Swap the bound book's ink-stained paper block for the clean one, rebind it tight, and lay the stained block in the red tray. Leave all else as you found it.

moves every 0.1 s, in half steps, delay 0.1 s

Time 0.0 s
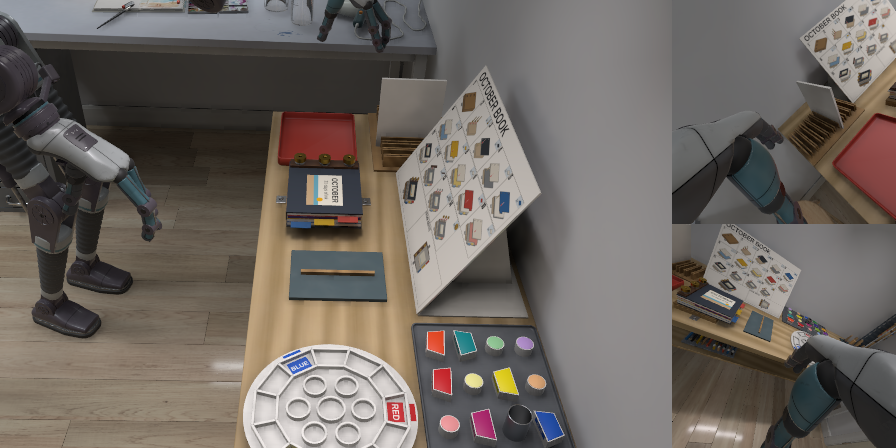C539 R420664461500600500596500473119t521486652i530630654m506630655e284580475 L519663632500600501404500528119t521513652i530370654m506370654e424662712

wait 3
L499500502 B500499500
L500500504 B501498501
B501497501
L501500503 B501496501
L498502504 B501496501
L497500505 B502495502
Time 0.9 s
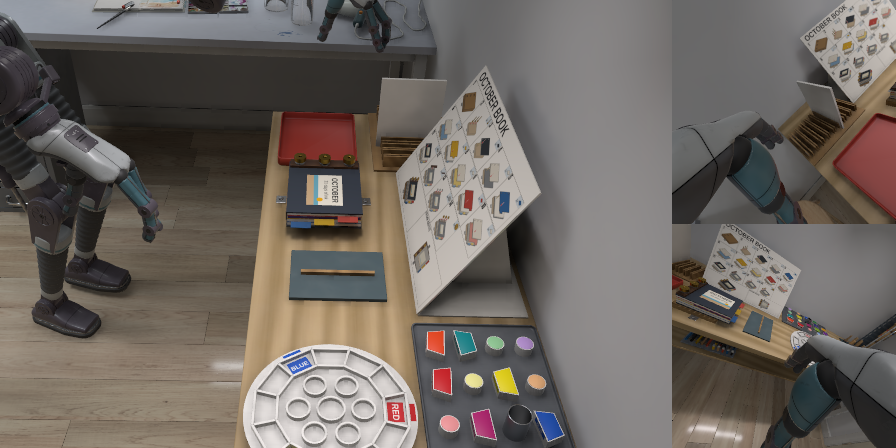C539 R421664460500600500596500473119t521486652i530630654m506630655e285580473 L519663632500600501404500528119t521513652i530370654m506370654e424662712

L498500508500502500500 B502495502
L500500509 B502494502
L501500507 B502494501
L498498508 B502493502
L498498508 B503492502
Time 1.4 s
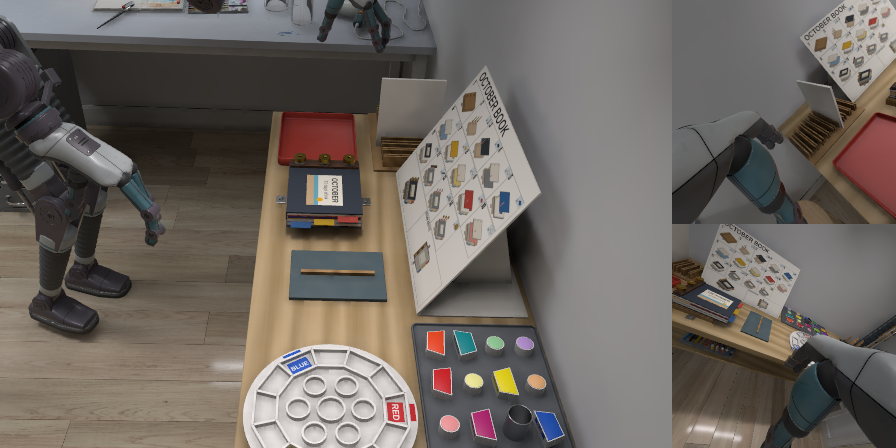C539 R422664458500600500596500473119t521486652i530630654m506630655e286580470 L519663632500600501404500528119t521513652i530370654m506370654e423662711

L499500511 B503491503
L500500509500502500500 B503491502
L499502511 B503491503
L497500512 B503490503
L499500513500502500500 B503489503
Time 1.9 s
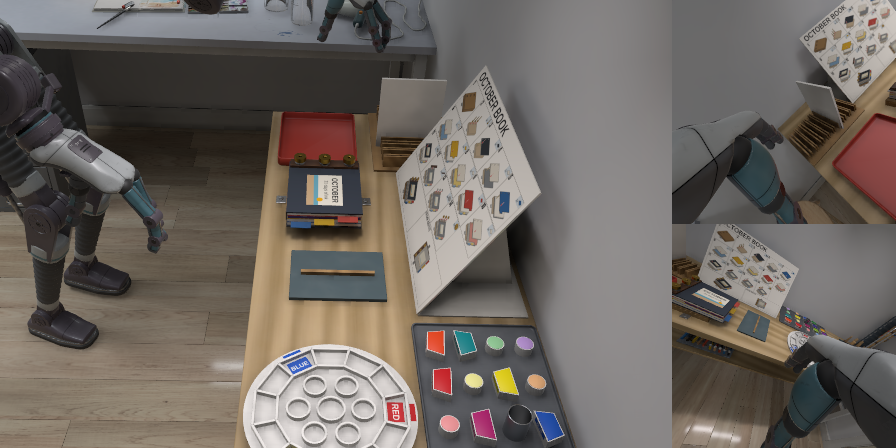C539 R424664454500600500597500474119t521486652i530630654m506630655e288581465 L519663632500600501404500528119t521513652i530370654m506370654e422662709

L499500513 B504489503
L499500513 B504489504
L500502515 B504488504
L499502517500502500500 B504487504
L497500516 B505487504
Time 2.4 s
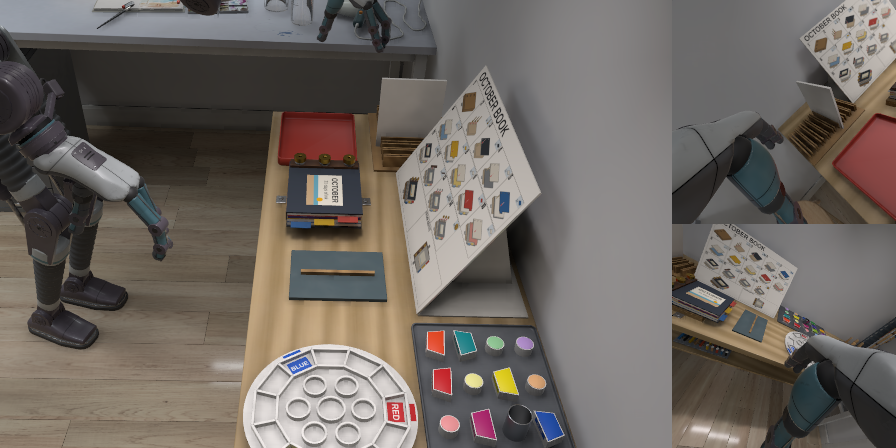C539 R427664449500600500597500476119t521486652i530630654m506630655e291581458 L519663632500600501404500528119t521513652i530370654m506370654e420662707

L498498514500502500500 B505487504
L500500515 B505486504
L501500518 B504486504
L498500519500502500500 B504485504
L496498518 B505485504
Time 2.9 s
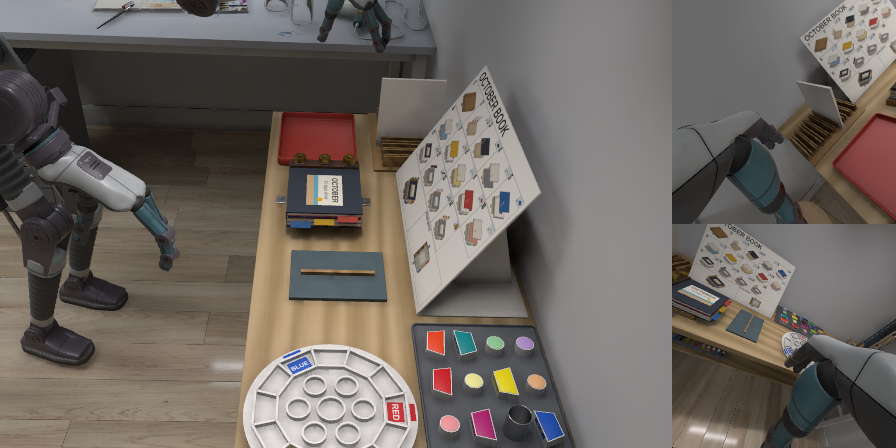C539 R430664443500600500597500477119t521486652i530630654m506630655e294581450 L519663632500600501404500528119t521513652i530370654m506370654e418662705

L498500519500502500500 B505485505
L501502518 B505485505
L500502520500502500500 B506484505
L497500521500502500500 B506484504
L498500519 B505484505
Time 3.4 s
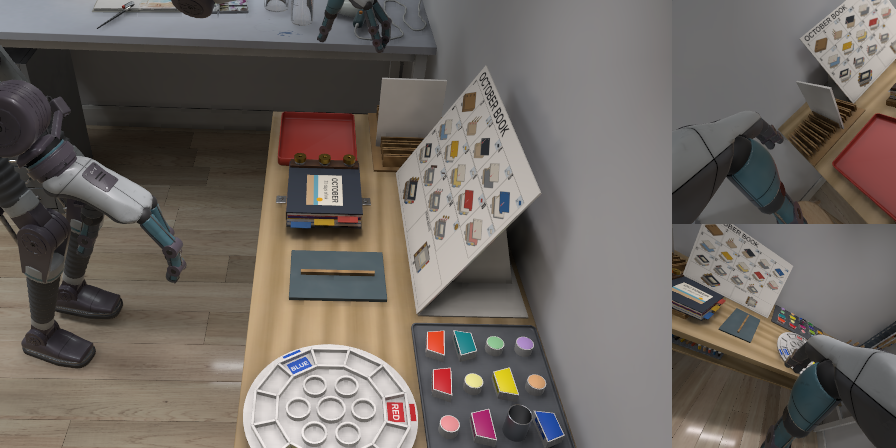C539 R434664436500600500598500479119t521486652i530630654m506630655e298581441 L519663632500600501404500528119t521513652i530370654m506370654e416662702

L498500519500502500500 B505483505
L497498521500502500500 B506483505
L497500521500502500500 B506483505
L500502520500502500500 B506483505
L499502522 B506483505
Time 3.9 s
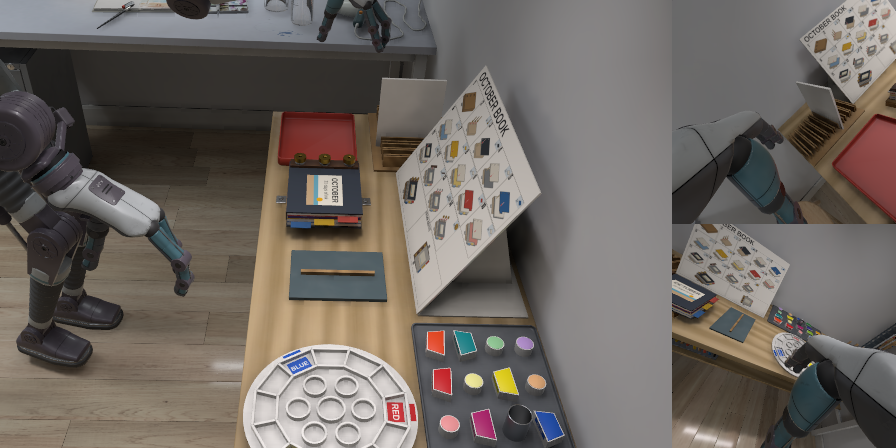C539 R438664429500600500598500481119t521486652i530630654m506630655e302581431 L519663631500600501404500528119t521513652i530370654m506370654e413662699

L497500521500502500500 B506483505
L497500521 B505483505
L499500522499502502500 B505483505
L499498522500502500500 B506483505
L497500521500504500500 B506482505
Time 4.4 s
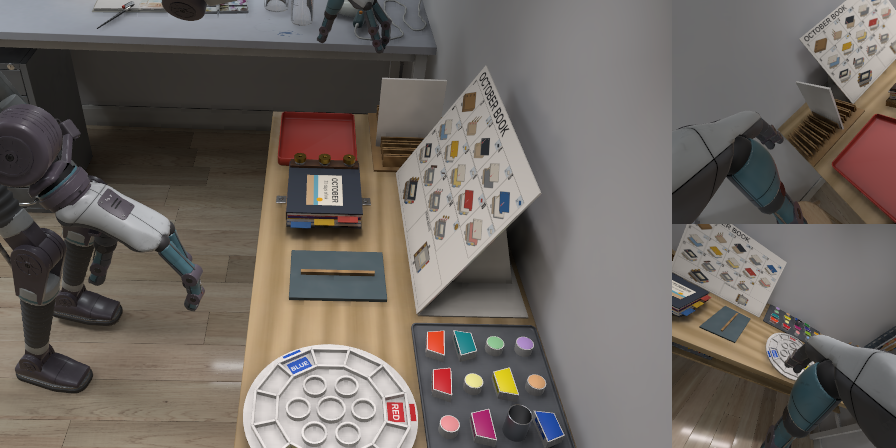C539 R442664422500600500598500482119t521486652i530630654m506630655e306581422 L519663631500600500404500528119t521513652i530370654m506370654e410662695

L498502519 B506482505
L498502519 B506483505
L497498521502502501500 B506483505
L498500523 B505483505
L499500522500502500500 B505483505
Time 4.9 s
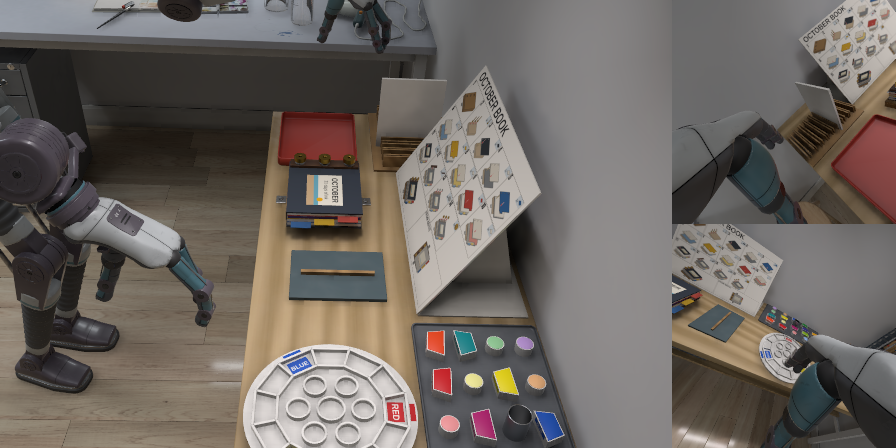C539 R447664415500600500599500484119t521486652i530630654m506630655e311581412 L519663631500600501404500528119t521513652i530370654m506370654e408661691

L498502519 B506484505
L498500519500502500500 B506484505
L500500520500502500500 B505484505
L500500520500502500500 B505484505
L497498521 B505484505
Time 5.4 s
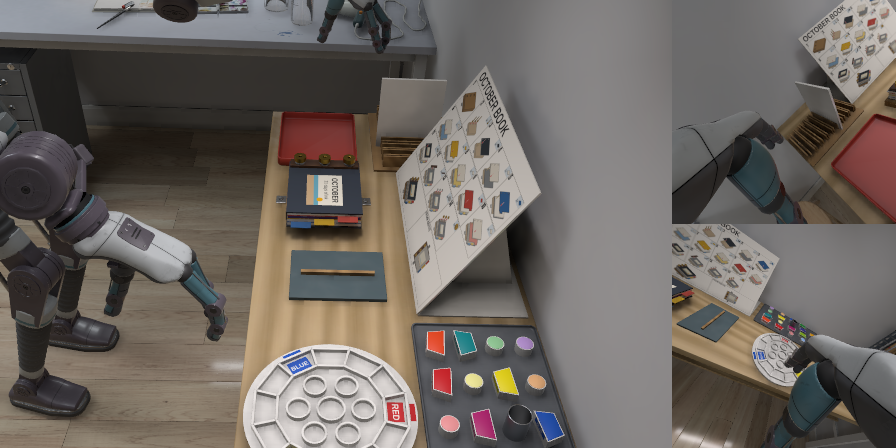C539 R452664409500600500599500486119t521486652i530630654m506630655e316581403 L519663631500600501404500528119t521513652i530370654m506370654e405660687

L498500519500502500500 B505485504
L497502516 B505485504
L499502517500502500500 B505485504
L498500519 B505486505
L499500517500502500500 B505486504
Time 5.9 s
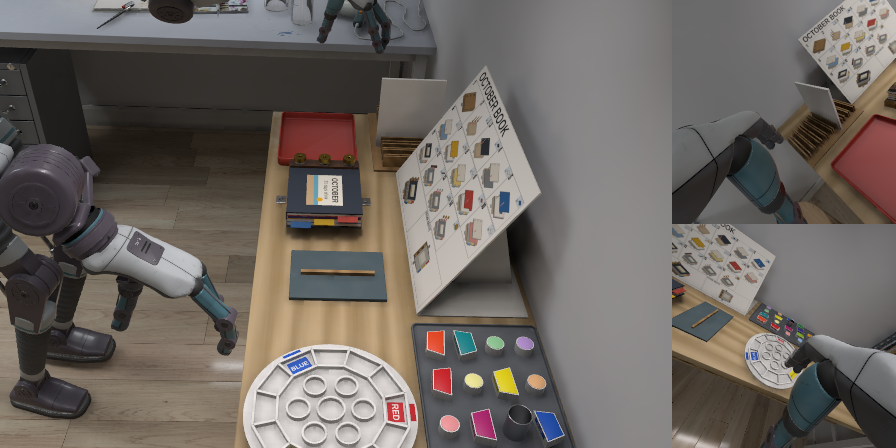C539 R456664402500600500599500488119t521486652i530630654m506630655e320581395 L519663630500600501404500528119t521513652i530370654m506370654e403659683

L499498517 B505487504
L499500517 B504487504
L498500514500502500500 B504487504
L498500514 B504488504
L499498513 B504488503
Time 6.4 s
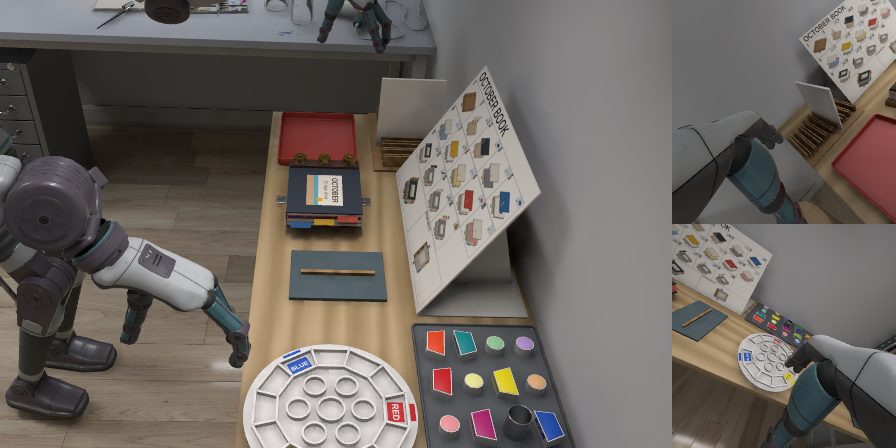C539 R460664397500600500599500489119t521486652i530630654m506630655e324580388 L519663630500600501404500528119t521513652i530370654m506370654e401659680

L500502515 B504489503
L498502514500502500500 B504489503
L499500513 B503490503
L499500511 B503491503
L498500510 B503491503
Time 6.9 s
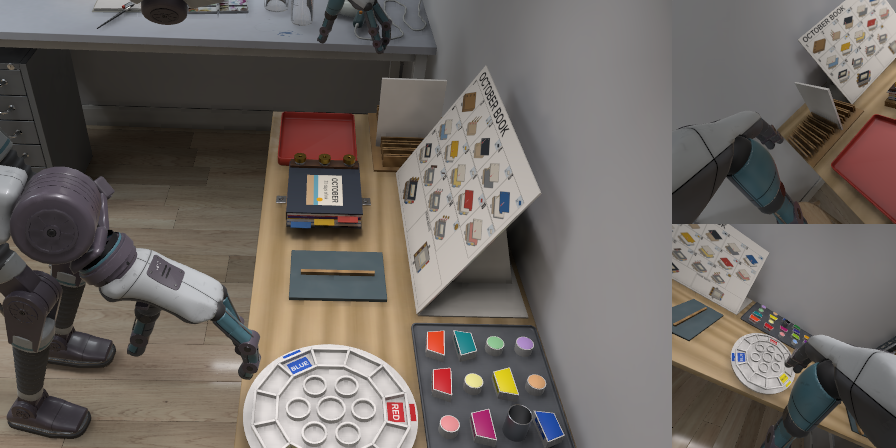C539 R463664393500600500600500490119t521486652i530630654m506630655e327580382 L519663630500600501404500528119t521513652i530370654m506370654e400658677

L499500511500502500500 B503491503
L500500509 B503492502
L498500508 B502493502
L498500508 B502494502
L498500508 B502494502
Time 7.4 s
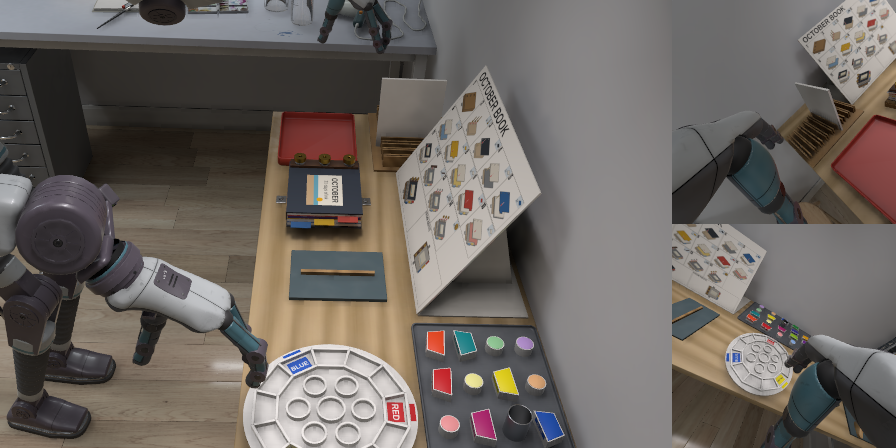C539 R466664390500600500600500491119t521486652i530630654m506630655e330581378 L519663630500600501404500528119t521513652i530370654m506370654e399657675

L498498508 B502495501
L499502506 B501495501
L500500504 B501496501
L500500504 B501496501
L500498504500502500500
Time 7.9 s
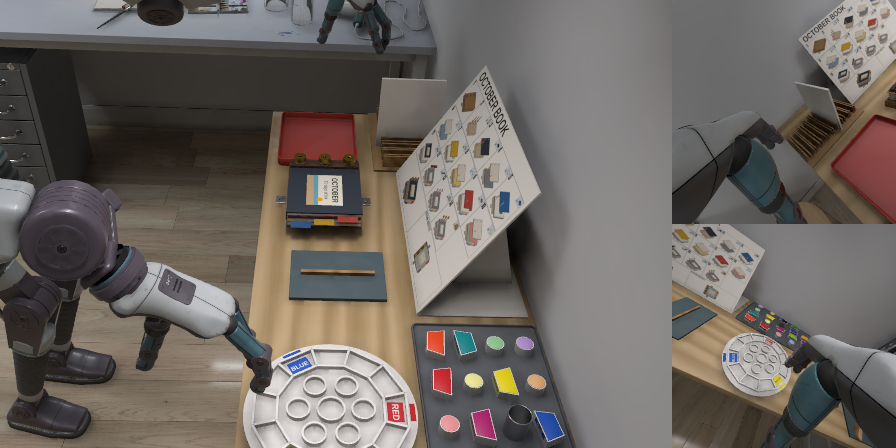C539 R467664388500600500600500492119t521486652i530630654m506630655e331580376 L519663630500600501404500528119t521513652i530370654m506370654e398657673

B501498501
L501500503
hold
hold
hold
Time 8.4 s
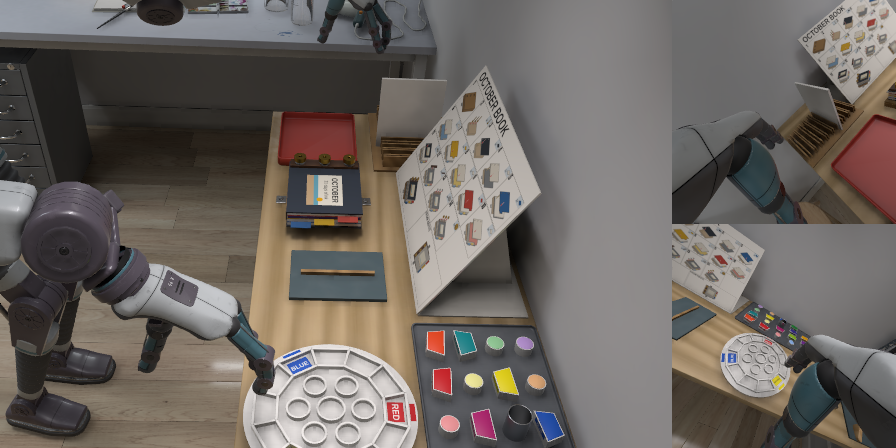C539 R467664388500600500600500492119t521486652i530630654m506630655e331580375 L519663630500600501404500528119t521513652i530370654m506370654e398657673

hold
hold
Li502500500m501500500
Li503500500m502500500
Li503500500m503500500
hold
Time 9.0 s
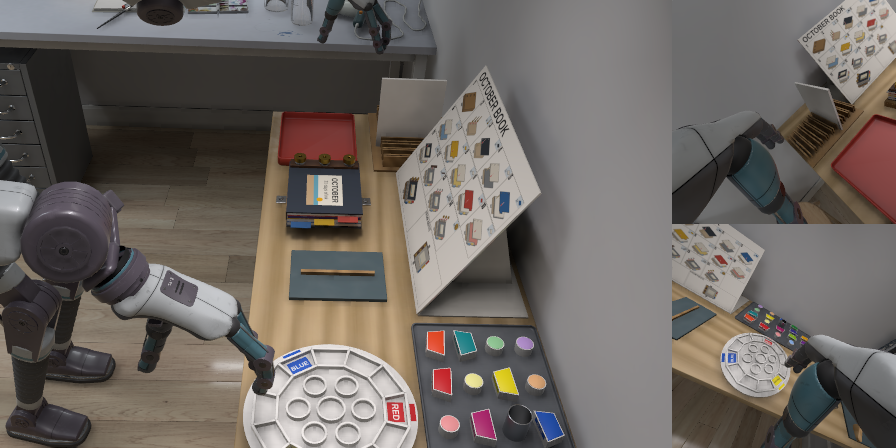C539 R467664388500600500600500492119t521486652i530630654m506630655e331580375 L519663630500600501404500528119t521514652i532371654m507370654e398657673

hold
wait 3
Rt500496499i500506498m500502499
Rt499486493i500516491m500511494
Rt498478487i500524483m500521486
Rt501476482i500523481m500521483
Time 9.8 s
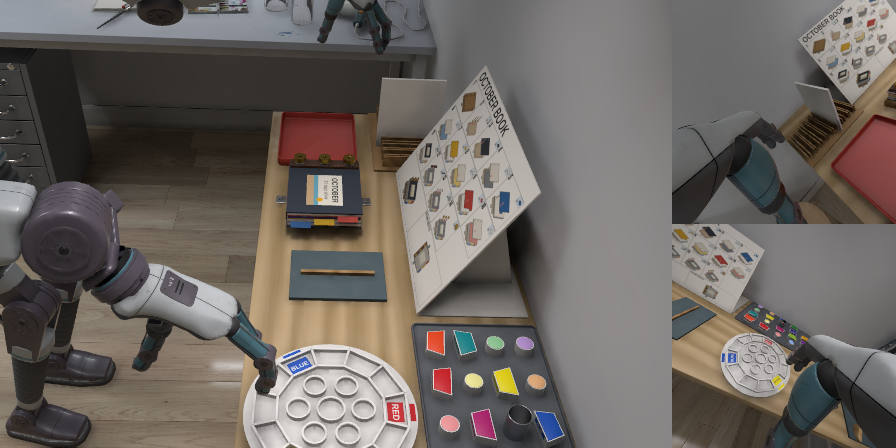C539 R467664388500600500600500492119t520472645i530644645m506642648e331580375 L519663630500600501404500528119t521514652i533371654m509370654e398657673

Rt500483485i500515486m500518484
Ri500507492m500511490
Rt500497496
hold
L499500497500502500500t500499500i500504501m500502500
L494502480500508500500t500495501i500508501m500505500
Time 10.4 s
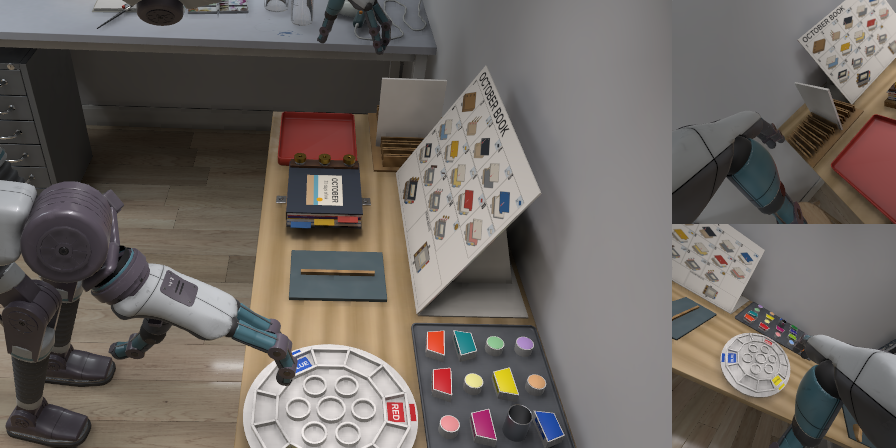C539 R467664388500600500600500492119t521456630i530659630m506660631e331581375 L519663630500600501404500528119t521514652i533371654m509370654e398657673

L486502458500518500500t500492501i500510500m500508500
L478504433500528500500t500490501i500510500m500510500
L472506417500534500500t500490500i500509500m500511500
L469506409500538500500t500490500i500510500m500511500
L469506409499538502500t500490500i500510500m500510500
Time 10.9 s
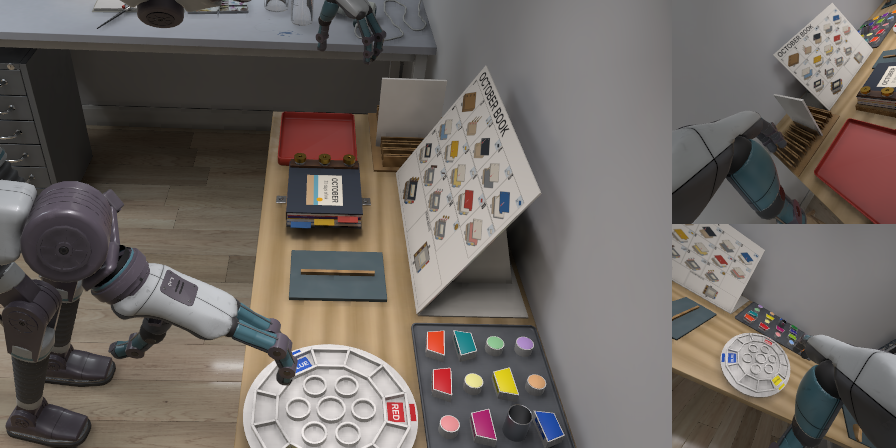C539 R467664388500600500600500492119t521456630i530660630m506660631e331580375 L514664615500600501413500549094t522500653i533387655m509384654e400658670

L471506410497538501500t500490500i501511500m500510500
L473510410497538501500t500489500i501511500m500511500
L485512409500538500500t500489500i500511500m500511500
L499512407500538500500t500489500i500506500m500511500
L509514405499538502500t500490500i500505500m500506500e547504440
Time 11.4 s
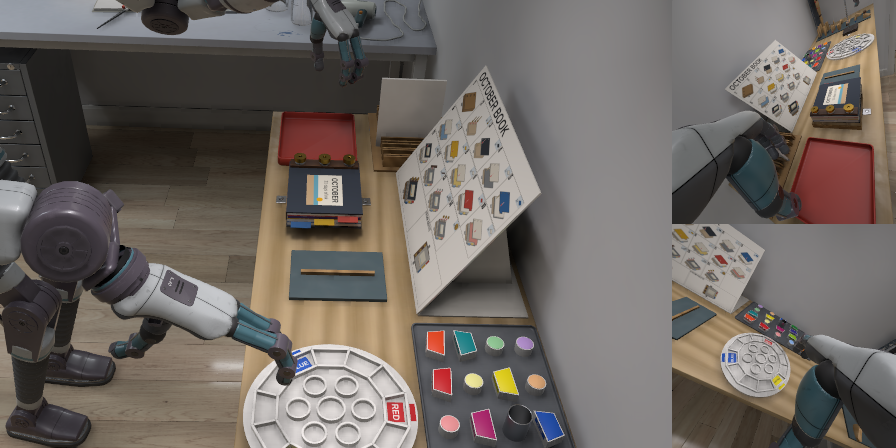C539 R467664388500600500600500492119t521456630i530660630m506660631e331580375 L508666591501600501435500576061t522484653i534405655m509401655e407660662

L515516406497538501500t500498500i500504500m500505500
L517516406497538501500t500498500m500504500
L516516408500538500500t500502500i500501500m501500500
L516514408500538500500t500490499i499505499m500504499
L517514406500538500500t500499500i500501500m500501500
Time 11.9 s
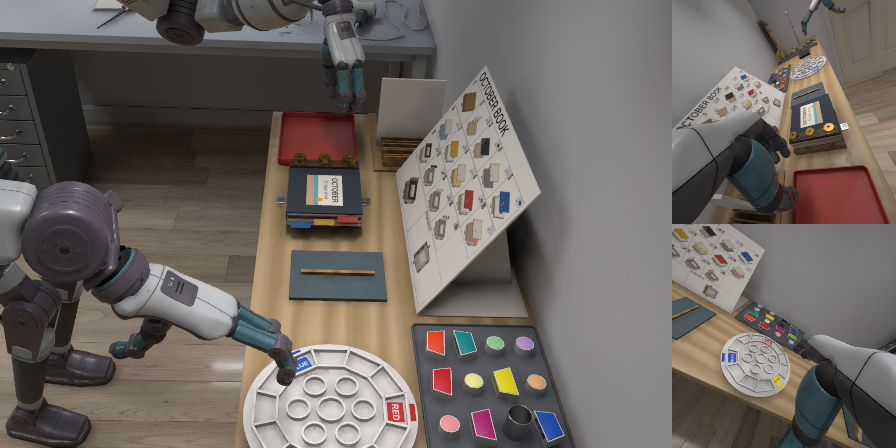C539 R467664388500600500600500492119t521456630i530660630m506660631e332579375 L512671566500600501465499594049t522478653i534409655m509408654e421658645

L517514406498538499500t500498500i500501500
L515514410498536499500i500498500
L513512424500530500500
L509508442500524500500i500499500
L504504471
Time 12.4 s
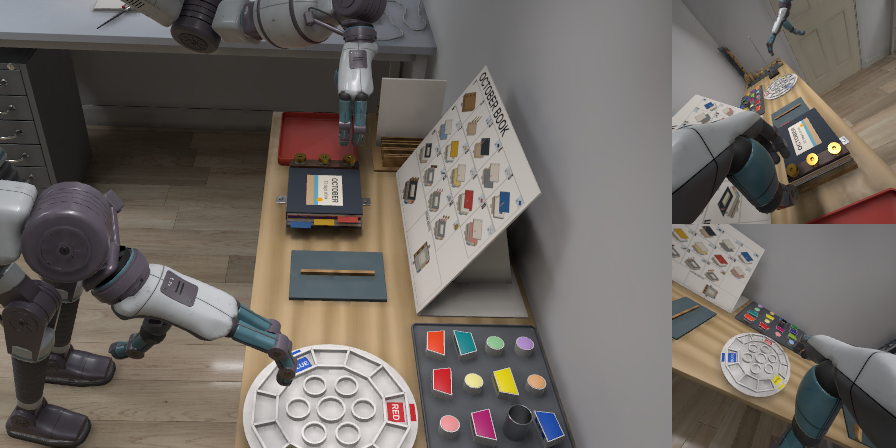C539 R467664388500600500600500492119t521456630i530660630m506660631e332579375 L516674544500600501496499600045t522475653i533410654m509409654e433653627

L502502492498504499500
hold
hold
hold
hold
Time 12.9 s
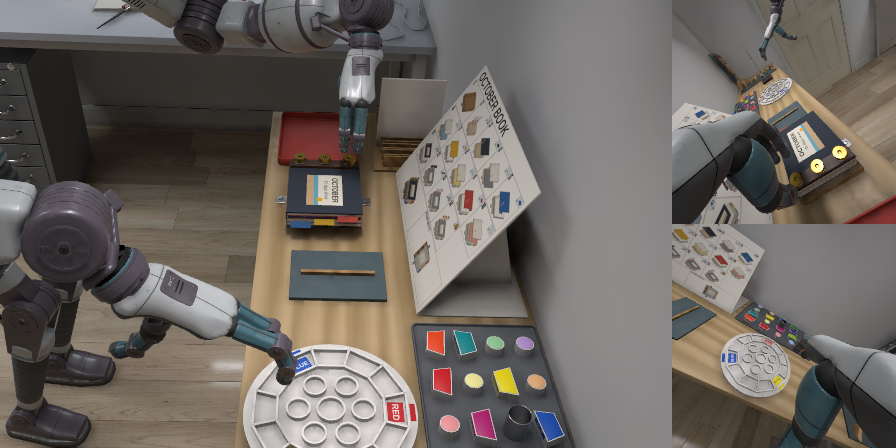C539 R467664388500600500600500492119t521456630i530660630m506660631e332580375 L517675542500600500500500600045t522475653i533410654m509409654e433653626

hold
hold
L500514500
L498528499
L498536499
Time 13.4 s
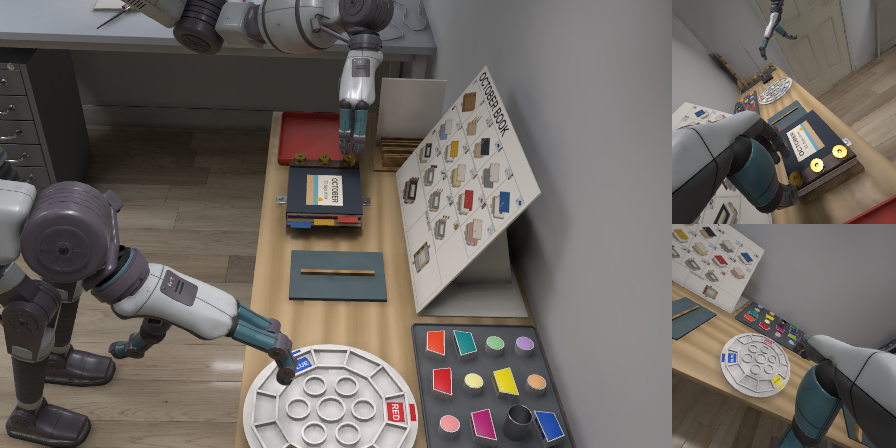C539 R467664388500600500600500492119t521456630i530660630m506660631e332580375 L517678542500600500499500600045t522475653i533410654m509409654e432654626

L498532499
L498520499
hold
hold
hold
hold
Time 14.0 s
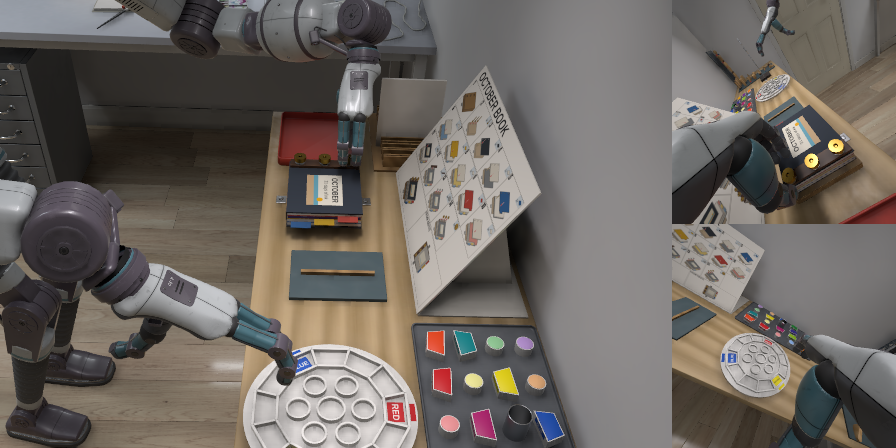C539 R467664388500600500600500492119t521456630i530660630m506660631e332580375 L516682541500600500499500600045t522475653i533410654m509409654e431656626

L502504501
L502508501
L500512500
L498512499
L500512500
L500510500
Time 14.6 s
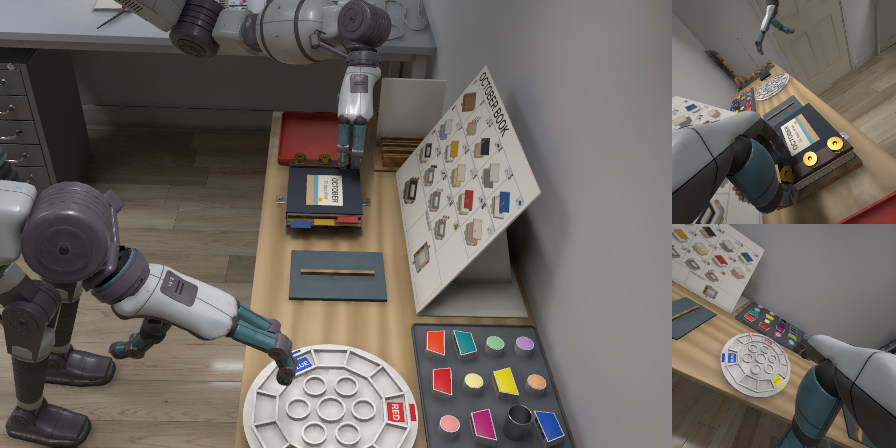C539 R467664388500600500600500492119t521456630i530660630m506660631e332580375 L516684541500600500499500600045t522475653i533410654m509409654e430657626

L500512500
L500512500
L500512500
L500510500
L500512500
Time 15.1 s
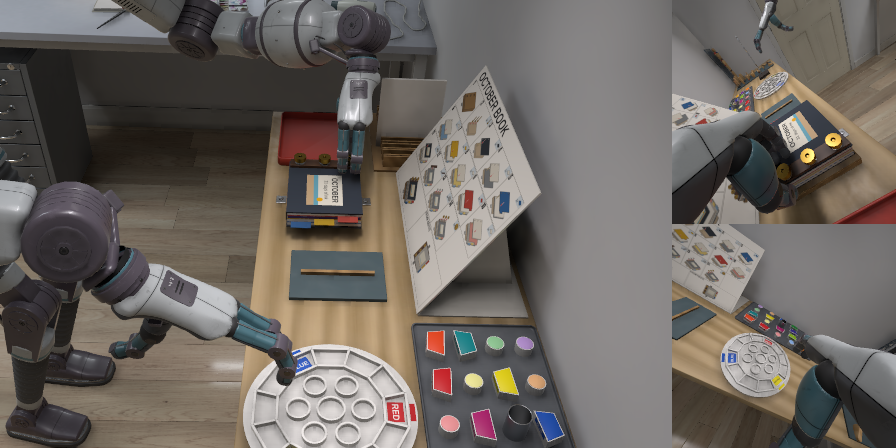C539 R467664388500600500600500492119t521456630i530660630m506660631e332580375 L516688542500600500500500600045t522475653i533410654m509409654e430658626

L500500500
hold
hold
hold
hold
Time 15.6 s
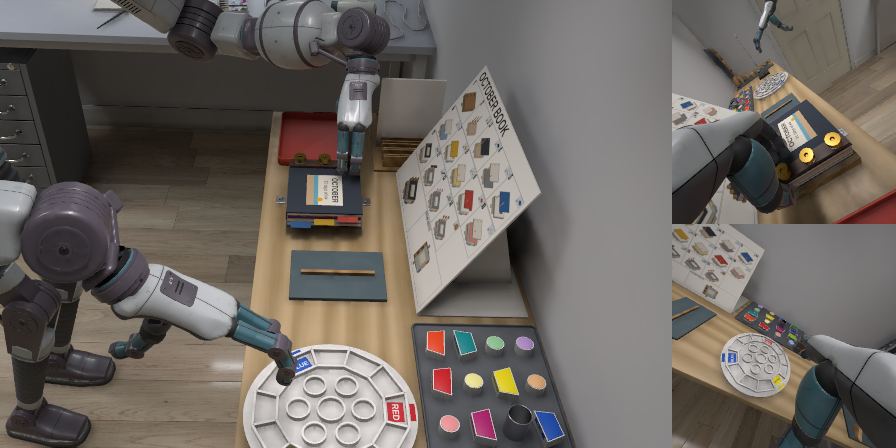C539 R467664388500600500600500492119t521456630i530660630m506660631e332580375 L516688542500600500500500600045t522475653i533410654m509409654e430658626

hold
Li500499500
L503492499t500496500i500503500m500504500
L503486499t500495500i500504500m500505500
L501488498i500504500m500505500
Lt500496500i500504500m500505500
Lt500497500i500504500m500505500
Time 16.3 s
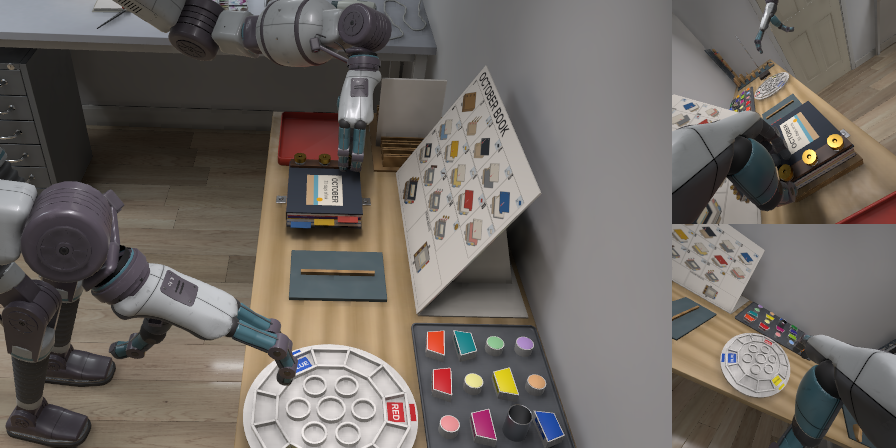C539 R467664388500600500600500492119t521456630i530660630m506660631e332580375 L517686541500600500499500600036t522470653i533414654m509415654e430657626

Lt500496500i500504500m500505500
Lt500496500i500504500m500505500
Lt500496500i500504500m500505500
Lt499496500i500504500m500505500
Lt499496500i500504500m500505500
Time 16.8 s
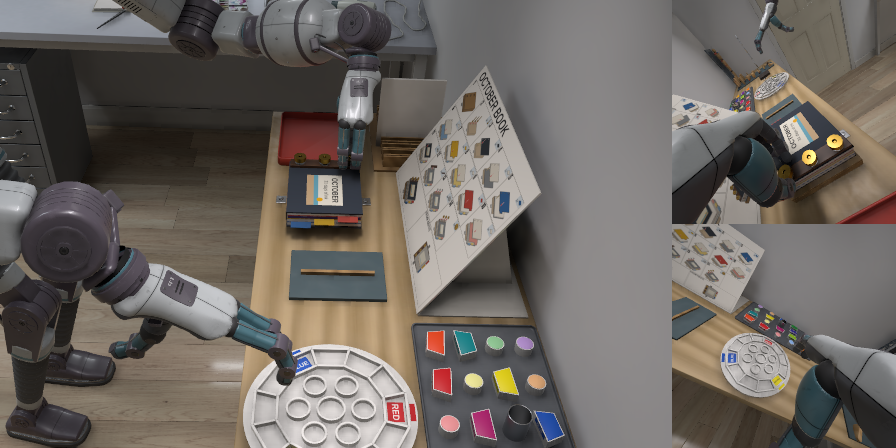C539 R467664388500600500600500492119t521456630i530660630m506660631e332580375 L517686541500600500499500600023t522465653i533420654m509423654e430657626

Lt500501500i500504500m500505500
Li500504500m500500499
Li500504500m500499499
Li500504500
Li500502500
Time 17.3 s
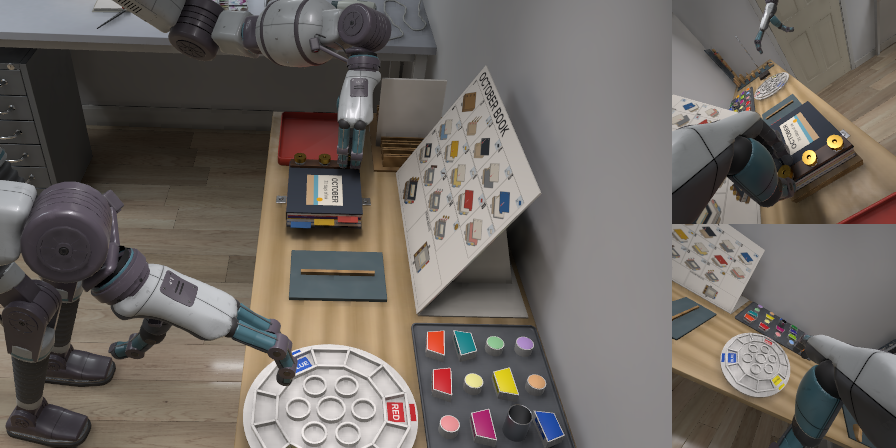C539 R467664388500600500600500492119t521456630i530660630m506660631e332580375 L517686541500600500499500600020t522465653i534426655m509424654e430657626

Lt500495499m500502499
Lt500493499i499502499m500503499
Lt500495499i500501499m500502500
Lt500495499i500502499
Lt500494499m500503499
Li499503499
Lt500493499i499504499m500504499
Lt500495499i499503499m500503499
Lt500498500i500501500m500501500
Lt500501500i500499500m500499500
L501498503
L503496503500508500500t500501500i500499500m500499500
L504498502500544500500i500498500m500499500
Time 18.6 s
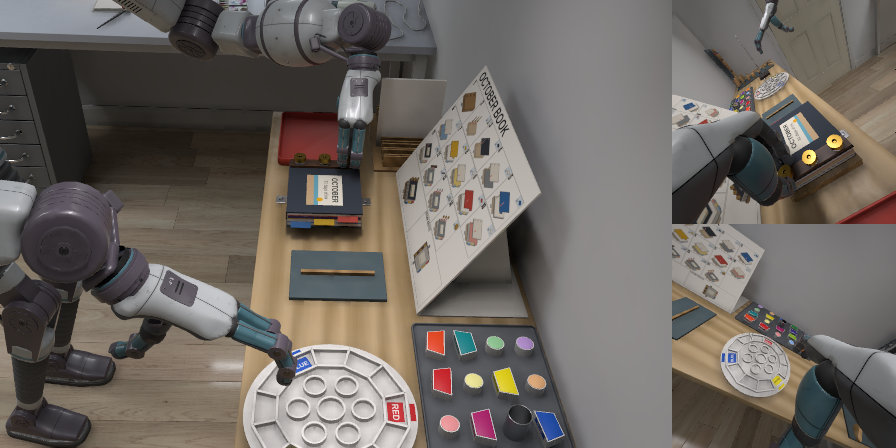C539 R467664388500600500600500492119t521456630i530660630m506660631e332580375 L517685542500600500502500600020t522464654i534424655m509423655e431656626

L503498499500582500500t500503500i500497500m500497500
L503498499500604500500m500497499
L501500498502608501500t500501500
L500500496502606501500m500499500e566404425
L500498496502602501500i500498500m500499501
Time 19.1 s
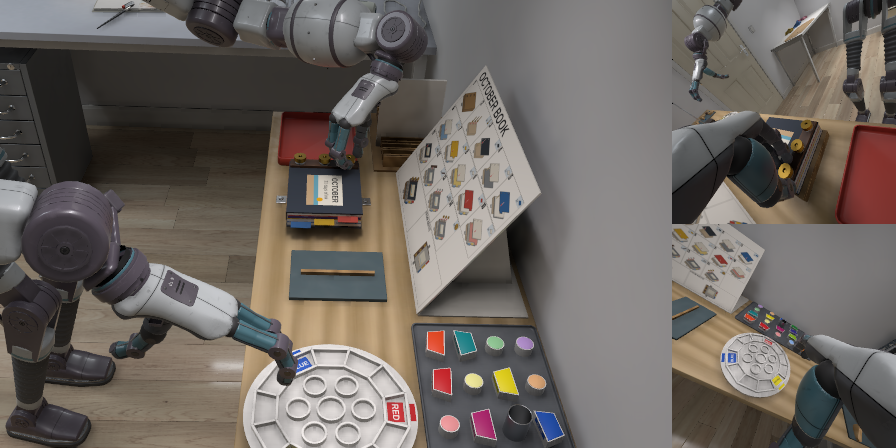C539 R467664388500600500600500492119t521456630i530660630m506660631e332579375 L517686541500600499577500564026t521467654i534422655m509420654e447638610

L500496500503592499500t500499500
L499498497503582499500i500498500m500499500e533428443
Re498506499 L501498498502572501500e533420462
L502496501502546501500
L499502502
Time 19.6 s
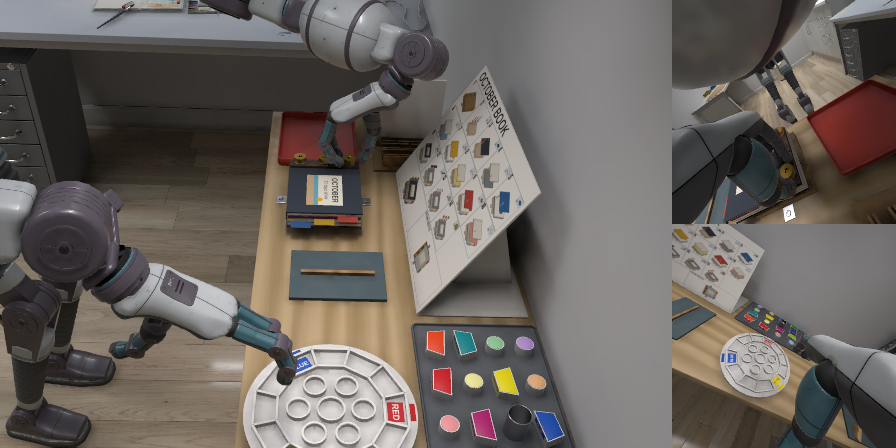C539 R467664388500600500600500492119t521456630i530660630m506660631e332579375 L517685541500600499600500501027t522466654i534419655m509419655e455620598

hold
hold
L500502500t500497500i500502500m500502500e503490503
L498504499501500498500t500493500i500506500m500505500e504486506
Re500502500 Le504488506
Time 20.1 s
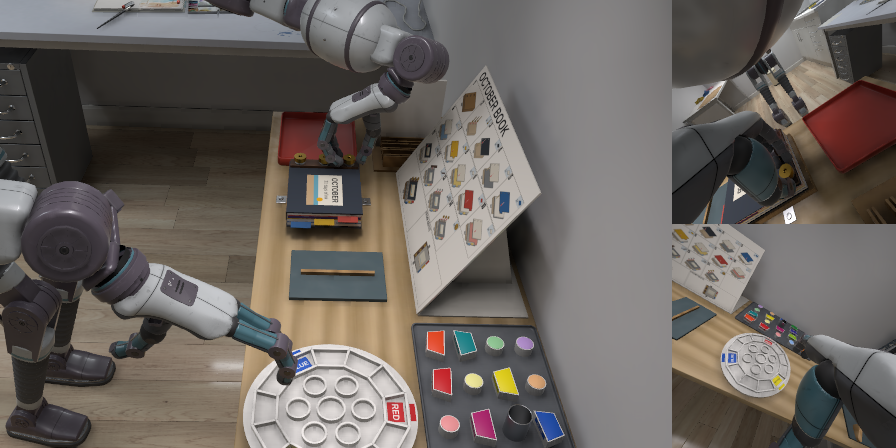C539 R467664388500600500600500492119t521456630i530660630m506660631e332578375 L517685541500600500600500501022t522463654i534422655m509421654e455619598

Lt500499500i500506500m500505500
Li499500499m500505500e505492504
Lt500499499m500505500
Lt500496499i500502500m500501500e505488503
L500502500500492500500t501488497i499508499m499503498e505486509
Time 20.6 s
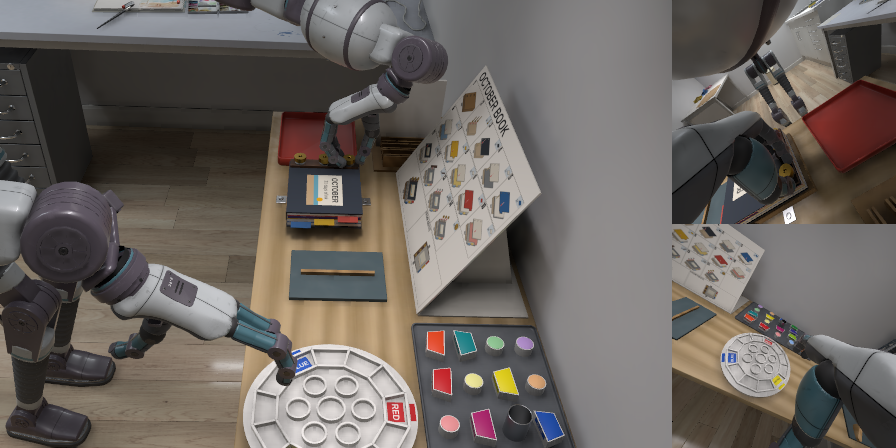C539 R467664388500600500600500492119t521456630i530660630m506660631e331580375 L517686541500600500600500501018t521463654i534423655m509427655e456616599

L501500503500456500500t501481495i499511498m499506497e505490542
L501500503500416500500t502481495i498511497m499507497
L498500504499396502500t503479494i498511496m500507497e484530611
Re503492499 L499500502497392501500t505477493i498511496m500509496
L499498502496392500500t507475492i498512496m499510495e458550628
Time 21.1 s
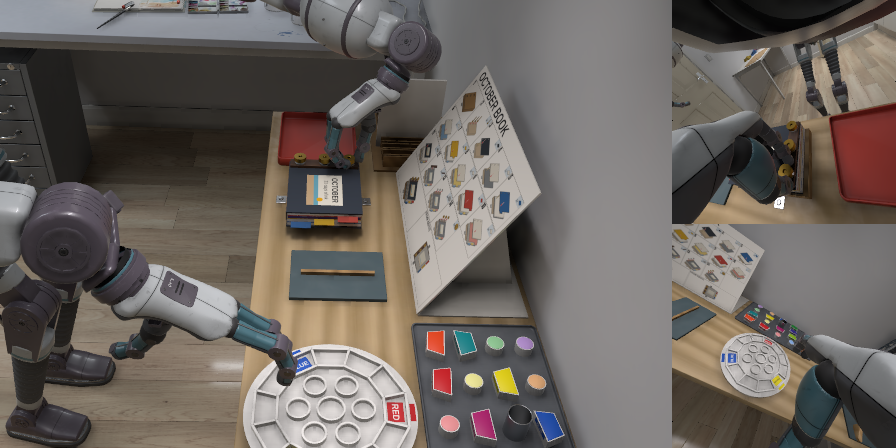C539 R467664388500600500600500492119t521456630i530660630m506660631e331581375 L517686542500600502577498564014t518461653i534427655m509426654e454619619

L499498502496392498500
L499498502496398498500
L497498501496404498500t508476492e454522604
L497498501496410498500
L498498499496418498500
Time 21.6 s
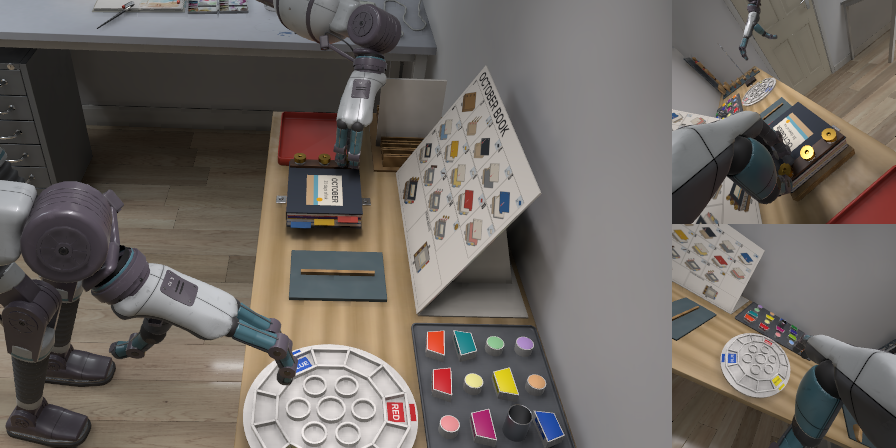C539 R467664388500600500600500492119t521456630i530660630m506660631e331581375 L517686542499600502490498600013t518459653i535426655m508428653e442627646

L498498499496424498500e477488560
Re503490499 L496498498496426498500t509477492i496513495
L496498498497428497500
L497498497499428497500
L499498497499426497500
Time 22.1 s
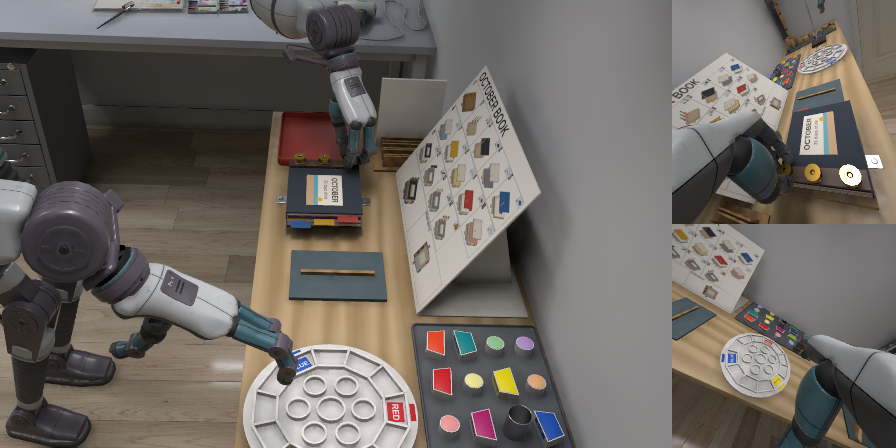C539 R467664388500600500600500492119t521456630i530660630m506660631e332579375 L517686542499600501436499577013t519459653i534425655m508428653e437626656

L500498496501422498500
L500498496501418498500
L500498496501408498500e505540452
L499498497501398498500
L501498498503392499500t507477493i497516495m500508497e518542409
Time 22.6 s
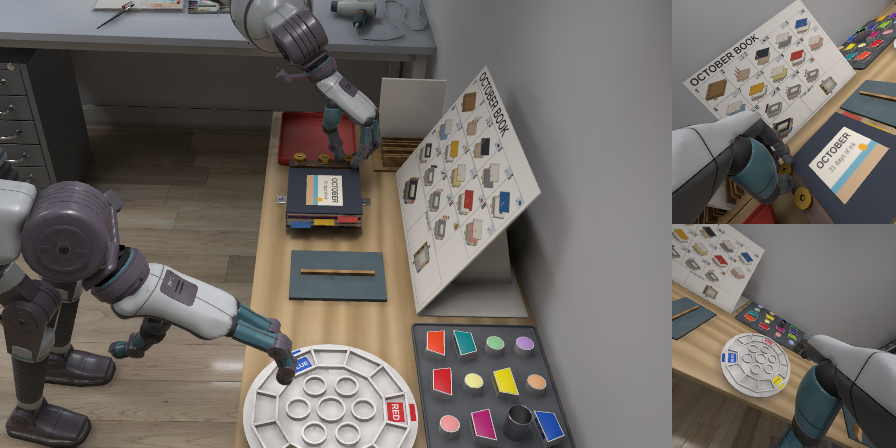C539 R467664388500600500600500492119t521456630i530660630m506660631e331580375 L516686542499600499400499500013t521459653i534425655m508428653e437636647

L502498496503392499500
L502500496503392499500e520534381
L500500496504396500500
L501500498504418500500
L501500498504442500500e519492434
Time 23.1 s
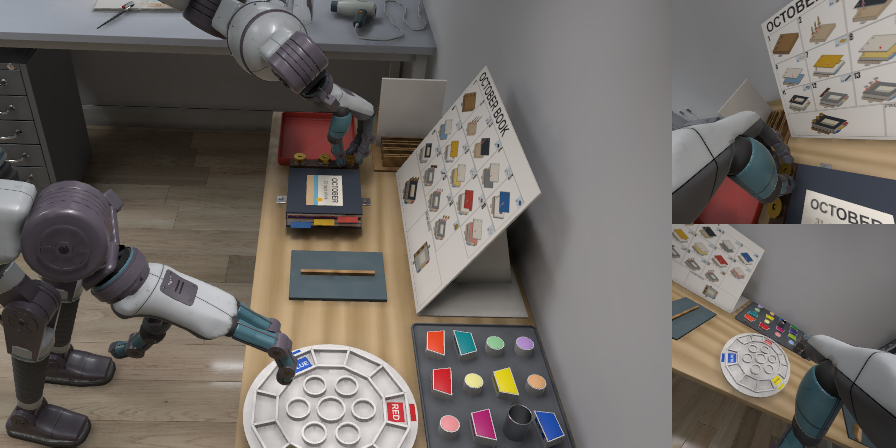C539 R467664388500600500600500492119t521456630i530660630m506660631e332579375 L517686541500600499430499428013t521460653i534425655m508429653e440645621

L500500496504454502500e546434468
L501500498502456501500e561396482
L502500501502460501500e551402484
L502500501501476503500
Le510480492
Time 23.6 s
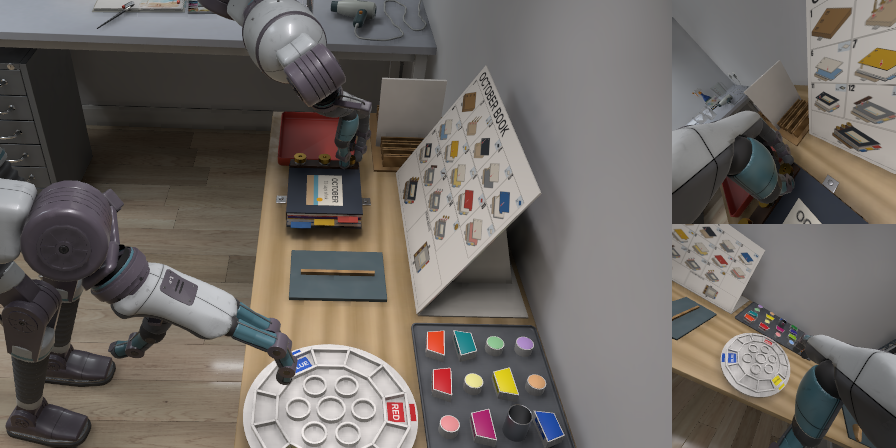C539 R467664388500600500600500492119t521456630i530660630m506660631e332579375 L517686541500600500459501409013t521460653i535425655m508428654e451627616

Lt506477492i496516493
L500500500500500500500
hold
hold
hold
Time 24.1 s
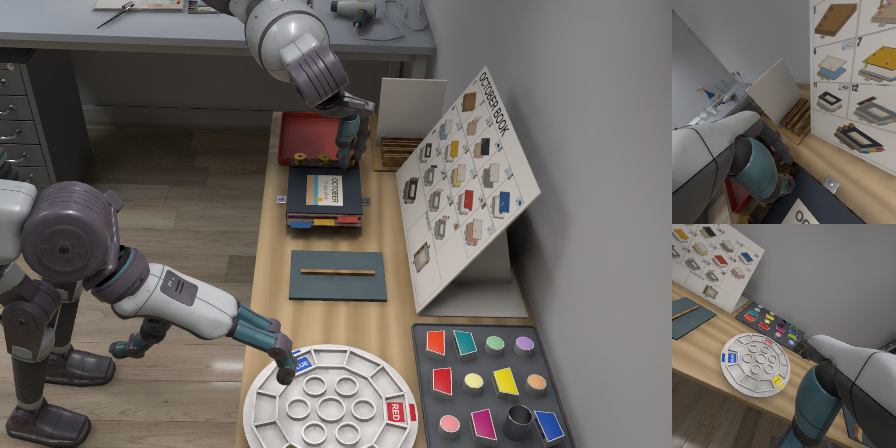C539 R467664388500600500600500492119t521456630i530660630m506660631e332579375 L517686541500600500459501409013t521460653i534425655m508428654e451627616

L501498498t504485496i498511497m500504498e504492500
Re500502500 L503496499500508500500t501496499i500503499m500501499e509476509
L503496499500546500500t500501500i500499500m500499500e510456546
L502496501500586500500
L499498502500606500500t500501500e492454609
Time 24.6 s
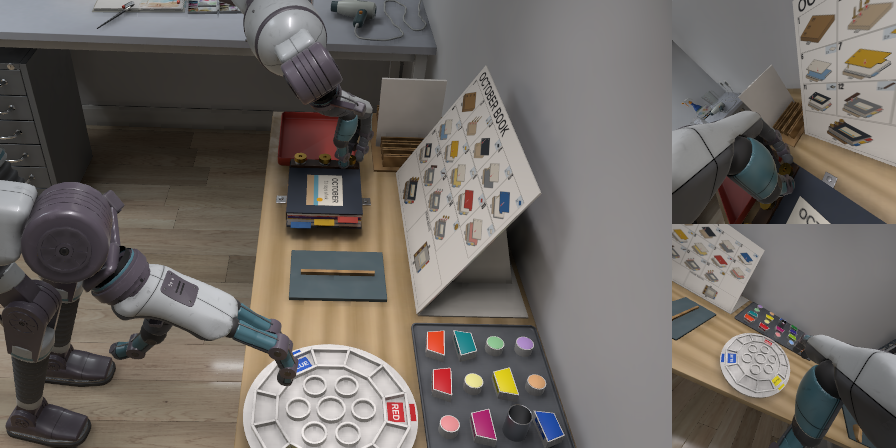C539 R467664388500600500600500492119t521456630i530660630m506660631e332579375 L517685541500600501433501426018t521462654i534422655m508426654e452619625

L497498501497610501500i500500499m500500499
L499498502497612501500t500503500i500497500m500497500
L500498500497612501500t500505499i500495499m501492500
L500500500497606501500m501491501
L499500502496600500500t500501500i500499500m501493501e477466573
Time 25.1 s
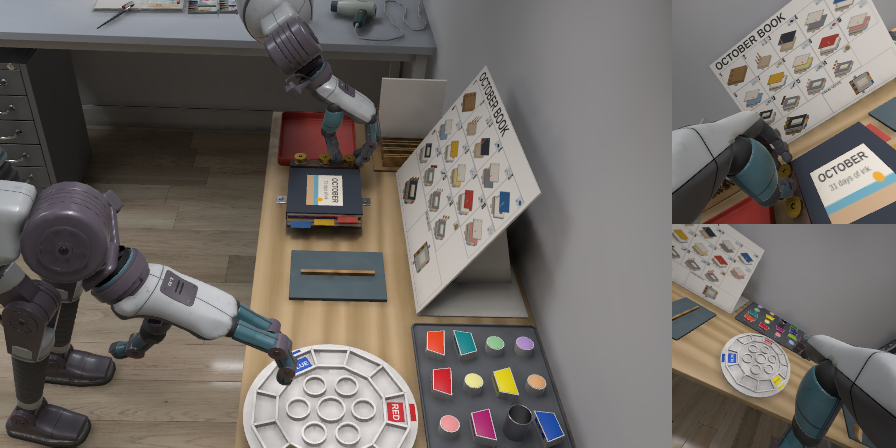C539 R467664388500600500600500492119t521456630i530660630m506660631e331580375 L517685541500600503401499515027t521466653i534418654m508419654e447611650

Re500500500 L499498502496588500500m501499500
L501498503496576500500
L502498501497568501500m500502500
L501502503497564501500
L504498502497560501500
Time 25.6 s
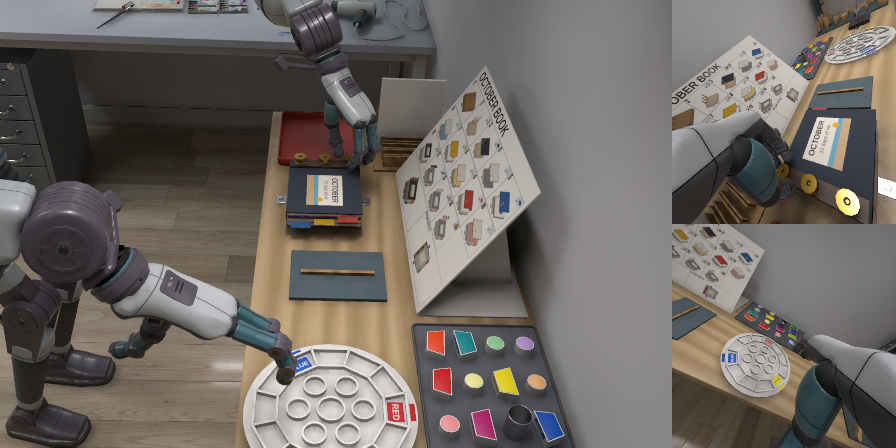C539 R467664388500600500600500492119t521456630i530660630m506660631e331580375 L516685542501600502434499575027t521466653i534419655m509418654e445603657

L504500502499558502500
L503498499499558502500
L503498499499558502500e508516477
L500500500499562502500e512514470
L501500498499564502500
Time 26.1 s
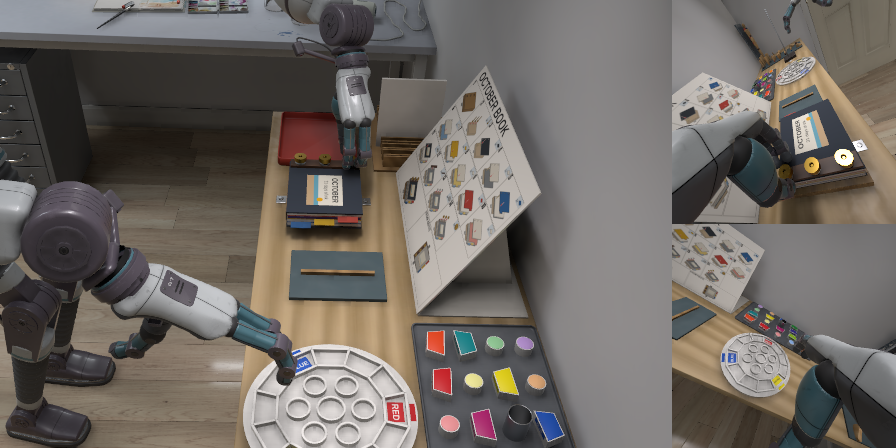C539 R467664388500600500600500492119t521456630i530660630m506660631e331580375 L517685542501600501488499599027t521466653i534419655m509419654e447604653

L501500498499566502500
L501502498501578503500e525522428
L501502498501590503500
L502500496502600501500e536504384
L501502498502606501500
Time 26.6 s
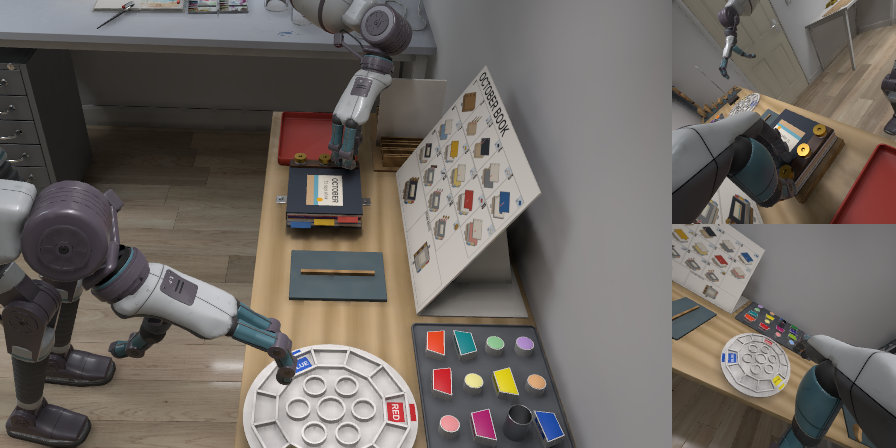C539 R467664388500600500600500492119t521456630i530660630m506660631e331580375 L517685542501600499554500584027t521466653i534419655m509419654e454609634

L501500498504610502500e533484357
Re500500500 L497502497504610502500
L499498497504580500500
L500498500506536501500
hold
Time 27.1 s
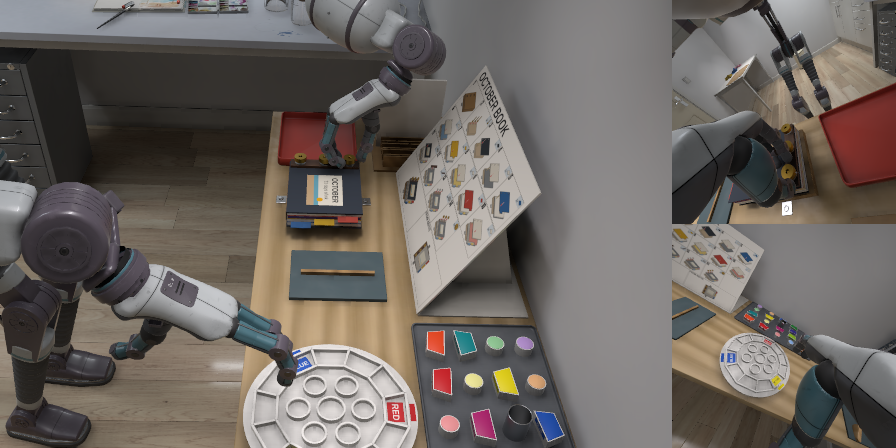C539 R467664387500600500600500492119t521456630i530660630m506660631e332579375 L517685541500600500597500525027t521466653i534419655m509419654e459606607

L499500502
hold
hold
hold
L501502498
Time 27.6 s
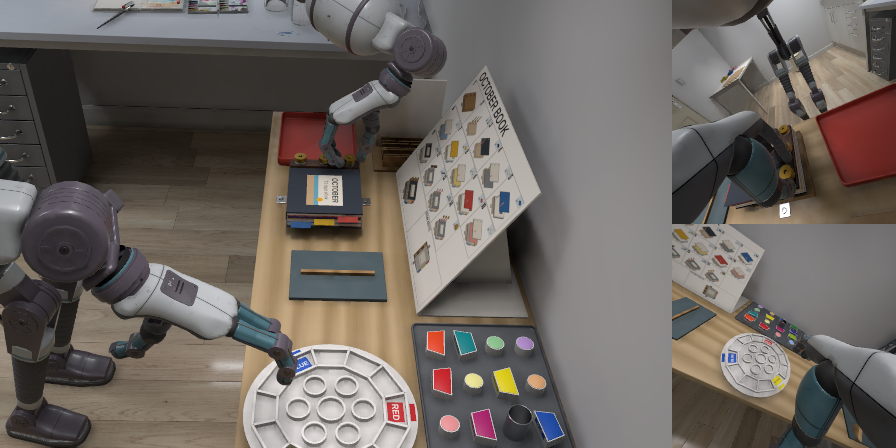C539 R467664388500600500600500492119t521456630i530660630m506660631e332580375 L517685541500600501597500525027t521466653i534419655m509419654e459606606

L500502500
hold
hold
hold
L500500500498502499500t500497500i500502500m500502500
L500502500t500495500i500505500m500505500
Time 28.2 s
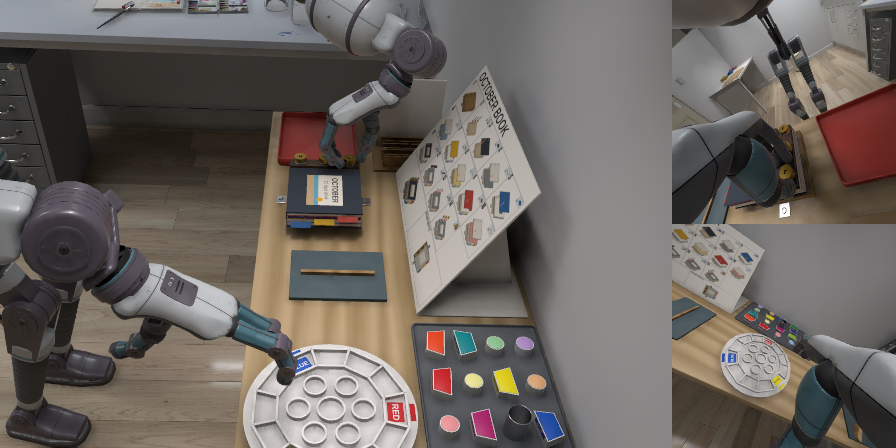C539 R467664388500600500600500492119t521456630i530660630m506660631e332580375 L517685541500600501597500525027t521466653i534419655m509419654e459606606

Lt500495500i500505500m500505500
Lt500501500i500505500m500505500
Li500505500m500505500
Li499500500m500505500
Lm500505500
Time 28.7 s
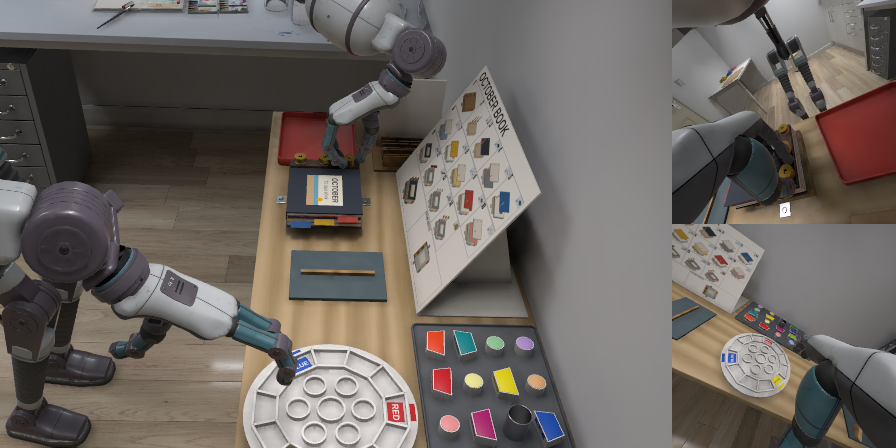C539 R467664388500600500600500492119t521456630i530660630m506660631e332580375 L517685541500600500597500524019t521465654i534425655m509427655e459606606

Lt500498500i500502500m500501500
Lt501493499i500505499m500501499
Lt501492498m500502498
Lt501492498i499504498m500503498
Lt501492498i499505498
L499500502i499505499
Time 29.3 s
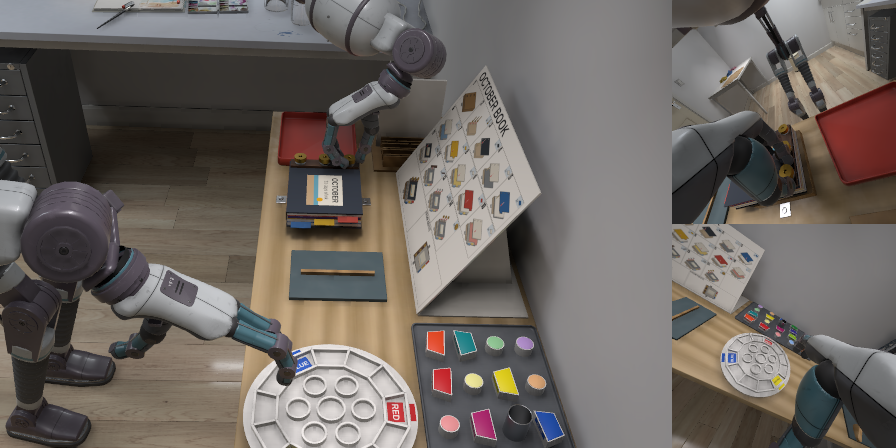C539 R467664388500600500600500492119t521456630i530660630m506660631e332580375 L517685541500600500597500524017t521463653i534425655m509428654e459606606

hold
L500500500500494500500t501491498m500504499
L500500500500456500500t501490497i499506498
L500500500500414500500m499504498e487514600
L501500503497392501500t501489497i499507498m499504498
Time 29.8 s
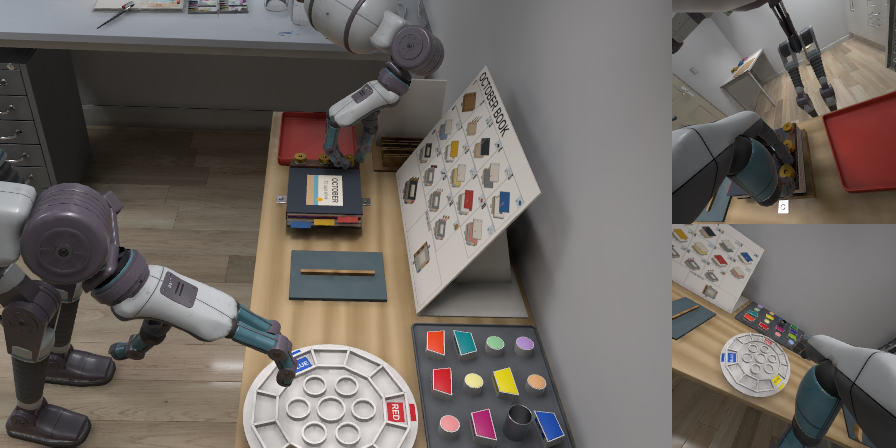C539 R467664387500600501600500492119t521456630i530660630m506660631e332579375 L517686541501600501585499552016t520464653i534426655m509429654e458608616

L501498503496388500500t502487497m499505498e471510639
L499498502496392500500t503486497m500505498
L498498499497400501500e464494616
L499498497496412500500i498508497e475466592
L499498497496424498500e489432567
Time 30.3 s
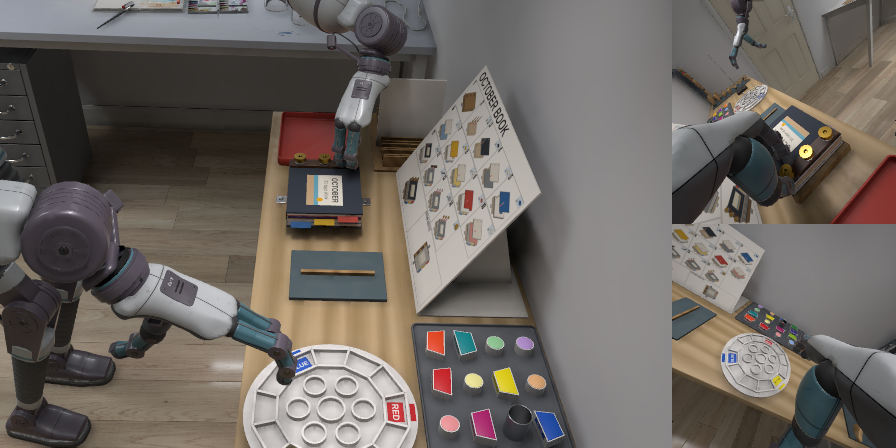C539 R467664388500600500600500492119t521456630i530660630m506660631e331580375 L517686541500600501510499599015t520463653i534426655m509429654e450606645

Re502496501 L498498499496432498500e498408543
L498498499498440499500e503404523
Re502492501 L498500499498450499500e506408505
L498502499498458499500e509414489
Re500496500 L500498500498462499500
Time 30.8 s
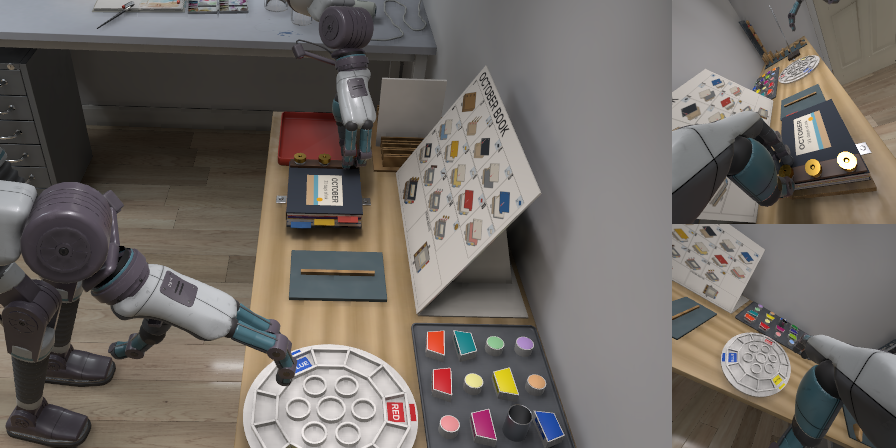C539 R467664388500600500600500492119t521456630i530660630m506660631e332579375 L517686541500600501460500592015t520463653i534427655m509429654e451582650

L500500500500462500500
L498500499500464500500e506452483
L498500499500462500500
L497502501500458500500
L498500499500454500500
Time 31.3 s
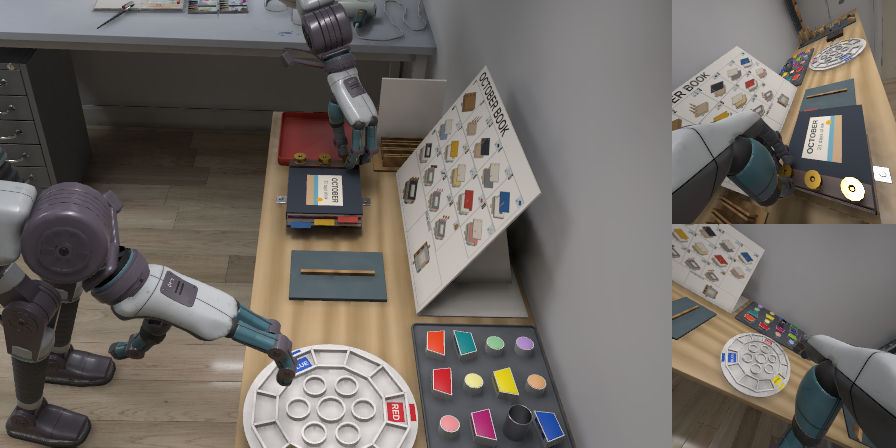C539 R467664388500600500600500492119t521456630i530660630m506660631e332579375 L517685542500600500431500573015t520463653i534427655m509429654e452573647

L500500500500452500500
L500500500501452498500
L498500499501442498500e503534495
L498500499500420500500
L499500497500402500500e519534449
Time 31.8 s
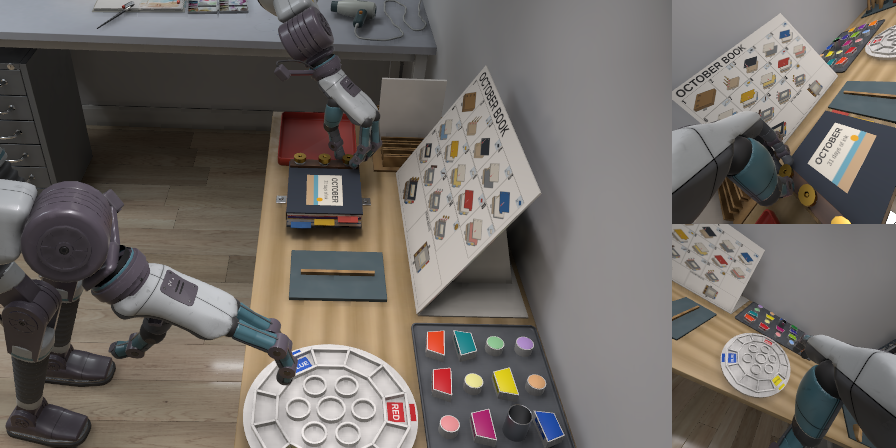C539 R467664388500600500600500492119t521456630i530660630m506660631e332579375 L517685542499600499404500528015t520463653i534426655m509429654e452583647

L499500497503394499500
L499500497503390499500t504486497e529530408
Re498506499 L497500497502388501500
L497500497504388502500
L497500497504388502500e516544395
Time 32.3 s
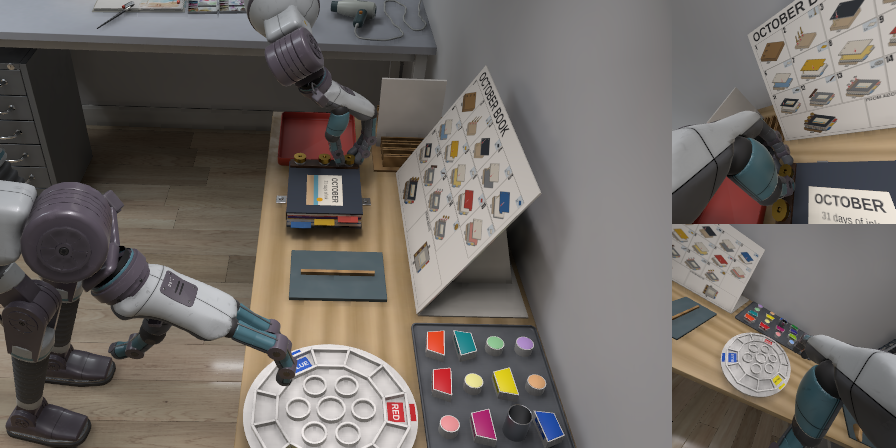C539 R467664388500600500600500492119t521456630i530660630m506660631e332579375 L517685542500600498424499435015t521463653i534426655m509429654e458592627

Re500502500 L497502497504404502500
L497500497504446502500
hold
hold
hold
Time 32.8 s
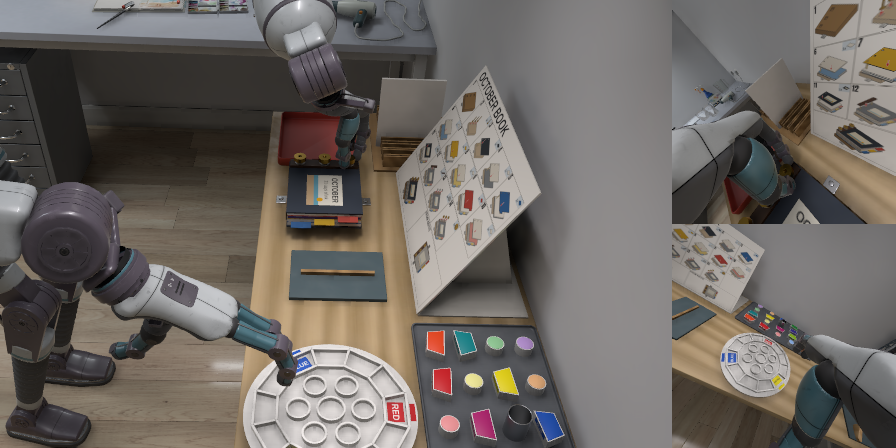C539 R467664388500600500600500492119t521456630i530660630m506660631e331580375 L517685542500600499459499409015t522462653i534425655m509429654e460597616

L500500496t502492498i499505499m500503499
L500498496500508500500t500499500i500501500m500501500
L502498496500544500500t500501500i500500499m500499500
L501498498500586500500i500500499e495462568
Re500498500 L500498500501608498500t500501500i500500499e489452590
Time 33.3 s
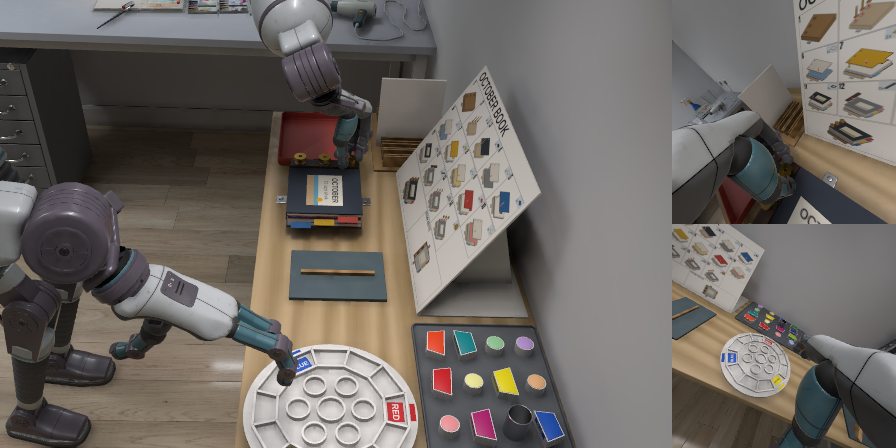C539 R467664388500600500600500492119t521456630i530660630m506660631e331581375 L517685541500600500433500426018t522464654i534423655m509427655e459593622

L497498501498610499500t500501500i500499500m500499500e481456599
Re502492501 L499498502498610499500t500504500i499496500m500496500e475464601
L500500500498610499500i499495500m500491500e471468597
Re498510499 L497502501497608501500t500501500i499496500m500491499e472472584
L501496503496602500500i500499500m500493499
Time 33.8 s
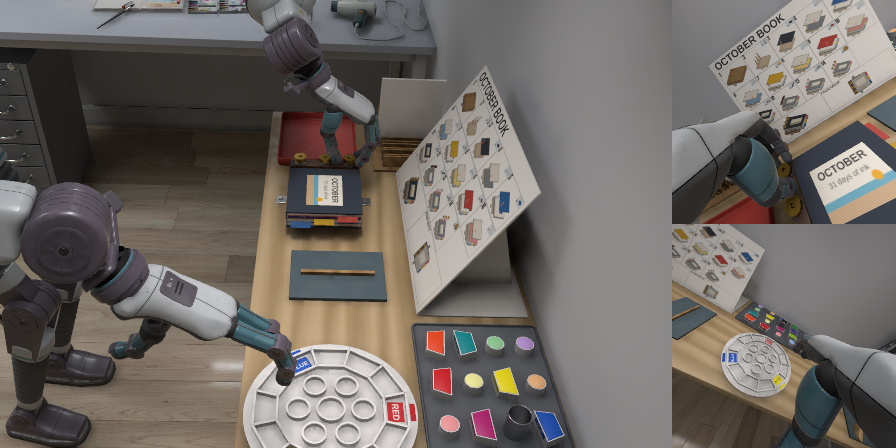C539 R467664388500600500600500492119t521456630i530660630m506660631e332578375 L517685541500600502403500526028t522466653i533418655m509417654e454583644

L500502504496584500500t499500500m500499500e483468541
Re500498500 L503498503496562500500m500502501
L503498499497552503500i500501500e502448492
L500506500498548504500e507442475
Re500504500 L504496500499544502500
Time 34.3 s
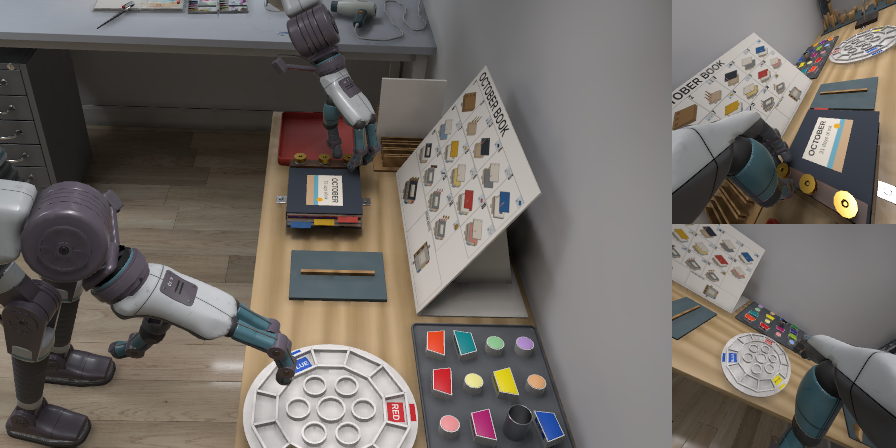C539 R467664388500600500600500492119t521456630i530660630m506660631e332578375 L516685542500600500429500571027t521466653i533419655m509418655e452572647

L504498502499538502500
L502500501500534500500
L504496500498532499500e495550526
Re500496500 L502500501499532502500e489582539
L503502503499532502500e488590536
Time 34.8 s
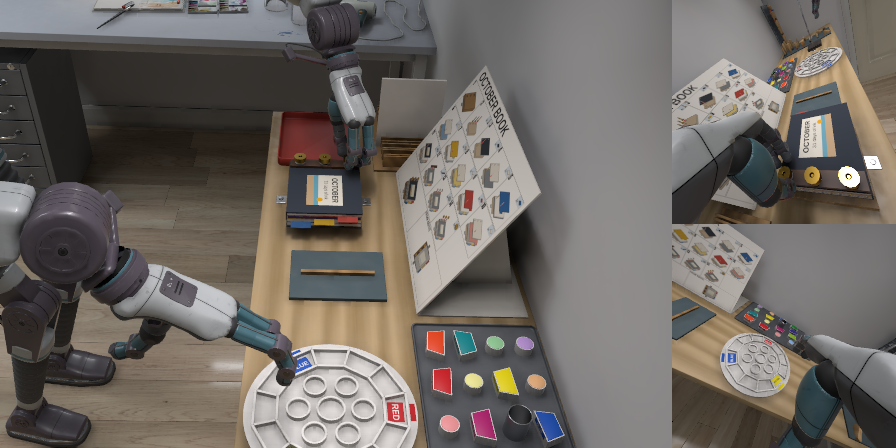C539 R467664388500600500600500492119t521456630i530660630m506660631e331581375 L516685541500600500455500589027t521466653i533419655m509418655e452576648

Re502492501 L504498502500532500500e488580525
L498504499500540500500e489592515
L501498498498556499500e489606499
L502500501498566499500e492610479
Re500502500 L501504503500574500500
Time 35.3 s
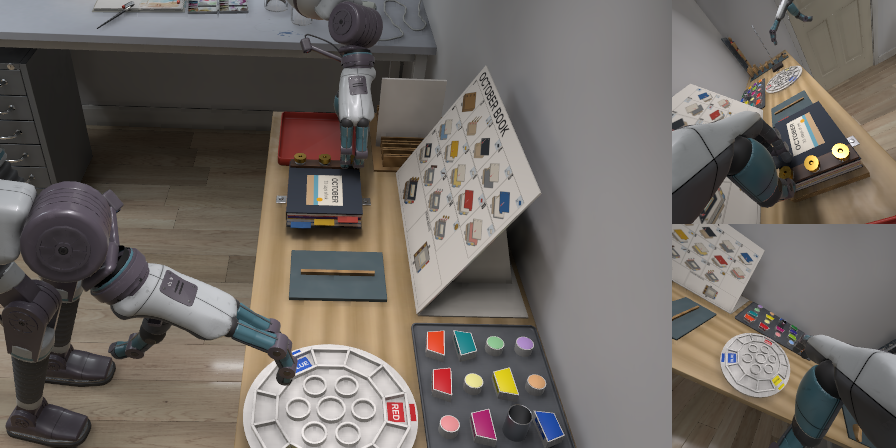C539 R467664388500600500600500492119t521456630i530660630m506660631e332578375 L517684542500600499497501600027t521466653i533419655m509418655e449601650

L502504501503584499500
L502502496503594499500
L502500496503602499500
L503502497503608499500e535494362
L503502497504610500500
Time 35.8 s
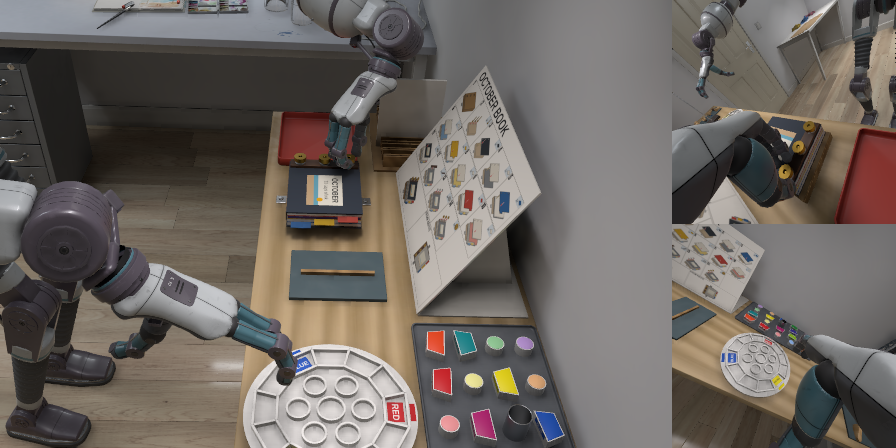C539 R467664388500600500600500492119t521456630i530660630m506660631e332579375 L517685542501600498574501567027t521466653i533419655m509418655e456608625

L502498496504604500500
L499498497504568500500e512484411
hold
L503498503505504498500
hold
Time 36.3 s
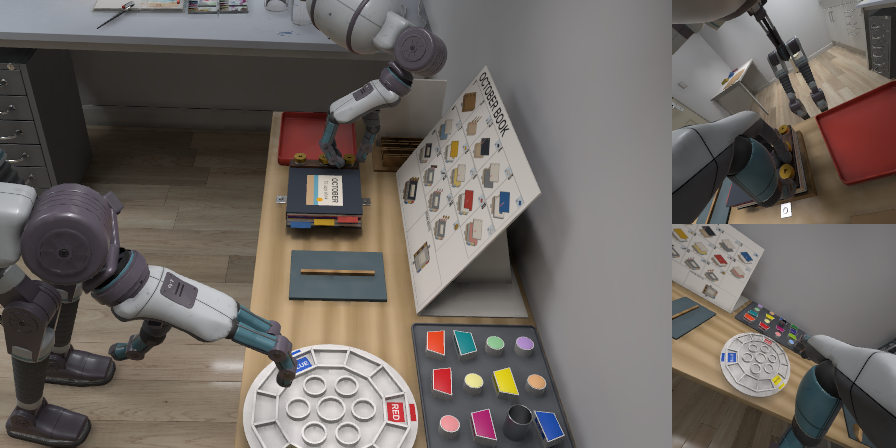C539 R467664388500600500600500492119t521456630i530660630m506660631e331580375 L517685542500600499597501524027t521466653i533419655m509418655e459605607

hold
hold
L501504498503500499500t500496500i500504500m500504500
L501506498t500495500i500505500m500506500
L500506500t500495500i500506500m500506500
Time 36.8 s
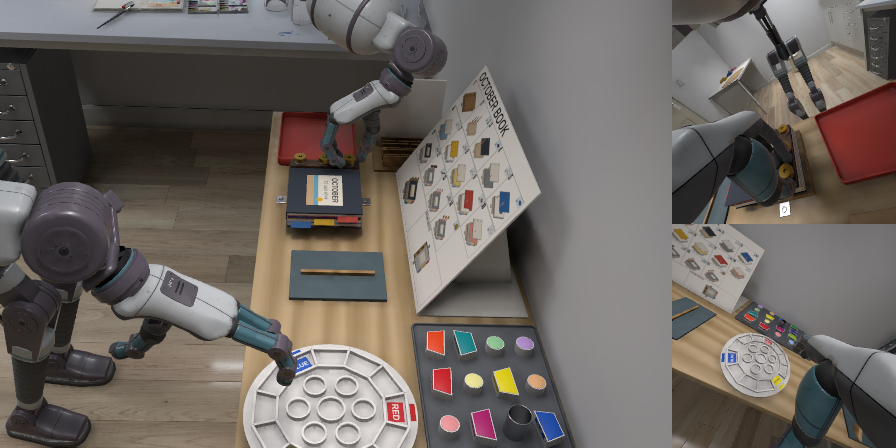C539 R467664388500600500600500492119t521456630i530660630m506660631e331580375 L518685542500600500597500524021t521463653i534422655m509422655e459605606

L501502503502498501500t500495500i500503500m500506500
Lt500500499i500500499m500506500
L500502500500500500500t500496499i500503499m500502499
Lt501491497i499506498m500503497
L502500501500492500500t501487497i499507499m500504497
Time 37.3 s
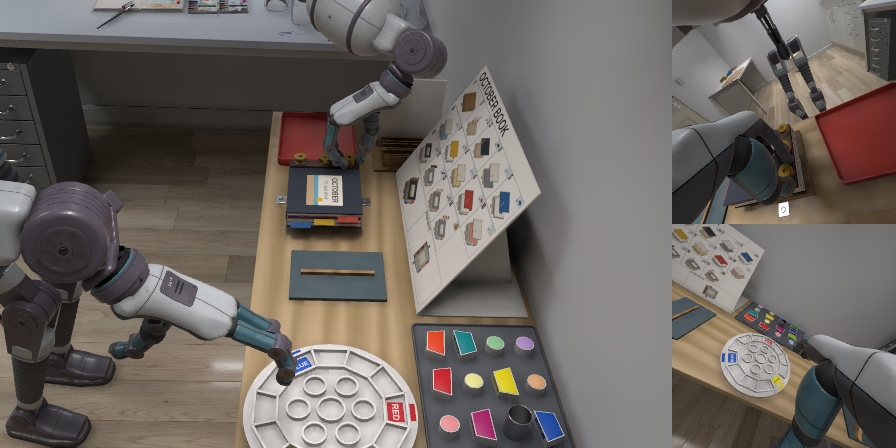C539 R467664388500600500600500492119t521456630i530660630m506660631e331580375 L517686542500600501597500524017t521462653i534424655m509426655e459605606

L502500501501454498500t501490497i499505499m500503498
L499500502501414498500e487510604
Re502494501 L498500504498394499500t502490497i499505498m500505498
L499500502496390500500t503489497i499506498
L497498501496394498500t503487497m499506498e467500634
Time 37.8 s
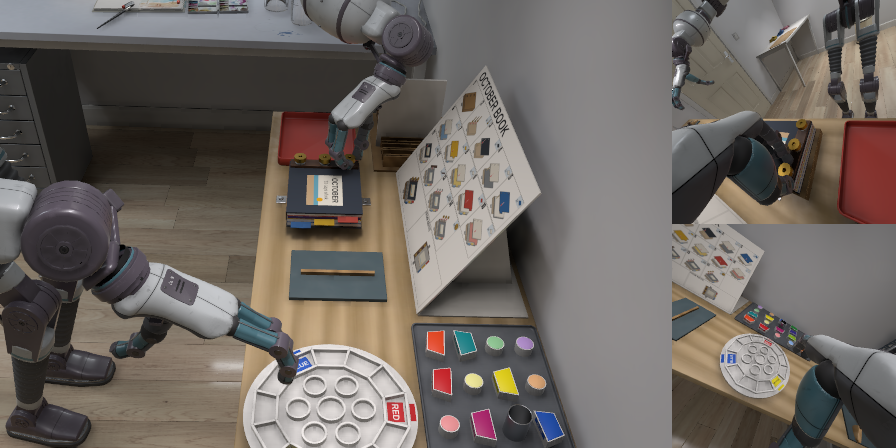C539 R467664388500600500600500492119t521456630i530660630m506660631e331580375 L517686542500600502558498582016t520461653i534425654m509425654e455607629

L498498499496400498500
L496498498496410498500e473466596
Re503490499 L496498498496422498500e481454570
L498498499496430498500e488444550
L499500497496436498500e497428530
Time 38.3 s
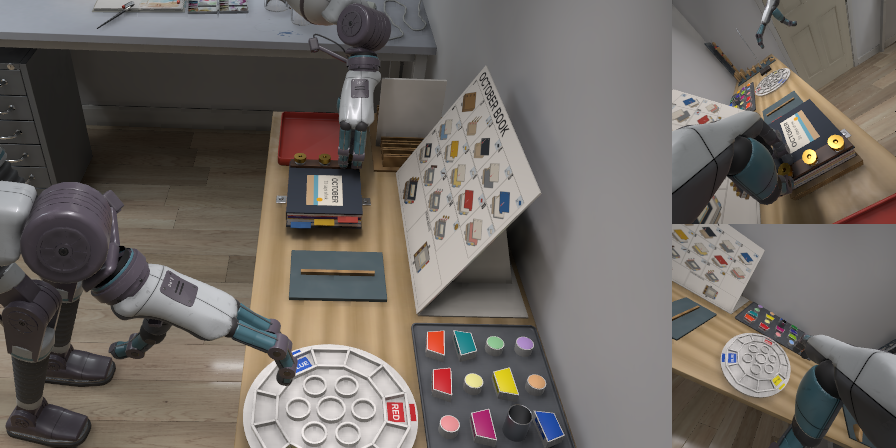C539 R467664388500600500600500492119t521456630i530660630m506660631e332579375 L517686542500600502484498599015t520460653i534425655m508426654e449598651

Re500504500 L496500498498446499500e507412510
L496500498499456497500e509416495
Re502494501 L499500497499460497500
L498500499500460500500
L497500501500458500500
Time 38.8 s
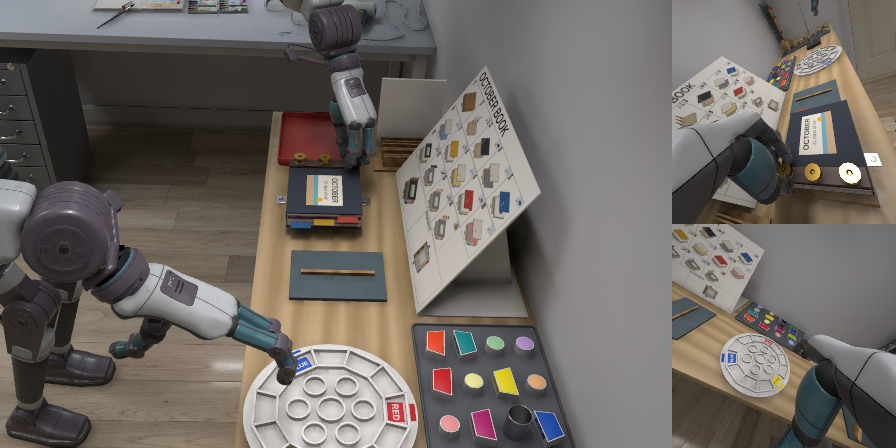C539 R467664388500600500600500492119t521456630i530660630m506660631e332579375 L517686542500600501444499583015t520460653i534425655m508426654e451580650

L498500499501454498500
L499502497501450498500
L501500498501448498500e498530504
L501500498501446498500
L499500497501434498500e505534485
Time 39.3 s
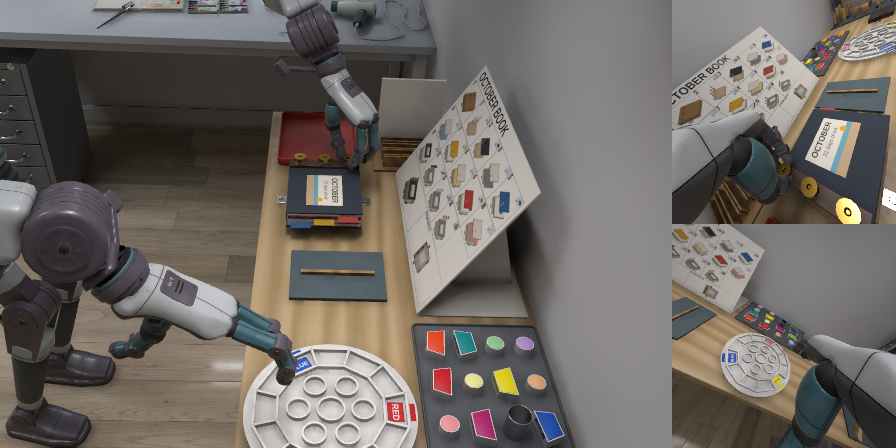C539 R467664388500600500600500492119t521456630i530660630m506660631e331580375 L517686542500600501414499550015t520460653i534425655m508426654e451584651

Re502494501 L499500497501416498500t504487497i498507498
L501500498501402498500e521534441
L500502496501394498500
L500500496503390499500e528536405
Re498508499 L500502496504388500500
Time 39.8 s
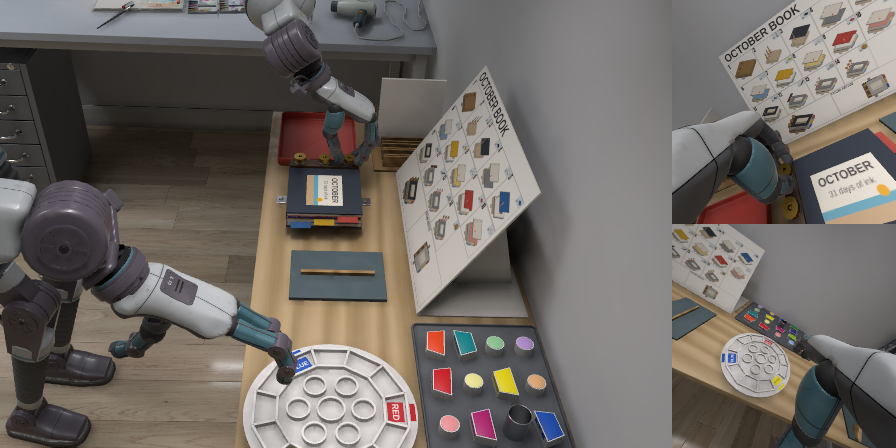C539 R467664388500600500600500492119t521456630i530660630m506660631e331580375 L517686542500600499406500466015t521460653i534424655m508426654e456593636

L502500496504388500500
L501500498504388502500e514546394
L498502499504412502500
L499500497504456500500
hold
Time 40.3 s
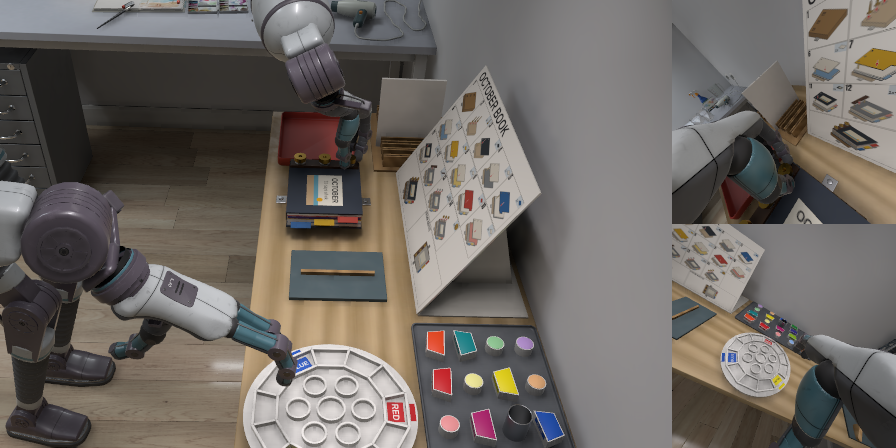C539 R467664388500600500600500492119t521456630i530660630m506660631e331580375 L517685541501600500459500409015t521460653i534424655m508426654e459602616

L500500500502498501500
hold
hold
Lt502494498i499504499m500503499
L500498500500508500500t500501500i500501500m500501500
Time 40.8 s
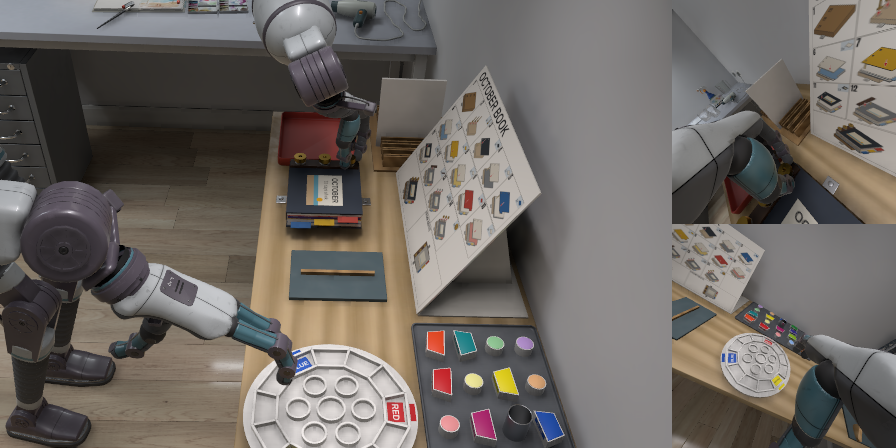C539 R467664388500600500600500492119t521456630i530660630m506660631e331581375 L517685541500600501459501409015t521460653i534424655m508426654e459602615

L500498500500546500500i500499500m500499500e498476537
Re502492501 L500500500500586500500
L498500504500606500500t500500499i500499500m500499500e490454594
Re498506499 L497502505499610502500t500501500i500498500m500499500
L499498502499612502500t500504500i500495500m500495500
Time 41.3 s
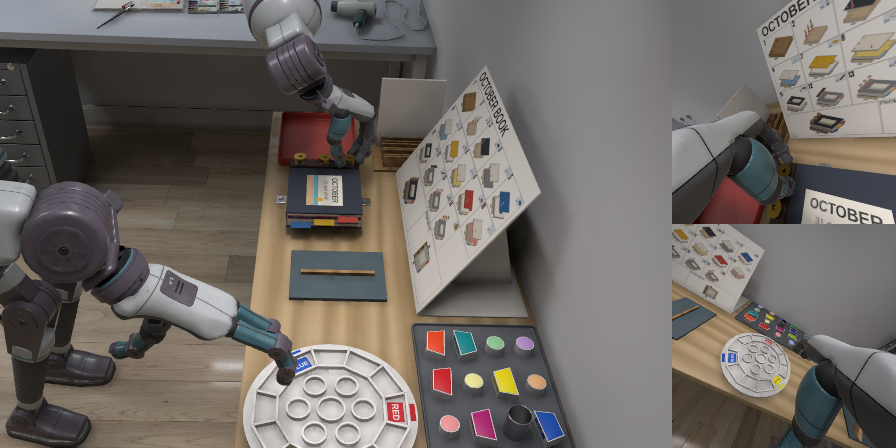C539 R467664388500600500600500492119t521456630i530660630m506660631e331581375 L517686542500600502409501458020t521463653i534422655m508424655e457593632

L500498500497612501500i500496499m500494499e472466599
Re500500500 L499502502497606501500t500502500i500498500m501495500
L498500504497600501500m501498500
L501496503496584500500e482466544
Re500500500 L501502503497566503500m500501500e493460519
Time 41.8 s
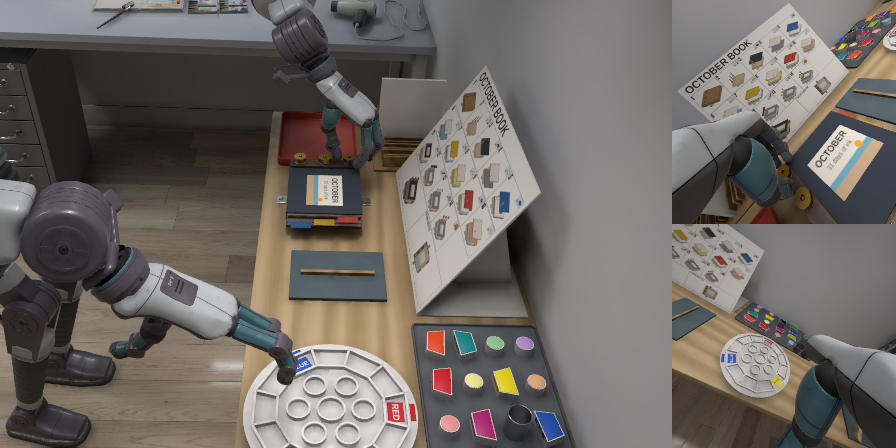C539 R467664388500600500600500492119t521456630i530660630m506660631e332579375 L516686542501600503411499546027t521466653i534418655m509418654e451585650

L502498501497554503500e501446498
Re498508499 L500502500498552504500
L504496502497548501500
L502502501497544501500
L504498500499540502500
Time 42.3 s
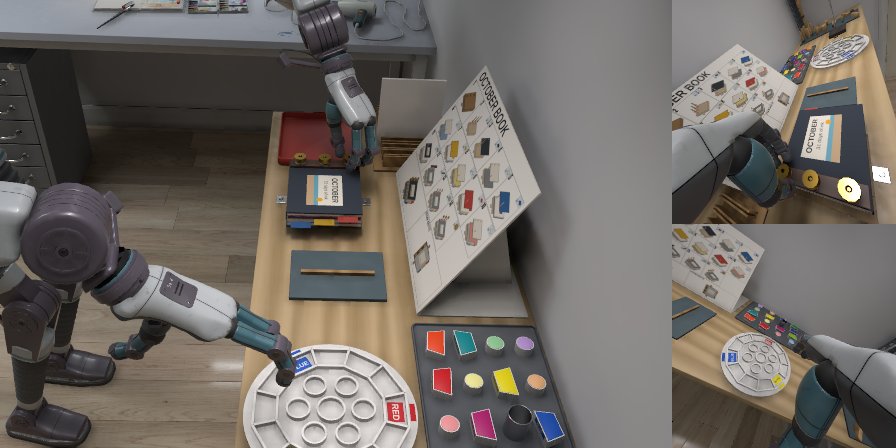C539 R467664388500600500600500492119t521456630i530660630m506660631e331580375 L516686542501600501442499581027t521466653i534419655m509419654e452574648

L504498500499538502500e496546514
Re500498500 L502500501499538502500e488578525
L499504502500538500500e487590523
L502496501500546500500e487594509
L499504502499558502500e490608493
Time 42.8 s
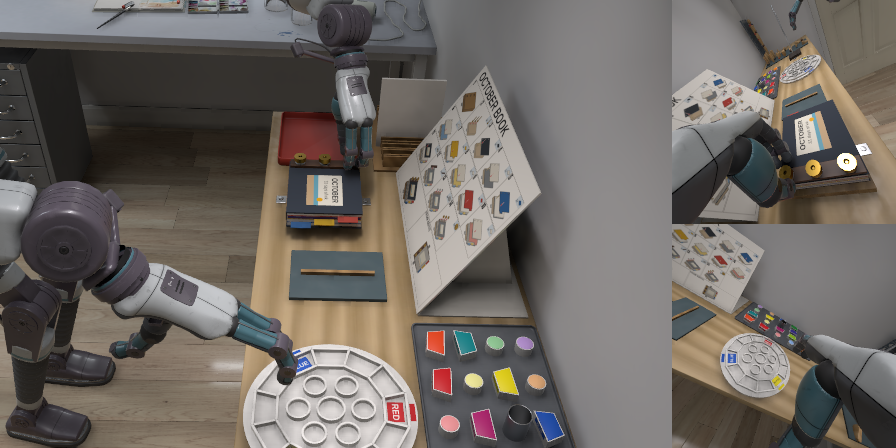C539 R467664388500600500600500492119t521456630i530660630m506660631e332579375 L517685542501600502475499597027t521466653i534419655m509419654e450592651

L502502501499566502500e497594472
Re500502500 L500504500500574500500
L503500497500584500500
L503500497502594501500
L501504498504604502500e536506374
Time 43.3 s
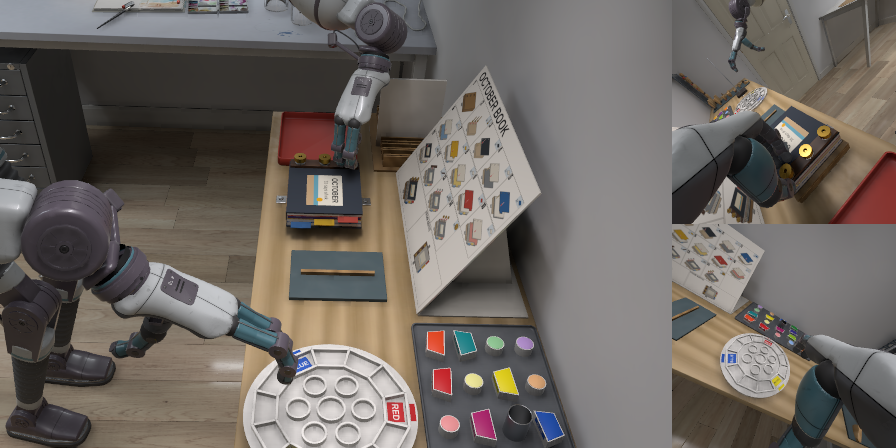C539 R467664388500600500600500492119t521456630i530660630m506660631e332580375 L517685542501600500544500590027t521466653i534419655m509419654e453607637

Re500500500 L502502496504608500500
L502500496504610500500
L502498496504602500500e520482366
Re500504500 L500502500506564501500
hold
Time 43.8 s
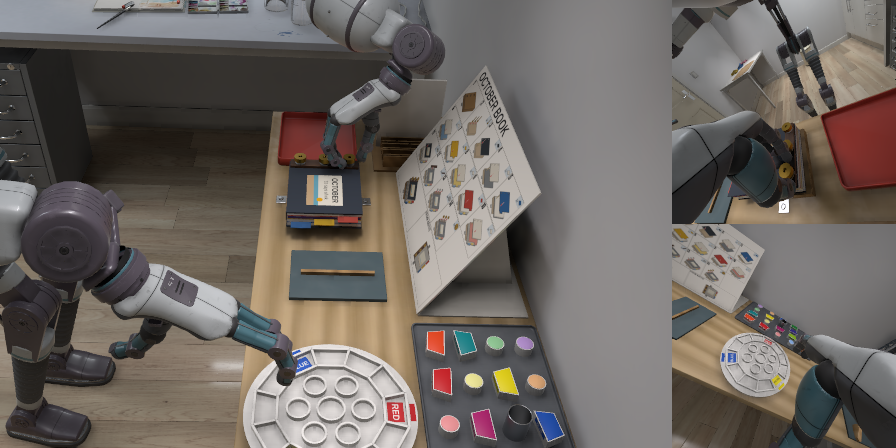C539 R467665387500600500600500492119t521456630i530660630m506660631e331580375 L517686541500600499597501526027t521466653i534419655m509419654e459605607

hold
hold
hold
L501500498500500500500
hold
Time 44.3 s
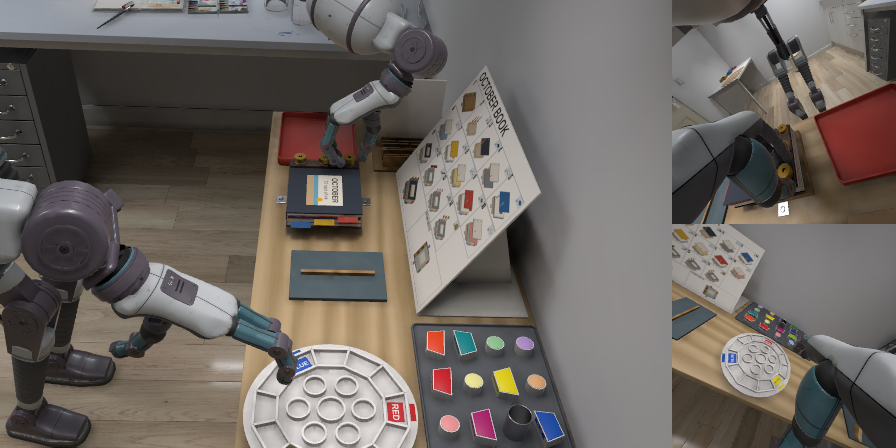C539 R467664388500600500600500492119t521456630i530660630m506660631e332580375 L518685542500600501597500524027t521466653i534419655m509419654e459605606

L500500500
L501498503
hold
hold
Lt500499500i500501500
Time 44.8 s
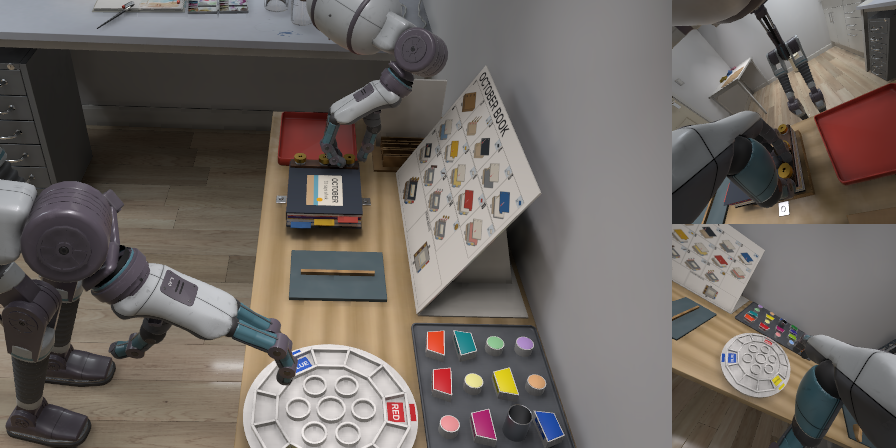C539 R467664388500600500600500492119t521456630i530660630m506660631e331580375 L518685542500600501597500524027t521466653i534419655m509419654e459605606

L498502499t500496500i500505500m500504500
Lt500495500i500506500m500505500
Lt500495500i500506500m500505500
L500502500t500500499i500502500m500505500
L500502500t500499500i500503499m500501500
Lt501494499i499505499m500502499
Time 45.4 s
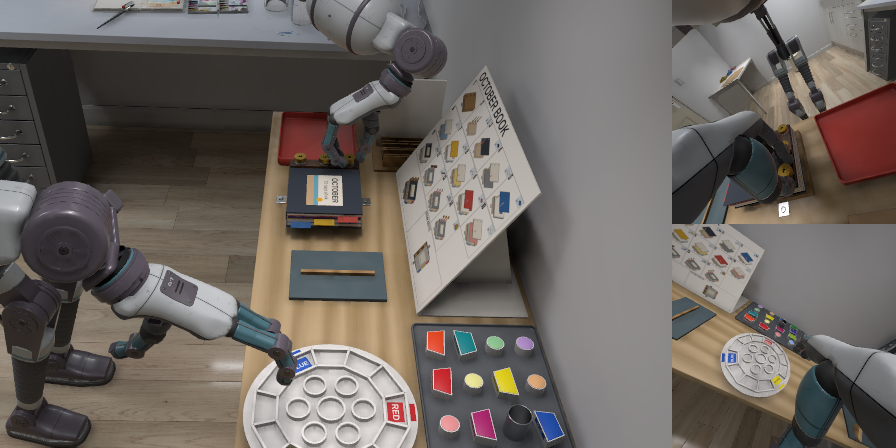C539 R467664388500600500600500492119t521456630i530660630m506660631e331580375 L517685542500600501597500524019t521463653i534424655m509425655e459605606

Lt501489497i499506498m500503498
L500500500500492500500t501489497
L500500500500456500500t501489497i499506498m500504498
L499500502498414499500e488510607
L498498504498392499500i499507498
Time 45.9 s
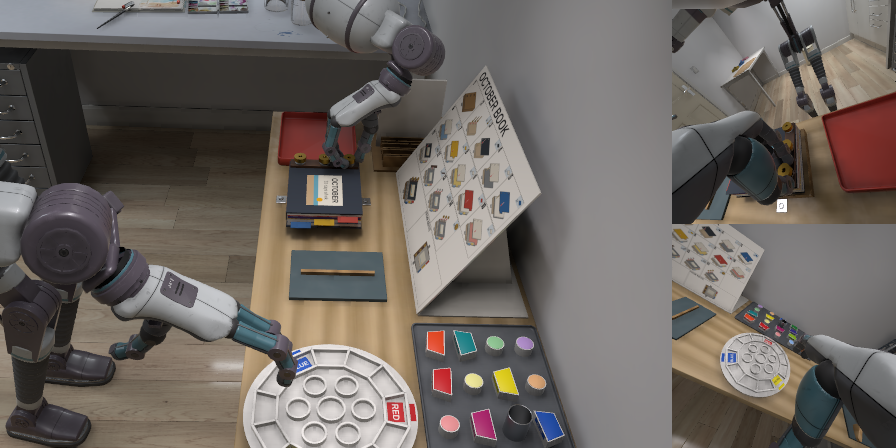C539 R467664387500600501600500492119t521456630i530660630m506660631e331580375 L517686542500600502585499553016t521461653i534425655m509425654e458606616

L498498504497390501500t502488497m499505498e468506642
L498498499496394500500t502486497i498508498m499506498
L498498499496400498500i498507498e465488618
L496498498496410498500e472468595
Re502496501 L498498499496422498500e481456570
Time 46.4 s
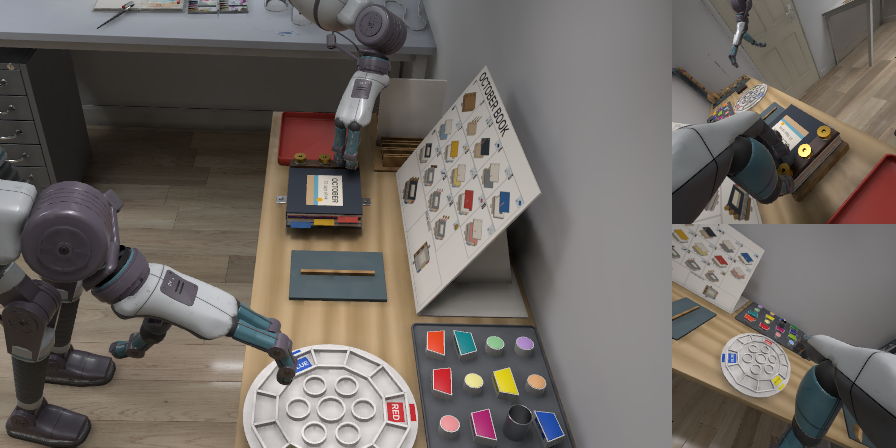C539 R467664388500600500600500492119t521456630i530660630m506660631e332579375 L517686542500600502509498600015t520461653i534425655m509425654e450603646

L499498497496430498500e488448550
L499500497496436498500e497430530
Re500498500 L499498497498448499500e507412510
L498500499498456499500e510414493
Re498508499 L498502499498458499500
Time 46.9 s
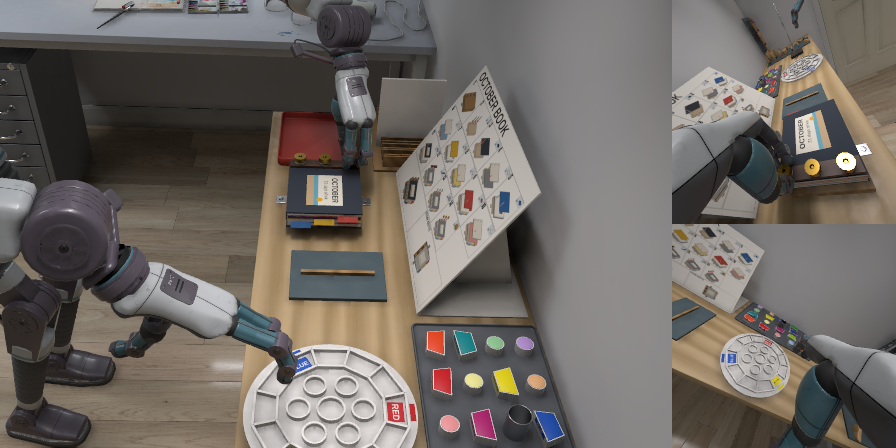C539 R467664388500600500600500492119t521456630i530660630m506660631e332579375 L517685542500600501454499589015t520461653i534426655m508425654e451585652

L500498500500458500500
L498502499500458500500
L500500500500454500500
L500500500500450500500
L500500500500450500500t504487496
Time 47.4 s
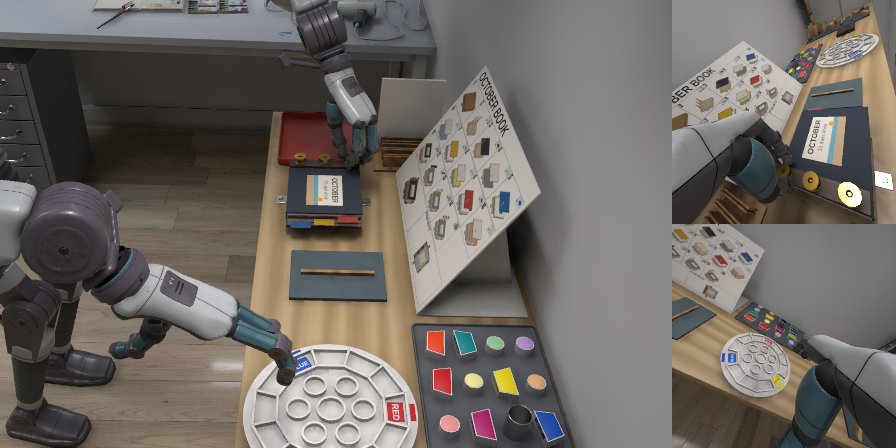C539 R467664388500600500600500492119t521456630i530660630m506660631e332579375 L517685542499600500425499566015t520460653i534426655m508425654e451580651

L500500500501448498500e500532500
Re500502500 L501500498501436498500
L501500498501418498500
L501500498500402500500e519538445
Re500500500 L501500498502394501500
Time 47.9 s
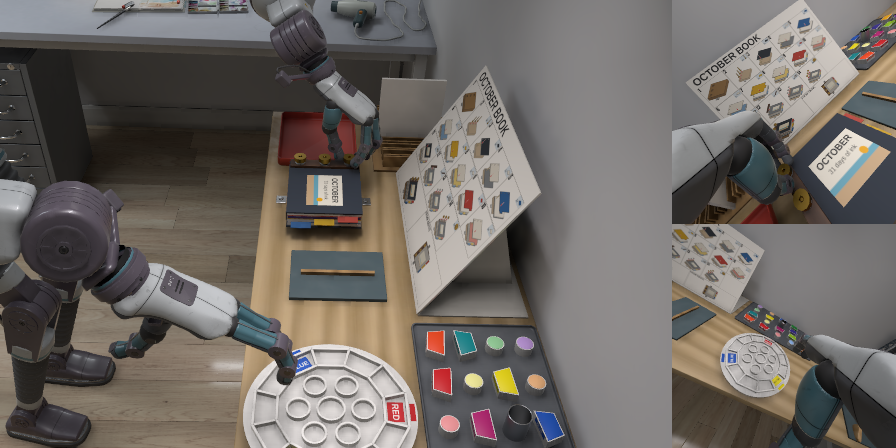C539 R467664388500600500600500492119t521456630i530660630m506660631e332579375 L517685542500600499400500507015t521460653i534425655m508425654e453589646

L501500498504390502500
L499502497504388502500e525538397
Re500500500 L499500497504386500500
L498500499504386502500
L496502498504408502500e509540414
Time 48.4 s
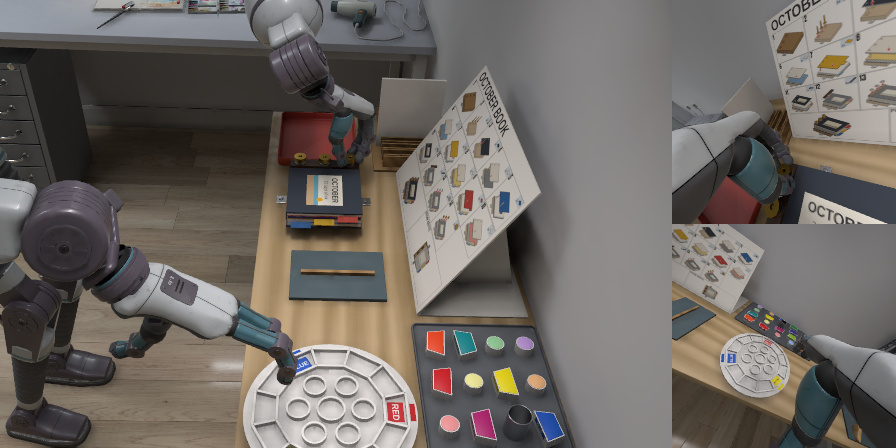C539 R467664388500600500600500492119t521456630i530660630m506660631e332579375 L517685541501600498440499420015t521460653i534425655m508425654e458599622

L496500498504450502500
hold
hold
hold
hold
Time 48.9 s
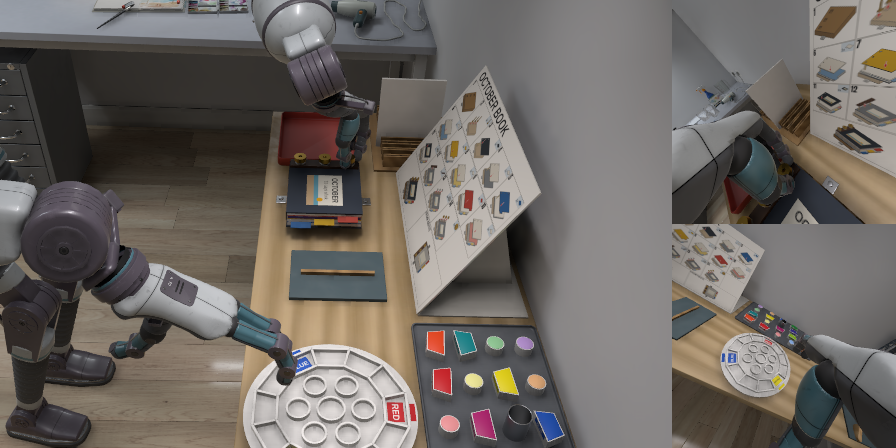C539 R467664388500600500600500492119t521456630i530660630m506660631e331580375 L517685541501600500459500409015t521460653i534425655m508425654e459602616

hold
hold
L497500501
hold
hold
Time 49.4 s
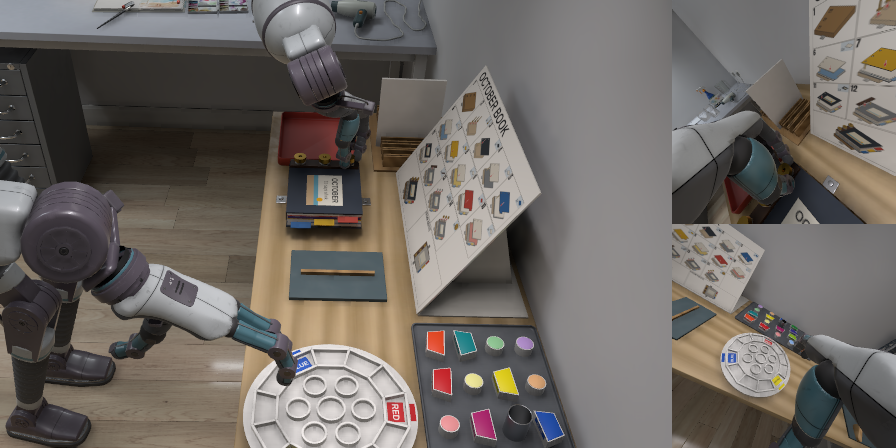C539 R467664388500600500600500492119t521456630i530660630m506660631e331580375 L517685541501600500459500409015t522460653i534425655m508425654e459602616

hold
L500500500t501493499i499505499m500503499
L500500500500508500500t500499500i500501500m500501500
L500500500500546500500t500501500i500499500m500499500
L500500500500586500500e493464572
Re502494501 L498500504500606500500t500501500i500499500m500499500
L498498504500612500500m500498500e482456602
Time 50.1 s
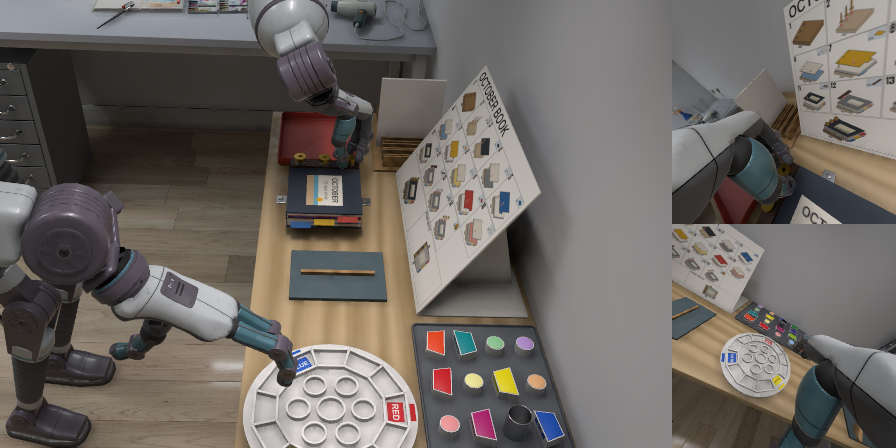C539 R467664388500600500600500492119t521456630i530660630m506660631e332579375 L517685541500600501426501433019t522462653i534423655m508423654e458595627

L498502504497612501500t500504500i500496500m500495500e476464604
Re500500500 L500498500497610501500i499496499
L501498503497606501500
L501496503496602500500t499501500i500498500e475468568
Re500498500 L500500504496586500500m500501500
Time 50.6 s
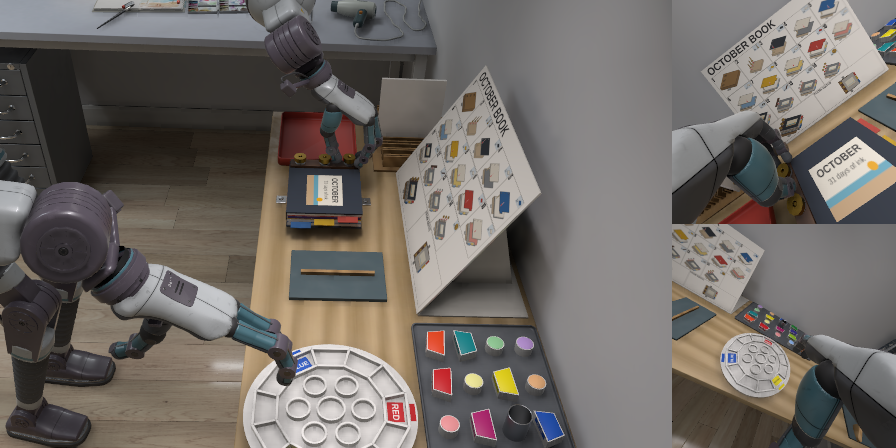C539 R467664388500600500600500492119t521456630i530660630m506660631e331581375 L517685541500600502403499524027t522465653i533419655m508418655e452586649

L501498503496566500500
L502498501497554501500i500501500m501500500e500452500
L500502500499552502500
L503496499497550501500e507448479
Re498506499 L502498501497544501500
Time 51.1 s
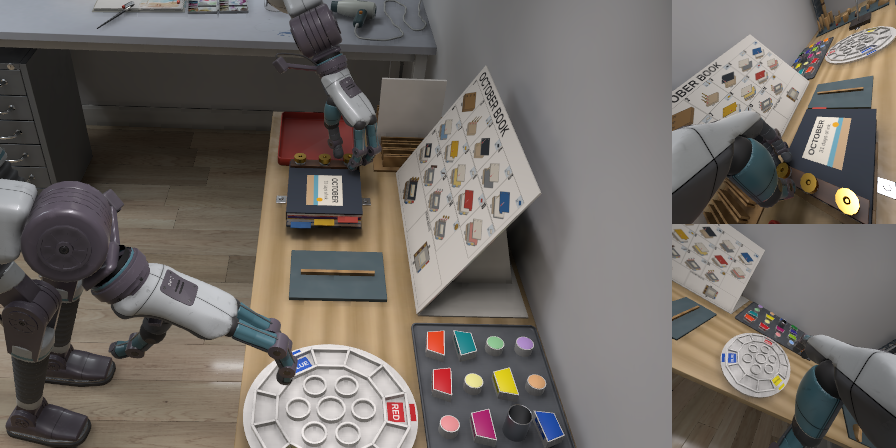C539 R467664388500600500600500492119t521456630i530660630m506660631e332578375 L516686542500600501432499573027t521466653i534419655m509419655e452575649

L504496500498538499500
L502500501500538500500e495548515
Re500500500 L502498501500538500500e490578526
L501500503499538502500e488588521
Re500506500 L502502501499546502500e489596510
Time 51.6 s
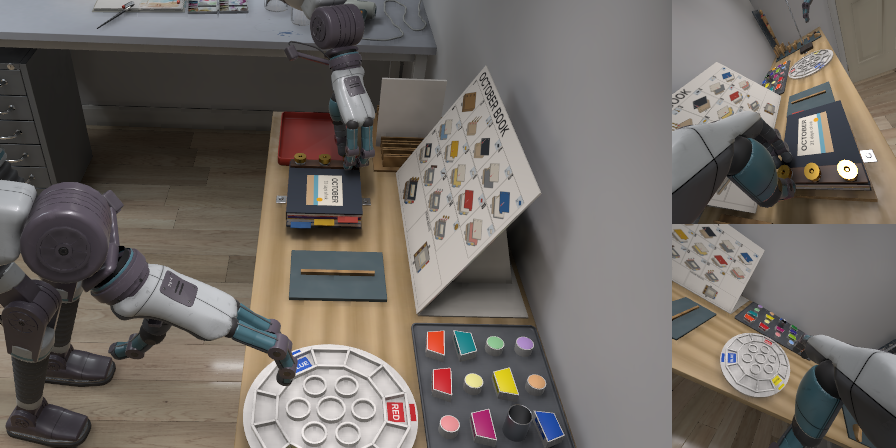C539 R467664388500600500600500492119t521456630i530660630m506660631e332578375 L517685542501600501462499593027t521466653i534419655m509419655e450586652

L503496499498558499500e490604493
Re498510499 L500504500500566500500e497598474
L503500499500572500500
L503504499502582501500
L503502499503592499500e531516400
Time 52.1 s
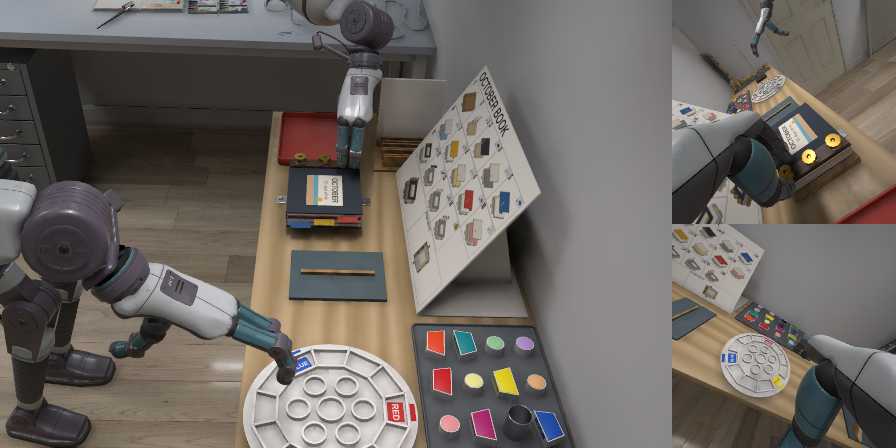C539 R467664388500600500600500492119t521456630i530660630m506660631e331580375 L517685542500600500518500598027t521466653i534419655m509419655e451607643

Re500498500 L503502497503602499500
L503500497503608499500
L500504496504612500500e530488353
L502498496504604500500
L501498498506566501500
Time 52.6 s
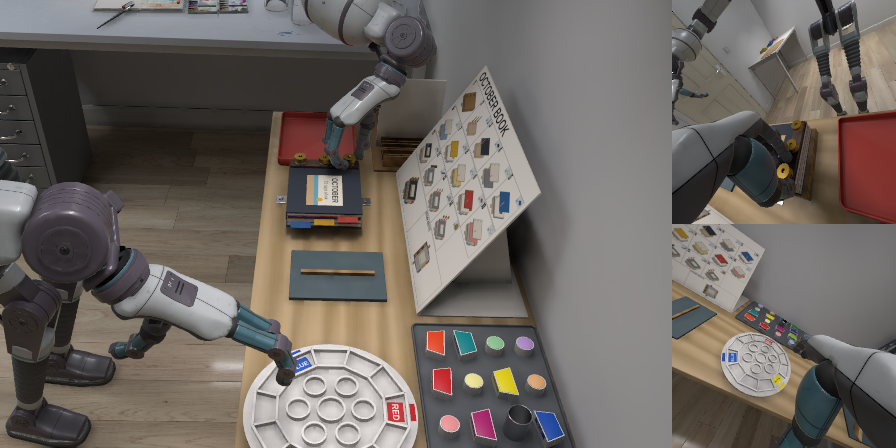C539 R467664388500600500600500492119t521456630i530660630m506660631e332579375 L517685542500600498590501543027t521466653i534419655m509419655e459606611

L500500500506526501500
L503498503
hold
hold
hold
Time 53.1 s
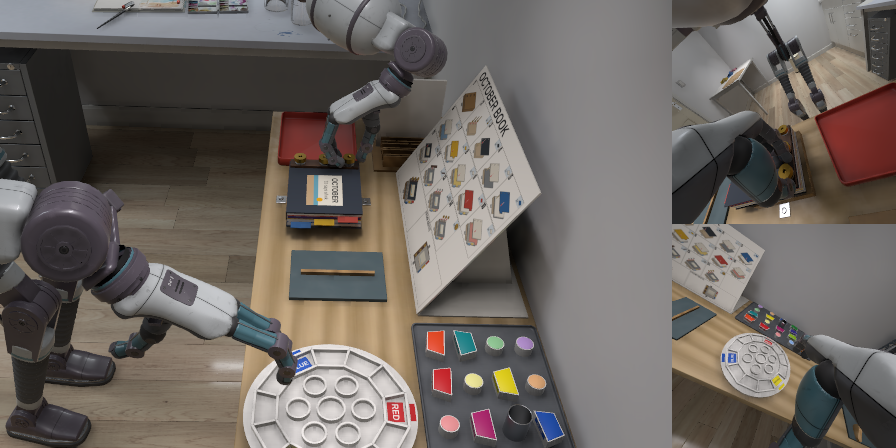C539 R467664388500600500600500492119t521456630i530660630m506660631e332579375 L517685542500600500597501524027t521466653i534419655m509419655e459605606

L503500499501500498500
hold
hold
hold
hold
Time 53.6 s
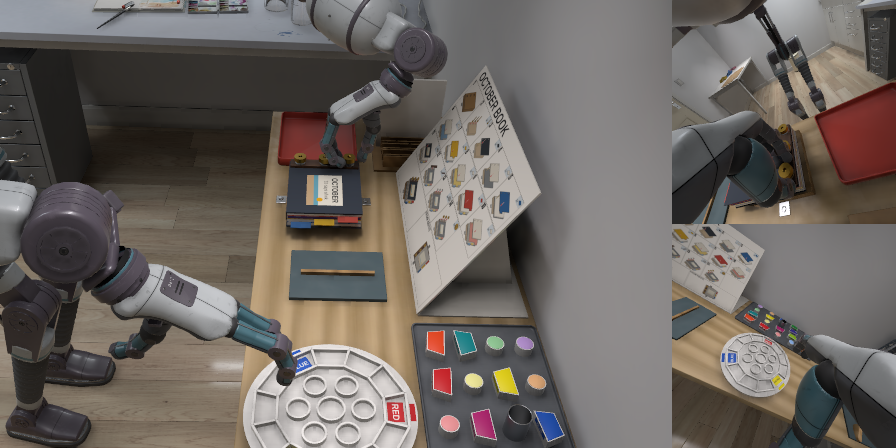C539 R467664388500600500600500492119t521456630i530660630m506660631e332579375 L518685542500600500597500524027t521466653i534419655m509419655e459605606

hold
Lt500496500i500505500m500504500
Lt500495500i500506500m500505500
Lt500495500i500507500m500505500
L500502500t500495500i500502499m500505500
Lt500499500i500503499m500501500
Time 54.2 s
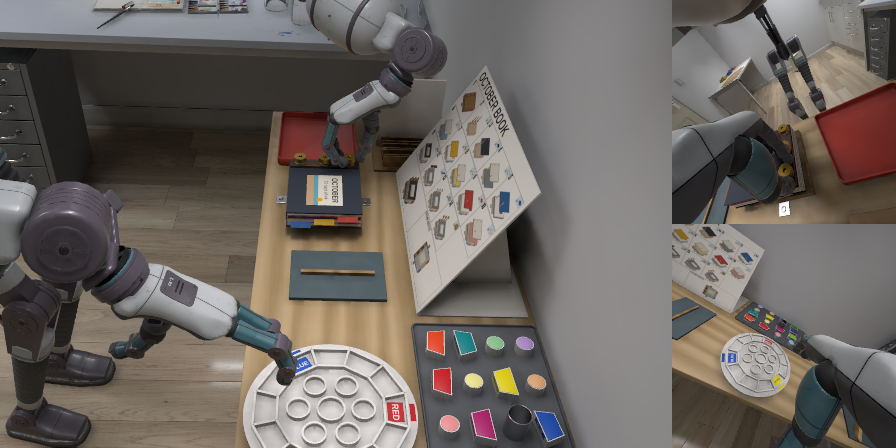C539 R467664388500600500600500492119t521456630i530660630m506660631e332579375 L518685542500600500597500524018t521462654i534424655m510424655e459605606

Lt501494498i499505498m499502498
Lt501490497i499507498m499504498
L502500501499492502500
L501500503499454502500e496502551
L499500502500414500500
L498498504500394500500i498507498e478510638
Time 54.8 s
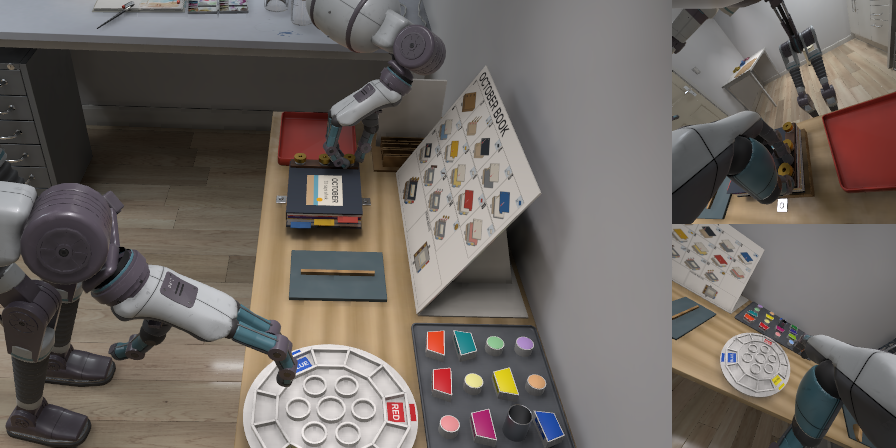C539 R467664387500600501600500492119t521456630i530660630m506660631e332580375 L518685542500600501585499553015t520460653i535425655m509425654e458606616

Re500500500 L497498503498390499500t502490497m500504498
L497498501496394500500t503488497i498508498m500505498
L498498499496398500500e463490617
Re500500500 L496498498496410500500e472468593
L496496498496422498500
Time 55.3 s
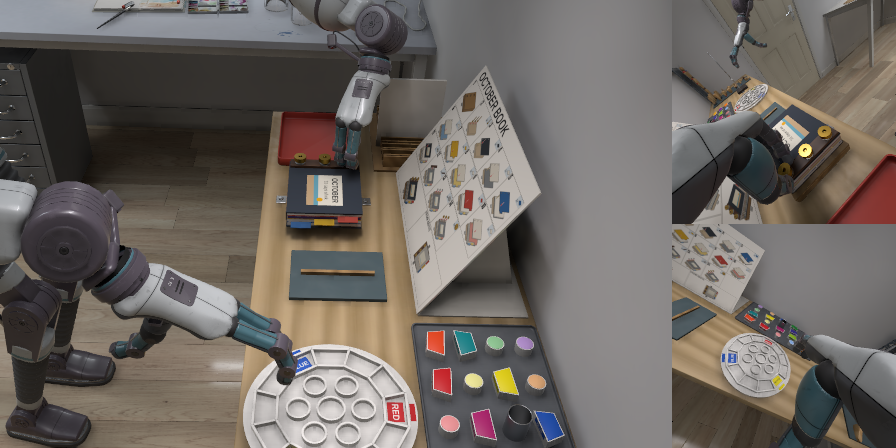C539 R467664388500600500600500492119t521456630i530660630m506660631e332579375 L517685542499600502509498600015t521460653i534425655m509425654e451603646

L496500498496430498500e487448551
L497500497498438499500e498426528
L499498497498448499500e507410508
Re500504500 L498500499498456499500e509414495
L498500499498458499500
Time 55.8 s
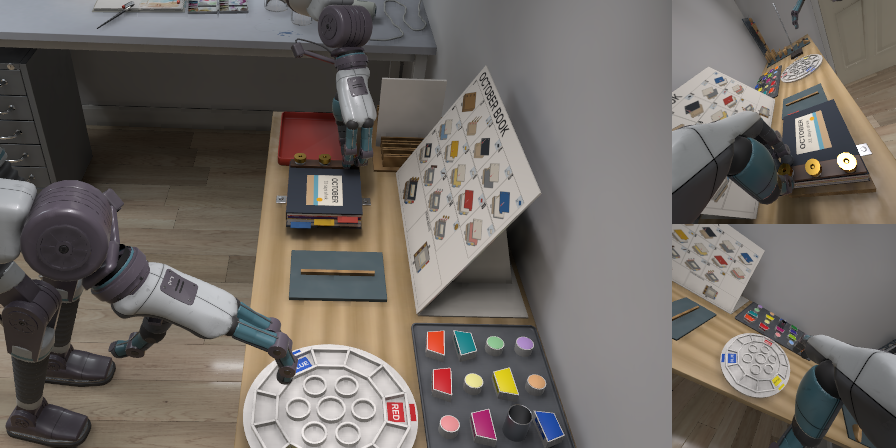C539 R467664388500600500600500492119t521456630i530660630m506660631e331580375 L517685542499600500457499590015t520460653i534425655m509425654e450585652

L498498499500460500500
L498500499500458500500
L498500499500456500500
L498500499501452498500
L500500500501450498500
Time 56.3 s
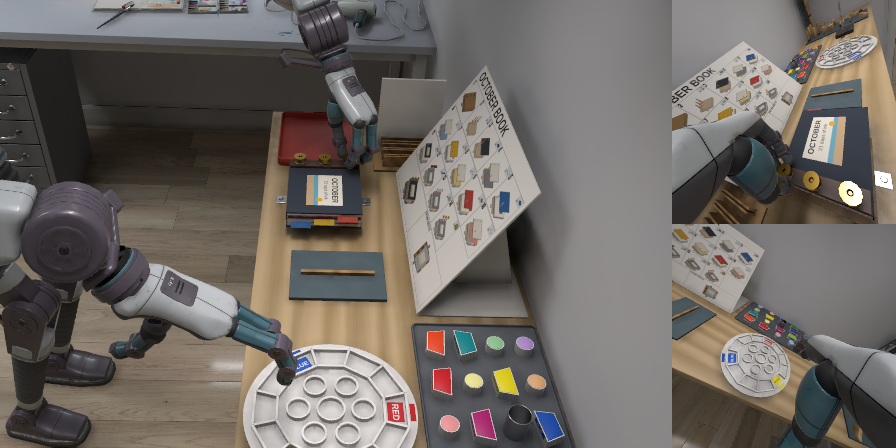C539 R467664388500600500600500492119t521456630i530660630m506660631e331580375 L517685542499600500426500567015t520460653i534425655m509425654e451579651

L501500498501450498500e500532500
L501500498500440500500
L501500498502422501500e512534470
L501500498503406499500
L499500497503396499500e525532426
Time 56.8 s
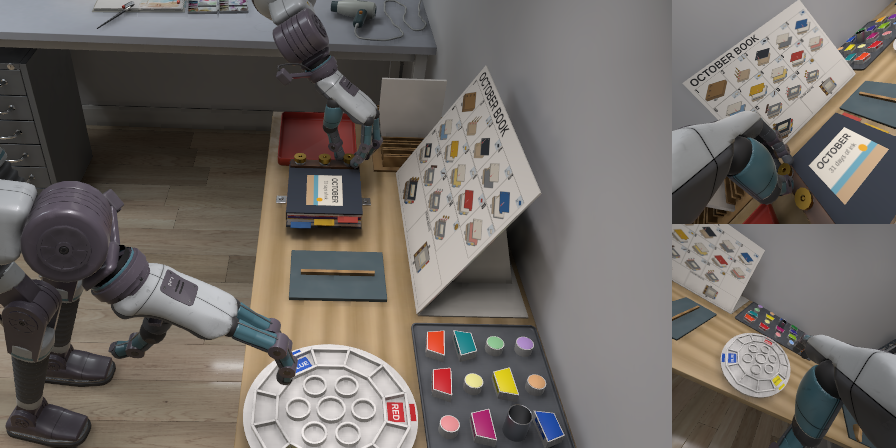C539 R467664388500600500600500492119t521456630i530660630m506660631e331580375 L517685542499600499401499511015t520460653i534425655m509425654e453588646

L499500497503390499500
L502500496504388500500e527532398
L499502497504388502500
L499500497504388502500e518540394
Re500496500 L499500497504402502500
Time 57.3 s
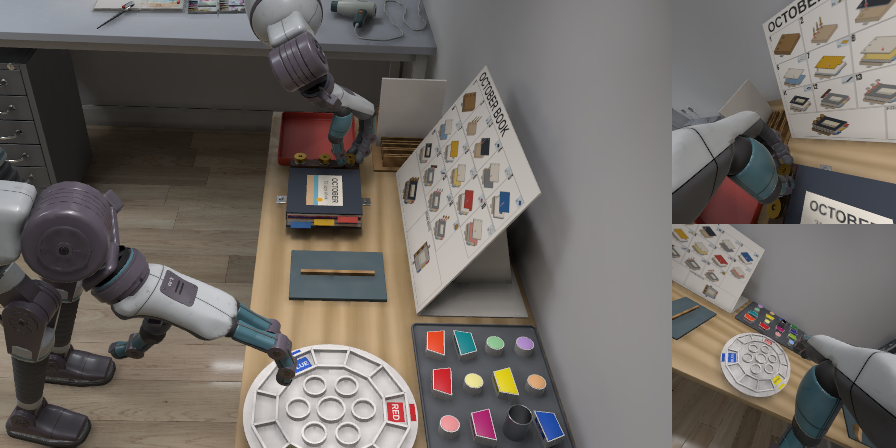C539 R467664388500600500600500492119t521456630i530660630m506660631e331581375 L517685542501600498437499422015t520460653i534425655m509425654e459597623

L499500497505442503500
L498500499
Lt504487496i498508497
Lt504490497i499507498m500502499
L498500499500500500500t504491498
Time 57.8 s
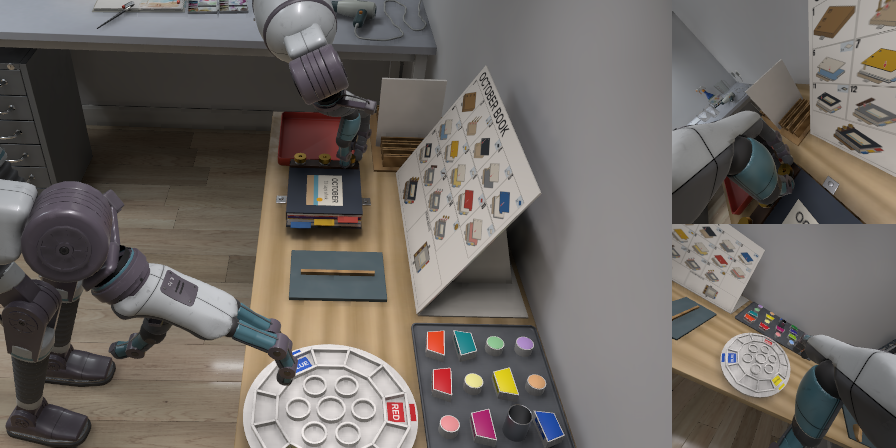C539 R467664388500600500600500492119t521456630i530660630m506660631e332579375 L517685542500600500459500409015t521460653i534425655m509425654e459600615

Lt503492498i499506498
Lt501496499i499503499m500501500
Lt499500500i499500500
L500500500500532500500t500501500m500499500
L502502501500576500500i500499500
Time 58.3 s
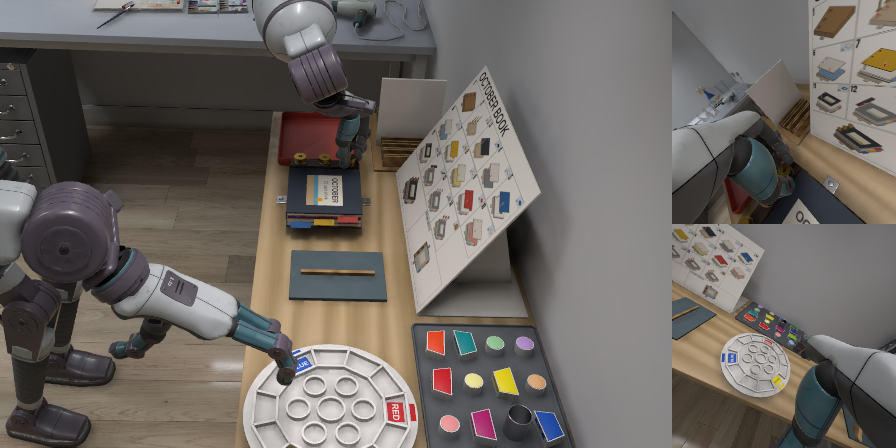C539 R467664388500600500600500492119t521456630i530660630m506660631e332580375 L517685541500600500452500413018t521462653i534424655m509424654e459599617

L501500503500604500500t500501500m500499500e490458592
Re500500500 L498498504498610499500t500502500i500498500m500498500e484454601
L498498504498612499500t500504500i500496500m500496500
L499498502497612501500e471466601
L499500502497608501500t500501500i500497500e472466589
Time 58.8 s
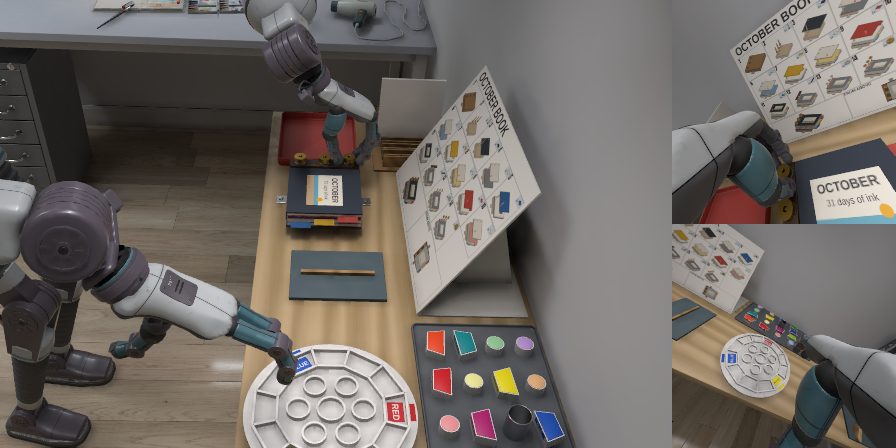C539 R467664388500600500600500492119t521456630i530660630m506660631e332579375 L517685542500600502400500491026t521466653i534420655m509420654e455590641

Re500502500 L501498503496602500500
L499500502496590500500
L502496501496572500500e490462526
L502500501497556501500i500500499e499450502
Re502496501 L502498501497550501500
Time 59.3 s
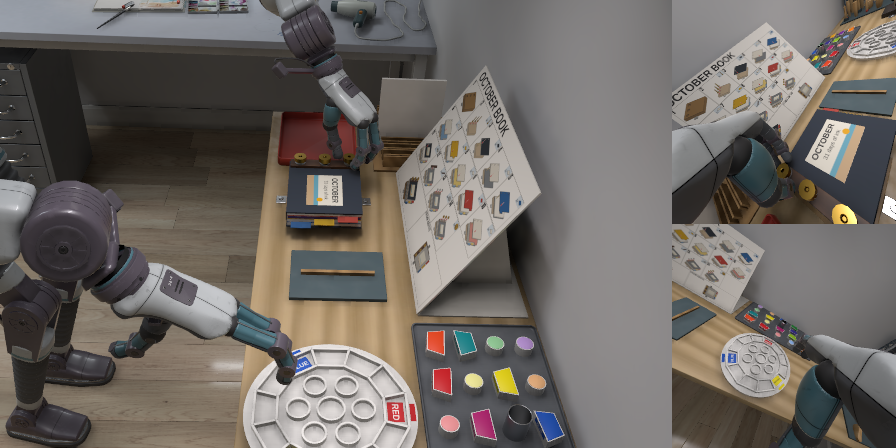C539 R467664388500600500600500492119t521456630i530660630m506660631e332579375 L516686542500600501421499561027t521466653i534419655m509419654e451580650

L502496501497550501500
L501502503499546502500
L504496500499540502500
L504498500499536502500e495542515
Re500500500 L502500501497536501500e489578528
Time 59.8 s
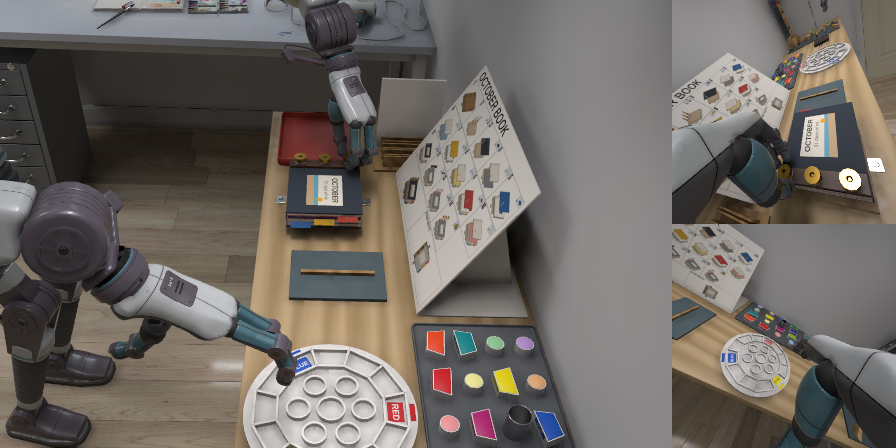C539 R467664388500600500600500492119t521456630i530660630m506660631e331580375 L517685542500600501450499587027t521466653i534419654m509419654e452576649

L499502502498538499500e488588525
Re502490501 L502496501498540499500e487584514
L500502500500552500500e490602498
L503498499500564500500e497594479
Re502496501 L500506500500570500500
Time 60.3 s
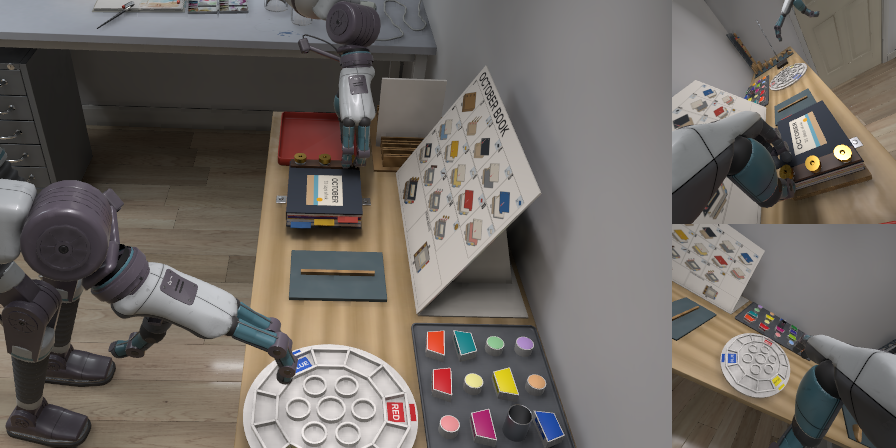C539 R467664388500600500600500492119t521456630i530660630m506660631e331581375 L517685542500600500492500600027t521466653i534419654m509419654e449600651

L503502499500580500500
L503498499502590501500
L501506498502600501500e536514384
Re500504500 L503502497503606499500
L503500497503610499500
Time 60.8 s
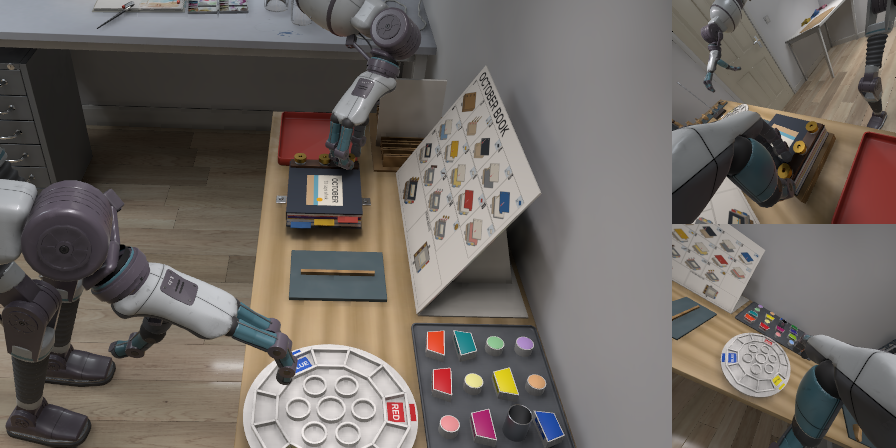C539 R467664388500600500600500492119t521456630i530660630m506660631e331581375 L517686542500600498568501573027t521466653i534419654m509419654e456607627

L502498496504610500500
L498502499506584501500e514486388
Re500502500 L501498498507540499500
L503498503505510498500
L501500503
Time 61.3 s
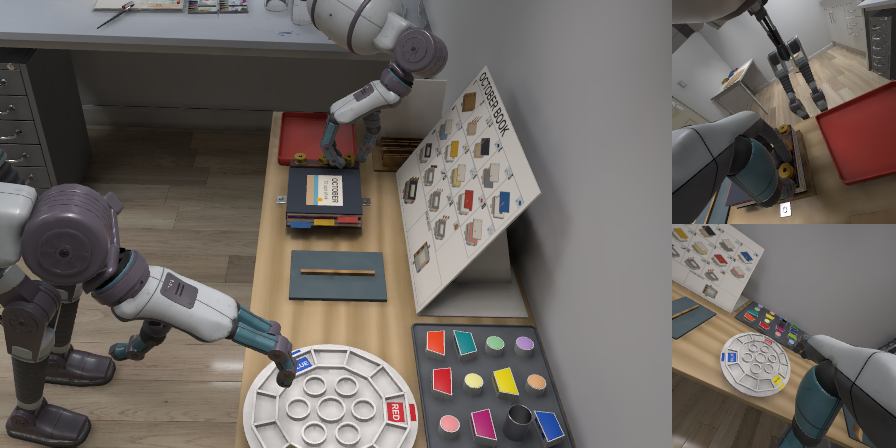C539 R467664387500600500600500492119t521456630i530660630m506660631e332579375 L518685542500600499597501524027t521466653i534419654m509419654e459604606

hold
hold
Lt500497500i500501500m500502500
L501500498503502499500t500495500i500504500m500505500
Lt500495500
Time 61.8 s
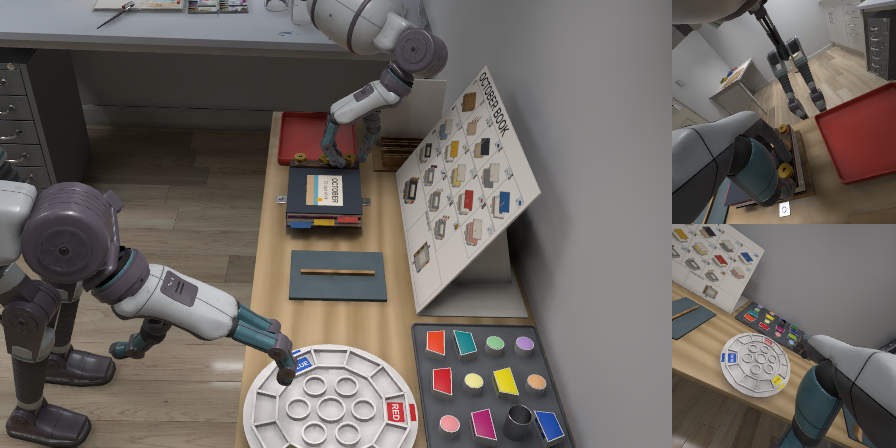C539 R467664388500600500600500492119t521456630i530660630m506660631e332580375 L518685542500600500597500523022t521463653i534420654m509421654e459604605

L500500500501500498500t500495500i500504500m500505500
Lt501500500i500499500m500505500
Lt501497499i499501500m500501499
Lt501493498i499503499m500501498
L502500501500492500500
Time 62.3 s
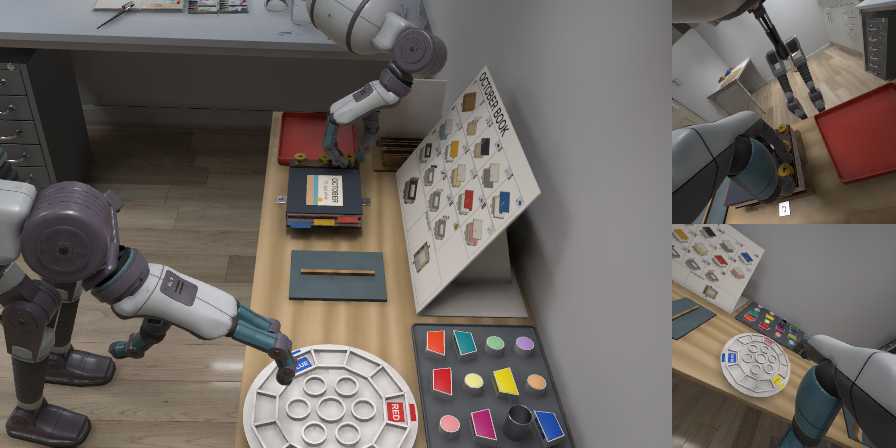C539 R467664388500600500600500492119t521456630i530660630m506660631e332580375 L518685542501600501597499523018t521461653i534422655m509424654e459604605

L500500500500454500500t500493498m500503499
L499498502500414500500t501493498e489512605
Re500500500 L497498505498392499500t501492498i499504499
L498498504496390500500t501491498m500504499
L497496501496394500500t502490498i499505499e466498632
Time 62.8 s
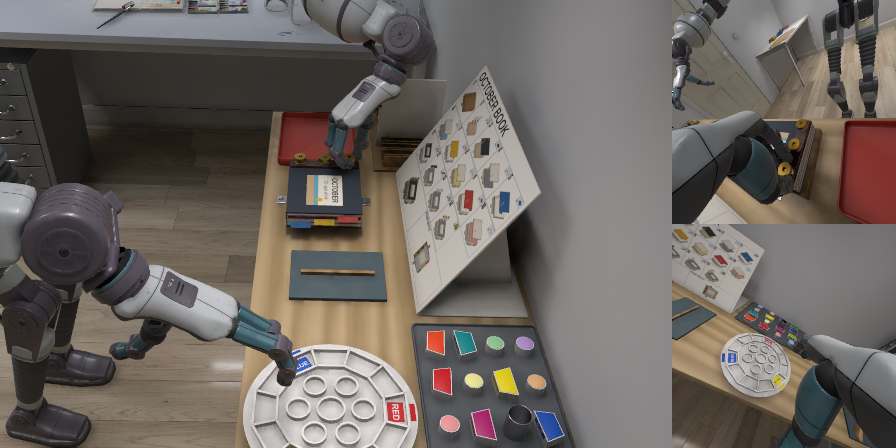C539 R468664388500600500600500492119t521456630i530660630m506660631e331580375 L518685542501600503558498581017t521460653i534422654m509424654e455606630

L496498498496398500500t502490497m500505498
L497496497496410498500e473464596
Re503490499 L496498498496424498500
L496498498496430498500e488444550
L496498498496436498500e497426530
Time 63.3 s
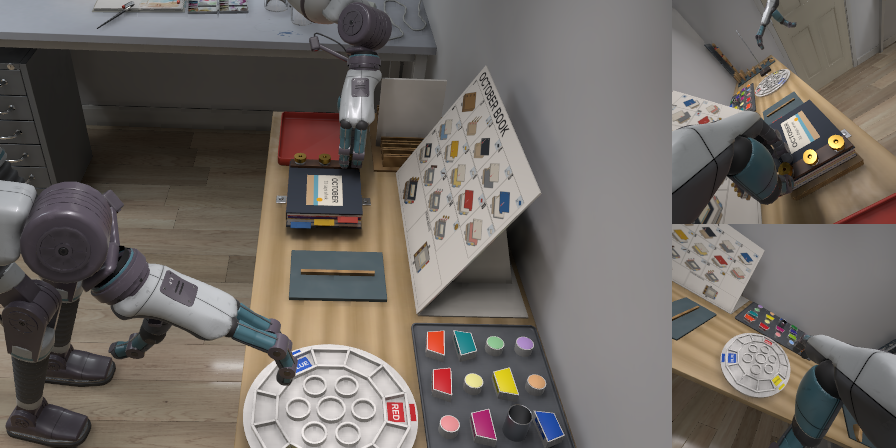C539 R467664388500600500600500492119t521456630i530660630m506660631e331580375 L517685542500600502484498599016t521460653i534422655m509425654e450597650

L496500498498448499500e506410507
L499498497498456499500e510412492
Re500500500 L499500497498460499500
L498500499500460500500
L498498499501460498500
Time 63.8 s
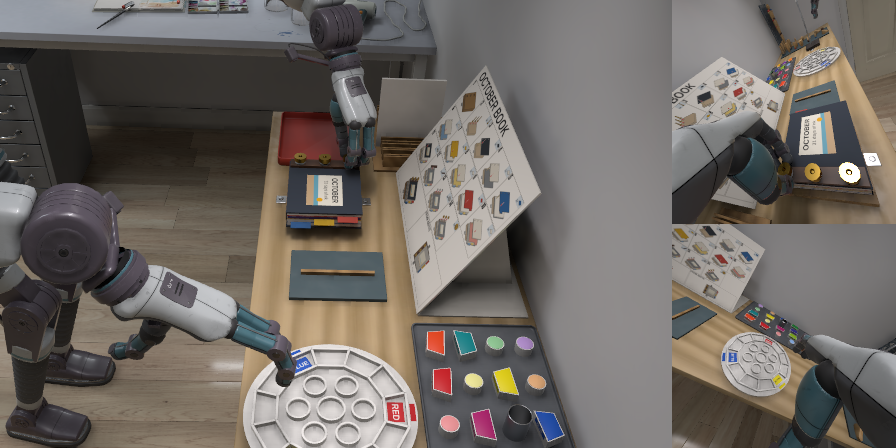C539 R467664388500600500600500492119t521456630i530660630m506660631e332579375 L517685542500600501445499584016t520460653i533422655m509425654e451577649

L498500499501458498500
L498498499501454498500
L500500500500450500500
L501500498501450498500
L501500498501442498500e504534491
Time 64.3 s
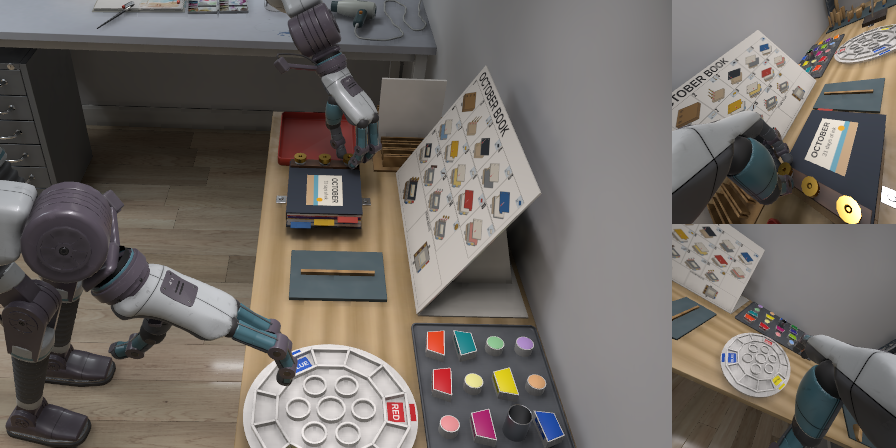C539 R467664388500600500600500492119t521456630i530660630m506660631e332580375 L517685542500600500416499554016t520460653i533422655m509425654e451581650

Re500500500 L501498498501424498500
L501500498501408498500
L502498496503396499500e524534429
L501500498503390499500e529530408
L502500496503388499500
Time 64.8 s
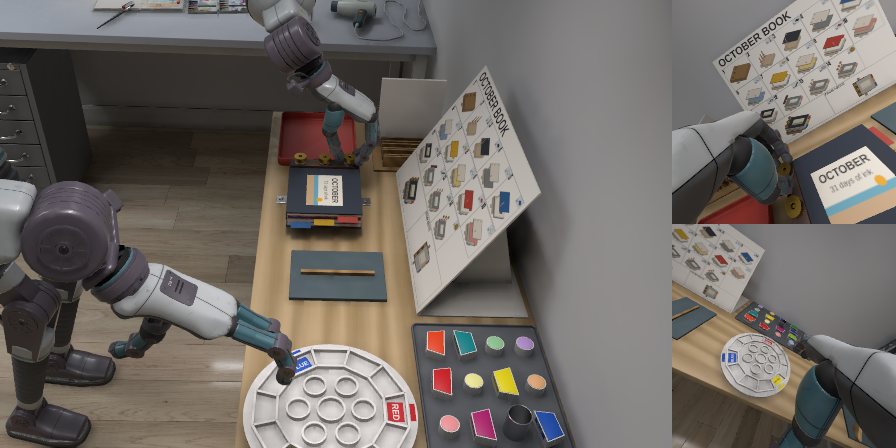C539 R467664388500600500600500492119t521456630i530660630m506660631e332579375 L517685542500600499403500474016t521460653i533422655m509425654e456589637

L499500497504388500500e523540394
L501500498504388502500
L501498498504398502500e511540404
L498498499504438502500
L498494499504478500500
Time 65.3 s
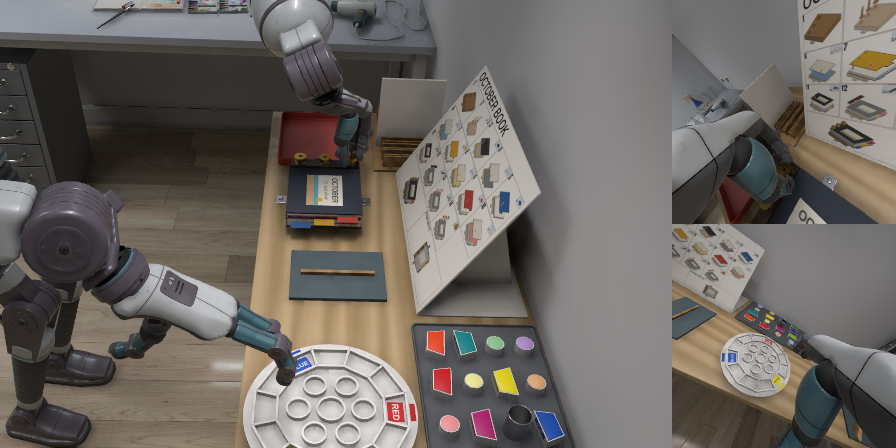C539 R467664388500600500600500492119t521456630i530660630m506660631e331581375 L517685541501600499457500409016t521460653i533422655m509425654e459599616

L500492500
L500494500502500501500t502492498m500502499
Lt502494499i500504499
hold
hold
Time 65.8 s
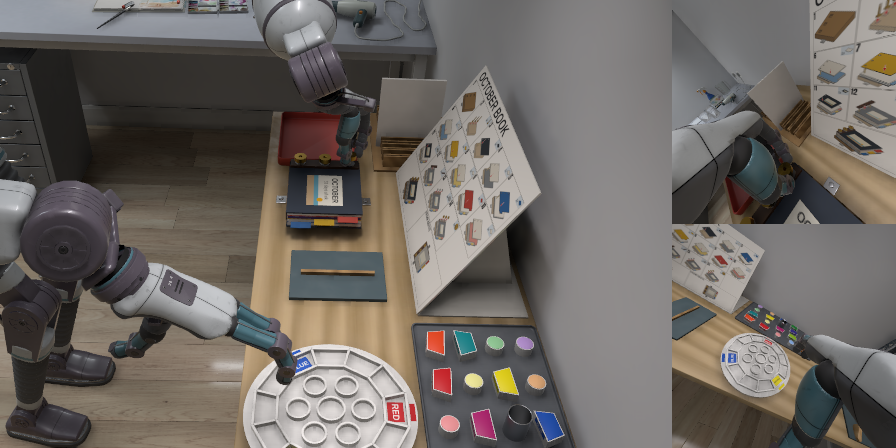C539 R467664388500600500600500492119t521456630i530660630m506660631e331580375 L517684541500600501459501409016t522460653i534422655m509425654e460599615

Lm500501500
hold
hold
L500500500
L499500502
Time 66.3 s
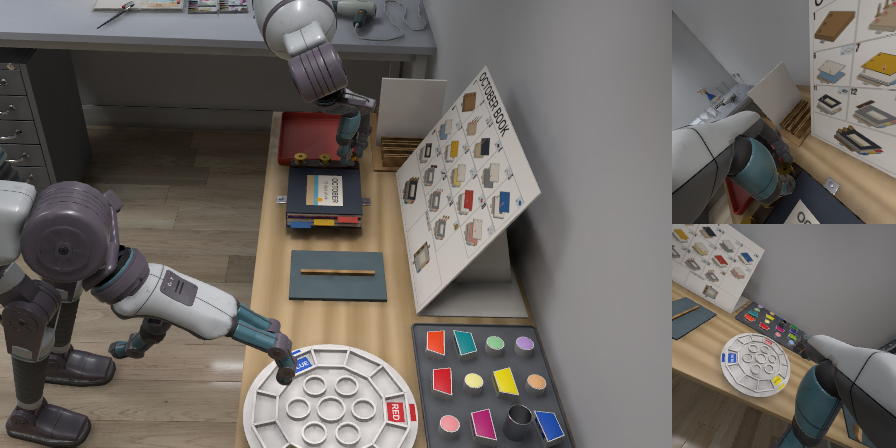C539 R467664388500600500600500492119t521456630i530660630m506660631e331580375 L517684541500600501459501409017t522460653i534422655m509425654e460599615

hold
hold
L500498500t501492498m500502499
L501482498
L501470489500506500500
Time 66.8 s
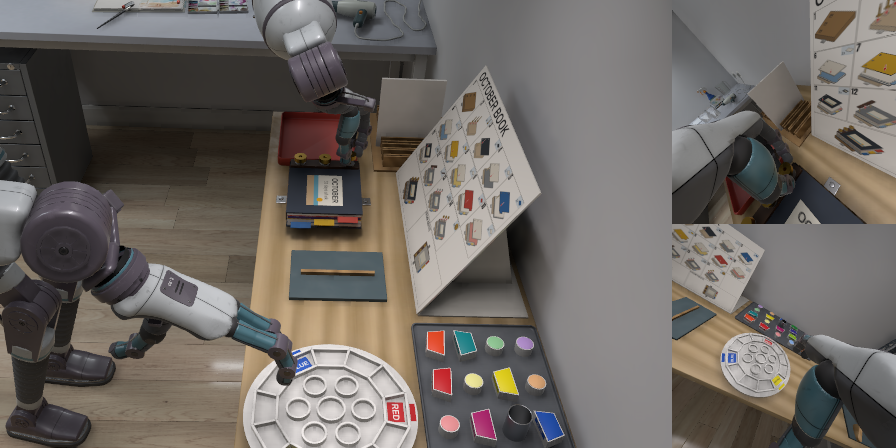C539 R467664388500600500600500492119t521456630i530660630m506660631e331581375 L517682541500600501459501409016t522460653i534422655m509425654e460598615

L502476461500524500500i499505498
L503494431500542500500m500503499e505480469
L506504415500554500500t501491498e506482463
Re500496500 L509504409500558500500e504484462
L506508410500558500500e503490464
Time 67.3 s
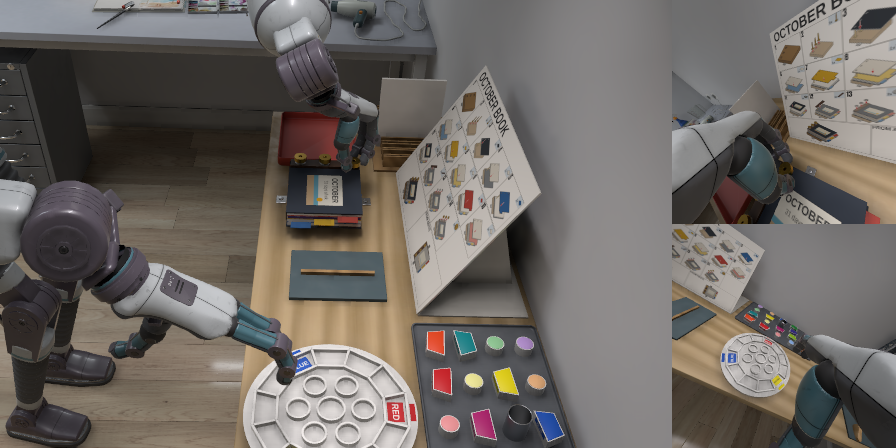C539 R467664388500600500600500492119t521456630i530660630m506660631e331580375 L519680525500600501429501430016t522460653i534422654m509425654e461594608

L506504410498558499500i499506498e502492468
L505506412498558499500e501496470
Re500500500 L507504409498558499500e501496470
L509506409498558499500e501498470
L507508409498558499500e500502471
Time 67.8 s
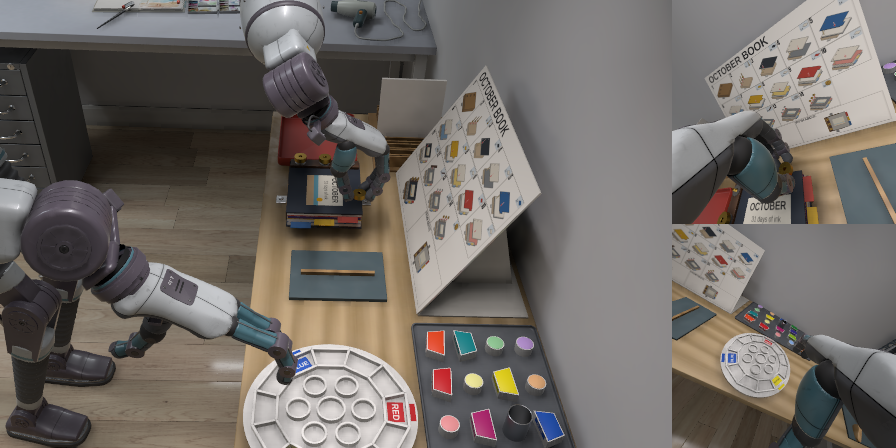C539 R467664388500600500600500492119t521456630i530660630m506660631e332580375 L521682501500600502403500475016t522460653i534422654m509425654e461592598

Re500500500 L508510411496556498500e498504471
L507518413496552500500e496512465
L508528416497542501500e491522452
Re500500500 L507542417498530499500e489534438
L507552417496524498500e484540433
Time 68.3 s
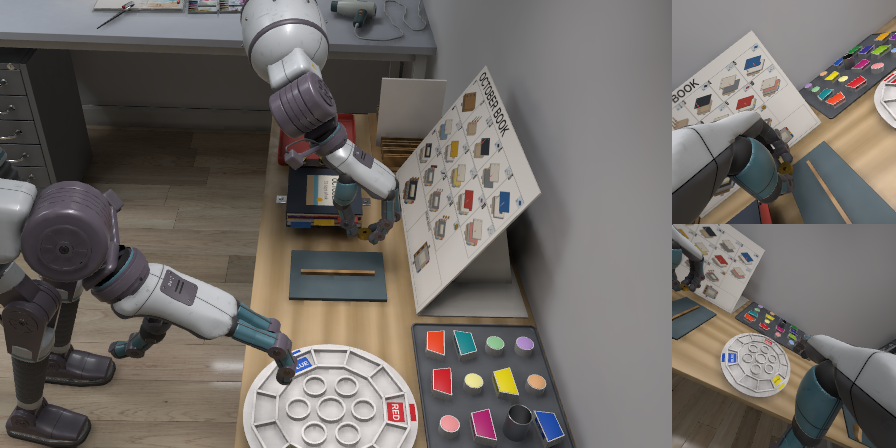C539 R467664388500600500600500492119t521456630i530660630m506660631e332578375 L523688478500600502401499516016t522460653i534422654m509425654e460596585

Re498510499 L507554422496522498500e480556438
L508542435498518499500e477562450
Re498506499 L503538455498512499500t500491497e478564466
L502526477e485548484
L502518492498502499500e488532497
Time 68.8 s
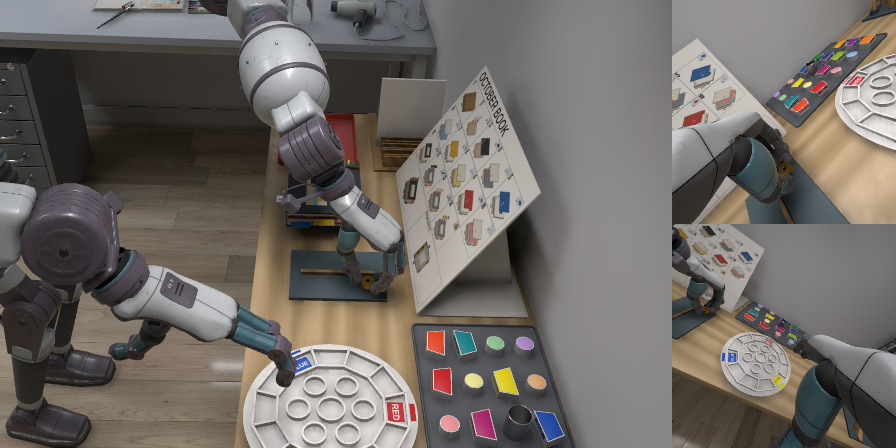C539 R467664387500600500600500492119t521456630i530660630m506660631e331580375 L524699463500600501405499530016t522459653i534422654m509425654e455610573

L502512501
hold
L499504502498500499500
hold
hold
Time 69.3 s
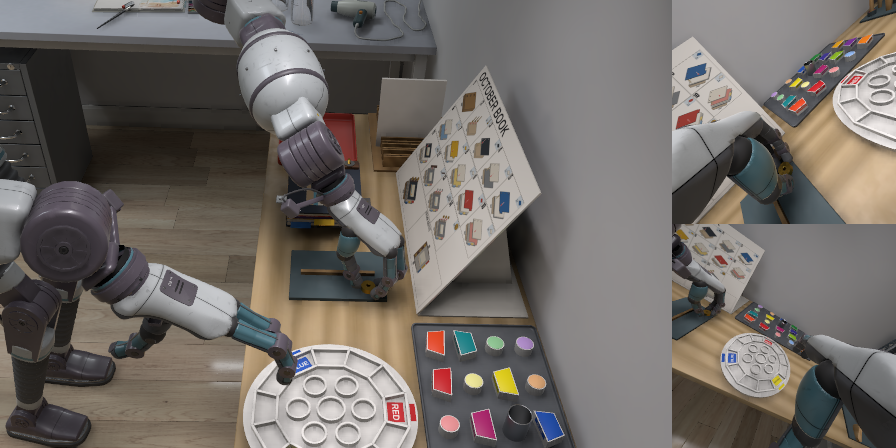C539 R467664388500600500600500492119t521456630i530660630m506660631e332579375 L524700464500600500405500530015t521459652i534422654m509425654e454612573

L500504500t501494499i499504499e497510501
Lt500498500i500501500m500501500e495516502
Re498506499 Lt500501500i500499500m500499500e495518502
Le495518502
L500504500t500501500m500499500e495520502
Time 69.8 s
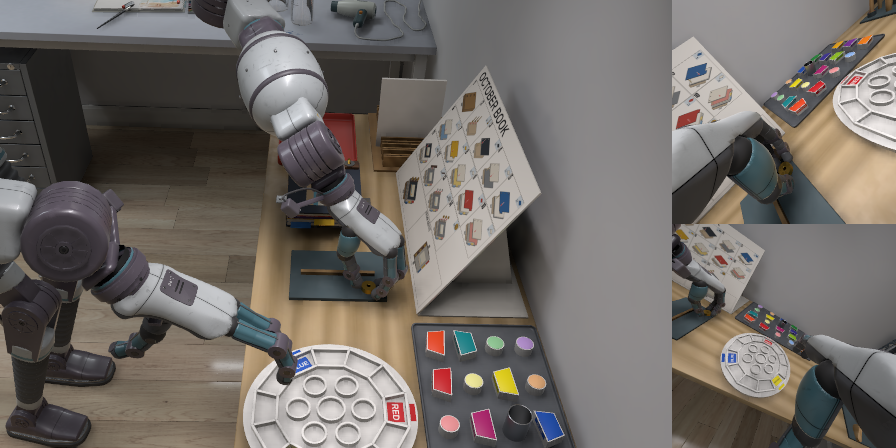C539 R467664388500600500600500492119t521456630i530660630m506660631e332579375 L524700464500600500405500530017t521460652i535420654m509424654e453615574

L500500500t500502500i500499500m500499500e494520504
L499484502t500504500i500497500m500497500e498514508
L499466506501504498500t500508500i500494500m500492500e506500520
Re500500500 L495456524500526500500i499495500m500493500e516484556
L491460544500550500500i499498500m500496500e522476590
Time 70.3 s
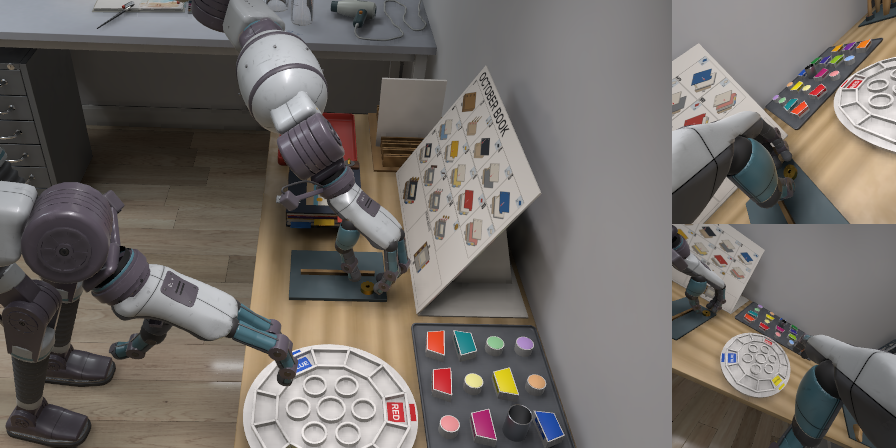C539 R467664387500600501600500492119t521456630i530660630m506660631e331581375 L523694465500600501407500537031t521467653i534415654m509416654e454617580

L489462561500566500500i499501500e523472608
Re502496501 L486466568499572502500t500500501e518474605
L487468567499572502500e512476594
Re502492501 L488468560499568502500
L486476560498566504500
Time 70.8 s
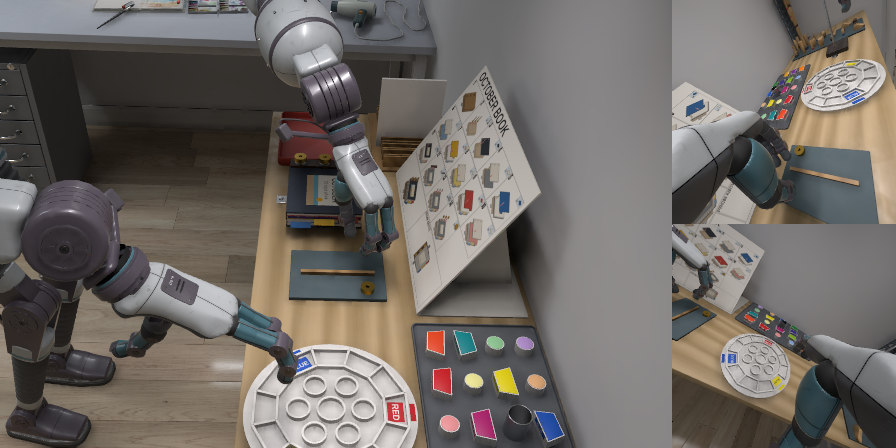C539 R467664388500600500600500492119t521456630i530660630m506660631e331580375 L520686482502600501446500584032t521468653i533416654m509416654e458610604

L486480560498564504500
L487488562500564504500
L486492564501566503500
L486492568501572503500
L483494576501578503500e496512509
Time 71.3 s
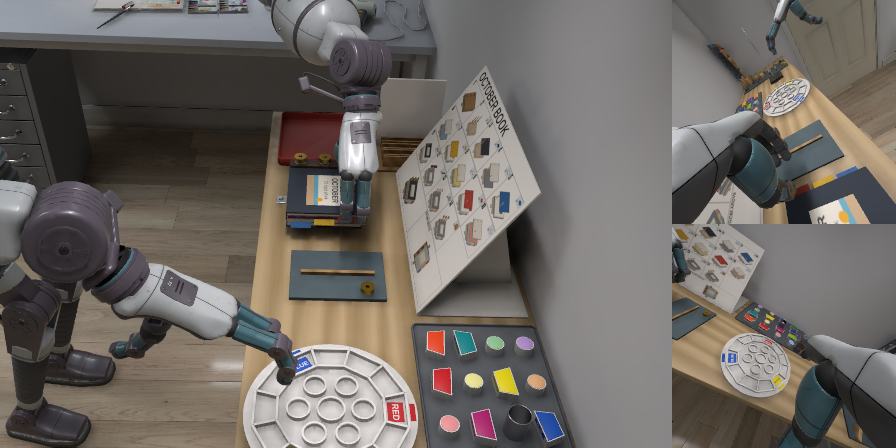C539 R467664388500600500600500492119t521456630i530660630m506660631e331580375 L516682498502600501503499600032t521468653i533416654m509416654e456614615

L482494582501582503500e500504500
Re502496501 L480494586501586503500e502496490
L479494587503590503500e505490480
Re502494501 L479494587503590503500e508482477
L480494586503590503500e510476478
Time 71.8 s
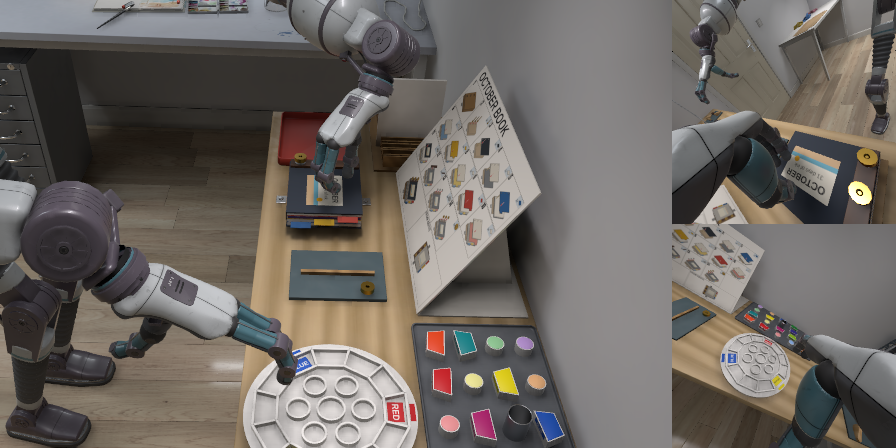C539 R467664388500600500600500492119t521456630i530660630m506660631e331580375 L510680520501600500572499569032t521468653i533416654m509416654e456613614

Re500496500 L480492586504590502500e511466485
L482494582504584502500e509468491
Re502496501 L483494576504576502500e505474498
L487504556504556502500e503488499
L492518532504534502500e502500496
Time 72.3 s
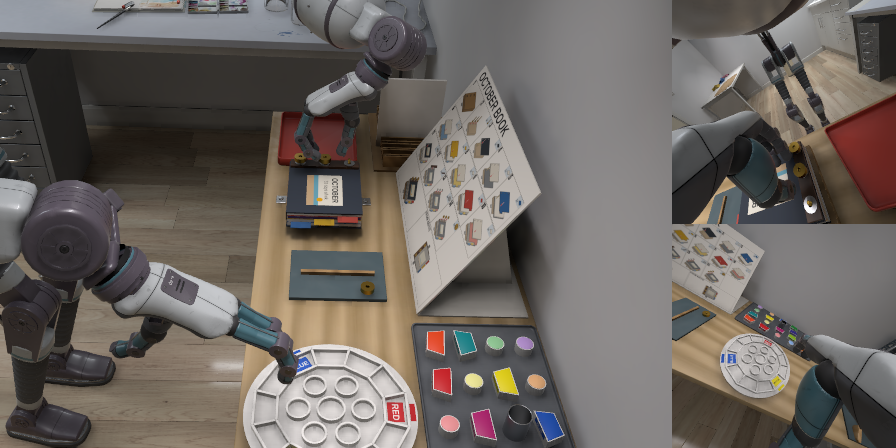C539 R467664388500600500600500492119t521456630i530660630m506660631e331580375 L506679540501600499600499507032t521468653i533416654m509416654e458607615

Re500498500 L497528512504516502500
L500532504
L502522501
L499512502
hold
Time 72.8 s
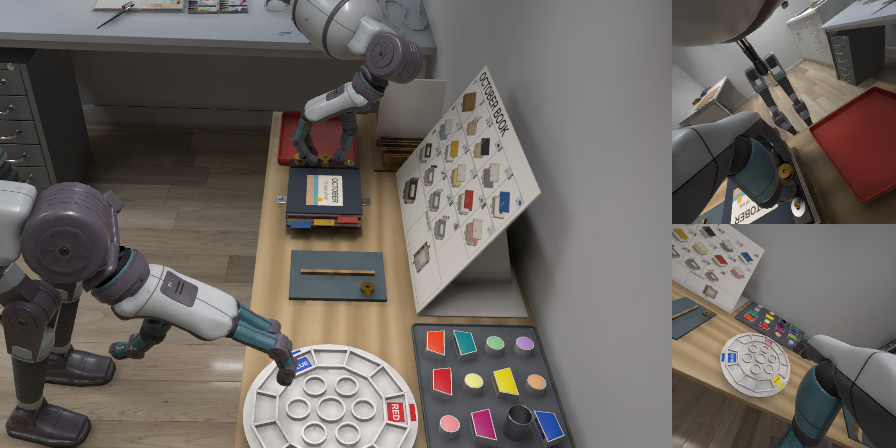C539 R467664388500600500600500492119t521456630i530660630m506660631e332580375 L505685542500600501600500500032t521468653i533416654m509416654e458609613

hold
L498502499500538500500t500498500m500501500
L497504497500576500500t500495500i500503500m500504500e513464453
Re500502500 L496506494503594499500t500494500m500503501e515452449
L498506499503588499500t500495499i500504500m500502501
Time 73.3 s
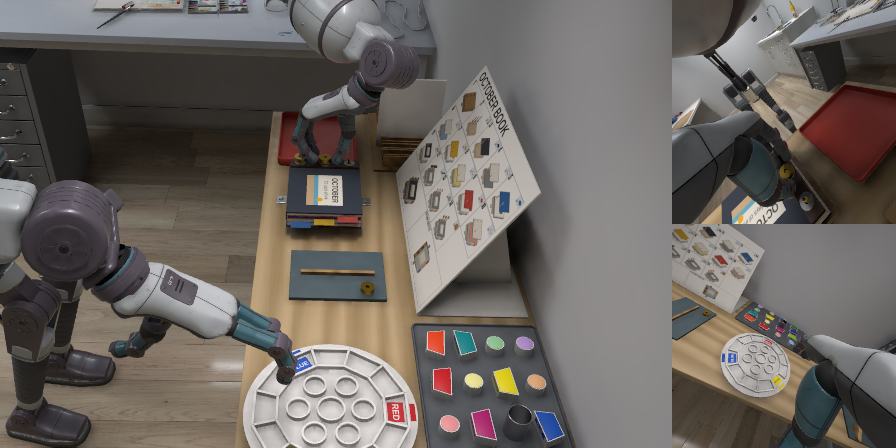C539 R467665388500600500600500492119t521456630i530660630m506660631e331580375 L505685541500600500591500459023t521464654i533418654m509423653e460603606

L497506501502558501500t500495500i500504501m500502502
Lt500496500i500504500m501502501
L500504504501504498500t500501500i500505500m501503501
Li500506499m500499500
Lt501497499i500501500m500499500
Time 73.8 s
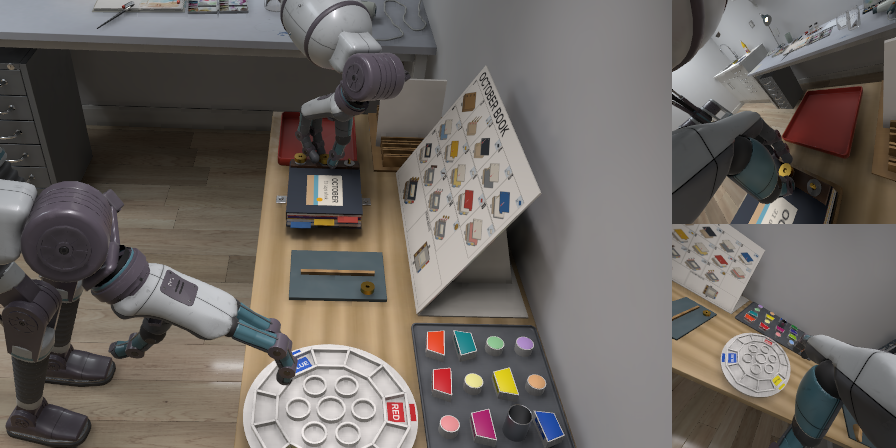C539 R467664388500600500600500492119t521456630i530660630m506660631e331580375 L505686541500600500578500437018t520463654i534424655m509426654e460601604

L502502501500492500500t502487497i499502499m500503498
L502502501500456500500t503479495i499506498m499508497e498508510
L502502501498416499500t503480494i499508497
L500502500498394499500t504479494i499509497m499510496e492526551
Re502494501 L499504502498388499500t506478493i498510497m499511496
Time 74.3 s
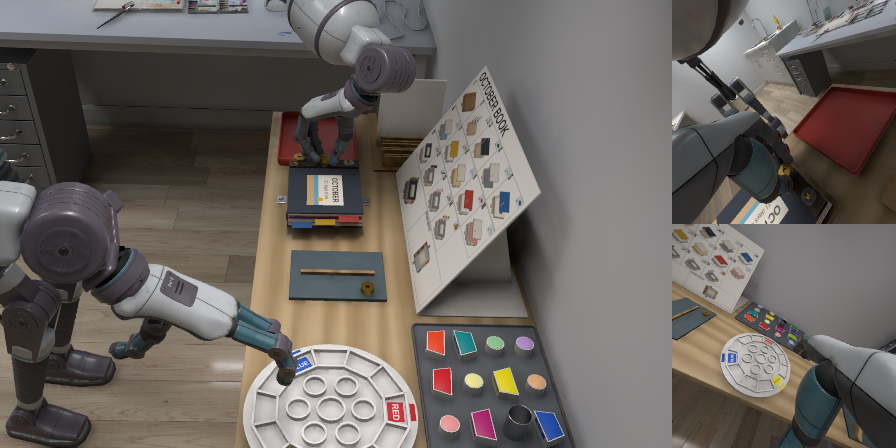C539 R467664388500600500600500492119t521456630i530660630m506660631e332579375 L505685542500600501598500481014t518459653i534424654m509426654e459605609

L500504500498388499500t507477492m499511495
L499500502498388499500m499511495
L499500502497388501500i498511496
L497500501497388501500
L496498500496392500500e458512624
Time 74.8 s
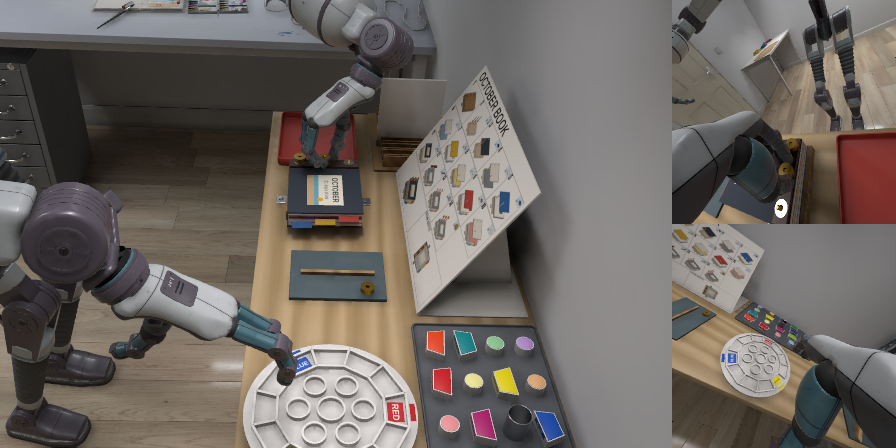C539 R467664388500600500600500492119t521456630i530660630m506660631e331580375 L505686542500600502562498579013t520459653i534424654m509427653e452612635

Re500498500 L496498500496394500500
L495498497496404500500e466474599
Re503488499 L495498497496414498500e481436575
L495500496496422498500e496404551
Re502490501 L495498496496436498500e503396526
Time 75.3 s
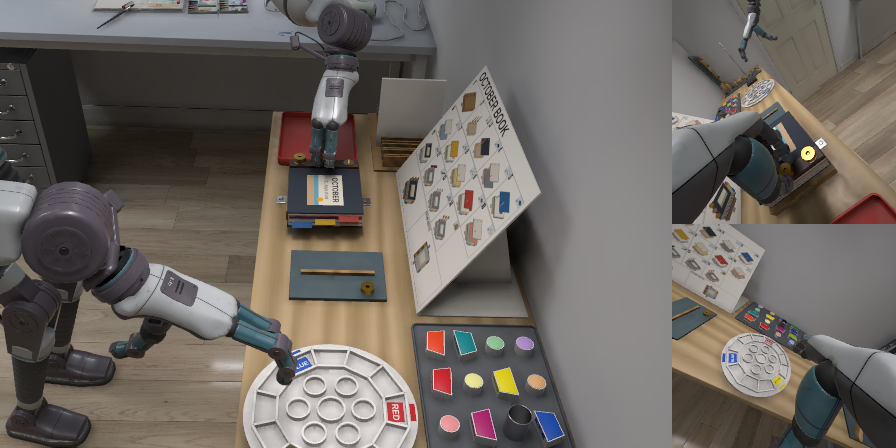C539 R468663388500600500600500492119t521456630i530660630m506660631e331580375 L505686542500600502493498600013t519460653i534425654m509428653e446599656

L495500497497448501500e507412510
Re502494501 L496500498497452501500
L495500496498454499500
L495500496498454499500t507476492m500509497
L495500496498452499500
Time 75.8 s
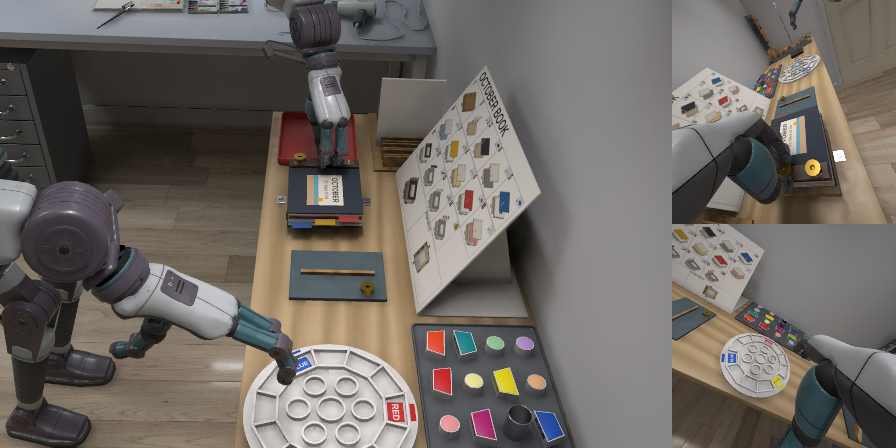C539 R467664388500600500600500492119t521456630i530660630m506660631e332579375 L504686542500600501451499587013t519460653i534425654m509428653e448583657

L495500496500452500500
L495500496500452500500
L496500494498450499500
L498500495498436499500e501544494
Re500500500 L498500495500420500500
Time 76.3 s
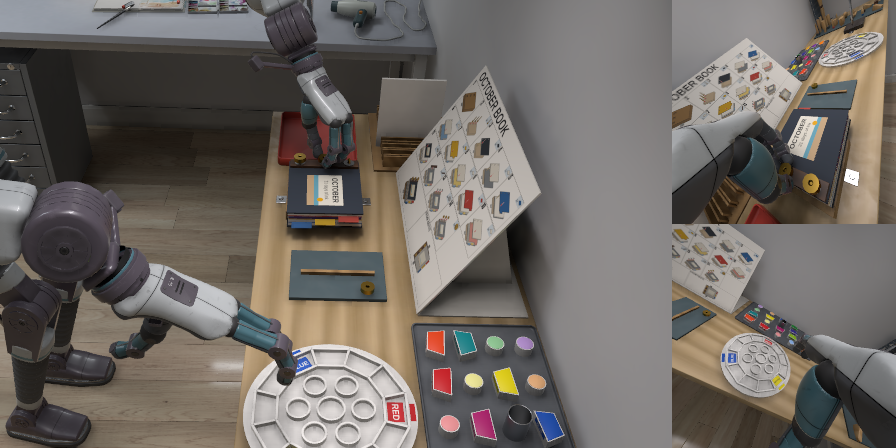C539 R467664388500600500600500492119t521456630i530660630m506660631e331581375 L504686542499600500417499555013t521459653i534424654m509428654e446591659

L496500494501408498500
L499500493501398498500e524548434
L498500495501392498500
L499500493503390499500e533542401
Re502494501 L501500494502390501500
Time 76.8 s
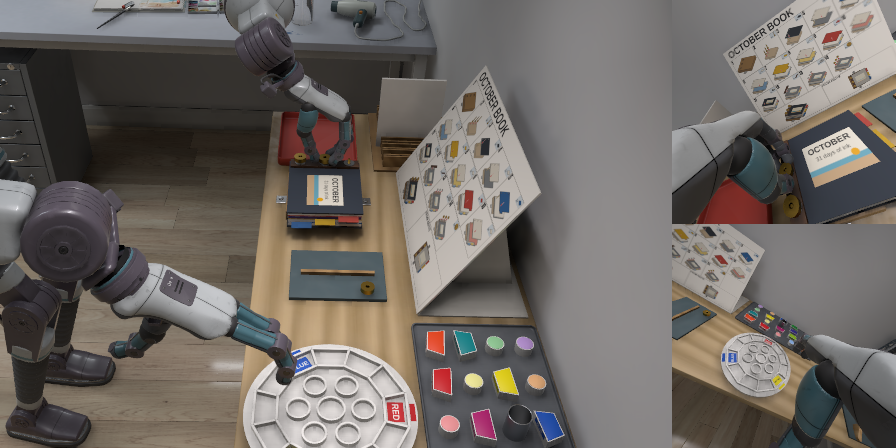C539 R467664388500600500600500492119t521456630i530660630m506660631e331581375 L504686542500600499405500468013t521459653i535424654m509428654e452603642

L501500494502390501500
L500500496504410500500
L500500496504452500500e507522446
hold
L501500498
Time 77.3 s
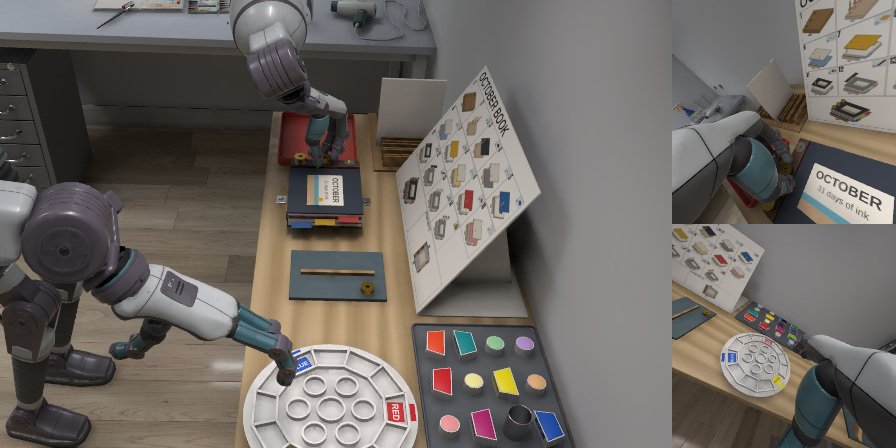C539 R467664388500600500600500492119t521456630i530660630m506660631e332579375 L504685541500600500441500419013t522459653i535424654m509428654e455611626

hold
L501500498500498500500
hold
L501500498500500500500
Lt503478493i497512496m499509496
hold
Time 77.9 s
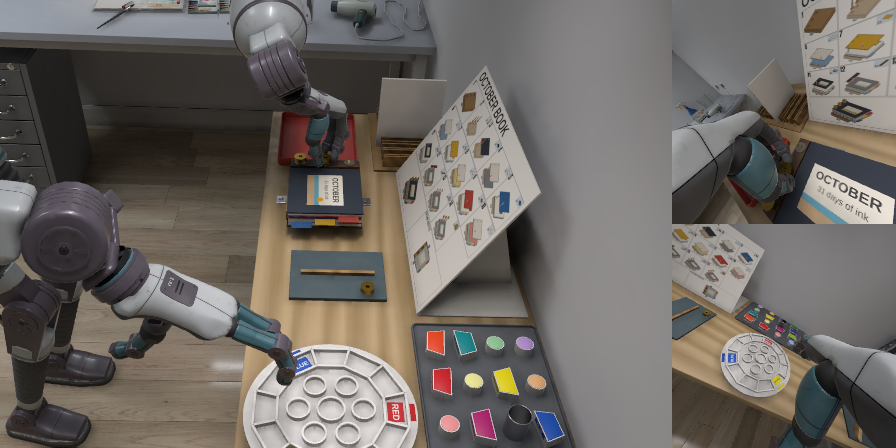C539 R467664388500600500600500492119t521456630i530660630m506660631e332579375 L504685541500600500441500419013t522459653i535423654m509428654e455611626

hold
Lt502484495i498510497m500506497
Lt501492498i499505499m500503499
L502498501t500499500i500501500m500501500
L502498501500524500500t500501500i500500499m500499500
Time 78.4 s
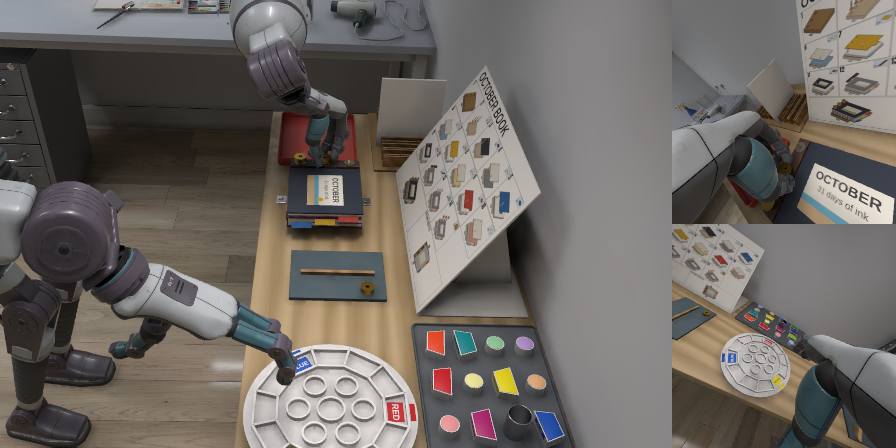C539 R467664388500600500600500492119t521456630i530660630m506660631e332579375 L504685541500600500441500419015t522460653i534423655m509427654e455611626

L503498499500566500500i500499500e496466557
Re500500500 L500498500498596499500i500499500
L499498502498606499500t500501500i500499500m500499500
L500498500497610501500t500504500i500496500m500495500e472456599
L498500499497610501500t500505500m500492500
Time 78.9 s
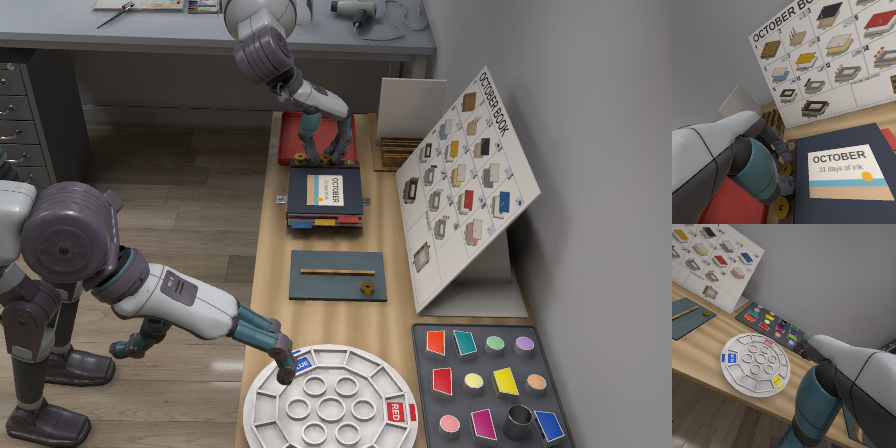C539 R467664388500600500600500492119t521456630i530660630m506660631e332580375 L504685542500600501403501476019t522462653i534421654m508425654e451601645

L498498499497604501500t500503500m501492500e470458583
Re500502500 L499500502497596501500i499500500m501496500
L501498503496586500500i499501500m501500500
L501500503496572500500m500502500e491458524
L501502503497558503500i500501500
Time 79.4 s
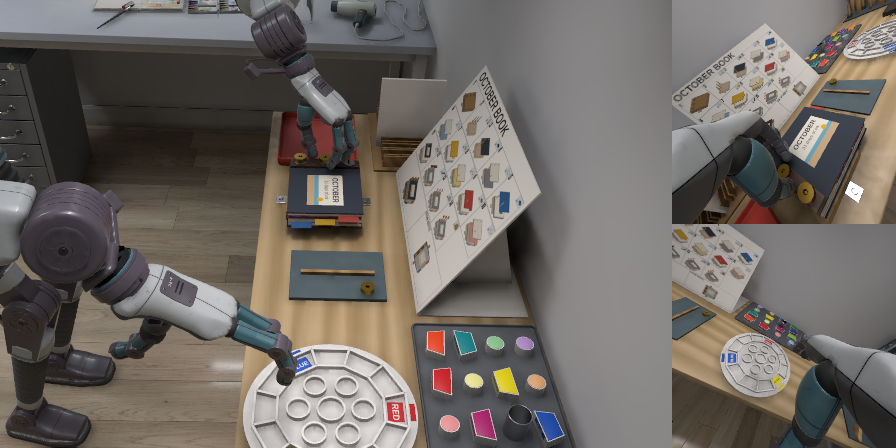C539 R467664388500600500600500492119t521456630i530660630m506660631e332579375 L504685542501600501423500563028t522466653i533418655m510418654e446590659

L500500500498550504500e509442491
L500500500499548502500e513440482
Re500500500 L503498499499546502500
L502500501499544502500
L504498502499542502500e498528504
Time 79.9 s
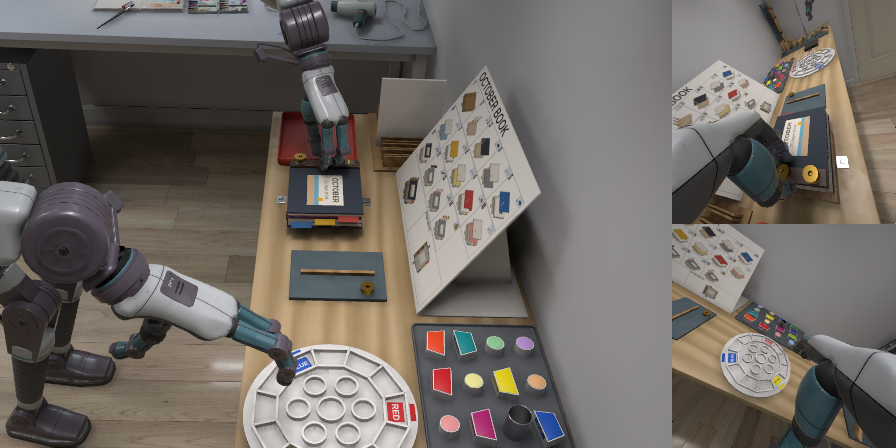C539 R467664387500600500600500492119t521456630i530660630m506660631e332579375 L504685542501600501454499589027t522466653i534419655m509419654e449578655

Re500502500 L499504502499542502500e491570514
L500500500499542502500e490584513
Re502490501 L503496499498548499500e488590501
L500502500500562500500e497590483
Re503488499 L502500501500572500500
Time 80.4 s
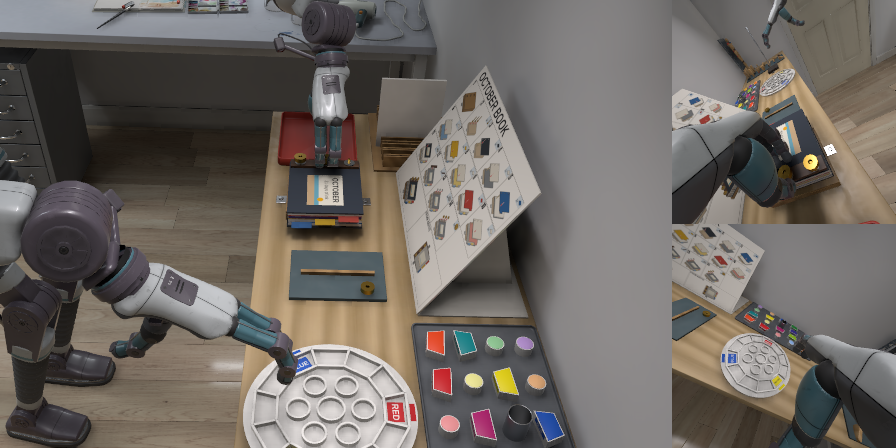C539 R467664388500600500600500492119t521456630i530660630m506660631e331581375 L504685542501600500494500600027t522466653i534419655m509419654e447598656

L503504499502582501500
L505500498500594500500
L501504498502602501500e539516392
L501504498502606501500
L504498495504608500500e538486374
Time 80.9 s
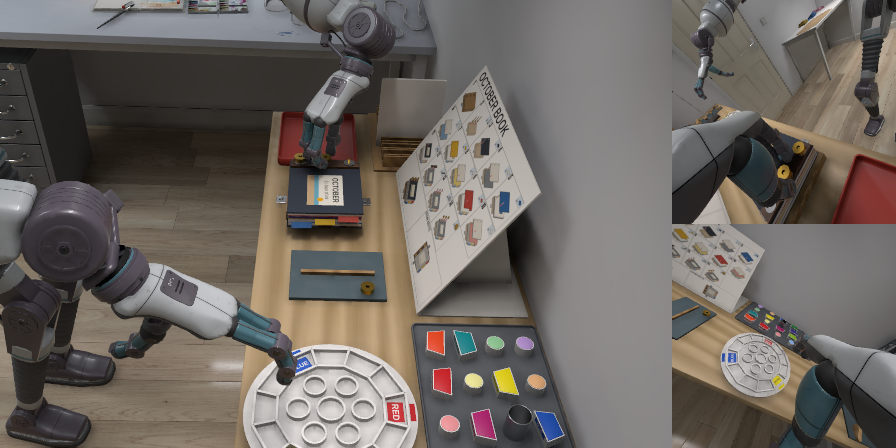C539 R467664388500600500600500492119t521456630i530660630m506660631e332579375 L504685542500600498569501573027t522466653i534419655m509419654e454606635

Re498504499 L502502496505610498500
L501498498505586498500
L502496501504544500500
hold
L501502503
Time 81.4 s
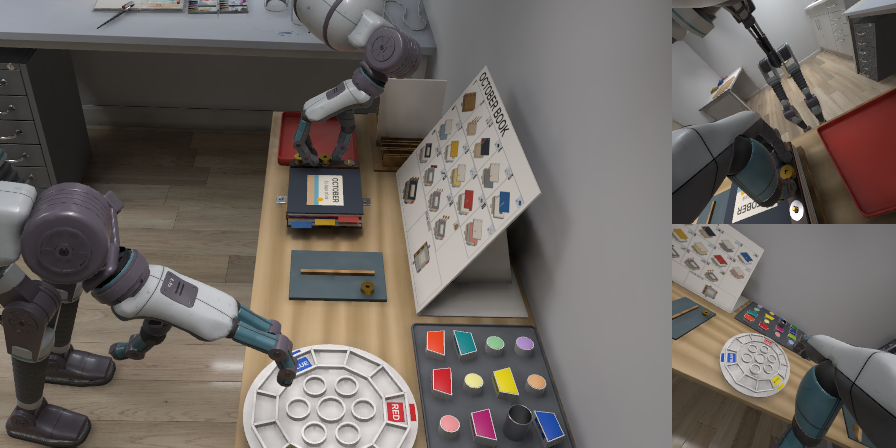C539 R467664387500600500600500492119t521456630i530660630m506660631e332579375 L504685541499600498599501513027t522466653i533419655m509419654e458604616

hold
L501502498503500499500t500496500i500503500m500503500
L502504501503498497500t500494500i500505500m500505500
L504504502503498497500i500505500
Lt500501500i500505500m500505500
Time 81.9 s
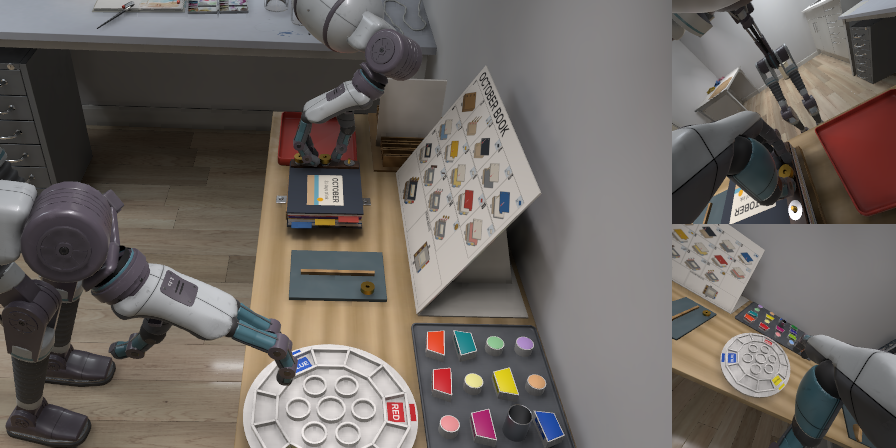C539 R467664388500600500600500492119t521456630i530660630m506660631e332580375 L505685542501600501599499513020t522463654i534423655m509422654e459603616

Lt500499500i500501500m500501500
Lt500493498i500502499m500502499
Lt501487497i499503499m499503498
Lt501485496i499505498m499506497
L500500500500476500500t501487496i499506498
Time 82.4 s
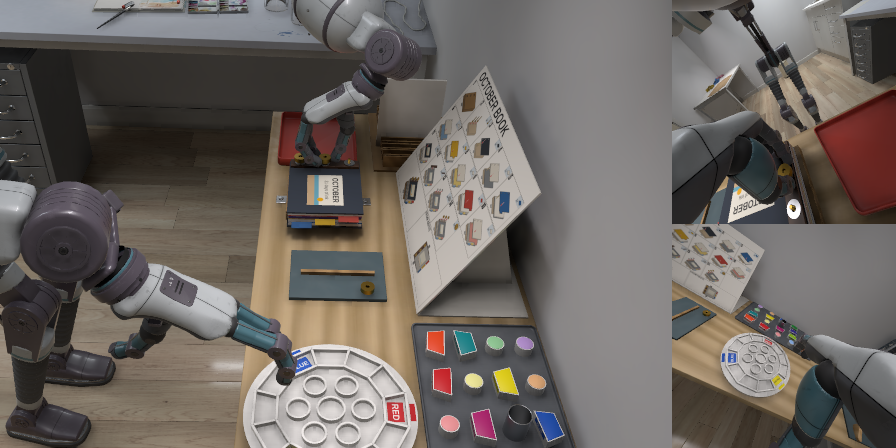C539 R467664388500600500600500492119t521456630i530660630m506660631e332580375 L505686542501600501599499514017t521460653i534424655m509423654e459603616

L499500502500434500500e490508566
Re500500500 L498500504498404499500m500506498
L498498504498392499500
L499498502496392498500e464502620
L497500501496394498500
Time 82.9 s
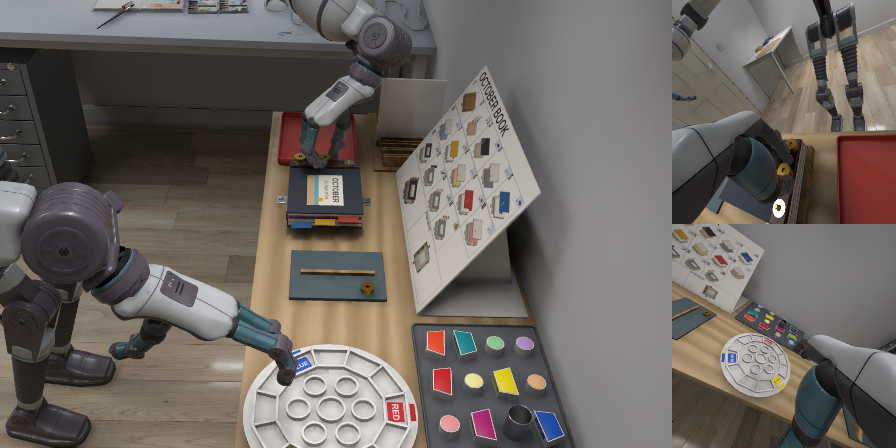C539 R467664388500600500600500492119t521456630i530660630m506660631e331580375 L505686542501600503567497574016t521460653i534425654m509423654e453605639

L498498499496402498500e464478602
Re503490499 L498498499496414498500e473458578
L498498499496422498500e482446558
Re502494501 L498500499497432497500e493428534
L498500499497444497500e503414512
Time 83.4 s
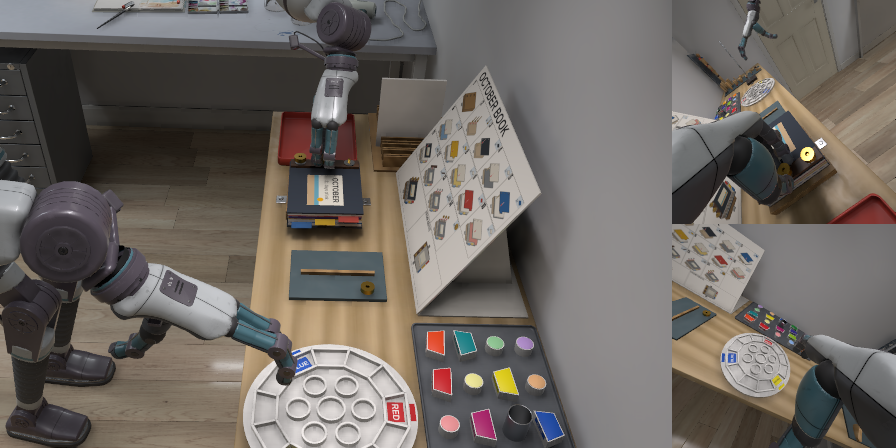C539 R467664388500600500600500492119t521456630i530660630m506660631e331580375 L505686542500600503493497600015t521460653i534425654m509424654e448593656

L500498500499454497500e507416499
Re500500500 L500500500498458499500
L498500499498458499500
L500500500498458499500
L500500500500456500500
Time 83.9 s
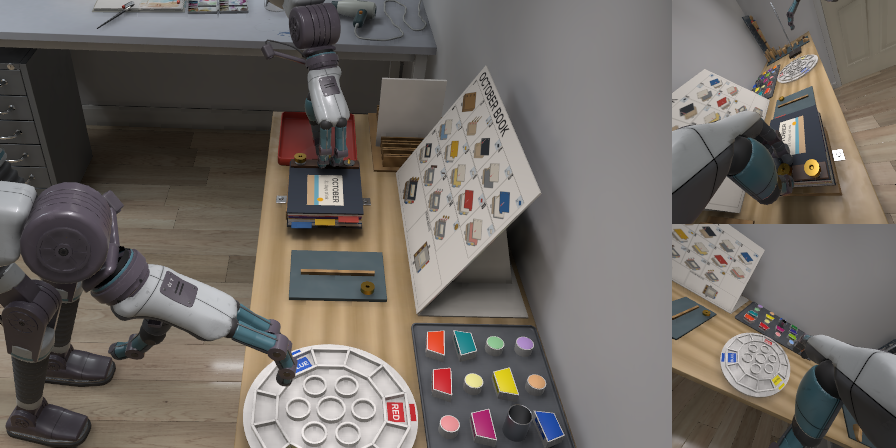C539 R467664388500600500600500492119t521456630i530660630m506660631e332579375 L504686542501600501453499588016t521460653i534425654m509423654e449578655

L500500500500452500500t503488497i499506498
L501500498501450498500e495536511
Re500500500 L500500500501450498500
L503500499501436498500
L503500499499418497500e507550479
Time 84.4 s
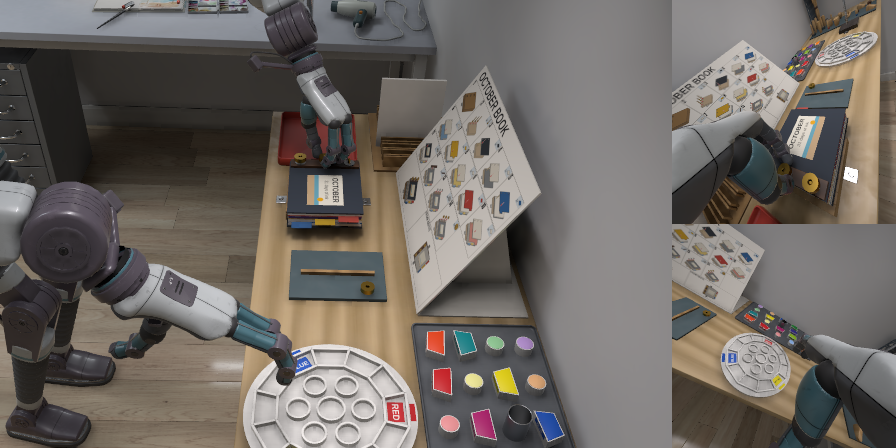C539 R467664388500600500600500492119t521456630i530660630m506660631e332580375 L504685542500600502420499560015t521460653i534425654m509424654e448587657

Re500500500 L501500498499404497500
L501500498501396498500
L501500498501392498500e529542414
Re500500500 L501502498503392499500
L501500498503392499500
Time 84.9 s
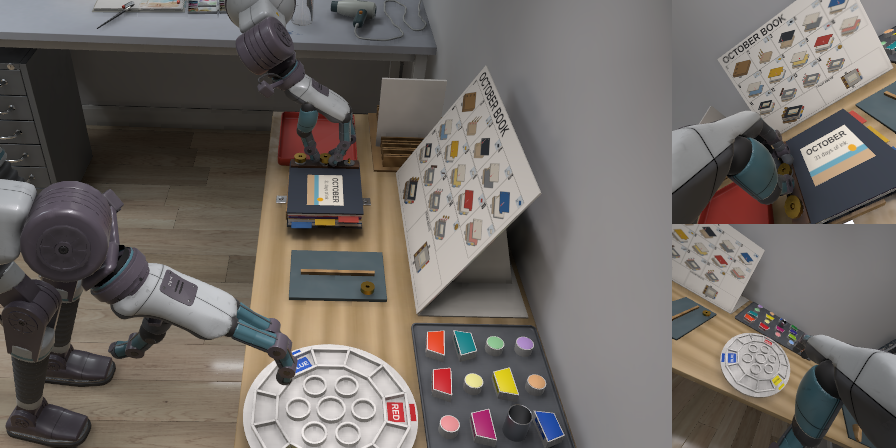C539 R467664388500600500600500492119t521456630i530660630m506660631e332579375 L505685542501600499403500474015t522460653i534425654m509424654e453599640

L501500498503390499500e521550397
Re500502500 L498500499504414500500
L498500499505456503500
L499500502504488502500
Lt501490497m500505498
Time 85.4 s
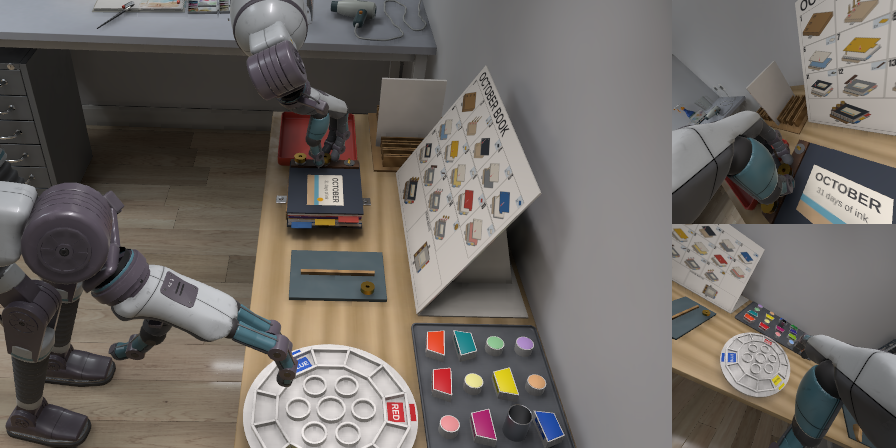C539 R467664387500600500600500492119t521456630i530660630m506660631e332580375 L505685541501600501442501419015t522460653i534425654m509424654e456607625

L499500502t501492498i499504499m500504499
Lt501491498
Lt501496499i499502499m500502499
L500498500t500499500i500500499m500500499
L500498500500528500500t501500500i500499500m500499500
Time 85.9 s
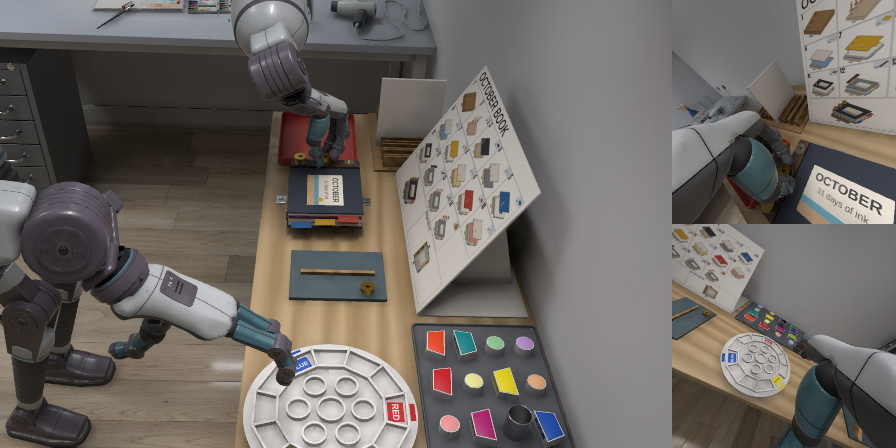C539 R467664388500600500600500492119t521456630i530660630m506660631e332580375 L505685541501600502441502419017t521461653i534425654m509424654e456606625

L500498500500570500500t500500499e495466559
Re500500500 L499498502500598500500t500500499i500499500m500499500
L498498504499608502500t500501500i500498500m500498500
L498498504499610502500t500503500i500497500m500497500e471456601
L498502504499610502500e469458596
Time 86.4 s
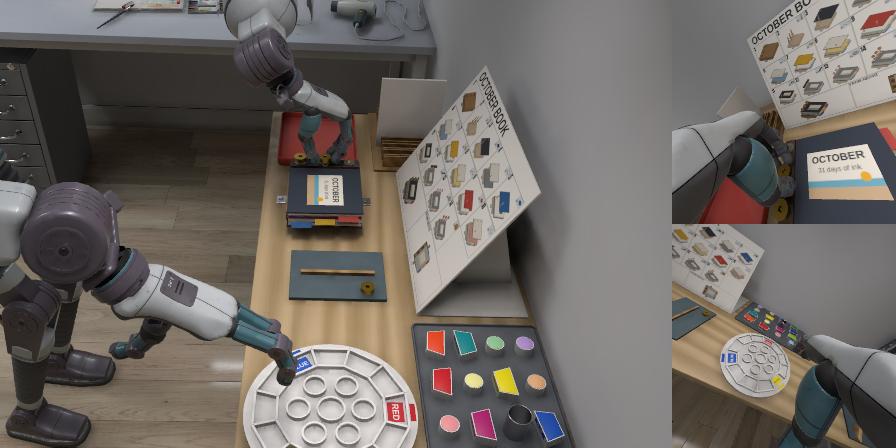C539 R467664388500600500600500492119t521456630i530660630m506660631e331580375 L505685541501600503403501477022t522463653i534422654m509421654e452596644

Re500500500 L499498502497606501500
L500498500497598503500i500499500
L498496499497588503500i500498500m500499500e484452539
L500498500497572503500
L502498501497556501500
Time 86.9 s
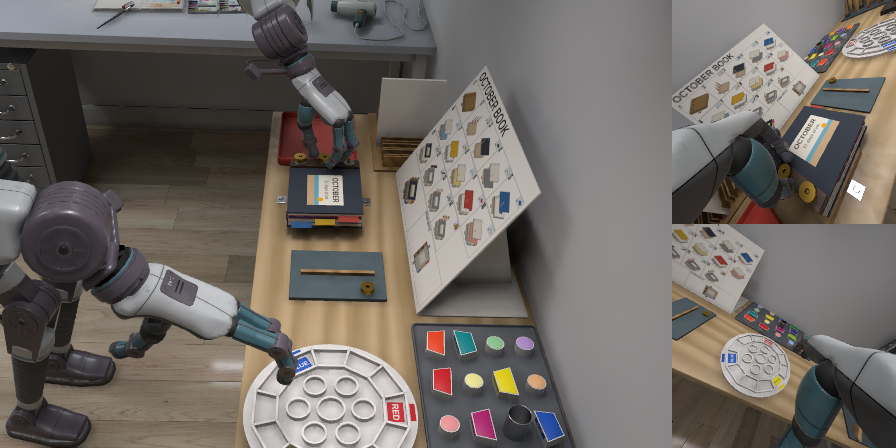C539 R467664388500600500600500492119t521456630i530660630m506660631e332579375 L504685542501600503420499560026t522465653i534420654m509419654e448585657

L500500500499550502500e508446488
Re500502500 L498500499499550502500e513430473
L503496499499546502500
L503496499499540502500e505488489
Re500502500 L502500501499538502500e497540512
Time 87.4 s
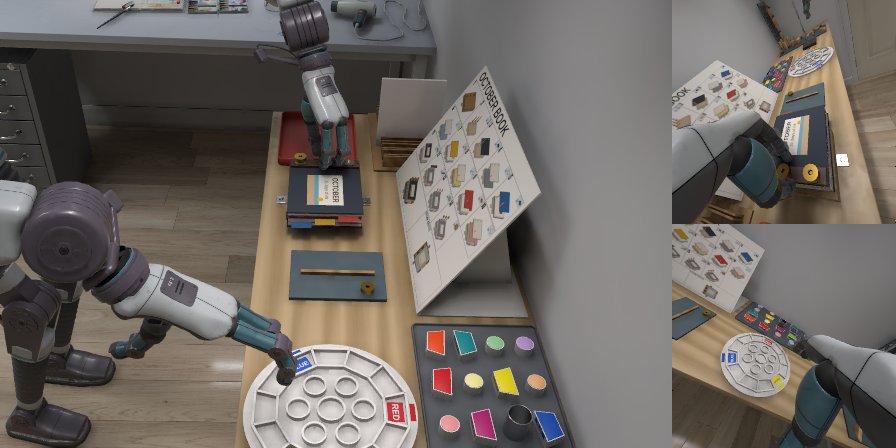C539 R467664388500600500600500492119t521456630i530660630m506660631e331580375 L504685542502600503454499589026t522465653i534419654m509419654e450573653

L500502500499538502500e490574522
Re502490501 L504496500499538502500e489580519
L501500503499544502500e491588511
Re498512499 L498502499499558502500e491604496
L502496496500568500500e494608475
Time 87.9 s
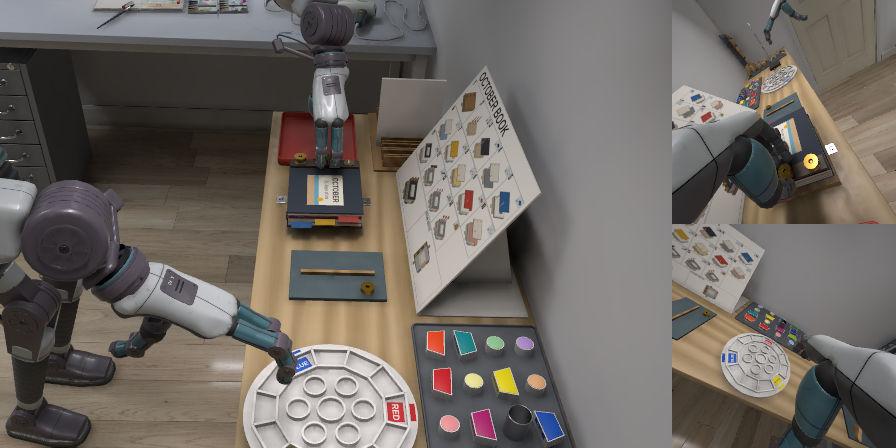C539 R467664388500600500600500492119t521456630i530660630m506660631e331581375 L504685542501600502490498599026t522465653i534419654m509419654e447595656

L503500499500578500500e506592450
Re500502500 L504506502502590501500
L504502500502600501500
L504498495504606502500
L502502496504608500500e540494375
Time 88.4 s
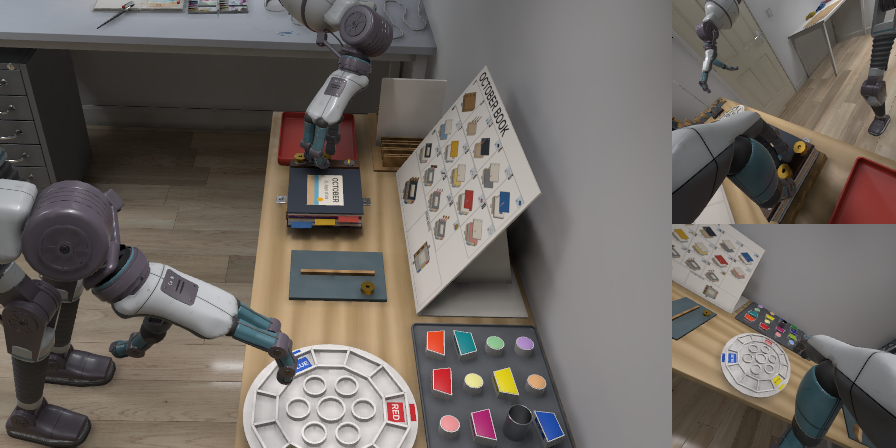C539 R467664388500600500600500492119t521456630i530660630m506660631e332579375 L505685542501600500564500577026t522465653i534419654m509419654e453609636

L502500496504608500500e537470376
L503498499506596501500
L503498499507556499500
L500500500505520498500
hold
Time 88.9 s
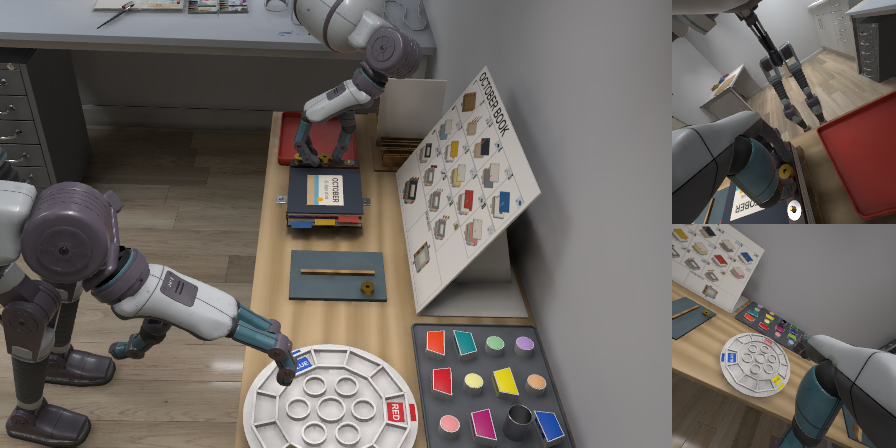C539 R467664387500600500600500492119t521456630i530660630m506660631e332580375 L505685542500600500599500514026t522465653i534419654m509419654e458605617

hold
hold
L502504496500500500500i500499500
L502506496499500502500t500497500i500502500m500504500
Li500503500m500505500
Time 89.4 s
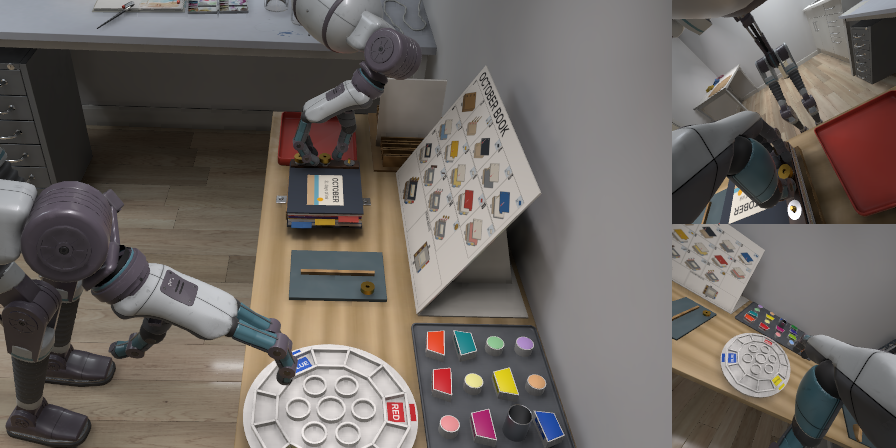C539 R467664388500600500600500492119t521456630i530660630m506660631e331580375 L505685541501600501599499513026t522465653i534418654m509419654e458605616

Lt499497500m500505500
Lt499497500i500503500m500505500
Li500503501m500505500
Lt500502501i500503501m500499500
L500500500500492500500t500502500i500505500
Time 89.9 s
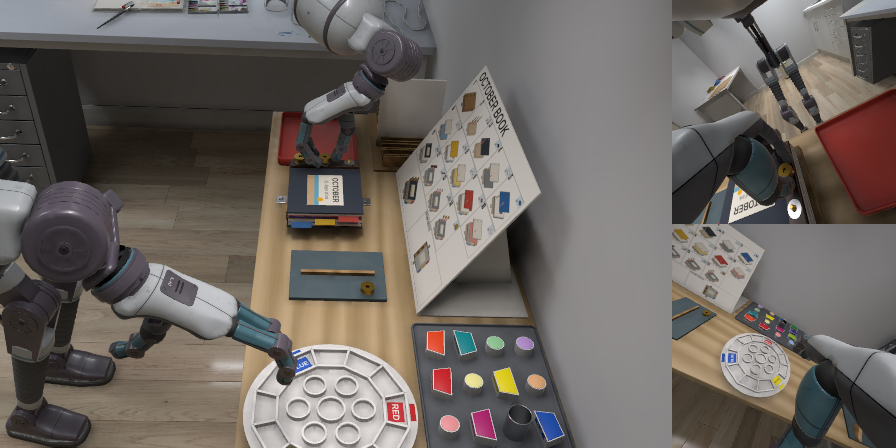C539 R467664388500600500600500492119t521456630i530660630m506660631e331580375 L505686541500600501599500513018t521462653i534423655m509425655e458605616

L502500501500456500500t500499500i499502500m500502500e493502543
Re500498500 L501502503500416500500t501494499i499503499m500505499
L500500504498394499500t501490498i499504498m500506498
L498500504498390499500t501488497i499506498m500506497e465508623
L498500504497392501500t501488497
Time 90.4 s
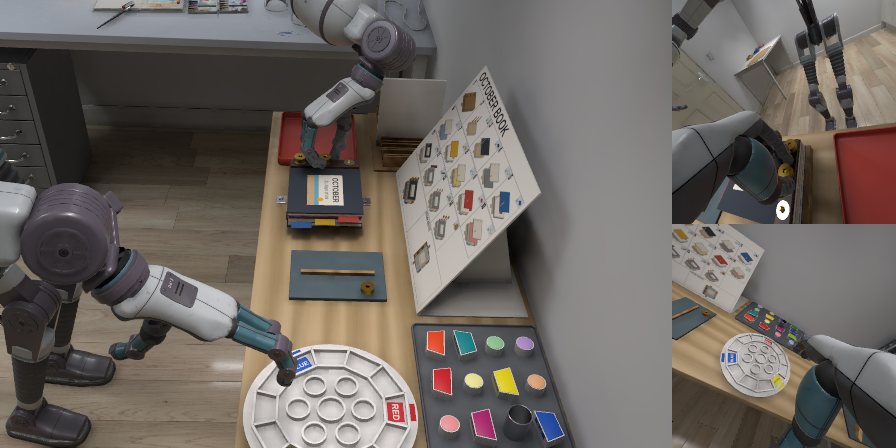C539 R467664388500600500600500492119t521456630i530660630m506660631e331580375 L505686542500600502574498567016t521462653i534425655m509426655e453607636

L498498499496396498500t502488496i499506498m500506497e462488610
L498498499496406498500e468468593
L497498501496418498500t503488497e478450571
Re502492501 L498498499496426498500e490424546
L496498498496438498500e501408522
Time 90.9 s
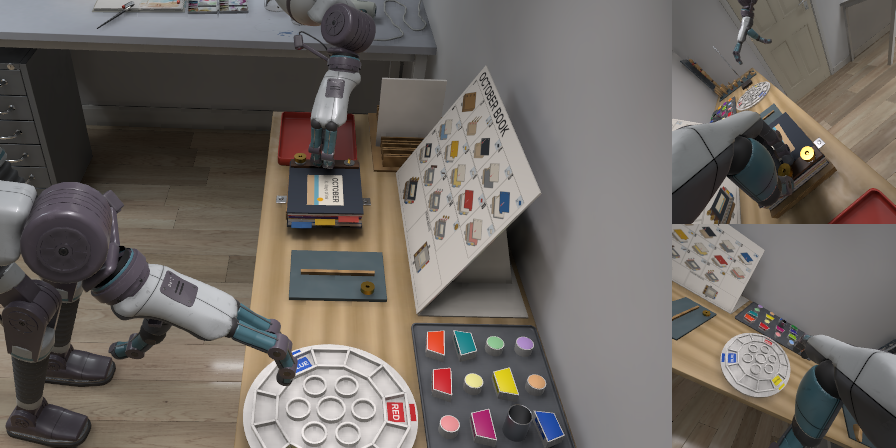C539 R467664388500600500600500492119t521456630i530660630m506660631e331581375 L505686542500600502499498600015t520462653i534426654m509426654e447596656

L498498499498452499500e506410505
Re500502500 L497500501498458499500
L498500499498460499500e507432490
L498498499498460499500
L496500498500458500500
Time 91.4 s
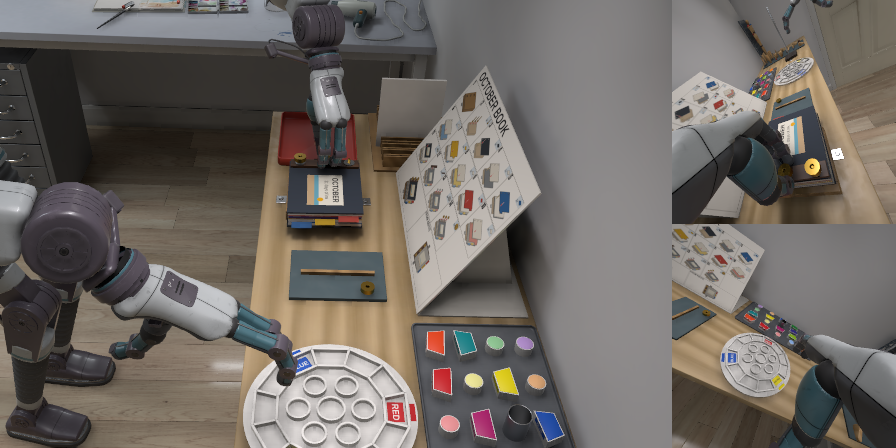C539 R467664388500600500600500492119t521456630i530660630m506660631e332579375 L505686542500600501457499590015t521462653i534426654m509426654e449577654

L496500498500456500500e498498504
L498500499501456498500
L498500499501456498500
L498498499501454498500
L499498497501438498500e501546498
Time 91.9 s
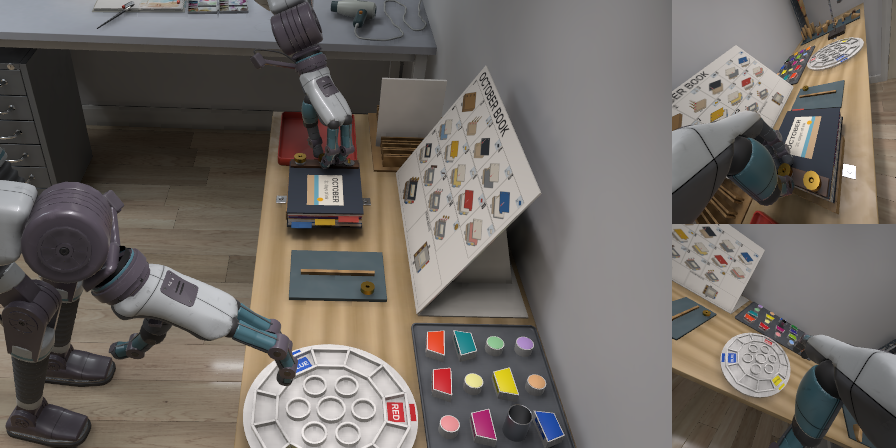C539 R467664388500600500600500492119t521456630i530660630m506660631e332580375 L504686542499600501426499567015t520461653i534426654m509426654e448583656

Re500500500 L499500497501418498500
L500500496501404498500
L500500496501396498500e527542433
Re500500500 L499500497501392498500
L500500496503392497500
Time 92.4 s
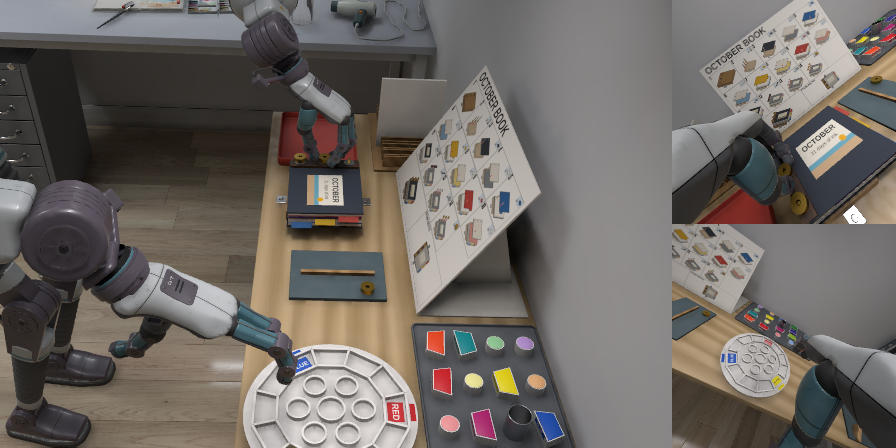C539 R467664388500600500600500492119t521456630i530660630m506660631e331581375 L504686542499600499400499494015t521461653i534426654m509426654e453594645

L502500496503392499500e525544397
L500500496503390499500
L499500497504414500500e514538416
Re500502500 L499500497504456500500
hold
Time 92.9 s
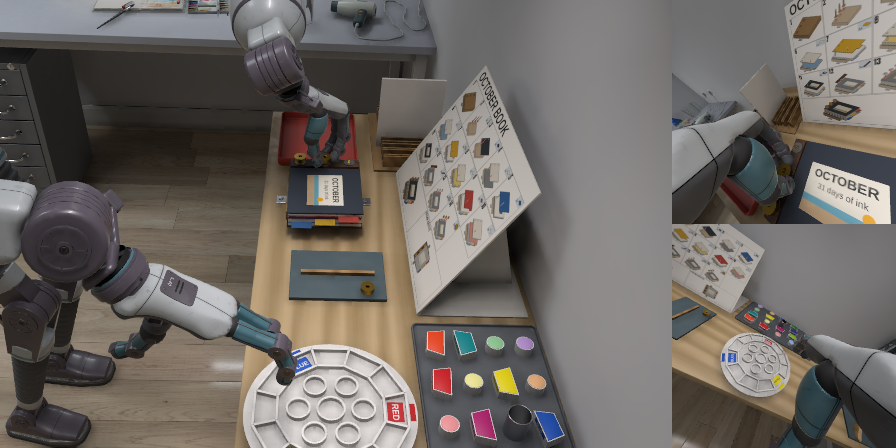C539 R467664388500600500600500492119t521456630i530660630m506660631e331580375 L505685541500600500440500420015t521461653i534426654m509426654e457604625

hold
L500500500502500501500
Lt502494498i499503499m500503499
L501498498t499500500i500500501m500500501
L500498500500524500500t500501500i500499500m500499500
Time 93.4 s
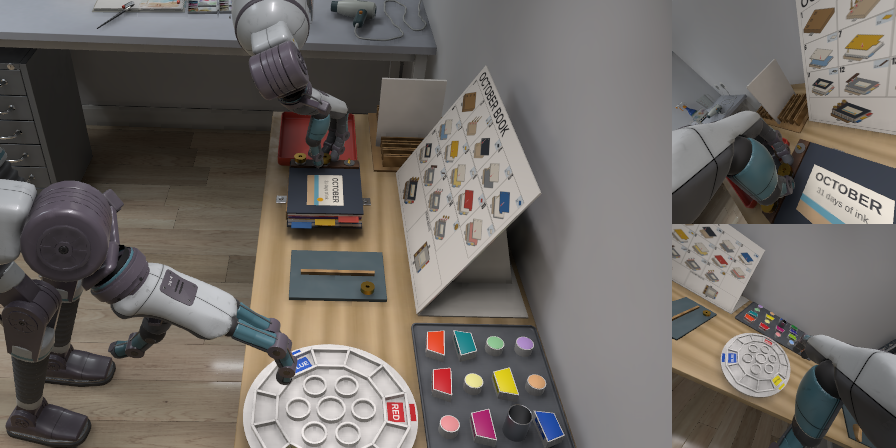C539 R467664388500600500600500492119t521456630i530660630m506660631e331580375 L505685541500600501441501419016t521462653i534425654m509426654e457604624

L500498500500566500500e494470557
Re500498500 L499500502500596500500t500501500i500499499m500499499e487456585
L499498502498606499500t500501500i500499500
L499498502497608501500t500503500i500496500m500496500e472458599
L498500504497610501500t500503500e469458596
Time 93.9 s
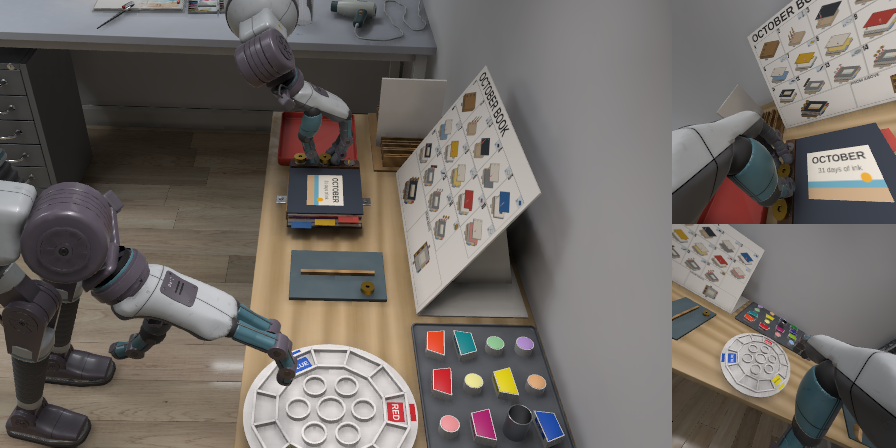C539 R467664388500600500600500492119t521456630i530660630m506660631e332579375 L505685541500600502403501475021t521464653i535423654m509423654e453595643

Re500502500 L499498502497606501500t500502500i500498500m500497500
L499500502497598501500t500499500i500499500m500498500
L500496500497588503500i500499500e482454540
Re500502500 L501500503497570503500t501499500i499499500
L504498502497554501500
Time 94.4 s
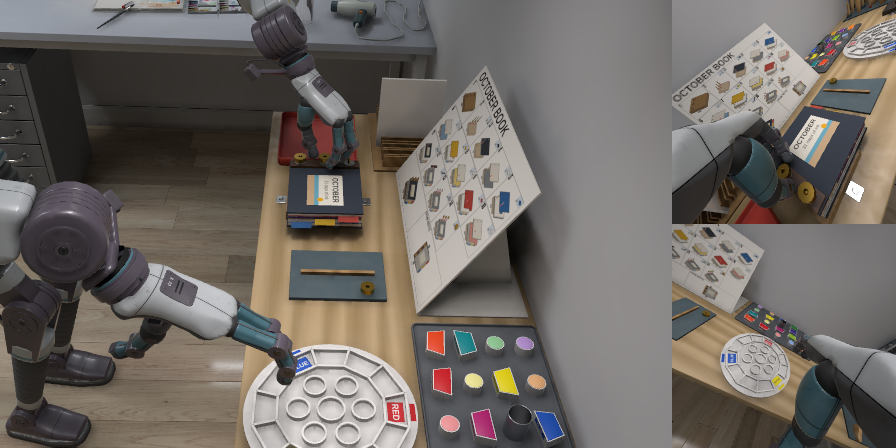C539 R467664388500600500600500492119t521456630i530660630m506660631e332578375 L504685541500600502420499559026t521465653i534420654m509419654e448583656

L497506501497548503500e507454490
Re500500500 L501496498497546503500e513428473
L503498499499544502500
L504496500500538500500
L504502502499536502500
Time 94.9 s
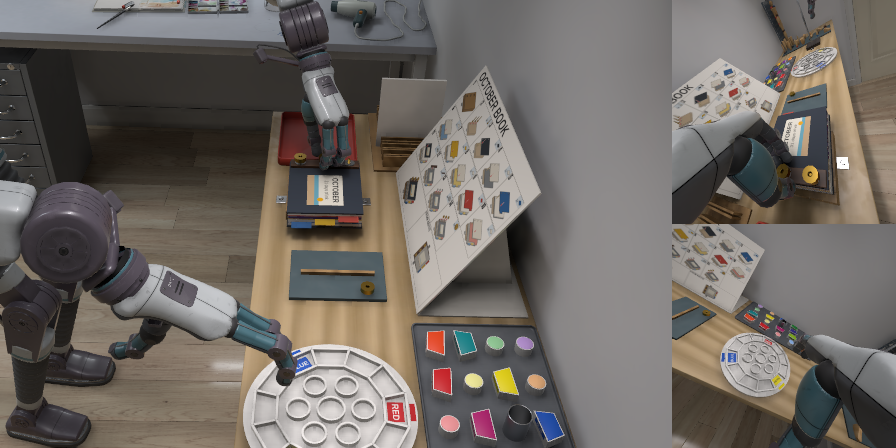C539 R467664387500600500600500492119t521456630i530660630m506660631e331580375 L504685542501600501452499588026t521465653i533419654m509419654e450571651

L502500501499536502500e492564523
Re500498500 L500498500499538502500e488582525
L499500502500538500500e489584519
Re498506499 L502500501500544500500e490592508
L501500498500558500500e491608491
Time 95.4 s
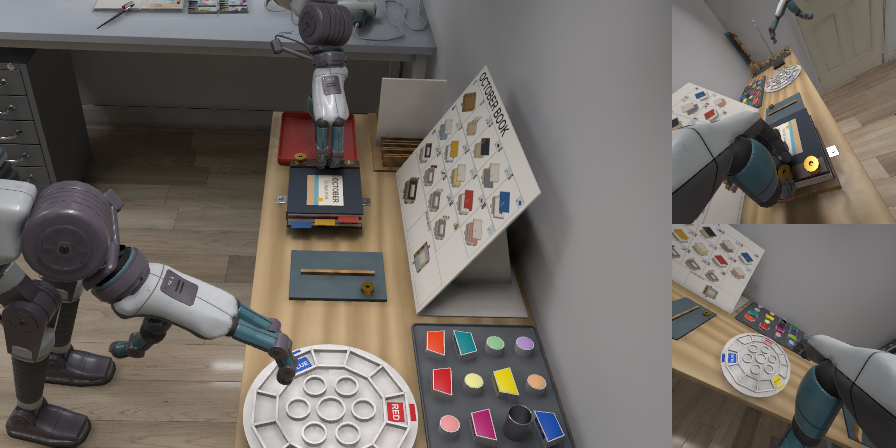C539 R467664388500600500600500492119t521456630i530660630m506660631e331581375 L504685542500600501483499599026t521465653i533419654m509419654e448591656

Re502492501 L503498499500570500500e496610470
L504504502500582500500
L502506501502594501500
L504498495502602501500
L503502495502606501500
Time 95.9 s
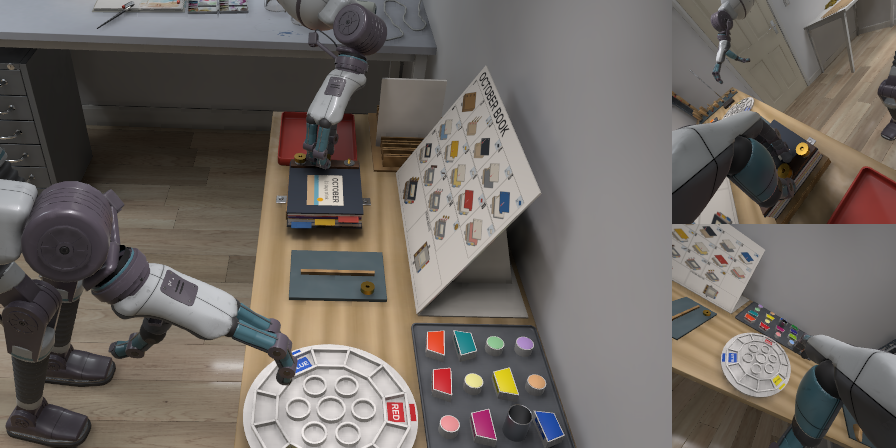C539 R467664388500600500600500492119t521456630i530660630m506660631e332579375 L505685542501600500553500585026t521465653i533419654m509419654e451608640

L502502496503608499500e538486374
Re500502500 L501502498504610500500e535464375
L503498499504586500500
L501500498506544501500
L502498501505512498500
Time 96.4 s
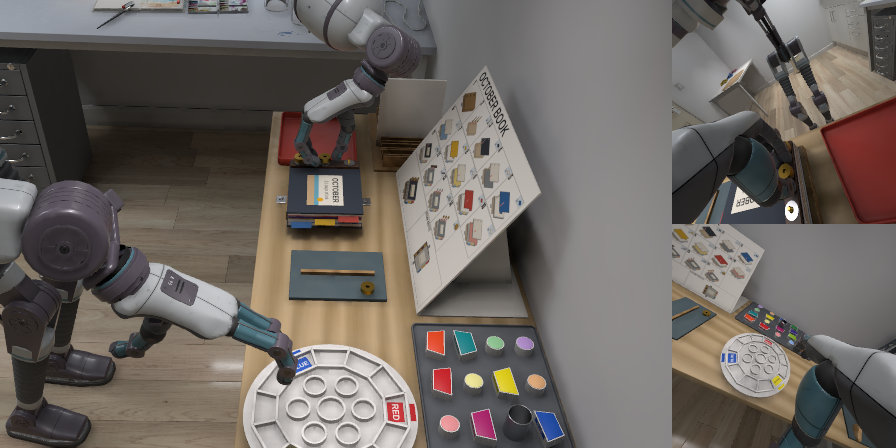C539 R467665388500600500600500492119t521456630i530660630m506660631e332580375 L505685542499600499599501515026t522465653i533419654m509419654e458605617

hold
L501500503
Lt500497500i500503500m500503500
L500502500501500498500t500495500i500504500m500504500
Li500504500m500505500
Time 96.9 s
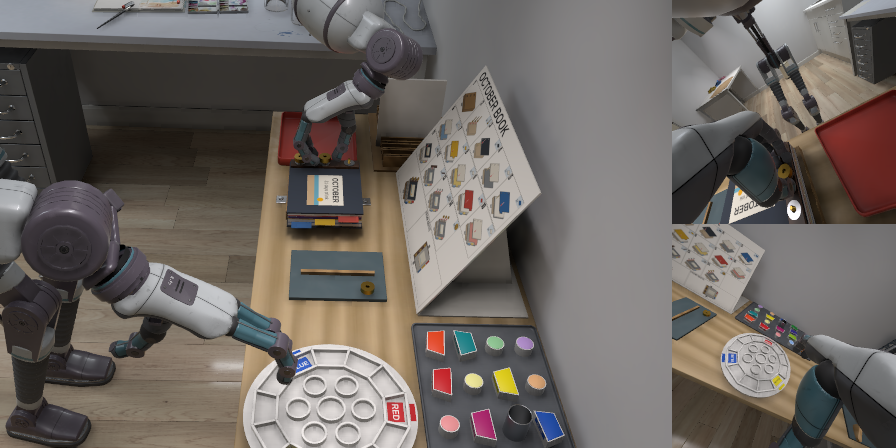C539 R467664388500600500600500492119t521456630i530660630m506660631e331580375 L505685542500600500599500513021t522463653i533422654m509422654e458605616

L501502503t500501500i500504500m500505500
L501500503i500505500m500501500
Lt500497500i500501500
Lt501491498i500501499m499502499
Lt501487497i499503498m499505498
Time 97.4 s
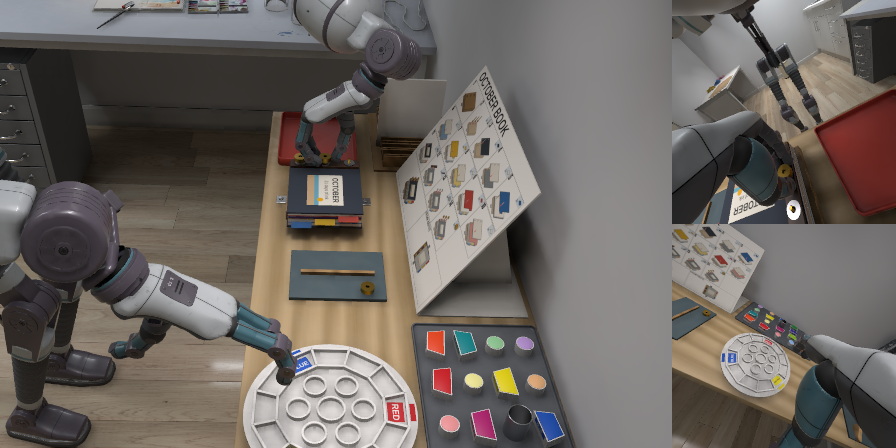C539 R467664388500600500600500492119t521456630i530660630m506660631e331580375 L505685542500600500599500513018t521462653i534425655m509424654e458605617

L500500500501476498500t501491498i499503499m500504499
L499500502501434498500i499504499m500505498e489506563
Re500498500 L500500504500404500500t501491498
L500498504497392501500t501490497i499505499m500506498
L497500501496390500500t501488497e464504622
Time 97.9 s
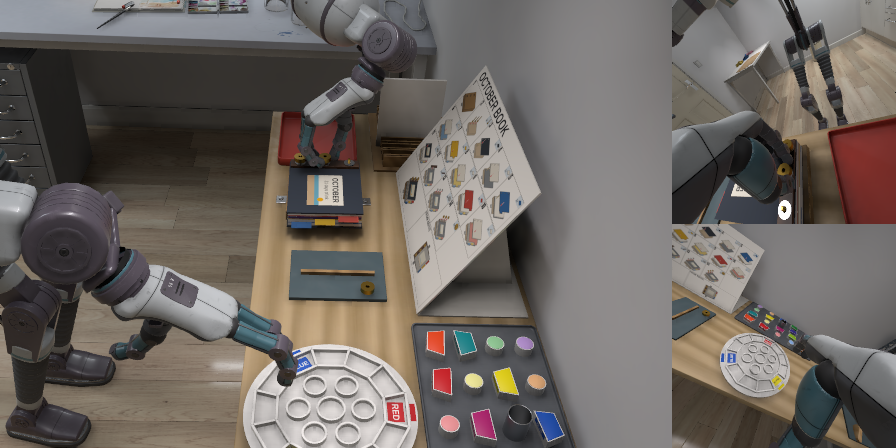C539 R467664388500600500600500492119t521456630i530660630m506660631e331580375 L505686542501600502581498559016t521460653i533424654m509424654e454606633

L497498501496392498500i499506498m500507497
L497498501496402498500e464480602
Re500502500 L497498501496416498500m499507497e473462578
L498498499496424498500e486430553
L498498499496434498500e500402529
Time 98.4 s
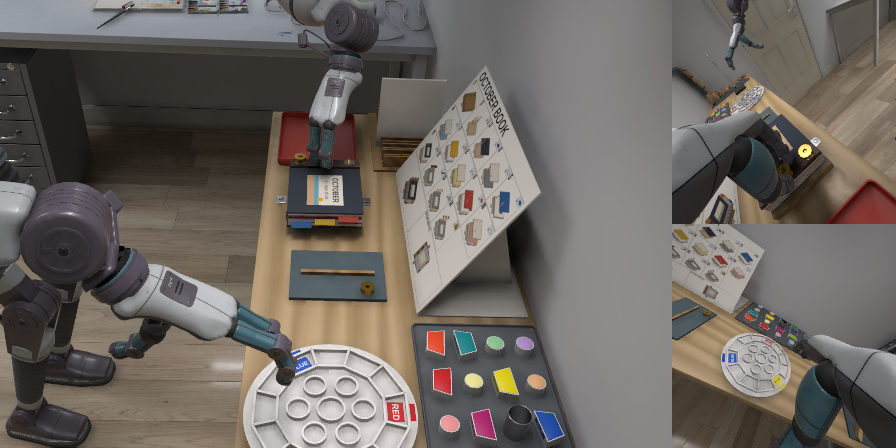C539 R467664388500600500600500492119t521456630i530660630m506660631e332579375 L505685542501600503507497600016t521460653i533425654m509424654e447597655

Re500502500 L498500499496446498500e507400508
L498500499498456499500e510406492
Re502494501 L500500500498462499500e512408479
L499500502498464499500e507428479
Re502494501 L499500502500464500500e503456488
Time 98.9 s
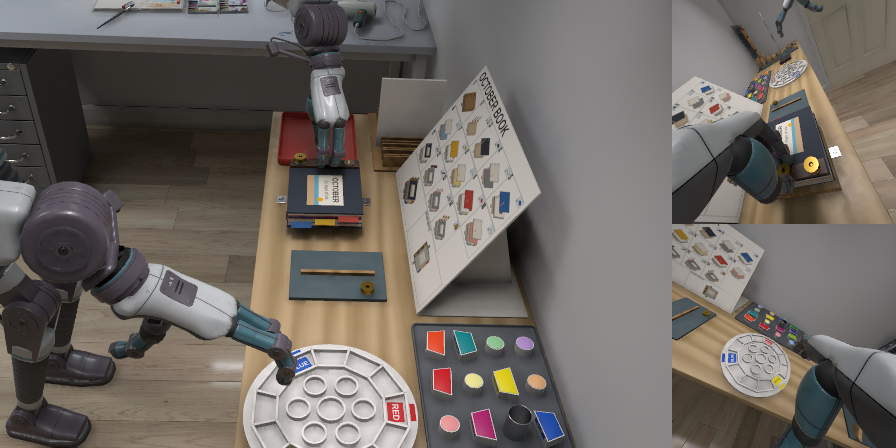C539 R467664388500600500600500492119t521456630i530660630m506660631e332578375 L504685542501600501463499593016t521460653i533425654m509424654e450574653

L499500502500462500500
L497502501500458500500
L500498500501456498500
L502500501500454500500
L502500501498454499500
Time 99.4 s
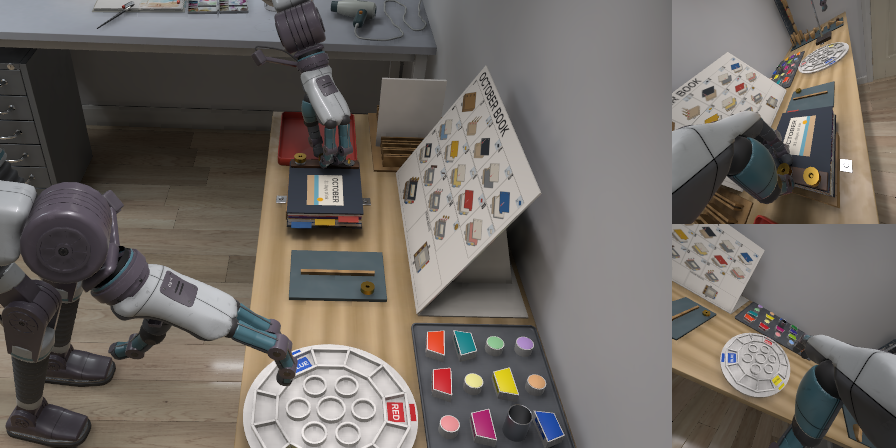C539 R467664388500600500600500492119t521456630i530660630m506660631e331580375 L504685542500600501429499571016t521460653i533425654m509424654e449578655

L500500500501442498500e498548504
Re500498500 L500500500501424498500
L501500498501408498500
L503500499501398498500e524544438
L500502500501392498500e531538418
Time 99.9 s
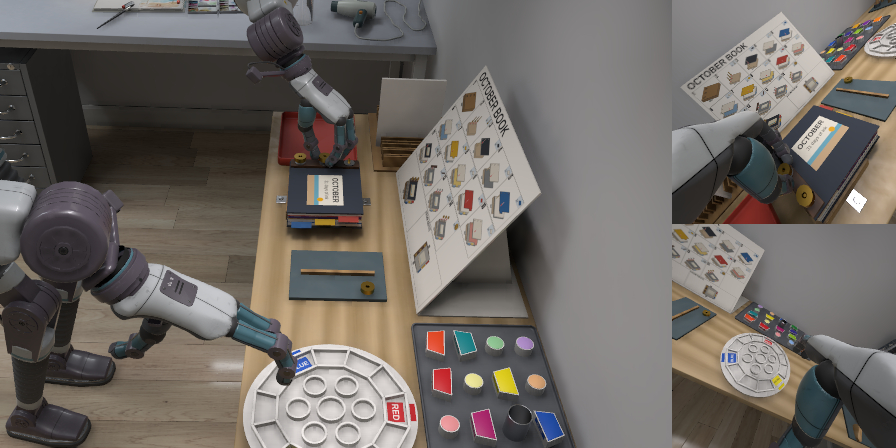C539 R467664388500600500600500492119t521456630i530660630m506660631e332579375 L504685542500600500401500517016t521460653i533425654m509424654e451590649

Re498504499 L501500498501392498500
L501500498503392499500
L501500498504390502500e521546397
Re500502500 L498502499504406502500
L498500499504448500500
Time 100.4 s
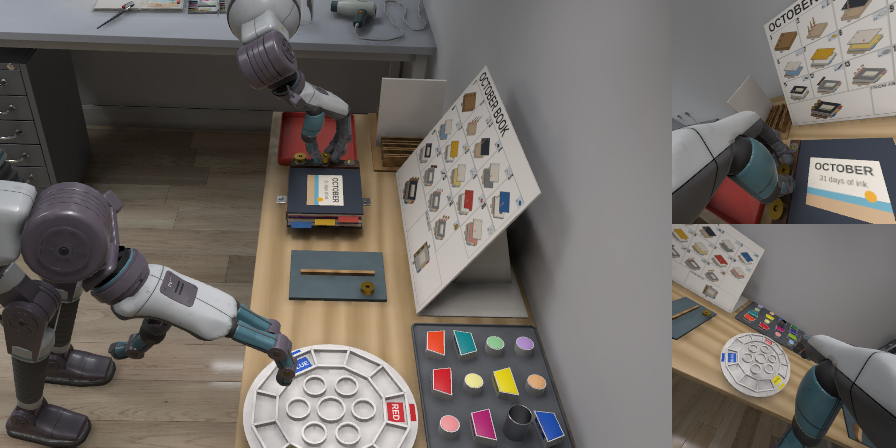C539 R467664388500600500600500492119t521456630i530660630m506660631e332578375 L505685541501600499430500428016t521460653i533425654m509424654e457601627

hold
L499498502502498501500
hold
Lt501493498i499503499m500504499
Lt500499500i500501500m500501500
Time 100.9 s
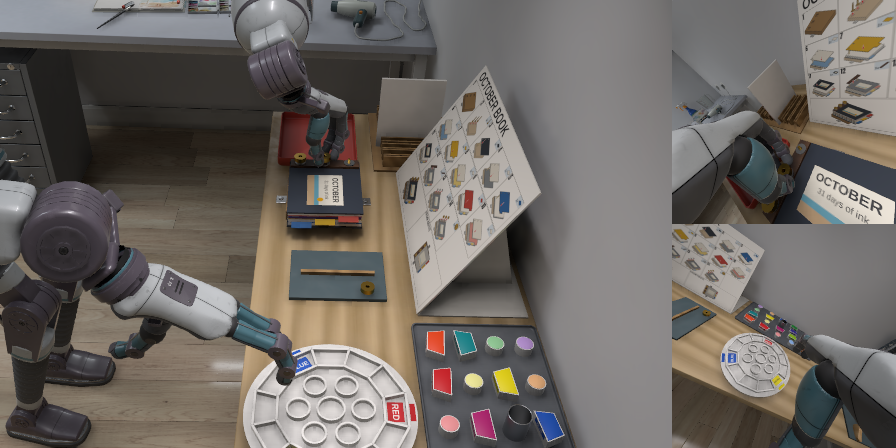C539 R467664388500600500600500492119t521456630i530660630m506660631e331580375 L504685541501600501441501419016t521460653i533425654m509424654e457603625

L500500500502516501500t500501500i500499500m500499500
L499500502500556500500e494470546
Re500498500 L499500502500592500500i500499500m500499500
L498498504500608500500t500501500i500499500m500499500
L498500504499610502500t499503500i500496500m500496500e474460600
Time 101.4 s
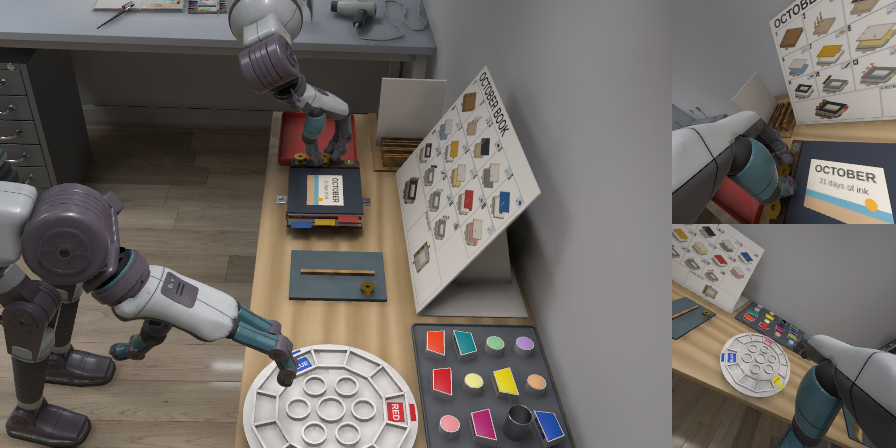C539 R467664388500600500600500492119t521456630i530660630m506660631e332580375 L505685541501600502412502453020t522463654i533423654m509423654e455595637

Re500500500 L499498502499610502500i500497500e469456596
L498498499497606501500t500502499m500498500e469460582
L500498500497600501500
L497502503497594503500i500499500e481456546
L497500501497576503500
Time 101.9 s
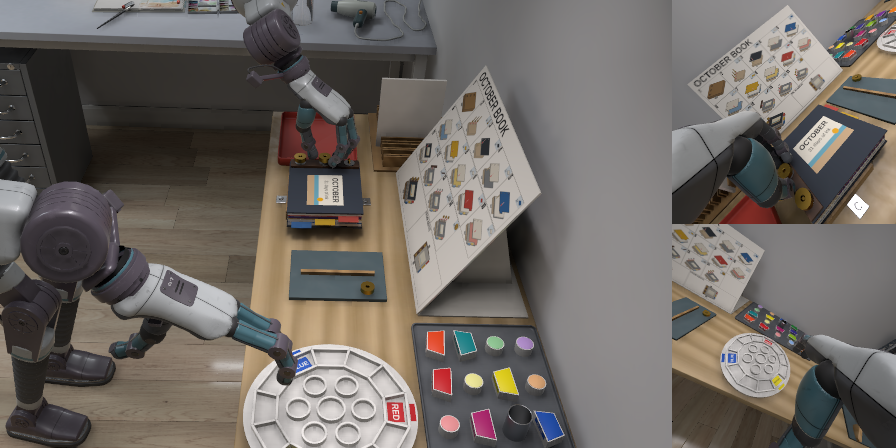C539 R467664388500600500600500492119t521456630i530660630m506660631e331580375 L504685542501600503410499544026t521466653i534420654m509419654e449584655

L500496500497558501500m500499500
L501498498497550501500e505448489
Re502494501 L500500500497548503500
L500500500498546504500
L503498499499540502500e507468479
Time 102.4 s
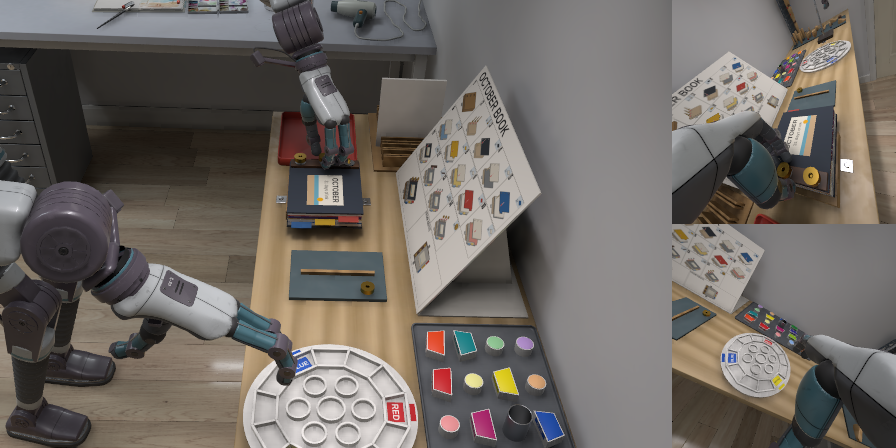C539 R467664388500600500600500492119t521456630i530660630m506660631e332579375 L504685542501600501444499583027t521466653i534419654m509418654e450570652

Re500502500 L503500499500536500500e501520503
L501500498500534500500e493562525
L502496501499536502500e488578530
Re502496501 L499502502499536502500e490584522
L500500500500540500500e489588515
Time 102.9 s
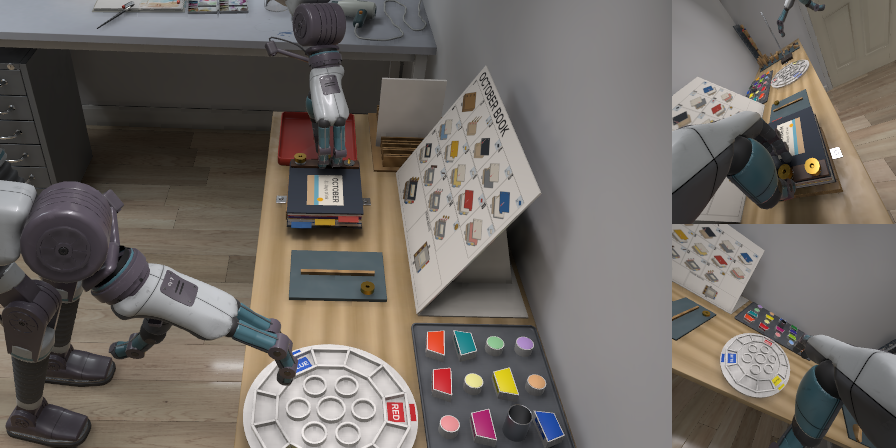C539 R467664388500600500600500492119t521456630i530660630m506660631e331581375 L504685542500600501475499597027t521466653i534419654m509418654e449583655

L502498496500554500500e490604498
Re500500500 L502502501499568502500e497604479
L502502501499578502500
L503504499502590501500
L503500497503600499500e539516397
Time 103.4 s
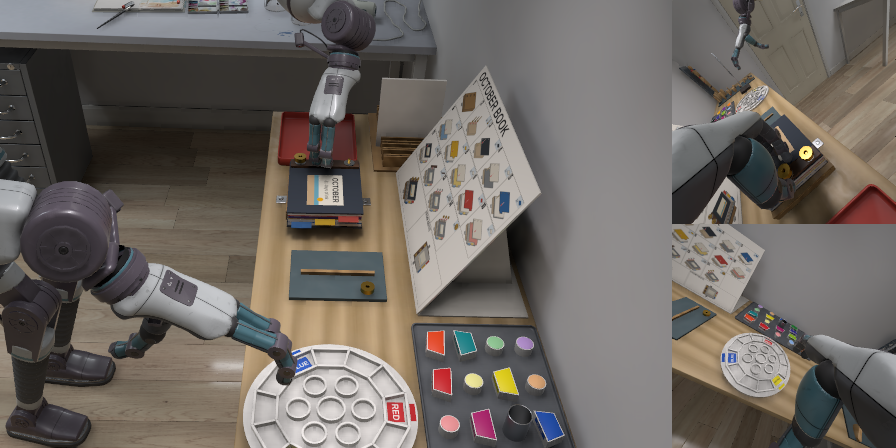C539 R467664388500600500600500492119t521456630i530660630m506660631e332580375 L504685543501600500531500595027t521466653i534419654m509418654e450604648

L503502497503606499500
L503500497504608500500e537494376
L502502496504608500500
L502498496504596500500e526482391
L501500498506556501500
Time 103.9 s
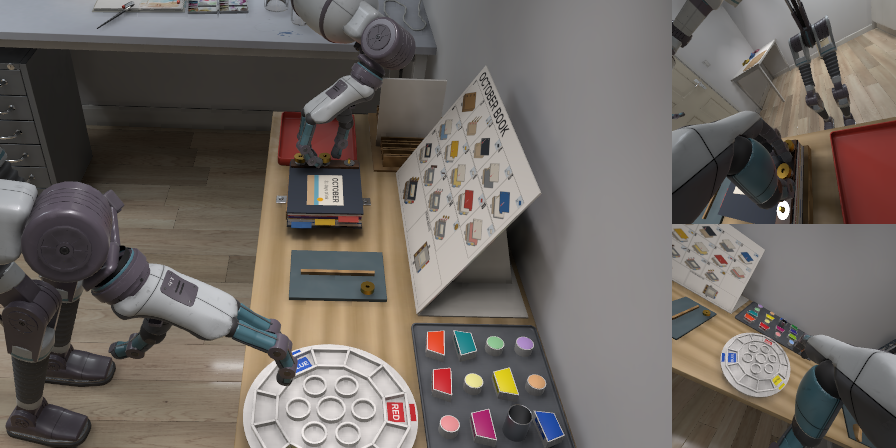C539 R467664388500600500600500492119t521456630i530660630m506660631e332579375 L505685542500600498598500522027t521466653i534419654m509418654e458604620

hold
hold
L501500503503500499500
Lt500499500i500502500m500502500
L501502498501502498500t500496500i500504500m500505500
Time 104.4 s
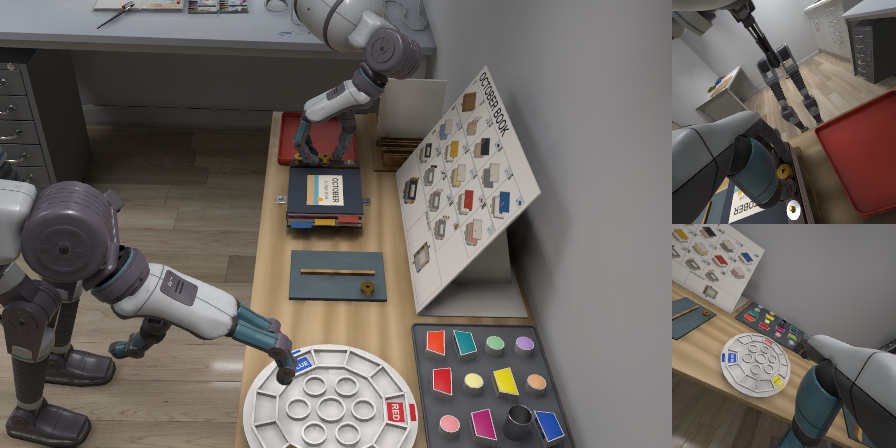C539 R467664388500600500600500492119t521456630i530660630m506660631e332579375 L505685542500600501599500514027t521466653i534419654m509418654e459603616

Li500504500
Li500504500m500505500
Lt500497501i500504500m500501500
Lt500502500i500505500
Lt500498500i500501500m500502499
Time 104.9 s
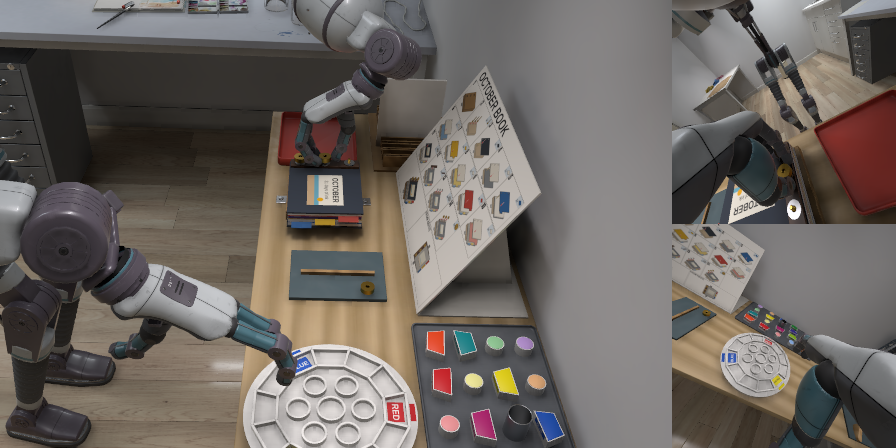C539 R467664388500600500600500492119t521456630i530660630m506660631e332579375 L505685542501600501599499513019t521463653i534425655m509423655e459603616

L500500500t501494498i499502499m500505498
L500500500500486500500i499501499
L500500500500448500500
L501500503498412499500t500494499i500503499e482510591
Re500502500 L500498504498394499500t500493498m500505498
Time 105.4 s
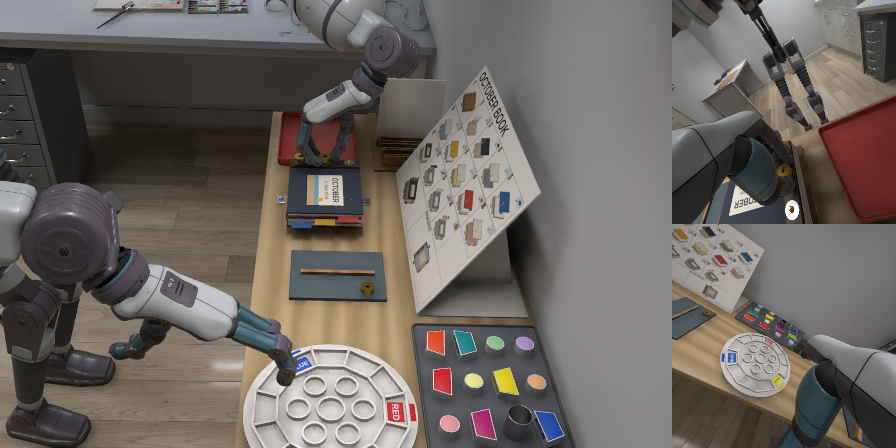C539 R467664387500600500600500492119t521456630i530660630m506660631e331580375 L505685542501600502593498536017t522462653i533425654m509424654e457604625

L498498504496390500500t501492498i499504499
L497498501496392500500t501490498m499506498e461496618
L497498501496398500500t502490497i499505498
L497496501496410498500e470462583
Re500500500 L497498501496420498500m500507497
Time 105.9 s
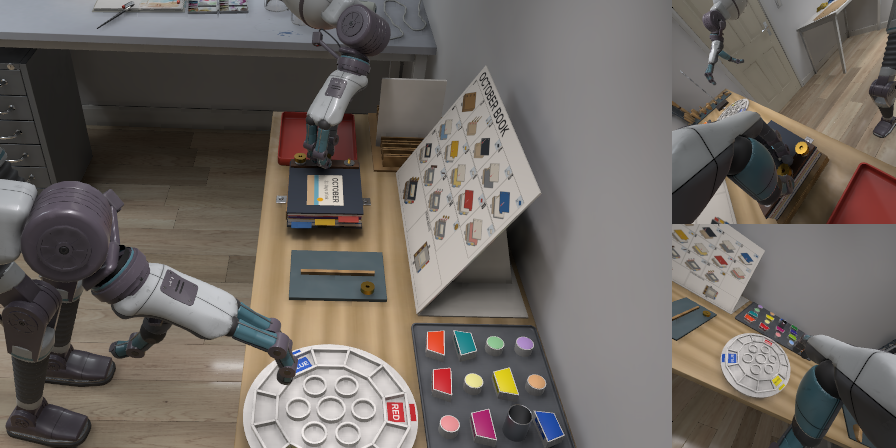C539 R467664388500600500600500492119t521456630i530660630m506660631e332578375 L504686542500600502525498597016t521461653i534426654m508424654e448601652

L500498500496428498500i499504499e491430540
Re498510499 L496500498496442498500e502416519
L500496500499452497500e505410503
Re498508499 L499500502498458499500e507428494
L499498502498460499500
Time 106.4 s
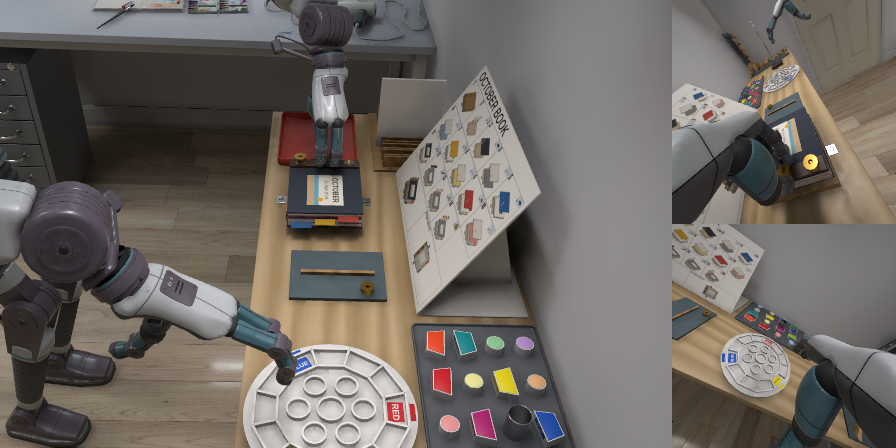C539 R467664388500600500600500492119t521456630i530660630m506660631e332578375 L504685542501600501470499595016t522461652i534425654m509424654e448581656

L497502501500460500500
L500498500500458500500t500492498m500505498
L500500500500456500500t500491497i499505498m500506498e496512509
L499500502500454500500
L500498500501452498500t501490498
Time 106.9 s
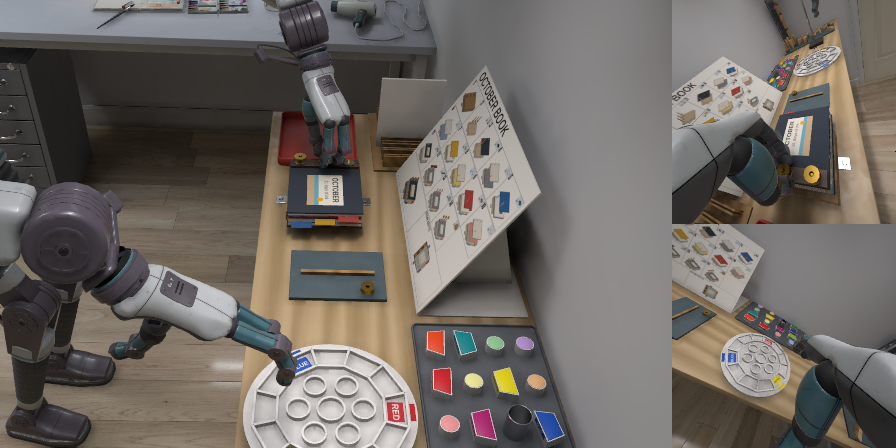C539 R467664388500600500600500492119t521456630i530660630m506660631e331580375 L504685542500600501437499578016t521461652i534426654m509424654e448580656

L500500500501448498500
L500498500501432498500e502546492
Re500498500 L502498501500414500500
L503500499500402500500
L501500498501394498500e527544427
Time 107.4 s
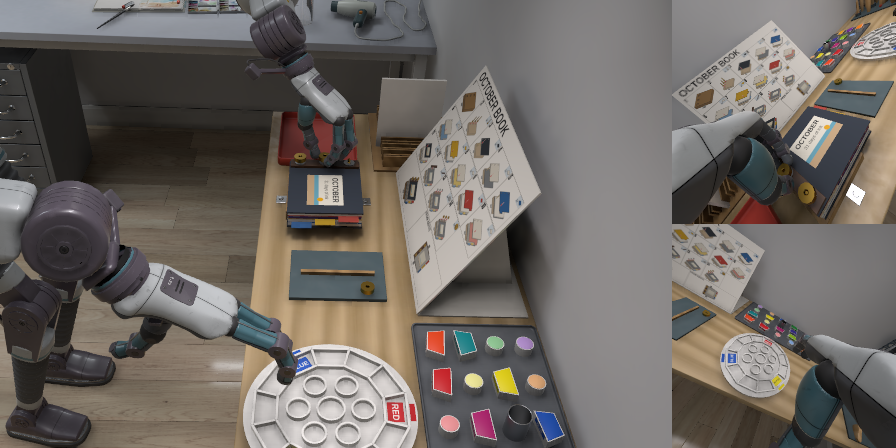C539 R467664388500600500600500492119t521456630i530660630m506660631e331580375 L504685542500600500404500527016t522461653i534425654m509424654e449592652

Re500500500 L500500500501392498500e532538411
L500500500503390499500
L500500500504390500500e525546397
Re500500500 L501500498504394500500
L498500499504426502500
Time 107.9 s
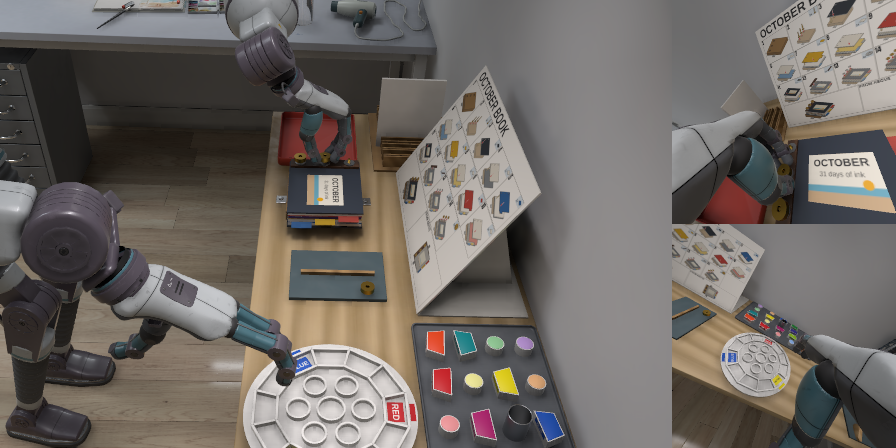C539 R467664388500600500600500492119t521456630i530660630m506660631e332579375 L505685542501600499424500435016t521461653i534426654m509424654e456603630

L496500500504468502500
hold
Lt501493498i499502500m500504499
Lt501495499m500503499
L500500500t500498499i500501499m500502499
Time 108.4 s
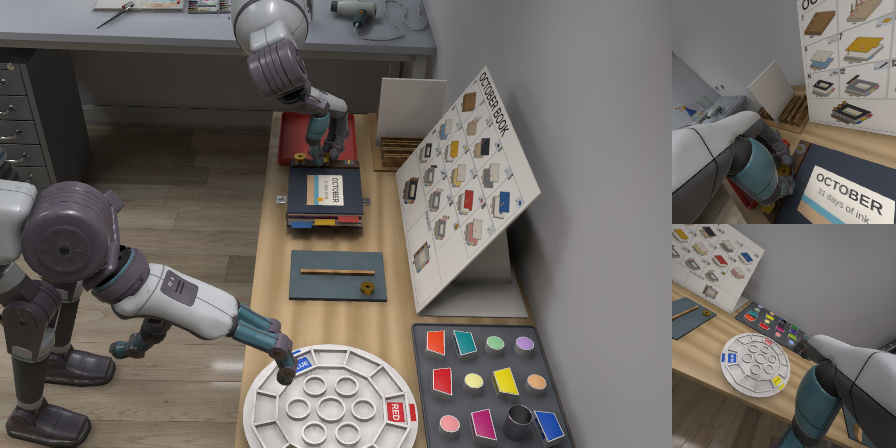C539 R467664388500600500600500492119t521456630i530660630m506660631e331580375 L504685541501600501441501419016t521461653i534425654m509424655e457606625

L500502500500502500500t499500500i500501499m500500499
L500500500500536500500i500500499e497480530
L499500502500578500500t500501500i500499500m500499500
L498498504500602500500i500499500e485450590
Re498506499 L498500504499608502500t500502499i500497500m500498500
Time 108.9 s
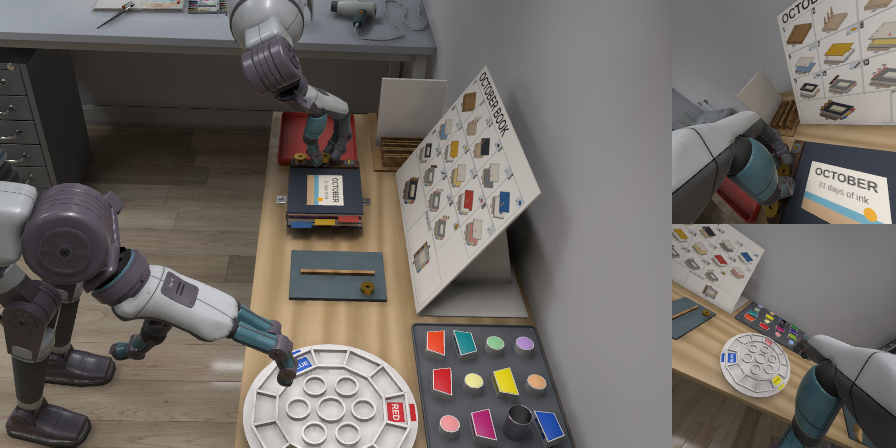C539 R467664387500600500600500492119t521456630i530660630m506660631e331580375 L505685541501600501416501445020t521463653i534424654m509423654e455599636

L499498502499610502500t500502500m500497500
L499500502499610502500t500502500i500498500e466460592
Re500500500 L499500502497604501500t500501500m500498500
L499496502496596500500i500498501e476454557
Re498510499 L497500501497584501500i500498501m500499500
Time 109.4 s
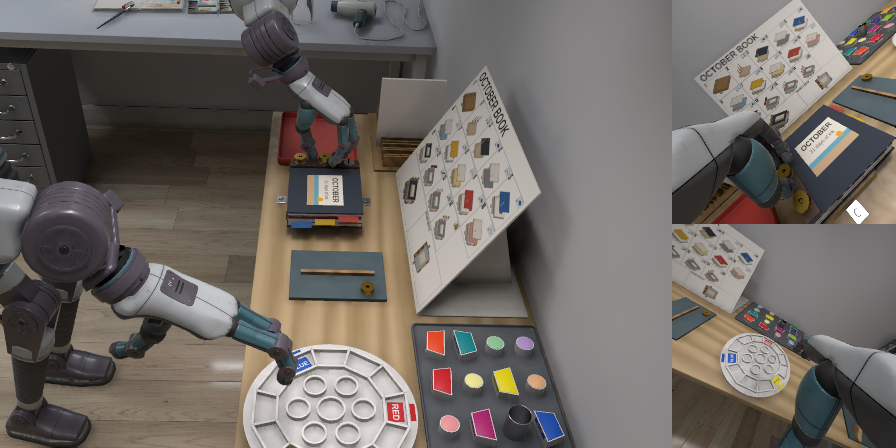C539 R467664388500600500600500492119t521456630i530660630m506660631e332579375 L505685542501600502407500537025t521466653i534421654m509420654e448588655

L500496500497566501500
L500502500497554503500i500499500
L500500500497548503500t500500501e507444485
Re500498500 L500498500499546502500e514428469
L502496501500542500500
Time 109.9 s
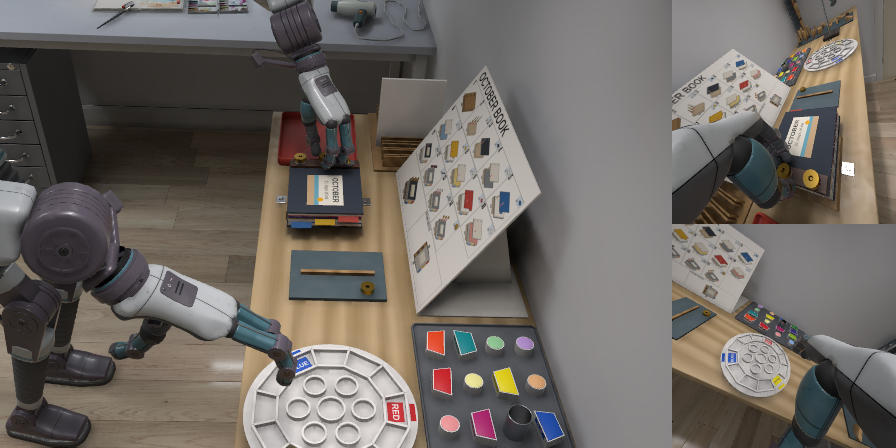C539 R467664388500600500600500492119t521456630i530660630m506660631e332578375 L504685542501600501441499580027t521466653i534419654m509419654e449574654

L502500501499540502500
L503496499499538502500e497534512
L503500499499536502500e492570523
L499504502500538500500e489586524
L501498503500540500500e488584516
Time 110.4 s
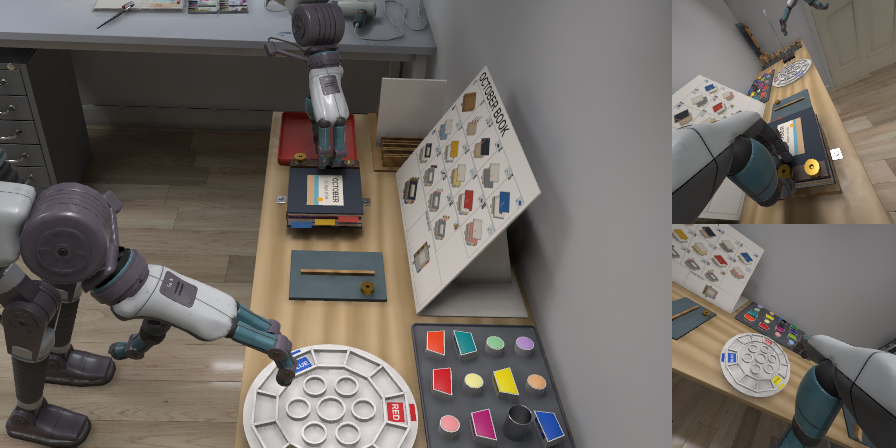C539 R467664388500600500600500492119t521456630i530660630m506660631e331580375 L504685542501600501472499596027t521466654i534419654m509419654e449583656

L500498500500552500500e490598502
Re502494501 L501500498500564500500e493610481
L503504499500574500500e501604459
Re500496500 L504502500502586501500
L502504501502598501500
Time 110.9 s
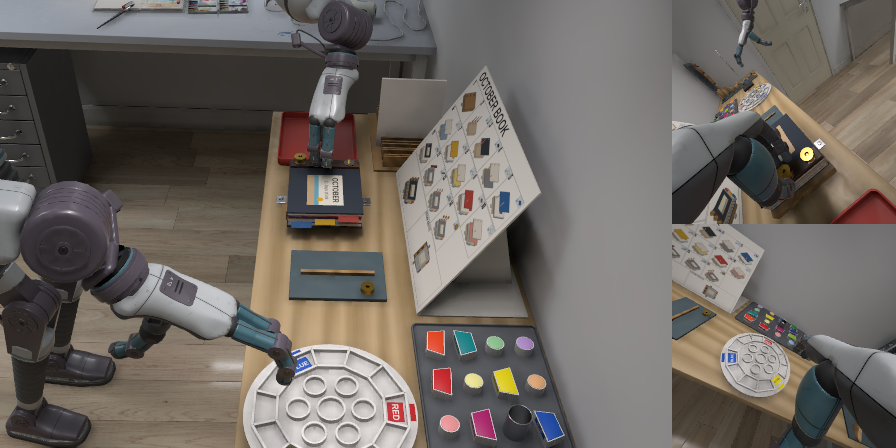C539 R467664388500600500600500492119t521456630i530660630m506660631e331581375 L505685542501600500527499596027t521466654i534419654m509419654e448607649

L503498497502604501500
L502504496504606502500
L503502495504608500500e538476374
L502498496505604498500
L501498498505570498500e521472421
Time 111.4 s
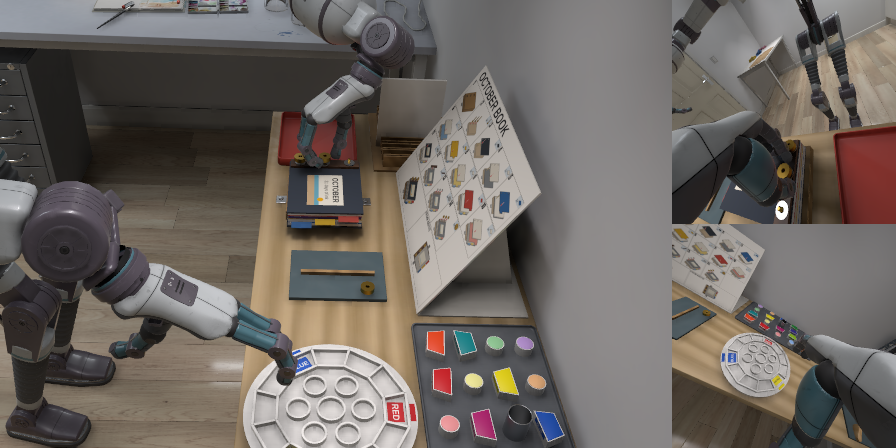C539 R467664388500600500600500492119t521456630i530660630m506660631e331580375 L505685542501600498597500526027t521466654i534419654m509419654e457606621

L500500500
L503498503505506498500
L501500503
Lt500497500i500501500m500501500
L501502498502500501500t500494500i500504500m500505500
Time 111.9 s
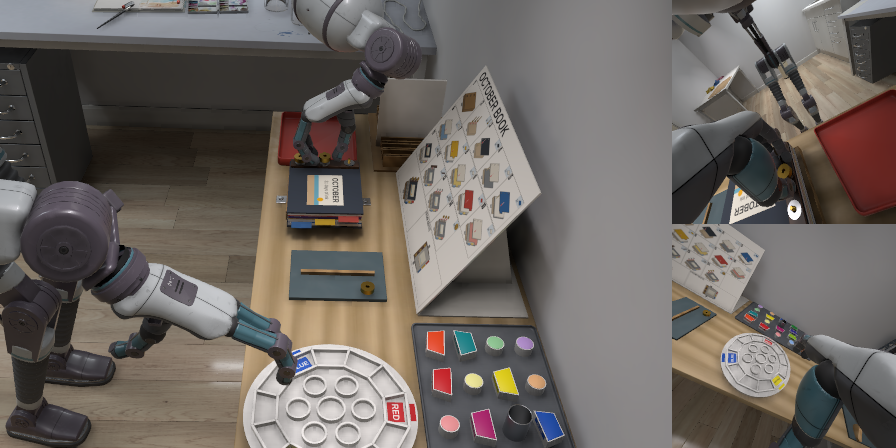C539 R467664388500600500600500492119t521456630i530660630m506660631e331580375 L505685542501600500599499513026t521465654i534419654m509419654e458604617

L499502497t500494500i500505500
Lt500494500i500505500m500505500
Lt500499499i500505500m500500499
Lt500497499i499500500m500501500
L500502500t501492498i499501499m500503499
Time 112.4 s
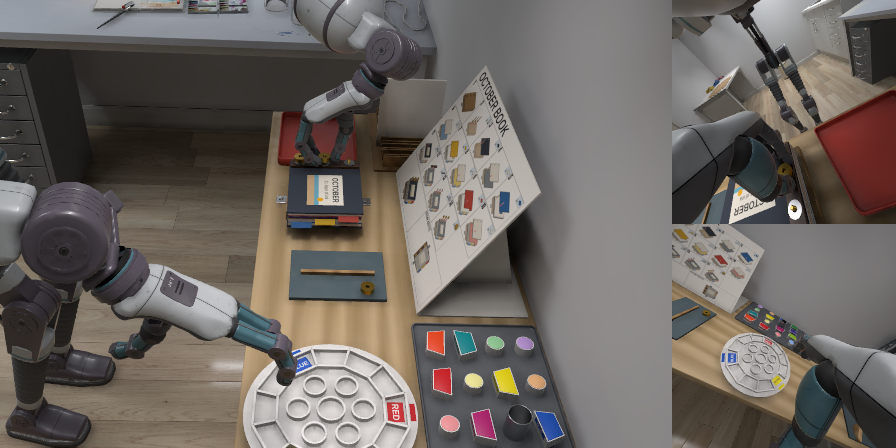C539 R467664388500600500600500492119t521456630i530660630m506660631e331580375 L505685542500600501599500513018t521462654i534425655m509423654e458604616

Lt501488497i499503498m500505498
L500500500500494500500t501489497
L500500500500460500500i500503499
L499500502500420500500t501491498e485512581
Re500498500 L498500504498396499500t501490498
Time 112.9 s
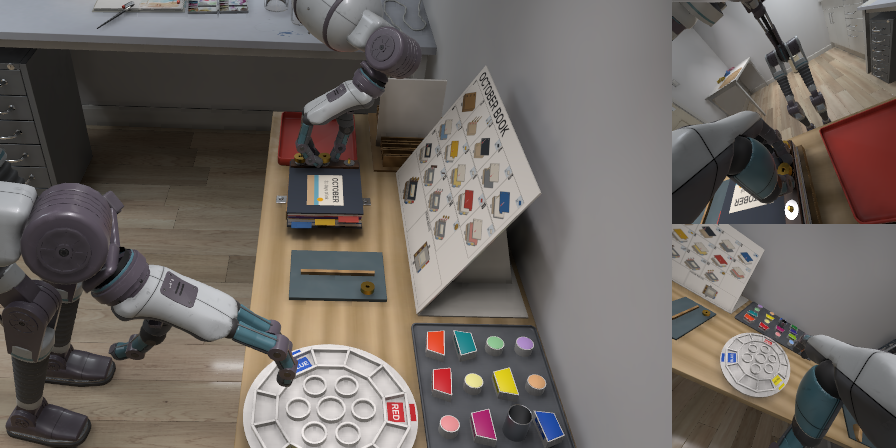C539 R467664388500600501600500492119t521456630i530660630m506660631e331581375 L505686542500600502587499548016t521460653i534424654m509423654e457605623

L498498504498390499500t501489497i499504499m499505498
L499498502496392498500t501488497i499505499e460500620
Re500500500 L496500500496396498500t501488497m499506498
L496496498496406498500e468472593
L496498498496420500500e476464571
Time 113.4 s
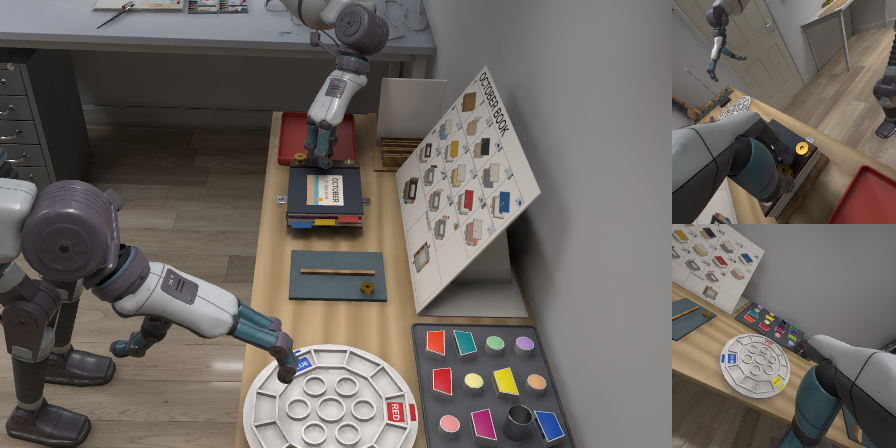C539 R467664388500600500600500492119t521456630i530660630m506660631e331580375 L504685542500600503522497597016t521460653i534424654m508424654e449603650

Re502496501 L498498499496428498500
L498500499496434498500
L498500499496444498500
L500500500498450499500e501450512
Re500498500 L498500499501450498500
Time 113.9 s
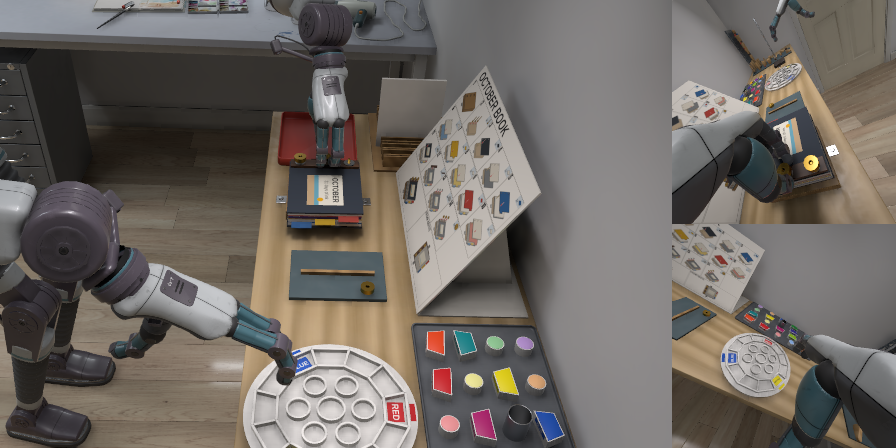C539 R467664388500600500600500492119t521456630i530660630m506660631e331581375 L504685542500600501467499594016t521460653i534424654m508424654e446591659

L498500499501450498500
L498500499498450499500
L500502500498448499500
L500500500501446498500
L501500498501442498500e497536497
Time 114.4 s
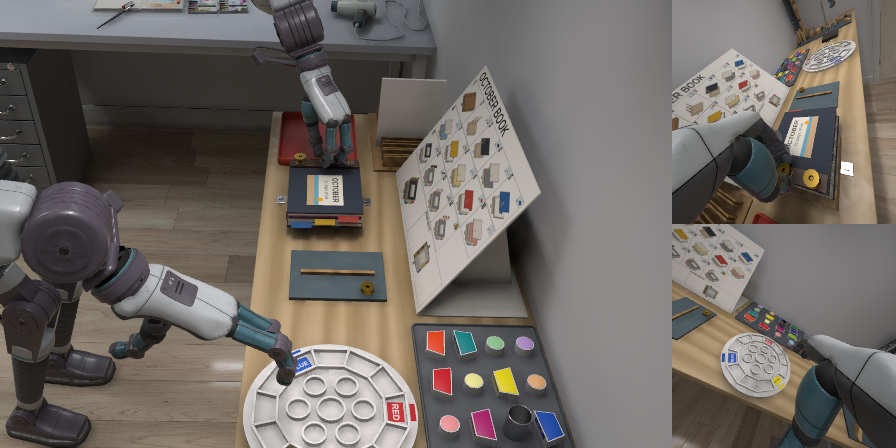C539 R467664388500600500600500492119t521456630i530660630m506660631e332579375 L504685542499600501428499569016t520459653i534424654m508423654e446591660

Re500502500 L501500498501430498500
L501500498501416498500
L501500498501404498500e521546446
L501500498501396498500
L501500498503392499500e532540407
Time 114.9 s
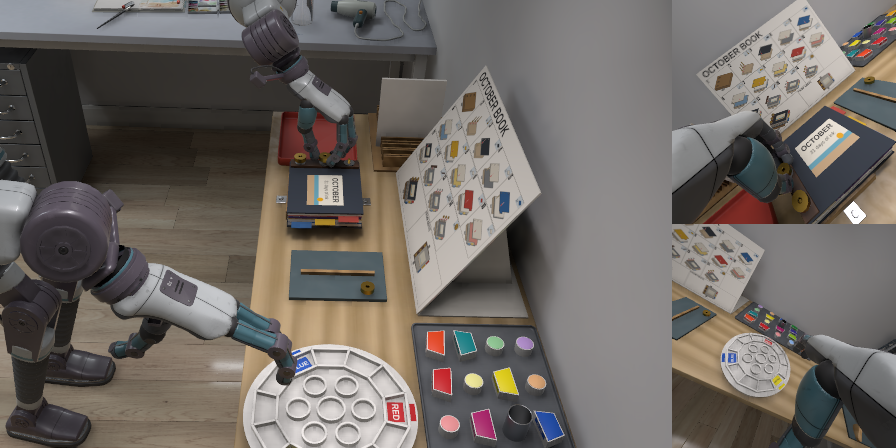C539 R467664388500600500600500492119t521456630i530660630m506660631e331581375 L504685542499600499400499499015t520460653i534424654m508424654e449603650

Re502492501 L501500498504390500500
L501500498504390500500
L499502497504394500500e521540393
L498500499504426500500e518510422
L500496500504468500500e514484460
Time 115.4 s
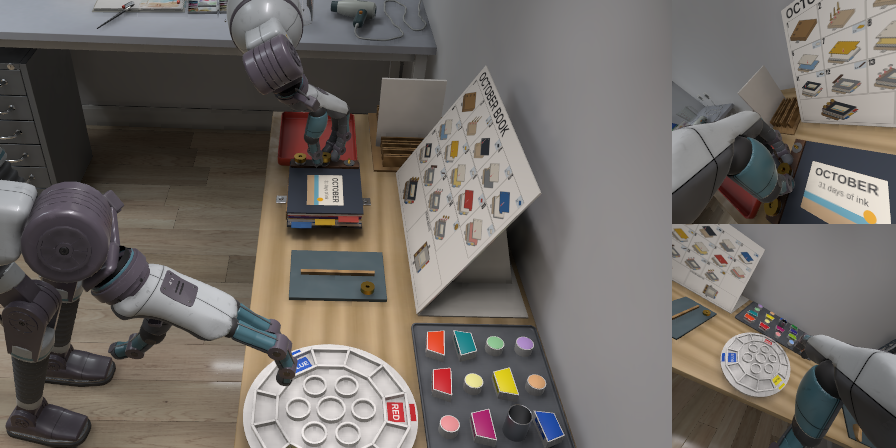C539 R467664388500600500600500492119t521456630i530660630m506660631e331580375 L504685541501600499438500421015t521460654i534424654m508424654e455611627

L499494502e509474484
L499494502e508476493
Le506482496
Re500500500 L500498500
hold
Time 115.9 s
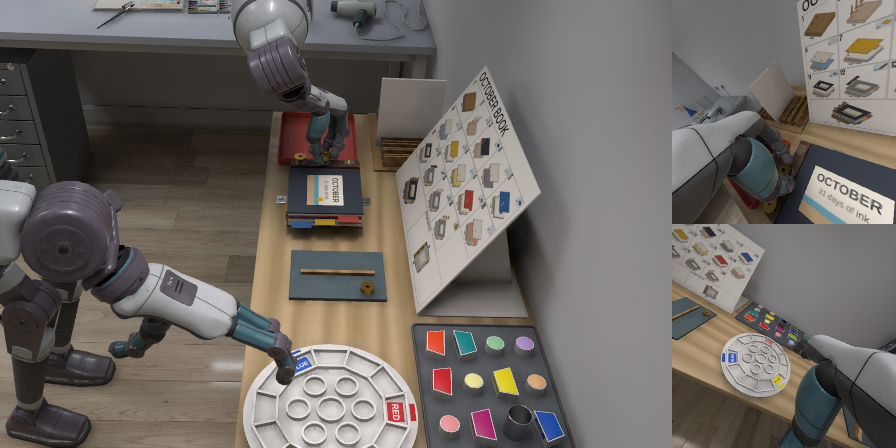C539 R467664388500600500600500492119t521456630i530660630m506660631e331581375 L504684541501600501441501419015t521460654i534424654m508424654e456606626

hold
hold
hold
L499482497
L500468487502506501500e510464493
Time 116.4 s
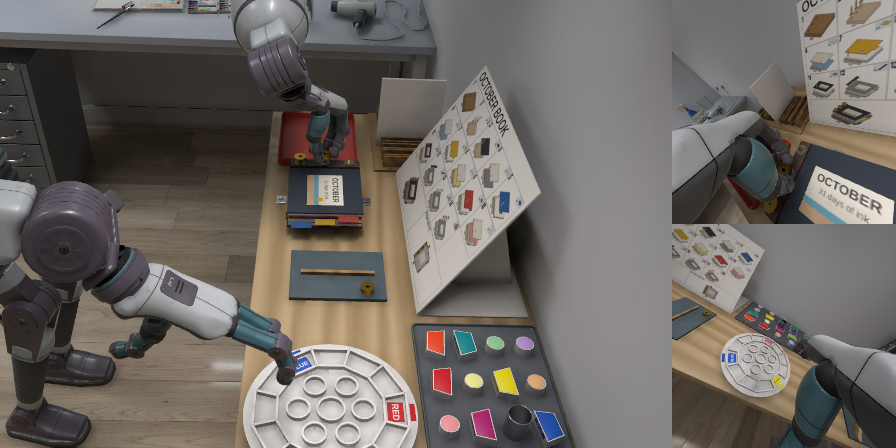C539 R467664388500600500600500492119t521456630i530660630m506660631e332580375 L504683541500600501441501419015t521460654i534424654m508424654e456606626

Re500500500 L499476455500524500500e516448474
L495494421500544500500e515460458
L493506400500554500500e510480450
Re500504500 L494506394500558500500i499506498e508488449
L493508391499560502500e504506453
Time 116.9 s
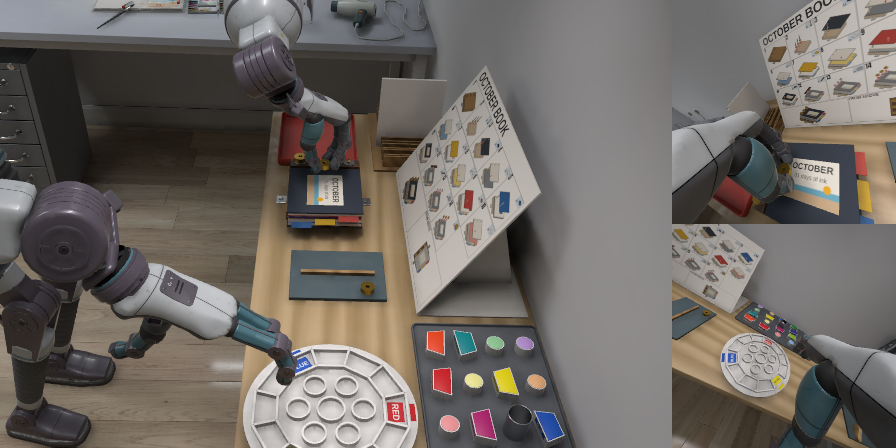C539 R467664388500600500600500492119t521456630i530660630m506660631e332578375 L504680521500600502416501447015t521460654i534424654m508424654e460597615

L493510391499560502500
L495508392498558499500
L495508392496558498500e503498455
L494512394497558501500e502498457
Re500500500 L495516396497556501500e499504453
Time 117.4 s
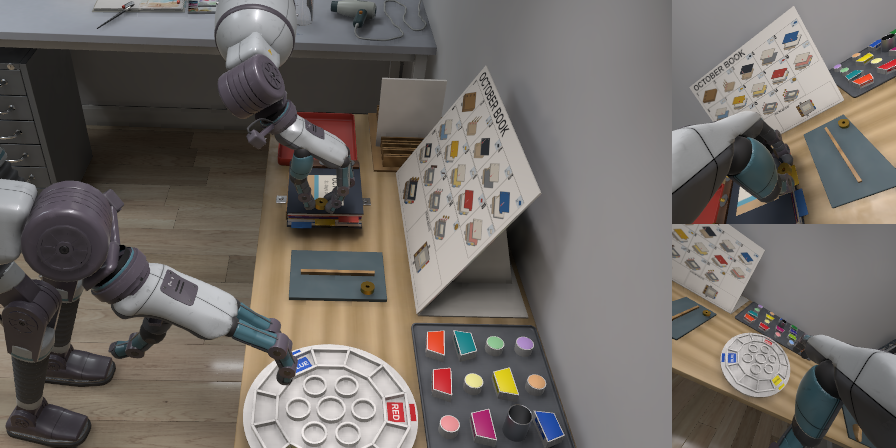C539 R467664388500600500600500492119t521456630i530660630m506660631e331581375 L503683493500600502400500497015t521460654i534424654m508424654e461598602

L496530403498544499500e496516447
Re500494500 L497542411496530498500e491526439
L495554416496522500500e489536433
Re500498500 L496552419496518498500e486536434
L495548434498516499500e485534442
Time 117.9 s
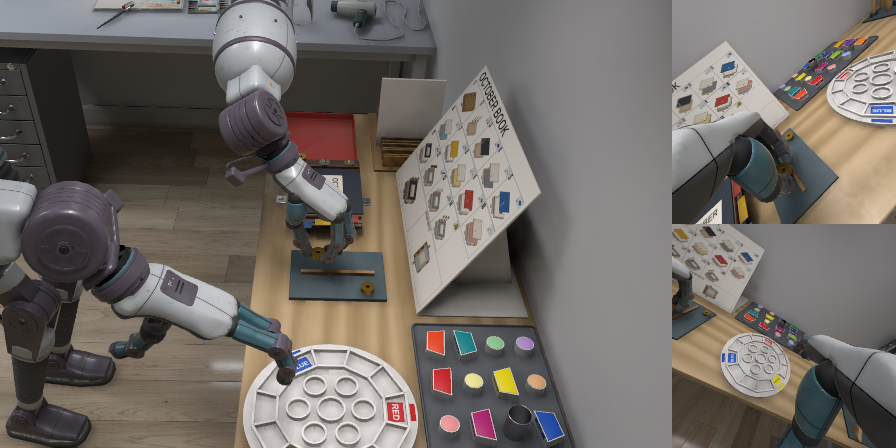C539 R467664388500600500600500492119t521456630i530660630m506660631e331580375 L502694470500600502403499525015t521460654i534424654m508424654e459604585

Re500498500 L497536450498512499500e486526458
L501526474e491518476
L498524490
L503510499498500499500
L502510501
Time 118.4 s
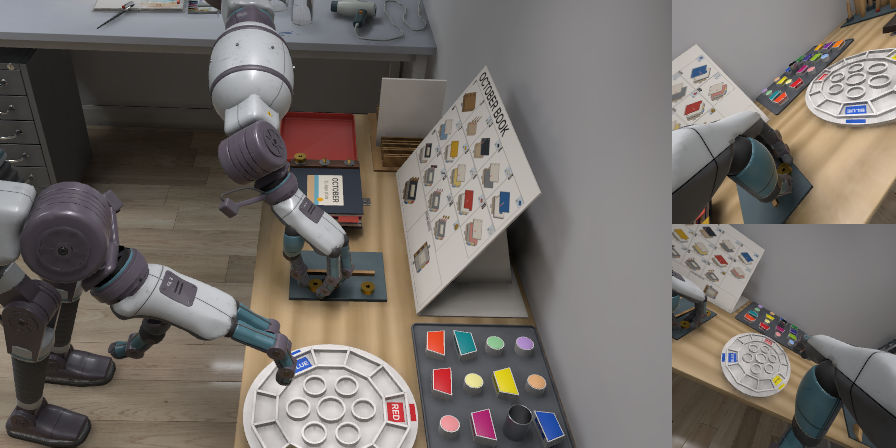C539 R467664388500600500600500492119t521456630i530660630m506660631e331580375 L501699463500600501405500531015t520460653i534424654m508424654e457608579

hold
hold
L501502498500500500500
hold
hold
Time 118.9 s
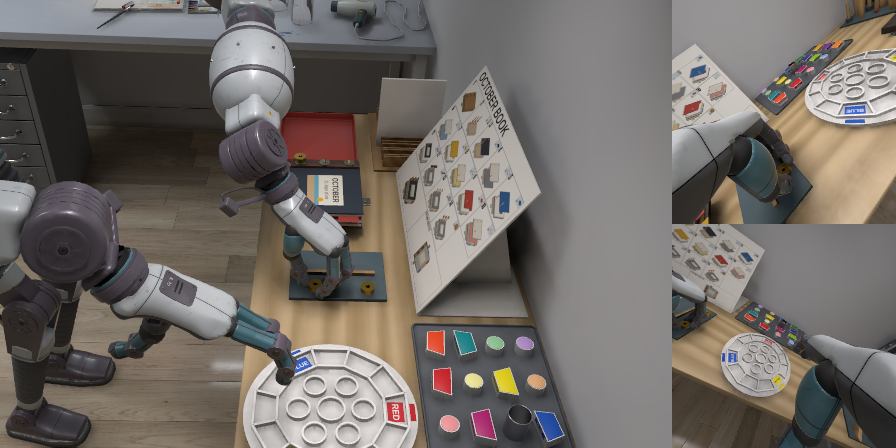C539 R467664388500600500600500492119t521456630i530660630m506660631e331581375 L501699463499600501405499531015t520460653i534424654m508424654e457608579

L502502501
L500500500500500500500t503487496i499504499
hold
hold
hold
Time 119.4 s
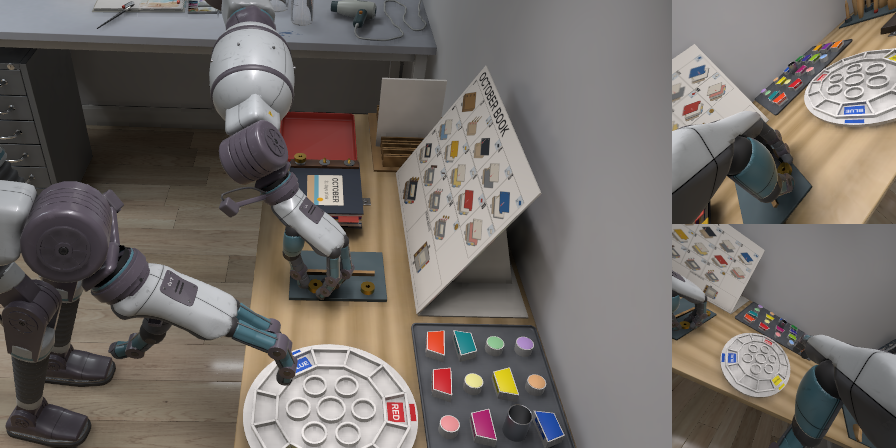C539 R467664388500600500600500492119t521456630i530660630m506660631e331581375 L501699463499600501405499531015t522459653i534424655m508424654e457608579

Lt501489497i499506498
L501506503t500495499i499503499m500502499
L501510503501500498500t500501500i500501500m500500501
Li500499500m500499500
Lt500501500i500499500
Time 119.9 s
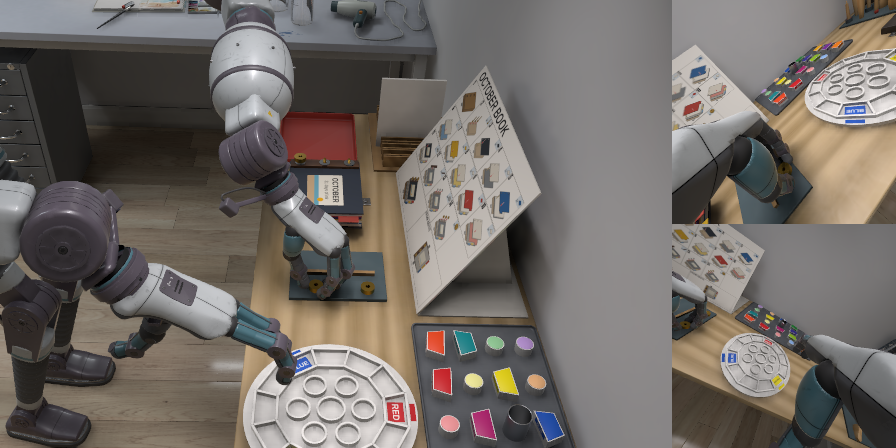C539 R467664388500600500600500492119t521456630i530660630m506660631e331580375 L501700463500600501405500531017t522460653i534423655m508423655e457608579

Li500498500m500499499
L501506503t500503500i500498500m500499499
L501490503t499508500i500494500m500495500
L500470509500504500500t499511500i499491500m500492500
L497456530500528500500t499507500i499494500m501494500e518460557
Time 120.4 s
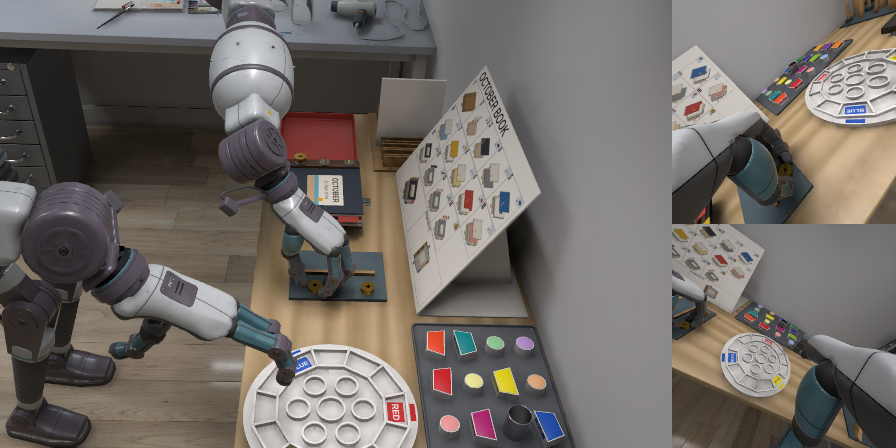C539 R467664388500600500600500492119t521456630i530660630m506660631e331581375 L501697463500600501405500532030t521466653i534417654m508417654e457607580

L495454555500556500500t500502500i500499500m501499500e524448597
Re500500500 L492458574499574502500e521444617
L492460580499580502500i500502500e515430610
L495466573499572502500e509422586
L496476557498560504500e503438561
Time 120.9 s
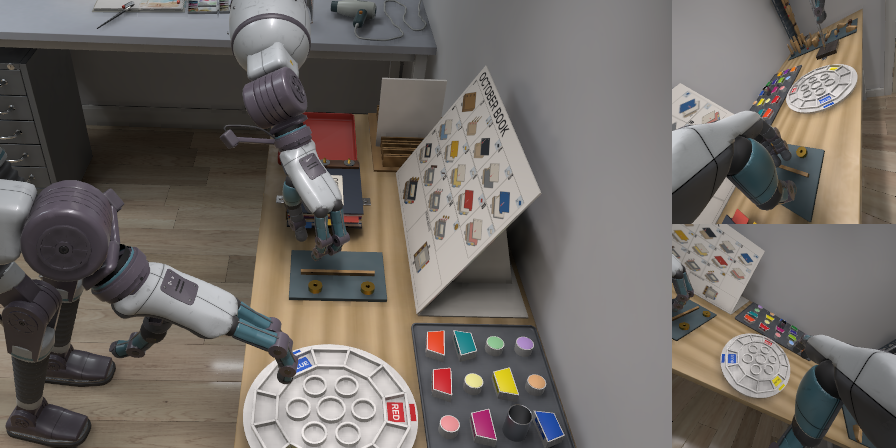C539 R467664388500600500600500492119t521456630i530660630m506660631e331581375 L499686482502600502444500583033t521469653i534416654m509416654e461590605

Re500500500 L493484548500552504500
L495484548500550504500
L496490551501548503500
L498490552499548502500
L495496553499550502500e486572555
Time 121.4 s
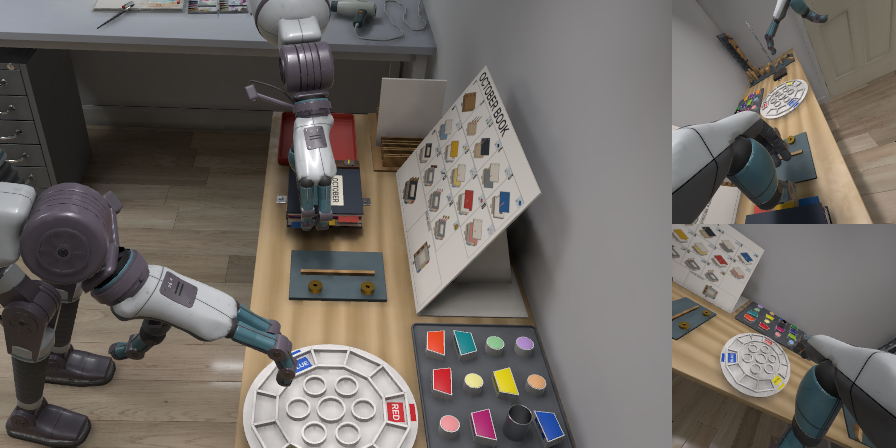C539 R467664388500600500600500492119t521456630i530660630m506660631e331581375 L498683493501600502481499598032t521469653i534416654m509416654e460588618

L495496555498552504500e480596553
L494498561500560504500e474606541
L494496570501568503500e475598526
L494496581501576503500
L491496591501586503500
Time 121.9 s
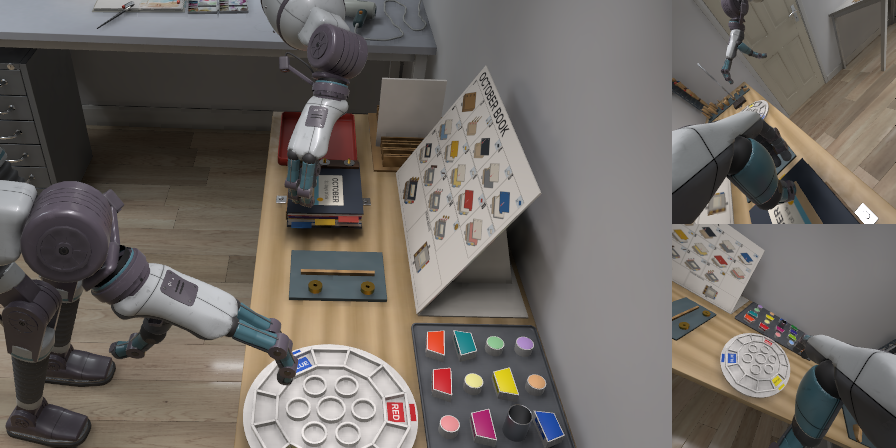C539 R467664388500600500600500492119t521456630i530660630m506660631e331581375 L496681510501600501537499593032t521469653i534416654m509416654e455610628

L491492595502592501500
L491494597502594501500e507488485
L490494594504592502500e509478484
L492492589505586503500e511468485
L493502572505570503500e510472487
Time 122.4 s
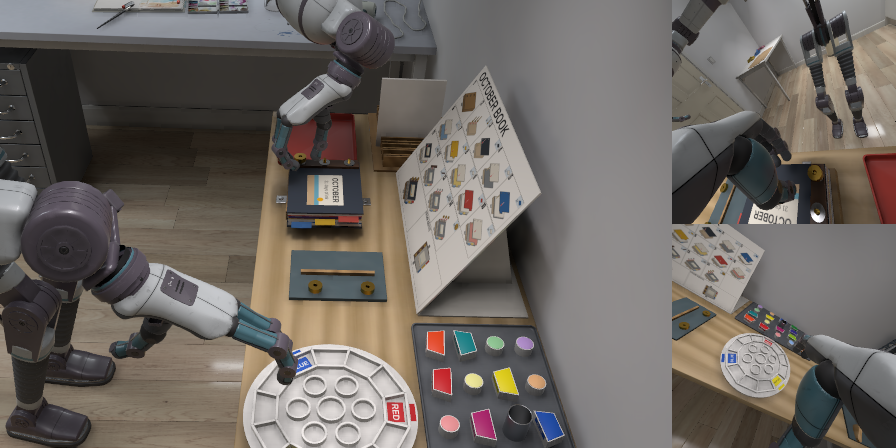C539 R467664388500600500600500492119t521456630i530660630m506660631e331581375 L493679535501600500593499537032t521469653i534416654m509416654e455607628

L496512547504546502500e507484490
L497524525504524502500e503502488
L498534510504510502500e500512487
Re500496500 L499528502
L500516500
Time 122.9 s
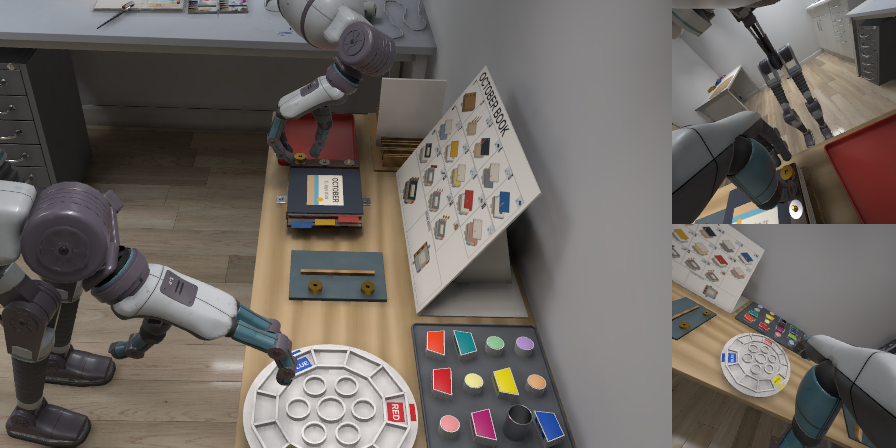C539 R467664388500600500600500492119t521456630i530660630m506660631e331580375 L493685542500600501599500515032t521469653i534416654m509416654e456607626

hold
hold
hold
L499502497t500497500i500503500m500503500
L499502497497500501500t500496500i500504500m500505500
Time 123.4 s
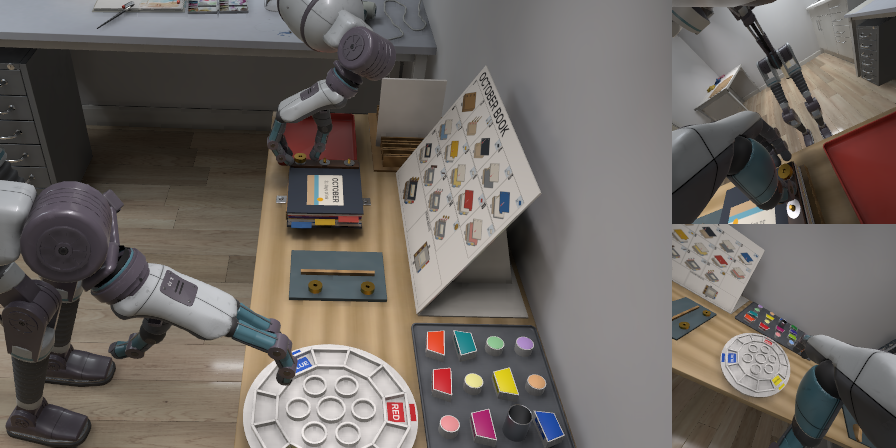C539 R467664388500600500600500492119t521456630i530660630m506660631e331581375 L493685542500600501599499515031t521468653i533417654m509417654e456608626

L501502498497498501500t500496500i500504500
Lt500496500i500505500m500505500
Lt500497500i500505500m500505500
Lt500497500i500505500m500505500
Lt500496500i500499500m499500500
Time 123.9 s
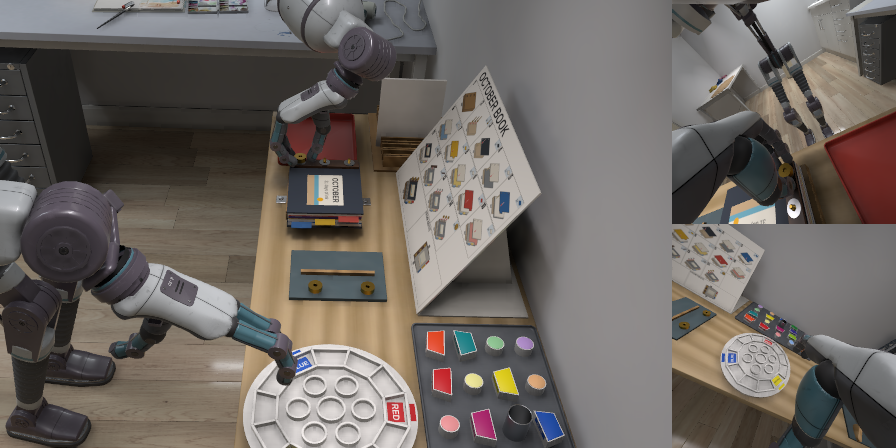C539 R467664388500600500600500492119t521456630i530660630m506660631e331581375 L492686541500600500599500516019t521462653i534423655m509424655e456608626

L500500500t500497499i500502499m500502499
Lt501489497i499507498m500506498
L500500500500494500500t502481494i498512497m499510496
L500500500500456500500t502479493i498512496m499510495
L499500502500412500500t502478493i498513496m499510496e474510585
Re500502500 L498498504497390501500t503479493
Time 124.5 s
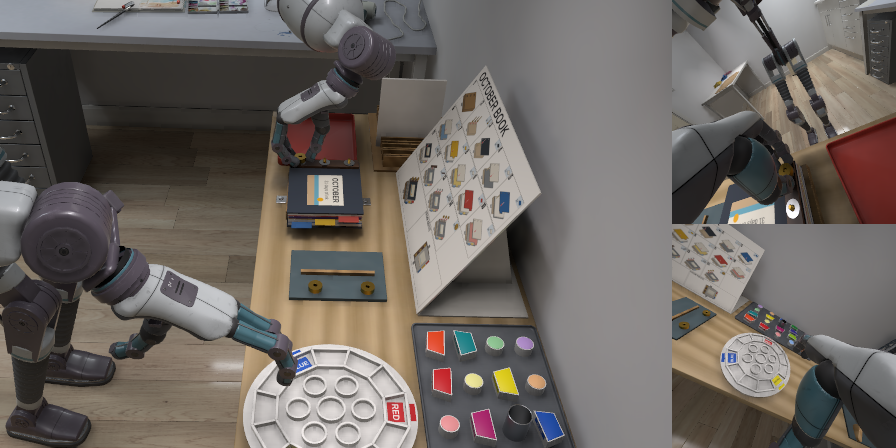C539 R467664387500600500600500492119t521456630i530660630m506660631e331580375 L493686541500600501593499536014t520460652i534424655m508427653e453609634

L498498504497388501500
L497498501497392501500t505479493e454500609
L496498498498396499500e459476598
L496498498496412498500e475448574
L496498498496430498500e491426549
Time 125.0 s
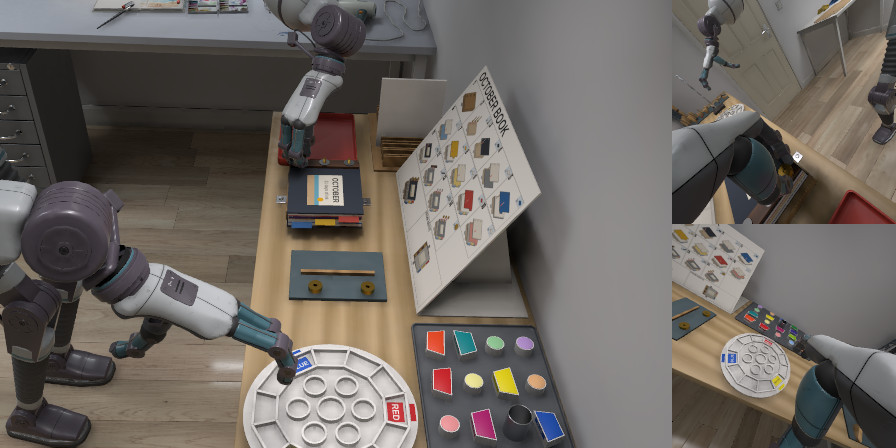C539 R467664388500600500600500492119t521456630i530660630m506660631e331580375 L492686541500600502523498597014t519460653i534426654m508427654e444605658

L496498498498440499500e501416527
L498500499498444499500e501426518
Re500500500 L498498499498448499500e503434508
L498498499498450499500t506478493m500508497
L496500498500452500500e500476504
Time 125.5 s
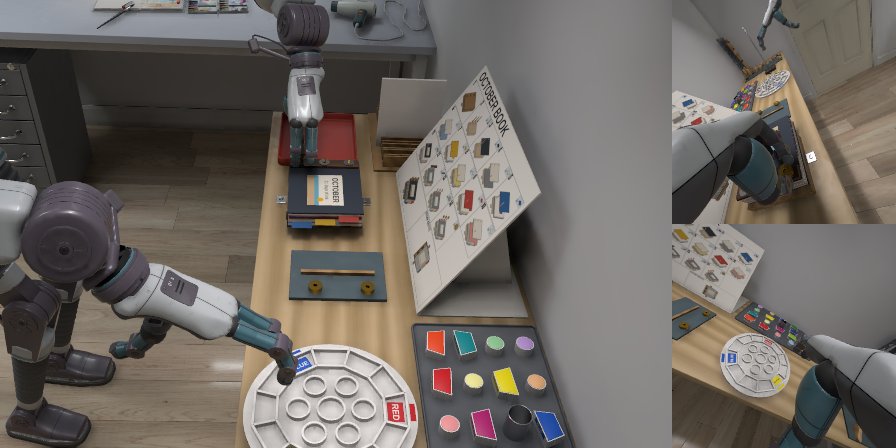C539 R467664388500600500600500492119t521456630i530660630m506660631e331581375 L492686542500600500471499596014t519460653i534426654m508427654e444587663

L496498498500454500500
L499500497500452500500
L499500497501444498500
L499498497501434498500e493552501
L499498497501428498500
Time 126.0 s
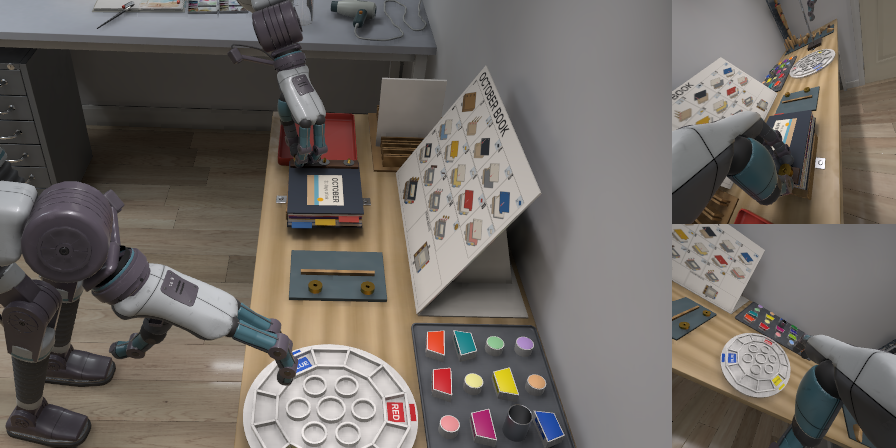C539 R467664388500600500600500492119t521456630i530660630m506660631e331581375 L492686542499600500431499572014t520460653i534426655m508427654e443594664

L500500496501416498500e510552469
L500500496501402498500
L500498496503392499500t507478493e530552421
Re502494501 L502498496503388499500e536550402
L503500495503386499500e535550391
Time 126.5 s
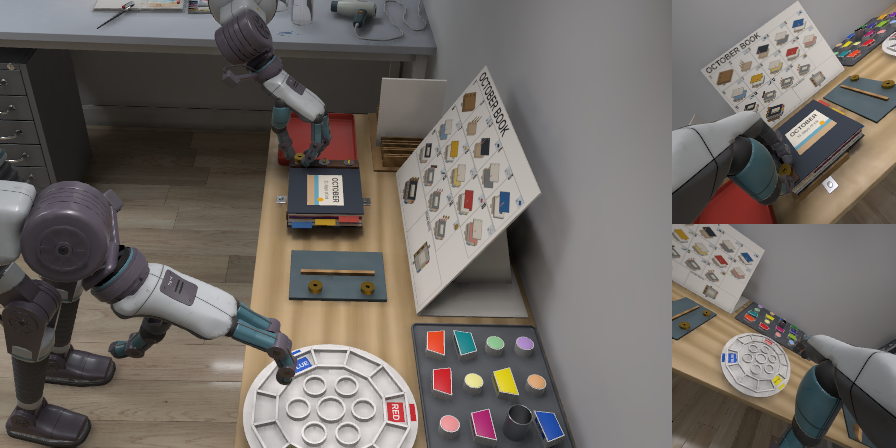C539 R467664388500600500600500492119t521456630i530660630m506660631e331580375 L492685541499600499400499497014t521460653i534426655m508427654e447608651

L502502496504384500500
L501498494504384500500e530526382
Re498504499 L500500496505386503500e538476383
L502498496505416503500e533456414
L502498496504458500500
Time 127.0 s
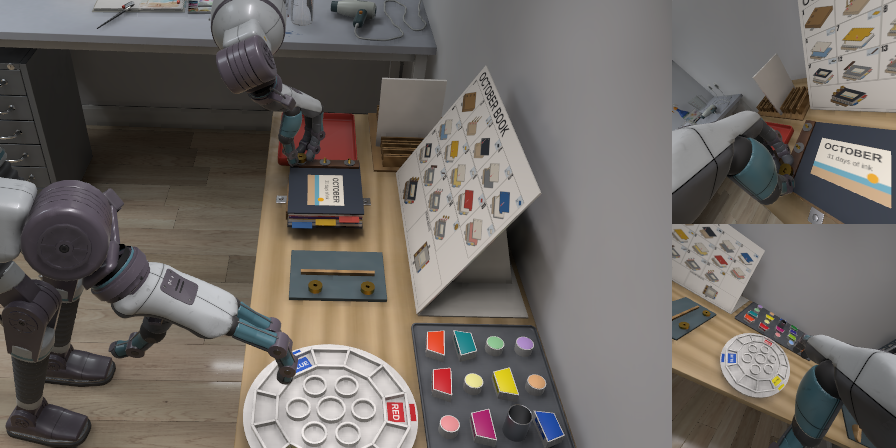C539 R467664388500600500600500492119t521456630i530660630m506660631e331580375 L492685541500600498450499413014t521460653i534425655m508428654e455610625

hold
Li497513495
hold
hold
hold
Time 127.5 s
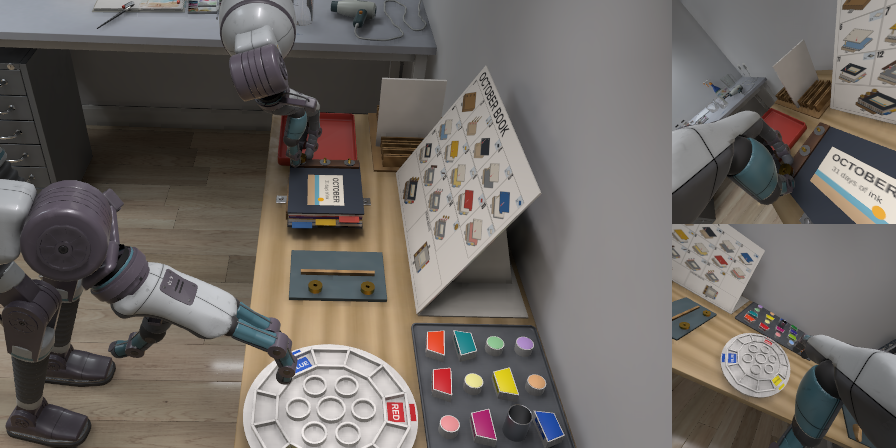C539 R467664388500600500600500492119t521456630i530660630m506660631e331581375 L492685541501600500460500409014t521460653i534425655m508427654e456610624

hold
Lt505479493m500507497
L501498498t502490497i499506498m500503498e503486497
L500496500502508501500t500500499i500499500m499500500e509466500
L500496500502538501500t500501500m500499500e509444519
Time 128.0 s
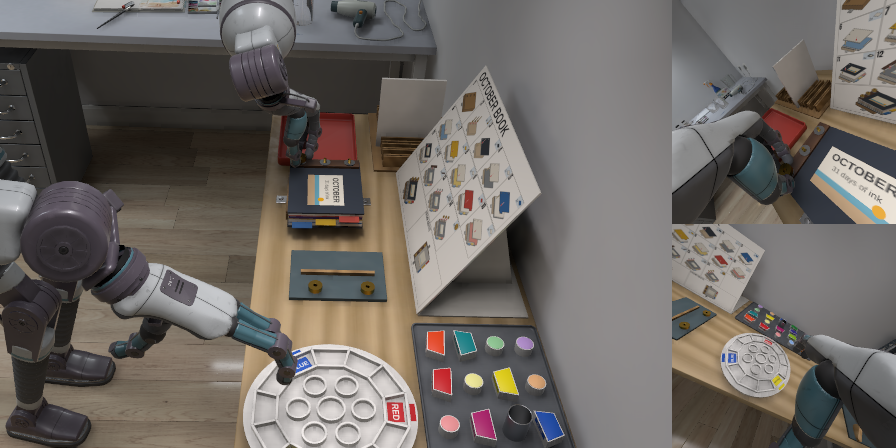C539 R467664388500600500600500492119t521456630i530660630m506660631e331581375 L492685541500600500455500411016t521461653i534423655m508426654e457607623

L500496500500572500500
L499494502500594500500t500501500i500500499m501499500e494440570
L499500502499606502500t500501500i500499500m500499500e483458589
L500500500497610501500t500504500i500496500m500496500
L499500502498612499500e467462606
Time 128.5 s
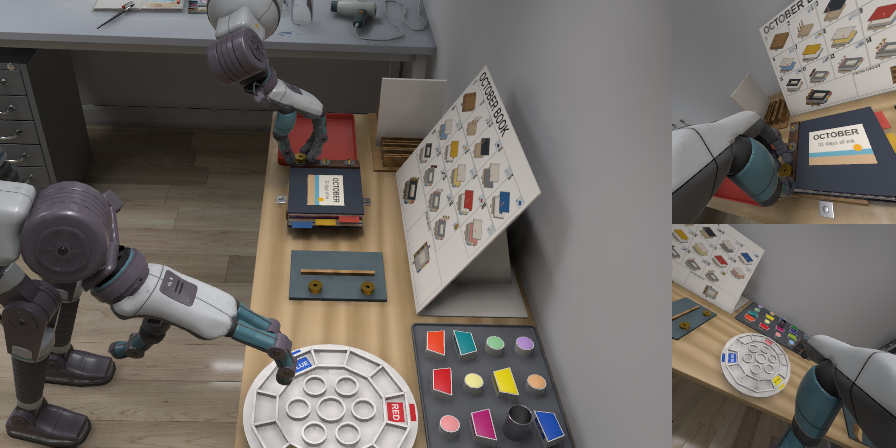C539 R467664388500600500600500492119t521456630i530660630m506660631e331582375 L492685541499600501405500470021t521463653i534421655m508423654e454595641

Re502494501 L499498502498612499500t500501500m500497499
L499498502497612501500
L499498502497604501500m500498500e469454567
L500500504497594503500t500500501e482442540
L501498503497584503500t500501500m501499501e495426511
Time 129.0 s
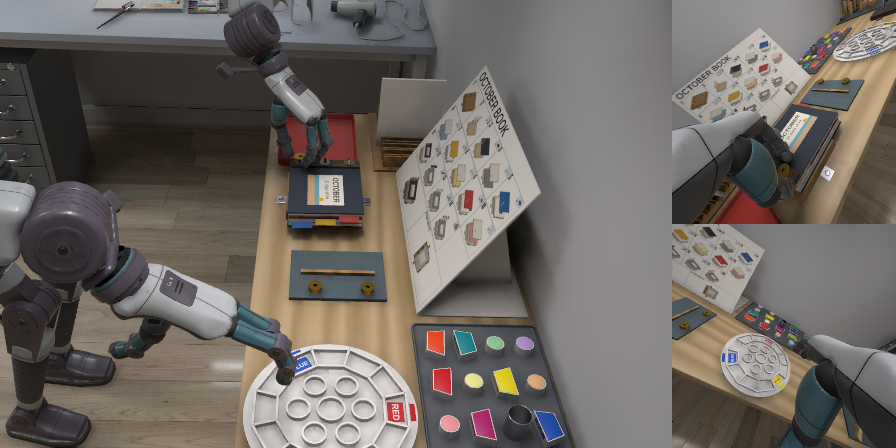C539 R467664388500600500600500492119t521456630i530660630m506660631e331581375 L491685542500600502421499561026t521465653i534419655m508419654e447581658

L503500499495562502500
L503498497497540501500i499500500
L502500501499528502500e511446472
Re502492501 L501500503499526502500
L499500502499526502500e510446463
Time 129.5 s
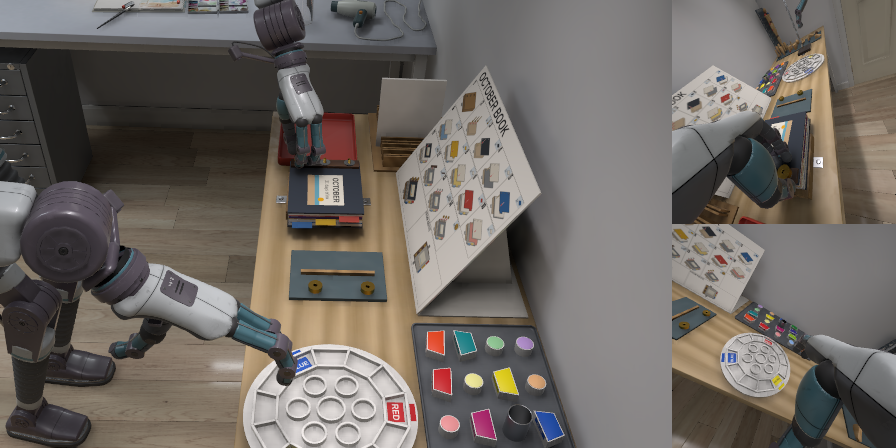C539 R467664388500600500600500492119t521456630i530660630m506660631e331583375 L491685542500600500454500589027t521466653i533419655m509419655e449566653

Re503486499 L504496502500526500500e508460468
L499506502502526501500e506490483
Re502494501 L503498497500526500500
L499502497499534502500e493578539
Re498508499 L499502502500542500500e485612551
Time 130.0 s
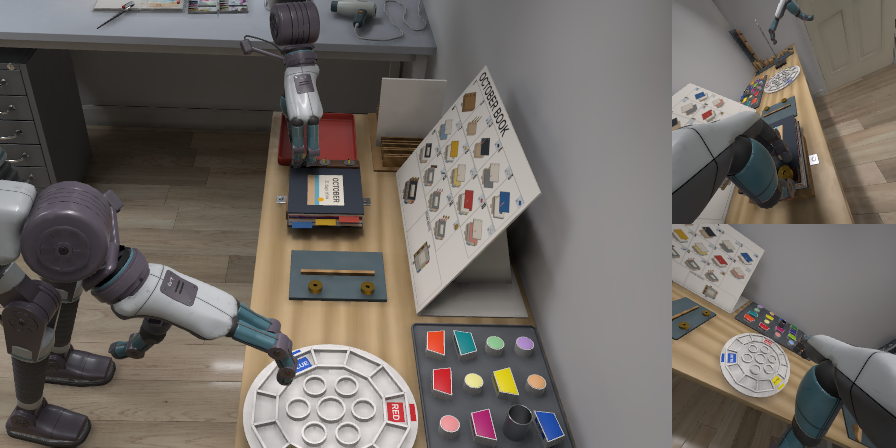C539 R467664388500600500600500492119t521456630i530660630m506660631e331582375 L492685541500600500475500597027t521466653i533419655m509419655e449568653

L501498503500546500500
L504494502498546499500
L499504502499548502500
L500502500500562500500e509554476
Re500500500 L502500496500578500500
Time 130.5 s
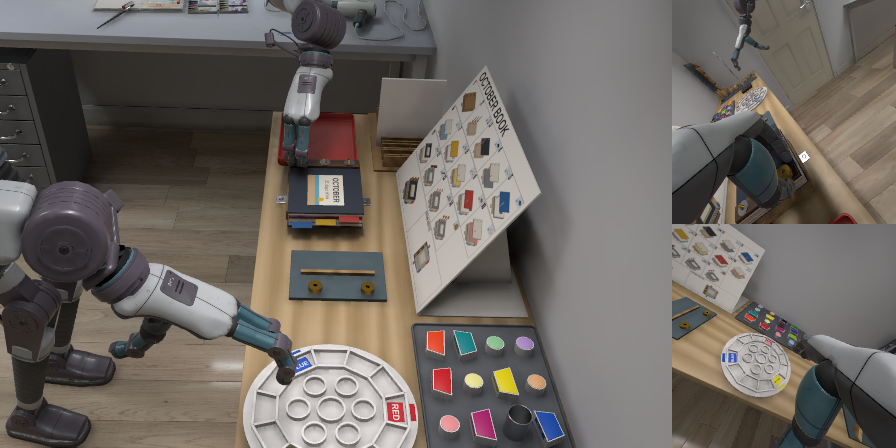C539 R467664388500600500600500492119t521456630i530660630m506660631e331580375 L492685542500600500521500598027t521466653i533419655m509419655e448588656

L503502497500592500500e529536428
L503504499502602501500
L503500497503610499500e537514391
L502502496503612499500e537502381
L502500496503592499500
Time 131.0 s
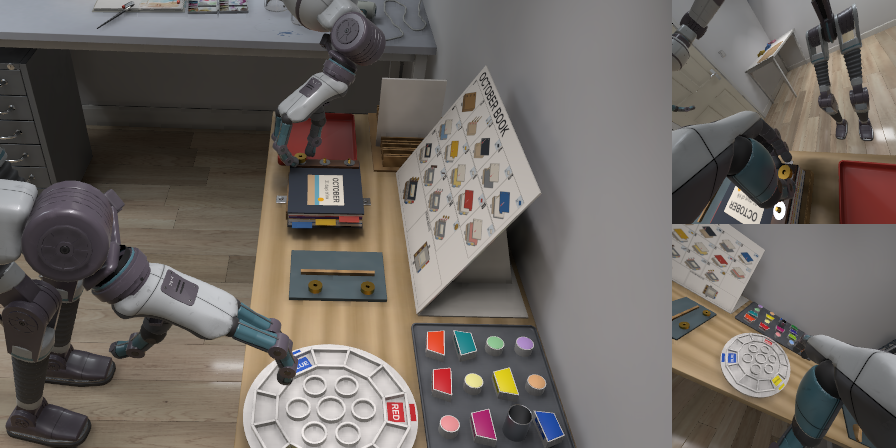C539 R467664388500600500600500492119t521456630i530660630m506660631e331580375 L492685542500600498591501542027t521466653i533419655m509419655e456595633

L501498498504550500500
hold
hold
hold
hold
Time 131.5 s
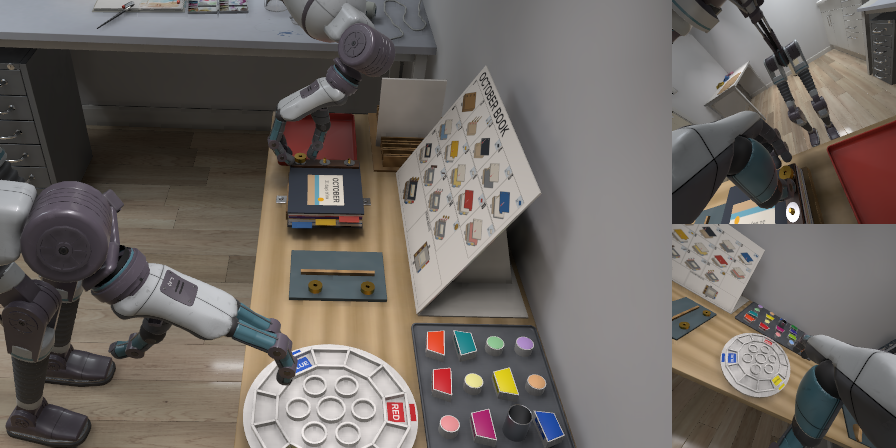C539 R467664388500600500600500492119t521456630i530660630m506660631e331581375 L492685542499600499598501522027t521466653i533419655m509419655e458595626

hold
L501502498
L501500498
hold
hold
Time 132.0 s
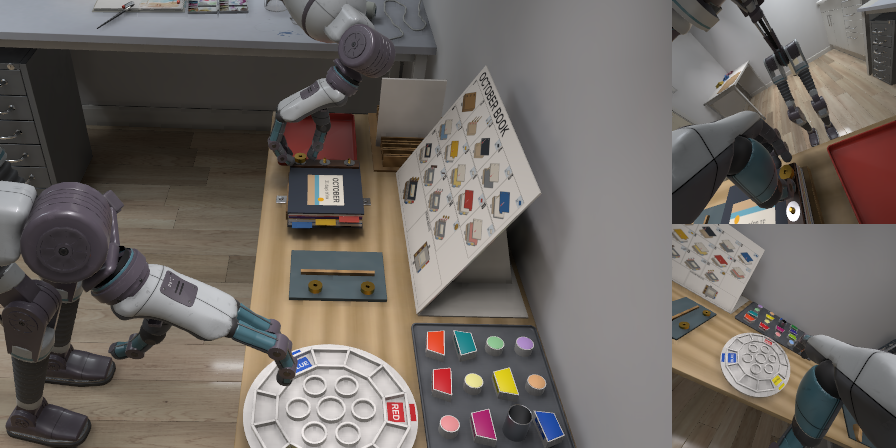C539 R467664388500600500600500492119t521456630i530660630m506660631e331581375 L492685541500600500598500522027t521466653i533419655m509419655e458595626

hold
L499504502501500498500i500501500m500502500
L501506503t500496500i500505500m500505500
Lm500506500
L500502500i500505500m500506500
Lt500501501i500505500m500501500
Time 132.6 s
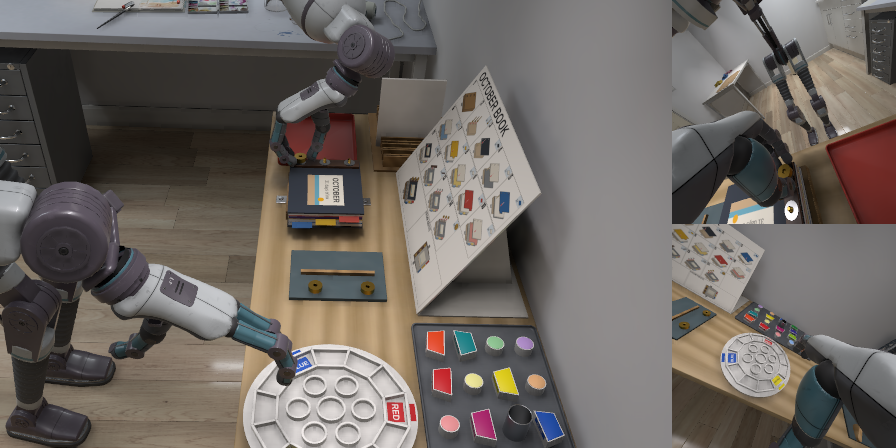C539 R467664388500600500600500492119t521456630i530660630m506660631e331581375 L492685542500600500598500522020t521463653i533423655m509423655e458595626

Li500505500
Lt500497499i500501499m500503498
L502500501500492500500t501492498i499503498m499506498
L502500501500454500500t501490497i499504498e491496544
Re500502500 L499500502500414500500t501492498
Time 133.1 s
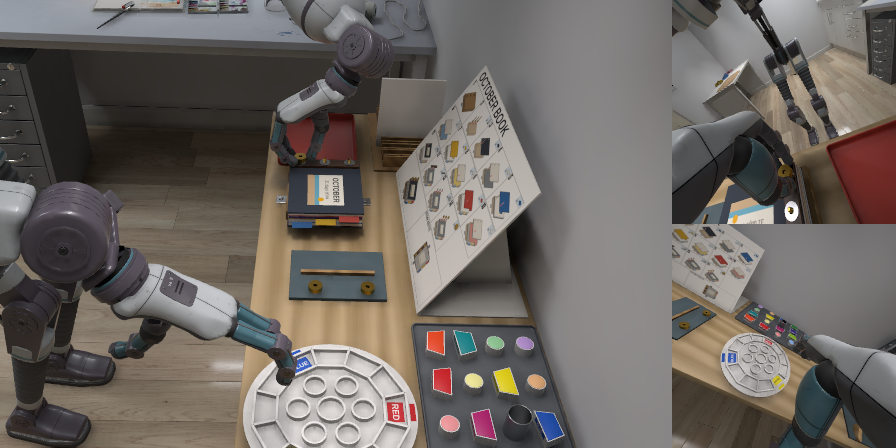C539 R467664388500600500600500492119t521456630i530660630m506660631e331581375 L492686541500600501596500527017t521462653i534426654m509425654e457595629

L498498504498392499500t501491498i499505499m500505498
L498498504496390498500t502490498m500506498e461488612
L499498502496396500500t502489497i499506498
L497498501496404500500m500507497e468462580
Re500500500 L497500501496418500500
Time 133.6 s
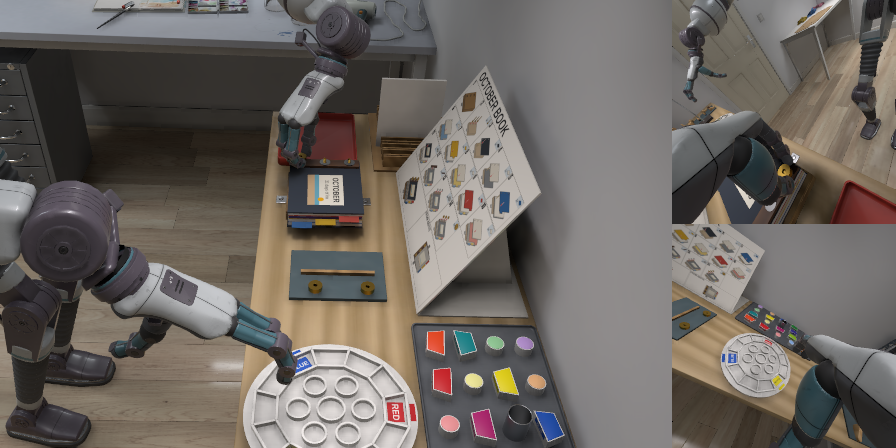C539 R467664388500600500600500492119t521456630i530660630m506660631e331580375 L492686542500600501537499593016t520462653i534426654m509425655e449590653

L497498501498438499500
L497500501498450499500
L498498499498454499500e498438504
Re500498500 L497500501498456499500
L497500501500458500500
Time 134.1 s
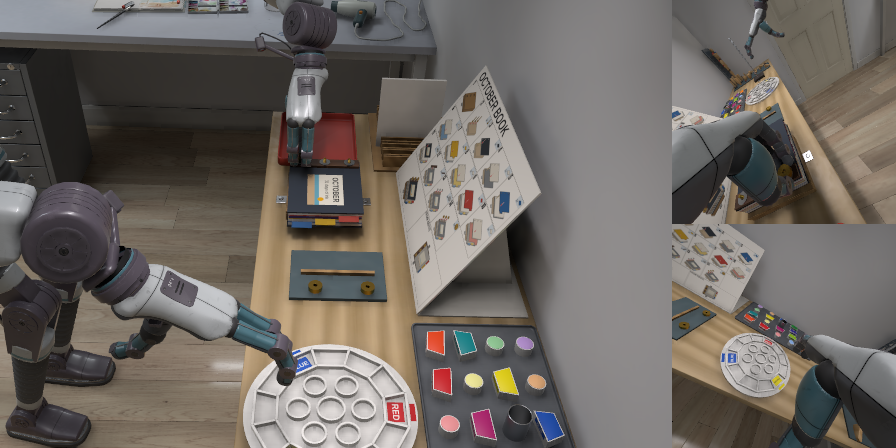C539 R467664388500600500600500492119t521456630i530660630m506660631e331580375 L492685542500600501485499599016t520462653i534427654m509426654e448575656

L497500501500462500500e506446483
Re500502500 L497500501500464500500e497486503
L497500501500466500500e490530526
Re502490501 L499498502498466499500
L499502502498464499500e484564535
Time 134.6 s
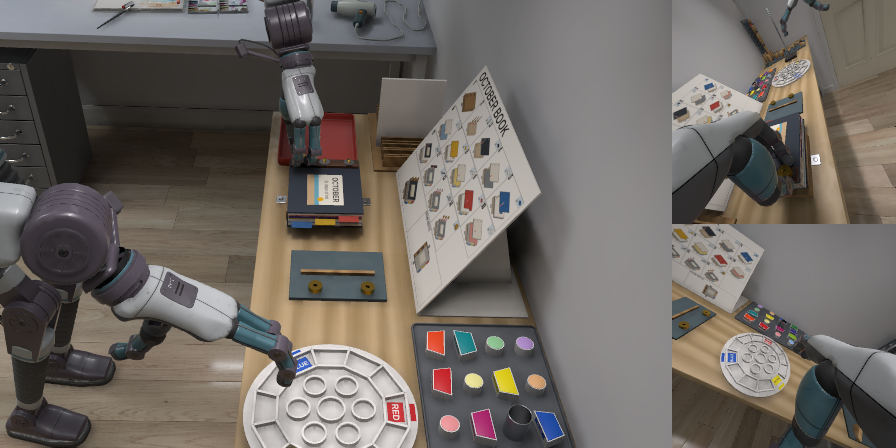C539 R467664388500600500600500492119t521456630i530660630m506660631e331582375 L492686542500600500453500588015t520462653i534427654m509426654e447574658

L499498502501462498500
L498500499500448500500
L498500499500432500500
L500498500501418498500e503564488
L500498500501404498500
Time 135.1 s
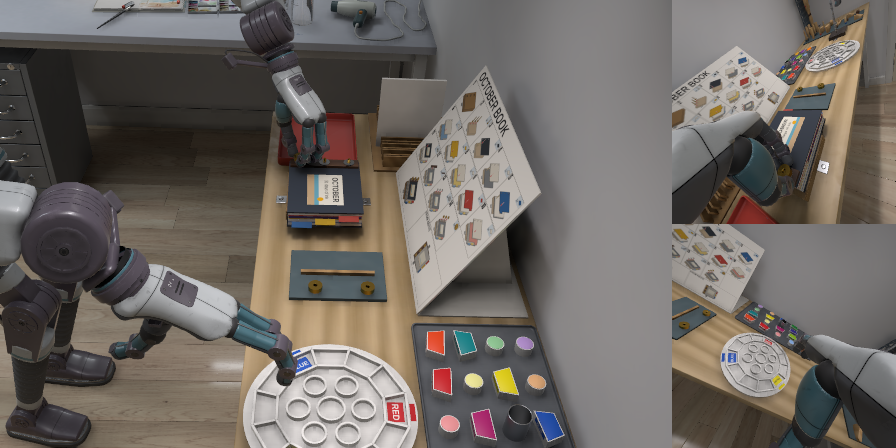C539 R467664388500600500600500492119t521456630i530660630m506660631e331581375 L492686542499600500418499557016t520462653i534426654m509425654e445590661

L499500497501394498500e528554436
L499500497501388498500e533548414
L499500497503388499500t503489497e535544400
L499498497503386499500e535536391
L499500497504386500500e531538391
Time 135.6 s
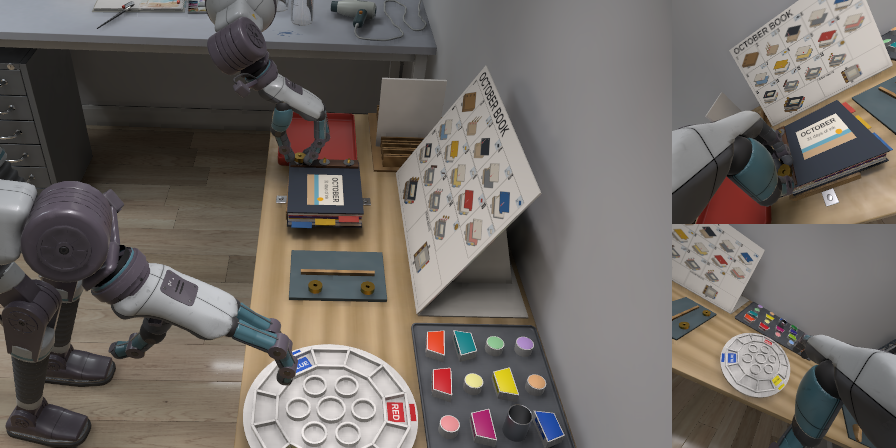C539 R467664388500600500600500492119t521456630i530660630m506660631e331580375 L492685541500600498406499465016t521462653i534426654m509426654e453603641

L499500497504388502500e531508391
L497500497504398502500e531472400
L499498497504436500500e520466432
hold
hold
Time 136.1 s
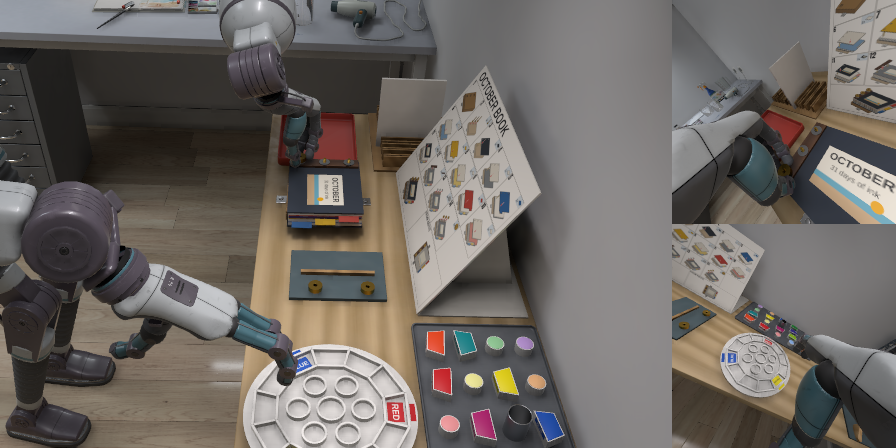C539 R467664387500600500600500492119t521456630i530660630m506660631e331580375 L492685541501600499459500409015t522462653i534426654m509426654e458600622

Lt502491498i499505499m500506498
Lt501493498i499504499m500505498
hold
L498498499
Lt501492498
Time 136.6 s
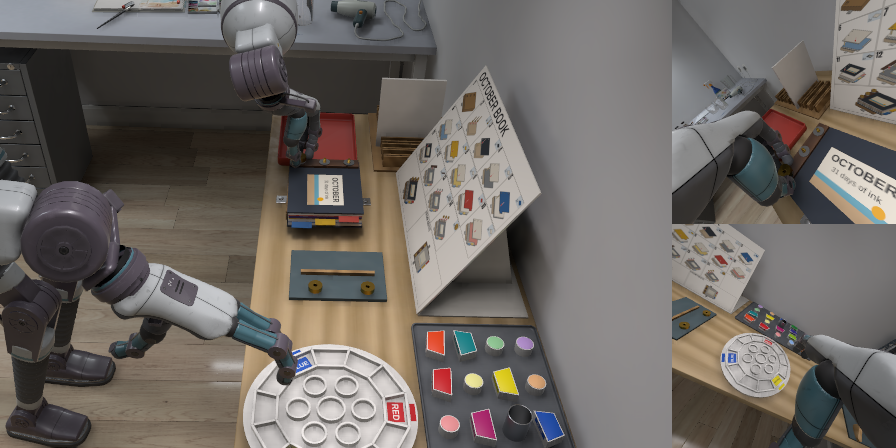C539 R467664388500600500600500492119t521456630i530660630m506660631e331580375 L492685541501600500459501409016t522462653i534426654m509426654e458600622

Lt501491498i499505498
Lt501489497i499506498m499506497
hold
hold
L498498499e499510502
Re500502500 Le496526505
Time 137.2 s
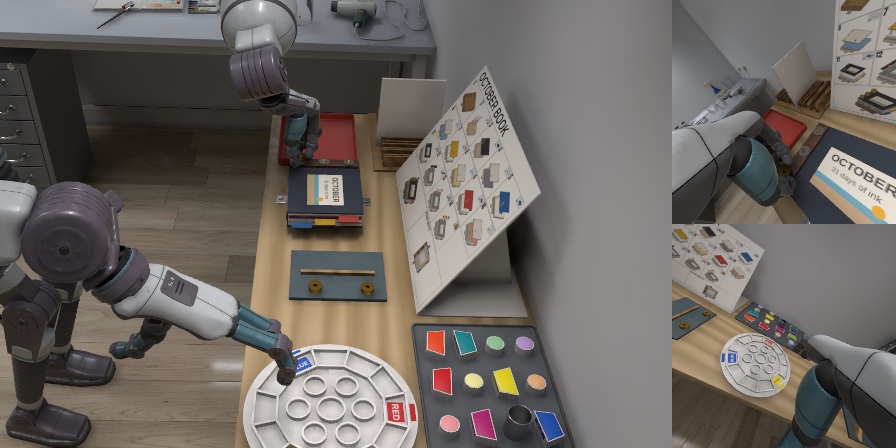C539 R467664388500600500600500492119t521456630i530660630m506660631e331581375 L492685541501600500459501409016t522462653i534426654m509426654e458601622

Le492536507
Lt501490498m500506498e490538507
Lt500495499i499503499m500503499
L500496500t500500499i500499500m500500499
L500496500500528500500t500501500m500499500e503472517
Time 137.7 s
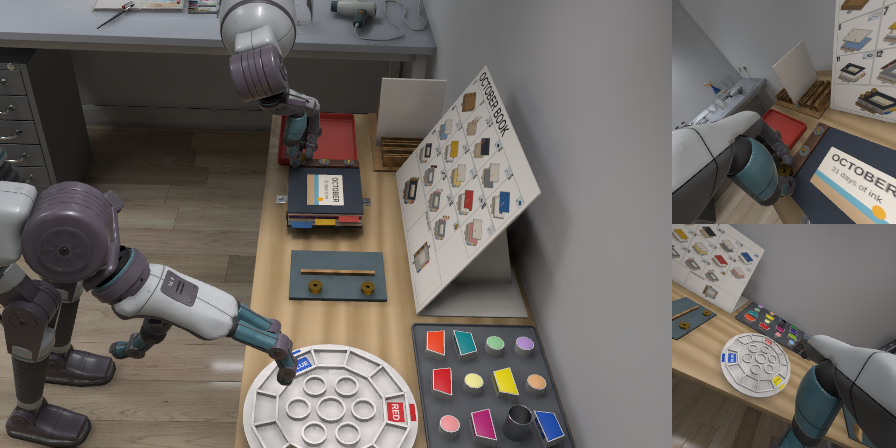C539 R467664388500600500600500492119t521456630i530660630m506660631e331582375 L492685541501600500459500409016t522462653i534425654m509426654e456608624

Re502492501 L500498500500572500500
L499496502500602500500t500501500i500499500m500499500
L497498503500610500500t500501500m500499500
L497500503498612499500t500502500i500498500m500498500
L499500502497612501500i500498500m500497500e467460606
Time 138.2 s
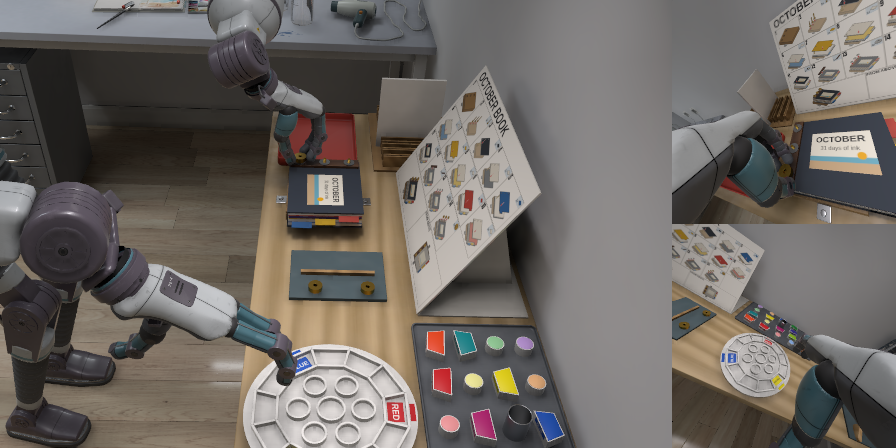C539 R467664388500600500600500492119t521456630i530660630m506660631e331581375 L492685541500600501408501460021t522464653i534423655m509423654e454596641

L499500502497612501500t500500499m500498499e463454600
Re500498500 L499498502497612501500t500499500
L501498503497606501500i500498500m500499500
L501500503497594501500e482444540
Re500500500 L502498501496584500500
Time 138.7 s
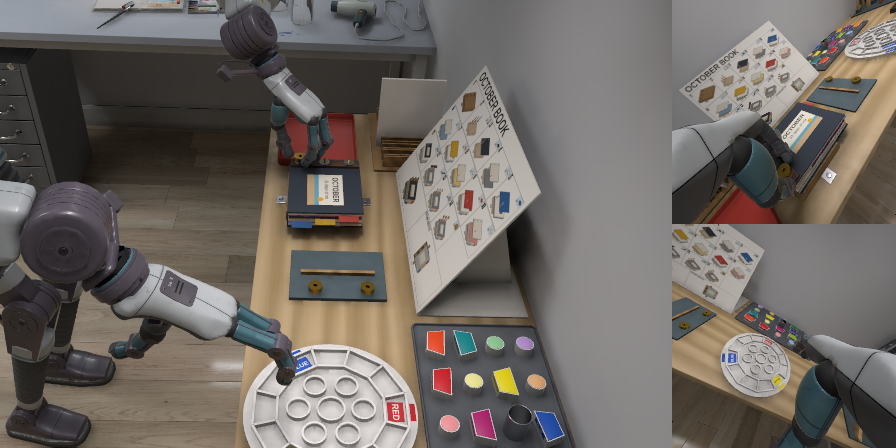C539 R467664388500600500600500492119t521456630i530660630m506660631e331580375 L491685542500600502416499555024t522464653i534420655m509420654e447583659

L502496501496564500500m500499500
L502500501497542503500
L501498498498532504500t500501500e512440470
L500500500499528502500
L502500501500528500500e511444461
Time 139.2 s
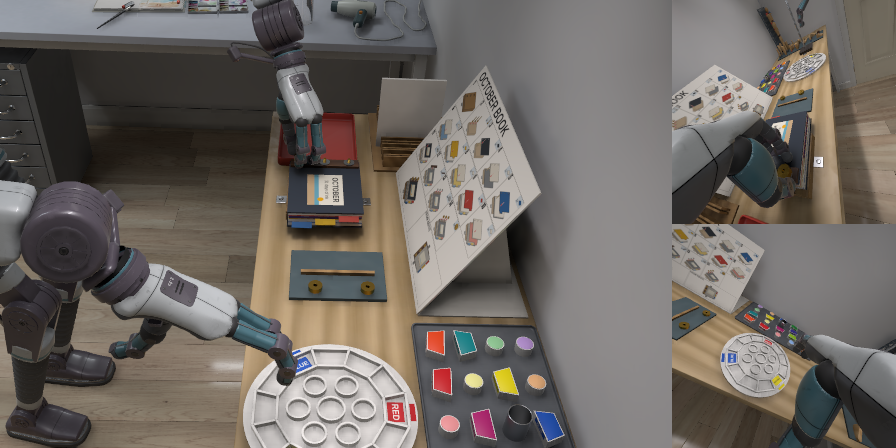C539 R467664388500600500600500492119t521456630i530660630m506660631e331582375 L491685542501600500451500587025t522464653i534419655m509419654e448567654

L502498501500528500500e508464473
Re500500500 L503498499500528500500e503500493
L500504500502530501500i499500500
L503498499500538500500e488590541
Re500500500 L499500502499544502500e484616543
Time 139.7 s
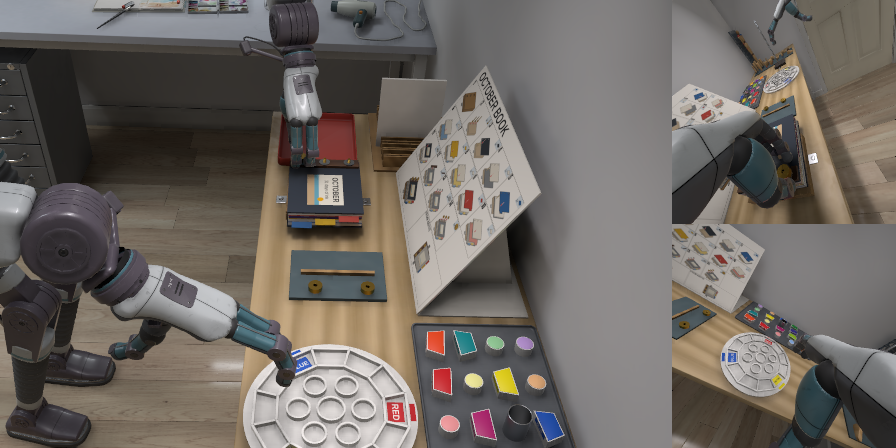C539 R467664388500600500600500492119t521456630i530660630m506660631e332579375 L492685541501600501476500597026t522465653i534419655m509419654e449572655

L500500504499546502500
L499500502500546500500
L502496496500554500500
L501502498500570500500e516552461
L503504499500586500500
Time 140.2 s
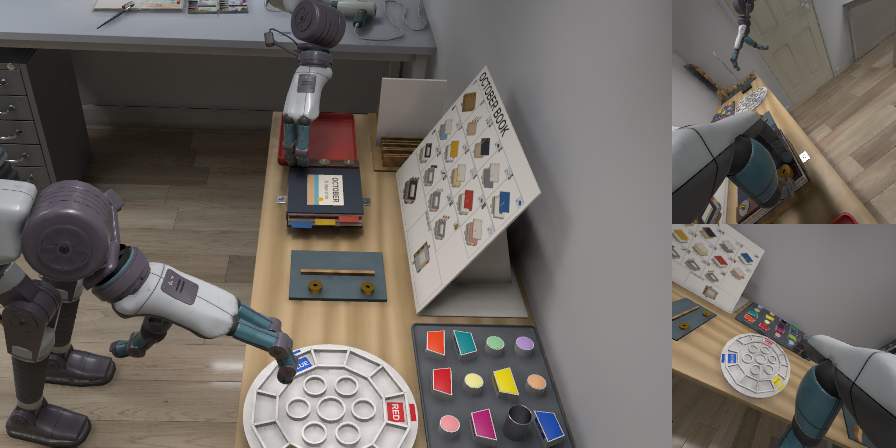C539 R467664388500600500600500492119t521456630i530660630m506660631e331581375 L492684542501600500521500598026t522465653i533419655m509419654e448591655

L504502500503598499500e534530417
Re500498500 L503502499503606499500e540516395
L502500496503610499500
L502498496504608500500e533498385
L501502498504572500500
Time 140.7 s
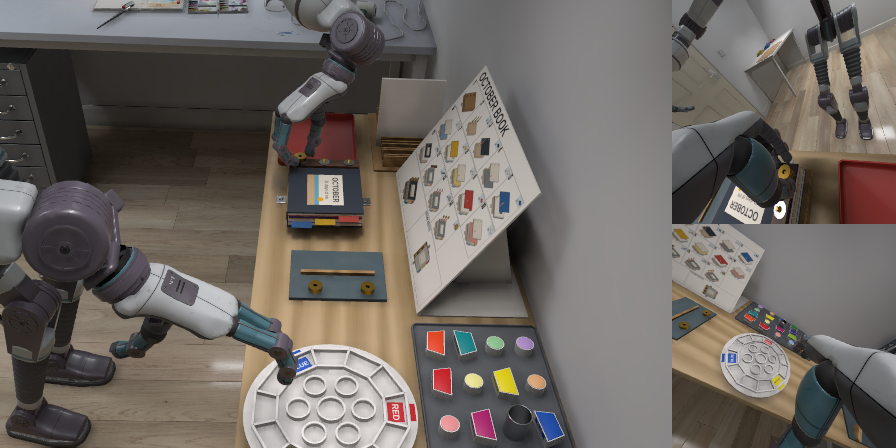C539 R467664388500600500600500492119t521456630i530660630m506660631e331581375 L492685542500600498594500534026t522465653i533419655m509419654e457596631

L501500498504530500500
hold
hold
hold
hold
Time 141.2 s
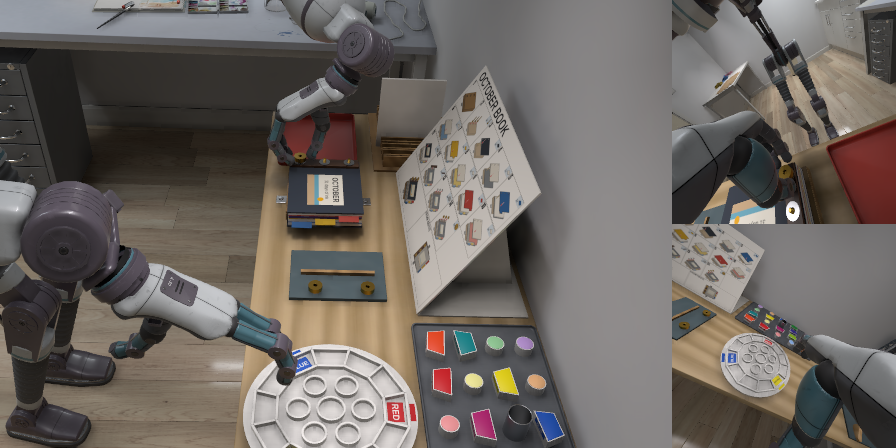C539 R467664388500600500600500492119t521456630i530660630m506660631e331581375 L492685542500600499598500521026t522465653i533419655m509419654e458596627

L501502498t500498501i500503500m500502501
L503504499503498499500t500497501i500505500m500504501
Lt500496500i500505500m500505500
Lt499494500i500505500m500506500
Lt499499500i500501500m500506500
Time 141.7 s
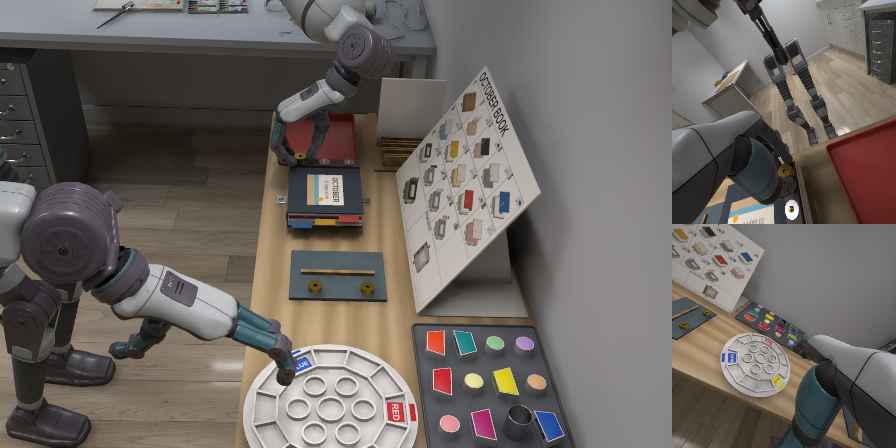C539 R467664388500600500600500492119t521456630i530660630m506660631e331581375 L492685542501600501598499522019t522462654i534424655m509423655e458596626

Lt500496499i500502499m500502499
Lt501491497i499504498m500503497
L502500501500492500500t501490497
L500500500500454500500m500504498e490498541
L500498500500414500500
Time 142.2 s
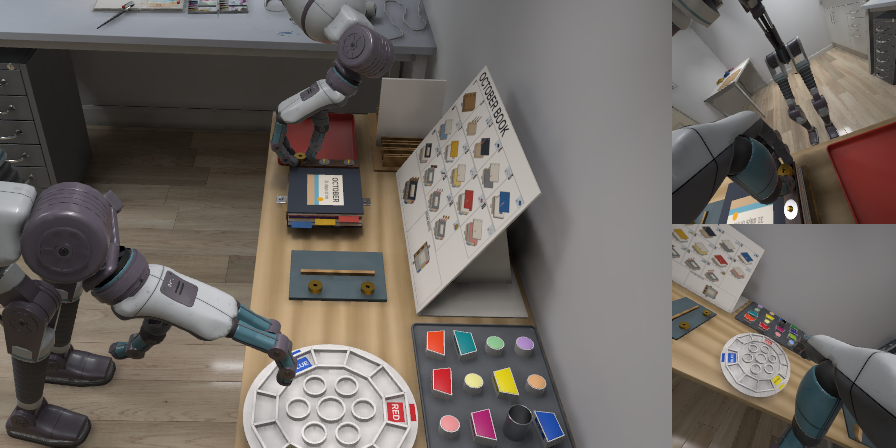C539 R467664387500600500600500492119t521456630i530660630m506660631e331581375 L492686541501600501594499534016t521461653i533424654m509424654e457596629

L498498504498392499500t501491498i499505499e470494607
L497500503496390498500t501490498m499506498
L497498501496396498500t502489497i499506499e463476600
L498498499496404498500t502488496i499506498
L498498499496418500500e475454559
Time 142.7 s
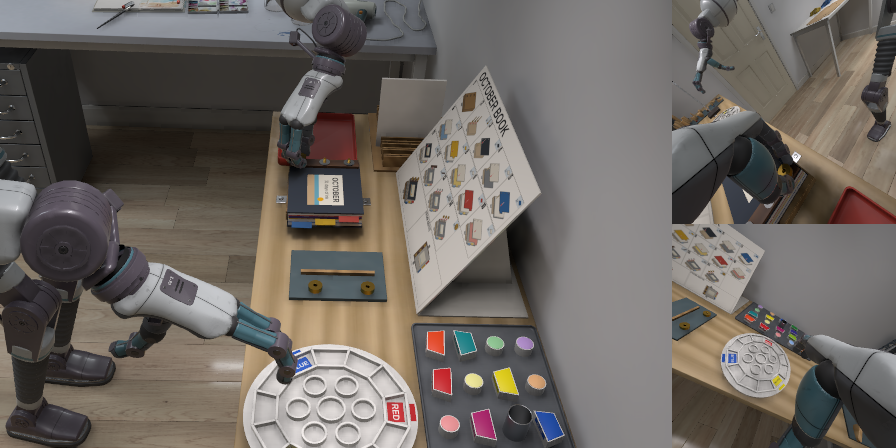C539 R467664388500600500600500492119t521456630i530660630m506660631e331580375 L492685542500600502521498598016t521461653i533425655m508425654e449591653

L497500501496438500500
L498498499498450499500
L498500499499456497500
L498500499499456497500e503430493
Re498508499 L497498501498458499500
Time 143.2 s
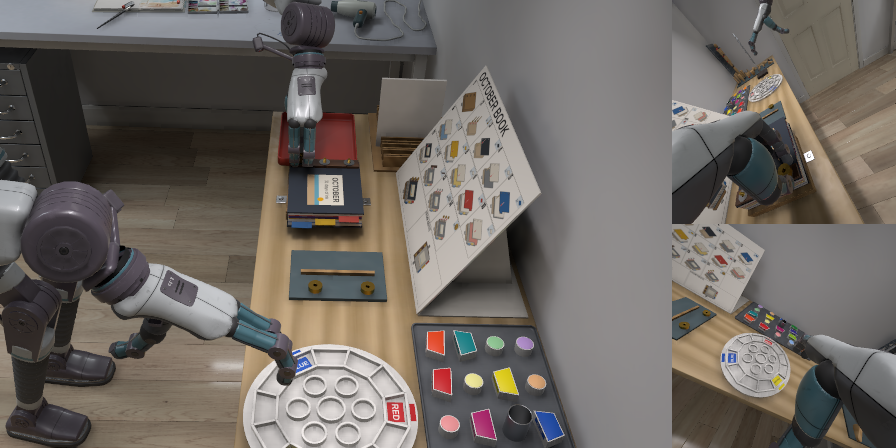C539 R467664388500600500600500492119t521456630i530660630m506660631e332580375 L492685542500600501480499598016t521461653i533425654m508425654e448577657

L497498501500460500500e501460494
Re498506499 L498500499500462500500e494506513
L500498500500462500500
L500500500500462500500
L500498500501462498500
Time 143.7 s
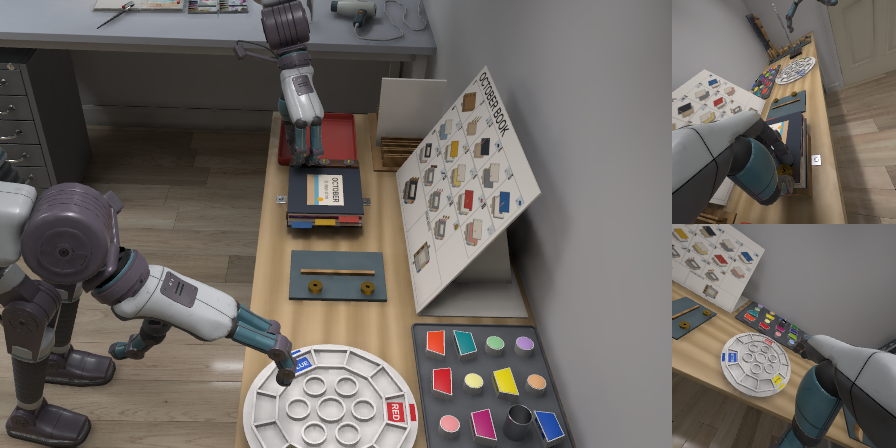C539 R467664388500600500600500492119t521456630i530660630m506660631e331581375 L492685542500600501448499585016t521460653i533425654m508425654e447576659

L500500500501452498500
L500500500501436498500
L503498499499424497500
L501498498499410497500e511560472
Re500500500 L501500498501396498500
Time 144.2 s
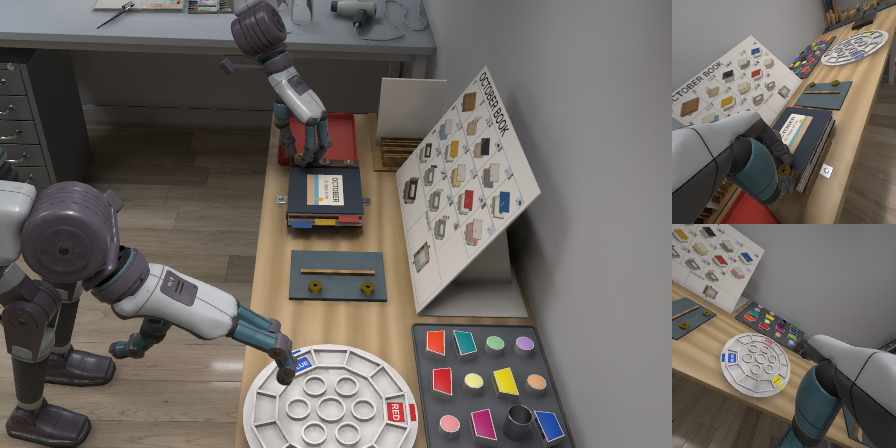C539 R467664388500600500600500492119t521456630i530660630m506660631e331581375 L492685542500600500409500541016t521460653i533425654m508425654e446592660

L501498498503388499500
L501498498503386499500e535550406
L499500497503386499500
L499498497504388500500e527554394
Re500496500 L498500499504388502500e529518390
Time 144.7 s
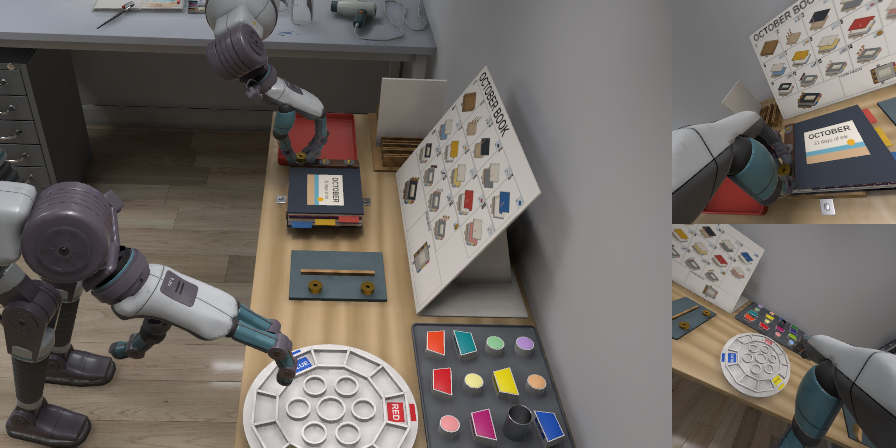C539 R467664388500600500600500492119t521456630i530660630m506660631e331582375 L492685541501600499417500445016t521460653i533425654m508425654e453606637

L498500499504388502500e534468388
L499498497504420502500e528456416
L498498499505464503500
hold
hold
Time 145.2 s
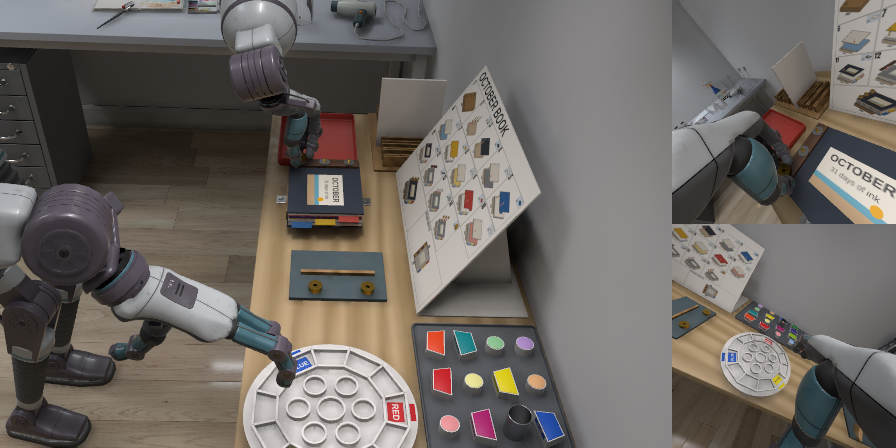C539 R467664387500600500600500492119t521456630i530660630m506660631e331582375 L492685541501600501459501409016t521460653i533425654m508425654e458601622

hold
hold
L501498498500498500500
Le497518503
Re502492501 Le492534507
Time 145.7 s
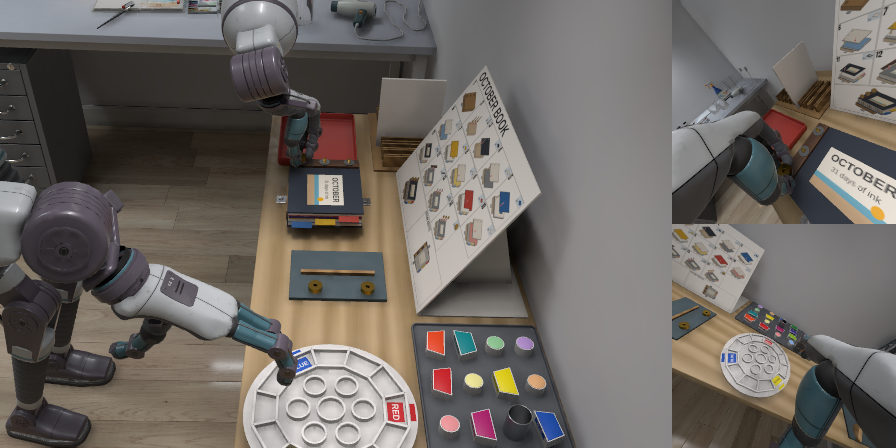C539 R467664388500600500600500492119t521456630i530660630m506660631e331582375 L492685541501600501460501409016t521460653i533425654m508425655e458603622

Le490540508
Lt502493498i499504499m500504498e490536508
Lt500498500i500501500m500501500e491530505
L498498499500514500500t500501500i500499500m500499500
L500498500500554500500
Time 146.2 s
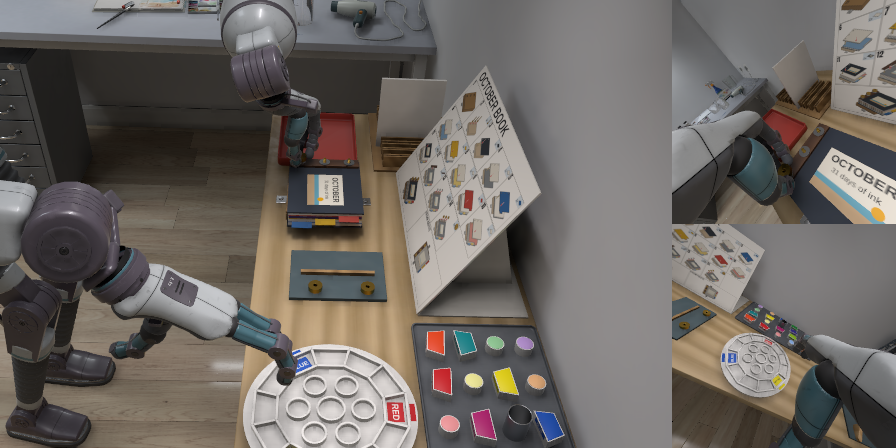C539 R467664388500600500600500492119t521456630i530660630m506660631e331580375 L492685541500600501456501410018t521462653i534424655m508424655e456610624

L499500502500592500500i500499500m500499500
L498498504500610500500t500501500i500499500m500499500e489442590
L498498504500614500500t500503500i500497500m500497500
L498498504497612501500e472444604
Re500498500 L499500502497612501500
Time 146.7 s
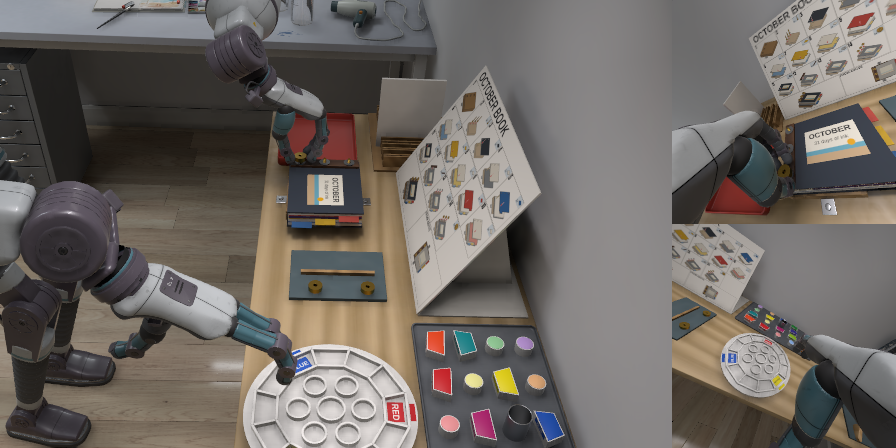C539 R467664388500600500600500492119t521456630i530660630m506660631e331580375 L492685541500600502402501481024t521465653i533421655m508421655e452597645

L499498502497612501500i500498500m500498500e465446596
L498502504497610501500
L499498502497598503500m501499500e475448554
Re500498500 L499500502497586503500
L502498501497572503500
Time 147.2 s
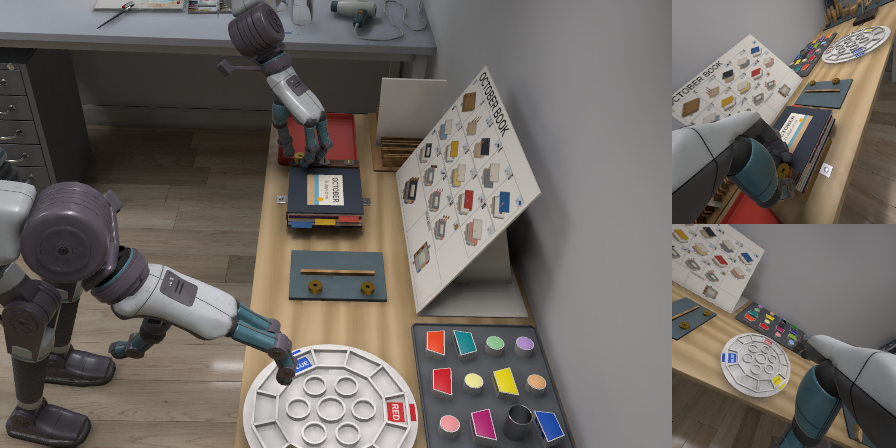C539 R467664388500600500600500492119t521456630i530660630m506660631e331579375 L491685541501600502430499572026t521465653i534419655m509419655e446583660

L501500503497554503500e505440489
Re500500500 L503496499497540501500
L502498501499534502500
L499504502501532503500
L504494500499532502500
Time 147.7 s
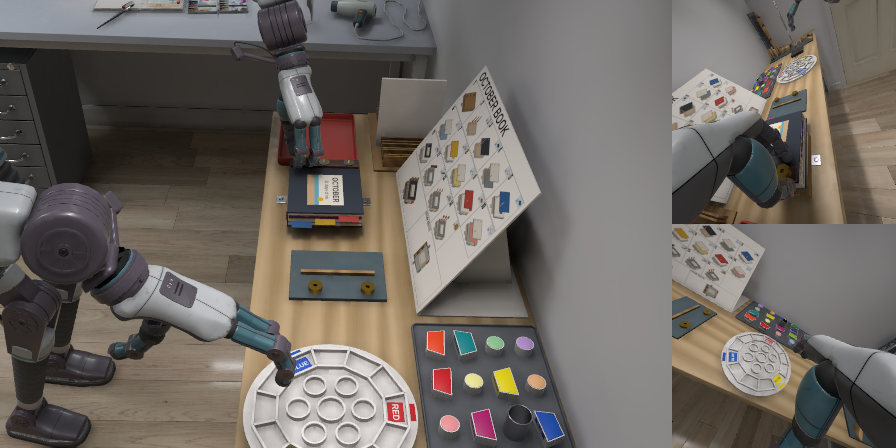C539 R467664388500600500600500492119t521456630i530660630m506660631e331581375 L492685542501600501458499591026t521465653i534419655m509419655e448569655

L502500501499534502500e502506496
Re500500500 L502500501500536500500e493562525
L501500503500542500500e489596534
L501500503499544502500e487600527
L503498499499544502500e490592513
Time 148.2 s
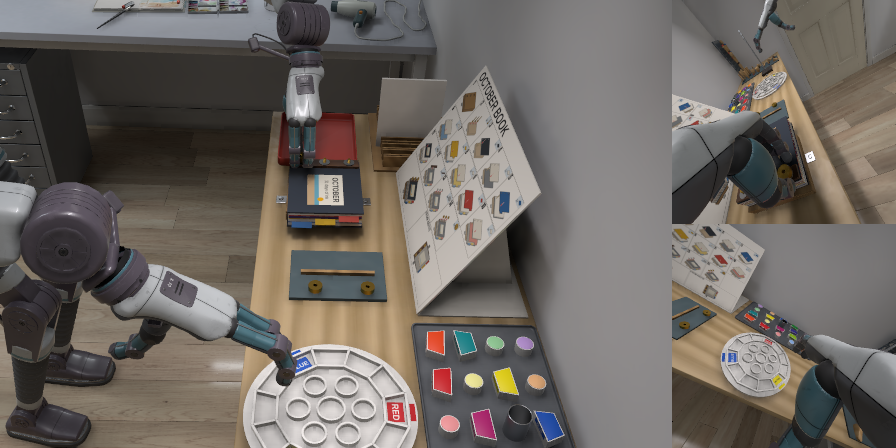C539 R467664388500600500600500492119t521456630i530660630m506660631e331581375 L492685542500600501495499600026t521465653i534419655m509419655e447583659

L501500498500546500500e494586499
L501502498500560500500e499592482
Re500502500 L502500501500576500500
L503500499500590500500
L505500498502602501500
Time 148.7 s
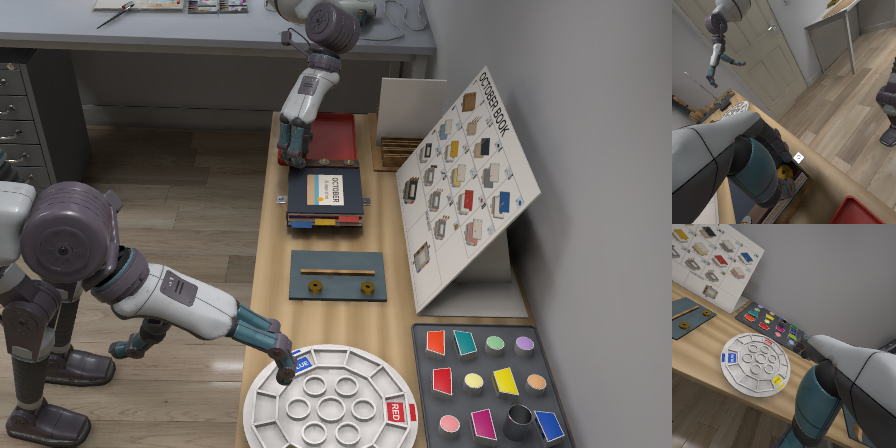C539 R467664388500600500600500492119t521456630i530660630m506660631e331581375 L492684542501600500549500587026t521465653i534419655m509419655e448601651

L502504496504610502500e541510387
L502500496504612500500
L502498496503594499500e532486398
Re500500500 L501500498504554500500
hold
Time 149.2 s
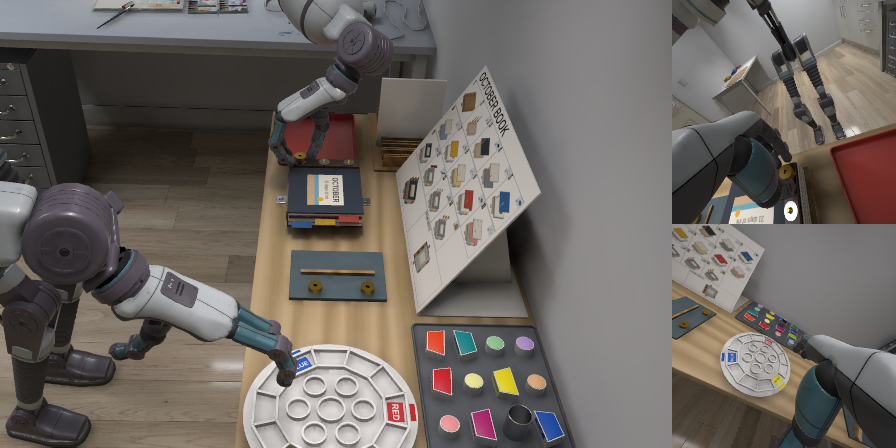C539 R467664387500600500600500492119t521456630i530660630m506660631e332580375 L492685541500600499597501522026t521465653i534419655m509419655e457602628

hold
hold
hold
hold
L502502501
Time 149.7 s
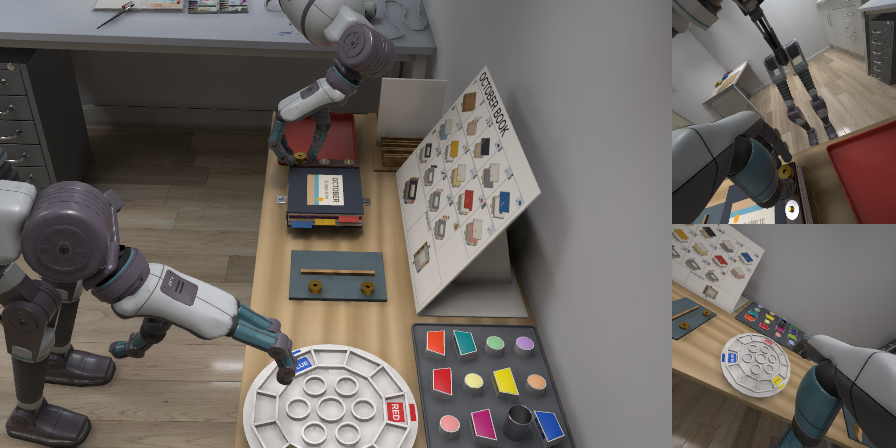C539 R467664388500600500600500492119t521456630i530660630m506660631e331581375 L492685541500600501598500522026t521465653i534419655m509419655e457602627

hold
hold
hold
hold
L498502499t500498501i500503500m500503500
L498502499498502499500t500496501i500505500m500506500
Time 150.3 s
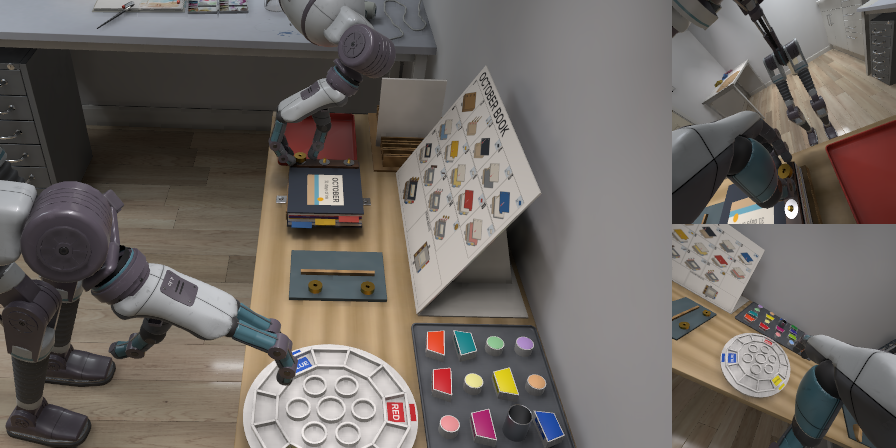C539 R467664388500600500600500492119t521456630i530660630m506660631e331581375 L492685542500600501598500522024t521464653i534421655m509420655e457602627

Lt500495500i500505500
Lt500494500i500505500m500506500
Lt500499499i500505500m500501499
Lt500494498i500502499m500503498
Lt501489497i499503499m499505498
L500500500499492502500t501487497i499503498m499506498
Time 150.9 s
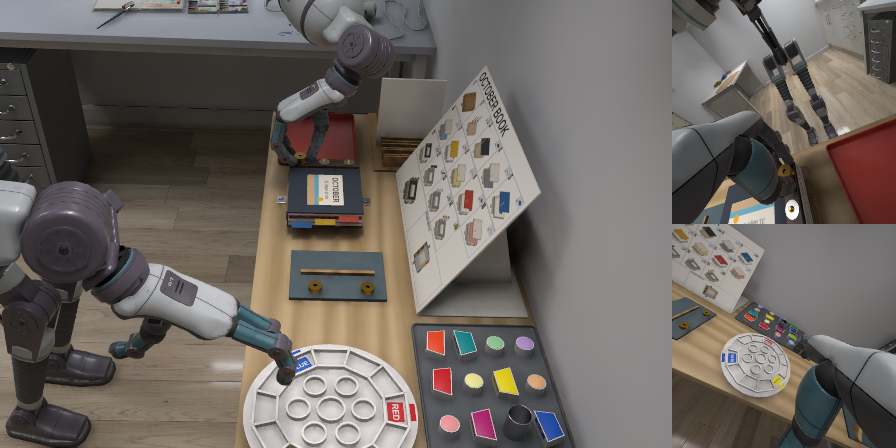C539 R467664388500600500600500492119t521456630i530660630m506660631e331581375 L492685542501600500598499521018t521462653i534425655m509424655e457602627

L500500500499454502500t501490497m500505498
L499500502500412500500e475506588
L498500504498392499500
L497498503497390501500t501489497i499505499e459494613
L497498501497396501500t501488497m499506498
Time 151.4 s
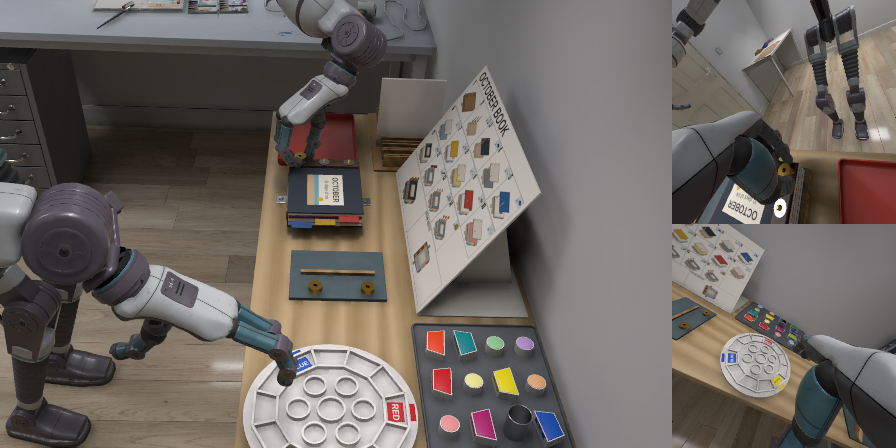C539 R467664388500600500600500492119t521456630i530660630m506660631e331582375 L492686542500600501568499574016t521461653i534424654m509425654e450603647

L498498499498404499500t502487497i499506499e462476586
Re502494501 L496498498496418500500i499506498e473460567
L498498499496434500500e484448543
Re500504500 L498500499498446499500e496436522
L498500499498452499500e505416504
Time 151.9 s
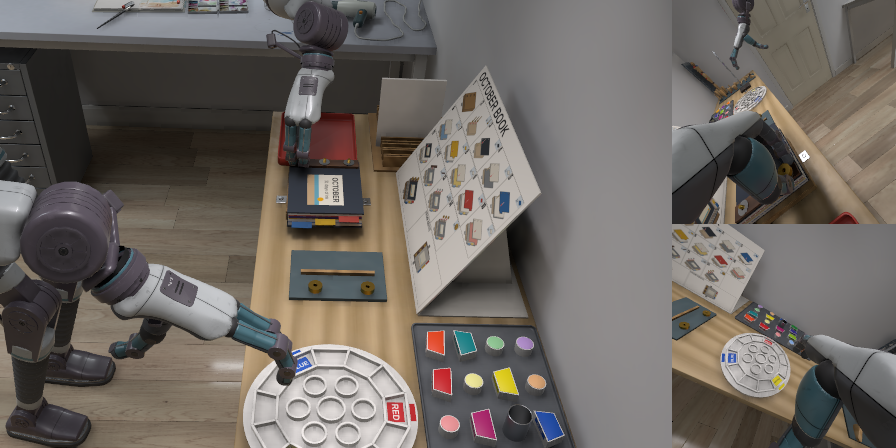C539 R467664388500600500600500492119t521456630i530660630m506660631e331580375 L492685542500600501500499600016t521461653i534425654m509425655e445591660

Re498508499 L498500499498454499500e510412493
L498498499498456499500
L497502501500458500500
L497500501500458500500
L498500499500460500500
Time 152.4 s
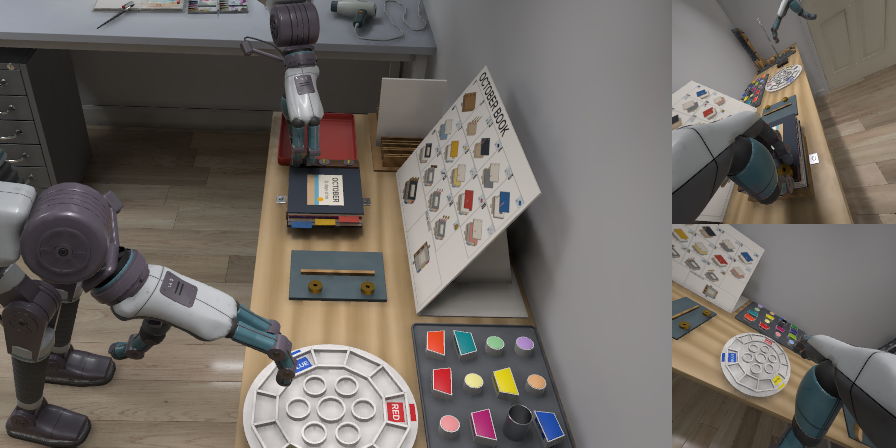C539 R467664388500600500600500492119t521456630i530660630m506660631e331581375 L492685542500600500460500592016t521461653i534425654m509425655e446577659

L499500497500460500500
L501500498500454500500
L500500500501440498500e491562511
L500500500501428498500
L501500498501416498500e506560478
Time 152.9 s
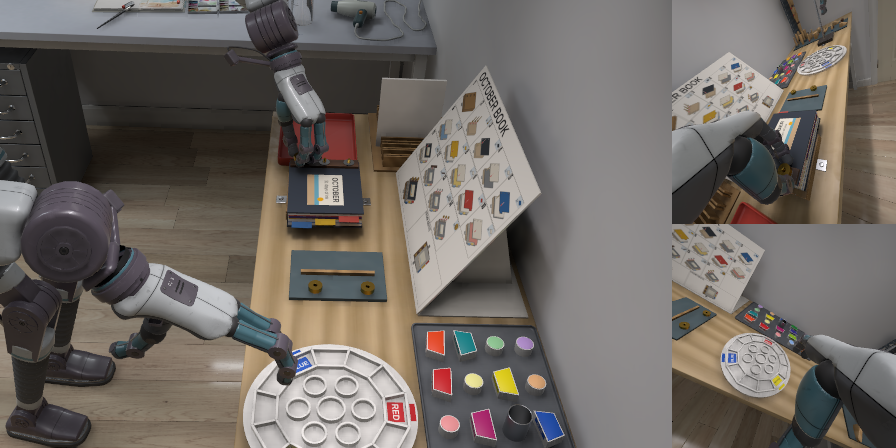C539 R467664388500600500600500492119t521456630i530660630m506660631e331580375 L491685542499600500424500565015t521460653i534425654m508425655e444590662

Re500504500 L501500498500402500500
L502500496501390498500e530554426
Re497510501 L501500498503386499500
L502498496504386500500e534550397
Re498508499 L501500498504388502500
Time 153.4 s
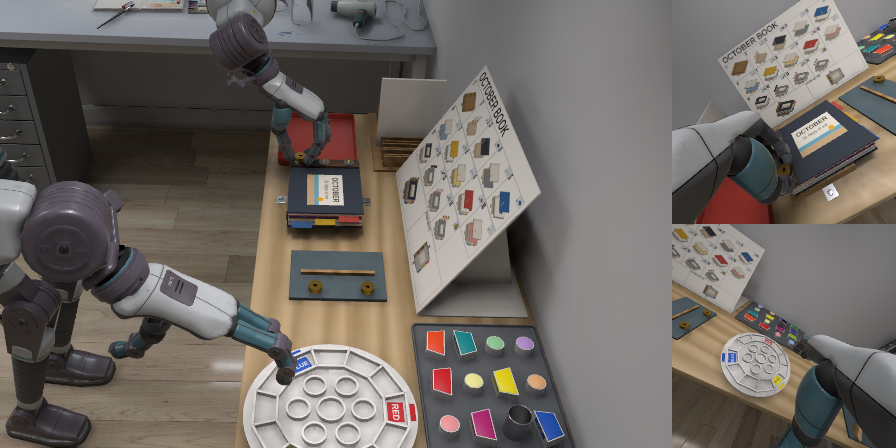C539 R467664388500600500600500492119t521456630i530660630m506660631e331580375 L492685541500600498402500479015t521460653i534425654m508425655e451604645

L499500497504388502500e529532390
L498502499504388502500e535486386
L499498497505408503500e533458405
Re498504499 L499500497505450503500
L498500499
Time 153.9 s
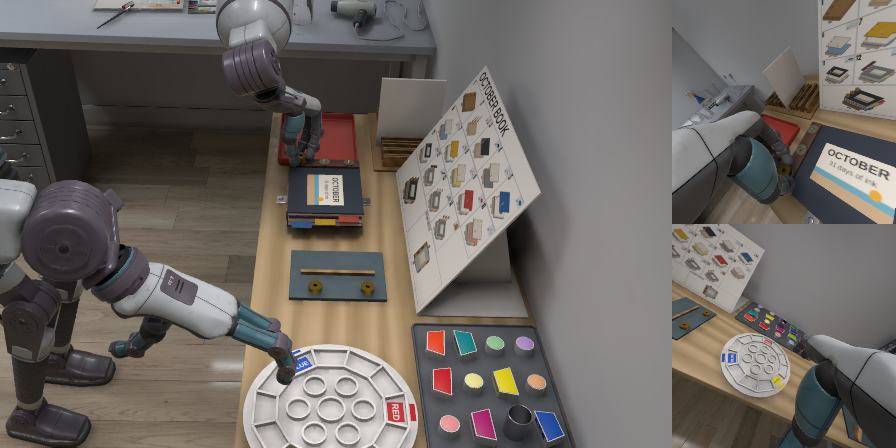C539 R467664388500600500600500492119t521456630i530660630m506660631e331581375 L492685541501600499457499410015t521460653i534425654m508425654e458603623

hold
hold
Lt502490497m500505498
Lt502492498i499504499m500504498
hold
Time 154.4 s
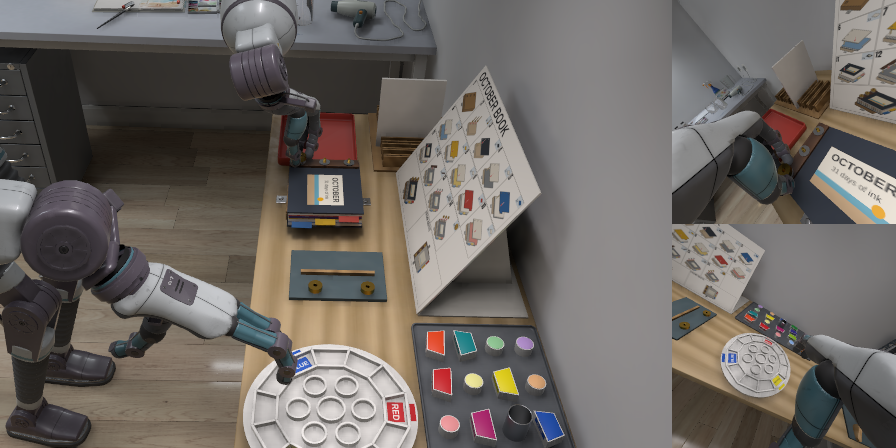C539 R467664388500600500600500492119t521456630i530660630m506660631e331581375 L492685541500600500459500409016t521461653i534425654m509425654e458603623

L500498500
hold
hold
L498500499500498500500
hold
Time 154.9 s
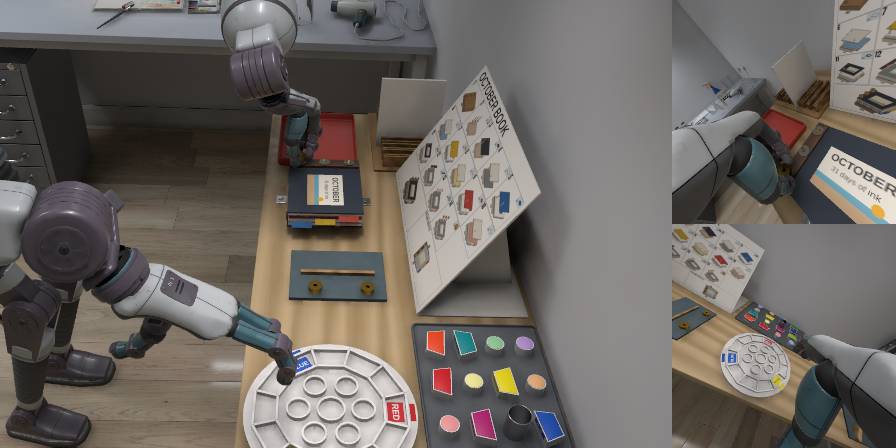C539 R467664388500600500600500492119t521456630i530660630m506660631e331581375 L492685541500600500459500409016t522461653i534424654m509425654e458603622

Le499508502
Re500502500 L500498500e493524506
Le490538508
Lt501493499i499504499m500503499e489538506
Lt500497500i500502500m500501500e491532505
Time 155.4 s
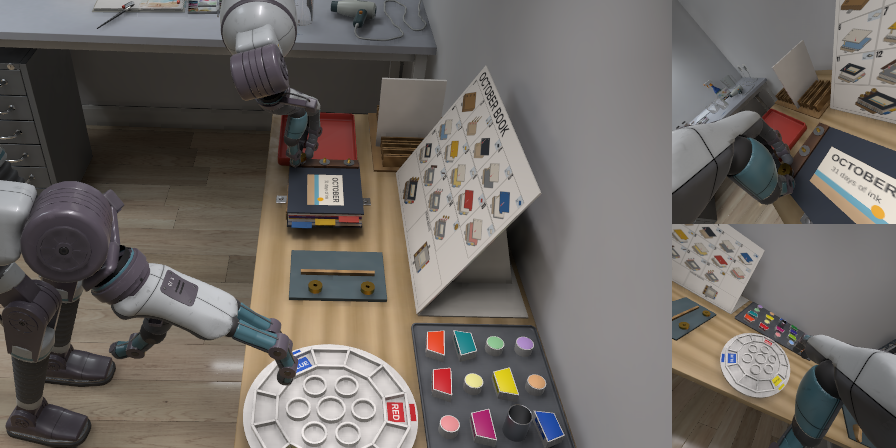C539 R467664388500600500600500492119t521456630i530660630m506660631e331581375 L492685541500600500459500409016t522461653i534424655m509425654e456609624

L500496500500506500500t500500499i500499500m500499500e494520508
Re500498500 L500498500500542500500t500500499e497490531
L500498500499584497500t500501500i500499500
L499498502499606497500t500501500i500499500m500499500e491440586
L497502505500612500500t500503500i500497500m500497500
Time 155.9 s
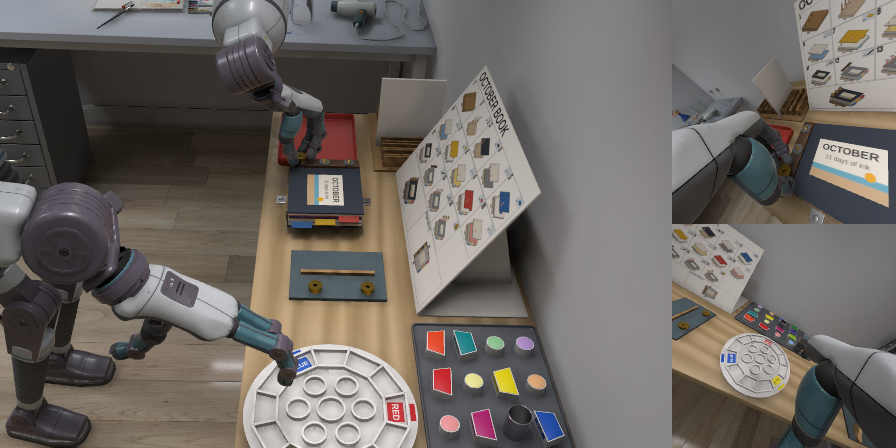C539 R467664388500600500600500492119t521456630i530660630m506660631e331581375 L492685541500600500421500439020t521463653i534422655m508423655e454605634

L498500504498612499500t500504500i500497500m500496500e475442603
L499500502497614501500t500502500m500496500
L499498502497614501500m500498500e464448598
L498500504497612501500i500499500
L499498502496600500500e474446561
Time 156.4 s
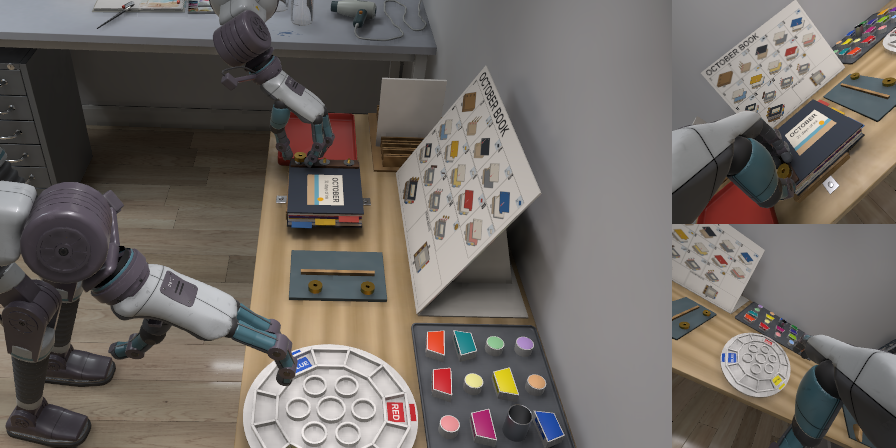C539 R467664388500600500600500492119t521456630i530660630m506660631e331581375 L492685541500600502407499536026t521465653i534419655m509419655e447591657

L499498502496588500500
L500498500497578501500
L502500501497560501500e505434494
Re500496500 L504498502497544501500
L501500503498536504500
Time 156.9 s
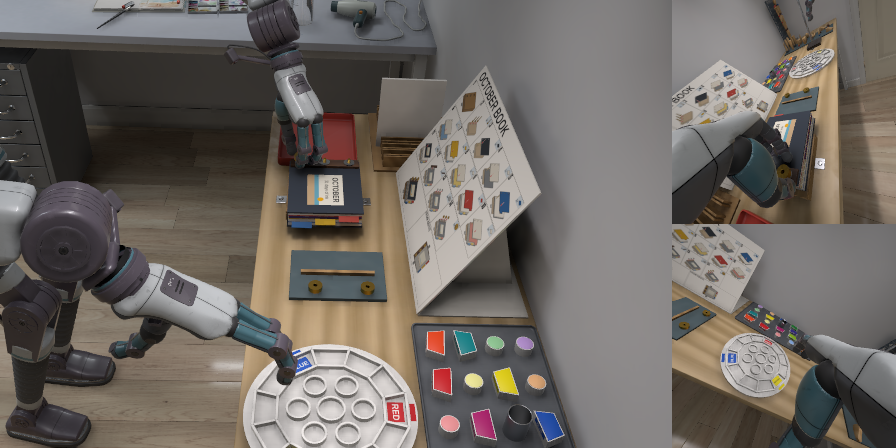C539 R467664388500600500600500492119t521456630i530660630m506660631e331581375 L491685541501600501446500584027t521465653i534419655m509419655e447576659

L500498500499534502500
L502500501499532502500e509466476
Re500504500 L502500501500532500500e502506496
L504500502500536500500e495552520
Re498506499 L500502500500542500500e488590530
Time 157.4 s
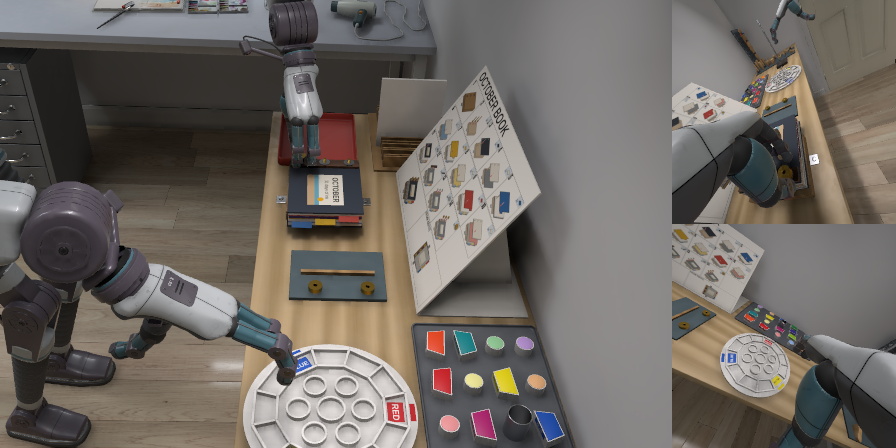C539 R467664388500600500600500492119t521456630i530660630m506660631e331582375 L492685541501600500474500597027t521465653i534419655m509419655e448573656

L500500500499546502500e486602525
Re503486499 L502496501500546500500e488594512
L499502502500546500500e494588499
L500502500500560500500e499594482
Re500498500 L504498500500578500500
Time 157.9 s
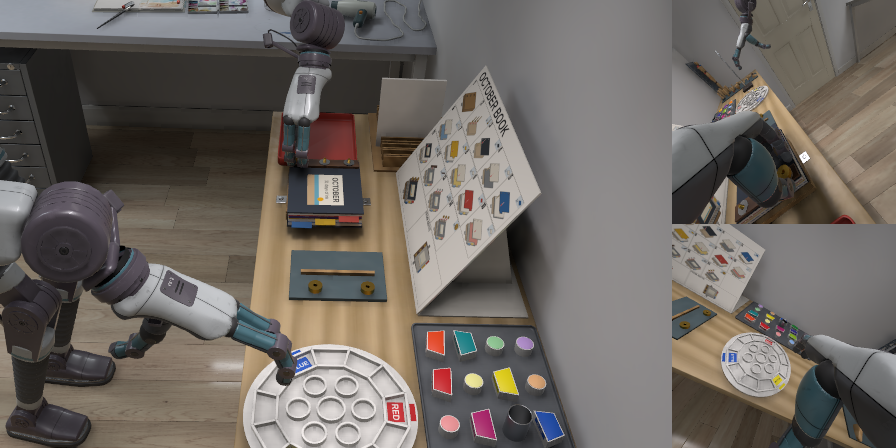C539 R467664388500600500600500492119t521456630i530660630m506660631e331582375 L492685542500600500526500596027t521465653i534419655m509419655e446597658

L503502499500592500500
L506498496501604498500
L502506496503610499500e544510386
L502502496504612500500
L502498496504596500500e534486397
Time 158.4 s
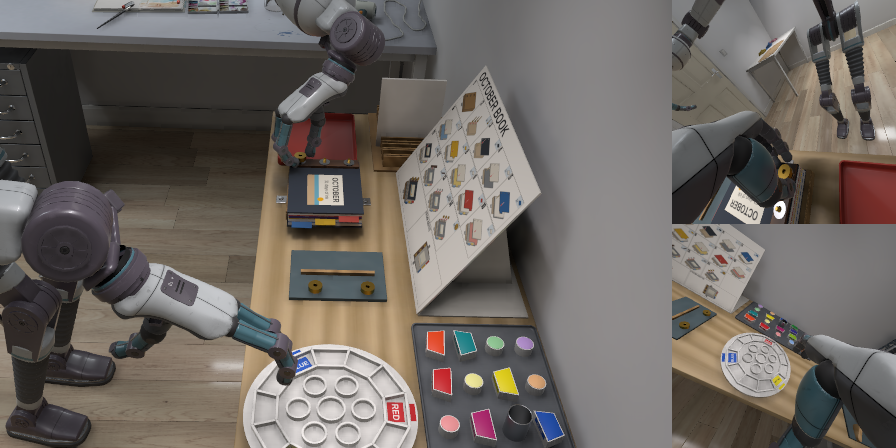C539 R467664388500600500600500492119t521456630i530660630m506660631e331581375 L492685542500600498590501543027t521465653i534419655m509419655e454604635

Re500498500 L502498496504554500500
hold
hold
hold
hold
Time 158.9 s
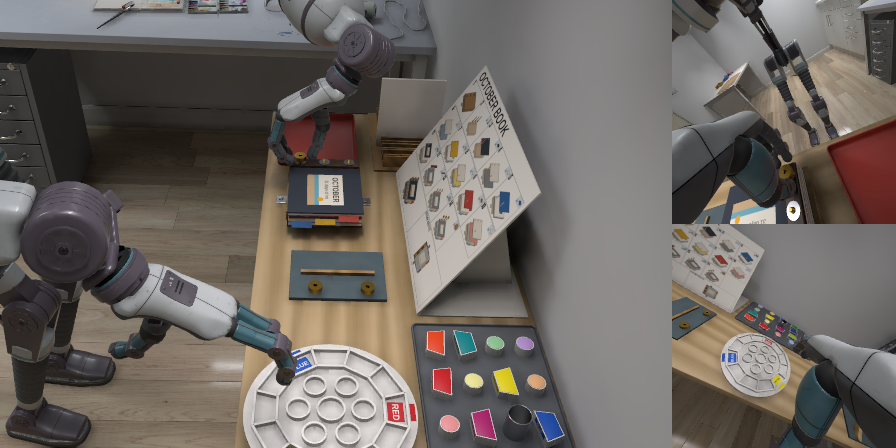C539 R467664388500600500600500492119t521456630i530660630m506660631e331581375 L492685542500600499598501521027t521465653i534419655m509419655e457602627

hold
hold
hold
L502498501
hold
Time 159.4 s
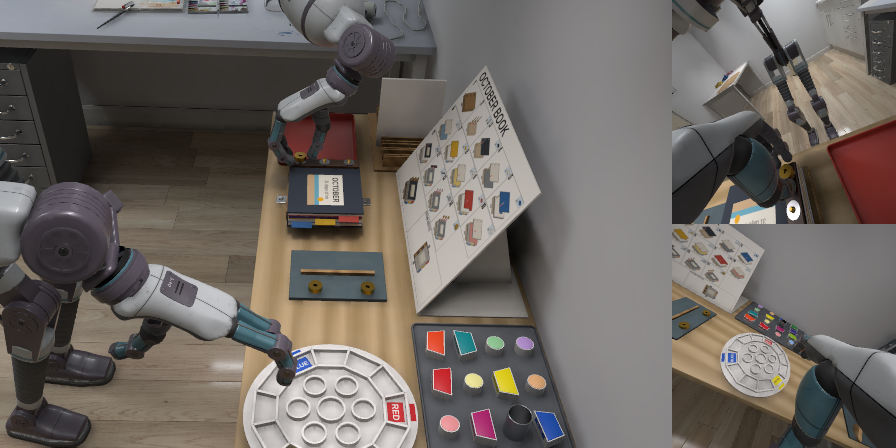C539 R467664388500600500600500492119t521456630i530660630m506660631e331581375 L492685541500600500598500521027t521465653i534419655m509419655e457602627

hold
L500504500500502500500t500499500i500502500m501501500
L499506502t500496500i500506500m501505500
Lt500495500m500505500
Li500506500m500506500
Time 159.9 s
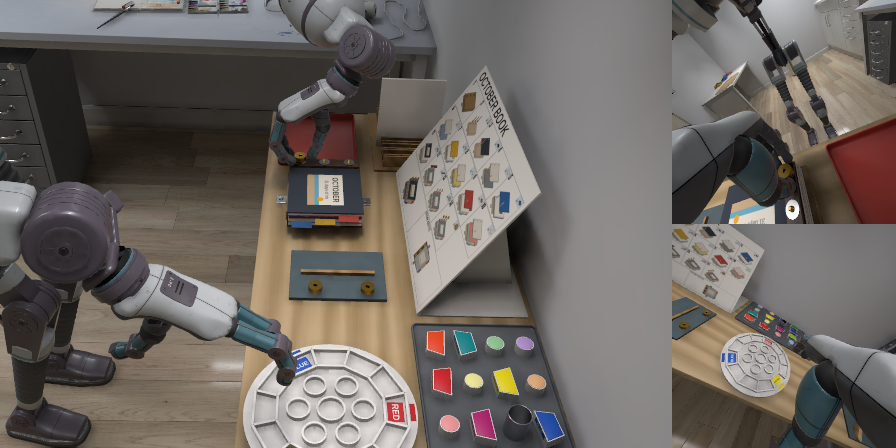C539 R467664388500600500600500492119t521456630i530660630m506660631e331581375 L492685542500600500598500520019t521462653i534424655m509423655e457603627

Lt500501500i499502500m500506500
Lt500497499i499502499m500501499
Lt501491498i499504498m499502498
L500502500501492498500t501489497m499502498
L500500500501454498500i499505499
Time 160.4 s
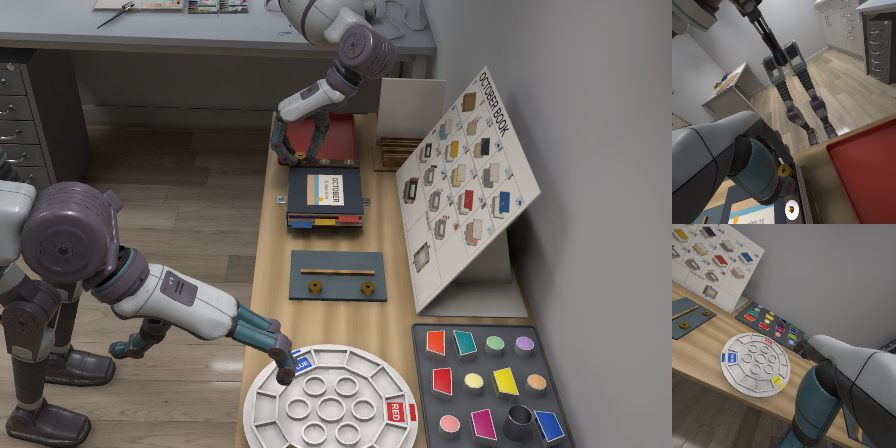C539 R467664388500600500600500492119t521456630i530660630m506660631e331581375 L492685541501600501597499526016t521461653i534425655m509424654e457603628

L499500502500414500500m500504499e475510588
Re500500500 L498500504497392501500m500505498
L498498504497388501500t502490498i499506498
L497498501496396500500t502489497i499506498m500505498e457488603
L498500499496404500500t502488497i499507498e467468586
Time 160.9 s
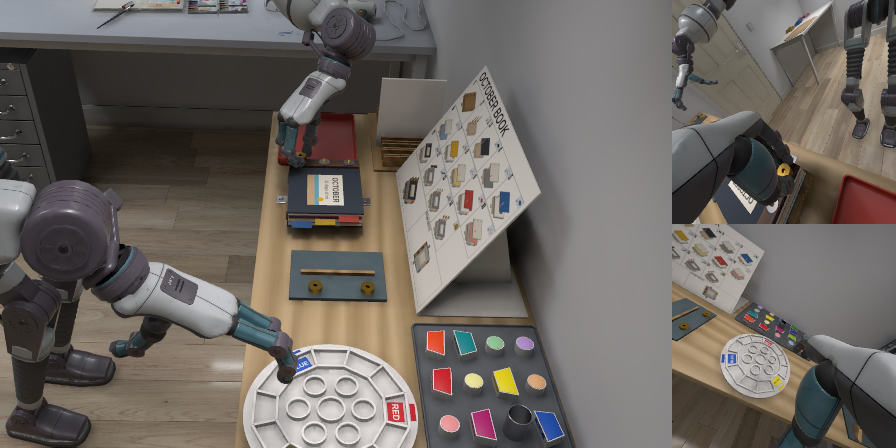C539 R467664388500600500600500492119t521456630i530660630m506660631e331581375 L492686542500600501545499589016t521461653i534426655m509425654e448603652

Re500500500 L498498499496418498500i499506498
L498500499498434499500e484456543
L498498499498446499500e495440524
Re502496501 L498500499498450499500e504420506
L500500500498452499500e506416496
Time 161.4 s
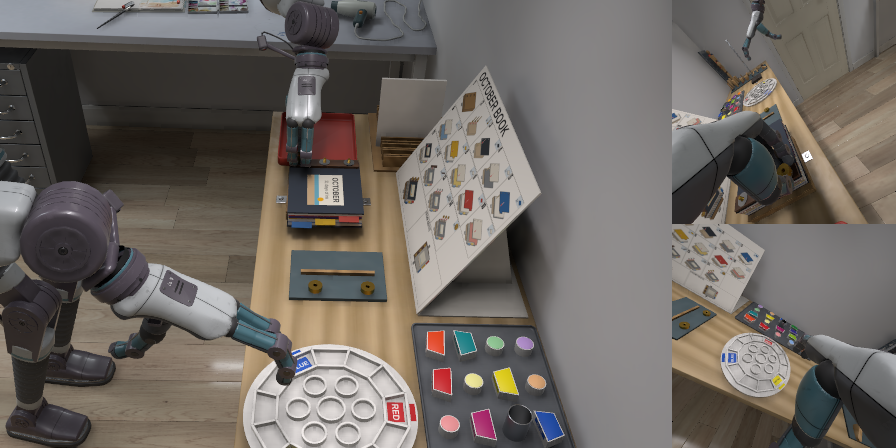C539 R467664388500600500600500492119t521456630i530660630m506660631e331582375 L492685542500600501487499599015t521461653i534426654m509425654e446587661

L500500500498454499500
L497500501500456500500
L497500501500458500500
L500500500500458500500
L500500500500458500500
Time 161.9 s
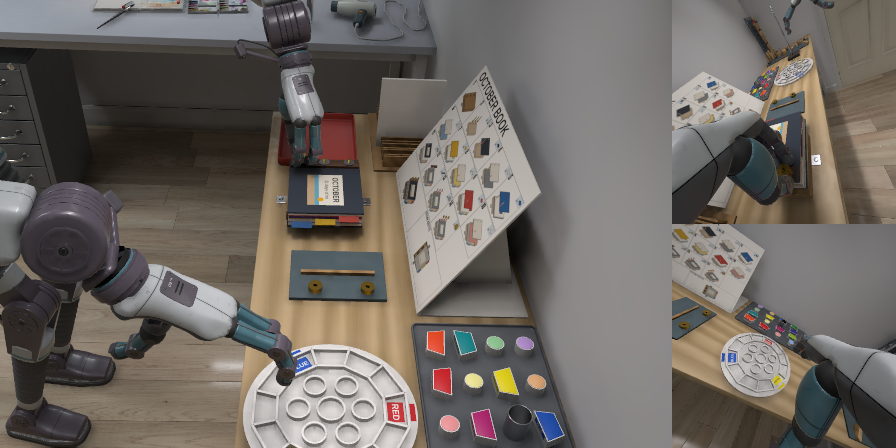C539 R467664388500600500600500492119t521456630i530660630m506660631e331580375 L492685542500600500446500584015t520461653i534426654m509424654e445580661

L500500500500448500500
L500500500501434498500e493560506
L500500500501424498500
L501500498501412498500e511558472
L501500498500398500500
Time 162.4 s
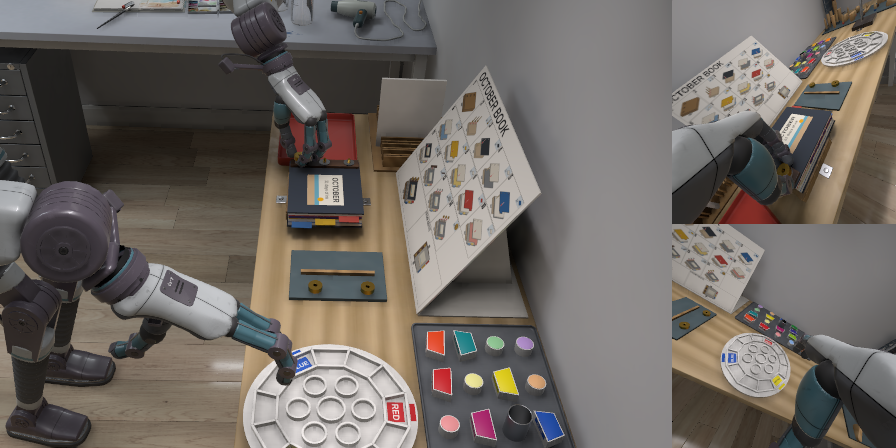C539 R467664388500600500600500492119t521456630i530660630m506660631e331581375 L492685541500600499406500533015t521461653i534426655m509424654e445595661

L501500498501390498500e532554422
L501500498503388499500e536548402
Re502492501 L501500498504386500500
L499500497504386502500
L498500499504386502500e530522388
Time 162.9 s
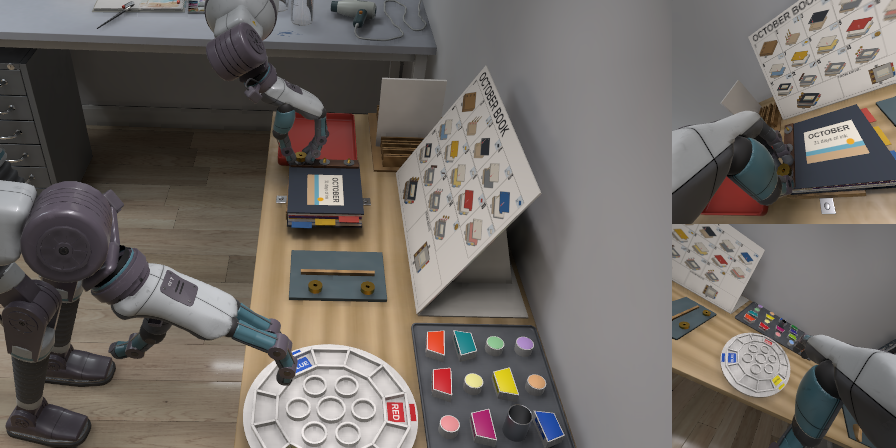C539 R467664388500600500600500492119t521456630i530660630m506660631e331581375 L492685541501600498422499437015t521461653i534426654m509424654e452609639

L498502499503388503500e538470390
L499498497505420503500e530456417
L498498499505464503500
hold
hold
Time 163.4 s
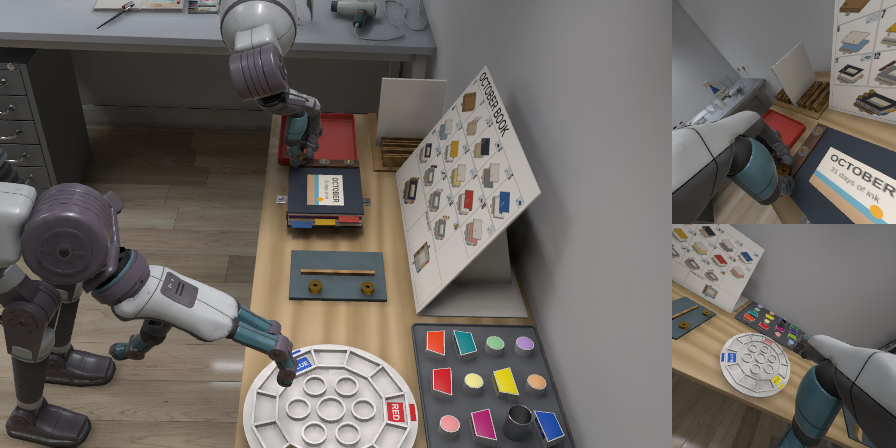C539 R467664388500600500600500492119t521456630i530660630m506660631e331581375 L492685541501600500459500409015t521461653i534426654m509424654e457604623

hold
hold
L498500499
Lt503488497m500506498
L497500501
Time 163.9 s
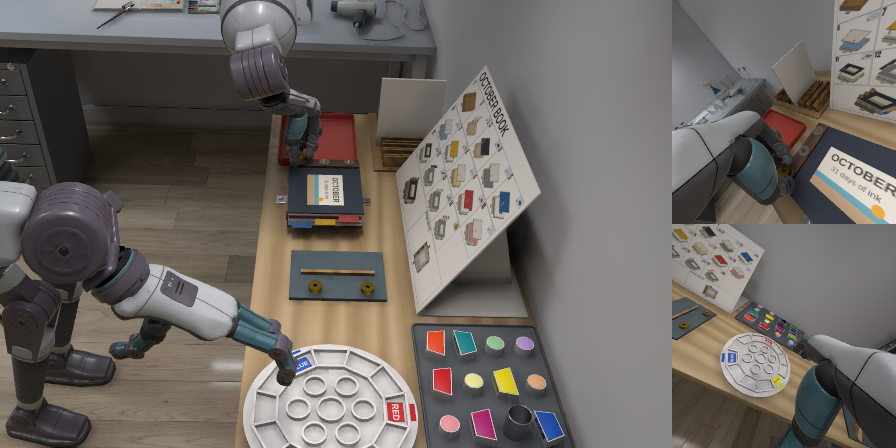C539 R467664388500600500600500492119t521456630i530660630m506660631e331581375 L492685541500600500458500409015t521461653i534426654m509424654e457604623

hold
hold
hold
hold
Le494524504
Le490540507
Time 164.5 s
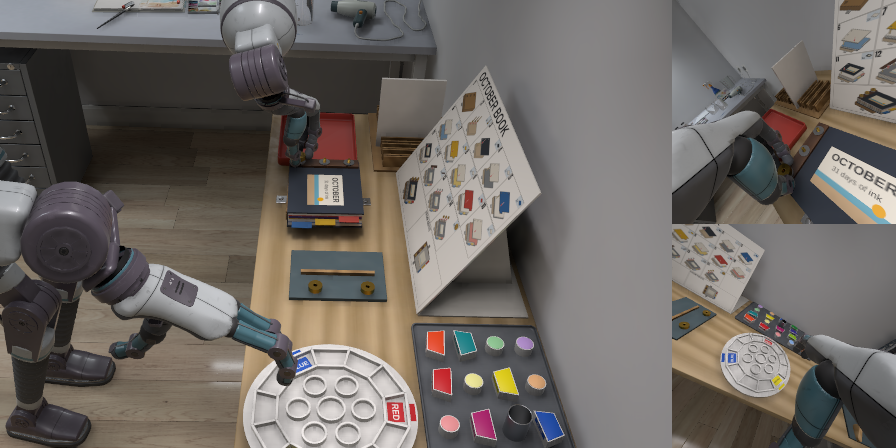C539 R467664388500600500600500492119t521456630i530660630m506660631e331581375 L492685541500600500458500409015t522461653i534426655m509425654e457606623

Lt502489497m499505498e489544506
Lt501495499i499503499m500502499e489534504
Lt500501500i500499500m501500500e491526505
L500500500500532500500m500499500
L500500500500576500500m500499500
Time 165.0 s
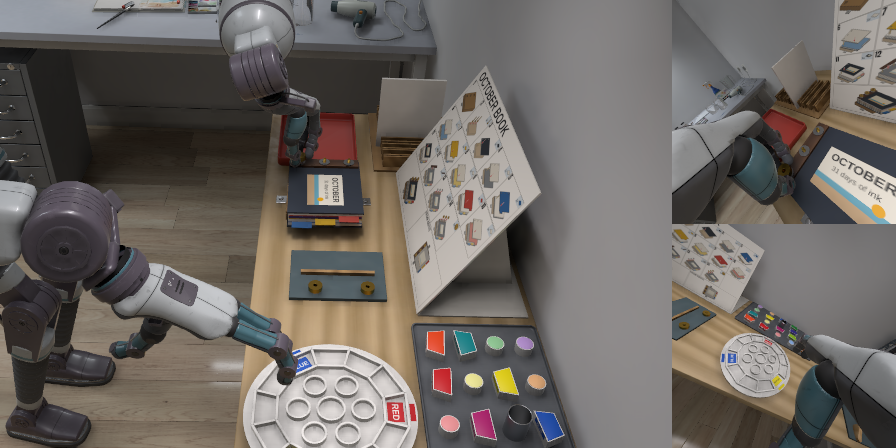C539 R467664388500600500600500492119t521456630i530660630m506660631e331581375 L492685541500600500451500413018t522462653i534424655m509424654e455613626

L499498502499604497500t500501500i500499500m500499500e494440585
Re502494501 L498498504498612499500t500502500i500498500m500498500
L498498504498614499500t500504500i500496500m500496500
L499498502498614499500t500502500e467448604
L497502501497612501500i500497500
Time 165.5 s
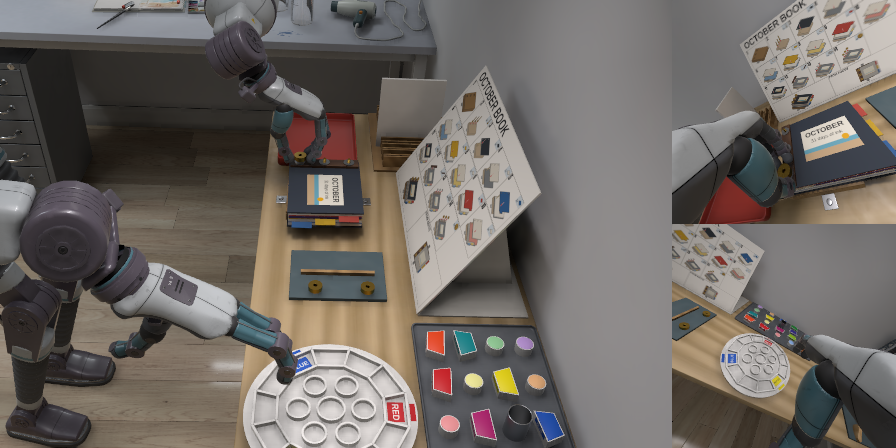C539 R467664388500600500600500492119t521456630i530660630m506660631e331581375 L491685541500600502400500493026t522465653i534420655m509419655e450598649

L499496502497612501500e465446590
Re500500500 L498498504497604501500i499499500
L501496503496590500500
L502498501497578503500e496436514
L502500501497564503500
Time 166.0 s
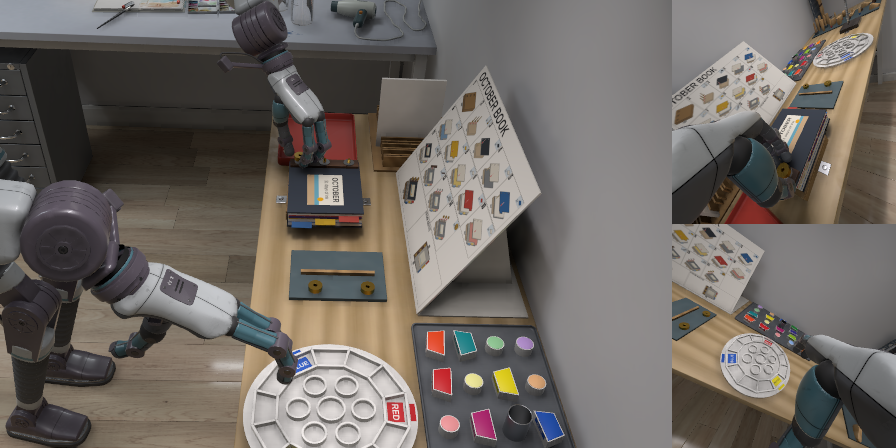C539 R467664388500600500600500492119t521456630i530660630m506660631e331581375 L491685542500600502431499572027t522465653i533418655m509419655e445584661

L503496497497548501500
L501498498497538501500e511442476
L500500500499534502500
L504498502499534502500e512460475
Re498504499 L502500501499534502500e504502495
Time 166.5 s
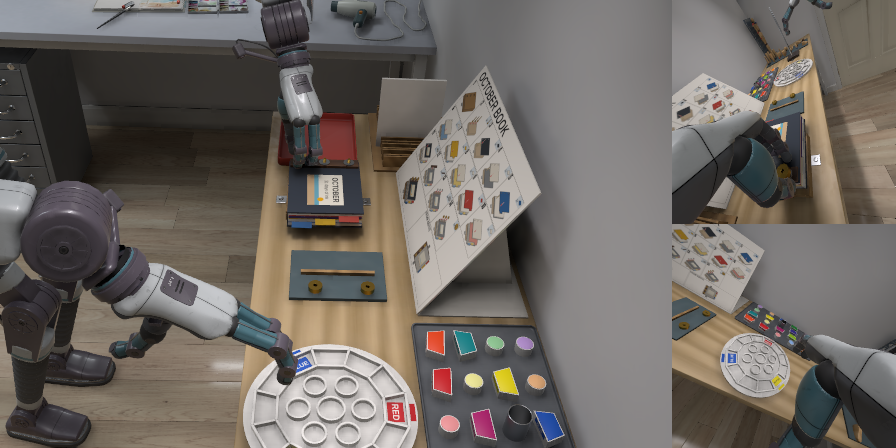C539 R467664388500600500600500492119t521456630i530660630m506660631e331581375 L491685542501600500462500593027t522465653i533418655m509419655e448570656

L503500499500538500500e495550515
L503496499500542500500e488582525
L498504504499546502500e488600521
L501500503500548500500e489596510
L501498498500550500500e493588497
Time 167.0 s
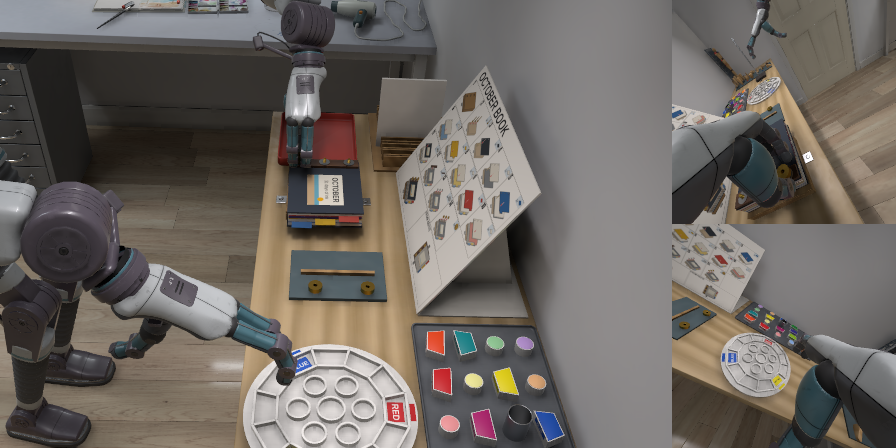C539 R467664388500600500600500492119t521456630i530660630m506660631e331581375 L492685542501600500500500600027t522465653i533418655m509419655e446589660

L501502498500564500500e500590476
L502504501500580500500
L503502499500594500500
L505500498503604499500
L502502496503610499500e545502384
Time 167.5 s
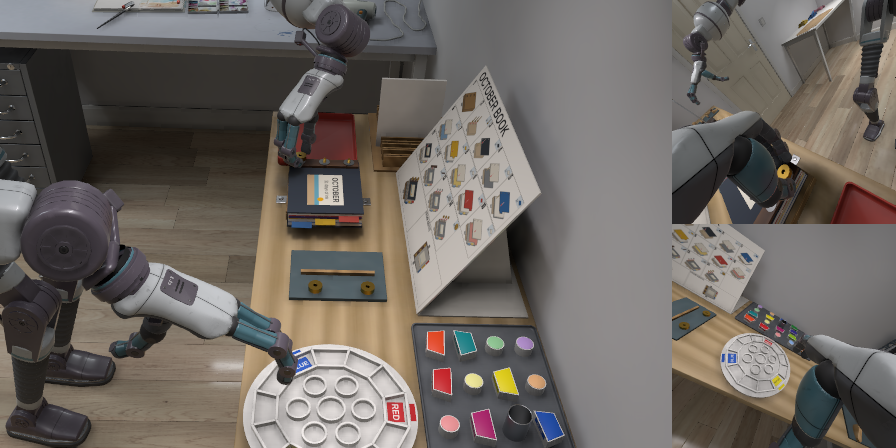C539 R467664388500600500600500492119t521456630i530660630m506660631e331581375 L492685542501600499568501573027t522465653i533418655m509419655e450605646

L502502496504612500500
L502500496504592500500e533484401
Re500504500 L501502498504550500500
hold
hold
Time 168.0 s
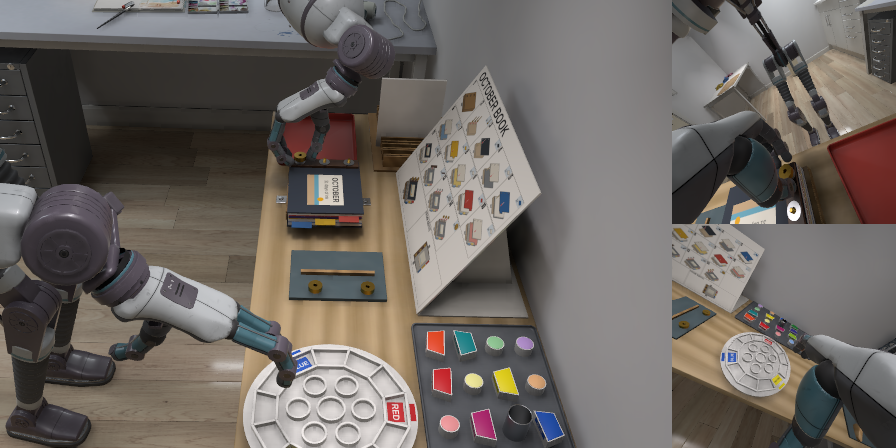C539 R467664387500600500600500492119t521456630i530660630m506660631e331581375 L492685541500600499598501519027t522465653i533418655m509419655e456603628

hold
L500500500
Lt500499500i500502500m500502500
L501500498501500498500t500496500i500506500m500505500
L503500499t500495500m500505500
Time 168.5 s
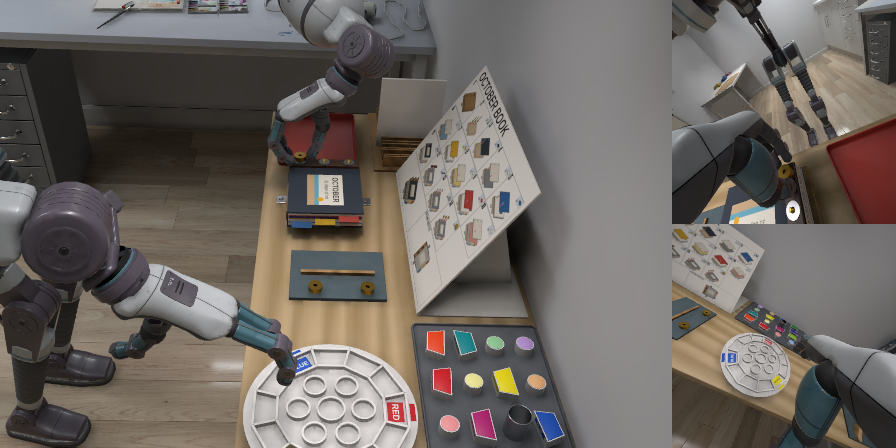C539 R467664388500600500600500492119t521456630i530660630m506660631e331581375 L492685541500600500598500520023t522464653i533421655m509421655e457603627

L503500499503500499500i500506500m500506500
Lt499501500m500506500
Lt500498499i500502499m500501499
Lt500493498i500503498m500501498
Lt501488497i499504498m500503498
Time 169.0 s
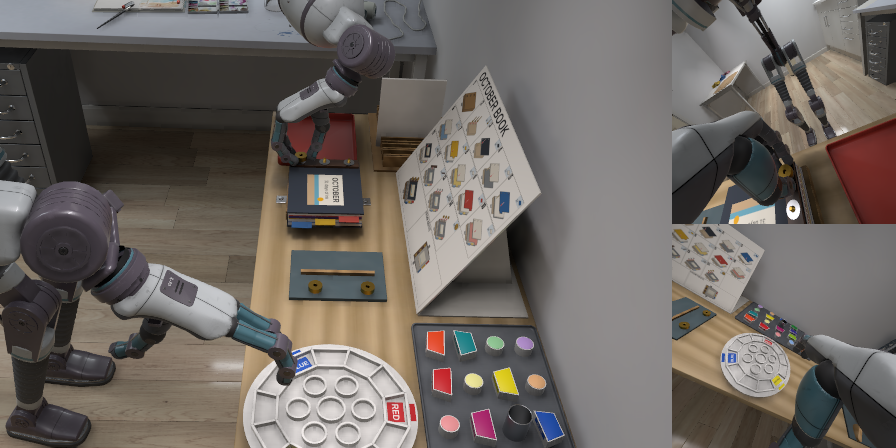C539 R467664388500600500600500492119t521456630i530660630m506660631e331581375 L492685541501600501598499520018t522462653i534425655m509425654e457603627

L502500501498494499500t501488497i499505498
L500500500498458499500m499505498
L499500502500416500500e475508583
L498500504500392500500
L498498504498388499500e458496615
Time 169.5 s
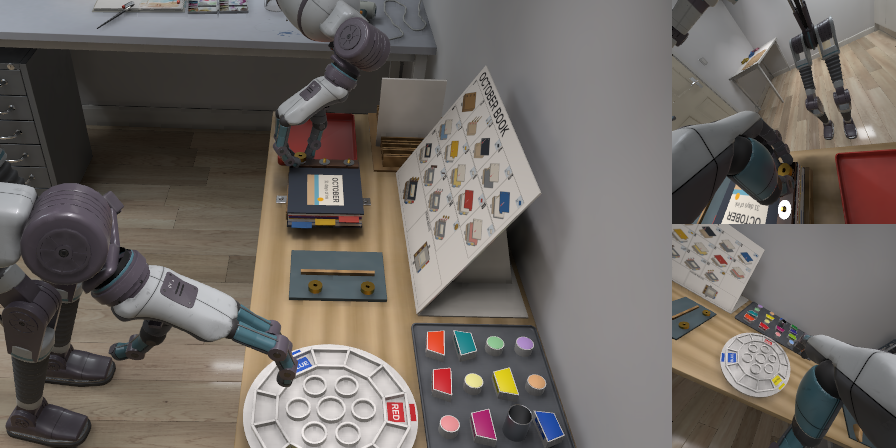C539 R467664388500600500600500492119t521456630i530660630m506660631e331581375 L492685541501600502577498564016t521461653i534425654m509425654e452604640

L497498503496396500500
L497498501494404499500e465470590
L498498499496416498500
L498498499496432498500e486444544
L498500499496444498500e499428522
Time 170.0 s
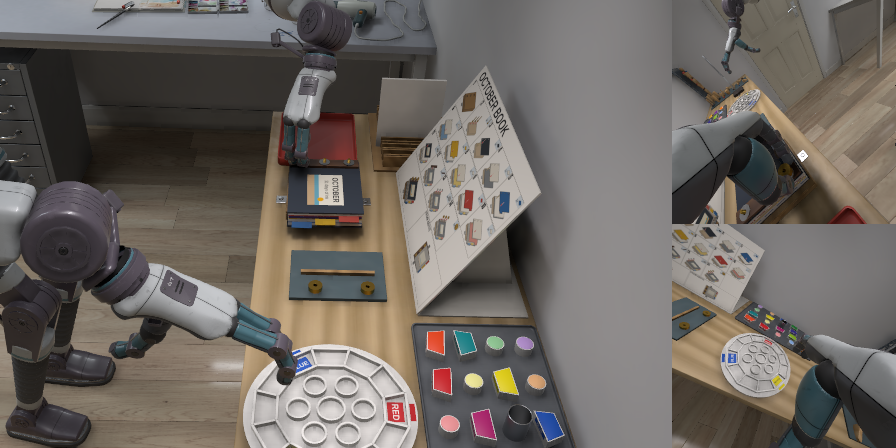C539 R467664388500600500600500492119t521456630i530660630m506660631e331581375 L492685542500600502506498600016t521461653i534425654m509425654e445596659

Re500496500 L500498500498450499500e504416506
L497500501498452499500
L498500499498454499500
L497500501500456500500
L498498499500456500500
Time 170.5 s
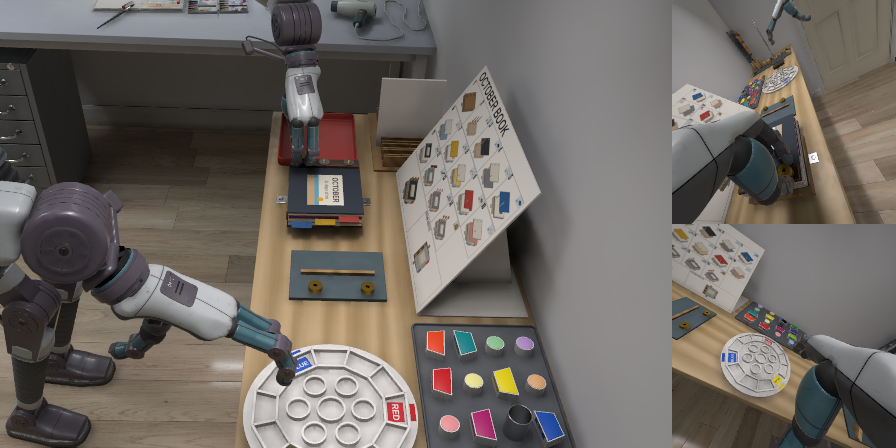C539 R467664388500600500600500492119t521456630i530660630m506660631e331581375 L492685542500600501464499593016t521461653i534425654m509425654e446580660

L500500500498456499500e494514513
Re500502500 L500500500498456499500
L498500499501446498500
L501500498501432498500
L503500499501422498500
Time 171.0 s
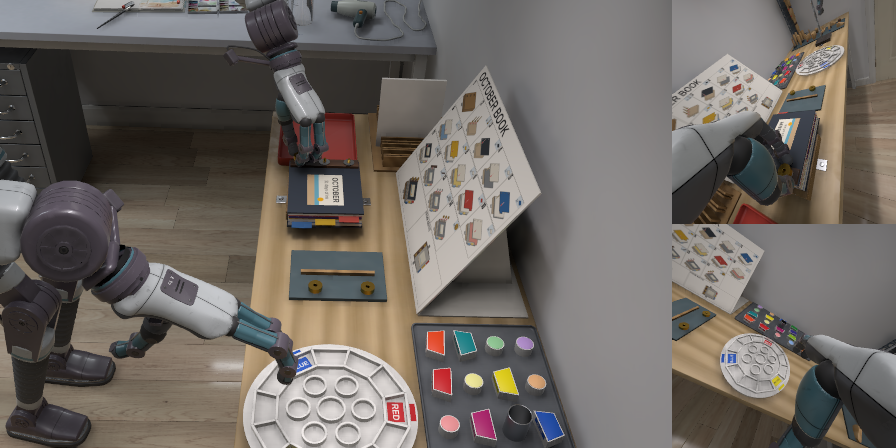C539 R467664388500600500600500492119t521456630i530660630m506660631e331581375 L492685541500600501425500566016t521461653i534425654m509425654e444590663

L503500499501410498500e512556468
L501500498501398498500
L502500496501388498500e531554418
L500500496503386499500
L501500498503386499500t503490498e532552392
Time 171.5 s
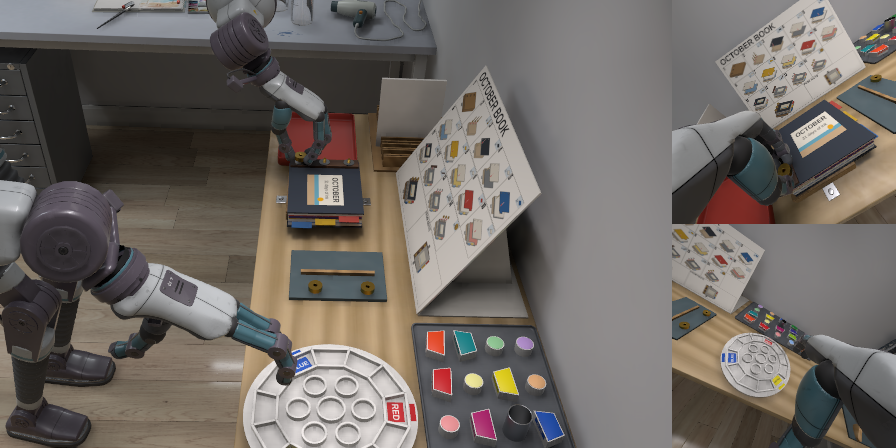C539 R467664388500600500600500492119t521456630i530660630m506660631e331580375 L492685541500600499402500481016t521461653i534425654m509425654e449604648

L498502499504386500500e528552392
L498500499504388502500e531516389
Re500496500 L499502497504390502500e535470391
L501496498504424500500e529450419
L500494500505466503500e517460457
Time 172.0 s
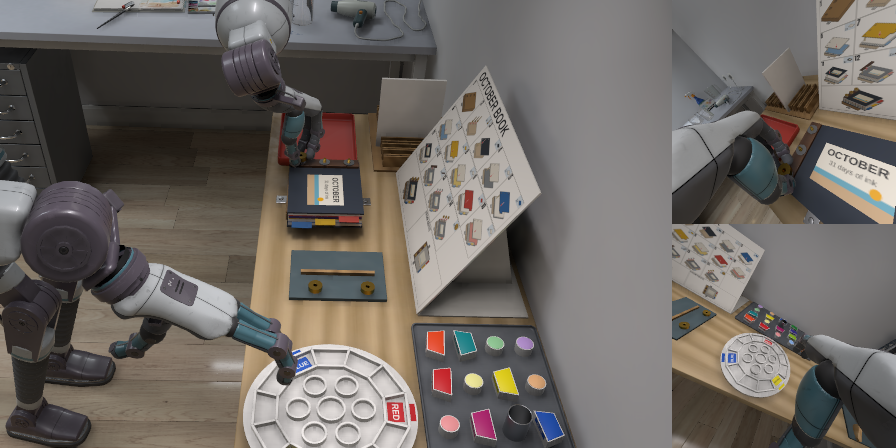C539 R467664387500600500600500492119t521456630i530660630m506660631e331580375 L492685541502600500458500409016t522461653i534425654m508425654e457605624

L499496502e509472484
L499494502e506476492
L498492499e504482495
Re500498500 Le501492498
hold
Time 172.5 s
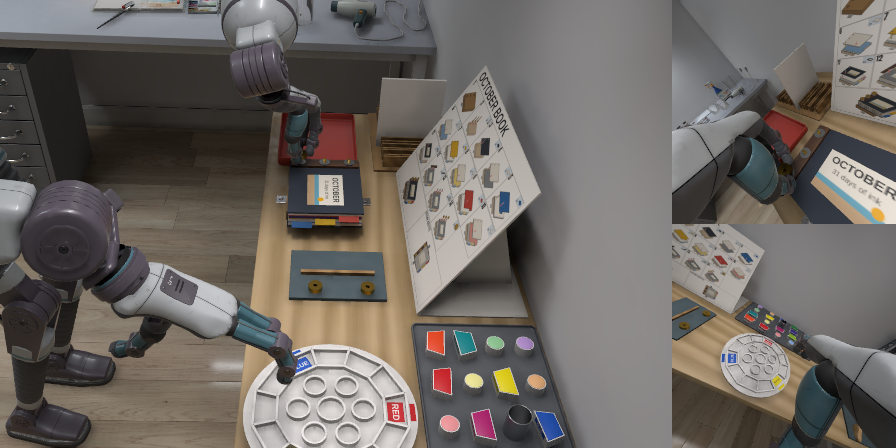C539 R467664388500600500600500492119t521456630i530660630m506660631e331581375 L492684541500600501459501409016t523461653i534424654m508425654e458600622

hold
L499502502500500500500
hold
L500494500
L502478496500502500500t500490497i499506499m500503499e507464494
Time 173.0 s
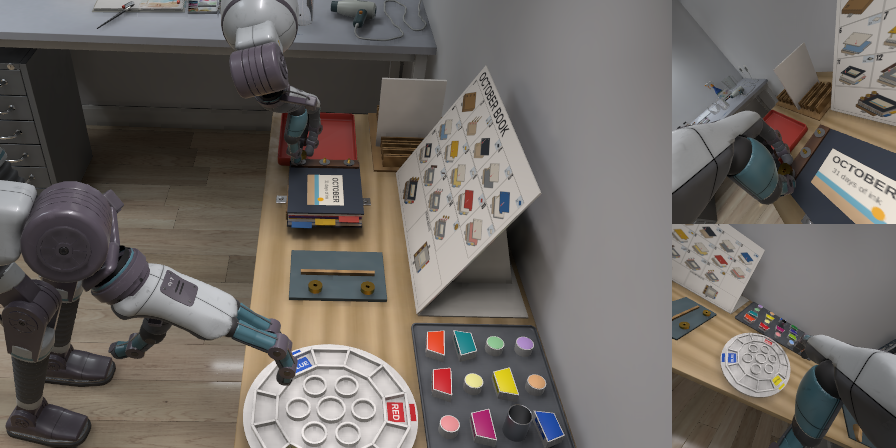C539 R467664388500600500600500492119t521456630i530660630m506660631e331581375 L492683541501600501459501409016t523461653i534424654m508425654e458599622

L506470483500510500500e512444484
Re500496500 L516478455500530500500e510452469
L523496431502546501500e508474459
L529502419500554500500e508480455
Re500500500 L530510417500556500500e506486459
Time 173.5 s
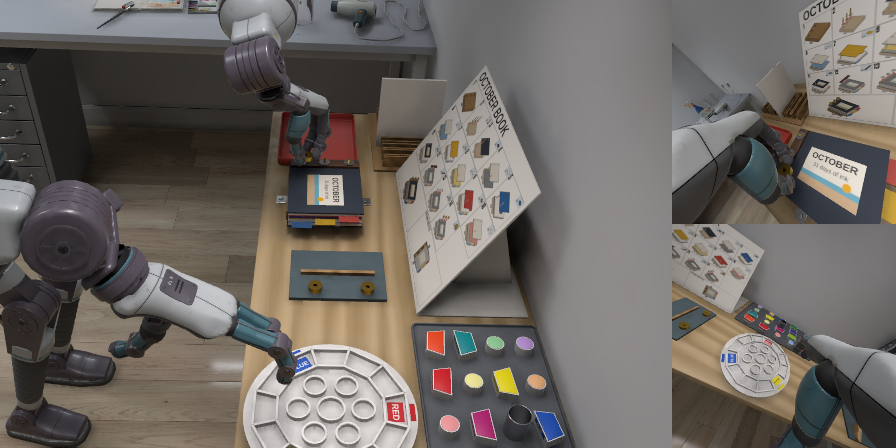C539 R467664388500600500600500492119t521456630i530660630m506660631e331582375 L497680529500600501435501424016t522460653i534424655m509425654e461589613

L532506416498558499500e503488464
L532502416498558499500e500502471
L529506419498558499500e501508474
L528506416498558499500e501502474
L530506415498558499500e502496472
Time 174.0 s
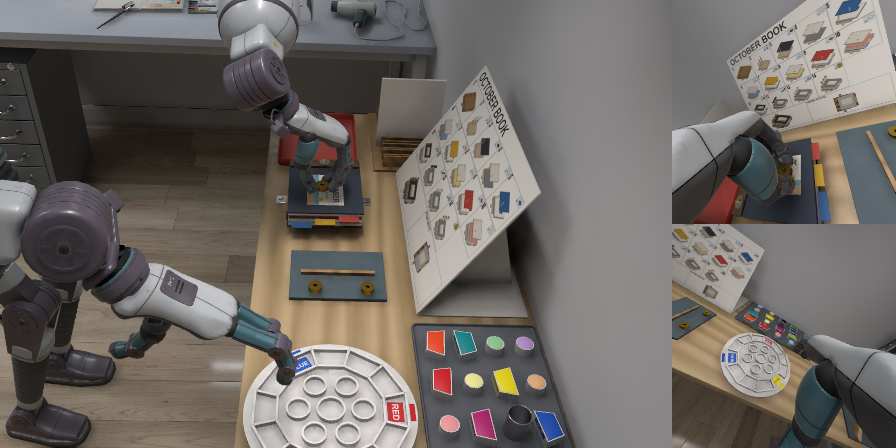C539 R467664388500600500600500492119t521456630i530660630m506660631e331581375 L505681507500600502406500467016t522460653i534424655m509425654e462589604

Re500498500 L530508415496558498500e499498473
L529514423496556498500e499506478
L525528432496554498500e498516479
L520558447498548499500e497534483
L515570463498540499500e495540487
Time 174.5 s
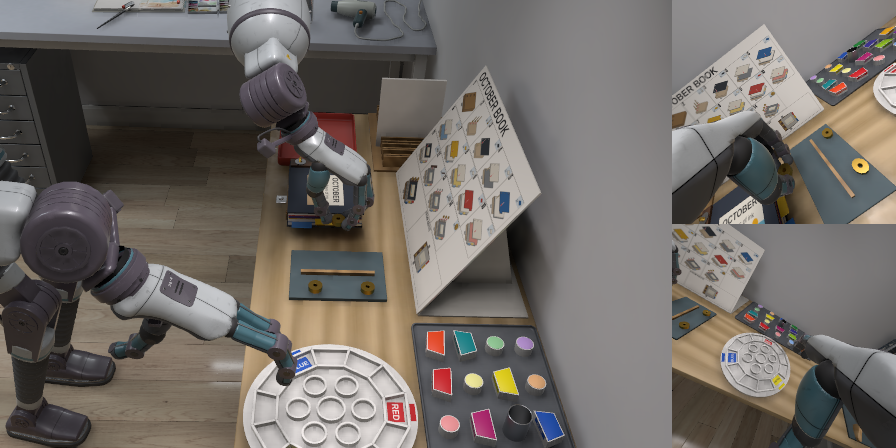C539 R467664388500600500600500492119t521456630i530660630m506660631e331581375 L512688488500600502401500515016t522460653i534424655m509425654e461591596

L509562476496530498500e496536494
Re502494501 L506546487496520498500
L502532496
L501518498
hold
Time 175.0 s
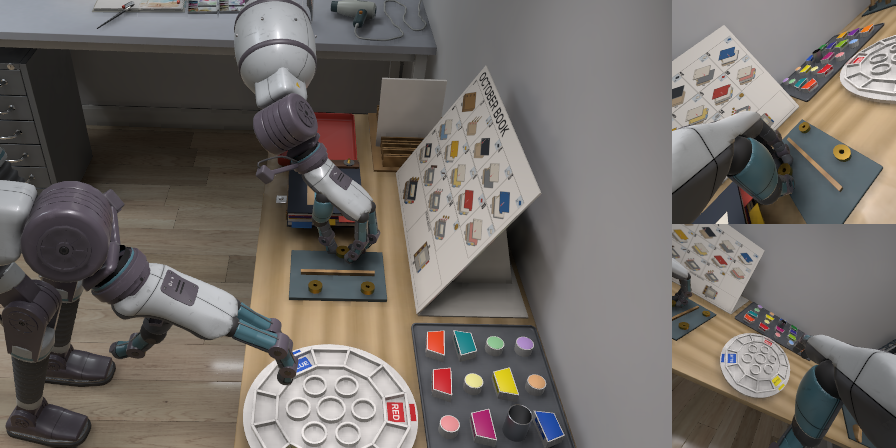C539 R467664388500600500600500492119t521456630i530660630m506660631e331581375 L513699485501600501405500530016t522460653i534424655m509425654e460597594

hold
hold
Rt500503502i500497503m500497503 Lt501494498i499504498m500502499
Rt500507505i500494506m500494506 Lt500499500i500501500m500501500
Rt500509509i500491509m500491509 Lt500501500i500499500m500499500
R501500503t500511509i500490509m500489509
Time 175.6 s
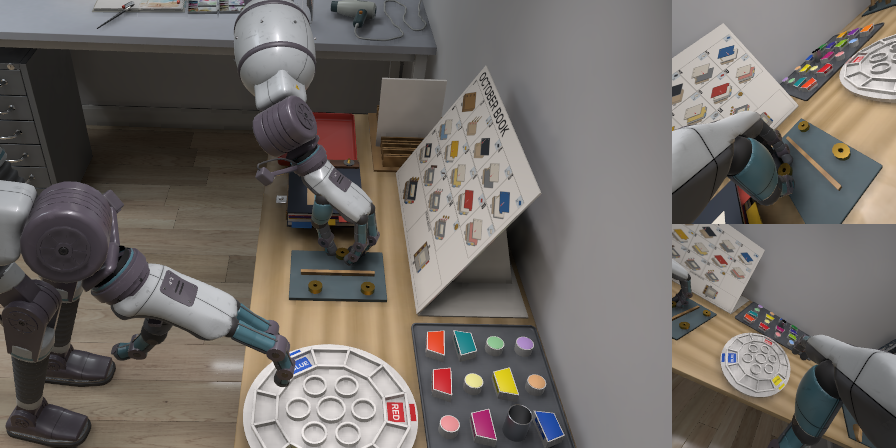C539 R467664388500600500600500492119t521462635i530654636m506655638e331581375 L514699485501600501405501530017t522461653i534424655m509424655e460598595

R507502519t500511509i500489509m500489509e524450500 Lt500501500i500499500m500499500
R516502542t501509506i500489508m500489508e545418503 L500500500t500502500i500499500m500499500
R526504572498498499500i500489508m500489508e565406508 L499484502500502500500t500505500i500495500m500496500
R532510592500496500500t500504502i500489507m500489507e580426513 L500466504t500509500i500491500m500492500
R535506604500496500500t500503502i500489507m500489506 L501438512i500491500m500491500
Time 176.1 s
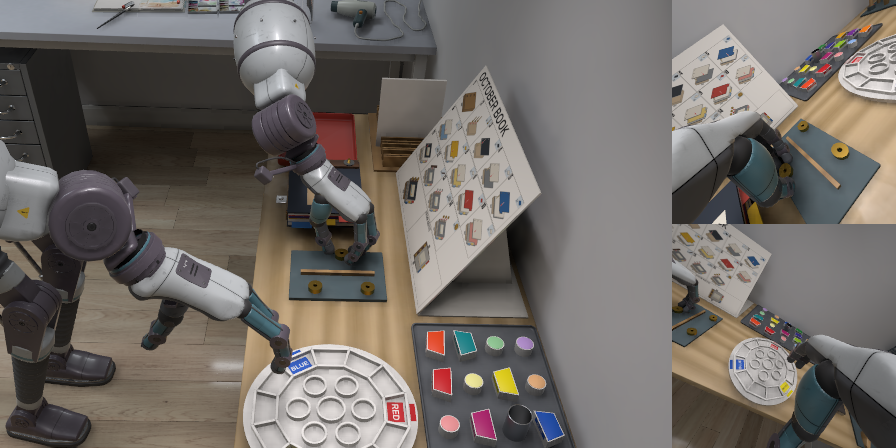C539 R472665401500600500600500493119t522475645i530637650m506637651e344563377 L513696485501600501405501531028t522467653i534418655m509419655e461595596

R535510606t500503502i500489505m500489503 L496430522t500504500i500495500m500494500
R534512608500496500500t500506503i500495502m500495501 L491426544e506446553
R536510609t500508504i500497501m500496500 L490424564499498502500e503440570
R538508608501496498500t500510505i500497501m500497501 L488438583499494502500e498450585
R538510608t500510504m500497500 L486462597501492503500e493466591
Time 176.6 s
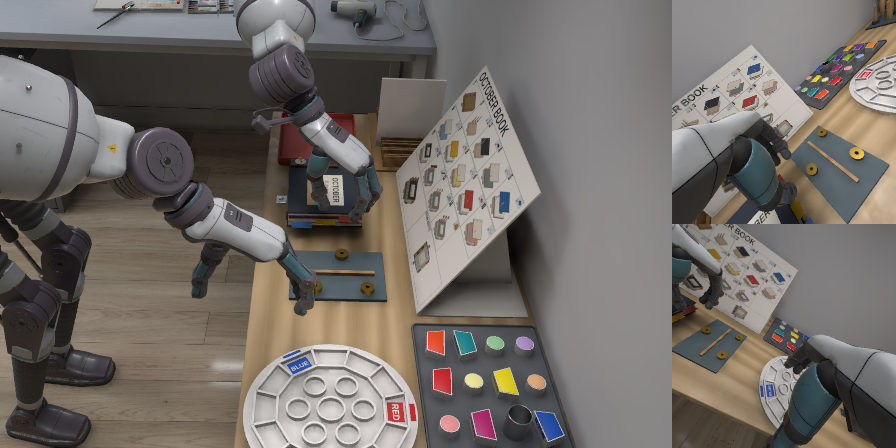C539 R481668430500600500600500496119t521484651i530627654m506626654e368554383 L511677498501600500404501529038t521471653i534413655m509413655e461582611

R536512607501496498500t500508502i500491502m500495501 L484480607502492501500e488476598
R536508607t500497499i500499500m500500499 L485482608500492500500e482478595
R536508607500496500500t500498500m500501500 L484484607501490503500e478480596
R536510607t500505502i500502500m500501500 L483484609501490503500e474482594
R536512607t500504501i500501499 L483486609502490501500e470484594
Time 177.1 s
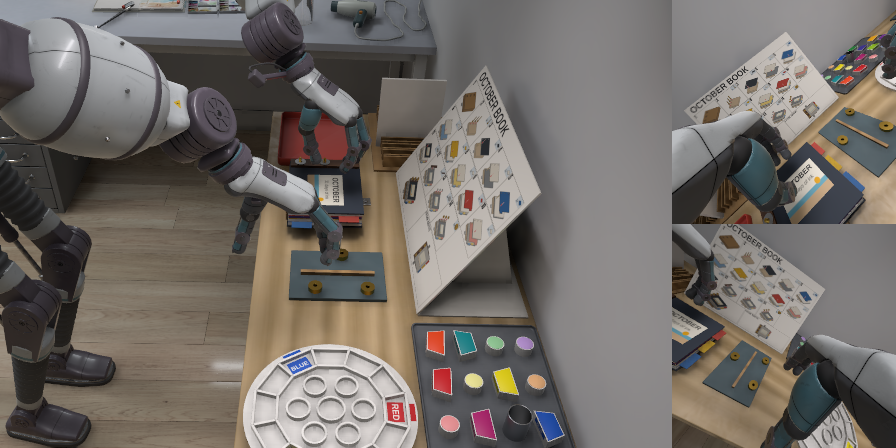C539 R490671458499600500600501498114t522490653i530624655m506624655e392552394 L506672525501600500402501521038t521471653i534413655m509413655e456577637

R535510606501496498500 L484486607502490501500e465484594
R535508606i500501499 L484482605502492501500e461484594
R533514605m500501500 L484484607501492503500e456486590
R531514605500498500500 L484484607499490502500e452486590
R527512603501496498500 L486484606500490500500e447486586
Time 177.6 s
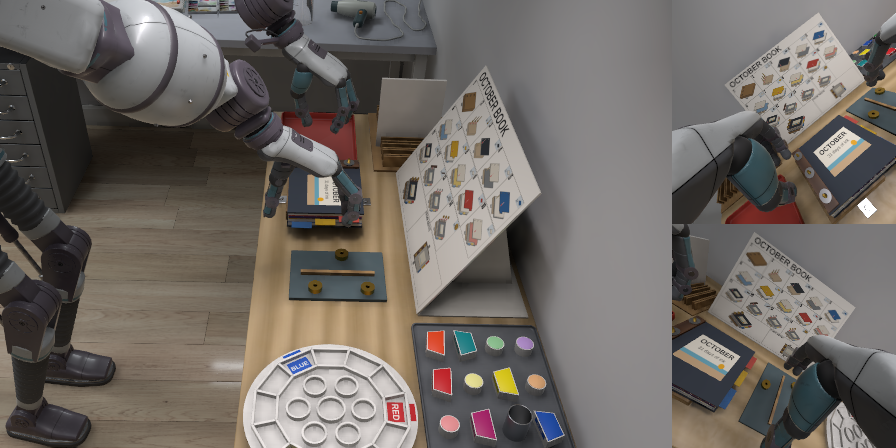C539 R498674486500600500600500501112t522491653i530624654m506624655e414553410 L502668554501600500401501512038t521471653i534413655m509413655e445573662

R519518597 L484488607502492501500e444490584
R520514591 L484482605502492501500e439488584
R514520588500500500500 L482486606502490501500e435494583
R513520587e544550542 L484484605500490500500e430496580
R514514588e530588521 L486480602500492500500e426492574
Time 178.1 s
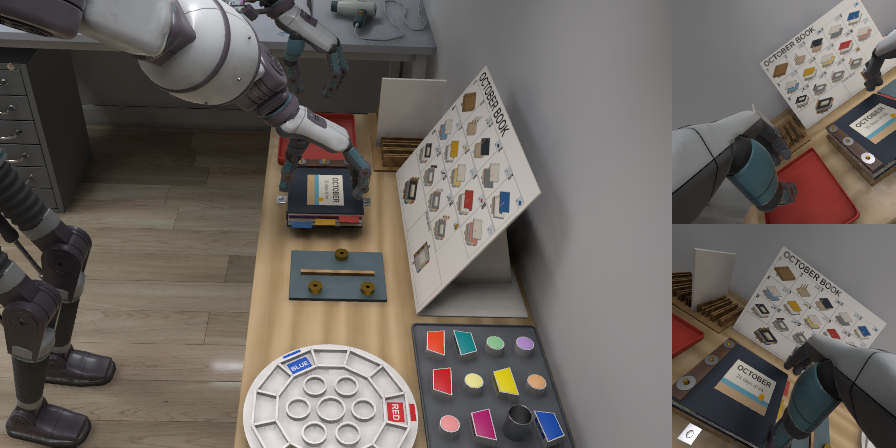C539 R503678511500600500600500502113t522491653i530624654m506625655e429560426 L497664582502600500400501504038t521471653i534413655m509413655e428571684

R509524581e519624507 L484488596501492503500e430498567
R505518555e510602502 L487490580502492501500e440500554
R503508521e501552498 L491492562500494500500e453502540
L495494535
L498494514
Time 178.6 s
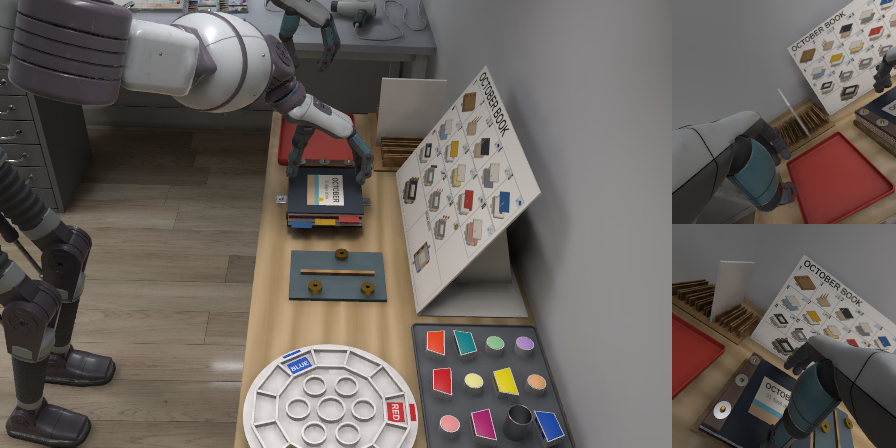C539 R504681523500600500600500502113t521491653i530624654m506625655e431579427 L494661601501600500400501499038t521471653i534413655m509413655e413571697

L499500502
hold
hold
hold
hold
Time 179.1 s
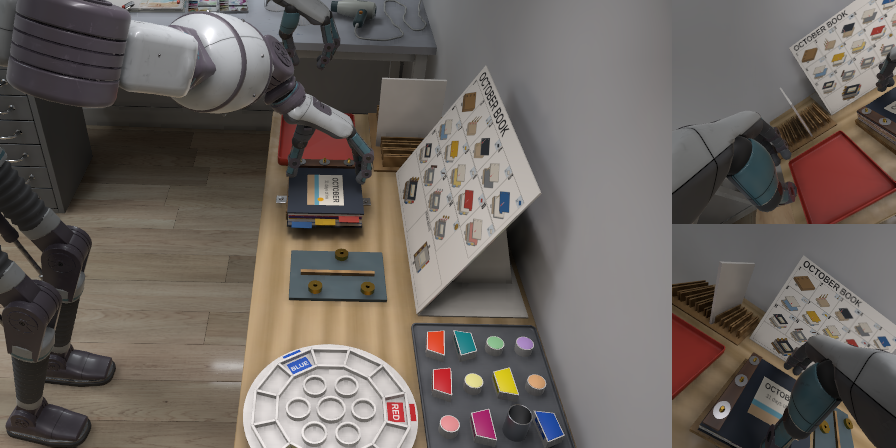C539 R504682523500600500600500502113t521491653i530624654m506625655e431579427 L494661601501600500400501499038t521471653i534413655m509413655e413571697

L502500501
L502500501
hold
hold
hold
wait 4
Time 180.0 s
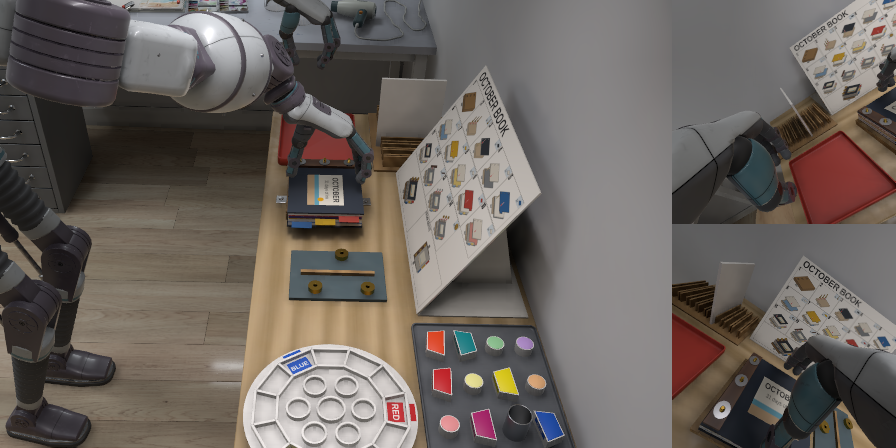C539 R504681523500600500600500502113t521491653i530624654m506625655e431579427 L494661601501600500400501499038t521471653i534413655m509413655e413571697

hold
hold
R499500502
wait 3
R496484485
R492464470
R488440450e469432466
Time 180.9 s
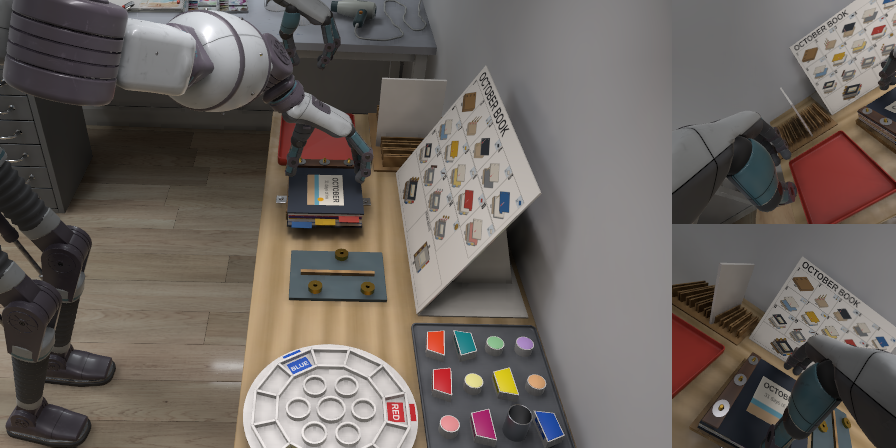C539 R503678520500600500600500502113t522491653i530624654m506625655e429576424 L494661601501600500400501499038t521471653i534413655m509413655e413571697

R483430441502502501500e461420460
R487432448
R487454461
R497474479
hold
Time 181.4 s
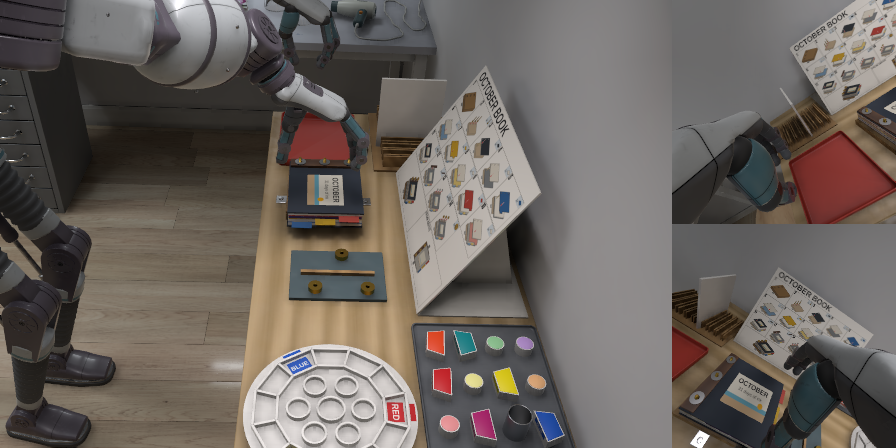C539 R500664509500600501600500501113t521491653i530624654m506625655e421563415 L494661601501600500400501499038t521471653i534413655m509413655e413572697

hold
hold
hold
R499500497
R500500491497502501500
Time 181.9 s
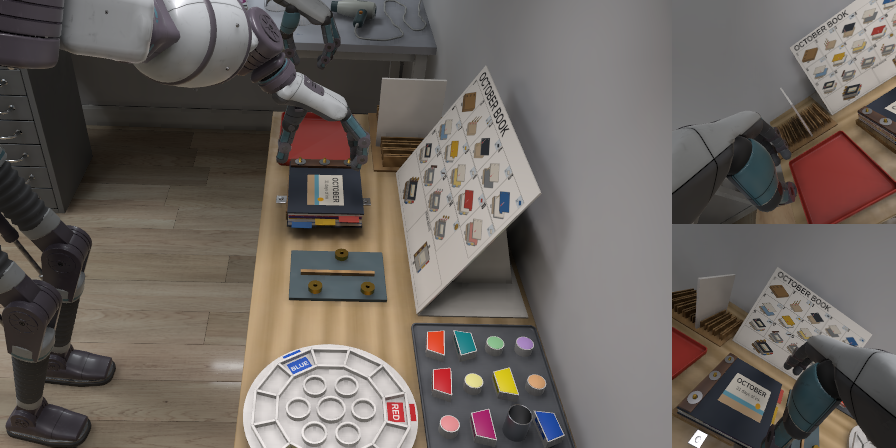C539 R500664509500600501600500501113t521491653i530624654m506625655e421563415 L494661601501600500400501499038t521471653i534413655m509413655e413572697

R500498485
R501496478496502500500
R501498470
R501496461494502499500e485484489
R500494452492504498500e484478488
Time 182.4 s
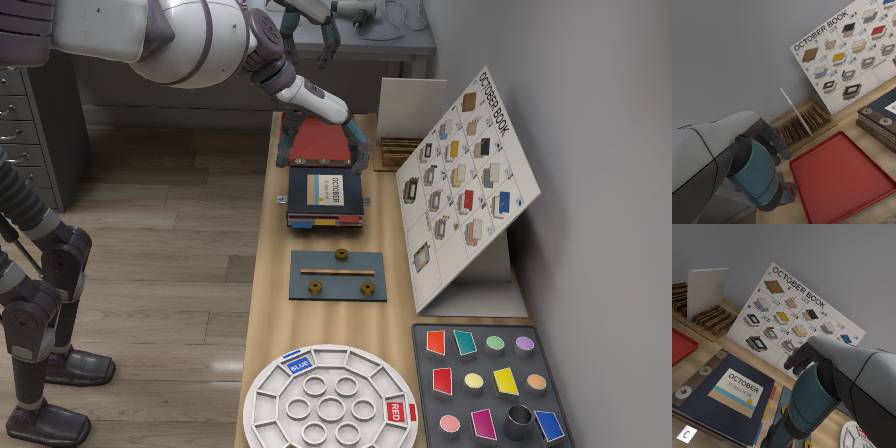C539 R501663500500600496600500499113t521491653i530624654m506625655e418561413 L494661601501600500400501499038t521471653i534413655m509413655e413571697

R501492445492504498500e480474486
R498496437491504500500e477478483
R499488431491506500500e474472484
R494492422488506501500e470472479
R493486415488506501500e464470477
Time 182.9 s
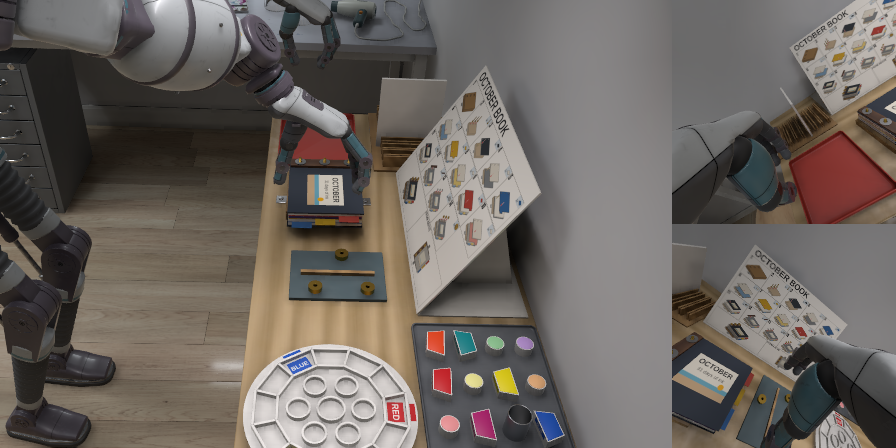C539 R500662484500599489600499495113t521491653i530624654m506625655e412554409 L494661601501600500400501499038t521471653i534413655m509413655e413571697

R490486412488508501500e463472476
R485486407488508503500e461470475
R484486402488508503500e457472478
R479484398488510503500e454472476
R473484395488510503500e450472475
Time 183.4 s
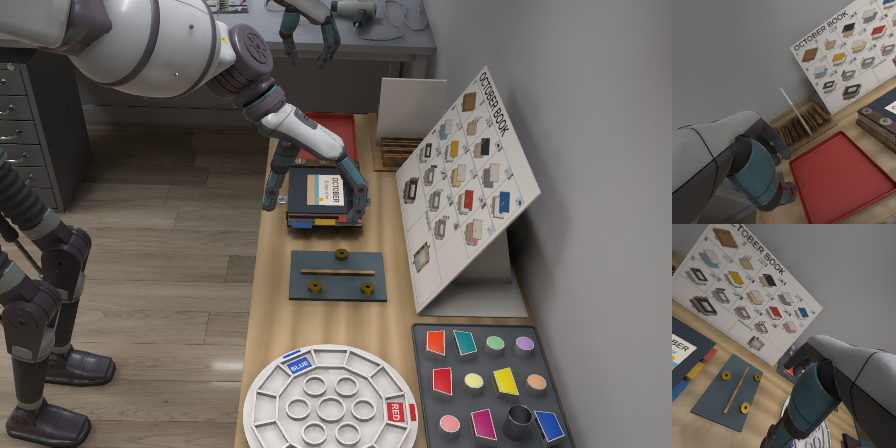C539 R497657459498598479599500487113t521491653i530624654m506625655e400547402 L494661601501600500400501499038t521471653i534413655m509413655e413571697

R468488393488512503500e448478474
R466480392489512504500e440472472
R457488392490512507500e443478476
R455488393491512505500e437482473
R449490395491512505500e434488472
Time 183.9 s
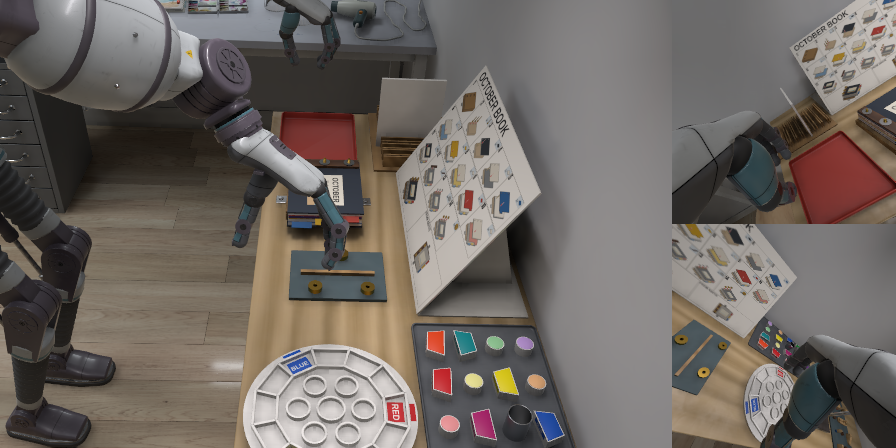C539 R487654430491595471597502477113t521491653i530624654m506625655e384542394 L494661601501600500400501499038t521471653i534413655m509413655e413571697

R445492400493512506500e435492474
R442494405495512506500e436494477
R442496411495512506500e436500477
R445494419497512505500e435500479
R448496427500510504500e435508479
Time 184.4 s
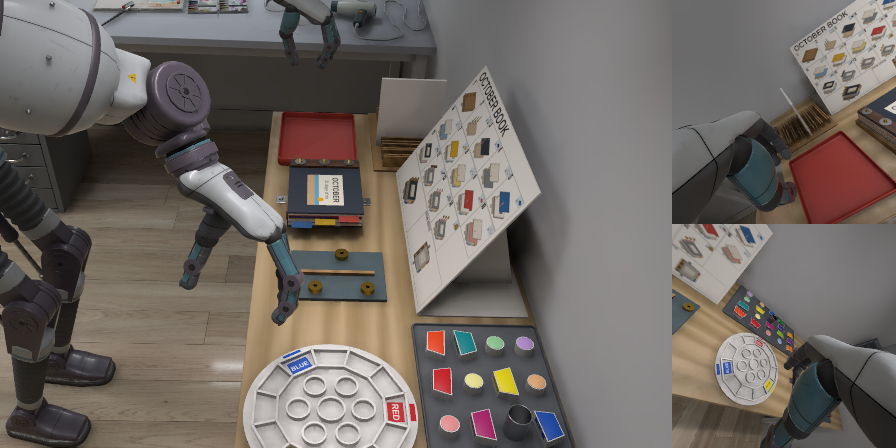C539 R472653405484594469594505467113t521491653i530624654m506625655e366541386 L494661601501600500400501499038t521471653i534413655m509413655e413571697

R451496435501508503500e435516479
R455496444501506503500e437520480
R460498453502506501500e440526481
R467500463504504500500
R472500470506502501500
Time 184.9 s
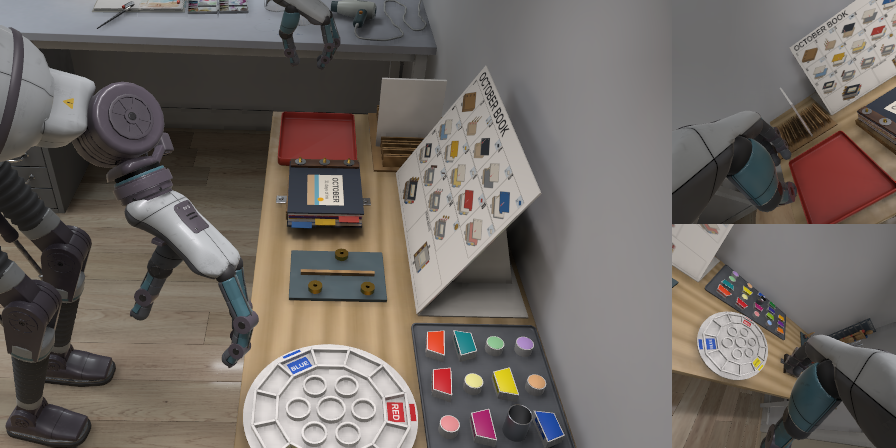C539 R461652391482594473592507462113t521491653i530624654m506625655e348548380 L494661601501600500400501499038t521471653i534413655m509413655e413572697

R476502476507502499500
R480506482507500499500e456544486
R484508488508498497500e459552488
R489510495508498497500e463550490
R493514501508496497500e471556491
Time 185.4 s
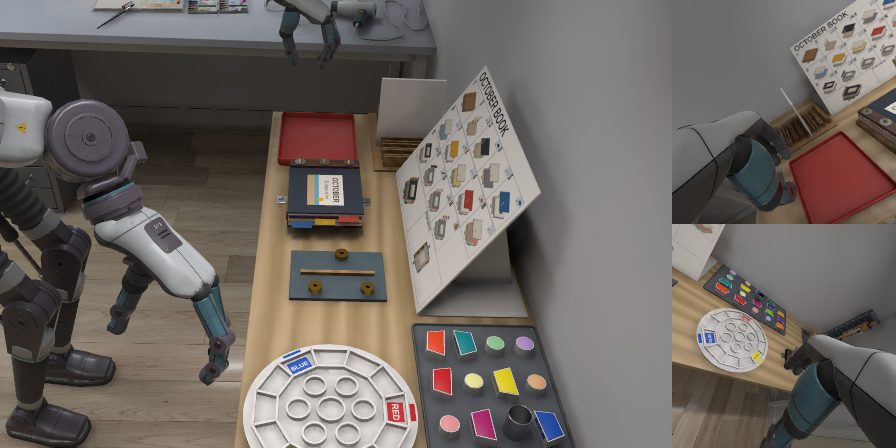C539 R456654387483596480593508463113t521491653i530624654m506625655e336560377 L494661601501600500400501499038t521471653i534413655m509413655e413571697

R498512508508496497500e475554493
R501514512508494497500e478556494
R505518518510492498500e485558495
R510512522509492495500e491556496
R512514527508492497500e495556497
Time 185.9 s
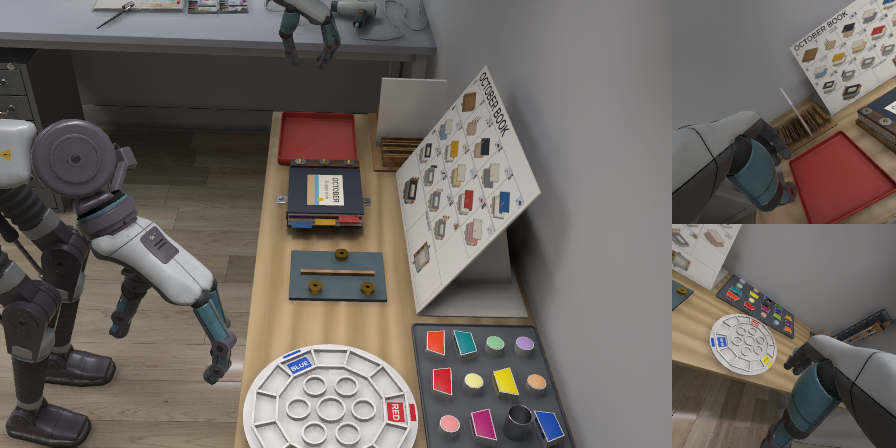C539 R457657391487598486595508469113t521491653i530624654m506625655e331574375 L494661601501600500400501499038t521471653i534413655m509413655e413571697

R514516531508492497500e500556500
R520516533508490497500e504554502
R523504535509488495500e506544501 Le497498501
R524506538509490495500e510546502
R526502539507490494500e512544503
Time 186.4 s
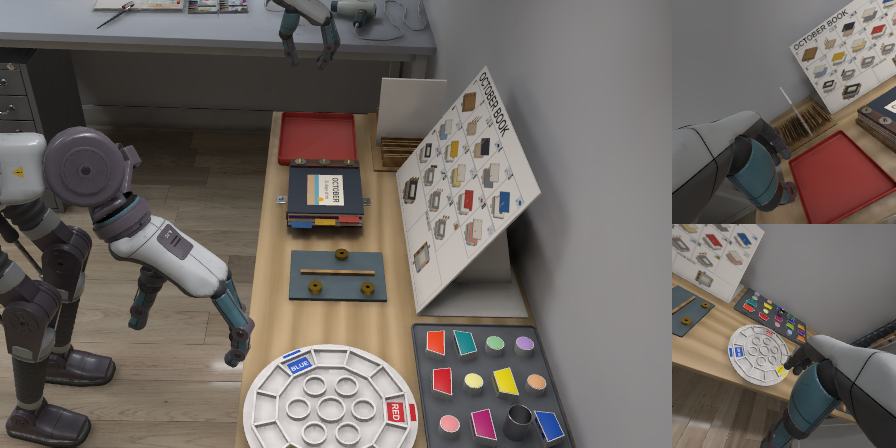C539 R463658400492599492597506478113t521491653i530624654m506625655e332587375 L494660601502600500400502499038t521471653i534413655m509413655e412571697

R523520541506488496500e518548504
R526502539504488495500e518534504
R525502540506488496500e520536505
R524500538504490495500e520530505
R523500537503490497500e520528505
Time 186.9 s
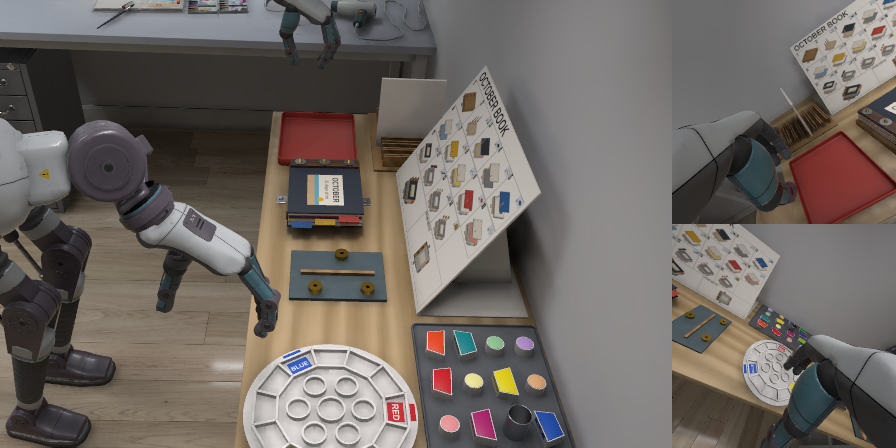C539 R469661411496600497599504489113t521491653i530624654m506625655e337598376 L494661601501600500400501499038t521471653i534413655m509413655e413572697

R522498534503490497500e520524505
R521498532503492497500e515524505
R517500530503492497500e515520505
R516496527503492497500e514514504
R513498524502494496500e512514503
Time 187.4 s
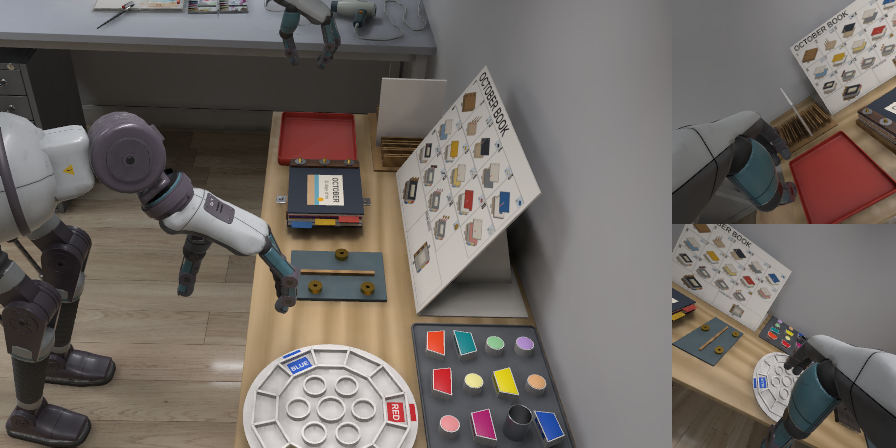C539 R474660420498600499600502497113t521491653i530624654m506625655e342604378 L494661601501600500400501499038t521471653i534413655m509413655e413571697

R513494519502496496500e512512503
R510498516501496498500e510508502
R508498512501496498500
R505498509
R502500505
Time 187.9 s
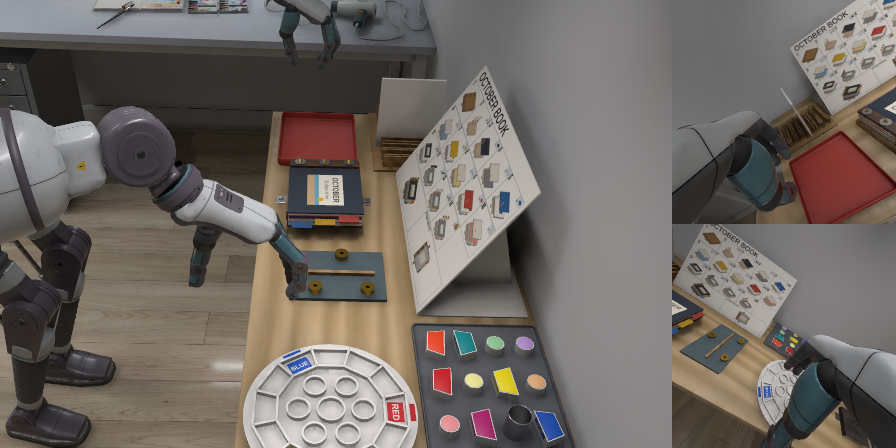C539 R476659423500600500600500500113t521491653i530624654m506625655e344606379 L494661601501600500400501499038t521471653i534413655m509413655e413571697

hold
hold
R503500503
R508504521
R516510542500498500500
R526516572
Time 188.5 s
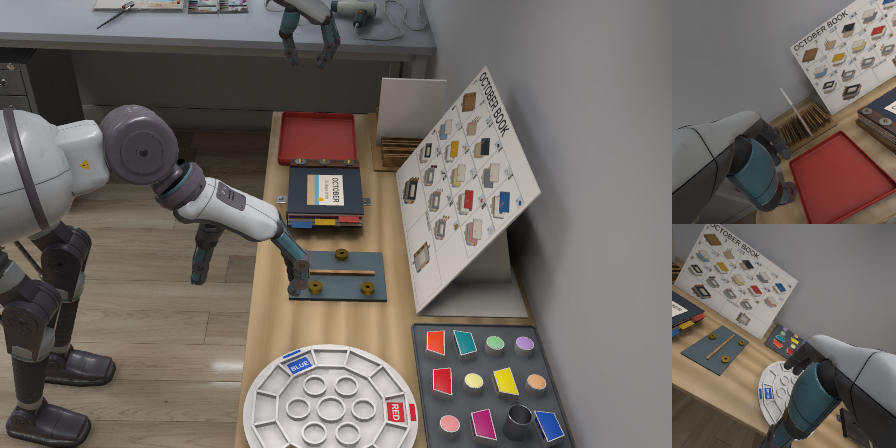C539 R478660428500600500600500501113t521491653i530624654m506625655e347610380 L494661601501600500400501499038t521471653i534413655m509413655e413571697

R534520593
R538524604
R540522604
R537522605e577566549
R536522607500498500500e578558551
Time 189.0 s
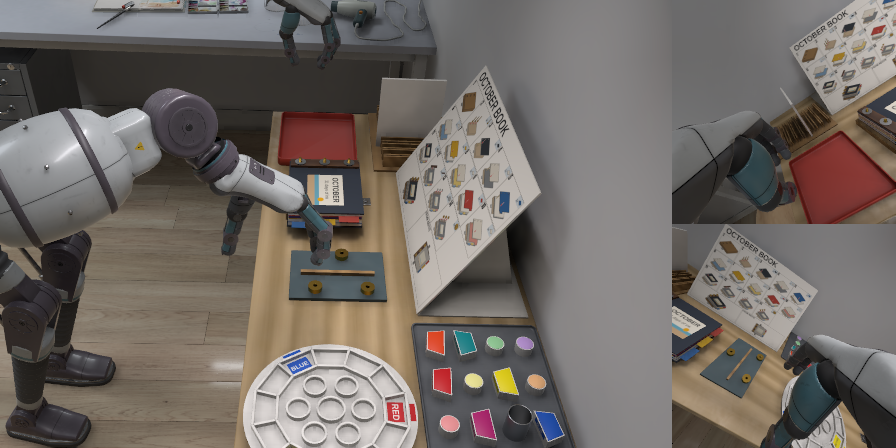C539 R486665451500600500600500501113t521491653i530624654m506625655e366630391 L494661601501600500400501499038t521471653i534413655m509413655e413571697

R537524605
R537524605
R535524606
R535522606
R532522603
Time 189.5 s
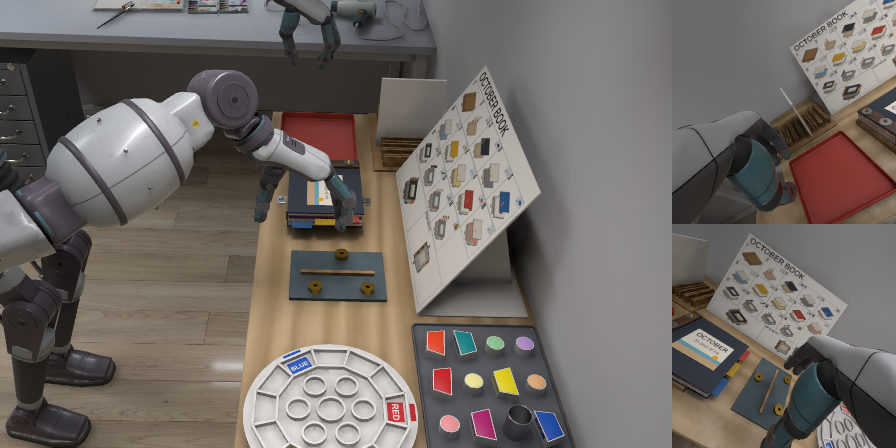C539 R496671479500600500600500502113t521491653i530624654m506625655e385644408 L494661601501600500400501499038t521471653i534413655m509413655e413572697

R526522600e558532564
R521522593
R518520590
R514522588
R514520590
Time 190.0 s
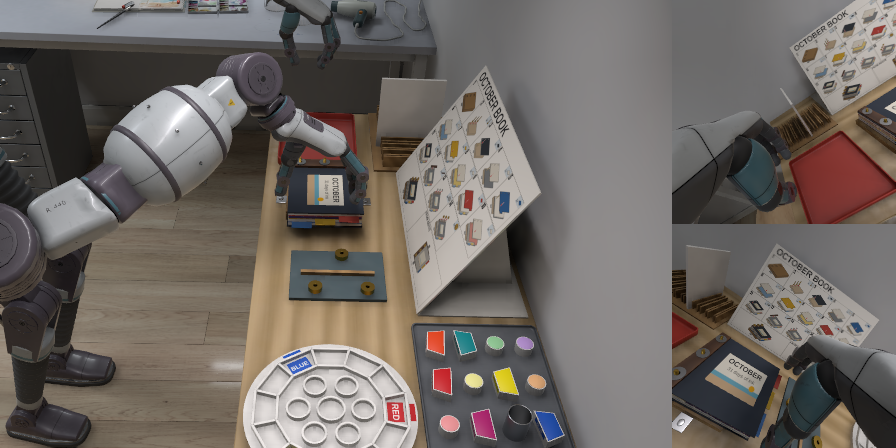C539 R502677504500600500600500502113t521491653i530624654m506625655e398653425 L494661601501600500400501499038t521471653i534413655m509413655e413572697

R511520591e540520562
R510520588
R510516575
R507512556
R504506530
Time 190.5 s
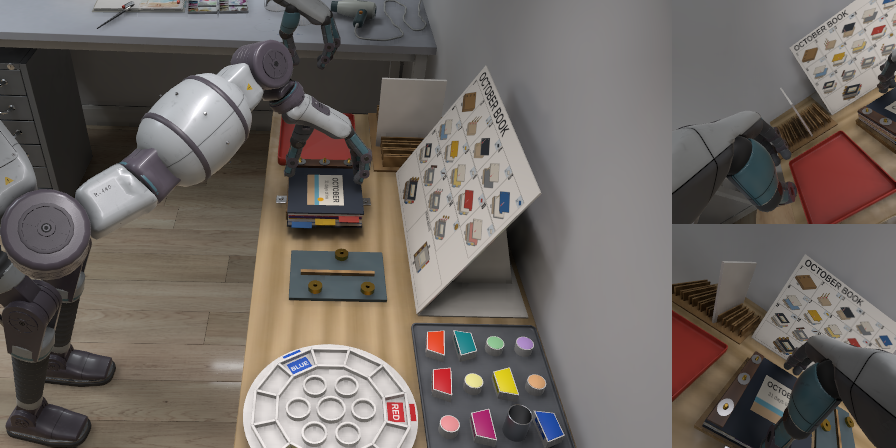C539 R504682526500600500600500502113t521491653i530624654m506625655e406657440 L494661601501600500400501499038t521471653i534413655m509413655e413572697

hold
hold
hold
hold
hold
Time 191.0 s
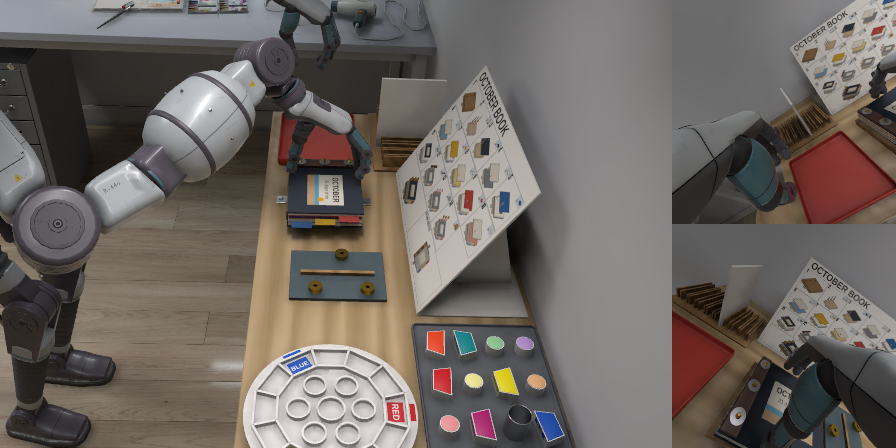C539 R504682528500600500600500502113t521491653i530624654m506625655e407658441 L494661601501600500400501499038t521471653i534413655m509413655e413572697

hold
Lt500503501i500496500
R500500500 Lt499519502i500477498m500487500
Lt500546497i499451491m500466497
Lt500561482i497445483m498447488
Lt500551477i496457481m497446480
Lt499528481i497474484
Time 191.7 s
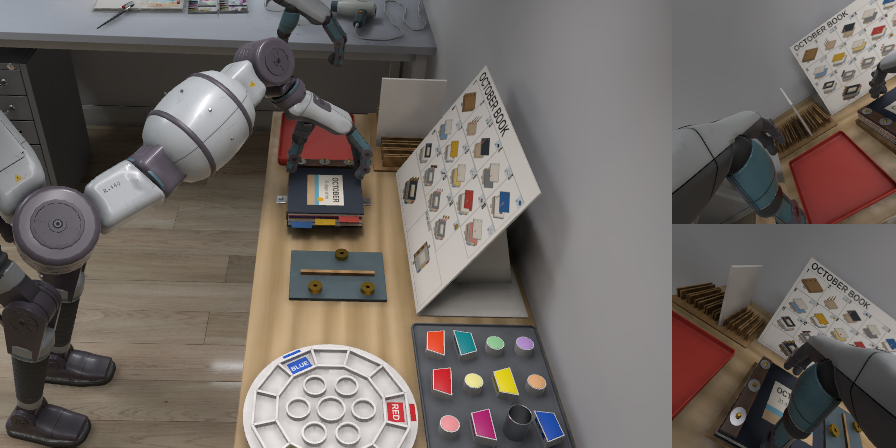C539 R504682528500600500600500502113t521491653i530624654m506625655e407658441 L494661601501600500400501499119t521526645i532358643m508368648e413572697

Lt500510491m499483489
Lt501504496m500492494
hold
Lt500501498
Lt500500499
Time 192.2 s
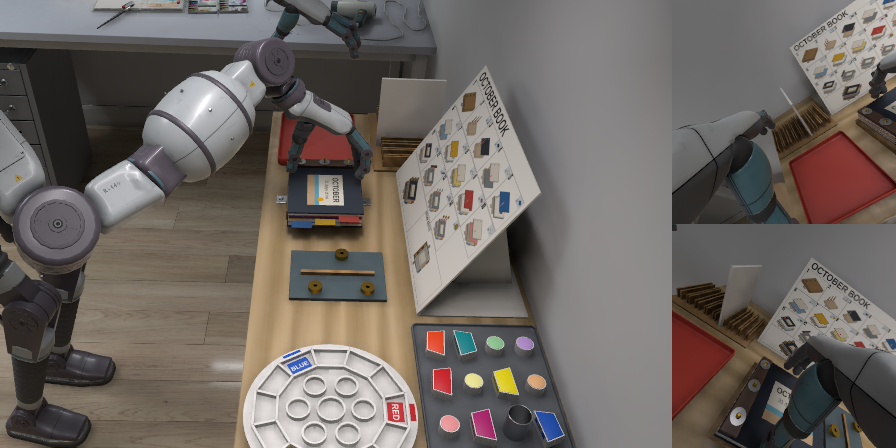C539 R504682528500600500600500502113t521491653i530624654m506625655e407658441 L494661601501600500400501499119t522545630i530340631m506340631e413572697

R500502500500498500500
R501506498
R502510496
R501512498
R500512500
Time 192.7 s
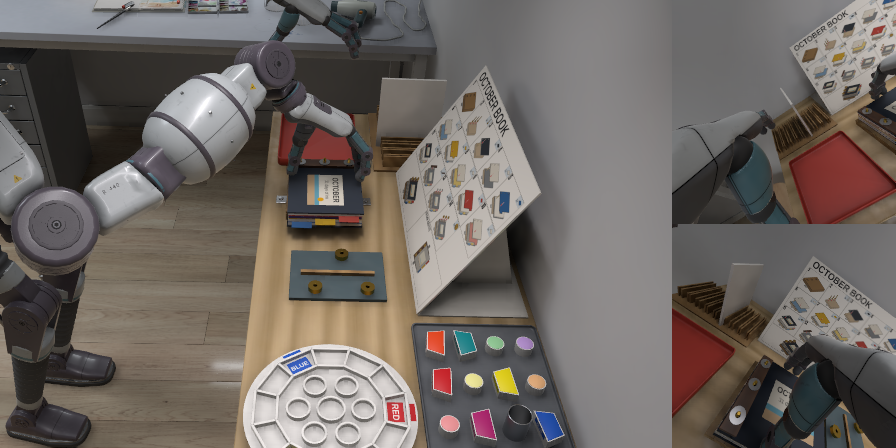C539 R505684528500600500600500503113t521491653i530624654m506625655e406658441 L494661601501600500400501499119t521544630i530340631m506339631e413572697

R500510500
R500510500
R500510500
R500500500
hold
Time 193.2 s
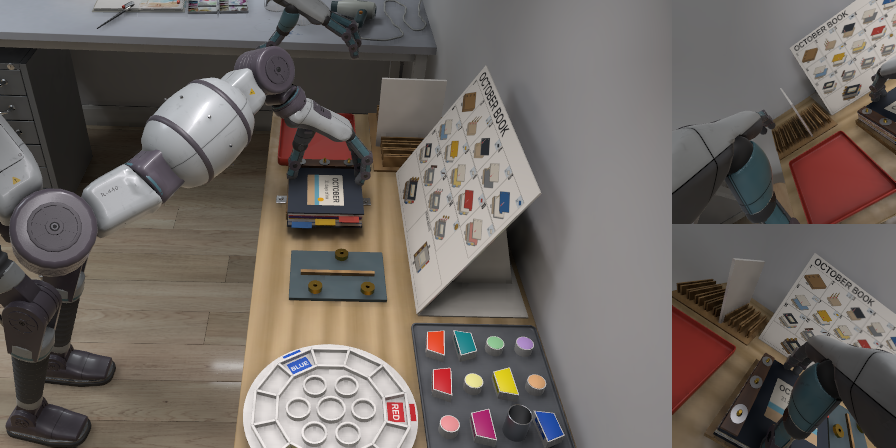C539 R505686528501600500600499502113t521491653i530624654m506625655e405659441 L494661601501600500400501499119t521544630i530340631m506339631e413572697

Rm500499500
hold
hold
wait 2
Rt500497499i500504500m500504500
R500498500499498502500t500494498i500507498m500508499
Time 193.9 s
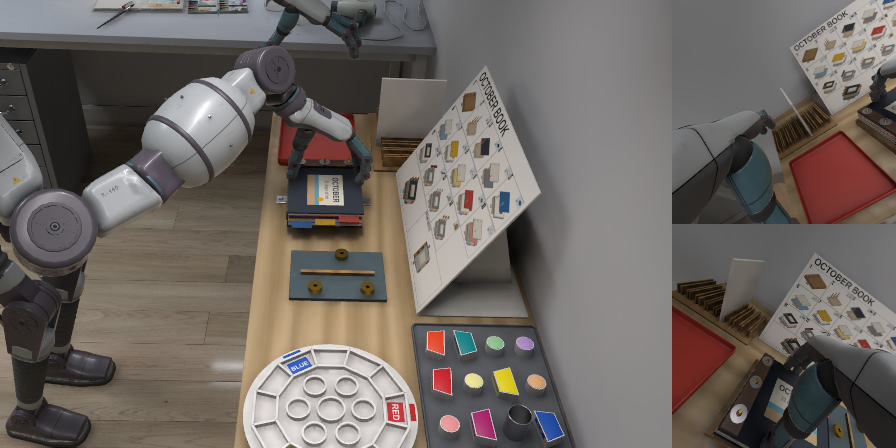C539 R505686528500600500600500503117t521490653i530627654m506626655e405659441 L494661601501600500400501499119t521544630i530340631m506339631e413572697

Rt500491497i500509497m500513497
R501498498500500500500t500488495i500510495m500512495
Rt500488494i500510494m500510494
R500500500t498490493i500511493m500509493
Rt498490493i500510492m500509493
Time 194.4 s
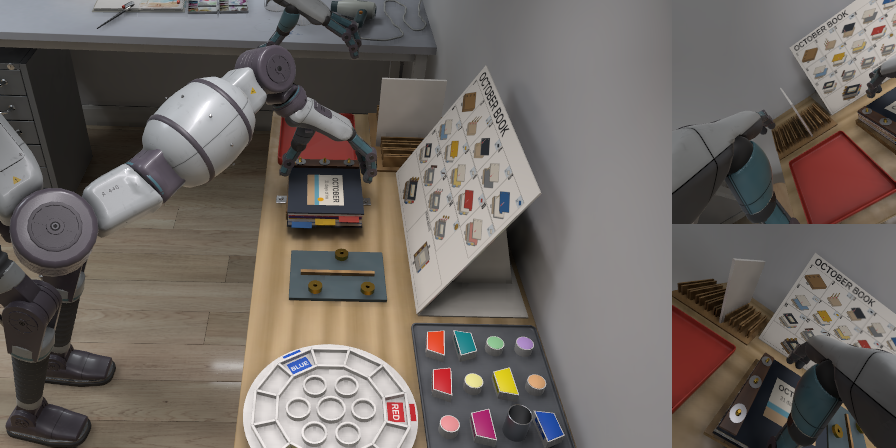C539 R505685528500600500600500503119t521475646i530641647m506643647e406659441 L494661601501600500400501499119t521544630i530340631m506339631e413572697

Rt500493495m500506495
hold
R500502500
R500512500
R500522500
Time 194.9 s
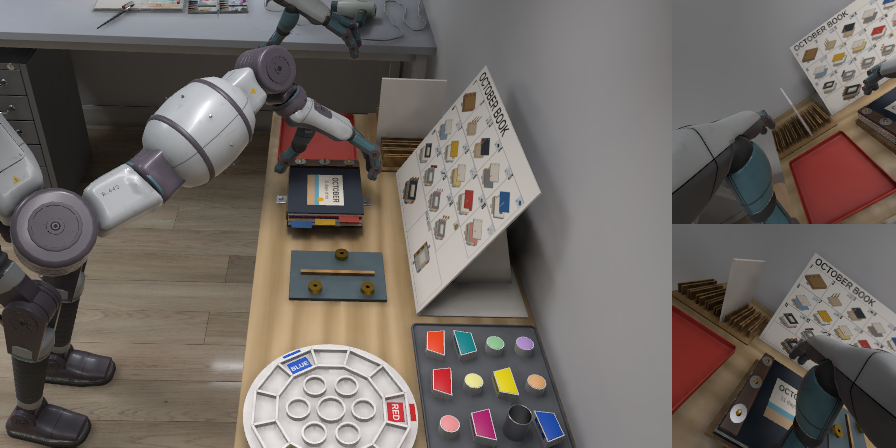C539 R505686528500600500600500503119t521468641i530647641m506649642e405659441 L494661601501600500400501499119t521544630i530340631m506339631e413572697

R500528500
R500524500
R498516499
hold
hold
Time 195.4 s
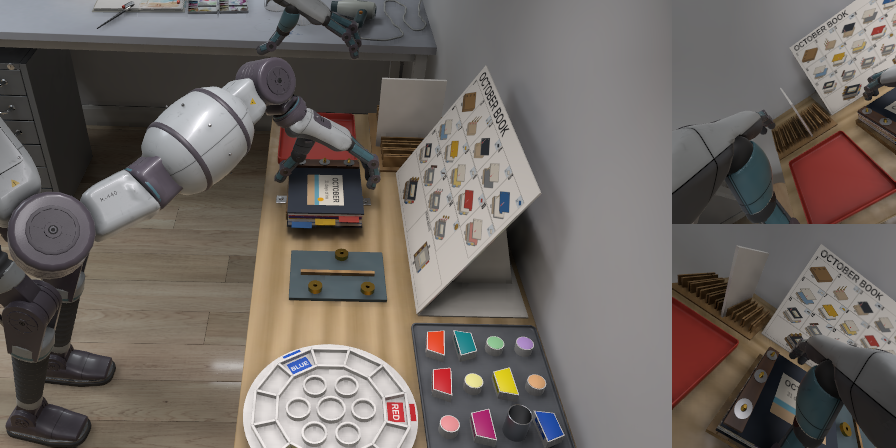C539 R505691528500600500600500503119t521468641i530647641m506649642e404661442 L494661601501600500400501499119t521544630i530340631m506339631e413572697

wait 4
R503502499t500504502i500498502m500497503
Rt500507505i500495505m500493506
R502500501500502500500t500510507i500492507m500490507
Rt500509506i500490507
Rt501500501i500493504m500494504
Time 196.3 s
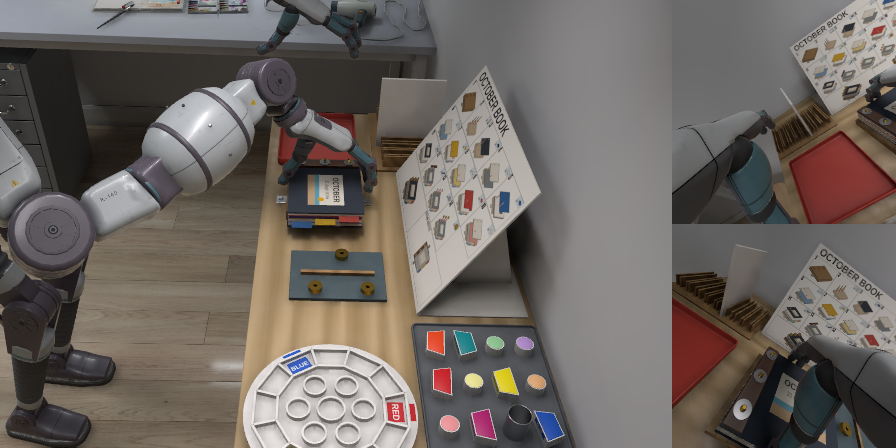C539 R505691528500600500600500502119t520475647i530639649m506639650e404661442 L494661601501600500400501499119t521544630i530340631m506339631e413572697

Rt501492494i500497501m500499500
Rt501497496i500496501m500499499
Rt500504500i500493502m500498499
Rt500509504i500491503m500497501
Rt500507503
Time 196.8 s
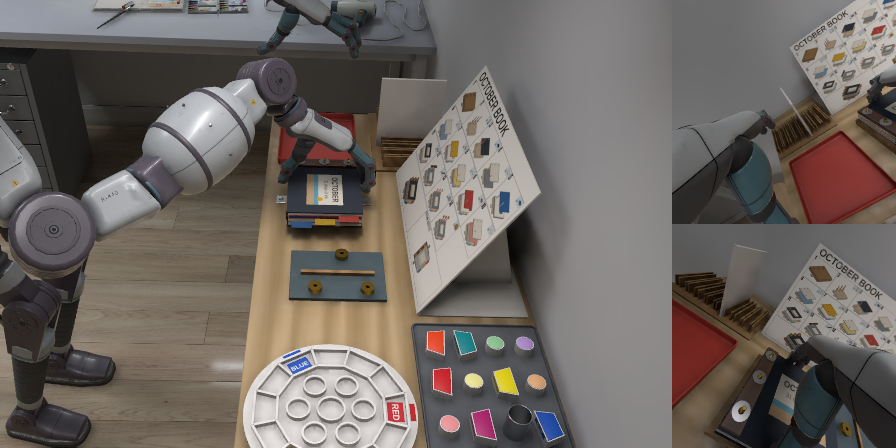C539 R505691528500600500600500502119t521474645i530635650m506636650e404661442 L494661601501600500400501499119t521544630i530340631m506339631e413572697

Rt500509503i500490504m500495502
Rt500509503i500488505m500494503
hold
Ri499486505
hold
R500498500
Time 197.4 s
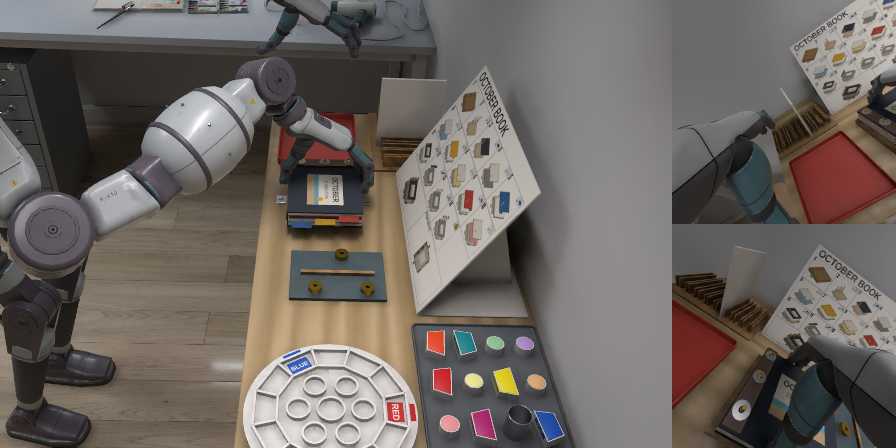C539 R505691528500600500600500502119t522476646i530636651m506634652e404661442 L494661601501600500400501499119t521544630i530340631m506339631e413572697

R501494498
R503490499
R502484501
R500480500
R500478500
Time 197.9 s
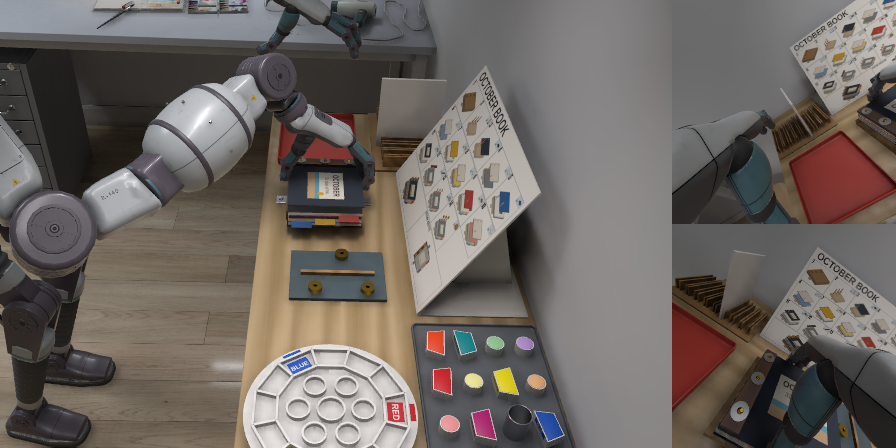C539 R505688528500600500600500502119t522476646i530636651m506634653e405660442 L494661601501600500400501499119t521544630i530340631m506339631e413572697

R500476500
R500474500
R500482500t498507501i500486504m500496500
hold
hold
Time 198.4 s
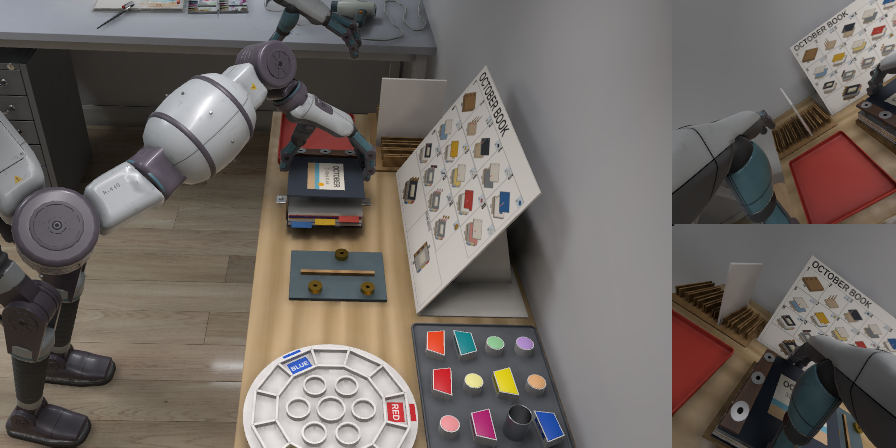C539 R505683528500600500600500502119t521476645i530635651m506634652e406659442 L494661601501600500400501499119t521544630i530340631m506339631e413572697

hold
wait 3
R501496494509500500500
R502494481516500499500e479500473
R507496451512500499500e474492457
R514500423e471486449
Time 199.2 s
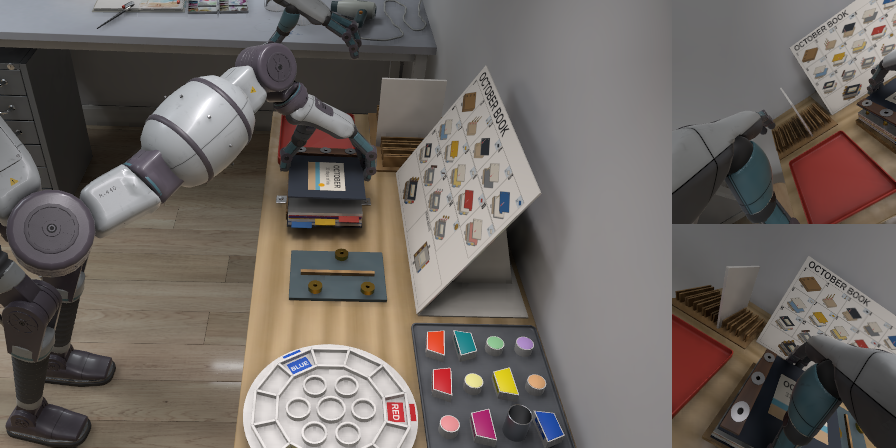C539 R506683523500600507600500502119t521476645i530635651m506634652e403658437 L494661601501600500400501499119t521544630i530340631m506339631e413572697

R518502405e469482444
R517504402502500501500e469480444
R517500400e470478446
R517498400e471476449
R517500400e472476452
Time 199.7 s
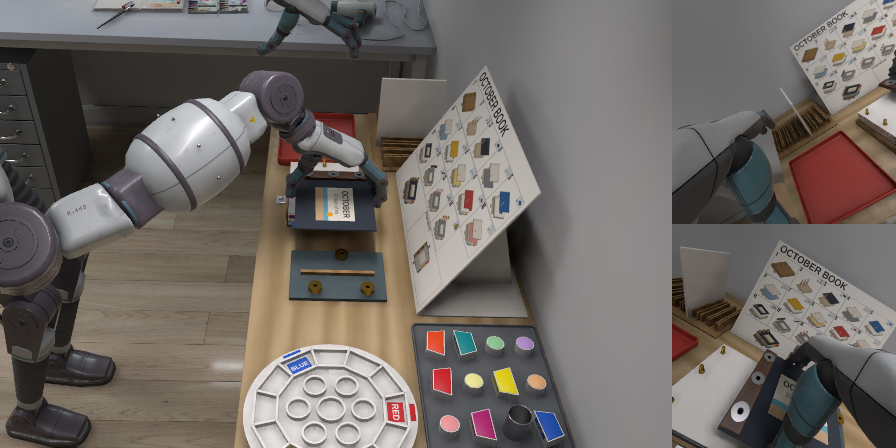C539 R511683498500600508600500503119t521476645i530635651m506634652e395652423 L494661601501600500400501499119t521544630i530340631m506339631e413572697

R517502400e473476454
R518500398500502500500e475476458
R517502402e476476462
R514518418
R510536441
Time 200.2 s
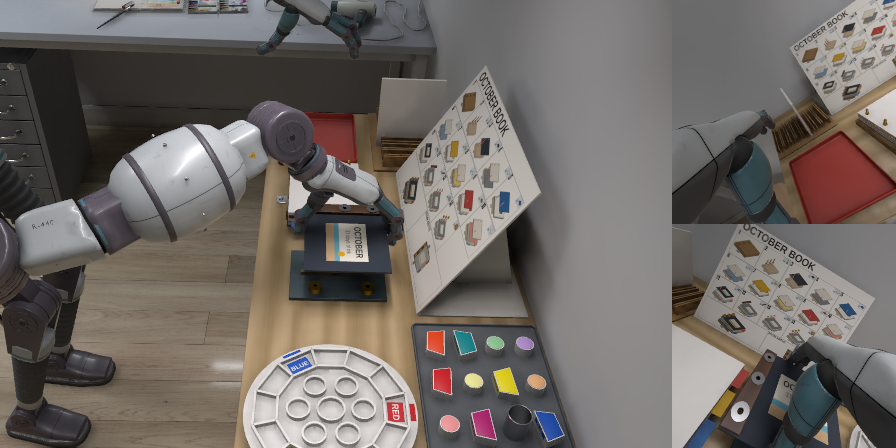C539 R515684475500600508600500502119t521476645i530635651m506634652e389647413 L494661601501600500400501499119t521544630i530340631m506339631e413572697

R504556467
R503562488
R500550500
R499532502
R498520499
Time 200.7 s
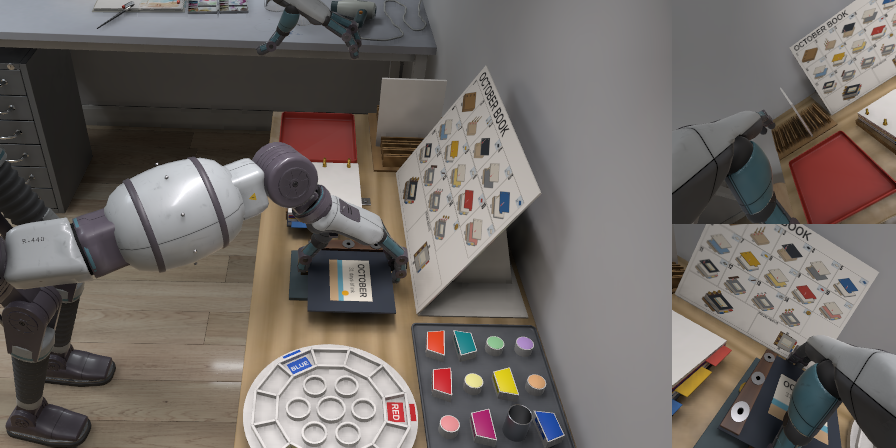C539 R516697469500600508600500502119t521476645i530635651m506634652e387650414 L494661601501600500400501499119t521544630i530340631m506339631e413572697

R498516499
R500508500
hold
hold
Rt504505502i499489503m501497500
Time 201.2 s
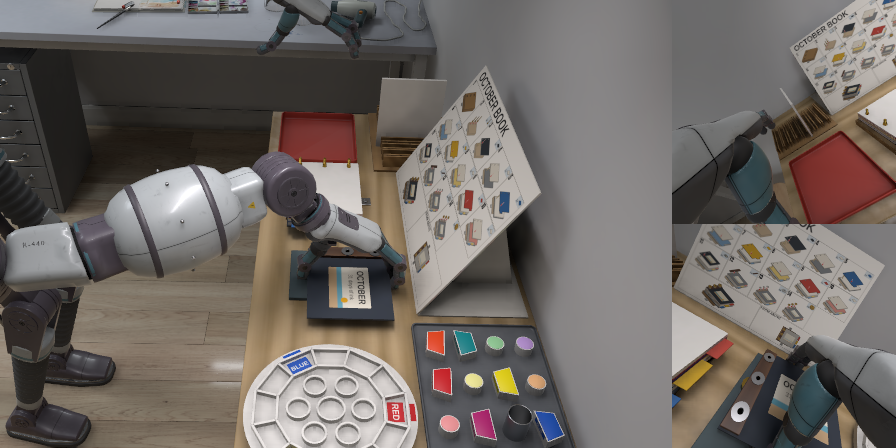C539 R516699469500600508600500502119t521476645i530635651m506634652e386651414 L494661601501600500400501499119t521544630i530340631m506339631e413572697

Rt499502501i500496501m500499500
Rt499500500i500501500m500501500
Rt498500500i500501500
Rt499499499m500501499
R501496498t496499499i500500499m500501499
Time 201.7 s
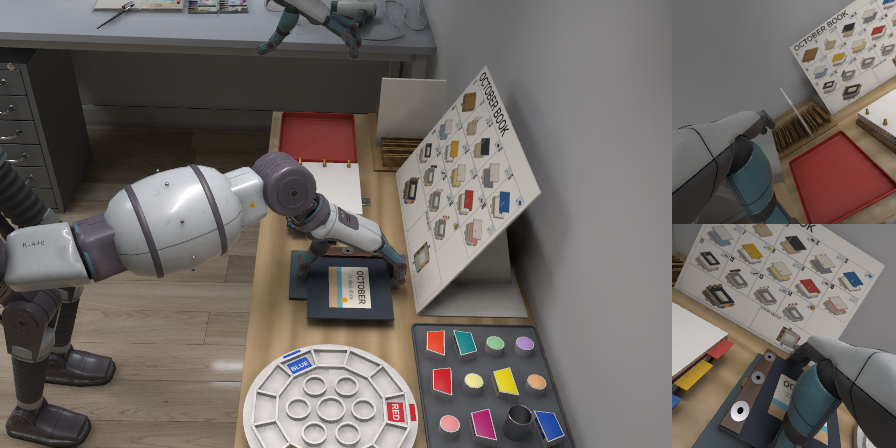C539 R516699469500600508600500502119t522474645i530638650m506636652e386651414 L494661601501600500400501499119t521544630i530340631m506339631e413572697

R501480498t499497498i500502498m500503498
R499460502t500493496i500508493m500509494
R498438510t501495497i500508494
R495432524t501499499e517480492
R492448556498500499500t501502501e521492507
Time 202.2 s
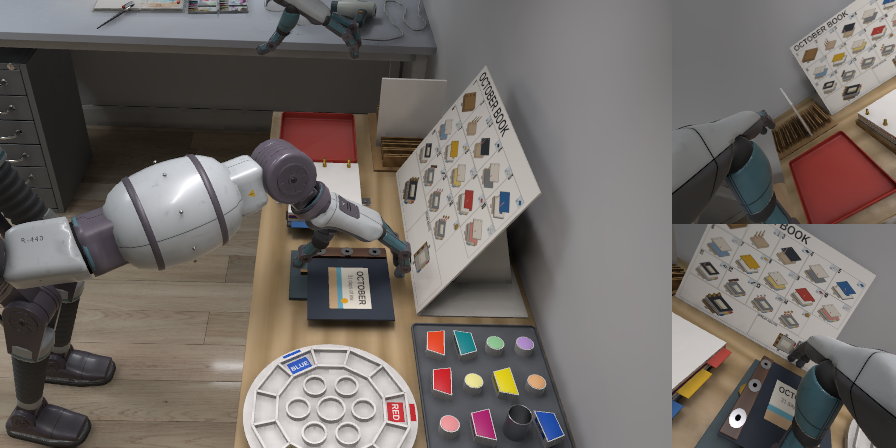C539 R516690470501600508600499502119t521468641i530645644m506644646e388648413 L494661601501600500400501499119t521544630i530340631m506339631e413572697

R484474587496498500500t501503501e524510524
R480492605496498500500e526522539
R481498608496500500500e528526544
R482500606496500498500e530526549
R482500606496500498500e531526552
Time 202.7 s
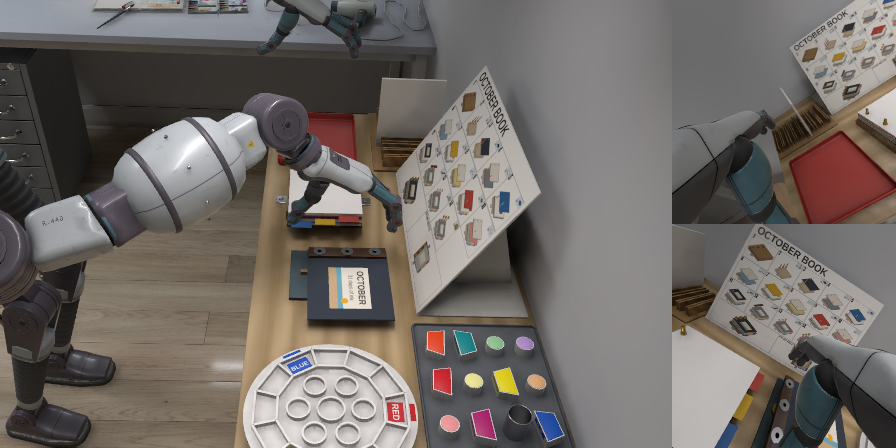C539 R511684493501600505600499502119t522471642i530645643m506645645e395653422 L494661601501600500400501499119t521544630i530340631m506339631e413572697

R479500607496498500500e534524555
R480500605494498499500e535522558
R482504595e529520555
R485508579496500498500
R491520549
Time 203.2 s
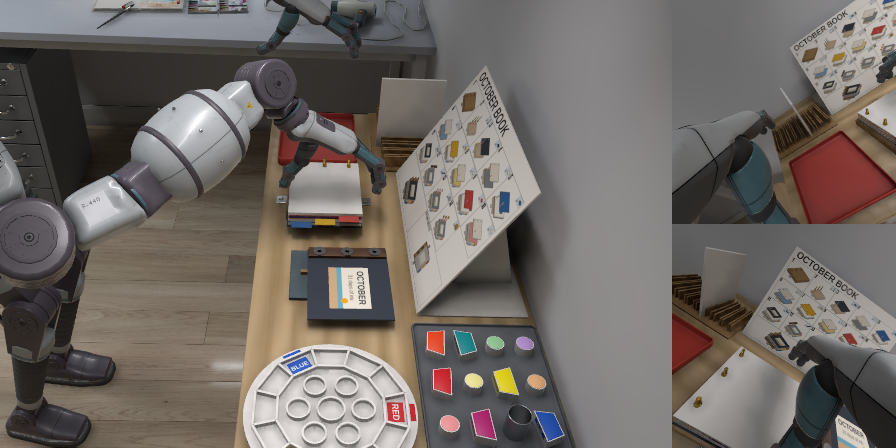C539 R506685519503600501600497503119t522471642i530646643m506645645e402658437 L494661601501600500400501499119t521544630i530340631m506339631e413572697

R494532523
R499536506
R500532500
R501520498
R500508500
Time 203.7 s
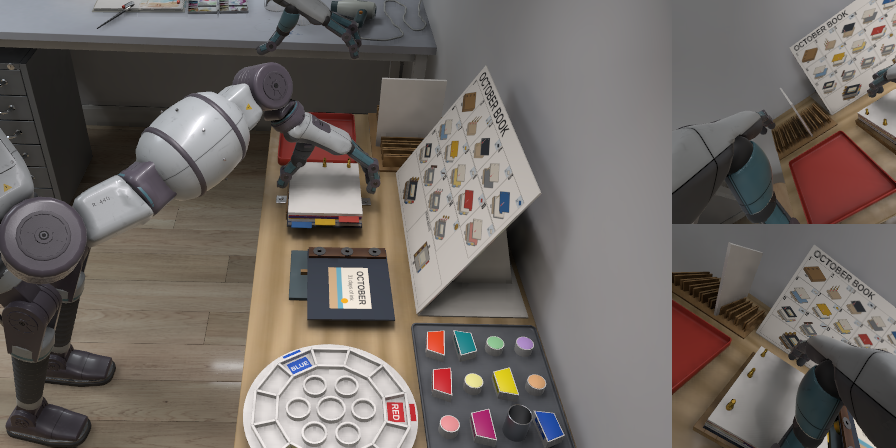C539 R505692524503600500600497503119t522471642i530646643m506645645e401662439 L494661601501600500400501499119t521544630i530340631m506339631e413572697

hold
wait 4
R500500500499500502500t500503502i500497502m500497502
Rt500505504i500494505m500495504
R500500500i500496503
Rt500503502i500495503m500495503
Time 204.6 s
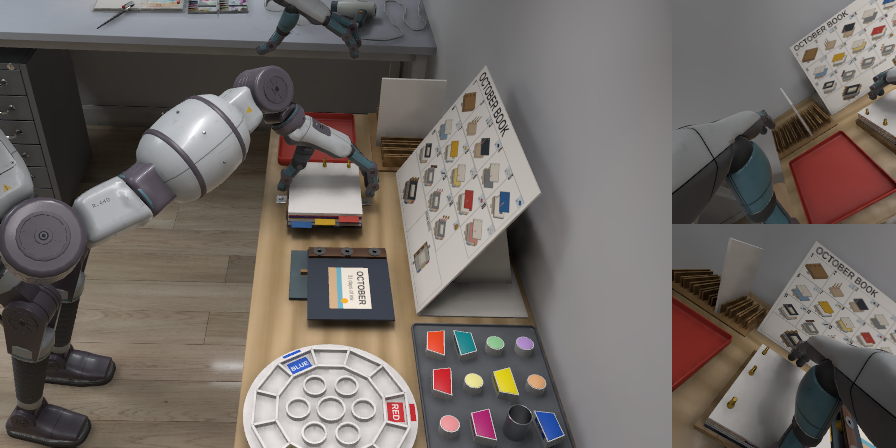C539 R505693524502600500600498503119t522474645i530641647m506641648e401661440 L494661601501600500400501499119t521544630i530340631m506339631e413572697

Rt500499499i500498501m500499500
Rt500501499i500497501
Rt500504501i500496501m500500499
Rt500506502i500496502m500498501
hold
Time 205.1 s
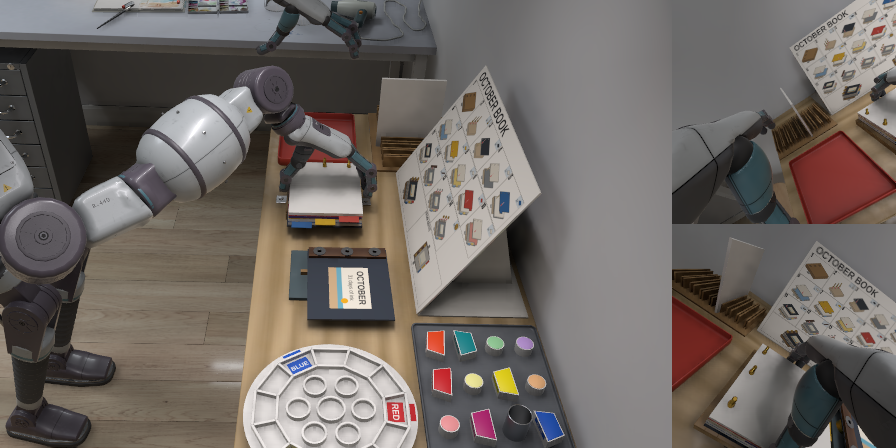C539 R505693524502600500600498503119t521477645i530636649m506639649e401662440 L494661601501600500400501499119t521544630i530340631m506339631e413572697

Ri500497501m500498501
Ri499496502m500498501
hold
hold
Rt500503501i500496501
R500502500
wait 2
R500498500
R500494500500502500500
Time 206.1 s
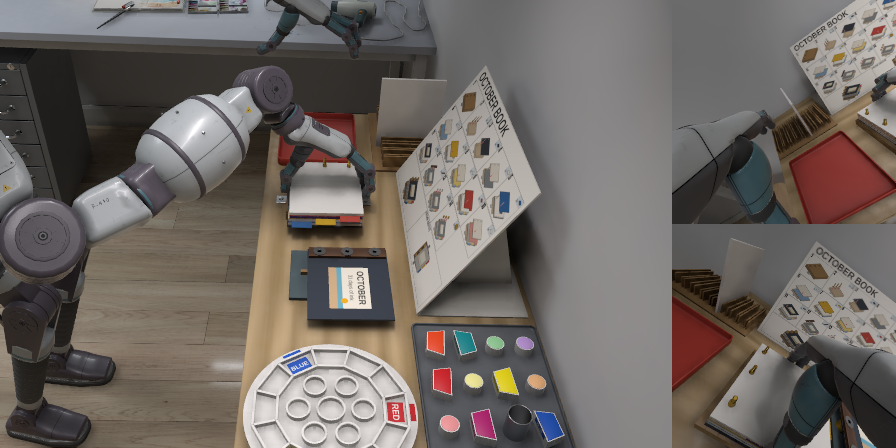C539 R505693524502600500600498503119t521479646i530636649m506636650e401662439 L494661601501600500400501499119t521544630i530340631m506339631e413572697

R500490500
R500488500
R500490500
hold
hold
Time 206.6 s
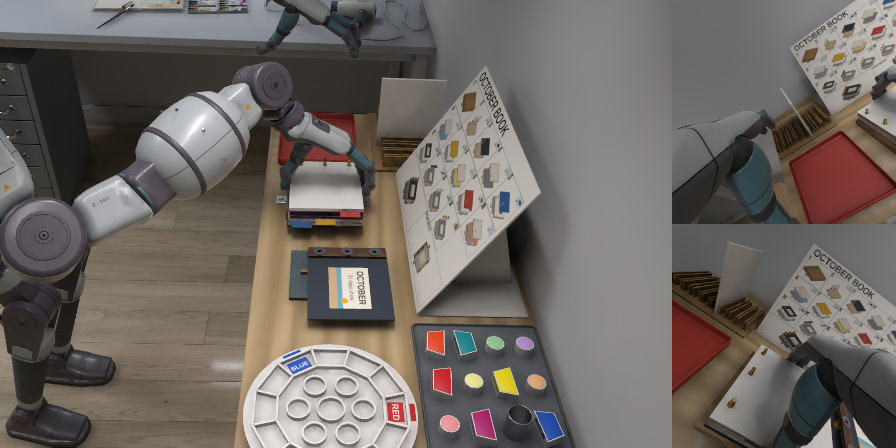C539 R505691524502600500600498502119t521479646i530636649m506636650e401661440 L494661601501600500400501499119t521544630i530340631m506339631e413572697

hold
Rt500507502i499494502m500497500
R500496500t500511503i499491503m500495501
R500492500i499490503
R500488500t500510503i500489504m500494502
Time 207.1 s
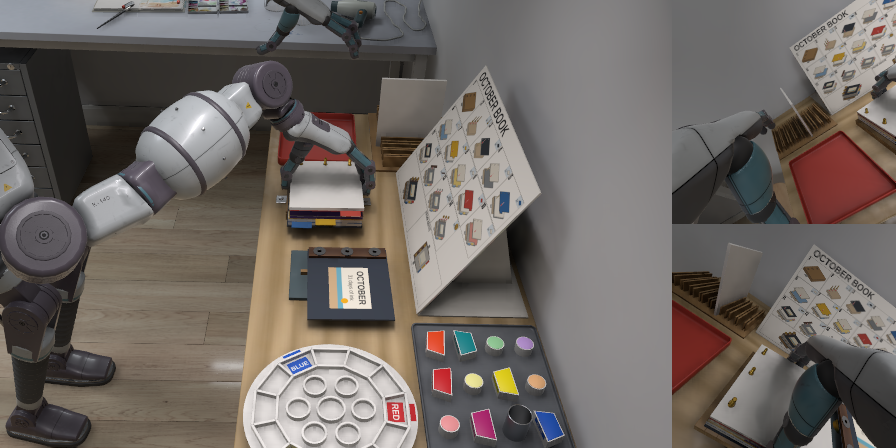C539 R505690524502600500600498502119t521481648i530637649m506637650e402661439 L494661601501600500400501499119t521544630i530340631m506339631e413572697

R502486501i500488504
R502486501
R500490500
hold
hold
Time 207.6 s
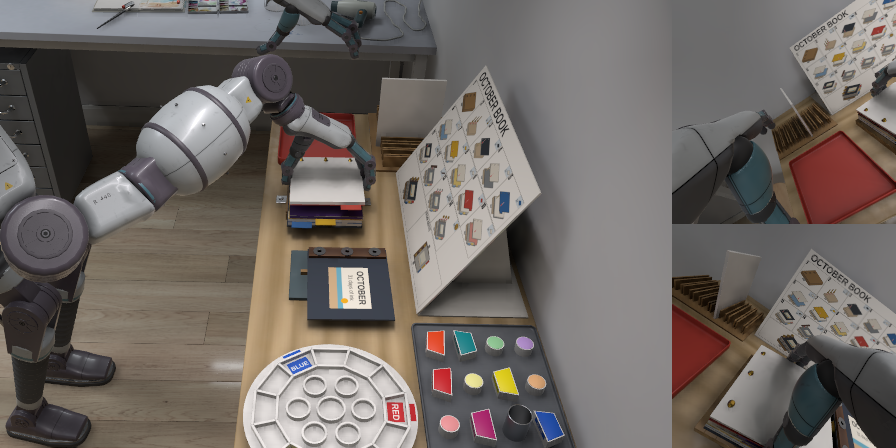C539 R505688524502600500600498502119t522481648i531637649m506636651e402660439 L494661601501600500400501499119t521544630i530340631m506339631e413572697

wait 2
R502486501e506490496 Lt500496503i500504504m500504504
R502474501 Lt500493507i500508507m500507507
R501466498 Lt500490509i500511509m500510509
R497472497t499508501i499487504 L499502497t500489509i500511509m500511509
R499476484 L503508479t500496504i500505504m500506505
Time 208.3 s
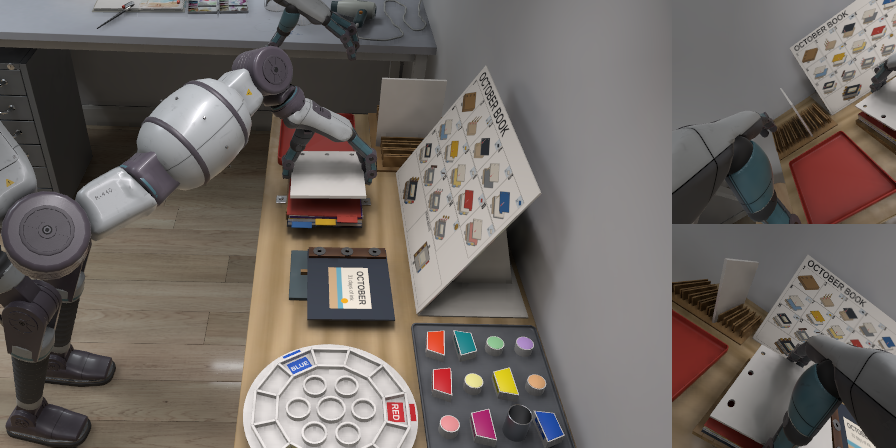C539 R505683524502600500600498502119t522481648i530637649m506636651e404658439 L494661601501600500400501499119t521536638i530350639m506348640e413572697

R501482465502500501500 L509516458t500499501i500503503m500504503
R500494434 L512530431
R500500410e465482438 L515538410t500499500e578510430
R499504398502500501500e458478430 L518542398500500500500t500498501m500501501e584512418
R498502395504500502500e454478433 L519540396i500501500e580516412
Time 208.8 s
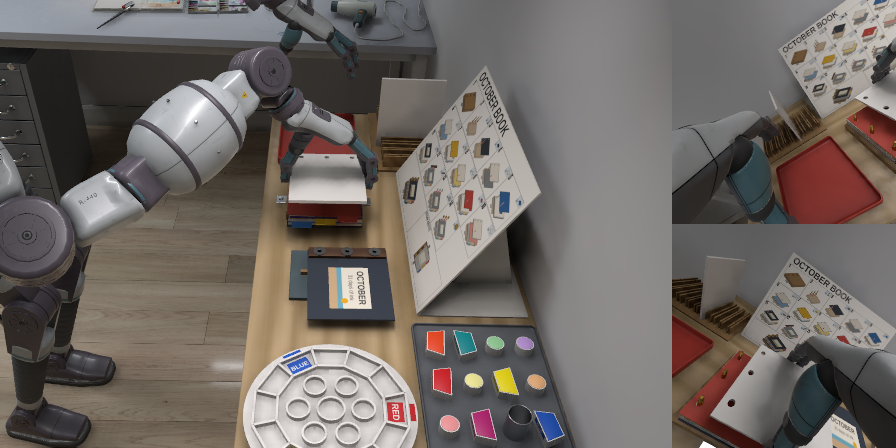C539 R505680509502600500600498502119t522481648i530637649m506636651e398654426 L497668585501600500400501499119t521532641i530354644m506354644e429574683

R497502397e452476438 L518542398t500498501i500503501m500502501e574522411
R496502399e453476441 L516542399499500502500i500501500m499500500e568526410
R498502400502500501500t498507501i499486504e453474443 L516536404i500499500e559526410
R497504397e454472448 L514534407m500499500e551526413
R499500398503500499500e455470450 L513528409e545524417
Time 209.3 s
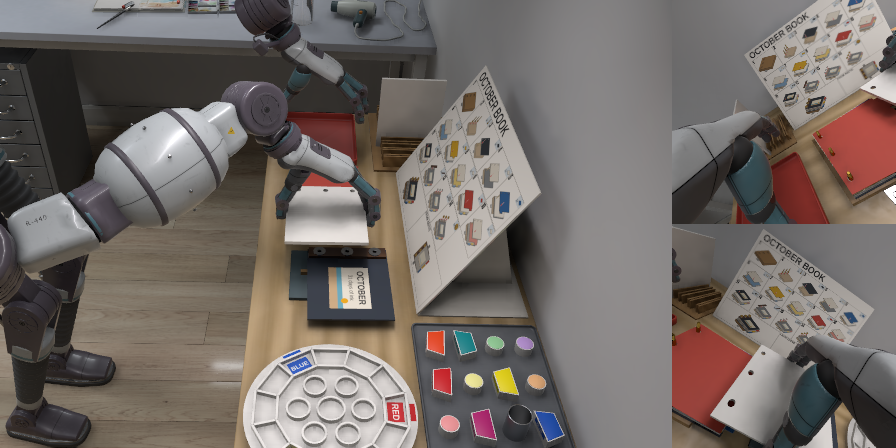C539 R504681479501600502600499502119t522481648i530636649m506636651e385647411 L502679557499600500400499498119t521529642i530355644m505354645e447580659

R497502402e457472454 L512524413e539524421
R496504419502502501500e464476464 L509520429e530520435
R498498437 L507514446e521514450
R499496469 L504506471
R498502490
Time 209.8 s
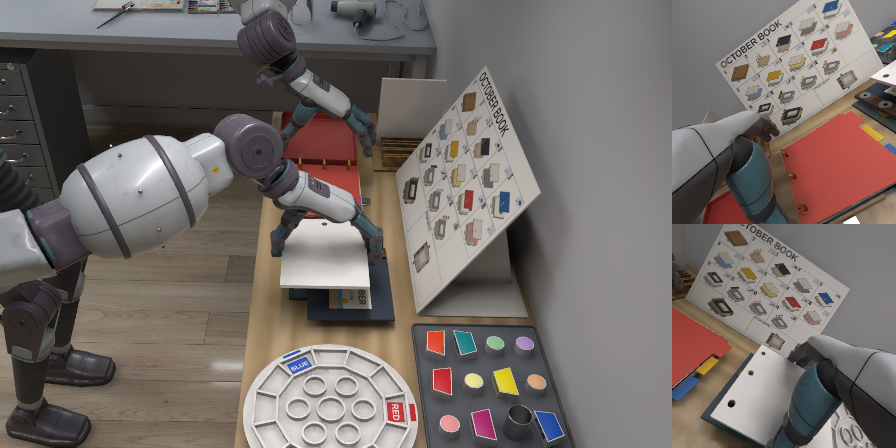C539 R504681461501600504600499502119t521481648i530636649m506636651e378642402 L505684540500600500400500499119t521529642i530355644m506354645e454585644

hold
hold
hold
hold
hold
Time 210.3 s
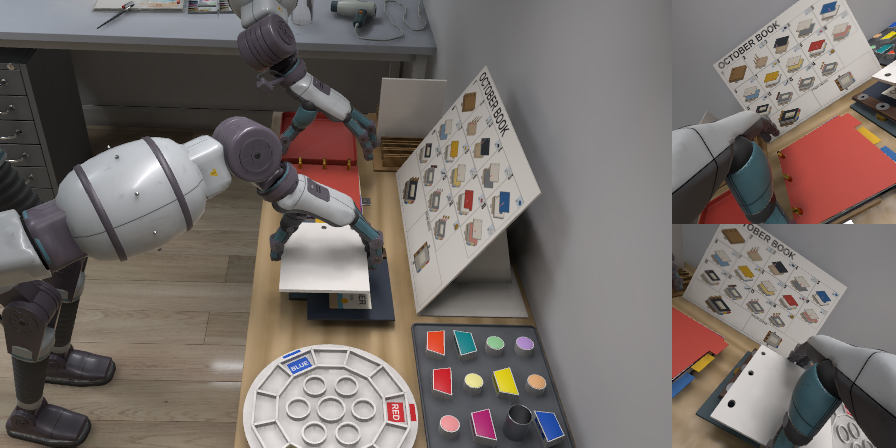C539 R504681461501600503600499502119t521481648i530636649m506636651e378642402 L505684540500600500400500499119t521529642i530355644m506354645e454585644

hold
hold
R501500522t498506501m501494501 L500490520
R502500549 L499480539
R502500578500498500500 L497470565e475476559
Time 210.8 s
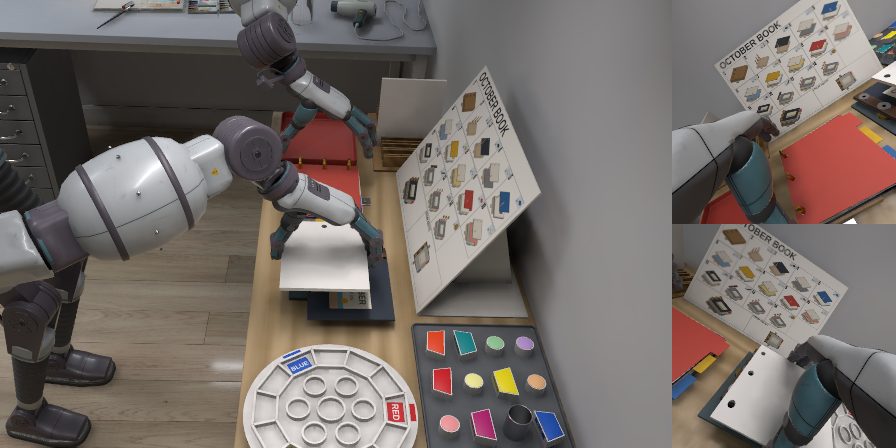C539 R504682465501600504600499501119t521480647i530636649m506635651e379644404 L505682544500600500400500499119t521529642i530355644m506354645e452584648

R501500593500498500500 L493466583e466470574
R501500602 L488464593e456470585
R501500604 L481468599e447476590
R501500602502500501500 L480466601e439476593
R502500600 L480466601500498500500e434480591
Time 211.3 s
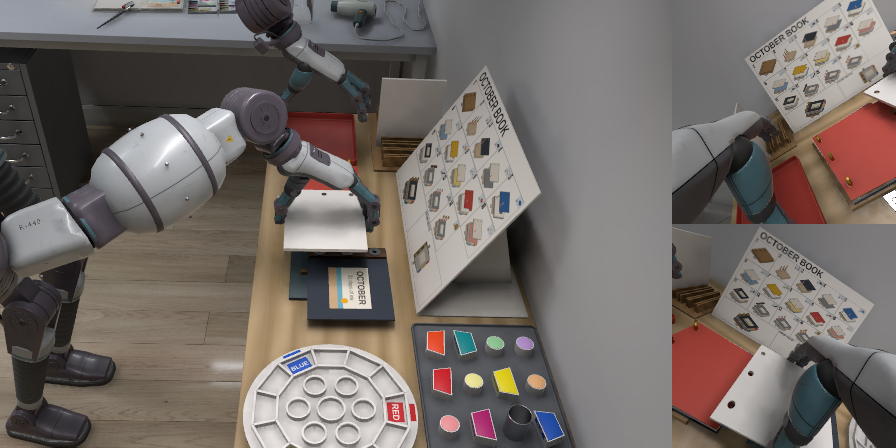C539 R504682491501600505600499502119t521480647i530636649m506635651e389651417 L501673568500600500400500499119t521529642i530355644m506354645e440577670

R501502602 L480466601e430480589
R501500602 L480468601e426482585
R500502601 L480468601e420484582
R502496596501500498500t500507502m500495501 L482464595e419486575
R498508576 L482476578e430496560
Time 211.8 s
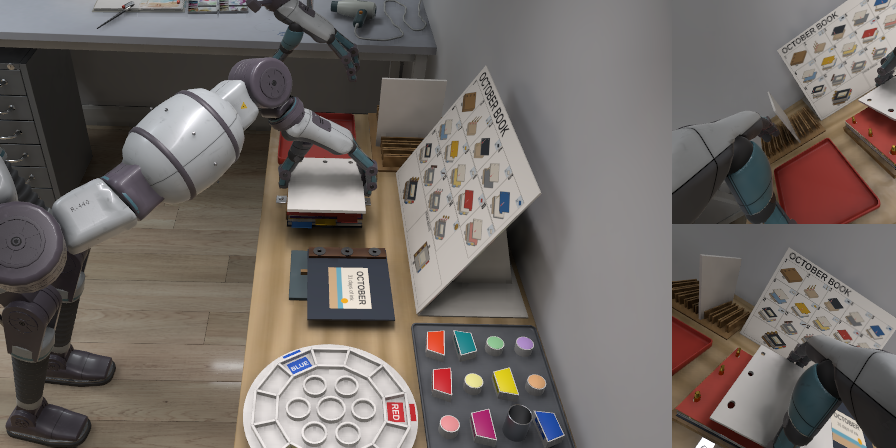C539 R504682517501600505600499502119t521480647i530636650m506635651e400657433 L495664594500600500400500498119t521529642i530355644m506354645e419572692

R500508548 L488482554e450496541
R503506523 L495488526
R499506506502500501500
L503498499
R501498498
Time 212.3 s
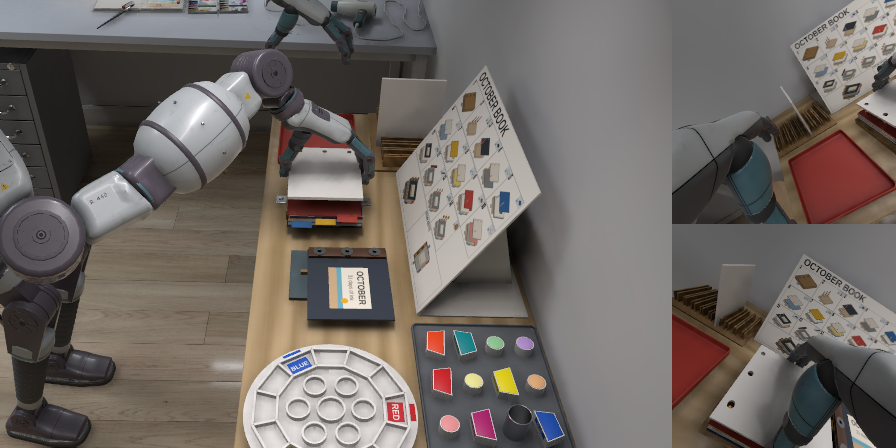C539 R504683524501600506600499502119t521480648i530636649m506635651e402659437 L493662601500600500400500498119t521529642i530355644m506354645e412572697

hold
hold
hold
hold
R500498500
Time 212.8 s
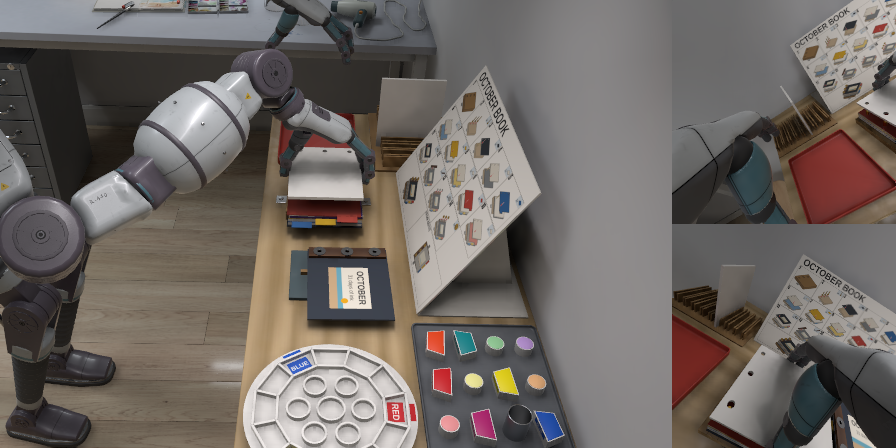C539 R504683524501600506600499502119t521480648i530636649m506635651e402659438 L493662601500600500400500498119t521529642i530355644m506354645e412572697

hold
hold
hold
R500504500
R500508500
R500510500
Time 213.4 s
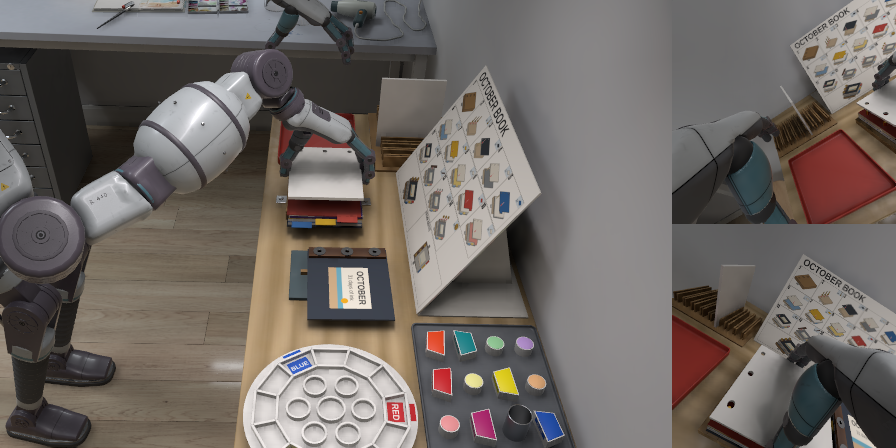C539 R504684524501600506600499502119t521480648i530636649m506635651e402660438 L493662601500600500400500498119t521529642i530355644m506354645e412572697

R500510500
R500510500i500486504
R500510500
R500510500
R500510500
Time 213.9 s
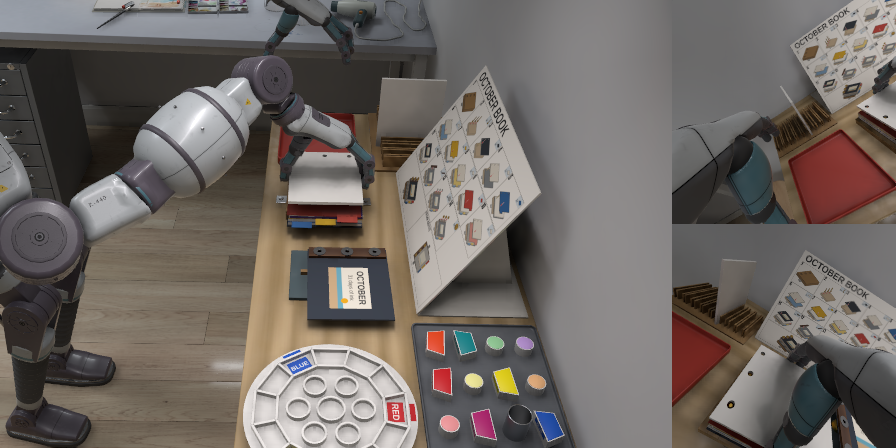C539 R504687524501600506600499502119t521480648i531635650m506635651e401661438 L493662601500600500400500498119t521529642i530355644m506354645e412572697

R500510500
R500510500
R500510500
R500510500
R500510500
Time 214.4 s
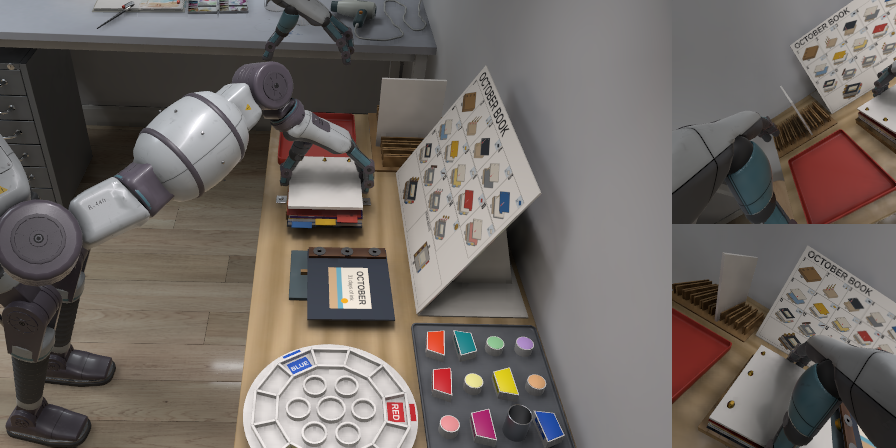C539 R504689524501600506600499502119t521480648i531635650m506635651e400661438 L493662601500600500400500498119t521529642i530355644m506354645e412572697

R500510500
R500510500
R500510500
R498510499
hold
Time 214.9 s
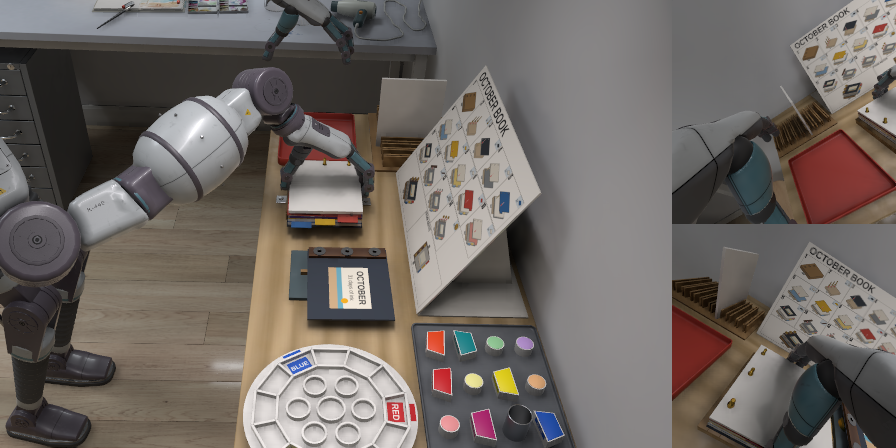C539 R505692524501600506600499502119t521480648i531635650m506635651e399662438 L493662601500600500400500498119t521529642i530355644m506354645e412572697

hold
Rm499493502
R500502500
hold
hold
hold
R500500500
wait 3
R500502500t500505501i499491503m500496501
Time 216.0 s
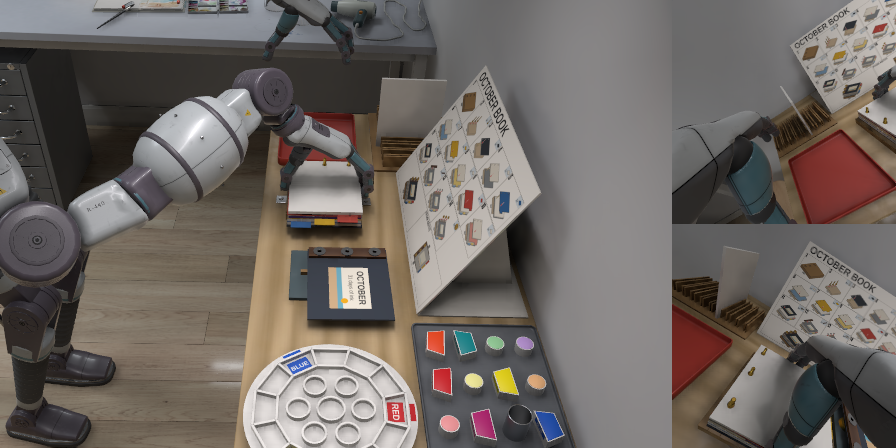C539 R504692524501600506600499502119t521480648i531635650m505635652e399662438 L493662601500600500400500498119t521529642i530355644m506354645e412572697

R500504500t500501500i500498501m500499500
Rt500499500i500501500m500501500
Rt500499499i500500499m500501499
Ri500500499
R500500500t500499499i500501499m500501499
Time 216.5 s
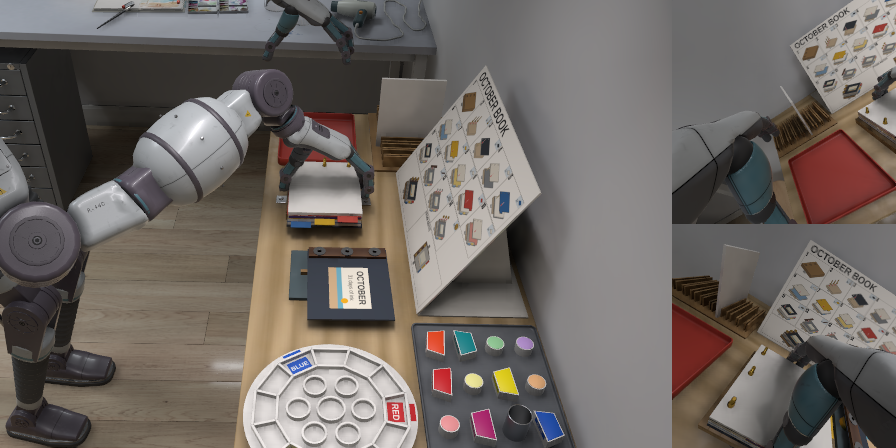C539 R504692524501600506600499502119t521478647i531637648m505637651e399662438 L493662601500600500400500498119t521529642i530355644m506354645e412572697

R499504502494500499500t500496498i500504498m500504498
R499506502488500497500t501492495i500509494m500510493
R498506504490500498500t501492495 L500500500
R499502502t497495497
Rt499498499
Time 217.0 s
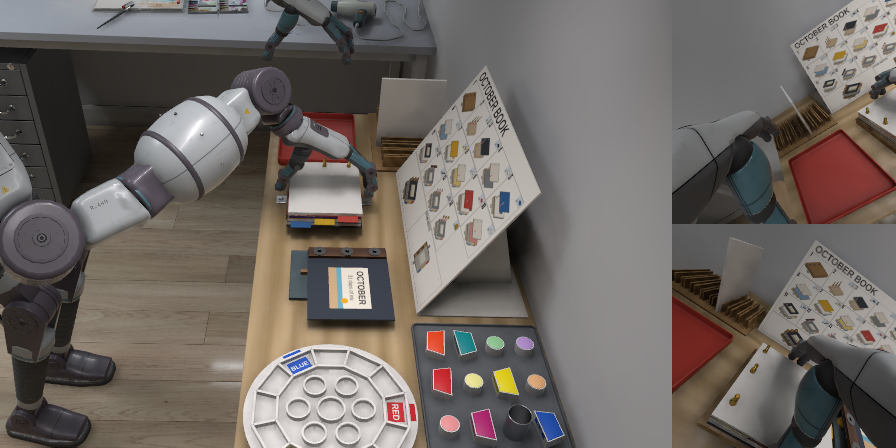C539 R504693524502600500600498502119t521469642i531647642m505647644e400662440 L493662601500600500400500498119t521529642i530355644m506354645e412572697

hold
Ri499500500
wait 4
R499502497
hold
hold
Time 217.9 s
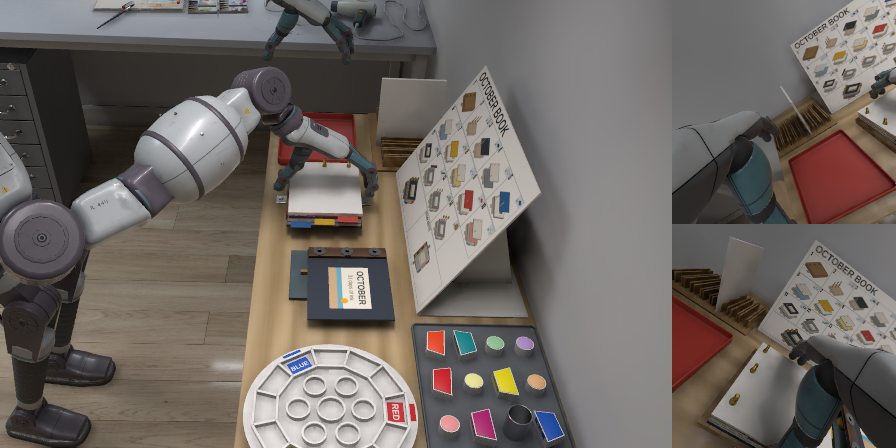C539 R504693524502600500600498502119t521469642i530647642m505647643e400662439 L493662601500600500400500498119t521529642i530355644m506354645e412572697

hold
R502496501t500504502i500497502m500497502
R501494503t500507504i500494505m500493505
R501496503t500510506i500491507m500490507
Ri500496503m500495503
Ri500495503m500496503
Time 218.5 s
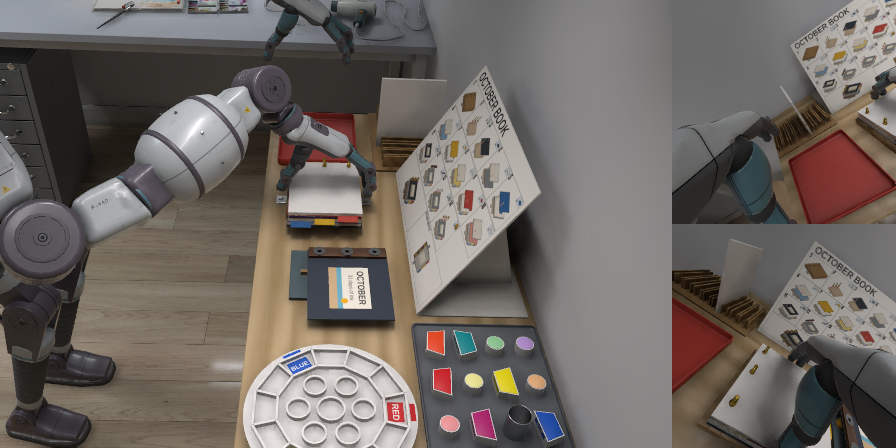C539 R504693524502600500600498502119t521477646i530640648m505639649e401662440 L493662601500600500400500498119t521529642i530355644m506354645e412572697

Rt500498499i500498501m500501500
Rt500497497i500496501m500499499
Rt500499498i500496501m500499499
Rt500502500i500493503m500495502
Rt500505502
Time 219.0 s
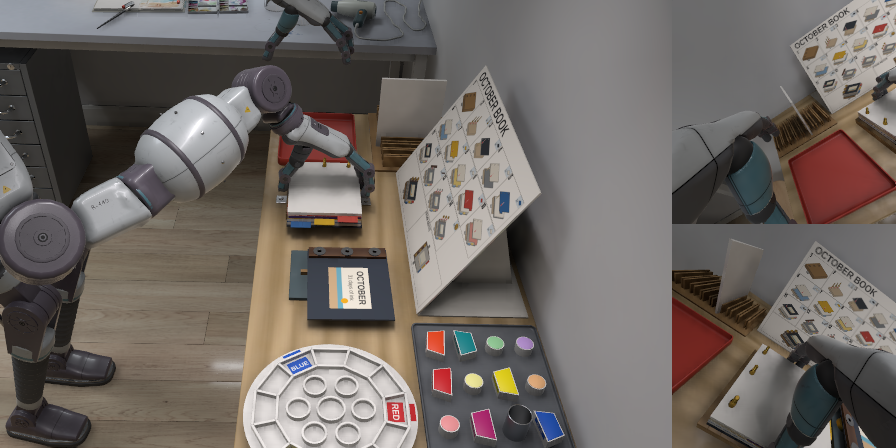C539 R504693524502600500600498502119t521476645i530636649m505637649e401662440 L493662601500600500400500498119t521529642i530355644m506354645e412572697

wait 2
R500502500500500500500t498502501i500496502m500499501
Rt500501500i500498501m500499500
Rt500499500i500499500m500500499
Rt501499499i500500499
Rt498499499i500501499m500501499
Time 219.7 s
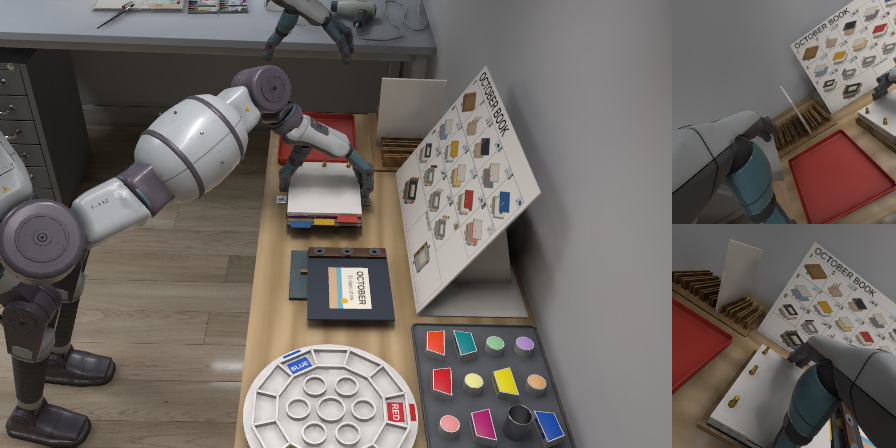C539 R504693524502600500600498502119t521477646i530637649m505636650e400662440 L493662601500600500400500498119t521529642i530355644m506354645e412572697

R503502499t499499499m500502499
Rt501497498i500503498m500504498
Rt504494497i500504497m500504497
Rt497496498m500503498
Rt499499499i500504498m500504498
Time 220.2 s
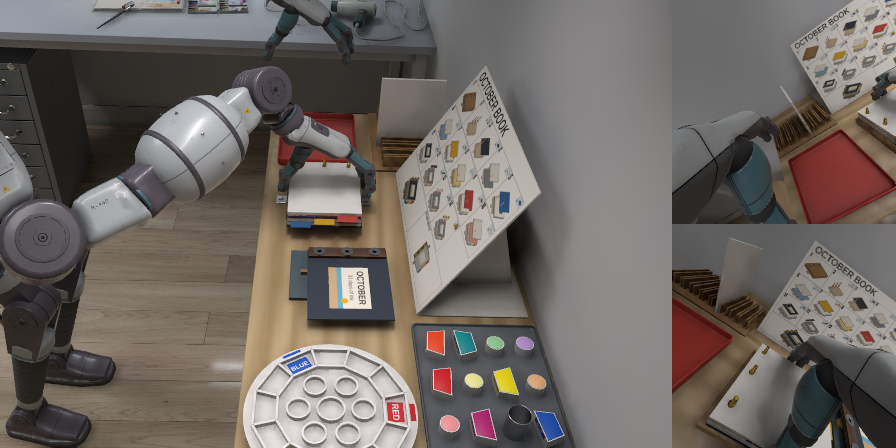C539 R505693524502600500600498502119t523472643i530640647m505640648e400662440 L493662601500600500400500498119t521529642i530355644m506354645e412572697

Ri500503498
hold
Rm500501499
hold
Rt500501501i500499501m500498501
Rt500504503i500496503m500496503
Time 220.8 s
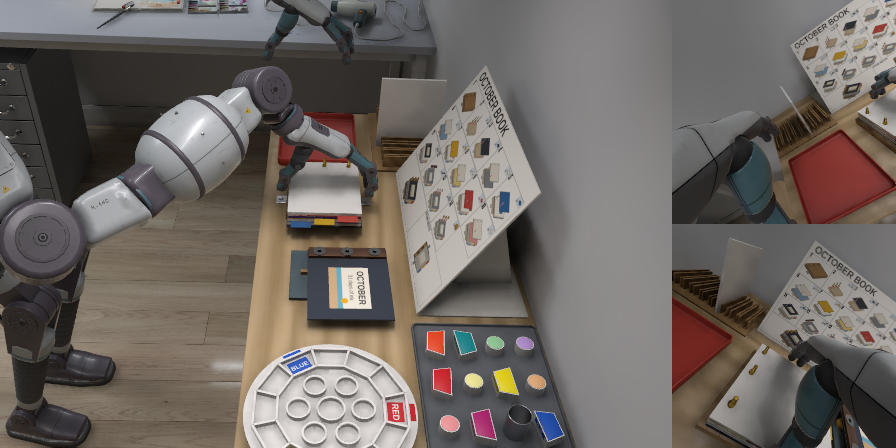C539 R505693524502600500600498502119t521472643i530644645m505644646e401662440 L493662601500600500400500498119t521529642i530355644m506354645e412572697

R498502499i500496503m500496503
Rt501504502i500495503m500496503
Rt501503502i500495503m500496503
hold
Rt500499499i500500499m500500499
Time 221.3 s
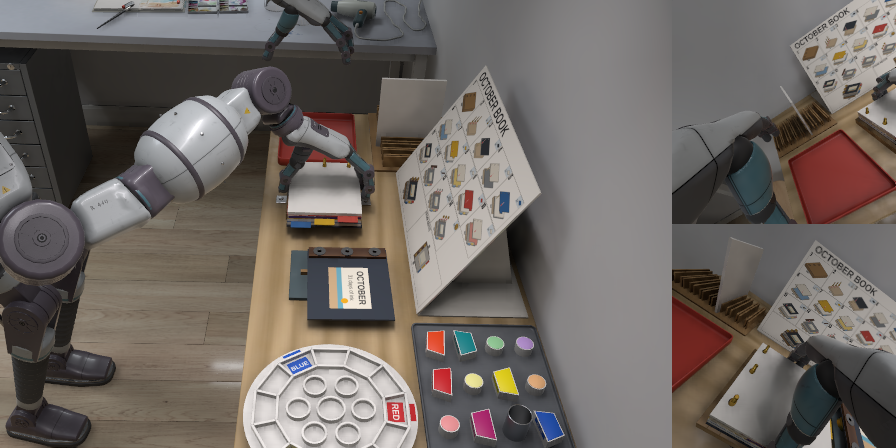C539 R505693524502600500600498502119t521477646i530638649m505637651e400662440 L493662601500600500400500498119t521529642i530355644m506354645e412572697

Rt500503500i500498500m500500499
Rt500504501
Rt500505502i500497502m500498501
Ri500496502
Ri500495502m500498501
Rt500503501i500495502m500498501
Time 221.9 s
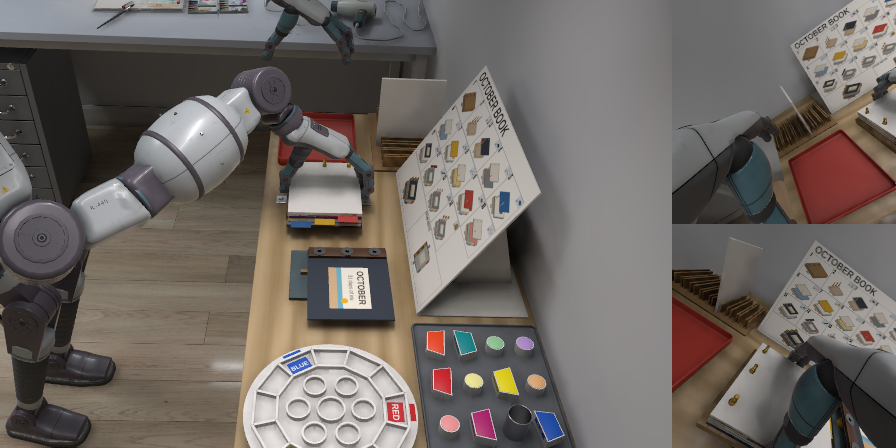C539 R504693524502600500600498502119t521479647i530637649m505636651e400662440 L493662601500600500400500498119t521529642i530355644m506354645e412572697

hold
R500498500
R500494500
R501490498
R500486500
R500490500
hold
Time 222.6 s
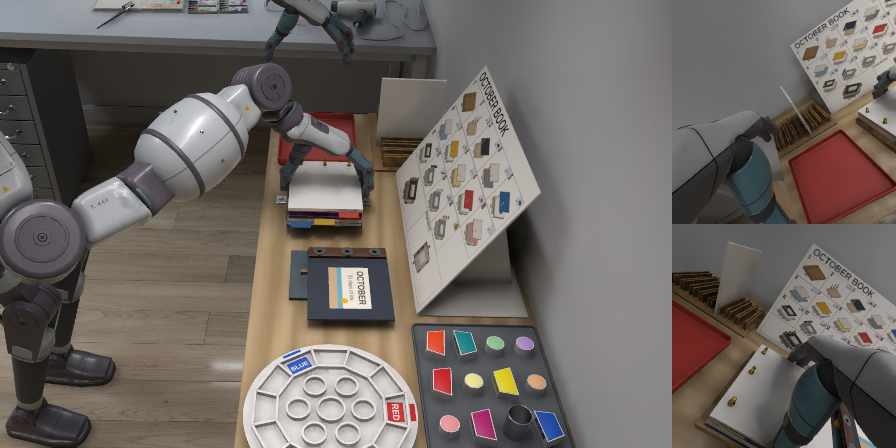C539 R505691524502600500600498502119t521479647i530637649m505636651e401662439 L493662601500600500400500498119t521529642i530355644m506354645e412572697

R500500500
hold
hold
R498500499
R497504501
R498506499
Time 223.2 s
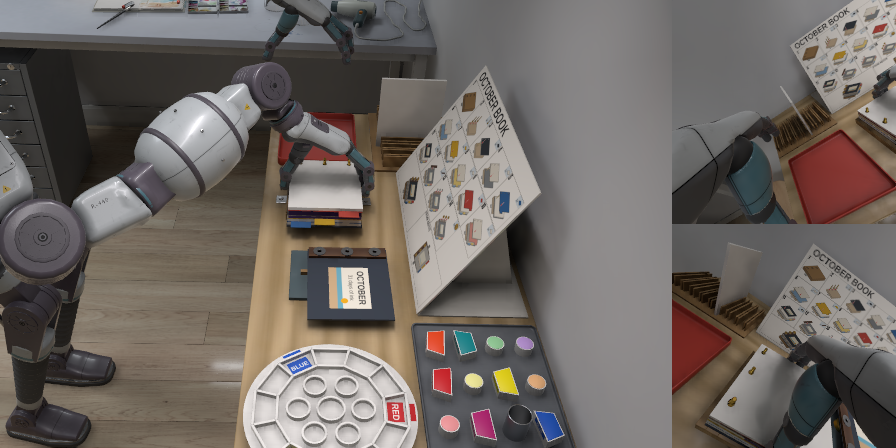C539 R504691524502600500600498502119t521479647i530637649m505636651e401662439 L493662601500600500400500498119t521529642i530355644m506354645e412572697

R500508500
R500508500
R500508500
R500504500
hold
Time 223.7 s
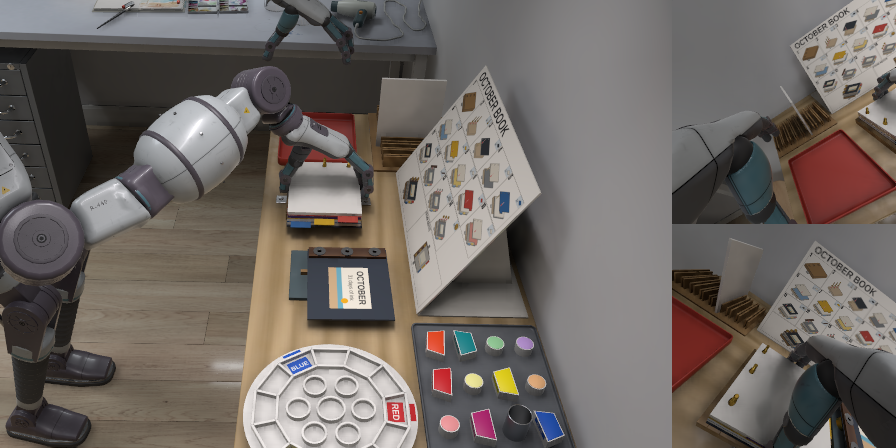C539 R504693524502600500600498502119t522479647i530637649m505637651e400663440 L493662601500600500400500498119t521529642i530355644m506354645e412572697

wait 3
R500498500
R498496499
R498492499
R500488500
hold
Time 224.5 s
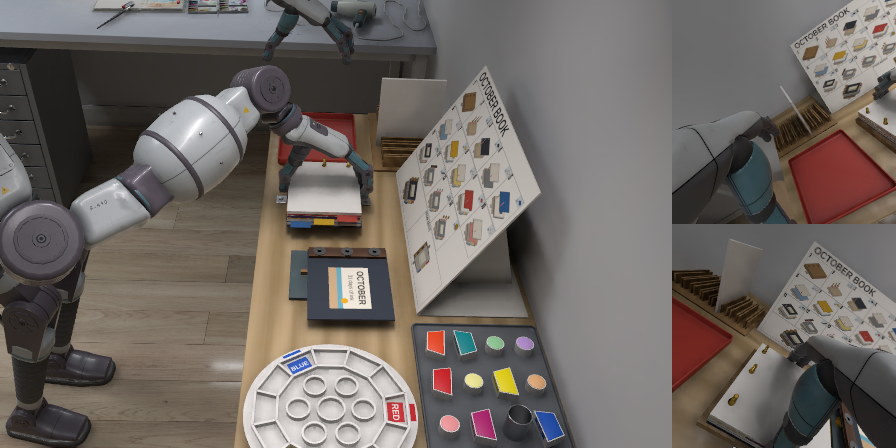C539 R504692524502600500600498502119t522479647i530637649m505637651e400662439 L493662601500600500400500498119t521529642i530355644m506354645e412572697

hold
hold
Rt500504501i499493502m501497500
R500498500t500510503i499490504m501495501
R500494500t500511503i499489504
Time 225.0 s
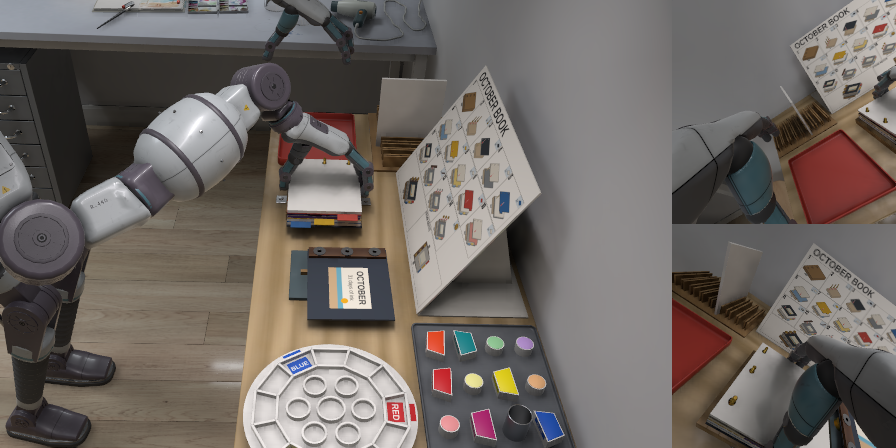C539 R504691524502600500600498502119t522480647i530637649m506636651e400662440 L493662601500600500400500498119t521529642i530355644m506354645e412572697

R500490500t499512503i499488504m500494501
R500490500
R500490500
R500490500
R500490500
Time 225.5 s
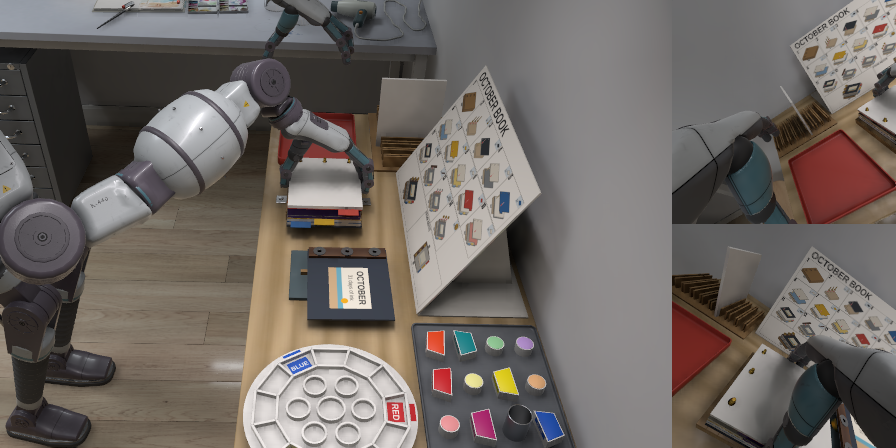C539 R504689524502600500600498502119t522481648i530637649m506636651e401662439 L493662601500600500400500498119t521529642i530355644m506354645e412572697

R500492500
hold
hold
hold
hold
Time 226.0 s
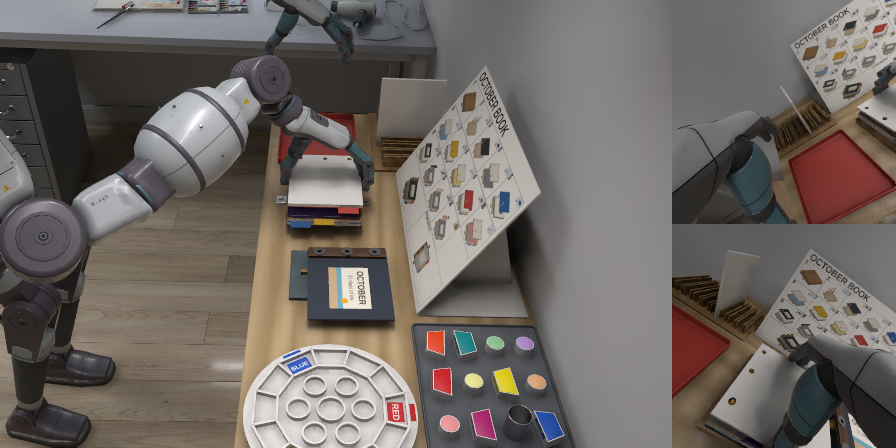C539 R504688524502600500600498502119t522481648i530637649m506637651e401661439 L493662601500600500400500498119t521529642i530355644m506354645e412572697

R500488500
R498476499 L499502497
R500468500e511486494 L503508479
R501470494t499509502i500486504e510484492 L508516459
R503480470e497486477 L514526432
R499492445e482488463 L518536409
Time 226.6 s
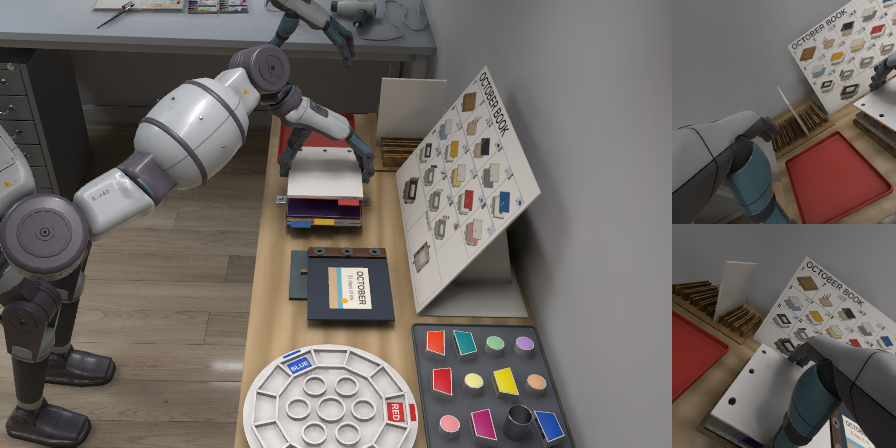C539 R504682523503600500600497502119t522481648i530637649m506636651e403658437 L494664596500600500400500498119t521529642i530355644m506354645e420572691

R499500420e469486448 L519542396
R501498408e464480439 L520540395
R498500404 L516540397
R498498404 L516538399e567524412
R498498404 L516534404e559524410
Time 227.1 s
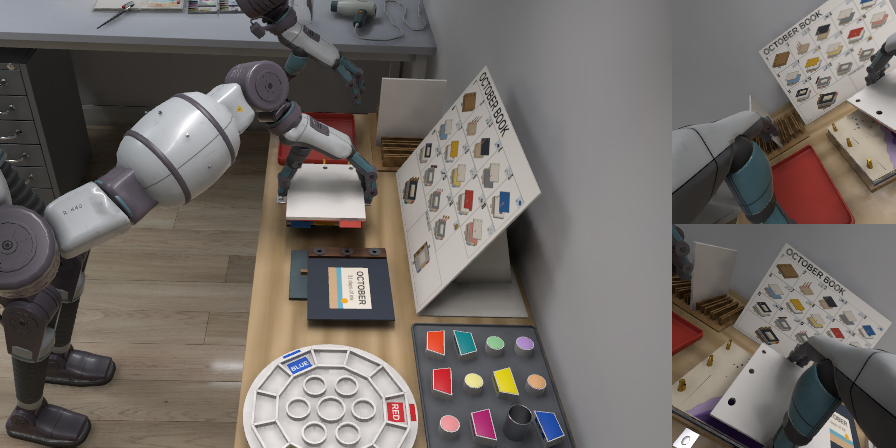C539 R504681499502600500600498502119t522481648i530637649m506636651e393654422 L500676567500600500400500498119t521529642i530355644m506354645e441578669

R499500402 L515532406e552526412
R499500402 L513528409e545522417
R499500402 L513526415e538522423
R498498404 L511518428e530518435
R499498407 L507514446e521514450
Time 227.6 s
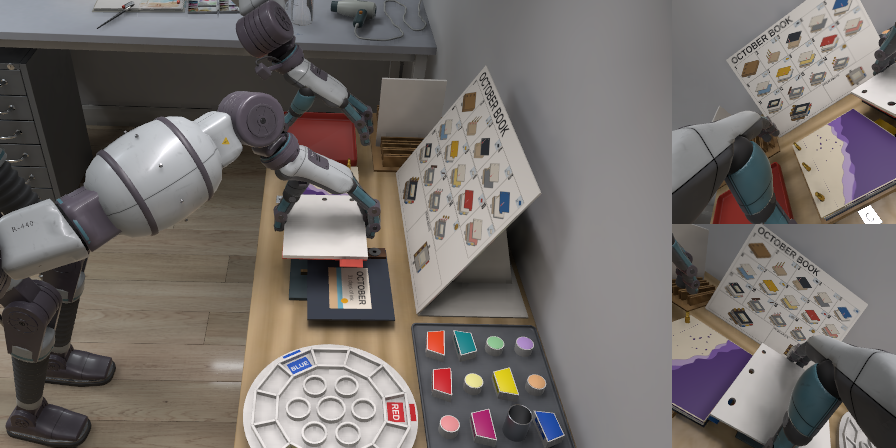C539 R504681473502600500600498502119t522481648i530637649m506636651e383646408 L504683544500600500400500498119t521529642i530355644m506354645e452584647

R498502424 L503508470
R501496445 L501500489498502499500
R500498471
hold
Rt498508502m500493502
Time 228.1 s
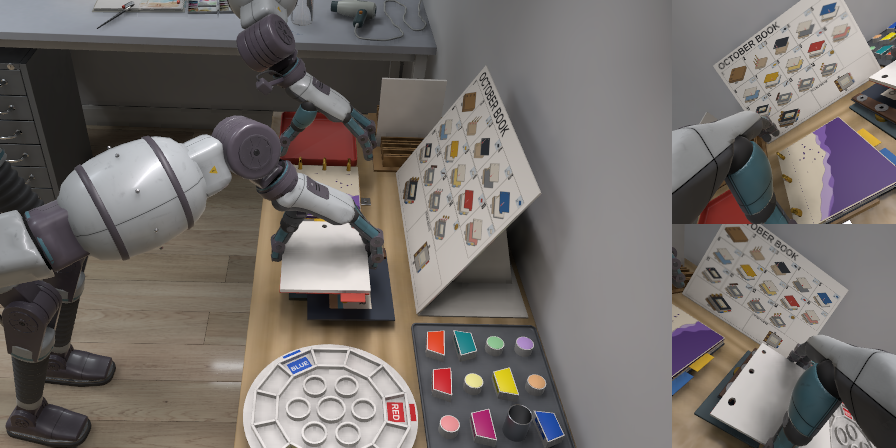C539 R504681461502600500600498502119t522481648i530637649m506636651e378643403 L505684540500600500400500499119t521529642i530355644m506354645e454585644

hold
L500500500
hold
hold
L500504480
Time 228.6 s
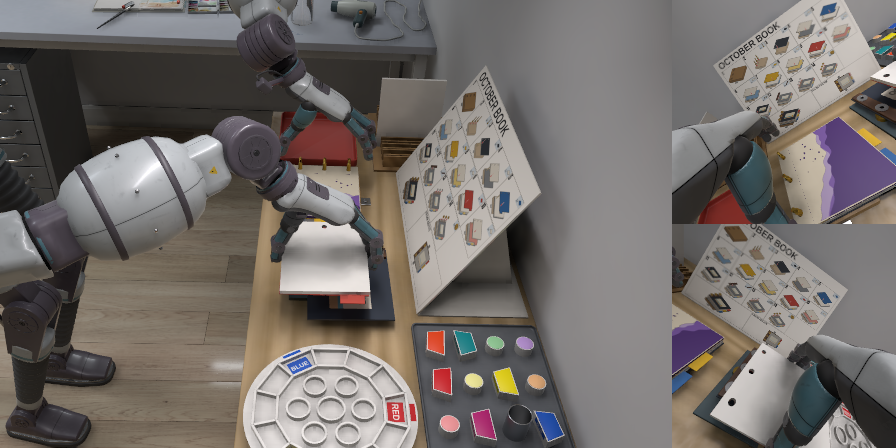C539 R504681461502600500600498502119t521480648i530636649m506636652e378643403 L505684540500600500400500499119t521529642i530355644m506354645e454585644

L500508458
L500514434e520512437
L501518426e520512428
L500528443
L499538469
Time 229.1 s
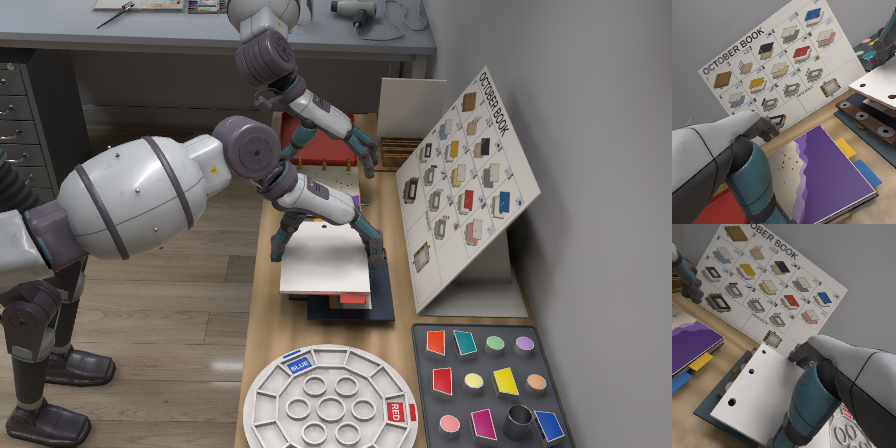C539 R504681460502600500600498502119t521480648i530636649m506636652e378643403 L505688525500600500400500499119t521529642i530355644m506354645e458588630

L498544490
L501538498
L500524500
hold
L500498500
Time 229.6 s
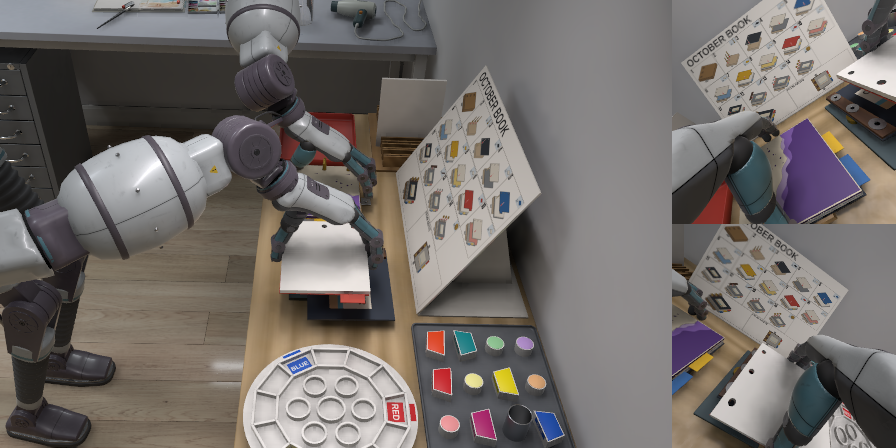C539 R504682461502600500600498502119t521480648i530636649m506636652e378643403 L505696524500600500400500499119t521529642i530355644m506354645e458594628

Le502492496
hold
hold
L500502500502500501500t500498502i500503502m500503502
L501500498t500495503i500506504m500506504
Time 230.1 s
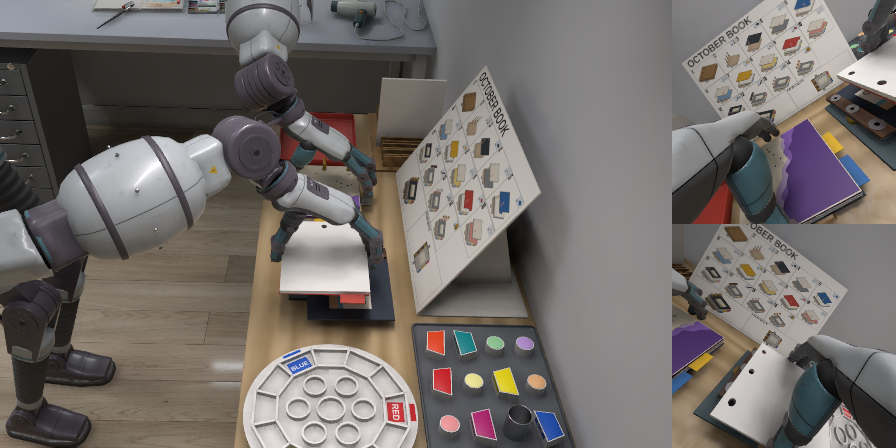C539 R504682461502600500600498502119t521480648i530636649m506636652e378643403 L505696524500600500400500499119t521529643i530355644m506355645e458593627

Lt500492505i500509506m500509506
Lt501490506i500510506m500510506
Rt500509502i499486505 Lt501492505i500511506m500511505
Lt501504497i500501500m500502501
Lt500500498i500504501m500500499
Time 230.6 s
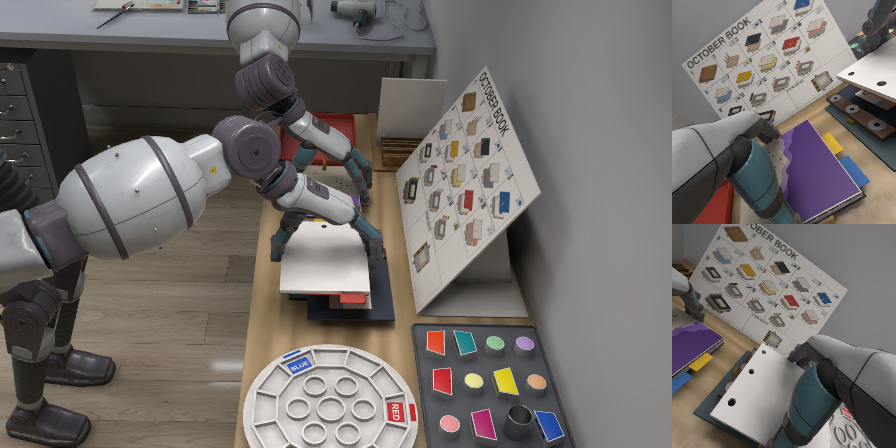C539 R504681461502600500600498502119t522480648i530637650m506636652e378643403 L505695524500600500400500499119t521524647i530363651m506365653e458593627

Lt500493501i500507502m500501499
Lt500489503i500508503m500503500
hold
L498494499t500491503i499511504m500506502
L500488500t499493502
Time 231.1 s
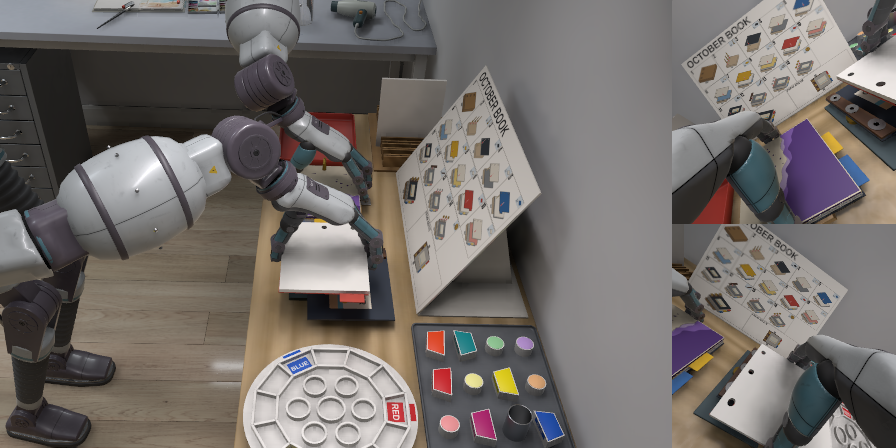C539 R504681461502600500600498502119t522480648i530637650m506636652e378643403 L505695524500600500400500499119t522520647i530363650m506364652e458593627

L500482500
L500478500
L498472499
L500466500
L500466500e502476505
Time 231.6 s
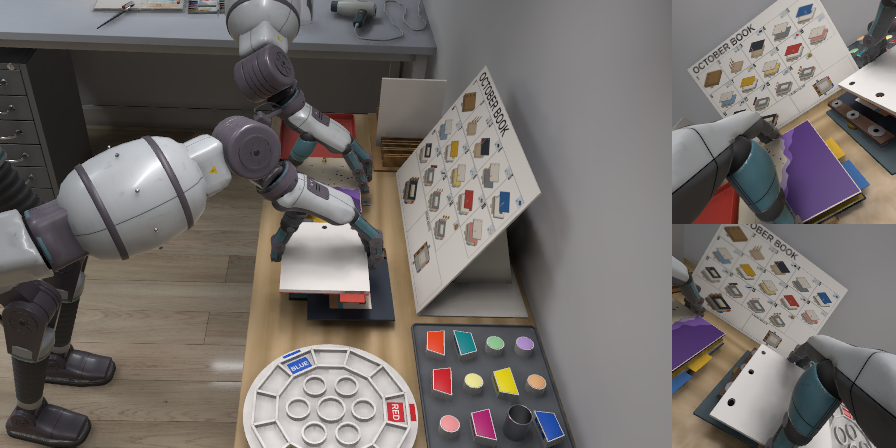C539 R504681461502600500600498502119t522480648i530637650m506636652e378643403 L505689524500600500400500499119t522520648i530363650m506366653e458590628

L502470501e502476505
Rt498509502i500485504 L499482502
R500498500
L500498500
hold
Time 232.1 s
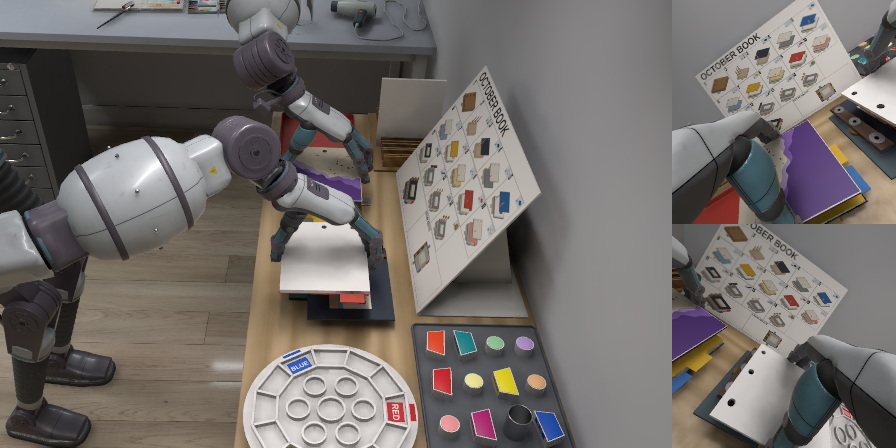C539 R504682461502600500600498502119t522480648i530636650m506635652e378643403 L505685524500600500400500499119t522520648i530363650m506366653e459587629

hold
L499498522494500499500
L497498545489500499500
L497496578480500500500t498492502i500512504m501504501e467502606
L497496598473500501500e450504631
L497496611471500502500e435510646
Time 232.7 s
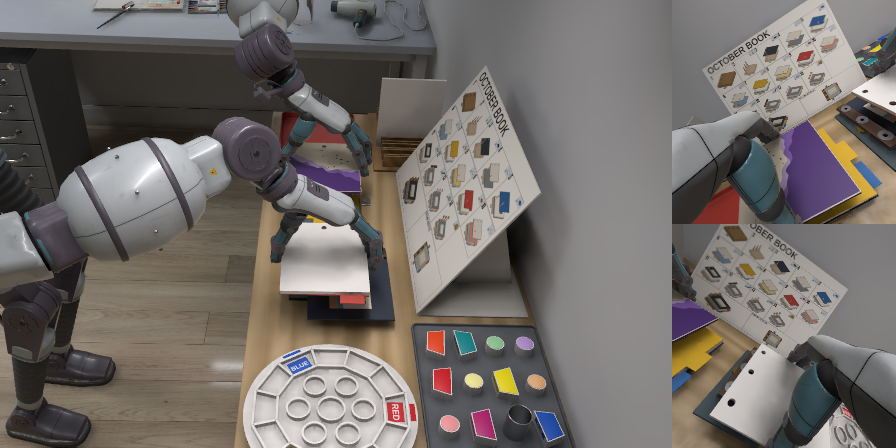C539 R504682461502600500600498502119t522480648i530636650m506635652e378643403 L505684534500600491400500499119t521520648i530363650m506365653e452588648

L495496612471500502500e423514643
L495496612471500500500e416512635
L495496610471500500500e410508624
L494502608473500501500e410508608
L496504604478500501500e416504591
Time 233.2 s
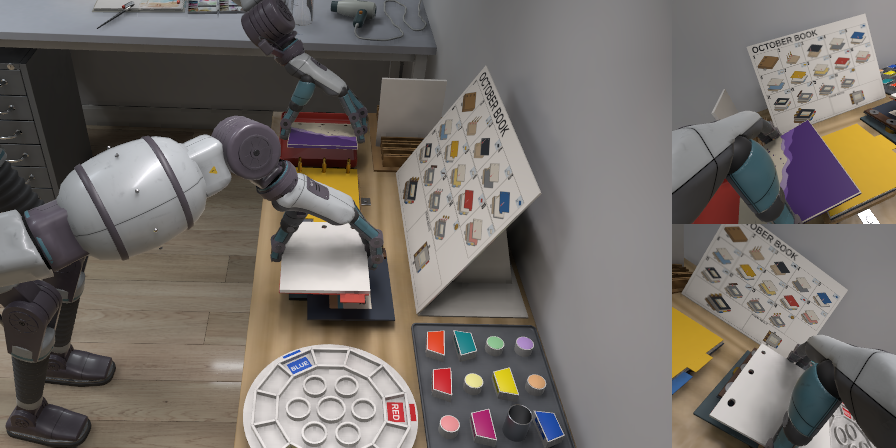C539 R504682461502600500600498502119t522480648i530636650m506635652e378643403 L503684562500594466400500499119t521520648i530363650m507365653e430591682

L498514596486500502500e431502569
L498520585e446500550
L498518565e460498534
L497516549e471498524
L499508526e486498511
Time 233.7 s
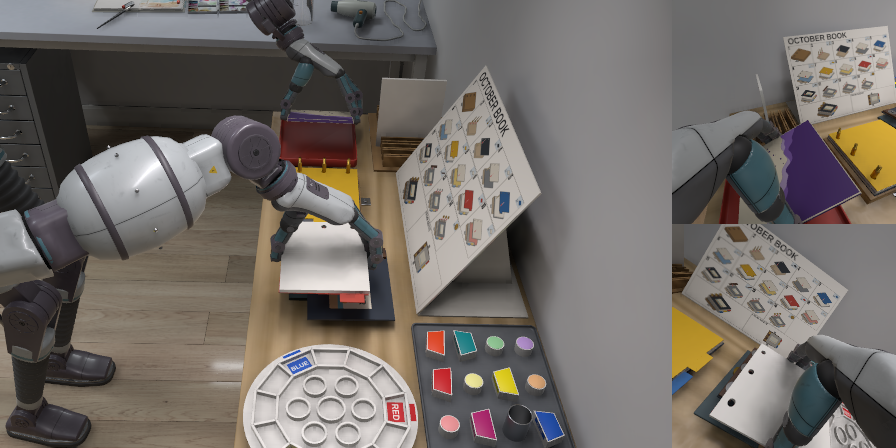C539 R504681461502600500600498502119t522480648i530636650m506635652e378643403 L502687584500590457400499499119t521520648i530363650m507365653e416591694

L499504511e496500505
Lt500492501m500505500e500498500
hold
hold
hold
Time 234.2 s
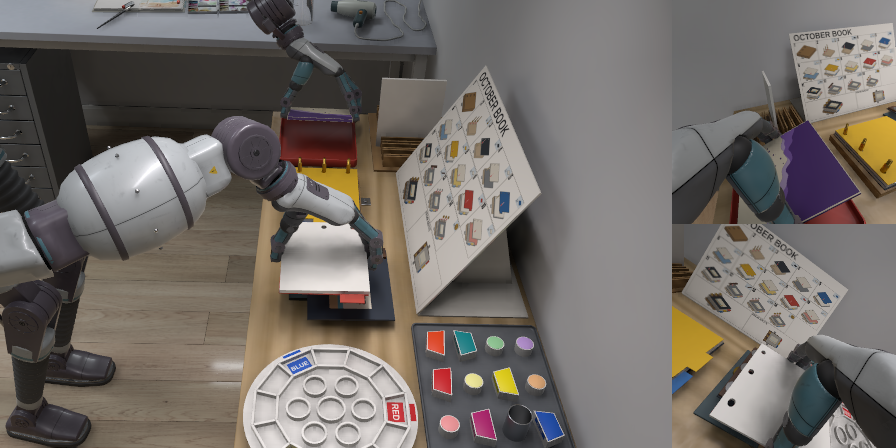C539 R504681461502600500600498502119t522480648i530636650m506635652e378643403 L502688586500591458400499499119t521520648i530363650m506365652e415590695

hold
hold
L500516500498500499500
L500532500496498500500
L499536502
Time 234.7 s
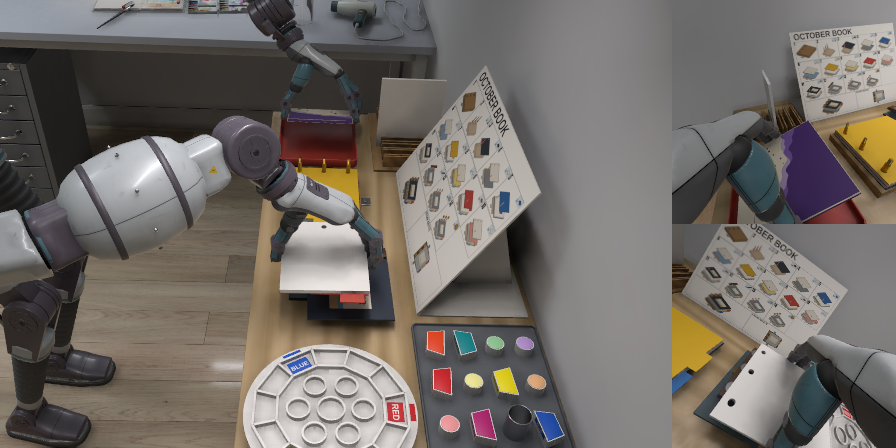C539 R504682461502600500600498502119t522480648i530636650m506635652e378643403 L501691586500590456400499499119t521520647i530363650m506365652e415593694

L499526502
hold
L498504499
hold
hold
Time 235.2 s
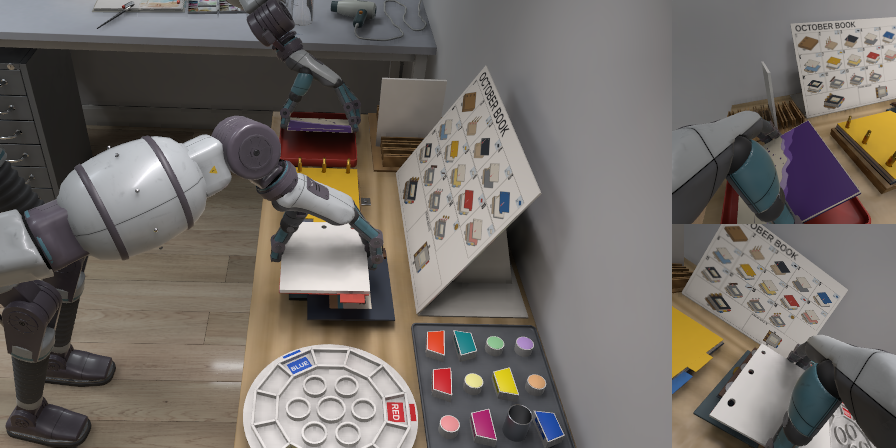C539 R504682461502600500600498502119t522480648i530636650m506635652e378643403 L501695586500590456400499498119t521520647i530363650m506365652e415595694

Lt500495502i499509503m500504501
Lt500498500i500503501m500501500
Lt500500499i500499500m500499500
Lt500500499m500499499
Rt499509502i498485505m501494501 Lt500501500i500500499m500499499
L501496503t499501500i500500499m500499499
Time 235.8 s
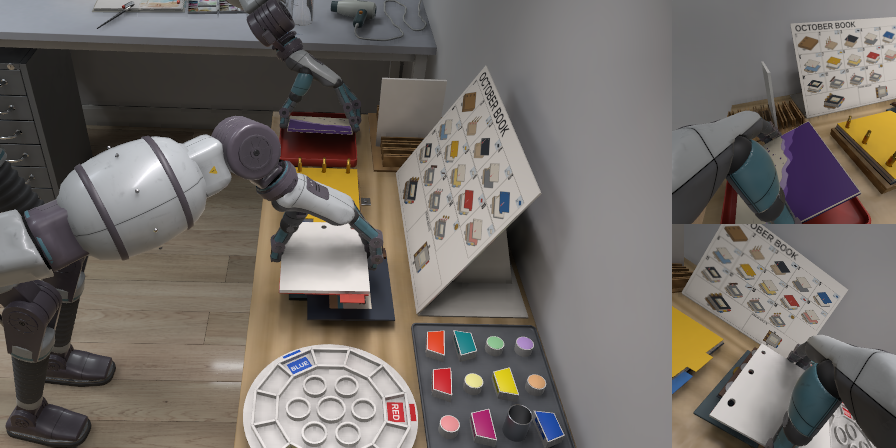C539 R504682461502600500600498502119t522480648i530636650m506636652e378643403 L501695586500590456400499498119t521522646i530361650m506363651e415595694

L500482509t500503499i500497498m500497498
L501466518498500499500t501507496i500492494m500492494e487474514
L506460525492500498500t505510495i500492493m500490493
L513464528484500501500t500507496
L522476528473500501500t498502498i499498498
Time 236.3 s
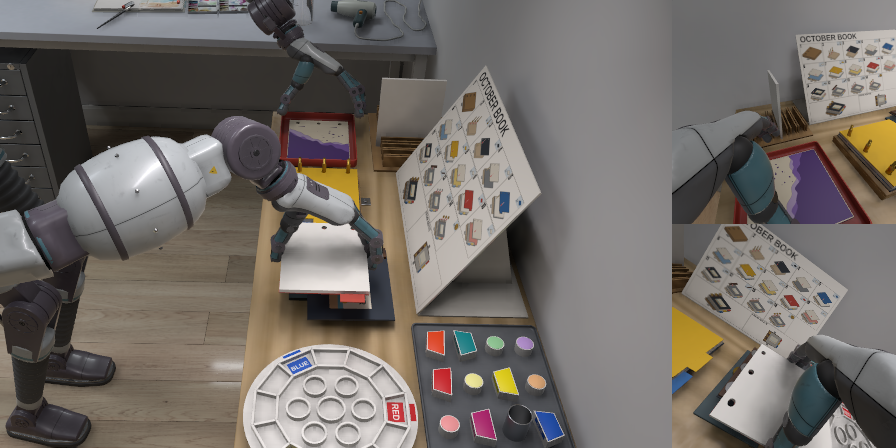C539 R504682461502600500600498502119t522480648i530636650m506635652e378643403 L503687591500587451400499498119t524532642i531353642m506353644e411591698

L528484524465500499500
L529494527462500500500
L530490525461500499500
L530492525461500499500
L531492523461500499500
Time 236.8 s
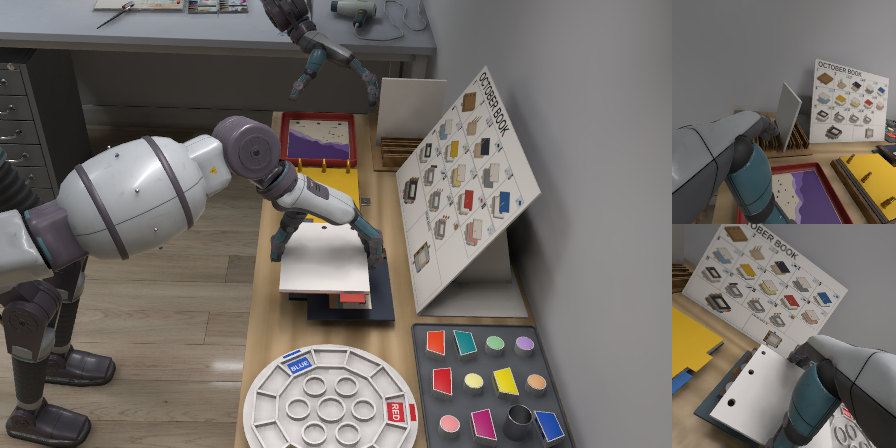C539 R504682461502600500600498502119t522480648i529636650m506635652e378643403 L510683596500566425400499499119t521531641i530353642m506352643e409591700

L532492521461500499500
L533496520462500500500
L532498517462498500500
L536500512462498500500
L550504510465500499500
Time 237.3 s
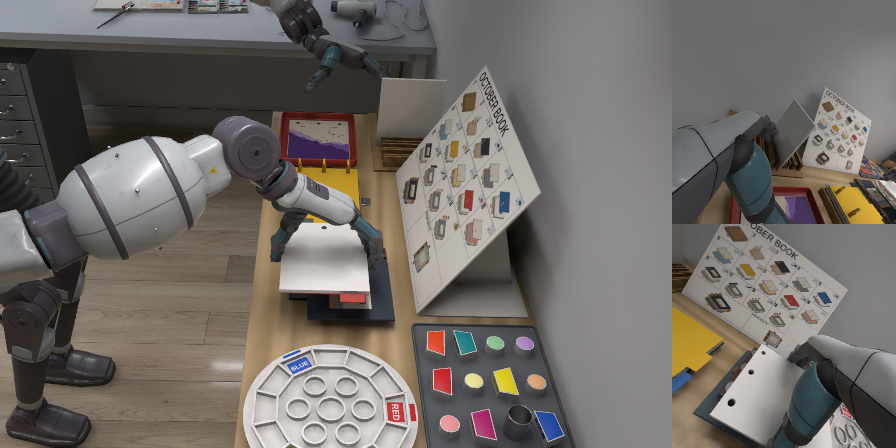C539 R504682461502600500600498502119t522480648i529636650m506635652e378643403 L519681600501537407400499499119t521531641i530353642m506352643e415594695

Ri500484504m500494501 L569504503470500499500
L581510496473498501500
L586514489473498501500
L587516487474498499500
L585516487474498499500
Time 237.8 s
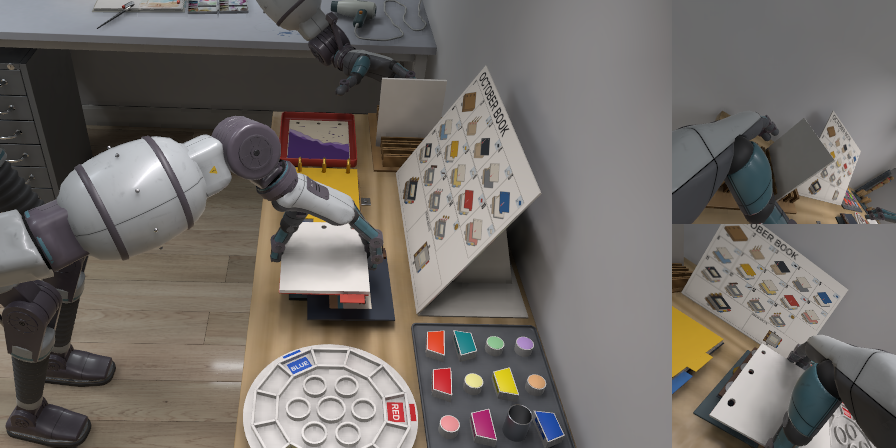C539 R504682461502600500600498502119t522480648i530636650m506635652e378643403 L539682599500513401400500500119t521531641i530353642m506352643e430607677

L574514488478498501500
L556512488484498501500
L531506495491496500500
hold
hold
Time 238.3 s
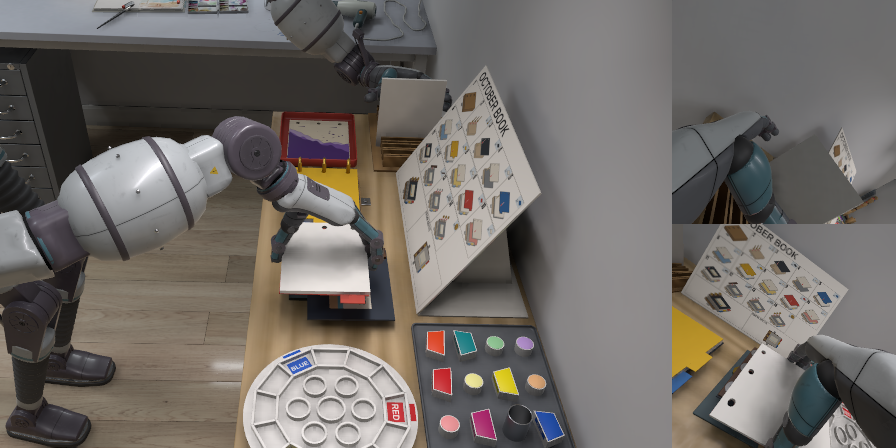C539 R504682461502600500600498502119t522480648i530636650m506635652e378643403 L552683598501500400400500499119t521531641i530353642m506352643e437618663

hold
L501502498
hold
hold
hold
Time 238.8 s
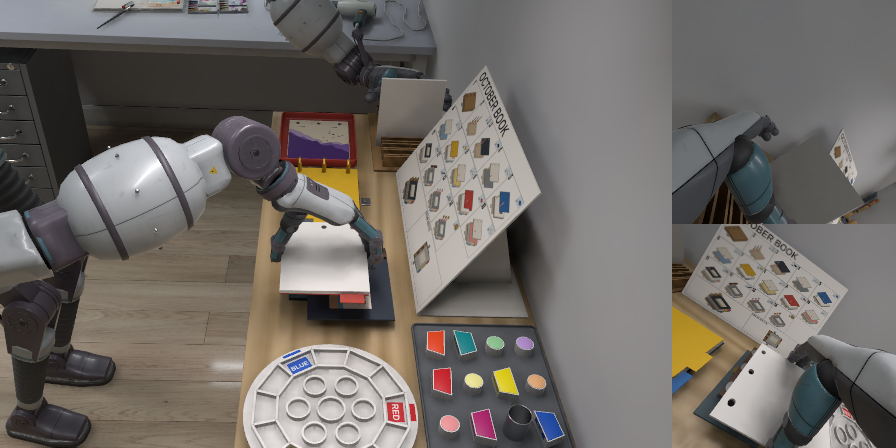C539 R504682461502600500600498502119t522480648i530636650m506635652e378643403 L552683597501500400400500499119t521531641i530353642m506352643e437618663

hold
L499498482
L497500463e509494491
L496500447500502500500e510494487
L497500446
L496500447
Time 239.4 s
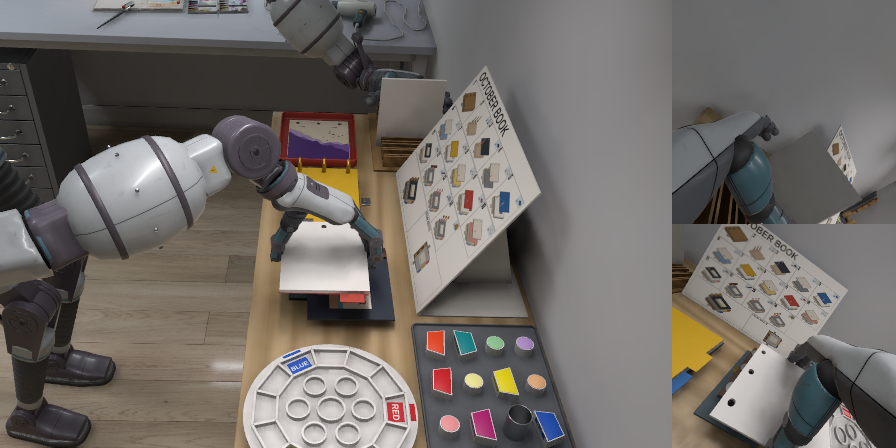C539 R504682461502600500600498502119t522480648i530636650m506635652e378643403 L551683589501500400400500499119t521531641i530353642m506352643e439618661

L498498457
L498498475
hold
hold
hold
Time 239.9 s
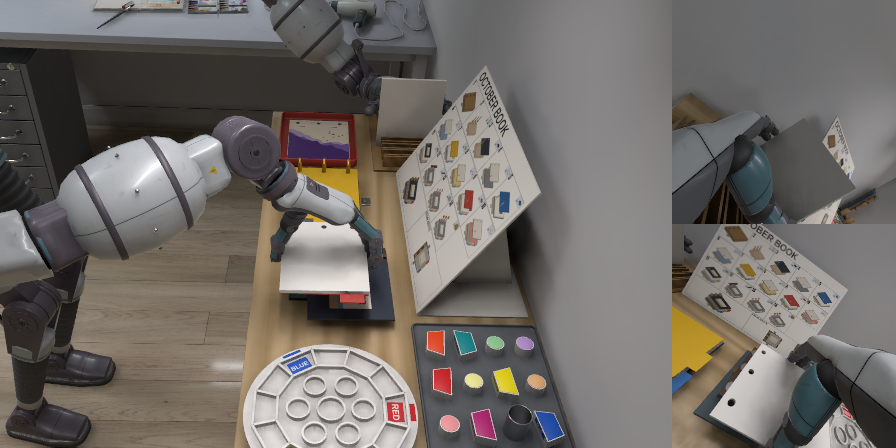C539 R504682461502600500600498502119t522480648i530636650m506635652e378643403 L551683582501500400400500499119t521531641i530353642m506352643e439618660

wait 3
L501500498t500497503i500503503m500504503
L503500497t500493505i500506505m500507505
Lt500490506i500509507m500510507
Lt501491505i500511507m500511507
Lt501495503i500511506m500511506
Lt500504497i500504501m500499499
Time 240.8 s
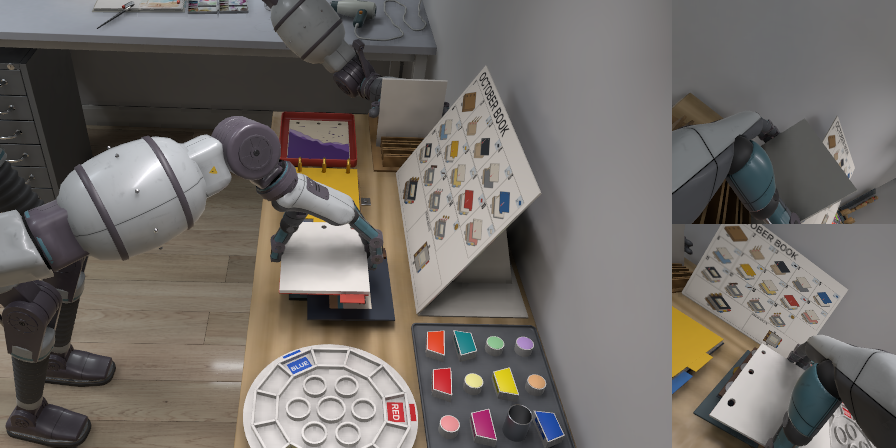C539 R504682461502600500600498502119t522480648i530636650m506635652e378643403 L551683582501500400400500499119t521523647i530361649m506364652e439618659

Lt500500498i500505501m500497497
Lt500494501i500506502m500499498
Lt500492503i500505502m500502500
Lt500490503i500508503m500505502
Li500511504m500505502
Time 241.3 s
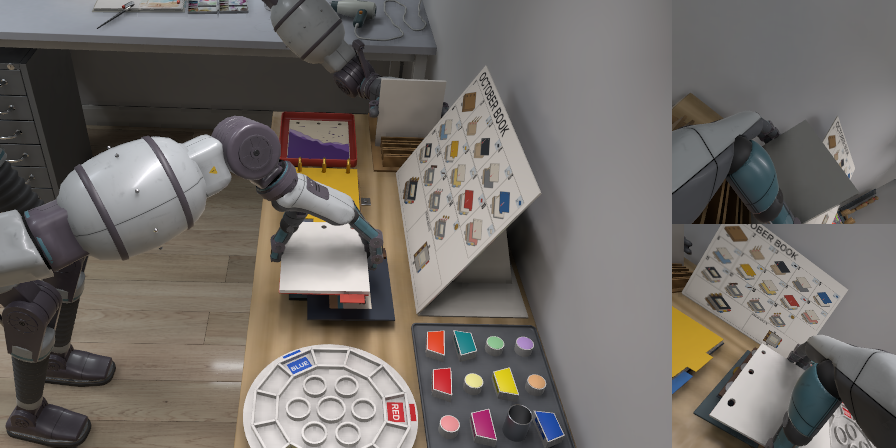C539 R504682461502600500600498502119t522480648i530636650m506635652e378643403 L551683582501500400400500499119t522521647i530363650m506365651e439618659

L500498500500500500500t500492502m500505502
L500492500i499512505
L500482500t499493502
L500472500
L500466500
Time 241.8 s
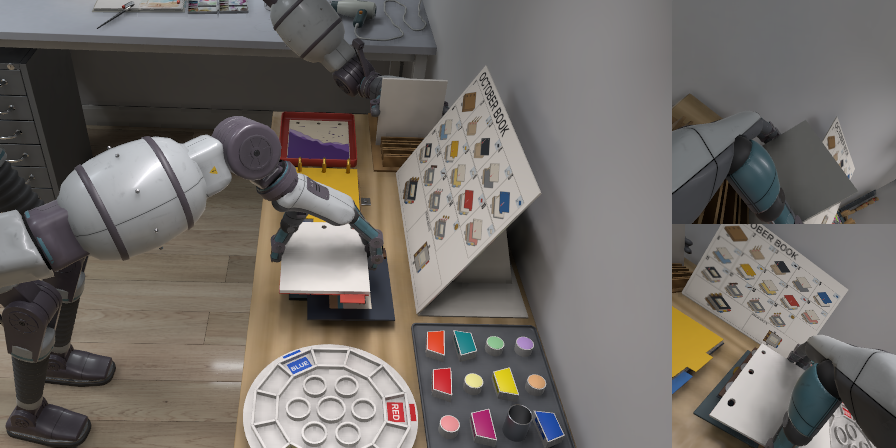C539 R504682461502600500600498502119t522480648i530636650m506635652e378643403 L551681582501500400400500499119t521520648i530361650m506366652e439616661

L500462500
L499462502
L499476502e502478510
hold
hold
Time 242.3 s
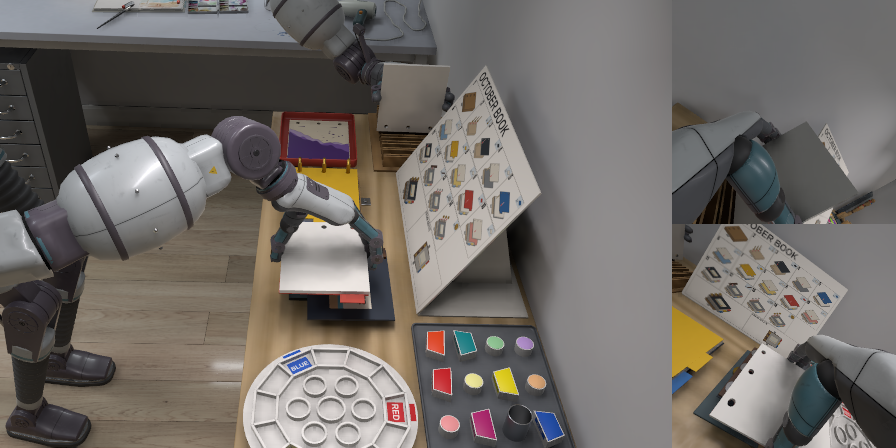C539 R504682461502600500600498502119t522480648i530636650m506635652e378643403 L551673582501500400400500499119t521520648i530362650m506366652e439611665

hold
hold
hold
L490486498505502498500
L481474493512506497500
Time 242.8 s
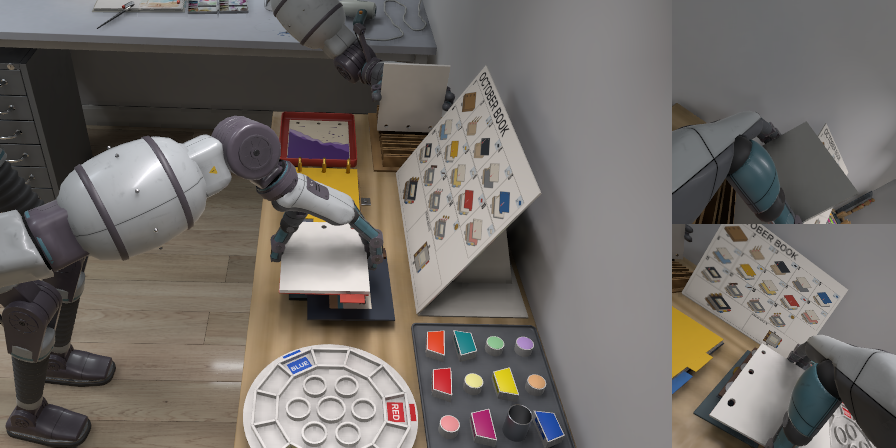C539 R504682461502600500600498502119t522480648i530636650m506635652e378643403 L551673581500502400400500500119t521520648i530362650m506366652e438610666

L467472491521512497500
L451482486529518494500
L444486483535520492500
L444488483536520493500
L444488483536520494500
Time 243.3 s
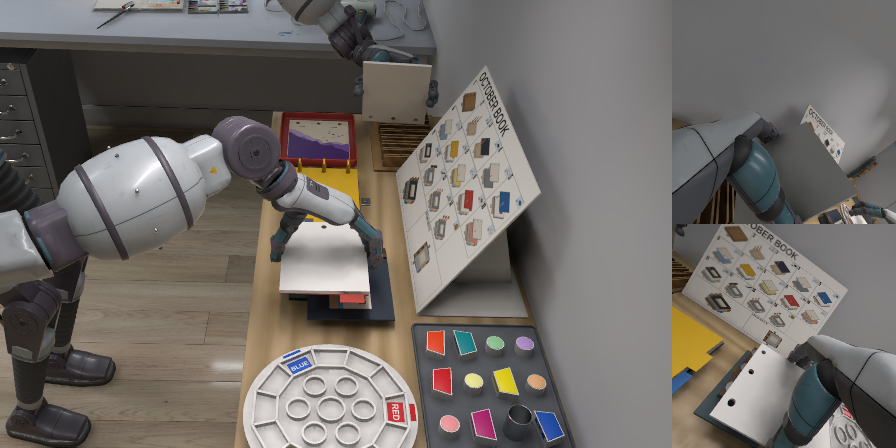C539 R504682461502600500600498502119t522480648i530636650m506635652e378643403 L538669578488527404401503514119t521520648i530362650m506366652e436595673

Rt500509502i499486504m499493501 L443488480536520494500e494430517
L445488477536522493500e499426506
L448490474536522493500e509416491
L454492470535520492500e515410476
L455498464536514493500
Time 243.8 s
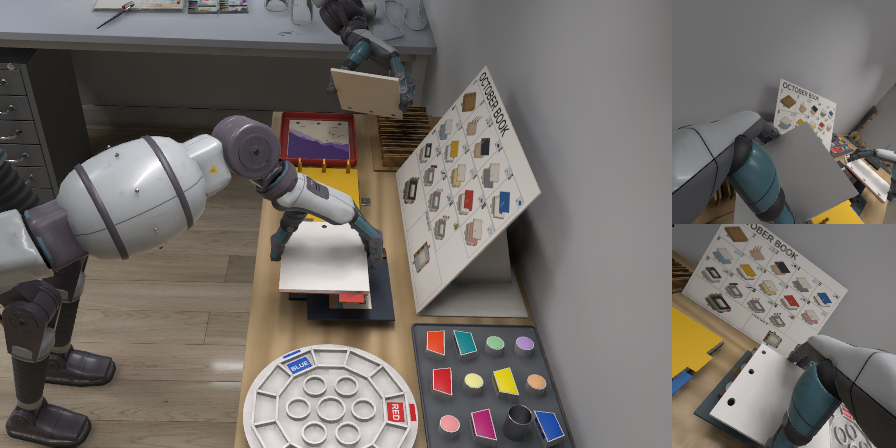C539 R504682461502600500600498502119t523480648i530636650m505635652e378643403 L524668572475556421405502531119t521520648i530362650m506366652e437575674

L458502457536504493500
L461506451538492493500t499492502i499512504
L464508444536486493500
Rt498509502i500485505 L469508439536484493500
L470514436536484493500
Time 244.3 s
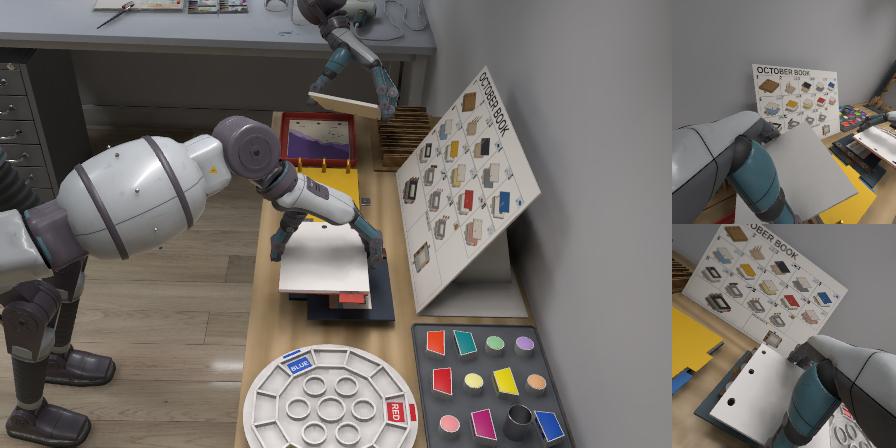C539 R504681461502600500600498502119t523480648i530636650m505635652e378643403 L515671560483579442403498525119t521520648i529362650m506366652e440559666

L476514434536484493500
L475516431536484493500e539462410
L475516431538486493500e539480410
L472518432538486493500e539504416
L474516433536484493500e539522416
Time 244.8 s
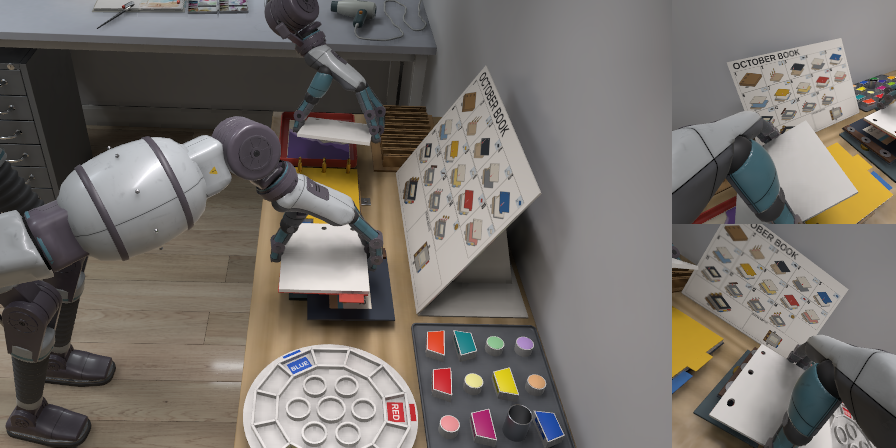C539 R504682461502600500600498502119t522480648i530636650m505635652e378643403 L509676543495595469400498510119t521520648i529362650m506365652e450552646

L475518431536484493500e539534410
L479520431534486494500e537544405
Rt497509501m501494501 L485526436521490497500e529560432
L493528444510496498500e520568461
L498530457e514568480
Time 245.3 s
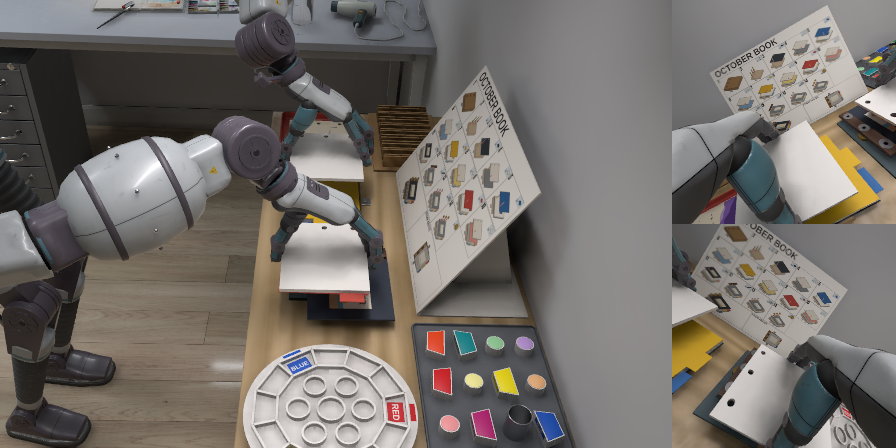C539 R504682460502600500600498502119t521480648i530636650m506635652e378643403 L505682528501600492400501499119t521520648i529362650m506365652e458565627

L501524465
L501514478
hold
L499500497
hold
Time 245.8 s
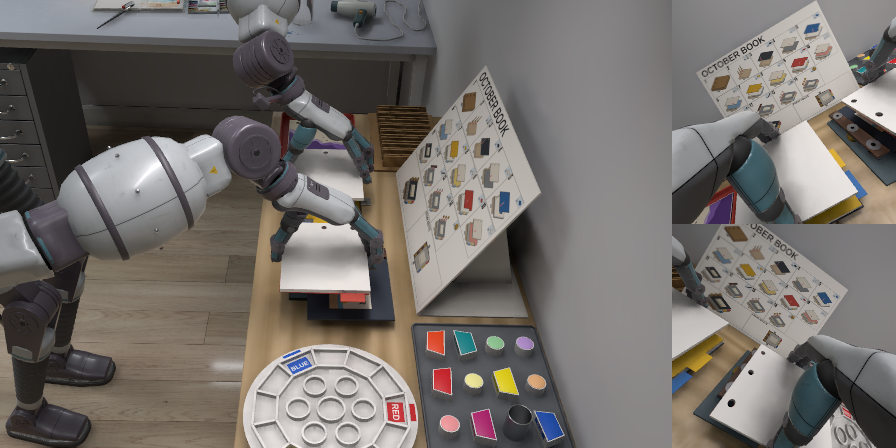C539 R504682461502600500600498502119t521480648i530636650m506635652e378643403 L505685523502600492400501499119t521520648i529362650m506365652e459571624

hold
hold
hold
hold
L500502500501500503500
L500506500503500503500t498492501i500511504m501505501
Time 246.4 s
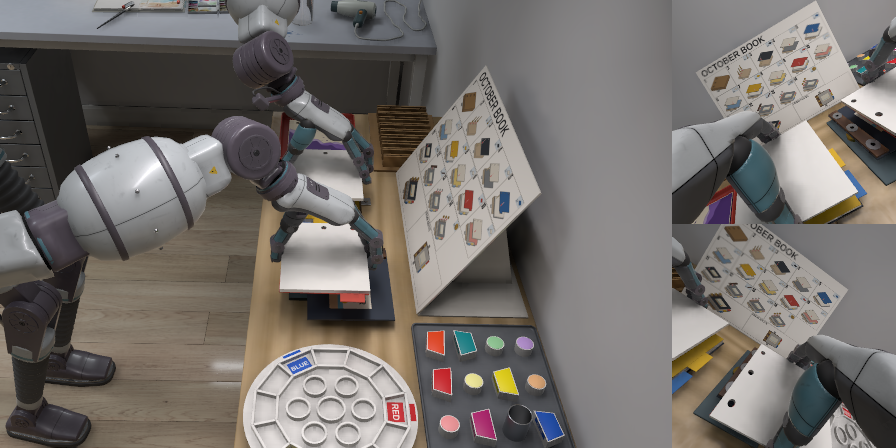C539 R504682461502600500600498502119t521480648i530636650m506635652e378643403 L505686523501600492400501499119t521520648i529362650m506365652e459571624

L500510500
L500510500502500501500
Rt499508502 L500510500
L500510500
L500512500
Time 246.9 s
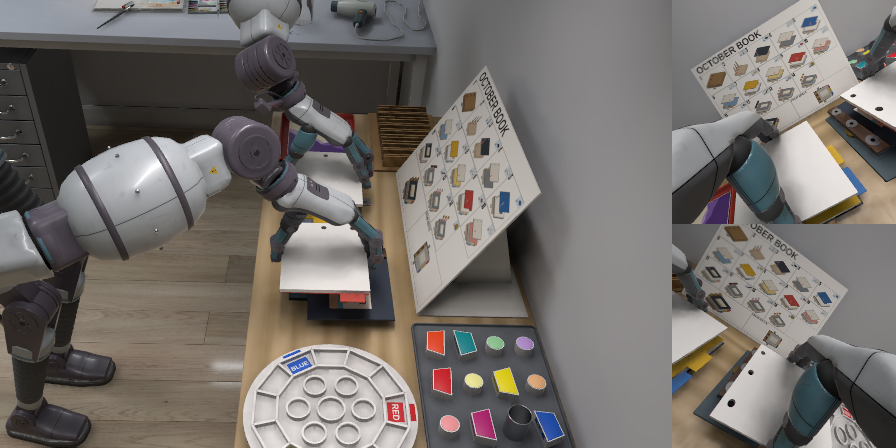C539 R504682461502600500600498502119t521480648i530636650m506635652e378643403 L505688523500600494400500499119t521519648i530361650m507365652e460573623

L500512500
L500512500
L500510500
L500510500e500502496
L500512500e500502496
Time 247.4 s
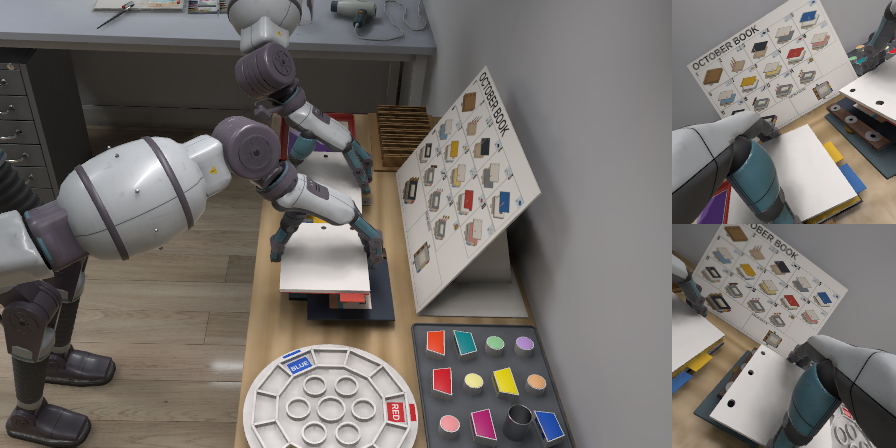C539 R504682461502600500600498502119t521480648i530636650m506635652e378643403 L505691523500600494400500499119t520519648i530361650m507366652e460575622

L500512500t500493502i499511504
L499512502
L502510501
L500512500
Rt500509502i499485504 L500514500
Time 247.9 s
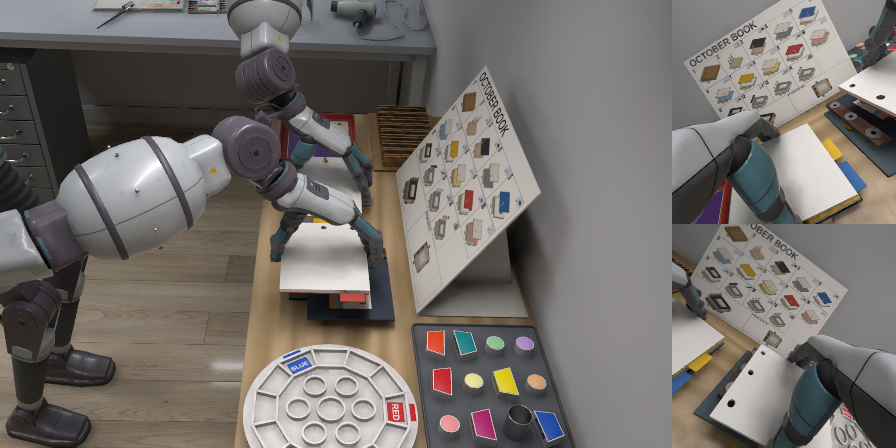C539 R504681461502600500600498502119t521480648i530636650m506635652e378643403 L505694523500600493400500499119t521519648i530361650m507366652e460577622

L500498500
hold
hold
hold
hold
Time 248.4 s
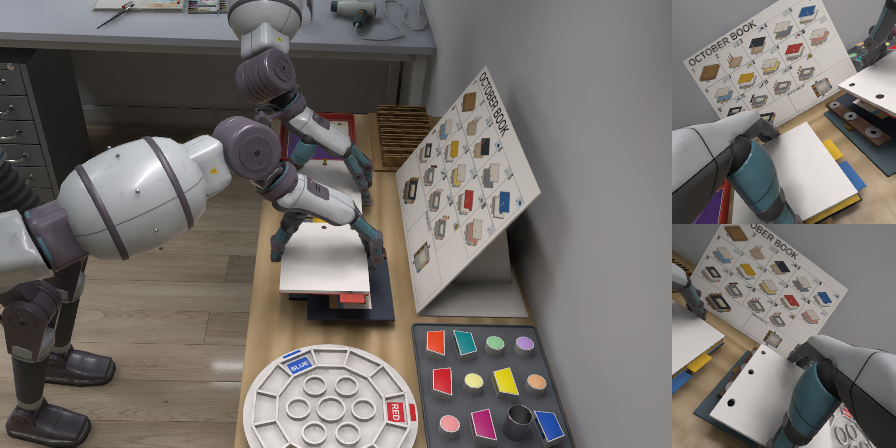C539 R504682461502600500600498502119t522480648i530636650m506635652e378643403 L505694523500600493400500499119t521519648i530361650m507366652e460577622

hold
hold
L501500503493502501500
L500498504487502500500
L500498504489502499500
hold
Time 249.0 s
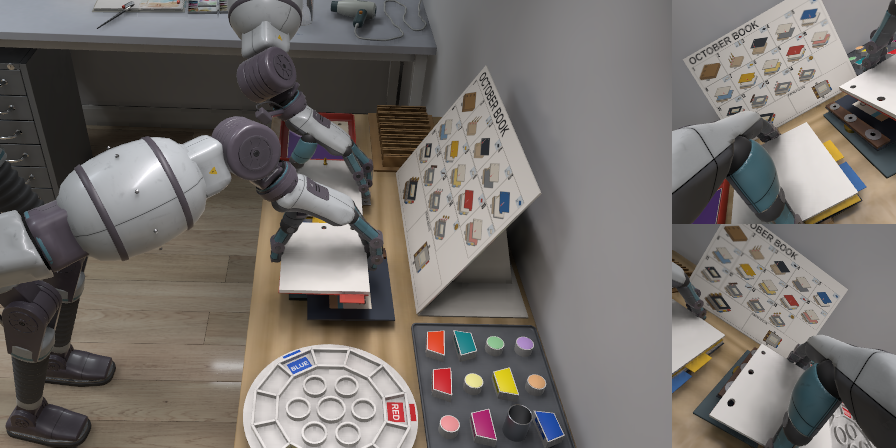C539 R504682461502600500600498502119t522480648i530636650m506635652e378643403 L505693523500599488400500500119t522519648i530361650m507366652e459578626

L500500500
hold
hold
hold
Lt498495501i500509503m500504501
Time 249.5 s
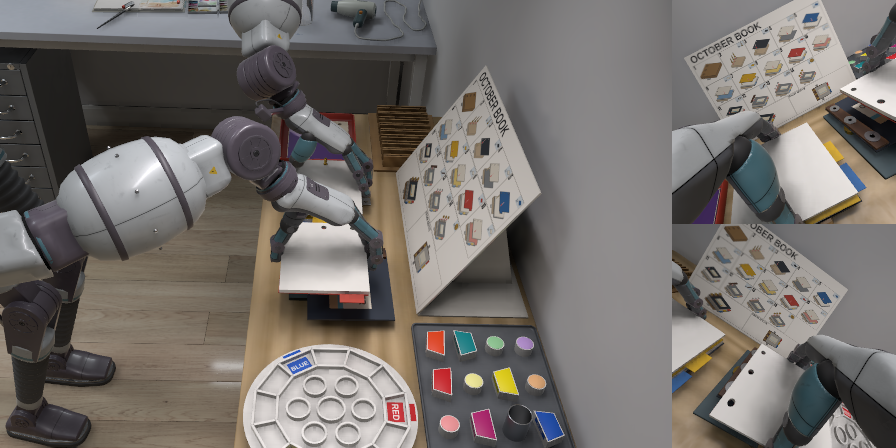C539 R504682461502600500600498502119t522480648i530636650m506635652e378643403 L505693523500599487400500500119t522519648i530361650m507366652e459579627

Lt499498500i500503501m500501500
Lt500501500i500499500m500499500
Lt500501500i500499500
Lt500501499i500500499m500499499
L500496500m500499499
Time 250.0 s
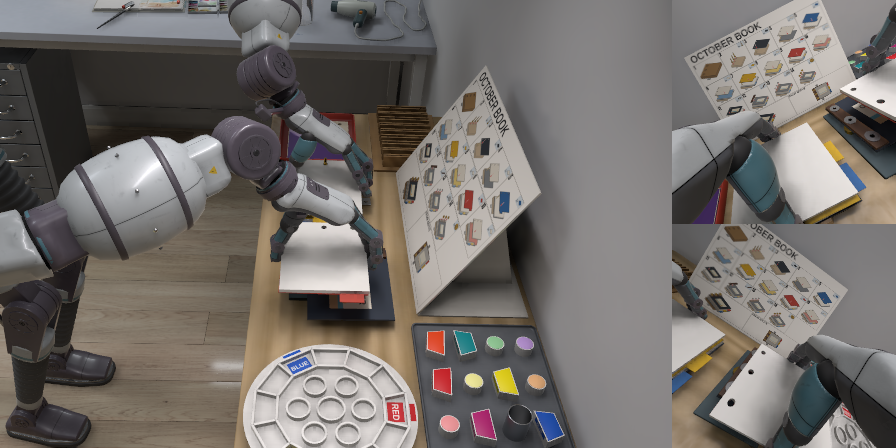C539 R504682461502600500600498502119t522480648i530636650m506635652e378643403 L505693523500599487400500500119t522521648i530359649m507364652e459579627

L500478500t499502498i500496497m500497497e499480502
R500498504 L498456504t505507496i500489492m500492494e497464507
R501498522 L496436518t503510494m499491493e491450529
R499500546 L494432541502500501500t499506496m499494496e485448546
R499502574 L491446573504500502500t496500499i500501499e478452567
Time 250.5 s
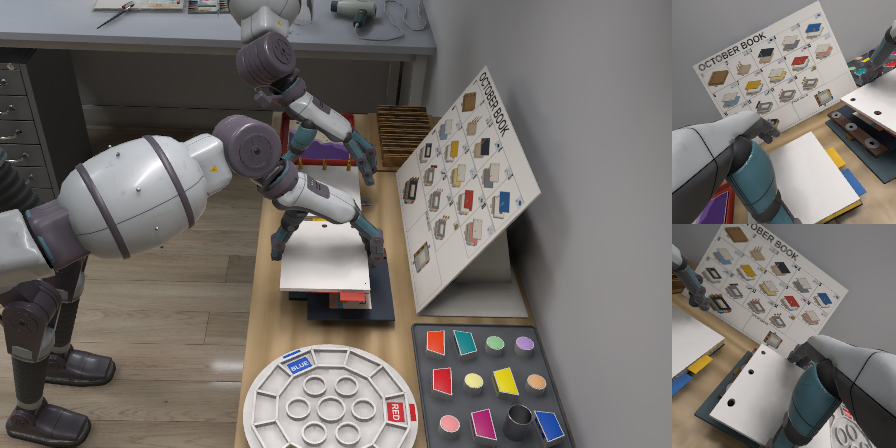C539 R504682464502600500600498502119t522480648i530636650m506635652e379644405 L505683525500599487400500500119t525530642i530353643m506355645e457570632

R503498594501500498500 L489462596504500500500e470460579
R504500601 L487474609506500501500e464476593
R503500603 L487474609506500501500e456500605
R501502602500498500500 L486474606506498501500
R501500602 L486472606
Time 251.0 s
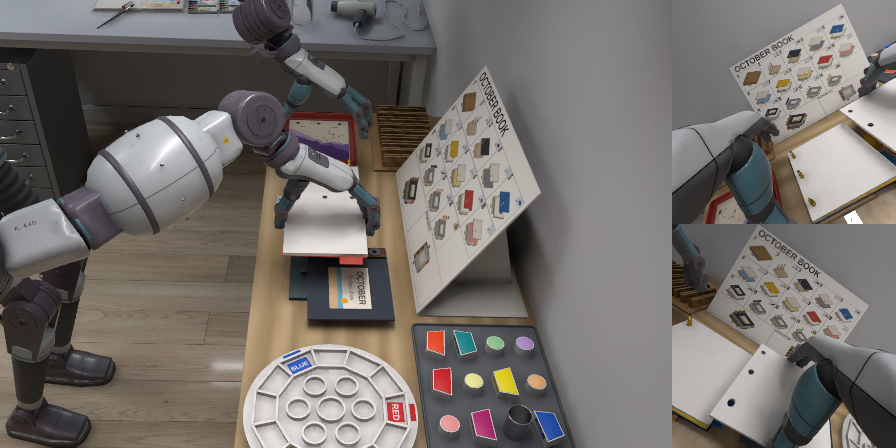C539 R504682488503600501600497502119t522480648i530636650m506635652e389652418 L501674551500600492400500500119t522529642i530355643m506354644e447565657

R500502601 L486474606506500501500e440498600
R501500602503500499500 L485476608506500501500e434510600
R502500600 L487474609506500501500e431502592
R503498594e537516559 L490470608506498501500e428494585
R499508574e527512547 L485476603e420516587
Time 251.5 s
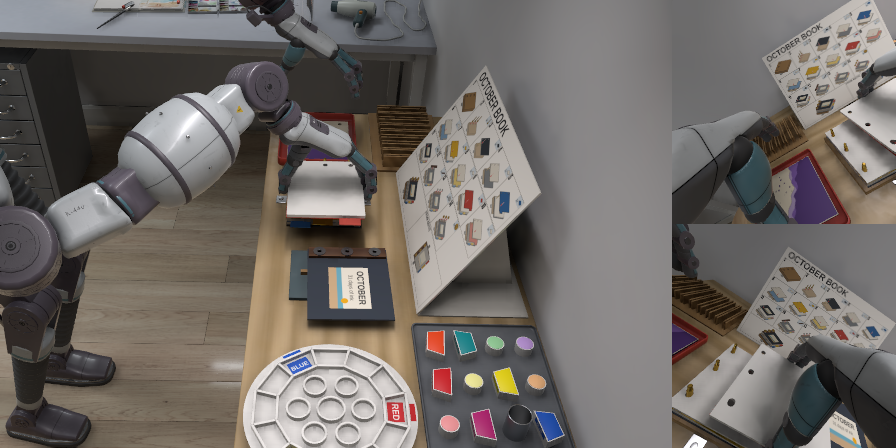C539 R505682515503600503600497502119t522480648i530636650m506635652e400659434 L497667580501600496400501500119t522529642i530355643m506354644e429565682

R502506549 L487474600504500500500
R500510524 L488484583504500500500
L493486558504500500500
L496492529
L498498508
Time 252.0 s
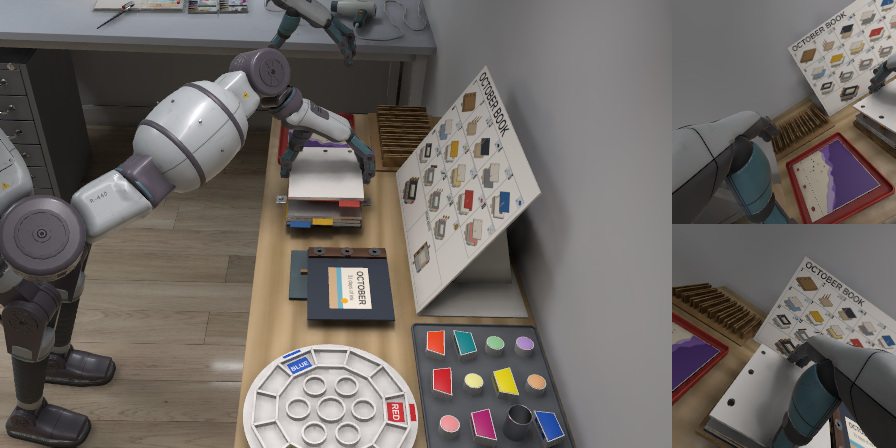C539 R505684524503600502600497502119t522480648i530636650m506635652e402660439 L494662601501600500400501499119t522529642i530355644m506354644e413568696

hold
R500500500
hold
R497502501
R497504501
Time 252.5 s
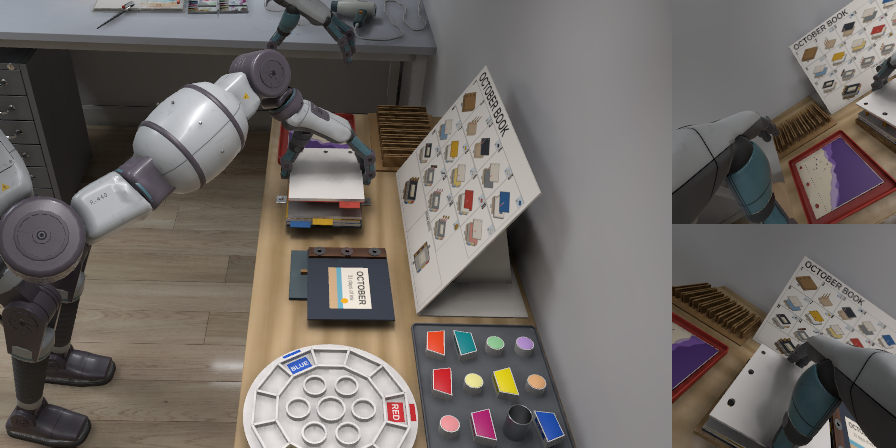C539 R505684524503600502600497502119t522480648i530636650m506635652e402660439 L494662601500600500400500499119t522529642i530355644m506354644e413568696

R497508501
R500510500
R500510500
R500510500
R500510500
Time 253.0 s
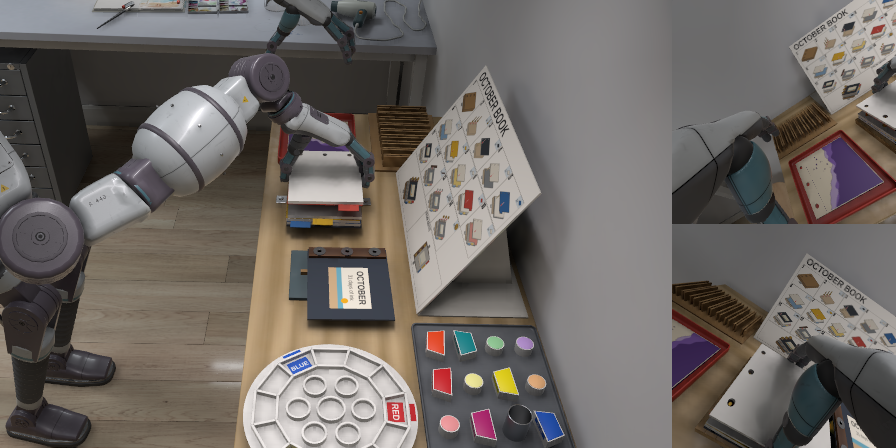C539 R504686524503600502600497502119t522480648i530636650m506635652e401661439 L494662601500600500400500499119t522529642i530355644m506354644e413568696

R500510500t498509502
R500510500
R500510500
R500510500
R500510500
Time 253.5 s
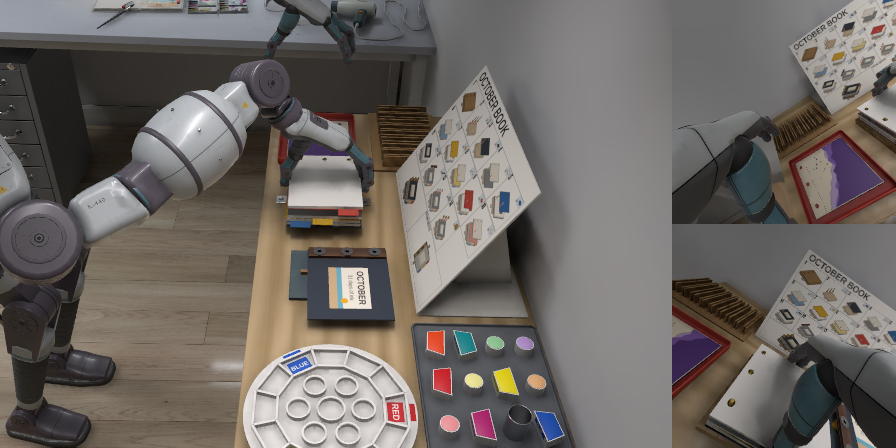C539 R504689524503600502600497502119t522480648i530636650m506635652e400662439 L494662601500600500400500499119t522529642i530355644m506354644e413568696

R500510500
R500508500
R500510500
R500510500
hold
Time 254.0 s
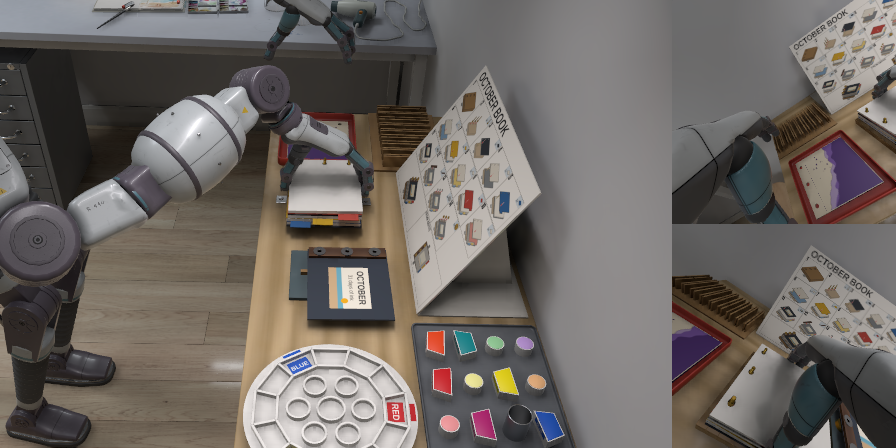C539 R504692524503600502600497502119t522480648i530636650m506635652e399663439 L494662601500600500400500499119t522529642i530355644m506354644e413568696

hold
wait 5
R500502500t499504501i500493503m500497501
Rt500499500i500499500m500499500
Ri500500499m500501500
Rt500500499i500500499m500501499
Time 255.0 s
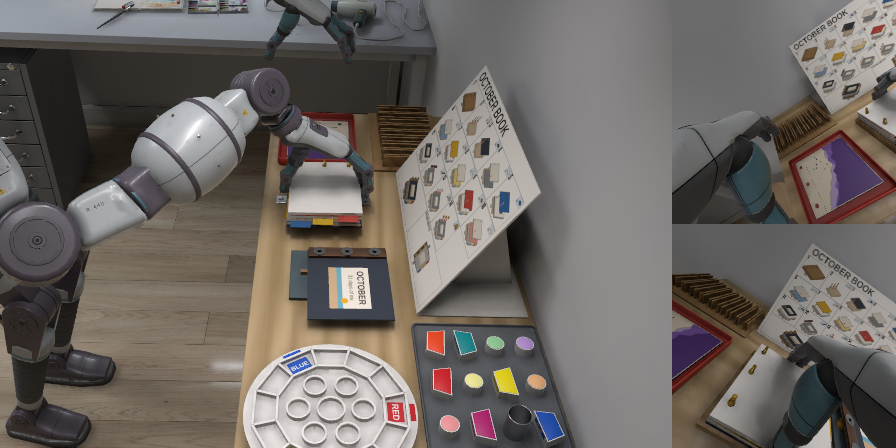C539 R504692524503600502600497502119t522478648i530637649m506636651e399663439 L494662601500600500400500499119t522529642i530355644m506354644e413568696

Rt500500499i500501500m500501499
R500496500t500499499i500501500m500501499
R500476500t503495497i500504497m500505496
R502458492t500490493i500508494m500510493
R509460458t498493496m500508494e505474469
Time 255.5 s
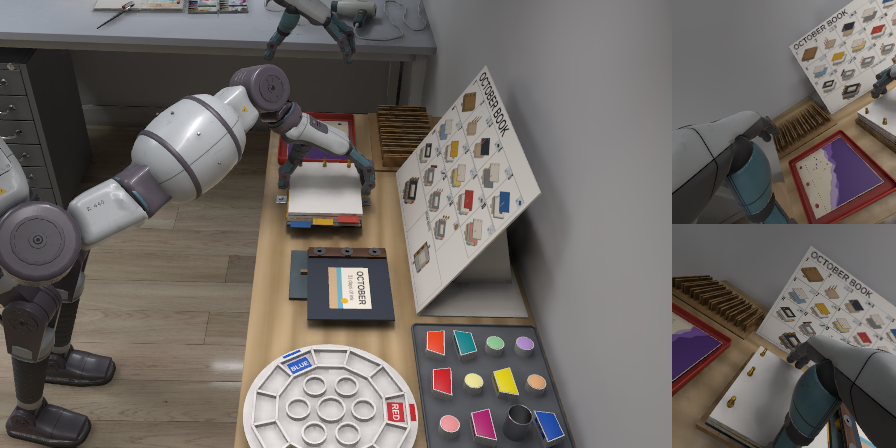C539 R504688523503600502600496502119t524474644i530642646m506642647e400662439 L494662601500600500400500499119t522529642i530355644m506354644e413568696

R516476422501500503500t498496497e491468447
R521490397503500503500
R522496389505500503500
R524500386t500499500
R523500387504500502500
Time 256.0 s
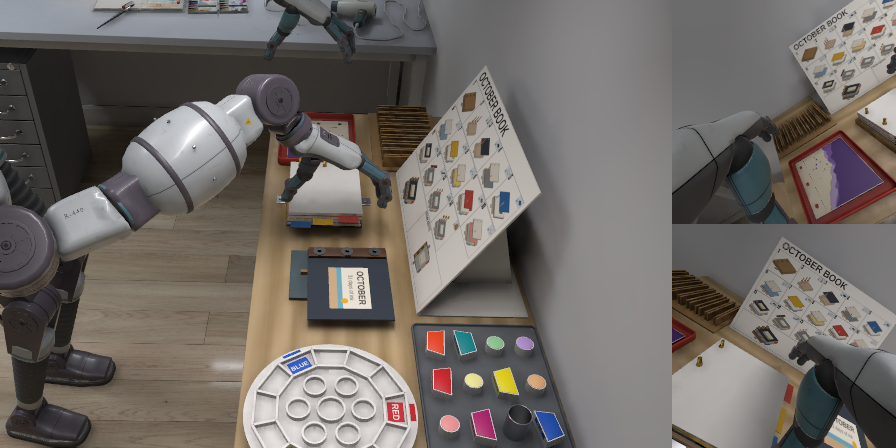C539 R510685498502600505600498503119t522471642i530647643m506647643e395655424 L494662601500600500400500499119t522529642i530355644m506354644e413568696

R523500387504500502500e473468448
R523500387504500502500e476468452
R522508396e478474461
R517522411502502501500e479484473
R510538445502502501500
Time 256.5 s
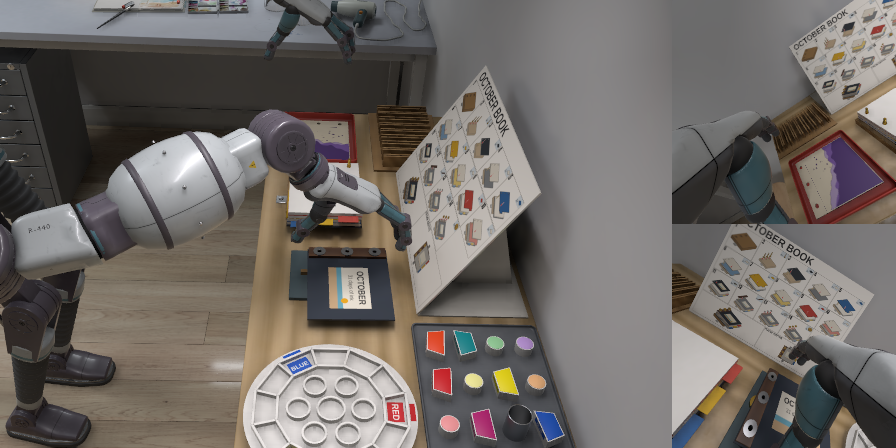C539 R516687471500600507600500503119t521469642i530647643m506647643e389648413 L494662601500600500400500499119t522529642i530355644m506354644e413568696

R503546479
R500532500
R501510503
hold
L500500500
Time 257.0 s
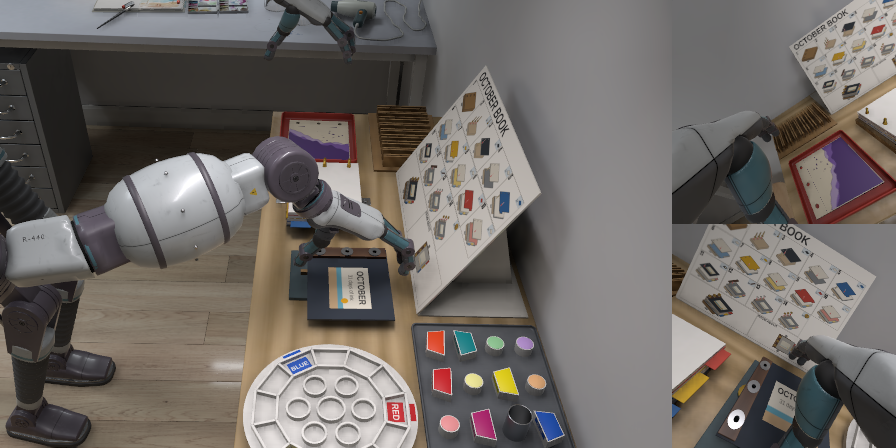C539 R517693469500600508600500502119t521469642i530647643m506647643e387649414 L494662601500600500400500499119t522529642i530355644m506354644e413568696

hold
hold
R500500500
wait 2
R497514501491498500500
R496526500485496500500
R497532503489498499500
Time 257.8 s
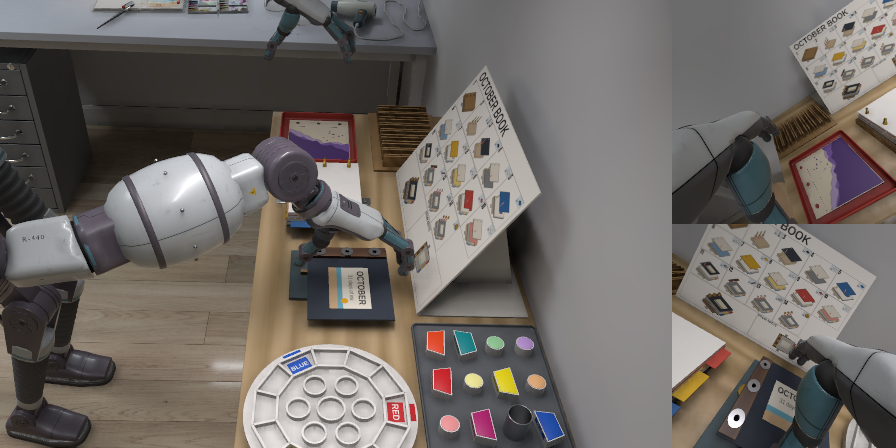C539 R516695468500600504600500503119t521469642i530647643m506647643e387650414 L494662601500600500400500499119t522529642i530355644m506354644e413568696

R499526502496500500500
R500518500
R500506500
hold
hold
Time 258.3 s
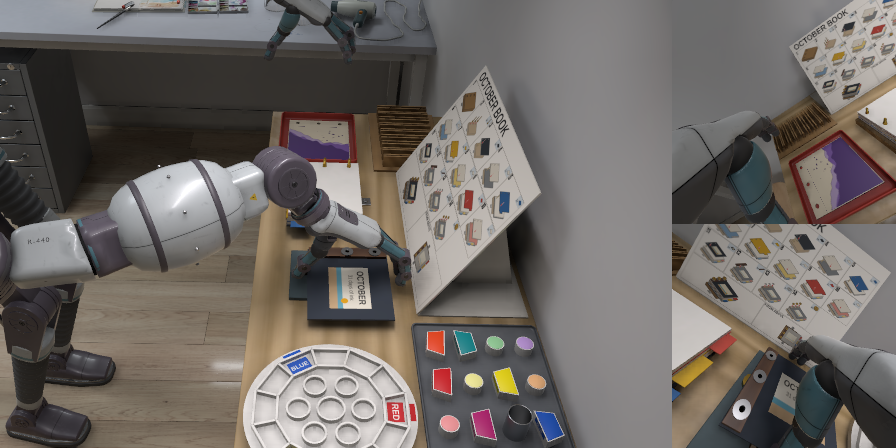C539 R516699468500600500600500504119t521469642i530647643m506647643e387651415 L494662601500600500400500499119t522529642i530355644m506354644e413568696

Rt500504503i500496503m500497503
Rt500507504i500493505m500494505
Rt500510506i500490507m500491507
Rt500509505i500494503m500494503
Rt500502502i500494503m500494503
Rt500496496i500497501m500499500
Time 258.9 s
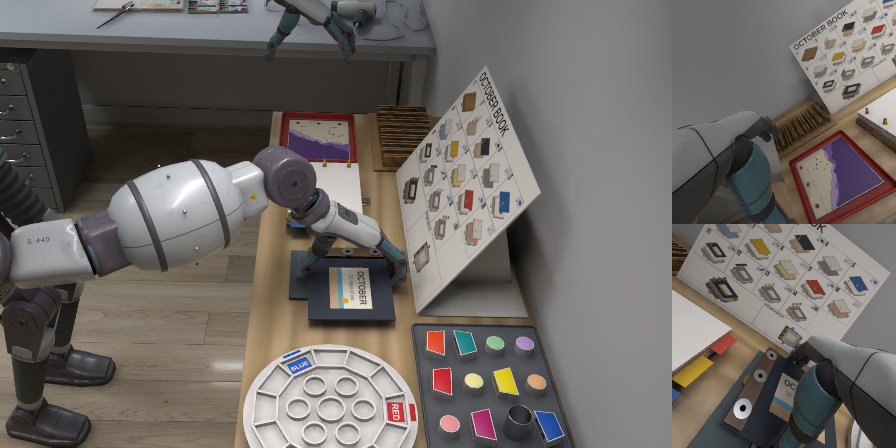C539 R516699468500600500600500503119t521477647i530639648m506639650e387651415 L494662601500600500400500499119t522529642i530355644m506354644e413568696

Rt500501498i499494502m500498500
Rt500508502i499492503m500497500
Rt500510504m500496501
Rt500510503i500492503m500495501
Rt500510503i500490504m500495502
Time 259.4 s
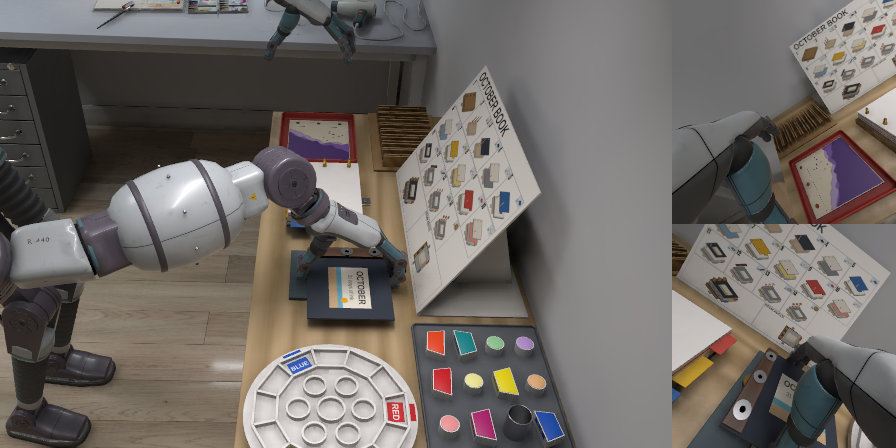C539 R516699468500600500600500504119t522477646i530637649m506637650e387651415 L494662601500600500400500499119t522529642i530355644m506354644e413568696

Rm500494502
Rt499508502
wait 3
R500496500
R500486500
R500470500
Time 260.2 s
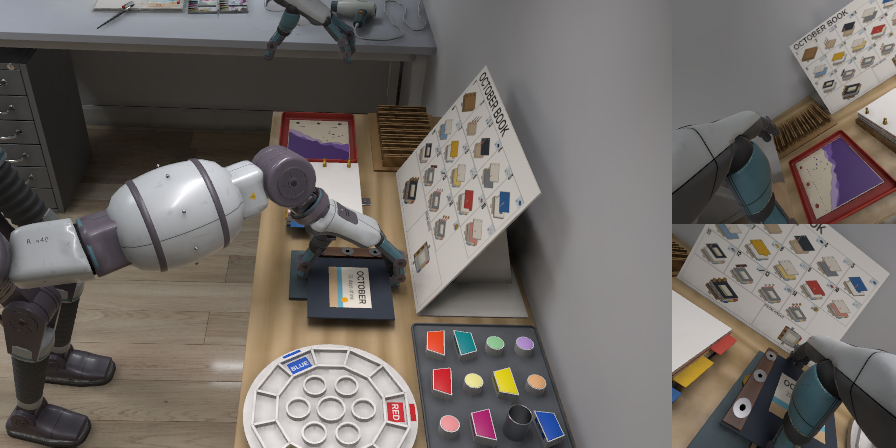C539 R516698468500600500600500504119t522478647i530638650m506637651e387651415 L494662601500600500400500499119t522529642i530355644m506354644e413568696

R500452500
R500438504502500501500t498508502
R499432511
R496442533
R488468565e524500515
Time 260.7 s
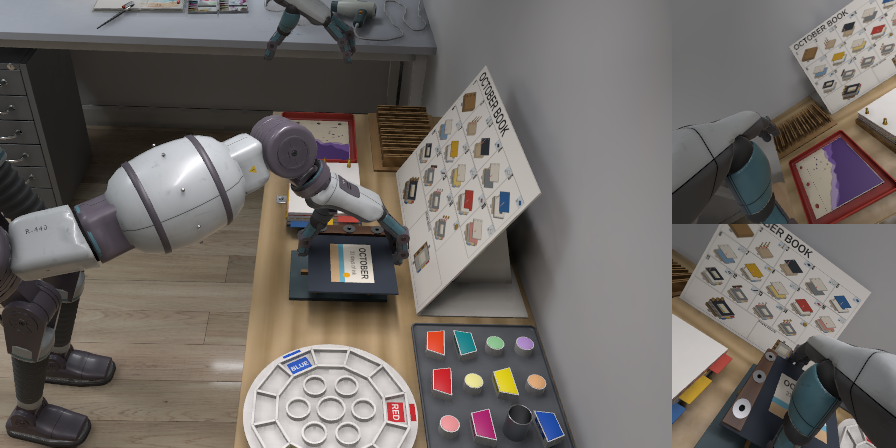C539 R515683471500600501600500503119t522478647i530638649m506638651e390647414 L494662601500600500400500499119t522529642i530355644m506354644e413568696

R484488592e527512528
R484498601
R484500603
R481502604
R482500602
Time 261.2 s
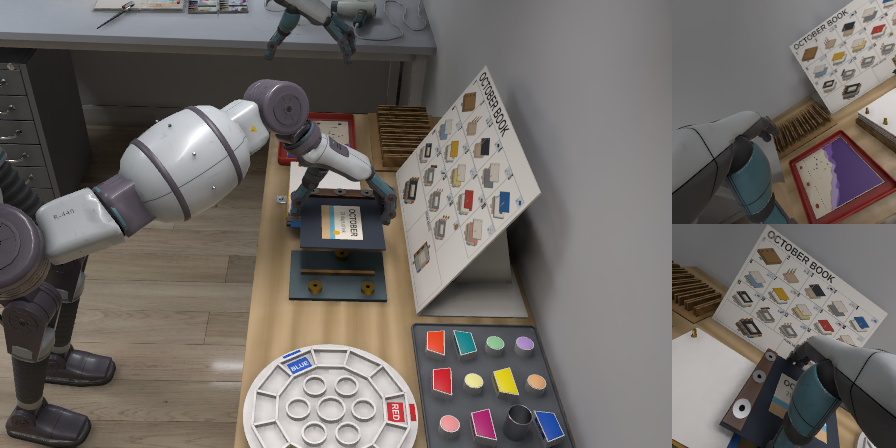C539 R510682497500600501600500503119t522478647i530638649m506638651e397653424 L494662601500600500400500499119t522529642i530355644m506354644e413568696

R482502602e529520551
R483502600t497508501i500489503e531518552
R482502597e530518554
R483502585
R490498566
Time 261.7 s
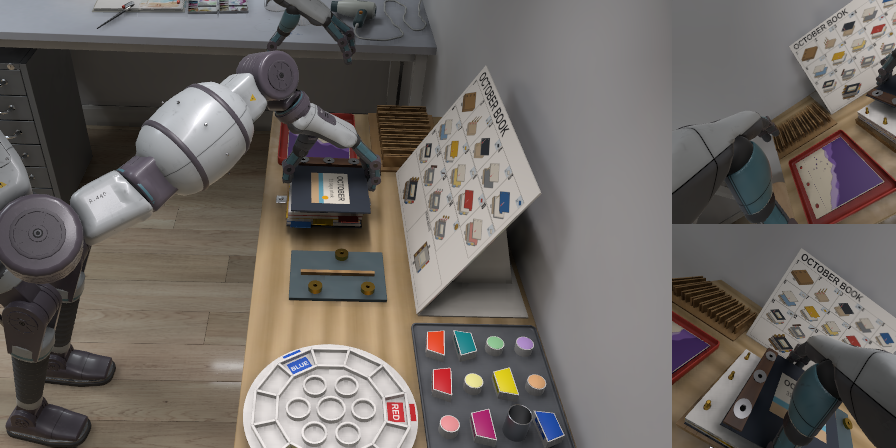C539 R505683524500600501600500503119t521479646i530638649m506638651e404658438 L494662601500600500400500499119t522529642i530355644m506354644e413568696

R494498541
hold
hold
hold
hold
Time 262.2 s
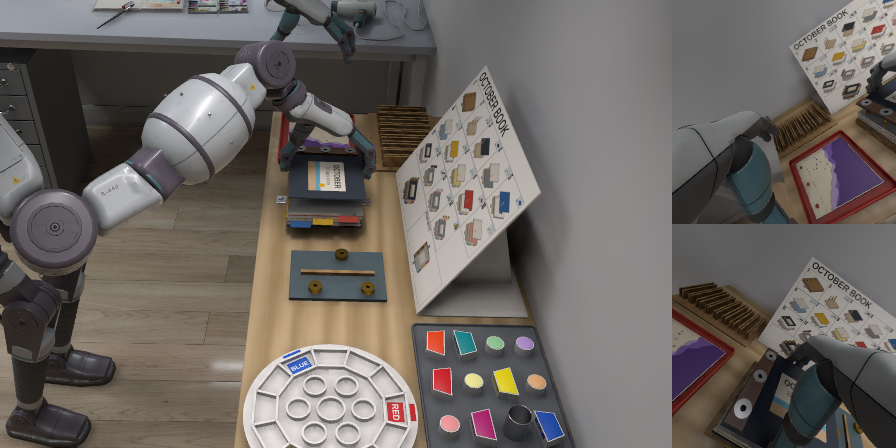C539 R505683527499600501600500503119t521479646i530638649m506638651e405659441 L494662601500600500400500499119t522529642i530355644m506354644e413568696

hold
Rt499507502
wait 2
R499502502502502501500
R497506503503504499500
R497510503503504497500
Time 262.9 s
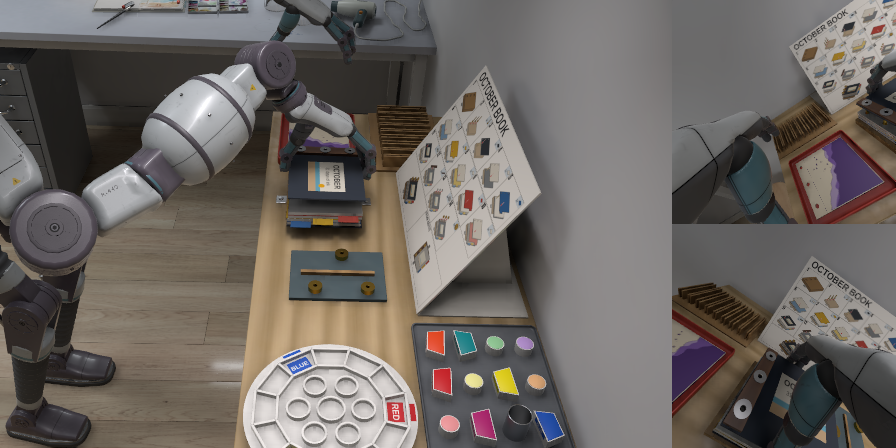C539 R504683528499600502600500502119t521478647i530638649m506638651e405660442 L494662601500600500400500499119t522529642i530355644m506354644e413568696

R497512501503502497500
R498510499
R500510500
R500510500
R499510502t500508502i500490504
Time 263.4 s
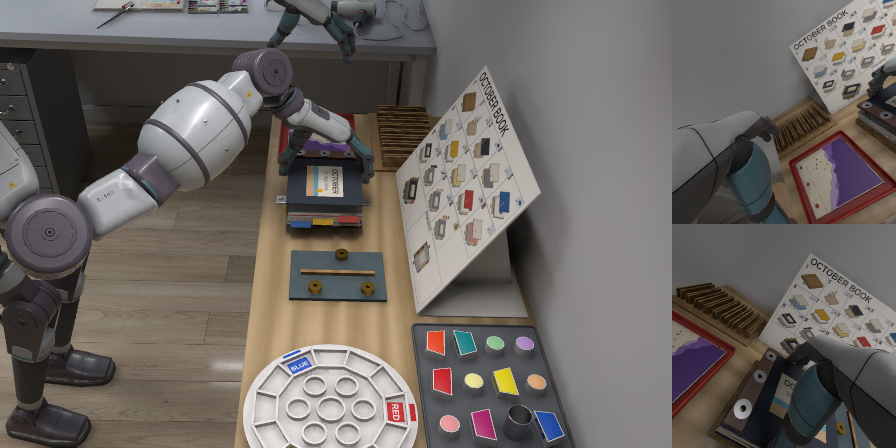C539 R504686528501600504600499501119t521478647i530638649m506638651e403661442 L494662601500600500400500499119t522529642i530355644m506354644e413568696

R500510500
R500510500
R500510500
R500510500
R498510499
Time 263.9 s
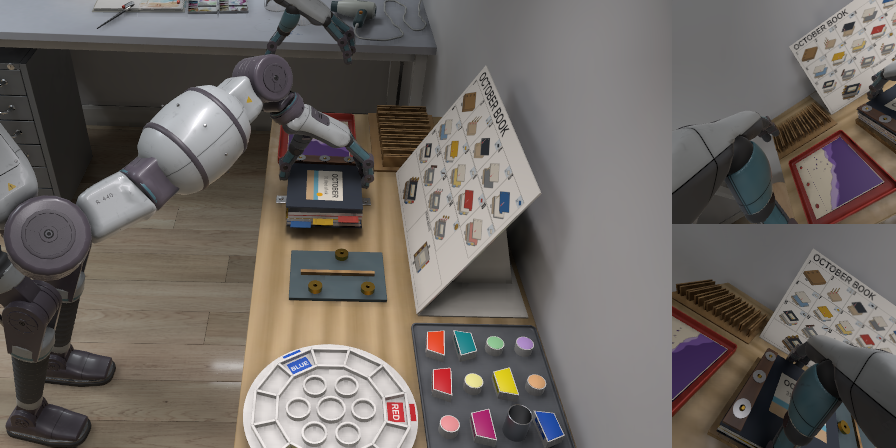C539 R504689528501600504600499501119t522479647i530638649m506638651e402662442 L494662601500600500400500499119t522529642i530355644m506354644e413568696

R498508499
R500506500
hold
R499502502
hold
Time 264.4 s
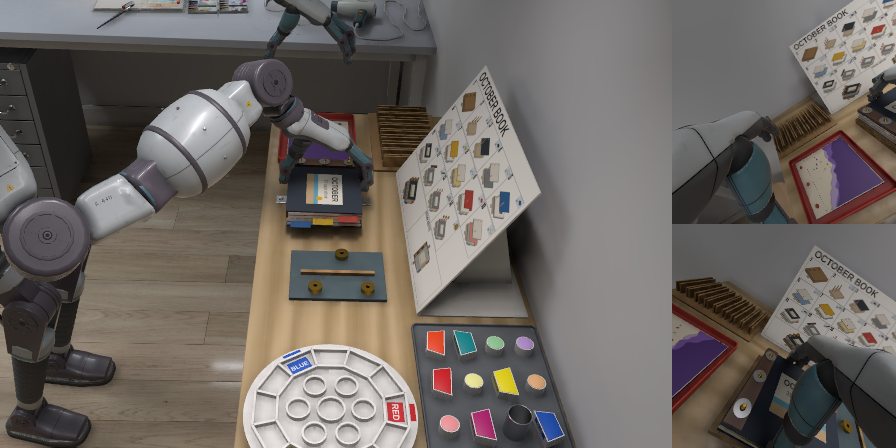C539 R504691528501600504600499501119t521479647i530638649m506638651e401663442 L494662601500600500400500499119t522529642i530355644m506354644e413568696

hold
hold
R500500500
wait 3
Li500501501
Lt500497503i501504504m501502502
Lt500492506i503510507m502507505
Lt498487508i503514508m502512508
Lt503488507i503511506m502512508
Lt503493504m501508505
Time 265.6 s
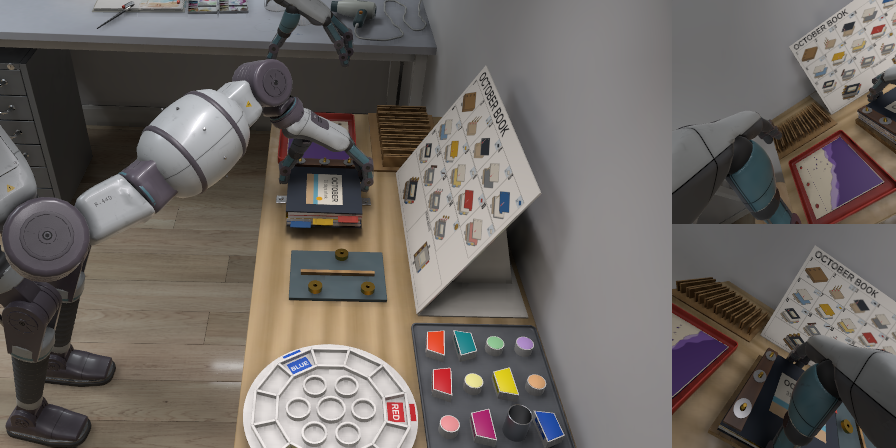C539 R504691528501600504600499501119t521479647i530638649m506638651e401663442 L494662601500600500400500499119t520519650i533366652m508364651e413568696

Lt500497501m501504502
hold
hold
Rt497504502i500495502m500496501 Lt499495501i500504501m500504500
Rt501500500i500499500m500500501 Lt500492501i500507501m500507500
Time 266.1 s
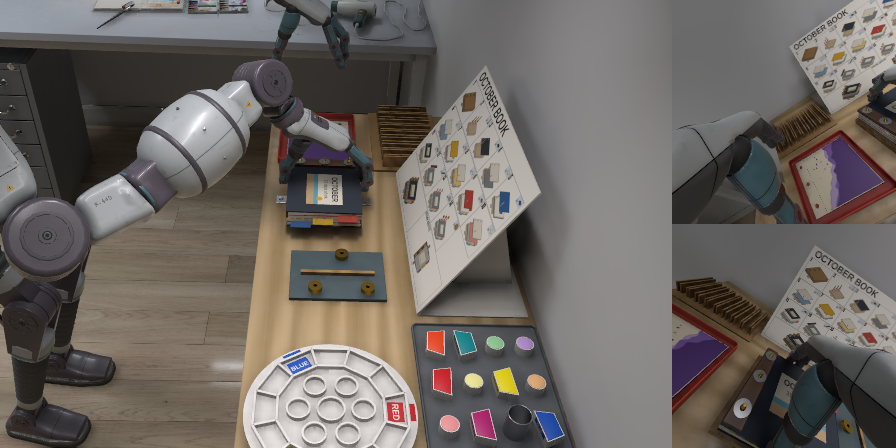C539 R504691528501600504600499501119t521479647i530638649m506638651e401663442 L494662601500600500400500499119t521513652i534370654m509369654e413568696

Rt501500500i500501500m500501500 Lt500490501i500509501m500510500
Rt501500499i500501499m500501499 Lt500490501i500509500m500511500
Rt500499499i500501499m500501498 Lt500490500i500510500m500511500
R500496500t498499499i500501499 Lt500489500i500510500m500510500
R500478500t500495497i500505496m500505496 Lt500489500i500510500m500510500
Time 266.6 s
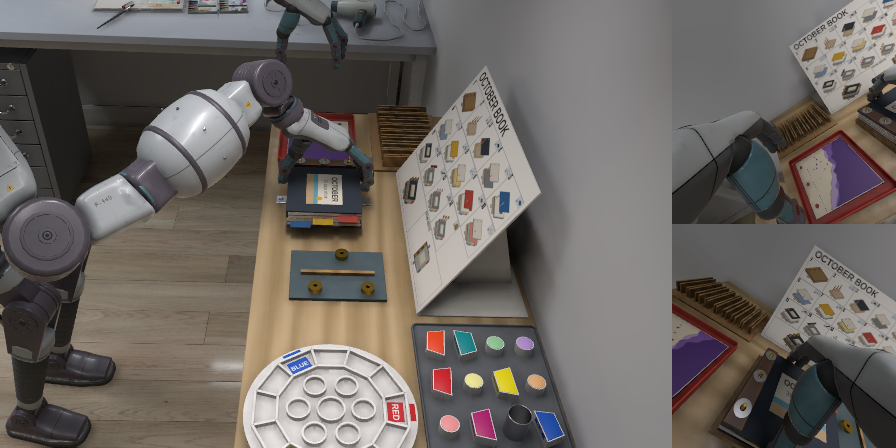C539 R504691528501600504600499501119t521476646i531640648m506640650e401663442 L494662601500600500400500499091t522497653i534386655m509386654e413568696

R499458497t503493496i500506495m500507495e514482493 L500500496t500489500i500510500m500511500
R497440483t500495497i499504496m500505496e513474482 L504502478t500489500i500510500m500511500
R496434461t500499499i499501499e505472469 L508506453500504500500t500490500i500511500m500511500
R492448430t499501500e488474450 L512512422500506500500t500491500i500511500m500511500
R487468404e468474430 L516514399500508500500t500491500i500511500m500511500e575494429
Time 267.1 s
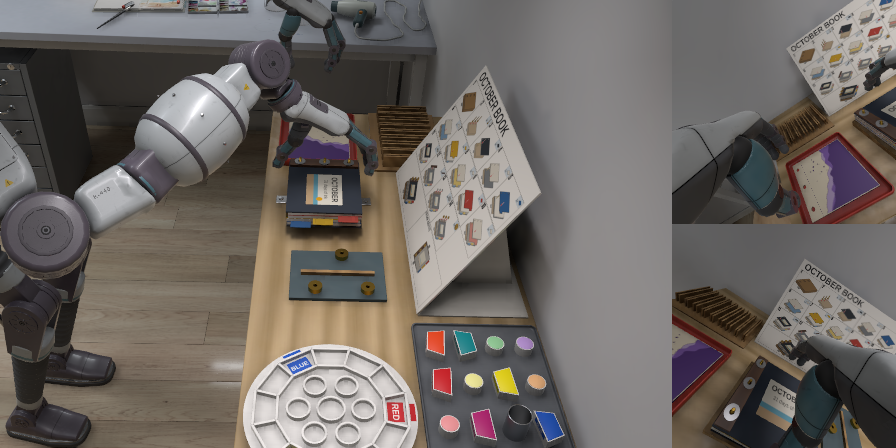C539 R503677523501600503600499501119t522471642i530646643m506646644e402657435 L495663595500600500400500501058t521481653i534403655m509403654e421567690

R484480391e456474424 L517514387502510501500t500491500i500511500m500510500e580496418
R485480390500500500500e453470425 L517512387500510500500t500491500i500506500m500505500e577500414
R484480391 L516514389500508500500t500497500i500504500m500504500e572504412
R485480394497500501500 L515516390500510500500t500497500e566508409
R485478394 L518514389498510499500t500498499i500503499e560508409
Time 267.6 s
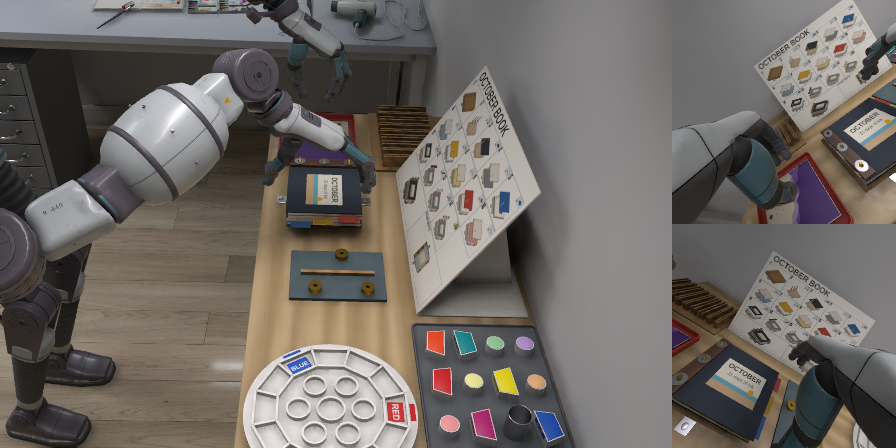C539 R499672494501600503600499501119t522471642i530645644m506646644e390649415 L500667566499600501400499509035t521470653i534415655m509415655e441567667

R485480394 L518516389498510499500t500499500i500501500e555510404
R484482391 L516518389500508500500t500499500e551514404
R486478392 L517512387498508499500e545514406
R483480393 L516516389498510499500e540518404
R483480393 L518516389499510497500e535518404
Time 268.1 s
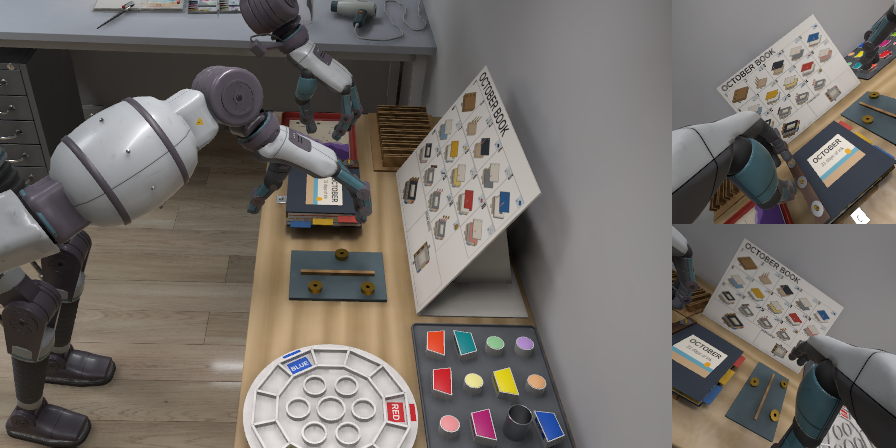C539 R496667466501600502600499502119t522471642i530645644m506646644e376639399 L505671536499600500401499517032t522468653i534416655m509416654e454571642

R486476392498500499500 L519510388499510497500e530516402
R483482393 L516518389500510500500e526522402
R485478394 L518516389500510500500e521520402
R483478393 L517518391498508499500e517522402
R483482393499500502500 L514530398498508499500e511532408
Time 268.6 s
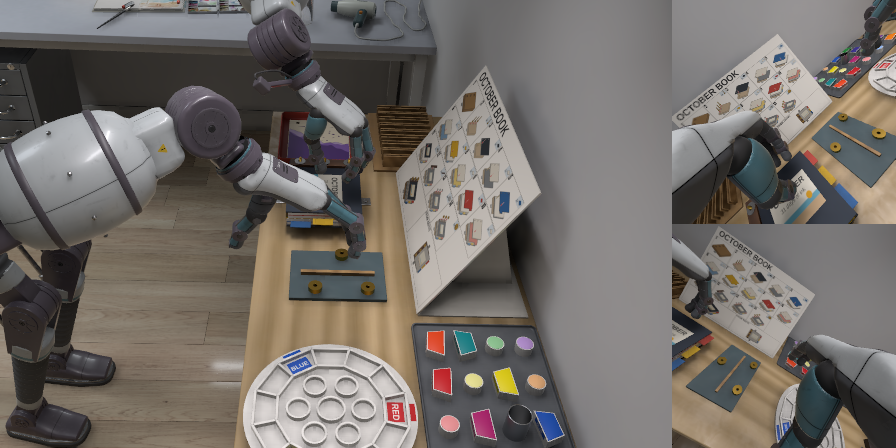C539 R492661438501600501600499502119t522471642i530645644m506646644e362626388 L510675507499600501403499526032t522468653i534416655m509416654e461575615

R486478392 L514540407499506497500e505538412
R484480396 L511558428499504497500e501548426
R484484402 L509572447e499556440
R487484419498500499500 L507570466e498552457
R492486441 L506554477e496540470
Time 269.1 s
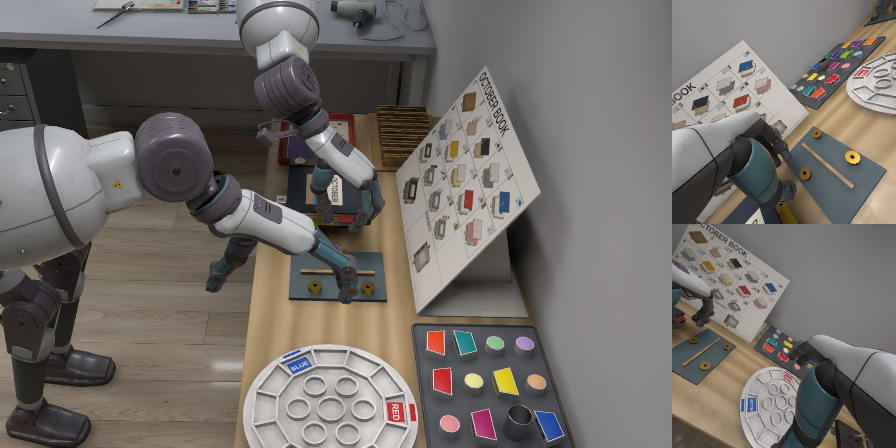C539 R488656409500600500600500502119t522471642i530645644m506646644e351614381 L514690486499600501405499530032t522468653i534416655m509416654e462587596

R496494470 L503530488
hold
hold
hold
hold
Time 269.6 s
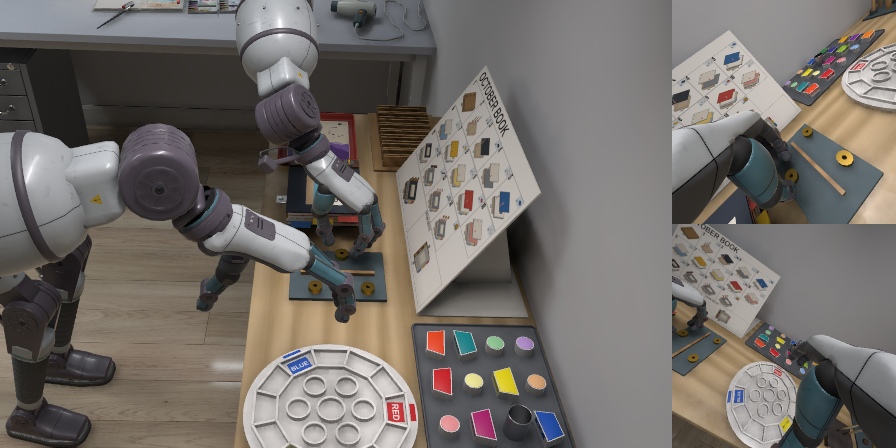C539 R488655406500600500600500502119t522471642i530645644m506646644e350612381 L514694485500600500405500530032t522468653i534416655m509416654e461590594

R500500500
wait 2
L499502502t500501500i500499500m500499500
L496506500
L494508499
L496510498
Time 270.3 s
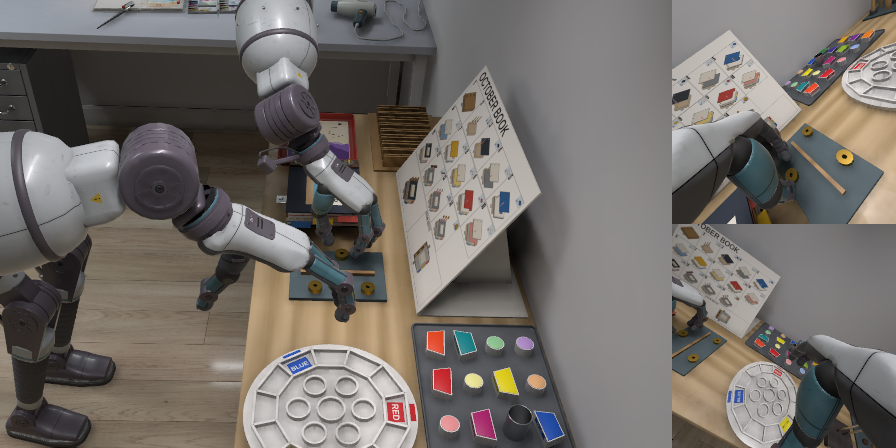C539 R487655406500600500600500502119t522471642i530645644m506646644e350612381 L513695485500600500405500530033t521469653i534415655m509415655e461591594

L500510500
L500512500
L500512500
L498514499
L500512500
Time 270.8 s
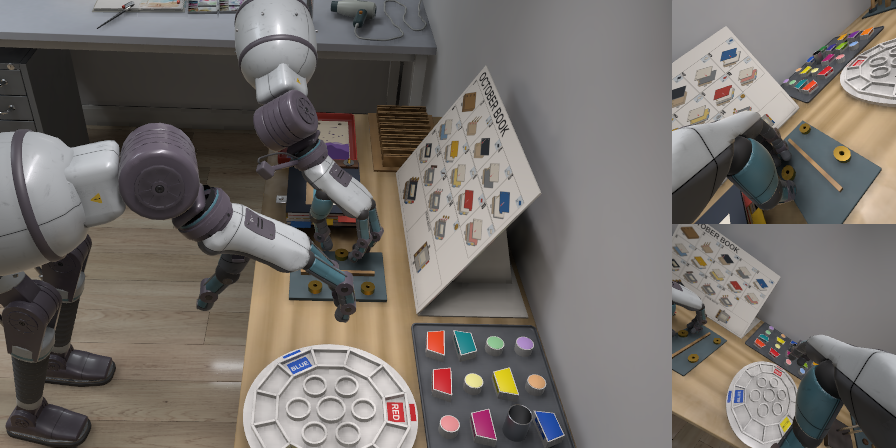C539 R488655406500600500600500502119t522471642i530645644m506646644e350612381 L513698485500600500405500530034t521469653i534415655m509415655e461593593

L500512500
L500510500
L498512499
L500500500
hold
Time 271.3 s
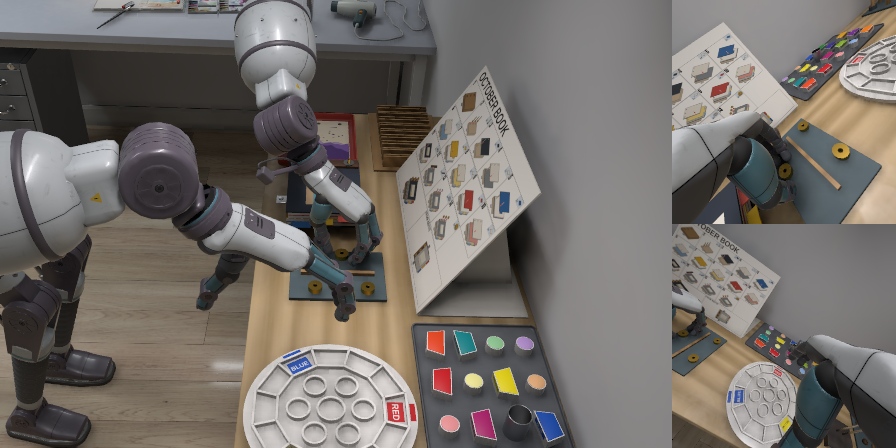C539 R487655406501600500600499502119t522471642i530645644m506646644e350612381 L513699485500600500405500530034t521469653i534415655m509415655e461595593

hold
hold
hold
hold
L499500497500502500500t500497500i500504500m500503500
Lt500495500i500506500m500505500
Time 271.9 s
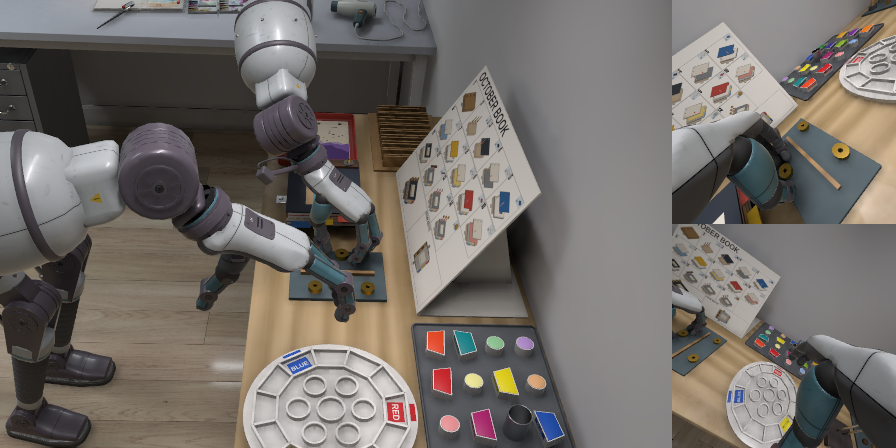C539 R487655406500600500600500502119t522471642i530645644m506646644e350612381 L513699484500600500405500530033t521468653i534416655m509415655e461595593

Lt500495500i500506500m500505500
Lt500496500i500507500m500505500
Lt500496500i500507500m500505500
Lt500496500i500507499m500505500
L500500500t500501500i500503499m500505500
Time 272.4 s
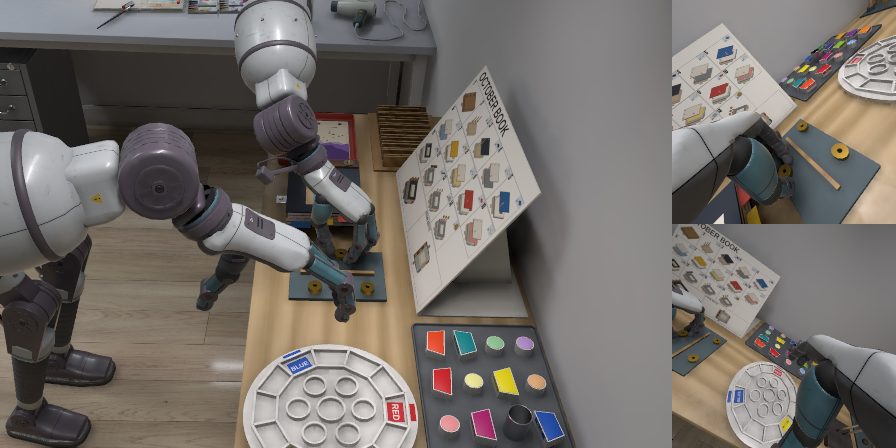C539 R487655406500600500600500502119t522471642i530645644m506646644e350612381 L513699484500600500405500531018t521463653i534425655m509424655e461595593

Lm500502500
Lt501495499i499503499m500501499
Lt501490498i499505499m500501499
hold
L500496500m500502499
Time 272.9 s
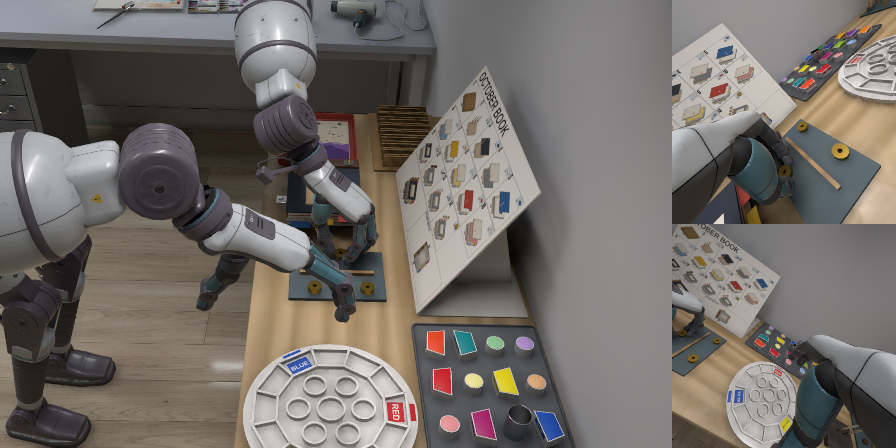C539 R488655406500600500600500502119t522471642i530645644m506646644e350612381 L513699484500600500405500531016t521462653i534426655m509425655e461595593

L500480500m500503499
L499462502499498502500
L498442508499478502500e504466502
L498434519500458500500e503462497
L496434529500446500500t501492498i499505498e503464495
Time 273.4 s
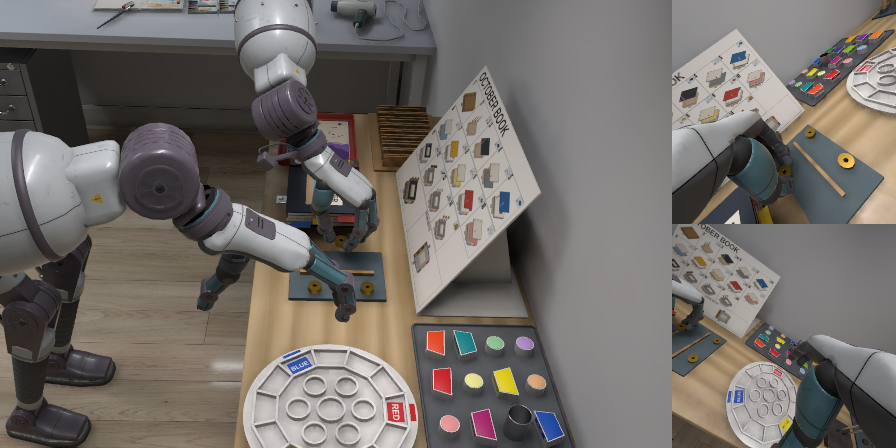C539 R488655406501600500600500502119t522471642i530645644m506646644e350612381 L513688486500600499401500516016t521462653i534426655m509425655e462588595

L495444544502444501500t501491497i499506498m500504498e502472501
L492462569502444501500t501490497e502478519
L490482594502444501500e502488538
L485496608502446501500t501490498e502498549
L486496610502448501500e500500553
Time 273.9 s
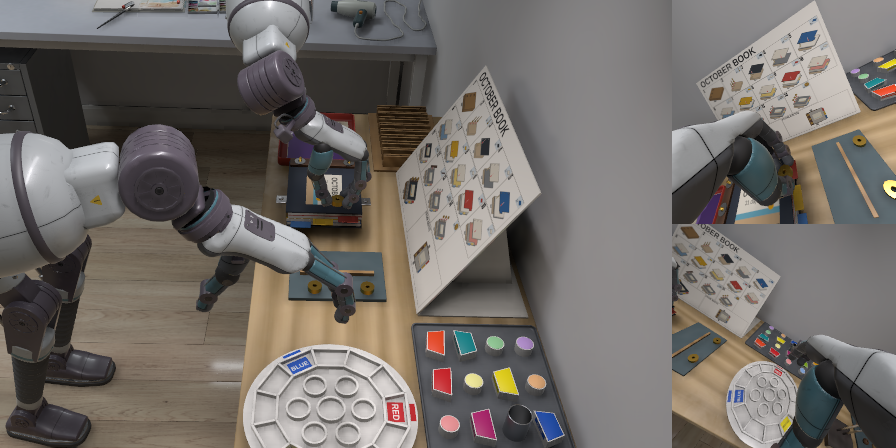C539 R488655405501600500600499502119t522471642i530645644m506646644e350612381 L510680505500600499406500467016t521462653i534427655m509425654e462584602

L486500610504448502500e497502554
L487502609503448503500e495504553
L486500606503448503500e495506555
L487502604504450502500e495508555
L489502585504460502500e495508544
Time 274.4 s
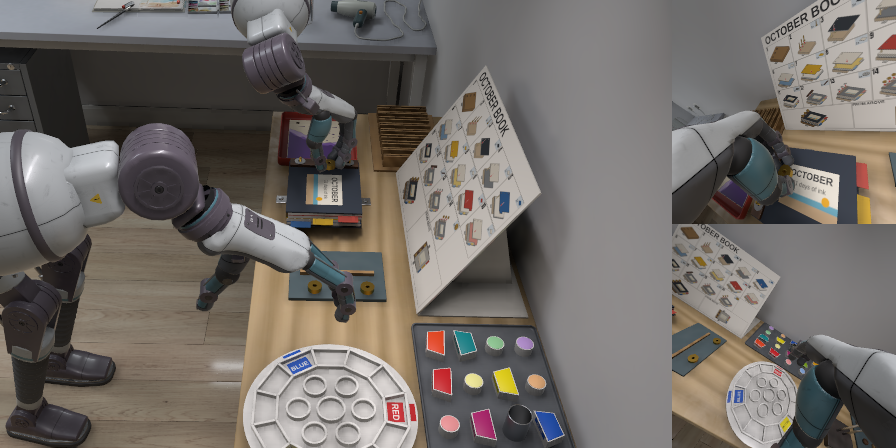C539 R487655405500600500600500502119t522471642i530645644m506646644e350612381 L506679533500600499430499429016t521462653i534427655m509425654e461585618

L494502561502472501500e495504531
L497500531502484501500
hold
L498502499
hold
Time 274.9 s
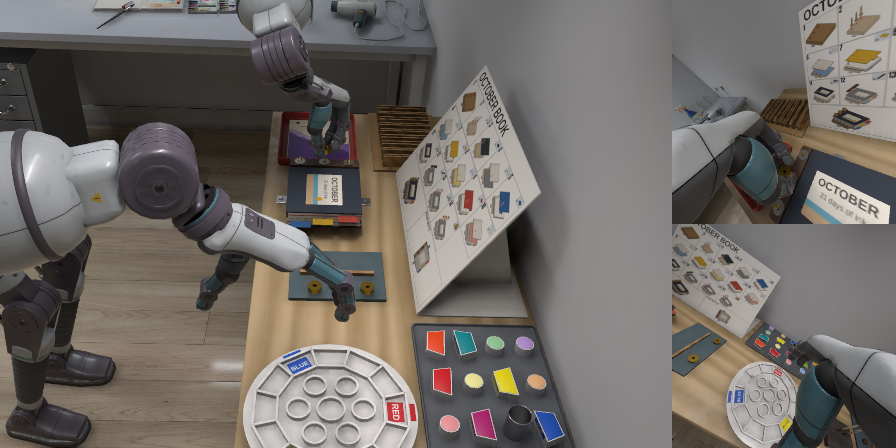C539 R487655405500600500600500502119t522471642i530645644m506646644e350612381 L505679541500600500440500420016t521462653i534427655m509425654e460586622

hold
hold
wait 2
L500500500
hold
hold
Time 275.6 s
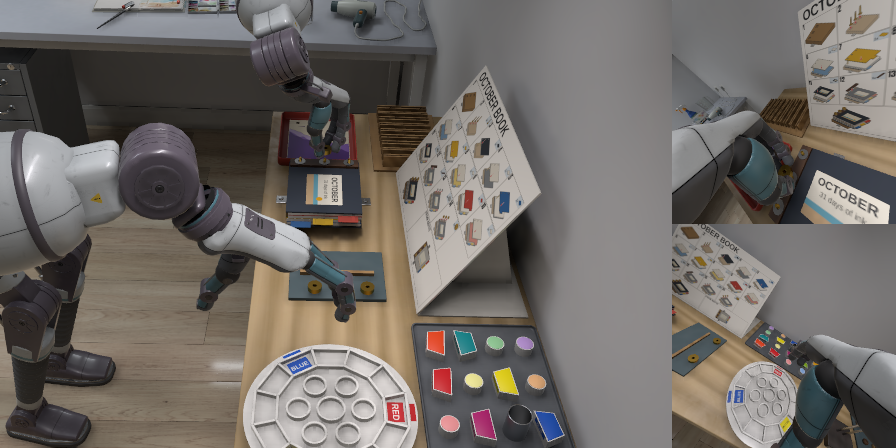C539 R488655405500600500600500502119t522471642i530645644m506646644e350612381 L505679541500600500440500420016t521462653i534427655m509425654e460586622

L499504502500498500500
L498508504
L499510502
L499510502
L500510500
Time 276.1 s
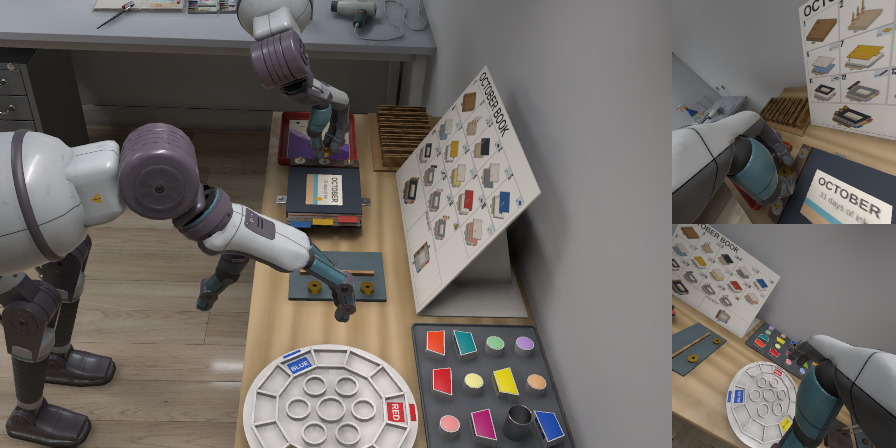C539 R488655406500600500600500502119t522471642i530645644m506646644e350612381 L505681541500600500441500419016t521462653i534427655m509425654e460587622

L500510500
L500510500
L500510500
L500510500
L500510500
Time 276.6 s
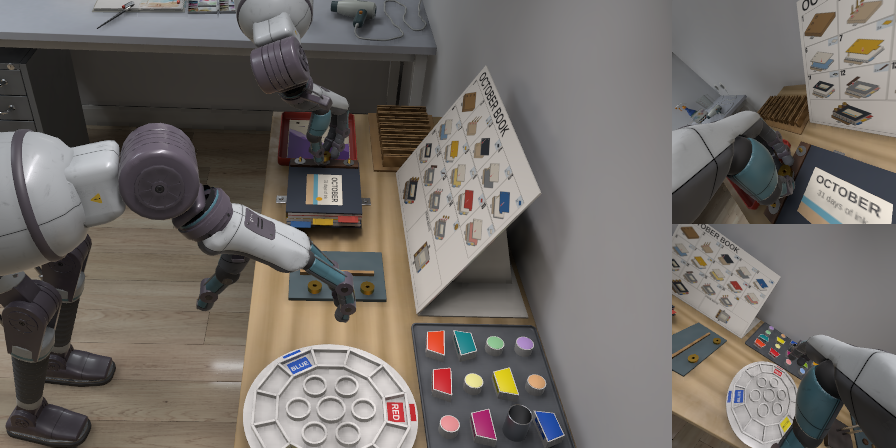C539 R488655406500600500600500502119t522471642i530645644m506646644e350612381 L505684541500600500441500419016t521462653i534427655m509425654e460589621

L500510500
L500500500
Lt502490498
L500500500
hold
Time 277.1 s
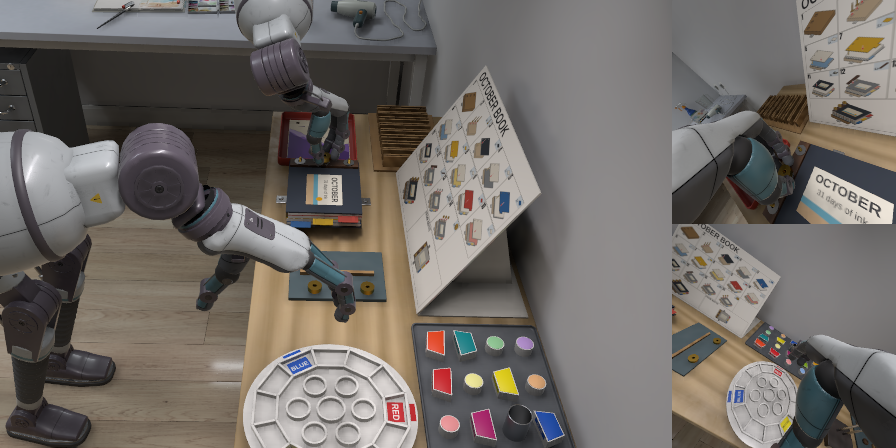C539 R488655406500600500600500502119t522471642i530645644m506646644e350612381 L505684542500600500441500419016t521462653i534427655m509425654e460589621

hold
hold
L500500500500544500500
L501502498500588500500t502487497i498507498m499505499e489462567
L499502502498608499500t502487496m499505498
L499500502498610499500e475460592
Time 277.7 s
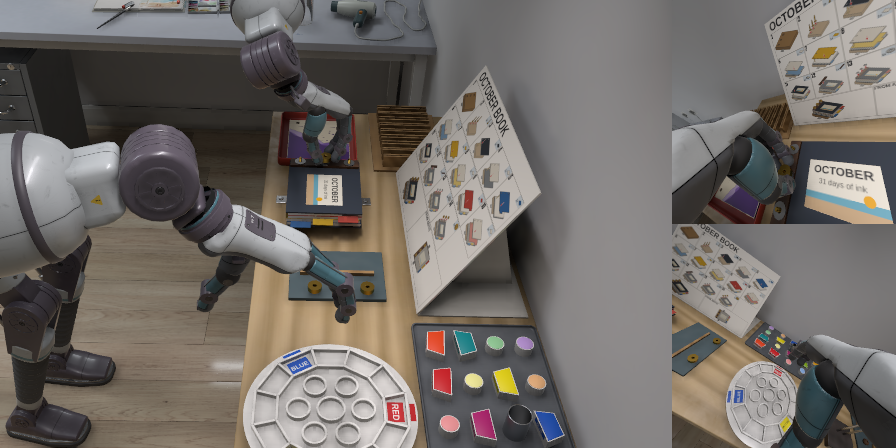C539 R487655405501600500600499502119t522471642i530645644m506646644e350612381 L505684541500600501410500457015t522461653i534426655m508425654e458583632

L499502502498610499500i499508497e472462590
L500500500498608499500e470464583
L500500500497606501500e472464571
L500500500497602501500e480454544
L500500500496578500500
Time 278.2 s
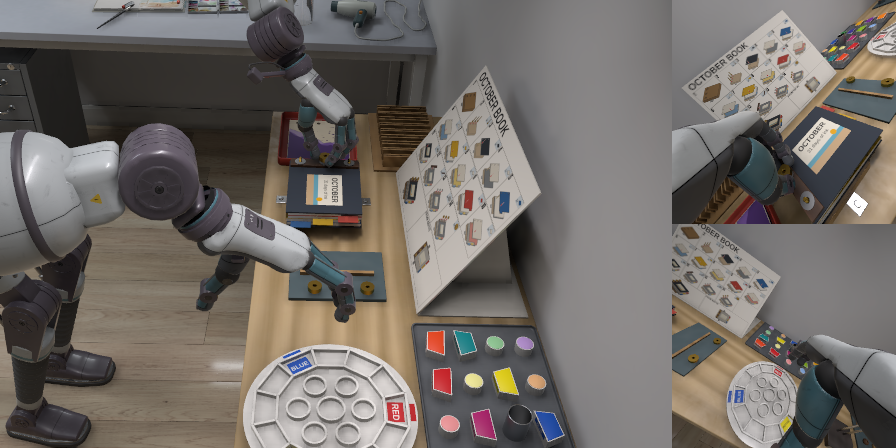C539 R487655406501600500600499502119t522471642i530645644m506646644e350612381 L505685541500600502413499550014t523461653i534427655m508426654e451572649

L500500500496550500500t499487497i498507498
L501500498497534501500e501462487
L501500498499530502500
L498500499499530502500
L500502500499528502500
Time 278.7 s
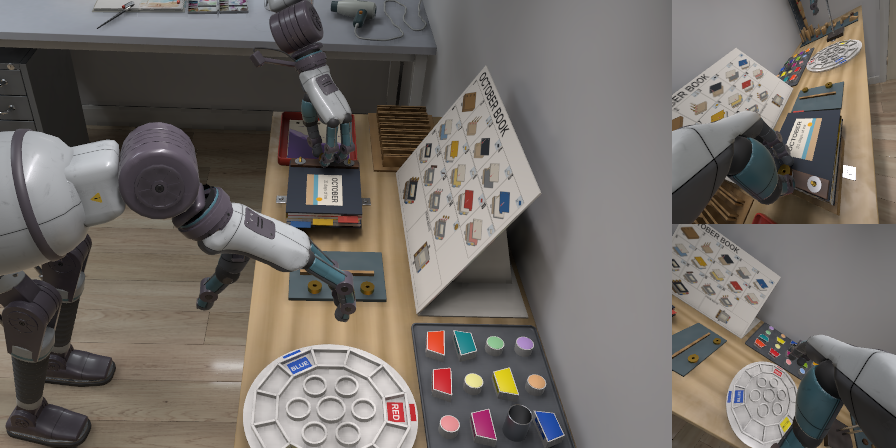C539 R487655406500600500600500502119t522471642i530645644m506646644e350612381 L504684541500600500437500577015t522461653i534427655m508425654e452561646

L496504498499530502500
L503502499500526500500e508432425
L507500499501518498500
L501502498500516500500e498542537
L497502501499518502500
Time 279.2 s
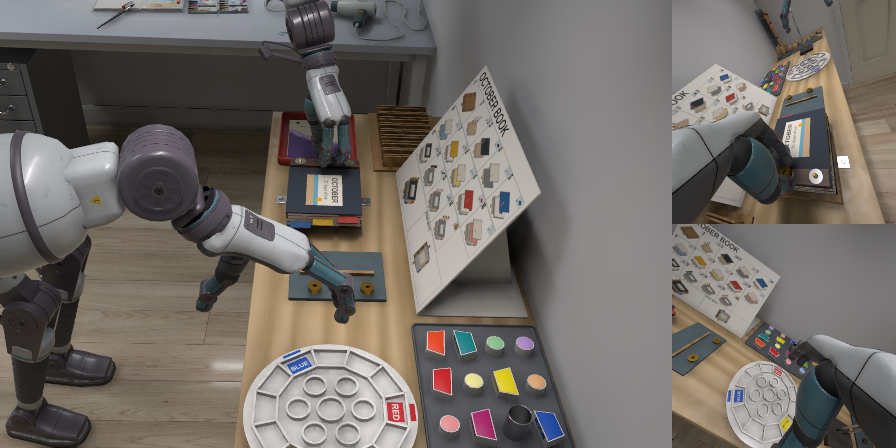C539 R487655405500600500600500502119t522471642i530645644m506646644e350612381 L505684541500600500454500589015t522461653i534427655m508425654e453553638

L498502504499516502500
L501500503500516500500
L499500497500516500500
L499500497500516500500
L501500498498516499500t499487496m501504499
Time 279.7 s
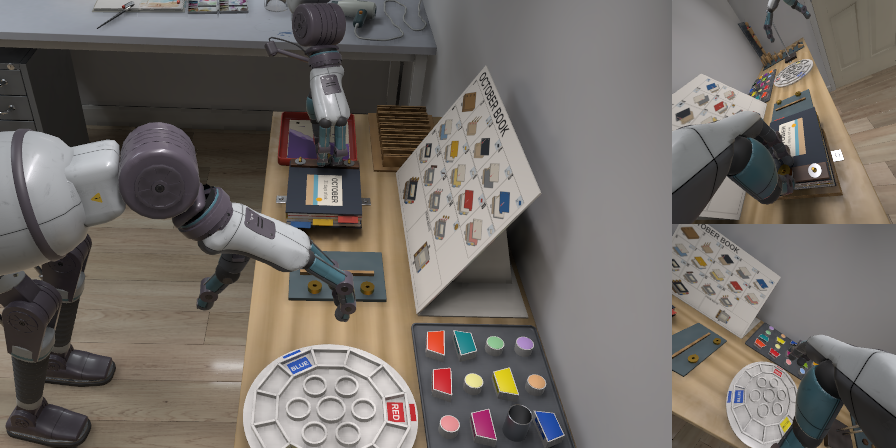C539 R487655405501600500600499502119t522471642i530645644m506646644e350612381 L504685541500600501467499595015t522461653i534427655m508425654e451569649

L502500501498516499500
L502500501500514500500
L500500500499514502500
L499500497500516500500
L500500500500516500500e499524502
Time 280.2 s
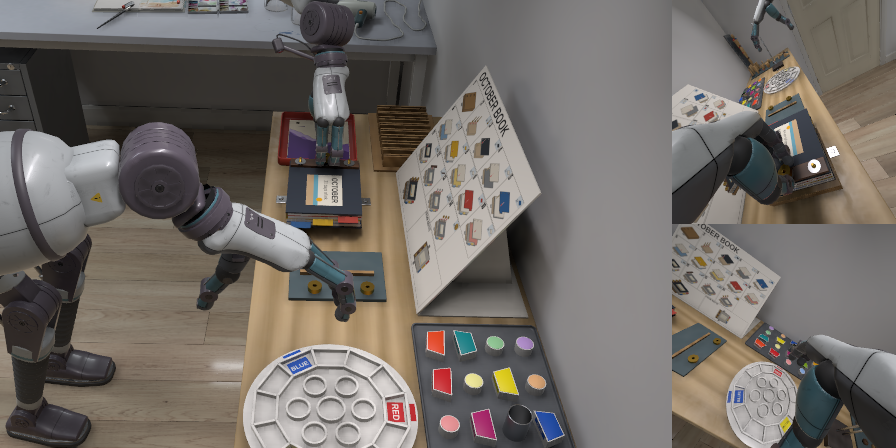C539 R488655406500600500600500502119t522471642i530645644m506646644e350612381 L504685541500600500481500598015t521461653i534427655m509425655e450578653

L500500500500526500500
L500500500500546500500
L500500500500562500500e508562477
L503500499499576502500e516552455
L503500499500592500500
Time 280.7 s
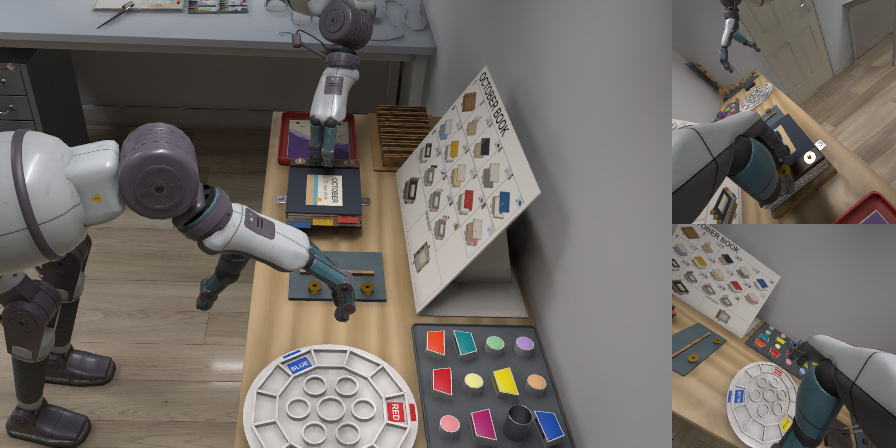C539 R488655406500600500600500502119t522471642i530645644m506646644e350612381 L505685542500600500526500597015t521461653i534427655m509424655e452591648

L503500499500604500500e532534402
L502500496502608501500
L502500496503608499500e532504374
L501502498503610499500
L501502498503610497500e523480378
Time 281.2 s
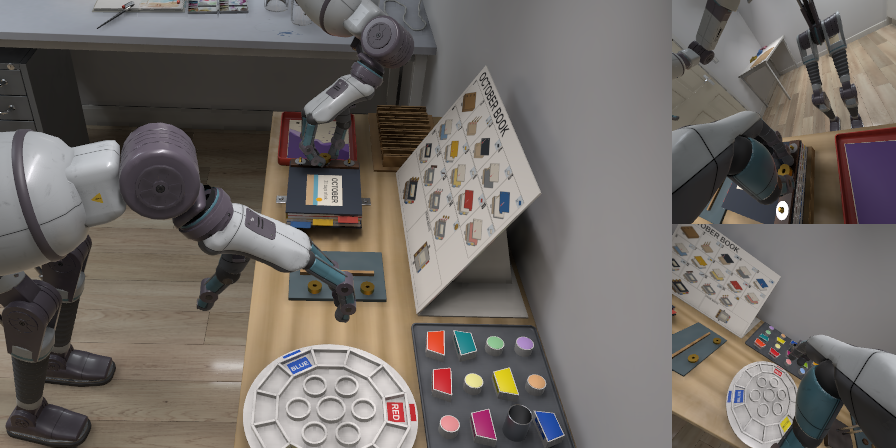C539 R488655405500600500600500502119t522471642i530645644m506646644e350612381 L505684542500600498594501534015t521461653i534427655m509424655e459596622

L499504497505610498500e516472389
L501500498505610498500
L501502498505610498500e506474426
L501502498503592497500
L501500498503552497500
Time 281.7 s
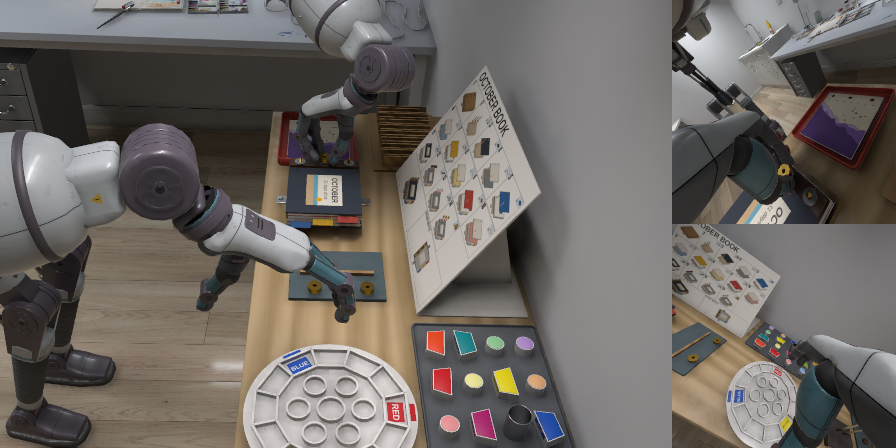C539 R488655405500600500600500502119t522471642i530645644m506646644e350612381 L505685541499600498582500443015t521461653i534427655m509425655e461590602

hold
hold
hold
hold
L500504500t500493498i499504499m500503499
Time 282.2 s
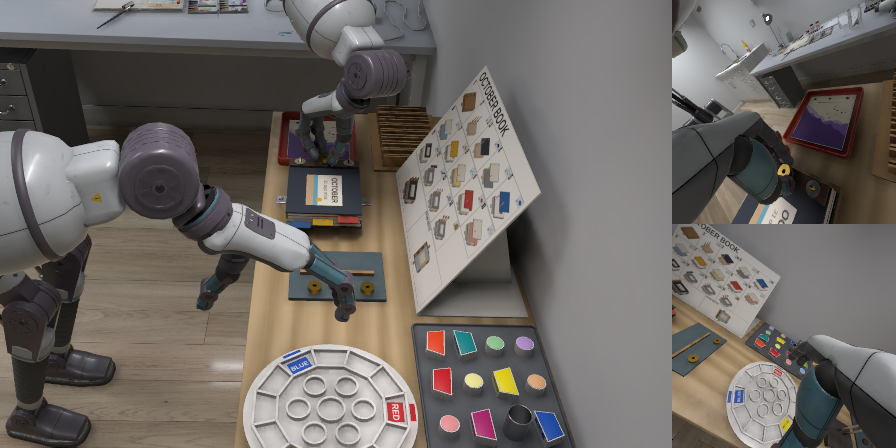C539 R488655406500600500600500502119t522471642i530645644m506646644e350612381 L505684541499600500578500438015t521461653i534427655m509425655e462589601

L500504500501494498500t500499500i500501500m500501500
L500504500501458498500t500501500i500499500m500499500e499510513
L502504501500416500500e498520532
L503504503499394502500t500500499i500499500m500499500
L503502503497390501500t501500500i500499500m500499500e494520579
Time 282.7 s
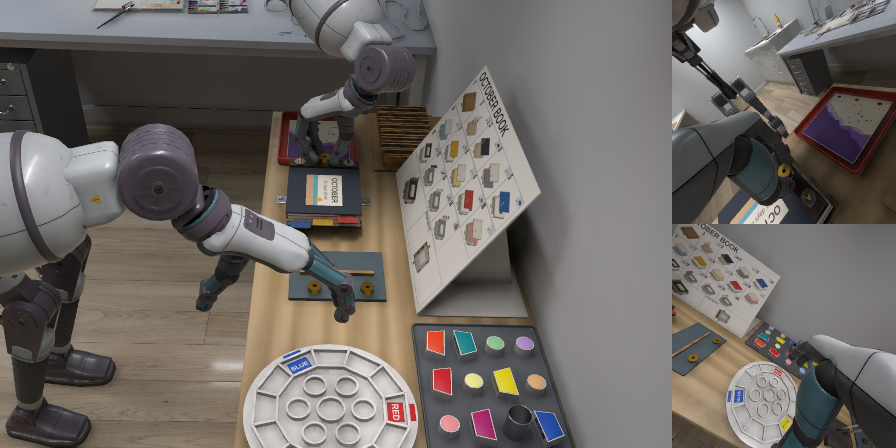C539 R487655405500600500600500502119t522471642i530645644m506646644e350612381 L505685541500600501598500482019t521463653i534425655m509423655e461593607

L501498503497390501500t500504500i500495500m500495500
L499498502497390501500i499492499e485504610
L499500502497390501500t500503500i499493499
L499498502497390501500t501500500i499497500e472490623
L498498504497388501500i500501500
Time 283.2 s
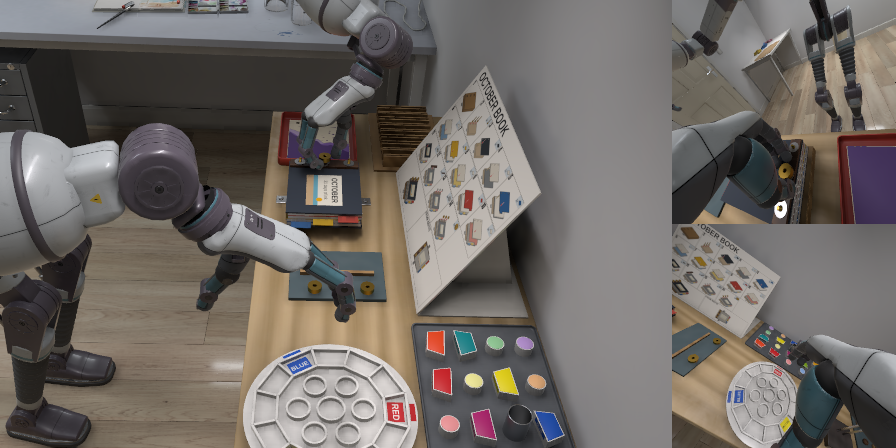C539 R488655405501600500600499502119t522471642i530645644m506646644e350612381 L505685541500600502562499579029t521466653i533417655m509418655e457593633

L498498504496390500500t500499500m500501499e465468609
L497498503496404498500
L497496501496416498500e479444559
L498500499496428500500
L500500500496452498500e493446515
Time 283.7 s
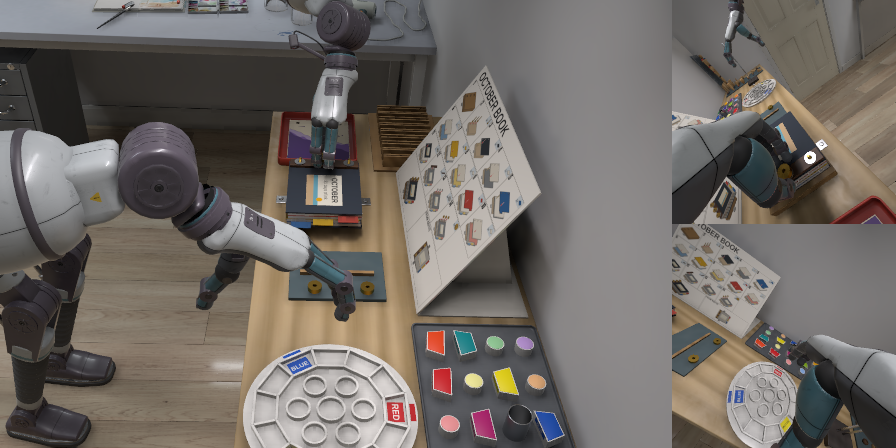C539 R487655406500600500600500502119t522471642i530645644m506646644e350612381 L504685542499600500488499599027t521466653i534419654m509419654e451581651

L500498500498474499500
L500500500498486499500
L497504501500488500500
L500498500500488500500
L500498500500488500500
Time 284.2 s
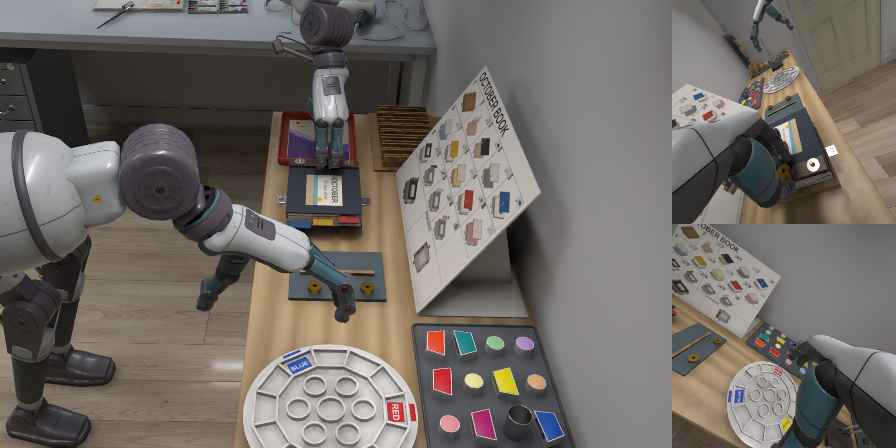C539 R488655406501600500600499502119t522471642i530645644m506646644e350612381 L504685542500600500476500597027t521466653i534419654m509419654e451573651

L500502500500486500500e505464485
L500500500501486498500
L501500498500488500500
L501498498500488500500
L497502501500488500500
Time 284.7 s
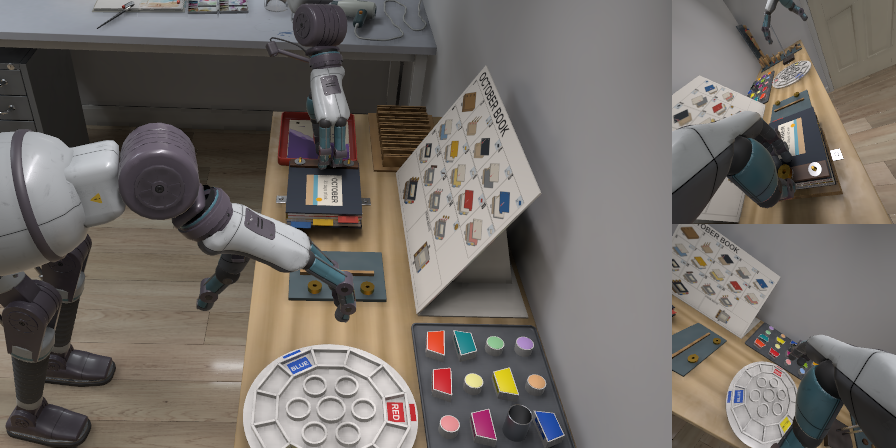C539 R487655405500600500600500502119t522471642i530645644m506646644e350612381 L504685542500600500465500594027t521466653i534419654m509419654e452564646

L500500500501488498500
L500502500500486500500
L500500500500486500500e505446452
L501500503503486499500e504454453
L502500501503488499500e502462461
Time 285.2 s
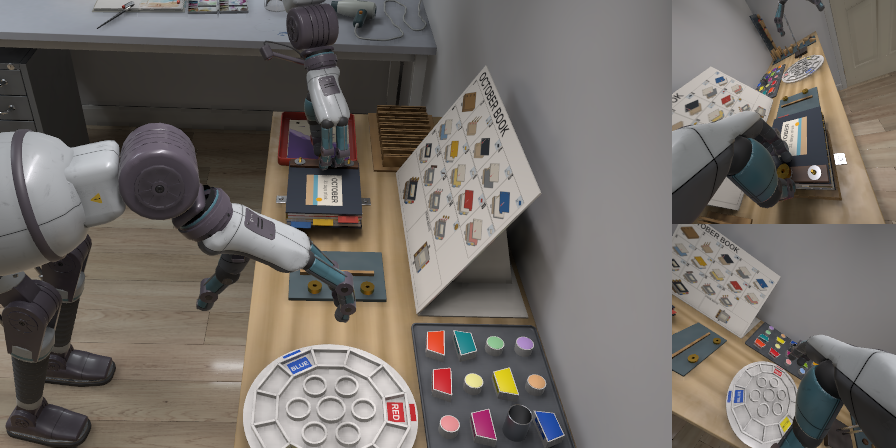C539 R488655405500600500600500502119t522471642i530645644m506646644e350612381 L504685542500600500453500588027t521466653i534419654m509419654e453551636

L495502496499488502500e501500498
L497500497499482502500e493564567
L499502502500474500500e488602598
L507496508499470497500m500499501
L505496504498472499500
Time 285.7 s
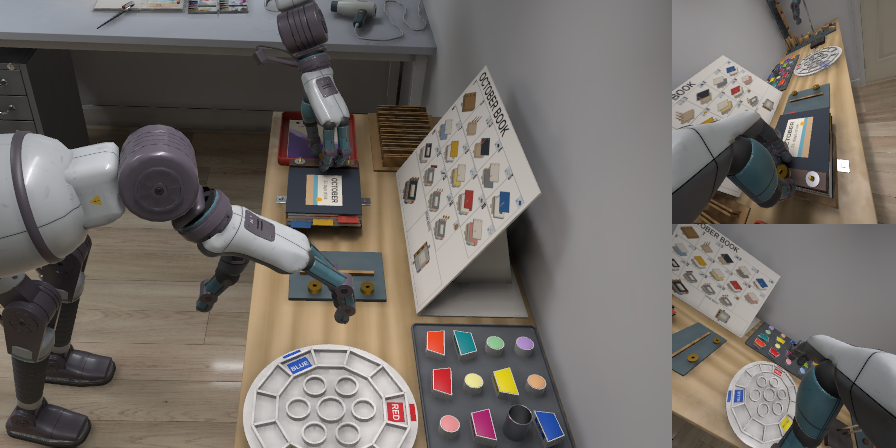C539 R488655406501600500600499502119t522471642i530645644m506646644e350612381 L504685542500600500438500578027t521466653i534419654m509419654e451565648

L501498498500474500500
L500500496500472500500
L501502498500472500500
L499502502500462500500
L499500502501436498500e503550499
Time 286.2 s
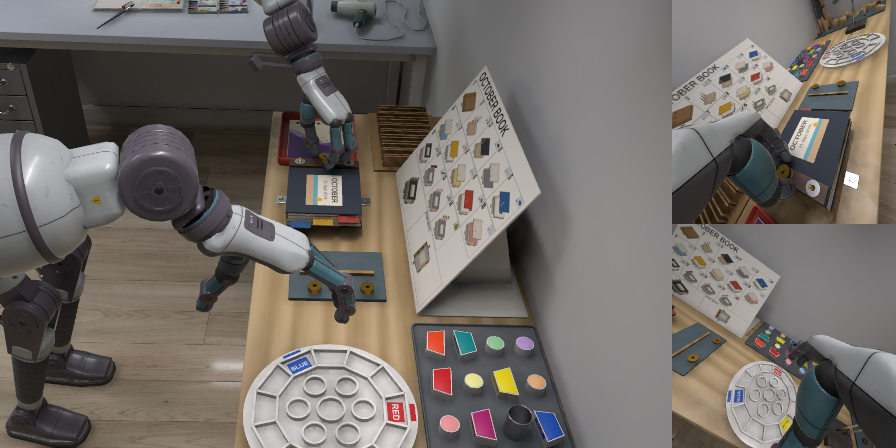C539 R488655405501600500600499502119t522471642i530645644m506646644e350612381 L504685541499600500419500558027t521466653i534419654m509418655e450575653

L500502500501412498500
L500500496500398500500e523546445
L501500494502394501500
L500500496503392499500e532534407
L497504497504392500500e529536399
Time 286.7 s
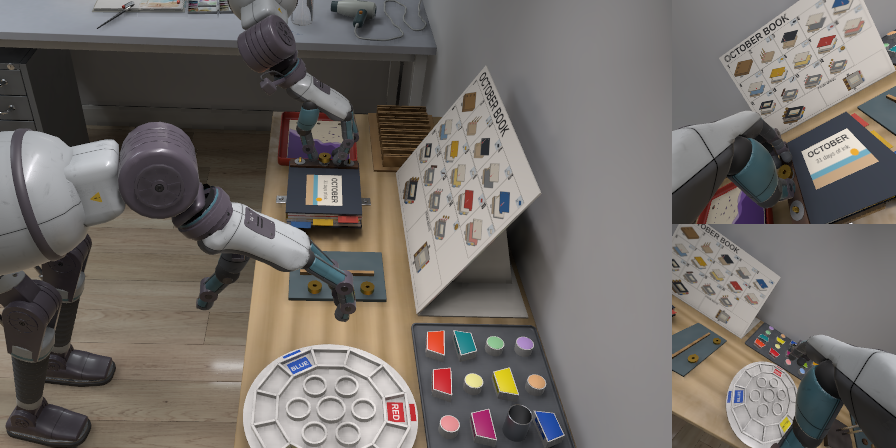C539 R487655405500600500600500502119t522471642i530645644m506646644e350612381 L505685541500600498404499473027t521466653i534419654m509418655e455588640

L499502497504390502500e527526394
L499502497504400502500e520524404
L497502497504440502500
hold
hold
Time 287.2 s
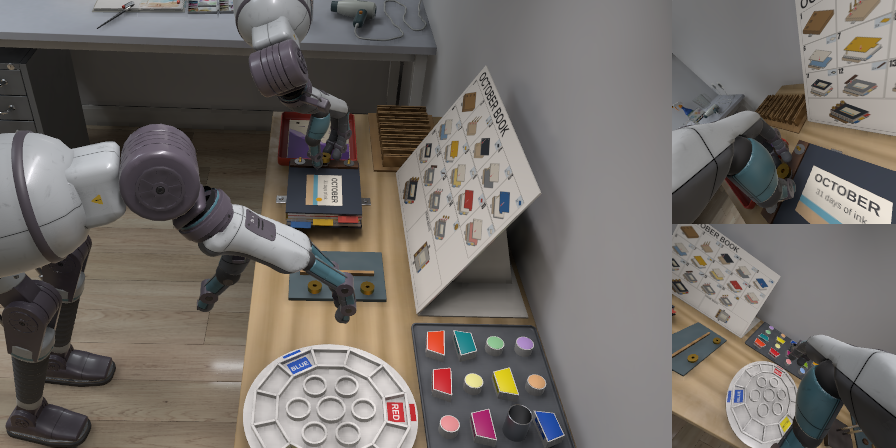C539 R488655405500600500600500502119t522471642i530645644m506646644e350612381 L505685541500600499441499419027t521466653i534419654m509418655e459593623

L497500501502500501500
hold
Lt500498500i500501500m500502500
Lt500495500i500504500m500505500
L500500500502500501500m500505500
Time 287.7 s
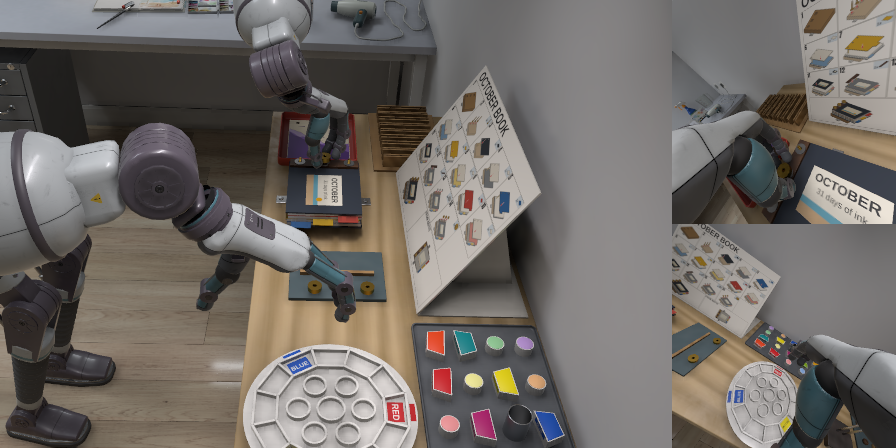C539 R488655405500600500600500502119t522471642i530645644m506646644e350612381 L505685541500600500441500419023t521464653i534420654m509421655e459593622

Lt500496500i500504500m500505500
Lt500501500i500504500m500501500
Li500504500
Lt500497499i499500500m500503499
Lt501491498i499501499m500505498
L500500500500510500500t501489498i499502499m499506498
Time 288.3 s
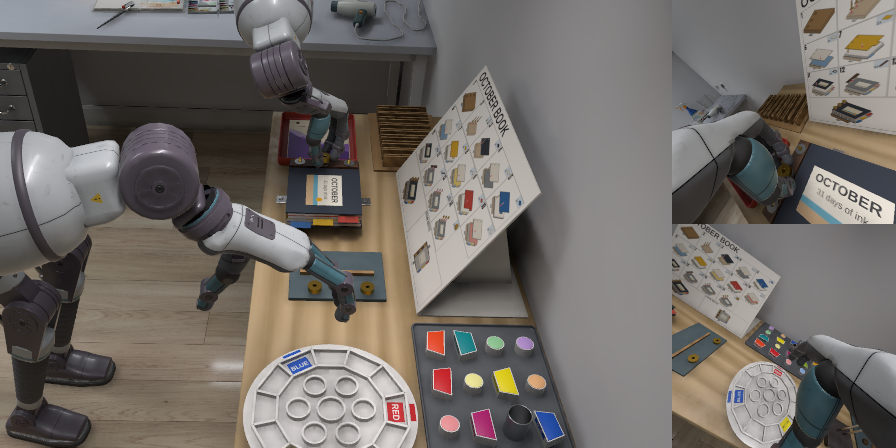C539 R488655406500600500600500502119t522471642i530645644m506646644e350612381 L505685541500600501441500419018t521462653i533424655m509424655e459593622

L500500500500548500500i500504499e495476535
L501500503500586500500t500492498
L498500504498606499500t500491498e481454588
L498500504498610499500t500490497i499505499m500506498
L499500502497610501500t500489496i499505498e471460592
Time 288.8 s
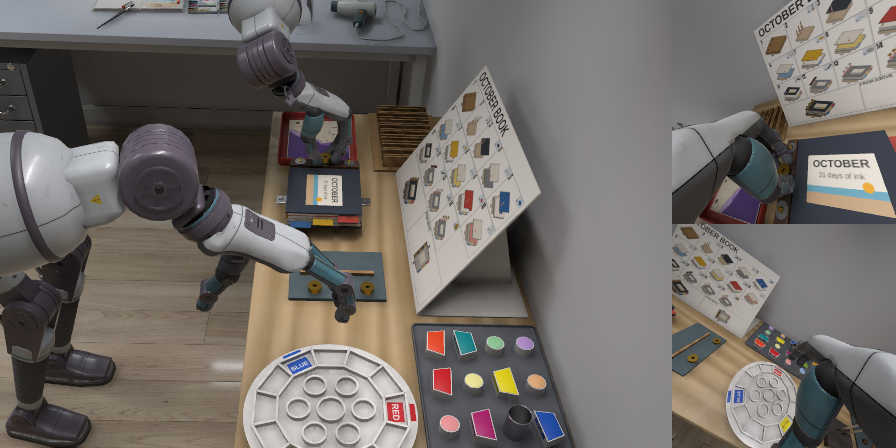C539 R487655406501600500600499502119t522471642i530645644m506646644e350612381 L504685541500600501405500468016t522460653i534424654m508424655e456584638

L501500503497608501500m500506497
L501500503497604501500e473460569
L499502502497598501500t499489497
L500498500497576501500e490452522
L502498501497550501500
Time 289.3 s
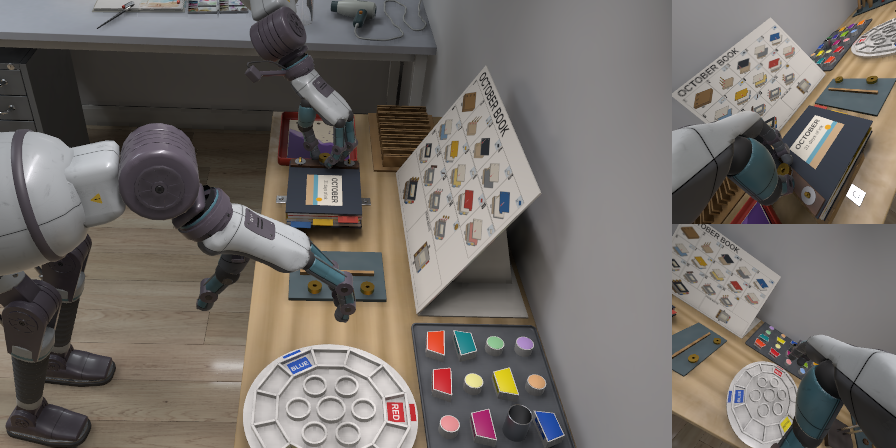C539 R487655406501600500600499502119t522471642i530645644m506646644e350612381 L504685542500600502417499556015t522460653i534425654m508425654e451574651

L502500501497536501500e501458489
L502500501497532501500t499490497i499504499m500505498
L500500500499532502500t499491498i499503499m500504499
L498502499499532502500t499492498
L500500500499532502500t499491498e509440451
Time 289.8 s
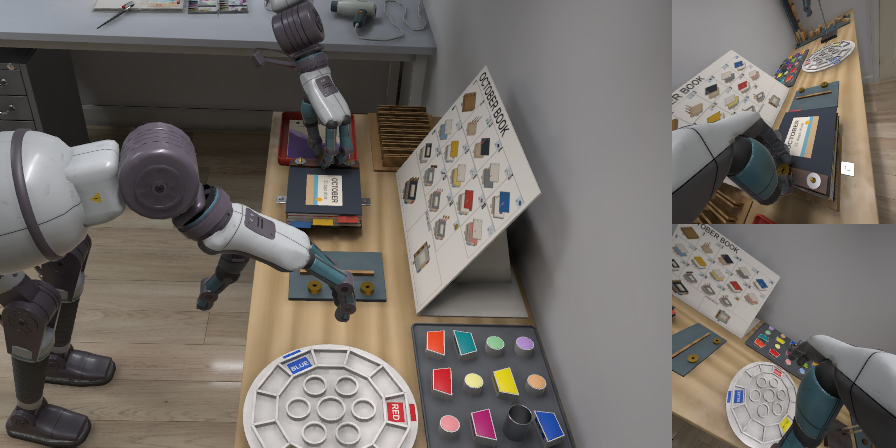C539 R487655406500600500600500502119t522471642i530645644m506646644e350612381 L504685542500600501440499580016t522460653i533424654m508424654e452561645

L502500501500528500500t499492498i500503499
L501500498500524500500t499491498
L500498500500522500500t499490497m500505498
L499500502499522502500t499488497i499504499
L499500502499522502500t499490497i499503499
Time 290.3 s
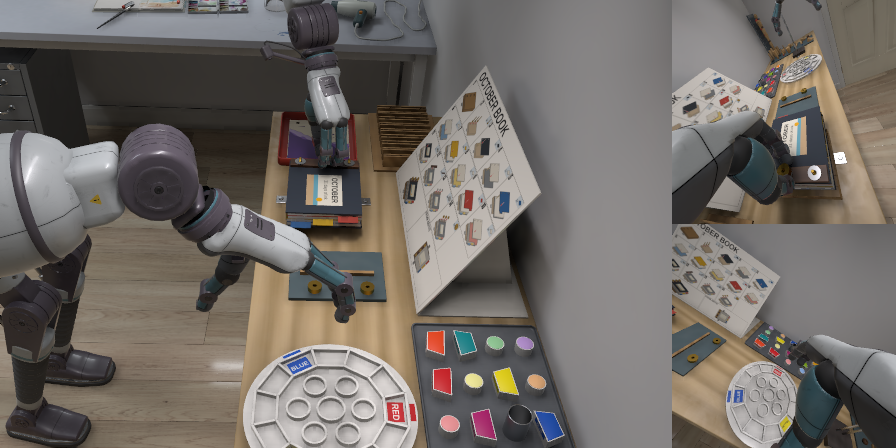C539 R487655405501600500600499502119t522471642i530645644m506646644e350612381 L504685542500600501461499592016t521460653i534425654m509424655e452565647

L500500500500522500500e490572535
L501500498500522500500
L501500498500522500500e493562521
L500500500500522500500
L500500500500526500500
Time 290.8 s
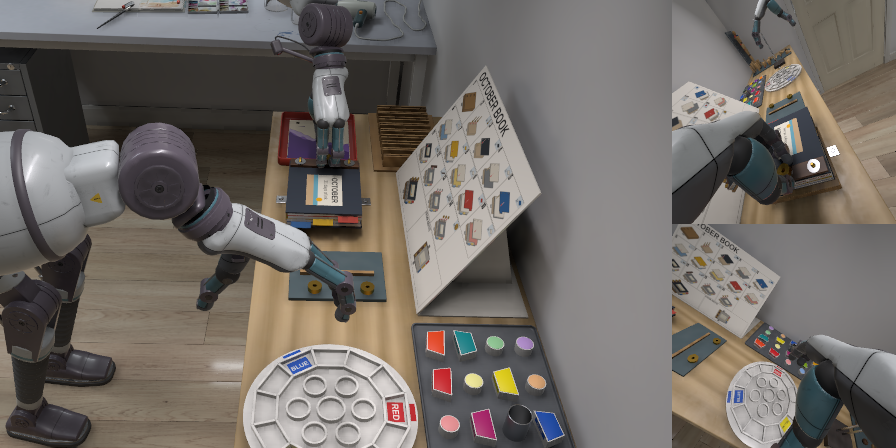C539 R487655405500600500600500502119t522471642i530645644m506646644e350612381 L504685542500600501480499598016t521460653i533424654m509424655e450581653

L502498501500542500500t499489497i499504499m500506498
L500500500499560502500e505560480
L503500499499572502500i499505499
L503498497500586500500e522542433
L502500496500600500500
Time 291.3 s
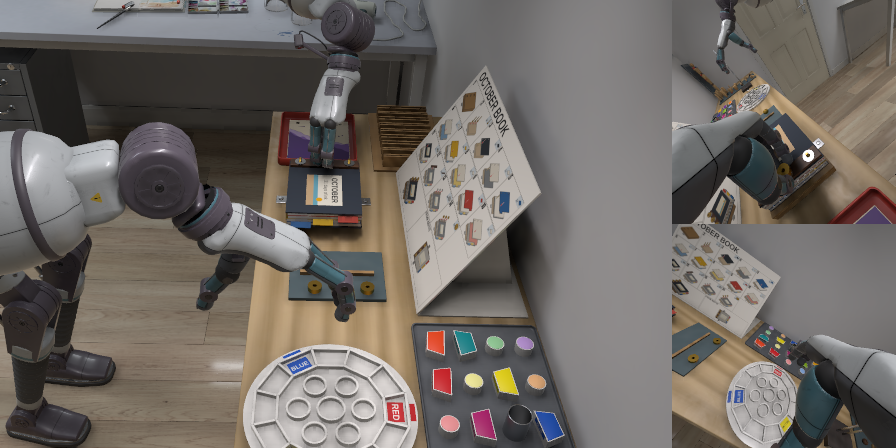C539 R488655406500600500600500502119t522471642i530645644m506646644e350612381 L505685542500600500528500596016t521460653i533424654m509424655e452595646

L502500496502608501500e535518386
L502502496504610502500
L503500497504610500500e530494373
L502500496504610500500e522478376
L501500498503610497500e519470388
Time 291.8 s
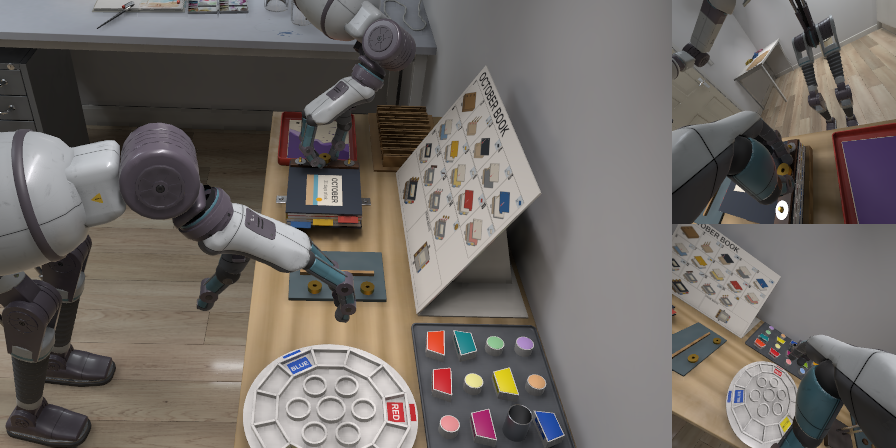C539 R488655406500600500600500502119t522471642i530645644m506646644e350612381 L505685542500600499595501530016t521460653i533425654m509424655e460597618

L499500497505610498500
L499502497505610498500e507474422
L499502497505602498500
L501500498505566498500
hold
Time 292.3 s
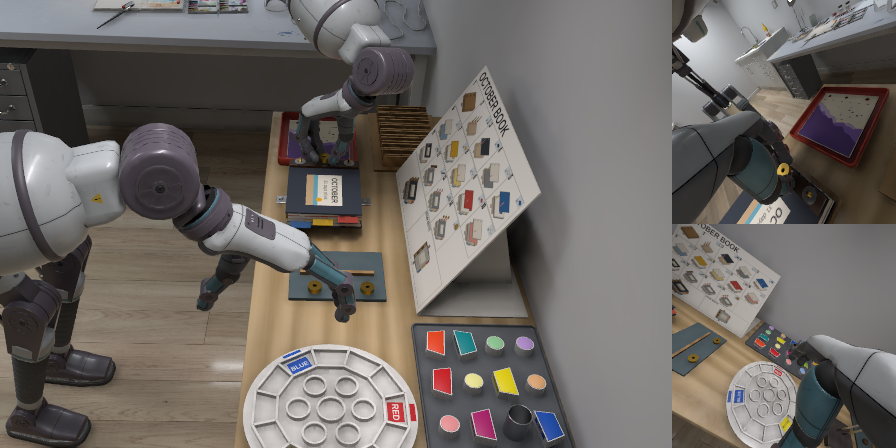C539 R487655405500600500600500502119t522471642i530645644m506646644e350612381 L505685541499600499581500441016t521460653i533425654m509424655e461592601

L502502501
L500502500501500498500t498491498i500504499
Lt498493498i500503499m500505498
Lt499494498i500502499m500504498
L500500500t500498500i499501500m500501500
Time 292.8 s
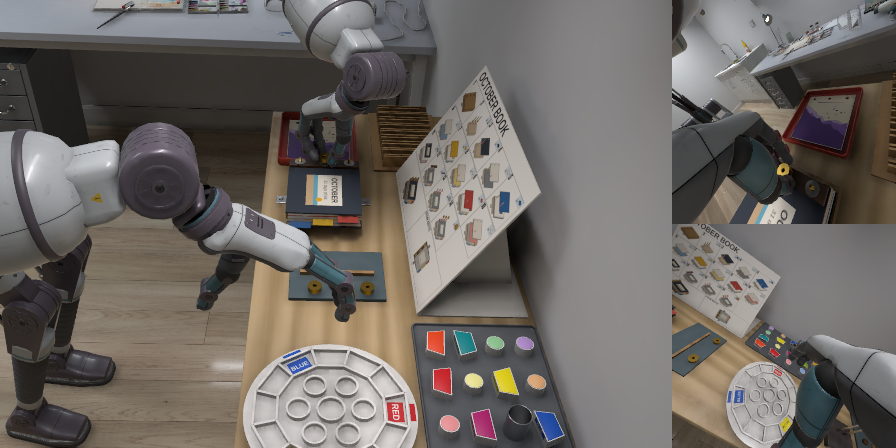C539 R487655406500600500600500502119t522471642i530645644m506646644e350612381 L505685541500600500578500437016t521460653i534425654m509424655e462591601

L500498500500494500500t500499500i499500500m500499500
L502498501500458500500t500501500i500499500e498506510
L502500501500416500500i500499500m500499500
L503500503500394500500i500499500m500499500e496522556
L500502504500390500500t500502500i500497500m500497500
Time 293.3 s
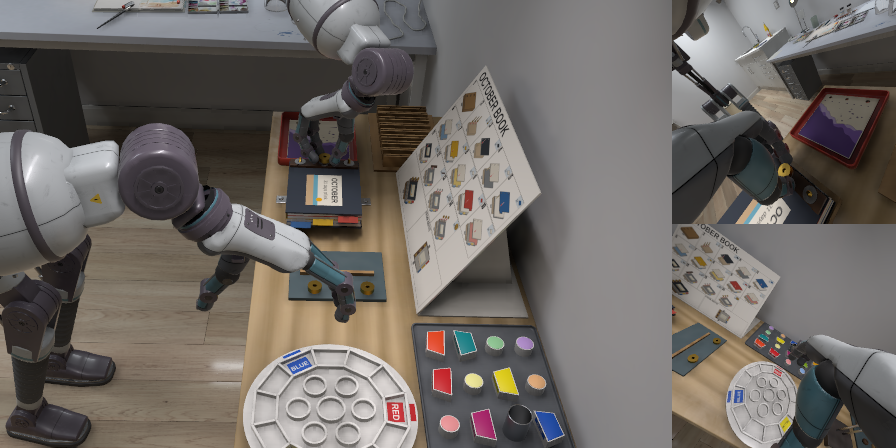C539 R487655405501600500600499502119t522471642i530645644m506646644e350612381 L505685541500600501596500472020t521462653i534423654m509423655e461594607

L501498503498390499500t500503500i500497500e489510596
L501498503497390501500
L501496503497390501500t500501500m500498500e475500621
L498502504497390501500e470494627
L498498504496390498500e467480624
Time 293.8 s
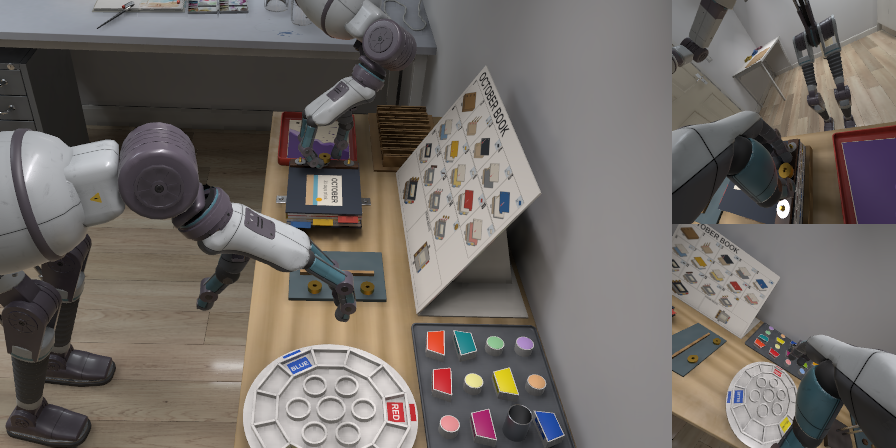C539 R487655406500600500600500502119t522471642i530645644m506646644e350612381 L505685542500600502576499565026t521465653i534419655m509419655e456595633

L497496501496392498500
L497496501496406498500e471462588
L497498501496420498500
L498498499496428498500i500499500e487436538
L498498499496448498500
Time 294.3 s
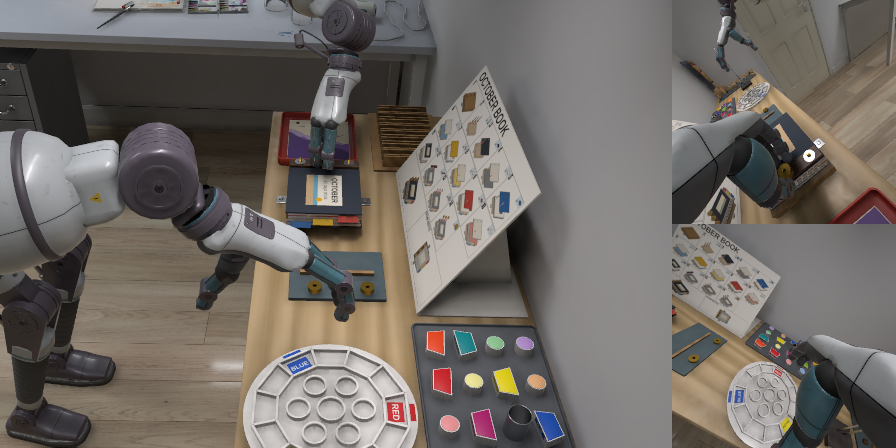C539 R487655406501600500600499502119t522471642i530645644m506646644e350612381 L505685542499600502500498600026t521465653i534419655m509419655e450584652

L498500499498468499500
L499504502500476500500
L500500500498478499500e503452488
L500498500499478497500
L498498499501480498500
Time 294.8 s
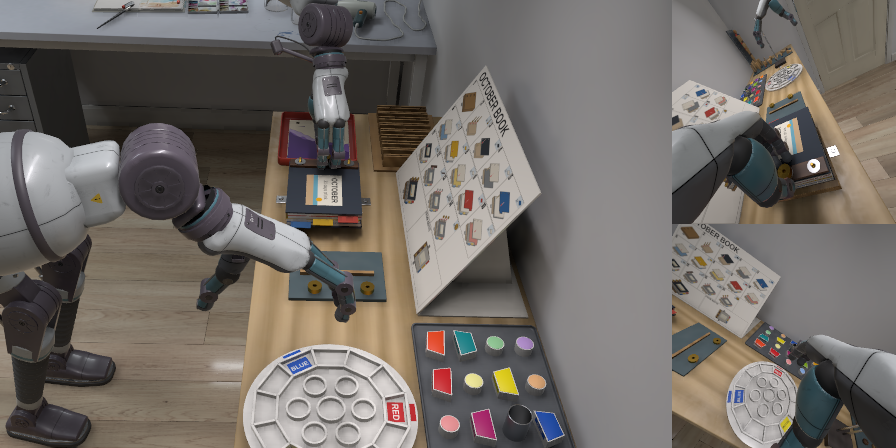C539 R488655406500600500600500502119t522471642i530645644m506646644e350612381 L505685542500600500471500596026t521465653i534419655m509419655e451571650

L498502499502480501500
L500502500500478500500
L502500501501478498500e507430452
L499498502500478500500
L496502500501476503500
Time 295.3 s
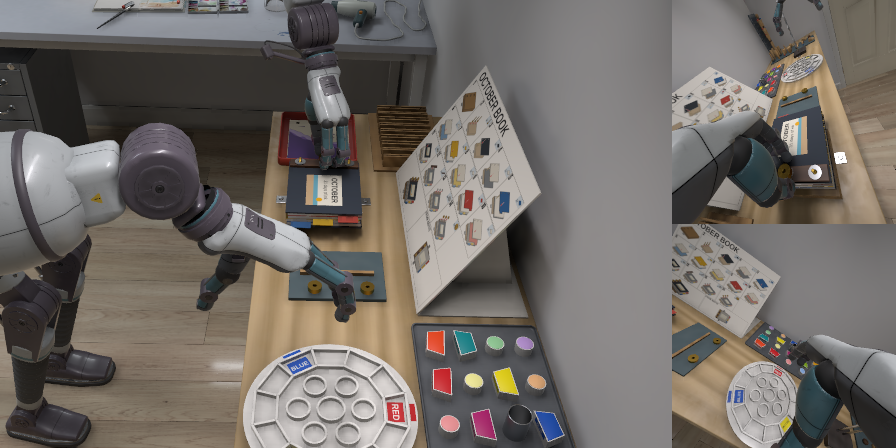C539 R488655405500600500600500502119t522471642i530645644m506646644e350612381 L505685542500600501453500588026t521465653i534419655m509419655e453556640

L500500500500474500500
L502500501500472500500
L503500503500470500500
L502498501501470498500
L501500498501472498500
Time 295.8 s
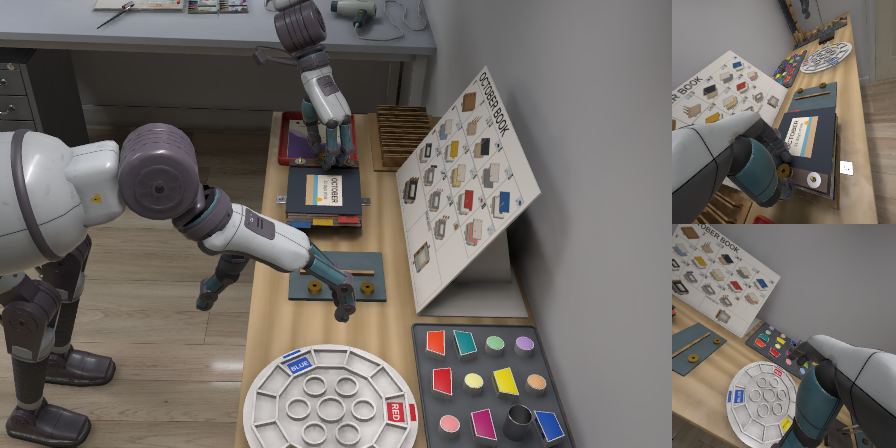C539 R488655406501600500600499502119t522471642i530645644m506646644e350612381 L504685542499600501433499574026t521465653i534418655m509419655e451567649

L501498498499472497500e497532516
L499500497500462500500
L500502500500436500500
L503500499500412500500e511552476
L500502500501398498500e522544446
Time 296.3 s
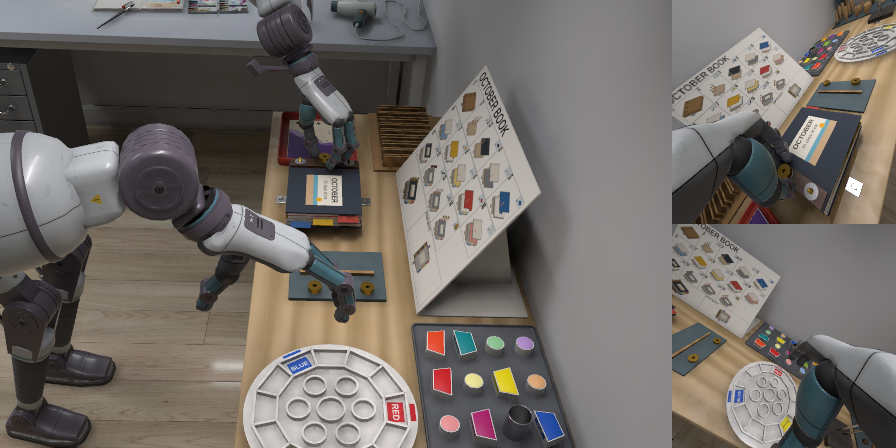C539 R488655406501600500600499502119t522471642i530645644m506646644e350612381 L505685542499600500408499539026t521465653i534418655m509419655e451579650

L500500496501392498500
L498504495503390499500e531540409
L500500496504390500500
L499500497504392500500e525524393
L496504498504402502500e520522404
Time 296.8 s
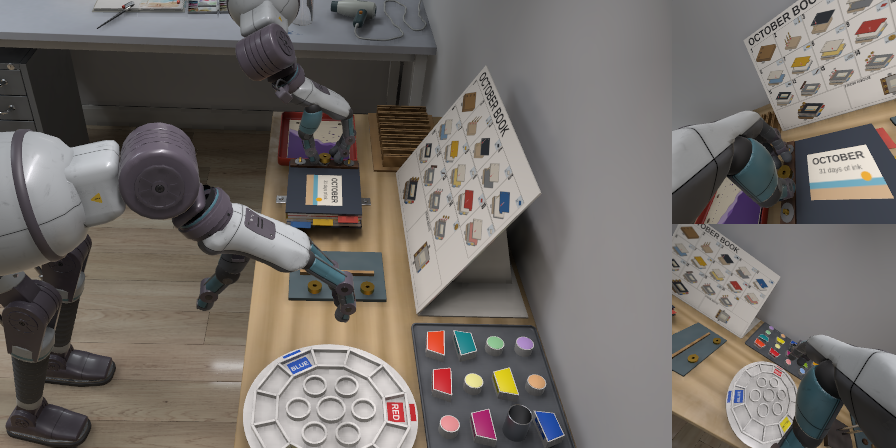C539 R488655405500600500600500502119t522471642i530645644m506646644e350612381 L505685541500600499416499445026t521465653i534418655m509419655e458589629

L499498497504440502500
L496502498504478502500
hold
hold
hold
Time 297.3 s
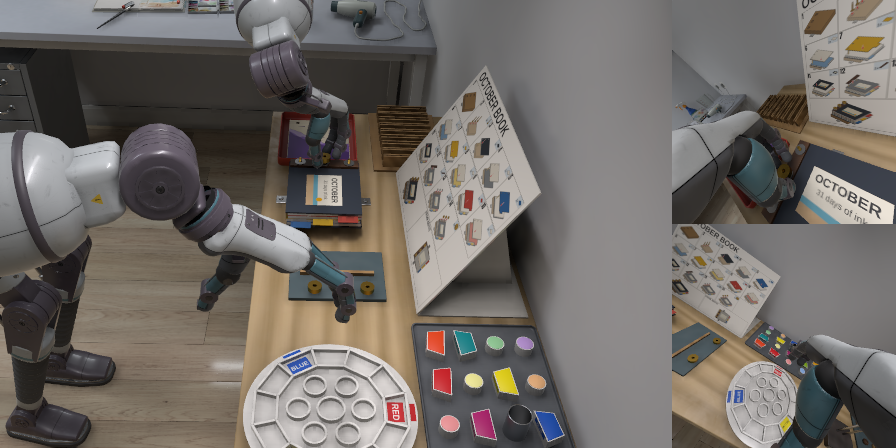C539 R488655406500600500600500502119t522471642i530645644m506646644e350612381 L505685541500600500441500419026t521465653i534418655m509419655e460590621

hold
L501502498
hold
hold
Lm500501500
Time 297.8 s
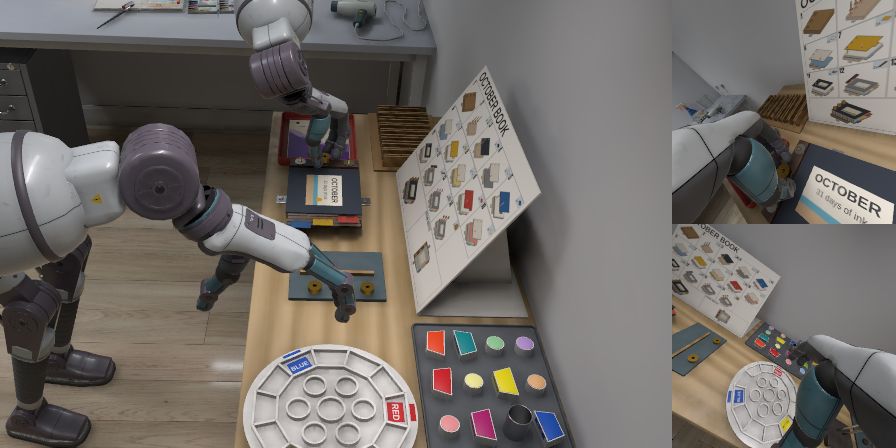C539 R488655406500600500600500502119t522471642i530645644m506646644e350612381 L505685541500600501441500419026t521465653i534418655m509419655e460590621

Lt501496500i500504500m500505500
L499502502t501495500i500505500m500506500
Li500505500m500506499
Lt500501500i500505500m500501499
Li500505500
L500500500t500496499i500501499m500502499
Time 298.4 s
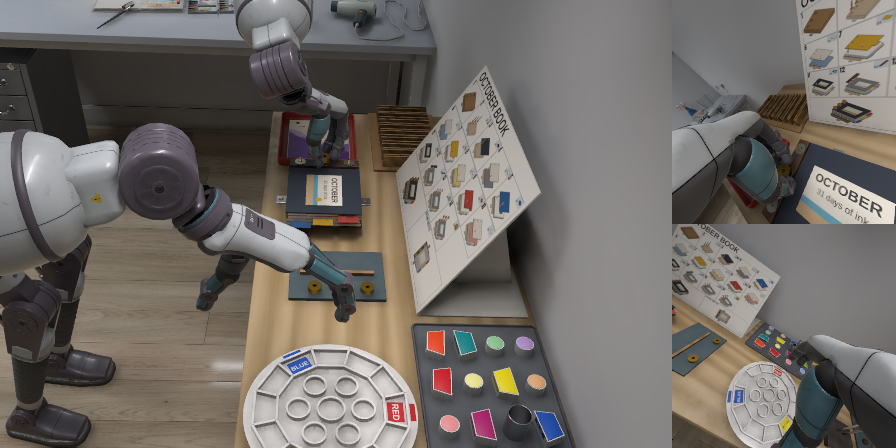C539 R487655406500600500600500502119t522471642i530645644m506646644e350612381 L505685541500600500441500419019t521463653i534424655m509424654e460591621

Lt501490498i499502499m500505499
L500500500499508502500t501491498i499501499m500504499
L500500500500544500500t500491498i499503499m500504499e496478533
L500500500498584499500i499504499
L499500502498604499500t500491498m500505498e482456586
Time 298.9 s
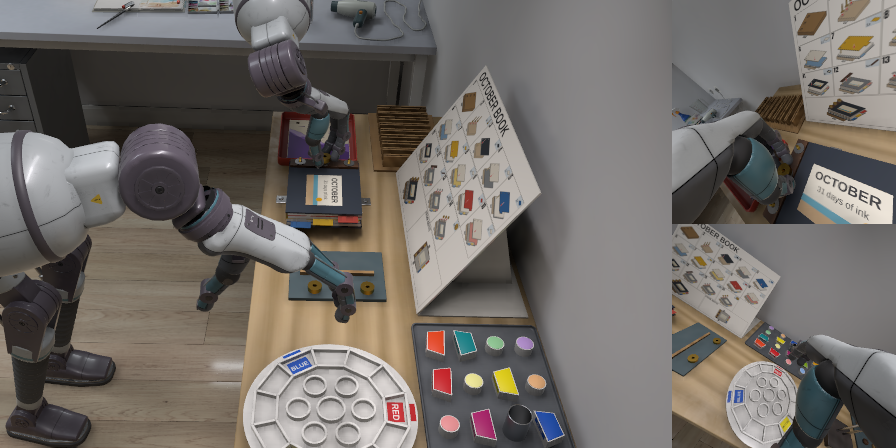C539 R488655405500600500600500502119t522471642i530645644m506646644e350612381 L505685541500600501426500433016t522461653i533424655m509425654e459587628

L498500504498608499500t500490497i500505498
L499500502498610499500t500488497i500506498m500506498e471462592
L501500503497610501500e469462587
L501500503497606501500e472460571
L499500502497600501500e480454544
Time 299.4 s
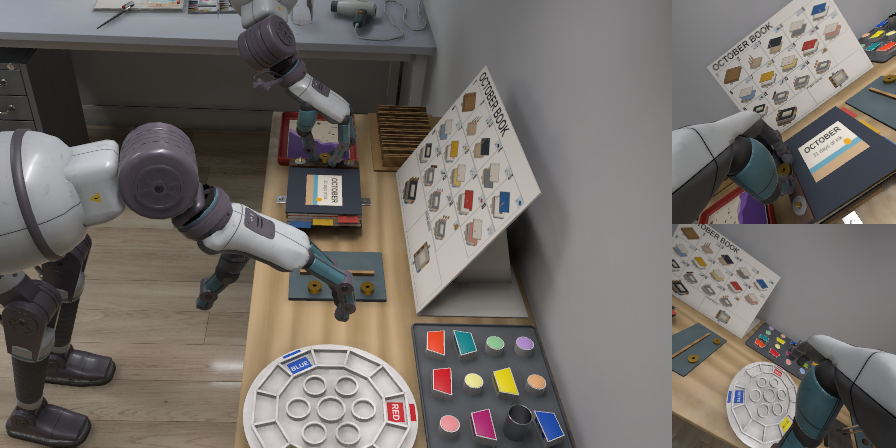C539 R487655406501600500600499502119t522471642i530645644m506646644e350612381 L504685542500600502403499524015t522460653i534425654m509425654e452576648

L500500500496578500500
L502500501496552500500
L500500500497536501500e502458486
L500500500499532502500
L498500499499532502500
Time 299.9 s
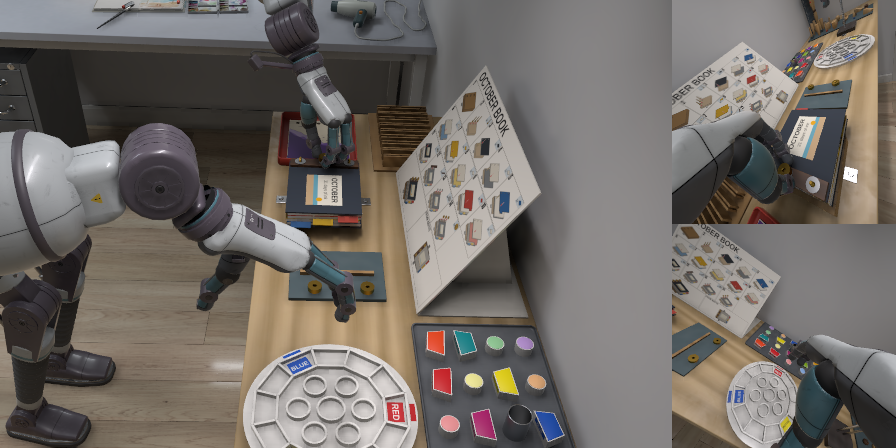C539 R488655406500600500600500502119t522471642i530645644m506646644e350612381 L504685542500600501433500575015t522460653i534425654m509425655e451564647

L498502499499532502500
L500502500499530502500e511410408
L504500502500522500500e506442434
L504500500501516498500e502486481
L498500499502514501500e501524518
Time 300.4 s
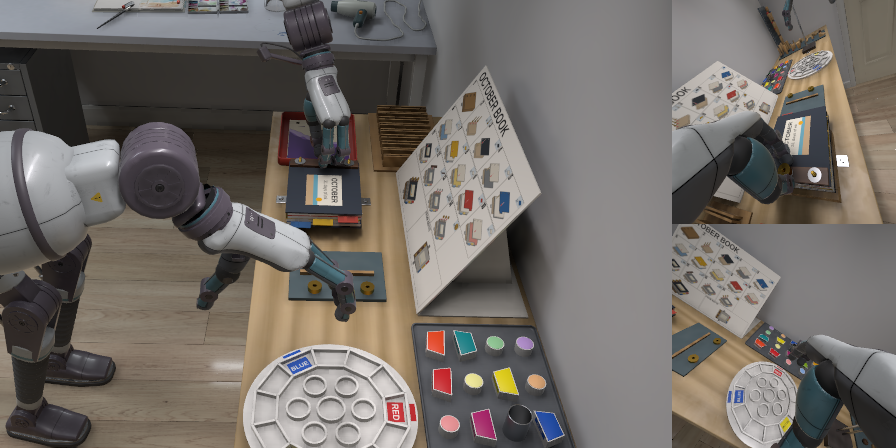C539 R487655405500600500600500502119t522471642i530645644m506646644e350612381 L505685542500600500451500587015t522460653i534425654m509425654e453550634

L496500498499514502500e498542537
L497500501499514502500m499507497
L498500499500514500500
L500500500500514500500
L500498500500512500500
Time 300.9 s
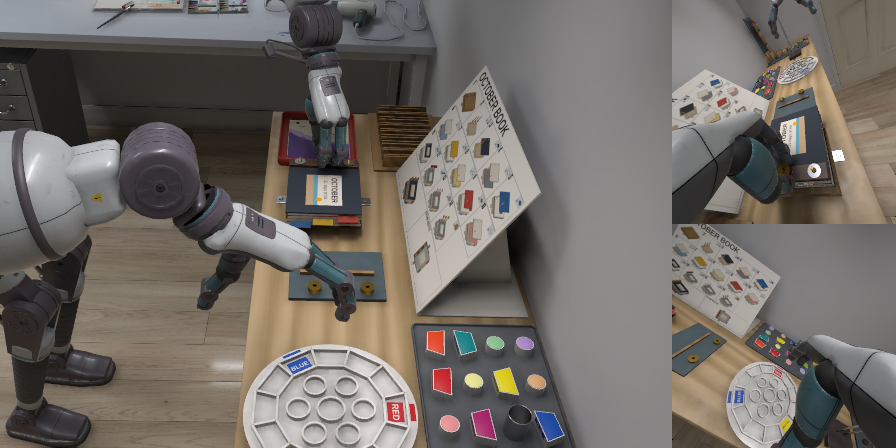C539 R488655406500600500600500502119t522471642i530645644m506646644e350612381 L504685542500600500463500593015t522460653i534425654m508425654e452562644

L500500500500512500500
L500500500500514500500
L500498500497514501500
L500498500497512501500
L500500500500512500500
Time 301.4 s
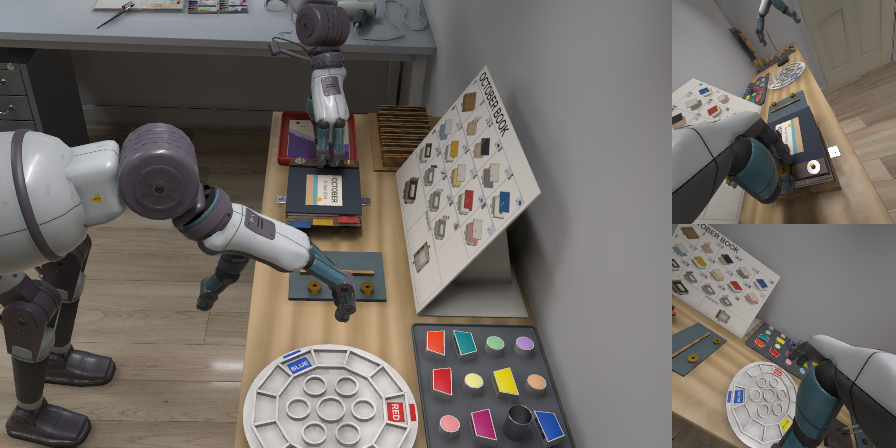C539 R488655406500600500600500502119t522471642i530645644m506646644e350612381 L504685542500600500474500597015t522460653i534425654m508425654e451572650

L501498498500514500500
L500498500500514500500
L500500500500512500500
L500498500500522500500
L501498498500544500500
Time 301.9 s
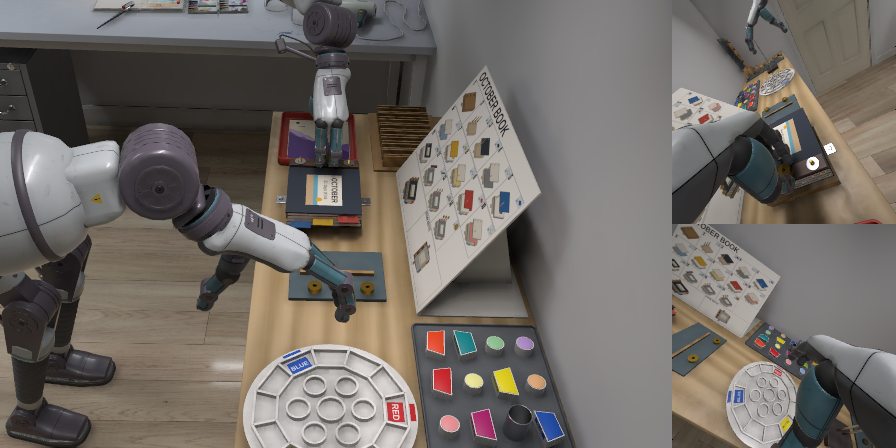C539 R488655406501600500600499502119t522471642i530645644m506646644e350612381 L504685542500600500489500599015t522460653i534425654m508425654e450580652

L501498498500562500500
L501498498500576500500
L501498498500592500500e524552429
L501500498500604500500e532536402
L502500496502610501500
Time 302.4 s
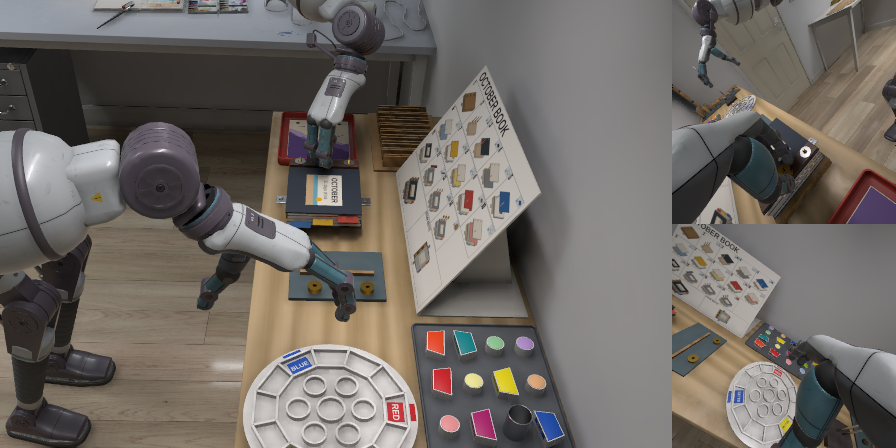C539 R488655406500600500600500502119t522471642i530645644m506646644e350612381 L505685542501600500550500586015t522460653i534425654m508425654e454595640

L502498496502610501500e532506374
L501500498502610501500
L501500498504610500500t498489497i499504499e520480379
L499500497505610498500e518470389
L500500496505610498500
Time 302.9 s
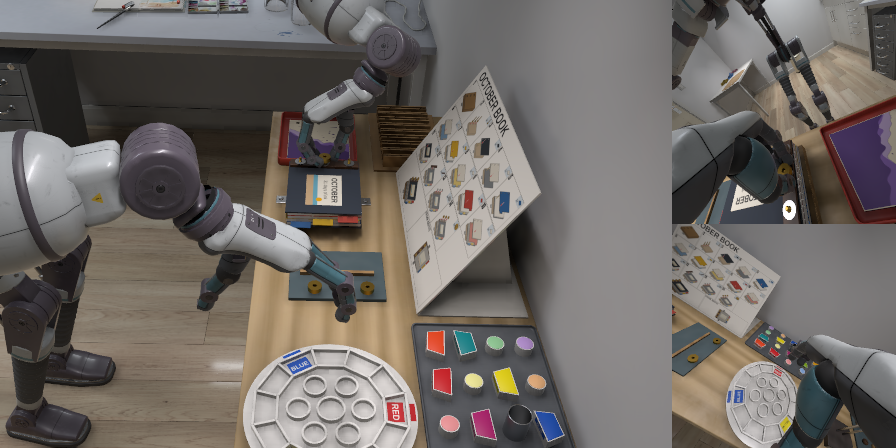C539 R488655406500600500600500502119t522471642i530645644m506646644e350612381 L505685542500600498600500505015t523460653i534425654m508425654e461594611

L499500497503610497500e506472430
L499500497503592497500
L498500499504552500500
L500500500503518499500
hold
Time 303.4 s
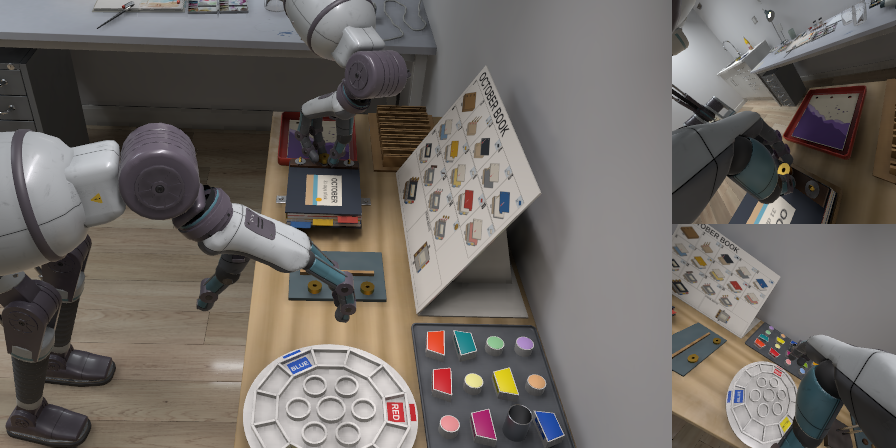C539 R487655406500600500600500502119t522471642i530645644m506646644e350612381 L505685542499600499578500437015t523460653i534425654m508425654e461590601

hold
hold
L500498500t498493498i499503499m500504498
L500498500502494501500t500499500i500501500m500501500
L500498500502456501500t500501500i500499500m500499500e499508511
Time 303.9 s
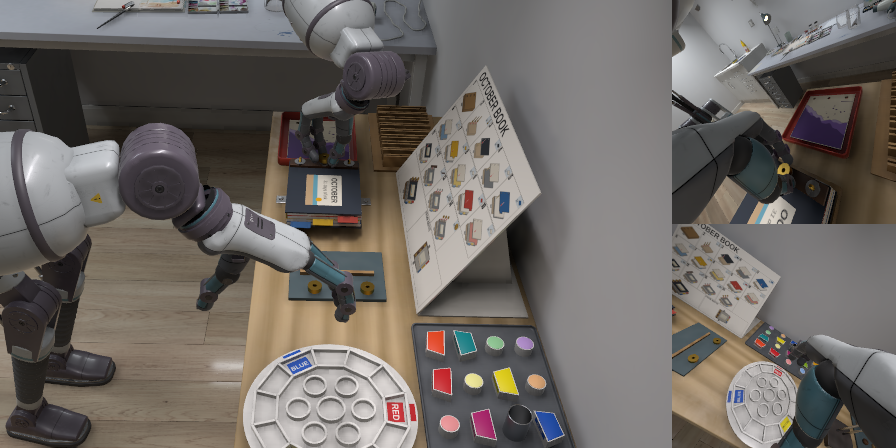C539 R487655405500600500600500502119t522471642i530645644m506646644e350612381 L505685542500600500578500437016t522460653i534425654m508425655e462590601

L502498501500416500500
L503498503500396500500t500500499i500499500m500499500e496522557
L502498505499390502500t500501500i500499500m500499500e493516578
L500498504497390501500t500504500i500496500m500496500
L498500504497390501500i500496499m500496499e484508611
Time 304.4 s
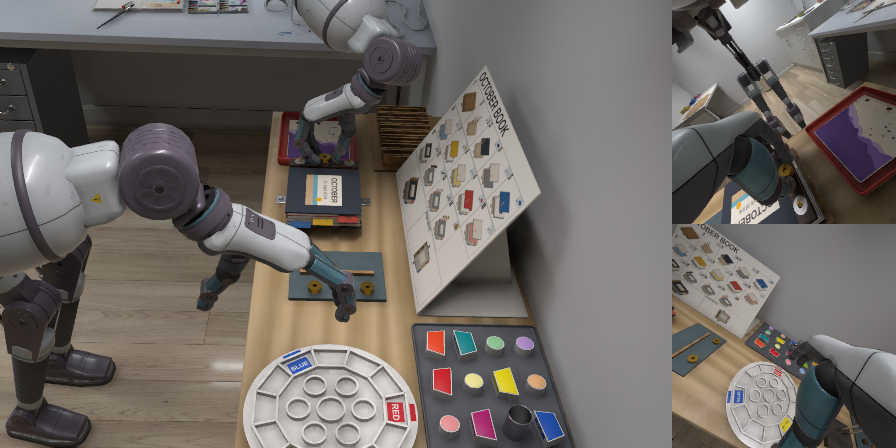C539 R488655406501600500600499502119t522471642i530645644m506646644e350612381 L505685542500600501598500521021t522463653i534422655m508422655e460594616

L499498502497390501500t500502500i500497500
L499498502497390501500e472490622
L497502503497390501500i499500500
L497498501496392498500m501500500e465468609
L497496501496402498500
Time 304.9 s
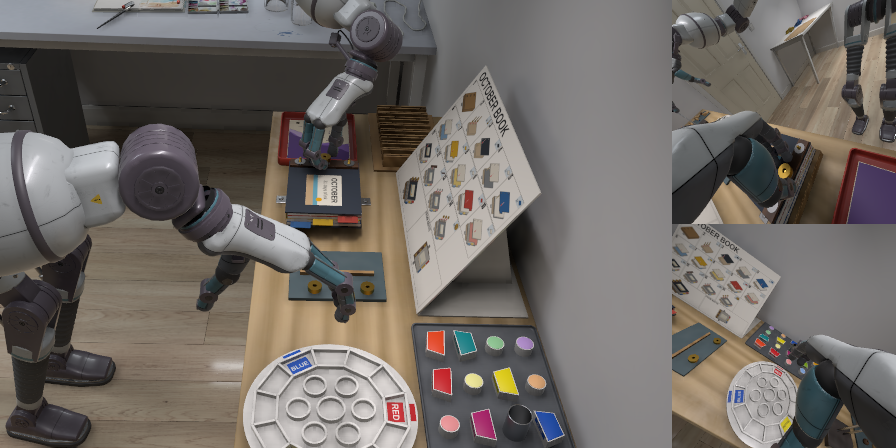C539 R488655406501600500600499502119t522471642i530645644m506646644e350612381 L505685542499600502545499589027t522466653i534419654m508419654e453591644

L497496501496416498500e479442559
L496502500496428500500
L500500500496452498500
L500498500498472499500
L498502499500482500500e502466492
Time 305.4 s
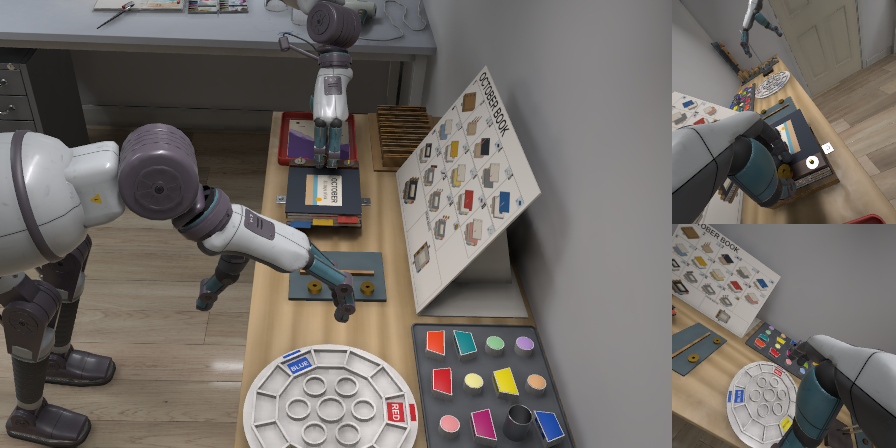C539 R487655405501600500600499502119t522471642i530645644m506646644e350612381 L505685542500600500484500599026t522465653i533419654m509419654e450577652

L500500500500486500500t499500500
L500498500499486497500
L499502502500484500500
L500500500500484500500
L501500498500486500500
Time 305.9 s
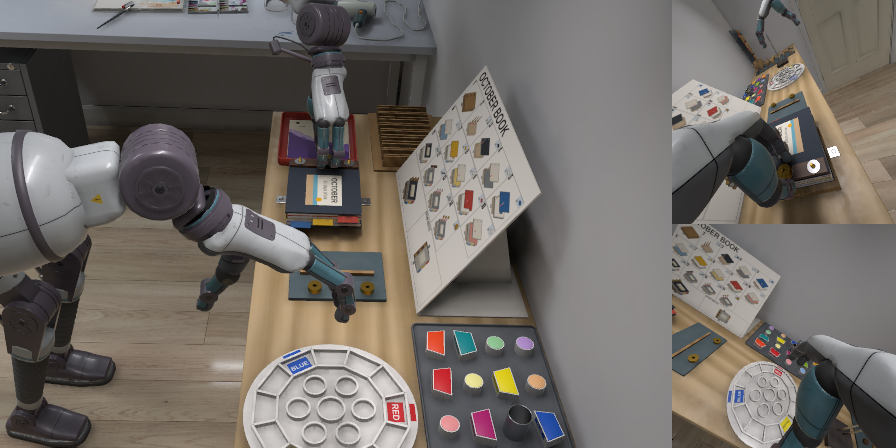C539 R487655406500600500600500502119t522471642i530645644m506646644e350612381 L504685542499600500470500595026t521466653i533419654m509419654e451569649

L498500499500486500500
L500500500501486498500e508442459
L498500499501484498500
L502500501500484500500e507434442
L504498502502484501500e504446449
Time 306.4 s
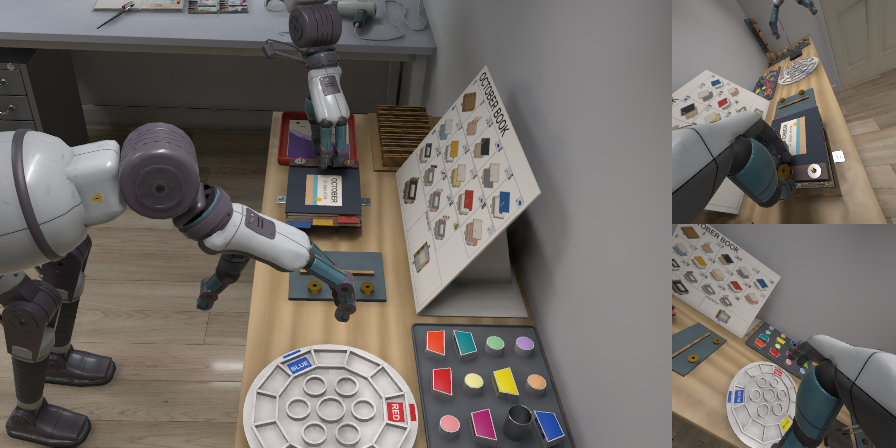C539 R488655406500600500600500502119t522471642i530645644m506646644e350612381 L504685542500600500457500590026t521466653i533419654m509419654e453554638

L500502500502486501500e503466466
L493502497500482500500e498522523
L497500501500476500500e491566571
L505498504500470500500
L506496505499470497500m500500501
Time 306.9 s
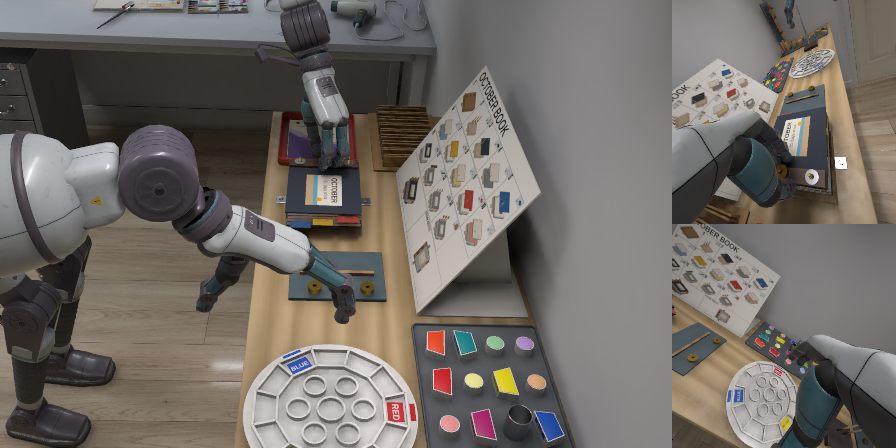C539 R487655405500600500600500502119t522471642i530645644m506646644e350612381 L504685542499600500442499581026t521466653i533419654m509419654e452560644

L503500499501472498500
L501500498500472500500
L502498496500474500500
L498502499500468500500
L499502502500444500500e501546503
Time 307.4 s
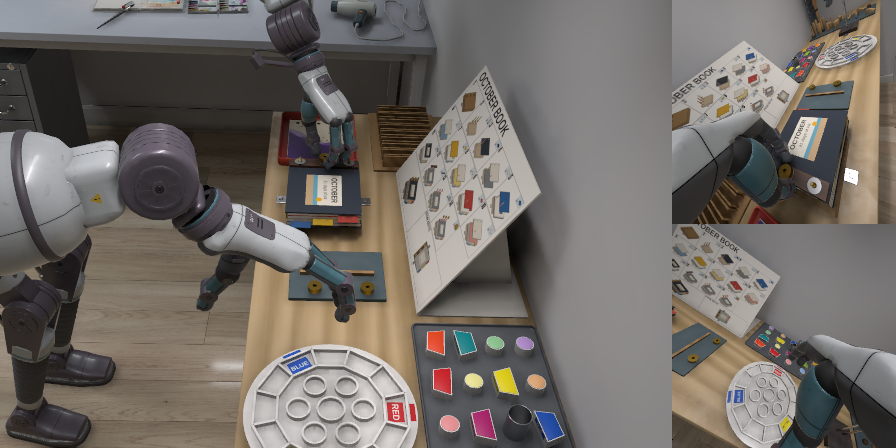C539 R487655405500600500600500502119t522471642i530645644m506646644e350612381 L504685542499600500421499561026t521466653i533419654m509419655e450572651

L501500503501418498500e510550483
L499500497501402498500e521546455
L500502496501394498500e528542429
L501500494503392499500
L500500496504392502500e530536402
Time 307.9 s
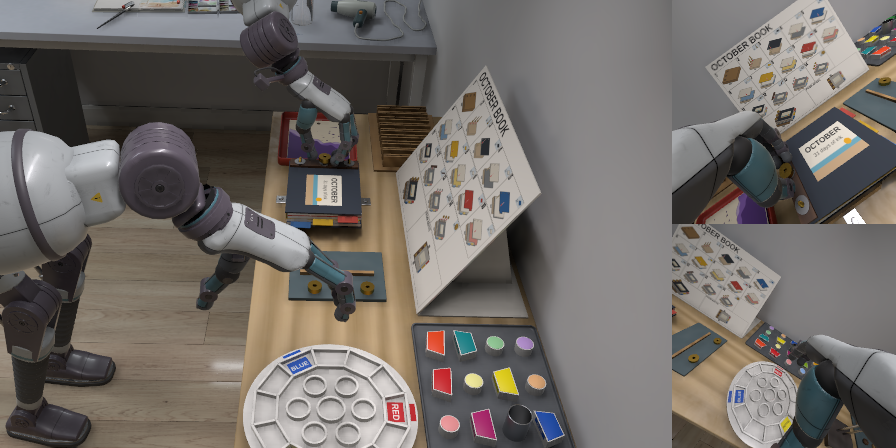C539 R488655406501600500600499502119t522471642i530645644m506646644e350612381 L505685542500600499401500488026t521466653i533419654m509419655e455584640

L497504497504390502500
L499500497504394500500e520540404
L496502498504428502500
L499500497504470502500
hold
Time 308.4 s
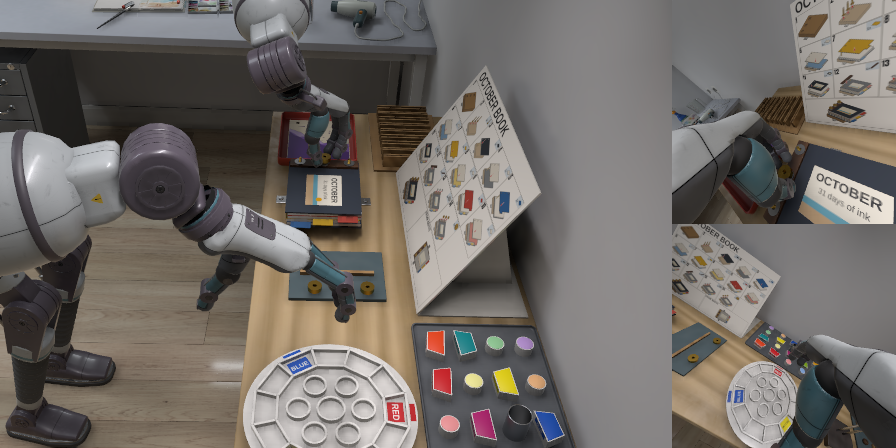C539 R488655405500600500600500502119t522471642i530645644m506646644e350612381 L505685542500600499441499420026t521466653i533419654m509419655e459593623

hold
hold
hold
L501502498t500497500i500501501m500504500
L502502496501500498500t500495500i500503501m500506500
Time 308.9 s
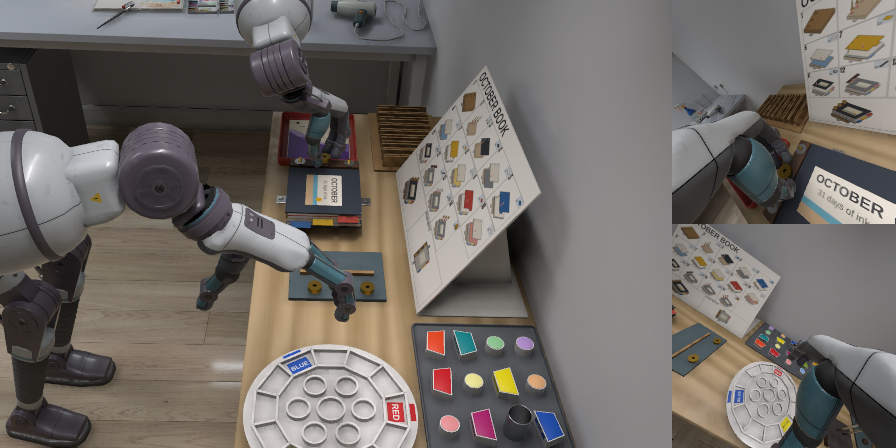C539 R488655406500600500600500502119t522471642i530645644m506646644e350612381 L505685542500600500441500419026t521465653i533419654m509419655e459593622

Lt500495500i500504500m500506500
L498500499500498500500t501500500i500507500m500501500
Lt500501500i500506500
L500502500500500500500i500506500m500501499
Lt500495499i500501499m500504499
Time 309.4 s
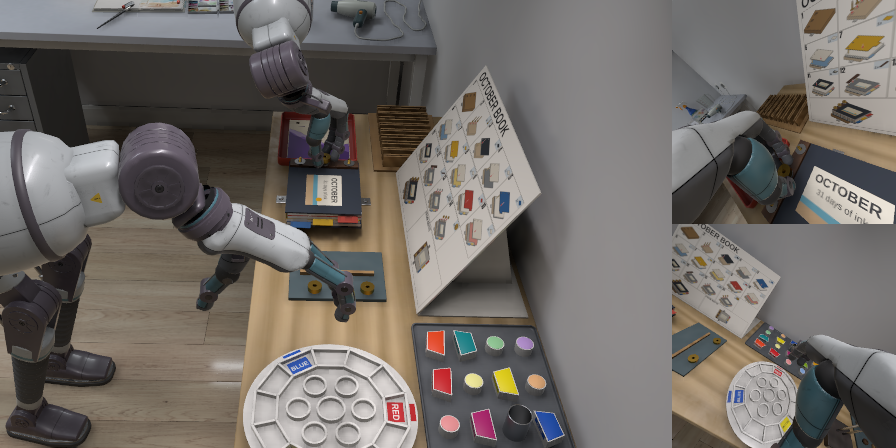C539 R488655406500600500600500502119t522471642i530645644m506646644e350612381 L505685541500600500442500419020t521464654i534426655m509423655e459593622

L500500500500508500500t501489497i499502498m499506498
L500500500500544500500t502485496i499504498m499507497e497478531
L500500500500584500500t501488497
L499500502500604500500t500491498m500506498e482454586
L498500504498608499500t500490497e477454593
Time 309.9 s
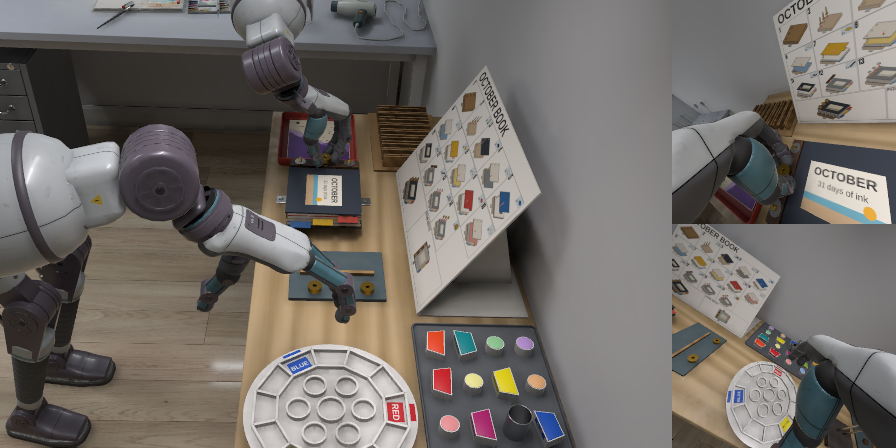C539 R488655405501600500600499502119t522471642i530645644m506646644e350612381 L505685541500600501414501448016t522461653i534426655m509424655e457587632

L499500502497610501500t500488497i499506498m500506498
L499500502497610501500e468466589
L501500503497606501500t499488497
L499500502497600501500e479452545
L499500502497578501500
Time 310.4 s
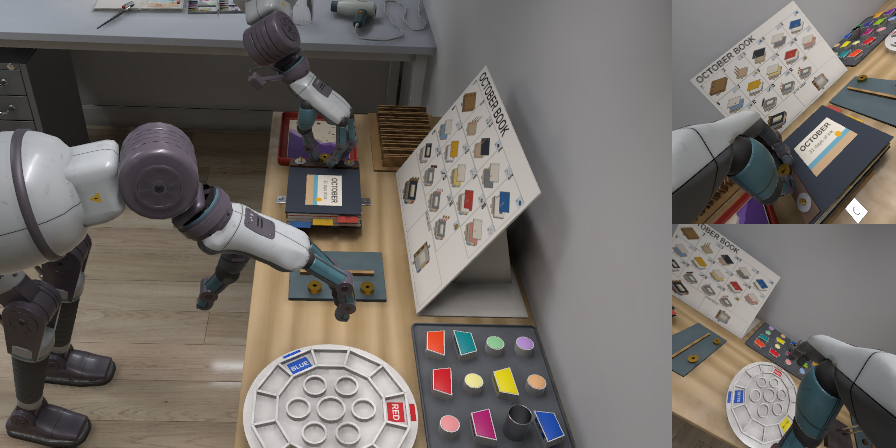C539 R488655406501600500600499502119t522471642i530645644m506646644e350612381 L504686541500600502409499541016t523461653i534426654m509425655e451576650

L502500501496552500500e497458503
L502500501497536501500
L500500500499532502500t498489497i499505499
L500500500499532502500
L500500500499532502500t498492498i499504499m500504499
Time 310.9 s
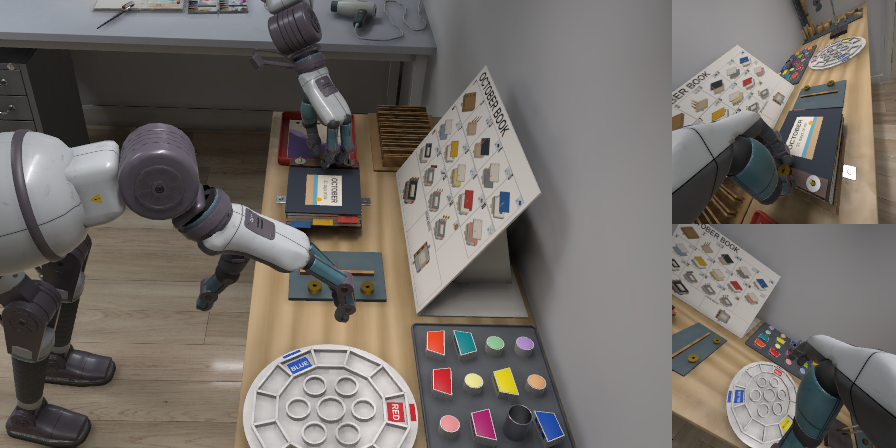C539 R488655406500600500600500502119t522471642i530645644m506646644e350612381 L504685542500600501435499576016t522461653i534426655m509425655e451564647

L500500500500530500500
L502500501500526500500m500504498e507456457
L502500501500522500500e502494490
L501500498500520500500t498490497m500505498
L500500500500520500500t498488496i499505498
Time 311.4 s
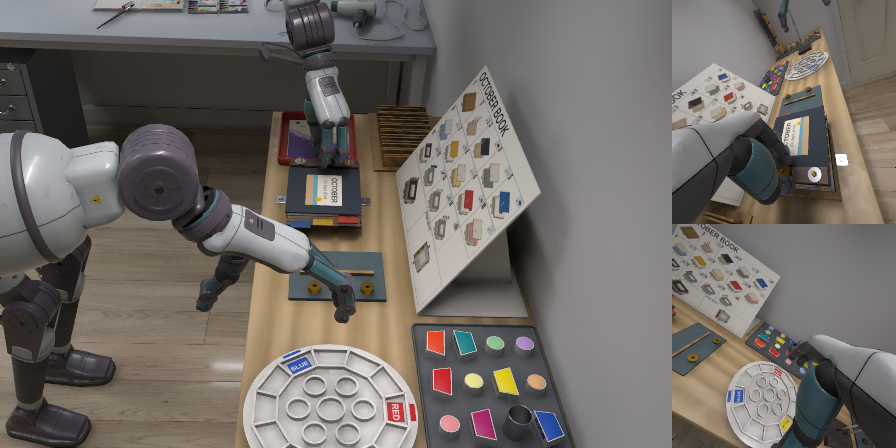C539 R487655405500600500600500502119t522471642i530645644m506646644e350612381 L505685541501600501457500590016t522462653i533426655m509425654e453558641

L500500500499518502500t498486496m500505498
L500498500499518502500
L501498498500520500500i499506498e490568537
L500498500500520500500
L502498501500520500500
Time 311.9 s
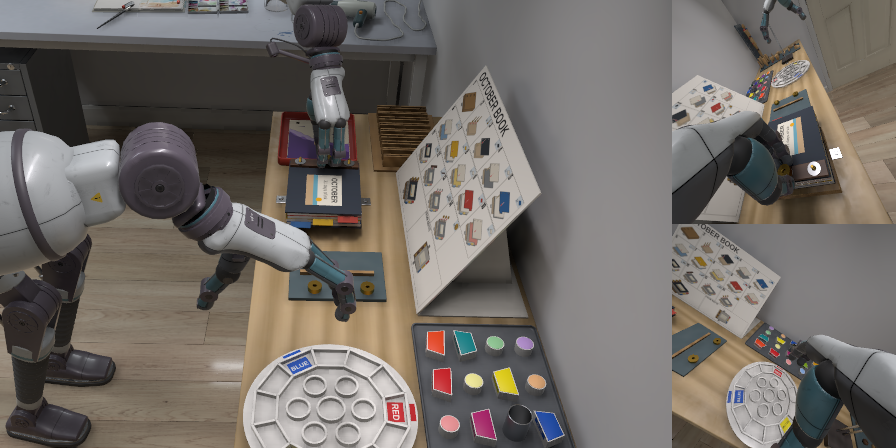C539 R488655405501600500600499502119t522471642i530645644m506646644e350612381 L504685542500600501471499596016t522461653i533426654m509425655e450575651

L500498500500520500500
L501498498500518500500
L501498498500528500500
L500498500500550500500
L502498501499566502500e506566477
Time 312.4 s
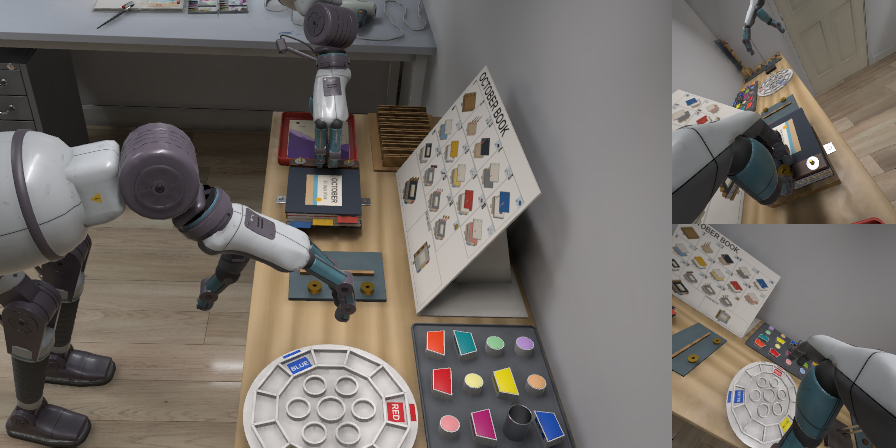C539 R487655406501600500600499502119t522471642i530645644m506646644e350612381 L504685542501600501493499600016t521461653i533426654m509425655e450587653

L503498499499578502500
L503498497500594500500e527542422
L503500499502606501500
L503498497502610501500e536514380
L503500497502610501500
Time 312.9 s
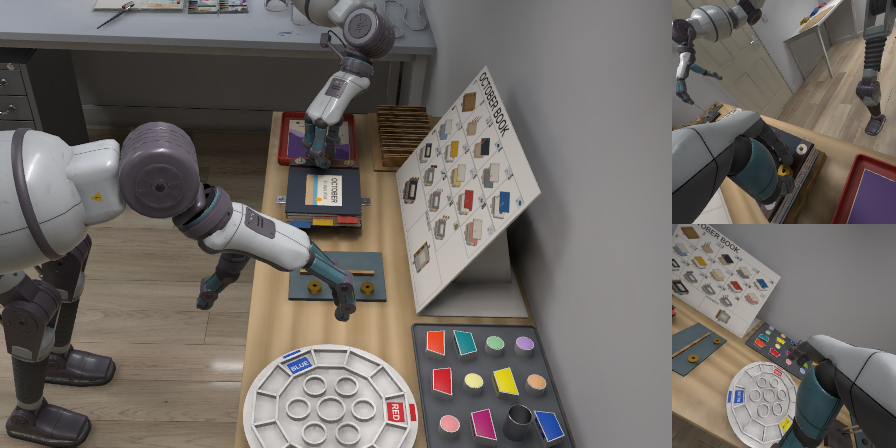C539 R487655406500600500600500502119t522471642i530645644m506646644e350612381 L505686542501600499568500573016t521461653i533425655m509425655e456597633

L502498496503610499500e527494376
L501500498505610498500t498489497e520478379
L502500496505610498500e516470389
L502500496505610498500
L499500497505610498500e506472430
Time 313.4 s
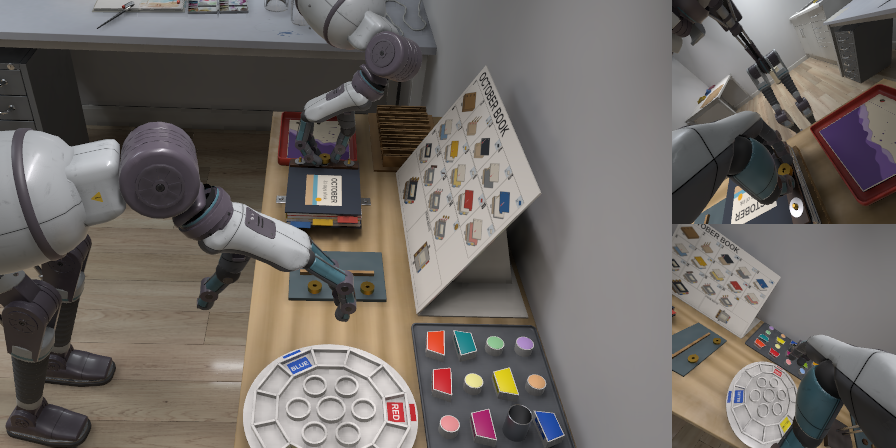C539 R487655406500600500600500502119t522471642i530645644m506646644e350612381 L505685542500600498599500484016t522460653i534424655m509425655e461594607

L499500497505590498500
L501500498505550498500
L500500500
hold
hold
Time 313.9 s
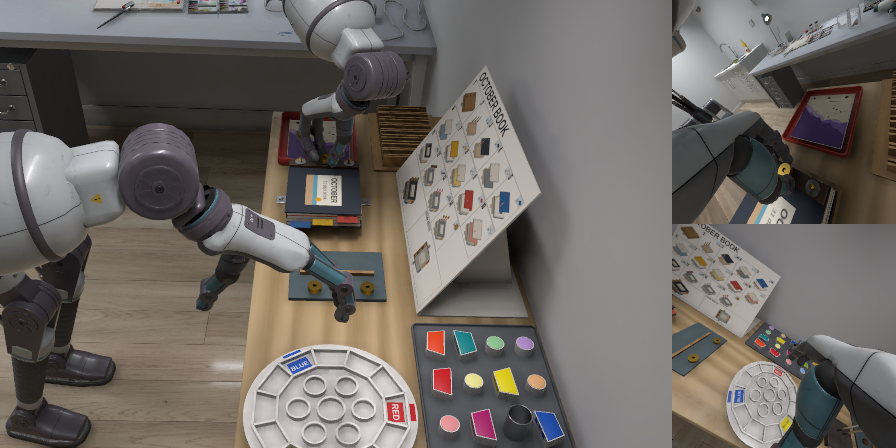C539 R487655406500600500600500502119t522471642i530645644m506646644e350612381 L505685541500600500578500437016t521460653i534424655m509425655e461590601

Lt499494498i499505499m500503499
Lt500499500i500501500m500501500
Lt500501500i500499500m500499500
L500498500
L500482500t499501500i500499500m500499500
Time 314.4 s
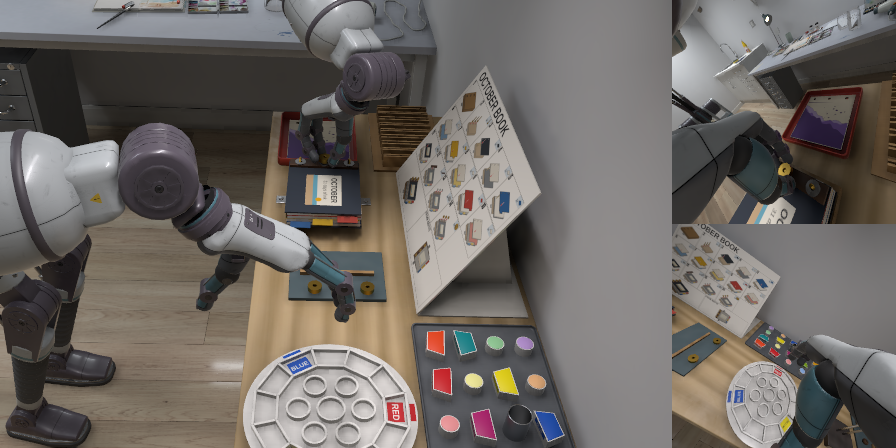C539 R487655405500600500600500502119t522471642i530645644m506646644e350612381 L505685541500600501578500437019t522462653i534422655m509423655e461590600

L501466494500496500500m500499500
L500468471500478500500t500504500i500496500m500495500e500490485
L496486443500456500500i500495500m500494500e499508464
L495500416500434500500e496528452
L495506401499420502500e494536451
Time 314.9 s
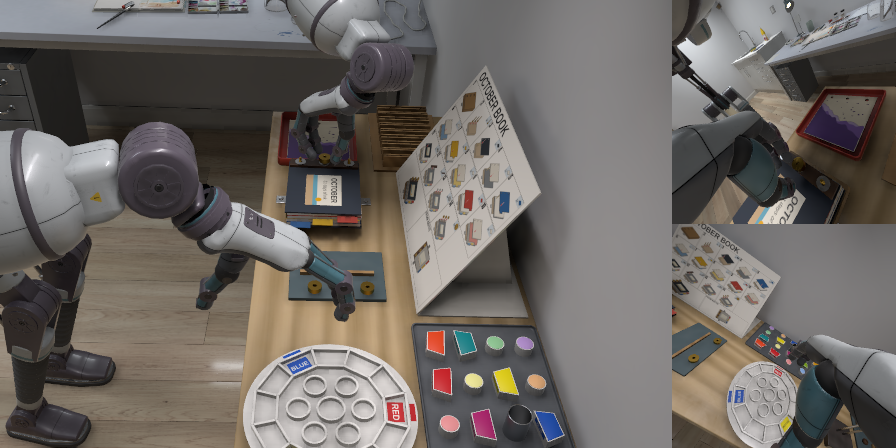C539 R487655406500600500600500502119t522471642i530645644m506646644e350612381 L504680528500600501595500469028t522466653i534417655m509417655e461591595

L496506395497414501500i500500499e493534457
L495508392498412499500e494528471
L495504392498412499500e494520484
L492508393497412501500e496520498
L496506395498412499500e499512513
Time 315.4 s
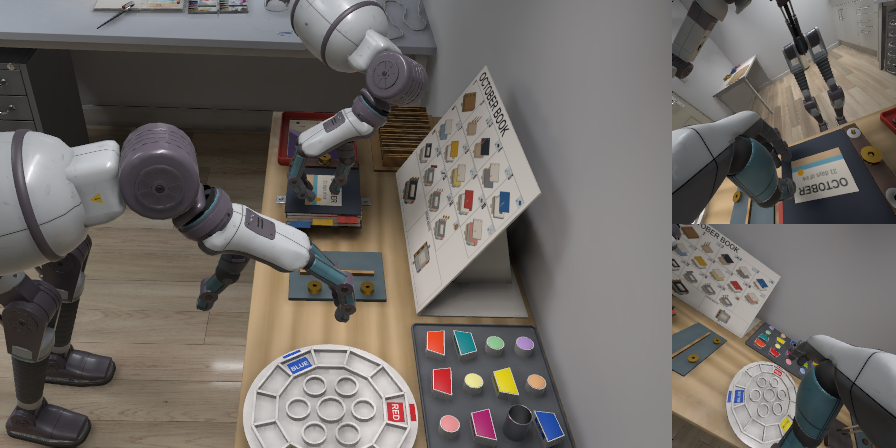C539 R487655406500600500600500502119t522471642i530645644m506646644e350612381 L504682502500600502592499539029t522466653i534418654m509417655e460597586

L495508396496412498500m500500499e502506521
L495512412496412498500e504498539
L496512432496410498500e507488552
L496516452496412498500e509476557
L497512463495414497500e510454546
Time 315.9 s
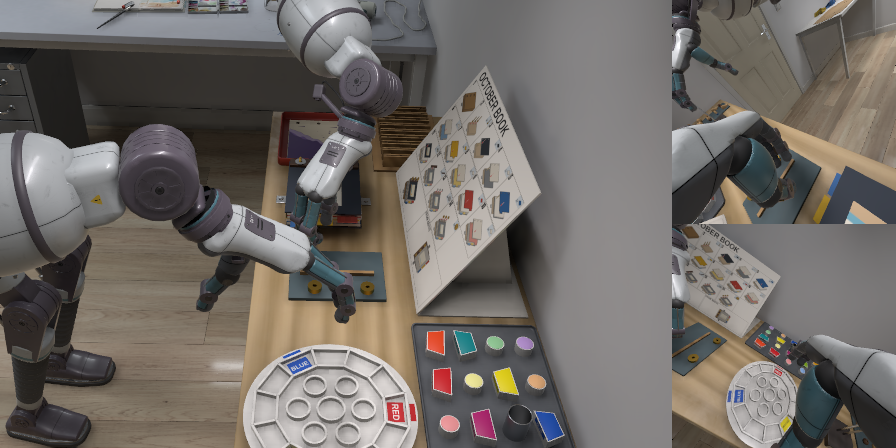C539 R488655405501600500600499502119t522471642i530645644m506646644e350612381 L503685481500600503536498593029t522466653i534418654m509417654e461595593

L497514472495424497500e508440526
L498512475496434498500e503426497
L497514477498442499500e499412469
L497508483498458499500
L497506492499474497500
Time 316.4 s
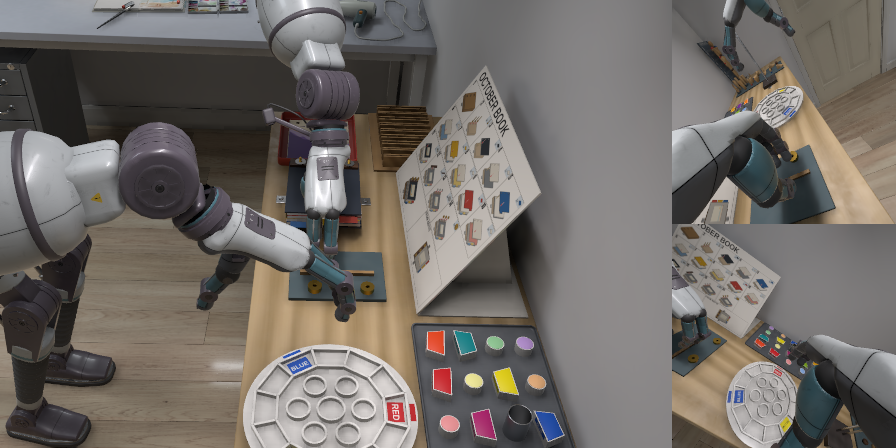C539 R487655405500600500600500502119t522471642i530645644m506646644e350612381 L502688474499600501480499598029t522466653i534418654m509417654e461576590

L499506497499482497500
L501504498501486498500
L500504496500486500500
L499504493500486500500
L499502493500486500500
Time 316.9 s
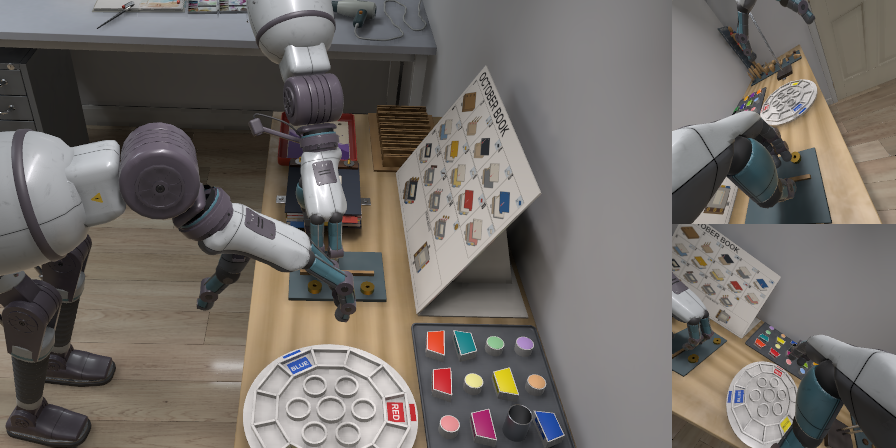C539 R488655406500600500600500502119t522471642i530645644m506646644e350612381 L502689473500600500466500594029t522466653i534418654m509417654e460566581

L500502496501486498500
L500504496501486498500
L498504495500486500500e479462446
L500504496502486501500e484476459
L502502496501486498500e485480465
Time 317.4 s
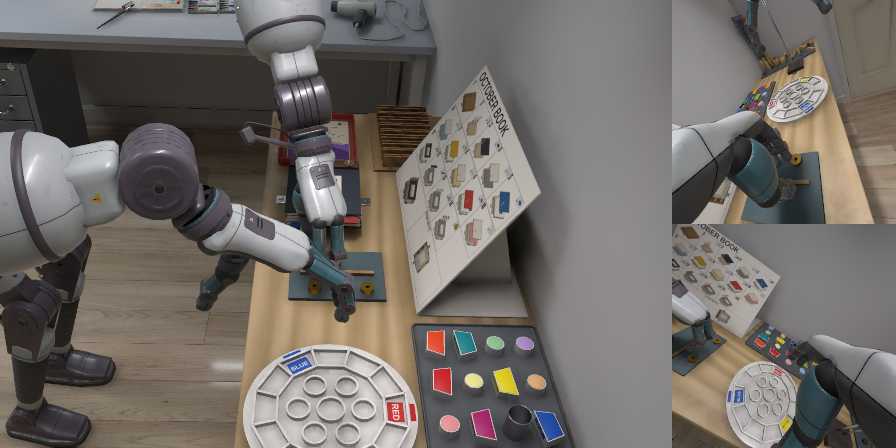C539 R487655405500600500600500502119t522471642i530645644m506646644e350612381 L502690472500600501453499588029t522466653i534418654m509417654e455556568

L501502494501484498500e488486473
L497504492500482500500e493496481
L498506490500480500500e506516507
L502502490500480500500e517534534
L502504492500480500500e521544541
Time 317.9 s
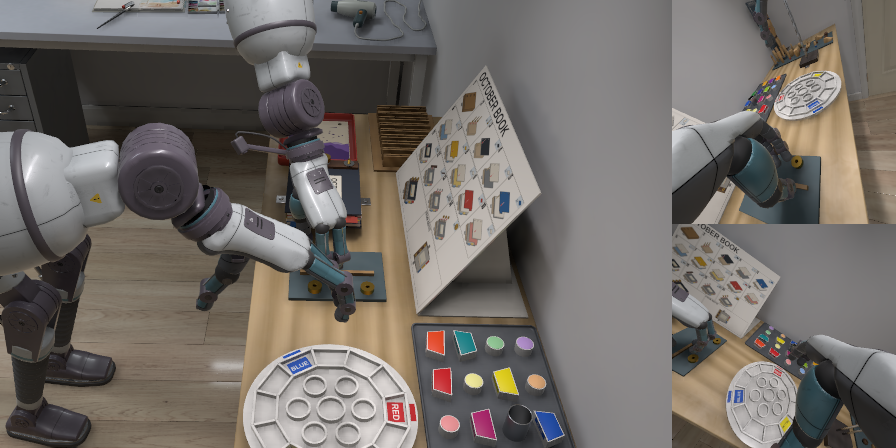C539 R487655405500600500600500502119t522471642i530645644m506646644e350612381 L502691470500600501440499580029t522466653i534418654m509417654e455558567

L503502493498480499500e517540534
L499504493500480500500e512536526
L500502491500480500500e510534522
L500502491500480500500e508534517
L498510486500466500500e509560515
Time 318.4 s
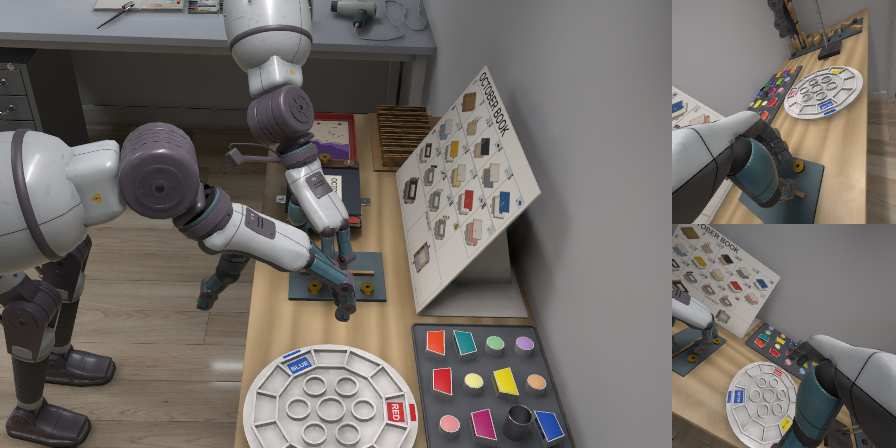C539 R487655405501600500600499502119t522471642i530645644m506646644e350612381 L502692467500600500425499566029t522466653i534418654m509417654e458567574

L500512476501444498500e508598512
L498514475501438498500e502610501
L500512480499450497500e496588489
L501504487499470497500e494548489
Le497522492
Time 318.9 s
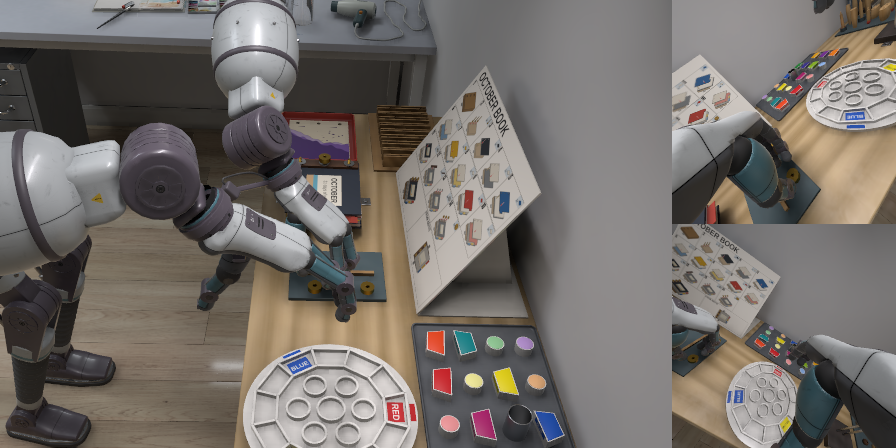C539 R488655405500600500600500502119t522471642i530645644m506646644e350612381 L502694463500600500405500531029t522466653i534418654m509417654e459588574

L498500499500496500500
hold
hold
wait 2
Lt500501500i500499500
L498502499500502500500t500503500i500498500m500498500
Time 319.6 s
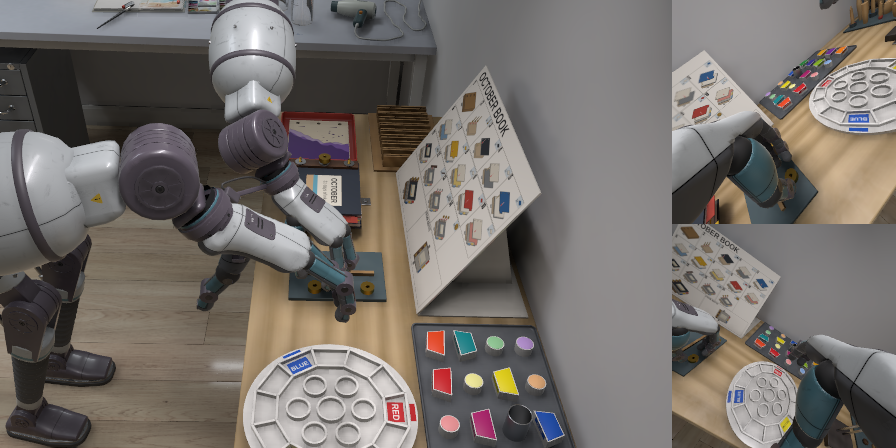C539 R488655405500600500600500502119t522471642i530645644m506646644e350612381 L502694463500600500404500530029t522466653i534417654m509417654e459589573

L496506498e500518504
L496510498e500528509
L500512500e500532509
L500510500e498528508
L500512500e497528507
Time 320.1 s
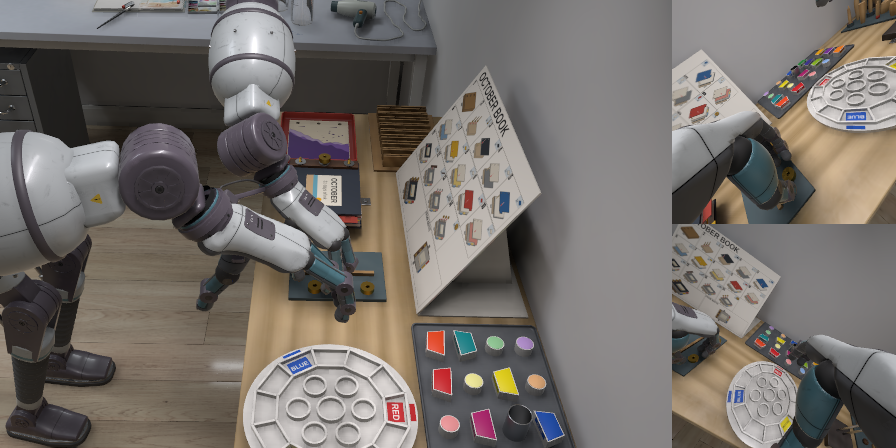C539 R488655406500600500600500502119t522471642i530645644m506646644e350612381 L502696463500600500405500530033t521469653i534416654m509415654e458595575

L500510500e497528507
L500514500e497530507
L500510500e497528507
L500512500e497528507
L502510501e497528507
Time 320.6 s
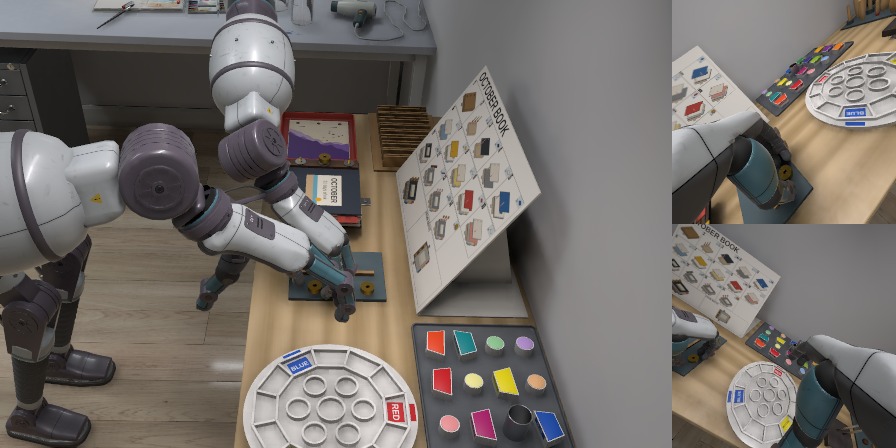C539 R488655406500600500600500502119t522471642i530645644m506646644e350612381 L501699462500600500405500531034t521469653i534416654m509415654e457602577

L500512500e495530506
L500500500e501494498
hold
hold
hold
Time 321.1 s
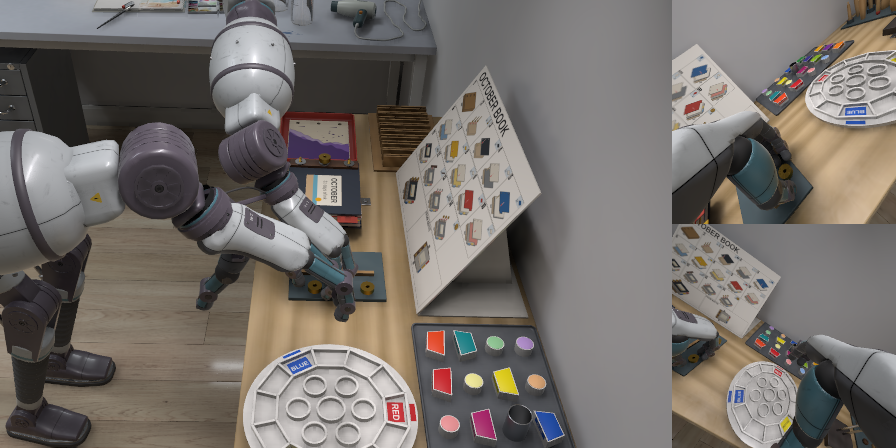C539 R488655406500600500600500502119t522471642i530645644m506646644e350612381 L502700462500600500405500530033t521469653i534415654m509415654e457603577

hold
hold
L499500502t500497500i500501500m500502500e499510506
Lt500495500i500504500m500504500e498518510
L501500503t500495500m500504500e498522510
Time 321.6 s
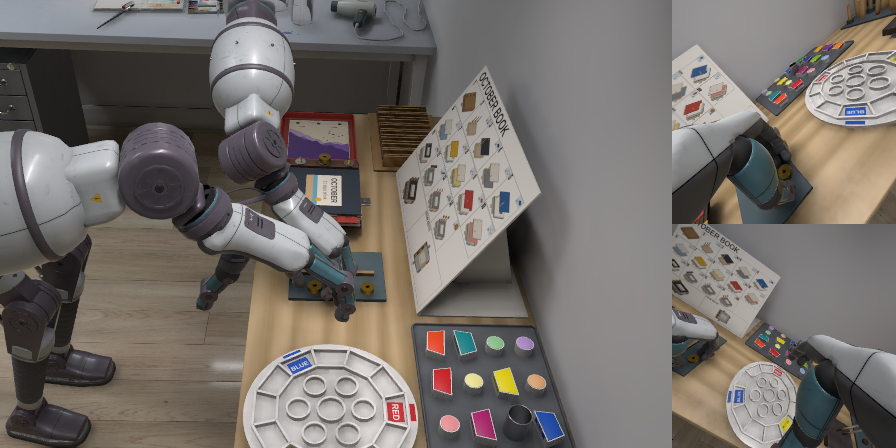C539 R487655405500600500600500502119t522471642i530645644m506646644e350612381 L501699463500600500405500531030t522467653i534417654m509417654e457605578

Lt500496500i500504500m500504500e497520507
L500500500t500496500i500504500m500504500
Li500504500m500504500
Lt500496500i500504500m500504500
Lt500501500i500504500m500504500
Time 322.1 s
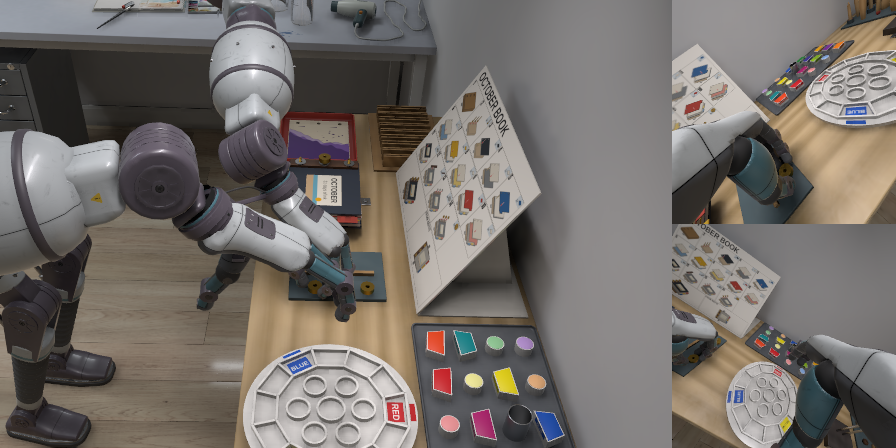C539 R488655406500600500600500502119t522471642i530645644m506646644e350612381 L501699463500600500405500530019t522462653i534422654m509423654e457607579

Lt500499500i499500500m499500500
Lt500495498i499501499m500501499
Lt501490498i499502499m500502499
L500498500t501490498i500504499m500503499
L502482501
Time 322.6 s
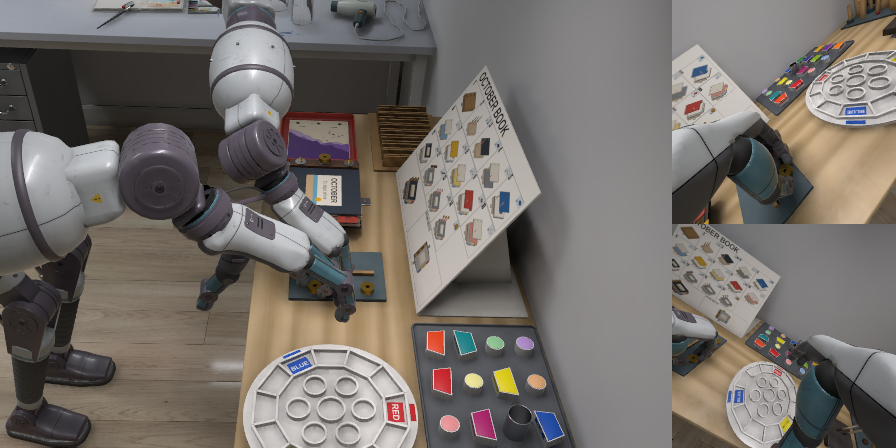C539 R488655406500600500600500502119t522471642i530645644m506646644e350612381 L501699463500600500405500530017t522460653i533423654m509424654e457607579

L503462508500498500500t500492498i499505499m500505498
L506450534500482500500
L513448563500466500500e511472538
L518446581500456500500e512470545
L521444589500450500500e512470545
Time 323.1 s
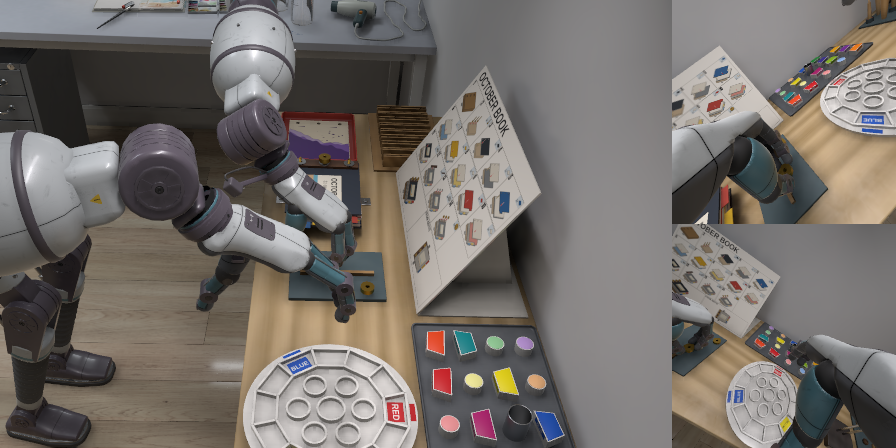C539 R487655405501600500600499502119t522471642i530645644m506646644e350612381 L503689472501600500401501515016t522460653i533423655m509424654e459601587

L518456594502446501500e509480544
L523466599502446501500e506486545
L525482604502444501500e502496543
L523496608501444503500e500504542
L523500608502444501500e499508541
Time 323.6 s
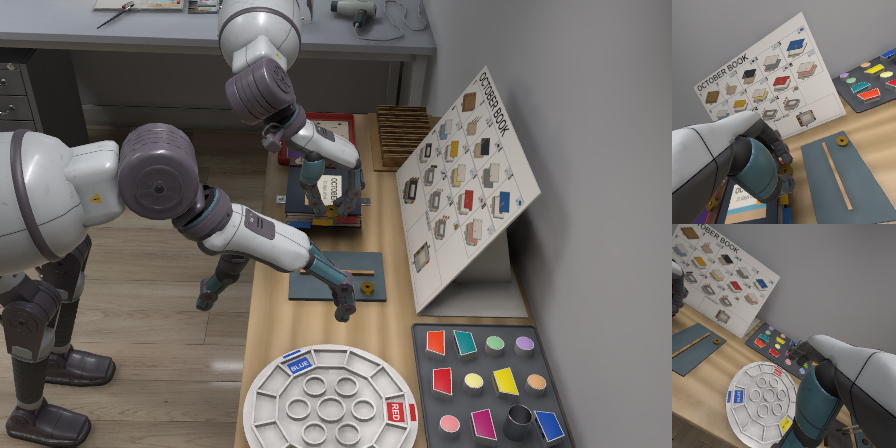C539 R487655405501600500600499502119t522471642i530645644m506646644e350612381 L508680497501600499406500467016t522460653i533423655m509424654e460599600

L525500608504442502500e500496538
L524502606504442502500e501494536
L525498604502444501500e499500539
L524500606502444501500e496510542
L523500603502446501500e495510540
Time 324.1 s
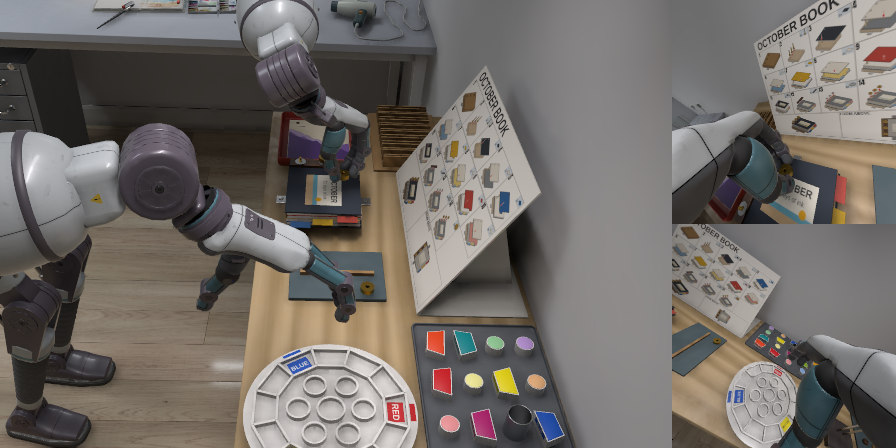C539 R487655405500600500600500502119t522471642i530645644m506646644e350612381 L514679525501600499434500425016t522460653i533423655m509424654e460599612

L519502584502456501500e495510531
L514500560502468501500e495508520
L508500530502482501500e498504508
hold
hold
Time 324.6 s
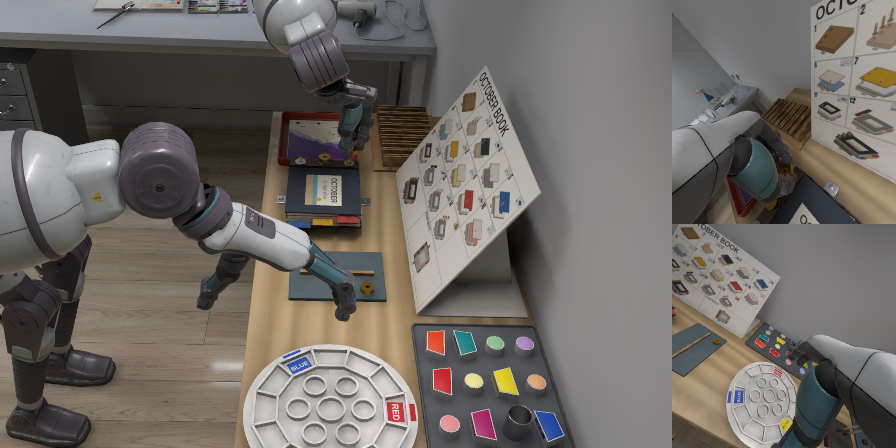C539 R488655406500600500600500502119t522471642i530645644m506646644e350612381 L518679541500600500459500409016t522460653i533423655m509424654e459601617

hold
hold
hold
hold
hold
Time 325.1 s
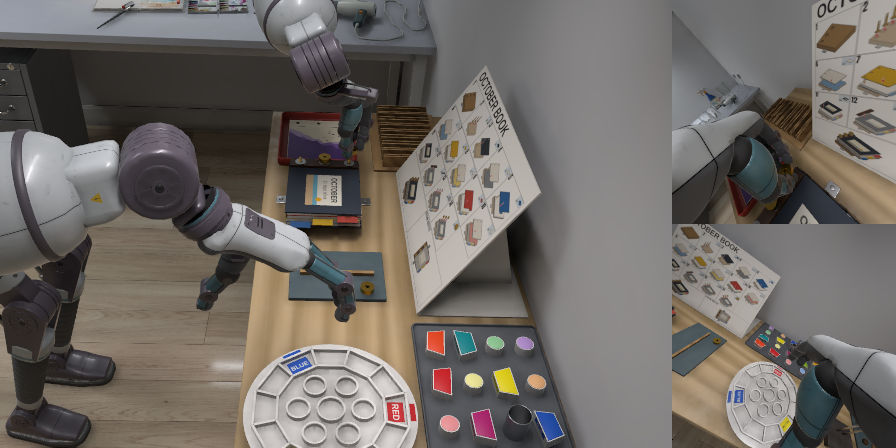C539 R488655406500600500600500502119t522471642i530645644m506646644e350612381 L518679541500600500459500409016t522460653i533423655m509424654e459601617

L498502499
L496506500
L495508502
L497510501
L500510500499500502500
L500510500
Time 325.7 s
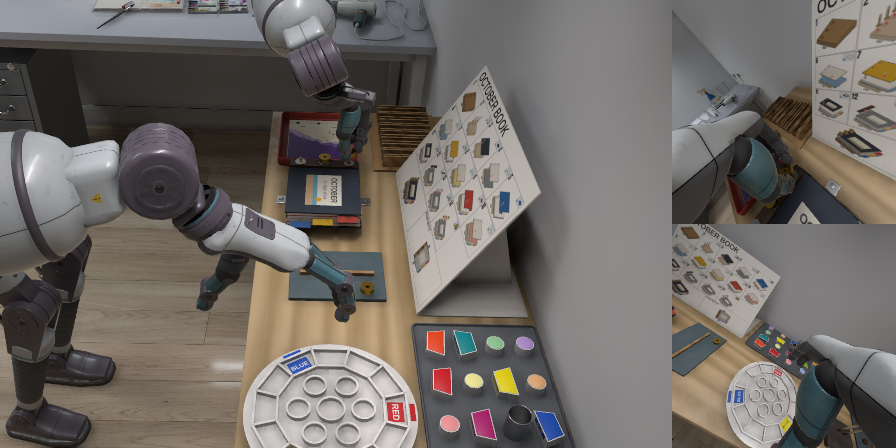C539 R487655406500600500600500502119t522471642i530645644m506646644e350612381 L517682541500600500459500409016t522460653i533423655m509424654e459602617

L500510500
L500510500
L500510500
L500510500
L500510500
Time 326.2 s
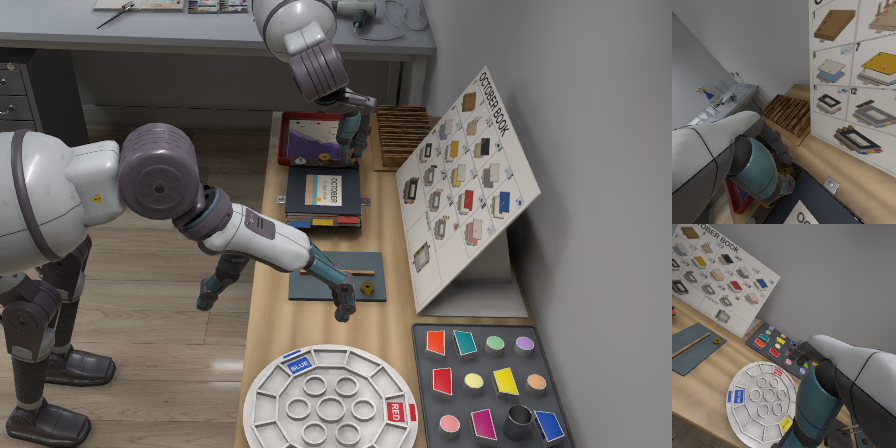C539 R488655406500600500600500502119t522471642i530645644m506646644e350612381 L517684541500600500459500409016t522460653i533423655m509424654e459604616

L500510500
L500500500
hold
L500500500
hold
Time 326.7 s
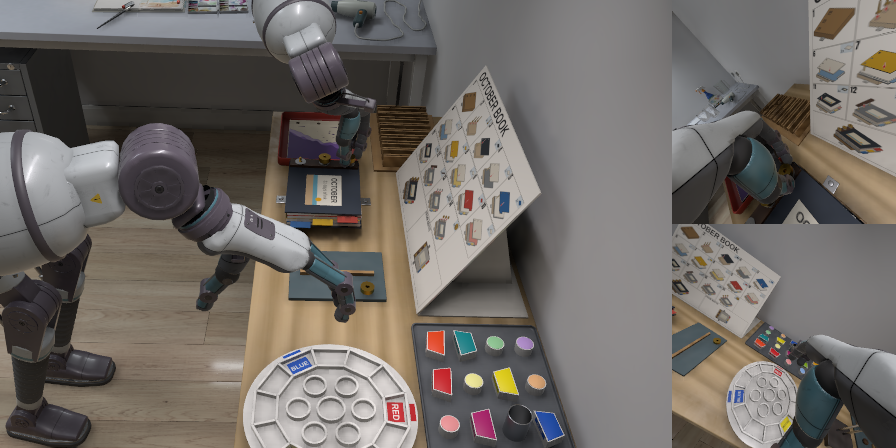C539 R488655406500600500600500502119t522471642i530645644m506646644e350612381 L517684541500600500459500409016t521460653i533423655m509424654e459604616

hold
hold
L500500500500544500500t500490497i500506498
L502502501500590500500t500489497e493462576
L500500504499610497500m499505498
L500500504498612499500t501488497e481458604
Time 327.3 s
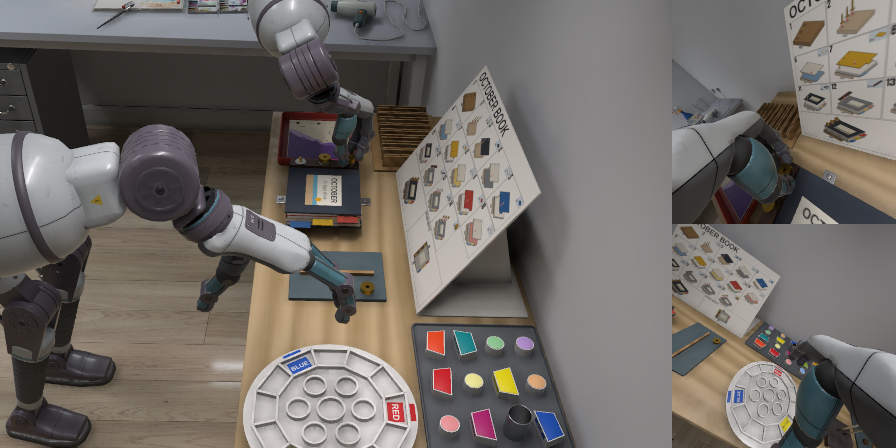C539 R488655405501600500600499502119t522471642i530645644m506646644e350612381 L517684541499600501426500433016t521460653i534424654m509424654e457598629

L501500503498612499500e476462604
L502500501497612501500
L502500501496606500500e471470586
L501500503496600500500
L502500501496584500500e483466543
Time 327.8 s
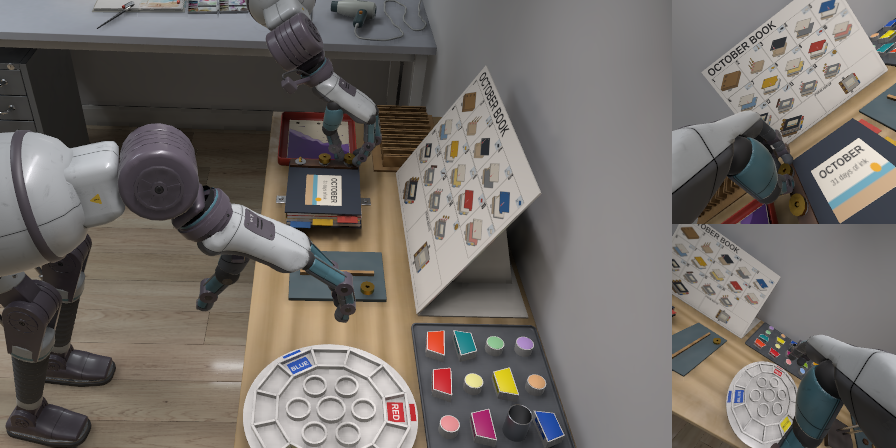C539 R487655406501600500600499502119t522471642i530645644m506646644e350612381 L517685542500600502406499533015t521460653i534424654m508425654e451589650

L503500499496566500500e493460519
L503500499497556501500e502450501
L501500498497554501500
L501498498497550501500
L503500499497546501500
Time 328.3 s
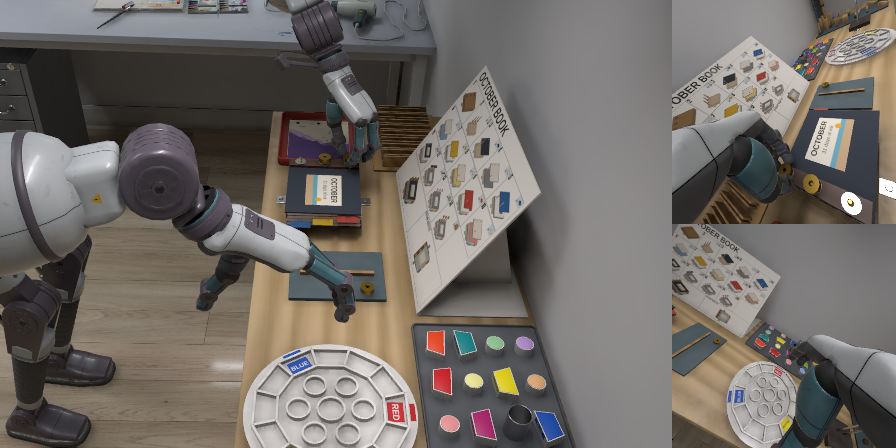C539 R487655405501600500600499502119t522471642i530645644m506646644e350612381 L517685542500600501433500574015t521460653i534424654m508425654e451579651

L503500499499542502500
L503500499500542500500e497548507
L501500498500542500500
L500500500500544500500
L501500498500552500500
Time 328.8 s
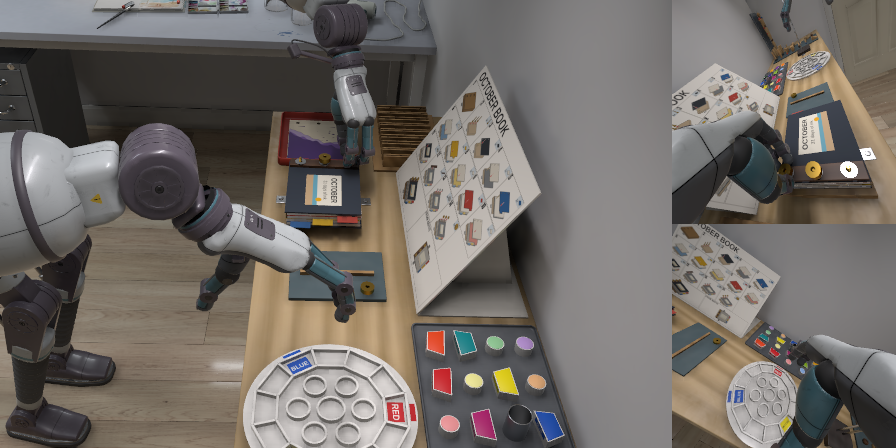C539 R487655406500600500600500502119t522471642i530645644m506646644e350612381 L517685542500600501466499594015t521460653i534424654m508425654e450589652

L501500498497562501500
L501500498497566501500e509552462
L501500498500574500500
L501498498503588499500
L501502498502598501500i498507498e531522391
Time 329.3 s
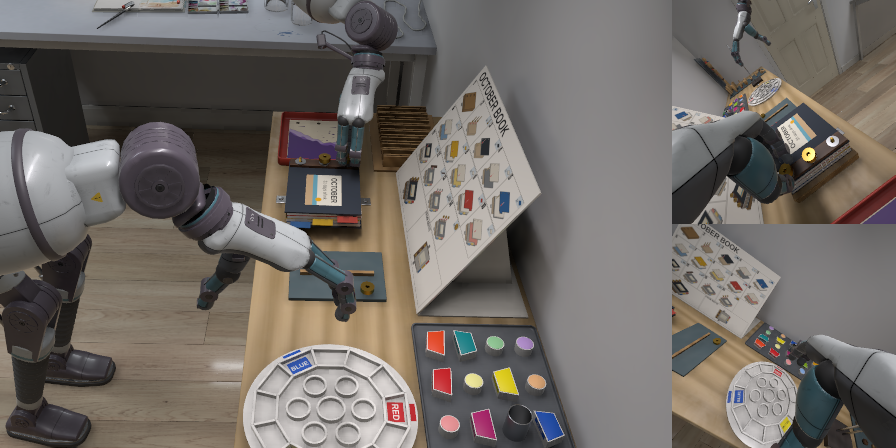C539 R488655406500600500600500502119t522471642i530645644m506646644e350612381 L517685542500600499525500597015t521459653i534424654m508424654e453602640

L502500496502606501500
L502500496503610499500e531498356
L499502497504612500500
L501500498505612498500e516486360
L499502497505612498500
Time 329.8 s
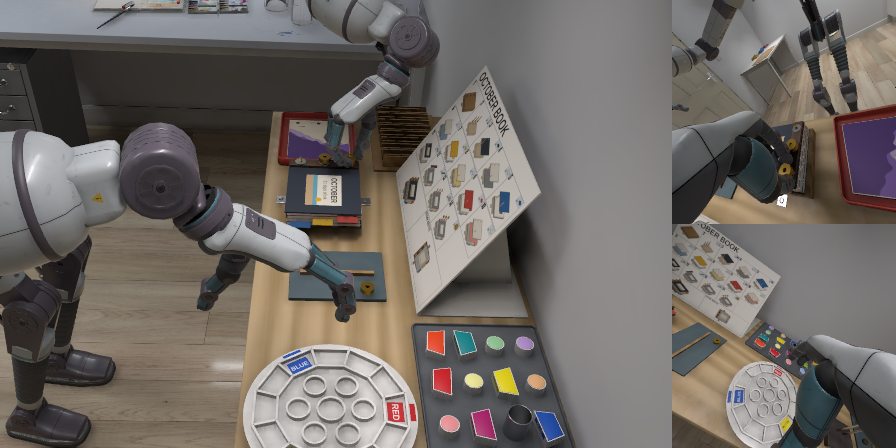C539 R488655406500600500600500502119t522471642i530645644m506646644e350612381 L518685542500600498594501535015t521460653i533424654m508425654e460602607

L501500498505612498500e504478401
L498502499505612498500
L500502500505592498500e502474457
L500500500505550498500
hold
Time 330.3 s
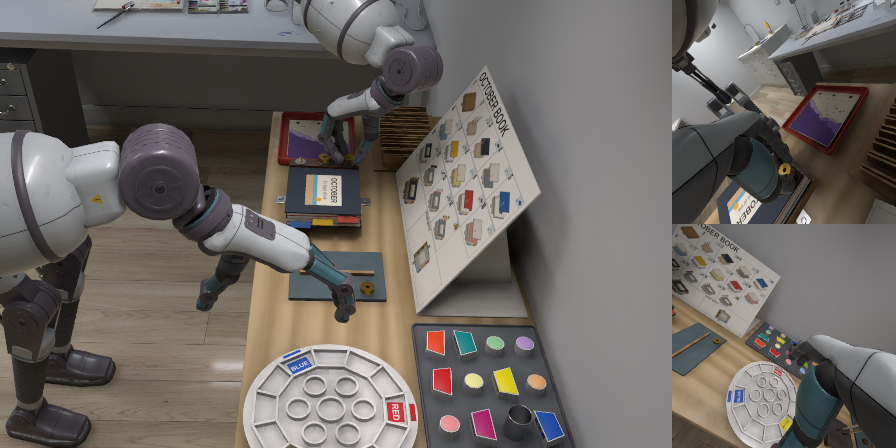C539 R487655405500600500600500502119t522471642i530645644m506646644e350612381 L517684541499600498585500448015t521460653i533424654m508425654e461597593

hold
hold
L502504501t500494498i500504499m500502499
L500504500501494498500t500499500i500501500m500501500
L499504502501456498500t500501500i500499500m500499500
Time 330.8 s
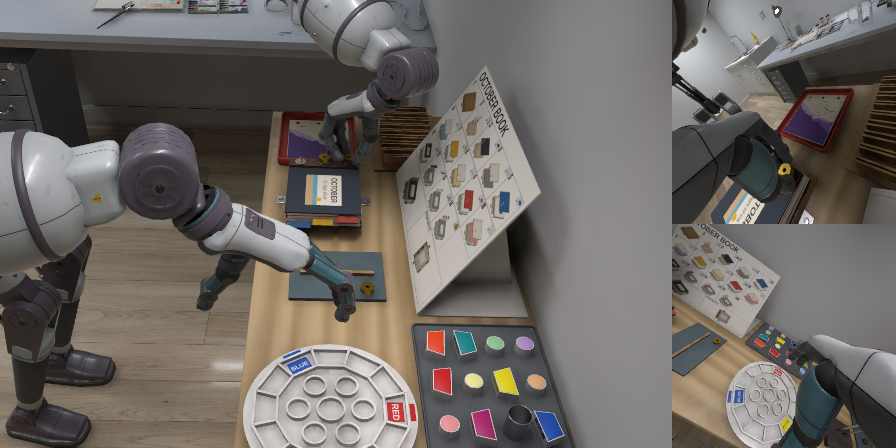C539 R487655406500600500600500502119t522471642i530645644m506646644e350612381 L518685541500600500584500446016t521460653i534424654m508425654e461597592

L501504503500414500500e496524527
L503504503499392502500t500501500i500499500m500498500
L503502503499388502500i500499500e497520582
L500502504499388502500t501503500i499497500m500497500
L500498504498386499500i499496500e488510635
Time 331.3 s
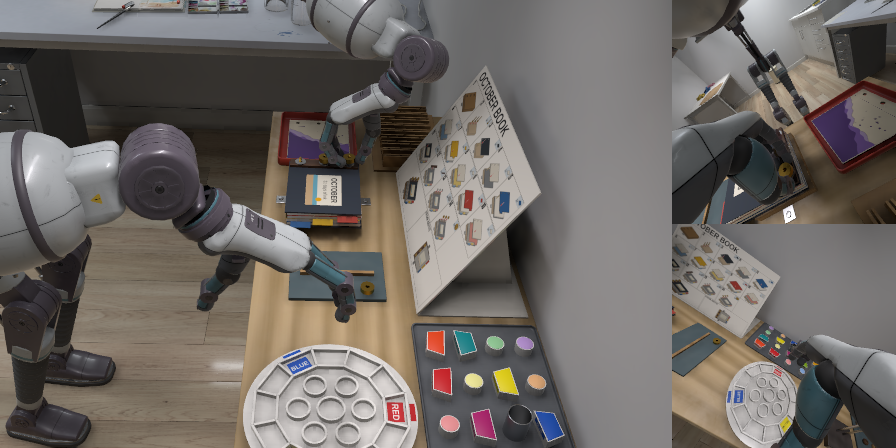C539 R488655406500600500600500502119t522471642i530645644m506646644e350612381 L518685541500600501597499523021t521463653i534421655m508422654e460603608

L498496504496386498500i500498500
L498496504496388500500e472498648
L497500503496392500500m500499501
L499496502496398500500m501499501e468480617
L497496501496412500500e473466591
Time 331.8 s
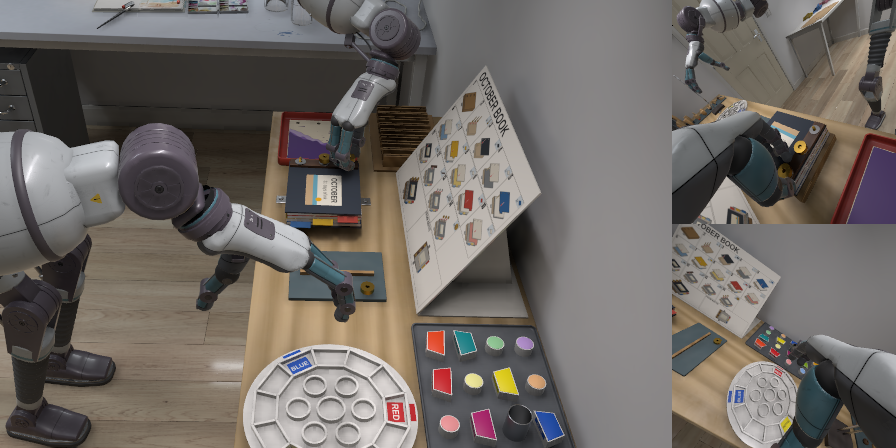C539 R488655406501600500600499502119t522471642i530645644m506646644e350612381 L517686542500600502534498594025t522465653i534419655m508420654e453601641

L497496501496426500500m501499500e481450564
L497502501496432498500m500499500
L502498501497438497500
L500502500498448499500e500440513
L500500500498458499500
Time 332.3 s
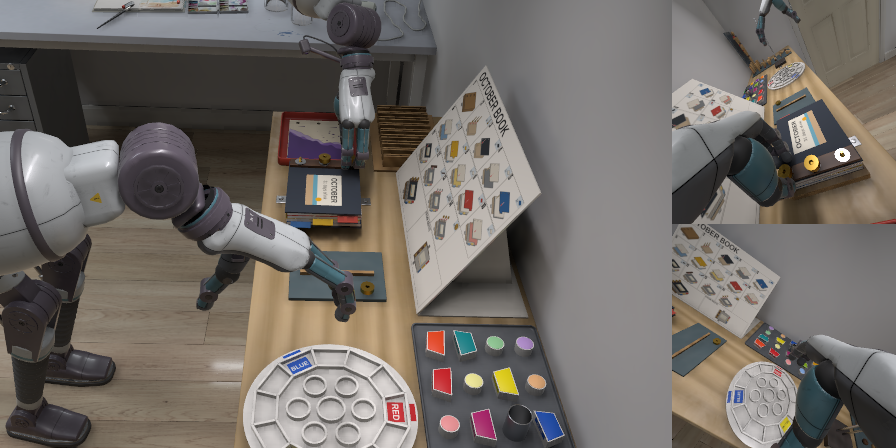C539 R487655406500600500600500502119t522471642i530645644m506646644e350612381 L517685542500600501471499596026t522465653i534419655m509419655e451586651

L499500497498462499500e508434488
L500498500500464500500e509422476
L499498502500464500500
L498500499500462500500
L498502499500458500500
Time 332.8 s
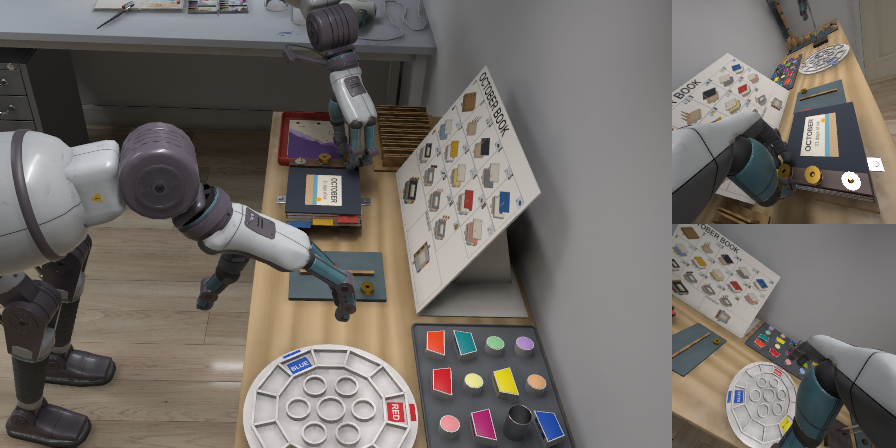C539 R487655405501600500600500502119t522471642i530645644m506646644e350612381 L517685542500600500440500580026t522465653i534419655m509419655e453571646

L500500500500456500500
L502500501500454500500
L504498502501452498500e497534505
L501500498501442498500
L500500496501422498500e510536474
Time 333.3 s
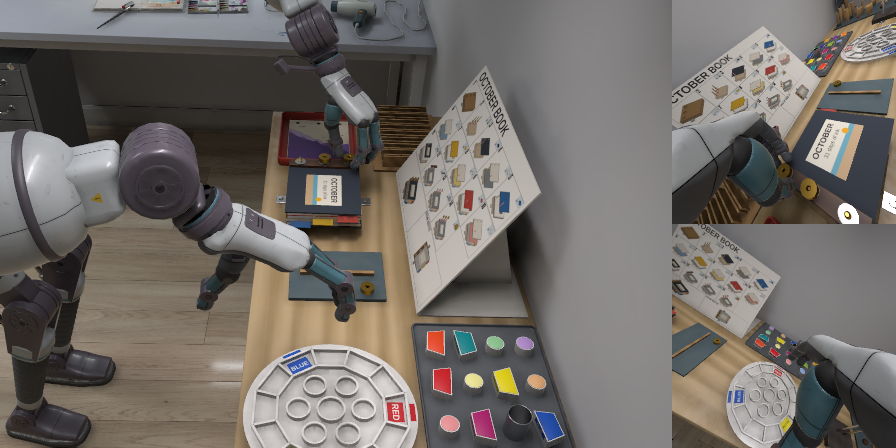C539 R488655406501600500600499502119t522471642i530645644m506646644e350612381 L517685542500600500413500549026t522465653i534419655m509419655e452579648

L497506497500406500500
L502500496500394500500e526532428
L501502498502390501500
L499502497504388502500e528532396
L497500497504388502500
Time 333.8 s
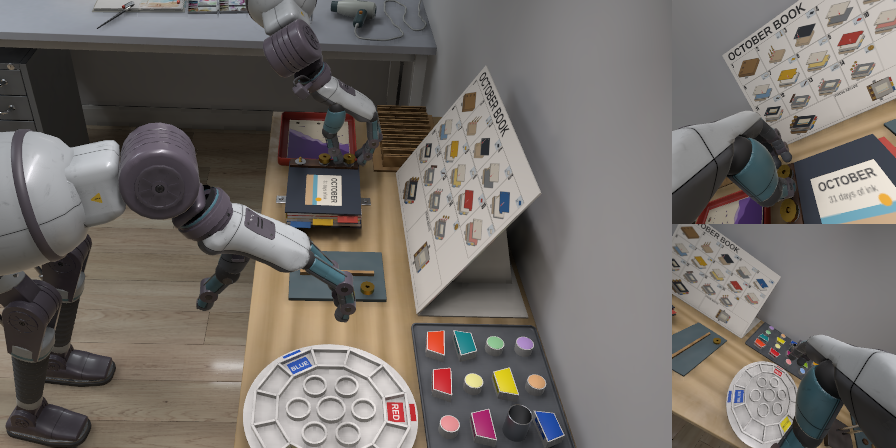C539 R487655406500600500600500502119t522471642i530645644m506646644e350612381 L517685542500600498407499463026t522465653i534419655m509419655e458589631

L497500497504388502500e516540393
L496504498505402503500
L499500497504442502500
L496502498
hold
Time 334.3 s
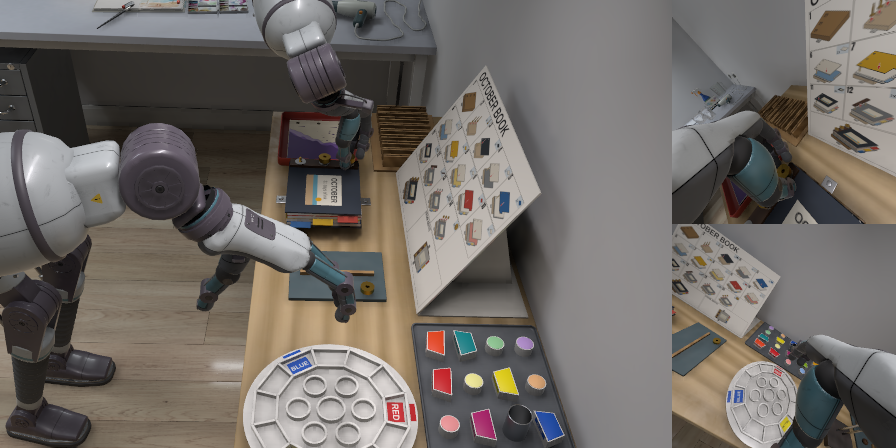C539 R488655405500600500600500502119t522471642i530645644m506646644e350612381 L517685541501600500459500409026t522465653i534419655m509419655e460596615

L497500501502500501500
hold
Lt500497500i500503500m500503500
L501502498501500503500t500495500i500505500m500505500
L502502501t500495500i500505500m500505500
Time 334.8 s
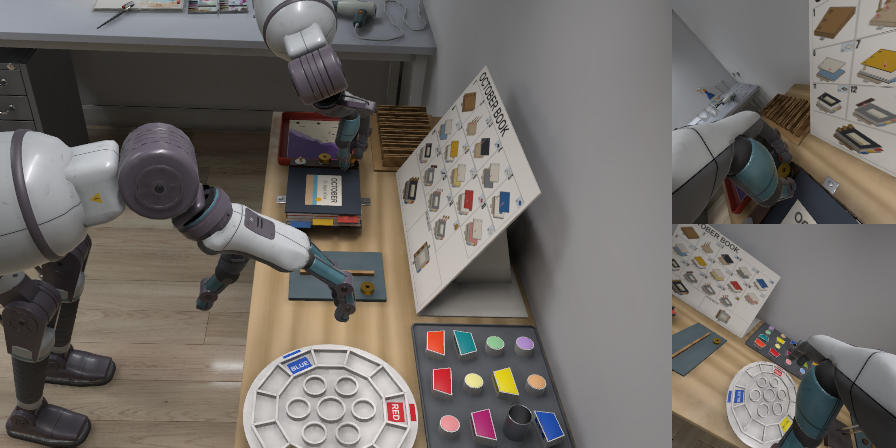C539 R488655405500600500600500502119t522471642i530645644m506646644e350612381 L517685541500600500459501409023t522463653i534420655m509420655e460596614

Lt499495500i500505500m500501500
Lt499500500i500505500
Lt500497499i500501499m500502499
Lt501492498i499502499m500505499
Lt501488497i499503499m500506498
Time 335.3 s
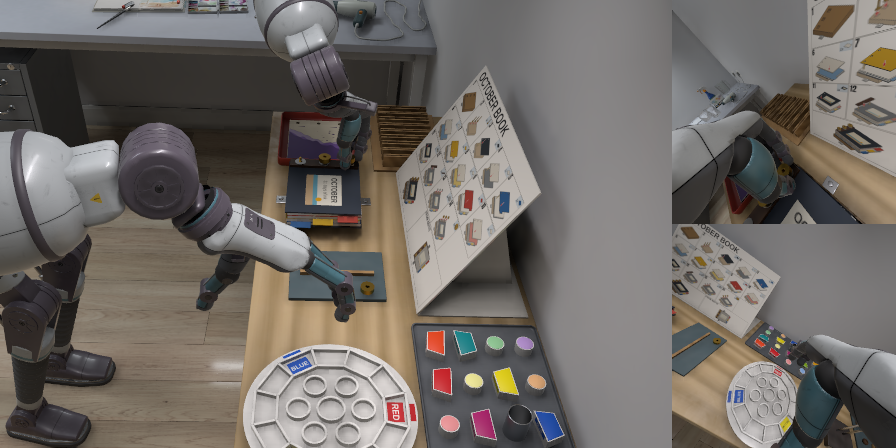C539 R487655406500600500600500502119t522471642i530645644m506646644e350612381 L517685541500600501459500409018t521462654i534425655m509422655e460596614

L500500500500512500500t501489497i499504499
L500500500500552500500i499505499e499472541
L500500500497592501500
L499500502497610501500t500489497i499506498m500505498e487454595
L498500504497612501500t500488497m500506498
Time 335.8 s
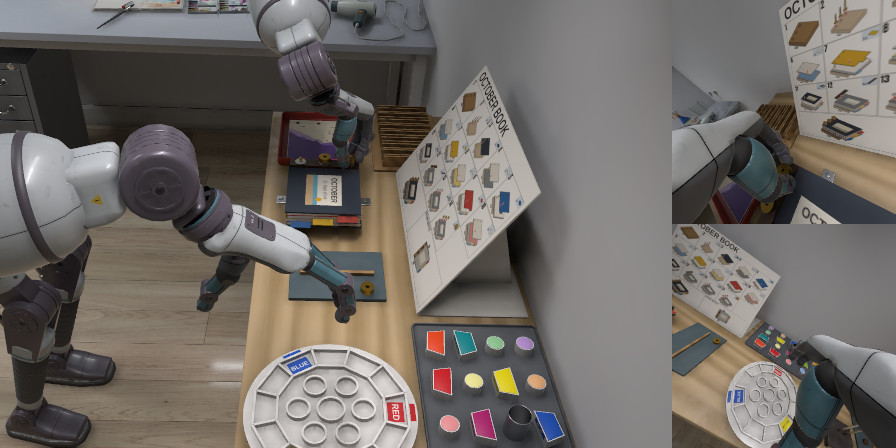C539 R488655405501600500600499502119t522471642i530645644m506646644e350612381 L517685541499600501424500435016t522460653i533425655m509423655e459590626

L499500502498612499500t500487496i499507498e475464601
L500500500496610500500m499506498e473468596
L499500502496606500500t500486496i499506498
L501500503496598500500e476470562
L502500501496580500500
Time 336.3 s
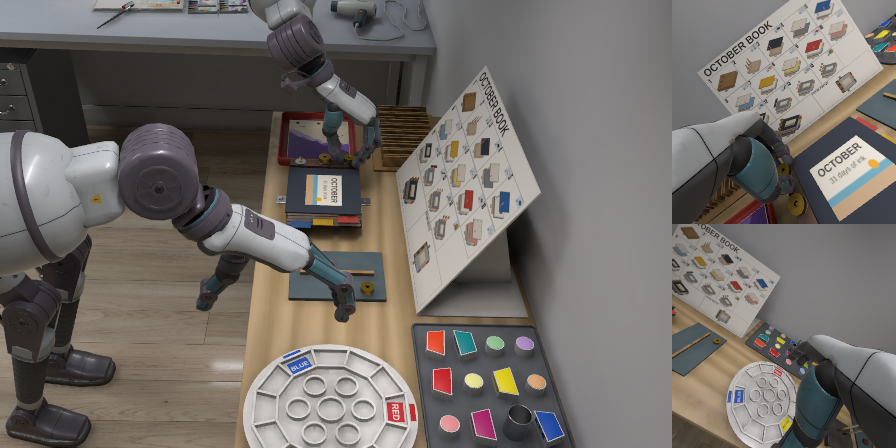C539 R487655406501600500600499502119t522471642i530645644m506646644e350612381 L517686542499600502404499527015t522460653i534425655m508424654e453581647

L503500499497562501500e496458509
L500500500497550503500e502448492
L500500500497548503500
L502500501497546501500
L502502501500540500500
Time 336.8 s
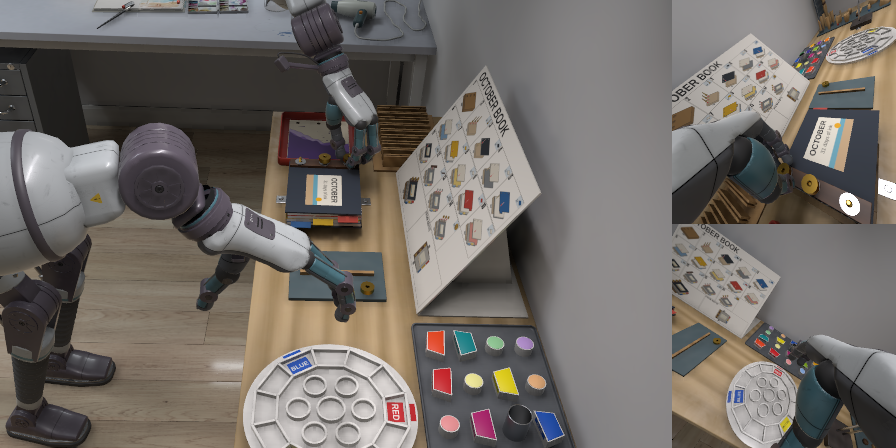C539 R488655405501600500600499502119t522471642i530645644m506646644e350612381 L517686542499600501431499573015t522460653i534425655m508424655e453569645

L503498499500536500500
L501498498499534502500e495554526
L501500498497534501500e488586541
L500500500497536501500e489590533
L502498501500536500500t499487496
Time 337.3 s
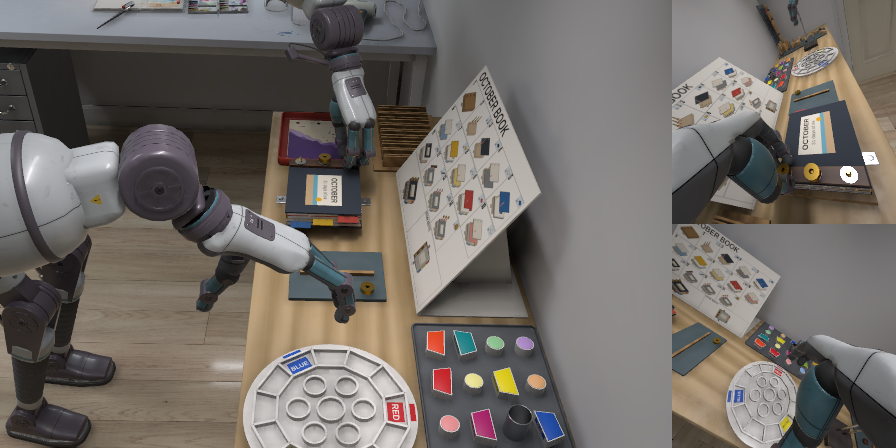C539 R488655406500600500600500502119t522471642i530645644m506646644e350612381 L517685542499600501458499591015t522460653i534425655m508424655e451581650

L501500498500546500500
L501498498500558500500
L500500500497564501500
L503500499499572502500e513548449
L503500499500586500500
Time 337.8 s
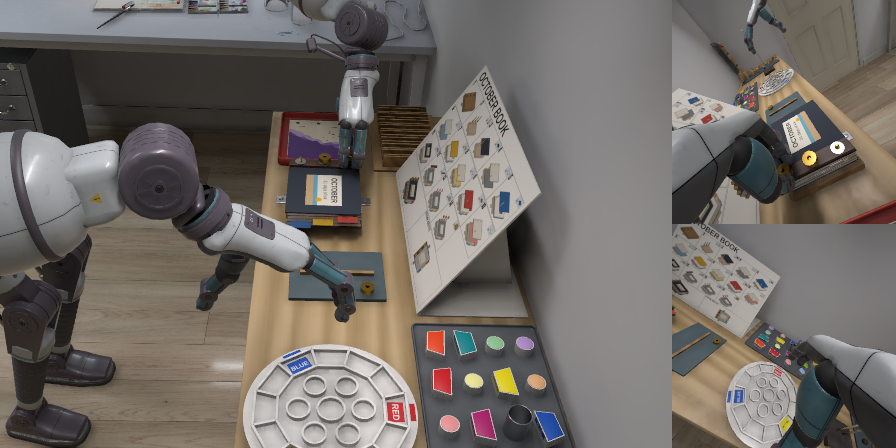C539 R488655406500600500600500502119t522471642i530645644m506646644e350612381 L517686542500600500505500600015t522460653i534425655m508424655e452598645

L502500496500598500500e529526394
L502500496502606501500
L503500497503612499500e529504355
L502502496503612499500
L501500498504612500500e516490355
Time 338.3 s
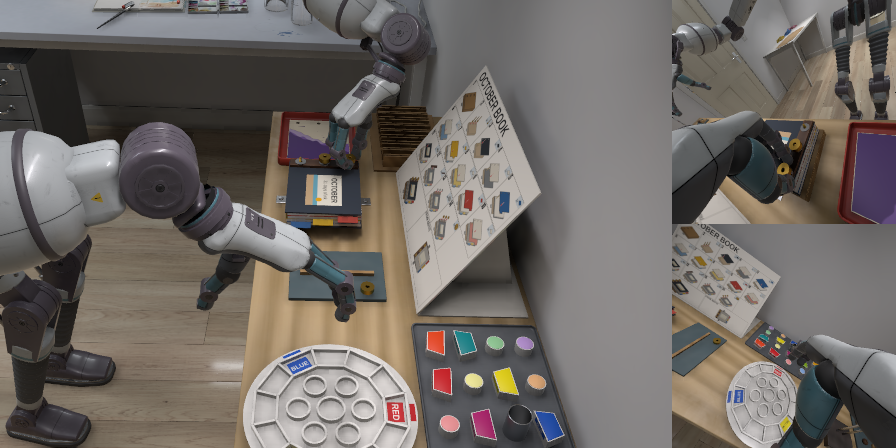C539 R488655406500600500600500502119t522471642i530645644m506646644e350612381 L518686542500600498583501556015t522460653i534425655m508424655e459602615

L499502497504612500500
L501502498505614498500t498487496i499507498e504482392
L499502497505614498500
L499502497505600498500e500472452
L499502502505558498500
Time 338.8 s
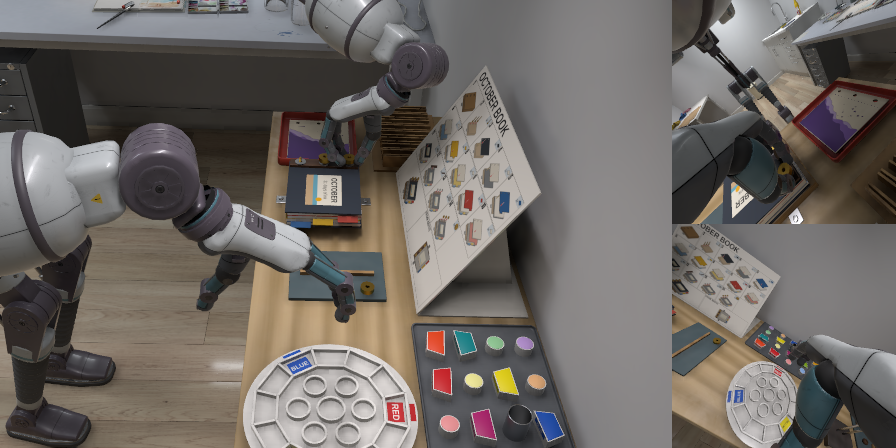C539 R487655405500600500600500502119t522471642i530645644m506646644e350612381 L517685541498600498592501461014t522460653i534424655m508427654e460598591

L501504503503522497500i498508497m501501499
hold
hold
L501502503t499492498i499505499m501501500
L501500503502494496500t500498500i500501500m500501500
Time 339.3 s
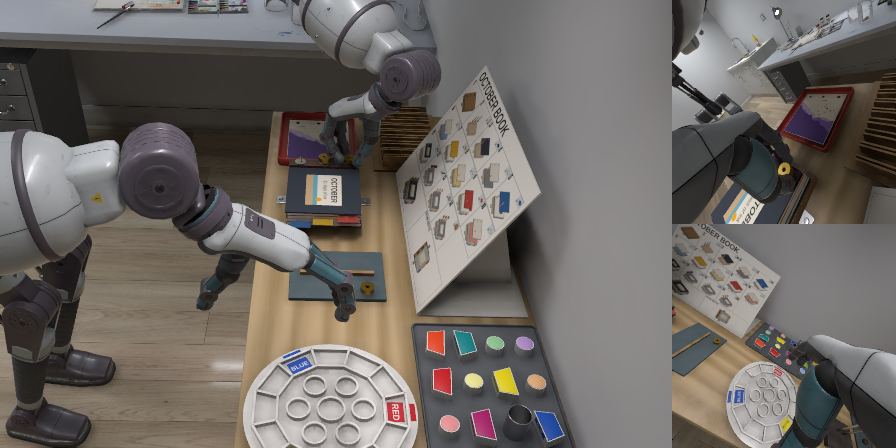C539 R488655406500600500600500502119t522471642i530645644m506646644e350612381 L518685541498600499584502446015t521460653i534424654m508426654e461597590

L502500501503456497500t501500500i500499500m499501500
L501500503503414497500t501500500m499500500e498520528
L503502503503392497500t500500499i500499500
L503502503501386498500t500501500i500499500m500499500e500516590
L500500504500386500500t501504500i500497500m500496500
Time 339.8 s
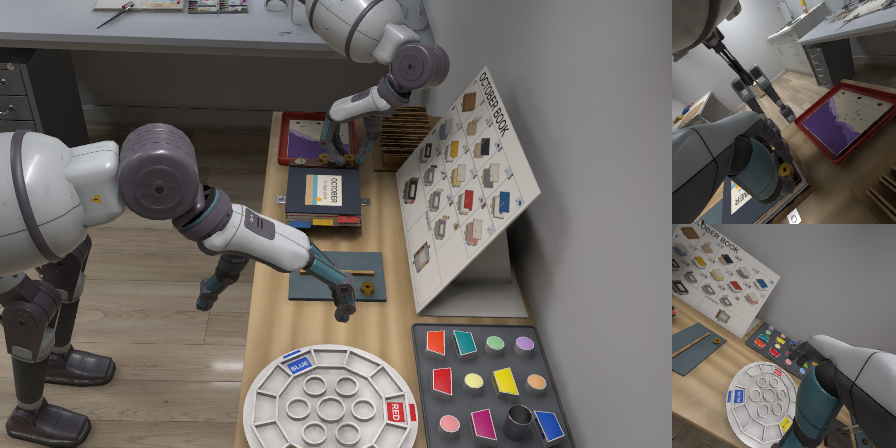C539 R488655405501600500600499502119t522471642i530645644m506646644e350612381 L518685541499600501600501503018t521462653i534422655m508425654e460601601

L500498504500386500500i500496500e490506636
L500498504500386500500t500502500
L498496504498388499500m500498500e474494647
L497498503498392499500i499500500m501498500
L497496503498396499500e468474622
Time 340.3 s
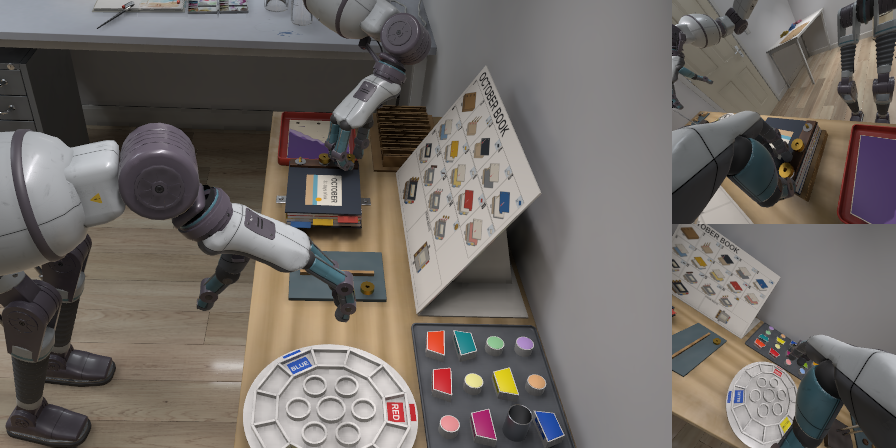C539 R488655406501600500600499502119t522471642i530645644m506646644e350612381 L518686542499600502551499586026t522465653i534418655m508421654e455600635

L497500501498408499500m501499500e474460594
L497498501496422498500i500501500e483446565
L498498499496430498500
L500500500498438499500e496430522
L498502499498452499500
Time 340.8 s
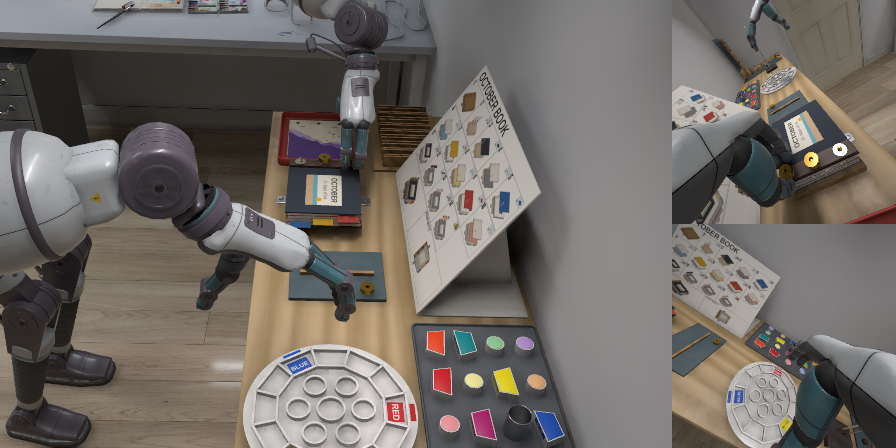C539 R488655405501600500600499502119t522471642i530645644m506646644e350612381 L517685542499600501478499598026t521465653i534419655m509419654e451586649

L500500500500460500500
L500500500500464500500
L498500499501464498500
L497500501501466498500e506446478
L497498501500464500500e501478494
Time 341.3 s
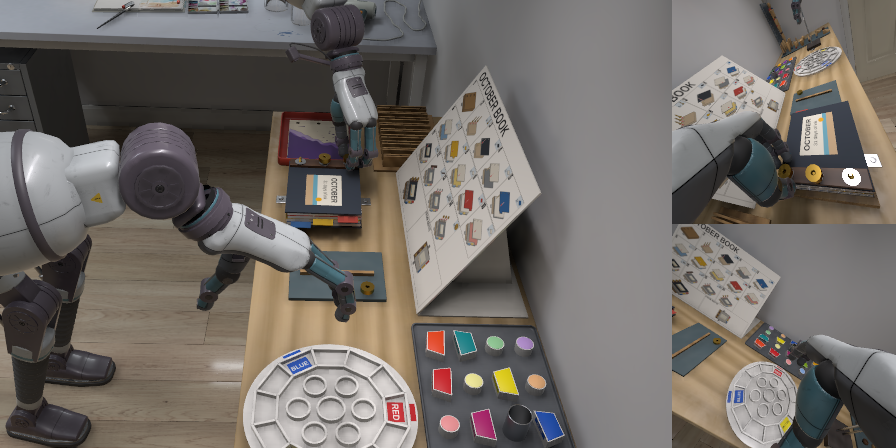C539 R488655406500600500600500502119t522471642i530645644m506646644e350612381 L517685542499600501445499584026t521465653i534419655m509419654e453570645

L497502501500460500500
L501500498500456500500
L503500499500456500500
L503500499501456498500
L501500498501448498500e501532498
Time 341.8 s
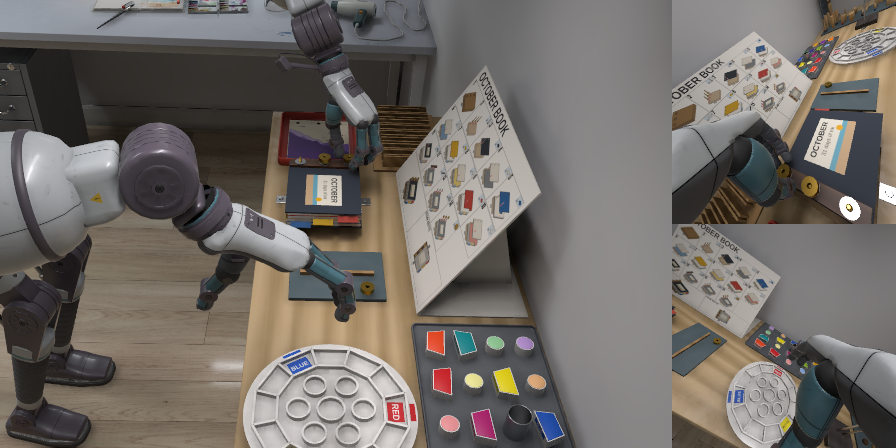C539 R488655406500600500600500502119t522471642i530645644m506646644e350612381 L517685542499600500416499555026t521465653i534419655m509419654e452576648

L501500498501428498500
L501500498503408499500e517532457
L498504499502396501500e526532430
L500500496503390499500e528528411
L502500496504388500500
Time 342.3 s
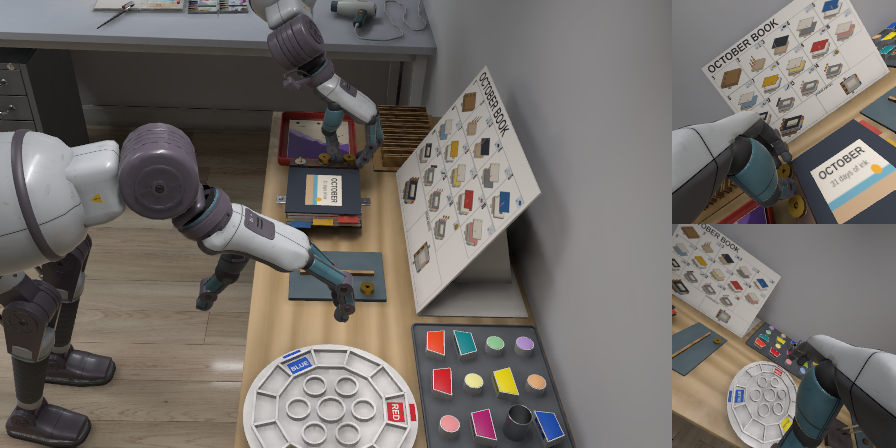C539 R487655406500600500600500502119t522471642i530645644m506646644e350612381 L517685542499600499401499486026t521465653i534419655m509419654e457584636

L497504497504388502500e523538394
L498504499504388502500
L499500497505396503500e512540402
L496502498505434503500
L496500498504474502500
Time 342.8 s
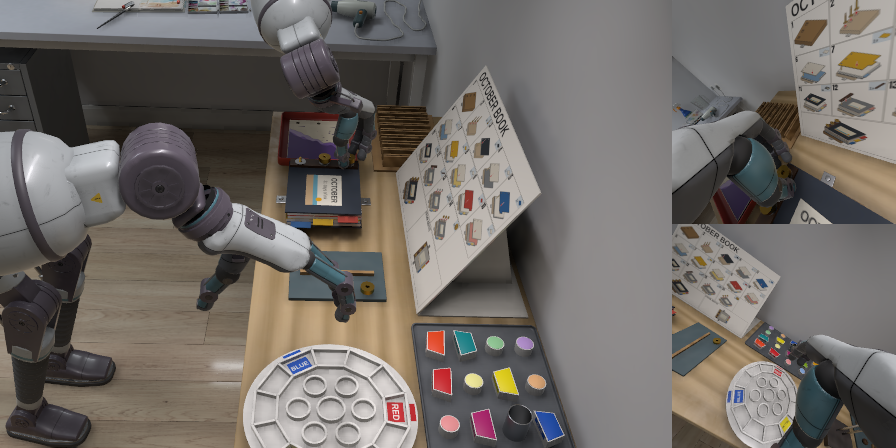C539 R488655406500600500600500502119t522471642i530645644m506646644e350612381 L518685541500600499455499411026t521465653i534419655m509419654e460594614

hold
L497502501
hold
hold
Lt500496500i500504500m500503500
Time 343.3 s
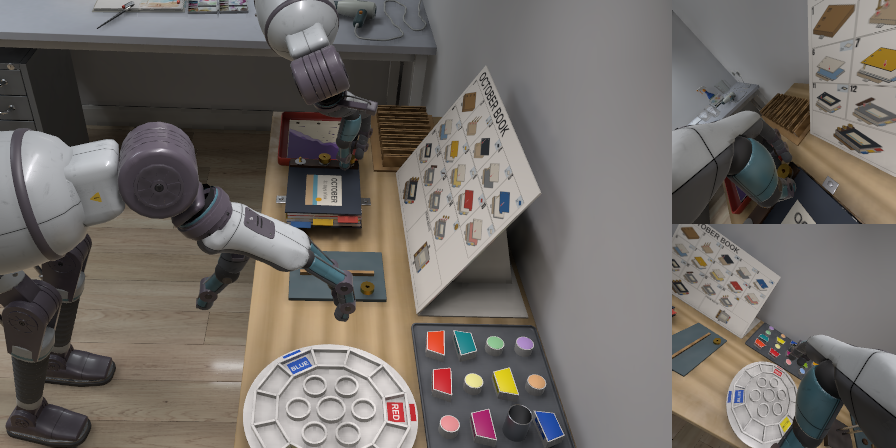C539 R487655406500600500600500502119t522471642i530645644m506646644e350612381 L517685541499600500459500409026t521465653i534419655m509419654e461595613

L501502498t500495500i500506500m500504500
Lt500495500i500506500m500505500
Lt500495500i500501500m500499500
Lt500497499i500503499m500501499
Lt500493497i499505498m500504498
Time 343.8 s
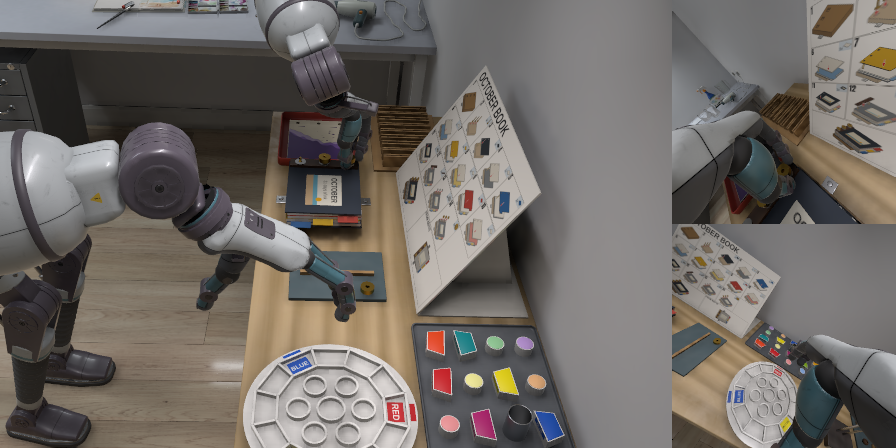C539 R487655406500600500600500502119t522471642i530645644m506646644e350612381 L517685541499600500459500409019t522461654i534423655m509421655e461595613

Lt501489496i499508497m500507497
L498500499498508499500t501488497
L498500499498546499500m499505498e498478537
L500500500500586500500
L499500502500606500500t500491497i499504499e488456587
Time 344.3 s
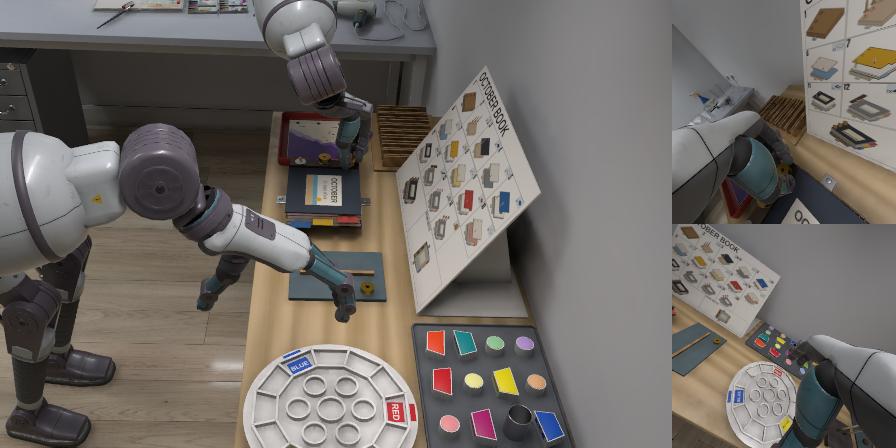C539 R488655405500600500600500502119t522471642i530645644m506646644e350612381 L517686541500600501441500420015t522459653i534426654m509422654e460591620

L498500504498612499500t500489497i499504499m500506498e483456600
L501500503496612500500
L501500503497612501500e472470599
L503500503497608501500e473468582
L502500501496604500500e478466562
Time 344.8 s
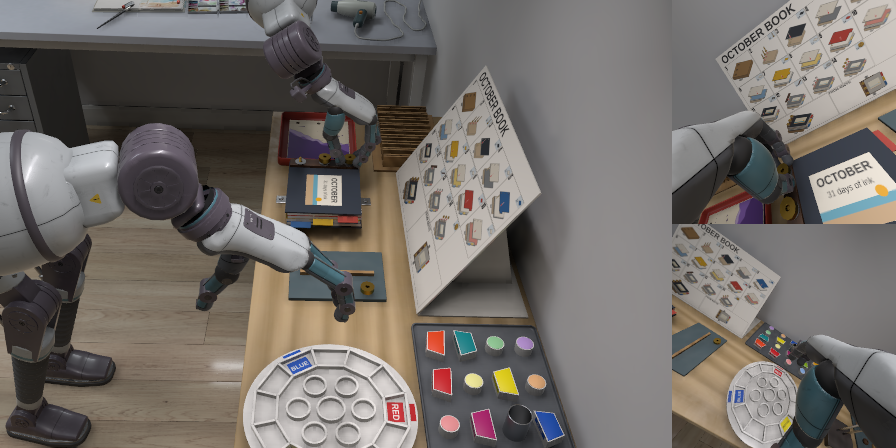C539 R487655406501600500600499502119t522471642i530645644m506646644e350612381 L517686541499600502400499507015t523459653i534426654m508423654e454581642

L502500501496584500500
L504500502496564498500e492468516
L502500501497552501500t498489497e501454494
L503502499497548501500e505438474
L503502499497546501500
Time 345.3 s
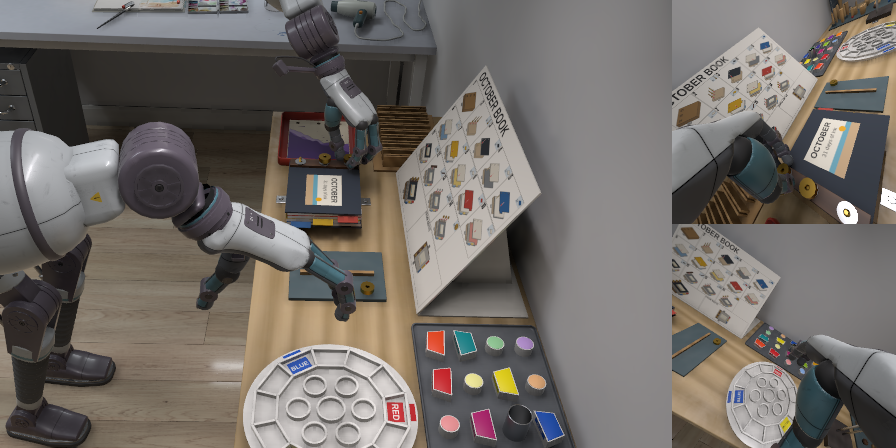C539 R487655406500600500600500502119t522471642i530645644m506646644e350612381 L516686542499600501425499566015t523459653i534426654m508423654e453569645

L504500500498540499500e505474480
L504500500498534499500e498518508
L504500500500532500500e495558531
L505498498499532502500
L503500499497534501500e490590537
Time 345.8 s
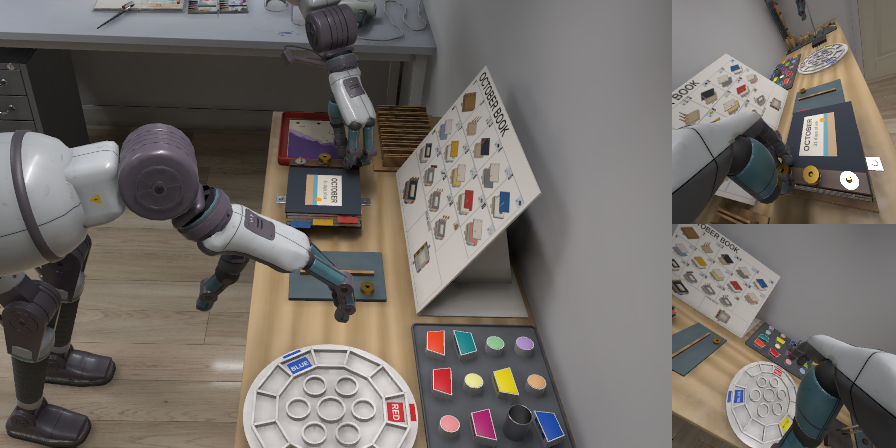C539 R487655405501600500600499502119t522471642i530645644m506646644e350612381 L517686542500600501451499587015t522460653i534426654m508423654e453575647

L503498497498534499500e487586529
L503500499500538500500
L504498500499548502500
L504500500497558501500
L503500497497564501500
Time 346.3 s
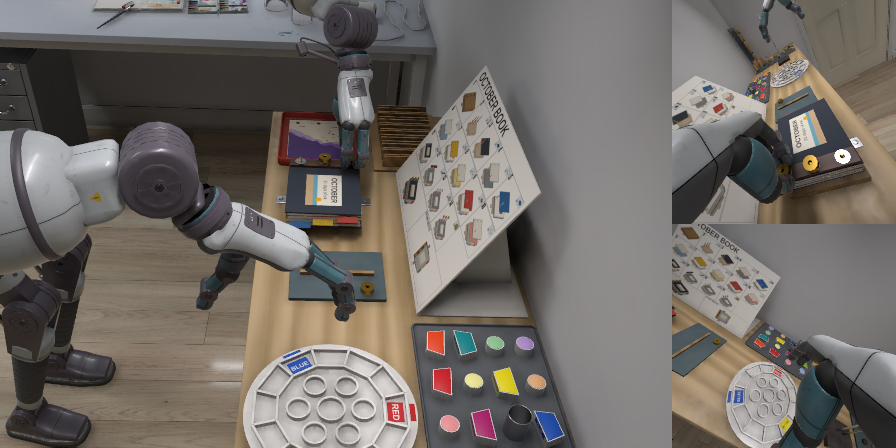C539 R487655406501600500600499502119t522471642i530645644m506646644e350612381 L517686542500600501487499599015t522460653i534426654m508423654e451594649

L503500497500576500500t498489496e518544438
L503500497500590500500
L504500495499602502500e532522383
L504500495501610503500
L504500495502612501500e529502351
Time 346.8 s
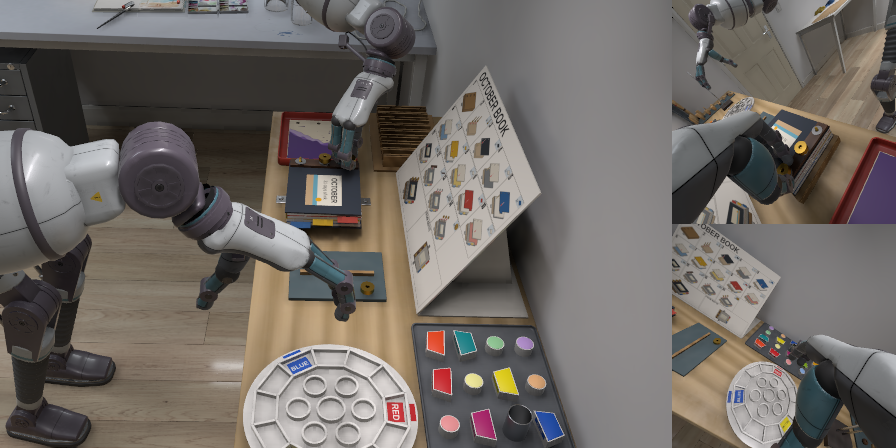C539 R487655406500600500600500502119t522471642i530645644m506646644e350612381 L517686542500600499561500580015t522459653i534426654m508423654e457603626

L502502496503612499500
L502502496503612499500e512488360
L500502496504612500500
L501502494505612498500
L500502496503612497500e501474436
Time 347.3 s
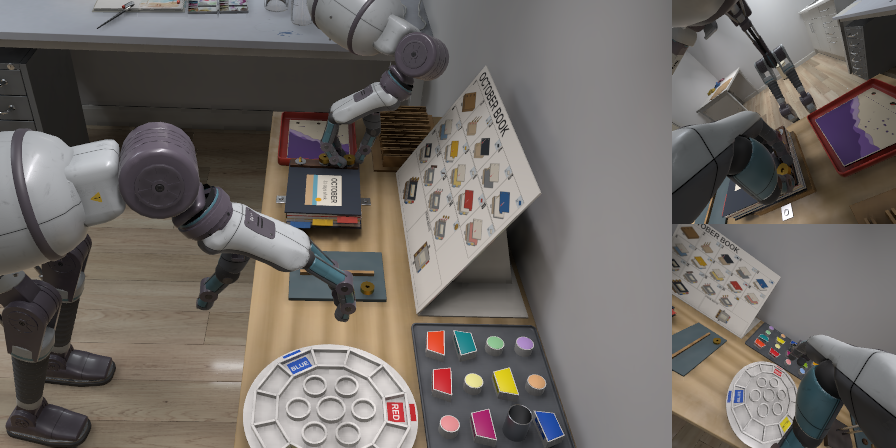C539 R487655405500600500600500502119t522471642i530645644m506646644e350612381 L518686542499600499600500491015t522459653i534426654m508424654e460601595

L499504497503586499500t497489497m501503499
L497504501503542499500
L498504504503512497500i498509498m501500500
hold
Lt499490497i498507498
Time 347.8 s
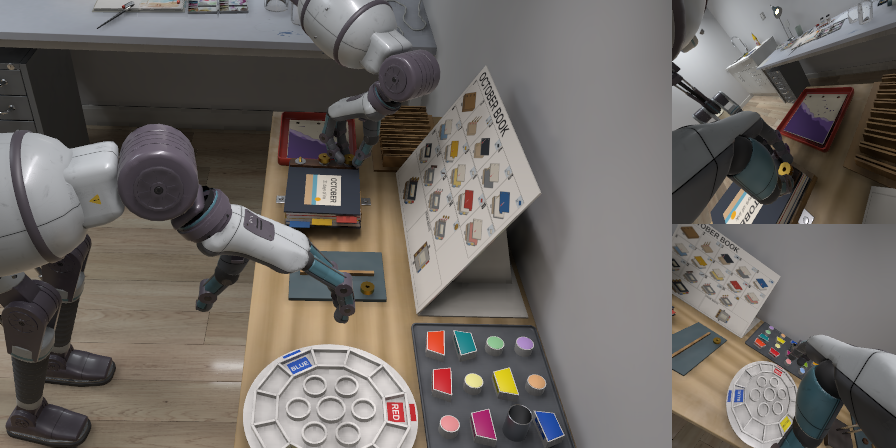C539 R488655406500600500600500502119t522471642i530645644m506646644e350612381 L518685541499600500584501445014t520459652i534424655m508426653e460597591

L500502500t500495499i499503499
Lt501500500i500499500
L502500501500472500500t501501500m500499500
L502500501500428500500i500499500e500516520
L502502501500398500500t500501500m499499500
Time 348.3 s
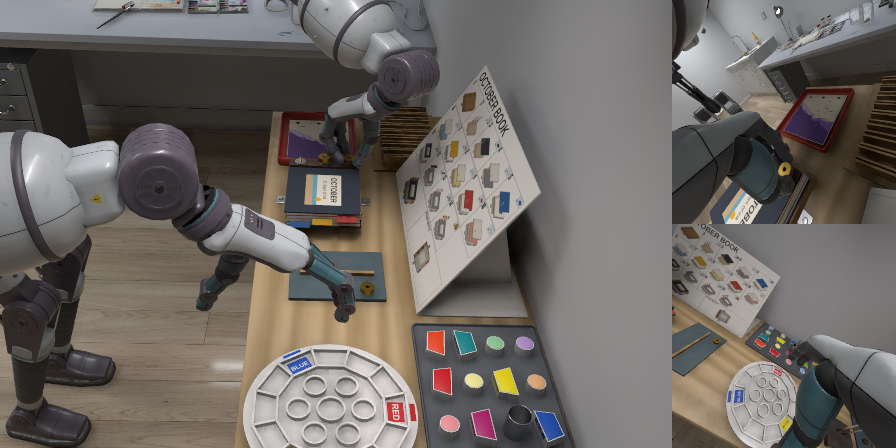C539 R487655405501600500600499502119t522471642i530645644m506646644e350612381 L518685541499600501590501457018t520461653i534422655m509424654e460599592

L500502500498388499500t500501500i500499500
L502500501498386499500t500503500i500497500m500498500e497514607
L501498503498386499500i500496500
L499498502497386501500t500501500i500497499e484504640
L497500503497386501500
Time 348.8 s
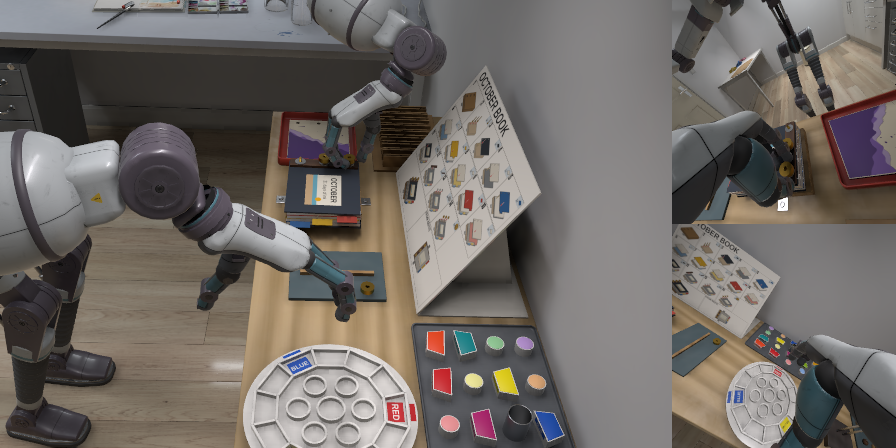C539 R488655405501600500600499502119t522471642i530645644m506646644e350612381 L518685541501600502585498553024t520464653i534418655m508422654e459602618

L497496501496388500500t501500500i500499500m500499500e471492643
L497498501496394500500t501501500i499501500m500498500
L497496501494402499500e471470606
L496498498494418499500e478452576
L498496499496428500500
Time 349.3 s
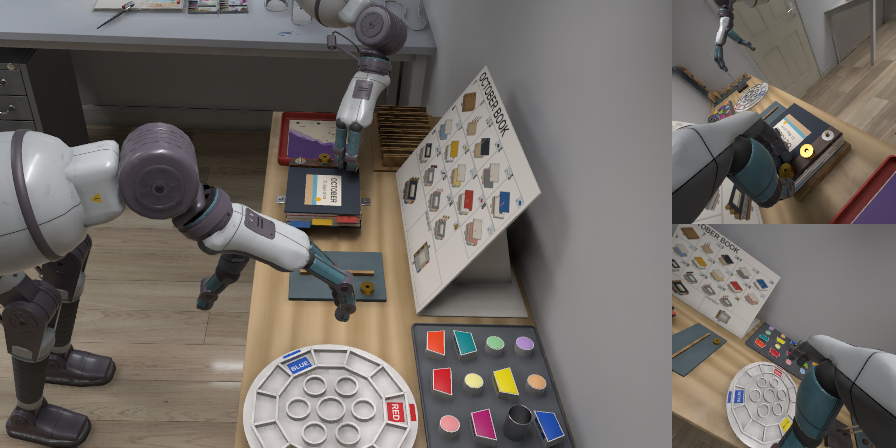C539 R488655406501600500600499502119t522471642i530645644m506646644e350612381 L517686542500600502508498600025t521465653i534419654m509420654e452595646

L498500499498434499500e496434529
L498500499498446499500
L498498499498456499500
L500498500498462499500e506434487
L500500500500464500500
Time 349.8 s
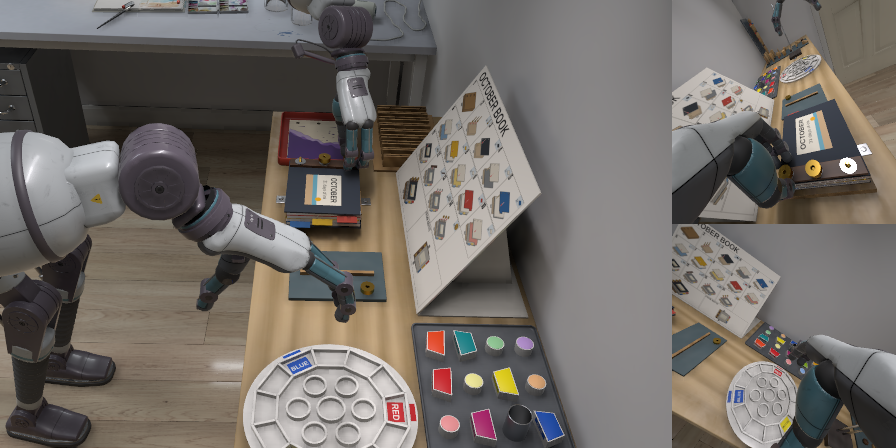C539 R488655406501600500600499502119t522471642i530645644m506646644e350612381 L517685541500600501459499591026t521465653i534419654m509420654e452578649

L498500499500464500500e506446478
L498500499500464500500e501478494
L498500499500460500500
L502502501500456500500
L503498499500454500500
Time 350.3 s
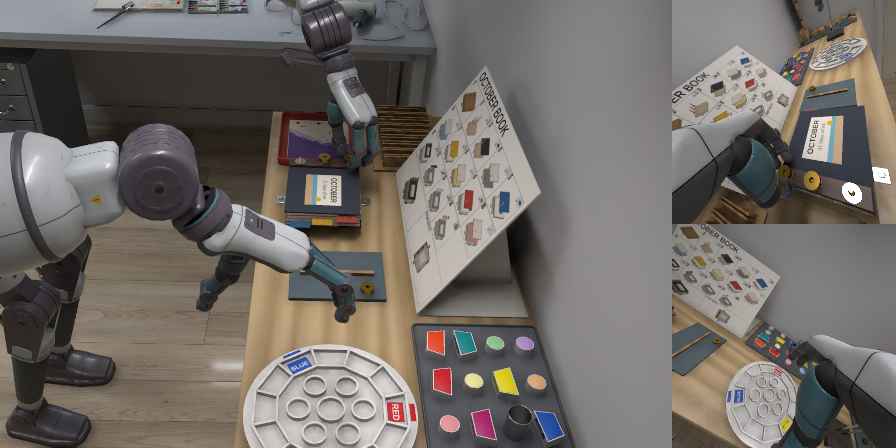C539 R487655405500600500600500502119t522471642i530645644m506646644e350612381 L517685541499600500431499572026t521465653i534419654m509420654e452573647

L501500498500452500500
L503500499501448498500
L501502498501430498500e508536484
L501500498501412498500
L499500497503400499500e523530436
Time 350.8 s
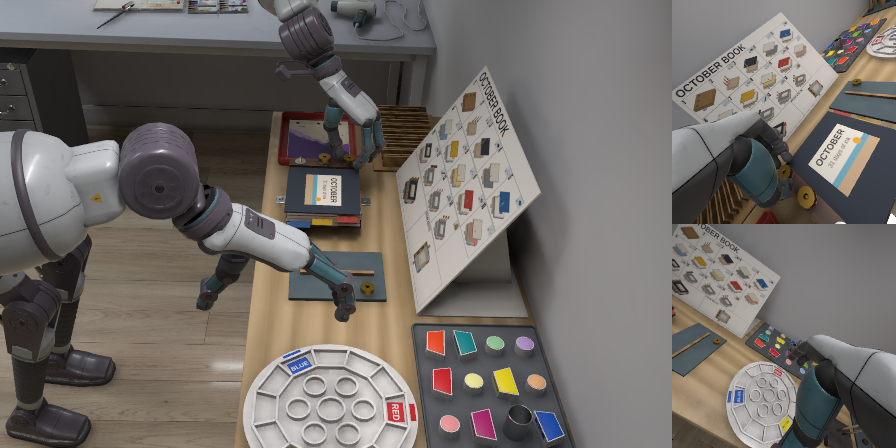C539 R487655406500600500600500502119t522471642i530645644m506646644e350612381 L517685541499600499404500527026t521465653i534419654m509420654e453583645

L499502497502392501500e526528415
L500502496502390501500
L499504497504388502500e524538395
L498504499505388503500m500499500
L499500497504390502500t501500500m501499500e512542398
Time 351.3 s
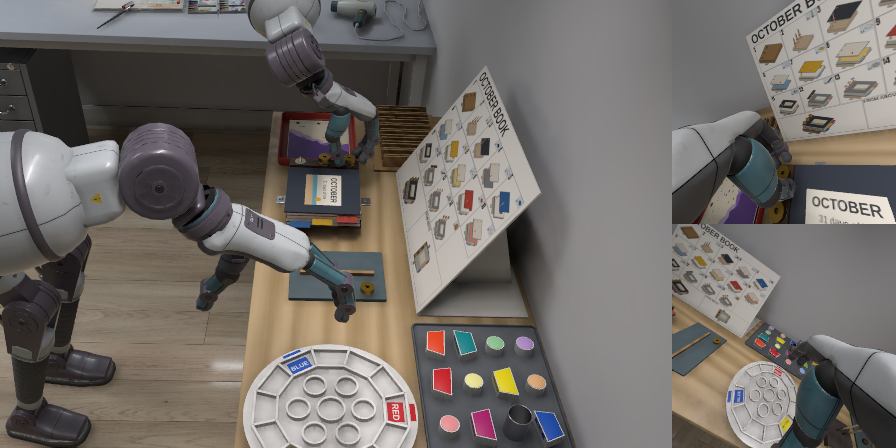C539 R487655406500600500600500502119t522471642i530645644m506646644e350612381 L518685541500600498424499435026t521465653i533419654m509420654e459593623

L496502498504424502500m501499500
L496500498504468502500m500500501
hold
hold
hold
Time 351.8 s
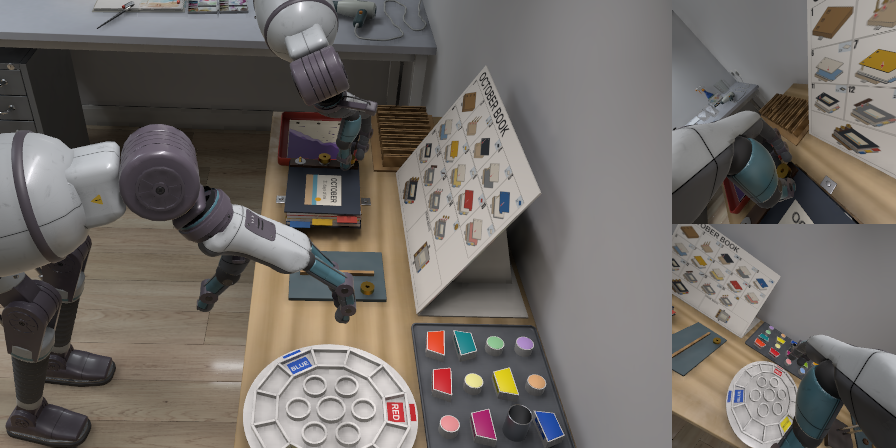C539 R487655406500600500600500502119t522471642i530645644m506646644e350612381 L518685541500600500459500409026t521465653i533419654m509419655e460597614

hold
L500504500t500499500i500502500m500503500
L502504501t500496500i500504500m500505500
Li500504500m500505499
Li500504500m500500499
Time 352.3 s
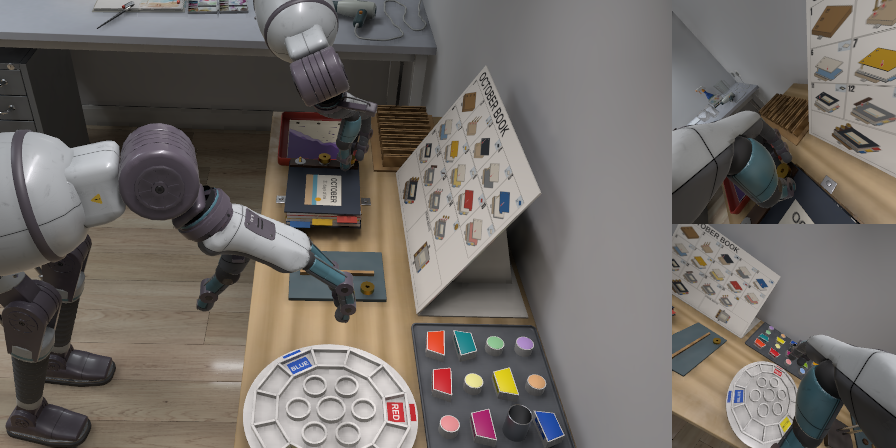C539 R488655406500600500600500502119t522471642i530645644m506646644e350612381 L518686541500600500459500409020t522462653i534422654m509422655e460597614

Lt500502500i500504500
Lt500501500i500500499m500501500
Lt500495499i500502499m500504499
L498500499502506501500t501490498i499504499m500506499
L498500499500544500500t501488497i499506499m500507498e500478533
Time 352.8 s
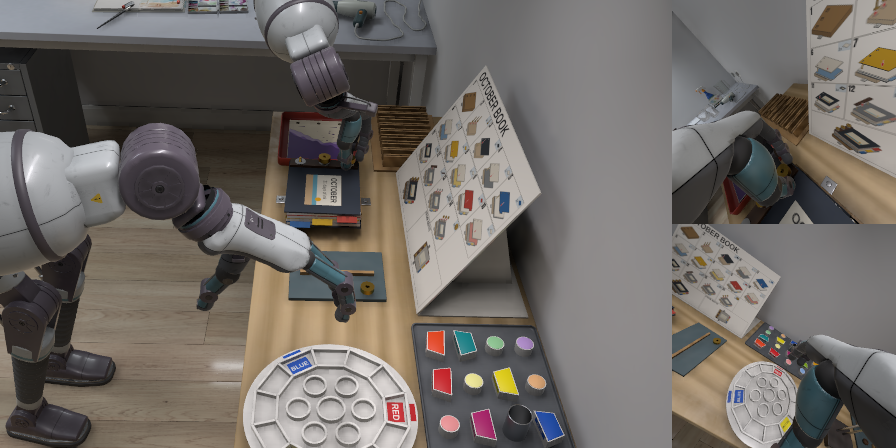C539 R488655406500600500600500502119t522471642i530645644m506646644e350612381 L518686541500600501458501409018t522461653i534423654m509422654e460597614

L500500500499586502500
L499500502497608501500i499508497e490456594
L499500502498612499500i499506498
L499500502497612501500t499490497e477464602
L501500503497610501500t497490497e473468598
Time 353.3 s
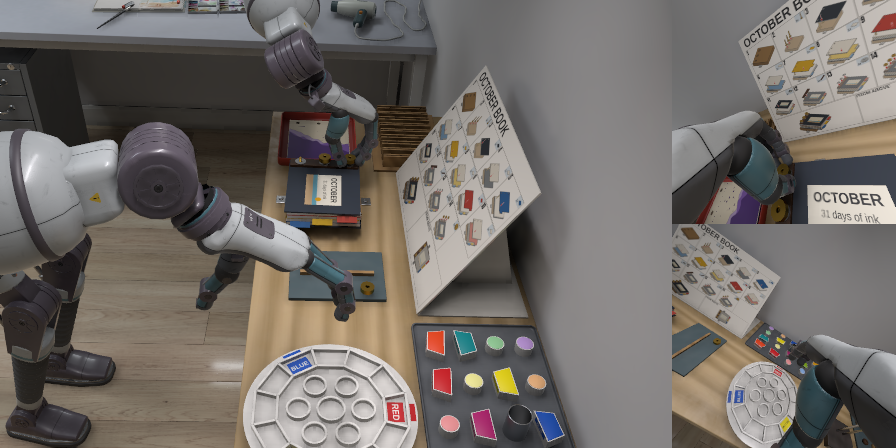C539 R487655406501600500600499502119t522471642i530645644m506646644e350612381 L517686541499600502403500477015t524460653i533426654m509423654e457587635

L501500503496606500500e472470584
L501502503496600500500
L503502503496584500500e484470539
L504502502496564500500
L504502502497550501500e501448494
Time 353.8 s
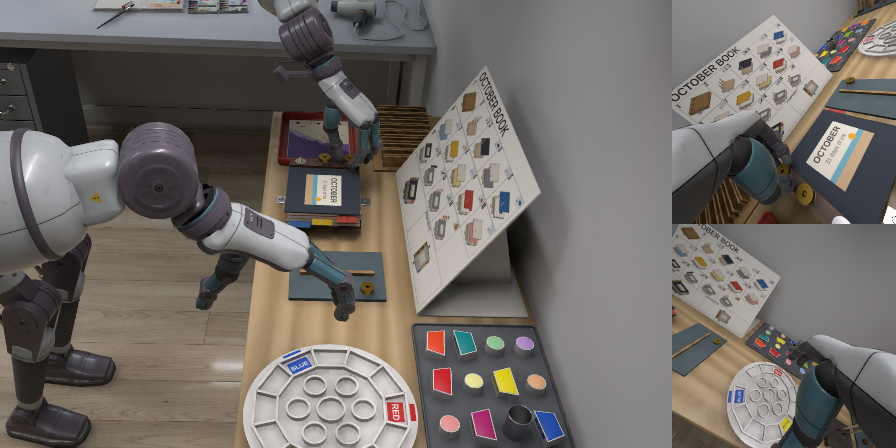C539 R487655406501600500600499502119t522471642i530645644m506646644e350612381 L517686541500600501417499555015t524460653i533426654m509423654e452578648

L504502502499546502500
L504502502499546502500
L504502502497542501500t496490497i500502499
L504502500497536501500
L504500500497534501500e496550522
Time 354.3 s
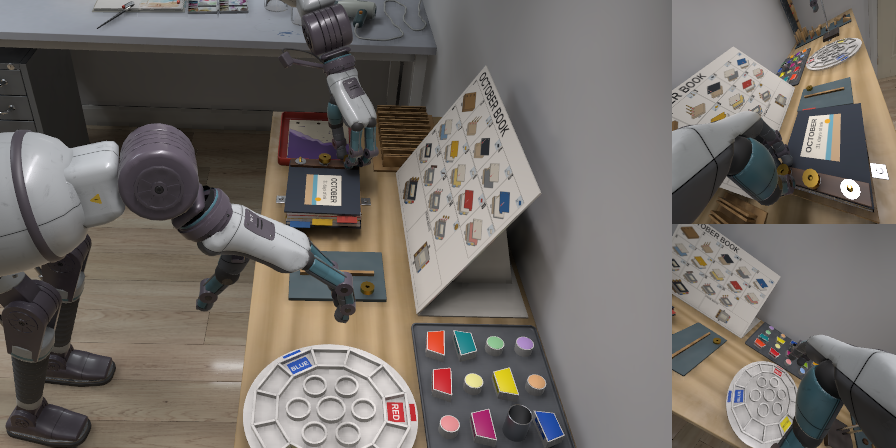C539 R487655406500600500600500502119t522471642i530645644m506646644e350612381 L517686542500600501444499583016t523461653i534426653m509424654e453569644

L504500500499534502500e490582535
L504500500499534502500e489592533
L504500500499534502500
L503500499499542502500
L503498497497556501500
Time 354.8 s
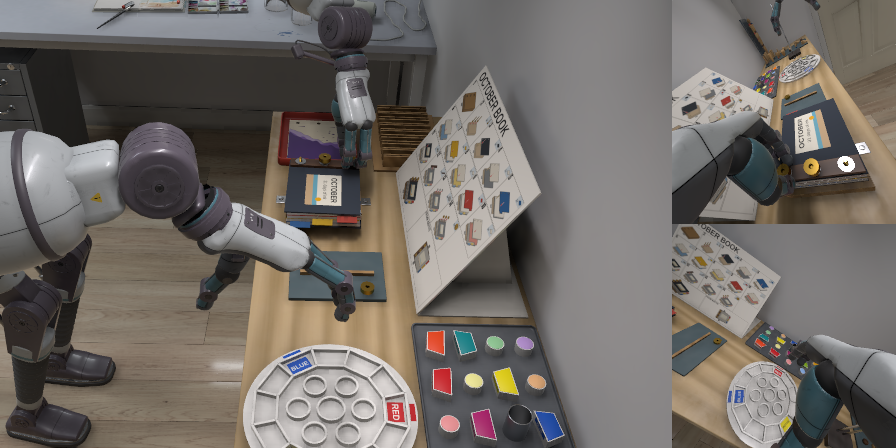C539 R487655406501600500600499502119t522471642i530645644m506646644e350612381 L517686542500600501479499598016t523461653i534426653m509424654e451588650

L505500498497564501500
L505500498499570502500e512550450
L503500497499582502500
L504500495499596502500e528528396
L504502495501606503500
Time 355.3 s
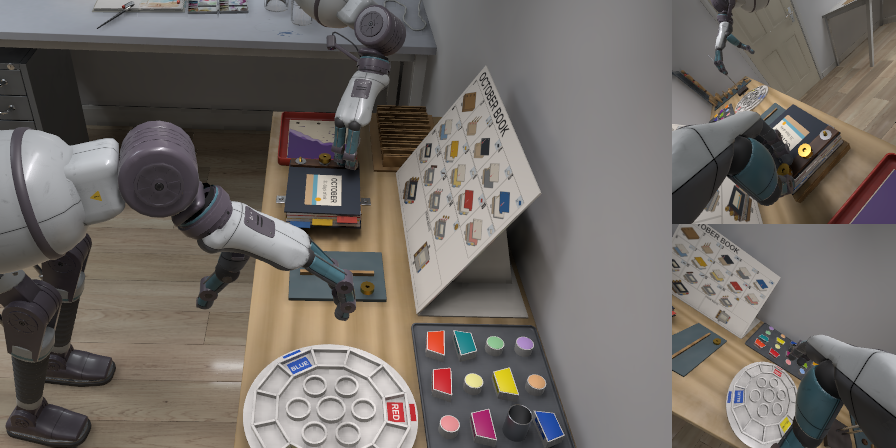C539 R487655406500600500600500502119t522471642i530645644m506646644e350612381 L517686542500600500542500591016t522461652i534425654m509424654e454602636

L504500495502610501500e532506354
L503502495502612501500
L502502496503612499500e518494352
L500504496504612500500
L500504496504612500500e503484384
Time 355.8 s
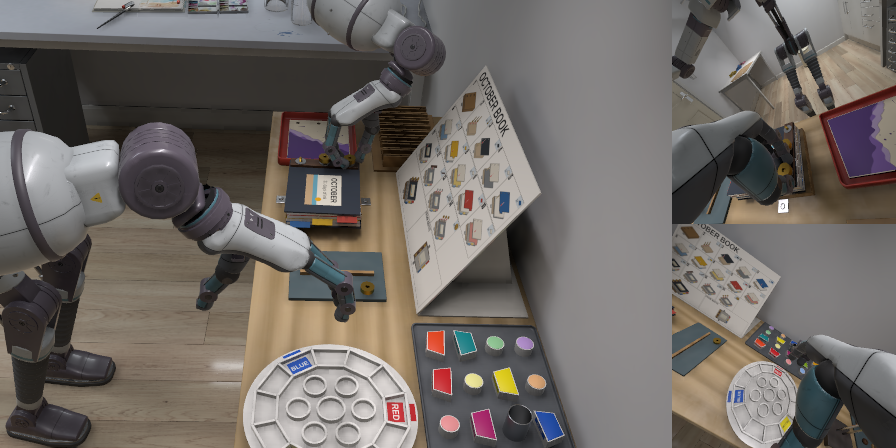C539 R487655406500600500600500502119t522471642i530645644m506646644e350612381 L518686542500600498599500513016t522460652i534424654m509424654e460602602

L500504496504612500500
L499504497503604499500e502474448
L500504500503568499500
L501504503503528497500t498492498i498509498m501499500
hold
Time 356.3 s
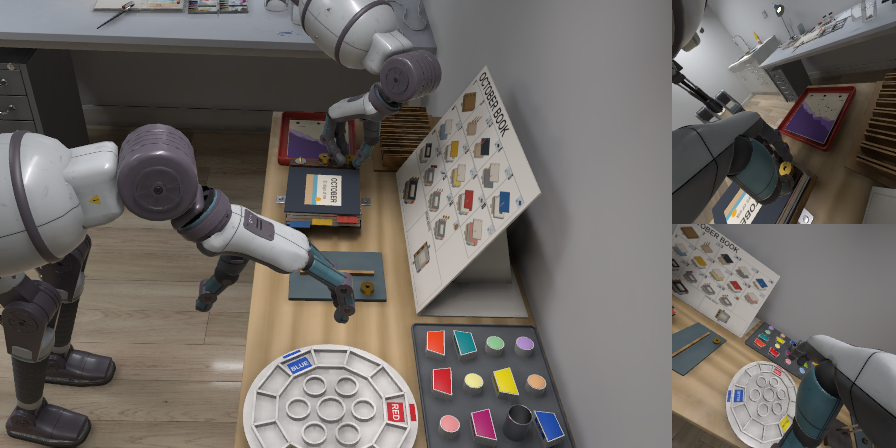C539 R487655405500600500600500502119t522471642i530645644m506646644e350612381 L518685541499600500584501446014t520459652i534422655m509428653e460597590

hold
hold
L502502501t501494498i499506498
L500500500501494498500t500498500i500502500
L502500501501462498500t500501500i500499500
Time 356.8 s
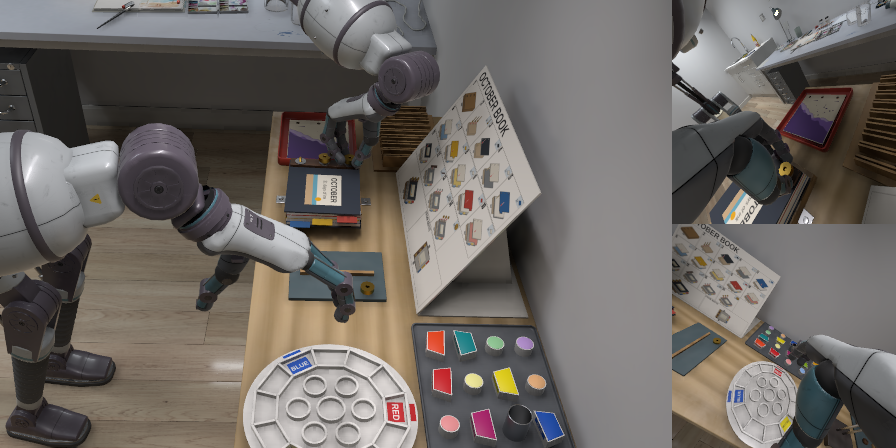C539 R487655405500600500600500502119t522471642i530645644m506646644e350612381 L518685541499600501584501446015t519459652i534422655m509427653e460597590

L501500503500426500500m500499500
L501500503500406500500t500501500e501520547
L501502503500402500500t501501500i500499500m499500499
L500502500498400499500t501502500i500497500m499498499e500510590
L501498503498400499500
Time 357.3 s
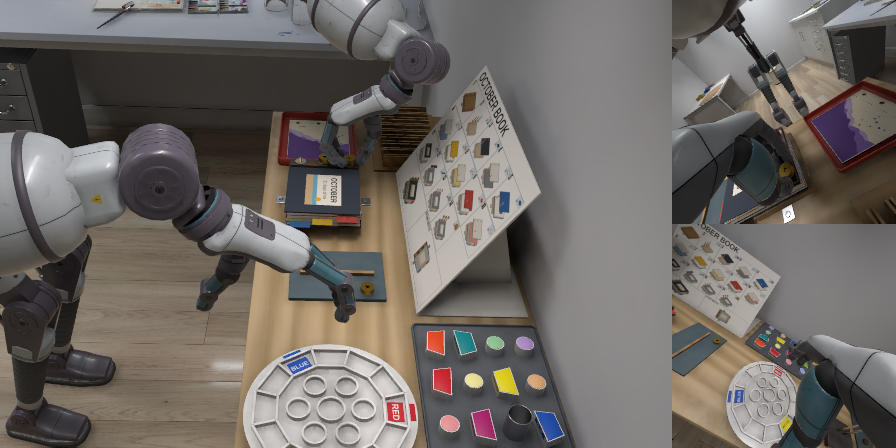C539 R488655405501600500600499502119t522471642i530645644m506646644e350612381 L518686541500600502598500521020t519462653i534420655m509424653e460601603

L499498502497402501500i500497500
L497500501497402501500t501501500i500499500m500497501e483506627
L497498501497402501500i499500500
L497496501496408500500t502501500e476490619
L497498501496440500500i500501500
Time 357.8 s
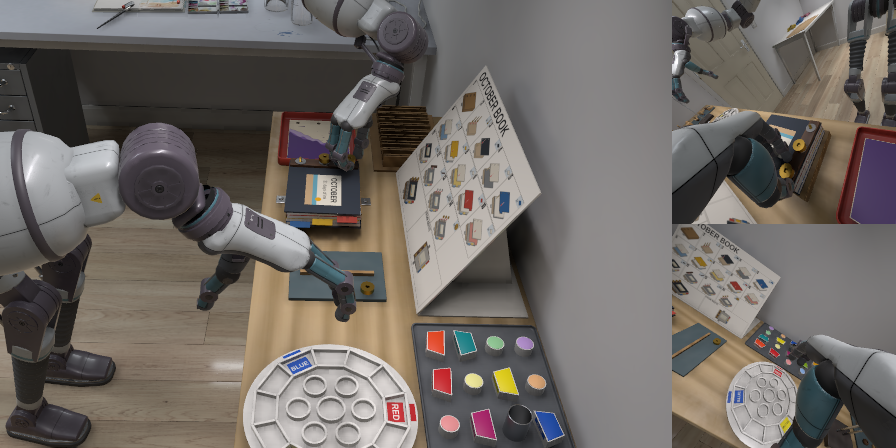C539 R488655406501600500600499502119t522471642i530645644m506646644e350612381 L518685542500600502543498590025t520464653i533418655m509420654e456601633

L498496499
Lm500499501
hold
Lt501501501i500502500m500501501
L500502500497500501500i500505500m500505500
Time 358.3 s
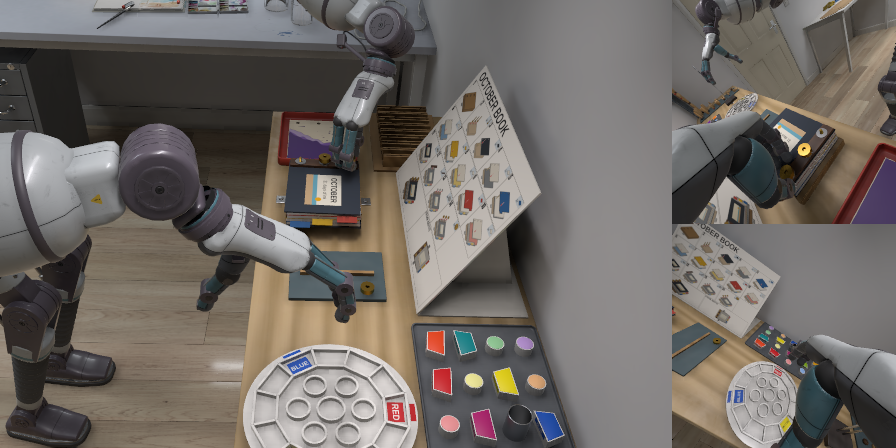C539 R488655405500600500600500502119t522471642i530645644m506646644e350612381 L517685541500600501539499592026t521466653i534419655m509420655e455600637

L500504500i500505500m500506500
L500504500498500499500i500506500m500506500
Li500506500m500506500
Li500506500m500506500
Li500501500m500506500
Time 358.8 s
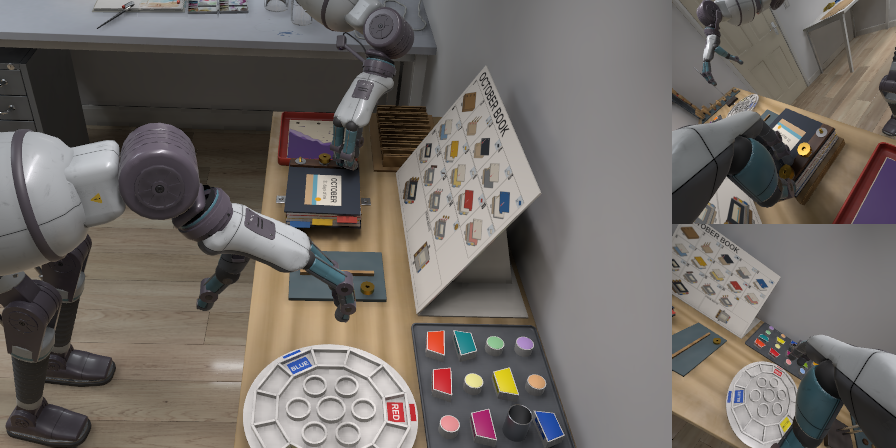C539 R487655405501600500600500502119t522471642i530645644m506646644e350612381 L517686541500600499539501592019t522467654i534427655m509429655e454601637

Lt500496499i499503499m500501499
L502502501500506500500t500491498i499504498m500502498
L504502502500538500500t501487497i499507498m500504497
L504502502500574500500t500489498e521508411
L503502499501592498500t500490498i498508498m500505498
L503502497501596498500t499489498i498510497m500505498e520496375
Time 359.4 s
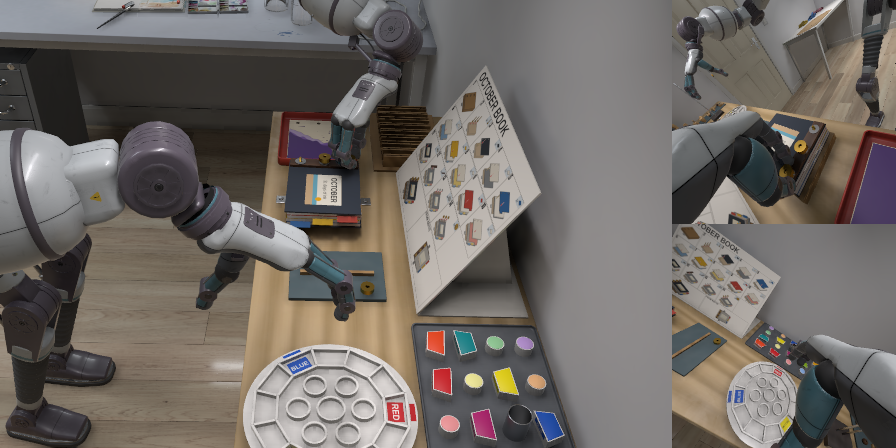C539 R487655406500600500600500502119t522471642i530645644m506646644e350612381 L518686541500600498568502573015t523463653i535426656m509430654e458603623

L503504499503598499500t499488497i498510497m500505498
L502504501503598497500
L503504499503598497500e504484396
L504506500503598497500
L504506500503598497500
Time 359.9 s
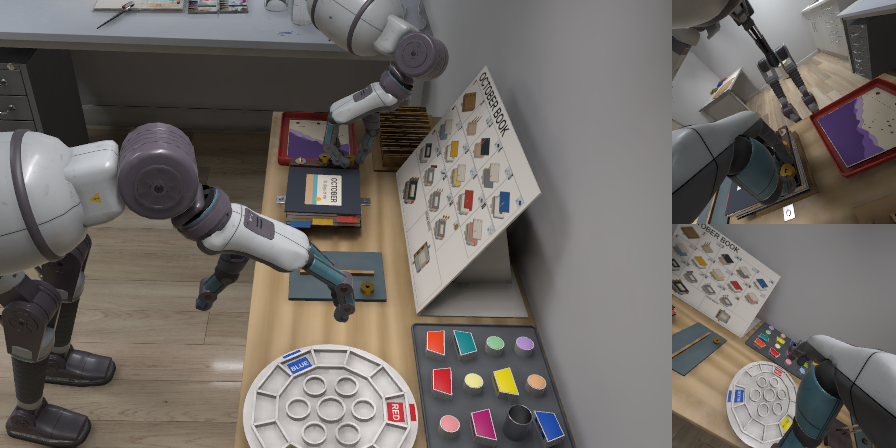C539 R487655406500600500600500502119t522471642i530645644m506646644e350612381 L517685541499600498599501486014t523462653i534425656m509431654e460601596

L504506500502592496500e502474463
L504506500502560496500
hold
hold
hold
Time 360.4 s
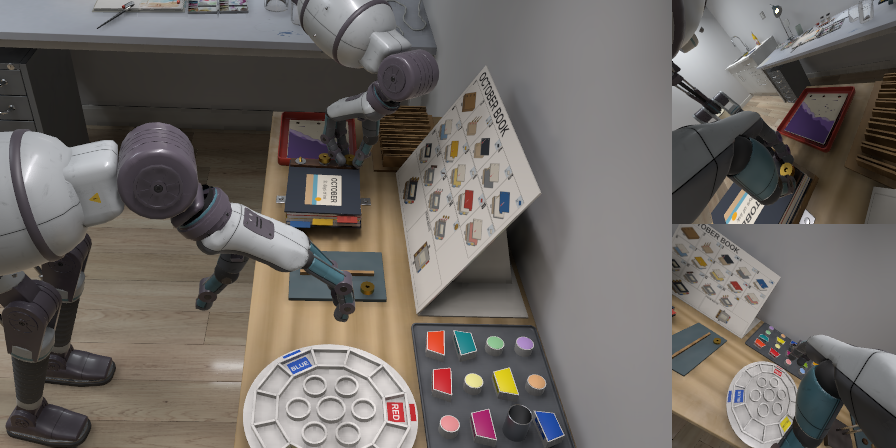C539 R487655406501600500600499502119t522471642i530645644m506646644e350612381 L517685541499600499584501446014t523461653i535424656m509431654e461597591

L504502500t499495499i499506498m500502499
L504500500501494498500t500501500i500501500m500501500
L504500500501456498500i500499500m500499500
L504500502500416500500t500501500e497520531
L503500503498392499500t500501500i499500499m500500499
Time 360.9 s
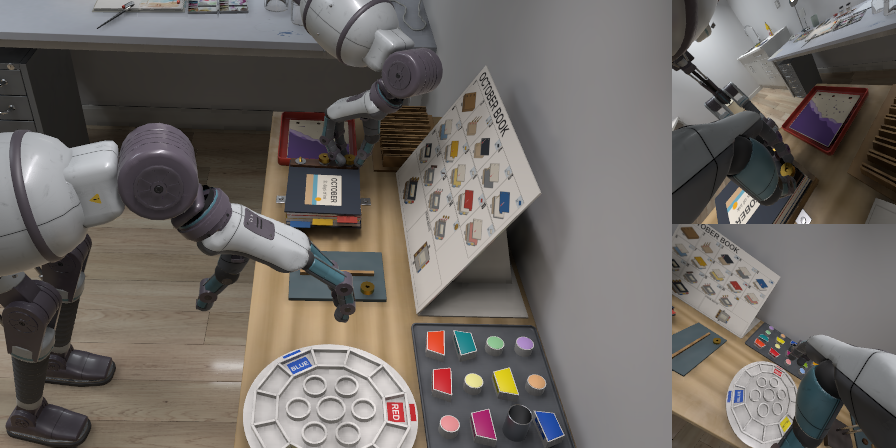C539 R487655405501600500600499502119t522471642i530645644m506646644e350612381 L517685541500600500596500473018t523463653i535422656m509428655e460599594

L502500501497388501500t500501500i499499500m500500499e497518587
L501500503499386502500t500505500i499495500m500496499
L501500503499386502500t499506500i499492499m500490499e489508629
L498500504497386501500t499504500i500496499m500490500
L499498502496388500500t499500500i500499499m500495500e473498648
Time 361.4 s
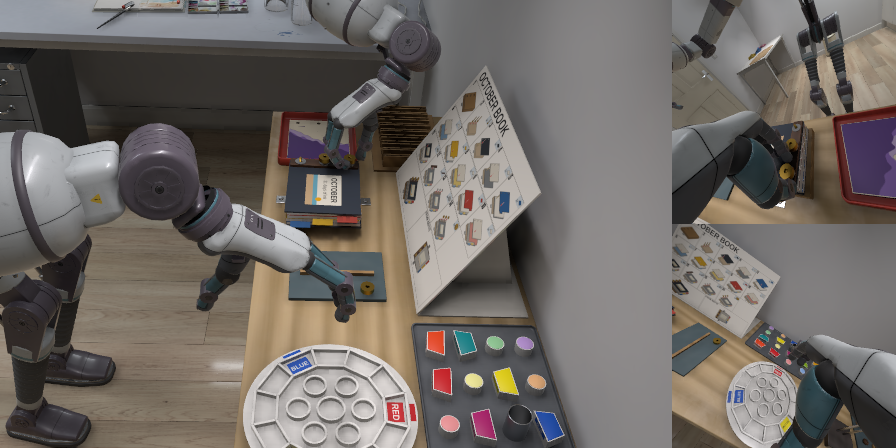C539 R488655406501600500600499502119t522471642i530645644m506646644e350612381 L518686541500600502574499568031t522469653i534416655m509419654e458602622

L497498501496392500500t499498500
L497496501496396500500t499497500i500502500m500501500e467478619
L496496498496408500500e472460593
L496496498494422499500e484444563
L498500499496432500500t500499500
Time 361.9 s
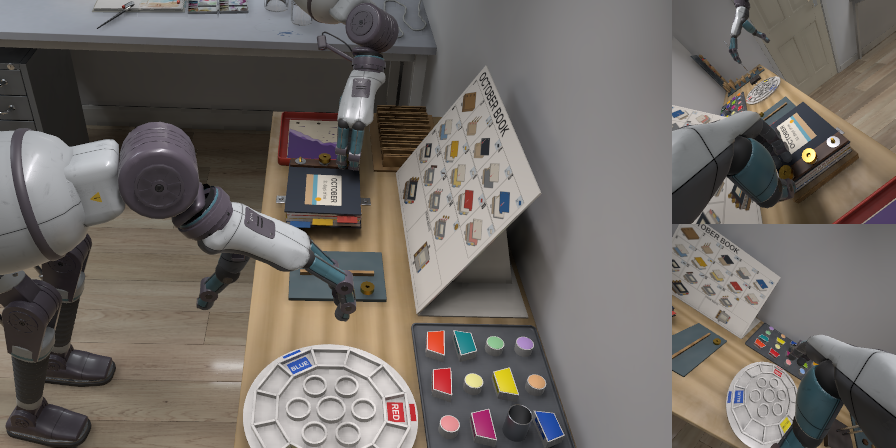C539 R487655406501600500600499502119t522471642i530645644m506646644e350612381 L517685541500600501496499600027t521466653i534419655m509419654e452593647

L499502502498440499500
L498500499498450499500e501434507
L498498499498460499500
L498500499498464499500
L498500499500466500500
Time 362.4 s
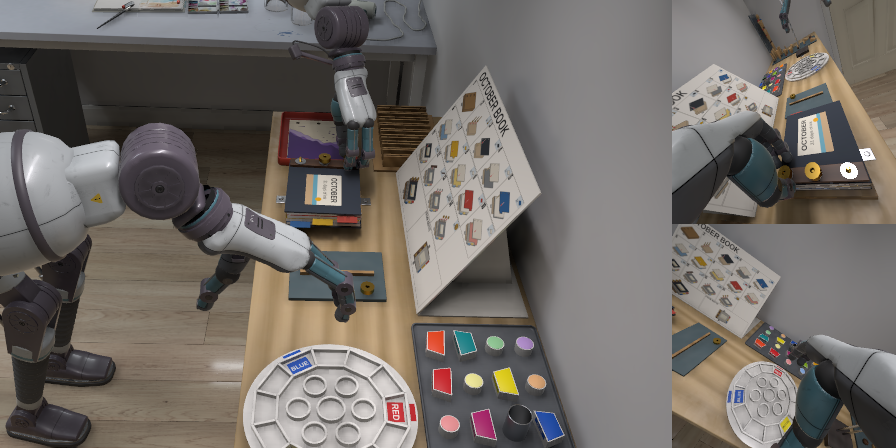C539 R487655406500600500600500502119t522471642i530645644m506646644e350612381 L517685541500600500454500589027t521466653i534419655m509419654e452577648

L498500499500466500500e506446477
L500500500500466500500e502476492
L498502499500462500500
L500500500500456500500
L503498499500454500500
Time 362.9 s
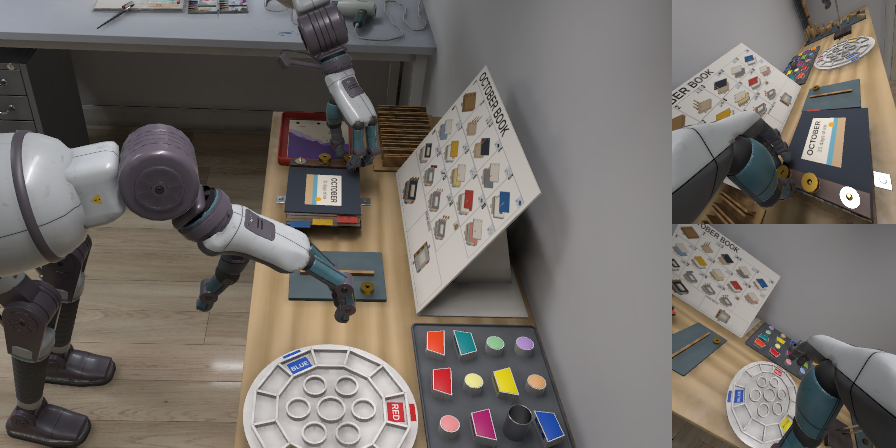C539 R488655405500600500600500502119t522471642i530645644m506646644e350612381 L517685541499600499427500568027t521466653i534419655m509419654e452573647

L503498499500454500500
L501500498500450500500e501532498
L500502500500430500500
L499500497502410501500e515534458
L499504497502396501500e525532432
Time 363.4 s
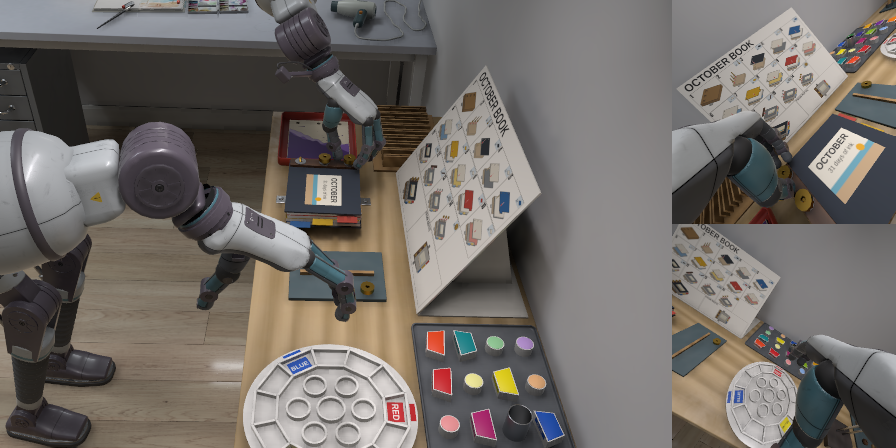C539 R487655406500600500600500502119t522471642i530645644m506646644e350612381 L517685541499600498401499517027t521466653i534419655m509419654e453583645

L502500496503390499500
L499504497504388502500e528536401
L499500497504388502500
L499500497504388502500e518536394
L496504498505394504500
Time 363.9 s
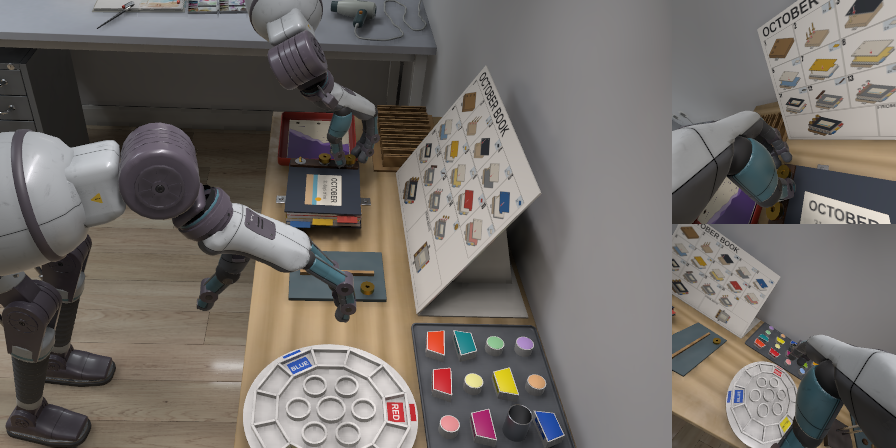C539 R488655405500600500600500502119t522471642i530645644m506646644e350612381 L517685541501600498433499426027t521465653i534419655m509419654e459592623

L497500497505430504500
L496504498503470503500
L498502499502494501500
hold
L498500499
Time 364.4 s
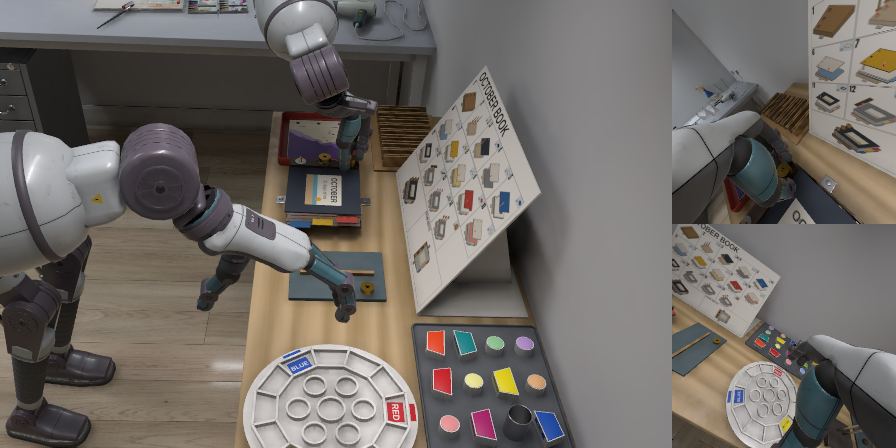C539 R487655406500600500600500502119t522471642i530645644m506646644e350612381 L517685541500600499459499409027t521465653i534419655m509419654e460597614

L500500500
Lt500497500i500504500m500503500
L500502500t500495500i500506500m500500501
L499504502502500501500t500495500i500506500m500499500
Lt500495500i500501500
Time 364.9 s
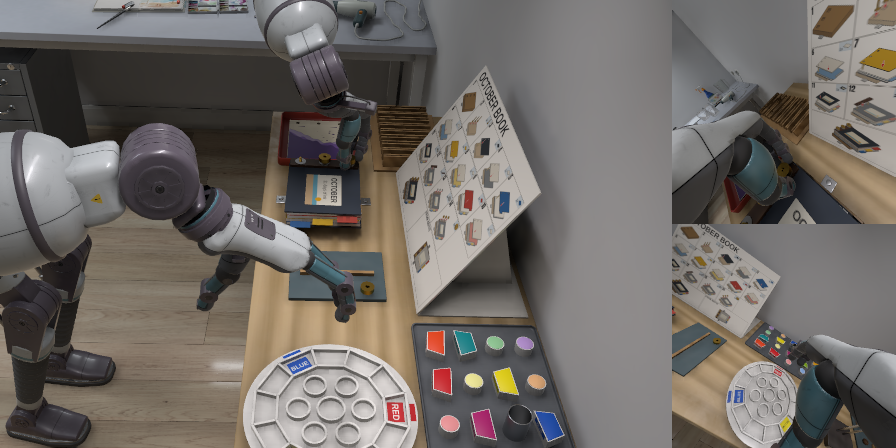C539 R488655406500600500600500502119t522471642i530645644m506646644e350612381 L517685541500600500459500409020t521461653i534423655m509419655e460597614

L498502499t500495500
Lt501493498i499507498m499505499
Lt502484494i498512496m499510497
Lt503476490i497517494m499513495
L500502500500520500500e500486515
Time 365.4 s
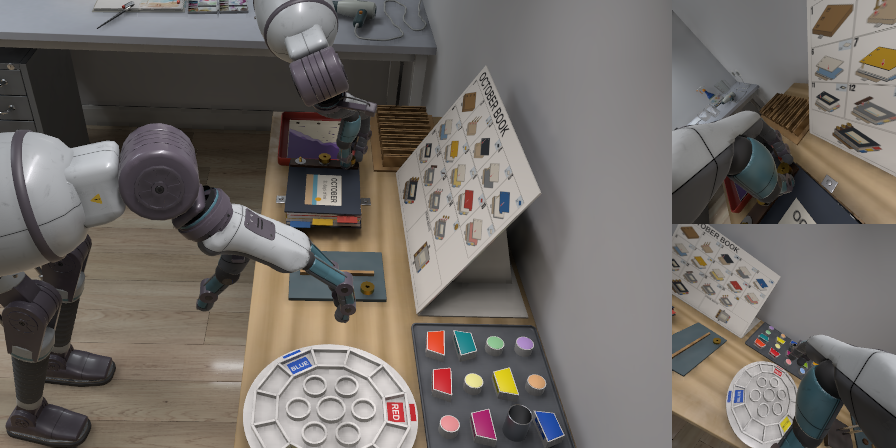C539 R488655406500600500600500502119t522471642i530645644m506646644e350612381 L517686541500600500459500409015t521458653i534424655m509422654e460597614

L500502500500562500500t503476491i497516495m500510496
L499500502498598499500e493456583
L499500502498610499500t501479493i498513496m500508497
L499500502497612501500t500477491i497514495m500509496e480460601
L499500502497612501500i497513495e475464601
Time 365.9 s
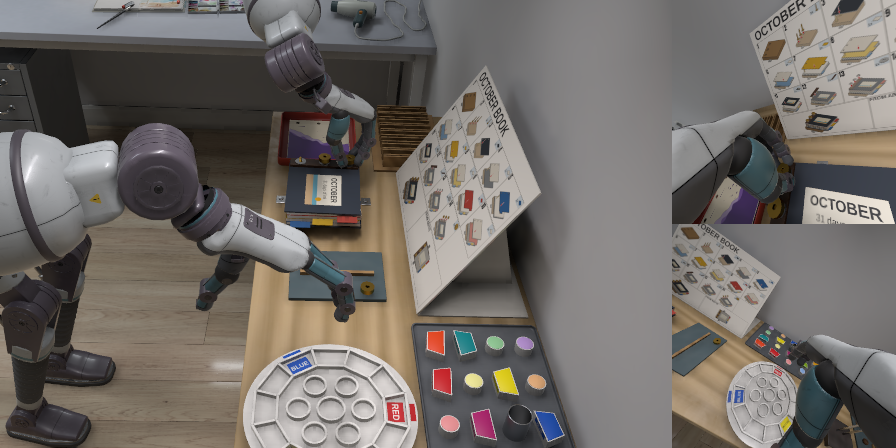C539 R487655406501600500600499502119t522471642i530645644m506646644e350612381 L517686541500600501406500465013t523458652i534427654m508423653e458587632

L502500501497612501500t500476491e472468593
L502500501497608501500m500509497e473470578
L502500501496598500500e479466554
L502500501496578500500
L503500499497560501500e496464509
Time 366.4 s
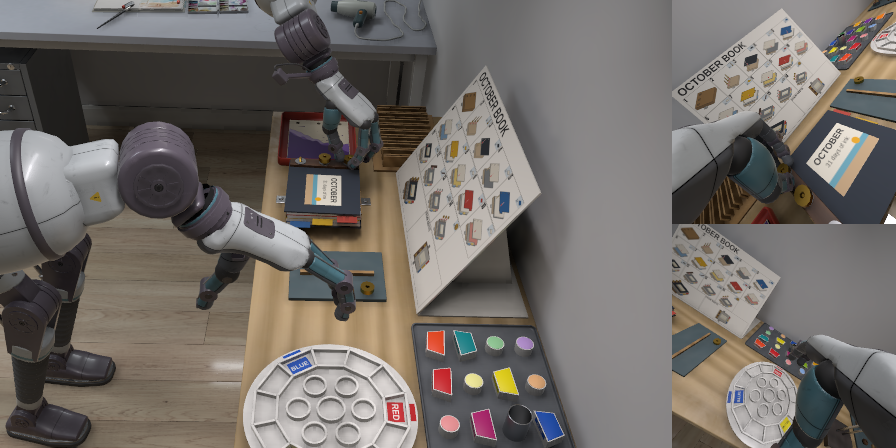C539 R487655406500600500600500502119t522471642i530645644m506646644e350612381 L516686542500600501414499551013t523458652i534427654m508423653e452578648

L501502498497550501500t499476491i498512496e503444484
L501502498497548501500
L501502498497546501500
L503500497499538502500
L504500495500534500500t498477491e501524507
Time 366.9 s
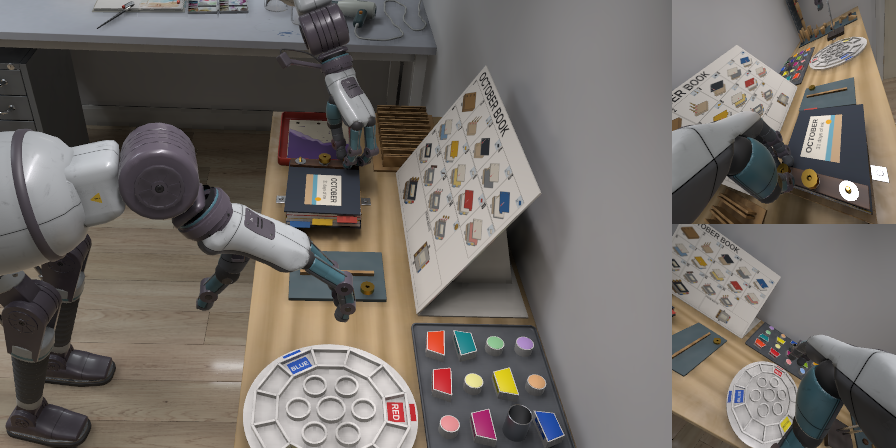C539 R487655406500600500600500502119t522471642i530645644m506646644e350612381 L516686542500600501441499581012t523458653i534427654m508423653e453566642

L503500495500534500500
L502500496497534501500e490588541
L502500496497532501500e486590535
L502500496497532501500
L503500495500542500500t498475491
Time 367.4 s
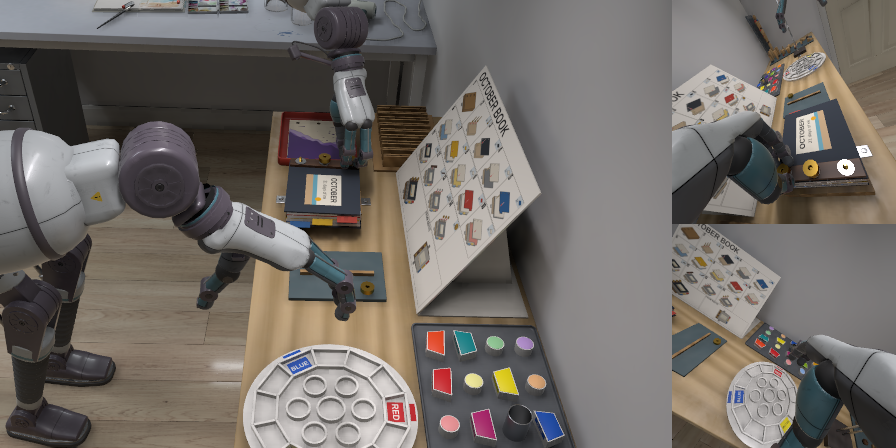C539 R488654406501600500600499502119t522471642i530645644m506646644e350612381 L517686542500600500467500594013t523459653i534428654m508424653e451584650

L503500495500556500500
L503498495497564501500e505564474
L503500495497570501500
L503500495500582500500e523542427
L503500493500590500500
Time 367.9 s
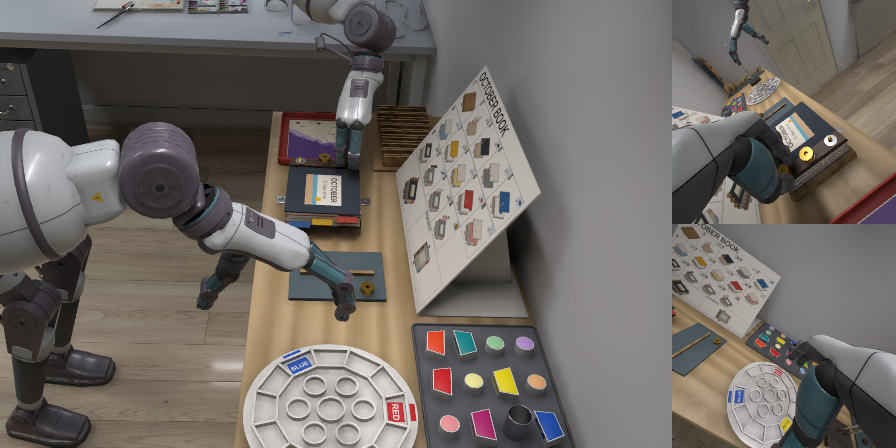C539 R488655406501600500600500502119t522471642i530645644m506646644e350612381 L517686542501600500525500597013t523459653i534428654m508424653e453599642

L501500498500496500500e498498504
Lt497475491
Lt502474491m500508496
Lt506477492i497511496m500513495
hold
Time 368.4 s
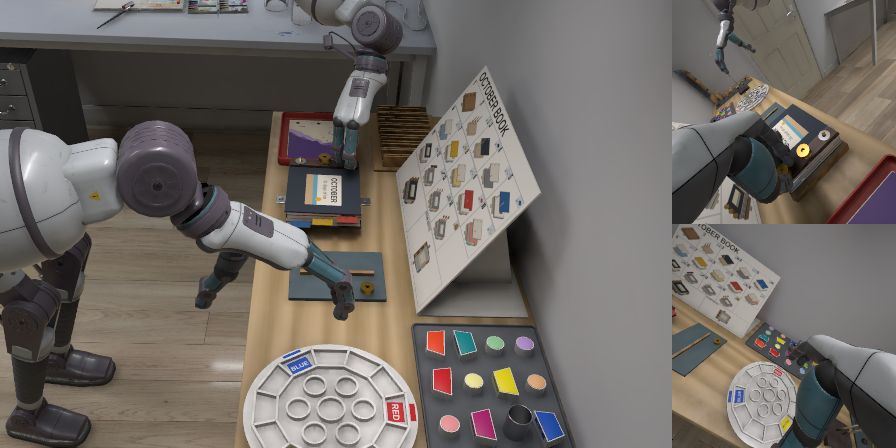C539 R487655406501600500600499502119t522471642i530645644m506646644e350612381 L517686543501600500524500597013t521458653i534429654m509422654e453599643

hold
L500500496500522500500
L501500494500550500500
L502500492500568500500e523514421
L502500492502576501500t501475491m499509496e526506406
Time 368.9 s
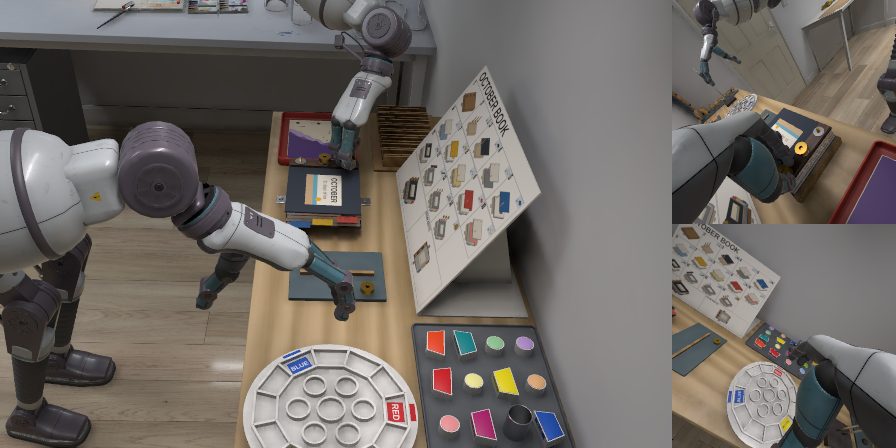C539 R488655406500600500600500502119t522471642i530645644m506646644e350612381 L517686542501600499551500586013t526459653i534428654m509425653e455601634

L501500494502576501500e523502398
L500500496502576501500
L503500495503576499500t494475491i498513495m500506497
L503502495503578499500e512496398
L502500492503578499500t491478491
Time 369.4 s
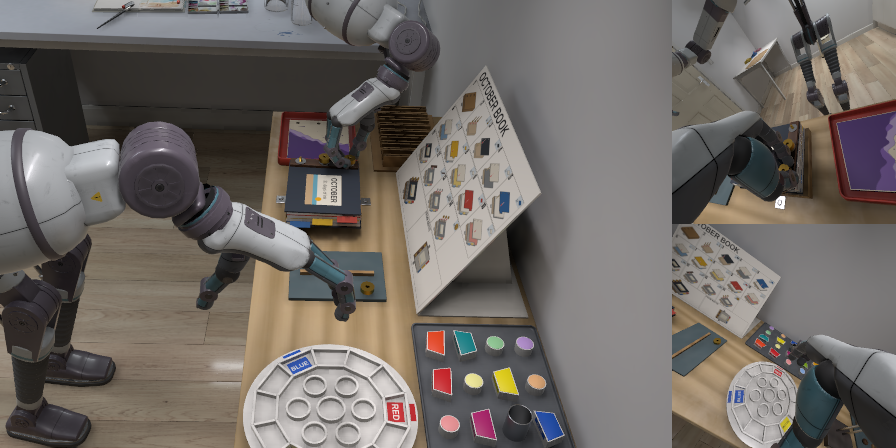C539 R487655406500600500600500502119t522471642i530645644m506646644e350612381 L517686542501600499594500535010t530457653i534428654m508425653e460602610

L502502492504576500500
L500502491504576500500e502488419
L500502491503576499500t489479492e502482435
L500502491503562499500
L500502491503544499500
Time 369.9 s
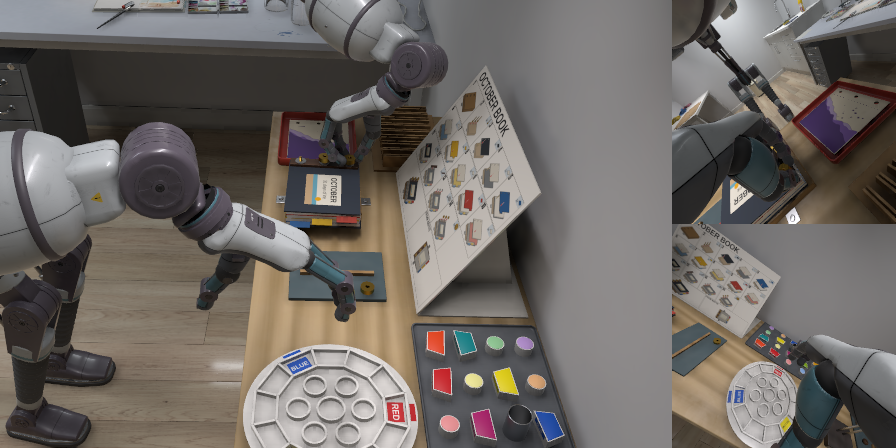C539 R487655406500600500600500502119t522471642i530645644m506646644e350612381 L518685542500600500596500472010t529457652i535426655m507426652e460599594

L500500500500488500500
Lt489479491i496515494m501506497
hold
hold
hold
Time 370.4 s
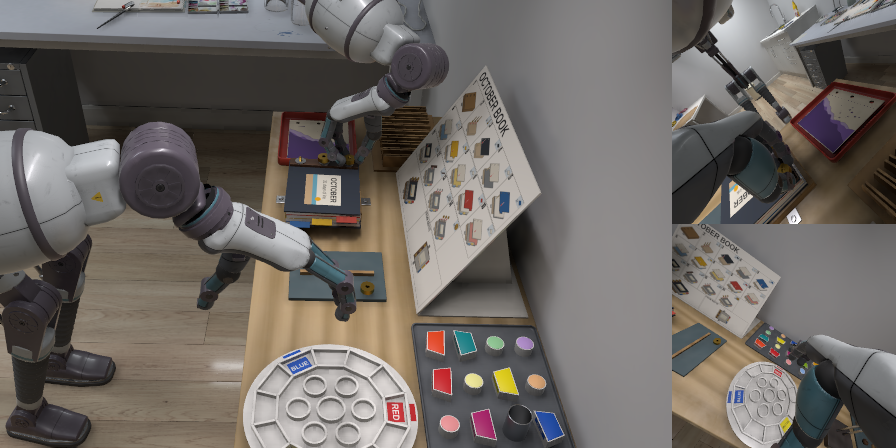C539 R488655406500600500600500502119t522471642i530645644m506646644e350612381 L518685542500600499597500478012t524458652i534427654m508424653e460600594

Lt496485495i498509497m501505498
Lt499496499i500502499m500501499
Lt500501500i500499500m500499500
L498498499
L498482499i499500500m500498500
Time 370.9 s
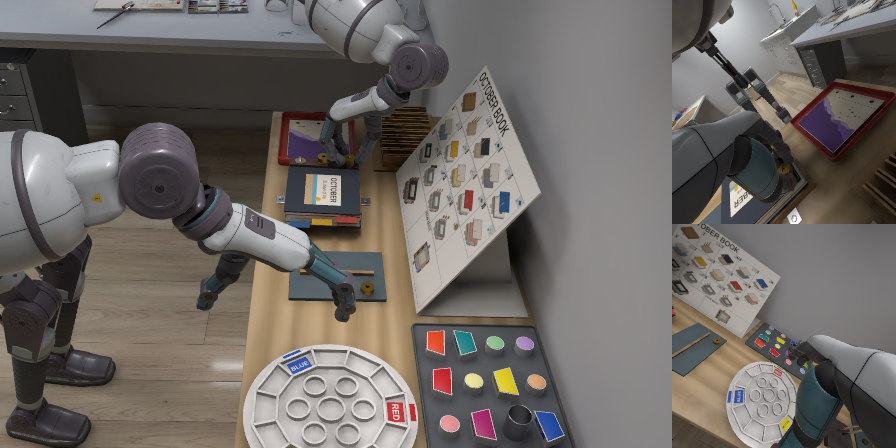C539 R487655406500600500600500502119t522471642i530645644m506646644e350612381 L518685542500600499597500477016t525460653i535424655m508424653e460600595

L501466494500498500500t499500499e504476506
L503468466500478500500t499503499i500497499m500496500e501484483
L503486435500454500500t499506501i500494500m500495501e496506461
L505500408500436500500t498505501i500494500m501496501e491520447
L507504395500428500500t498503501e489520447
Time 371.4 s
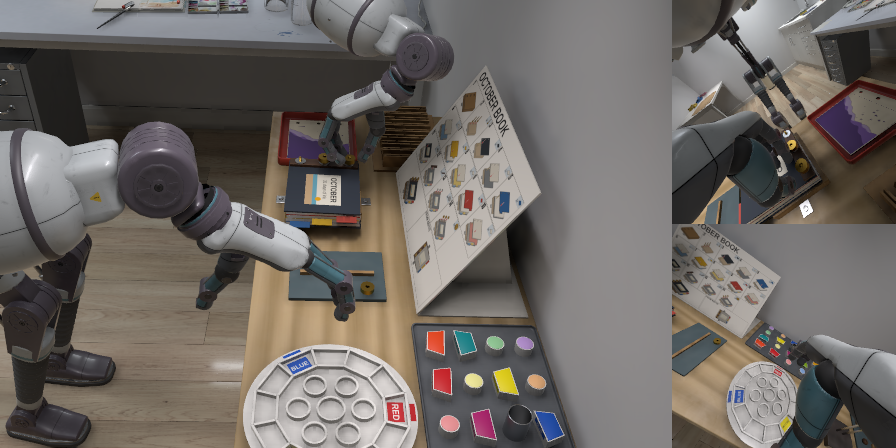C539 R487655406500600500600500502119t522471642i530645644m506646644e350612381 L519680527500600500599500512026t523465653i534419654m508418654e460599588

L505508390500424500500t498502500e489520457
L506508391498424499500e494516475
L506506392498424499500e497512492
L506506391498422499500e498510504
L506506391496422498500e501506512
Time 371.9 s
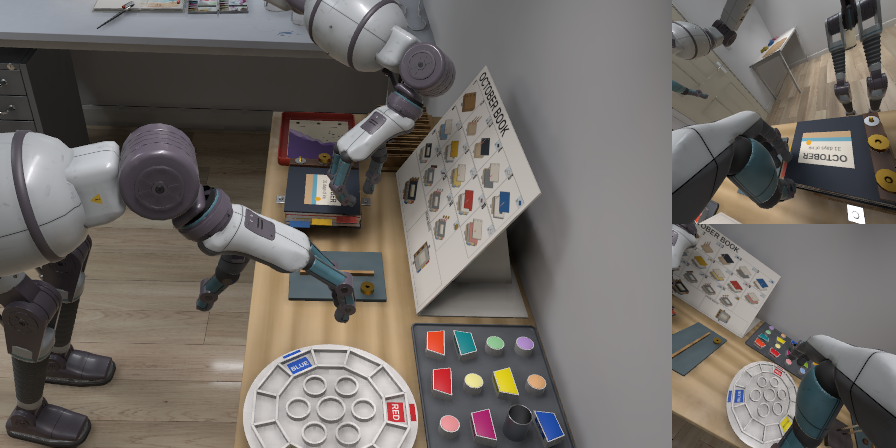C539 R487655406500600500600500502119t522471642i530645644m506646644e350612381 L521682501500600502573499568029t521467653i534418654m509418654e458602580

L507510395496422498500e502504521
L504514414496418498500e508500545
L503516435496416498500e513490563
L503514455495418497500e516468560
L501514465495424497500e512452541
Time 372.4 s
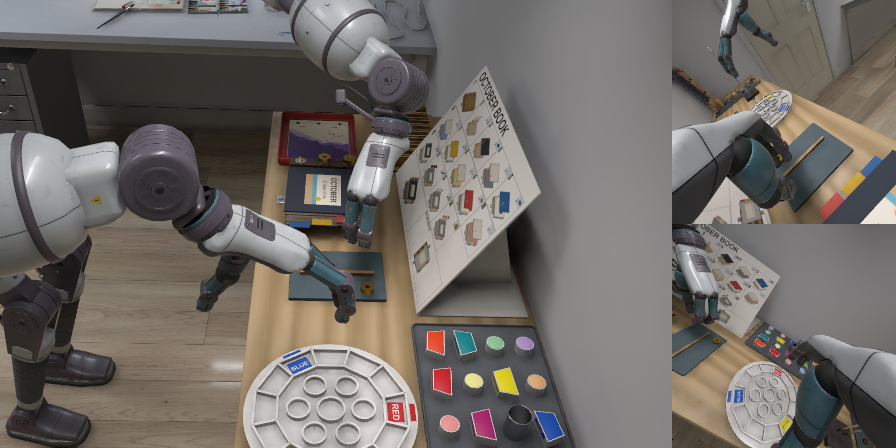C539 R488655406500600500600500502119t522471642i530645644m506646644e350612381 L522686480500600502509498600029t521467653i534418654m509418654e460600588

L501514470496432498500e509442518
L499514473498442499500e506436492
L498518475498448499500e503428470
L502510477499450497500e496412447
L500514480499454497500e490422436
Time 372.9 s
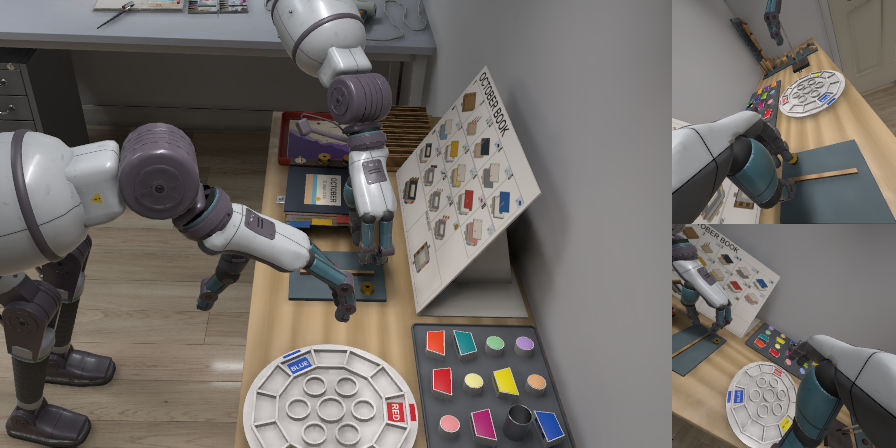C539 R488655405500600500600500502119t522471642i530645644m506646644e350612381 L523689473500600500457500590029t521467653i534418654m509418654e461582583

L501512483501458498500e484432431
L500512485500460500500e481444427
L501510483500460500500e480458429
L502510481501458498500e480474438
L501512478501454498500e486502454
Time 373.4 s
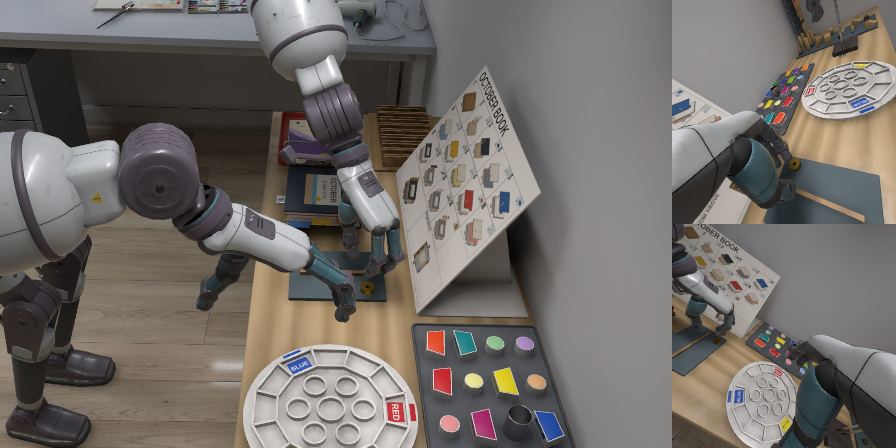C539 R488655406500600500600500502119t522471642i530645644m506646644e350612381 L523691468500600499426500568029t521467653i534418654m509418654e457570566

L502512477501448498500e493530472
L502512477501448498500e498548481
L503512479501456498500e497550483
L500508485501468498500e497538483
L502502492501482498500e497522492
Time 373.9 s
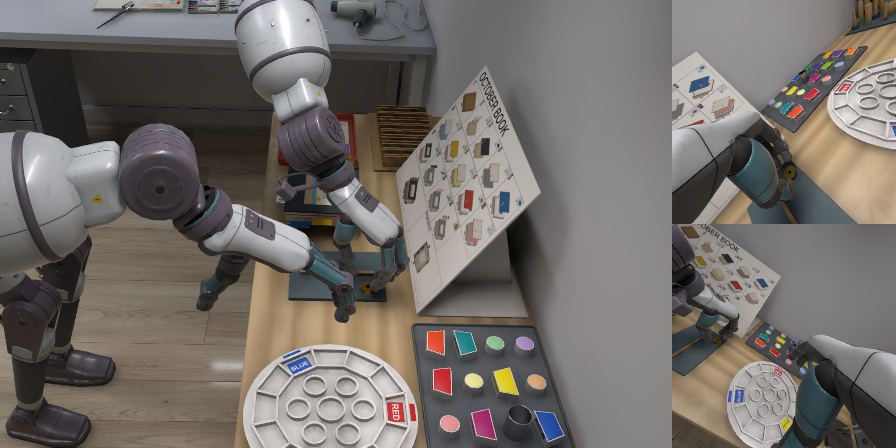C539 R488655406500600500600500502119t522471642i530645644m506646644e350612381 L524694463500600499406501533029t521467653i534418654m509418654e455579561

hold
hold
hold
hold
hold
hold
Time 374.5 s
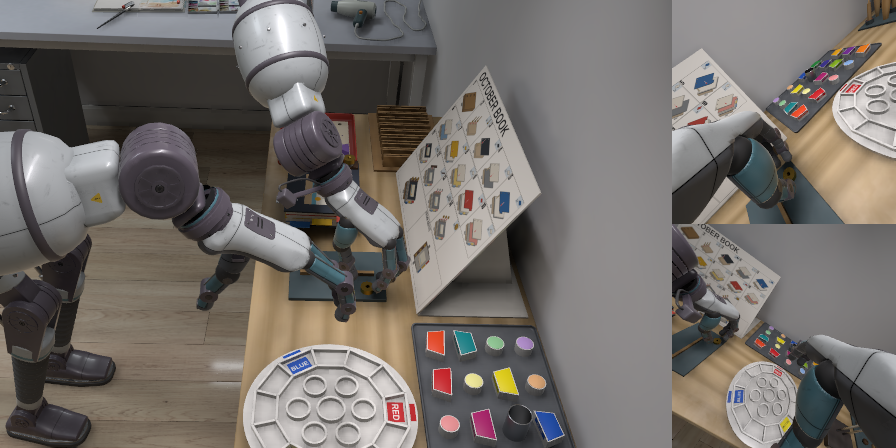C539 R488655405500600500600500502119t522471642i530645644m506646644e350612381 L524694463501600500405501531029t521467653i534418654m509418654e455581561

L500502500t500502500i500497500m500497500
L504504502501500503500
L507508503t500502500e503520508
L505508503e504526511
L504512502e504526511
L501508498e501522507
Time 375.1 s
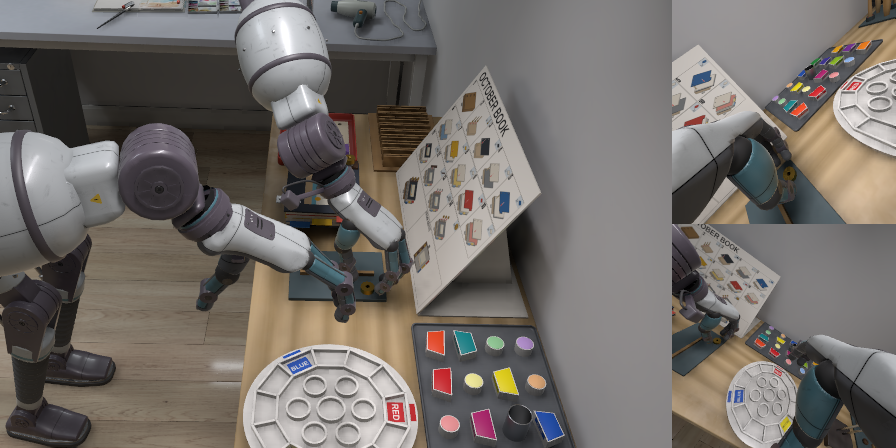C539 R488655406500600500600500502119t522471642i530645644m506646644e350612381 L524696463500600500405500531034t521469653i534415654m509415654e456585562

L499512502e502524510
L500506500e502520510
L499512502e501524507
L500510500e501522507
L503508499e499522506
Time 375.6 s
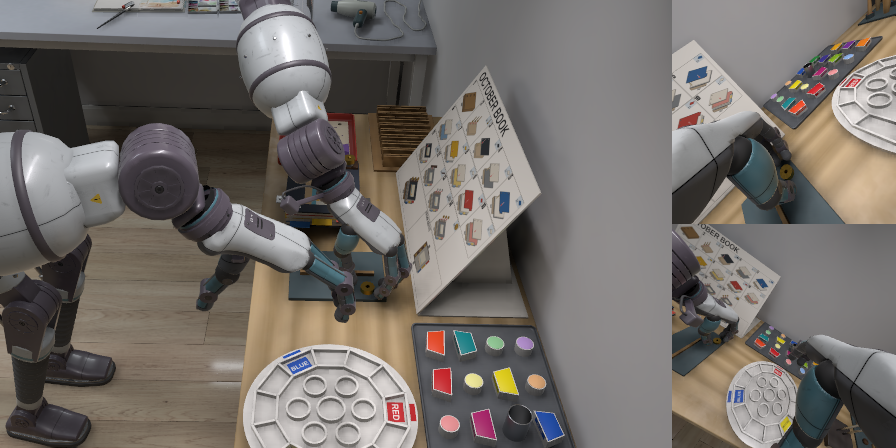C539 R487655406500600500600500502119t522471642i530645644m506646644e350612381 L524698463500600500405500531034t521469653i534415654m509415654e456591565

L498512499e501528507
L500510500e499522506
L500502500e499496497
L500500500
hold
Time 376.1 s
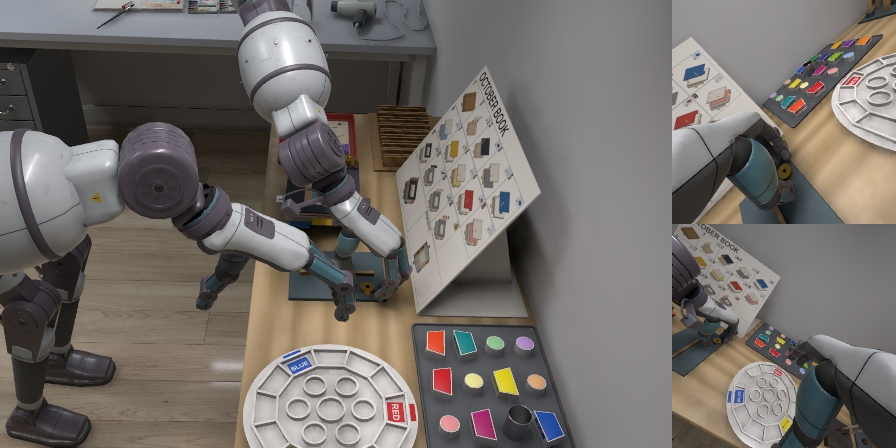C539 R487655406501600500600499502119t522471642i530645644m506646644e350612381 L524699463500600500405500531034t521469653i534415654m509415654e456593565

hold
R500500500
hold
Lt500498500i500501500m500501500
L500500500500498500500t500495500i500504500m500504500e500508504
L502498501e500514509
L502500501t500496500i500504500m500504500e502516510
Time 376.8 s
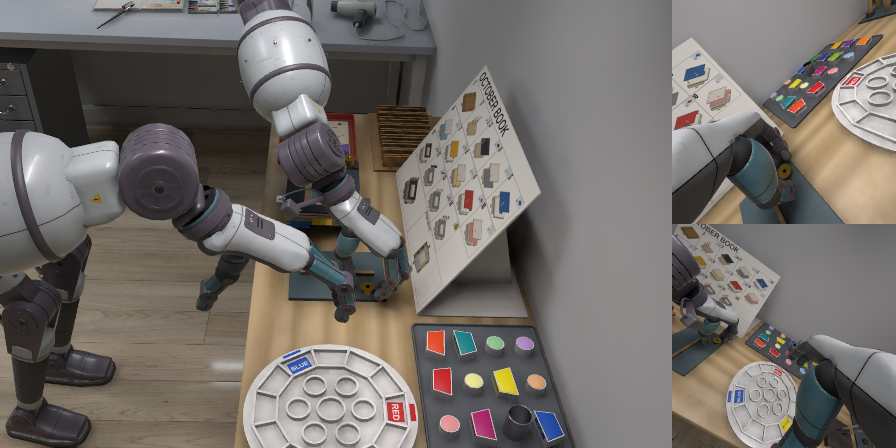C539 R487655405500600500600500502119t522471642i530645644m506646644e350612381 L524699463500600500405500530028t521466653i534417654m509417654e456594566

Lt500497500i499504500m500504500e502516510
Lt500497500i500504500
Lt500497500i500504500m500504500e498514508
Lt500496500i500504500m500504500e498520510
Lt500501500i500499500
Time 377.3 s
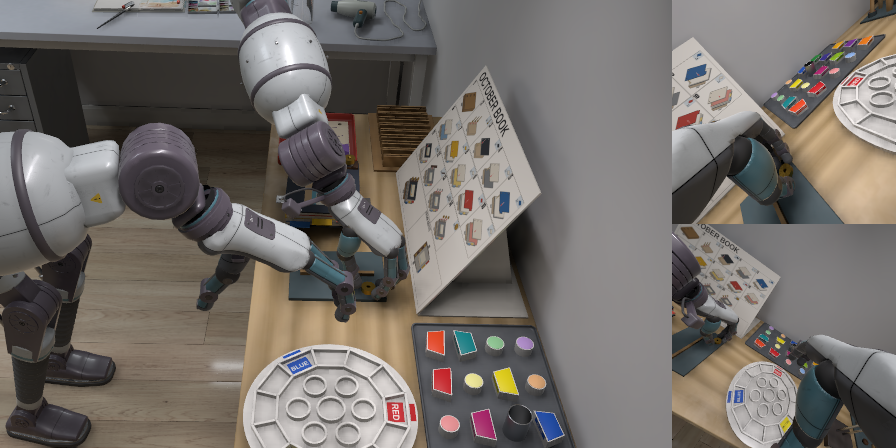C539 R487655405501600500600499502119t522471642i530645644m506646644e350612381 L525699463500600500405500530019t521462653i534423655m509423654e456598568

L500500500t500499500i500501500m500499500e500516509
Lt501495499i499502500m500500499e499520511
Lt501492498i499504499m500501499
Lm500502499e498516508
Lm500503499
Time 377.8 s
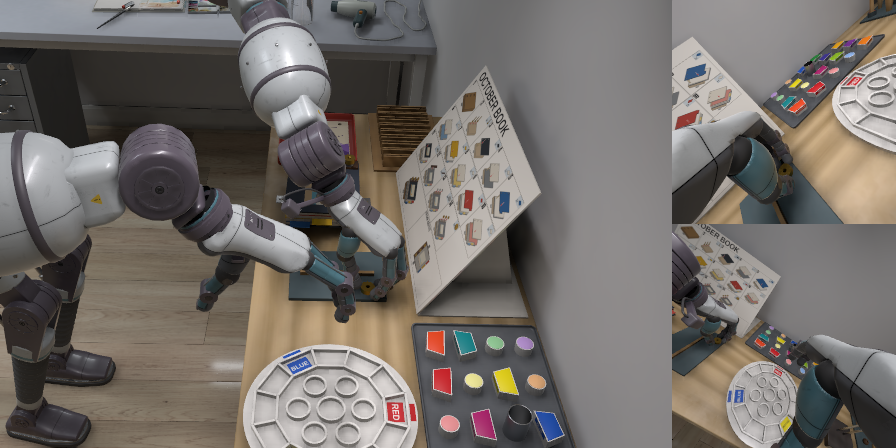C539 R488655406501600500600499502119t522471642i530645644m506646644e350612381 L525699463500600500405500530017t521460653i534423655m509423654e456602570

L500496500e498518510
L499476502498498499500i499504499e501514518
L493460515500492500500e505514533
L485448542500478500500e513500552
L473448569500462500500t501493498e516486565
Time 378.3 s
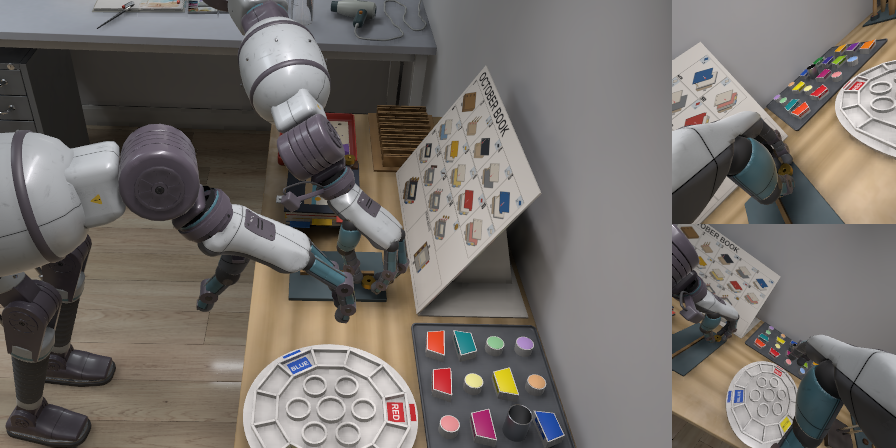C539 R488655405501600500600499502119t522471642i530645644m506646644e350612381 L524693465500600500403500526017t521460653i533423655m509424654e457605577

L467444586500452500500t501492498i500505498m500503499e517472567
L463446591502450501500e515470562
L460460596502448501500e511480558
L458474600504446502500i499504499e507490556
L459486602503444503500e503498552
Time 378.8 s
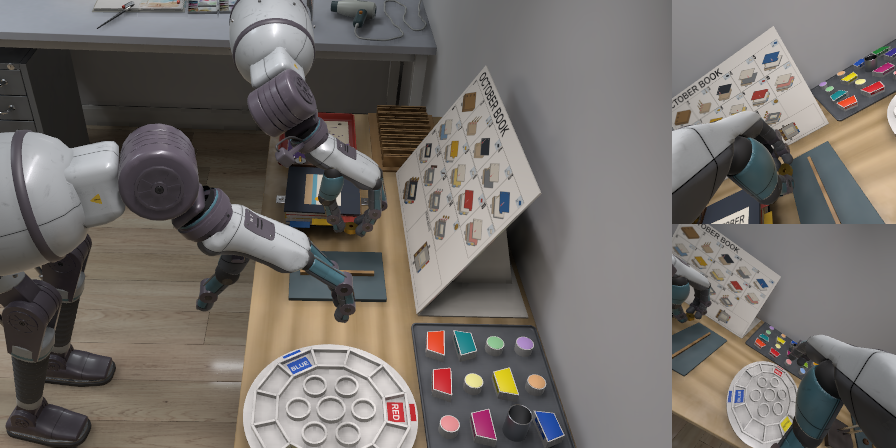C539 R487655406501600500600499502119t522471642i530645644m506646644e350612381 L514681488501600499402501483016t521460653i534424654m509424654e460600595

L458500606503444503500e501506551
L458500606503444503500e500494548
L456502605503444503500e500498548
L458500606504444502500e496508551
L456504605503444503500e499494550
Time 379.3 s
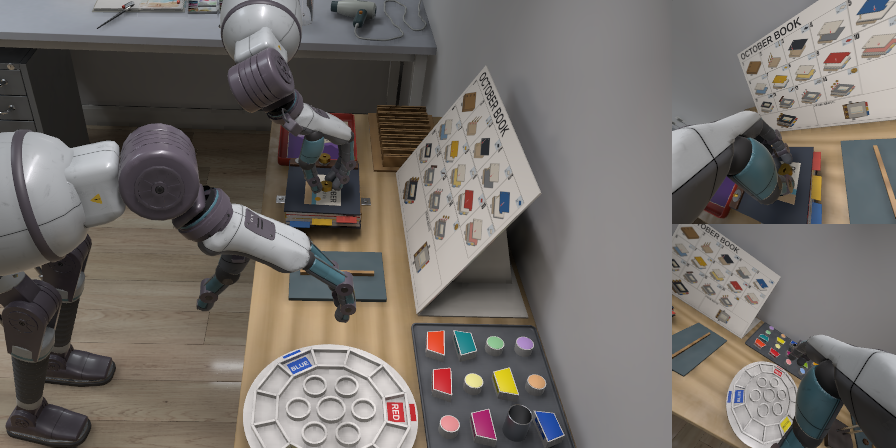C539 R487655405501600500600499502119t522471642i530645644m506646644e350612381 L503679515501600498422500437016t521460653i534423654m509424654e460601610

L459502604503444503500e501458545
L462500597503448503500e505438537
L468498578504458502500e503442528
L477502555503470503500e503460517
L489500528e502478505
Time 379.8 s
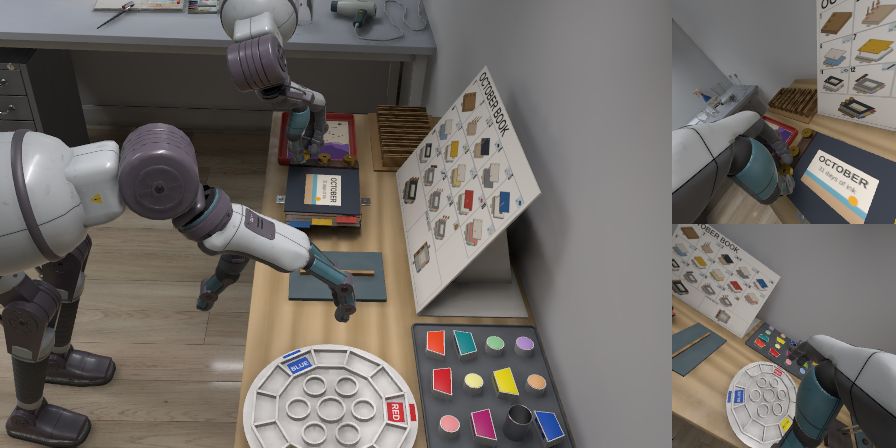C539 R487655406500600500600500502119t522471642i530645644m506646644e350612381 L493680539501600499456500410016t521460653i534423654m509424654e460590620

hold
L500498500
L500498500502500501500
hold
L500500500
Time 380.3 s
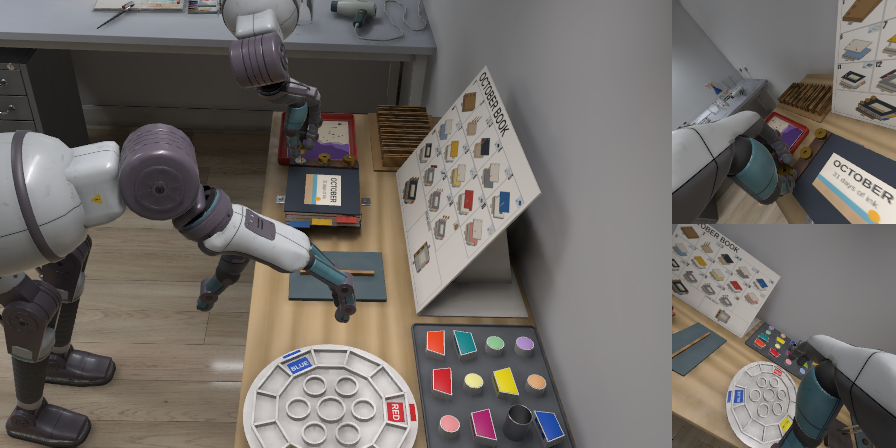C539 R488655405500600500600500502119t522471642i530645644m506646644e350612381 L492679541500600500459500409016t521460653i534423654m509424654e460589620

hold
hold
L500502500
L501504498
L501508498
L502510501
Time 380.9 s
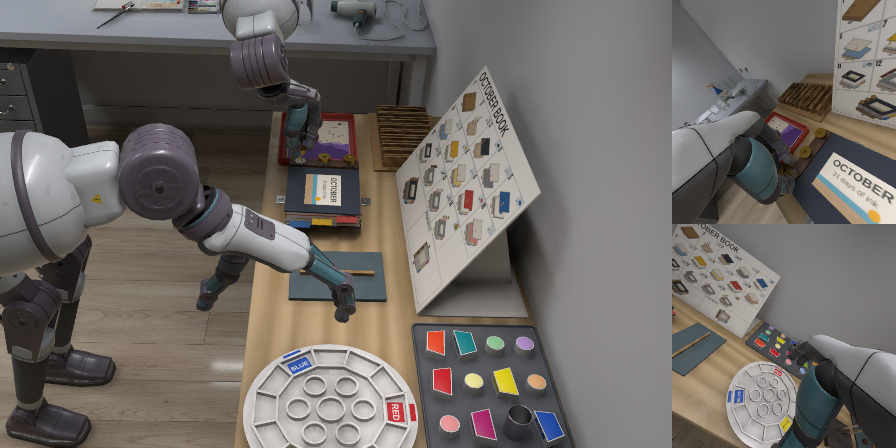C539 R487655405500600500600500502119t522471642i530645644m506646644e350612381 L492681541500600500459500409016t521460653i534423654m509424654e460590620

L502510501
L500510500
L498510499
L500510500
L500510500
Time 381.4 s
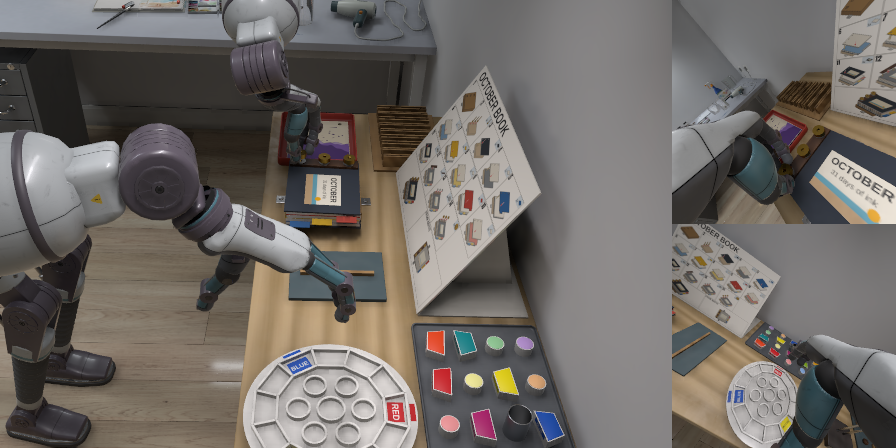C539 R487655405500600500600500502119t522471642i530645644m506646644e350612381 L492683541500600500459500409016t521460653i534423654m509424654e460591619

L500500500
hold
hold
hold
hold
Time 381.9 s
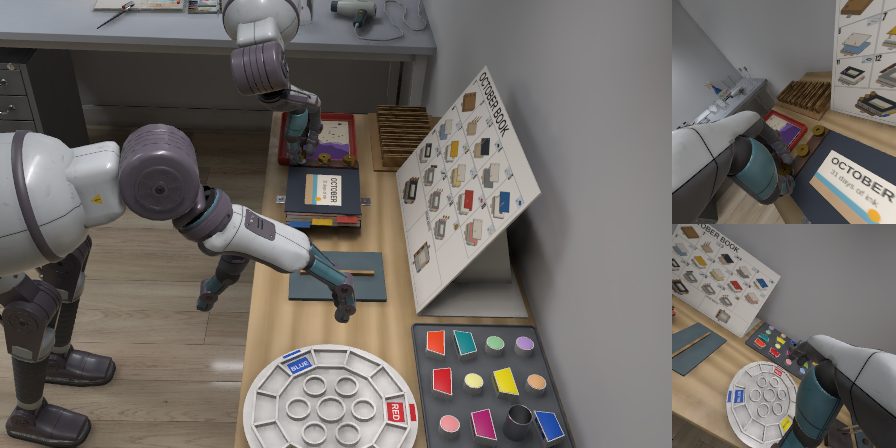C539 R488655406500600500600500502119t522471642i530645644m506646644e350612381 L492683541500600500459500409016t521460653i534423654m509424654e460591620

hold
Lt500491498i499505499m500504499
L500502500t501489497i499507498m500505498
Lt501488497
L500504500m499506498
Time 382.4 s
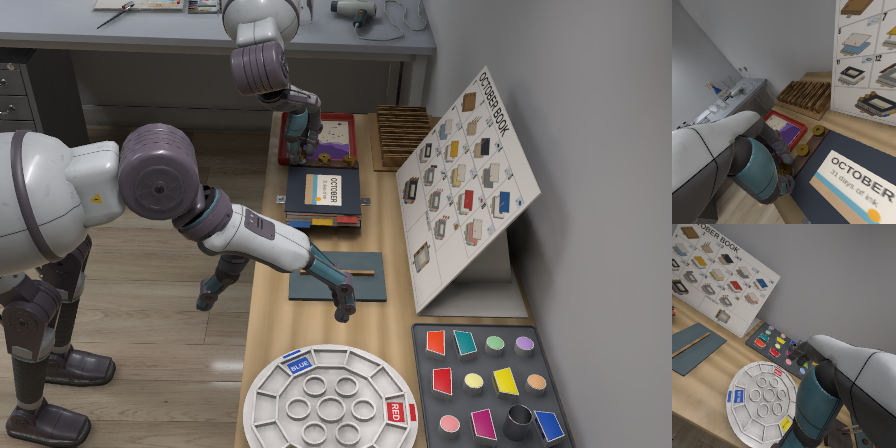C539 R487655406500600500600500502119t522471642i530645644m506646644e350612381 L492683541500600500459500409016t521459653i534424654m509424654e460592620

L500504500
hold
L500502500
L500502500
L498504499
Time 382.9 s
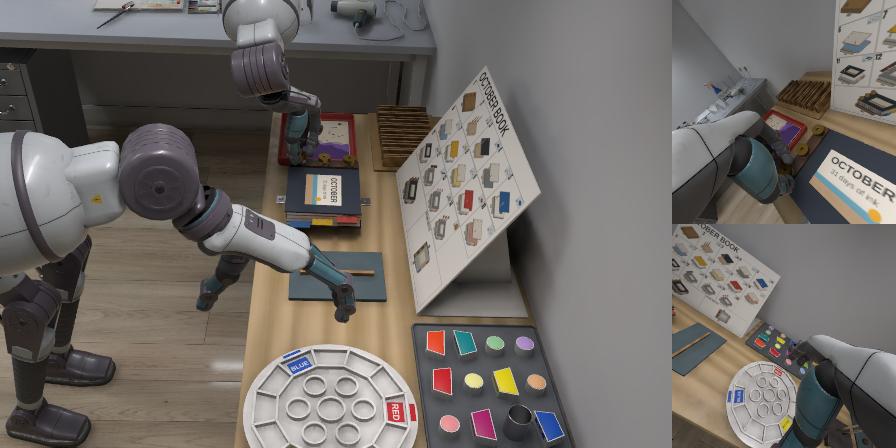C539 R487655405500600500600500502119t522471642i530645644m506646644e350612381 L492684541500600500459500409015t521459653i534424654m508424654e460592620

L500504500
L501504498
L501504498
hold
L500504500
hold
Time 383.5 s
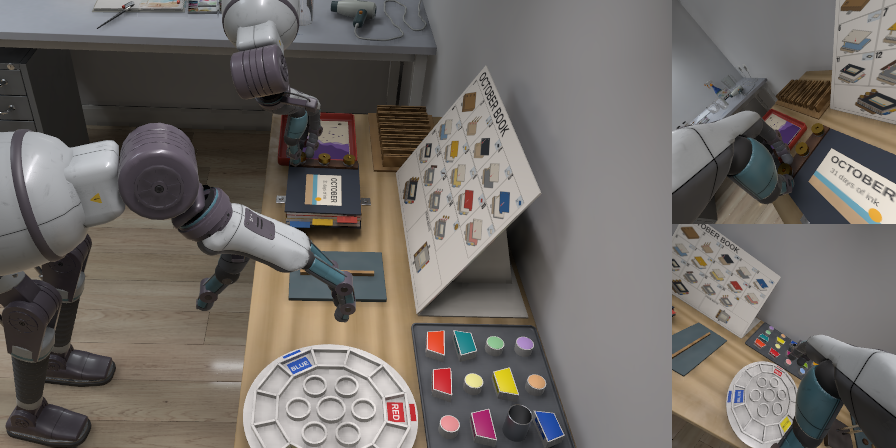C539 R487655406500600500600500502119t522471642i530645644m506646644e350612381 L492685541500600500459500409015t521459653i534424654m508424654e460593619

L501504498
L499502497
L498500499
L502502501
hold
L502504501
L500506500
hold
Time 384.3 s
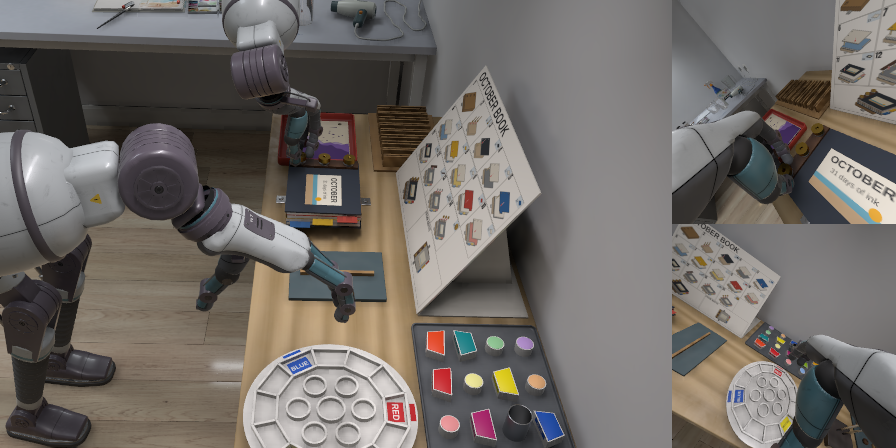C539 R487655405501600500600499502119t522471642i530645644m506646644e350612381 L492685541500600500459500409015t521459653i534424654m508424654e460593620

hold
L502502501
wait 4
L500504500
L503504499
L502500496
hold
L499500497
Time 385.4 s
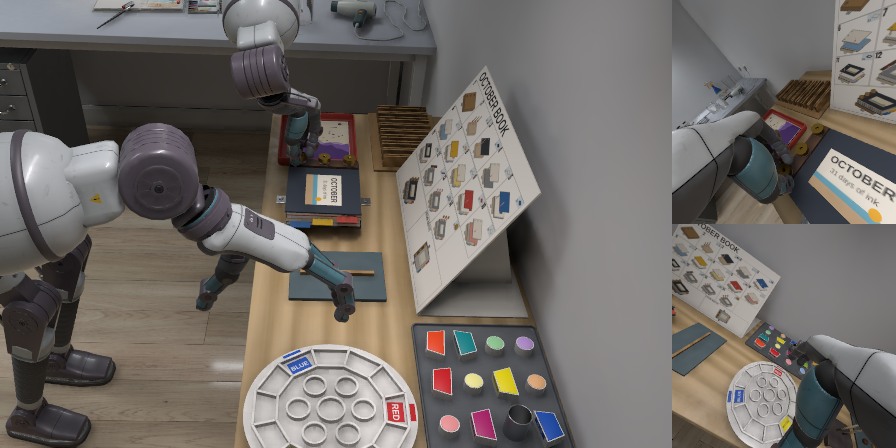C539 R487655406500600500600500502119t522471642i530645644m506646644e350612381 L492684541500600500459500409015t520459653i534424654m508424654e460593619

L498498499
L500500500
L501502498
L501504498
L500504500
L500506500
L499504497
L496502498
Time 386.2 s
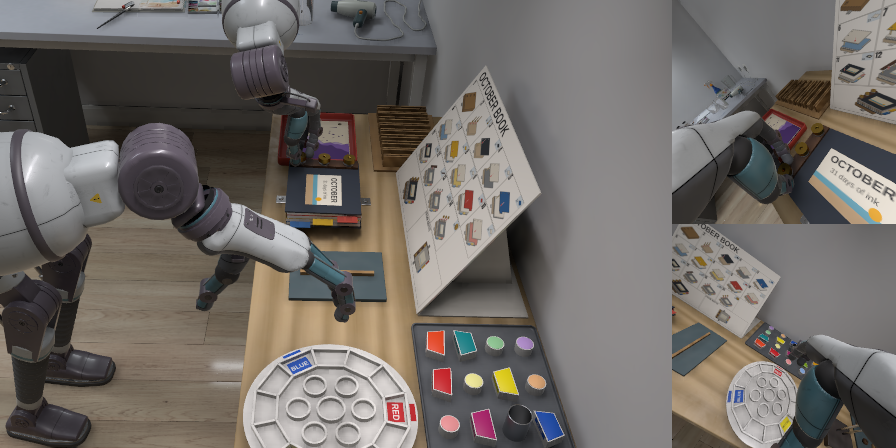C539 R487655406501600500600499502119t522471642i530645644m506646644e350612381 L492685541500600500459500409015t521459653i534424654m508424654e460593619

L499500502
L501502503
hold
L500504500
L500506500
hold
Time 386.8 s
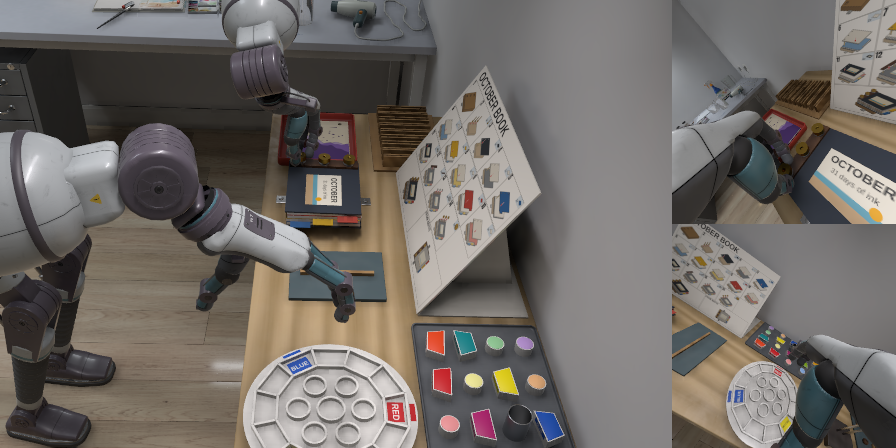C539 R487655405501600500600499502119t522471642i530645644m506646644e350612381 L492685541500600500459500409015t521459653i534424654m508424654e460593620

L499502502
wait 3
L499504502
L499506502
L501504503
L503502503
L501502503
hold
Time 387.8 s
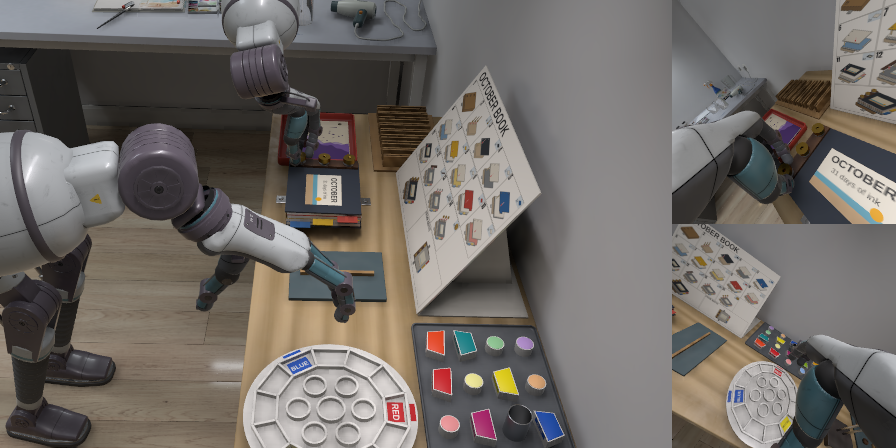C539 R487655405500600500600500502119t522471642i530645644m506646644e350612381 L492685541500600500459500409015t521459653i534424654m508424654e460593620

L499504502
hold
L500506500
L501504503
L505502503
L502502501
L500504500
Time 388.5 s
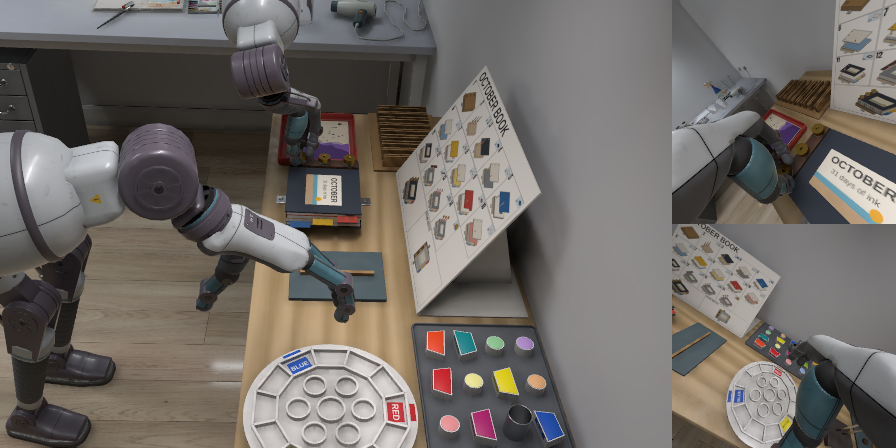C539 R487655405500600500600500502119t522471642i530645644m506646644e350612381 L492684541500600500459500409015t521459653i534424654m508424654e460593620

Lt503488496i498507498m500506497
hold
L500506500
L502504501
L503500499
hold
L500504500
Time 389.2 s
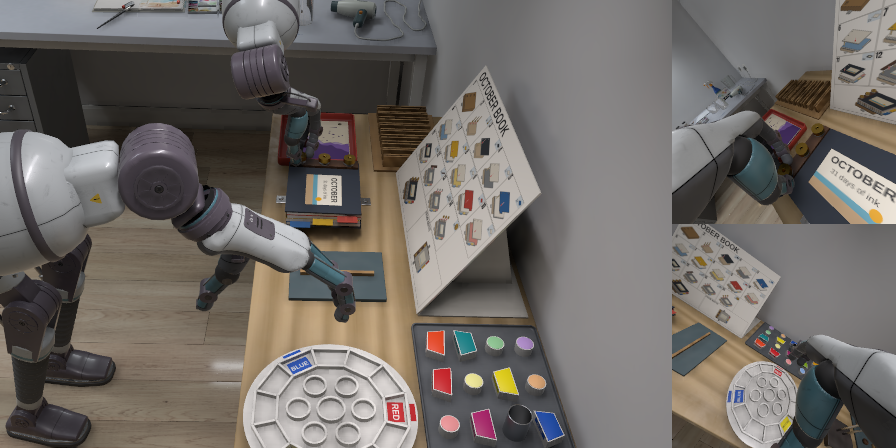C539 R487655406501600500600500502119t522471642i530645644m506646644e350612381 L492685541500600500459500409015t521460652i533424654m508425653e460594620

hold
L500506500
hold
L502504496
L501502498
hold
L500504500
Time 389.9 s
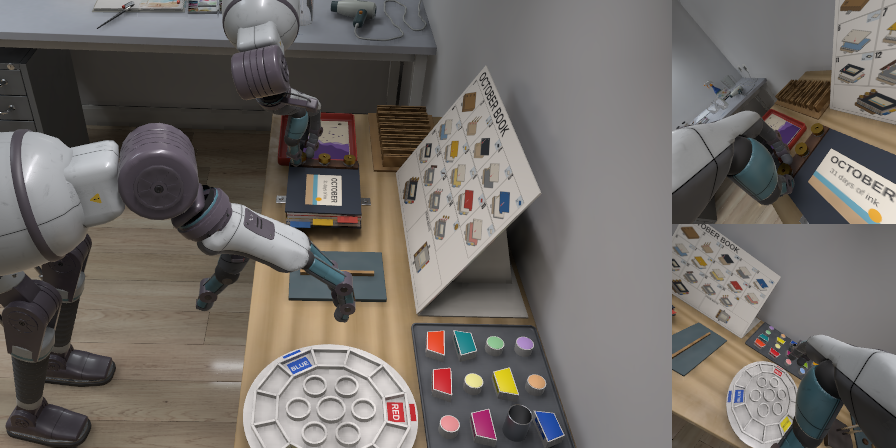C539 R487655406500600500600500502119t522471642i530645644m506646644e350612381 L492685541500600500459500409015t521460652i533424654m508424653e460594620

hold
L500506500t501488497i499507498
L500504500
L500502496
L499502497
hold
L499504502
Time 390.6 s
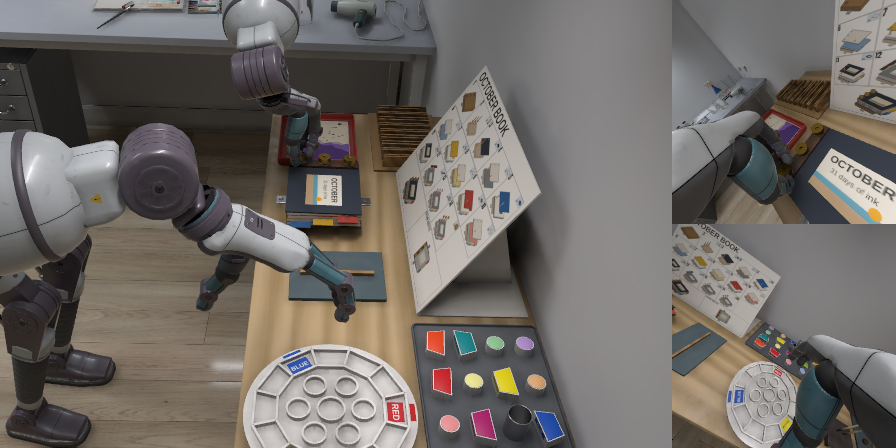C539 R487655405501600500600500502119t522471642i530645644m506646644e350612381 L492685541500600500459500409015t521459653i534424654m508424653e460594620

hold
L500506500
L499506497
L497502497
L498502499
L499504502
hold
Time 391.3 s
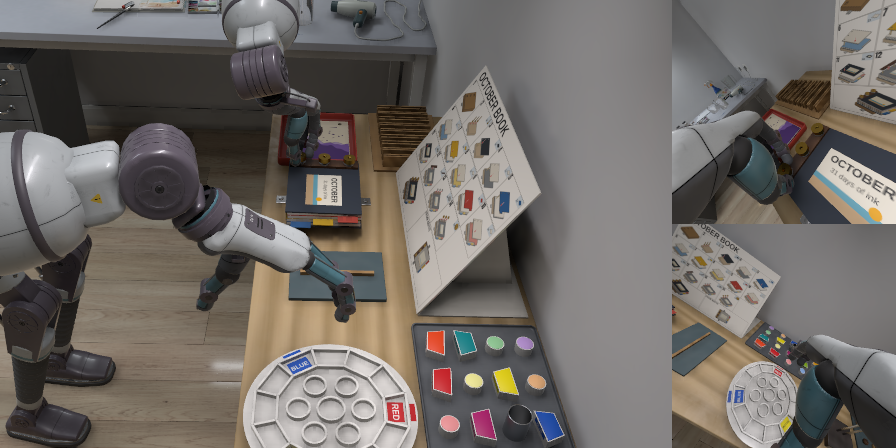C539 R487655405500600500600500502119t522471642i530645644m506646644e350612381 L492685541500600500459500409015t521459653i534424654m508424653e460594620

L498506499
hold
L498504499
L496502498
hold
L497504501
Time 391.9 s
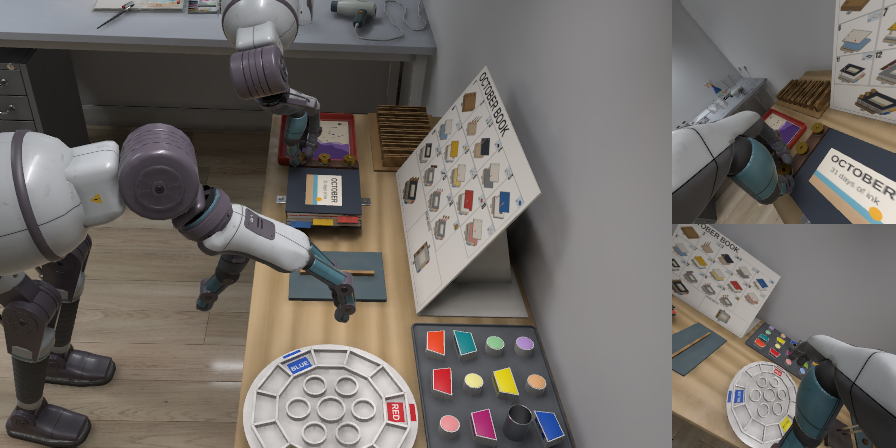C539 R488655406500600500600500502119t522471642i530645644m506646644e350612381 L492685541500600500459500409015t521459653i534424654m508424653e460594620

hold
L500506500
L498506499
L496504500
L497502501
hold
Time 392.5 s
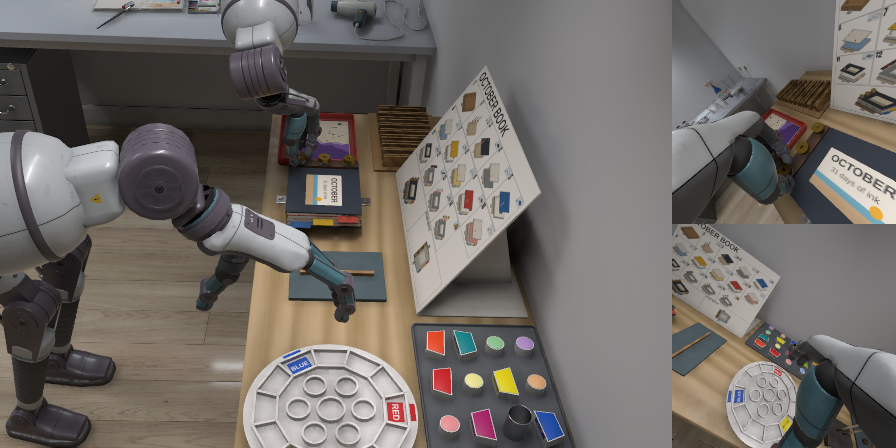C539 R487655406500600500600500502119t522471642i530645644m506646644e350612381 L492685541500600500459500409015t521459653i534424654m508424653e460594620

L500504500
L499506502
hold
L497506501
L496504500
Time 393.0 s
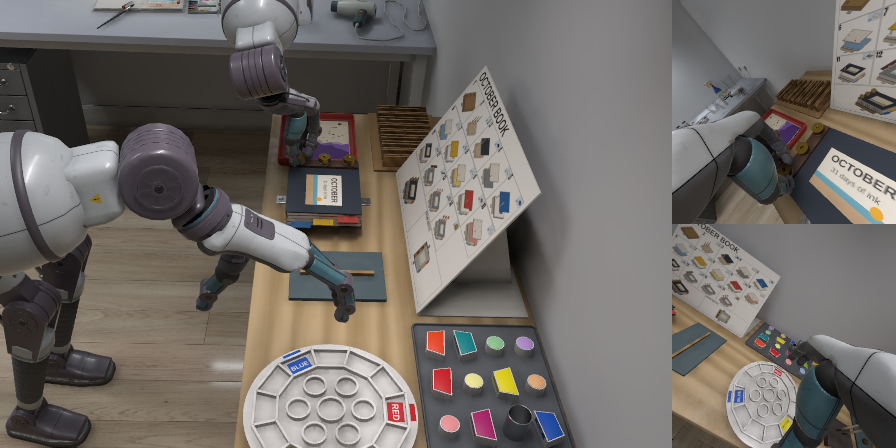C539 R487655405501600500600499502119t522471642i530645644m506646644e350612381 L492685541500600500459500409015t521459653i534424654m508424653e460594620

L497502503
hold
L497500505
L501500503
L502504501
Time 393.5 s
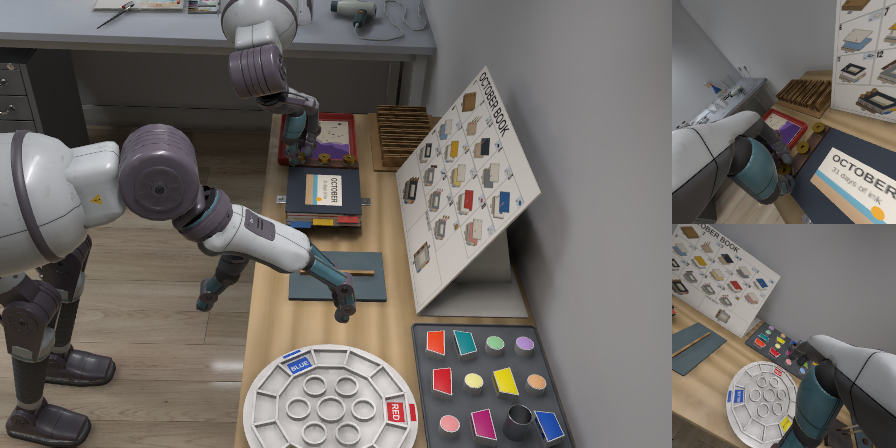C539 R487655405500600500600500502119t522471642i530645644m506646644e350612381 L491684541500600500459500409015t521460653i534424654m508425653e460594621

hold
L499506502
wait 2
L500504504
L500502504
L500502504
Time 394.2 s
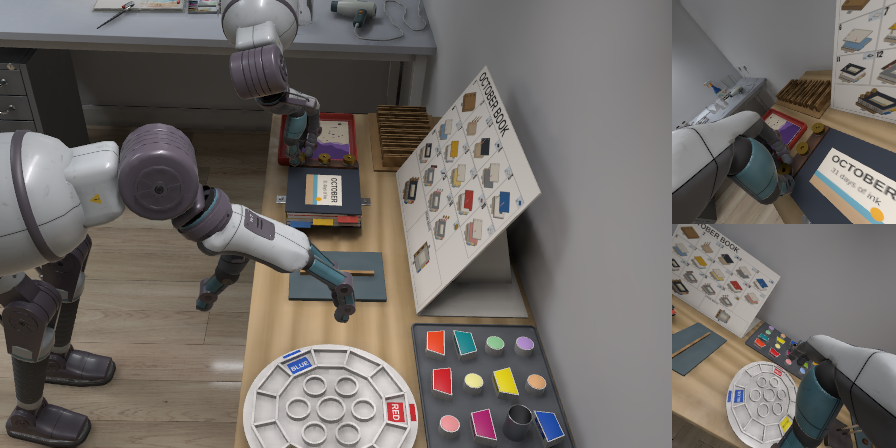C539 R487655405500600500600500502119t522471642i530645644m506646644e350612381 L492685541500600500459500409015t521460653i534424654m508425653e459594621

L502500505m500505499
L501500503
L502502501
L502504501
hold
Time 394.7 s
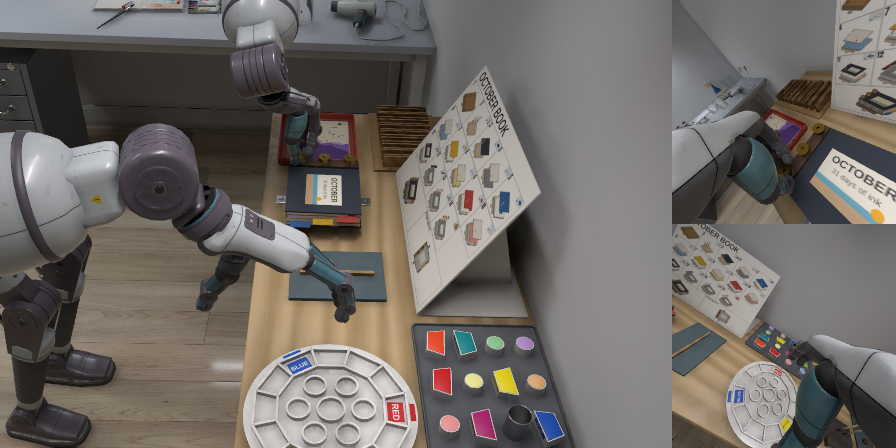C539 R487655405501600500600499502119t522471642i530645644m506646644e350612381 L492685541500600500459500409015t521460653i534424654m508425654e459595621

L499506502
L502504501
L504502502
L504502502
L504500502
L504498500
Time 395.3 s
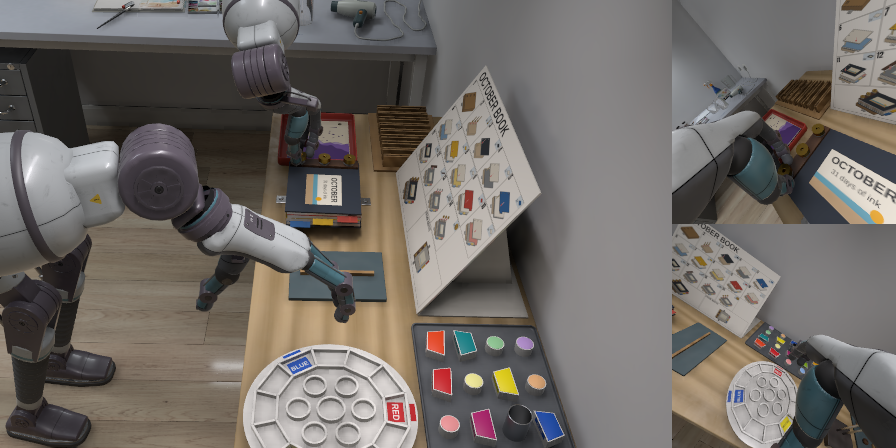C539 R487655405500600500600500502119t522471642i530645644m506646644e350612381 L492684541500600500459500409015t521460653i534424654m508425654e459595621

L501500498
L501502498
L500504500
hold
L500506500
L502506501
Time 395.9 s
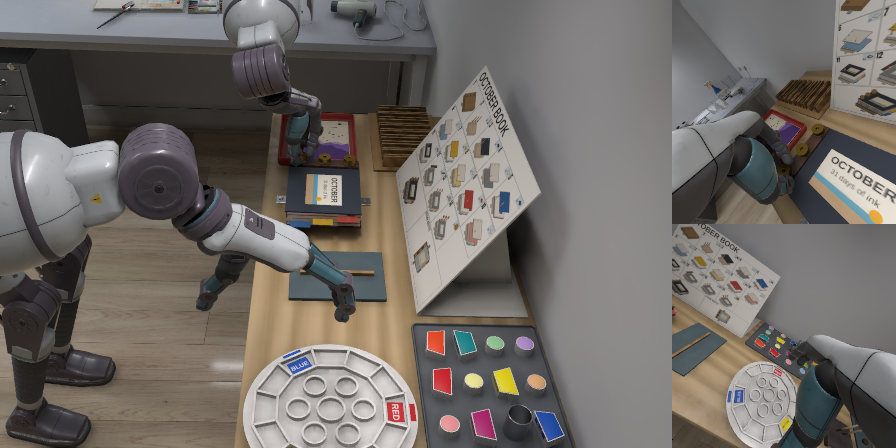C539 R487655405501600500600499502119t522471642i530645644m506646644e350612381 L492685541500600500459500409015t521460653i534425654m508425654e459595620

L503502499
L503500497
L504502495
L504500495
L499498497
L498500499
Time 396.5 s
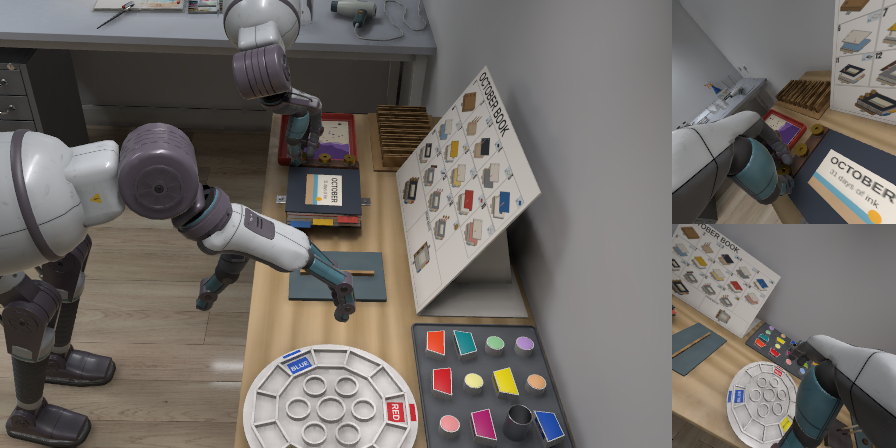C539 R487655406501600500600499502119t522471642i530645644m506646644e350612381 L493684541500600500459500409015t520460653i533424654m508424654e460595620

L500504500
hold
L500506500
L501506498
L502504496
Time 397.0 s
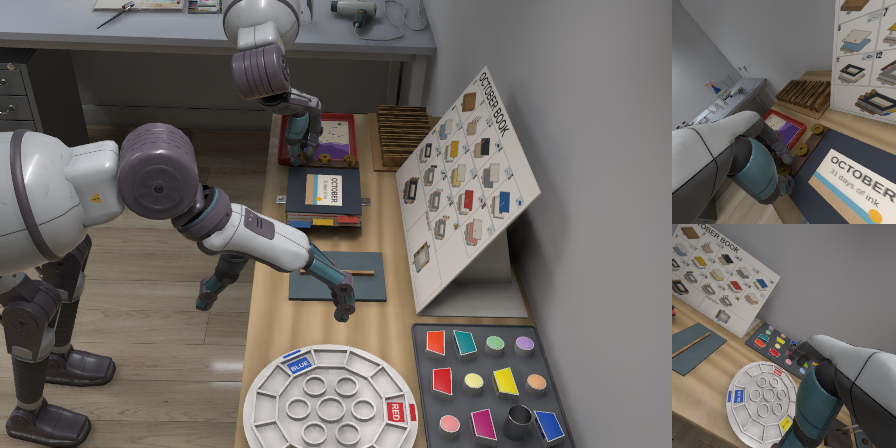C539 R487655406501600500600499502119t522471642i530645644m506646644e350612381 L492685541500600500459500409015t520460653i533425654m508424654e459595620

L500502496
L499502497
hold
L500504500
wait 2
L500502496m500506497
L499502493
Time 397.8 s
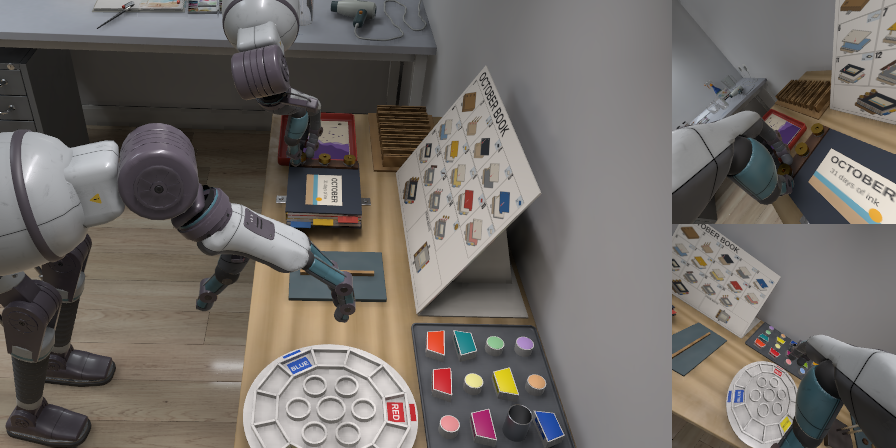C539 R487655406501600500600499502119t522471642i530645644m506646644e350612381 L492685541500600500459500409015t520460653i534424654m508424654e460595620

hold
L496498494
L499498497
L500502500
L500504500
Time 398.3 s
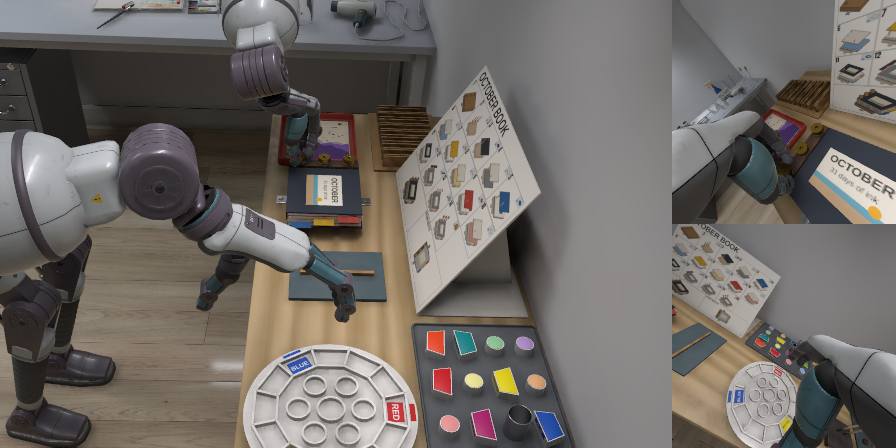C539 R488655406500600500600500502119t522471642i530645644m506646644e350612381 L492684540500600500459500409015t521459653i534424654m508424654e460595620

hold
L501506498
L499506497
L496502498
hold
L501502498
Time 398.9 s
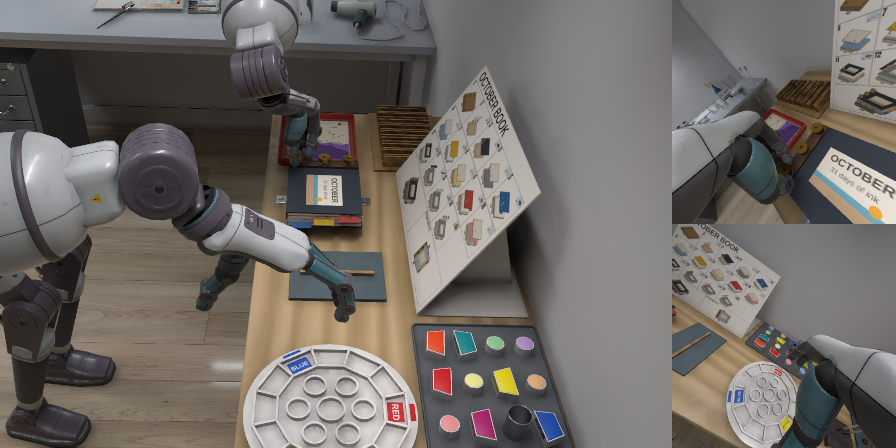C539 R487655406500600500600500502119t522471642i530645644m506646644e350612381 L492685540500600500459500409015t521459653i534424654m508424653e459596620

hold
L501504498
hold
L498504499
L496502500
L494502499
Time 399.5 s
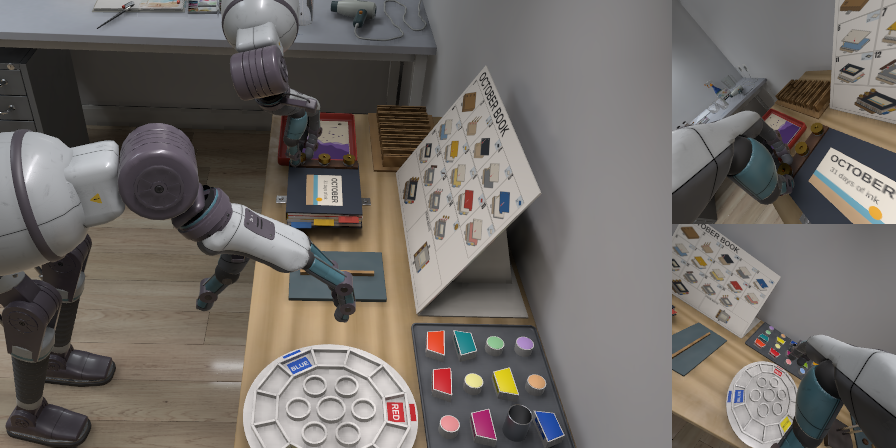C539 R487655406500600500600500502119t522471642i530645644m506646644e350612381 L492685540500600500459500409015t521460653i534424654m508424653e459596620

hold
hold
hold
L497502501500544500500
L499504502500590500500e495452559
L497502505500612500500t501489497
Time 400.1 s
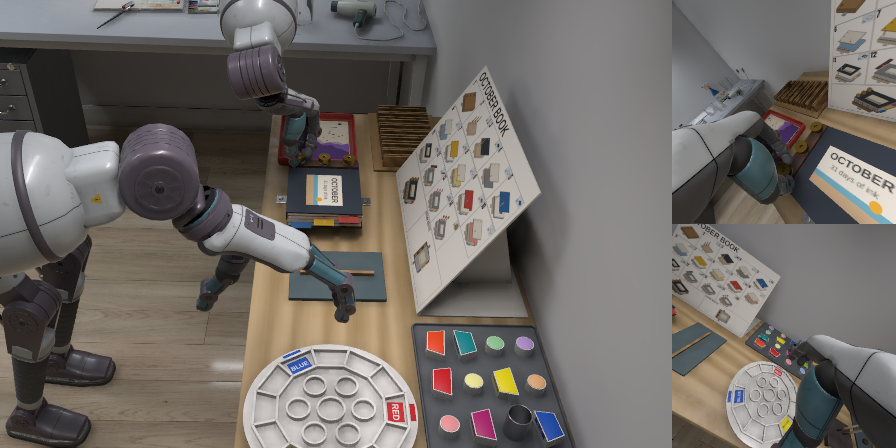C539 R488655405500600500600500502119t522471642i530645644m506646644e350612381 L491685540500600500442501419015t521459653i534424654m508424653e459591625

L497502505498616499500e480444592
L498502504497616501500
L500502504497616501500e466452603
L500504504497616501500e464454591
L500502504498614499500
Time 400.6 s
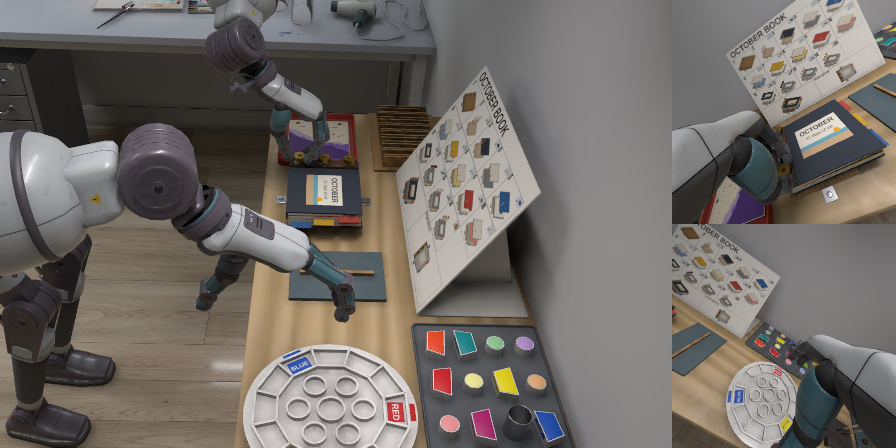C539 R487655406501600500600499502119t522471642i530645644m506646644e350612381 L491685541500600501400500509015t521460653i534424654m508425653e452578648

L501502503497606501500e476446548
L501504503497598501500e490422507
L502502501497576501500
L503502499497544501500
L502502501499522502500
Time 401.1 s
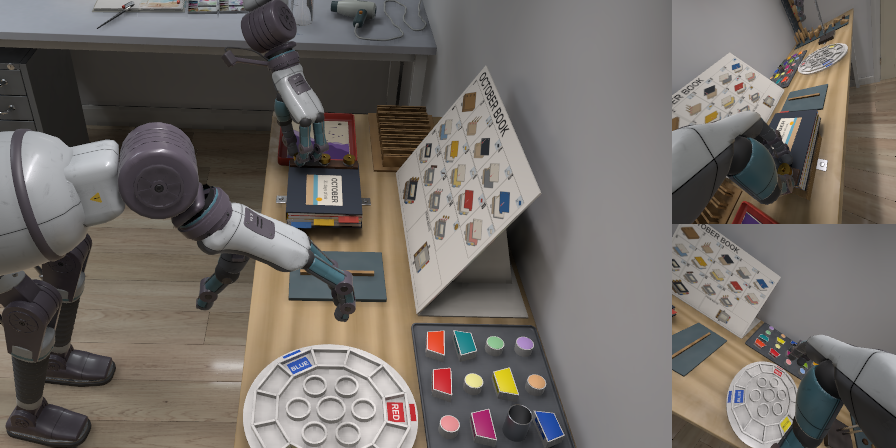C539 R487655406501600500600499502119t522471642i530645644m506646644e350612381 L491685541501600501439500579015t521460653i534424654m508425653e450561650

L502502501499514502500m500505498
L500504500499512502500
L500502500500512500500
L500502500500514500500
L500504500500514500500
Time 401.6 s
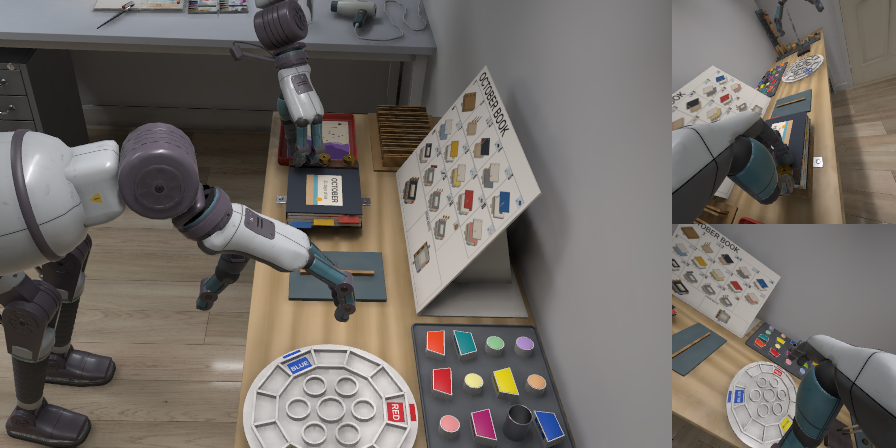C539 R487655406500600500600500502119t522471642i530645644m506646644e350612381 L492685542500600500450500587015t521460653i534425654m508425653e451553643

L500504500502514501500e505466460
L497504501501514503500e503474469
L500504500502514501500e504482473
Re502502501 L503504497500512500500e503504495
L503504495501512498500
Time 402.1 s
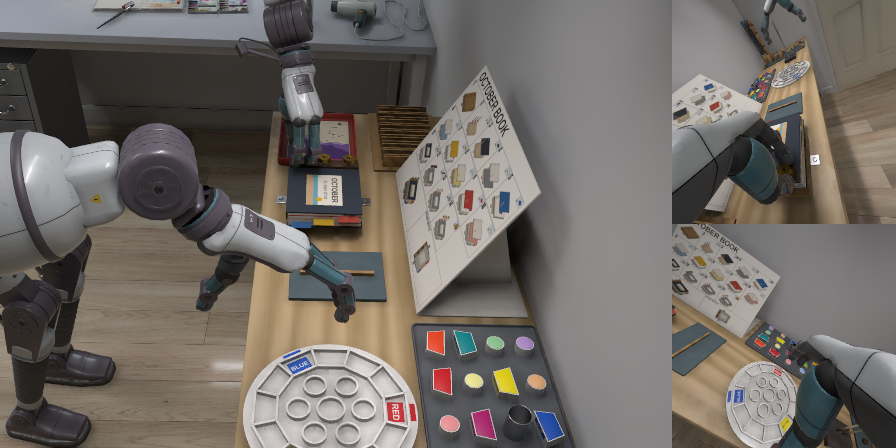C539 R487655405500600500600500502119t522471642i530645644m506646644e350612381 L492685542500600500461500592015t521460653i534425654m508425653e452548637

L501502498500514500500
L499502502499514502500
L499502502497514501500t500488497i499505499m501504499
L500502500498516499500
L501502498500526500500
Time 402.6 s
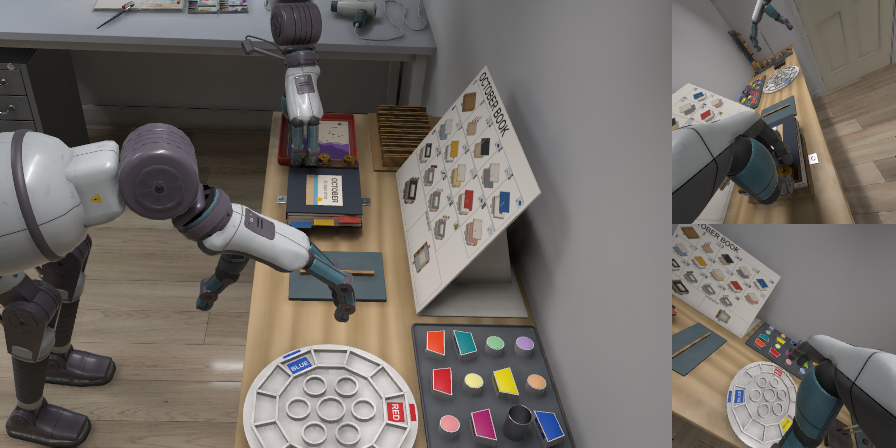C539 R488655406501600500600499502119t522471642i530645644m506646644e350612381 L492685541500600500473500596015t521460653i534425654m509425653e450564650

L501502498500538500500
L502502501499548502500
L502502501499550502500
L501502498500556500500e505562489
L501502498500572500500e515554463
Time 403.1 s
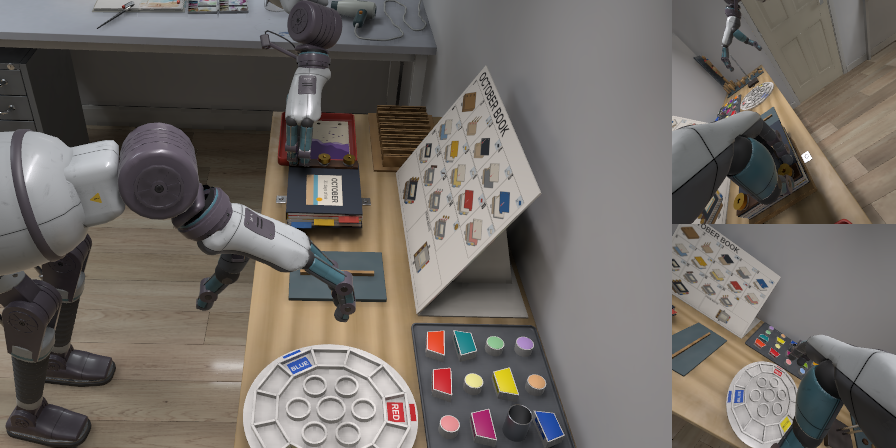C539 R488655406501600500600500502119t522471642i530645644m506646644e350612381 L492685542500600500510500600016t521460653i534425655m509425654e449585655

L501502498500588500500
L502502496500602500500e533538414
L502504496502610501500
L502502496502614501500e537510381
L502502496502612501500
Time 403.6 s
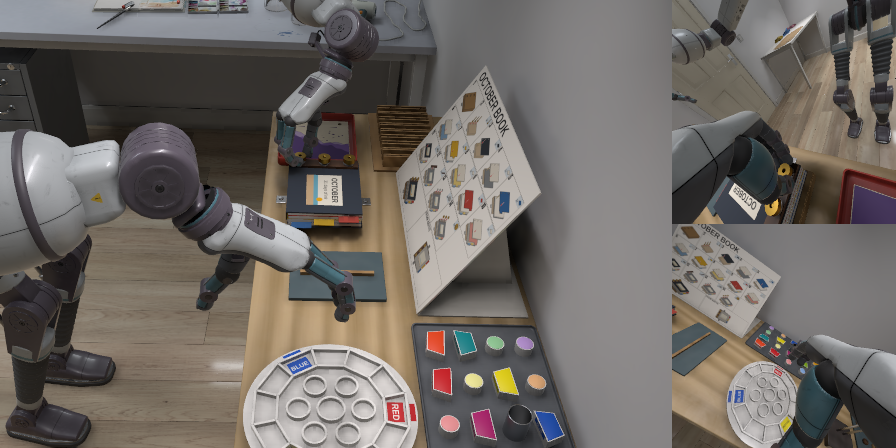C539 R488655406500600500600500502119t522471642i530645644m506646644e350612381 L492685541501600499582500557016t521460653i534425655m509425654e456594635

L499502497504578500500e522494415
L499502497504534500500
hold
hold
Lt501490497i499505498m499504498
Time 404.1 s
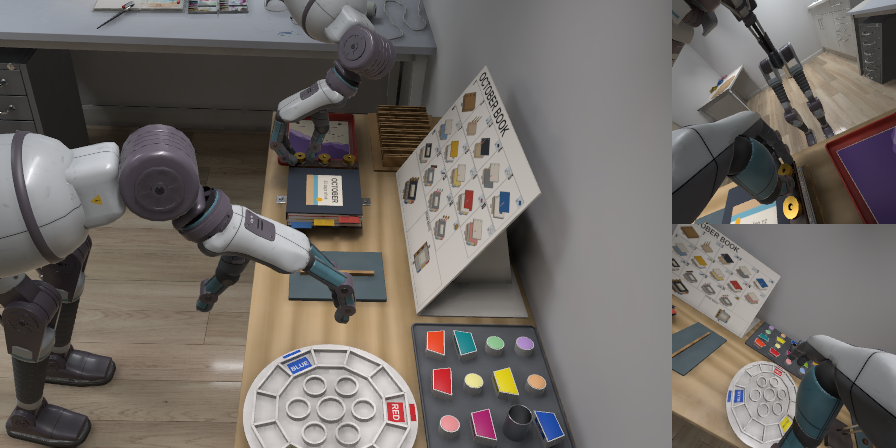C539 R487655406501600500600500502119t522471642i530645644m506646644e350612381 L492685541500600499599500516016t521460653i534425655m509425654e459593624

L500502500502492501500t500496499i500502499m500502499
L499502502502454501500t500501500i500499500m501500500
L499502502500412500500m500499500e478502587
L500502504500390500500i500499500
L498498504497388501500t501500500i500499500m500498500e463484613
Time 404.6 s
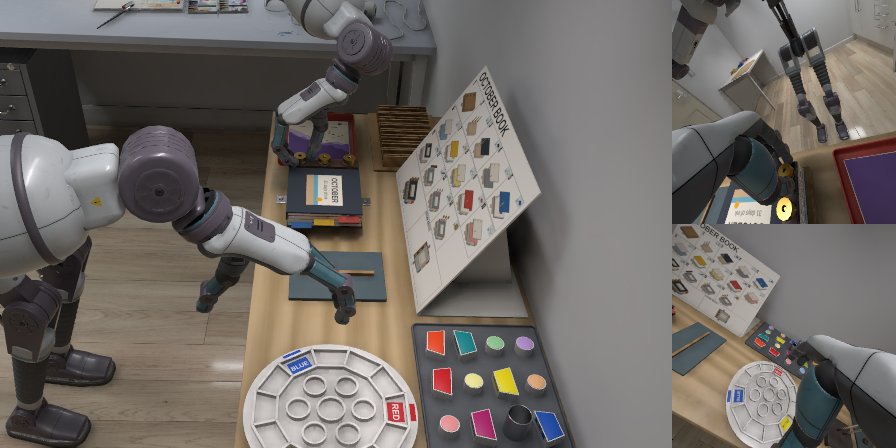C539 R488655405501600500600499502119t522471642i530645644m506646644e350612381 L492685541500600501584499554019t520463653i534423655m509424654e455593638

L497500503497392501500t501502500i500498500m500497500
L497496501497400501500t501503500i500495500m500496500e466460588
L498498499496414500500i500497500
L498498499496432498500t500501500i500498500
L497500501498444499500e493440515
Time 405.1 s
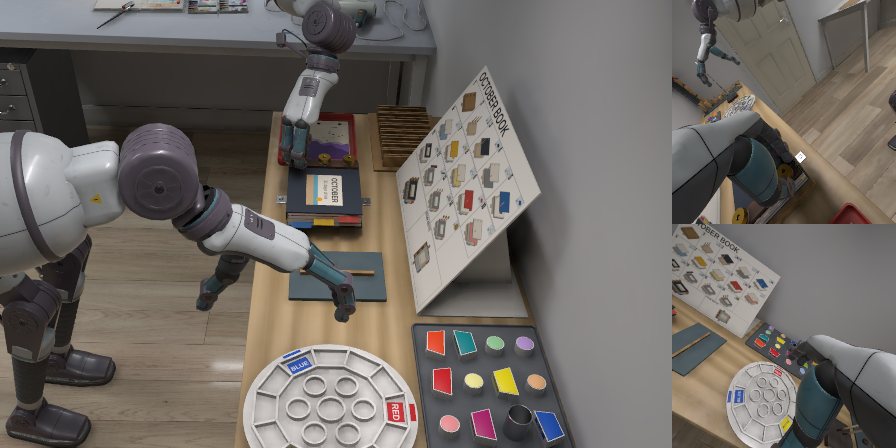C539 R487655405501600500600499502119t522471642i530645644m506646644e350612381 L492685541499600501512499599026t521465653i534419654m509420654e449583656

L500498500498448499500
L500498500498452499500m500499501
L496502498500462500500e511406457
L500500500500472500500
L500498500500478500500e509428451
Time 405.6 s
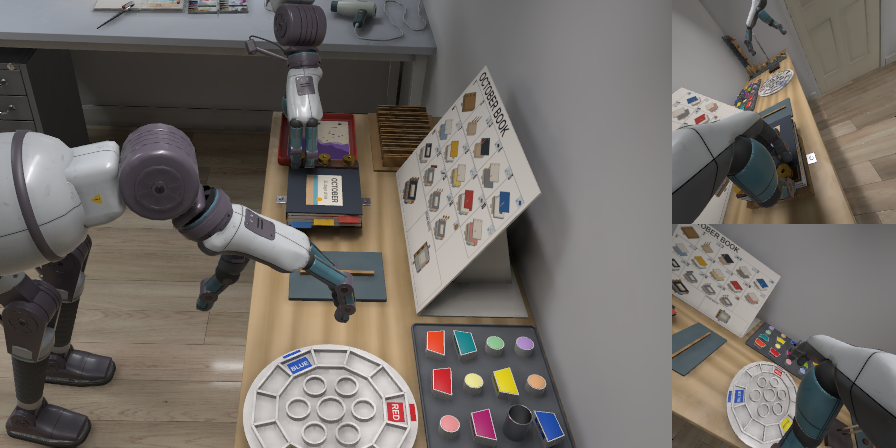C539 R487655406500600500600500502119t522471642i530645644m506646644e350612381 L492685541500600500471500596027t521466653i534419654m509418655e450561649

L497502503502478501500e504458471
L497500501502478501500e500492496
L503496499500476500500
L502502501500476500500
L501502503498476499500
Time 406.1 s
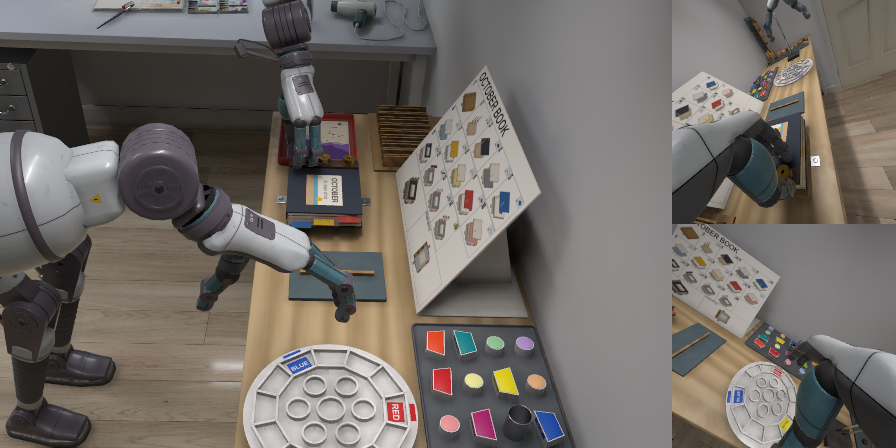C539 R487655405500600500600500502119t522471642i530645644m506646644e350612381 L491685541499600500452499588027t521466653i534419654m509418655e450563651

L502498501499476497500
L500500500501468498500
L501502498502446501500e493570525
L501502498500426500500
L501500498500410500500e506570487
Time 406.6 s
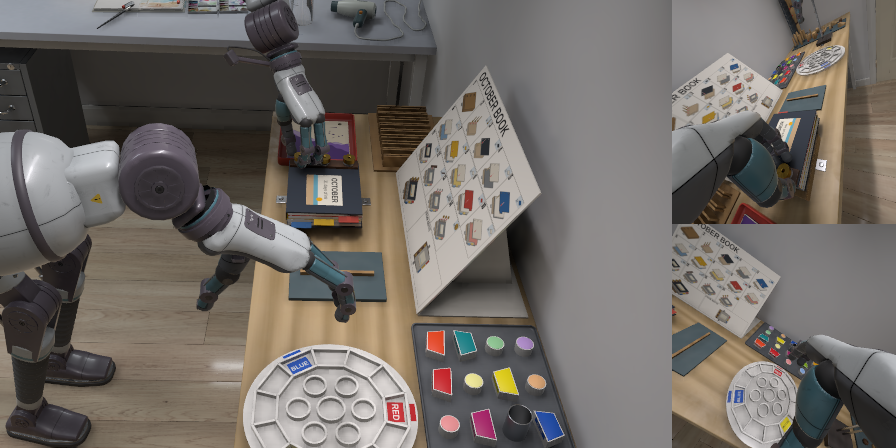C539 R487655405500600500600500502119t522471642i530645644m506646644e350613381 L492685541499600500420499559027t521466653i534419654m509418655e447581658

L500498500501396498500e521556455
L502502501503388499500e532550427
L498508499502386501500m499500500e536552409
L501504498504386502500e535540395
L499506497504386502500e534534388
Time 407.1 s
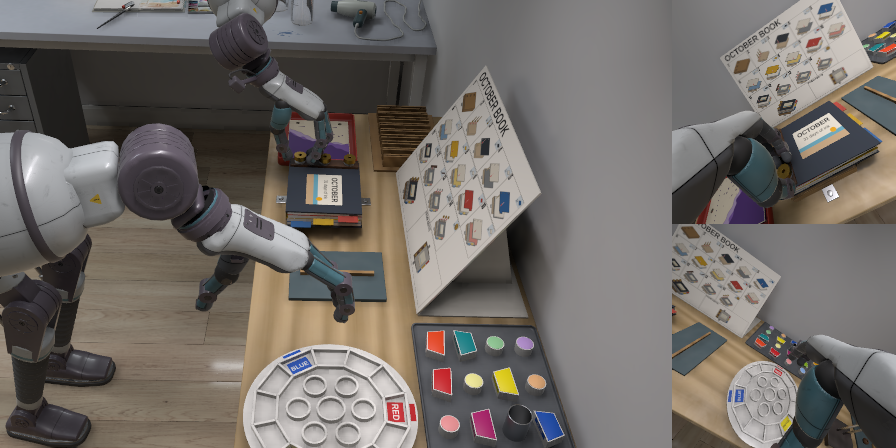C539 R488655406500600500600500502119t522471642i530645644m506646644e350612381 L492685541500600498406499465027t521466653i534419654m509419655e454594642

L497502497505386503500e526540391
L497502497505386503500e520534399
L497500497505416503500e515508421
L497502497504460502500
L498500499
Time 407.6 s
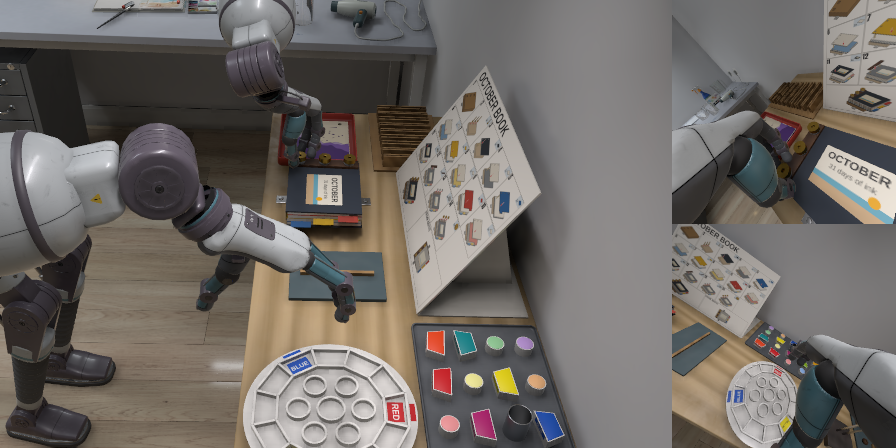C539 R488655405500600500600500502119t522471642i530645644m506646644e350612381 L492685541500600499458499409026t521466653i534419654m509419655e458599622

hold
hold
hold
L501500498502502501500t500498500i500502500m501502500
L503500499t500495500i500504500m501505500
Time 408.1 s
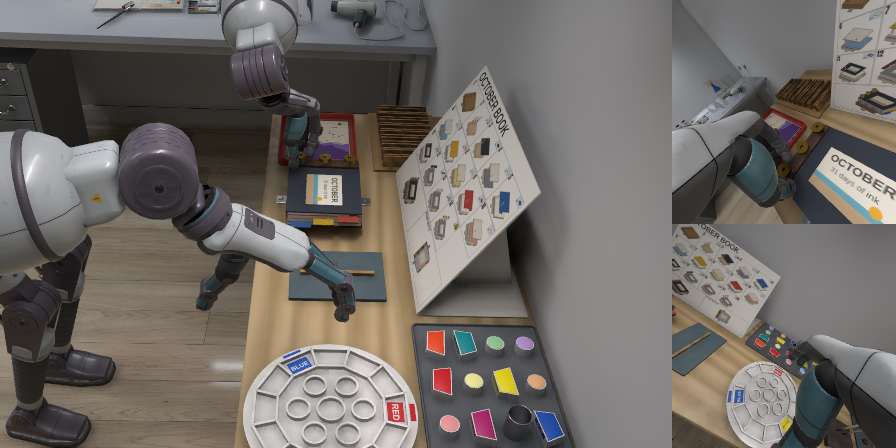C539 R487655405500600500600500502119t522471642i530645644m506646644e350612381 L492685541500600500459500409026t521465653i534419654m509420654e459599621

Lt500495500i500505500m500505500
Lt500495500i500505500m500500499
Lt500498500i500505500m500499499
L501500498t500498499i499501499m500503499
Lt501494498i499502499m500506499
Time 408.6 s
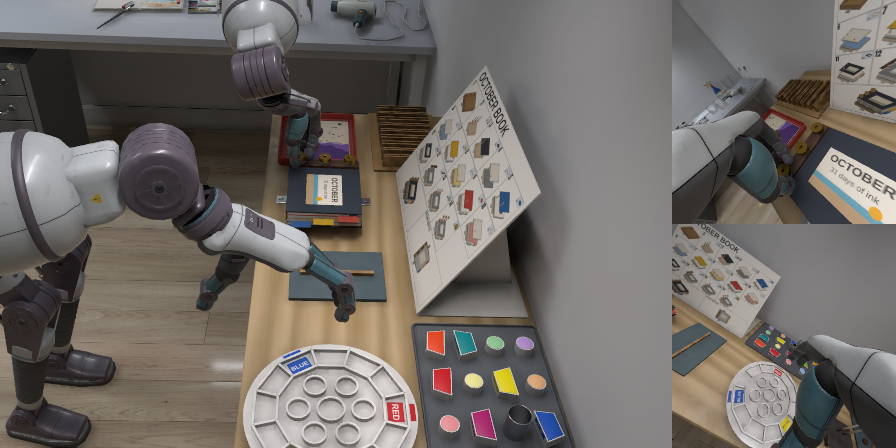C539 R487655406500600500600500502119t522471642i530645644m506646644e350612381 L492685541500600500459500409018t521461654i534425655m509421654e459599621

L500500500500506500500t501492498
L500500500500544500500t501492498i499503499m499506498e500470524
L500500500500588500500t501491498i499504499
L499500502500610500500m500506498e490442579
L499500502497614501500t501490497i500504499m500507498
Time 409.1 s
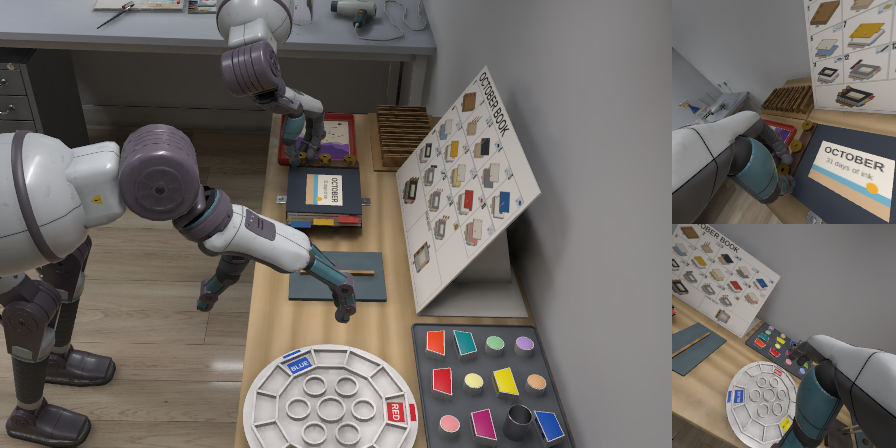C539 R488655405501600500600499502119t522471642i530645644m506646644e350612381 L492685541500600501425500433016t522460653i533425654m508423654e458591630

L499500502497614501500t500488497i500505499e474448600
L499500502497614501500
L501500503497614501500e464454591
L501500503496612500500e467452577
L502502501495604502500
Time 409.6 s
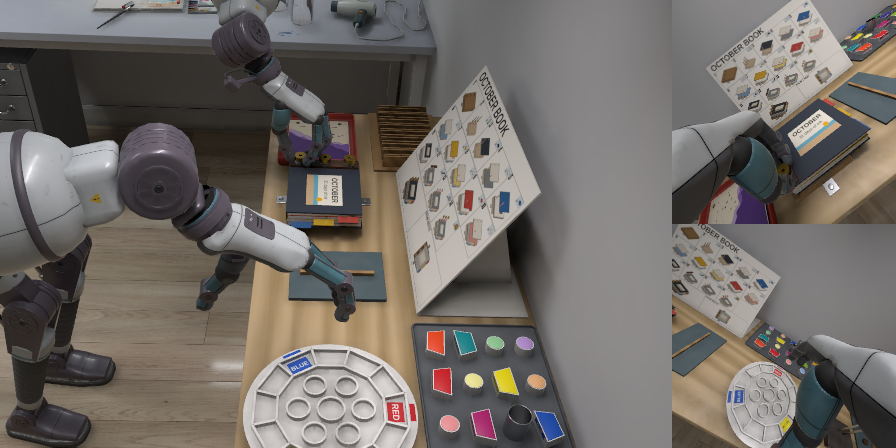C539 R487655406501600500600499502119t522471642i530645644m506646644e350612381 L492685541500600502405499530015t523461653i534425655m508426654e450578652

L503504499496596505500e491426511
L504502500497576503500
L503500499497544501500
L501500498499520502500
L501500498498512504500
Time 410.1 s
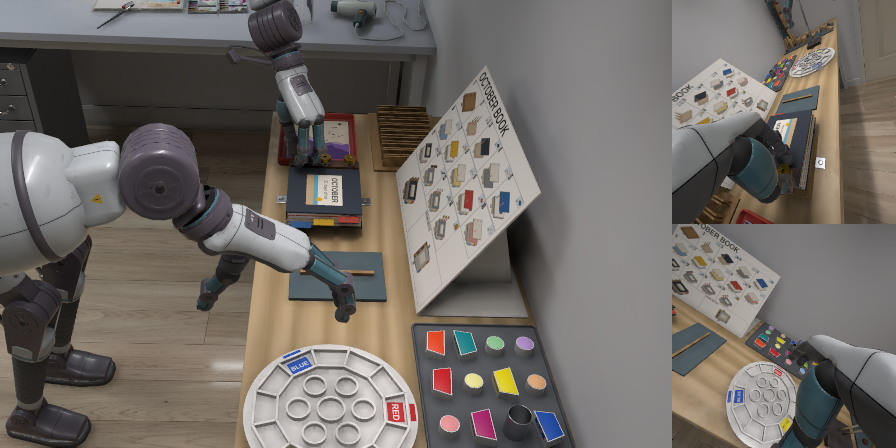C539 R487655405500600500600500502119t522471642i530645644m506646644e350613381 L492685541501600501443499582015t522460653i534426654m508424655e450563651

L503500499499512502500
L503502499499512502500t499489496i499503498m500504498
L501502498499514502500t499488496m500505498
L501502498500514500500
L501500498500512500500e505460460
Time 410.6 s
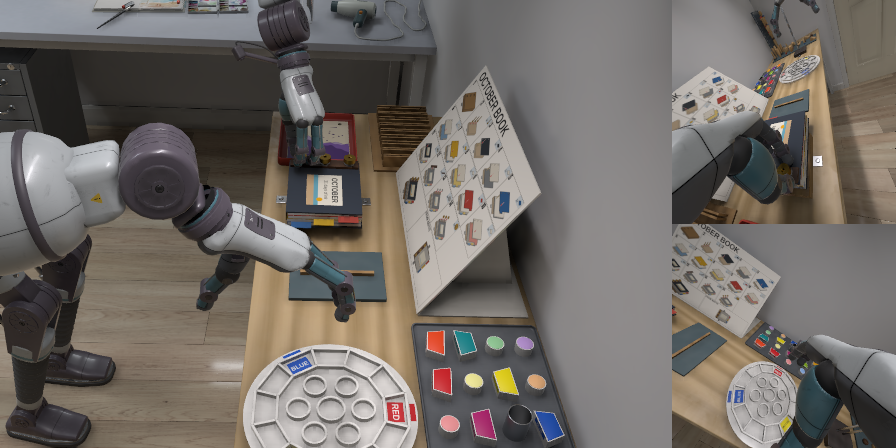C539 R487655406500600500600500502119t522471642i530645644m506646644e350612381 L492685541500600500453500588015t521460653i534426654m508424654e451554643

L497502501501512503500e505466460
L498500499501514503500e504472462
L502502496500512500500t499490497m500505498e504486478
L500502491500512500500e501532522
L499500493500514500500t499489497e495578568
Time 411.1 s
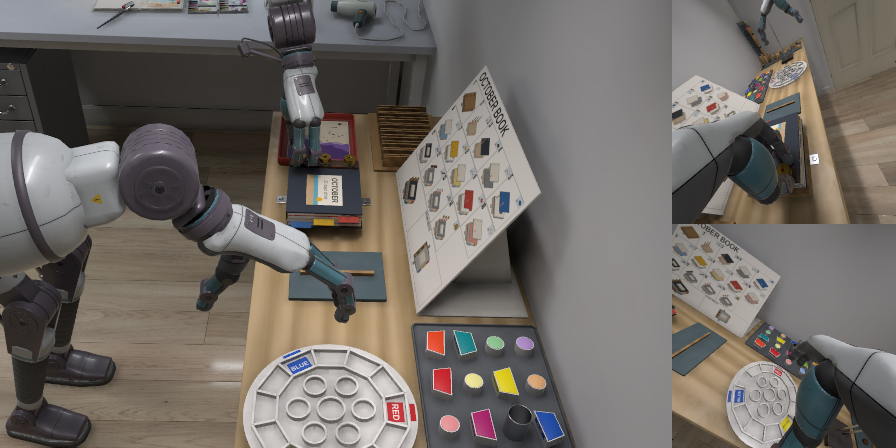C539 R487655405500600500600500502119t522471642i530645644m506646644e350612381 L492685541500600501464499593015t521460653i534426653m508424654e452551639

L503500503500514500500t500487497i499502500e489592581
L505500504498512499500
L502498501498512499500
L501500498500520500500e490574541
L503500499500536500500
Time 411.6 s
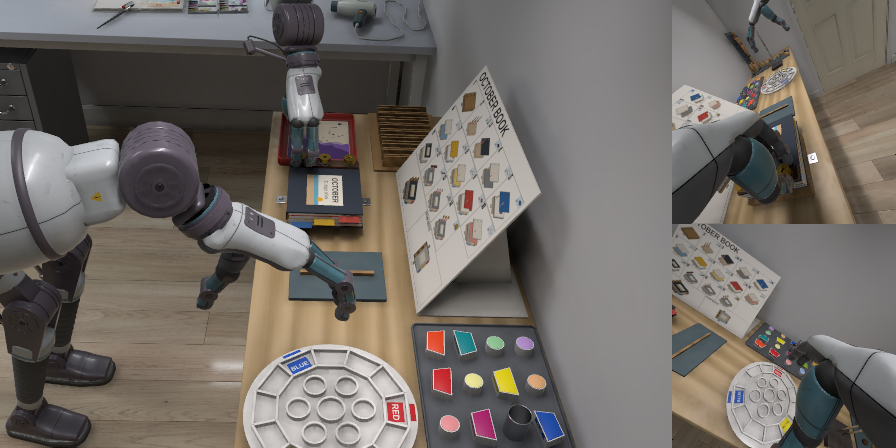C539 R487655406501600500600499502119t522471642i530645644m506646644e350612381 L492685541500600501475499597016t521460653i533425654m508423655e450569653

L504500502499548502500
L502500501497552501500
L503500499499556502500e503562488
L503500499500572500500
L503500499500588500500e524546438
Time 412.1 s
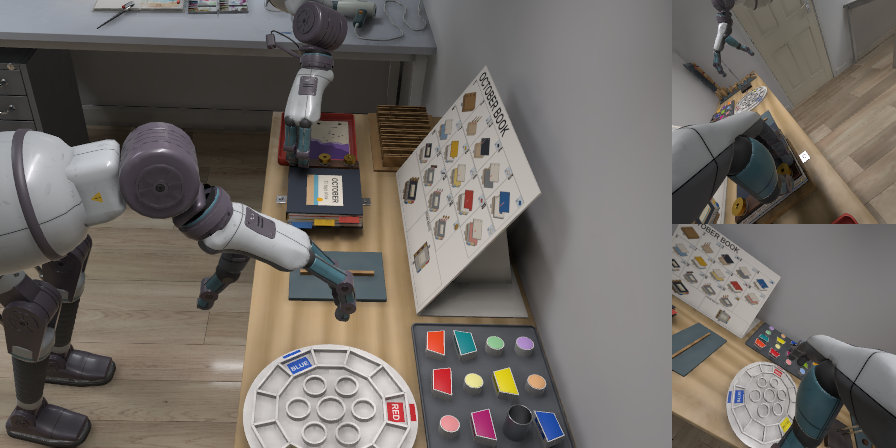C539 R488655406501600500600499502119t522471642i530645644m506646644e350612381 L492685542500600500521500598015t521460653i533425654m508423655e449589653

L503502499500600500500
L503500497502608501500e538522394
L502500496502612501500e537510381
L502500496502612501500
L501500498504582500500e521496411
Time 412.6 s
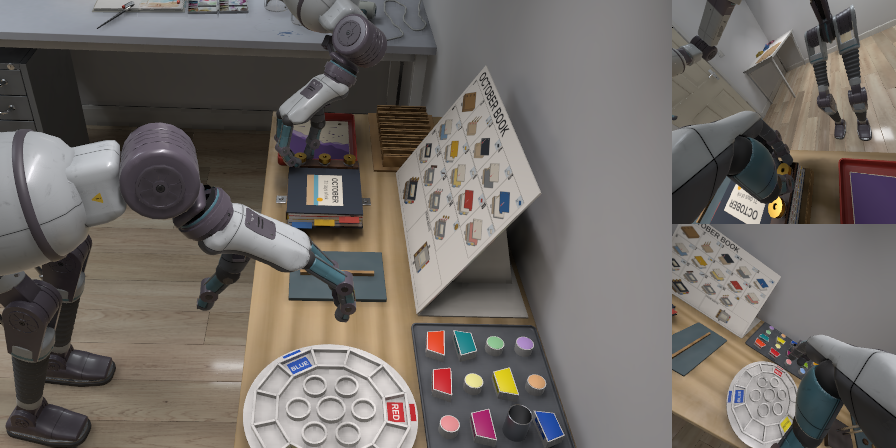C539 R488655406500600500600500502119t522471642i530645644m506646644e350612381 L493685541500600498591501541016t521460653i533425654m508423655e458595629

L498500499504538500500
L500500500
hold
hold
Lt499492497m500505498
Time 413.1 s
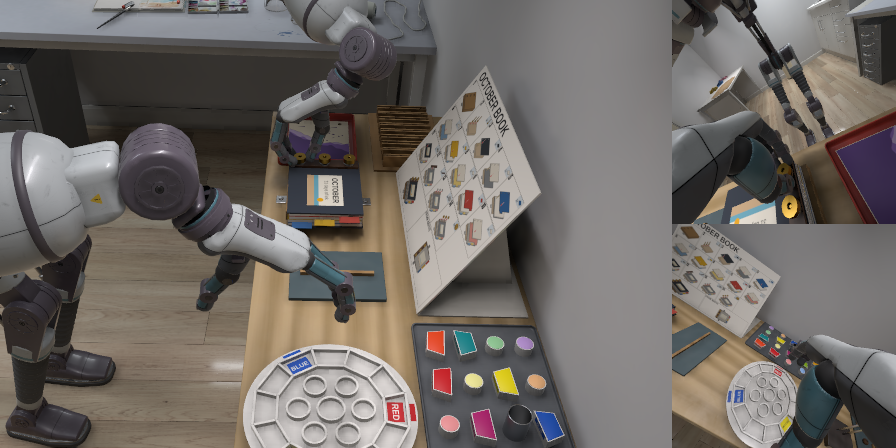C539 R487655406500600500600500502119t522471642i530645644m506646644e350612381 L493685541499600500599501515015t521459653i533425654m508423655e459594623

L500498500502494501500t500497499i500501499m500502499
L499498502502456501500t501500500i500499500m500499500
L501498503501412498500t501500500e479500587
L500498504501390498500t500501500i500499500m500499500e470492614
L498498504498386499500i500499500m500499500e464484616
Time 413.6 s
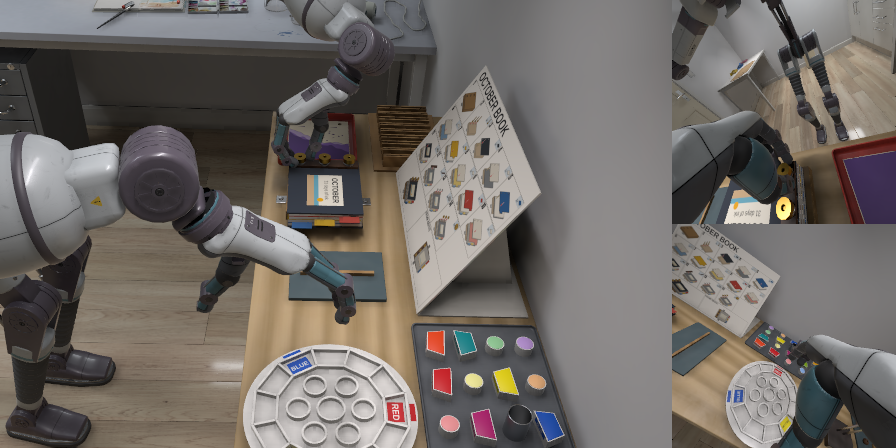C539 R488655405501600500600499502119t522471642i530645644m506646644e350612381 L493685541500600502578499562019t522461653i534423654m509421655e455594637

L497500503497392501500t500502500i500498500m500498500
L499498502496400498500t500503500i499496500m500496500e466464588
L499500502496416498500t500503500i500498500m500497500
L497498501496434498500i500499500m500499500
L497500501498446499500e492444516
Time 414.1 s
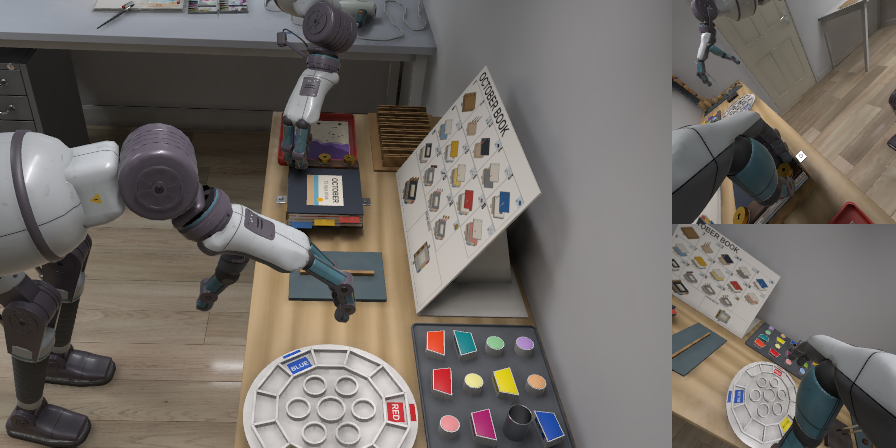C539 R487655405501600500600499502119t522471642i530645644m506646644e350612381 L492685541499600501512499599026t521464653i533419654m509418655e448585656

L500500500500448500500
L502500501500452500500
L497504501500460500500i500499500
L500500500501466498500
L500498500501468498500e505446474
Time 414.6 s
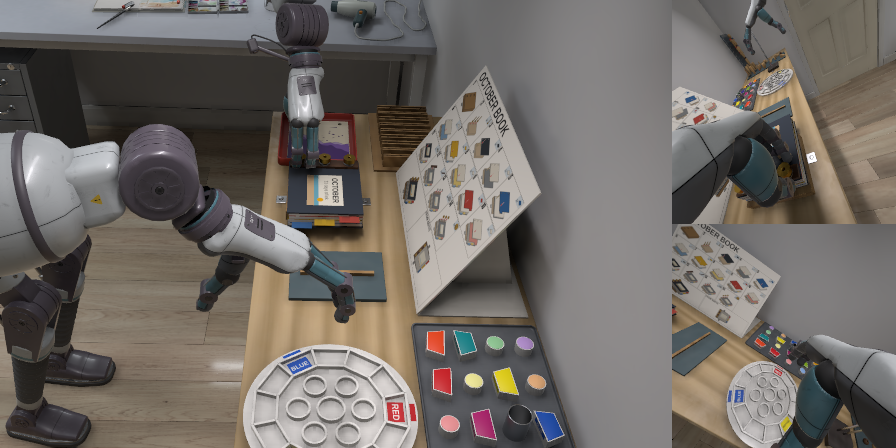C539 R487655405500600500600500502119t522471642i530645644m506646644e350612381 L492685542499600501470499596026t521465653i533419654m509418655e450565651

L498500499500470500500e497496505
L497502501500470500500e490546535
L501498503500468500500
L504498502500466500500m501501499
L503500499501454498500
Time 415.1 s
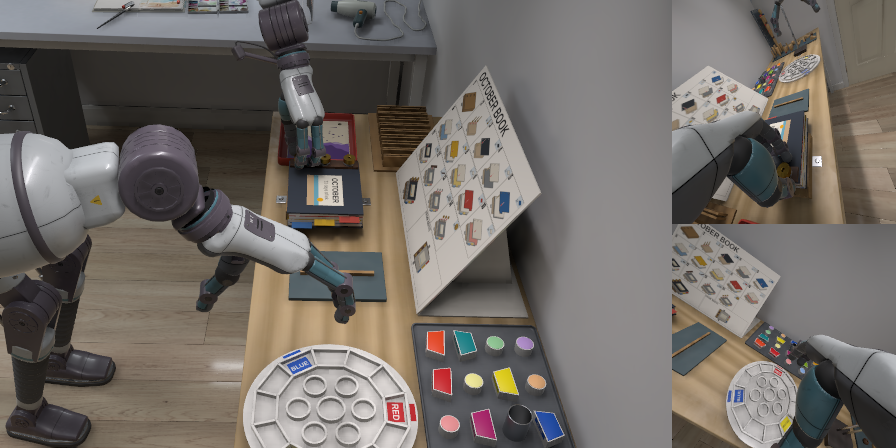C539 R488655406501600500600500502119t522471642i530645644m506646644e350612381 L492685542499600501445499583026t521465653i533419654m509418655e448573657

L501502498501438498500
L500500500499426497500
L501498498501412498500e508566477
L501502498501396498500e523554445
L503504499503388499500m499499501
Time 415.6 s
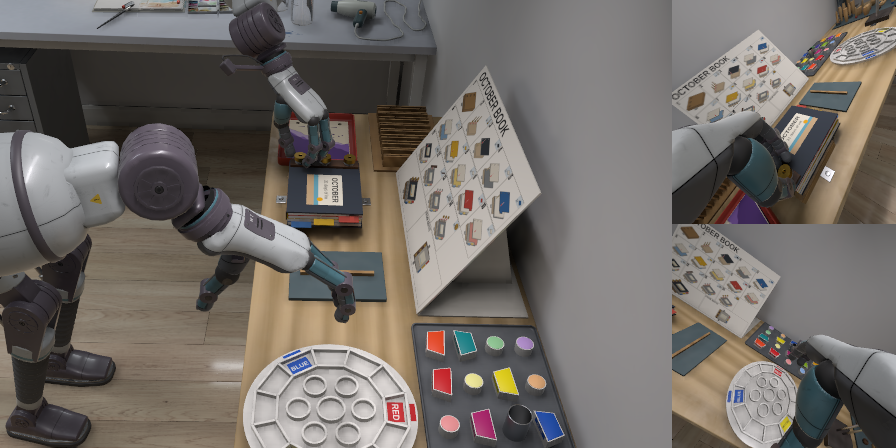C539 R487655406501600500600499502119t522471642i530645644m506646644e350612381 L492684541499600500406499533025t521465653i533419654m510420654e448590655

L500506500503386499500e537548405
L499504497504386502500e539536392
L499502497504386500500e532532387
L499500497506386501500e527528389
L496504498505390503500e526496391
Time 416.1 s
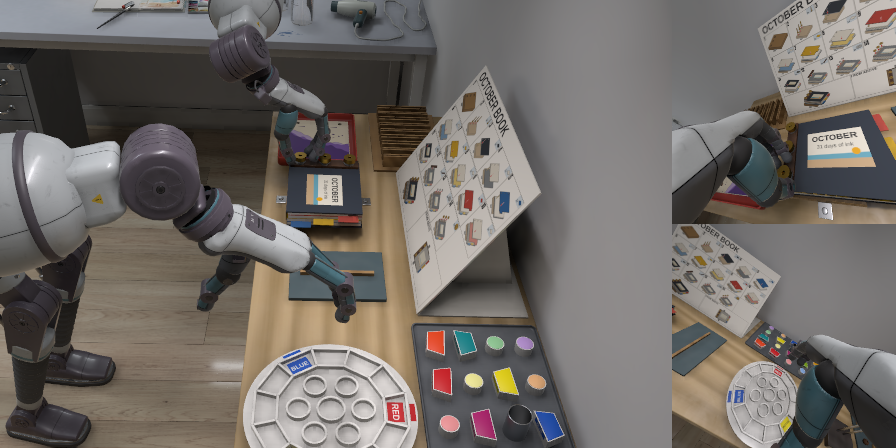C539 R488655405501600500600499502119t522471642i530645644m506646644e350612381 L493685541500600498431499428026t521465653i533419654m509419655e456601631

L496504498505424503500e521476421
L501496498504466502500
hold
L497500501
hold
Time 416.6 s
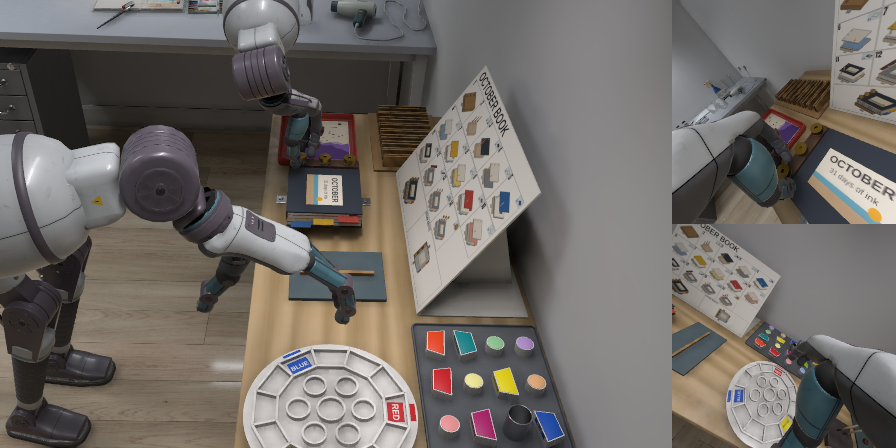C539 R487655405500600500600500502119t522471642i530645644m506646644e350612381 L492685541500600500459500409026t521465653i533419654m509419655e459598621

hold
L500502500t500498500i500502500m500503500
L500504500t500495500i500504500m500505500
Li500504500m500505500
Lt500496500i500504500m500501500
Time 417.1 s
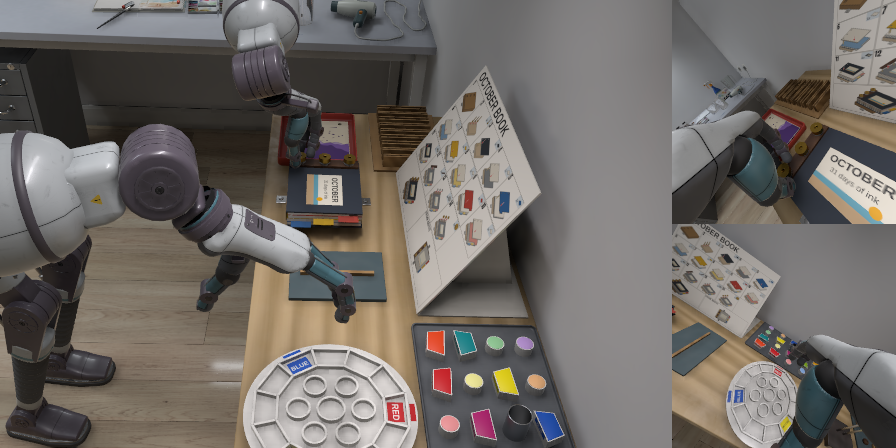C539 R488655405500600500600500502119t522471642i530645644m506646644e350612381 L492685541499600500459500409020t521462653i533421654m509422655e459598621

Lt500501500i500504500
Li500504500
Lt500496499i500501500m500503499
L500500500500508500500t501490498i500501499m500505498
L500500500500546500500t501489497i499502498m500505498e499472526
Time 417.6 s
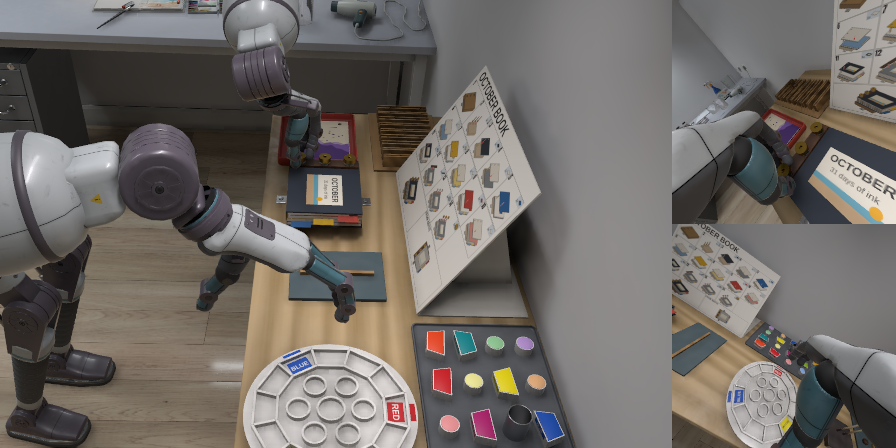C539 R487655405500600500600500502119t522471642i530645644m506646644e350612381 L492685541499600500459500409018t521462653i534424655m509422655e459598621

L499500502500586500500e496450556
L499500502498608499500i499504499m500505498e489442576
L499500502498614499500t500490497i499505499m500506498
L501498503498616499500t499489497i499506499e473450598
L501500503497614501500t499488497m499506498e467452599
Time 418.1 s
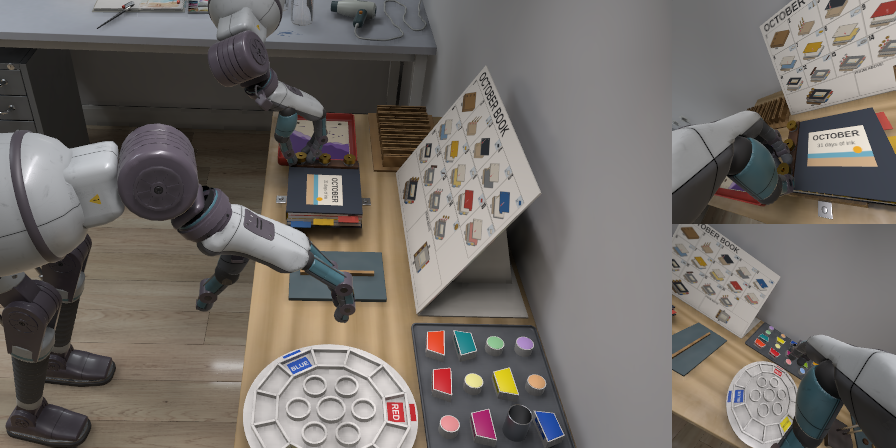C539 R487655405501600500600499502119t522471642i530645644m506646644e350612381 L492686541500600502405500469016t523460653i533424654m509423654e455585640

L501500503497614501500e464454593
L499500502497614501500e467452577
L500502500497606503500m501502499e477444545
L503504499496598505500e491424509
L503502497497576503500
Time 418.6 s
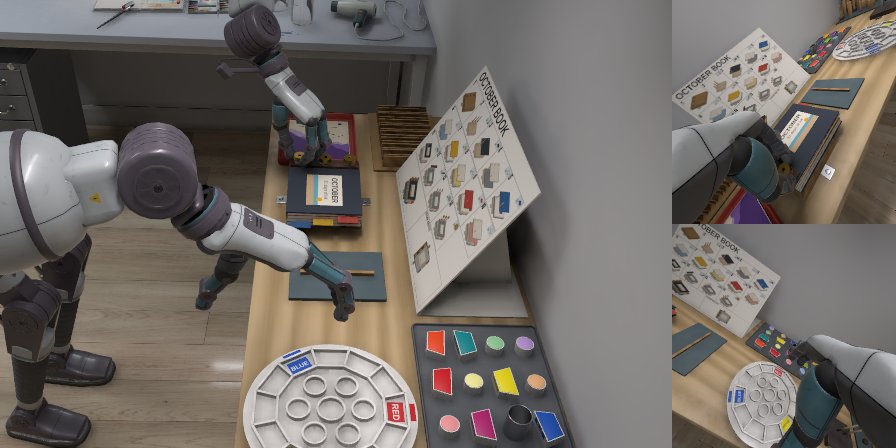C539 R487655406501600500600499502119t522471642i530645644m506646644e350612381 L491686542500600502422499562015t523459653i533424655m508424654e449570653

L503500499497544503500
L503498499497522501500
L502500501499514502500
L500502500499512502500
L501500498499512502500
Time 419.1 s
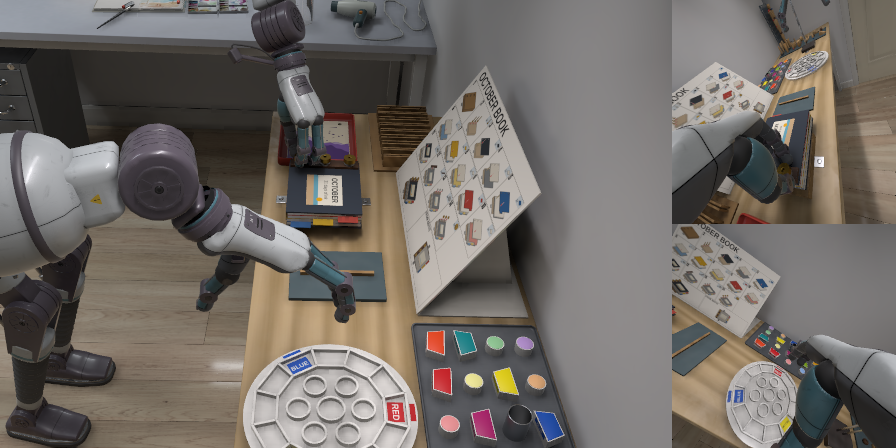C539 R487655406501600500600499502119t522471642i530645644m506646644e350613381 L492685542500600501446500584016t522460653i533424655m509424654e450559648

L501502498500512500500t498488496m500505498
L499502497502514501500
L500500500500514500500
L500502500501514503500e504466462
L497502501501512503500e503482475
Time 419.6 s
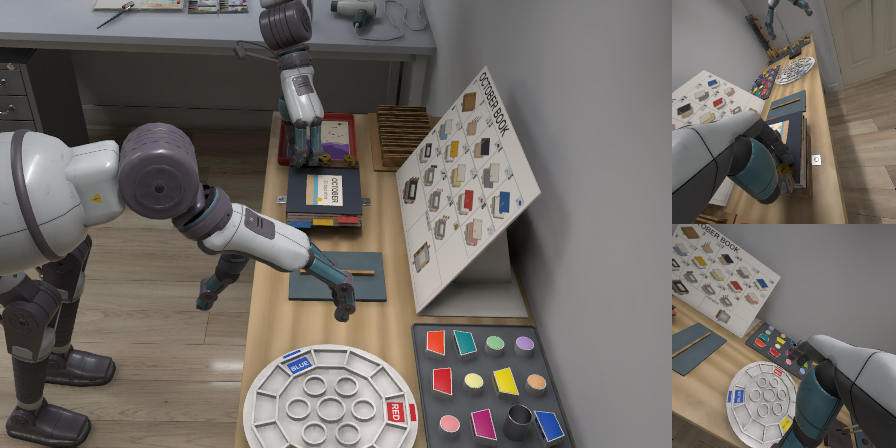C539 R487655405500600500600500502119t522471642i530645644m506646644e350613381 L492686542500600500457500590016t521460653i533424654m509424654e452550639

L500500500500512500500e502484477
L500502496500512500500e501512507
L499502493500512500500
L501500498500514500500e492576569
L501502503500514500500
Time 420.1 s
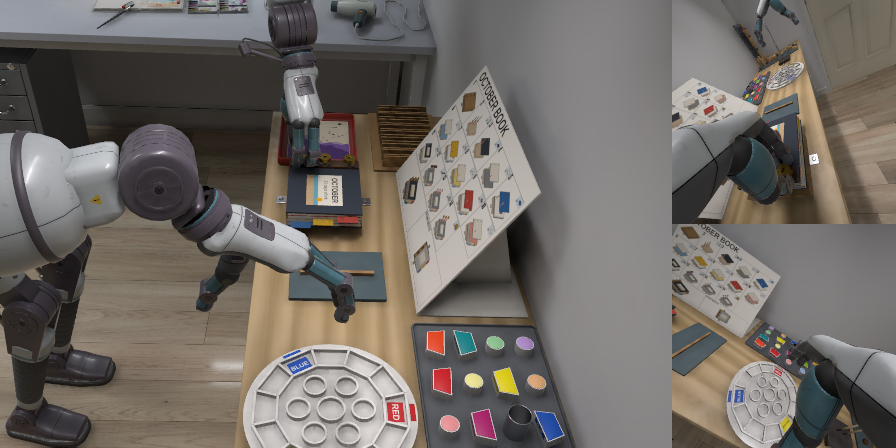C539 R487655405501600500600499502119t522471642i530645644m506646644e350612381 L492685541500600501467499594016t521460653i533425654m509424654e451556644

L501500503499512502500
L500500500499514502500e491562542
L500500500500526500500
L502500501498540499500
L502498501497548501500
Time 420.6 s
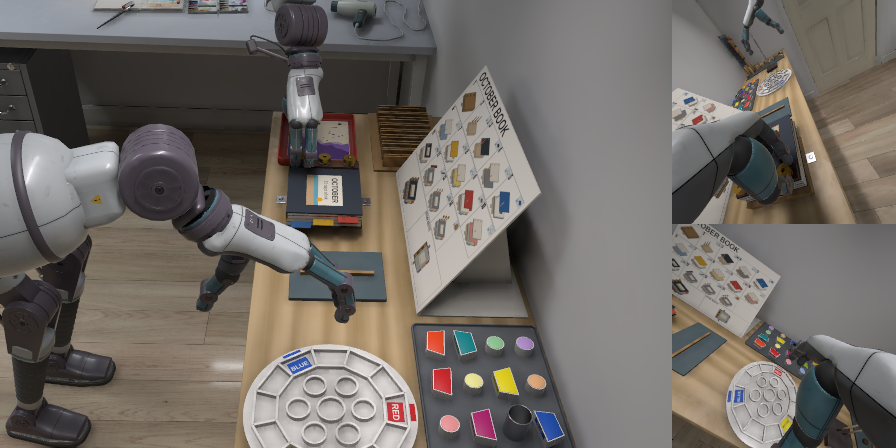C539 R487655405500600500600500502119t522471642i530645644m506646644e350613381 L492686541500600501484499599016t521460653i533425654m509424654e449575655

L502500501497550501500e499570502
L503500499500558500500
L502498496500574500500e515552458
L501500498500588500500
L504500500500600500500e534532412
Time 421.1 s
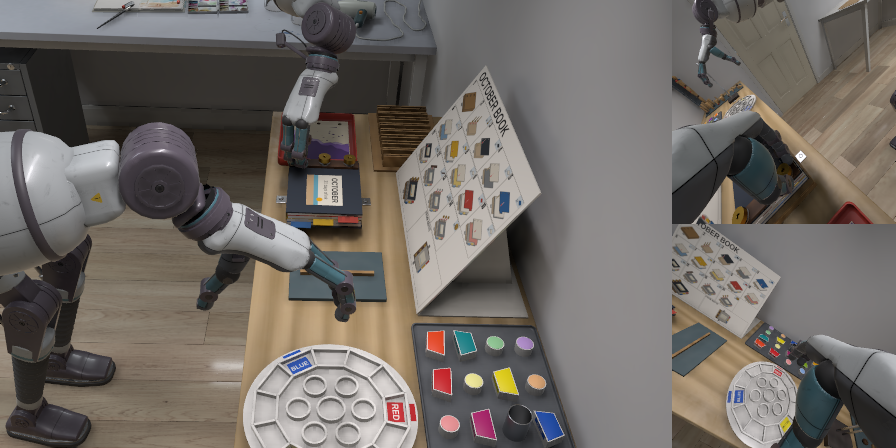C539 R487655405500600500600500502119t522471642i530645644m506646644e350612381 L492686542500600500540500592016t521460653i533424654m509424655e451591649

L503502499502610501500
L502500496503614499500e538506379
L502500496503610499500
L502500496505572498500e520490419
L499500497504530500500
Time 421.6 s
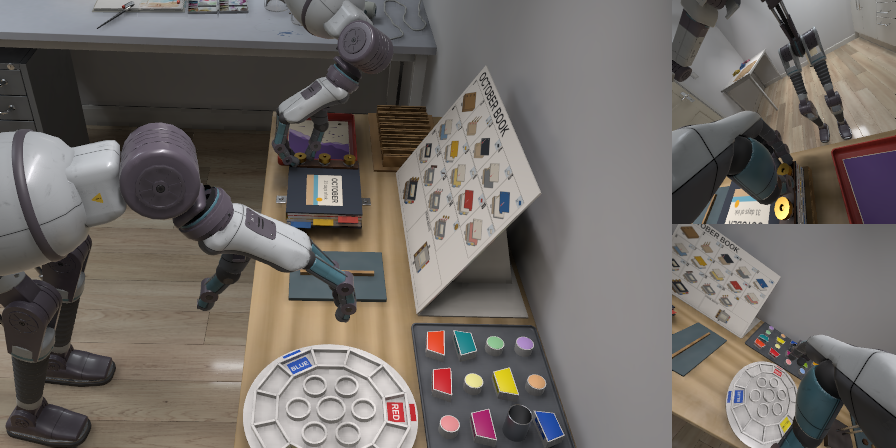C539 R488655405500600500600500502119t522471642i530645644m506646644e350612381 L492686541499600498598501521016t521460653i533424654m509424655e459594625

hold
hold
hold
L500498500503500499500t500491498m500504499
L502498501503492499500t500497499i500502499m500501499
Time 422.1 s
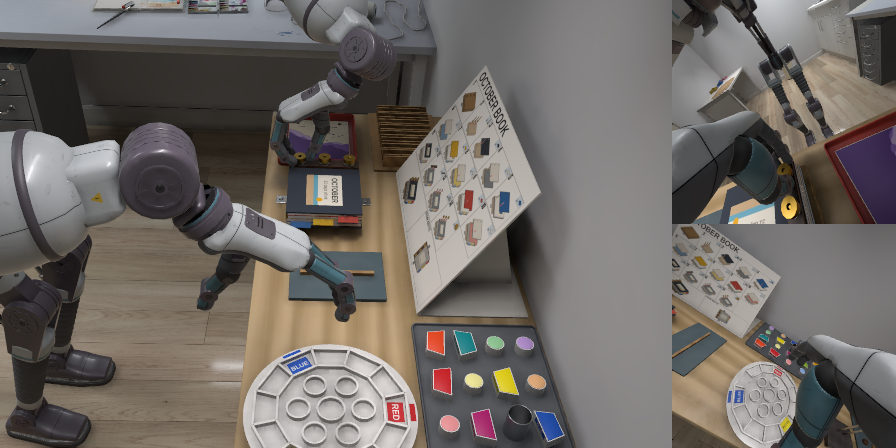C539 R488655406500600500600500502119t522471642i530645644m506646644e350612381 L492686542499600500599501515016t521460653i533424654m509423655e459594623

L502498501501454498500t500501500i500499500m500500499e491498542
L501498503501412498500m500499500
L500498504500390500500i500499500e469496611
L498498504497388501500t500501500i500499500m500499500e465486614
L499498502496394498500t501503500i500497500m500497500
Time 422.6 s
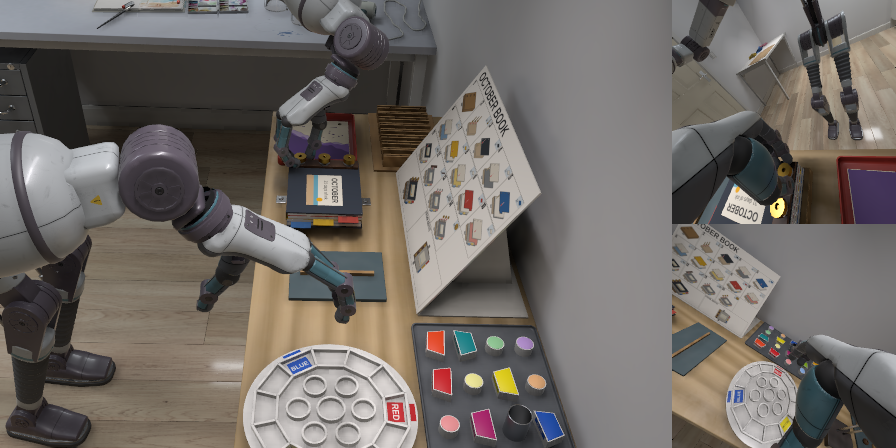C539 R488655406501600500600499502119t522471642i530645644m506646644e350612381 L493685542500600502564499577020t520462653i534422655m509422655e454592643

L497500501498400499500i499497500e466464588
L498496499496414498500t500501500
L500498500496432498500e482446538
L497502501498444499500t500501500i501500500
L500500500498448499500i501500500
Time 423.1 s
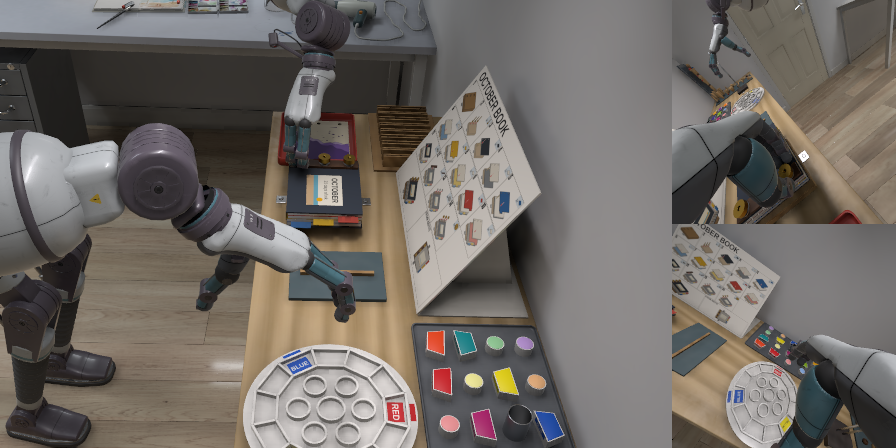C539 R487655406501600500600500502119t522471642i530645644m506646644e350612381 L492685542500600501502499600025t521464653i533419655m509419655e449579656

L498502499498452499500e506410477
L500500500500462500500
L502498501501470498500e510416454
L499502502500474500500e507444466
L497500501500476500500e502466481
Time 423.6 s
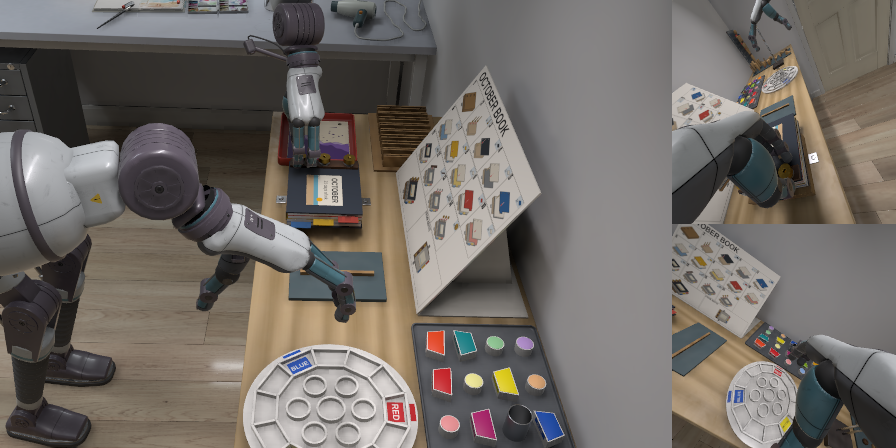C539 R487655405500600500600500502119t522471642i530645644m506646644e350613381 L492685542500600501467499594026t521465653i534419655m509419655e451560648

L497500501500476500500
L500498500500474500500
L502504501500474500500
L504498500501474498500
L500500500500468500500
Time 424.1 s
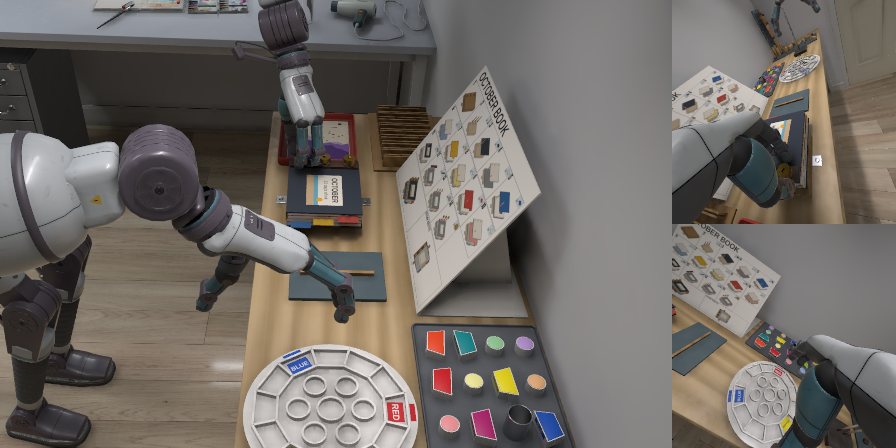C539 R488655406501600500600499502119t522471642i530645644m506646644e350612381 L492685542499600501444499583026t521465653i534419655m509419655e449568654

L500500500500448500500
L500500500501430498500e494578517
L503500499501414498500
L502500496501400498500e518560460
L503502499501390498500e529550432
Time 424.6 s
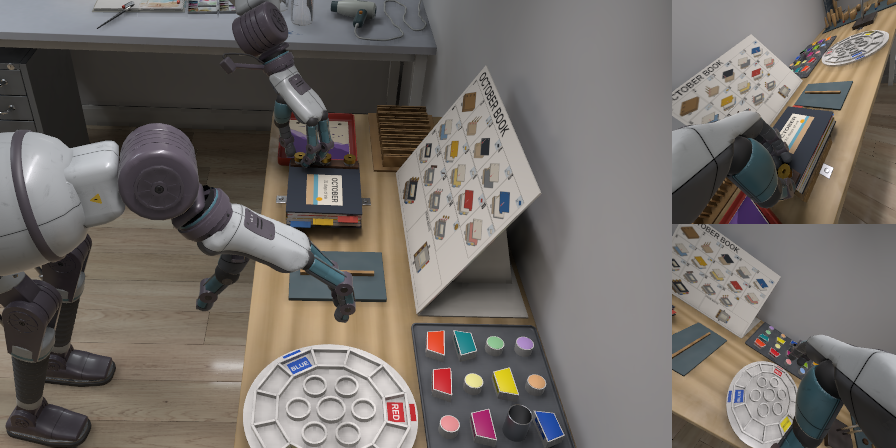C539 R487655406501600500600499502119t522471642i530645644m506646644e350612381 L492685541499600500409499541026t521465653i534419655m510419655e449586655

L504506502503386499500
L500508500504384500500m499498500e536550398
L499504497504384500500m500499500e532548392
L497500497504386500500
L497502497504388502500i500498500e520534399
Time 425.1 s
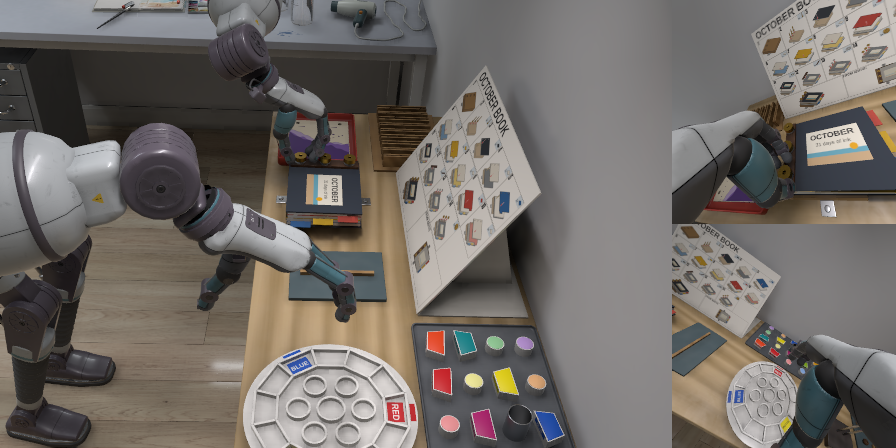C539 R488655406500600500600500502119t522471642i530645644m506646644e350612381 L493685541500600499419499442026t521465653i533420654m509418654e456600633

L496504498505408503500e521494413
L499500497505450503500
hold
hold
hold
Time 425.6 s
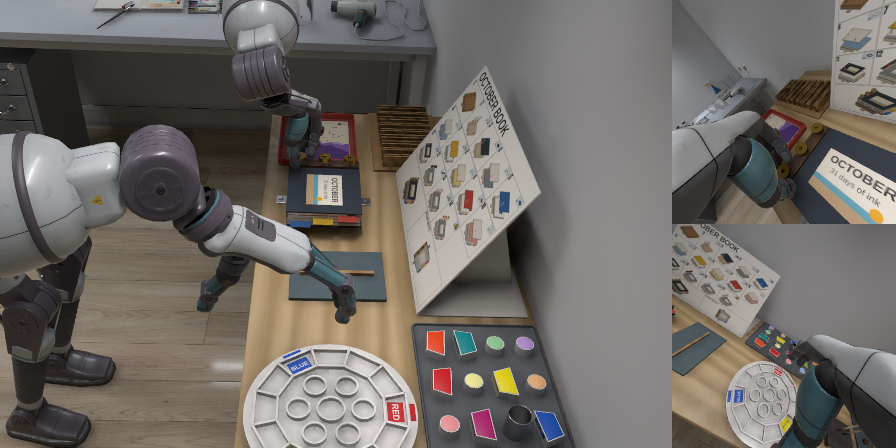C539 R488655405500600500600500502119t522471642i530645644m506646644e350612381 L492685541500600501459500409027t521465653i533418654m509418655e459600621

L500500500
L501500498500500500500i500501500m500502500
Lt500496500i500504500m500505500
L502502501498500499500m500505500
Lt500496500i500504500m500505500
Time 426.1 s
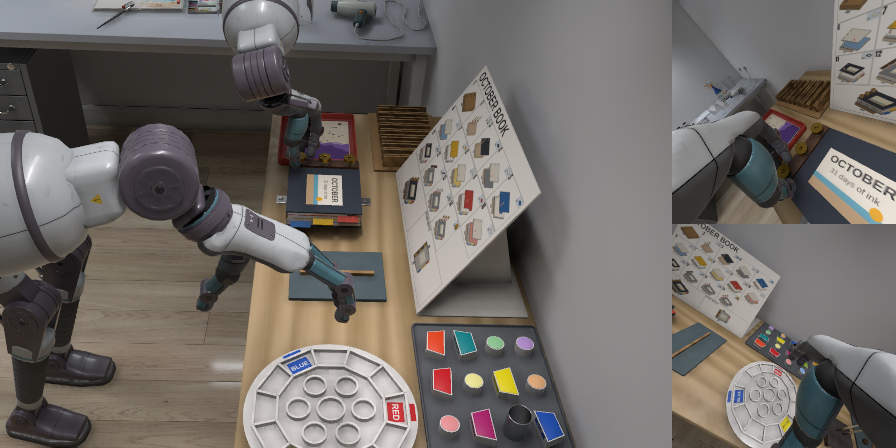C539 R488655405500600500600500502119t522471642i530645644m506646644e350612381 L492685541500600501459501409022t521463653i534421654m509421655e459600622

Lt500501500i500504500m500500499
Li500504500
Li500505500m500499500
Li500505500
L500500500500504500500t501499500i500501500
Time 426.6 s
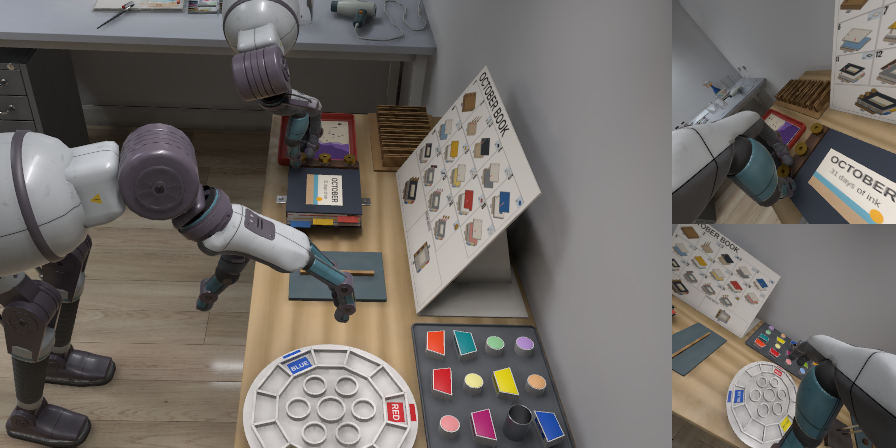C539 R488655405500600500600500502119t522471642i530645644m506646644e350612381 L493685541500600500459500409019t521464653i534427655m509421655e459600622

L498500499500540500500t501495499i499501499m500502499e500472524
L498500499500584500500t501494499
L499500502498608499500t500494499i500502499m500502499e488442578
L498500504498614499500t500494499i500503499m500503499e481442593
L498500504498616499500t499493498i500504499e474446600
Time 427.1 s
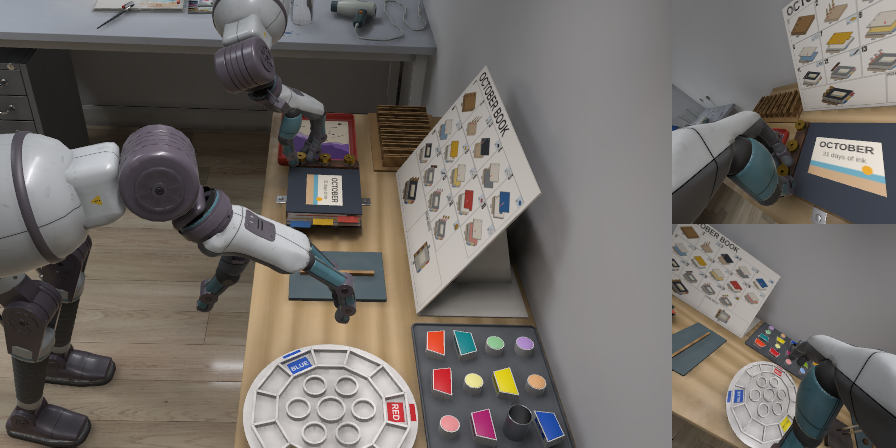C539 R487655405501600500600499502119t522471642i530645644m506646644e350612381 L493685541500600500415500448017t522462653i533427654m509422654e457589635

L501500503498616499500t499492498m500504499
L501500503497614501500t499491497e463456595
L500502504497614501500t499489497i499504499m500503499e467450577
L502502501497608501500i499505498m500499500e476442548
L502504501497600503500t497489497e489426515
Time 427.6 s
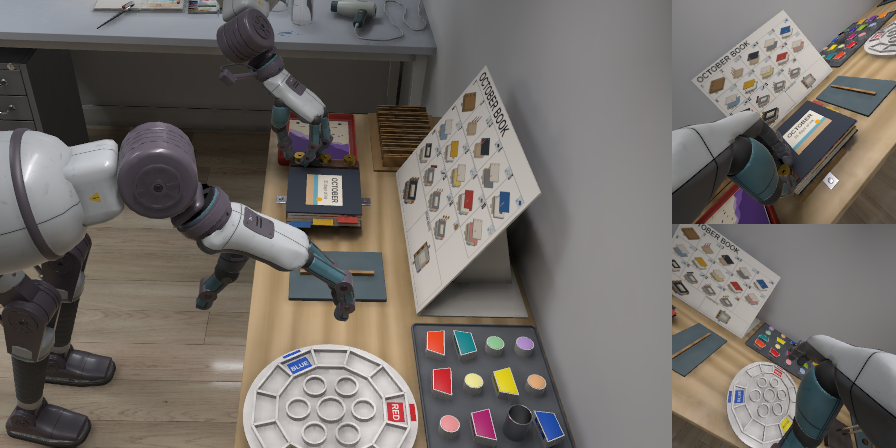C539 R487655406500600500600500502119t522471642i530645644m506646644e350612381 L492685541501600502416500554015t523461653i534427655m509425654e449576654

L506502501497578503500m500502499
L505500503497546503500
L504500502497524501500
L504500502499516502500
L502502501499514502500
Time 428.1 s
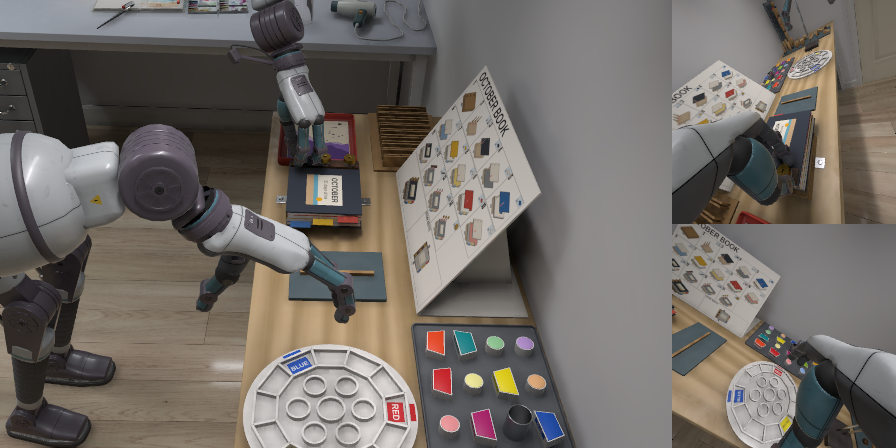C539 R487655405500600500600500502119t522471642i530645644m506646644e350612381 L492686541500600500444500583015t521460653i534427654m509423654e450562650

L504500500500512500500
L503502499500512500500
L502502501500512500500
L502500501500514500500e507458457
L501502503501514503500e507464457
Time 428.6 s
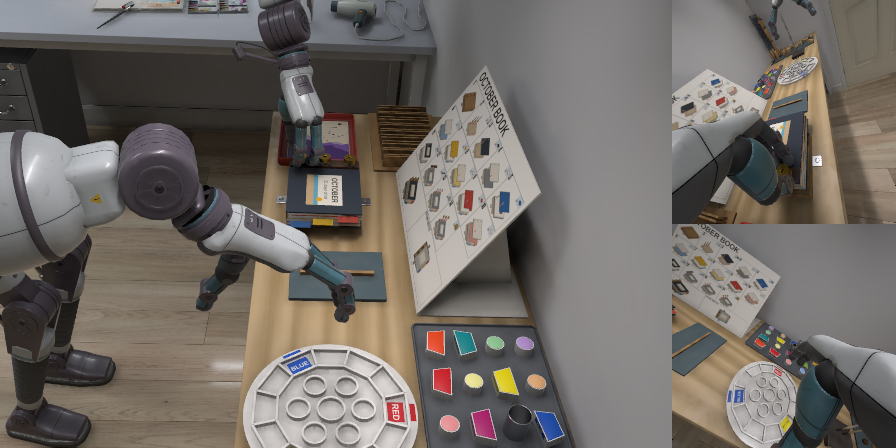C539 R487655405501600500600500502119t522471642i530645644m506646644e350612381 L492685542500600499455501589015t521460652i534427654m509423654e451553642

L500502500501514503500e504470462
L503502499500512500500e503486475
L503504495501512498500t500493498m500503499
L502502496500512500500t500494498i499504499m500502499
L503500503500514500500t500492498
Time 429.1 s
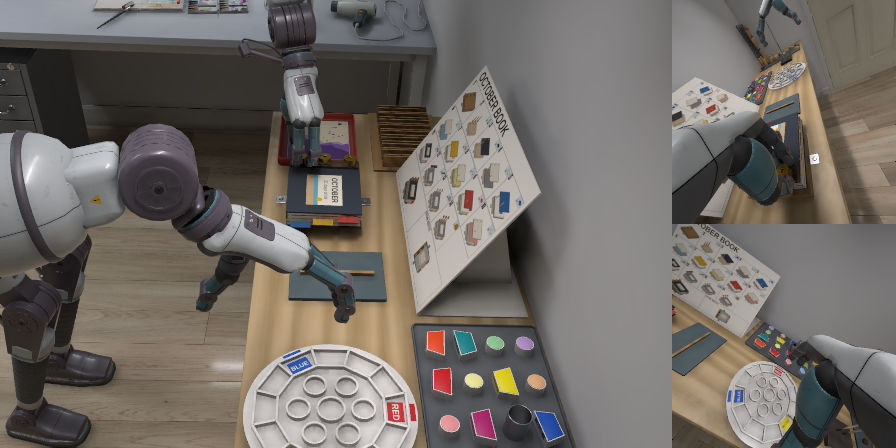C539 R487655405501600500600499502119t522471642i530645644m506646644e350612381 L492686541500600500466500594015t521461653i534428654m509424654e451555643

L503500503500514500500t500490497m500502499
L502500501500514500500t500490497i498505498e491564544
L503500499500520500500i498506498m500503499
L504500500498534499500t499490498i499507498m500504499
L504500502498546499500
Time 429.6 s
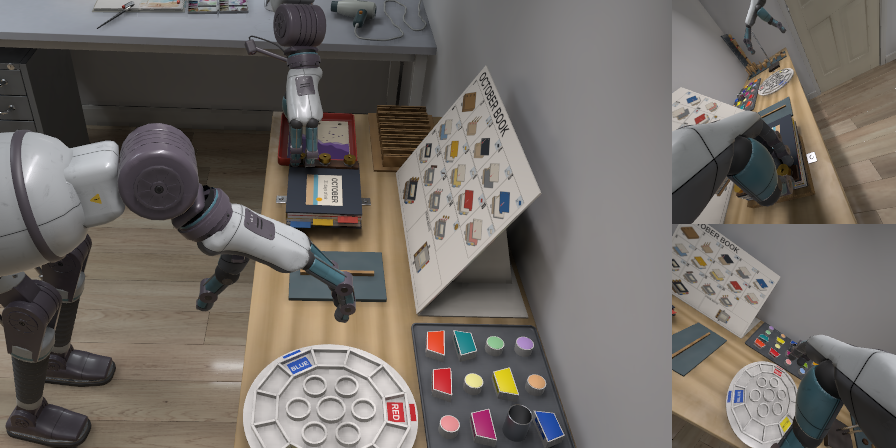C539 R487655405501600500600499502119t522471642i530645644m506646644e350612381 L492686541500600501481499598015t522461652i533427654m509424654e449574655

L504500502497550501500e495578511
L504500500499552502500
L505500498500566500500
L504500500501584498500e522552446
L504500500500598500500
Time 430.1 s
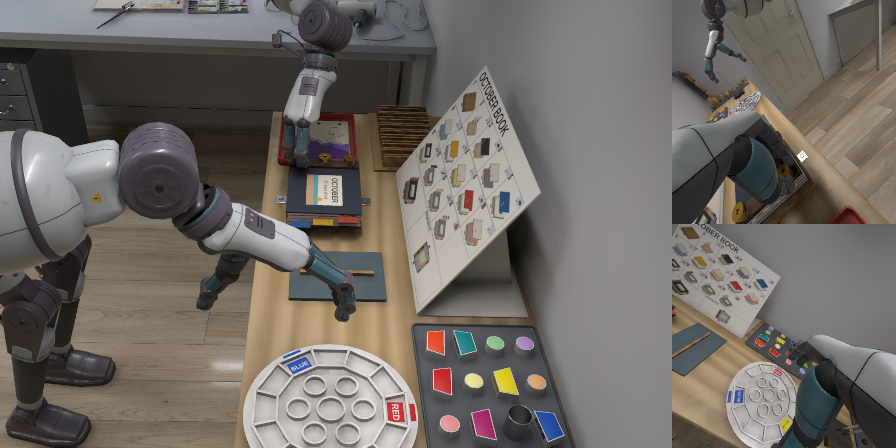C539 R487655406500600500600500502119t522471642i530645644m506646644e350612381 L492686542500600499533500594015t521461653i534428654m509424654e450591651

L505502498502606501500e538524399
L505500498503612499500e538508383
L503502497503614499500
L503502497503590499500e525498403
L502500496504546500500
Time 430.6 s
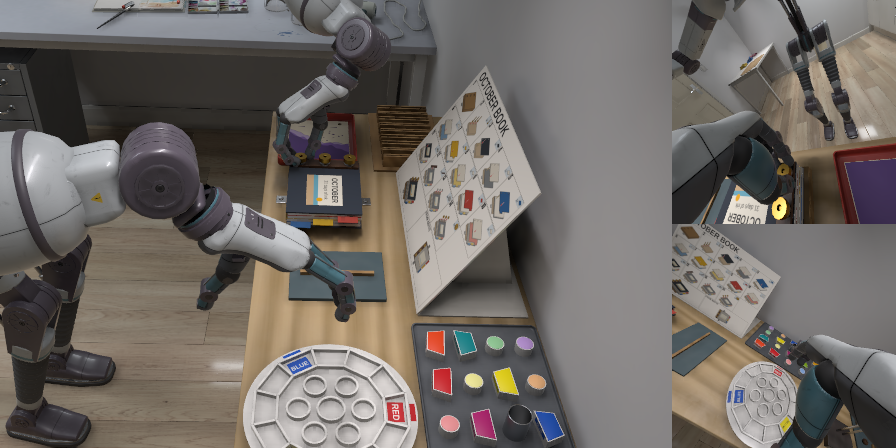C539 R487655405500600500600500502119t522471642i530645644m506646644e350612381 L493686542500600498596501527015t522460653i534427654m509424654e458594626

hold
hold
hold
hold
L502498501t499495499i499503499m500502500
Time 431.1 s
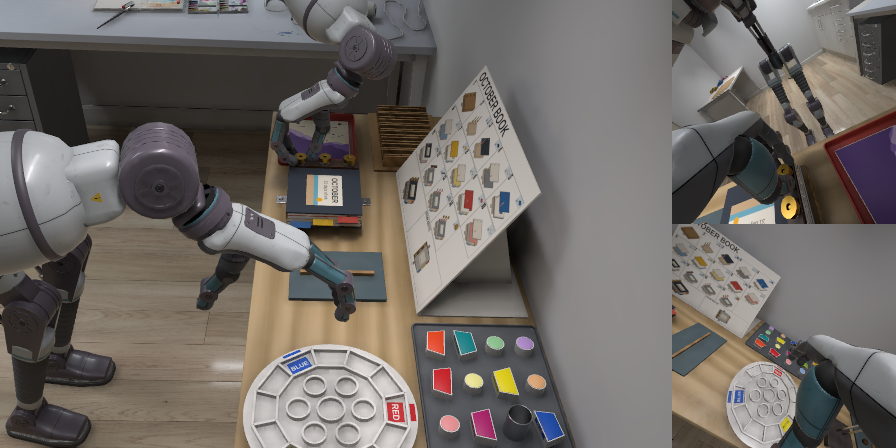C539 R487655406501600500600500502119t522471642i530645644m506646644e350612381 L493685542499600499599501516015t522460653i534427654m509423654e459594624

L502496501501494498500t500501500i500499500m500499500
L501496503501454498500
L501498503502412501500t500501500e478500585
L500500504500390500500i500500499m500499500
L499498502498388499500t500501500i500499500m500498500e463486613
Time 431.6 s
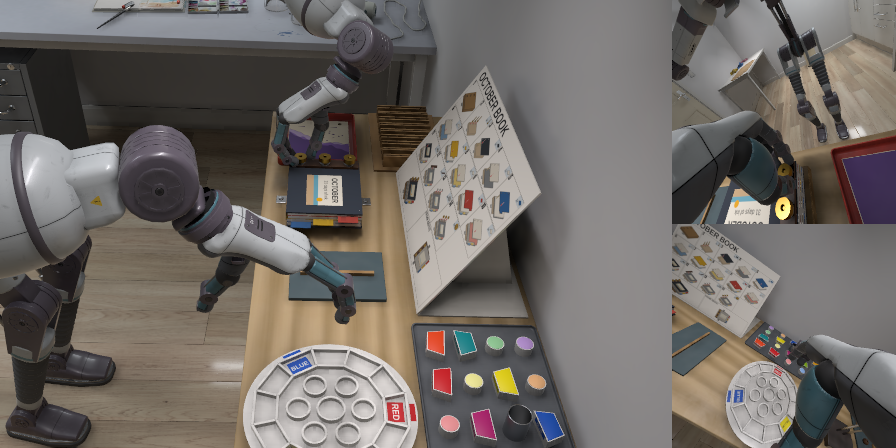C539 R488655405501600500600499502119t522471642i530645644m506646644e350612381 L493685542500600501584500554019t522462653i535425655m509422654e455593638

L499498502497392501500t500503500i499497500m500496500
L500498500497400501500i499497500e467462586
L497500501497414501500t500501500m500499500
L497498501498432499500m500501500
L499500502498444499500i500497500e492440518
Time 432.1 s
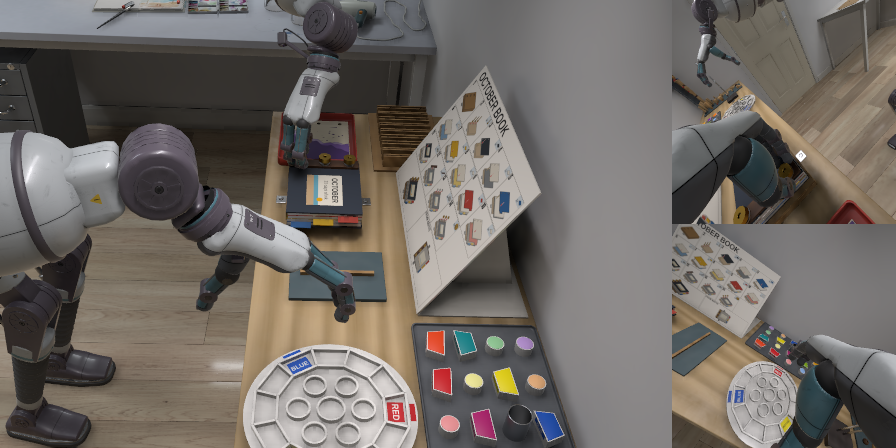C539 R487655405501600500600499502119t522471642i530645644m506646644e350612381 L492685542499600501512499599024t522464653i534421655m509418654e448584656

L500502500498448499500t500501500
L500500500498450499500
L498500499498460499500m500499500
L500500500501470498500
L499502502503476499500e508436459
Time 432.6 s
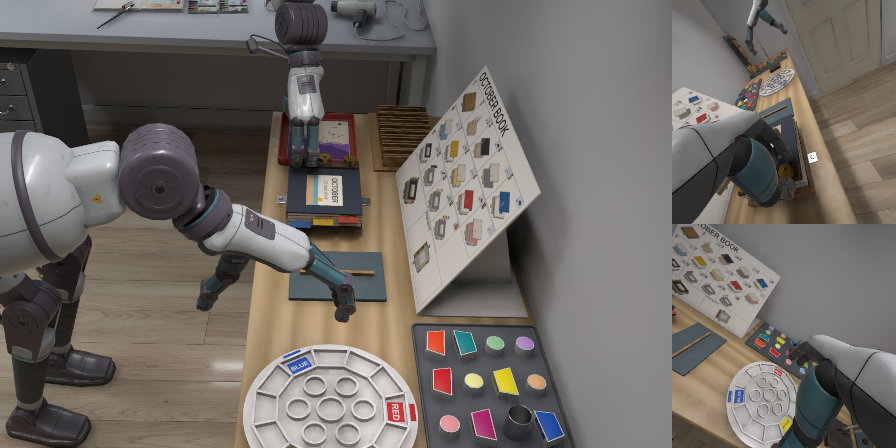C539 R487655405500600500600500502119t522471642i530645644m506646644e350613381 L492685542500600499470500595026t522465653i534419655m509419654e450563650

L500498500500476500500
L497500501499476502500
L499500502500474500500
L502500501500474500500
L502498501500474500500
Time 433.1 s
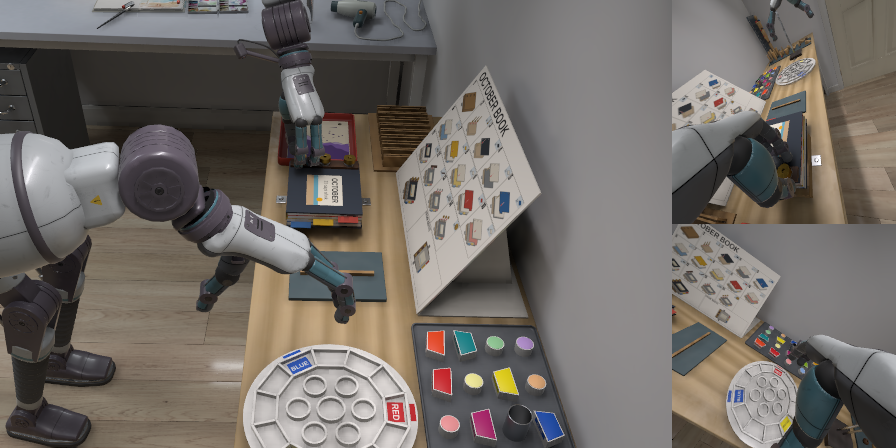C539 R487655405500600500600500502119t522471642i530645644m506646644e350612381 L492685542499600500450500586027t522465653i534419655m509418654e449567654

L501498498501466498500
L500502500501446498500
L500502500500428500500e493580519
L502500501498412499500
L503500499501398498500e519560458
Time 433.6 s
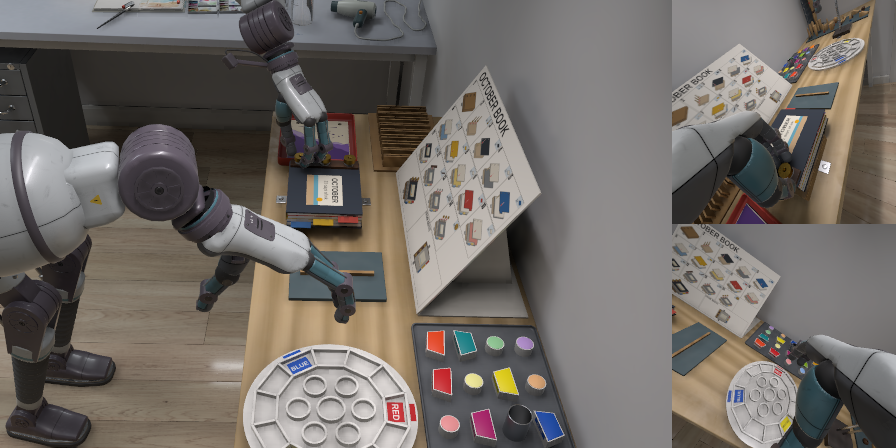C539 R487655406500600500600500502119t522471642i530645644m506646644e350612381 L492685542499600500416499554026t522465653i534419655m509419654e447585659

L503504499503388499500e531550428
L503504497502386501500m500498501e536546407
L499506497502386501500e536548398
L499504497504386502500
L496502498505386503500e524556395
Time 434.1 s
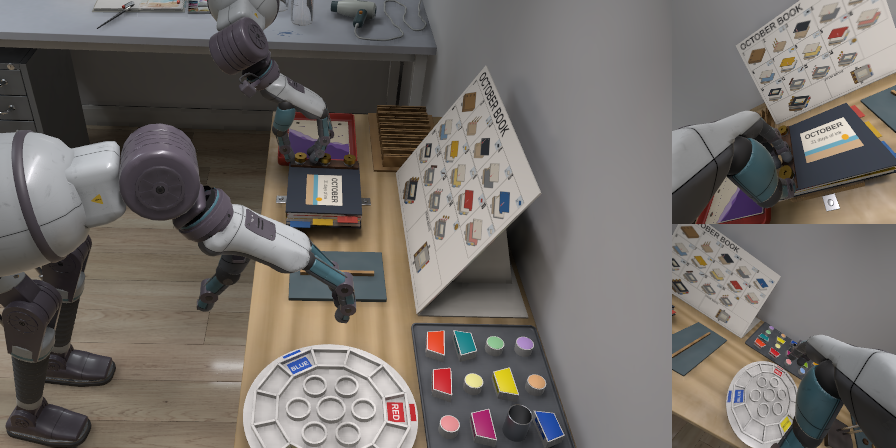C539 R488655406500600500600500502119t522471642i530645644m506646644e350613381 L493685542500600497409499458026t522466653i534420654m509418655e455598638

L498502499505386503500i500498501e523526394
L499502497505412503500e521492413
L500500496504456502500
L496502498
hold
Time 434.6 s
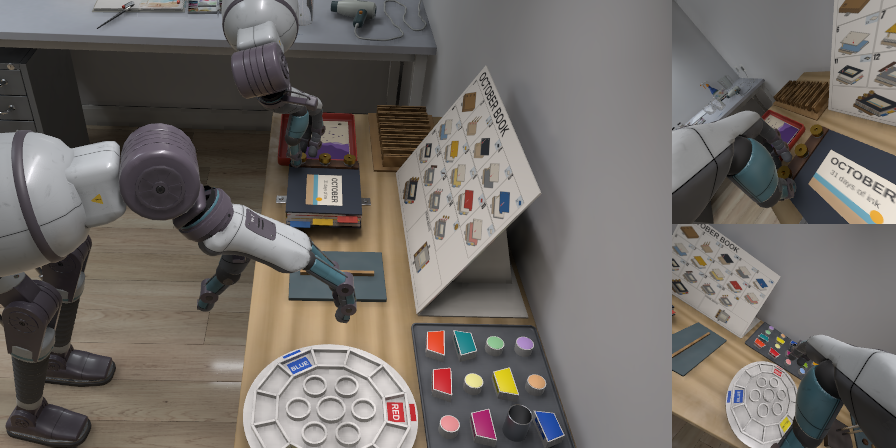C539 R488656405500600500600500502119t522471642i530645644m506646644e350612381 L493685541501600499459499409027t522466653i534418655m509418655e458601623

L497498501502500501500
L500500500
L501502498
Lt500497500i500505499m500504500e502490496
L498504499t500495500i500507499m500505500e503484493
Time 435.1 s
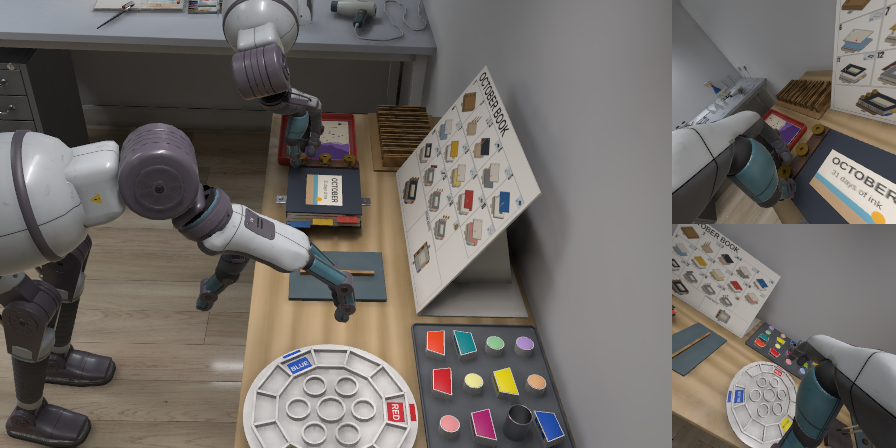C539 R488655405500600500600500502119t522471642i530645644m506646644e350612381 L493685541500600500459500409027t522465653i534419655m509419655e458600622

L500504500m500505500e506480492
L500504500t500499500i500504500m500505500e506480492
Lt500498499i499500500m500501499e503484495
Lt500493498i499501499m500502498
Lt501488497i499503499m500504498
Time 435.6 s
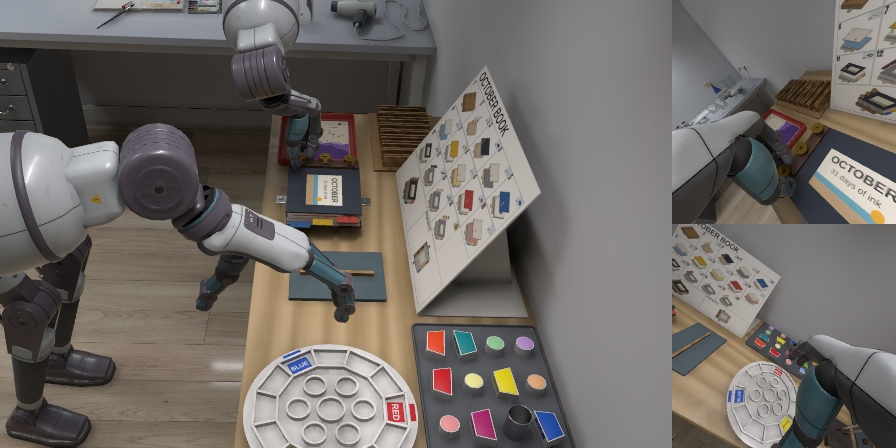C539 R487655405501600500600499502119t522471642i530645644m506646644e350612381 L493686541500600500459500409018t522463653i534425654m509423655e459596621

Lt501487497i499505499m500506498
L500500500499524502500
L500500500499568502500e498462543
L501502503500602500500i499505498
L499502502498614499500
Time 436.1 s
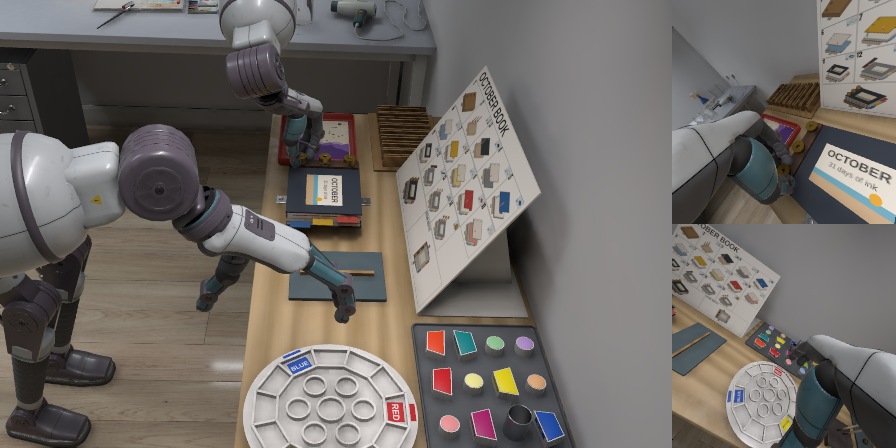C539 R487655405500600500600500502119t522471642i530645644m506646644e350612381 L492686541499600500433500426016t522461653i533425654m509424654e459590628

L499500502498614499500
L500500504497614501500e467464604
L501500503497614501500e464460598
L501500503496616500500e463454584
L502502501496610500500t498488497i500505499m500503499
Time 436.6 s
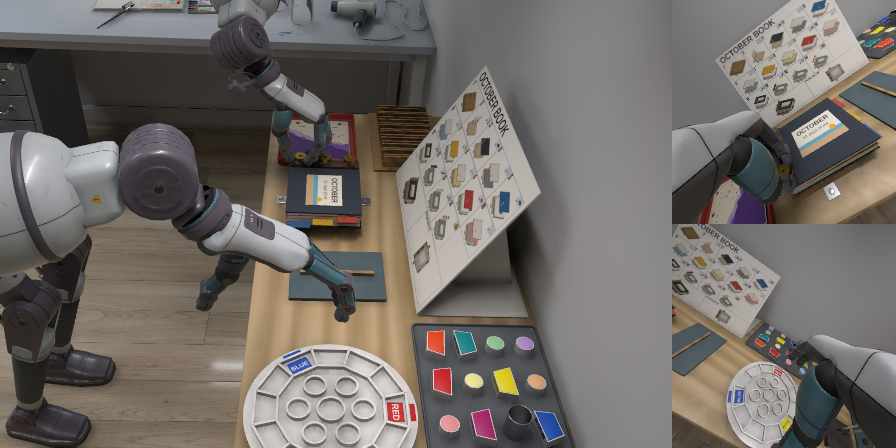C539 R487655406501600500600499502119t522471642i530645644m506646644e350612381 L492685542499600502402499519015t524461653i533425654m508427653e451579651

L502504501497602503500e484436530
L501504498497590503500t496488496i499508498m500499500e499414488
L503502497497560503500
L503500499497530501500
L500500500499516502500
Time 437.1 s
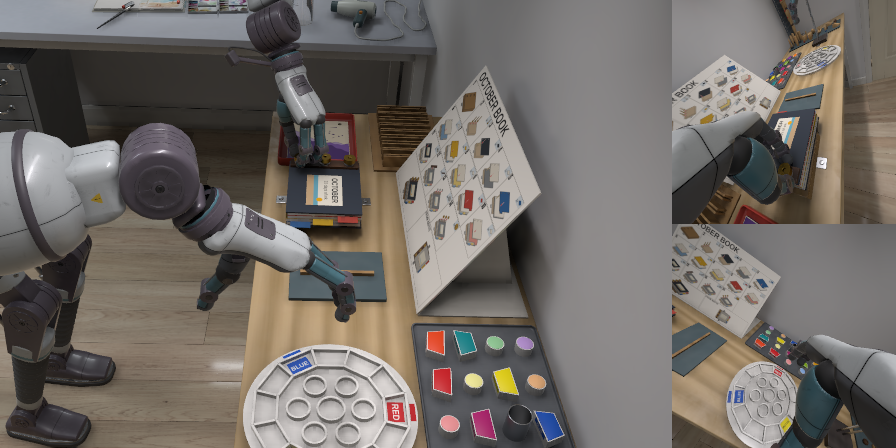C539 R488655405500600500600500502119t522471642i530645644m506646644e350612381 L492686542500600501441500580015t521461653i534425654m508426654e450563651

L500500500499512502500
L501502498499512502500t501489497i499506498m500504499
L501500498499512502500
L501500498502512501500
L498502499502512501500e506470468
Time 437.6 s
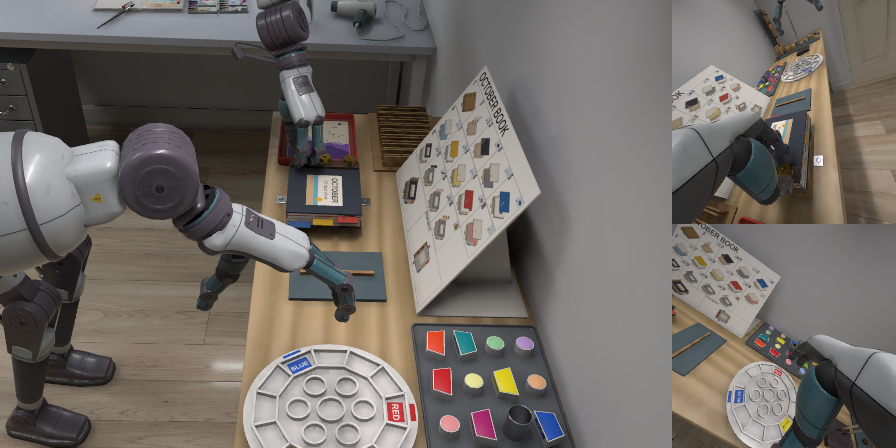C539 R488655406500600500600500502119t522471642i530645644m506646644e350612381 L492686542500600500450500587015t521460653i534425654m508426654e451555644

L500502500500512500500t501490497m501502499
L499502502499512502500t501492498i499505498e504472467
L497502501501512503500t501490497i499506498e503474470
L498502499502512501500t500493499i499505499m500502500
L497502497500512500500e502502496
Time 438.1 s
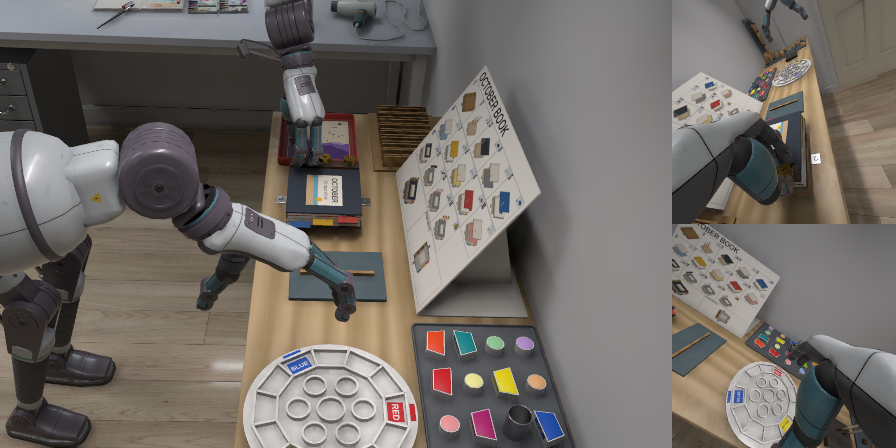C539 R488655405500600500600500502119t522471642i530645644m506646644e350613381 L492686542499600500460499592015t521460653i534424654m509425654e452548637

L497502492500512500500t500492498i498506498e499542535
L497502497500512500500t501489497m500502499e494574566
L501502503500512500500t502487496m500502499
L501500503500512500500e489570557
L500500500499512502500t502490497
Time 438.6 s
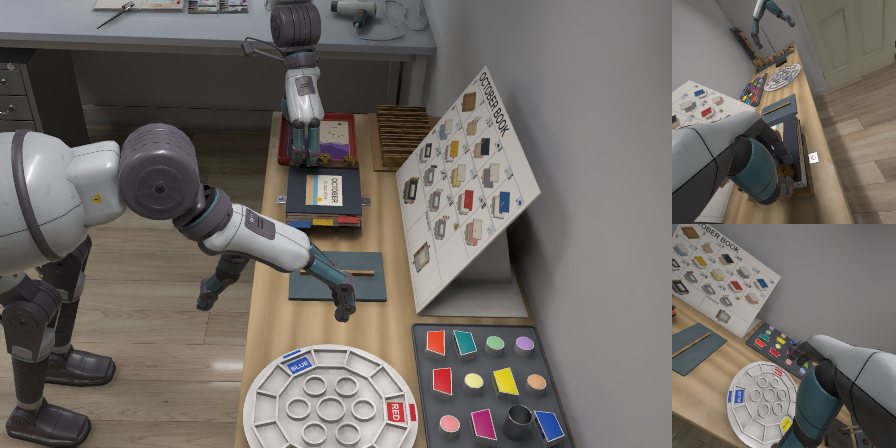C539 R488655406501600500600499502119t522471642i530645644m506646644e350612381 L492686542500600501470499595015t521460653i533424654m509425654e450563649

L500500500498514499500t501489497i499506498
L501500498498528499500i499507498m500503499
L500498500500542500500
L502498501499550502500t501489497i499506498m500502499
L501498498497552501500t501489497i499507498
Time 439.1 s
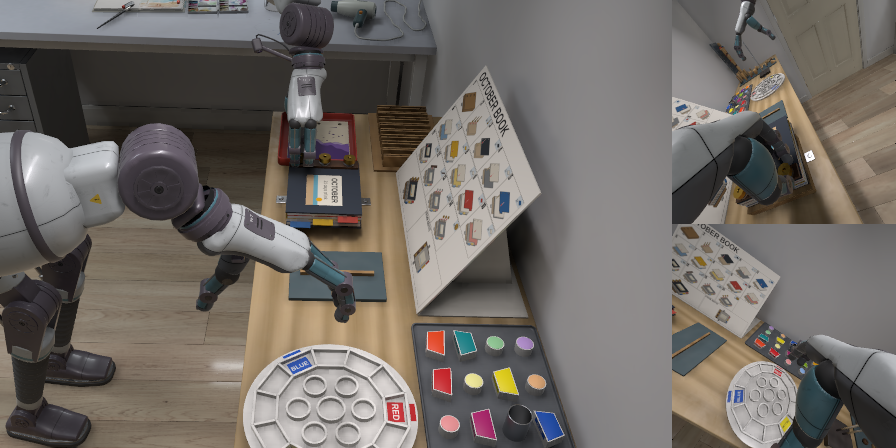C539 R487655406500600500600500502119t522471642i530645644m506646644e350612381 L492686542500600501495499600015t521460653i534424654m509425654e448582656

L501500498500564500500m500503499e507560479
L500500500500580500500e520548452
L503500499500594500500t500489497
L503500499500604500500e535528406
L503500499503610499500
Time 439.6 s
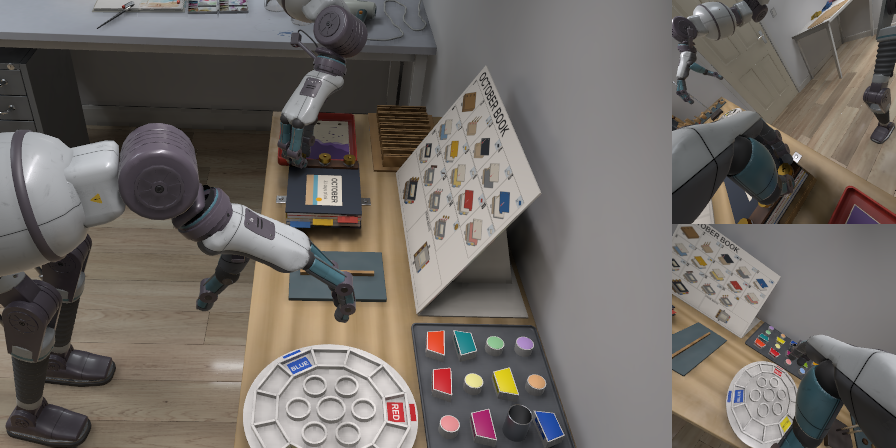C539 R487655405500600500600500502119t522471642i530645644m506646644e350612381 L493686542500600499560501580015t522460653i534424654m508425654e453595643

L501500498503614499500e536500380
L501500498504600500500
L502500501504560500500
hold
L501500503
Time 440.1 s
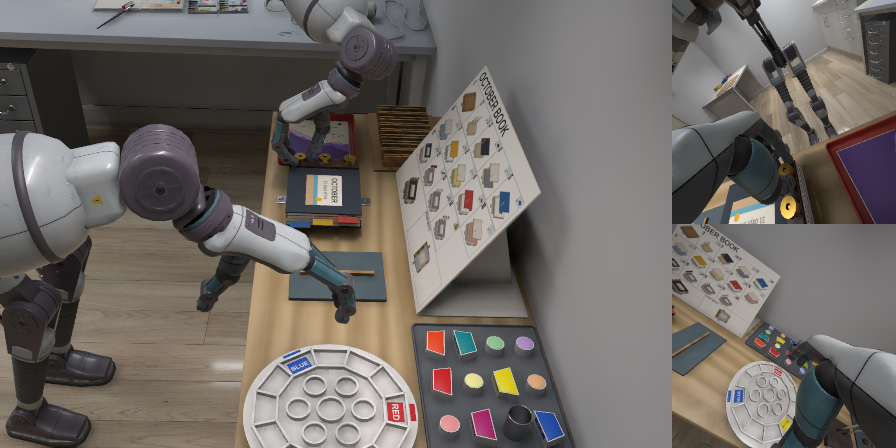C539 R488655405500600500600500502119t522471642i530645644m506646644e350612381 L493686541499600499599501516015t523460653i534424655m508425654e459595624

hold
Lt499493498i499505498m500502499
L502498501t500498500i500501500m500501500
L502496501501488498500t500501500i500499500m500499500e499492511
L499496502501446498500
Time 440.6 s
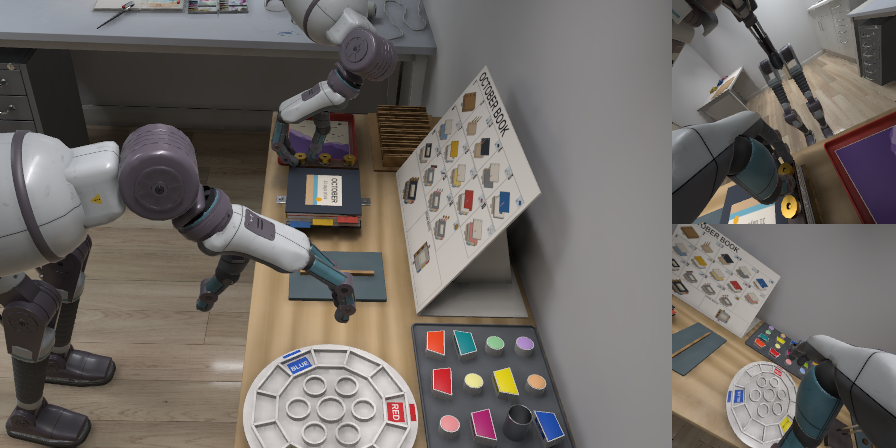C539 R487655405500600500600500502119t522471642i530645644m506646644e350612381 L493685541499600500598501519017t523461653i534422655m508425655e459595624

L499496502500406500500t500501500m500499500e477496593
L500498504499388502500t500501500i499500500m500499500
L499498502498388499500t500503500i500497500m500497500e464484611
L497502501498394499500t500502500m500497500
L498498499498402499500i500497500e468460584
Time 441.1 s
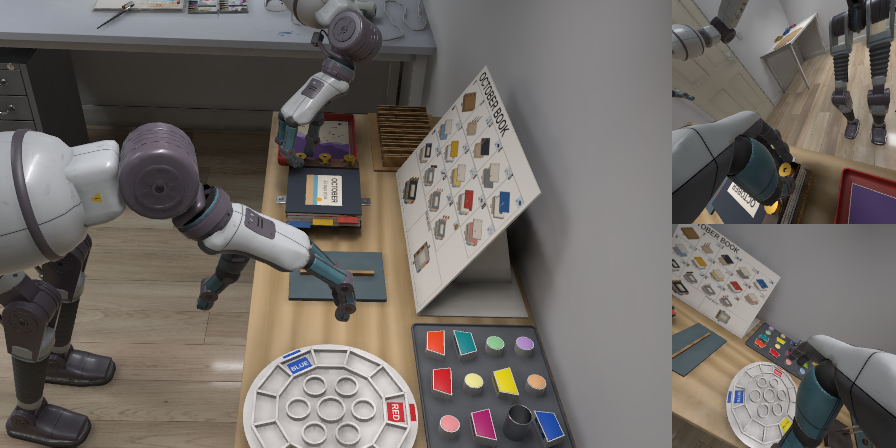C539 R487655406500600500600500502119t522471642i530645644m506646644e350612381 L493685542500600502553498585022t522464653i534420655m508422654e451592649

L498498499496418500500i500499500m500498500
L498498499496434500500t500501500e486448535
L497500501498444499500t499501500
L498498499499448497500
L499500497498452499500m501499500e506414478
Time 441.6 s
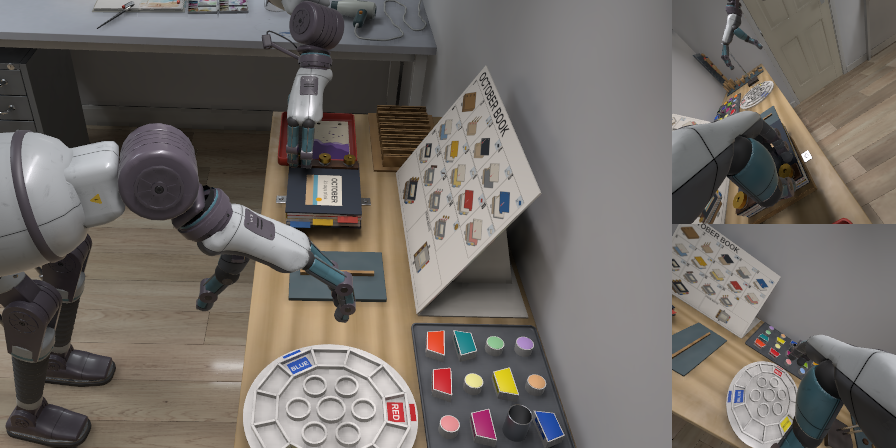C539 R488655406501600500600499502119t522471642i530645644m506646644e350613381 L492685542499600501491499600026t522465653i534419655m508419654e448576656

L498500499498462499500
L500500500500468500500e508428464
L499502502500470500500e503466484
L498500499500470500500e496510514
L500500500500470500500
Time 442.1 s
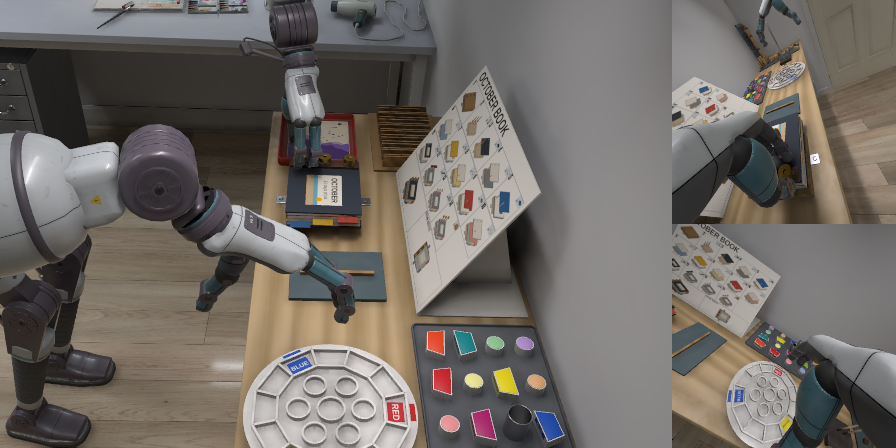C539 R487655405500600500600500502119t522471642i530645644m506646644e350613381 L492685542499600500459500591026t521465653i534419655m509419655e450564651

L502498501500470500500e485566546
L502498501501468498500
L499500502501452498500
L501500498501436498500e491570520
L501500498500424500500
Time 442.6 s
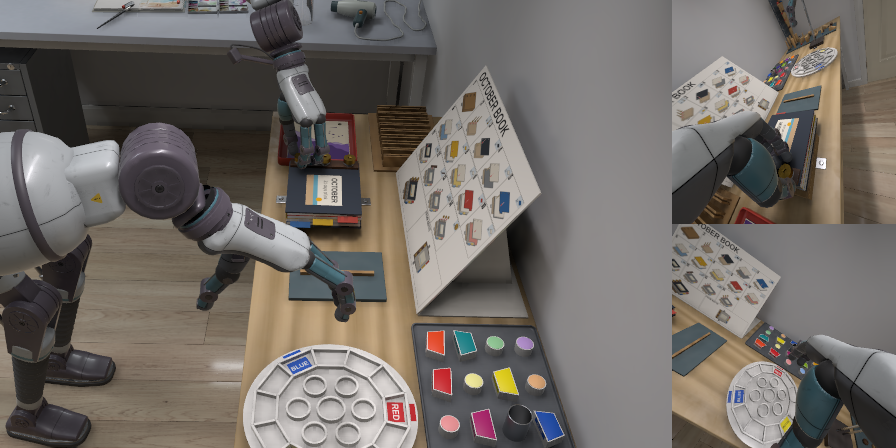C539 R488655406501600500600499502119t522471642i530645644m506646644e350612381 L492685542499600500429499571026t521465653i534419655m509419655e446582660

L502500496501410498500e512560470
L502502501501396498500e523554445
L504504502503388499500
L502508501502386501500m499498501e536550402
L499506497504386502500e538534390
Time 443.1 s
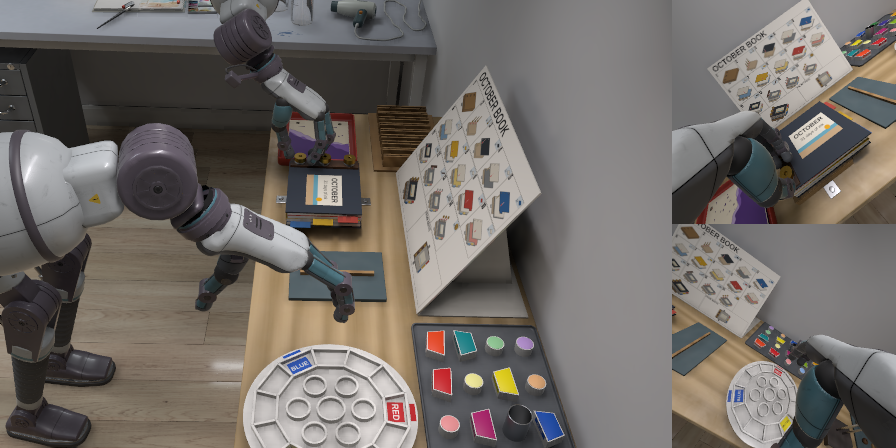C539 R487655406500600500600500502119t522471642i530645644m506646644e350612381 L493685542499600498402499480026t521465653i534419655m509419654e452596646

L498500495504386502500e533530385
L499500497505386503500i500498500e523538392
L496504498505392503500e524512396
L496504498505428503500e518488427
L499500497505470503500
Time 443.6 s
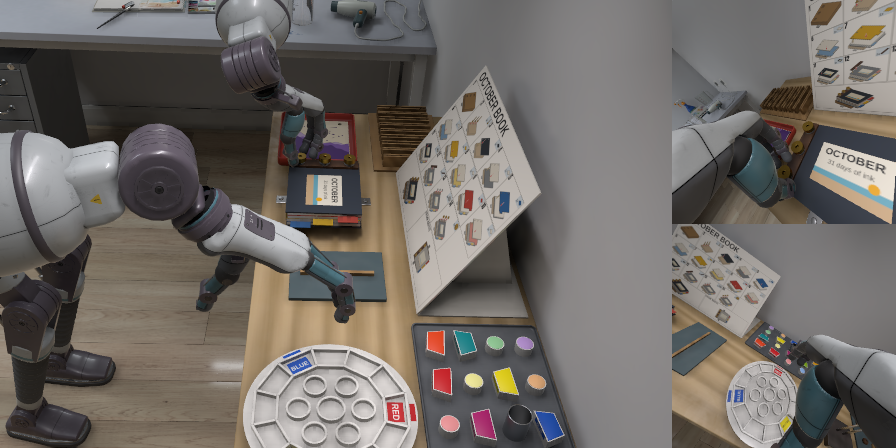C539 R488655405500600500600500502119t522471642i530645644m506646644e350612381 L493685541501600499454499411027t521465653i534419654m509418655e458600623

L498500499504494502500
hold
Lt500499500i500501500m500502500
L499502502t500495500i500504500m500505500
L499504502m500506500
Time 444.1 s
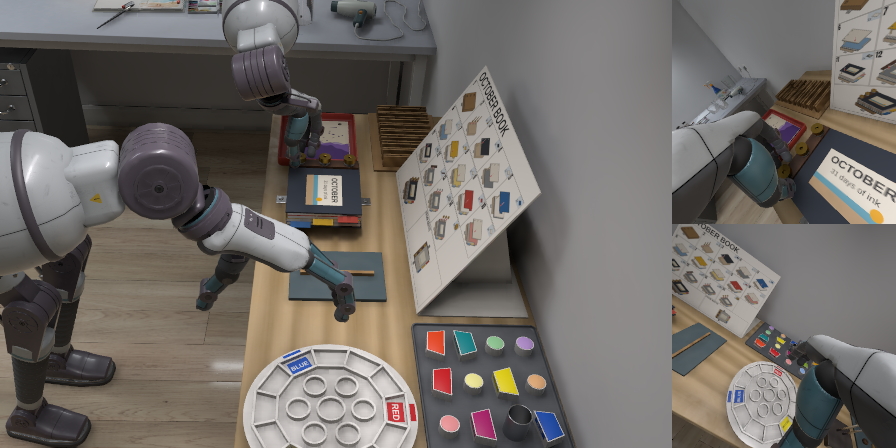C539 R487655406501600500600499502119t522471642i530645644m506646644e350612381 L492685541500600500459500409025t521465653i534419654m509419655e458600622

Lt500496500i500505500m500506500
L499502502t500501500i500505500m500506500
Li500505500m500500499
Li500505500
Lt500494499i499501500m500504499
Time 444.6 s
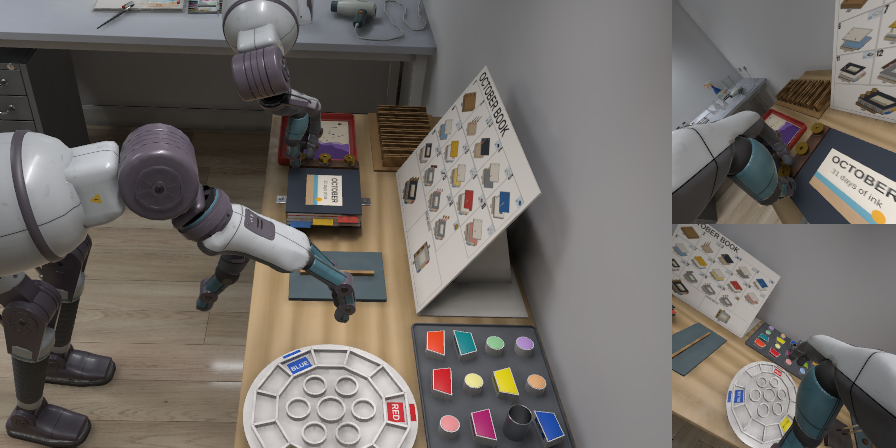C539 R487655406500600500600500502119t522471642i530645644m506646644e350612381 L492685542500600500459500409019t521464653i534426655m509424655e458600622

L498500499500506500500t501484496i498504498m500509497
L498502499500542500500t502476492i498509496m499512495e499476526
L500502500498584499500t502479493m499511495e496452556
L499500502498608499500t501479494
L499500502498614499500t500477492i498511496m500512495e480446592
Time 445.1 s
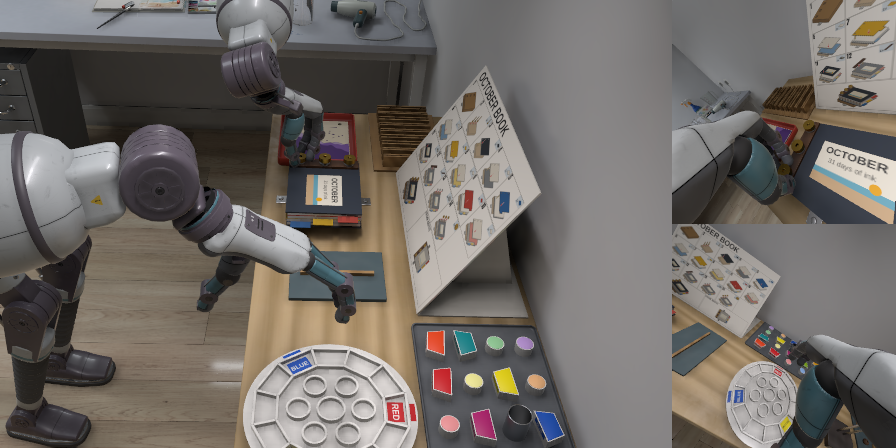C539 R487655405501600500600499502119t522471642i530645644m506646644e350612381 L492686541500600501427500432014t523461653i534426654m508427654e457593631

L501500503497614501500t500475491i497512496m500513495
L501500503497616501500t499475491e467452599
L499500502497616501500e465454594
L499500502497614501500t498475491e467450577
L499502502497606501500e475444550
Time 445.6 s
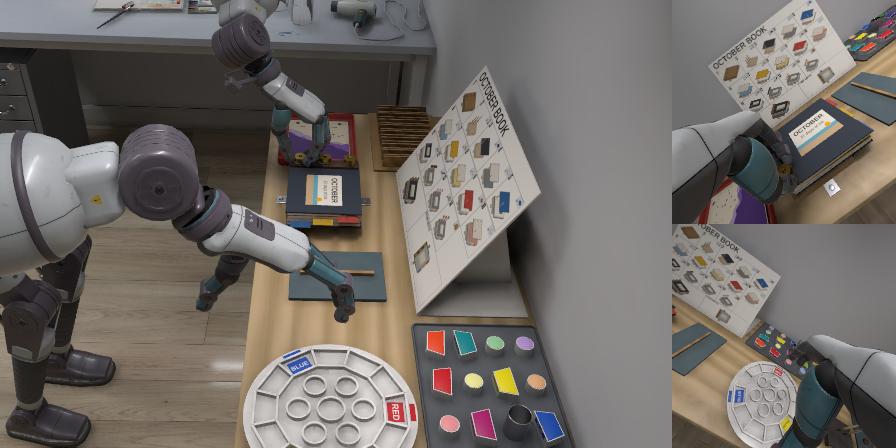C539 R487655406501600500600499502119t522471642i530645644m506646644e350612381 L492686542500600502404499528013t526460653i533425655m509429654e450579653

L498504499497600503500t494475491i498514495m500509495e490426513
L498504499497580503500
L500500500497548503500
L499500502497524501500e506452472
L500500500499514502500e507460470
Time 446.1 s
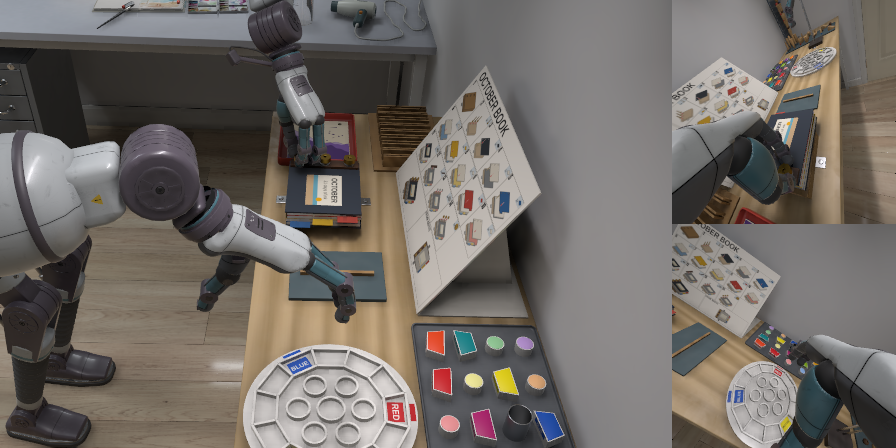C539 R488655405500600500600500502119t522471642i530645644m506646644e350612381 L492686542500600500442500582013t524460653i534426654m509427654e449564652

L498502499501512503500t495476491m499513494
L500500500501512503500
L498502499500514500500
L498502499500514500500e505466469
L499500502500514500500e506464463
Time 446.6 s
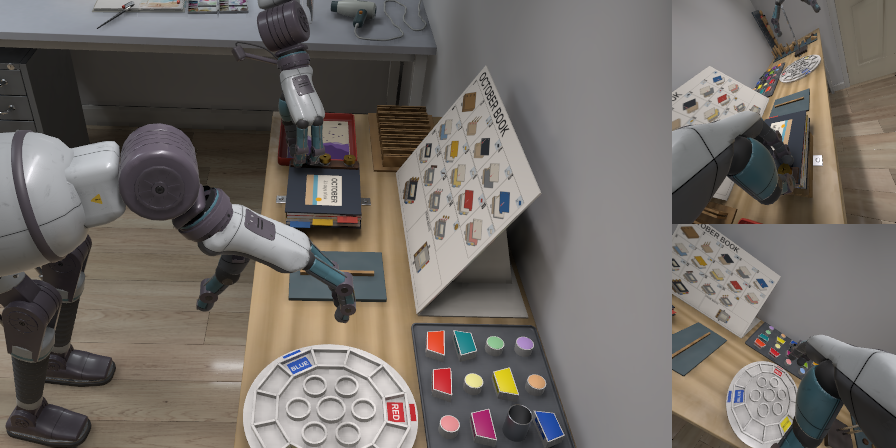C539 R487655405500600500600500502119t522471642i530645644m506646644e350612381 L492686542500600500453500588013t523460653i534427654m508427654e451555645

L497502503501514503500e506462459
L497502503501514503500e504468462
L498502499500512500500e503474466
L498502495500512500500e502514505
L496502494500514500500e497560549
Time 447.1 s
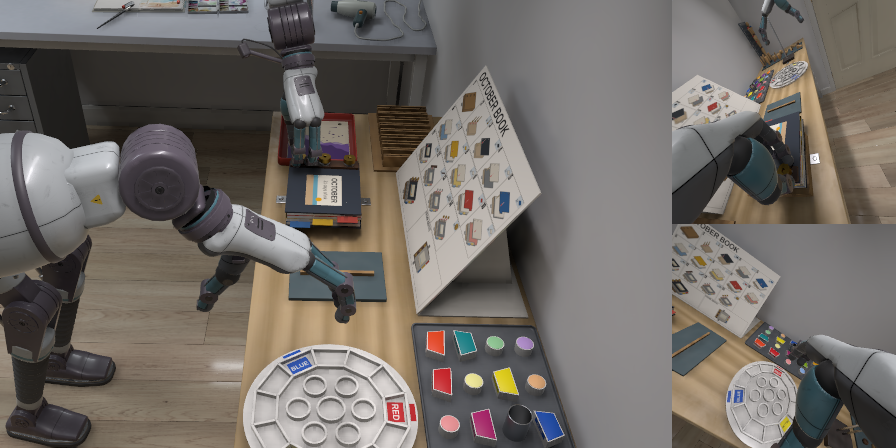C539 R487655405500600500600500502119t522471642i530645644m506646644e350612381 L492686542500600500463500593013t522460653i534427654m508426654e452550638

L500500500499514502500i498511496e490590579
L503500503500514500500e487584571
L501500503500512500500
L499500502500514500500
L502500501500528500500e487586542
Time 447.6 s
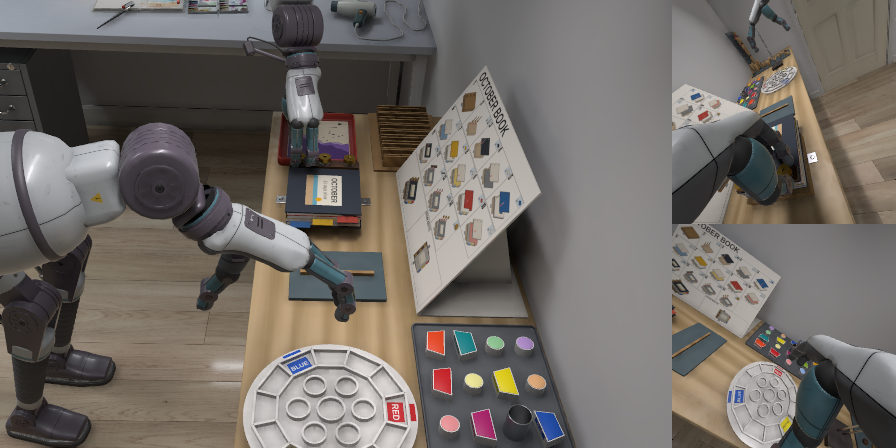C539 R487655406501600500600499502119t522471642i530645644m506646644e350612381 L492686542500600500474500597013t521460653i534428654m508426654e450567652

L501500503500544500500
L501498503499552502500
L502498501499554502500
L502498501500564500500e509556476
L502500501500580500500
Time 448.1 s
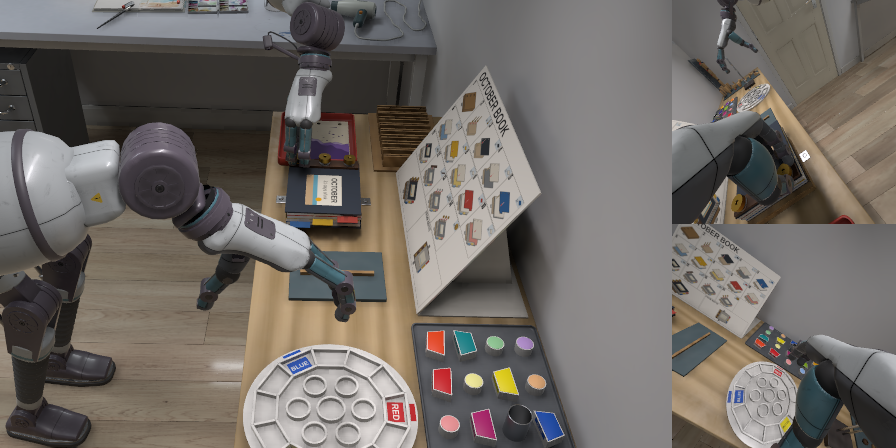C539 R488655406500600500600500502119t522471642i530645644m506646644e350612381 L492686542500600500515500599013t521460653i534427654m508426654e448589655

L503500499500594500500e530538426
L504500500500604500500
L503500499503612499500e539510386
L503500499504614500500
L503500497504600500500t498476492m500515493e531492391
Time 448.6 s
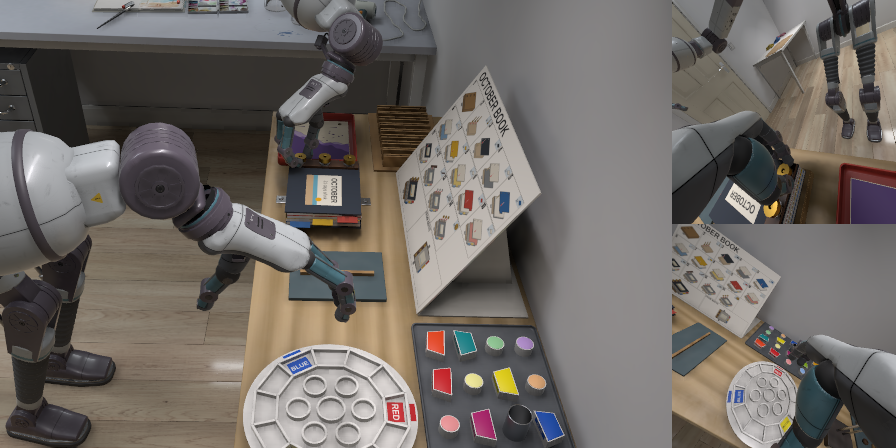C539 R488655406500600500600500502119t522471642i530645644m506646644e350612381 L492686542500600498587501549013t521460653i534427654m508426655e457596632

L503500499504560500500
hold
hold
L502500501
Lt498484495i498507498m499510496
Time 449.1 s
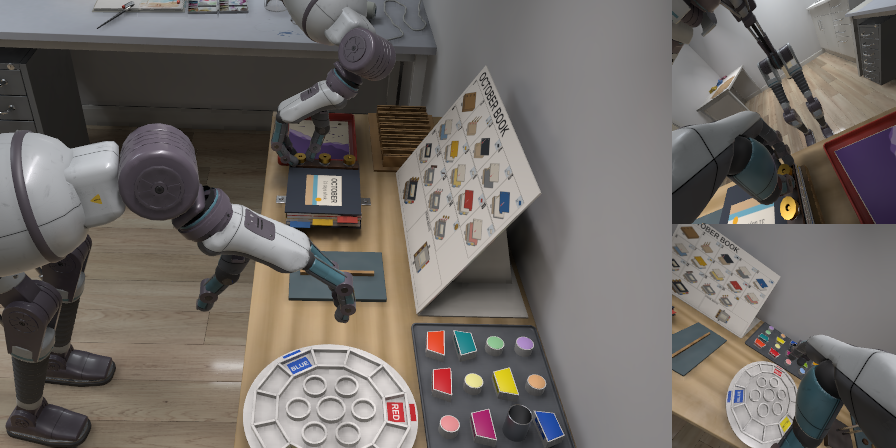C539 R487655406501600500600499502119t522471642i530645644m506646644e350612381 L492686542500600500599500515013t522460653i534427654m509426654e459595624

L502496501500502500500t499496499i500502499m500502499
L502494501500492500500t500501500i500499500m500499500
L500494500500458500500
L499496502500428500500t500501500e483498569
L498498504500414500500i499500499m500500499
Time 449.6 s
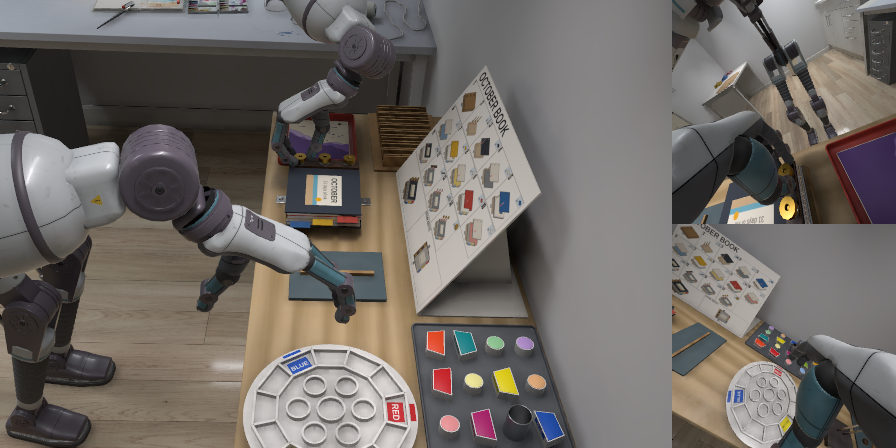C539 R488655405500600500600500502119t522471642i530645644m506646644e350612381 L493685542500600501594500534018t522462653i535424655m509423655e457595632

L499498502500412500500t500503499i500497499m500497499e472492589
L499500502497412501500t500504500i499494500m500495499
L500498500497412501500i499494500m500495499e468480584
L497502501498412499500t500501500i499497500m500498500
L496498500496422498500e477460560
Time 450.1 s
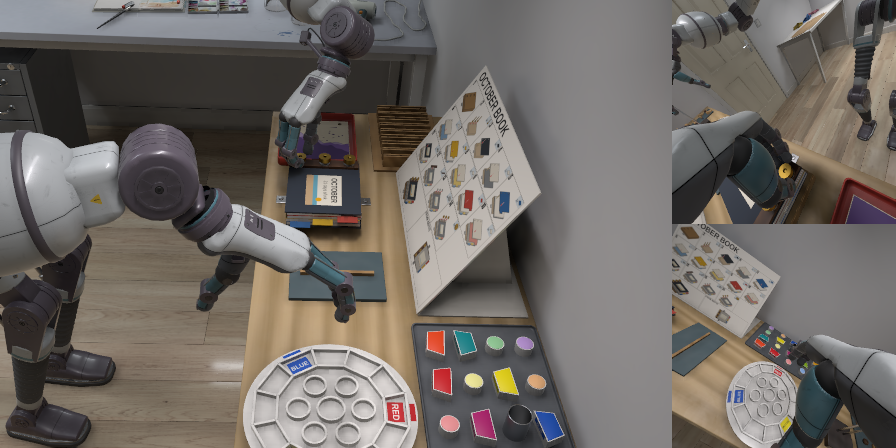C539 R488655406500600500600500502119t522471642i530645644m506646644e350612381 L493685542499600502542499591028t522466653i534419654m509418654e450590652

L496500500496454500500
L498498499
hold
hold
hold
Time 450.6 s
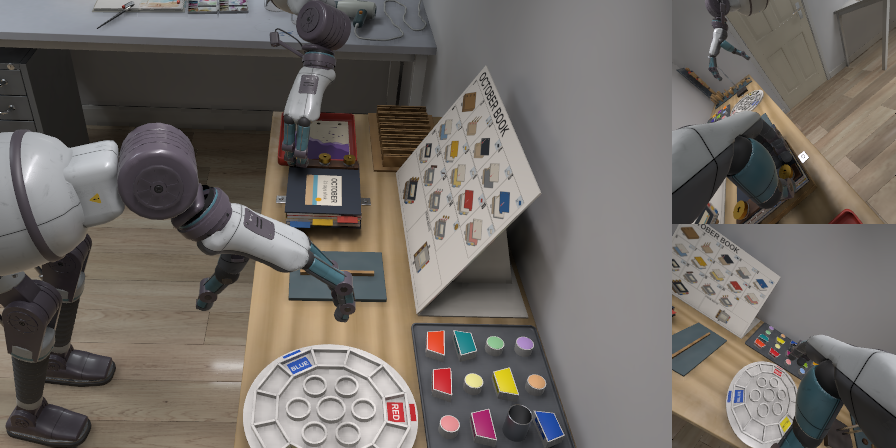C539 R488655405501600500600499502119t522471642i530645644m506646644e350612381 L492685542499600500515500599027t522465653i533418654m509418654e448587656

hold
L499500502
L499500502
hold
hold
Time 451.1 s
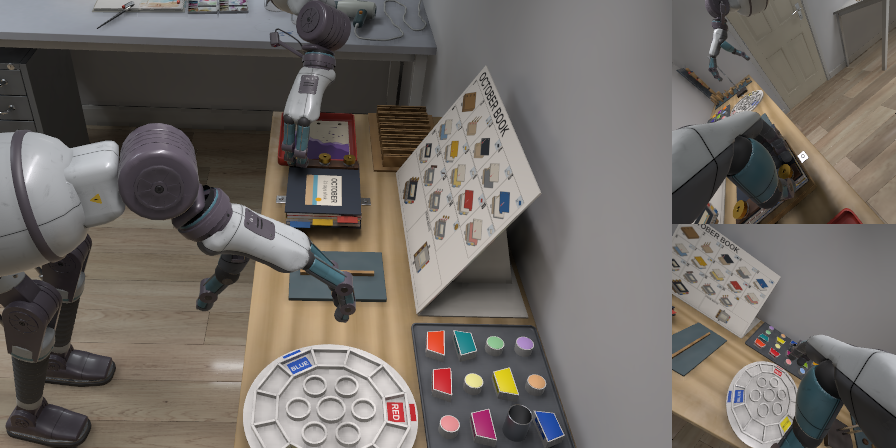C539 R487655405500600500600500502119t522471642i530645644m506646644e350612381 L492685542500600500515500599027t522466653i533418654m509418654e448587657

L503502499i500499500
L503506499501500498500t500497500i500502500m500504500
L501506498501498498500m500505500
Lt499497500i500503500m500505500
Lt499497500i500503500m500505500
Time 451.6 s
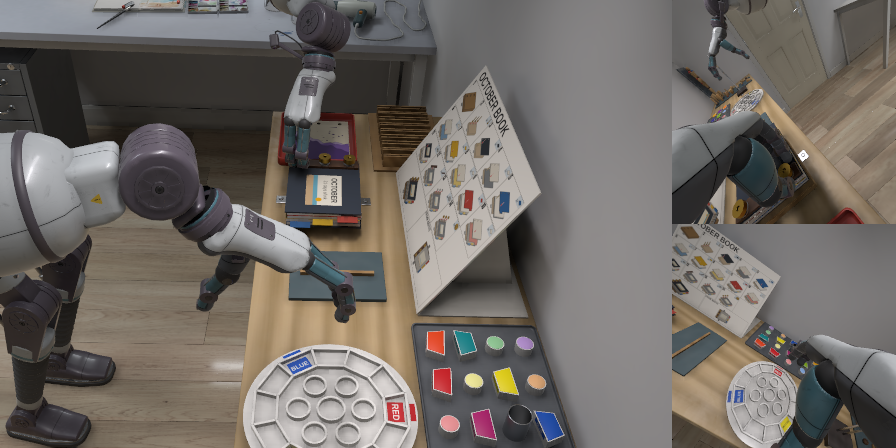C539 R487655405500600500600500502119t522471642i530645644m506646644e350612381 L492686542500600500514500599021t522463653i533420654m509423654e448587656

Lm500505500
Lt500502501i500503501m500499500
Li500503500m500499499
Lt500502500i500504500
L500500500500506500500t500497500i500501500m500501500
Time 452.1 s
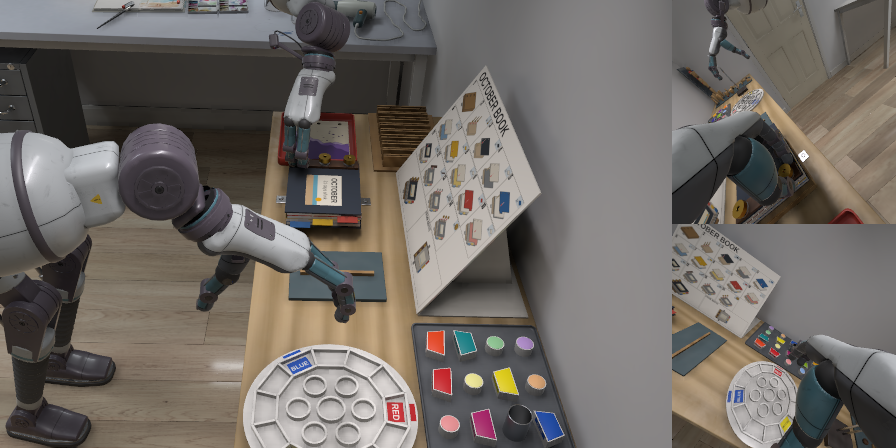C539 R487655405500600500600500502119t522471642i530645644m506646644e350612381 L492686542500600500514500599021t521464654i534424655m509423654e448587656

L502500501500530500500t501488497i499505498m500506498
L502500501502554501500t502478493i498510496m499510496e514530465
L502502501502566501500t502476492i498512496m499511495
L503500499500570500500i498513496m499511495e523520440
L501500498500570500500t499477492i498514496
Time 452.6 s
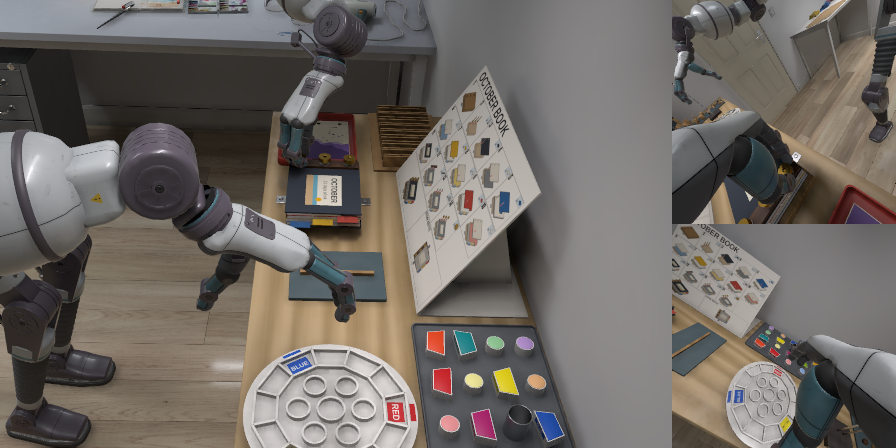C539 R488655406500600500600500502119t522471642i530645644m506646644e350612381 L493686542500600500556500583014t525459653i534424655m508426653e452594647

L501500498502570501500i498514495e525508428
L500500500502570501500t497478492
L501500498503570499500e524498425
L500500500503570499500
L500500500503566499500t496478492e517492431
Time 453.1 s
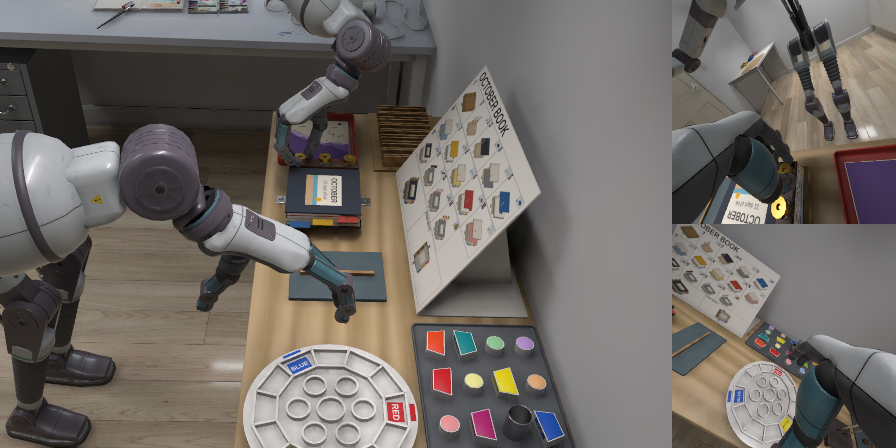C539 R488655405500600500600500502119t522471642i530645644m506646644e350613381 L493686542500600499594500534013t525459653i534425654m508426653e458595630

L500500500503542499500
hold
hold
Lt495477491
Lt496483494i498510497m500507497
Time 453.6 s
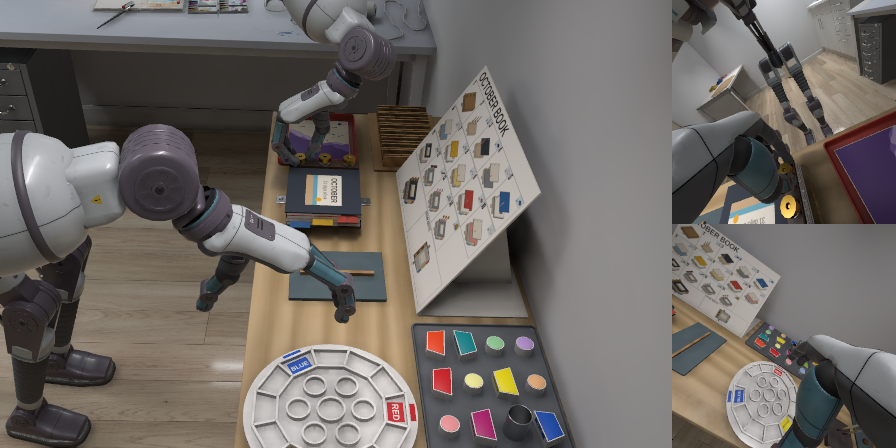C539 R487655406500600500600500502119t522471642i530645644m506646644e350612381 L493686542500600500599500516013t525459653i534425654m508426653e459594624

L500500500502502501500t499494498i499503499m500503499
Lt501500500i500499500m501500500
L499500502t500501500m500499500
L499498502500498500500
L499492502500484500500t499501500i500499500m500499500
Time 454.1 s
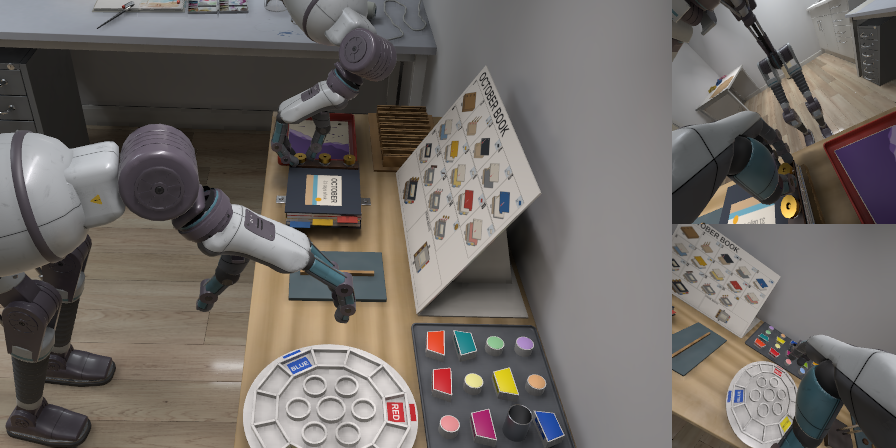C539 R487655405500600500600500502119t522471642i530645644m506646644e350612381 L493686542500600501599500516017t525461653i534423655m507425654e459594624

L501482503500468500500t499502500i500497500m500497500
L504476502498444499500t500504500i500496500m500496500e488488560
L504474500498422499500t500503500e480484581
L508482502500406500500t499502500m501497500e474486594
L510492502498398499500t498501500e468484598
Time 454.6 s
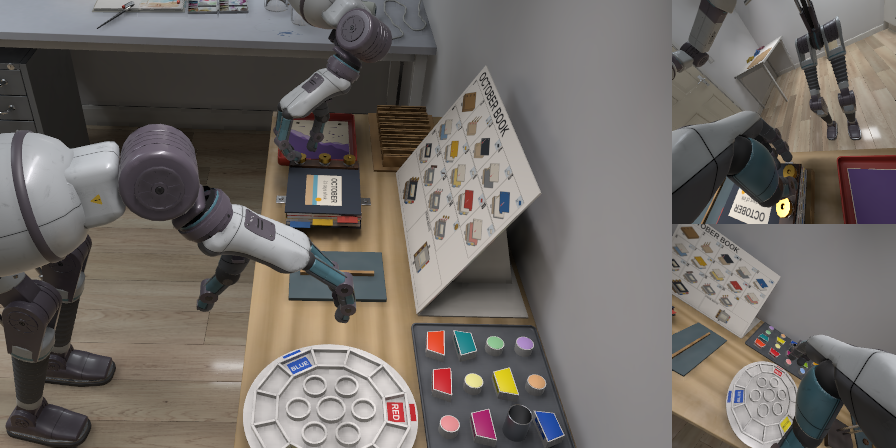C539 R488655405501600500600499502119t522471642i530645644m506646644e350612381 L494681542500600502575499566025t525465653i534419655m508420654e455592639

L510498502498396499500t497501500i499499500m501498500e465478594
L511496501496398498500m501499501e467464582
L509500500496412500500e475456559
L507498499496426500500t499501500m500499500e483446536
L507500499496434498500
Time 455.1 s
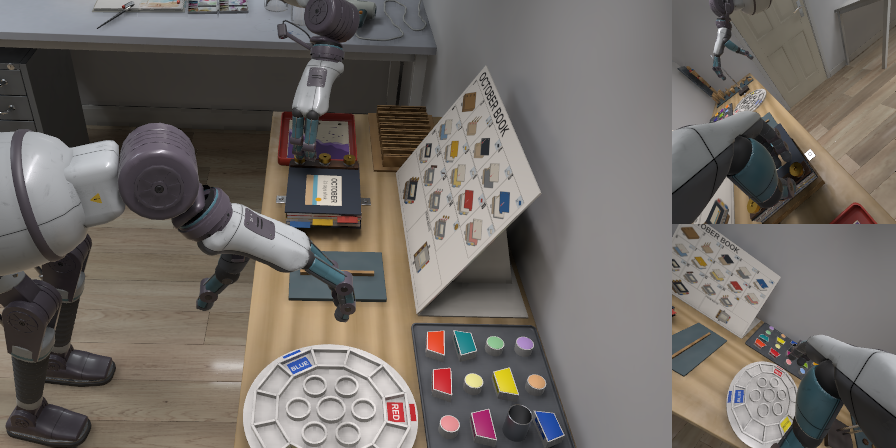C539 R487655406501600500600499502119t522471642i530645644m506646644e350612381 L496681542499600501502499600027t522466653i533418655m509418654e449581656

L505498498499444497500
L503500499498458499500e504422482
L503500499498466499500
L504500500501466498500e506432468
L504500500501466498500e503458479
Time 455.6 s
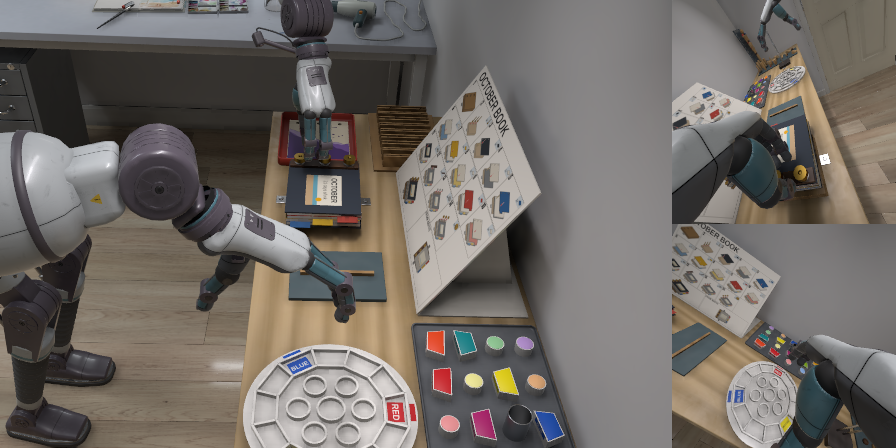C539 R487655405500600500600500502119t522471642i530645644m506646644e350612381 L498681542500600501462500593028t521466653i533418655m509418654e449562651

L502500501500468500500e498500504
L502500501500464500500
L506500501500454500500
L511498501500448500500
L509500500500446500500
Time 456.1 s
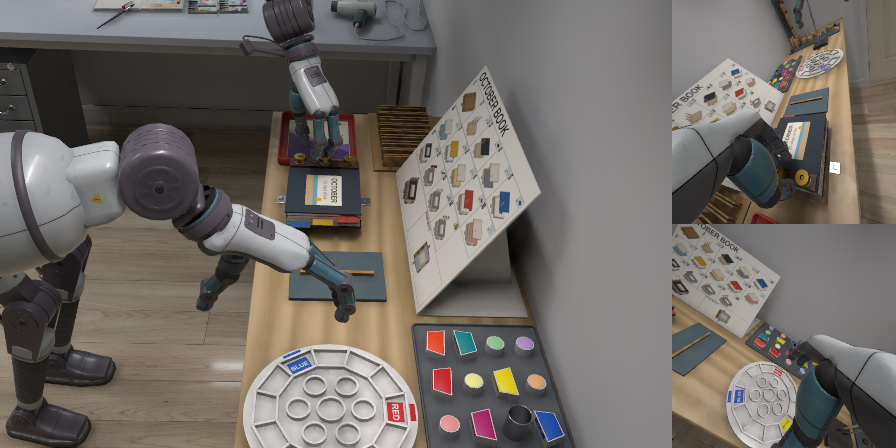C539 R487655406501600500600500502119t522471642i530645644m506646644e350612381 L499681542499600501431499573028t521466653i533418655m509418654e448570656

L510500498501434498500
L512500499501418498500e511554481
L512500499501406498500e522544457
L512500497501400498500e531536433
L512502497503398499500e534534417
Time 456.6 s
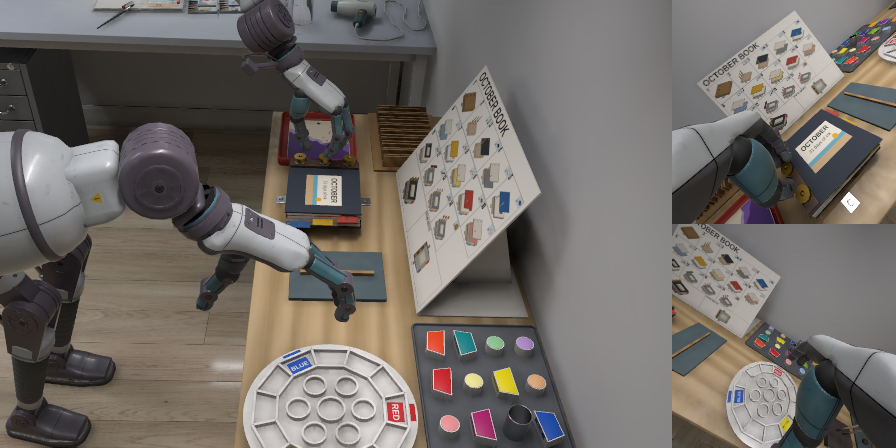C539 R487655406500600500600500502119t522471642i530645644m506646644e350613381 L502680542499600499400499507028t521466653i533418655m509418654e452583649

L514502498503396499500e533534405
L510506498503400499500e529536403
L507514499504406500500e523542407
L503518497504422502500e516542422
L502522496504444502500e510536441
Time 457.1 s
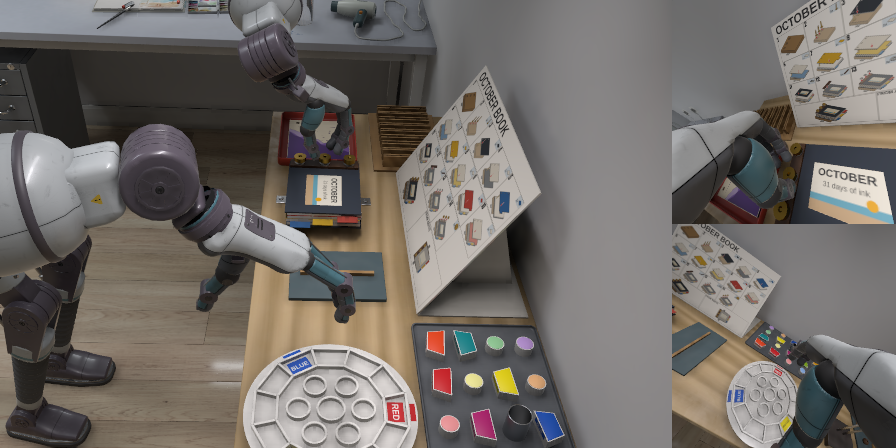C539 R488655405500600500600500502119t522471642i530645644m506646644e350612381 L505682542501600499429500429028t521466653i533418655m509417654e458593628

L498522499504466502500e504526462
hold
L499500502502496501500
hold
hold
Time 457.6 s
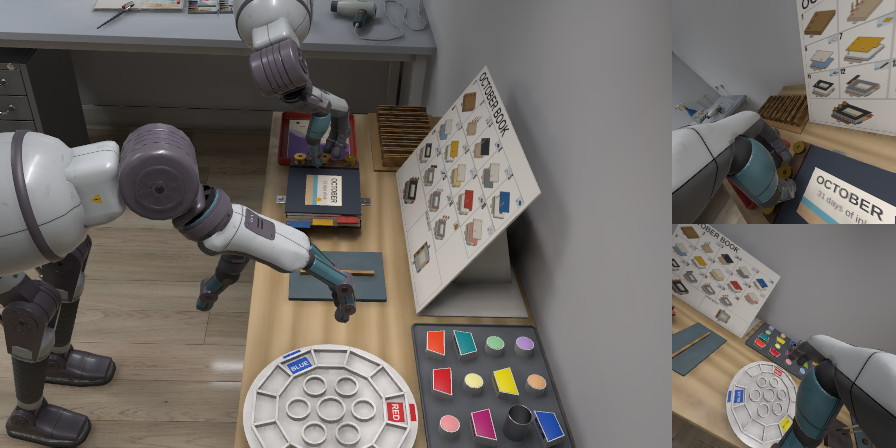C539 R487655406500600500600500502119t522471642i530645644m506646644e350612381 L505685542500600501441501419028t521466653i533418655m509417654e459597624

hold
hold
L501502498
hold
L501500498
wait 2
L497504501t500499500i500502500m500501500
L497506501498500499500t500496500i500505500m500504500
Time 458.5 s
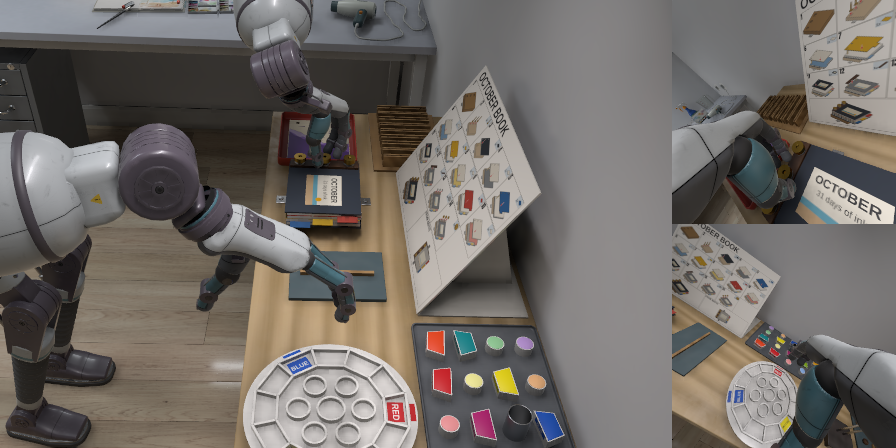C539 R487655405500600500600500502119t522471642i530645644m506646644e350612381 L505685541500600501441501419028t521466653i533418655m509418654e459597623

hold
Lt500496500i500505500m500504500
Lt500497500i500505500m500504500
Lt500502500i500505500m500504500
Lt500502500i500500499m500501500
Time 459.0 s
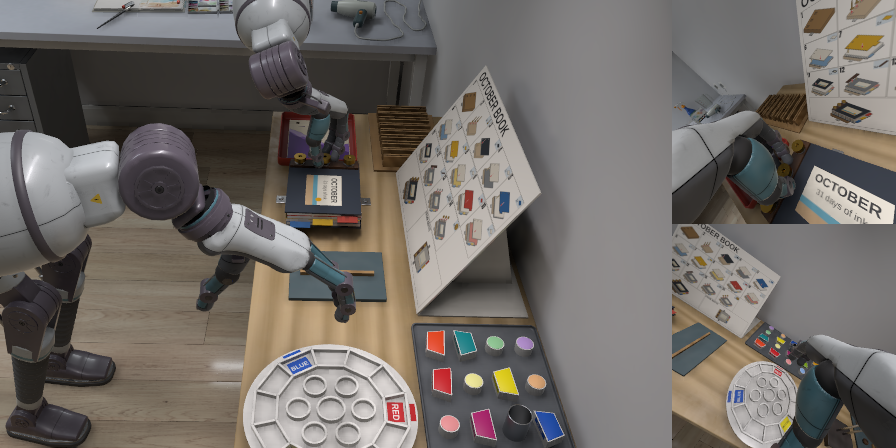C539 R487655405500600500600500502119t522471642i530645644m506646644e350612381 L505686541500600500441500419019t521463653i534425655m509424654e459597624

Lt501490497i499504498m500503498
Lt502479495i499509497m500507497
L500500500500508500500t503473491i498513496m499511495
L500500500500544500500t502475492
L501500503500584500500i497514495m499512495e491460568
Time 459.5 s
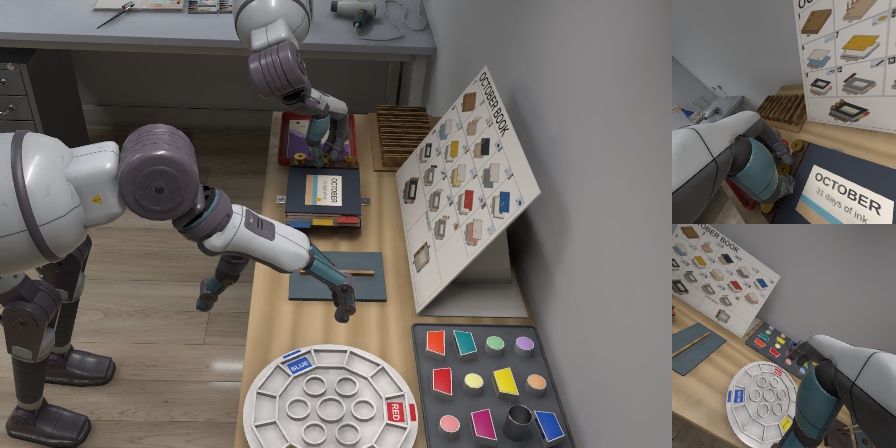C539 R487655405500600500600500502119t522471642i530645644m506646644e350612381 L505686541500600500431500427014t522460653i534426654m508425653e458596626

L500500504498604499500
L499500502500486500500m500510496e501508489
hold
hold
hold
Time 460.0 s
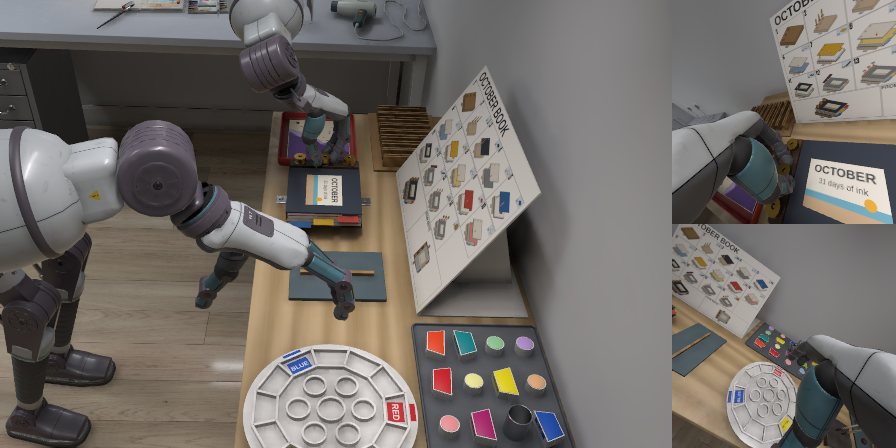C539 R488656405500600500600500502119t522471642i530645644m506646644e350612381 L505686541500600501423500436014t521460653i534426654m508427653e458594629

hold
hold
L502500501500546500500t501481494i498511496m501505498
L502500501500592500500t501483495i498510497m501504499e482462582
L500500504498612499500t501481494i498511496m500505498e474454598
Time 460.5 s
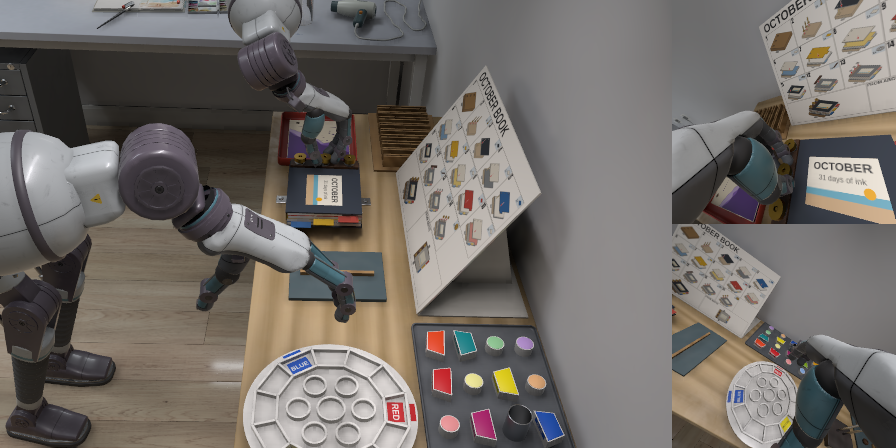C539 R488655405500600500600500502119t522471642i530645644m506646644e350612381 L505686541500600501407500463014t521461653i534426654m509426653e456591636

L500500504497612501500t502479493i498512496m500507497
L501500503497610501500t502476491i498514495m500508496e468464584
L502500501497606501500t502475491e473456563
L501502498497592501500m500506498
L501502498497574501500i496515494m500504498e495450511
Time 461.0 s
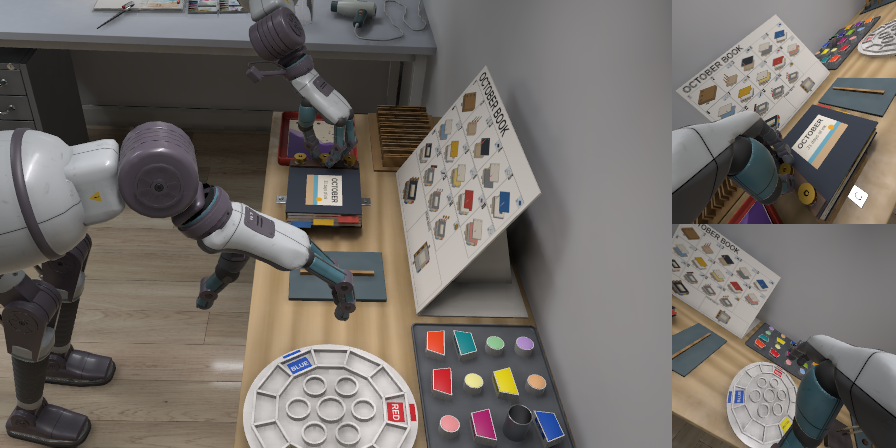C539 R487655406501600500600499502119t522471642i530645644m506646644e350612381 L505686542501600502419500558013t523460653i535426654m508428653e450580654

L500502500497564503500
L498502499498558504500
L500500500499548502500e513424453
L502500501499536502500e511444457
L503500499499530502500
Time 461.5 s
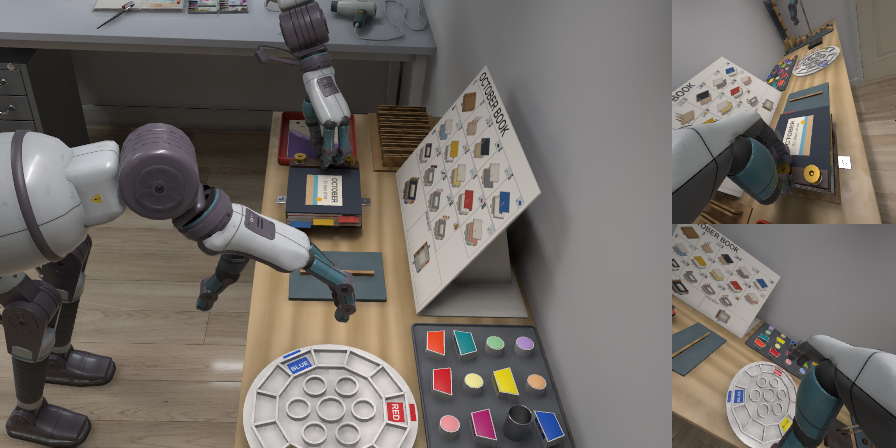C539 R487655405500600500600500502119t522471642i530645644m506646644e350612381 L505686542500600500449500586013t521459652i534425654m508427653e452564647

L501500498500528500500t502479493i498514495m500506498
L500500500500528500500t501484495i498512496m501504499e491570538
L500500500499530502500t501481494i498513496m501505499
L500500500499530502500t502479493i497514495m500506498e488586536
L498500499500536500500t502480493
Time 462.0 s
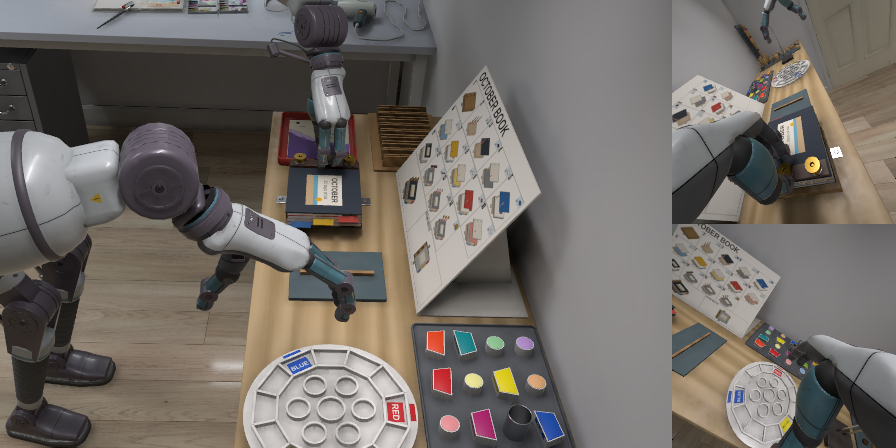C539 R488655406500600500600500502119t522471642i530645644m506646644e350612381 L505686542500600500473500596014t521460653i535425655m509426653e450578653

L498500499500548500500
L500500500500558500500
L500500500500562500500t502477492i497516494m500507497
L501500498500574500500t502476492e516544450
L503500499500590500500
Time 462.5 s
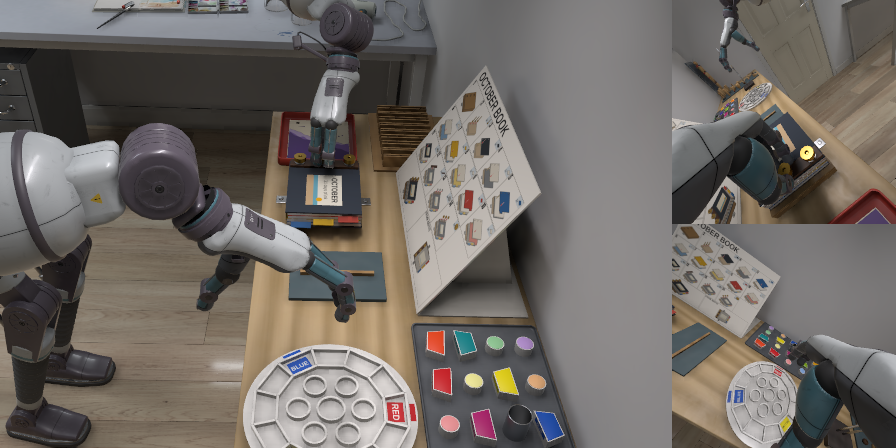C539 R488655406500600500600500502119t522471642i530645644m506646644e350612381 L505686542501600500534500594013t521459652i534425655m508426653e451595650

L501500498502602501500e534524399
L501502498503608499500
L501502498503612499500e534500373
L501502498504614500500
L501502498505614498500e523486378
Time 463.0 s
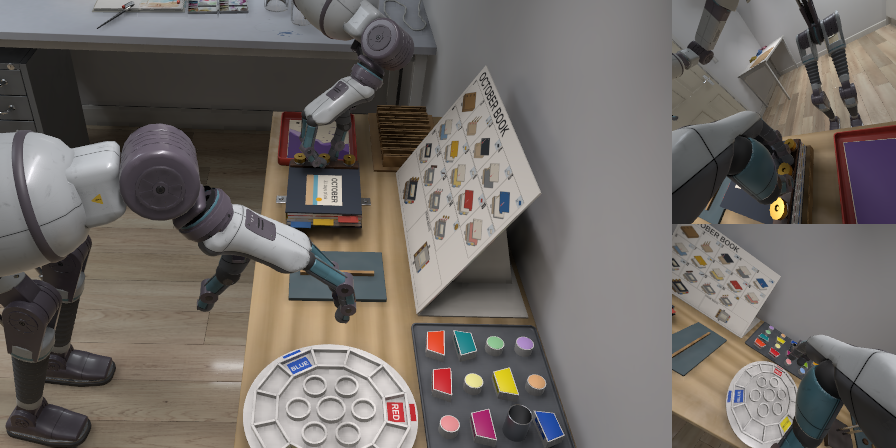C539 R488655406500600500600500502119t522471642i530645644m506646644e350612381 L505686542500600498594501533013t521459653i534425654m508426653e458599622

L500502500505614498500
L500502500505614498500e510474412
L500502500505614498500
L499502502504590495500e504470458
L498502504504546495500
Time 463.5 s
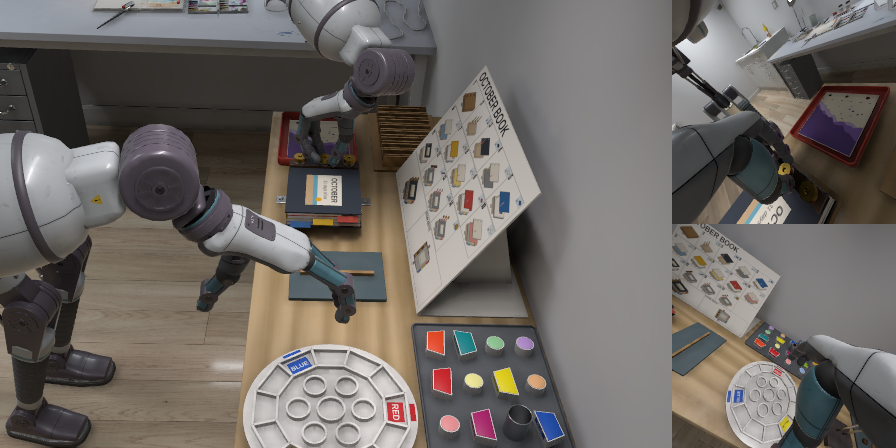C539 R487655405500600500600500502119t522471642i530645644m506646644e350612381 L505686541498600499581501442013t522460653i534425654m508428653e461594603

hold
hold
hold
L503498503501502498500t501487496i498508497m500503499
L503496503499494497500t501500500i500501500m500501500
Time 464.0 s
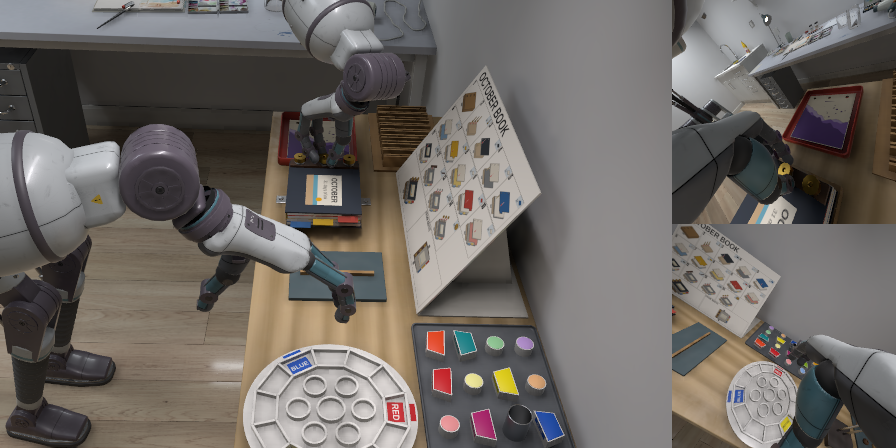C539 R488655405500600500600500502119t522471642i530645644m506646644e350612381 L505686541499600500577501436014t521460653i534425654m508427653e461593602

L503496503501458498500t500501500i500499500m500499500
L503496503501420498500e497518531
L503498503500400500500t500499500i500499500
L503500503500396500500t501500500i500499500m500500499e494518570
L503502503499394502500t501503499i500496499m500497499
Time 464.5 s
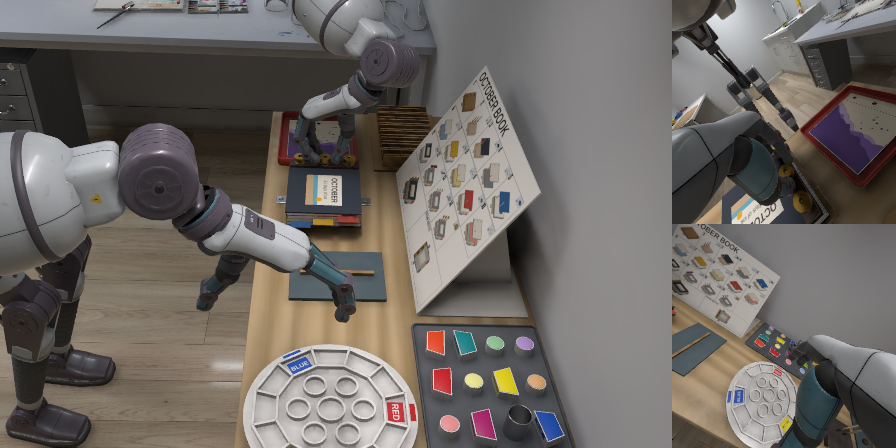C539 R487655405500600500600500502119t522471642i530645644m506646644e350612381 L505685542500600500600500507019t521463653i535423655m508424653e460597612

L501500503497394501500t501503499i500496499m500496499e487508600
L501498503497394501500i500497500
L501496503498396499500t500501500m500499500e472496617
L497502503498396499500t500500501i499499501m500499502
L497498501498396499500m501498502e464482611
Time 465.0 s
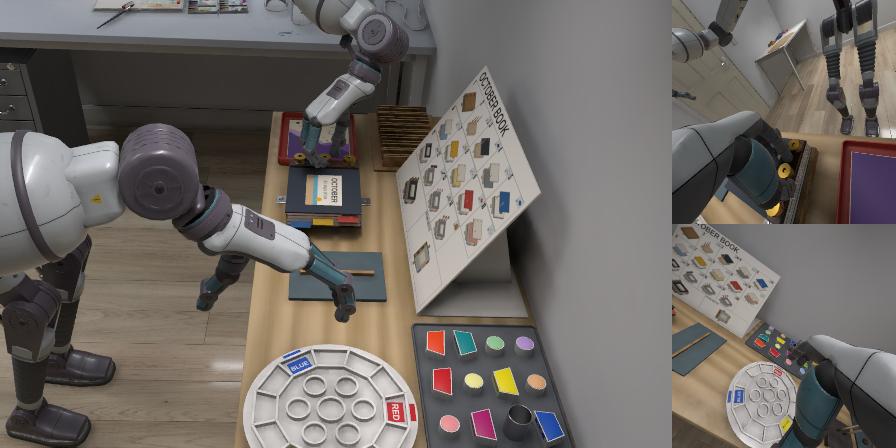C539 R487655406501600500600499502119t522471642i530645644m506646644e350612381 L505685542500600501560499580026t522466653i534419654m508421653e454598639

L497498501496404500500e467470595
L499498502496412500500
L497502501496434500500
L498498499496466498500
L498500499
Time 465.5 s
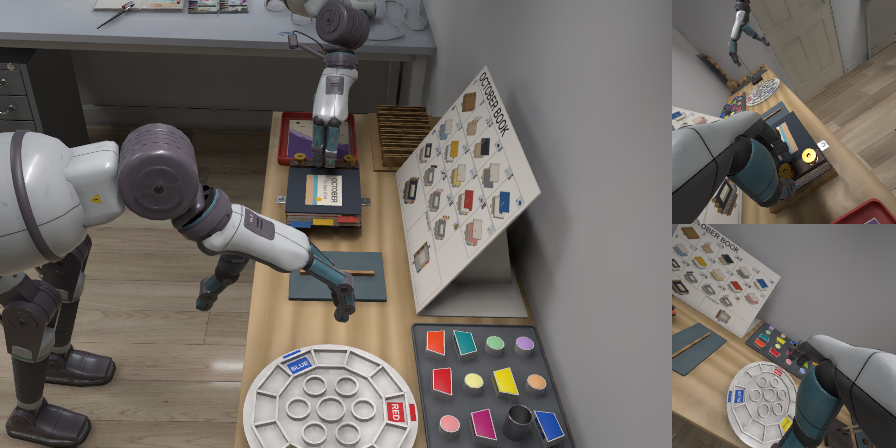C539 R487655406501600500600499502119t522471642i530645644m506646644e350612381 L505685542499600500498500600026t522466653i534419655m509419654e449590655

hold
hold
hold
L500504500501500498500t500498500i500503500m500502500
L501506498503500499500t500494500i500506500m500505500
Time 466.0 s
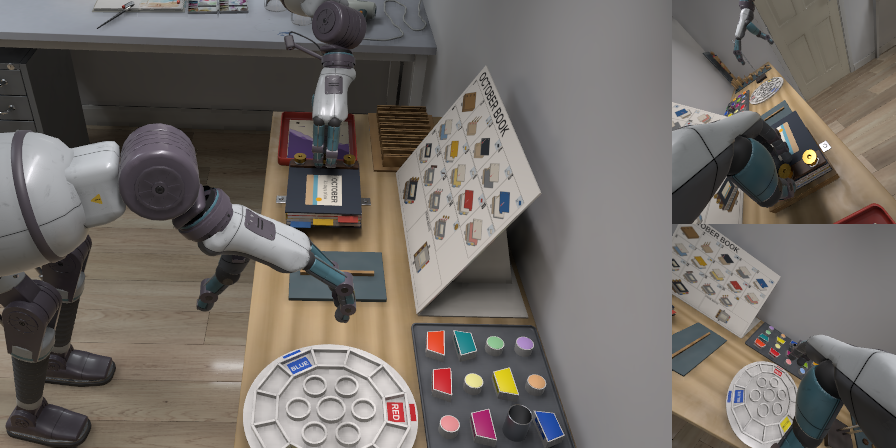C539 R487655406500600500600500502119t522471642i530645644m506646644e350612381 L505685542500600499498501600025t522465653i534420655m509420654e448590655

Li500506500
Lt500495500i500506500m500505500
Lt500499500i500502500m500501500
Lt501489497i499506498m500504498
Lt502479493i498510496m499508496
L500502500500504500500t502472490i497513495m499512495
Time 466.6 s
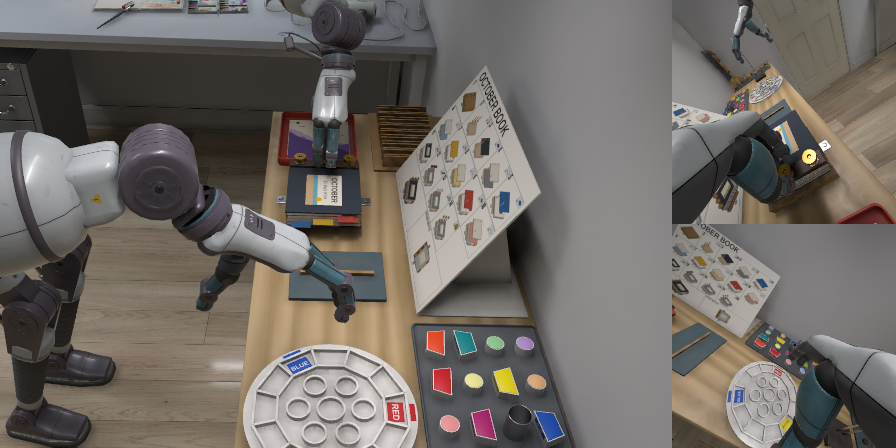C539 R487655406500600500600500502119t522471642i530645644m506646644e350612381 L505686542500600500498500600015t522460653i534425655m509424654e449590654

L500500500500528500500e505516485
L500500500500554500500i498514495m499512495
L503500499500566500500e518534451
L503500497500566500500
L503500499500552500500
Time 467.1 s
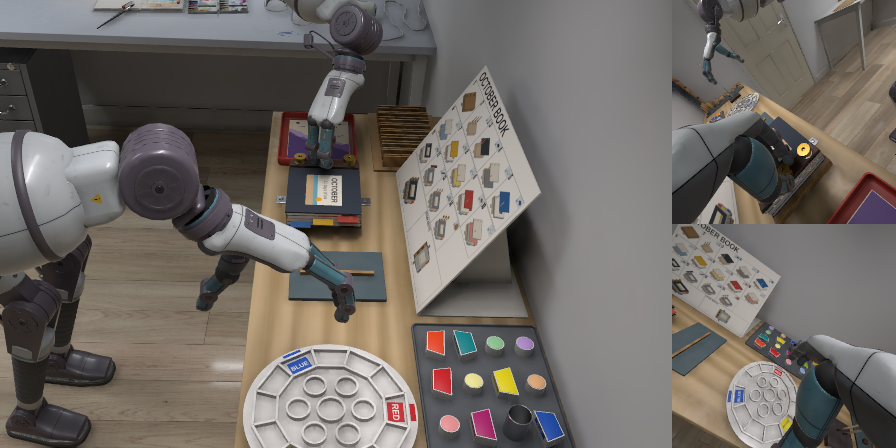C539 R488655406500600500600500502119t522471642i530645644m506646644e350612381 L505686542501600500540500592013t522459653i535426654m508425654e452597646

L501500498502536501500
L501500498502526501500e510498469
L501500498502522501500
L501500498502522501500
L501500498501526498500
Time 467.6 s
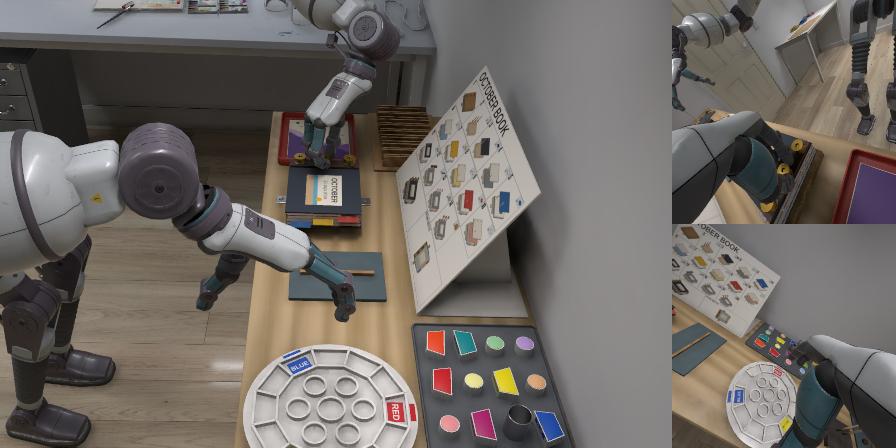C539 R487655406500600500600500502119t522471642i530645644m506646644e350612381 L505686542500600500562500578013t522459653i535427654m508425654e454599638

L503500499501542498500
L501500498500560500500e518500431
L501500498502568501500
L502500496503566499500
L501500498503552499500e512494440
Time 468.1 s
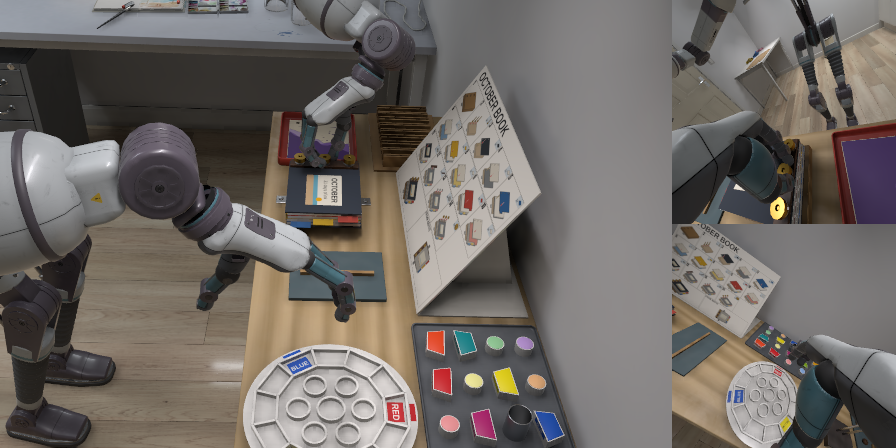C539 R488655405500600500600500502119t522471642i530645644m506646644e350612381 L505686542500600499592500539013t522459653i535427654m508425654e458599623

L500500500503534499500
L500500500503526499500
L501500498502524501500
L501500498502524501500
L501500498501526498500
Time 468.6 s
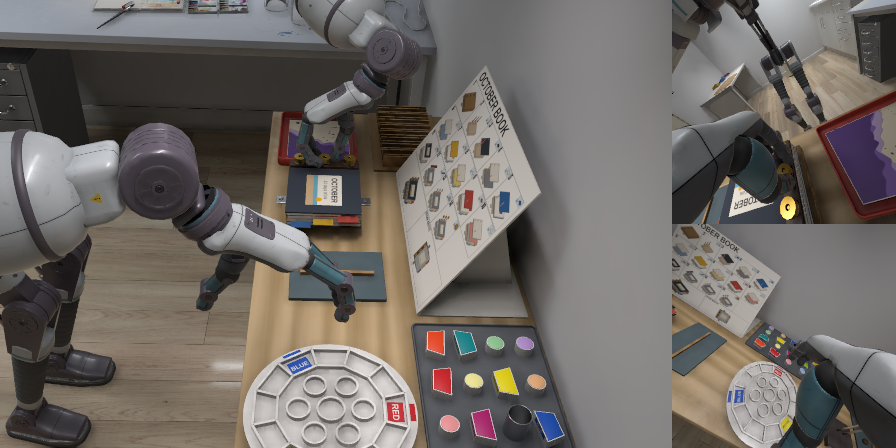C539 R487655406500600500600500502119t522471642i530645644m506646644e350612381 L505686542500600500599500513013t522459653i535427654m508425654e460599615

L501500498501542498500e505488465
L500500500501558498500
L499502497503568499500
L498502499503570499500e504482458
L499502502503570499500
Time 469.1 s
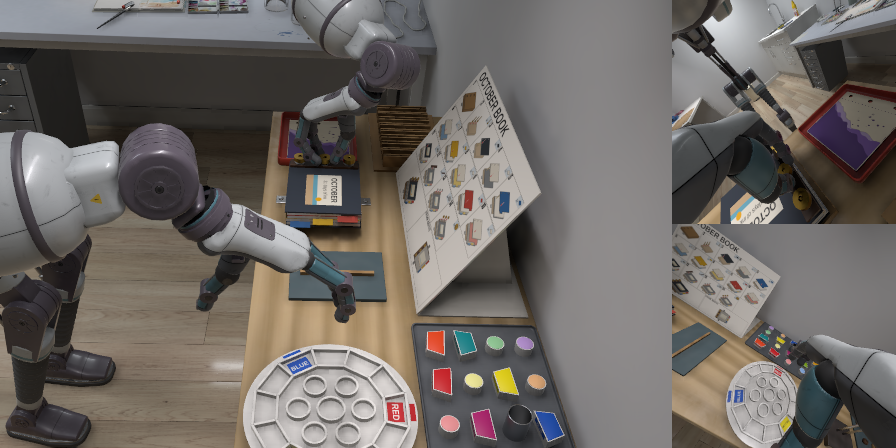C539 R487655405500600500600500502119t522471642i530645644m506646644e350612381 L505686541500600500593500464012t524459653i535426655m507428653e461596605

L499502502501566498500t499474491i496514495m501508496
L497502501501544498500
hold
hold
hold
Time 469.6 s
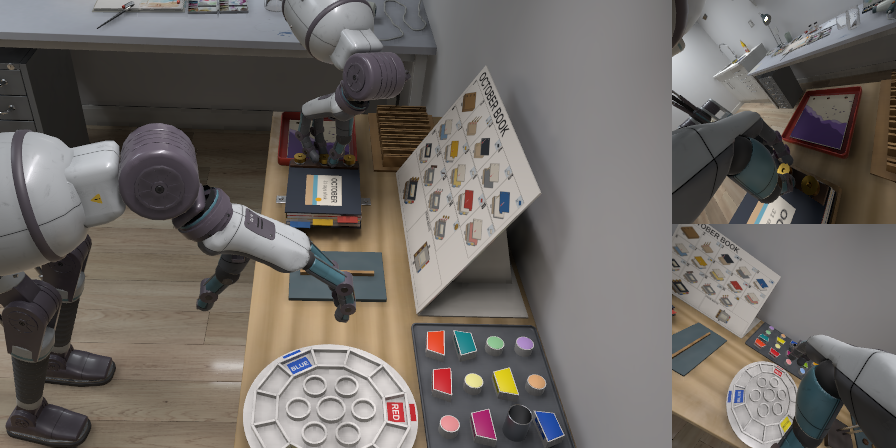C539 R488655406500600500600500502119t522471642i530645644m506646644e350612381 L505686542500600500578500437013t522459653i534426655m508426654e461594602

L500498500t500487496i499507498m500506498
L500496500500494500500t501500500i500501500m500501500e502492501
L502496501500458500500t500501500i500499500m500499500e499504511
L501496503500418500500
L501498503498398499500t500500499i499499499m500499499e495524553
L501500503497396501500m500500499
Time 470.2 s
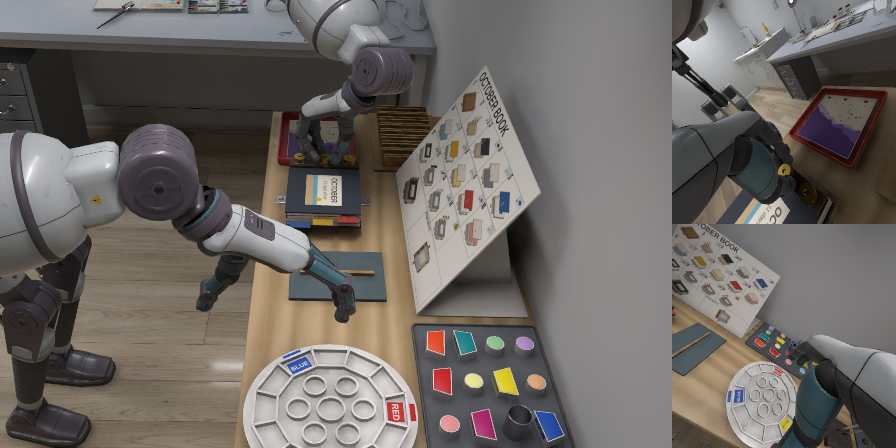C539 R487655405501600500600499502119t522471642i530645644m506646644e350612381 L505685542501600501596500471018t522462653i534424655m508423654e461596608

L501500503497394501500t501504500i500495500m500496500e488516587
L499502502497394501500t500504500i500494500m500495500
L500498500497394501500m501495500e478504613
L497500501497394501500t499501500i500499500m501498500
L499498502496394500500m501501500e467490619
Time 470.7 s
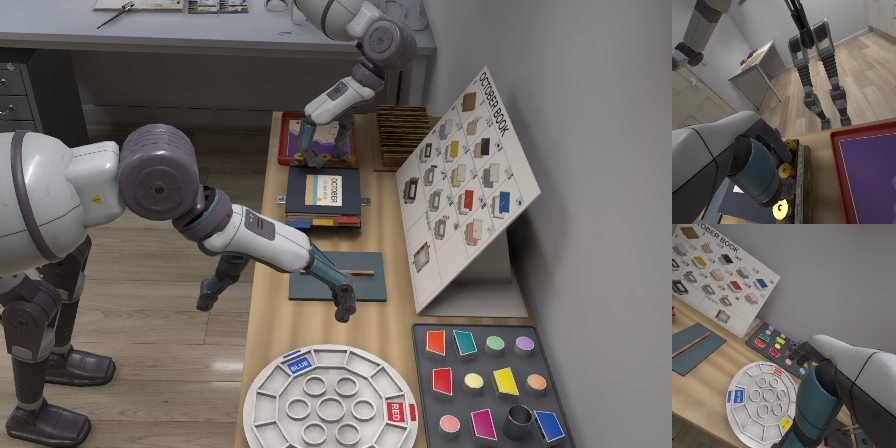C539 R487655405500600500600500502119t522471642i530645644m506646644e350612381 L505685542500600502579499562028t522466653i534418654m509417654e456598633

L497498501496402498500
L497496501496438498500
L496500500496476500500
hold
hold
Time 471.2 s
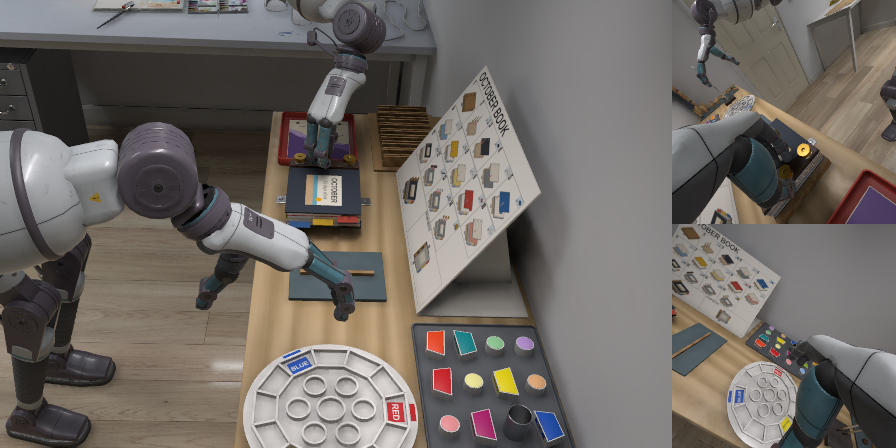C539 R487655406501600500600499502119t522471642i530645644m506646644e350612381 L505685542500600501533499594027t522466653i534419654m509419654e451596648

hold
hold
hold
hold
hold
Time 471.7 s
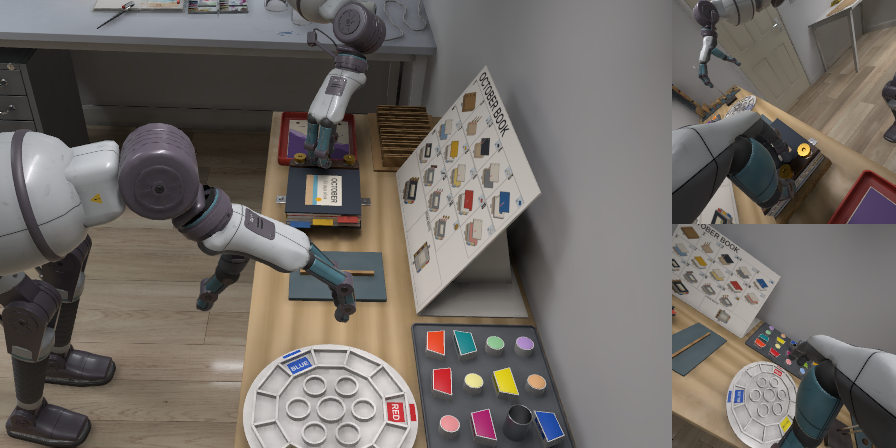C539 R487655406501600500600499502119t522471642i530645644m506646644e350612381 L505685542500600500533500594027t522466653i534419654m509419654e451596648

L500504500t500499500i500501500m500501500
L500506500t500496500i500504500m500504500
L500506500498498499500t500496500i500504500
Lt500496500i500504500m500504500
Lt500496500i500504500m500504500
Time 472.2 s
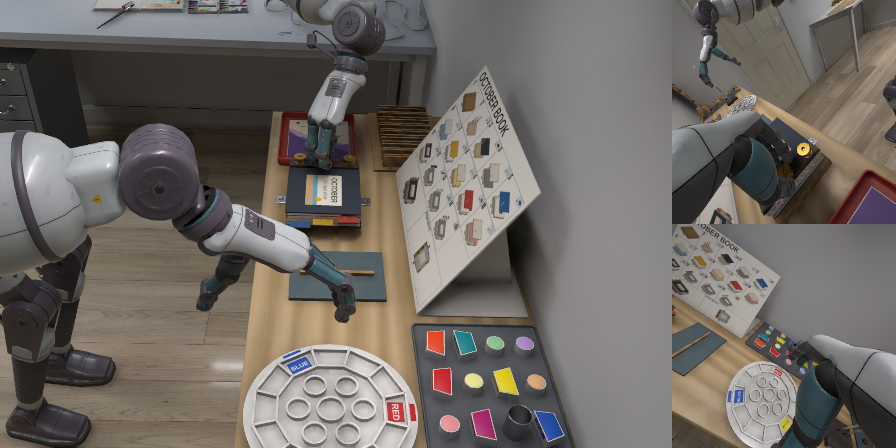C539 R487655406500600500600500502119t522471642i530645644m506646644e350612381 L505686542500600500532500595019t522462653i534423654m509423654e451597648

Lt500501500i500505500m500499500
Lt500499500i500501500m499500500
L500500500502506501500t501489497i499504498m499505498
L502500501500530500500t502480494i498507497m499509497e512502470
L503500499501558498500t501484495m500507497
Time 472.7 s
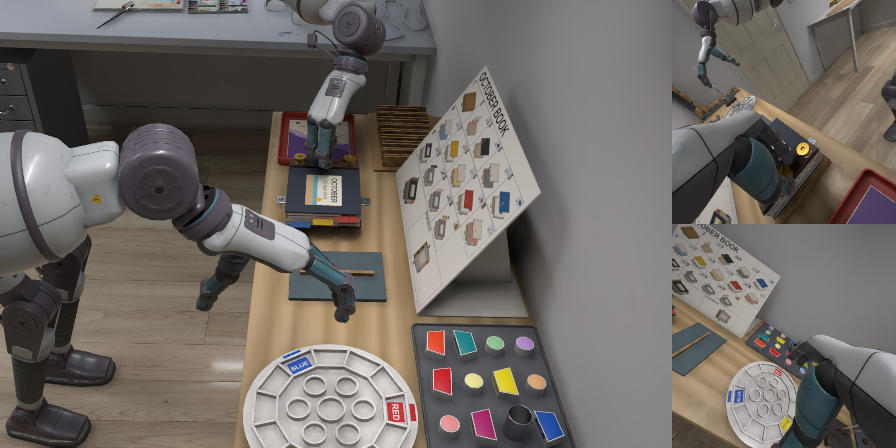C539 R487655406500600500600500502119t522471642i530645644m506646644e350612381 L505686542500600500541500591015t522460653i534424654m508424654e452597646

L503500499501572498500t501483495i499509497m500508497
L501500498502576501500t501481494i499511497m500509497e525508417
L501500498502576501500t501479493i498512496m500510496
L501500498503576499500t501476491i498512496m499511495e523496412
L500500500503576499500
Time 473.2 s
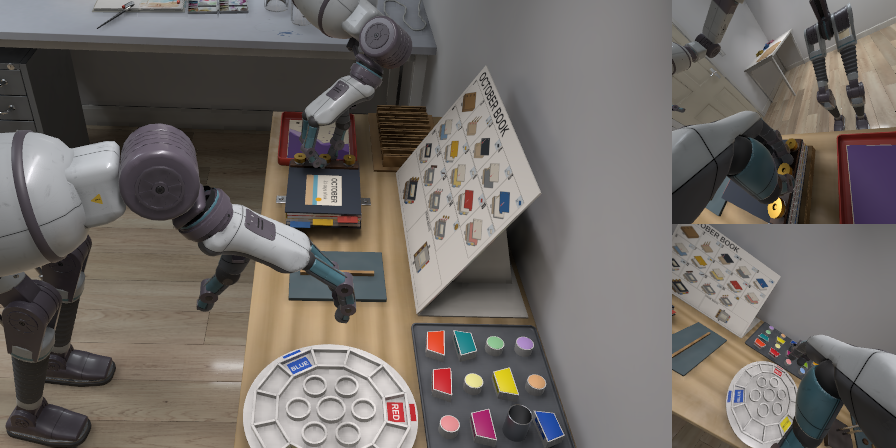C539 R488655406500600500600500502119t522471642i530645644m506646644e350612381 L505686542500600499592500540014t523459653i534425654m508425654e458600626

L500500500503576499500e515490419
L501500498503576499500t501477492
L501500498503576497500e510484430
L498500499503576497500
L498502499503576499500
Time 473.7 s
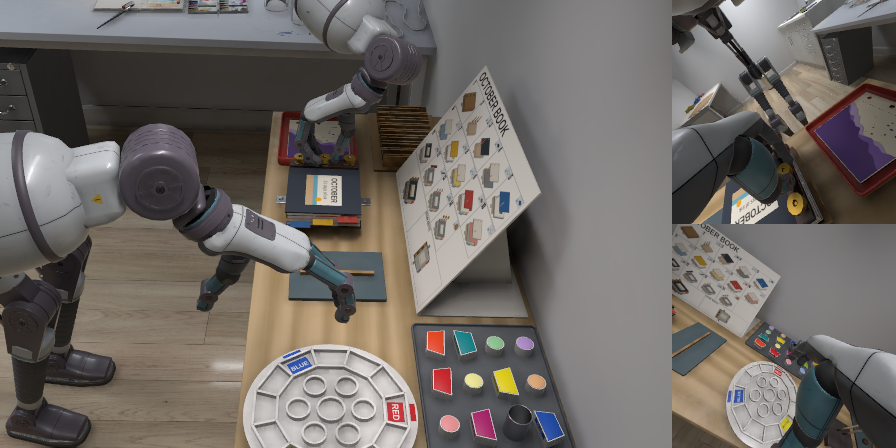C539 R488655405500600500600500502119t522471642i530645644m506646644e350612381 L505686542500600498598499480013t524459653i534425654m508426653e461597609

L497502501503576499500e506478459
L499502502503572497500
L499502502503546497500t496476491i497512496m501506497
L499502502502518496500
hold
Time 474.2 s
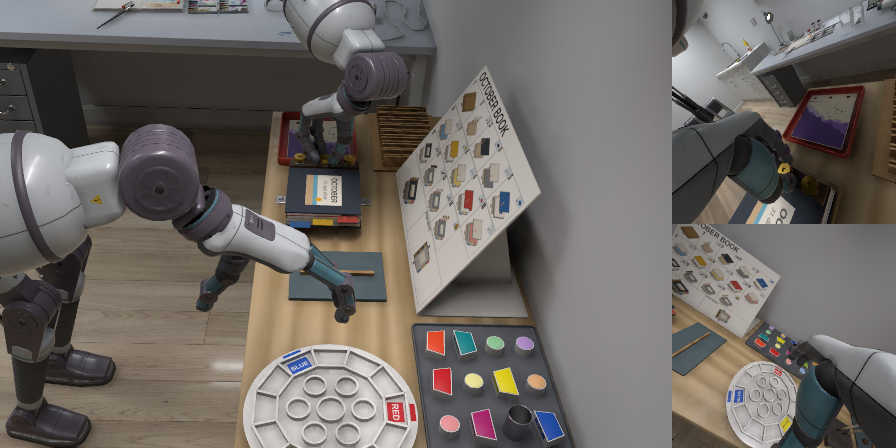C539 R487655405500600500600500502119t522471642i530645644m506646644e350612381 L505686541500600500578500438013t524459652i534425654m508425653e461593602

hold
Lt498477492m500510496
Lt498483494i498509497m500508497
L499498502t499494498i499503499m500503499
L499496502500494500500t501500500i500499500m500499500
L499496502500458500500t501500500
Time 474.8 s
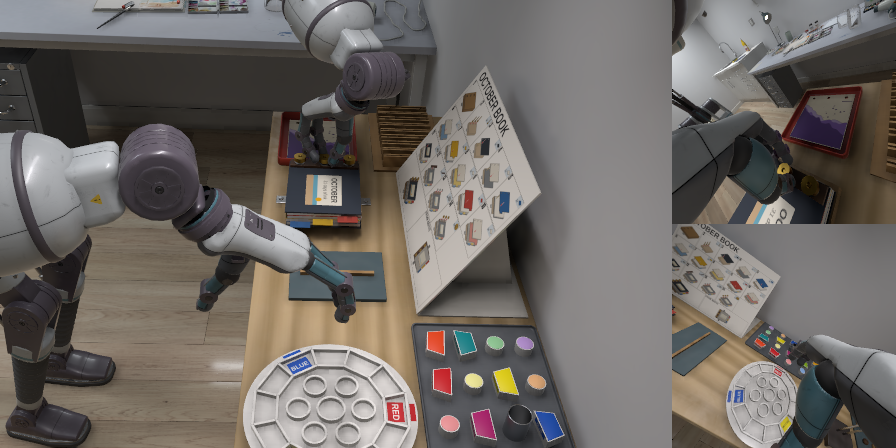C539 R487655405500600500600500502119t522471642i530645644m506646644e350612381 L505686542501600500578499438015t523460653i534425654m508425654e461593603

L501496503500420500500t500500499i500499500m500499500e497518530
L501498503499400502500i500499500m500499500
L500500500497394501500t500501500i500497500m500498500e492520569
L501502503497394501500t500502500i500497500m500497499
L501498503497394501500t500502500m500498499e484510603
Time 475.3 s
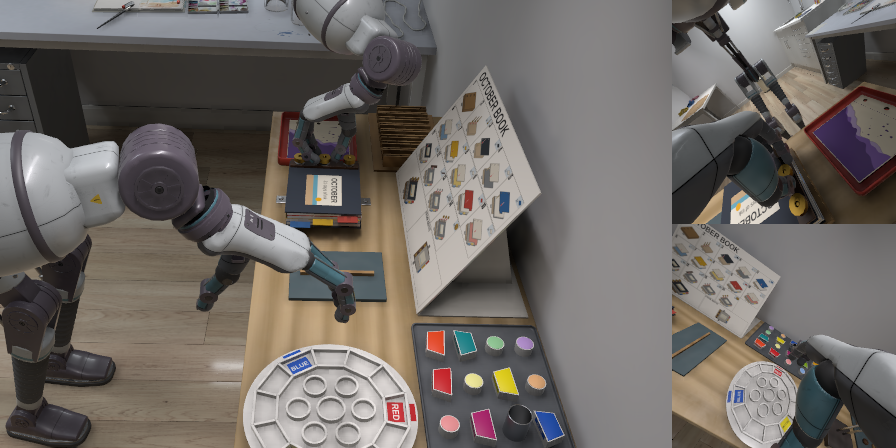C539 R488655405501600500600500502119t522471642i530645644m506646644e350612381 L505685542501600501600499509021t523462653i534422654m508421654e459598617

L497500501497394501500
L499498502497394501500t499501501i500499500m500500501e472498619
L497498501496394500500t499501501m501499501
L497498501496400500500i500499500e466482608
L498498499496436500500t499501500
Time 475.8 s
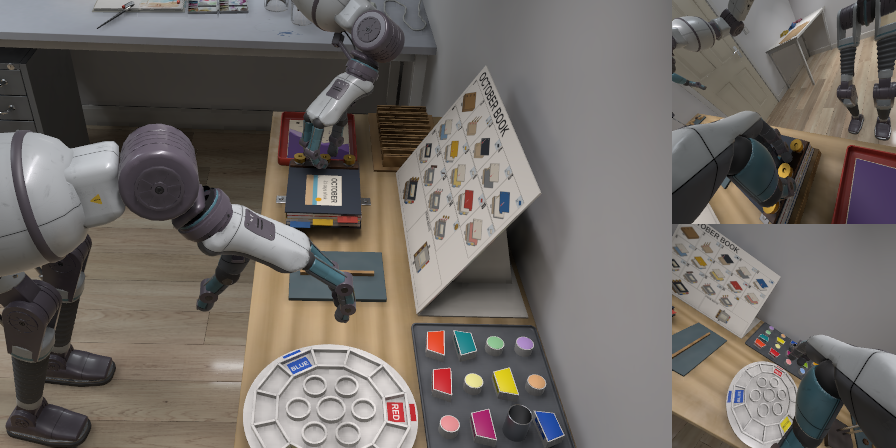C539 R488655406501600500600499502119t522471642i530645644m506646644e350612381 L505685542500600502550499587025t522465653i534420654m509420654e452597644

L500498500496476498500
hold
hold
hold
hold
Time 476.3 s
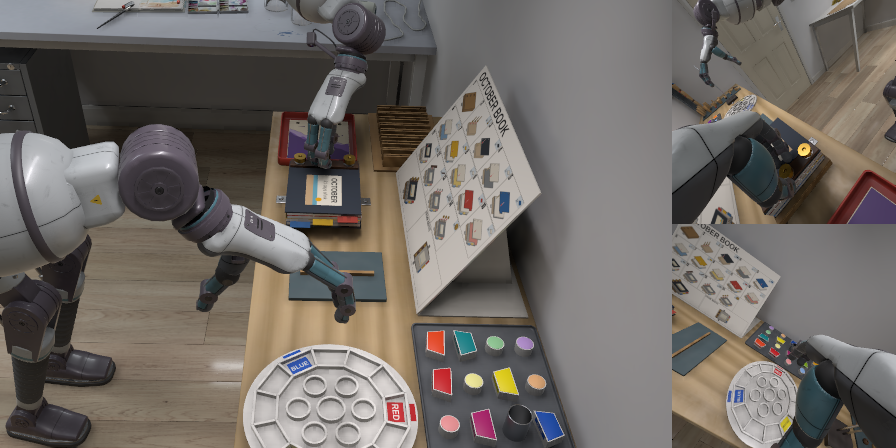C539 R488655405500600500600500502119t522471642i530645644m506646644e350612381 L505685542500600500532500595026t522465653i534419654m509419654e451596648

L497502501t500496500i500503500m500503500
L498504499498502499500t500495500i500505500m500504500
Lt500495500m500504500
L500502500500500500500t499500500i500505500m500501500
Li500505500m500499500
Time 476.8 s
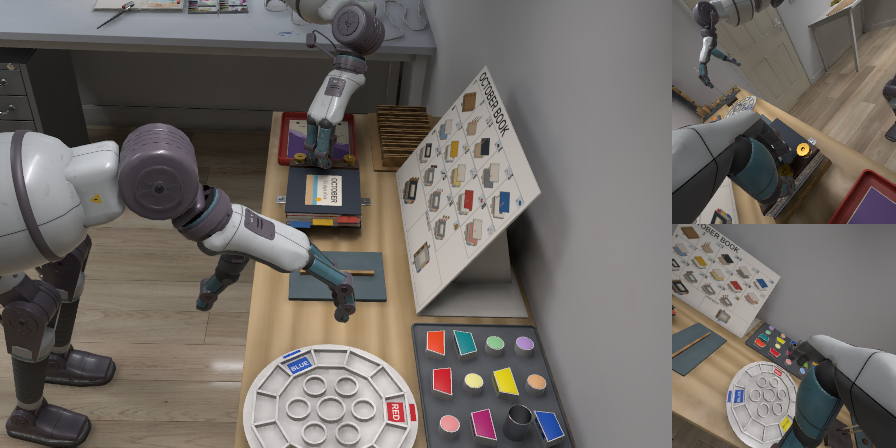C539 R487655405500600500600500502119t522471642i530645644m506646644e350612381 L505686542501600499533500594019t522462654i534424655m509422654e451596648

Lt500499500i499500500m500501500
Lt501488497i499503498m499505498
L500500500500504500500t502480494i498507497m499509497
L502500501500530500500t502483495m500507497
L503500499500558500500t502482495i499508498m500508497e520516443
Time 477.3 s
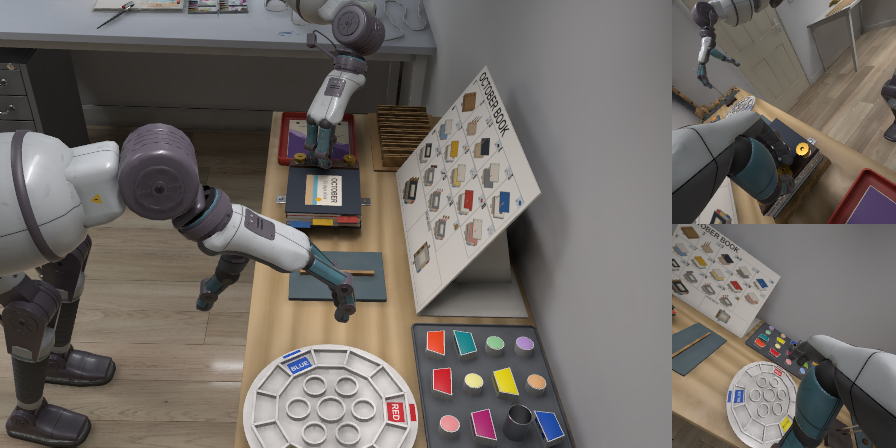C539 R487655406500600500600500502119t522471642i530645644m506646644e350612381 L505686542501600499541500591015t522460653i533425654m509423654e451598646

L503500497500572500500t501482494i499509497
L502500496500576500500t501480493i498511496m499509496e525504417
L501500498503576499500t500478492i498512496m499510496
L500500500503576499500t500475491i498513496m500511496
L499500497503576499500e519494416
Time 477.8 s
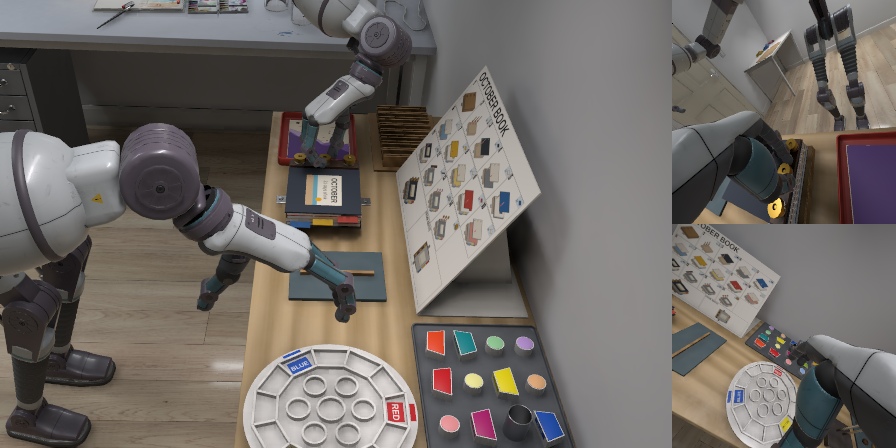C539 R488655406500600500600500502119t522471642i530645644m506646644e350612381 L505686542500600498589501546014t524459653i534425654m508424654e457600626

L499500497503576499500t499476491
L499500497503576497500e513486424
L498500499503576497500
L498502499503576499500e506482439
L498502499503576499500
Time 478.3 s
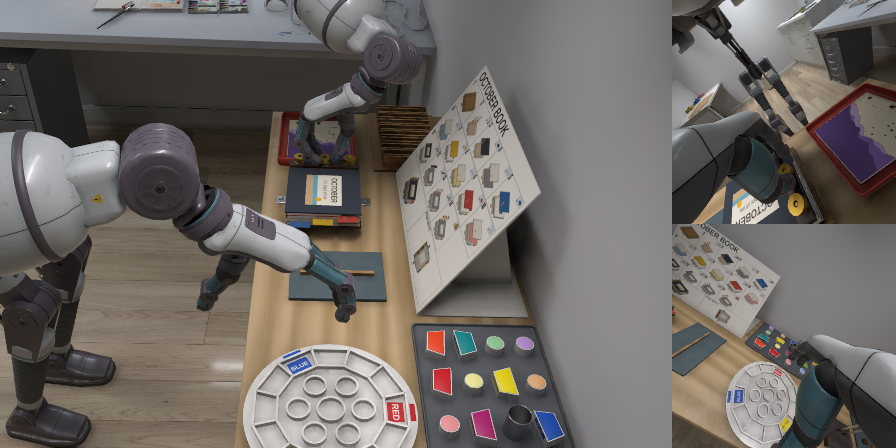C539 R487655405500600500600500502119t522471642i530645644m506646644e350612381 L505685542500600498598500480014t525459653i534425654m509426654e460597609

L500502500503576497500
L497502501503572497500t496475491m500507496e504476471
L499502502502548496500
hold
hold
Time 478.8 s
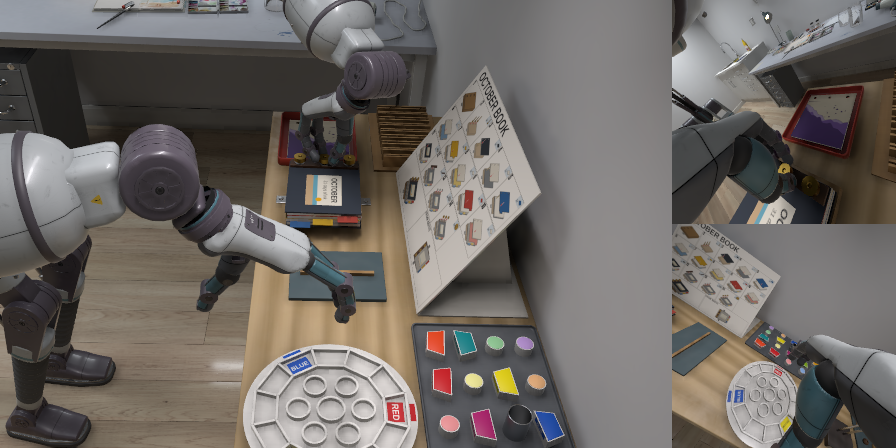C539 R487655405500600500600500502119t522471642i530645644m506646644e350612381 L505685542500600499578499437013t525459653i534426654m509425653e461593603

hold
Lt496482494i498509497m500507498
Lt499494498i499503499m500502499
Lt500501500i500499500m500499500
L499500502500498500500
L499488502500486500500t499500500i500499500m500499500
L500474500500472500500t499500500m500499500
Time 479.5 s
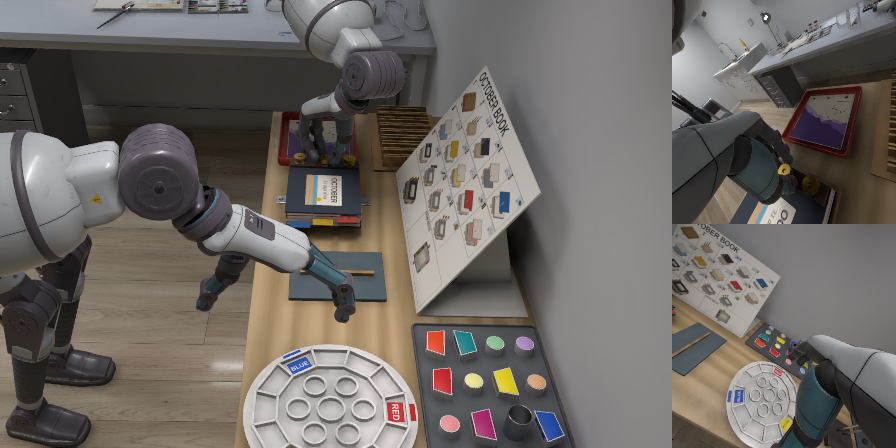C539 R487655405500600500600500502119t522471642i530645644m506646644e350612381 L505685542500600499580499440018t525462653i534424655m509424654e461593604

L506472501500448500500t500501500i500497500m500497500
L513480500499428502500t499504500i500494500m500495500e499508522
L519494502499412502500t498504500e497514531
L524498500499404502500t497503500m500497501e494516546
L525500503499402502500e491518562
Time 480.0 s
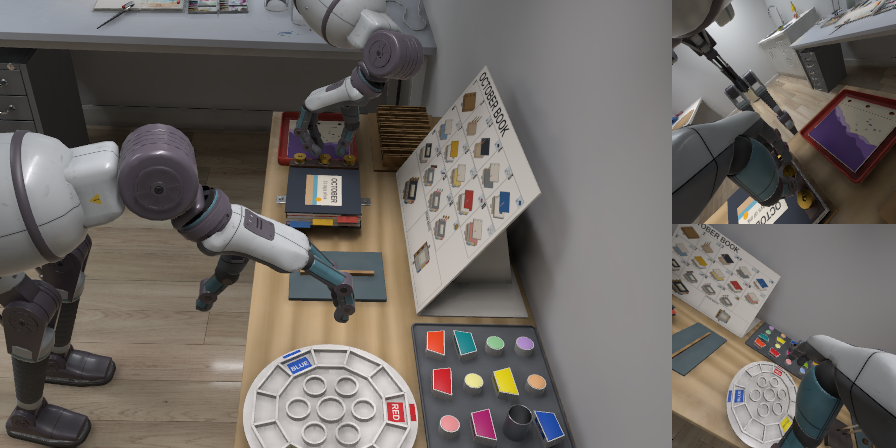C539 R487655405501600500600499502119t522471642i530645644m506646644e350612381 L508680542501600500600499493027t524465653i534418655m509419654e461595611

L523502502497402501500e489516576
L523498502497400501500e485510590
L522498501497400501500e482504597
L520502500497402501500e475500601
L520500500496404498500e474492598
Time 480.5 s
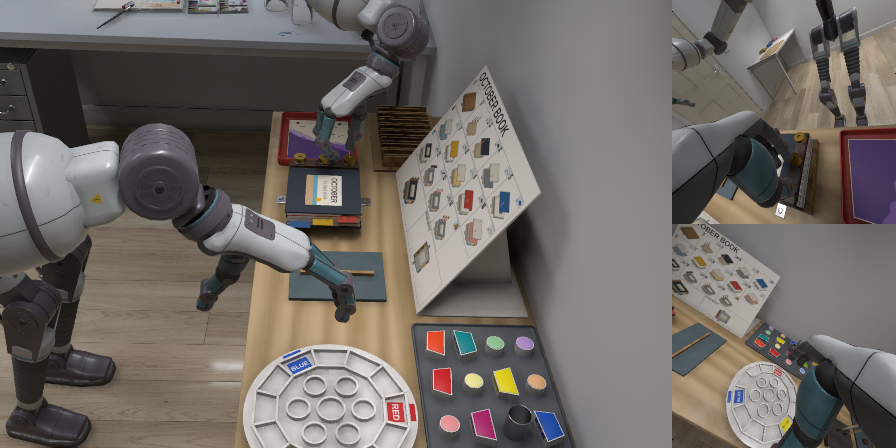C539 R487655406500600500600500502119t522471642i530645644m506646644e350612381 L513681542500600501568500573028t522466653i534418655m509418655e457597632

L518502499496414498500e474488585
L513508500496428500500e479490565
L507518499496448498500
L502526501498466499500
L500520500498482499500
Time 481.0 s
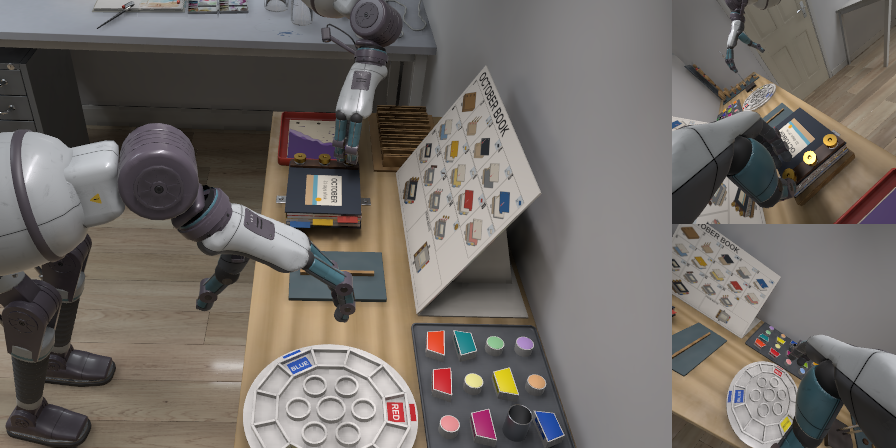C539 R487655406501600500600499502119t522471642i530645644m506646644e350612381 L517683542500600500511500599028t522466653i534418655m509418655e452594646

hold
hold
hold
L501506498t499497500i500502500m500502500
L501510498t499494500i500505500m500505500
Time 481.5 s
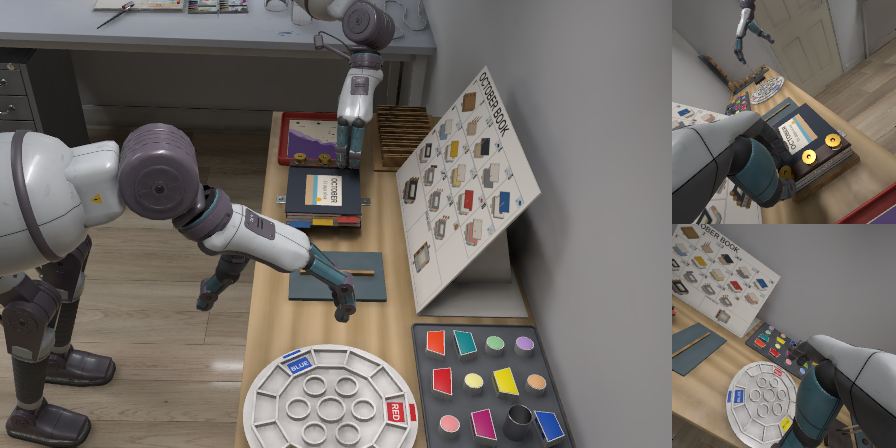C539 R487655406501600500600500502119t522471642i530645644m506646644e350612381 L517685542500600499506501600028t522466653i534418655m509418655e452595647

Li500505500m500505500
Lt500500499i500506500m500505500
Lt500501500i500506500m500505500
L501502498i500506500m500505500
Li499506500m500500499
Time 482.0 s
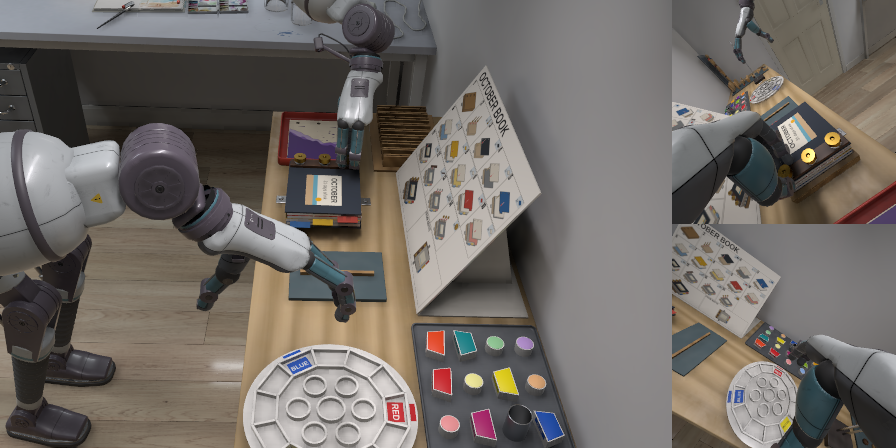C539 R487655406500600500600500502119t522471642i530645644m506646644e350612381 L517686542500600499506501600019t521465653i534426655m509425655e452596646

L502502501502504501500t500497499i499501499m500501499
L501502503503528499500t501486497i499504498m500505498
L502502501501554498500t502478494i498509497m499510497e516520452
L503502499500570500500t502478493i498512496m499511496
L503500499500570500500t500477492i498513495m499511495
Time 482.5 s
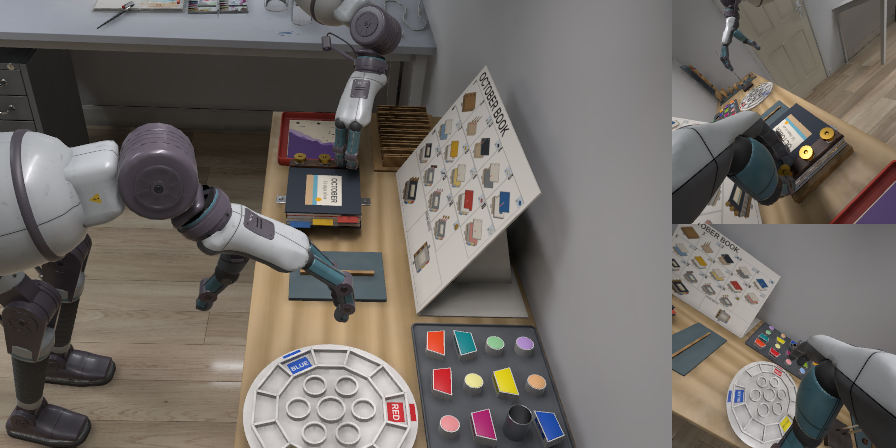C539 R487655406500600500600500502119t522471642i530645644m506646644e350612381 L517686542501600500531500595014t523462653i534427655m508427654e454599638

L500500500500494500500t499475491i497515494m500512494e499498506
hold
Lt498474491i497512495m500510495
Lt500475491
hold
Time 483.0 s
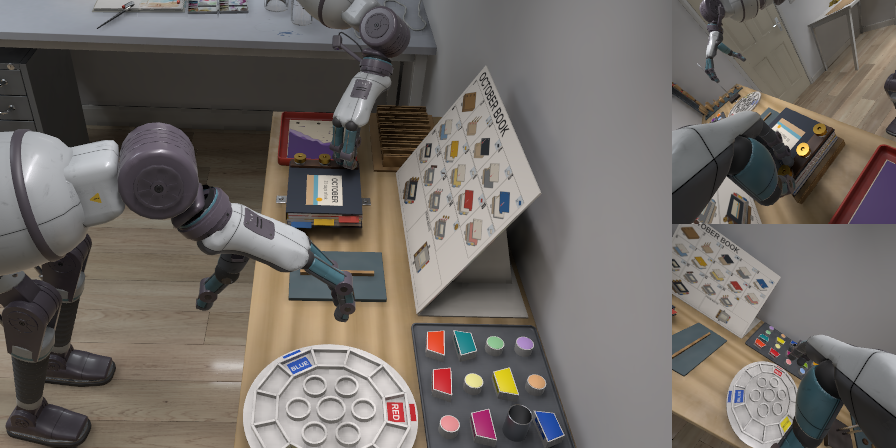C539 R487655406501600500600499502119t522471642i530645644m506646644e350612381 L517686542501600499535500594014t522462653i534429654m509427654e454599639

L501500498500502500500
L501498498500522500500
L502498496501550498500
L501500494501566498500e522506418
L502498492502570501500
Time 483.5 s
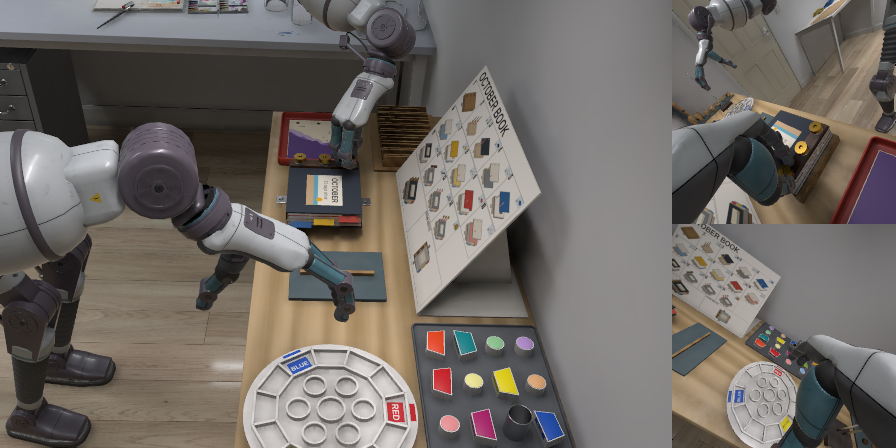C539 R487655406500600500600500502119t522471642i530645644m506646644e350612381 L517686542501600499555500583014t523461653i534428654m509427654e457601630

L503498495502572501500
L500500496503572499500e516498404
L500500496503572499500
L500500496503572499500t497475491i497514495
L500500496503572499500e505490418
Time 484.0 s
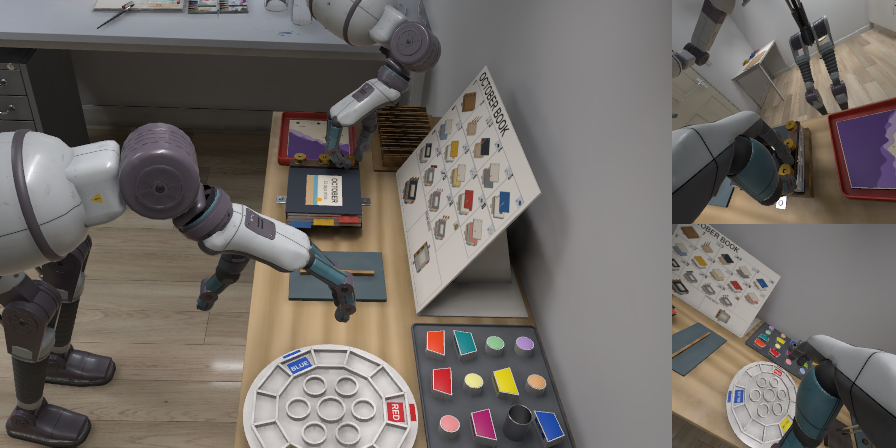C539 R487655406500600500600500502119t522471642i530645644m506646644e350612381 L517686542500600499594500534014t524461653i535427654m509428654e460601607

L500500496503572499500
L499500497503572499500
L501500498503572497500e500484452
L501500498502570496500
L501502498502570496500t498476492i496516494
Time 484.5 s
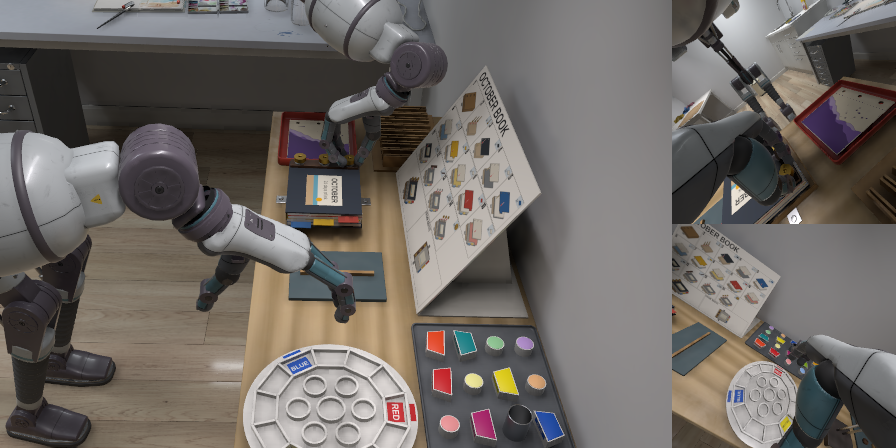C539 R487655405500600500600500502119t522471642i530645644m506646644e350612381 L517686541500600499596499471013t522461652i535426655m509429653e461598594

L500502500503550499500e501482483
hold
Li497518494m500507497
hold
Lt497480493i497515495m500506497
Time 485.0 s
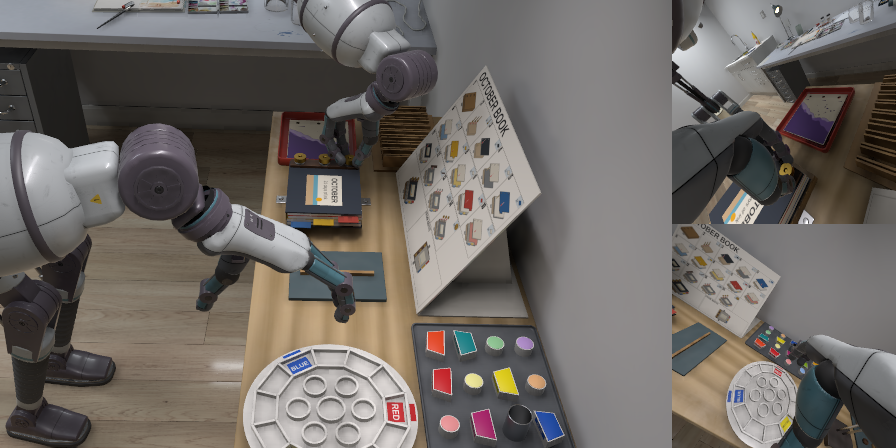C539 R487655405500600500600500502119t522471642i530645644m506646644e350612381 L517686541500600500584500446013t522461653i535425655m509430653e461596592

Lt499492498i498506498m500503499
Lt500501500i499500500m500500499
Li500499500m500499500
L502500501t500501500
L502486501i500500499m500499500
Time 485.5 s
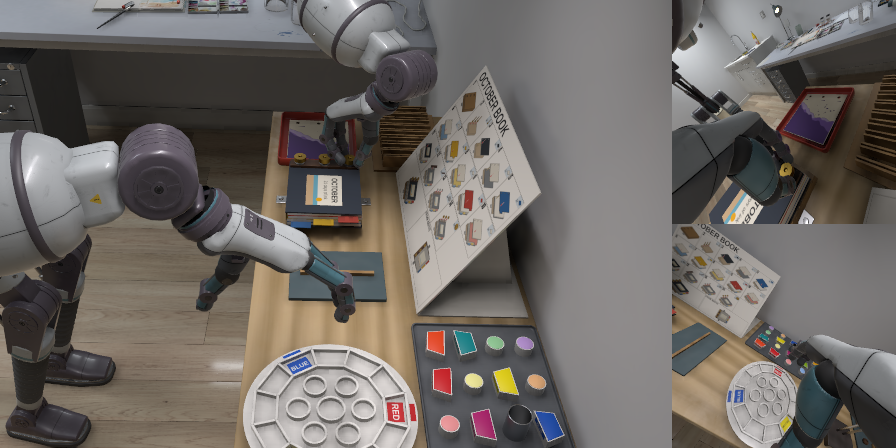C539 R487655405500600500600500502119t522471642i530645644m506646644e350612381 L517685541500600500584500446016t523463653i535423656m509429653e461596591

L502466501t500502500i499498500m500497500
L497456505498486499500t499506500i499494499m500492500
L489462510498468499500t499505500m500489500
L483476518500448500500t499502500m500492501e502492554
L479482521499436502500i500499500e502496567
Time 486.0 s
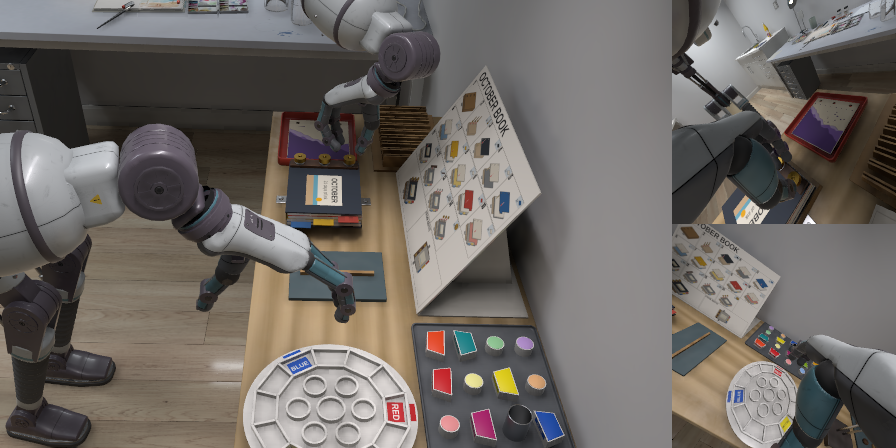C539 R487655405501600500600499502119t522471642i530645644m506646644e350612381 L515677543501600500594499465030t522468653i534417655m509418654e461592600

L478486523499428502500e497500582
L477490522499426502500t500499500i500501500e494506594
L477486522499426502500e488502602
L476486524497426503500e483500609
L476484524497426503500e477496613
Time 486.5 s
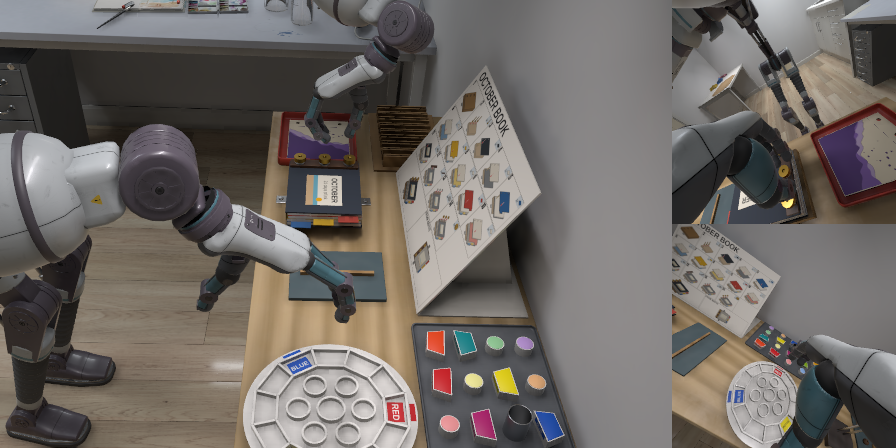C539 R488655405501600500600499502119t522471642i530645644m506646644e350612381 L509674549501600501596499529029t522467653i534418655m509417654e459592624

L476484524497426501500e472494613
L476488524497428501500e469494611
L477486522497428501500e462490610
L475486521497426501500e457488608
L475486521497426501500e450482603
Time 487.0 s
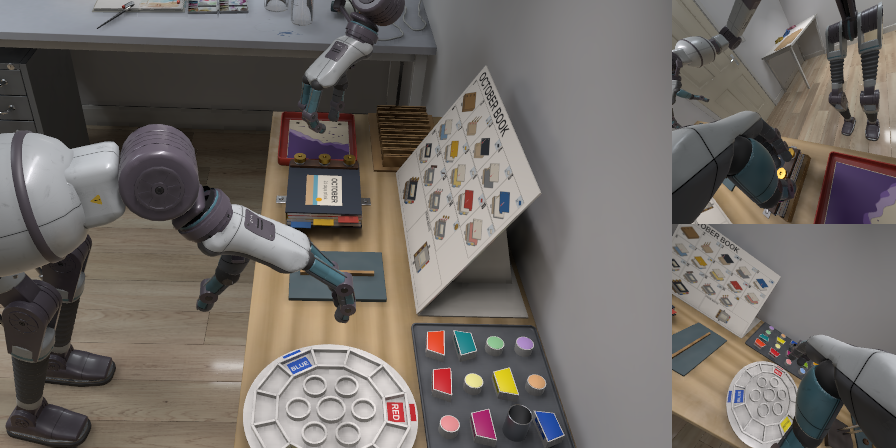C539 R488655405501600500600499502119t522471642i530645644m506646644e350612381 L503671554501600502558498582029t522467653i534418655m509417654e450588652

L476486524497426501500e448474597
L476486524496426500500e447468590
L474490523497426501500e450462580
L477486522498428499500e454448567
L477490520498434499500e461446550
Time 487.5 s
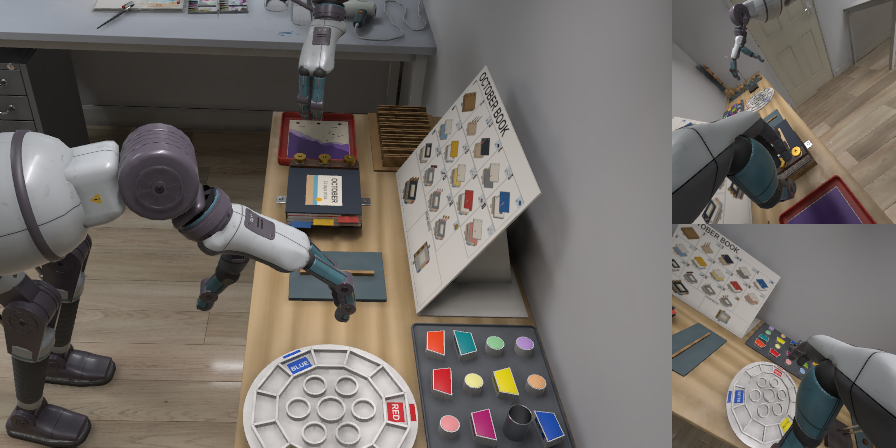C539 R487655406501600500600499502119t522471642i530645644m506646644e350612381 L497667560500600502495498600029t522467653i534418655m509417654e438578673

L479488517498442499500e468446536
L481488513498448499500
L483492514498450499500e474476528
L482494516500450500500e474514532
L482492516500448500500e469544539
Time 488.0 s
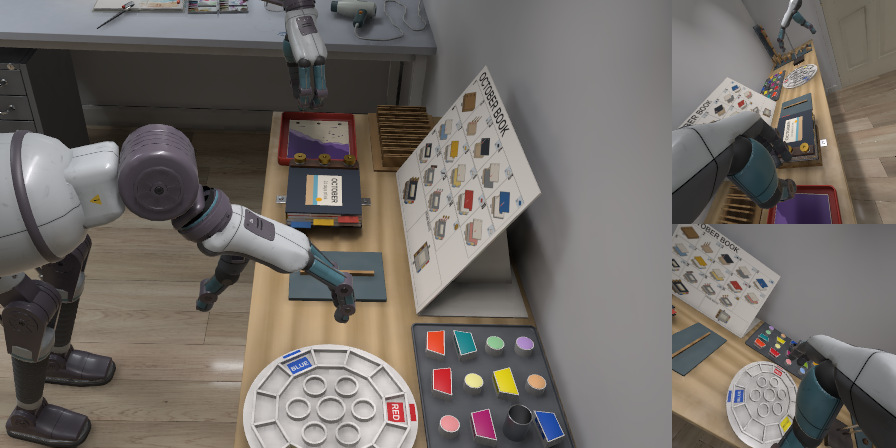C539 R487655405500600500600500502119t522471642i530645644m506646644e350612381 L491665564500600501448499586029t522467653i534418655m509417654e430571681

L481490518500442500500e470560537
L482486520500434500500e476546528
L477492522500428500500
L480484519501428498500
L477486520501428498500
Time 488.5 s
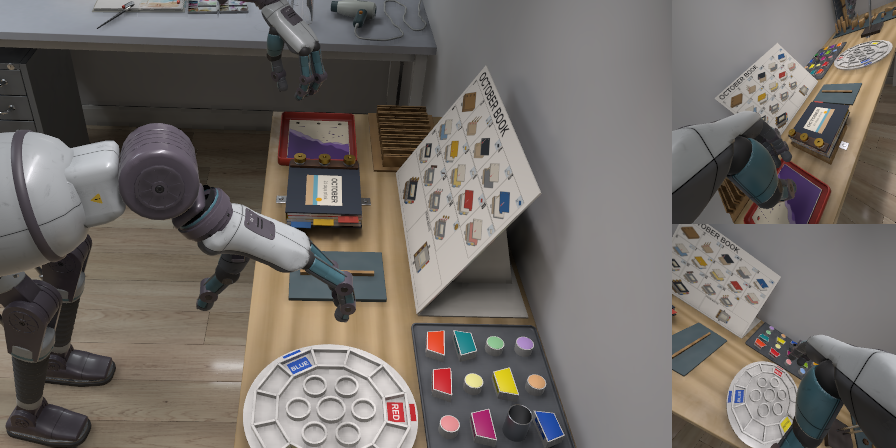C539 R487655406501600500600499502119t522471642i530645644m506646644e350612381 L486661569500600500409500542029t522467653i534418655m509417654e425581687

L477490520501430498500e517508482
L481492518503442499500e522500477
L486494511502460501500
L491500505504478502500
L497504503504492502500
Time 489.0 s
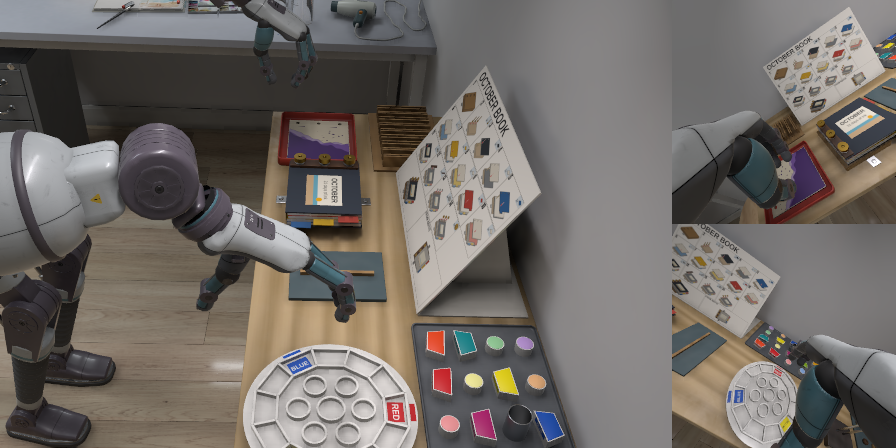C539 R487655405500600500600500502119t522471642i530645644m506646644e350612381 L482659573501600499400501498029t522467653i534418655m509417654e428583684

hold
hold
L500500500
hold
hold
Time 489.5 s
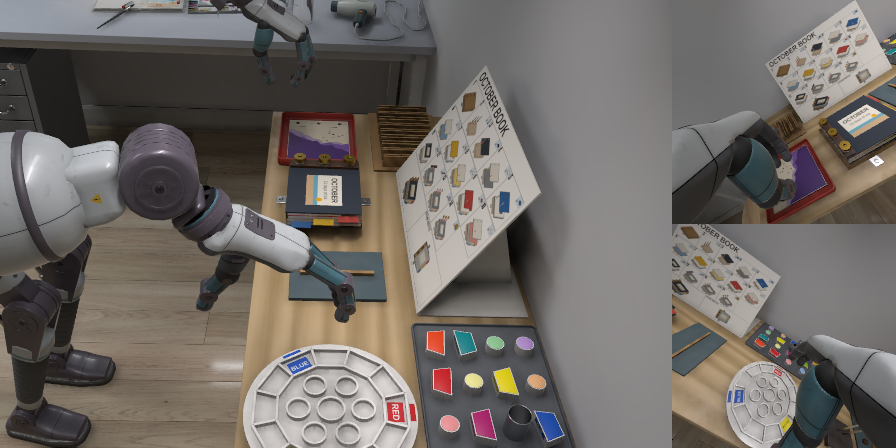C539 R487655406500600500600500502119t522471642i530645644m506646644e350612381 L482659573500600500400500498029t522467653i534418655m509417654e429583683

hold
hold
hold
hold
hold
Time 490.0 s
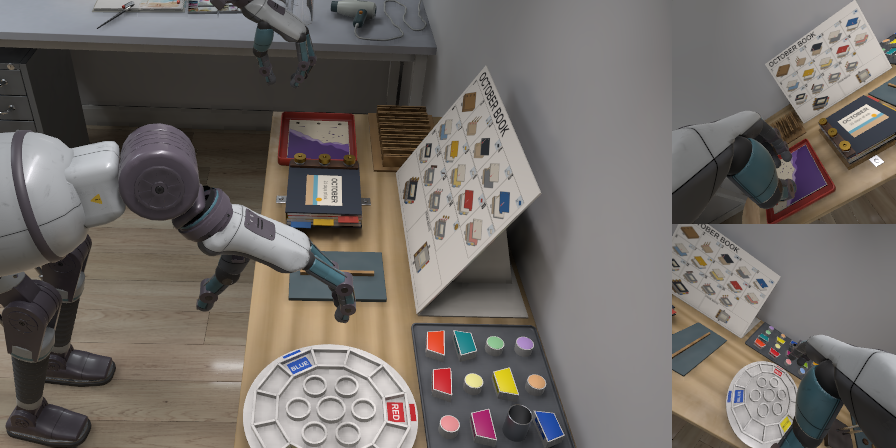C539 R487655405500600500600500502119t522471642i530645644m506646644e350612381 L482659573500600500400500498029t522467653i534418655m509417654e429583683

done
